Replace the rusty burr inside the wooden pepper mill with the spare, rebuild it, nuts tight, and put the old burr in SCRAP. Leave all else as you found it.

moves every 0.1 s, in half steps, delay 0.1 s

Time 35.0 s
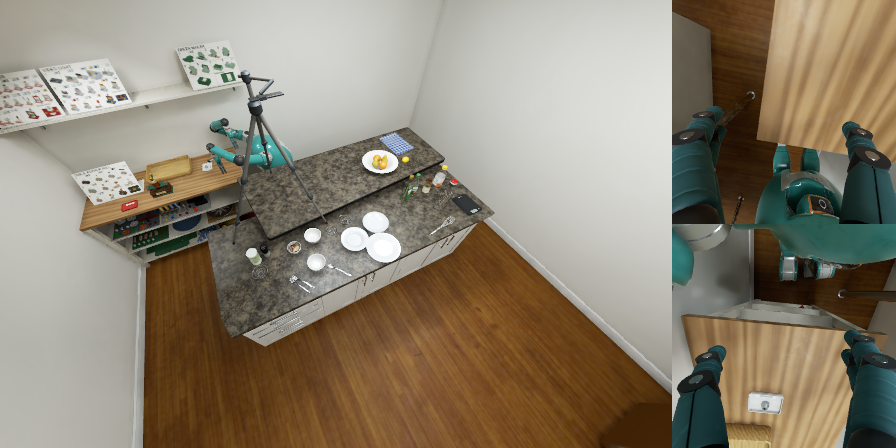C554 R232850758500600500556500417126t500425646i512574647m488574647e179828797 L221861676500600499444500583126t500575645i512426647m488426647e287815646

hold
L496500507505500503500
L488500518510500508500
L477498536520500513500
L464492558531500521500
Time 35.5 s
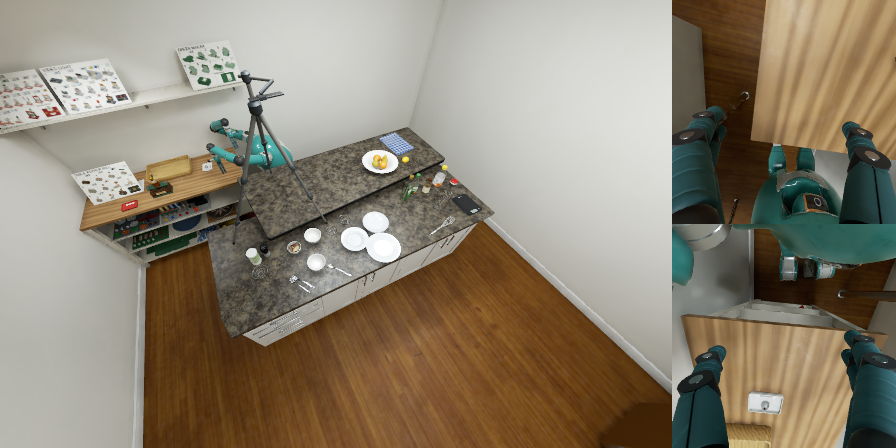C554 R232850758500600500556500417126t500425646i512574647m488574647e179828797 L219860678496600505444494583126t500575645i512426647m488426647e287816646

L456482574540500526500
L453470584548500532500e505518486
L451458586551500534500
L454446583551500534500
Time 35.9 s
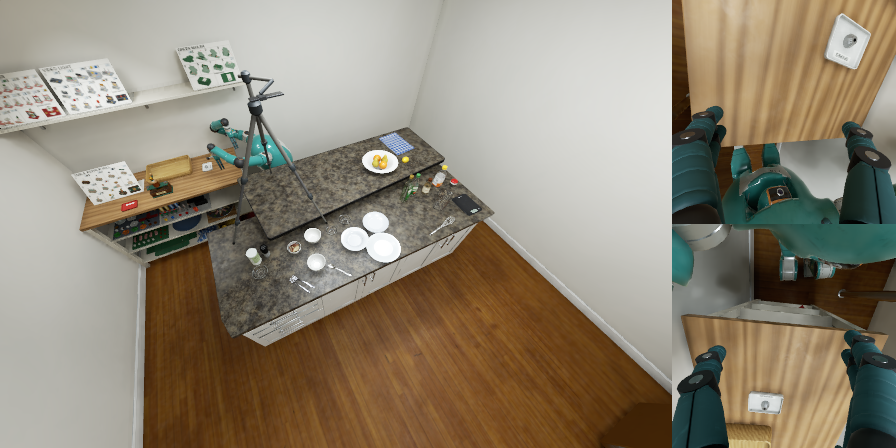C554 R232850758500600500556500417126t500425646i512574647m488574647e179828797 L208856695476591534449458575126t500575645i512426647m488426647e287819643

L457436576553500535500
L461424569553498535500
L467416559553500533500
L473408553551500534500e499528488
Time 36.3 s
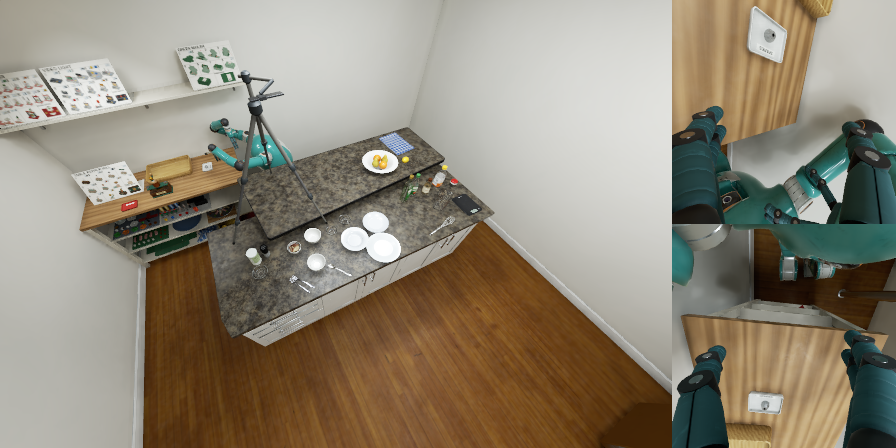C554 R232850758500600500556500417126t500425646i512574647m488574647e179828797 L199841712456564563464423553126t500575645i512426647m488426647e287825641

L480410541548500532500e499528488
L487418528543500528500e499524490
L492436517533500522500e496522493
L494456510521500515500e493520496
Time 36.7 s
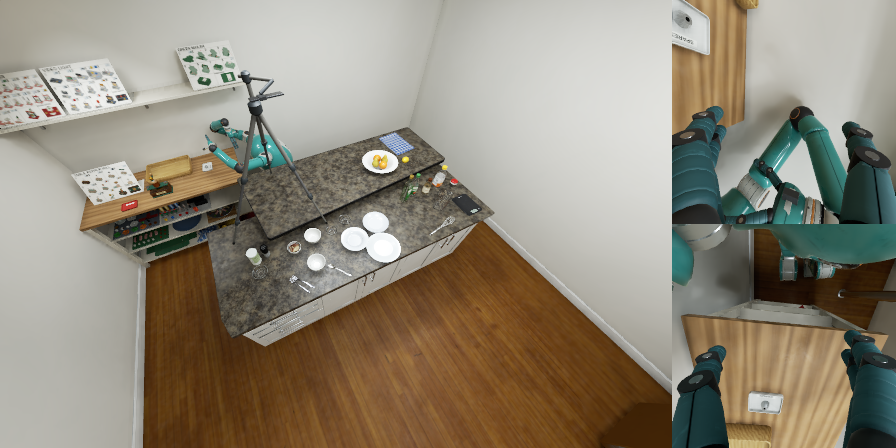C554 R232850758500600500556500417126t500425646i512574647m488574647e179828797 L195822720446530579483404524126t500575645i512426647m488426647e286830638

L498472507515500508500
L499480502510500508500
L500486500507500504500
hold
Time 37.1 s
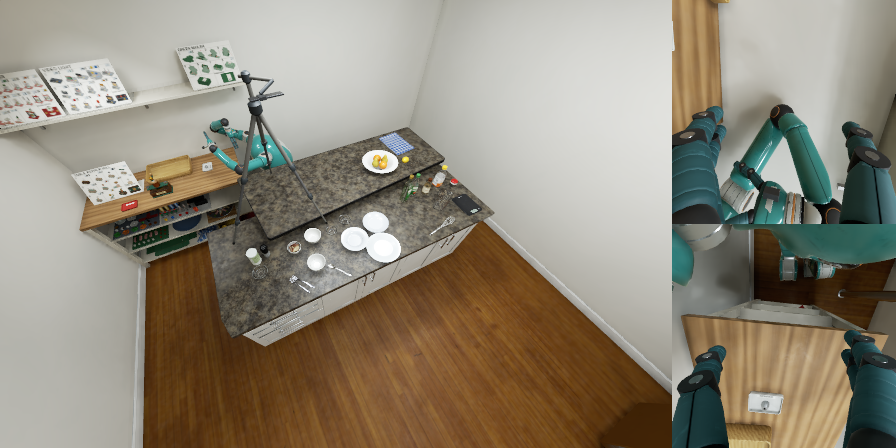C554 R232850758500600500556500417126t500425646i512574647m488574647e179828797 L194815722445518581490402515126t500575645i512426647m488426647e285834638

hold
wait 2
L501508502493500504500
L501518502486502508500
L503528503476504511500
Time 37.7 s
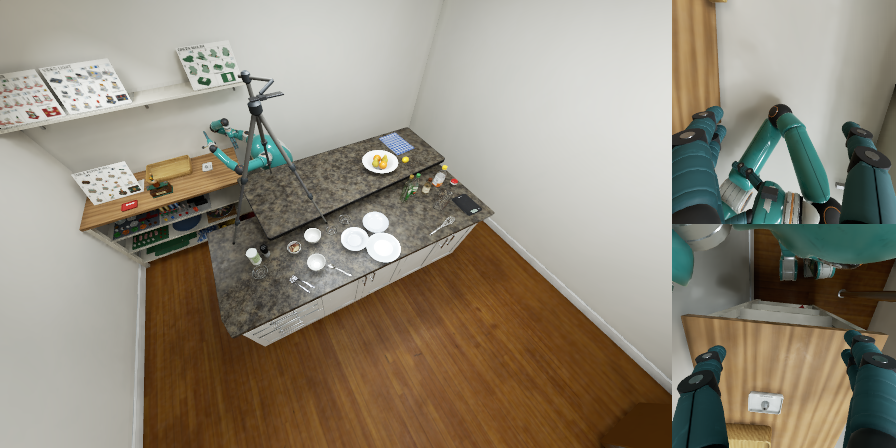C554 R232850758500600500556500417126t500425646i512574647m488574647e179828797 L194815722445518581491402516126t500575645i512426647m488426647e285834638

L503540503466506513500
L505550503456508520500
L506560500448512523500
L510562497446516523500
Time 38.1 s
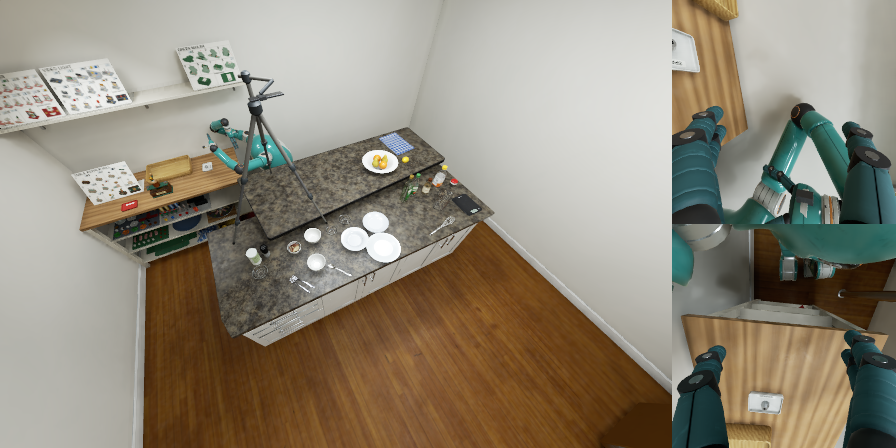C554 R232850758500600500556500417126t500425646i512574647m488574647e179828797 L195824722445531578503408539126t500575645i512426647m488426647e285833638

L511564495444520522500
L512562490442522522500e498486507
L513562488441526520500e498486507
L517560485441530518500e496488507
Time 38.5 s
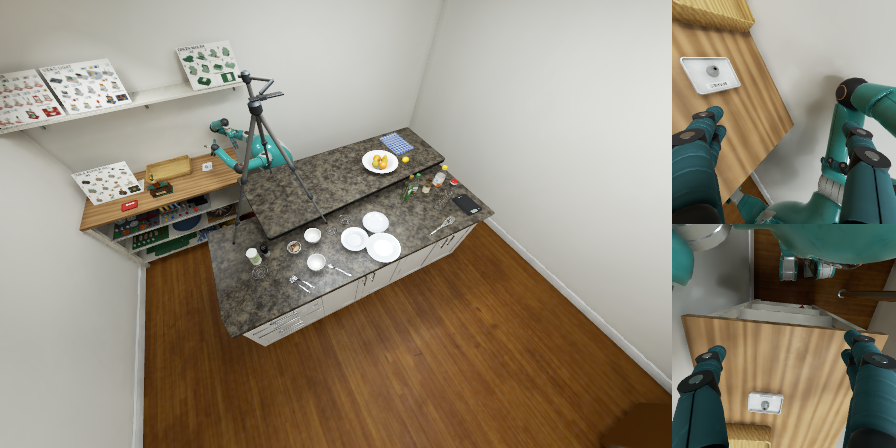C554 R232850758500600500556500417126t500425646i512574647m488574647e179828797 L197838721448553567524434571126t500575645i512426647m488426647e284831639

L519560480440532517500e494490508
L521556478440536517500e494490508
L524554473440540515500e494490508
L525552470441544510500e492488510
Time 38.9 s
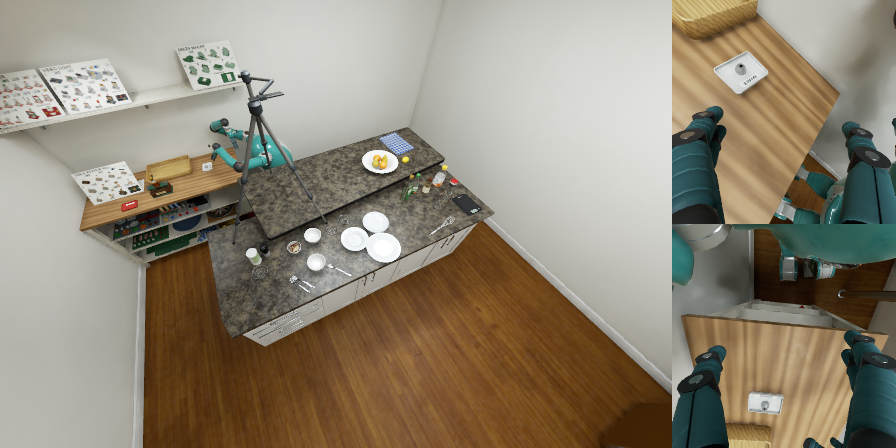C554 R232850758500600500556500417126t500425646i512574647m488574647e179828797 L201851716454573551550474583126t500575645i512426647m488426647e283829641

L526548468440548506500
L529544463438552502500
L533540460440554500500
L534534457443556495500
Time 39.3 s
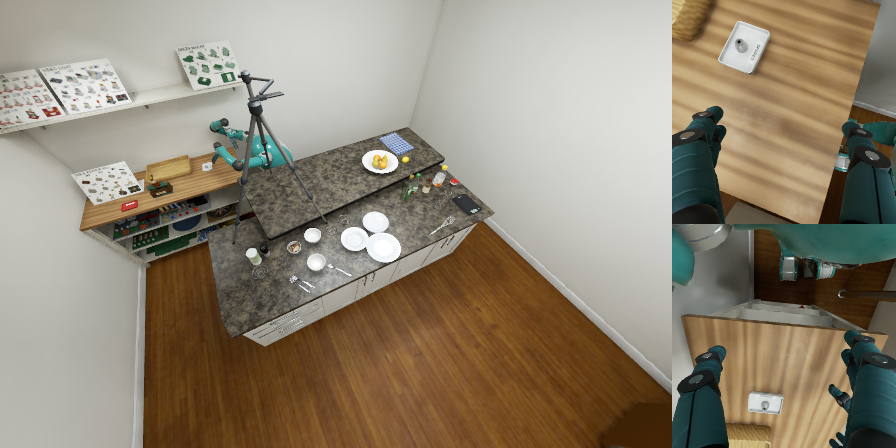C554 R232850758500600500556500417126t500425646i512574647m488574647e179828796 L207862708464589528577511563126t500575645i512426647m488426647e281827643

L536528457443558491500
L535522455442560487500e492480515
L535516455446560484500e490480517
L534510457453556480500e492484515
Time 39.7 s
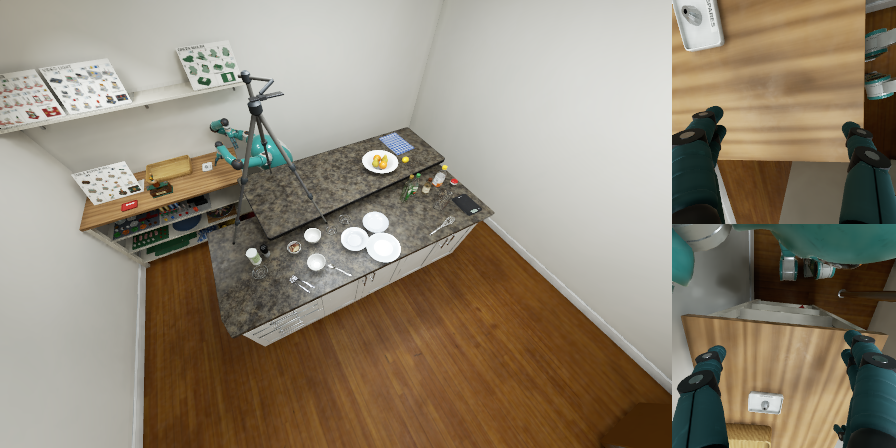C554 R232850758500600500556500417126t500425646i512574647m488574647e179828796 L215869698477597501596523517126t500575645i512426647m488426647e280824645

L531506460459550478500
L524500473470538481500
L516498483479526485500
L509498489487516491500
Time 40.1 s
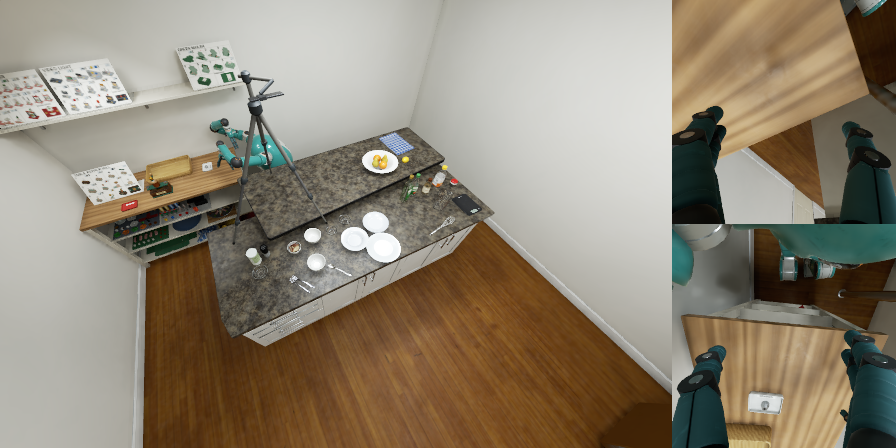C554 R232851758500600500556500417126t500425646i512574647m488574647e179828797 L222870690487597478597507476126t500575645i512426647m488426647e278822647

L506500492492510494500
L505500495495506497500
L501500498498502499500
hold
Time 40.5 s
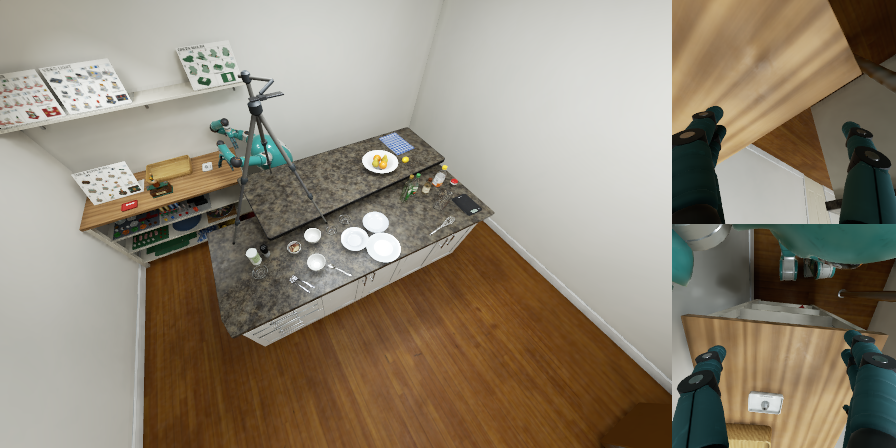C554 R232850758500600500556500417126t500425646i512574647m488574647e179828797 L224869688490596472594500467126t500575645i512426647m488426647e278821648

hold
L500498500
R500492500e502492499 L500492500e495506497
R502480501e503480503 L501478502e490508494
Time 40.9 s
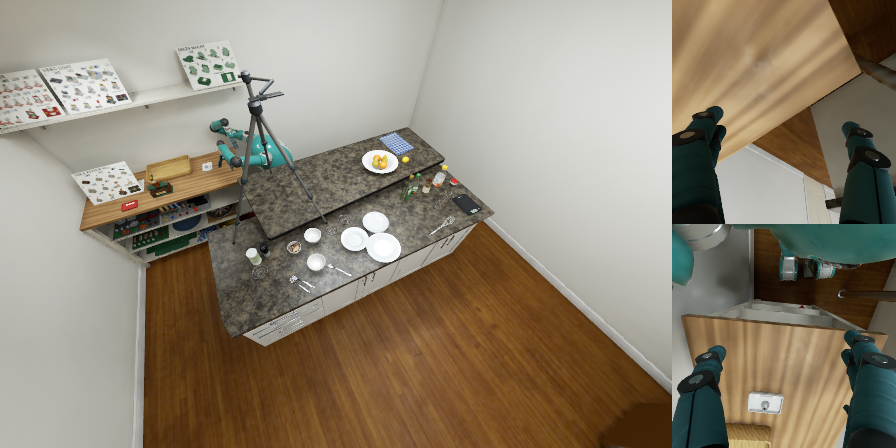C554 R232850758500600500556500417126t500425646i512574647m488574647e179828797 L224869687490595472594500467126t500575645i512426647m488426647e278821648

R502466501e506464507 L501464502e489500497
R502454499498500501500e508456506 L500452500e489490499
R500442500e510448506 L500444500499500502500e492482502
R501446502e510450506 L500446500e497474503
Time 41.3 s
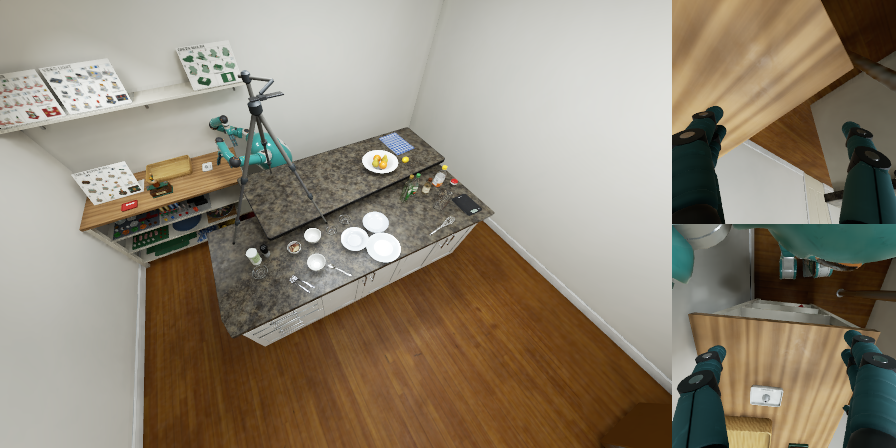C554 R232842758499600499556500417126t500425646i512574647m488574647e181821798 L224860688490595472594500467126t500575645i512426647m488426647e276821647

R502454501501500502500e508452508 L500452500e499468504
R502454499e508452508 L501454502e502466506
R500458500e508456508 L502458499e504466505
R500458500e507458511 L502456499e504464505
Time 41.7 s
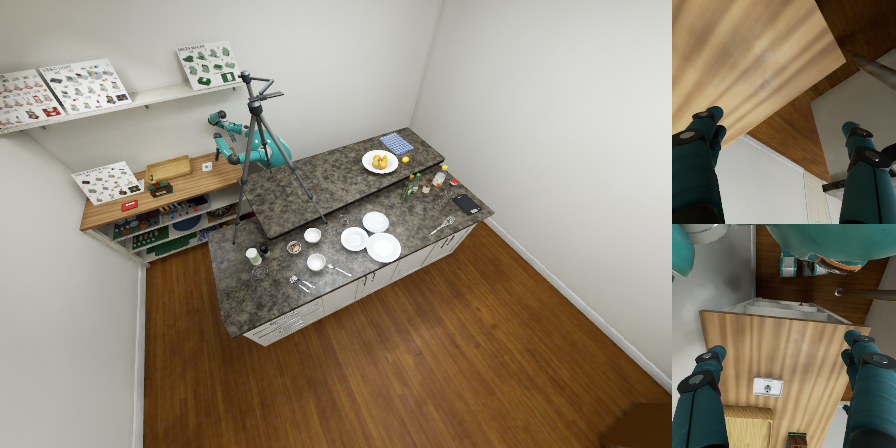C554 R232831758498600499556500417126t500425646i512574647m488574647e183810799 L224849688489595471594501467126t500575645i512426647m488426647e275814648

R500456500e510454512 L500456500e506462507
R502454499e512452513 L501454502e508458508
R502458499e511456516 L500458500e508460508
R500464500e510464514 L500464500e509466510
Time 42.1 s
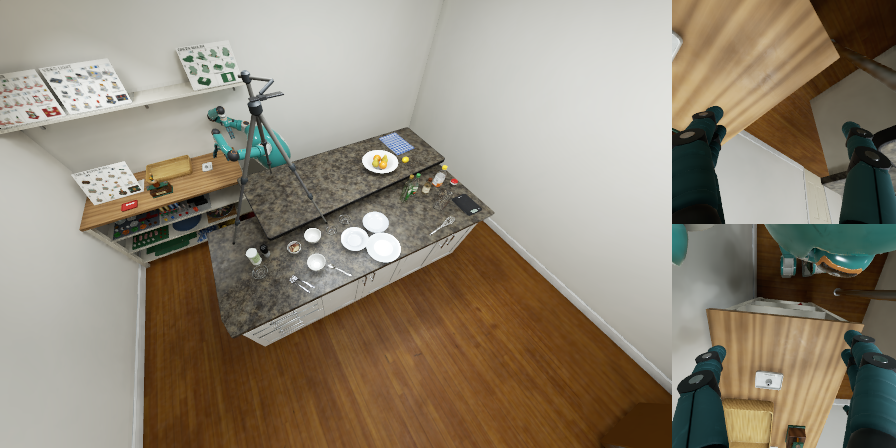C554 R232821759498600499556500417126t500425646i512574647m488574647e185801802 L224839688489595471594501467126t500575645i512426647m488426647e277806650

R498470499e511466518 L498472501e513468509
R496480499499500498500e510472522 L496484499e513474509
R494494502 L496502501501500498500e505498503
R494502508499502498500
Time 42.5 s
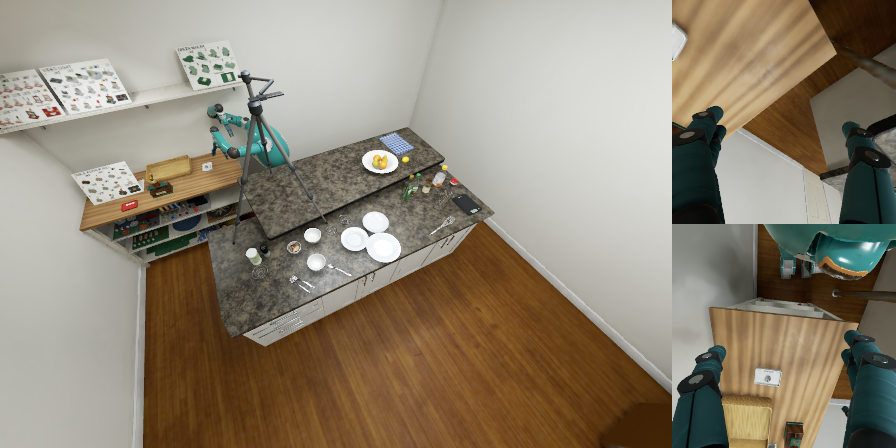C554 R232816757499600500556500417126t500425646i512574647m488574647e187793804 L224835686490595472595501467126t500575645i512426647m488426647e279799652

L499500511
hold
R494498514
hold
B495502502
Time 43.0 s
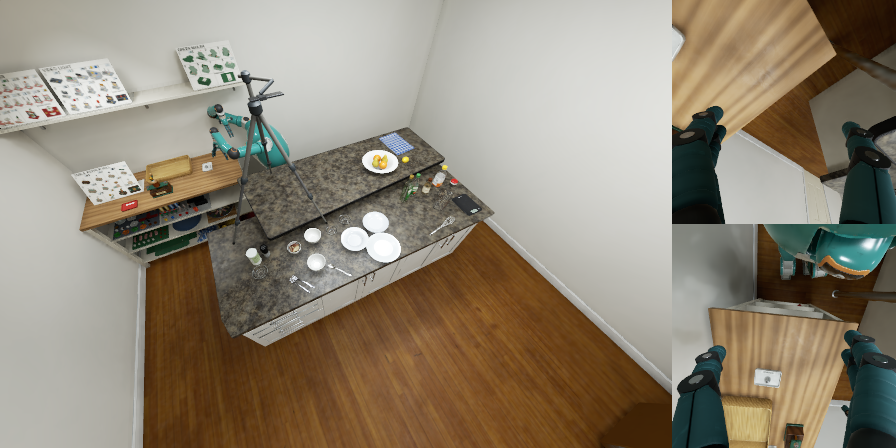C554 R232817756500600501556501417126t500425646i512574647m488574647e187794805 L224836686490596472594500467126t500575645i512426647m488426647e279800652

R494498514 B485505508
B473509515
B462513521
B452516526
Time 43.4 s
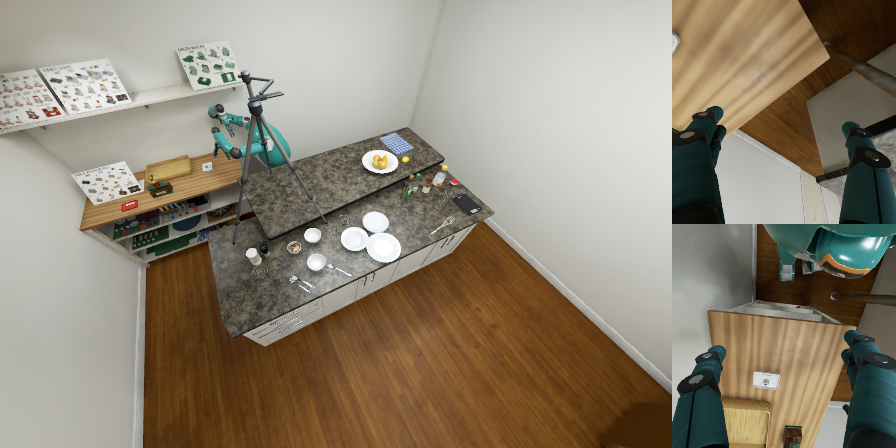C554 R236817758501600500557500418126t500425646i512574647m488574647e192794805 L230836687492596472595499469126t500575645i512426647m488426647e287800653

B445519529
B441520532
B439520533
B439520533
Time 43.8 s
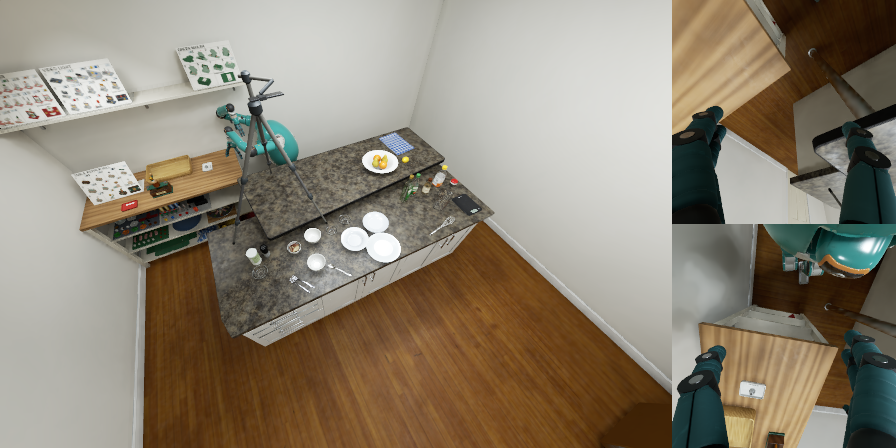C554 R262817759500600500564500423126t500425646i512574647m488574647e212794802 L261835688493596471597500477126t500575645i512426647m488426647e320800659

B441519532
B445518530
B453515525
B462513520
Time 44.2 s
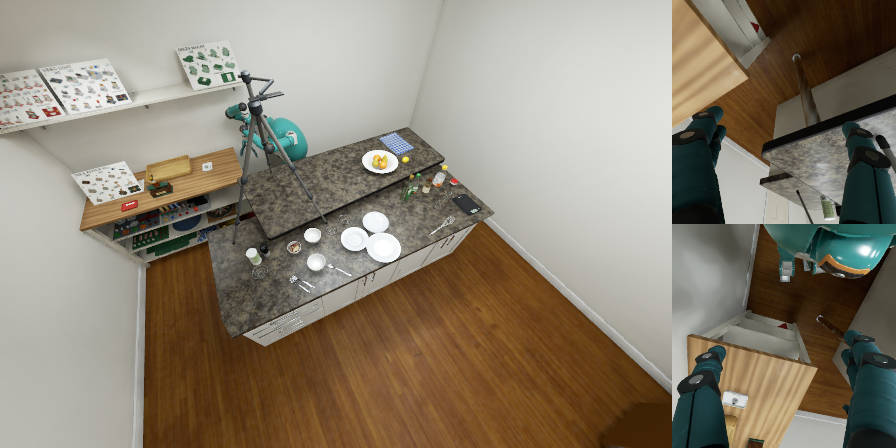C554 R289816763500600500571500430126t500425646i512574647m488574647e235794801 L295835692496595471599500487126t500575645i512426647m488426647e356800668

B472509515
B483506509
hold
hold
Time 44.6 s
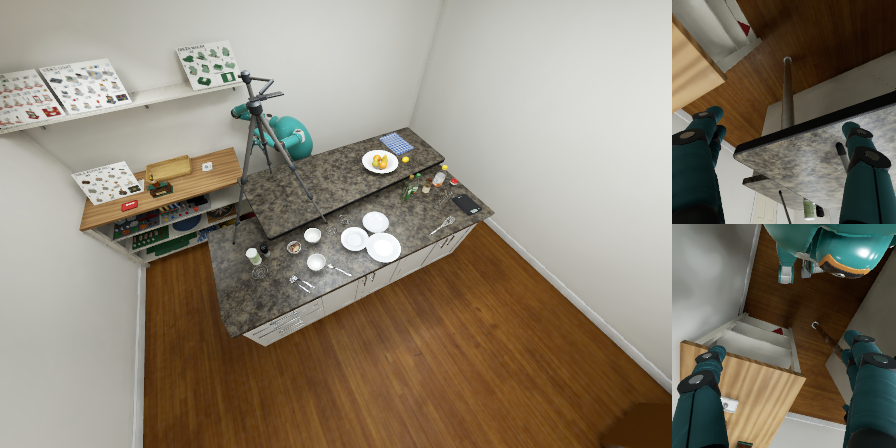C554 R302816766500600500574500433126t500425646i512574647m488574647e247794801 L312835696497595470600500491126t500575645i512426647m488426647e374800675

hold
hold
hold
hold
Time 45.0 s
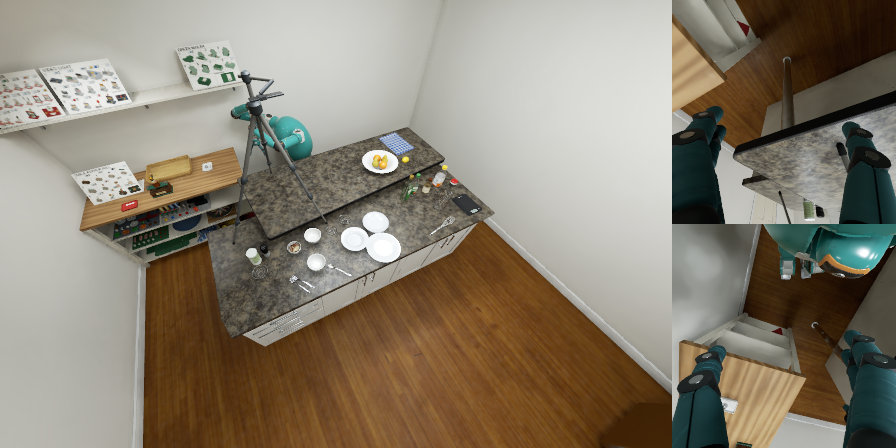C554 R301817766500600500574500433126t500425646i512574647m488574647e247794801 L311835695498596470600500491126t500575645i512426647m488426647e374800674

hold
hold
L501502504503486503500e503486503
L503502512505470505500e506472507
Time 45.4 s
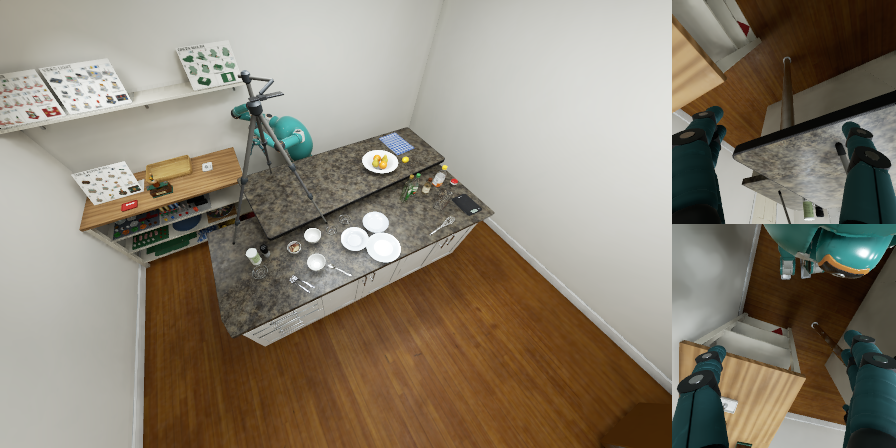C554 R302816766500600500574500433126t500425646i512574647m488574647e247794801 L312835695498595470600500491126t500575645i512426647m488426647e374800675

L507502519510452508500e510456512
L506504523513438509500e513448515
L507502525513426509500e517442518
L507500527513422509500e508462514
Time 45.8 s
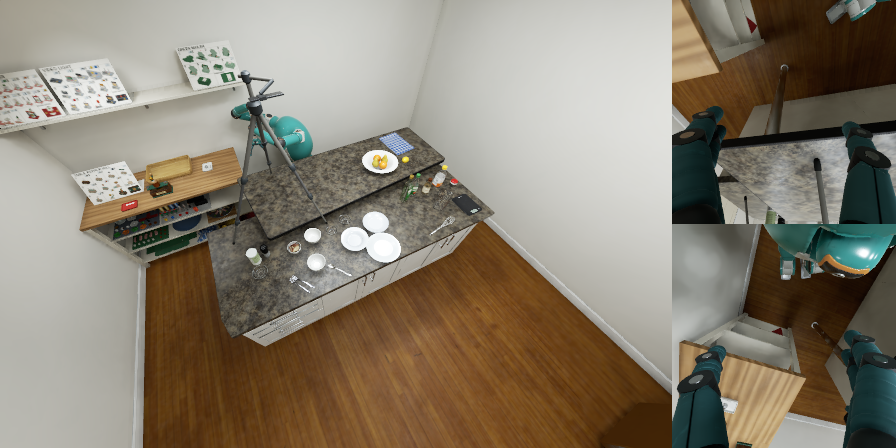C554 R302817766500600500574500433126t500425646i512574647m488574647e247794801 L313836699501597476597505525126t500575645i512426647m488426647e376792677

L510500528512420507500e500484508
L510504528511420503500e500488506
L507500527509422502500
L507500527508426500500
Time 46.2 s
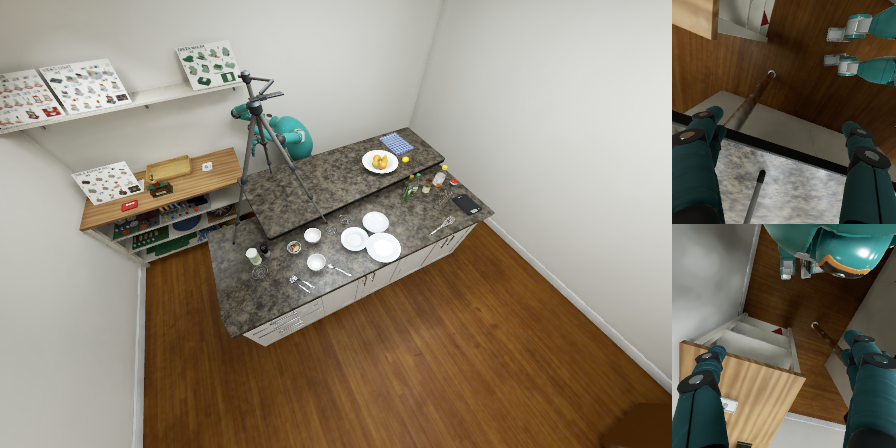C554 R302816766500600500574500433126t500425646i512574647m488574647e247793801 L315836705506599487567505574126t500575645i512426647m488426647e377786679

L506496523506436498500
L507498517505450496500
L503498512503466497500
L502500508502478499500
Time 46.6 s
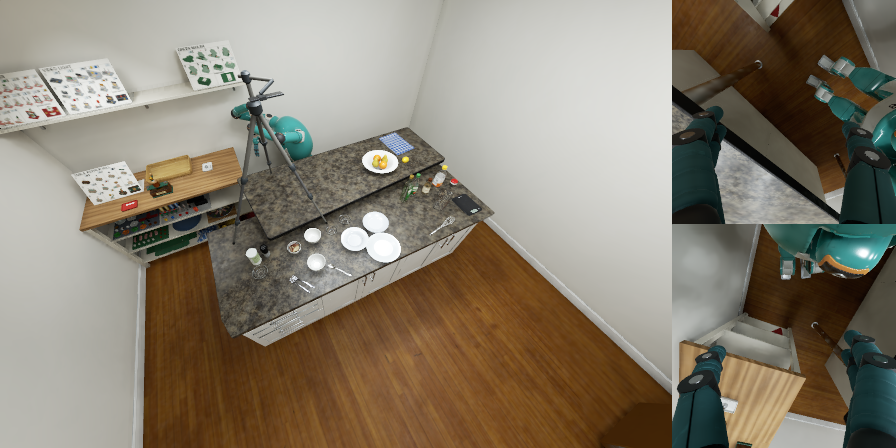C554 R302816766500600500574500433126t500425646i512574647m488574647e247794801 L316836710511599496525501597126t500575645i512426647m488426647e376784680

hold
L500500500500496500500
L500500500
hold
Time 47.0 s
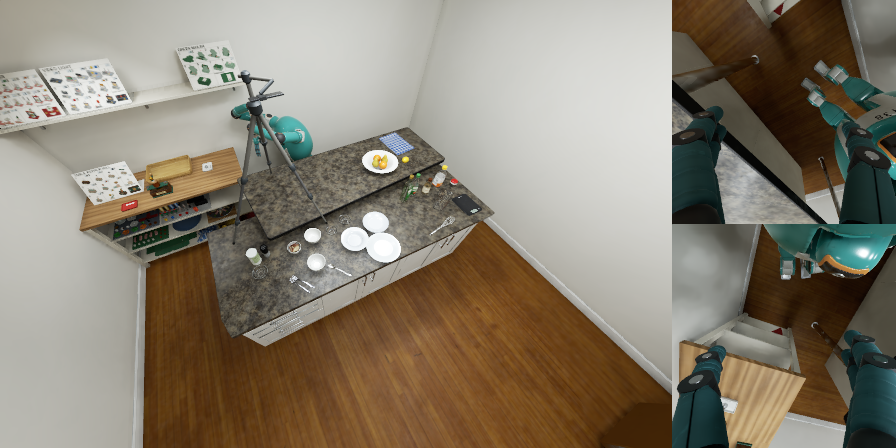C554 R302816766500600500574500433126t500425646i512574647m488574647e247794801 L317836711512599498515500599126t500575645i512426647m488426647e377784680

hold
hold
B500500503
B498502513
B496504527
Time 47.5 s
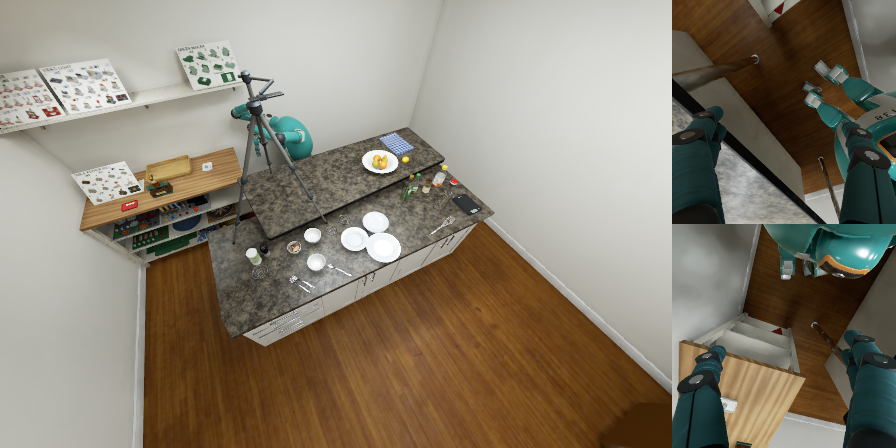C554 R302816765500600500575500434126t500425646i512574647m488574647e247794801 L317836711512599498514500599126t500575645i512426647m488426647e377784681

B494507542
B493508554
B491510563
B490511569
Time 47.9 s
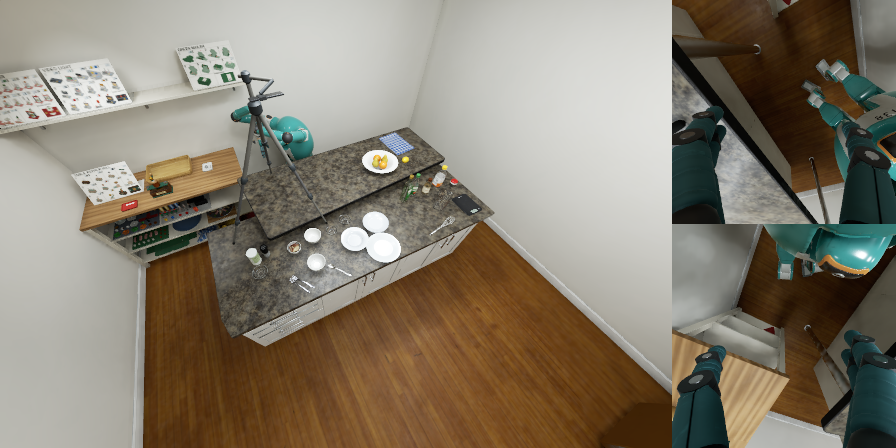C554 R311816756500600500583500444126t500425646i512574647m488574647e250794786 L333836704512599500501500600126t500575645i512426647m488426647e393784682

B489511573
B489511574
B490510571
B491509566
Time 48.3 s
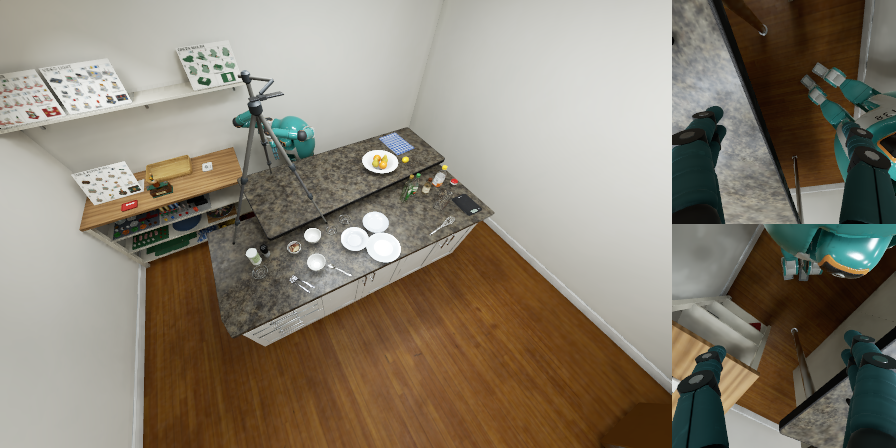C554 R327816744500600500593500463126t500425646i512574647m488574647e262794761 L360836699512599502479500598126t500575645i512426647m488426647e423784689

B492508558
B494507547
B495506534
B497503519
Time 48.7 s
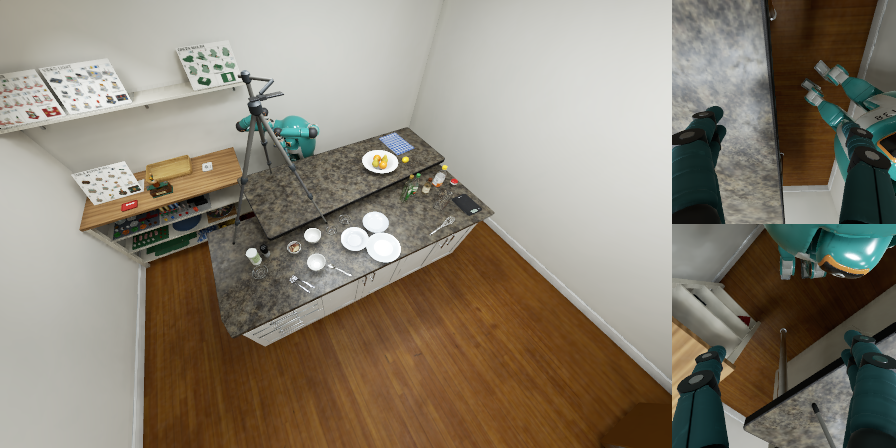C554 R341816738500600500598500479126t500425646i512574647m488574647e274794742 L380836698511599504464500593126t500575645i512426647m488426647e446784700

B499501507
B501500504
B501500508
B501500514
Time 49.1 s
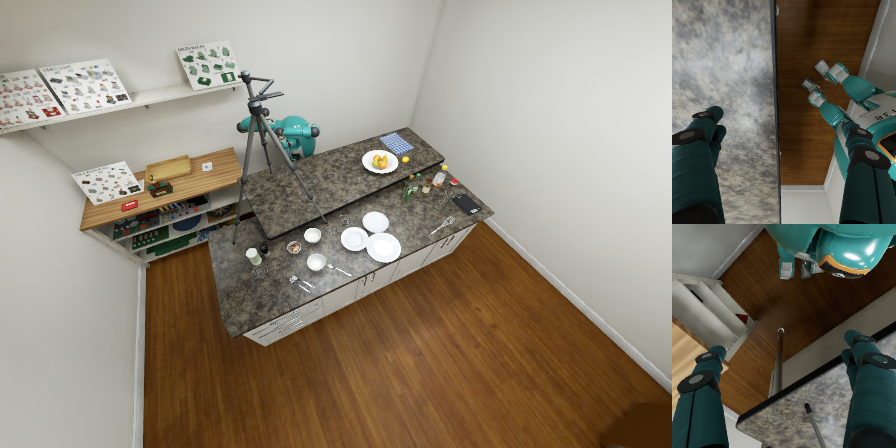C554 R343816737500600500598500482126t500425646i512574647m488574647e277794738 L383836698511599504461500592126t500575645i512426647m488426647e451784703

B501500520
B501499525
B501499530
B501499534
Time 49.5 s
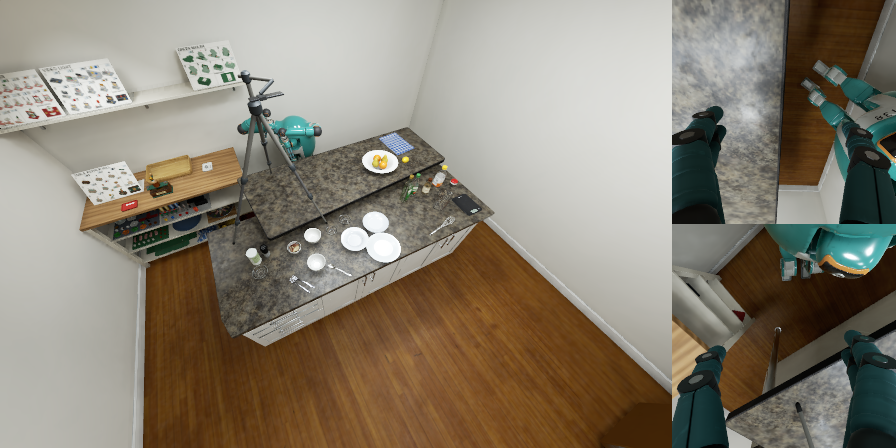C554 R347816734500600500599500488126t500425646i512574647m488574647e281794732 L390836698511599505455500589126t500575645i512426647m488426647e456784706

B501499539
B502499544
B502499549
B502499552
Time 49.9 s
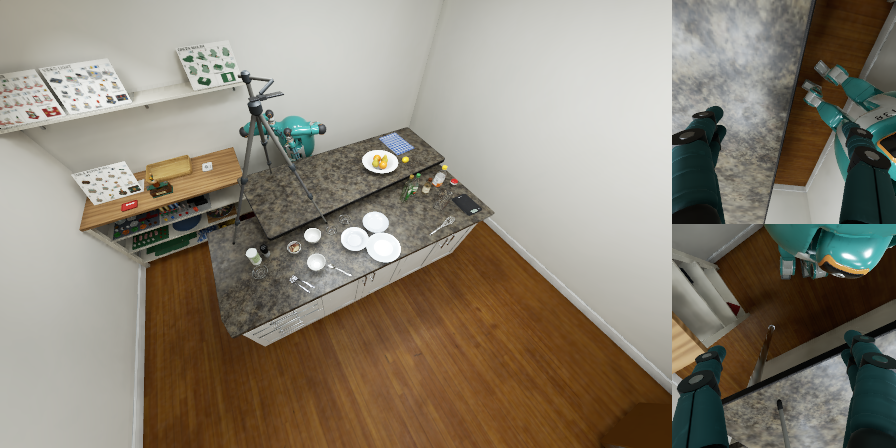C554 R354816728500600500600500500126t500425646i512574647m488574647e288794719 L402836698510599506445500583126t500575645i512426647m488426647e465784714

B503499556
B503499561
B503499565
B503499568
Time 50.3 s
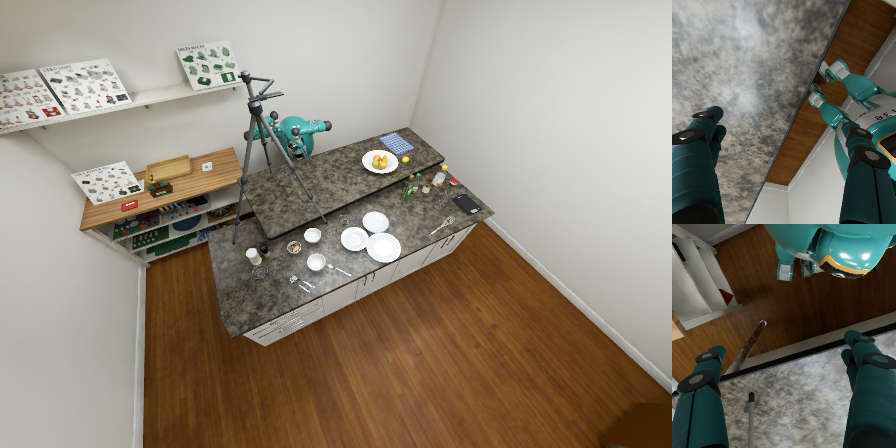C554 R366816722500600500598500518126t500425646i512574647m488574647e302794703 L418836701509599508431500572126t500575645i512426647m488426647e478784727

B503499571
B503499574
B503498576
B504498579
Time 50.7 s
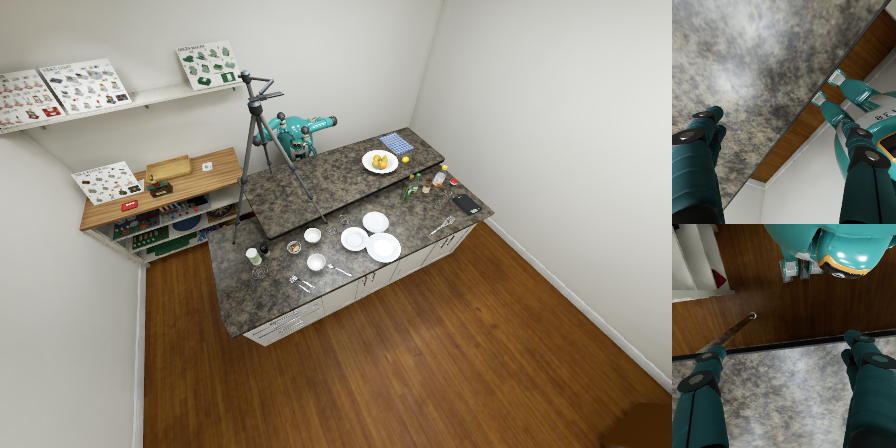C554 R382816718500600500592500538126t500425646i512574647m488574647e324794686 L438836708507599510417500556126t500575645i512426647m488426647e490784746

B504498581
B504499584
B503499585
B503499585
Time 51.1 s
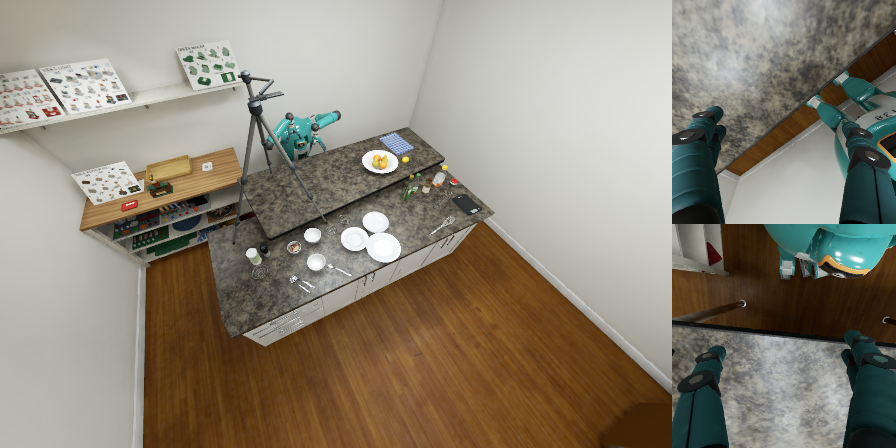C554 R401816717500600500580500560126t500425646i512574647m488574647e352794672 L457836721504599511406500534126t500575645i512426647m488426647e499784771

B504498587
B504498587
B504498587
B504498587
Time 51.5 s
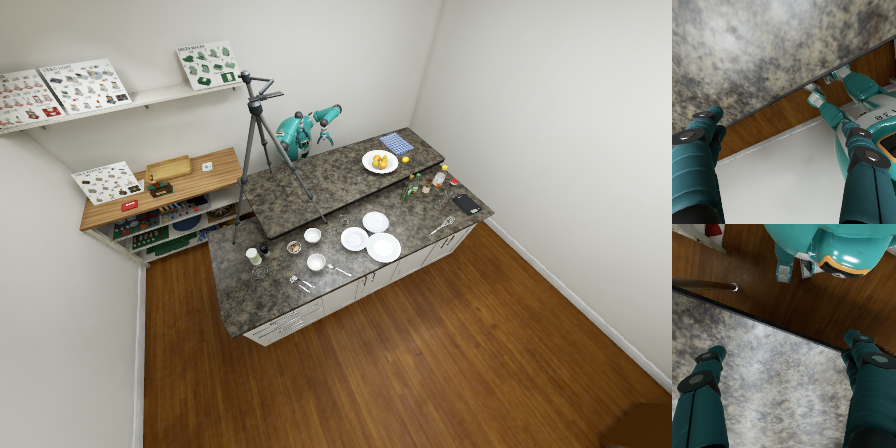C554 R421816722500600500562500578126t500425646i512574647m488574647e385794665 L474836740501599512400500509126t500575645i512426647m488426647e501784799

B504498588
B504499587
B504499586
B504499584
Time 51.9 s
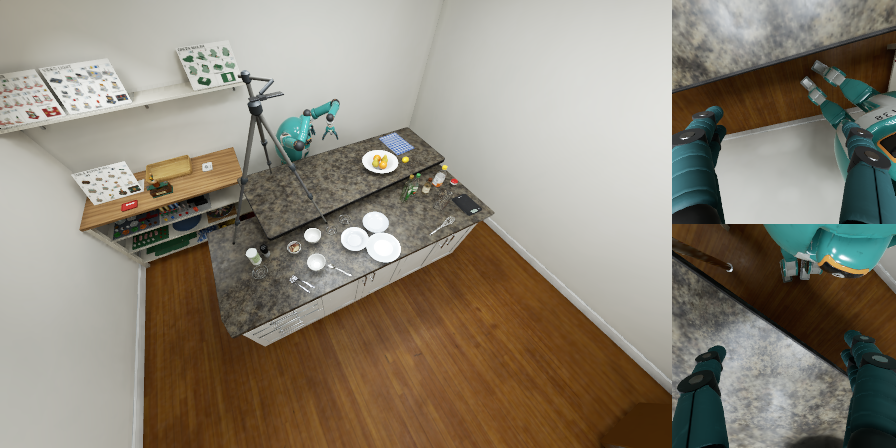C554 R438816732500600500540500592126t500425646i512574647m488574647e418794668 L485836763498599512402500483126t500575645i512426647m488426647e497784826

B503498582
B503498582
B503498579
B504499576
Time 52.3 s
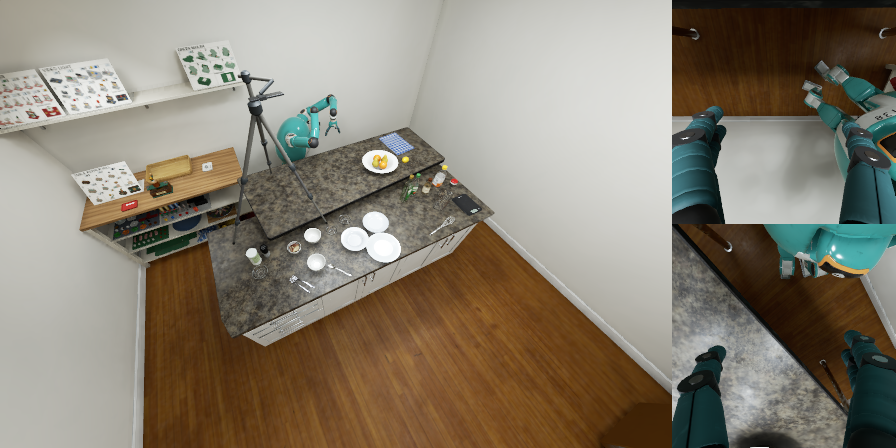C554 R452816744500600500516500599126t500425646i512574647m488574647e449794678 L490836786495599511409500459126t500575645i512426647m488426647e486784851

B504499573
B503499570
B503499567
B503499563
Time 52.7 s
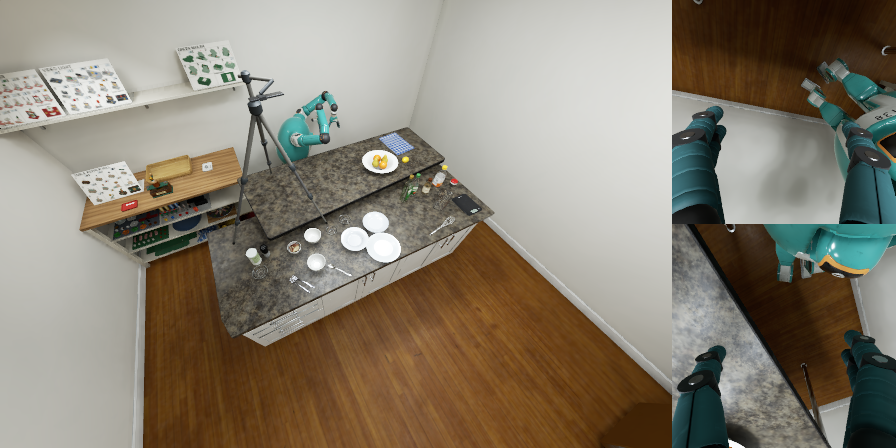C554 R462816758500600500494500600126t500425646i512574647m488574647e474794693 L490836807493599510420500440126t500575645i512426647m488426647e471784870

B502498560
B502498556
B502499552
B502499547
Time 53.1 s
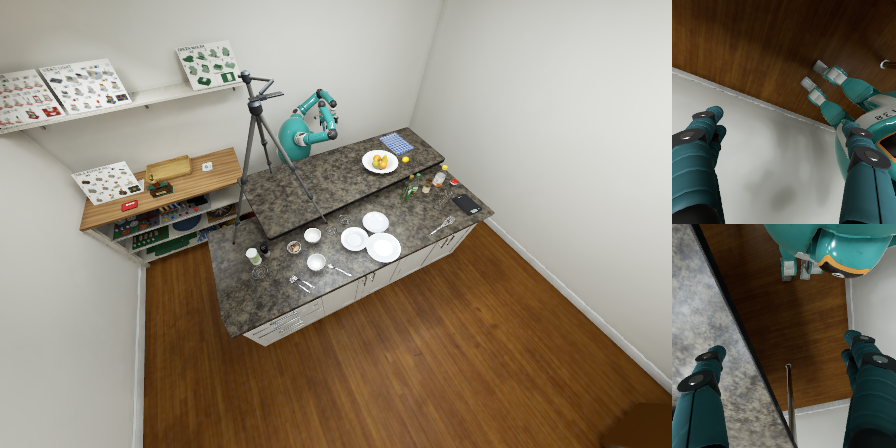C554 R467816771500600500477500597126t500425646i512574647m488574647e490794709 L486836824492599508431500427126t500575645i512426647m488426647e456784882

B502499542
B502499538
B502500533
B501500528
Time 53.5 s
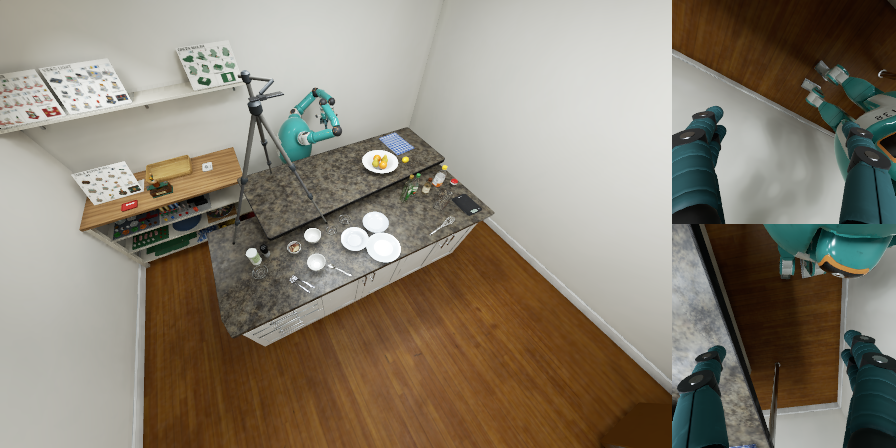C554 R469816780500600500465500594126t500425646i512574647m488574647e501794722 L482836835491599507441500419126t500575645i512426647m488426647e444784890

B501500523
B501499518
B501499513
B500500508
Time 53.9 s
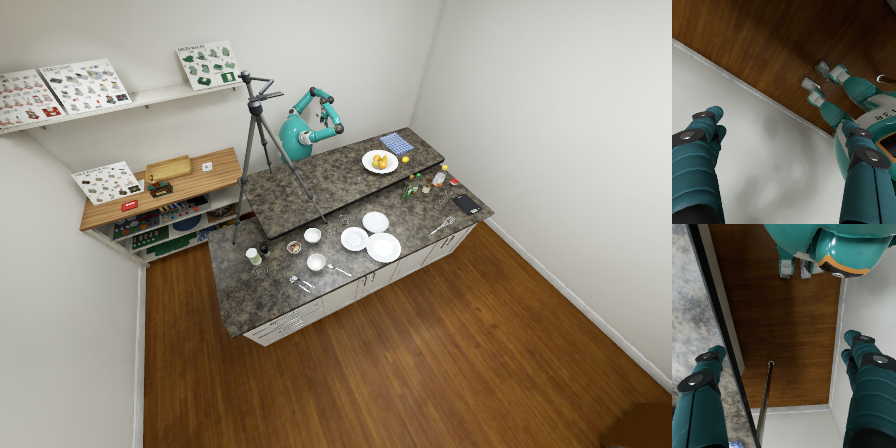C554 R470816785500600500459500591126t500425646i512574647m488574647e506794730 L479836841490599507446500416126t500575645i512426647m488426647e437784893

hold
hold
hold
hold
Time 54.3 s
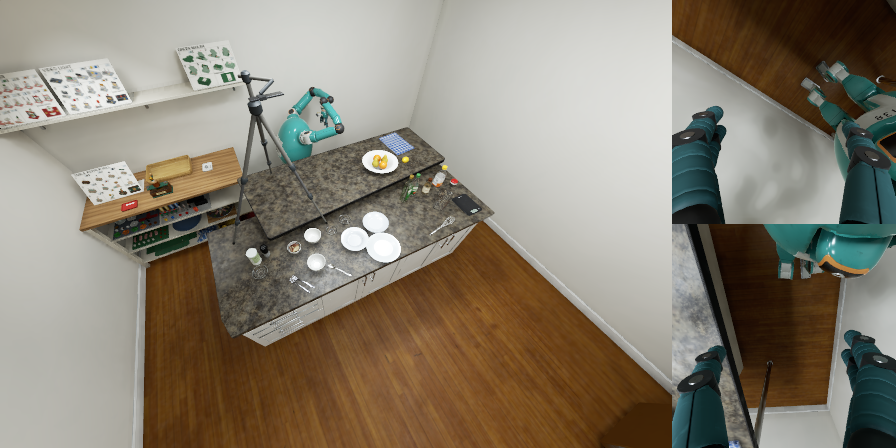C554 R470816786500600500458500591126t500425646i512574647m488574647e507794732 L478836841490599506447500415126t500575645i512426647m488426647e436784894

hold
hold
hold
B502501500
B506502498
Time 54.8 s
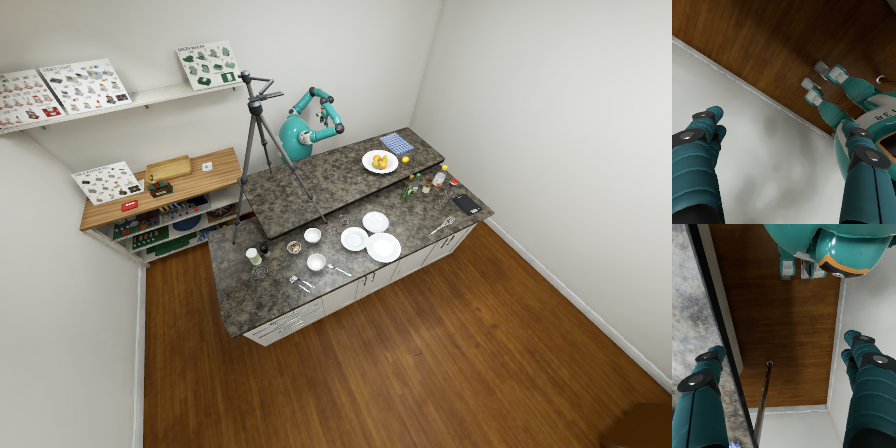C554 R470816786500600500458500591126t500425646i512574647m488574647e507794731 L478836841490599507447500415126t500575645i512426647m488426647e436784894

B512503497
B518505496
B524508494
B529509492
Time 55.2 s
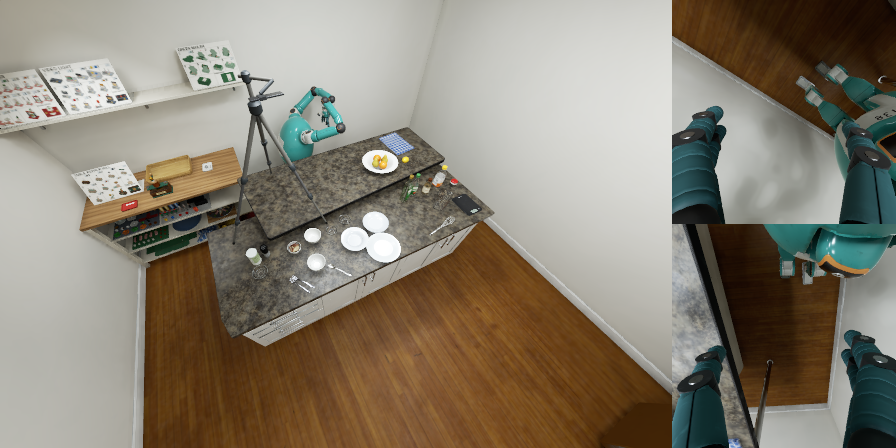C554 R474816789500600500459500591126t500425646i512574647m488574647e510794734 L483836844490599507446500416126t500575645i512426647m488426647e440784896

B534511491
B540512491
B544513490
B549514488
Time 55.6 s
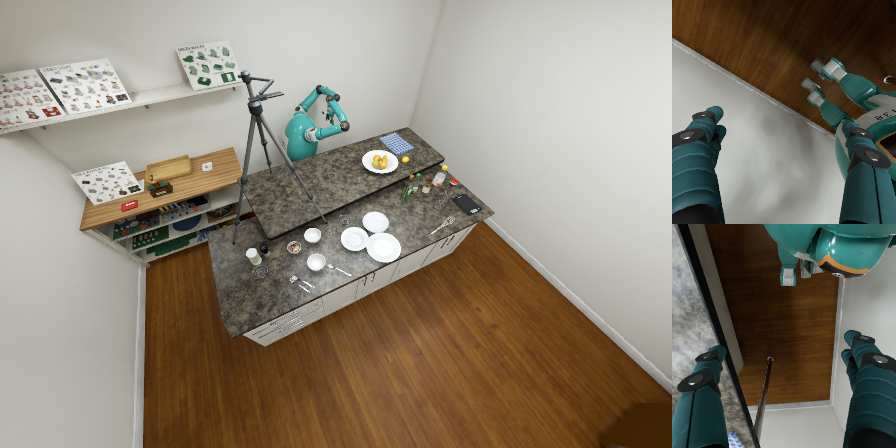C554 R486816797500600500462500592126t500425646i512574647m488574647e519794741 L497836853490599507444500417126t500575645i512426647m488426647e454784905

B553516487
B557517486
B560518485
B563519484
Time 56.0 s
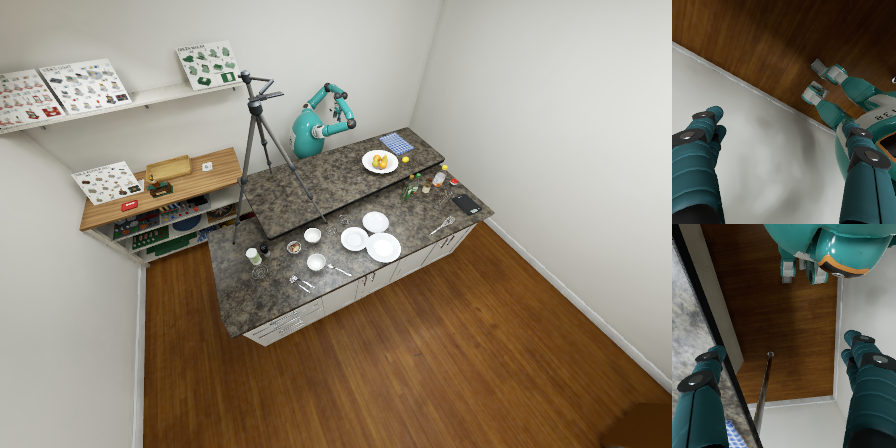C554 R505816810500600500466500594126t500425646i512574647m488574647e535794752 L518836865491599507441500420126t500575645i512426647m488426647e476784918

B565520484
B568520483
B570521483
B571521483
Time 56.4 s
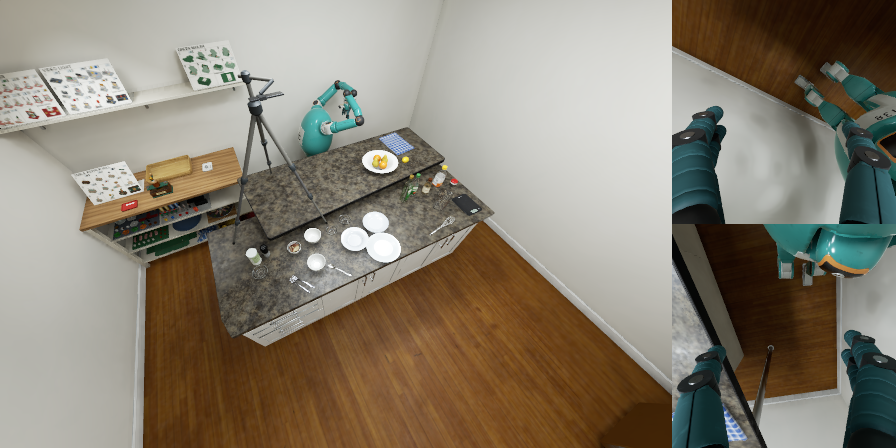C554 R528816824500600500470500595126t500425646i512574647m488574647e555794764 L544836878491599508437500423126t500575645i512426647m488426647e504784933

B571521482
B571521482
B571521483
B571521483
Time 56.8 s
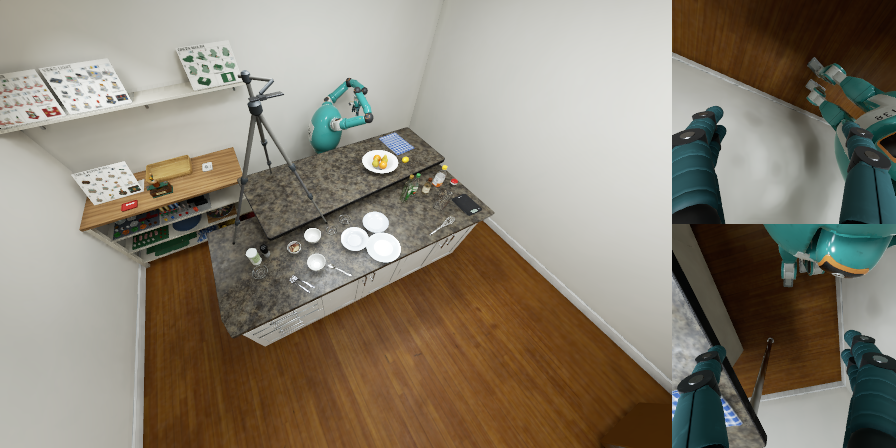C554 R555816838500600500475500597126t500425646i512574647m488574647e578794776 L573836891491599508433500426126t500575645i512426647m488426647e536784948

B569520483
B568520483
B566520484
B562519484
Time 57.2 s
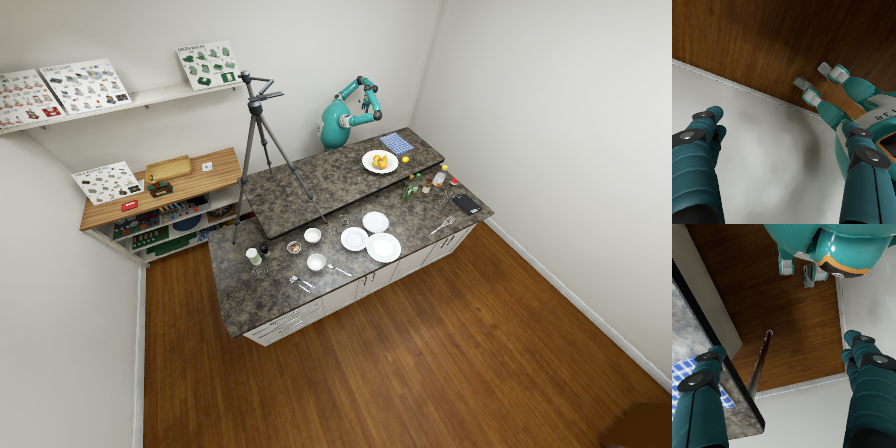C554 R581816850500600500480500598126t500425646i512574647m488574647e601794787 L601836902492599509429500430126t500575645i512426647m488426647e568784961

B559518485
B556517486
B553516487
B549514488
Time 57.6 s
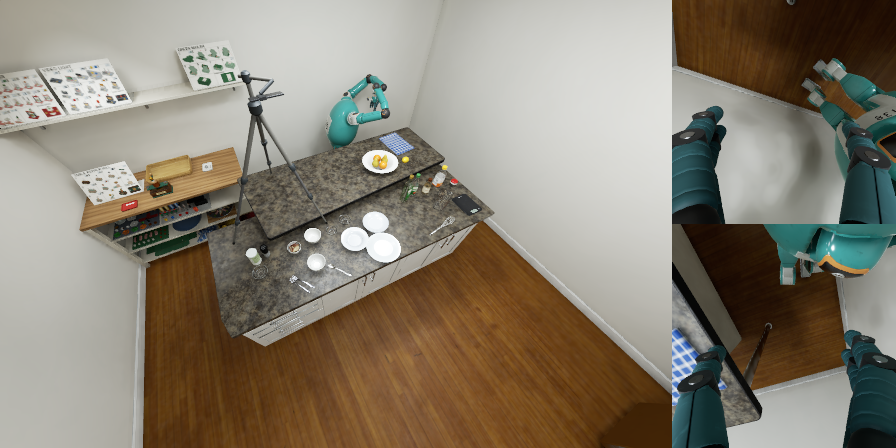C554 R603816859500600500485500599126t500425646i512574647m488574647e621794796 L626836910492599509426500433126t500575645i512426647m488426647e596784971

B543513490
B538512491
B534510491
B529509492
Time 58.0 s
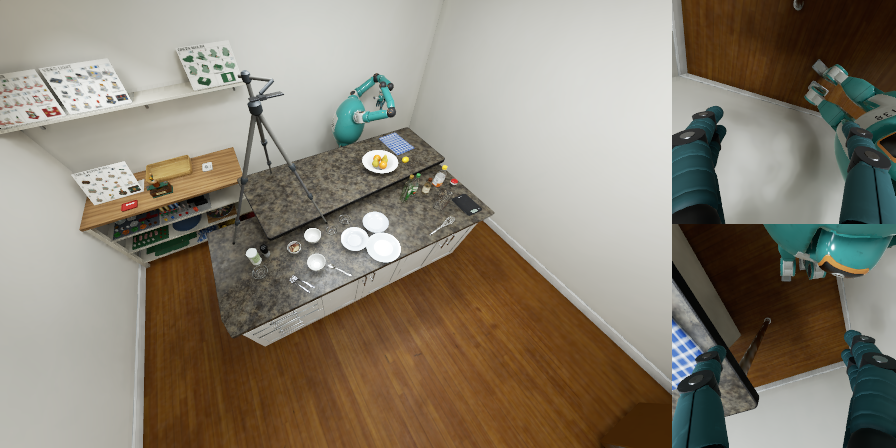C554 R619816865500600500488500599126t500425646i512574647m488574647e636794802 L644836916492599509424500435126t500575645i512426647m488426647e617784978

B523507494
B518506496
B512504498
B506502499
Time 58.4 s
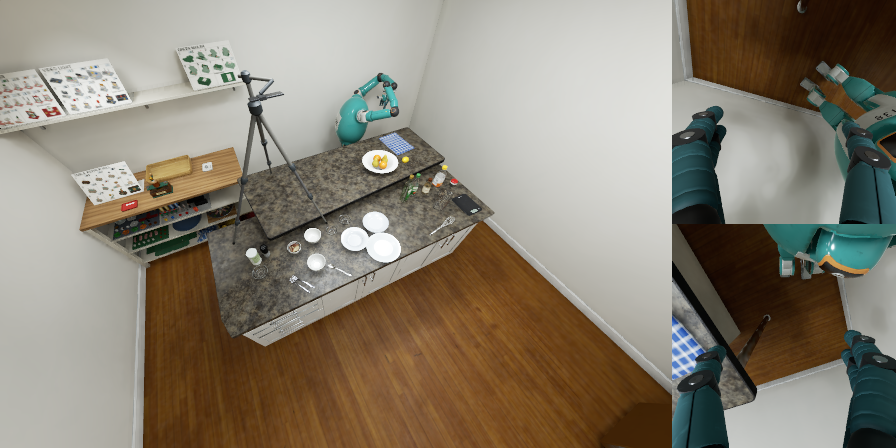C554 R628816868500600500489500599126t500425646i512574647m488574647e645794805 L653836918492599509423500436126t500575645i512426647m488426647e628784981

B502501499
B503502496
B506504493
B511507490
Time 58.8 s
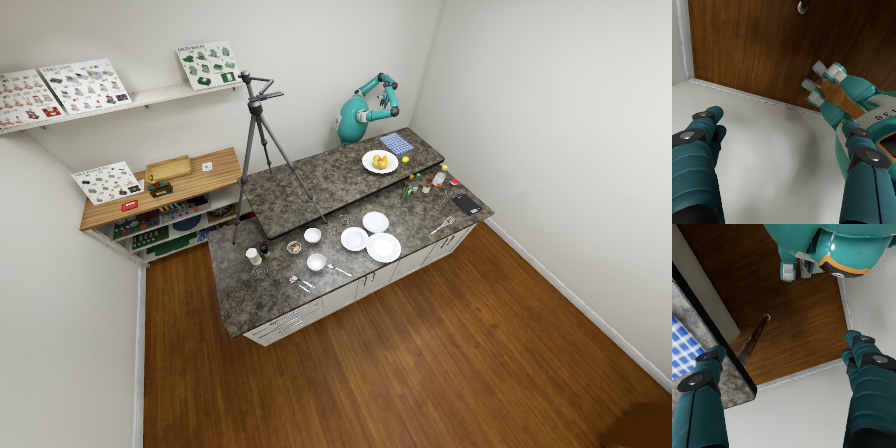C554 R629816868500600500490500600126t500425646i512574647m488574647e646794805 L654836918493599510422500437126t500575645i512426647m488426647e631784981

B515509487
B518511484
B521513481
B524516478
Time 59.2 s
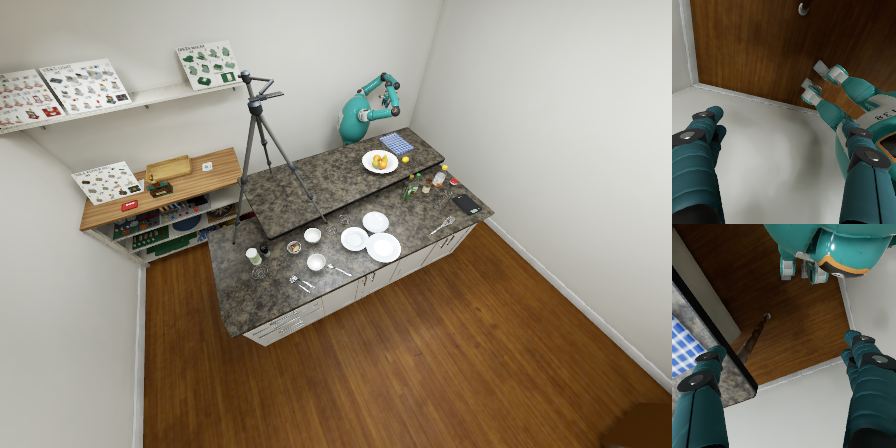C554 R634816870500600500494500600126t500425646i512574647m488574647e648794806 L662836919493599510420500440126t500575645i512426647m488426647e639784983

B527518474
B530519472
B534521469
B537523466
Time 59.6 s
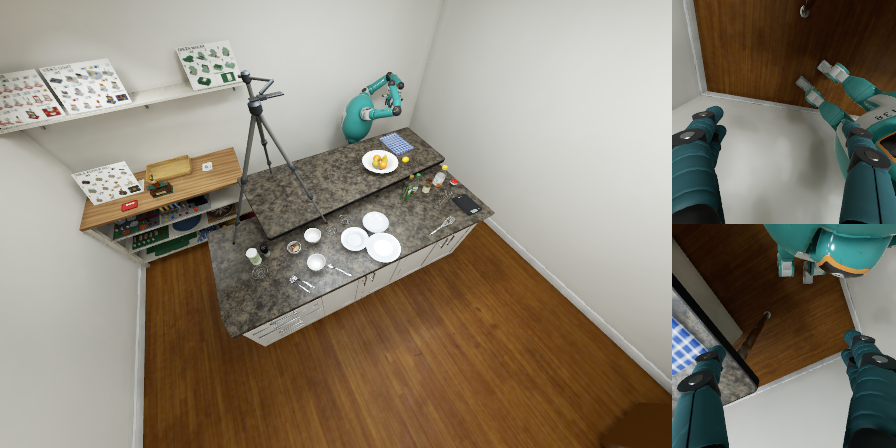C554 R643816873500600500502500600126t500425646i512574647m488574647e652794808 L674836920494599510415500447126t500575645i512426647m488426647e656784985

B539524463
B542526461
B545527459
B547529456
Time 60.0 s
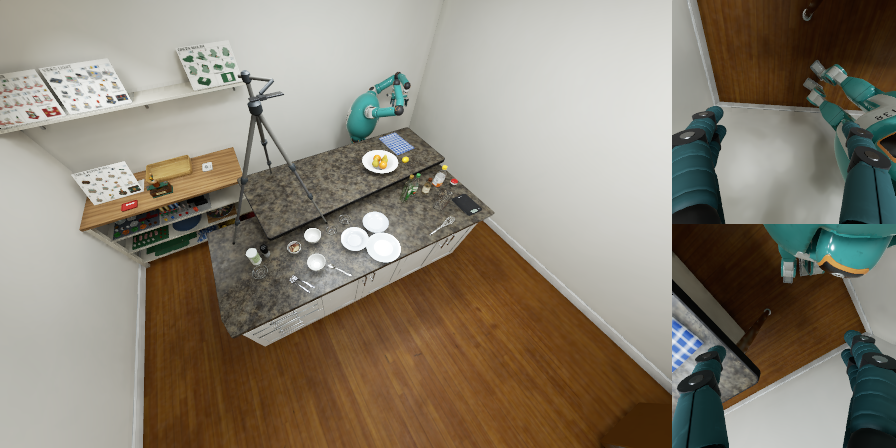C554 R656816876500600500513500599126t500425646i512574647m488574647e658794810 L693836918495599511410500456126t500575645i512426647m488426647e681784985

B549530454
B552531452
B554532450
B556534449
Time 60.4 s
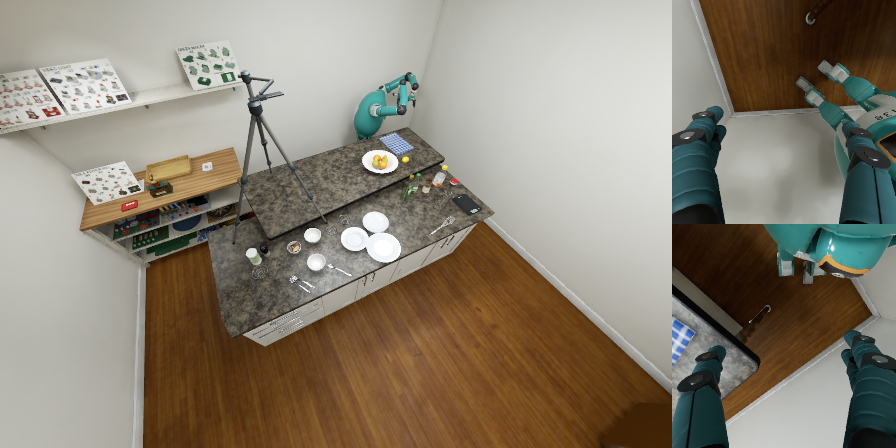C554 R673816877501600500527500596126t500425646i512574647m488574647e665794812 L715836914497599511405500469126t500575645i512426647m488426647e712784982

B557535447
B559535446
B560536445
B561536444
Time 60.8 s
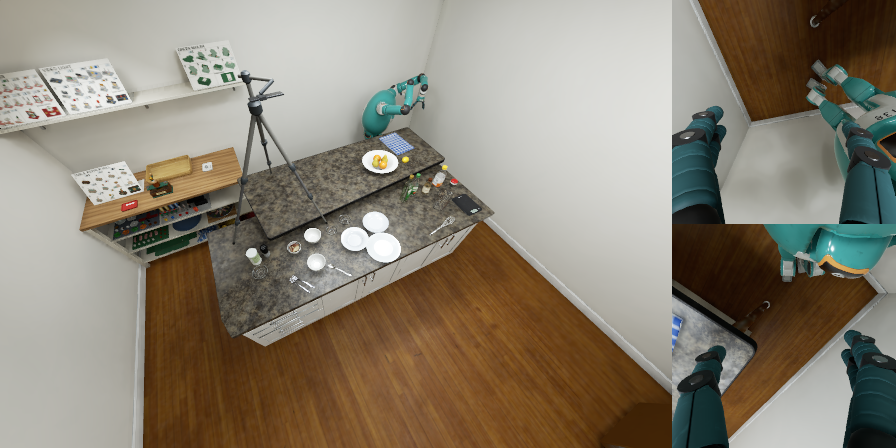C554 R692816876500600500542500591126t500425646i512574647m488574647e674794812 L740836906499599512401500485126t500575645i512426647m488426647e747784973

B562536443
B563537443
B563538442
B563538442
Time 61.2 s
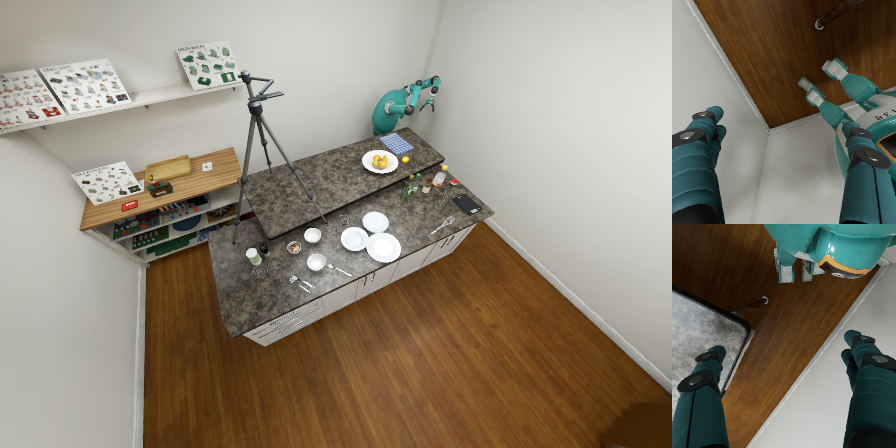C554 R713816870500600500557500582126t500425646i512574647m488574647e684794811 L765836892501599512400500502126t500575645i512426647m488426647e783784957

B564538441
B564538441
B563537442
B562537443
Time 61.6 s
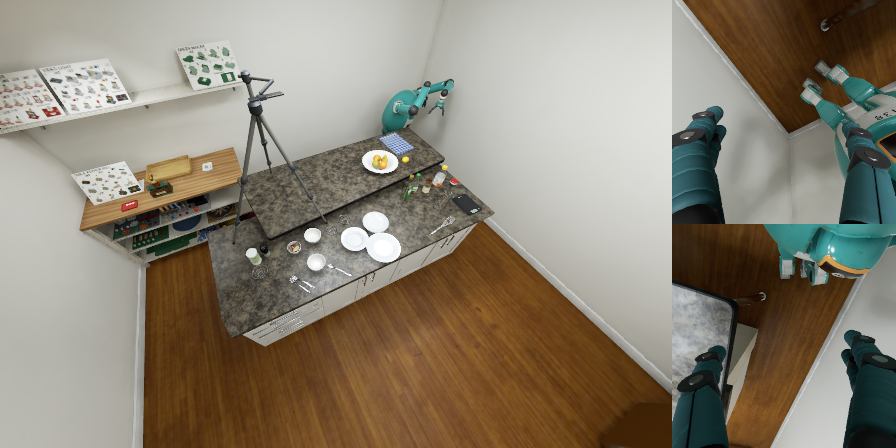C554 R732816862500600500570500571126t500425646i512574647m488574647e693794809 L787836874503599512402500520126t500575645i512426647m488426647e817784935

B562537443
B561536443
B560535445
B559535447
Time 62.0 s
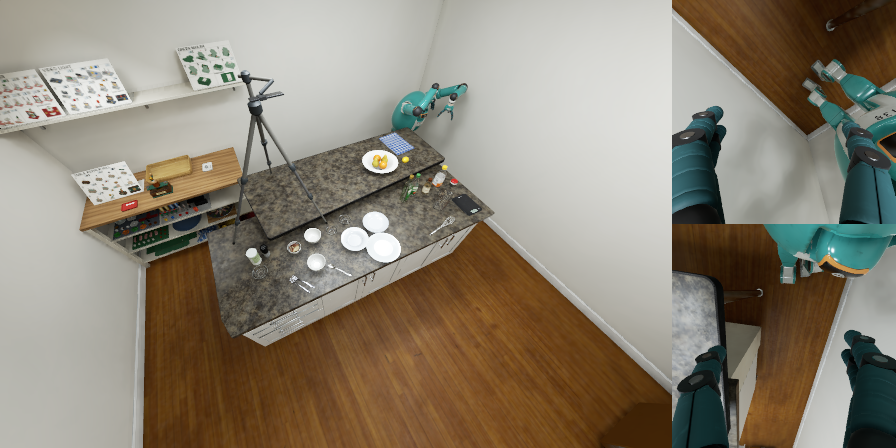C554 R750816850500600500581500558126t500425646i512574647m488574647e702794805 L806836853504599511407500536126t500575645i512426647m488426647e846784908

B557534448
B555533449
B553532450
B551532452
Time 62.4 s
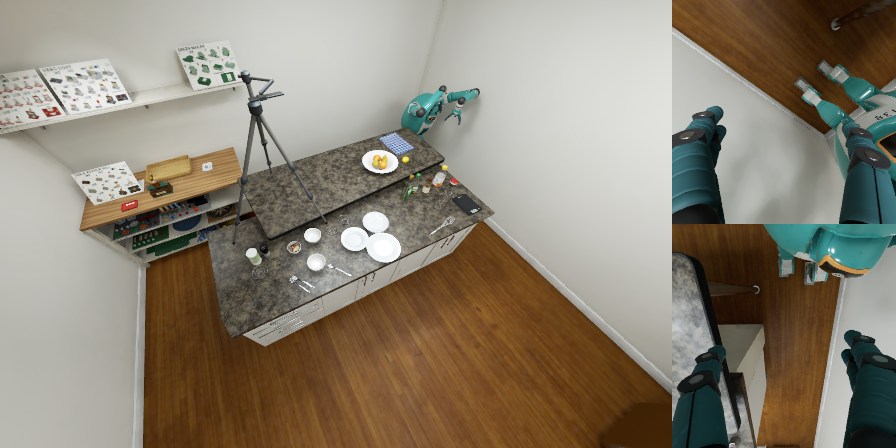C554 R763816837500600500589500545126t500425646i512574647m488574647e709794799 L819836831506599510413500550126t500575645i512426647m488426647e867784879

B549530455
B547529457
B545527459
B542525461
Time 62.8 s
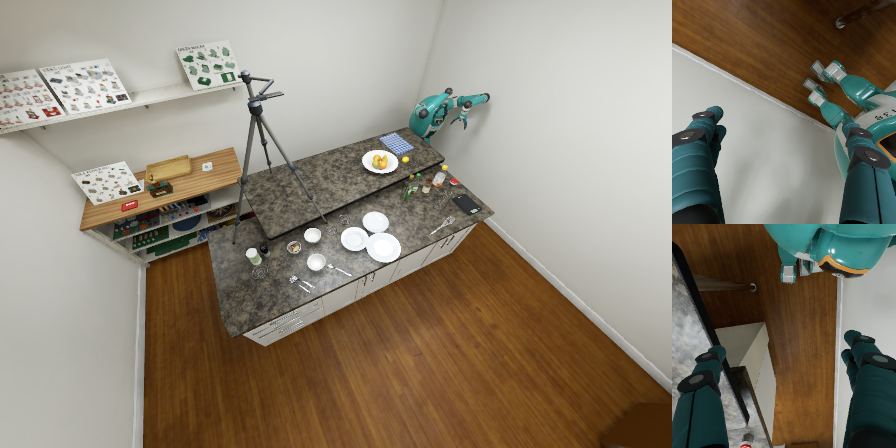C554 R774816824500600500595500532126t500425646i512574647m488574647e715794794 L828836811507599509421500561126t500575645i512426647m488426647e883784851

B539524464
B535523467
B533521469
B530519472
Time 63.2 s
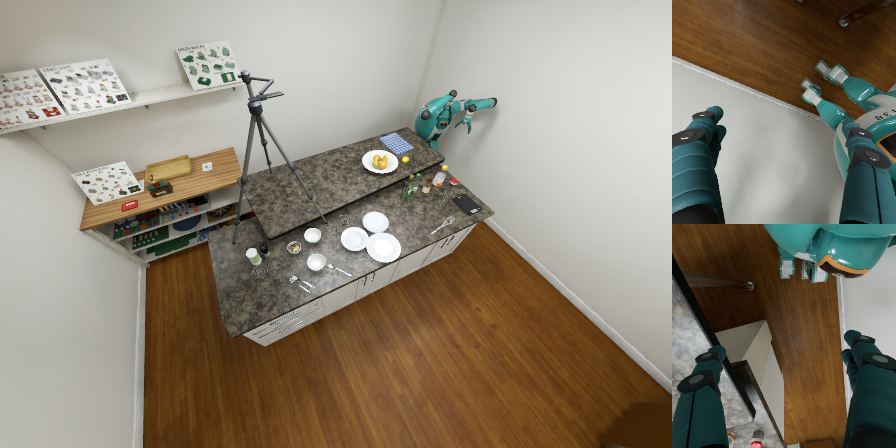C554 R780816813500600500597500522126t500425646i512574647m488574647e719794789 L833836794508599509428500569126t500575645i512426647m488426647e892784828

B527517475
B523515478
B520513481
B517511484
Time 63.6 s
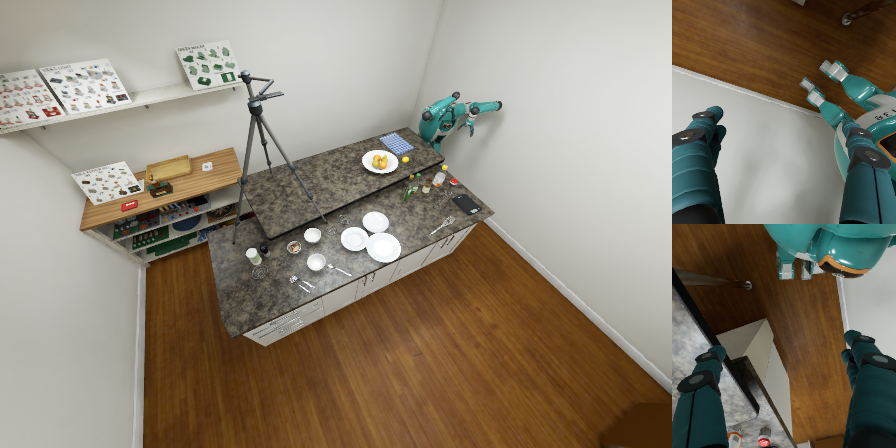C554 R784816805500600500599500515126t500425646i512574647m488574647e722794786 L835836782509599508433500574126t500575645i512426647m488426647e897784811

B513508488
B509506491
B506504494
hold
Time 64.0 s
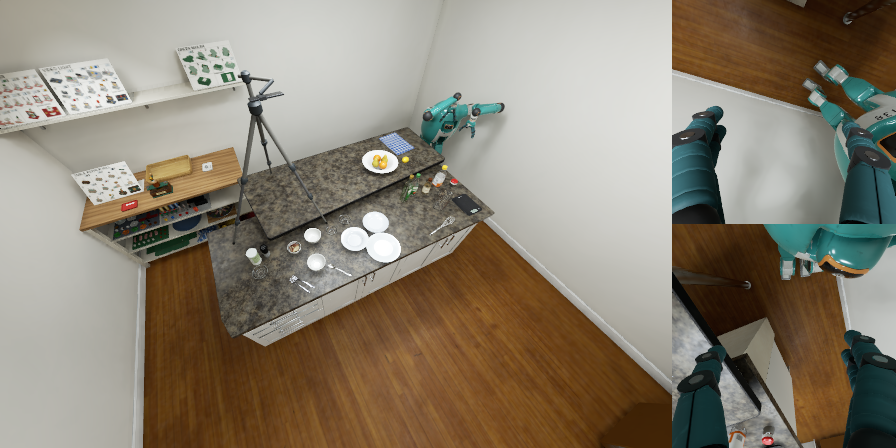C554 R786817801500600500599500512126t500425646i512574647m488574647e723794784 L836836777509599508436500576126t500575645i512426647m488426647e899784802

hold
hold
hold
B502500500
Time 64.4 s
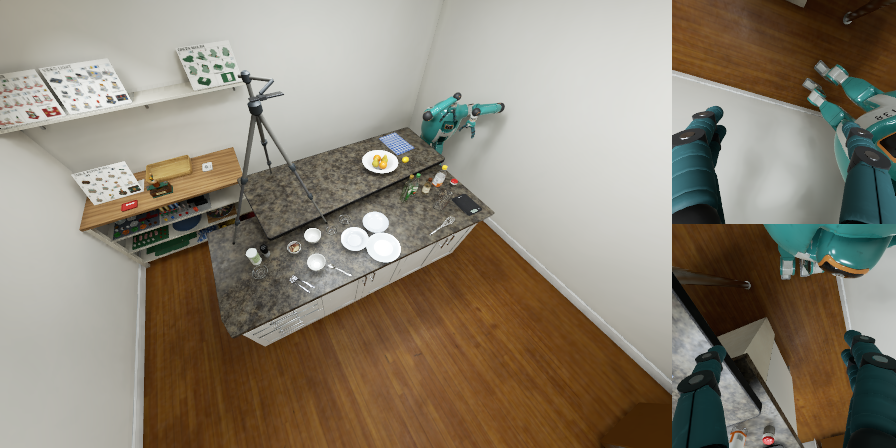C554 R785816802500600500599500511126t500425646i512574647m488574647e723794784 L836836777509599507436500577126t500575645i512426647m488426647e899784801

B505501500
B508502500
B512503501
B516504501
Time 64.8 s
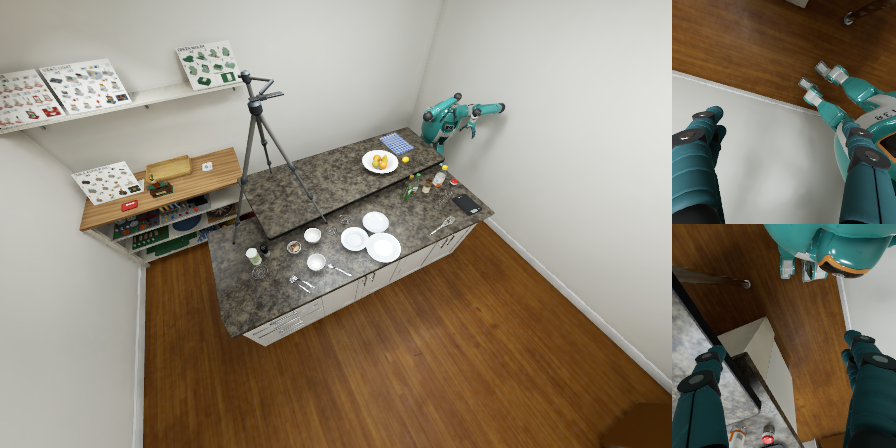C554 R786816799500600500599500511126t500425646i512574647m488574647e723794782 L837836774509599507436500577126t500575645i512426647m488426647e899784799

B519505501
B523505501
B527506502
B530507502
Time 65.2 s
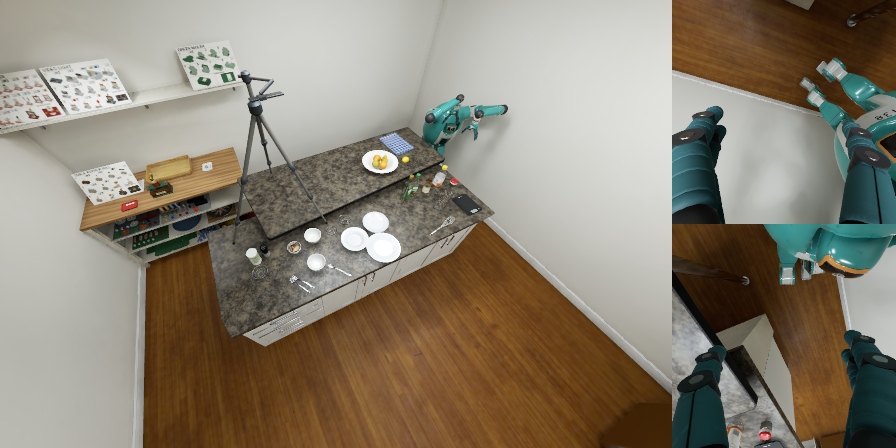C554 R790816791500600500599500512126t500425646i512574647m488574647e727794774 L840836766509599507435500576126t500575645i512426647m488426647e903784792

B533508502
B536509502
B540509502
B543510503
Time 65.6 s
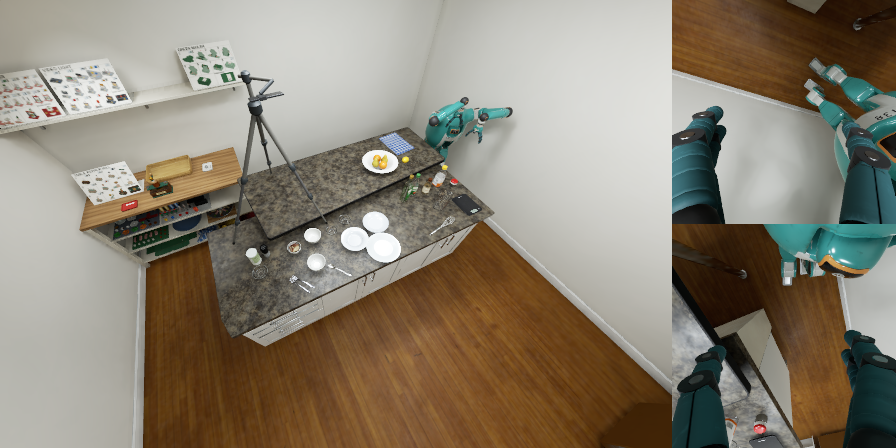C554 R796816777500600500599500512126t500425646i512574647m488574647e732794760 L846836752509599507435500576126t500575645i512426647m488426647e908784779

B546511503
B548511503
B551512503
B554513503
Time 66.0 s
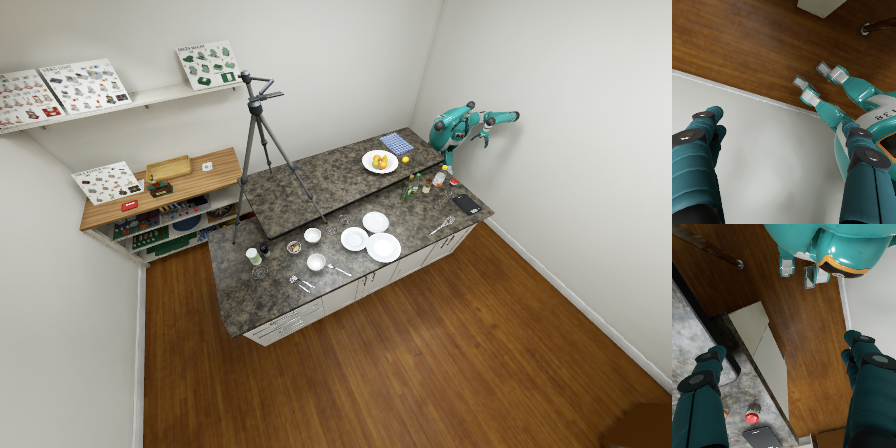C554 R804816757500600500599500513126t500425646i512574647m488574647e740794740 L855836733509599508434500575126t500575645i512426647m488426647e916784761

B557513503
B559514504
B561514504
B564515504
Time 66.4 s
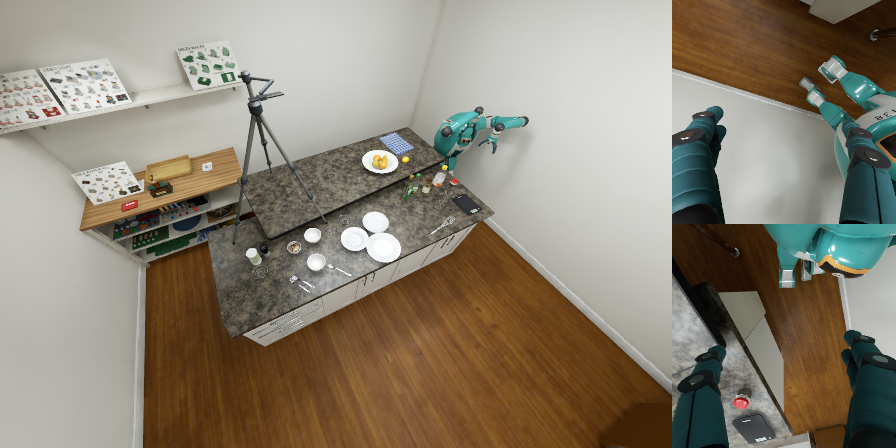C554 R814816733500600500599500514126t500425646i512574647m488574647e750794717 L865836709509599508433500575126t500575645i512426647m488426647e925784739

B565515504
B567516504
B569516504
B570516504
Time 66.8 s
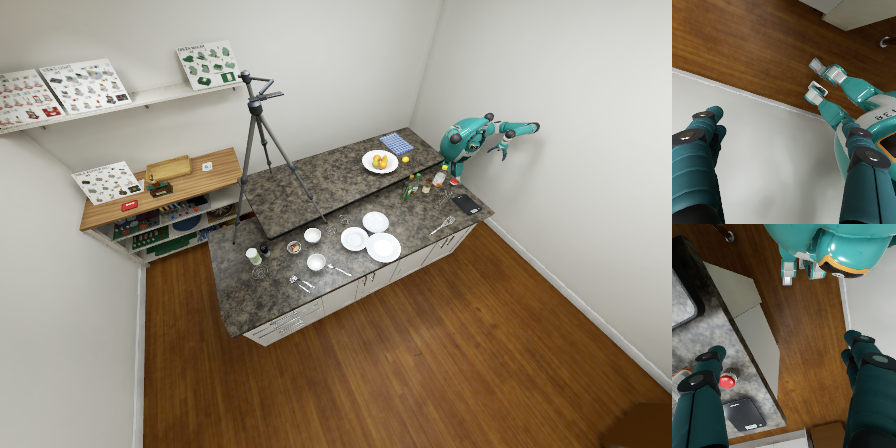C554 R825816706500600500599500516126t500425646i512574647m488574647e762794689 L877836683509599508433500574126t500575645i512426647m488426647e937784713

B572517504
B572517504
B573517504
B574518505
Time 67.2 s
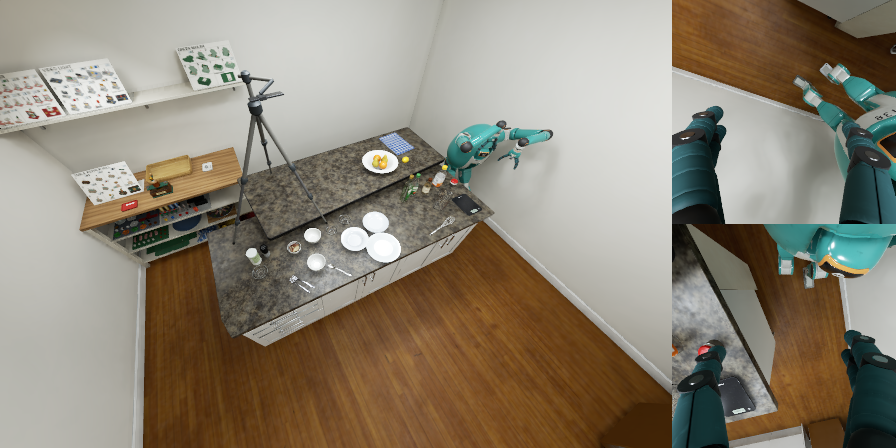C554 R839816676500600500599500517126t500425646i512574647m488574647e775794659 L890836654509599508432500573126t500575645i512426647m488426647e950784685

B574518505
B575518504
B576517504
B575517505
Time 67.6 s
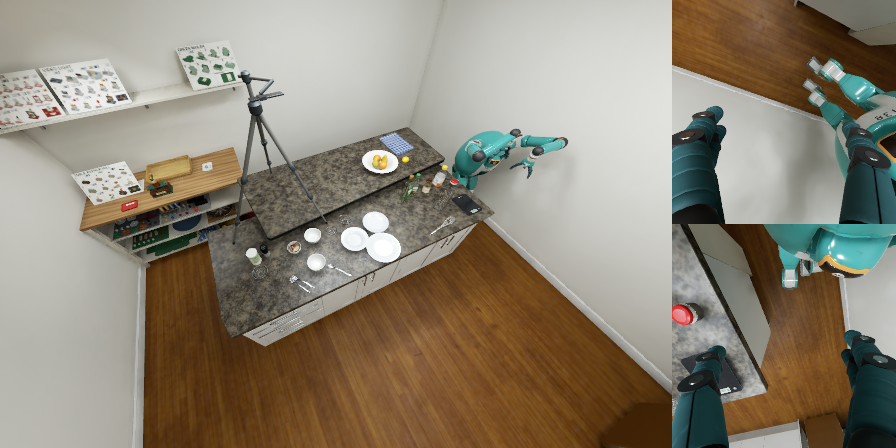C554 R853816646500600500598500518126t500425646i512574647m488574647e790794627 L905836624509599508431500572126t500575645i512426647m488426647e964784656

B575518505
B575518504
B574517504
B573517504
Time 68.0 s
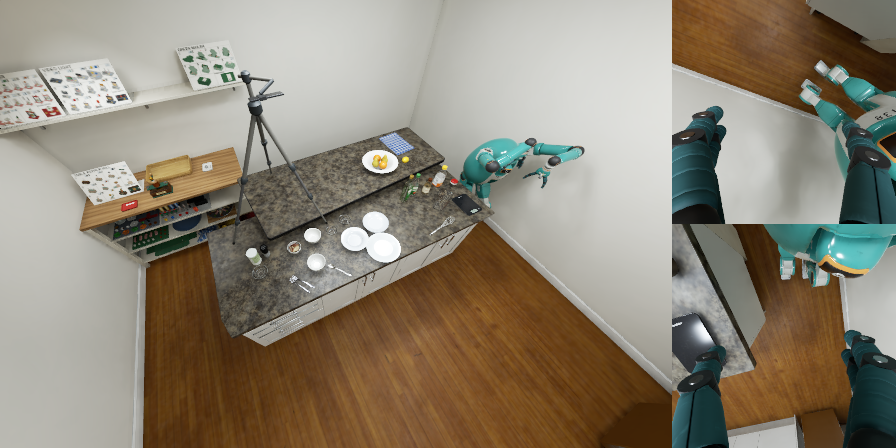C554 R868816615500600500598500519126t500425646i512574647m488574647e805794596 L920836594509599508430500571126t500575645i512426647m488426647e979784627

B573517505
B571517505
B570517504
B569516504
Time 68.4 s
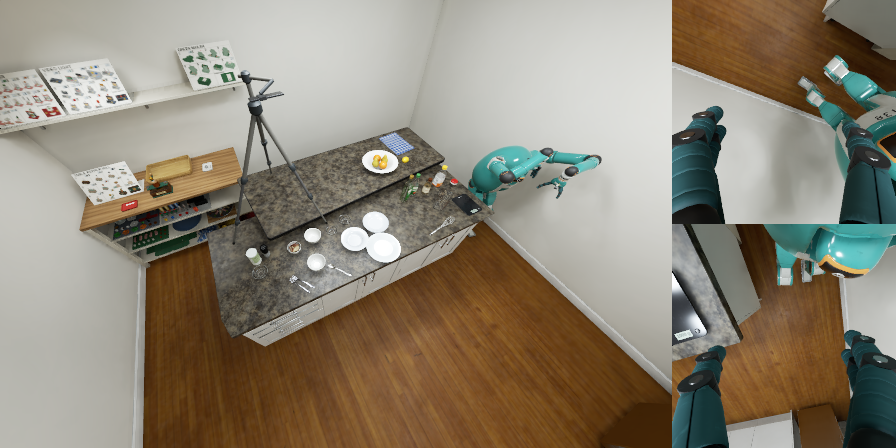C554 R882816586500600500598500521126t500425646i512574647m488574647e819794566 L935836565509599508429500570126t500575645i512426647m488426647e993784599

B567516504
B566515504
B563515504
B561514504
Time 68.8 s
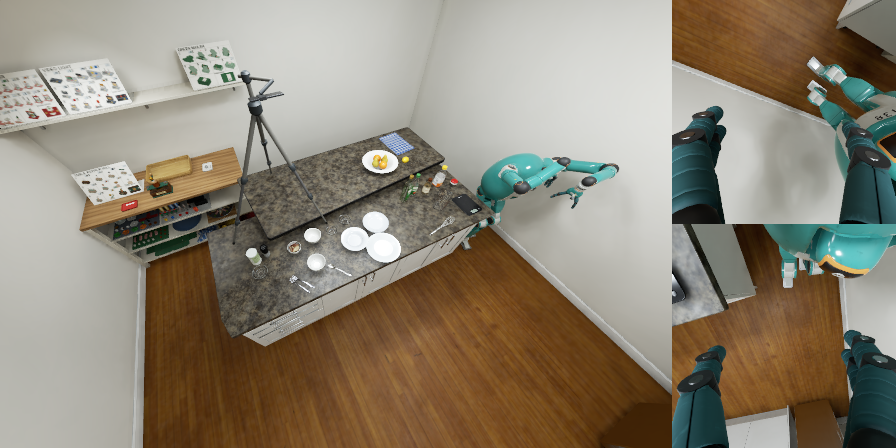C554 R896816559500600500598500522126t500425646i512574647m488574647e834794538 L948836539508599509428500569126t500575645i512426647m488426647e999784573

B559514503
B556513503
B554513503
B552512503
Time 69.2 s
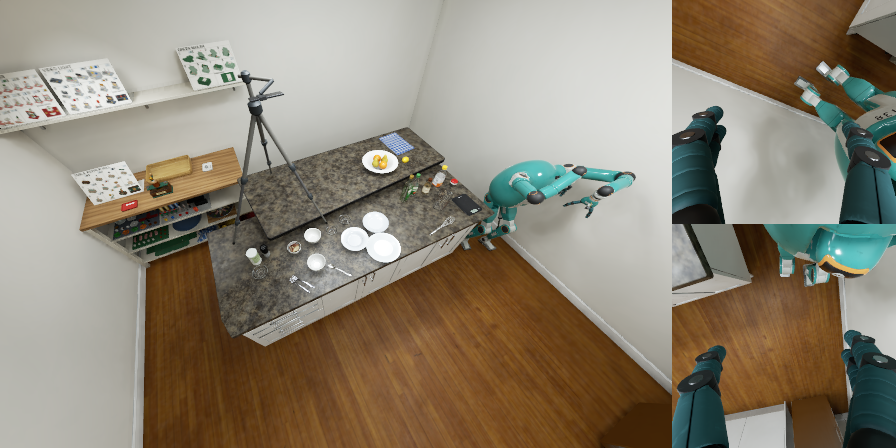C554 R908816536500600500597500523126t500425646i512574647m488574647e846794513 L961836517508599509427500569126t500575645i512426647m488426647e999784551

B549511503
B546511503
B543510503
B540509502
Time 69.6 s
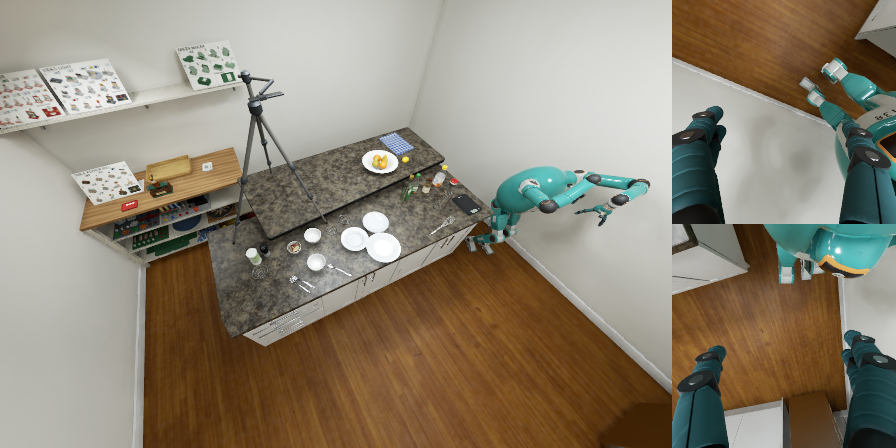C554 R918816516500600500597500524126t500425646i512574647m488574647e857794493 L971836498508599509427500568126t500575645i512426647m488426647e999784532

B536508502
B532508502
B529507502
B526506502
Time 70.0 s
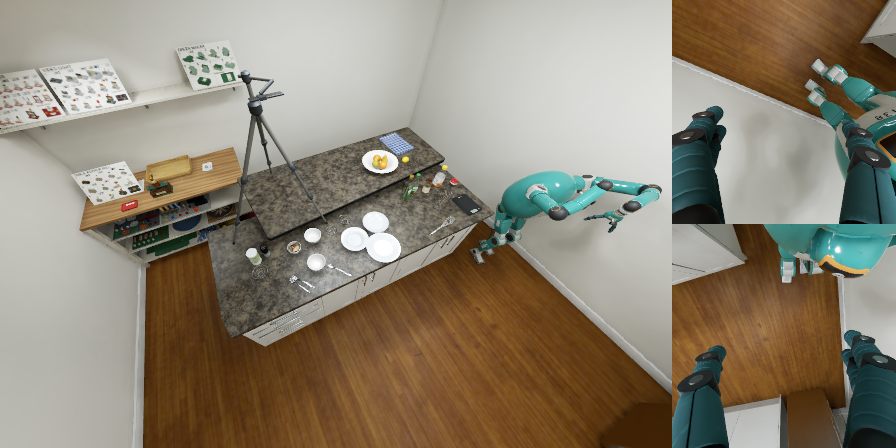C554 R926816503500600500597500524126t500425646i512574647m488574647e865794478 L979836484508599509426500568126t500575645i512426647m488426647e999784518

B523505501
B519505501
B516504501
B512503501
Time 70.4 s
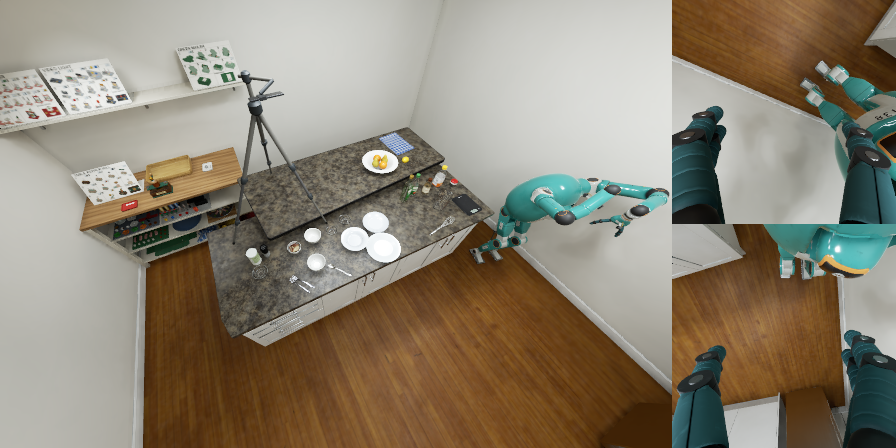C554 R930817494500600500597500525126t500425646i512574647m488574647e870794469 L984836476508599509426500567126t500575645i512426647m488426647e999784510

B508502500
hold
B502500499
B505501495
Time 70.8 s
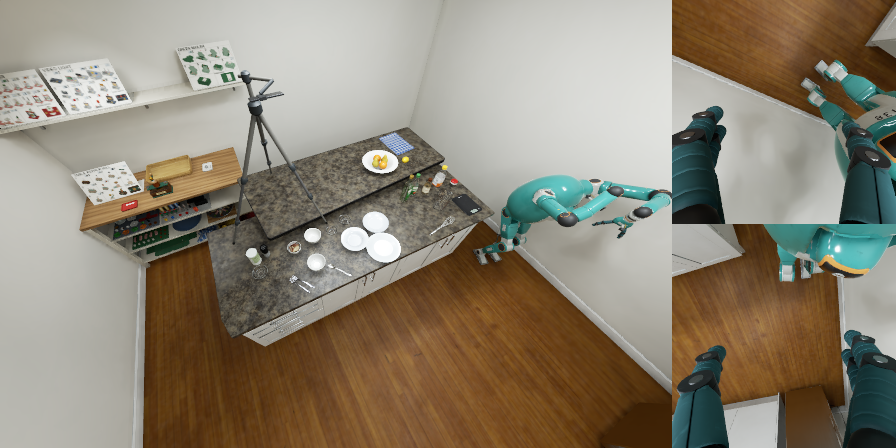C554 R932816491500600500597500525126t500425646i512574647m488574647e872794465 L985836474508599509426500567126t500575645i512426647m488426647e999784506

B511503489
B517504483
B523505478
B529507472
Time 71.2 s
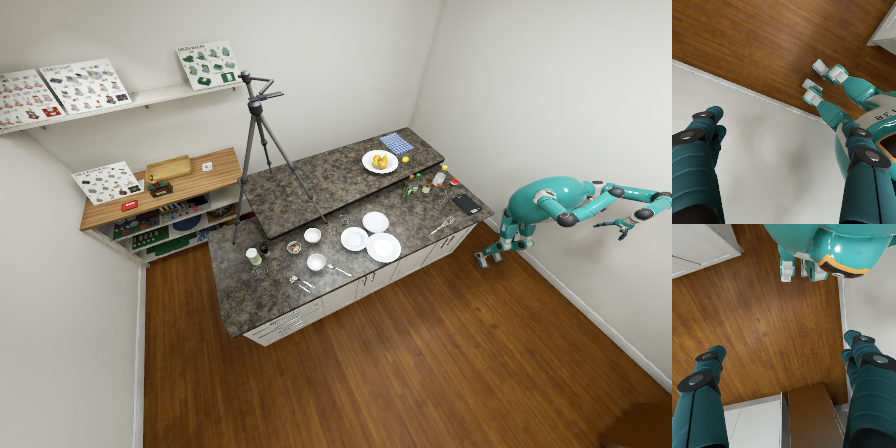C554 R932816488500600500598500521126t500425646i512574647m488574647e871794464 L984836468509599508429500570126t500575645i512426647m488426647e999784500

B534508467
B538509462
B543510457
B548510452
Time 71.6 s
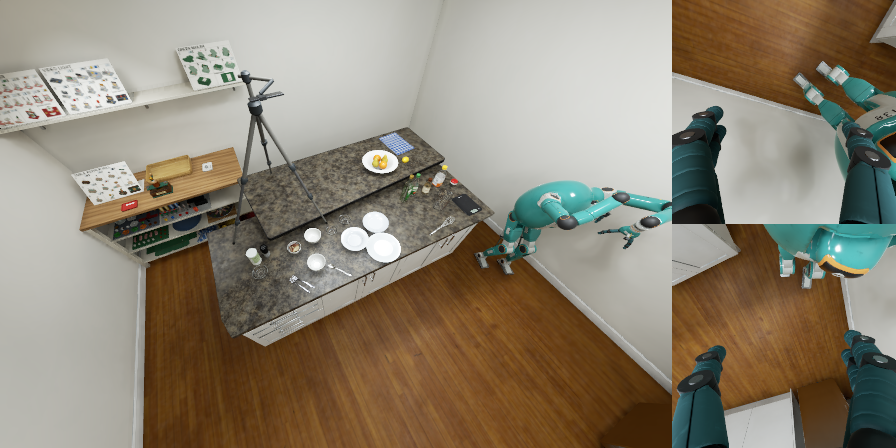C554 R931816476500600500599500511126t500425646i512574647m488574647e868794459 L981836451509599507436500577126t500575645i512426647m488426647e999784478

B553511447
B556512444
B560513441
B563513437
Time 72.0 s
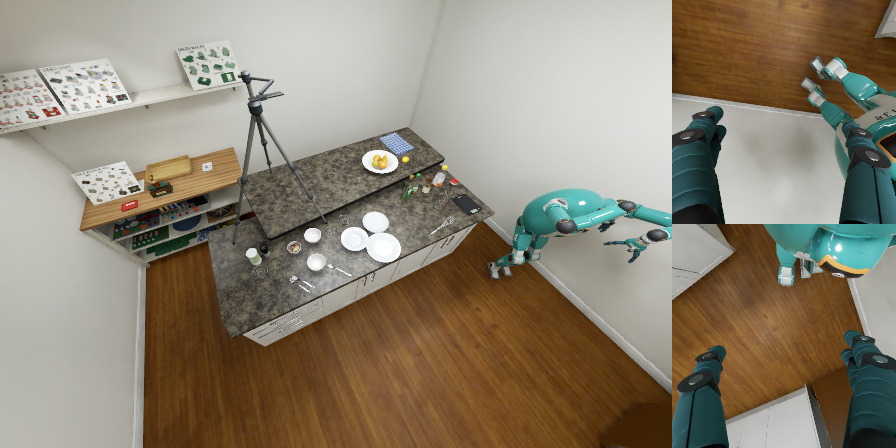C554 R926816458500600500600500495126t500425646i512574647m488574647e862794452 L972836425511599506449500586126t500575645i512426647m488426647e999784444

B565513434
B569513431
B571514430
B572514429
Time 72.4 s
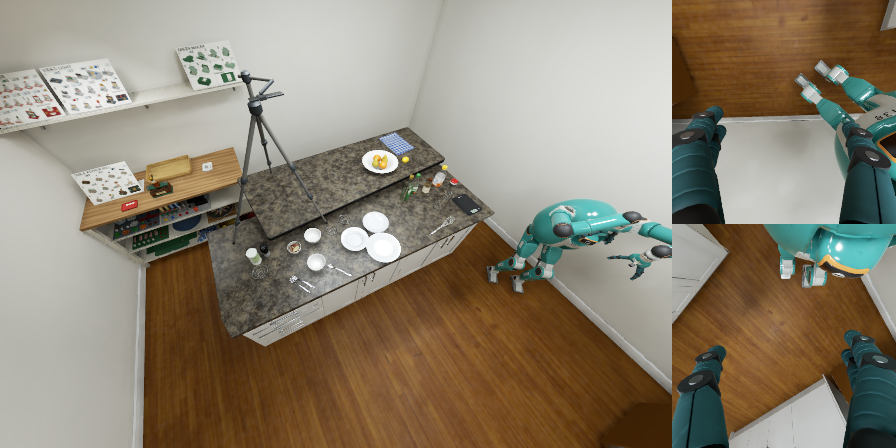C554 R917816438500600500597500475126t500425646i512574647m488574647e853794445 L955836397511599504467500595126t500575645i512426647m488426647e999784402

B573514427
B573514427
B574514427
B573514428
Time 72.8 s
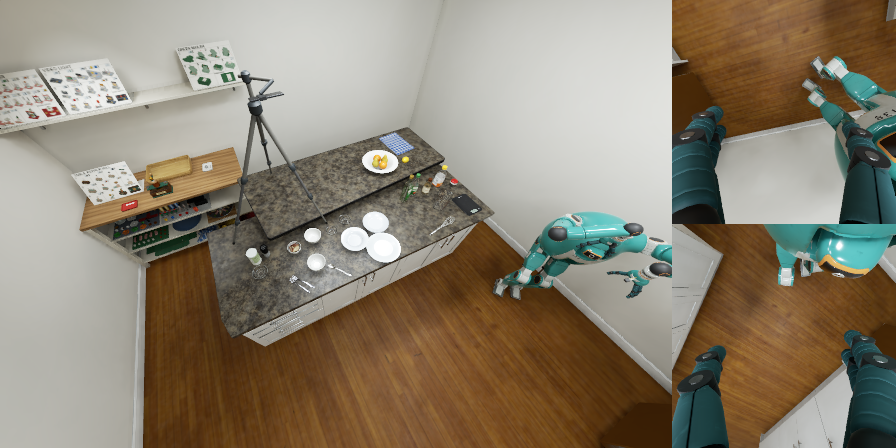C554 R903816418500600500589500455126t500425646i512574647m488574647e842794438 L931836370512599501489500599126t500575645i512426647m488426647e999784360

B573514428
B571514429
B569514431
B567513433
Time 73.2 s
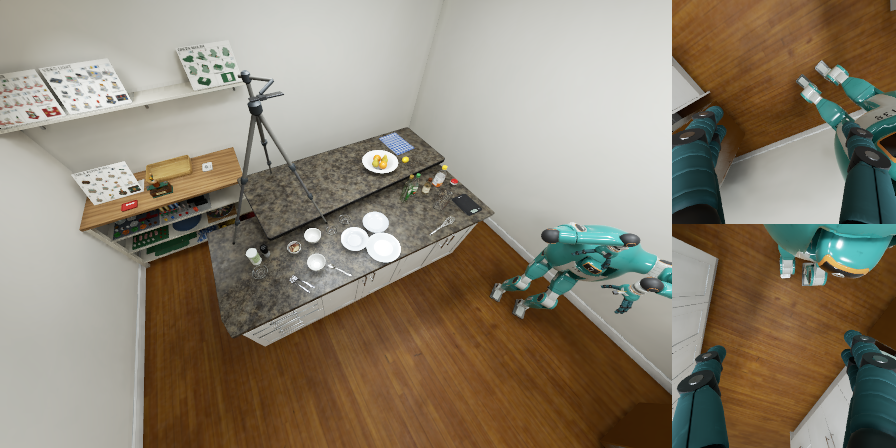C554 R884816402500600500578500437126t500425646i512574647m488574647e829794435 L902836348512599499510500599126t500575645i512426647m488426647e967784325

B564513437
B561513439
B557512442
B553511446
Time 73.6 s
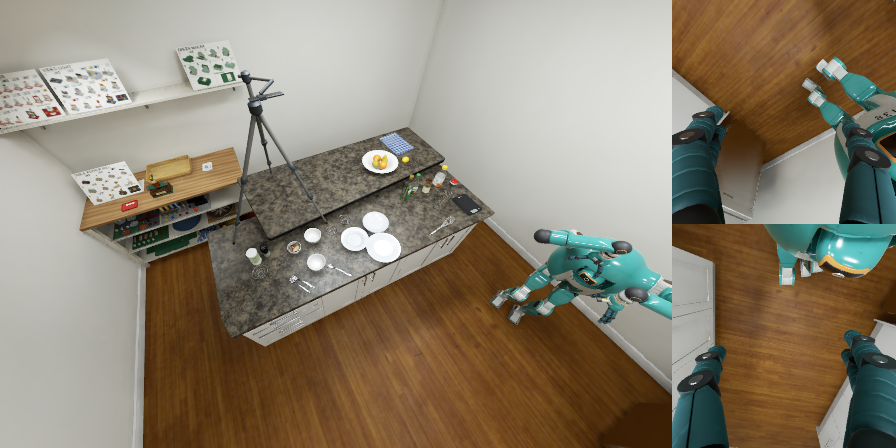C554 R866816391500600500564500423126t500425646i512574647m488574647e818794434 L873836336512599496529500596126t500575645i512426647m488426647e932784299

B549511451
B545510455
B540509461
B535508465
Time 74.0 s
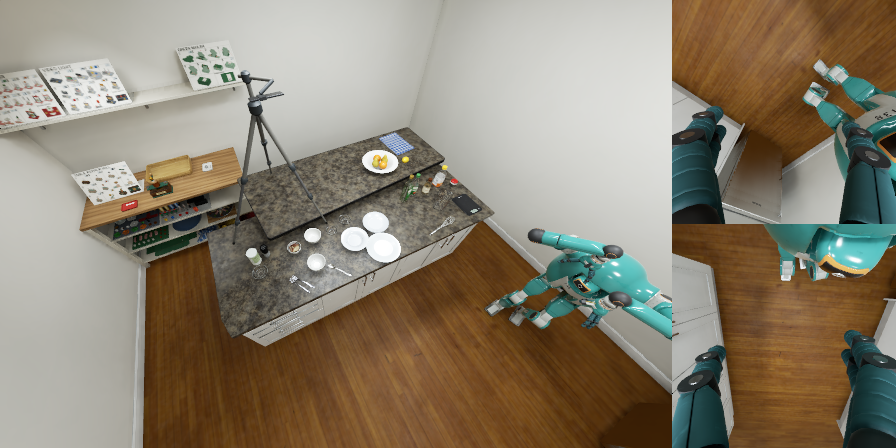C554 R850816386500600500553500415126t500425646i512574647m488574647e809794435 L849836330511599495542500591126t500575645i512426647m488426647e901784285

B529507470
B524506476
B519505482
B513503487
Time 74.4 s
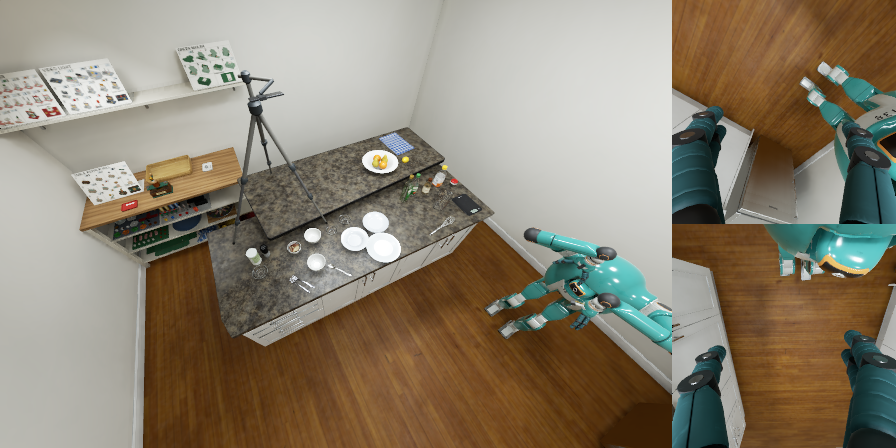C554 R841816384500600500545500411126t500425646i512574647m488574647e803794436 L835836328510599494549500587126t500575645i512426647m488426647e882784278

B507502493
hold
hold
hold
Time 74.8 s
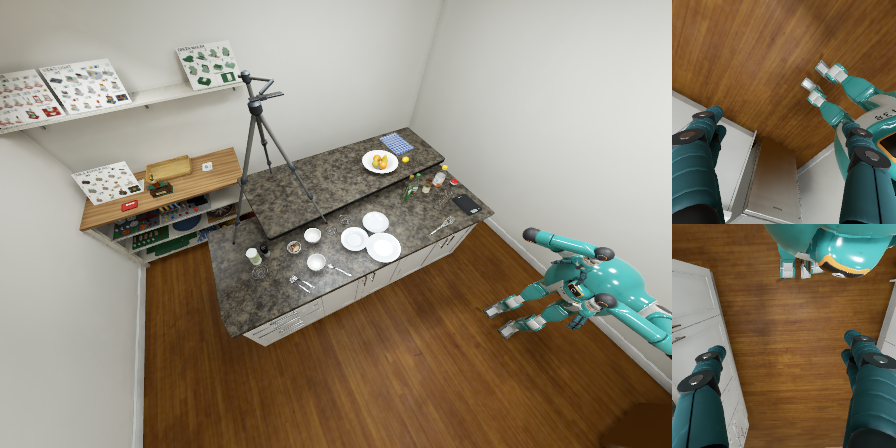C554 R839816383500600500544500410126t500425646i512574647m488574647e802794437 L832836328510599494551500586126t500575645i512426647m488426647e876784276

hold
hold
hold
B503500500
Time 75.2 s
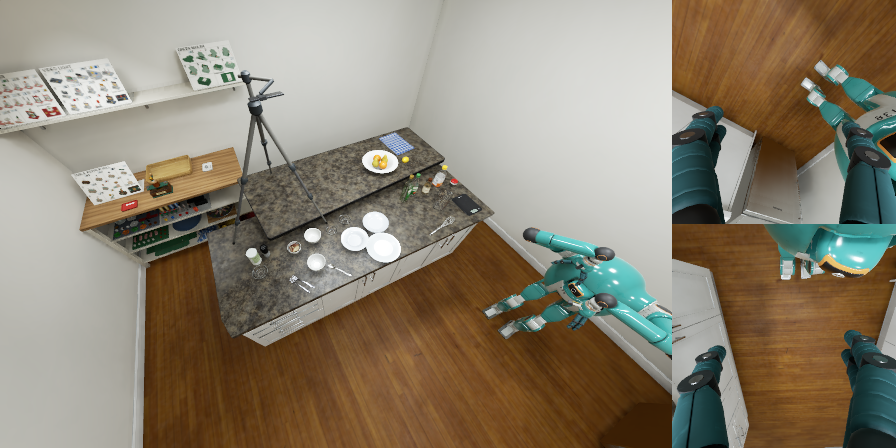C554 R839816383500600500544500410126t500425646i512574647m488574647e802794437 L832836328510599494551500586126t500575645i512426647m488426647e876784276

B508500500
B513500500
B518499499
B522499499
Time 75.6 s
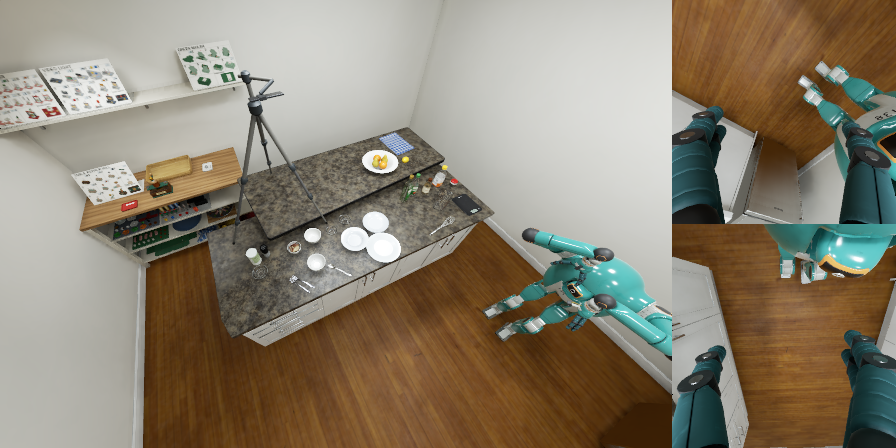C554 R836816382500600500544500410126t500425646i512574647m488574647e799794435 L829836326510599494551500586126t500575645i512426647m488426647e874784275

B526499499
B530500499
B535500499
B539499499
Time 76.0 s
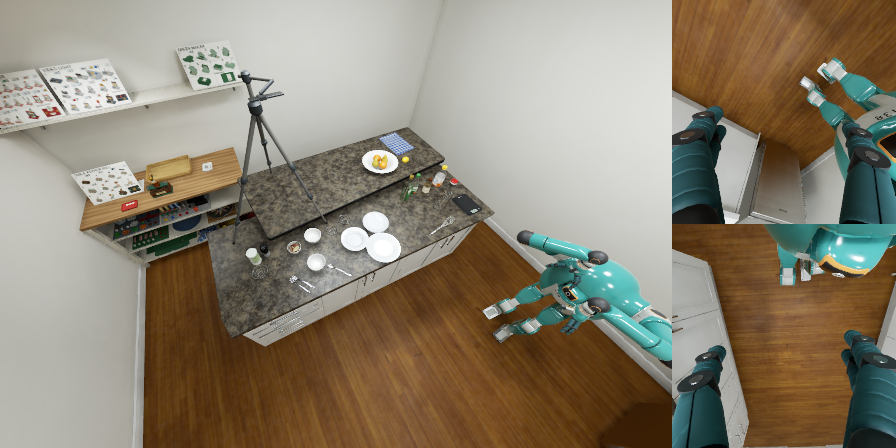C554 R826816377500600500543500410126t500425646i512574647m488574647e789794431 L819836321510599494551500586126t500575645i512426647m488426647e864784271

B542499499
B546499499
B549499498
B553499498
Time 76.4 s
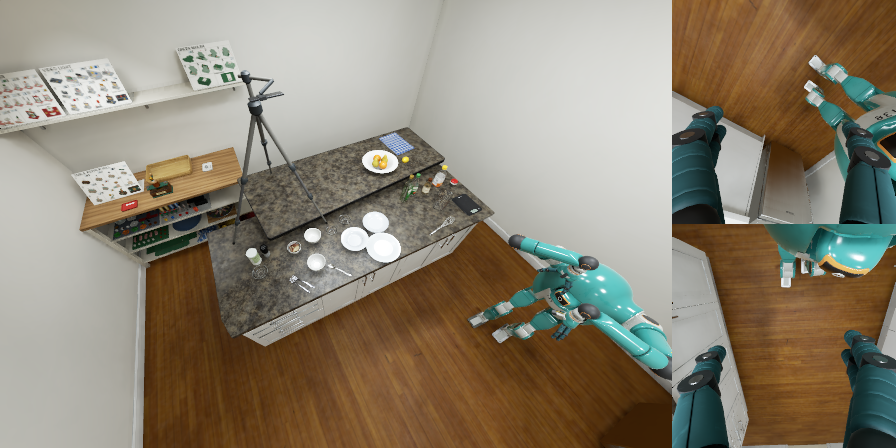C554 R808816370500600500543500410126t500425646i512574647m488574647e773794424 L801836314510599494552500586126t500575645i512426647m488426647e847784263

B557499498
B559498498
B562498498
B565498498
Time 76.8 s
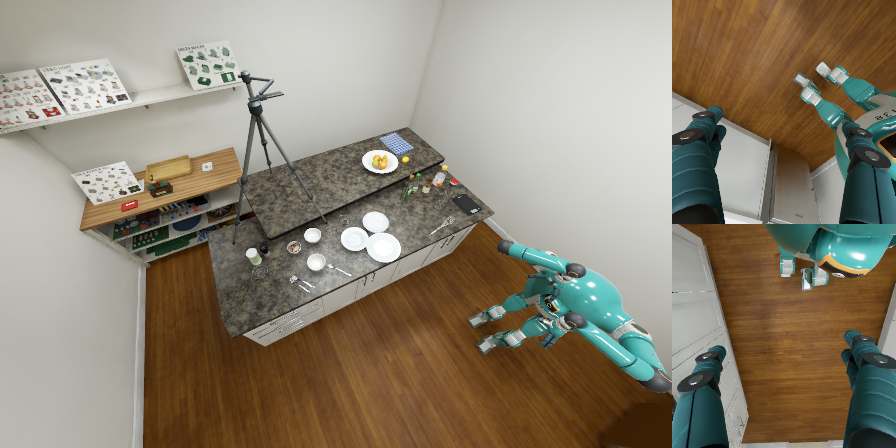C554 R786816360500600500542500409126t500425646i512574647m488574647e752794415 L778836304510599494552500585126t500575645i512426647m488426647e825784253

B567499498
B569499498
B571499498
B572498498
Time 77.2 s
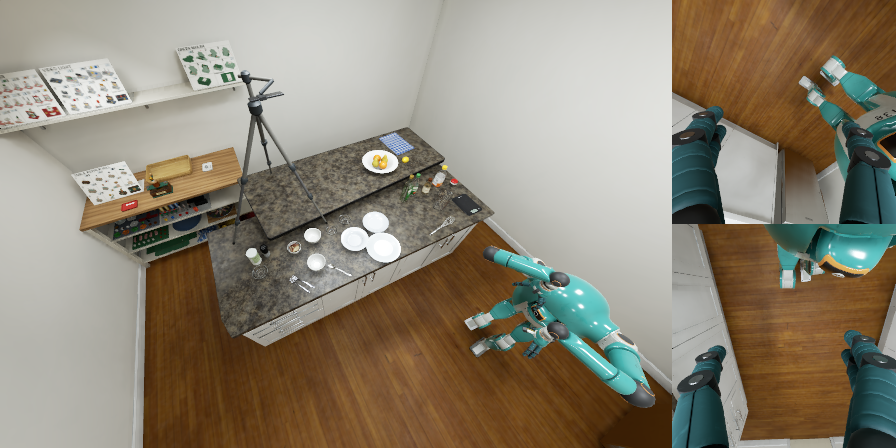C554 R759816348500600500542500409126t500425646i512574647m488574647e726794404 L751836292510599493553500585126t500575645i512426647m488426647e798784242

B574498498
B575498498
B575498498
B576498498
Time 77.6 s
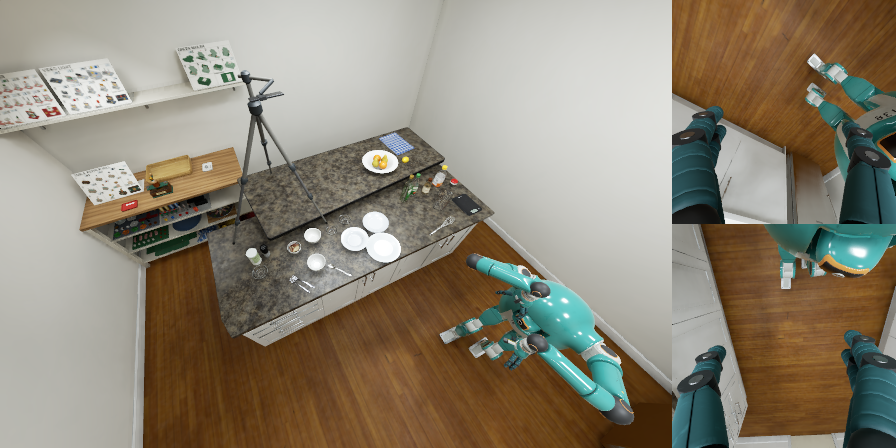C554 R730816336500600500541500409126t500425646i512574647m488574647e697794391 L722836280510599493553500585126t500575645i512426647m488426647e768784229

B576498497
B577498497
B576499498
B576499498
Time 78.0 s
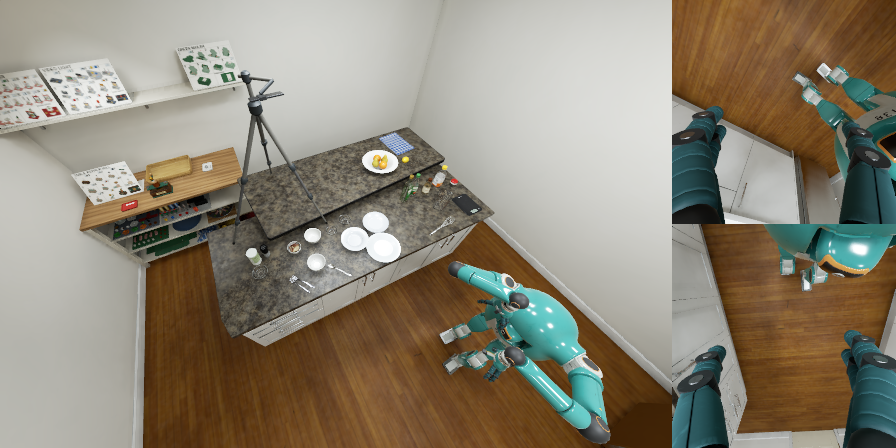C554 R700816323500600500541500409126t500425646i512574647m488574647e668794379 L691836268510599493554500584126t500575645i512426647m488426647e737784217

B575498498
B574498498
B572498498
B571498497
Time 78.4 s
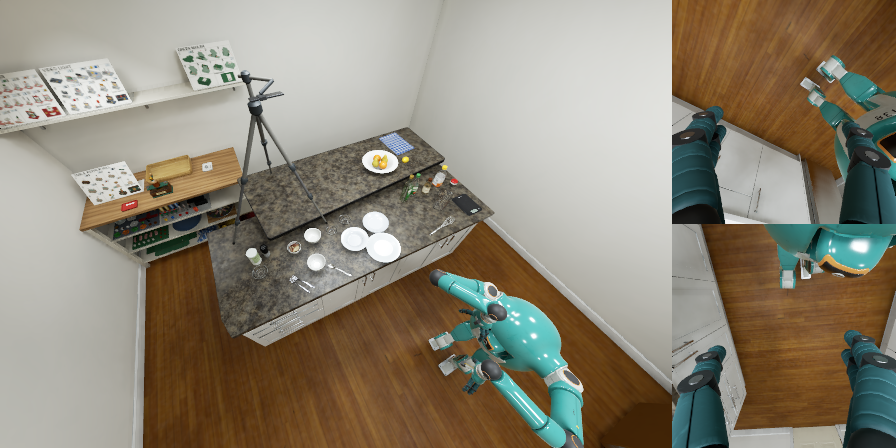C554 R670816311500600500540500408126t500425646i512574647m488574647e638794367 L661836256510599493554500584126t500575645i512426647m488426647e707784204

B569498498
B567499498
B564499498
B561499498
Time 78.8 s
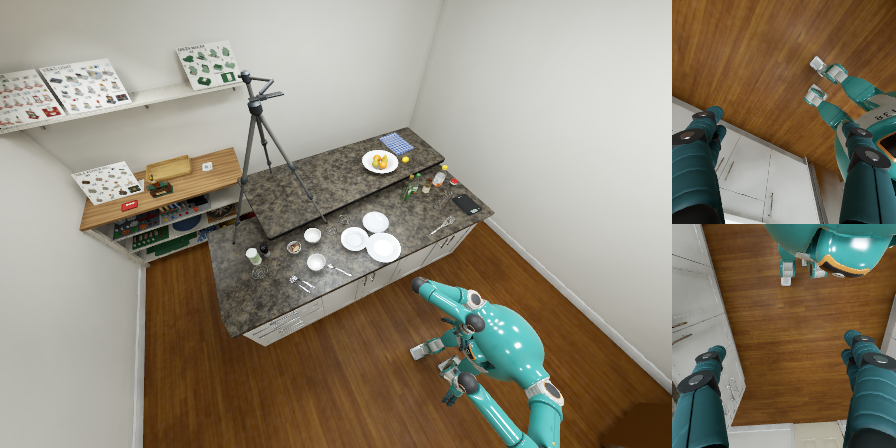C554 R643816300500600500540500408126t500425646i512574647m488574647e611794356 L634836245510599493555500584126t500575645i512426647m488426647e679784193

B558499498
B555499498
B552498499
B549498499
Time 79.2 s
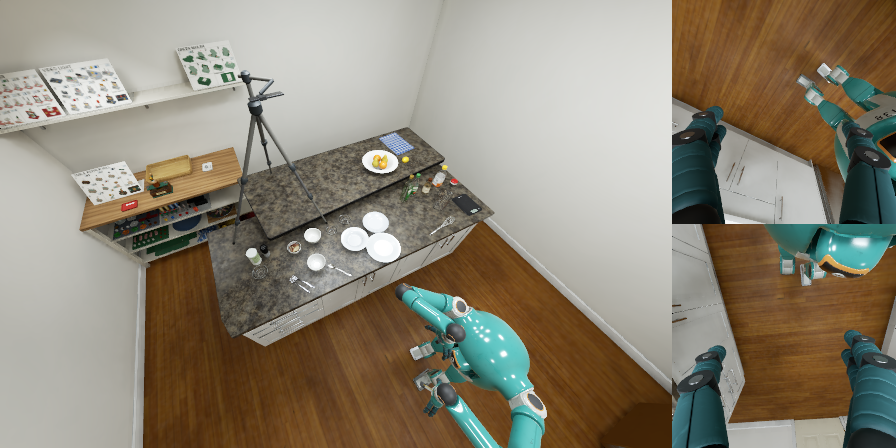C554 R620816291500600500539500408126t500425646i512574647m488574647e588794347 L610836236510599493555500583126t500575645i512426647m488426647e654784183

B546499499
B542499498
B538499499
B534500499
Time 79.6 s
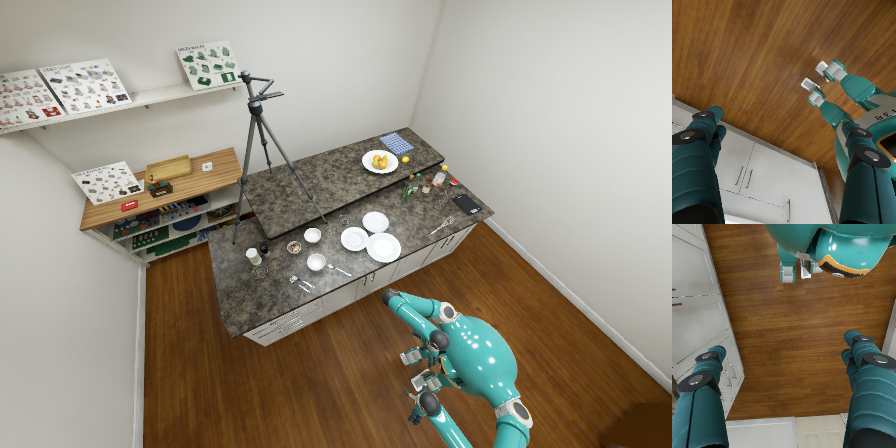C554 R602817284500600500539500408126t500425646i512574647m488574647e570794340 L592836229510599493556500583126t500575645i512426647m488426647e635784176

B530500499
B525499499
B521499499
B516500500
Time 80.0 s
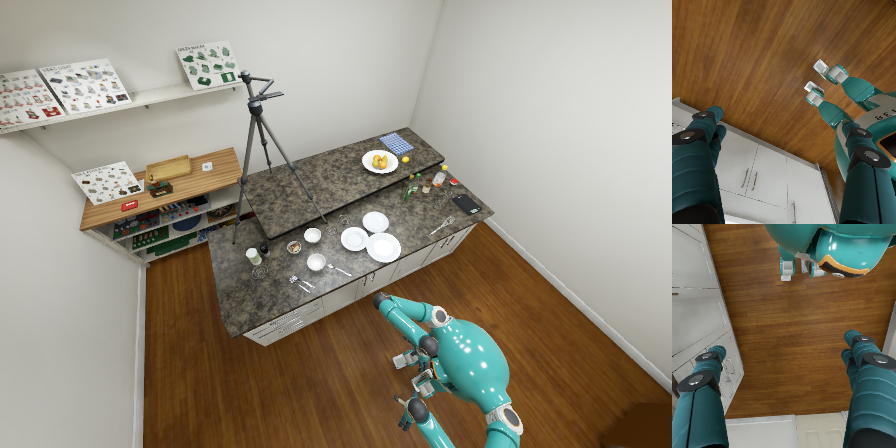C554 R591816280500600500538500408126t500425646i512574647m488574647e558794336 L581836224510599493556500583126t500575645i512426647m488426647e623784171

B511500500
B507500500
hold
B503500499
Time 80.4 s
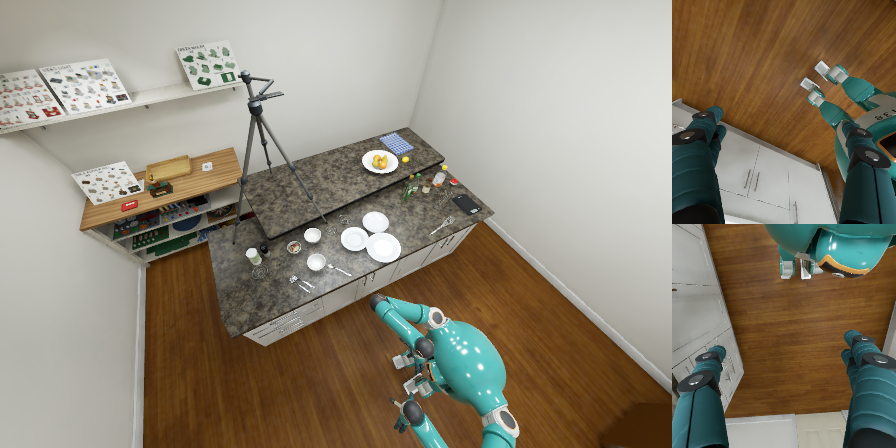C554 R587816278500600500538500408126t500425646i512574647m488574647e553794334 L577836223510599493556500583126t500575645i512426647m488426647e618784169

B506501499
B511502498
B515503497
B519504496
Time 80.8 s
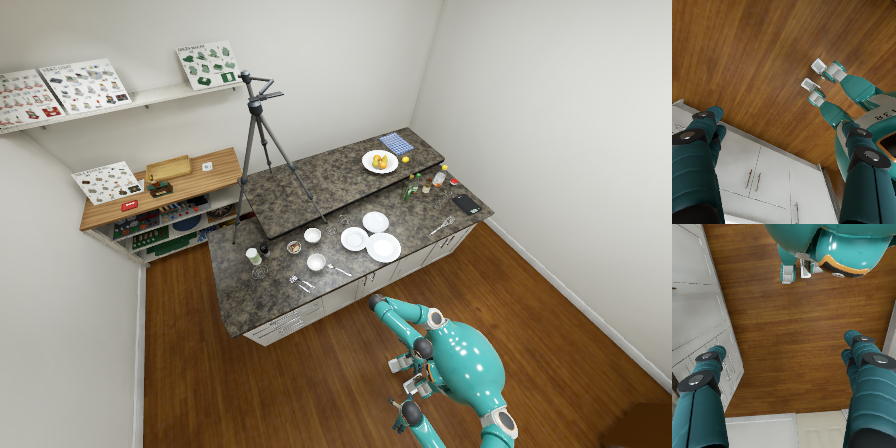C554 R585816277500600500538500407126t500425646i512574647m488574647e551794333 L574836222510599493556500583126t500575645i512426647m488426647e615784168

B524504495
B528505495
B532506494
B536507493
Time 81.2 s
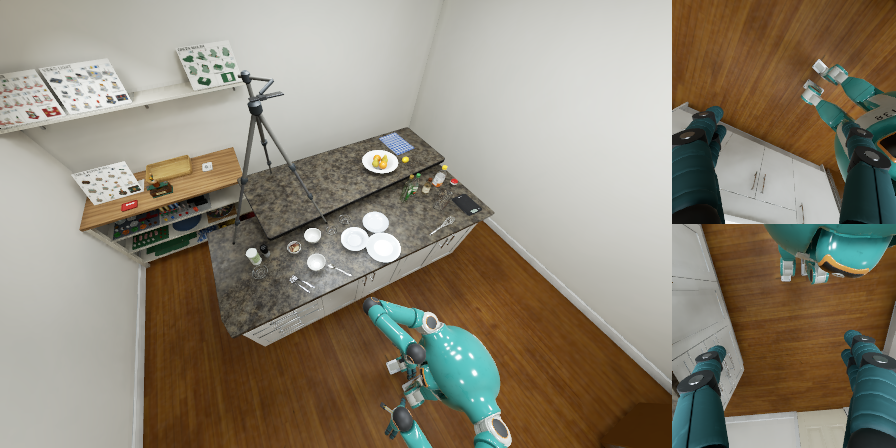C554 R576816272500600500537500407126t500425646i512574647m488574647e543794329 L565836217510599493557500582126t500575645i512426647m488426647e606784163

B539507492
B543508491
B546508491
B550509490
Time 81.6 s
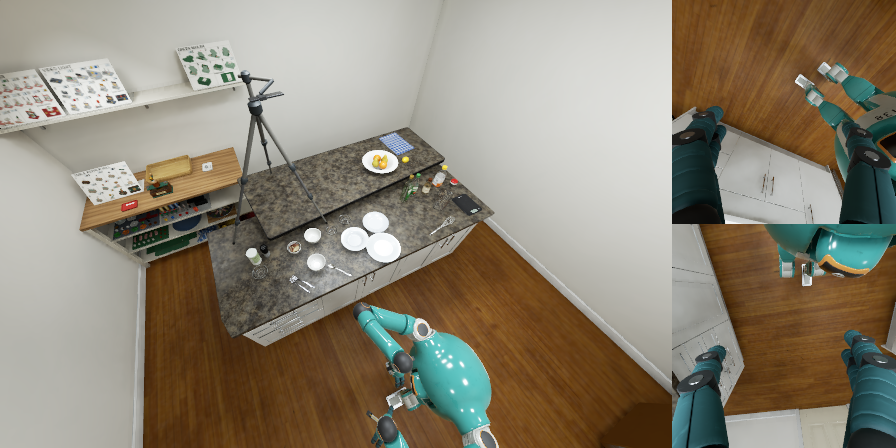C554 R561816265500600500534500406126t500425646i512574647m488574647e531794322 L548836210509599493560500580126t500575645i512426647m488426647e589784155

B553510490
B556511489
B559511488
B561511487
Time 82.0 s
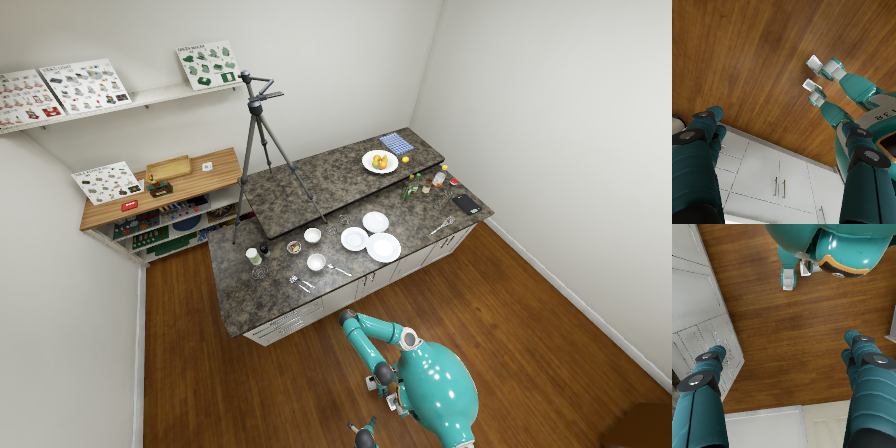C554 R541816255500600500531500405126t500425646i512574647m488574647e513794314 L526836200509599492562500578126t500575645i512426647m488426647e566784145

B564511487
B566511487
B568512487
B570513486
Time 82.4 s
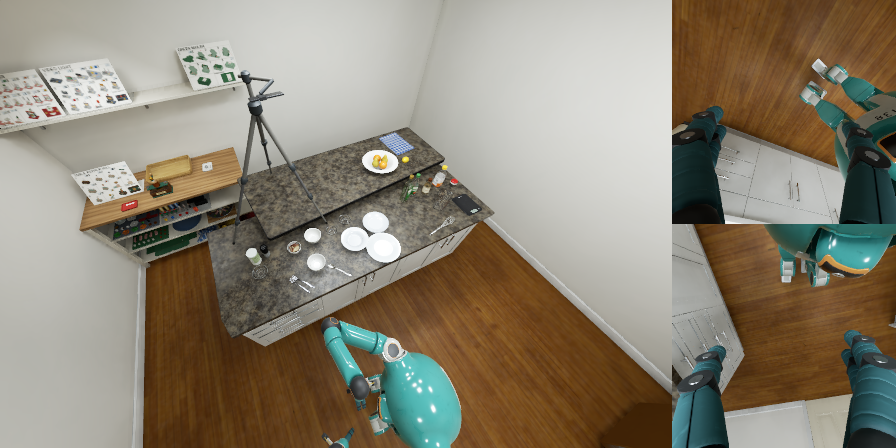C554 R516816245500600500528500404126t500425646i512574647m488574647e491794305 L500836191509599492565500576126t500575645i512426647m488426647e538784134

B571513486
B573513485
B574513485
B575513485
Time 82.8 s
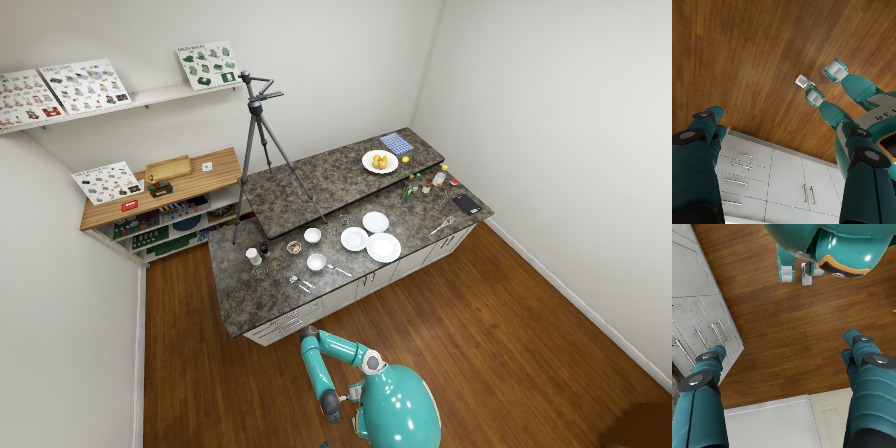C554 R489816234500600500523500403126t500425646i512574647m488574647e466794295 L470836181509599492568500573126t500575645i512426647m488426647e506784123

B575513485
B575514485
B575514485
B575514485
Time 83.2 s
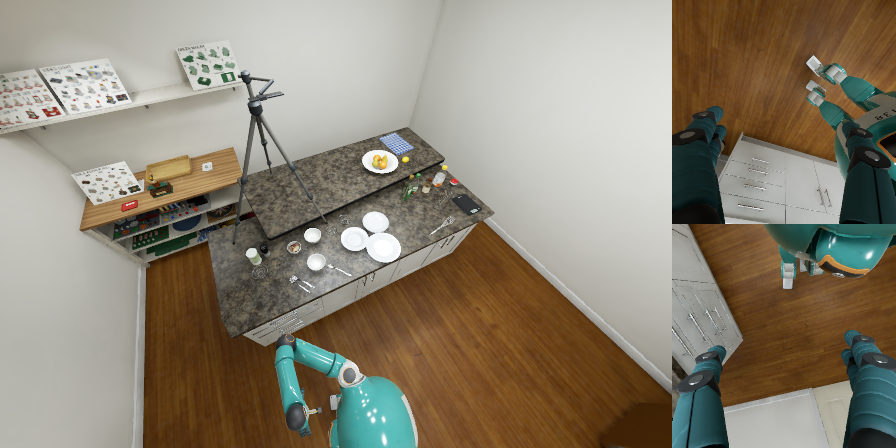C554 R459816224500600500519500402126t500425646i512574647m488574647e440794286 L438836172508599491571500570126t500575645i512426647m488426647e471784112

B575513485
B574513486
B573513486
B571513486
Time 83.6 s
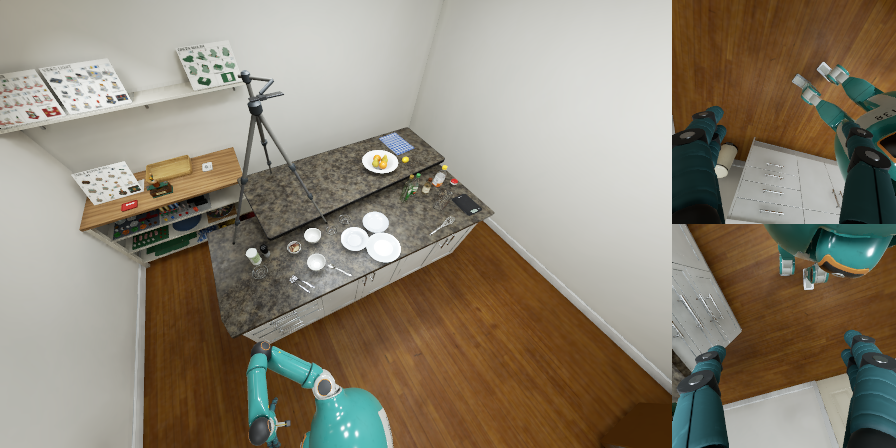C554 R429817215500600500515500401126t500425646i512574647m488574647e413794279 L406836164508599491574500567126t500575645i512426647m488426647e437784103

B570513486
B568512486
B566512487
B564511487
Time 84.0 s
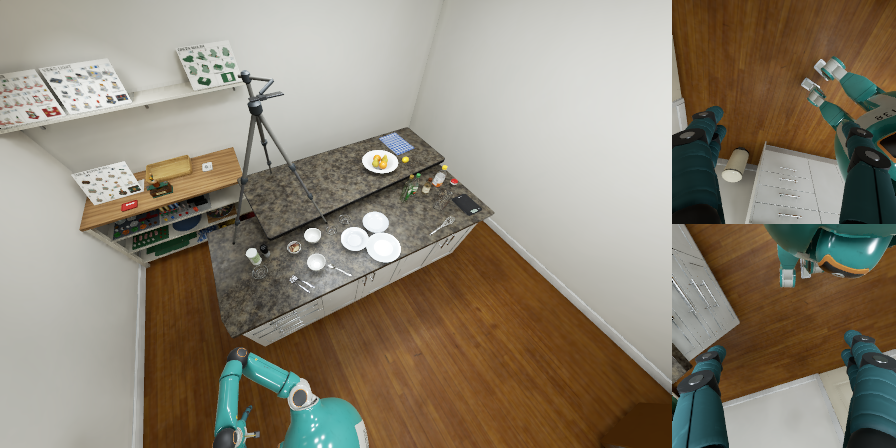C554 R402816209500600500510500401126t500425646i512574647m488574647e388794272 L376836159507599491577500564126t500575645i512426647m488426647e404784096

B562511488
B559511488
B556510489
B553509490
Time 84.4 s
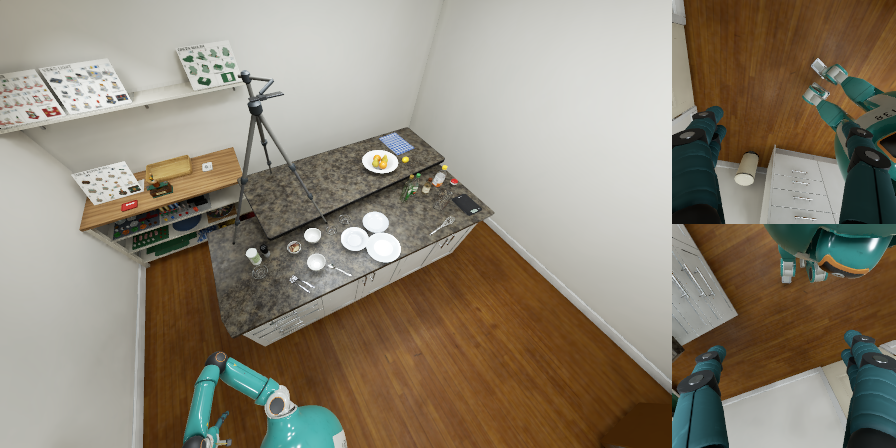C554 R377816204500600500507500400126t500425646i512574647m488574647e365794268 L350836155507599490579500561126t500575645i512426647m488426647e375784091

B550509490
B546509490
B543508491
B539507493
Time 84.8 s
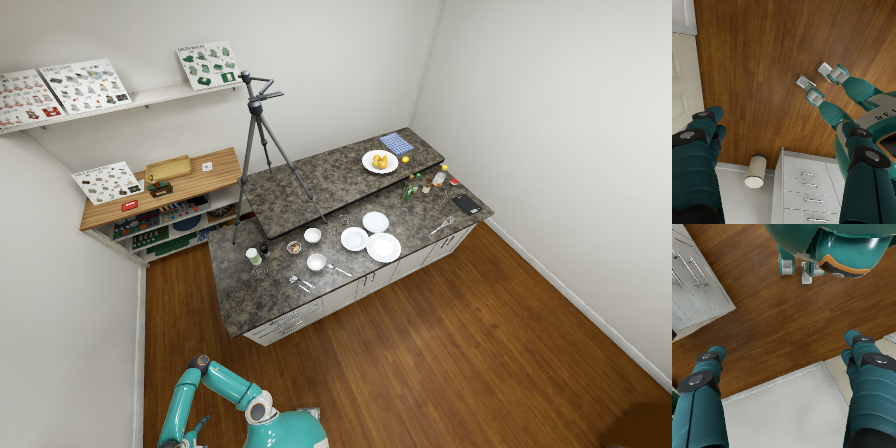C554 R357816201500600500504500400126t500425646i512574647m488574647e346794265 L329836152507599490581500558126t500575645i512426647m488426647e351784088

B535507493
B531506494
B527505495
B523504495
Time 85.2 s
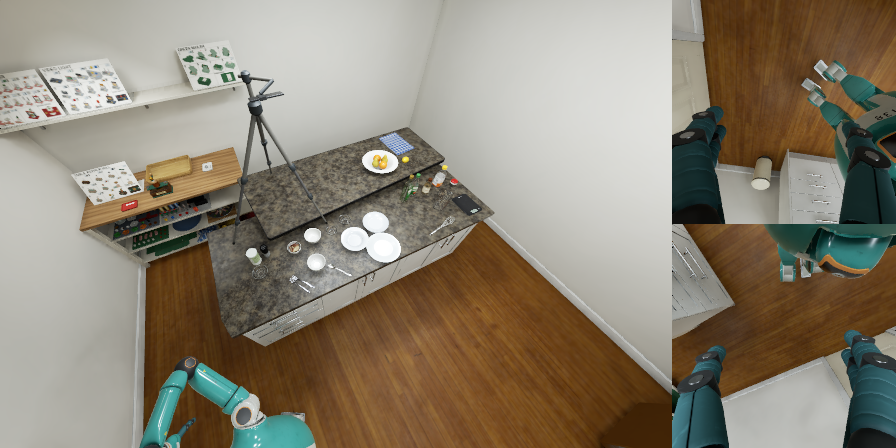C554 R343816199500600500502500400126t500425646i512574647m488574647e333794263 L314836151507599490582500557126t500575645i512426647m488426647e334784086

B519504496
B515503497
B510502498
B506501499
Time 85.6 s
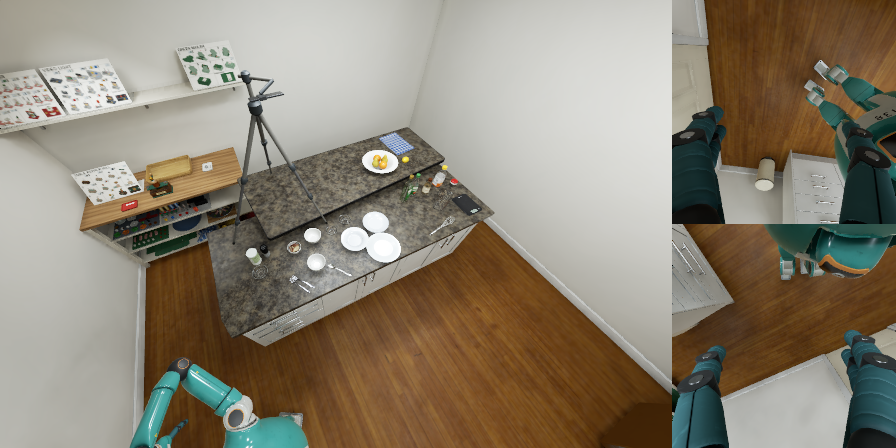C554 R336816198500600500501500400126t500425646i512574647m488574647e326794262 L306836150507599490583500556126t500575645i512426647m488426647e324784085

hold
B503500498
B506499496
B511499494
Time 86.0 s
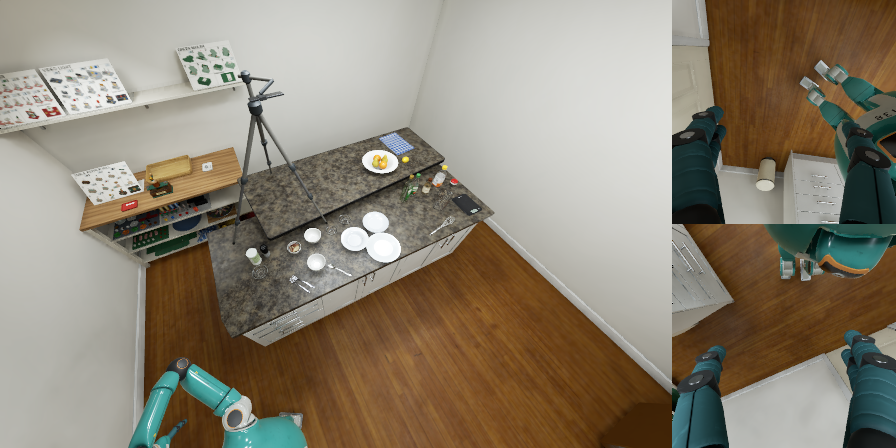C554 R335816198500600500500500400126t500425646i512574647m488574647e324794262 L305836151506599490583500555126t500575645i512426647m488426647e322784085

B515499492
B519499489
B523499487
B527499485
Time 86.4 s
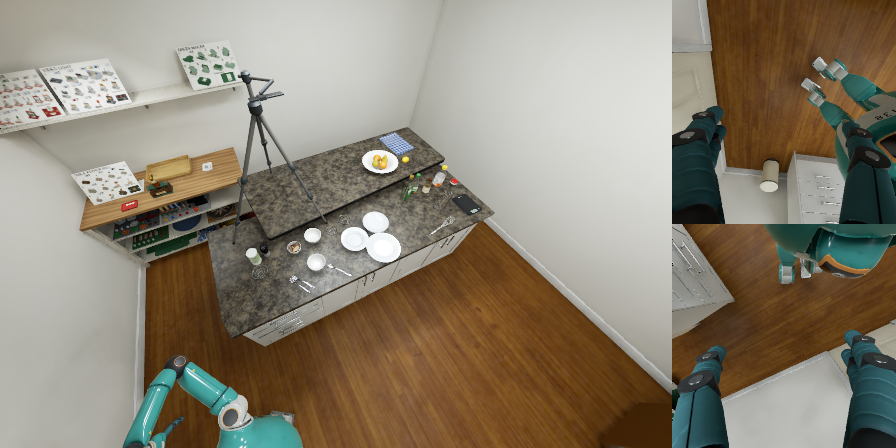C554 R329816200500600500498500400126t500425646i512574647m488574647e321794265 L298836154506599490585500553126t500575645i512426647m488426647e315784088

B530498483
B534498481
B537498479
B540497477
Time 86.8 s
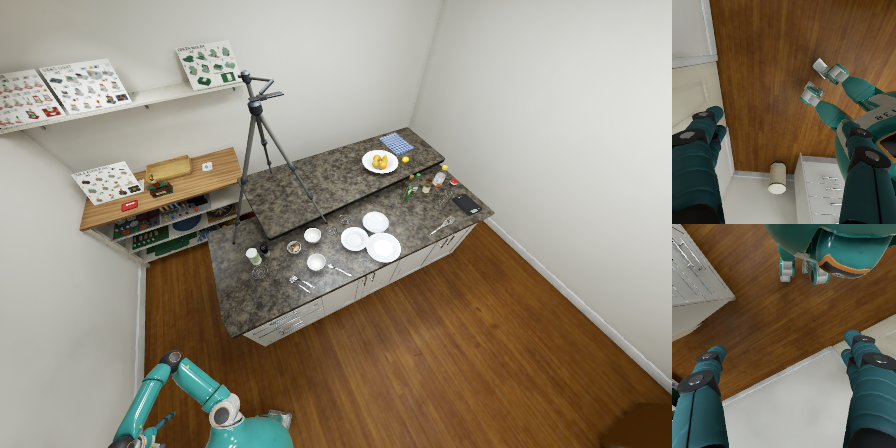C554 R318816205500600500492500400126t500425646i512574647m488574647e313794269 L284836160505599489587500549126t500575645i512426647m488426647e298784093

B544497475
B547497473
B550496472
B553496470
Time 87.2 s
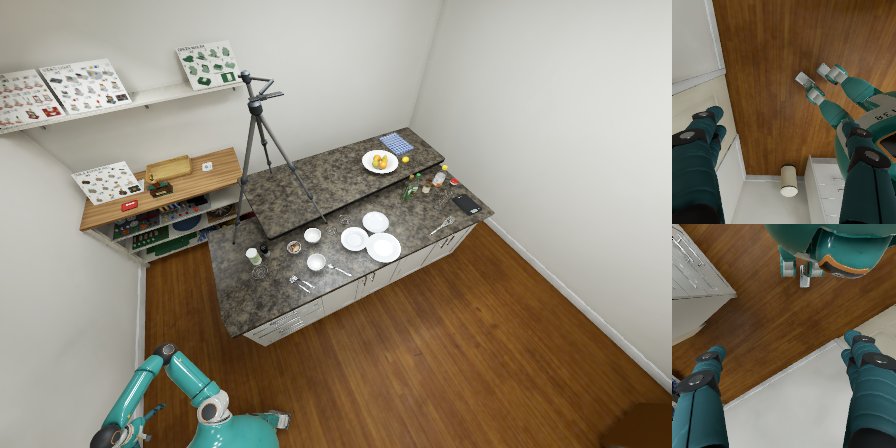C554 R302816213500600500485500401126t500425646i512574647m488574647e302794277 L264836171505599489591500542126t500575645i512426647m488426647e274784102

B556496468
B559495466
B562495465
B564495464
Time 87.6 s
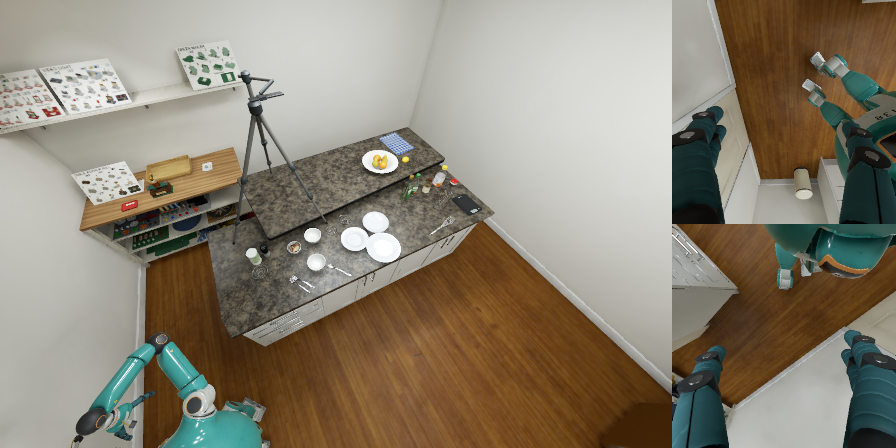C554 R282816224500600500475500403126t500425646i512574647m488574647e290794288 L241836186504599489594500533126t500575645i512426647m488426647e245784117

B566495463
B567494462
B569494461
B571494459
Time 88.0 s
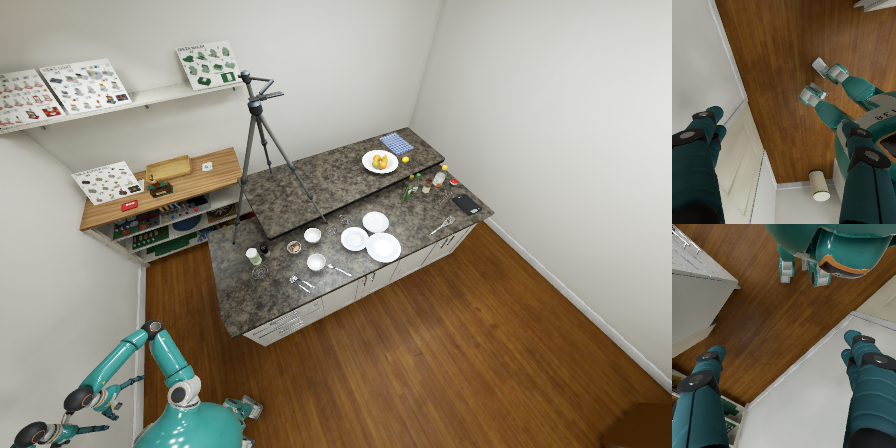C554 R261816241500600500465500407126t500425646i512574647m488574647e276794303 L216836207502599488598500522126t500575645i512426647m488426647e213784137

B572494459
B575494458
B575494458
B575493457
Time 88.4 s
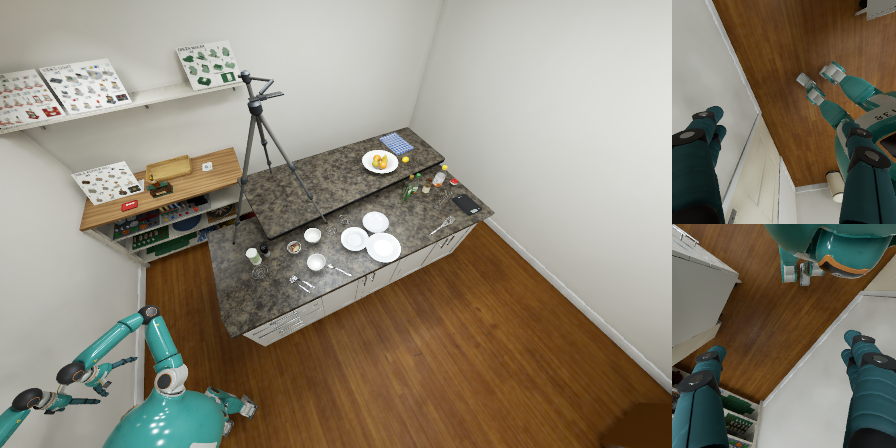C554 R240816261500600500453500412126t500425646i512574647m488574647e263794320 L191836233501599488600500510126t500575645i512426647m488426647e180784164

B576493457
B577493456
B577493456
B576494457
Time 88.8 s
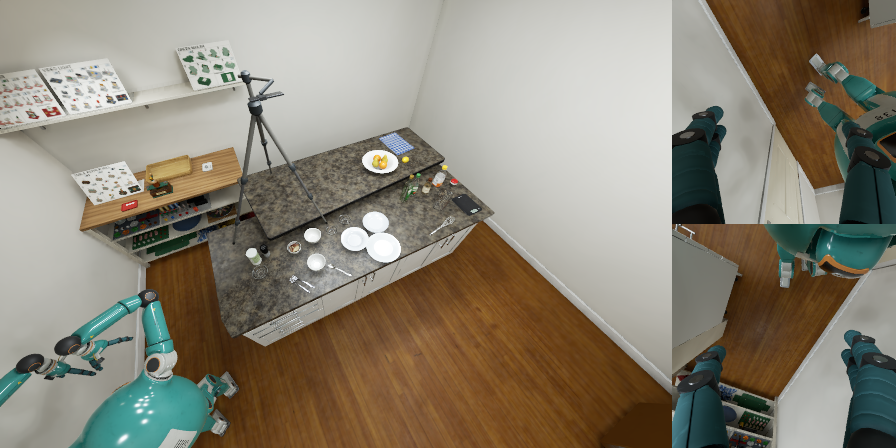C554 R221816285500600500442500419126t500425646i512574647m488574647e251794341 L169836264499599488600500496126t500575645i512426647m488426647e149784197

B576494457
B576493457
B575493457
B574494458
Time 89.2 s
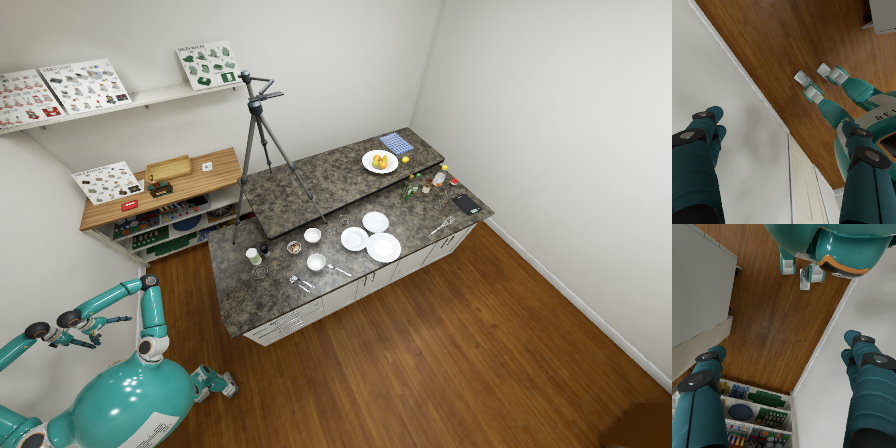C554 R205816311500600500432500427126t500425646i512574647m488574647e243794363 L151836297498599488599500484126t500575645i512426647m488426647e122784233

B574494458
B573494458
B571494460
B569494461
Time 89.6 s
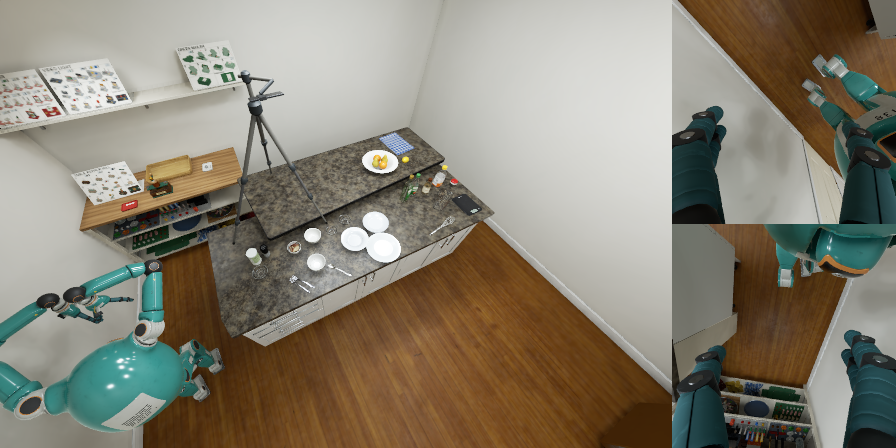C554 R194816338500600500423500436126t500425646i512574647m488574647e237794384 L138836331496599489596500471126t500575645i512426647m488426647e101784271

B567494462
B565495463
B563495464
B562495465
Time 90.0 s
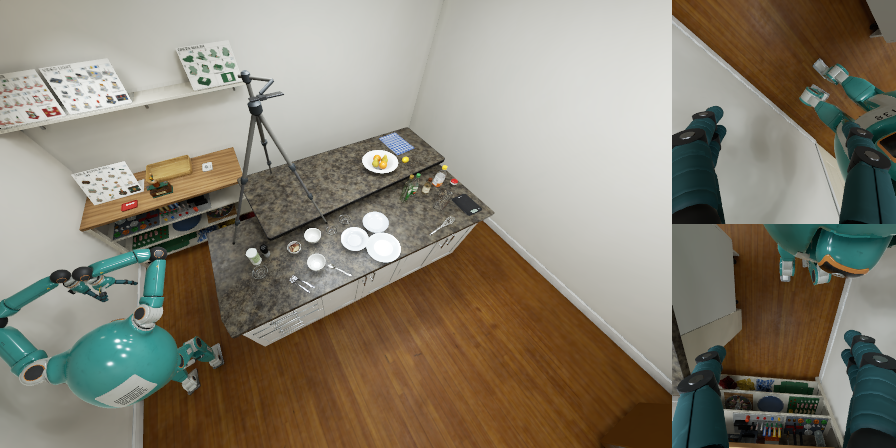C554 R186816363500600500417500445126t500425646i512574647m488574647e234794405 L130836362495599489592500461126t500575645i512426647m488426647e086784308

B558496467
B556496468
B553496470
B550496472
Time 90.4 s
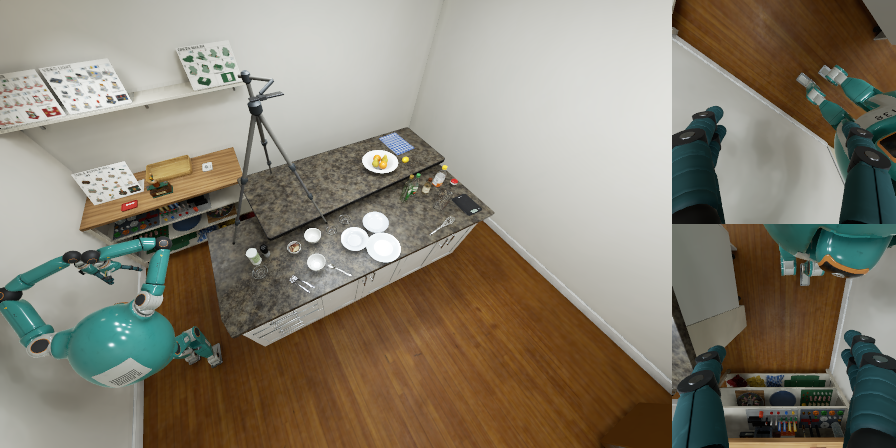C554 R182816385500600500412500453126t500425646i512574647m488574647e234794423 L126836390494599490588500452126t500575645i512426647m488426647e077784341

B547497474
B544497475
B540497477
B537497479
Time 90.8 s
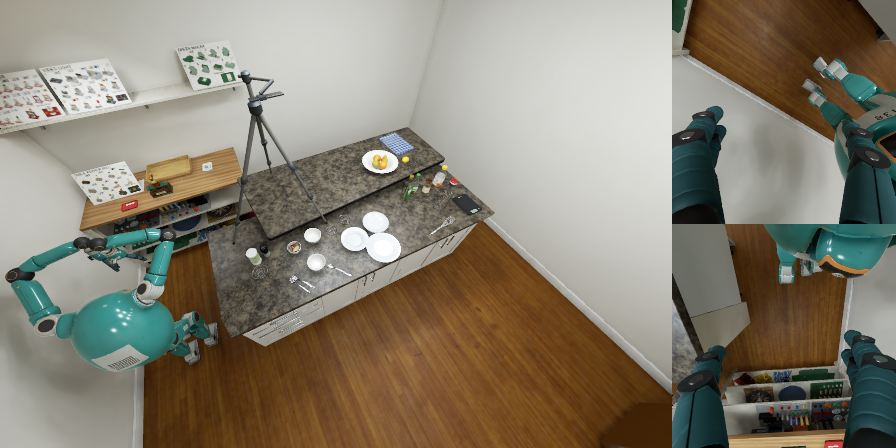C554 R180816404500600500408500460126t500425646i512574647m488574647e235794437 L124836413493599490584500445126t500575645i512426647m488426647e072784368

B533498481
B529499483
B525499485
B522499488
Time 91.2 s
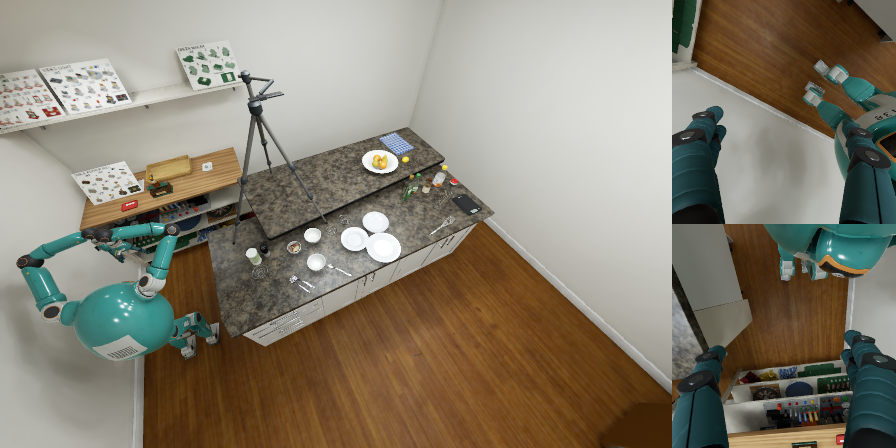C554 R179817416500600500406500465126t500425646i512574647m488574647e236794447 L125836429493599490581500441126t500575645i512426647m488426647e070784388

B518499490
B515499492
B510499494
B506499497
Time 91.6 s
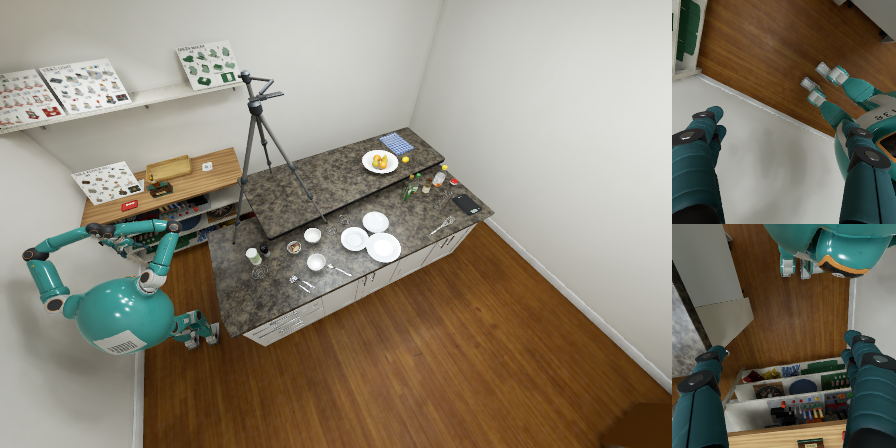C554 R180816423500600500405500468126t500425646i512574647m488574647e237794453 L125836437492599491579500438126t500575645i512426647m488426647e069784399

hold
hold
hold
hold
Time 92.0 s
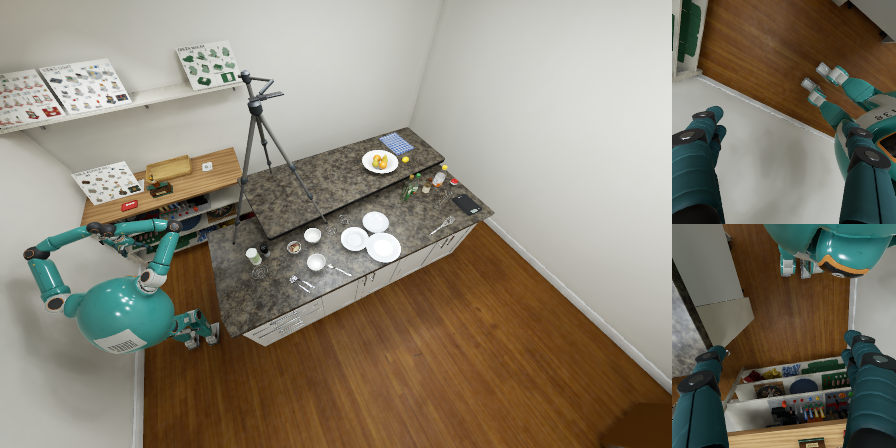C554 R180816424500600500405500468126t500425646i512574647m488574647e237794454 L125836438492599491579500438126t500575645i512426647m488426647e069784401

hold
hold
B503500500
B509499501
B515498501
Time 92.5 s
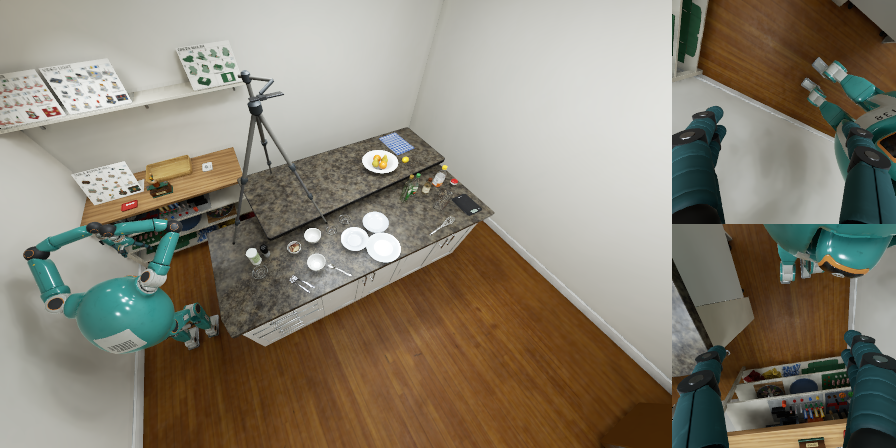C554 R180816424500600500405500468126t500425646i512574647m488574647e237794455 L125836438492599491579500438126t500575645i512426647m488426647e069784402

B521497502
B527497502
B532497503
B537496503
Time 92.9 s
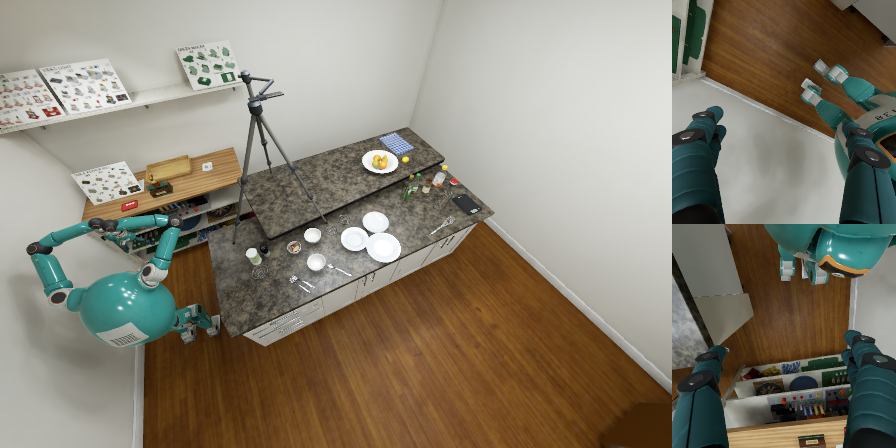C554 R177816434500600500405500468126t500425646i512574647m488574647e235794463 L123836448492599491579500439126t500575645i512426647m488426647e067784409

B543495504
B547495504
B551495505
B556494505
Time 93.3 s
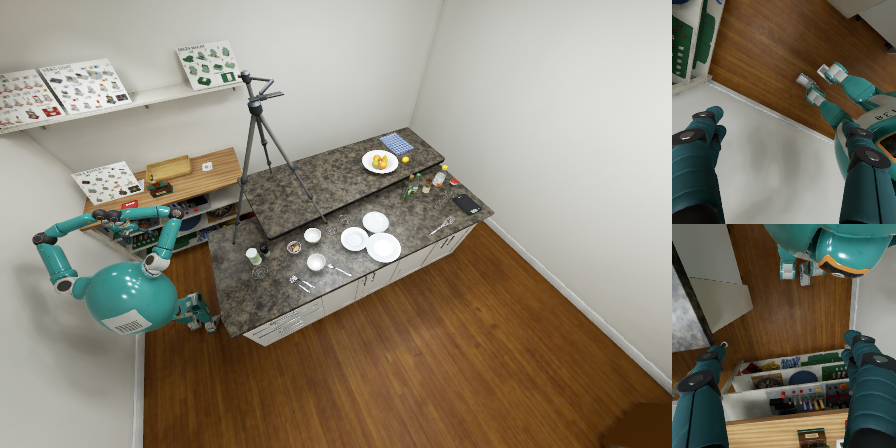C554 R172816453500600500406500467126t500425646i512574647m488574647e230794481 L117836466493599491580500440126t500575645i512426647m488426647e062784426

B560493505
B563493505
B566493506
B569493506
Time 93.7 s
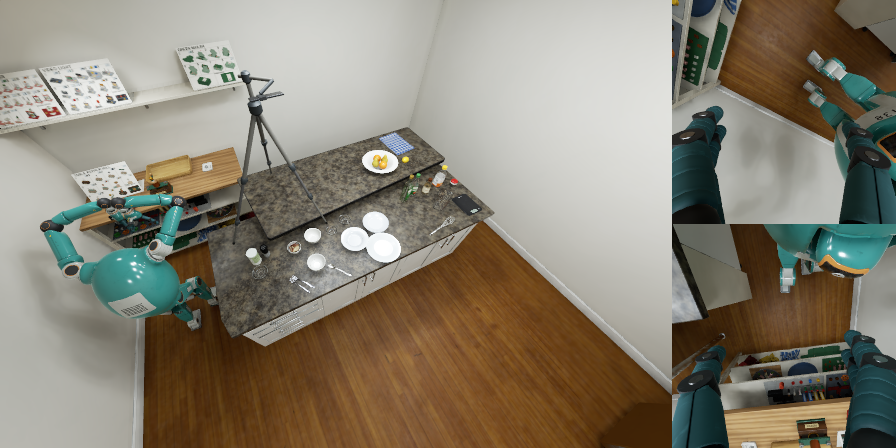C554 R164816478500600500406500465126t500425646i512574647m488574647e222794507 L110836491493599491581500441126t500575645i512426647m488426647e055784449

B571492506
B573492506
B573492507
B573492507
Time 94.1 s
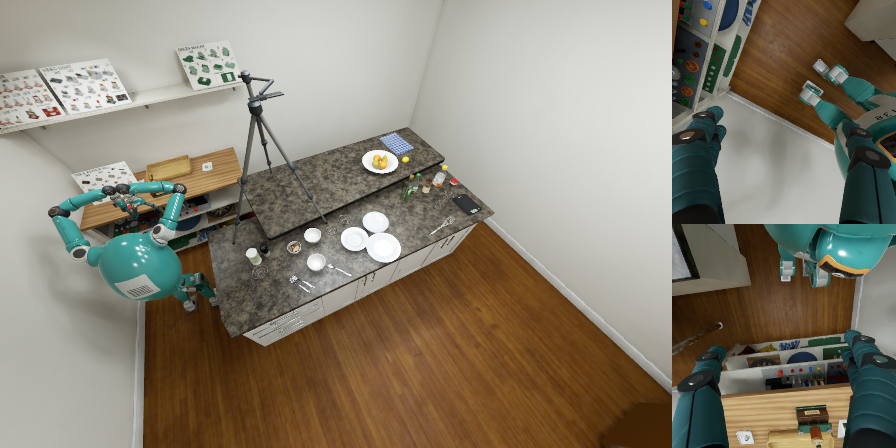C554 R155816509500600500407500464126t500425646i512574647m488574647e212794538 L100836520493599490582500442126t500575645i512426647m488426647e046784477

B575492507
B574492506
B574492506
B572492506
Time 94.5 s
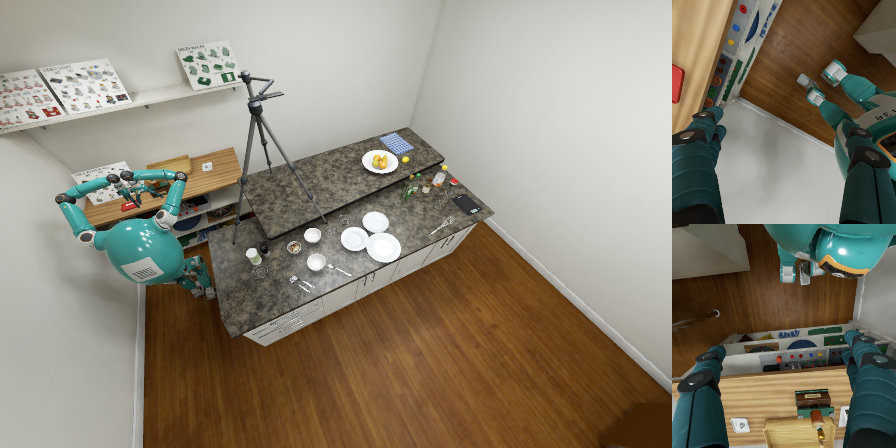C554 R145816540500600500408500462126t500425646i512574647m488574647e201794570 L089836550493599490583500444126t500575645i512426647m488426647e037784505

B570493506
B567493506
B565493506
B563493506
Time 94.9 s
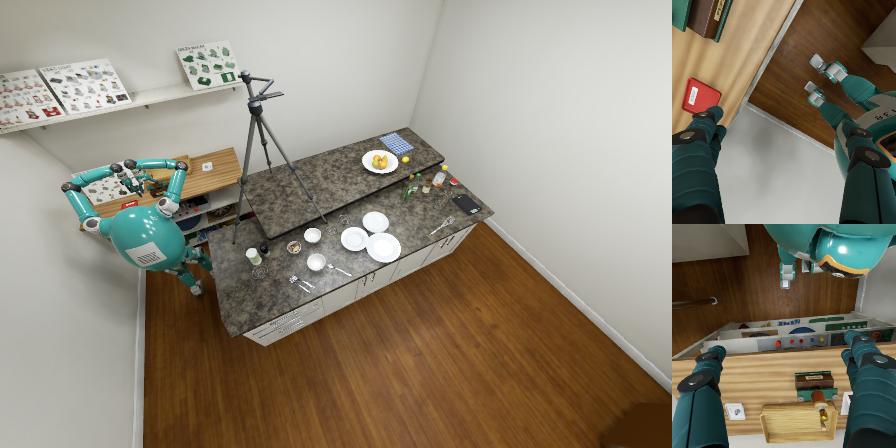C554 R134816568500600500408500460126t500425646i512574647m488574647e190794600 L079836577493599490584500446126t500575645i512426647m488426647e027784533

B559493505
B555494505
B551495504
B546495504
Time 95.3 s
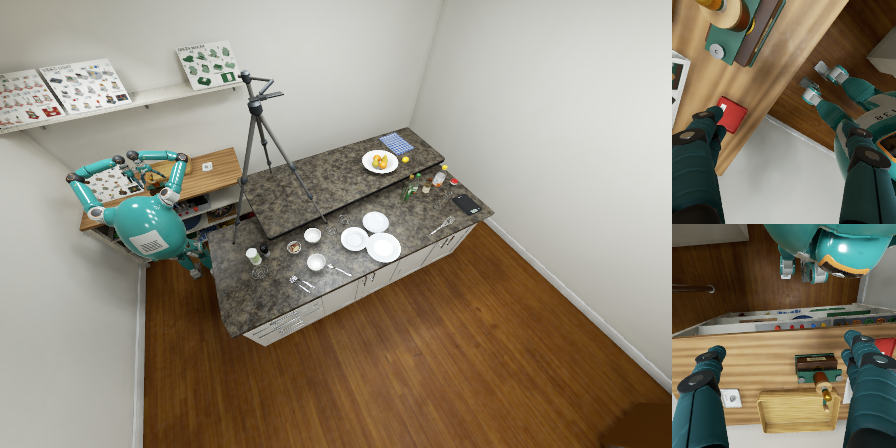C554 R126816593500600500409500459126t500425646i512574647m488574647e181794626 L070836601493599490585500447126t500575645i512426647m488426647e018784556

B541495504
B536496503
B530497502
B524497502
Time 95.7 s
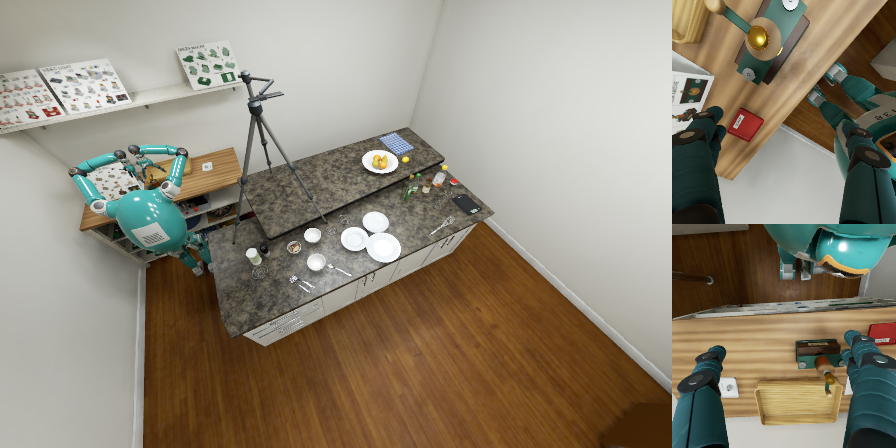C554 R119817609500600500409500458126t500425646i512574647m488574647e174794644 L064836617494599490585500448126t500575645i512426647m488426647e012784572

B519498502
B514499501
B507499501
hold
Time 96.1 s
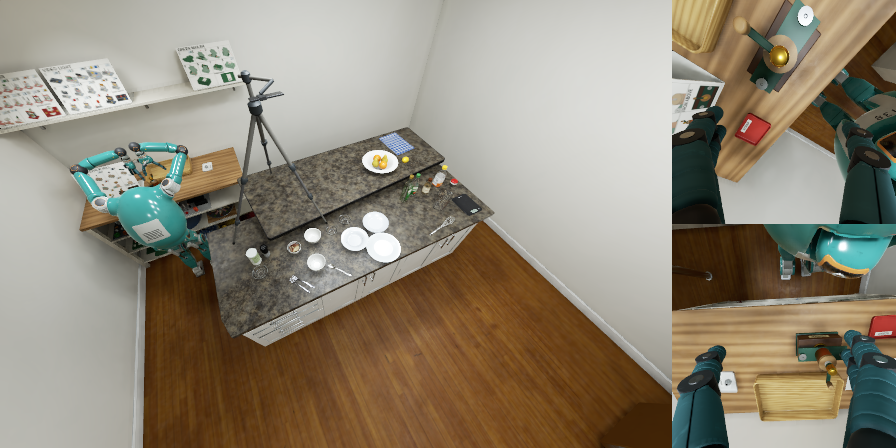C554 R116816616500600500410500457126t500425646i512574647m488574647e170794652 L061836623494599490585500448126t500575645i512426647m488426647e009784579

hold
hold
hold
hold
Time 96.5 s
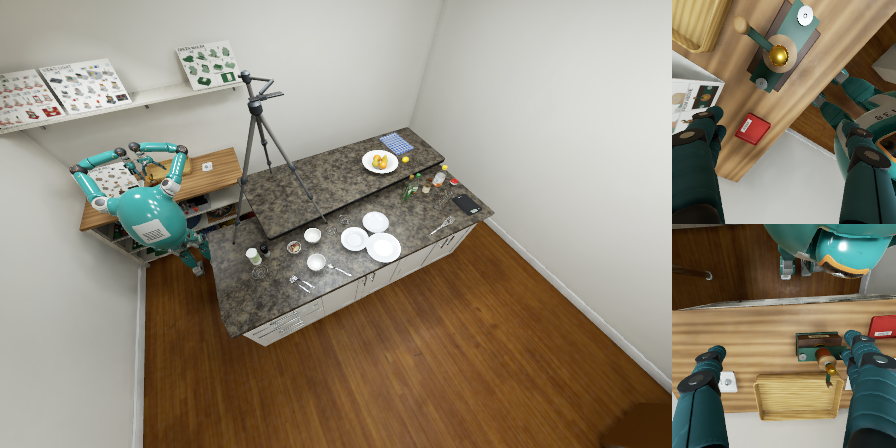C554 R117816615500600500410500457126t500425646i512574647m488574647e170794653 L061836623494599490585500448126t500575645i512426647m488426647e009784580

hold
R501500498498502501500
R499502496496506501500
R496506495492512500500
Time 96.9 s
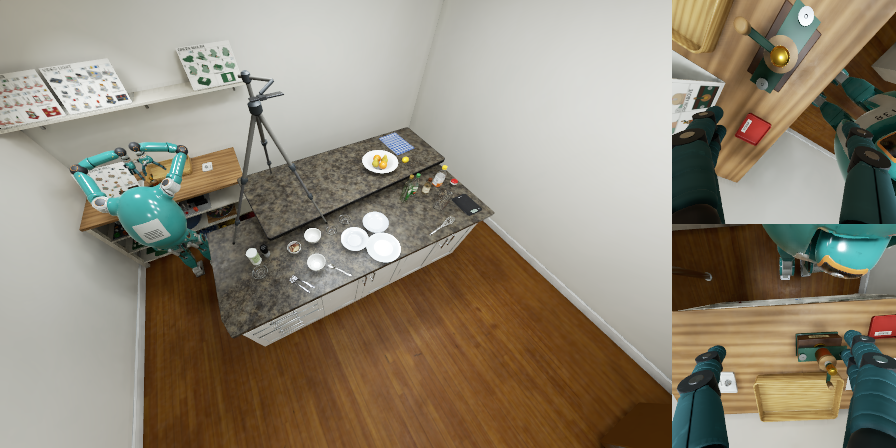C554 R116816615500600499409499458126t500425646i512574647m488574647e170794653 L061836623494599490586500448126t500575645i512426647m488426647e009784580

R496510493490516501500
R497512488485520500500
R496514487482526501500
R493516483479532500500e521510500
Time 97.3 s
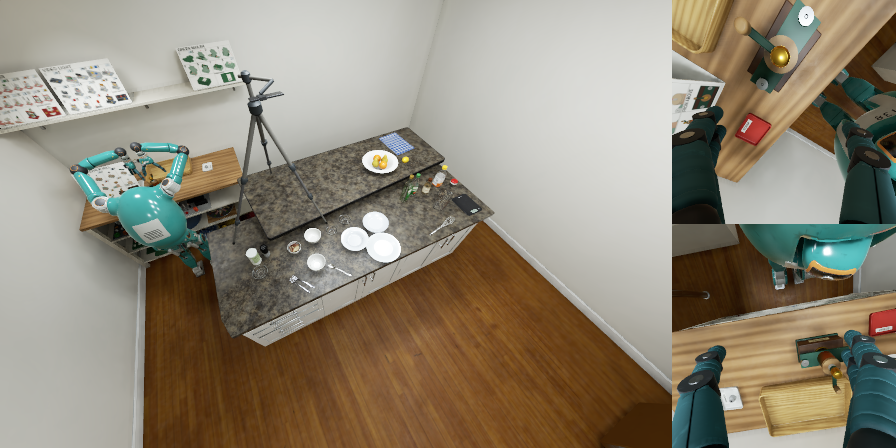C554 R116819613499600490405496471126t500425646i512574647m488574647e172795653 L061836623494599490586500448126t500575645i512426647m488426647e009784580

R491516482475536499500e525510499
R488514480470542498500e531510498
R488514480468548496500e531514498
R486514479465552493500e531516498
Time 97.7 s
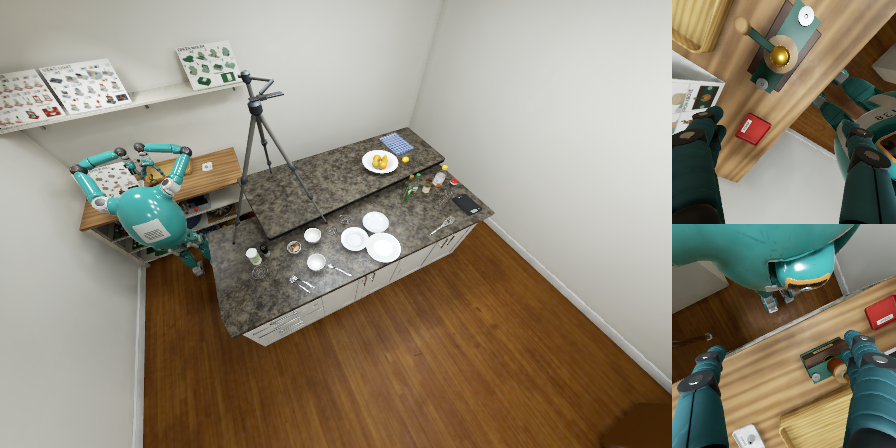C554 R113822609494596472400494501126t500425646i512574647m488574647e177797653 L061836623494599490586500448126t500575645i512426647m488426647e009784580

R482512480460556490500e532518497
R478508481458562489500e538516494
R475506484454566484500e540516493
R470502490449572481500
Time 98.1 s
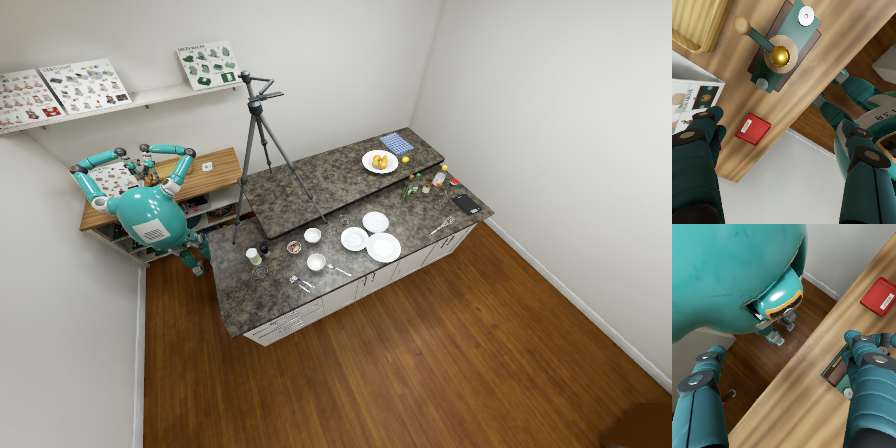C554 R109824604484585450410509543126t500425646i512574647m488574647e184801652 L061836623494599490586500448126t500575645i512426647m488426647e009784580

R466500499444574478500
R464498506441576475500
R461498515436580470500
R458496528431584467500e550514480
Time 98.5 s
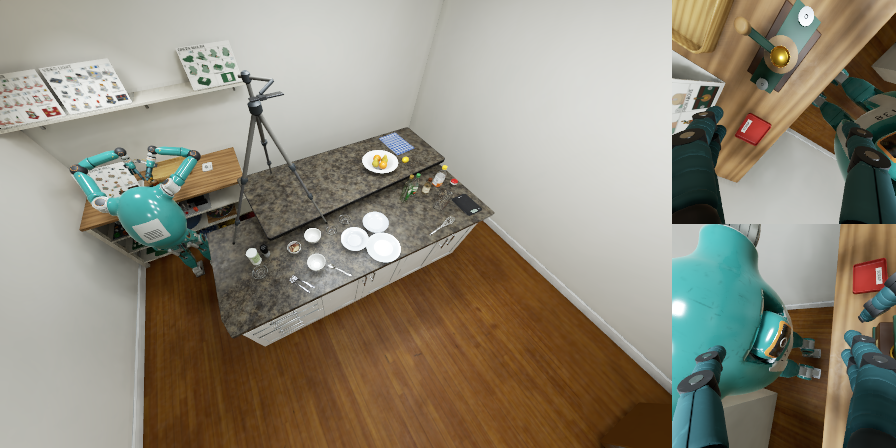C554 R101824603464564433449547572126t500425646i512574647m488574647e192805651 L061836623494599490586500448126t500575645i512426647m488426647e009784580

R458494543424584467500e551508475
R456494560418586465500
R457496578409588465500
R460494596402590469500
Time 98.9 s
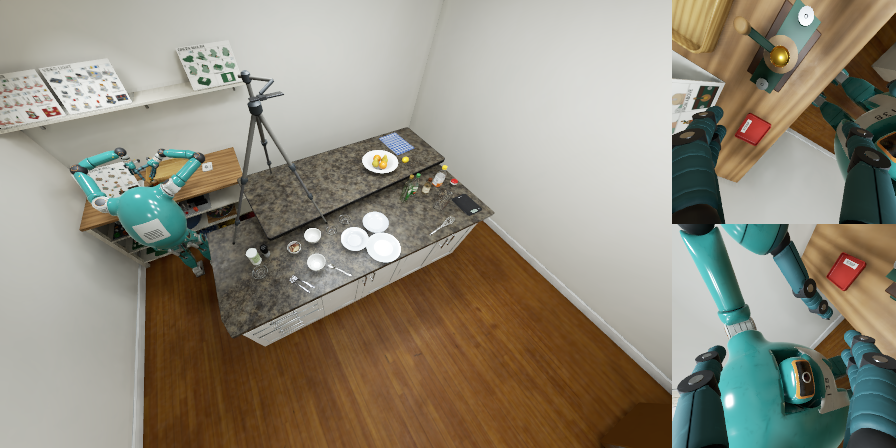C554 R091822614434538436508589545126t500425646i512574647m488574647e203808646 L061836623494599490586500448126t500575645i512426647m488426647e009784580

R464494611400588476500
R471492620403582485500
R476488625405580493500e522500483
R480486622415574499500e512496490
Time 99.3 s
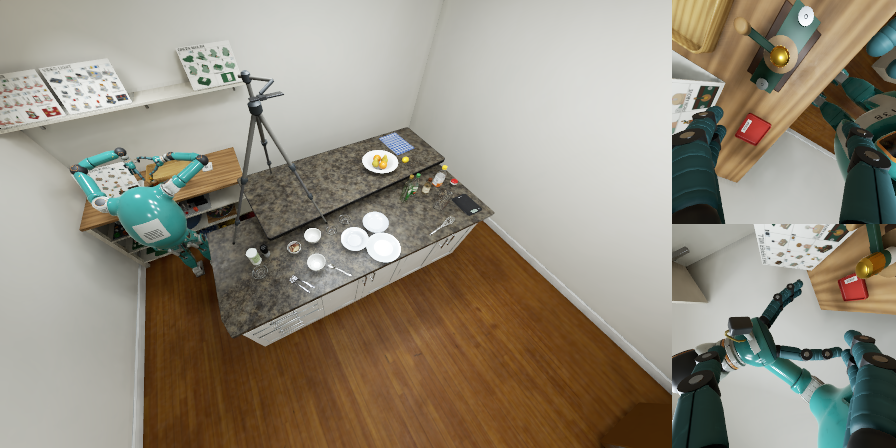C554 R084820639406514470526589461126t500425646i512574647m488574647e211810641 L061836623494599490585500448126t500575645i512426647m488426647e009784580

R484484614426566504500e500498500
R486484599437556505500
R487494582444550501500
R490500569449544495500e485498513
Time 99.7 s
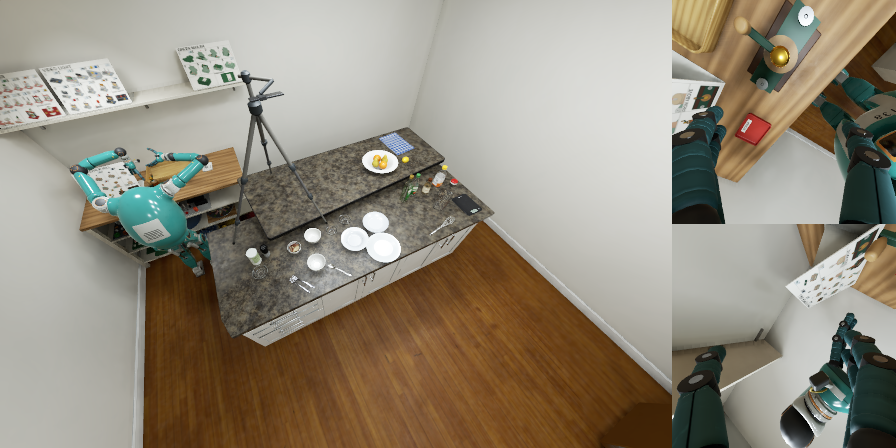C554 R080818663401507511495554416126t500425646i512574647m488574647e211809640 L061836623494599490586500448126t500575645i512426647m488426647e009784580

R495512557450540491500e483498513
R499526550450540485500e477494515
R508532543449540481500e478488512
R517548533446538476500e476484511
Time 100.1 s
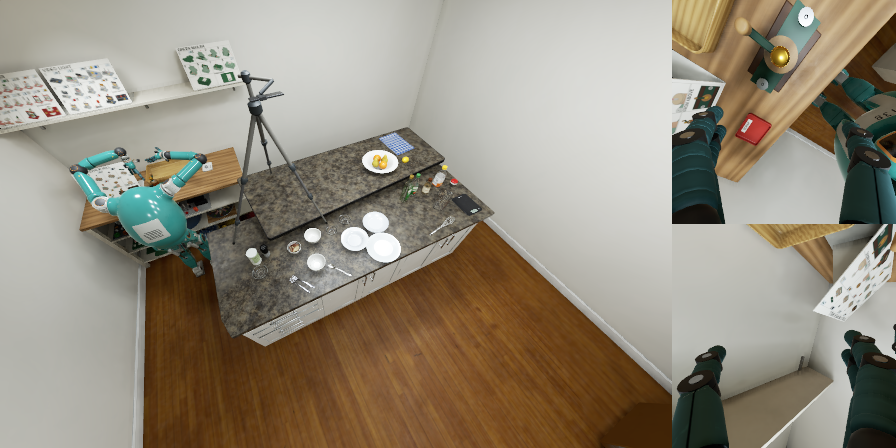C554 R080821676409524535470523407126t500425646i512574647m488574647e207808643 L061836623493599490586500448126t500575645i512426647m488426647e009784580

R524550520446536471500e480482510
R532544510450534470500
R539546500452534468500
R544534488454532469500
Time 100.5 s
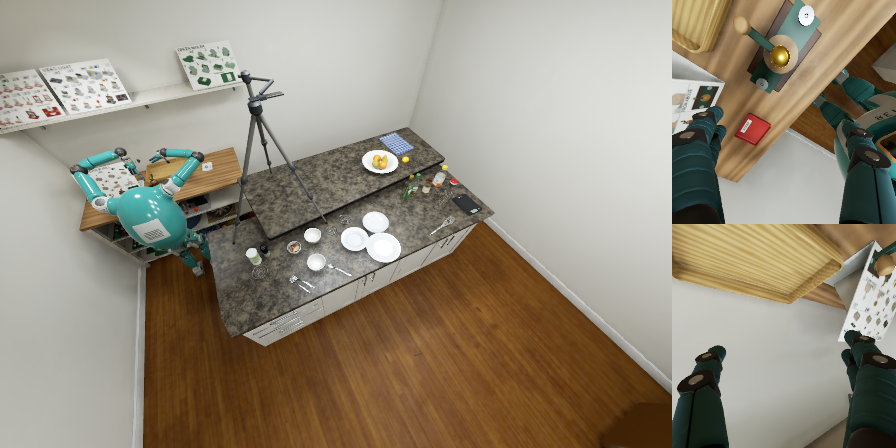C554 R087833681429556542447496415126t500425646i512574647m488574647e203805645 L061836623494599490586500448126t500575645i512426647m488426647e009784580

R549530480456530469500
R551524474460526467500e484476502
R552516469462524469500e484474500
R551510465467522470500e485474500
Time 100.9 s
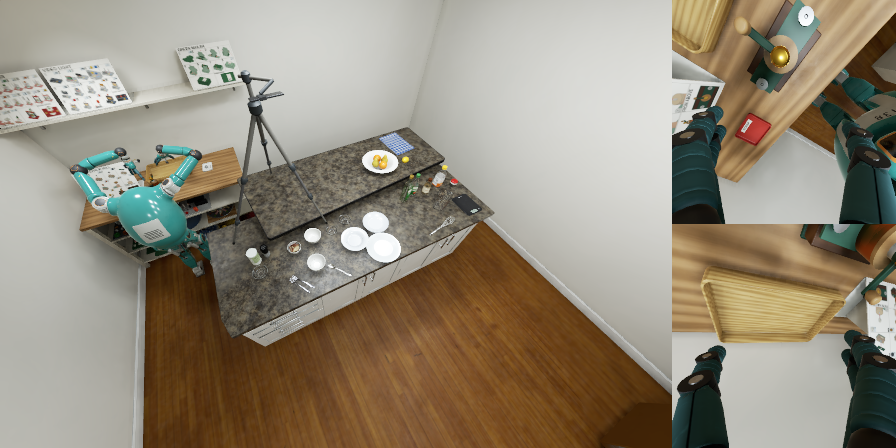C554 R098839676453582533428486432126t500425646i512574647m488574647e199800646 L061836623494599490586500448126t500575645i512426647m488426647e009784580

R550504461469520469500e486478502
R545500461471518471500e485478500 Le500498500
R543494461474514474500
R540490464479512475500
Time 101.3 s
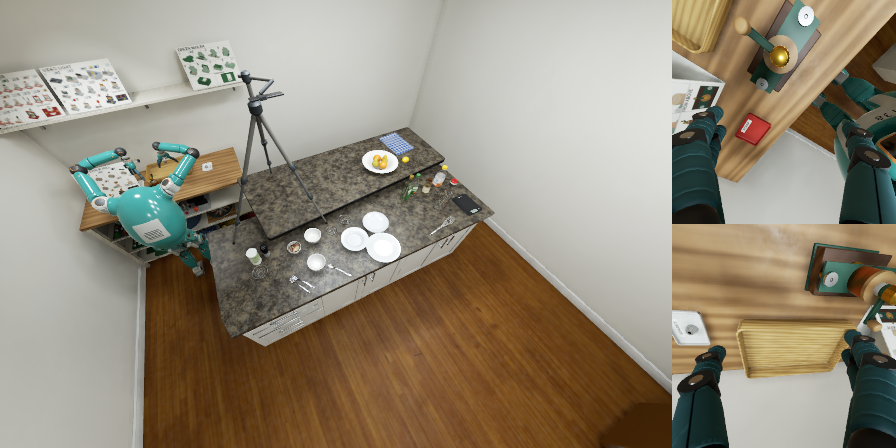C554 R109840667475595519416489446126t500425646i512574647m488574647e197795645 L061836623494599490586500448126t500575645i512426647m488426647e009784580

R537486467482510478500
R533488470482508480500
R530488473485506483500e493484496
R525488477487506485500
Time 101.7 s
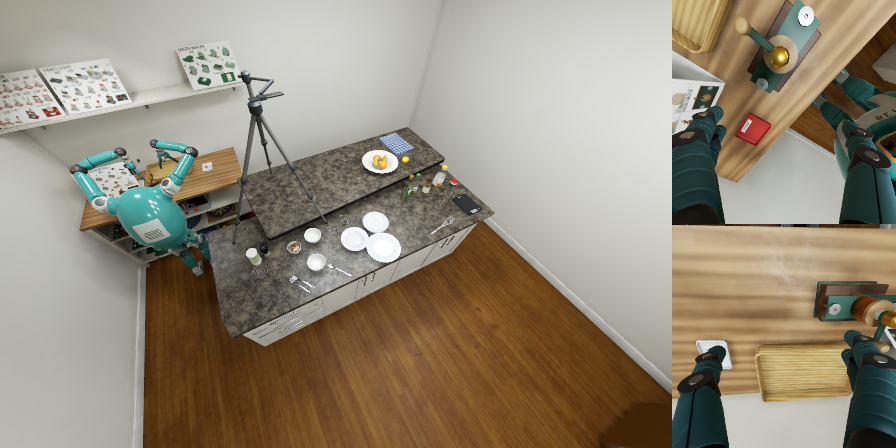C554 R117837660491599507412495454126t500425646i512574647m488574647e195793645 L061836623494599490586500448126t500575645i512426647m488426647e009783580

R520488482490504488500
R515492486493502491500
R508494492496502495500
R505498495497500497500
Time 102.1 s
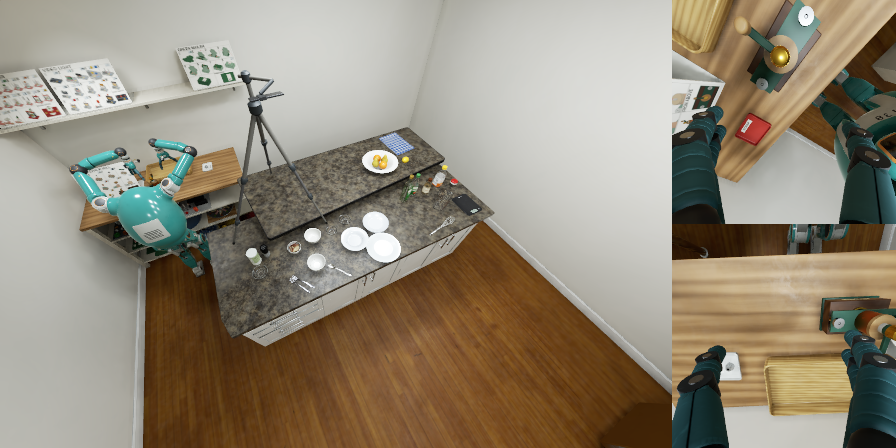C554 R121835656499600501410499456126t500425646i512574647m488574647e194791645 L061836623494599490586500448126t500575645i512426647m488426647e009783580

hold
R500500500
hold
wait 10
Rt500507500i500494500m500493500 L504492507502516499500t500493500i500507500m500507500
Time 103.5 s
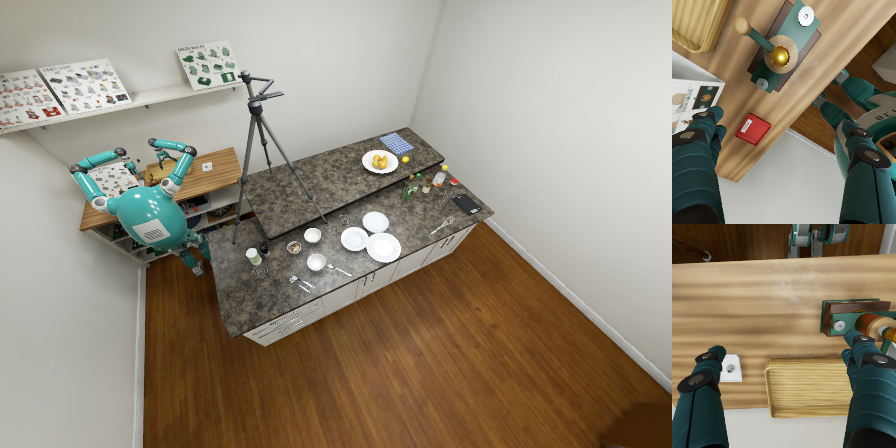C554 R122835656500600500410500456126t500425646i512574647m488574647e194791645 L061836623494599490586500448126t500575645i512426647m488426647e009783580

R502500499t500512500i500488500m500488500 L509488516503536497500t500488500i500512500m500512500
Rt500511500i500489500m500489500 L513492525503558497500t500489500i500511500m500511500
Rt500509499i500490499m500490499 L515502531505572495500t500491500i500511500m500511500
Rt500507500i500489500m500489500 L515508533504582493500t500493500i500511500m500511500
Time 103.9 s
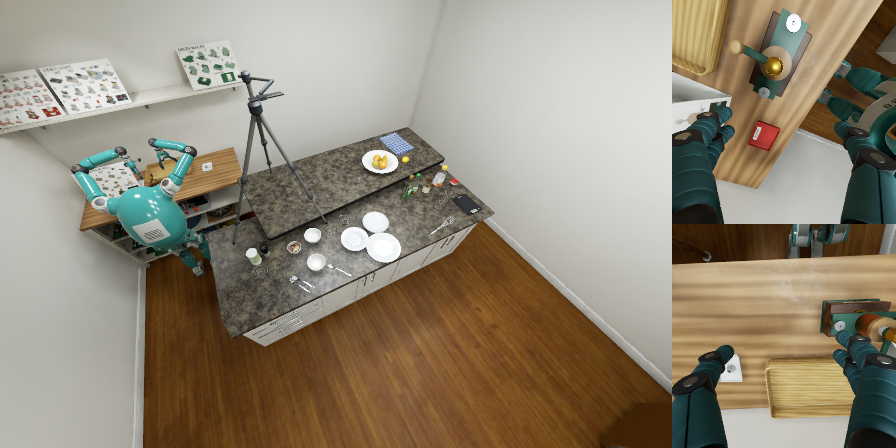C554 R122835655500600500410500456110t500436646i512563647m488563647e194791645 L062835626493600493570500429110t500564646i512437647m488437647e011785582

Rt500506500i500489500m500489500 L513512532504584493500t500494500i500511500m500511500
Rt500506500i500488500m500488500 L512516530504586493500t500494500i500511500m500511500e505524517
Rt500506500i500489497m500489497 L511522526502584493500t500494500i500511500m500511500
Rt500507499i500489492m500489492 L510528522500578494500t500493500i500511500m500511500
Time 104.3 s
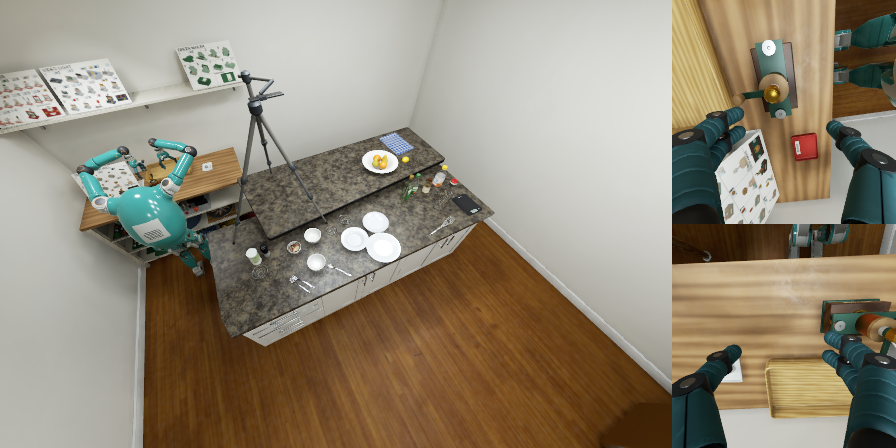C554 R122835656500600500410500456089t500444646i512550647m488550647e194791645 L065837633496600499516500401089t500556646i512450647m488450647e012790586

Rt500508500i500487486m500487486 L509532518500566494500t500492500i500511500m500511500
Rt500509497i500488487m500488487 L505534511501544496500t500491500i500511500m500511500
Rt500509494i500489492m500489492 L501532504499524498500t500491500i500505500m500505500
Rt500509490i500495497m500495497 L500518500t500491500i500505500m500505500
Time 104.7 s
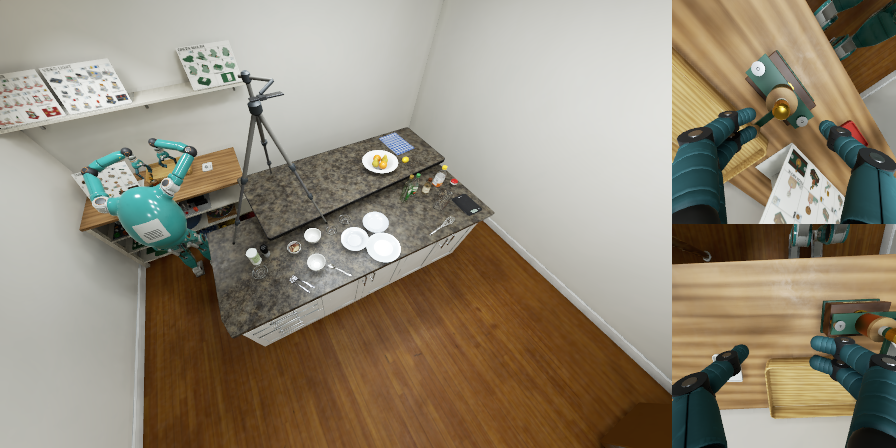C554 R122835656500600500410500456062t500453645i512533634m488533634e194791645 L067844637499600500469500405067t500547646i512463647m488463647e012797589

Rt500513487i500497499m500497499 L500508500500502500500t500491500
Rt500511490i500496500m500497500 L500500500t500496499i500506499m500506499
Rt500508494i500497500m500497500 Lt500480495i500517496m500517496
Rt500506498 Lt500496499i500502499m500502499
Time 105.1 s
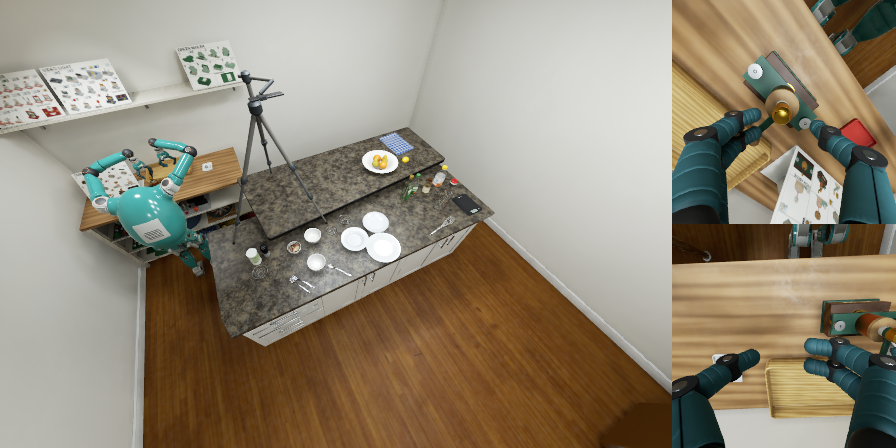C554 R122835655500600500410500456041t500468631i512527631m488527631e194791645 L067846637500600500465500406052t500537646i512468647m488468647e011799590

Rt500501503i500494498m500494498 Lt500500501i500495501m500495501
Rt500494502i500499500m500499500 Lt500506502
Rt500502499
Rt500503498
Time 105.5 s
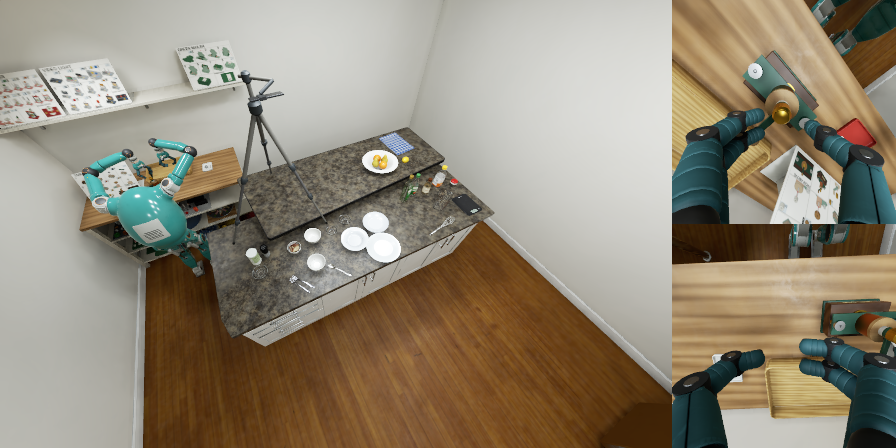C554 R122835655500600500410500456034t500471632i512522630m488522630e194791645 L067846637500600500465500406046t500532645i512470646m488470646e011799589

hold
Ri500501500m500501500
Rt500501500
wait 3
L500522500t500495500i500505500m500505500
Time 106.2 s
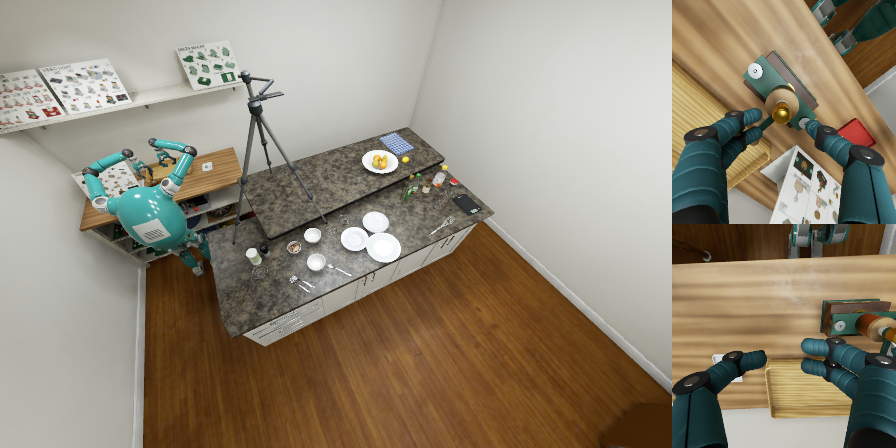C554 R122835655500600500410500456033t500474630i512524631m488524631e194791645 L067846637500600500465500406048t500533646i512468647m488468647e011799589

L501542502
L501546502499500498500t500495500i500505500m500505500
L500534500t500495500i500505500m500505500
L500518500t500495500i500505500m500505500
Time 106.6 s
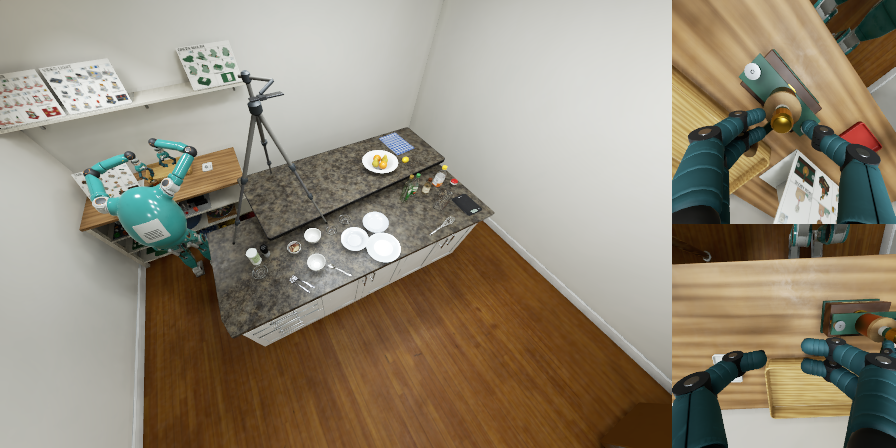C554 R122835656500600500410500456033t500474630i512525631m488524631e194791645 L067853637500600500465500406039t500528646i512472647m488472647e010803590

Lt500495500i500505500m500505500
L500500500t500495500i500505500m500505500
Lt500495500i500505500m500505500
Lt500495500i500505500m500505500
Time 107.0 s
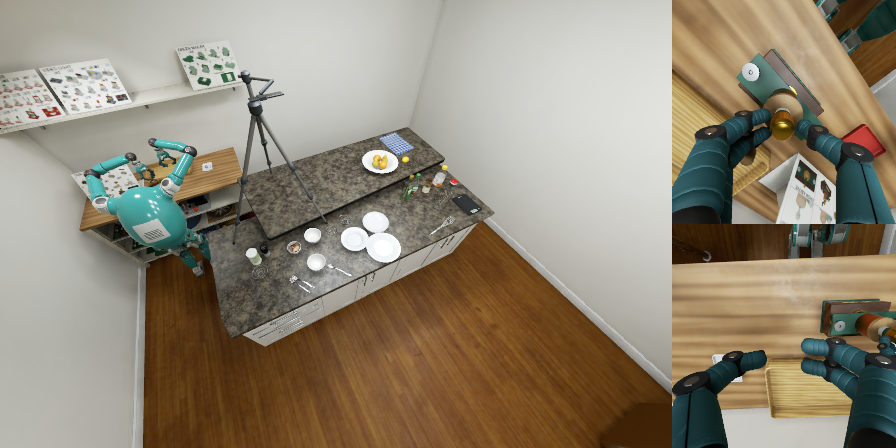C554 R122835655500600500410500456033t500474630i512525631m488524631e194791645 L067855637500600500465500406027t500522646i512478647m488478647e010804590

Lt500495500i500505500m500505500
Lt500500499i500505500m500502500
Lt500497499i500502499m500503499
Lt500490496i500506497m500507497
Lt500484494i500510496m500511496
Lt500488496i500508497m500509497
hold
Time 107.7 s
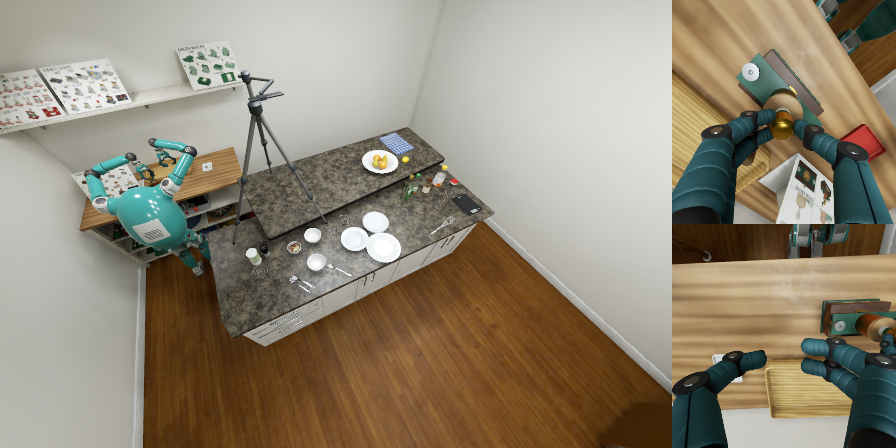C554 R122835655500600500410500456033t500474630i512525631m488524631e194791645 L067855637500600500465500406018t500518645i512483646m488482647e010804590

hold
L500500500500494500500
L500500500500486500500
L501500502500470500500e501488498
L501500502500452500500
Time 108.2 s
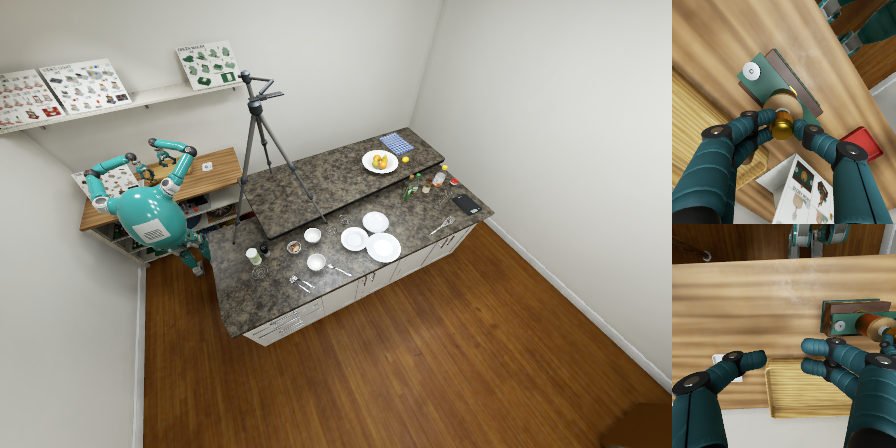C554 R122835655500600500410500456033t500474630i512525631m488524631e194791645 L067855637500600500470500405018t500518645i512484646m488482647e010804590

L501498502500426500500
L500498500498404501500i500506498
L500500500498392501500m500510497
L500500500498390501500t500488496i500507498e505478496
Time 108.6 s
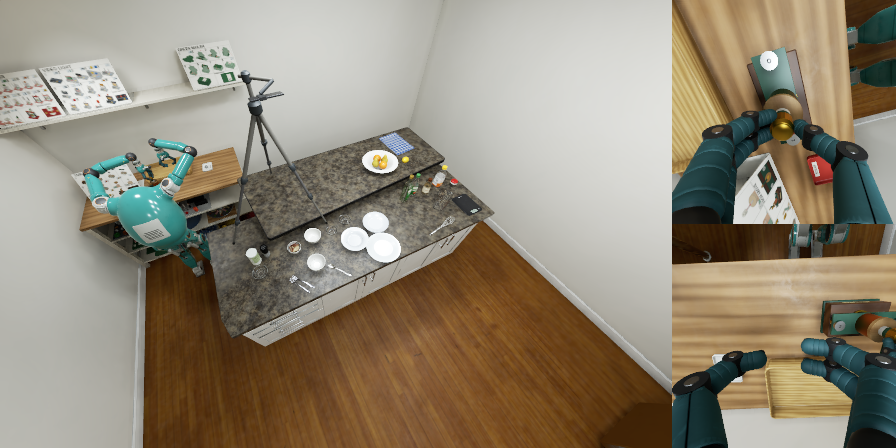C554 R122835655500600500410500456033t500474630i512525631m488524631e194791645 L067855638500600500521500402017t500517645i512484646m488482647e010801590

L500498500498390501500t500487495i500508497m500512496
L502500499498390501500t500485494i500509497m500513495
L502500499498390501500i500510496m500514495
L502500499498390501500
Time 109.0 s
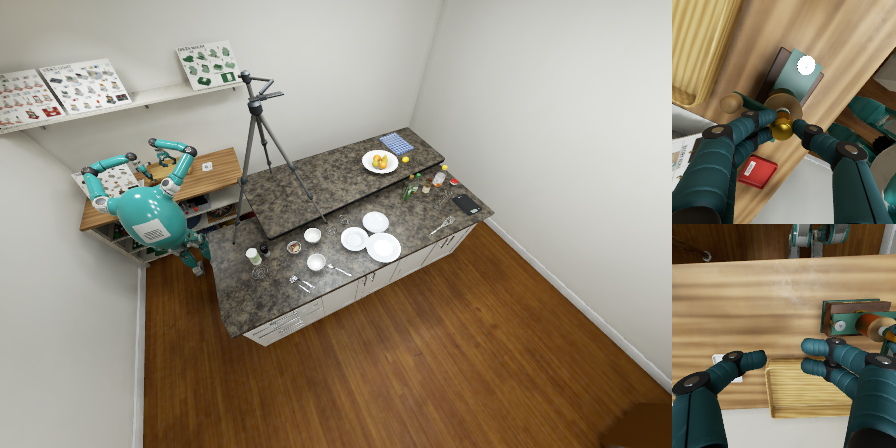C554 R122835656500600500410500456033t500474630i512525631m488524631e194791645 L068855638500600500585500448017t500517645i512484646m488482647e011797589

L502500499498390501500e506474492
L502500499498390501500
L502500499498390501500
L501500498498390501500
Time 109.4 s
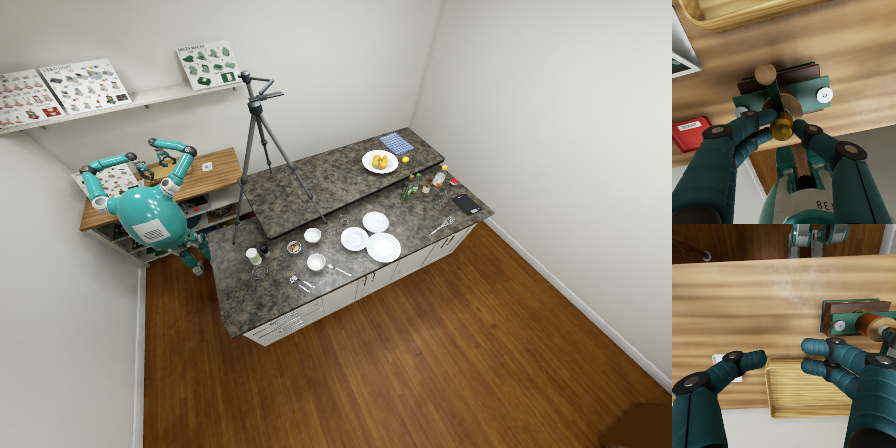C554 R122835656500600500410500456033t500474630i512525631m488524631e194791645 L067855639500600500597500526017t500517645i512484646m488482647e013792588

R500500500 L501500498500390500500
L504500499500392500500
L504500499498390501500e513474494
L504500499498390499500
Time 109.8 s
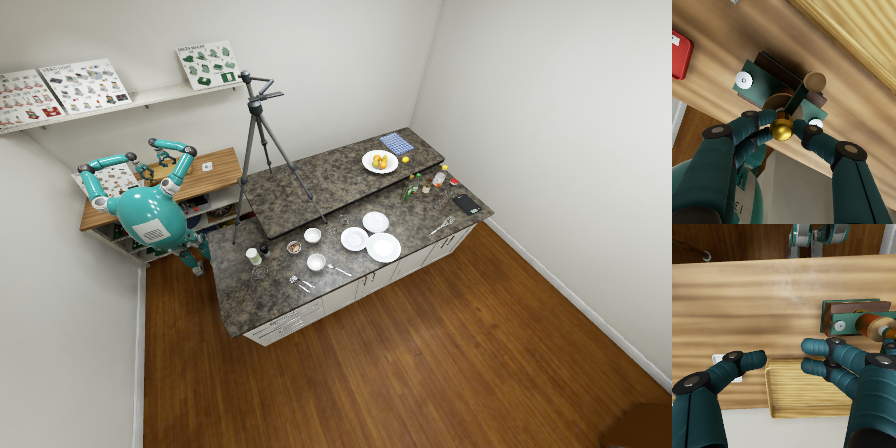C554 R122835656500600500410500456033t500474630i512525631m488524631e194791645 L067855639500600500547500588017t500517645i512484646m488482647e014789587

L504500499500390500500
L504500499500390500500
L504500499498390501500
L504500501498390499500e517472493
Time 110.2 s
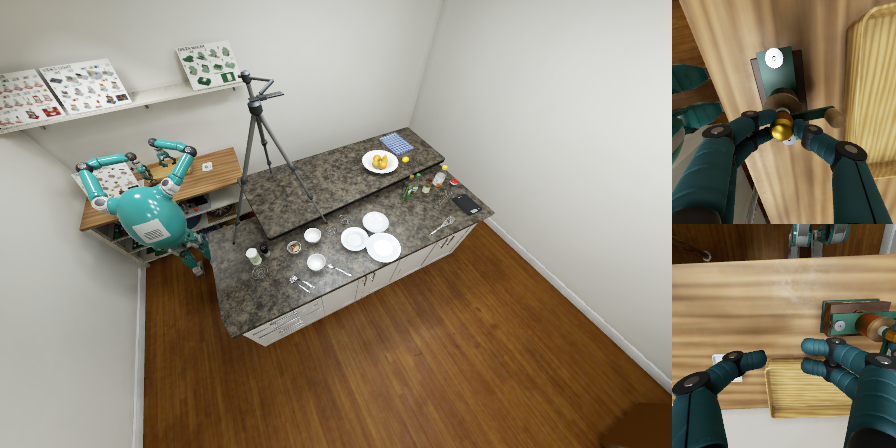C554 R122835655500600500410500456033t500474630i512525631m488524631e194791645 L066855638500600500469500595017t500517645i512484646m488482647e016783585

L504500501500392500500
L504500501500390500500
L504500501500390500500
L504500501498398501500
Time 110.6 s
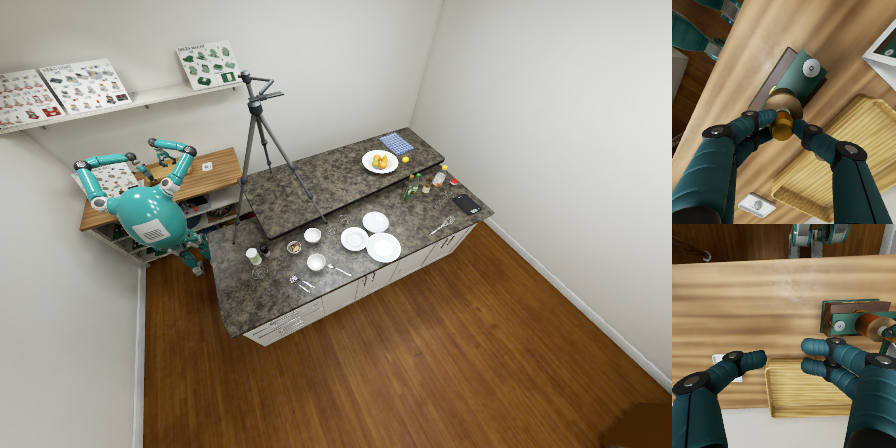C554 R122835655500600500410500456033t500474630i512525631m488524631e194790644 L066855638500600500410500543017t500517645i512484646m488482647e020778584

L503500503500436500500
L503500503
L503500503500496500500
hold
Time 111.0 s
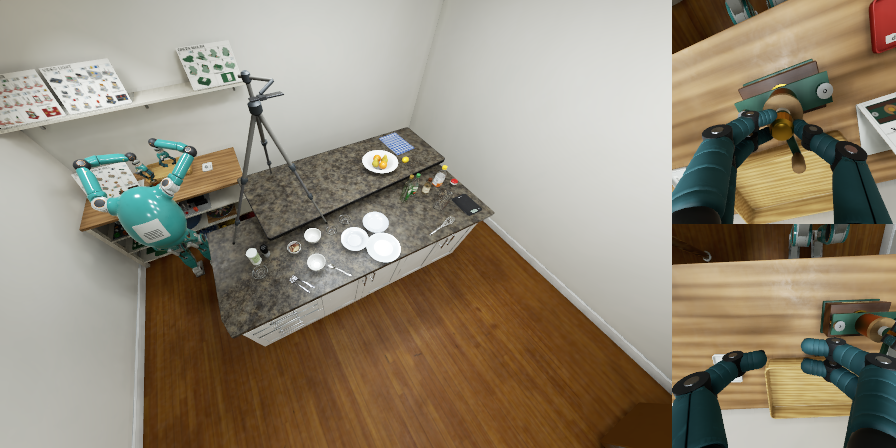C554 R122835655500600500410500456033t500474630i512525631m488524631e194790644 L066855638500600500400500495017t500517645i512485646m488482647e022774583

hold
L501500502500500500500
hold
hold
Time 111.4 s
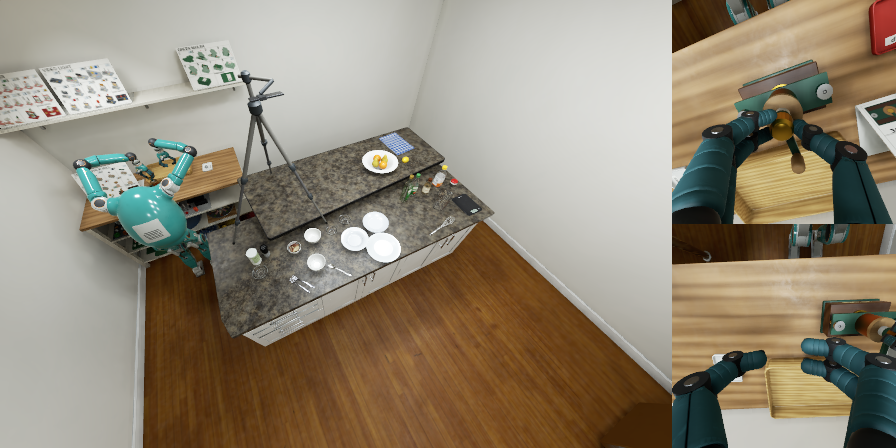C554 R122835655500600500410500456033t500474630i512525631m488524631e194790644 L066855638500600499400500494017t500517645i512484646m488482647e022774583

hold
L500500500500500500500
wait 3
Lt500486494i500509497
L501500502500502500500t500493498i500504499m500507498
L503500503502508499500t500501500i500499500m500499500
L503502503501526498500t500502500i500499500m500498500
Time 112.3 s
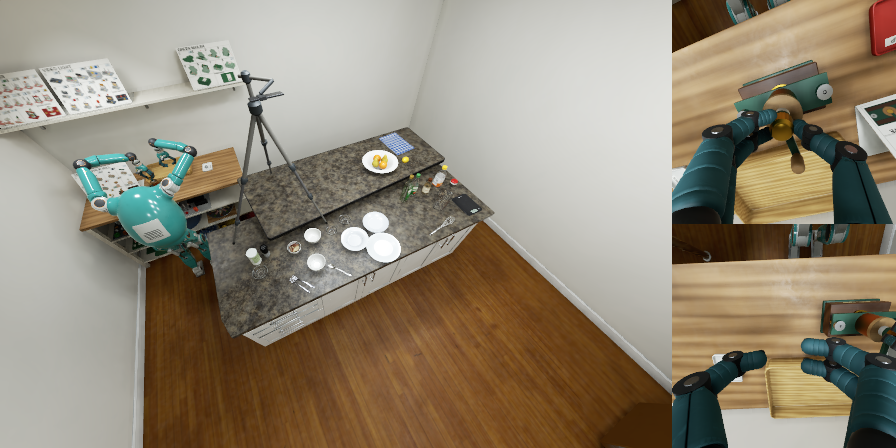C554 R122835655500600500410500456033t500474630i512525631m488524631e194790644 L066855638500600499400500494017t500517645i512484646m488482647e022774583

L503502503501546498500t500502500i500497500m500497500
L503500503502574499500t500502500i500496500m500496500
L502500501500598500500t500502499
L500500500500610500500
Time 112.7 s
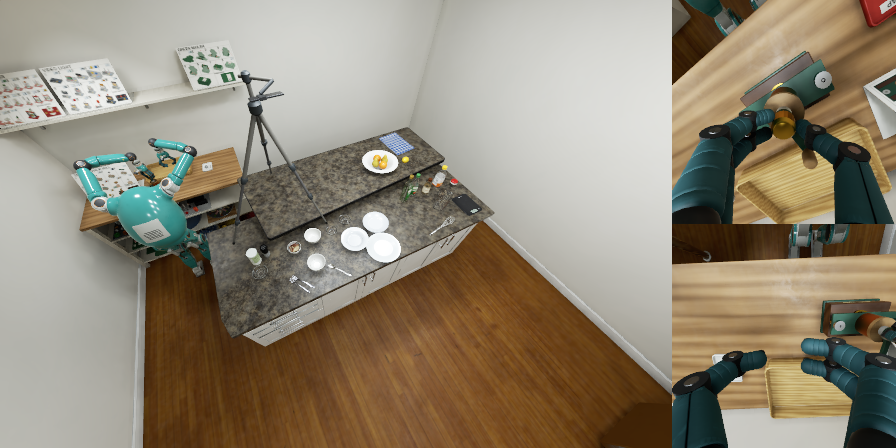C554 R122835656500600500410500456033t500474630i512525631m488524631e194790644 L067855638500600500404500527024t500521646i512481646m488479647e020777583

L500500500502612499500
L500500500502610499500t500501500e487522506
L502500499502610499500i500499500
L502500501502612499500
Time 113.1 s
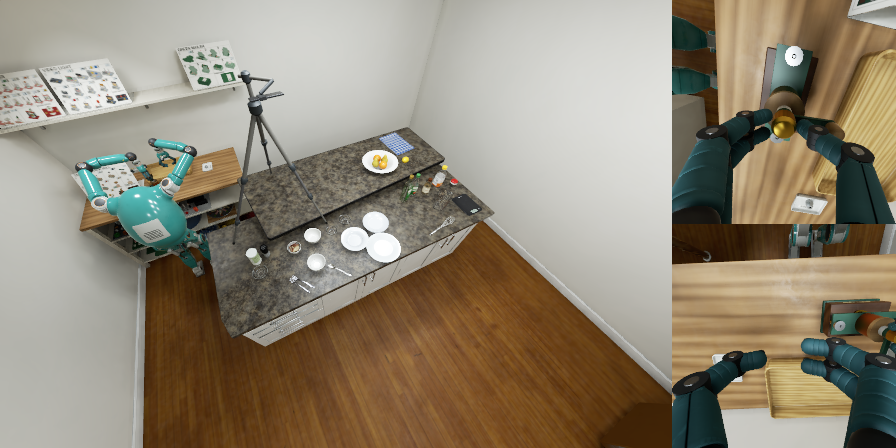C554 R122835656500600500410500456033t500474630i512525631m488524631e194790644 L067855638500600500453500588027t500522645i512479646m488477647e017783585

L500502500500612500500
L502500499500612500500i500499501e491522507
L502500499502610499500
L502500499502610499500i500499500
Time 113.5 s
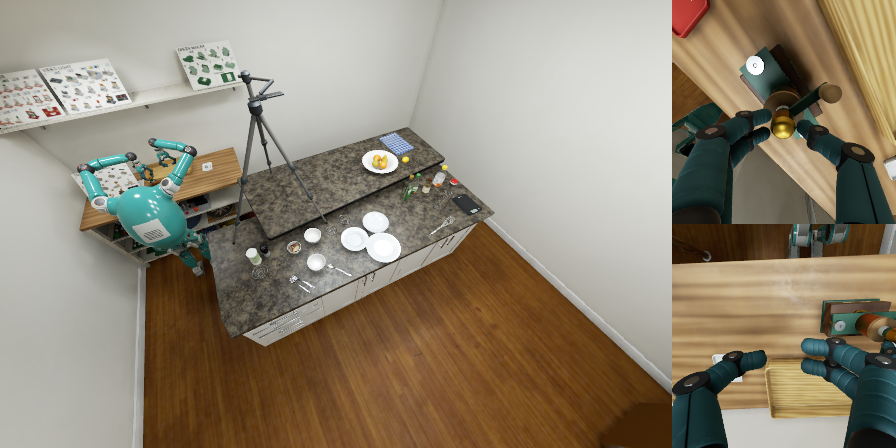C554 R122835656500600500410500456033t500474630i512525631m488524631e194790644 L067855638500600500534500594028t500523645i512478646m488477647e014788587

L500500500502610499500e493518504
L500500500502610499500
L501500498502610499500
L501500498500612500500
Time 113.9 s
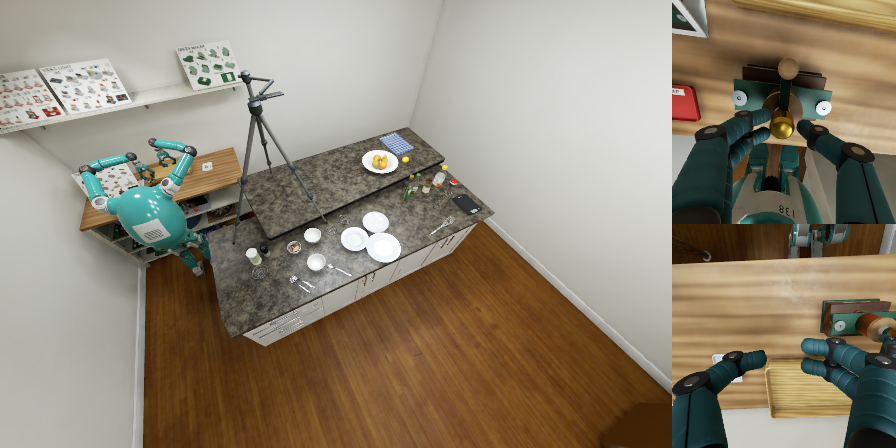C554 R122835656500600500410500456033t500474630i512525631m488524631e194790645 L067855638500600500592500540029t500523645i512478647m488477647e013793588

L499502498500612500500e497514503
L500500500502610499500
L500500500502610499500
L499502498502612499500
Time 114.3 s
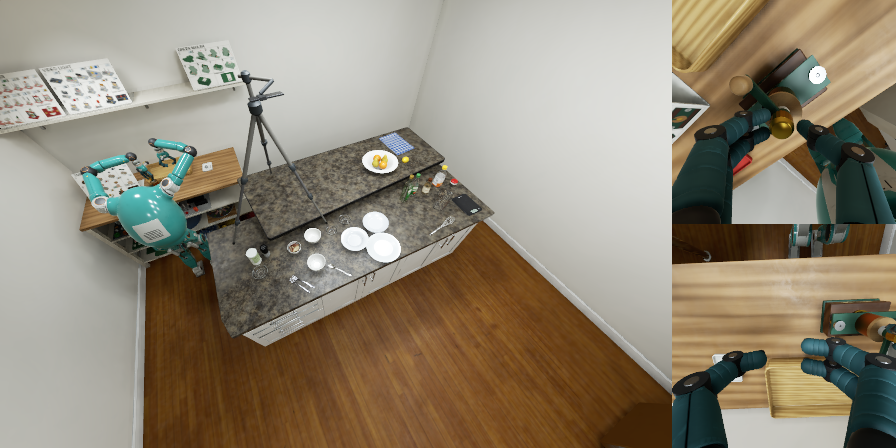C554 R122835656500600500410500456033t500474630i512525631m488524631e194790644 L067855638500600500592500461029t500523645i512477646m488477647e012796589

L498500499502612499500
L498500501502610499500
L498500499500610500500e499512502
L498500501500610500500
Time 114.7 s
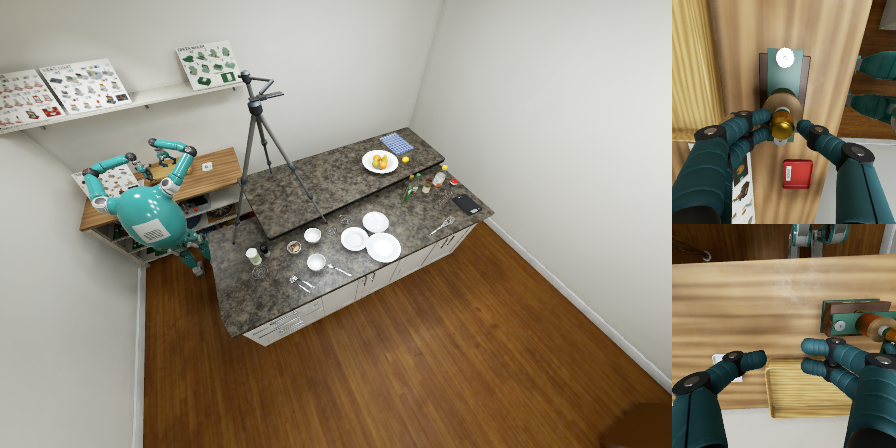C554 R122835656500600500410500456033t500474630i512525631m488524631e194790644 L067855638500600500534500406029t500523645i512477646m488477647e010801589

L498500501502604499500
L500502500500566500500
L500498500500524500500
hold
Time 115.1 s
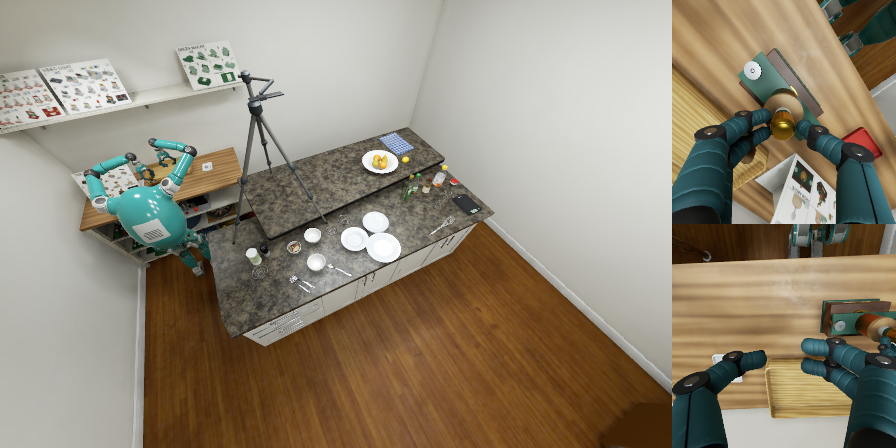C554 R122835656500600500410500456033t500474630i512525631m488524631e194790644 L067855638500600500467500406029t500523645i512477646m488477647e010804590

hold
Lt500497500i500504500m500505500
Lt500496500i500505500
L498500501500498500500t500496500m500506500
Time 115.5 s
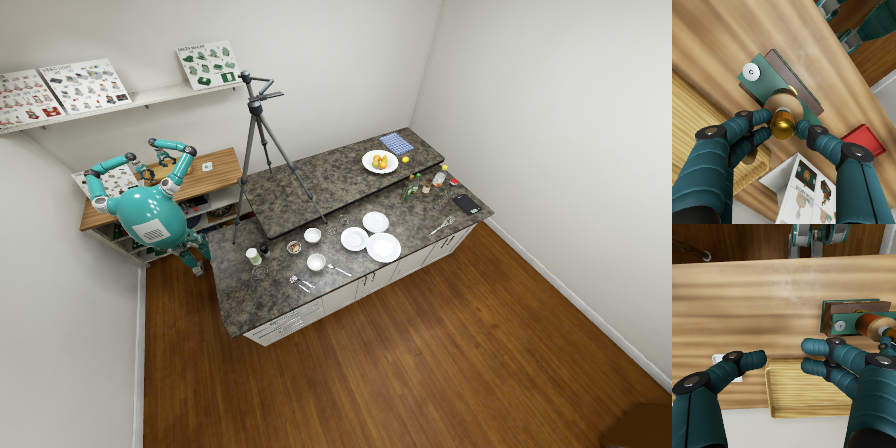C554 R122835656500600500410500456033t500474630i512525631m488524631e194790644 L067855638500600500465500406026t500521645i512479647m488479647e010804590

L498500499500496500500t500496500i500505500m500506500
L499500498500488500500t500501500i500505500m500506500
L500502500500472500500t500499500i500502500m500502499
L500502500498438501500t500494498i500504498m500505497
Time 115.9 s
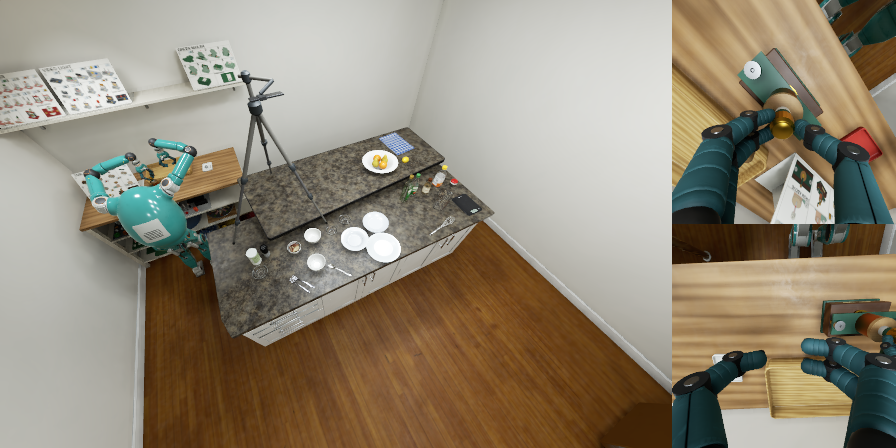C554 R122835656500600500410500456033t500474630i512525631m488524631e194790644 L067855638500600500472500404020t500520645i512483647m488483648e010804590

L499500498498406501500t500489496i500506497m500508496e501482496
L501500498498390501500t500488496i500508497m500509497
L500498500498388501500t500489496i500509497m500510497
L500498500498386501500
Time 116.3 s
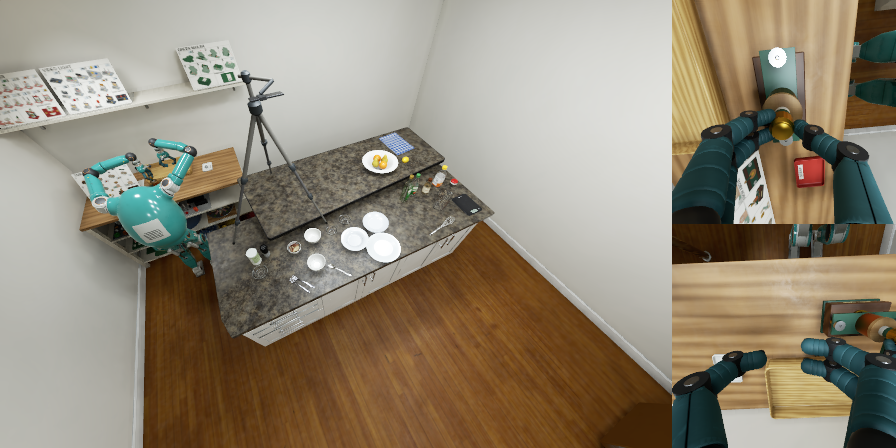C554 R122835656500600500410500456033t500474630i512525631m488524631e194790644 L067855638500600500539500408017t500517645i512483646m488483646e010801589

L500500500498386501500
L500500500498386501500m500509497e505476495
L499498498498388501500
L501498498499388502500
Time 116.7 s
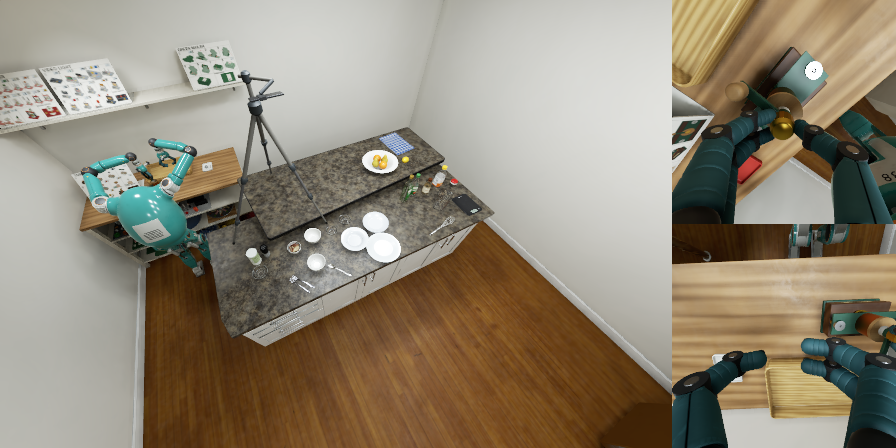C554 R122835656500600500410500456033t500474630i512525631m488524631e194790644 L067855638501600500594499467017t500518645i512483646m488484646e011797589

L501500498498386501500
L501500498498388501500
L501500498498388501500e509476495
L501500498498386501500
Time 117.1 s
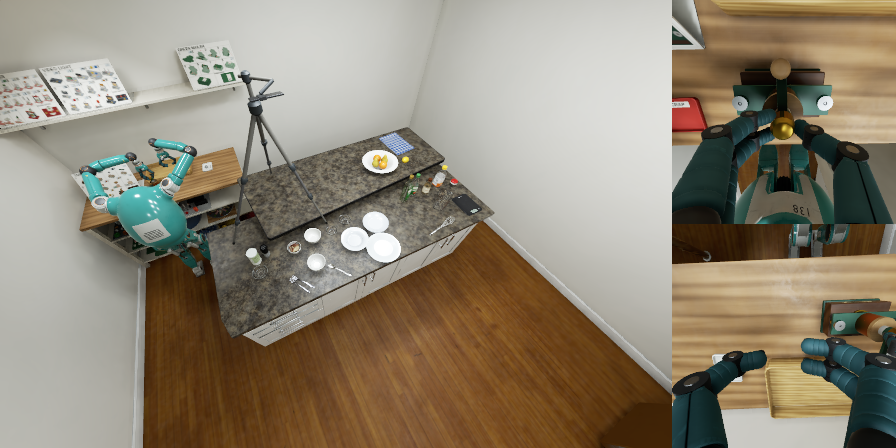C554 R122835656500600500410500456033t500474630i512525631m488524631e194790644 L067855638500600500588500548017t500518645i512483646m488484646e012793588

L501500498498388501500
L501500498498388501500
L501500498498388501500e511474493
L501500498498388501500
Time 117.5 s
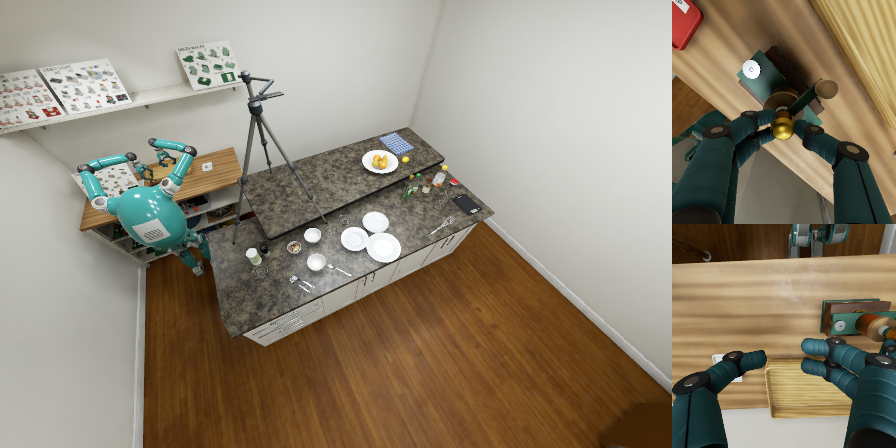C554 R122835656500600500410500456033t500474630i512525631m488524631e194790644 L067855638500600500524500597017t500518645i512484646m488484646e014789587

L501500498498388501500
L501500498498388501500
L501500498498388501500
L501500498498386501500e516468491
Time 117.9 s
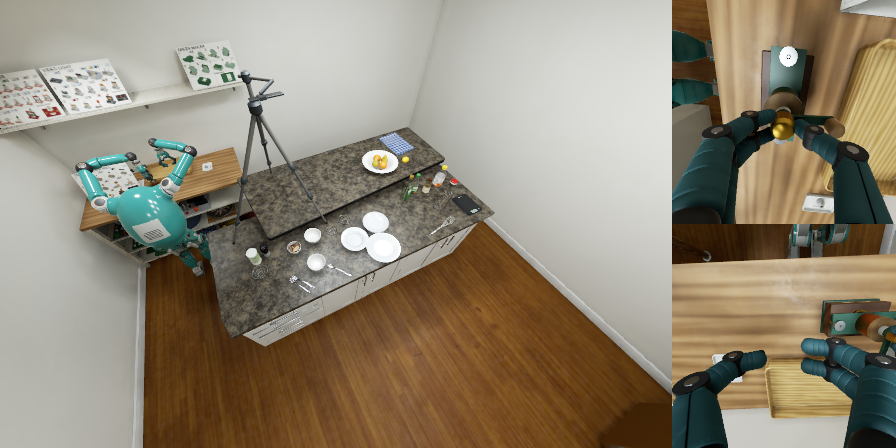C554 R122835656500600500410500456033t500474630i512525631m488524631e194790644 L067855638500600500444500583017t500518645i512484646m488484646e016783585

L501500498500386500500
L501500498500386500500
L501500498498394501500
L502500499498434501500
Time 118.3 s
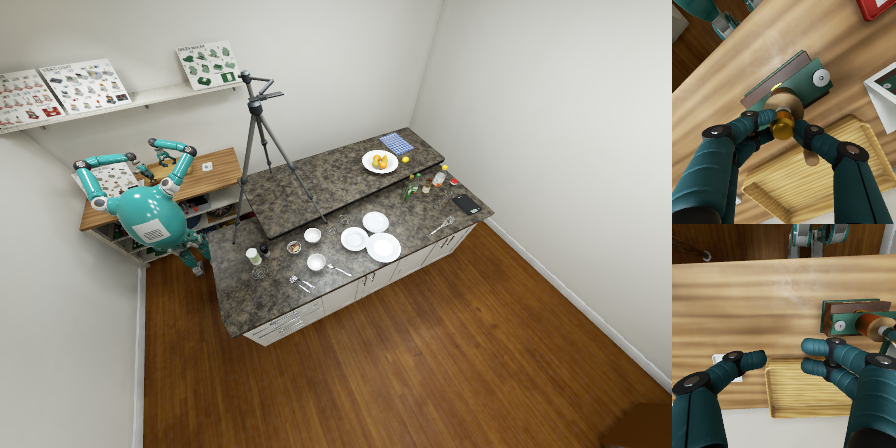C554 R122835656500600500410500456033t500474630i512525631m488524631e194790644 L067855638500600501401500514017t500518645i512484646m488484646e020777583

hold
L500500500500496500500
hold
Lt500491497i500506498m500506498
Lt500497499i500502499m500502499
L500500500500504500500t500501500i500499500m500499500
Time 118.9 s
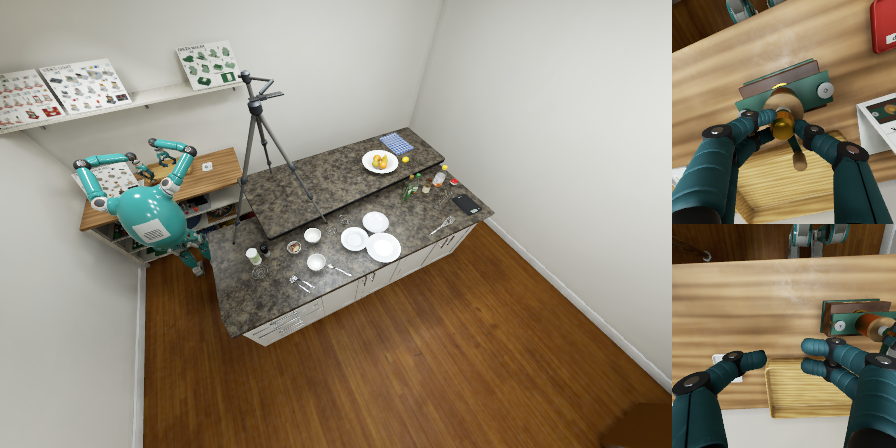C554 R122835656500600500410500456033t500474630i512525631m488524631e194790644 L067855638500600500400500495017t500518645i512484646m488484646e022775583

L500500500500524500500t500502500i500498500m500498500
L500502500499546498500t500503500i500497500m500497500
L500502500501576498500t500503500i500497500m500497500
L501500502502598499500i500497500m500497500
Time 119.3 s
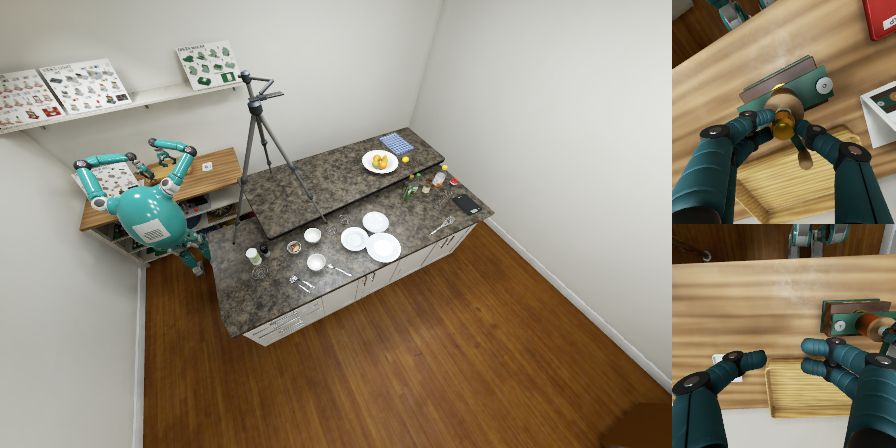C554 R122835656500600500410500456033t500474630i512525631m488524631e194790644 L067855638500600500401500512022t500521645i512482646m488482647e020777583

L501500502502608499500m500497500e488520508
L502500501502610499500i500498500
L502498499502610499500
L500498500502610499500t500501500m500499500
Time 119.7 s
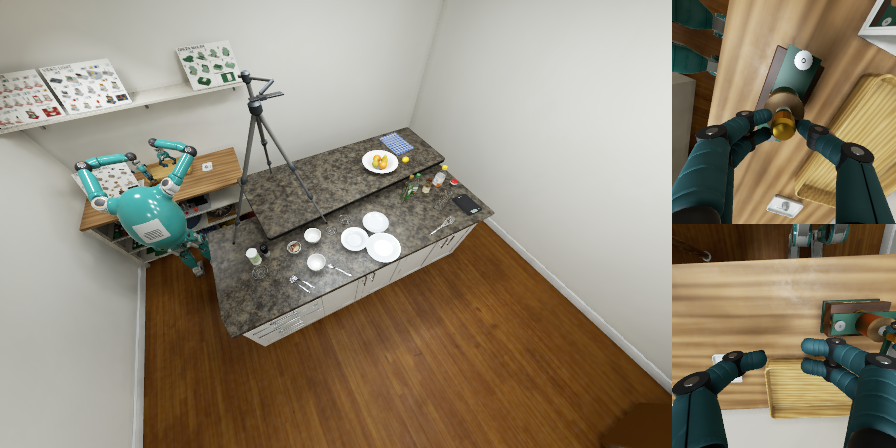C554 R122835656500600500410500456033t500474630i512525631m488524631e194790645 L067855638500600500437500577027t500523645i512479646m488478647e017782585

L500500500502612499500
L501500502500612500500
L502500501500610500500e493520506
L502502499502610499500
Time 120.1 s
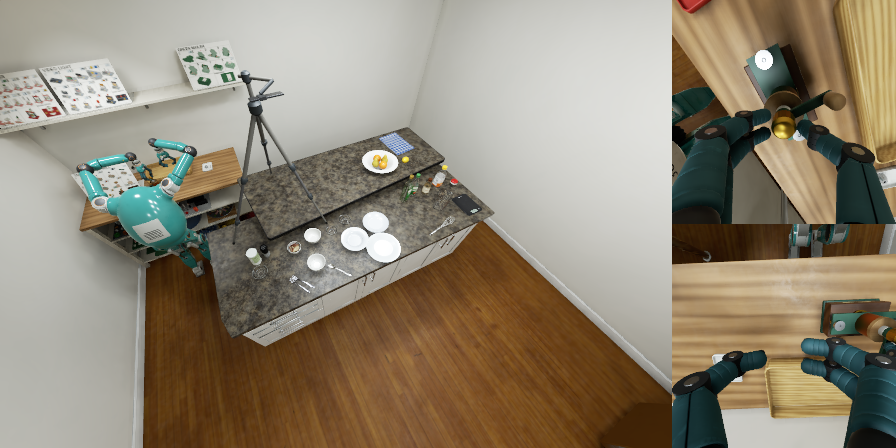C554 R122835655500600500410500456033t500474630i512525631m488524631e194790645 L067855638500600500514500599029t500524645i512478646m488478647e014788586

L501500498502610499500
L499502498502610499500
L502500499502610499500e495516504
L502500499502612499500
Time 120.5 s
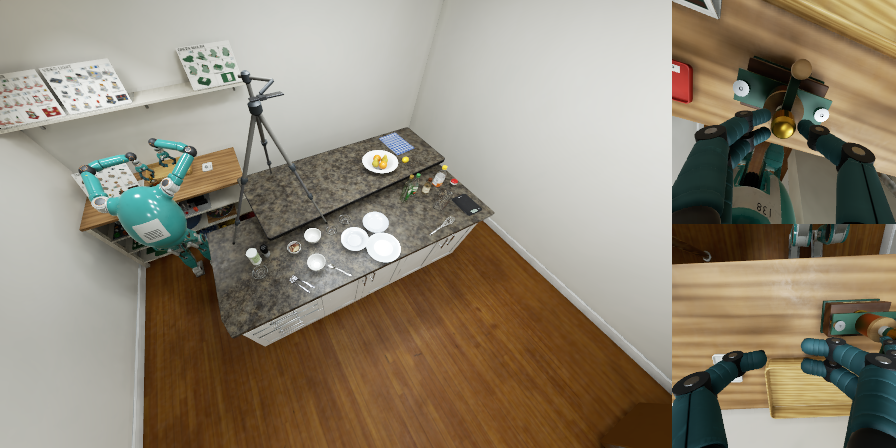C554 R122835656500600500410500456033t500474630i512525631m488524631e194790644 L067855638500600500581500558029t500524645i512478646m488478647e013792588

L502500499502612499500
L499502498500610500500
L499500498500610500500e494514502
L499500498502610499500
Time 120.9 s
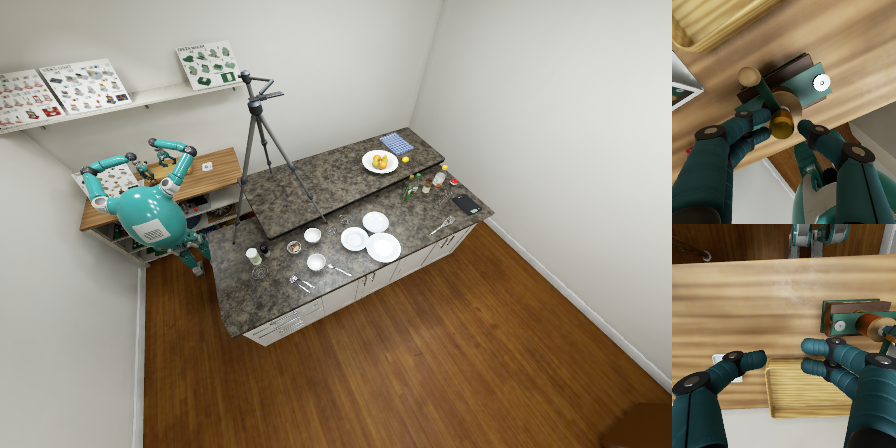C554 R122835656500600500410500456033t500474630i512525631m488524631e194790644 L067855638500600500598500480029t500524645i512478646m488478647e012797589

L499500498502610499500
L498500501502610499500
L498500501502610499500
L498500501500612500500e496512501
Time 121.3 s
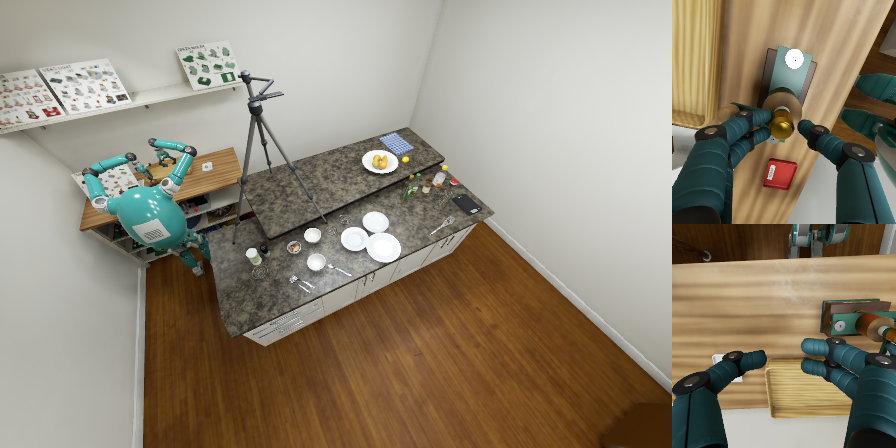C554 R122835655500600500410500456033t500474630i512525631m488524631e194790644 L067855638500600500552500415029t500524645i512478646m488478647e011800589

L498500501500610500500
L498500501502602499500
L500500500502566499500
L500500500500526500500
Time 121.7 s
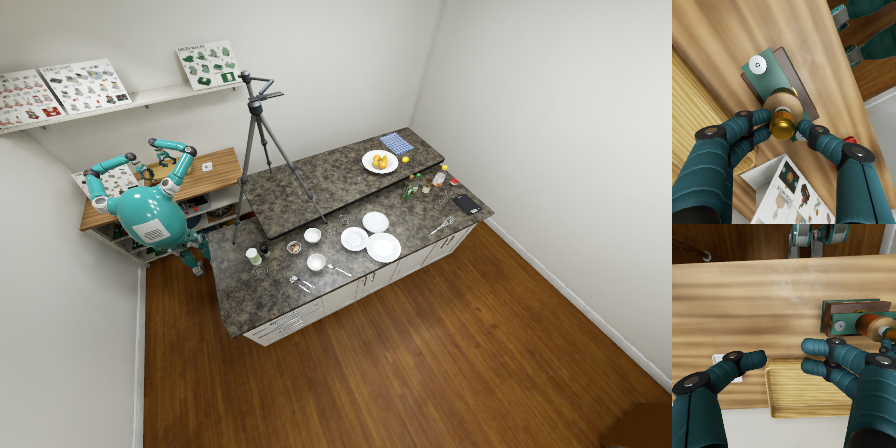C554 R122835656500600500410500456033t500474630i512525631m488524631e194790644 L067855638500600500476500403029t500524645i512478646m488478647e010803590

hold
hold
Lt500496500i500504500m500504500
L499500498t500495500m500505500
L499500498500498500500i500505500m500505500
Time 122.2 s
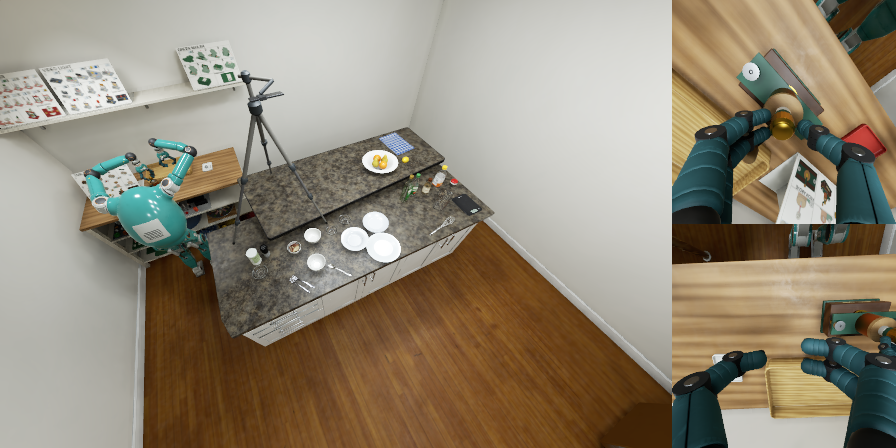C554 R122835656500600500410500456033t500474630i512525631m488524631e194790644 L067855638500600500465500406028t500523645i512478646m488478647e010804590

L498500501500496500500t500495500i500505500m500502500
L500500500500486500500t500495500i500505500m500500499
L499500498500472500500t500499500i500501500m500502499
L500500500500438500500t500496498i500503498m500506498
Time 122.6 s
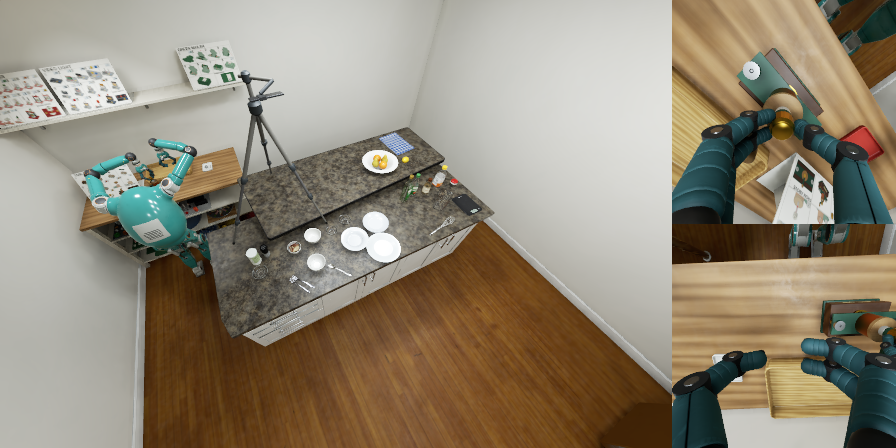C554 R122835656500600500410500456033t500474630i512525631m488524631e194790644 L067855638500600500469500405020t500518646i512483647m488480647e010804590

L500500500498406501500t500492496i500507497m500510497e503482497
L500500500498392501500t500489495i500509496m500511497
L500498500498388501500m500509497
L500498500498388501500
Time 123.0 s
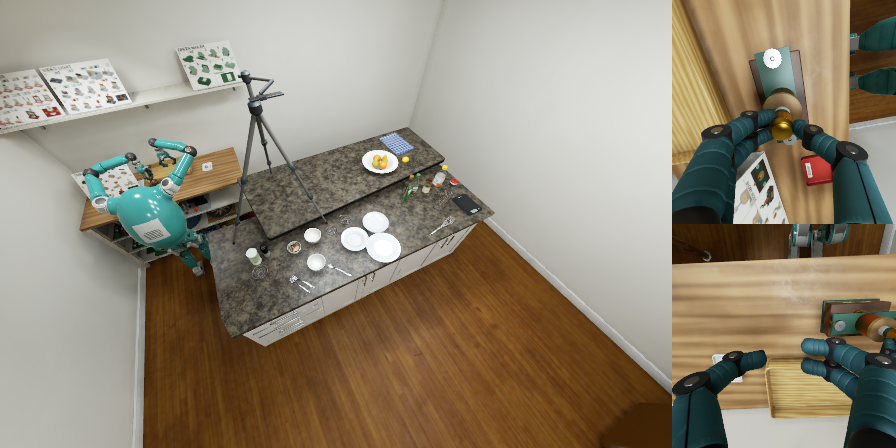C554 R122835656500600500410500456033t500474630i512525631m488524631e194790645 L067855638500600500529500404017t500517645i512484646m488483646e010801589

L499498498498386501500
L499498498498386501500m500508498e505476495
L499498498498386501500
L499498498498386501500
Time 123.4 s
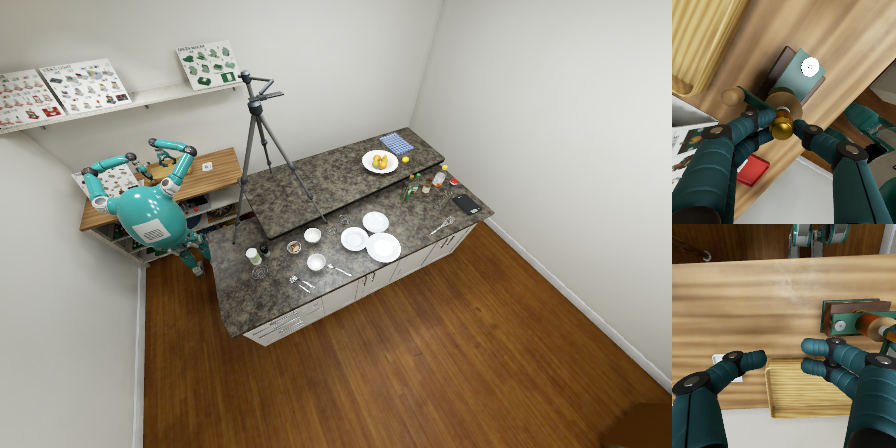C554 R122835656500600500410500456033t500474630i512525631m488524631e194790645 L067855638500600500590500457016t500517645i512484646m488483646e011797589

L499498498498386501500
L499500498498388501500e507476494
L499500498498388501500
L501498498498388501500
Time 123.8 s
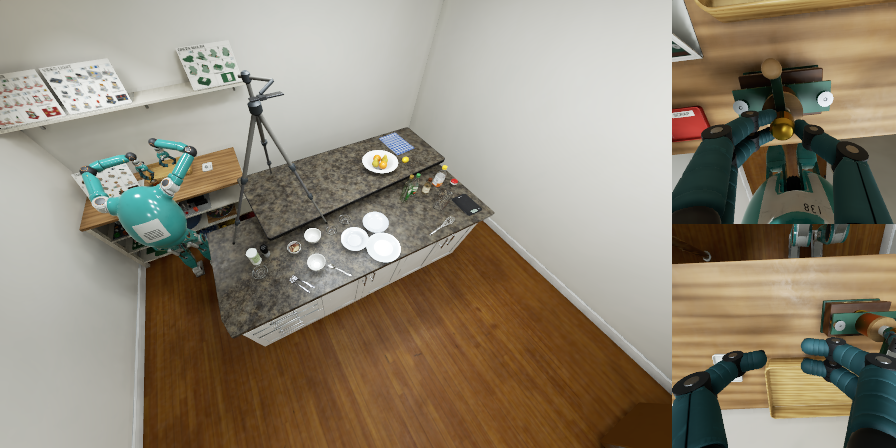C554 R122835656500600500410500456033t500474630i512525631m488524631e194790644 L067855638500600500592500538016t500517645i512484646m488484646e012793588

L501498498498386501500
L501500498498388501500
L501500496498388501500e512470492
L501500496498386501500
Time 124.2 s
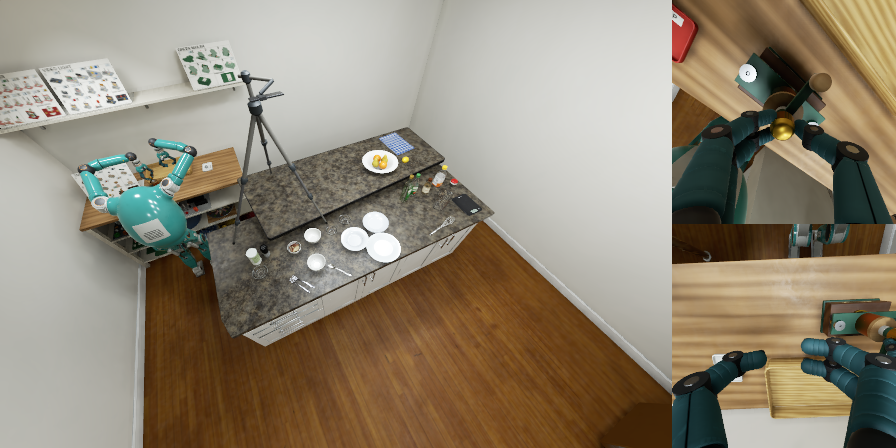C554 R122835656500600500410500456033t500474630i512525631m488524631e194790644 L067855638500600500534500594016t500517645i512484645m488484646e014789587

L501500498498386501500
L501500498498388501500
L501500498498388501500
L501500498498388501500
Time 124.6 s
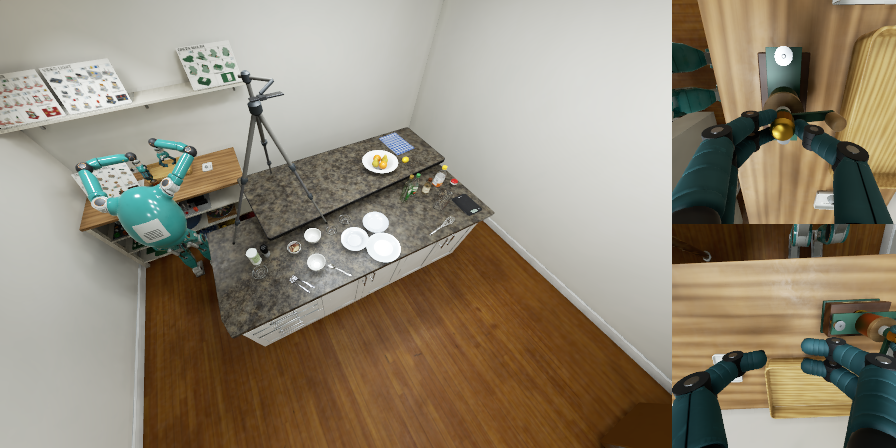C554 R122835656500600500410500456033t500474630i512525631m488524631e194790644 L067855638500600500453500588016t500518645i512485645m488484646e016783585

L501500498498386501500
L501500498498386501500e518468491
L501500498498394501500
L501500498500434500500
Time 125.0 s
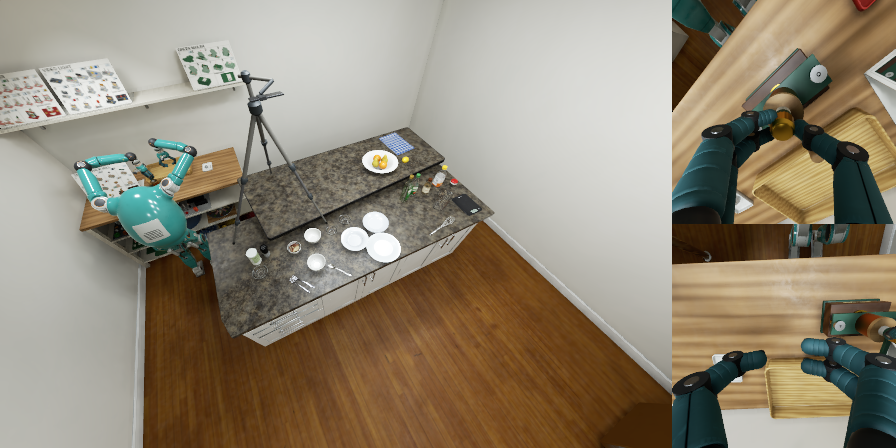C554 R122835656500600500410500456033t500474630i512525631m488524631e194790644 L066855638500600500403500524016t500517645i512485645m488484646e019778584

L501500498500476500500
Lt500488496i500506499
hold
Lt500491497i500505499m500505498
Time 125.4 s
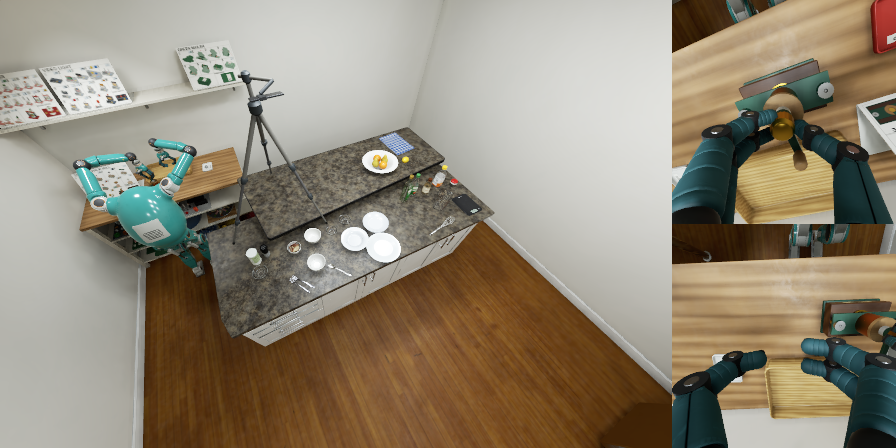C554 R122835656500600500410500456033t500474630i512525631m488524631e194789644 L066855638500600500400500494016t500517645i512485646m488484646e021775583

Lt500497499i500502499m500502499
L500500500500506500500t500501500i500499499m500499500
L500500500500524500500t500502500i500498500m500498500
L500500500500548500500t500503500i500497500m500497500
L500500500500576500500t500503500i500497500m500497500
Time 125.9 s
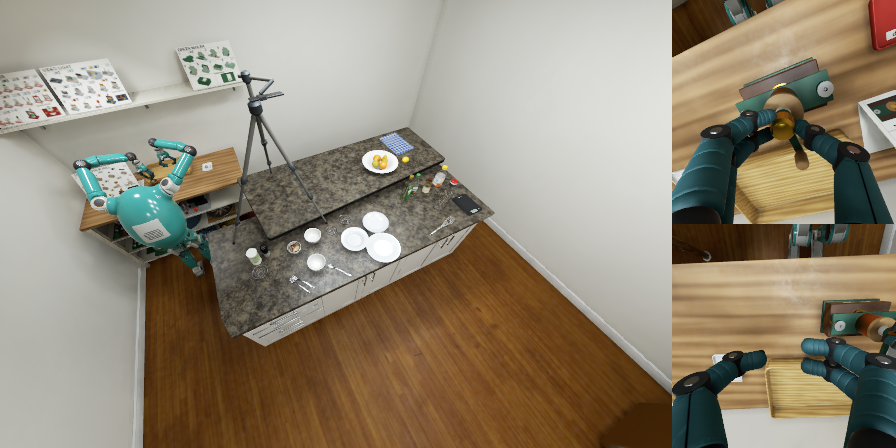C554 R122835656500600500410500456033t500474630i512525631m488524631e194789644 L067855638500600500400500501020t500519645i512483646m488482647e021776583

L501500502502598499500
L501500502502610499500
L501500502502612499500m500498500
L501500502502610499500i500498500e488524508
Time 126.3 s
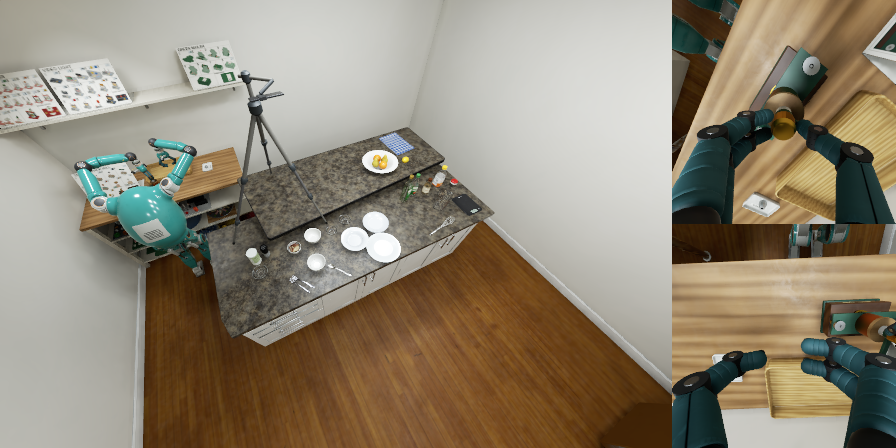C554 R122835656500600500410500456033t500474630i512525631m488524631e194789644 L067855638500600500423500563025t500522645i512481646m488480647e018781584

L500500500500610500500t500501500i500498501
L502500499500610500500i500498501
R500496500502502499500 L502496501502610499500e493516504
L502502499502612499500i500499500
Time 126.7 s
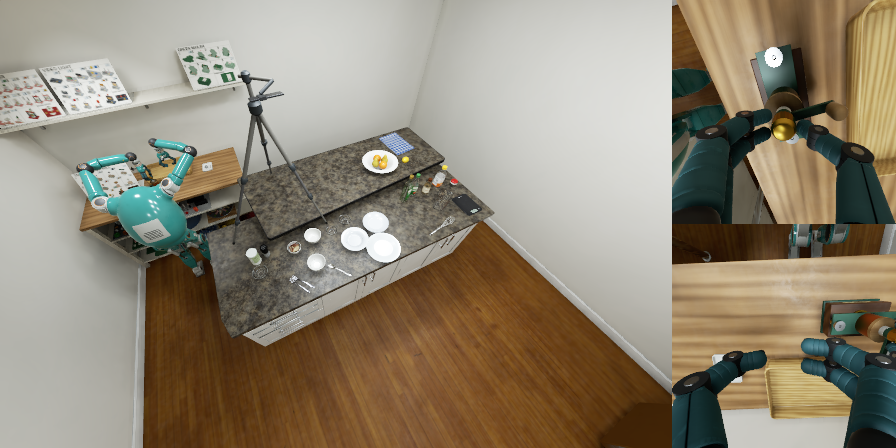C554 R122835656500600500410500456033t500474630i512525631m488524631e194790644 L067855638500600500493500600028t500523645i512479646m488478647e015787586

L501502498502610499500
L500500500502610499500
L500500500500610500500
L501500498500610500500e495516504
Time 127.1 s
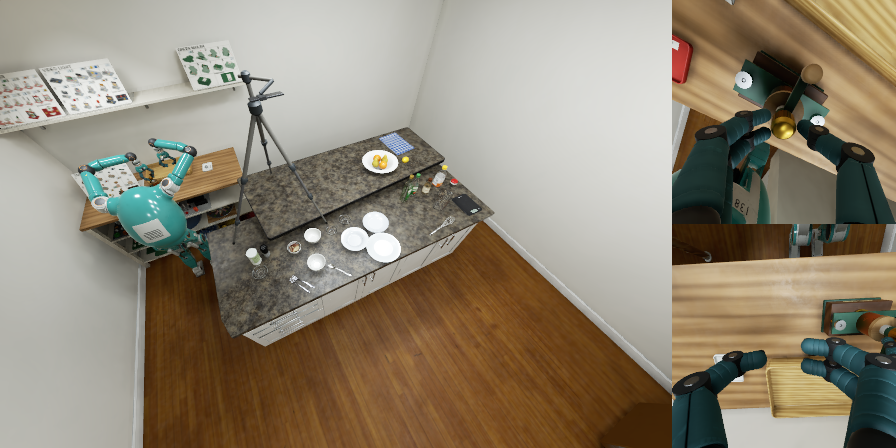C554 R122835656500600500410500457033t500474630i512525631m488524631e194790644 L067855638500600500568499573029t500523645i512478646m488478647e013791587

L501500498502612499500
L500500500502610499500
L499502498500610500500
L499500498500610500500
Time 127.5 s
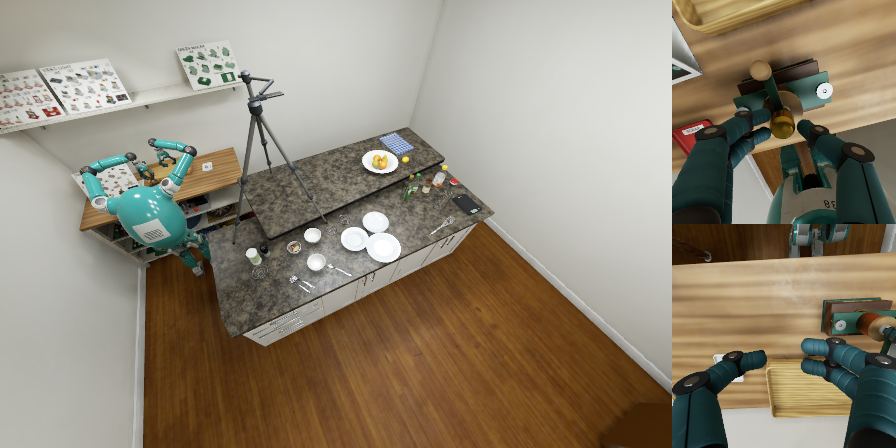C554 R122835655500600500410500457033t500474630i512525631m488524631e194790644 L067855638500600500600500500029t500523645i512478646m488478647e012795588

L500500500502612499500e497514503
L500500500502610499500
L498500499502610499500
L498502499500612500500
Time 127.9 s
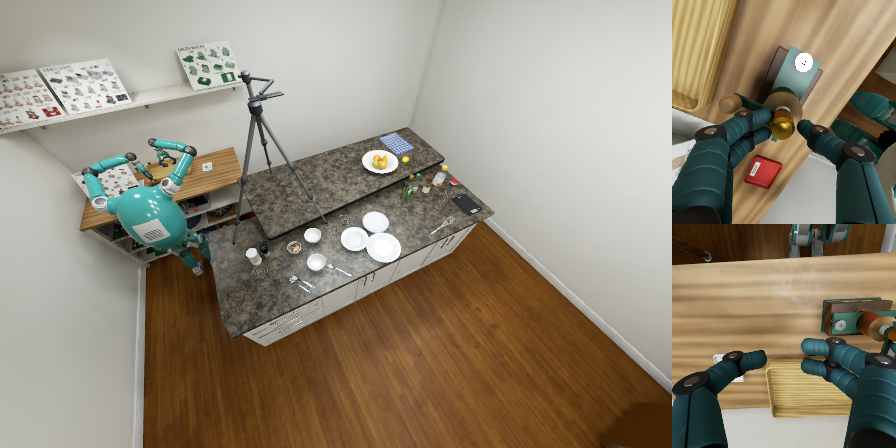C554 R122835656500600500410500457033t500474630i512525631m488524631e194790644 L067855638500600500569500427029t500523645i512478646m488478647e011799589

L498502501500610500500e497514503
L500500500502612499500
L500498500502602499500
L498498501500566500500
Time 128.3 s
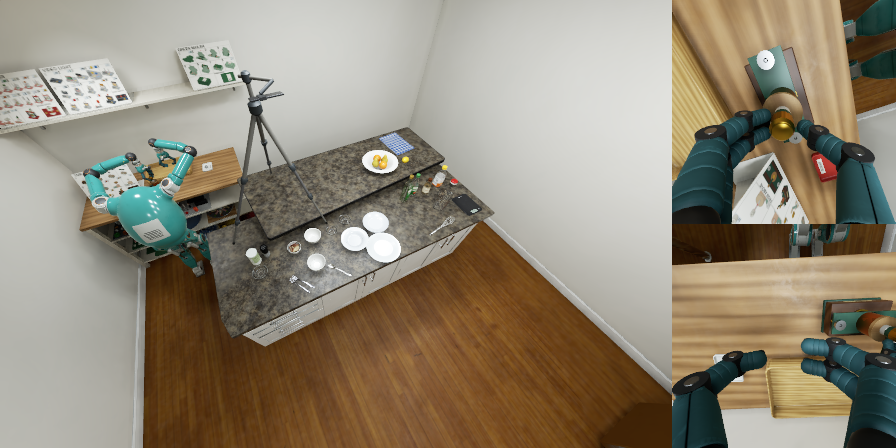C554 R122835656500600500410500457033t500474630i512525631m488524631e194790645 L067855637500600500494500400029t500523645i512478646m488478647e010803590

hold
hold
hold
Lt500495500i500505500m500505500
hold
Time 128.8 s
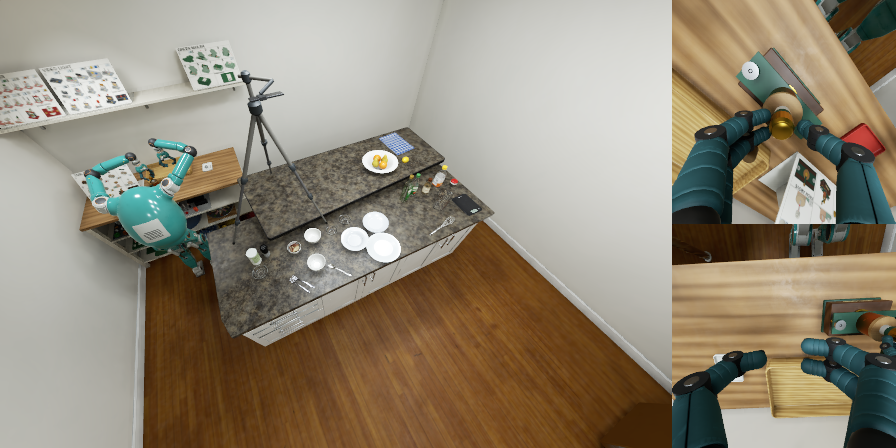C554 R122835656500600500410500457033t500474630i512525631m488524631e194790645 L067855638500600500465500406029t500523645i512478646m488478647e010804590

L498500501t500495500m500505500
L498500499500496500500t500495500i500505500m500502500
L498500499500486500500t500498499i500502499m500502499
L500500500500472500500t500494497i500505498m500506498
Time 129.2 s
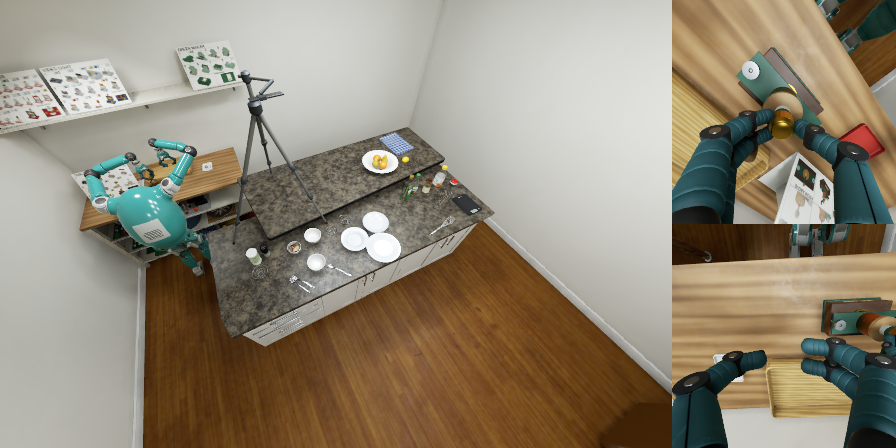C554 R122835656500600500410500457033t500474630i512525631m488524631e194790645 L067855637500600500466500406021t500519646i512481647m488481647e010804590

L500500500500438500500t500490496i500509497m500510497
L500500500500404500500t500489496i500509497m500510497e500482494
L500500500498386501500
L500500500498384501500
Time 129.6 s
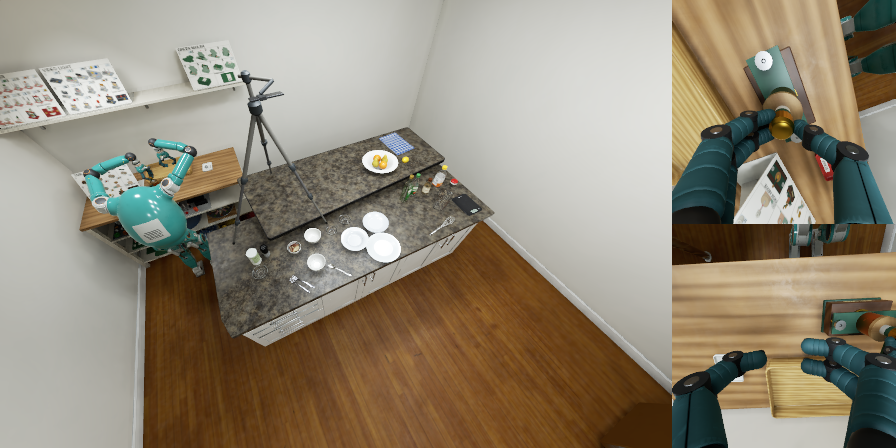C554 R122835656500600500410500457033t500474630i512525631m488524631e194790645 L067855637500600500510500400017t500517645i512483646m488484646e010802589

L500500500498384501500
L500500500498382501500e502478493
L498500501498382501500
L498500501498382501500
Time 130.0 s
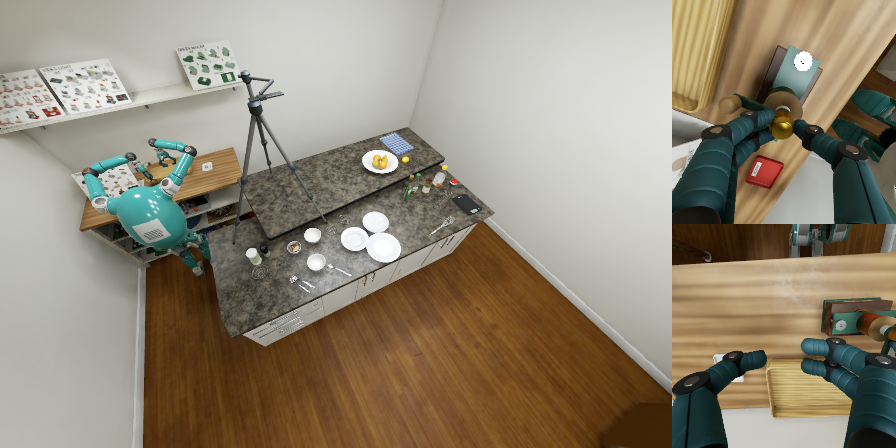C554 R122835656500600500410500457033t500474630i512525631m488524631e194790644 L067855638500600500581500442017t500517645i512483646m488484646e011799589

L498500501498384501500
L498500501498384501500e505478495
L498500499498384501500
L498500499499382502500
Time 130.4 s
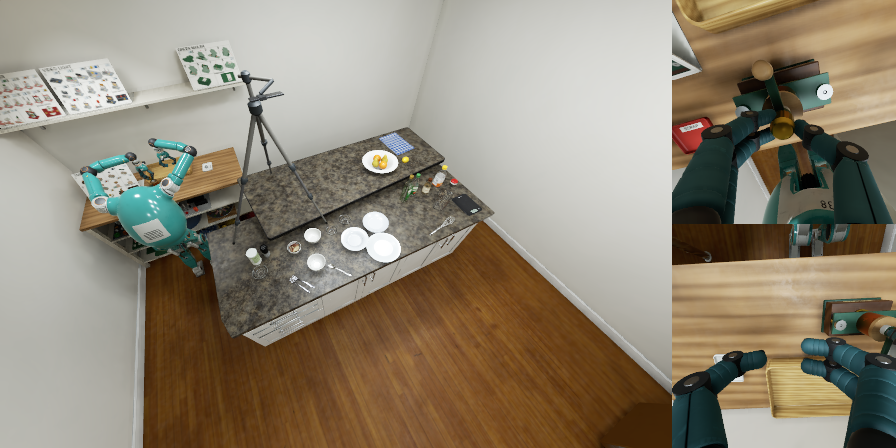C554 R122835656500600500410500457033t500474630i512525631m488524631e194790644 L067855638500600500597500523017t500518645i512484646m488484646e012794588

L498500499499384502500
L498500499498384501500e508472492
L498500499498384501500
L498500499498384501500
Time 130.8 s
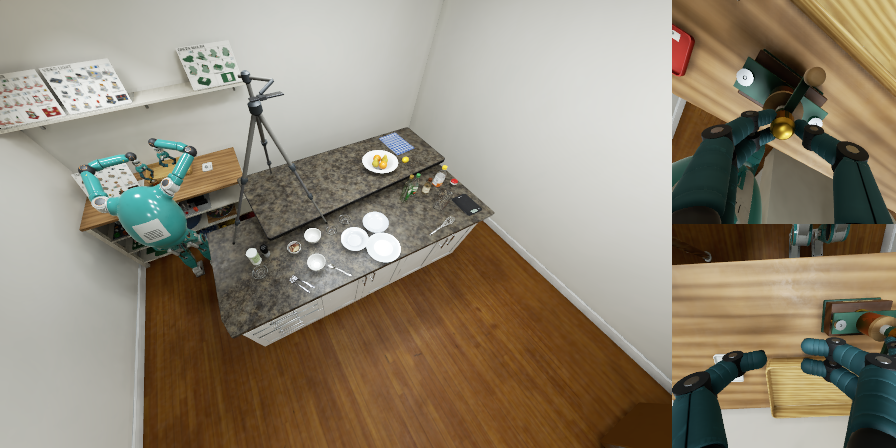C554 R122835656500600500410500457033t500474630i512525631m488524631e194790644 L067855638500600500545500589017t500518645i512484646m488485646e013790587

L497500497498384501500
L497500497498384501500
L497500497498384501500e514470492
L497500497498384501500
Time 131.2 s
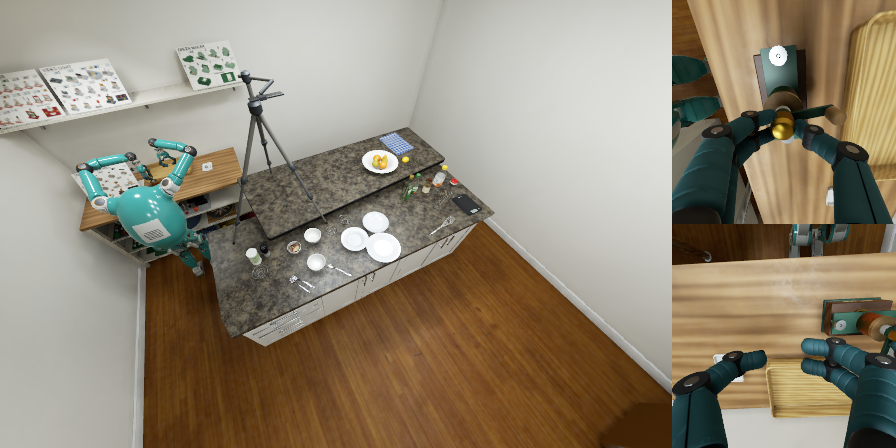C554 R122835656500600500410500457033t500474630i512525631m488524631e194790644 L067855638500600500462500593017t500518645i512484646m488484646e015785585

L497498497498384501500
L499496496498392501500
L499496498498432501500
L499498498498474501500
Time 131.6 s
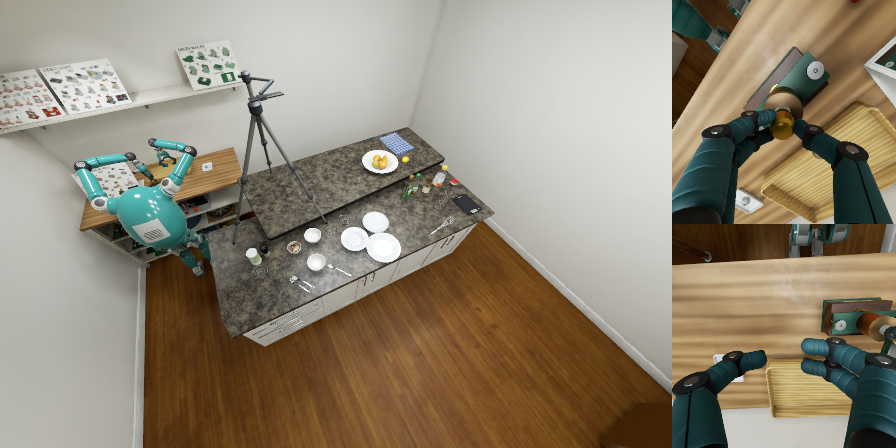C554 R122835656500600500410500457033t500474630i512525631m488524631e194790645 L066854638500600501406500534017t500517645i512484646m488484646e018779583

L499500498
hold
R498496499 L499496498
R491480496 L499478498
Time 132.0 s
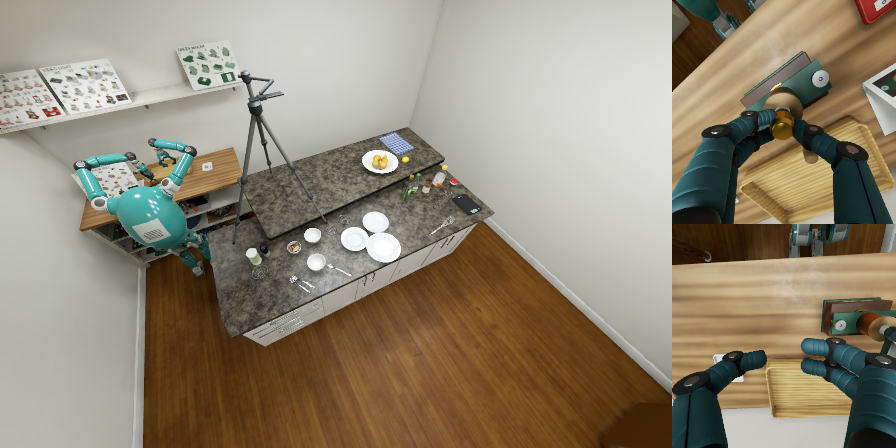C554 R122835656500600500410500457033t500474630i512525631m488524631e194790645 L066854638500600500403500522017t500517645i512484646m488484646e019778583

R478464494 L499458498
R447462490 L493450489500504500500
R419470485498500501500 L484458480500508500500
R403486481e411480516 L466484460500516500500
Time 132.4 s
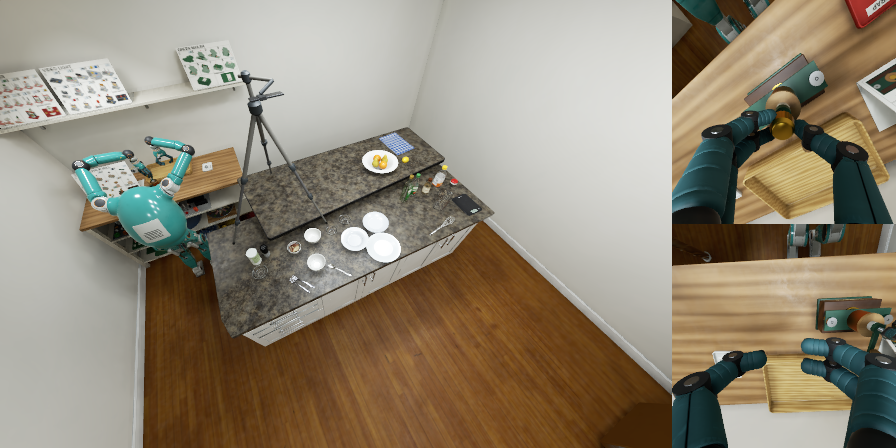C554 R116829654500600500410500457033t500474630i512525631m488524631e188788646 L066847637500600500403500524017t500517645i512484646m488484646e019775581

R397500481500502500500e404486514 L454510440500524500500
R397512481501502502500e405492510 L447532429500530500500
R399526480499502502500e409502509 L447550429500534500500e436518449
R402532482e412506504 L450558433500540500500e444522453
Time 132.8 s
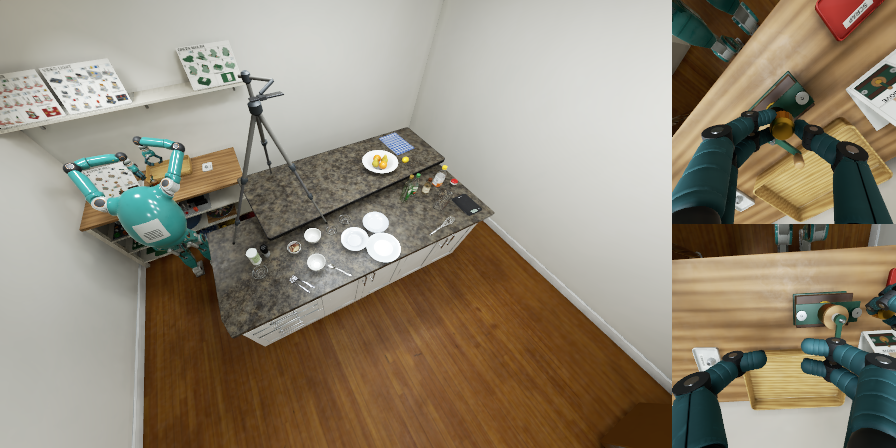C554 R095829651500600499409500458033t500474630i512525631m488524631e168785649 L057848626500600500408500539017t500517645i512484646m488484646e008775572

R406542482501502502500e413512501 L454566438500542500500e449526458
R415558484e421522501 L457576443500542500500
R424566488501502502500 L463578448500542500500
R443570491 L469582455500540500500
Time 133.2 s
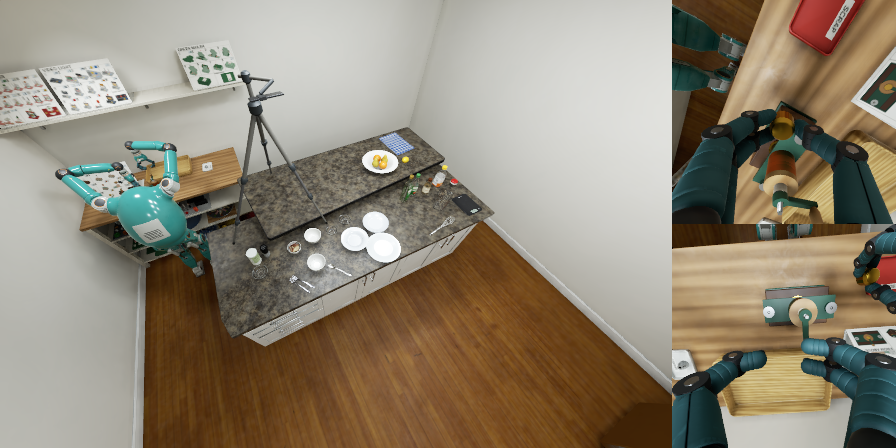C554 R075838647500600499409499459033t500474630i512525631m488524631e149787649 L047863612500600500424500565017t500517645i512484646m488484646e000781563

R465570495 L472590460500538500500
R485558498 L477594469500536500500
R496540499499502502500 L483590478500530500500
R500522500 L492582486500522500500e493540519
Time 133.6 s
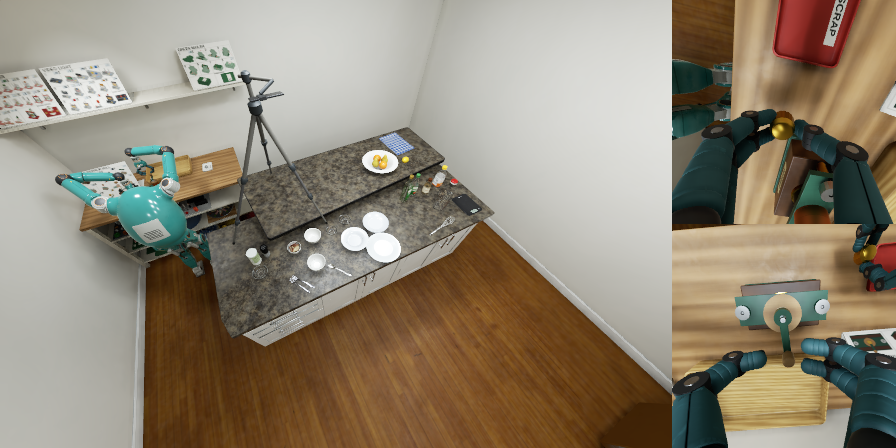C554 R066852645499600500409499459033t500474630i512525631m488524631e141795651 L041882603500600500445500584017t500517645i512484646m488484646e000791560

L496570493500514500500e500532523
L499552498500508500500
L499534498
R500500500 L500514500
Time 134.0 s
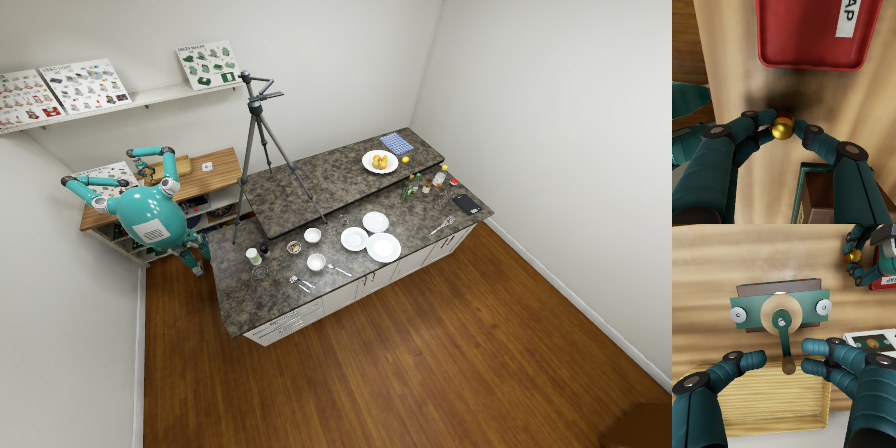C554 R066855645498600499408498460033t500474630i512525631m488524631e141796651 L040897601500600500456500590017t500517645i512484646m488484646e000799564

hold
hold
R497514503500490500500 Lt500492497i500505499m500506498
R493528504502480499500 Lt500497499i500502499m500502499
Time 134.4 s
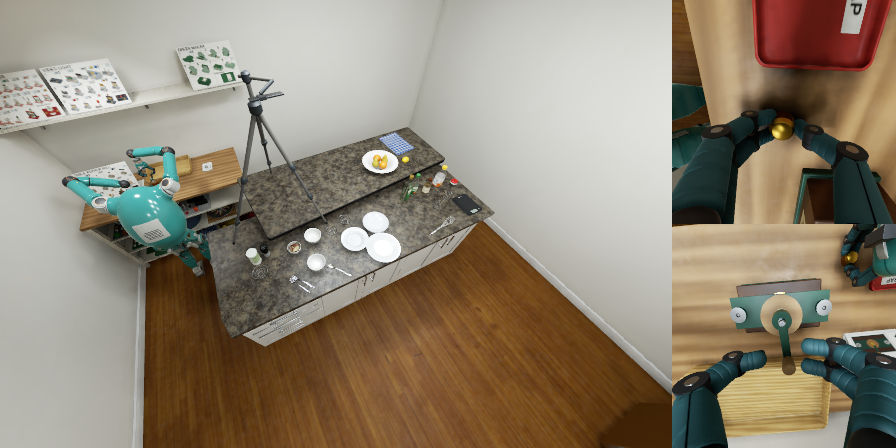C554 R066855645498600499408498460033t500474630i512525631m488524631e141796651 L040899601500600500456500590016t500517645i512484646m488484646e000800565

R495536504 Lt500501500i500499500m500499500
R498538501500494500500e501512504 L500500500t500502500i500498500m500498500
R500532500 Lt500503500i500497500m500497500
R500522500 L500496500t500504500i500496500m500496500
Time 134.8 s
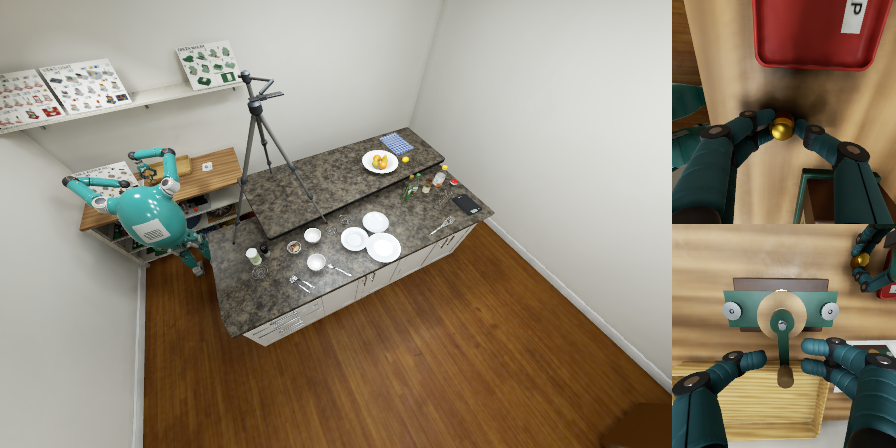C554 R065862646499600499413498451033t500474630i512525631m488524631e140800652 L040899601500600500456500590020t500519645i512482646m488482646e000800565

L500480500t500510500i500490500m500489500
R500504500 L500462500t500508500i500492500m500491500
L500454500m500494500
L500458500
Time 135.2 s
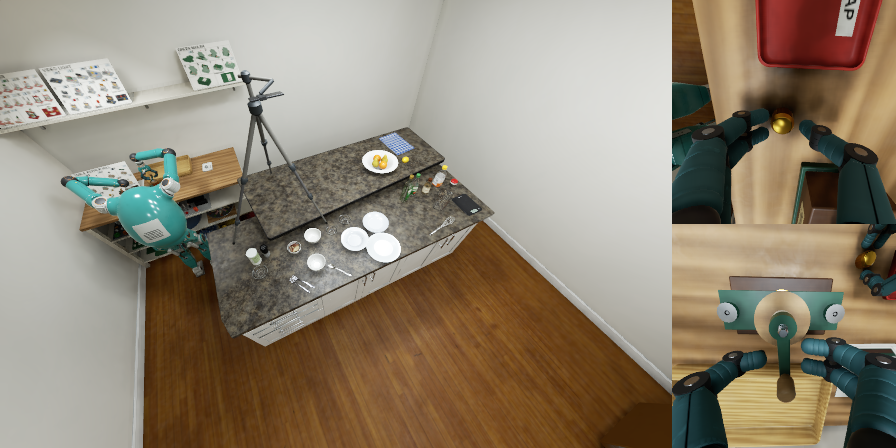C554 R065865646499600499413498451033t500474630i512525631m488524631e140801652 L040895601500600500456500590036t500527645i512474646m488474646e000798563

L500474500
hold
hold
hold
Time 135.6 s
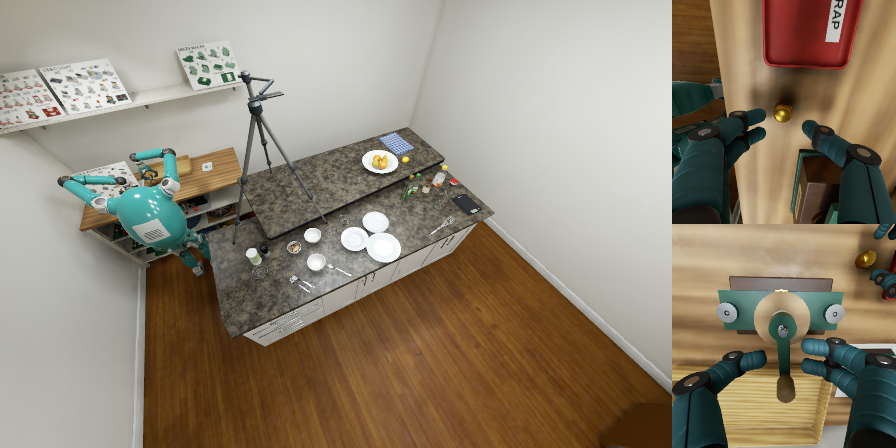C554 R065865646499600499413498451033t500474630i512525631m488524631e140801652 L040889601500600500456500590040t500529645i512472646m488472646e000795561

Rt500505500i500495500m500495500
hold
Ri500495500m500495500
Rt500503500i500495500m500495500
Ri500495500m500495500
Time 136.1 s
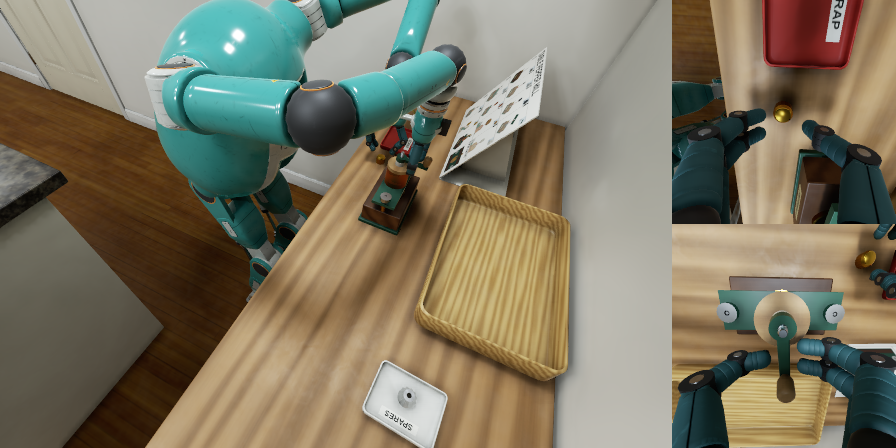C551 R554625396501600502536498593024t500479630i512520631m488520631e500561344 L545649447500600500591500459040t500529645i512472646m488472646e559555511

Rt500503500i500495500m500495500
Rt500503500i500495500m500495500
Rt500504500i500495500m500495500
Rt500504500i500495500m500495500
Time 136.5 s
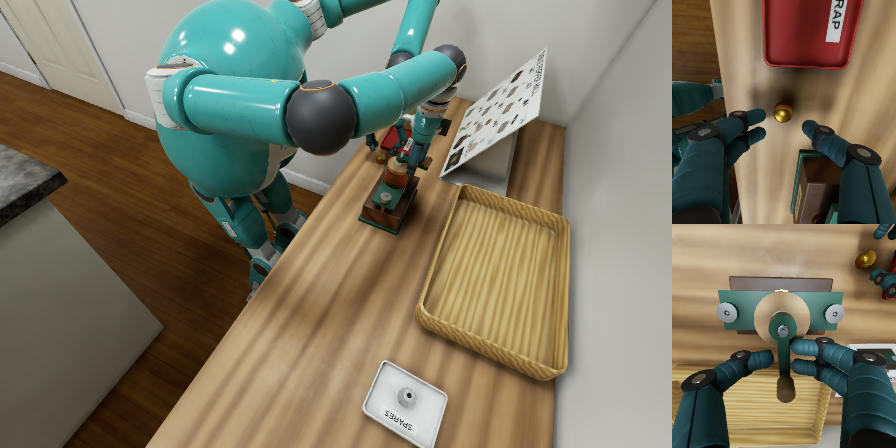C551 R554625396501600502536498593015t500482630i512514631m488514631e500561344 L545649447500600500591500459040t500529645i512472646m488472646e559555511

Rt500504500i500495500m500495500
Rt500500499i500500499m500495500
Rt500503498i500497498m500497499
Rt500511493i500491495m500492495
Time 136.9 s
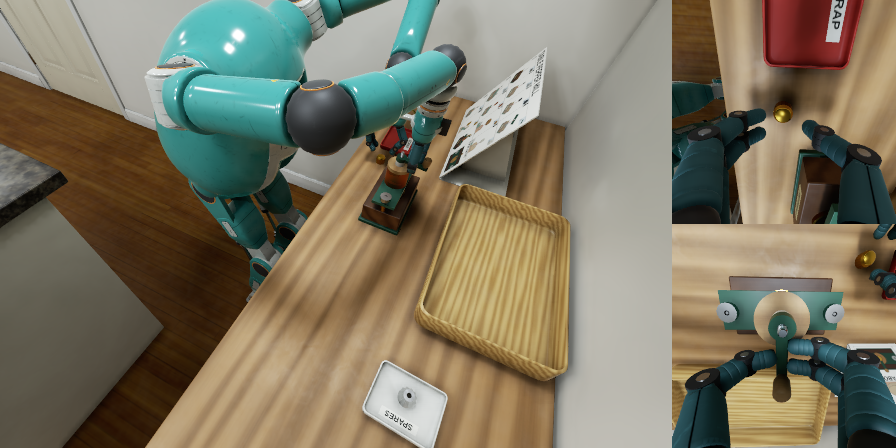C551 R554625396501600502536498593009t500484630i512511632m488510631e500561344 L545649447500600500591500459040t500529645i512472646m488472646e559555511

Rt500518488i500485491m500488491
Rt500519487i500484490m500486490
Rt500519487i500483490m500484490
Ri500484491
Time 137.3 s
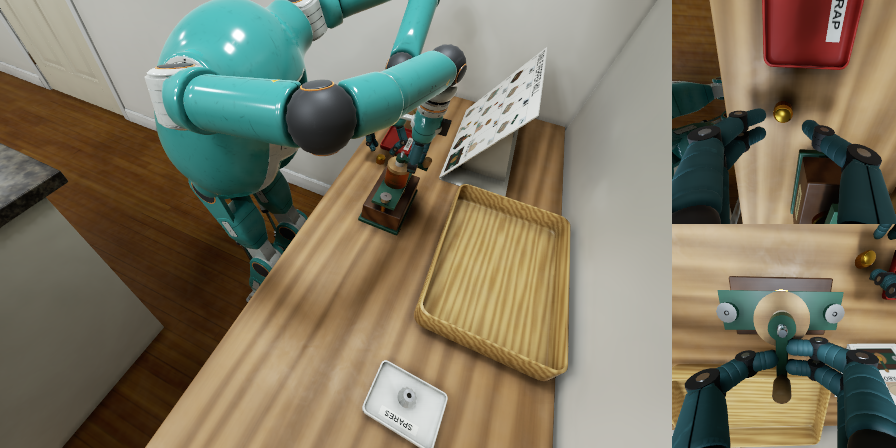C551 R554625396501600502536498593006t500486629i512510630m488509630e501561344 L545649447500600500591500459040t500529645i512472646m488472646e559555511

hold
hold
hold
hold
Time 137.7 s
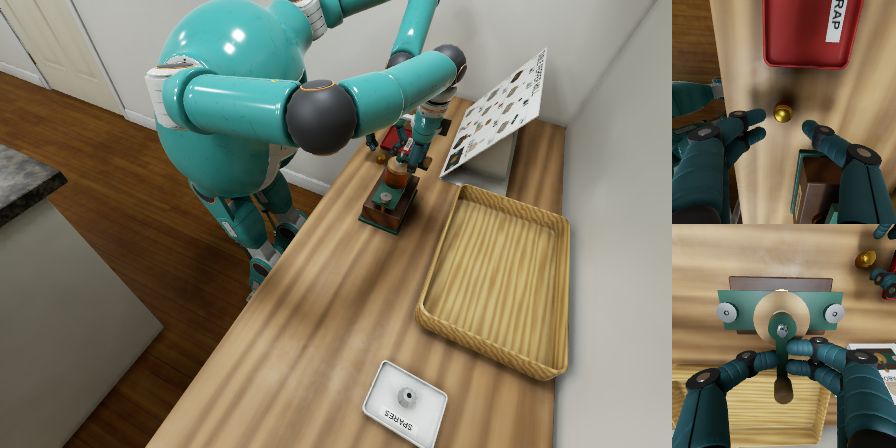C551 R554625396501600501536498593005t500487629i512510631m488509630e500561344 L545649447500600500591500459040t500529645i512472646m488472646e559555511

hold
R498478499
R498454499
R496436498500498500500
R492438494500494500500 L500500500
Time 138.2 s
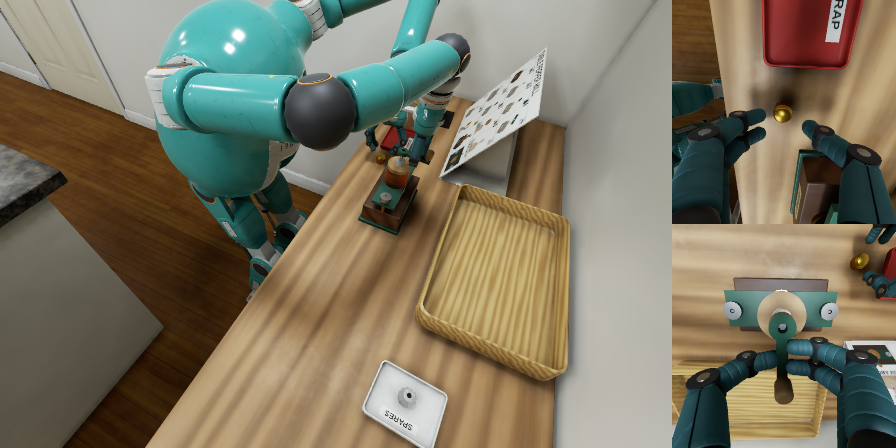C551 R554619396501600501536498593005t500487629i512510631m488509630e500559344 L545649447500600500591500459040t500529645i512472646m488472646e559555511

R476458480500484500500
R455484464500472500500e462490457
R437516450500456500500e451504439
R427538443500444500500e443520431 Le500494500
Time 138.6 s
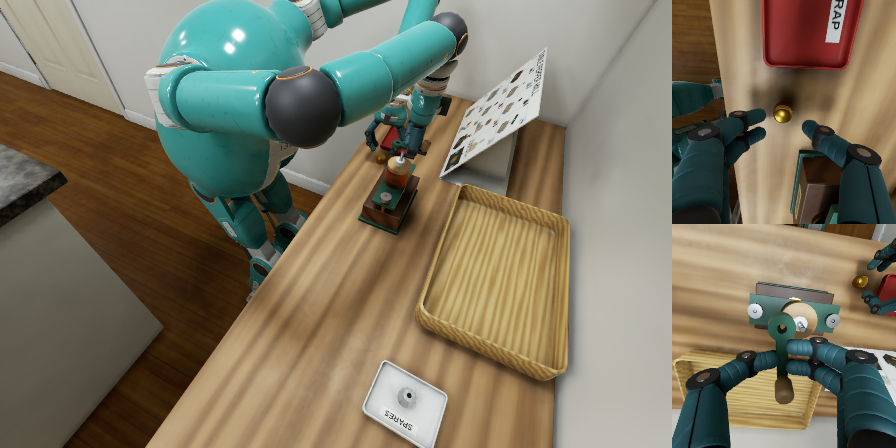C551 R547612391501600502521498598005t500487629i512510631m488509630e495555339 L545649447500600500591500459040t500529645i512472646m488472646e559555511

R426556445500434500500e444532433
R433564448500428500500e446536441
R438574452500426500500e450542449
R443580455500424500500e452544455
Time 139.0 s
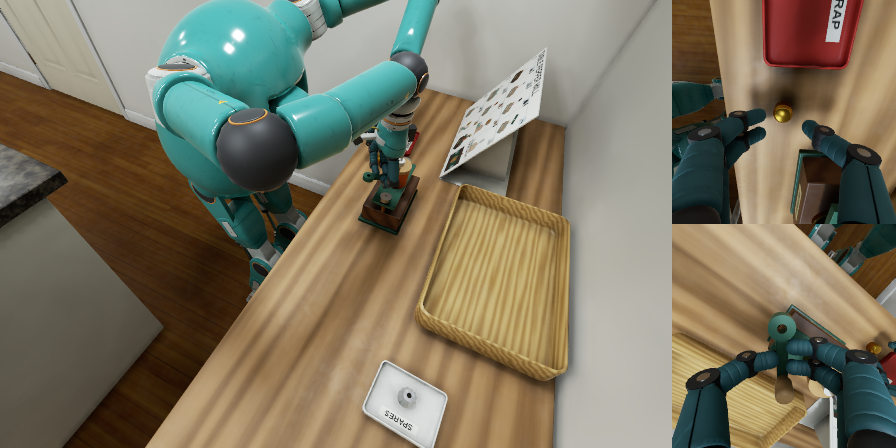C551 R532624379500600502472498596005t500487629i512510631m488509630e483561325 L545649447500600500591500459040t500529645i512472646m488472646e559554510

R450586460500424500500t500517489i500483489m500483489e459544464
R456592465500428500500e467546472
R466596474498434499500e475548478
R474600480498442499500e487550485
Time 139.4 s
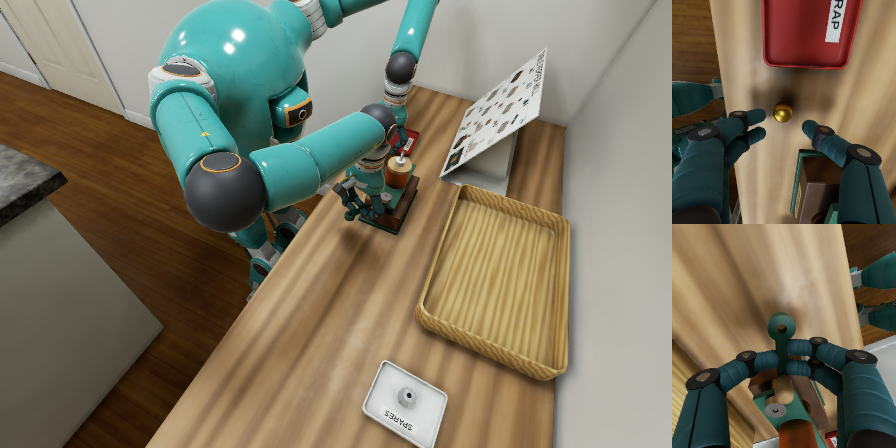C551 R521643371498600501426498567005t500487629i512510631m488509630e474570317 L545649447500600500591500459040t500529645i512472646m488472646e559554510

R483592488500454500500e496546494
R492578494500468500500
R499554497
R498538499500496500500t500517489m500482487
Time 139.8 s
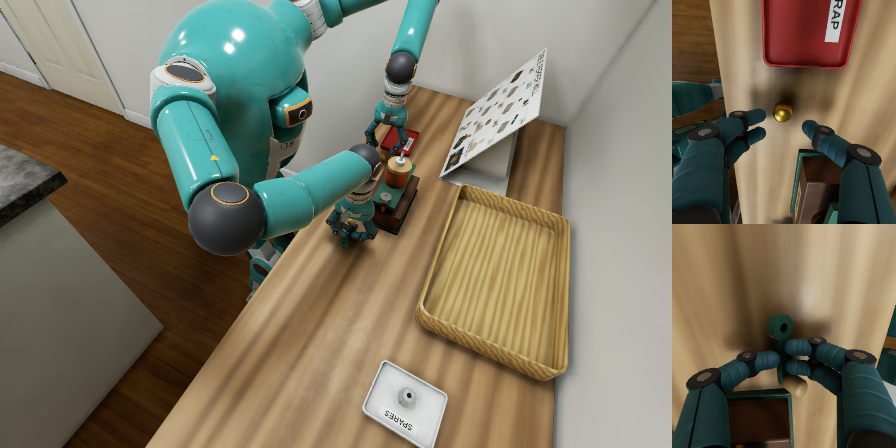C551 R518661369498600501409498542004t500487629i512509631m488509631e472580315 L545649447500600500591500459040t500529645i512472646m488472646e559554510

R500518500
hold
R499514497
Rt500519487i500484491m500483489
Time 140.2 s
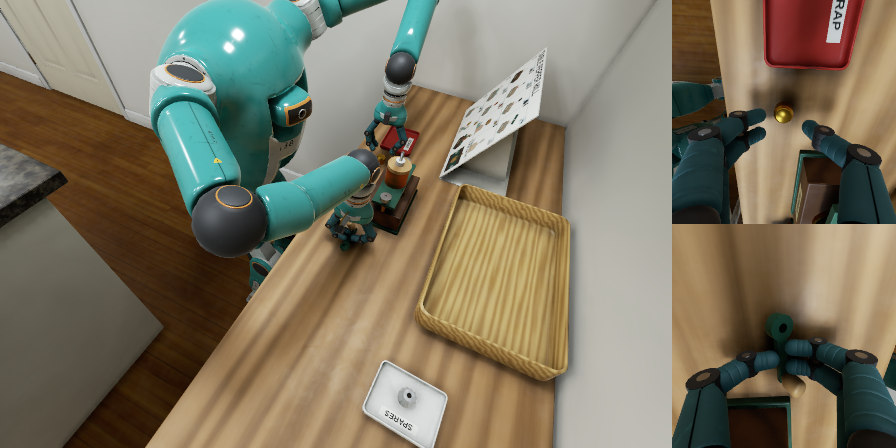C551 R518663369498600500409498541005t500487629i512509629m488509631e473582315 L545649447500600500591500459040t500529645i512472646m488472646e559554510

hold
Rt500515491i500487494m500487492
R499512497t500505497i500495498m500495497
Rt500499500i500501500m500501500
R499510497t500498500i500502500m500502500
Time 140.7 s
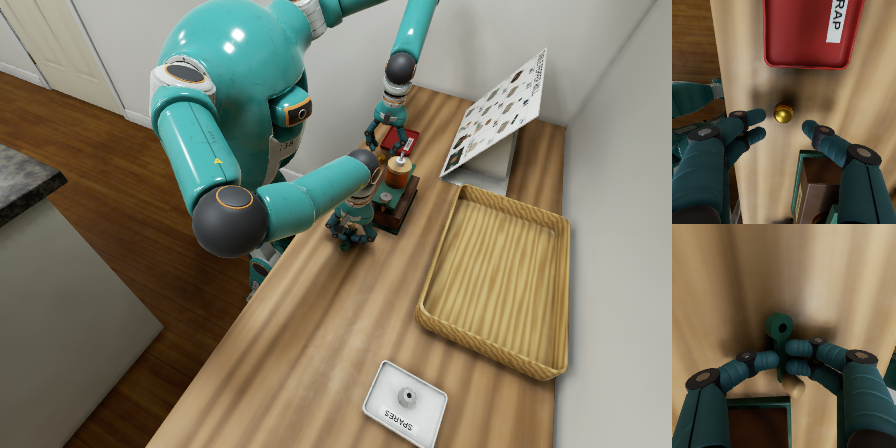C551 R518663369498600500409498541005t500487629i512509629m488509631e473582315 L545649447500600500591500459040t500529645i512472646m488472646e559554510

Rt500497500i500504501m500504501
Rt500496500i500505501m500505501
Rt500489501i500514501m500516500
Rt500481502i500520501m500524500
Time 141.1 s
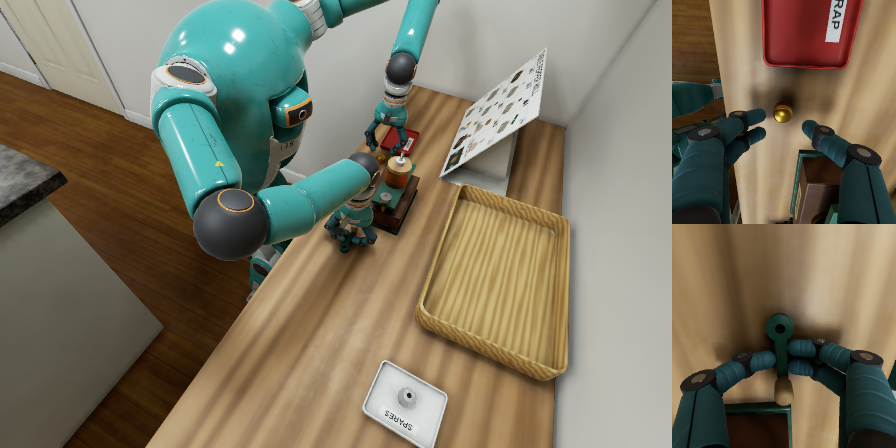C551 R518665369498600501409498541012t500483629i512512629m488512631e473583315 L545649447500600500591500459040t500529645i512472646m488472646e559554510

R500496500t500486501i500517501m500518500
R500478500t500490501i500510501m500509500
R500456500
R500438500t500499500
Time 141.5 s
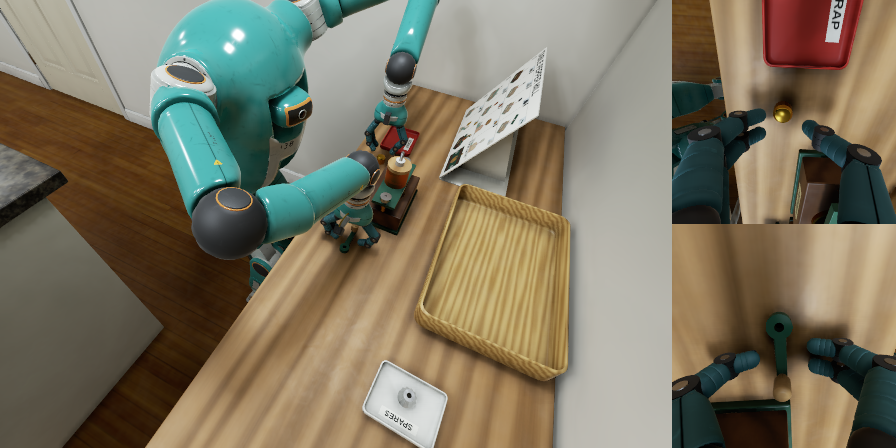C551 R518663369498600501409498542048t500466630i512531631m488532631e472582315 L545649447500600500591500459040t500529645i512472646m488472646e559554510

R499428502t500502500
R507414508t500502500
R515404515501500503500e508448510
R525402527e525448522
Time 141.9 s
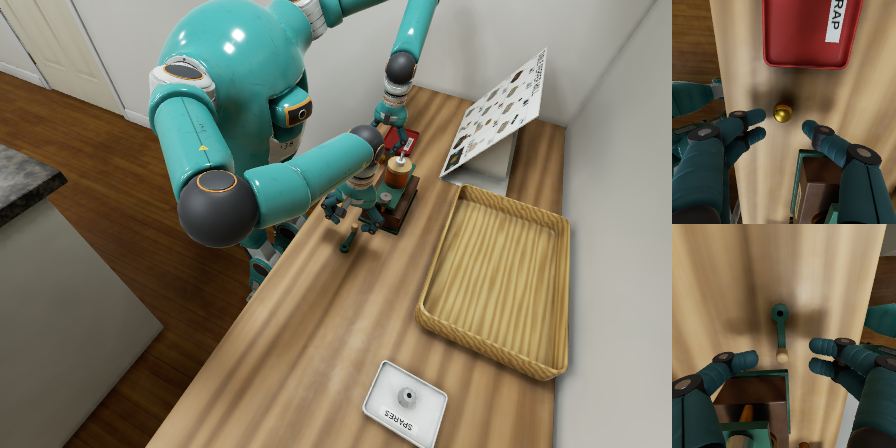C551 R519647370498600501409498542049t500466630i512532631m488533631e471574315 L545649447500600500591500459040t500529645i512472646m488472646e559554510

R532406536501500503500e537456530
R541412545500500504500e547462536
R546420549502500505500e555468544
R554426555e558468552
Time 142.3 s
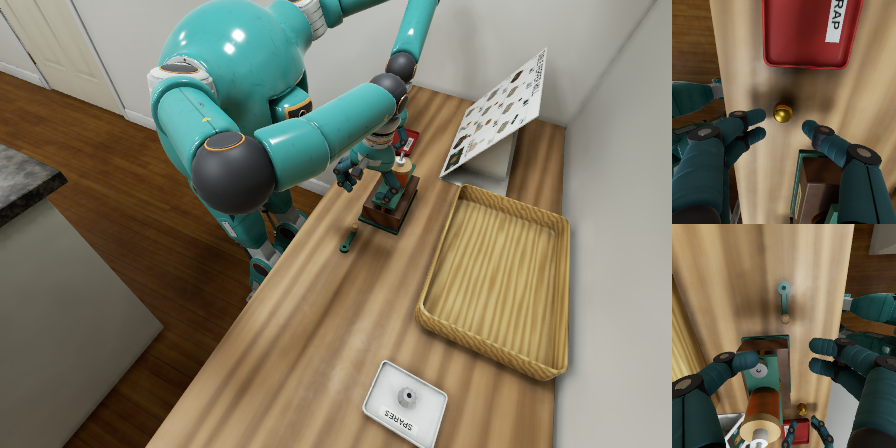C551 R525627377496600501409496542049t500466630i512532631m488533631e478564321 L545649447500600500591500459040t500529645i512472646m488472646e559555510

R557438558501500503500e561470560
R561448565
R561462565502500501500
R555482558502500501500
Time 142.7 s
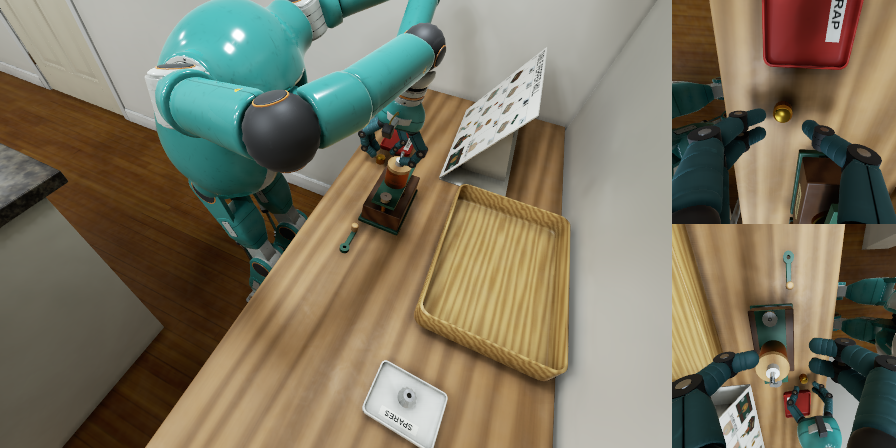C551 R538613389494600502409494542049t500466630i512532631m488533631e491558333 L545649447500600500591500459040t500529645i512472646m488472646e559554510

R542506543
R524524524
R509530509
R502520501
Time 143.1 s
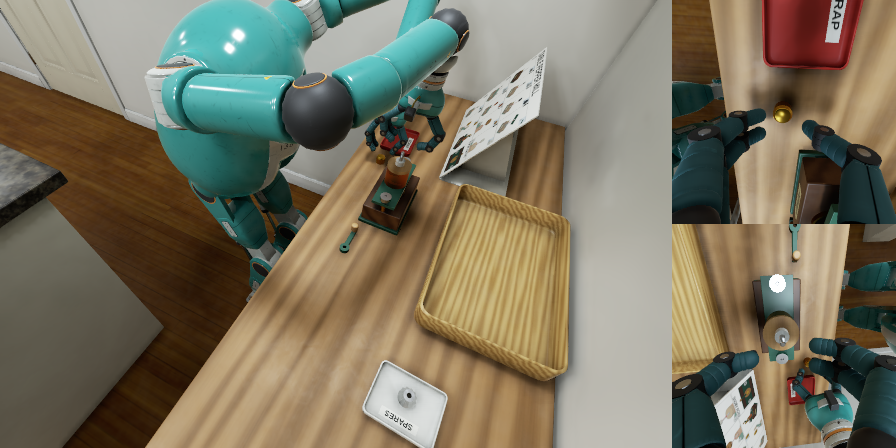C551 R547613399493600502410493542049t500466630i512532631m488533631e500559343 L545649447500600500591500459040t500529645i512472646m488472646e559554510

R500508500
hold
hold
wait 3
R499518497t500505500i500495500m500495500e499502497
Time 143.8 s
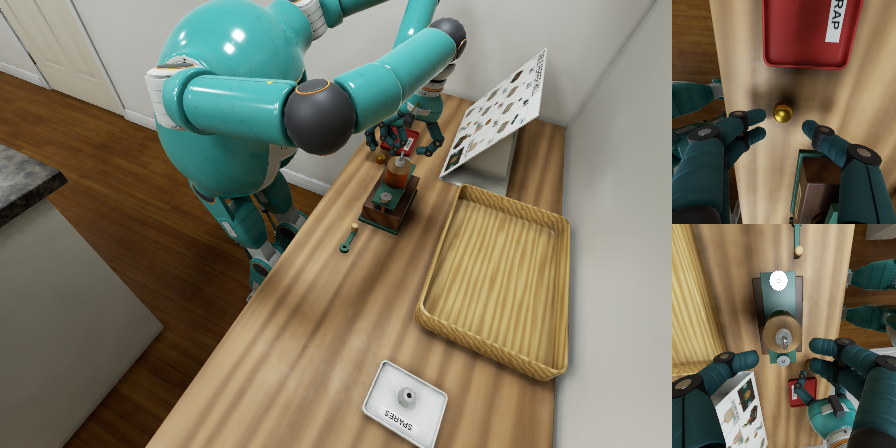C551 R547615399494600503410493542049t500466630i512532631m488533631e500560343 L545649447500600500591500459040t500529645i512472646m488472646e559554510

R499534497
R501544498
R503544499t500506500i500495500m500495500
R500536500i500495500m500495500
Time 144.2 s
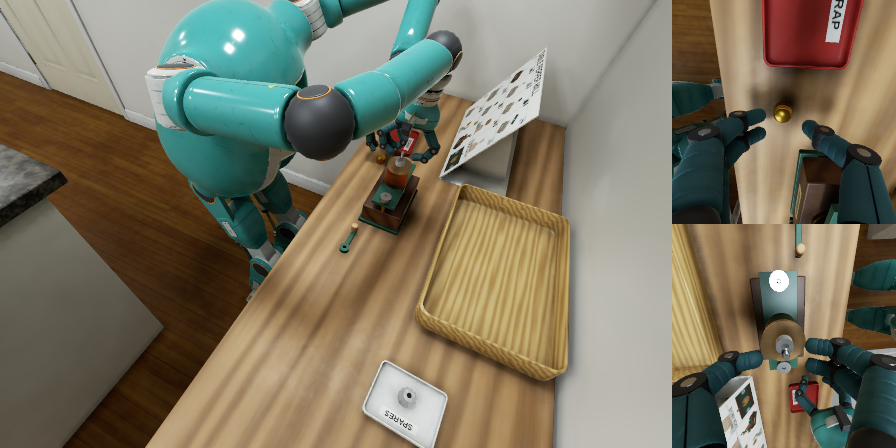C551 R547621399494600503409493542040t500471630i512528631m488528631e500563342 L545649447500600500591500459040t500529645i512472646m488472646e559554510

R500524500t500505500i500495500m500495500
R500512500i500495500m500495500
Ri500495500m500495500
Rt500502500i500495500m500495500
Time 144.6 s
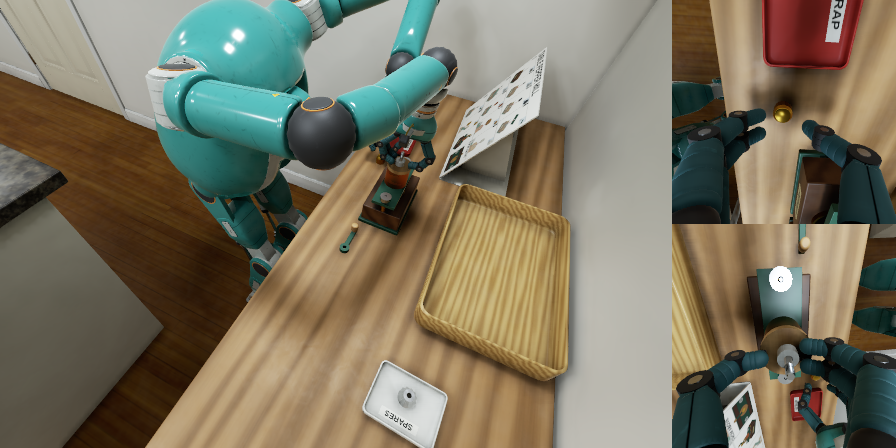C551 R547627399494600503409493542029t500476630i512522631m488523631e501566342 L545649447500600500591500459040t500529645i512472646m488472646e559554510

Rt500503500i500495500m500495500
Rt500504500i500495500m500495500
Rt500504500i500495500m500495500
Rt500504499i500494499m500500499
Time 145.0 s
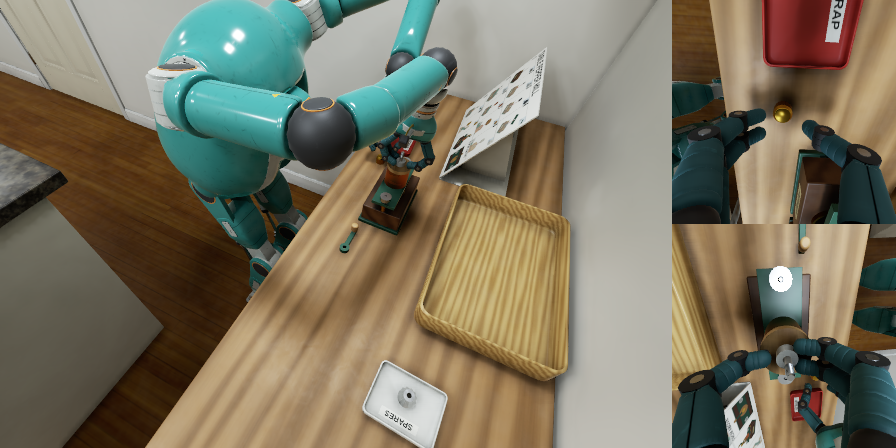C551 R547627399494600503409493542020t500479630i512516631m488517631e501566342 L545649447500600500591500459040t500529645i512472646m488472646e559554510

Rt500504499i500497499m500501499
Rt500504499i500500499
Rt500504500i500501500
Rt500499500i500499500m500499500
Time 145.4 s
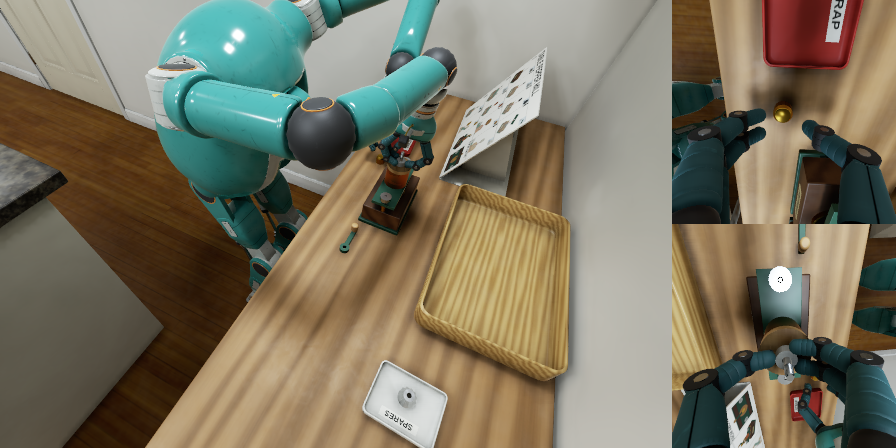C551 R547627398494600503409493542015t500484630i512513631m488518631e501566342 L545649447500600500591500459040t500529645i512472646m488472646e559554510

Rt500501498i500496498m500496498
Rt500504497i500493497m500494498
Rt500507496i500493496m500493497
Rt500506497i500495498
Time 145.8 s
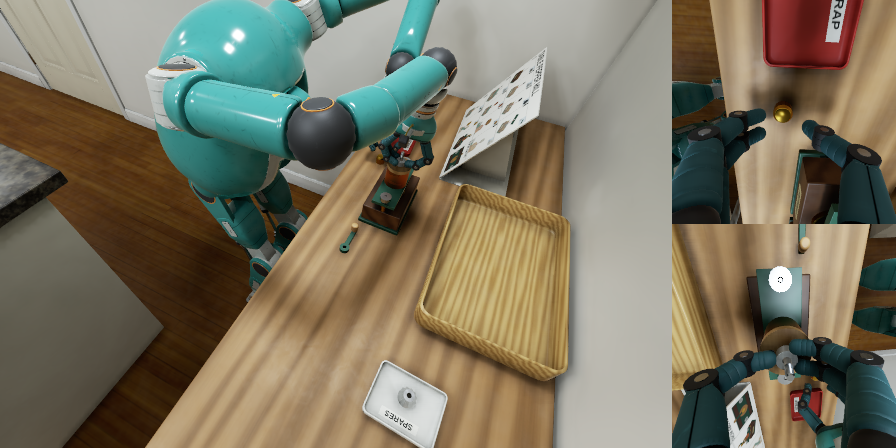C551 R547627399494600503409493542013t500485629i512512630m488517630e501566342 L545649447500600500591500459040t500529645i512472646m488472646e559554510

Rt500504498i500497499m500495498
R500496500 L500496500t500505500i500495500m500495500
R500478500 L501480498t500513500i500487500m500487500
R500458500 L502456496t500521500i500479500m500479500
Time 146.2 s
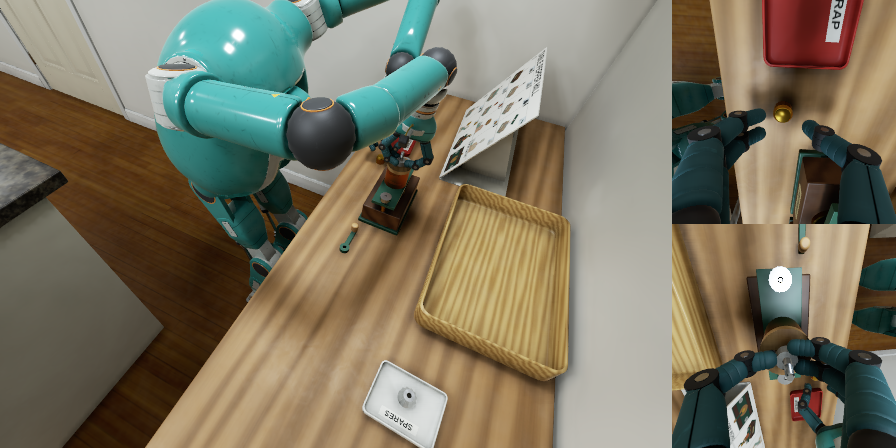C551 R547627398494600503409493542012t500485629i512511630m488517630e501566342 L545649447500600500591500459042t500530645i512471646m488471646e559554510

R500442500e495466506 L501430487t500518500i500482500m500482500
R501436498e492462507 L501414474t500511500
R495438487i500497499 L503406460
R489446471 L502406446500502500500i500498500
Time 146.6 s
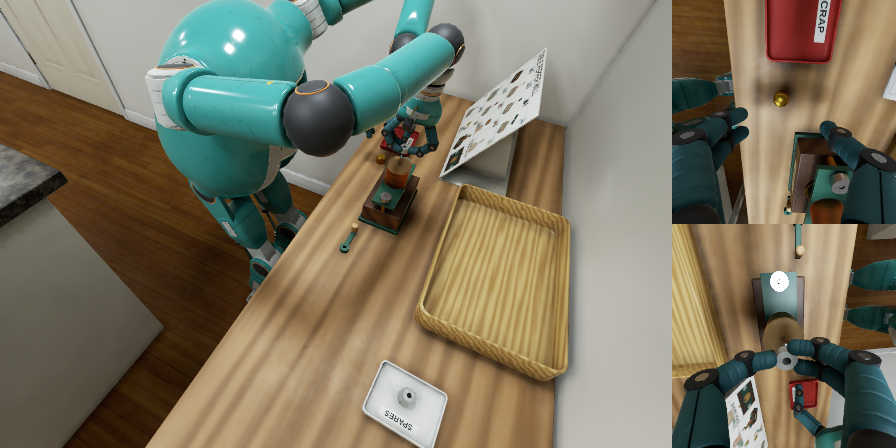C551 R547615398494600503410494542012t500485629i512511630m488517630e499560343 L546635444500600500591500459082t500550645i512451646m488451647e556548512

R481472443t500505498 L503416435e489462456
R475492419 L502420426e488462440
R469516407 L502428418
R467532406e441518436 L503436411
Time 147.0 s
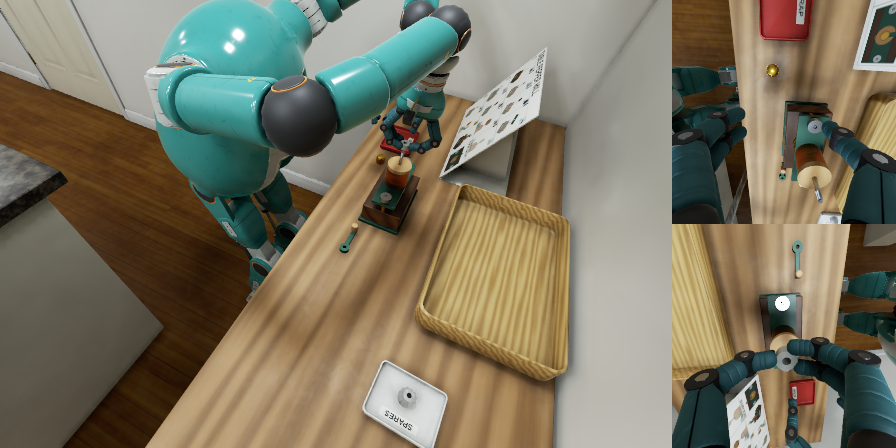C551 R544608387494600503410493542012t500485629i512511630m488517630e493557335 L546616431500600500591500458085t500551645i512450646m488450647e553539502

R470542410e440520443 L505448406500502500500
R471552413e442526448 L503462405
R473560418e444530453 L504488414
R476564421e449526462 L502508431
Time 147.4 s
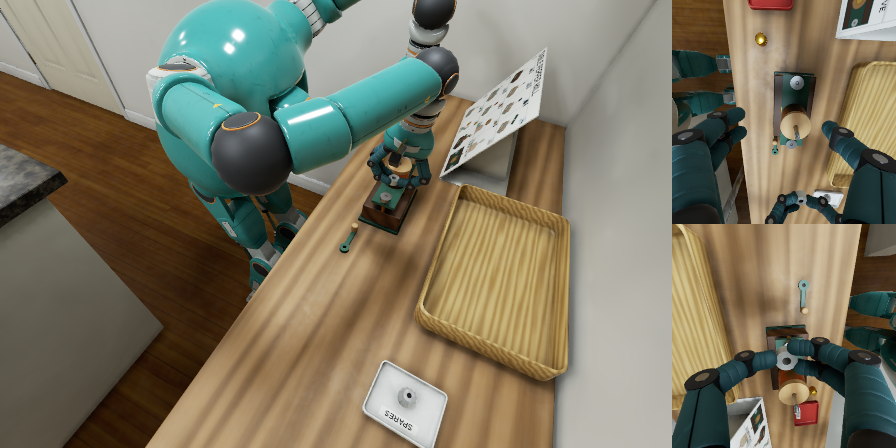C551 R537617368494600503410493542012t500485629i512511630m488517630e480562323 L547604411500600500590500457085t500551645i512450646m488450647e551536484

R477572428 L502526461
R479578434 L501532487
R480584441 L501524498
R484588449
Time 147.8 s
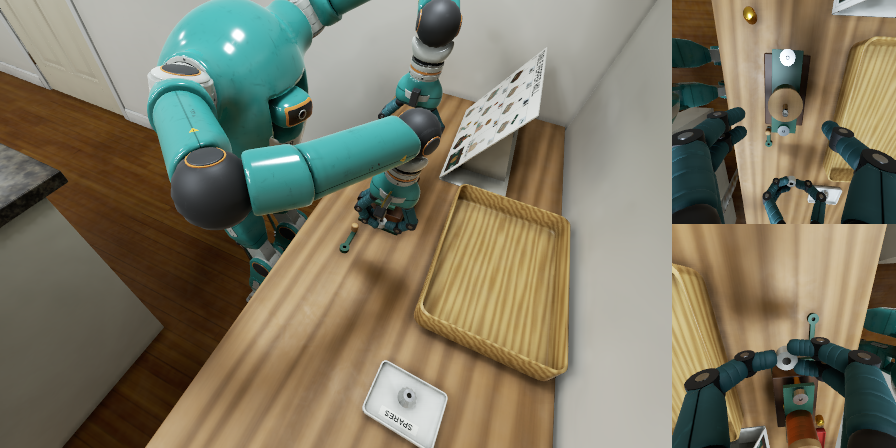C551 R531632352493600503409492542012t500485629i512511630m488517630e470569315 L547608401500600500590500457085t500551645i512450646m488450647e551539475

R488592459
R492594468e489534491
R496586480e497530497
R497572492e503530499
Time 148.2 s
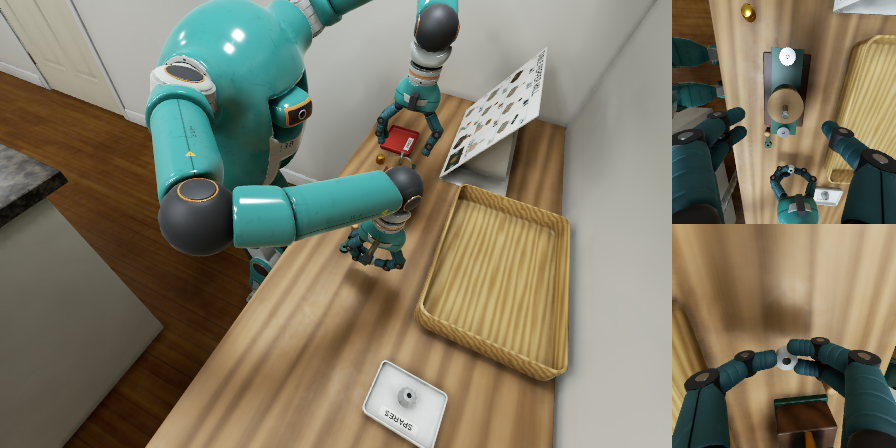C551 R528652343493600503409492542011t500485629i512511630m488517630e466577312 L547609401500600500590500457085t500551645i512450646m488450647e551539474

R499552497t500505497i500496499m500493497
R498538499i500497499m500494497
R502514501
R500504500
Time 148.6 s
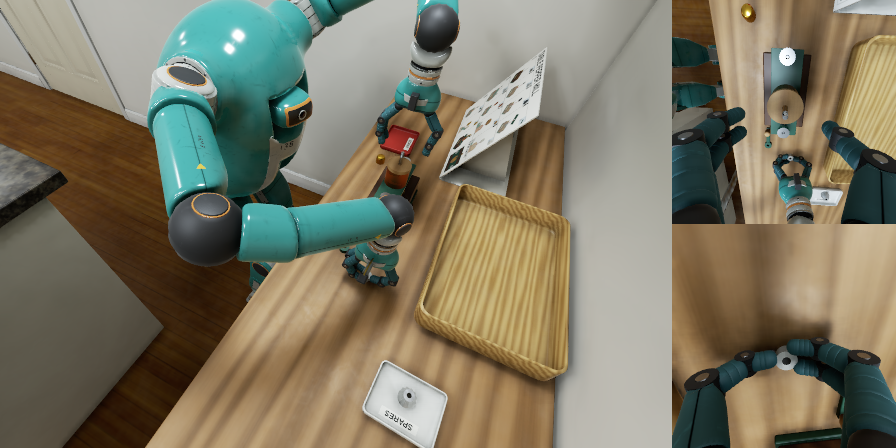C551 R528664342493600503409492541011t500485629i512511630m488517630e467583312 L547610401500600500590500457085t500551645i512450646m488450647e551539475

hold
R500502500
Rt500504498m500495498 L502504501t500495500i500505500m500504500
Rt500501500i500499500m500498500 L502522501t500494500m500505500
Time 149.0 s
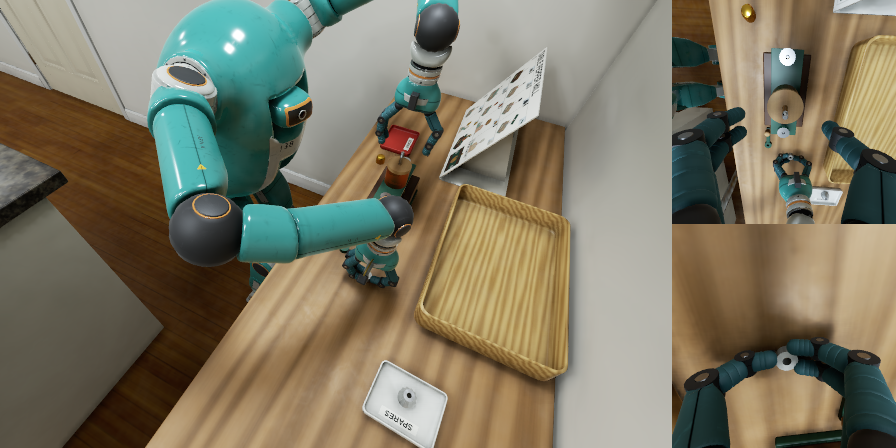C551 R528664342493600503409493541011t500485629i512511630m488517630e467583312 L547609401500600500590500457085t500551645i512450646m488450647e551539475

R500500500t500499500i500501500m500501500 L504542500i500505500m500505500
Rt500498500i500502500m500502500 L504556500i500505500m500505500
Rt500496500i500504500m500504500 L500558500i500505500m500505500
Rt500495500i500505500m500504500 L498546499t500499500i500505500m500505500
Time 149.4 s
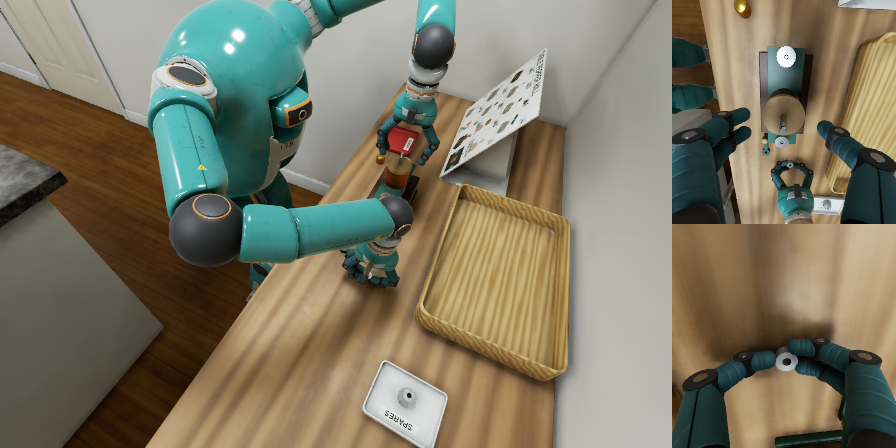C551 R528664342493600503409493541015t500483629i512512630m488518631e467583312 L548619401500600500590500457073t500546645i512456646m488456646e553543474

R500496500t500491500i500512500m500508500 L500530500t500497500i500505500m500505500
R500478500m500505500 L500516500t500495500i500505500m500505500
R500458500 Lt500495500i500505500m500505500
R500450500 Lt500495500i500505500m500505500
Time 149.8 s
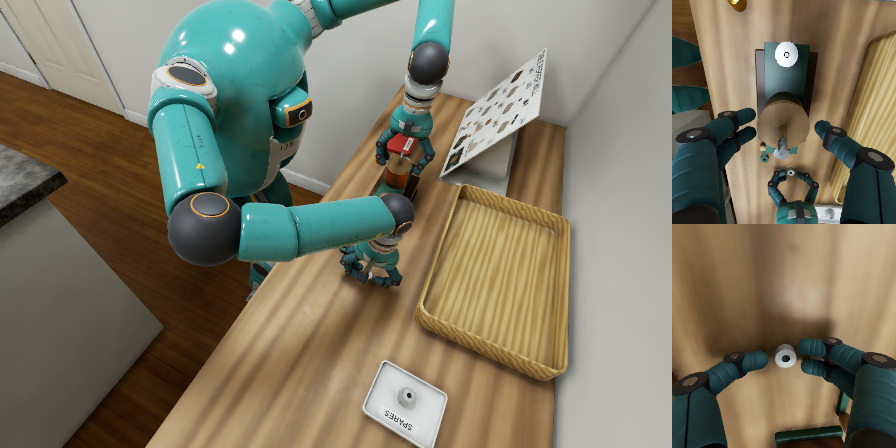C551 R528661342493600503409493542032t500475629i512523630m488525631e466582312 L548625401500600500590500457064t500542645i512462646m488462646e554546472

R497454501 Lt500495500i500505500m500505500
R500472500i500501500 Lt500495500i500505500m500505500
R500490500 Lt500495500i500505500m500505500
Lt500500501i500505500m500505500
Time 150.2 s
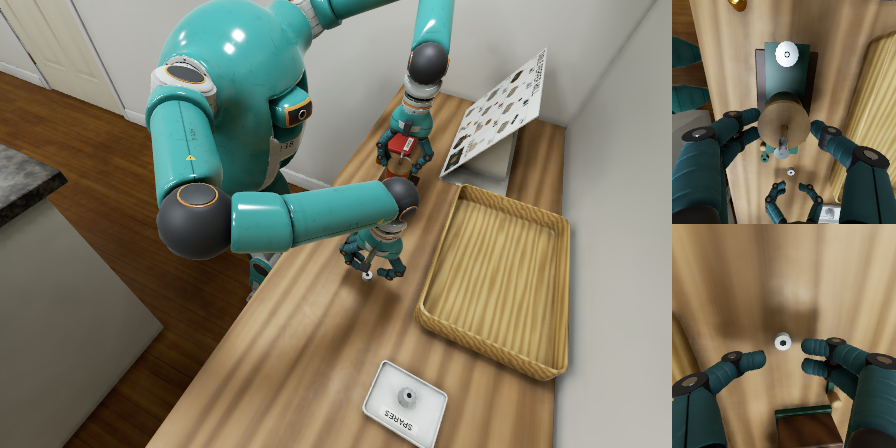C551 R528653342493600503409493542034t500474629i512525630m488525631e465578312 L548625401500600500590500457054t500537645i512467647m488467647e554546472

Lt500496500i500502500m500502500
Lt500489498i500507499m500507499
Lt500482496i500511498m500511498
Li500512497m500512497
Lt500482496i500514497m500515497
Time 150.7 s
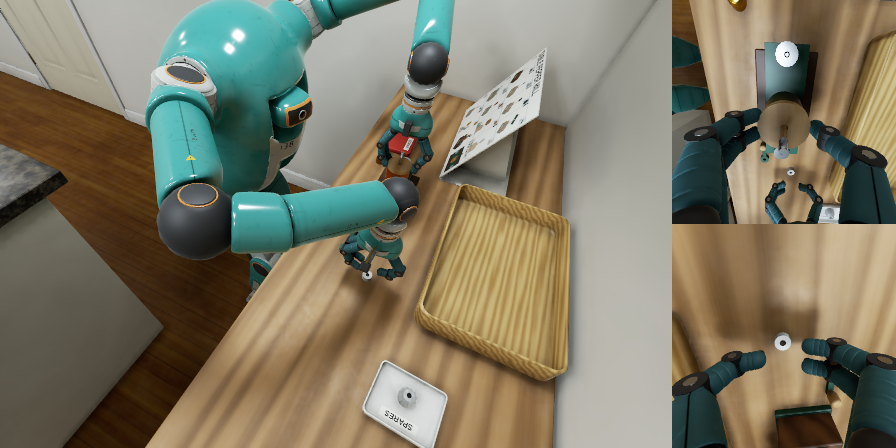C551 R528653342493600503409493542034t500474629i512525630m488525631e465578312 L548625401500600500590500457051t500535645i512468647m488468647e554546473

hold
hold
Rt500498503i500502502m500502502
Rt500488511i500512510m500512510
Rt500475516i500530516m500530516
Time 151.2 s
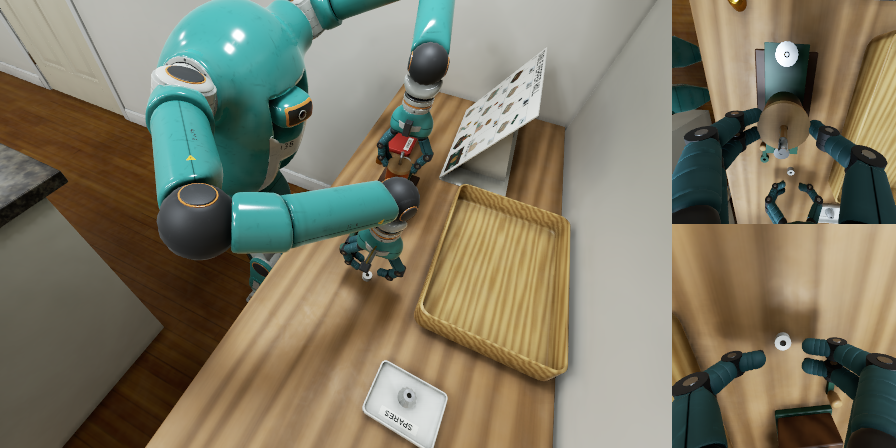C551 R528653342493600503409493542037t500472631i512526632m488526632e465578312 L548625401500600500590500457050t500535645i512469647m488468647e554546473

Rt500460514i500537514m500537514
Rt500468506i500531506m500531506
Rt500477499i500518500m500519500
Ri500511499m500510499
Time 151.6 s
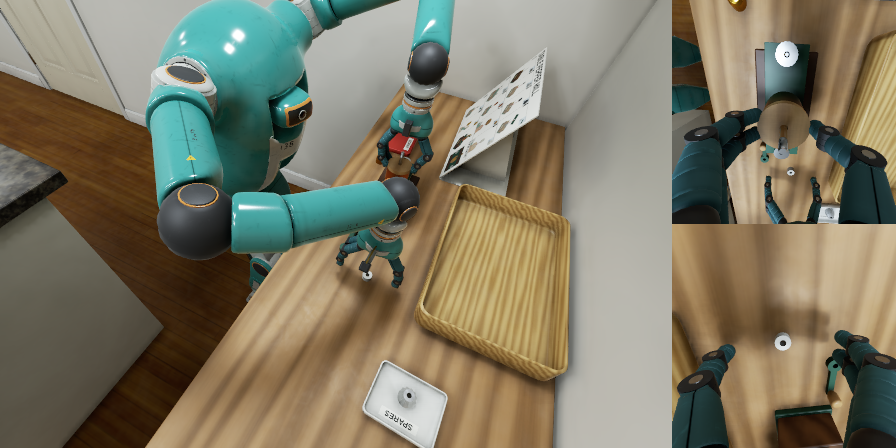C551 R528653342493600503409493542117t500432647i512566648m488567648e465578312 L548625401500600500590500457050t500535645i512469647m488468647e554546472

Ri500506499m500505499
hold
hold
R502482501t500511500i500491500m500492500 L500478500
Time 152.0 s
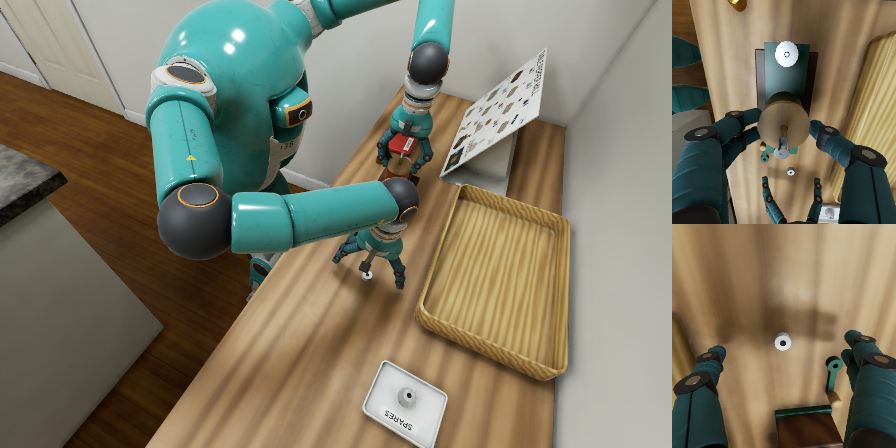C551 R528653342493600503409493542126t500425645i512574646m488574647e465578312 L548625401500600500590500457050t500535645i512469647m488468647e554546472

R501460503501500498500t500513500i500488500m500488500 L500454500
R502434510t500511500i500488500m500489500e497464503 L502436501
R504416520498500499500t500508500i500489500m500490500 L502432501
R510408531498500499500t500506500i500496500m500496500 L503432503
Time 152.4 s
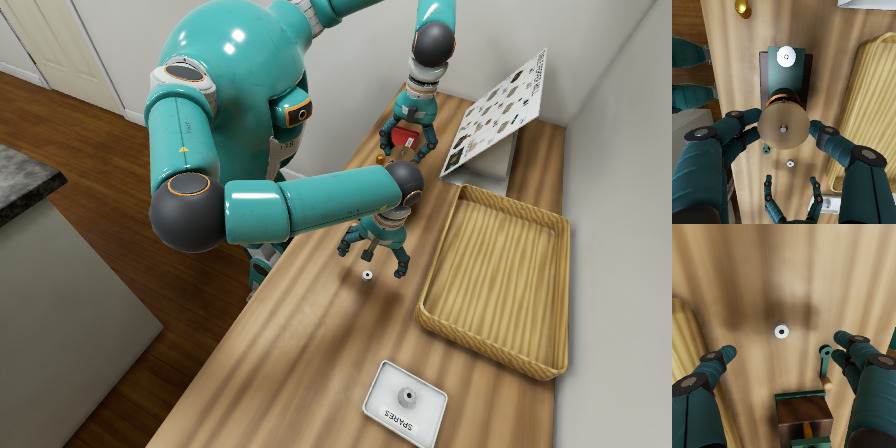C551 R528643343494600503409494542106t500438646i512561647m488561647e464574312 L548614401500600500590500457050t500535645i512469647m488468647e553543474

R512408542t500505500i500496500m500496500 L507438514
R516412551499500497500t500499500i500500499m500501500 L519450541e495476541
R520416559t500499501i500495500m500496500 L530468570
R522422569t500499500i500498500m500498500 L539484590
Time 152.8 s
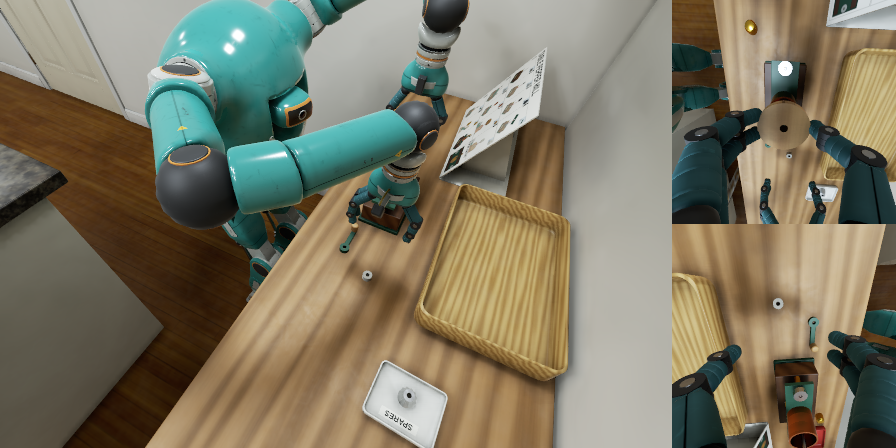C551 R531624352496600502409496542098t500442646i512556646m488558647e468566315 L551602407500600500590500457050t500535645i512469647m488468647e551537480

R522430573498500499500t500503500i500497501e547462536 L544498598
R524434579499500497500t500511500i500492501m500493501 L545508601
R527440582t500502500i500498500m500499500 L544512603
R527448587499500497500t500507500i500495500m500494500 L543518600e494516592
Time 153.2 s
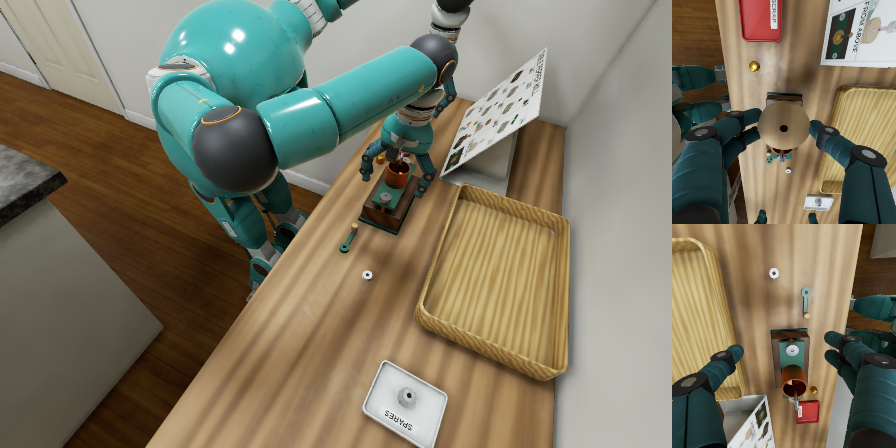C551 R537609368498600501409497542087t500448646i512550647m488553647e478558322 L560602428500600499590500457050t500535645i512469647m488468647e553538500

R530456590t500496499i500505499m500502499 L543522600
R530466595 L543524600
R531482593e556482567 L543530600
R527506578499500497500i500502500 L543530596501498498500
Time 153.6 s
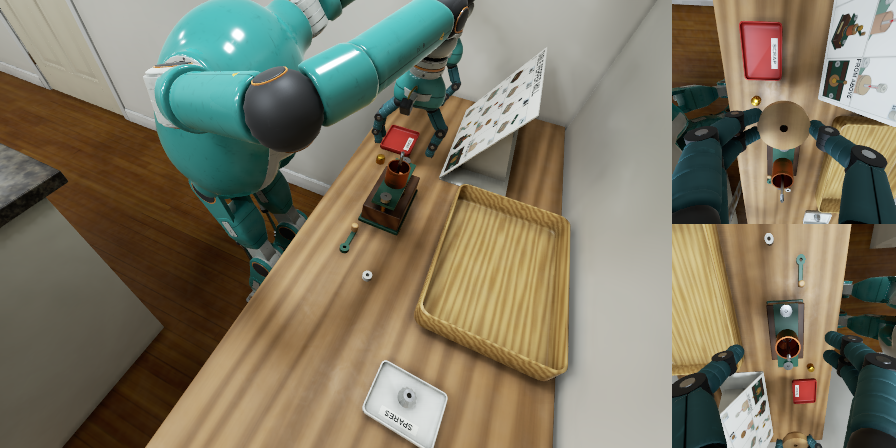C551 R543600388499600500409499542091t500445646i512553647m488553647e490553335 L569607450499600500590500457050t500535645i512469647m488468647e551543520

R521526560 L541534595e474526572
R512534532 L540536592e471520564
R504534511 L540540592
R500524500 L539546590
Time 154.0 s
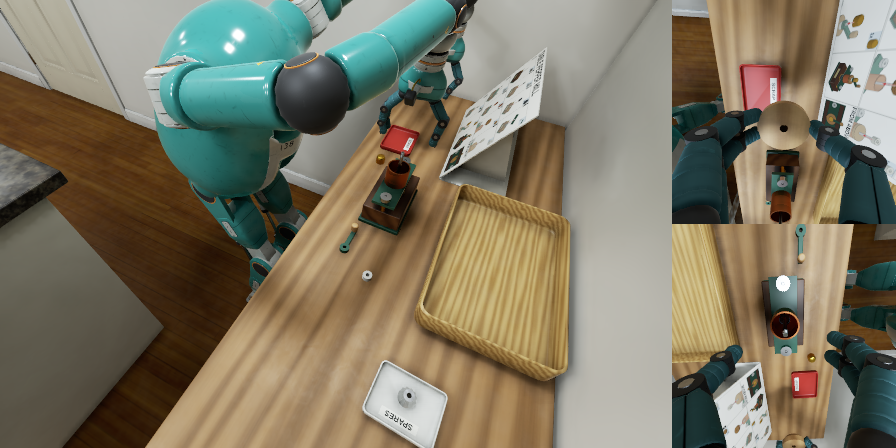C551 R547605399500600499409500542093t500444645i512555647m488554647e498553344 L577615471500600499591500458050t500535645i512469647m488468647e545549536

L539550590
L538552587
L536558586
L535566579
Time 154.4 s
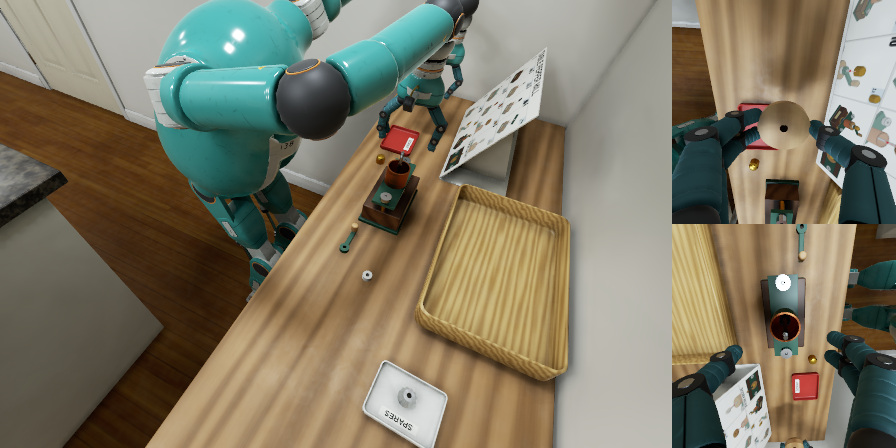C551 R547607399500600500409500542093t500444645i512555647m488554647e498555343 L585626490500600500591500458050t500535645i512469647m488468647e540555546

L533574574500498500500
L528582565
L522588554
L514584533e512512492
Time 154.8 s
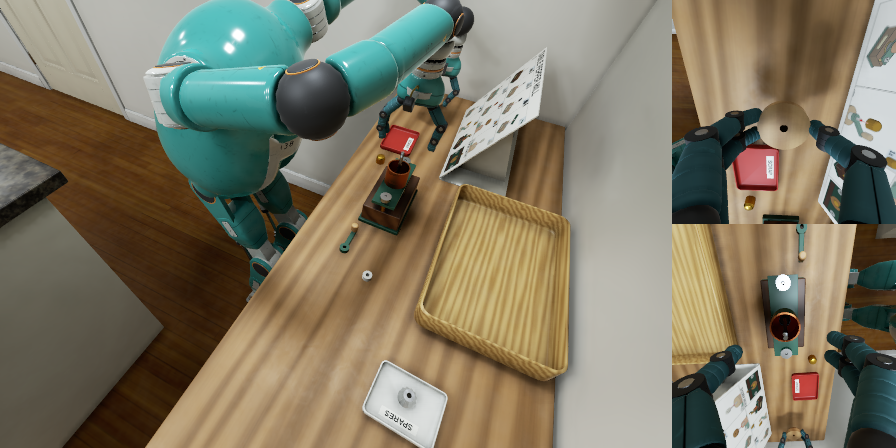C551 R547607399500600500409500542093t500444645i512555647m488554647e498555343 L591643505499600500591501459050t500535645i512469647m488468647e538560551

L508578517
L504556506
L499538502
L499518502
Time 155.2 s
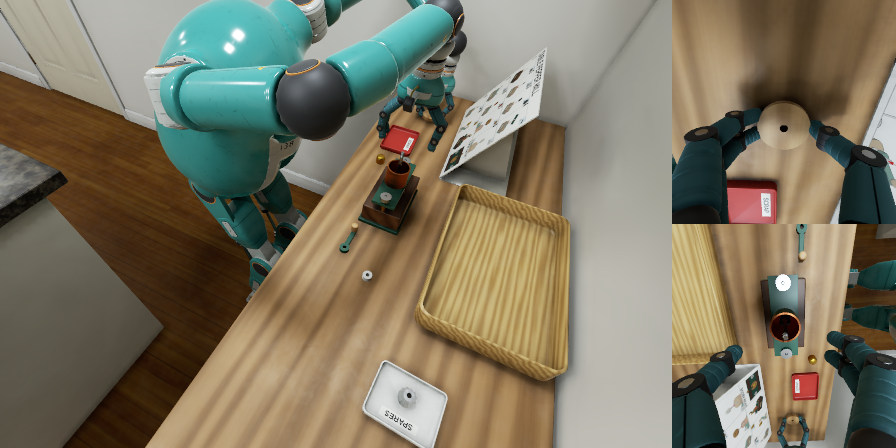C551 R547607398500600500409500542093t500444645i512555647m488554647e498555343 L593657509499600500591501458050t500535645i512469647m488468647e541563549

hold
L500502500
hold
R500504500t500506500i500496500m500496500 Lt500487497i500510498m500511498
R500524500i500495500m500495500 Lt500496499i500504499m500504499
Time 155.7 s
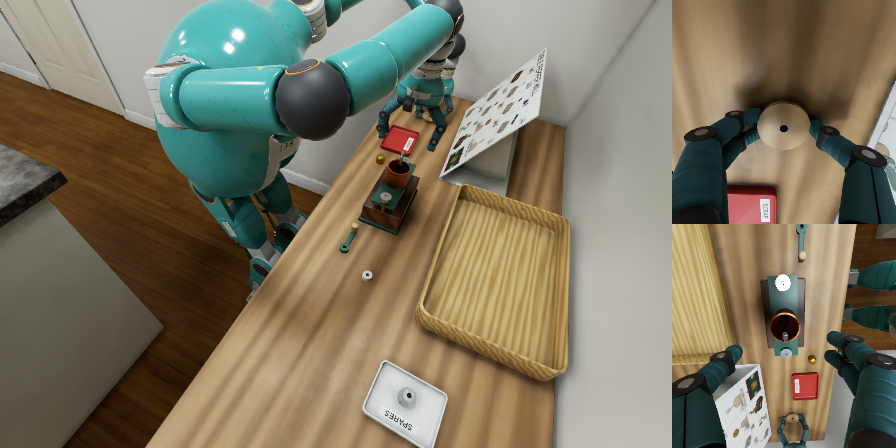C551 R547607399500600500409500542092t500445645i512555647m488554647e498555343 L593658509500600500591500459050t500535645i512469646m488468647e542564548

R502550501i500495500m500495500 L500500500t500501500i500499500m500499500
R502574501i500495500m500495500 Lt500502500i500498500m500498500
R502584501t500501500i500495500m500495500 Lt500503500i500497500m500497500
R502582501t500502500i500495500m500495500e509538495 Lt500504500i500496500m500496500
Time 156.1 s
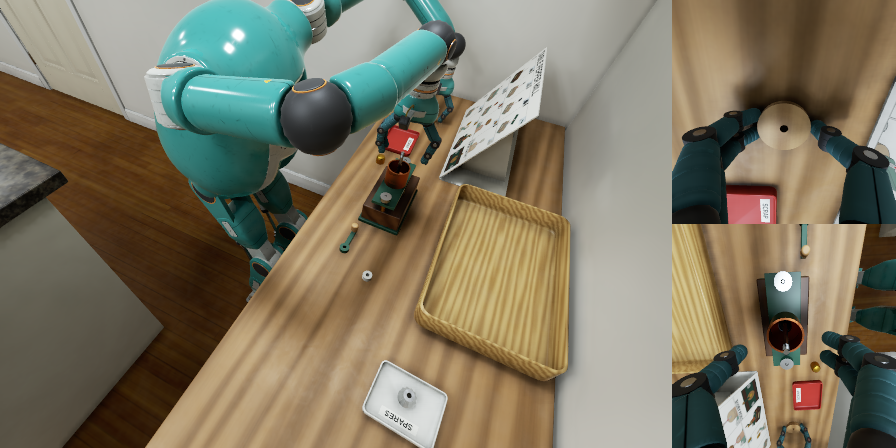C551 R547619399500600500409500542081t500450645i512548647m488548646e499560342 L593659509500600500591500459054t500537645i512467646m488466647e542564548

R500574500t500503500i500495500m500495500e506532496 L500496500t500510500i500488500m500489500
R500556500t500503500i500495500m500495500e504526495 L500484500t500507500
R500536500t500503500i500495500m500495500e502518496 L500472500i500493500
R500516500t500504500i500495500m500495500 L500468500i500497500
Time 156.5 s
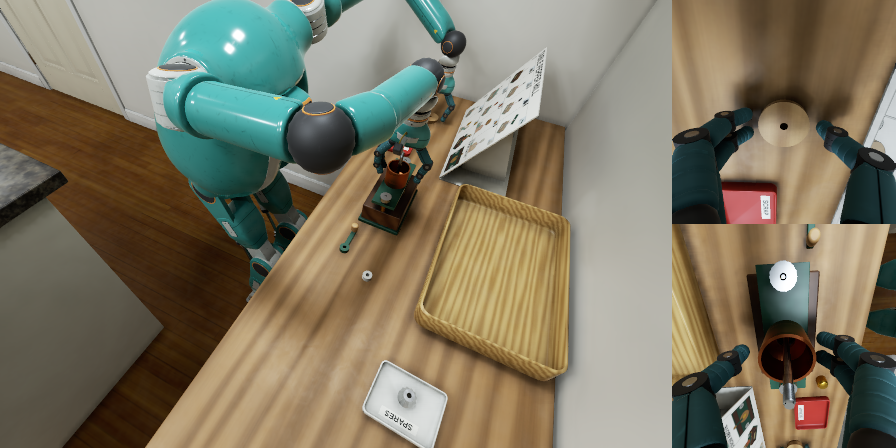C551 R547633399500600500409500542072t500453645i512543646m488542646e501567341 L593657509500600500591500459072t500545645i512457647m488457647e541564549

Rt500504500i500495500m500495500 L500468500
R500502500t500505500i500495500m500495500 L500482500
Rt500505500i500495500m500495500
Rt500505500i500495500m500495500
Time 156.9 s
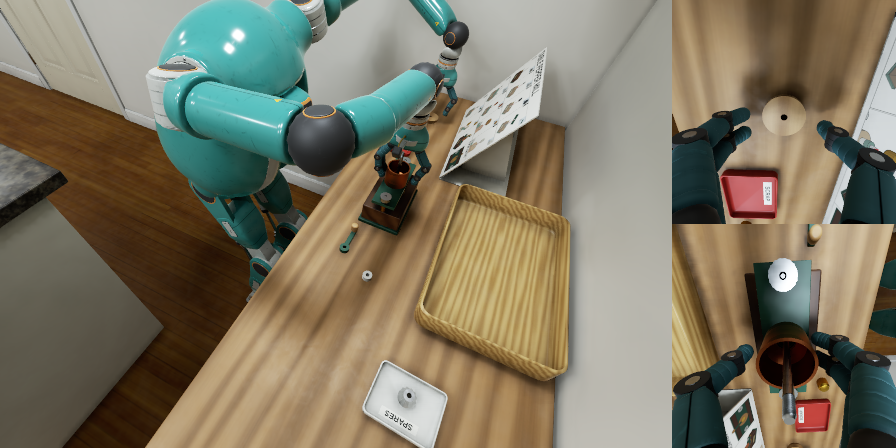C551 R547635399500600500409500542062t500458645i512537647m488536646e501568341 L593651509500600500591500459074t500546645i512455647m488455647e539562550

R500500500t500505500i500495500m500499500
Rt500505500i500499500m500501500
Rt500505500i500501500m500501500
Rt500505500i500501500
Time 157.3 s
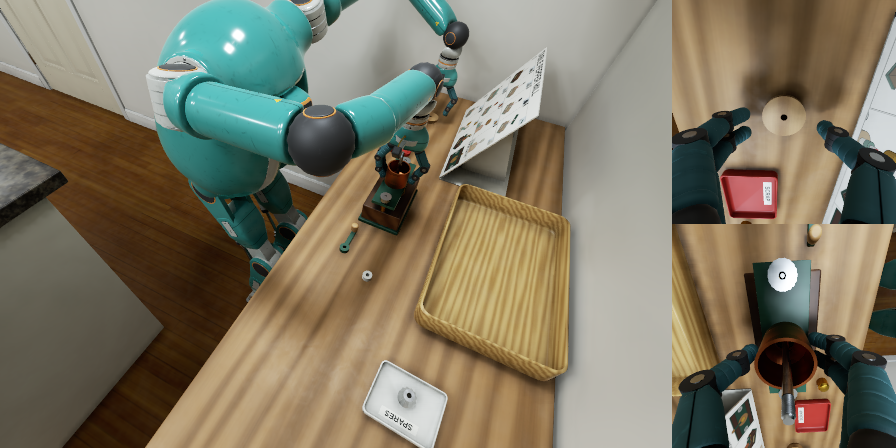C551 R547635399500600500409500542054t500464645i512534647m488535647e501568341 L593651509500600500591500459074t500546645i512455647m488455647e539562550

Rt500505500
Rt500501500
Rt500509498i500491499m500492499
Rt500519495i500483497m500483497
Rt500527491i500477495m500478495
hold
Rt500528490i500478494m500477494
hold
Rt500527491
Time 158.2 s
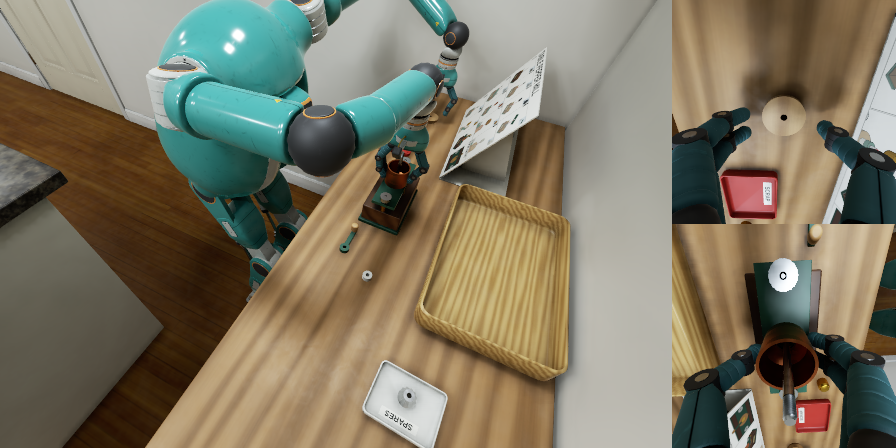C551 R547635399500600500409500542047t500469645i512533647m488534646e501568341 L593651509500600500591500459074t500546645i512455647m488455647e539562550

R500496500 L498496499500502500500t500495500i500504500m500504500
R500480500 L497480497500512500500t500488500i500512500m500512500
R500458500 L496458489500526500500t500488500i500512500m500512500
R500440500 L490438474500546500500t500496500i500503500m500503500
R500432500 L481426454500566500500t500488498i500509499m500510499
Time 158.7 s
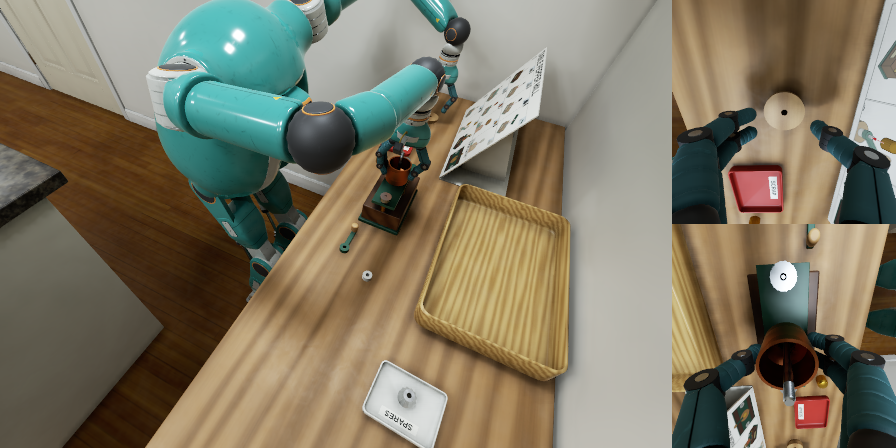C551 R547631399500600500409500542047t500469645i512533647m488534646e500566341 L593647508500600500587500450056t500536645i512464647m488464647e538562551

R498432499 L474430440500578500500t500496499i500503499m500503499
R498432499e492462507 L473442433500584500500t500486497i500512498m500511498e510480483
R500430500e492460507 L472454430500588500500t500504501i500499500m500499500e516480479
R500434496e491466505 L471460432500588500500m500497501e518484475
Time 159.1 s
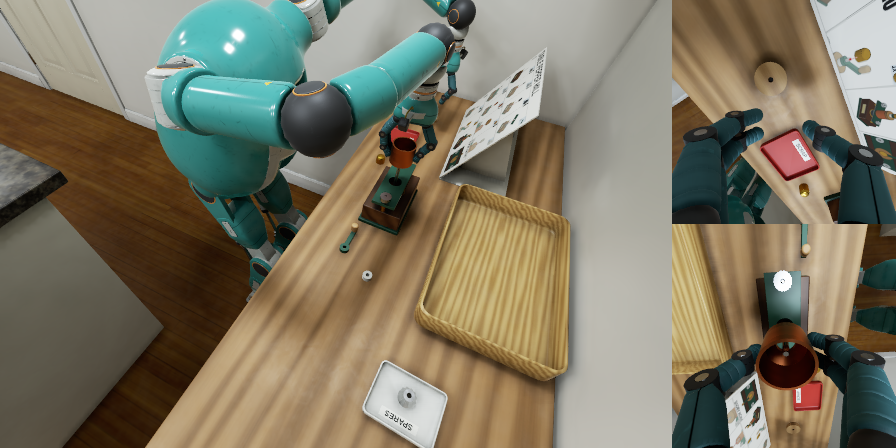C551 R547616399500600500409500542047t500469645i512533647m488534646e499559342 L588633496500600500548500412040t500528644i512470646m488471646e538558549

R495454476e485480489 L470468434500588500500i500495501e520488476
R493474453e474490471 L473470433500588500500e522486470
R488504429e464508453 L473474433499586502500e522486466
R486532413e456522441 L472478435499586502500e523488464
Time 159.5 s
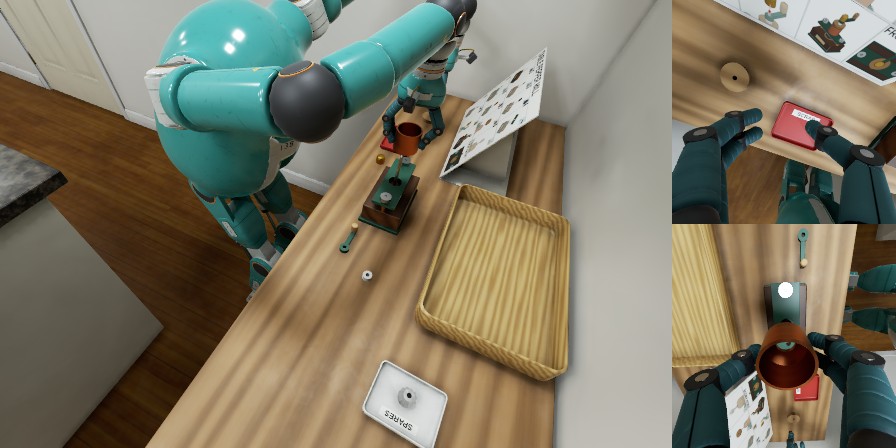C551 R546605394500600500409500542047t500469645i512533647m488534646e495554340 L582625482501600500484500401048t500533645i512468646m488468647e542555543

R486550408e454530440 L472482435500588500500e523490464
R486560415e457532445 L474482436498588499500e523488462
R487570422e460536453 L473484438497588501500
R488576429e463538459 L471486437499586502500
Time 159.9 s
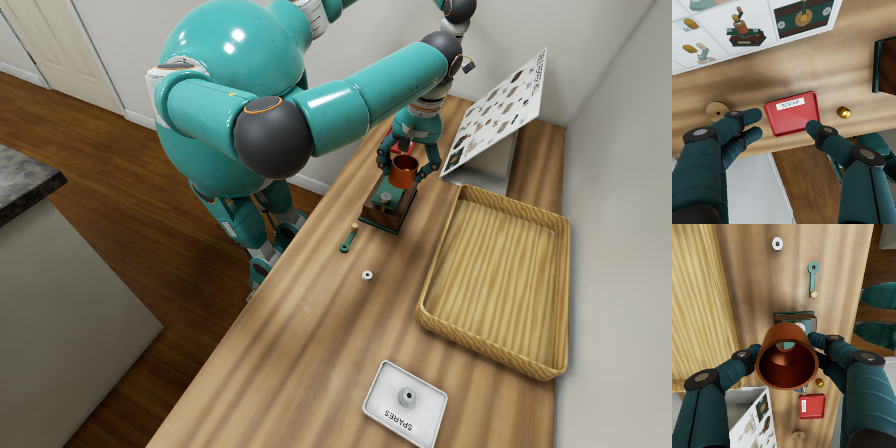C551 R543615375500600500409500542047t500469645i512533647m488534646e486560328 L576621468500600500428500431048t500533645i512468646m488468647e547552535

R491582437e467540466 L472488435500586500500
R492592444e474544471 L471490432500588500500
R495592456e481542478 L472490430498588499500
R495596467e486546483 L470494430499588502500
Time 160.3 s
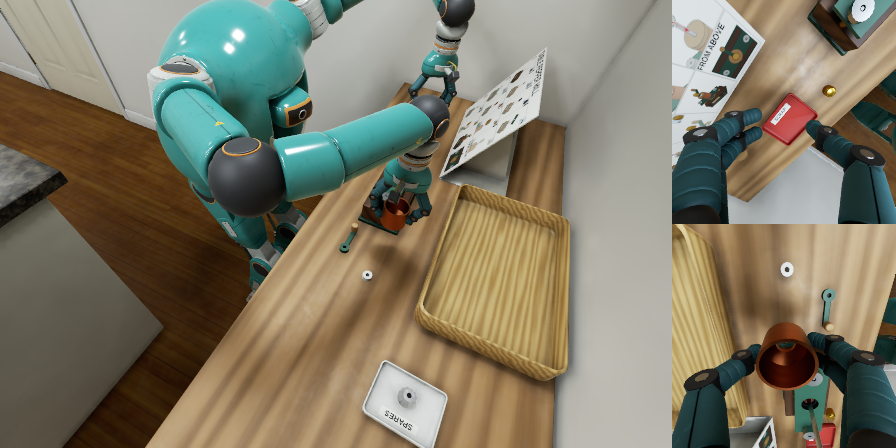C551 R541633361500600500409500542047t500469645i512533647m488534646e479569320 L570618454500600500401500489048t500533645i512468646m488468647e552551525

R498586479e493540490 L470494425499586502500
R499574488e499534497 L467498422498586499500
R499554497e503526499 L463506416498588499500
R500534500e502516501 L461512410497586501500
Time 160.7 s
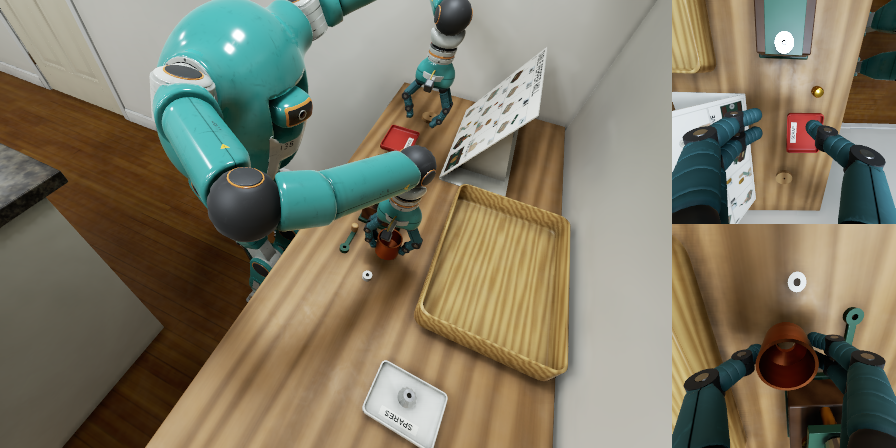C551 R540652356499600500409499542047t500469645i512533647m488534646e478578318 L564617437500600500414500551048t500533645i512468646m488468647e557550511

R500518500e500508500 L465528421499572502500
R500502500501500498500 L472534435498556499500
L484542462500536500500
L493536486498516499500
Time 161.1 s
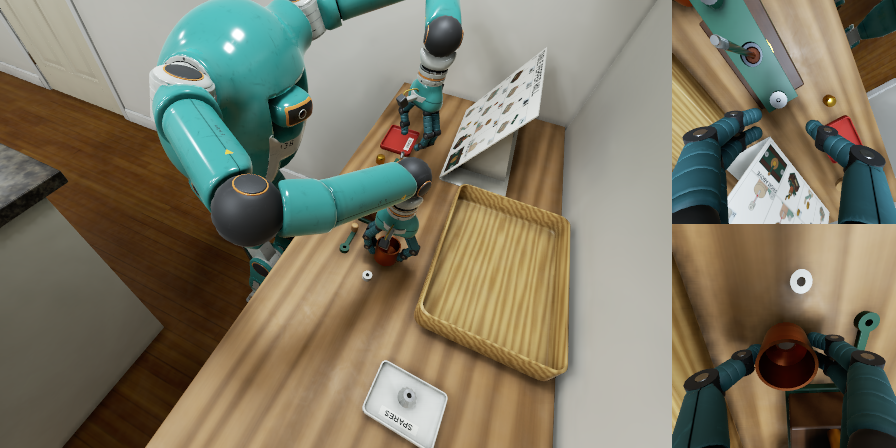C551 R540656356500600500409500542047t500469645i512533646m488534646e478580318 L557622420500600500453500588048t500533645i512468646m488468647e560554494

L499522497498506499500
hold
L502500501
hold
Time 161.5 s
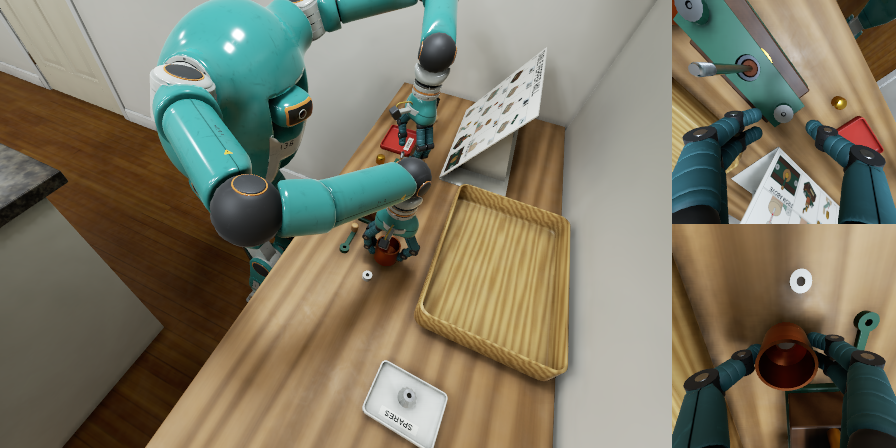C551 R540656356500600500409500542047t500469645i512533646m488533646e478580318 L556627418500600500461500592048t500533645i512468646m488468647e561557491

hold
hold
hold
Rt500514497i500489498m500489498 L496520500t500495500i500505500m500505500
Rt500499500i500499500m500499500 L494538499
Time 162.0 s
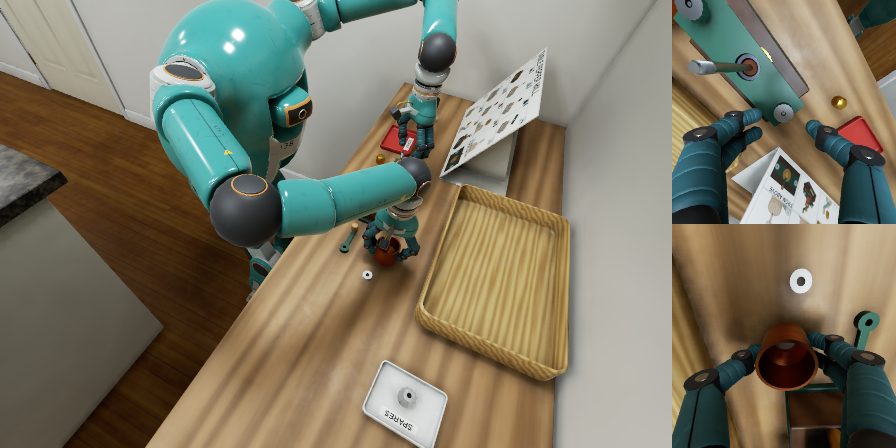C551 R540656356500600500409500542047t500469645i512533646m488533646e478580318 L556627419500600500460500592048t500533645i512468646m488468647e561557492

Rt500499500i500501500m500501500 L496542500t500495500m500505500
R500500500t500498500i500503500m500503500 L500532500t500495500i500504500m500505500
Rt500498500i500504500m500504500 L500518500t500495500i500504500m500505500
R500496500t500492500i500508500m500508500 Lt500495500i500504500m500505500
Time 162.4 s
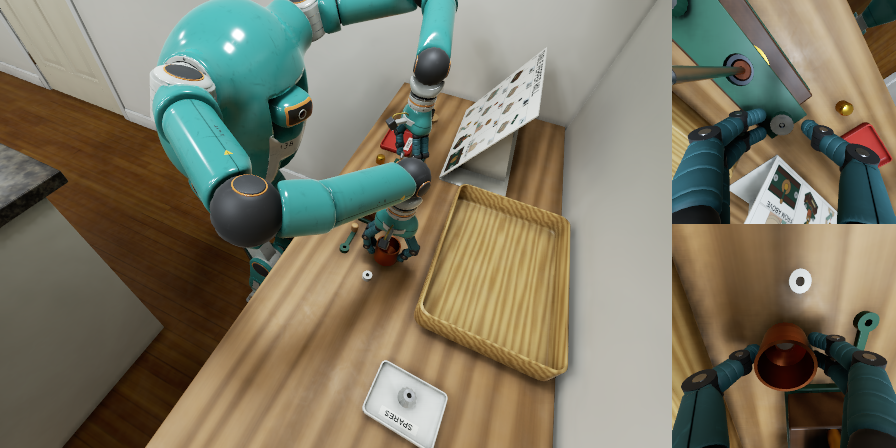C551 R540656356500600500409500542052t500466645i512534646m488535646e478580318 L555634419500600500460500592037t500527645i512473646m488474647e562560491

R499484502t500489500i500509500m500509500 Lt500495500i500504500m500505500
R500470500m500506500 Lt500495500i500504500m500505500
R500458500t500496500i500503500 Lt500495500i500504500m500505500
R500450500 Lt500495500i500504500m500505500
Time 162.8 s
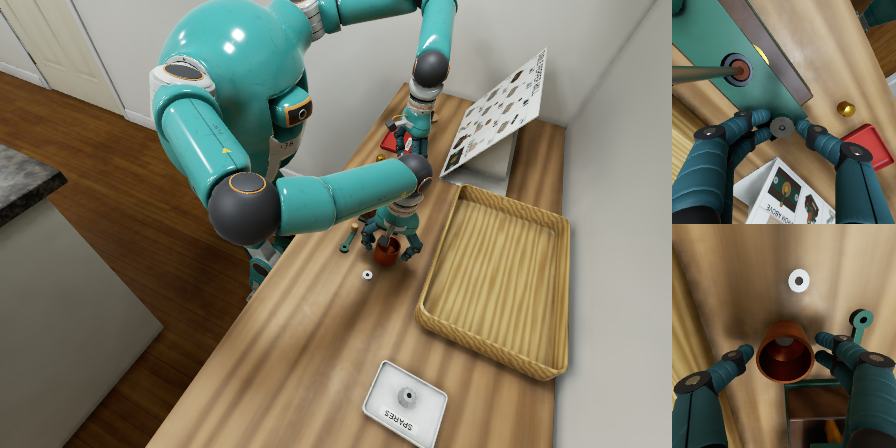C551 R540653356500600500409500542070t500456645i512543646m488544646e478578318 L555635419500600500460500592025t500521645i512478646m488480647e563561491

R500452500 Lt500498500i500504500m500501500
R500464500 Lt500501500i500504501
R500482500 Li500504501
R500492500 Li500505500
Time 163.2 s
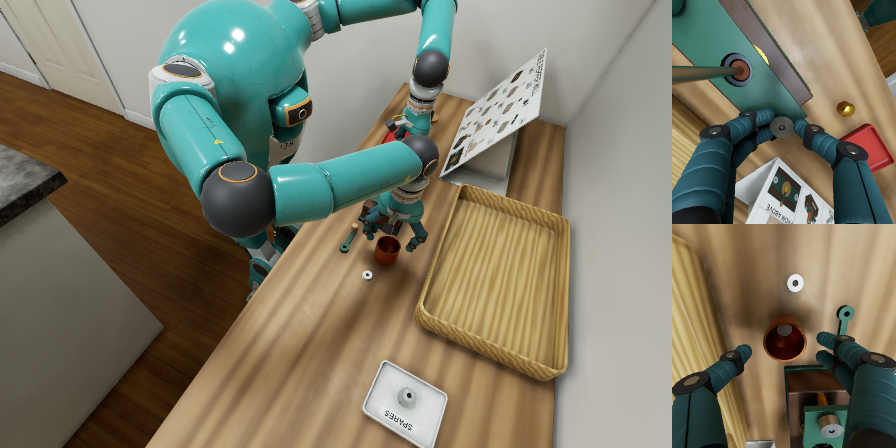C551 R540644356500600500409500542071t500455645i512544646m488544646e477574318 L555635419500600500460500592021t500519646i512482647m488481647e562561491

Lt500493498i500504498m500505498
R500500500 Lt500488496i500507497m500509497
Lt500487495i500508496m500510497
Li500509497
Lt500489496
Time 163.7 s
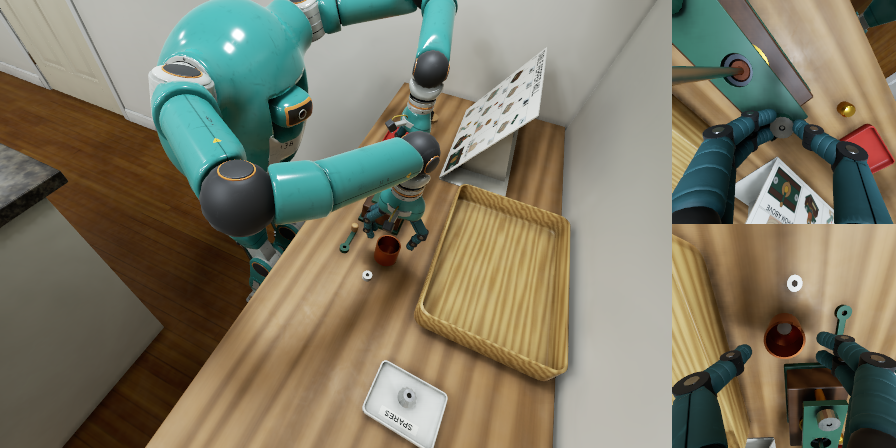C551 R540643356500600500409500542071t500455645i512544646m488544646e477574318 L555635419500600500460500592018t500517645i512484647m488482646e563561491

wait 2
R500492500500518500500t500509500i500491500m500491500 L502500501500494500500
R499482502500538500500t500502500i500498500m500498500 L502500501500486500500
R500472504500560500500t500508500i500494500m500494500e501478503 L501498498500470500500
R500470509501578503500i500495500m500495500e504476506 L501500498502450501500t500487495i500509496m500511496e497490497
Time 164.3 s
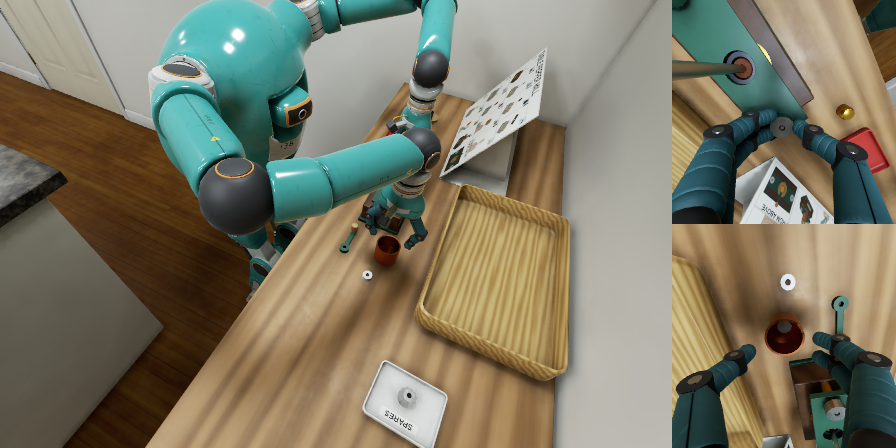C551 R540640356500600500418500558063t500460645i512539647m488540646e476573318 L555635418500600500454500589017t500517645i512484646m488482646e562561491

R499472513501588503500e504480506 L501500498502424501500t500489496i500507497m500510497
R501474513499590502500t500504500i500495500m500495500e504480506 L501498498500404500500t500488496i500508497
R498480514501590503500t500504500i500497500m500497500e506484507 L501500498500392500500t500486495i500509497m500511497
R500478515500590500500t500510498i500493499m500493499e504484506 L501500498502390501500t500485494i500510496m500512496
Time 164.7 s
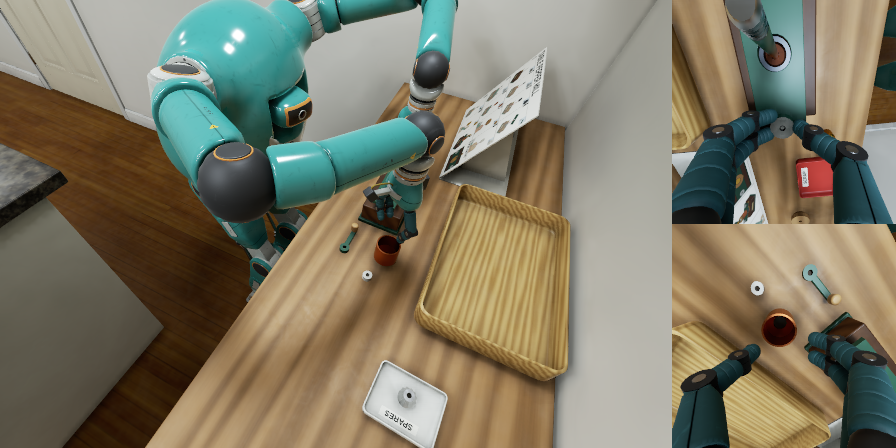C551 R540634359500600500470500595051t500466645i512534647m488534646e477568319 L555635418500600500412500547017t500518645i512485646m488482646e562559490

R500480515500590500500t500502500i500498500m500498500e504484506 L501500498502390501500t500487495i500509497m500511496
R499486517501590503500t500498500e506486507 L501500498500390500500t500485494i500510496m500513495
R499484517501592503500e504486506 L500498500500390500500t500484493i500511496
R500484515500592500500i500501500e505482509 L500500500502390501500
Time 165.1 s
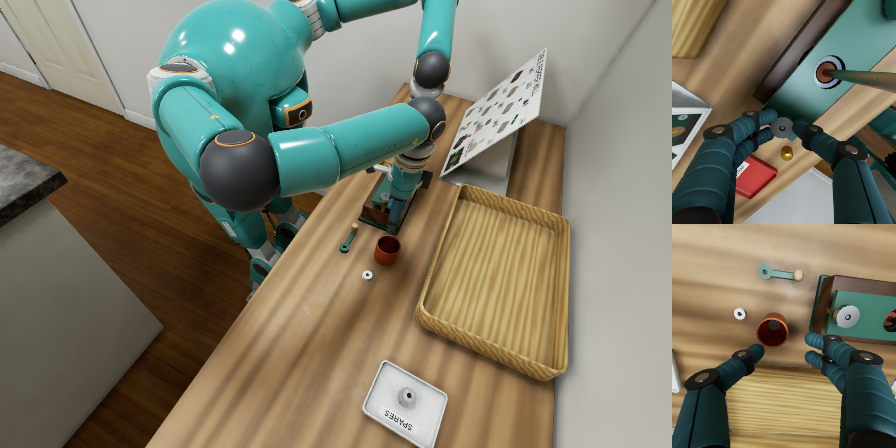C551 R540630362500600500536500593045t500469645i512531646m488531646e478565321 L555635418500600500405500468017t500517645i512485646m488482646e561555489

R499488517500590500500i500501500 L501500498502390501500
R499486517502590501500 L500500500502390501500
R498488519501592503500 L500500500500390500500e492480494
R500488520501592503500 L500500500500390500500
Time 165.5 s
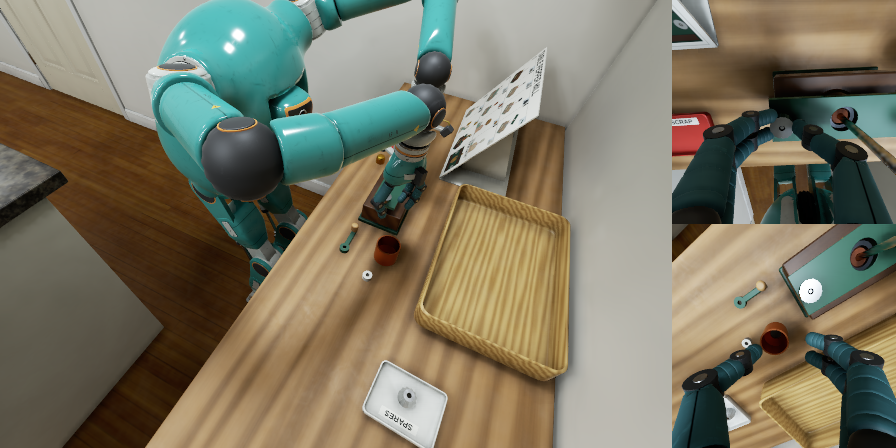C551 R539627366500600500586500551047t500467645i512532647m488532646e479562322 L556635418500600500458500409017t500517645i512485646m488482646e559552487

R500490520500592500500e508480512 L500500500502390501500t500487495i500509497m500512496
R498490519500590500500e506480511 L500500500502390501500t500486494i500510496m500513495
R497490521502592501500e506482511 L500500500502390501500t500485494m500514495
R497492521501592503500e508484512 L500500500500390500500i500511496
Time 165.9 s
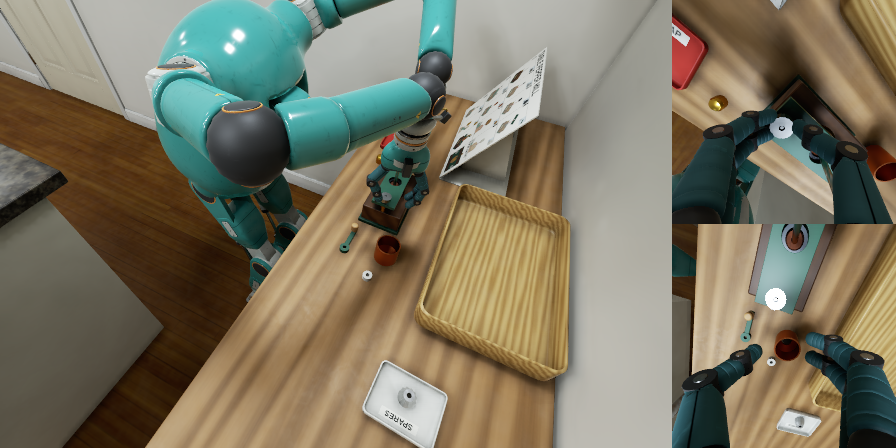C551 R539625370500600500599500486047t500467645i512532647m488532646e481558324 L556635418500600500537500407017t500517645i512485646m488482646e558548486

R499492522499590502500e509480515 L498500499500390500500
R498494523500590500500e509482515 L498500499500390500500
R498494523500590500500e509482515 L498500499502390501500
R499494526502590501500e510480517 L498500499502390501500e481472483
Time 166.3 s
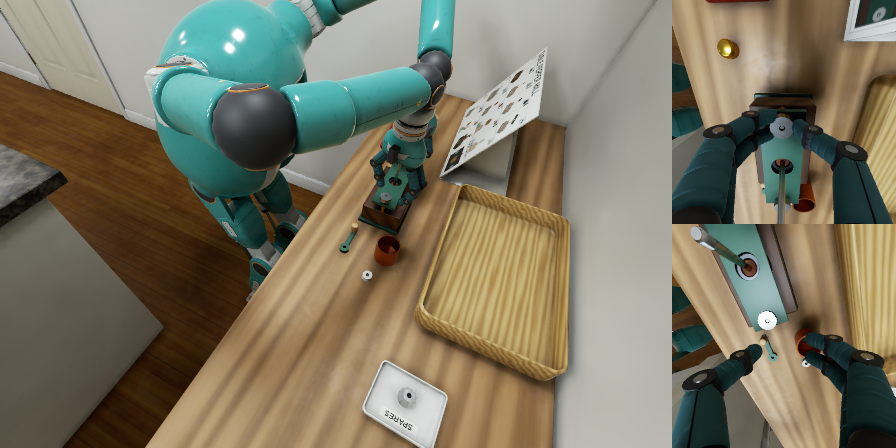C551 R539624375500600500569500427047t500467645i512532647m488532646e482554327 L556635418500600500593500463017t500517645i512485646m488482646e555543484

R499500526501584503500 L498500499502390501500
R499500526500578500500 L498500499501390498500
R499510522500564500500 L498500499500390500500
R500512515500550500500 L499500497500396500500
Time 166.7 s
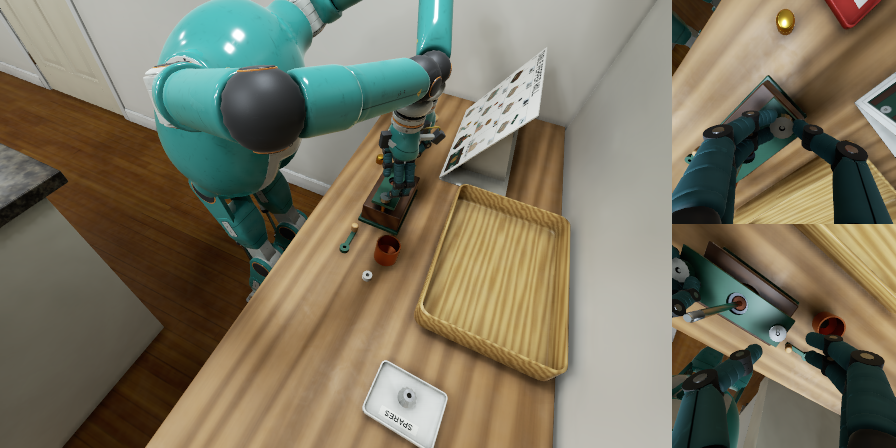C551 R539624381500600500516500401047t500467645i512532647m488532646e485551331 L556635419500600500591500541017t500517645i512485646m488482646e551537481

R499522506500534500500 L501500498502434501500
R501526503500518500500 L501500498500476500500
R499518502500508500500
hold
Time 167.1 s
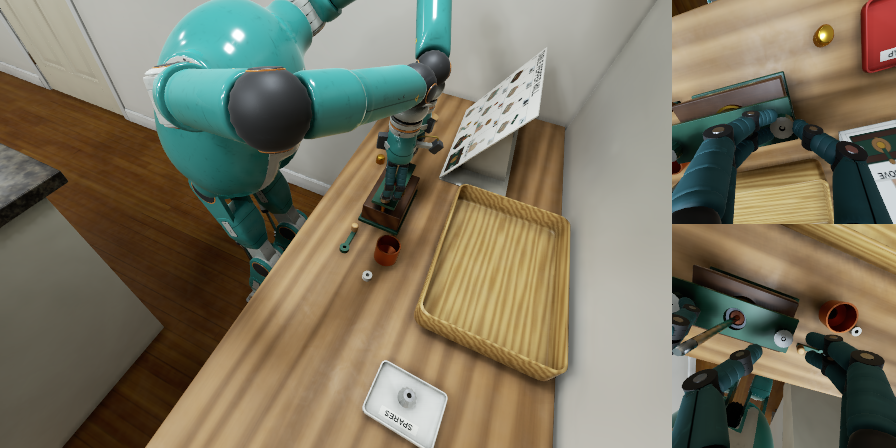C551 R539628382500600500494500400047t500467645i512532647m488532646e487552332 L556635419500600500568500574017t500517645i512485646m488482646e548534479

R500500500
hold
hold
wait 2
R500520500t500504500i500495500m500495500
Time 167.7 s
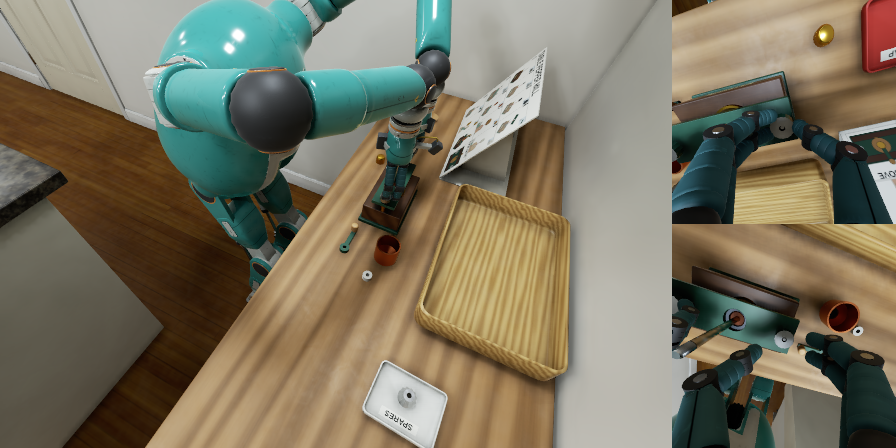C551 R539628382500600500494500400047t500467645i512532647m488532646e487552332 L556635419500600500568500573017t500517645i512485646m488482646e548534479

R502540501502500501500
R503544499t500504500i500495500
R501532498t500504500i500495500m500495500
R500518500t500504500i500495500m500495500 Li500510497
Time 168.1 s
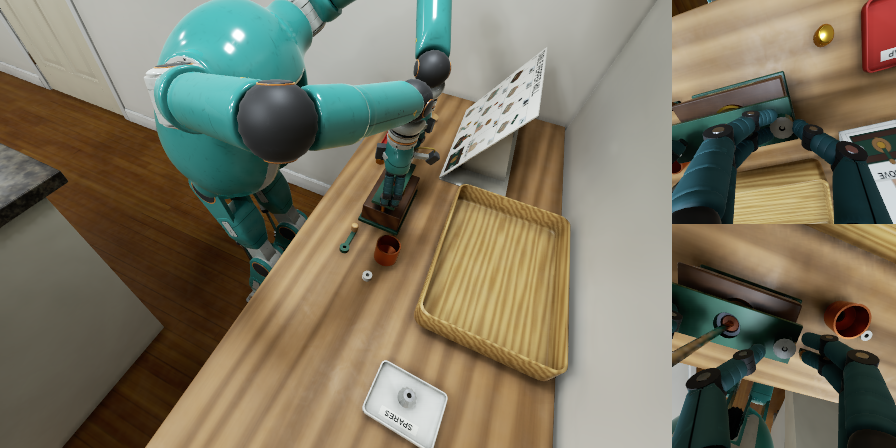C551 R539635382500600500494500400039t500471645i512527646m488527646e488555332 L556635419500600500568500573017t500517645i512485646m488482646e548534479

Rt500504500i500495500
Rt500504500i500495500m500495500
Rt500504500i500495500m500496500
Rt500504500i500495500m500496500
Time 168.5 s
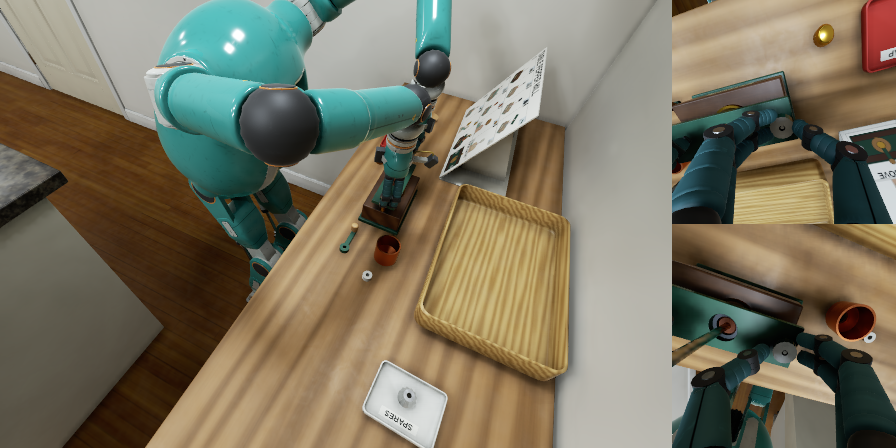C551 R539637382500600500494500400028t500476645i512521646m488521646e489556332 L556635419500600500568500573017t500517645i512485646m488482646e548534479

Rt500504500i500495500m500496500
Rt500504500i500495500m500495500
Rt500504500i500495500m500501500
Rt500499500i500495500m500501500
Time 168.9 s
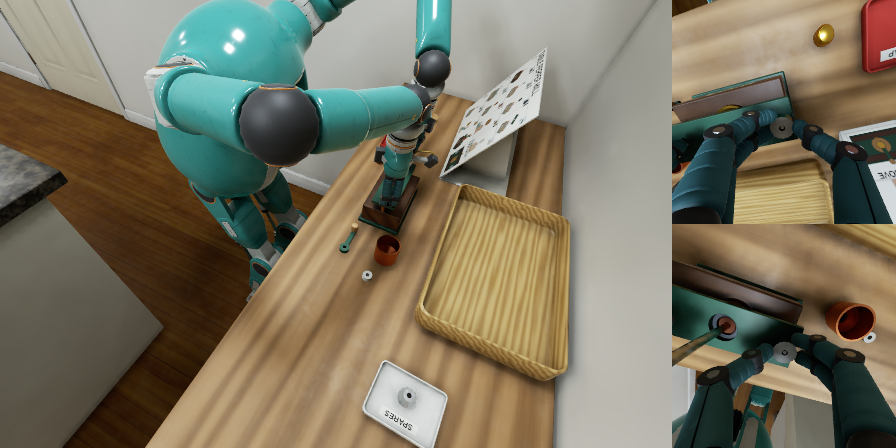C551 R539637382500600500494500400019t500480645i512515647m488519647e489556332 L556635419500600500568500573017t500517645i512485646m488482646e548534479

Rt500501500i500499500m500498500
Rt500506498i500496498m500492498
Rt500512496i500492497m500490497
Rt500510496i500493497m500492497
Rt500511496i500493497m500491497
Ri500493497
hold
Ri500492497
Rt500511496
Rt500509497i500494498m500493498
Rt500503499i500498499m500498499
Rt500499500i500501500m500501500
Rt500498500i500502500m500502500
Rt500497500i500503500m500503500
Rt500496500i500504500m500504500
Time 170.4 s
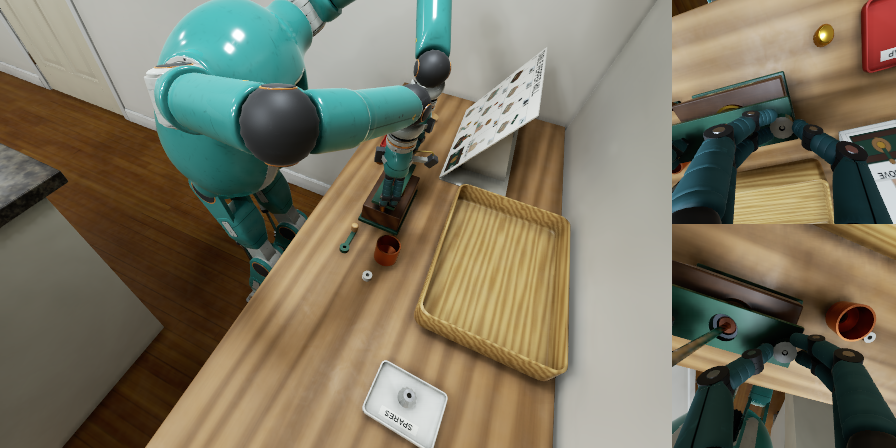C551 R539637382500600500494500400020t500480645i512515646m488520647e489556332 L556635419500600500568500573017t500517645i512485646m488482646e548534479

hold
Rt500499500i500506500
hold
Rt500499500i500504500
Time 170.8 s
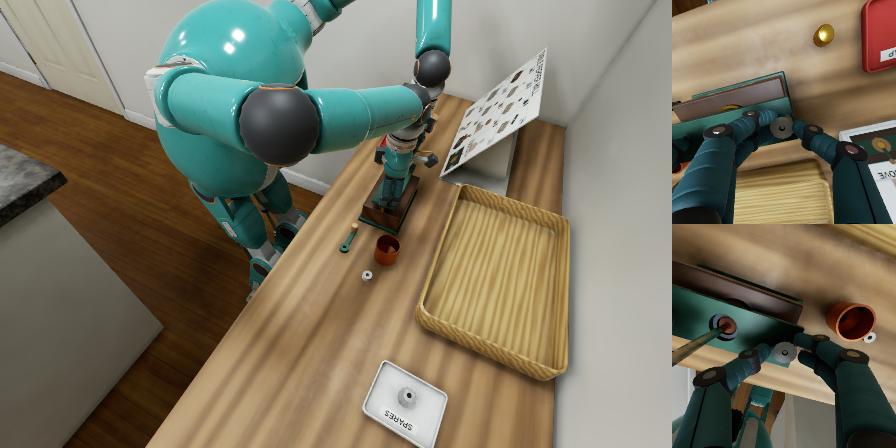C551 R539637382500600501494500400028t500477645i512520646m488523647e489556332 L556635419500600500568500573017t500517645i512485646m488482646e548534479

Rt500499500
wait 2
R496500498
R495500498
hold
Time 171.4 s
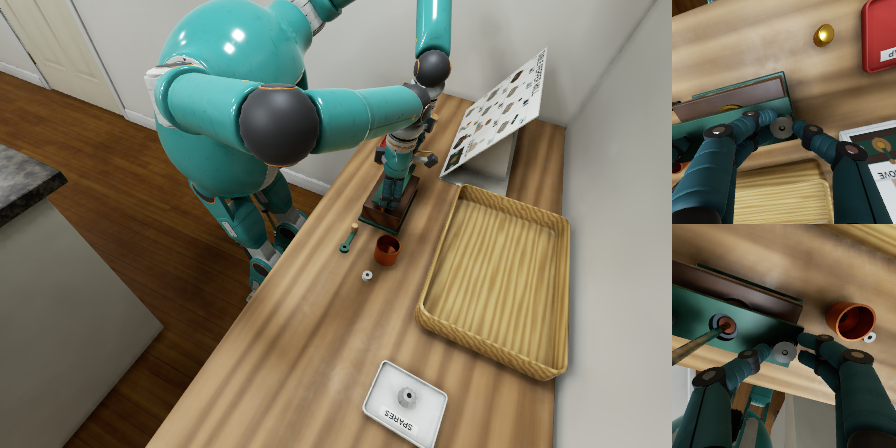C551 R539637382500600501494500400030t500476645i512523647m488523647e488556332 L556635419500600500568500573017t500517645i512485646m488482646e548534479

hold
hold
Rt500504500i500495500m500494500
hold
Rt500504500i500495500m500494500
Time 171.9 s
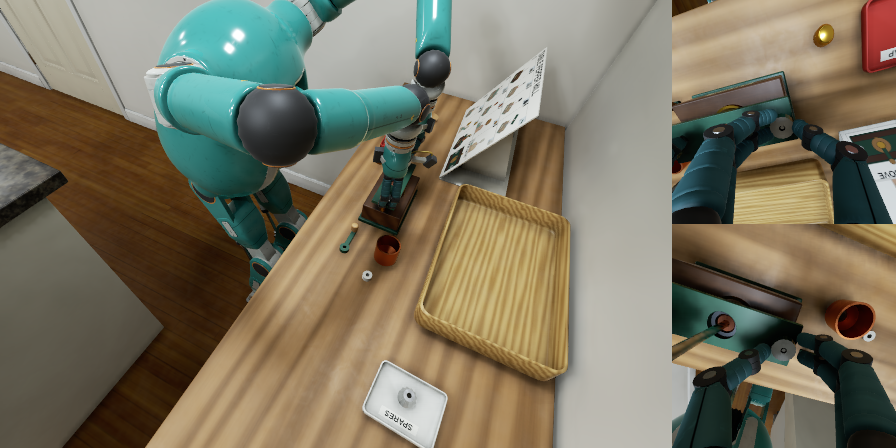C551 R538637382500600501494501400026t500478645i512521647m488521647e488556331 L556635419500600500568500573017t500517645i512485646m488482646e548534479

Rt500504500i500495500m500494500
R500502500t500499500i500495500m500494500
Rt500499500i500495500m500494500
Rt500504499i500498499m500497499
Rt500512497i500495498m500494497
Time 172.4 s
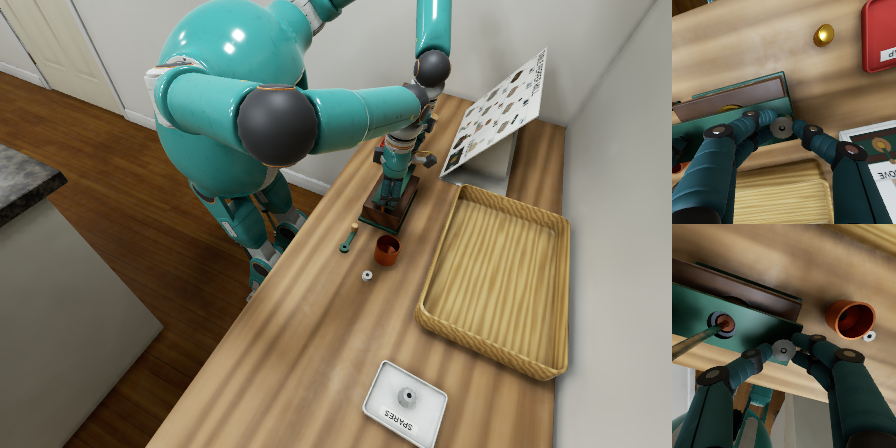C551 R538637382500600500494500400019t500478646i512515647m488514648e488556331 L556635419500600500568500573017t500517645i512485646m488482646e548534479

Rt500517494i500490496m500490495
R500500500t500517493i500489495m500488494
Ri500487495m500487495
hold
Ri500488496
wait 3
R500500500500494500500 Lt500488495i500507498m500511496
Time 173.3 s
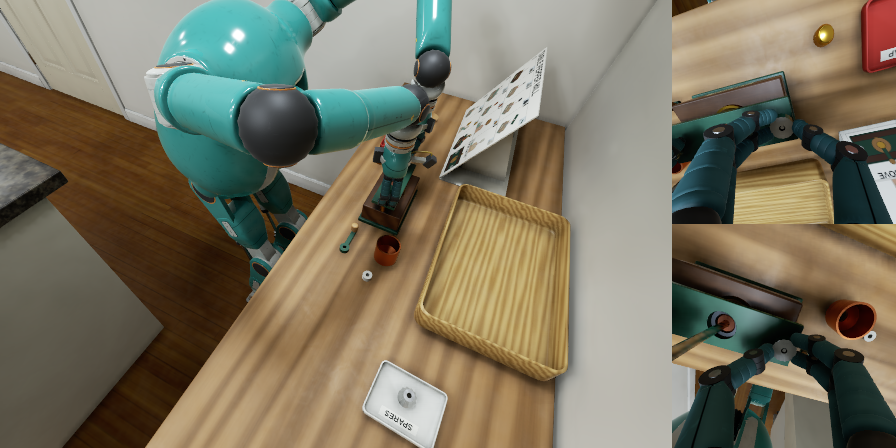C551 R538637382500600500494500400015t500482645i512515646m488514646e488556331 L556635419500600500568500573017t500517645i512485647m488482646e548534479

R501500498500486500500e499494502 L502500496500506500500t500496499i500502500m500504499
R501500498500470500500 L502500496500524500500t500501500i500499500m500499500
R501500498500452500500 L502500496500546500500t500502500i500498500m500498500
R499500497500424500500 L502502496500576500500t500502500i500497500m500496500
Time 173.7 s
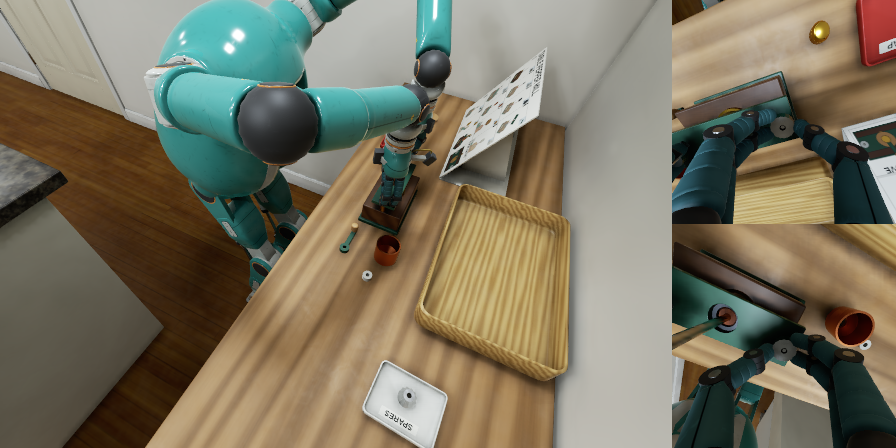C551 R538637382500600500510500401015t500482645i512515646m488514646e488556332 L556635419500600500576500565020t500519646i512483647m488481647e549534479

R499498497501402498500e498510495 L502502496498600499500t500503500i500496500m500496500e517522512
R499500497501394498500 L501500498498610499500t500502499m500498500
R499500497499390497500 L500498500498612499500
R499500497499390497500e502512496 L500502500500610500500t500501500i500498500
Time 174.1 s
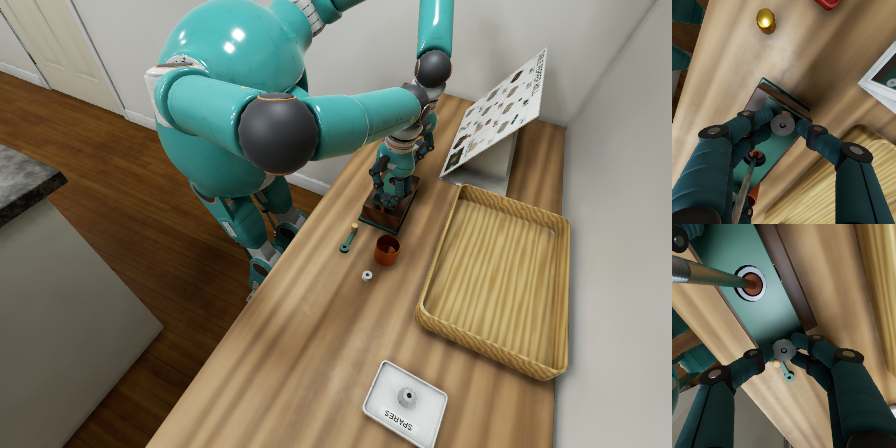C551 R538637382500600500573500431015t500482645i512515646m488514646e488558331 L556635418500600500600500499027t500522645i512479647m488478647e552539482

R499500497500390500500 L499502497500610500500
R500498496500390500500 L499500497498610499500e512522508
R500498496501390498500 L498498499498612499500
R500500496501392498500e496508494 L497500501500610500500m500499500
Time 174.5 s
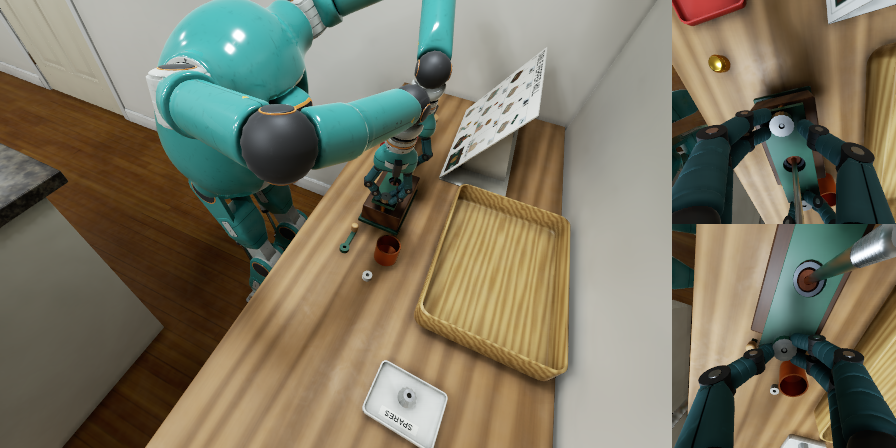C551 R538637382499600500600500506015t500482645i512515647m488514647e488562329 L556635418500600500567500426028t500523645i512478647m488478647e556545485

R500500496499392497500 L499500497498610499500
R500500496498388499500 L499500497498612499500
R500500496498390499500e501510498 L497502501500610500500e508518506
R502500496501390498500 L498500499500610500500t500501500
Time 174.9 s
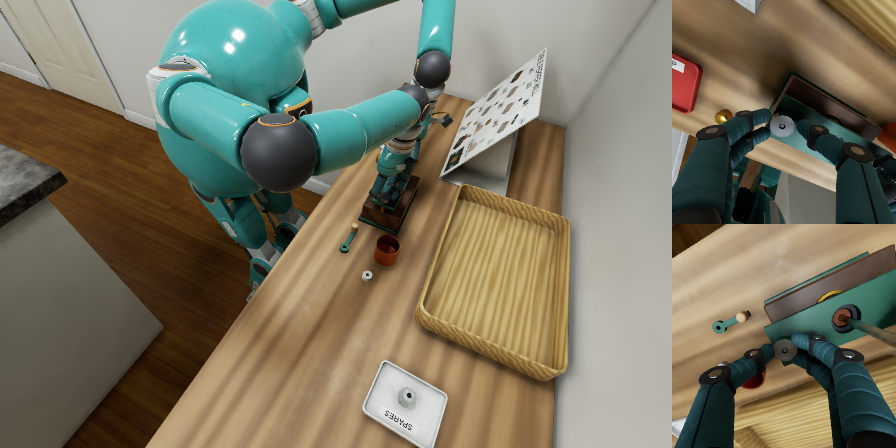C551 R538637382500600500564500576015t500482645i512516647m488514647e488564328 L556635418500600500491500400029t500523645i512478647m488477647e558549487

R502500496501390498500i500486495 L498500499498610499500
R502498496498390499500e501508498 L500502500497612501500e507518508
R502498496498392499500 L500500500500610500500
R502500496499392497500e501506498 L500500500498610499500
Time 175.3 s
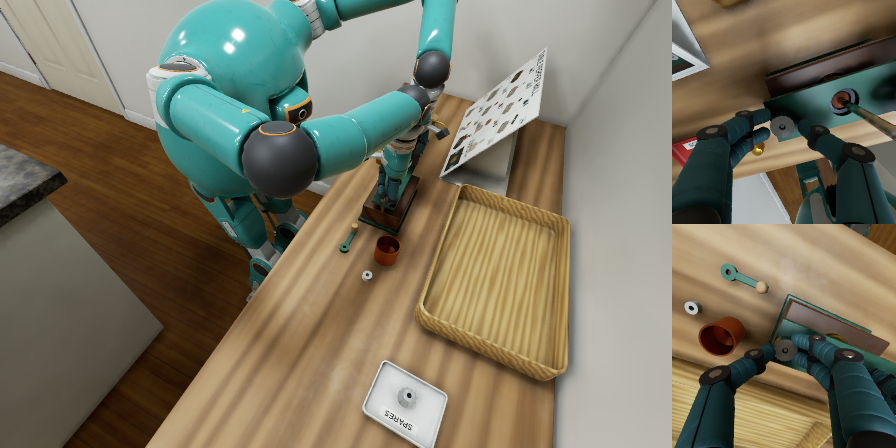C551 R539637382500600500489500599015t500483645i512516647m488515647e488566328 L556635418500600500421500438030t500524645i512478647m488477647e560553488

R501500498501390498500 L497500501498610499500
R501498498499390497500 L499500502498610499500e506516507
R501498498499390497500 L500500500500610500500
R501500498499390497500e500504500 L500500500500610500500e504512502
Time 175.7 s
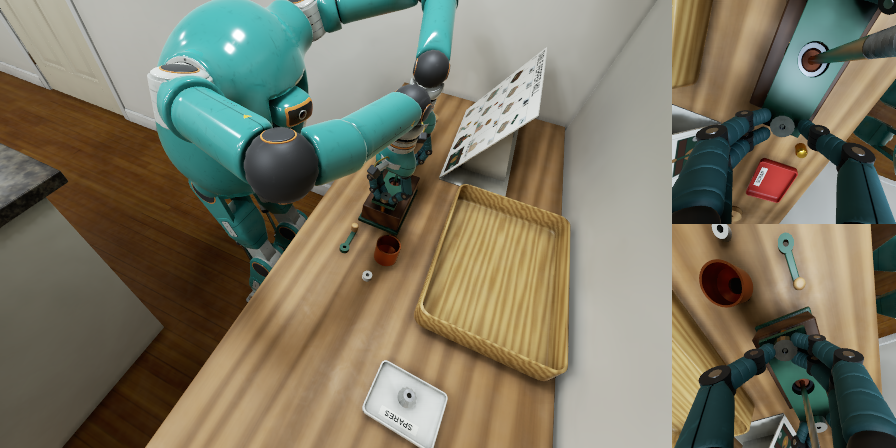C551 R539637382500600500420500561015t500483645i512515647m488515647e489569328 L555635418500600500401500515030t500524645i512478647m488477647e561557490

R501500498501392498500 L500502500498610499500
R501498498499390497500 L502500501498612499500
R501500498499398497500e501506498 L502502501500604500500e504512502
R501500498498434499500 L503500499500566500500
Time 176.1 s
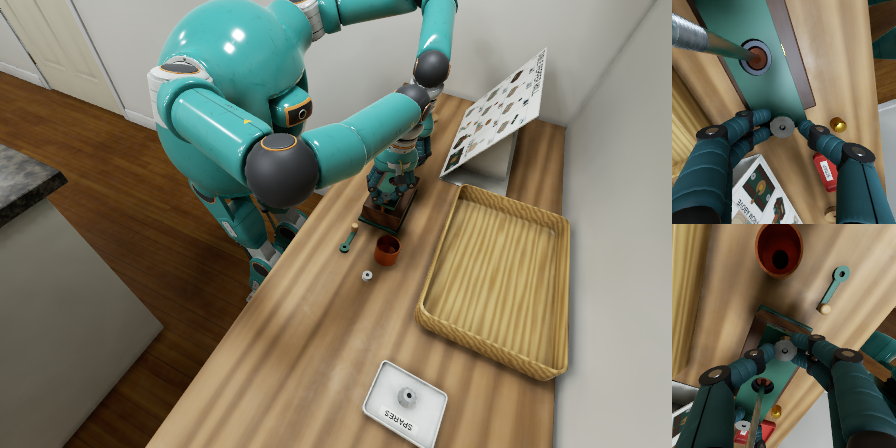C551 R539637382500600500401500485015t500482645i512515647m488515647e489571327 L555635418500600500443500582030t500524645i512478647m488477647e562560491

R499498497500476500500
hold
hold
R502500496t500512496i500490496m500490496 Lt500496500i500505499m500504500
R502500496500506500500t500504499i500497499m500497499 L497500501t500495500i500506499m500505500
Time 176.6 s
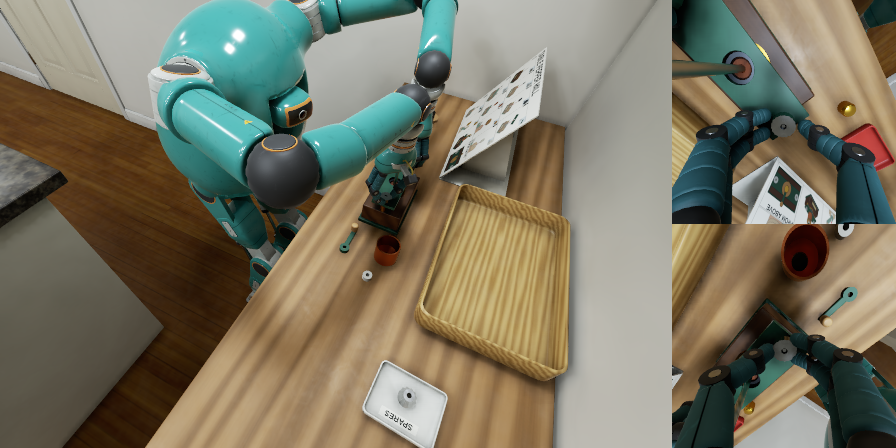C551 R539637382499600500406500465015t500482645i512515647m488514647e489571327 L556635418500600500460500592030t500524645i512478647m488477647e563561491

R502500496500524500500t500499500i500501500m500501500 Lt500495500i500506500m500505500
R502500496500548500500t500498500i500502500m500502500 L500500500500496500500t500495500i500505500m500505500
R502500496500576500500t500497500i500503500m500503500 L502500501500486500500t500495500i500499500m500505500
R501500498499598502500t500497500i500505500m500503500e499488502 L500500500500472500500t500498499i500502499m500501499
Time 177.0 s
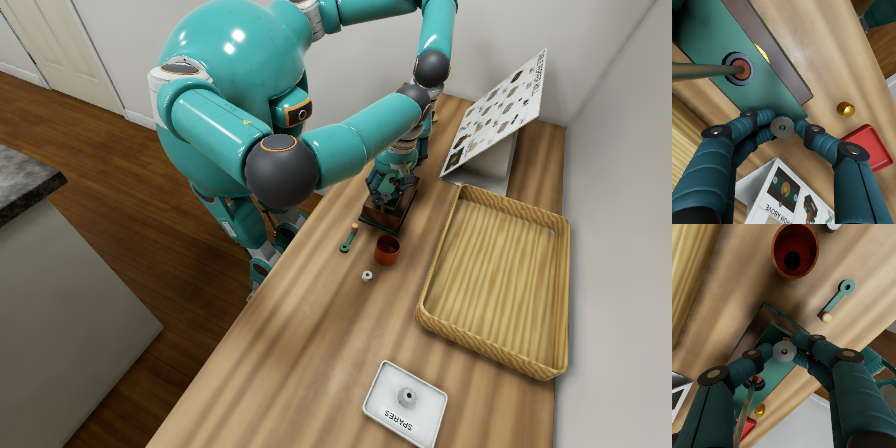C551 R539637382500600501402500482019t500480645i512516647m488517647e489571327 L555635419500600500459500591020t500519646i512483647m488482647e563561491

R500500500499610502500t500496500i500507500m500506499 L500500500500438500500t500494497i500506498m500504498
R502500501499612502500t500499500i500505500m500506499 L500500500502406501500t500492496i500509497m500506497
R501500498499612502500m500504499e499490502 L500500500502390501500t500492497i500508498e494482495
R498500499499610502500m500501500 L500500500502388501500t500492497m500506498
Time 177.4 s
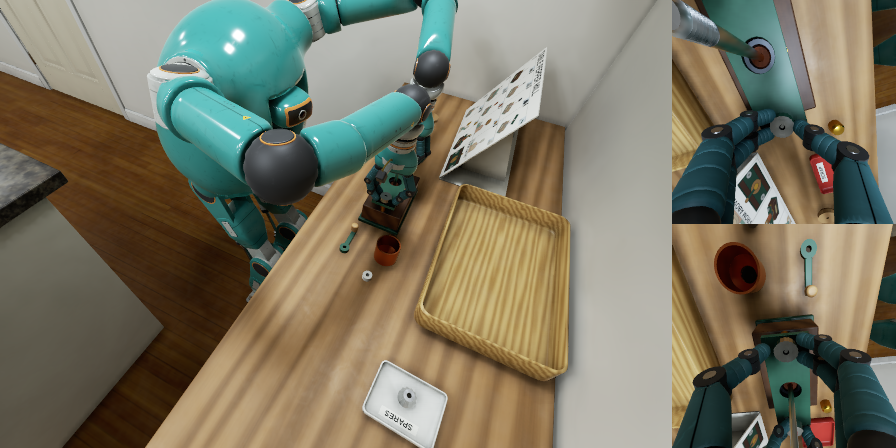C551 R539637382500600500417500556029t500476646i512522647m488523647e489569328 L555635418500600500424500565018t500518645i512483647m488483646e562560491

R498498499500610500500m500499500 L500498500502388501500t500490496i500508497m500507498
R497502501502612501500e497490501 L500500500502386501500t500489496i500509497e494482495
R500500500502612501500 L500500500502386501500i500510497m500508498
R500500500499610502500m500499500 L497498501502388501500
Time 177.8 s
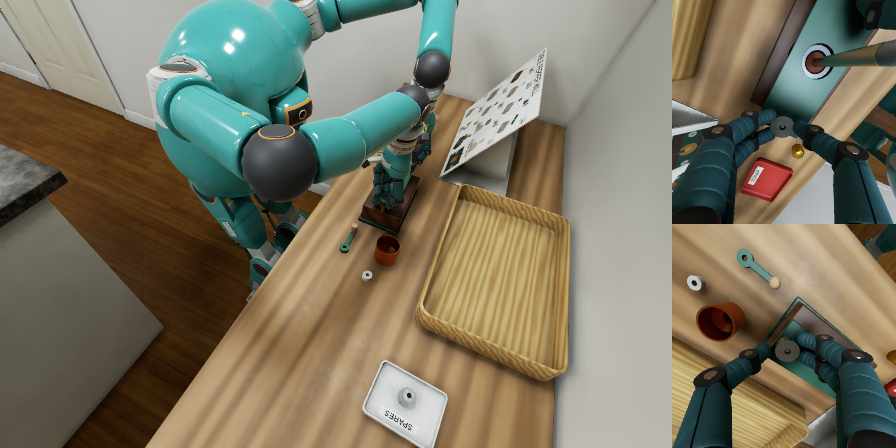C551 R538637381500600500484500599029t500477646i512523647m488523647e488567328 L555635418500600500401500488017t500518645i512484646m488484646e561556489

R497500501499610502500e501488503 L497500501502388501500
R497500501499612502500 L499500502502386501500e492478494
R497498501501610503500 L497500501502388501500
R499498502502610501500 L497500501502386501500
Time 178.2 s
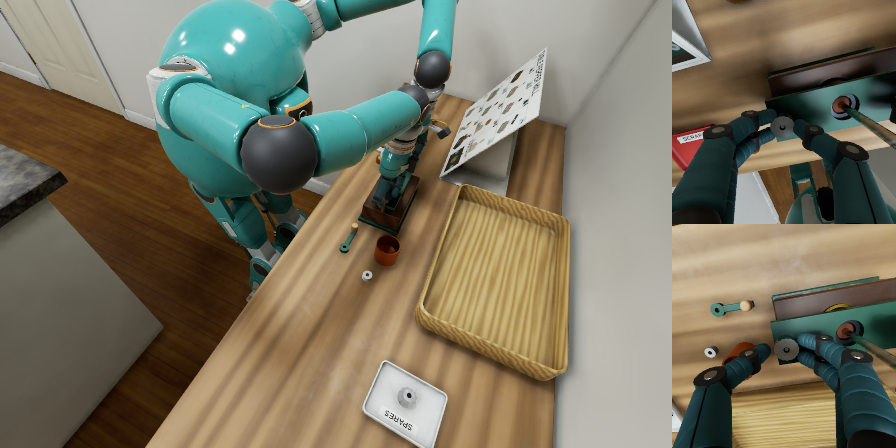C551 R538637381500600500561500579029t500477646i512523647m488523646e488564328 L556635418500600500442500419017t500518645i512484647m488484646e560553488

R499500502500612500500 L497500501502386501500
R499500502499610502500e501484507 L497500501502388501500e489476491
R499500502499612502500 L497500501502386501500
R499500502499612502500 L497500501502388501500
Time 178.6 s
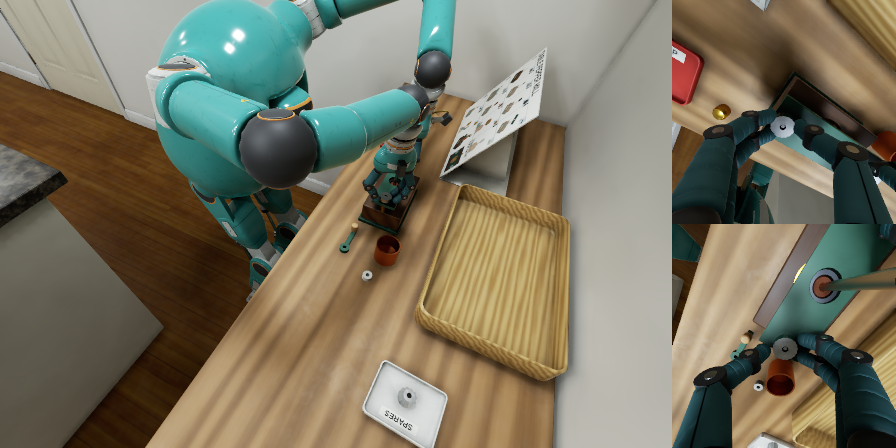C551 R538637382500600500600500510029t500477646i512523647m488522646e488562329 L556635418500600500521500402017t500518645i512484647m488484646e558548487

R499500502502612501500 L498500499502386501500
R501500503500610500500e501484507 L498500499500388500500e488474488
R502500501499610502500 L497500501500386500500
R502500501499610502500 L497500501502388501500
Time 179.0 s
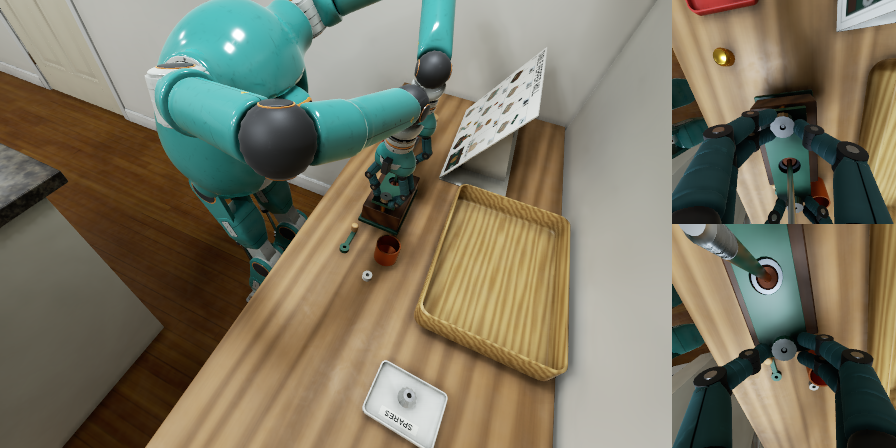C551 R538637382500600500575500433029t500477646i512523647m488522646e488559330 L556635418500600500587500450017t500518645i512484647m488484646e555544485

R500500500500612500500e499484506 L498500499502386501500e481472483
R500500500500602500500 L498500499502388501500
R500498500502564501500 L497500501500388500500
R500498500500524500500 L500500500500396500500
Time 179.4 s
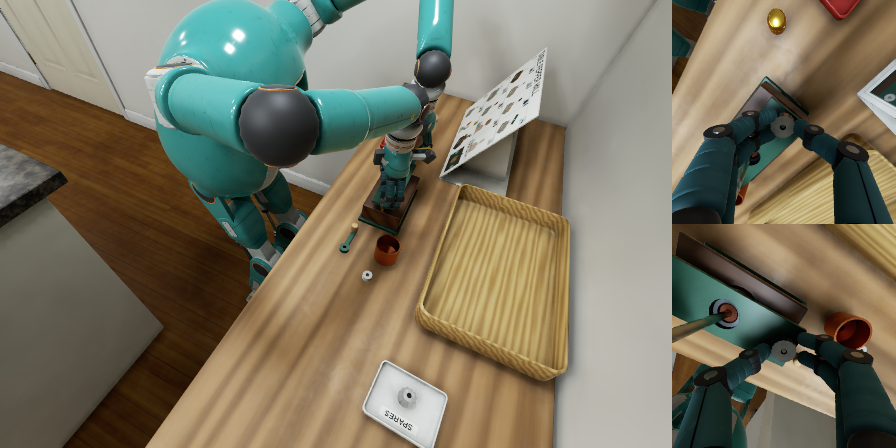C551 R538637382500600500505500400029t500477646i512523647m488522646e488556332 L556635418500600500595500531017t500518645i512484647m488484646e552538482

L500500500502432501500
R500500500500500500500 Lt500490496i500507497m500505498
L500502500500496500500t500492498i500506498m500504499
hold
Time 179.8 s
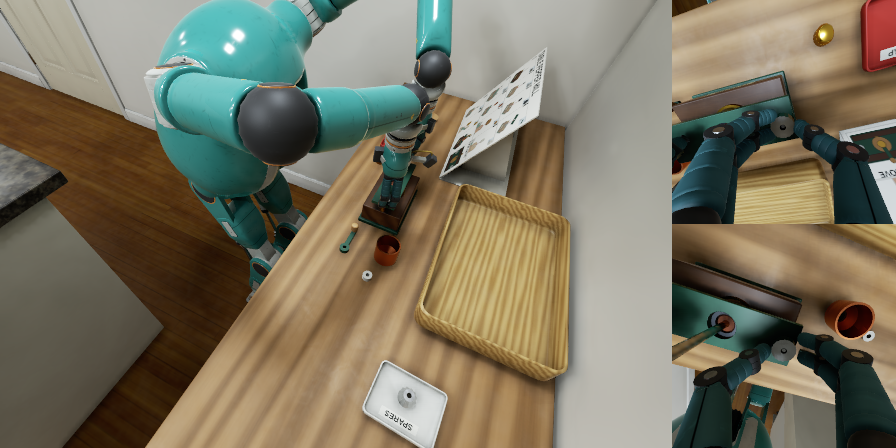C551 R538637382500600500494500400029t500477646i512523647m488522646e488556332 L556635419500600500568500573017t500518645i512484647m488484646e549535479

Lt500491497m500505498
Rt500504500i500495500m500496500 Lt500493497i500505498m500504498
Rt500505500i500494500m500495500 Lt500498499i500502499m500501499
R502500501t500505500i500494500m500495500 L500500500500504500500t500501500i500499500m500499500
R502500501500498500500t500499500i500494500m500495500 L500500500500524500500t500502500i500498500m500498500
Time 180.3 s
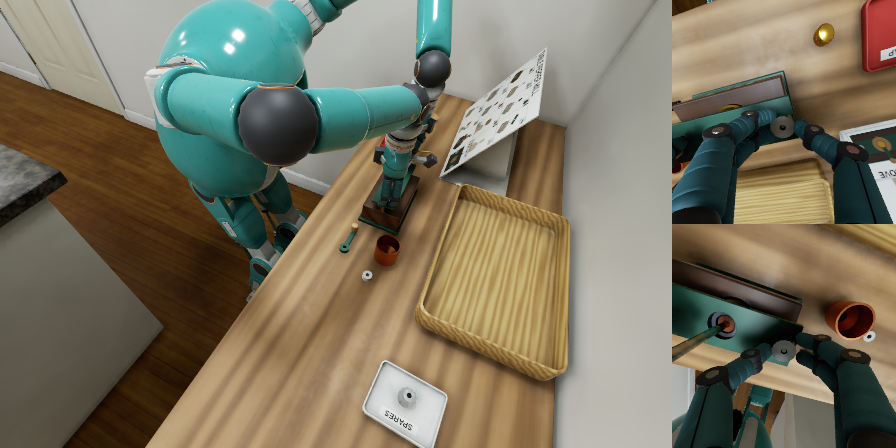C551 R539637382500600500494500400024t500479646i512520647m488520647e488556332 L556635419500600500568500573018t500519645i512484647m488483646e549535479

R503500499500496500500t500499500i500494500m500495500 L500500500500546500500t500503500i500497500m500497500
R502500501500486500500t500503499i500499499m500499500 L500502500498574499500t500504500i500496500m500496500
R502500501500472500500t500509498i500497499m500498499 L501500498498598499500e516520514
R499500502500438500500t500513496i500494497m500495498e501506498 L501500498500608500500i500497500
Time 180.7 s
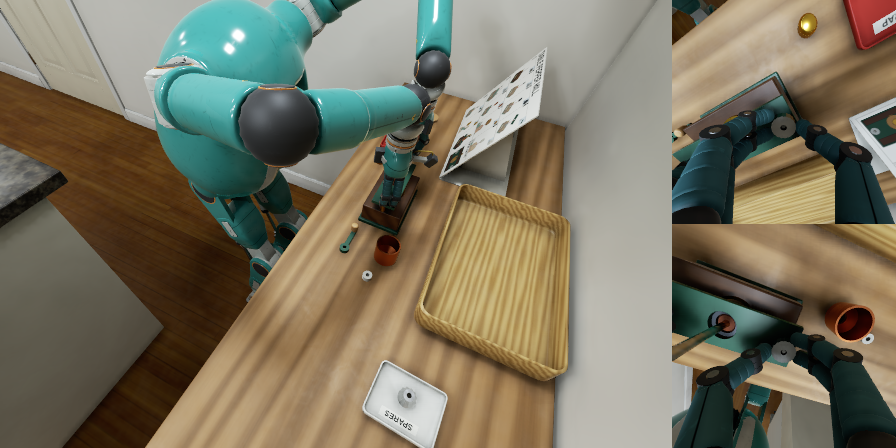C551 R539637382500600500499500400020t500478646i512515647m488516647e489556332 L556635418500600500588500547025t500522645i512481647m488480646e551537481

R498500499501406498500t500514495i500491497m500491497 L501498498500612500500m500498500
R499500497501390498500m500491496e497512492 L501500498497612501500
R500500496499388497500i500491497m500490496 L499500497497610501500
R500500496499388497500 L498500499498610499500e511520509
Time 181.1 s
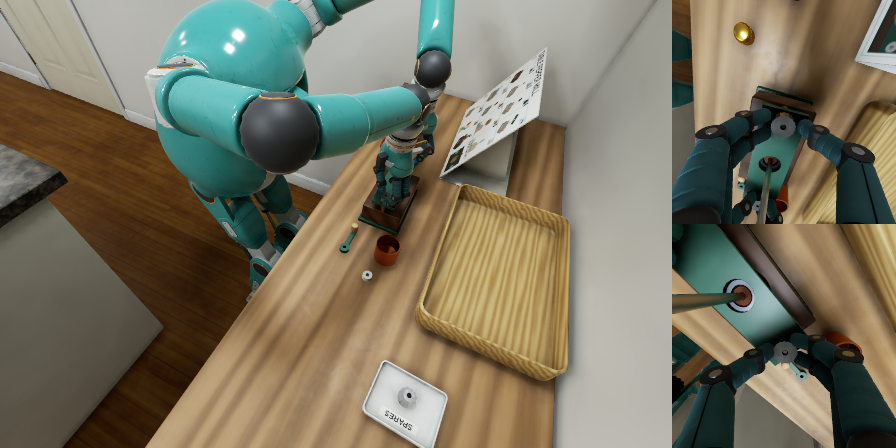C551 R539637383500600501556501417017t500481646i512515646m488516646e489558331 L556635418500600500595500468029t500524645i512478647m488478646e555543484

R500500496501388498500m500491497 L498500499498610499500
R501500494498386499500e498508495 L499500497498612499500
R502500495498388499500 L501502498500610500500
R502498495499388497500 L498500499500610500500e509520504
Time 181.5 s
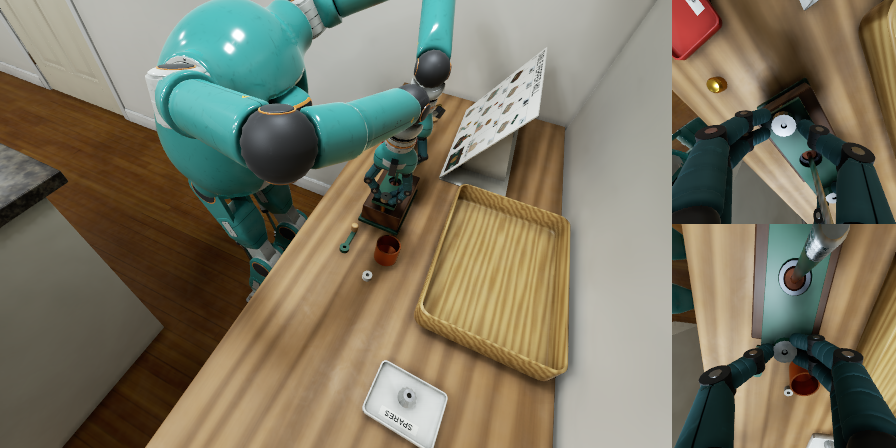C551 R538637382500600501599500486016t500481646i512514646m488515646e489561330 L556635418500600500541500409029t500524645i512478647m488477646e557547486

R502498495501388498500 L498502499498610499500
R504500495501388498500e499508497 L498500499498610499500e507516508
R504500495499388497500 L500500500498610499500
R504498495499386497500 L500500500498612499500
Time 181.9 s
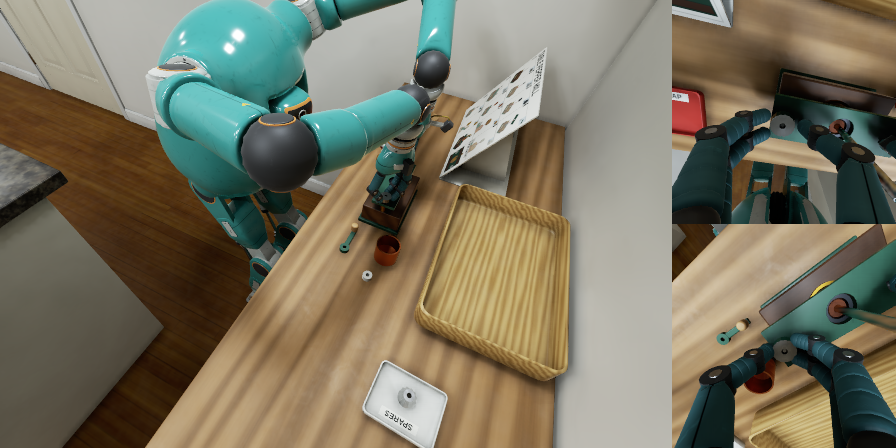C551 R538637382499600501577500563016t500482645i512515647m488515646e489564329 L555635418500600500462500407030t500524645i512478647m488477646e559552488

R506500496499386497500e501510498 L499502502500612500500e508516506
R505500498501388498500 L502500501500610500500
R505498498501388498500 L500500500498610499500
R505498498499386497500e503508499 L502502501498610499500e504514506
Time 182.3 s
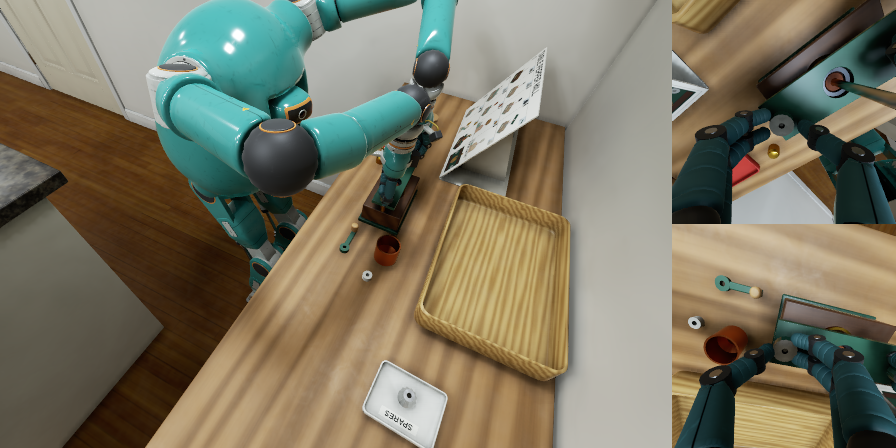C551 R538637382499600501505500600016t500482645i512515647m488515646e489566328 L555635418500600500407500464030t500524645i512478647m488477646e561555489

R505500498499388497500 L502500501500610500500
R504498500499388497500e502504501 L500500500500612500500
R504498500501388498500 L500502500498612499500
R504500500501386498500 L502500501498612499500e504512506
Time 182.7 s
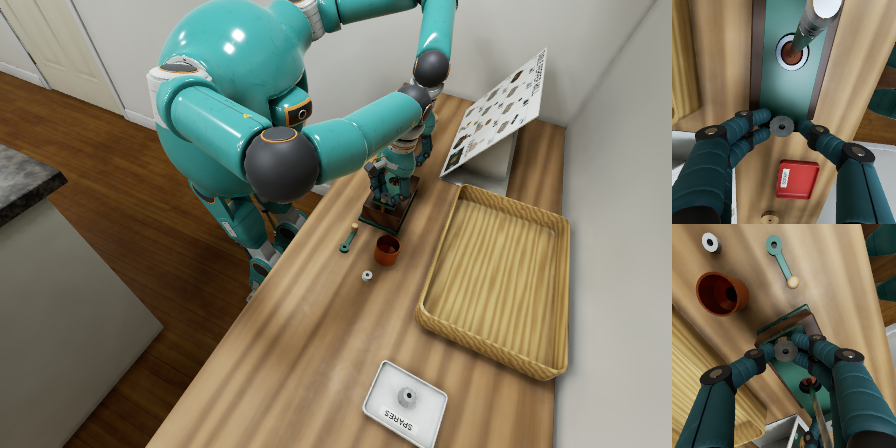C551 R539637382499600500430499571016t500483645i512516647m488516646e489568328 L555635418500600500410500544030t500524645i512478647m488477646e562559490

R504500502502388496500 L501500503500602500500
R502498501502386496500e500504500 L502500501500566500500
R502498501499394497500i500489496
R502500501499432497500
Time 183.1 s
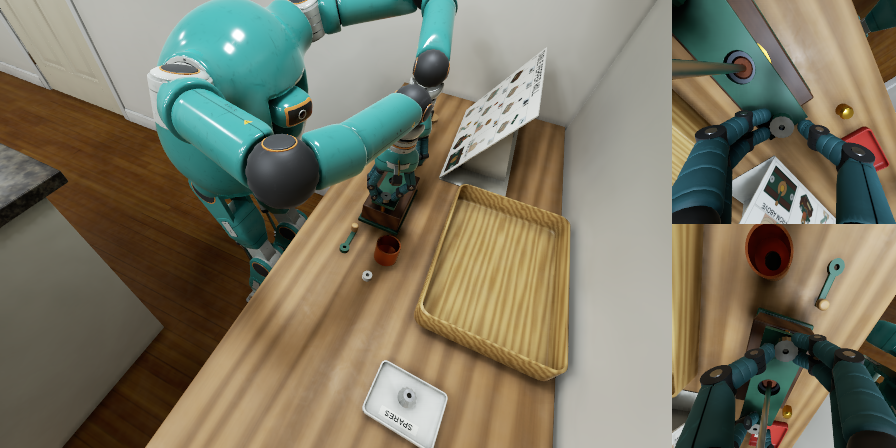C551 R539637382499600501400499495016t500483645i512516647m488516646e489571328 L555635419500600500459500591030t500524645i512478647m488477646e563561491

hold
hold
R503500499500500500500
L500500500
hold
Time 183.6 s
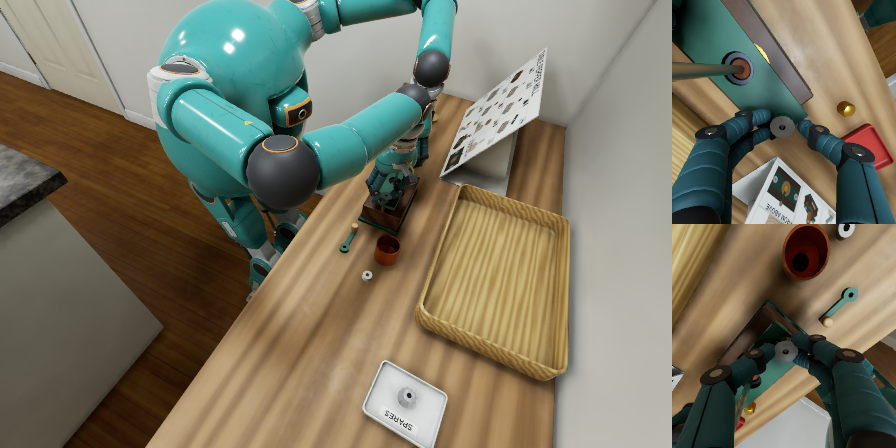C551 R539637382499600500406500466016t500483645i512516647m488516646e489571328 L555635419500600500460500592030t500524645i512478647m488477646e563561491

Rt500508497i500492497m500493497 Lt500496500i500504500m500503500
Rt500503499i500497499m500498499 Lt500495500i500505500m500504500
R503498499500506500500t500499500i500501500m500501500 Lt500495500i500505500m500504500
R501498498500524500500t500498500i500502500m500502500 Lt500495500i500505500m500504500
R501500498500546500500t500497500i500503500m500503500 L500500500500496500500t500495500i500505500m500504500
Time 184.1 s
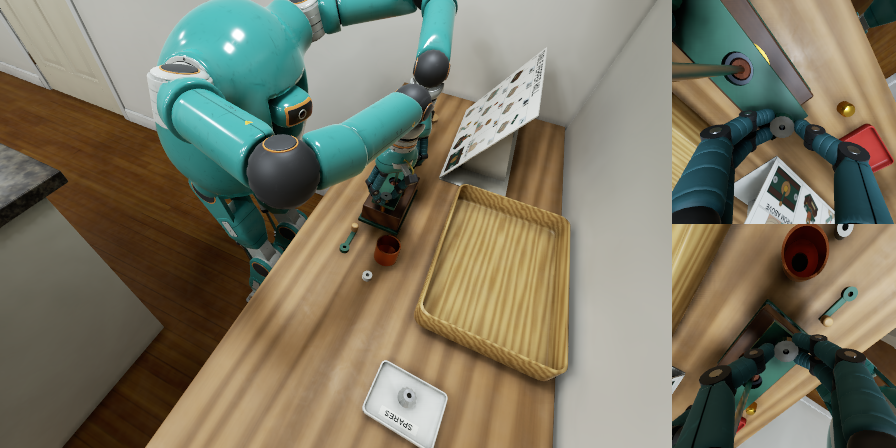C551 R539636382499600500405499469019t500482645i512517647m488518647e489571328 L555635419500600500460500591021t500519646i512482647m488480646e563561491

R501500498500576500500t500496500i500504500m500503500e498490499 L500500500500486500500t500499500i500501500m500501500
R500500500499598502500t500496500i500505500m500503500 L499500502500472500500t500495498i500504498m500503499
R500500500499608502500m500503500 L499500502502440501500t500490496i500507497m500507498e496488498
R500500500502610501500i500502500 L500500500502406501500t500488495i500509497m500509497
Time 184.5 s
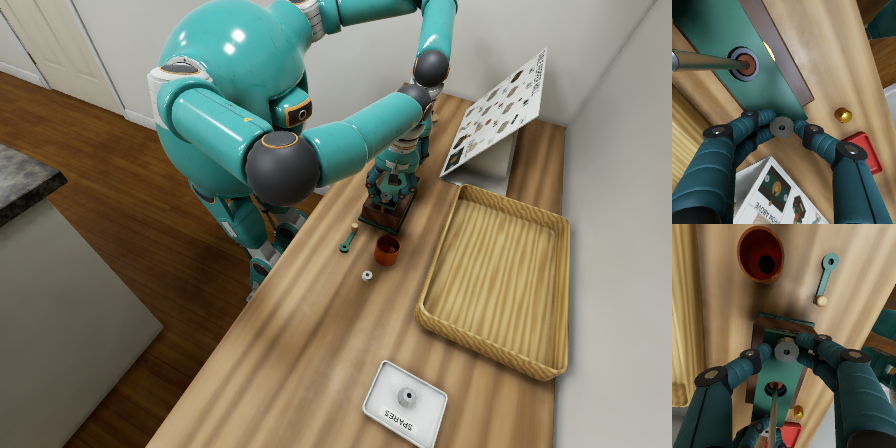C551 R539637382500600500404500527028t500477645i512522647m488522647e489570328 L555635419500600500446500584019t500518646i512484647m488481647e563561491

R498500499502612501500m500501500 L500500500502390501500m500509497
R496504498501612503500e499490502 L500500500500388500500e496484498
R500500500499612502500m500499500 L500500500500386500500i500508497
R500498500499610502500 L499500502502386501500t500490496
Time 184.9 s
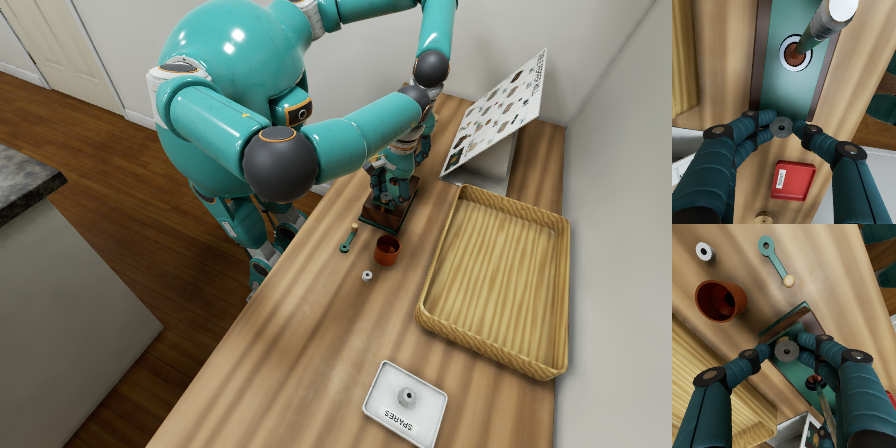C551 R539637382500600500455500589030t500476645i512523647m488523647e489568328 L555635418500600500402500520017t500516645i512484647m488482646e562558490

R498500499499612502500 L499500502502386501500e494482495
R498500499501610503500 L499500502502388501500
R499498502501610503500e497486501 L499500502502388501500
R499500502499612502500 L499500502502386501500e494482495
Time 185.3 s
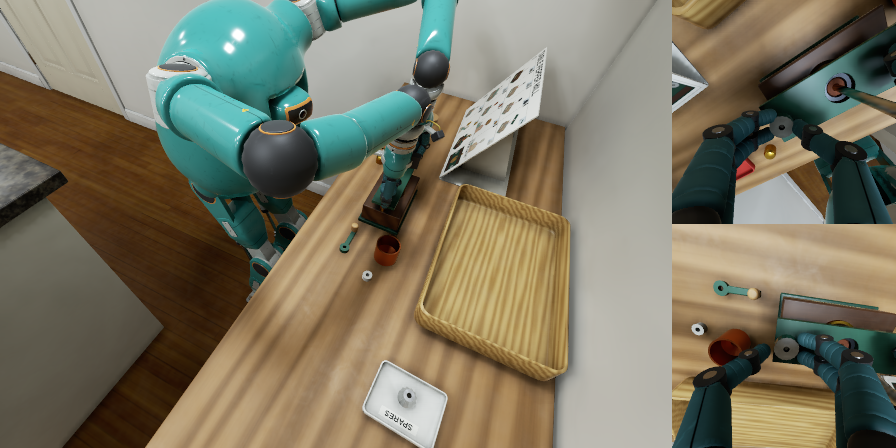C551 R539637382499600501534500594029t500476645i512523647m488522647e488566328 L555635418500600500420500441016t500517645i512484646m488482646e560555489

R499500502499612502500 L499500502502386501500
R497500501500610500500 L498500504502388501500e490476493
R499500502500610500500 L498500504502388501500
R498498504499610502500e500486504 L497500503502386501500
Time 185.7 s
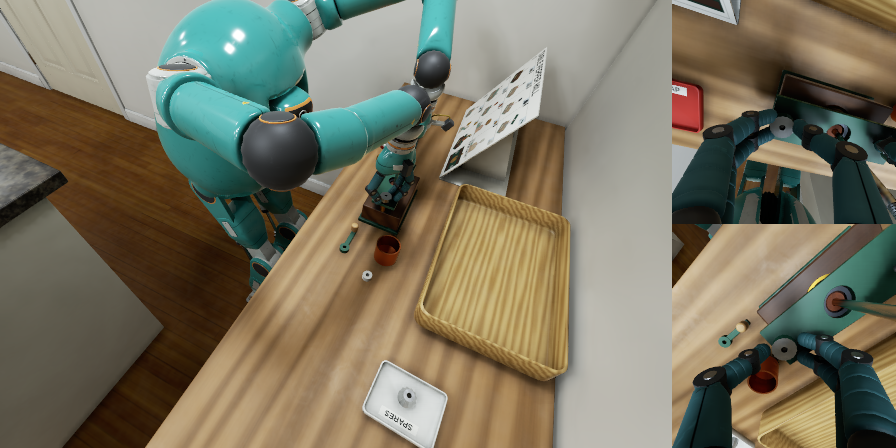C551 R539637382500600500592500539029t500476645i512523647m488522647e488563329 L556635418500600500490500401017t500517645i512485646m488483646e559551487

R498500504501610503500 L497500503501386503500
R499500502499610502500 L497500501502388501500
R500500500499610502500e499484506 L497500501502388501500e486474487
R499500502500612500500 L497500501502386501500
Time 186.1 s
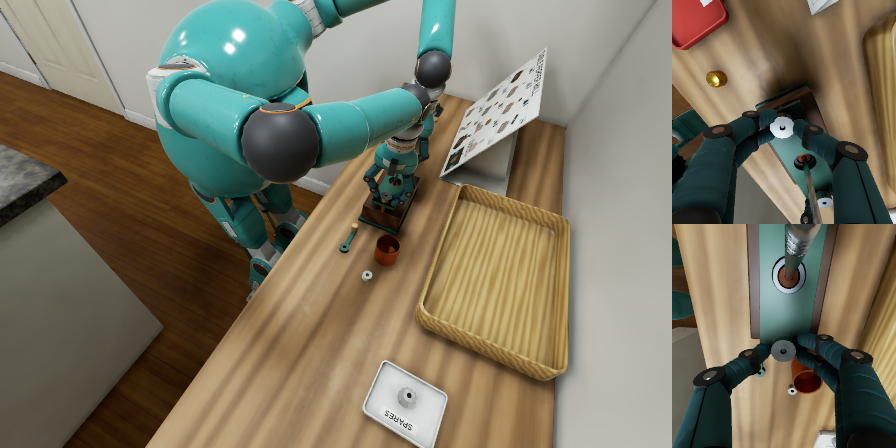C551 R539637382499600500592501460029t500476645i512523647m488522647e489561330 L556635418500600500567500426016t500517645i512485646m488483646e557547486

R501498503500612500500 L497500501502386501500
R499502502499612502500e503486508 L497500501502386501500
R502500501499610502500 L497500501500388500500
R502500501500602500500e502492505 L497500501500388500500e479470484
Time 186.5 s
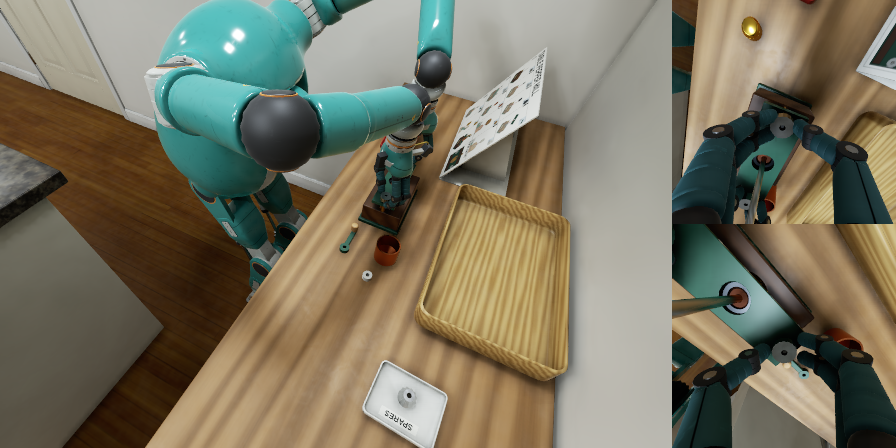C551 R539637382499600500533500405029t500476645i512523647m488522647e489558331 L556635418500600500600500501016t500517645i512485646m488483646e554541484

R500498500500564500500 L497500501502388501500
R499500497500524500500 L497500501502396501500
Re500492504 L498500499500434500500
L498500499500474500500
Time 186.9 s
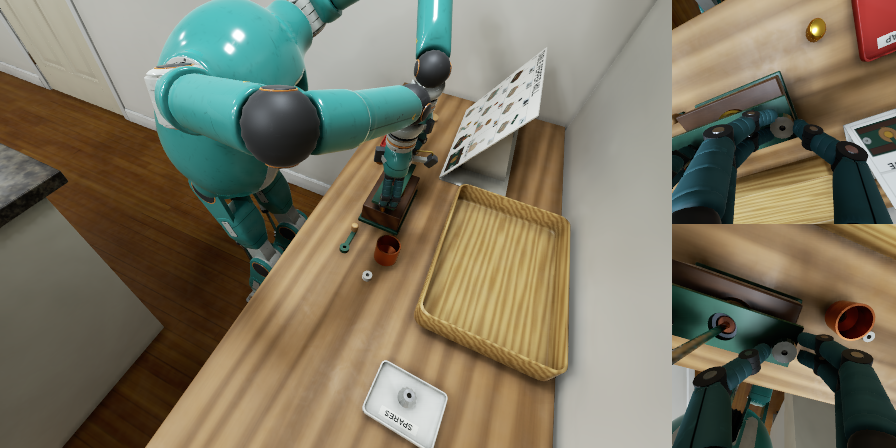C551 R539637382500600500494500400029t500476645i512523647m488522647e489557332 L556635419500600500571500570016t500517645i512485646m488483646e550536480

Lt500490496i500506498m500506498
Lt500489496m500507498
Rt500504500i500495500m500495500 Lt500492497i500505498m500505498
Rt500505500i500494500 Lt500497499i500502499m500502499
Rt500505500i500494500m500494500 L498500499500506500500t500501500i500499500m500499500
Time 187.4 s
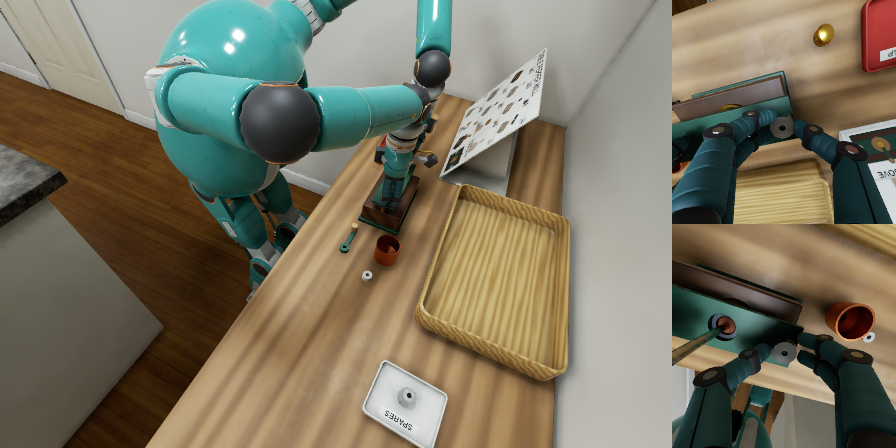C551 R539637382500600500494500400028t500477645i512522647m488521647e489556332 L556635419500600500568500574017t500517645i512485646m488483646e549535480

R499500502500498500500t500505500i500494500m500494500 L500500500500524500500t500502500i500498500m500498500
R499500502500496500500t500499500i500494500m500499500 L500500500500546500500t500503500i500496500m500496500
R498500499500486500500i500494499 L500502500499576502500t500503500i500496500m500496500
R498500499500472500500t500505498i500497498m500495498 L501500498497600501500m500498500
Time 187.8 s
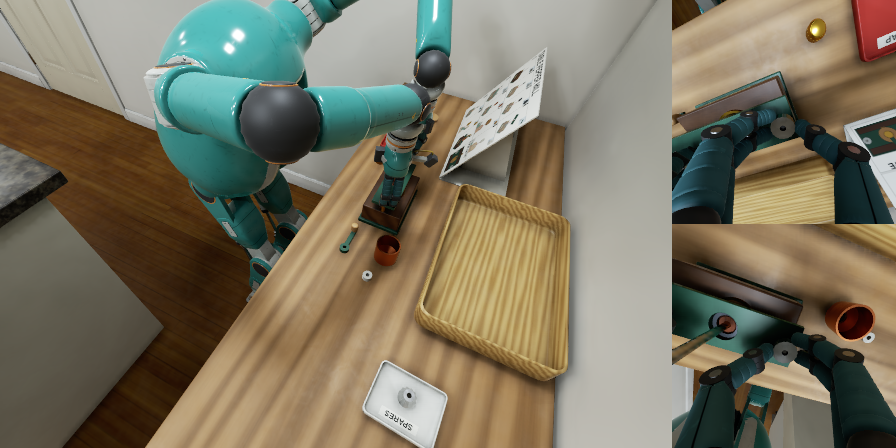C551 R539637382500600500495500400019t500480646i512516647m488518648e489556332 L556635419500600500579500561022t500520645i512483646m488480646e550536480

R499500502500438500500t500511496i500495497m500492497 L501500498498608499500t500502500
R499500502501406498500t500512496 L501500498498610499500i500498500e513518510
R498500499501392498500t500510497i500493498m500492498e499514493 L501500498498610499500
R499498497501388498500t500510497 L501498498498610499500i500498500m500499500
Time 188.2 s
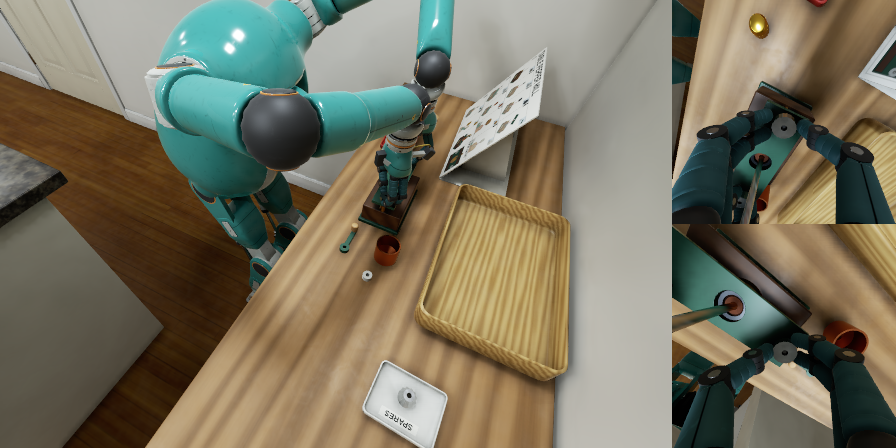C551 R539637383500600500538500407018t500481645i512515647m488517647e489558331 L556635418500600500599500488027t500523646i512480646m488478646e554541484

R499498497500388500500t500511496i500492497m500491497e498510495 L498500499500610500500
R500500496500388500500t500513495i500491496m500490496 L498502499500610500500
R500500496499388497500 L498500499498610499500
R500500496499386497500i500491497e498510495 L498500499498610499500
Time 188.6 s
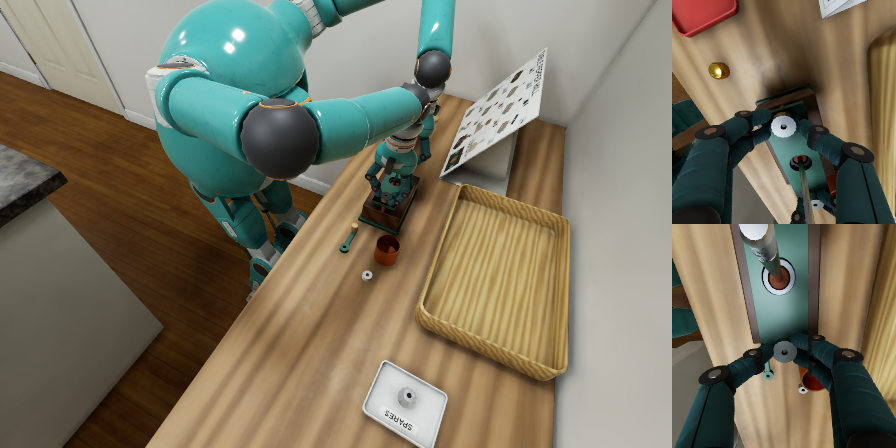C551 R538637383499600500594501465017t500481645i512515647m488516647e489561330 L556635418500600500560500420029t500523646i512478646m488478646e557546486

R502498496501388498500i500492497 L498500499498610499500
R502498495500386500500 L498500499498612499500
R502500495501388498500e500510496 L500502500500610500500e506516505
R504498495499386497500 L500500500500610500500
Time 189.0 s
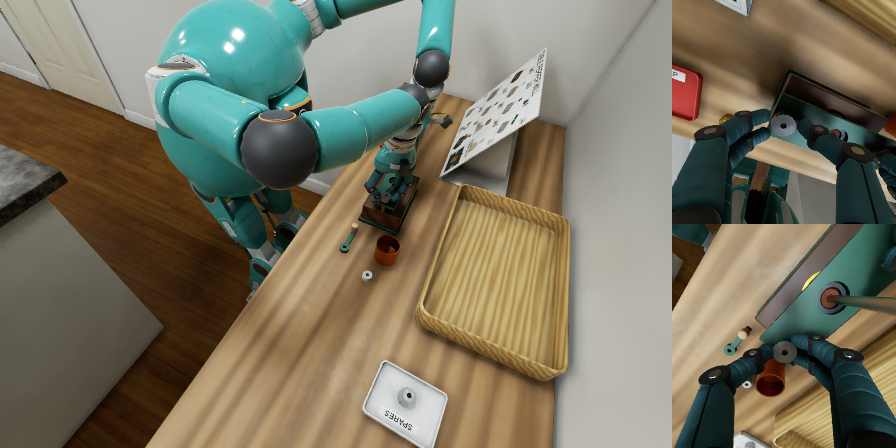C551 R538637382499600501589500546017t500481645i512515647m488516647e489564329 L555635418500600500482500402029t500524646i512478646m488477646e559551488

R504498495499388497500 L498500499500612500500
R506498496499388497500e501508498 L500500500498610499500e506516507
R506498496501388498500 L502500501498610499500
R505498498501388498500 L500500500497610501500
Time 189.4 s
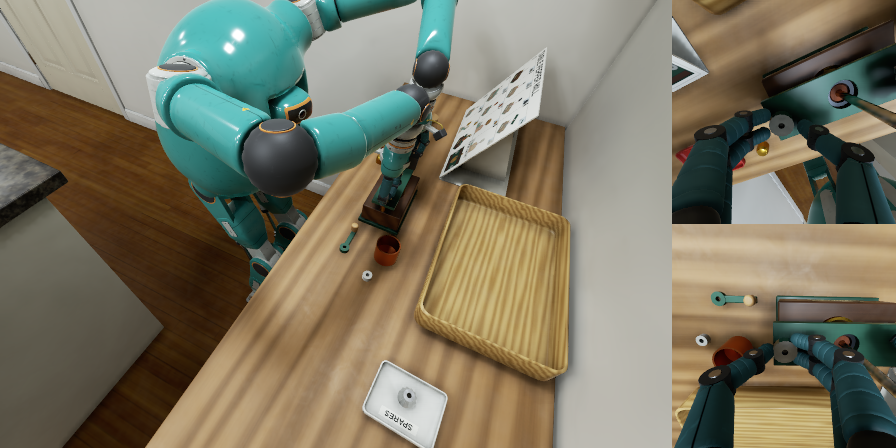C551 R538637382499600500525500597017t500481645i512515647m488517647e489566328 L555635418500600500416500446029t500524646i512478646m488477646e561555489

R507498499501386498500e503508499 L499502502499612502500e505516504
R506498501500386496500 L502502501500610500500
R506498501500386496500 L502500501498612499500
R505498502501388498500e502506501 L501500503498612499500e505512504
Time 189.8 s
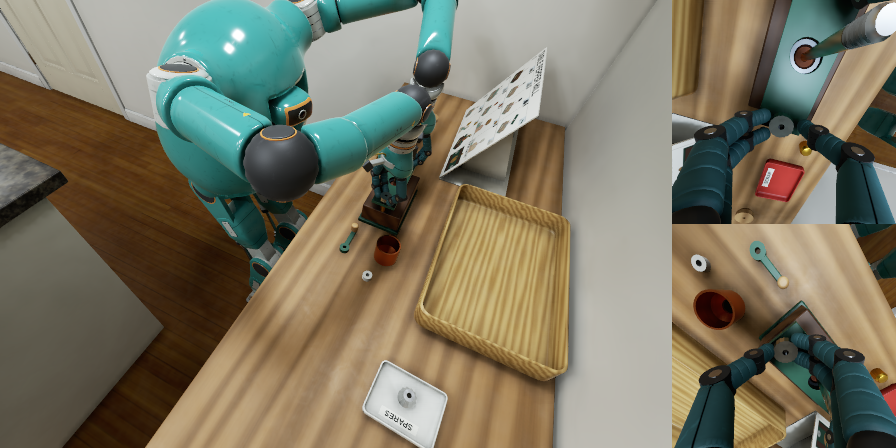C551 R538637382499600500445499584017t500482645i512516647m488517647e489568328 L555635418500600500403500524029t500524646i512478646m488477646e562558490

R505498502501386498500 L501500503498612499500
R503498503501386498500 L502500501498604499500
R503498503501388498500e502506501 L502502501500564500500
R503498503501396498500 L502500501500524500500
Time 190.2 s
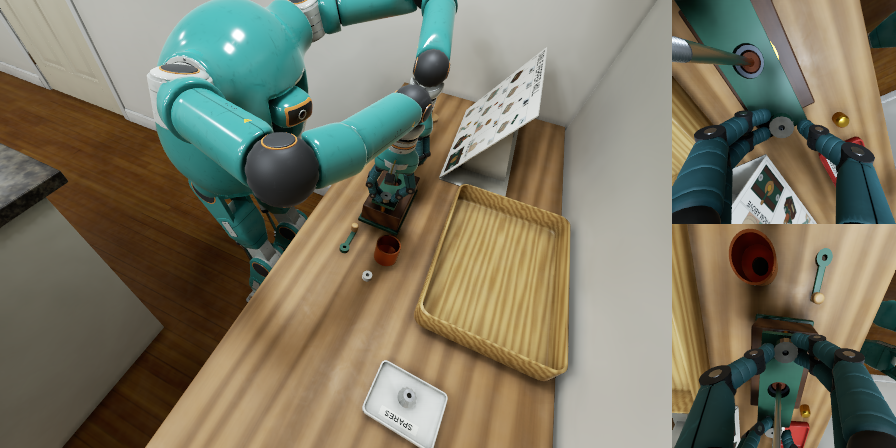C551 R539637382499600500401499515017t500482645i512516647m488517647e489570328 L555635419500600500451500587029t500524646i512478646m488477646e563561491

R501498503501434498500 L500500500500504500500
R501498503501474498500i500490497m500488496
hold
hold
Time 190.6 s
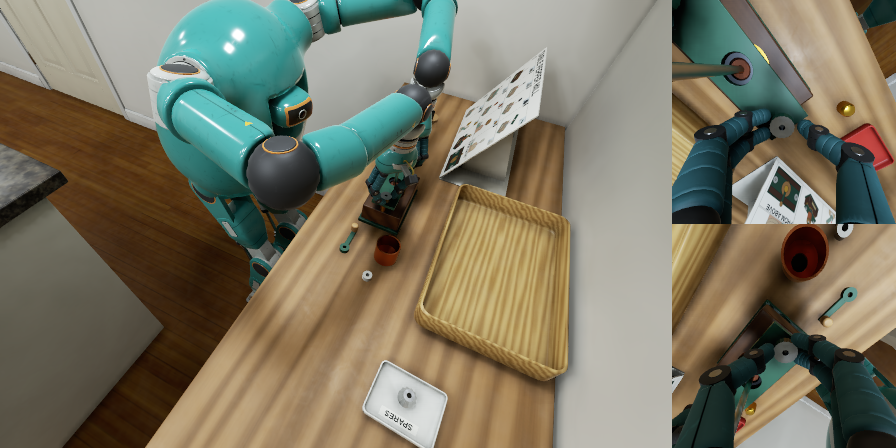C551 R539637382499600500406499466017t500482645i512516647m488517647e489571328 L555635419500600500460500592029t500524646i512478646m488477646e563562491

Rt500509497i500492497m500491497 Lt500496500i500504500m500503500
R502498501500506500500t500503499i500497499m500497499 Lt500495500m500504500
R502498501500524500500t500499500i500501500m500501500 L500500500500498500500t500495500i500504500m500504500
R500500500500548500500t500498500i500502500m500502500 L500500500500496500500t500495500i500504500m500504500
R500500500500576500500t500497500i500503500m500503500e498488499 L500500500500488500500t500499500i500504500m500504500
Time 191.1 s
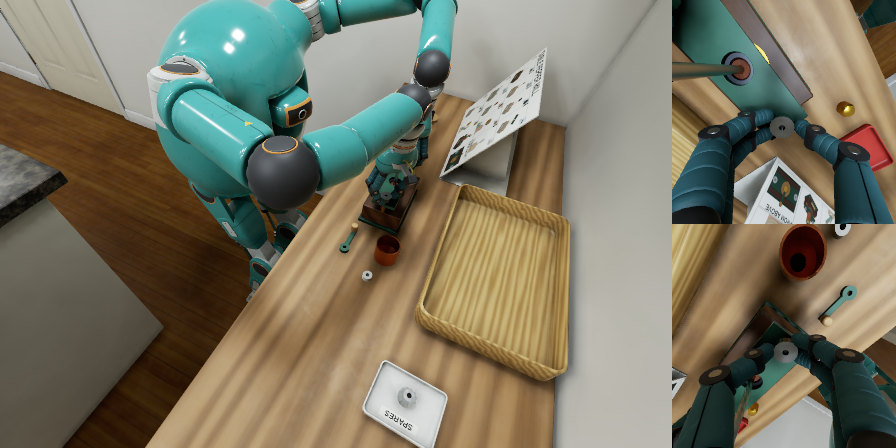C551 R539636382499600500404499472019t500481645i512516647m488519647e489571328 L555635419500600500459500591022t500520646i512481646m488481646e563562491

R501500498499598502500t500496500i500504500m500503500 L498500499500472500500t500499499i500501500m500499500e498492499
R501500498499608502500t500498500 L498500499500436500500t500494498i500503499m500503499
R500498500500612500500i500503500 L498498499502404501500t500489496i500505498m500506498
R498502499501612503500 L500502500502388501500t500487495i500508497m500510497e495484496
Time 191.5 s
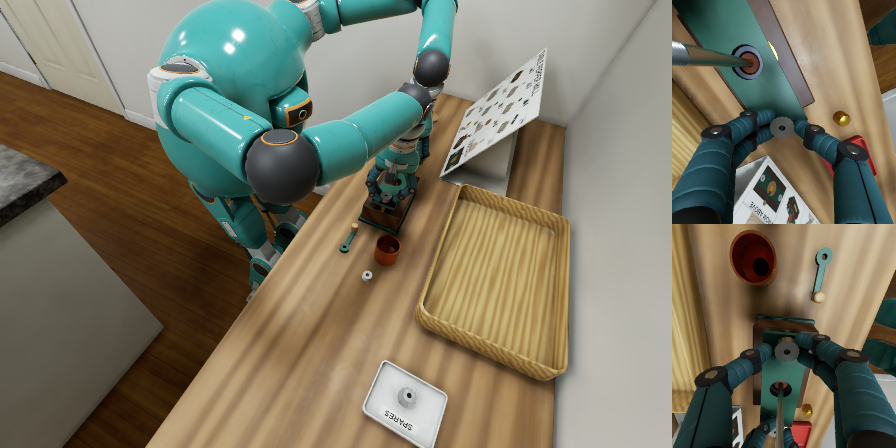C551 R539636382500600500407500537026t500478645i512520647m488522647e489569328 L555635418500600500438500579020t500519646i512483647m488481647e562560491

R499502497501610503500t500499500i500502500 L500500500502384501500m500511496
R499500497499610502500m500500499e497488501 L500500500502384501500i500508497
R498500499499612502500 L500500500502382501500t500490496
R499498502500610500500 L500500500502384501500
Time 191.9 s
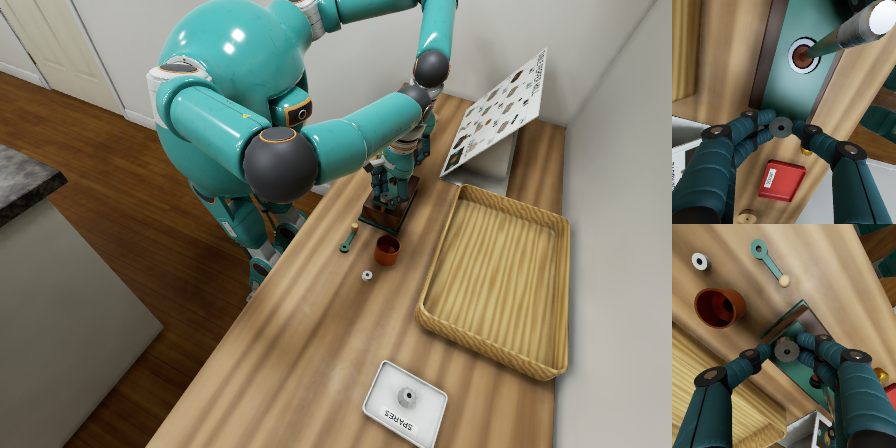C551 R539637382499600500464500593028t500477645i512522647m488523647e489568328 L555635418500600500400500506016t500516645i512484646m488482646e561557490

R497502501499610502500e499488502 L499500502502384501500m500509497e494480495
R497500501499612502500 L499500502502382501500
R499498502501612503500 L499500502502384501500
R499498502502610501500e499488502 L499500502502384501500e489478495
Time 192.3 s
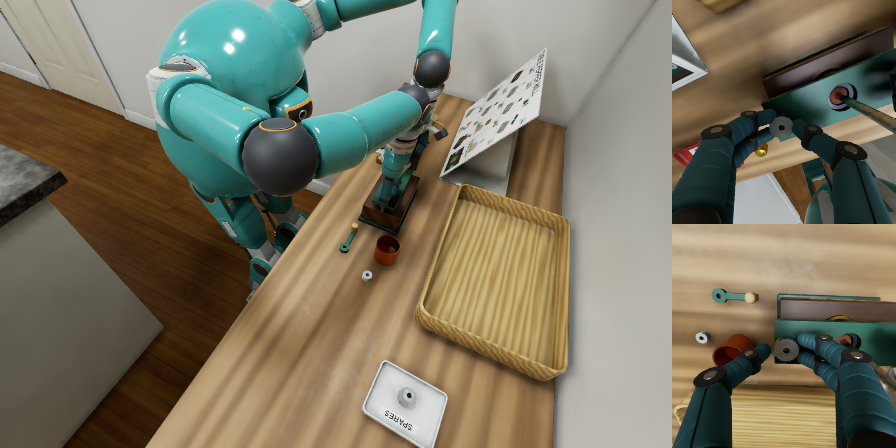C551 R539637382500600500544500590029t500477645i512523647m488522646e489565328 L555635418500600500430500428016t500516645i512484646m488482646e560554489

R499500502500610500500 L499500502502384501500
R497500501499612502500 L497500503502382501500
R499500502499610502500e500486504 L497500503502384501500
R499500502499612502500 L497500503502384501500
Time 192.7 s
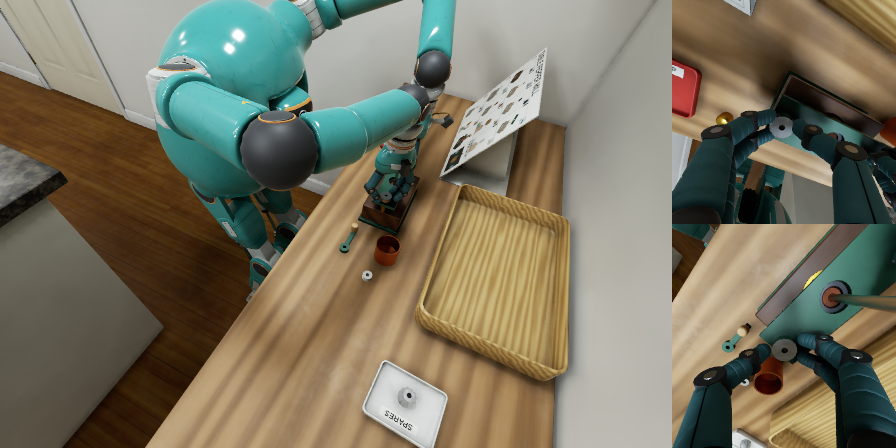C551 R538637382500600500595500530029t500477645i512523647m488522646e488563329 L556635418500600499508499400016t500517645i512484646m488483646e559550487

R499498502499612502500 L497500503502384501500e487476485
R499500502500612500500 L497500503502382501500
R499500502500610500500 L497500501502384501500
R499500502502610501500e499484506 L496500500501384503500e484474486
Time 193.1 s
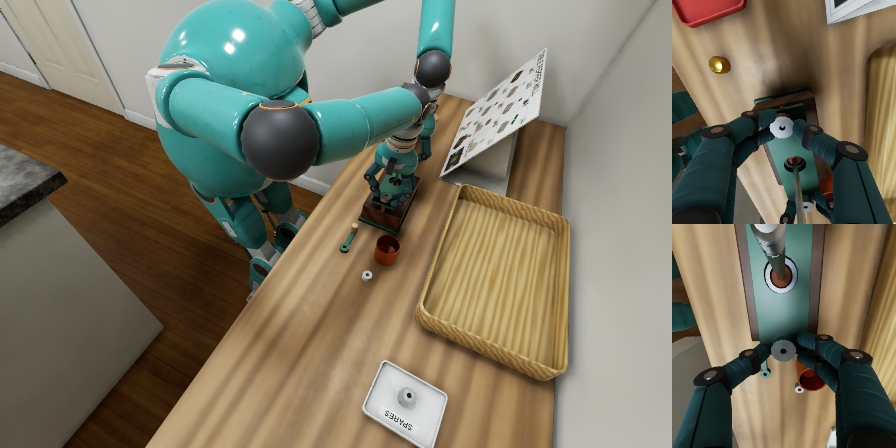C551 R538637382500600500587500450029t500477645i512523647m488522646e489560330 L556635418501600500581499441016t500517645i512485645m488483646e556545485

R502498501499612502500 L496498500501382503500
R502500501499612502500 L496496500502384501500t500488496i500506498
R500500500500602500500 L496496500502394501500
R500500500500566500500 L497496501500430500500
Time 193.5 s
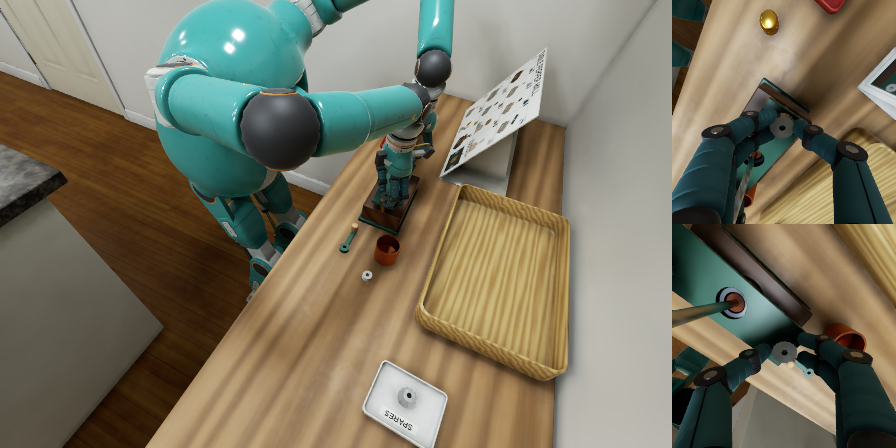C551 R539637383499600500523500403029t500477645i512523647m488522646e489557332 L556634418500600500597500523016t500517645i512485645m488483646e553539483

R500500500
hold
hold
Rt500505500i500494499m500496500 L498478499
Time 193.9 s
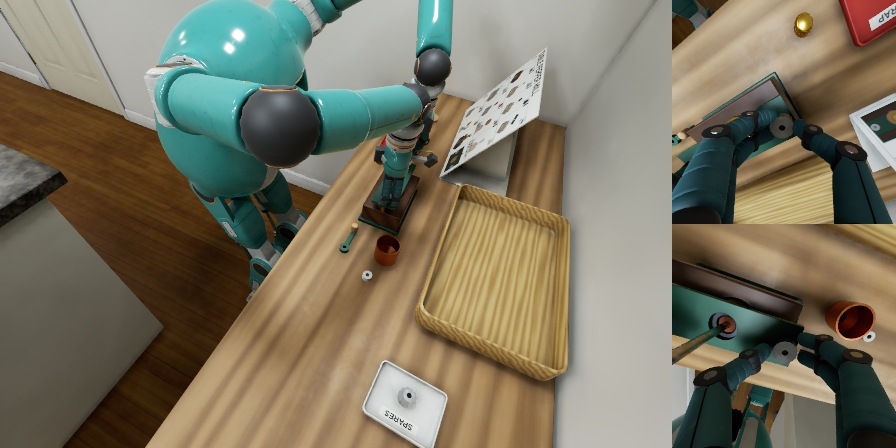C551 R539637383500600500494500400029t500477645i512523647m488522646e489557332 L556634419500600500586500551016t500517645i512484646m488483646e551537482

L500458500
Rt500505500i500494499m500496500 L505454509500508500500
R498500499500496500500t500501500i500495500m500496500 L514470524502520501500
R500500500500486500500t500499500i500496500m500496500 L525500542500536500500
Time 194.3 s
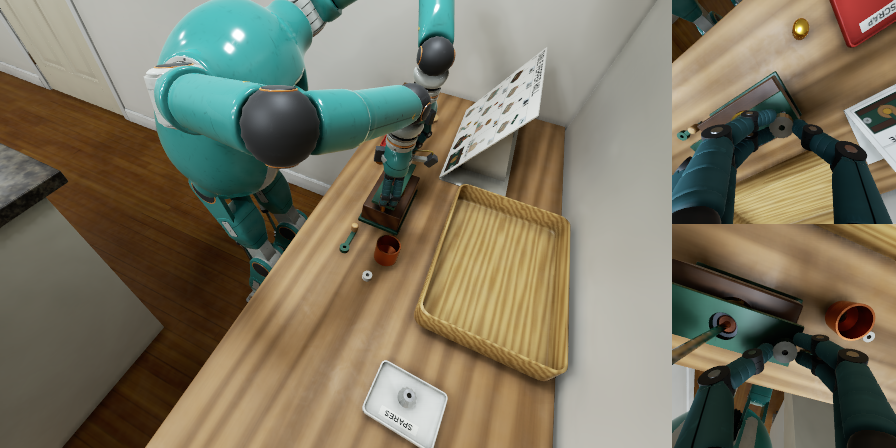C551 R539636383500600500494500400021t500480646i512518646m488519646e489557332 L556627419500600500587500549016t500516645i512484646m488483646e550535485

R500500500500472500500i500501500m500496500e498498499 L534532557500552500500
R500500500500438500500t500504499i500499500m500499500 L535560559500568500500
R500500500501404498500t500509498i500496499m500498499 L532576551498576499500e528548536
R501502498501386498500t500511496i500492497m500494497e499514493 L525588542500576500500e528550521
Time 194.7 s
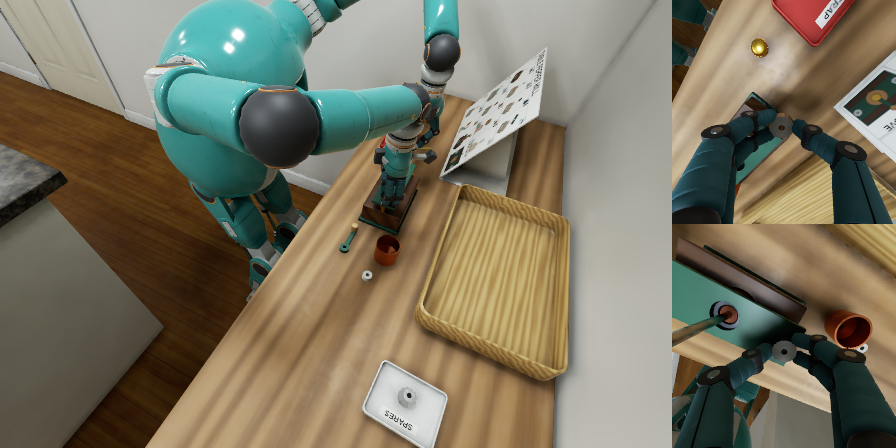C551 R538636382499600500519500402020t500480646i512517647m488517647e489557332 L562633430500600500599500515016t500516645i512484646m488483646e554540495

R499500497501384498500t500509497m500493497 L519588531500570500500e524550511
R501500498501384498500t500510496 L510580517498552499500e520544500
R501500498501384498500t500511496i500492497m500493498 L505570509498534499500
R502498496499384497500m500492497 L501550503500518500500
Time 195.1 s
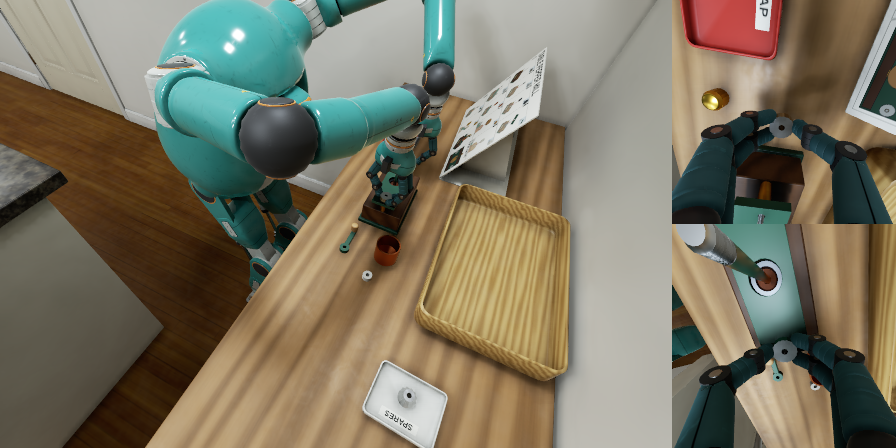C551 R538637382500600501586501449017t500482645i512515646m488516646e488560330 L566651437500600500594500466016t500516645i512484646m488483646e559551498

R502500496499384497500e501508498 L500532500
R502500496499384497500 L500514500
R502498496501384498500 L500504500
R502500496500384500500e500512496
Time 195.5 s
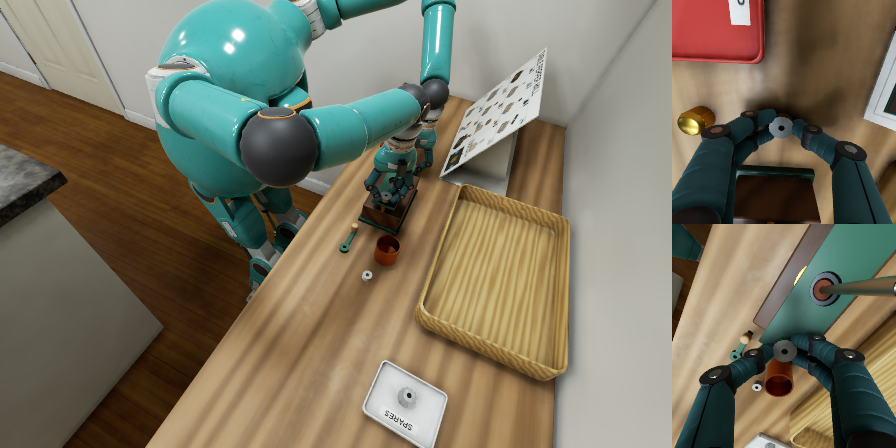C551 R538637382500600500595500532016t500482645i512515646m488515646e488563329 L567659437500600500591500459016t500516645i512484646m488483646e561555496

R503500497499384497500
R503498497499384497500
R503498497501384498500e501508498
R503500499501382498500
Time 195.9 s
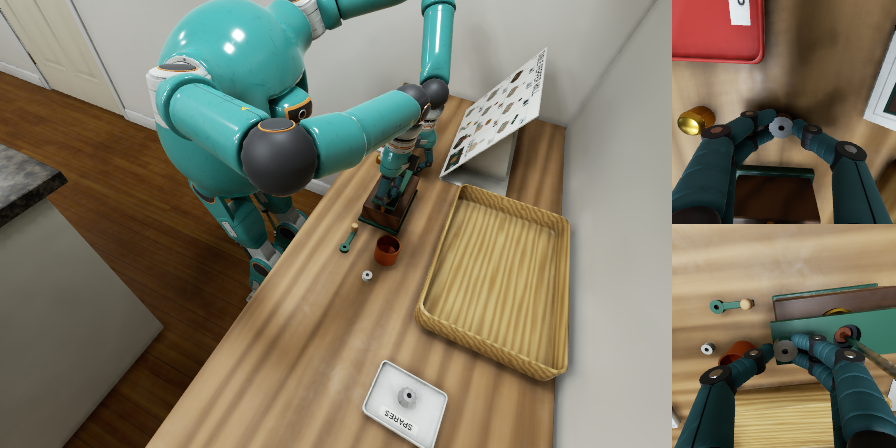C551 R538637382500600500538500592016t500482645i512516646m488516646e488566328 L567659437500600500591500459016t500516645i512484646m488482646e561555496

R503498499499384497500 Lt500490496i500507498m500510496
R503498499499384497500e502506501
R504500500501384498500
R502498501501384498500
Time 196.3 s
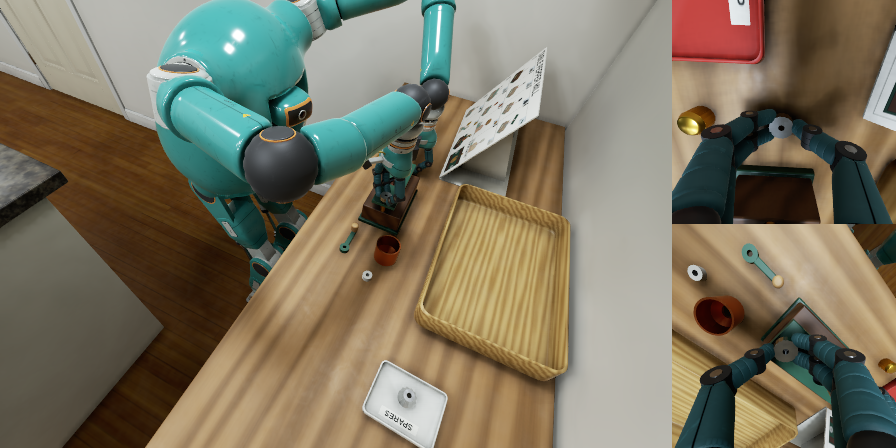C551 R539637382500600500455500589016t500483645i512516646m488516646e489568328 L567659437500600500591500459016t500516645i512484646m488483646e561555496

R502496501499384497500i500490496e502506501
R502496501499384497500
R502496501501390498500
R500500500500432500500e502500501
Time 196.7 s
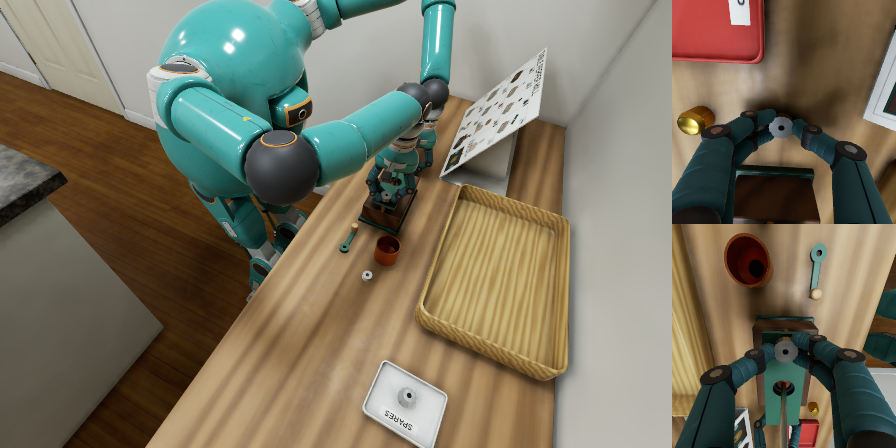C551 R539636382500600500403500524016t500483645i512516646m488516646e489570328 L567659437500600500591500459016t500516645i512484646m488483646e561555496

R500500500500474500500
hold
hold
R500476500 Lt500492498i500505499m500508498
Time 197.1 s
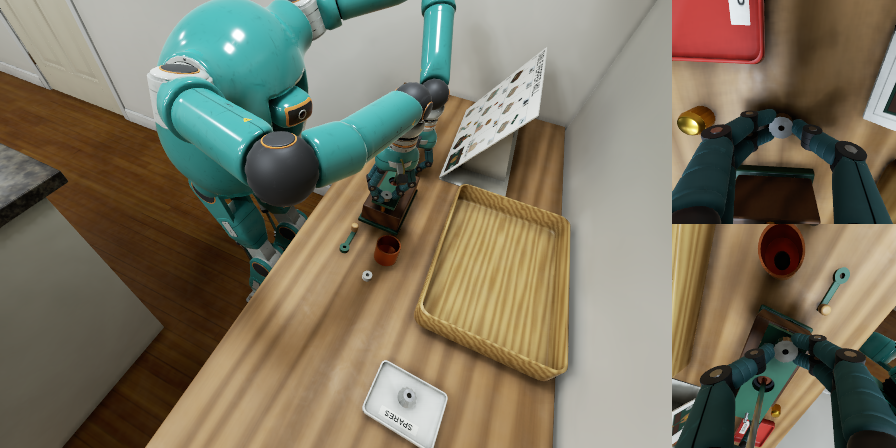C551 R539636382500600500400500493016t500483645i512516646m488516646e489570328 L567659437500600500591500459016t500516645i512484646m488483646e561555496

R499452497 Lt500497499i500502499m500503499
R494440480500504500500 L500500500t500501500i500499500m500499500
R485448456500510500500 Lt500502500i500498500m500498500
R475466429500514500500 Lt500503500i500497500m500497500
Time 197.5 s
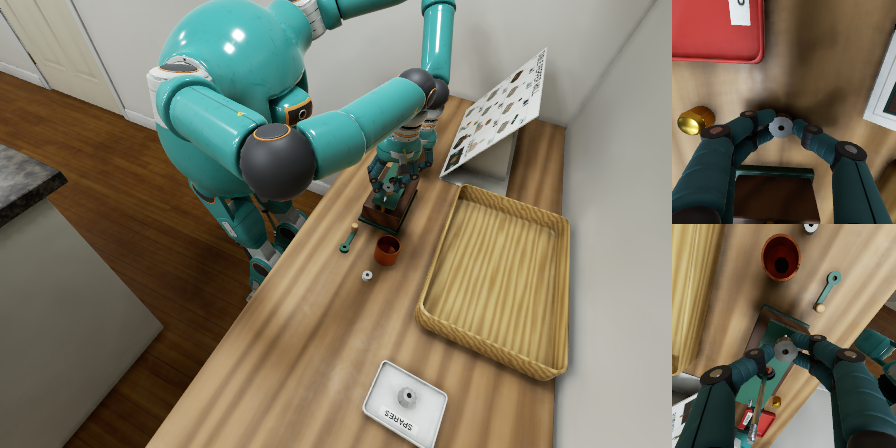C551 R539628381500600501400500494016t500483645i512516646m488516646e487566327 L567659437500600500591500459018t500517645i512483646m488481646e561555496

R467490408500518500500e430490456 L500496500t500504500i500496500m500496500
R464512399499522502500 L500476500t500515500i500487500m500487500
R464524399499524502500 L501448498t500522500i500480500m500480500
R465536403500524500500 L496422494497500501500t500526500i500475500m500475500
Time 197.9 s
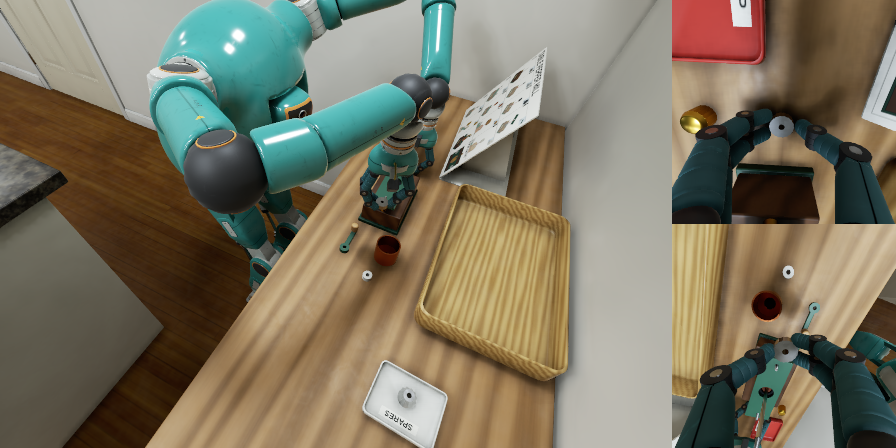C551 R532625362500600500400500508016t500483645i512516646m488516646e473564318 L567657437500600500591500459030t500523645i512477646m488476646e560554497

R467546406500524500500 L492406488t500526500i500474500m500474500
R469558412500526500500 L488398477495500502500m500483500e478452514
R473568418498524499500 L482400466494502504500i500490500
R475580429498522499500 L477402454494502504500
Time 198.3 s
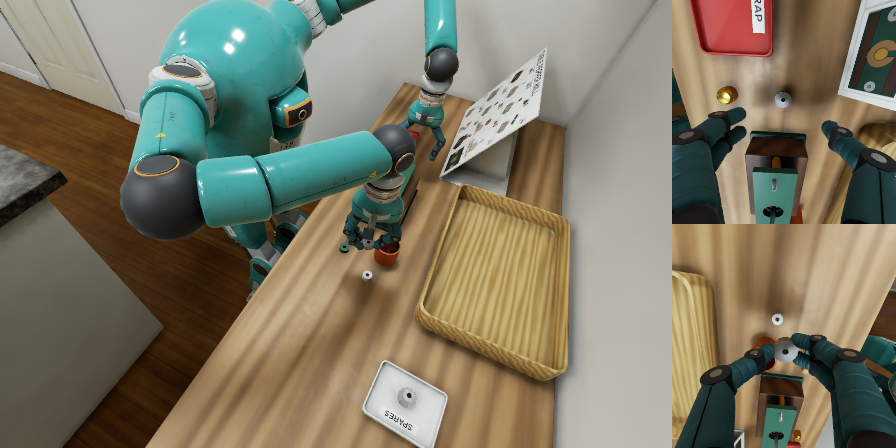C551 R525634343500600501403500526016t500483645i512516646m488516646e458568311 L565638434499600497591500459090t500554646i512448647m488447647e556545501

R480588443499520502500e476526489 L473410448494500504500t500501500
R488584464500516500500e494526495 L468416440494500504500
R496576480500510500500e503528497 L464424433494500504500
R499554493e503518499 L460432427495502502500
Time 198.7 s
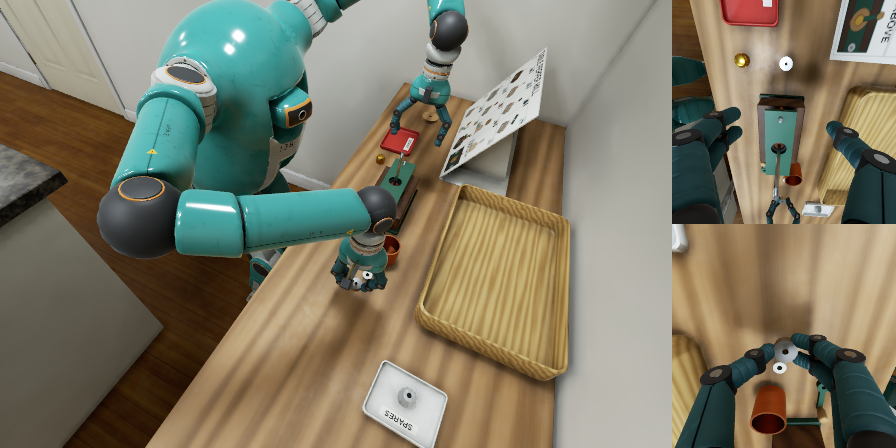C551 R520652330499600500408499539016t500483645i512516646m488516646e452574308 L559618423496600493591500458095t500557646i512445647m488445647e553538498

R498538499500502500500 L459450429497502503500
R502516501 L464470433497500503500
L471496448497500503500
L483518468
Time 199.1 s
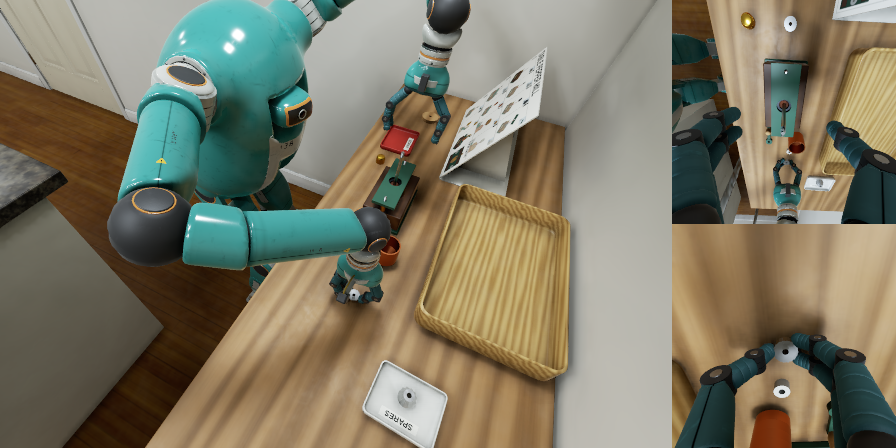C551 R520660329500600500409499541016t500483645i512516646m488516646e453577308 L551607408495599490591500458095t500557646i512445647m488445647e550534487

L494528489
L498522499
L500508500
R500504500500500500500
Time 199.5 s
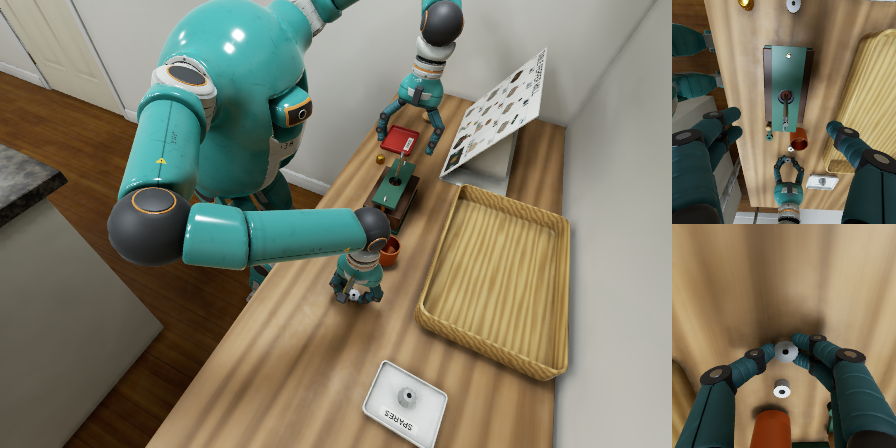C551 R520660329500600500409500541016t500483645i512516646m488516646e453577308 L548611404494599489590500457095t500557646i512445647m488445647e550535483

hold
hold
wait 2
R500502500t500505498i500495499m500496499 L503526499t500494500i500505500m500505500
Rt500500501i500499500m500499500 L505552498e507514485
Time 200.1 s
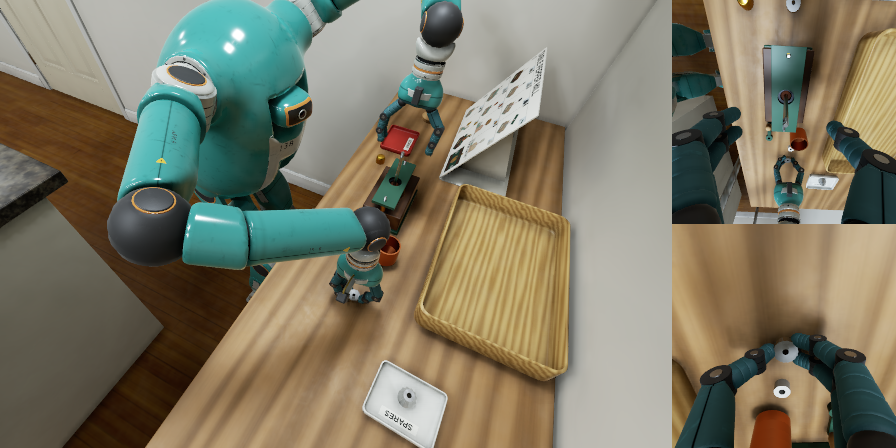C551 R520660329500600500409500541016t500483645i512516646m488516646e453577308 L549611404494599488590500457095t500557646i512445647m488445647e550536483

R500502500t500499500i500502500m500502500 L503576499i500505500m500505500
Rt500497500i500503500m500503500 L501584498i500505500m500505500
Rt500496500i500504500m500504500 L500586500t500499500i500505500m500505500
R500498500t500491500i500509500m500508500 L502576501t500498500i500505500m500505500
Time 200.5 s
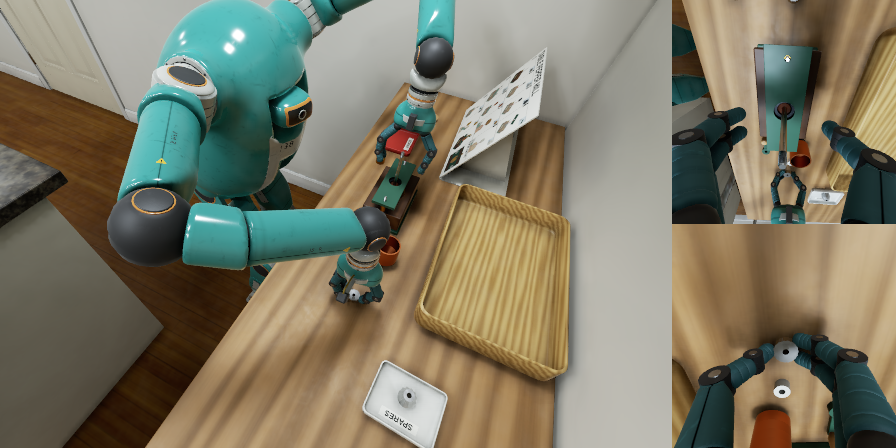C551 R520660329500600500409500541020t500481645i512518646m488519646e453577308 L549628404494599489590500457083t500551646i512451647m488451647e553540480

R500486500t500489500i500511500m500510500 L500556500t500497500i500505500m500505500
R500472500t500491500i500508500m500506500 L500536500t500496500i500505500m500505500
R499464502t500497500i500503500 L497518501t500496500i500505500m500505500
R499468502t500501500 Lt500496500i500505500m500505500
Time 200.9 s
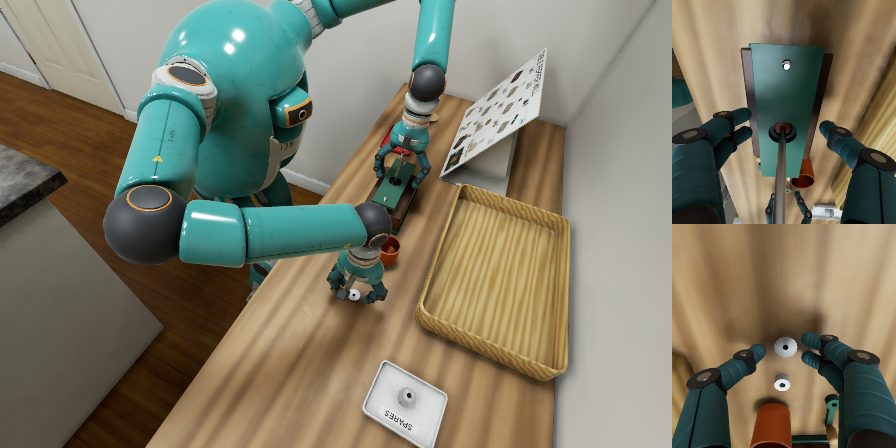C551 R520657329500600500409500541040t500470645i512527646m488527646e452576308 L549638404494599489590500457074t500548646i512457647m488457647e555546477

R500480500 L500500500t500497500i500505500m500505500
Lt500497500i500505500m500505500
Lt500496500i500505500m500505500
Lt500495500i500505500m500505500
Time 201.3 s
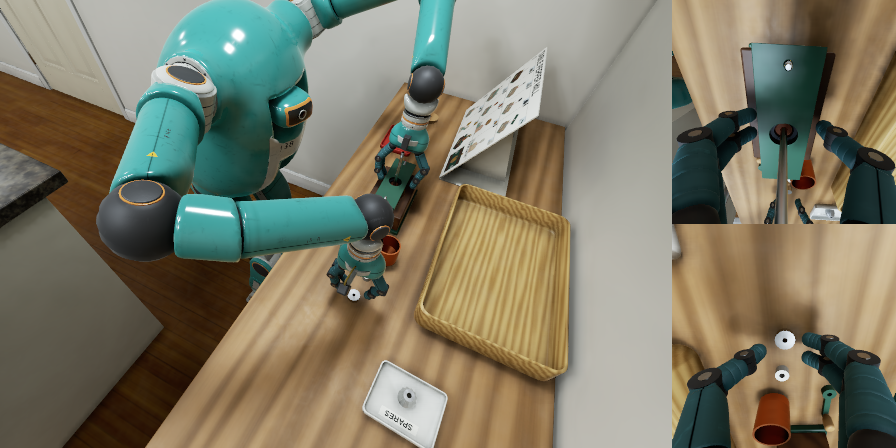C551 R520653329500600500409500541038t500472645i512528646m488527646e451574308 L549639404494599488590500457065t500544646i512463647m488463647e555546476

Lt500495500i500505500m500505500
Lt500495500i500505500m500505500
Lt500495500i500499500m500499500
Lt500499500i500501500m500501500
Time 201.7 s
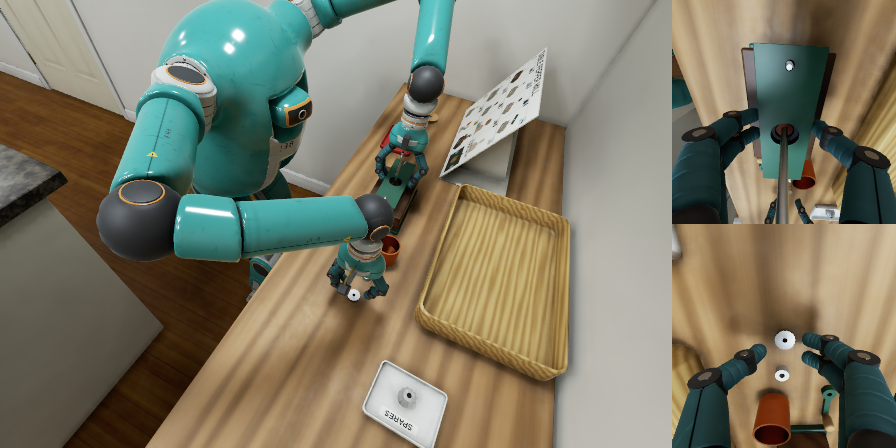C551 R520653329500600500409500541038t500472645i512528646m488527646e451574308 L549639404494599488590500457056t500538646i512465647m488465647e555546476

Lt500482496i500515497m500515497
Lt500465488i500530491m500530491
Lt500453478i500539485m500539485
hold
Lt500454478i500540485m500540485
hold
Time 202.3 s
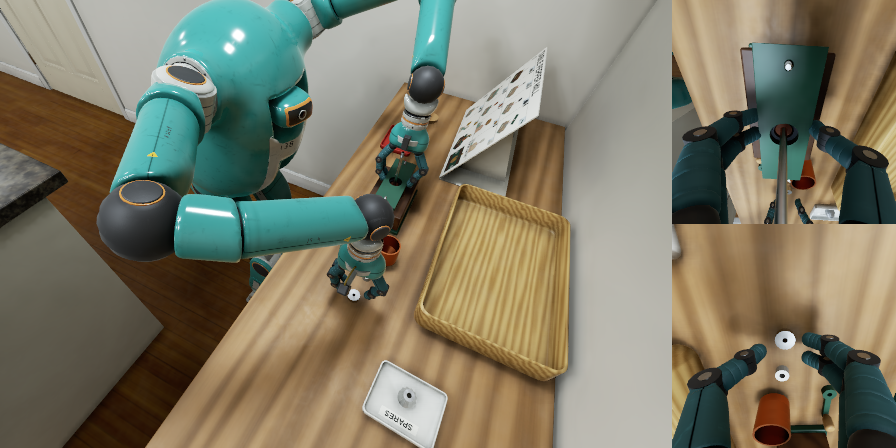C551 R520653329500600500409500541038t500472645i512528646m488527646e452574308 L549639404494599488590500457051t500535645i512467646m488467646e555546476

hold
R499482502t500490500i500509500m500509500 L500490500
R500460504503500499500t500482500i500517500m500518500 L500480500
R504436511t500476500i500524500m500524500 L500470500
R508420521505500498500t500479500i500522500m500522500 L500466500
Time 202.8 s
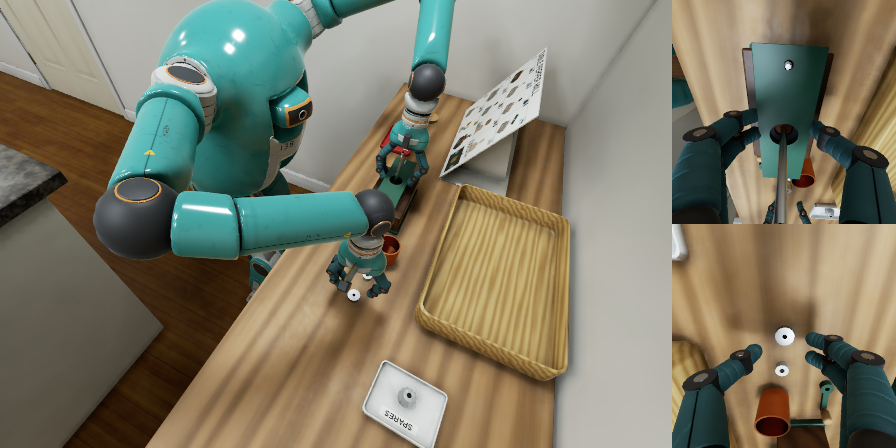C551 R520649330500600501409500541054t500463645i512535646m488535646e451573308 L549637404494599489590500457051t500535645i512467646m488467646e555546477

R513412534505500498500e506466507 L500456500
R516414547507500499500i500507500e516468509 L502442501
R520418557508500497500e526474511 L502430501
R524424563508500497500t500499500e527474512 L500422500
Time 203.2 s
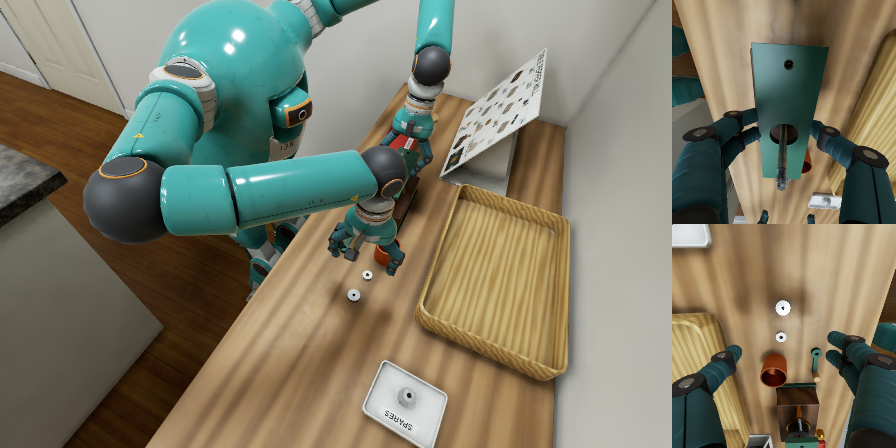C551 R523631337502600505409500542096t500443645i512556646m488556647e452567309 L549628404494599488590500457051t500535645i512467646m488467646e553542480

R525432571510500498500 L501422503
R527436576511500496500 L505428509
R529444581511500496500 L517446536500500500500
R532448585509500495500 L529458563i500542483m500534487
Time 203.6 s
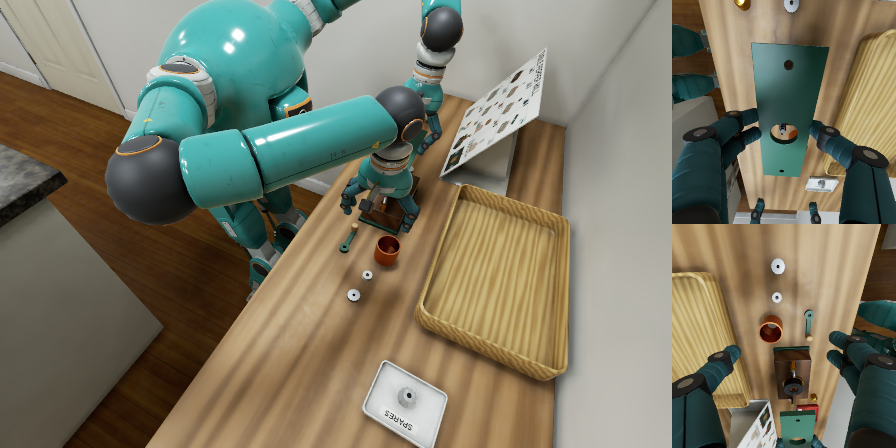C551 R529616352505599511409500542097t500442645i512557647m488557646e459562313 L550611405494599488590500457048t500534645i512466647m488471646e550536484

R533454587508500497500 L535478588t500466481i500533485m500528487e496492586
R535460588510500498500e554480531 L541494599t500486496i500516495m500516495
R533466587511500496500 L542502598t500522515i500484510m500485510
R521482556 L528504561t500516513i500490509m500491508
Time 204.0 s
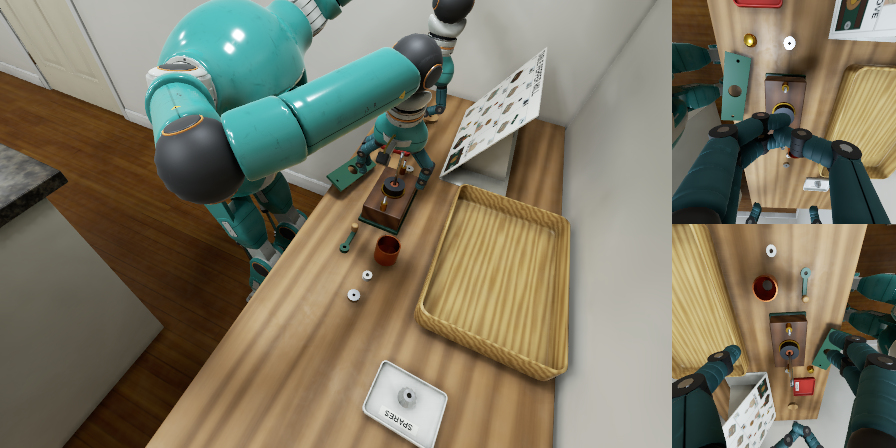C551 R536606370507598518409499542097t500442645i512557647m488557646e471558318 L557606422494599488590500457000t500498632i512498638m488498638e550534501

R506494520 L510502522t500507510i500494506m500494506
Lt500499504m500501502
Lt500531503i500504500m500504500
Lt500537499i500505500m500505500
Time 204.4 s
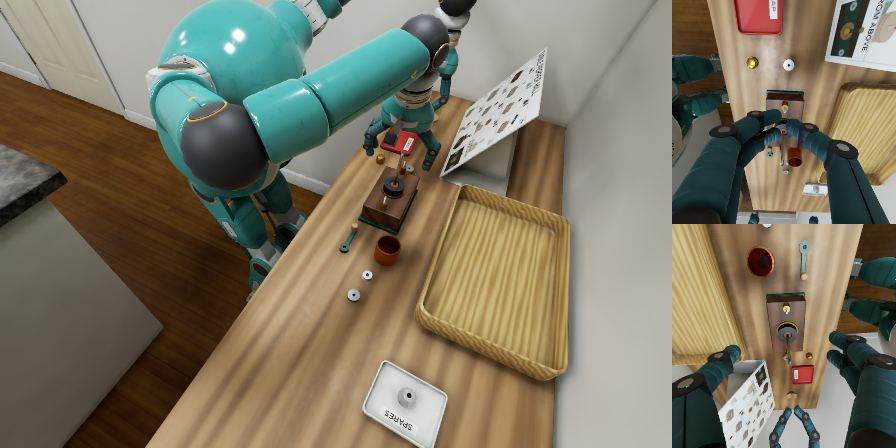C551 R539603377509598520409500542097t500442645i512557647m488557646e475557321 L560606430494599488590500457003t500510646i512490647m488490647e550536509

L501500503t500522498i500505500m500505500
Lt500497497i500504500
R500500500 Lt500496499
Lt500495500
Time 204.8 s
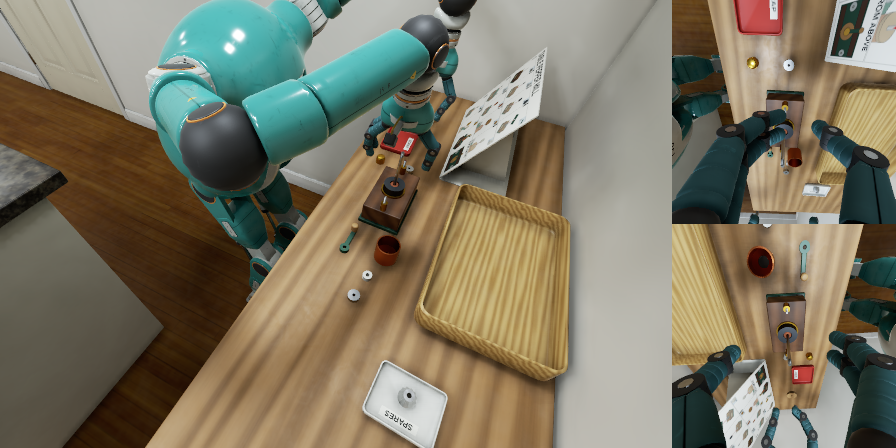C551 R539603378509598520409500542097t500442645i512557647m488557646e475557321 L560606430494599488590500457026t500538646i512495647m488495647e550536509

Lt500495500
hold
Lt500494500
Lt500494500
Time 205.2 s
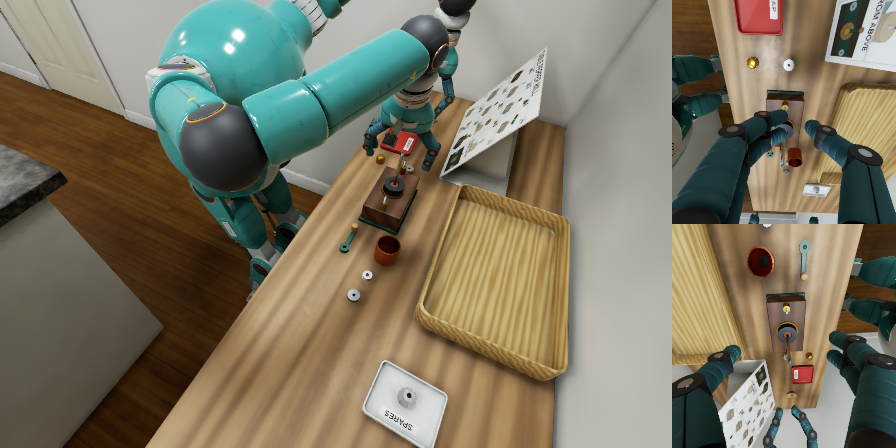C551 R539603378509598520409500542097t500442645i512557647m488557646e475557321 L560606430494599488590500457018t500531646i512496647m488496647e550536509

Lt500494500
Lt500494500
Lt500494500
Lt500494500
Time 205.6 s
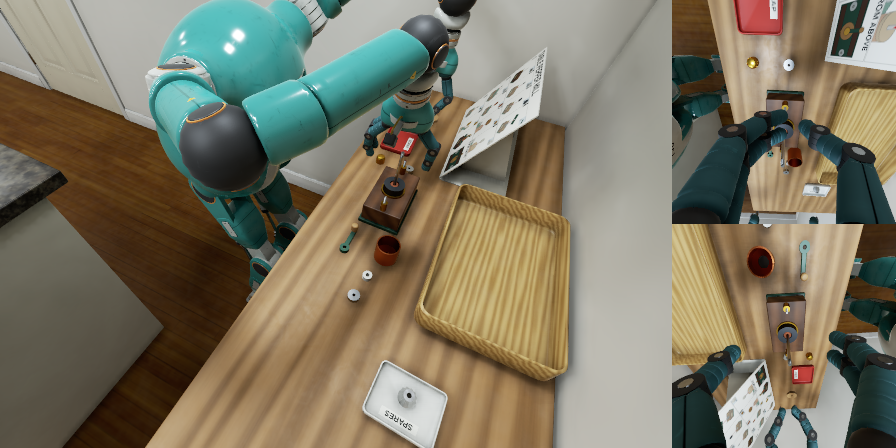C551 R539603378509598520409500542097t500442645i512557647m488557646e475557321 L560606430494599488590500457011t500524646i512496647m488496647e550536509

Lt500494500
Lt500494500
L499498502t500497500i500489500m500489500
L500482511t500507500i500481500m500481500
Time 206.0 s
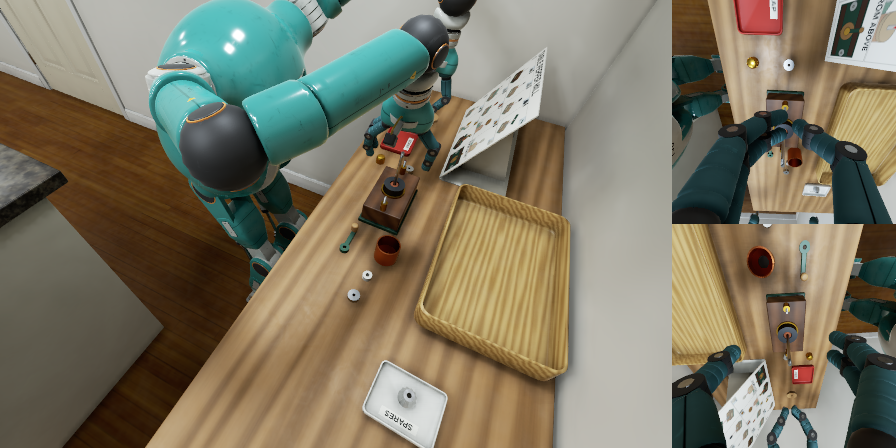C551 R539603378509598520409500542097t500442645i512557647m488557646e475557321 L560606430494599488590500457004t500517646i512496647m488496647e550536509

L497464527t500517500i500474500m500474500
L493458556501500498500t500524499i500472500m500472500
L489462583503500499500t500526499i500472500m500472500
L486470599503500499500t500523500i500476500m500476500
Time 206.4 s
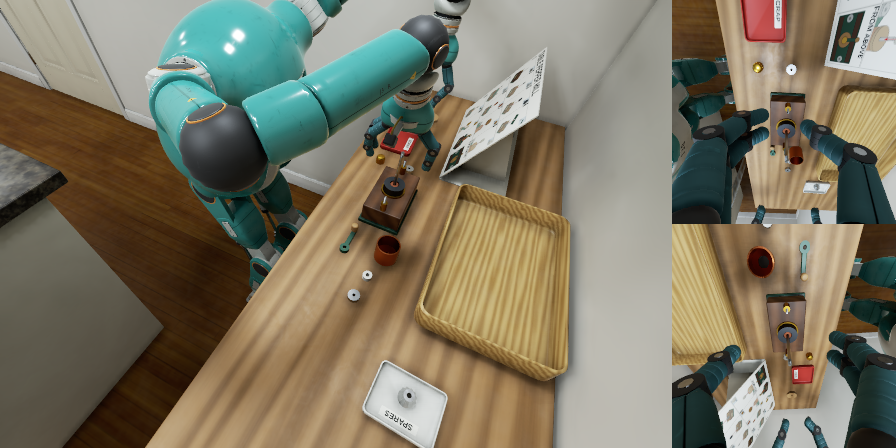C551 R539603377509598520409500542097t500442645i512557647m488557646e475557321 L559600436495599488590500457043t500531646i512471647m488471647e547535515

L486478605505500498500t500515500
L485486607505500498500
L485492607505500498500e455532590
L487496608505500498500
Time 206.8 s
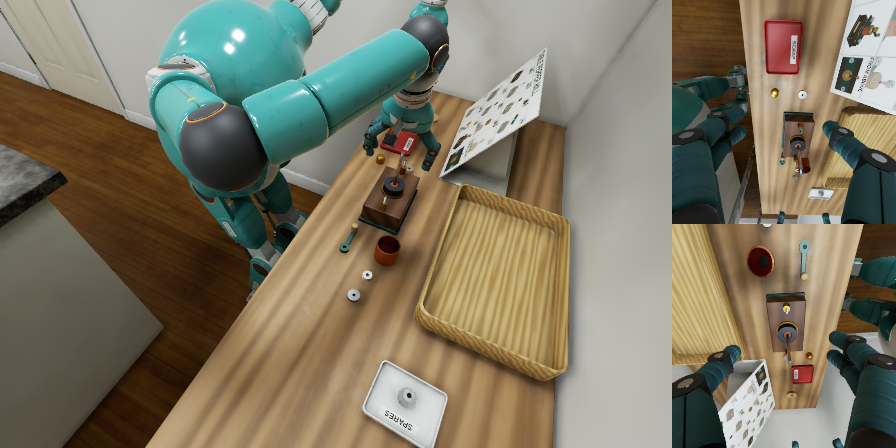C551 R539603378509598520409500542097t500442645i512557647m488557646e475557321 L556595458496599490590499457088t500553646i512448647m488449647e540540536

L486498605505500498500
L485504607507500499500
L487506608507500499500
L487510608
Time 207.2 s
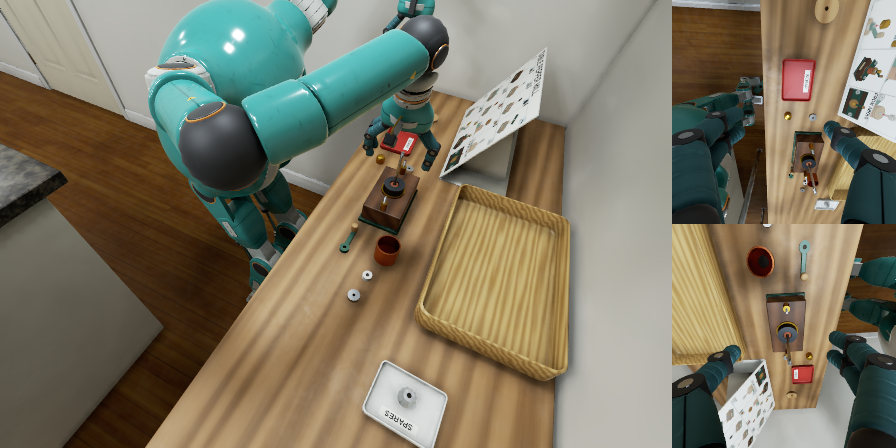C551 R539603378509598520409500542097t500442645i512557647m488557646e475557321 L552595481498600493590499457089t500554646i512447647m488448647e529550554

L485514607505500498500
L485518607507500499500
L486522604507500499500e424552543
L487530602e409538538
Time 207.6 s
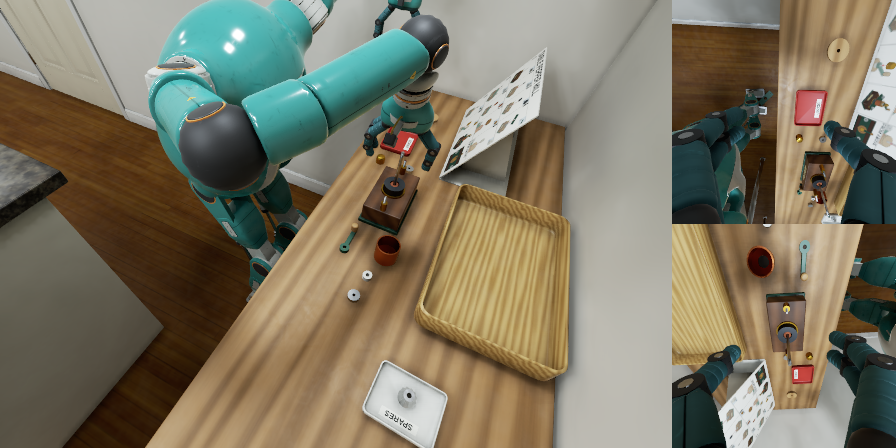C551 R539603378509598520409500542097t500442645i512557647m488557646e475557321 L549598504499600496590500457090t500554646i512447647m488448647e515566567

L485536596505500498500e401522530
L489540578e410506519
L492542558e428492509
L495540535503500499500e451488502
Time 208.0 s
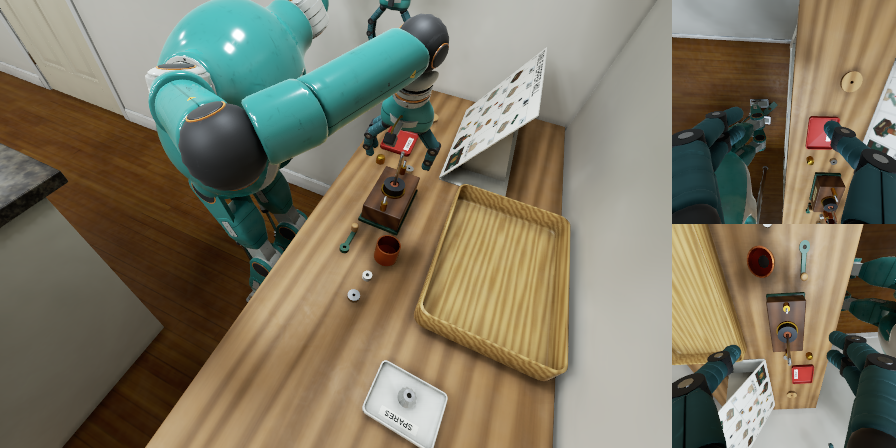C551 R539603378509598520409500542097t500442645i512557647m488557646e475557321 L546606524500600498590499457090t500554646i512447647m488448647e495571573

L500530515503500499500e474490499
L500518504
hold
hold
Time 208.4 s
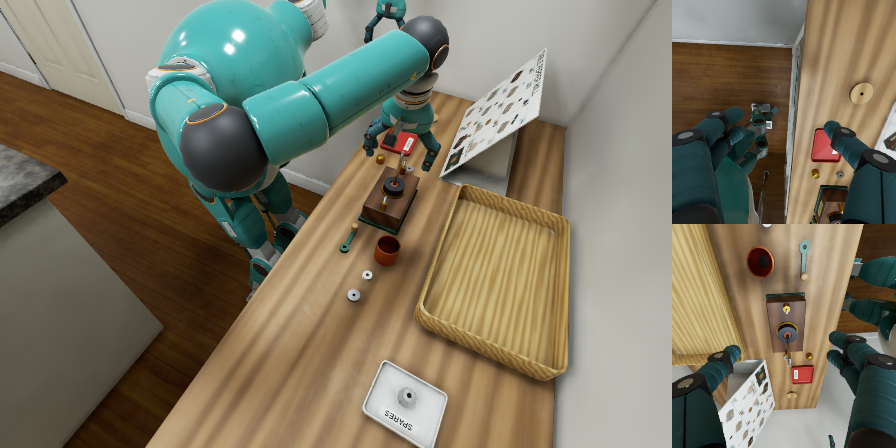C551 R539604377509598520409499542097t500442645i512557647m488557646e475557321 L545612529500600500590500457090t500554646i512447647m488448647e488570573

hold
hold
hold
B494500500
B483500500
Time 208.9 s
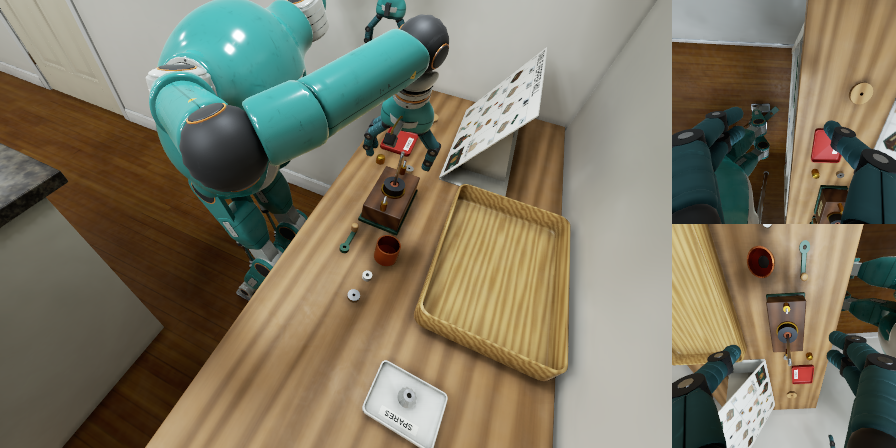C551 R539603378509598520409500542097t500442645i512557647m488557646e475557321 L545612529500600500590500457090t500554646i512447647m488448647e488570574

B470500500
B458500500
B449500500
B442500499
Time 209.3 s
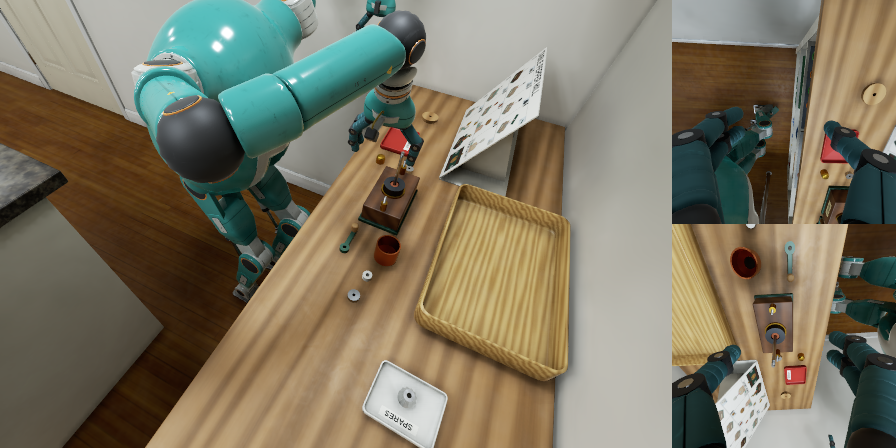C551 R529603382509598520409499542097t500442645i512557647m488557646e465557326 L535612533500600500590500457090t500554646i512447647m488448647e478570578

B438500499
B435500500
B435500500
B437500500
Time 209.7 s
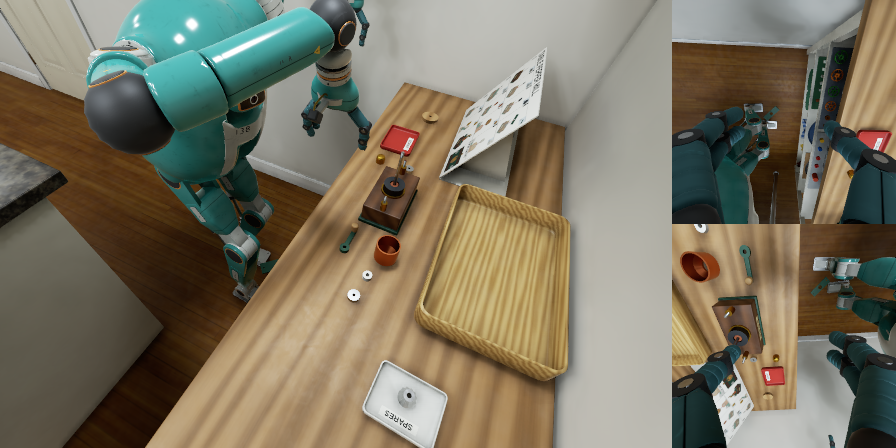C551 R504603393509598520409500542097t500442645i512557647m488557646e441557337 L511612544500600500590500457090t500554646i512447647m488448647e454570589

B443500499
B451500500
B461500500
B472500500
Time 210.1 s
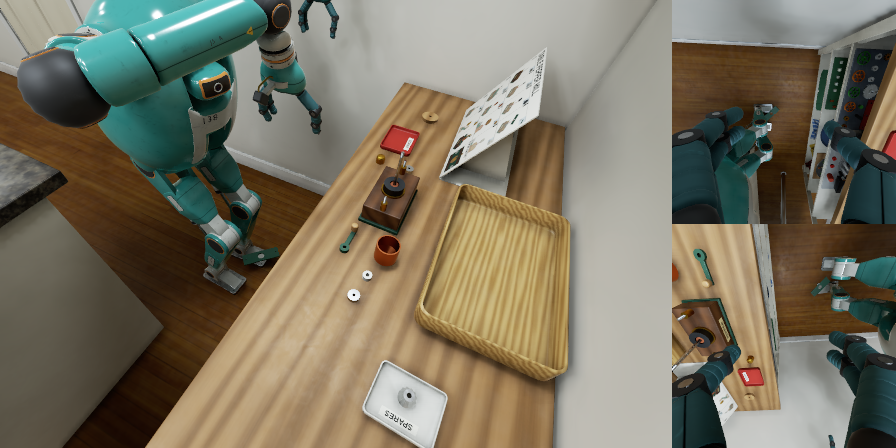C551 R481603404509598520409500542097t500442645i512557647m488557646e418557347 L488612555500600500590500457090t500554646i512447647m488448647e432570600

B483500500
hold
hold
hold
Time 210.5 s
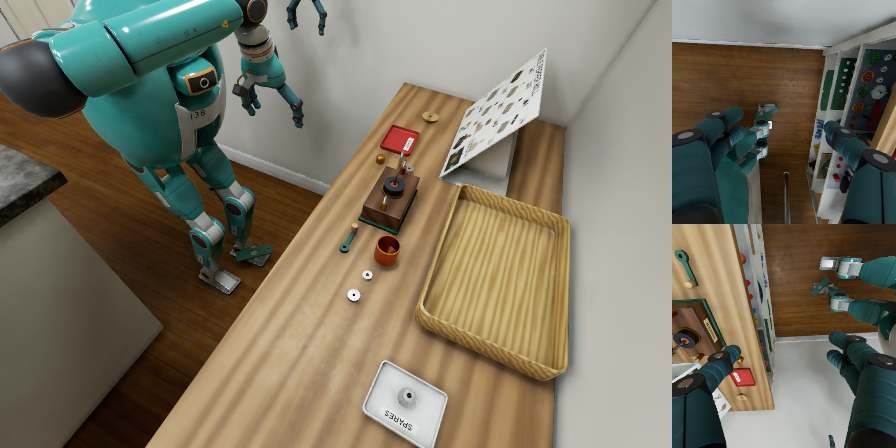C551 R473603407509598520409500542097t500442645i512557647m488557646e410557351 L480612559500600500590500457090t500554646i512447647m488448647e424570603

hold
hold
R485500489497500501500 L509510489498504499500t500495500i500502500m500502500 B500500500
R472502474495500502500 L524524471497510501500t500493500i500510500m500509500
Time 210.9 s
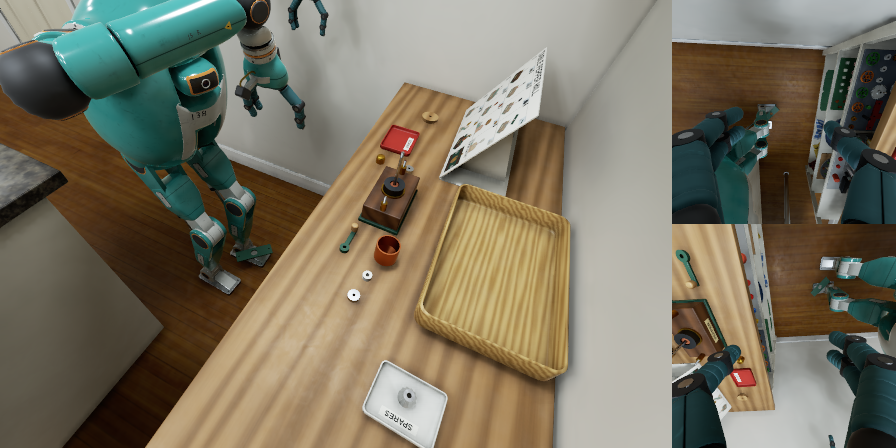C551 R474603407509598520409500542097t500442645i512557647m488557646e411557351 L481612558500600500590500457090t500554646i512447647m488448647e424570603

R456504456491500505500 L535542450497516503500m500504500
R440504443487500505500 L541556437494520504500t500498500i500504500m500504500
R431502434484500506500 L538568429494522504500i500502500m500504500
R427502432485500509500e429492477 L532574429494524504500t500499500
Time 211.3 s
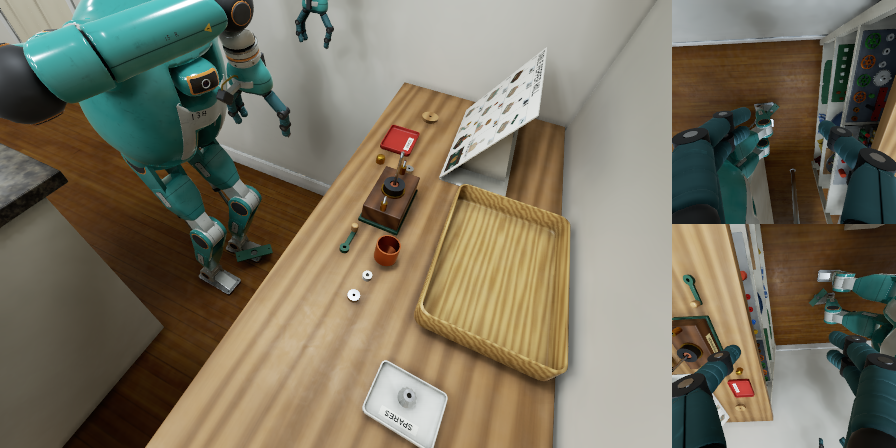C551 R465604398507599514409500542097t500442645i512557647m488557646e402557346 L488621549498600497585500448077t500548646i512456647m488453647e435566601

R432504437486500507500e432490481 L526580428492524503500t500497500
R439504444486500507500e439492486 L520586430492522503500t500501500i500500499m500500499
R453502457489500506500e454496490 L513588436494520504500t500489499i500509499m500509499
R466500467e466500493 L509592441494522504500t500498500i500501500m500501500
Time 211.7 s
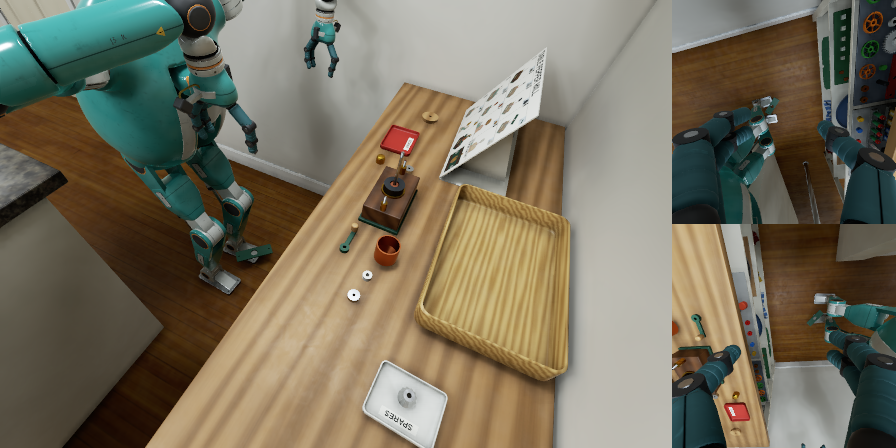C551 R450604385502600503409500542097t500442645i512557647m488557646e388556342 L494638533494600493575500434073t500547646i512456647m488457647e453562594

R482502481497500503500 L504596443494522504500t500488499i500508500m500508500
L500598447494520504500t500503500i500496500m500496500
L495600452496518505500
L494602456496518505500i500495500m500495500e573532439
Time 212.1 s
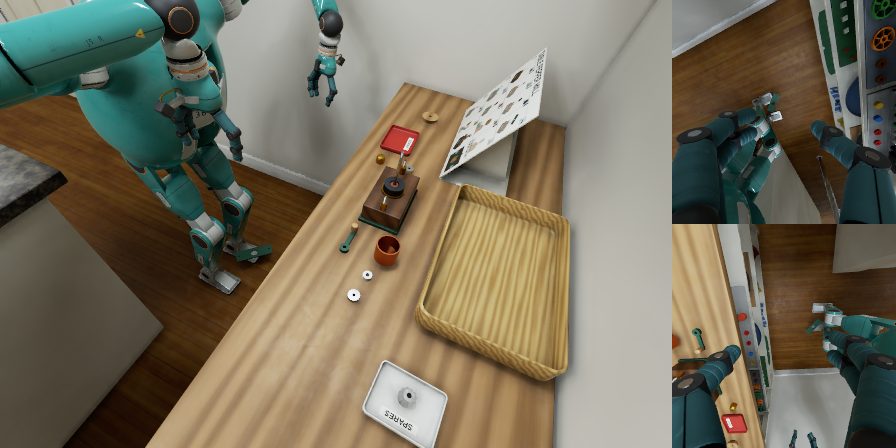C551 R446604380500600500409500542097t500442645i512557647m488557646e383556341 L495658521489599491564501423060t500539645i512462646m488462646e471564583

L489602460494518504500t500502500e565538437
L489602466495518502500
L486604472497516503500
L485606476496516505500
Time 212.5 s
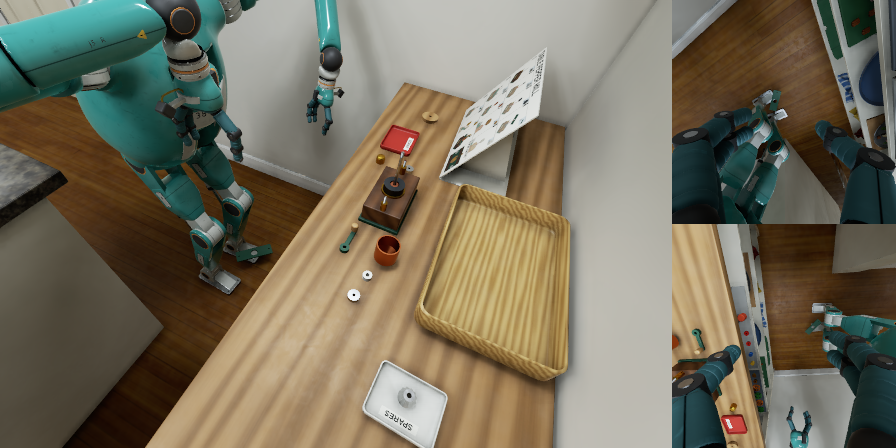C551 R446605380500600500409500543097t500442645i512557647m488557646e383556341 L494680513484598490552500415070t500544645i512457646m488457646e486572570

L485606480496516505500
L484606482497516503500e530572443
L484598486498514504500
L486586492499510502500
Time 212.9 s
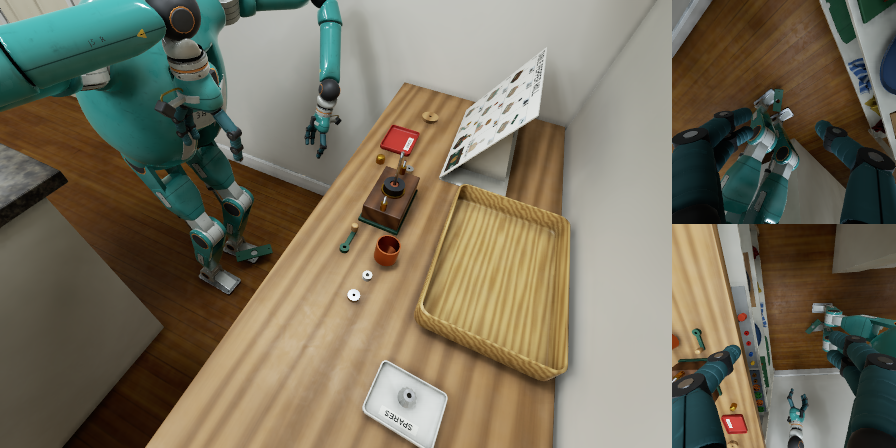C551 R446604380500600500409500543097t500442645i512557647m488557646e383556341 L490703508479597491541500409070t500544645i512457646m488457646e494587558

L491568496499508502500
L495550498497506501500
L496526498
hold
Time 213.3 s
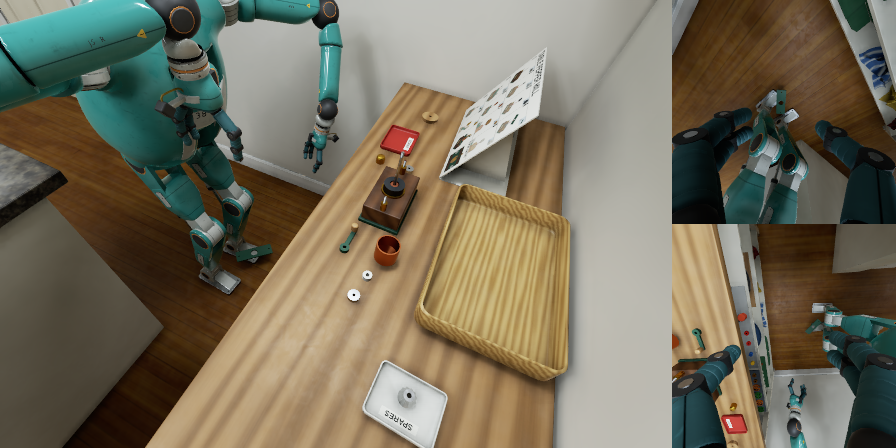C551 R446604380500600500409500543097t500442645i512557647m488557646e383556341 L488718507476597491535500406070t500544645i512457646m488457646e496600552

L502500501501500498500
hold
hold
hold
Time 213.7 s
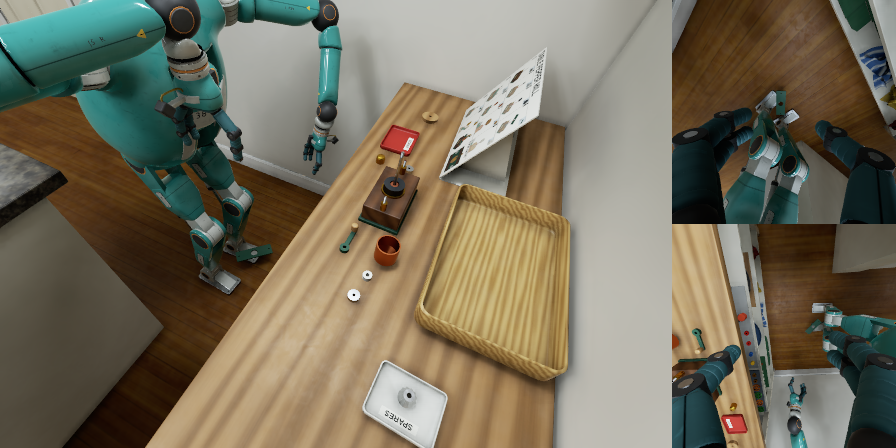C551 R446604380500600500409500543097t500442645i512557647m488557646e383556341 L488720507477597491535500406070t500544645i512457646m488457646e496600551

R500506500 L497504501
R500514500e507520494 L497512503501500503500e500516504
R501522498501500503500e511536490 L495520502e501528512
R501528498e514546489 L497526501e505534513
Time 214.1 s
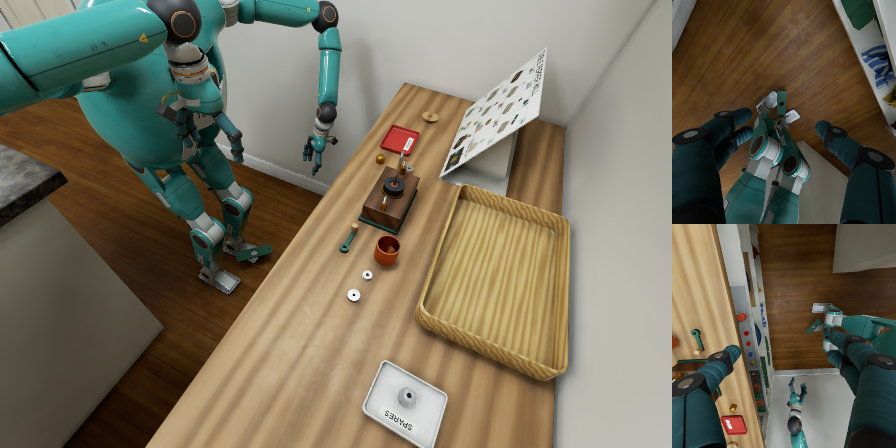C551 R446607380500600500410500543097t500442645i512557647m488557646e383558341 L487722507476597492535501406070t500544645i512457646m488457646e495602551

R500528500e514552489 L500530500e507538514
R500536500e515560487 L498536499e507546514
R500540500e514562489 L500540500500500500500e506550516
R500544500e514564489 L502544501e505552513
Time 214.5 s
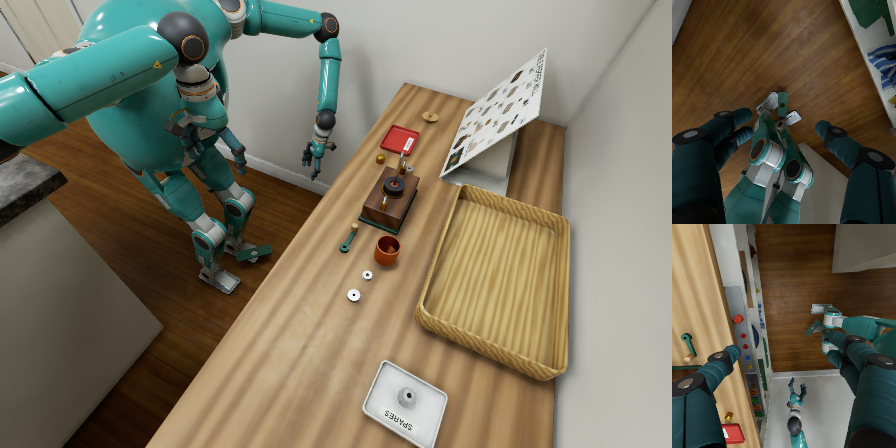C551 R446614380499600501410499543097t500442645i512557647m488557646e387569338 L486729507476597492535501406070t500544645i512457646m488457646e497611554

R498550499e511566490 L502550501e501558512
R498548499e509560491 L501546498e501554512
R500542500e510556493 L500542500e502550510
R499542502e510556493 L503542499e502550510
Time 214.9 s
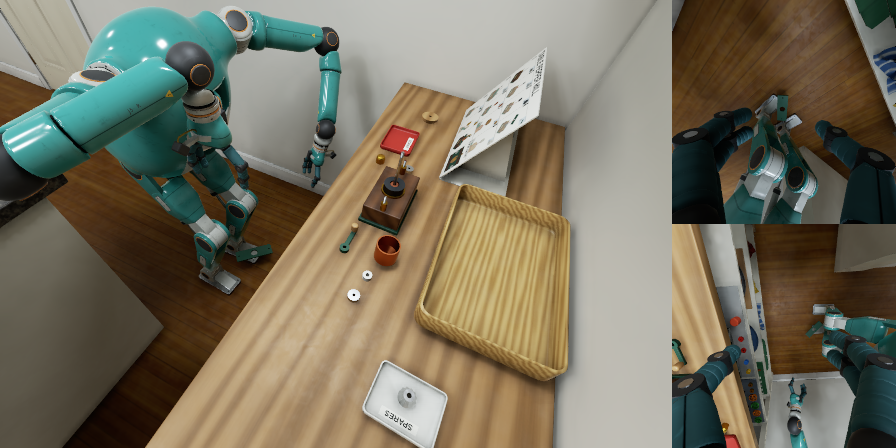C551 R446625380499600500410499543097t500442645i512557647m488557646e389583336 L486739507475597492535501406070t500544645i512457646m488457646e497623557

R500544500e510556493 L503544499e500550509
R500540500e509552495 L500540500e500546509
R500542500e509552495 L500542500e499546508
R500538500e506548496 L503538499e499544506
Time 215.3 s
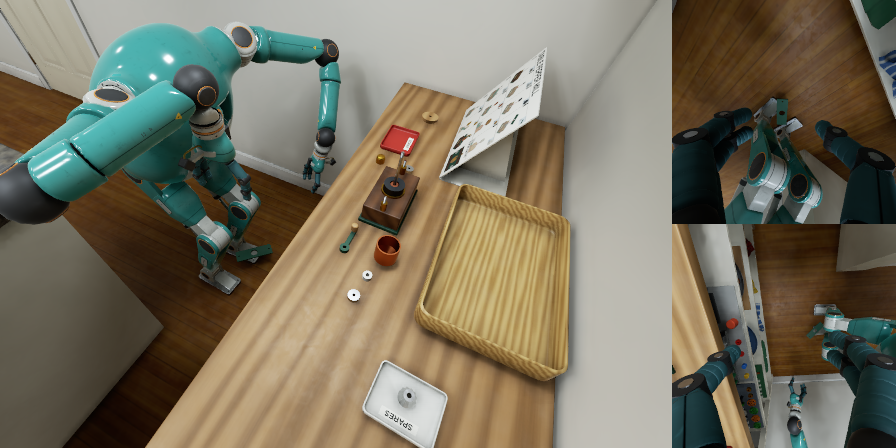C551 R446634380499600500410499543097t500442645i512557647m488557646e391594335 L487748507476597492535501406070t500544645i512457646m488457646e498633558

R500538500e506546496 L502538501e499542506
R500538500e506546496 L502538501e499542506
R500540500e506546496 L500540500e499544506
R500540500e506548496 L501540498e500544504
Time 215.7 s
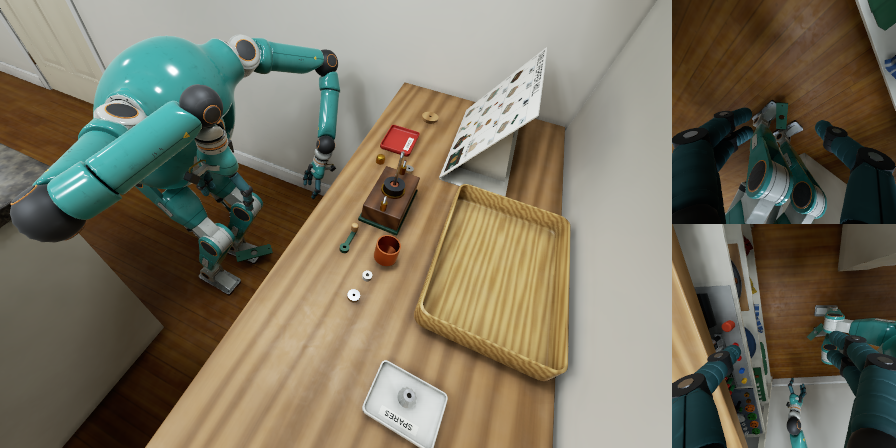C551 R446642380499600500409499543097t500442645i512557647m488557646e392605334 L487757507476597492535501406070t500544645i512457646m488457646e497643560

R500542500e506548496 L500542500e500544504
R500542500e506546496 L500540500e499544506
R500540500e506546496 L500540500e499544506
R500538500e506546496 L500540500e500542504
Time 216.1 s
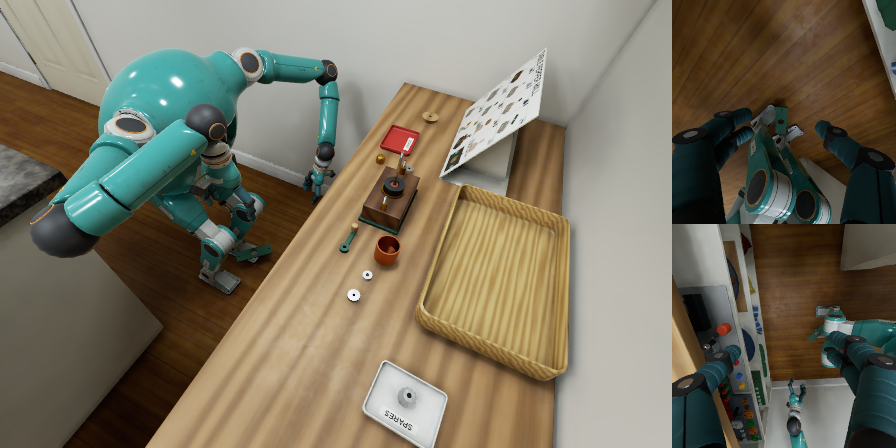C551 R446651380499600500410499543097t500442645i512557647m488557646e394615333 L487766507475597492535501406070t500544645i512457646m488457646e497652561

R500540500e506546496 L500542500e500544504
R500542500e507546494 L500540500e500544504
R501540498e506546496 L500540500e500542504
R501538498e507544494 L500536500e502540505
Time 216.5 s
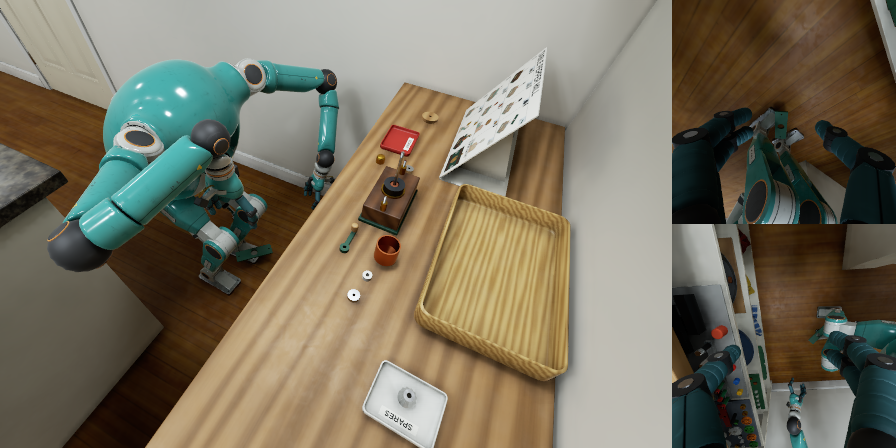C551 R446659380499600500410499543097t500442645i512557647m488557646e395624332 L487774507475597492535501406070t500544645i512457646m488457646e498662562

R500540500e509546495 L500540500e502544505
R500542500e509548495 L500542500e502546505
R500544500e509550495 L500544500e502548505
R500542500e511552494 L502542501e504546506
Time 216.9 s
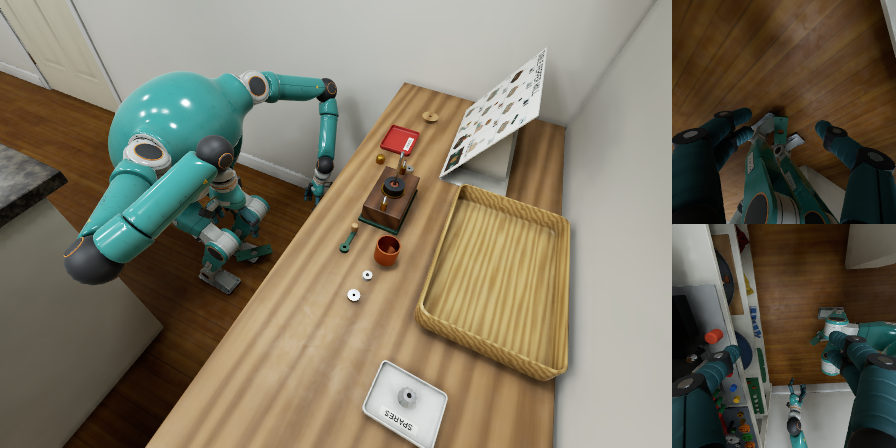C551 R446668380499600500410499543097t500442645i512557647m488557646e397634331 L487783507476597492535501406070t500544645i512457646m488457646e498671563

R500546500e511556494 L501546498e502550505
R501544498e511550494 L501544498e502546505
R500540500e511548494 L500540500e504544506
R500540500e513552495 L502542501e504544506
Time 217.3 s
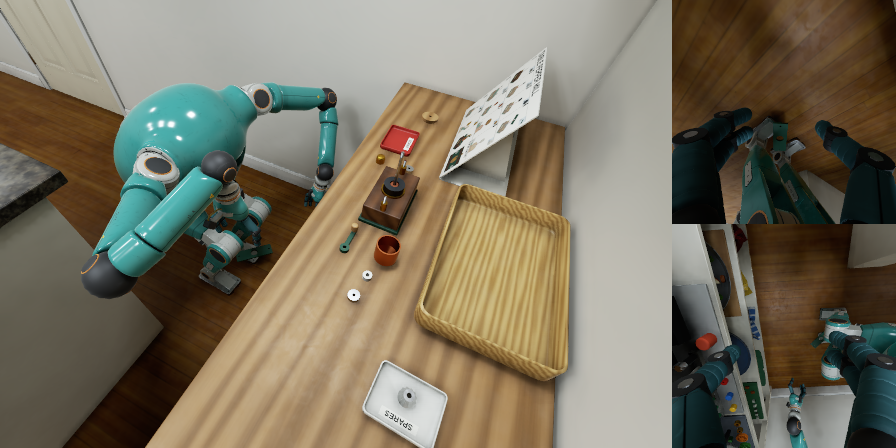C551 R446678380499600500410499543097t500442645i512557647m488557646e399646330 L487793507476597492534501406070t500544645i512457646m488457646e498682563

R500540500e513550495 L500540500e504544506
R500542500e513550495 L500540500e504544506
R500540500e514550493 L500540500e503544508
R500540500e516550494 L500540500e503544508
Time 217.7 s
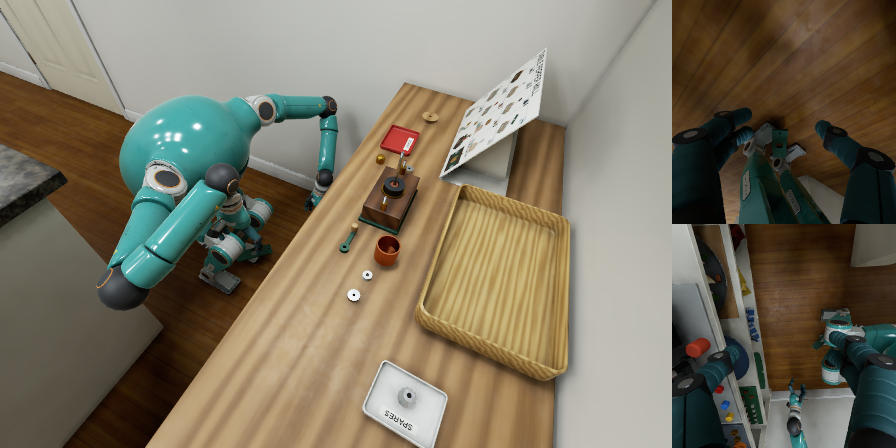C551 R446686380499600500410499543097t500442645i512557647m488557646e402656328 L487801507476597492534501406070t500544645i512457646m488457646e499692565

R500542500e516552494 L501540498498500499500e503546508
R500542500e518554495 L503540499e503546508
R500542500e518556495 L502542501e501548507
R498540499e516552494 L502542501501500498500e502548505
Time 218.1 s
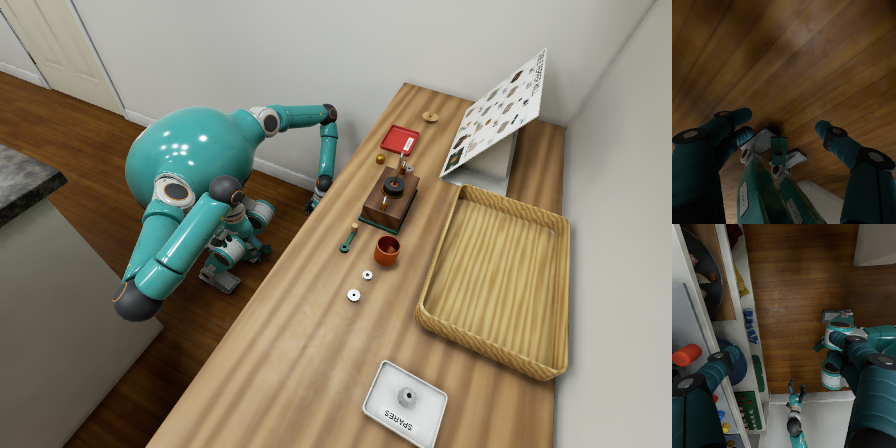C551 R446695380499600501410499543097t500442645i512557647m488557646e405668327 L488810507476597491534500406070t500544645i512457646m488457646e500701566

R498536499498500499500e518550495 L500538500e501546507
R500530500e520546496 L501530498e501540507
R499524502e514534498 L502524501e499530506
R499518502e505522498 L500518500e497524507
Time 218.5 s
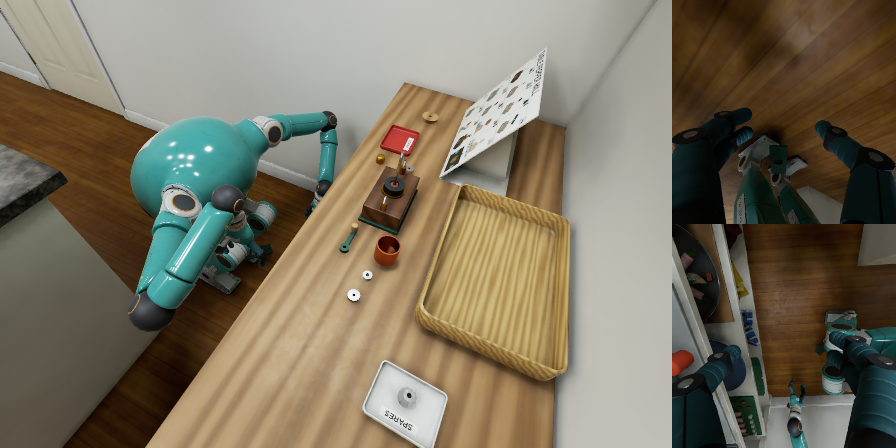C551 R446702380500600500410500543097t500442645i512557647m488557646e409678326 L488817507477597492534500406070t500544645i512457646m488457646e500711568

R500512500e501514498 L500512500e492520507
R500506500e503508499
L500504500
hold
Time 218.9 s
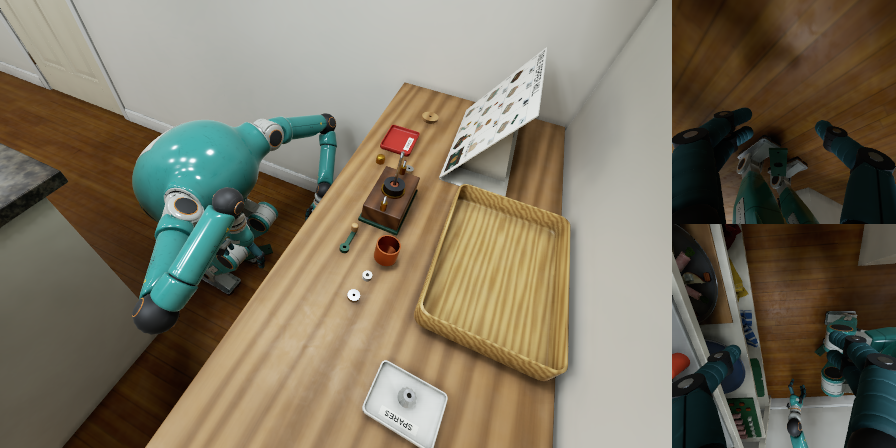C551 R446704380500600500410500543097t500442645i512557647m488557646e410681326 L488819507477597492534500406070t500544645i512457646m488457646e499715569

hold
hold
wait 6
L481504494t500502500i500498500m500498500
L460506486499498502500
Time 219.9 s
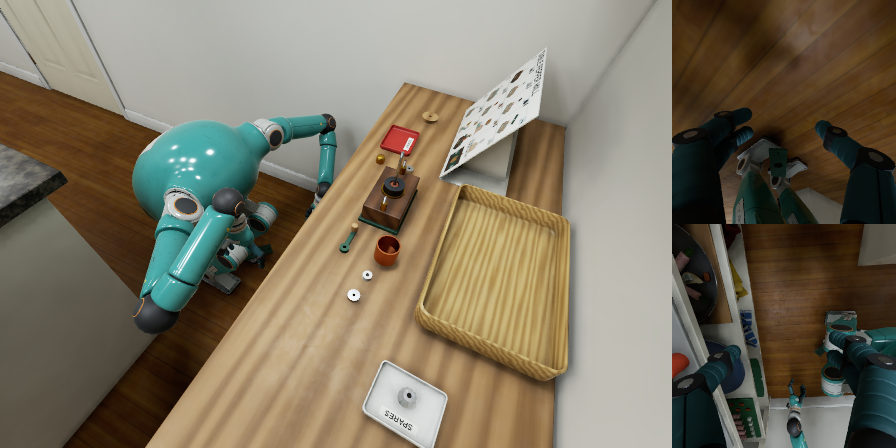C551 R446704380500600500410500543097t500442645i512557647m488557646e410681326 L488819507477597492534500406070t500544645i512457646m488457646e499715569

L440512482m500498500
L428516479498500504500
L425520477498500504500
L425522477498498504500
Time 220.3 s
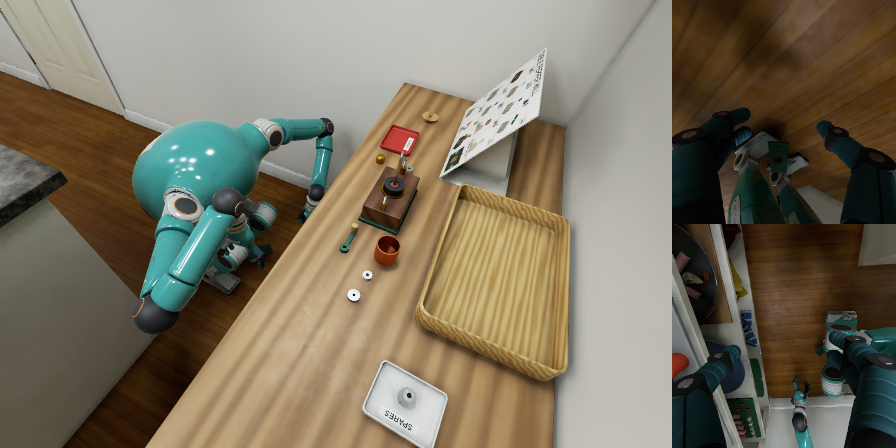C551 R446704380500600500410500543097t500442645i512557647m488557646e410681326 L476822503475596491535500406073t500546645i512456646m488456646e497722568

L422524478498498504500
L423526476498500504500
L426528475498500504500
L427530476498498504500
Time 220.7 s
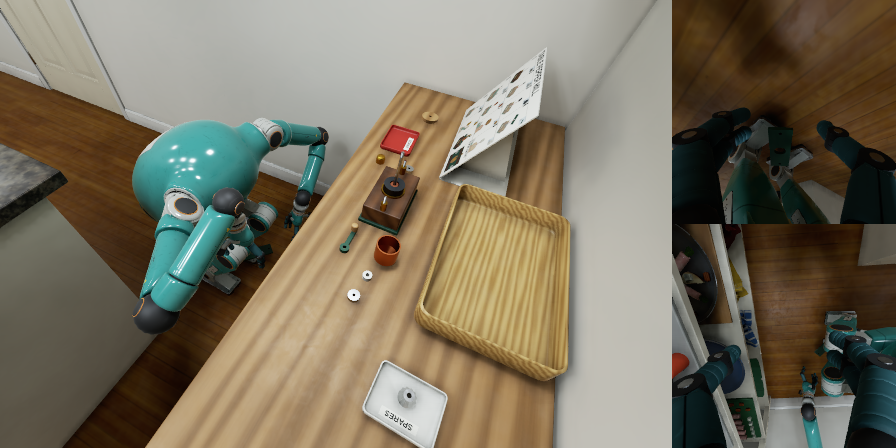C551 R446704380500600500410500543097t500442645i512557647m488557646e410681326 L460827498473596490535500406073t500546645i512455646m488455646e491733567

L428532479498498504500e466552483
L430536480498500504500
L437536478498500504500
L445534482498498504500
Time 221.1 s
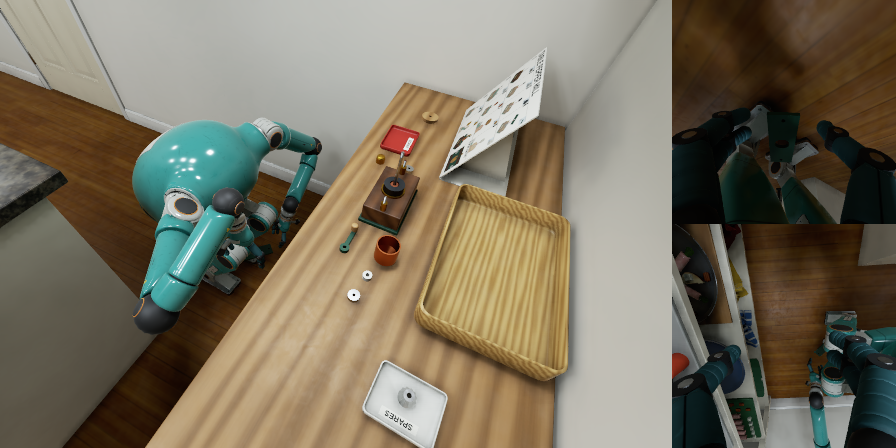C551 R446704380500600500410500543097t500442645i512557647m488557646e410681326 L445834493470595488536500407073t500546645i512455646m488455646e483745563

L458530486498498504500
L471522491
L487512494499500502500
hold
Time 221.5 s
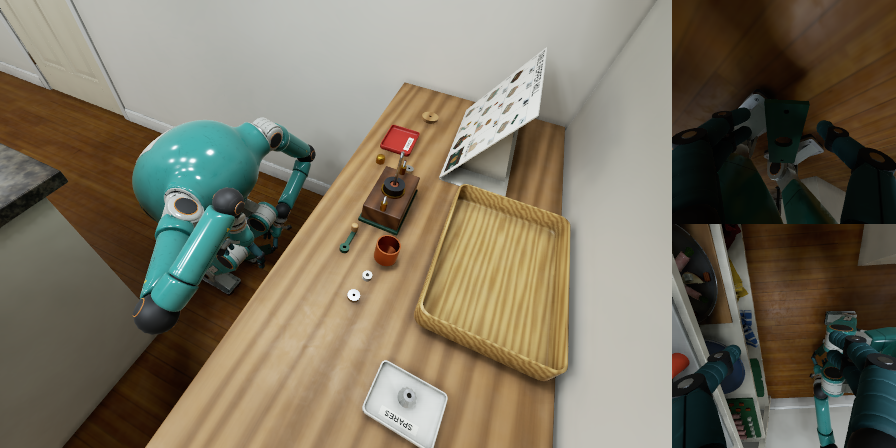C551 R446704380500600500410500543097t500442645i512557647m488557646e410681326 L435840490468594487537500407073t500546645i512455646m488455646e476752560

hold
L500500500
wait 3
L494502495t500495500i500503500m500503500
L489506491t500483498i500513499m500513499
L490512493t500493500i500506500m500506500
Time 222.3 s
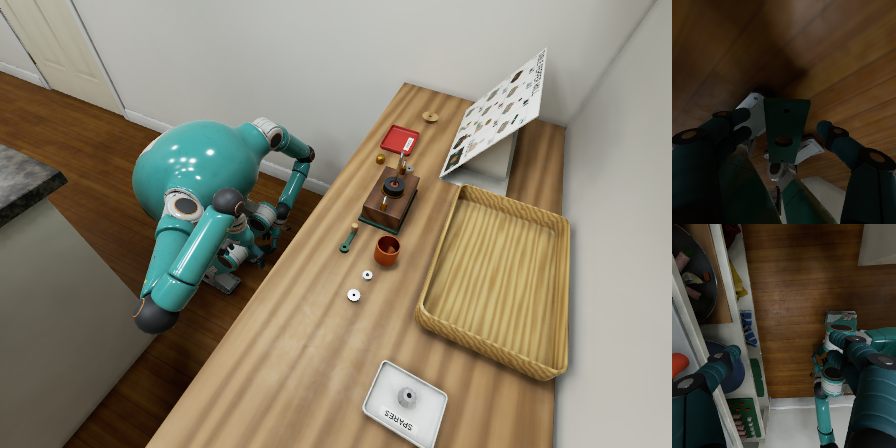C551 R446704380500600500410500543097t500442645i512557647m488557646e410681326 L434841489467594487537500407072t500545645i512456646m488456646e476753559

L495516498t500504500i500499500m500499500
L498512499
hold
Lt500502500
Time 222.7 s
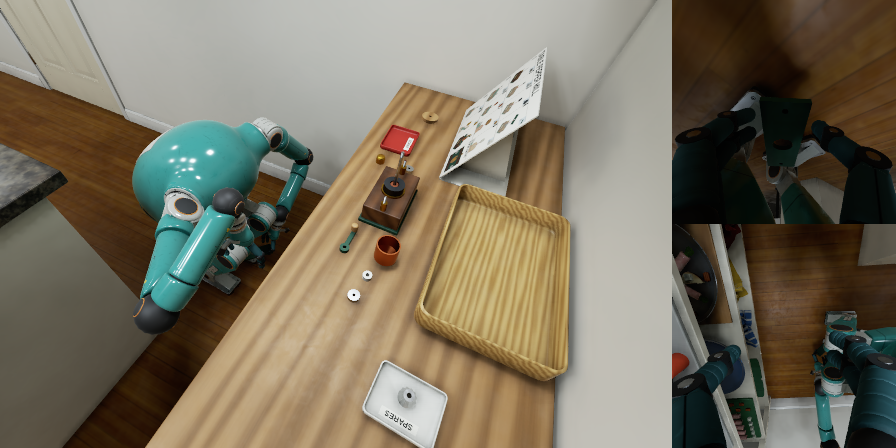C551 R446704380500600500410500543097t500442645i512557647m488557646e410681326 L433844488467594487537500407064t500541645i512460646m488460646e474754558

L500500500
hold
L500502500
hold
L500502500
L500502500
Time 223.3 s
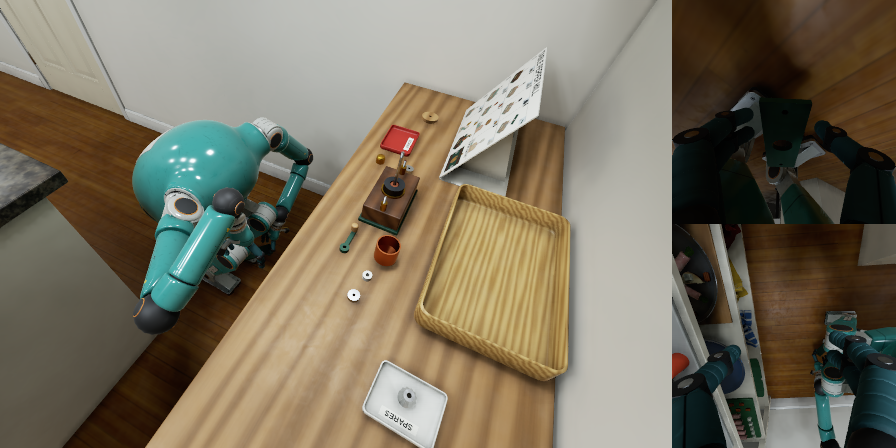C551 R446704380500600500410500543097t500442645i512557647m488557646e410681326 L433844488467594487537500407068t500543645i512459646m488459646e474755558

L500502500
L500502500
L500504500
Le510498493
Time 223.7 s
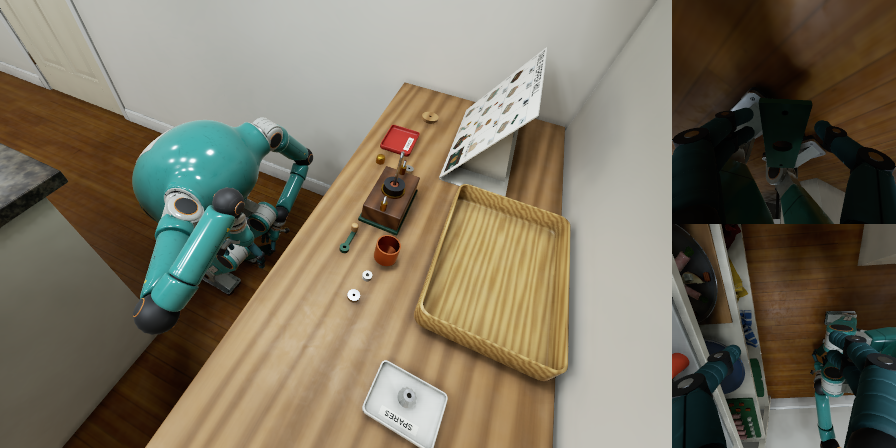C551 R446704380500600500410500543097t500442645i512557647m488557646e410681326 L433844488467594487537500407068t500543645i512459646m488459646e474755558

Le520496489
Le535494481
L498500499500502500500e548492471
Le554488463
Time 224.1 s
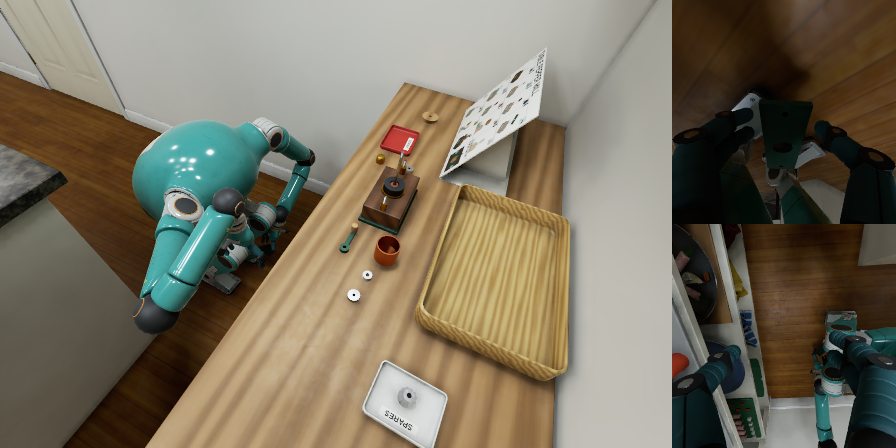C551 R446704380500600500410500543097t500442645i512557647m488557646e410681326 L433845488467594487537500407068t500543645i512459646m488459646e478754556

Le556488459
Le552488458
Le549488454
Le540488459
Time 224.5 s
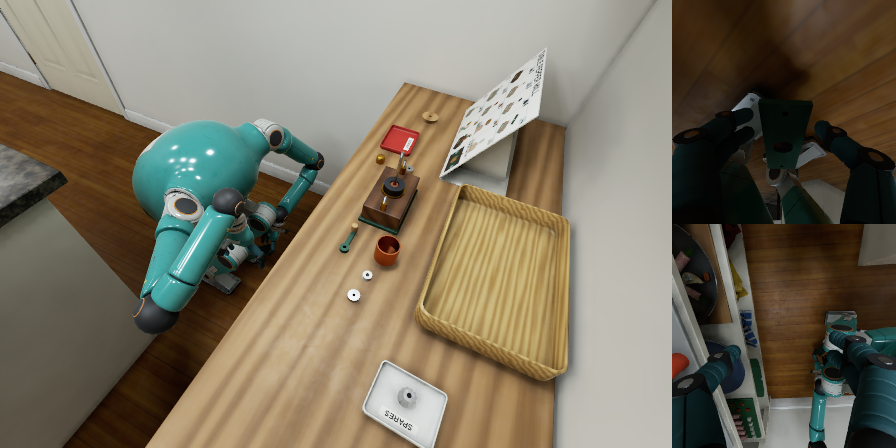C551 R446704380500600500410500543097t500442645i512557647m488557646e410682326 L433845488468594487536499407068t500543645i512459646m488459646e489752547

hold
L497502501
hold
hold
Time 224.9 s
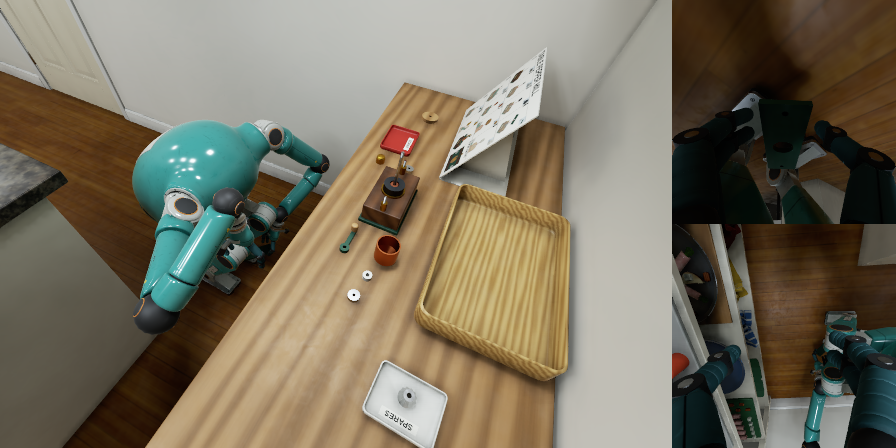C551 R446704380500600500410500543097t500442645i512557647m488557646e410681326 L433845488468594487536500407068t500543645i512459646m488459646e494750542

hold
L499488506504500502500
L498478514505502502500
L496480523505502502500
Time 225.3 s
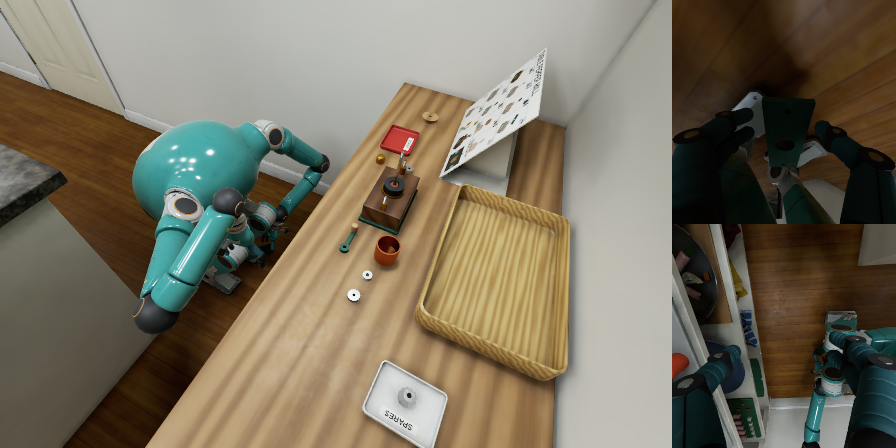C551 R446704380500600500410500543097t500442645i512557647m488557646e410681326 L433843489467594489536501407068t500543645i512459646m488459646e494750542

L494488528507500503500e510486507
L494496532507500503500
L495502531505502502500
L495510526505502502500
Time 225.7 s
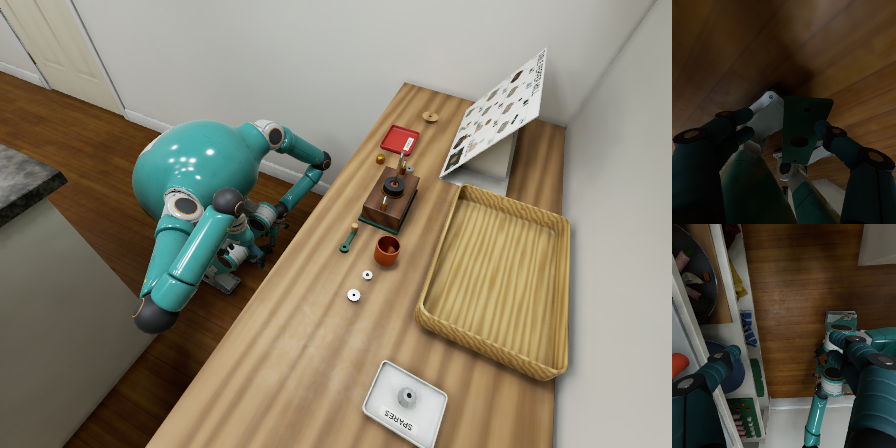C551 R446704380500600500410500543097t500442645i512557647m488557646e410681326 L431841495465593493535506407068t500543645i512459646m488459646e496747544

L497514516505502502500
L497510507
L499504502502500501500
hold
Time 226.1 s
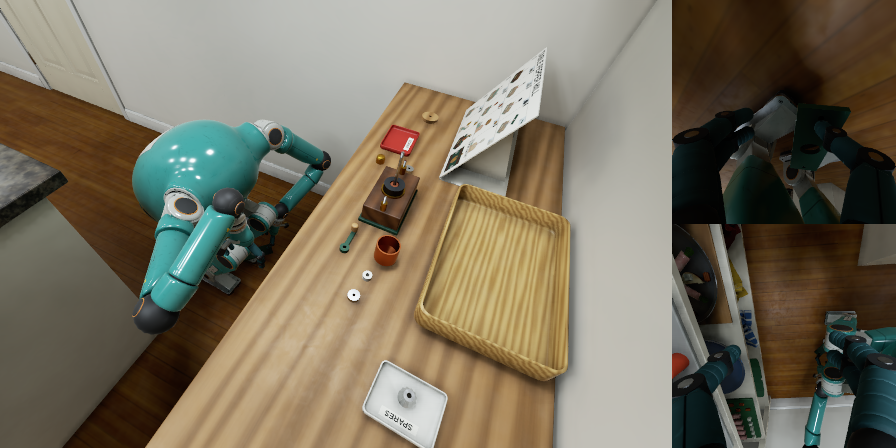C551 R446704380500600500410500543097t500442645i512557647m488557646e410681326 L431843499464593496534509407068t500543645i512459646m488459646e496748544

hold
L500500500
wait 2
L502502501
L502506501
L502506501
hold
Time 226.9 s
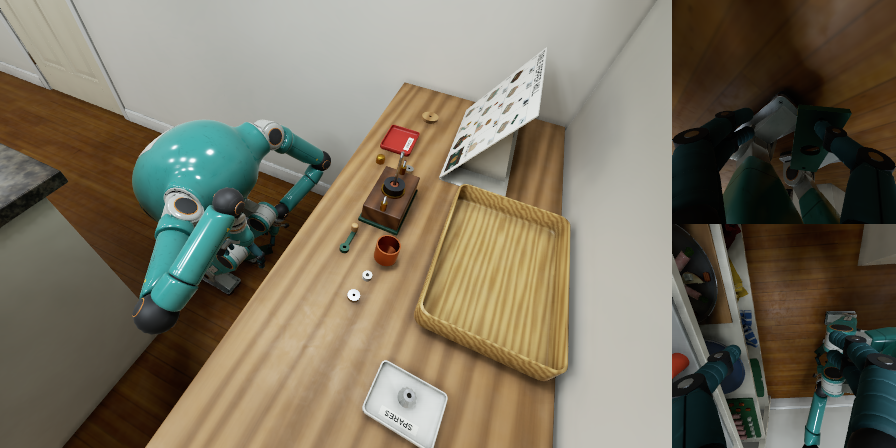C551 R446704380500600500410500543097t500442645i512557647m488557646e410681326 L431844499464593496534510407067t500543645i512459646m488459646e496748544

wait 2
Lt500501501
hold
L503502503
L505502504
L511502505
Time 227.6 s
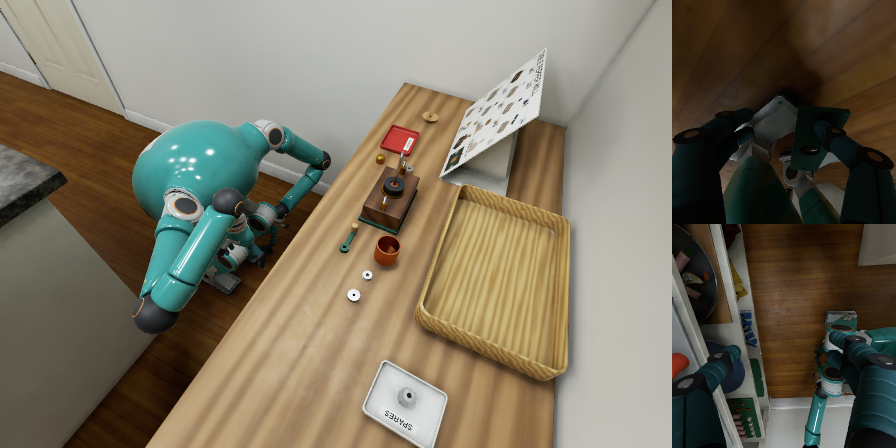C551 R446704380500600500410500543097t500442645i512557647m488557646e410681326 L431844499464593496534509407067t500543646i512459646m488459646e496747544

L515502507
L516502507
L518502508
L521502507
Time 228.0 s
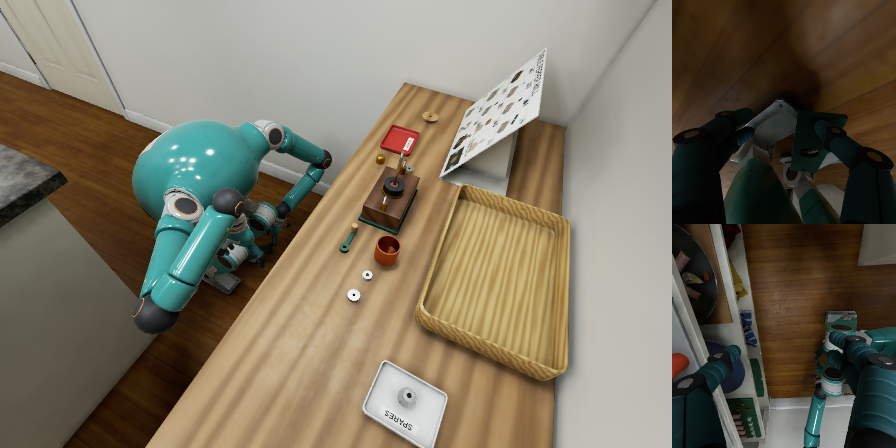C551 R446704380500600500410500543097t500442645i512557647m488557646e410681326 L433844500464593496534509407068t500543646i512459646m488459646e497746545

L523502508
L523502508
L523502508
L522502510
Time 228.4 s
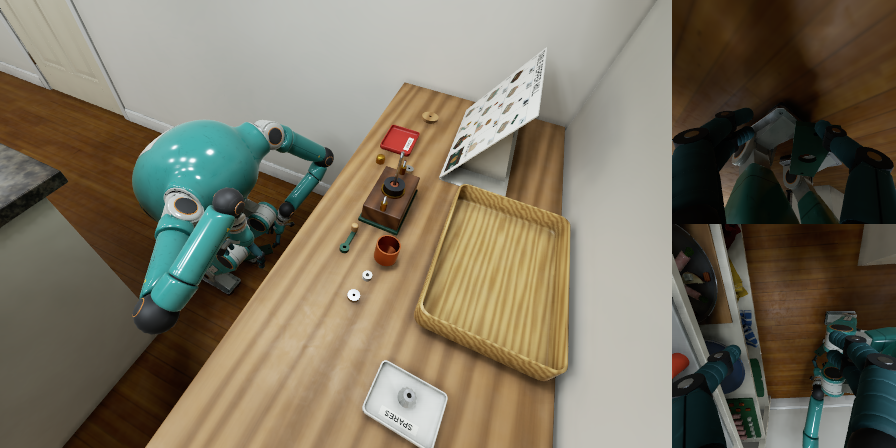C551 R446704380500600500410500543097t500442645i512557647m488557646e410681326 L438844501464593496534510407068t500544646i512459646m488459646e499743546

L522502510
L519502506
L517500506
L514500504
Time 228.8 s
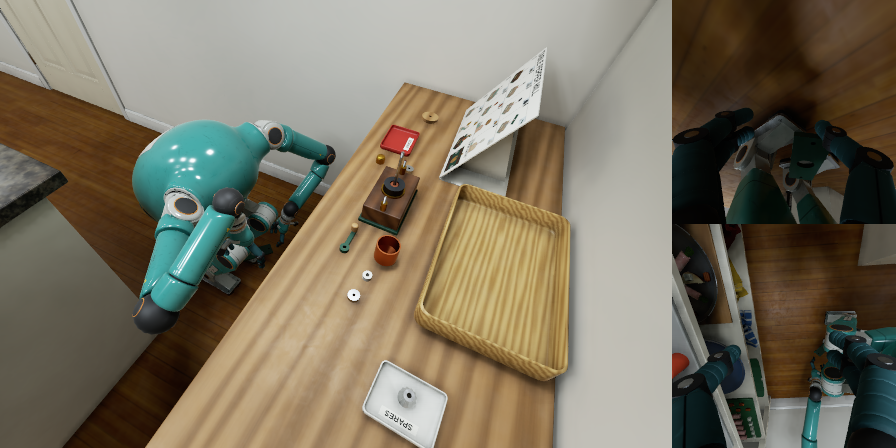C551 R446704380500600500410500543097t500442645i512557647m488557646e410681326 L442845503464593496535510407068t500544646i512459646m488459646e501741547

hold
hold
hold
L497486492497498501500
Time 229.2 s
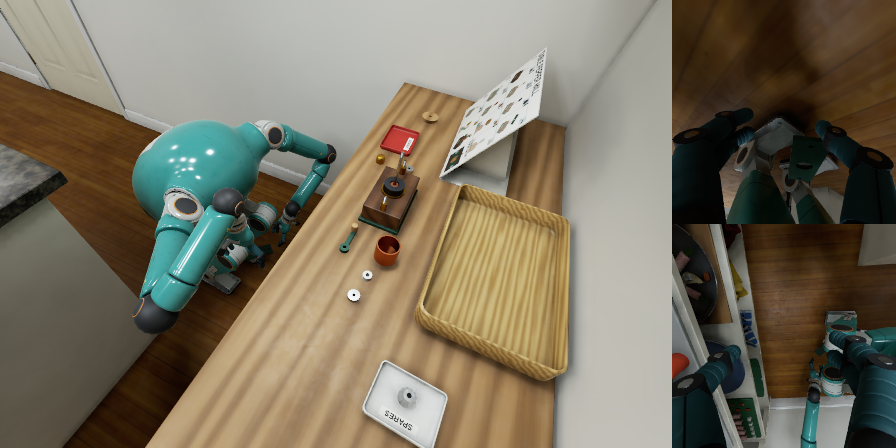C551 R446704380500600500410500543097t500442645i512557647m488557646e410681326 L444844504464593496535510407068t500544646i512459646m488459646e502740547

L495472482495496502500
L493470473495496502500
L490476465495494502500
L488484459495494502500
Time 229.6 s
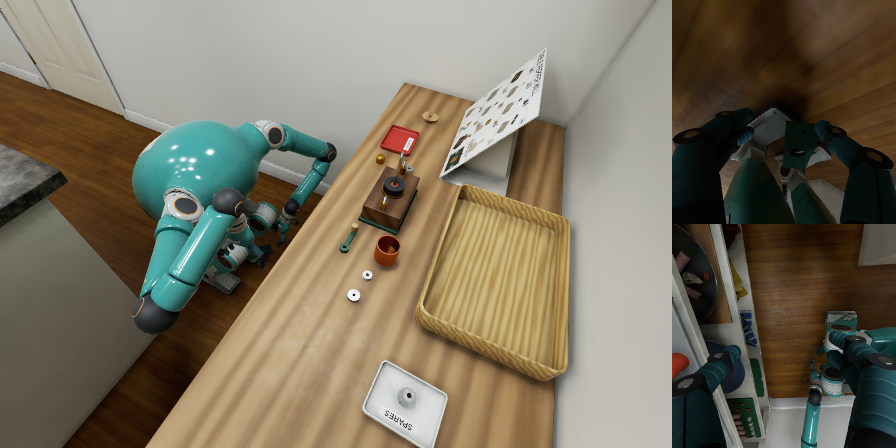C551 R446704380500600500410500543097t500442645i512557647m488557646e410681326 L443840499463592492537507407068t500544646i512459646m488459646e502738548

L488490458495496502500e502514481
L487494457495496502500e503516475
L488498458e497518477
L487504457497496501500e492522479
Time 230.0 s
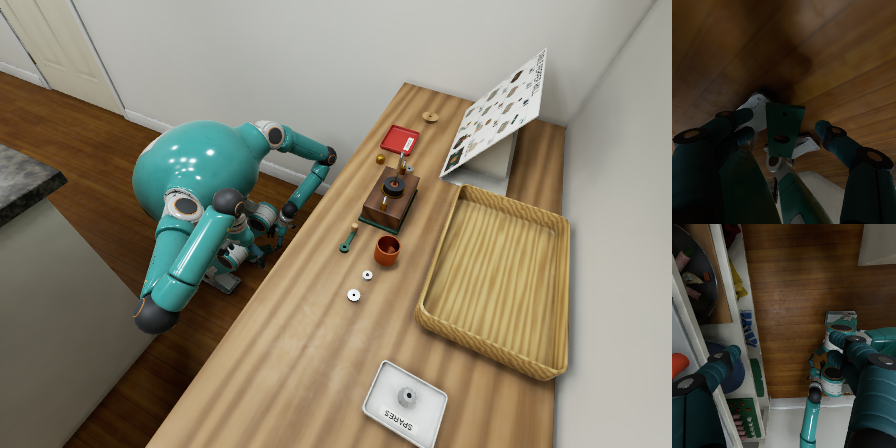C551 R446704380500600500410500543097t500442645i512557647m488557646e410682326 L440838490462592488540504408068t500544646i512459646m488459646e502741545

L488510458495494502500
L489516460495494502500
L490520465495496502500
L493522477495496502500
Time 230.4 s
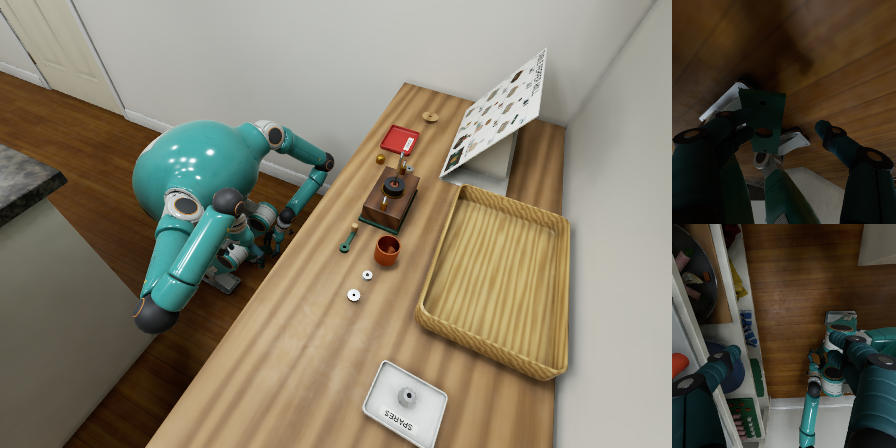C551 R446704380500600500410500543097t500442645i512557647m488557646e410681326 L438840481461591484543502410068t500544646i512459646m488459646e499746540

L496522489496496500500
L499514497
hold
hold
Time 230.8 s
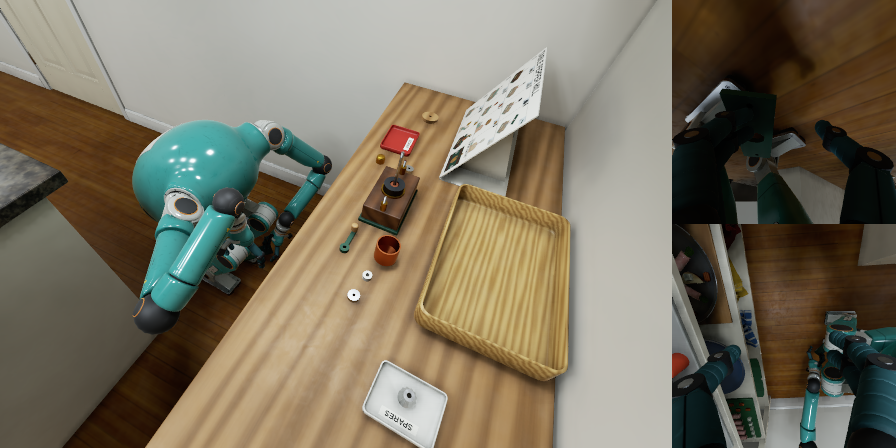C551 R446704380500600500410500543097t500442645i512557647m488557646e410681326 L437844479461590481545500411068t500544646i512459646m488459646e497749539

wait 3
L501500498
L501502498
L501506498
L500506500
L500506500
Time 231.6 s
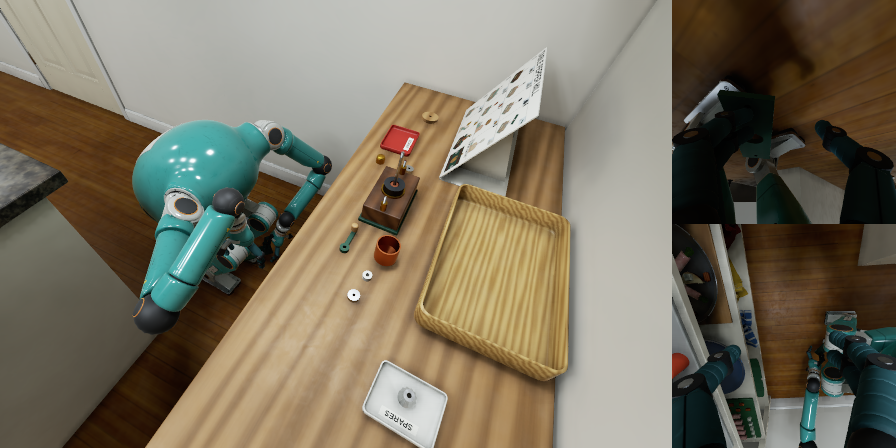C551 R446704380500600500410500543097t500442645i512557647m488557646e410681326 L437844478461590481545500411068t500544646i512459646m488459646e497749539

Li500499501
hold
hold
L502504501
L505504502
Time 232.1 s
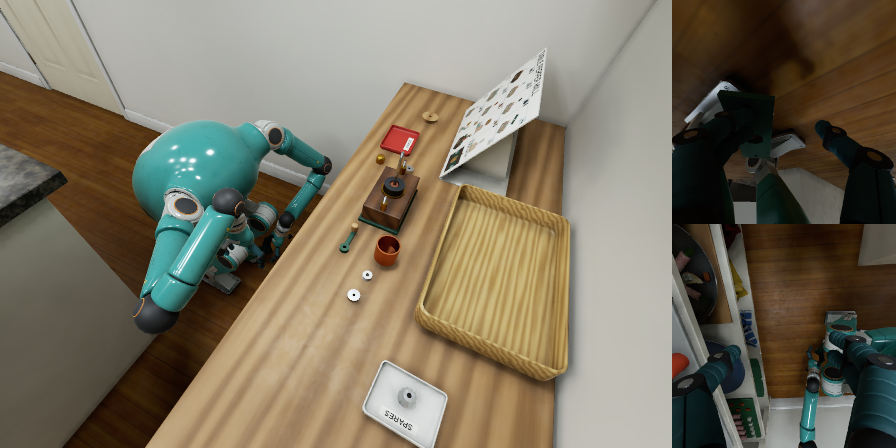C551 R446704380500600500410500543097t500442645i512557647m488557646e410681326 L437844478461590481545501411068t500544646i512458646m488459646e497750538

L506504505i500499501
L510502507
L515502507i500499501
L518502508
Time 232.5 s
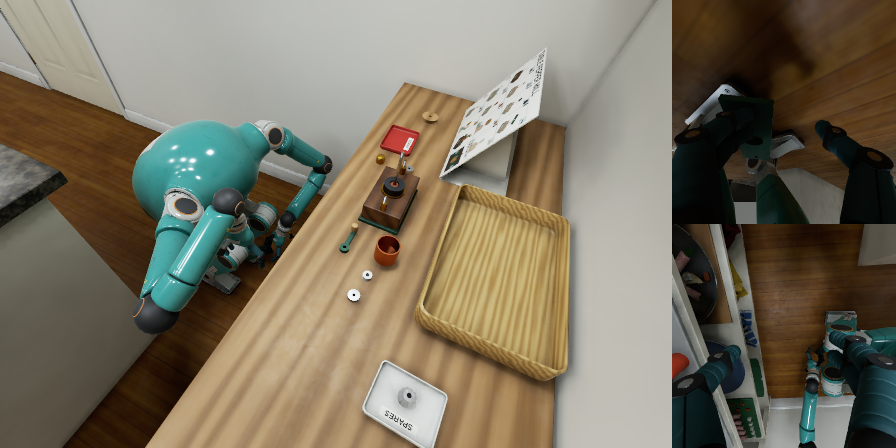C551 R446704380500600500410500543097t500442645i512557647m488557646e410681326 L439844479461590481545501411068t500544646i512458647m488459646e497749539

L520502509
L524502511
L526504511
L524504511
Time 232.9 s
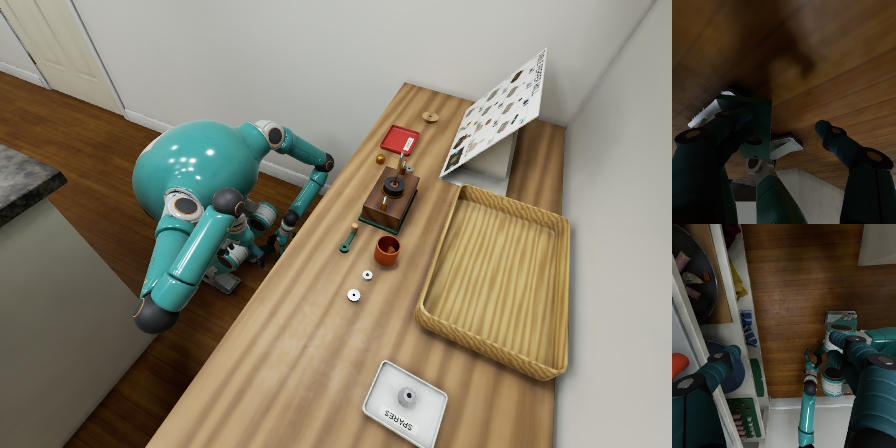C551 R446704380500600500410500543097t500442645i512557647m488557646e410681326 L443844481461590481545501411069t500544646i512457647m488459646e499746540

L526502510i500500499
L526502510i500501499
L524502511
L520502509e514486498
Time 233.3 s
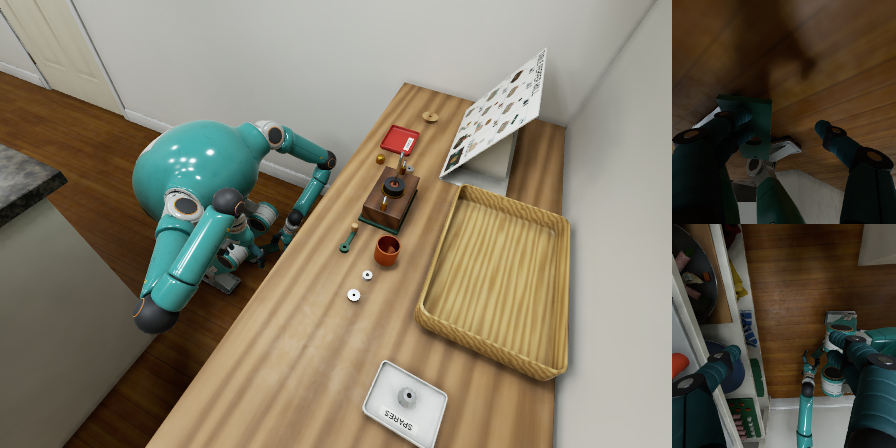C551 R446704380500600500410500543097t500442645i512557647m488557646e410681326 L447844483461590481545501411069t500544646i512457647m488459646e502744540

L520502509
L517502506
L512502503
L507502503i500501500
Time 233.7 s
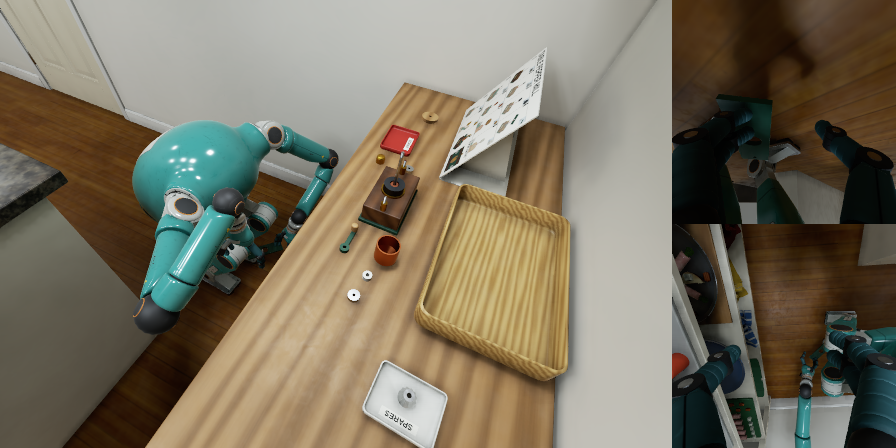C551 R446704380500600500410500543097t500442645i512557647m488557646e410682326 L451844484461590481545500411069t500544646i512457646m488459646e504741540

hold
hold
hold
L495488498
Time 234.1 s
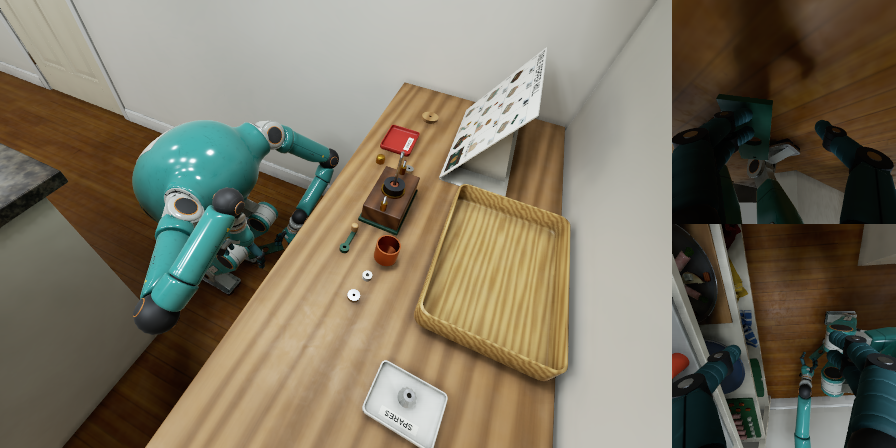C551 R446704380500600500410500543097t500442645i512557647m488557646e410682326 L451844484461590481545501411069t500544646i512458646m488459646e504741540

L485474495
L473474492
L468480488
L463488485
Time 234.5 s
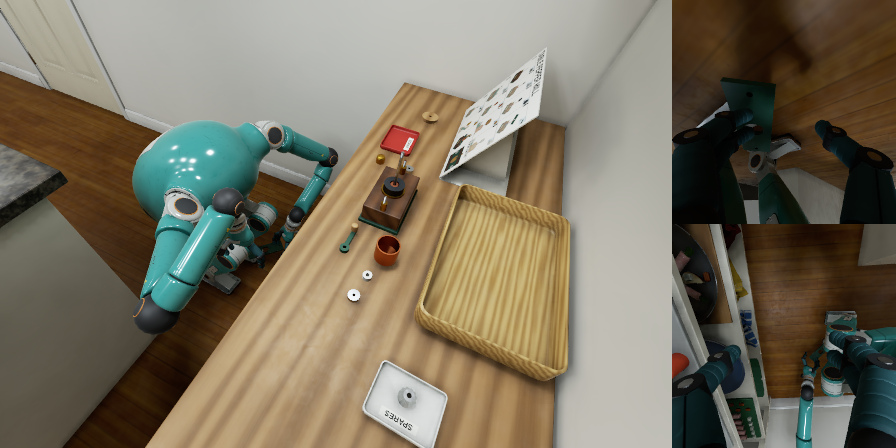C551 R446704380500600500410500543097t500442645i512557647m488557646e410682326 L448840483461590481545500411068t500544646i512458646m488459646e504741542

L460494486
L460498486
L460502486e481524489
L463510485e481524485
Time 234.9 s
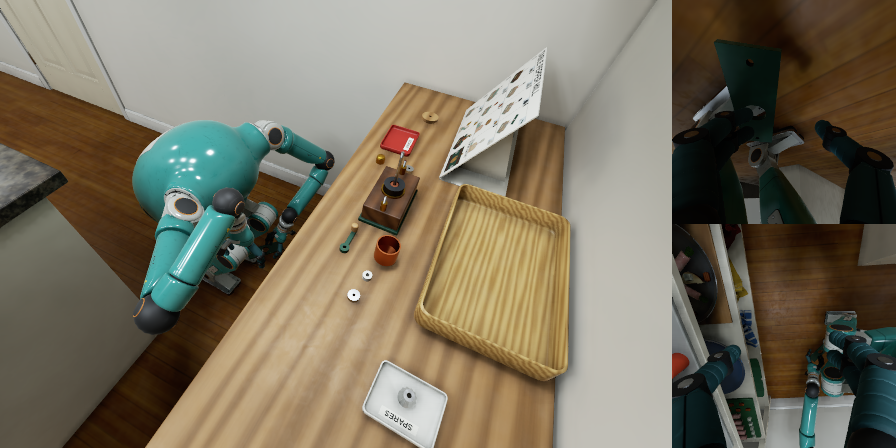C551 R446704380500600500410500543097t500442645i512557647m488557646e410682326 L440839480461590481545500411068t500544646i512458646m488459646e500745542

L468516488e479526488
L477518492e482522492
L486518496e488514492
hold
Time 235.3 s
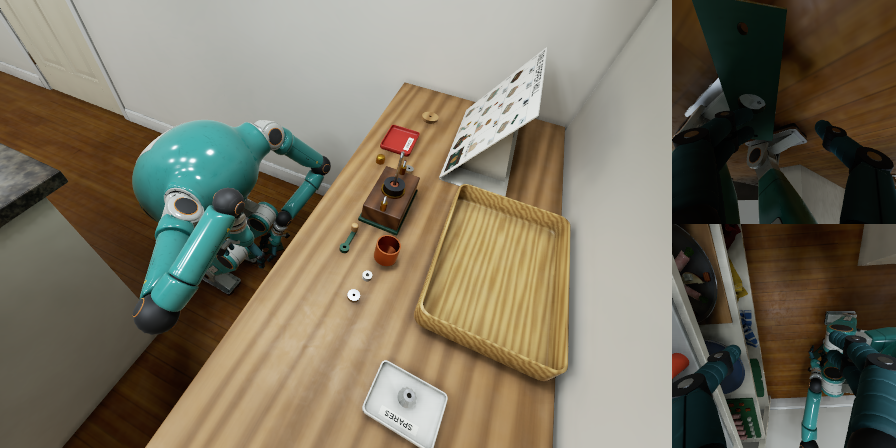C551 R446704380500600500410500543097t500442645i512557647m488557646e410681326 L433842478461590481545500411068t500544646i512458646m488459646e495750539

L499504497
hold
L500500500
hold
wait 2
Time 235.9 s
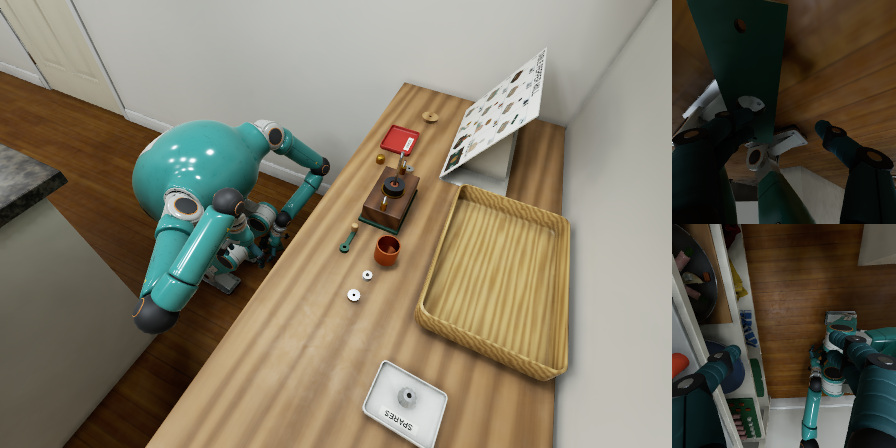C551 R446704380500600500410500543097t500442645i512557647m488557646e410681326 L433843478461590481545500411068t500544646i512458646m488459646e495751538

L503504499
L503506497
L503506497
L503504499
hold
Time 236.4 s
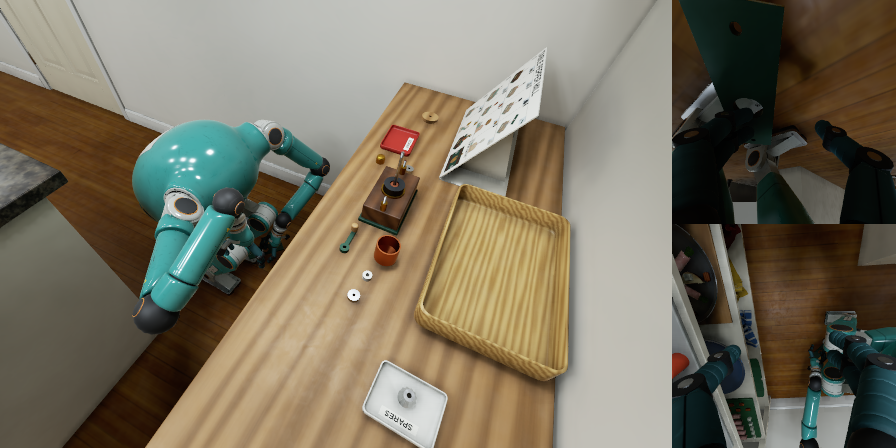C551 R446704380500600500410500543097t500442645i512557647m488557646e410681326 L434844477461590481545500411068t500544646i512458646m488459646e495751538

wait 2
L504500502
L507500503
L513500506
L515500507
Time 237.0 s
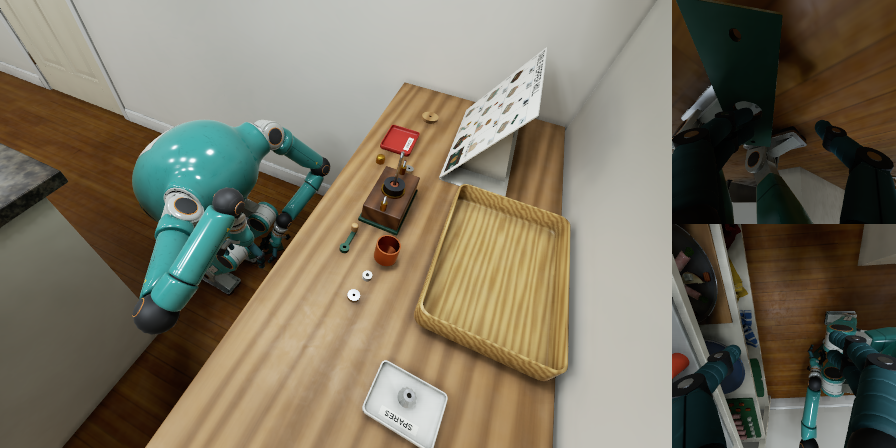C551 R446704380500600500410500543097t500442645i512557647m488557646e410681326 L435845478461590481545500411068t500544646i512458646m488459646e495751538

L517500506
L518502508
L520502509
L522502510
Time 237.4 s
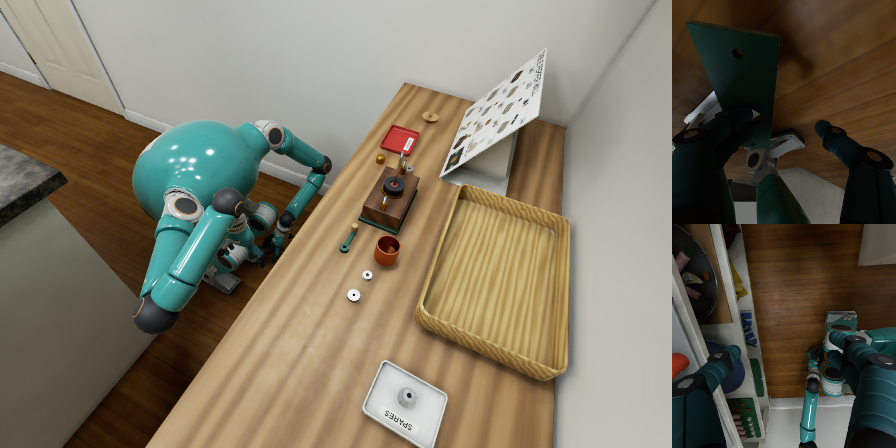C551 R446704380500600500410500543097t500442645i512557647m488557646e410681326 L438844479461590480545500411068t500544646i512458646m488459646e497749539

L515502505i500499500
hold
hold
Li500500501
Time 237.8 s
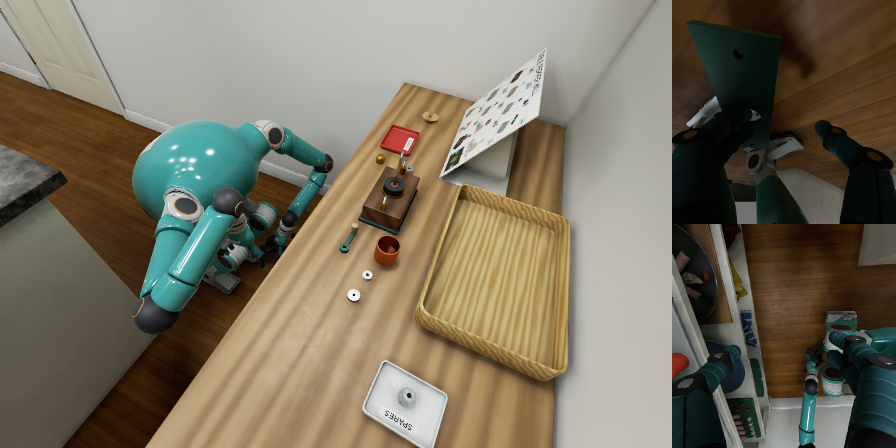C551 R446704380500600500410500543097t500442645i512557647m488557646e410681326 L441845480461590481545500411069t500544646i512458646m488459646e498747539

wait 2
L505502504i500501500
L508502506
L513502506
L517502506
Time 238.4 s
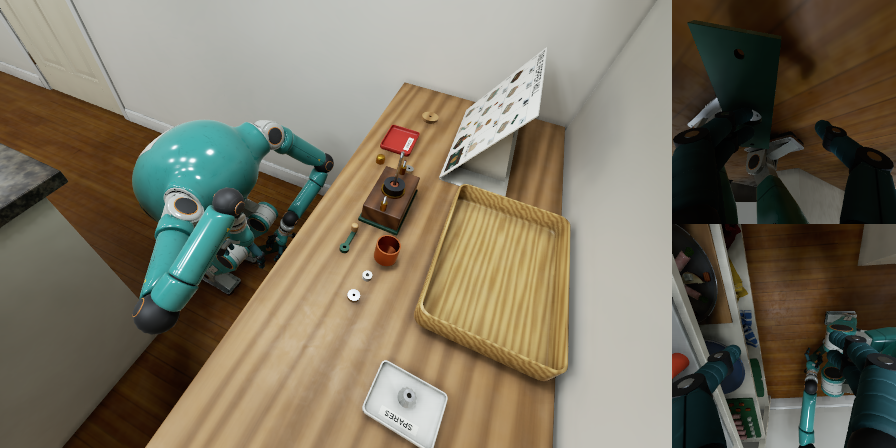C551 R446704380500600500410500543097t500442645i512557647m488557646e410681326 L441844481461590481545501411069t500544646i512458647m488459646e499747539

L519500506
L521500507
L521502507
L521502507e514486498
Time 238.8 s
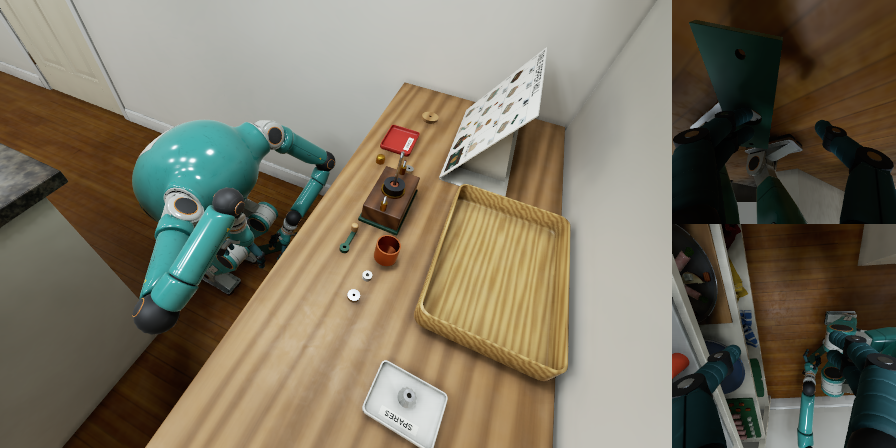C551 R446704380500600500410500543097t500442645i512557647m488557646e410681326 L445844482461590481545500411069t500544646i512458647m488459646e501745540

L518502508e514486498
L518502508
L518502508
L519502506
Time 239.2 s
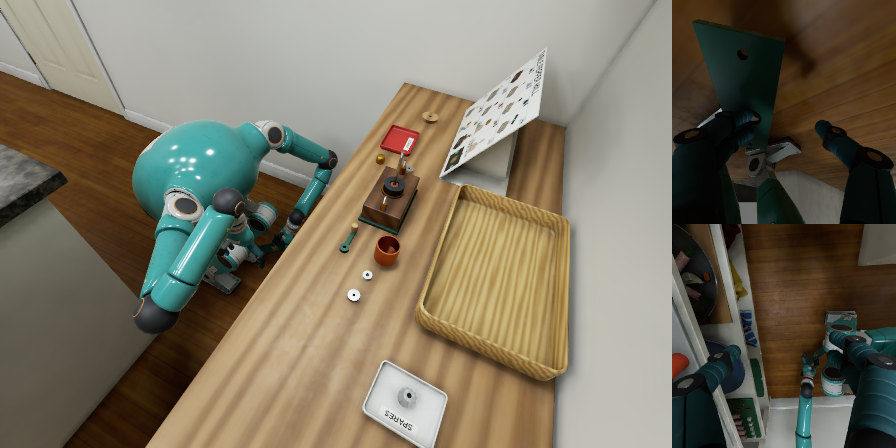C551 R446704380500600500410500543097t500442645i512557647m488557646e410681326 L449844483461590481545500411068t500544646i512458647m488459646e503742540

L515502505
L511502505
L505502502
hold
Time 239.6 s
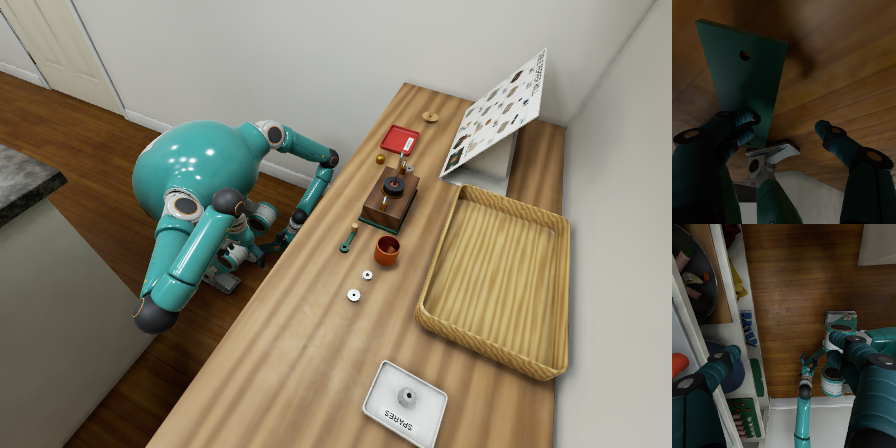C551 R446704380500600500410500543097t500442645i512557647m488557646e410681326 L452844484461590481545501411068t500544646i512458647m488459646e504740540

hold
L503484508502506490500t500501499i500498500m500497500
L506466516506510481500
L507466527511512476500t500501500i500498500
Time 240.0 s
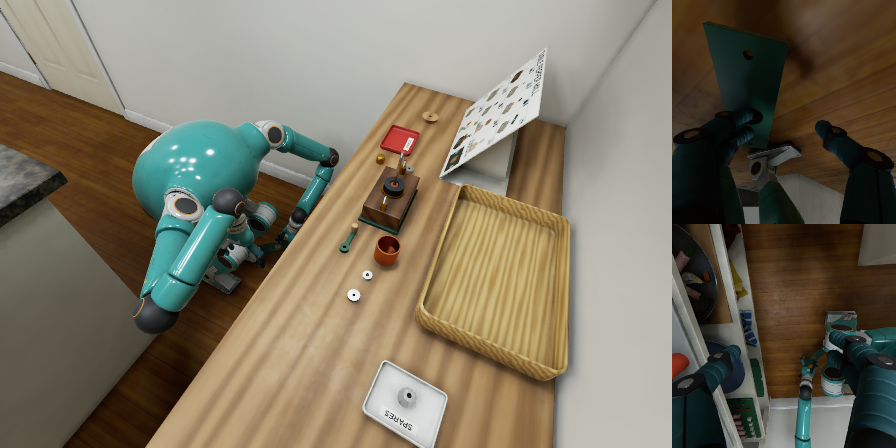C551 R446704380500600500410500543097t500442645i512557647m488557646e410681326 L452842486465592483543500410070t500544645i512457647m488457646e504740541

L512478536512512473500e496492518
L515492544511512470500e493498516
L516504542509512471500
L510516531510512474500
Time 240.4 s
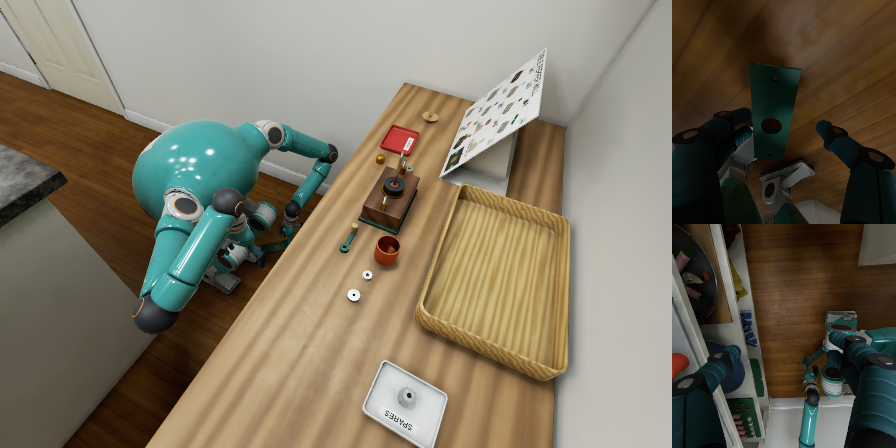C551 R446704380500600500410500543097t500442645i512557647m488557646e410681326 L456838494483598493535499406072t500545646i512456647m488456646e503738546

L504520520508510477500e474528504
L502514510504504486500e480522506
Le491508505
L501500498501500498500
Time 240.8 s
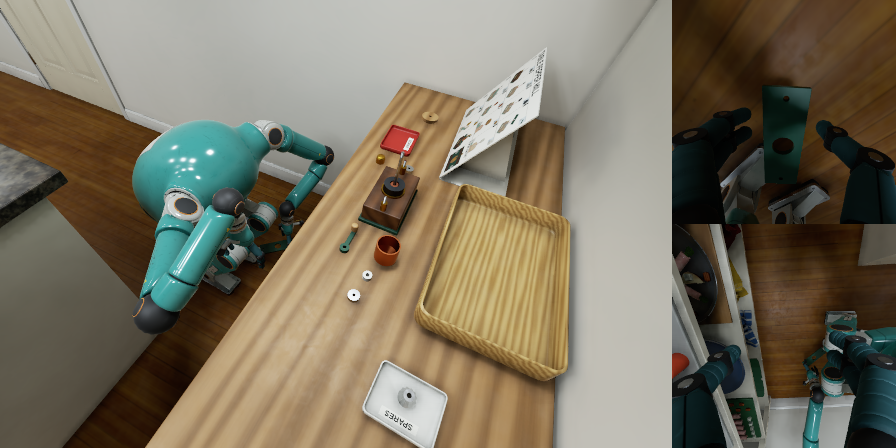C551 R446704380500600500410500543097t500442645i512557647m488557646e410681326 L457842498496600498530499405072t500545646i512456647m488456646e499742547

hold
hold
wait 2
L500502500
L500508500
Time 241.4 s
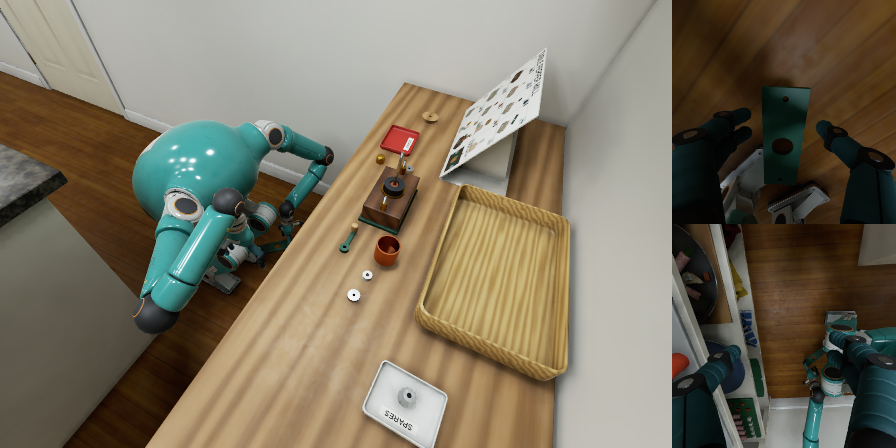C551 R446704380500600500410500543097t500442645i512557647m488557646e410681326 L457841498497600498530499405072t500545646i512456647m488456646e499743547

L499512502e488508508
L500512500e484508511
L500512500e488508508
L500512500e489508504
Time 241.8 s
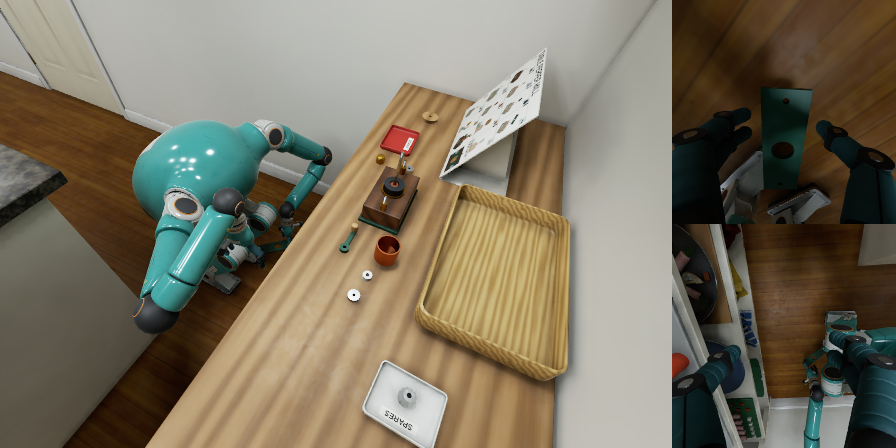C551 R446704380500600500410500543097t500442645i512557647m488557646e410681326 L457844498497600498530499404072t500545646i512456647m488456646e497744548

L499510502e489508506
L500510500e488506508
L501512498e486508507
L500512500e486508507
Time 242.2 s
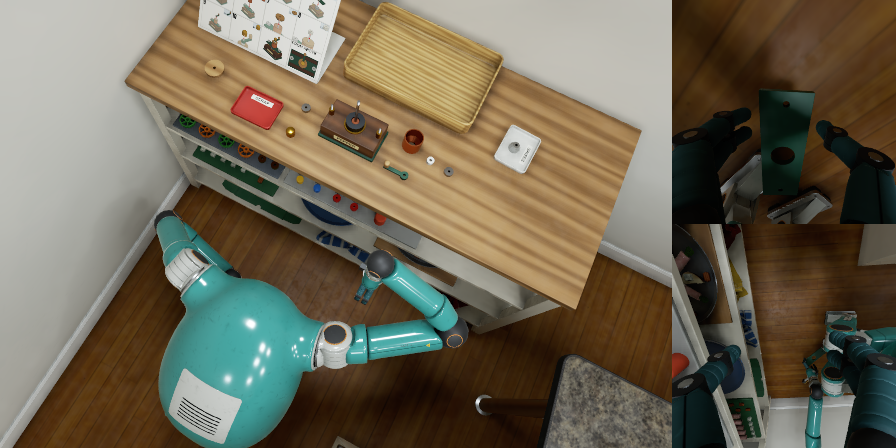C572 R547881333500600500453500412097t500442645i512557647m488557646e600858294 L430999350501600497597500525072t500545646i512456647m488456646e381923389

L501510498e492508488
L500506500
hold
hold
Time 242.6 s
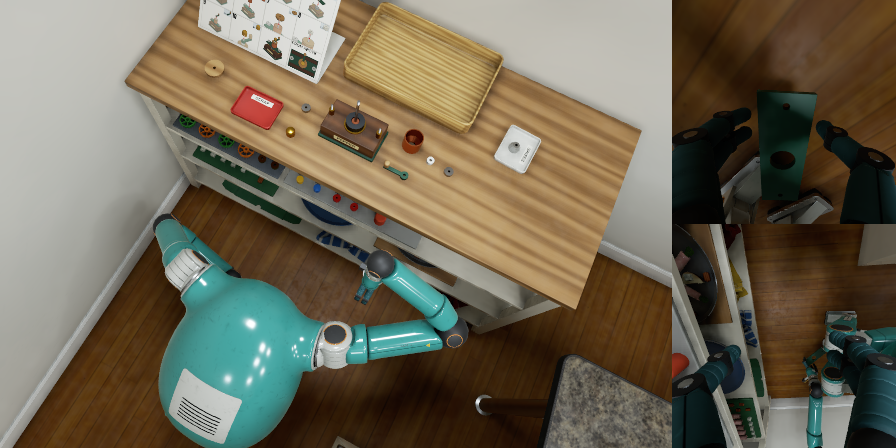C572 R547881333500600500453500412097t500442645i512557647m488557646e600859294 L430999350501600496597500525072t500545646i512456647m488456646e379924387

hold
L500502500t500495500i500505500m500505500
hold
L500502500t500495500i500505500m500505500
Lt500495500i500505500m500505500
Lt500495500i500505500m500505500
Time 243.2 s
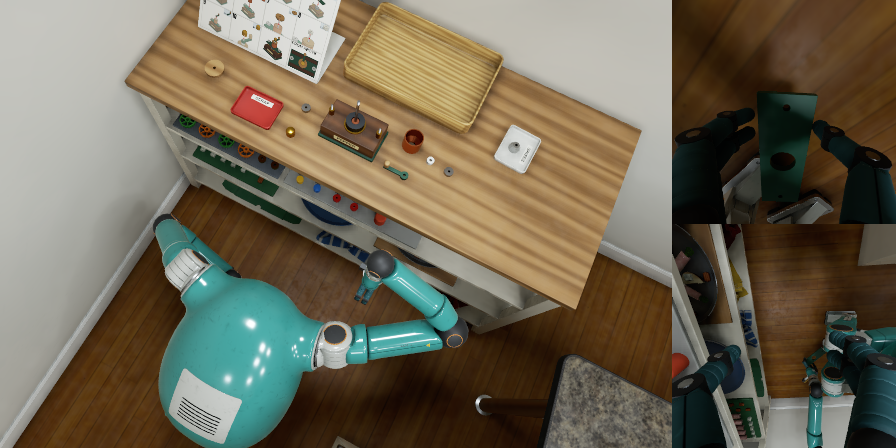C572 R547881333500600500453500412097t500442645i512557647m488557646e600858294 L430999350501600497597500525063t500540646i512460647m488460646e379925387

Lt500495500i500505500m500505500
Lt500500499i500505500m500505500
Lt500501500i500501500m500501500
Lt500486497i500509498m500509499
Lt500472493i500518496m500518497
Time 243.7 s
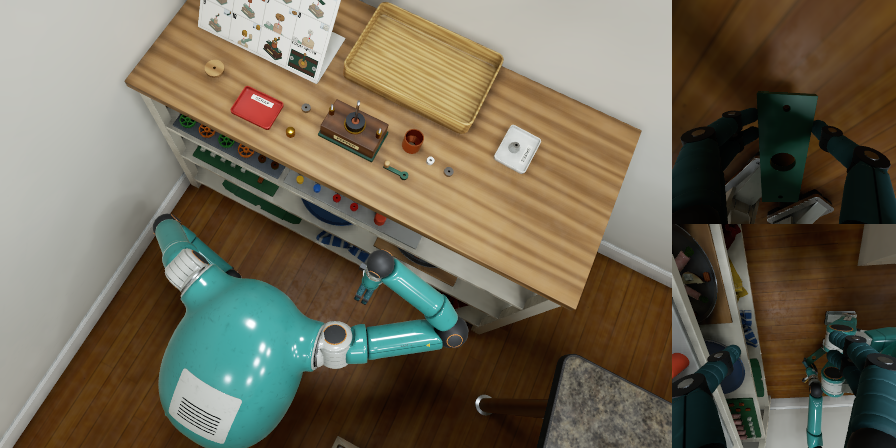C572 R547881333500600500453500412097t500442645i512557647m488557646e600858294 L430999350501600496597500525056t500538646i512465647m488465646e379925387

Lt500463487i500526493m500526493
Li500527493m500526493
Lt500465487i500528492m500528492
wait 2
L500496500
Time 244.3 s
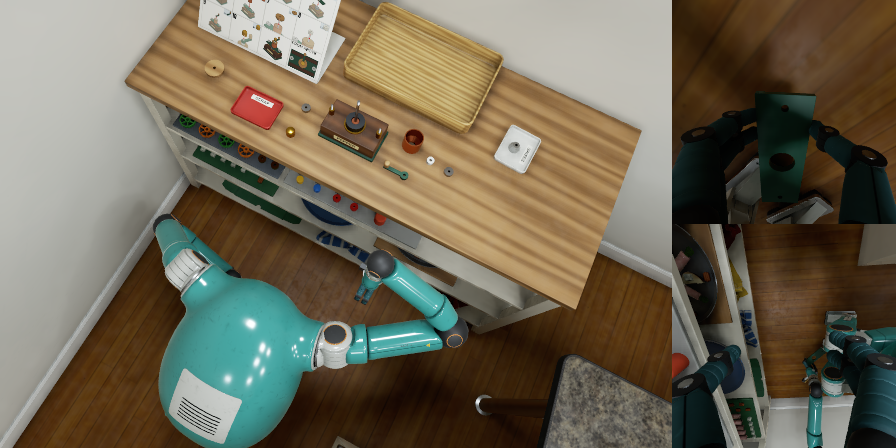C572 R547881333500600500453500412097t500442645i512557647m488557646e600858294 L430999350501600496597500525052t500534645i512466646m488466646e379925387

L500492500
L499486502
L500482504
L499476508
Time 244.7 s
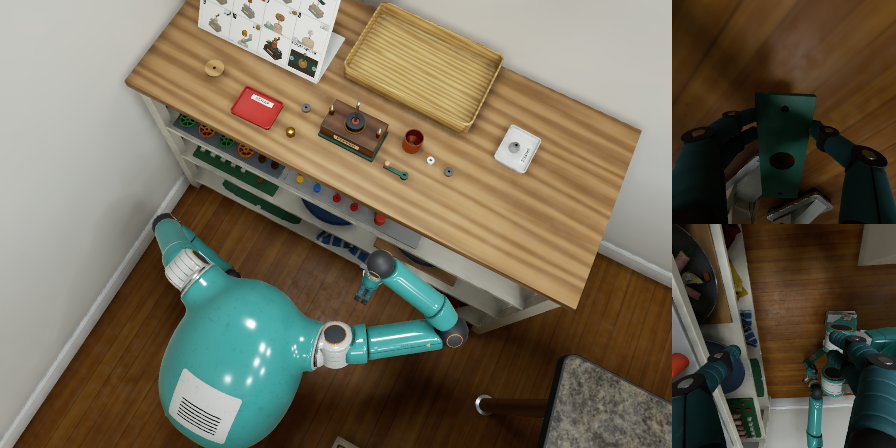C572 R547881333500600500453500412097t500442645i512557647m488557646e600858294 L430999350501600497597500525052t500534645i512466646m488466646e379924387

L497472512
L496470516
L495472517
L496478516
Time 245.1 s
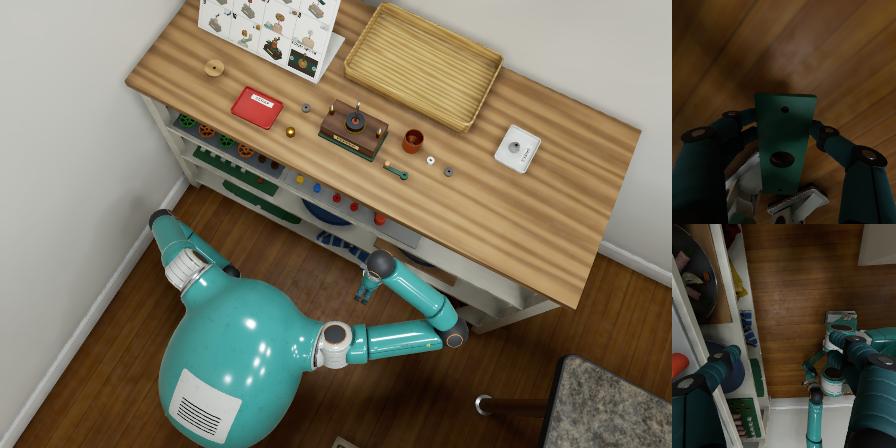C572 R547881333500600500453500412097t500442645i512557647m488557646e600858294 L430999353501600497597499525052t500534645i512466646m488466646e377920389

L498484510
L498490506
hold
hold
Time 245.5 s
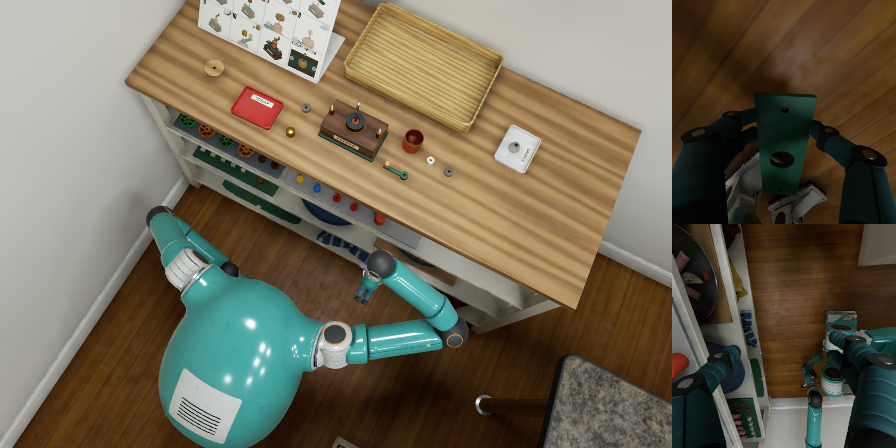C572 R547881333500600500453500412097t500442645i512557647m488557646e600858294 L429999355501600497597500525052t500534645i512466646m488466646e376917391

L500500500498500499500
hold
hold
hold
L498496516
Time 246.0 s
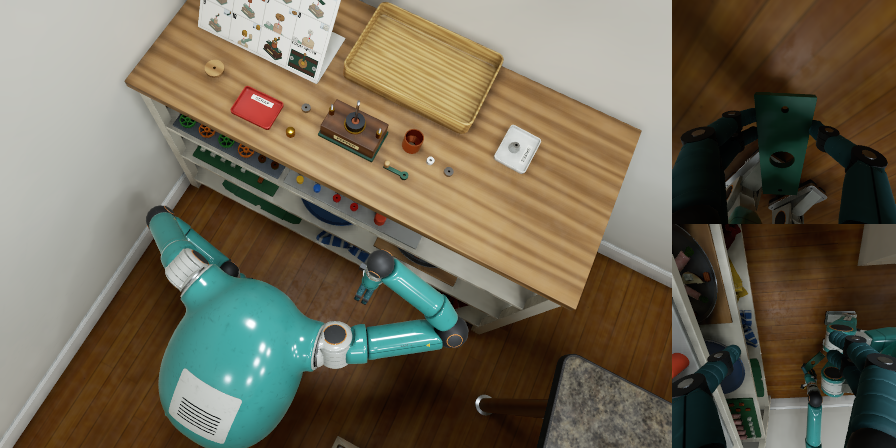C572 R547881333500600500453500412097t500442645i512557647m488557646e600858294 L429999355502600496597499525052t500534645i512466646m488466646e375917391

L494492536500498500500
L492488559498494499500
L490486574498490499500
L490480580498486499500
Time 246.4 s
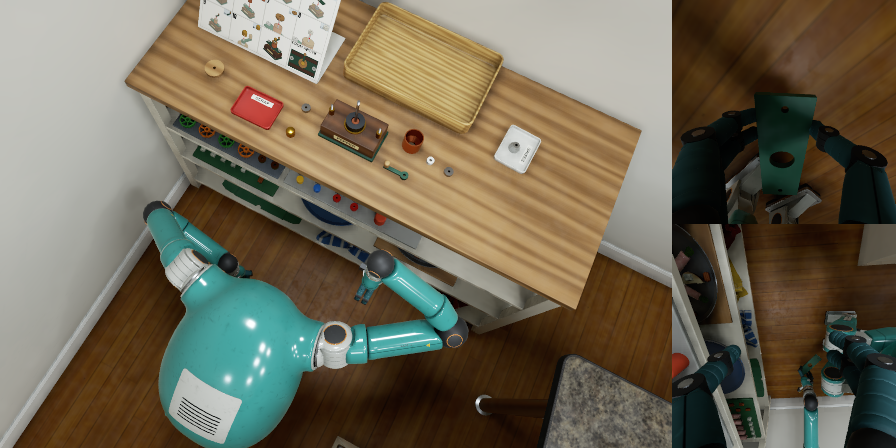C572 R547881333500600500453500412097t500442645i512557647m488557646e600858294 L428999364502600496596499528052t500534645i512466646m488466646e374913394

L493476579498480499500e490446526
L497468578496476499500
L499462575496474499500
L501454569496472499500
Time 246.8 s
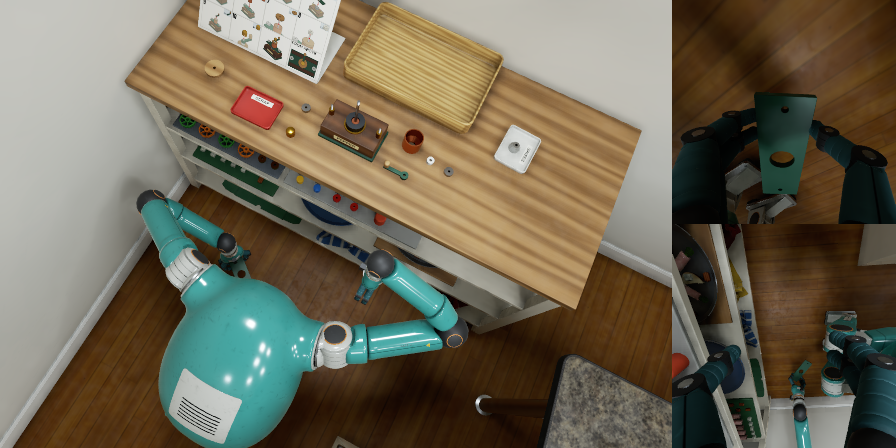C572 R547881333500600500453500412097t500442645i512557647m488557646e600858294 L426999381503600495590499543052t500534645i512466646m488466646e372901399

L505448564496468499500
L510440558496468499500
L511434549496468499500
L514428542496468499500
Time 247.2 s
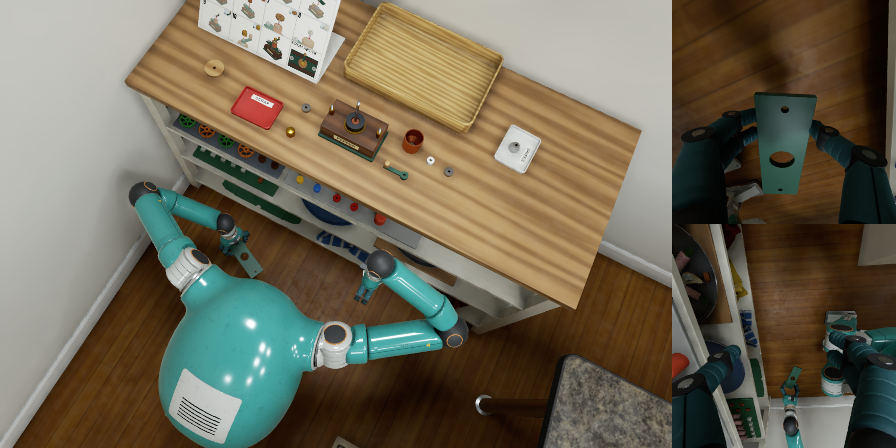C572 R547881333500600500453500412097t500442645i512557647m488557646e600858294 L428996394506600494578500562052t500534645i512466646m488466646e369890401

L514426536496468499500e491446505
L516424526498470499500e490448503
L513420520498472499500e488450497
L515418517497476497500e487448495
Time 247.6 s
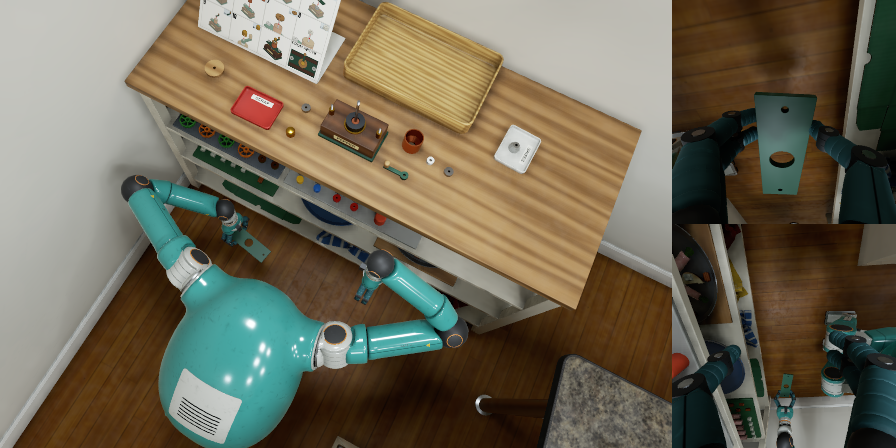C572 R547881333500600500453500412097t500442645i512557647m488557646e600858294 L431980400508599494561500579052t500534645i512466646m488466646e366879402

L515418512497478497500
L514418508499482497500
L513418505498488499500
L514418501498492499500
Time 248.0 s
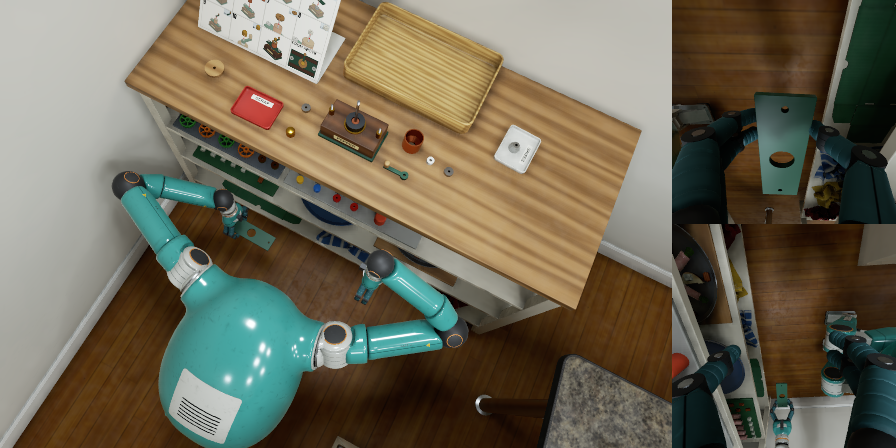C572 R547881333500600500453500412097t500442645i512557647m488557646e600858294 L434962403511599494549500587052t500534645i512466646m488466646e363869401

L513418499
L512418498
L512418498
L512418496
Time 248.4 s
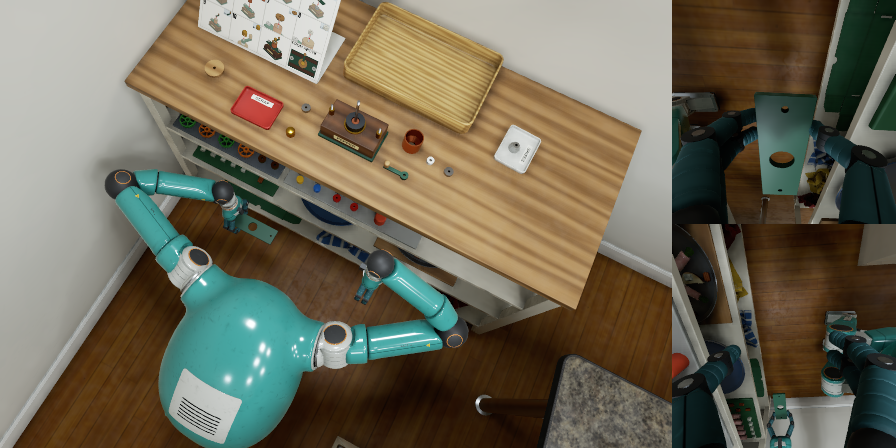C572 R547881333500600500453500412097t500442645i512557647m488557646e600858294 L437944403511599494546500589052t500534645i512466646m488466646e362860398

L510416495
L510418495500500500500
L509418493
L509420493
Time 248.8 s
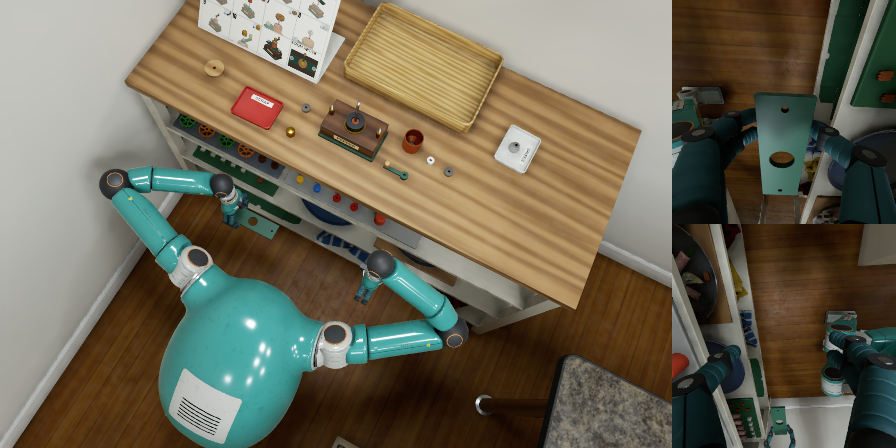C572 R547881333500600500453500412097t500442645i512557647m488557646e600858294 L439927401511599495546500589052t500534645i512466646m488466646e360854396

L507426492
L507442494
L503460497
L503472499
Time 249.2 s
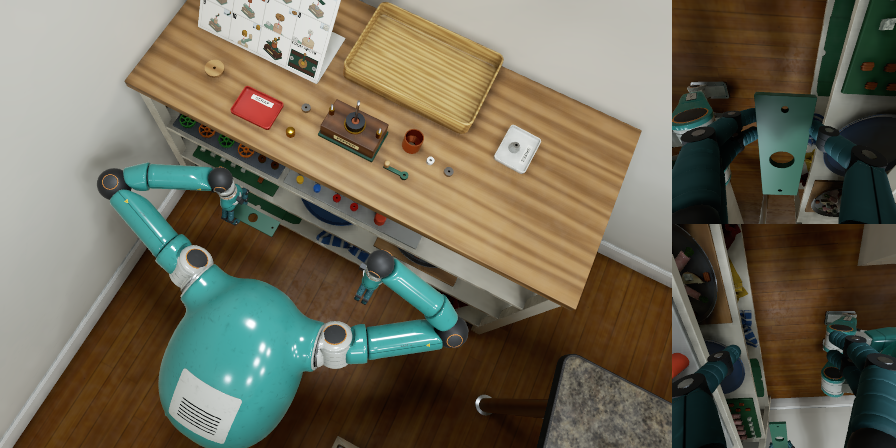C572 R547881333500600500453500412097t500442645i512557647m488557646e600858294 L441912400511599495546500589052t500534645i512466646m488466646e360851395

L501480498
L501490498
hold
hold
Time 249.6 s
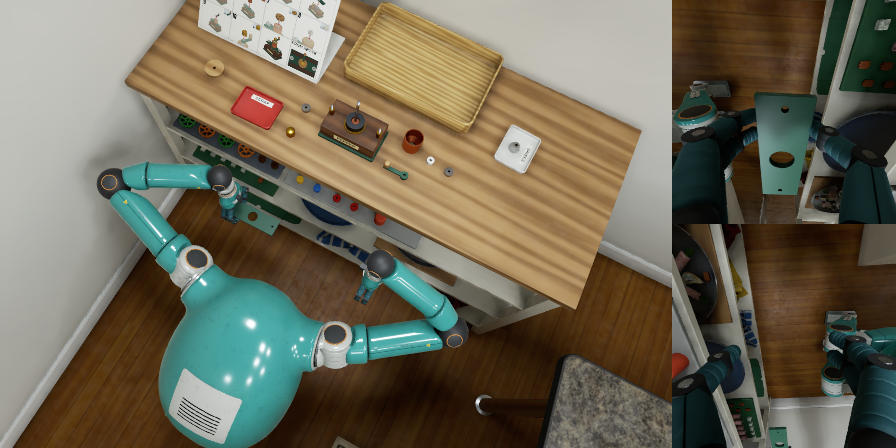C572 R547881333500600500453500412097t500442645i512557647m488557646e600858294 L441909399511599494546500589052t500534645i512466646m488466646e360850395

L500498500
R500494500e500494496 L500492500e501494498
R500486500e498486493 L500486500e501488498
R499480497502500501500e498480493 L501478498e501482498
R499474497e497474492 L501472498e499478497
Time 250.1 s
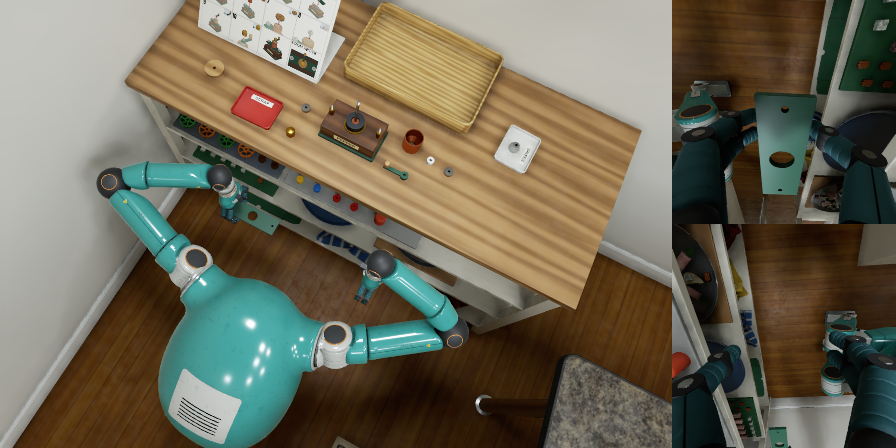C572 R547880333500600500453500412097t500442645i512557647m488557646e600857294 L441908399511599494546500589052t500534645i512466646m488466646e360849395

R500468500e496466494 L500466500e499472497
R500460500e494458493 L500460500e497466497
R498454499e494454493 L500454500501500498500e500462496
R498448499e493452495 L500448500e500460496
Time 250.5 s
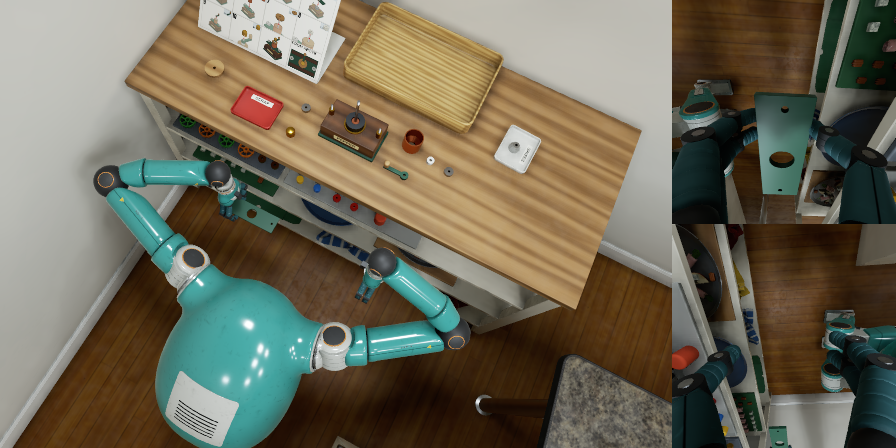C572 R547873332500600500453500412097t500442645i512557647m488557646e599850292 L441901399511599494546500589052t500534645i512466646m488466646e360844394

R500444500501500498500e493448495 L500442500e500458496
R500446500e492450493 L500444500t500466488m500529491e501458496
R500448500e493452491 L500448500e500456496
R500456500e494454489 L500456500e500458496
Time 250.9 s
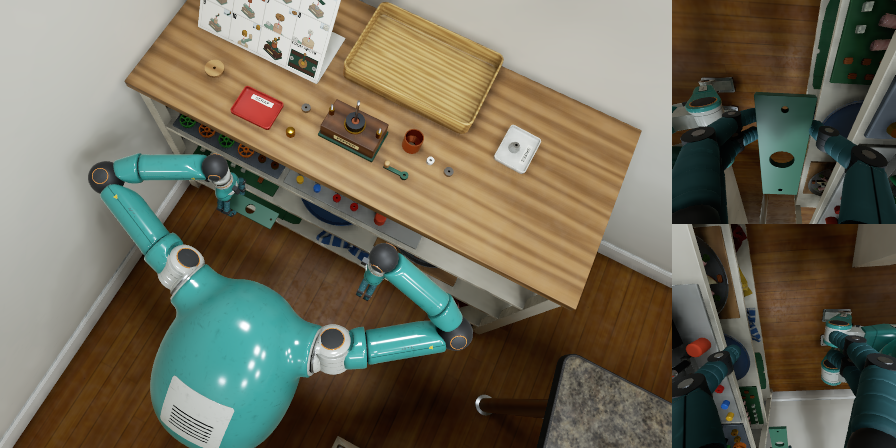C572 R547861332501600501453501412097t500442645i512557647m488557646e597839291 L441889399511599495546499589052t500534645i512466646m488466646e360835393

R500456500e494454489 L501454498e500458496
R500454500e494452489 L501452498e500458496
R500452500e494452489 L500450500e500456494
R500454500e493454491 L500452500e500458496
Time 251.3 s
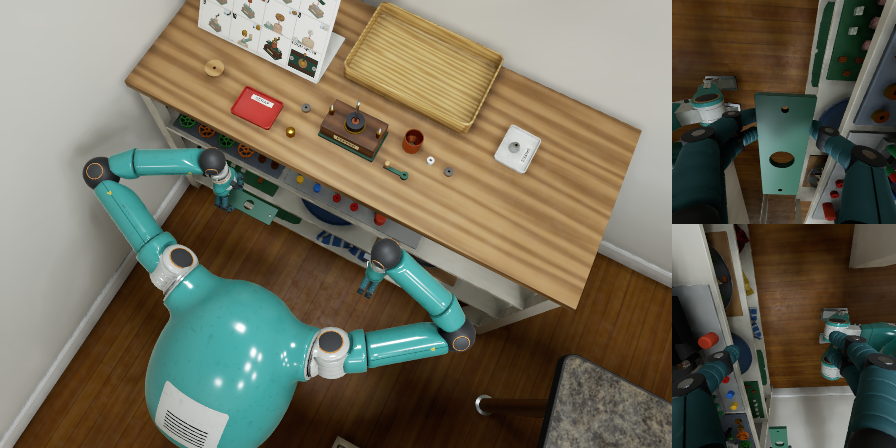C572 R547851332501600501453501412097t500442645i512557647m488557646e596829289 L441879399511599495546499589052t500534645i512466646m488466646e360826393

R500454500e493454491 L500454500e500460496
R500454500e495454491 L499454502e500460496
R500456500e495454490 L500456500e500460496
R500458500e495454490 L500456500e500460496
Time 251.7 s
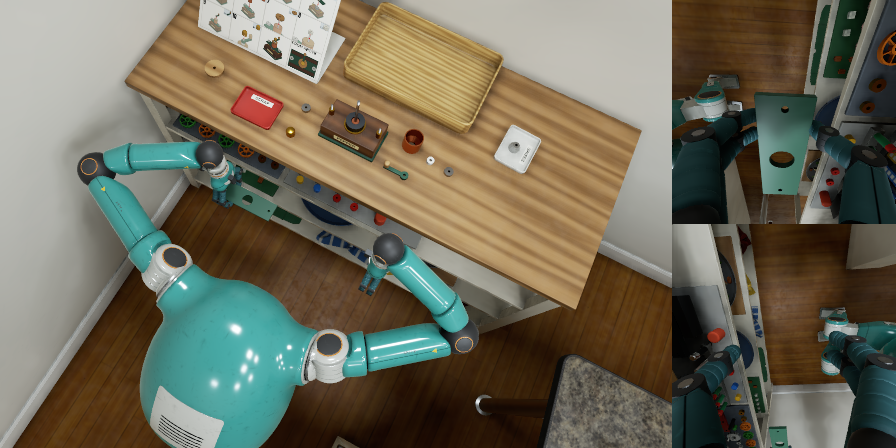C572 R547841332501600501453501412097t500442645i512557647m488557646e594818287 L441869399511599495546499589052t500534645i512466646m488466646e361817392

R500454500e495454491 L502454501e501460496
R500454500e496454494 L502452501e503460499
R500460500e496460494 L500458500e500464496
R499458502e495460496 L500458500e500466496
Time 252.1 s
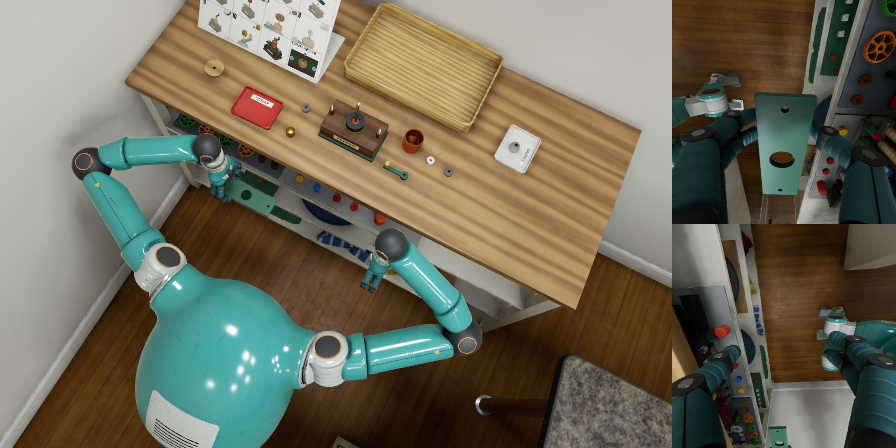C572 R547831332501600501453501412097t500442645i512557647m488557646e593808286 L441859399511599495546499589052t500534645i512466646m488466646e361809391

R499454502e495456496 L500454500e501462496
R500456500e497456492 L500456500e500462496
R500458500e497456492 L500456500e501462496
R500456500e496456494 L500454500e501460496
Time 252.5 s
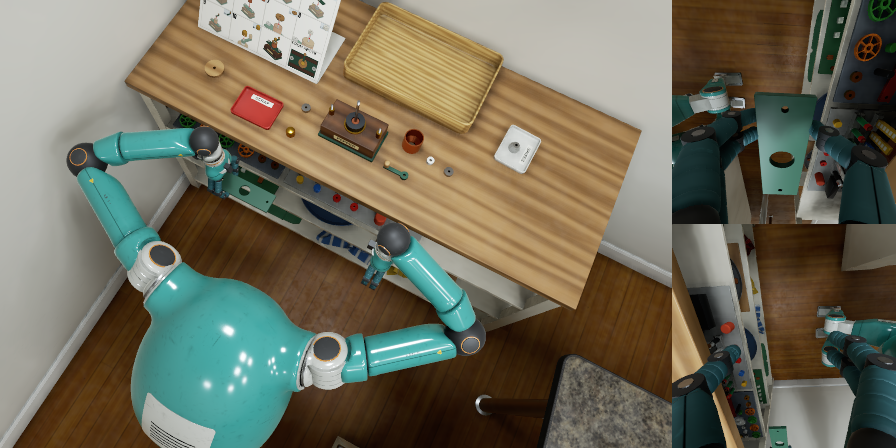C572 R547822332501600501453501412097t500442645i512557647m488557646e592799285 L441850399511599495546499589052t500534645i512466646m488466646e361801390

R500454500e496454494 L499452502e501460496
R500458500e496458494 L500456500e501462498
R500464500e497464497 L500462500e503468499
R500468500e499470497 L502468501e501472498
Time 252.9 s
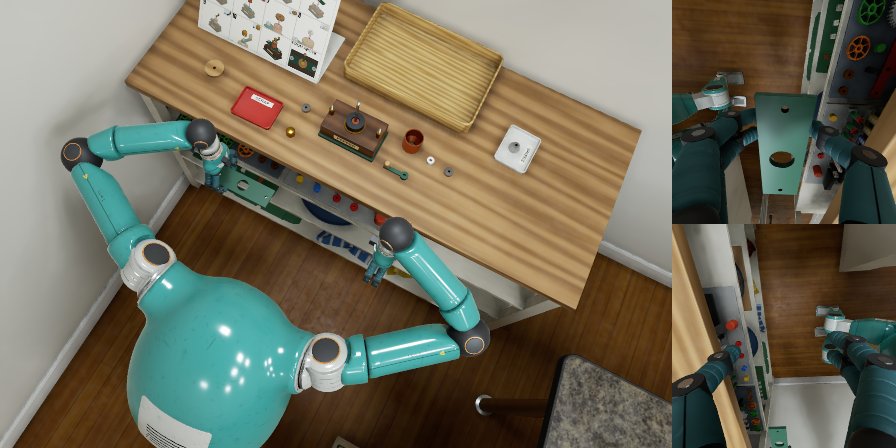C572 R547813332501600501453501412097t500442645i512557647m488557646e591789284 L441840400511599495546499589052t500534645i512466646m488466646e361793390

R500466500e497468497 L502466501501500498500e500470496
R500468500e499468497 L500466500e500474496
R500462500e497464497 L498460499e500468496
R500452500502500501500e496456494 L500452500e501460496
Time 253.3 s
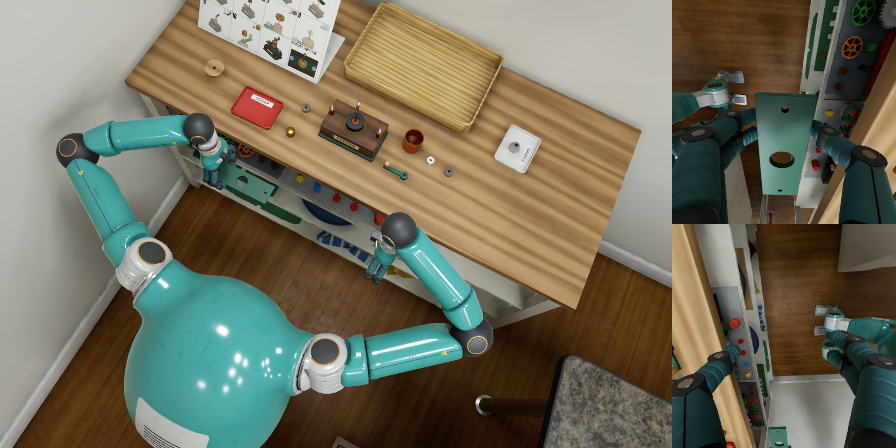C572 R547806332501600500453501412097t500442645i512557647m488557646e591783284 L441833400512599495546499589052t500534645i512466646m488466646e362787389

R500454500e496456494 L500456500e501460496
R500464500e495464496 L500464500e501466496
R500462500e495462496 L500460500e500462494
R500454500e494452493 L500452500e501454492
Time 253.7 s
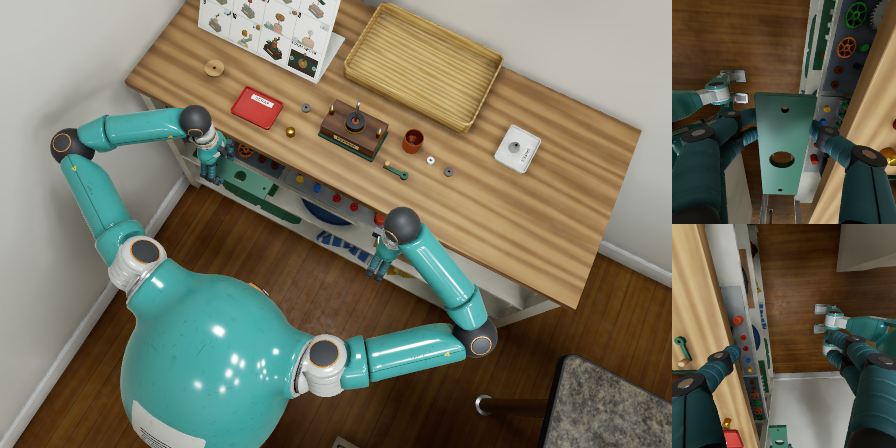C572 R547797332500600501453501412097t500442645i512557647m488557646e590774283 L441825400511599495546499589052t500534645i512466646m488466646e362779389

R499454497e493450491 L500452500e501456492
R498456499e491452490 L501454498e501458492
R500462500e492456488 L501462498e502458490
R500468500e491458486 L500468500e500460489
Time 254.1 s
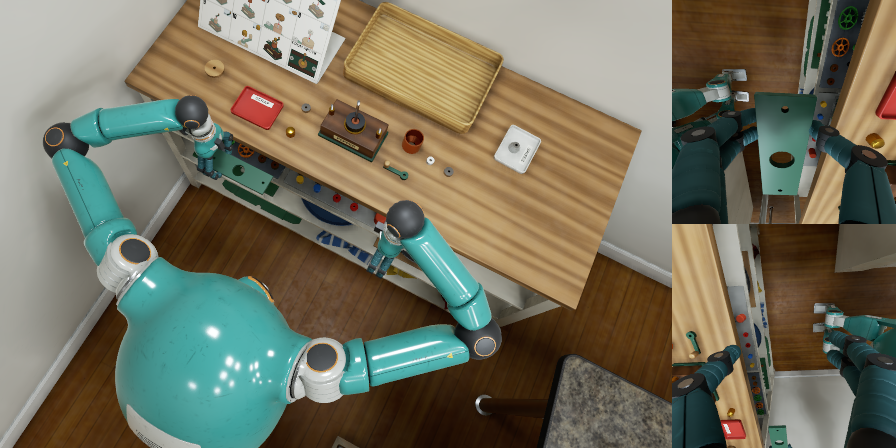C572 R547787332500600501453501412097t500442645i512557647m488557646e588764281 L441815400512599495546499589052t500534645i512466646m488466646e362770387

R500476500e491468490 L500474500e502470490
R500482500e492478493 L500482500e503482493
R501490503e494488498 L500488500e502492494
R501496503497500501500e497494501 L500494500498500499500
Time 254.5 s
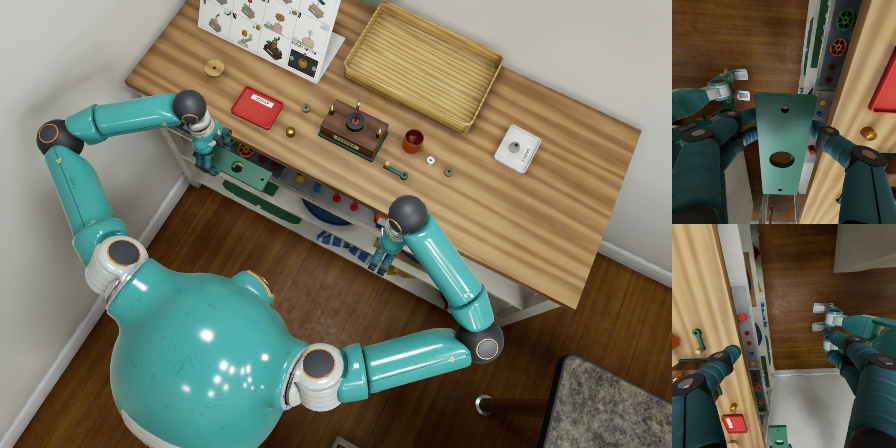C572 R547782332500600501453501412097t500442645i512557647m488557646e587757279 L441810400511599495546499589052t500534645i512466646m488466646e363764385

R500500500 L498500499
L500498500500500500500
hold
L501494498
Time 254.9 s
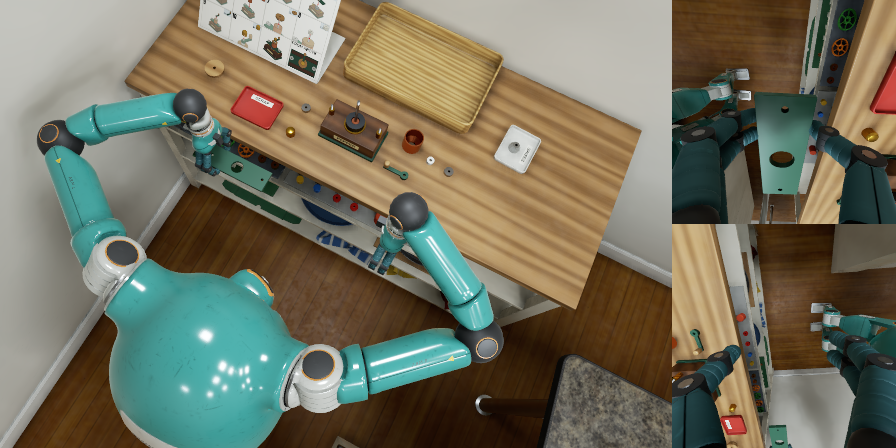C572 R547782333500600499453499412097t500442645i512557647m488557646e586756279 L441810400511599494546500589052t500534645i512466646m488466646e363764385

hold
R500498500 B503500500
B512500500
B525500501
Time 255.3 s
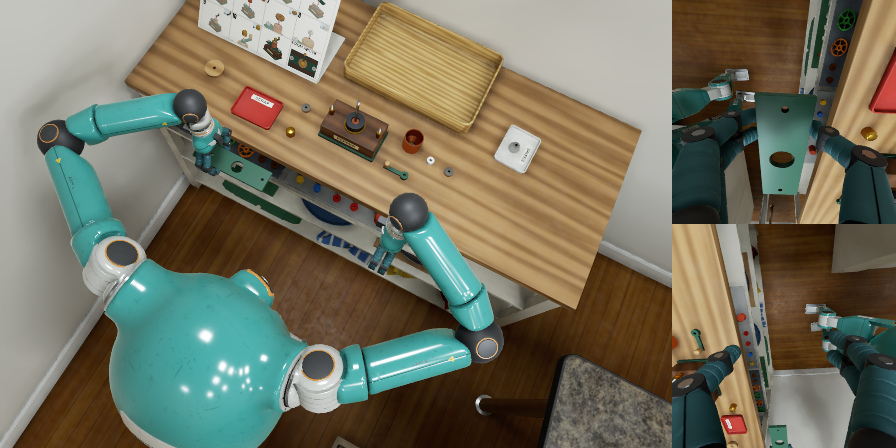C572 R547782333500600500453500412097t500442645i512557647m488557646e586756279 L441809400511599495546500589052t500534645i512466646m488466646e363764385

B538501501
B548501501
B555501501
B562501501
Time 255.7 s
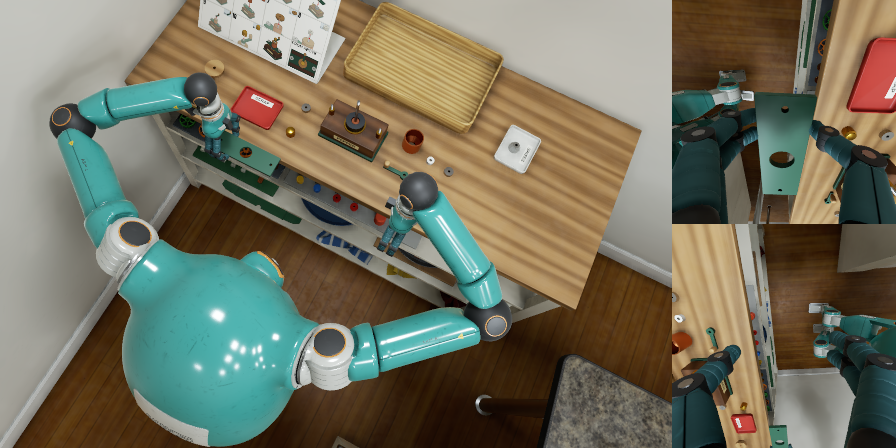C572 R554782346500600500453500412097t500442645i512557647m488557646e593756292 L447809413511599495546500589052t500534645i512466646m488466646e369764398

B565501501
B565501501
B563502502
B558502501
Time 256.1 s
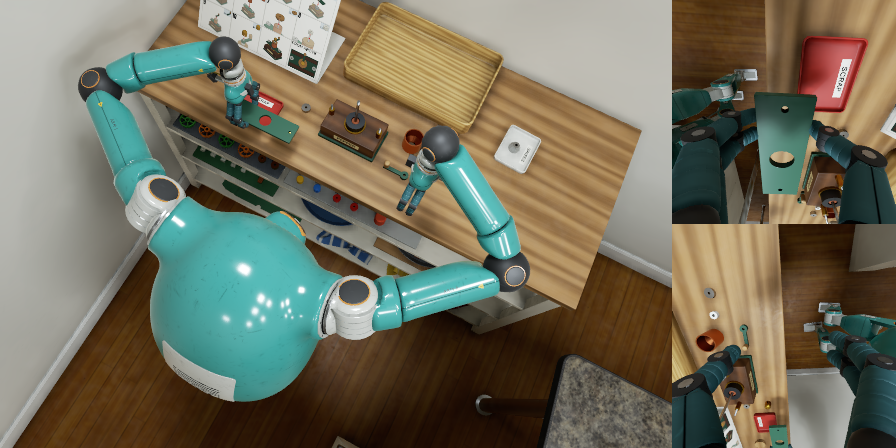C572 R566782371500600500454500411097t500442645i512557647m488557646e605756317 L459809437511599495546500589052t500534645i512466646m488466646e381764422

B551501501
B542500501
B531500501
B519500500
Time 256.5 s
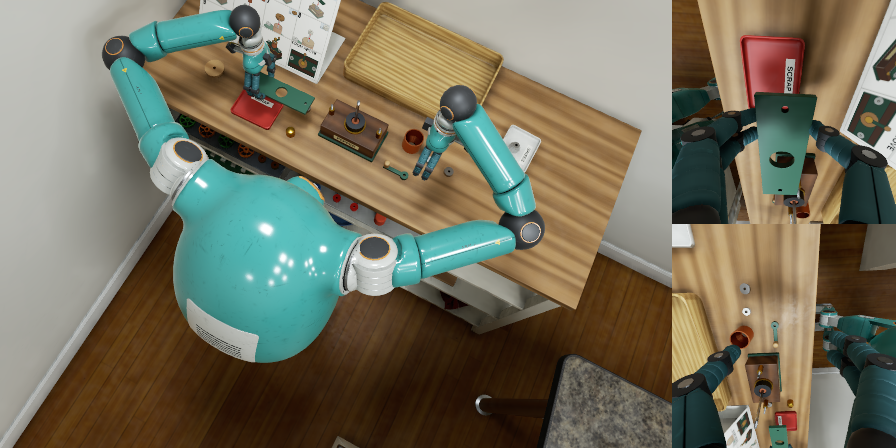C572 R575782392500600499454499411097t500442645i512557647m488557646e615756338 L468810458511599494545500589052t500534645i512466646m488466646e390764442

hold
hold
hold
hold
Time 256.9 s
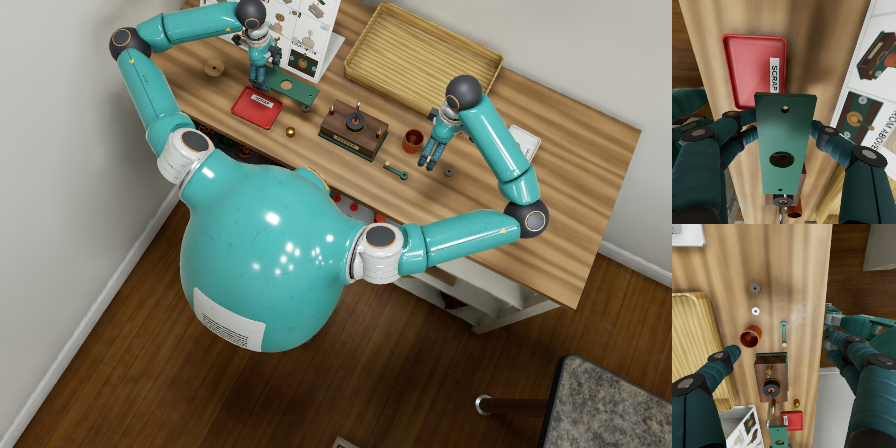C572 R577782396500600500454500411097t500442645i512557647m488557646e617756343 L470809462511599494545500589052t500534645i512466646m488466646e393764447

hold
hold
hold
Lt500466489m500529490
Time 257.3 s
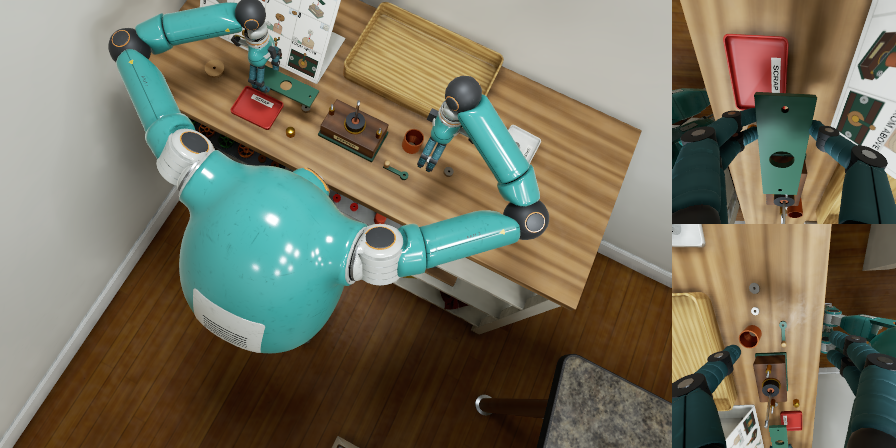C572 R577782396500600500454500411097t500442645i512557647m488557646e617756342 L470809462511599495546500589052t500534645i512466646m488466646e392764446

hold
hold
R494480504e497486507 L484500509
R484462513501500503500e493468517 L467502517
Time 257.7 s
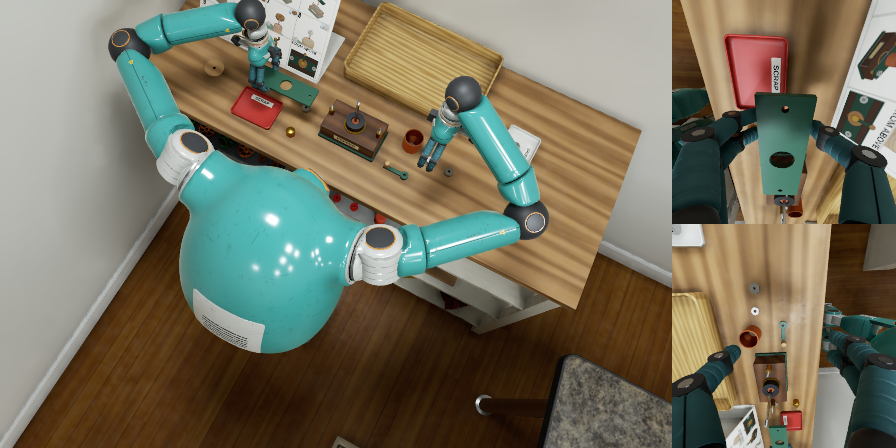C572 R577782396500600500454500411097t500442645i512557647m488557646e617756342 L470809462511599495546500589052t500535645i512466646m488466646e393764447

R462452532504500506500e486450531 L446504528
R444456549503500508500e479444543 L433508534
R431464561505500510500e473440547 L426504540
R426480563506500513500e468446548 L426508540
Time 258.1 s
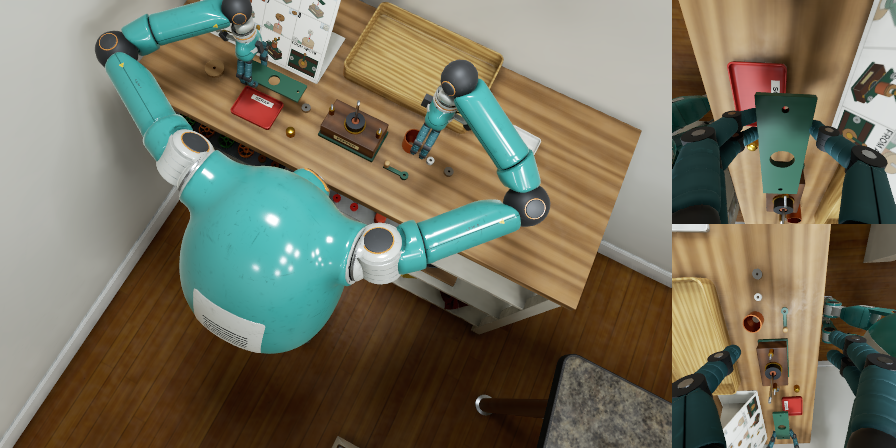C572 R570773402496600502454500411097t500442645i512557647m488557646e614747349 L460810467511599495545500589052t500535645i512466646m488466646e385761442

R424490567508500514500e467470556 L426508540
R424498567508500514500e467494562 L431504539
R424510569508500514500 L439506534
R424516567508500514500 L450504528502498501500
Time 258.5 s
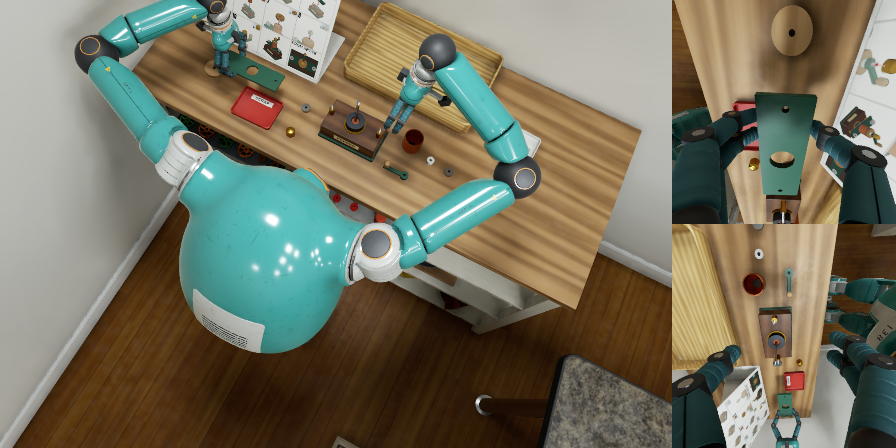C572 R554770417487599506454499411097t500442645i512557647m488557646e607740361 L444812475511599494546500589052t500535645i512466646m488466646e377756435

R427526566508500512500 L465502518
R433536560508500512500 L479498511
R448548546507500509500
R463556533504500506500e487528523 L497498501
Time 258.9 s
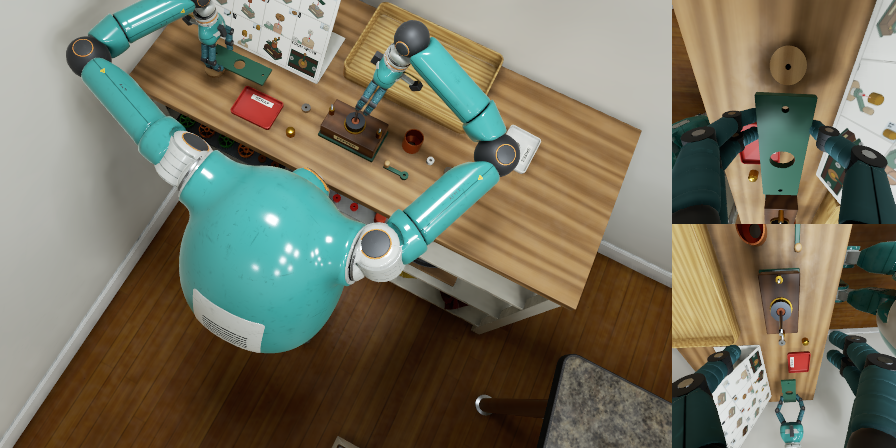C572 R538776431479597511454500411097t500442645i512557647m488557646e599744374 L436813480511599495545500589052t500535645i512466646m488466646e375754432

R482550519502500505500
R493538506
R498520499
hold
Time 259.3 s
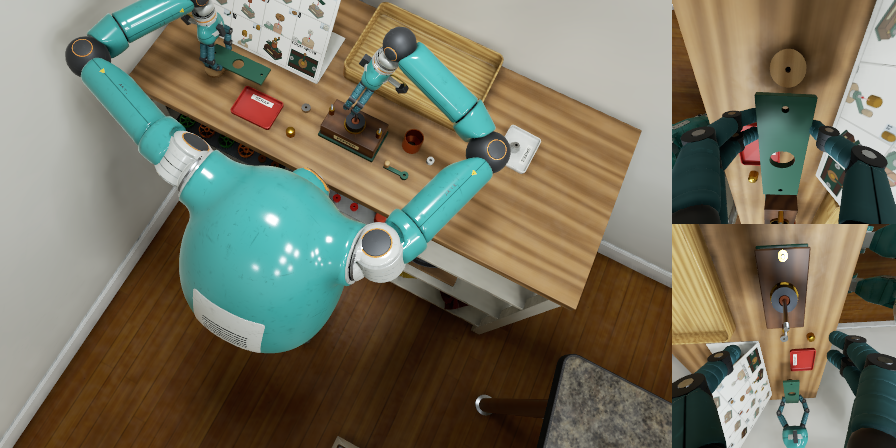C572 R533786436475596512454499411097t500442645i512557647m488557646e597750377 L436813480511599495545500589052t500535645i512466646m488466646e375754432

hold
L500500500
hold
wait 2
R503522499t500506500i500495500m500495500 L481502510t500467490i500526494m500527491
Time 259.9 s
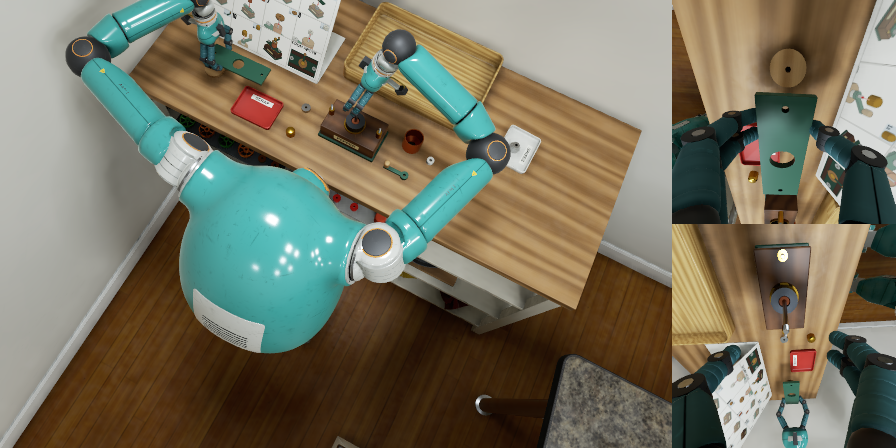C572 R533787436475596512454500411097t500442645i512557647m488557646e598751377 L436813480511599495545500589052t500535645i512466646m488466646e375754432

R505546498 L461506521t500469490i500525494m500526491
R505568498i500495500m500495500 L448510529499500497500t500470491i500524494
R503580497i500495500m500495500 L441516535i500523495m500525492
R503588499i500495500m500495500e509542493 L439522536t500471492m500524492
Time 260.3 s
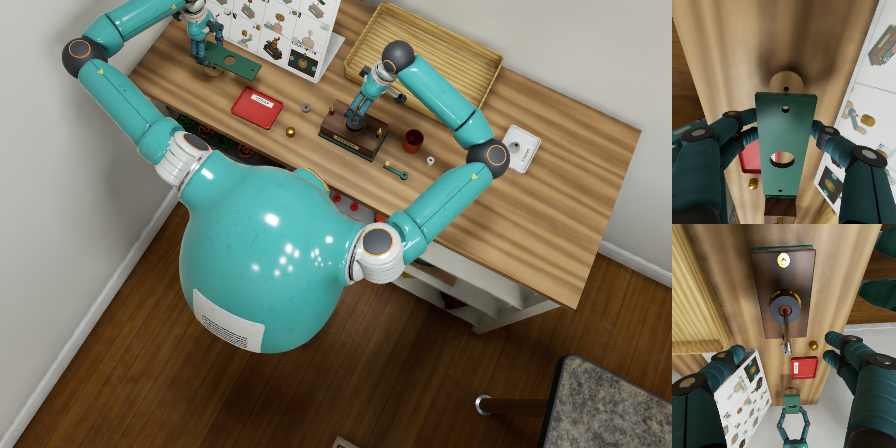C572 R534798435475596512454500411087t500448645i512552647m488552646e599755376 L427815485512599495545500589052t500535645i512466646m488466646e373753431

R502584501t500501500i500495500m500495500 L440532532
R500576500t500503500i500495500m500495500 L449542527i500522495
R500564500t500504500i500495500m500495500 L459552523t500471492
R500546500t500504500i500495500m500495500 L475560514m500523493
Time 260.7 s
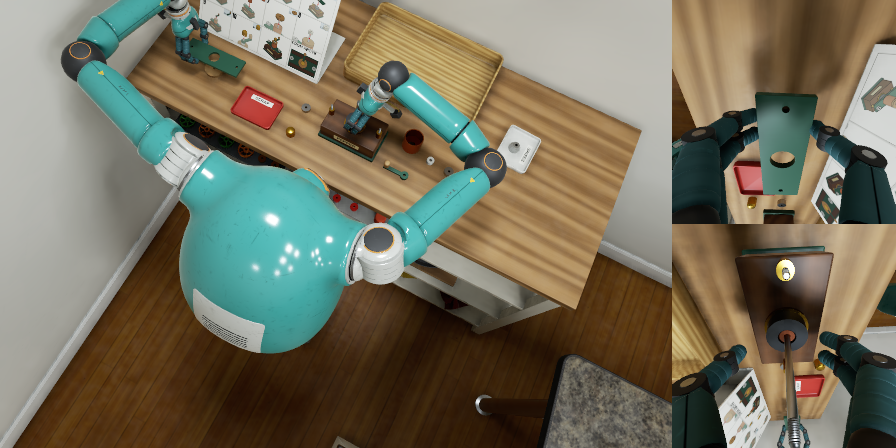C572 R534815435475596512455499411079t500450645i512546646m488546646e600765375 L415823491512599494545500589052t500535645i512466646m488467646e372755430

R500530500t500504500i500495500m500495500 L489558506
R500514500t500503500i500495500m500495500 L497544501
Rt500503500i500495500m500495500 L500526500
Rt500504500i500495500m500495500 L500512500
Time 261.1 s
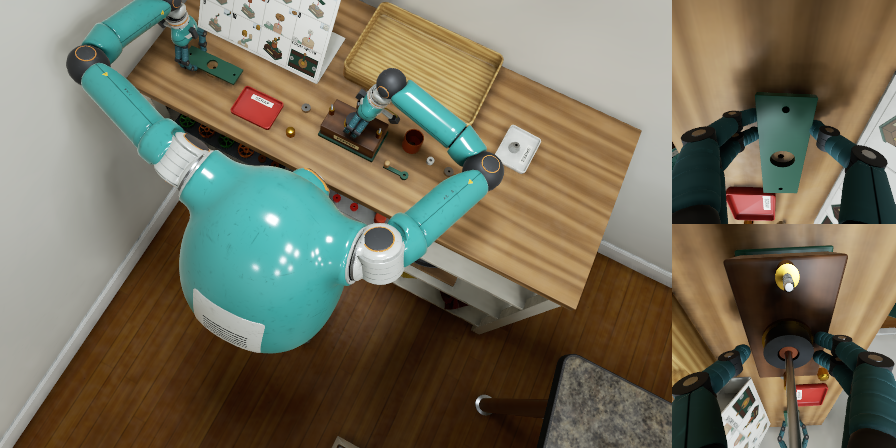C572 R534821435475596512455500411069t500454645i512540646m488540646e600769375 L413834493512599494545500589052t500535645i512466646m488467646e373760431

R500500500t500505500i500495500m500495500
Rt500505500i500495500m500495500
Rt500505500i500495500m500500501
Rt500505500i500501500m500501500
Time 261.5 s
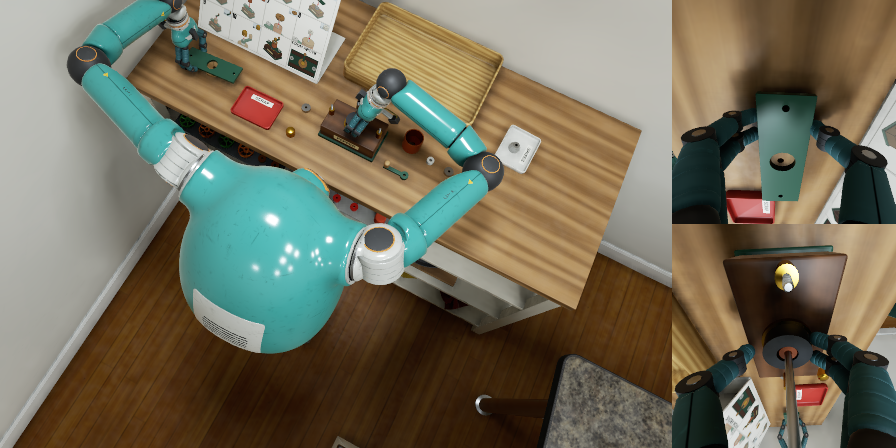C572 R534821435475596512455500411059t500459645i512535647m488536647e600769375 L413834493512599495545500589052t500535645i512467646m488467646e373761431

Rt500505500i500501500
Rt500505500
Rt500505500
Rt500505500
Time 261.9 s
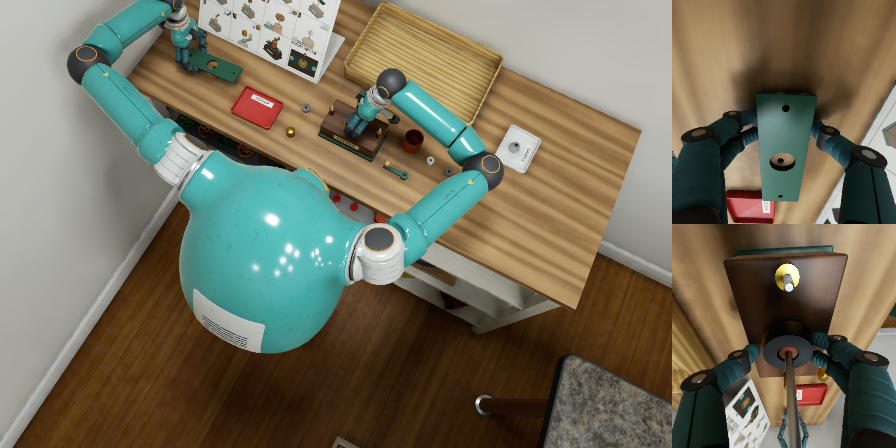C572 R534821435475596512455500411054t500465645i512536647m488537647e600769375 L413834493512599495545500589052t500535645i512467646m488467646e373761431

Rt500505500
Rt500505500
Rt500502500
Rt500509498i500492499m500492499
Rt500519494i500483497m500484497
Rt500527490i500477495m500478496
Ri500479495
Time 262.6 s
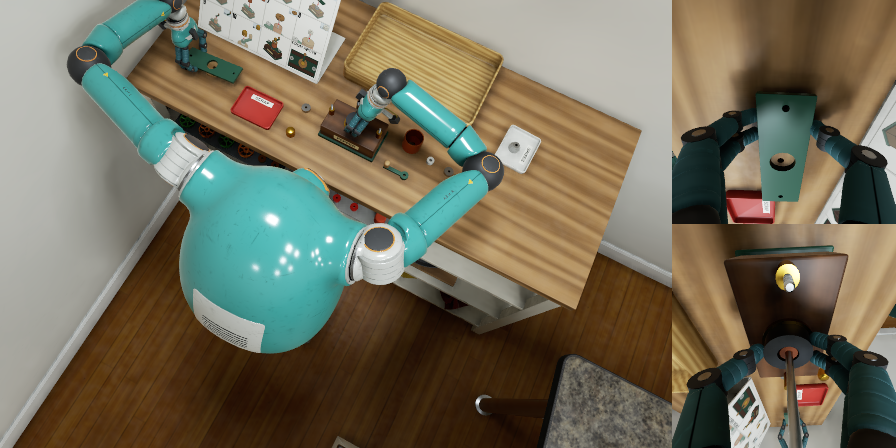C572 R534821435475596512455500411047t500471645i512535646m488535646e600769375 L413834493512599495545500589052t500535645i512467646m488467646e373761431

R500498500t500527490i500478495m500478495 Lt500478495i500516497m500517495
R500490500 Lt500493499i500506499m500506499
R500480500 Lt500501500i500499500m500499500
R500470500 Lt500502500i500498500m500498500
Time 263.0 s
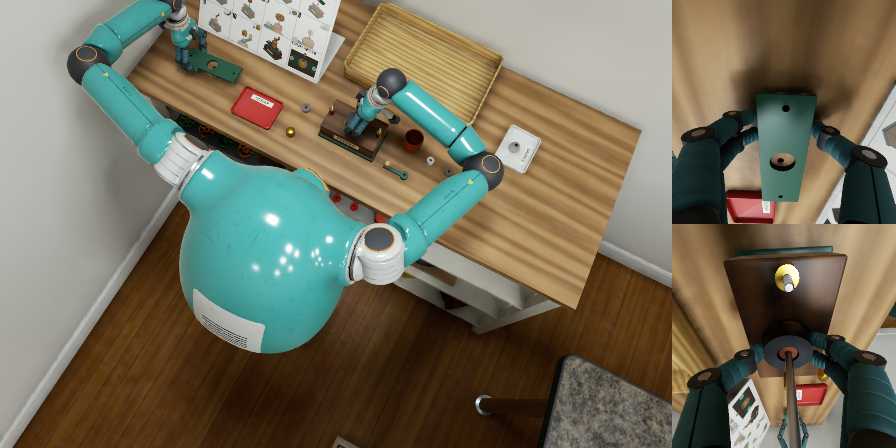C572 R534820435475596512455499411045t500472645i512534646m488535646e600769375 L413834493512599495545500589053t500536646i512466646m488466646e373761431

R500466500 L501500498t500503500i500497500m500497500
R500456500 Lt500503500i500496500m500496500
R501442498 Lt500508500i500491500m500491501
R501430498e499456502 L499498502
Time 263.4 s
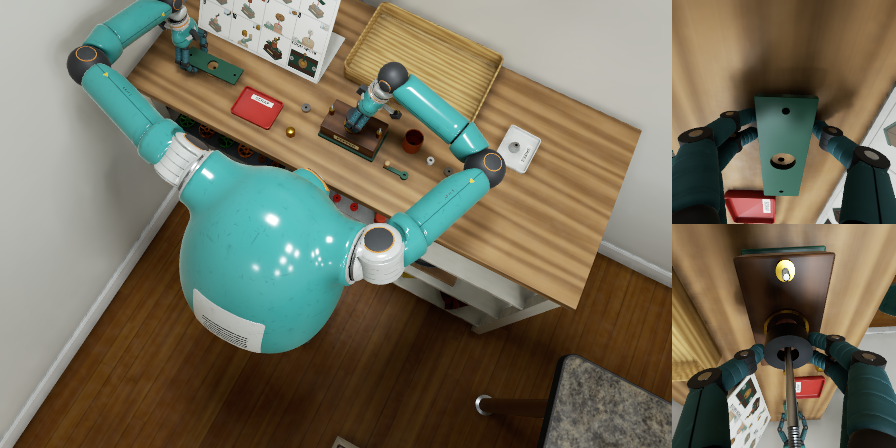C572 R534813435475596512455500411045t500472645i512534646m488535646e600765375 L413834492512599494545500589060t500540646i512463646m488463646e373760431

R500422500 L500496500
R500418500 L500482500
R501418498 L500468500
R506422491 L500462500
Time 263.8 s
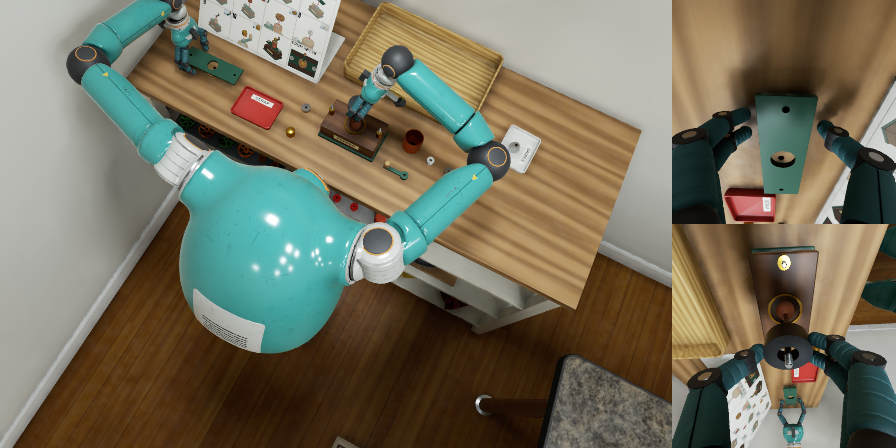C572 R534797435475596512454500411045t500472645i512534646m488535646e600756376 L413833492512599494545500589074t500546646i512456646m488456647e373760431

R515432482 L500464500
R540454460 L500476500
R563478439e549488431
R576502427e556498412
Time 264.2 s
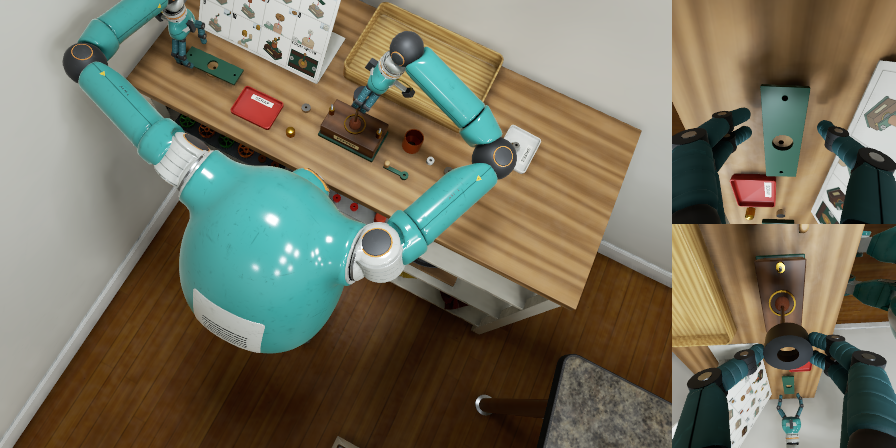C572 R538783431475596513454500411045t500472645i512534646m488535646e602749372 L413826493512599495545499589074t500546646i512456646m488456647e372757430

R577518425e553506405
R573534428 L500500500
R571542429501500498500
R570550431
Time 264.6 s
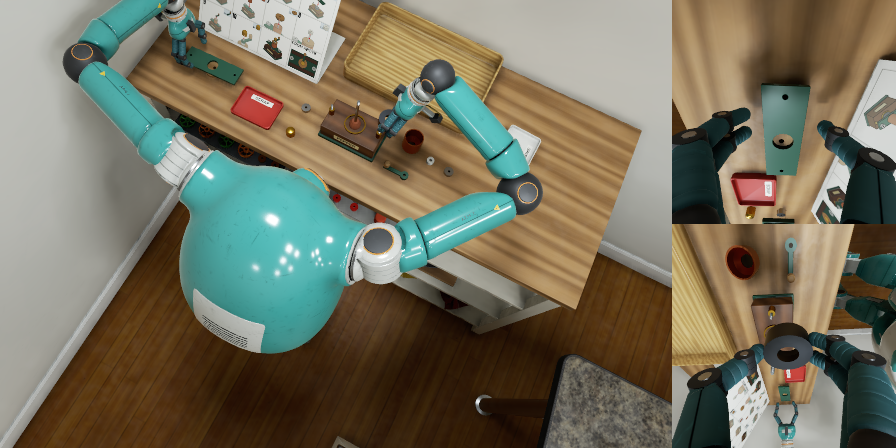C572 R554786415475596513454500411045t500472645i512534646m488535646e613751352 L413826492512599495545500589074t500546646i512456646m488456647e372757430

R567556434
R563564439
R561570444e506494402
R555578448e500490414
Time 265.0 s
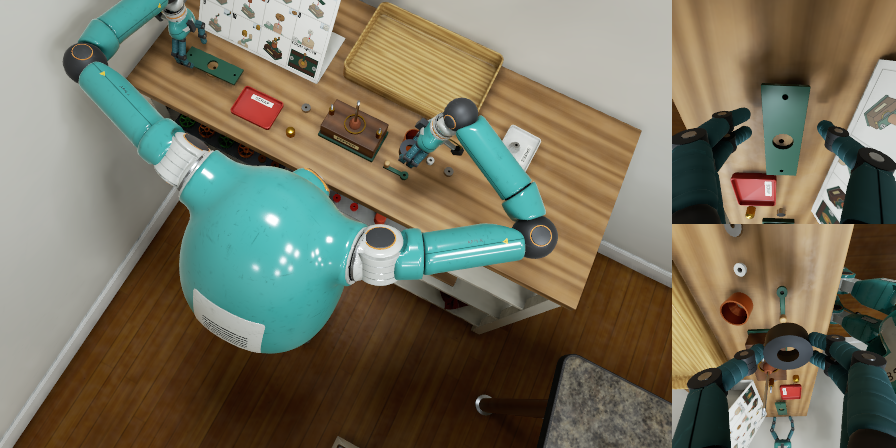C572 R568799400476596513454501411045t500472645i512534646m488535646e619753329 L413826492512599495545500589074t500546646i512456646m488456647e372757430

R549584453
R541592460
R533596472
R520590482
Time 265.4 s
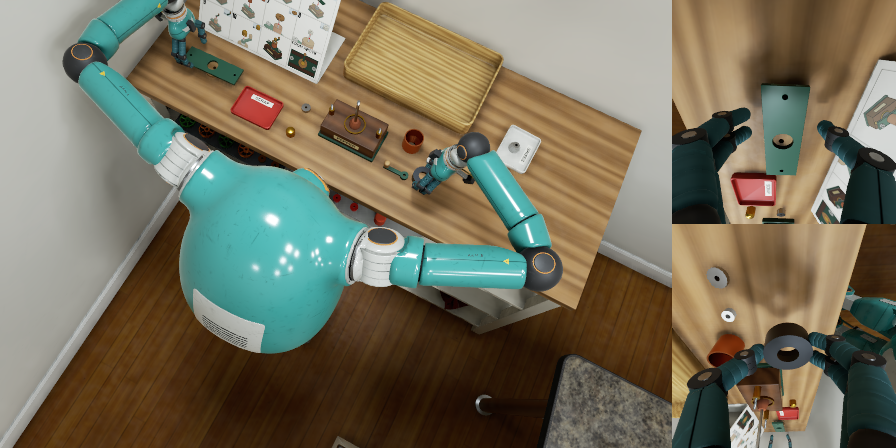C572 R579817390475596512455500411045t500472645i512534646m488535646e618752313 L413826492512599495545499589074t500546646i512456646m488456647e372757430

R510578491
R503556497
R503536499
R500516500
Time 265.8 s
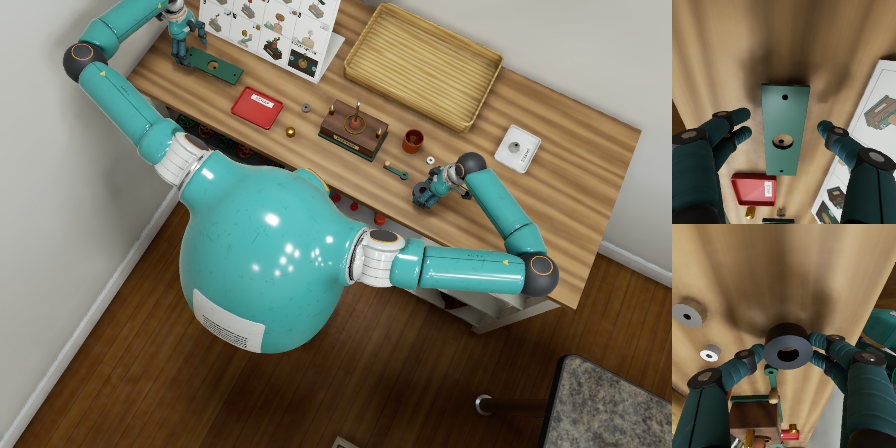C572 R582834387475596512455500411045t500472645i512534646m488535646e619758312 L413826492512599495545500589074t500546646i512456646m488456647e372757430

hold
hold
hold
Lm500499500
Lt500504501i500495501m500495501
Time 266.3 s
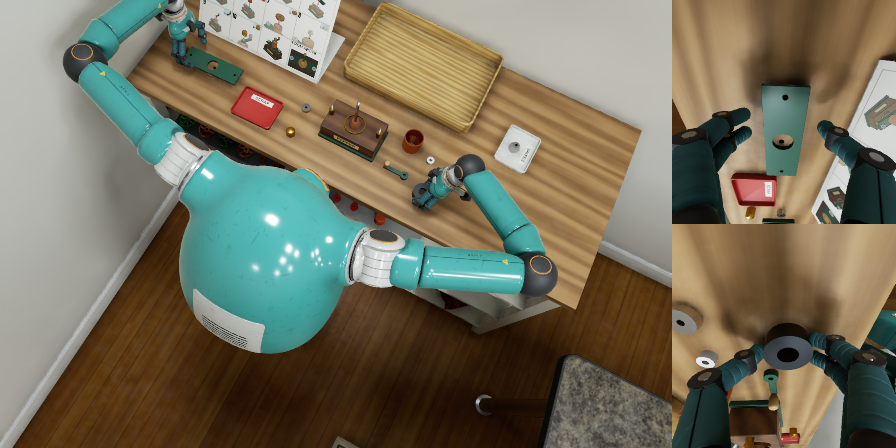C572 R582835387475596512455500411045t500472645i512534646m488534646e619759312 L413826492512599495545500589074t500546646i512456646m488456647e372757430

Lt500514502i500486502m500486502
Lt500521501i500477501m500478501
Lt500523499i500477499m500477499
Li500484498m500484498
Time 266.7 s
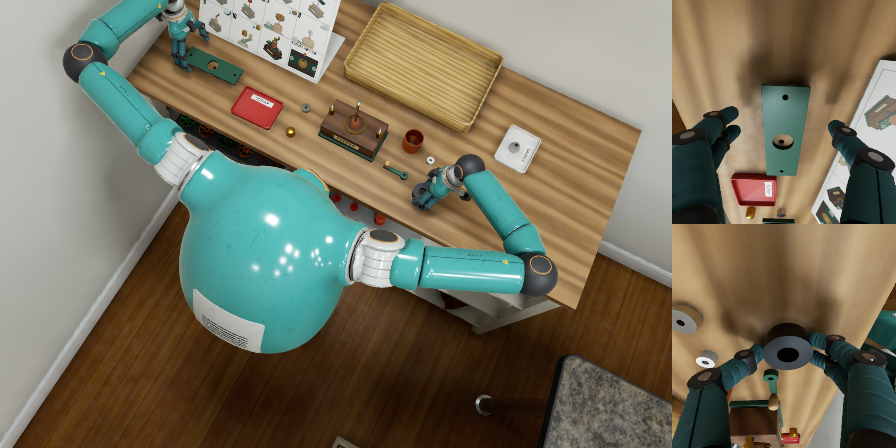C572 R582835387475596512455500411045t500472645i512534646m488534646e619759312 L413826492512599494545500589109t500564647i512437648m488438649e372757430

hold
hold
hold
Rt500521494i500483497m500484497 L504478500t500496500i500505500m500504500
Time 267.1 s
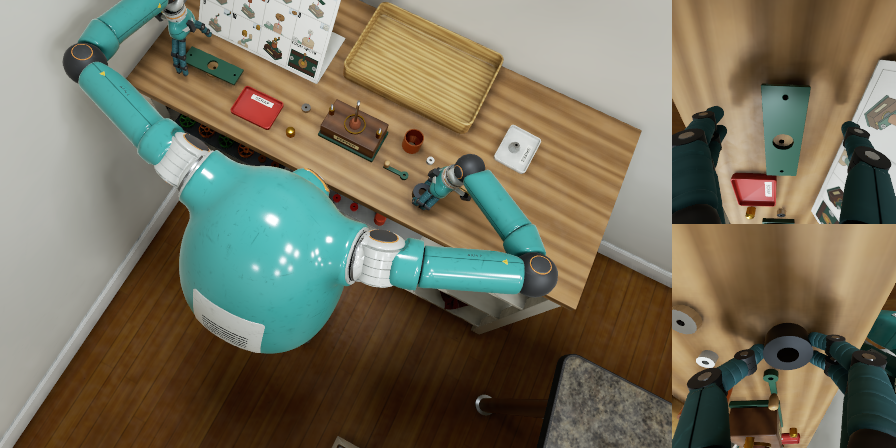C572 R582835387476596512455500411045t500472645i512534646m488535646e619759312 L413826492512599495545500589126t500575646i512426646m488426647e372757430

Rt500507498i500494499m500494499 L510456495t500488500i500512500m500512500
Rt500499500i500501500m500501500 L529432488498502499500i500512500
Rt500498500i500502500m500502500 L547422478496502499500t500491499i500511499m500510499
Rt500497500i500503500m500503500 L566422470495500496500t500493499i500511499m500510499
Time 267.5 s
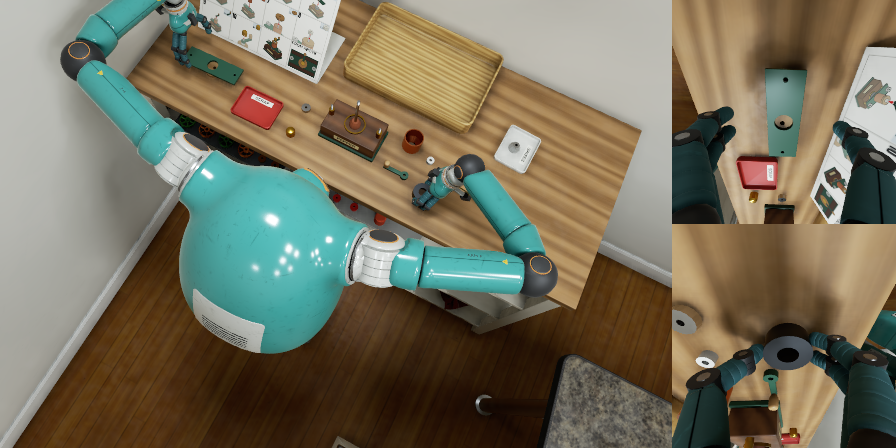C572 R582836387476596512455500411049t500470645i512535646m488536646e619759312 L417815490512599494545500589108t500564646i512439647m488438647e372754430

R500498500t500496500i500504500m500504500 L577430464495500496500t500494500i500512500m500511500
R500482500t500486500i500510500m500510500 L584438460495502496500t500494500i500513500m500512500
R500466500t500488500i500507500m500506500 L590446458493502495500t500493500i500513495m500512497
R500460500t500492500i500503500m500502500 L593452455491500494500t500492500i500513490m500512493
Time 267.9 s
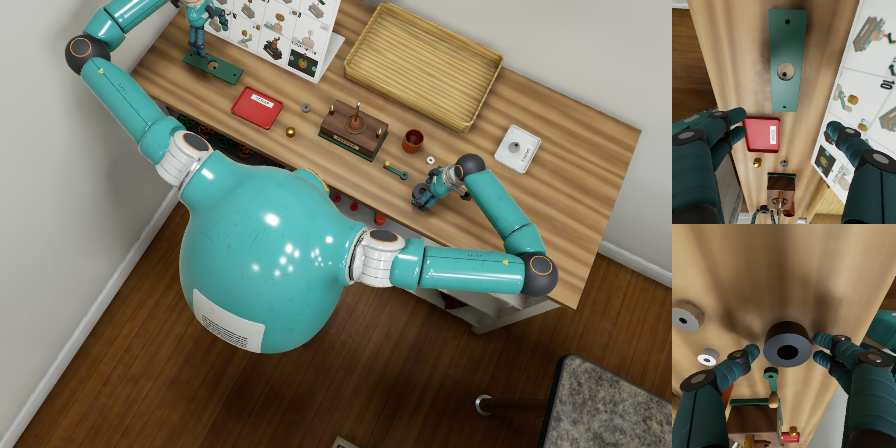C572 R582833387476596512455500411064t500461645i512542647m488543646e619758312 L434801483515598491546501589087t500556646i512453646m488451647e375752432

R500462500 L593458455493500495500t500492499i500513485m500513486e536508534
R500476500 L594462453493502495500t500491498i500511489m500512487
L596464452493502495500t500491494i500510494m500511491
L598470453491502494500t500491490i500508498m500510496
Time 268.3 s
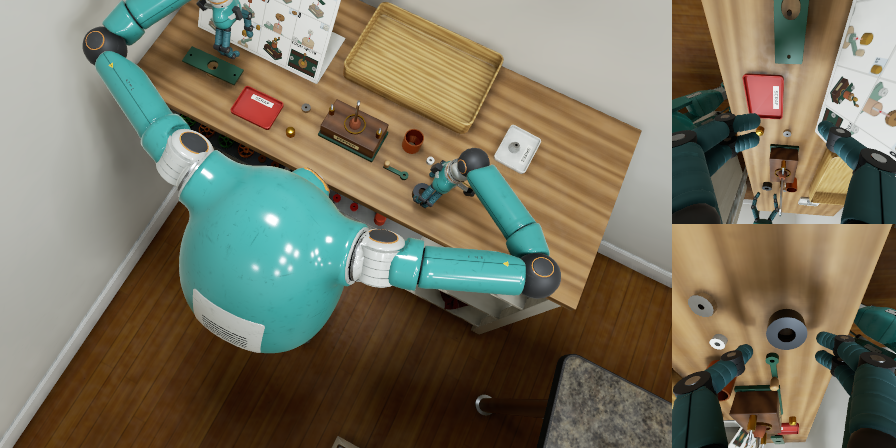C572 R582827387476596512455500411070t500456645i512543646m488543646e618755311 L454791472518597486547504588059t500545644i512470631m488469632e383754439

R500500500 L597472455491502494500t500488486m500504499
L598474453491502494500t500489490i500503500m500504500
L599476451493500495500t500491494
L601478452494500493500t500493498
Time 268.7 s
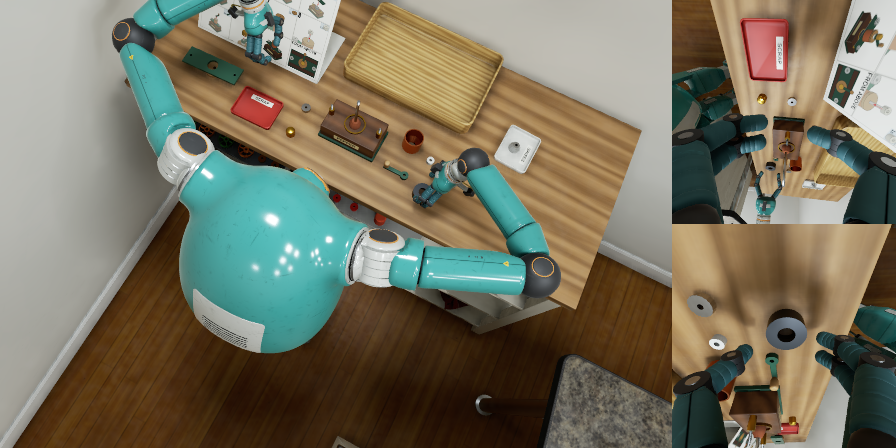C572 R582827387476596512455500411070t500456645i512543646m488543646e618755311 L476785462521596481548507588038t500531630i512477631m488475630e397757448

L601482452494500493500t500494500
L601484452494502493500
L601486452493502495500t500498500
L601492452493500495500
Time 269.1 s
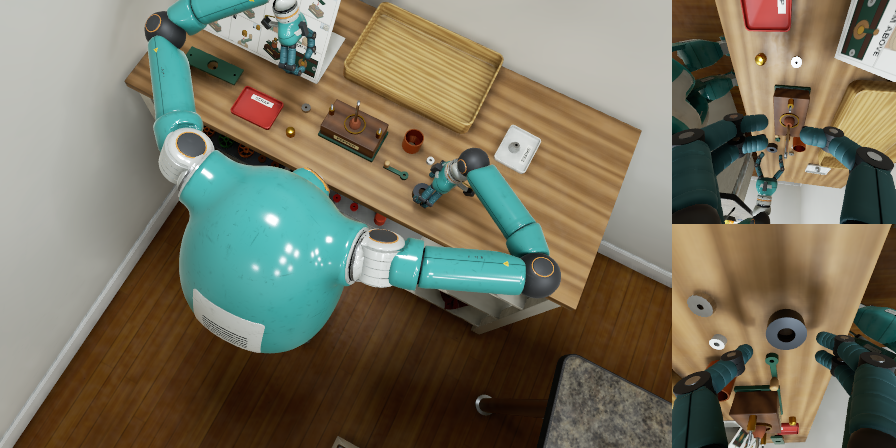C572 R582827387476596512455500411070t500456645i512543646m488543646e618755311 L498782452524594477549509587031t500524630i512477631m488477631e414758455

L601496450493500495500
L601500450495500496500
L599506451496500494500
L590518456
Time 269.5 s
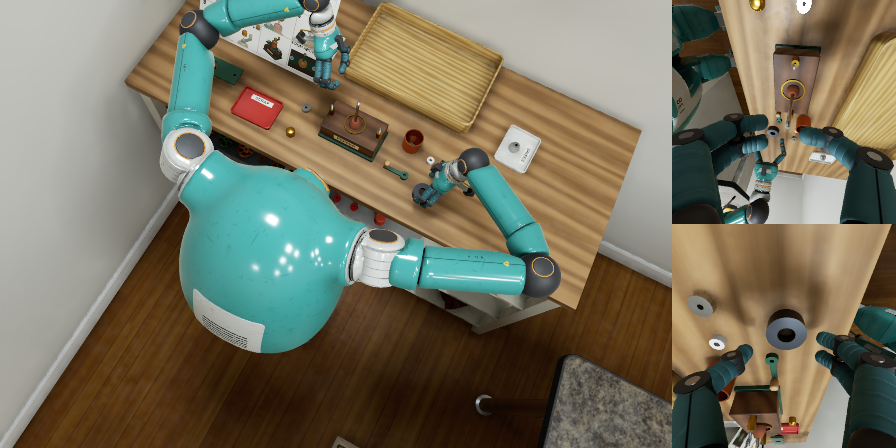C572 R582827387476596512455500411070t500456645i512543646m488543646e618755311 L520781441527592473549511586030t500524629i512477631m488477631e434759457

L574532465497500497500
L543536478
L516536491
L503524499
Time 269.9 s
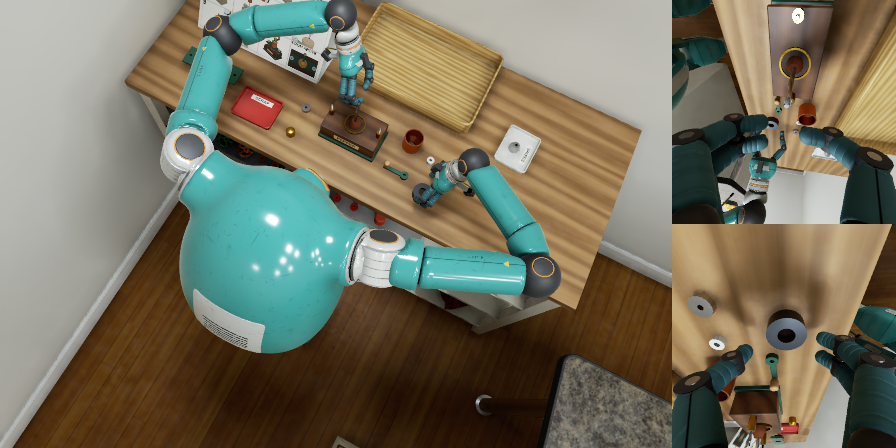C572 R582827387476596512455500411070t500456645i512543646m488543646e618755311 L533788435528591471549512586030t500524629i512477631m488477631e447761456

hold
hold
hold
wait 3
L498520499
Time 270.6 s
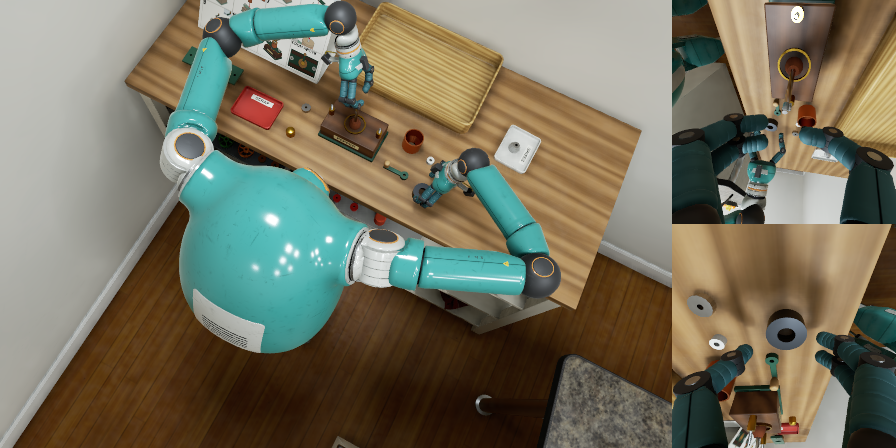C572 R582827387476596512455500411070t500456645i512543646m488543646e618755311 L533790435529591471549512586030t500524629i512477631m488477631e447763456

L498542499
L498560499
R500500500 L498570499
L498578499
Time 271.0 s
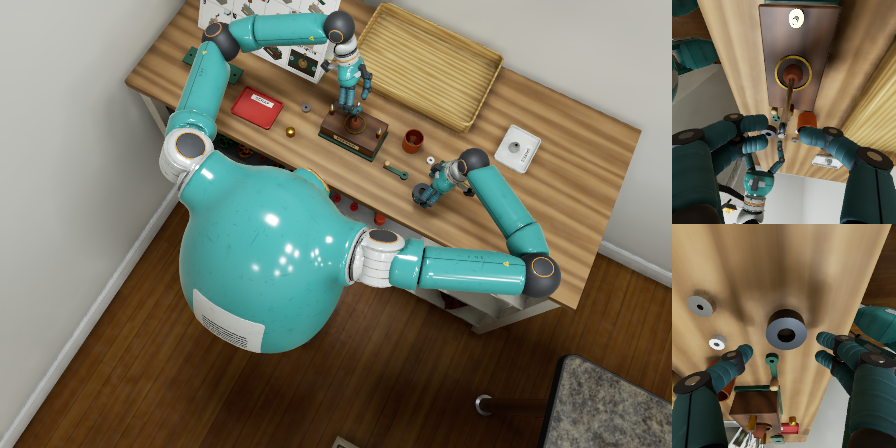C572 R582827387476596512455500411070t500456645i512543646m488543646e618755311 L533799435529591471549512586030t500524629i512477631m488477631e445767456

L500578500
L500568500
L500556500
L501542498
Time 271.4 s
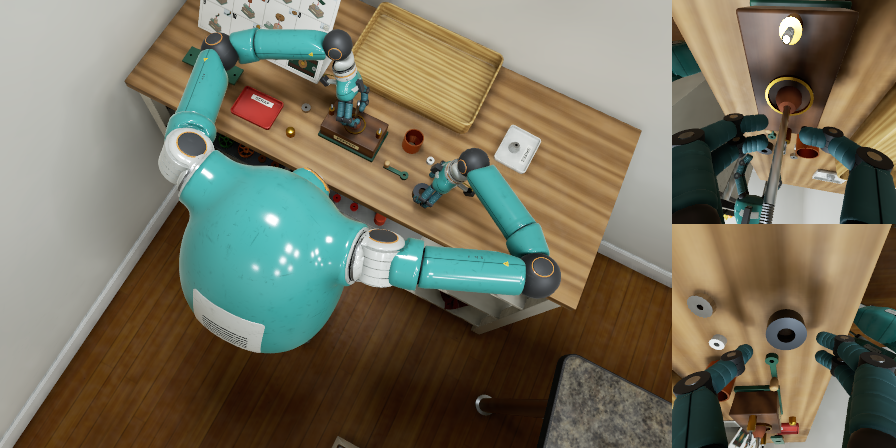C572 R582827387476596512455500411070t500456645i512543646m488543646e618755311 L532815435528591471550512586030t500524629i512477631m488477631e443776455

L500528500
L500512500
hold
hold
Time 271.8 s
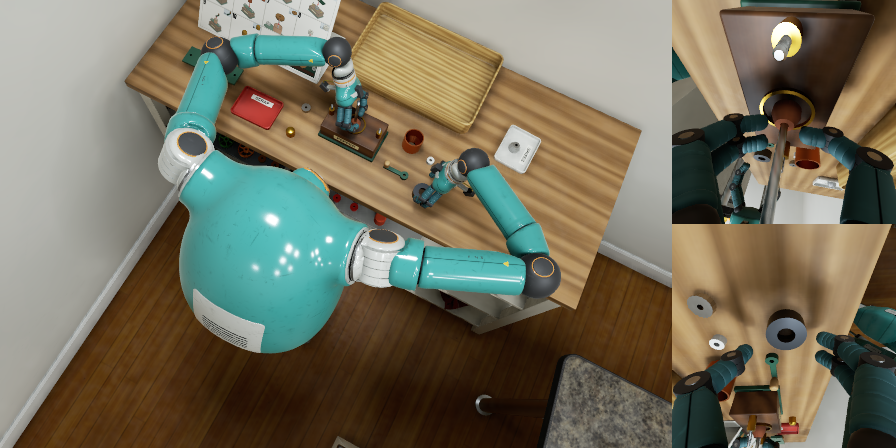C572 R582827387476596512455500411070t500456645i512543646m488543646e618755311 L532820435528591471550512586030t500524629i512477631m488477631e442779455

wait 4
L500508500
L499518502
L500522500
L500518500
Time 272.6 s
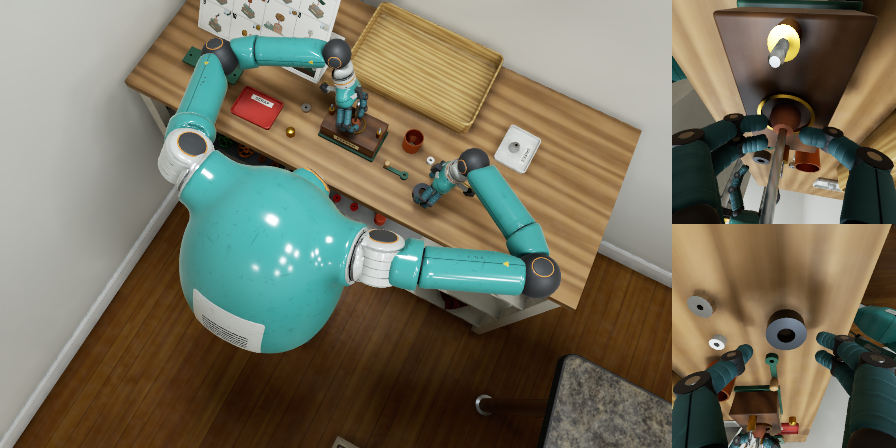C572 R582827387476596512455500411070t500456645i512543646m488543646e618755311 L532822435528591471550512586030t500524629i512477631m488477631e442780454

L500510500
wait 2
Lt500496501i500505500m500505500
hold
Li500502500m500505500
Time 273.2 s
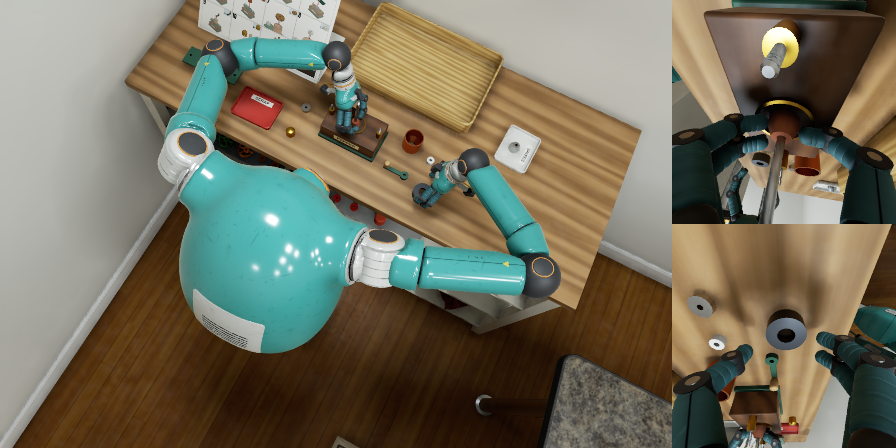C572 R582827387476596512455500411070t500456645i512543646m488543646e618755311 L532824435529591471550511586028t500523629i512478631m488478631e442781454

Lt500502500i500500499m500505500
Lm500505500
Lm500505500
Lm500505500
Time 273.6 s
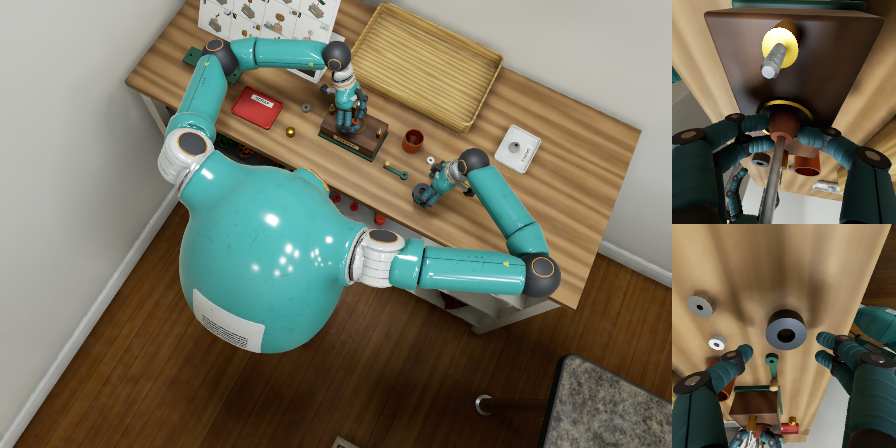C572 R582827387476596512455500411070t500456645i512543646m488543646e618755311 L532824435529591471550511586024t500522629i512478631m488484631e442781454

Lm500505500
Lt500496499i500503499m500502498
Lt500490496i500507497m500506496
Lt500485493i500512495m500510493
Lt500484492m500512493
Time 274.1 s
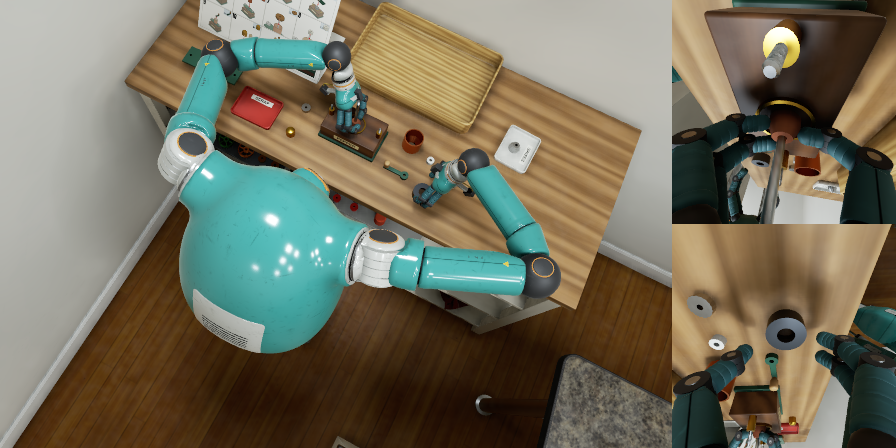C572 R582827387476596512455500411070t500456645i512543646m488543646e618755311 L532824435529591471550511586022t500522629i512479630m488487631e442781454

Lt500483491i500514494m500513492
hold
L498502499498500499500
hold
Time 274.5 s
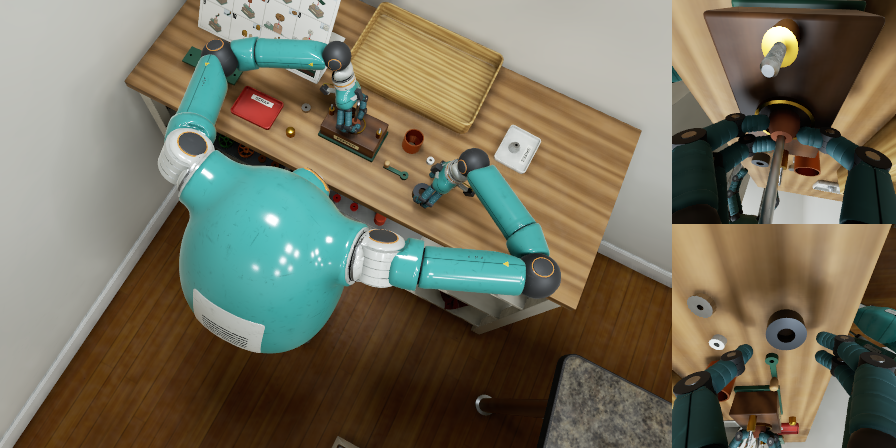C572 R582827387476596512455500411070t500456645i512543646m488543646e618755311 L532824435529591471550511586022t500521629i512478630m488486631e442781454

hold
L497504501i500515493m500509495
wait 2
Lm500490502
Lm500489503
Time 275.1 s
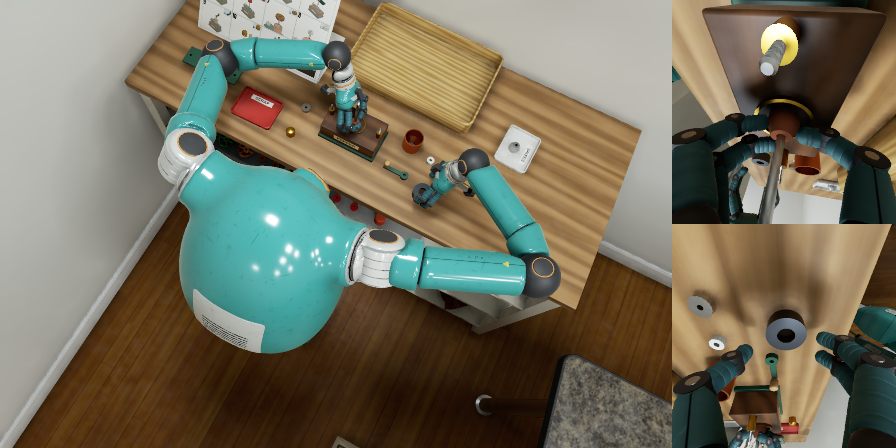C572 R582827387476596512455500411070t500456645i512543646m488543646e618755311 L533823435529591471550512586020t500520629i512478631m488489629e442782454

Lm500485506
Li500517492m500485505
Lm500484504
Lm500484503
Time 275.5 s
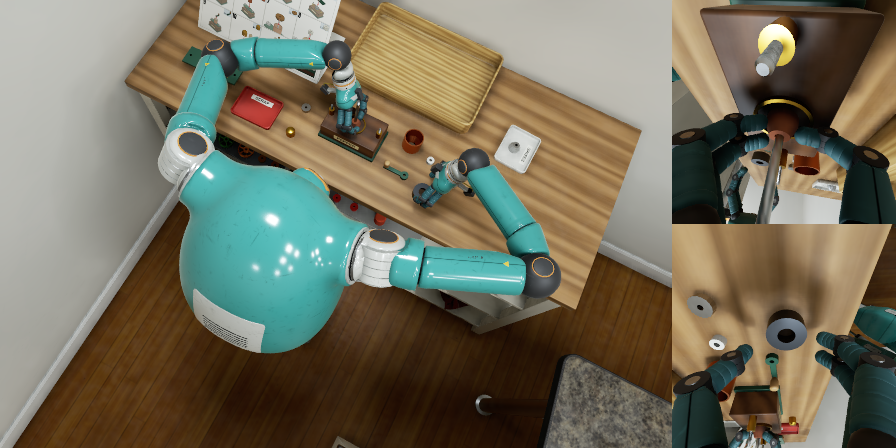C572 R582827387476596512455500411070t500456645i512543646m488543646e618755311 L533824435529591471550512586026t500519629i512477631m488475635e442782454

Lm500483502
Lm500485501
Lm500488501
hold
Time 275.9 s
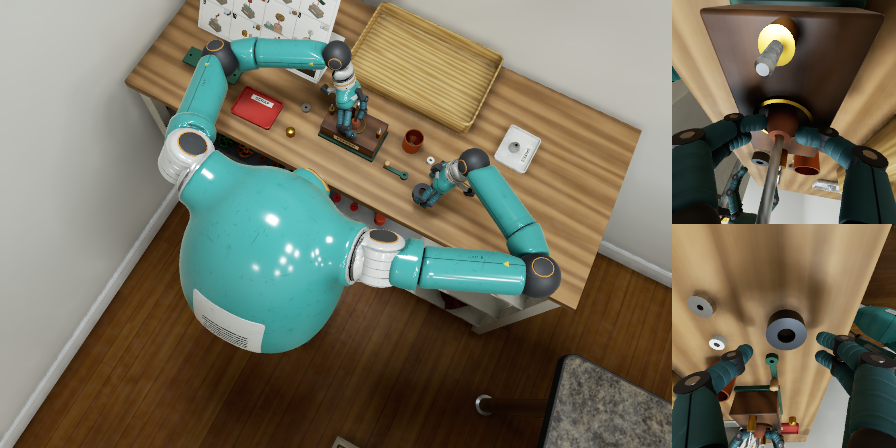C572 R582827387476596512455500411070t500456645i512543646m488543646e618755311 L533824435529591471550512586037t500520629i512477631m488455638e442782454

hold
hold
hold
Rt500495501i500504501m500504501
Rt500485502i500514502m500514502
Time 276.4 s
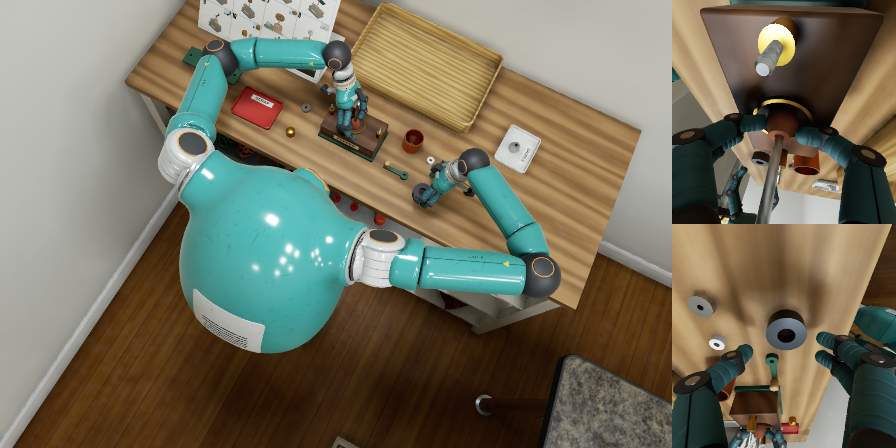C572 R582827387476596512455500411070t500456645i512543647m488543646e618755311 L533824435529591471550512586040t500520629i512477631m488449639e442782454

Rt500478502i500524501m500524501
Rt500476499i500525499m500525499
Ri500517498m500517498
Rt500491498
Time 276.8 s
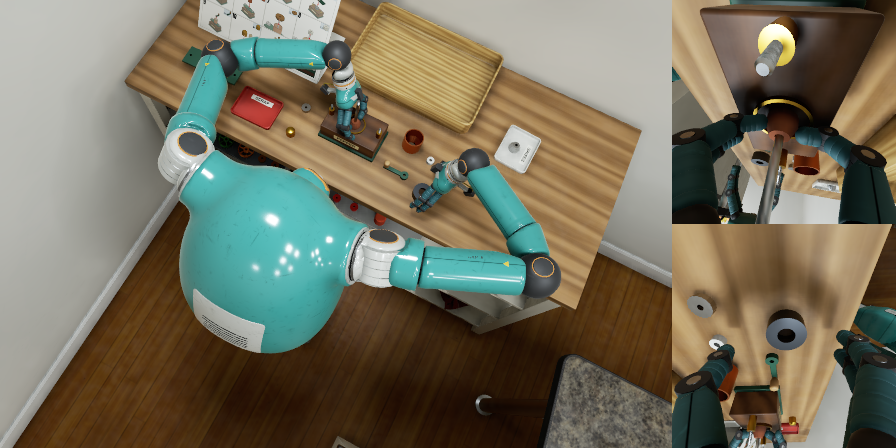C572 R582827387476596512455500411120t500431647i512569648m488569648e618755311 L533824435529591471550512586040t500520629i512477631m488449639e442782454

hold
hold
R507480505500502500500t500504500i500496500m500496500 L496484499
R518460509499506502500t500513500i500488500m500488500 L496466499
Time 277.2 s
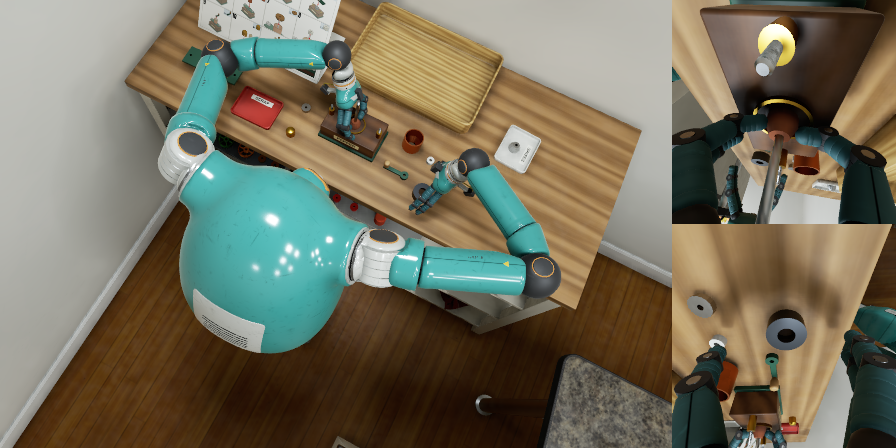C572 R582827387476596512455500411126t500426646i512573647m488573647e618755311 L533823435529591471550512586040t500520630i512477631m488449639e442782454

R539448522499512502500 L496448499
R560450534499518502500t500510499i500490499m500490499 L496444499
R577458543499522504500t500506500i500490500m500489500 L496440499
R587468547499524504500t500505500i500489500m500489500 L496440499
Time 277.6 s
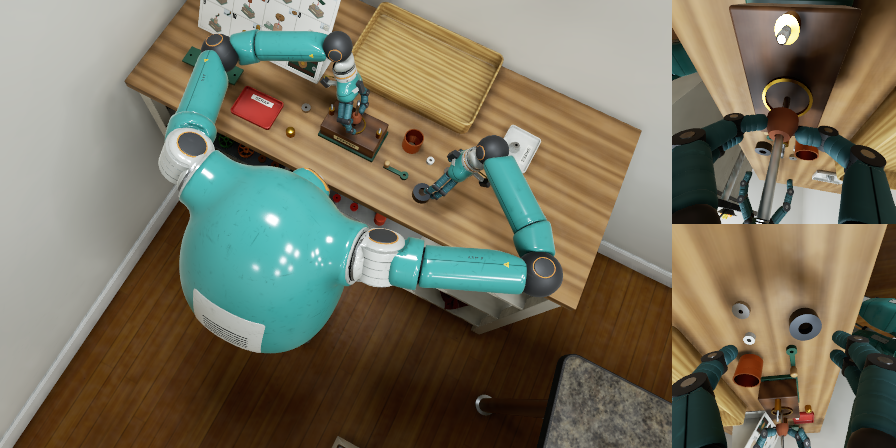C572 R592816393476596514446499416102t500440645i512559647m488559647e618752311 L533814435529591471549512586040t500520630i512477631m488449639e443777455

R589478548499526502500t500505500i500488500m500488500e504508527 L496440499
R590484550501530503500t500506499i500489498m500489497e504508538 L496440499
R592488551500532504500t500507499i500489493m500488492 L494440498
R592494551499532504500t500508500i500487487m500487486 L494440500
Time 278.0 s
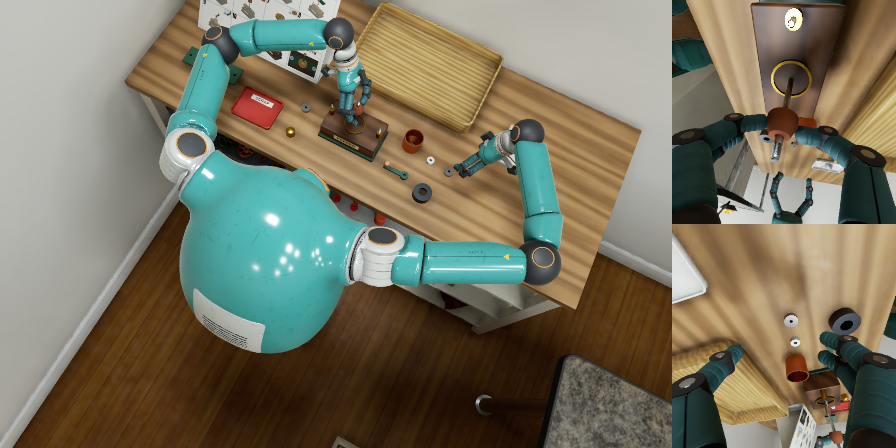C572 R612812404476595519430496429080t500447645i512545646m488544645e619754317 L533802435529591471549512586040t500520630i512477631m488449639e444771456

R592500551499530502500t500509498i500488486m500488487 L496440500
R590504550501530503500t500509495i500489491m500489492 L494440500
R590510550501530503500t500509491i500497496m500497497 L487438501500498500500
R590518550499528502500t500511487i500497499m500496499 L474438507500492500500
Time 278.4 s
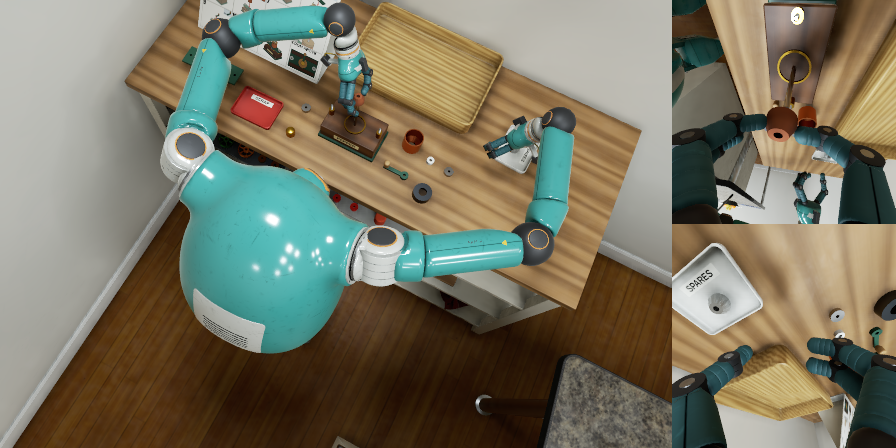C572 R632812415478595524416493447054t500458642i512530631m488529631e619759329 L532790435529591471549512586040t500519629i512476632m488449639e446764456

R584530548500524500500t500511489i500497499 L448454516500484500500
R577540543500520500500t500509494 L423472528500478500500
R557552531501514498500t500502502 L403492533499472502500
R531560519501510498500t500500503i500495498m500494498 L397504533499468502500
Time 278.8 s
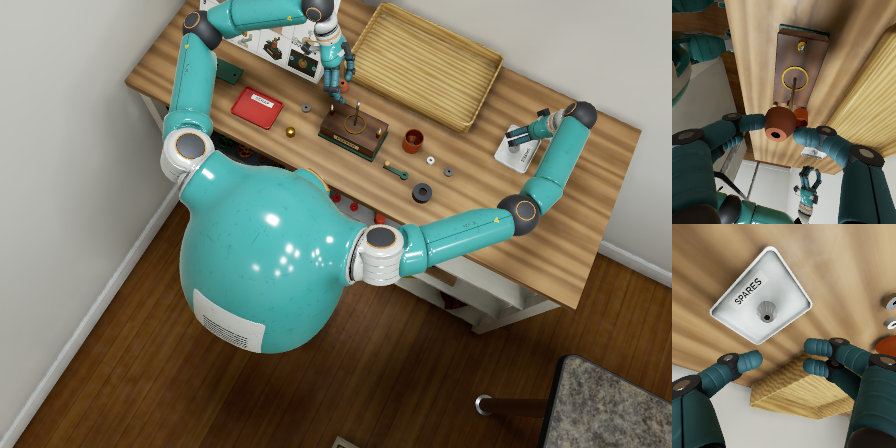C572 R649819424480594526408491461039t500471630i512527630m488526631e616765347 L520781439533591475537512592039t500518629i512475632m488449639e435759457

R516556508t500497500i500499500m500499500 L395516532500464500500
R507544503t500501497m500501500 L397526533500462500500
R502526501 L399534533499460502500
R500510500 L401542532499458502500
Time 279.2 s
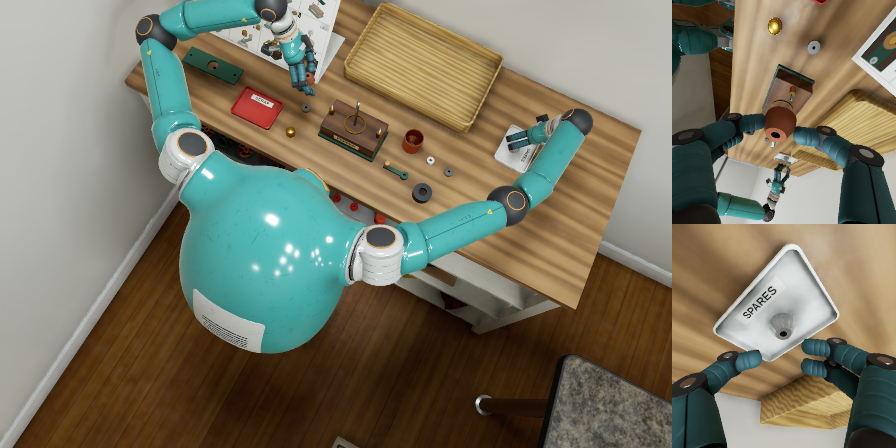C572 R652829425481594527407492464038t500470630i512525630m488525630e613770354 L497786447538591485511511599039t500518629i512475632m488449639e409760454

Rt500503499 L405548529499458502500
Rt500502500 L407554528499458502500
L414562526499460502500
L421570527500462500500
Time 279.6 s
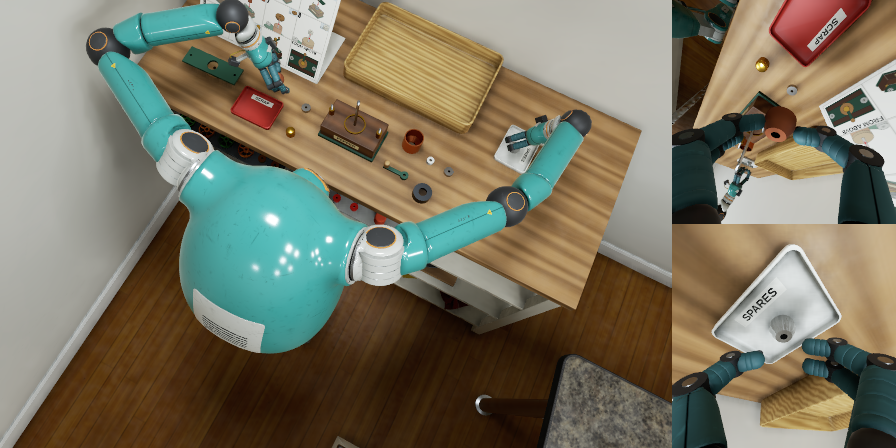C572 R652830425481594527407492464036t500472629i512525630m488526630e613771354 L477796453541591498479512597039t500518629i512475632m488449639e384756440

L431582522500464500500
L441590518499468502500
L459590512499474502500
L478580506500482500500
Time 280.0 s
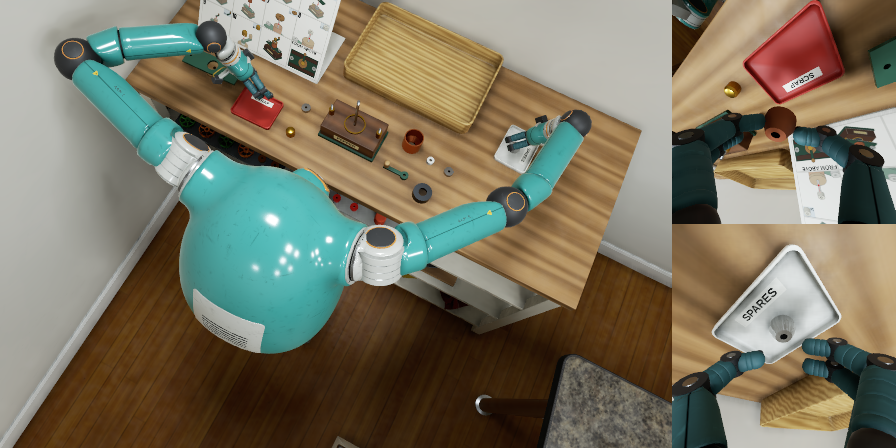C572 R652830425481594527407492464036t500472630i512525630m488526630e613771354 L463815458540592507456512589039t500518629i512475632m488449639e372749428

L490562503500490500500
L497542501
L500522500
hold
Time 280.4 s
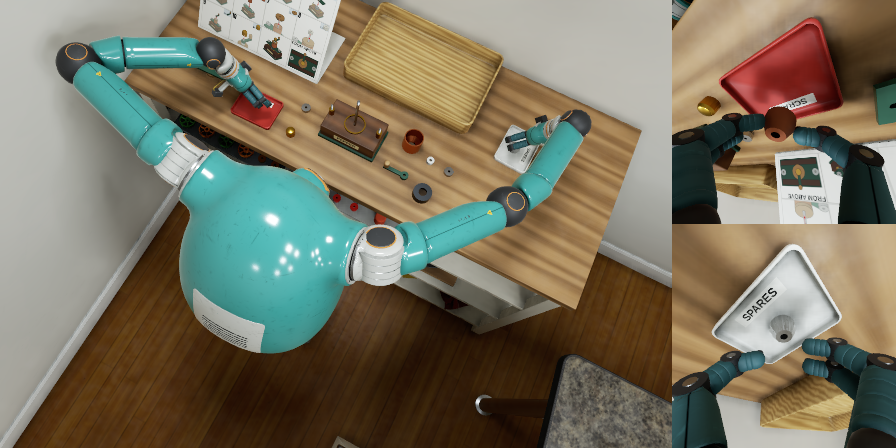C572 R652830425481594527407492464036t500472630i512525630m488526630e613771354 L461827458539591510450512586039t500518629i512475632m488449639e371753427

hold
hold
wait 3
R500514496 L497512492
R501530492 L493528484
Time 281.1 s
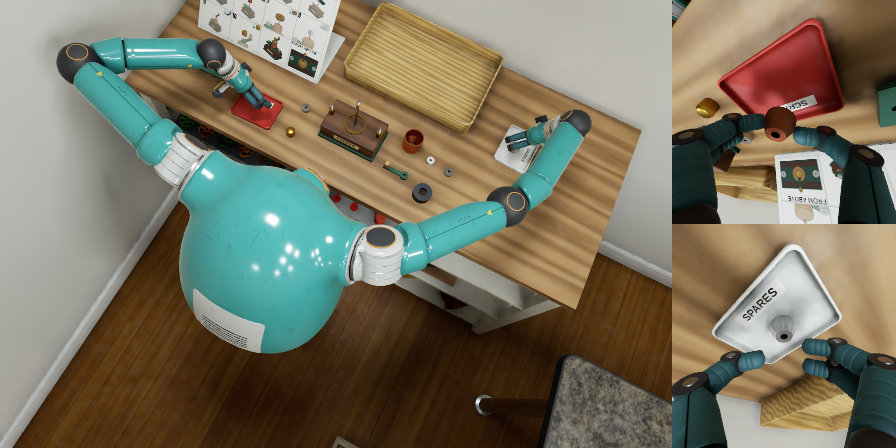C572 R652830425481594527407492464036t500472630i512525630m488526630e613771354 L461827458539592510450512586039t500518629i512475632m488449639e371754428

R503538493502502501500 L494540487
R501538496 L498540495501500498500
R500532500500500500500 L498534499e503512503
R499522502 L500522500
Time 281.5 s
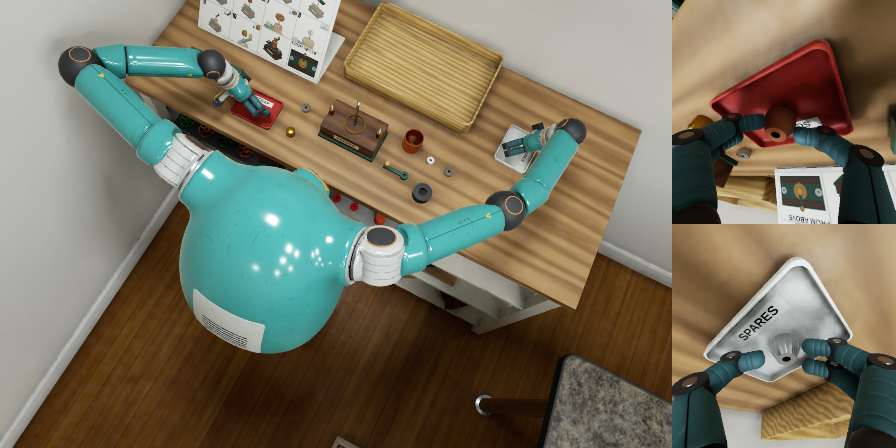C572 R652838424481594528407492464036t500472630i512525630m488526630e613774353 L460835456540591510450512586039t500518629i512475632m488449639e370757428

R500512500 L502510501
hold
L498502499
hold
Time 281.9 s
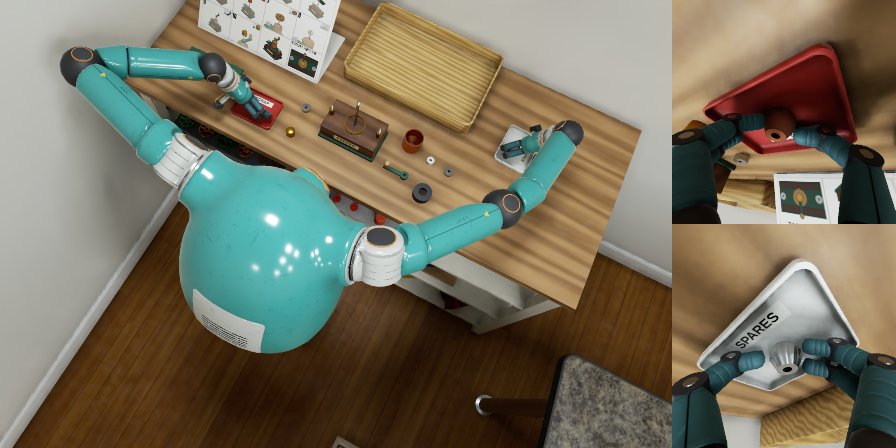C572 R652840424481594528407492464036t500473629i512525630m488526630e612775354 L460837456540591510450512586039t500518628i512475632m488449639e371758428

Rt500504500i500496500m500496500 Lt500501499i500502499m500516496
Rt500505500m500495500 Lt500508501m500524492
Ri500496500 L499500502t500512501i500498499m500521493
Rt500503500i500496501m500495500 Lt500512501i500497499
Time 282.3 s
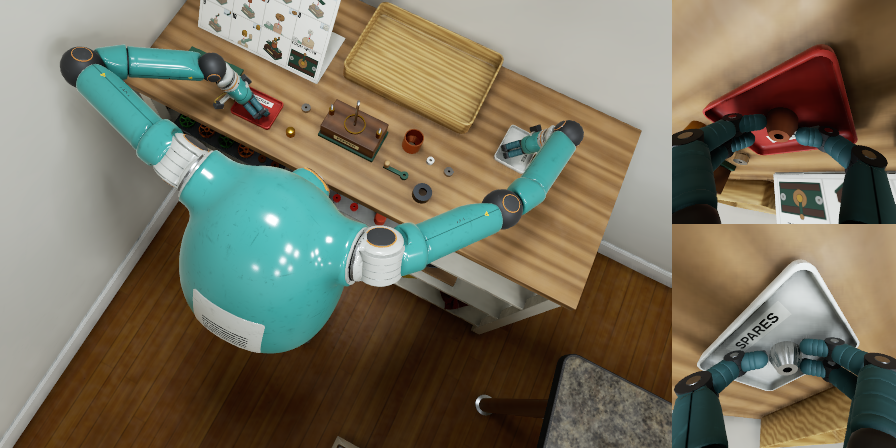C572 R652840424481594528407492464029t500476629i512523630m488522630e612776354 L460838456540591510450512586034t500522629i512476631m488466633e371758428

Rt500502500i500496501m500495500 Lt500505501i500496499
Rt500499500i500496501m500501500 Lt500501500i500499499
Rt500498500i500495501 L500494500t500498500i500499500
Ri500495500 L500476500i500500501
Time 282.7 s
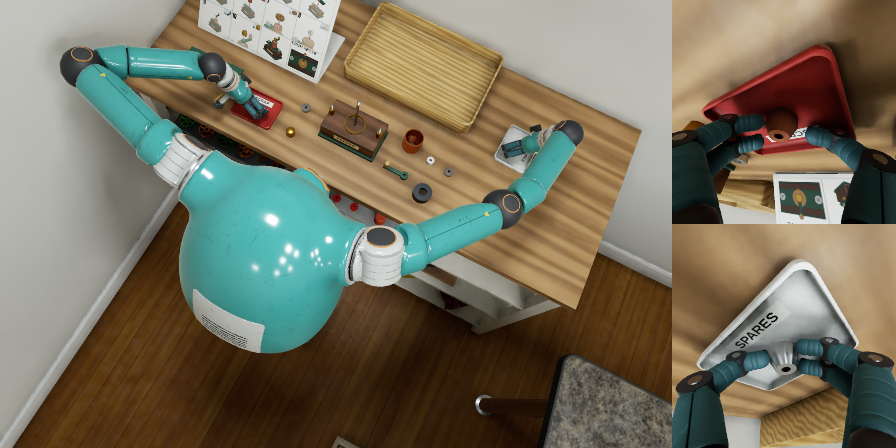C572 R652840424481594528407492464026t500477630i512519631m488521631e612775354 L460837456540591510450512586040t500530630i512473630m488473631e371758428

Rt500504498i500498499m500496499 L500454500
Rt500511495i500495497m500491497 L502444501i500501500
Rt500516492i500490494m500487494 L501448498
Rm500488495 L501468498
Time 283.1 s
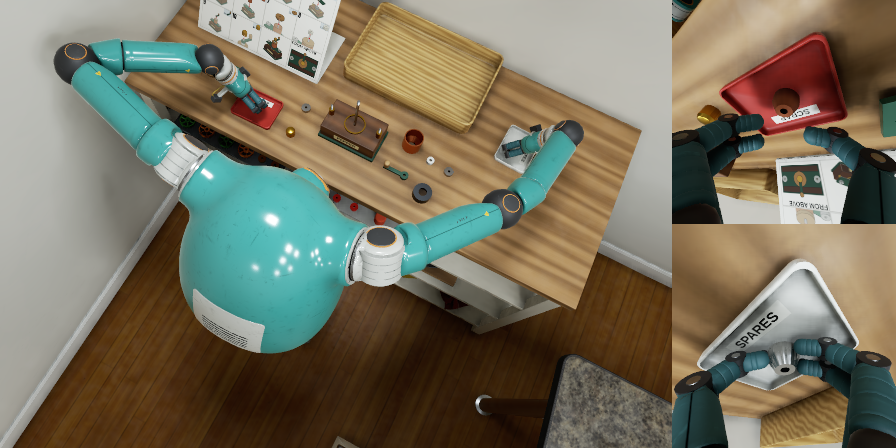C572 R652840424481594528407492464024t500477629i512517630m488520630e612775354 L460828456540591510450512586039t500528630i512473631m488473631e370752427

Rt500516492i500488494m500487494
Rt500512494i500491495m500489495
hold
Rt500514492i500489494m500488494
Lt500505506i500494506m500495505
Lt500517514i500480514m500480514
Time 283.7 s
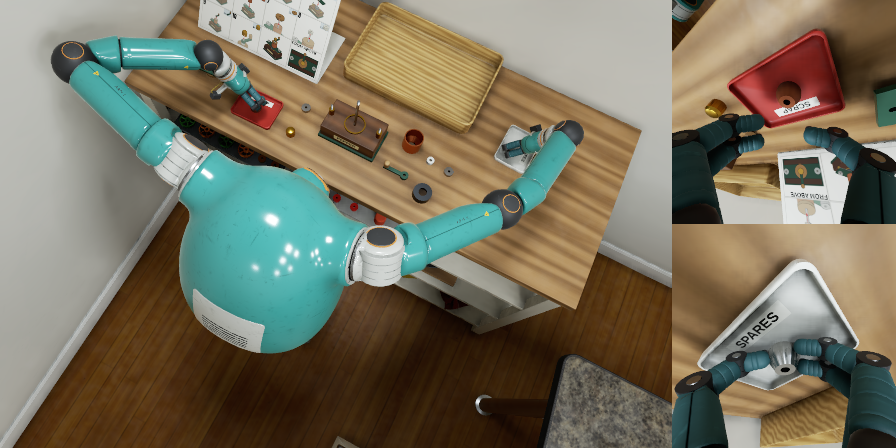C572 R652840424481594528407492464024t500478629i512517630m488520630e612775354 L460825456540591510450512586038t500528630i512473631m488473631e370750426

Lt500531516i500464516m500464516
Lt500536510i500462509m500461509
Lm500475502
Lt500517499i500488499m500488499
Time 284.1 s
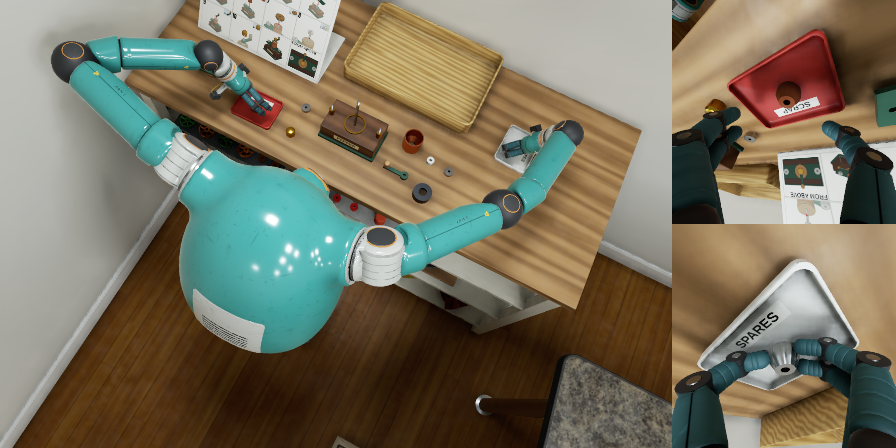C572 R652840424481594528407492464024t500478629i512518630m488520630e612775354 L460825456540591510450512586104t500558647i512438648m488438648e370750426

hold
Lt500504499
R500498500 L499498502500502500500t500496499i500505500m500504500
R500486500t500515492i500488494m500486494 L499486504499518502500t500488500i500512500m500512500
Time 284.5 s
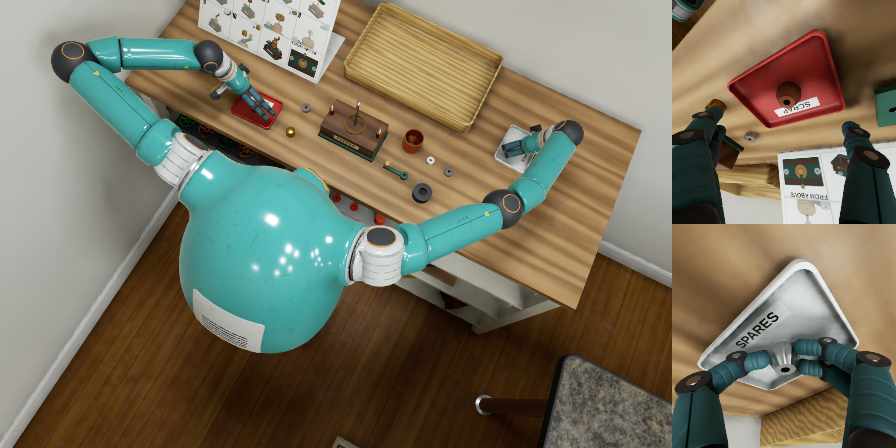C572 R652840424481594528407492464024t500478629i512517630m488520630e612775354 L460825456540591510450512586126t500575646i512426647m488426647e370750426

R500468500t500514493i500489494m500488494 L495474507501538503500t500489500i500512500m500511500
R497450501500498500500t500511495i500492496m500490496e511470487 L489466513502558505500t500490499i500511499m500510499
R491440501500496500500t500512494i500491495m500490495e513466484 L482466519502572505500t500493500i500511500m500511500
R473426502500492500500t500513493i500490495m500488495e515462474 L478470524502582505500t500495500i500512500m500511500
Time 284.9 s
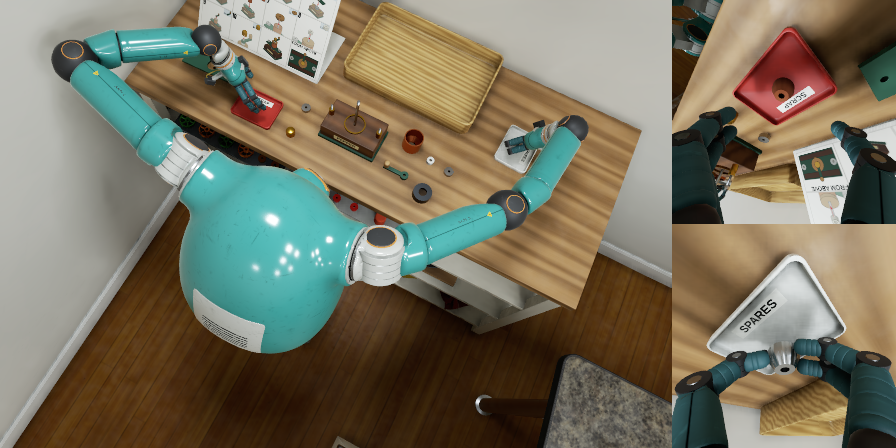C572 R652832424481594527407492463024t500478630i512517630m488520630e613772353 L458820458538592498480511597103t500561646i512442647m488440647e370749426

R455410504500490500500t500515492i500489494m500487494 L477474525504586506500t500495500i500505500m500511500
R436410505500486500500t500516491i500488494m500487493 L478482524505588504500t500494500i500505500m500504500
R421420505499484502500t500517491i500486494m500485493 L479488522505588504500t500493500i500504500m500504500
R412428506499484502500 L478488524507588505500t500501500i500503500
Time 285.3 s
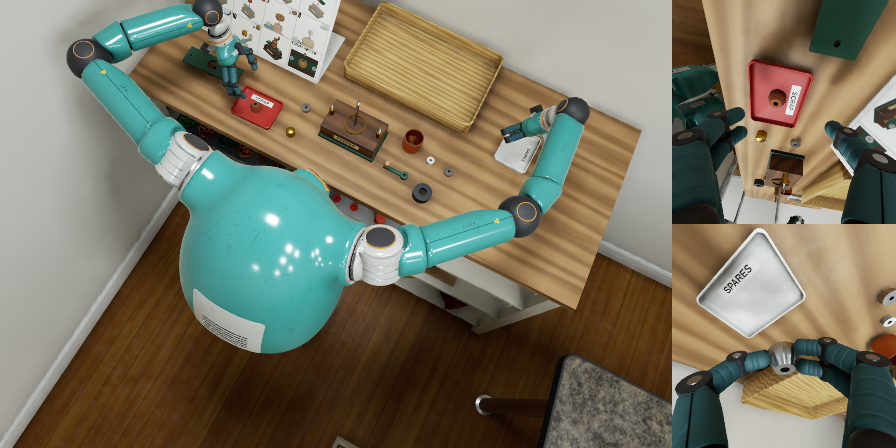C572 R641815425480594526411493456024t500478630i512517631m488520630e616764346 L453814462527594478541509591087t500554646i512450647m488450647e374756432

R407436506500482500500 L480490524507586503500t500492500i500510500m500511500
R403444507500480500500 L480492522507586503500t500497500i500501500m500501500
R398448509501480503500e498476499 L479494520508588501500i500501500m500501500
R396454508499480502500 L479494520508588501500t500500499i500496500m500496500
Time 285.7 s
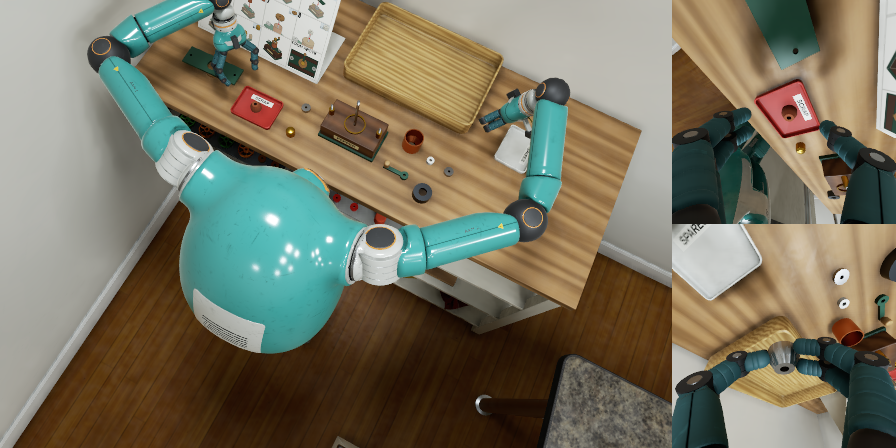C572 R620801427477594523417493444024t500478630i512517631m488520631e617759342 L448812467508595471587507548076t500549646i512456647m488456647e382762440

R396458508499478502500 L479496520507586498500
R391464509499478502500 L480498518507588498500i500498500e513486510
R393464510500478500500 L479496520508588497500e507478505
R393466510500480500500 L477496519506586496500e500474500
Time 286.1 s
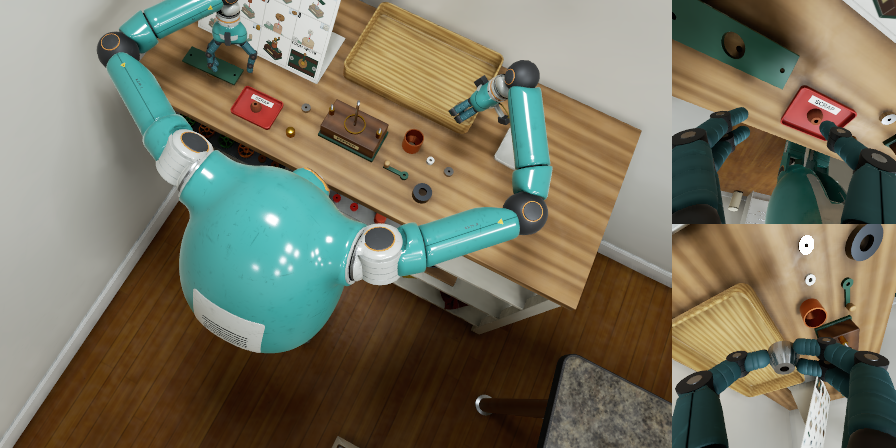C572 R598793429473594519427493432024t500478630i512517631m488520631e616755345 L443811471492597476599505486079t500549645i512453647m488453647e387763443

R390470511499480502500 L477500519506586496500e495476496
R390476511499480502500 L477500521505586493500
R389478508500480500500 L477500521503588493500
R387484509500480500500e475490553 L475504520502588494500
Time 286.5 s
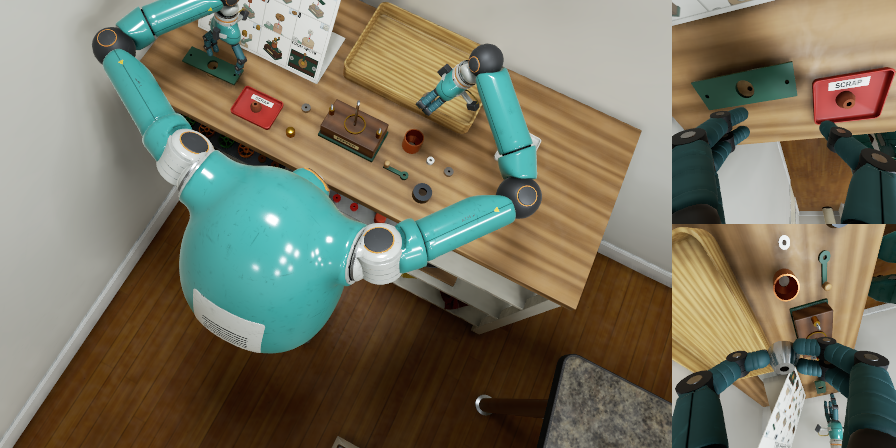C572 R574787431470594515438493422024t500478630i512517631m488520631e613753353 L438811476484598488571503430079t500549645i512453647m488453647e386758442

R386484511499482502500 L472504521502588494500
R389492510499484502500 L472506521500588494500
R389500510500486500500 L472510523500588494500
R398510509500488500500 L472516523498584493500
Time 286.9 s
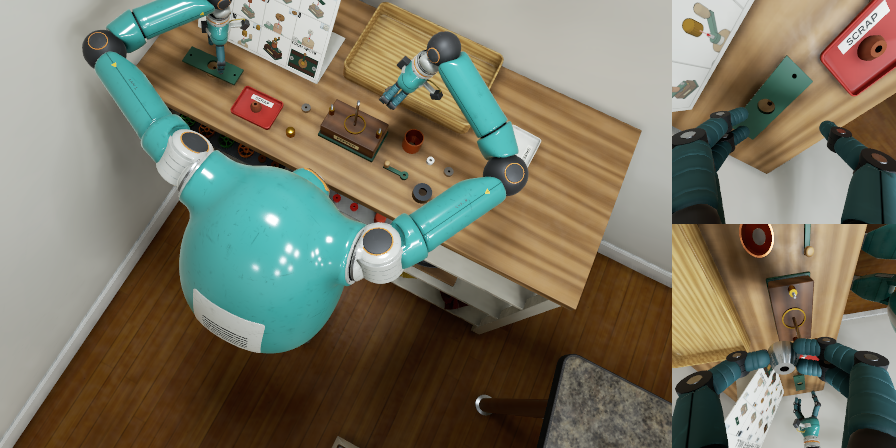C572 R550784434468594511448492415023t500478630i512517631m488520631e607752366 L432812481483599499514501401079t500549645i512453647m488453647e382756439

R411520508500490500500e464504548 L472524523498580495500
R444532506500494500500e479510526 L478534517500564496500
R475534503499496502500e494516510 L489542511499546497500
R494524500 L496542505499526497500
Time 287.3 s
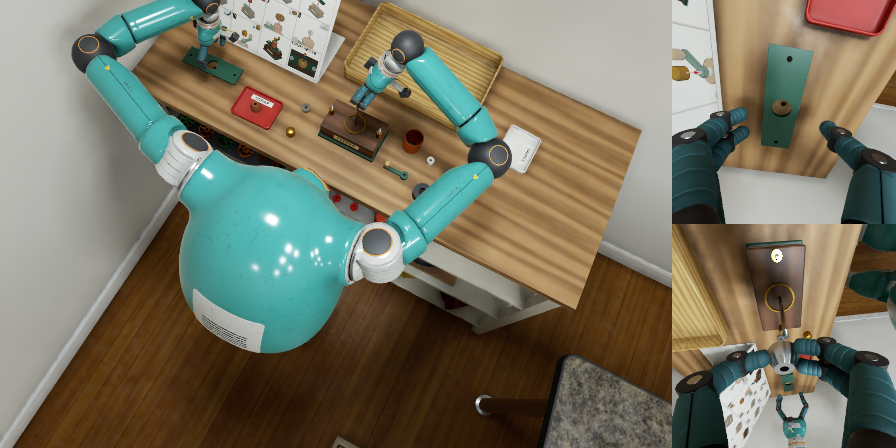C572 R534789435468594509454492412023t500478630i512517631m488520631e599753376 L427818485488599505462501407079t500549645i512453647m488453647e377755435

L500540500
R500498500 L500522500
hold
hold
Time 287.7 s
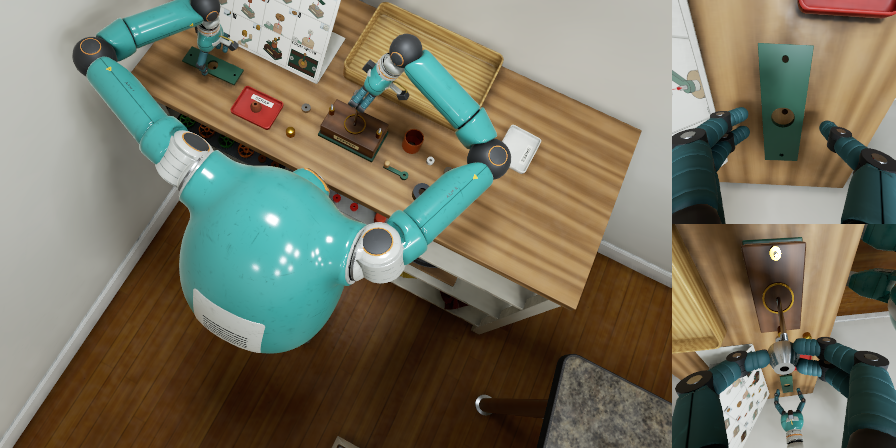C572 R533792435467594508454492412023t500478630i512517631m488520631e600755376 L427825486489599506455500411079t500549645i512453647m488453647e377757435

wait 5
R501500496
R502502494
R501504496
R501508498
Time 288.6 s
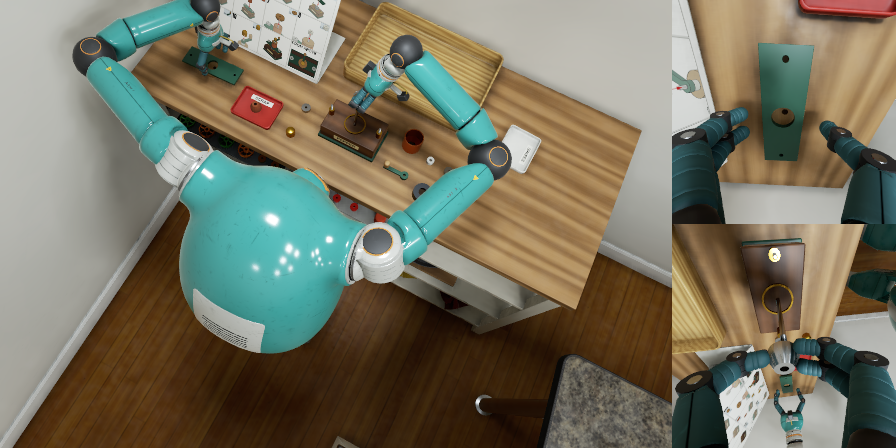C572 R533792434467594508454492412023t500478630i512517631m488520631e600755376 L427825486489599506455500410079t500549645i512453647m488453647e377757435

R500510500
R500510500
R500508500
R500508500
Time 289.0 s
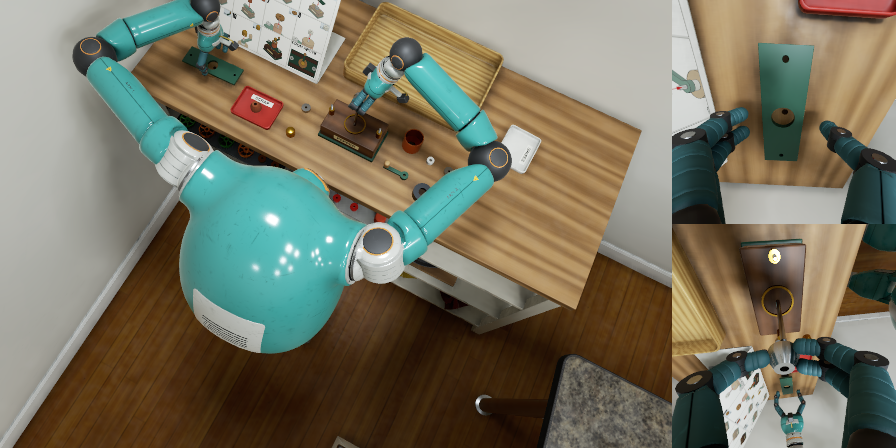C572 R534794434467594508454492412023t500478630i512517631m488520631e600756375 L427825486489599506455500410079t500549645i512453647m488453647e377757435

R500510500
R500500500
hold
hold
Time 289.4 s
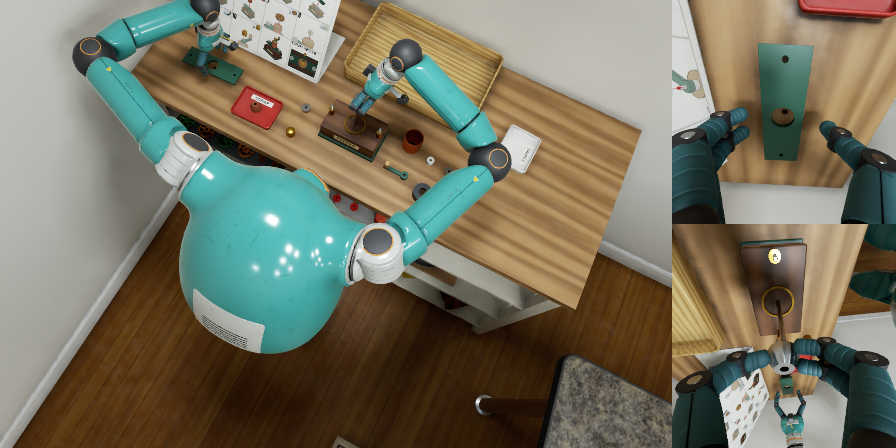C572 R534794434467594508454492412024t500478630i512517631m488520631e600757375 L427824485489599506455500410079t500549645i512453647m488453647e377757435

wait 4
R501502498
hold
R499502497
R498502499
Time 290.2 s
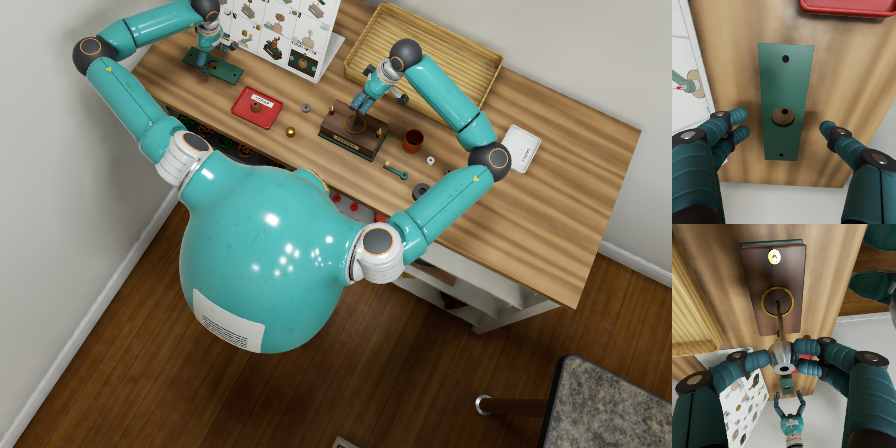C572 R534794434467594508454492412024t500478630i512517631m488520631e600757375 L427824486489599506455500410079t500549645i512453647m488453647e377757435

hold
R499500502
R499498504
hold
R501498503
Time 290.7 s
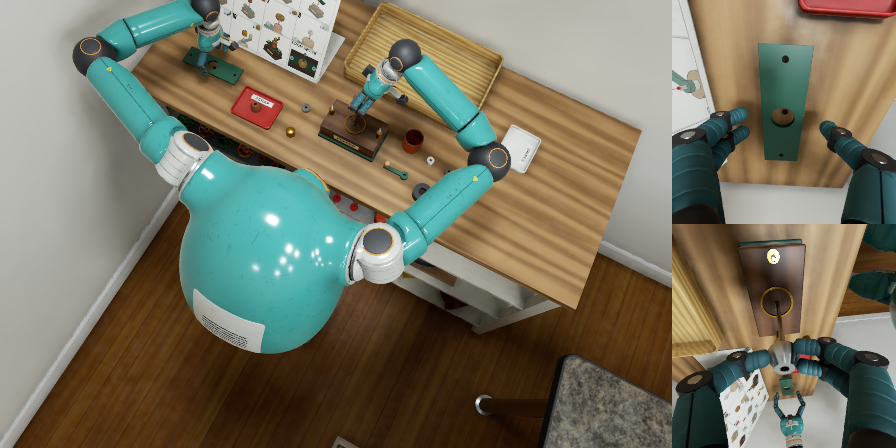C572 R533795434467594508454492412023t500478630i512517632m488520631e600757375 L427824485489599506455500410079t500549645i512453647m488453647e377757435

R503500503
hold
R504498501
hold
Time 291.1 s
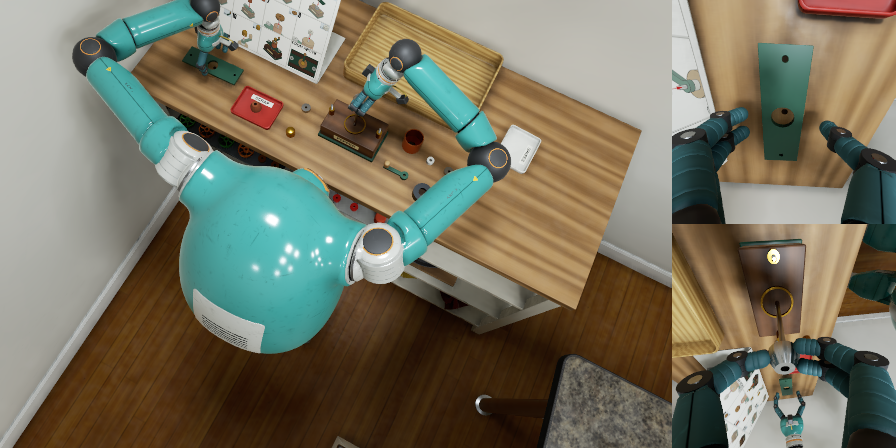C572 R533795434467594508454492411023t500478630i512517632m488520631e600757375 L427824485489599506455500410079t500549645i512453647m488453647e377757435

R502500501
R499500502
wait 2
Ri500486491m500484491
hold
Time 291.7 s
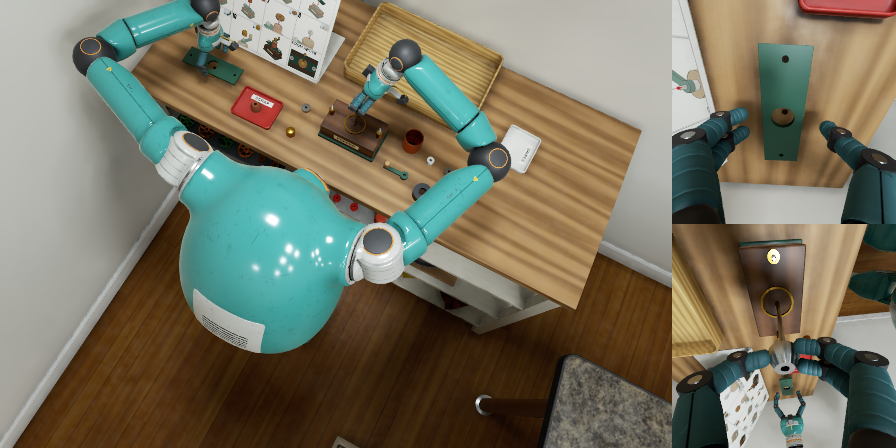C572 R533795434467594508454492412023t500478630i512517632m488520631e600757375 L427824486489599506455500410079t500549645i512453647m488453647e377757435

hold
R500500500
R501498498
R500498496
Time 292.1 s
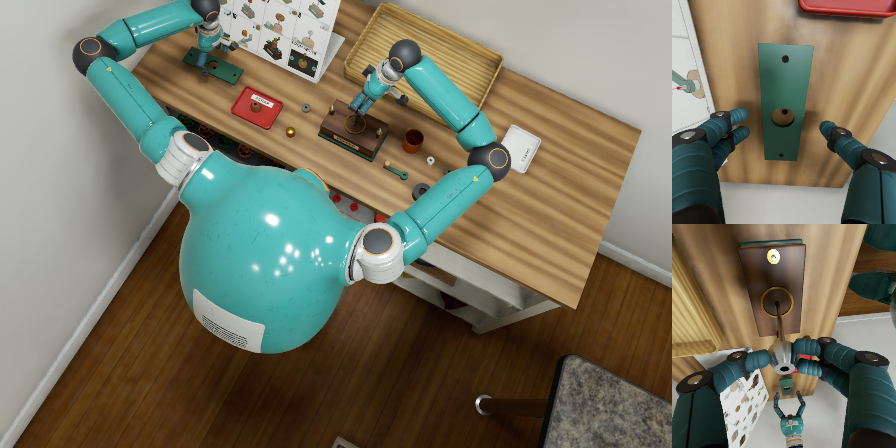C572 R533795434467594508454492412023t500478631i512517631m488520631e600757375 L427824486489599506455500410079t500549645i512453647m488453647e377757435

hold
R500502500
R500508500
R500510500
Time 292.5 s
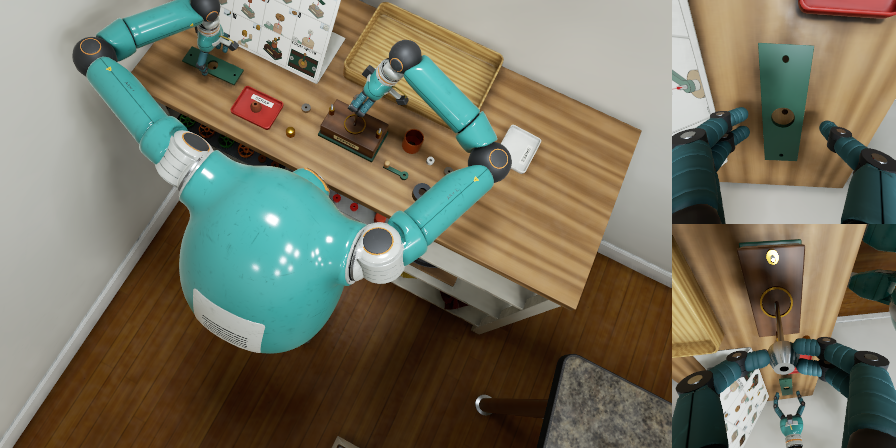C572 R533795434467594508454492412023t500478631i512517631m488520631e600757375 L427824486489599506455500410079t500549645i512453647m488453647e377757435

R500510500
R500510500
R500510500
R500508500
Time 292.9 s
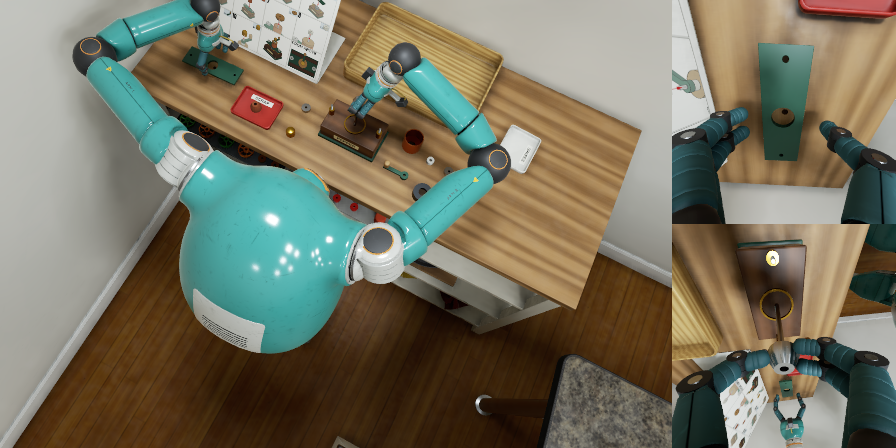C572 R533797434467594508454492412023t500478631i512517631m488520631e601758375 L427824486489599506455500410079t500549645i512453647m488453647e377757435

hold
hold
hold
R500516500
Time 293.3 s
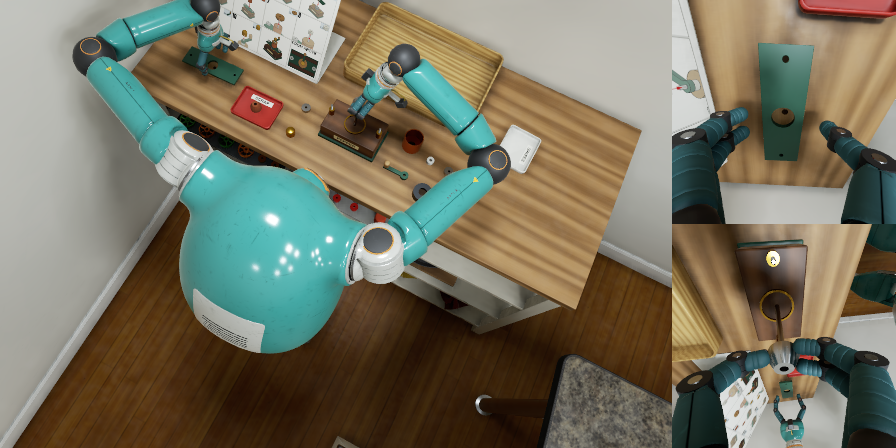C572 R533798434467594508454492412023t500478631i512517631m488520631e601759375 L427825486489599506455500410079t500549645i512453647m488453647e377757435

R500532500
R500544500
R500546500
R500550500
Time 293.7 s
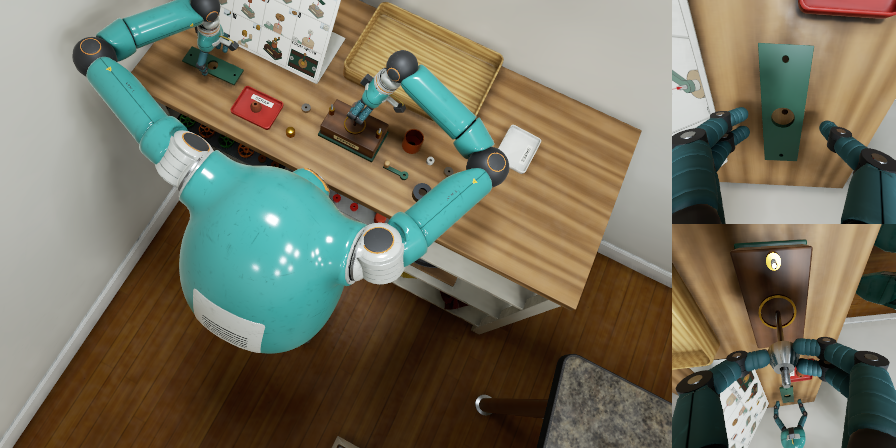C572 R533805434467594508454492411023t500478631i512517631m488520631e601762375 L427825486489599506455500410079t500549645i512453647m488453647e377757435

R502548501
R502548501e502518494
R501548503
R501544503i500488493
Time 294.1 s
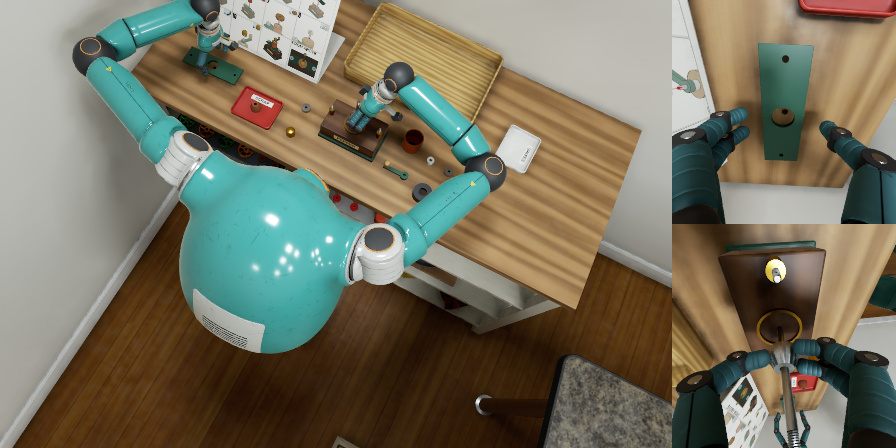C572 R533816434467594508455492411023t500478631i512516631m488520631e601768374 L427824486489599506455500410079t500549645i512453647m488453647e377757435

R501542503
R501530503502502501500
R501520503
hold
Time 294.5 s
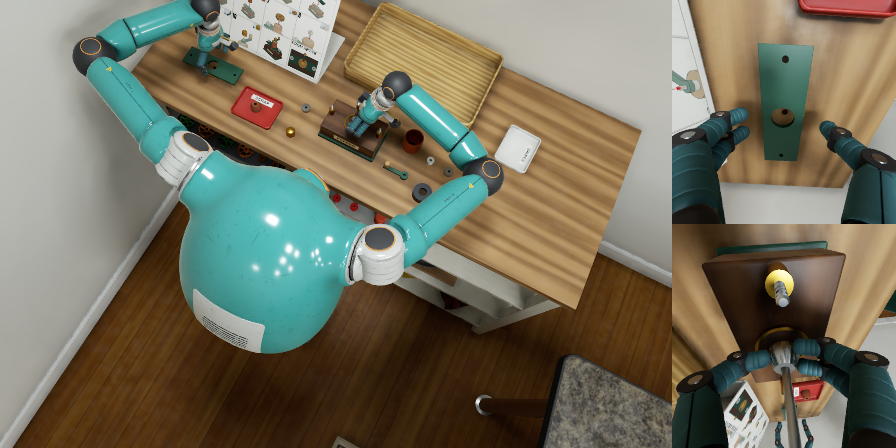C572 R533824434467594509454492412023t500478630i512516631m488520631e601772373 L427824485489599506455500410079t500549645i512453647m488453647e377757435

R499502502
R499500502
hold
Rt500513493i500491496m500488494
Rt500505498i500497499m500496498
R499498502t500499500i500501500m500501500
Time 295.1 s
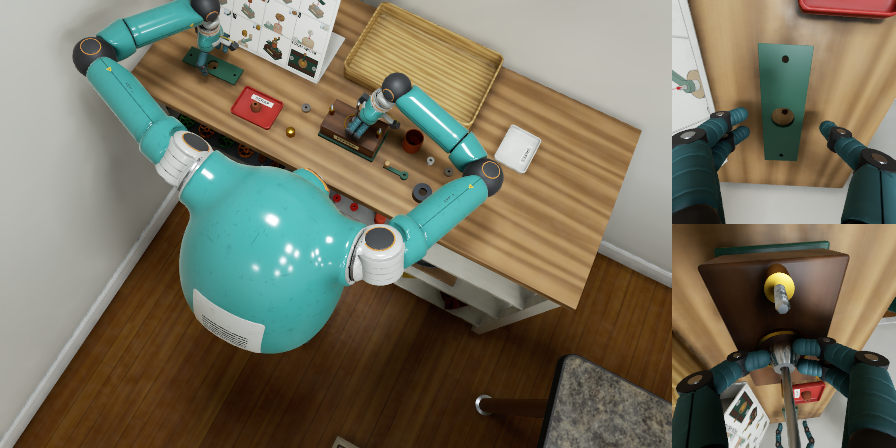C572 R533825434467594509454492412023t500478630i512517631m488520631e601773373 L427824485489599506455500410079t500549645i512453647m488453647e377757435

Rt500497500i500502500m500502500
Rt500496500i500503499m500504500
R500498500t500496500i500504500m500504500
R500494500t500498500i500505500
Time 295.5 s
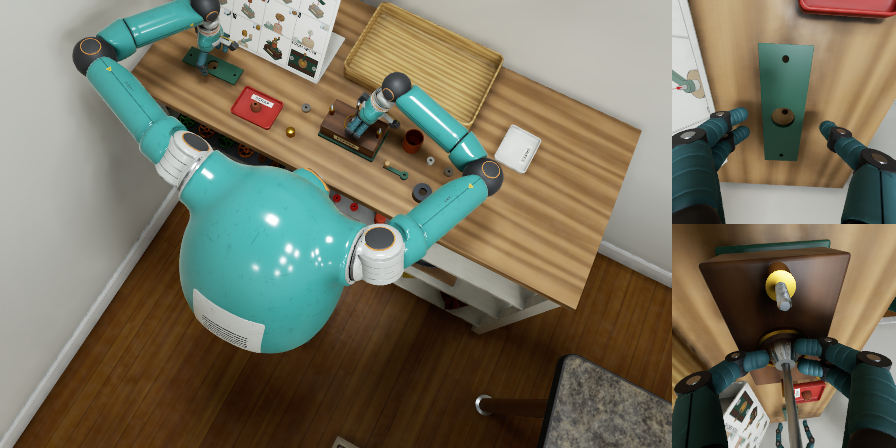C572 R533824434467594509454492412027t500476630i512518631m488522631e601773373 L427825486489599506455500410079t500549645i512453647m488453647e377757435

R501474498m500501500
R501454498t500501500
R501444498
R500448500
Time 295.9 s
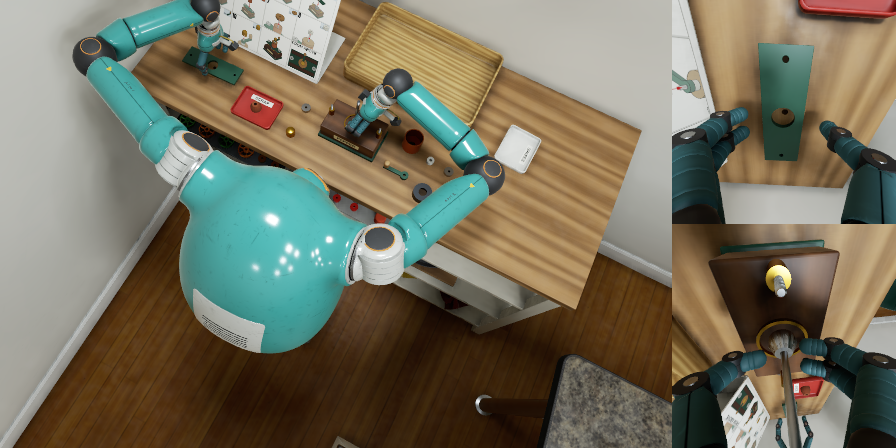C572 R533819434467594509454492412032t500474630i512523631m488524631e602770373 L427824486489599506455500410079t500549645i512453647m488453647e377757435

R498468499
hold
hold
hold
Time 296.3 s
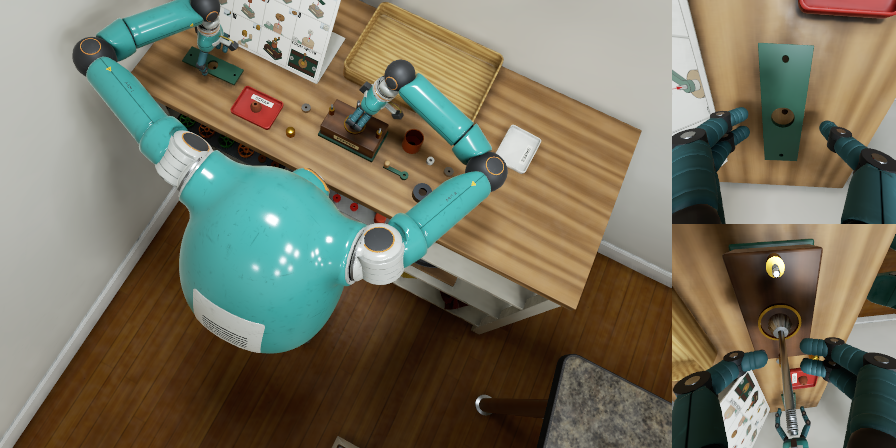C572 R533812434467594509454492412031t500475630i512523631m488524631e601766374 L427825486489599506455500410079t500549645i512453647m488453647e377757435

Rt500498502i500502502m500502502
Rt500488510i500513510m500512510
Rt500470516i500531516m500530516
Rt500461513i500538513m500538513
Rt500465505i500533506m500532506
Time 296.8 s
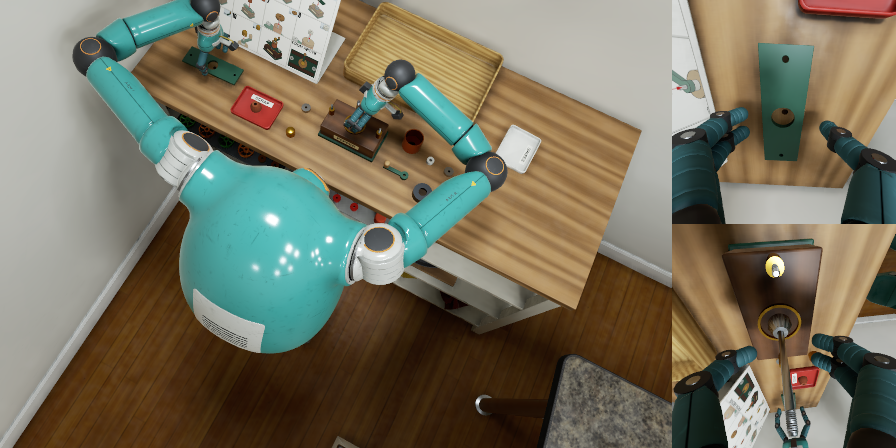C572 R533812434467594509454492412073t500455644i512545645m488545645e601767374 L427825486489599506455500410079t500549645i512453647m488453647e377757435

Rt500478499i500520500m500519500
Ri500511499m500511499
hold
hold
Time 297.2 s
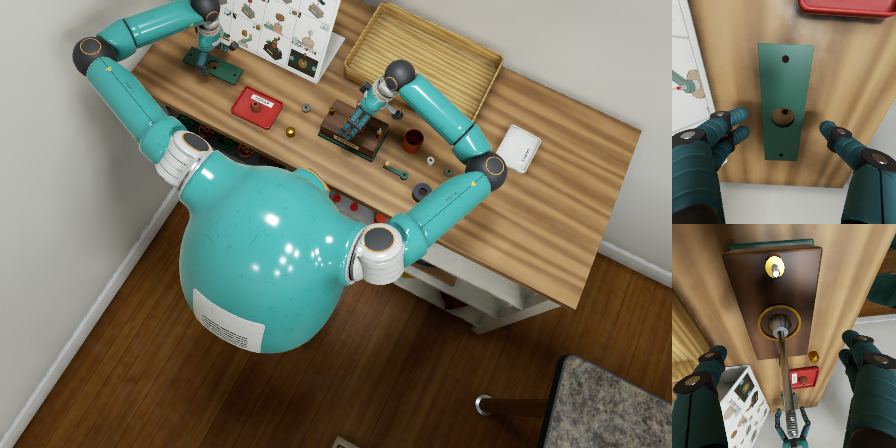C572 R533812434467594509454492412126t500426646i512573647m488572647e601767374 L427824486489599506455500410079t500549645i512453647m488453647e377757435

hold
R507480494501498498500t500511500i500492500m500492500 L500496500500482500500
R517462483t500513500i500488500m500488500 L500494500500462500500
R538454463501500498500t500512500i500489500m500489500 L499492502500444500500
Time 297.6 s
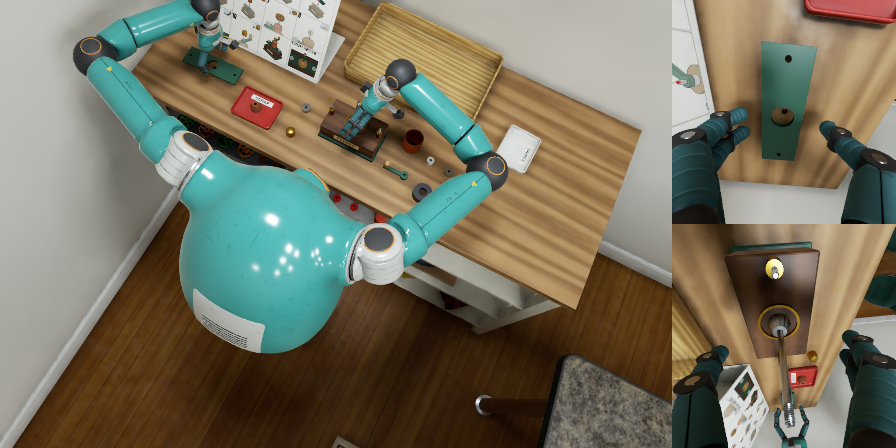C572 R534809433468594509454493411120t500432646i512569647m488569647e602766373 L427824486489599505464501407079t500549645i512453647m488453647e377757435

R558460445501500498500t500508499i500490499m500490499e544468438 L499492502497436501500
R571470433501500496500t500506500i500490499m500490499 L499490502498430499500
R573484430501500496500t500505500i500490500m500489500 L499492502500428500500
R576496427501500496500t500505500i500489500m500489500 L497492501499426502500
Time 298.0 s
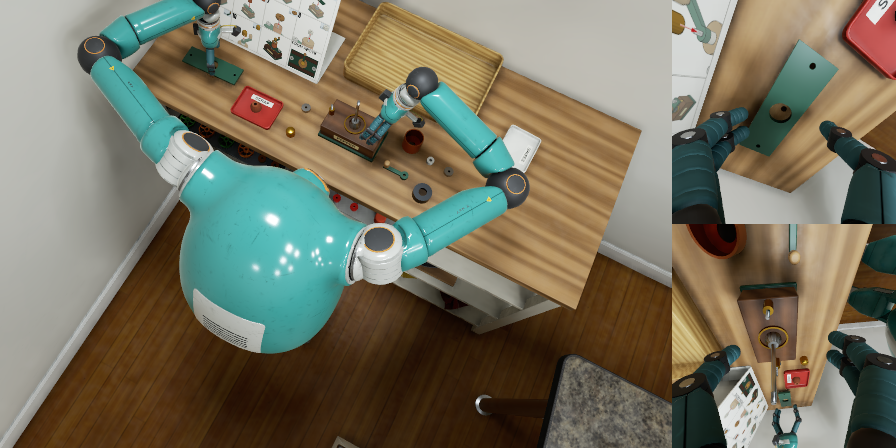C572 R547802421470595510454495411095t500443645i512555647m488555646e610760361 L427822486488599499511500401079t500549645i512453647m488453647e379759436

R576504427501498496500t500506500i500495500m500495500 L497494503499426502500
R576512427501498496500t500507500i500495500m500496500 L497494503500424500500
R575518429501500496500t500499500m500498500e518476389 L497494503500422500500
R575528430501500496500t500508501i500490500m500490500e509472390 L495494502497422501500
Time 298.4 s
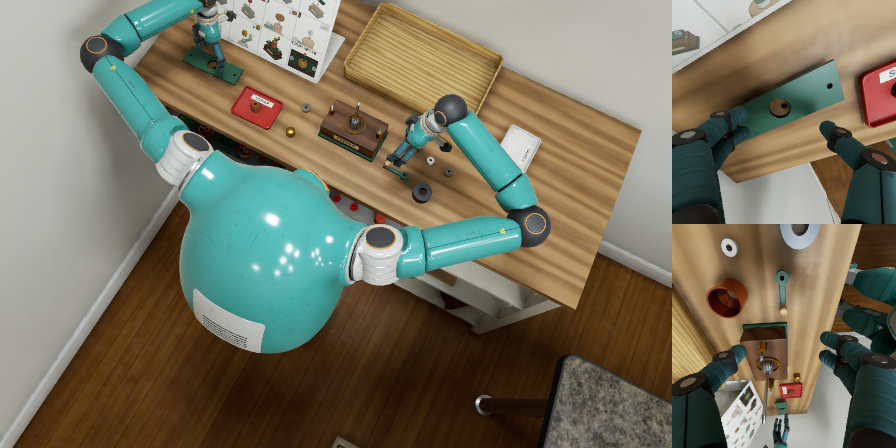C572 R563803405472595512454497411080t500449646i512547647m488547647e618757339 L426821486491599493562500422079t500549645i512453647m488453647e379759437

R571536433501500496500t500503500i500499500m500499500e501472393 L497494503498422499500
R565552438501500496500i500499500m500499500e494478405 L495496502500420500500
R557560447501500496500t500501499i500504500m500503500e490478427 L494492504499418502500
R537572465m500502500 L495496502497418501500
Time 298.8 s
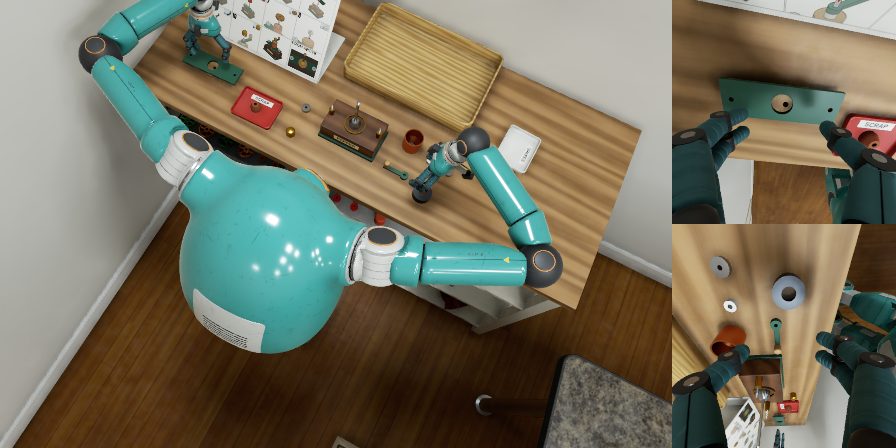C572 R578812391475596513454500411074t500453646i512543647m488544647e619751316 L425819487497599488595500470079t500549645i512453647m488453647e379759437

R519570484 L494496504500420500500
R507558494501500498500 L494496504500420500500
R503540499 L495496502498422499500
R499520502 L493496502498426499500
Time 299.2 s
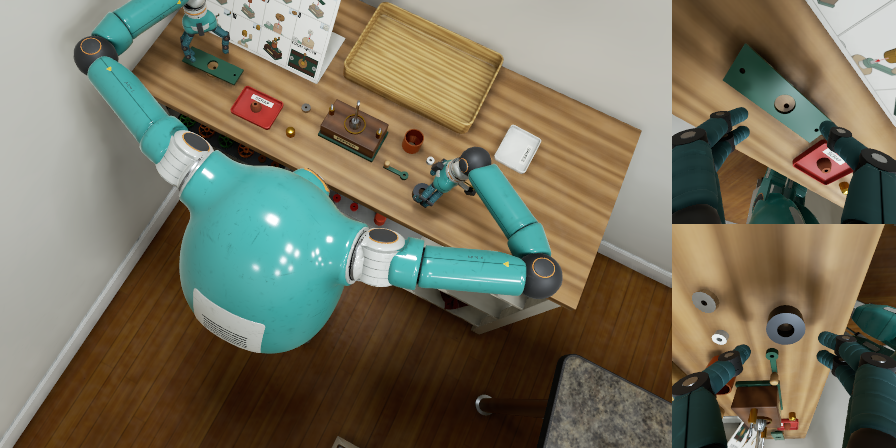C572 R581825387475596513455500411074t500454645i512546647m488545647e618752310 L424819487504599488596499529079t500549645i512453647m488453647e377757435

L492496503500432500500
R500500500 L495496502499438502500
L495496502498444499500
L495498502498452499500
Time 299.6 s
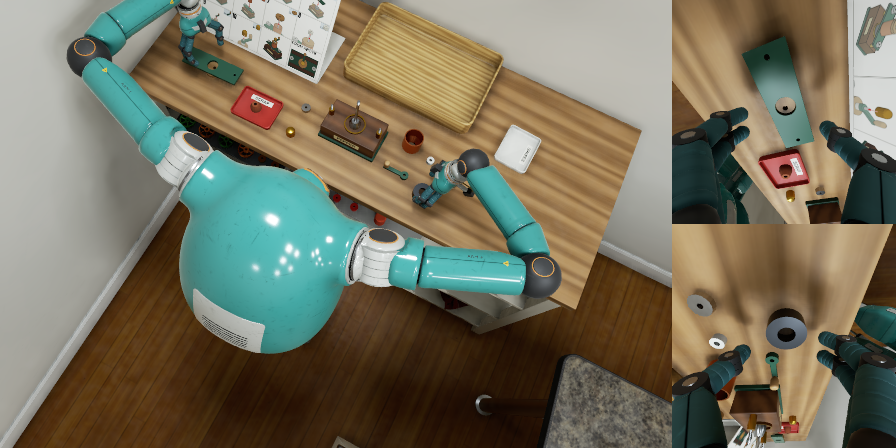C572 R582827387475596513455501411074t500454645i512546647m488545647e618754311 L423818488509599491571500571079t500549645i512453647m488453647e375755433

L495502502500460500500
L497510501500468500500
L497520501500474500500
L497528501500486500500
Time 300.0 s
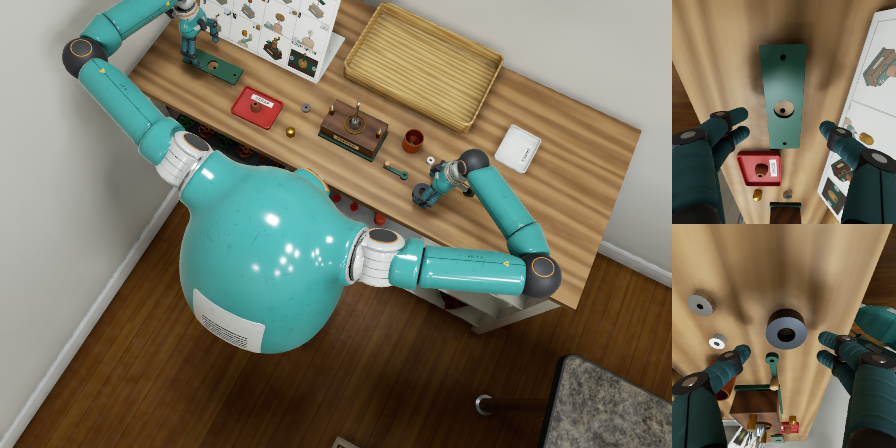C572 R582827387476596513455501411074t500454645i512546647m488545647e618754311 L422819488512599494548500588079t500549645i512453647m488453647e374753431

L498532499
L500522500
L500508500500500500500
hold
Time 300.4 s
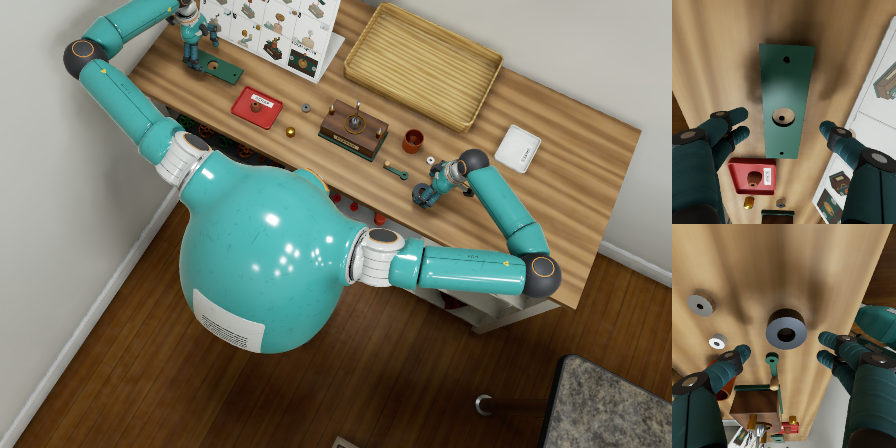C572 R582827387476596513455501411074t500454645i512546647m488545647e618754311 L422824488512599494544500590079t500549645i512453647m488453647e373755431

L500500500
hold
hold
L500500500
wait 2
R500520500t500505500i500495500m500495500
R500540500
R500542500t500505500i500495500m500495500
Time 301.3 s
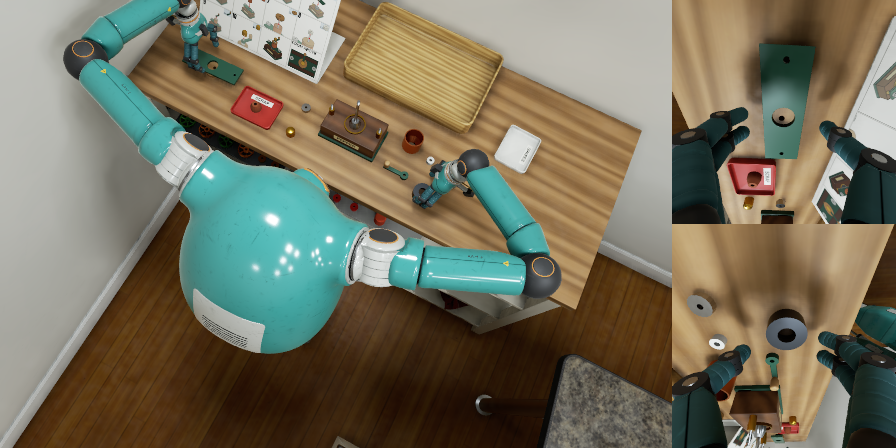C572 R582829387476596513455501411073t500455645i512545647m488544647e618754311 L422824488512599494544500590079t500549645i512453647m488453647e373755431

R502530501t500505500i500495500m500495500
R500516500t500505500i500495500m500495500
Rt500505500i500495500m500495500
Rt500505500i500495500m500495500
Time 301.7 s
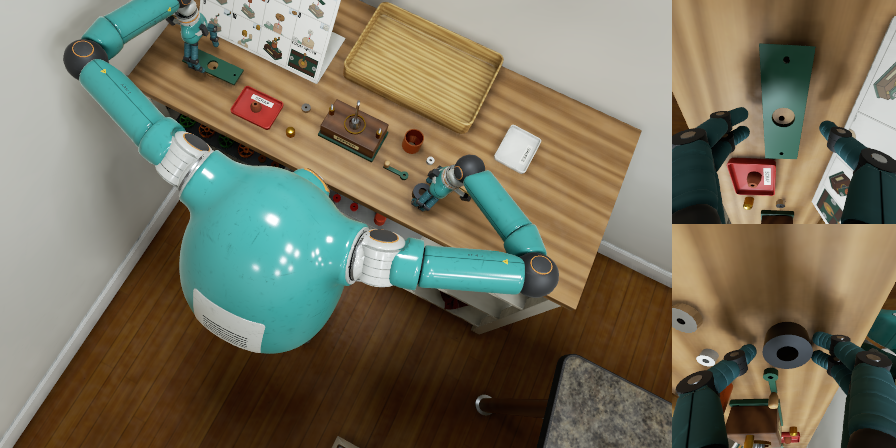C572 R582835387475596513455501411060t500461645i512538647m488538647e619758312 L422824488512599494544500590079t500549645i512453647m488453647e373755431

R500500500t500505500i500495500m500495500
Rt500505500i500495500m500495500
Rt500505500i500495500m500501500
Ri500496499m500496499
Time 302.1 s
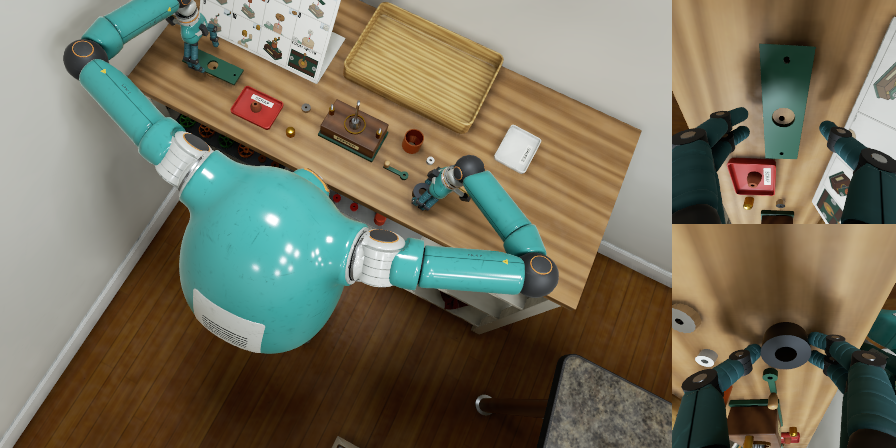C572 R581835387475596513455501411049t500467645i512534647m488534647e619758312 L422824488512599494544500590079t500549645i512453647m488453647e373755431

Rt500514497i500489498m500488498
Rt500523492i500481495m500480495
Rt500527490i500478494m500478494
R500500500t500527490i500477494m500477494
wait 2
R500476500
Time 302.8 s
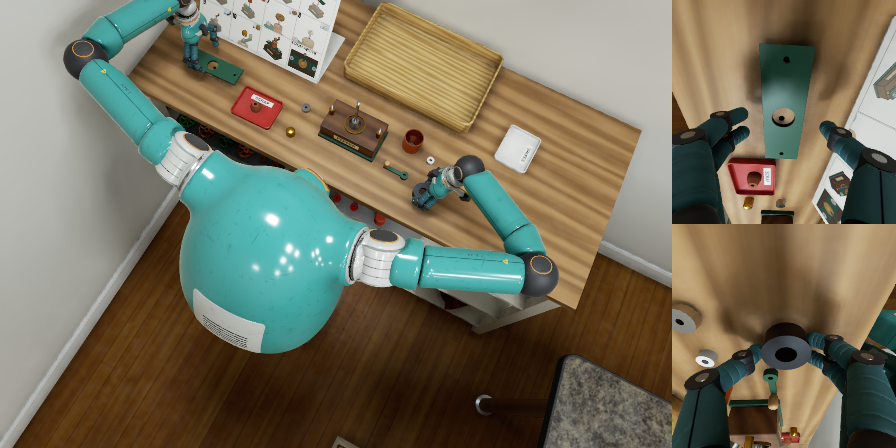C572 R582836387476596513455501411045t500470645i512532646m488532646e619758312 L422824488512599494544500590079t500549645i512453647m488453647e373755431

R498448499
R493418506500500500500
R487400512
R476396523
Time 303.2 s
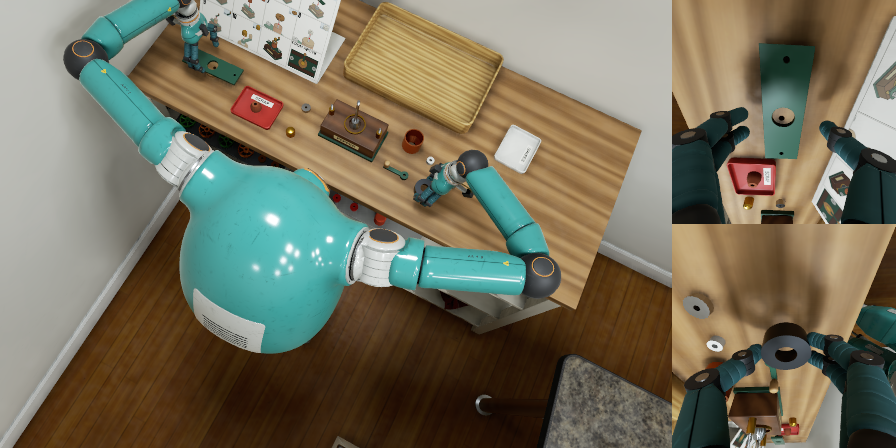C572 R581826388476596513455501411045t500470645i512532646m488532646e618754311 L422824488512599494544500590079t500549645i512453647m488453647e373755431

R465400534
R455408543e504500566
R449414549e501496580
R442422555
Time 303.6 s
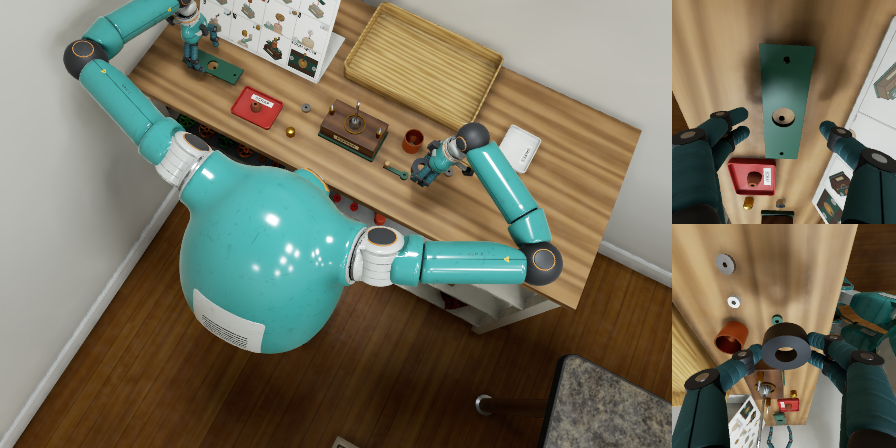C572 R574805395476596513454501411045t500470645i512532646m488532646e619751319 L422824488512599494544500590079t500549645i512453647m488453647e373755431

R441430558
R436440563497500501500
R432442568
R428452568500502500500
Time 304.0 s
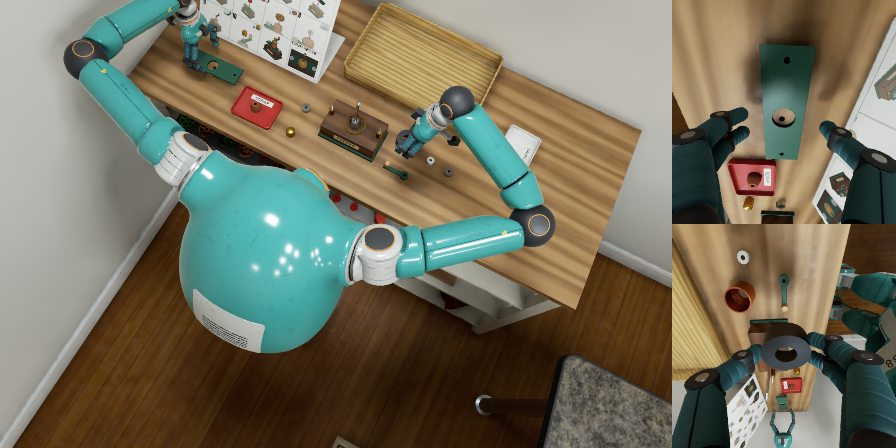C572 R562789407476596513454500411045t500470645i512532646m488532646e617751341 L422824488512599494544500590079t500549645i512453647m488453647e373755431

R427458570
R424468573e451482597
R426480574e446482588
R433502566e448494576
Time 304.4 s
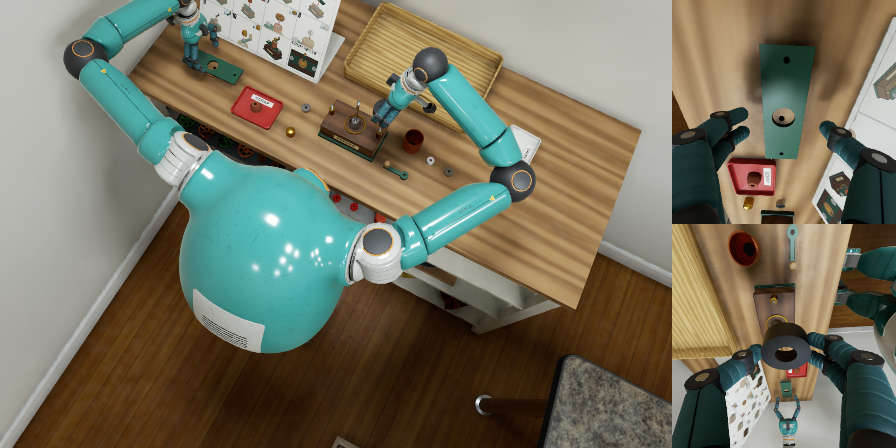C572 R546780423476596513453500412045t500470645i512532646m488532646e607748363 L422824488512599494544500590079t500549645i512453647m488453647e373755431

R444516555e456504558
R467534534e477516532
R486532514
R499524502
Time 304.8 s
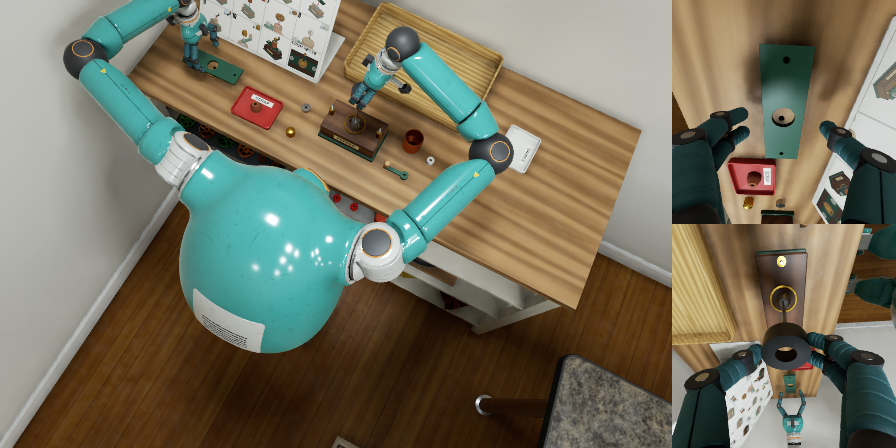C572 R534783435476596513453500412045t500470645i512532646m488532646e598748376 L422824488512599494544500590079t500549645i512453647m488453647e373755431

R500506500
hold
hold
hold
hold
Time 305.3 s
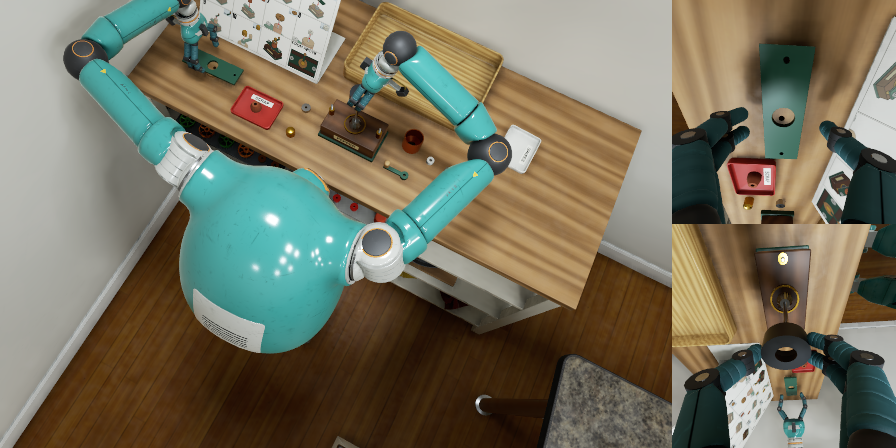C572 R534787435476596513453500412045t500470645i512532646m488532646e598750377 L422824488512599494544500590079t500549645i512453647m488453647e373755431

hold
R501516498
R501538496
R503558499
R502568501
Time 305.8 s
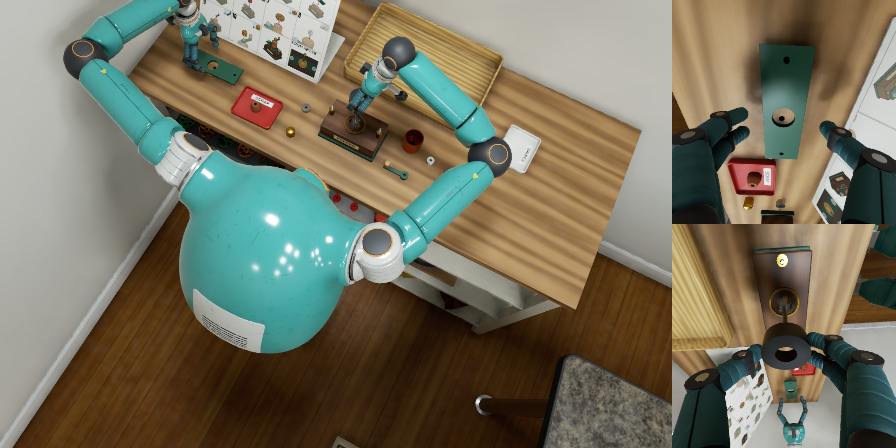C572 R534792435476596513453500412045t500470645i512532646m488532646e599753376 L422824488512599494544500590079t500549645i512453647m488453647e373755431

R500574500
R498574499
R500566500500502500500e504530495
R500558500e504526495
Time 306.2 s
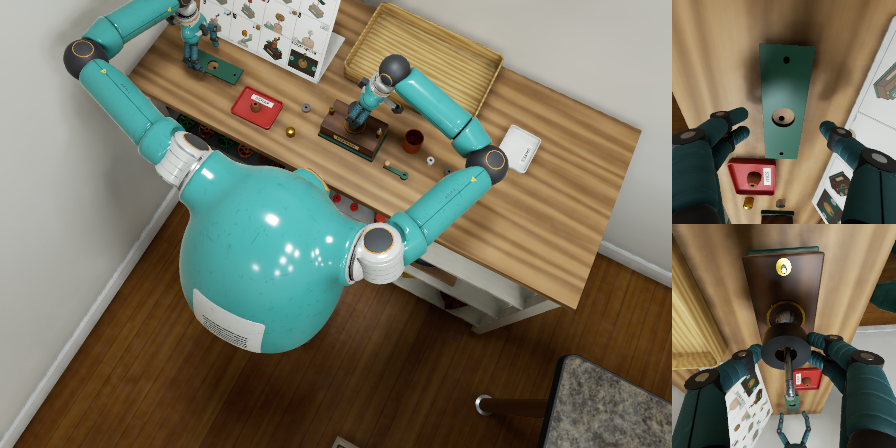C572 R534808435476596513453500412045t500470645i512532646m488532646e600761375 L422824488512599494544500590079t500549645i512453647m488453647e373755431

R500542500e501520496
R498530499e501516498
R500514500
hold
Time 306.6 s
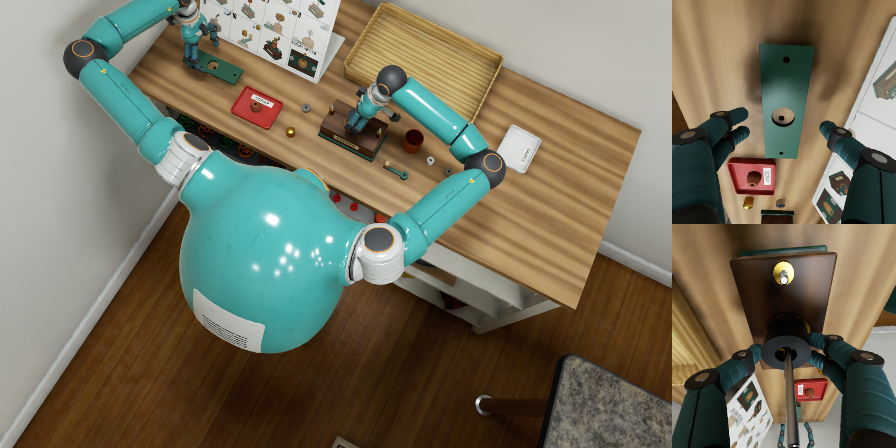C572 R534817435476596513453500412045t500470645i512532646m488532646e601766375 L422824488512599494544500590079t500549645i512453647m488453647e373755431

hold
hold
R501504498
R501510498
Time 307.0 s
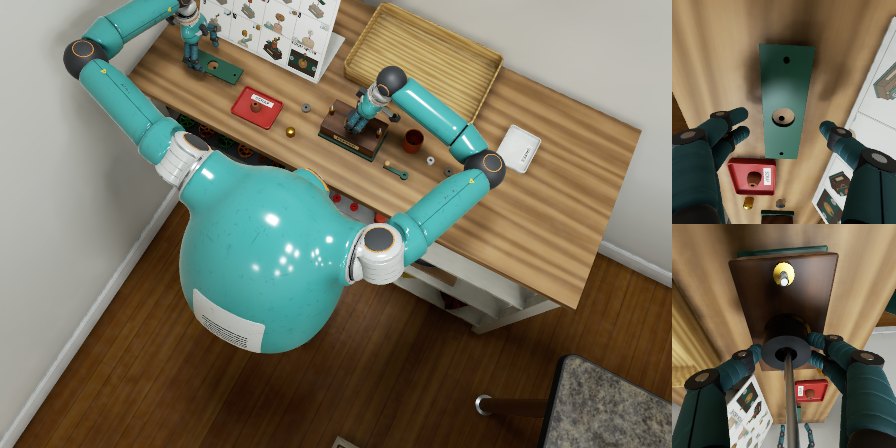C572 R534817435476596513453500412045t500470645i512532646m488532646e601766375 L422824488512599494544500590079t500549645i512453647m488453647e373755431

R499512497
R498508499
R498506499
R497502501
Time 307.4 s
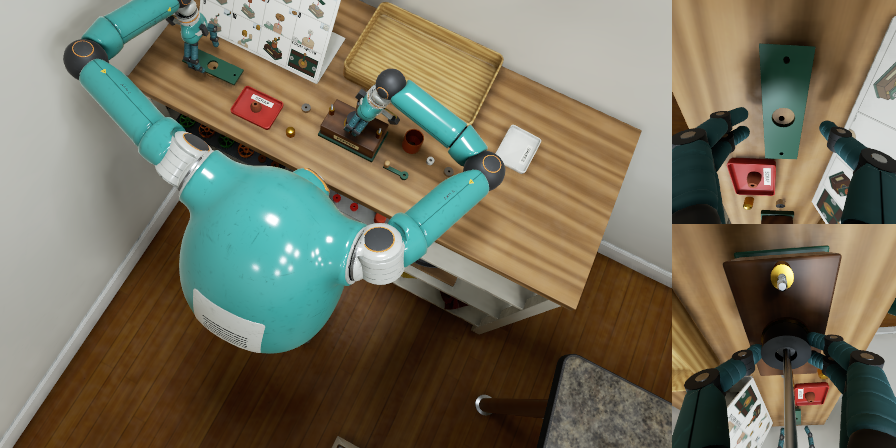C572 R534820434476596513453500412045t500470645i512532646m488532646e601768375 L422824488512599494544500590079t500549645i512453647m488453647e373755431

R497502501
R497502503
hold
R499502502
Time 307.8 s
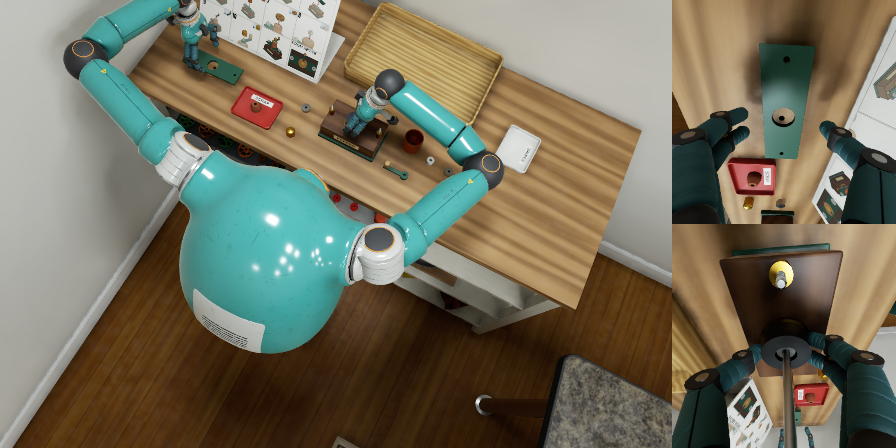C572 R533820434476596513453500412045t500470645i512532646m488532646e600768375 L422824488512599494544500590079t500549645i512453647m488453647e373755431

R502502501
R502502501
hold
hold
Rt500514497i500488498m500488498 L500520500t500494501i500505500m500504500
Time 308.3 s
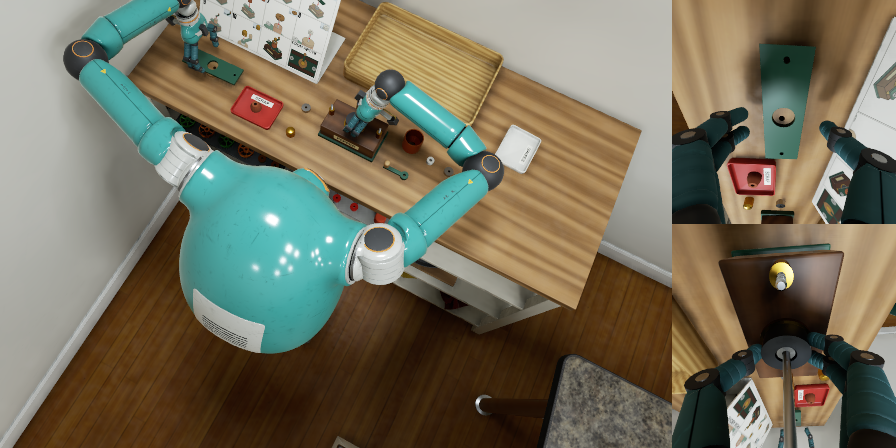C572 R533821434476596513453500412045t500470645i512532647m488532646e600769375 L422824488512599494544500590079t500549645i512453647m488453647e373755431

Rt500499500i500499500m500499500 L498540499
Rt500498500i500501500m500501500 L498544499499500502500t500495500i500505500m500504500e504510506
Rt500497500i500502500m500502500 L500532500t500496500i500505500m500505500
Rt500497500i500503500m500503500 L502516501t500496500i500505500m500505500
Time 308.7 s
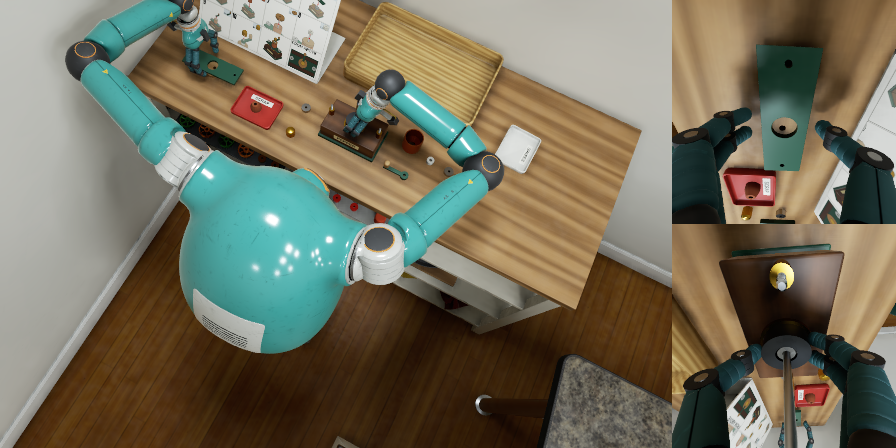C572 R533821434476596513453500412049t500468645i512534647m488534647e600769375 L422831488512599494544500590070t500544646i512457647m488456647e374757432

R500496500t500492500i500507500m500507500 L500506500t500496500i500505500m500505500
R500484500t500490501i500510500m500510500 Lt500495500i500505500m500505500
R501470498i500506500m500506500 Lt500495500i500505500m500505500
R501462498t500496500 Lt500495500i500505500m500505500
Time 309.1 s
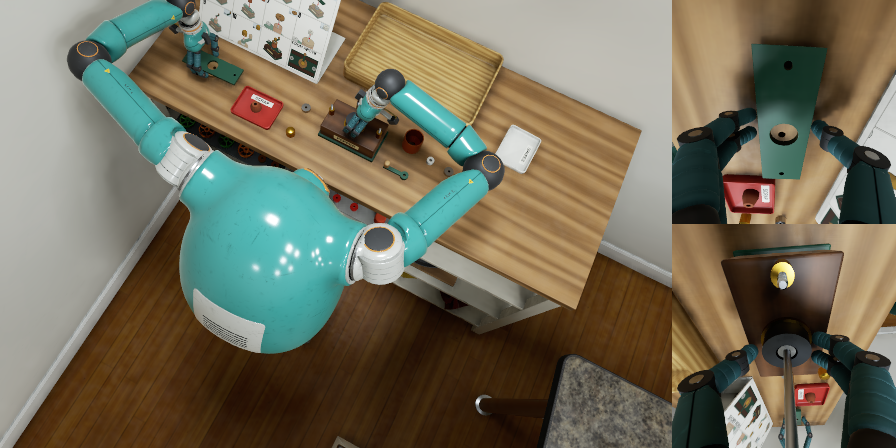C572 R534819435476596513453500412063t500460645i512540647m488541647e601768375 L422833488511599494544500590060t500539646i512463647m488462647e374757432

R498464499 Lt500500499i500505500m500505500
R498478499t500499500 Lt500499500i500501500m500501500
Lt500483497i500512498m500512498
Lt500467490i500523494m500523494
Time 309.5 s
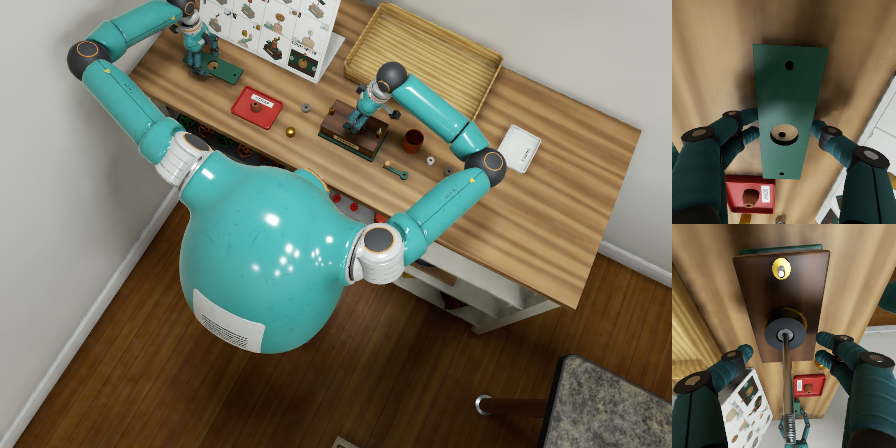C572 R533813434476596513453500412069t500457646i512543647m488543647e601765375 L422833488511599494544500590056t500538646i512465647m488465647e374757432

Lt500458482i500532490m500531490
Lm500531490
Lt500459483i500534489m500533489
Lt500460483
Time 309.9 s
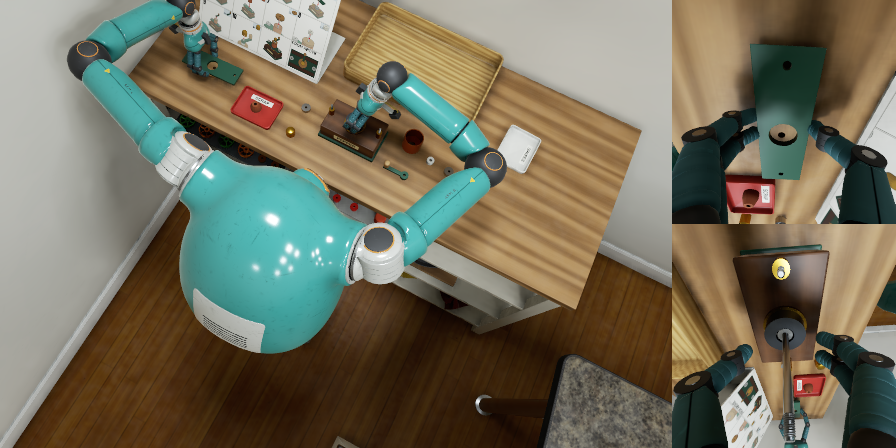C572 R533813434476596513453500412070t500456646i512543647m488543647e601765375 L422833488511599494544500590051t500534645i512466647m488466647e374757432

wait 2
R510478495t500508500i500492500m500492500 L500484500
R526458489499500497500t500504500i500497500m500497500 L500466500
R555454474498498495500t500517497i500487498m500487498e525464465 L504448500
R581462463496498494500t500505500i500495500m500495500e536466446 L510438495
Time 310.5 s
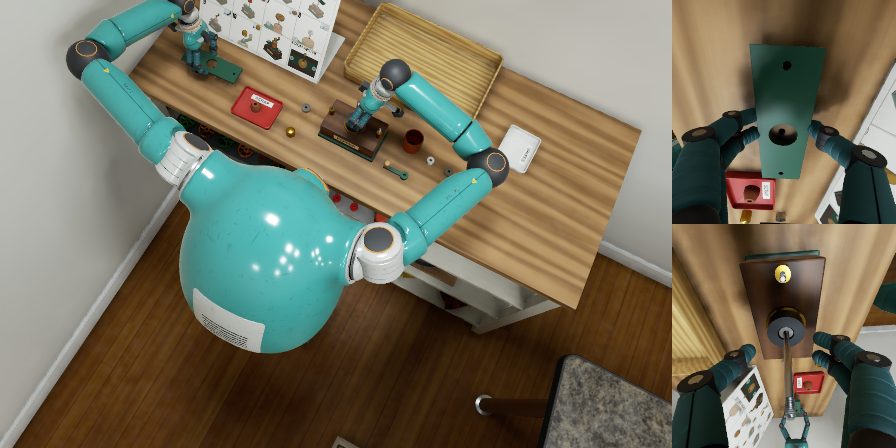C572 R536808434477596513453501412061t500460646i512539647m488539647e602762374 L422830488511599494544500590051t500534645i512466647m488466647e374756432

R597474456495500491500t500503500i500495500m500495500e541474434 L527424487
R600490453493500491500t500510498i500492499m500492499e540484432 L546416477
R602496454494498489500t500500501i500499500m500499500e536486430 L566414470
R604504455494498487500t500498500e529486432 L577424464
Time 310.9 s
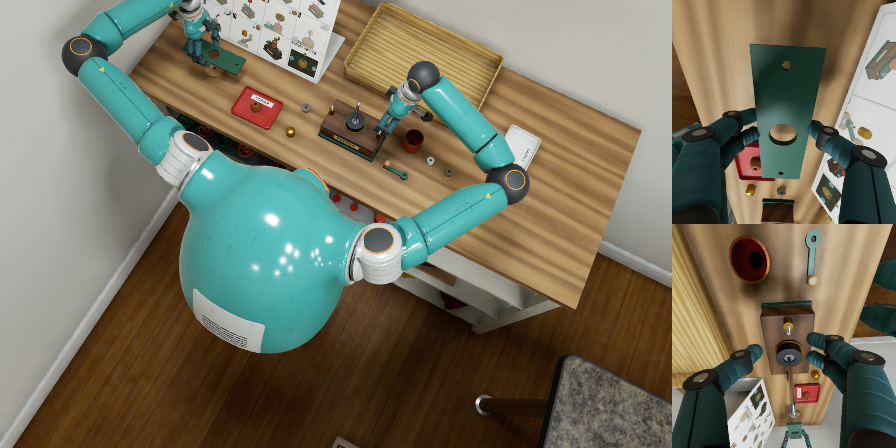C572 R555802425482598510453500412045t500469645i512531646m488531646e610756360 L427814486511599495544500590051t500534645i512466647m488466647e374751431

R604510455494498487500t500494501 L585434458500502500500
R604518455494500489500 L588442457
R599528455494500489500 L590452456498502499500
R596536458494500489500 L593454455
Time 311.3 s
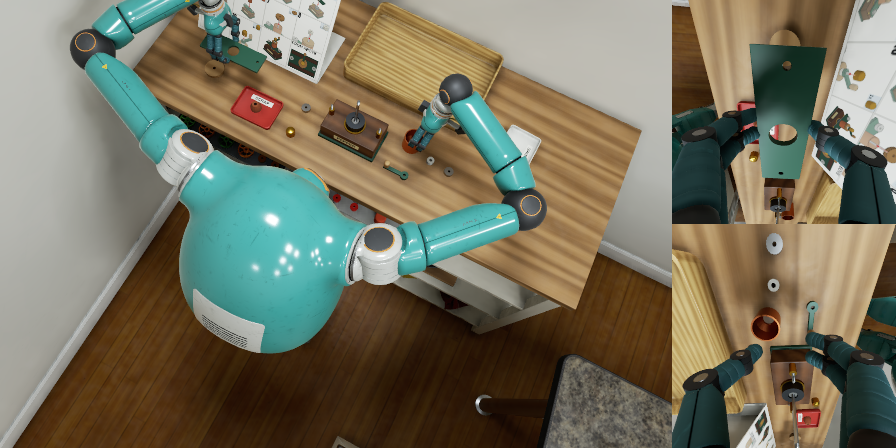C572 R578804414490599505454500411047t500467645i512532646m488532646e616754345 L445800477511599495545500589051t500534645i512466647m488466647e379751436

R591548460495500490500 L596458454
R583562464495500490500 L598462453498502499500
R559572476497500492500 L598468453
R533576487498500495500e503518488 L599470451
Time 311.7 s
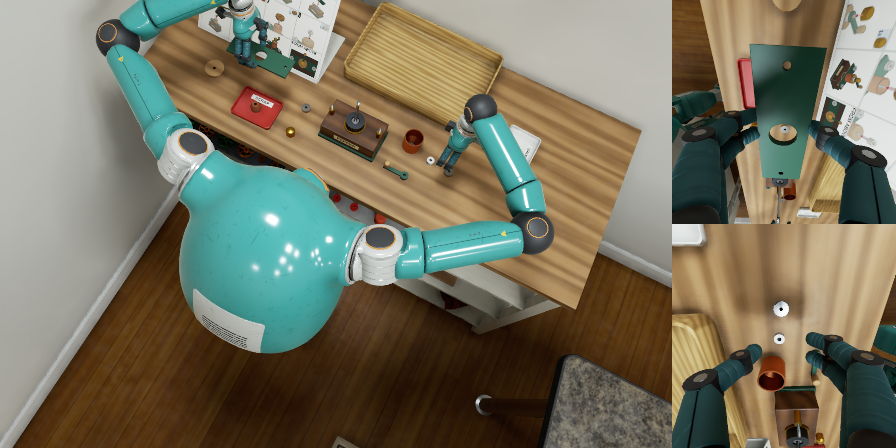C572 R597814405498600501454500411048t500467645i512532646m488532646e619756333 L465791467511599494545500589051t500534645i512466647m488466647e392754446

R512562496 L596474452
R503544499 L599476451
R500524500 L599480451500502500500e590474523
L601482450e592468517
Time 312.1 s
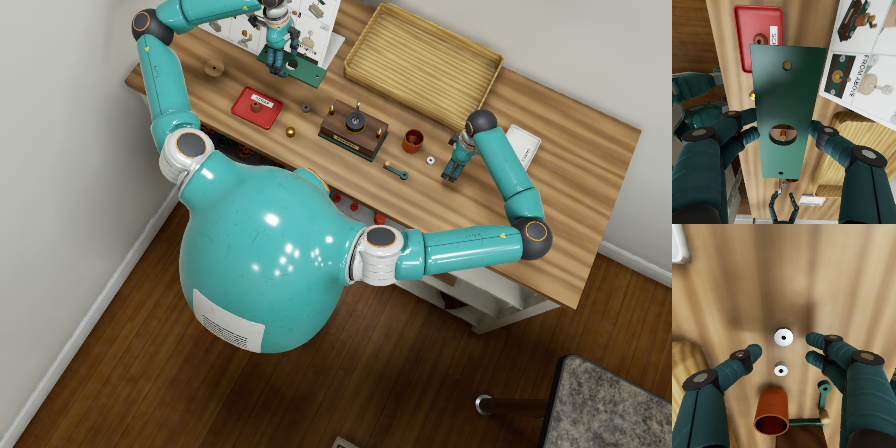C572 R602828404500600500455500411048t500467645i512532646m488532646e619760332 L487786457511599494546500589051t500534645i512466647m488466647e411754454

L601486450e596480512
L601494450
L601498450499502497500
L596508452
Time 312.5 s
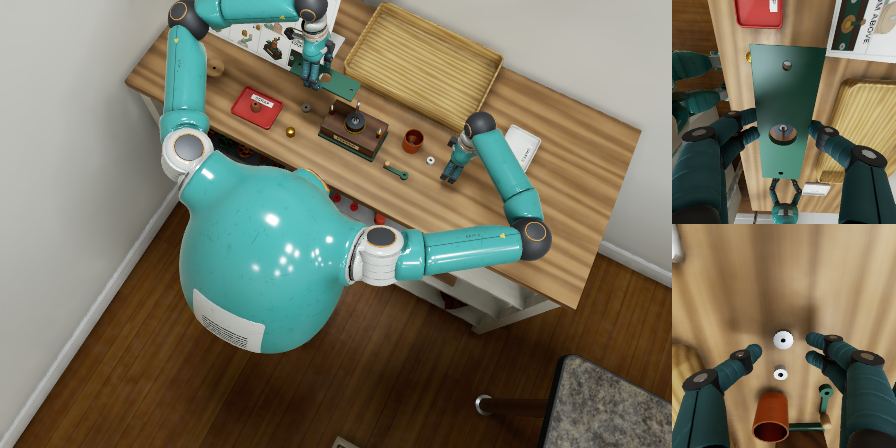C572 R602829404500600500455500411048t500467645i512532646m488532646e619760332 L509783447511599494546500589051t500534645i512466647m488466647e432750457

L583524459
L562538468
L534558483
L511574494
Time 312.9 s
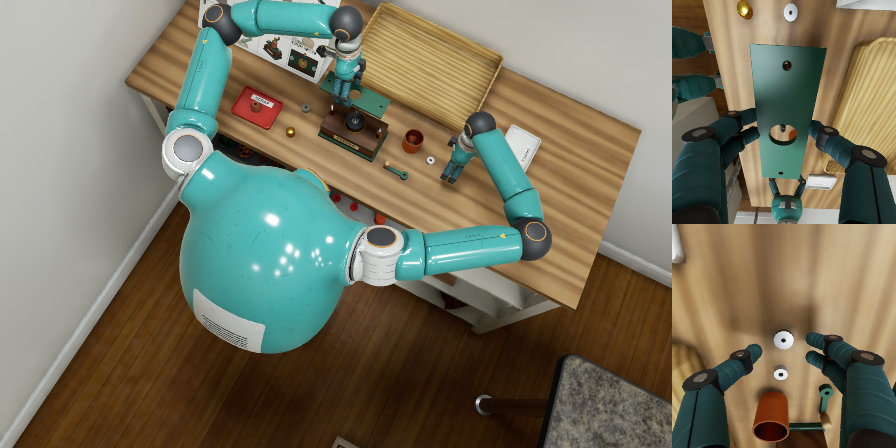C572 R602829404500600500455500411048t500467645i512532646m488532646e619760332 L527788438511599494547500588051t500534645i512466647m488466647e450751455

R498500499 L500582500
L498572499
L500554500
L501536498
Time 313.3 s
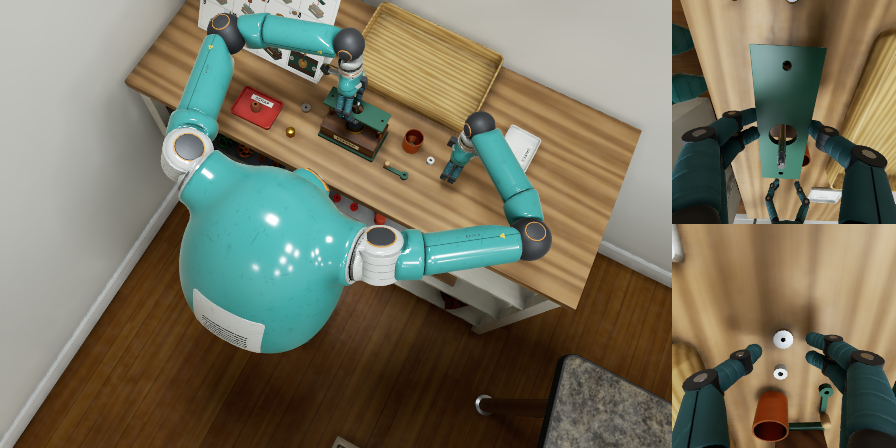C572 R601829404500600500455500411048t500467645i512532646m488532646e619760332 L528804437511599494547500588051t500534645i512466647m488466647e450760456

L500518500
hold
hold
hold
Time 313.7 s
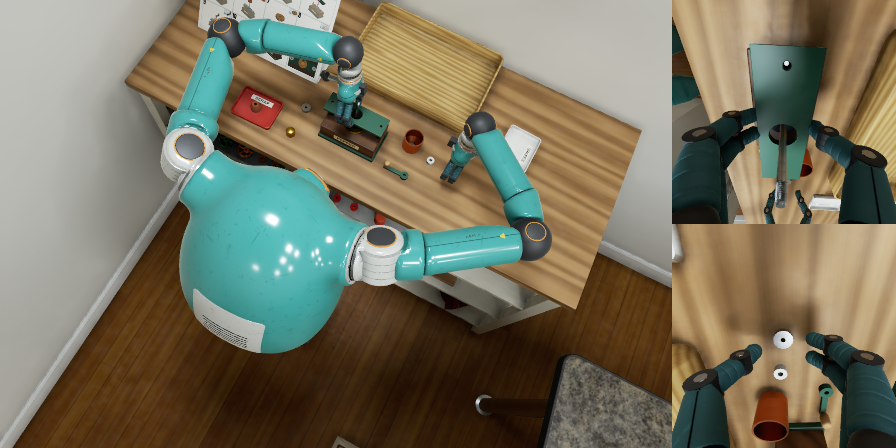C572 R602829404500600500455500411048t500467645i512532646m488532646e619760332 L528809437512599494547500588051t500534645i512466647m488466647e449763456

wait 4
L499500497
L499502497
L498506499
L500508500
L500510500
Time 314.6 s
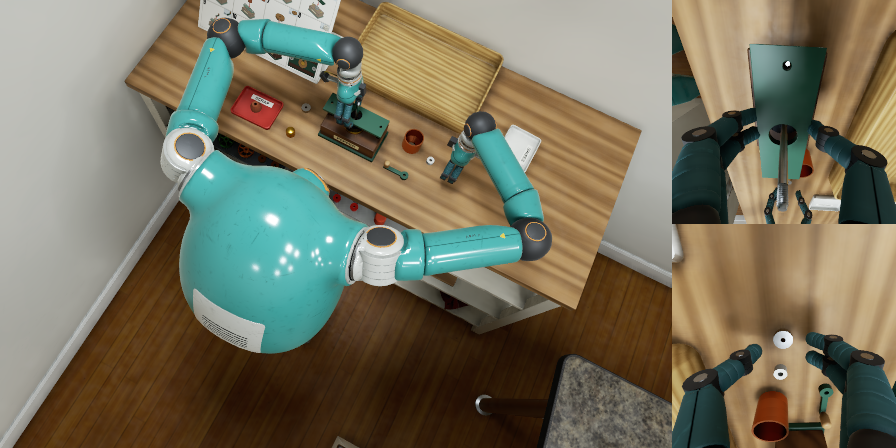C572 R602829404500600500455500411048t500467645i512532646m488532646e619760332 L528810437512599494547500588051t500534645i512466647m488466647e449763456

L500510500
L500510500
L500510500
L500510500
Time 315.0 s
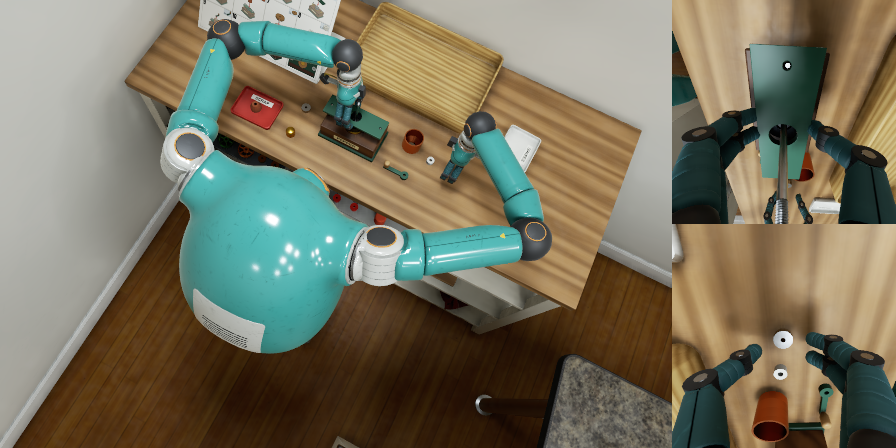C572 R601829404500600500455500411048t500467645i512532646m488532646e619760332 L528812437512599494547500588051t500534645i512466647m488466647e449765456

L500510500
L500510500
L500510500
L500508500
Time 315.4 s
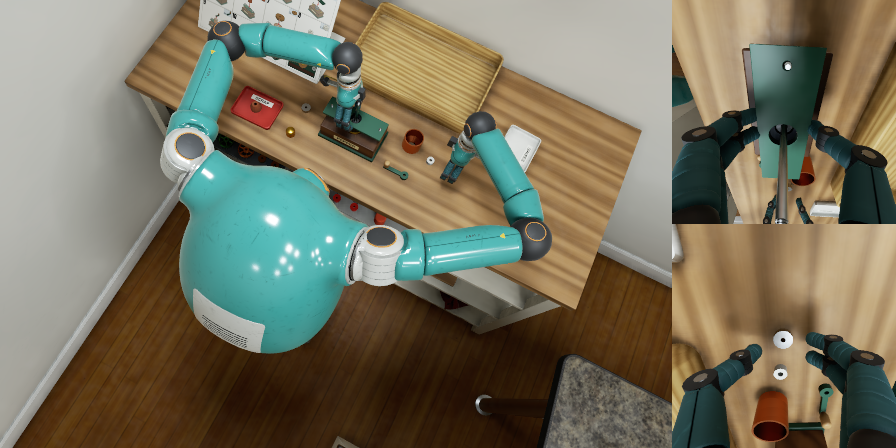C572 R602829404500600500455500411048t500467645i512532646m488532646e619760332 L528815437512599494547500588051t500534645i512466647m488466647e449766456

L500506500
hold
hold
R500520504t500504500i500496500m500496500 Lt500469490i500526493m500526493
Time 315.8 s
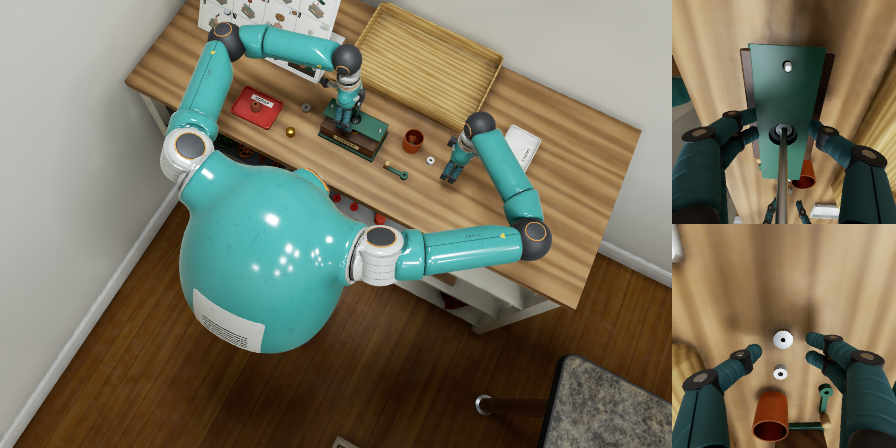C572 R601829404500600500455500411048t500467645i512532646m488532646e619760332 L528816437512599494547500588051t500534645i512466647m488466647e449767456

R502538507t500505500i500495500m500495500 Lt500489498i500509499m500509499
R500542504t500505500 Lt500501500i500499500m500499500
R501532503t500505500i500495500m500495500 Lt500502500i500498500m500498500
R499518502t500505500i500495500m500495500 Lt500503500i500497500m500497500
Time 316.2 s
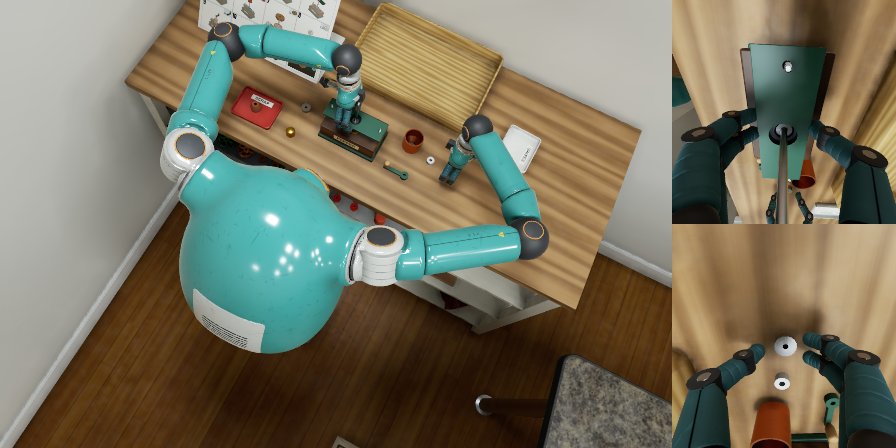C572 R602835404500600500455500411040t500471645i512528646m488528646e619763333 L528816437512599494547500588054t500535645i512465647m488465647e449767456

Rt500505500i500495500m500495500 L500500500t500503500i500496500m500496500
R500500500t500505500i500495500m500495500 Lt500510500i500491500m500491500
Rt500505500i500495500m500495500 L500498500t500508500i500493500m500493500
Rt500505500i500495500m500496500 L500486500
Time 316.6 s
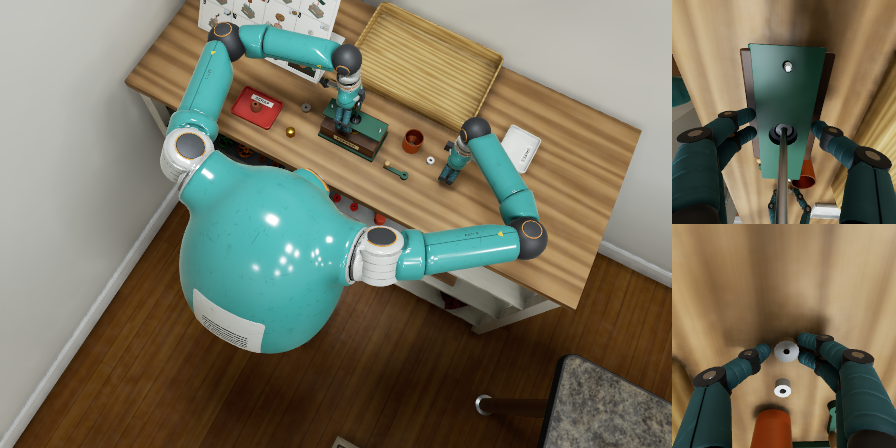C572 R602837405500600500455500411028t500477645i512522646m488522646e619765334 L528816437512599494547500588064t500541645i512460647m488460647e449767456

Rt500505500i500495500m500495500 L500472500
Rt500505500i500495500m500495500 L500466500
Rt500499500i500495500m500501500 L500470500
Rt500504499i500498499m500497499 L500482500
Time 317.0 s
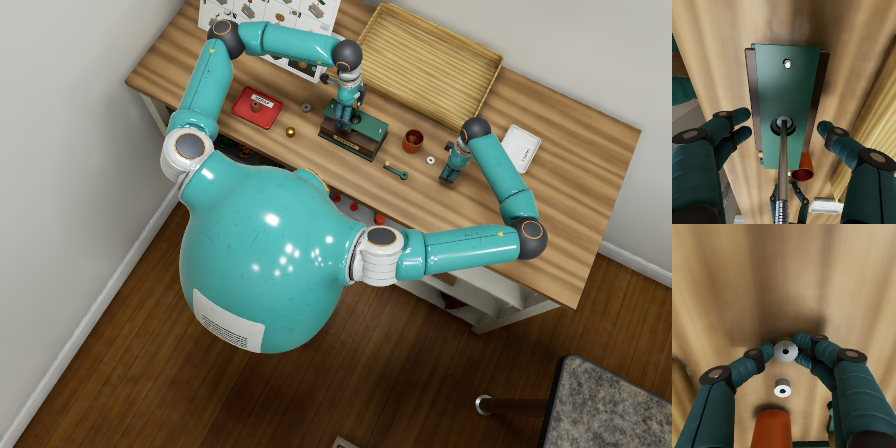C572 R602837405500600500455500411019t500482646i512517647m488519647e619765334 L528811437512599494547500588073t500546645i512455647m488456647e449764456

Rt500510496i500494497m500493497
Rt500513495i500493497m500491497
Ri500492497
hold
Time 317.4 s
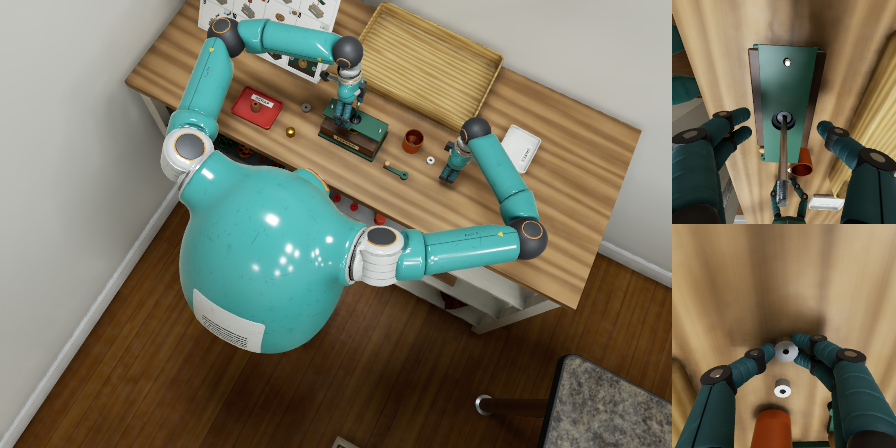C572 R602837405500600500455500411017t500483645i512516646m488518646e619765334 L528809437512599494547500588074t500546645i512455647m488455647e449763456

Ri500491497m500491497
Rt500511496
hold
Rt500512495
Ri500490496m500490497
R500496500 L497496501t500495501i500504500m500504500
R500474500500498500500t500513495 L488482508501500503500t500487501i500512500m500512500
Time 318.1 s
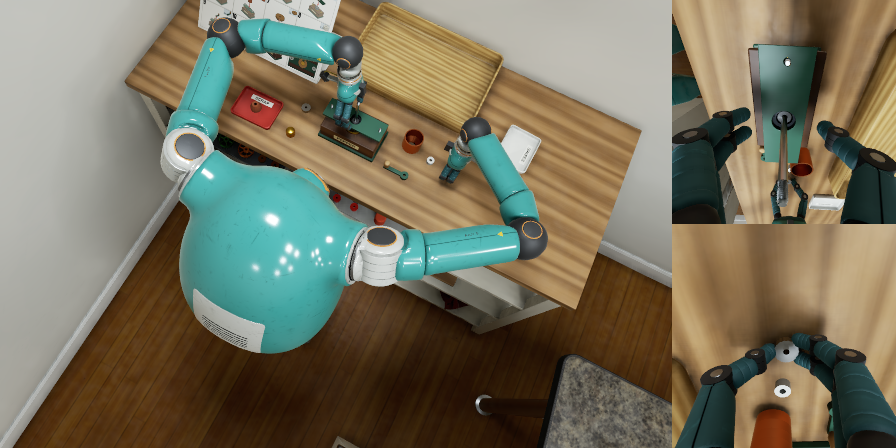C572 R602837405500600500455500411016t500484645i512516646m488517646e619765334 L528809437512599494547500588073t500546645i512455647m488456647e449763456

R497448501500496500500 L472470517t500488500
R485422505500486500500i500489497m500489497 L446474533502498505500t500497500i500502500m500502500
R470408512500476500500i500489496e497462514 L423490549503498508500t500492498i500507499m500507499
R449406521500466500500t500514494m500489496 L412510555505498509500t500497499i500502499m500503499
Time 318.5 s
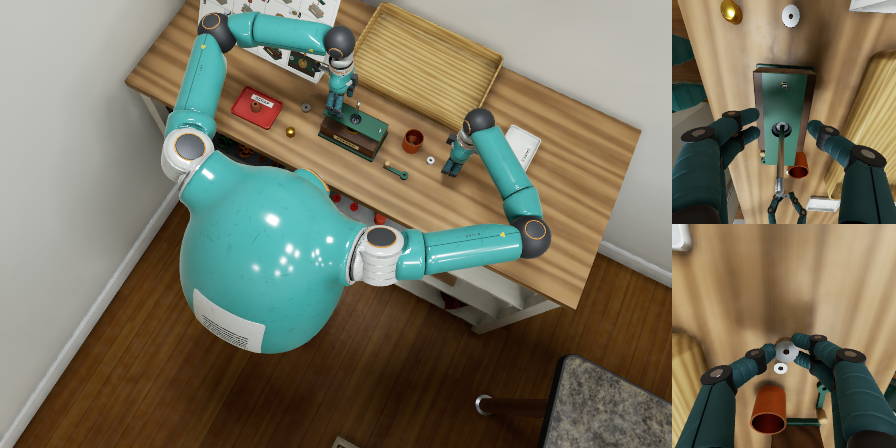C572 R600824405500600500461500408016t500484645i512516646m488517646e619761333 L520804442509600495547500588054t500535646i512464647m488465647e444760457

R431416527500460500500 L412528554505498509500t500491499i500507499m500508499
R419432531500456500500i500488496 L418546549505498510500t500502501i500500501m500500501
R413440537500452500500t500515494m500488496 L429560543503498510500i500500501m500499501
R407452539498452499500 L454570529502498505500m500498500
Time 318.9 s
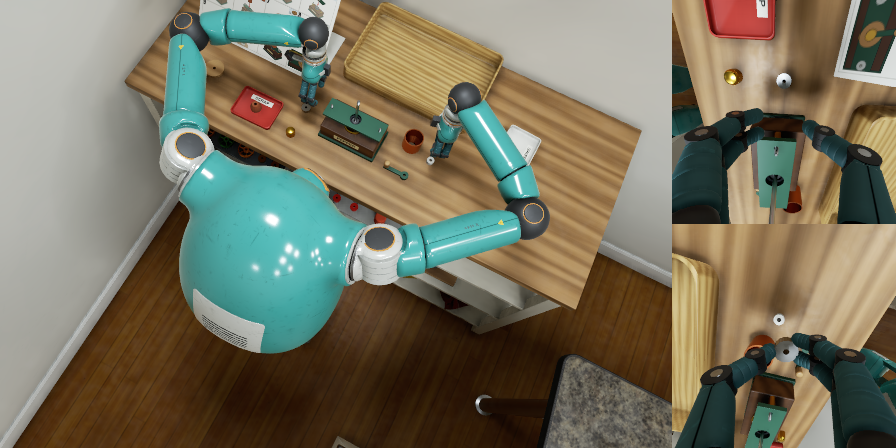C572 R585807412500600501490500400016t500484645i512516646m488517646e617755342 L501811453502600499545500589044t500530645i512469647m488469647e427761457

R402462541500452500500e466490586 L475572514503500503500
R398476541500454500500e459490587 L491560505
R398490541500458500500 L498544499
R408510537500466500500 L500522500
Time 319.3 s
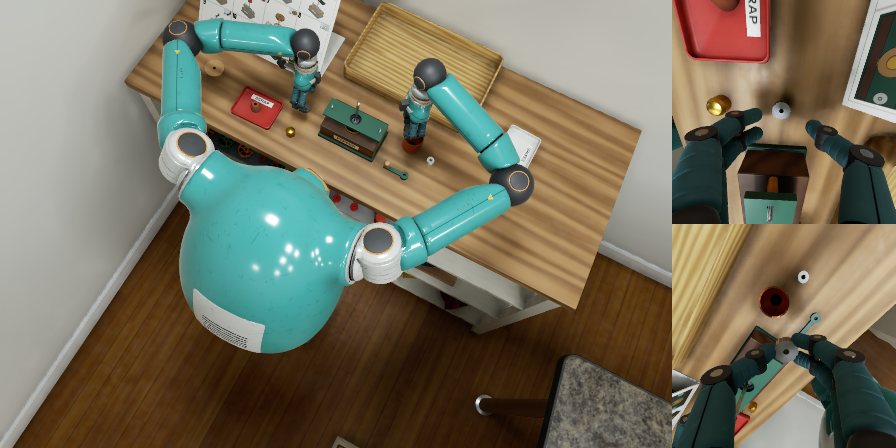C572 R563800421500600500525500403016t500484645i512516646m488517646e610753360 L496825456500600500545500589048t500533646i512468647m488468646e422767456

R426526531502474501500
R456536519502484501500
R482538508500492500500
R496524500
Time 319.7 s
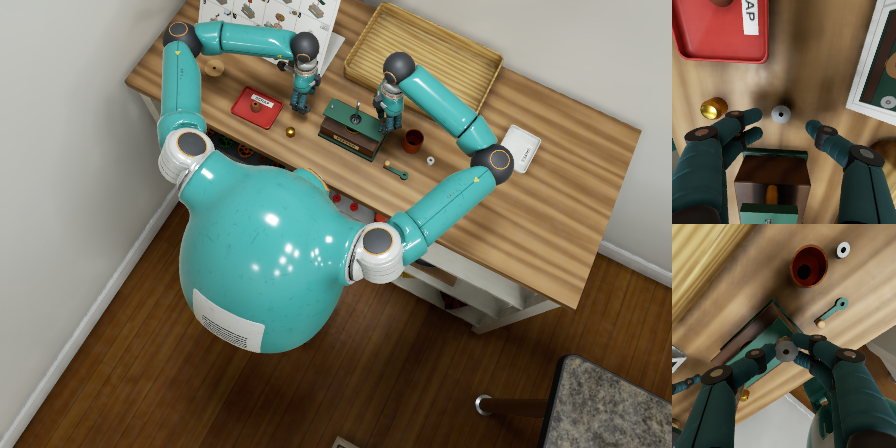C572 R550806426500600500541500409016t500484645i512516646m488517646e602757373 L496827456500600500545500589048t500533646i512468647m488468646e422769456

R500508500
hold
R500500500
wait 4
R499500497
R499504497
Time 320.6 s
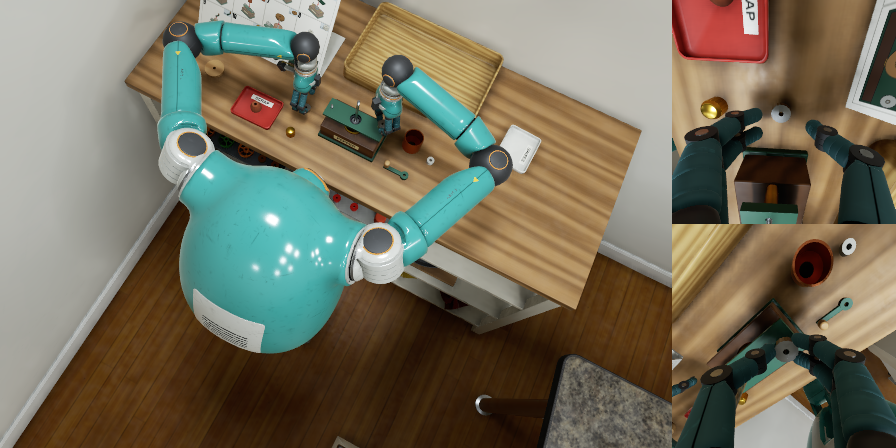C572 R550808426500600500542500409016t500484645i512516646m488517646e601758374 L496827456500600500545500589048t500533646i512468647m488468646e422769456

R500506500
R500510500
R500510500
R500512500
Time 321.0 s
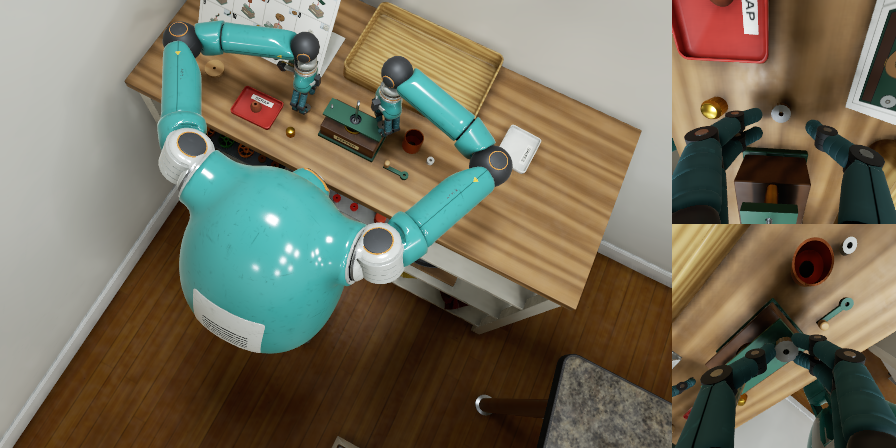C572 R550809426500600500542500409016t500484645i512516646m488517646e602759374 L496827456500600500545500589048t500533646i512468647m488468646e422769456

R500510500
R500510500
R500500500
hold
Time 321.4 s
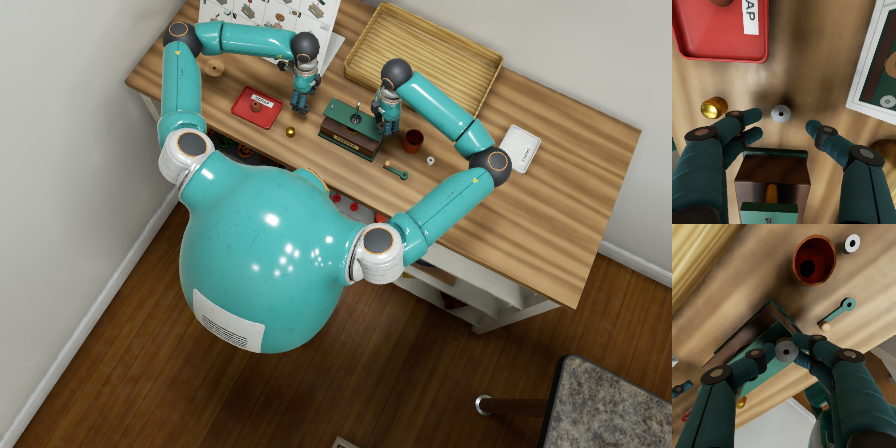C572 R550811426500600500542500409015t500484645i512516646m488517646e602760374 L496827456500600500545500589048t500533646i512468647m488468646e422768456

hold
hold
hold
hold
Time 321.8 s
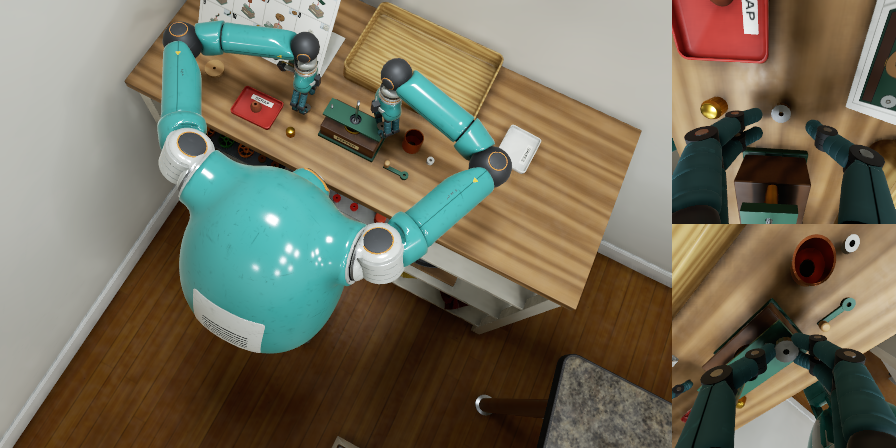C572 R550811426500600500542500409015t500484645i512516646m488517646e602760374 L496827456500600500545500589048t500533646i512468647m488468646e422769456

hold
R500498500
hold
R498498499
R496498500
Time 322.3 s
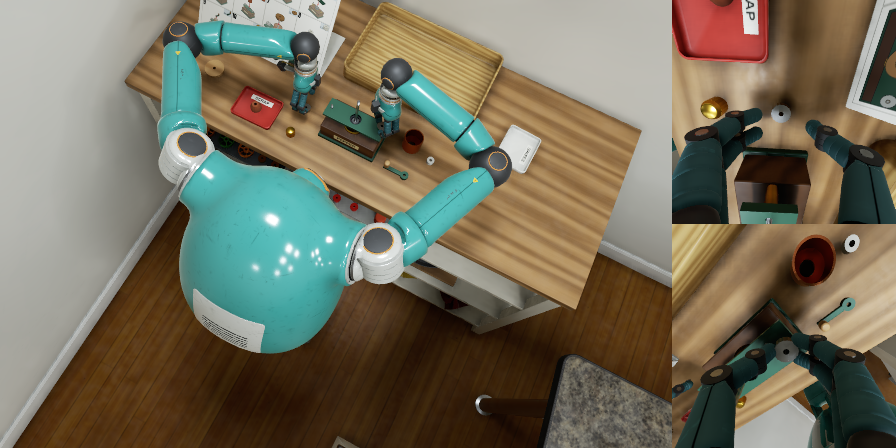C572 R550811426500600500542500409015t500484645i512516646m488517646e602760374 L496827456500600500545500589048t500533646i512468647m488468646e422769456

hold
R500502500i500487495
R502506501
R500510500
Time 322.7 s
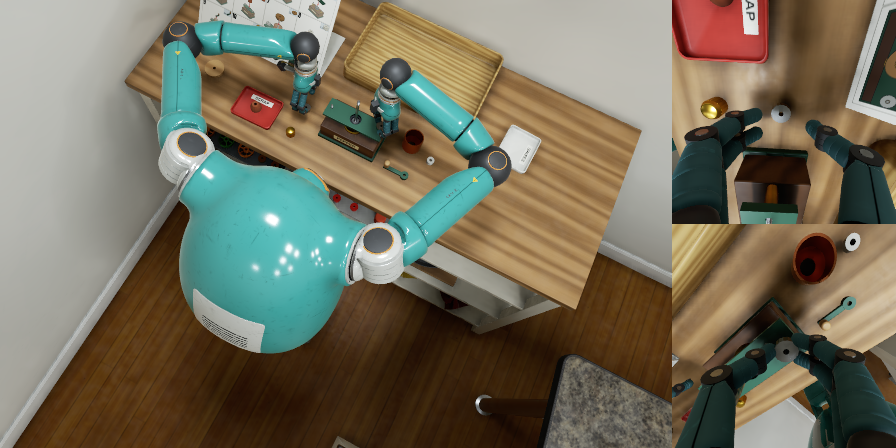C572 R549811426500600500542500409015t500484645i512516646m488517646e601760374 L496827456500600500545500589048t500533646i512468647m488468646e422769456

R500510500
R500510500
R500510500
R500510500
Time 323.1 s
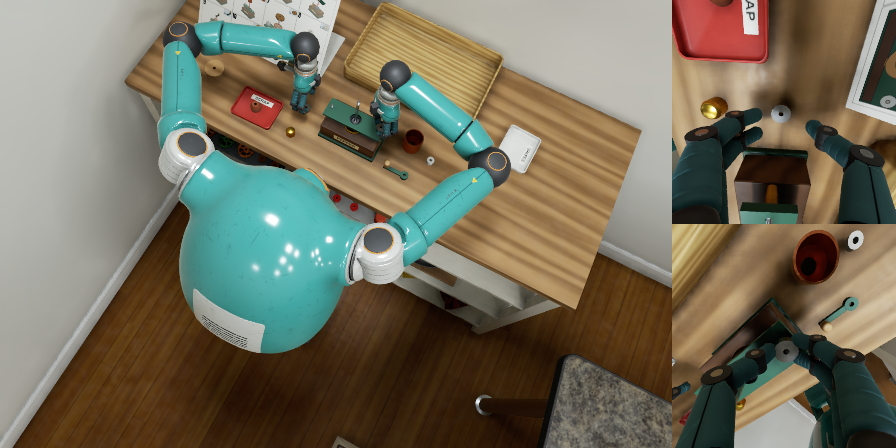C572 R549813426500600500542500409015t500484645i512516646m488517646e602761374 L496827456500600500545500589048t500533646i512468647m488468646e422769456

hold
R500500500
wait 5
R502500501 L499520497t500495500i500506500m500505500
L496538494
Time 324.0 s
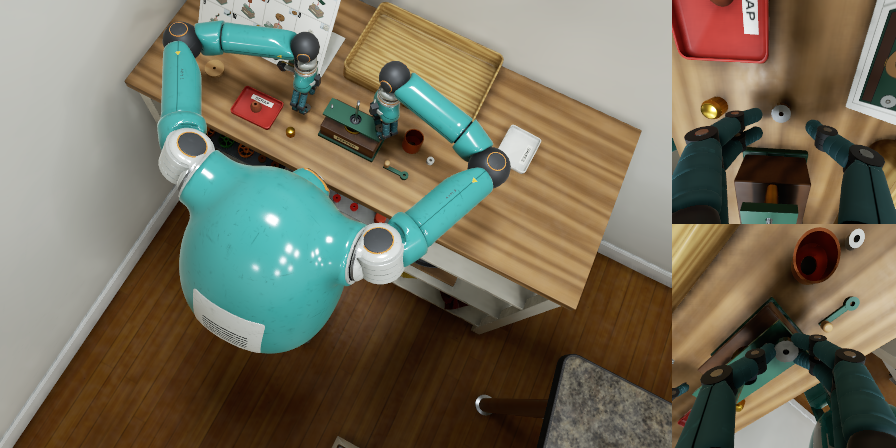C572 R549814426500600500542500409015t500484645i512516646m488517646e601762374 L496827456500600500545500589048t500533646i512468647m488468646e422769456

L498542495t500495500i500506500
L501532498t500495500i500506500m500505500
L500518500t500495500i500506500m500505500
Lt500495500i500506500
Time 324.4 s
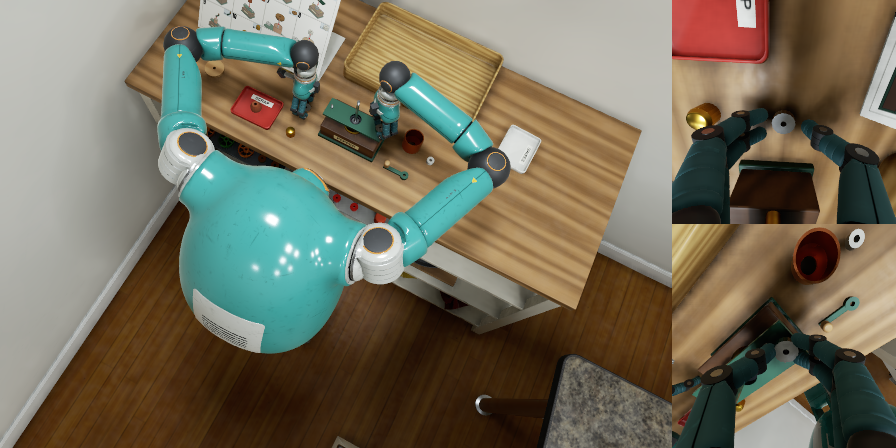C572 R549814426500600500542500409015t500484645i512516646m488517646e602762374 L496834455500600500545500589036t500527646i512475647m488474646e421772456

Lt500494500i500506500m500505500
Lt500495500i500506500m500504500
Lt500495500i500506500m500504500
Lt500494500i500506500m500504500
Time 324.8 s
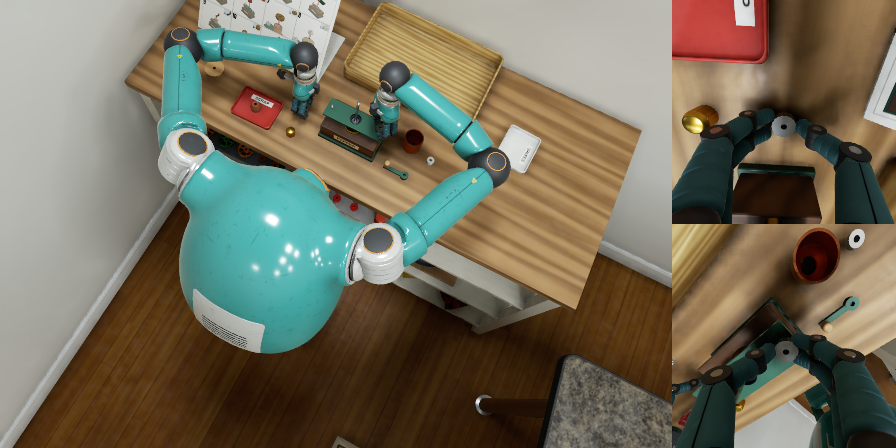C572 R549814426500600500542500409015t500484645i512516646m488517646e602762374 L496835455500600500545500589023t500521646i512482647m488479646e421773456

Lt500499499i500501499m500504500
Lt500500499m500505500
Lt500494498i500505498m500502499
Lt500488496i500510497m500505498
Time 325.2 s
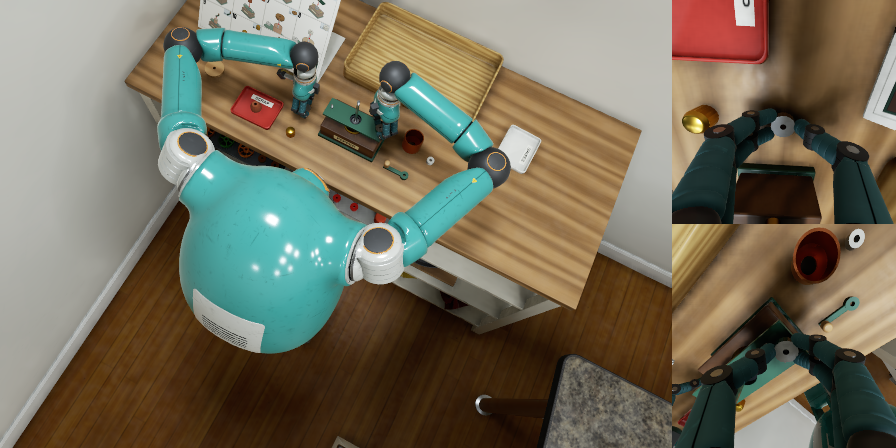C572 R549814426500600500542500409015t500484645i512516646m488517646e602762374 L495835455500600500545500589020t500520646i512484647m488482647e421773456

Lt500485495i500511497m500507497
hold
Lm500508497
Lt500488496i500511496
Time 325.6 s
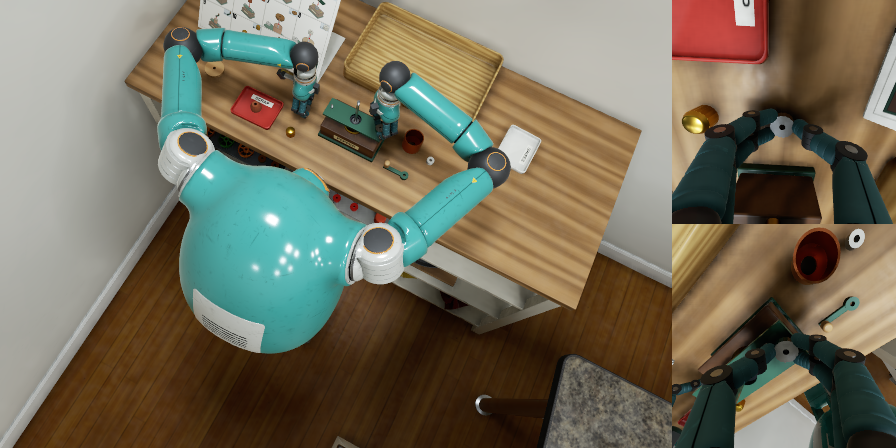C572 R549814426500600500542500409015t500484645i512516646m488517646e602762374 L496835455500600500545500589016t500517645i512485647m488482646e421773456

hold
hold
R502502501500504500500t500513495i500488495m500490496 L502480501
R502502501500514500500 L502456501500494500500t500490496i500510497m500507498
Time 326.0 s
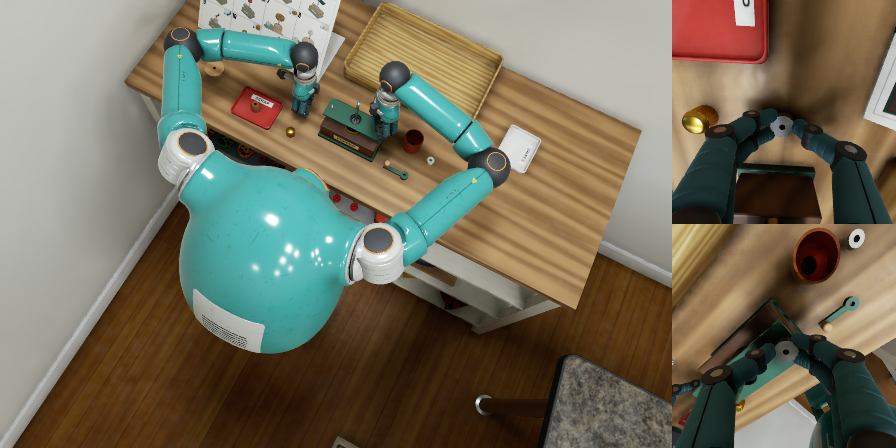C572 R549814426500600500542500409015t500484645i512516646m488517646e602762374 L496835455500600500545500589016t500517646i512485647m488483646e421773456

R503502499500530500500t500512496i500490496m500491497 L505434498500470500500
R503502499500550500500t500511496 L509422493499446502500m500506498
R503502499499578502500 L517422490499430502500t500491497i500509497
R504502500499602502500i500491497 L525430486499424502500t500490496i500510496m500507497
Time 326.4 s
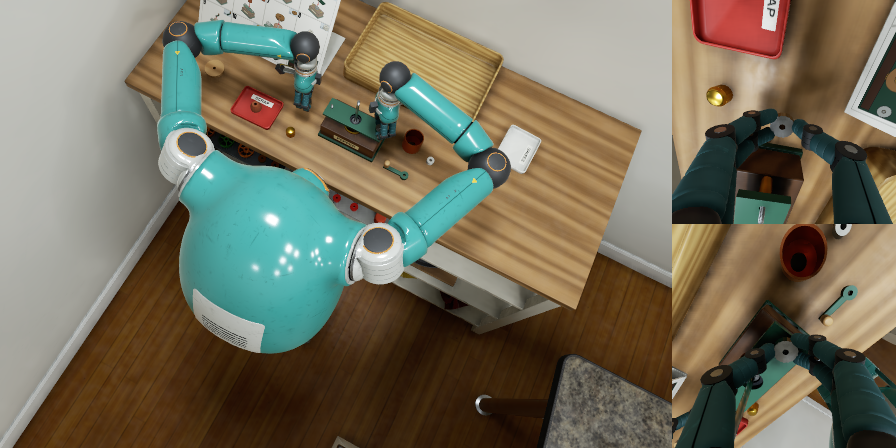C572 R549814426500600500521500402016t500483645i512515646m488517646e602762374 L497823455500600500526500597017t500517646i512485647m488482646e422767456

R504502500498612499500 L531438482497422501500t500489496i500511496m500508497
R504502500498616499500 L534444479497420501500t500487495i500512496m500509497
R504502500498616499500m500492498e501494498 L540450475500422500500
R503502499497616501500 L545458473500428500500
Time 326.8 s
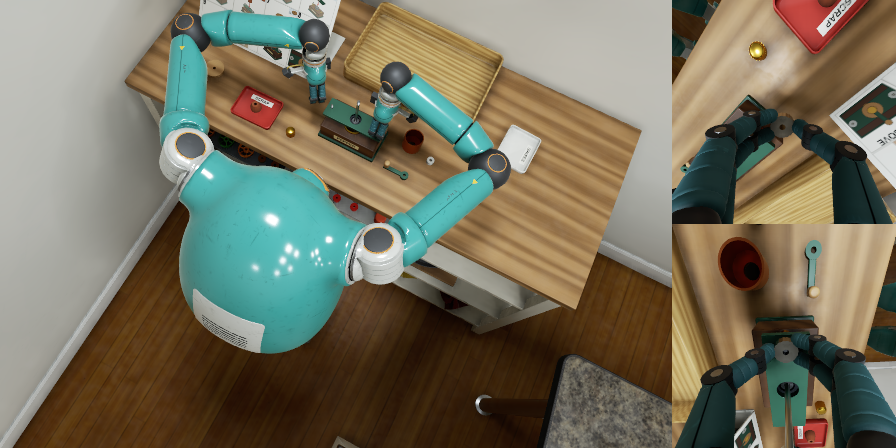C572 R550814426500600500445500416016t500483645i512515646m488517646e602762373 L503809451500600500469500595016t500517646i512485647m488483646e429761457

R503502499497616501500m500492497 L545476473499440502500t500488495
R503502499498616499500t500510496m500491497 L542498476499452502500
R503502499498614499500 L528514483500470500500
R501502498500616500500 L511524494500484500500
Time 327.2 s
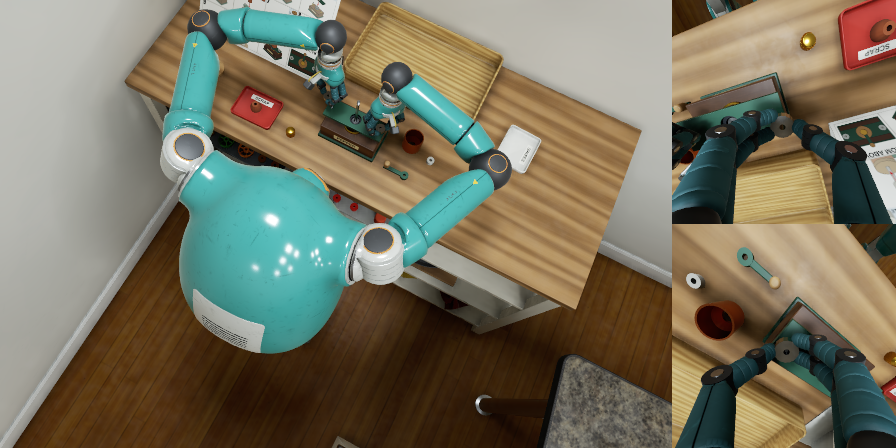C572 R550814425500600500401500487016t500484645i512516646m488518647e602762373 L512803445500600500430500572016t500517646i512485647m488483646e440758457

R501502498500616500500e503496497 L503518499
R501502498497616501500
R501502498497614501500 L500500500499500497500
R501502498498616499500
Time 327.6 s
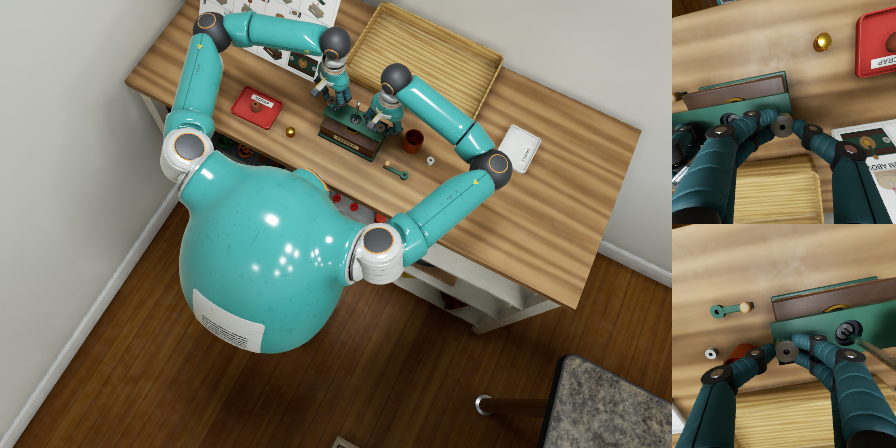C572 R550814425500600500425500566016t500484645i512516646m488517647e602762373 L514807444499600500425499566016t500517646i512485647m488483646e441760457

R500502500498616499500 L500500500500500500500
R500502500497616501500e500494500 L502500501
R500502500497616501500
R500502500498616499500
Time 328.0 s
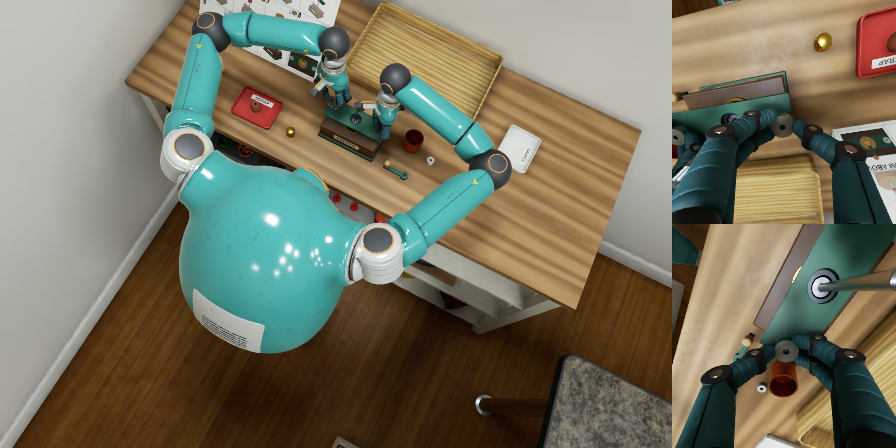C572 R549814425500600500500500600016t500483645i512516646m488517646e602761373 L513807444500600500425500566016t500517646i512485647m488483646e441760457

R500502500498616499500
R502502501498616499500
R502502501497616501500
R500502500497616501500
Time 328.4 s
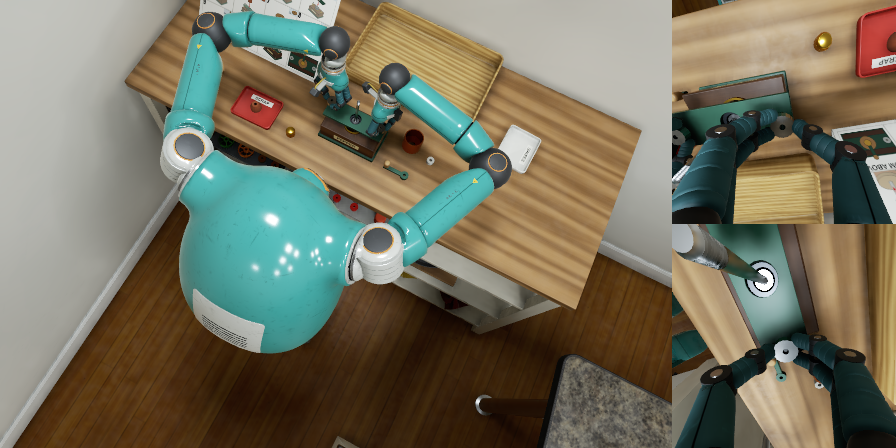C572 R549814425500600500576500565016t500483645i512516646m488516646e602761373 L513807444500600500425500566016t500517646i512485647m488483646e441760457

R500502500498614499500e500496500
R502502501498608499500
R500502500500570500500
hold
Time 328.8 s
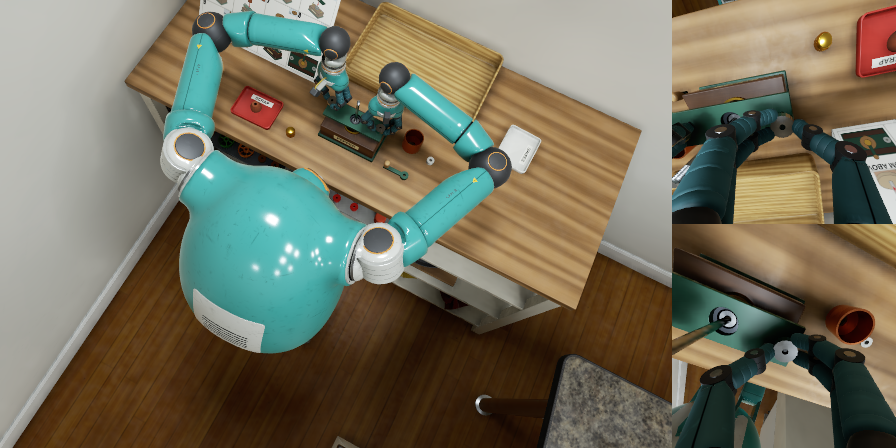C572 R549814426500600500599500488016t500482645i512515646m488516646e602761373 L514806444500600500425500566016t500517646i512485647m488483646e441760457

hold
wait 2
L502500501
Ri500492497m500494498 L502504501
L502506501
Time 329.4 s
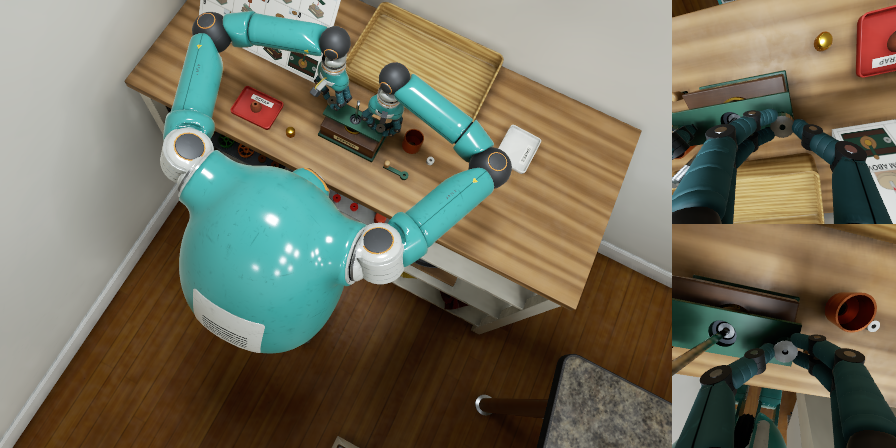C572 R549814426500600500597500477016t500483645i512515646m488516646e602761373 L514807444500600500425500566016t500517646i512485647m488483646e441760457

L500510500
L500510500
L500512500
L500510500
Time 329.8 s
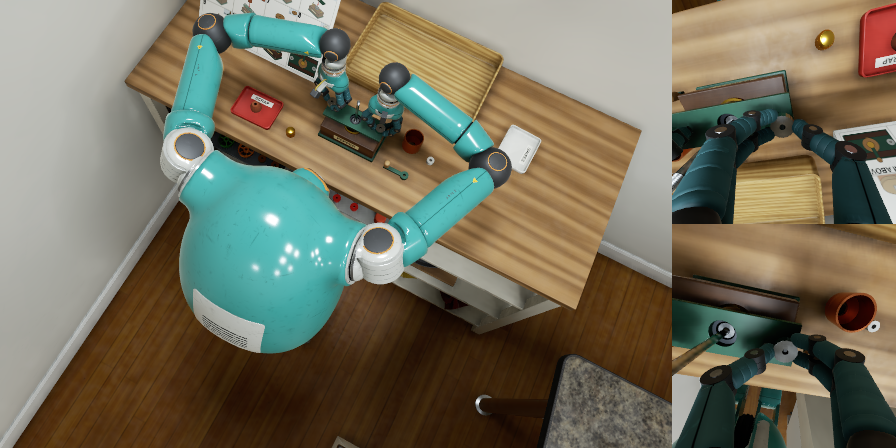C572 R549814426500600500597500477016t500483645i512515646m488516646e602761373 L514809445500600500425500566016t500517646i512485647m488483646e441761457

R500500500 L500500500
hold
hold
hold
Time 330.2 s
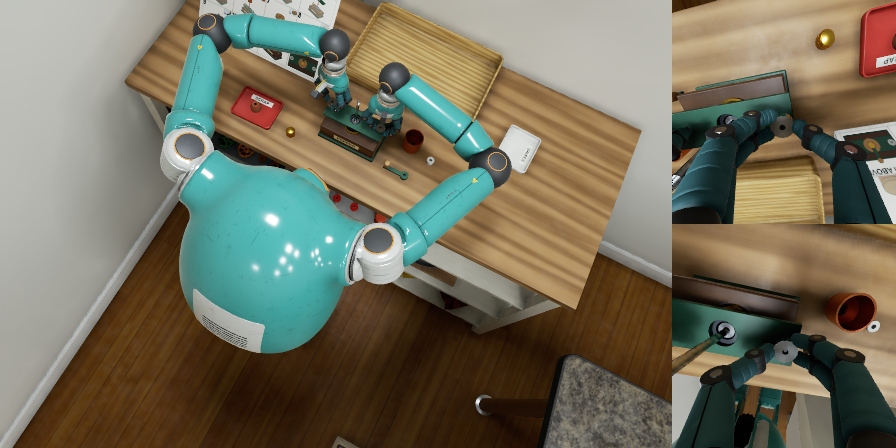C572 R549814426500600500597500477016t500483645i512515646m488516646e602761373 L514809445500600500425500566016t500517645i512485647m488483646e441761457

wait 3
L500498500
hold
L500498500
L499498497
hold
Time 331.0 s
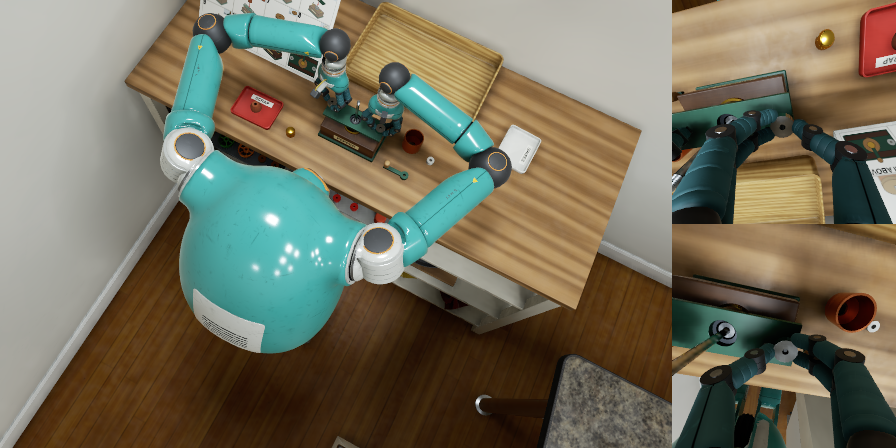C572 R549814426500600500597500477016t500483645i512515646m488516646e602761373 L514809445500600500425500566016t500517645i512485647m488483646e441761457

L498500499
L500504500
L500508500
L500512500
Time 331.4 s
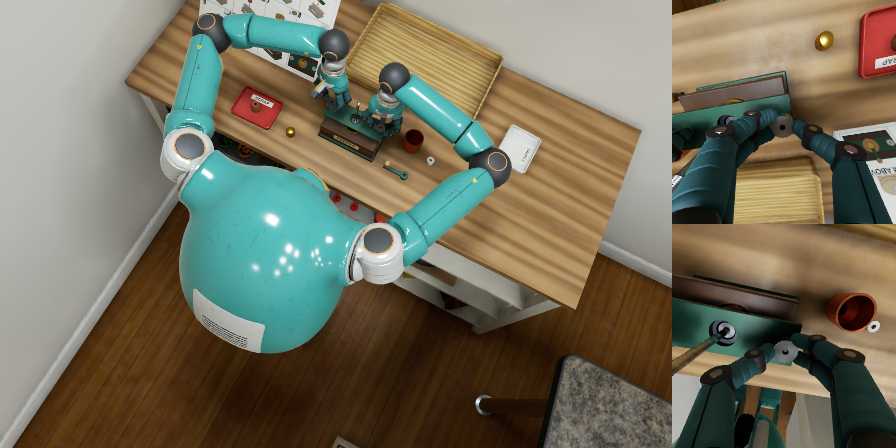C572 R549814426500600500597500477016t500483645i512515646m488516646e602761373 L513809444500600500425500566016t500517645i512485647m488483646e441761457

L500512500
L500512500t500492497i500510496m500506498
L500512500t500492498i500509496
L498510499
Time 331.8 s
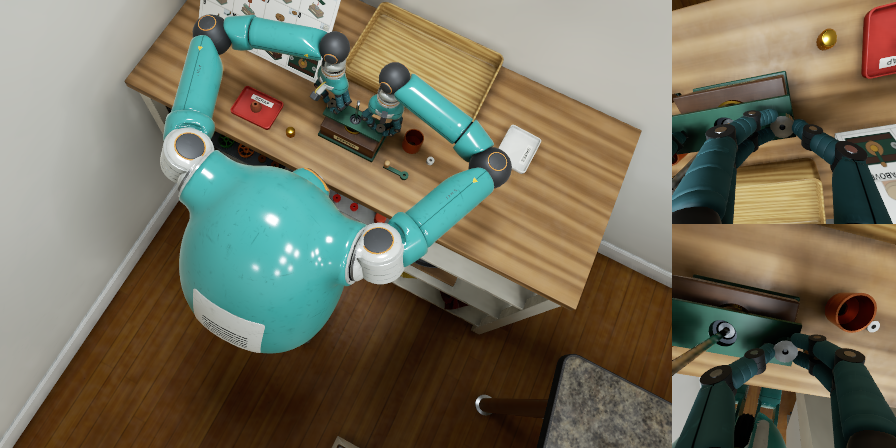C572 R549814426500600500597500477016t500483645i512515646m488516646e602761373 L514811444500600500425500566016t500517645i512485647m488483646e441762457

R500500500 L500500500t500491497i500510497m500507498
Lt500490497i500510497
Lt500490496
L498500499i500510496
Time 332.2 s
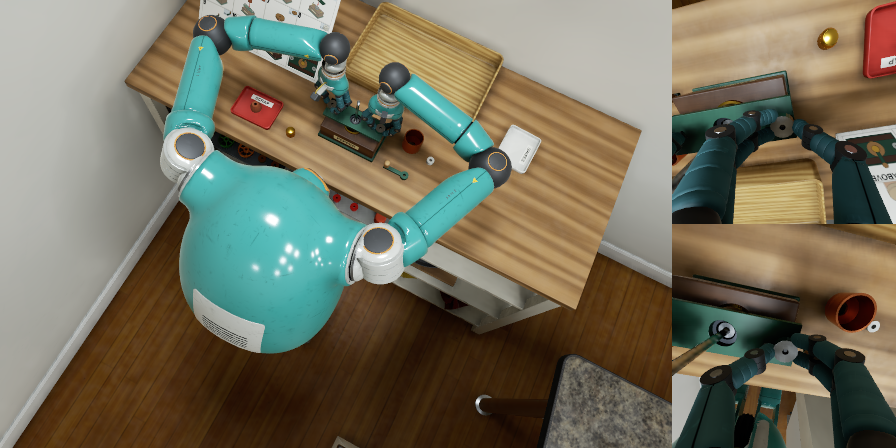C572 R549814426500600500597500477016t500483645i512515646m488516646e602761374 L514811444500600500425500566016t500517646i512485647m488482646e441763457

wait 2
Rt500509496i500493497m500495498 L497502501500504500500t500490496i500511496m500508497
R500500500500496500500t500504499i500497499m500498499 L499502502500512500500t500488496m500509497
R500500500500478500500t500499500i500501500m500501500 L499502502500530500500i500512496
R503500499500454500500t500498500i500502500m500502500 L501502503500550500500
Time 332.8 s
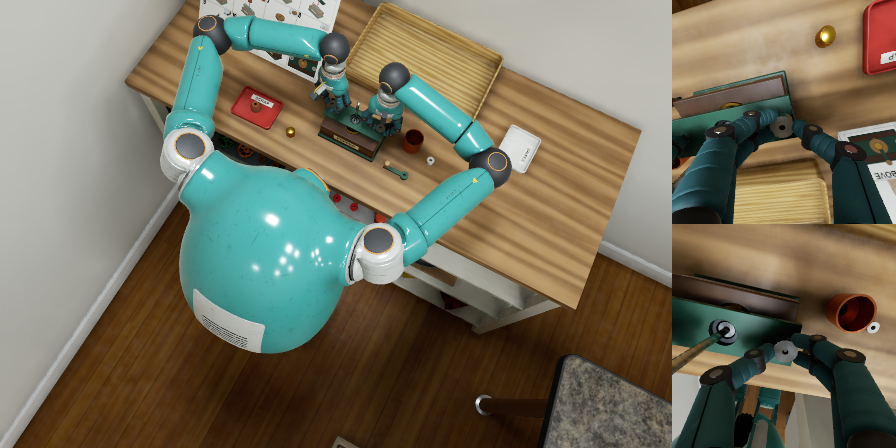C572 R549814426500600500598500480017t500482645i512516646m488517646e602761373 L514812444500600500430500571016t500517646i512485647m488483646e441763457

R503500499500422500500t500497500i500503500m500503500 L501502503500578500500
R501500498503396499500t500497500i500504500m500504500 L501502503501602498500
R500500500503386499500t500498500 L501502503501614498500
R500500500501384498500e501496498 L501502503503616499500
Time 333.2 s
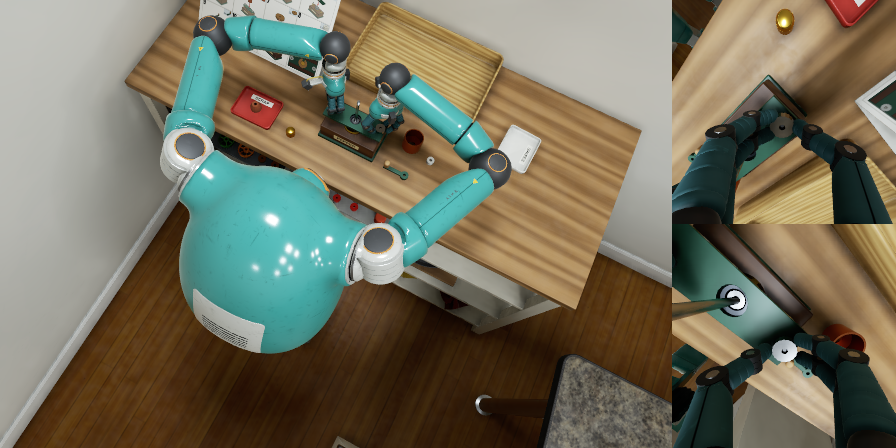C572 R549814425500600501591500541025t500478646i512519646m488520646e602762373 L514812445500600500484501599016t500517646i512485647m488483646e441763457

R500500500501382498500i500502500 L502502501503616499500
R502498501502382501500t500499500m500501500 L502502501501616498500
R503500499500384500500 L502502501501616498500
R502500501501384498500i500501500 L502502501501616498500
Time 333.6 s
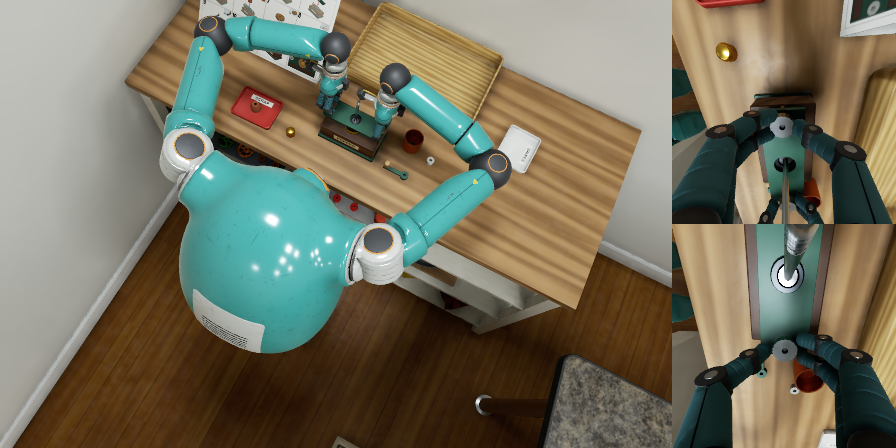C572 R549814425500600500528500596028t500477646i512522646m488522646e602761373 L514812445500600500564500577016t500517646i512485647m488483646e441763457

R500500500503384499500e502494501 L502502501501616498500
R502500501502384501500 L500502500501614498500
R502498501501382498500 L501502498503616499500
R501498503501382498500 L501502498503616499500
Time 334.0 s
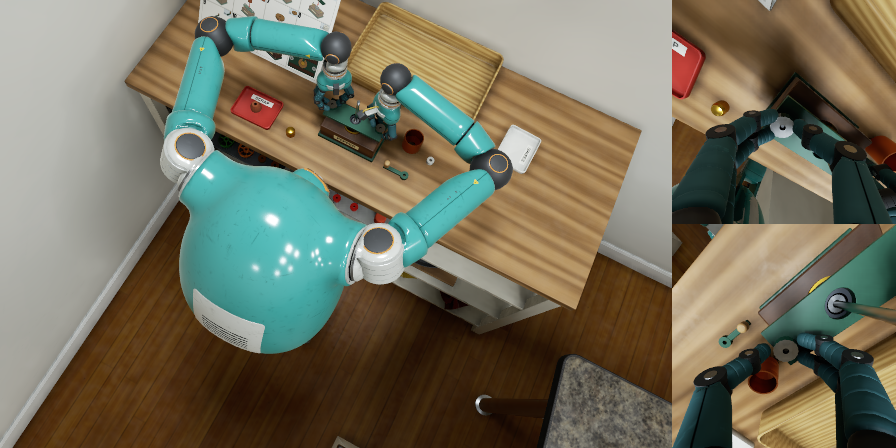C572 R550814425500600501445499584029t500476646i512522646m488522646e602761373 L515812445500600500600500502016t500517646i512486647m488483646e442764457

R501500503501384498500 L500502500501616498500
R501500503500386500500e501496498 L500502500500616500500
R499500502500382500500 L500502500500616500500
R499500502503382499500 L498502499501616498500
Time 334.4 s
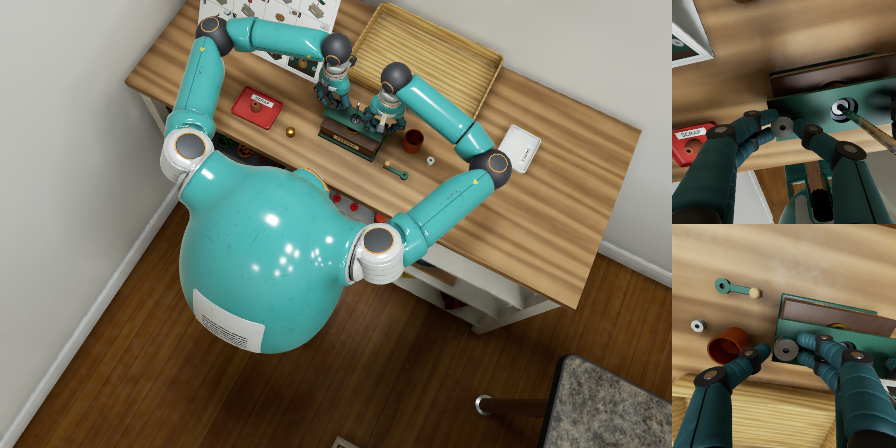C572 R550813425500600500401500513029t500476646i512522646m488522646e602762373 L515812444500600500567501426016t500517646i512486647m488483646e442764457

R499500502503384499500 L498502499501616498500
R499498502501384498500 L498502499501616498500
R499500502501382498500e499496502 L498502499500616500500
R499500502500382500500 L497502501500616500500
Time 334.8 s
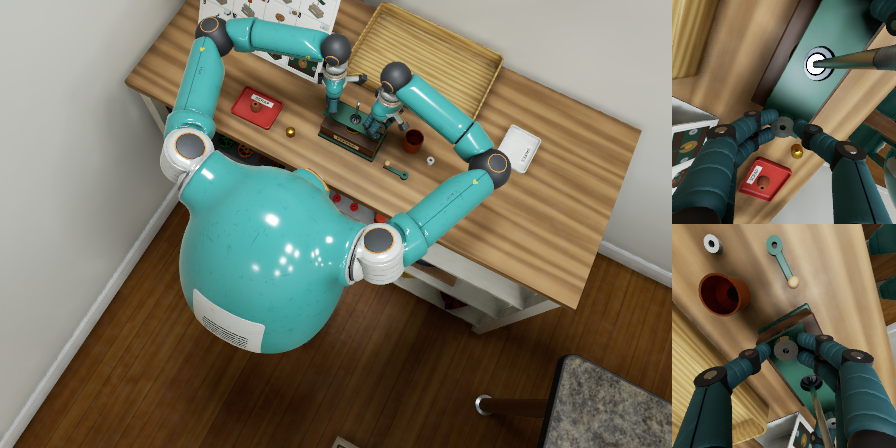C572 R550813426500600500425500434029t500476646i512522646m488522646e602762373 L515812444500600500488500401016t500517646i512486647m488483646e442764457

R499500502502382501500 L497502501501616498500
R497500501502384501500 L497502501501616498500
R498500499503384499500e500496500 L497502501501616498500
R498498499501392498500 L497502501500608500500
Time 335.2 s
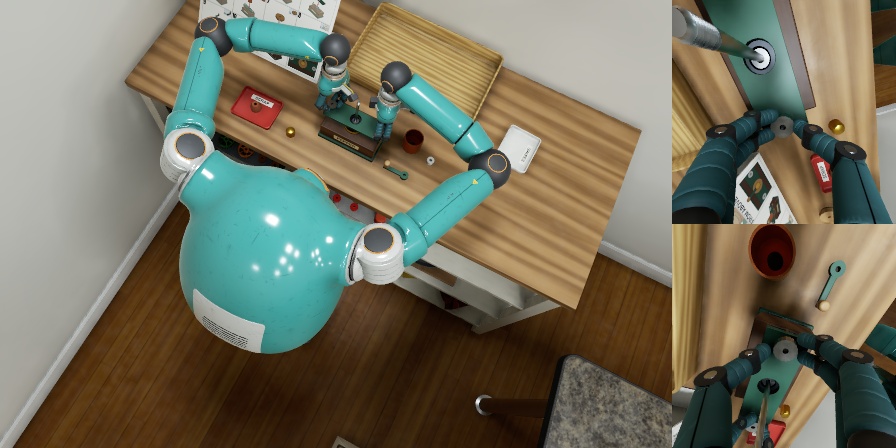C572 R549813426500600500502500400029t500476646i512522646m488522646e602762373 L514812444500600500417500444016t500517646i512486647m488483646e441764457

R500498500501432498500 L499502502500568500500e498492499
R500500500500474500500 L499502502500524500500
hold
L499502502500500500500
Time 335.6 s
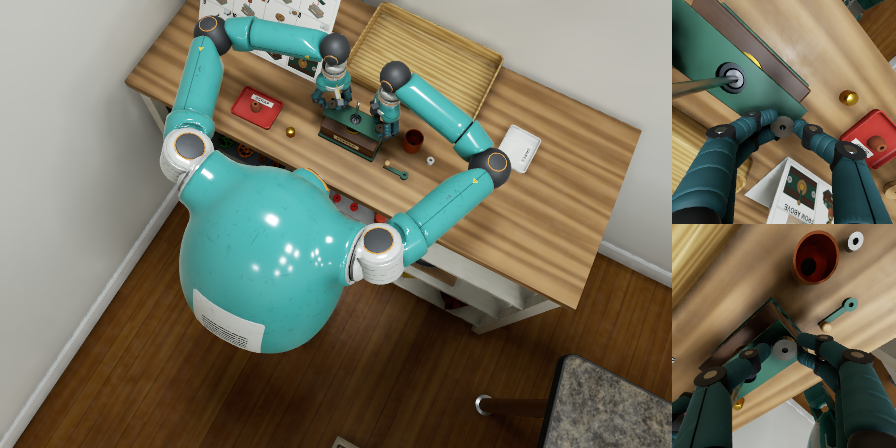C572 R549813426500600500543500410029t500476646i512522646m488522646e602761374 L514812444500600500402500482016t500517646i512486647m488483646e441763457

hold
L500500500
hold
hold
hold
L500500500
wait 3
Rt500501500 Li500510496m500508497
Rt500506500i500496500m500495500 L499502502t500494498i500505498m500504499
R499500502500502500500 L499502502500496500500t500501500i500499500m500499500
Rt500506500i500496500 L499502502500478500500t500502500i500499500m500498500
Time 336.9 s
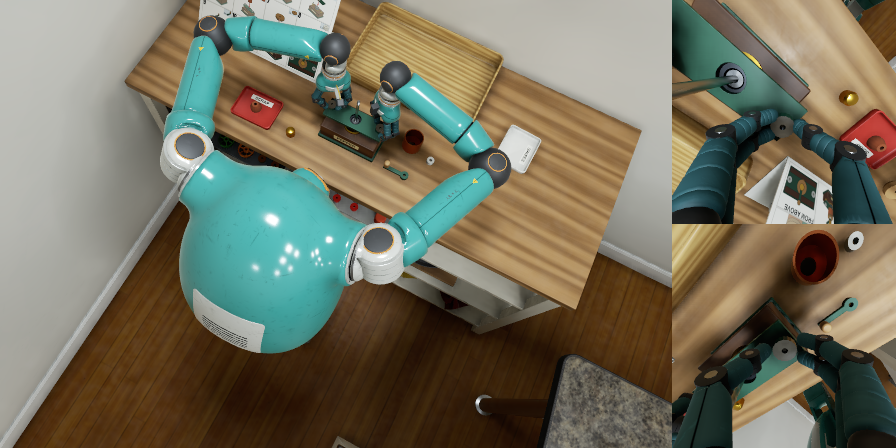C572 R549813426500600500543500409026t500478646i512522646m488522646e602761373 L514812444500600500402500482016t500517646i512485647m488483646e441763457

R501502503500504500500t500500499i500496500m500495500 L499502502500454500500t500503500i500498500m500497500
R502502501500512500500i500496500m500499500 L499502502499422502500t500504500i500497500m500497500
R502500501500528500500i500499500m500500499 L499502502499396502500t500505499i500493499m500495500
R501500503500564500500t500507499i500499500m500497499 L500500500499386502500t500503499i500493499m500498500
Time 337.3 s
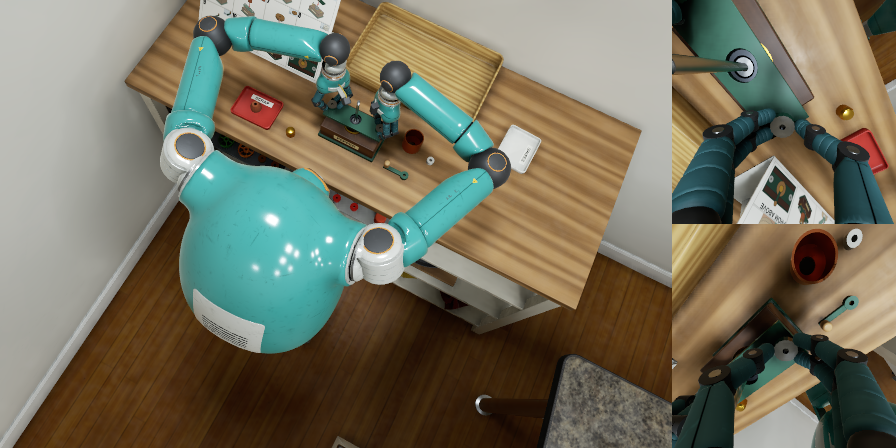C572 R549813426500600500538500408020t500480645i512517647m488518647e602761374 L514812444500600500413500450023t500521646i512482648m488480646e441763457

R501500503499598502500t500511497i500497498m500493498 L501500498499384502500i500496499
R500500500499616502500t500507499i500497499m500494499 L503500499500382500500i500499500
R500500500497620501500t500505498i500495498m500492497 L502500501500382500500
R499500502497620501500t500506498i500494498m500491497 L502500501499382502500i500501500
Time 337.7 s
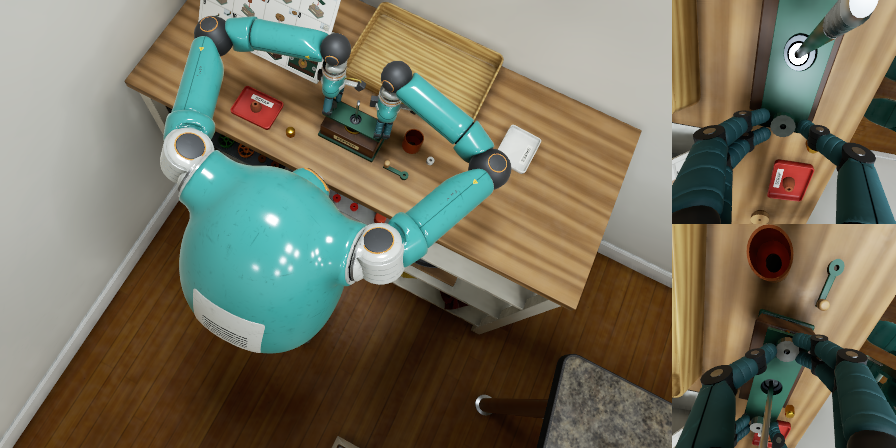C572 R550813426500600501477500403018t500483645i512517646m488520647e602762373 L514812444500600500480500402030t500524645i512477646m488478646e441763457

R499500502500618500500t500508497i500493498m500490497e500494500 L500500500499384502500
R499500502500618500500t500509497m500489497 L500500500499384502500
R499500504499620502500t500510496i500492497m500488496 L501500503500382500500
R499500504499618502500i500491497 L501500503500384500500
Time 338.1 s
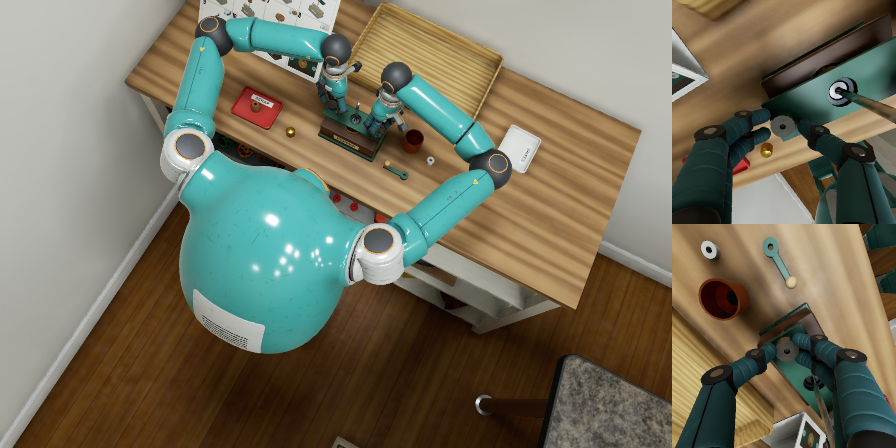C572 R550813425500600500410500456017t500484645i512517646m488519647e602761373 L514812444500600500562500421030t500524645i512477647m488478646e442763457

R500500504500618500500 L501500503497384501500
R500500504500618500500i500492497e499494502 L501500503497384501500
R500500504499620502500 L501502503499384502500
R502500505499620502500 L499502502499384502500
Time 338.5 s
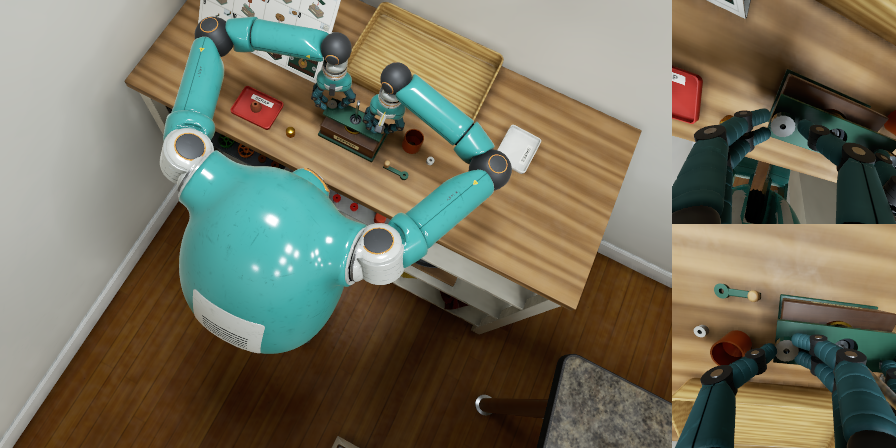C572 R550813425500600500409500540017t500483645i512516646m488519647e602762373 L515812444500600500600500496030t500524645i512477647m488478646e442764457

R502500505497620501500 L499500502499382502500
R500500504498620499500t500512496m500492498 L499500504499384502500e498492499
R501500503500620500500 L499500504499384502500
R501500503500618500500 L499500502500384500500
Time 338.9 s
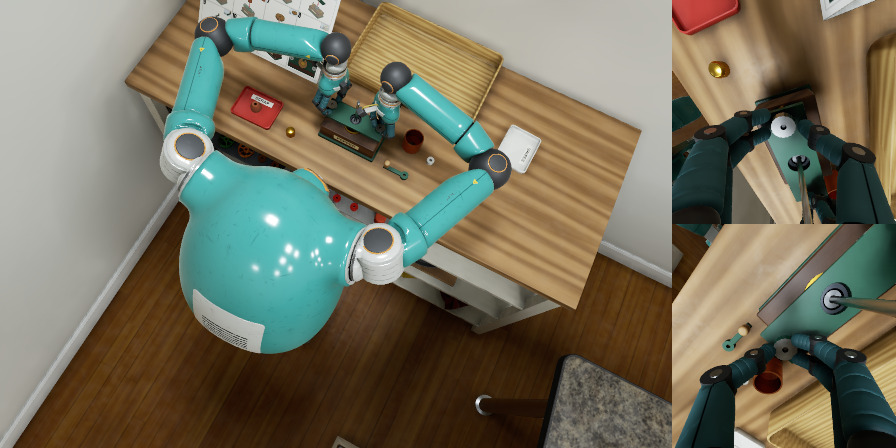C572 R549813425500600500474500596016t500482645i512516646m488516646e602762373 L514812444500600500568500573030t500524645i512477647m488478646e442763457

R503500503499620502500 L500504500499382502500
R503500503500618500500e500494500 L500502500499384502500
R503500503500620500500 L500500500499382502500
R503500503498620499500t500513495i500494499 L499500502500382500500
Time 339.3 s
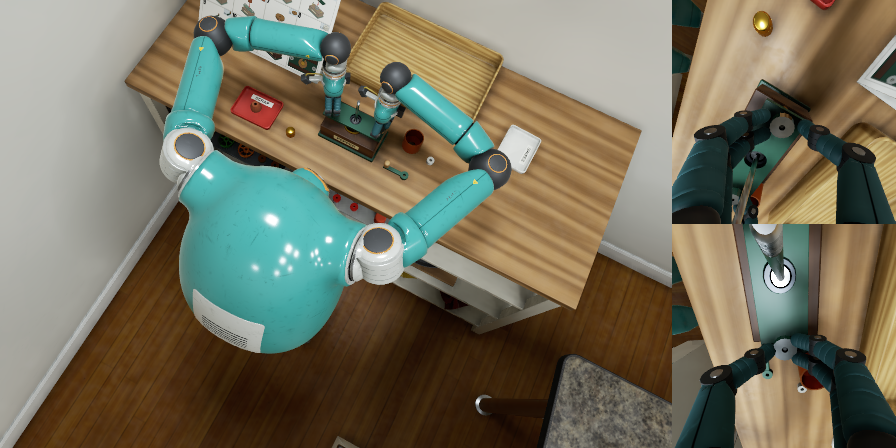C572 R549813425500600500557500582016t500482646i512515646m488516646e602761373 L514812445500600500489500599030t500524645i512477647m488478646e441763457

R503500503497620501500 L499500502500392500500
R503500503500620500500 L500500500497432501500
R503502503500612500500e500494500 L501500498497474501500
R503502503500570500500
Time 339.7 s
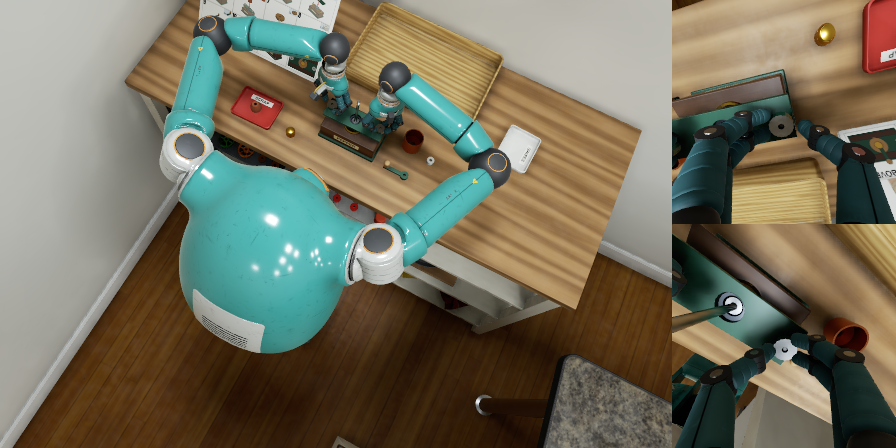C572 R549813425500600500600500509016t500482646i512515646m488516646e602761373 L514812445500600500426500567030t500524645i512477647m488478646e441763457

R503500503500526500500
hold
hold
R500500500500500500500
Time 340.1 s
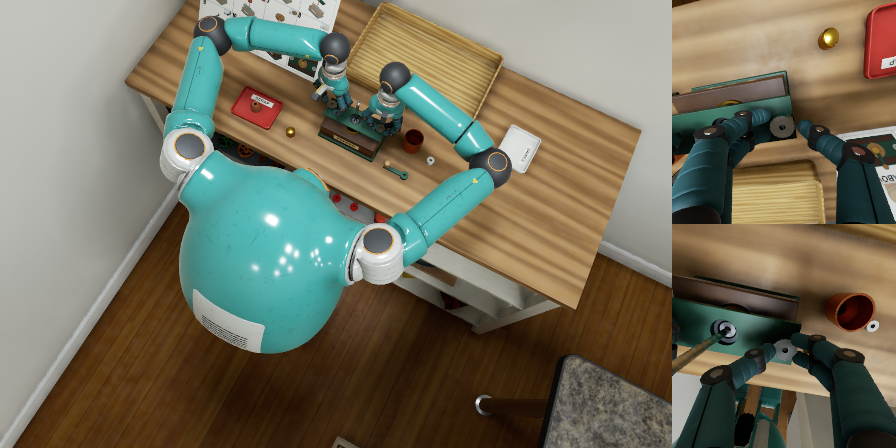C572 R549813426500600500597500477016t500482645i512515646m488516646e602760373 L514812444500600500425500566030t500524645i512477647m488478646e441763457

hold
hold
hold
R500500500
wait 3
Rm500493497
R502500501t500506498i500497499m500497499 Lt500496500i500505500m500504500
R503502503500496500500t500499500i500501500m500500501
R503502503500478500500t500498500i500502500m500501500 L498500499500502500500t500496500i500505500m500504500
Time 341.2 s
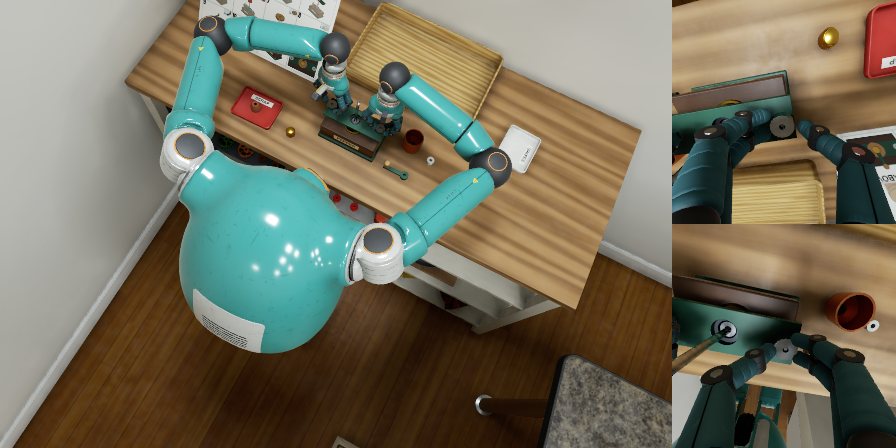C572 R549813426500600500597500477017t500483645i512516647m488517647e602760373 L514812445500600500425500566028t500523645i512478647m488478646e441763457

R502502501501454498500t500497500i500503500m500503500 L498500499500504500500t500496500i500505500m500504500
R500502500501422498500t500497500i500504500m500503499 L500500500500512500500t500496500i500505500m500499500
R501500498500396500500t500496500i500505500m500504500 L500500500500528500500t500498500i500502500m500499500
R501500498500386500500m500503500 L500502500501564498500t500497499i500503499m500504499
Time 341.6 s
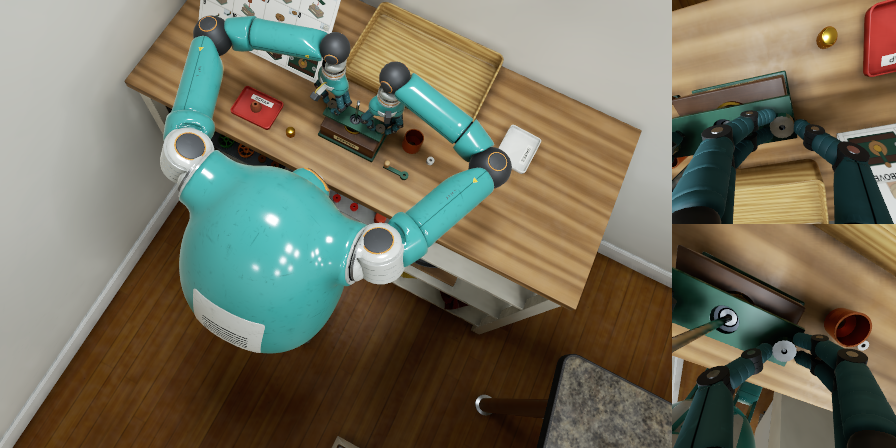C572 R549813426500600500599500510024t500478646i512519647m488519647e602761374 L514812444500600500428500569020t500519645i512483647m488481647e441763457

R501500498503384499500t500499500e501496498 L502502501501598498500t500493497i500506497m500507498
R500500500503384499500 L502500501501614498500t500495498i500504498m500505499
R502500501502382501500 L503500499503620499500t500495498i500504498
R503502499500382500500 L503500499501620498500t500493497i500505498m500505498
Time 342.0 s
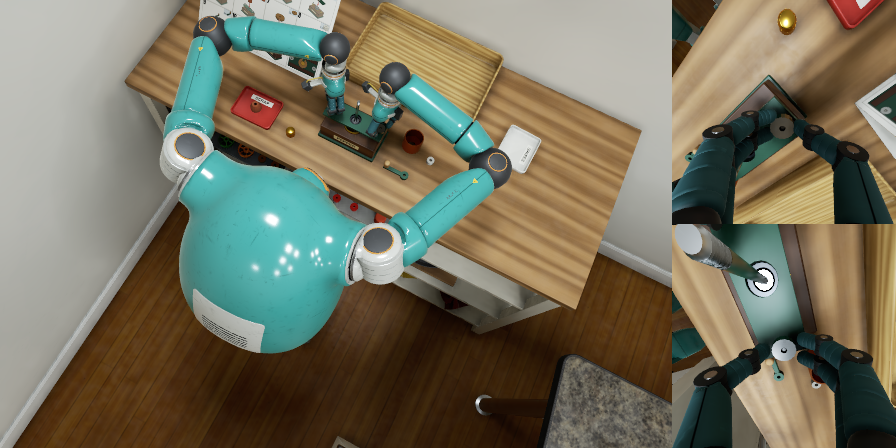C572 R549813426500600501558499582029t500476646i512522647m488522647e602761373 L514812444500600500482500598019t500518645i512484646m488482646e441763457

R503500499501384498500 L503500497501618498500t500492497i500506498m500506498
R502498501503382499500e500494500 L501500496501620498500t500490496i500506498m500506498
R500500500503384499500 L501500496501618498500t500489496i500507498m500507498
R503500499501384498500 L501500496500620500500
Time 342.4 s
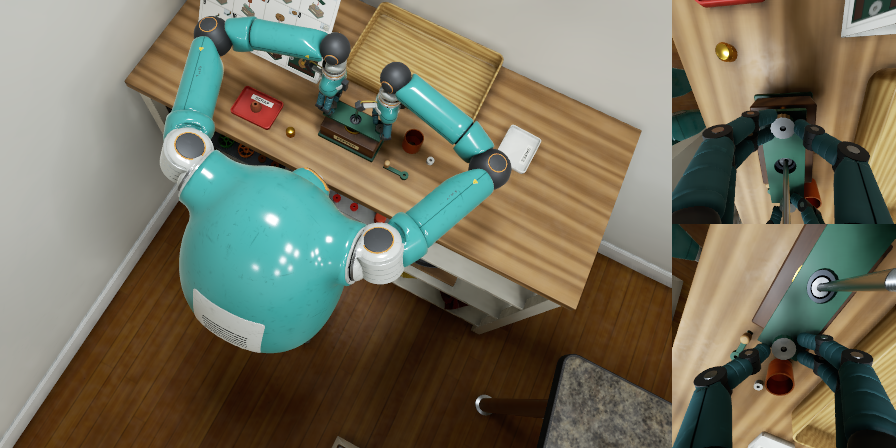C572 R550813426500600500475500597029t500476646i512522647m488522647e602761373 L514812445500600500564500576018t500518645i512485646m488483646e441764457

R503500499501382498500 L500500494500620500500
R501500503500382500500 L498500493501620498500
R499500502500384500500e499496502 L498500495501620498500
R498498499503384499500 L498500495501620498500
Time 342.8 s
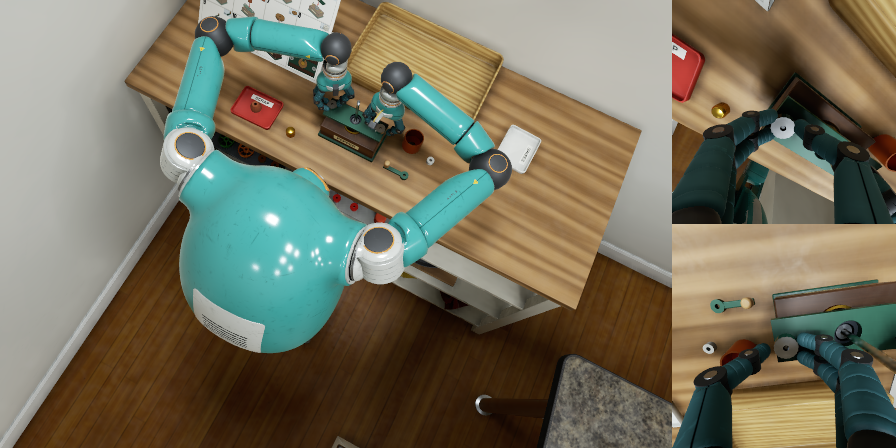C572 R550813426500600500410500544029t500476646i512522647m488522647e602762373 L515812445500600500600500499018t500518645i512485646m488483646e442764457

R500498500503382499500 L496500494500620500500
R500500500501382498500 L496500494500620500500
R497500501501384498500 L495500496500618500500
R497500501502384501500e500496500 L493500495501620498500
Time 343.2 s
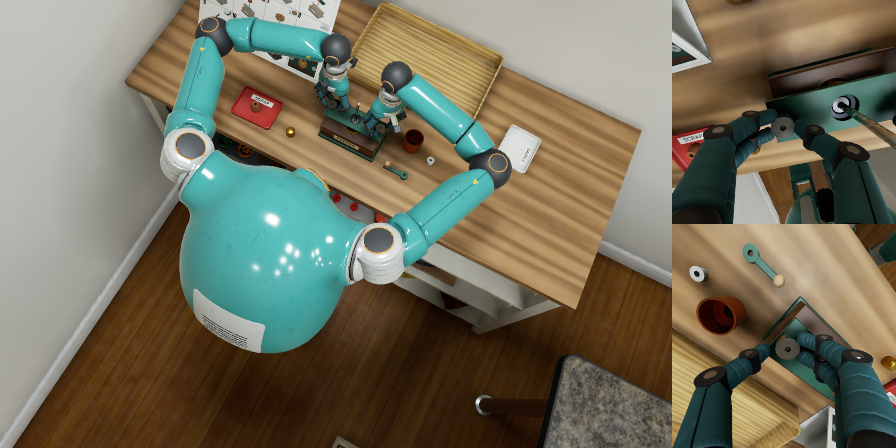C572 R550813426500600500408500461029t500476646i512523647m488522647e602762373 L515812444500600500563500423018t500518645i512485646m488483646e442764457

R497500501502382501500 L493500497501620498500
R498498499503384499500 L492500499500618500500
R498500499501384498500 L494500500502618501500
R498500499501382498500 L493500502502620501500
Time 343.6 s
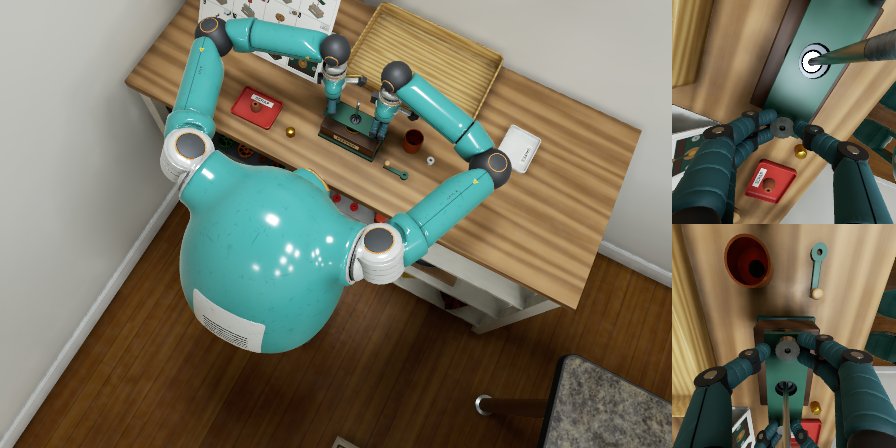C572 R550813426500600501470500405029t500476646i512523647m488522647e602762373 L514812444501600500481500402018t500518645i512484646m488482646e441764457

R497500501503390499500e500496500 L493500502500620500500
R498500499502432501500 L495500502500618500500
R498500499500476500500 L496500505500610500500
L497500503500570500500
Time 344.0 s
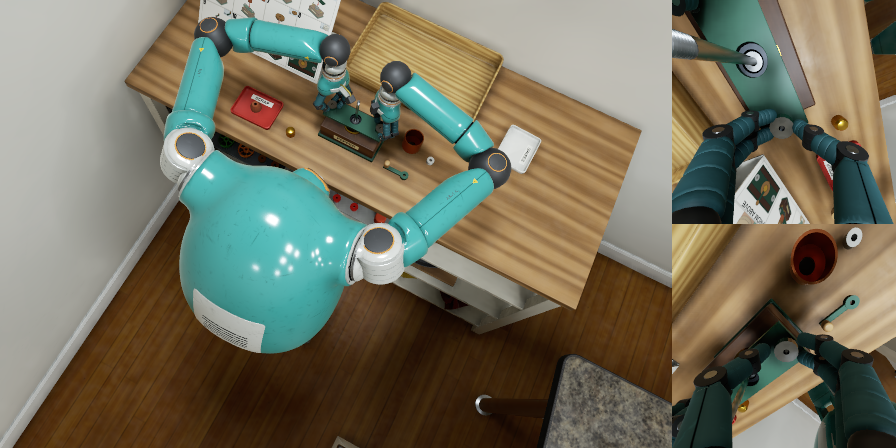C572 R549813426500600501541501409029t500476646i512523647m488522647e602761373 L514812444500600500412500452018t500517645i512484646m488482646e441764457

L497500503500526500500
R502500501500500500500
hold
hold
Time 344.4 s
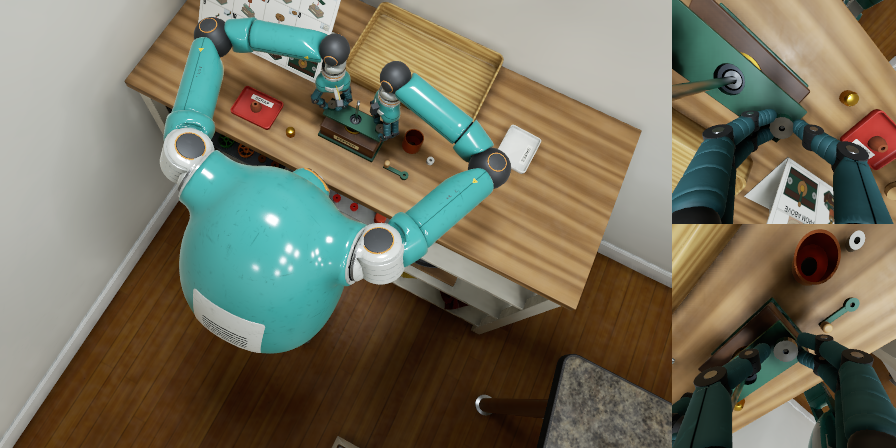C572 R549813426500600500542500409029t500476646i512523647m488522647e602762374 L514812444500600500402500483018t500517645i512484646m488482646e441764457

R499500502t500505500i500496500m500495500 Lt500493497i500506498m500506498
Rt500506500i500495500 L499500504500494500500t500497499i500502499m500502499
R499500502500502500500t500506500i500495500m500495500 L499500502500476500500t500501500i500499500m500499500
R499500502500504500500t500506500i500495500m500500499 L499500502499452502500t500502500i500498500m500498500
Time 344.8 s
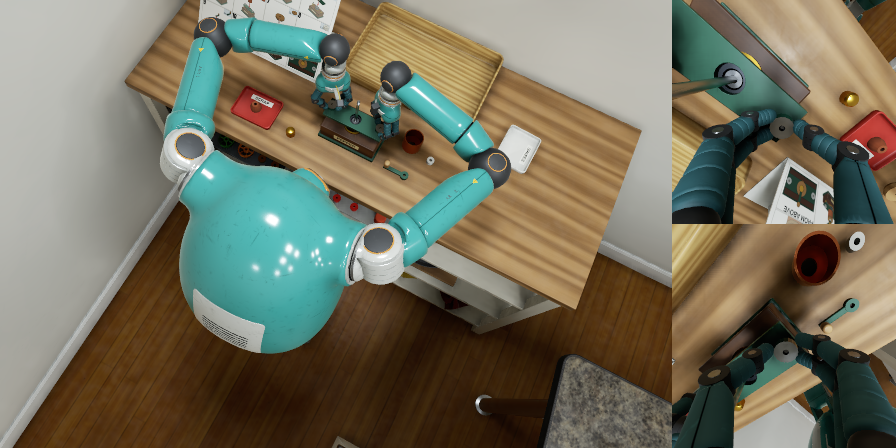C572 R550813426500600500542500409022t500481646i512519647m488520647e602762374 L514812444500600500402500479019t500518645i512484647m488481646e441764457

R499500502500512500500t500501500i500495500 L499500502499420502500t500503500i500497500m500497500e500492500
R502500501500528500500i500495500m500500499 L500500500499396502500t500503500i500497500m500497500
R502500501500564500500t500505498i500498499m500495499 L500498500499384502500i500497500m500499500
R500500500499600502500t500510496i500496497m500492498 L501500498499382502500
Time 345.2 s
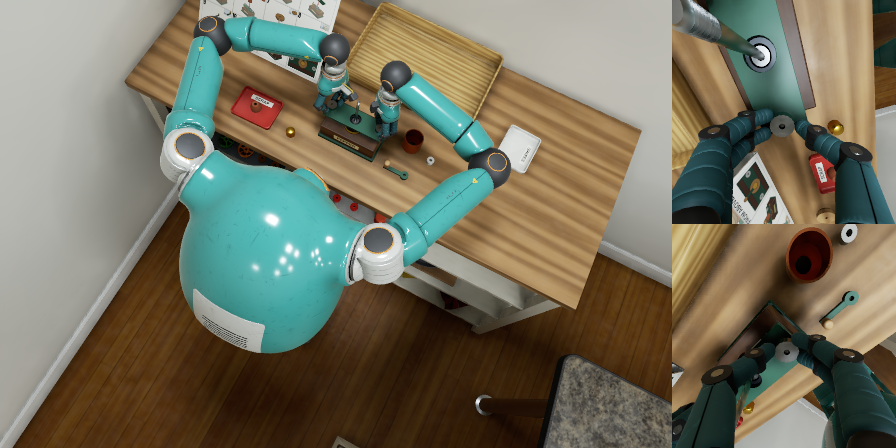C572 R550813426500600500527500404019t500482646i512515647m488521647e602761374 L514812444500600500433500426025t500521645i512480647m488478647e441763457

R500500500497614501500t500511496i500496498m500491498 L501500498499384502500t500501500i500498500
R498500499497618501500t500511496i500494498m500490498 L500500500500384500500t500501500
R497500501500620500500t500511496i500493498m500489497 L500500500500384500500t500501500m500499500
R497498501500620500500t500512495i500491497m500488496e500494500 L500500500499382502500t500501500
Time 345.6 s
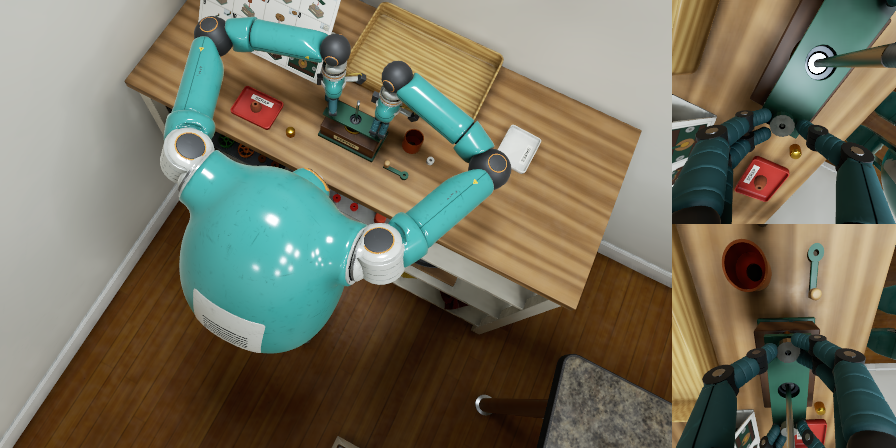C572 R550813426500600500446500416016t500485645i512516646m488521647e602762373 L514812444500600500512500401027t500522645i512478647m488478646e441763457

R497498503499618502500 L502500501499382502500
R496500505499618502500 L501500503499384502500
R498498506499618502500 L500502504499384502500
R497498507500618500500 L500502504500384500500
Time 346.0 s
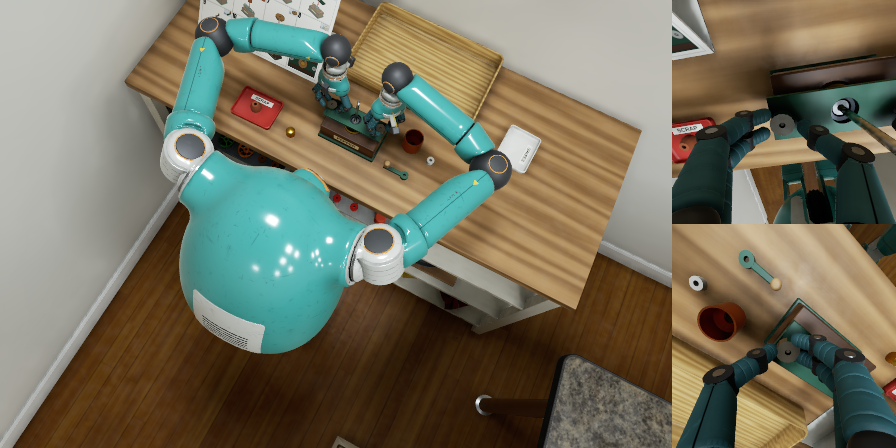C572 R550813425500600500401500487016t500485645i512516646m488520647e602762373 L514812444500600500583500445029t500523645i512478647m488477647e442764457

R499498508500620500500e499494502 L499502504500384500500
R501498509502620501500e500492500 L499500502497384501500
R501498509502620501500e500496500 L500500504497382501500
R501498509500620500500e499498502 L500500504499384502500
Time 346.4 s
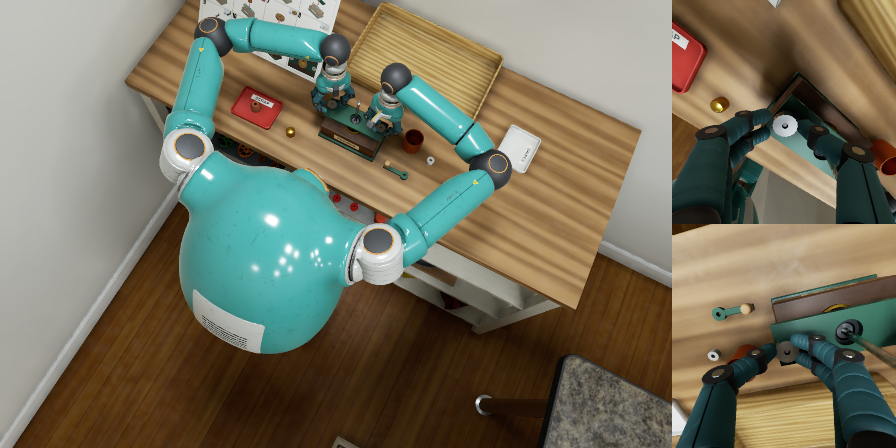C572 R550813425500600500427500568016t500484645i512515646m488519646e602761373 L514812444500600500596500528029t500523645i512478647m488477647e441764457

R503498508500620500500m500491497e499498502 L499502502499384502500
R505500509500620500500 L499500502499384502500
R506498507500618500500 L501500503499384502500
R507498505500620500500 L501500503499382502500
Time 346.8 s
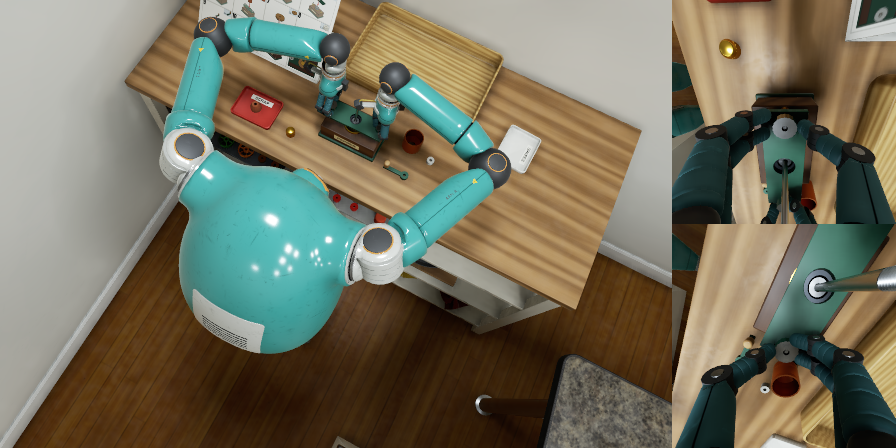C572 R549813425500600500505500600016t500483646i512514646m488518646e602761373 L514812444500600500542500591029t500523645i512478647m488477647e441764457

R507500505500620500500 L500502500499384502500
R507500503500622500500e501494498 L500502500499384502500
R507500503498620499500e501492498 L500500500500382500500
R508500501498620499500 L500500500500390500500
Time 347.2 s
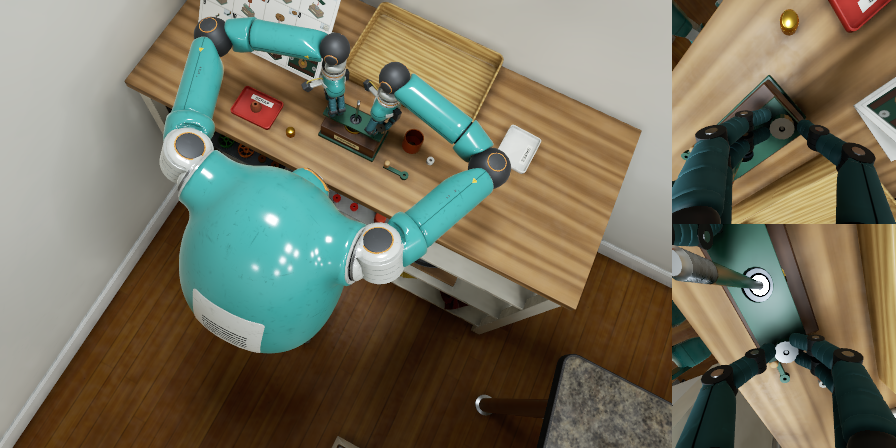C572 R549813426500600501581500559016t500483646i512514646m488518646e602762374 L514812445500600500458500591029t500523645i512478647m488477647e441764457

R506500500498620499500 L500500500499432502500
R507500498498612499500i500494498m500492498 L501500498499474502500
R505500498498572499500 L503500499
hold
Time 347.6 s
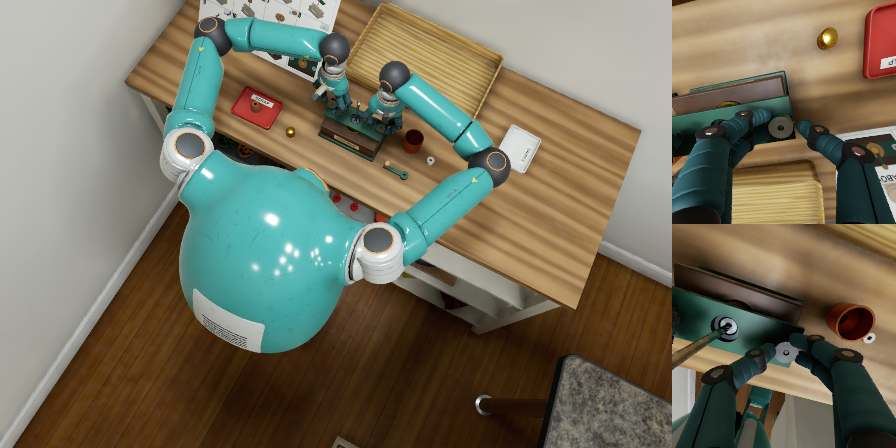C572 R549814427500600501598500482016t500483646i512514646m488519646e602761374 L514812444500600500425500566029t500523645i512478647m488477647e441764457

R504498495500504500500
hold
R500500500
hold
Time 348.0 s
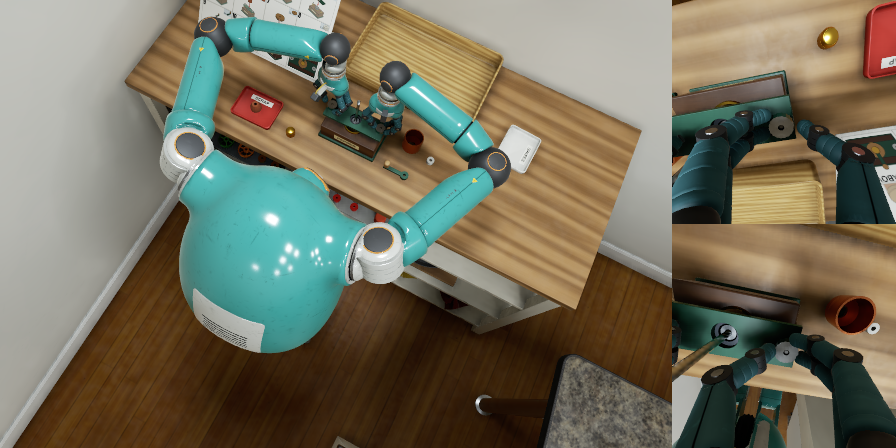C572 R549813427500600501597500477016t500483646i512514646m488519646e602761374 L514812445500600500425500566029t500523645i512478647m488477647e441764457

hold
hold
R500500500500500500500
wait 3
Ri500494497 Li500501500m500501500
R503500497t500506498i500497499m500495499 Lt500496500i500505500m500505500
R504500495500496500500t500499500i500500501m500500501
R504500495500478500500t500498500i500502500m500502500 Lt500496500i500505500m500505500
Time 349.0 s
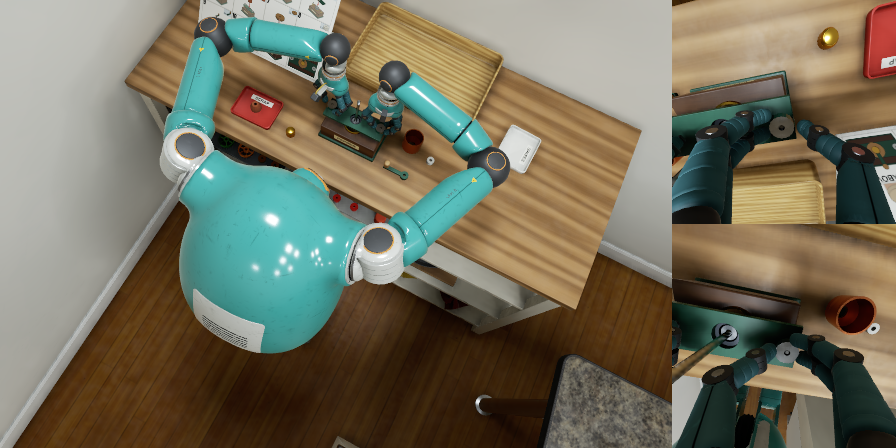C572 R549813427500600501597500477016t500483646i512514646m488519647e601761374 L514812444500600500425500566027t500522645i512479647m488478647e441764457

R501500496500454500500t500498500i500503500m500503500 L500500500500504500500t500496501i500501500m500502500
R501500496501424498500t500498499i500504499m500505499 L500500500500514500500t500496501m500500499
R501500498501402498500t500496499i500507500 L500500500501528498500t500498499i500504499m500503499
R500500500500390500500t500496499m500501500 L502500501501564498500t500494497i500508497m500506498
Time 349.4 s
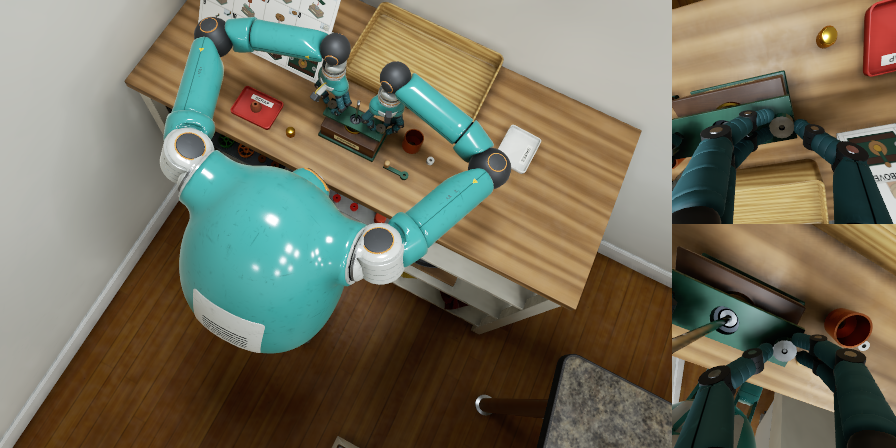C572 R549813426500600501600500509023t500479646i512517646m488522647e602762373 L514812444500600500428500569021t500519646i512481647m488481647e441764457

R500500500500390500500t500497500m500499500e501496498 L502500501500598500500t500490495i500511496m500510497
R501500498503388499500t500499500i500501500 L502500501500616500500t500490496
R501498498503390499500 L501500498501618498500t500490496i500509497
R500500500500388500500 L501500498501620498500
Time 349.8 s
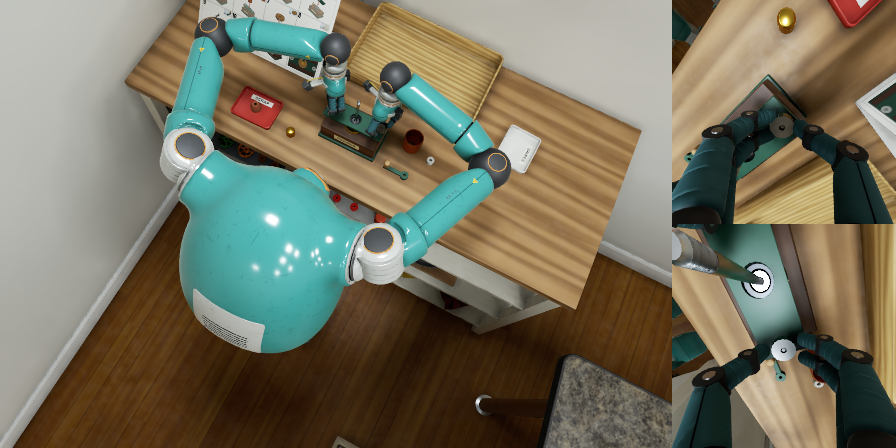C572 R549813426500600501562499579030t500476645i512522647m488523647e602761373 L514812445500600500483500598017t500517645i512484646m488483646e441764457

R502500501500388500500 L501498498501620498500t500489496
R502500501503390499500e503496499 L501500498501618498500
R502500501503390499500 L499500497501620498500
R500500500501390498500 L499498497503618499500
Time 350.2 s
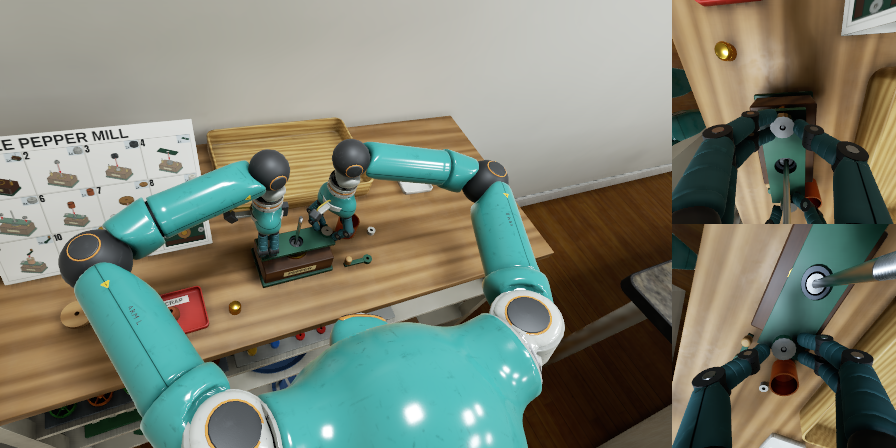C552 R533690387500600500415500553030t500476645i512522647m488523647e607638392 L495689373500600500485500599017t500518645i512485646m488484646e438641326

R500500500500390500500 L501500497503618501500
R500500500500390500500 L501500497500618500500
R500500500503388501500e502496499 L501500497500620500500
R500500500503388501500 L501500496502620499500
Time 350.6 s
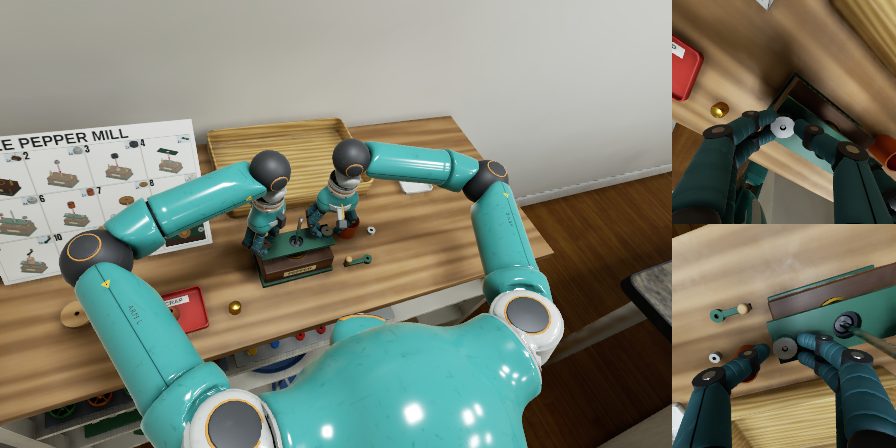C552 R533690387500600500403500475030t500476645i512522647m488523647e607639392 L496689373500600500566500575017t500518645i512485646m488484646e438641326

R498498501502388499500 L501500496502620499500
R498500501502390499500 L499500496502620499500
R498500501501390502500 L499500496502620499500
R500500500500390500500e500496500 L499500496503618501500
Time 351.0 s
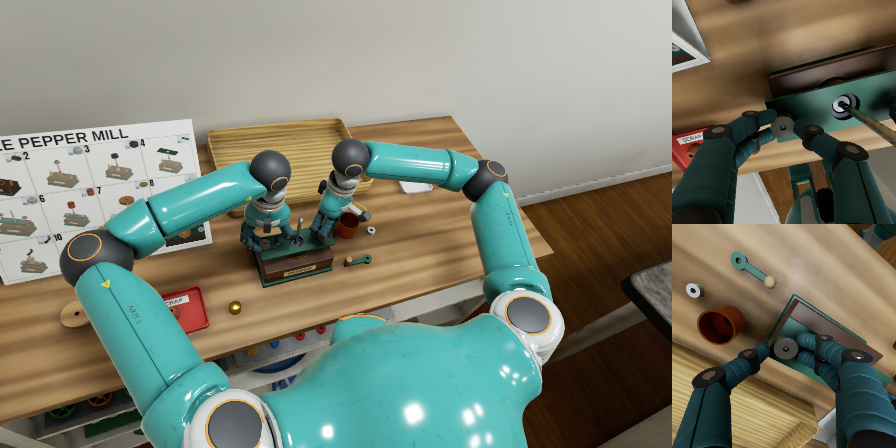C552 R532690387500600501452500412030t500476645i512522647m488523647e606639392 L496689373500600500600500496017t500518645i512485646m488484646e438641326

R500500500502388499500 L499500496501620502500
R497498499503390501500 L497500497500618500500
R497500499501390502500 L497500497500620500500
R499500498503390501500 L495500498502618499500
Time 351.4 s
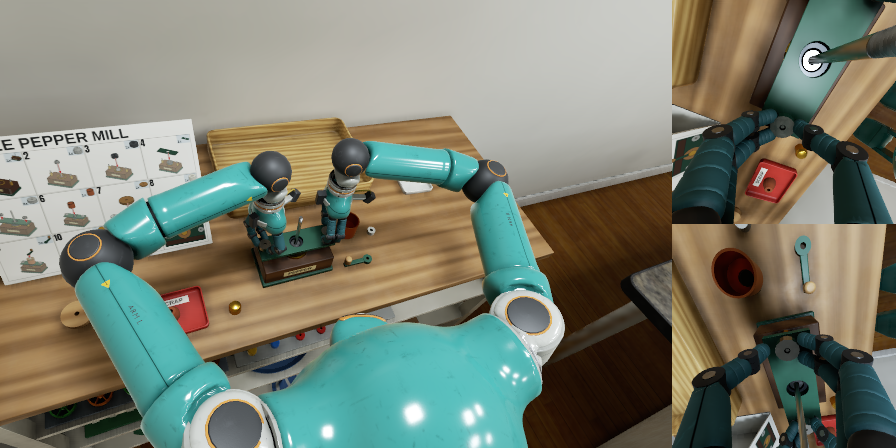C552 R532690387500600500531500405030t500476645i512522647m488523647e606639392 L496689372500600500561500421016t500517645i512484646m488484646e438641326

R499500498502398499500e500494500 L495500498502618499500
R499500498502434499500 L496500499502618499500
L496500499501612502500
R500500500500496500500 L497500499501570502500
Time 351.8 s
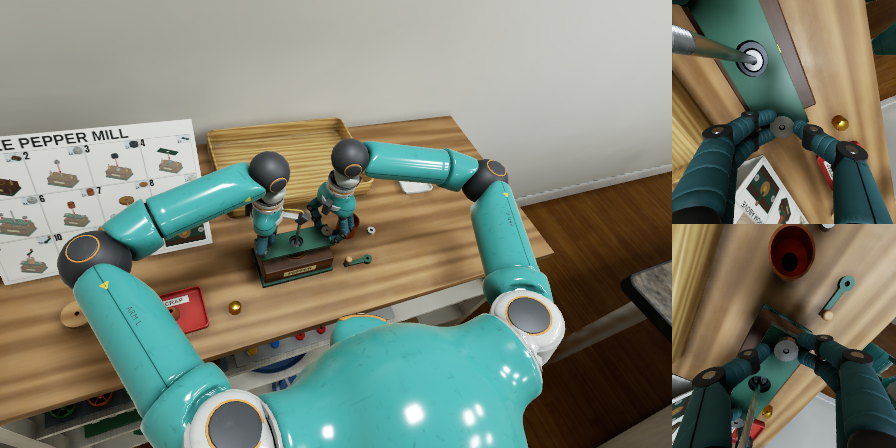C552 R532690387500600501584500446030t500476645i512522647m488523647e606638392 L495689372501600500478500402016t500517645i512484646m488484646e438641325

L498500501500526500500
hold
hold
Rt500504500i500496500m500496500 Lt500492497i500506499m500506499
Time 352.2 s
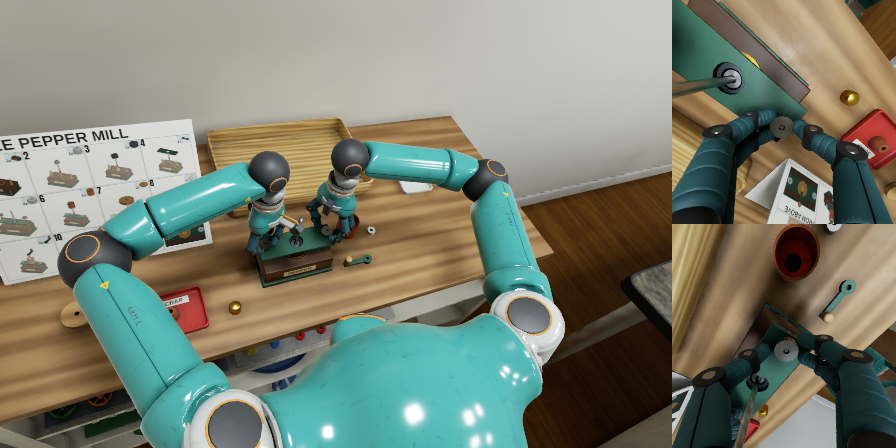C552 R532690387500600501585500448030t500476645i512522647m488523647e606638392 L495689372500600500449500414016t500517645i512484646m488483646e438641326

Ri500495500m500495500 L498500501500494500500t500497499i500502500m500502500
R498500501500502500500t500504500i500495500m500495500 L498500501500476500500t500501500i500499500m500499500
R498502501500504500500t500504500i500495500m500499500 L498500501498454501500t500502500i500498500m500498500
R498502501500514500500t500504500i500495500m500501500 L500500500498424501500t500503500i500497500m500497500
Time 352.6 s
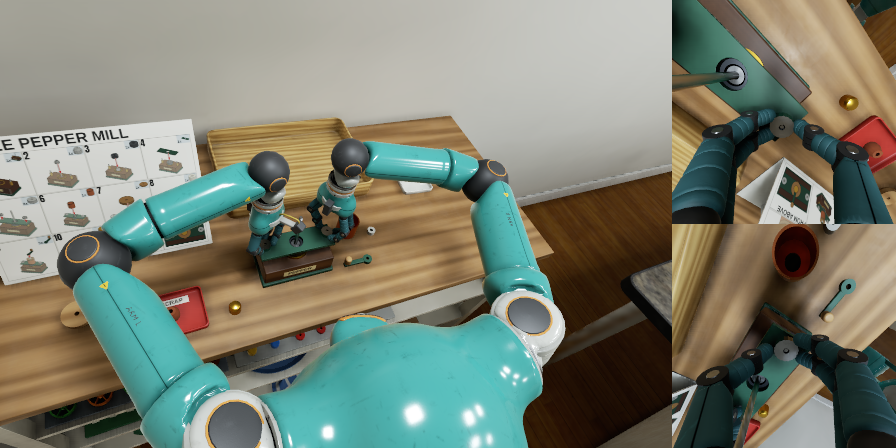C552 R532690387500600501585500447022t500480645i512518647m488520647e606638392 L495689372500600500459500409019t500518645i512483647m488482646e438641325

R499500503500528500500t500504500i500500499 L500500500498402501500t500503500i500497500m500497500
R499500503498562501500t500502501i500501500 L500500500498392501500t500503499i500498499
R498500501498598501500t500504498i500494498m500493498 L502500499498390501500t500502500
R500500500498614501500t500510495i500488496m500488496 L503500501500390500500i500498500m500499500
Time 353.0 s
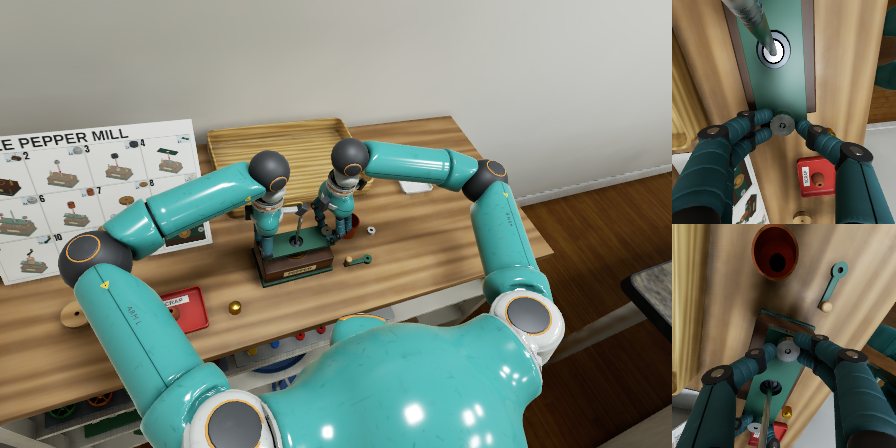C552 R532690388500600500562500421019t500483646i512518647m488522647e606639392 L495689372500600500529500404026t500522645i512479646m488479646e438641326

R499500498498616501500t500514493i500484494m500485495 L503500501500390500500m500499500e500494500
R498498501499618498500i500485495m500487496 L500500500498388501500t500501500
R496498501499618498500i500486495 L498500501498388501500m500499500
R496498501498618501500m500489496e500494500 L499502503500390500500
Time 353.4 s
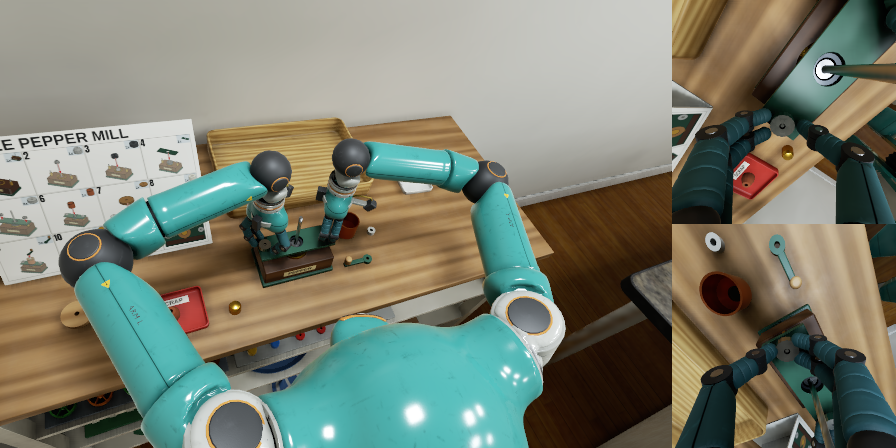C552 R533690387501600500481500402015t500484645i512516646m488518646e606639391 L496689372500600500590500456028t500523645i512478647m488478647e438640326

R496498501499618503500 L499500503500390500500
R495498504500618500500 L499500503498390501500
R495498504500618500500 L499500503497390499500
R495498504500618500500 L499500503498390501500
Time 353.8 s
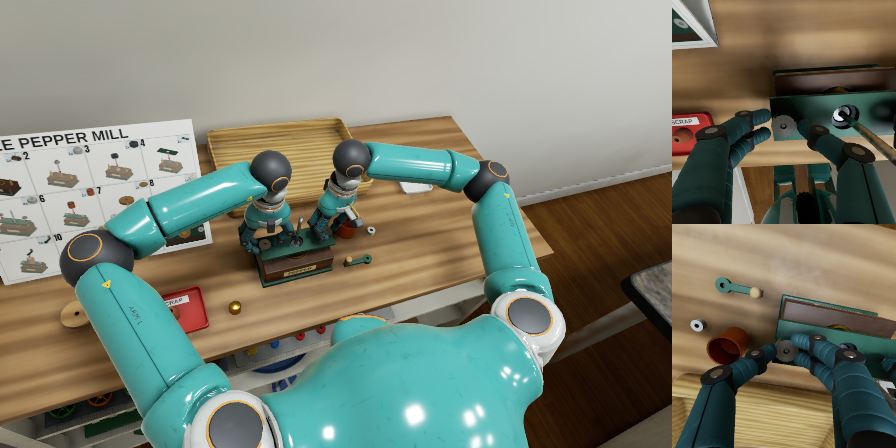C552 R533690387500600500413500451016t500484645i512516646m488517646e607639391 L496689372500600500594500535029t500523645i512478647m488478647e438641326

R496498506500620500500 L498502501498388501500
R496498506500620500500e500494500 L499502503500388500500
R496498506500612500500t500515494i500489496m500492498 L499500503500390500500
R498498507500570500500 L498500501498390501500
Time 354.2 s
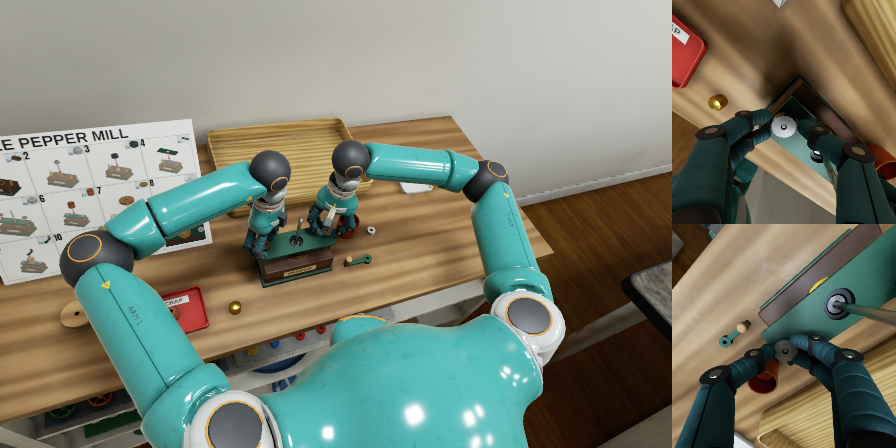C552 R533690386500600500406500535016t500483645i512514646m488516646e606639391 L495689373500600501538500593029t500523645i512478647m488478647e438641326

R498498507501526502500 L498502501497390499500
L498502501497388499500
L498500501498390501500
L498500501498390501500
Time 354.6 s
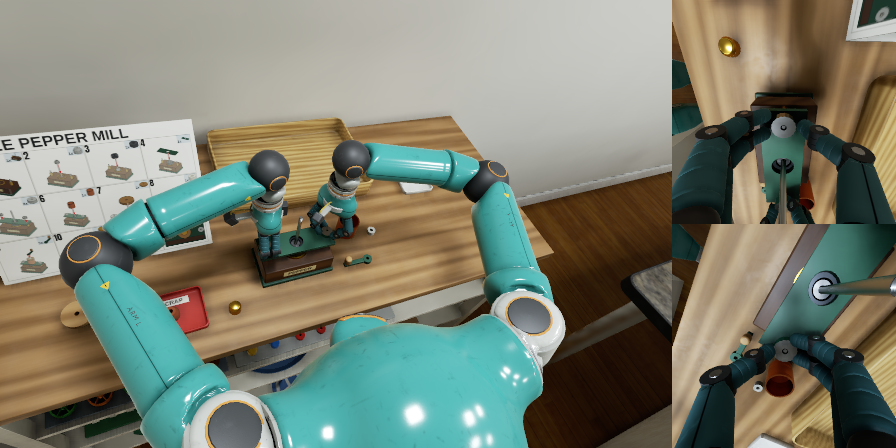C552 R533690386500600500416500554016t500482645i512514646m488516646e607639391 L495689372500600500458500591029t500523645i512478647m488478647e438641326

L498500501498390501500
L498502501498390501500
L498502501498396501500
L500502500500434500500
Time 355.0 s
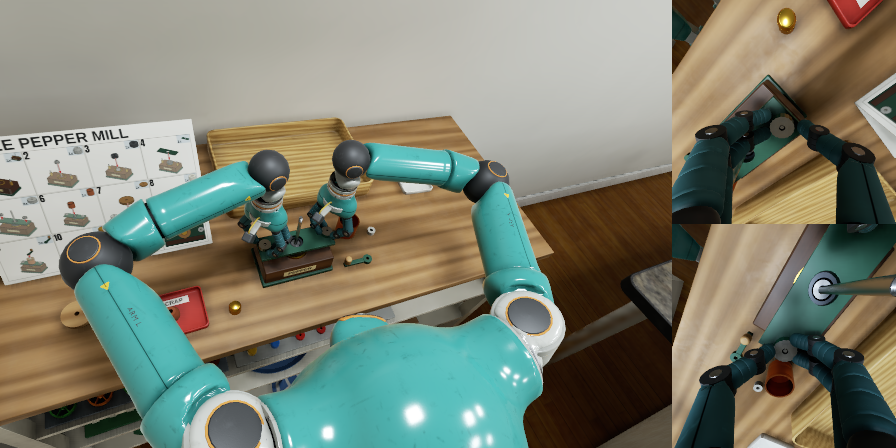C552 R533690386500600500416500554016t500483645i512514646m488516646e607639391 L495689372500600500405500532029t500523645i512478647m488478647e438642326

L500500500500476500500
hold
hold
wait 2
R498498507502516499500t500520491i500487495m500489496
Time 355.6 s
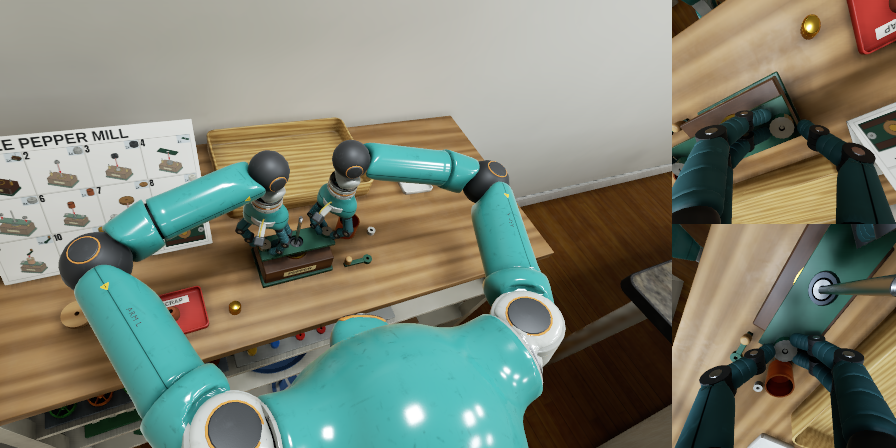C552 R533690386500600500416500554016t500483645i512514646m488516646e607639391 L495689372500600500401500513029t500523645i512478647m488478647e438642326

R498498505502532499500t500521490i500486494
R498498505500538500500
R498498505500538500500
R498498505500538500500
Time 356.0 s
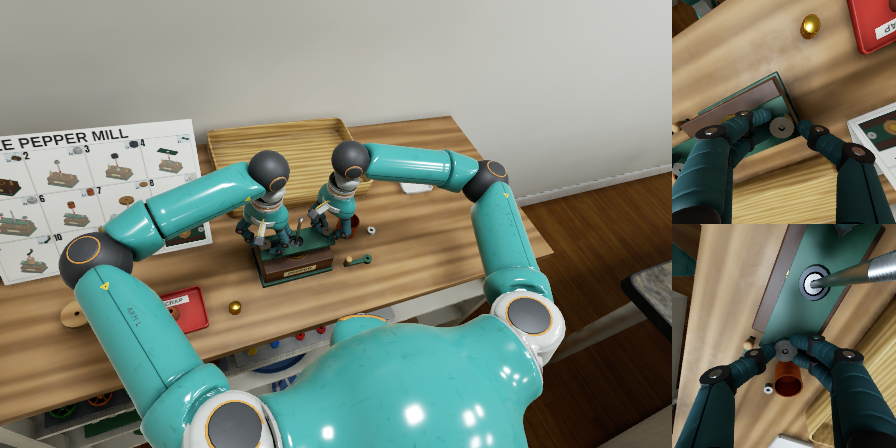C552 R533690386500600500427500569015t500483645i512514646m488516646e606639391 L495689372500600500401500514029t500523645i512478647m488478647e438642326

R498498505501538502500
R498498505501538502500
R498498505500540500500
R498498505500540500500
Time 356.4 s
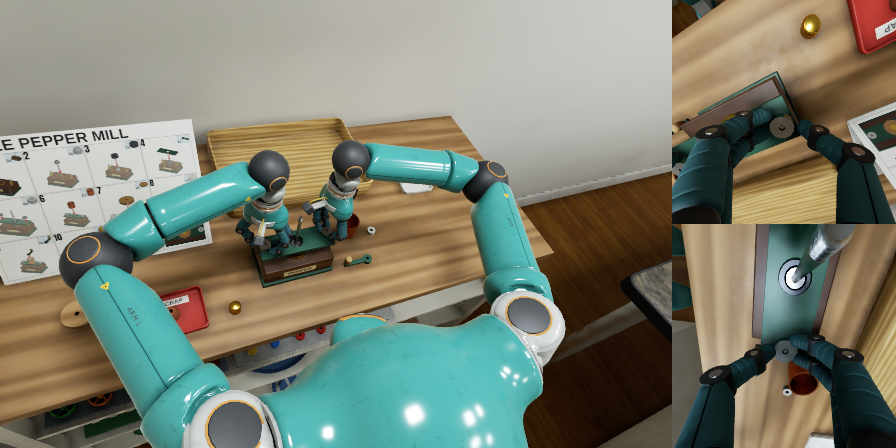C552 R532690386500600500449500586015t500483645i512514646m488516646e606639391 L495689372500600500401500514029t500523645i512478647m488478647e438642326

R498498505500538500500
R498498505500538500500
R498498505500538500500e500492500
R498498505502538499500
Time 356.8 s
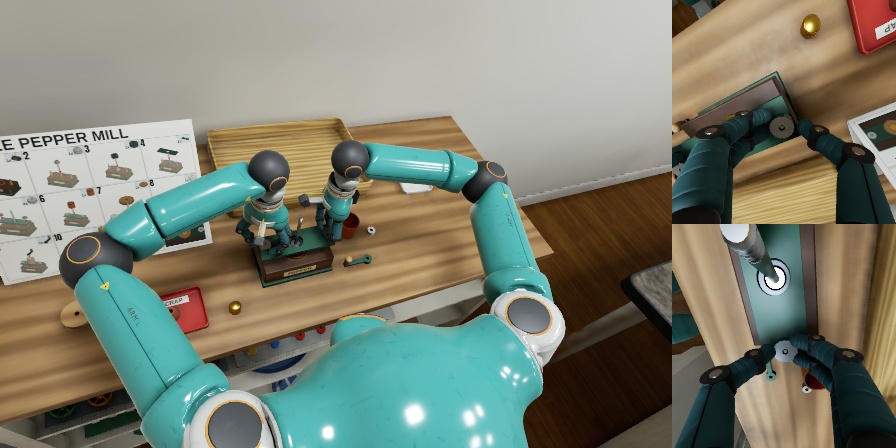C552 R532690386500600500476500597015t500483645i512514646m488516646e606639391 L495689372500600500401500514029t500523645i512478647m488478647e438642326

R498498505502538499500
R499498504500538500500
R499498504501540502500
R499498504500540500500
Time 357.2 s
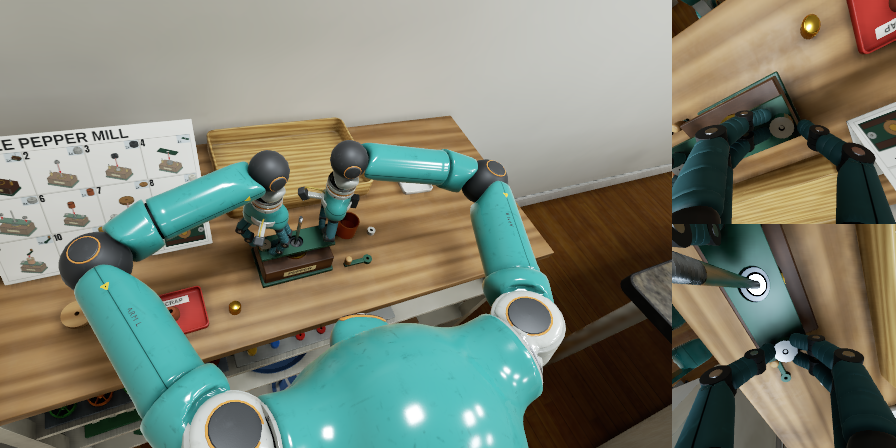C552 R532690386500600500504500600015t500483645i512514646m488516646e606638391 L495689372500600500401500514029t500523645i512478647m488478647e438642326

R498498505500538500500
R498498505500538500500
R499498504500538500500
R499498504500538500500
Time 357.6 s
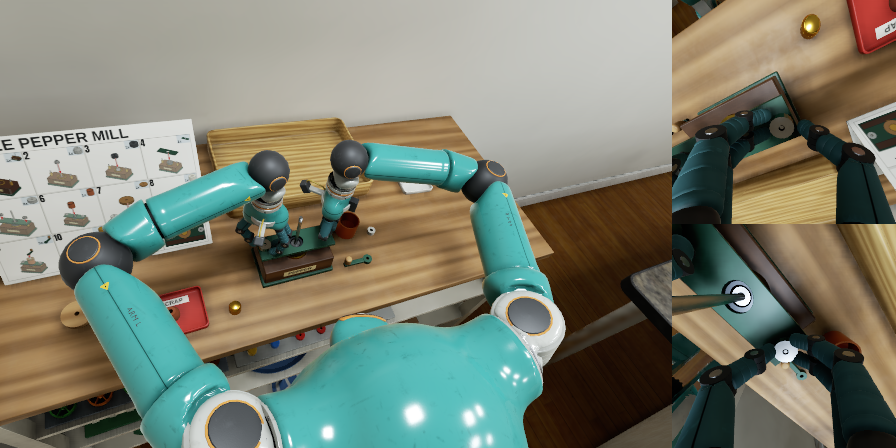C552 R532690386500600500532500595015t500483645i512514646m488517646e606639391 L495689372500600500401500514029t500523645i512478647m488478647e438642326

R499498504500540500500
R499498504500540500500
R499498504500538500500
R499498504500538500500
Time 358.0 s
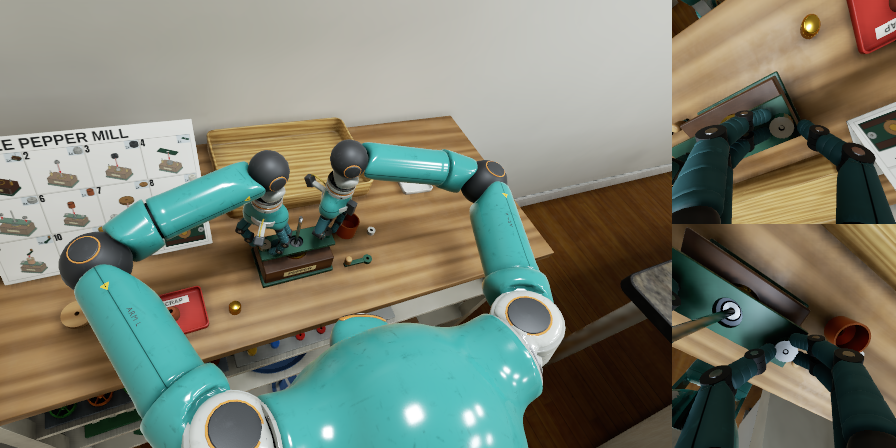C552 R532690387500600500557500582015t500483645i512514646m488517646e606639391 L495689372500600500401500514029t500523645i512478647m488478647e438642326

R499498504500538500500
R499498504500530500500
R499498504500518500500
R499498504501514502500t500521490i500487495m500487495
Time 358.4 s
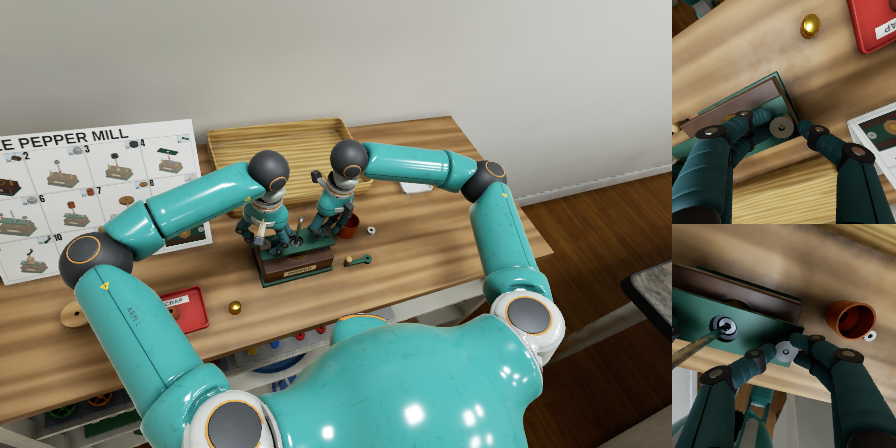C552 R532690387500600500576500565015t500483645i512514646m488517646e606639391 L495689372500600500401500514029t500523645i512478647m488478647e438642326

R499498504503514501500
R500500500500498500500
hold
hold
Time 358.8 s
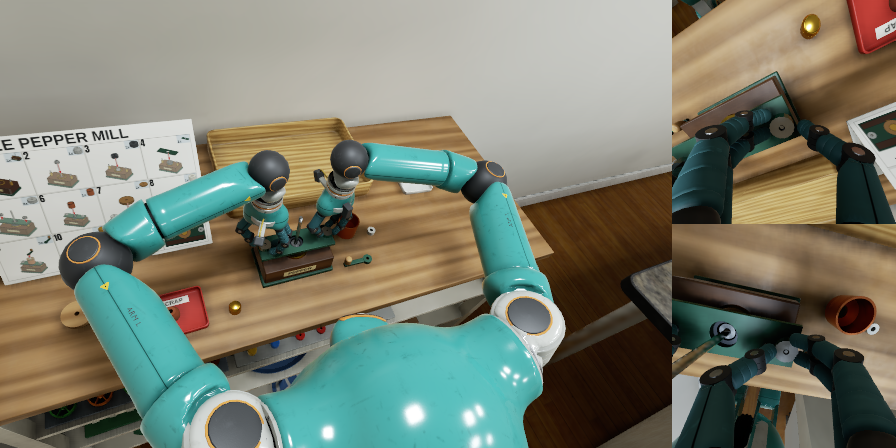C552 R532690387500600500580500561015t500483645i512514646m488517646e606639391 L495689372500600500401500514029t500523645i512478647m488478647e438642326

hold
hold
R499500503500516500500
R499500503500532500500
R499500504500538500500
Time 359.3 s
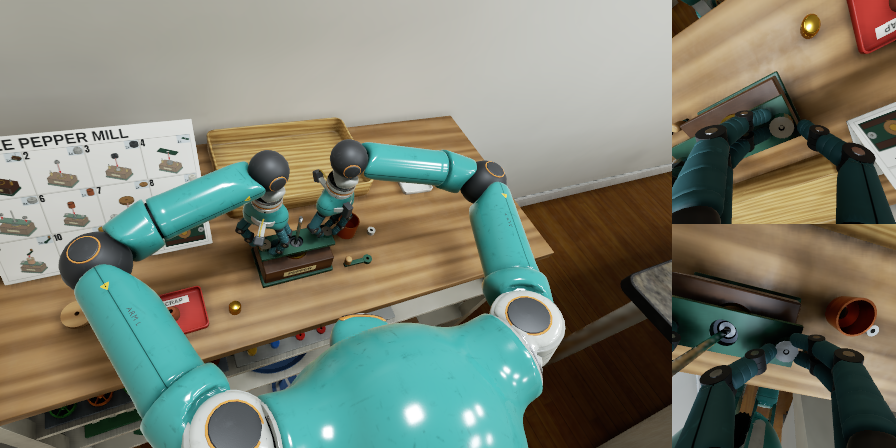C552 R532690387500600500581500559015t500484645i512514646m488517646e606639391 L495689372500600500401500514029t500523645i512478647m488478647e438642326

R499500504500536500500
R501500502497524499500
Rt500517492i500492497
Rt500514494i500495498m500487496
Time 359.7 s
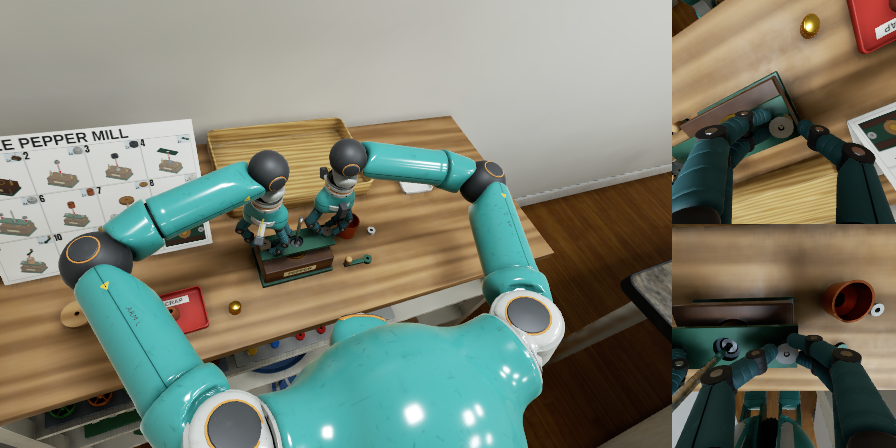C552 R531690387500600500592500538013t500485644i512511645m488519646e605639391 L495689372500600500401500514029t500523645i512478647m488478647e438642326

Rt500516493i500494498m500485495
Rt500513494m500488496
Rt500505498i500498499m500496499
R503500497500494500500t500499500i500501500m500501500
R505500496501476502500t500498500i500502500m500502500
R505502496501454502500t500497500i500503500m500503500
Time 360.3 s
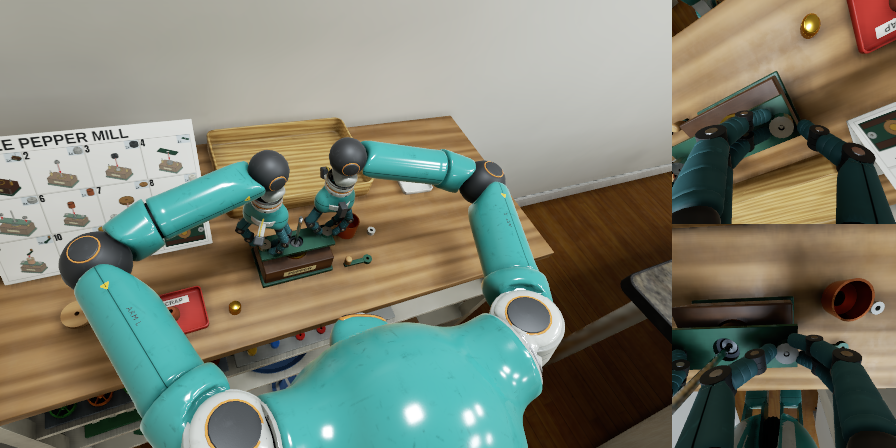C552 R531690387500600499592500539016t500483644i512512646m488520647e605639391 L495689372500600500401500514029t500523645i512478647m488478647e438642326

R505502496500424500500t500497500i500504500m500504500
R503500497502402499500m500502500
R501500497503392501500t500500499m500499500e502494499
R502500499501390502500m500499500
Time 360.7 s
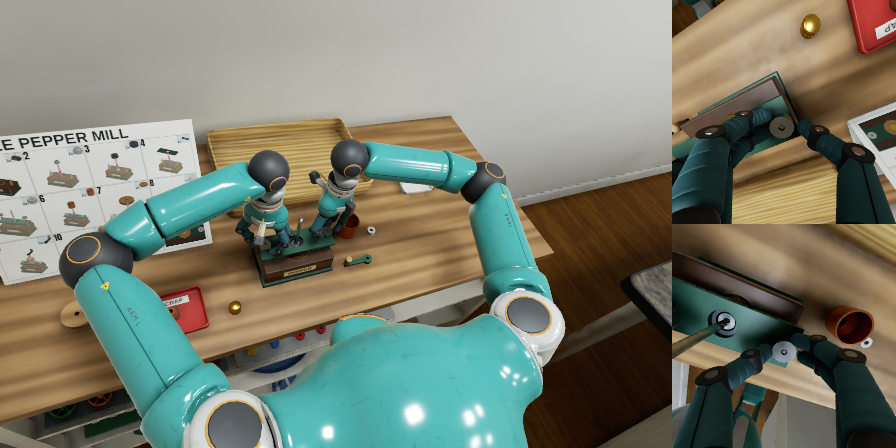C552 R532690387500600500561500579024t500479645i512516646m488523647e606640391 L495689372500600500401500514029t500523645i512478647m488478647e438642326

R502498499501390502500
R503500501501390502500t500501500
R501500502501390502500
R501500502502392499500e500496500
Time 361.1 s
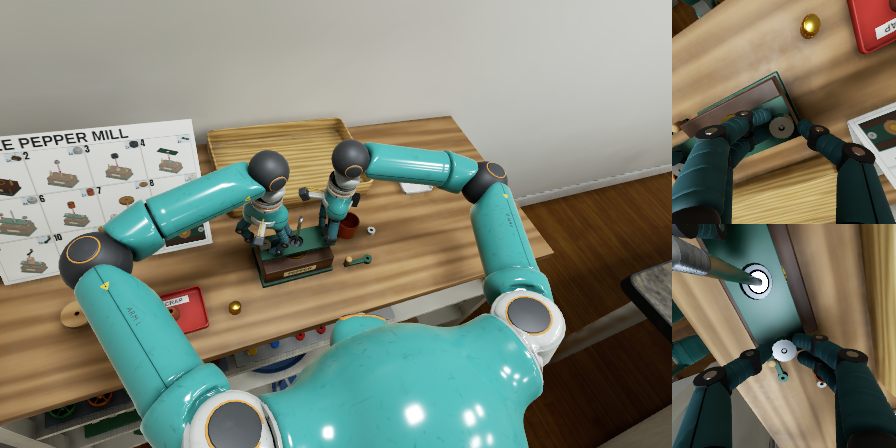C552 R532690387500600500485500599024t500479644i512517646m488522647e606640391 L495689372500600500401500514029t500523645i512478647m488478647e438642326

R501500502503390501500
R500500500501398502500
R502500499500436500500
R500500500500476500500
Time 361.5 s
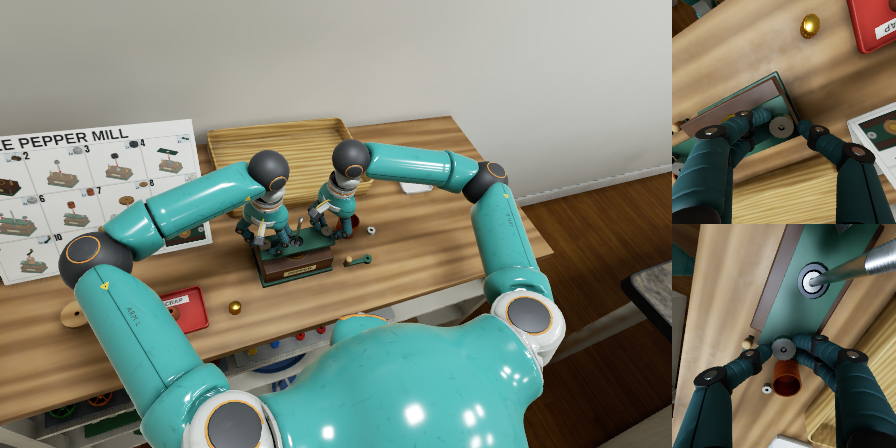C552 R533690387500600500419500559024t500479644i512517646m488522647e607640391 L495689372500600500401500514029t500523645i512478647m488478647e438642325

Rt500501500
hold
Rt500498501i500497501m500496500
Rm500495500
Ri500501501m500495500
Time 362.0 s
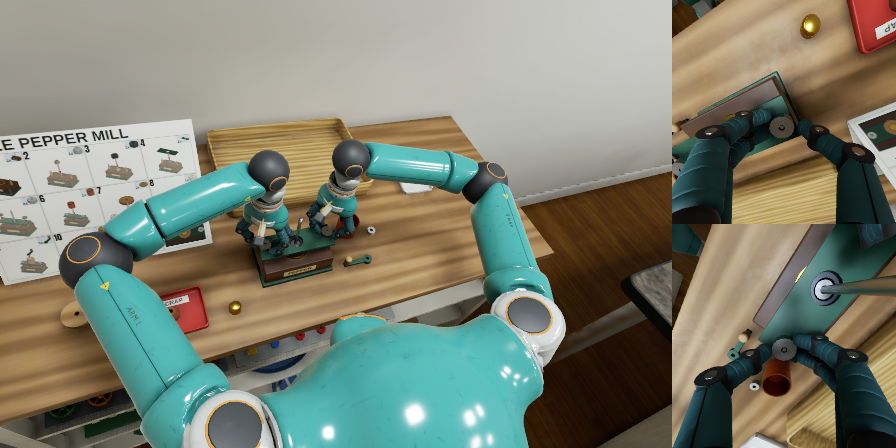C552 R533690387500600500413500550024t500478645i512517646m488522647e607640391 L495689372500600500401500514029t500523645i512478647m488478647e438642325

Rm500495500
Rm500495500
Rm500495500
Rt500504499i500496499m500497499
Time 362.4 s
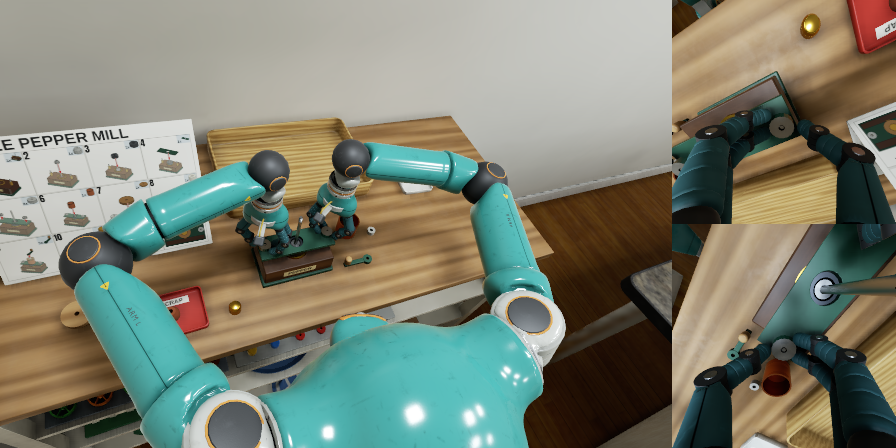C552 R533690387500600500413500550022t500477645i512518647m488515647e606640391 L495689372500600500401500514029t500523645i512478647m488478647e438642325

Rt500512496i500489496m500492496
Rt500519493i500484494m500486494
Rt500513495i500489496m500489496
Rt500513495i500489496m500489496
R500498500t500514495i500488496m500488496
Rt500513495m500489496
hold
Rt500514495
Rt500516494i500486495m500487495
Rt500518492i500485494m500486494
R500498500500502500500t500519492i500484494m500485494
R500498500500516500500i500484493
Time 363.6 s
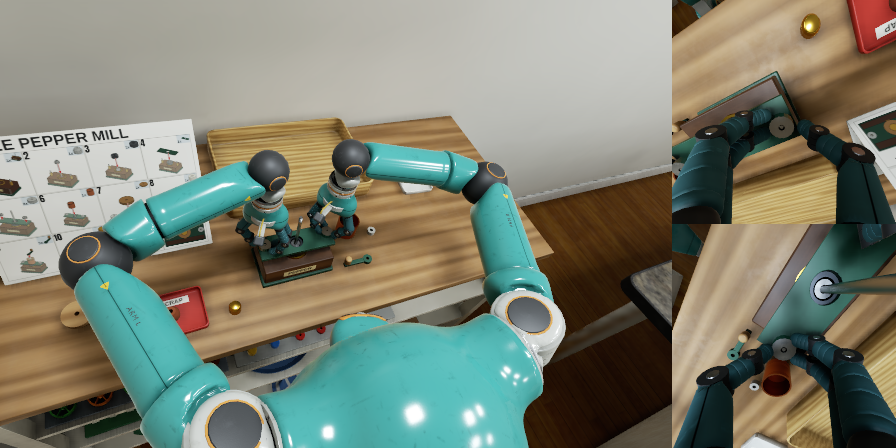C552 R533691387500600500414500550017t500480645i512515646m488513646e607640391 L495689372500600500401500514029t500523645i512478647m488478647e438642325

R500498500500530500500
R500498500499538498500t500517493i500486494m500488495
R498498501499538498500t500513495i500489496m500491496
R500498500500538500500t500515494i500488495m500489495
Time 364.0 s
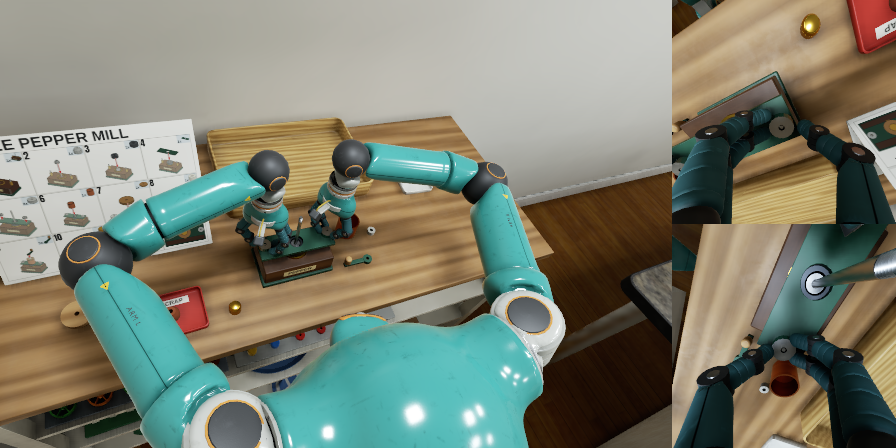C552 R533691387500600500424500565015t500481645i512514646m488513646e606640391 L495689372500600500401500514029t500523645i512478647m488478647e438642325

R501498502500538500500t500517493i500488495m500487495
R501500502500530500500t500519492i500487495m500484494
R501500502500520500500
R500500500500492500500m500484493
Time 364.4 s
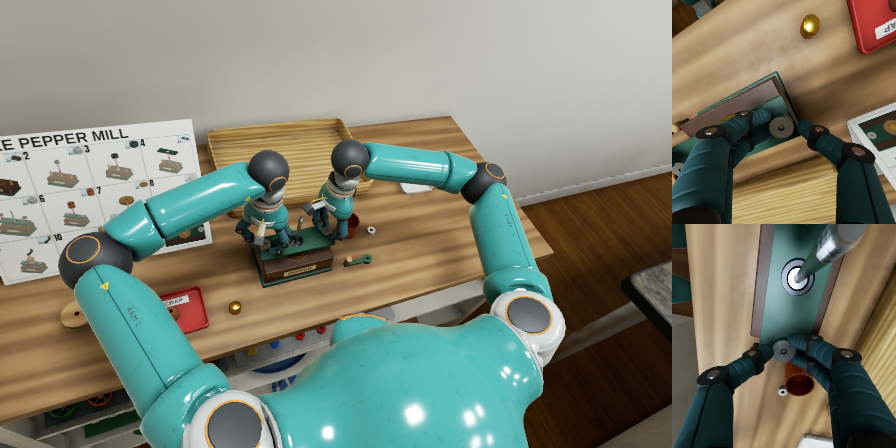C552 R532691387500600500443500582015t500481645i512512646m488514646e606640391 L495689372500600500401500514029t500523645i512478647m488478647e438641325

hold
hold
R501500502500500500500
hold
R501500502500508500500
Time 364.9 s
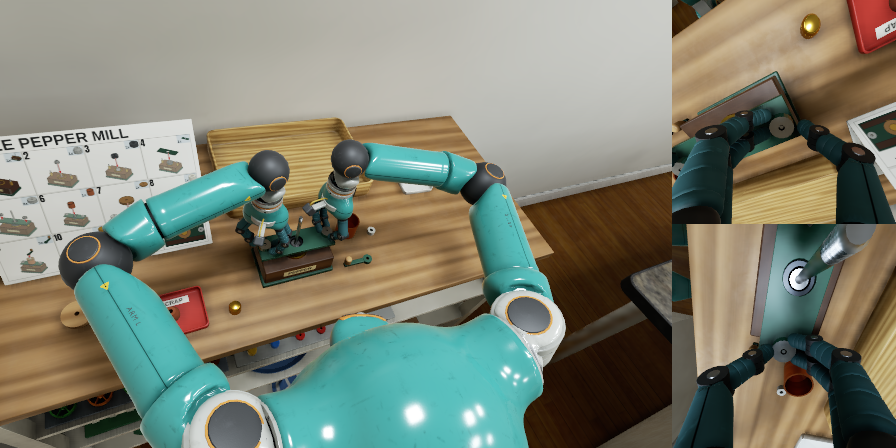C552 R532691387500600500440500580015t500481645i512512646m488514646e606640391 L495689372500600500401500514029t500523645i512478647m488478647e438642325

R501500502500524500500
R501500502500534500500
R501500502500538500500
R501500502499532498500
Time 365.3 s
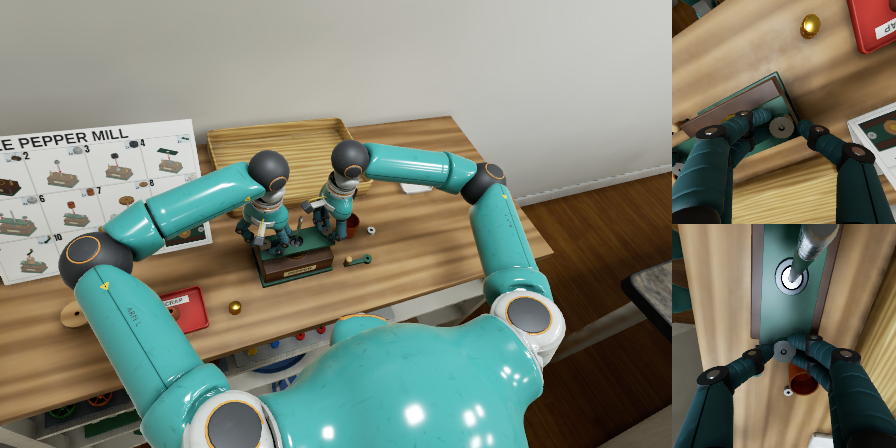C552 R532691387500600500451500587015t500481645i512512646m488514646e606640391 L495689372500600500401500514029t500523645i512478647m488478647e438642325

R501500502499518498500
hold
hold
Rt500515494i500491496m500487495 Lt500497500i500504500m500504500
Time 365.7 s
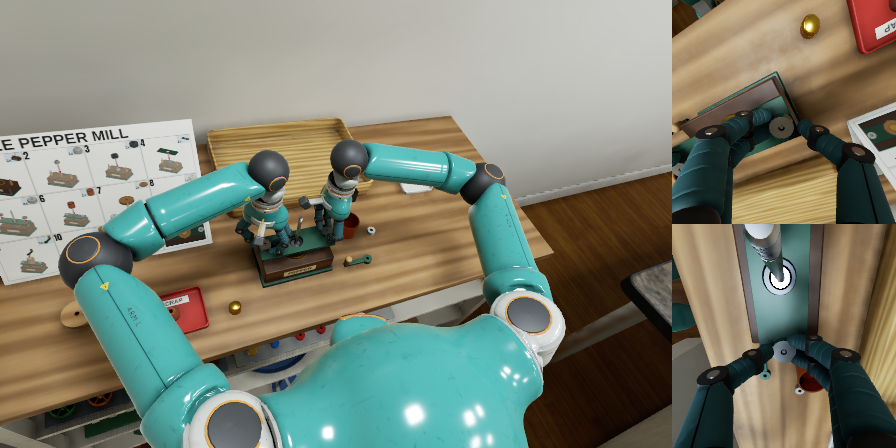C552 R532691387500600499463501593015t500481645i512512646m488514646e606641391 L495689372500600500401500514029t500523645i512478647m488478647e438642325

R503498501t500505499i500497499m500496499 Lt500496500i500505500m500505500
Rt500499500i500501500m500501500 L500500500500502500500t500496500i500505500m500505500
Rt500498500i500502500m500502500 L500500500500504500500t500496500i500505500m500505500
R503498501500502500500t500497500i500503500m500503500 L500500500500512500500t500496501i500500499m500500499
R503496501500500500500t500497500i500504500m500504500 L500500500500528500500t500498500i500503499m500503499
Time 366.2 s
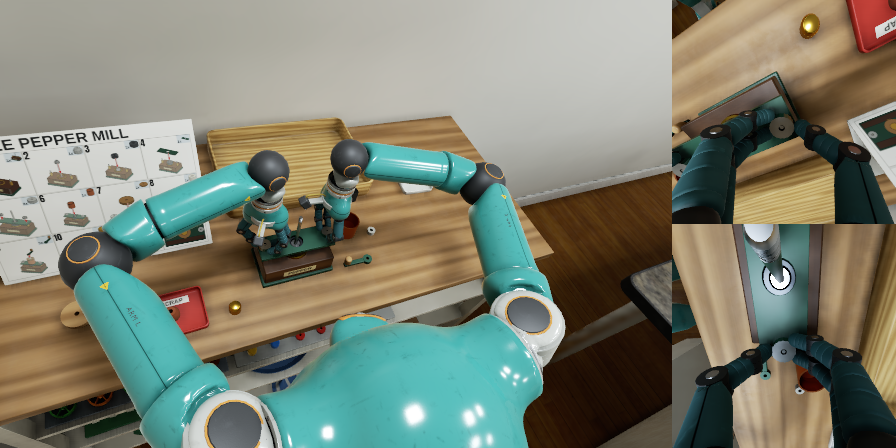C552 R532690387500600499464501593020t500478645i512514646m488517647e606640391 L495689372500600500401500515021t500519645i512482647m488481647e438642325

R503480501500492500500t500487500i500517500m500513500 L500500500500564500500t500493497i500507498m500507498
R503464501500480500500t500480500i500528499m500521500 L502500499502598499500t500487494i500512496m500512496
R506462506500462500500t500477500i500529499m500524500 L502500499502614499500
R511470513500446500500t500486500i500518500m500518500 L502500499502616499500t500490495i500507497m500508497
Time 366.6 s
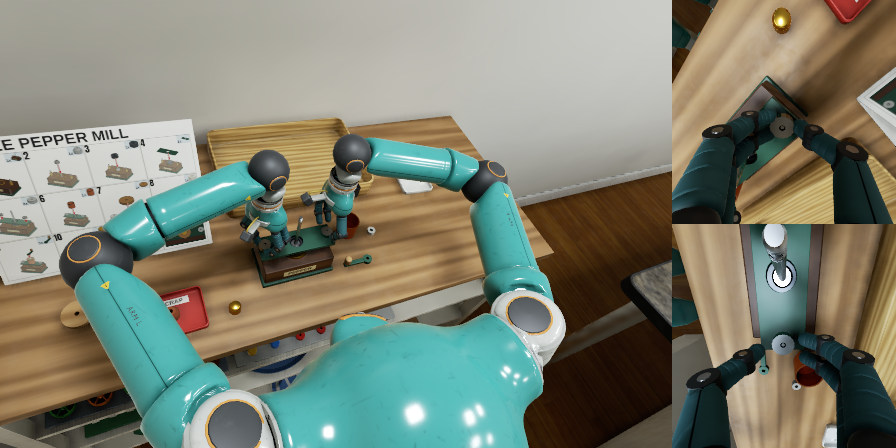C552 R533686387500600500458500591045t500466646i512529647m488528647e606638391 L495689372500600500417500556017t500518645i512485646m488483646e438642326

R518480519501430502500t500494500i500507500 L502500499501618502500t500488495i500507498m500509497
R521486522501420502500 L501498497501618502500t500486494i500508497m500510496
R523492524500414500500e521492499 L501498497502618499500t500485494
R521496524502410499500e520492497 L501500497502620499500i500508497m500510497
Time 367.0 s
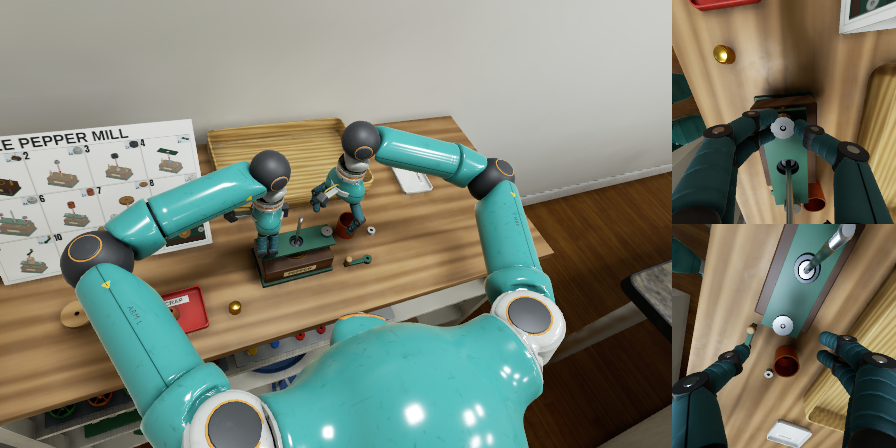C552 R536681391500600499420500560076t500453646i512546646m488546647e609637391 L495689373499600500489500599016t500518645i512486646m488484646e438641326

R519500523503410501500e518498498 L501498496502618499500
R521502522503410501500e518502498 L501498496500618500500
R520508520500410500500e518506498 L501500496500618500500
R518506521500410500500e516504498 L501498496500618500500
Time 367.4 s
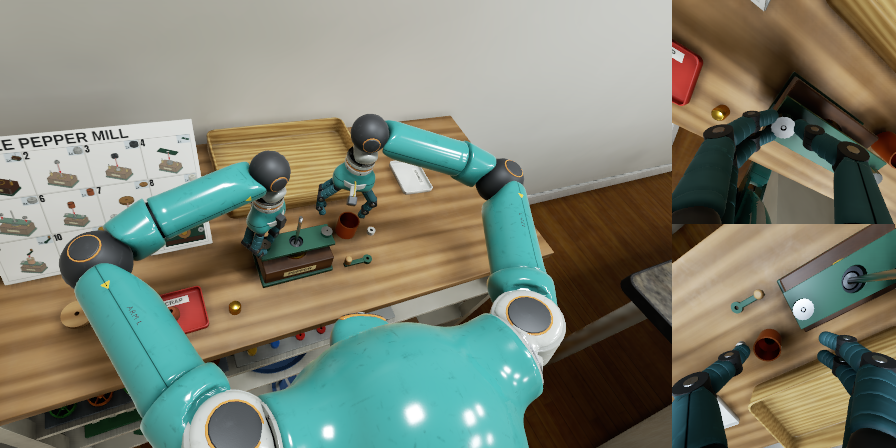C552 R541681396500600500400500498076t500453646i512546646m488546647e613636391 L495689373500600500569500572016t500518645i512486646m488485646e438641326

R518508519503410501500e516504498 L500500494502618499500
R518512519503410501500e518506498 L500500494502610499500
R518510519503410501500 L500498494500570500500
R517516517502410499500 L498500494498526501500
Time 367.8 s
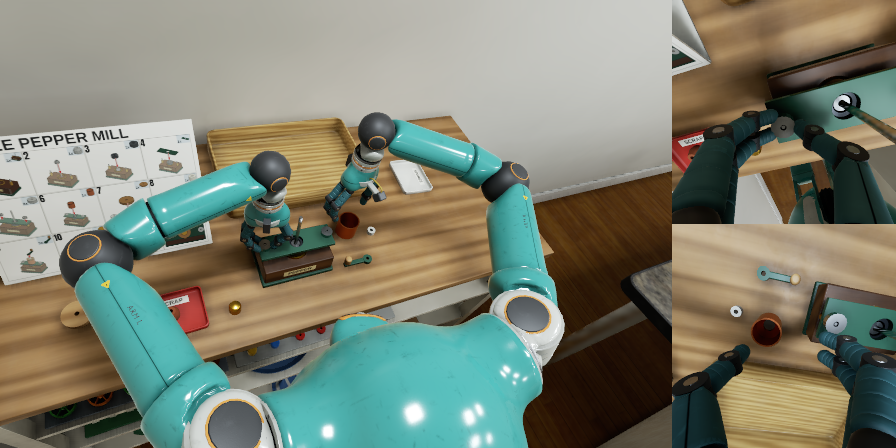C552 R545683401500600500423500436076t500453646i512546646m488546647e617637390 L496689373500600501600500496016t500518645i512486646m488485646e438641326

R517520517500410500500
R514522516501410502500 L498500494500500500500
R514528516503410501500
R513534512503412501500
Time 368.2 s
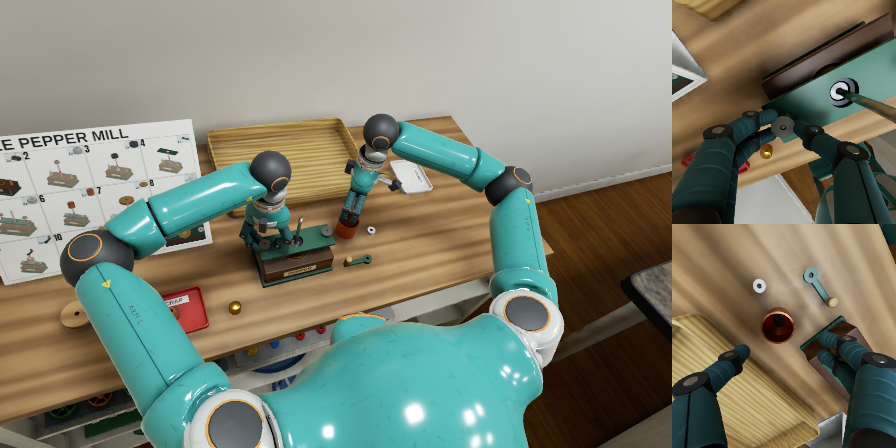C552 R548687405500600499478499402076t500453646i512546646m488546647e620639390 L496689372500600500599500484016t500518645i512485646m488485646e438641326

R509542507500426500500e509512497
R504548505500442500500
R501546502502468499500
R499540498
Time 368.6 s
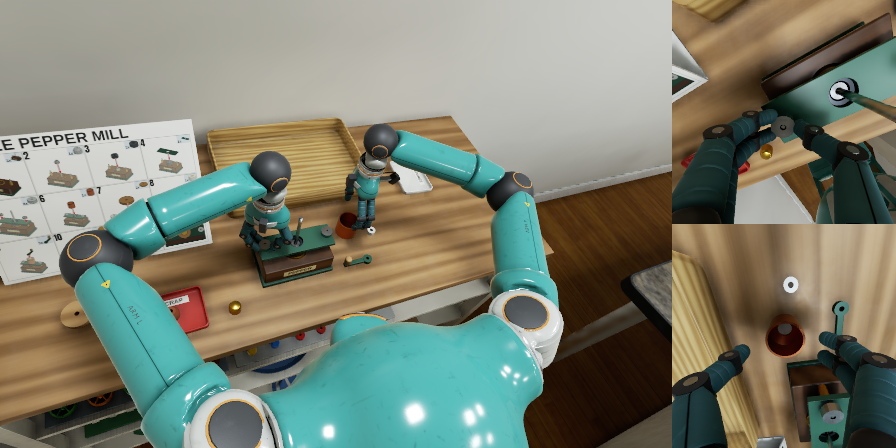C552 R550696407500600499533499406076t500453646i512546646m488546647e622643389 L496689372500600501599500484016t500518645i512485646m488485646e438641326

R499520498501498502500
hold
hold
hold
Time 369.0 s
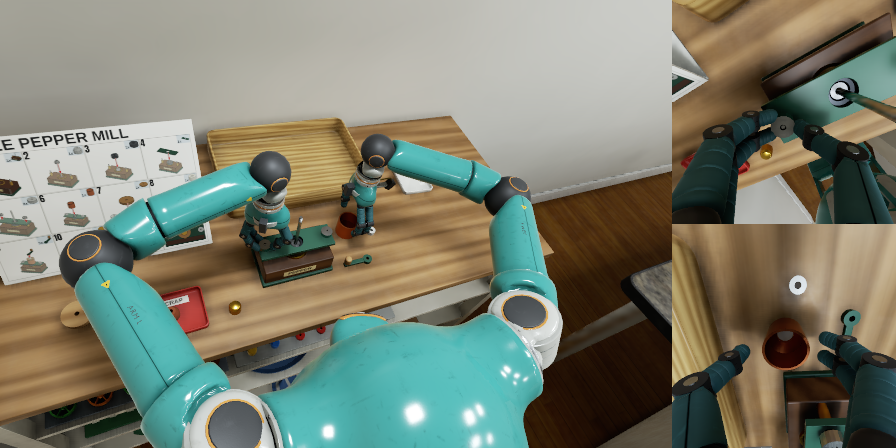C552 R550701407500600500538500407076t500453646i512546646m488546647e622645389 L496689372500600501599500484016t500518645i512485646m488485646e438641326

hold
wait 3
L498498494498514501500t500482492i500510497m500511496
L499500496498530501500t500480490i500512496m500512495
L499500496500538500500t500479490i500514495m500514495
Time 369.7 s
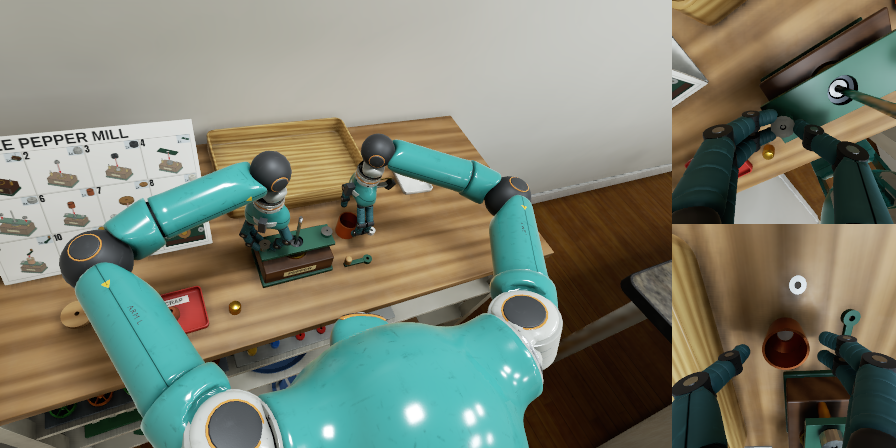C552 R550701407500600500538500407076t500453646i512546646m488546647e623645389 L496689372500600500597500477016t500517645i512485646m488485646e438641326

L497498497500538500500
L497498497500538500500
L497500497500538500500
L497500497500538500500
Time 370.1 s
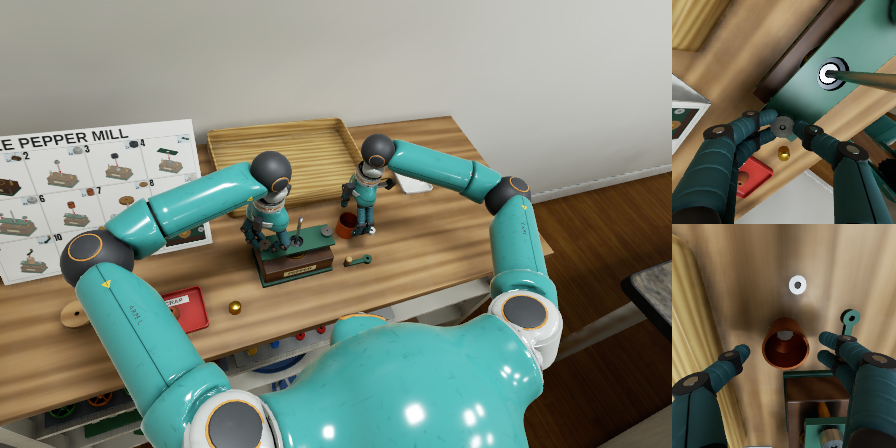C552 R550701407500600500538500407076t500453646i512546646m488546647e623645389 L496689372500600500587500450015t500517644i512485646m488485646e438641326

L497498497500538500500
L497498497500538500500
L497500497500538500500
L497500497500538500500
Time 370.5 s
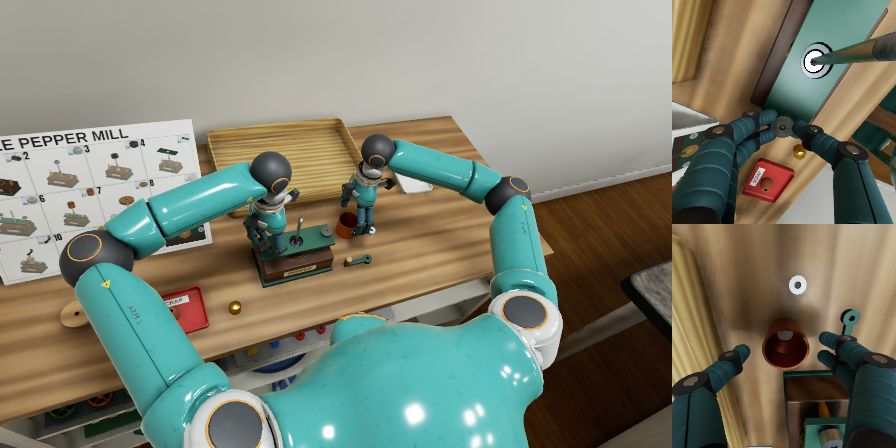C552 R550701407500600500538500407076t500453646i512546646m488546647e623645389 L496689372500600500569500428015t500517644i512485646m488485646e438641326

L497498497500538500500
L497498497500538500500
L497500497500538500500
L497500497498538501500
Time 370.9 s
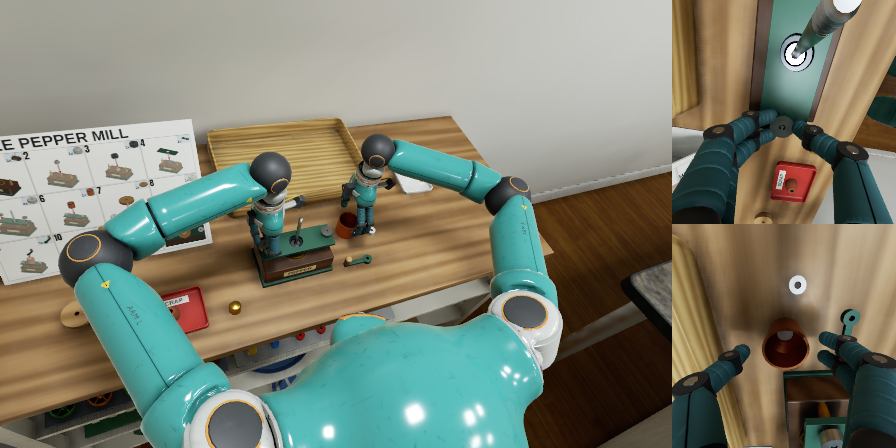C552 R550701407500600500538500407076t500453646i512546646m488546647e623645389 L496689372500600501546501411015t500517644i512485646m488484646e438641326

L497498497498538501500
L495500498500538500500
L495500498500538500500
L497498497500536500500
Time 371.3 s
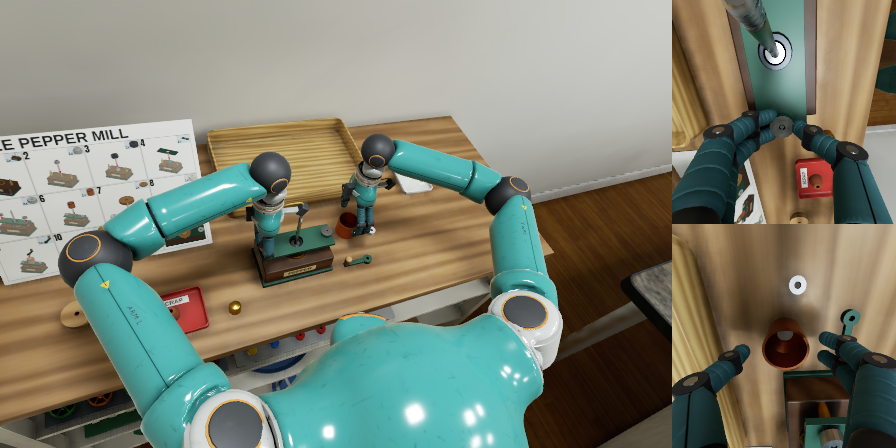C552 R550701407500600500538500407076t500453646i512546646m488546647e623645389 L496689372500600501519501402015t500516644i512484646m488484646e438641325

L497500499498538501500
L497500499500538500500
L497500499500538500500
L497500499500538500500
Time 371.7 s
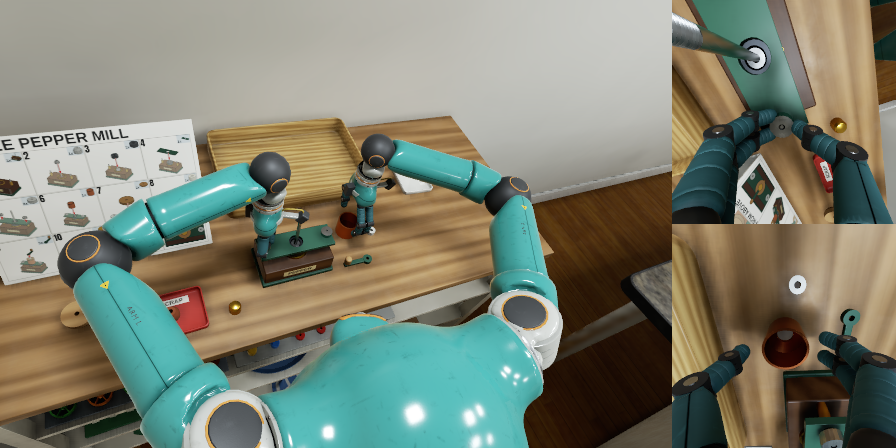C552 R550701407500600500538500407076t500453646i512546646m488546647e622645389 L495689372500600501491501400015t500516644i512484647m488484646e438641325

L497500499498538501500
L497500499500528500500
L497500499500518500500t500481491i500517494m500515494
L499500498500514500500
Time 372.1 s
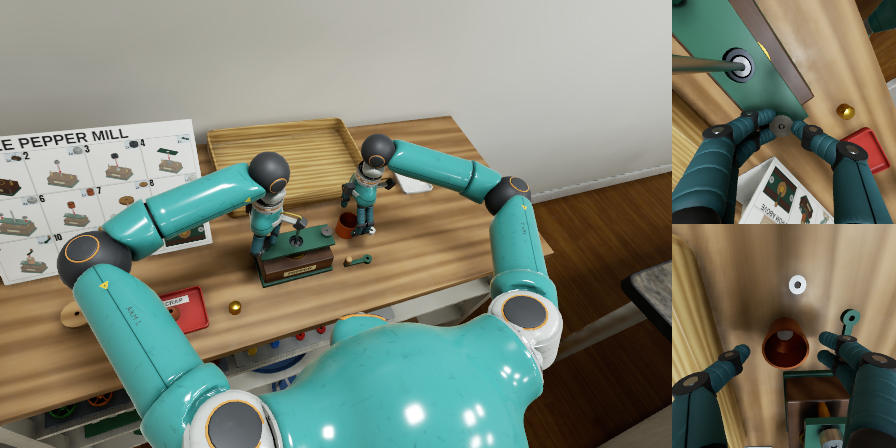C552 R550701407500600500538500407076t500453646i512546646m488546647e622645389 L495689372500600501469501405015t500516644i512483647m488484646e438641325

L500500500500496500500
hold
hold
hold
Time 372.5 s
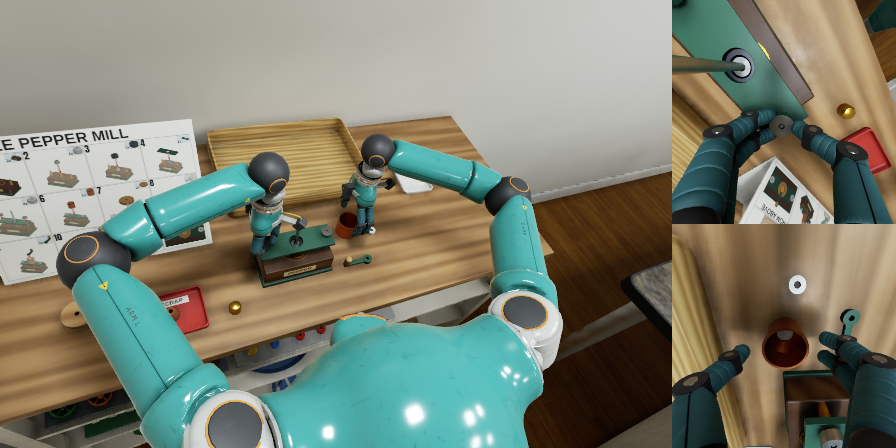C552 R550701407500600500538500407076t500453646i512546646m488546647e622645389 L495689372500600501469501405015t500516644i512483647m488485646e438641325

hold
L499500498500516500500
L497500499500532500500
L497500499500538500500
L497500499500536500500
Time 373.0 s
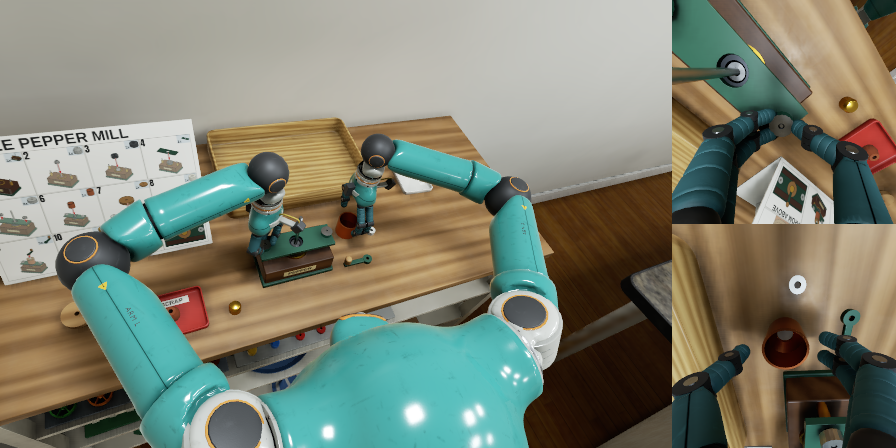C552 R550701407500600500538500407076t500453646i512546646m488546647e623645389 L495689372500600501456501410015t500516644i512483647m488485646e437641325

L499500498500524500500i500518492
L499500498
hold
hold
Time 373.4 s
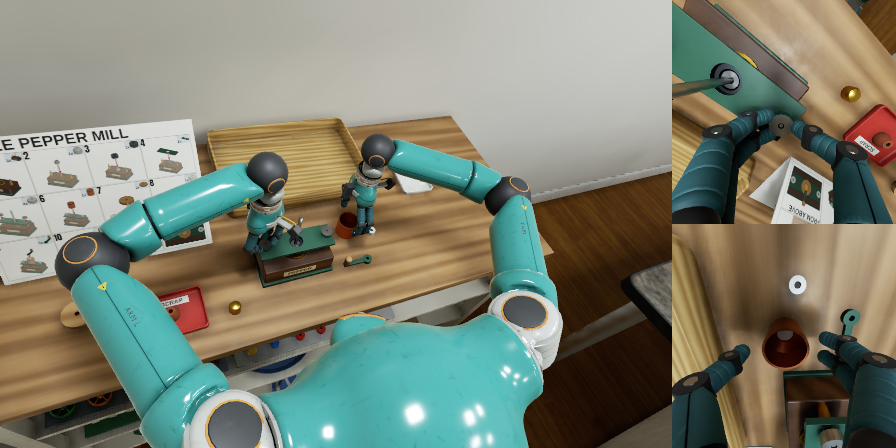C552 R550701407500600500538500407076t500453646i512546646m488546647e623645389 L495689372501600501445501417016t500516644i512482647m488485646e437641325

R497520499t500505500i500495500m500496500 Lt500491496i500510497m500507497
R496540499 L499498498t500501500i500501500m500501500
R497544499t500505500i500495500m500496500 Lt500502500i500499500m500499500
R499532498t500505500i500495500m500495500 Lt500503500i500498500m500498500
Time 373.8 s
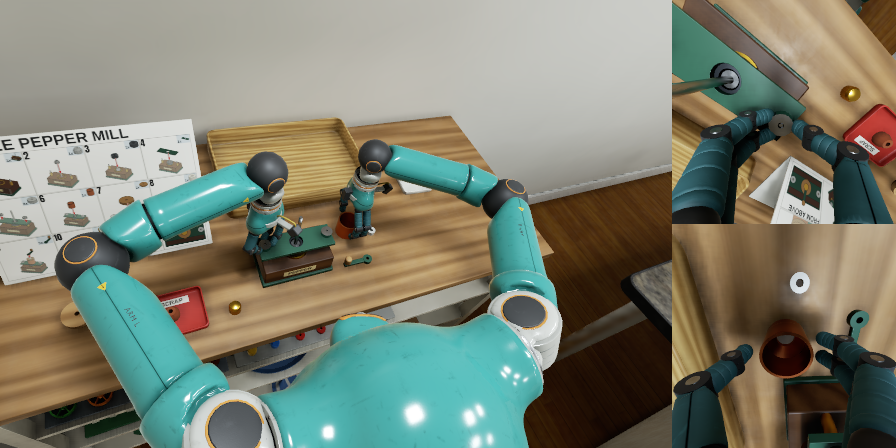C552 R550707407500600500538500407068t500457646i512542646m488543647e622647388 L495689372500600501445501417018t500517644i512481647m488484647e437641325

R500518500t500505500i500495500m500495500 Lt500503500i500497500m500496500
Rt500505500i500495500m500495500 L501498497t500508500i500493499m500491499
R500500500t500505500i500495500m500495500 L502486499t500507501i500492499m500489500
Rt500505500i500495500m500495500 L500476500t500506501i500495500m500490500
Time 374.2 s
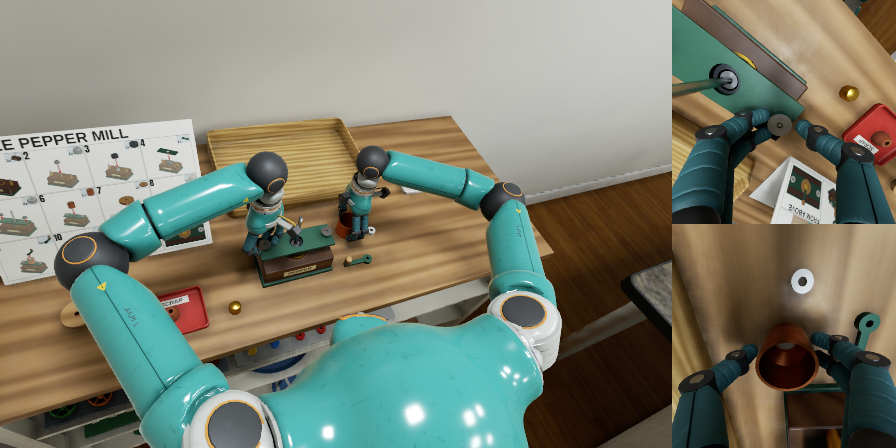C552 R550710407500600500538500407058t500463646i512537646m488538647e622650388 L495689372500600501444501417030t500523644i512476647m488477646e437641325

Rt500505500i500495500m500495500 L500470500i500499500m500496500
Rt500505500i500495500m500495500 L500472500t500502500m500501500
Rt500505499i500497500m500496499 L501482502
Rt500515496i500489498m500489497 Lt500501500
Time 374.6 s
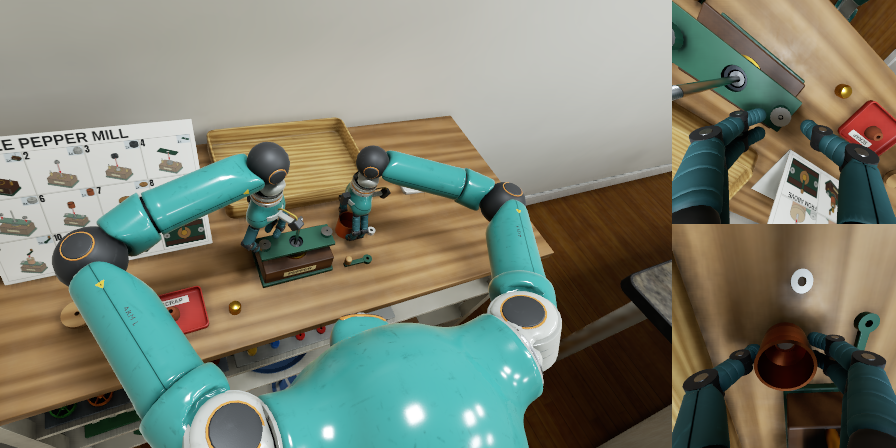C552 R550710406500600500538500407050t500466646i512533647m488534647e622650388 L495683372500600501444501417038t500527645i512473647m488472647e437638325

Rt500525492i500482495m500481495 L500500500
Rt500527490i500479494m500478494
Rt500528490i500478494m500477494
Rt500527491
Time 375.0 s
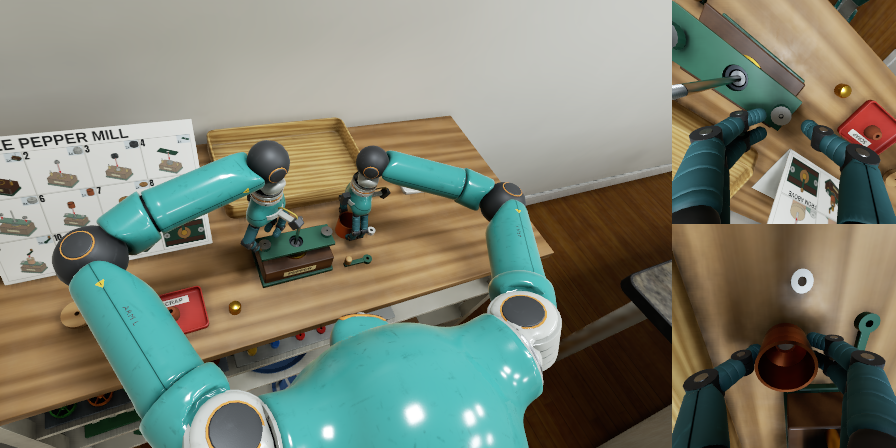C552 R550710406500600500538500407047t500469645i512532646m488533646e622650388 L495682372500600501444501417038t500528645i512473647m488473646e437637325

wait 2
R500474500 L490482495500486500500t500509500i500492500m500491500
R499446498 L475464490498468501500t500517500i500483500m500483500
R494416494 L448460480501446502500t500519500i500481500m500481500
R487400488 L427468469500428500500
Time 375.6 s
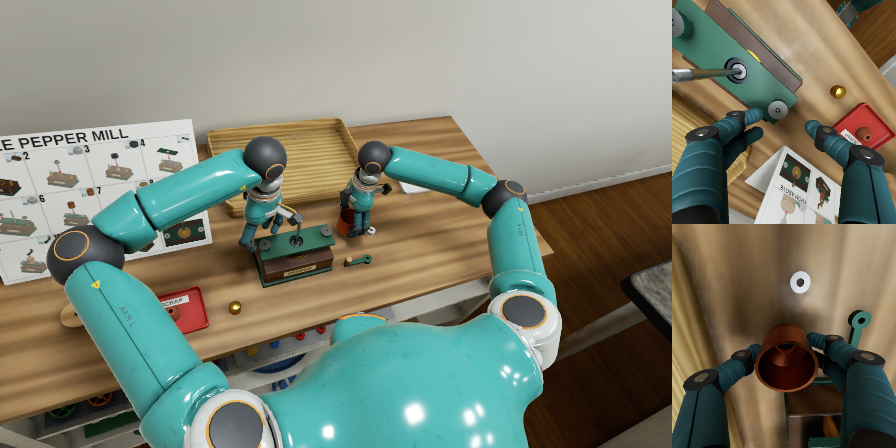C552 R550704407500600500538500407047t500469645i512532646m488533646e622647389 L492679371500600501454501411053t500536645i512466647m488466647e436635324

R476394481 L420476465498418501500
R465398474 L423486468498416501500
R456402465e452446509 L426492471498414501500
R449410459e448430504 L432496471498414501500
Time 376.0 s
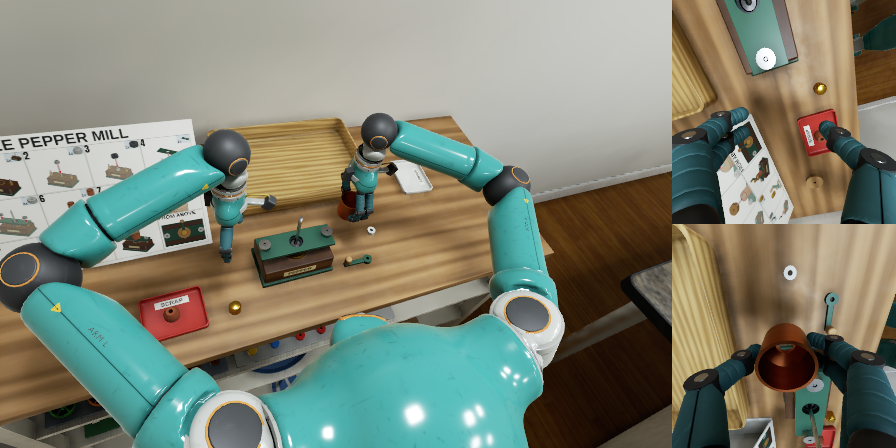C552 R545683403500600500538500407047t500469645i512532646m488533646e617638390 L476673364499600501510501400078t500548645i512453647m488453647e426631311

R441416453e442420499 L435500472498412501500
R435422449e434422494 L437500474500414500500
R429436445499502498500e427442492 L437504474500414500500
R424442442e424440485 L438502475500412500500
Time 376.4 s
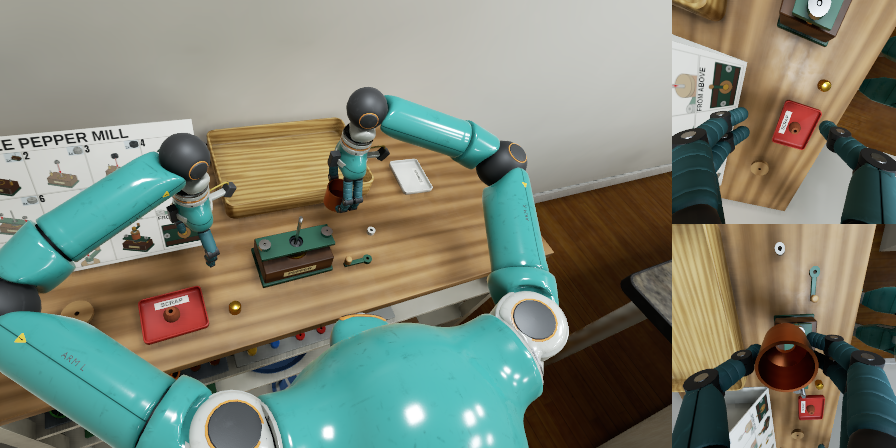C552 R533665393500600500537500407047t500469645i512532646m488533646e605622390 L462673358499600500567500426079t500548645i512453647m488453647e419629299

R429468445e431456484 L440508475498414501500
R440488451e442478487 L441504477498414501500
R461514469e464504496 L443508476498412501500
R481524488e483510500 L443508478501412502500
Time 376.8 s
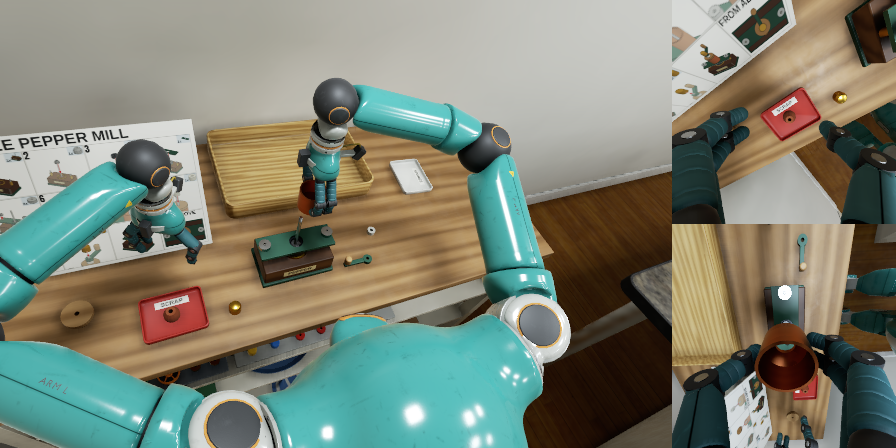C552 R518657382501600500537500407047t500469645i512532646m488533646e590613387 L449674352500600499598500482079t500548645i512453647m488453647e416627287

R495524498 L443512476500414500500
L441510477500414500500
L440512475500414500500
L440516475500414500500
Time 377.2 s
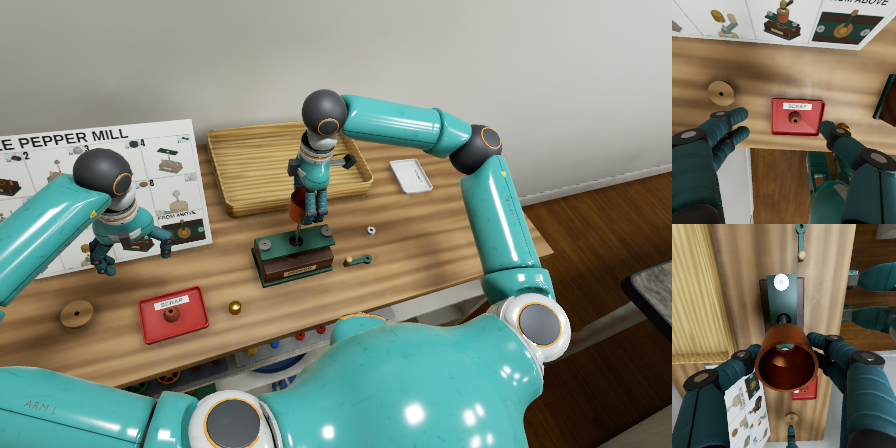C552 R515661380500600500537500407047t500469645i512532646m488533646e588615387 L437676347500600500589500545079t500548645i512453647m488453647e414625277

L437520474500412500500e499486456
L437522474498412501500
L435526472499414503500
L430534472501414502500
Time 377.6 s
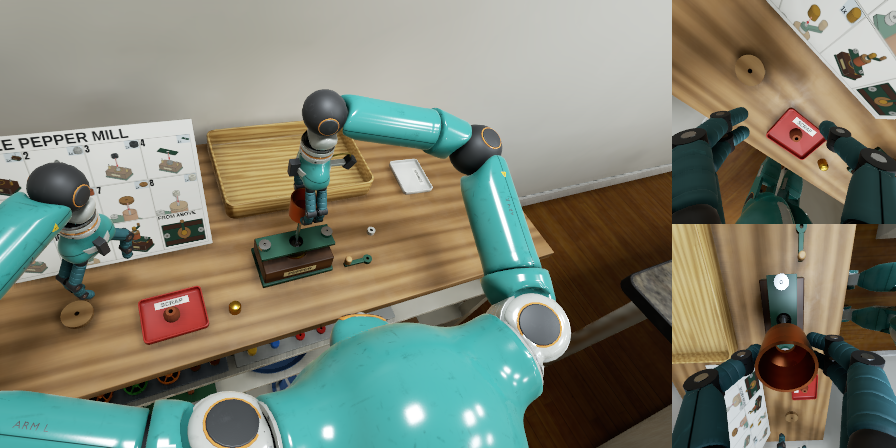C552 R515661380500600500537500407047t500469645i512532646m488533646e588615387 L423680341500600499544500590079t500548645i512453647m488453647e413623268

L430548472500414500500
L435560472500418500500
L455568480501436502500
L474570488501456502500
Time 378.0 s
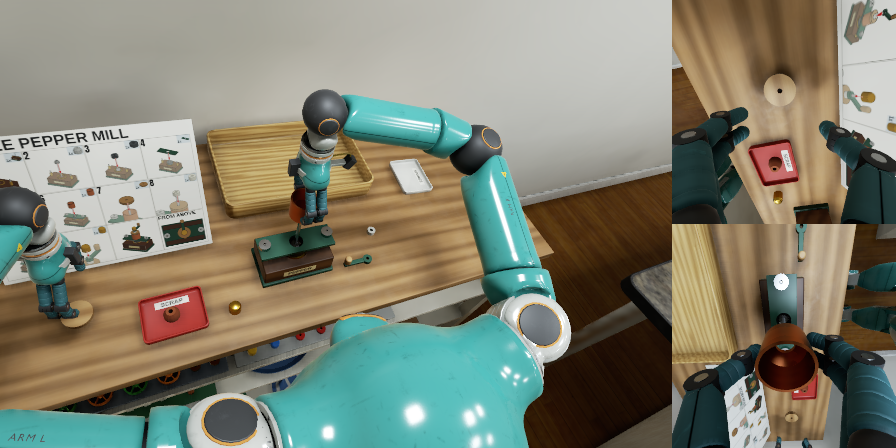C552 R515661380500600500537500407047t500469645i512532646m488533646e588615387 L409690335500600500482501598079t500548645i512453647m488453647e413624262

L490560495500478500500
L497540499
L500520500
hold
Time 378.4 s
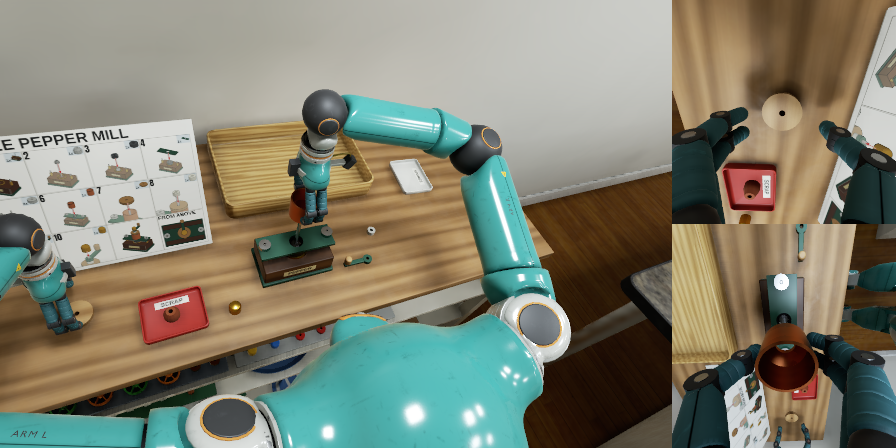C552 R515661380500600500537500407047t500469645i512532646m488533646e588615387 L405702334500600500462500593079t500548645i512453647m488453647e413627262

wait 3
L500500500
hold
hold
R501520502
R501544504
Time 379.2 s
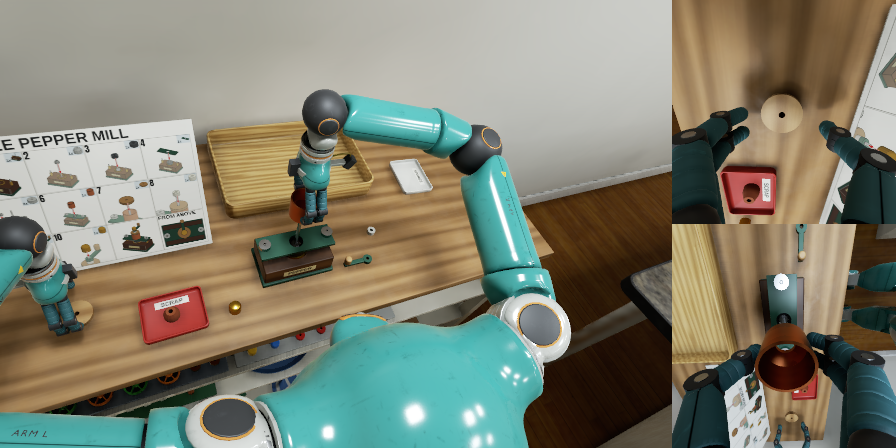C552 R515661380500600500537500407047t500469645i512532646m488533646e588615387 L405703334500600500463500593079t500548645i512453647m488453647e413627262

R501566504
R499574503
R500574500
R499566498e504530505
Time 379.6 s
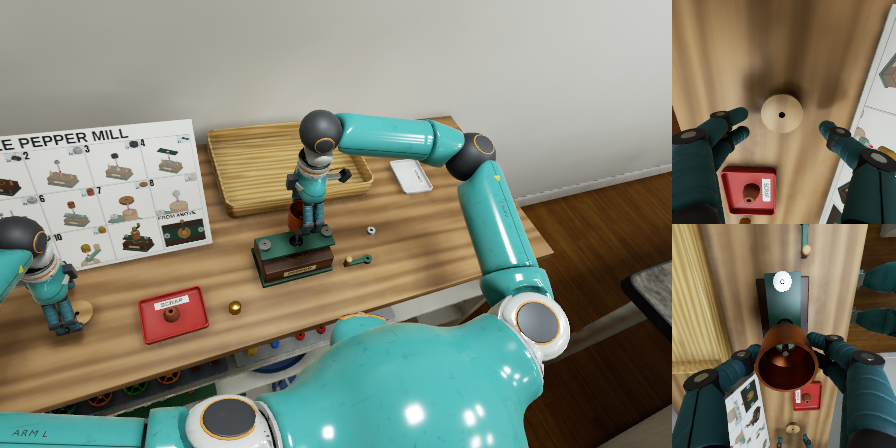C552 R515673381500600500537500407047t500469645i512532646m488533646e589622389 L405703334500600500463500593079t500548645i512453647m488453647e413627262

R499552498
R500536500
R500518500
hold
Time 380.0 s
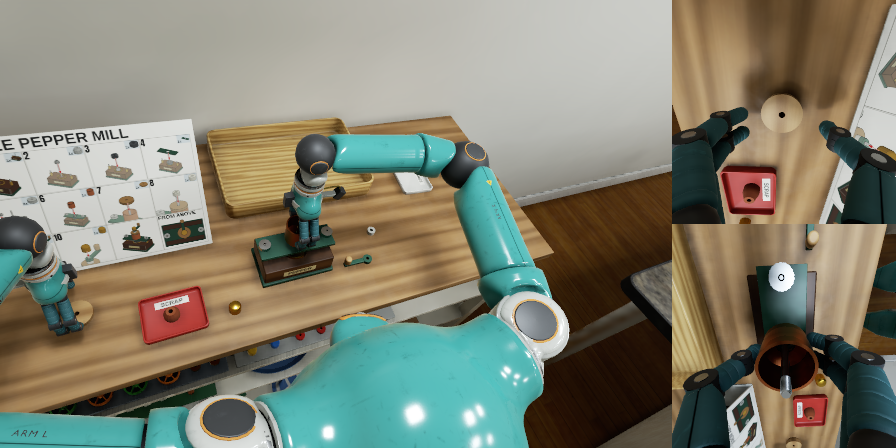C552 R515685380500600500537500407047t500469645i512532646m488533646e589628390 L405703334500600500463500593079t500548645i512453647m488453647e413627262

hold
hold
R501502502
R501504502
R501508502
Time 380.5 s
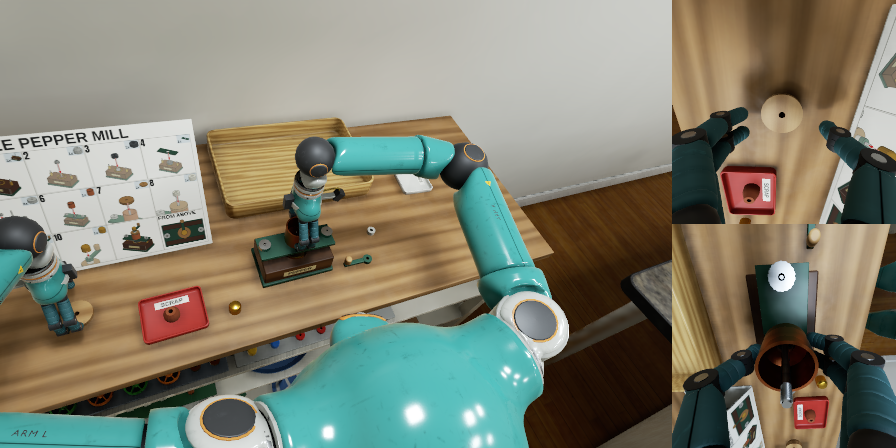C552 R515686381500600500537500407047t500469645i512532646m488533646e589628390 L405703334500600500463500593079t500548645i512453647m488453647e413627262

R500508500
R500508500
R500508500
R500510500
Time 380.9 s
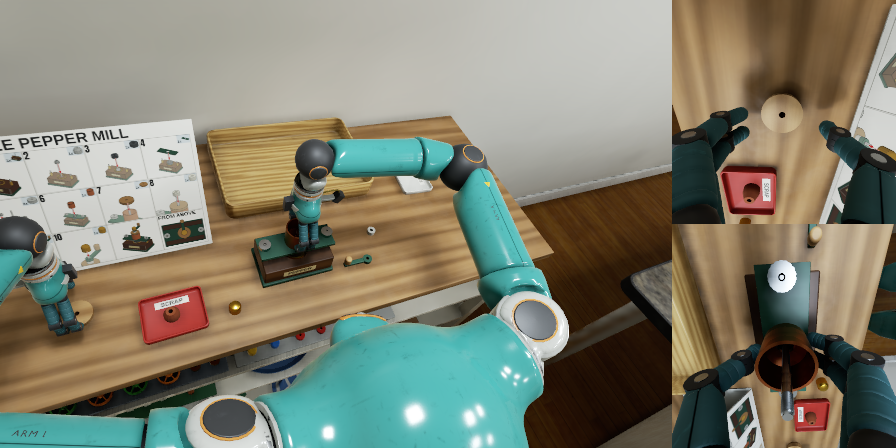C552 R515688381500600500537500407047t500469645i512532646m488533646e589629390 L405703334500600500463500593079t500548645i512453647m488453647e413627262

R500506500
R500504500500502500500
hold
hold
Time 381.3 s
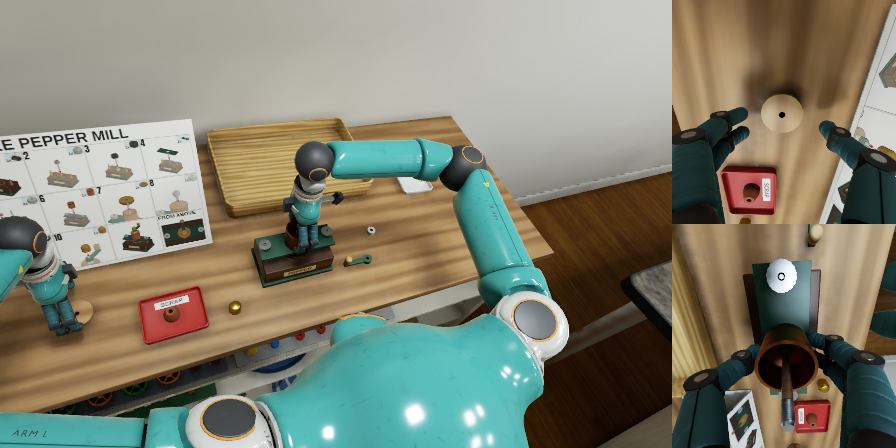C552 R515689381500600500536500407047t500469645i512532646m488533646e589630390 L405703334500600500463500593079t500548645i512453647m488453647e413627262

R500502500t500520494i500483496m500483496 L502522499t500495500i500504500m500504500
Rt500507499i500494499m500494499 L503542497t500494500m500505500
R500500500t500499500i500501500m500501500 L501546497i500505500m500505500
Rt500498500i500502500m500502500 L500534500t500495500i500505500m500505500
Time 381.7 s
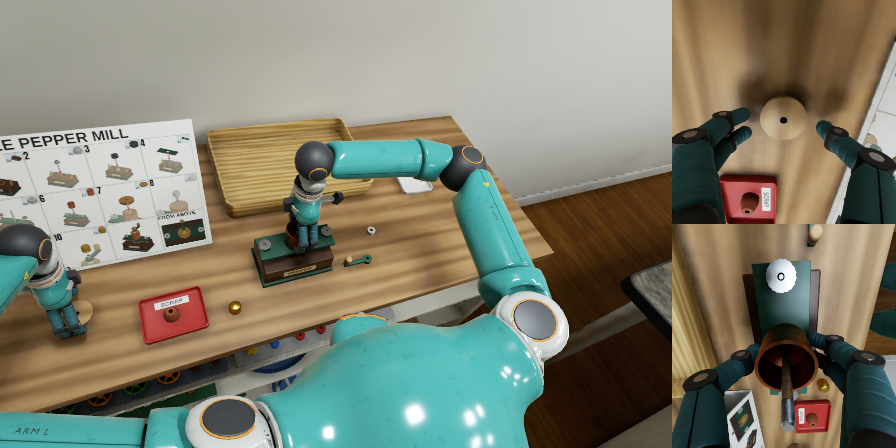C552 R515689381500600500536500407048t500468645i512533646m488534646e589630390 L406709333500600500463500593071t500544645i512456647m488456647e413629262

Rt500497500i500503500m500503500 L500520500t500495500i500505500m500505500
R500498500t500497500i500504500m500504500 Lt500495500i500505500m500505500
R500486500t500489500i500510500m500510500 Lt500495500i500505500m500505500
R500470500m500507500 Lt500495500i500505500m500505500
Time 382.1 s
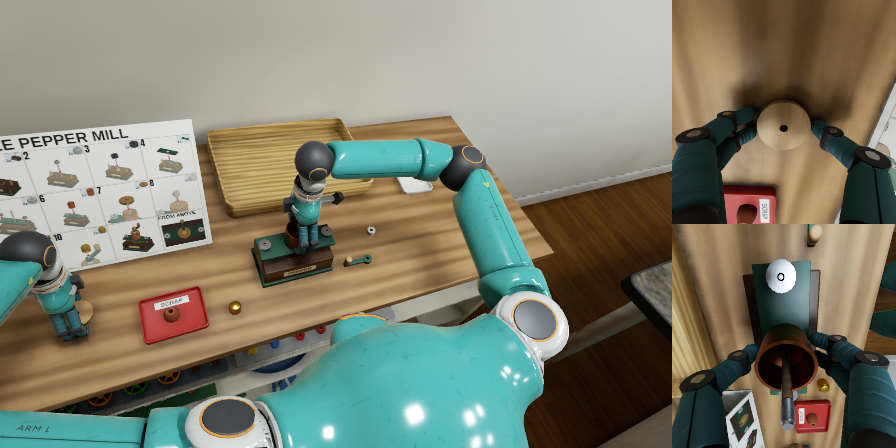C552 R515689381500600500536500407056t500464645i512536646m488538646e589630390 L406712333500600500463500593060t500538645i512461647m488462647e412631263

R500454500t500493500i500506500 Lt500495500i500505500m500505500
R500446500 Lt500495500i500505500m500505500
R500450500 Lt500501500i500505500m500501500
R500462500 Lt500501500i500505500m500499500
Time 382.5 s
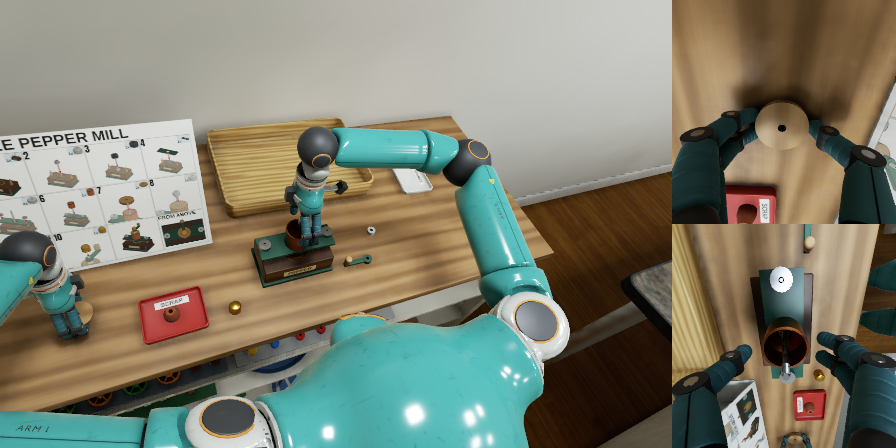C552 R515679381500600500536500407071t500455645i512544646m488544646e589626390 L406712333500600500463500593053t500535646i512465647m488465647e412631263

R500480500 Lt500495499i500502499m500503499
R500492500 Lt500487498i500506499m500508499
Lt500482496i500511498m500513498
Lt500483496i500512498m500514498
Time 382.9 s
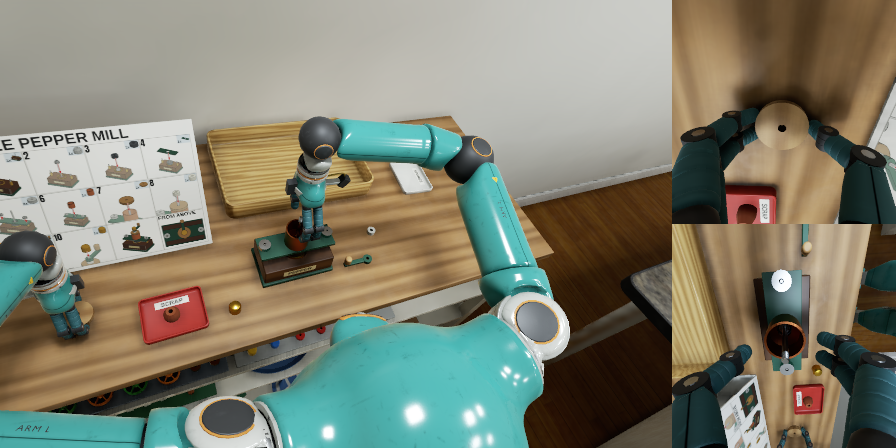C552 R515675381500600500536500407071t500455645i512544646m488544646e589623389 L406712333500600500463500593051t500533645i512466647m488465646e412631263

Lt500483496i500514498
hold
hold
Rt500495501i500505501m500505501 Lm500514497
Rt500485503i500514502m500515502
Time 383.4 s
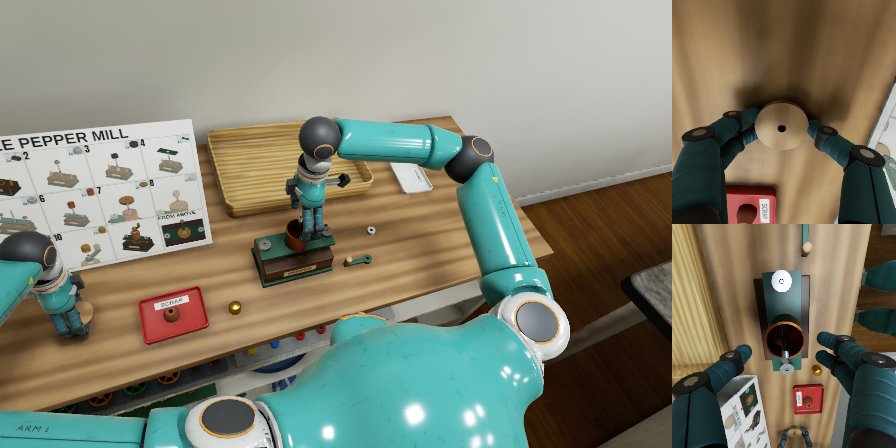C552 R515675381500600500536500407072t500455645i512544646m488544646e589623389 L406712333500600500463500593050t500533645i512466647m488466647e412631263

Rt500479502i500524501m500524501
Rt500478499i500524499m500524499
Rt500485498i500516498m500516498
Rt500491498
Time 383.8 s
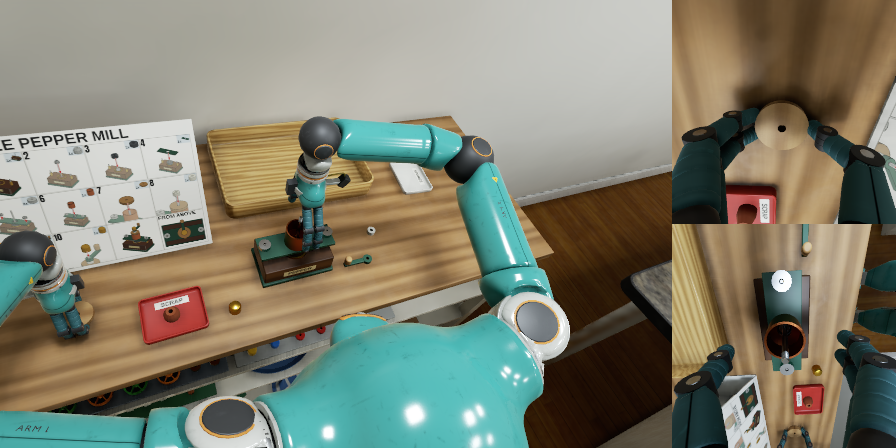C552 R515675381500600500536500407121t500431647i512569648m488569648e589623389 L406712333500600500463500593050t500533645i512466647m488466647e412631263

hold
hold
R510482505t500504500i500496500m500496500e510484499 L500476500
R524464513498498501500t500513500i500488500m500488500e523476500 L503450501
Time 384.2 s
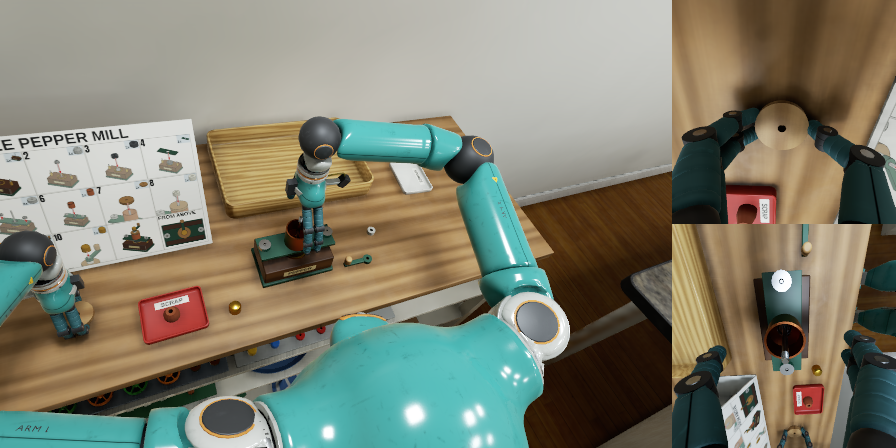C552 R516675381500600500536500407126t500426645i512573647m488573647e589623389 L406712333500600500463500593050t500533645i512466647m488466647e412631263

R550462527i500488500e549480501 L513424506
R576478539497500499500t500510499i500489499m500490499e576494505 L525412510
R589494547t500506500i500489500m500489500e588500502 L541406519
R594514549497500499500t500505500i500488500m500489500e589514500 L555418523
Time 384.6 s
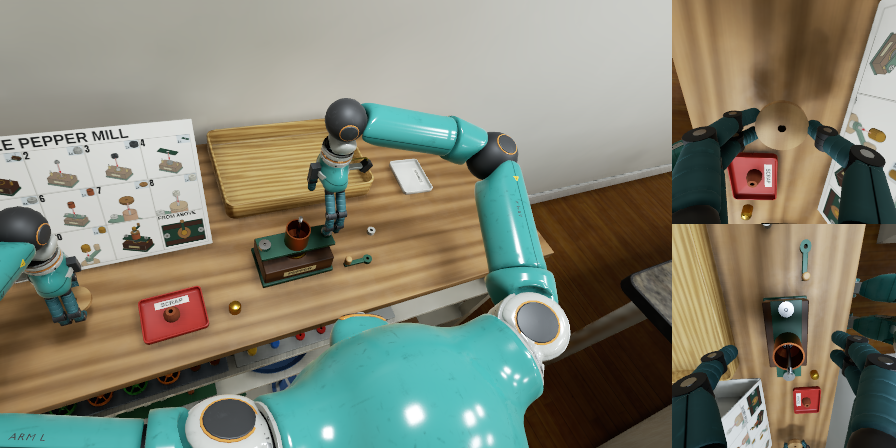C552 R528668387500600499537499407102t500440645i512558647m488559647e599619389 L409695335499600500463500593050t500533645i512466647m488466646e413625261

R592522550497500499500t500505500i500488500m500488500e590518495 L568424529
R588534549497500499500t500506500i500488496m500489498e581516490 L575432531e501488538
R585548548497498497500t500508500i500488491m500488493 L582442534
R582550545497498499500t500509500i500487485m500487487 L586444537500502500500
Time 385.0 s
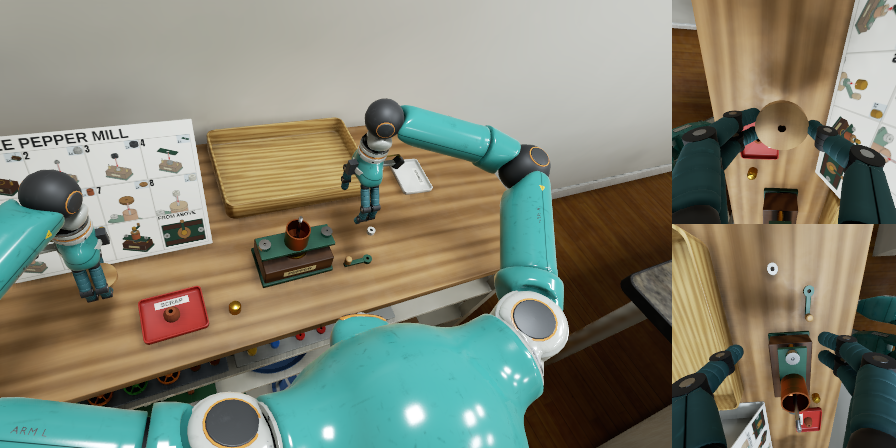C552 R547674397501600497537497407080t500446646i512543644m488545646e618623389 L424680341499600500463500593050t500533645i512466647m488466646e413623266

R576564541497500499500t500509497i500489488m500488486 L587452537
R569570537497500499500t500509493i500497493m500497493 L587454537
R556582533497500499500t500509490i500498498m500497496 L590460538
R544590527t500512486m500498498e529530492 L593464539499502498500
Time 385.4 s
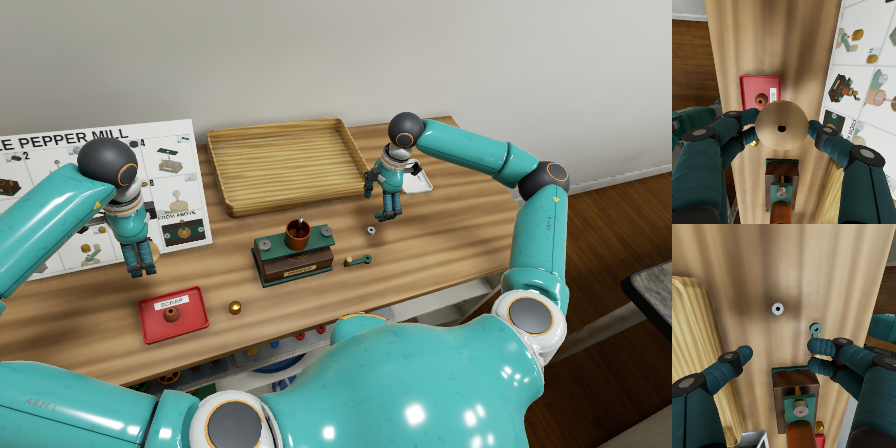C552 R563688406502600494538494408056t500458641i512531631m488532632e632629385 L443669349499600500464499593050t500533645i512466647m488466646e415623280

R527586516499500498500t500509496i500496499m500498499 L593466539e525492580
R513576506t500498501i500499499 L593468539e531488580
R503558501t500499499m500499500 L593470539e541486585
R500542500t500501495i500501500 L595476540e545488584
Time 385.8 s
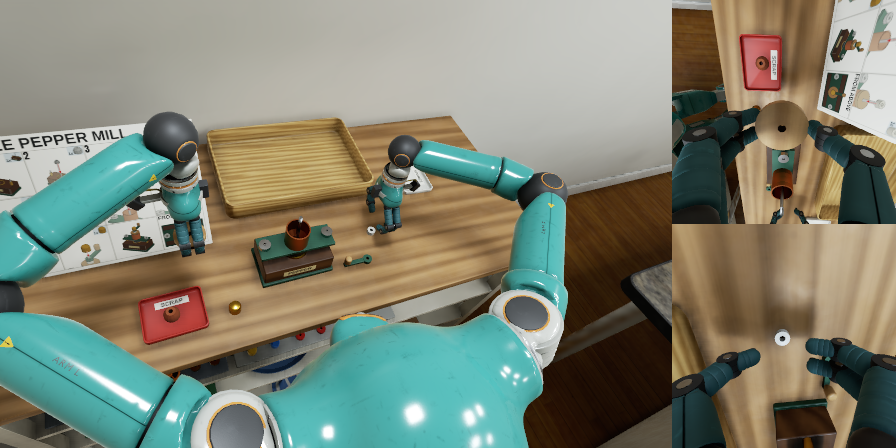C552 R569705408503600493538493408047t500465635i512529630m488530631e635635385 L463662358499600500464500593050t500533645i512466647m488466646e420621297

R500522500t500504495 L598480541e554488585
R500508500t500503500i500497500m500496499 L598482541e559476576
Rt500502500i500500501m500500499 L597482540499502498500e564464566
Ri500501500m500501500 L597492540e568474565
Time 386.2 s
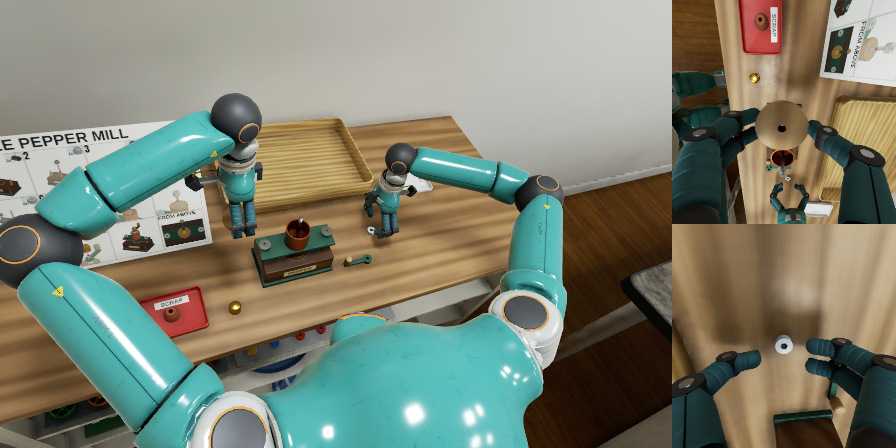C552 R569709408503600494538493408042t500469631i512528630m488528630e635638385 L484657367499600500464500593050t500533645i512466647m488466646e431617315

Rt500500499 L598496541
Ri500501500 L595504540
L587514535
L572524529
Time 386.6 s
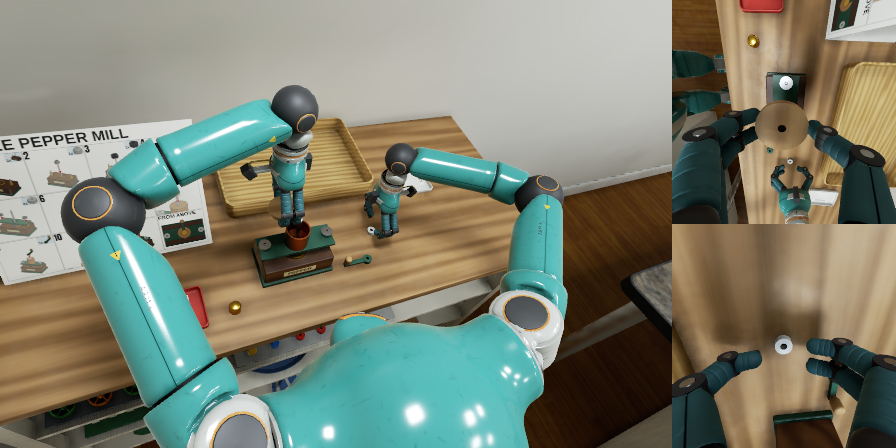C552 R569710408503600493538493408043t500469630i512530630m488530631e635638385 L505657376500600499465501594050t500533645i512466647m488466646e447614329

L545530518
L520532508
L503522501
hold
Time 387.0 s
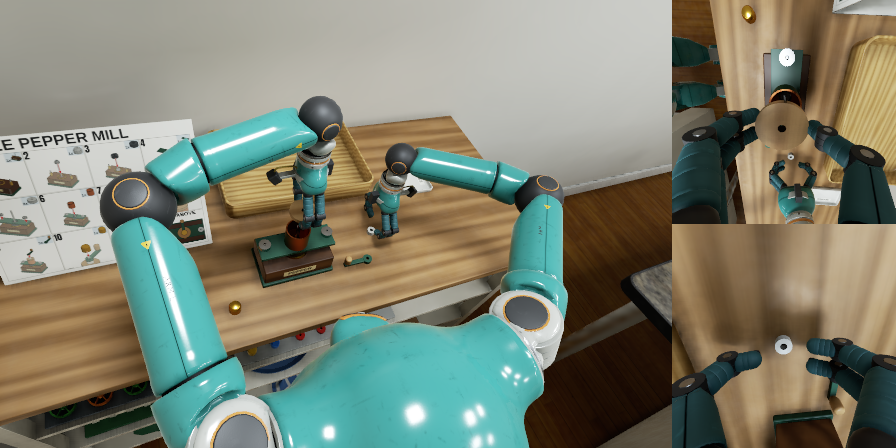C552 R569710408503600493538493408043t500469630i512530631m488530631e635638385 L513663379500600499465501594050t500533645i512466647m488466646e455616335

hold
hold
L500500500
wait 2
L499500503
L498500505
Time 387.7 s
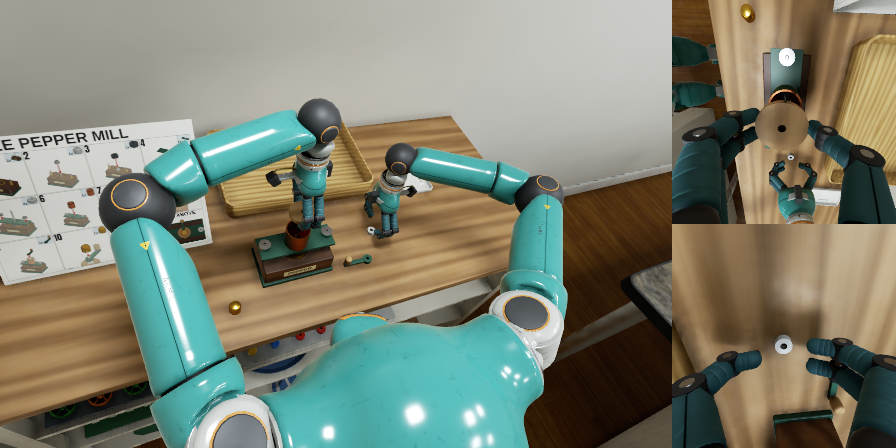C552 R569710408503600494538493408043t500469630i512530631m488530631e635638385 L513664379500600500465500594050t500533645i512466647m488466646e454617335

L498504505
L499508503
L500510500
L500510500
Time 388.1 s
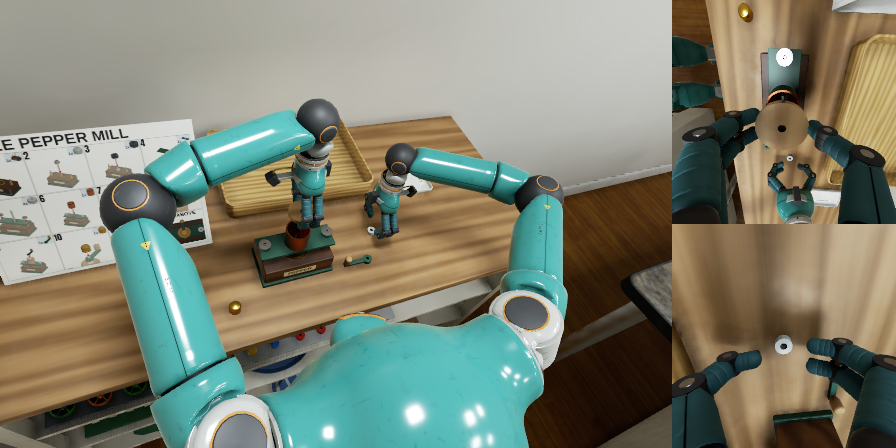C552 R569710408503600494538493408043t500469630i512530631m488530631e635638385 L513665380500600500465500594050t500533645i512466647m488466646e454617335

L500510500
L500510500
L500512500
L502512499
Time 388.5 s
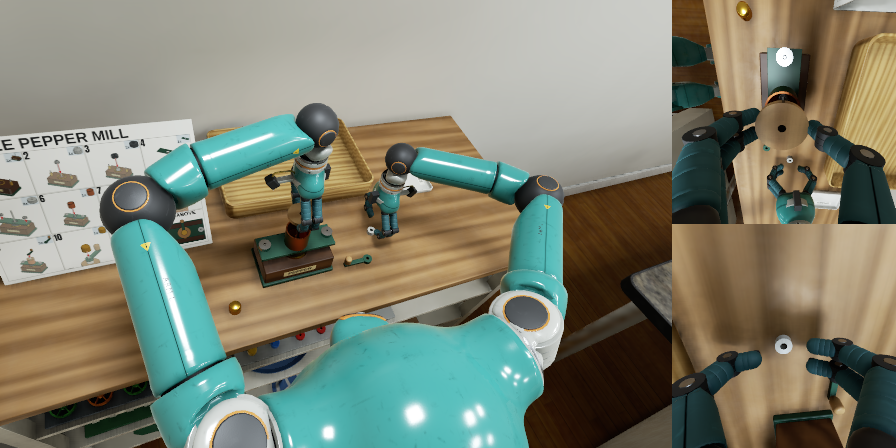C552 R569710408503600494538493408043t500469630i512530631m488530631e635638385 L512667380500600500465500594050t500533645i512466647m488466646e454618335

L502510499
L500510500
L498512501
L500512500
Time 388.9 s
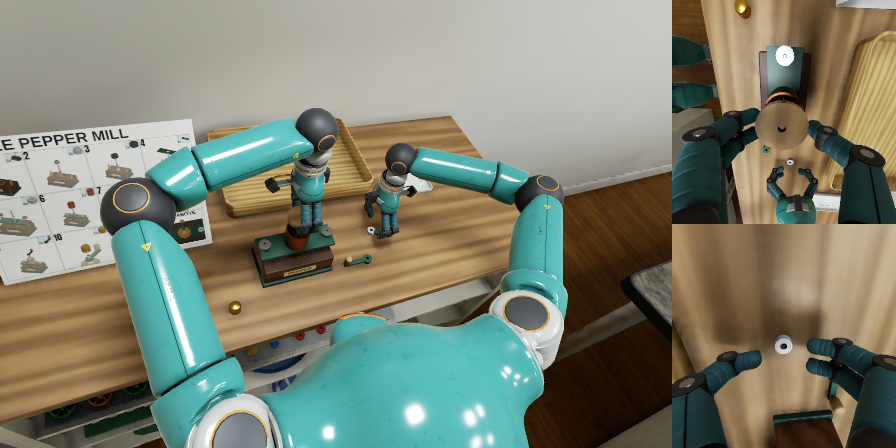C552 R569710408503600494538493408043t500469630i512530631m488530631e635638385 L513669380500600500465500594050t500533645i512466647m488466646e454620335

L500510500
L500510500
L500512500
L500512500
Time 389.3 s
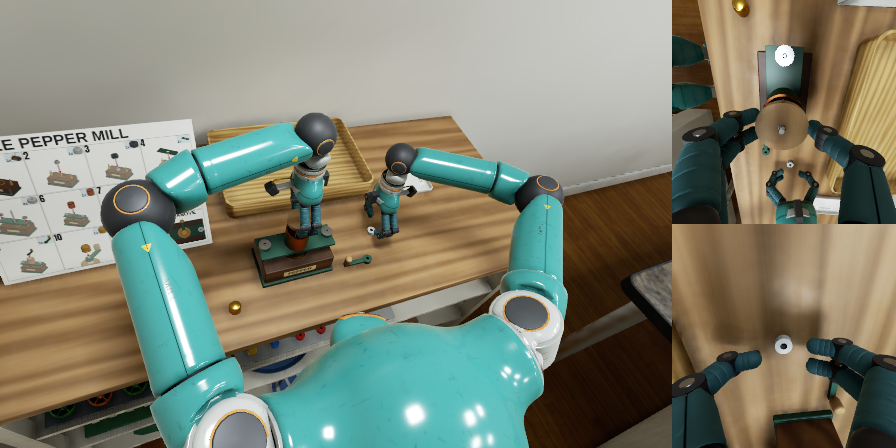C552 R569710408503600494538493408043t500469630i512530631m488530631e635638385 L513672380500600500465500594050t500533645i512466647m488466646e454621335

L500510500
L500510500
L500512500
L500512500
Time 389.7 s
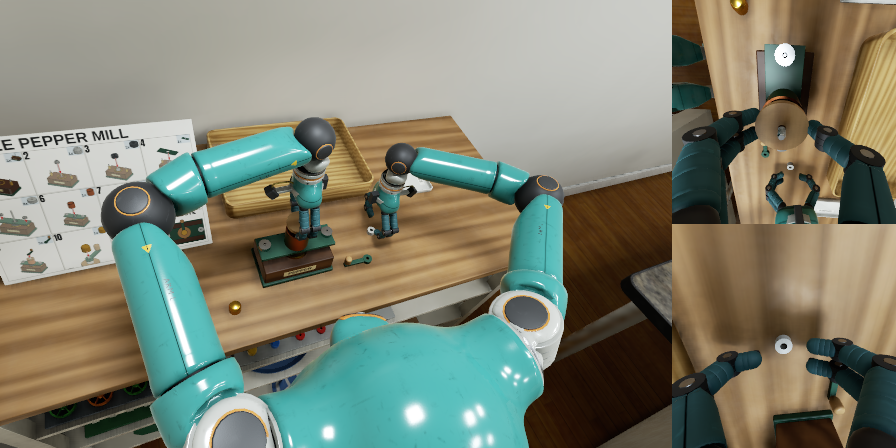C552 R569710408503600494538493408043t500469630i512530631m488530631e635638385 L513674380500600500465500594050t500533645i512466647m488466646e453622335

L500510500
L500510500
L500510500
L500512500
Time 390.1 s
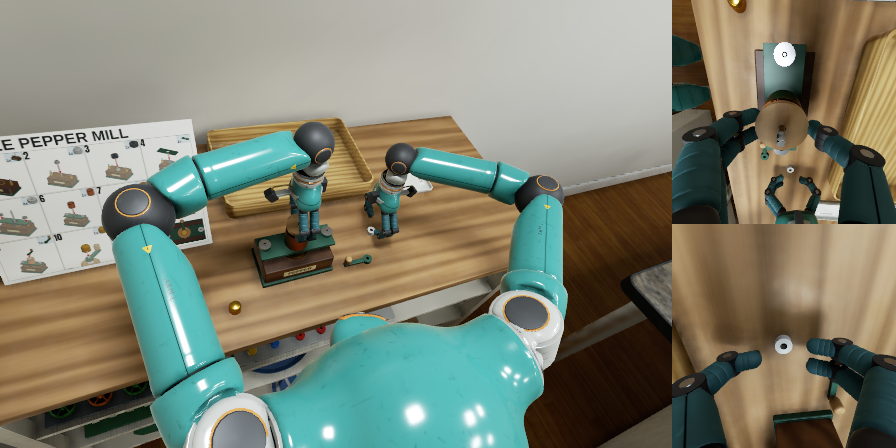C552 R569710408503600494538493408043t500469630i512530631m488530631e635638385 L513677380500600500465500594050t500533645i512466647m488466646e453624336

L500512500
L500510500
L500508500
hold
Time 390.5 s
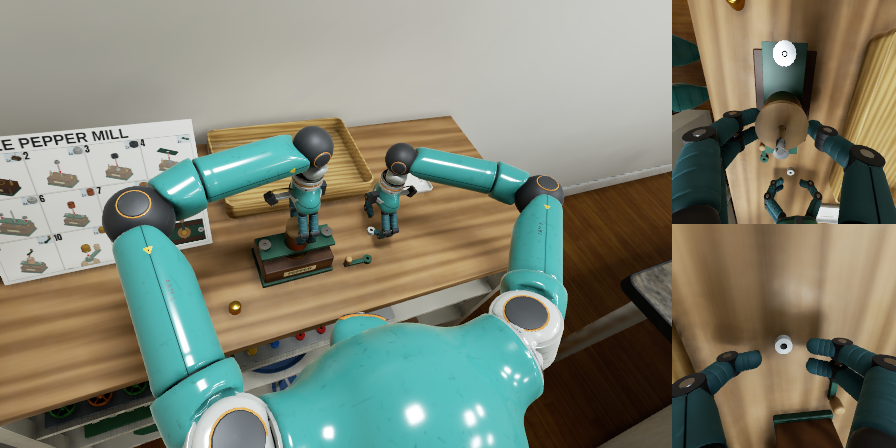C552 R569710408503600494538493408043t500469630i512530631m488530631e635638385 L513679380500600500465500594050t500533645i512466647m488466646e453625336

L500500500
hold
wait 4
R496520501t500503500i500498500m500498500 L500500500t500485497i500512498m500513498
R494538500t500506500i500495500m500495500 L500498500t500493499i500505499m500506499
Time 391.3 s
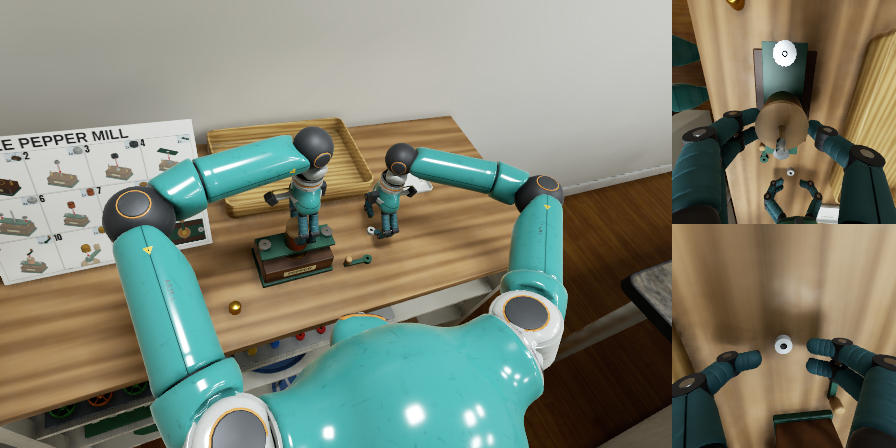C552 R569710408503600494538493408043t500469630i512530631m488530631e635638385 L513679380500600500465500594050t500533645i512466647m488466646e453625336

R496542499 Lt500501500i500499500m500499500
R498530501i500495500m500495500 Lt500502500i500498500m500498500
R500518500t500502500i500495500m500495500 Lt500502500i500497500m500497500
Rt500502500i500495500m500495500 L500498500t500503500i500496500m500496500
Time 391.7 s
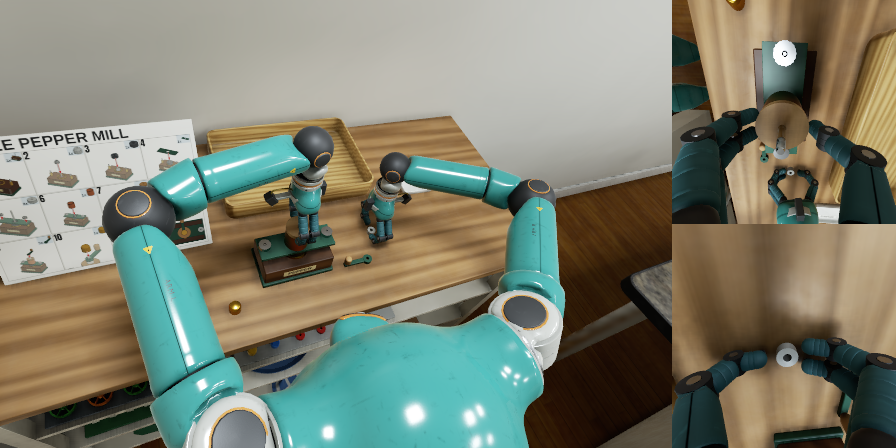C552 R568718408503600493538493408032t500475630i512524631m488524630e633642385 L513679380500600500465500594054t500535645i512465647m488464647e453625336

Rt500502500i500495500m500495500 L500486500t500510500i500491500m500491500
Rt500503500i500495500m500495500 L500472500t500510500
Rt500503500i500495500m500495500 L500466500
Rt500504500i500495500m500495500 L500470500
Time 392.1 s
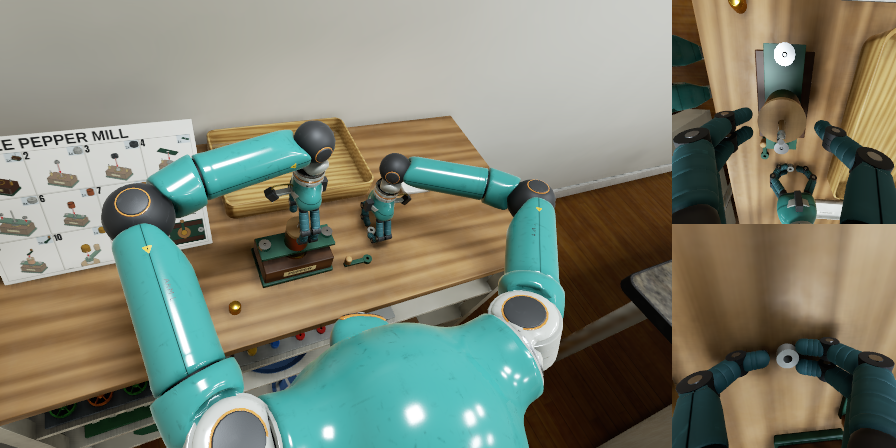C552 R568718408503600494538493408024t500477630i512518631m488518630e633642385 L513675380500600500465500594071t500544646i512457647m488456647e453623336

Rt500504499i500495500m500495500 L500480500
Rt500504499i500495500m500495500
Rt500504500i500495500m500495500
Rt500500499i500499500m500499500
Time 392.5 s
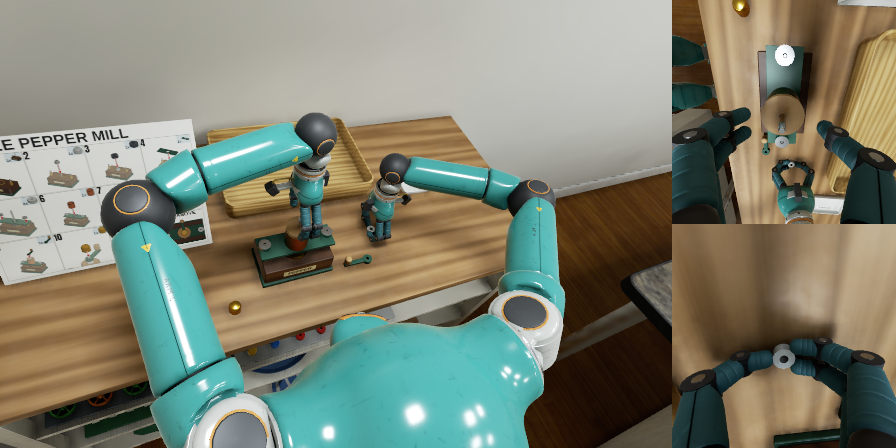C552 R568718408503600494538493408015t500481630i512513631m488513631e633642385 L513671380500600500465500594074t500546646i512456647m488455647e454621335

Rt500503498i500498498m500498498
Rt500506496i500496497m500496497
Rt500507496i500495497m500495497
Rt500508497i500493497m500494497
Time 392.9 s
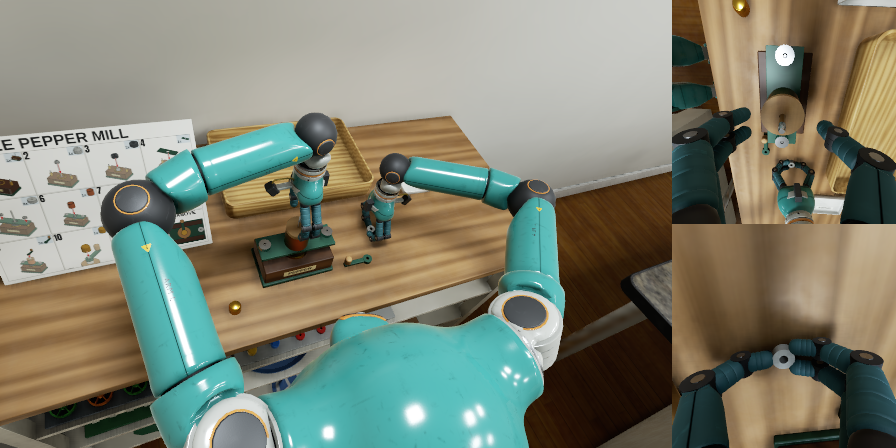C552 R568718408503600494538493408014t500482629i512513630m488513630e633642385 L513671380500600500465500594074t500546646i512456647m488455647e454621335

R500496500 L497498499t500496500i500504500m500504500
R500476500 L491484493t500488500i500512500m500512500
R499452498m500493497 L482472481t500488500m500512500
R494428496 L464476458t500497500i500503500m500503500
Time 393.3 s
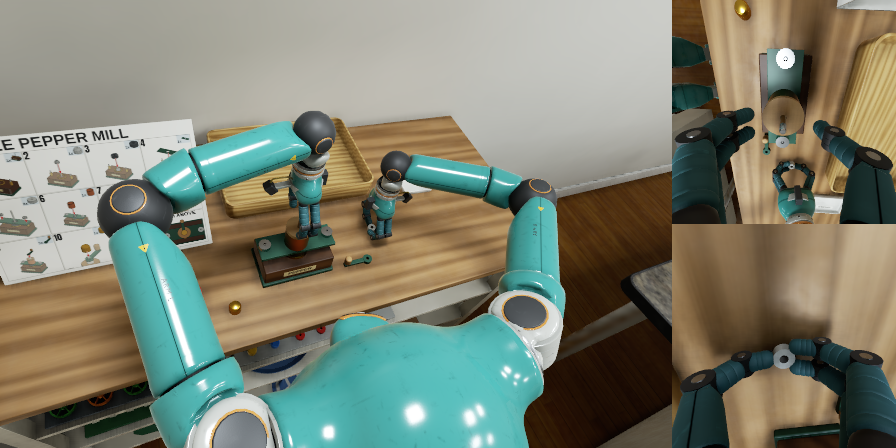C552 R568714408503600494538493408013t500482629i512513631m488513630e634641385 L511669379500600500465500594060t500539646i512462647m488462647e453620335

R487412492 L446490439t500498500i500502500m500502500
R476406487e489456504 L436508429500498500500t500496499i500503499m500503499
R465406481e479456506 L436524427t500490498i500508499m500507499
R457410475e467462510 L439538431t500498500i500502500m500501500
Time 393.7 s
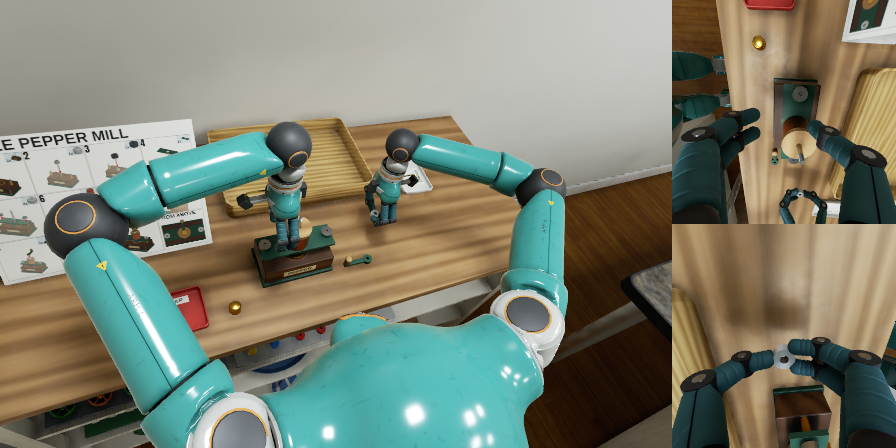C552 R564696406502600494537493407013t500482629i512512631m488513631e633633385 L500669366500600500464500593050t500533645i512467646m488467646e441619326

R447414472e459466510 L443546435498498501500m500500501
R442426468e447470513 L446560439498498501500
R435426466 L451564445
R428436460 L460578455t500501500
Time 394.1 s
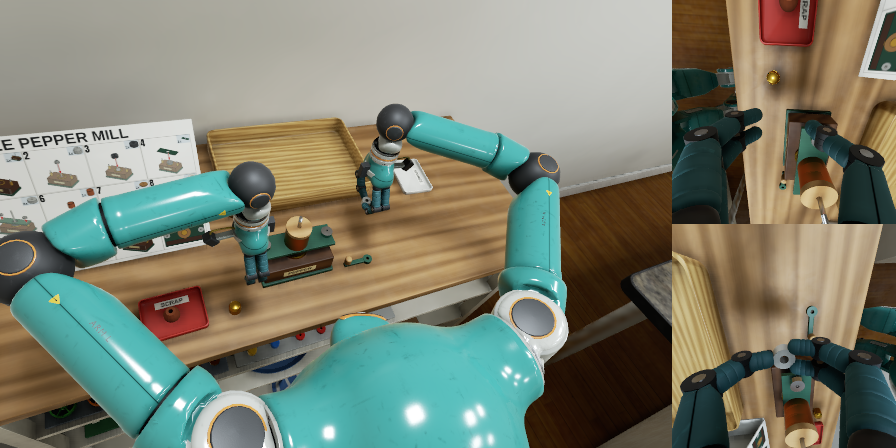C552 R552678400502600494537494407013t500482629i512512631m488513631e625625387 L488680352500600500463500593048t500532645i512468647m488468647e428623312

R424442459 L471582466500498500500
R421450458 L482578479
R419458457 L492570490
R415466454e412476498 L499556498
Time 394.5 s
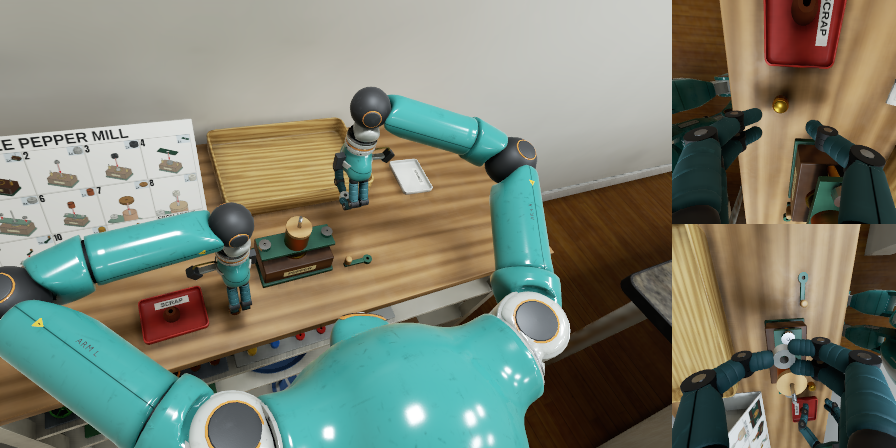C552 R536666392503600494537493407013t500482629i512512631m488513631e610620389 L482697345500600500463500593048t500533645i512468647m488468647e422632303

R415478452e413478493 L500538500
R424500459498500501500e425492493 L500518500
R437520467
R464532481
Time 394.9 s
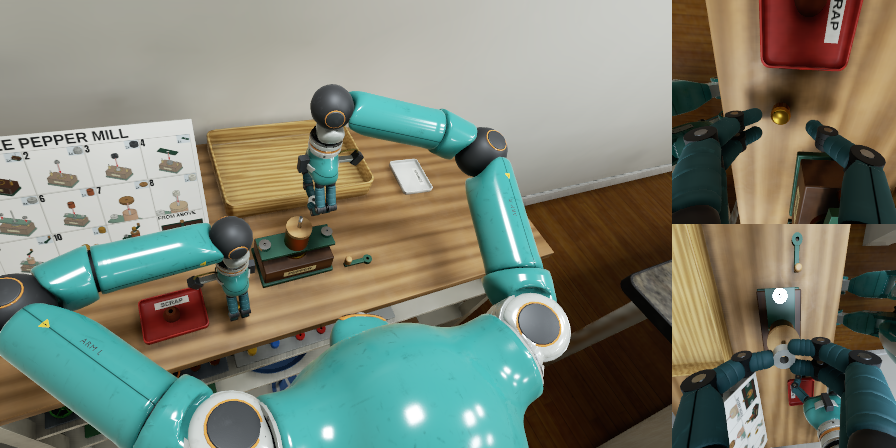C552 R518663382503600493537493407013t500482629i512512631m488513631e592617388 L482704345500600500463500593048t500533645i512468647m488468647e421637304

R487534492
R497522499
hold
hold
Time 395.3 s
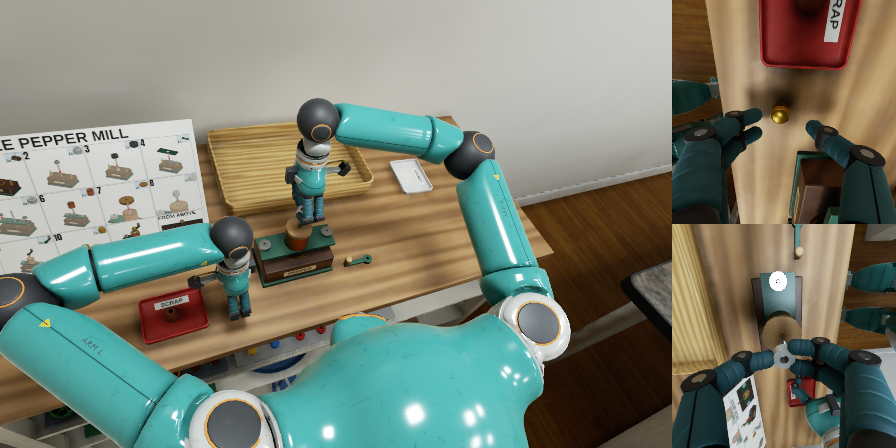C552 R515669381502600493537493407012t500483629i512512631m488513631e587620388 L483703345500600500463500593048t500533645i512468647m488468647e421637304

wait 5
R503502501
R504504501
R502508499
R500510500
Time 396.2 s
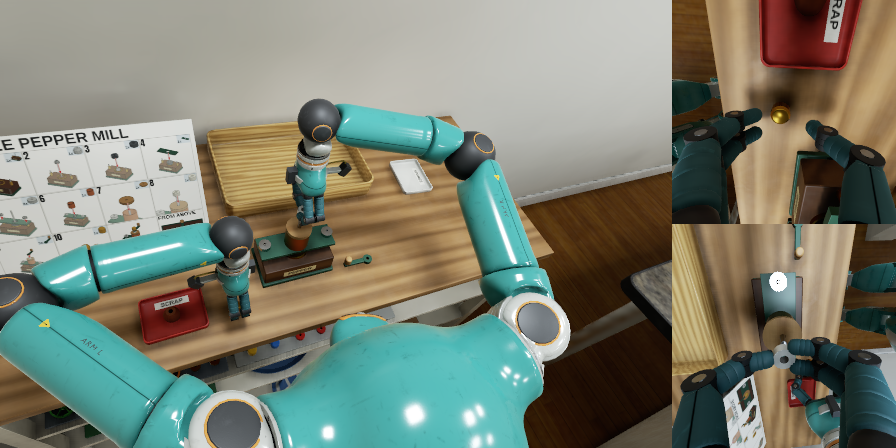C552 R515669381502600493537493407012t500483629i512512631m488513631e588620388 L483703345500600500463500593048t500533645i512468647m488468647e421637304

R500510500
R500510500
R500512500
R500512500
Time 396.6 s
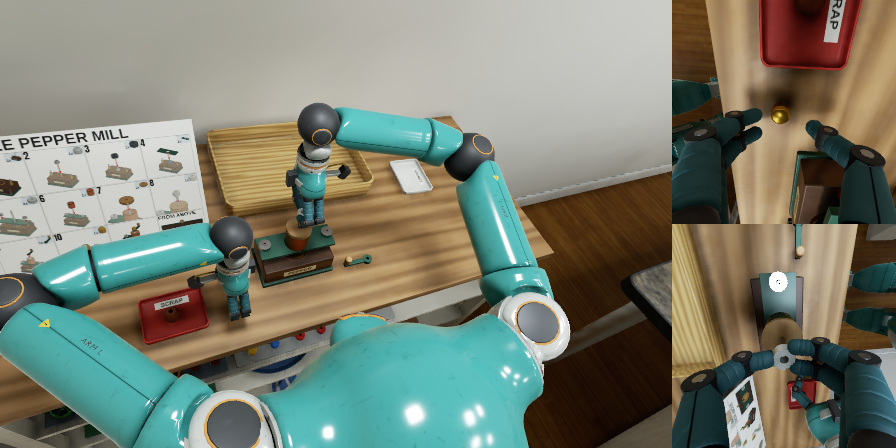C552 R516671381502600493537493407012t500483629i512512631m488513631e588621389 L483703345500600500463500593048t500533645i512468647m488468647e421637304

R500500500
hold
hold
hold
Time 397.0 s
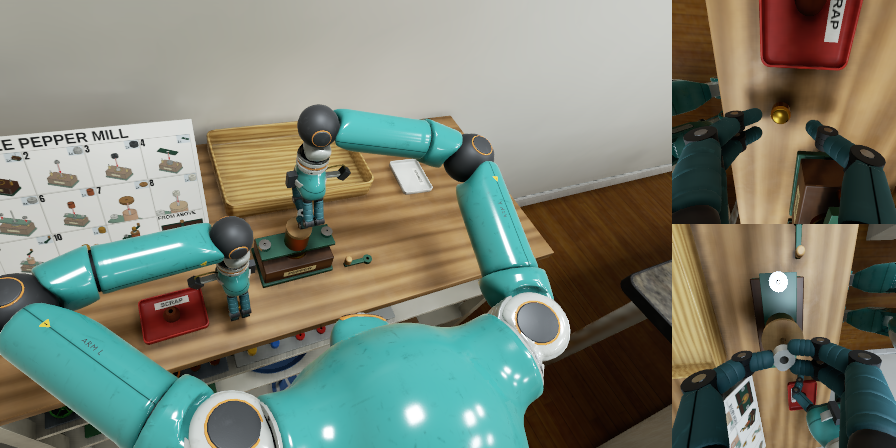C552 R516672381502600493537493407012t500483629i512511630m488513631e588622389 L483703345500600500463500593048t500533645i512468647m488468647e421637304

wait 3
R503502501m500492495
R502502499
hold
R497502499
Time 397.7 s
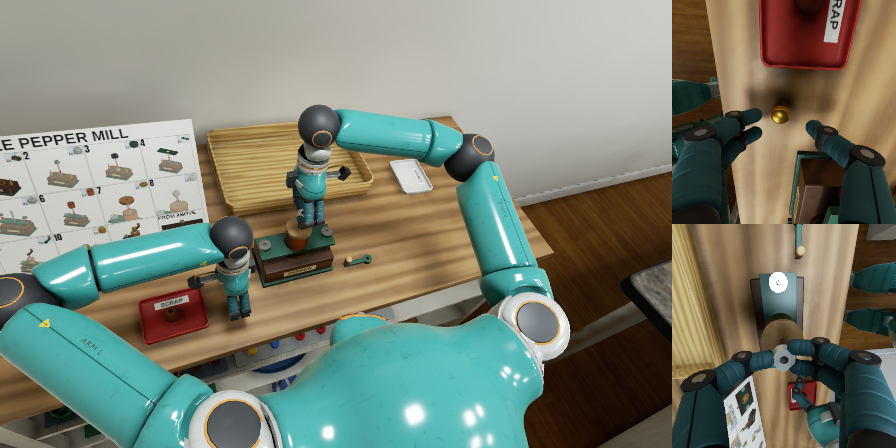C552 R516672381502600493537493407012t500483629i512511630m488513631e588622389 L483703345500600500463500593048t500533645i512468647m488468647e421637304

hold
R497502499
hold
R498502501
R499502503
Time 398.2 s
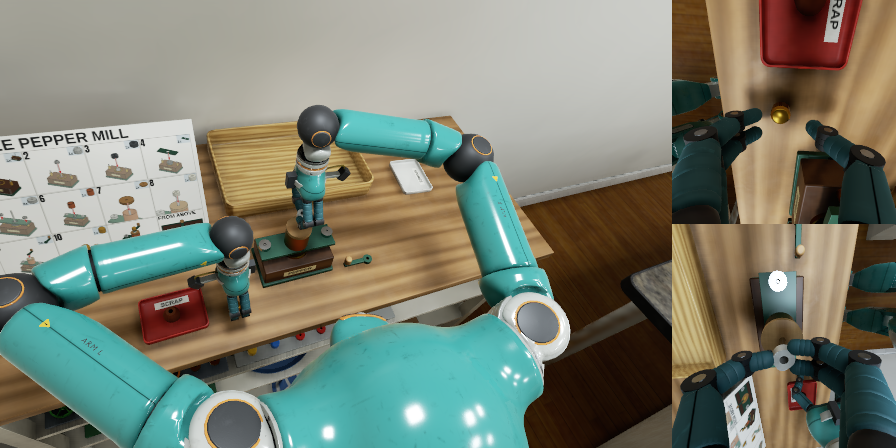C552 R515672380502600493537493407012t500483629i512511630m488513631e588622389 L483703345500600500463500593048t500533645i512468647m488468647e421637304

hold
R501502504
R503502501
hold
hold
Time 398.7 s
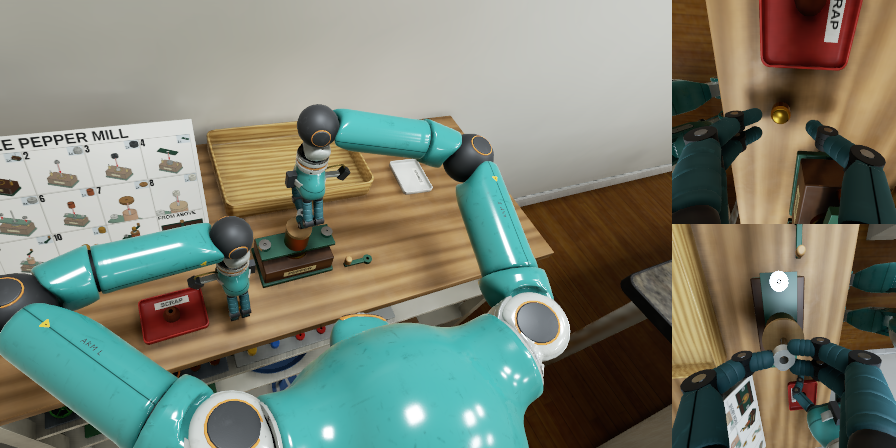C552 R515672381502600493537493407012t500483629i512511630m488513631e588622389 L483703345500600500463500593048t500533645i512468647m488468647e421637304

hold
hold
R500502500
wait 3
R500500500
R500498500
hold
R500502500
R500508500
R500512500
R500500500
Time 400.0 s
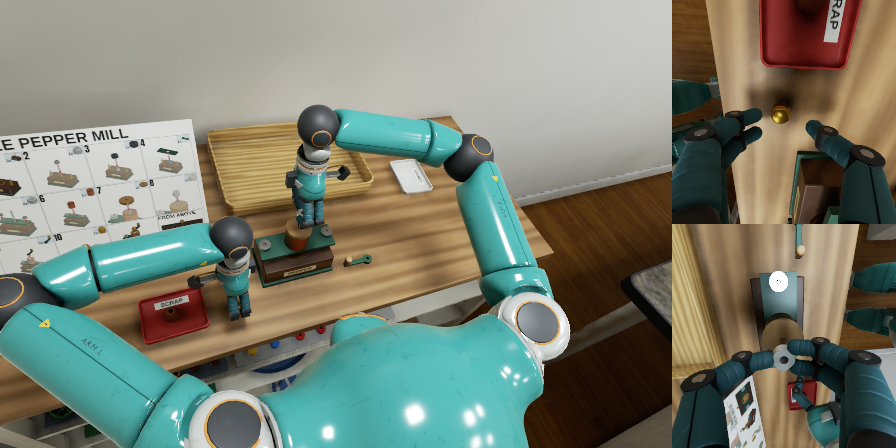C552 R516672381502600493537493407012t500483629i512511630m488513630e588622389 L483703345500600500463500593048t500533645i512468647m488468647e421637304

hold
hold
hold
hold
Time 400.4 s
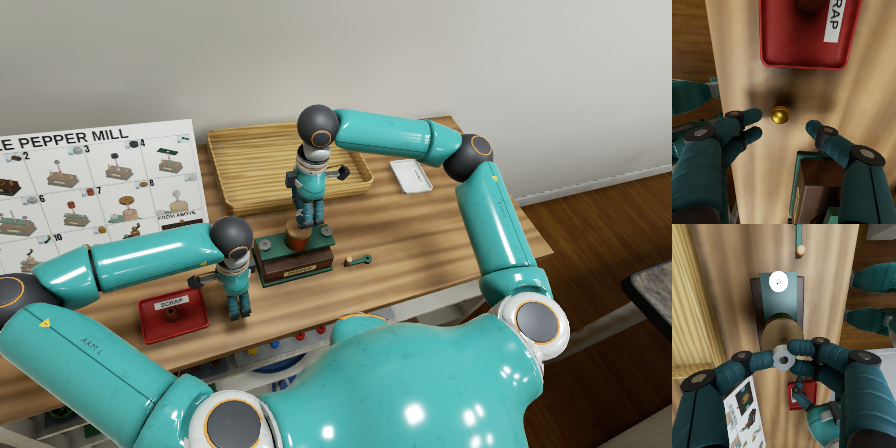C552 R515672381502600493537493407012t500482629i512511630m488512630e588622389 L483703345500600500463500593048t500533645i512468647m488468647e421637304

hold
R501502502
R503502501
hold
R502502499
R501502497
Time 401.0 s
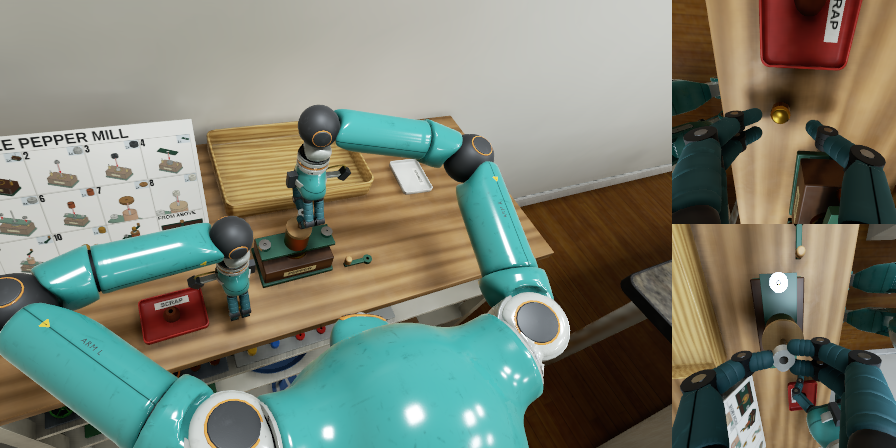C552 R516672381502600493537493407012t500482629i512511630m488512630e588622389 L483703345500600500463500593048t500533645i512468647m488468647e421637304

R499502496
R497502497
R495502498
R496502499
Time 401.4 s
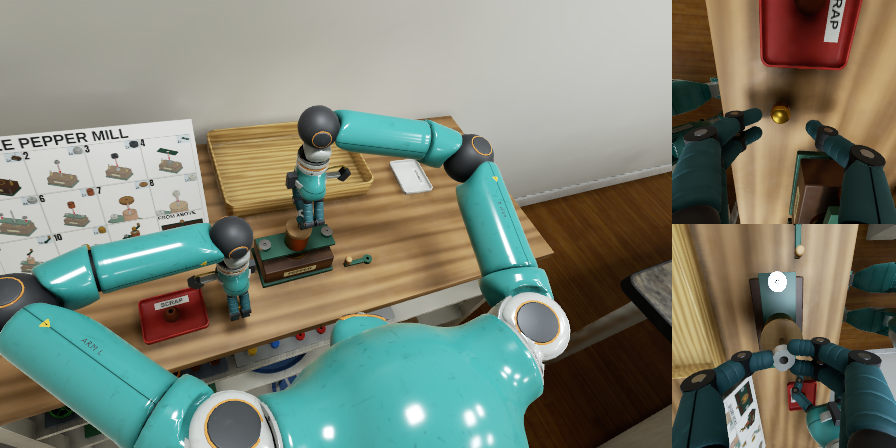C552 R516672380502600493537493407012t500482629i512511630m488512630e588622389 L483703345500600500463500593048t500533645i512468647m488468647e421637304

R496502501
hold
R497500503
R498500505
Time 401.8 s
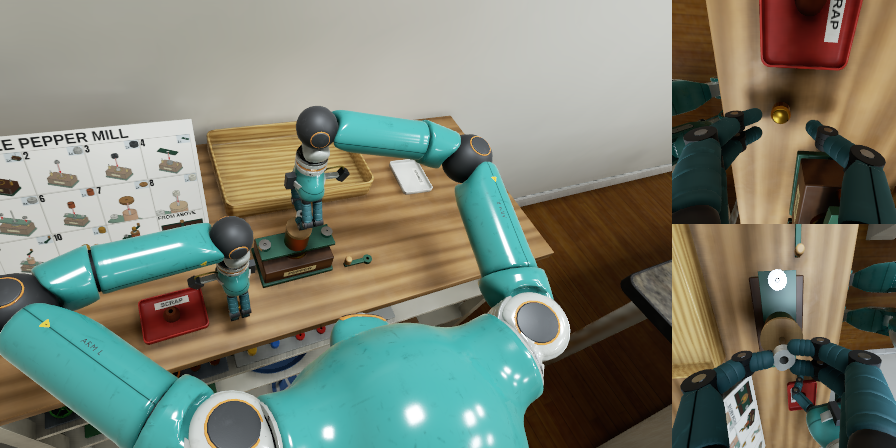C552 R515672380502600493537493408012t500483629i512512630m488513630e587622389 L483703345500600500463500593048t500533645i512468647m488468647e421637304

R500500506
hold
R502500506
R505500507
hold
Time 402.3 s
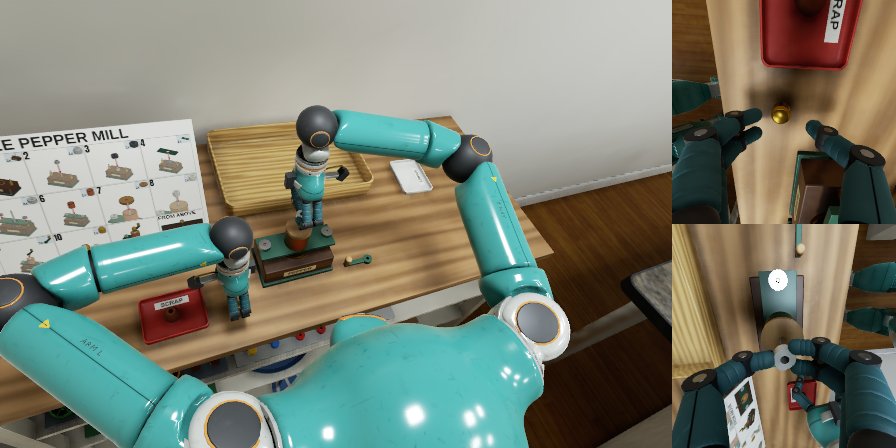C552 R515672380502600493537493408012t500483629i512512631m488513631e588622389 L483703345500600500463500593048t500533645i512468647m488468647e421637304

R506500504t500506498
hold
R503502503
R501502504
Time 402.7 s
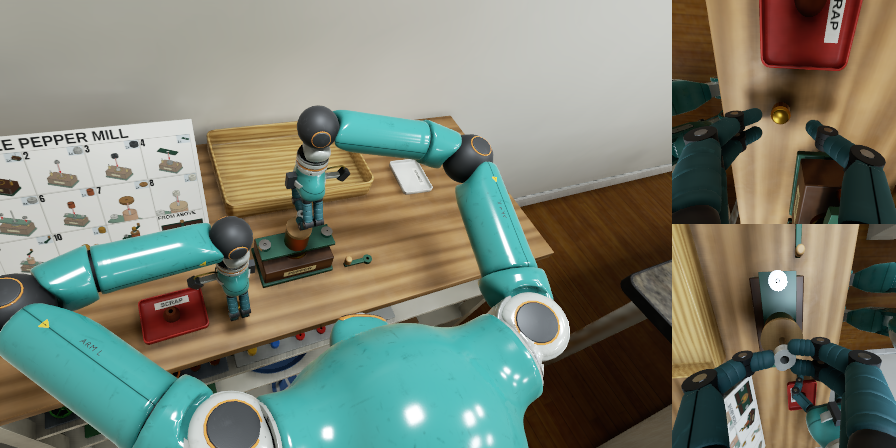C552 R515672380502600493537493408012t500483629i512512631m488513631e588622389 L483703345500600500463500593048t500533645i512468647m488468647e421637304

hold
hold
hold
R501500502
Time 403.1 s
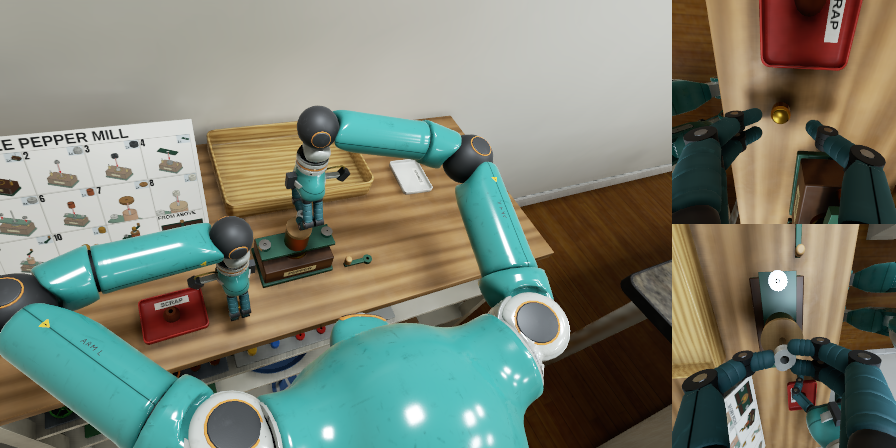C552 R515672380502600493537493408012t500483629i512511631m488513631e588622389 L483703345500600500463500593048t500533645i512468647m488468647e421637304

R497498499
R497498497
hold
R499504498
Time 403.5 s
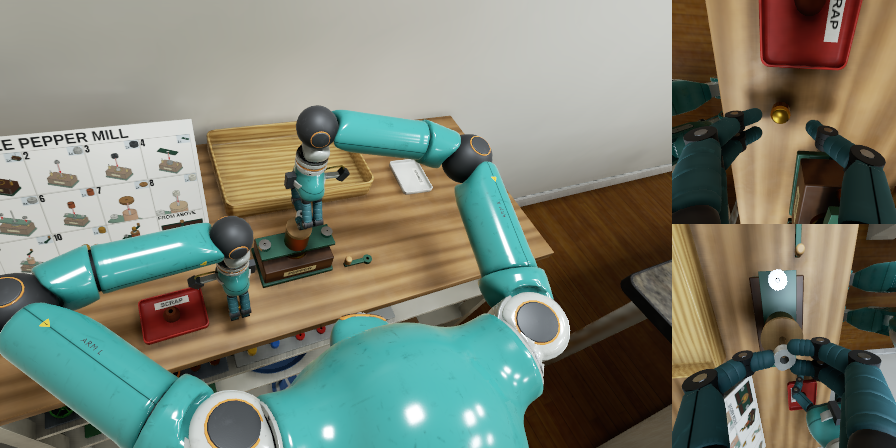C552 R515672380502600493537493407012t500483630i512511631m488513631e587622389 L483703345500600500463500593048t500533645i512468647m488468647e421637304

R500508500
R500512500
R500512500
R500512500
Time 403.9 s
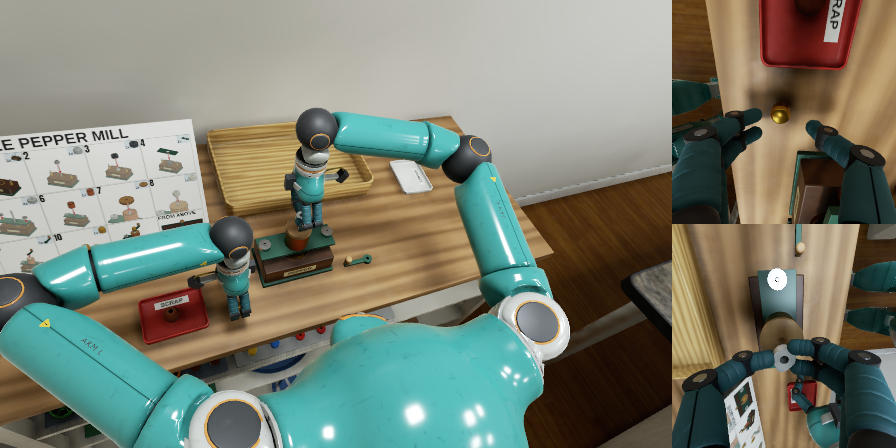C552 R515673380502600493537493407012t500483630i512511630m488513631e587623389 L483703345500600500463500593048t500533645i512468647m488468647e421637304

R500510500
R500512500
R500512500
R500512500
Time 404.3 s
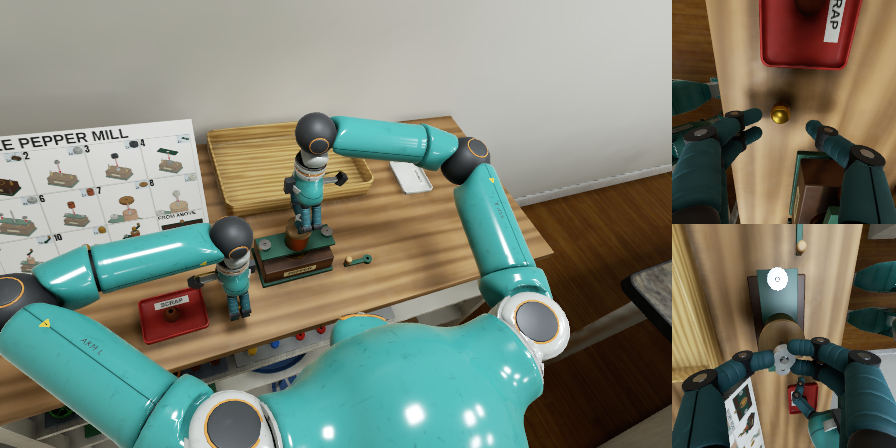C552 R515676380502600493537493407012t500483630i512511630m488513631e588624389 L483703345500600500463500593048t500533645i512468647m488468647e421637304

R500512500
R499512498
R500512500
R500510500
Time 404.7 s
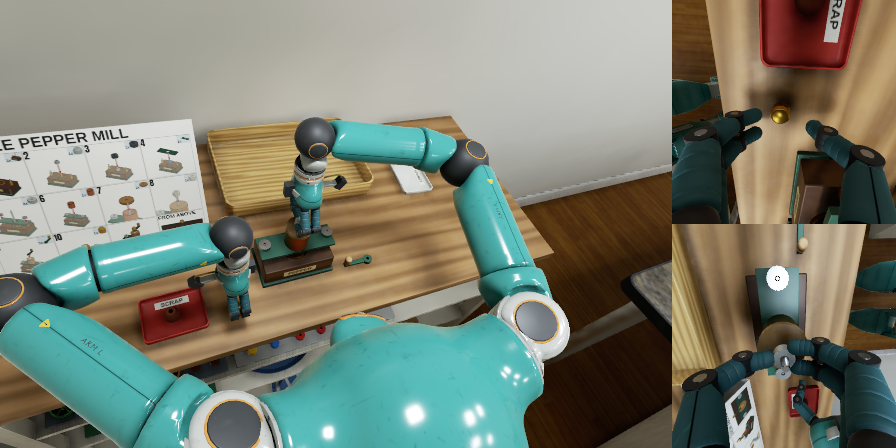C552 R515679380502600493537493407012t500483630i512511630m488513631e588626389 L483703345500600500463500593048t500533645i512468647m488468647e421637304

R498510501
R498510501
hold
hold
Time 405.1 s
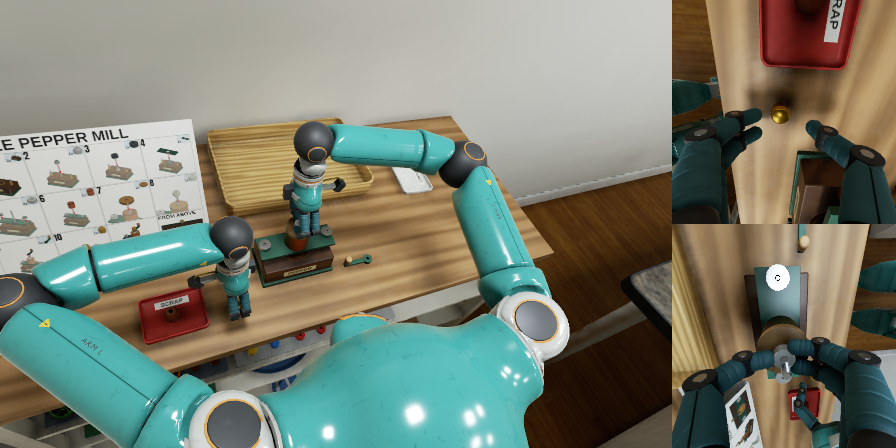C552 R515681380502600493537493408012t500483630i512511630m488513631e588627389 L483703345500600500463500593048t500533645i512468647m488468647e421637304

R500500500
hold
hold
hold
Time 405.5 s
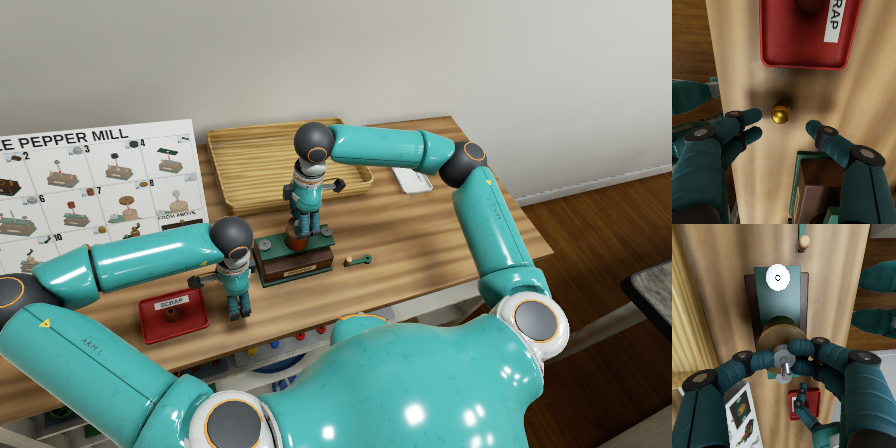C552 R515681380502600493537493408012t500483630i512511630m488513631e588627389 L483703345500600500463500593048t500533645i512468647m488468647e421637304

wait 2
Rt500503499i500497499m500495498
R500498500t500499500i500499500m500499500
Rt500498500i500502500m500502500
Rt500497500i500503500m500503500
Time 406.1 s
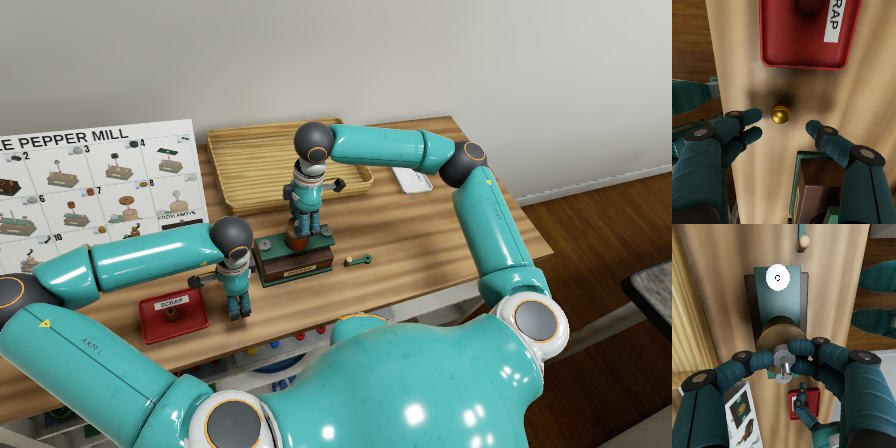C552 R515680380502600493537493408013t500482630i512512631m488513631e588627389 L483703345500600500463500593048t500533645i512468647m488468647e421637304

Rt500497500i500504500m500505500
R500496500t500493500i500510500m500509500
R500478500i500511500m500509500
R500458500i500508500
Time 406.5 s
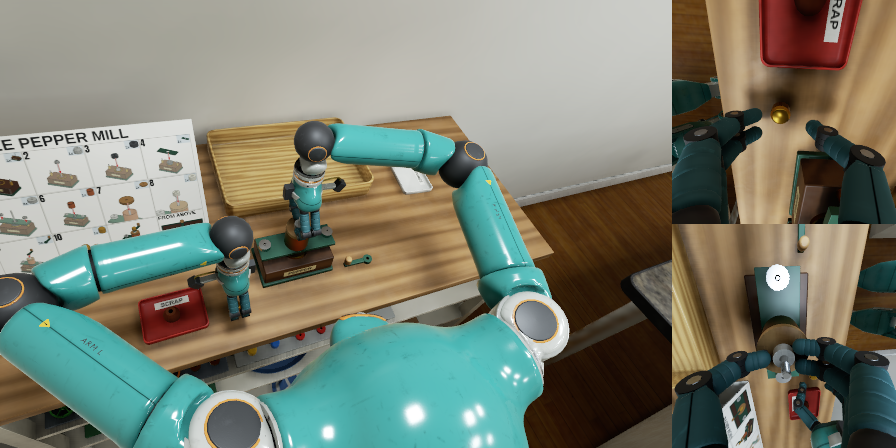C552 R515680380502600493537493408026t500477630i512519631m488520631e588627389 L483703345500600500463500593048t500533645i512468647m488468647e421637304

R508444499502500499500
R522442501
R550460503
R576486505
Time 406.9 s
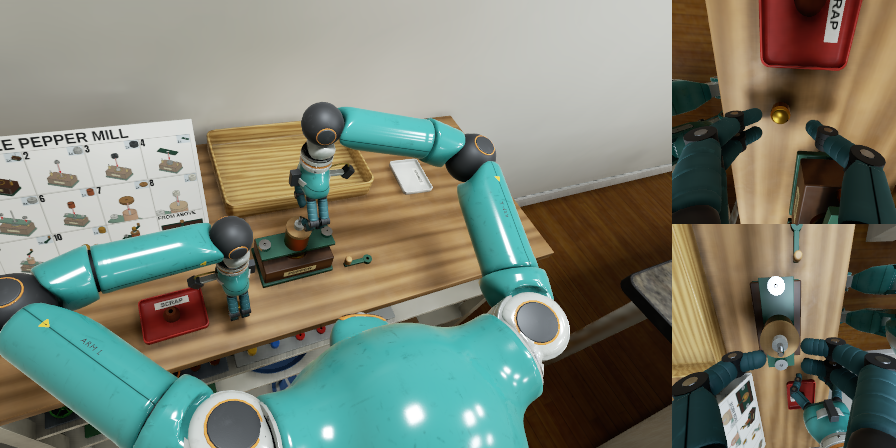C552 R518668380502600494537494407034t500474630i512524631m488525631e589622389 L483703345500600500463500593048t500533645i512468647m488468647e421637304

R589516506502500499500e591504506
R591534506503500501500e596510502
R587552505503500501500e592518497
R580562505e585528493
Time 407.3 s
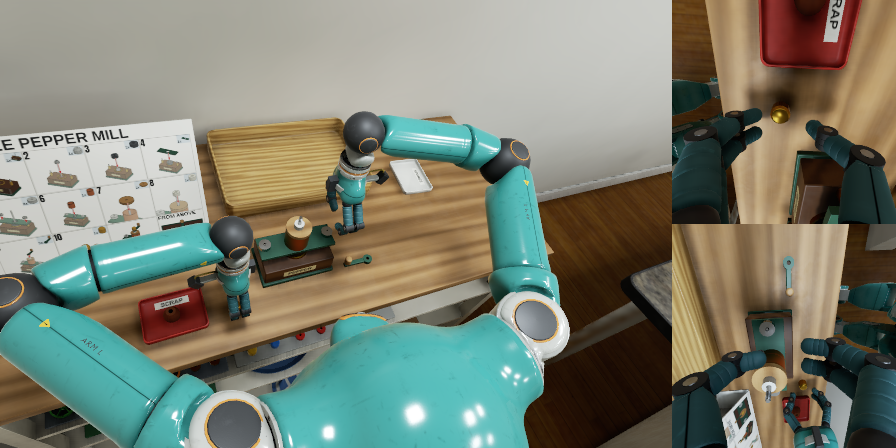C552 R537672381501600496537495407034t500474630i512524631m488525631e607622390 L483703345500600500463500593048t500533645i512468647m488468647e421637304

R572570504502502499500
R565580504502502499500
R552588503503500501500
R537590504503500501500
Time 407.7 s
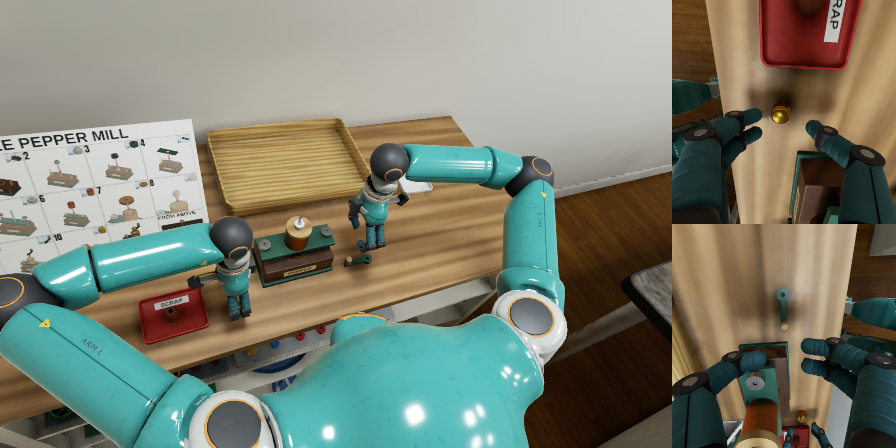C552 R552688382501600497537497407034t500474630i512524631m488525631e624629388 L483703345500600500463500593048t500533645i512468647m488468647e421637304

R522584503
R509572501
R502556499
R500540500
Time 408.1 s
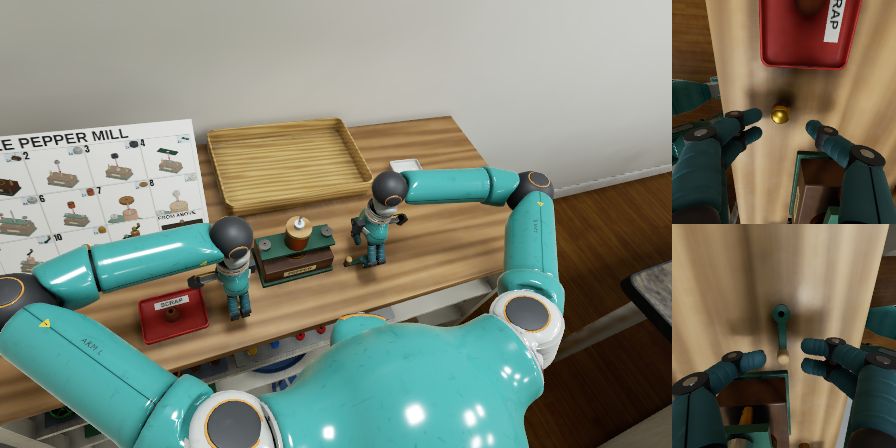C552 R556705382501600498537498407034t500474630i512524631m488525631e630638387 L483703345500600500463500593048t500533645i512468647m488468647e421637304

R500520500
R500506500
hold
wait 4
R499520504502502499500t500508500i500495500m500495500
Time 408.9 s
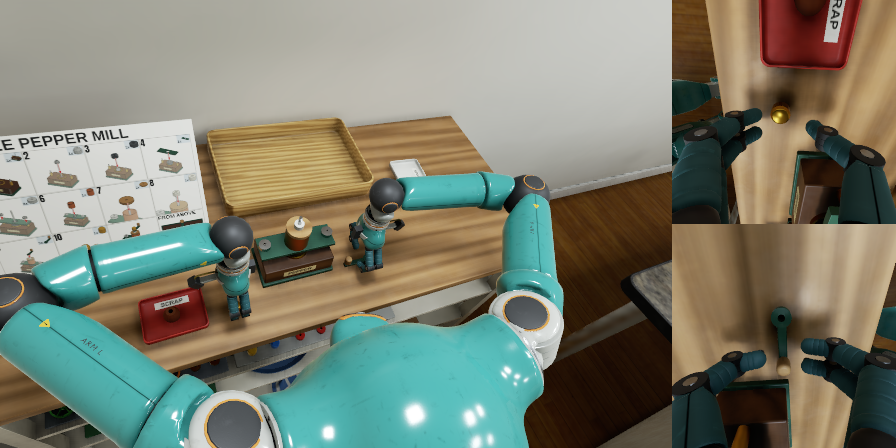C552 R556709382501600498537498407034t500474630i512524631m488525631e630641387 L483703345500600500463500593048t500533645i512468647m488468647e421637304

R500540506502504499500e496514501
R499544504i500495500m500495500
R501532502i500495500m500494500
R500518500i500495500m500495500
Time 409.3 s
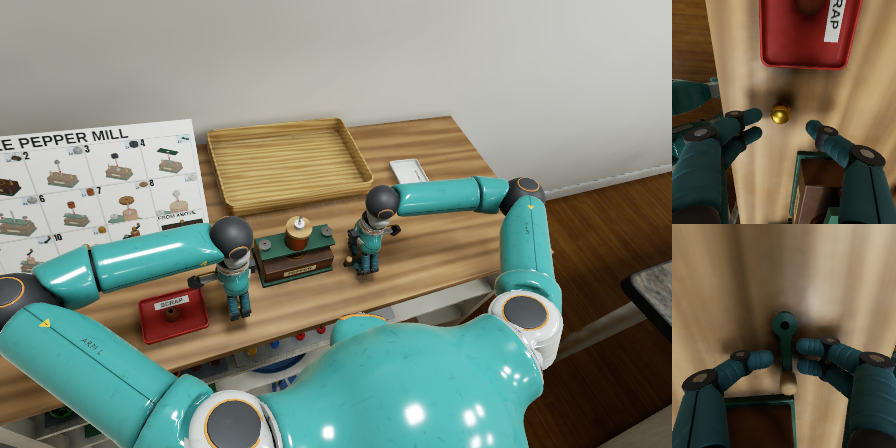C552 R556716383501600499535498406021t500481630i512519631m488520631e629643387 L483703345500600500463500593048t500533645i512468647m488468647e421637304

Rt500502500i500495500m500494500
Rt500503500i500495500m500494500
Rt500504500i500495500m500494500
Rt500504500i500495500m500494500
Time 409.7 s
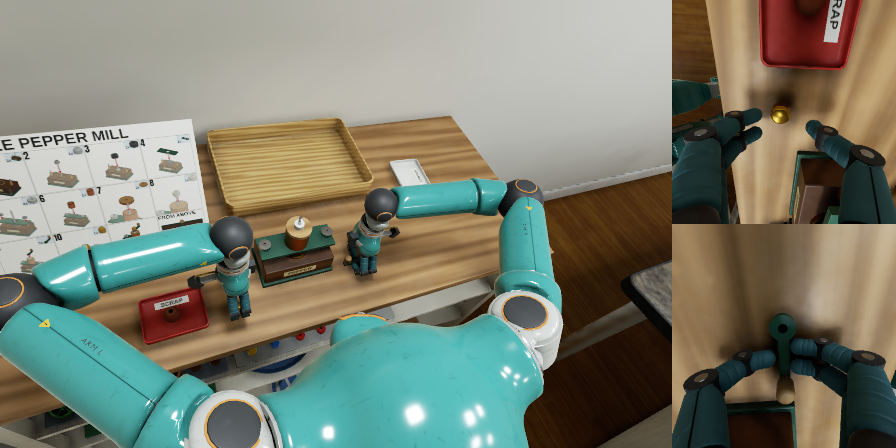C552 R556718383501600499535498406012t500484630i512513631m488513631e629644387 L483703345500600500463500593048t500533645i512468647m488468647e421637304

Rt500504499i500495499m500494499
Rt500503497i500497498m500497498
Rt500510492i500492494m500492494
Rt500517487i500487491m500487490
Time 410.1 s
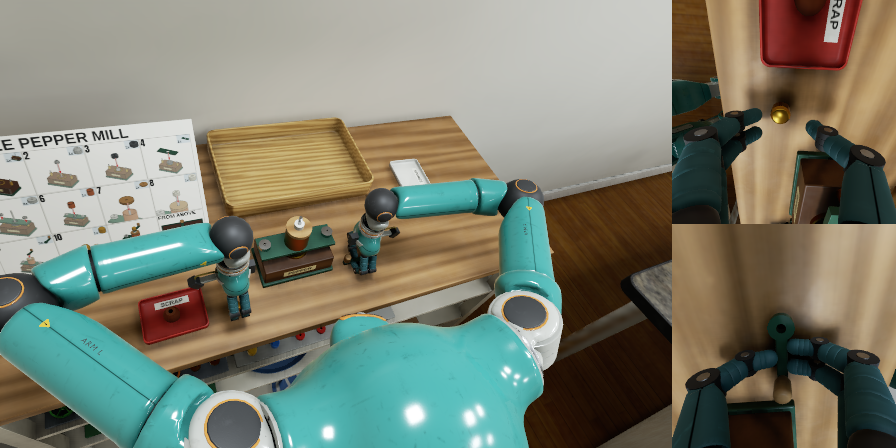C552 R556718383501600499535498406008t500485630i512511631m488510631e629644387 L483703345500600500463500593048t500533645i512468647m488468647e421637304

Rt500518487i500486491m500485490
Rt500518488i500485492m500484491
hold
Rm500484490
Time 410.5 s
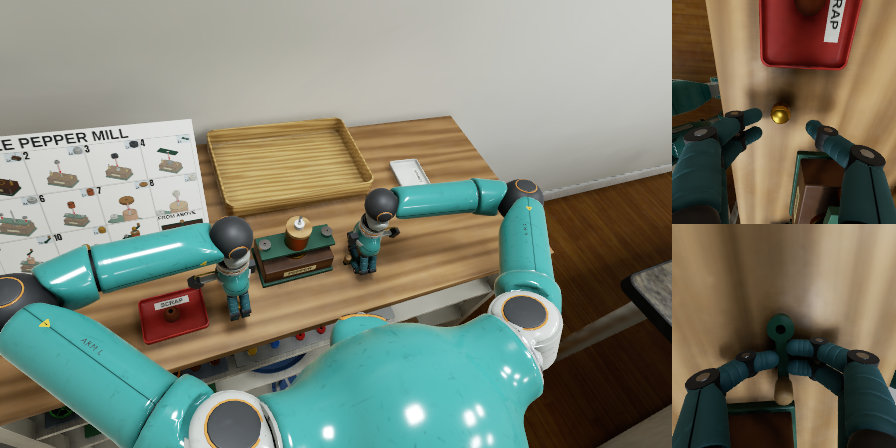C552 R556718383501600499535498406006t500486629i512510630m488510630e629644387 L483703345500600500463500593048t500533645i512468647m488468647e421637304

Ri500485491
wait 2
R500476500
R500450500500504500500
R496424499500516500500
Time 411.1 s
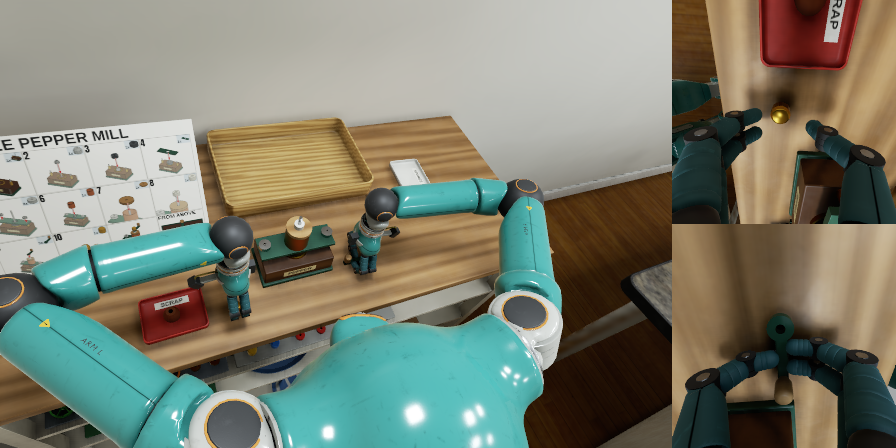C552 R556716383501600499535498406006t500486629i512510630m488510631e629644387 L483703345500600500463500593048t500533645i512468647m488468647e421637304

R489412500498530501500
R477402502498542501500
R467402501499552498500
R455406504499558498500e455452510
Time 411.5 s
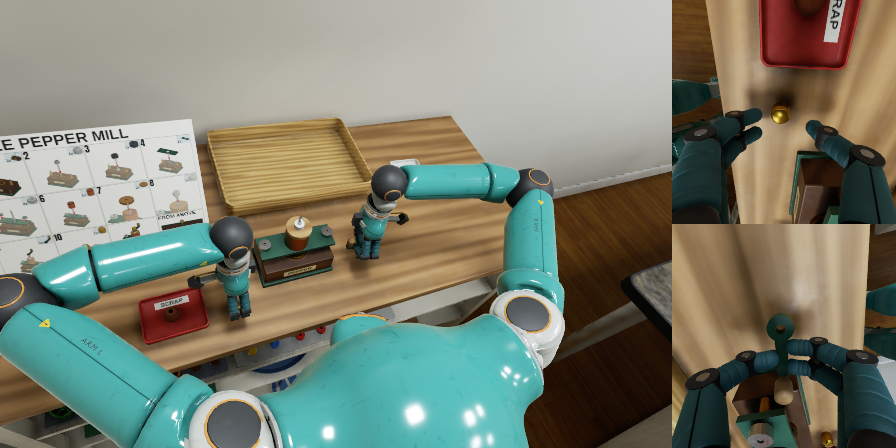C552 R554698383500600498516498401006t500486629i512510630m488510631e628635387 L483703345500600500463500593048t500533645i512468647m488468647e421637304

R444410505498562501500e446452509
R438416505498564501500e437454508
R432422505499566498500
R424428506500566500500
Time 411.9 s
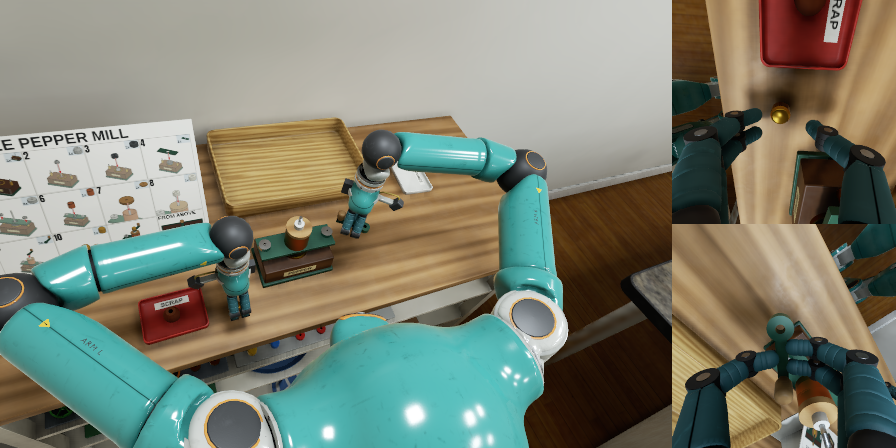C552 R543678384499600498471498404006t500486629i512510630m488510631e617625389 L483703345500600500463500593048t500533645i512468647m488468647e421637304

R415434507500562500500
R412448508500558500500
R409464507500552500500
R420492508500542500500
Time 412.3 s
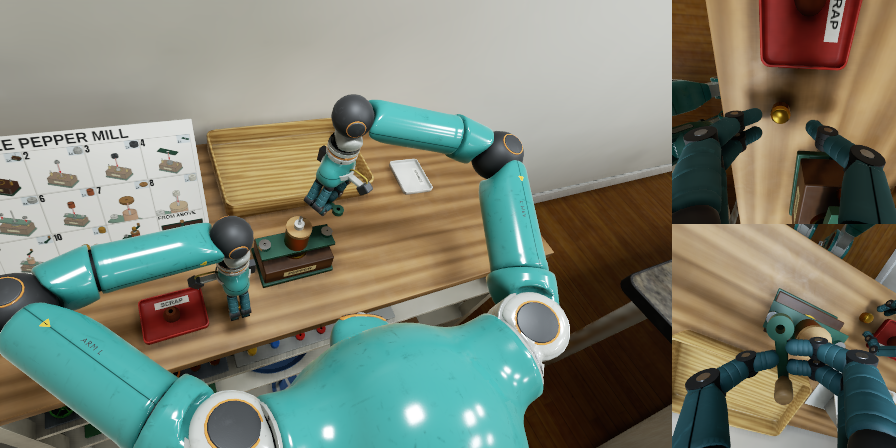C552 R525665386499600499431499428006t500486629i512510630m488510631e599617389 L483703345500600500463500593048t500533645i512468647m488468647e421637304

R436516506501530502500
R463532505501518502500
R486534503501510502500
R498522501
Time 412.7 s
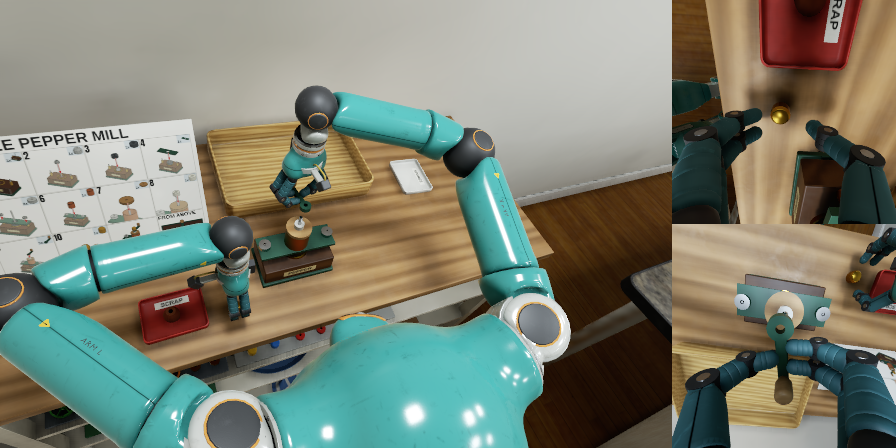C552 R511666388499600499416499446006t500486629i512510630m488510631e586618387 L483703345500600500463500593048t500533645i512468647m488468647e421637304

R500508500
hold
hold
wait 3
R501500497
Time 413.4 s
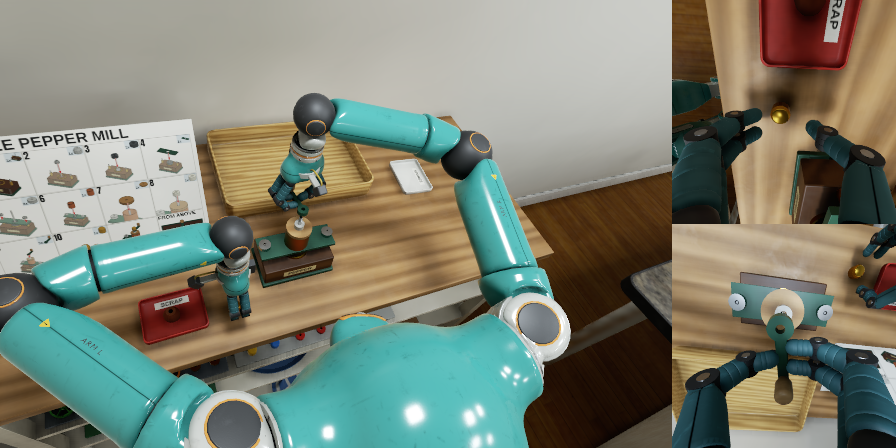C552 R511669388498600499415498448006t500486629i512510630m488510631e586619388 L483703345500600500463500593048t500533645i512468647m488468647e421637304

R500500494
R500502494t500518488m500483489e499494498
R499506496
R499510498
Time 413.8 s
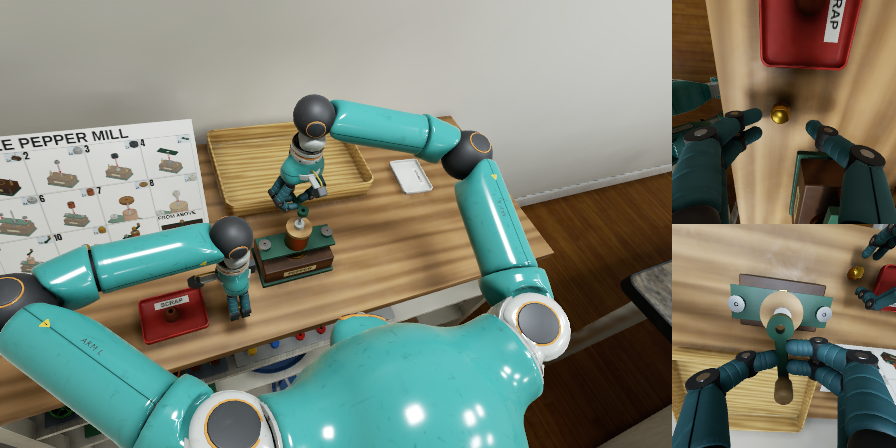C552 R511669387498600499415498448006t500486629i512510630m488510631e586619388 L483703345500600500463500593048t500533645i512468647m488468647e421637304

R500514500
R500510500
R500510500
R500510500
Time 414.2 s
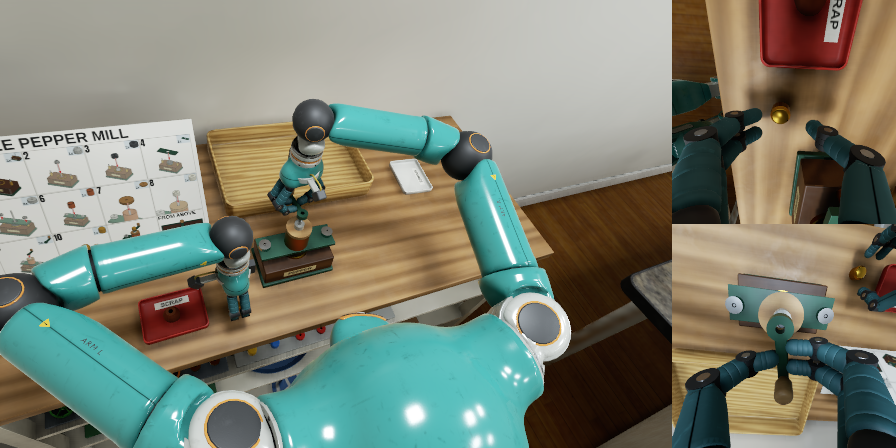C552 R511672387498600499415498448006t500486629i512510630m488510631e586620388 L483703345500600500463500593048t500533645i512468647m488468647e421637304

R500510500
R500500500
hold
hold
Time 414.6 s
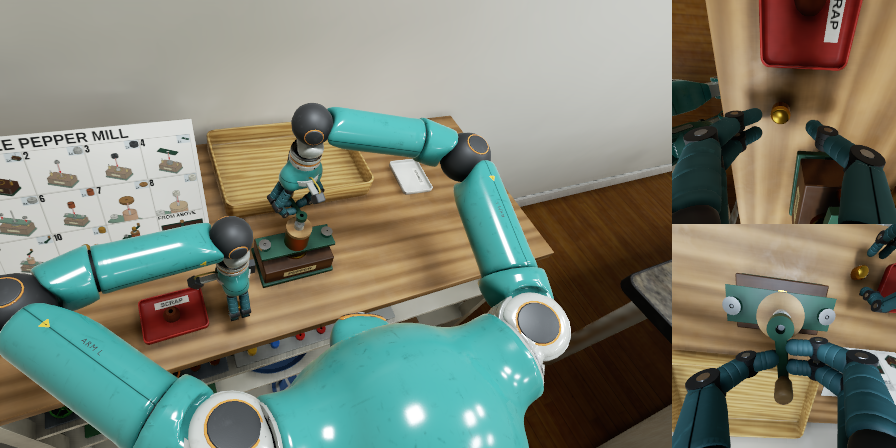C552 R511673387498600499415498448006t500486629i512510630m488510631e586621388 L483703345500600500463500593048t500533645i512468647m488468647e421637304

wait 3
R502500499
R504502499
R502502499
R499502498
R500502500
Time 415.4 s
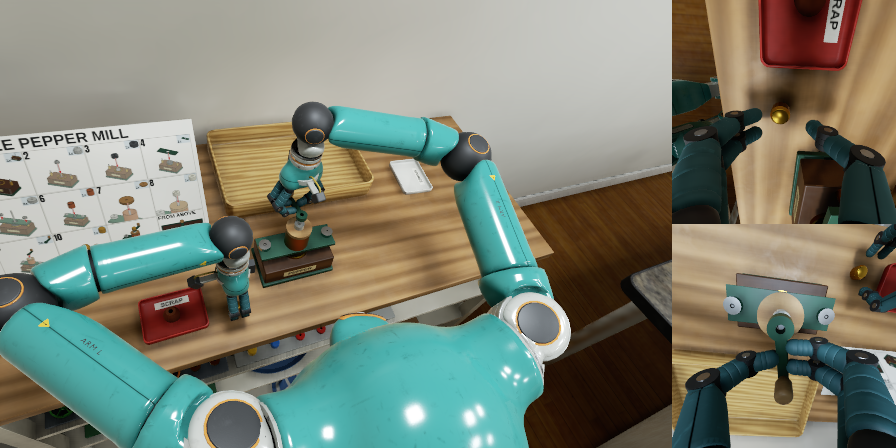C552 R511673387498600499415498448006t500486629i512510630m488510631e586621388 L483703345500600500463500593048t500533645i512468647m488468647e421637304

hold
R499500503
hold
R501498502
R503498501
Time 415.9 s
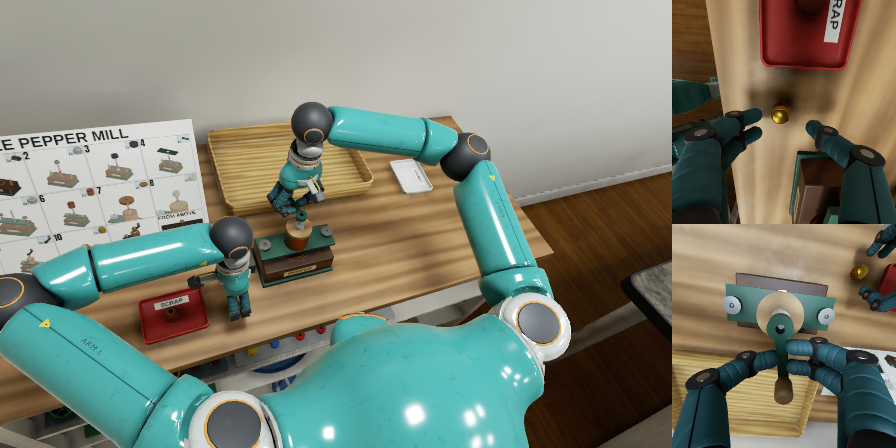C552 R511673387498600499415498448006t500486629i512510630m488510631e586621388 L483703345500600500463500593048t500533645i512468647m488468647e421637304

R504500501
R504500499
hold
R501500497
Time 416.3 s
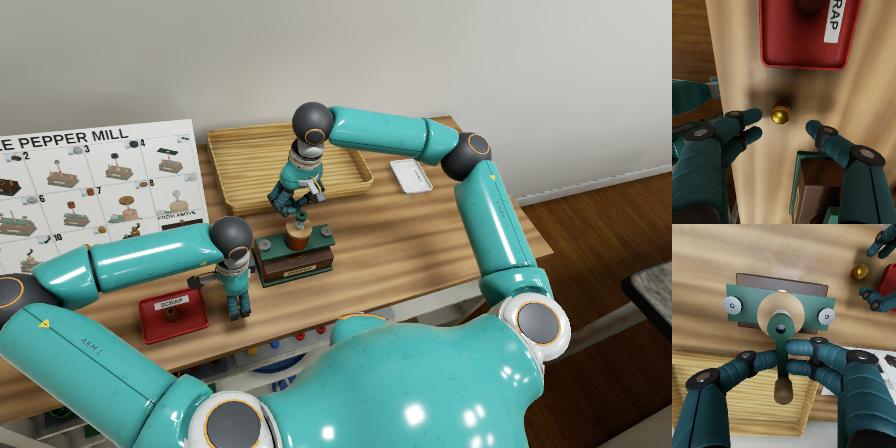C552 R511673387498600499415498448006t500486629i512510630m488510631e586621388 L482703345500600500463500593048t500533645i512468647m488468647e421637304

R502500499
R500502500
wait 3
Rt500517489m500483488
R500498500
hold
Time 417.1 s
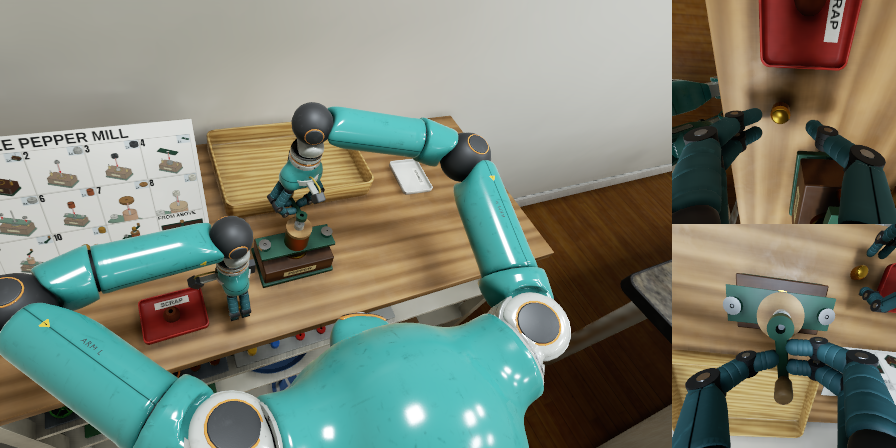C552 R511673387498600499415498448006t500486629i512510630m488510631e586621388 L483703345500600500463500593048t500533645i512468647m488468647e421637304

hold
R500502500
R500506500
R500510500
R500512500
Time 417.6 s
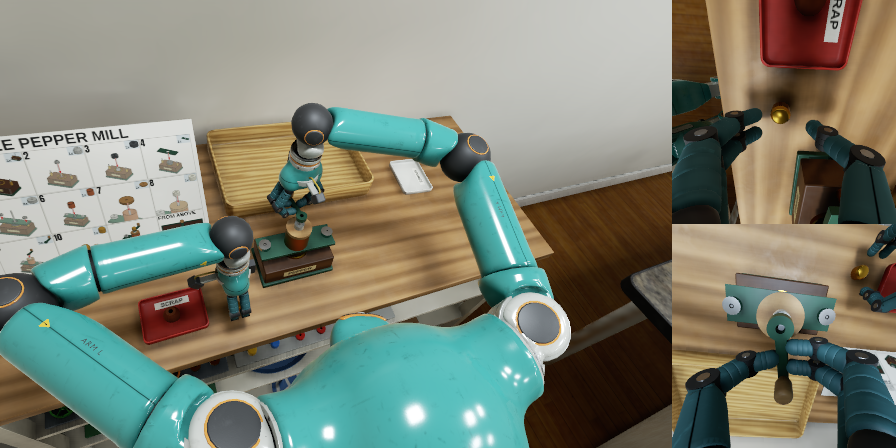C552 R511674387498600499415498448006t500486629i512510630m488510631e586621388 L483703345500600500463500593048t500533645i512468647m488468647e421637304

R500512500
R500510500
R500510500
R500510500
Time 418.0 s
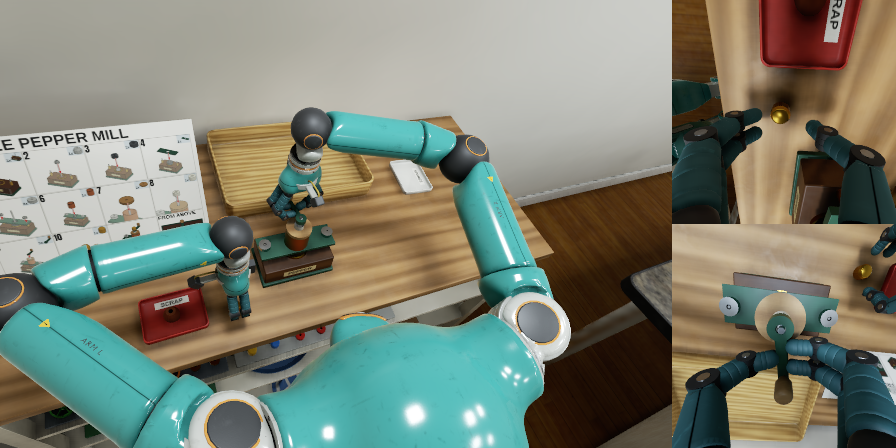C552 R511676386498600499415498448006t500486629i512510630m488510631e586622388 L483703345500600500463500593048t500533645i512468647m488468647e421637304

R500500500
hold
hold
hold
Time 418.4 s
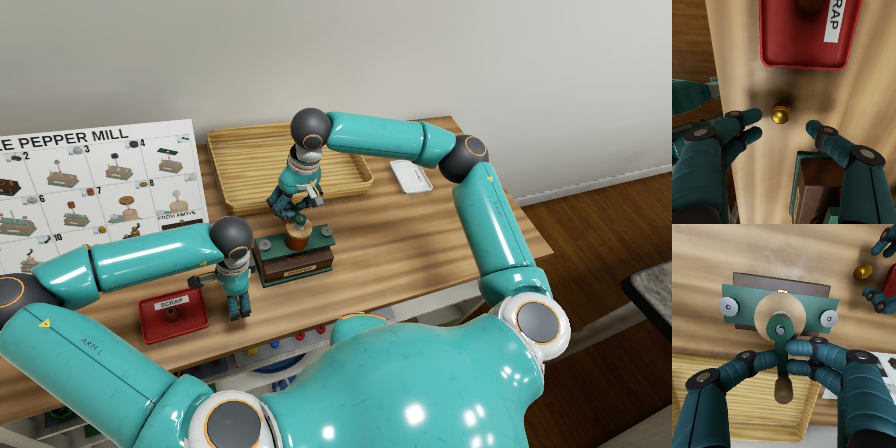C552 R511676386498600499415498448006t500486629i512510630m488509631e586623388 L483703345500600500463500593048t500533645i512468647m488468647e421637304

hold
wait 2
R500498500504500501500
R498496501510500503500
R498496501510500503500
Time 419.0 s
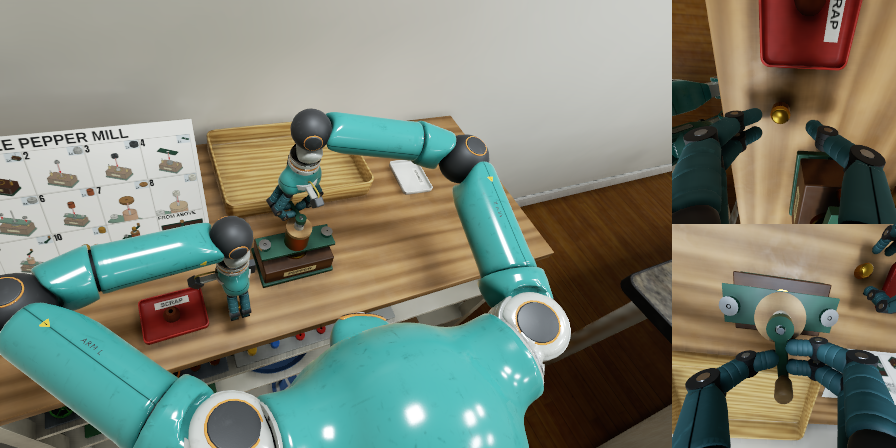C552 R511676387498600502415499448006t500486629i512510630m488509631e586622388 L483703345500600500463500593048t500533645i512468647m488468647e421637304

hold
R500504500502500499500
R500508500
R500510500
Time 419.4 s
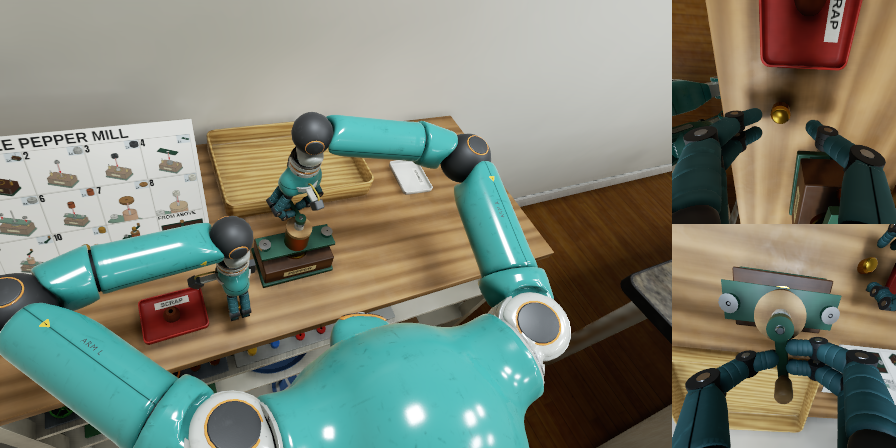C552 R510676387497600505415500448006t500486629i512510630m488509631e586622388 L483703345500600500463500593048t500533645i512468647m488468647e421637304

R500510500
R500510500
R501510502
R501508502
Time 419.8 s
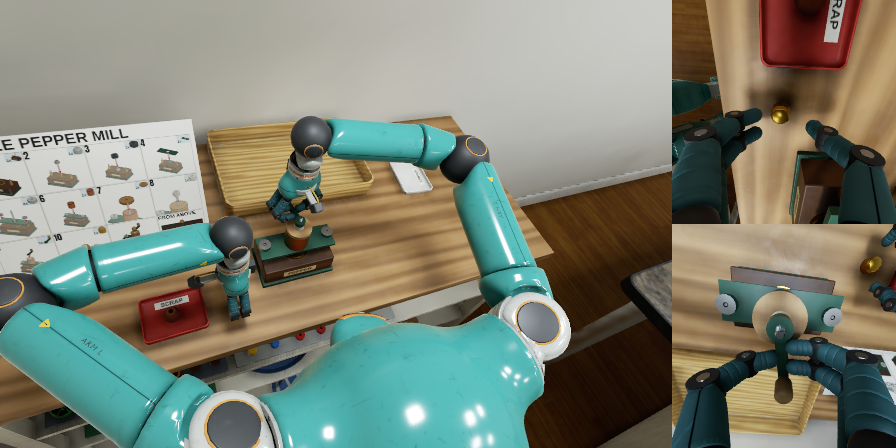C552 R511678387497600505415500448006t500486629i512510630m488509631e586623388 L483703345500600500463500593048t500533645i512468647m488468647e421637304

R500500500
hold
hold
hold
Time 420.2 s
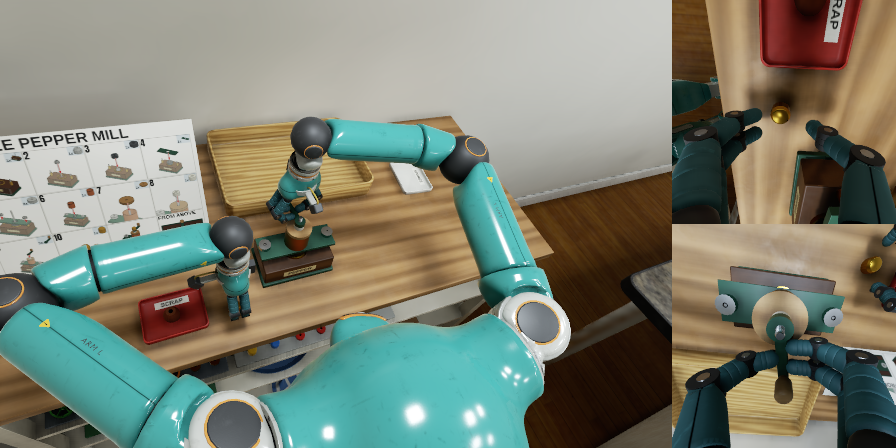C552 R511678387497600505415500448006t500486629i512510630m488509631e586623389 L483703345500600500463500593048t500533645i512468647m488468647e421637304

hold
hold
R501500502t500516490i500486492m500484489 L501520497t500499500i500502500m500502500
R501498502t500508496i500493497m500492495 L502540495t500495500i500505500m500505500
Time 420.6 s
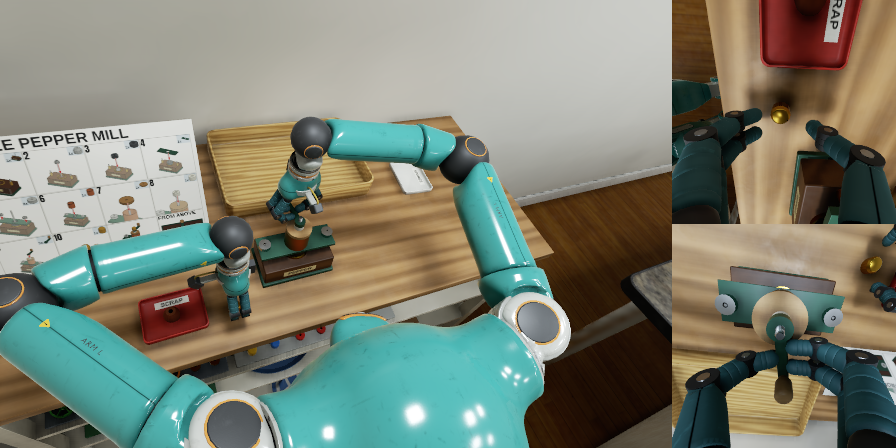C552 R511678387497600505415500447006t500486629i512510630m488509631e586623389 L483704345500600500463500593048t500533645i512468647m488468647e421637304

Rt500499500i500499500m500500501 L502544495m500505500
Rt500498500i500502500m500502500 L501532497t500495500i500505500m500506500
Rt500497500i500503500m500503500 L500518500t500495500i500505500m500506500
Rt500497499i500504499m500504499 Lt500495500i500505500m500506500
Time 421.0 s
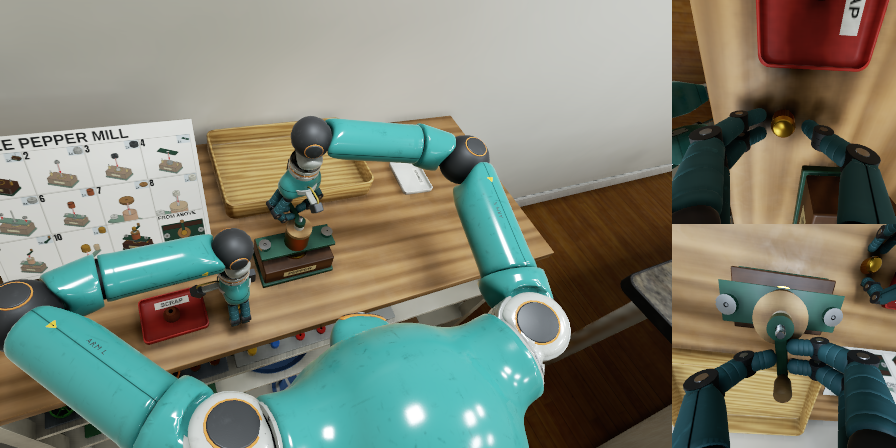C552 R511678387497600505415500448010t500484630i512511631m488511631e586623389 L483712344500600500463500593037t500528645i512474647m488474647e422641304

Rt500491500i500510500m500511500 Lt500495500i500505500m500506500
R500496500t500494500m500510500 Lt500495500i500505500m500506500
R499478498 Lt500495500i500505500m500506500
R499458498 Lt500495500i500505500m500506500
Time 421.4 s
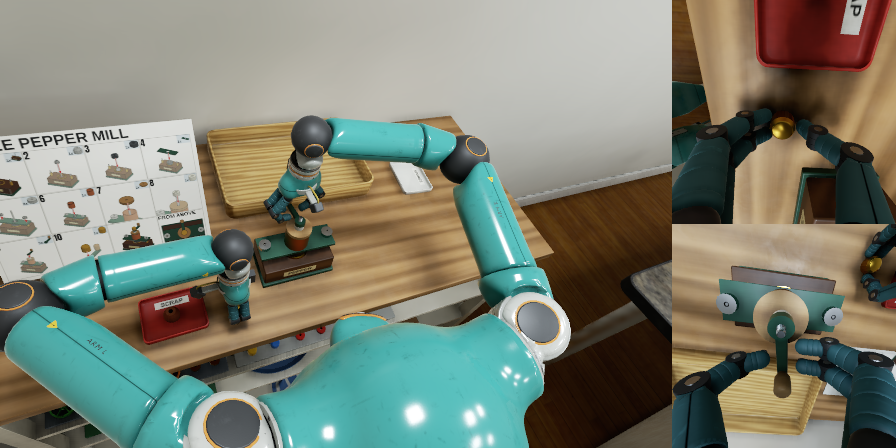C552 R511677387497600505415500448026t500477630i512520631m488520631e586623389 L483712345500600500463500593025t500521645i512480647m488481647e422642304

R500450500 Lt500495500i500505500m500506500
R500454500 Lt500501500i500505500m500501499
R500472500 Lt500497499i500502499m500504498
Lt500490497i500506498m500508497
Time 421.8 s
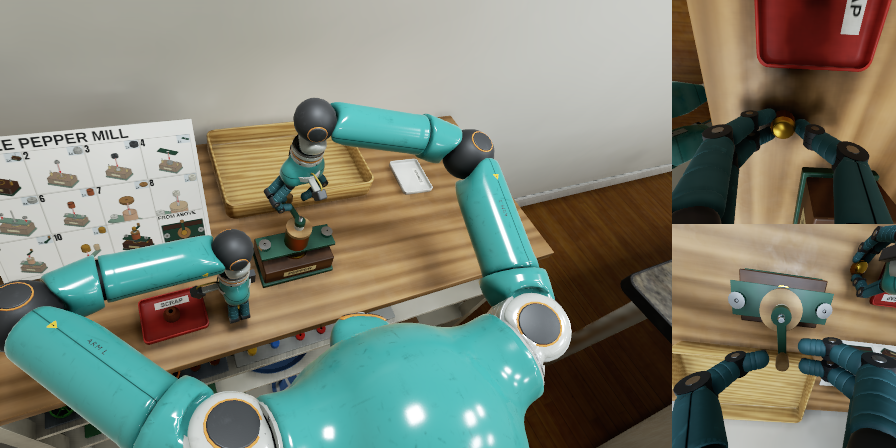C552 R511667387497600505415500448028t500477630i512522631m488522631e586618388 L483712344500600500463500593020t500520646i512483647m488484647e422642304

Lt500487495i500507497m500509497
hold
Lt500488495i500508497m500509497
Lt500489496
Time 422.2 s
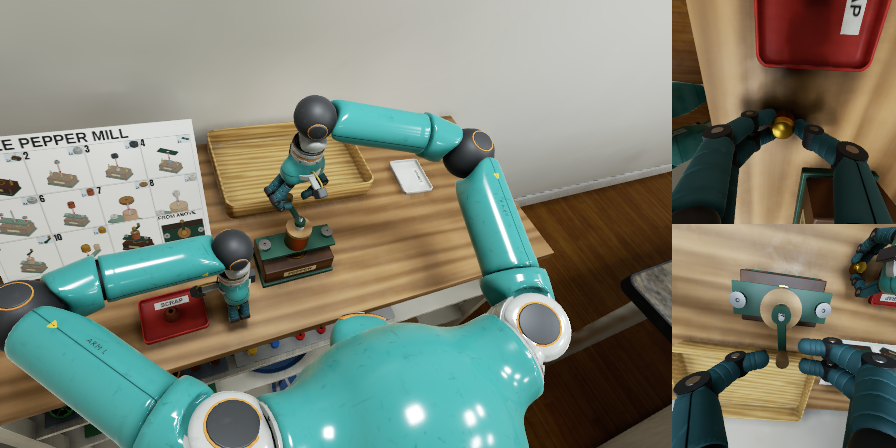C552 R511667387497600505415500448028t500477630i512522631m488522631e586618387 L483712345500600500463500593016t500517645i512484646m488485646e422642304

Li500509497
hold
R500496500t500497500i500504500m500503500 L500496500
R504480499t500494500i500506500m500506500 L500478500
R509460501 L501454502500496500500
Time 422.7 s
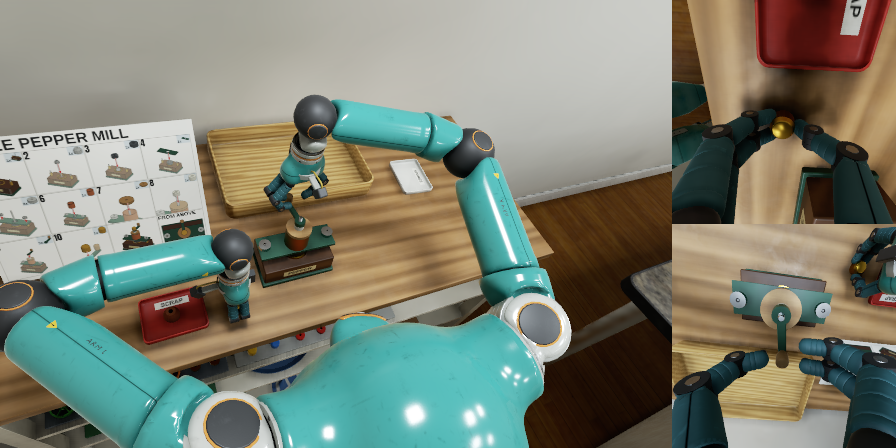C552 R511666387497600505415500448031t500475630i512523631m488524631e586618387 L483711344500600500463500593016t500517645i512484646m488485646e422642304

R527440503t500497500 L504428505500484500500
R547430507497500499500 L507412508500472500500
R567430510e556464497 L517406517500462500500t500487495i500510496m500510496e512448517
R582440511497500499500e569468497 L525406527498454501500t500486494i500511496m500512496e519446529
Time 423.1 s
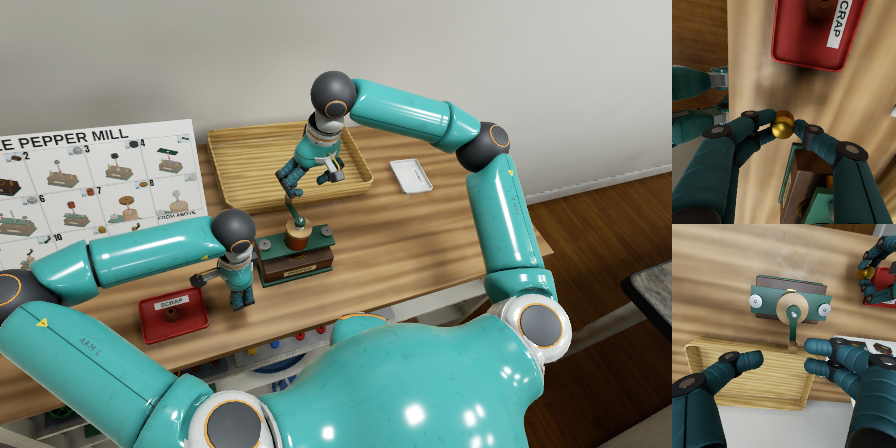C552 R518653388497600504415500448040t500471629i512527631m488528631e590612387 L484695346500600501450499586016t500517645i512484646m488485646e422635304

R591450512e582466492 L530408536498446501500t500484494i500512496m500513496
R596464512497500497500e587470488 L536414540498442501500
R598470512e588480485 L541420549500440500500
R600482513497500497500e586496486 L547428553499440498500i500513495m500513495
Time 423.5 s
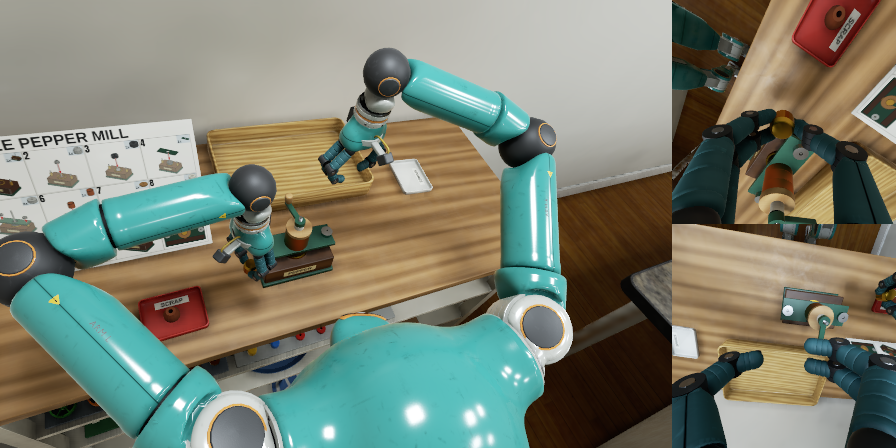C552 R537643390498600503415500448040t500471629i512528631m488528631e608605385 L491676354500600500420500560016t500517645i512484647m488485647e428624312

R601488515e589500481 L551432558500440500500
R599502515497500497500e586510480 L553440560498442501500
R592514514e581514477 L557448565500446500500
R581526511e572516476 L558460566500452500500
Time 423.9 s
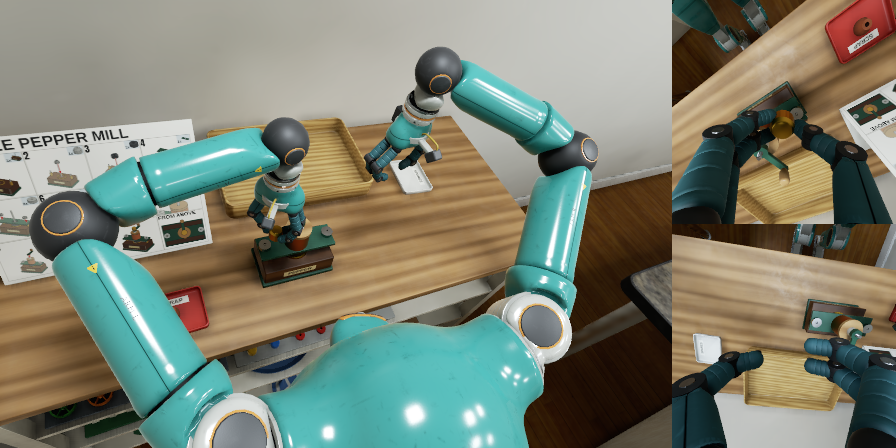C552 R559642393499600501415500448040t500471629i512528631m488528631e627606381 L502662366500600500402500520016t500517645i512484646m488485647e439615323

R554536508 L551484560500462500500
R529538504 L542502551500474500500
R511524500499500498500 L524518532502484499500
L509528514502492499500
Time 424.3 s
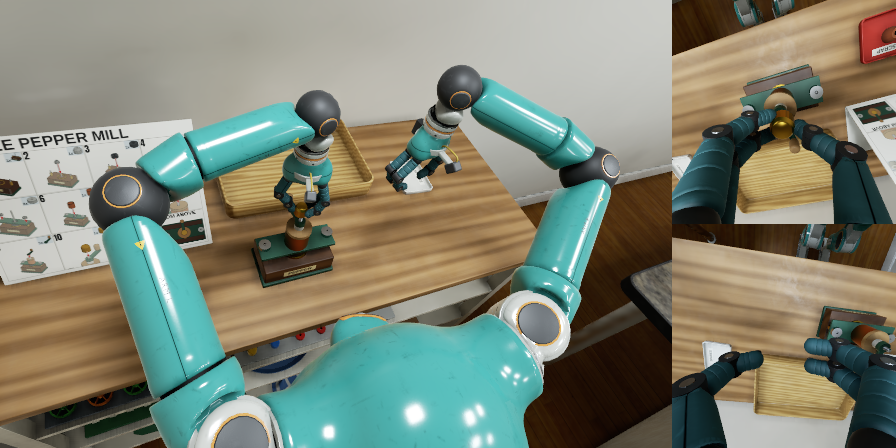C552 R569649394500600501415500448040t500471629i512528631m488528631e639609377 L512660379500600499400500495016t500517645i512484646m488485647e453612333

R498500501 L503520501502496499500
hold
L500500500
hold
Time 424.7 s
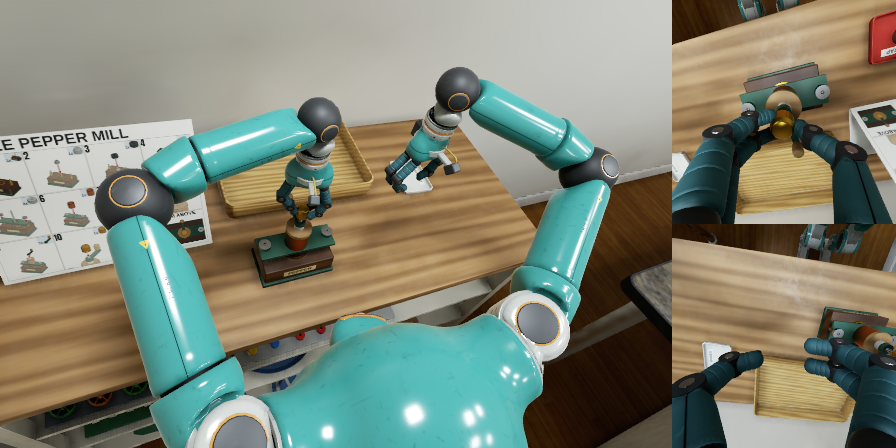C552 R569650394500600500415501448040t500471629i512528631m488528631e639610377 L513663379500600500400500492016t500517645i512484646m488485647e454614334

hold
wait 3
L499500503
L499502503
L500506500
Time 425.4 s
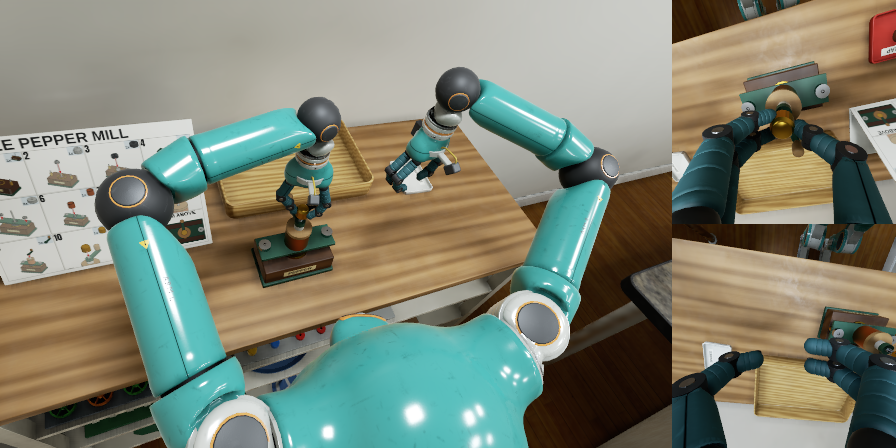C552 R569650394500600500415501448040t500471629i512528631m488528631e639610378 L513663380500600500400500492016t500517645i512484646m488485647e454614334

L500508500
L500508500
L500508500
L500510500
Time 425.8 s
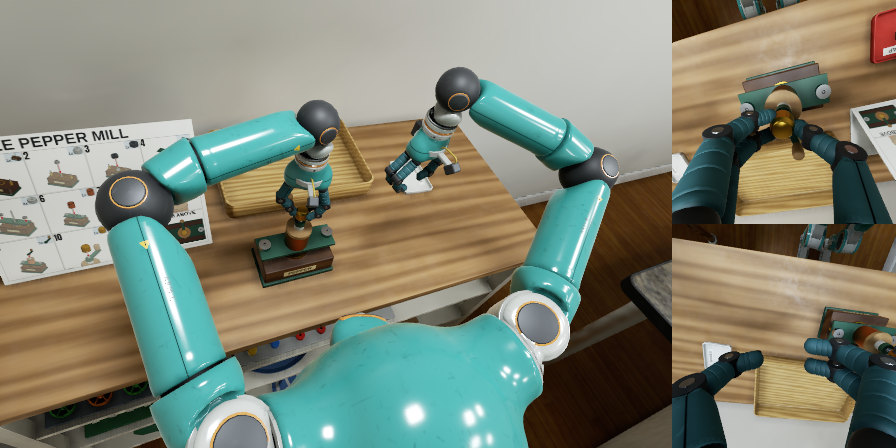C552 R569650394500600500415501448040t500471629i512528631m488528631e639610378 L513665380500600500400500492016t500517645i512484646m488485647e454615334

L500510500
L500510500
L500508500
L500508500
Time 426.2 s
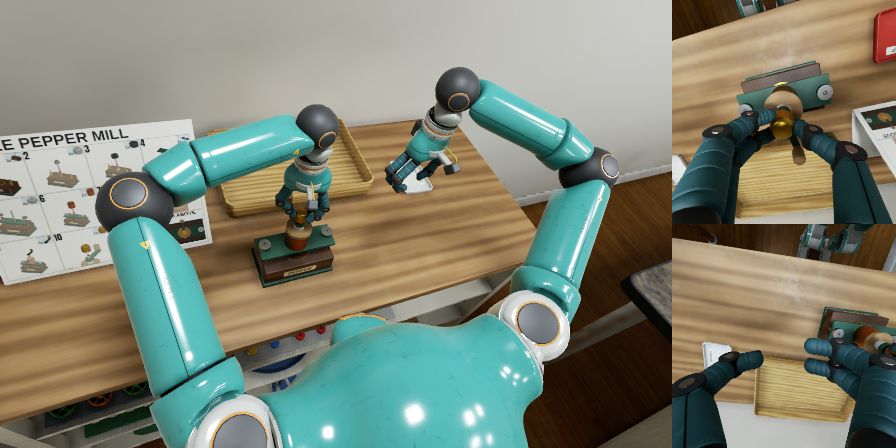C552 R569650394500600500415501448040t500471629i512528631m488528631e639610378 L513667380500600500400500492016t500517645i512484646m488485647e454616334

L500510500
L500510500
L500500500
hold
hold
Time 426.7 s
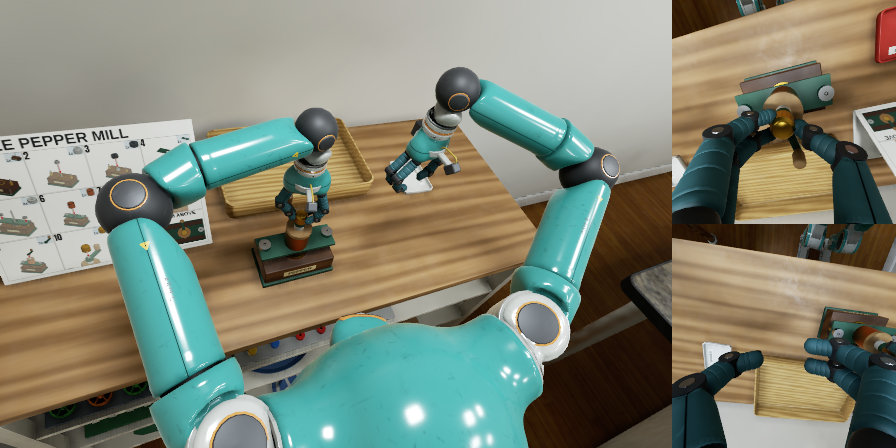C552 R569650394500600500415501448040t500471629i512528631m488528631e639610377 L513668380500600500400500492016t500517645i512484646m488485647e454617334

hold
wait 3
L500500500500506500500t500486494i500512495m500511496
L500502500500514500500
L500502500500530500500t500487495i500511496m500510497
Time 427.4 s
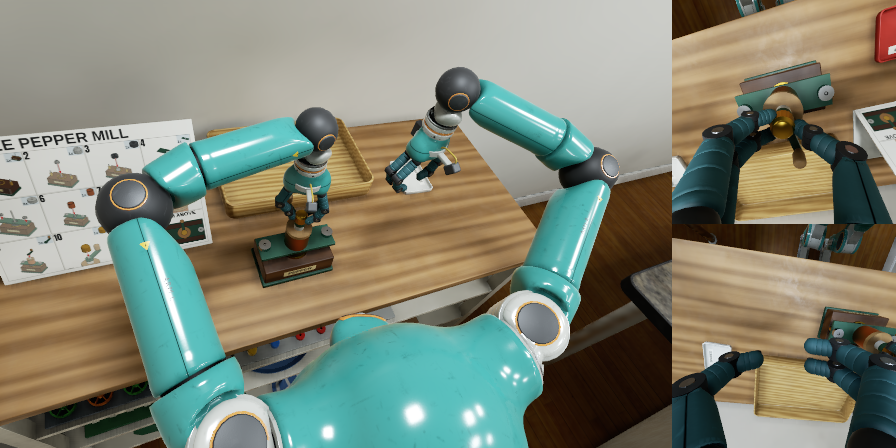C552 R569650394500600500415501448040t500471629i512528631m488528631e639610378 L513668380500600500400500493016t500517645i512484646m488485647e454617334

L501502502500550500500i500510496m500509497
L501502502500578500500t500488495
L501502502500602500500
L503502501502612499500
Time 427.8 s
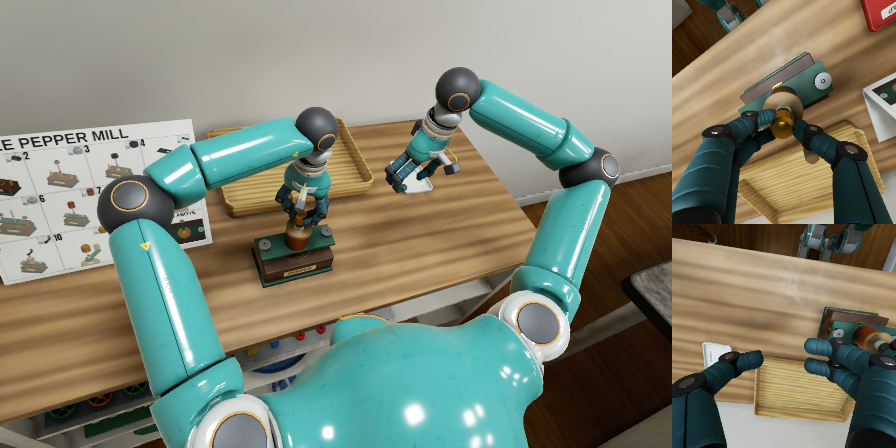C552 R569650394500600500415501448040t500471629i512528631m488528631e639610378 L513668380500600500405500530016t500517645i512484646m488485647e454618335

L503502501502616499500m500509497
L501502502502616499500
L501502502502616499500
L500502500503616501500
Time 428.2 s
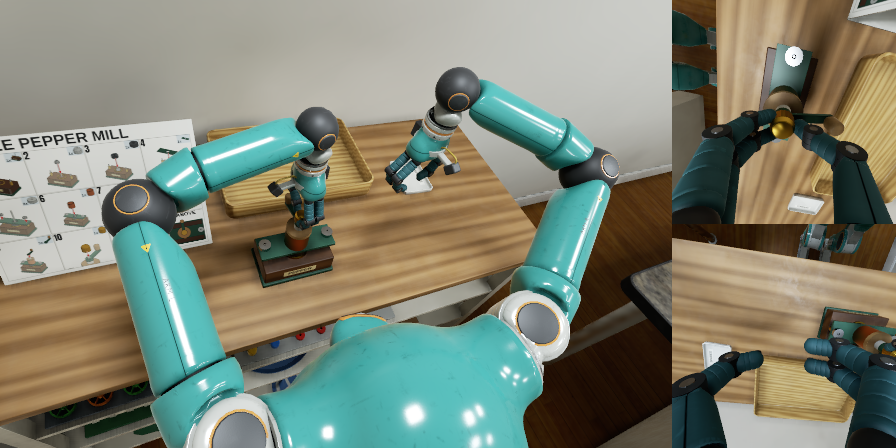C552 R569650394500600500415501448040t500471629i512528631m488528631e639610378 L513668380500600500458500591016t500517645i512484646m488485647e454621336

L500502500503616501500
L500502500502616499500
L500502500502616499500
L500502500502616499500
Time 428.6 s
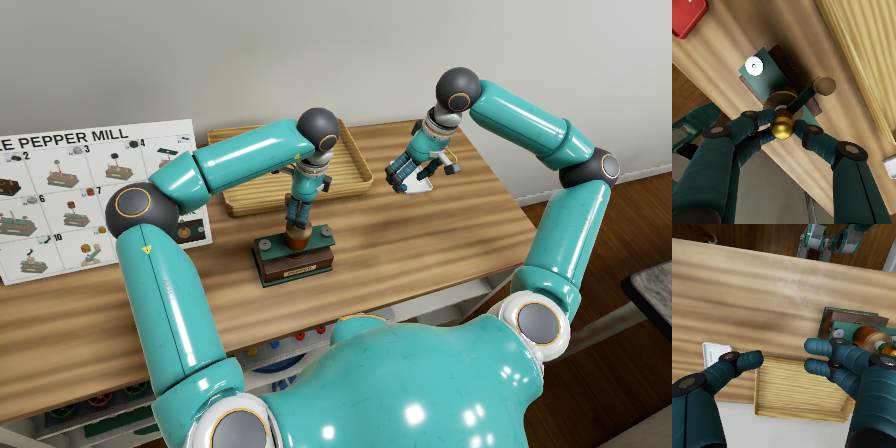C552 R569650394500600500415501448040t500471629i512528631m488528631e639610378 L513668380500600500541500591016t500517645i512484646m488485647e454624336

L501502502502616499500
L501502502502616499500
L500500500502616499500e500498500
L500502500502616499500e499482496
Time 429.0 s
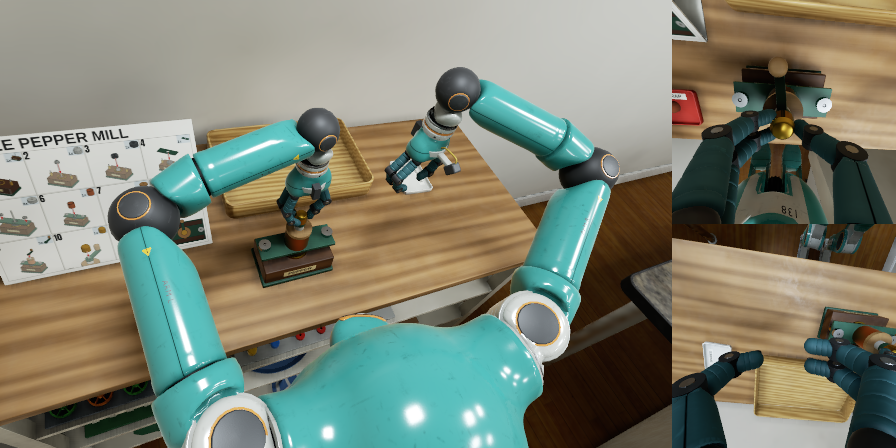C552 R569650394500600500415501448040t500471629i512528631m488528631e639610378 L513668379500600500596500528016t500517645i512484646m488485647e454626337

L500502500502616499500
L500500500502616499500
L501502502502614499500
L501502502502616499500
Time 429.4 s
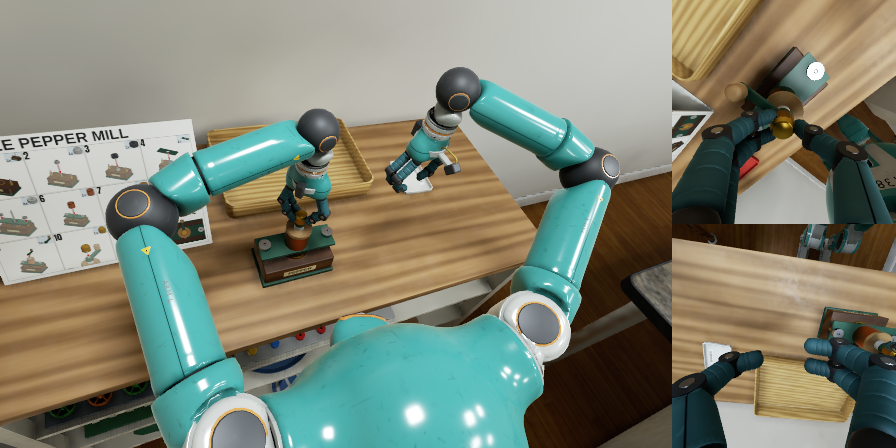C552 R569650394500600500415501448040t500471629i512528631m488528631e639610377 L513668379500600500584500446016t500517645i512484646m488485647e454625336

L501500502502616499500i500509497m500508497
L501502502499616498500e497488497
L501502502499616498500
L501500502502616499500e497494497
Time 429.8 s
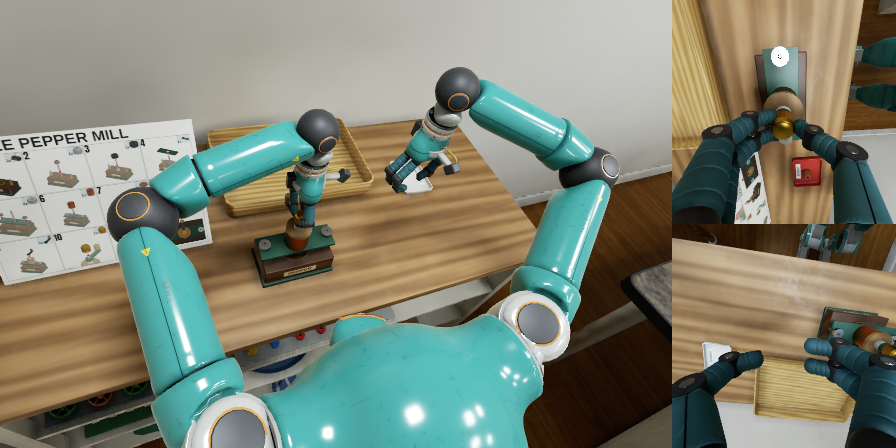C552 R569650394500600500415501448040t500471629i512528631m488528631e639610378 L513669379500600500515500401016t500518645i512484646m488485646e454625336

L501500502502610499500
L501502502500570500500
hold
L500500500500504500500
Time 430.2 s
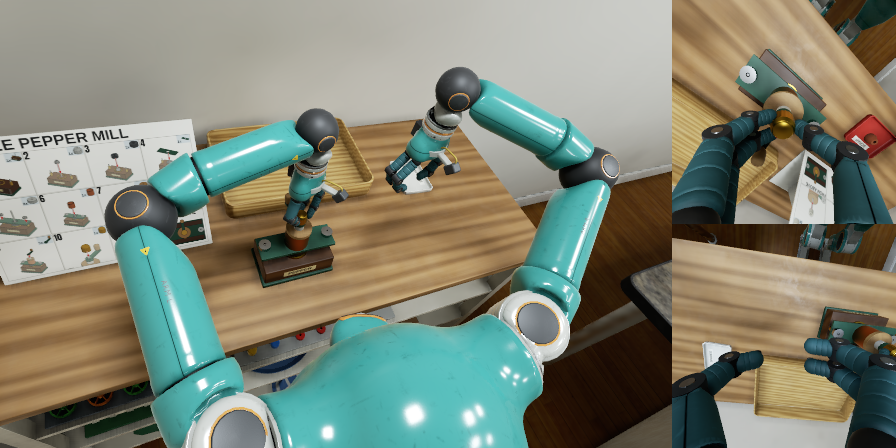C552 R569650394500600500415501448040t500471629i512528631m488528631e639610378 L513669379500600500446500416016t500518645i512484646m488486646e454625336

hold
hold
Lt500491497i500507498m500506499
L502502499500496500500t500497499i500502499m500502499
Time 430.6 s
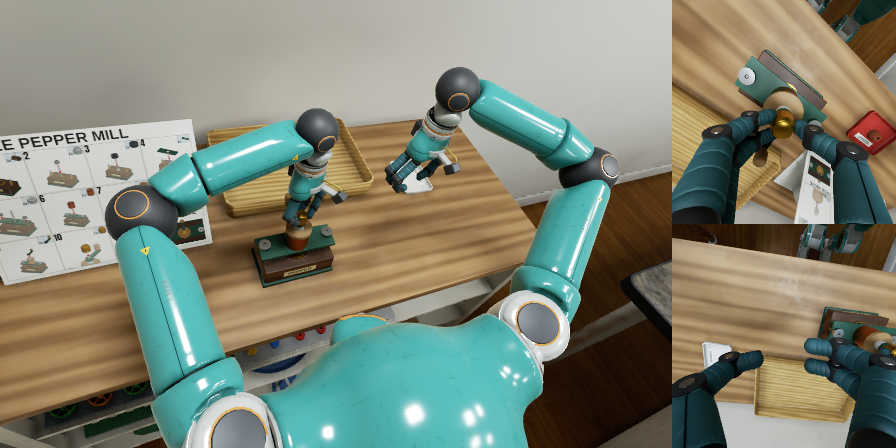C552 R569650394500600500415501448040t500471629i512528631m488528631e639610378 L513669379500600500444500417016t500518645i512484646m488485646e454625336

L502502499500476500500t500501500i500499500m500499500
L502502499500452500500t500502500i500498500m500498500
L502500499500422500500t500503500i500497500m500497500
L500500500498398501500t500504500i500496500m500496500
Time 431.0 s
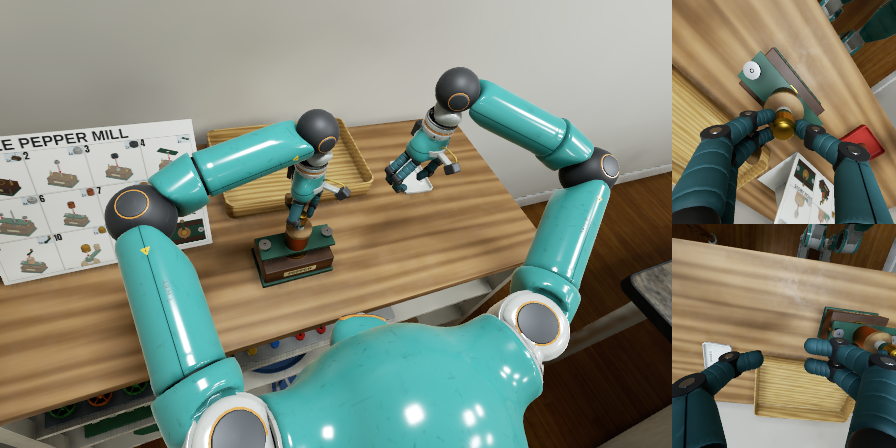C552 R569650394500600500415501448040t500471629i512528631m488528631e639610378 L513669379500600500467500406021t500520646i512482646m488483647e454625336

L500500500497388499500
L503500501498384501500t500501500
L503500501500384500500m500497500
L501500502500384500500i500499500e499482496
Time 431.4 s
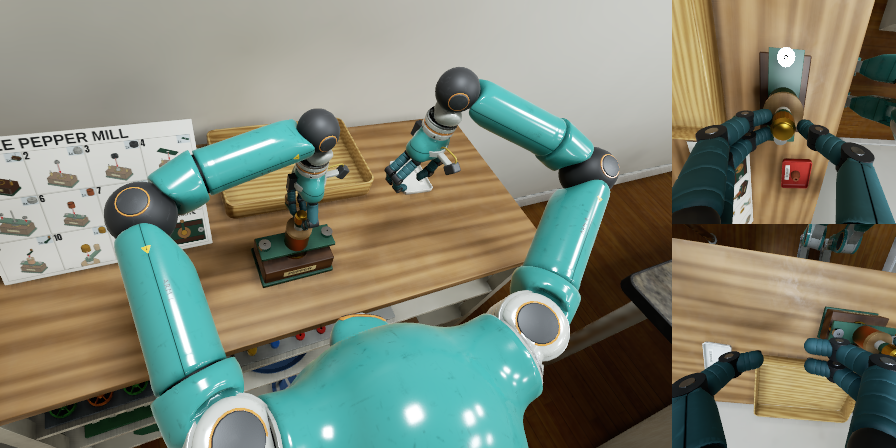C552 R569650394500600500415501448040t500471629i512528631m488528631e639610378 L513669379500600500548500412027t500523646i512479646m488480647e454623336

L500500500498384501500
L500498500498382501500
L501498502500382500500t500501500
L501500502500384500500
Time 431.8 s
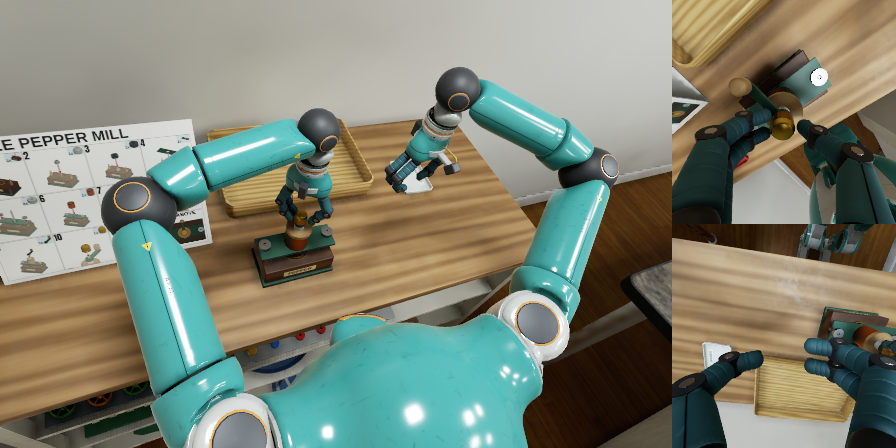C552 R569650394500600500415501448040t500471629i512528631m488528631e639610378 L513668380500600500598500479028t500523646i512478646m488477647e454620336

L500502500498384501500
L501500502498384501500
L499498503498382501500
L498500501498382501500
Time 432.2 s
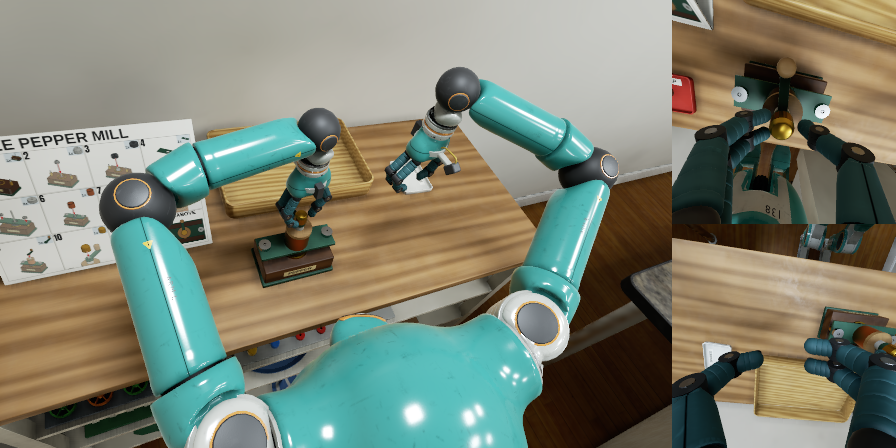C552 R569650394500600500415501448040t500471629i512528631m488528631e639610378 L513668380500600500580500560029t500524646i512478646m488477647e454617335

L498500501500382500500e502476493
L498500501500384500500
L498498501498384501500
L499502498498384501500
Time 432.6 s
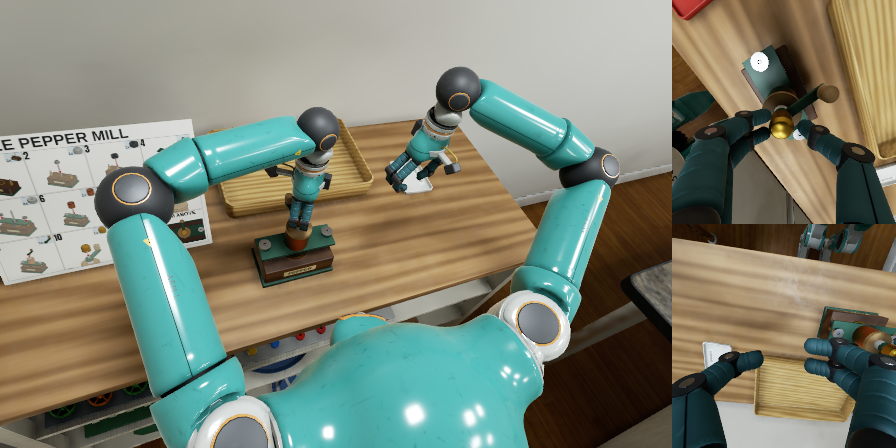C552 R569650394500600500415501448040t500471629i512528631m488528631e639610377 L513668380500600500506500600029t500524646i512478646m488477647e455613334

L500500500498384501500
L499500498498384501500
L497500499498382501500
L499500498500382500500
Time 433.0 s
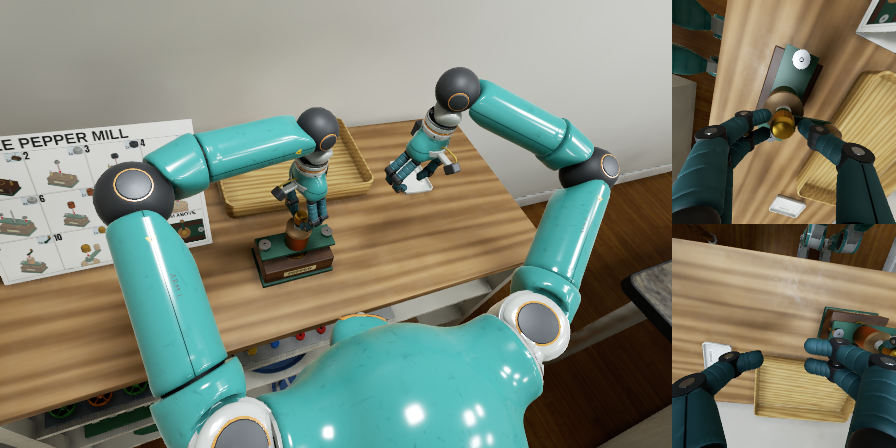C552 R569650394500600500415501448040t500471629i512528631m488528631e639610378 L513668380500600500428500569029t500524646i512478646m488477647e455609333

L500500500500384500500
L500500500498392501500
L499500498498430501500
hold
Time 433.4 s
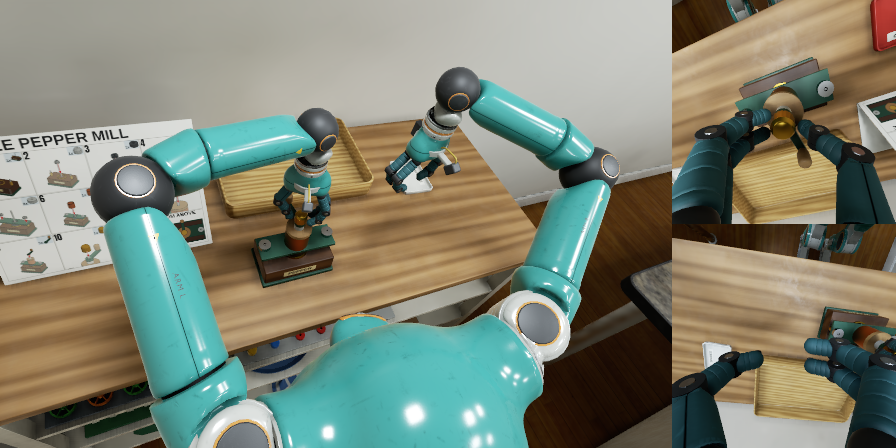C552 R569650394500600500415501448040t500471629i512528631m488528631e639610377 L513668380500600500400500496029t500524646i512478646m488477647e456605332

hold
hold
Lt500495500i500504500m500505500
hold
Lt500495500i500504500m500506500
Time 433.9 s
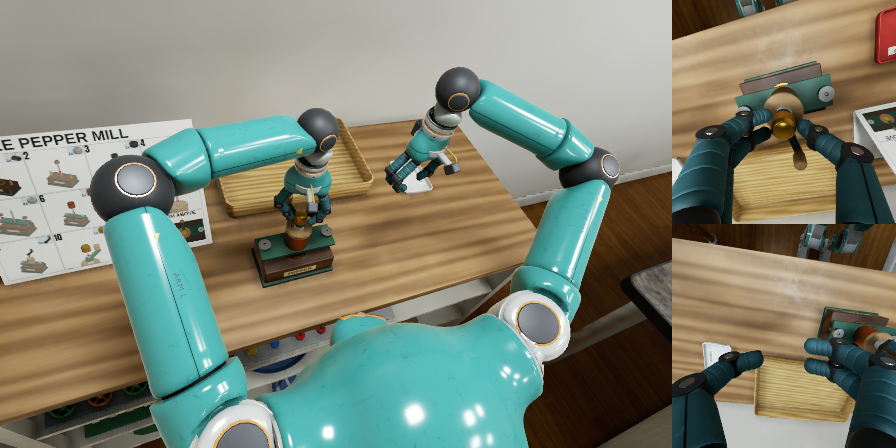C552 R569650394500600500415501448040t500471629i512528631m488528631e639610377 L513668379500600500400500492025t500522646i512480646m488479647e456605332

L499500498500504500500t500495500i500504500m500506500
L499500498500514500500t500500499i500504501m500503500
L500500500500528500500t500501499i500504500m500501499
L500500500500564500500t500496499i500501500m500504499e499506503
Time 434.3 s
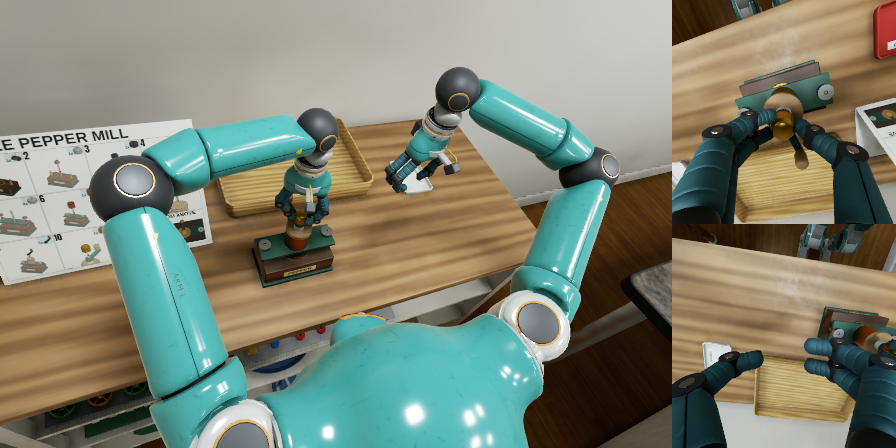C552 R569650394500600500415501448040t500471629i512528631m488528631e639610377 L513668379500600500400500499020t500520646i512483647m488482648e456605331

L500500500502598499500t500491498i500503498m500507498
L501500502502614499500t500488497i500506498m500508498
L503500501500618500500t500488496i500508497m500508497
L502500499500620500500i500508497m500509497
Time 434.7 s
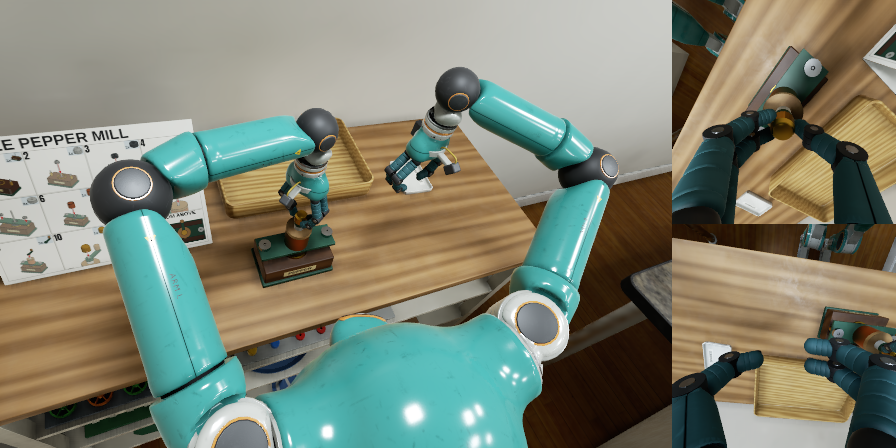C552 R569650394500600500415501448040t500471629i512528631m488528631e639610378 L513669380500600500423500564017t500518645i512484647m488484647e455608332

L504500499502620499500t500488495i500509496
L504500499502620499500i500508497m500509497
L504498499502618499500e499512503
L503498497500620500500
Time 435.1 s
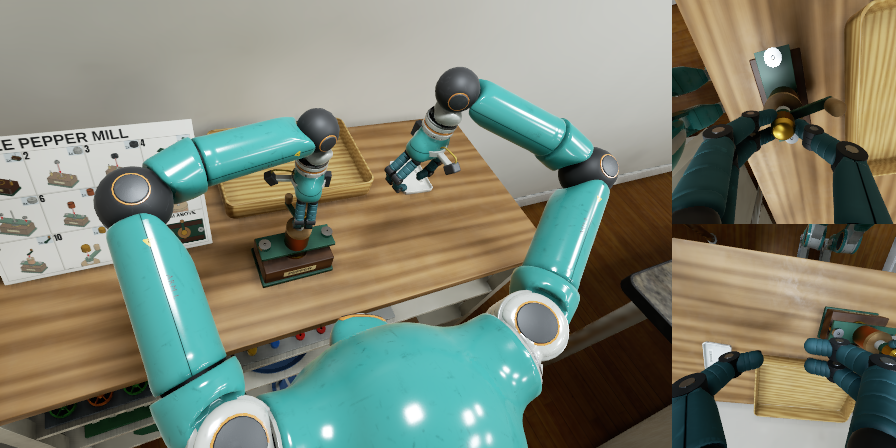C552 R569650394500600500415501448040t500471629i512528631m488528631e639610378 L513669380500600500501500600016t500518645i512485646m488485647e454613334

L503498497500620500500
L503500497501620497500
L501498497501620497500
L501498496502618499500
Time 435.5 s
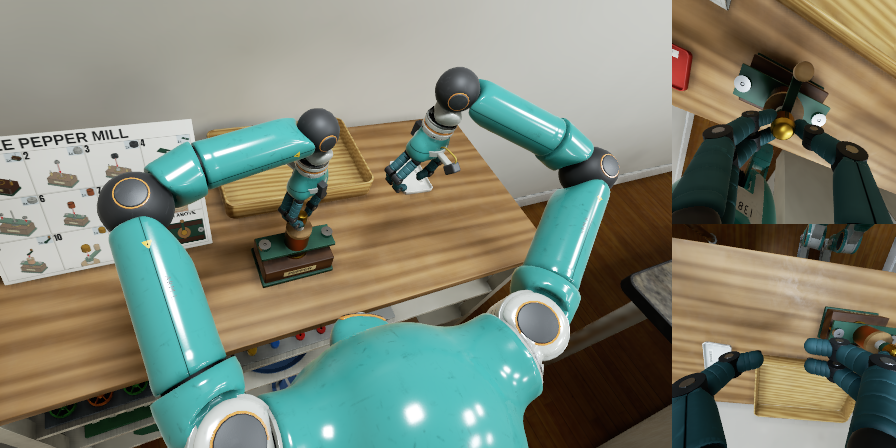C552 R569650394500600500415501448040t500471629i512528631m488528631e639610378 L513669380500600500578500562016t500518645i512485646m488485647e454616335

L501498496502618499500
L501498496500618500500
L501498496500618500500e501506502
L501498496502620499500
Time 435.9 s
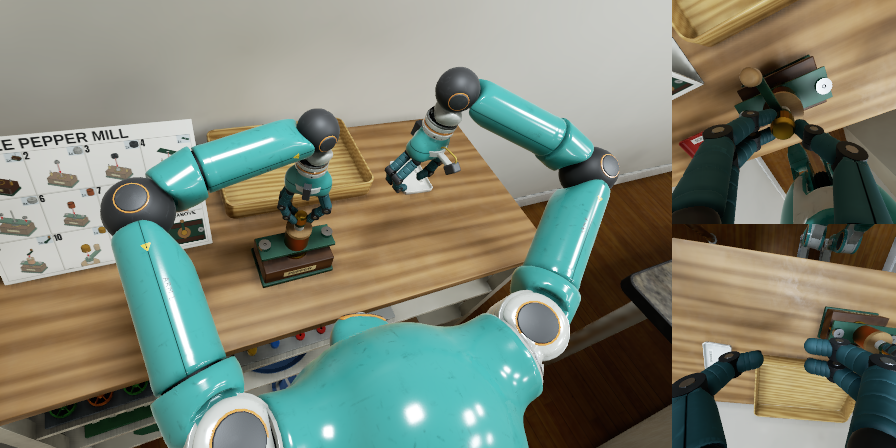C552 R569650394500600500415500448040t500471629i512528631m488528631e639610378 L513669379500600500598500480016t500518645i512484646m488485647e454620335

L499498496502618499500
L499498496502620499500
L499498498502618499500
L497498499500618500500i500510496
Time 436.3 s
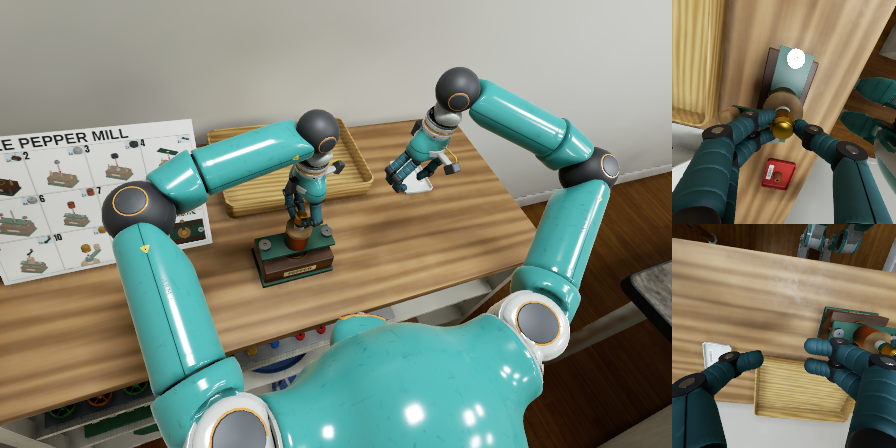C552 R569650394500600500415500448040t500471629i512528631m488528631e639610378 L513669379500600500547500412016t500517645i512484646m488485647e454622336

L497498499500618500500
L497498499502618499500
L497498499502612499500
L500498500500570500500
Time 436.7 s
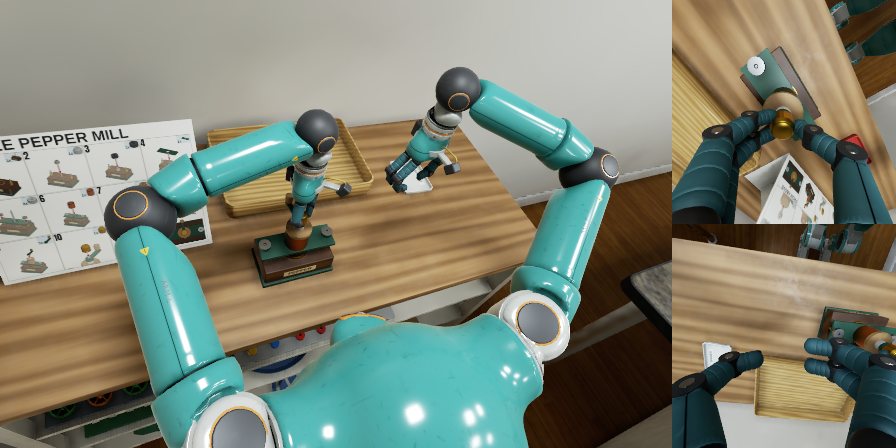C552 R569650394500600500415500448040t500471629i512528631m488528631e639610378 L513669379500600500464500407016t500517645i512484646m488485647e453625336

L500498500500528500500
Lt500490497i500508497m500507498
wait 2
Lt500492497i500507497m500506497
hold
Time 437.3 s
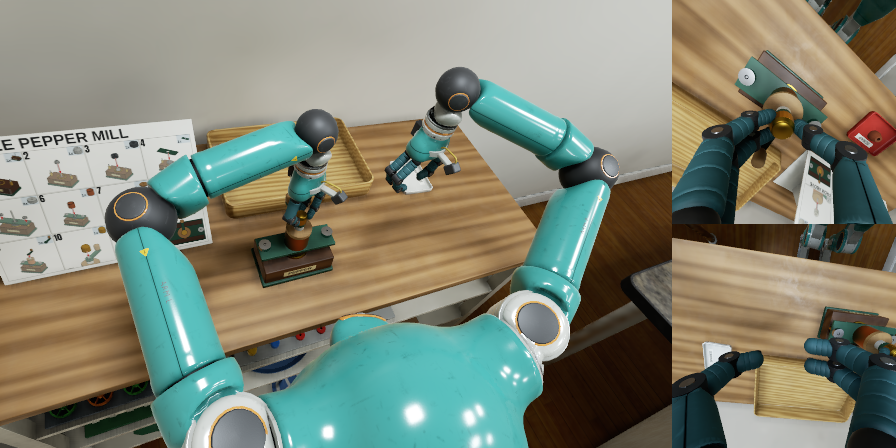C552 R569650394500600500415501448040t500471629i512528631m488528631e639610378 L513669379500600500445500417017t500517645i512483646m488484647e454626336

L499498498
Lm500506498
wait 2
Lt500496499i500504499m500504499
L502498499500496500500t500501500i500501500m500501500
L502498499500478500500t500502500i500499500m500499500
L502498499498454501500t500503500i500497500m500497500e499488498
L501498497498422501500t500503500i500496500m500496500
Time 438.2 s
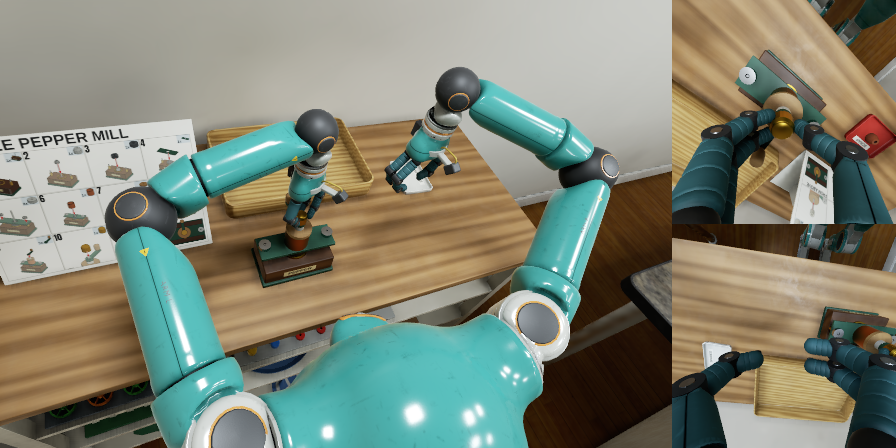C552 R569650394500600500415501448040t500471629i512528631m488528631e639610378 L513669379500600500450500413020t500519646i512482647m488483647e454626336

L500500500500396500500t500503500i500496500m500496500
L500500500500386500500
L500500500498384501500t500502500i500499500
L503500501498384501500m500499499
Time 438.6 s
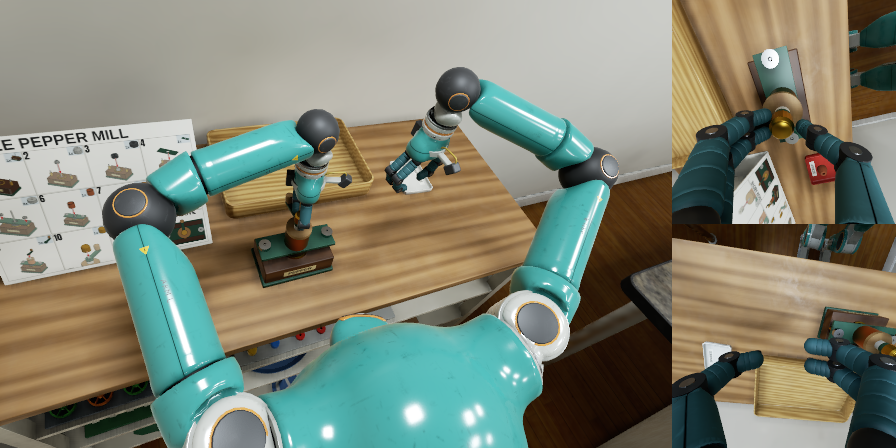C552 R569650394500600500415501448040t500471629i512528631m488528631e639610378 L513668379500600500518500402027t500522646i512478647m488478647e453623336

L503500501500384500500m500500499
L501500502500382500500
L500500500498382501500
L500500500498384501500e503482497
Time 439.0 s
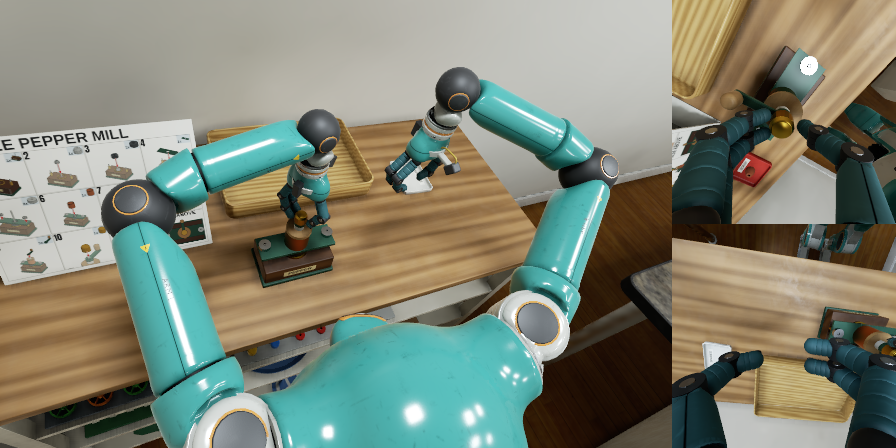C552 R569650394500600500415501448040t500471629i512528631m488528631e639610378 L513668379500600500586500449029t500523646i512478647m488478646e454621336

L501500502498384501500
L501498502500384500500
L500502500500384500500
L499500503500382500500
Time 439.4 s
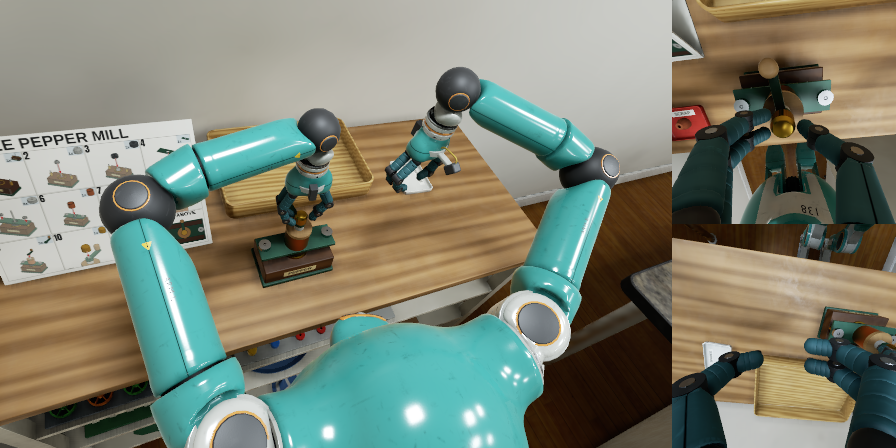C552 R569650394500600500415501448040t500471629i512528631m488528631e639610377 L513669379500600500595500532029t500523646i512478647m488478646e454618335

L499500503498384501500
L498498501498382501500e502478495
L498500501498382501500
L498500501500384500500
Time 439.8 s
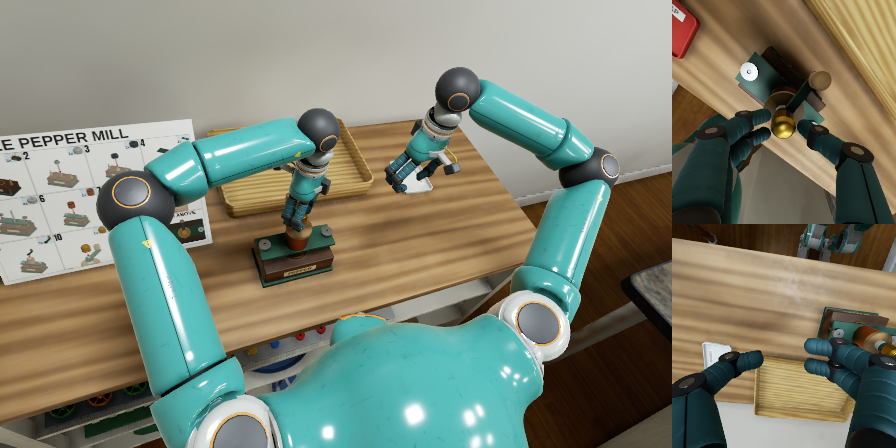C552 R569650394500600500415501448040t500471629i512528631m488528631e639610377 L513669380500600500537500593029t500523646i512478647m488478646e454614334

L500500500498384501500
L499498498498382501500
L499500498500382500500
L497500499498382501500
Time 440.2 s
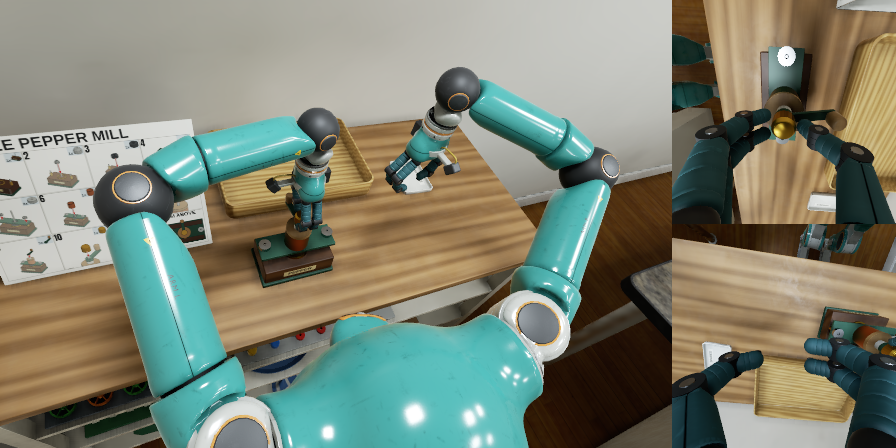C552 R569650394500600500415501448040t500471629i512528631m488528631e639610377 L513668380500600500454500589029t500523646i512478647m488478646e455611333

L500500500498384501500e506474494
L500500500498384501500
L499500498500392500500
L499498498500432500500
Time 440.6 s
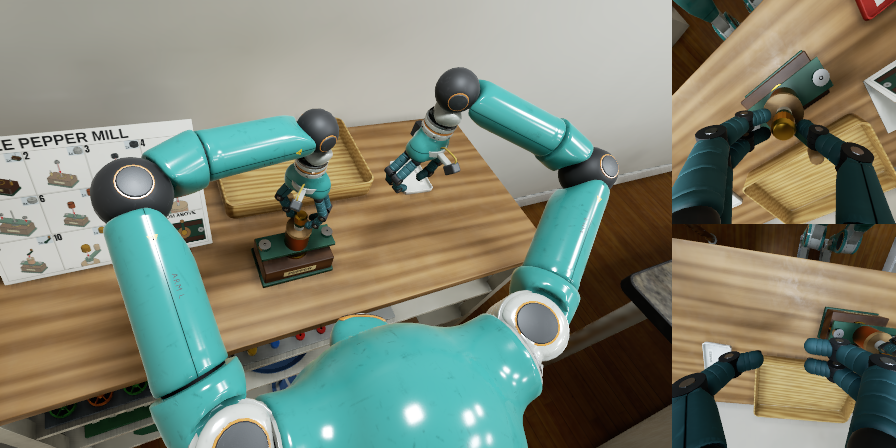C552 R569650394500600500415501448040t500471629i512528631m488528631e639610378 L513669379500600500402500522029t500523646i512478647m488478646e456606332

hold
L500500500500496500500
hold
hold
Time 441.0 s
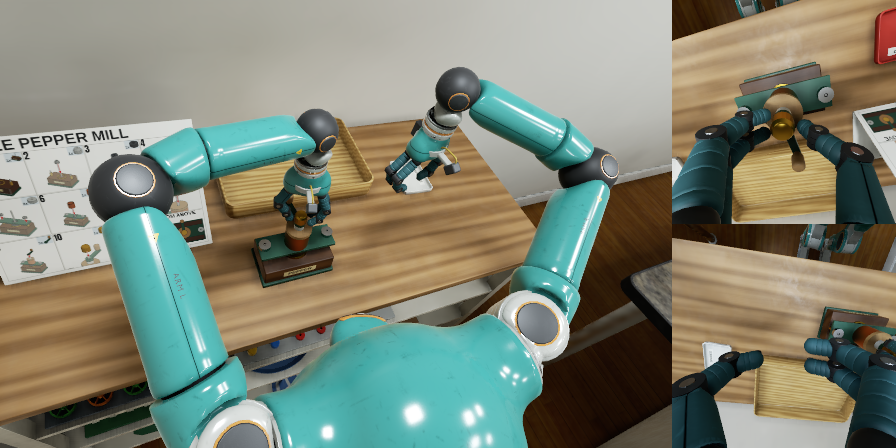C552 R569650394500600500415501448040t500471629i512528631m488528631e639610378 L513668379500600500400500492029t500523646i512478647m488478646e456604331

Lt500495500i500504500m500504500
L501500502t500494500i500505500m500505500
L501500502500502500500t500494500i500505500
L501500502500506500500i500505500m500505500
L500500500500514500500t500500499i500505500m500500501
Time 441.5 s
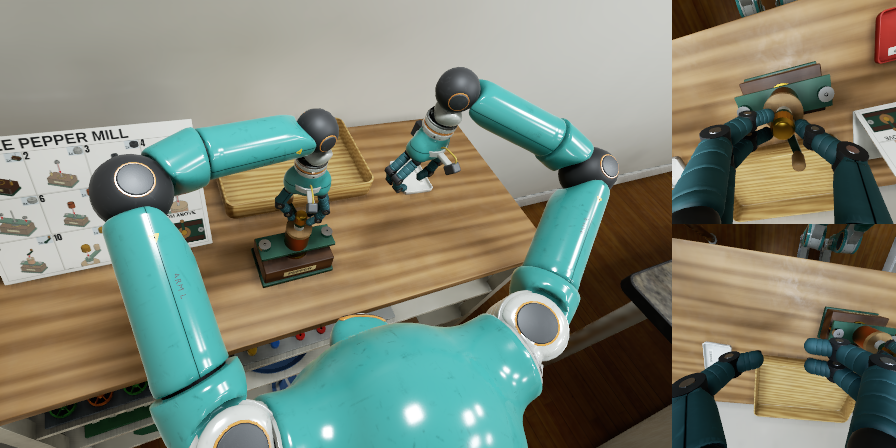C552 R569650394500600500415501448040t500471629i512528631m488528631e639610378 L513668379500600500400500492021t500519646i512482647m488481647e456604331

L500500500500528500500t500500499i500502500m500499500
L501500502500564500500t500493498i500503499m500504499
L501500502500598500500t500488496i500505497m500508497
L501500502502614499500t500490497i500504498m500506498
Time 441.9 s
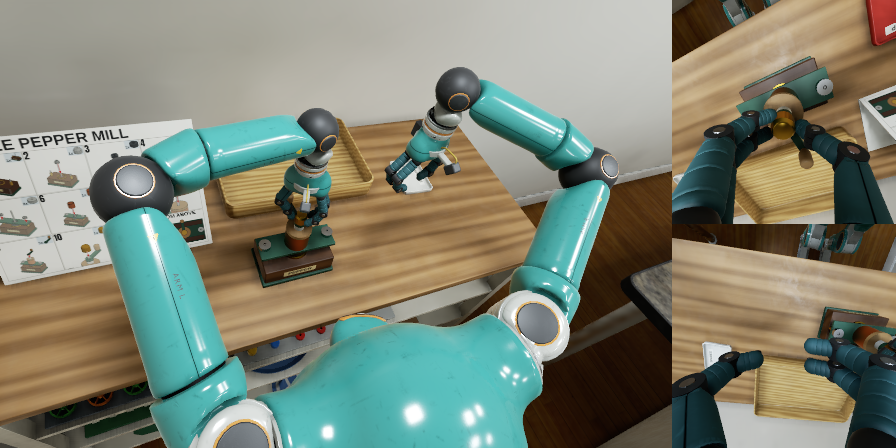C552 R569650394500600500415501448040t500471629i512528631m488528631e639610378 L513668379500600500402500518020t500519646i512484647m488482647e456606332

L503500501502618499500t500490497i500506498m500506498
L504500501502618499500t500489497i500507498m500507498
L504500501500618500500t500488496i500508497m500508497
L504500501500620500500t500487495m500509497e499514504
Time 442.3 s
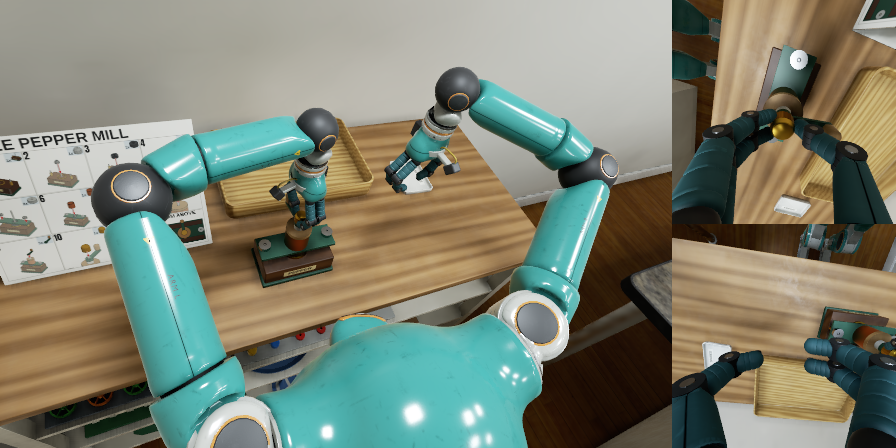C552 R569650394500600500415501448040t500471629i512528631m488528631e639610378 L512668380500600500449500586018t500518646i512484647m488482647e455611333

L504500499502620499500i500509497
L504500499502620499500
L503500497500618500500
L503500497500620500500
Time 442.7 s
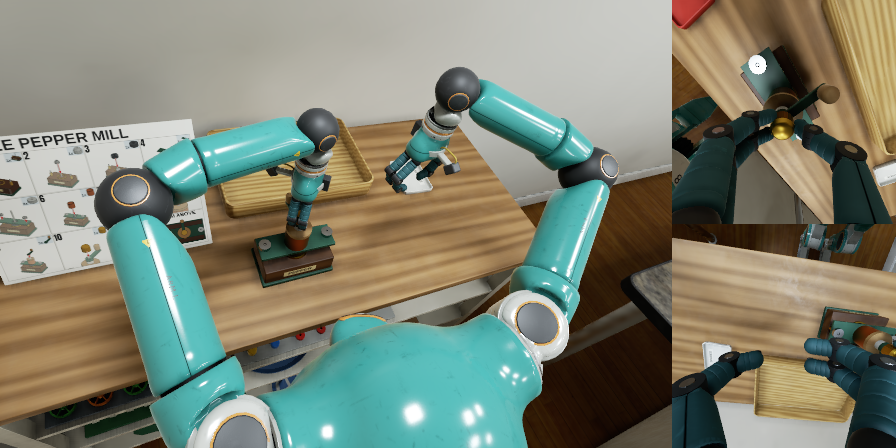C552 R569650394500600500415501448040t500471629i512528631m488528631e639610378 L513668380500600501533500594017t500518646i512484646m488482647e454614334

L503500497500620500500
L502500495500618500500
L501500496499620498500e498510501
L501500496499620498500
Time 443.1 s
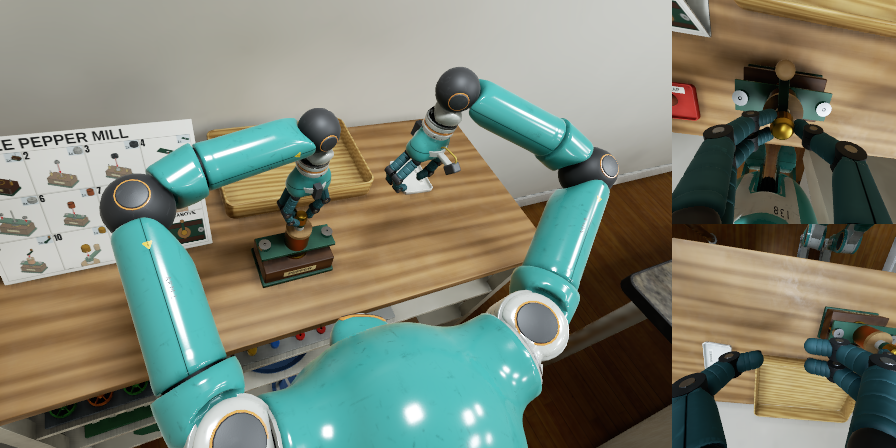C552 R569650394500600500415501448040t500471629i512528631m488528631e639610378 L513669380499600500594500535017t500518646i512484646m488482647e454618335

L501500496502620499500
L499500496502620499500
L499500496500618500500
L497500497500618500500
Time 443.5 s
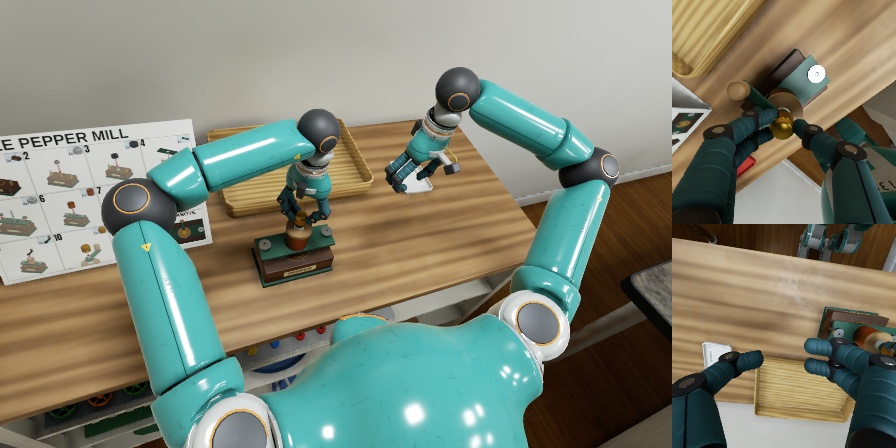C552 R569650394500600500415500448040t500471629i512528631m488528631e639610378 L513669379500600500586500449017t500518646i512484647m488482647e454621336

L497500497502620499500
L496500499502618499500
L496500499500620500500
L496500499500618500500
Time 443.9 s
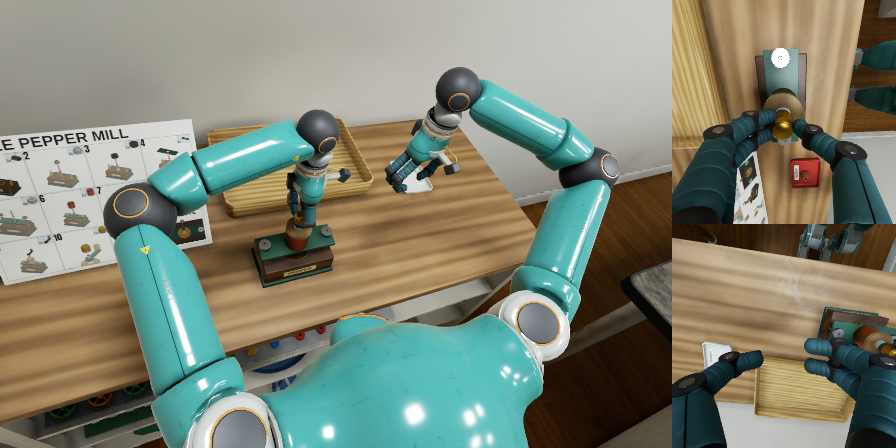C552 R569650394500600500415500448040t500471629i512528631m488528631e639610378 L513669379500600500516500401017t500518646i512484647m488482647e454624336

L496500501502610499500e500502500
L498500501502570499500
hold
L498500501500504500500
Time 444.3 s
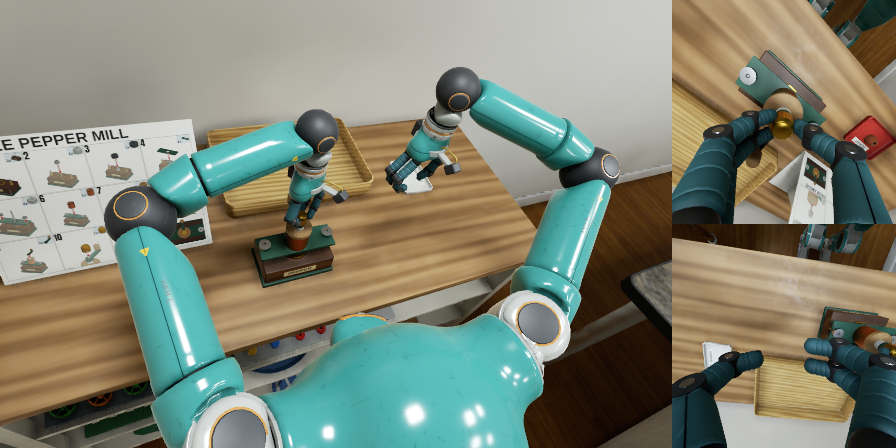C552 R569649394500600500415501448040t500471629i512528631m488528631e639610377 L513669379500600500446500416017t500517646i512484647m488482647e453625336

Lt500489496i500508497m500508497
Lt500488496i500509497m500509497
Lt500490497i500507498m500507498
Lt500497499i500502499m500503499
L499500503500496500500t500501500i500499500m500499500
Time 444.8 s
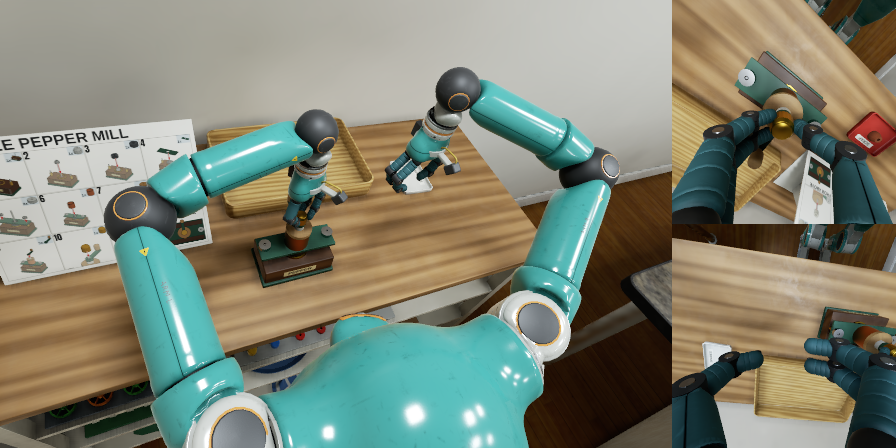C552 R569650394500600500415501448040t500471629i512528631m488528631e639610377 L513669379500600500444500417018t500517646i512484647m488482647e453625336

L499500503500476500500t500502500i500498500m500498500
L500500500498452501500t500503500i500497500m500497500
L502500499498422501500t500504500i500496500m500496500
L502500499498398501500i500495500m500497500
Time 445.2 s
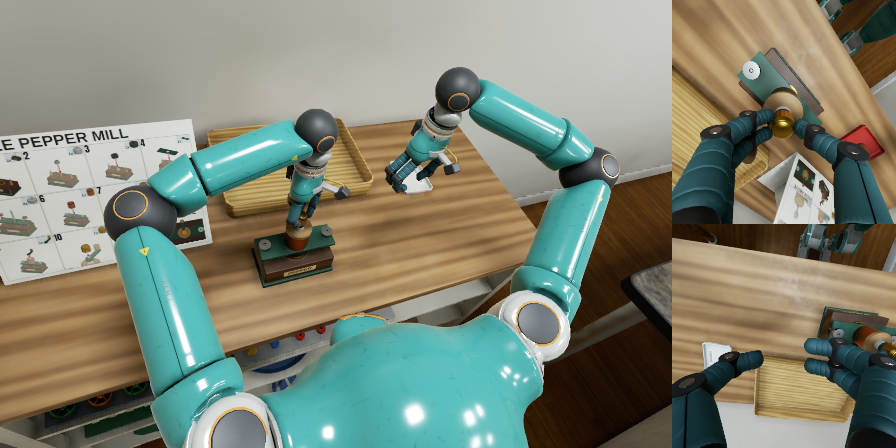C552 R569650394500600500415501448040t500471629i512528631m488528631e639610377 L513669379500600500467500406024t500521646i512481647m488479647e454625336

L502500499500386500500
L502500499498384501500i500498500
L502500499498384501500
L503500501498384501500
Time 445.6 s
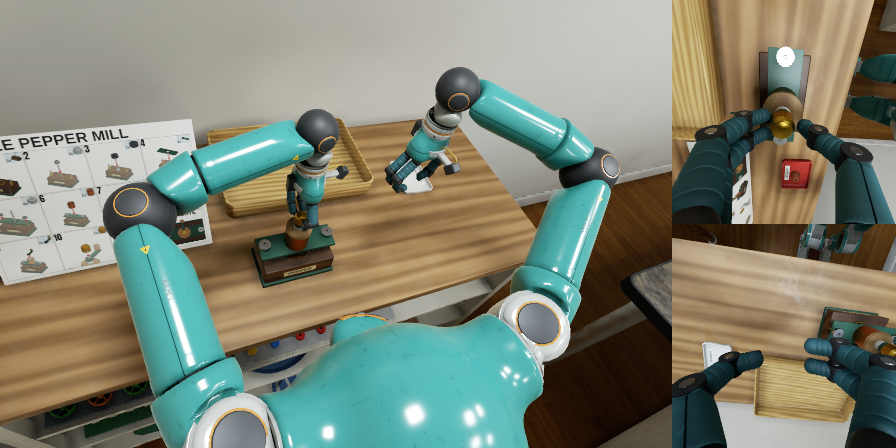C552 R569650394500600500415501448040t500471629i512528631m488528631e639610377 L513669379500600500547500412029t500523646i512477647m488477647e454623336

L501500502500384500500
L501500502500382500500e501482497
L501500502498382501500
L501500502498384501500
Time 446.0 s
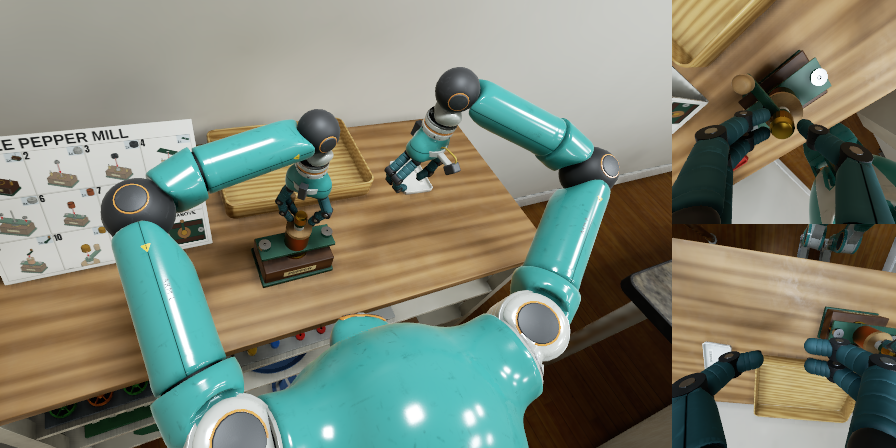C552 R569650394500600500415501448040t500471629i512528631m488528631e639610378 L513669379500600500598500479029t500523646i512477647m488477647e454620335

L499500503498384501500
L498500501498384501500
L500500500500384500500
L500500500501384502500
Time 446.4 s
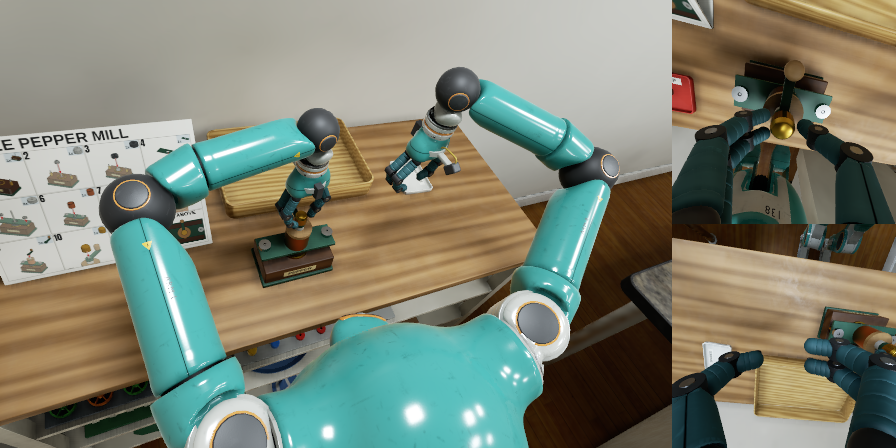C552 R569650394500600500415501448040t500471629i512528631m488528631e639610378 L513669380500600500580500560029t500523646i512477647m488477647e454618335

L498500501498382501500e502478495
L498500501498382501500
L498498501498384501500
L500500500500384500500
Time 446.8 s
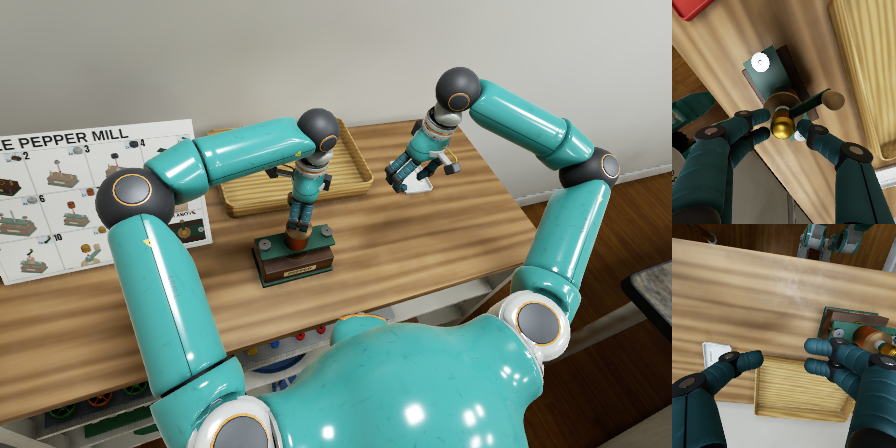C552 R569650394500600500415501448040t500471629i512528631m488528631e639610377 L513669380500600500506500600029t500523646i512477647m488477647e455613334

L498500501500384500500
L497500499498384501500
L499500498498382501500
L502500499500382500500
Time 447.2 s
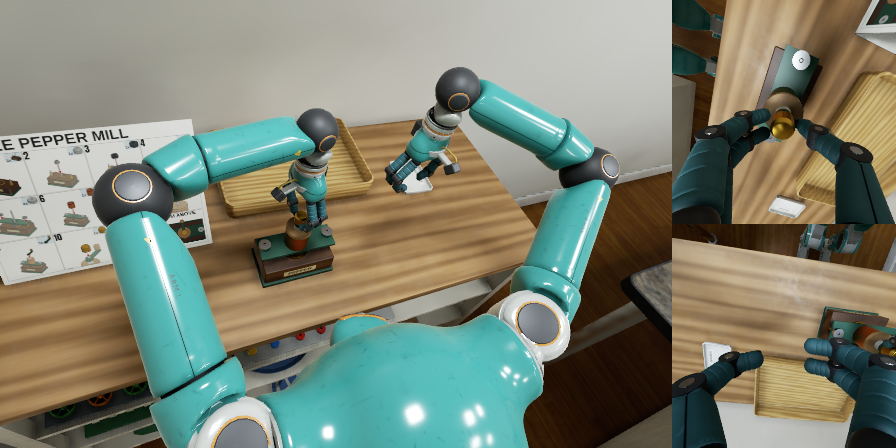C552 R569650394500600500415501448040t500471629i512528631m488528631e639610377 L513669380500600500428500569029t500523646i512477647m488477647e455610333

L499500498500384500500
L499500498498392501500e506474492
L499500498498430501500
L500500500500474500500
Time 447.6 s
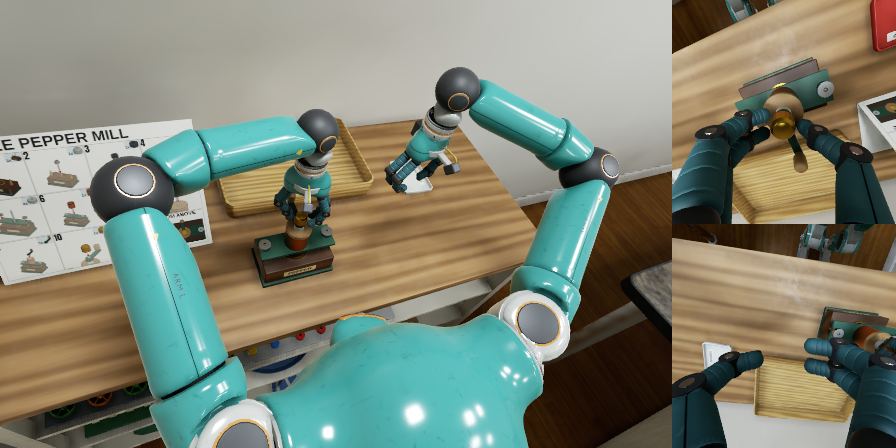C552 R569650394500600500415501448040t500471629i512528631m488528631e639610378 L513669379500600500400500497029t500523646i512477647m488477647e456606332

hold
hold
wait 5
Lt500493500i500506500m500506500
hold
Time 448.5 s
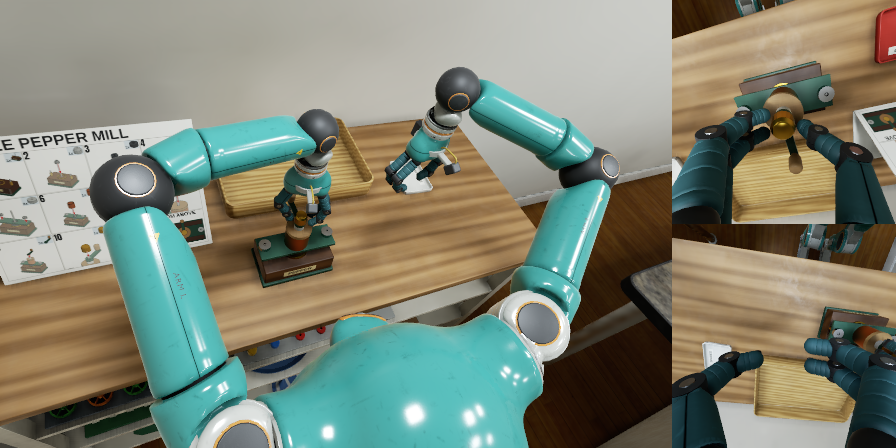C552 R569650394500600500415501448040t500471629i512528631m488528631e639610377 L513669379500600500400500492029t500523646i512477647m488477647e456605331

L500500500500502500500t500493500i500506500m500506500
L502500499500504500500t500499499i500506500m500506500
L502502499500514500500t500495498i500503499m500503499
L502502499500528500500t500488495i500507497m500507497
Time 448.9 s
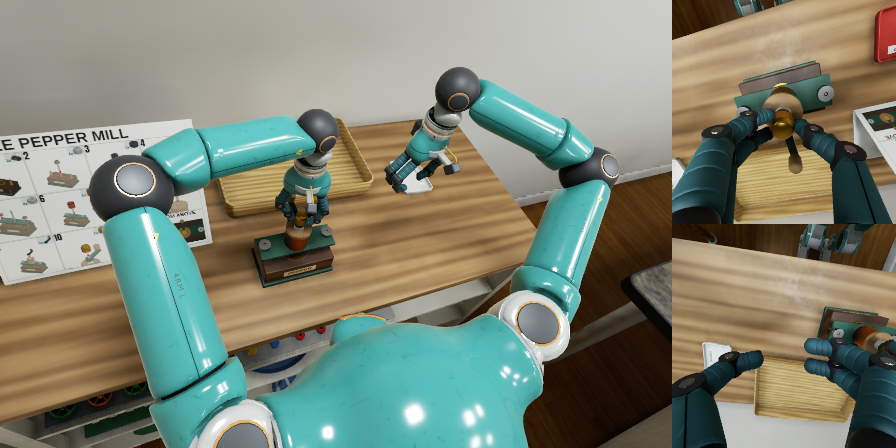C552 R569650394500600500415501448040t500471629i512528631m488528631e639610377 L512669379500600500400500493020t500519647i512482647m488482647e456605331

L500500500500560500500t500481493i500510496m500510496
L503500501499592498500t500480492i500512495m500512495
L503500501499608498500
L504500501502610499500
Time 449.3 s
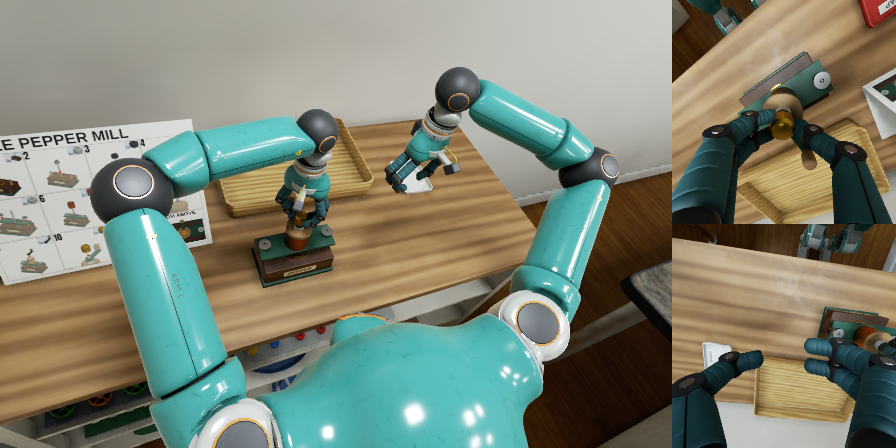C552 R569650394500600500415501448040t500471629i512528631m488528631e639610378 L512669380500600500406500535017t500518646i512483647m488484647e455607332

L504500499502612499500i500512495
L504500499502612499500
L504498499500612500500
L504498499500612500500
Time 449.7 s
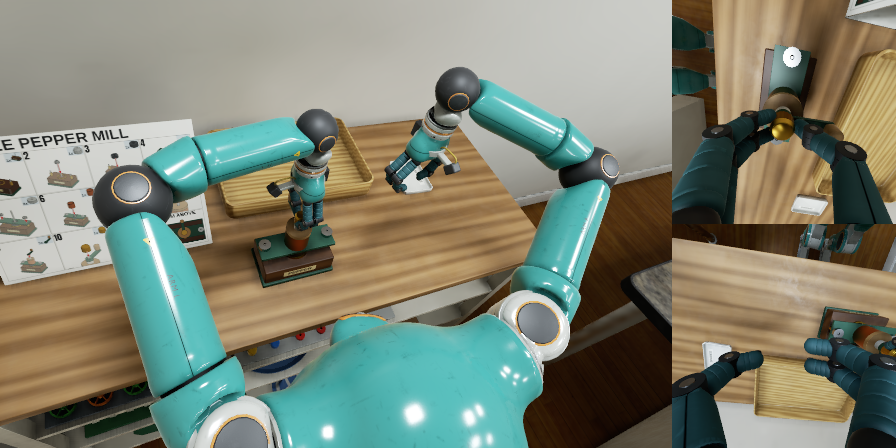C552 R569650394500600500415501448040t500471629i512528631m488528631e639610377 L513669380500600500461500592017t500518646i512483646m488484646e454612333

L503500497502612499500
L503498497501612497500e499510503
L503498497500610500500
L501498497500612500500
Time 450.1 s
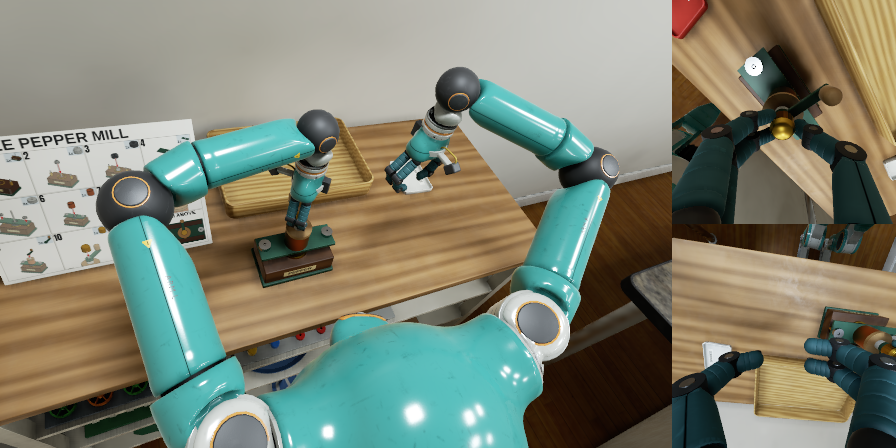C552 R569650394500600500415501448040t500471629i512528631m488528631e639610377 L513669380500600500541500591017t500517646i512483646m488484646e454615334

L501498497502610499500
L501498496502610499500
L499498496502610499500
L499498498500612500500
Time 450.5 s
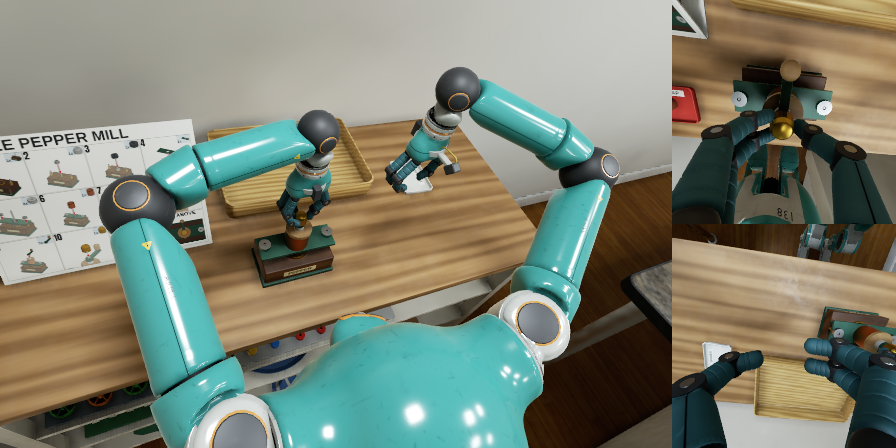C552 R569650394500600500415500448040t500471629i512528631m488528631e639610377 L513669380500600501595500533017t500517646i512483646m488484646e454619335

L499498498500610500500
L499498498502610499500
L497498499502612499500e498506501
L497498499500604500500
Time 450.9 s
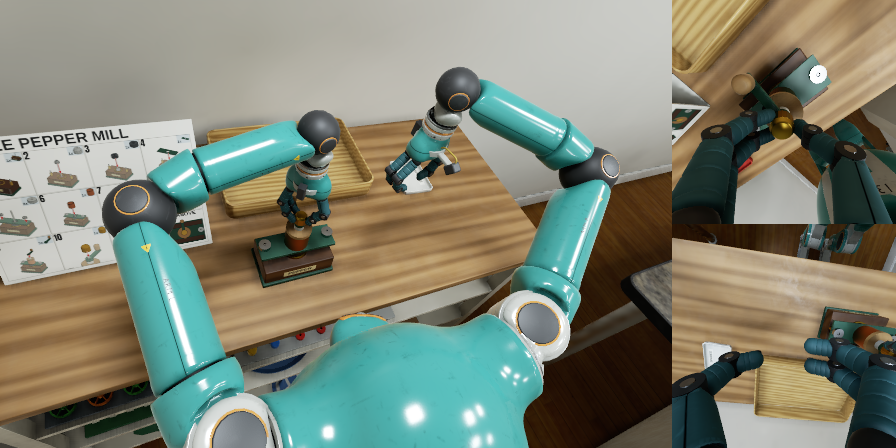C552 R569650394500600500415501448040t500471629i512528631m488528631e639610377 L513669379500600500588500453017t500517646i512483646m488484646e454622336

L497498499500566500500
L500498500500524500500
Lt500484493i500514495m500510496
hold
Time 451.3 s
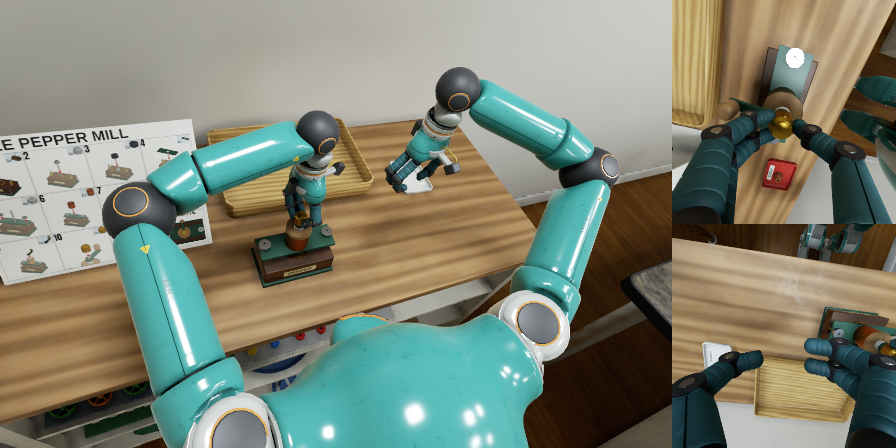C552 R569650394500600500415501448040t500471629i512528631m488528631e639610378 L513669379500600500555500417016t500516646i512483646m488485646e454623336

hold
hold
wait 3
L500496500500514500500t500480491i500517494m500513495
L500496500500526500500t500479490i500518493m500514495
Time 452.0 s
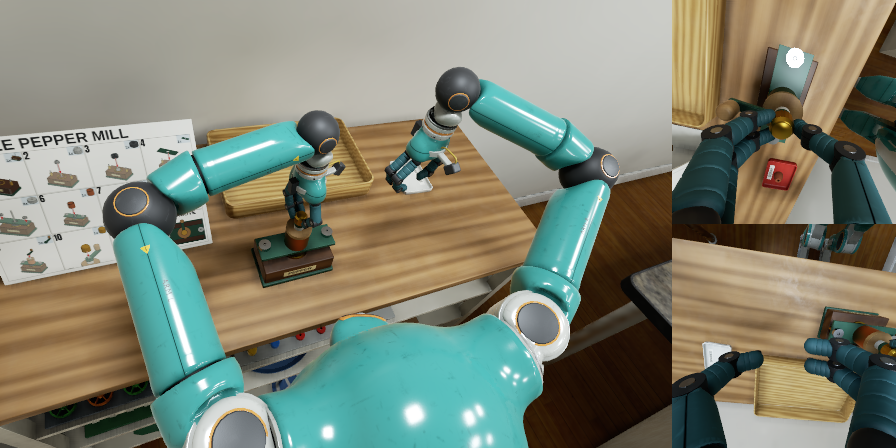C552 R569650394500600500415501448040t500471629i512528631m488528631e639610378 L513669379500600500555500416016t500516646i512483646m488485646e454623336

L500498500502530499500
L499498498502530499500
L499498498500532500500
L500498500498532501500
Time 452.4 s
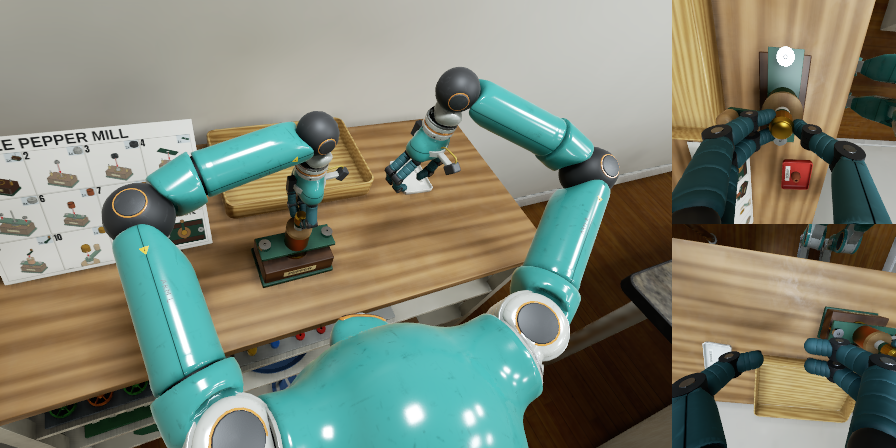C552 R569650394500600500415501448040t500471629i512528631m488528631e639610378 L513669379500600501535501406015t500516645i512483646m488485646e453623336

L500498500500530500500
L500498500500528500500
L500496500500518500500
hold
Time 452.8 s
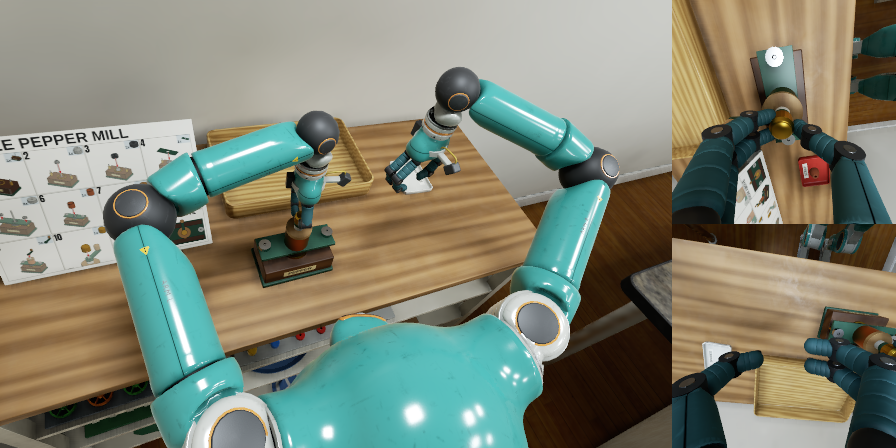C552 R569650394500600500415501448040t500471629i512528631m488528631e639610378 L513669379499600500515500401015t500516645i512483646m488485646e454624336

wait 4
L501496497
hold
hold
L500496500500518500500
L500496500500532500500
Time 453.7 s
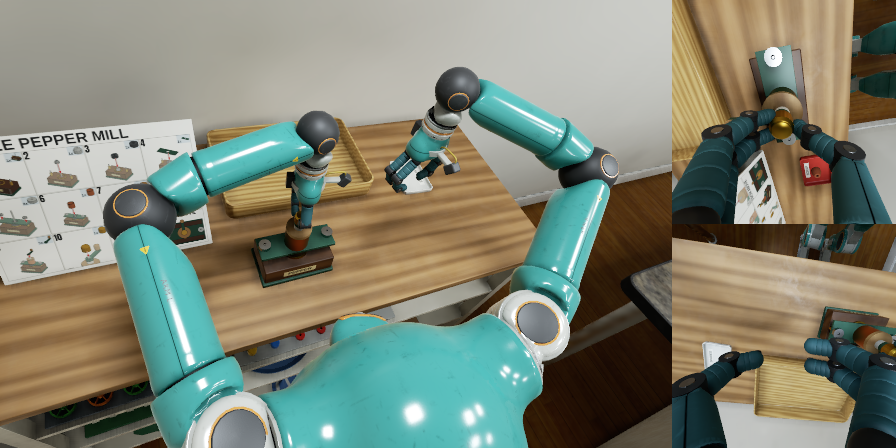C552 R569650394500600500415501448040t500471629i512528631m488528631e639610378 L513669379499600500514500401015t500516645i512483646m488485646e454624336

L500496500500538500500
L498496501500538500500
L498496501499538498500
L498496501502536499500
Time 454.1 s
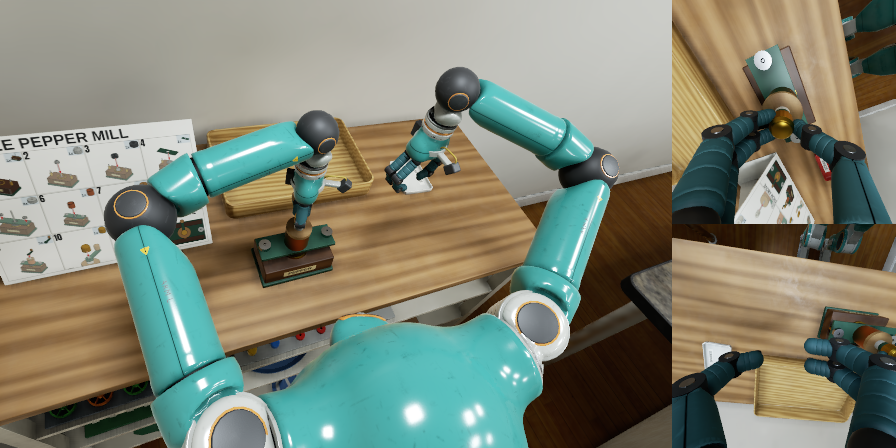C552 R569650394500600500415501448040t500471629i512528631m488528631e639610378 L513669379499600500489500401015t500516645i512483646m488485646e454625336

L500496500502522499500
L500496500500508500500
hold
hold
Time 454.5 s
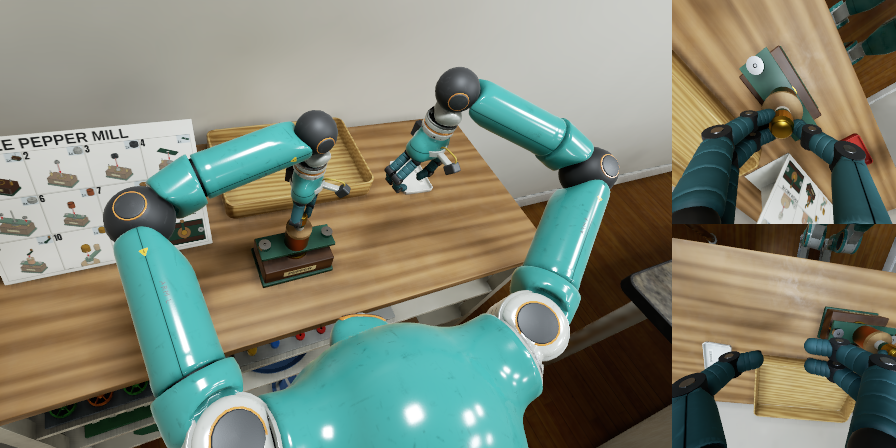C552 R569650394500600500415501448040t500471629i512528631m488528631e639610378 L512669379500600500472500404015t500516645i512483647m488485646e453625336

L500496500500514500500
L500496500500526500500
L500496500500530500500
L500496500502530499500
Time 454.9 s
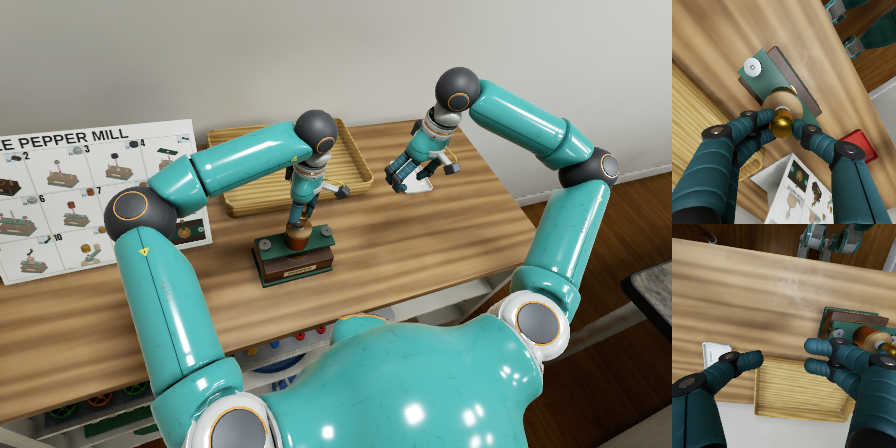C552 R569650394500600500415501448040t500471629i512528631m488528631e639610378 L512669379500600500464500407015t500516645i512483647m488486646e453626336

L502496499502520499500i500520492
hold
hold
Lt500484493i500515494m500509496
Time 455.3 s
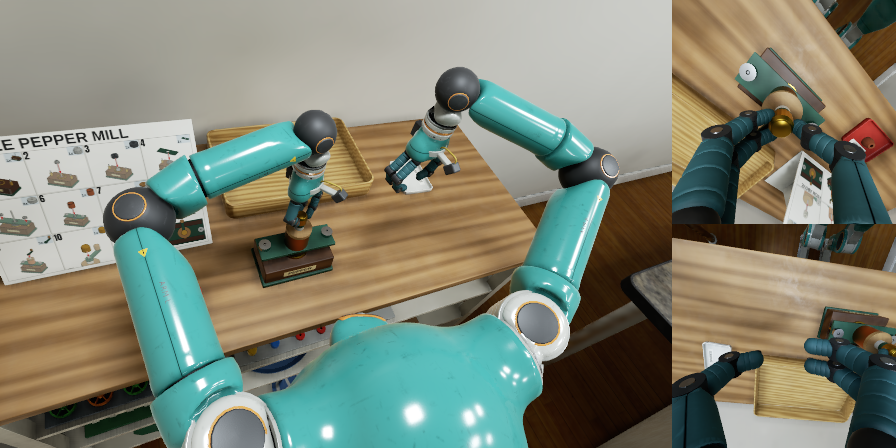C552 R569650394500600500415501448040t500471629i512528631m488528631e639610378 L512669379500600500452500412015t500516646i512482647m488486646e453626336

Lt500494498i500505498m500503499
Lt500501500i500499500m500499500
L502496499t500502500i500498500m500498500
Lt500503500i500497500m500497500
L502496499t500503500i500496500m500496500
L500478500t500511499i500491499m500488499
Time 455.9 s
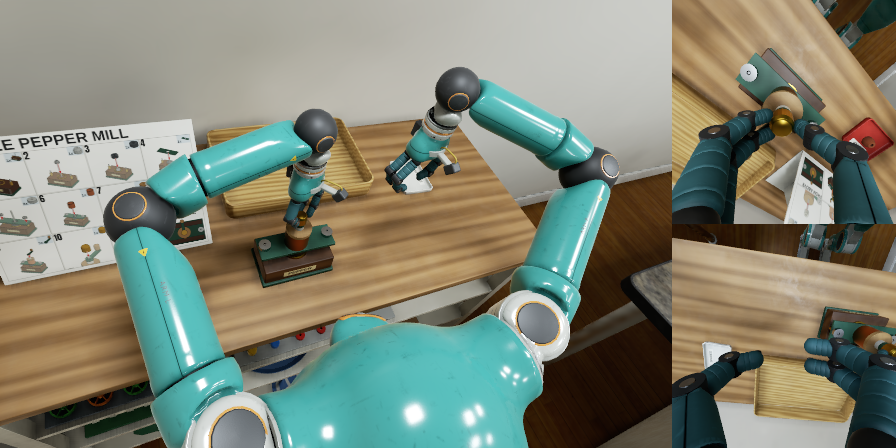C552 R569650394500600500415501448040t500471629i512528631m488528631e639610378 L512668379500600501452501412021t500519646i512480647m488483647e453626336

L497456499498498501500t500509499i500493499m500487499e505466496
L489434493498486501500i500496500m500492500e499436485
L476424487500470500500t500502500m500498500e489432476
L456424478500452500500e471434461
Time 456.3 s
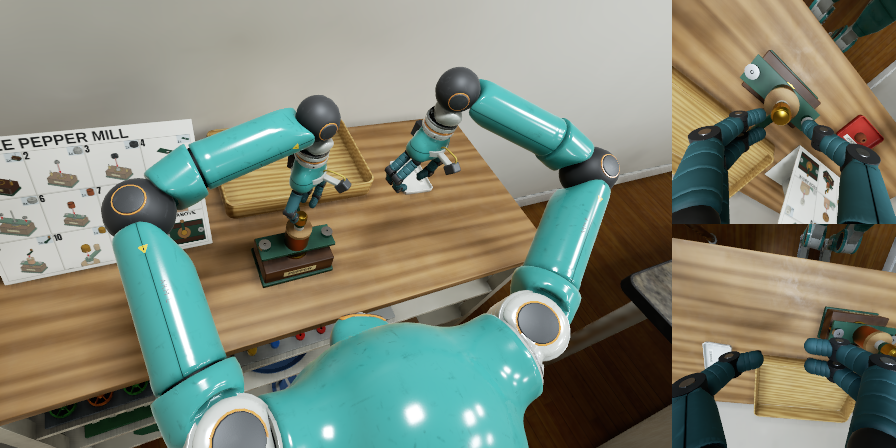C552 R569650394500600500415500448040t500471629i512528631m488528631e639610377 L512660378500600500455500411040t500529645i512472646m488471646e454618335

L439432467500442500500m500501500e458436447
L426444459498432501500e448450438
L418454455498426501500
L415468454498424501500
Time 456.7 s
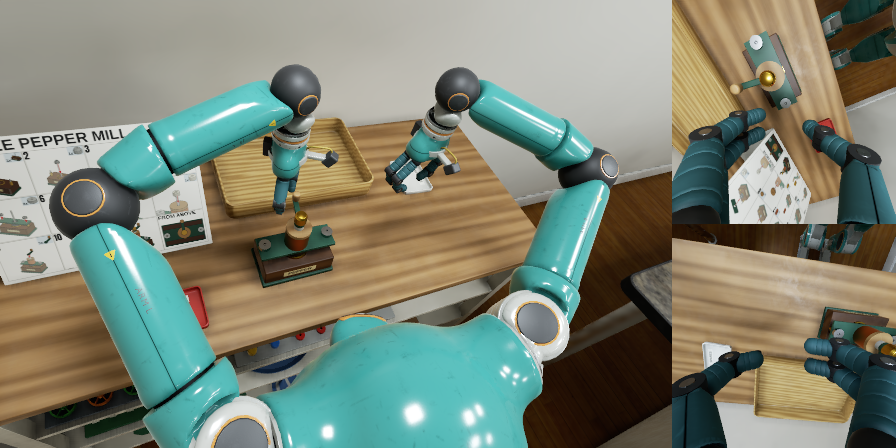C552 R569650394500600500415500448040t500471629i512528631m488528631e639610378 L500645372500600500495500400041t500529645i512472647m488472646e445606324

L412480451498422501500
L410488451499424503500
L412496451498430501500e448494421
L418512455500440500500e453500423
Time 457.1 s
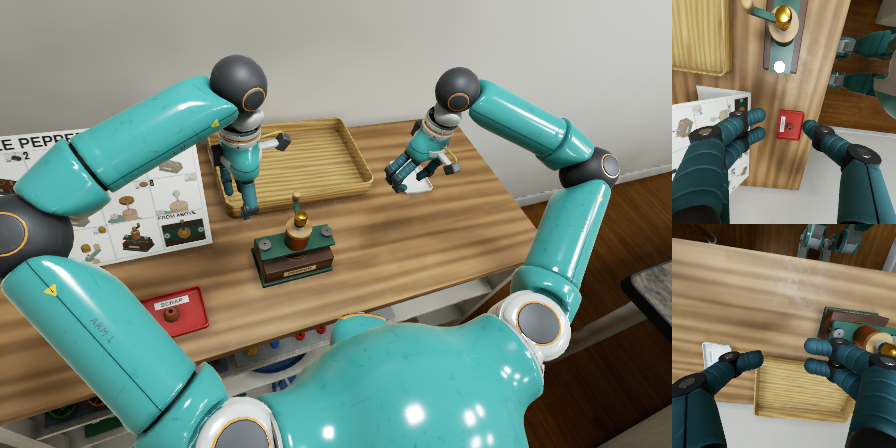C552 R569650394500600500415500448040t500471629i512528631m488528631e639610377 L481640361500600500550500413041t500529645i512472647m488472646e433603309

L428524460500450500500
L450532473498464501500
L474538486498478501500
L490526495501490502500
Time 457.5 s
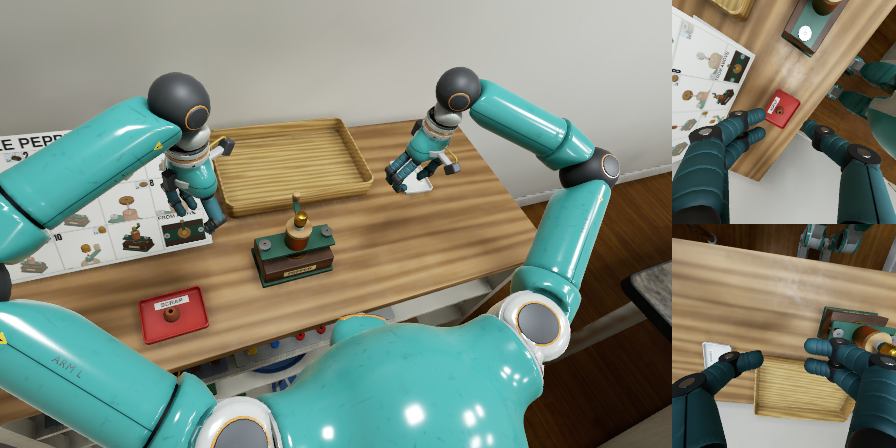C552 R569650394500600500415501448040t500471629i512528631m488528631e639610377 L466645353500600500578500438041t500529645i512472647m488472646e424604294

hold
L500500500500500500500
hold
hold
hold
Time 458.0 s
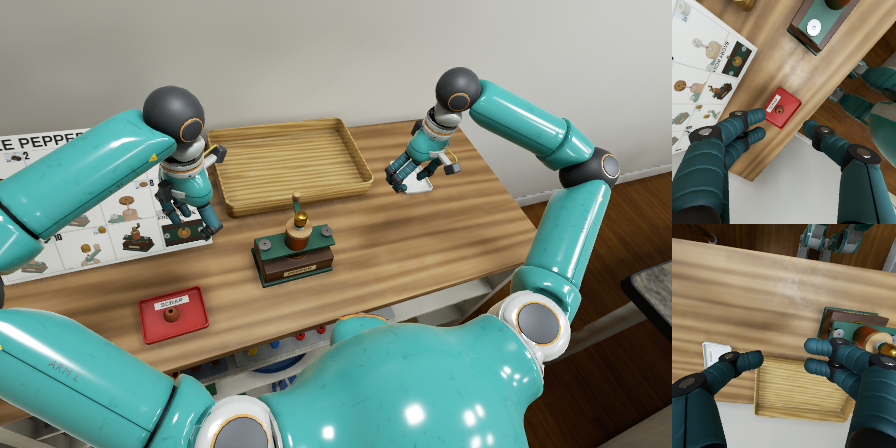C552 R569650394500600500415501448040t500471629i512528631m488528631e639610377 L465648352500600500581500442041t500529645i512472647m488472646e423606293

L500500500
L498502501
hold
hold
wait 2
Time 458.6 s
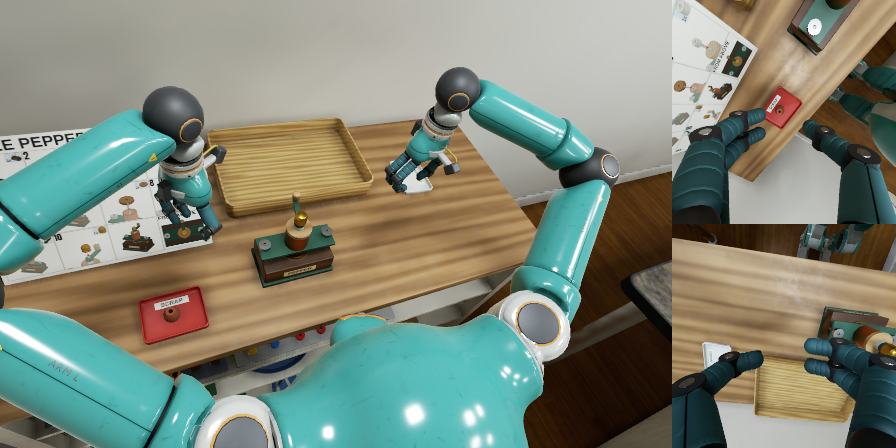C552 R569650394500600500415501448040t500471629i512528631m488528631e639610377 L465648352500600500581500442041t500529645i512472647m488472646e423606293

hold
hold
hold
hold
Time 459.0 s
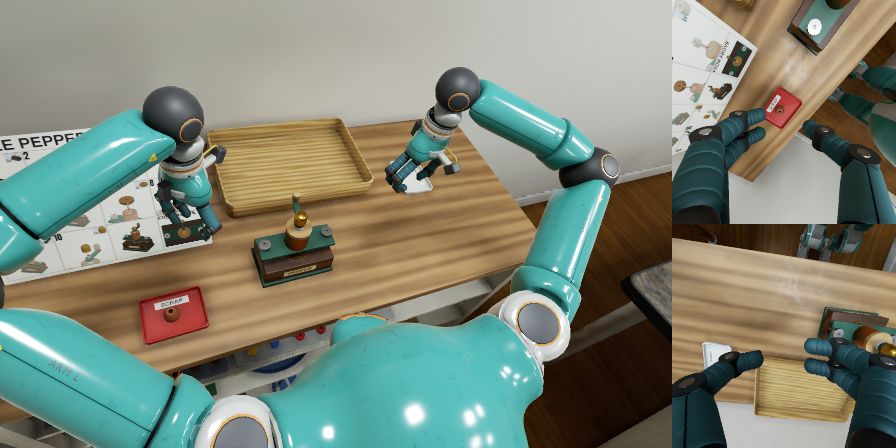C552 R569650394500600500415501448040t500471629i512528631m488528631e639610377 L465648352500600500581500442041t500529645i512472647m488472646e423606293

hold
hold
hold
hold
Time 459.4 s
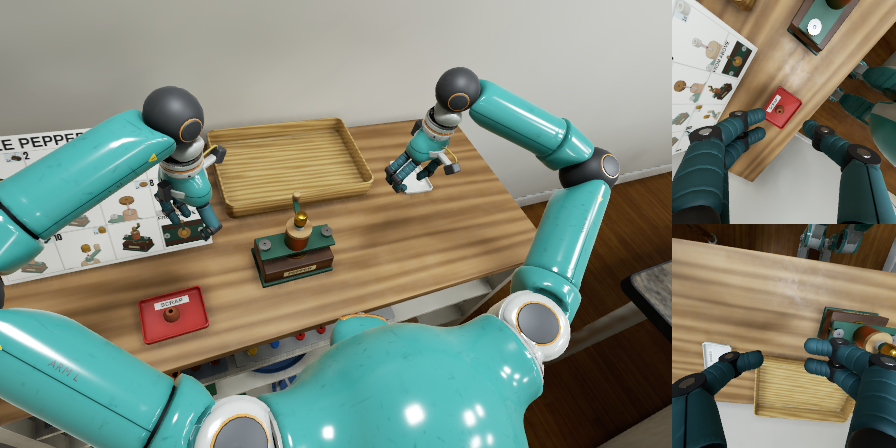C552 R569650394500600500415501448040t500471629i512528631m488528631e639610377 L465648352500600500581500442041t500529645i512472647m488472646e423606293

done
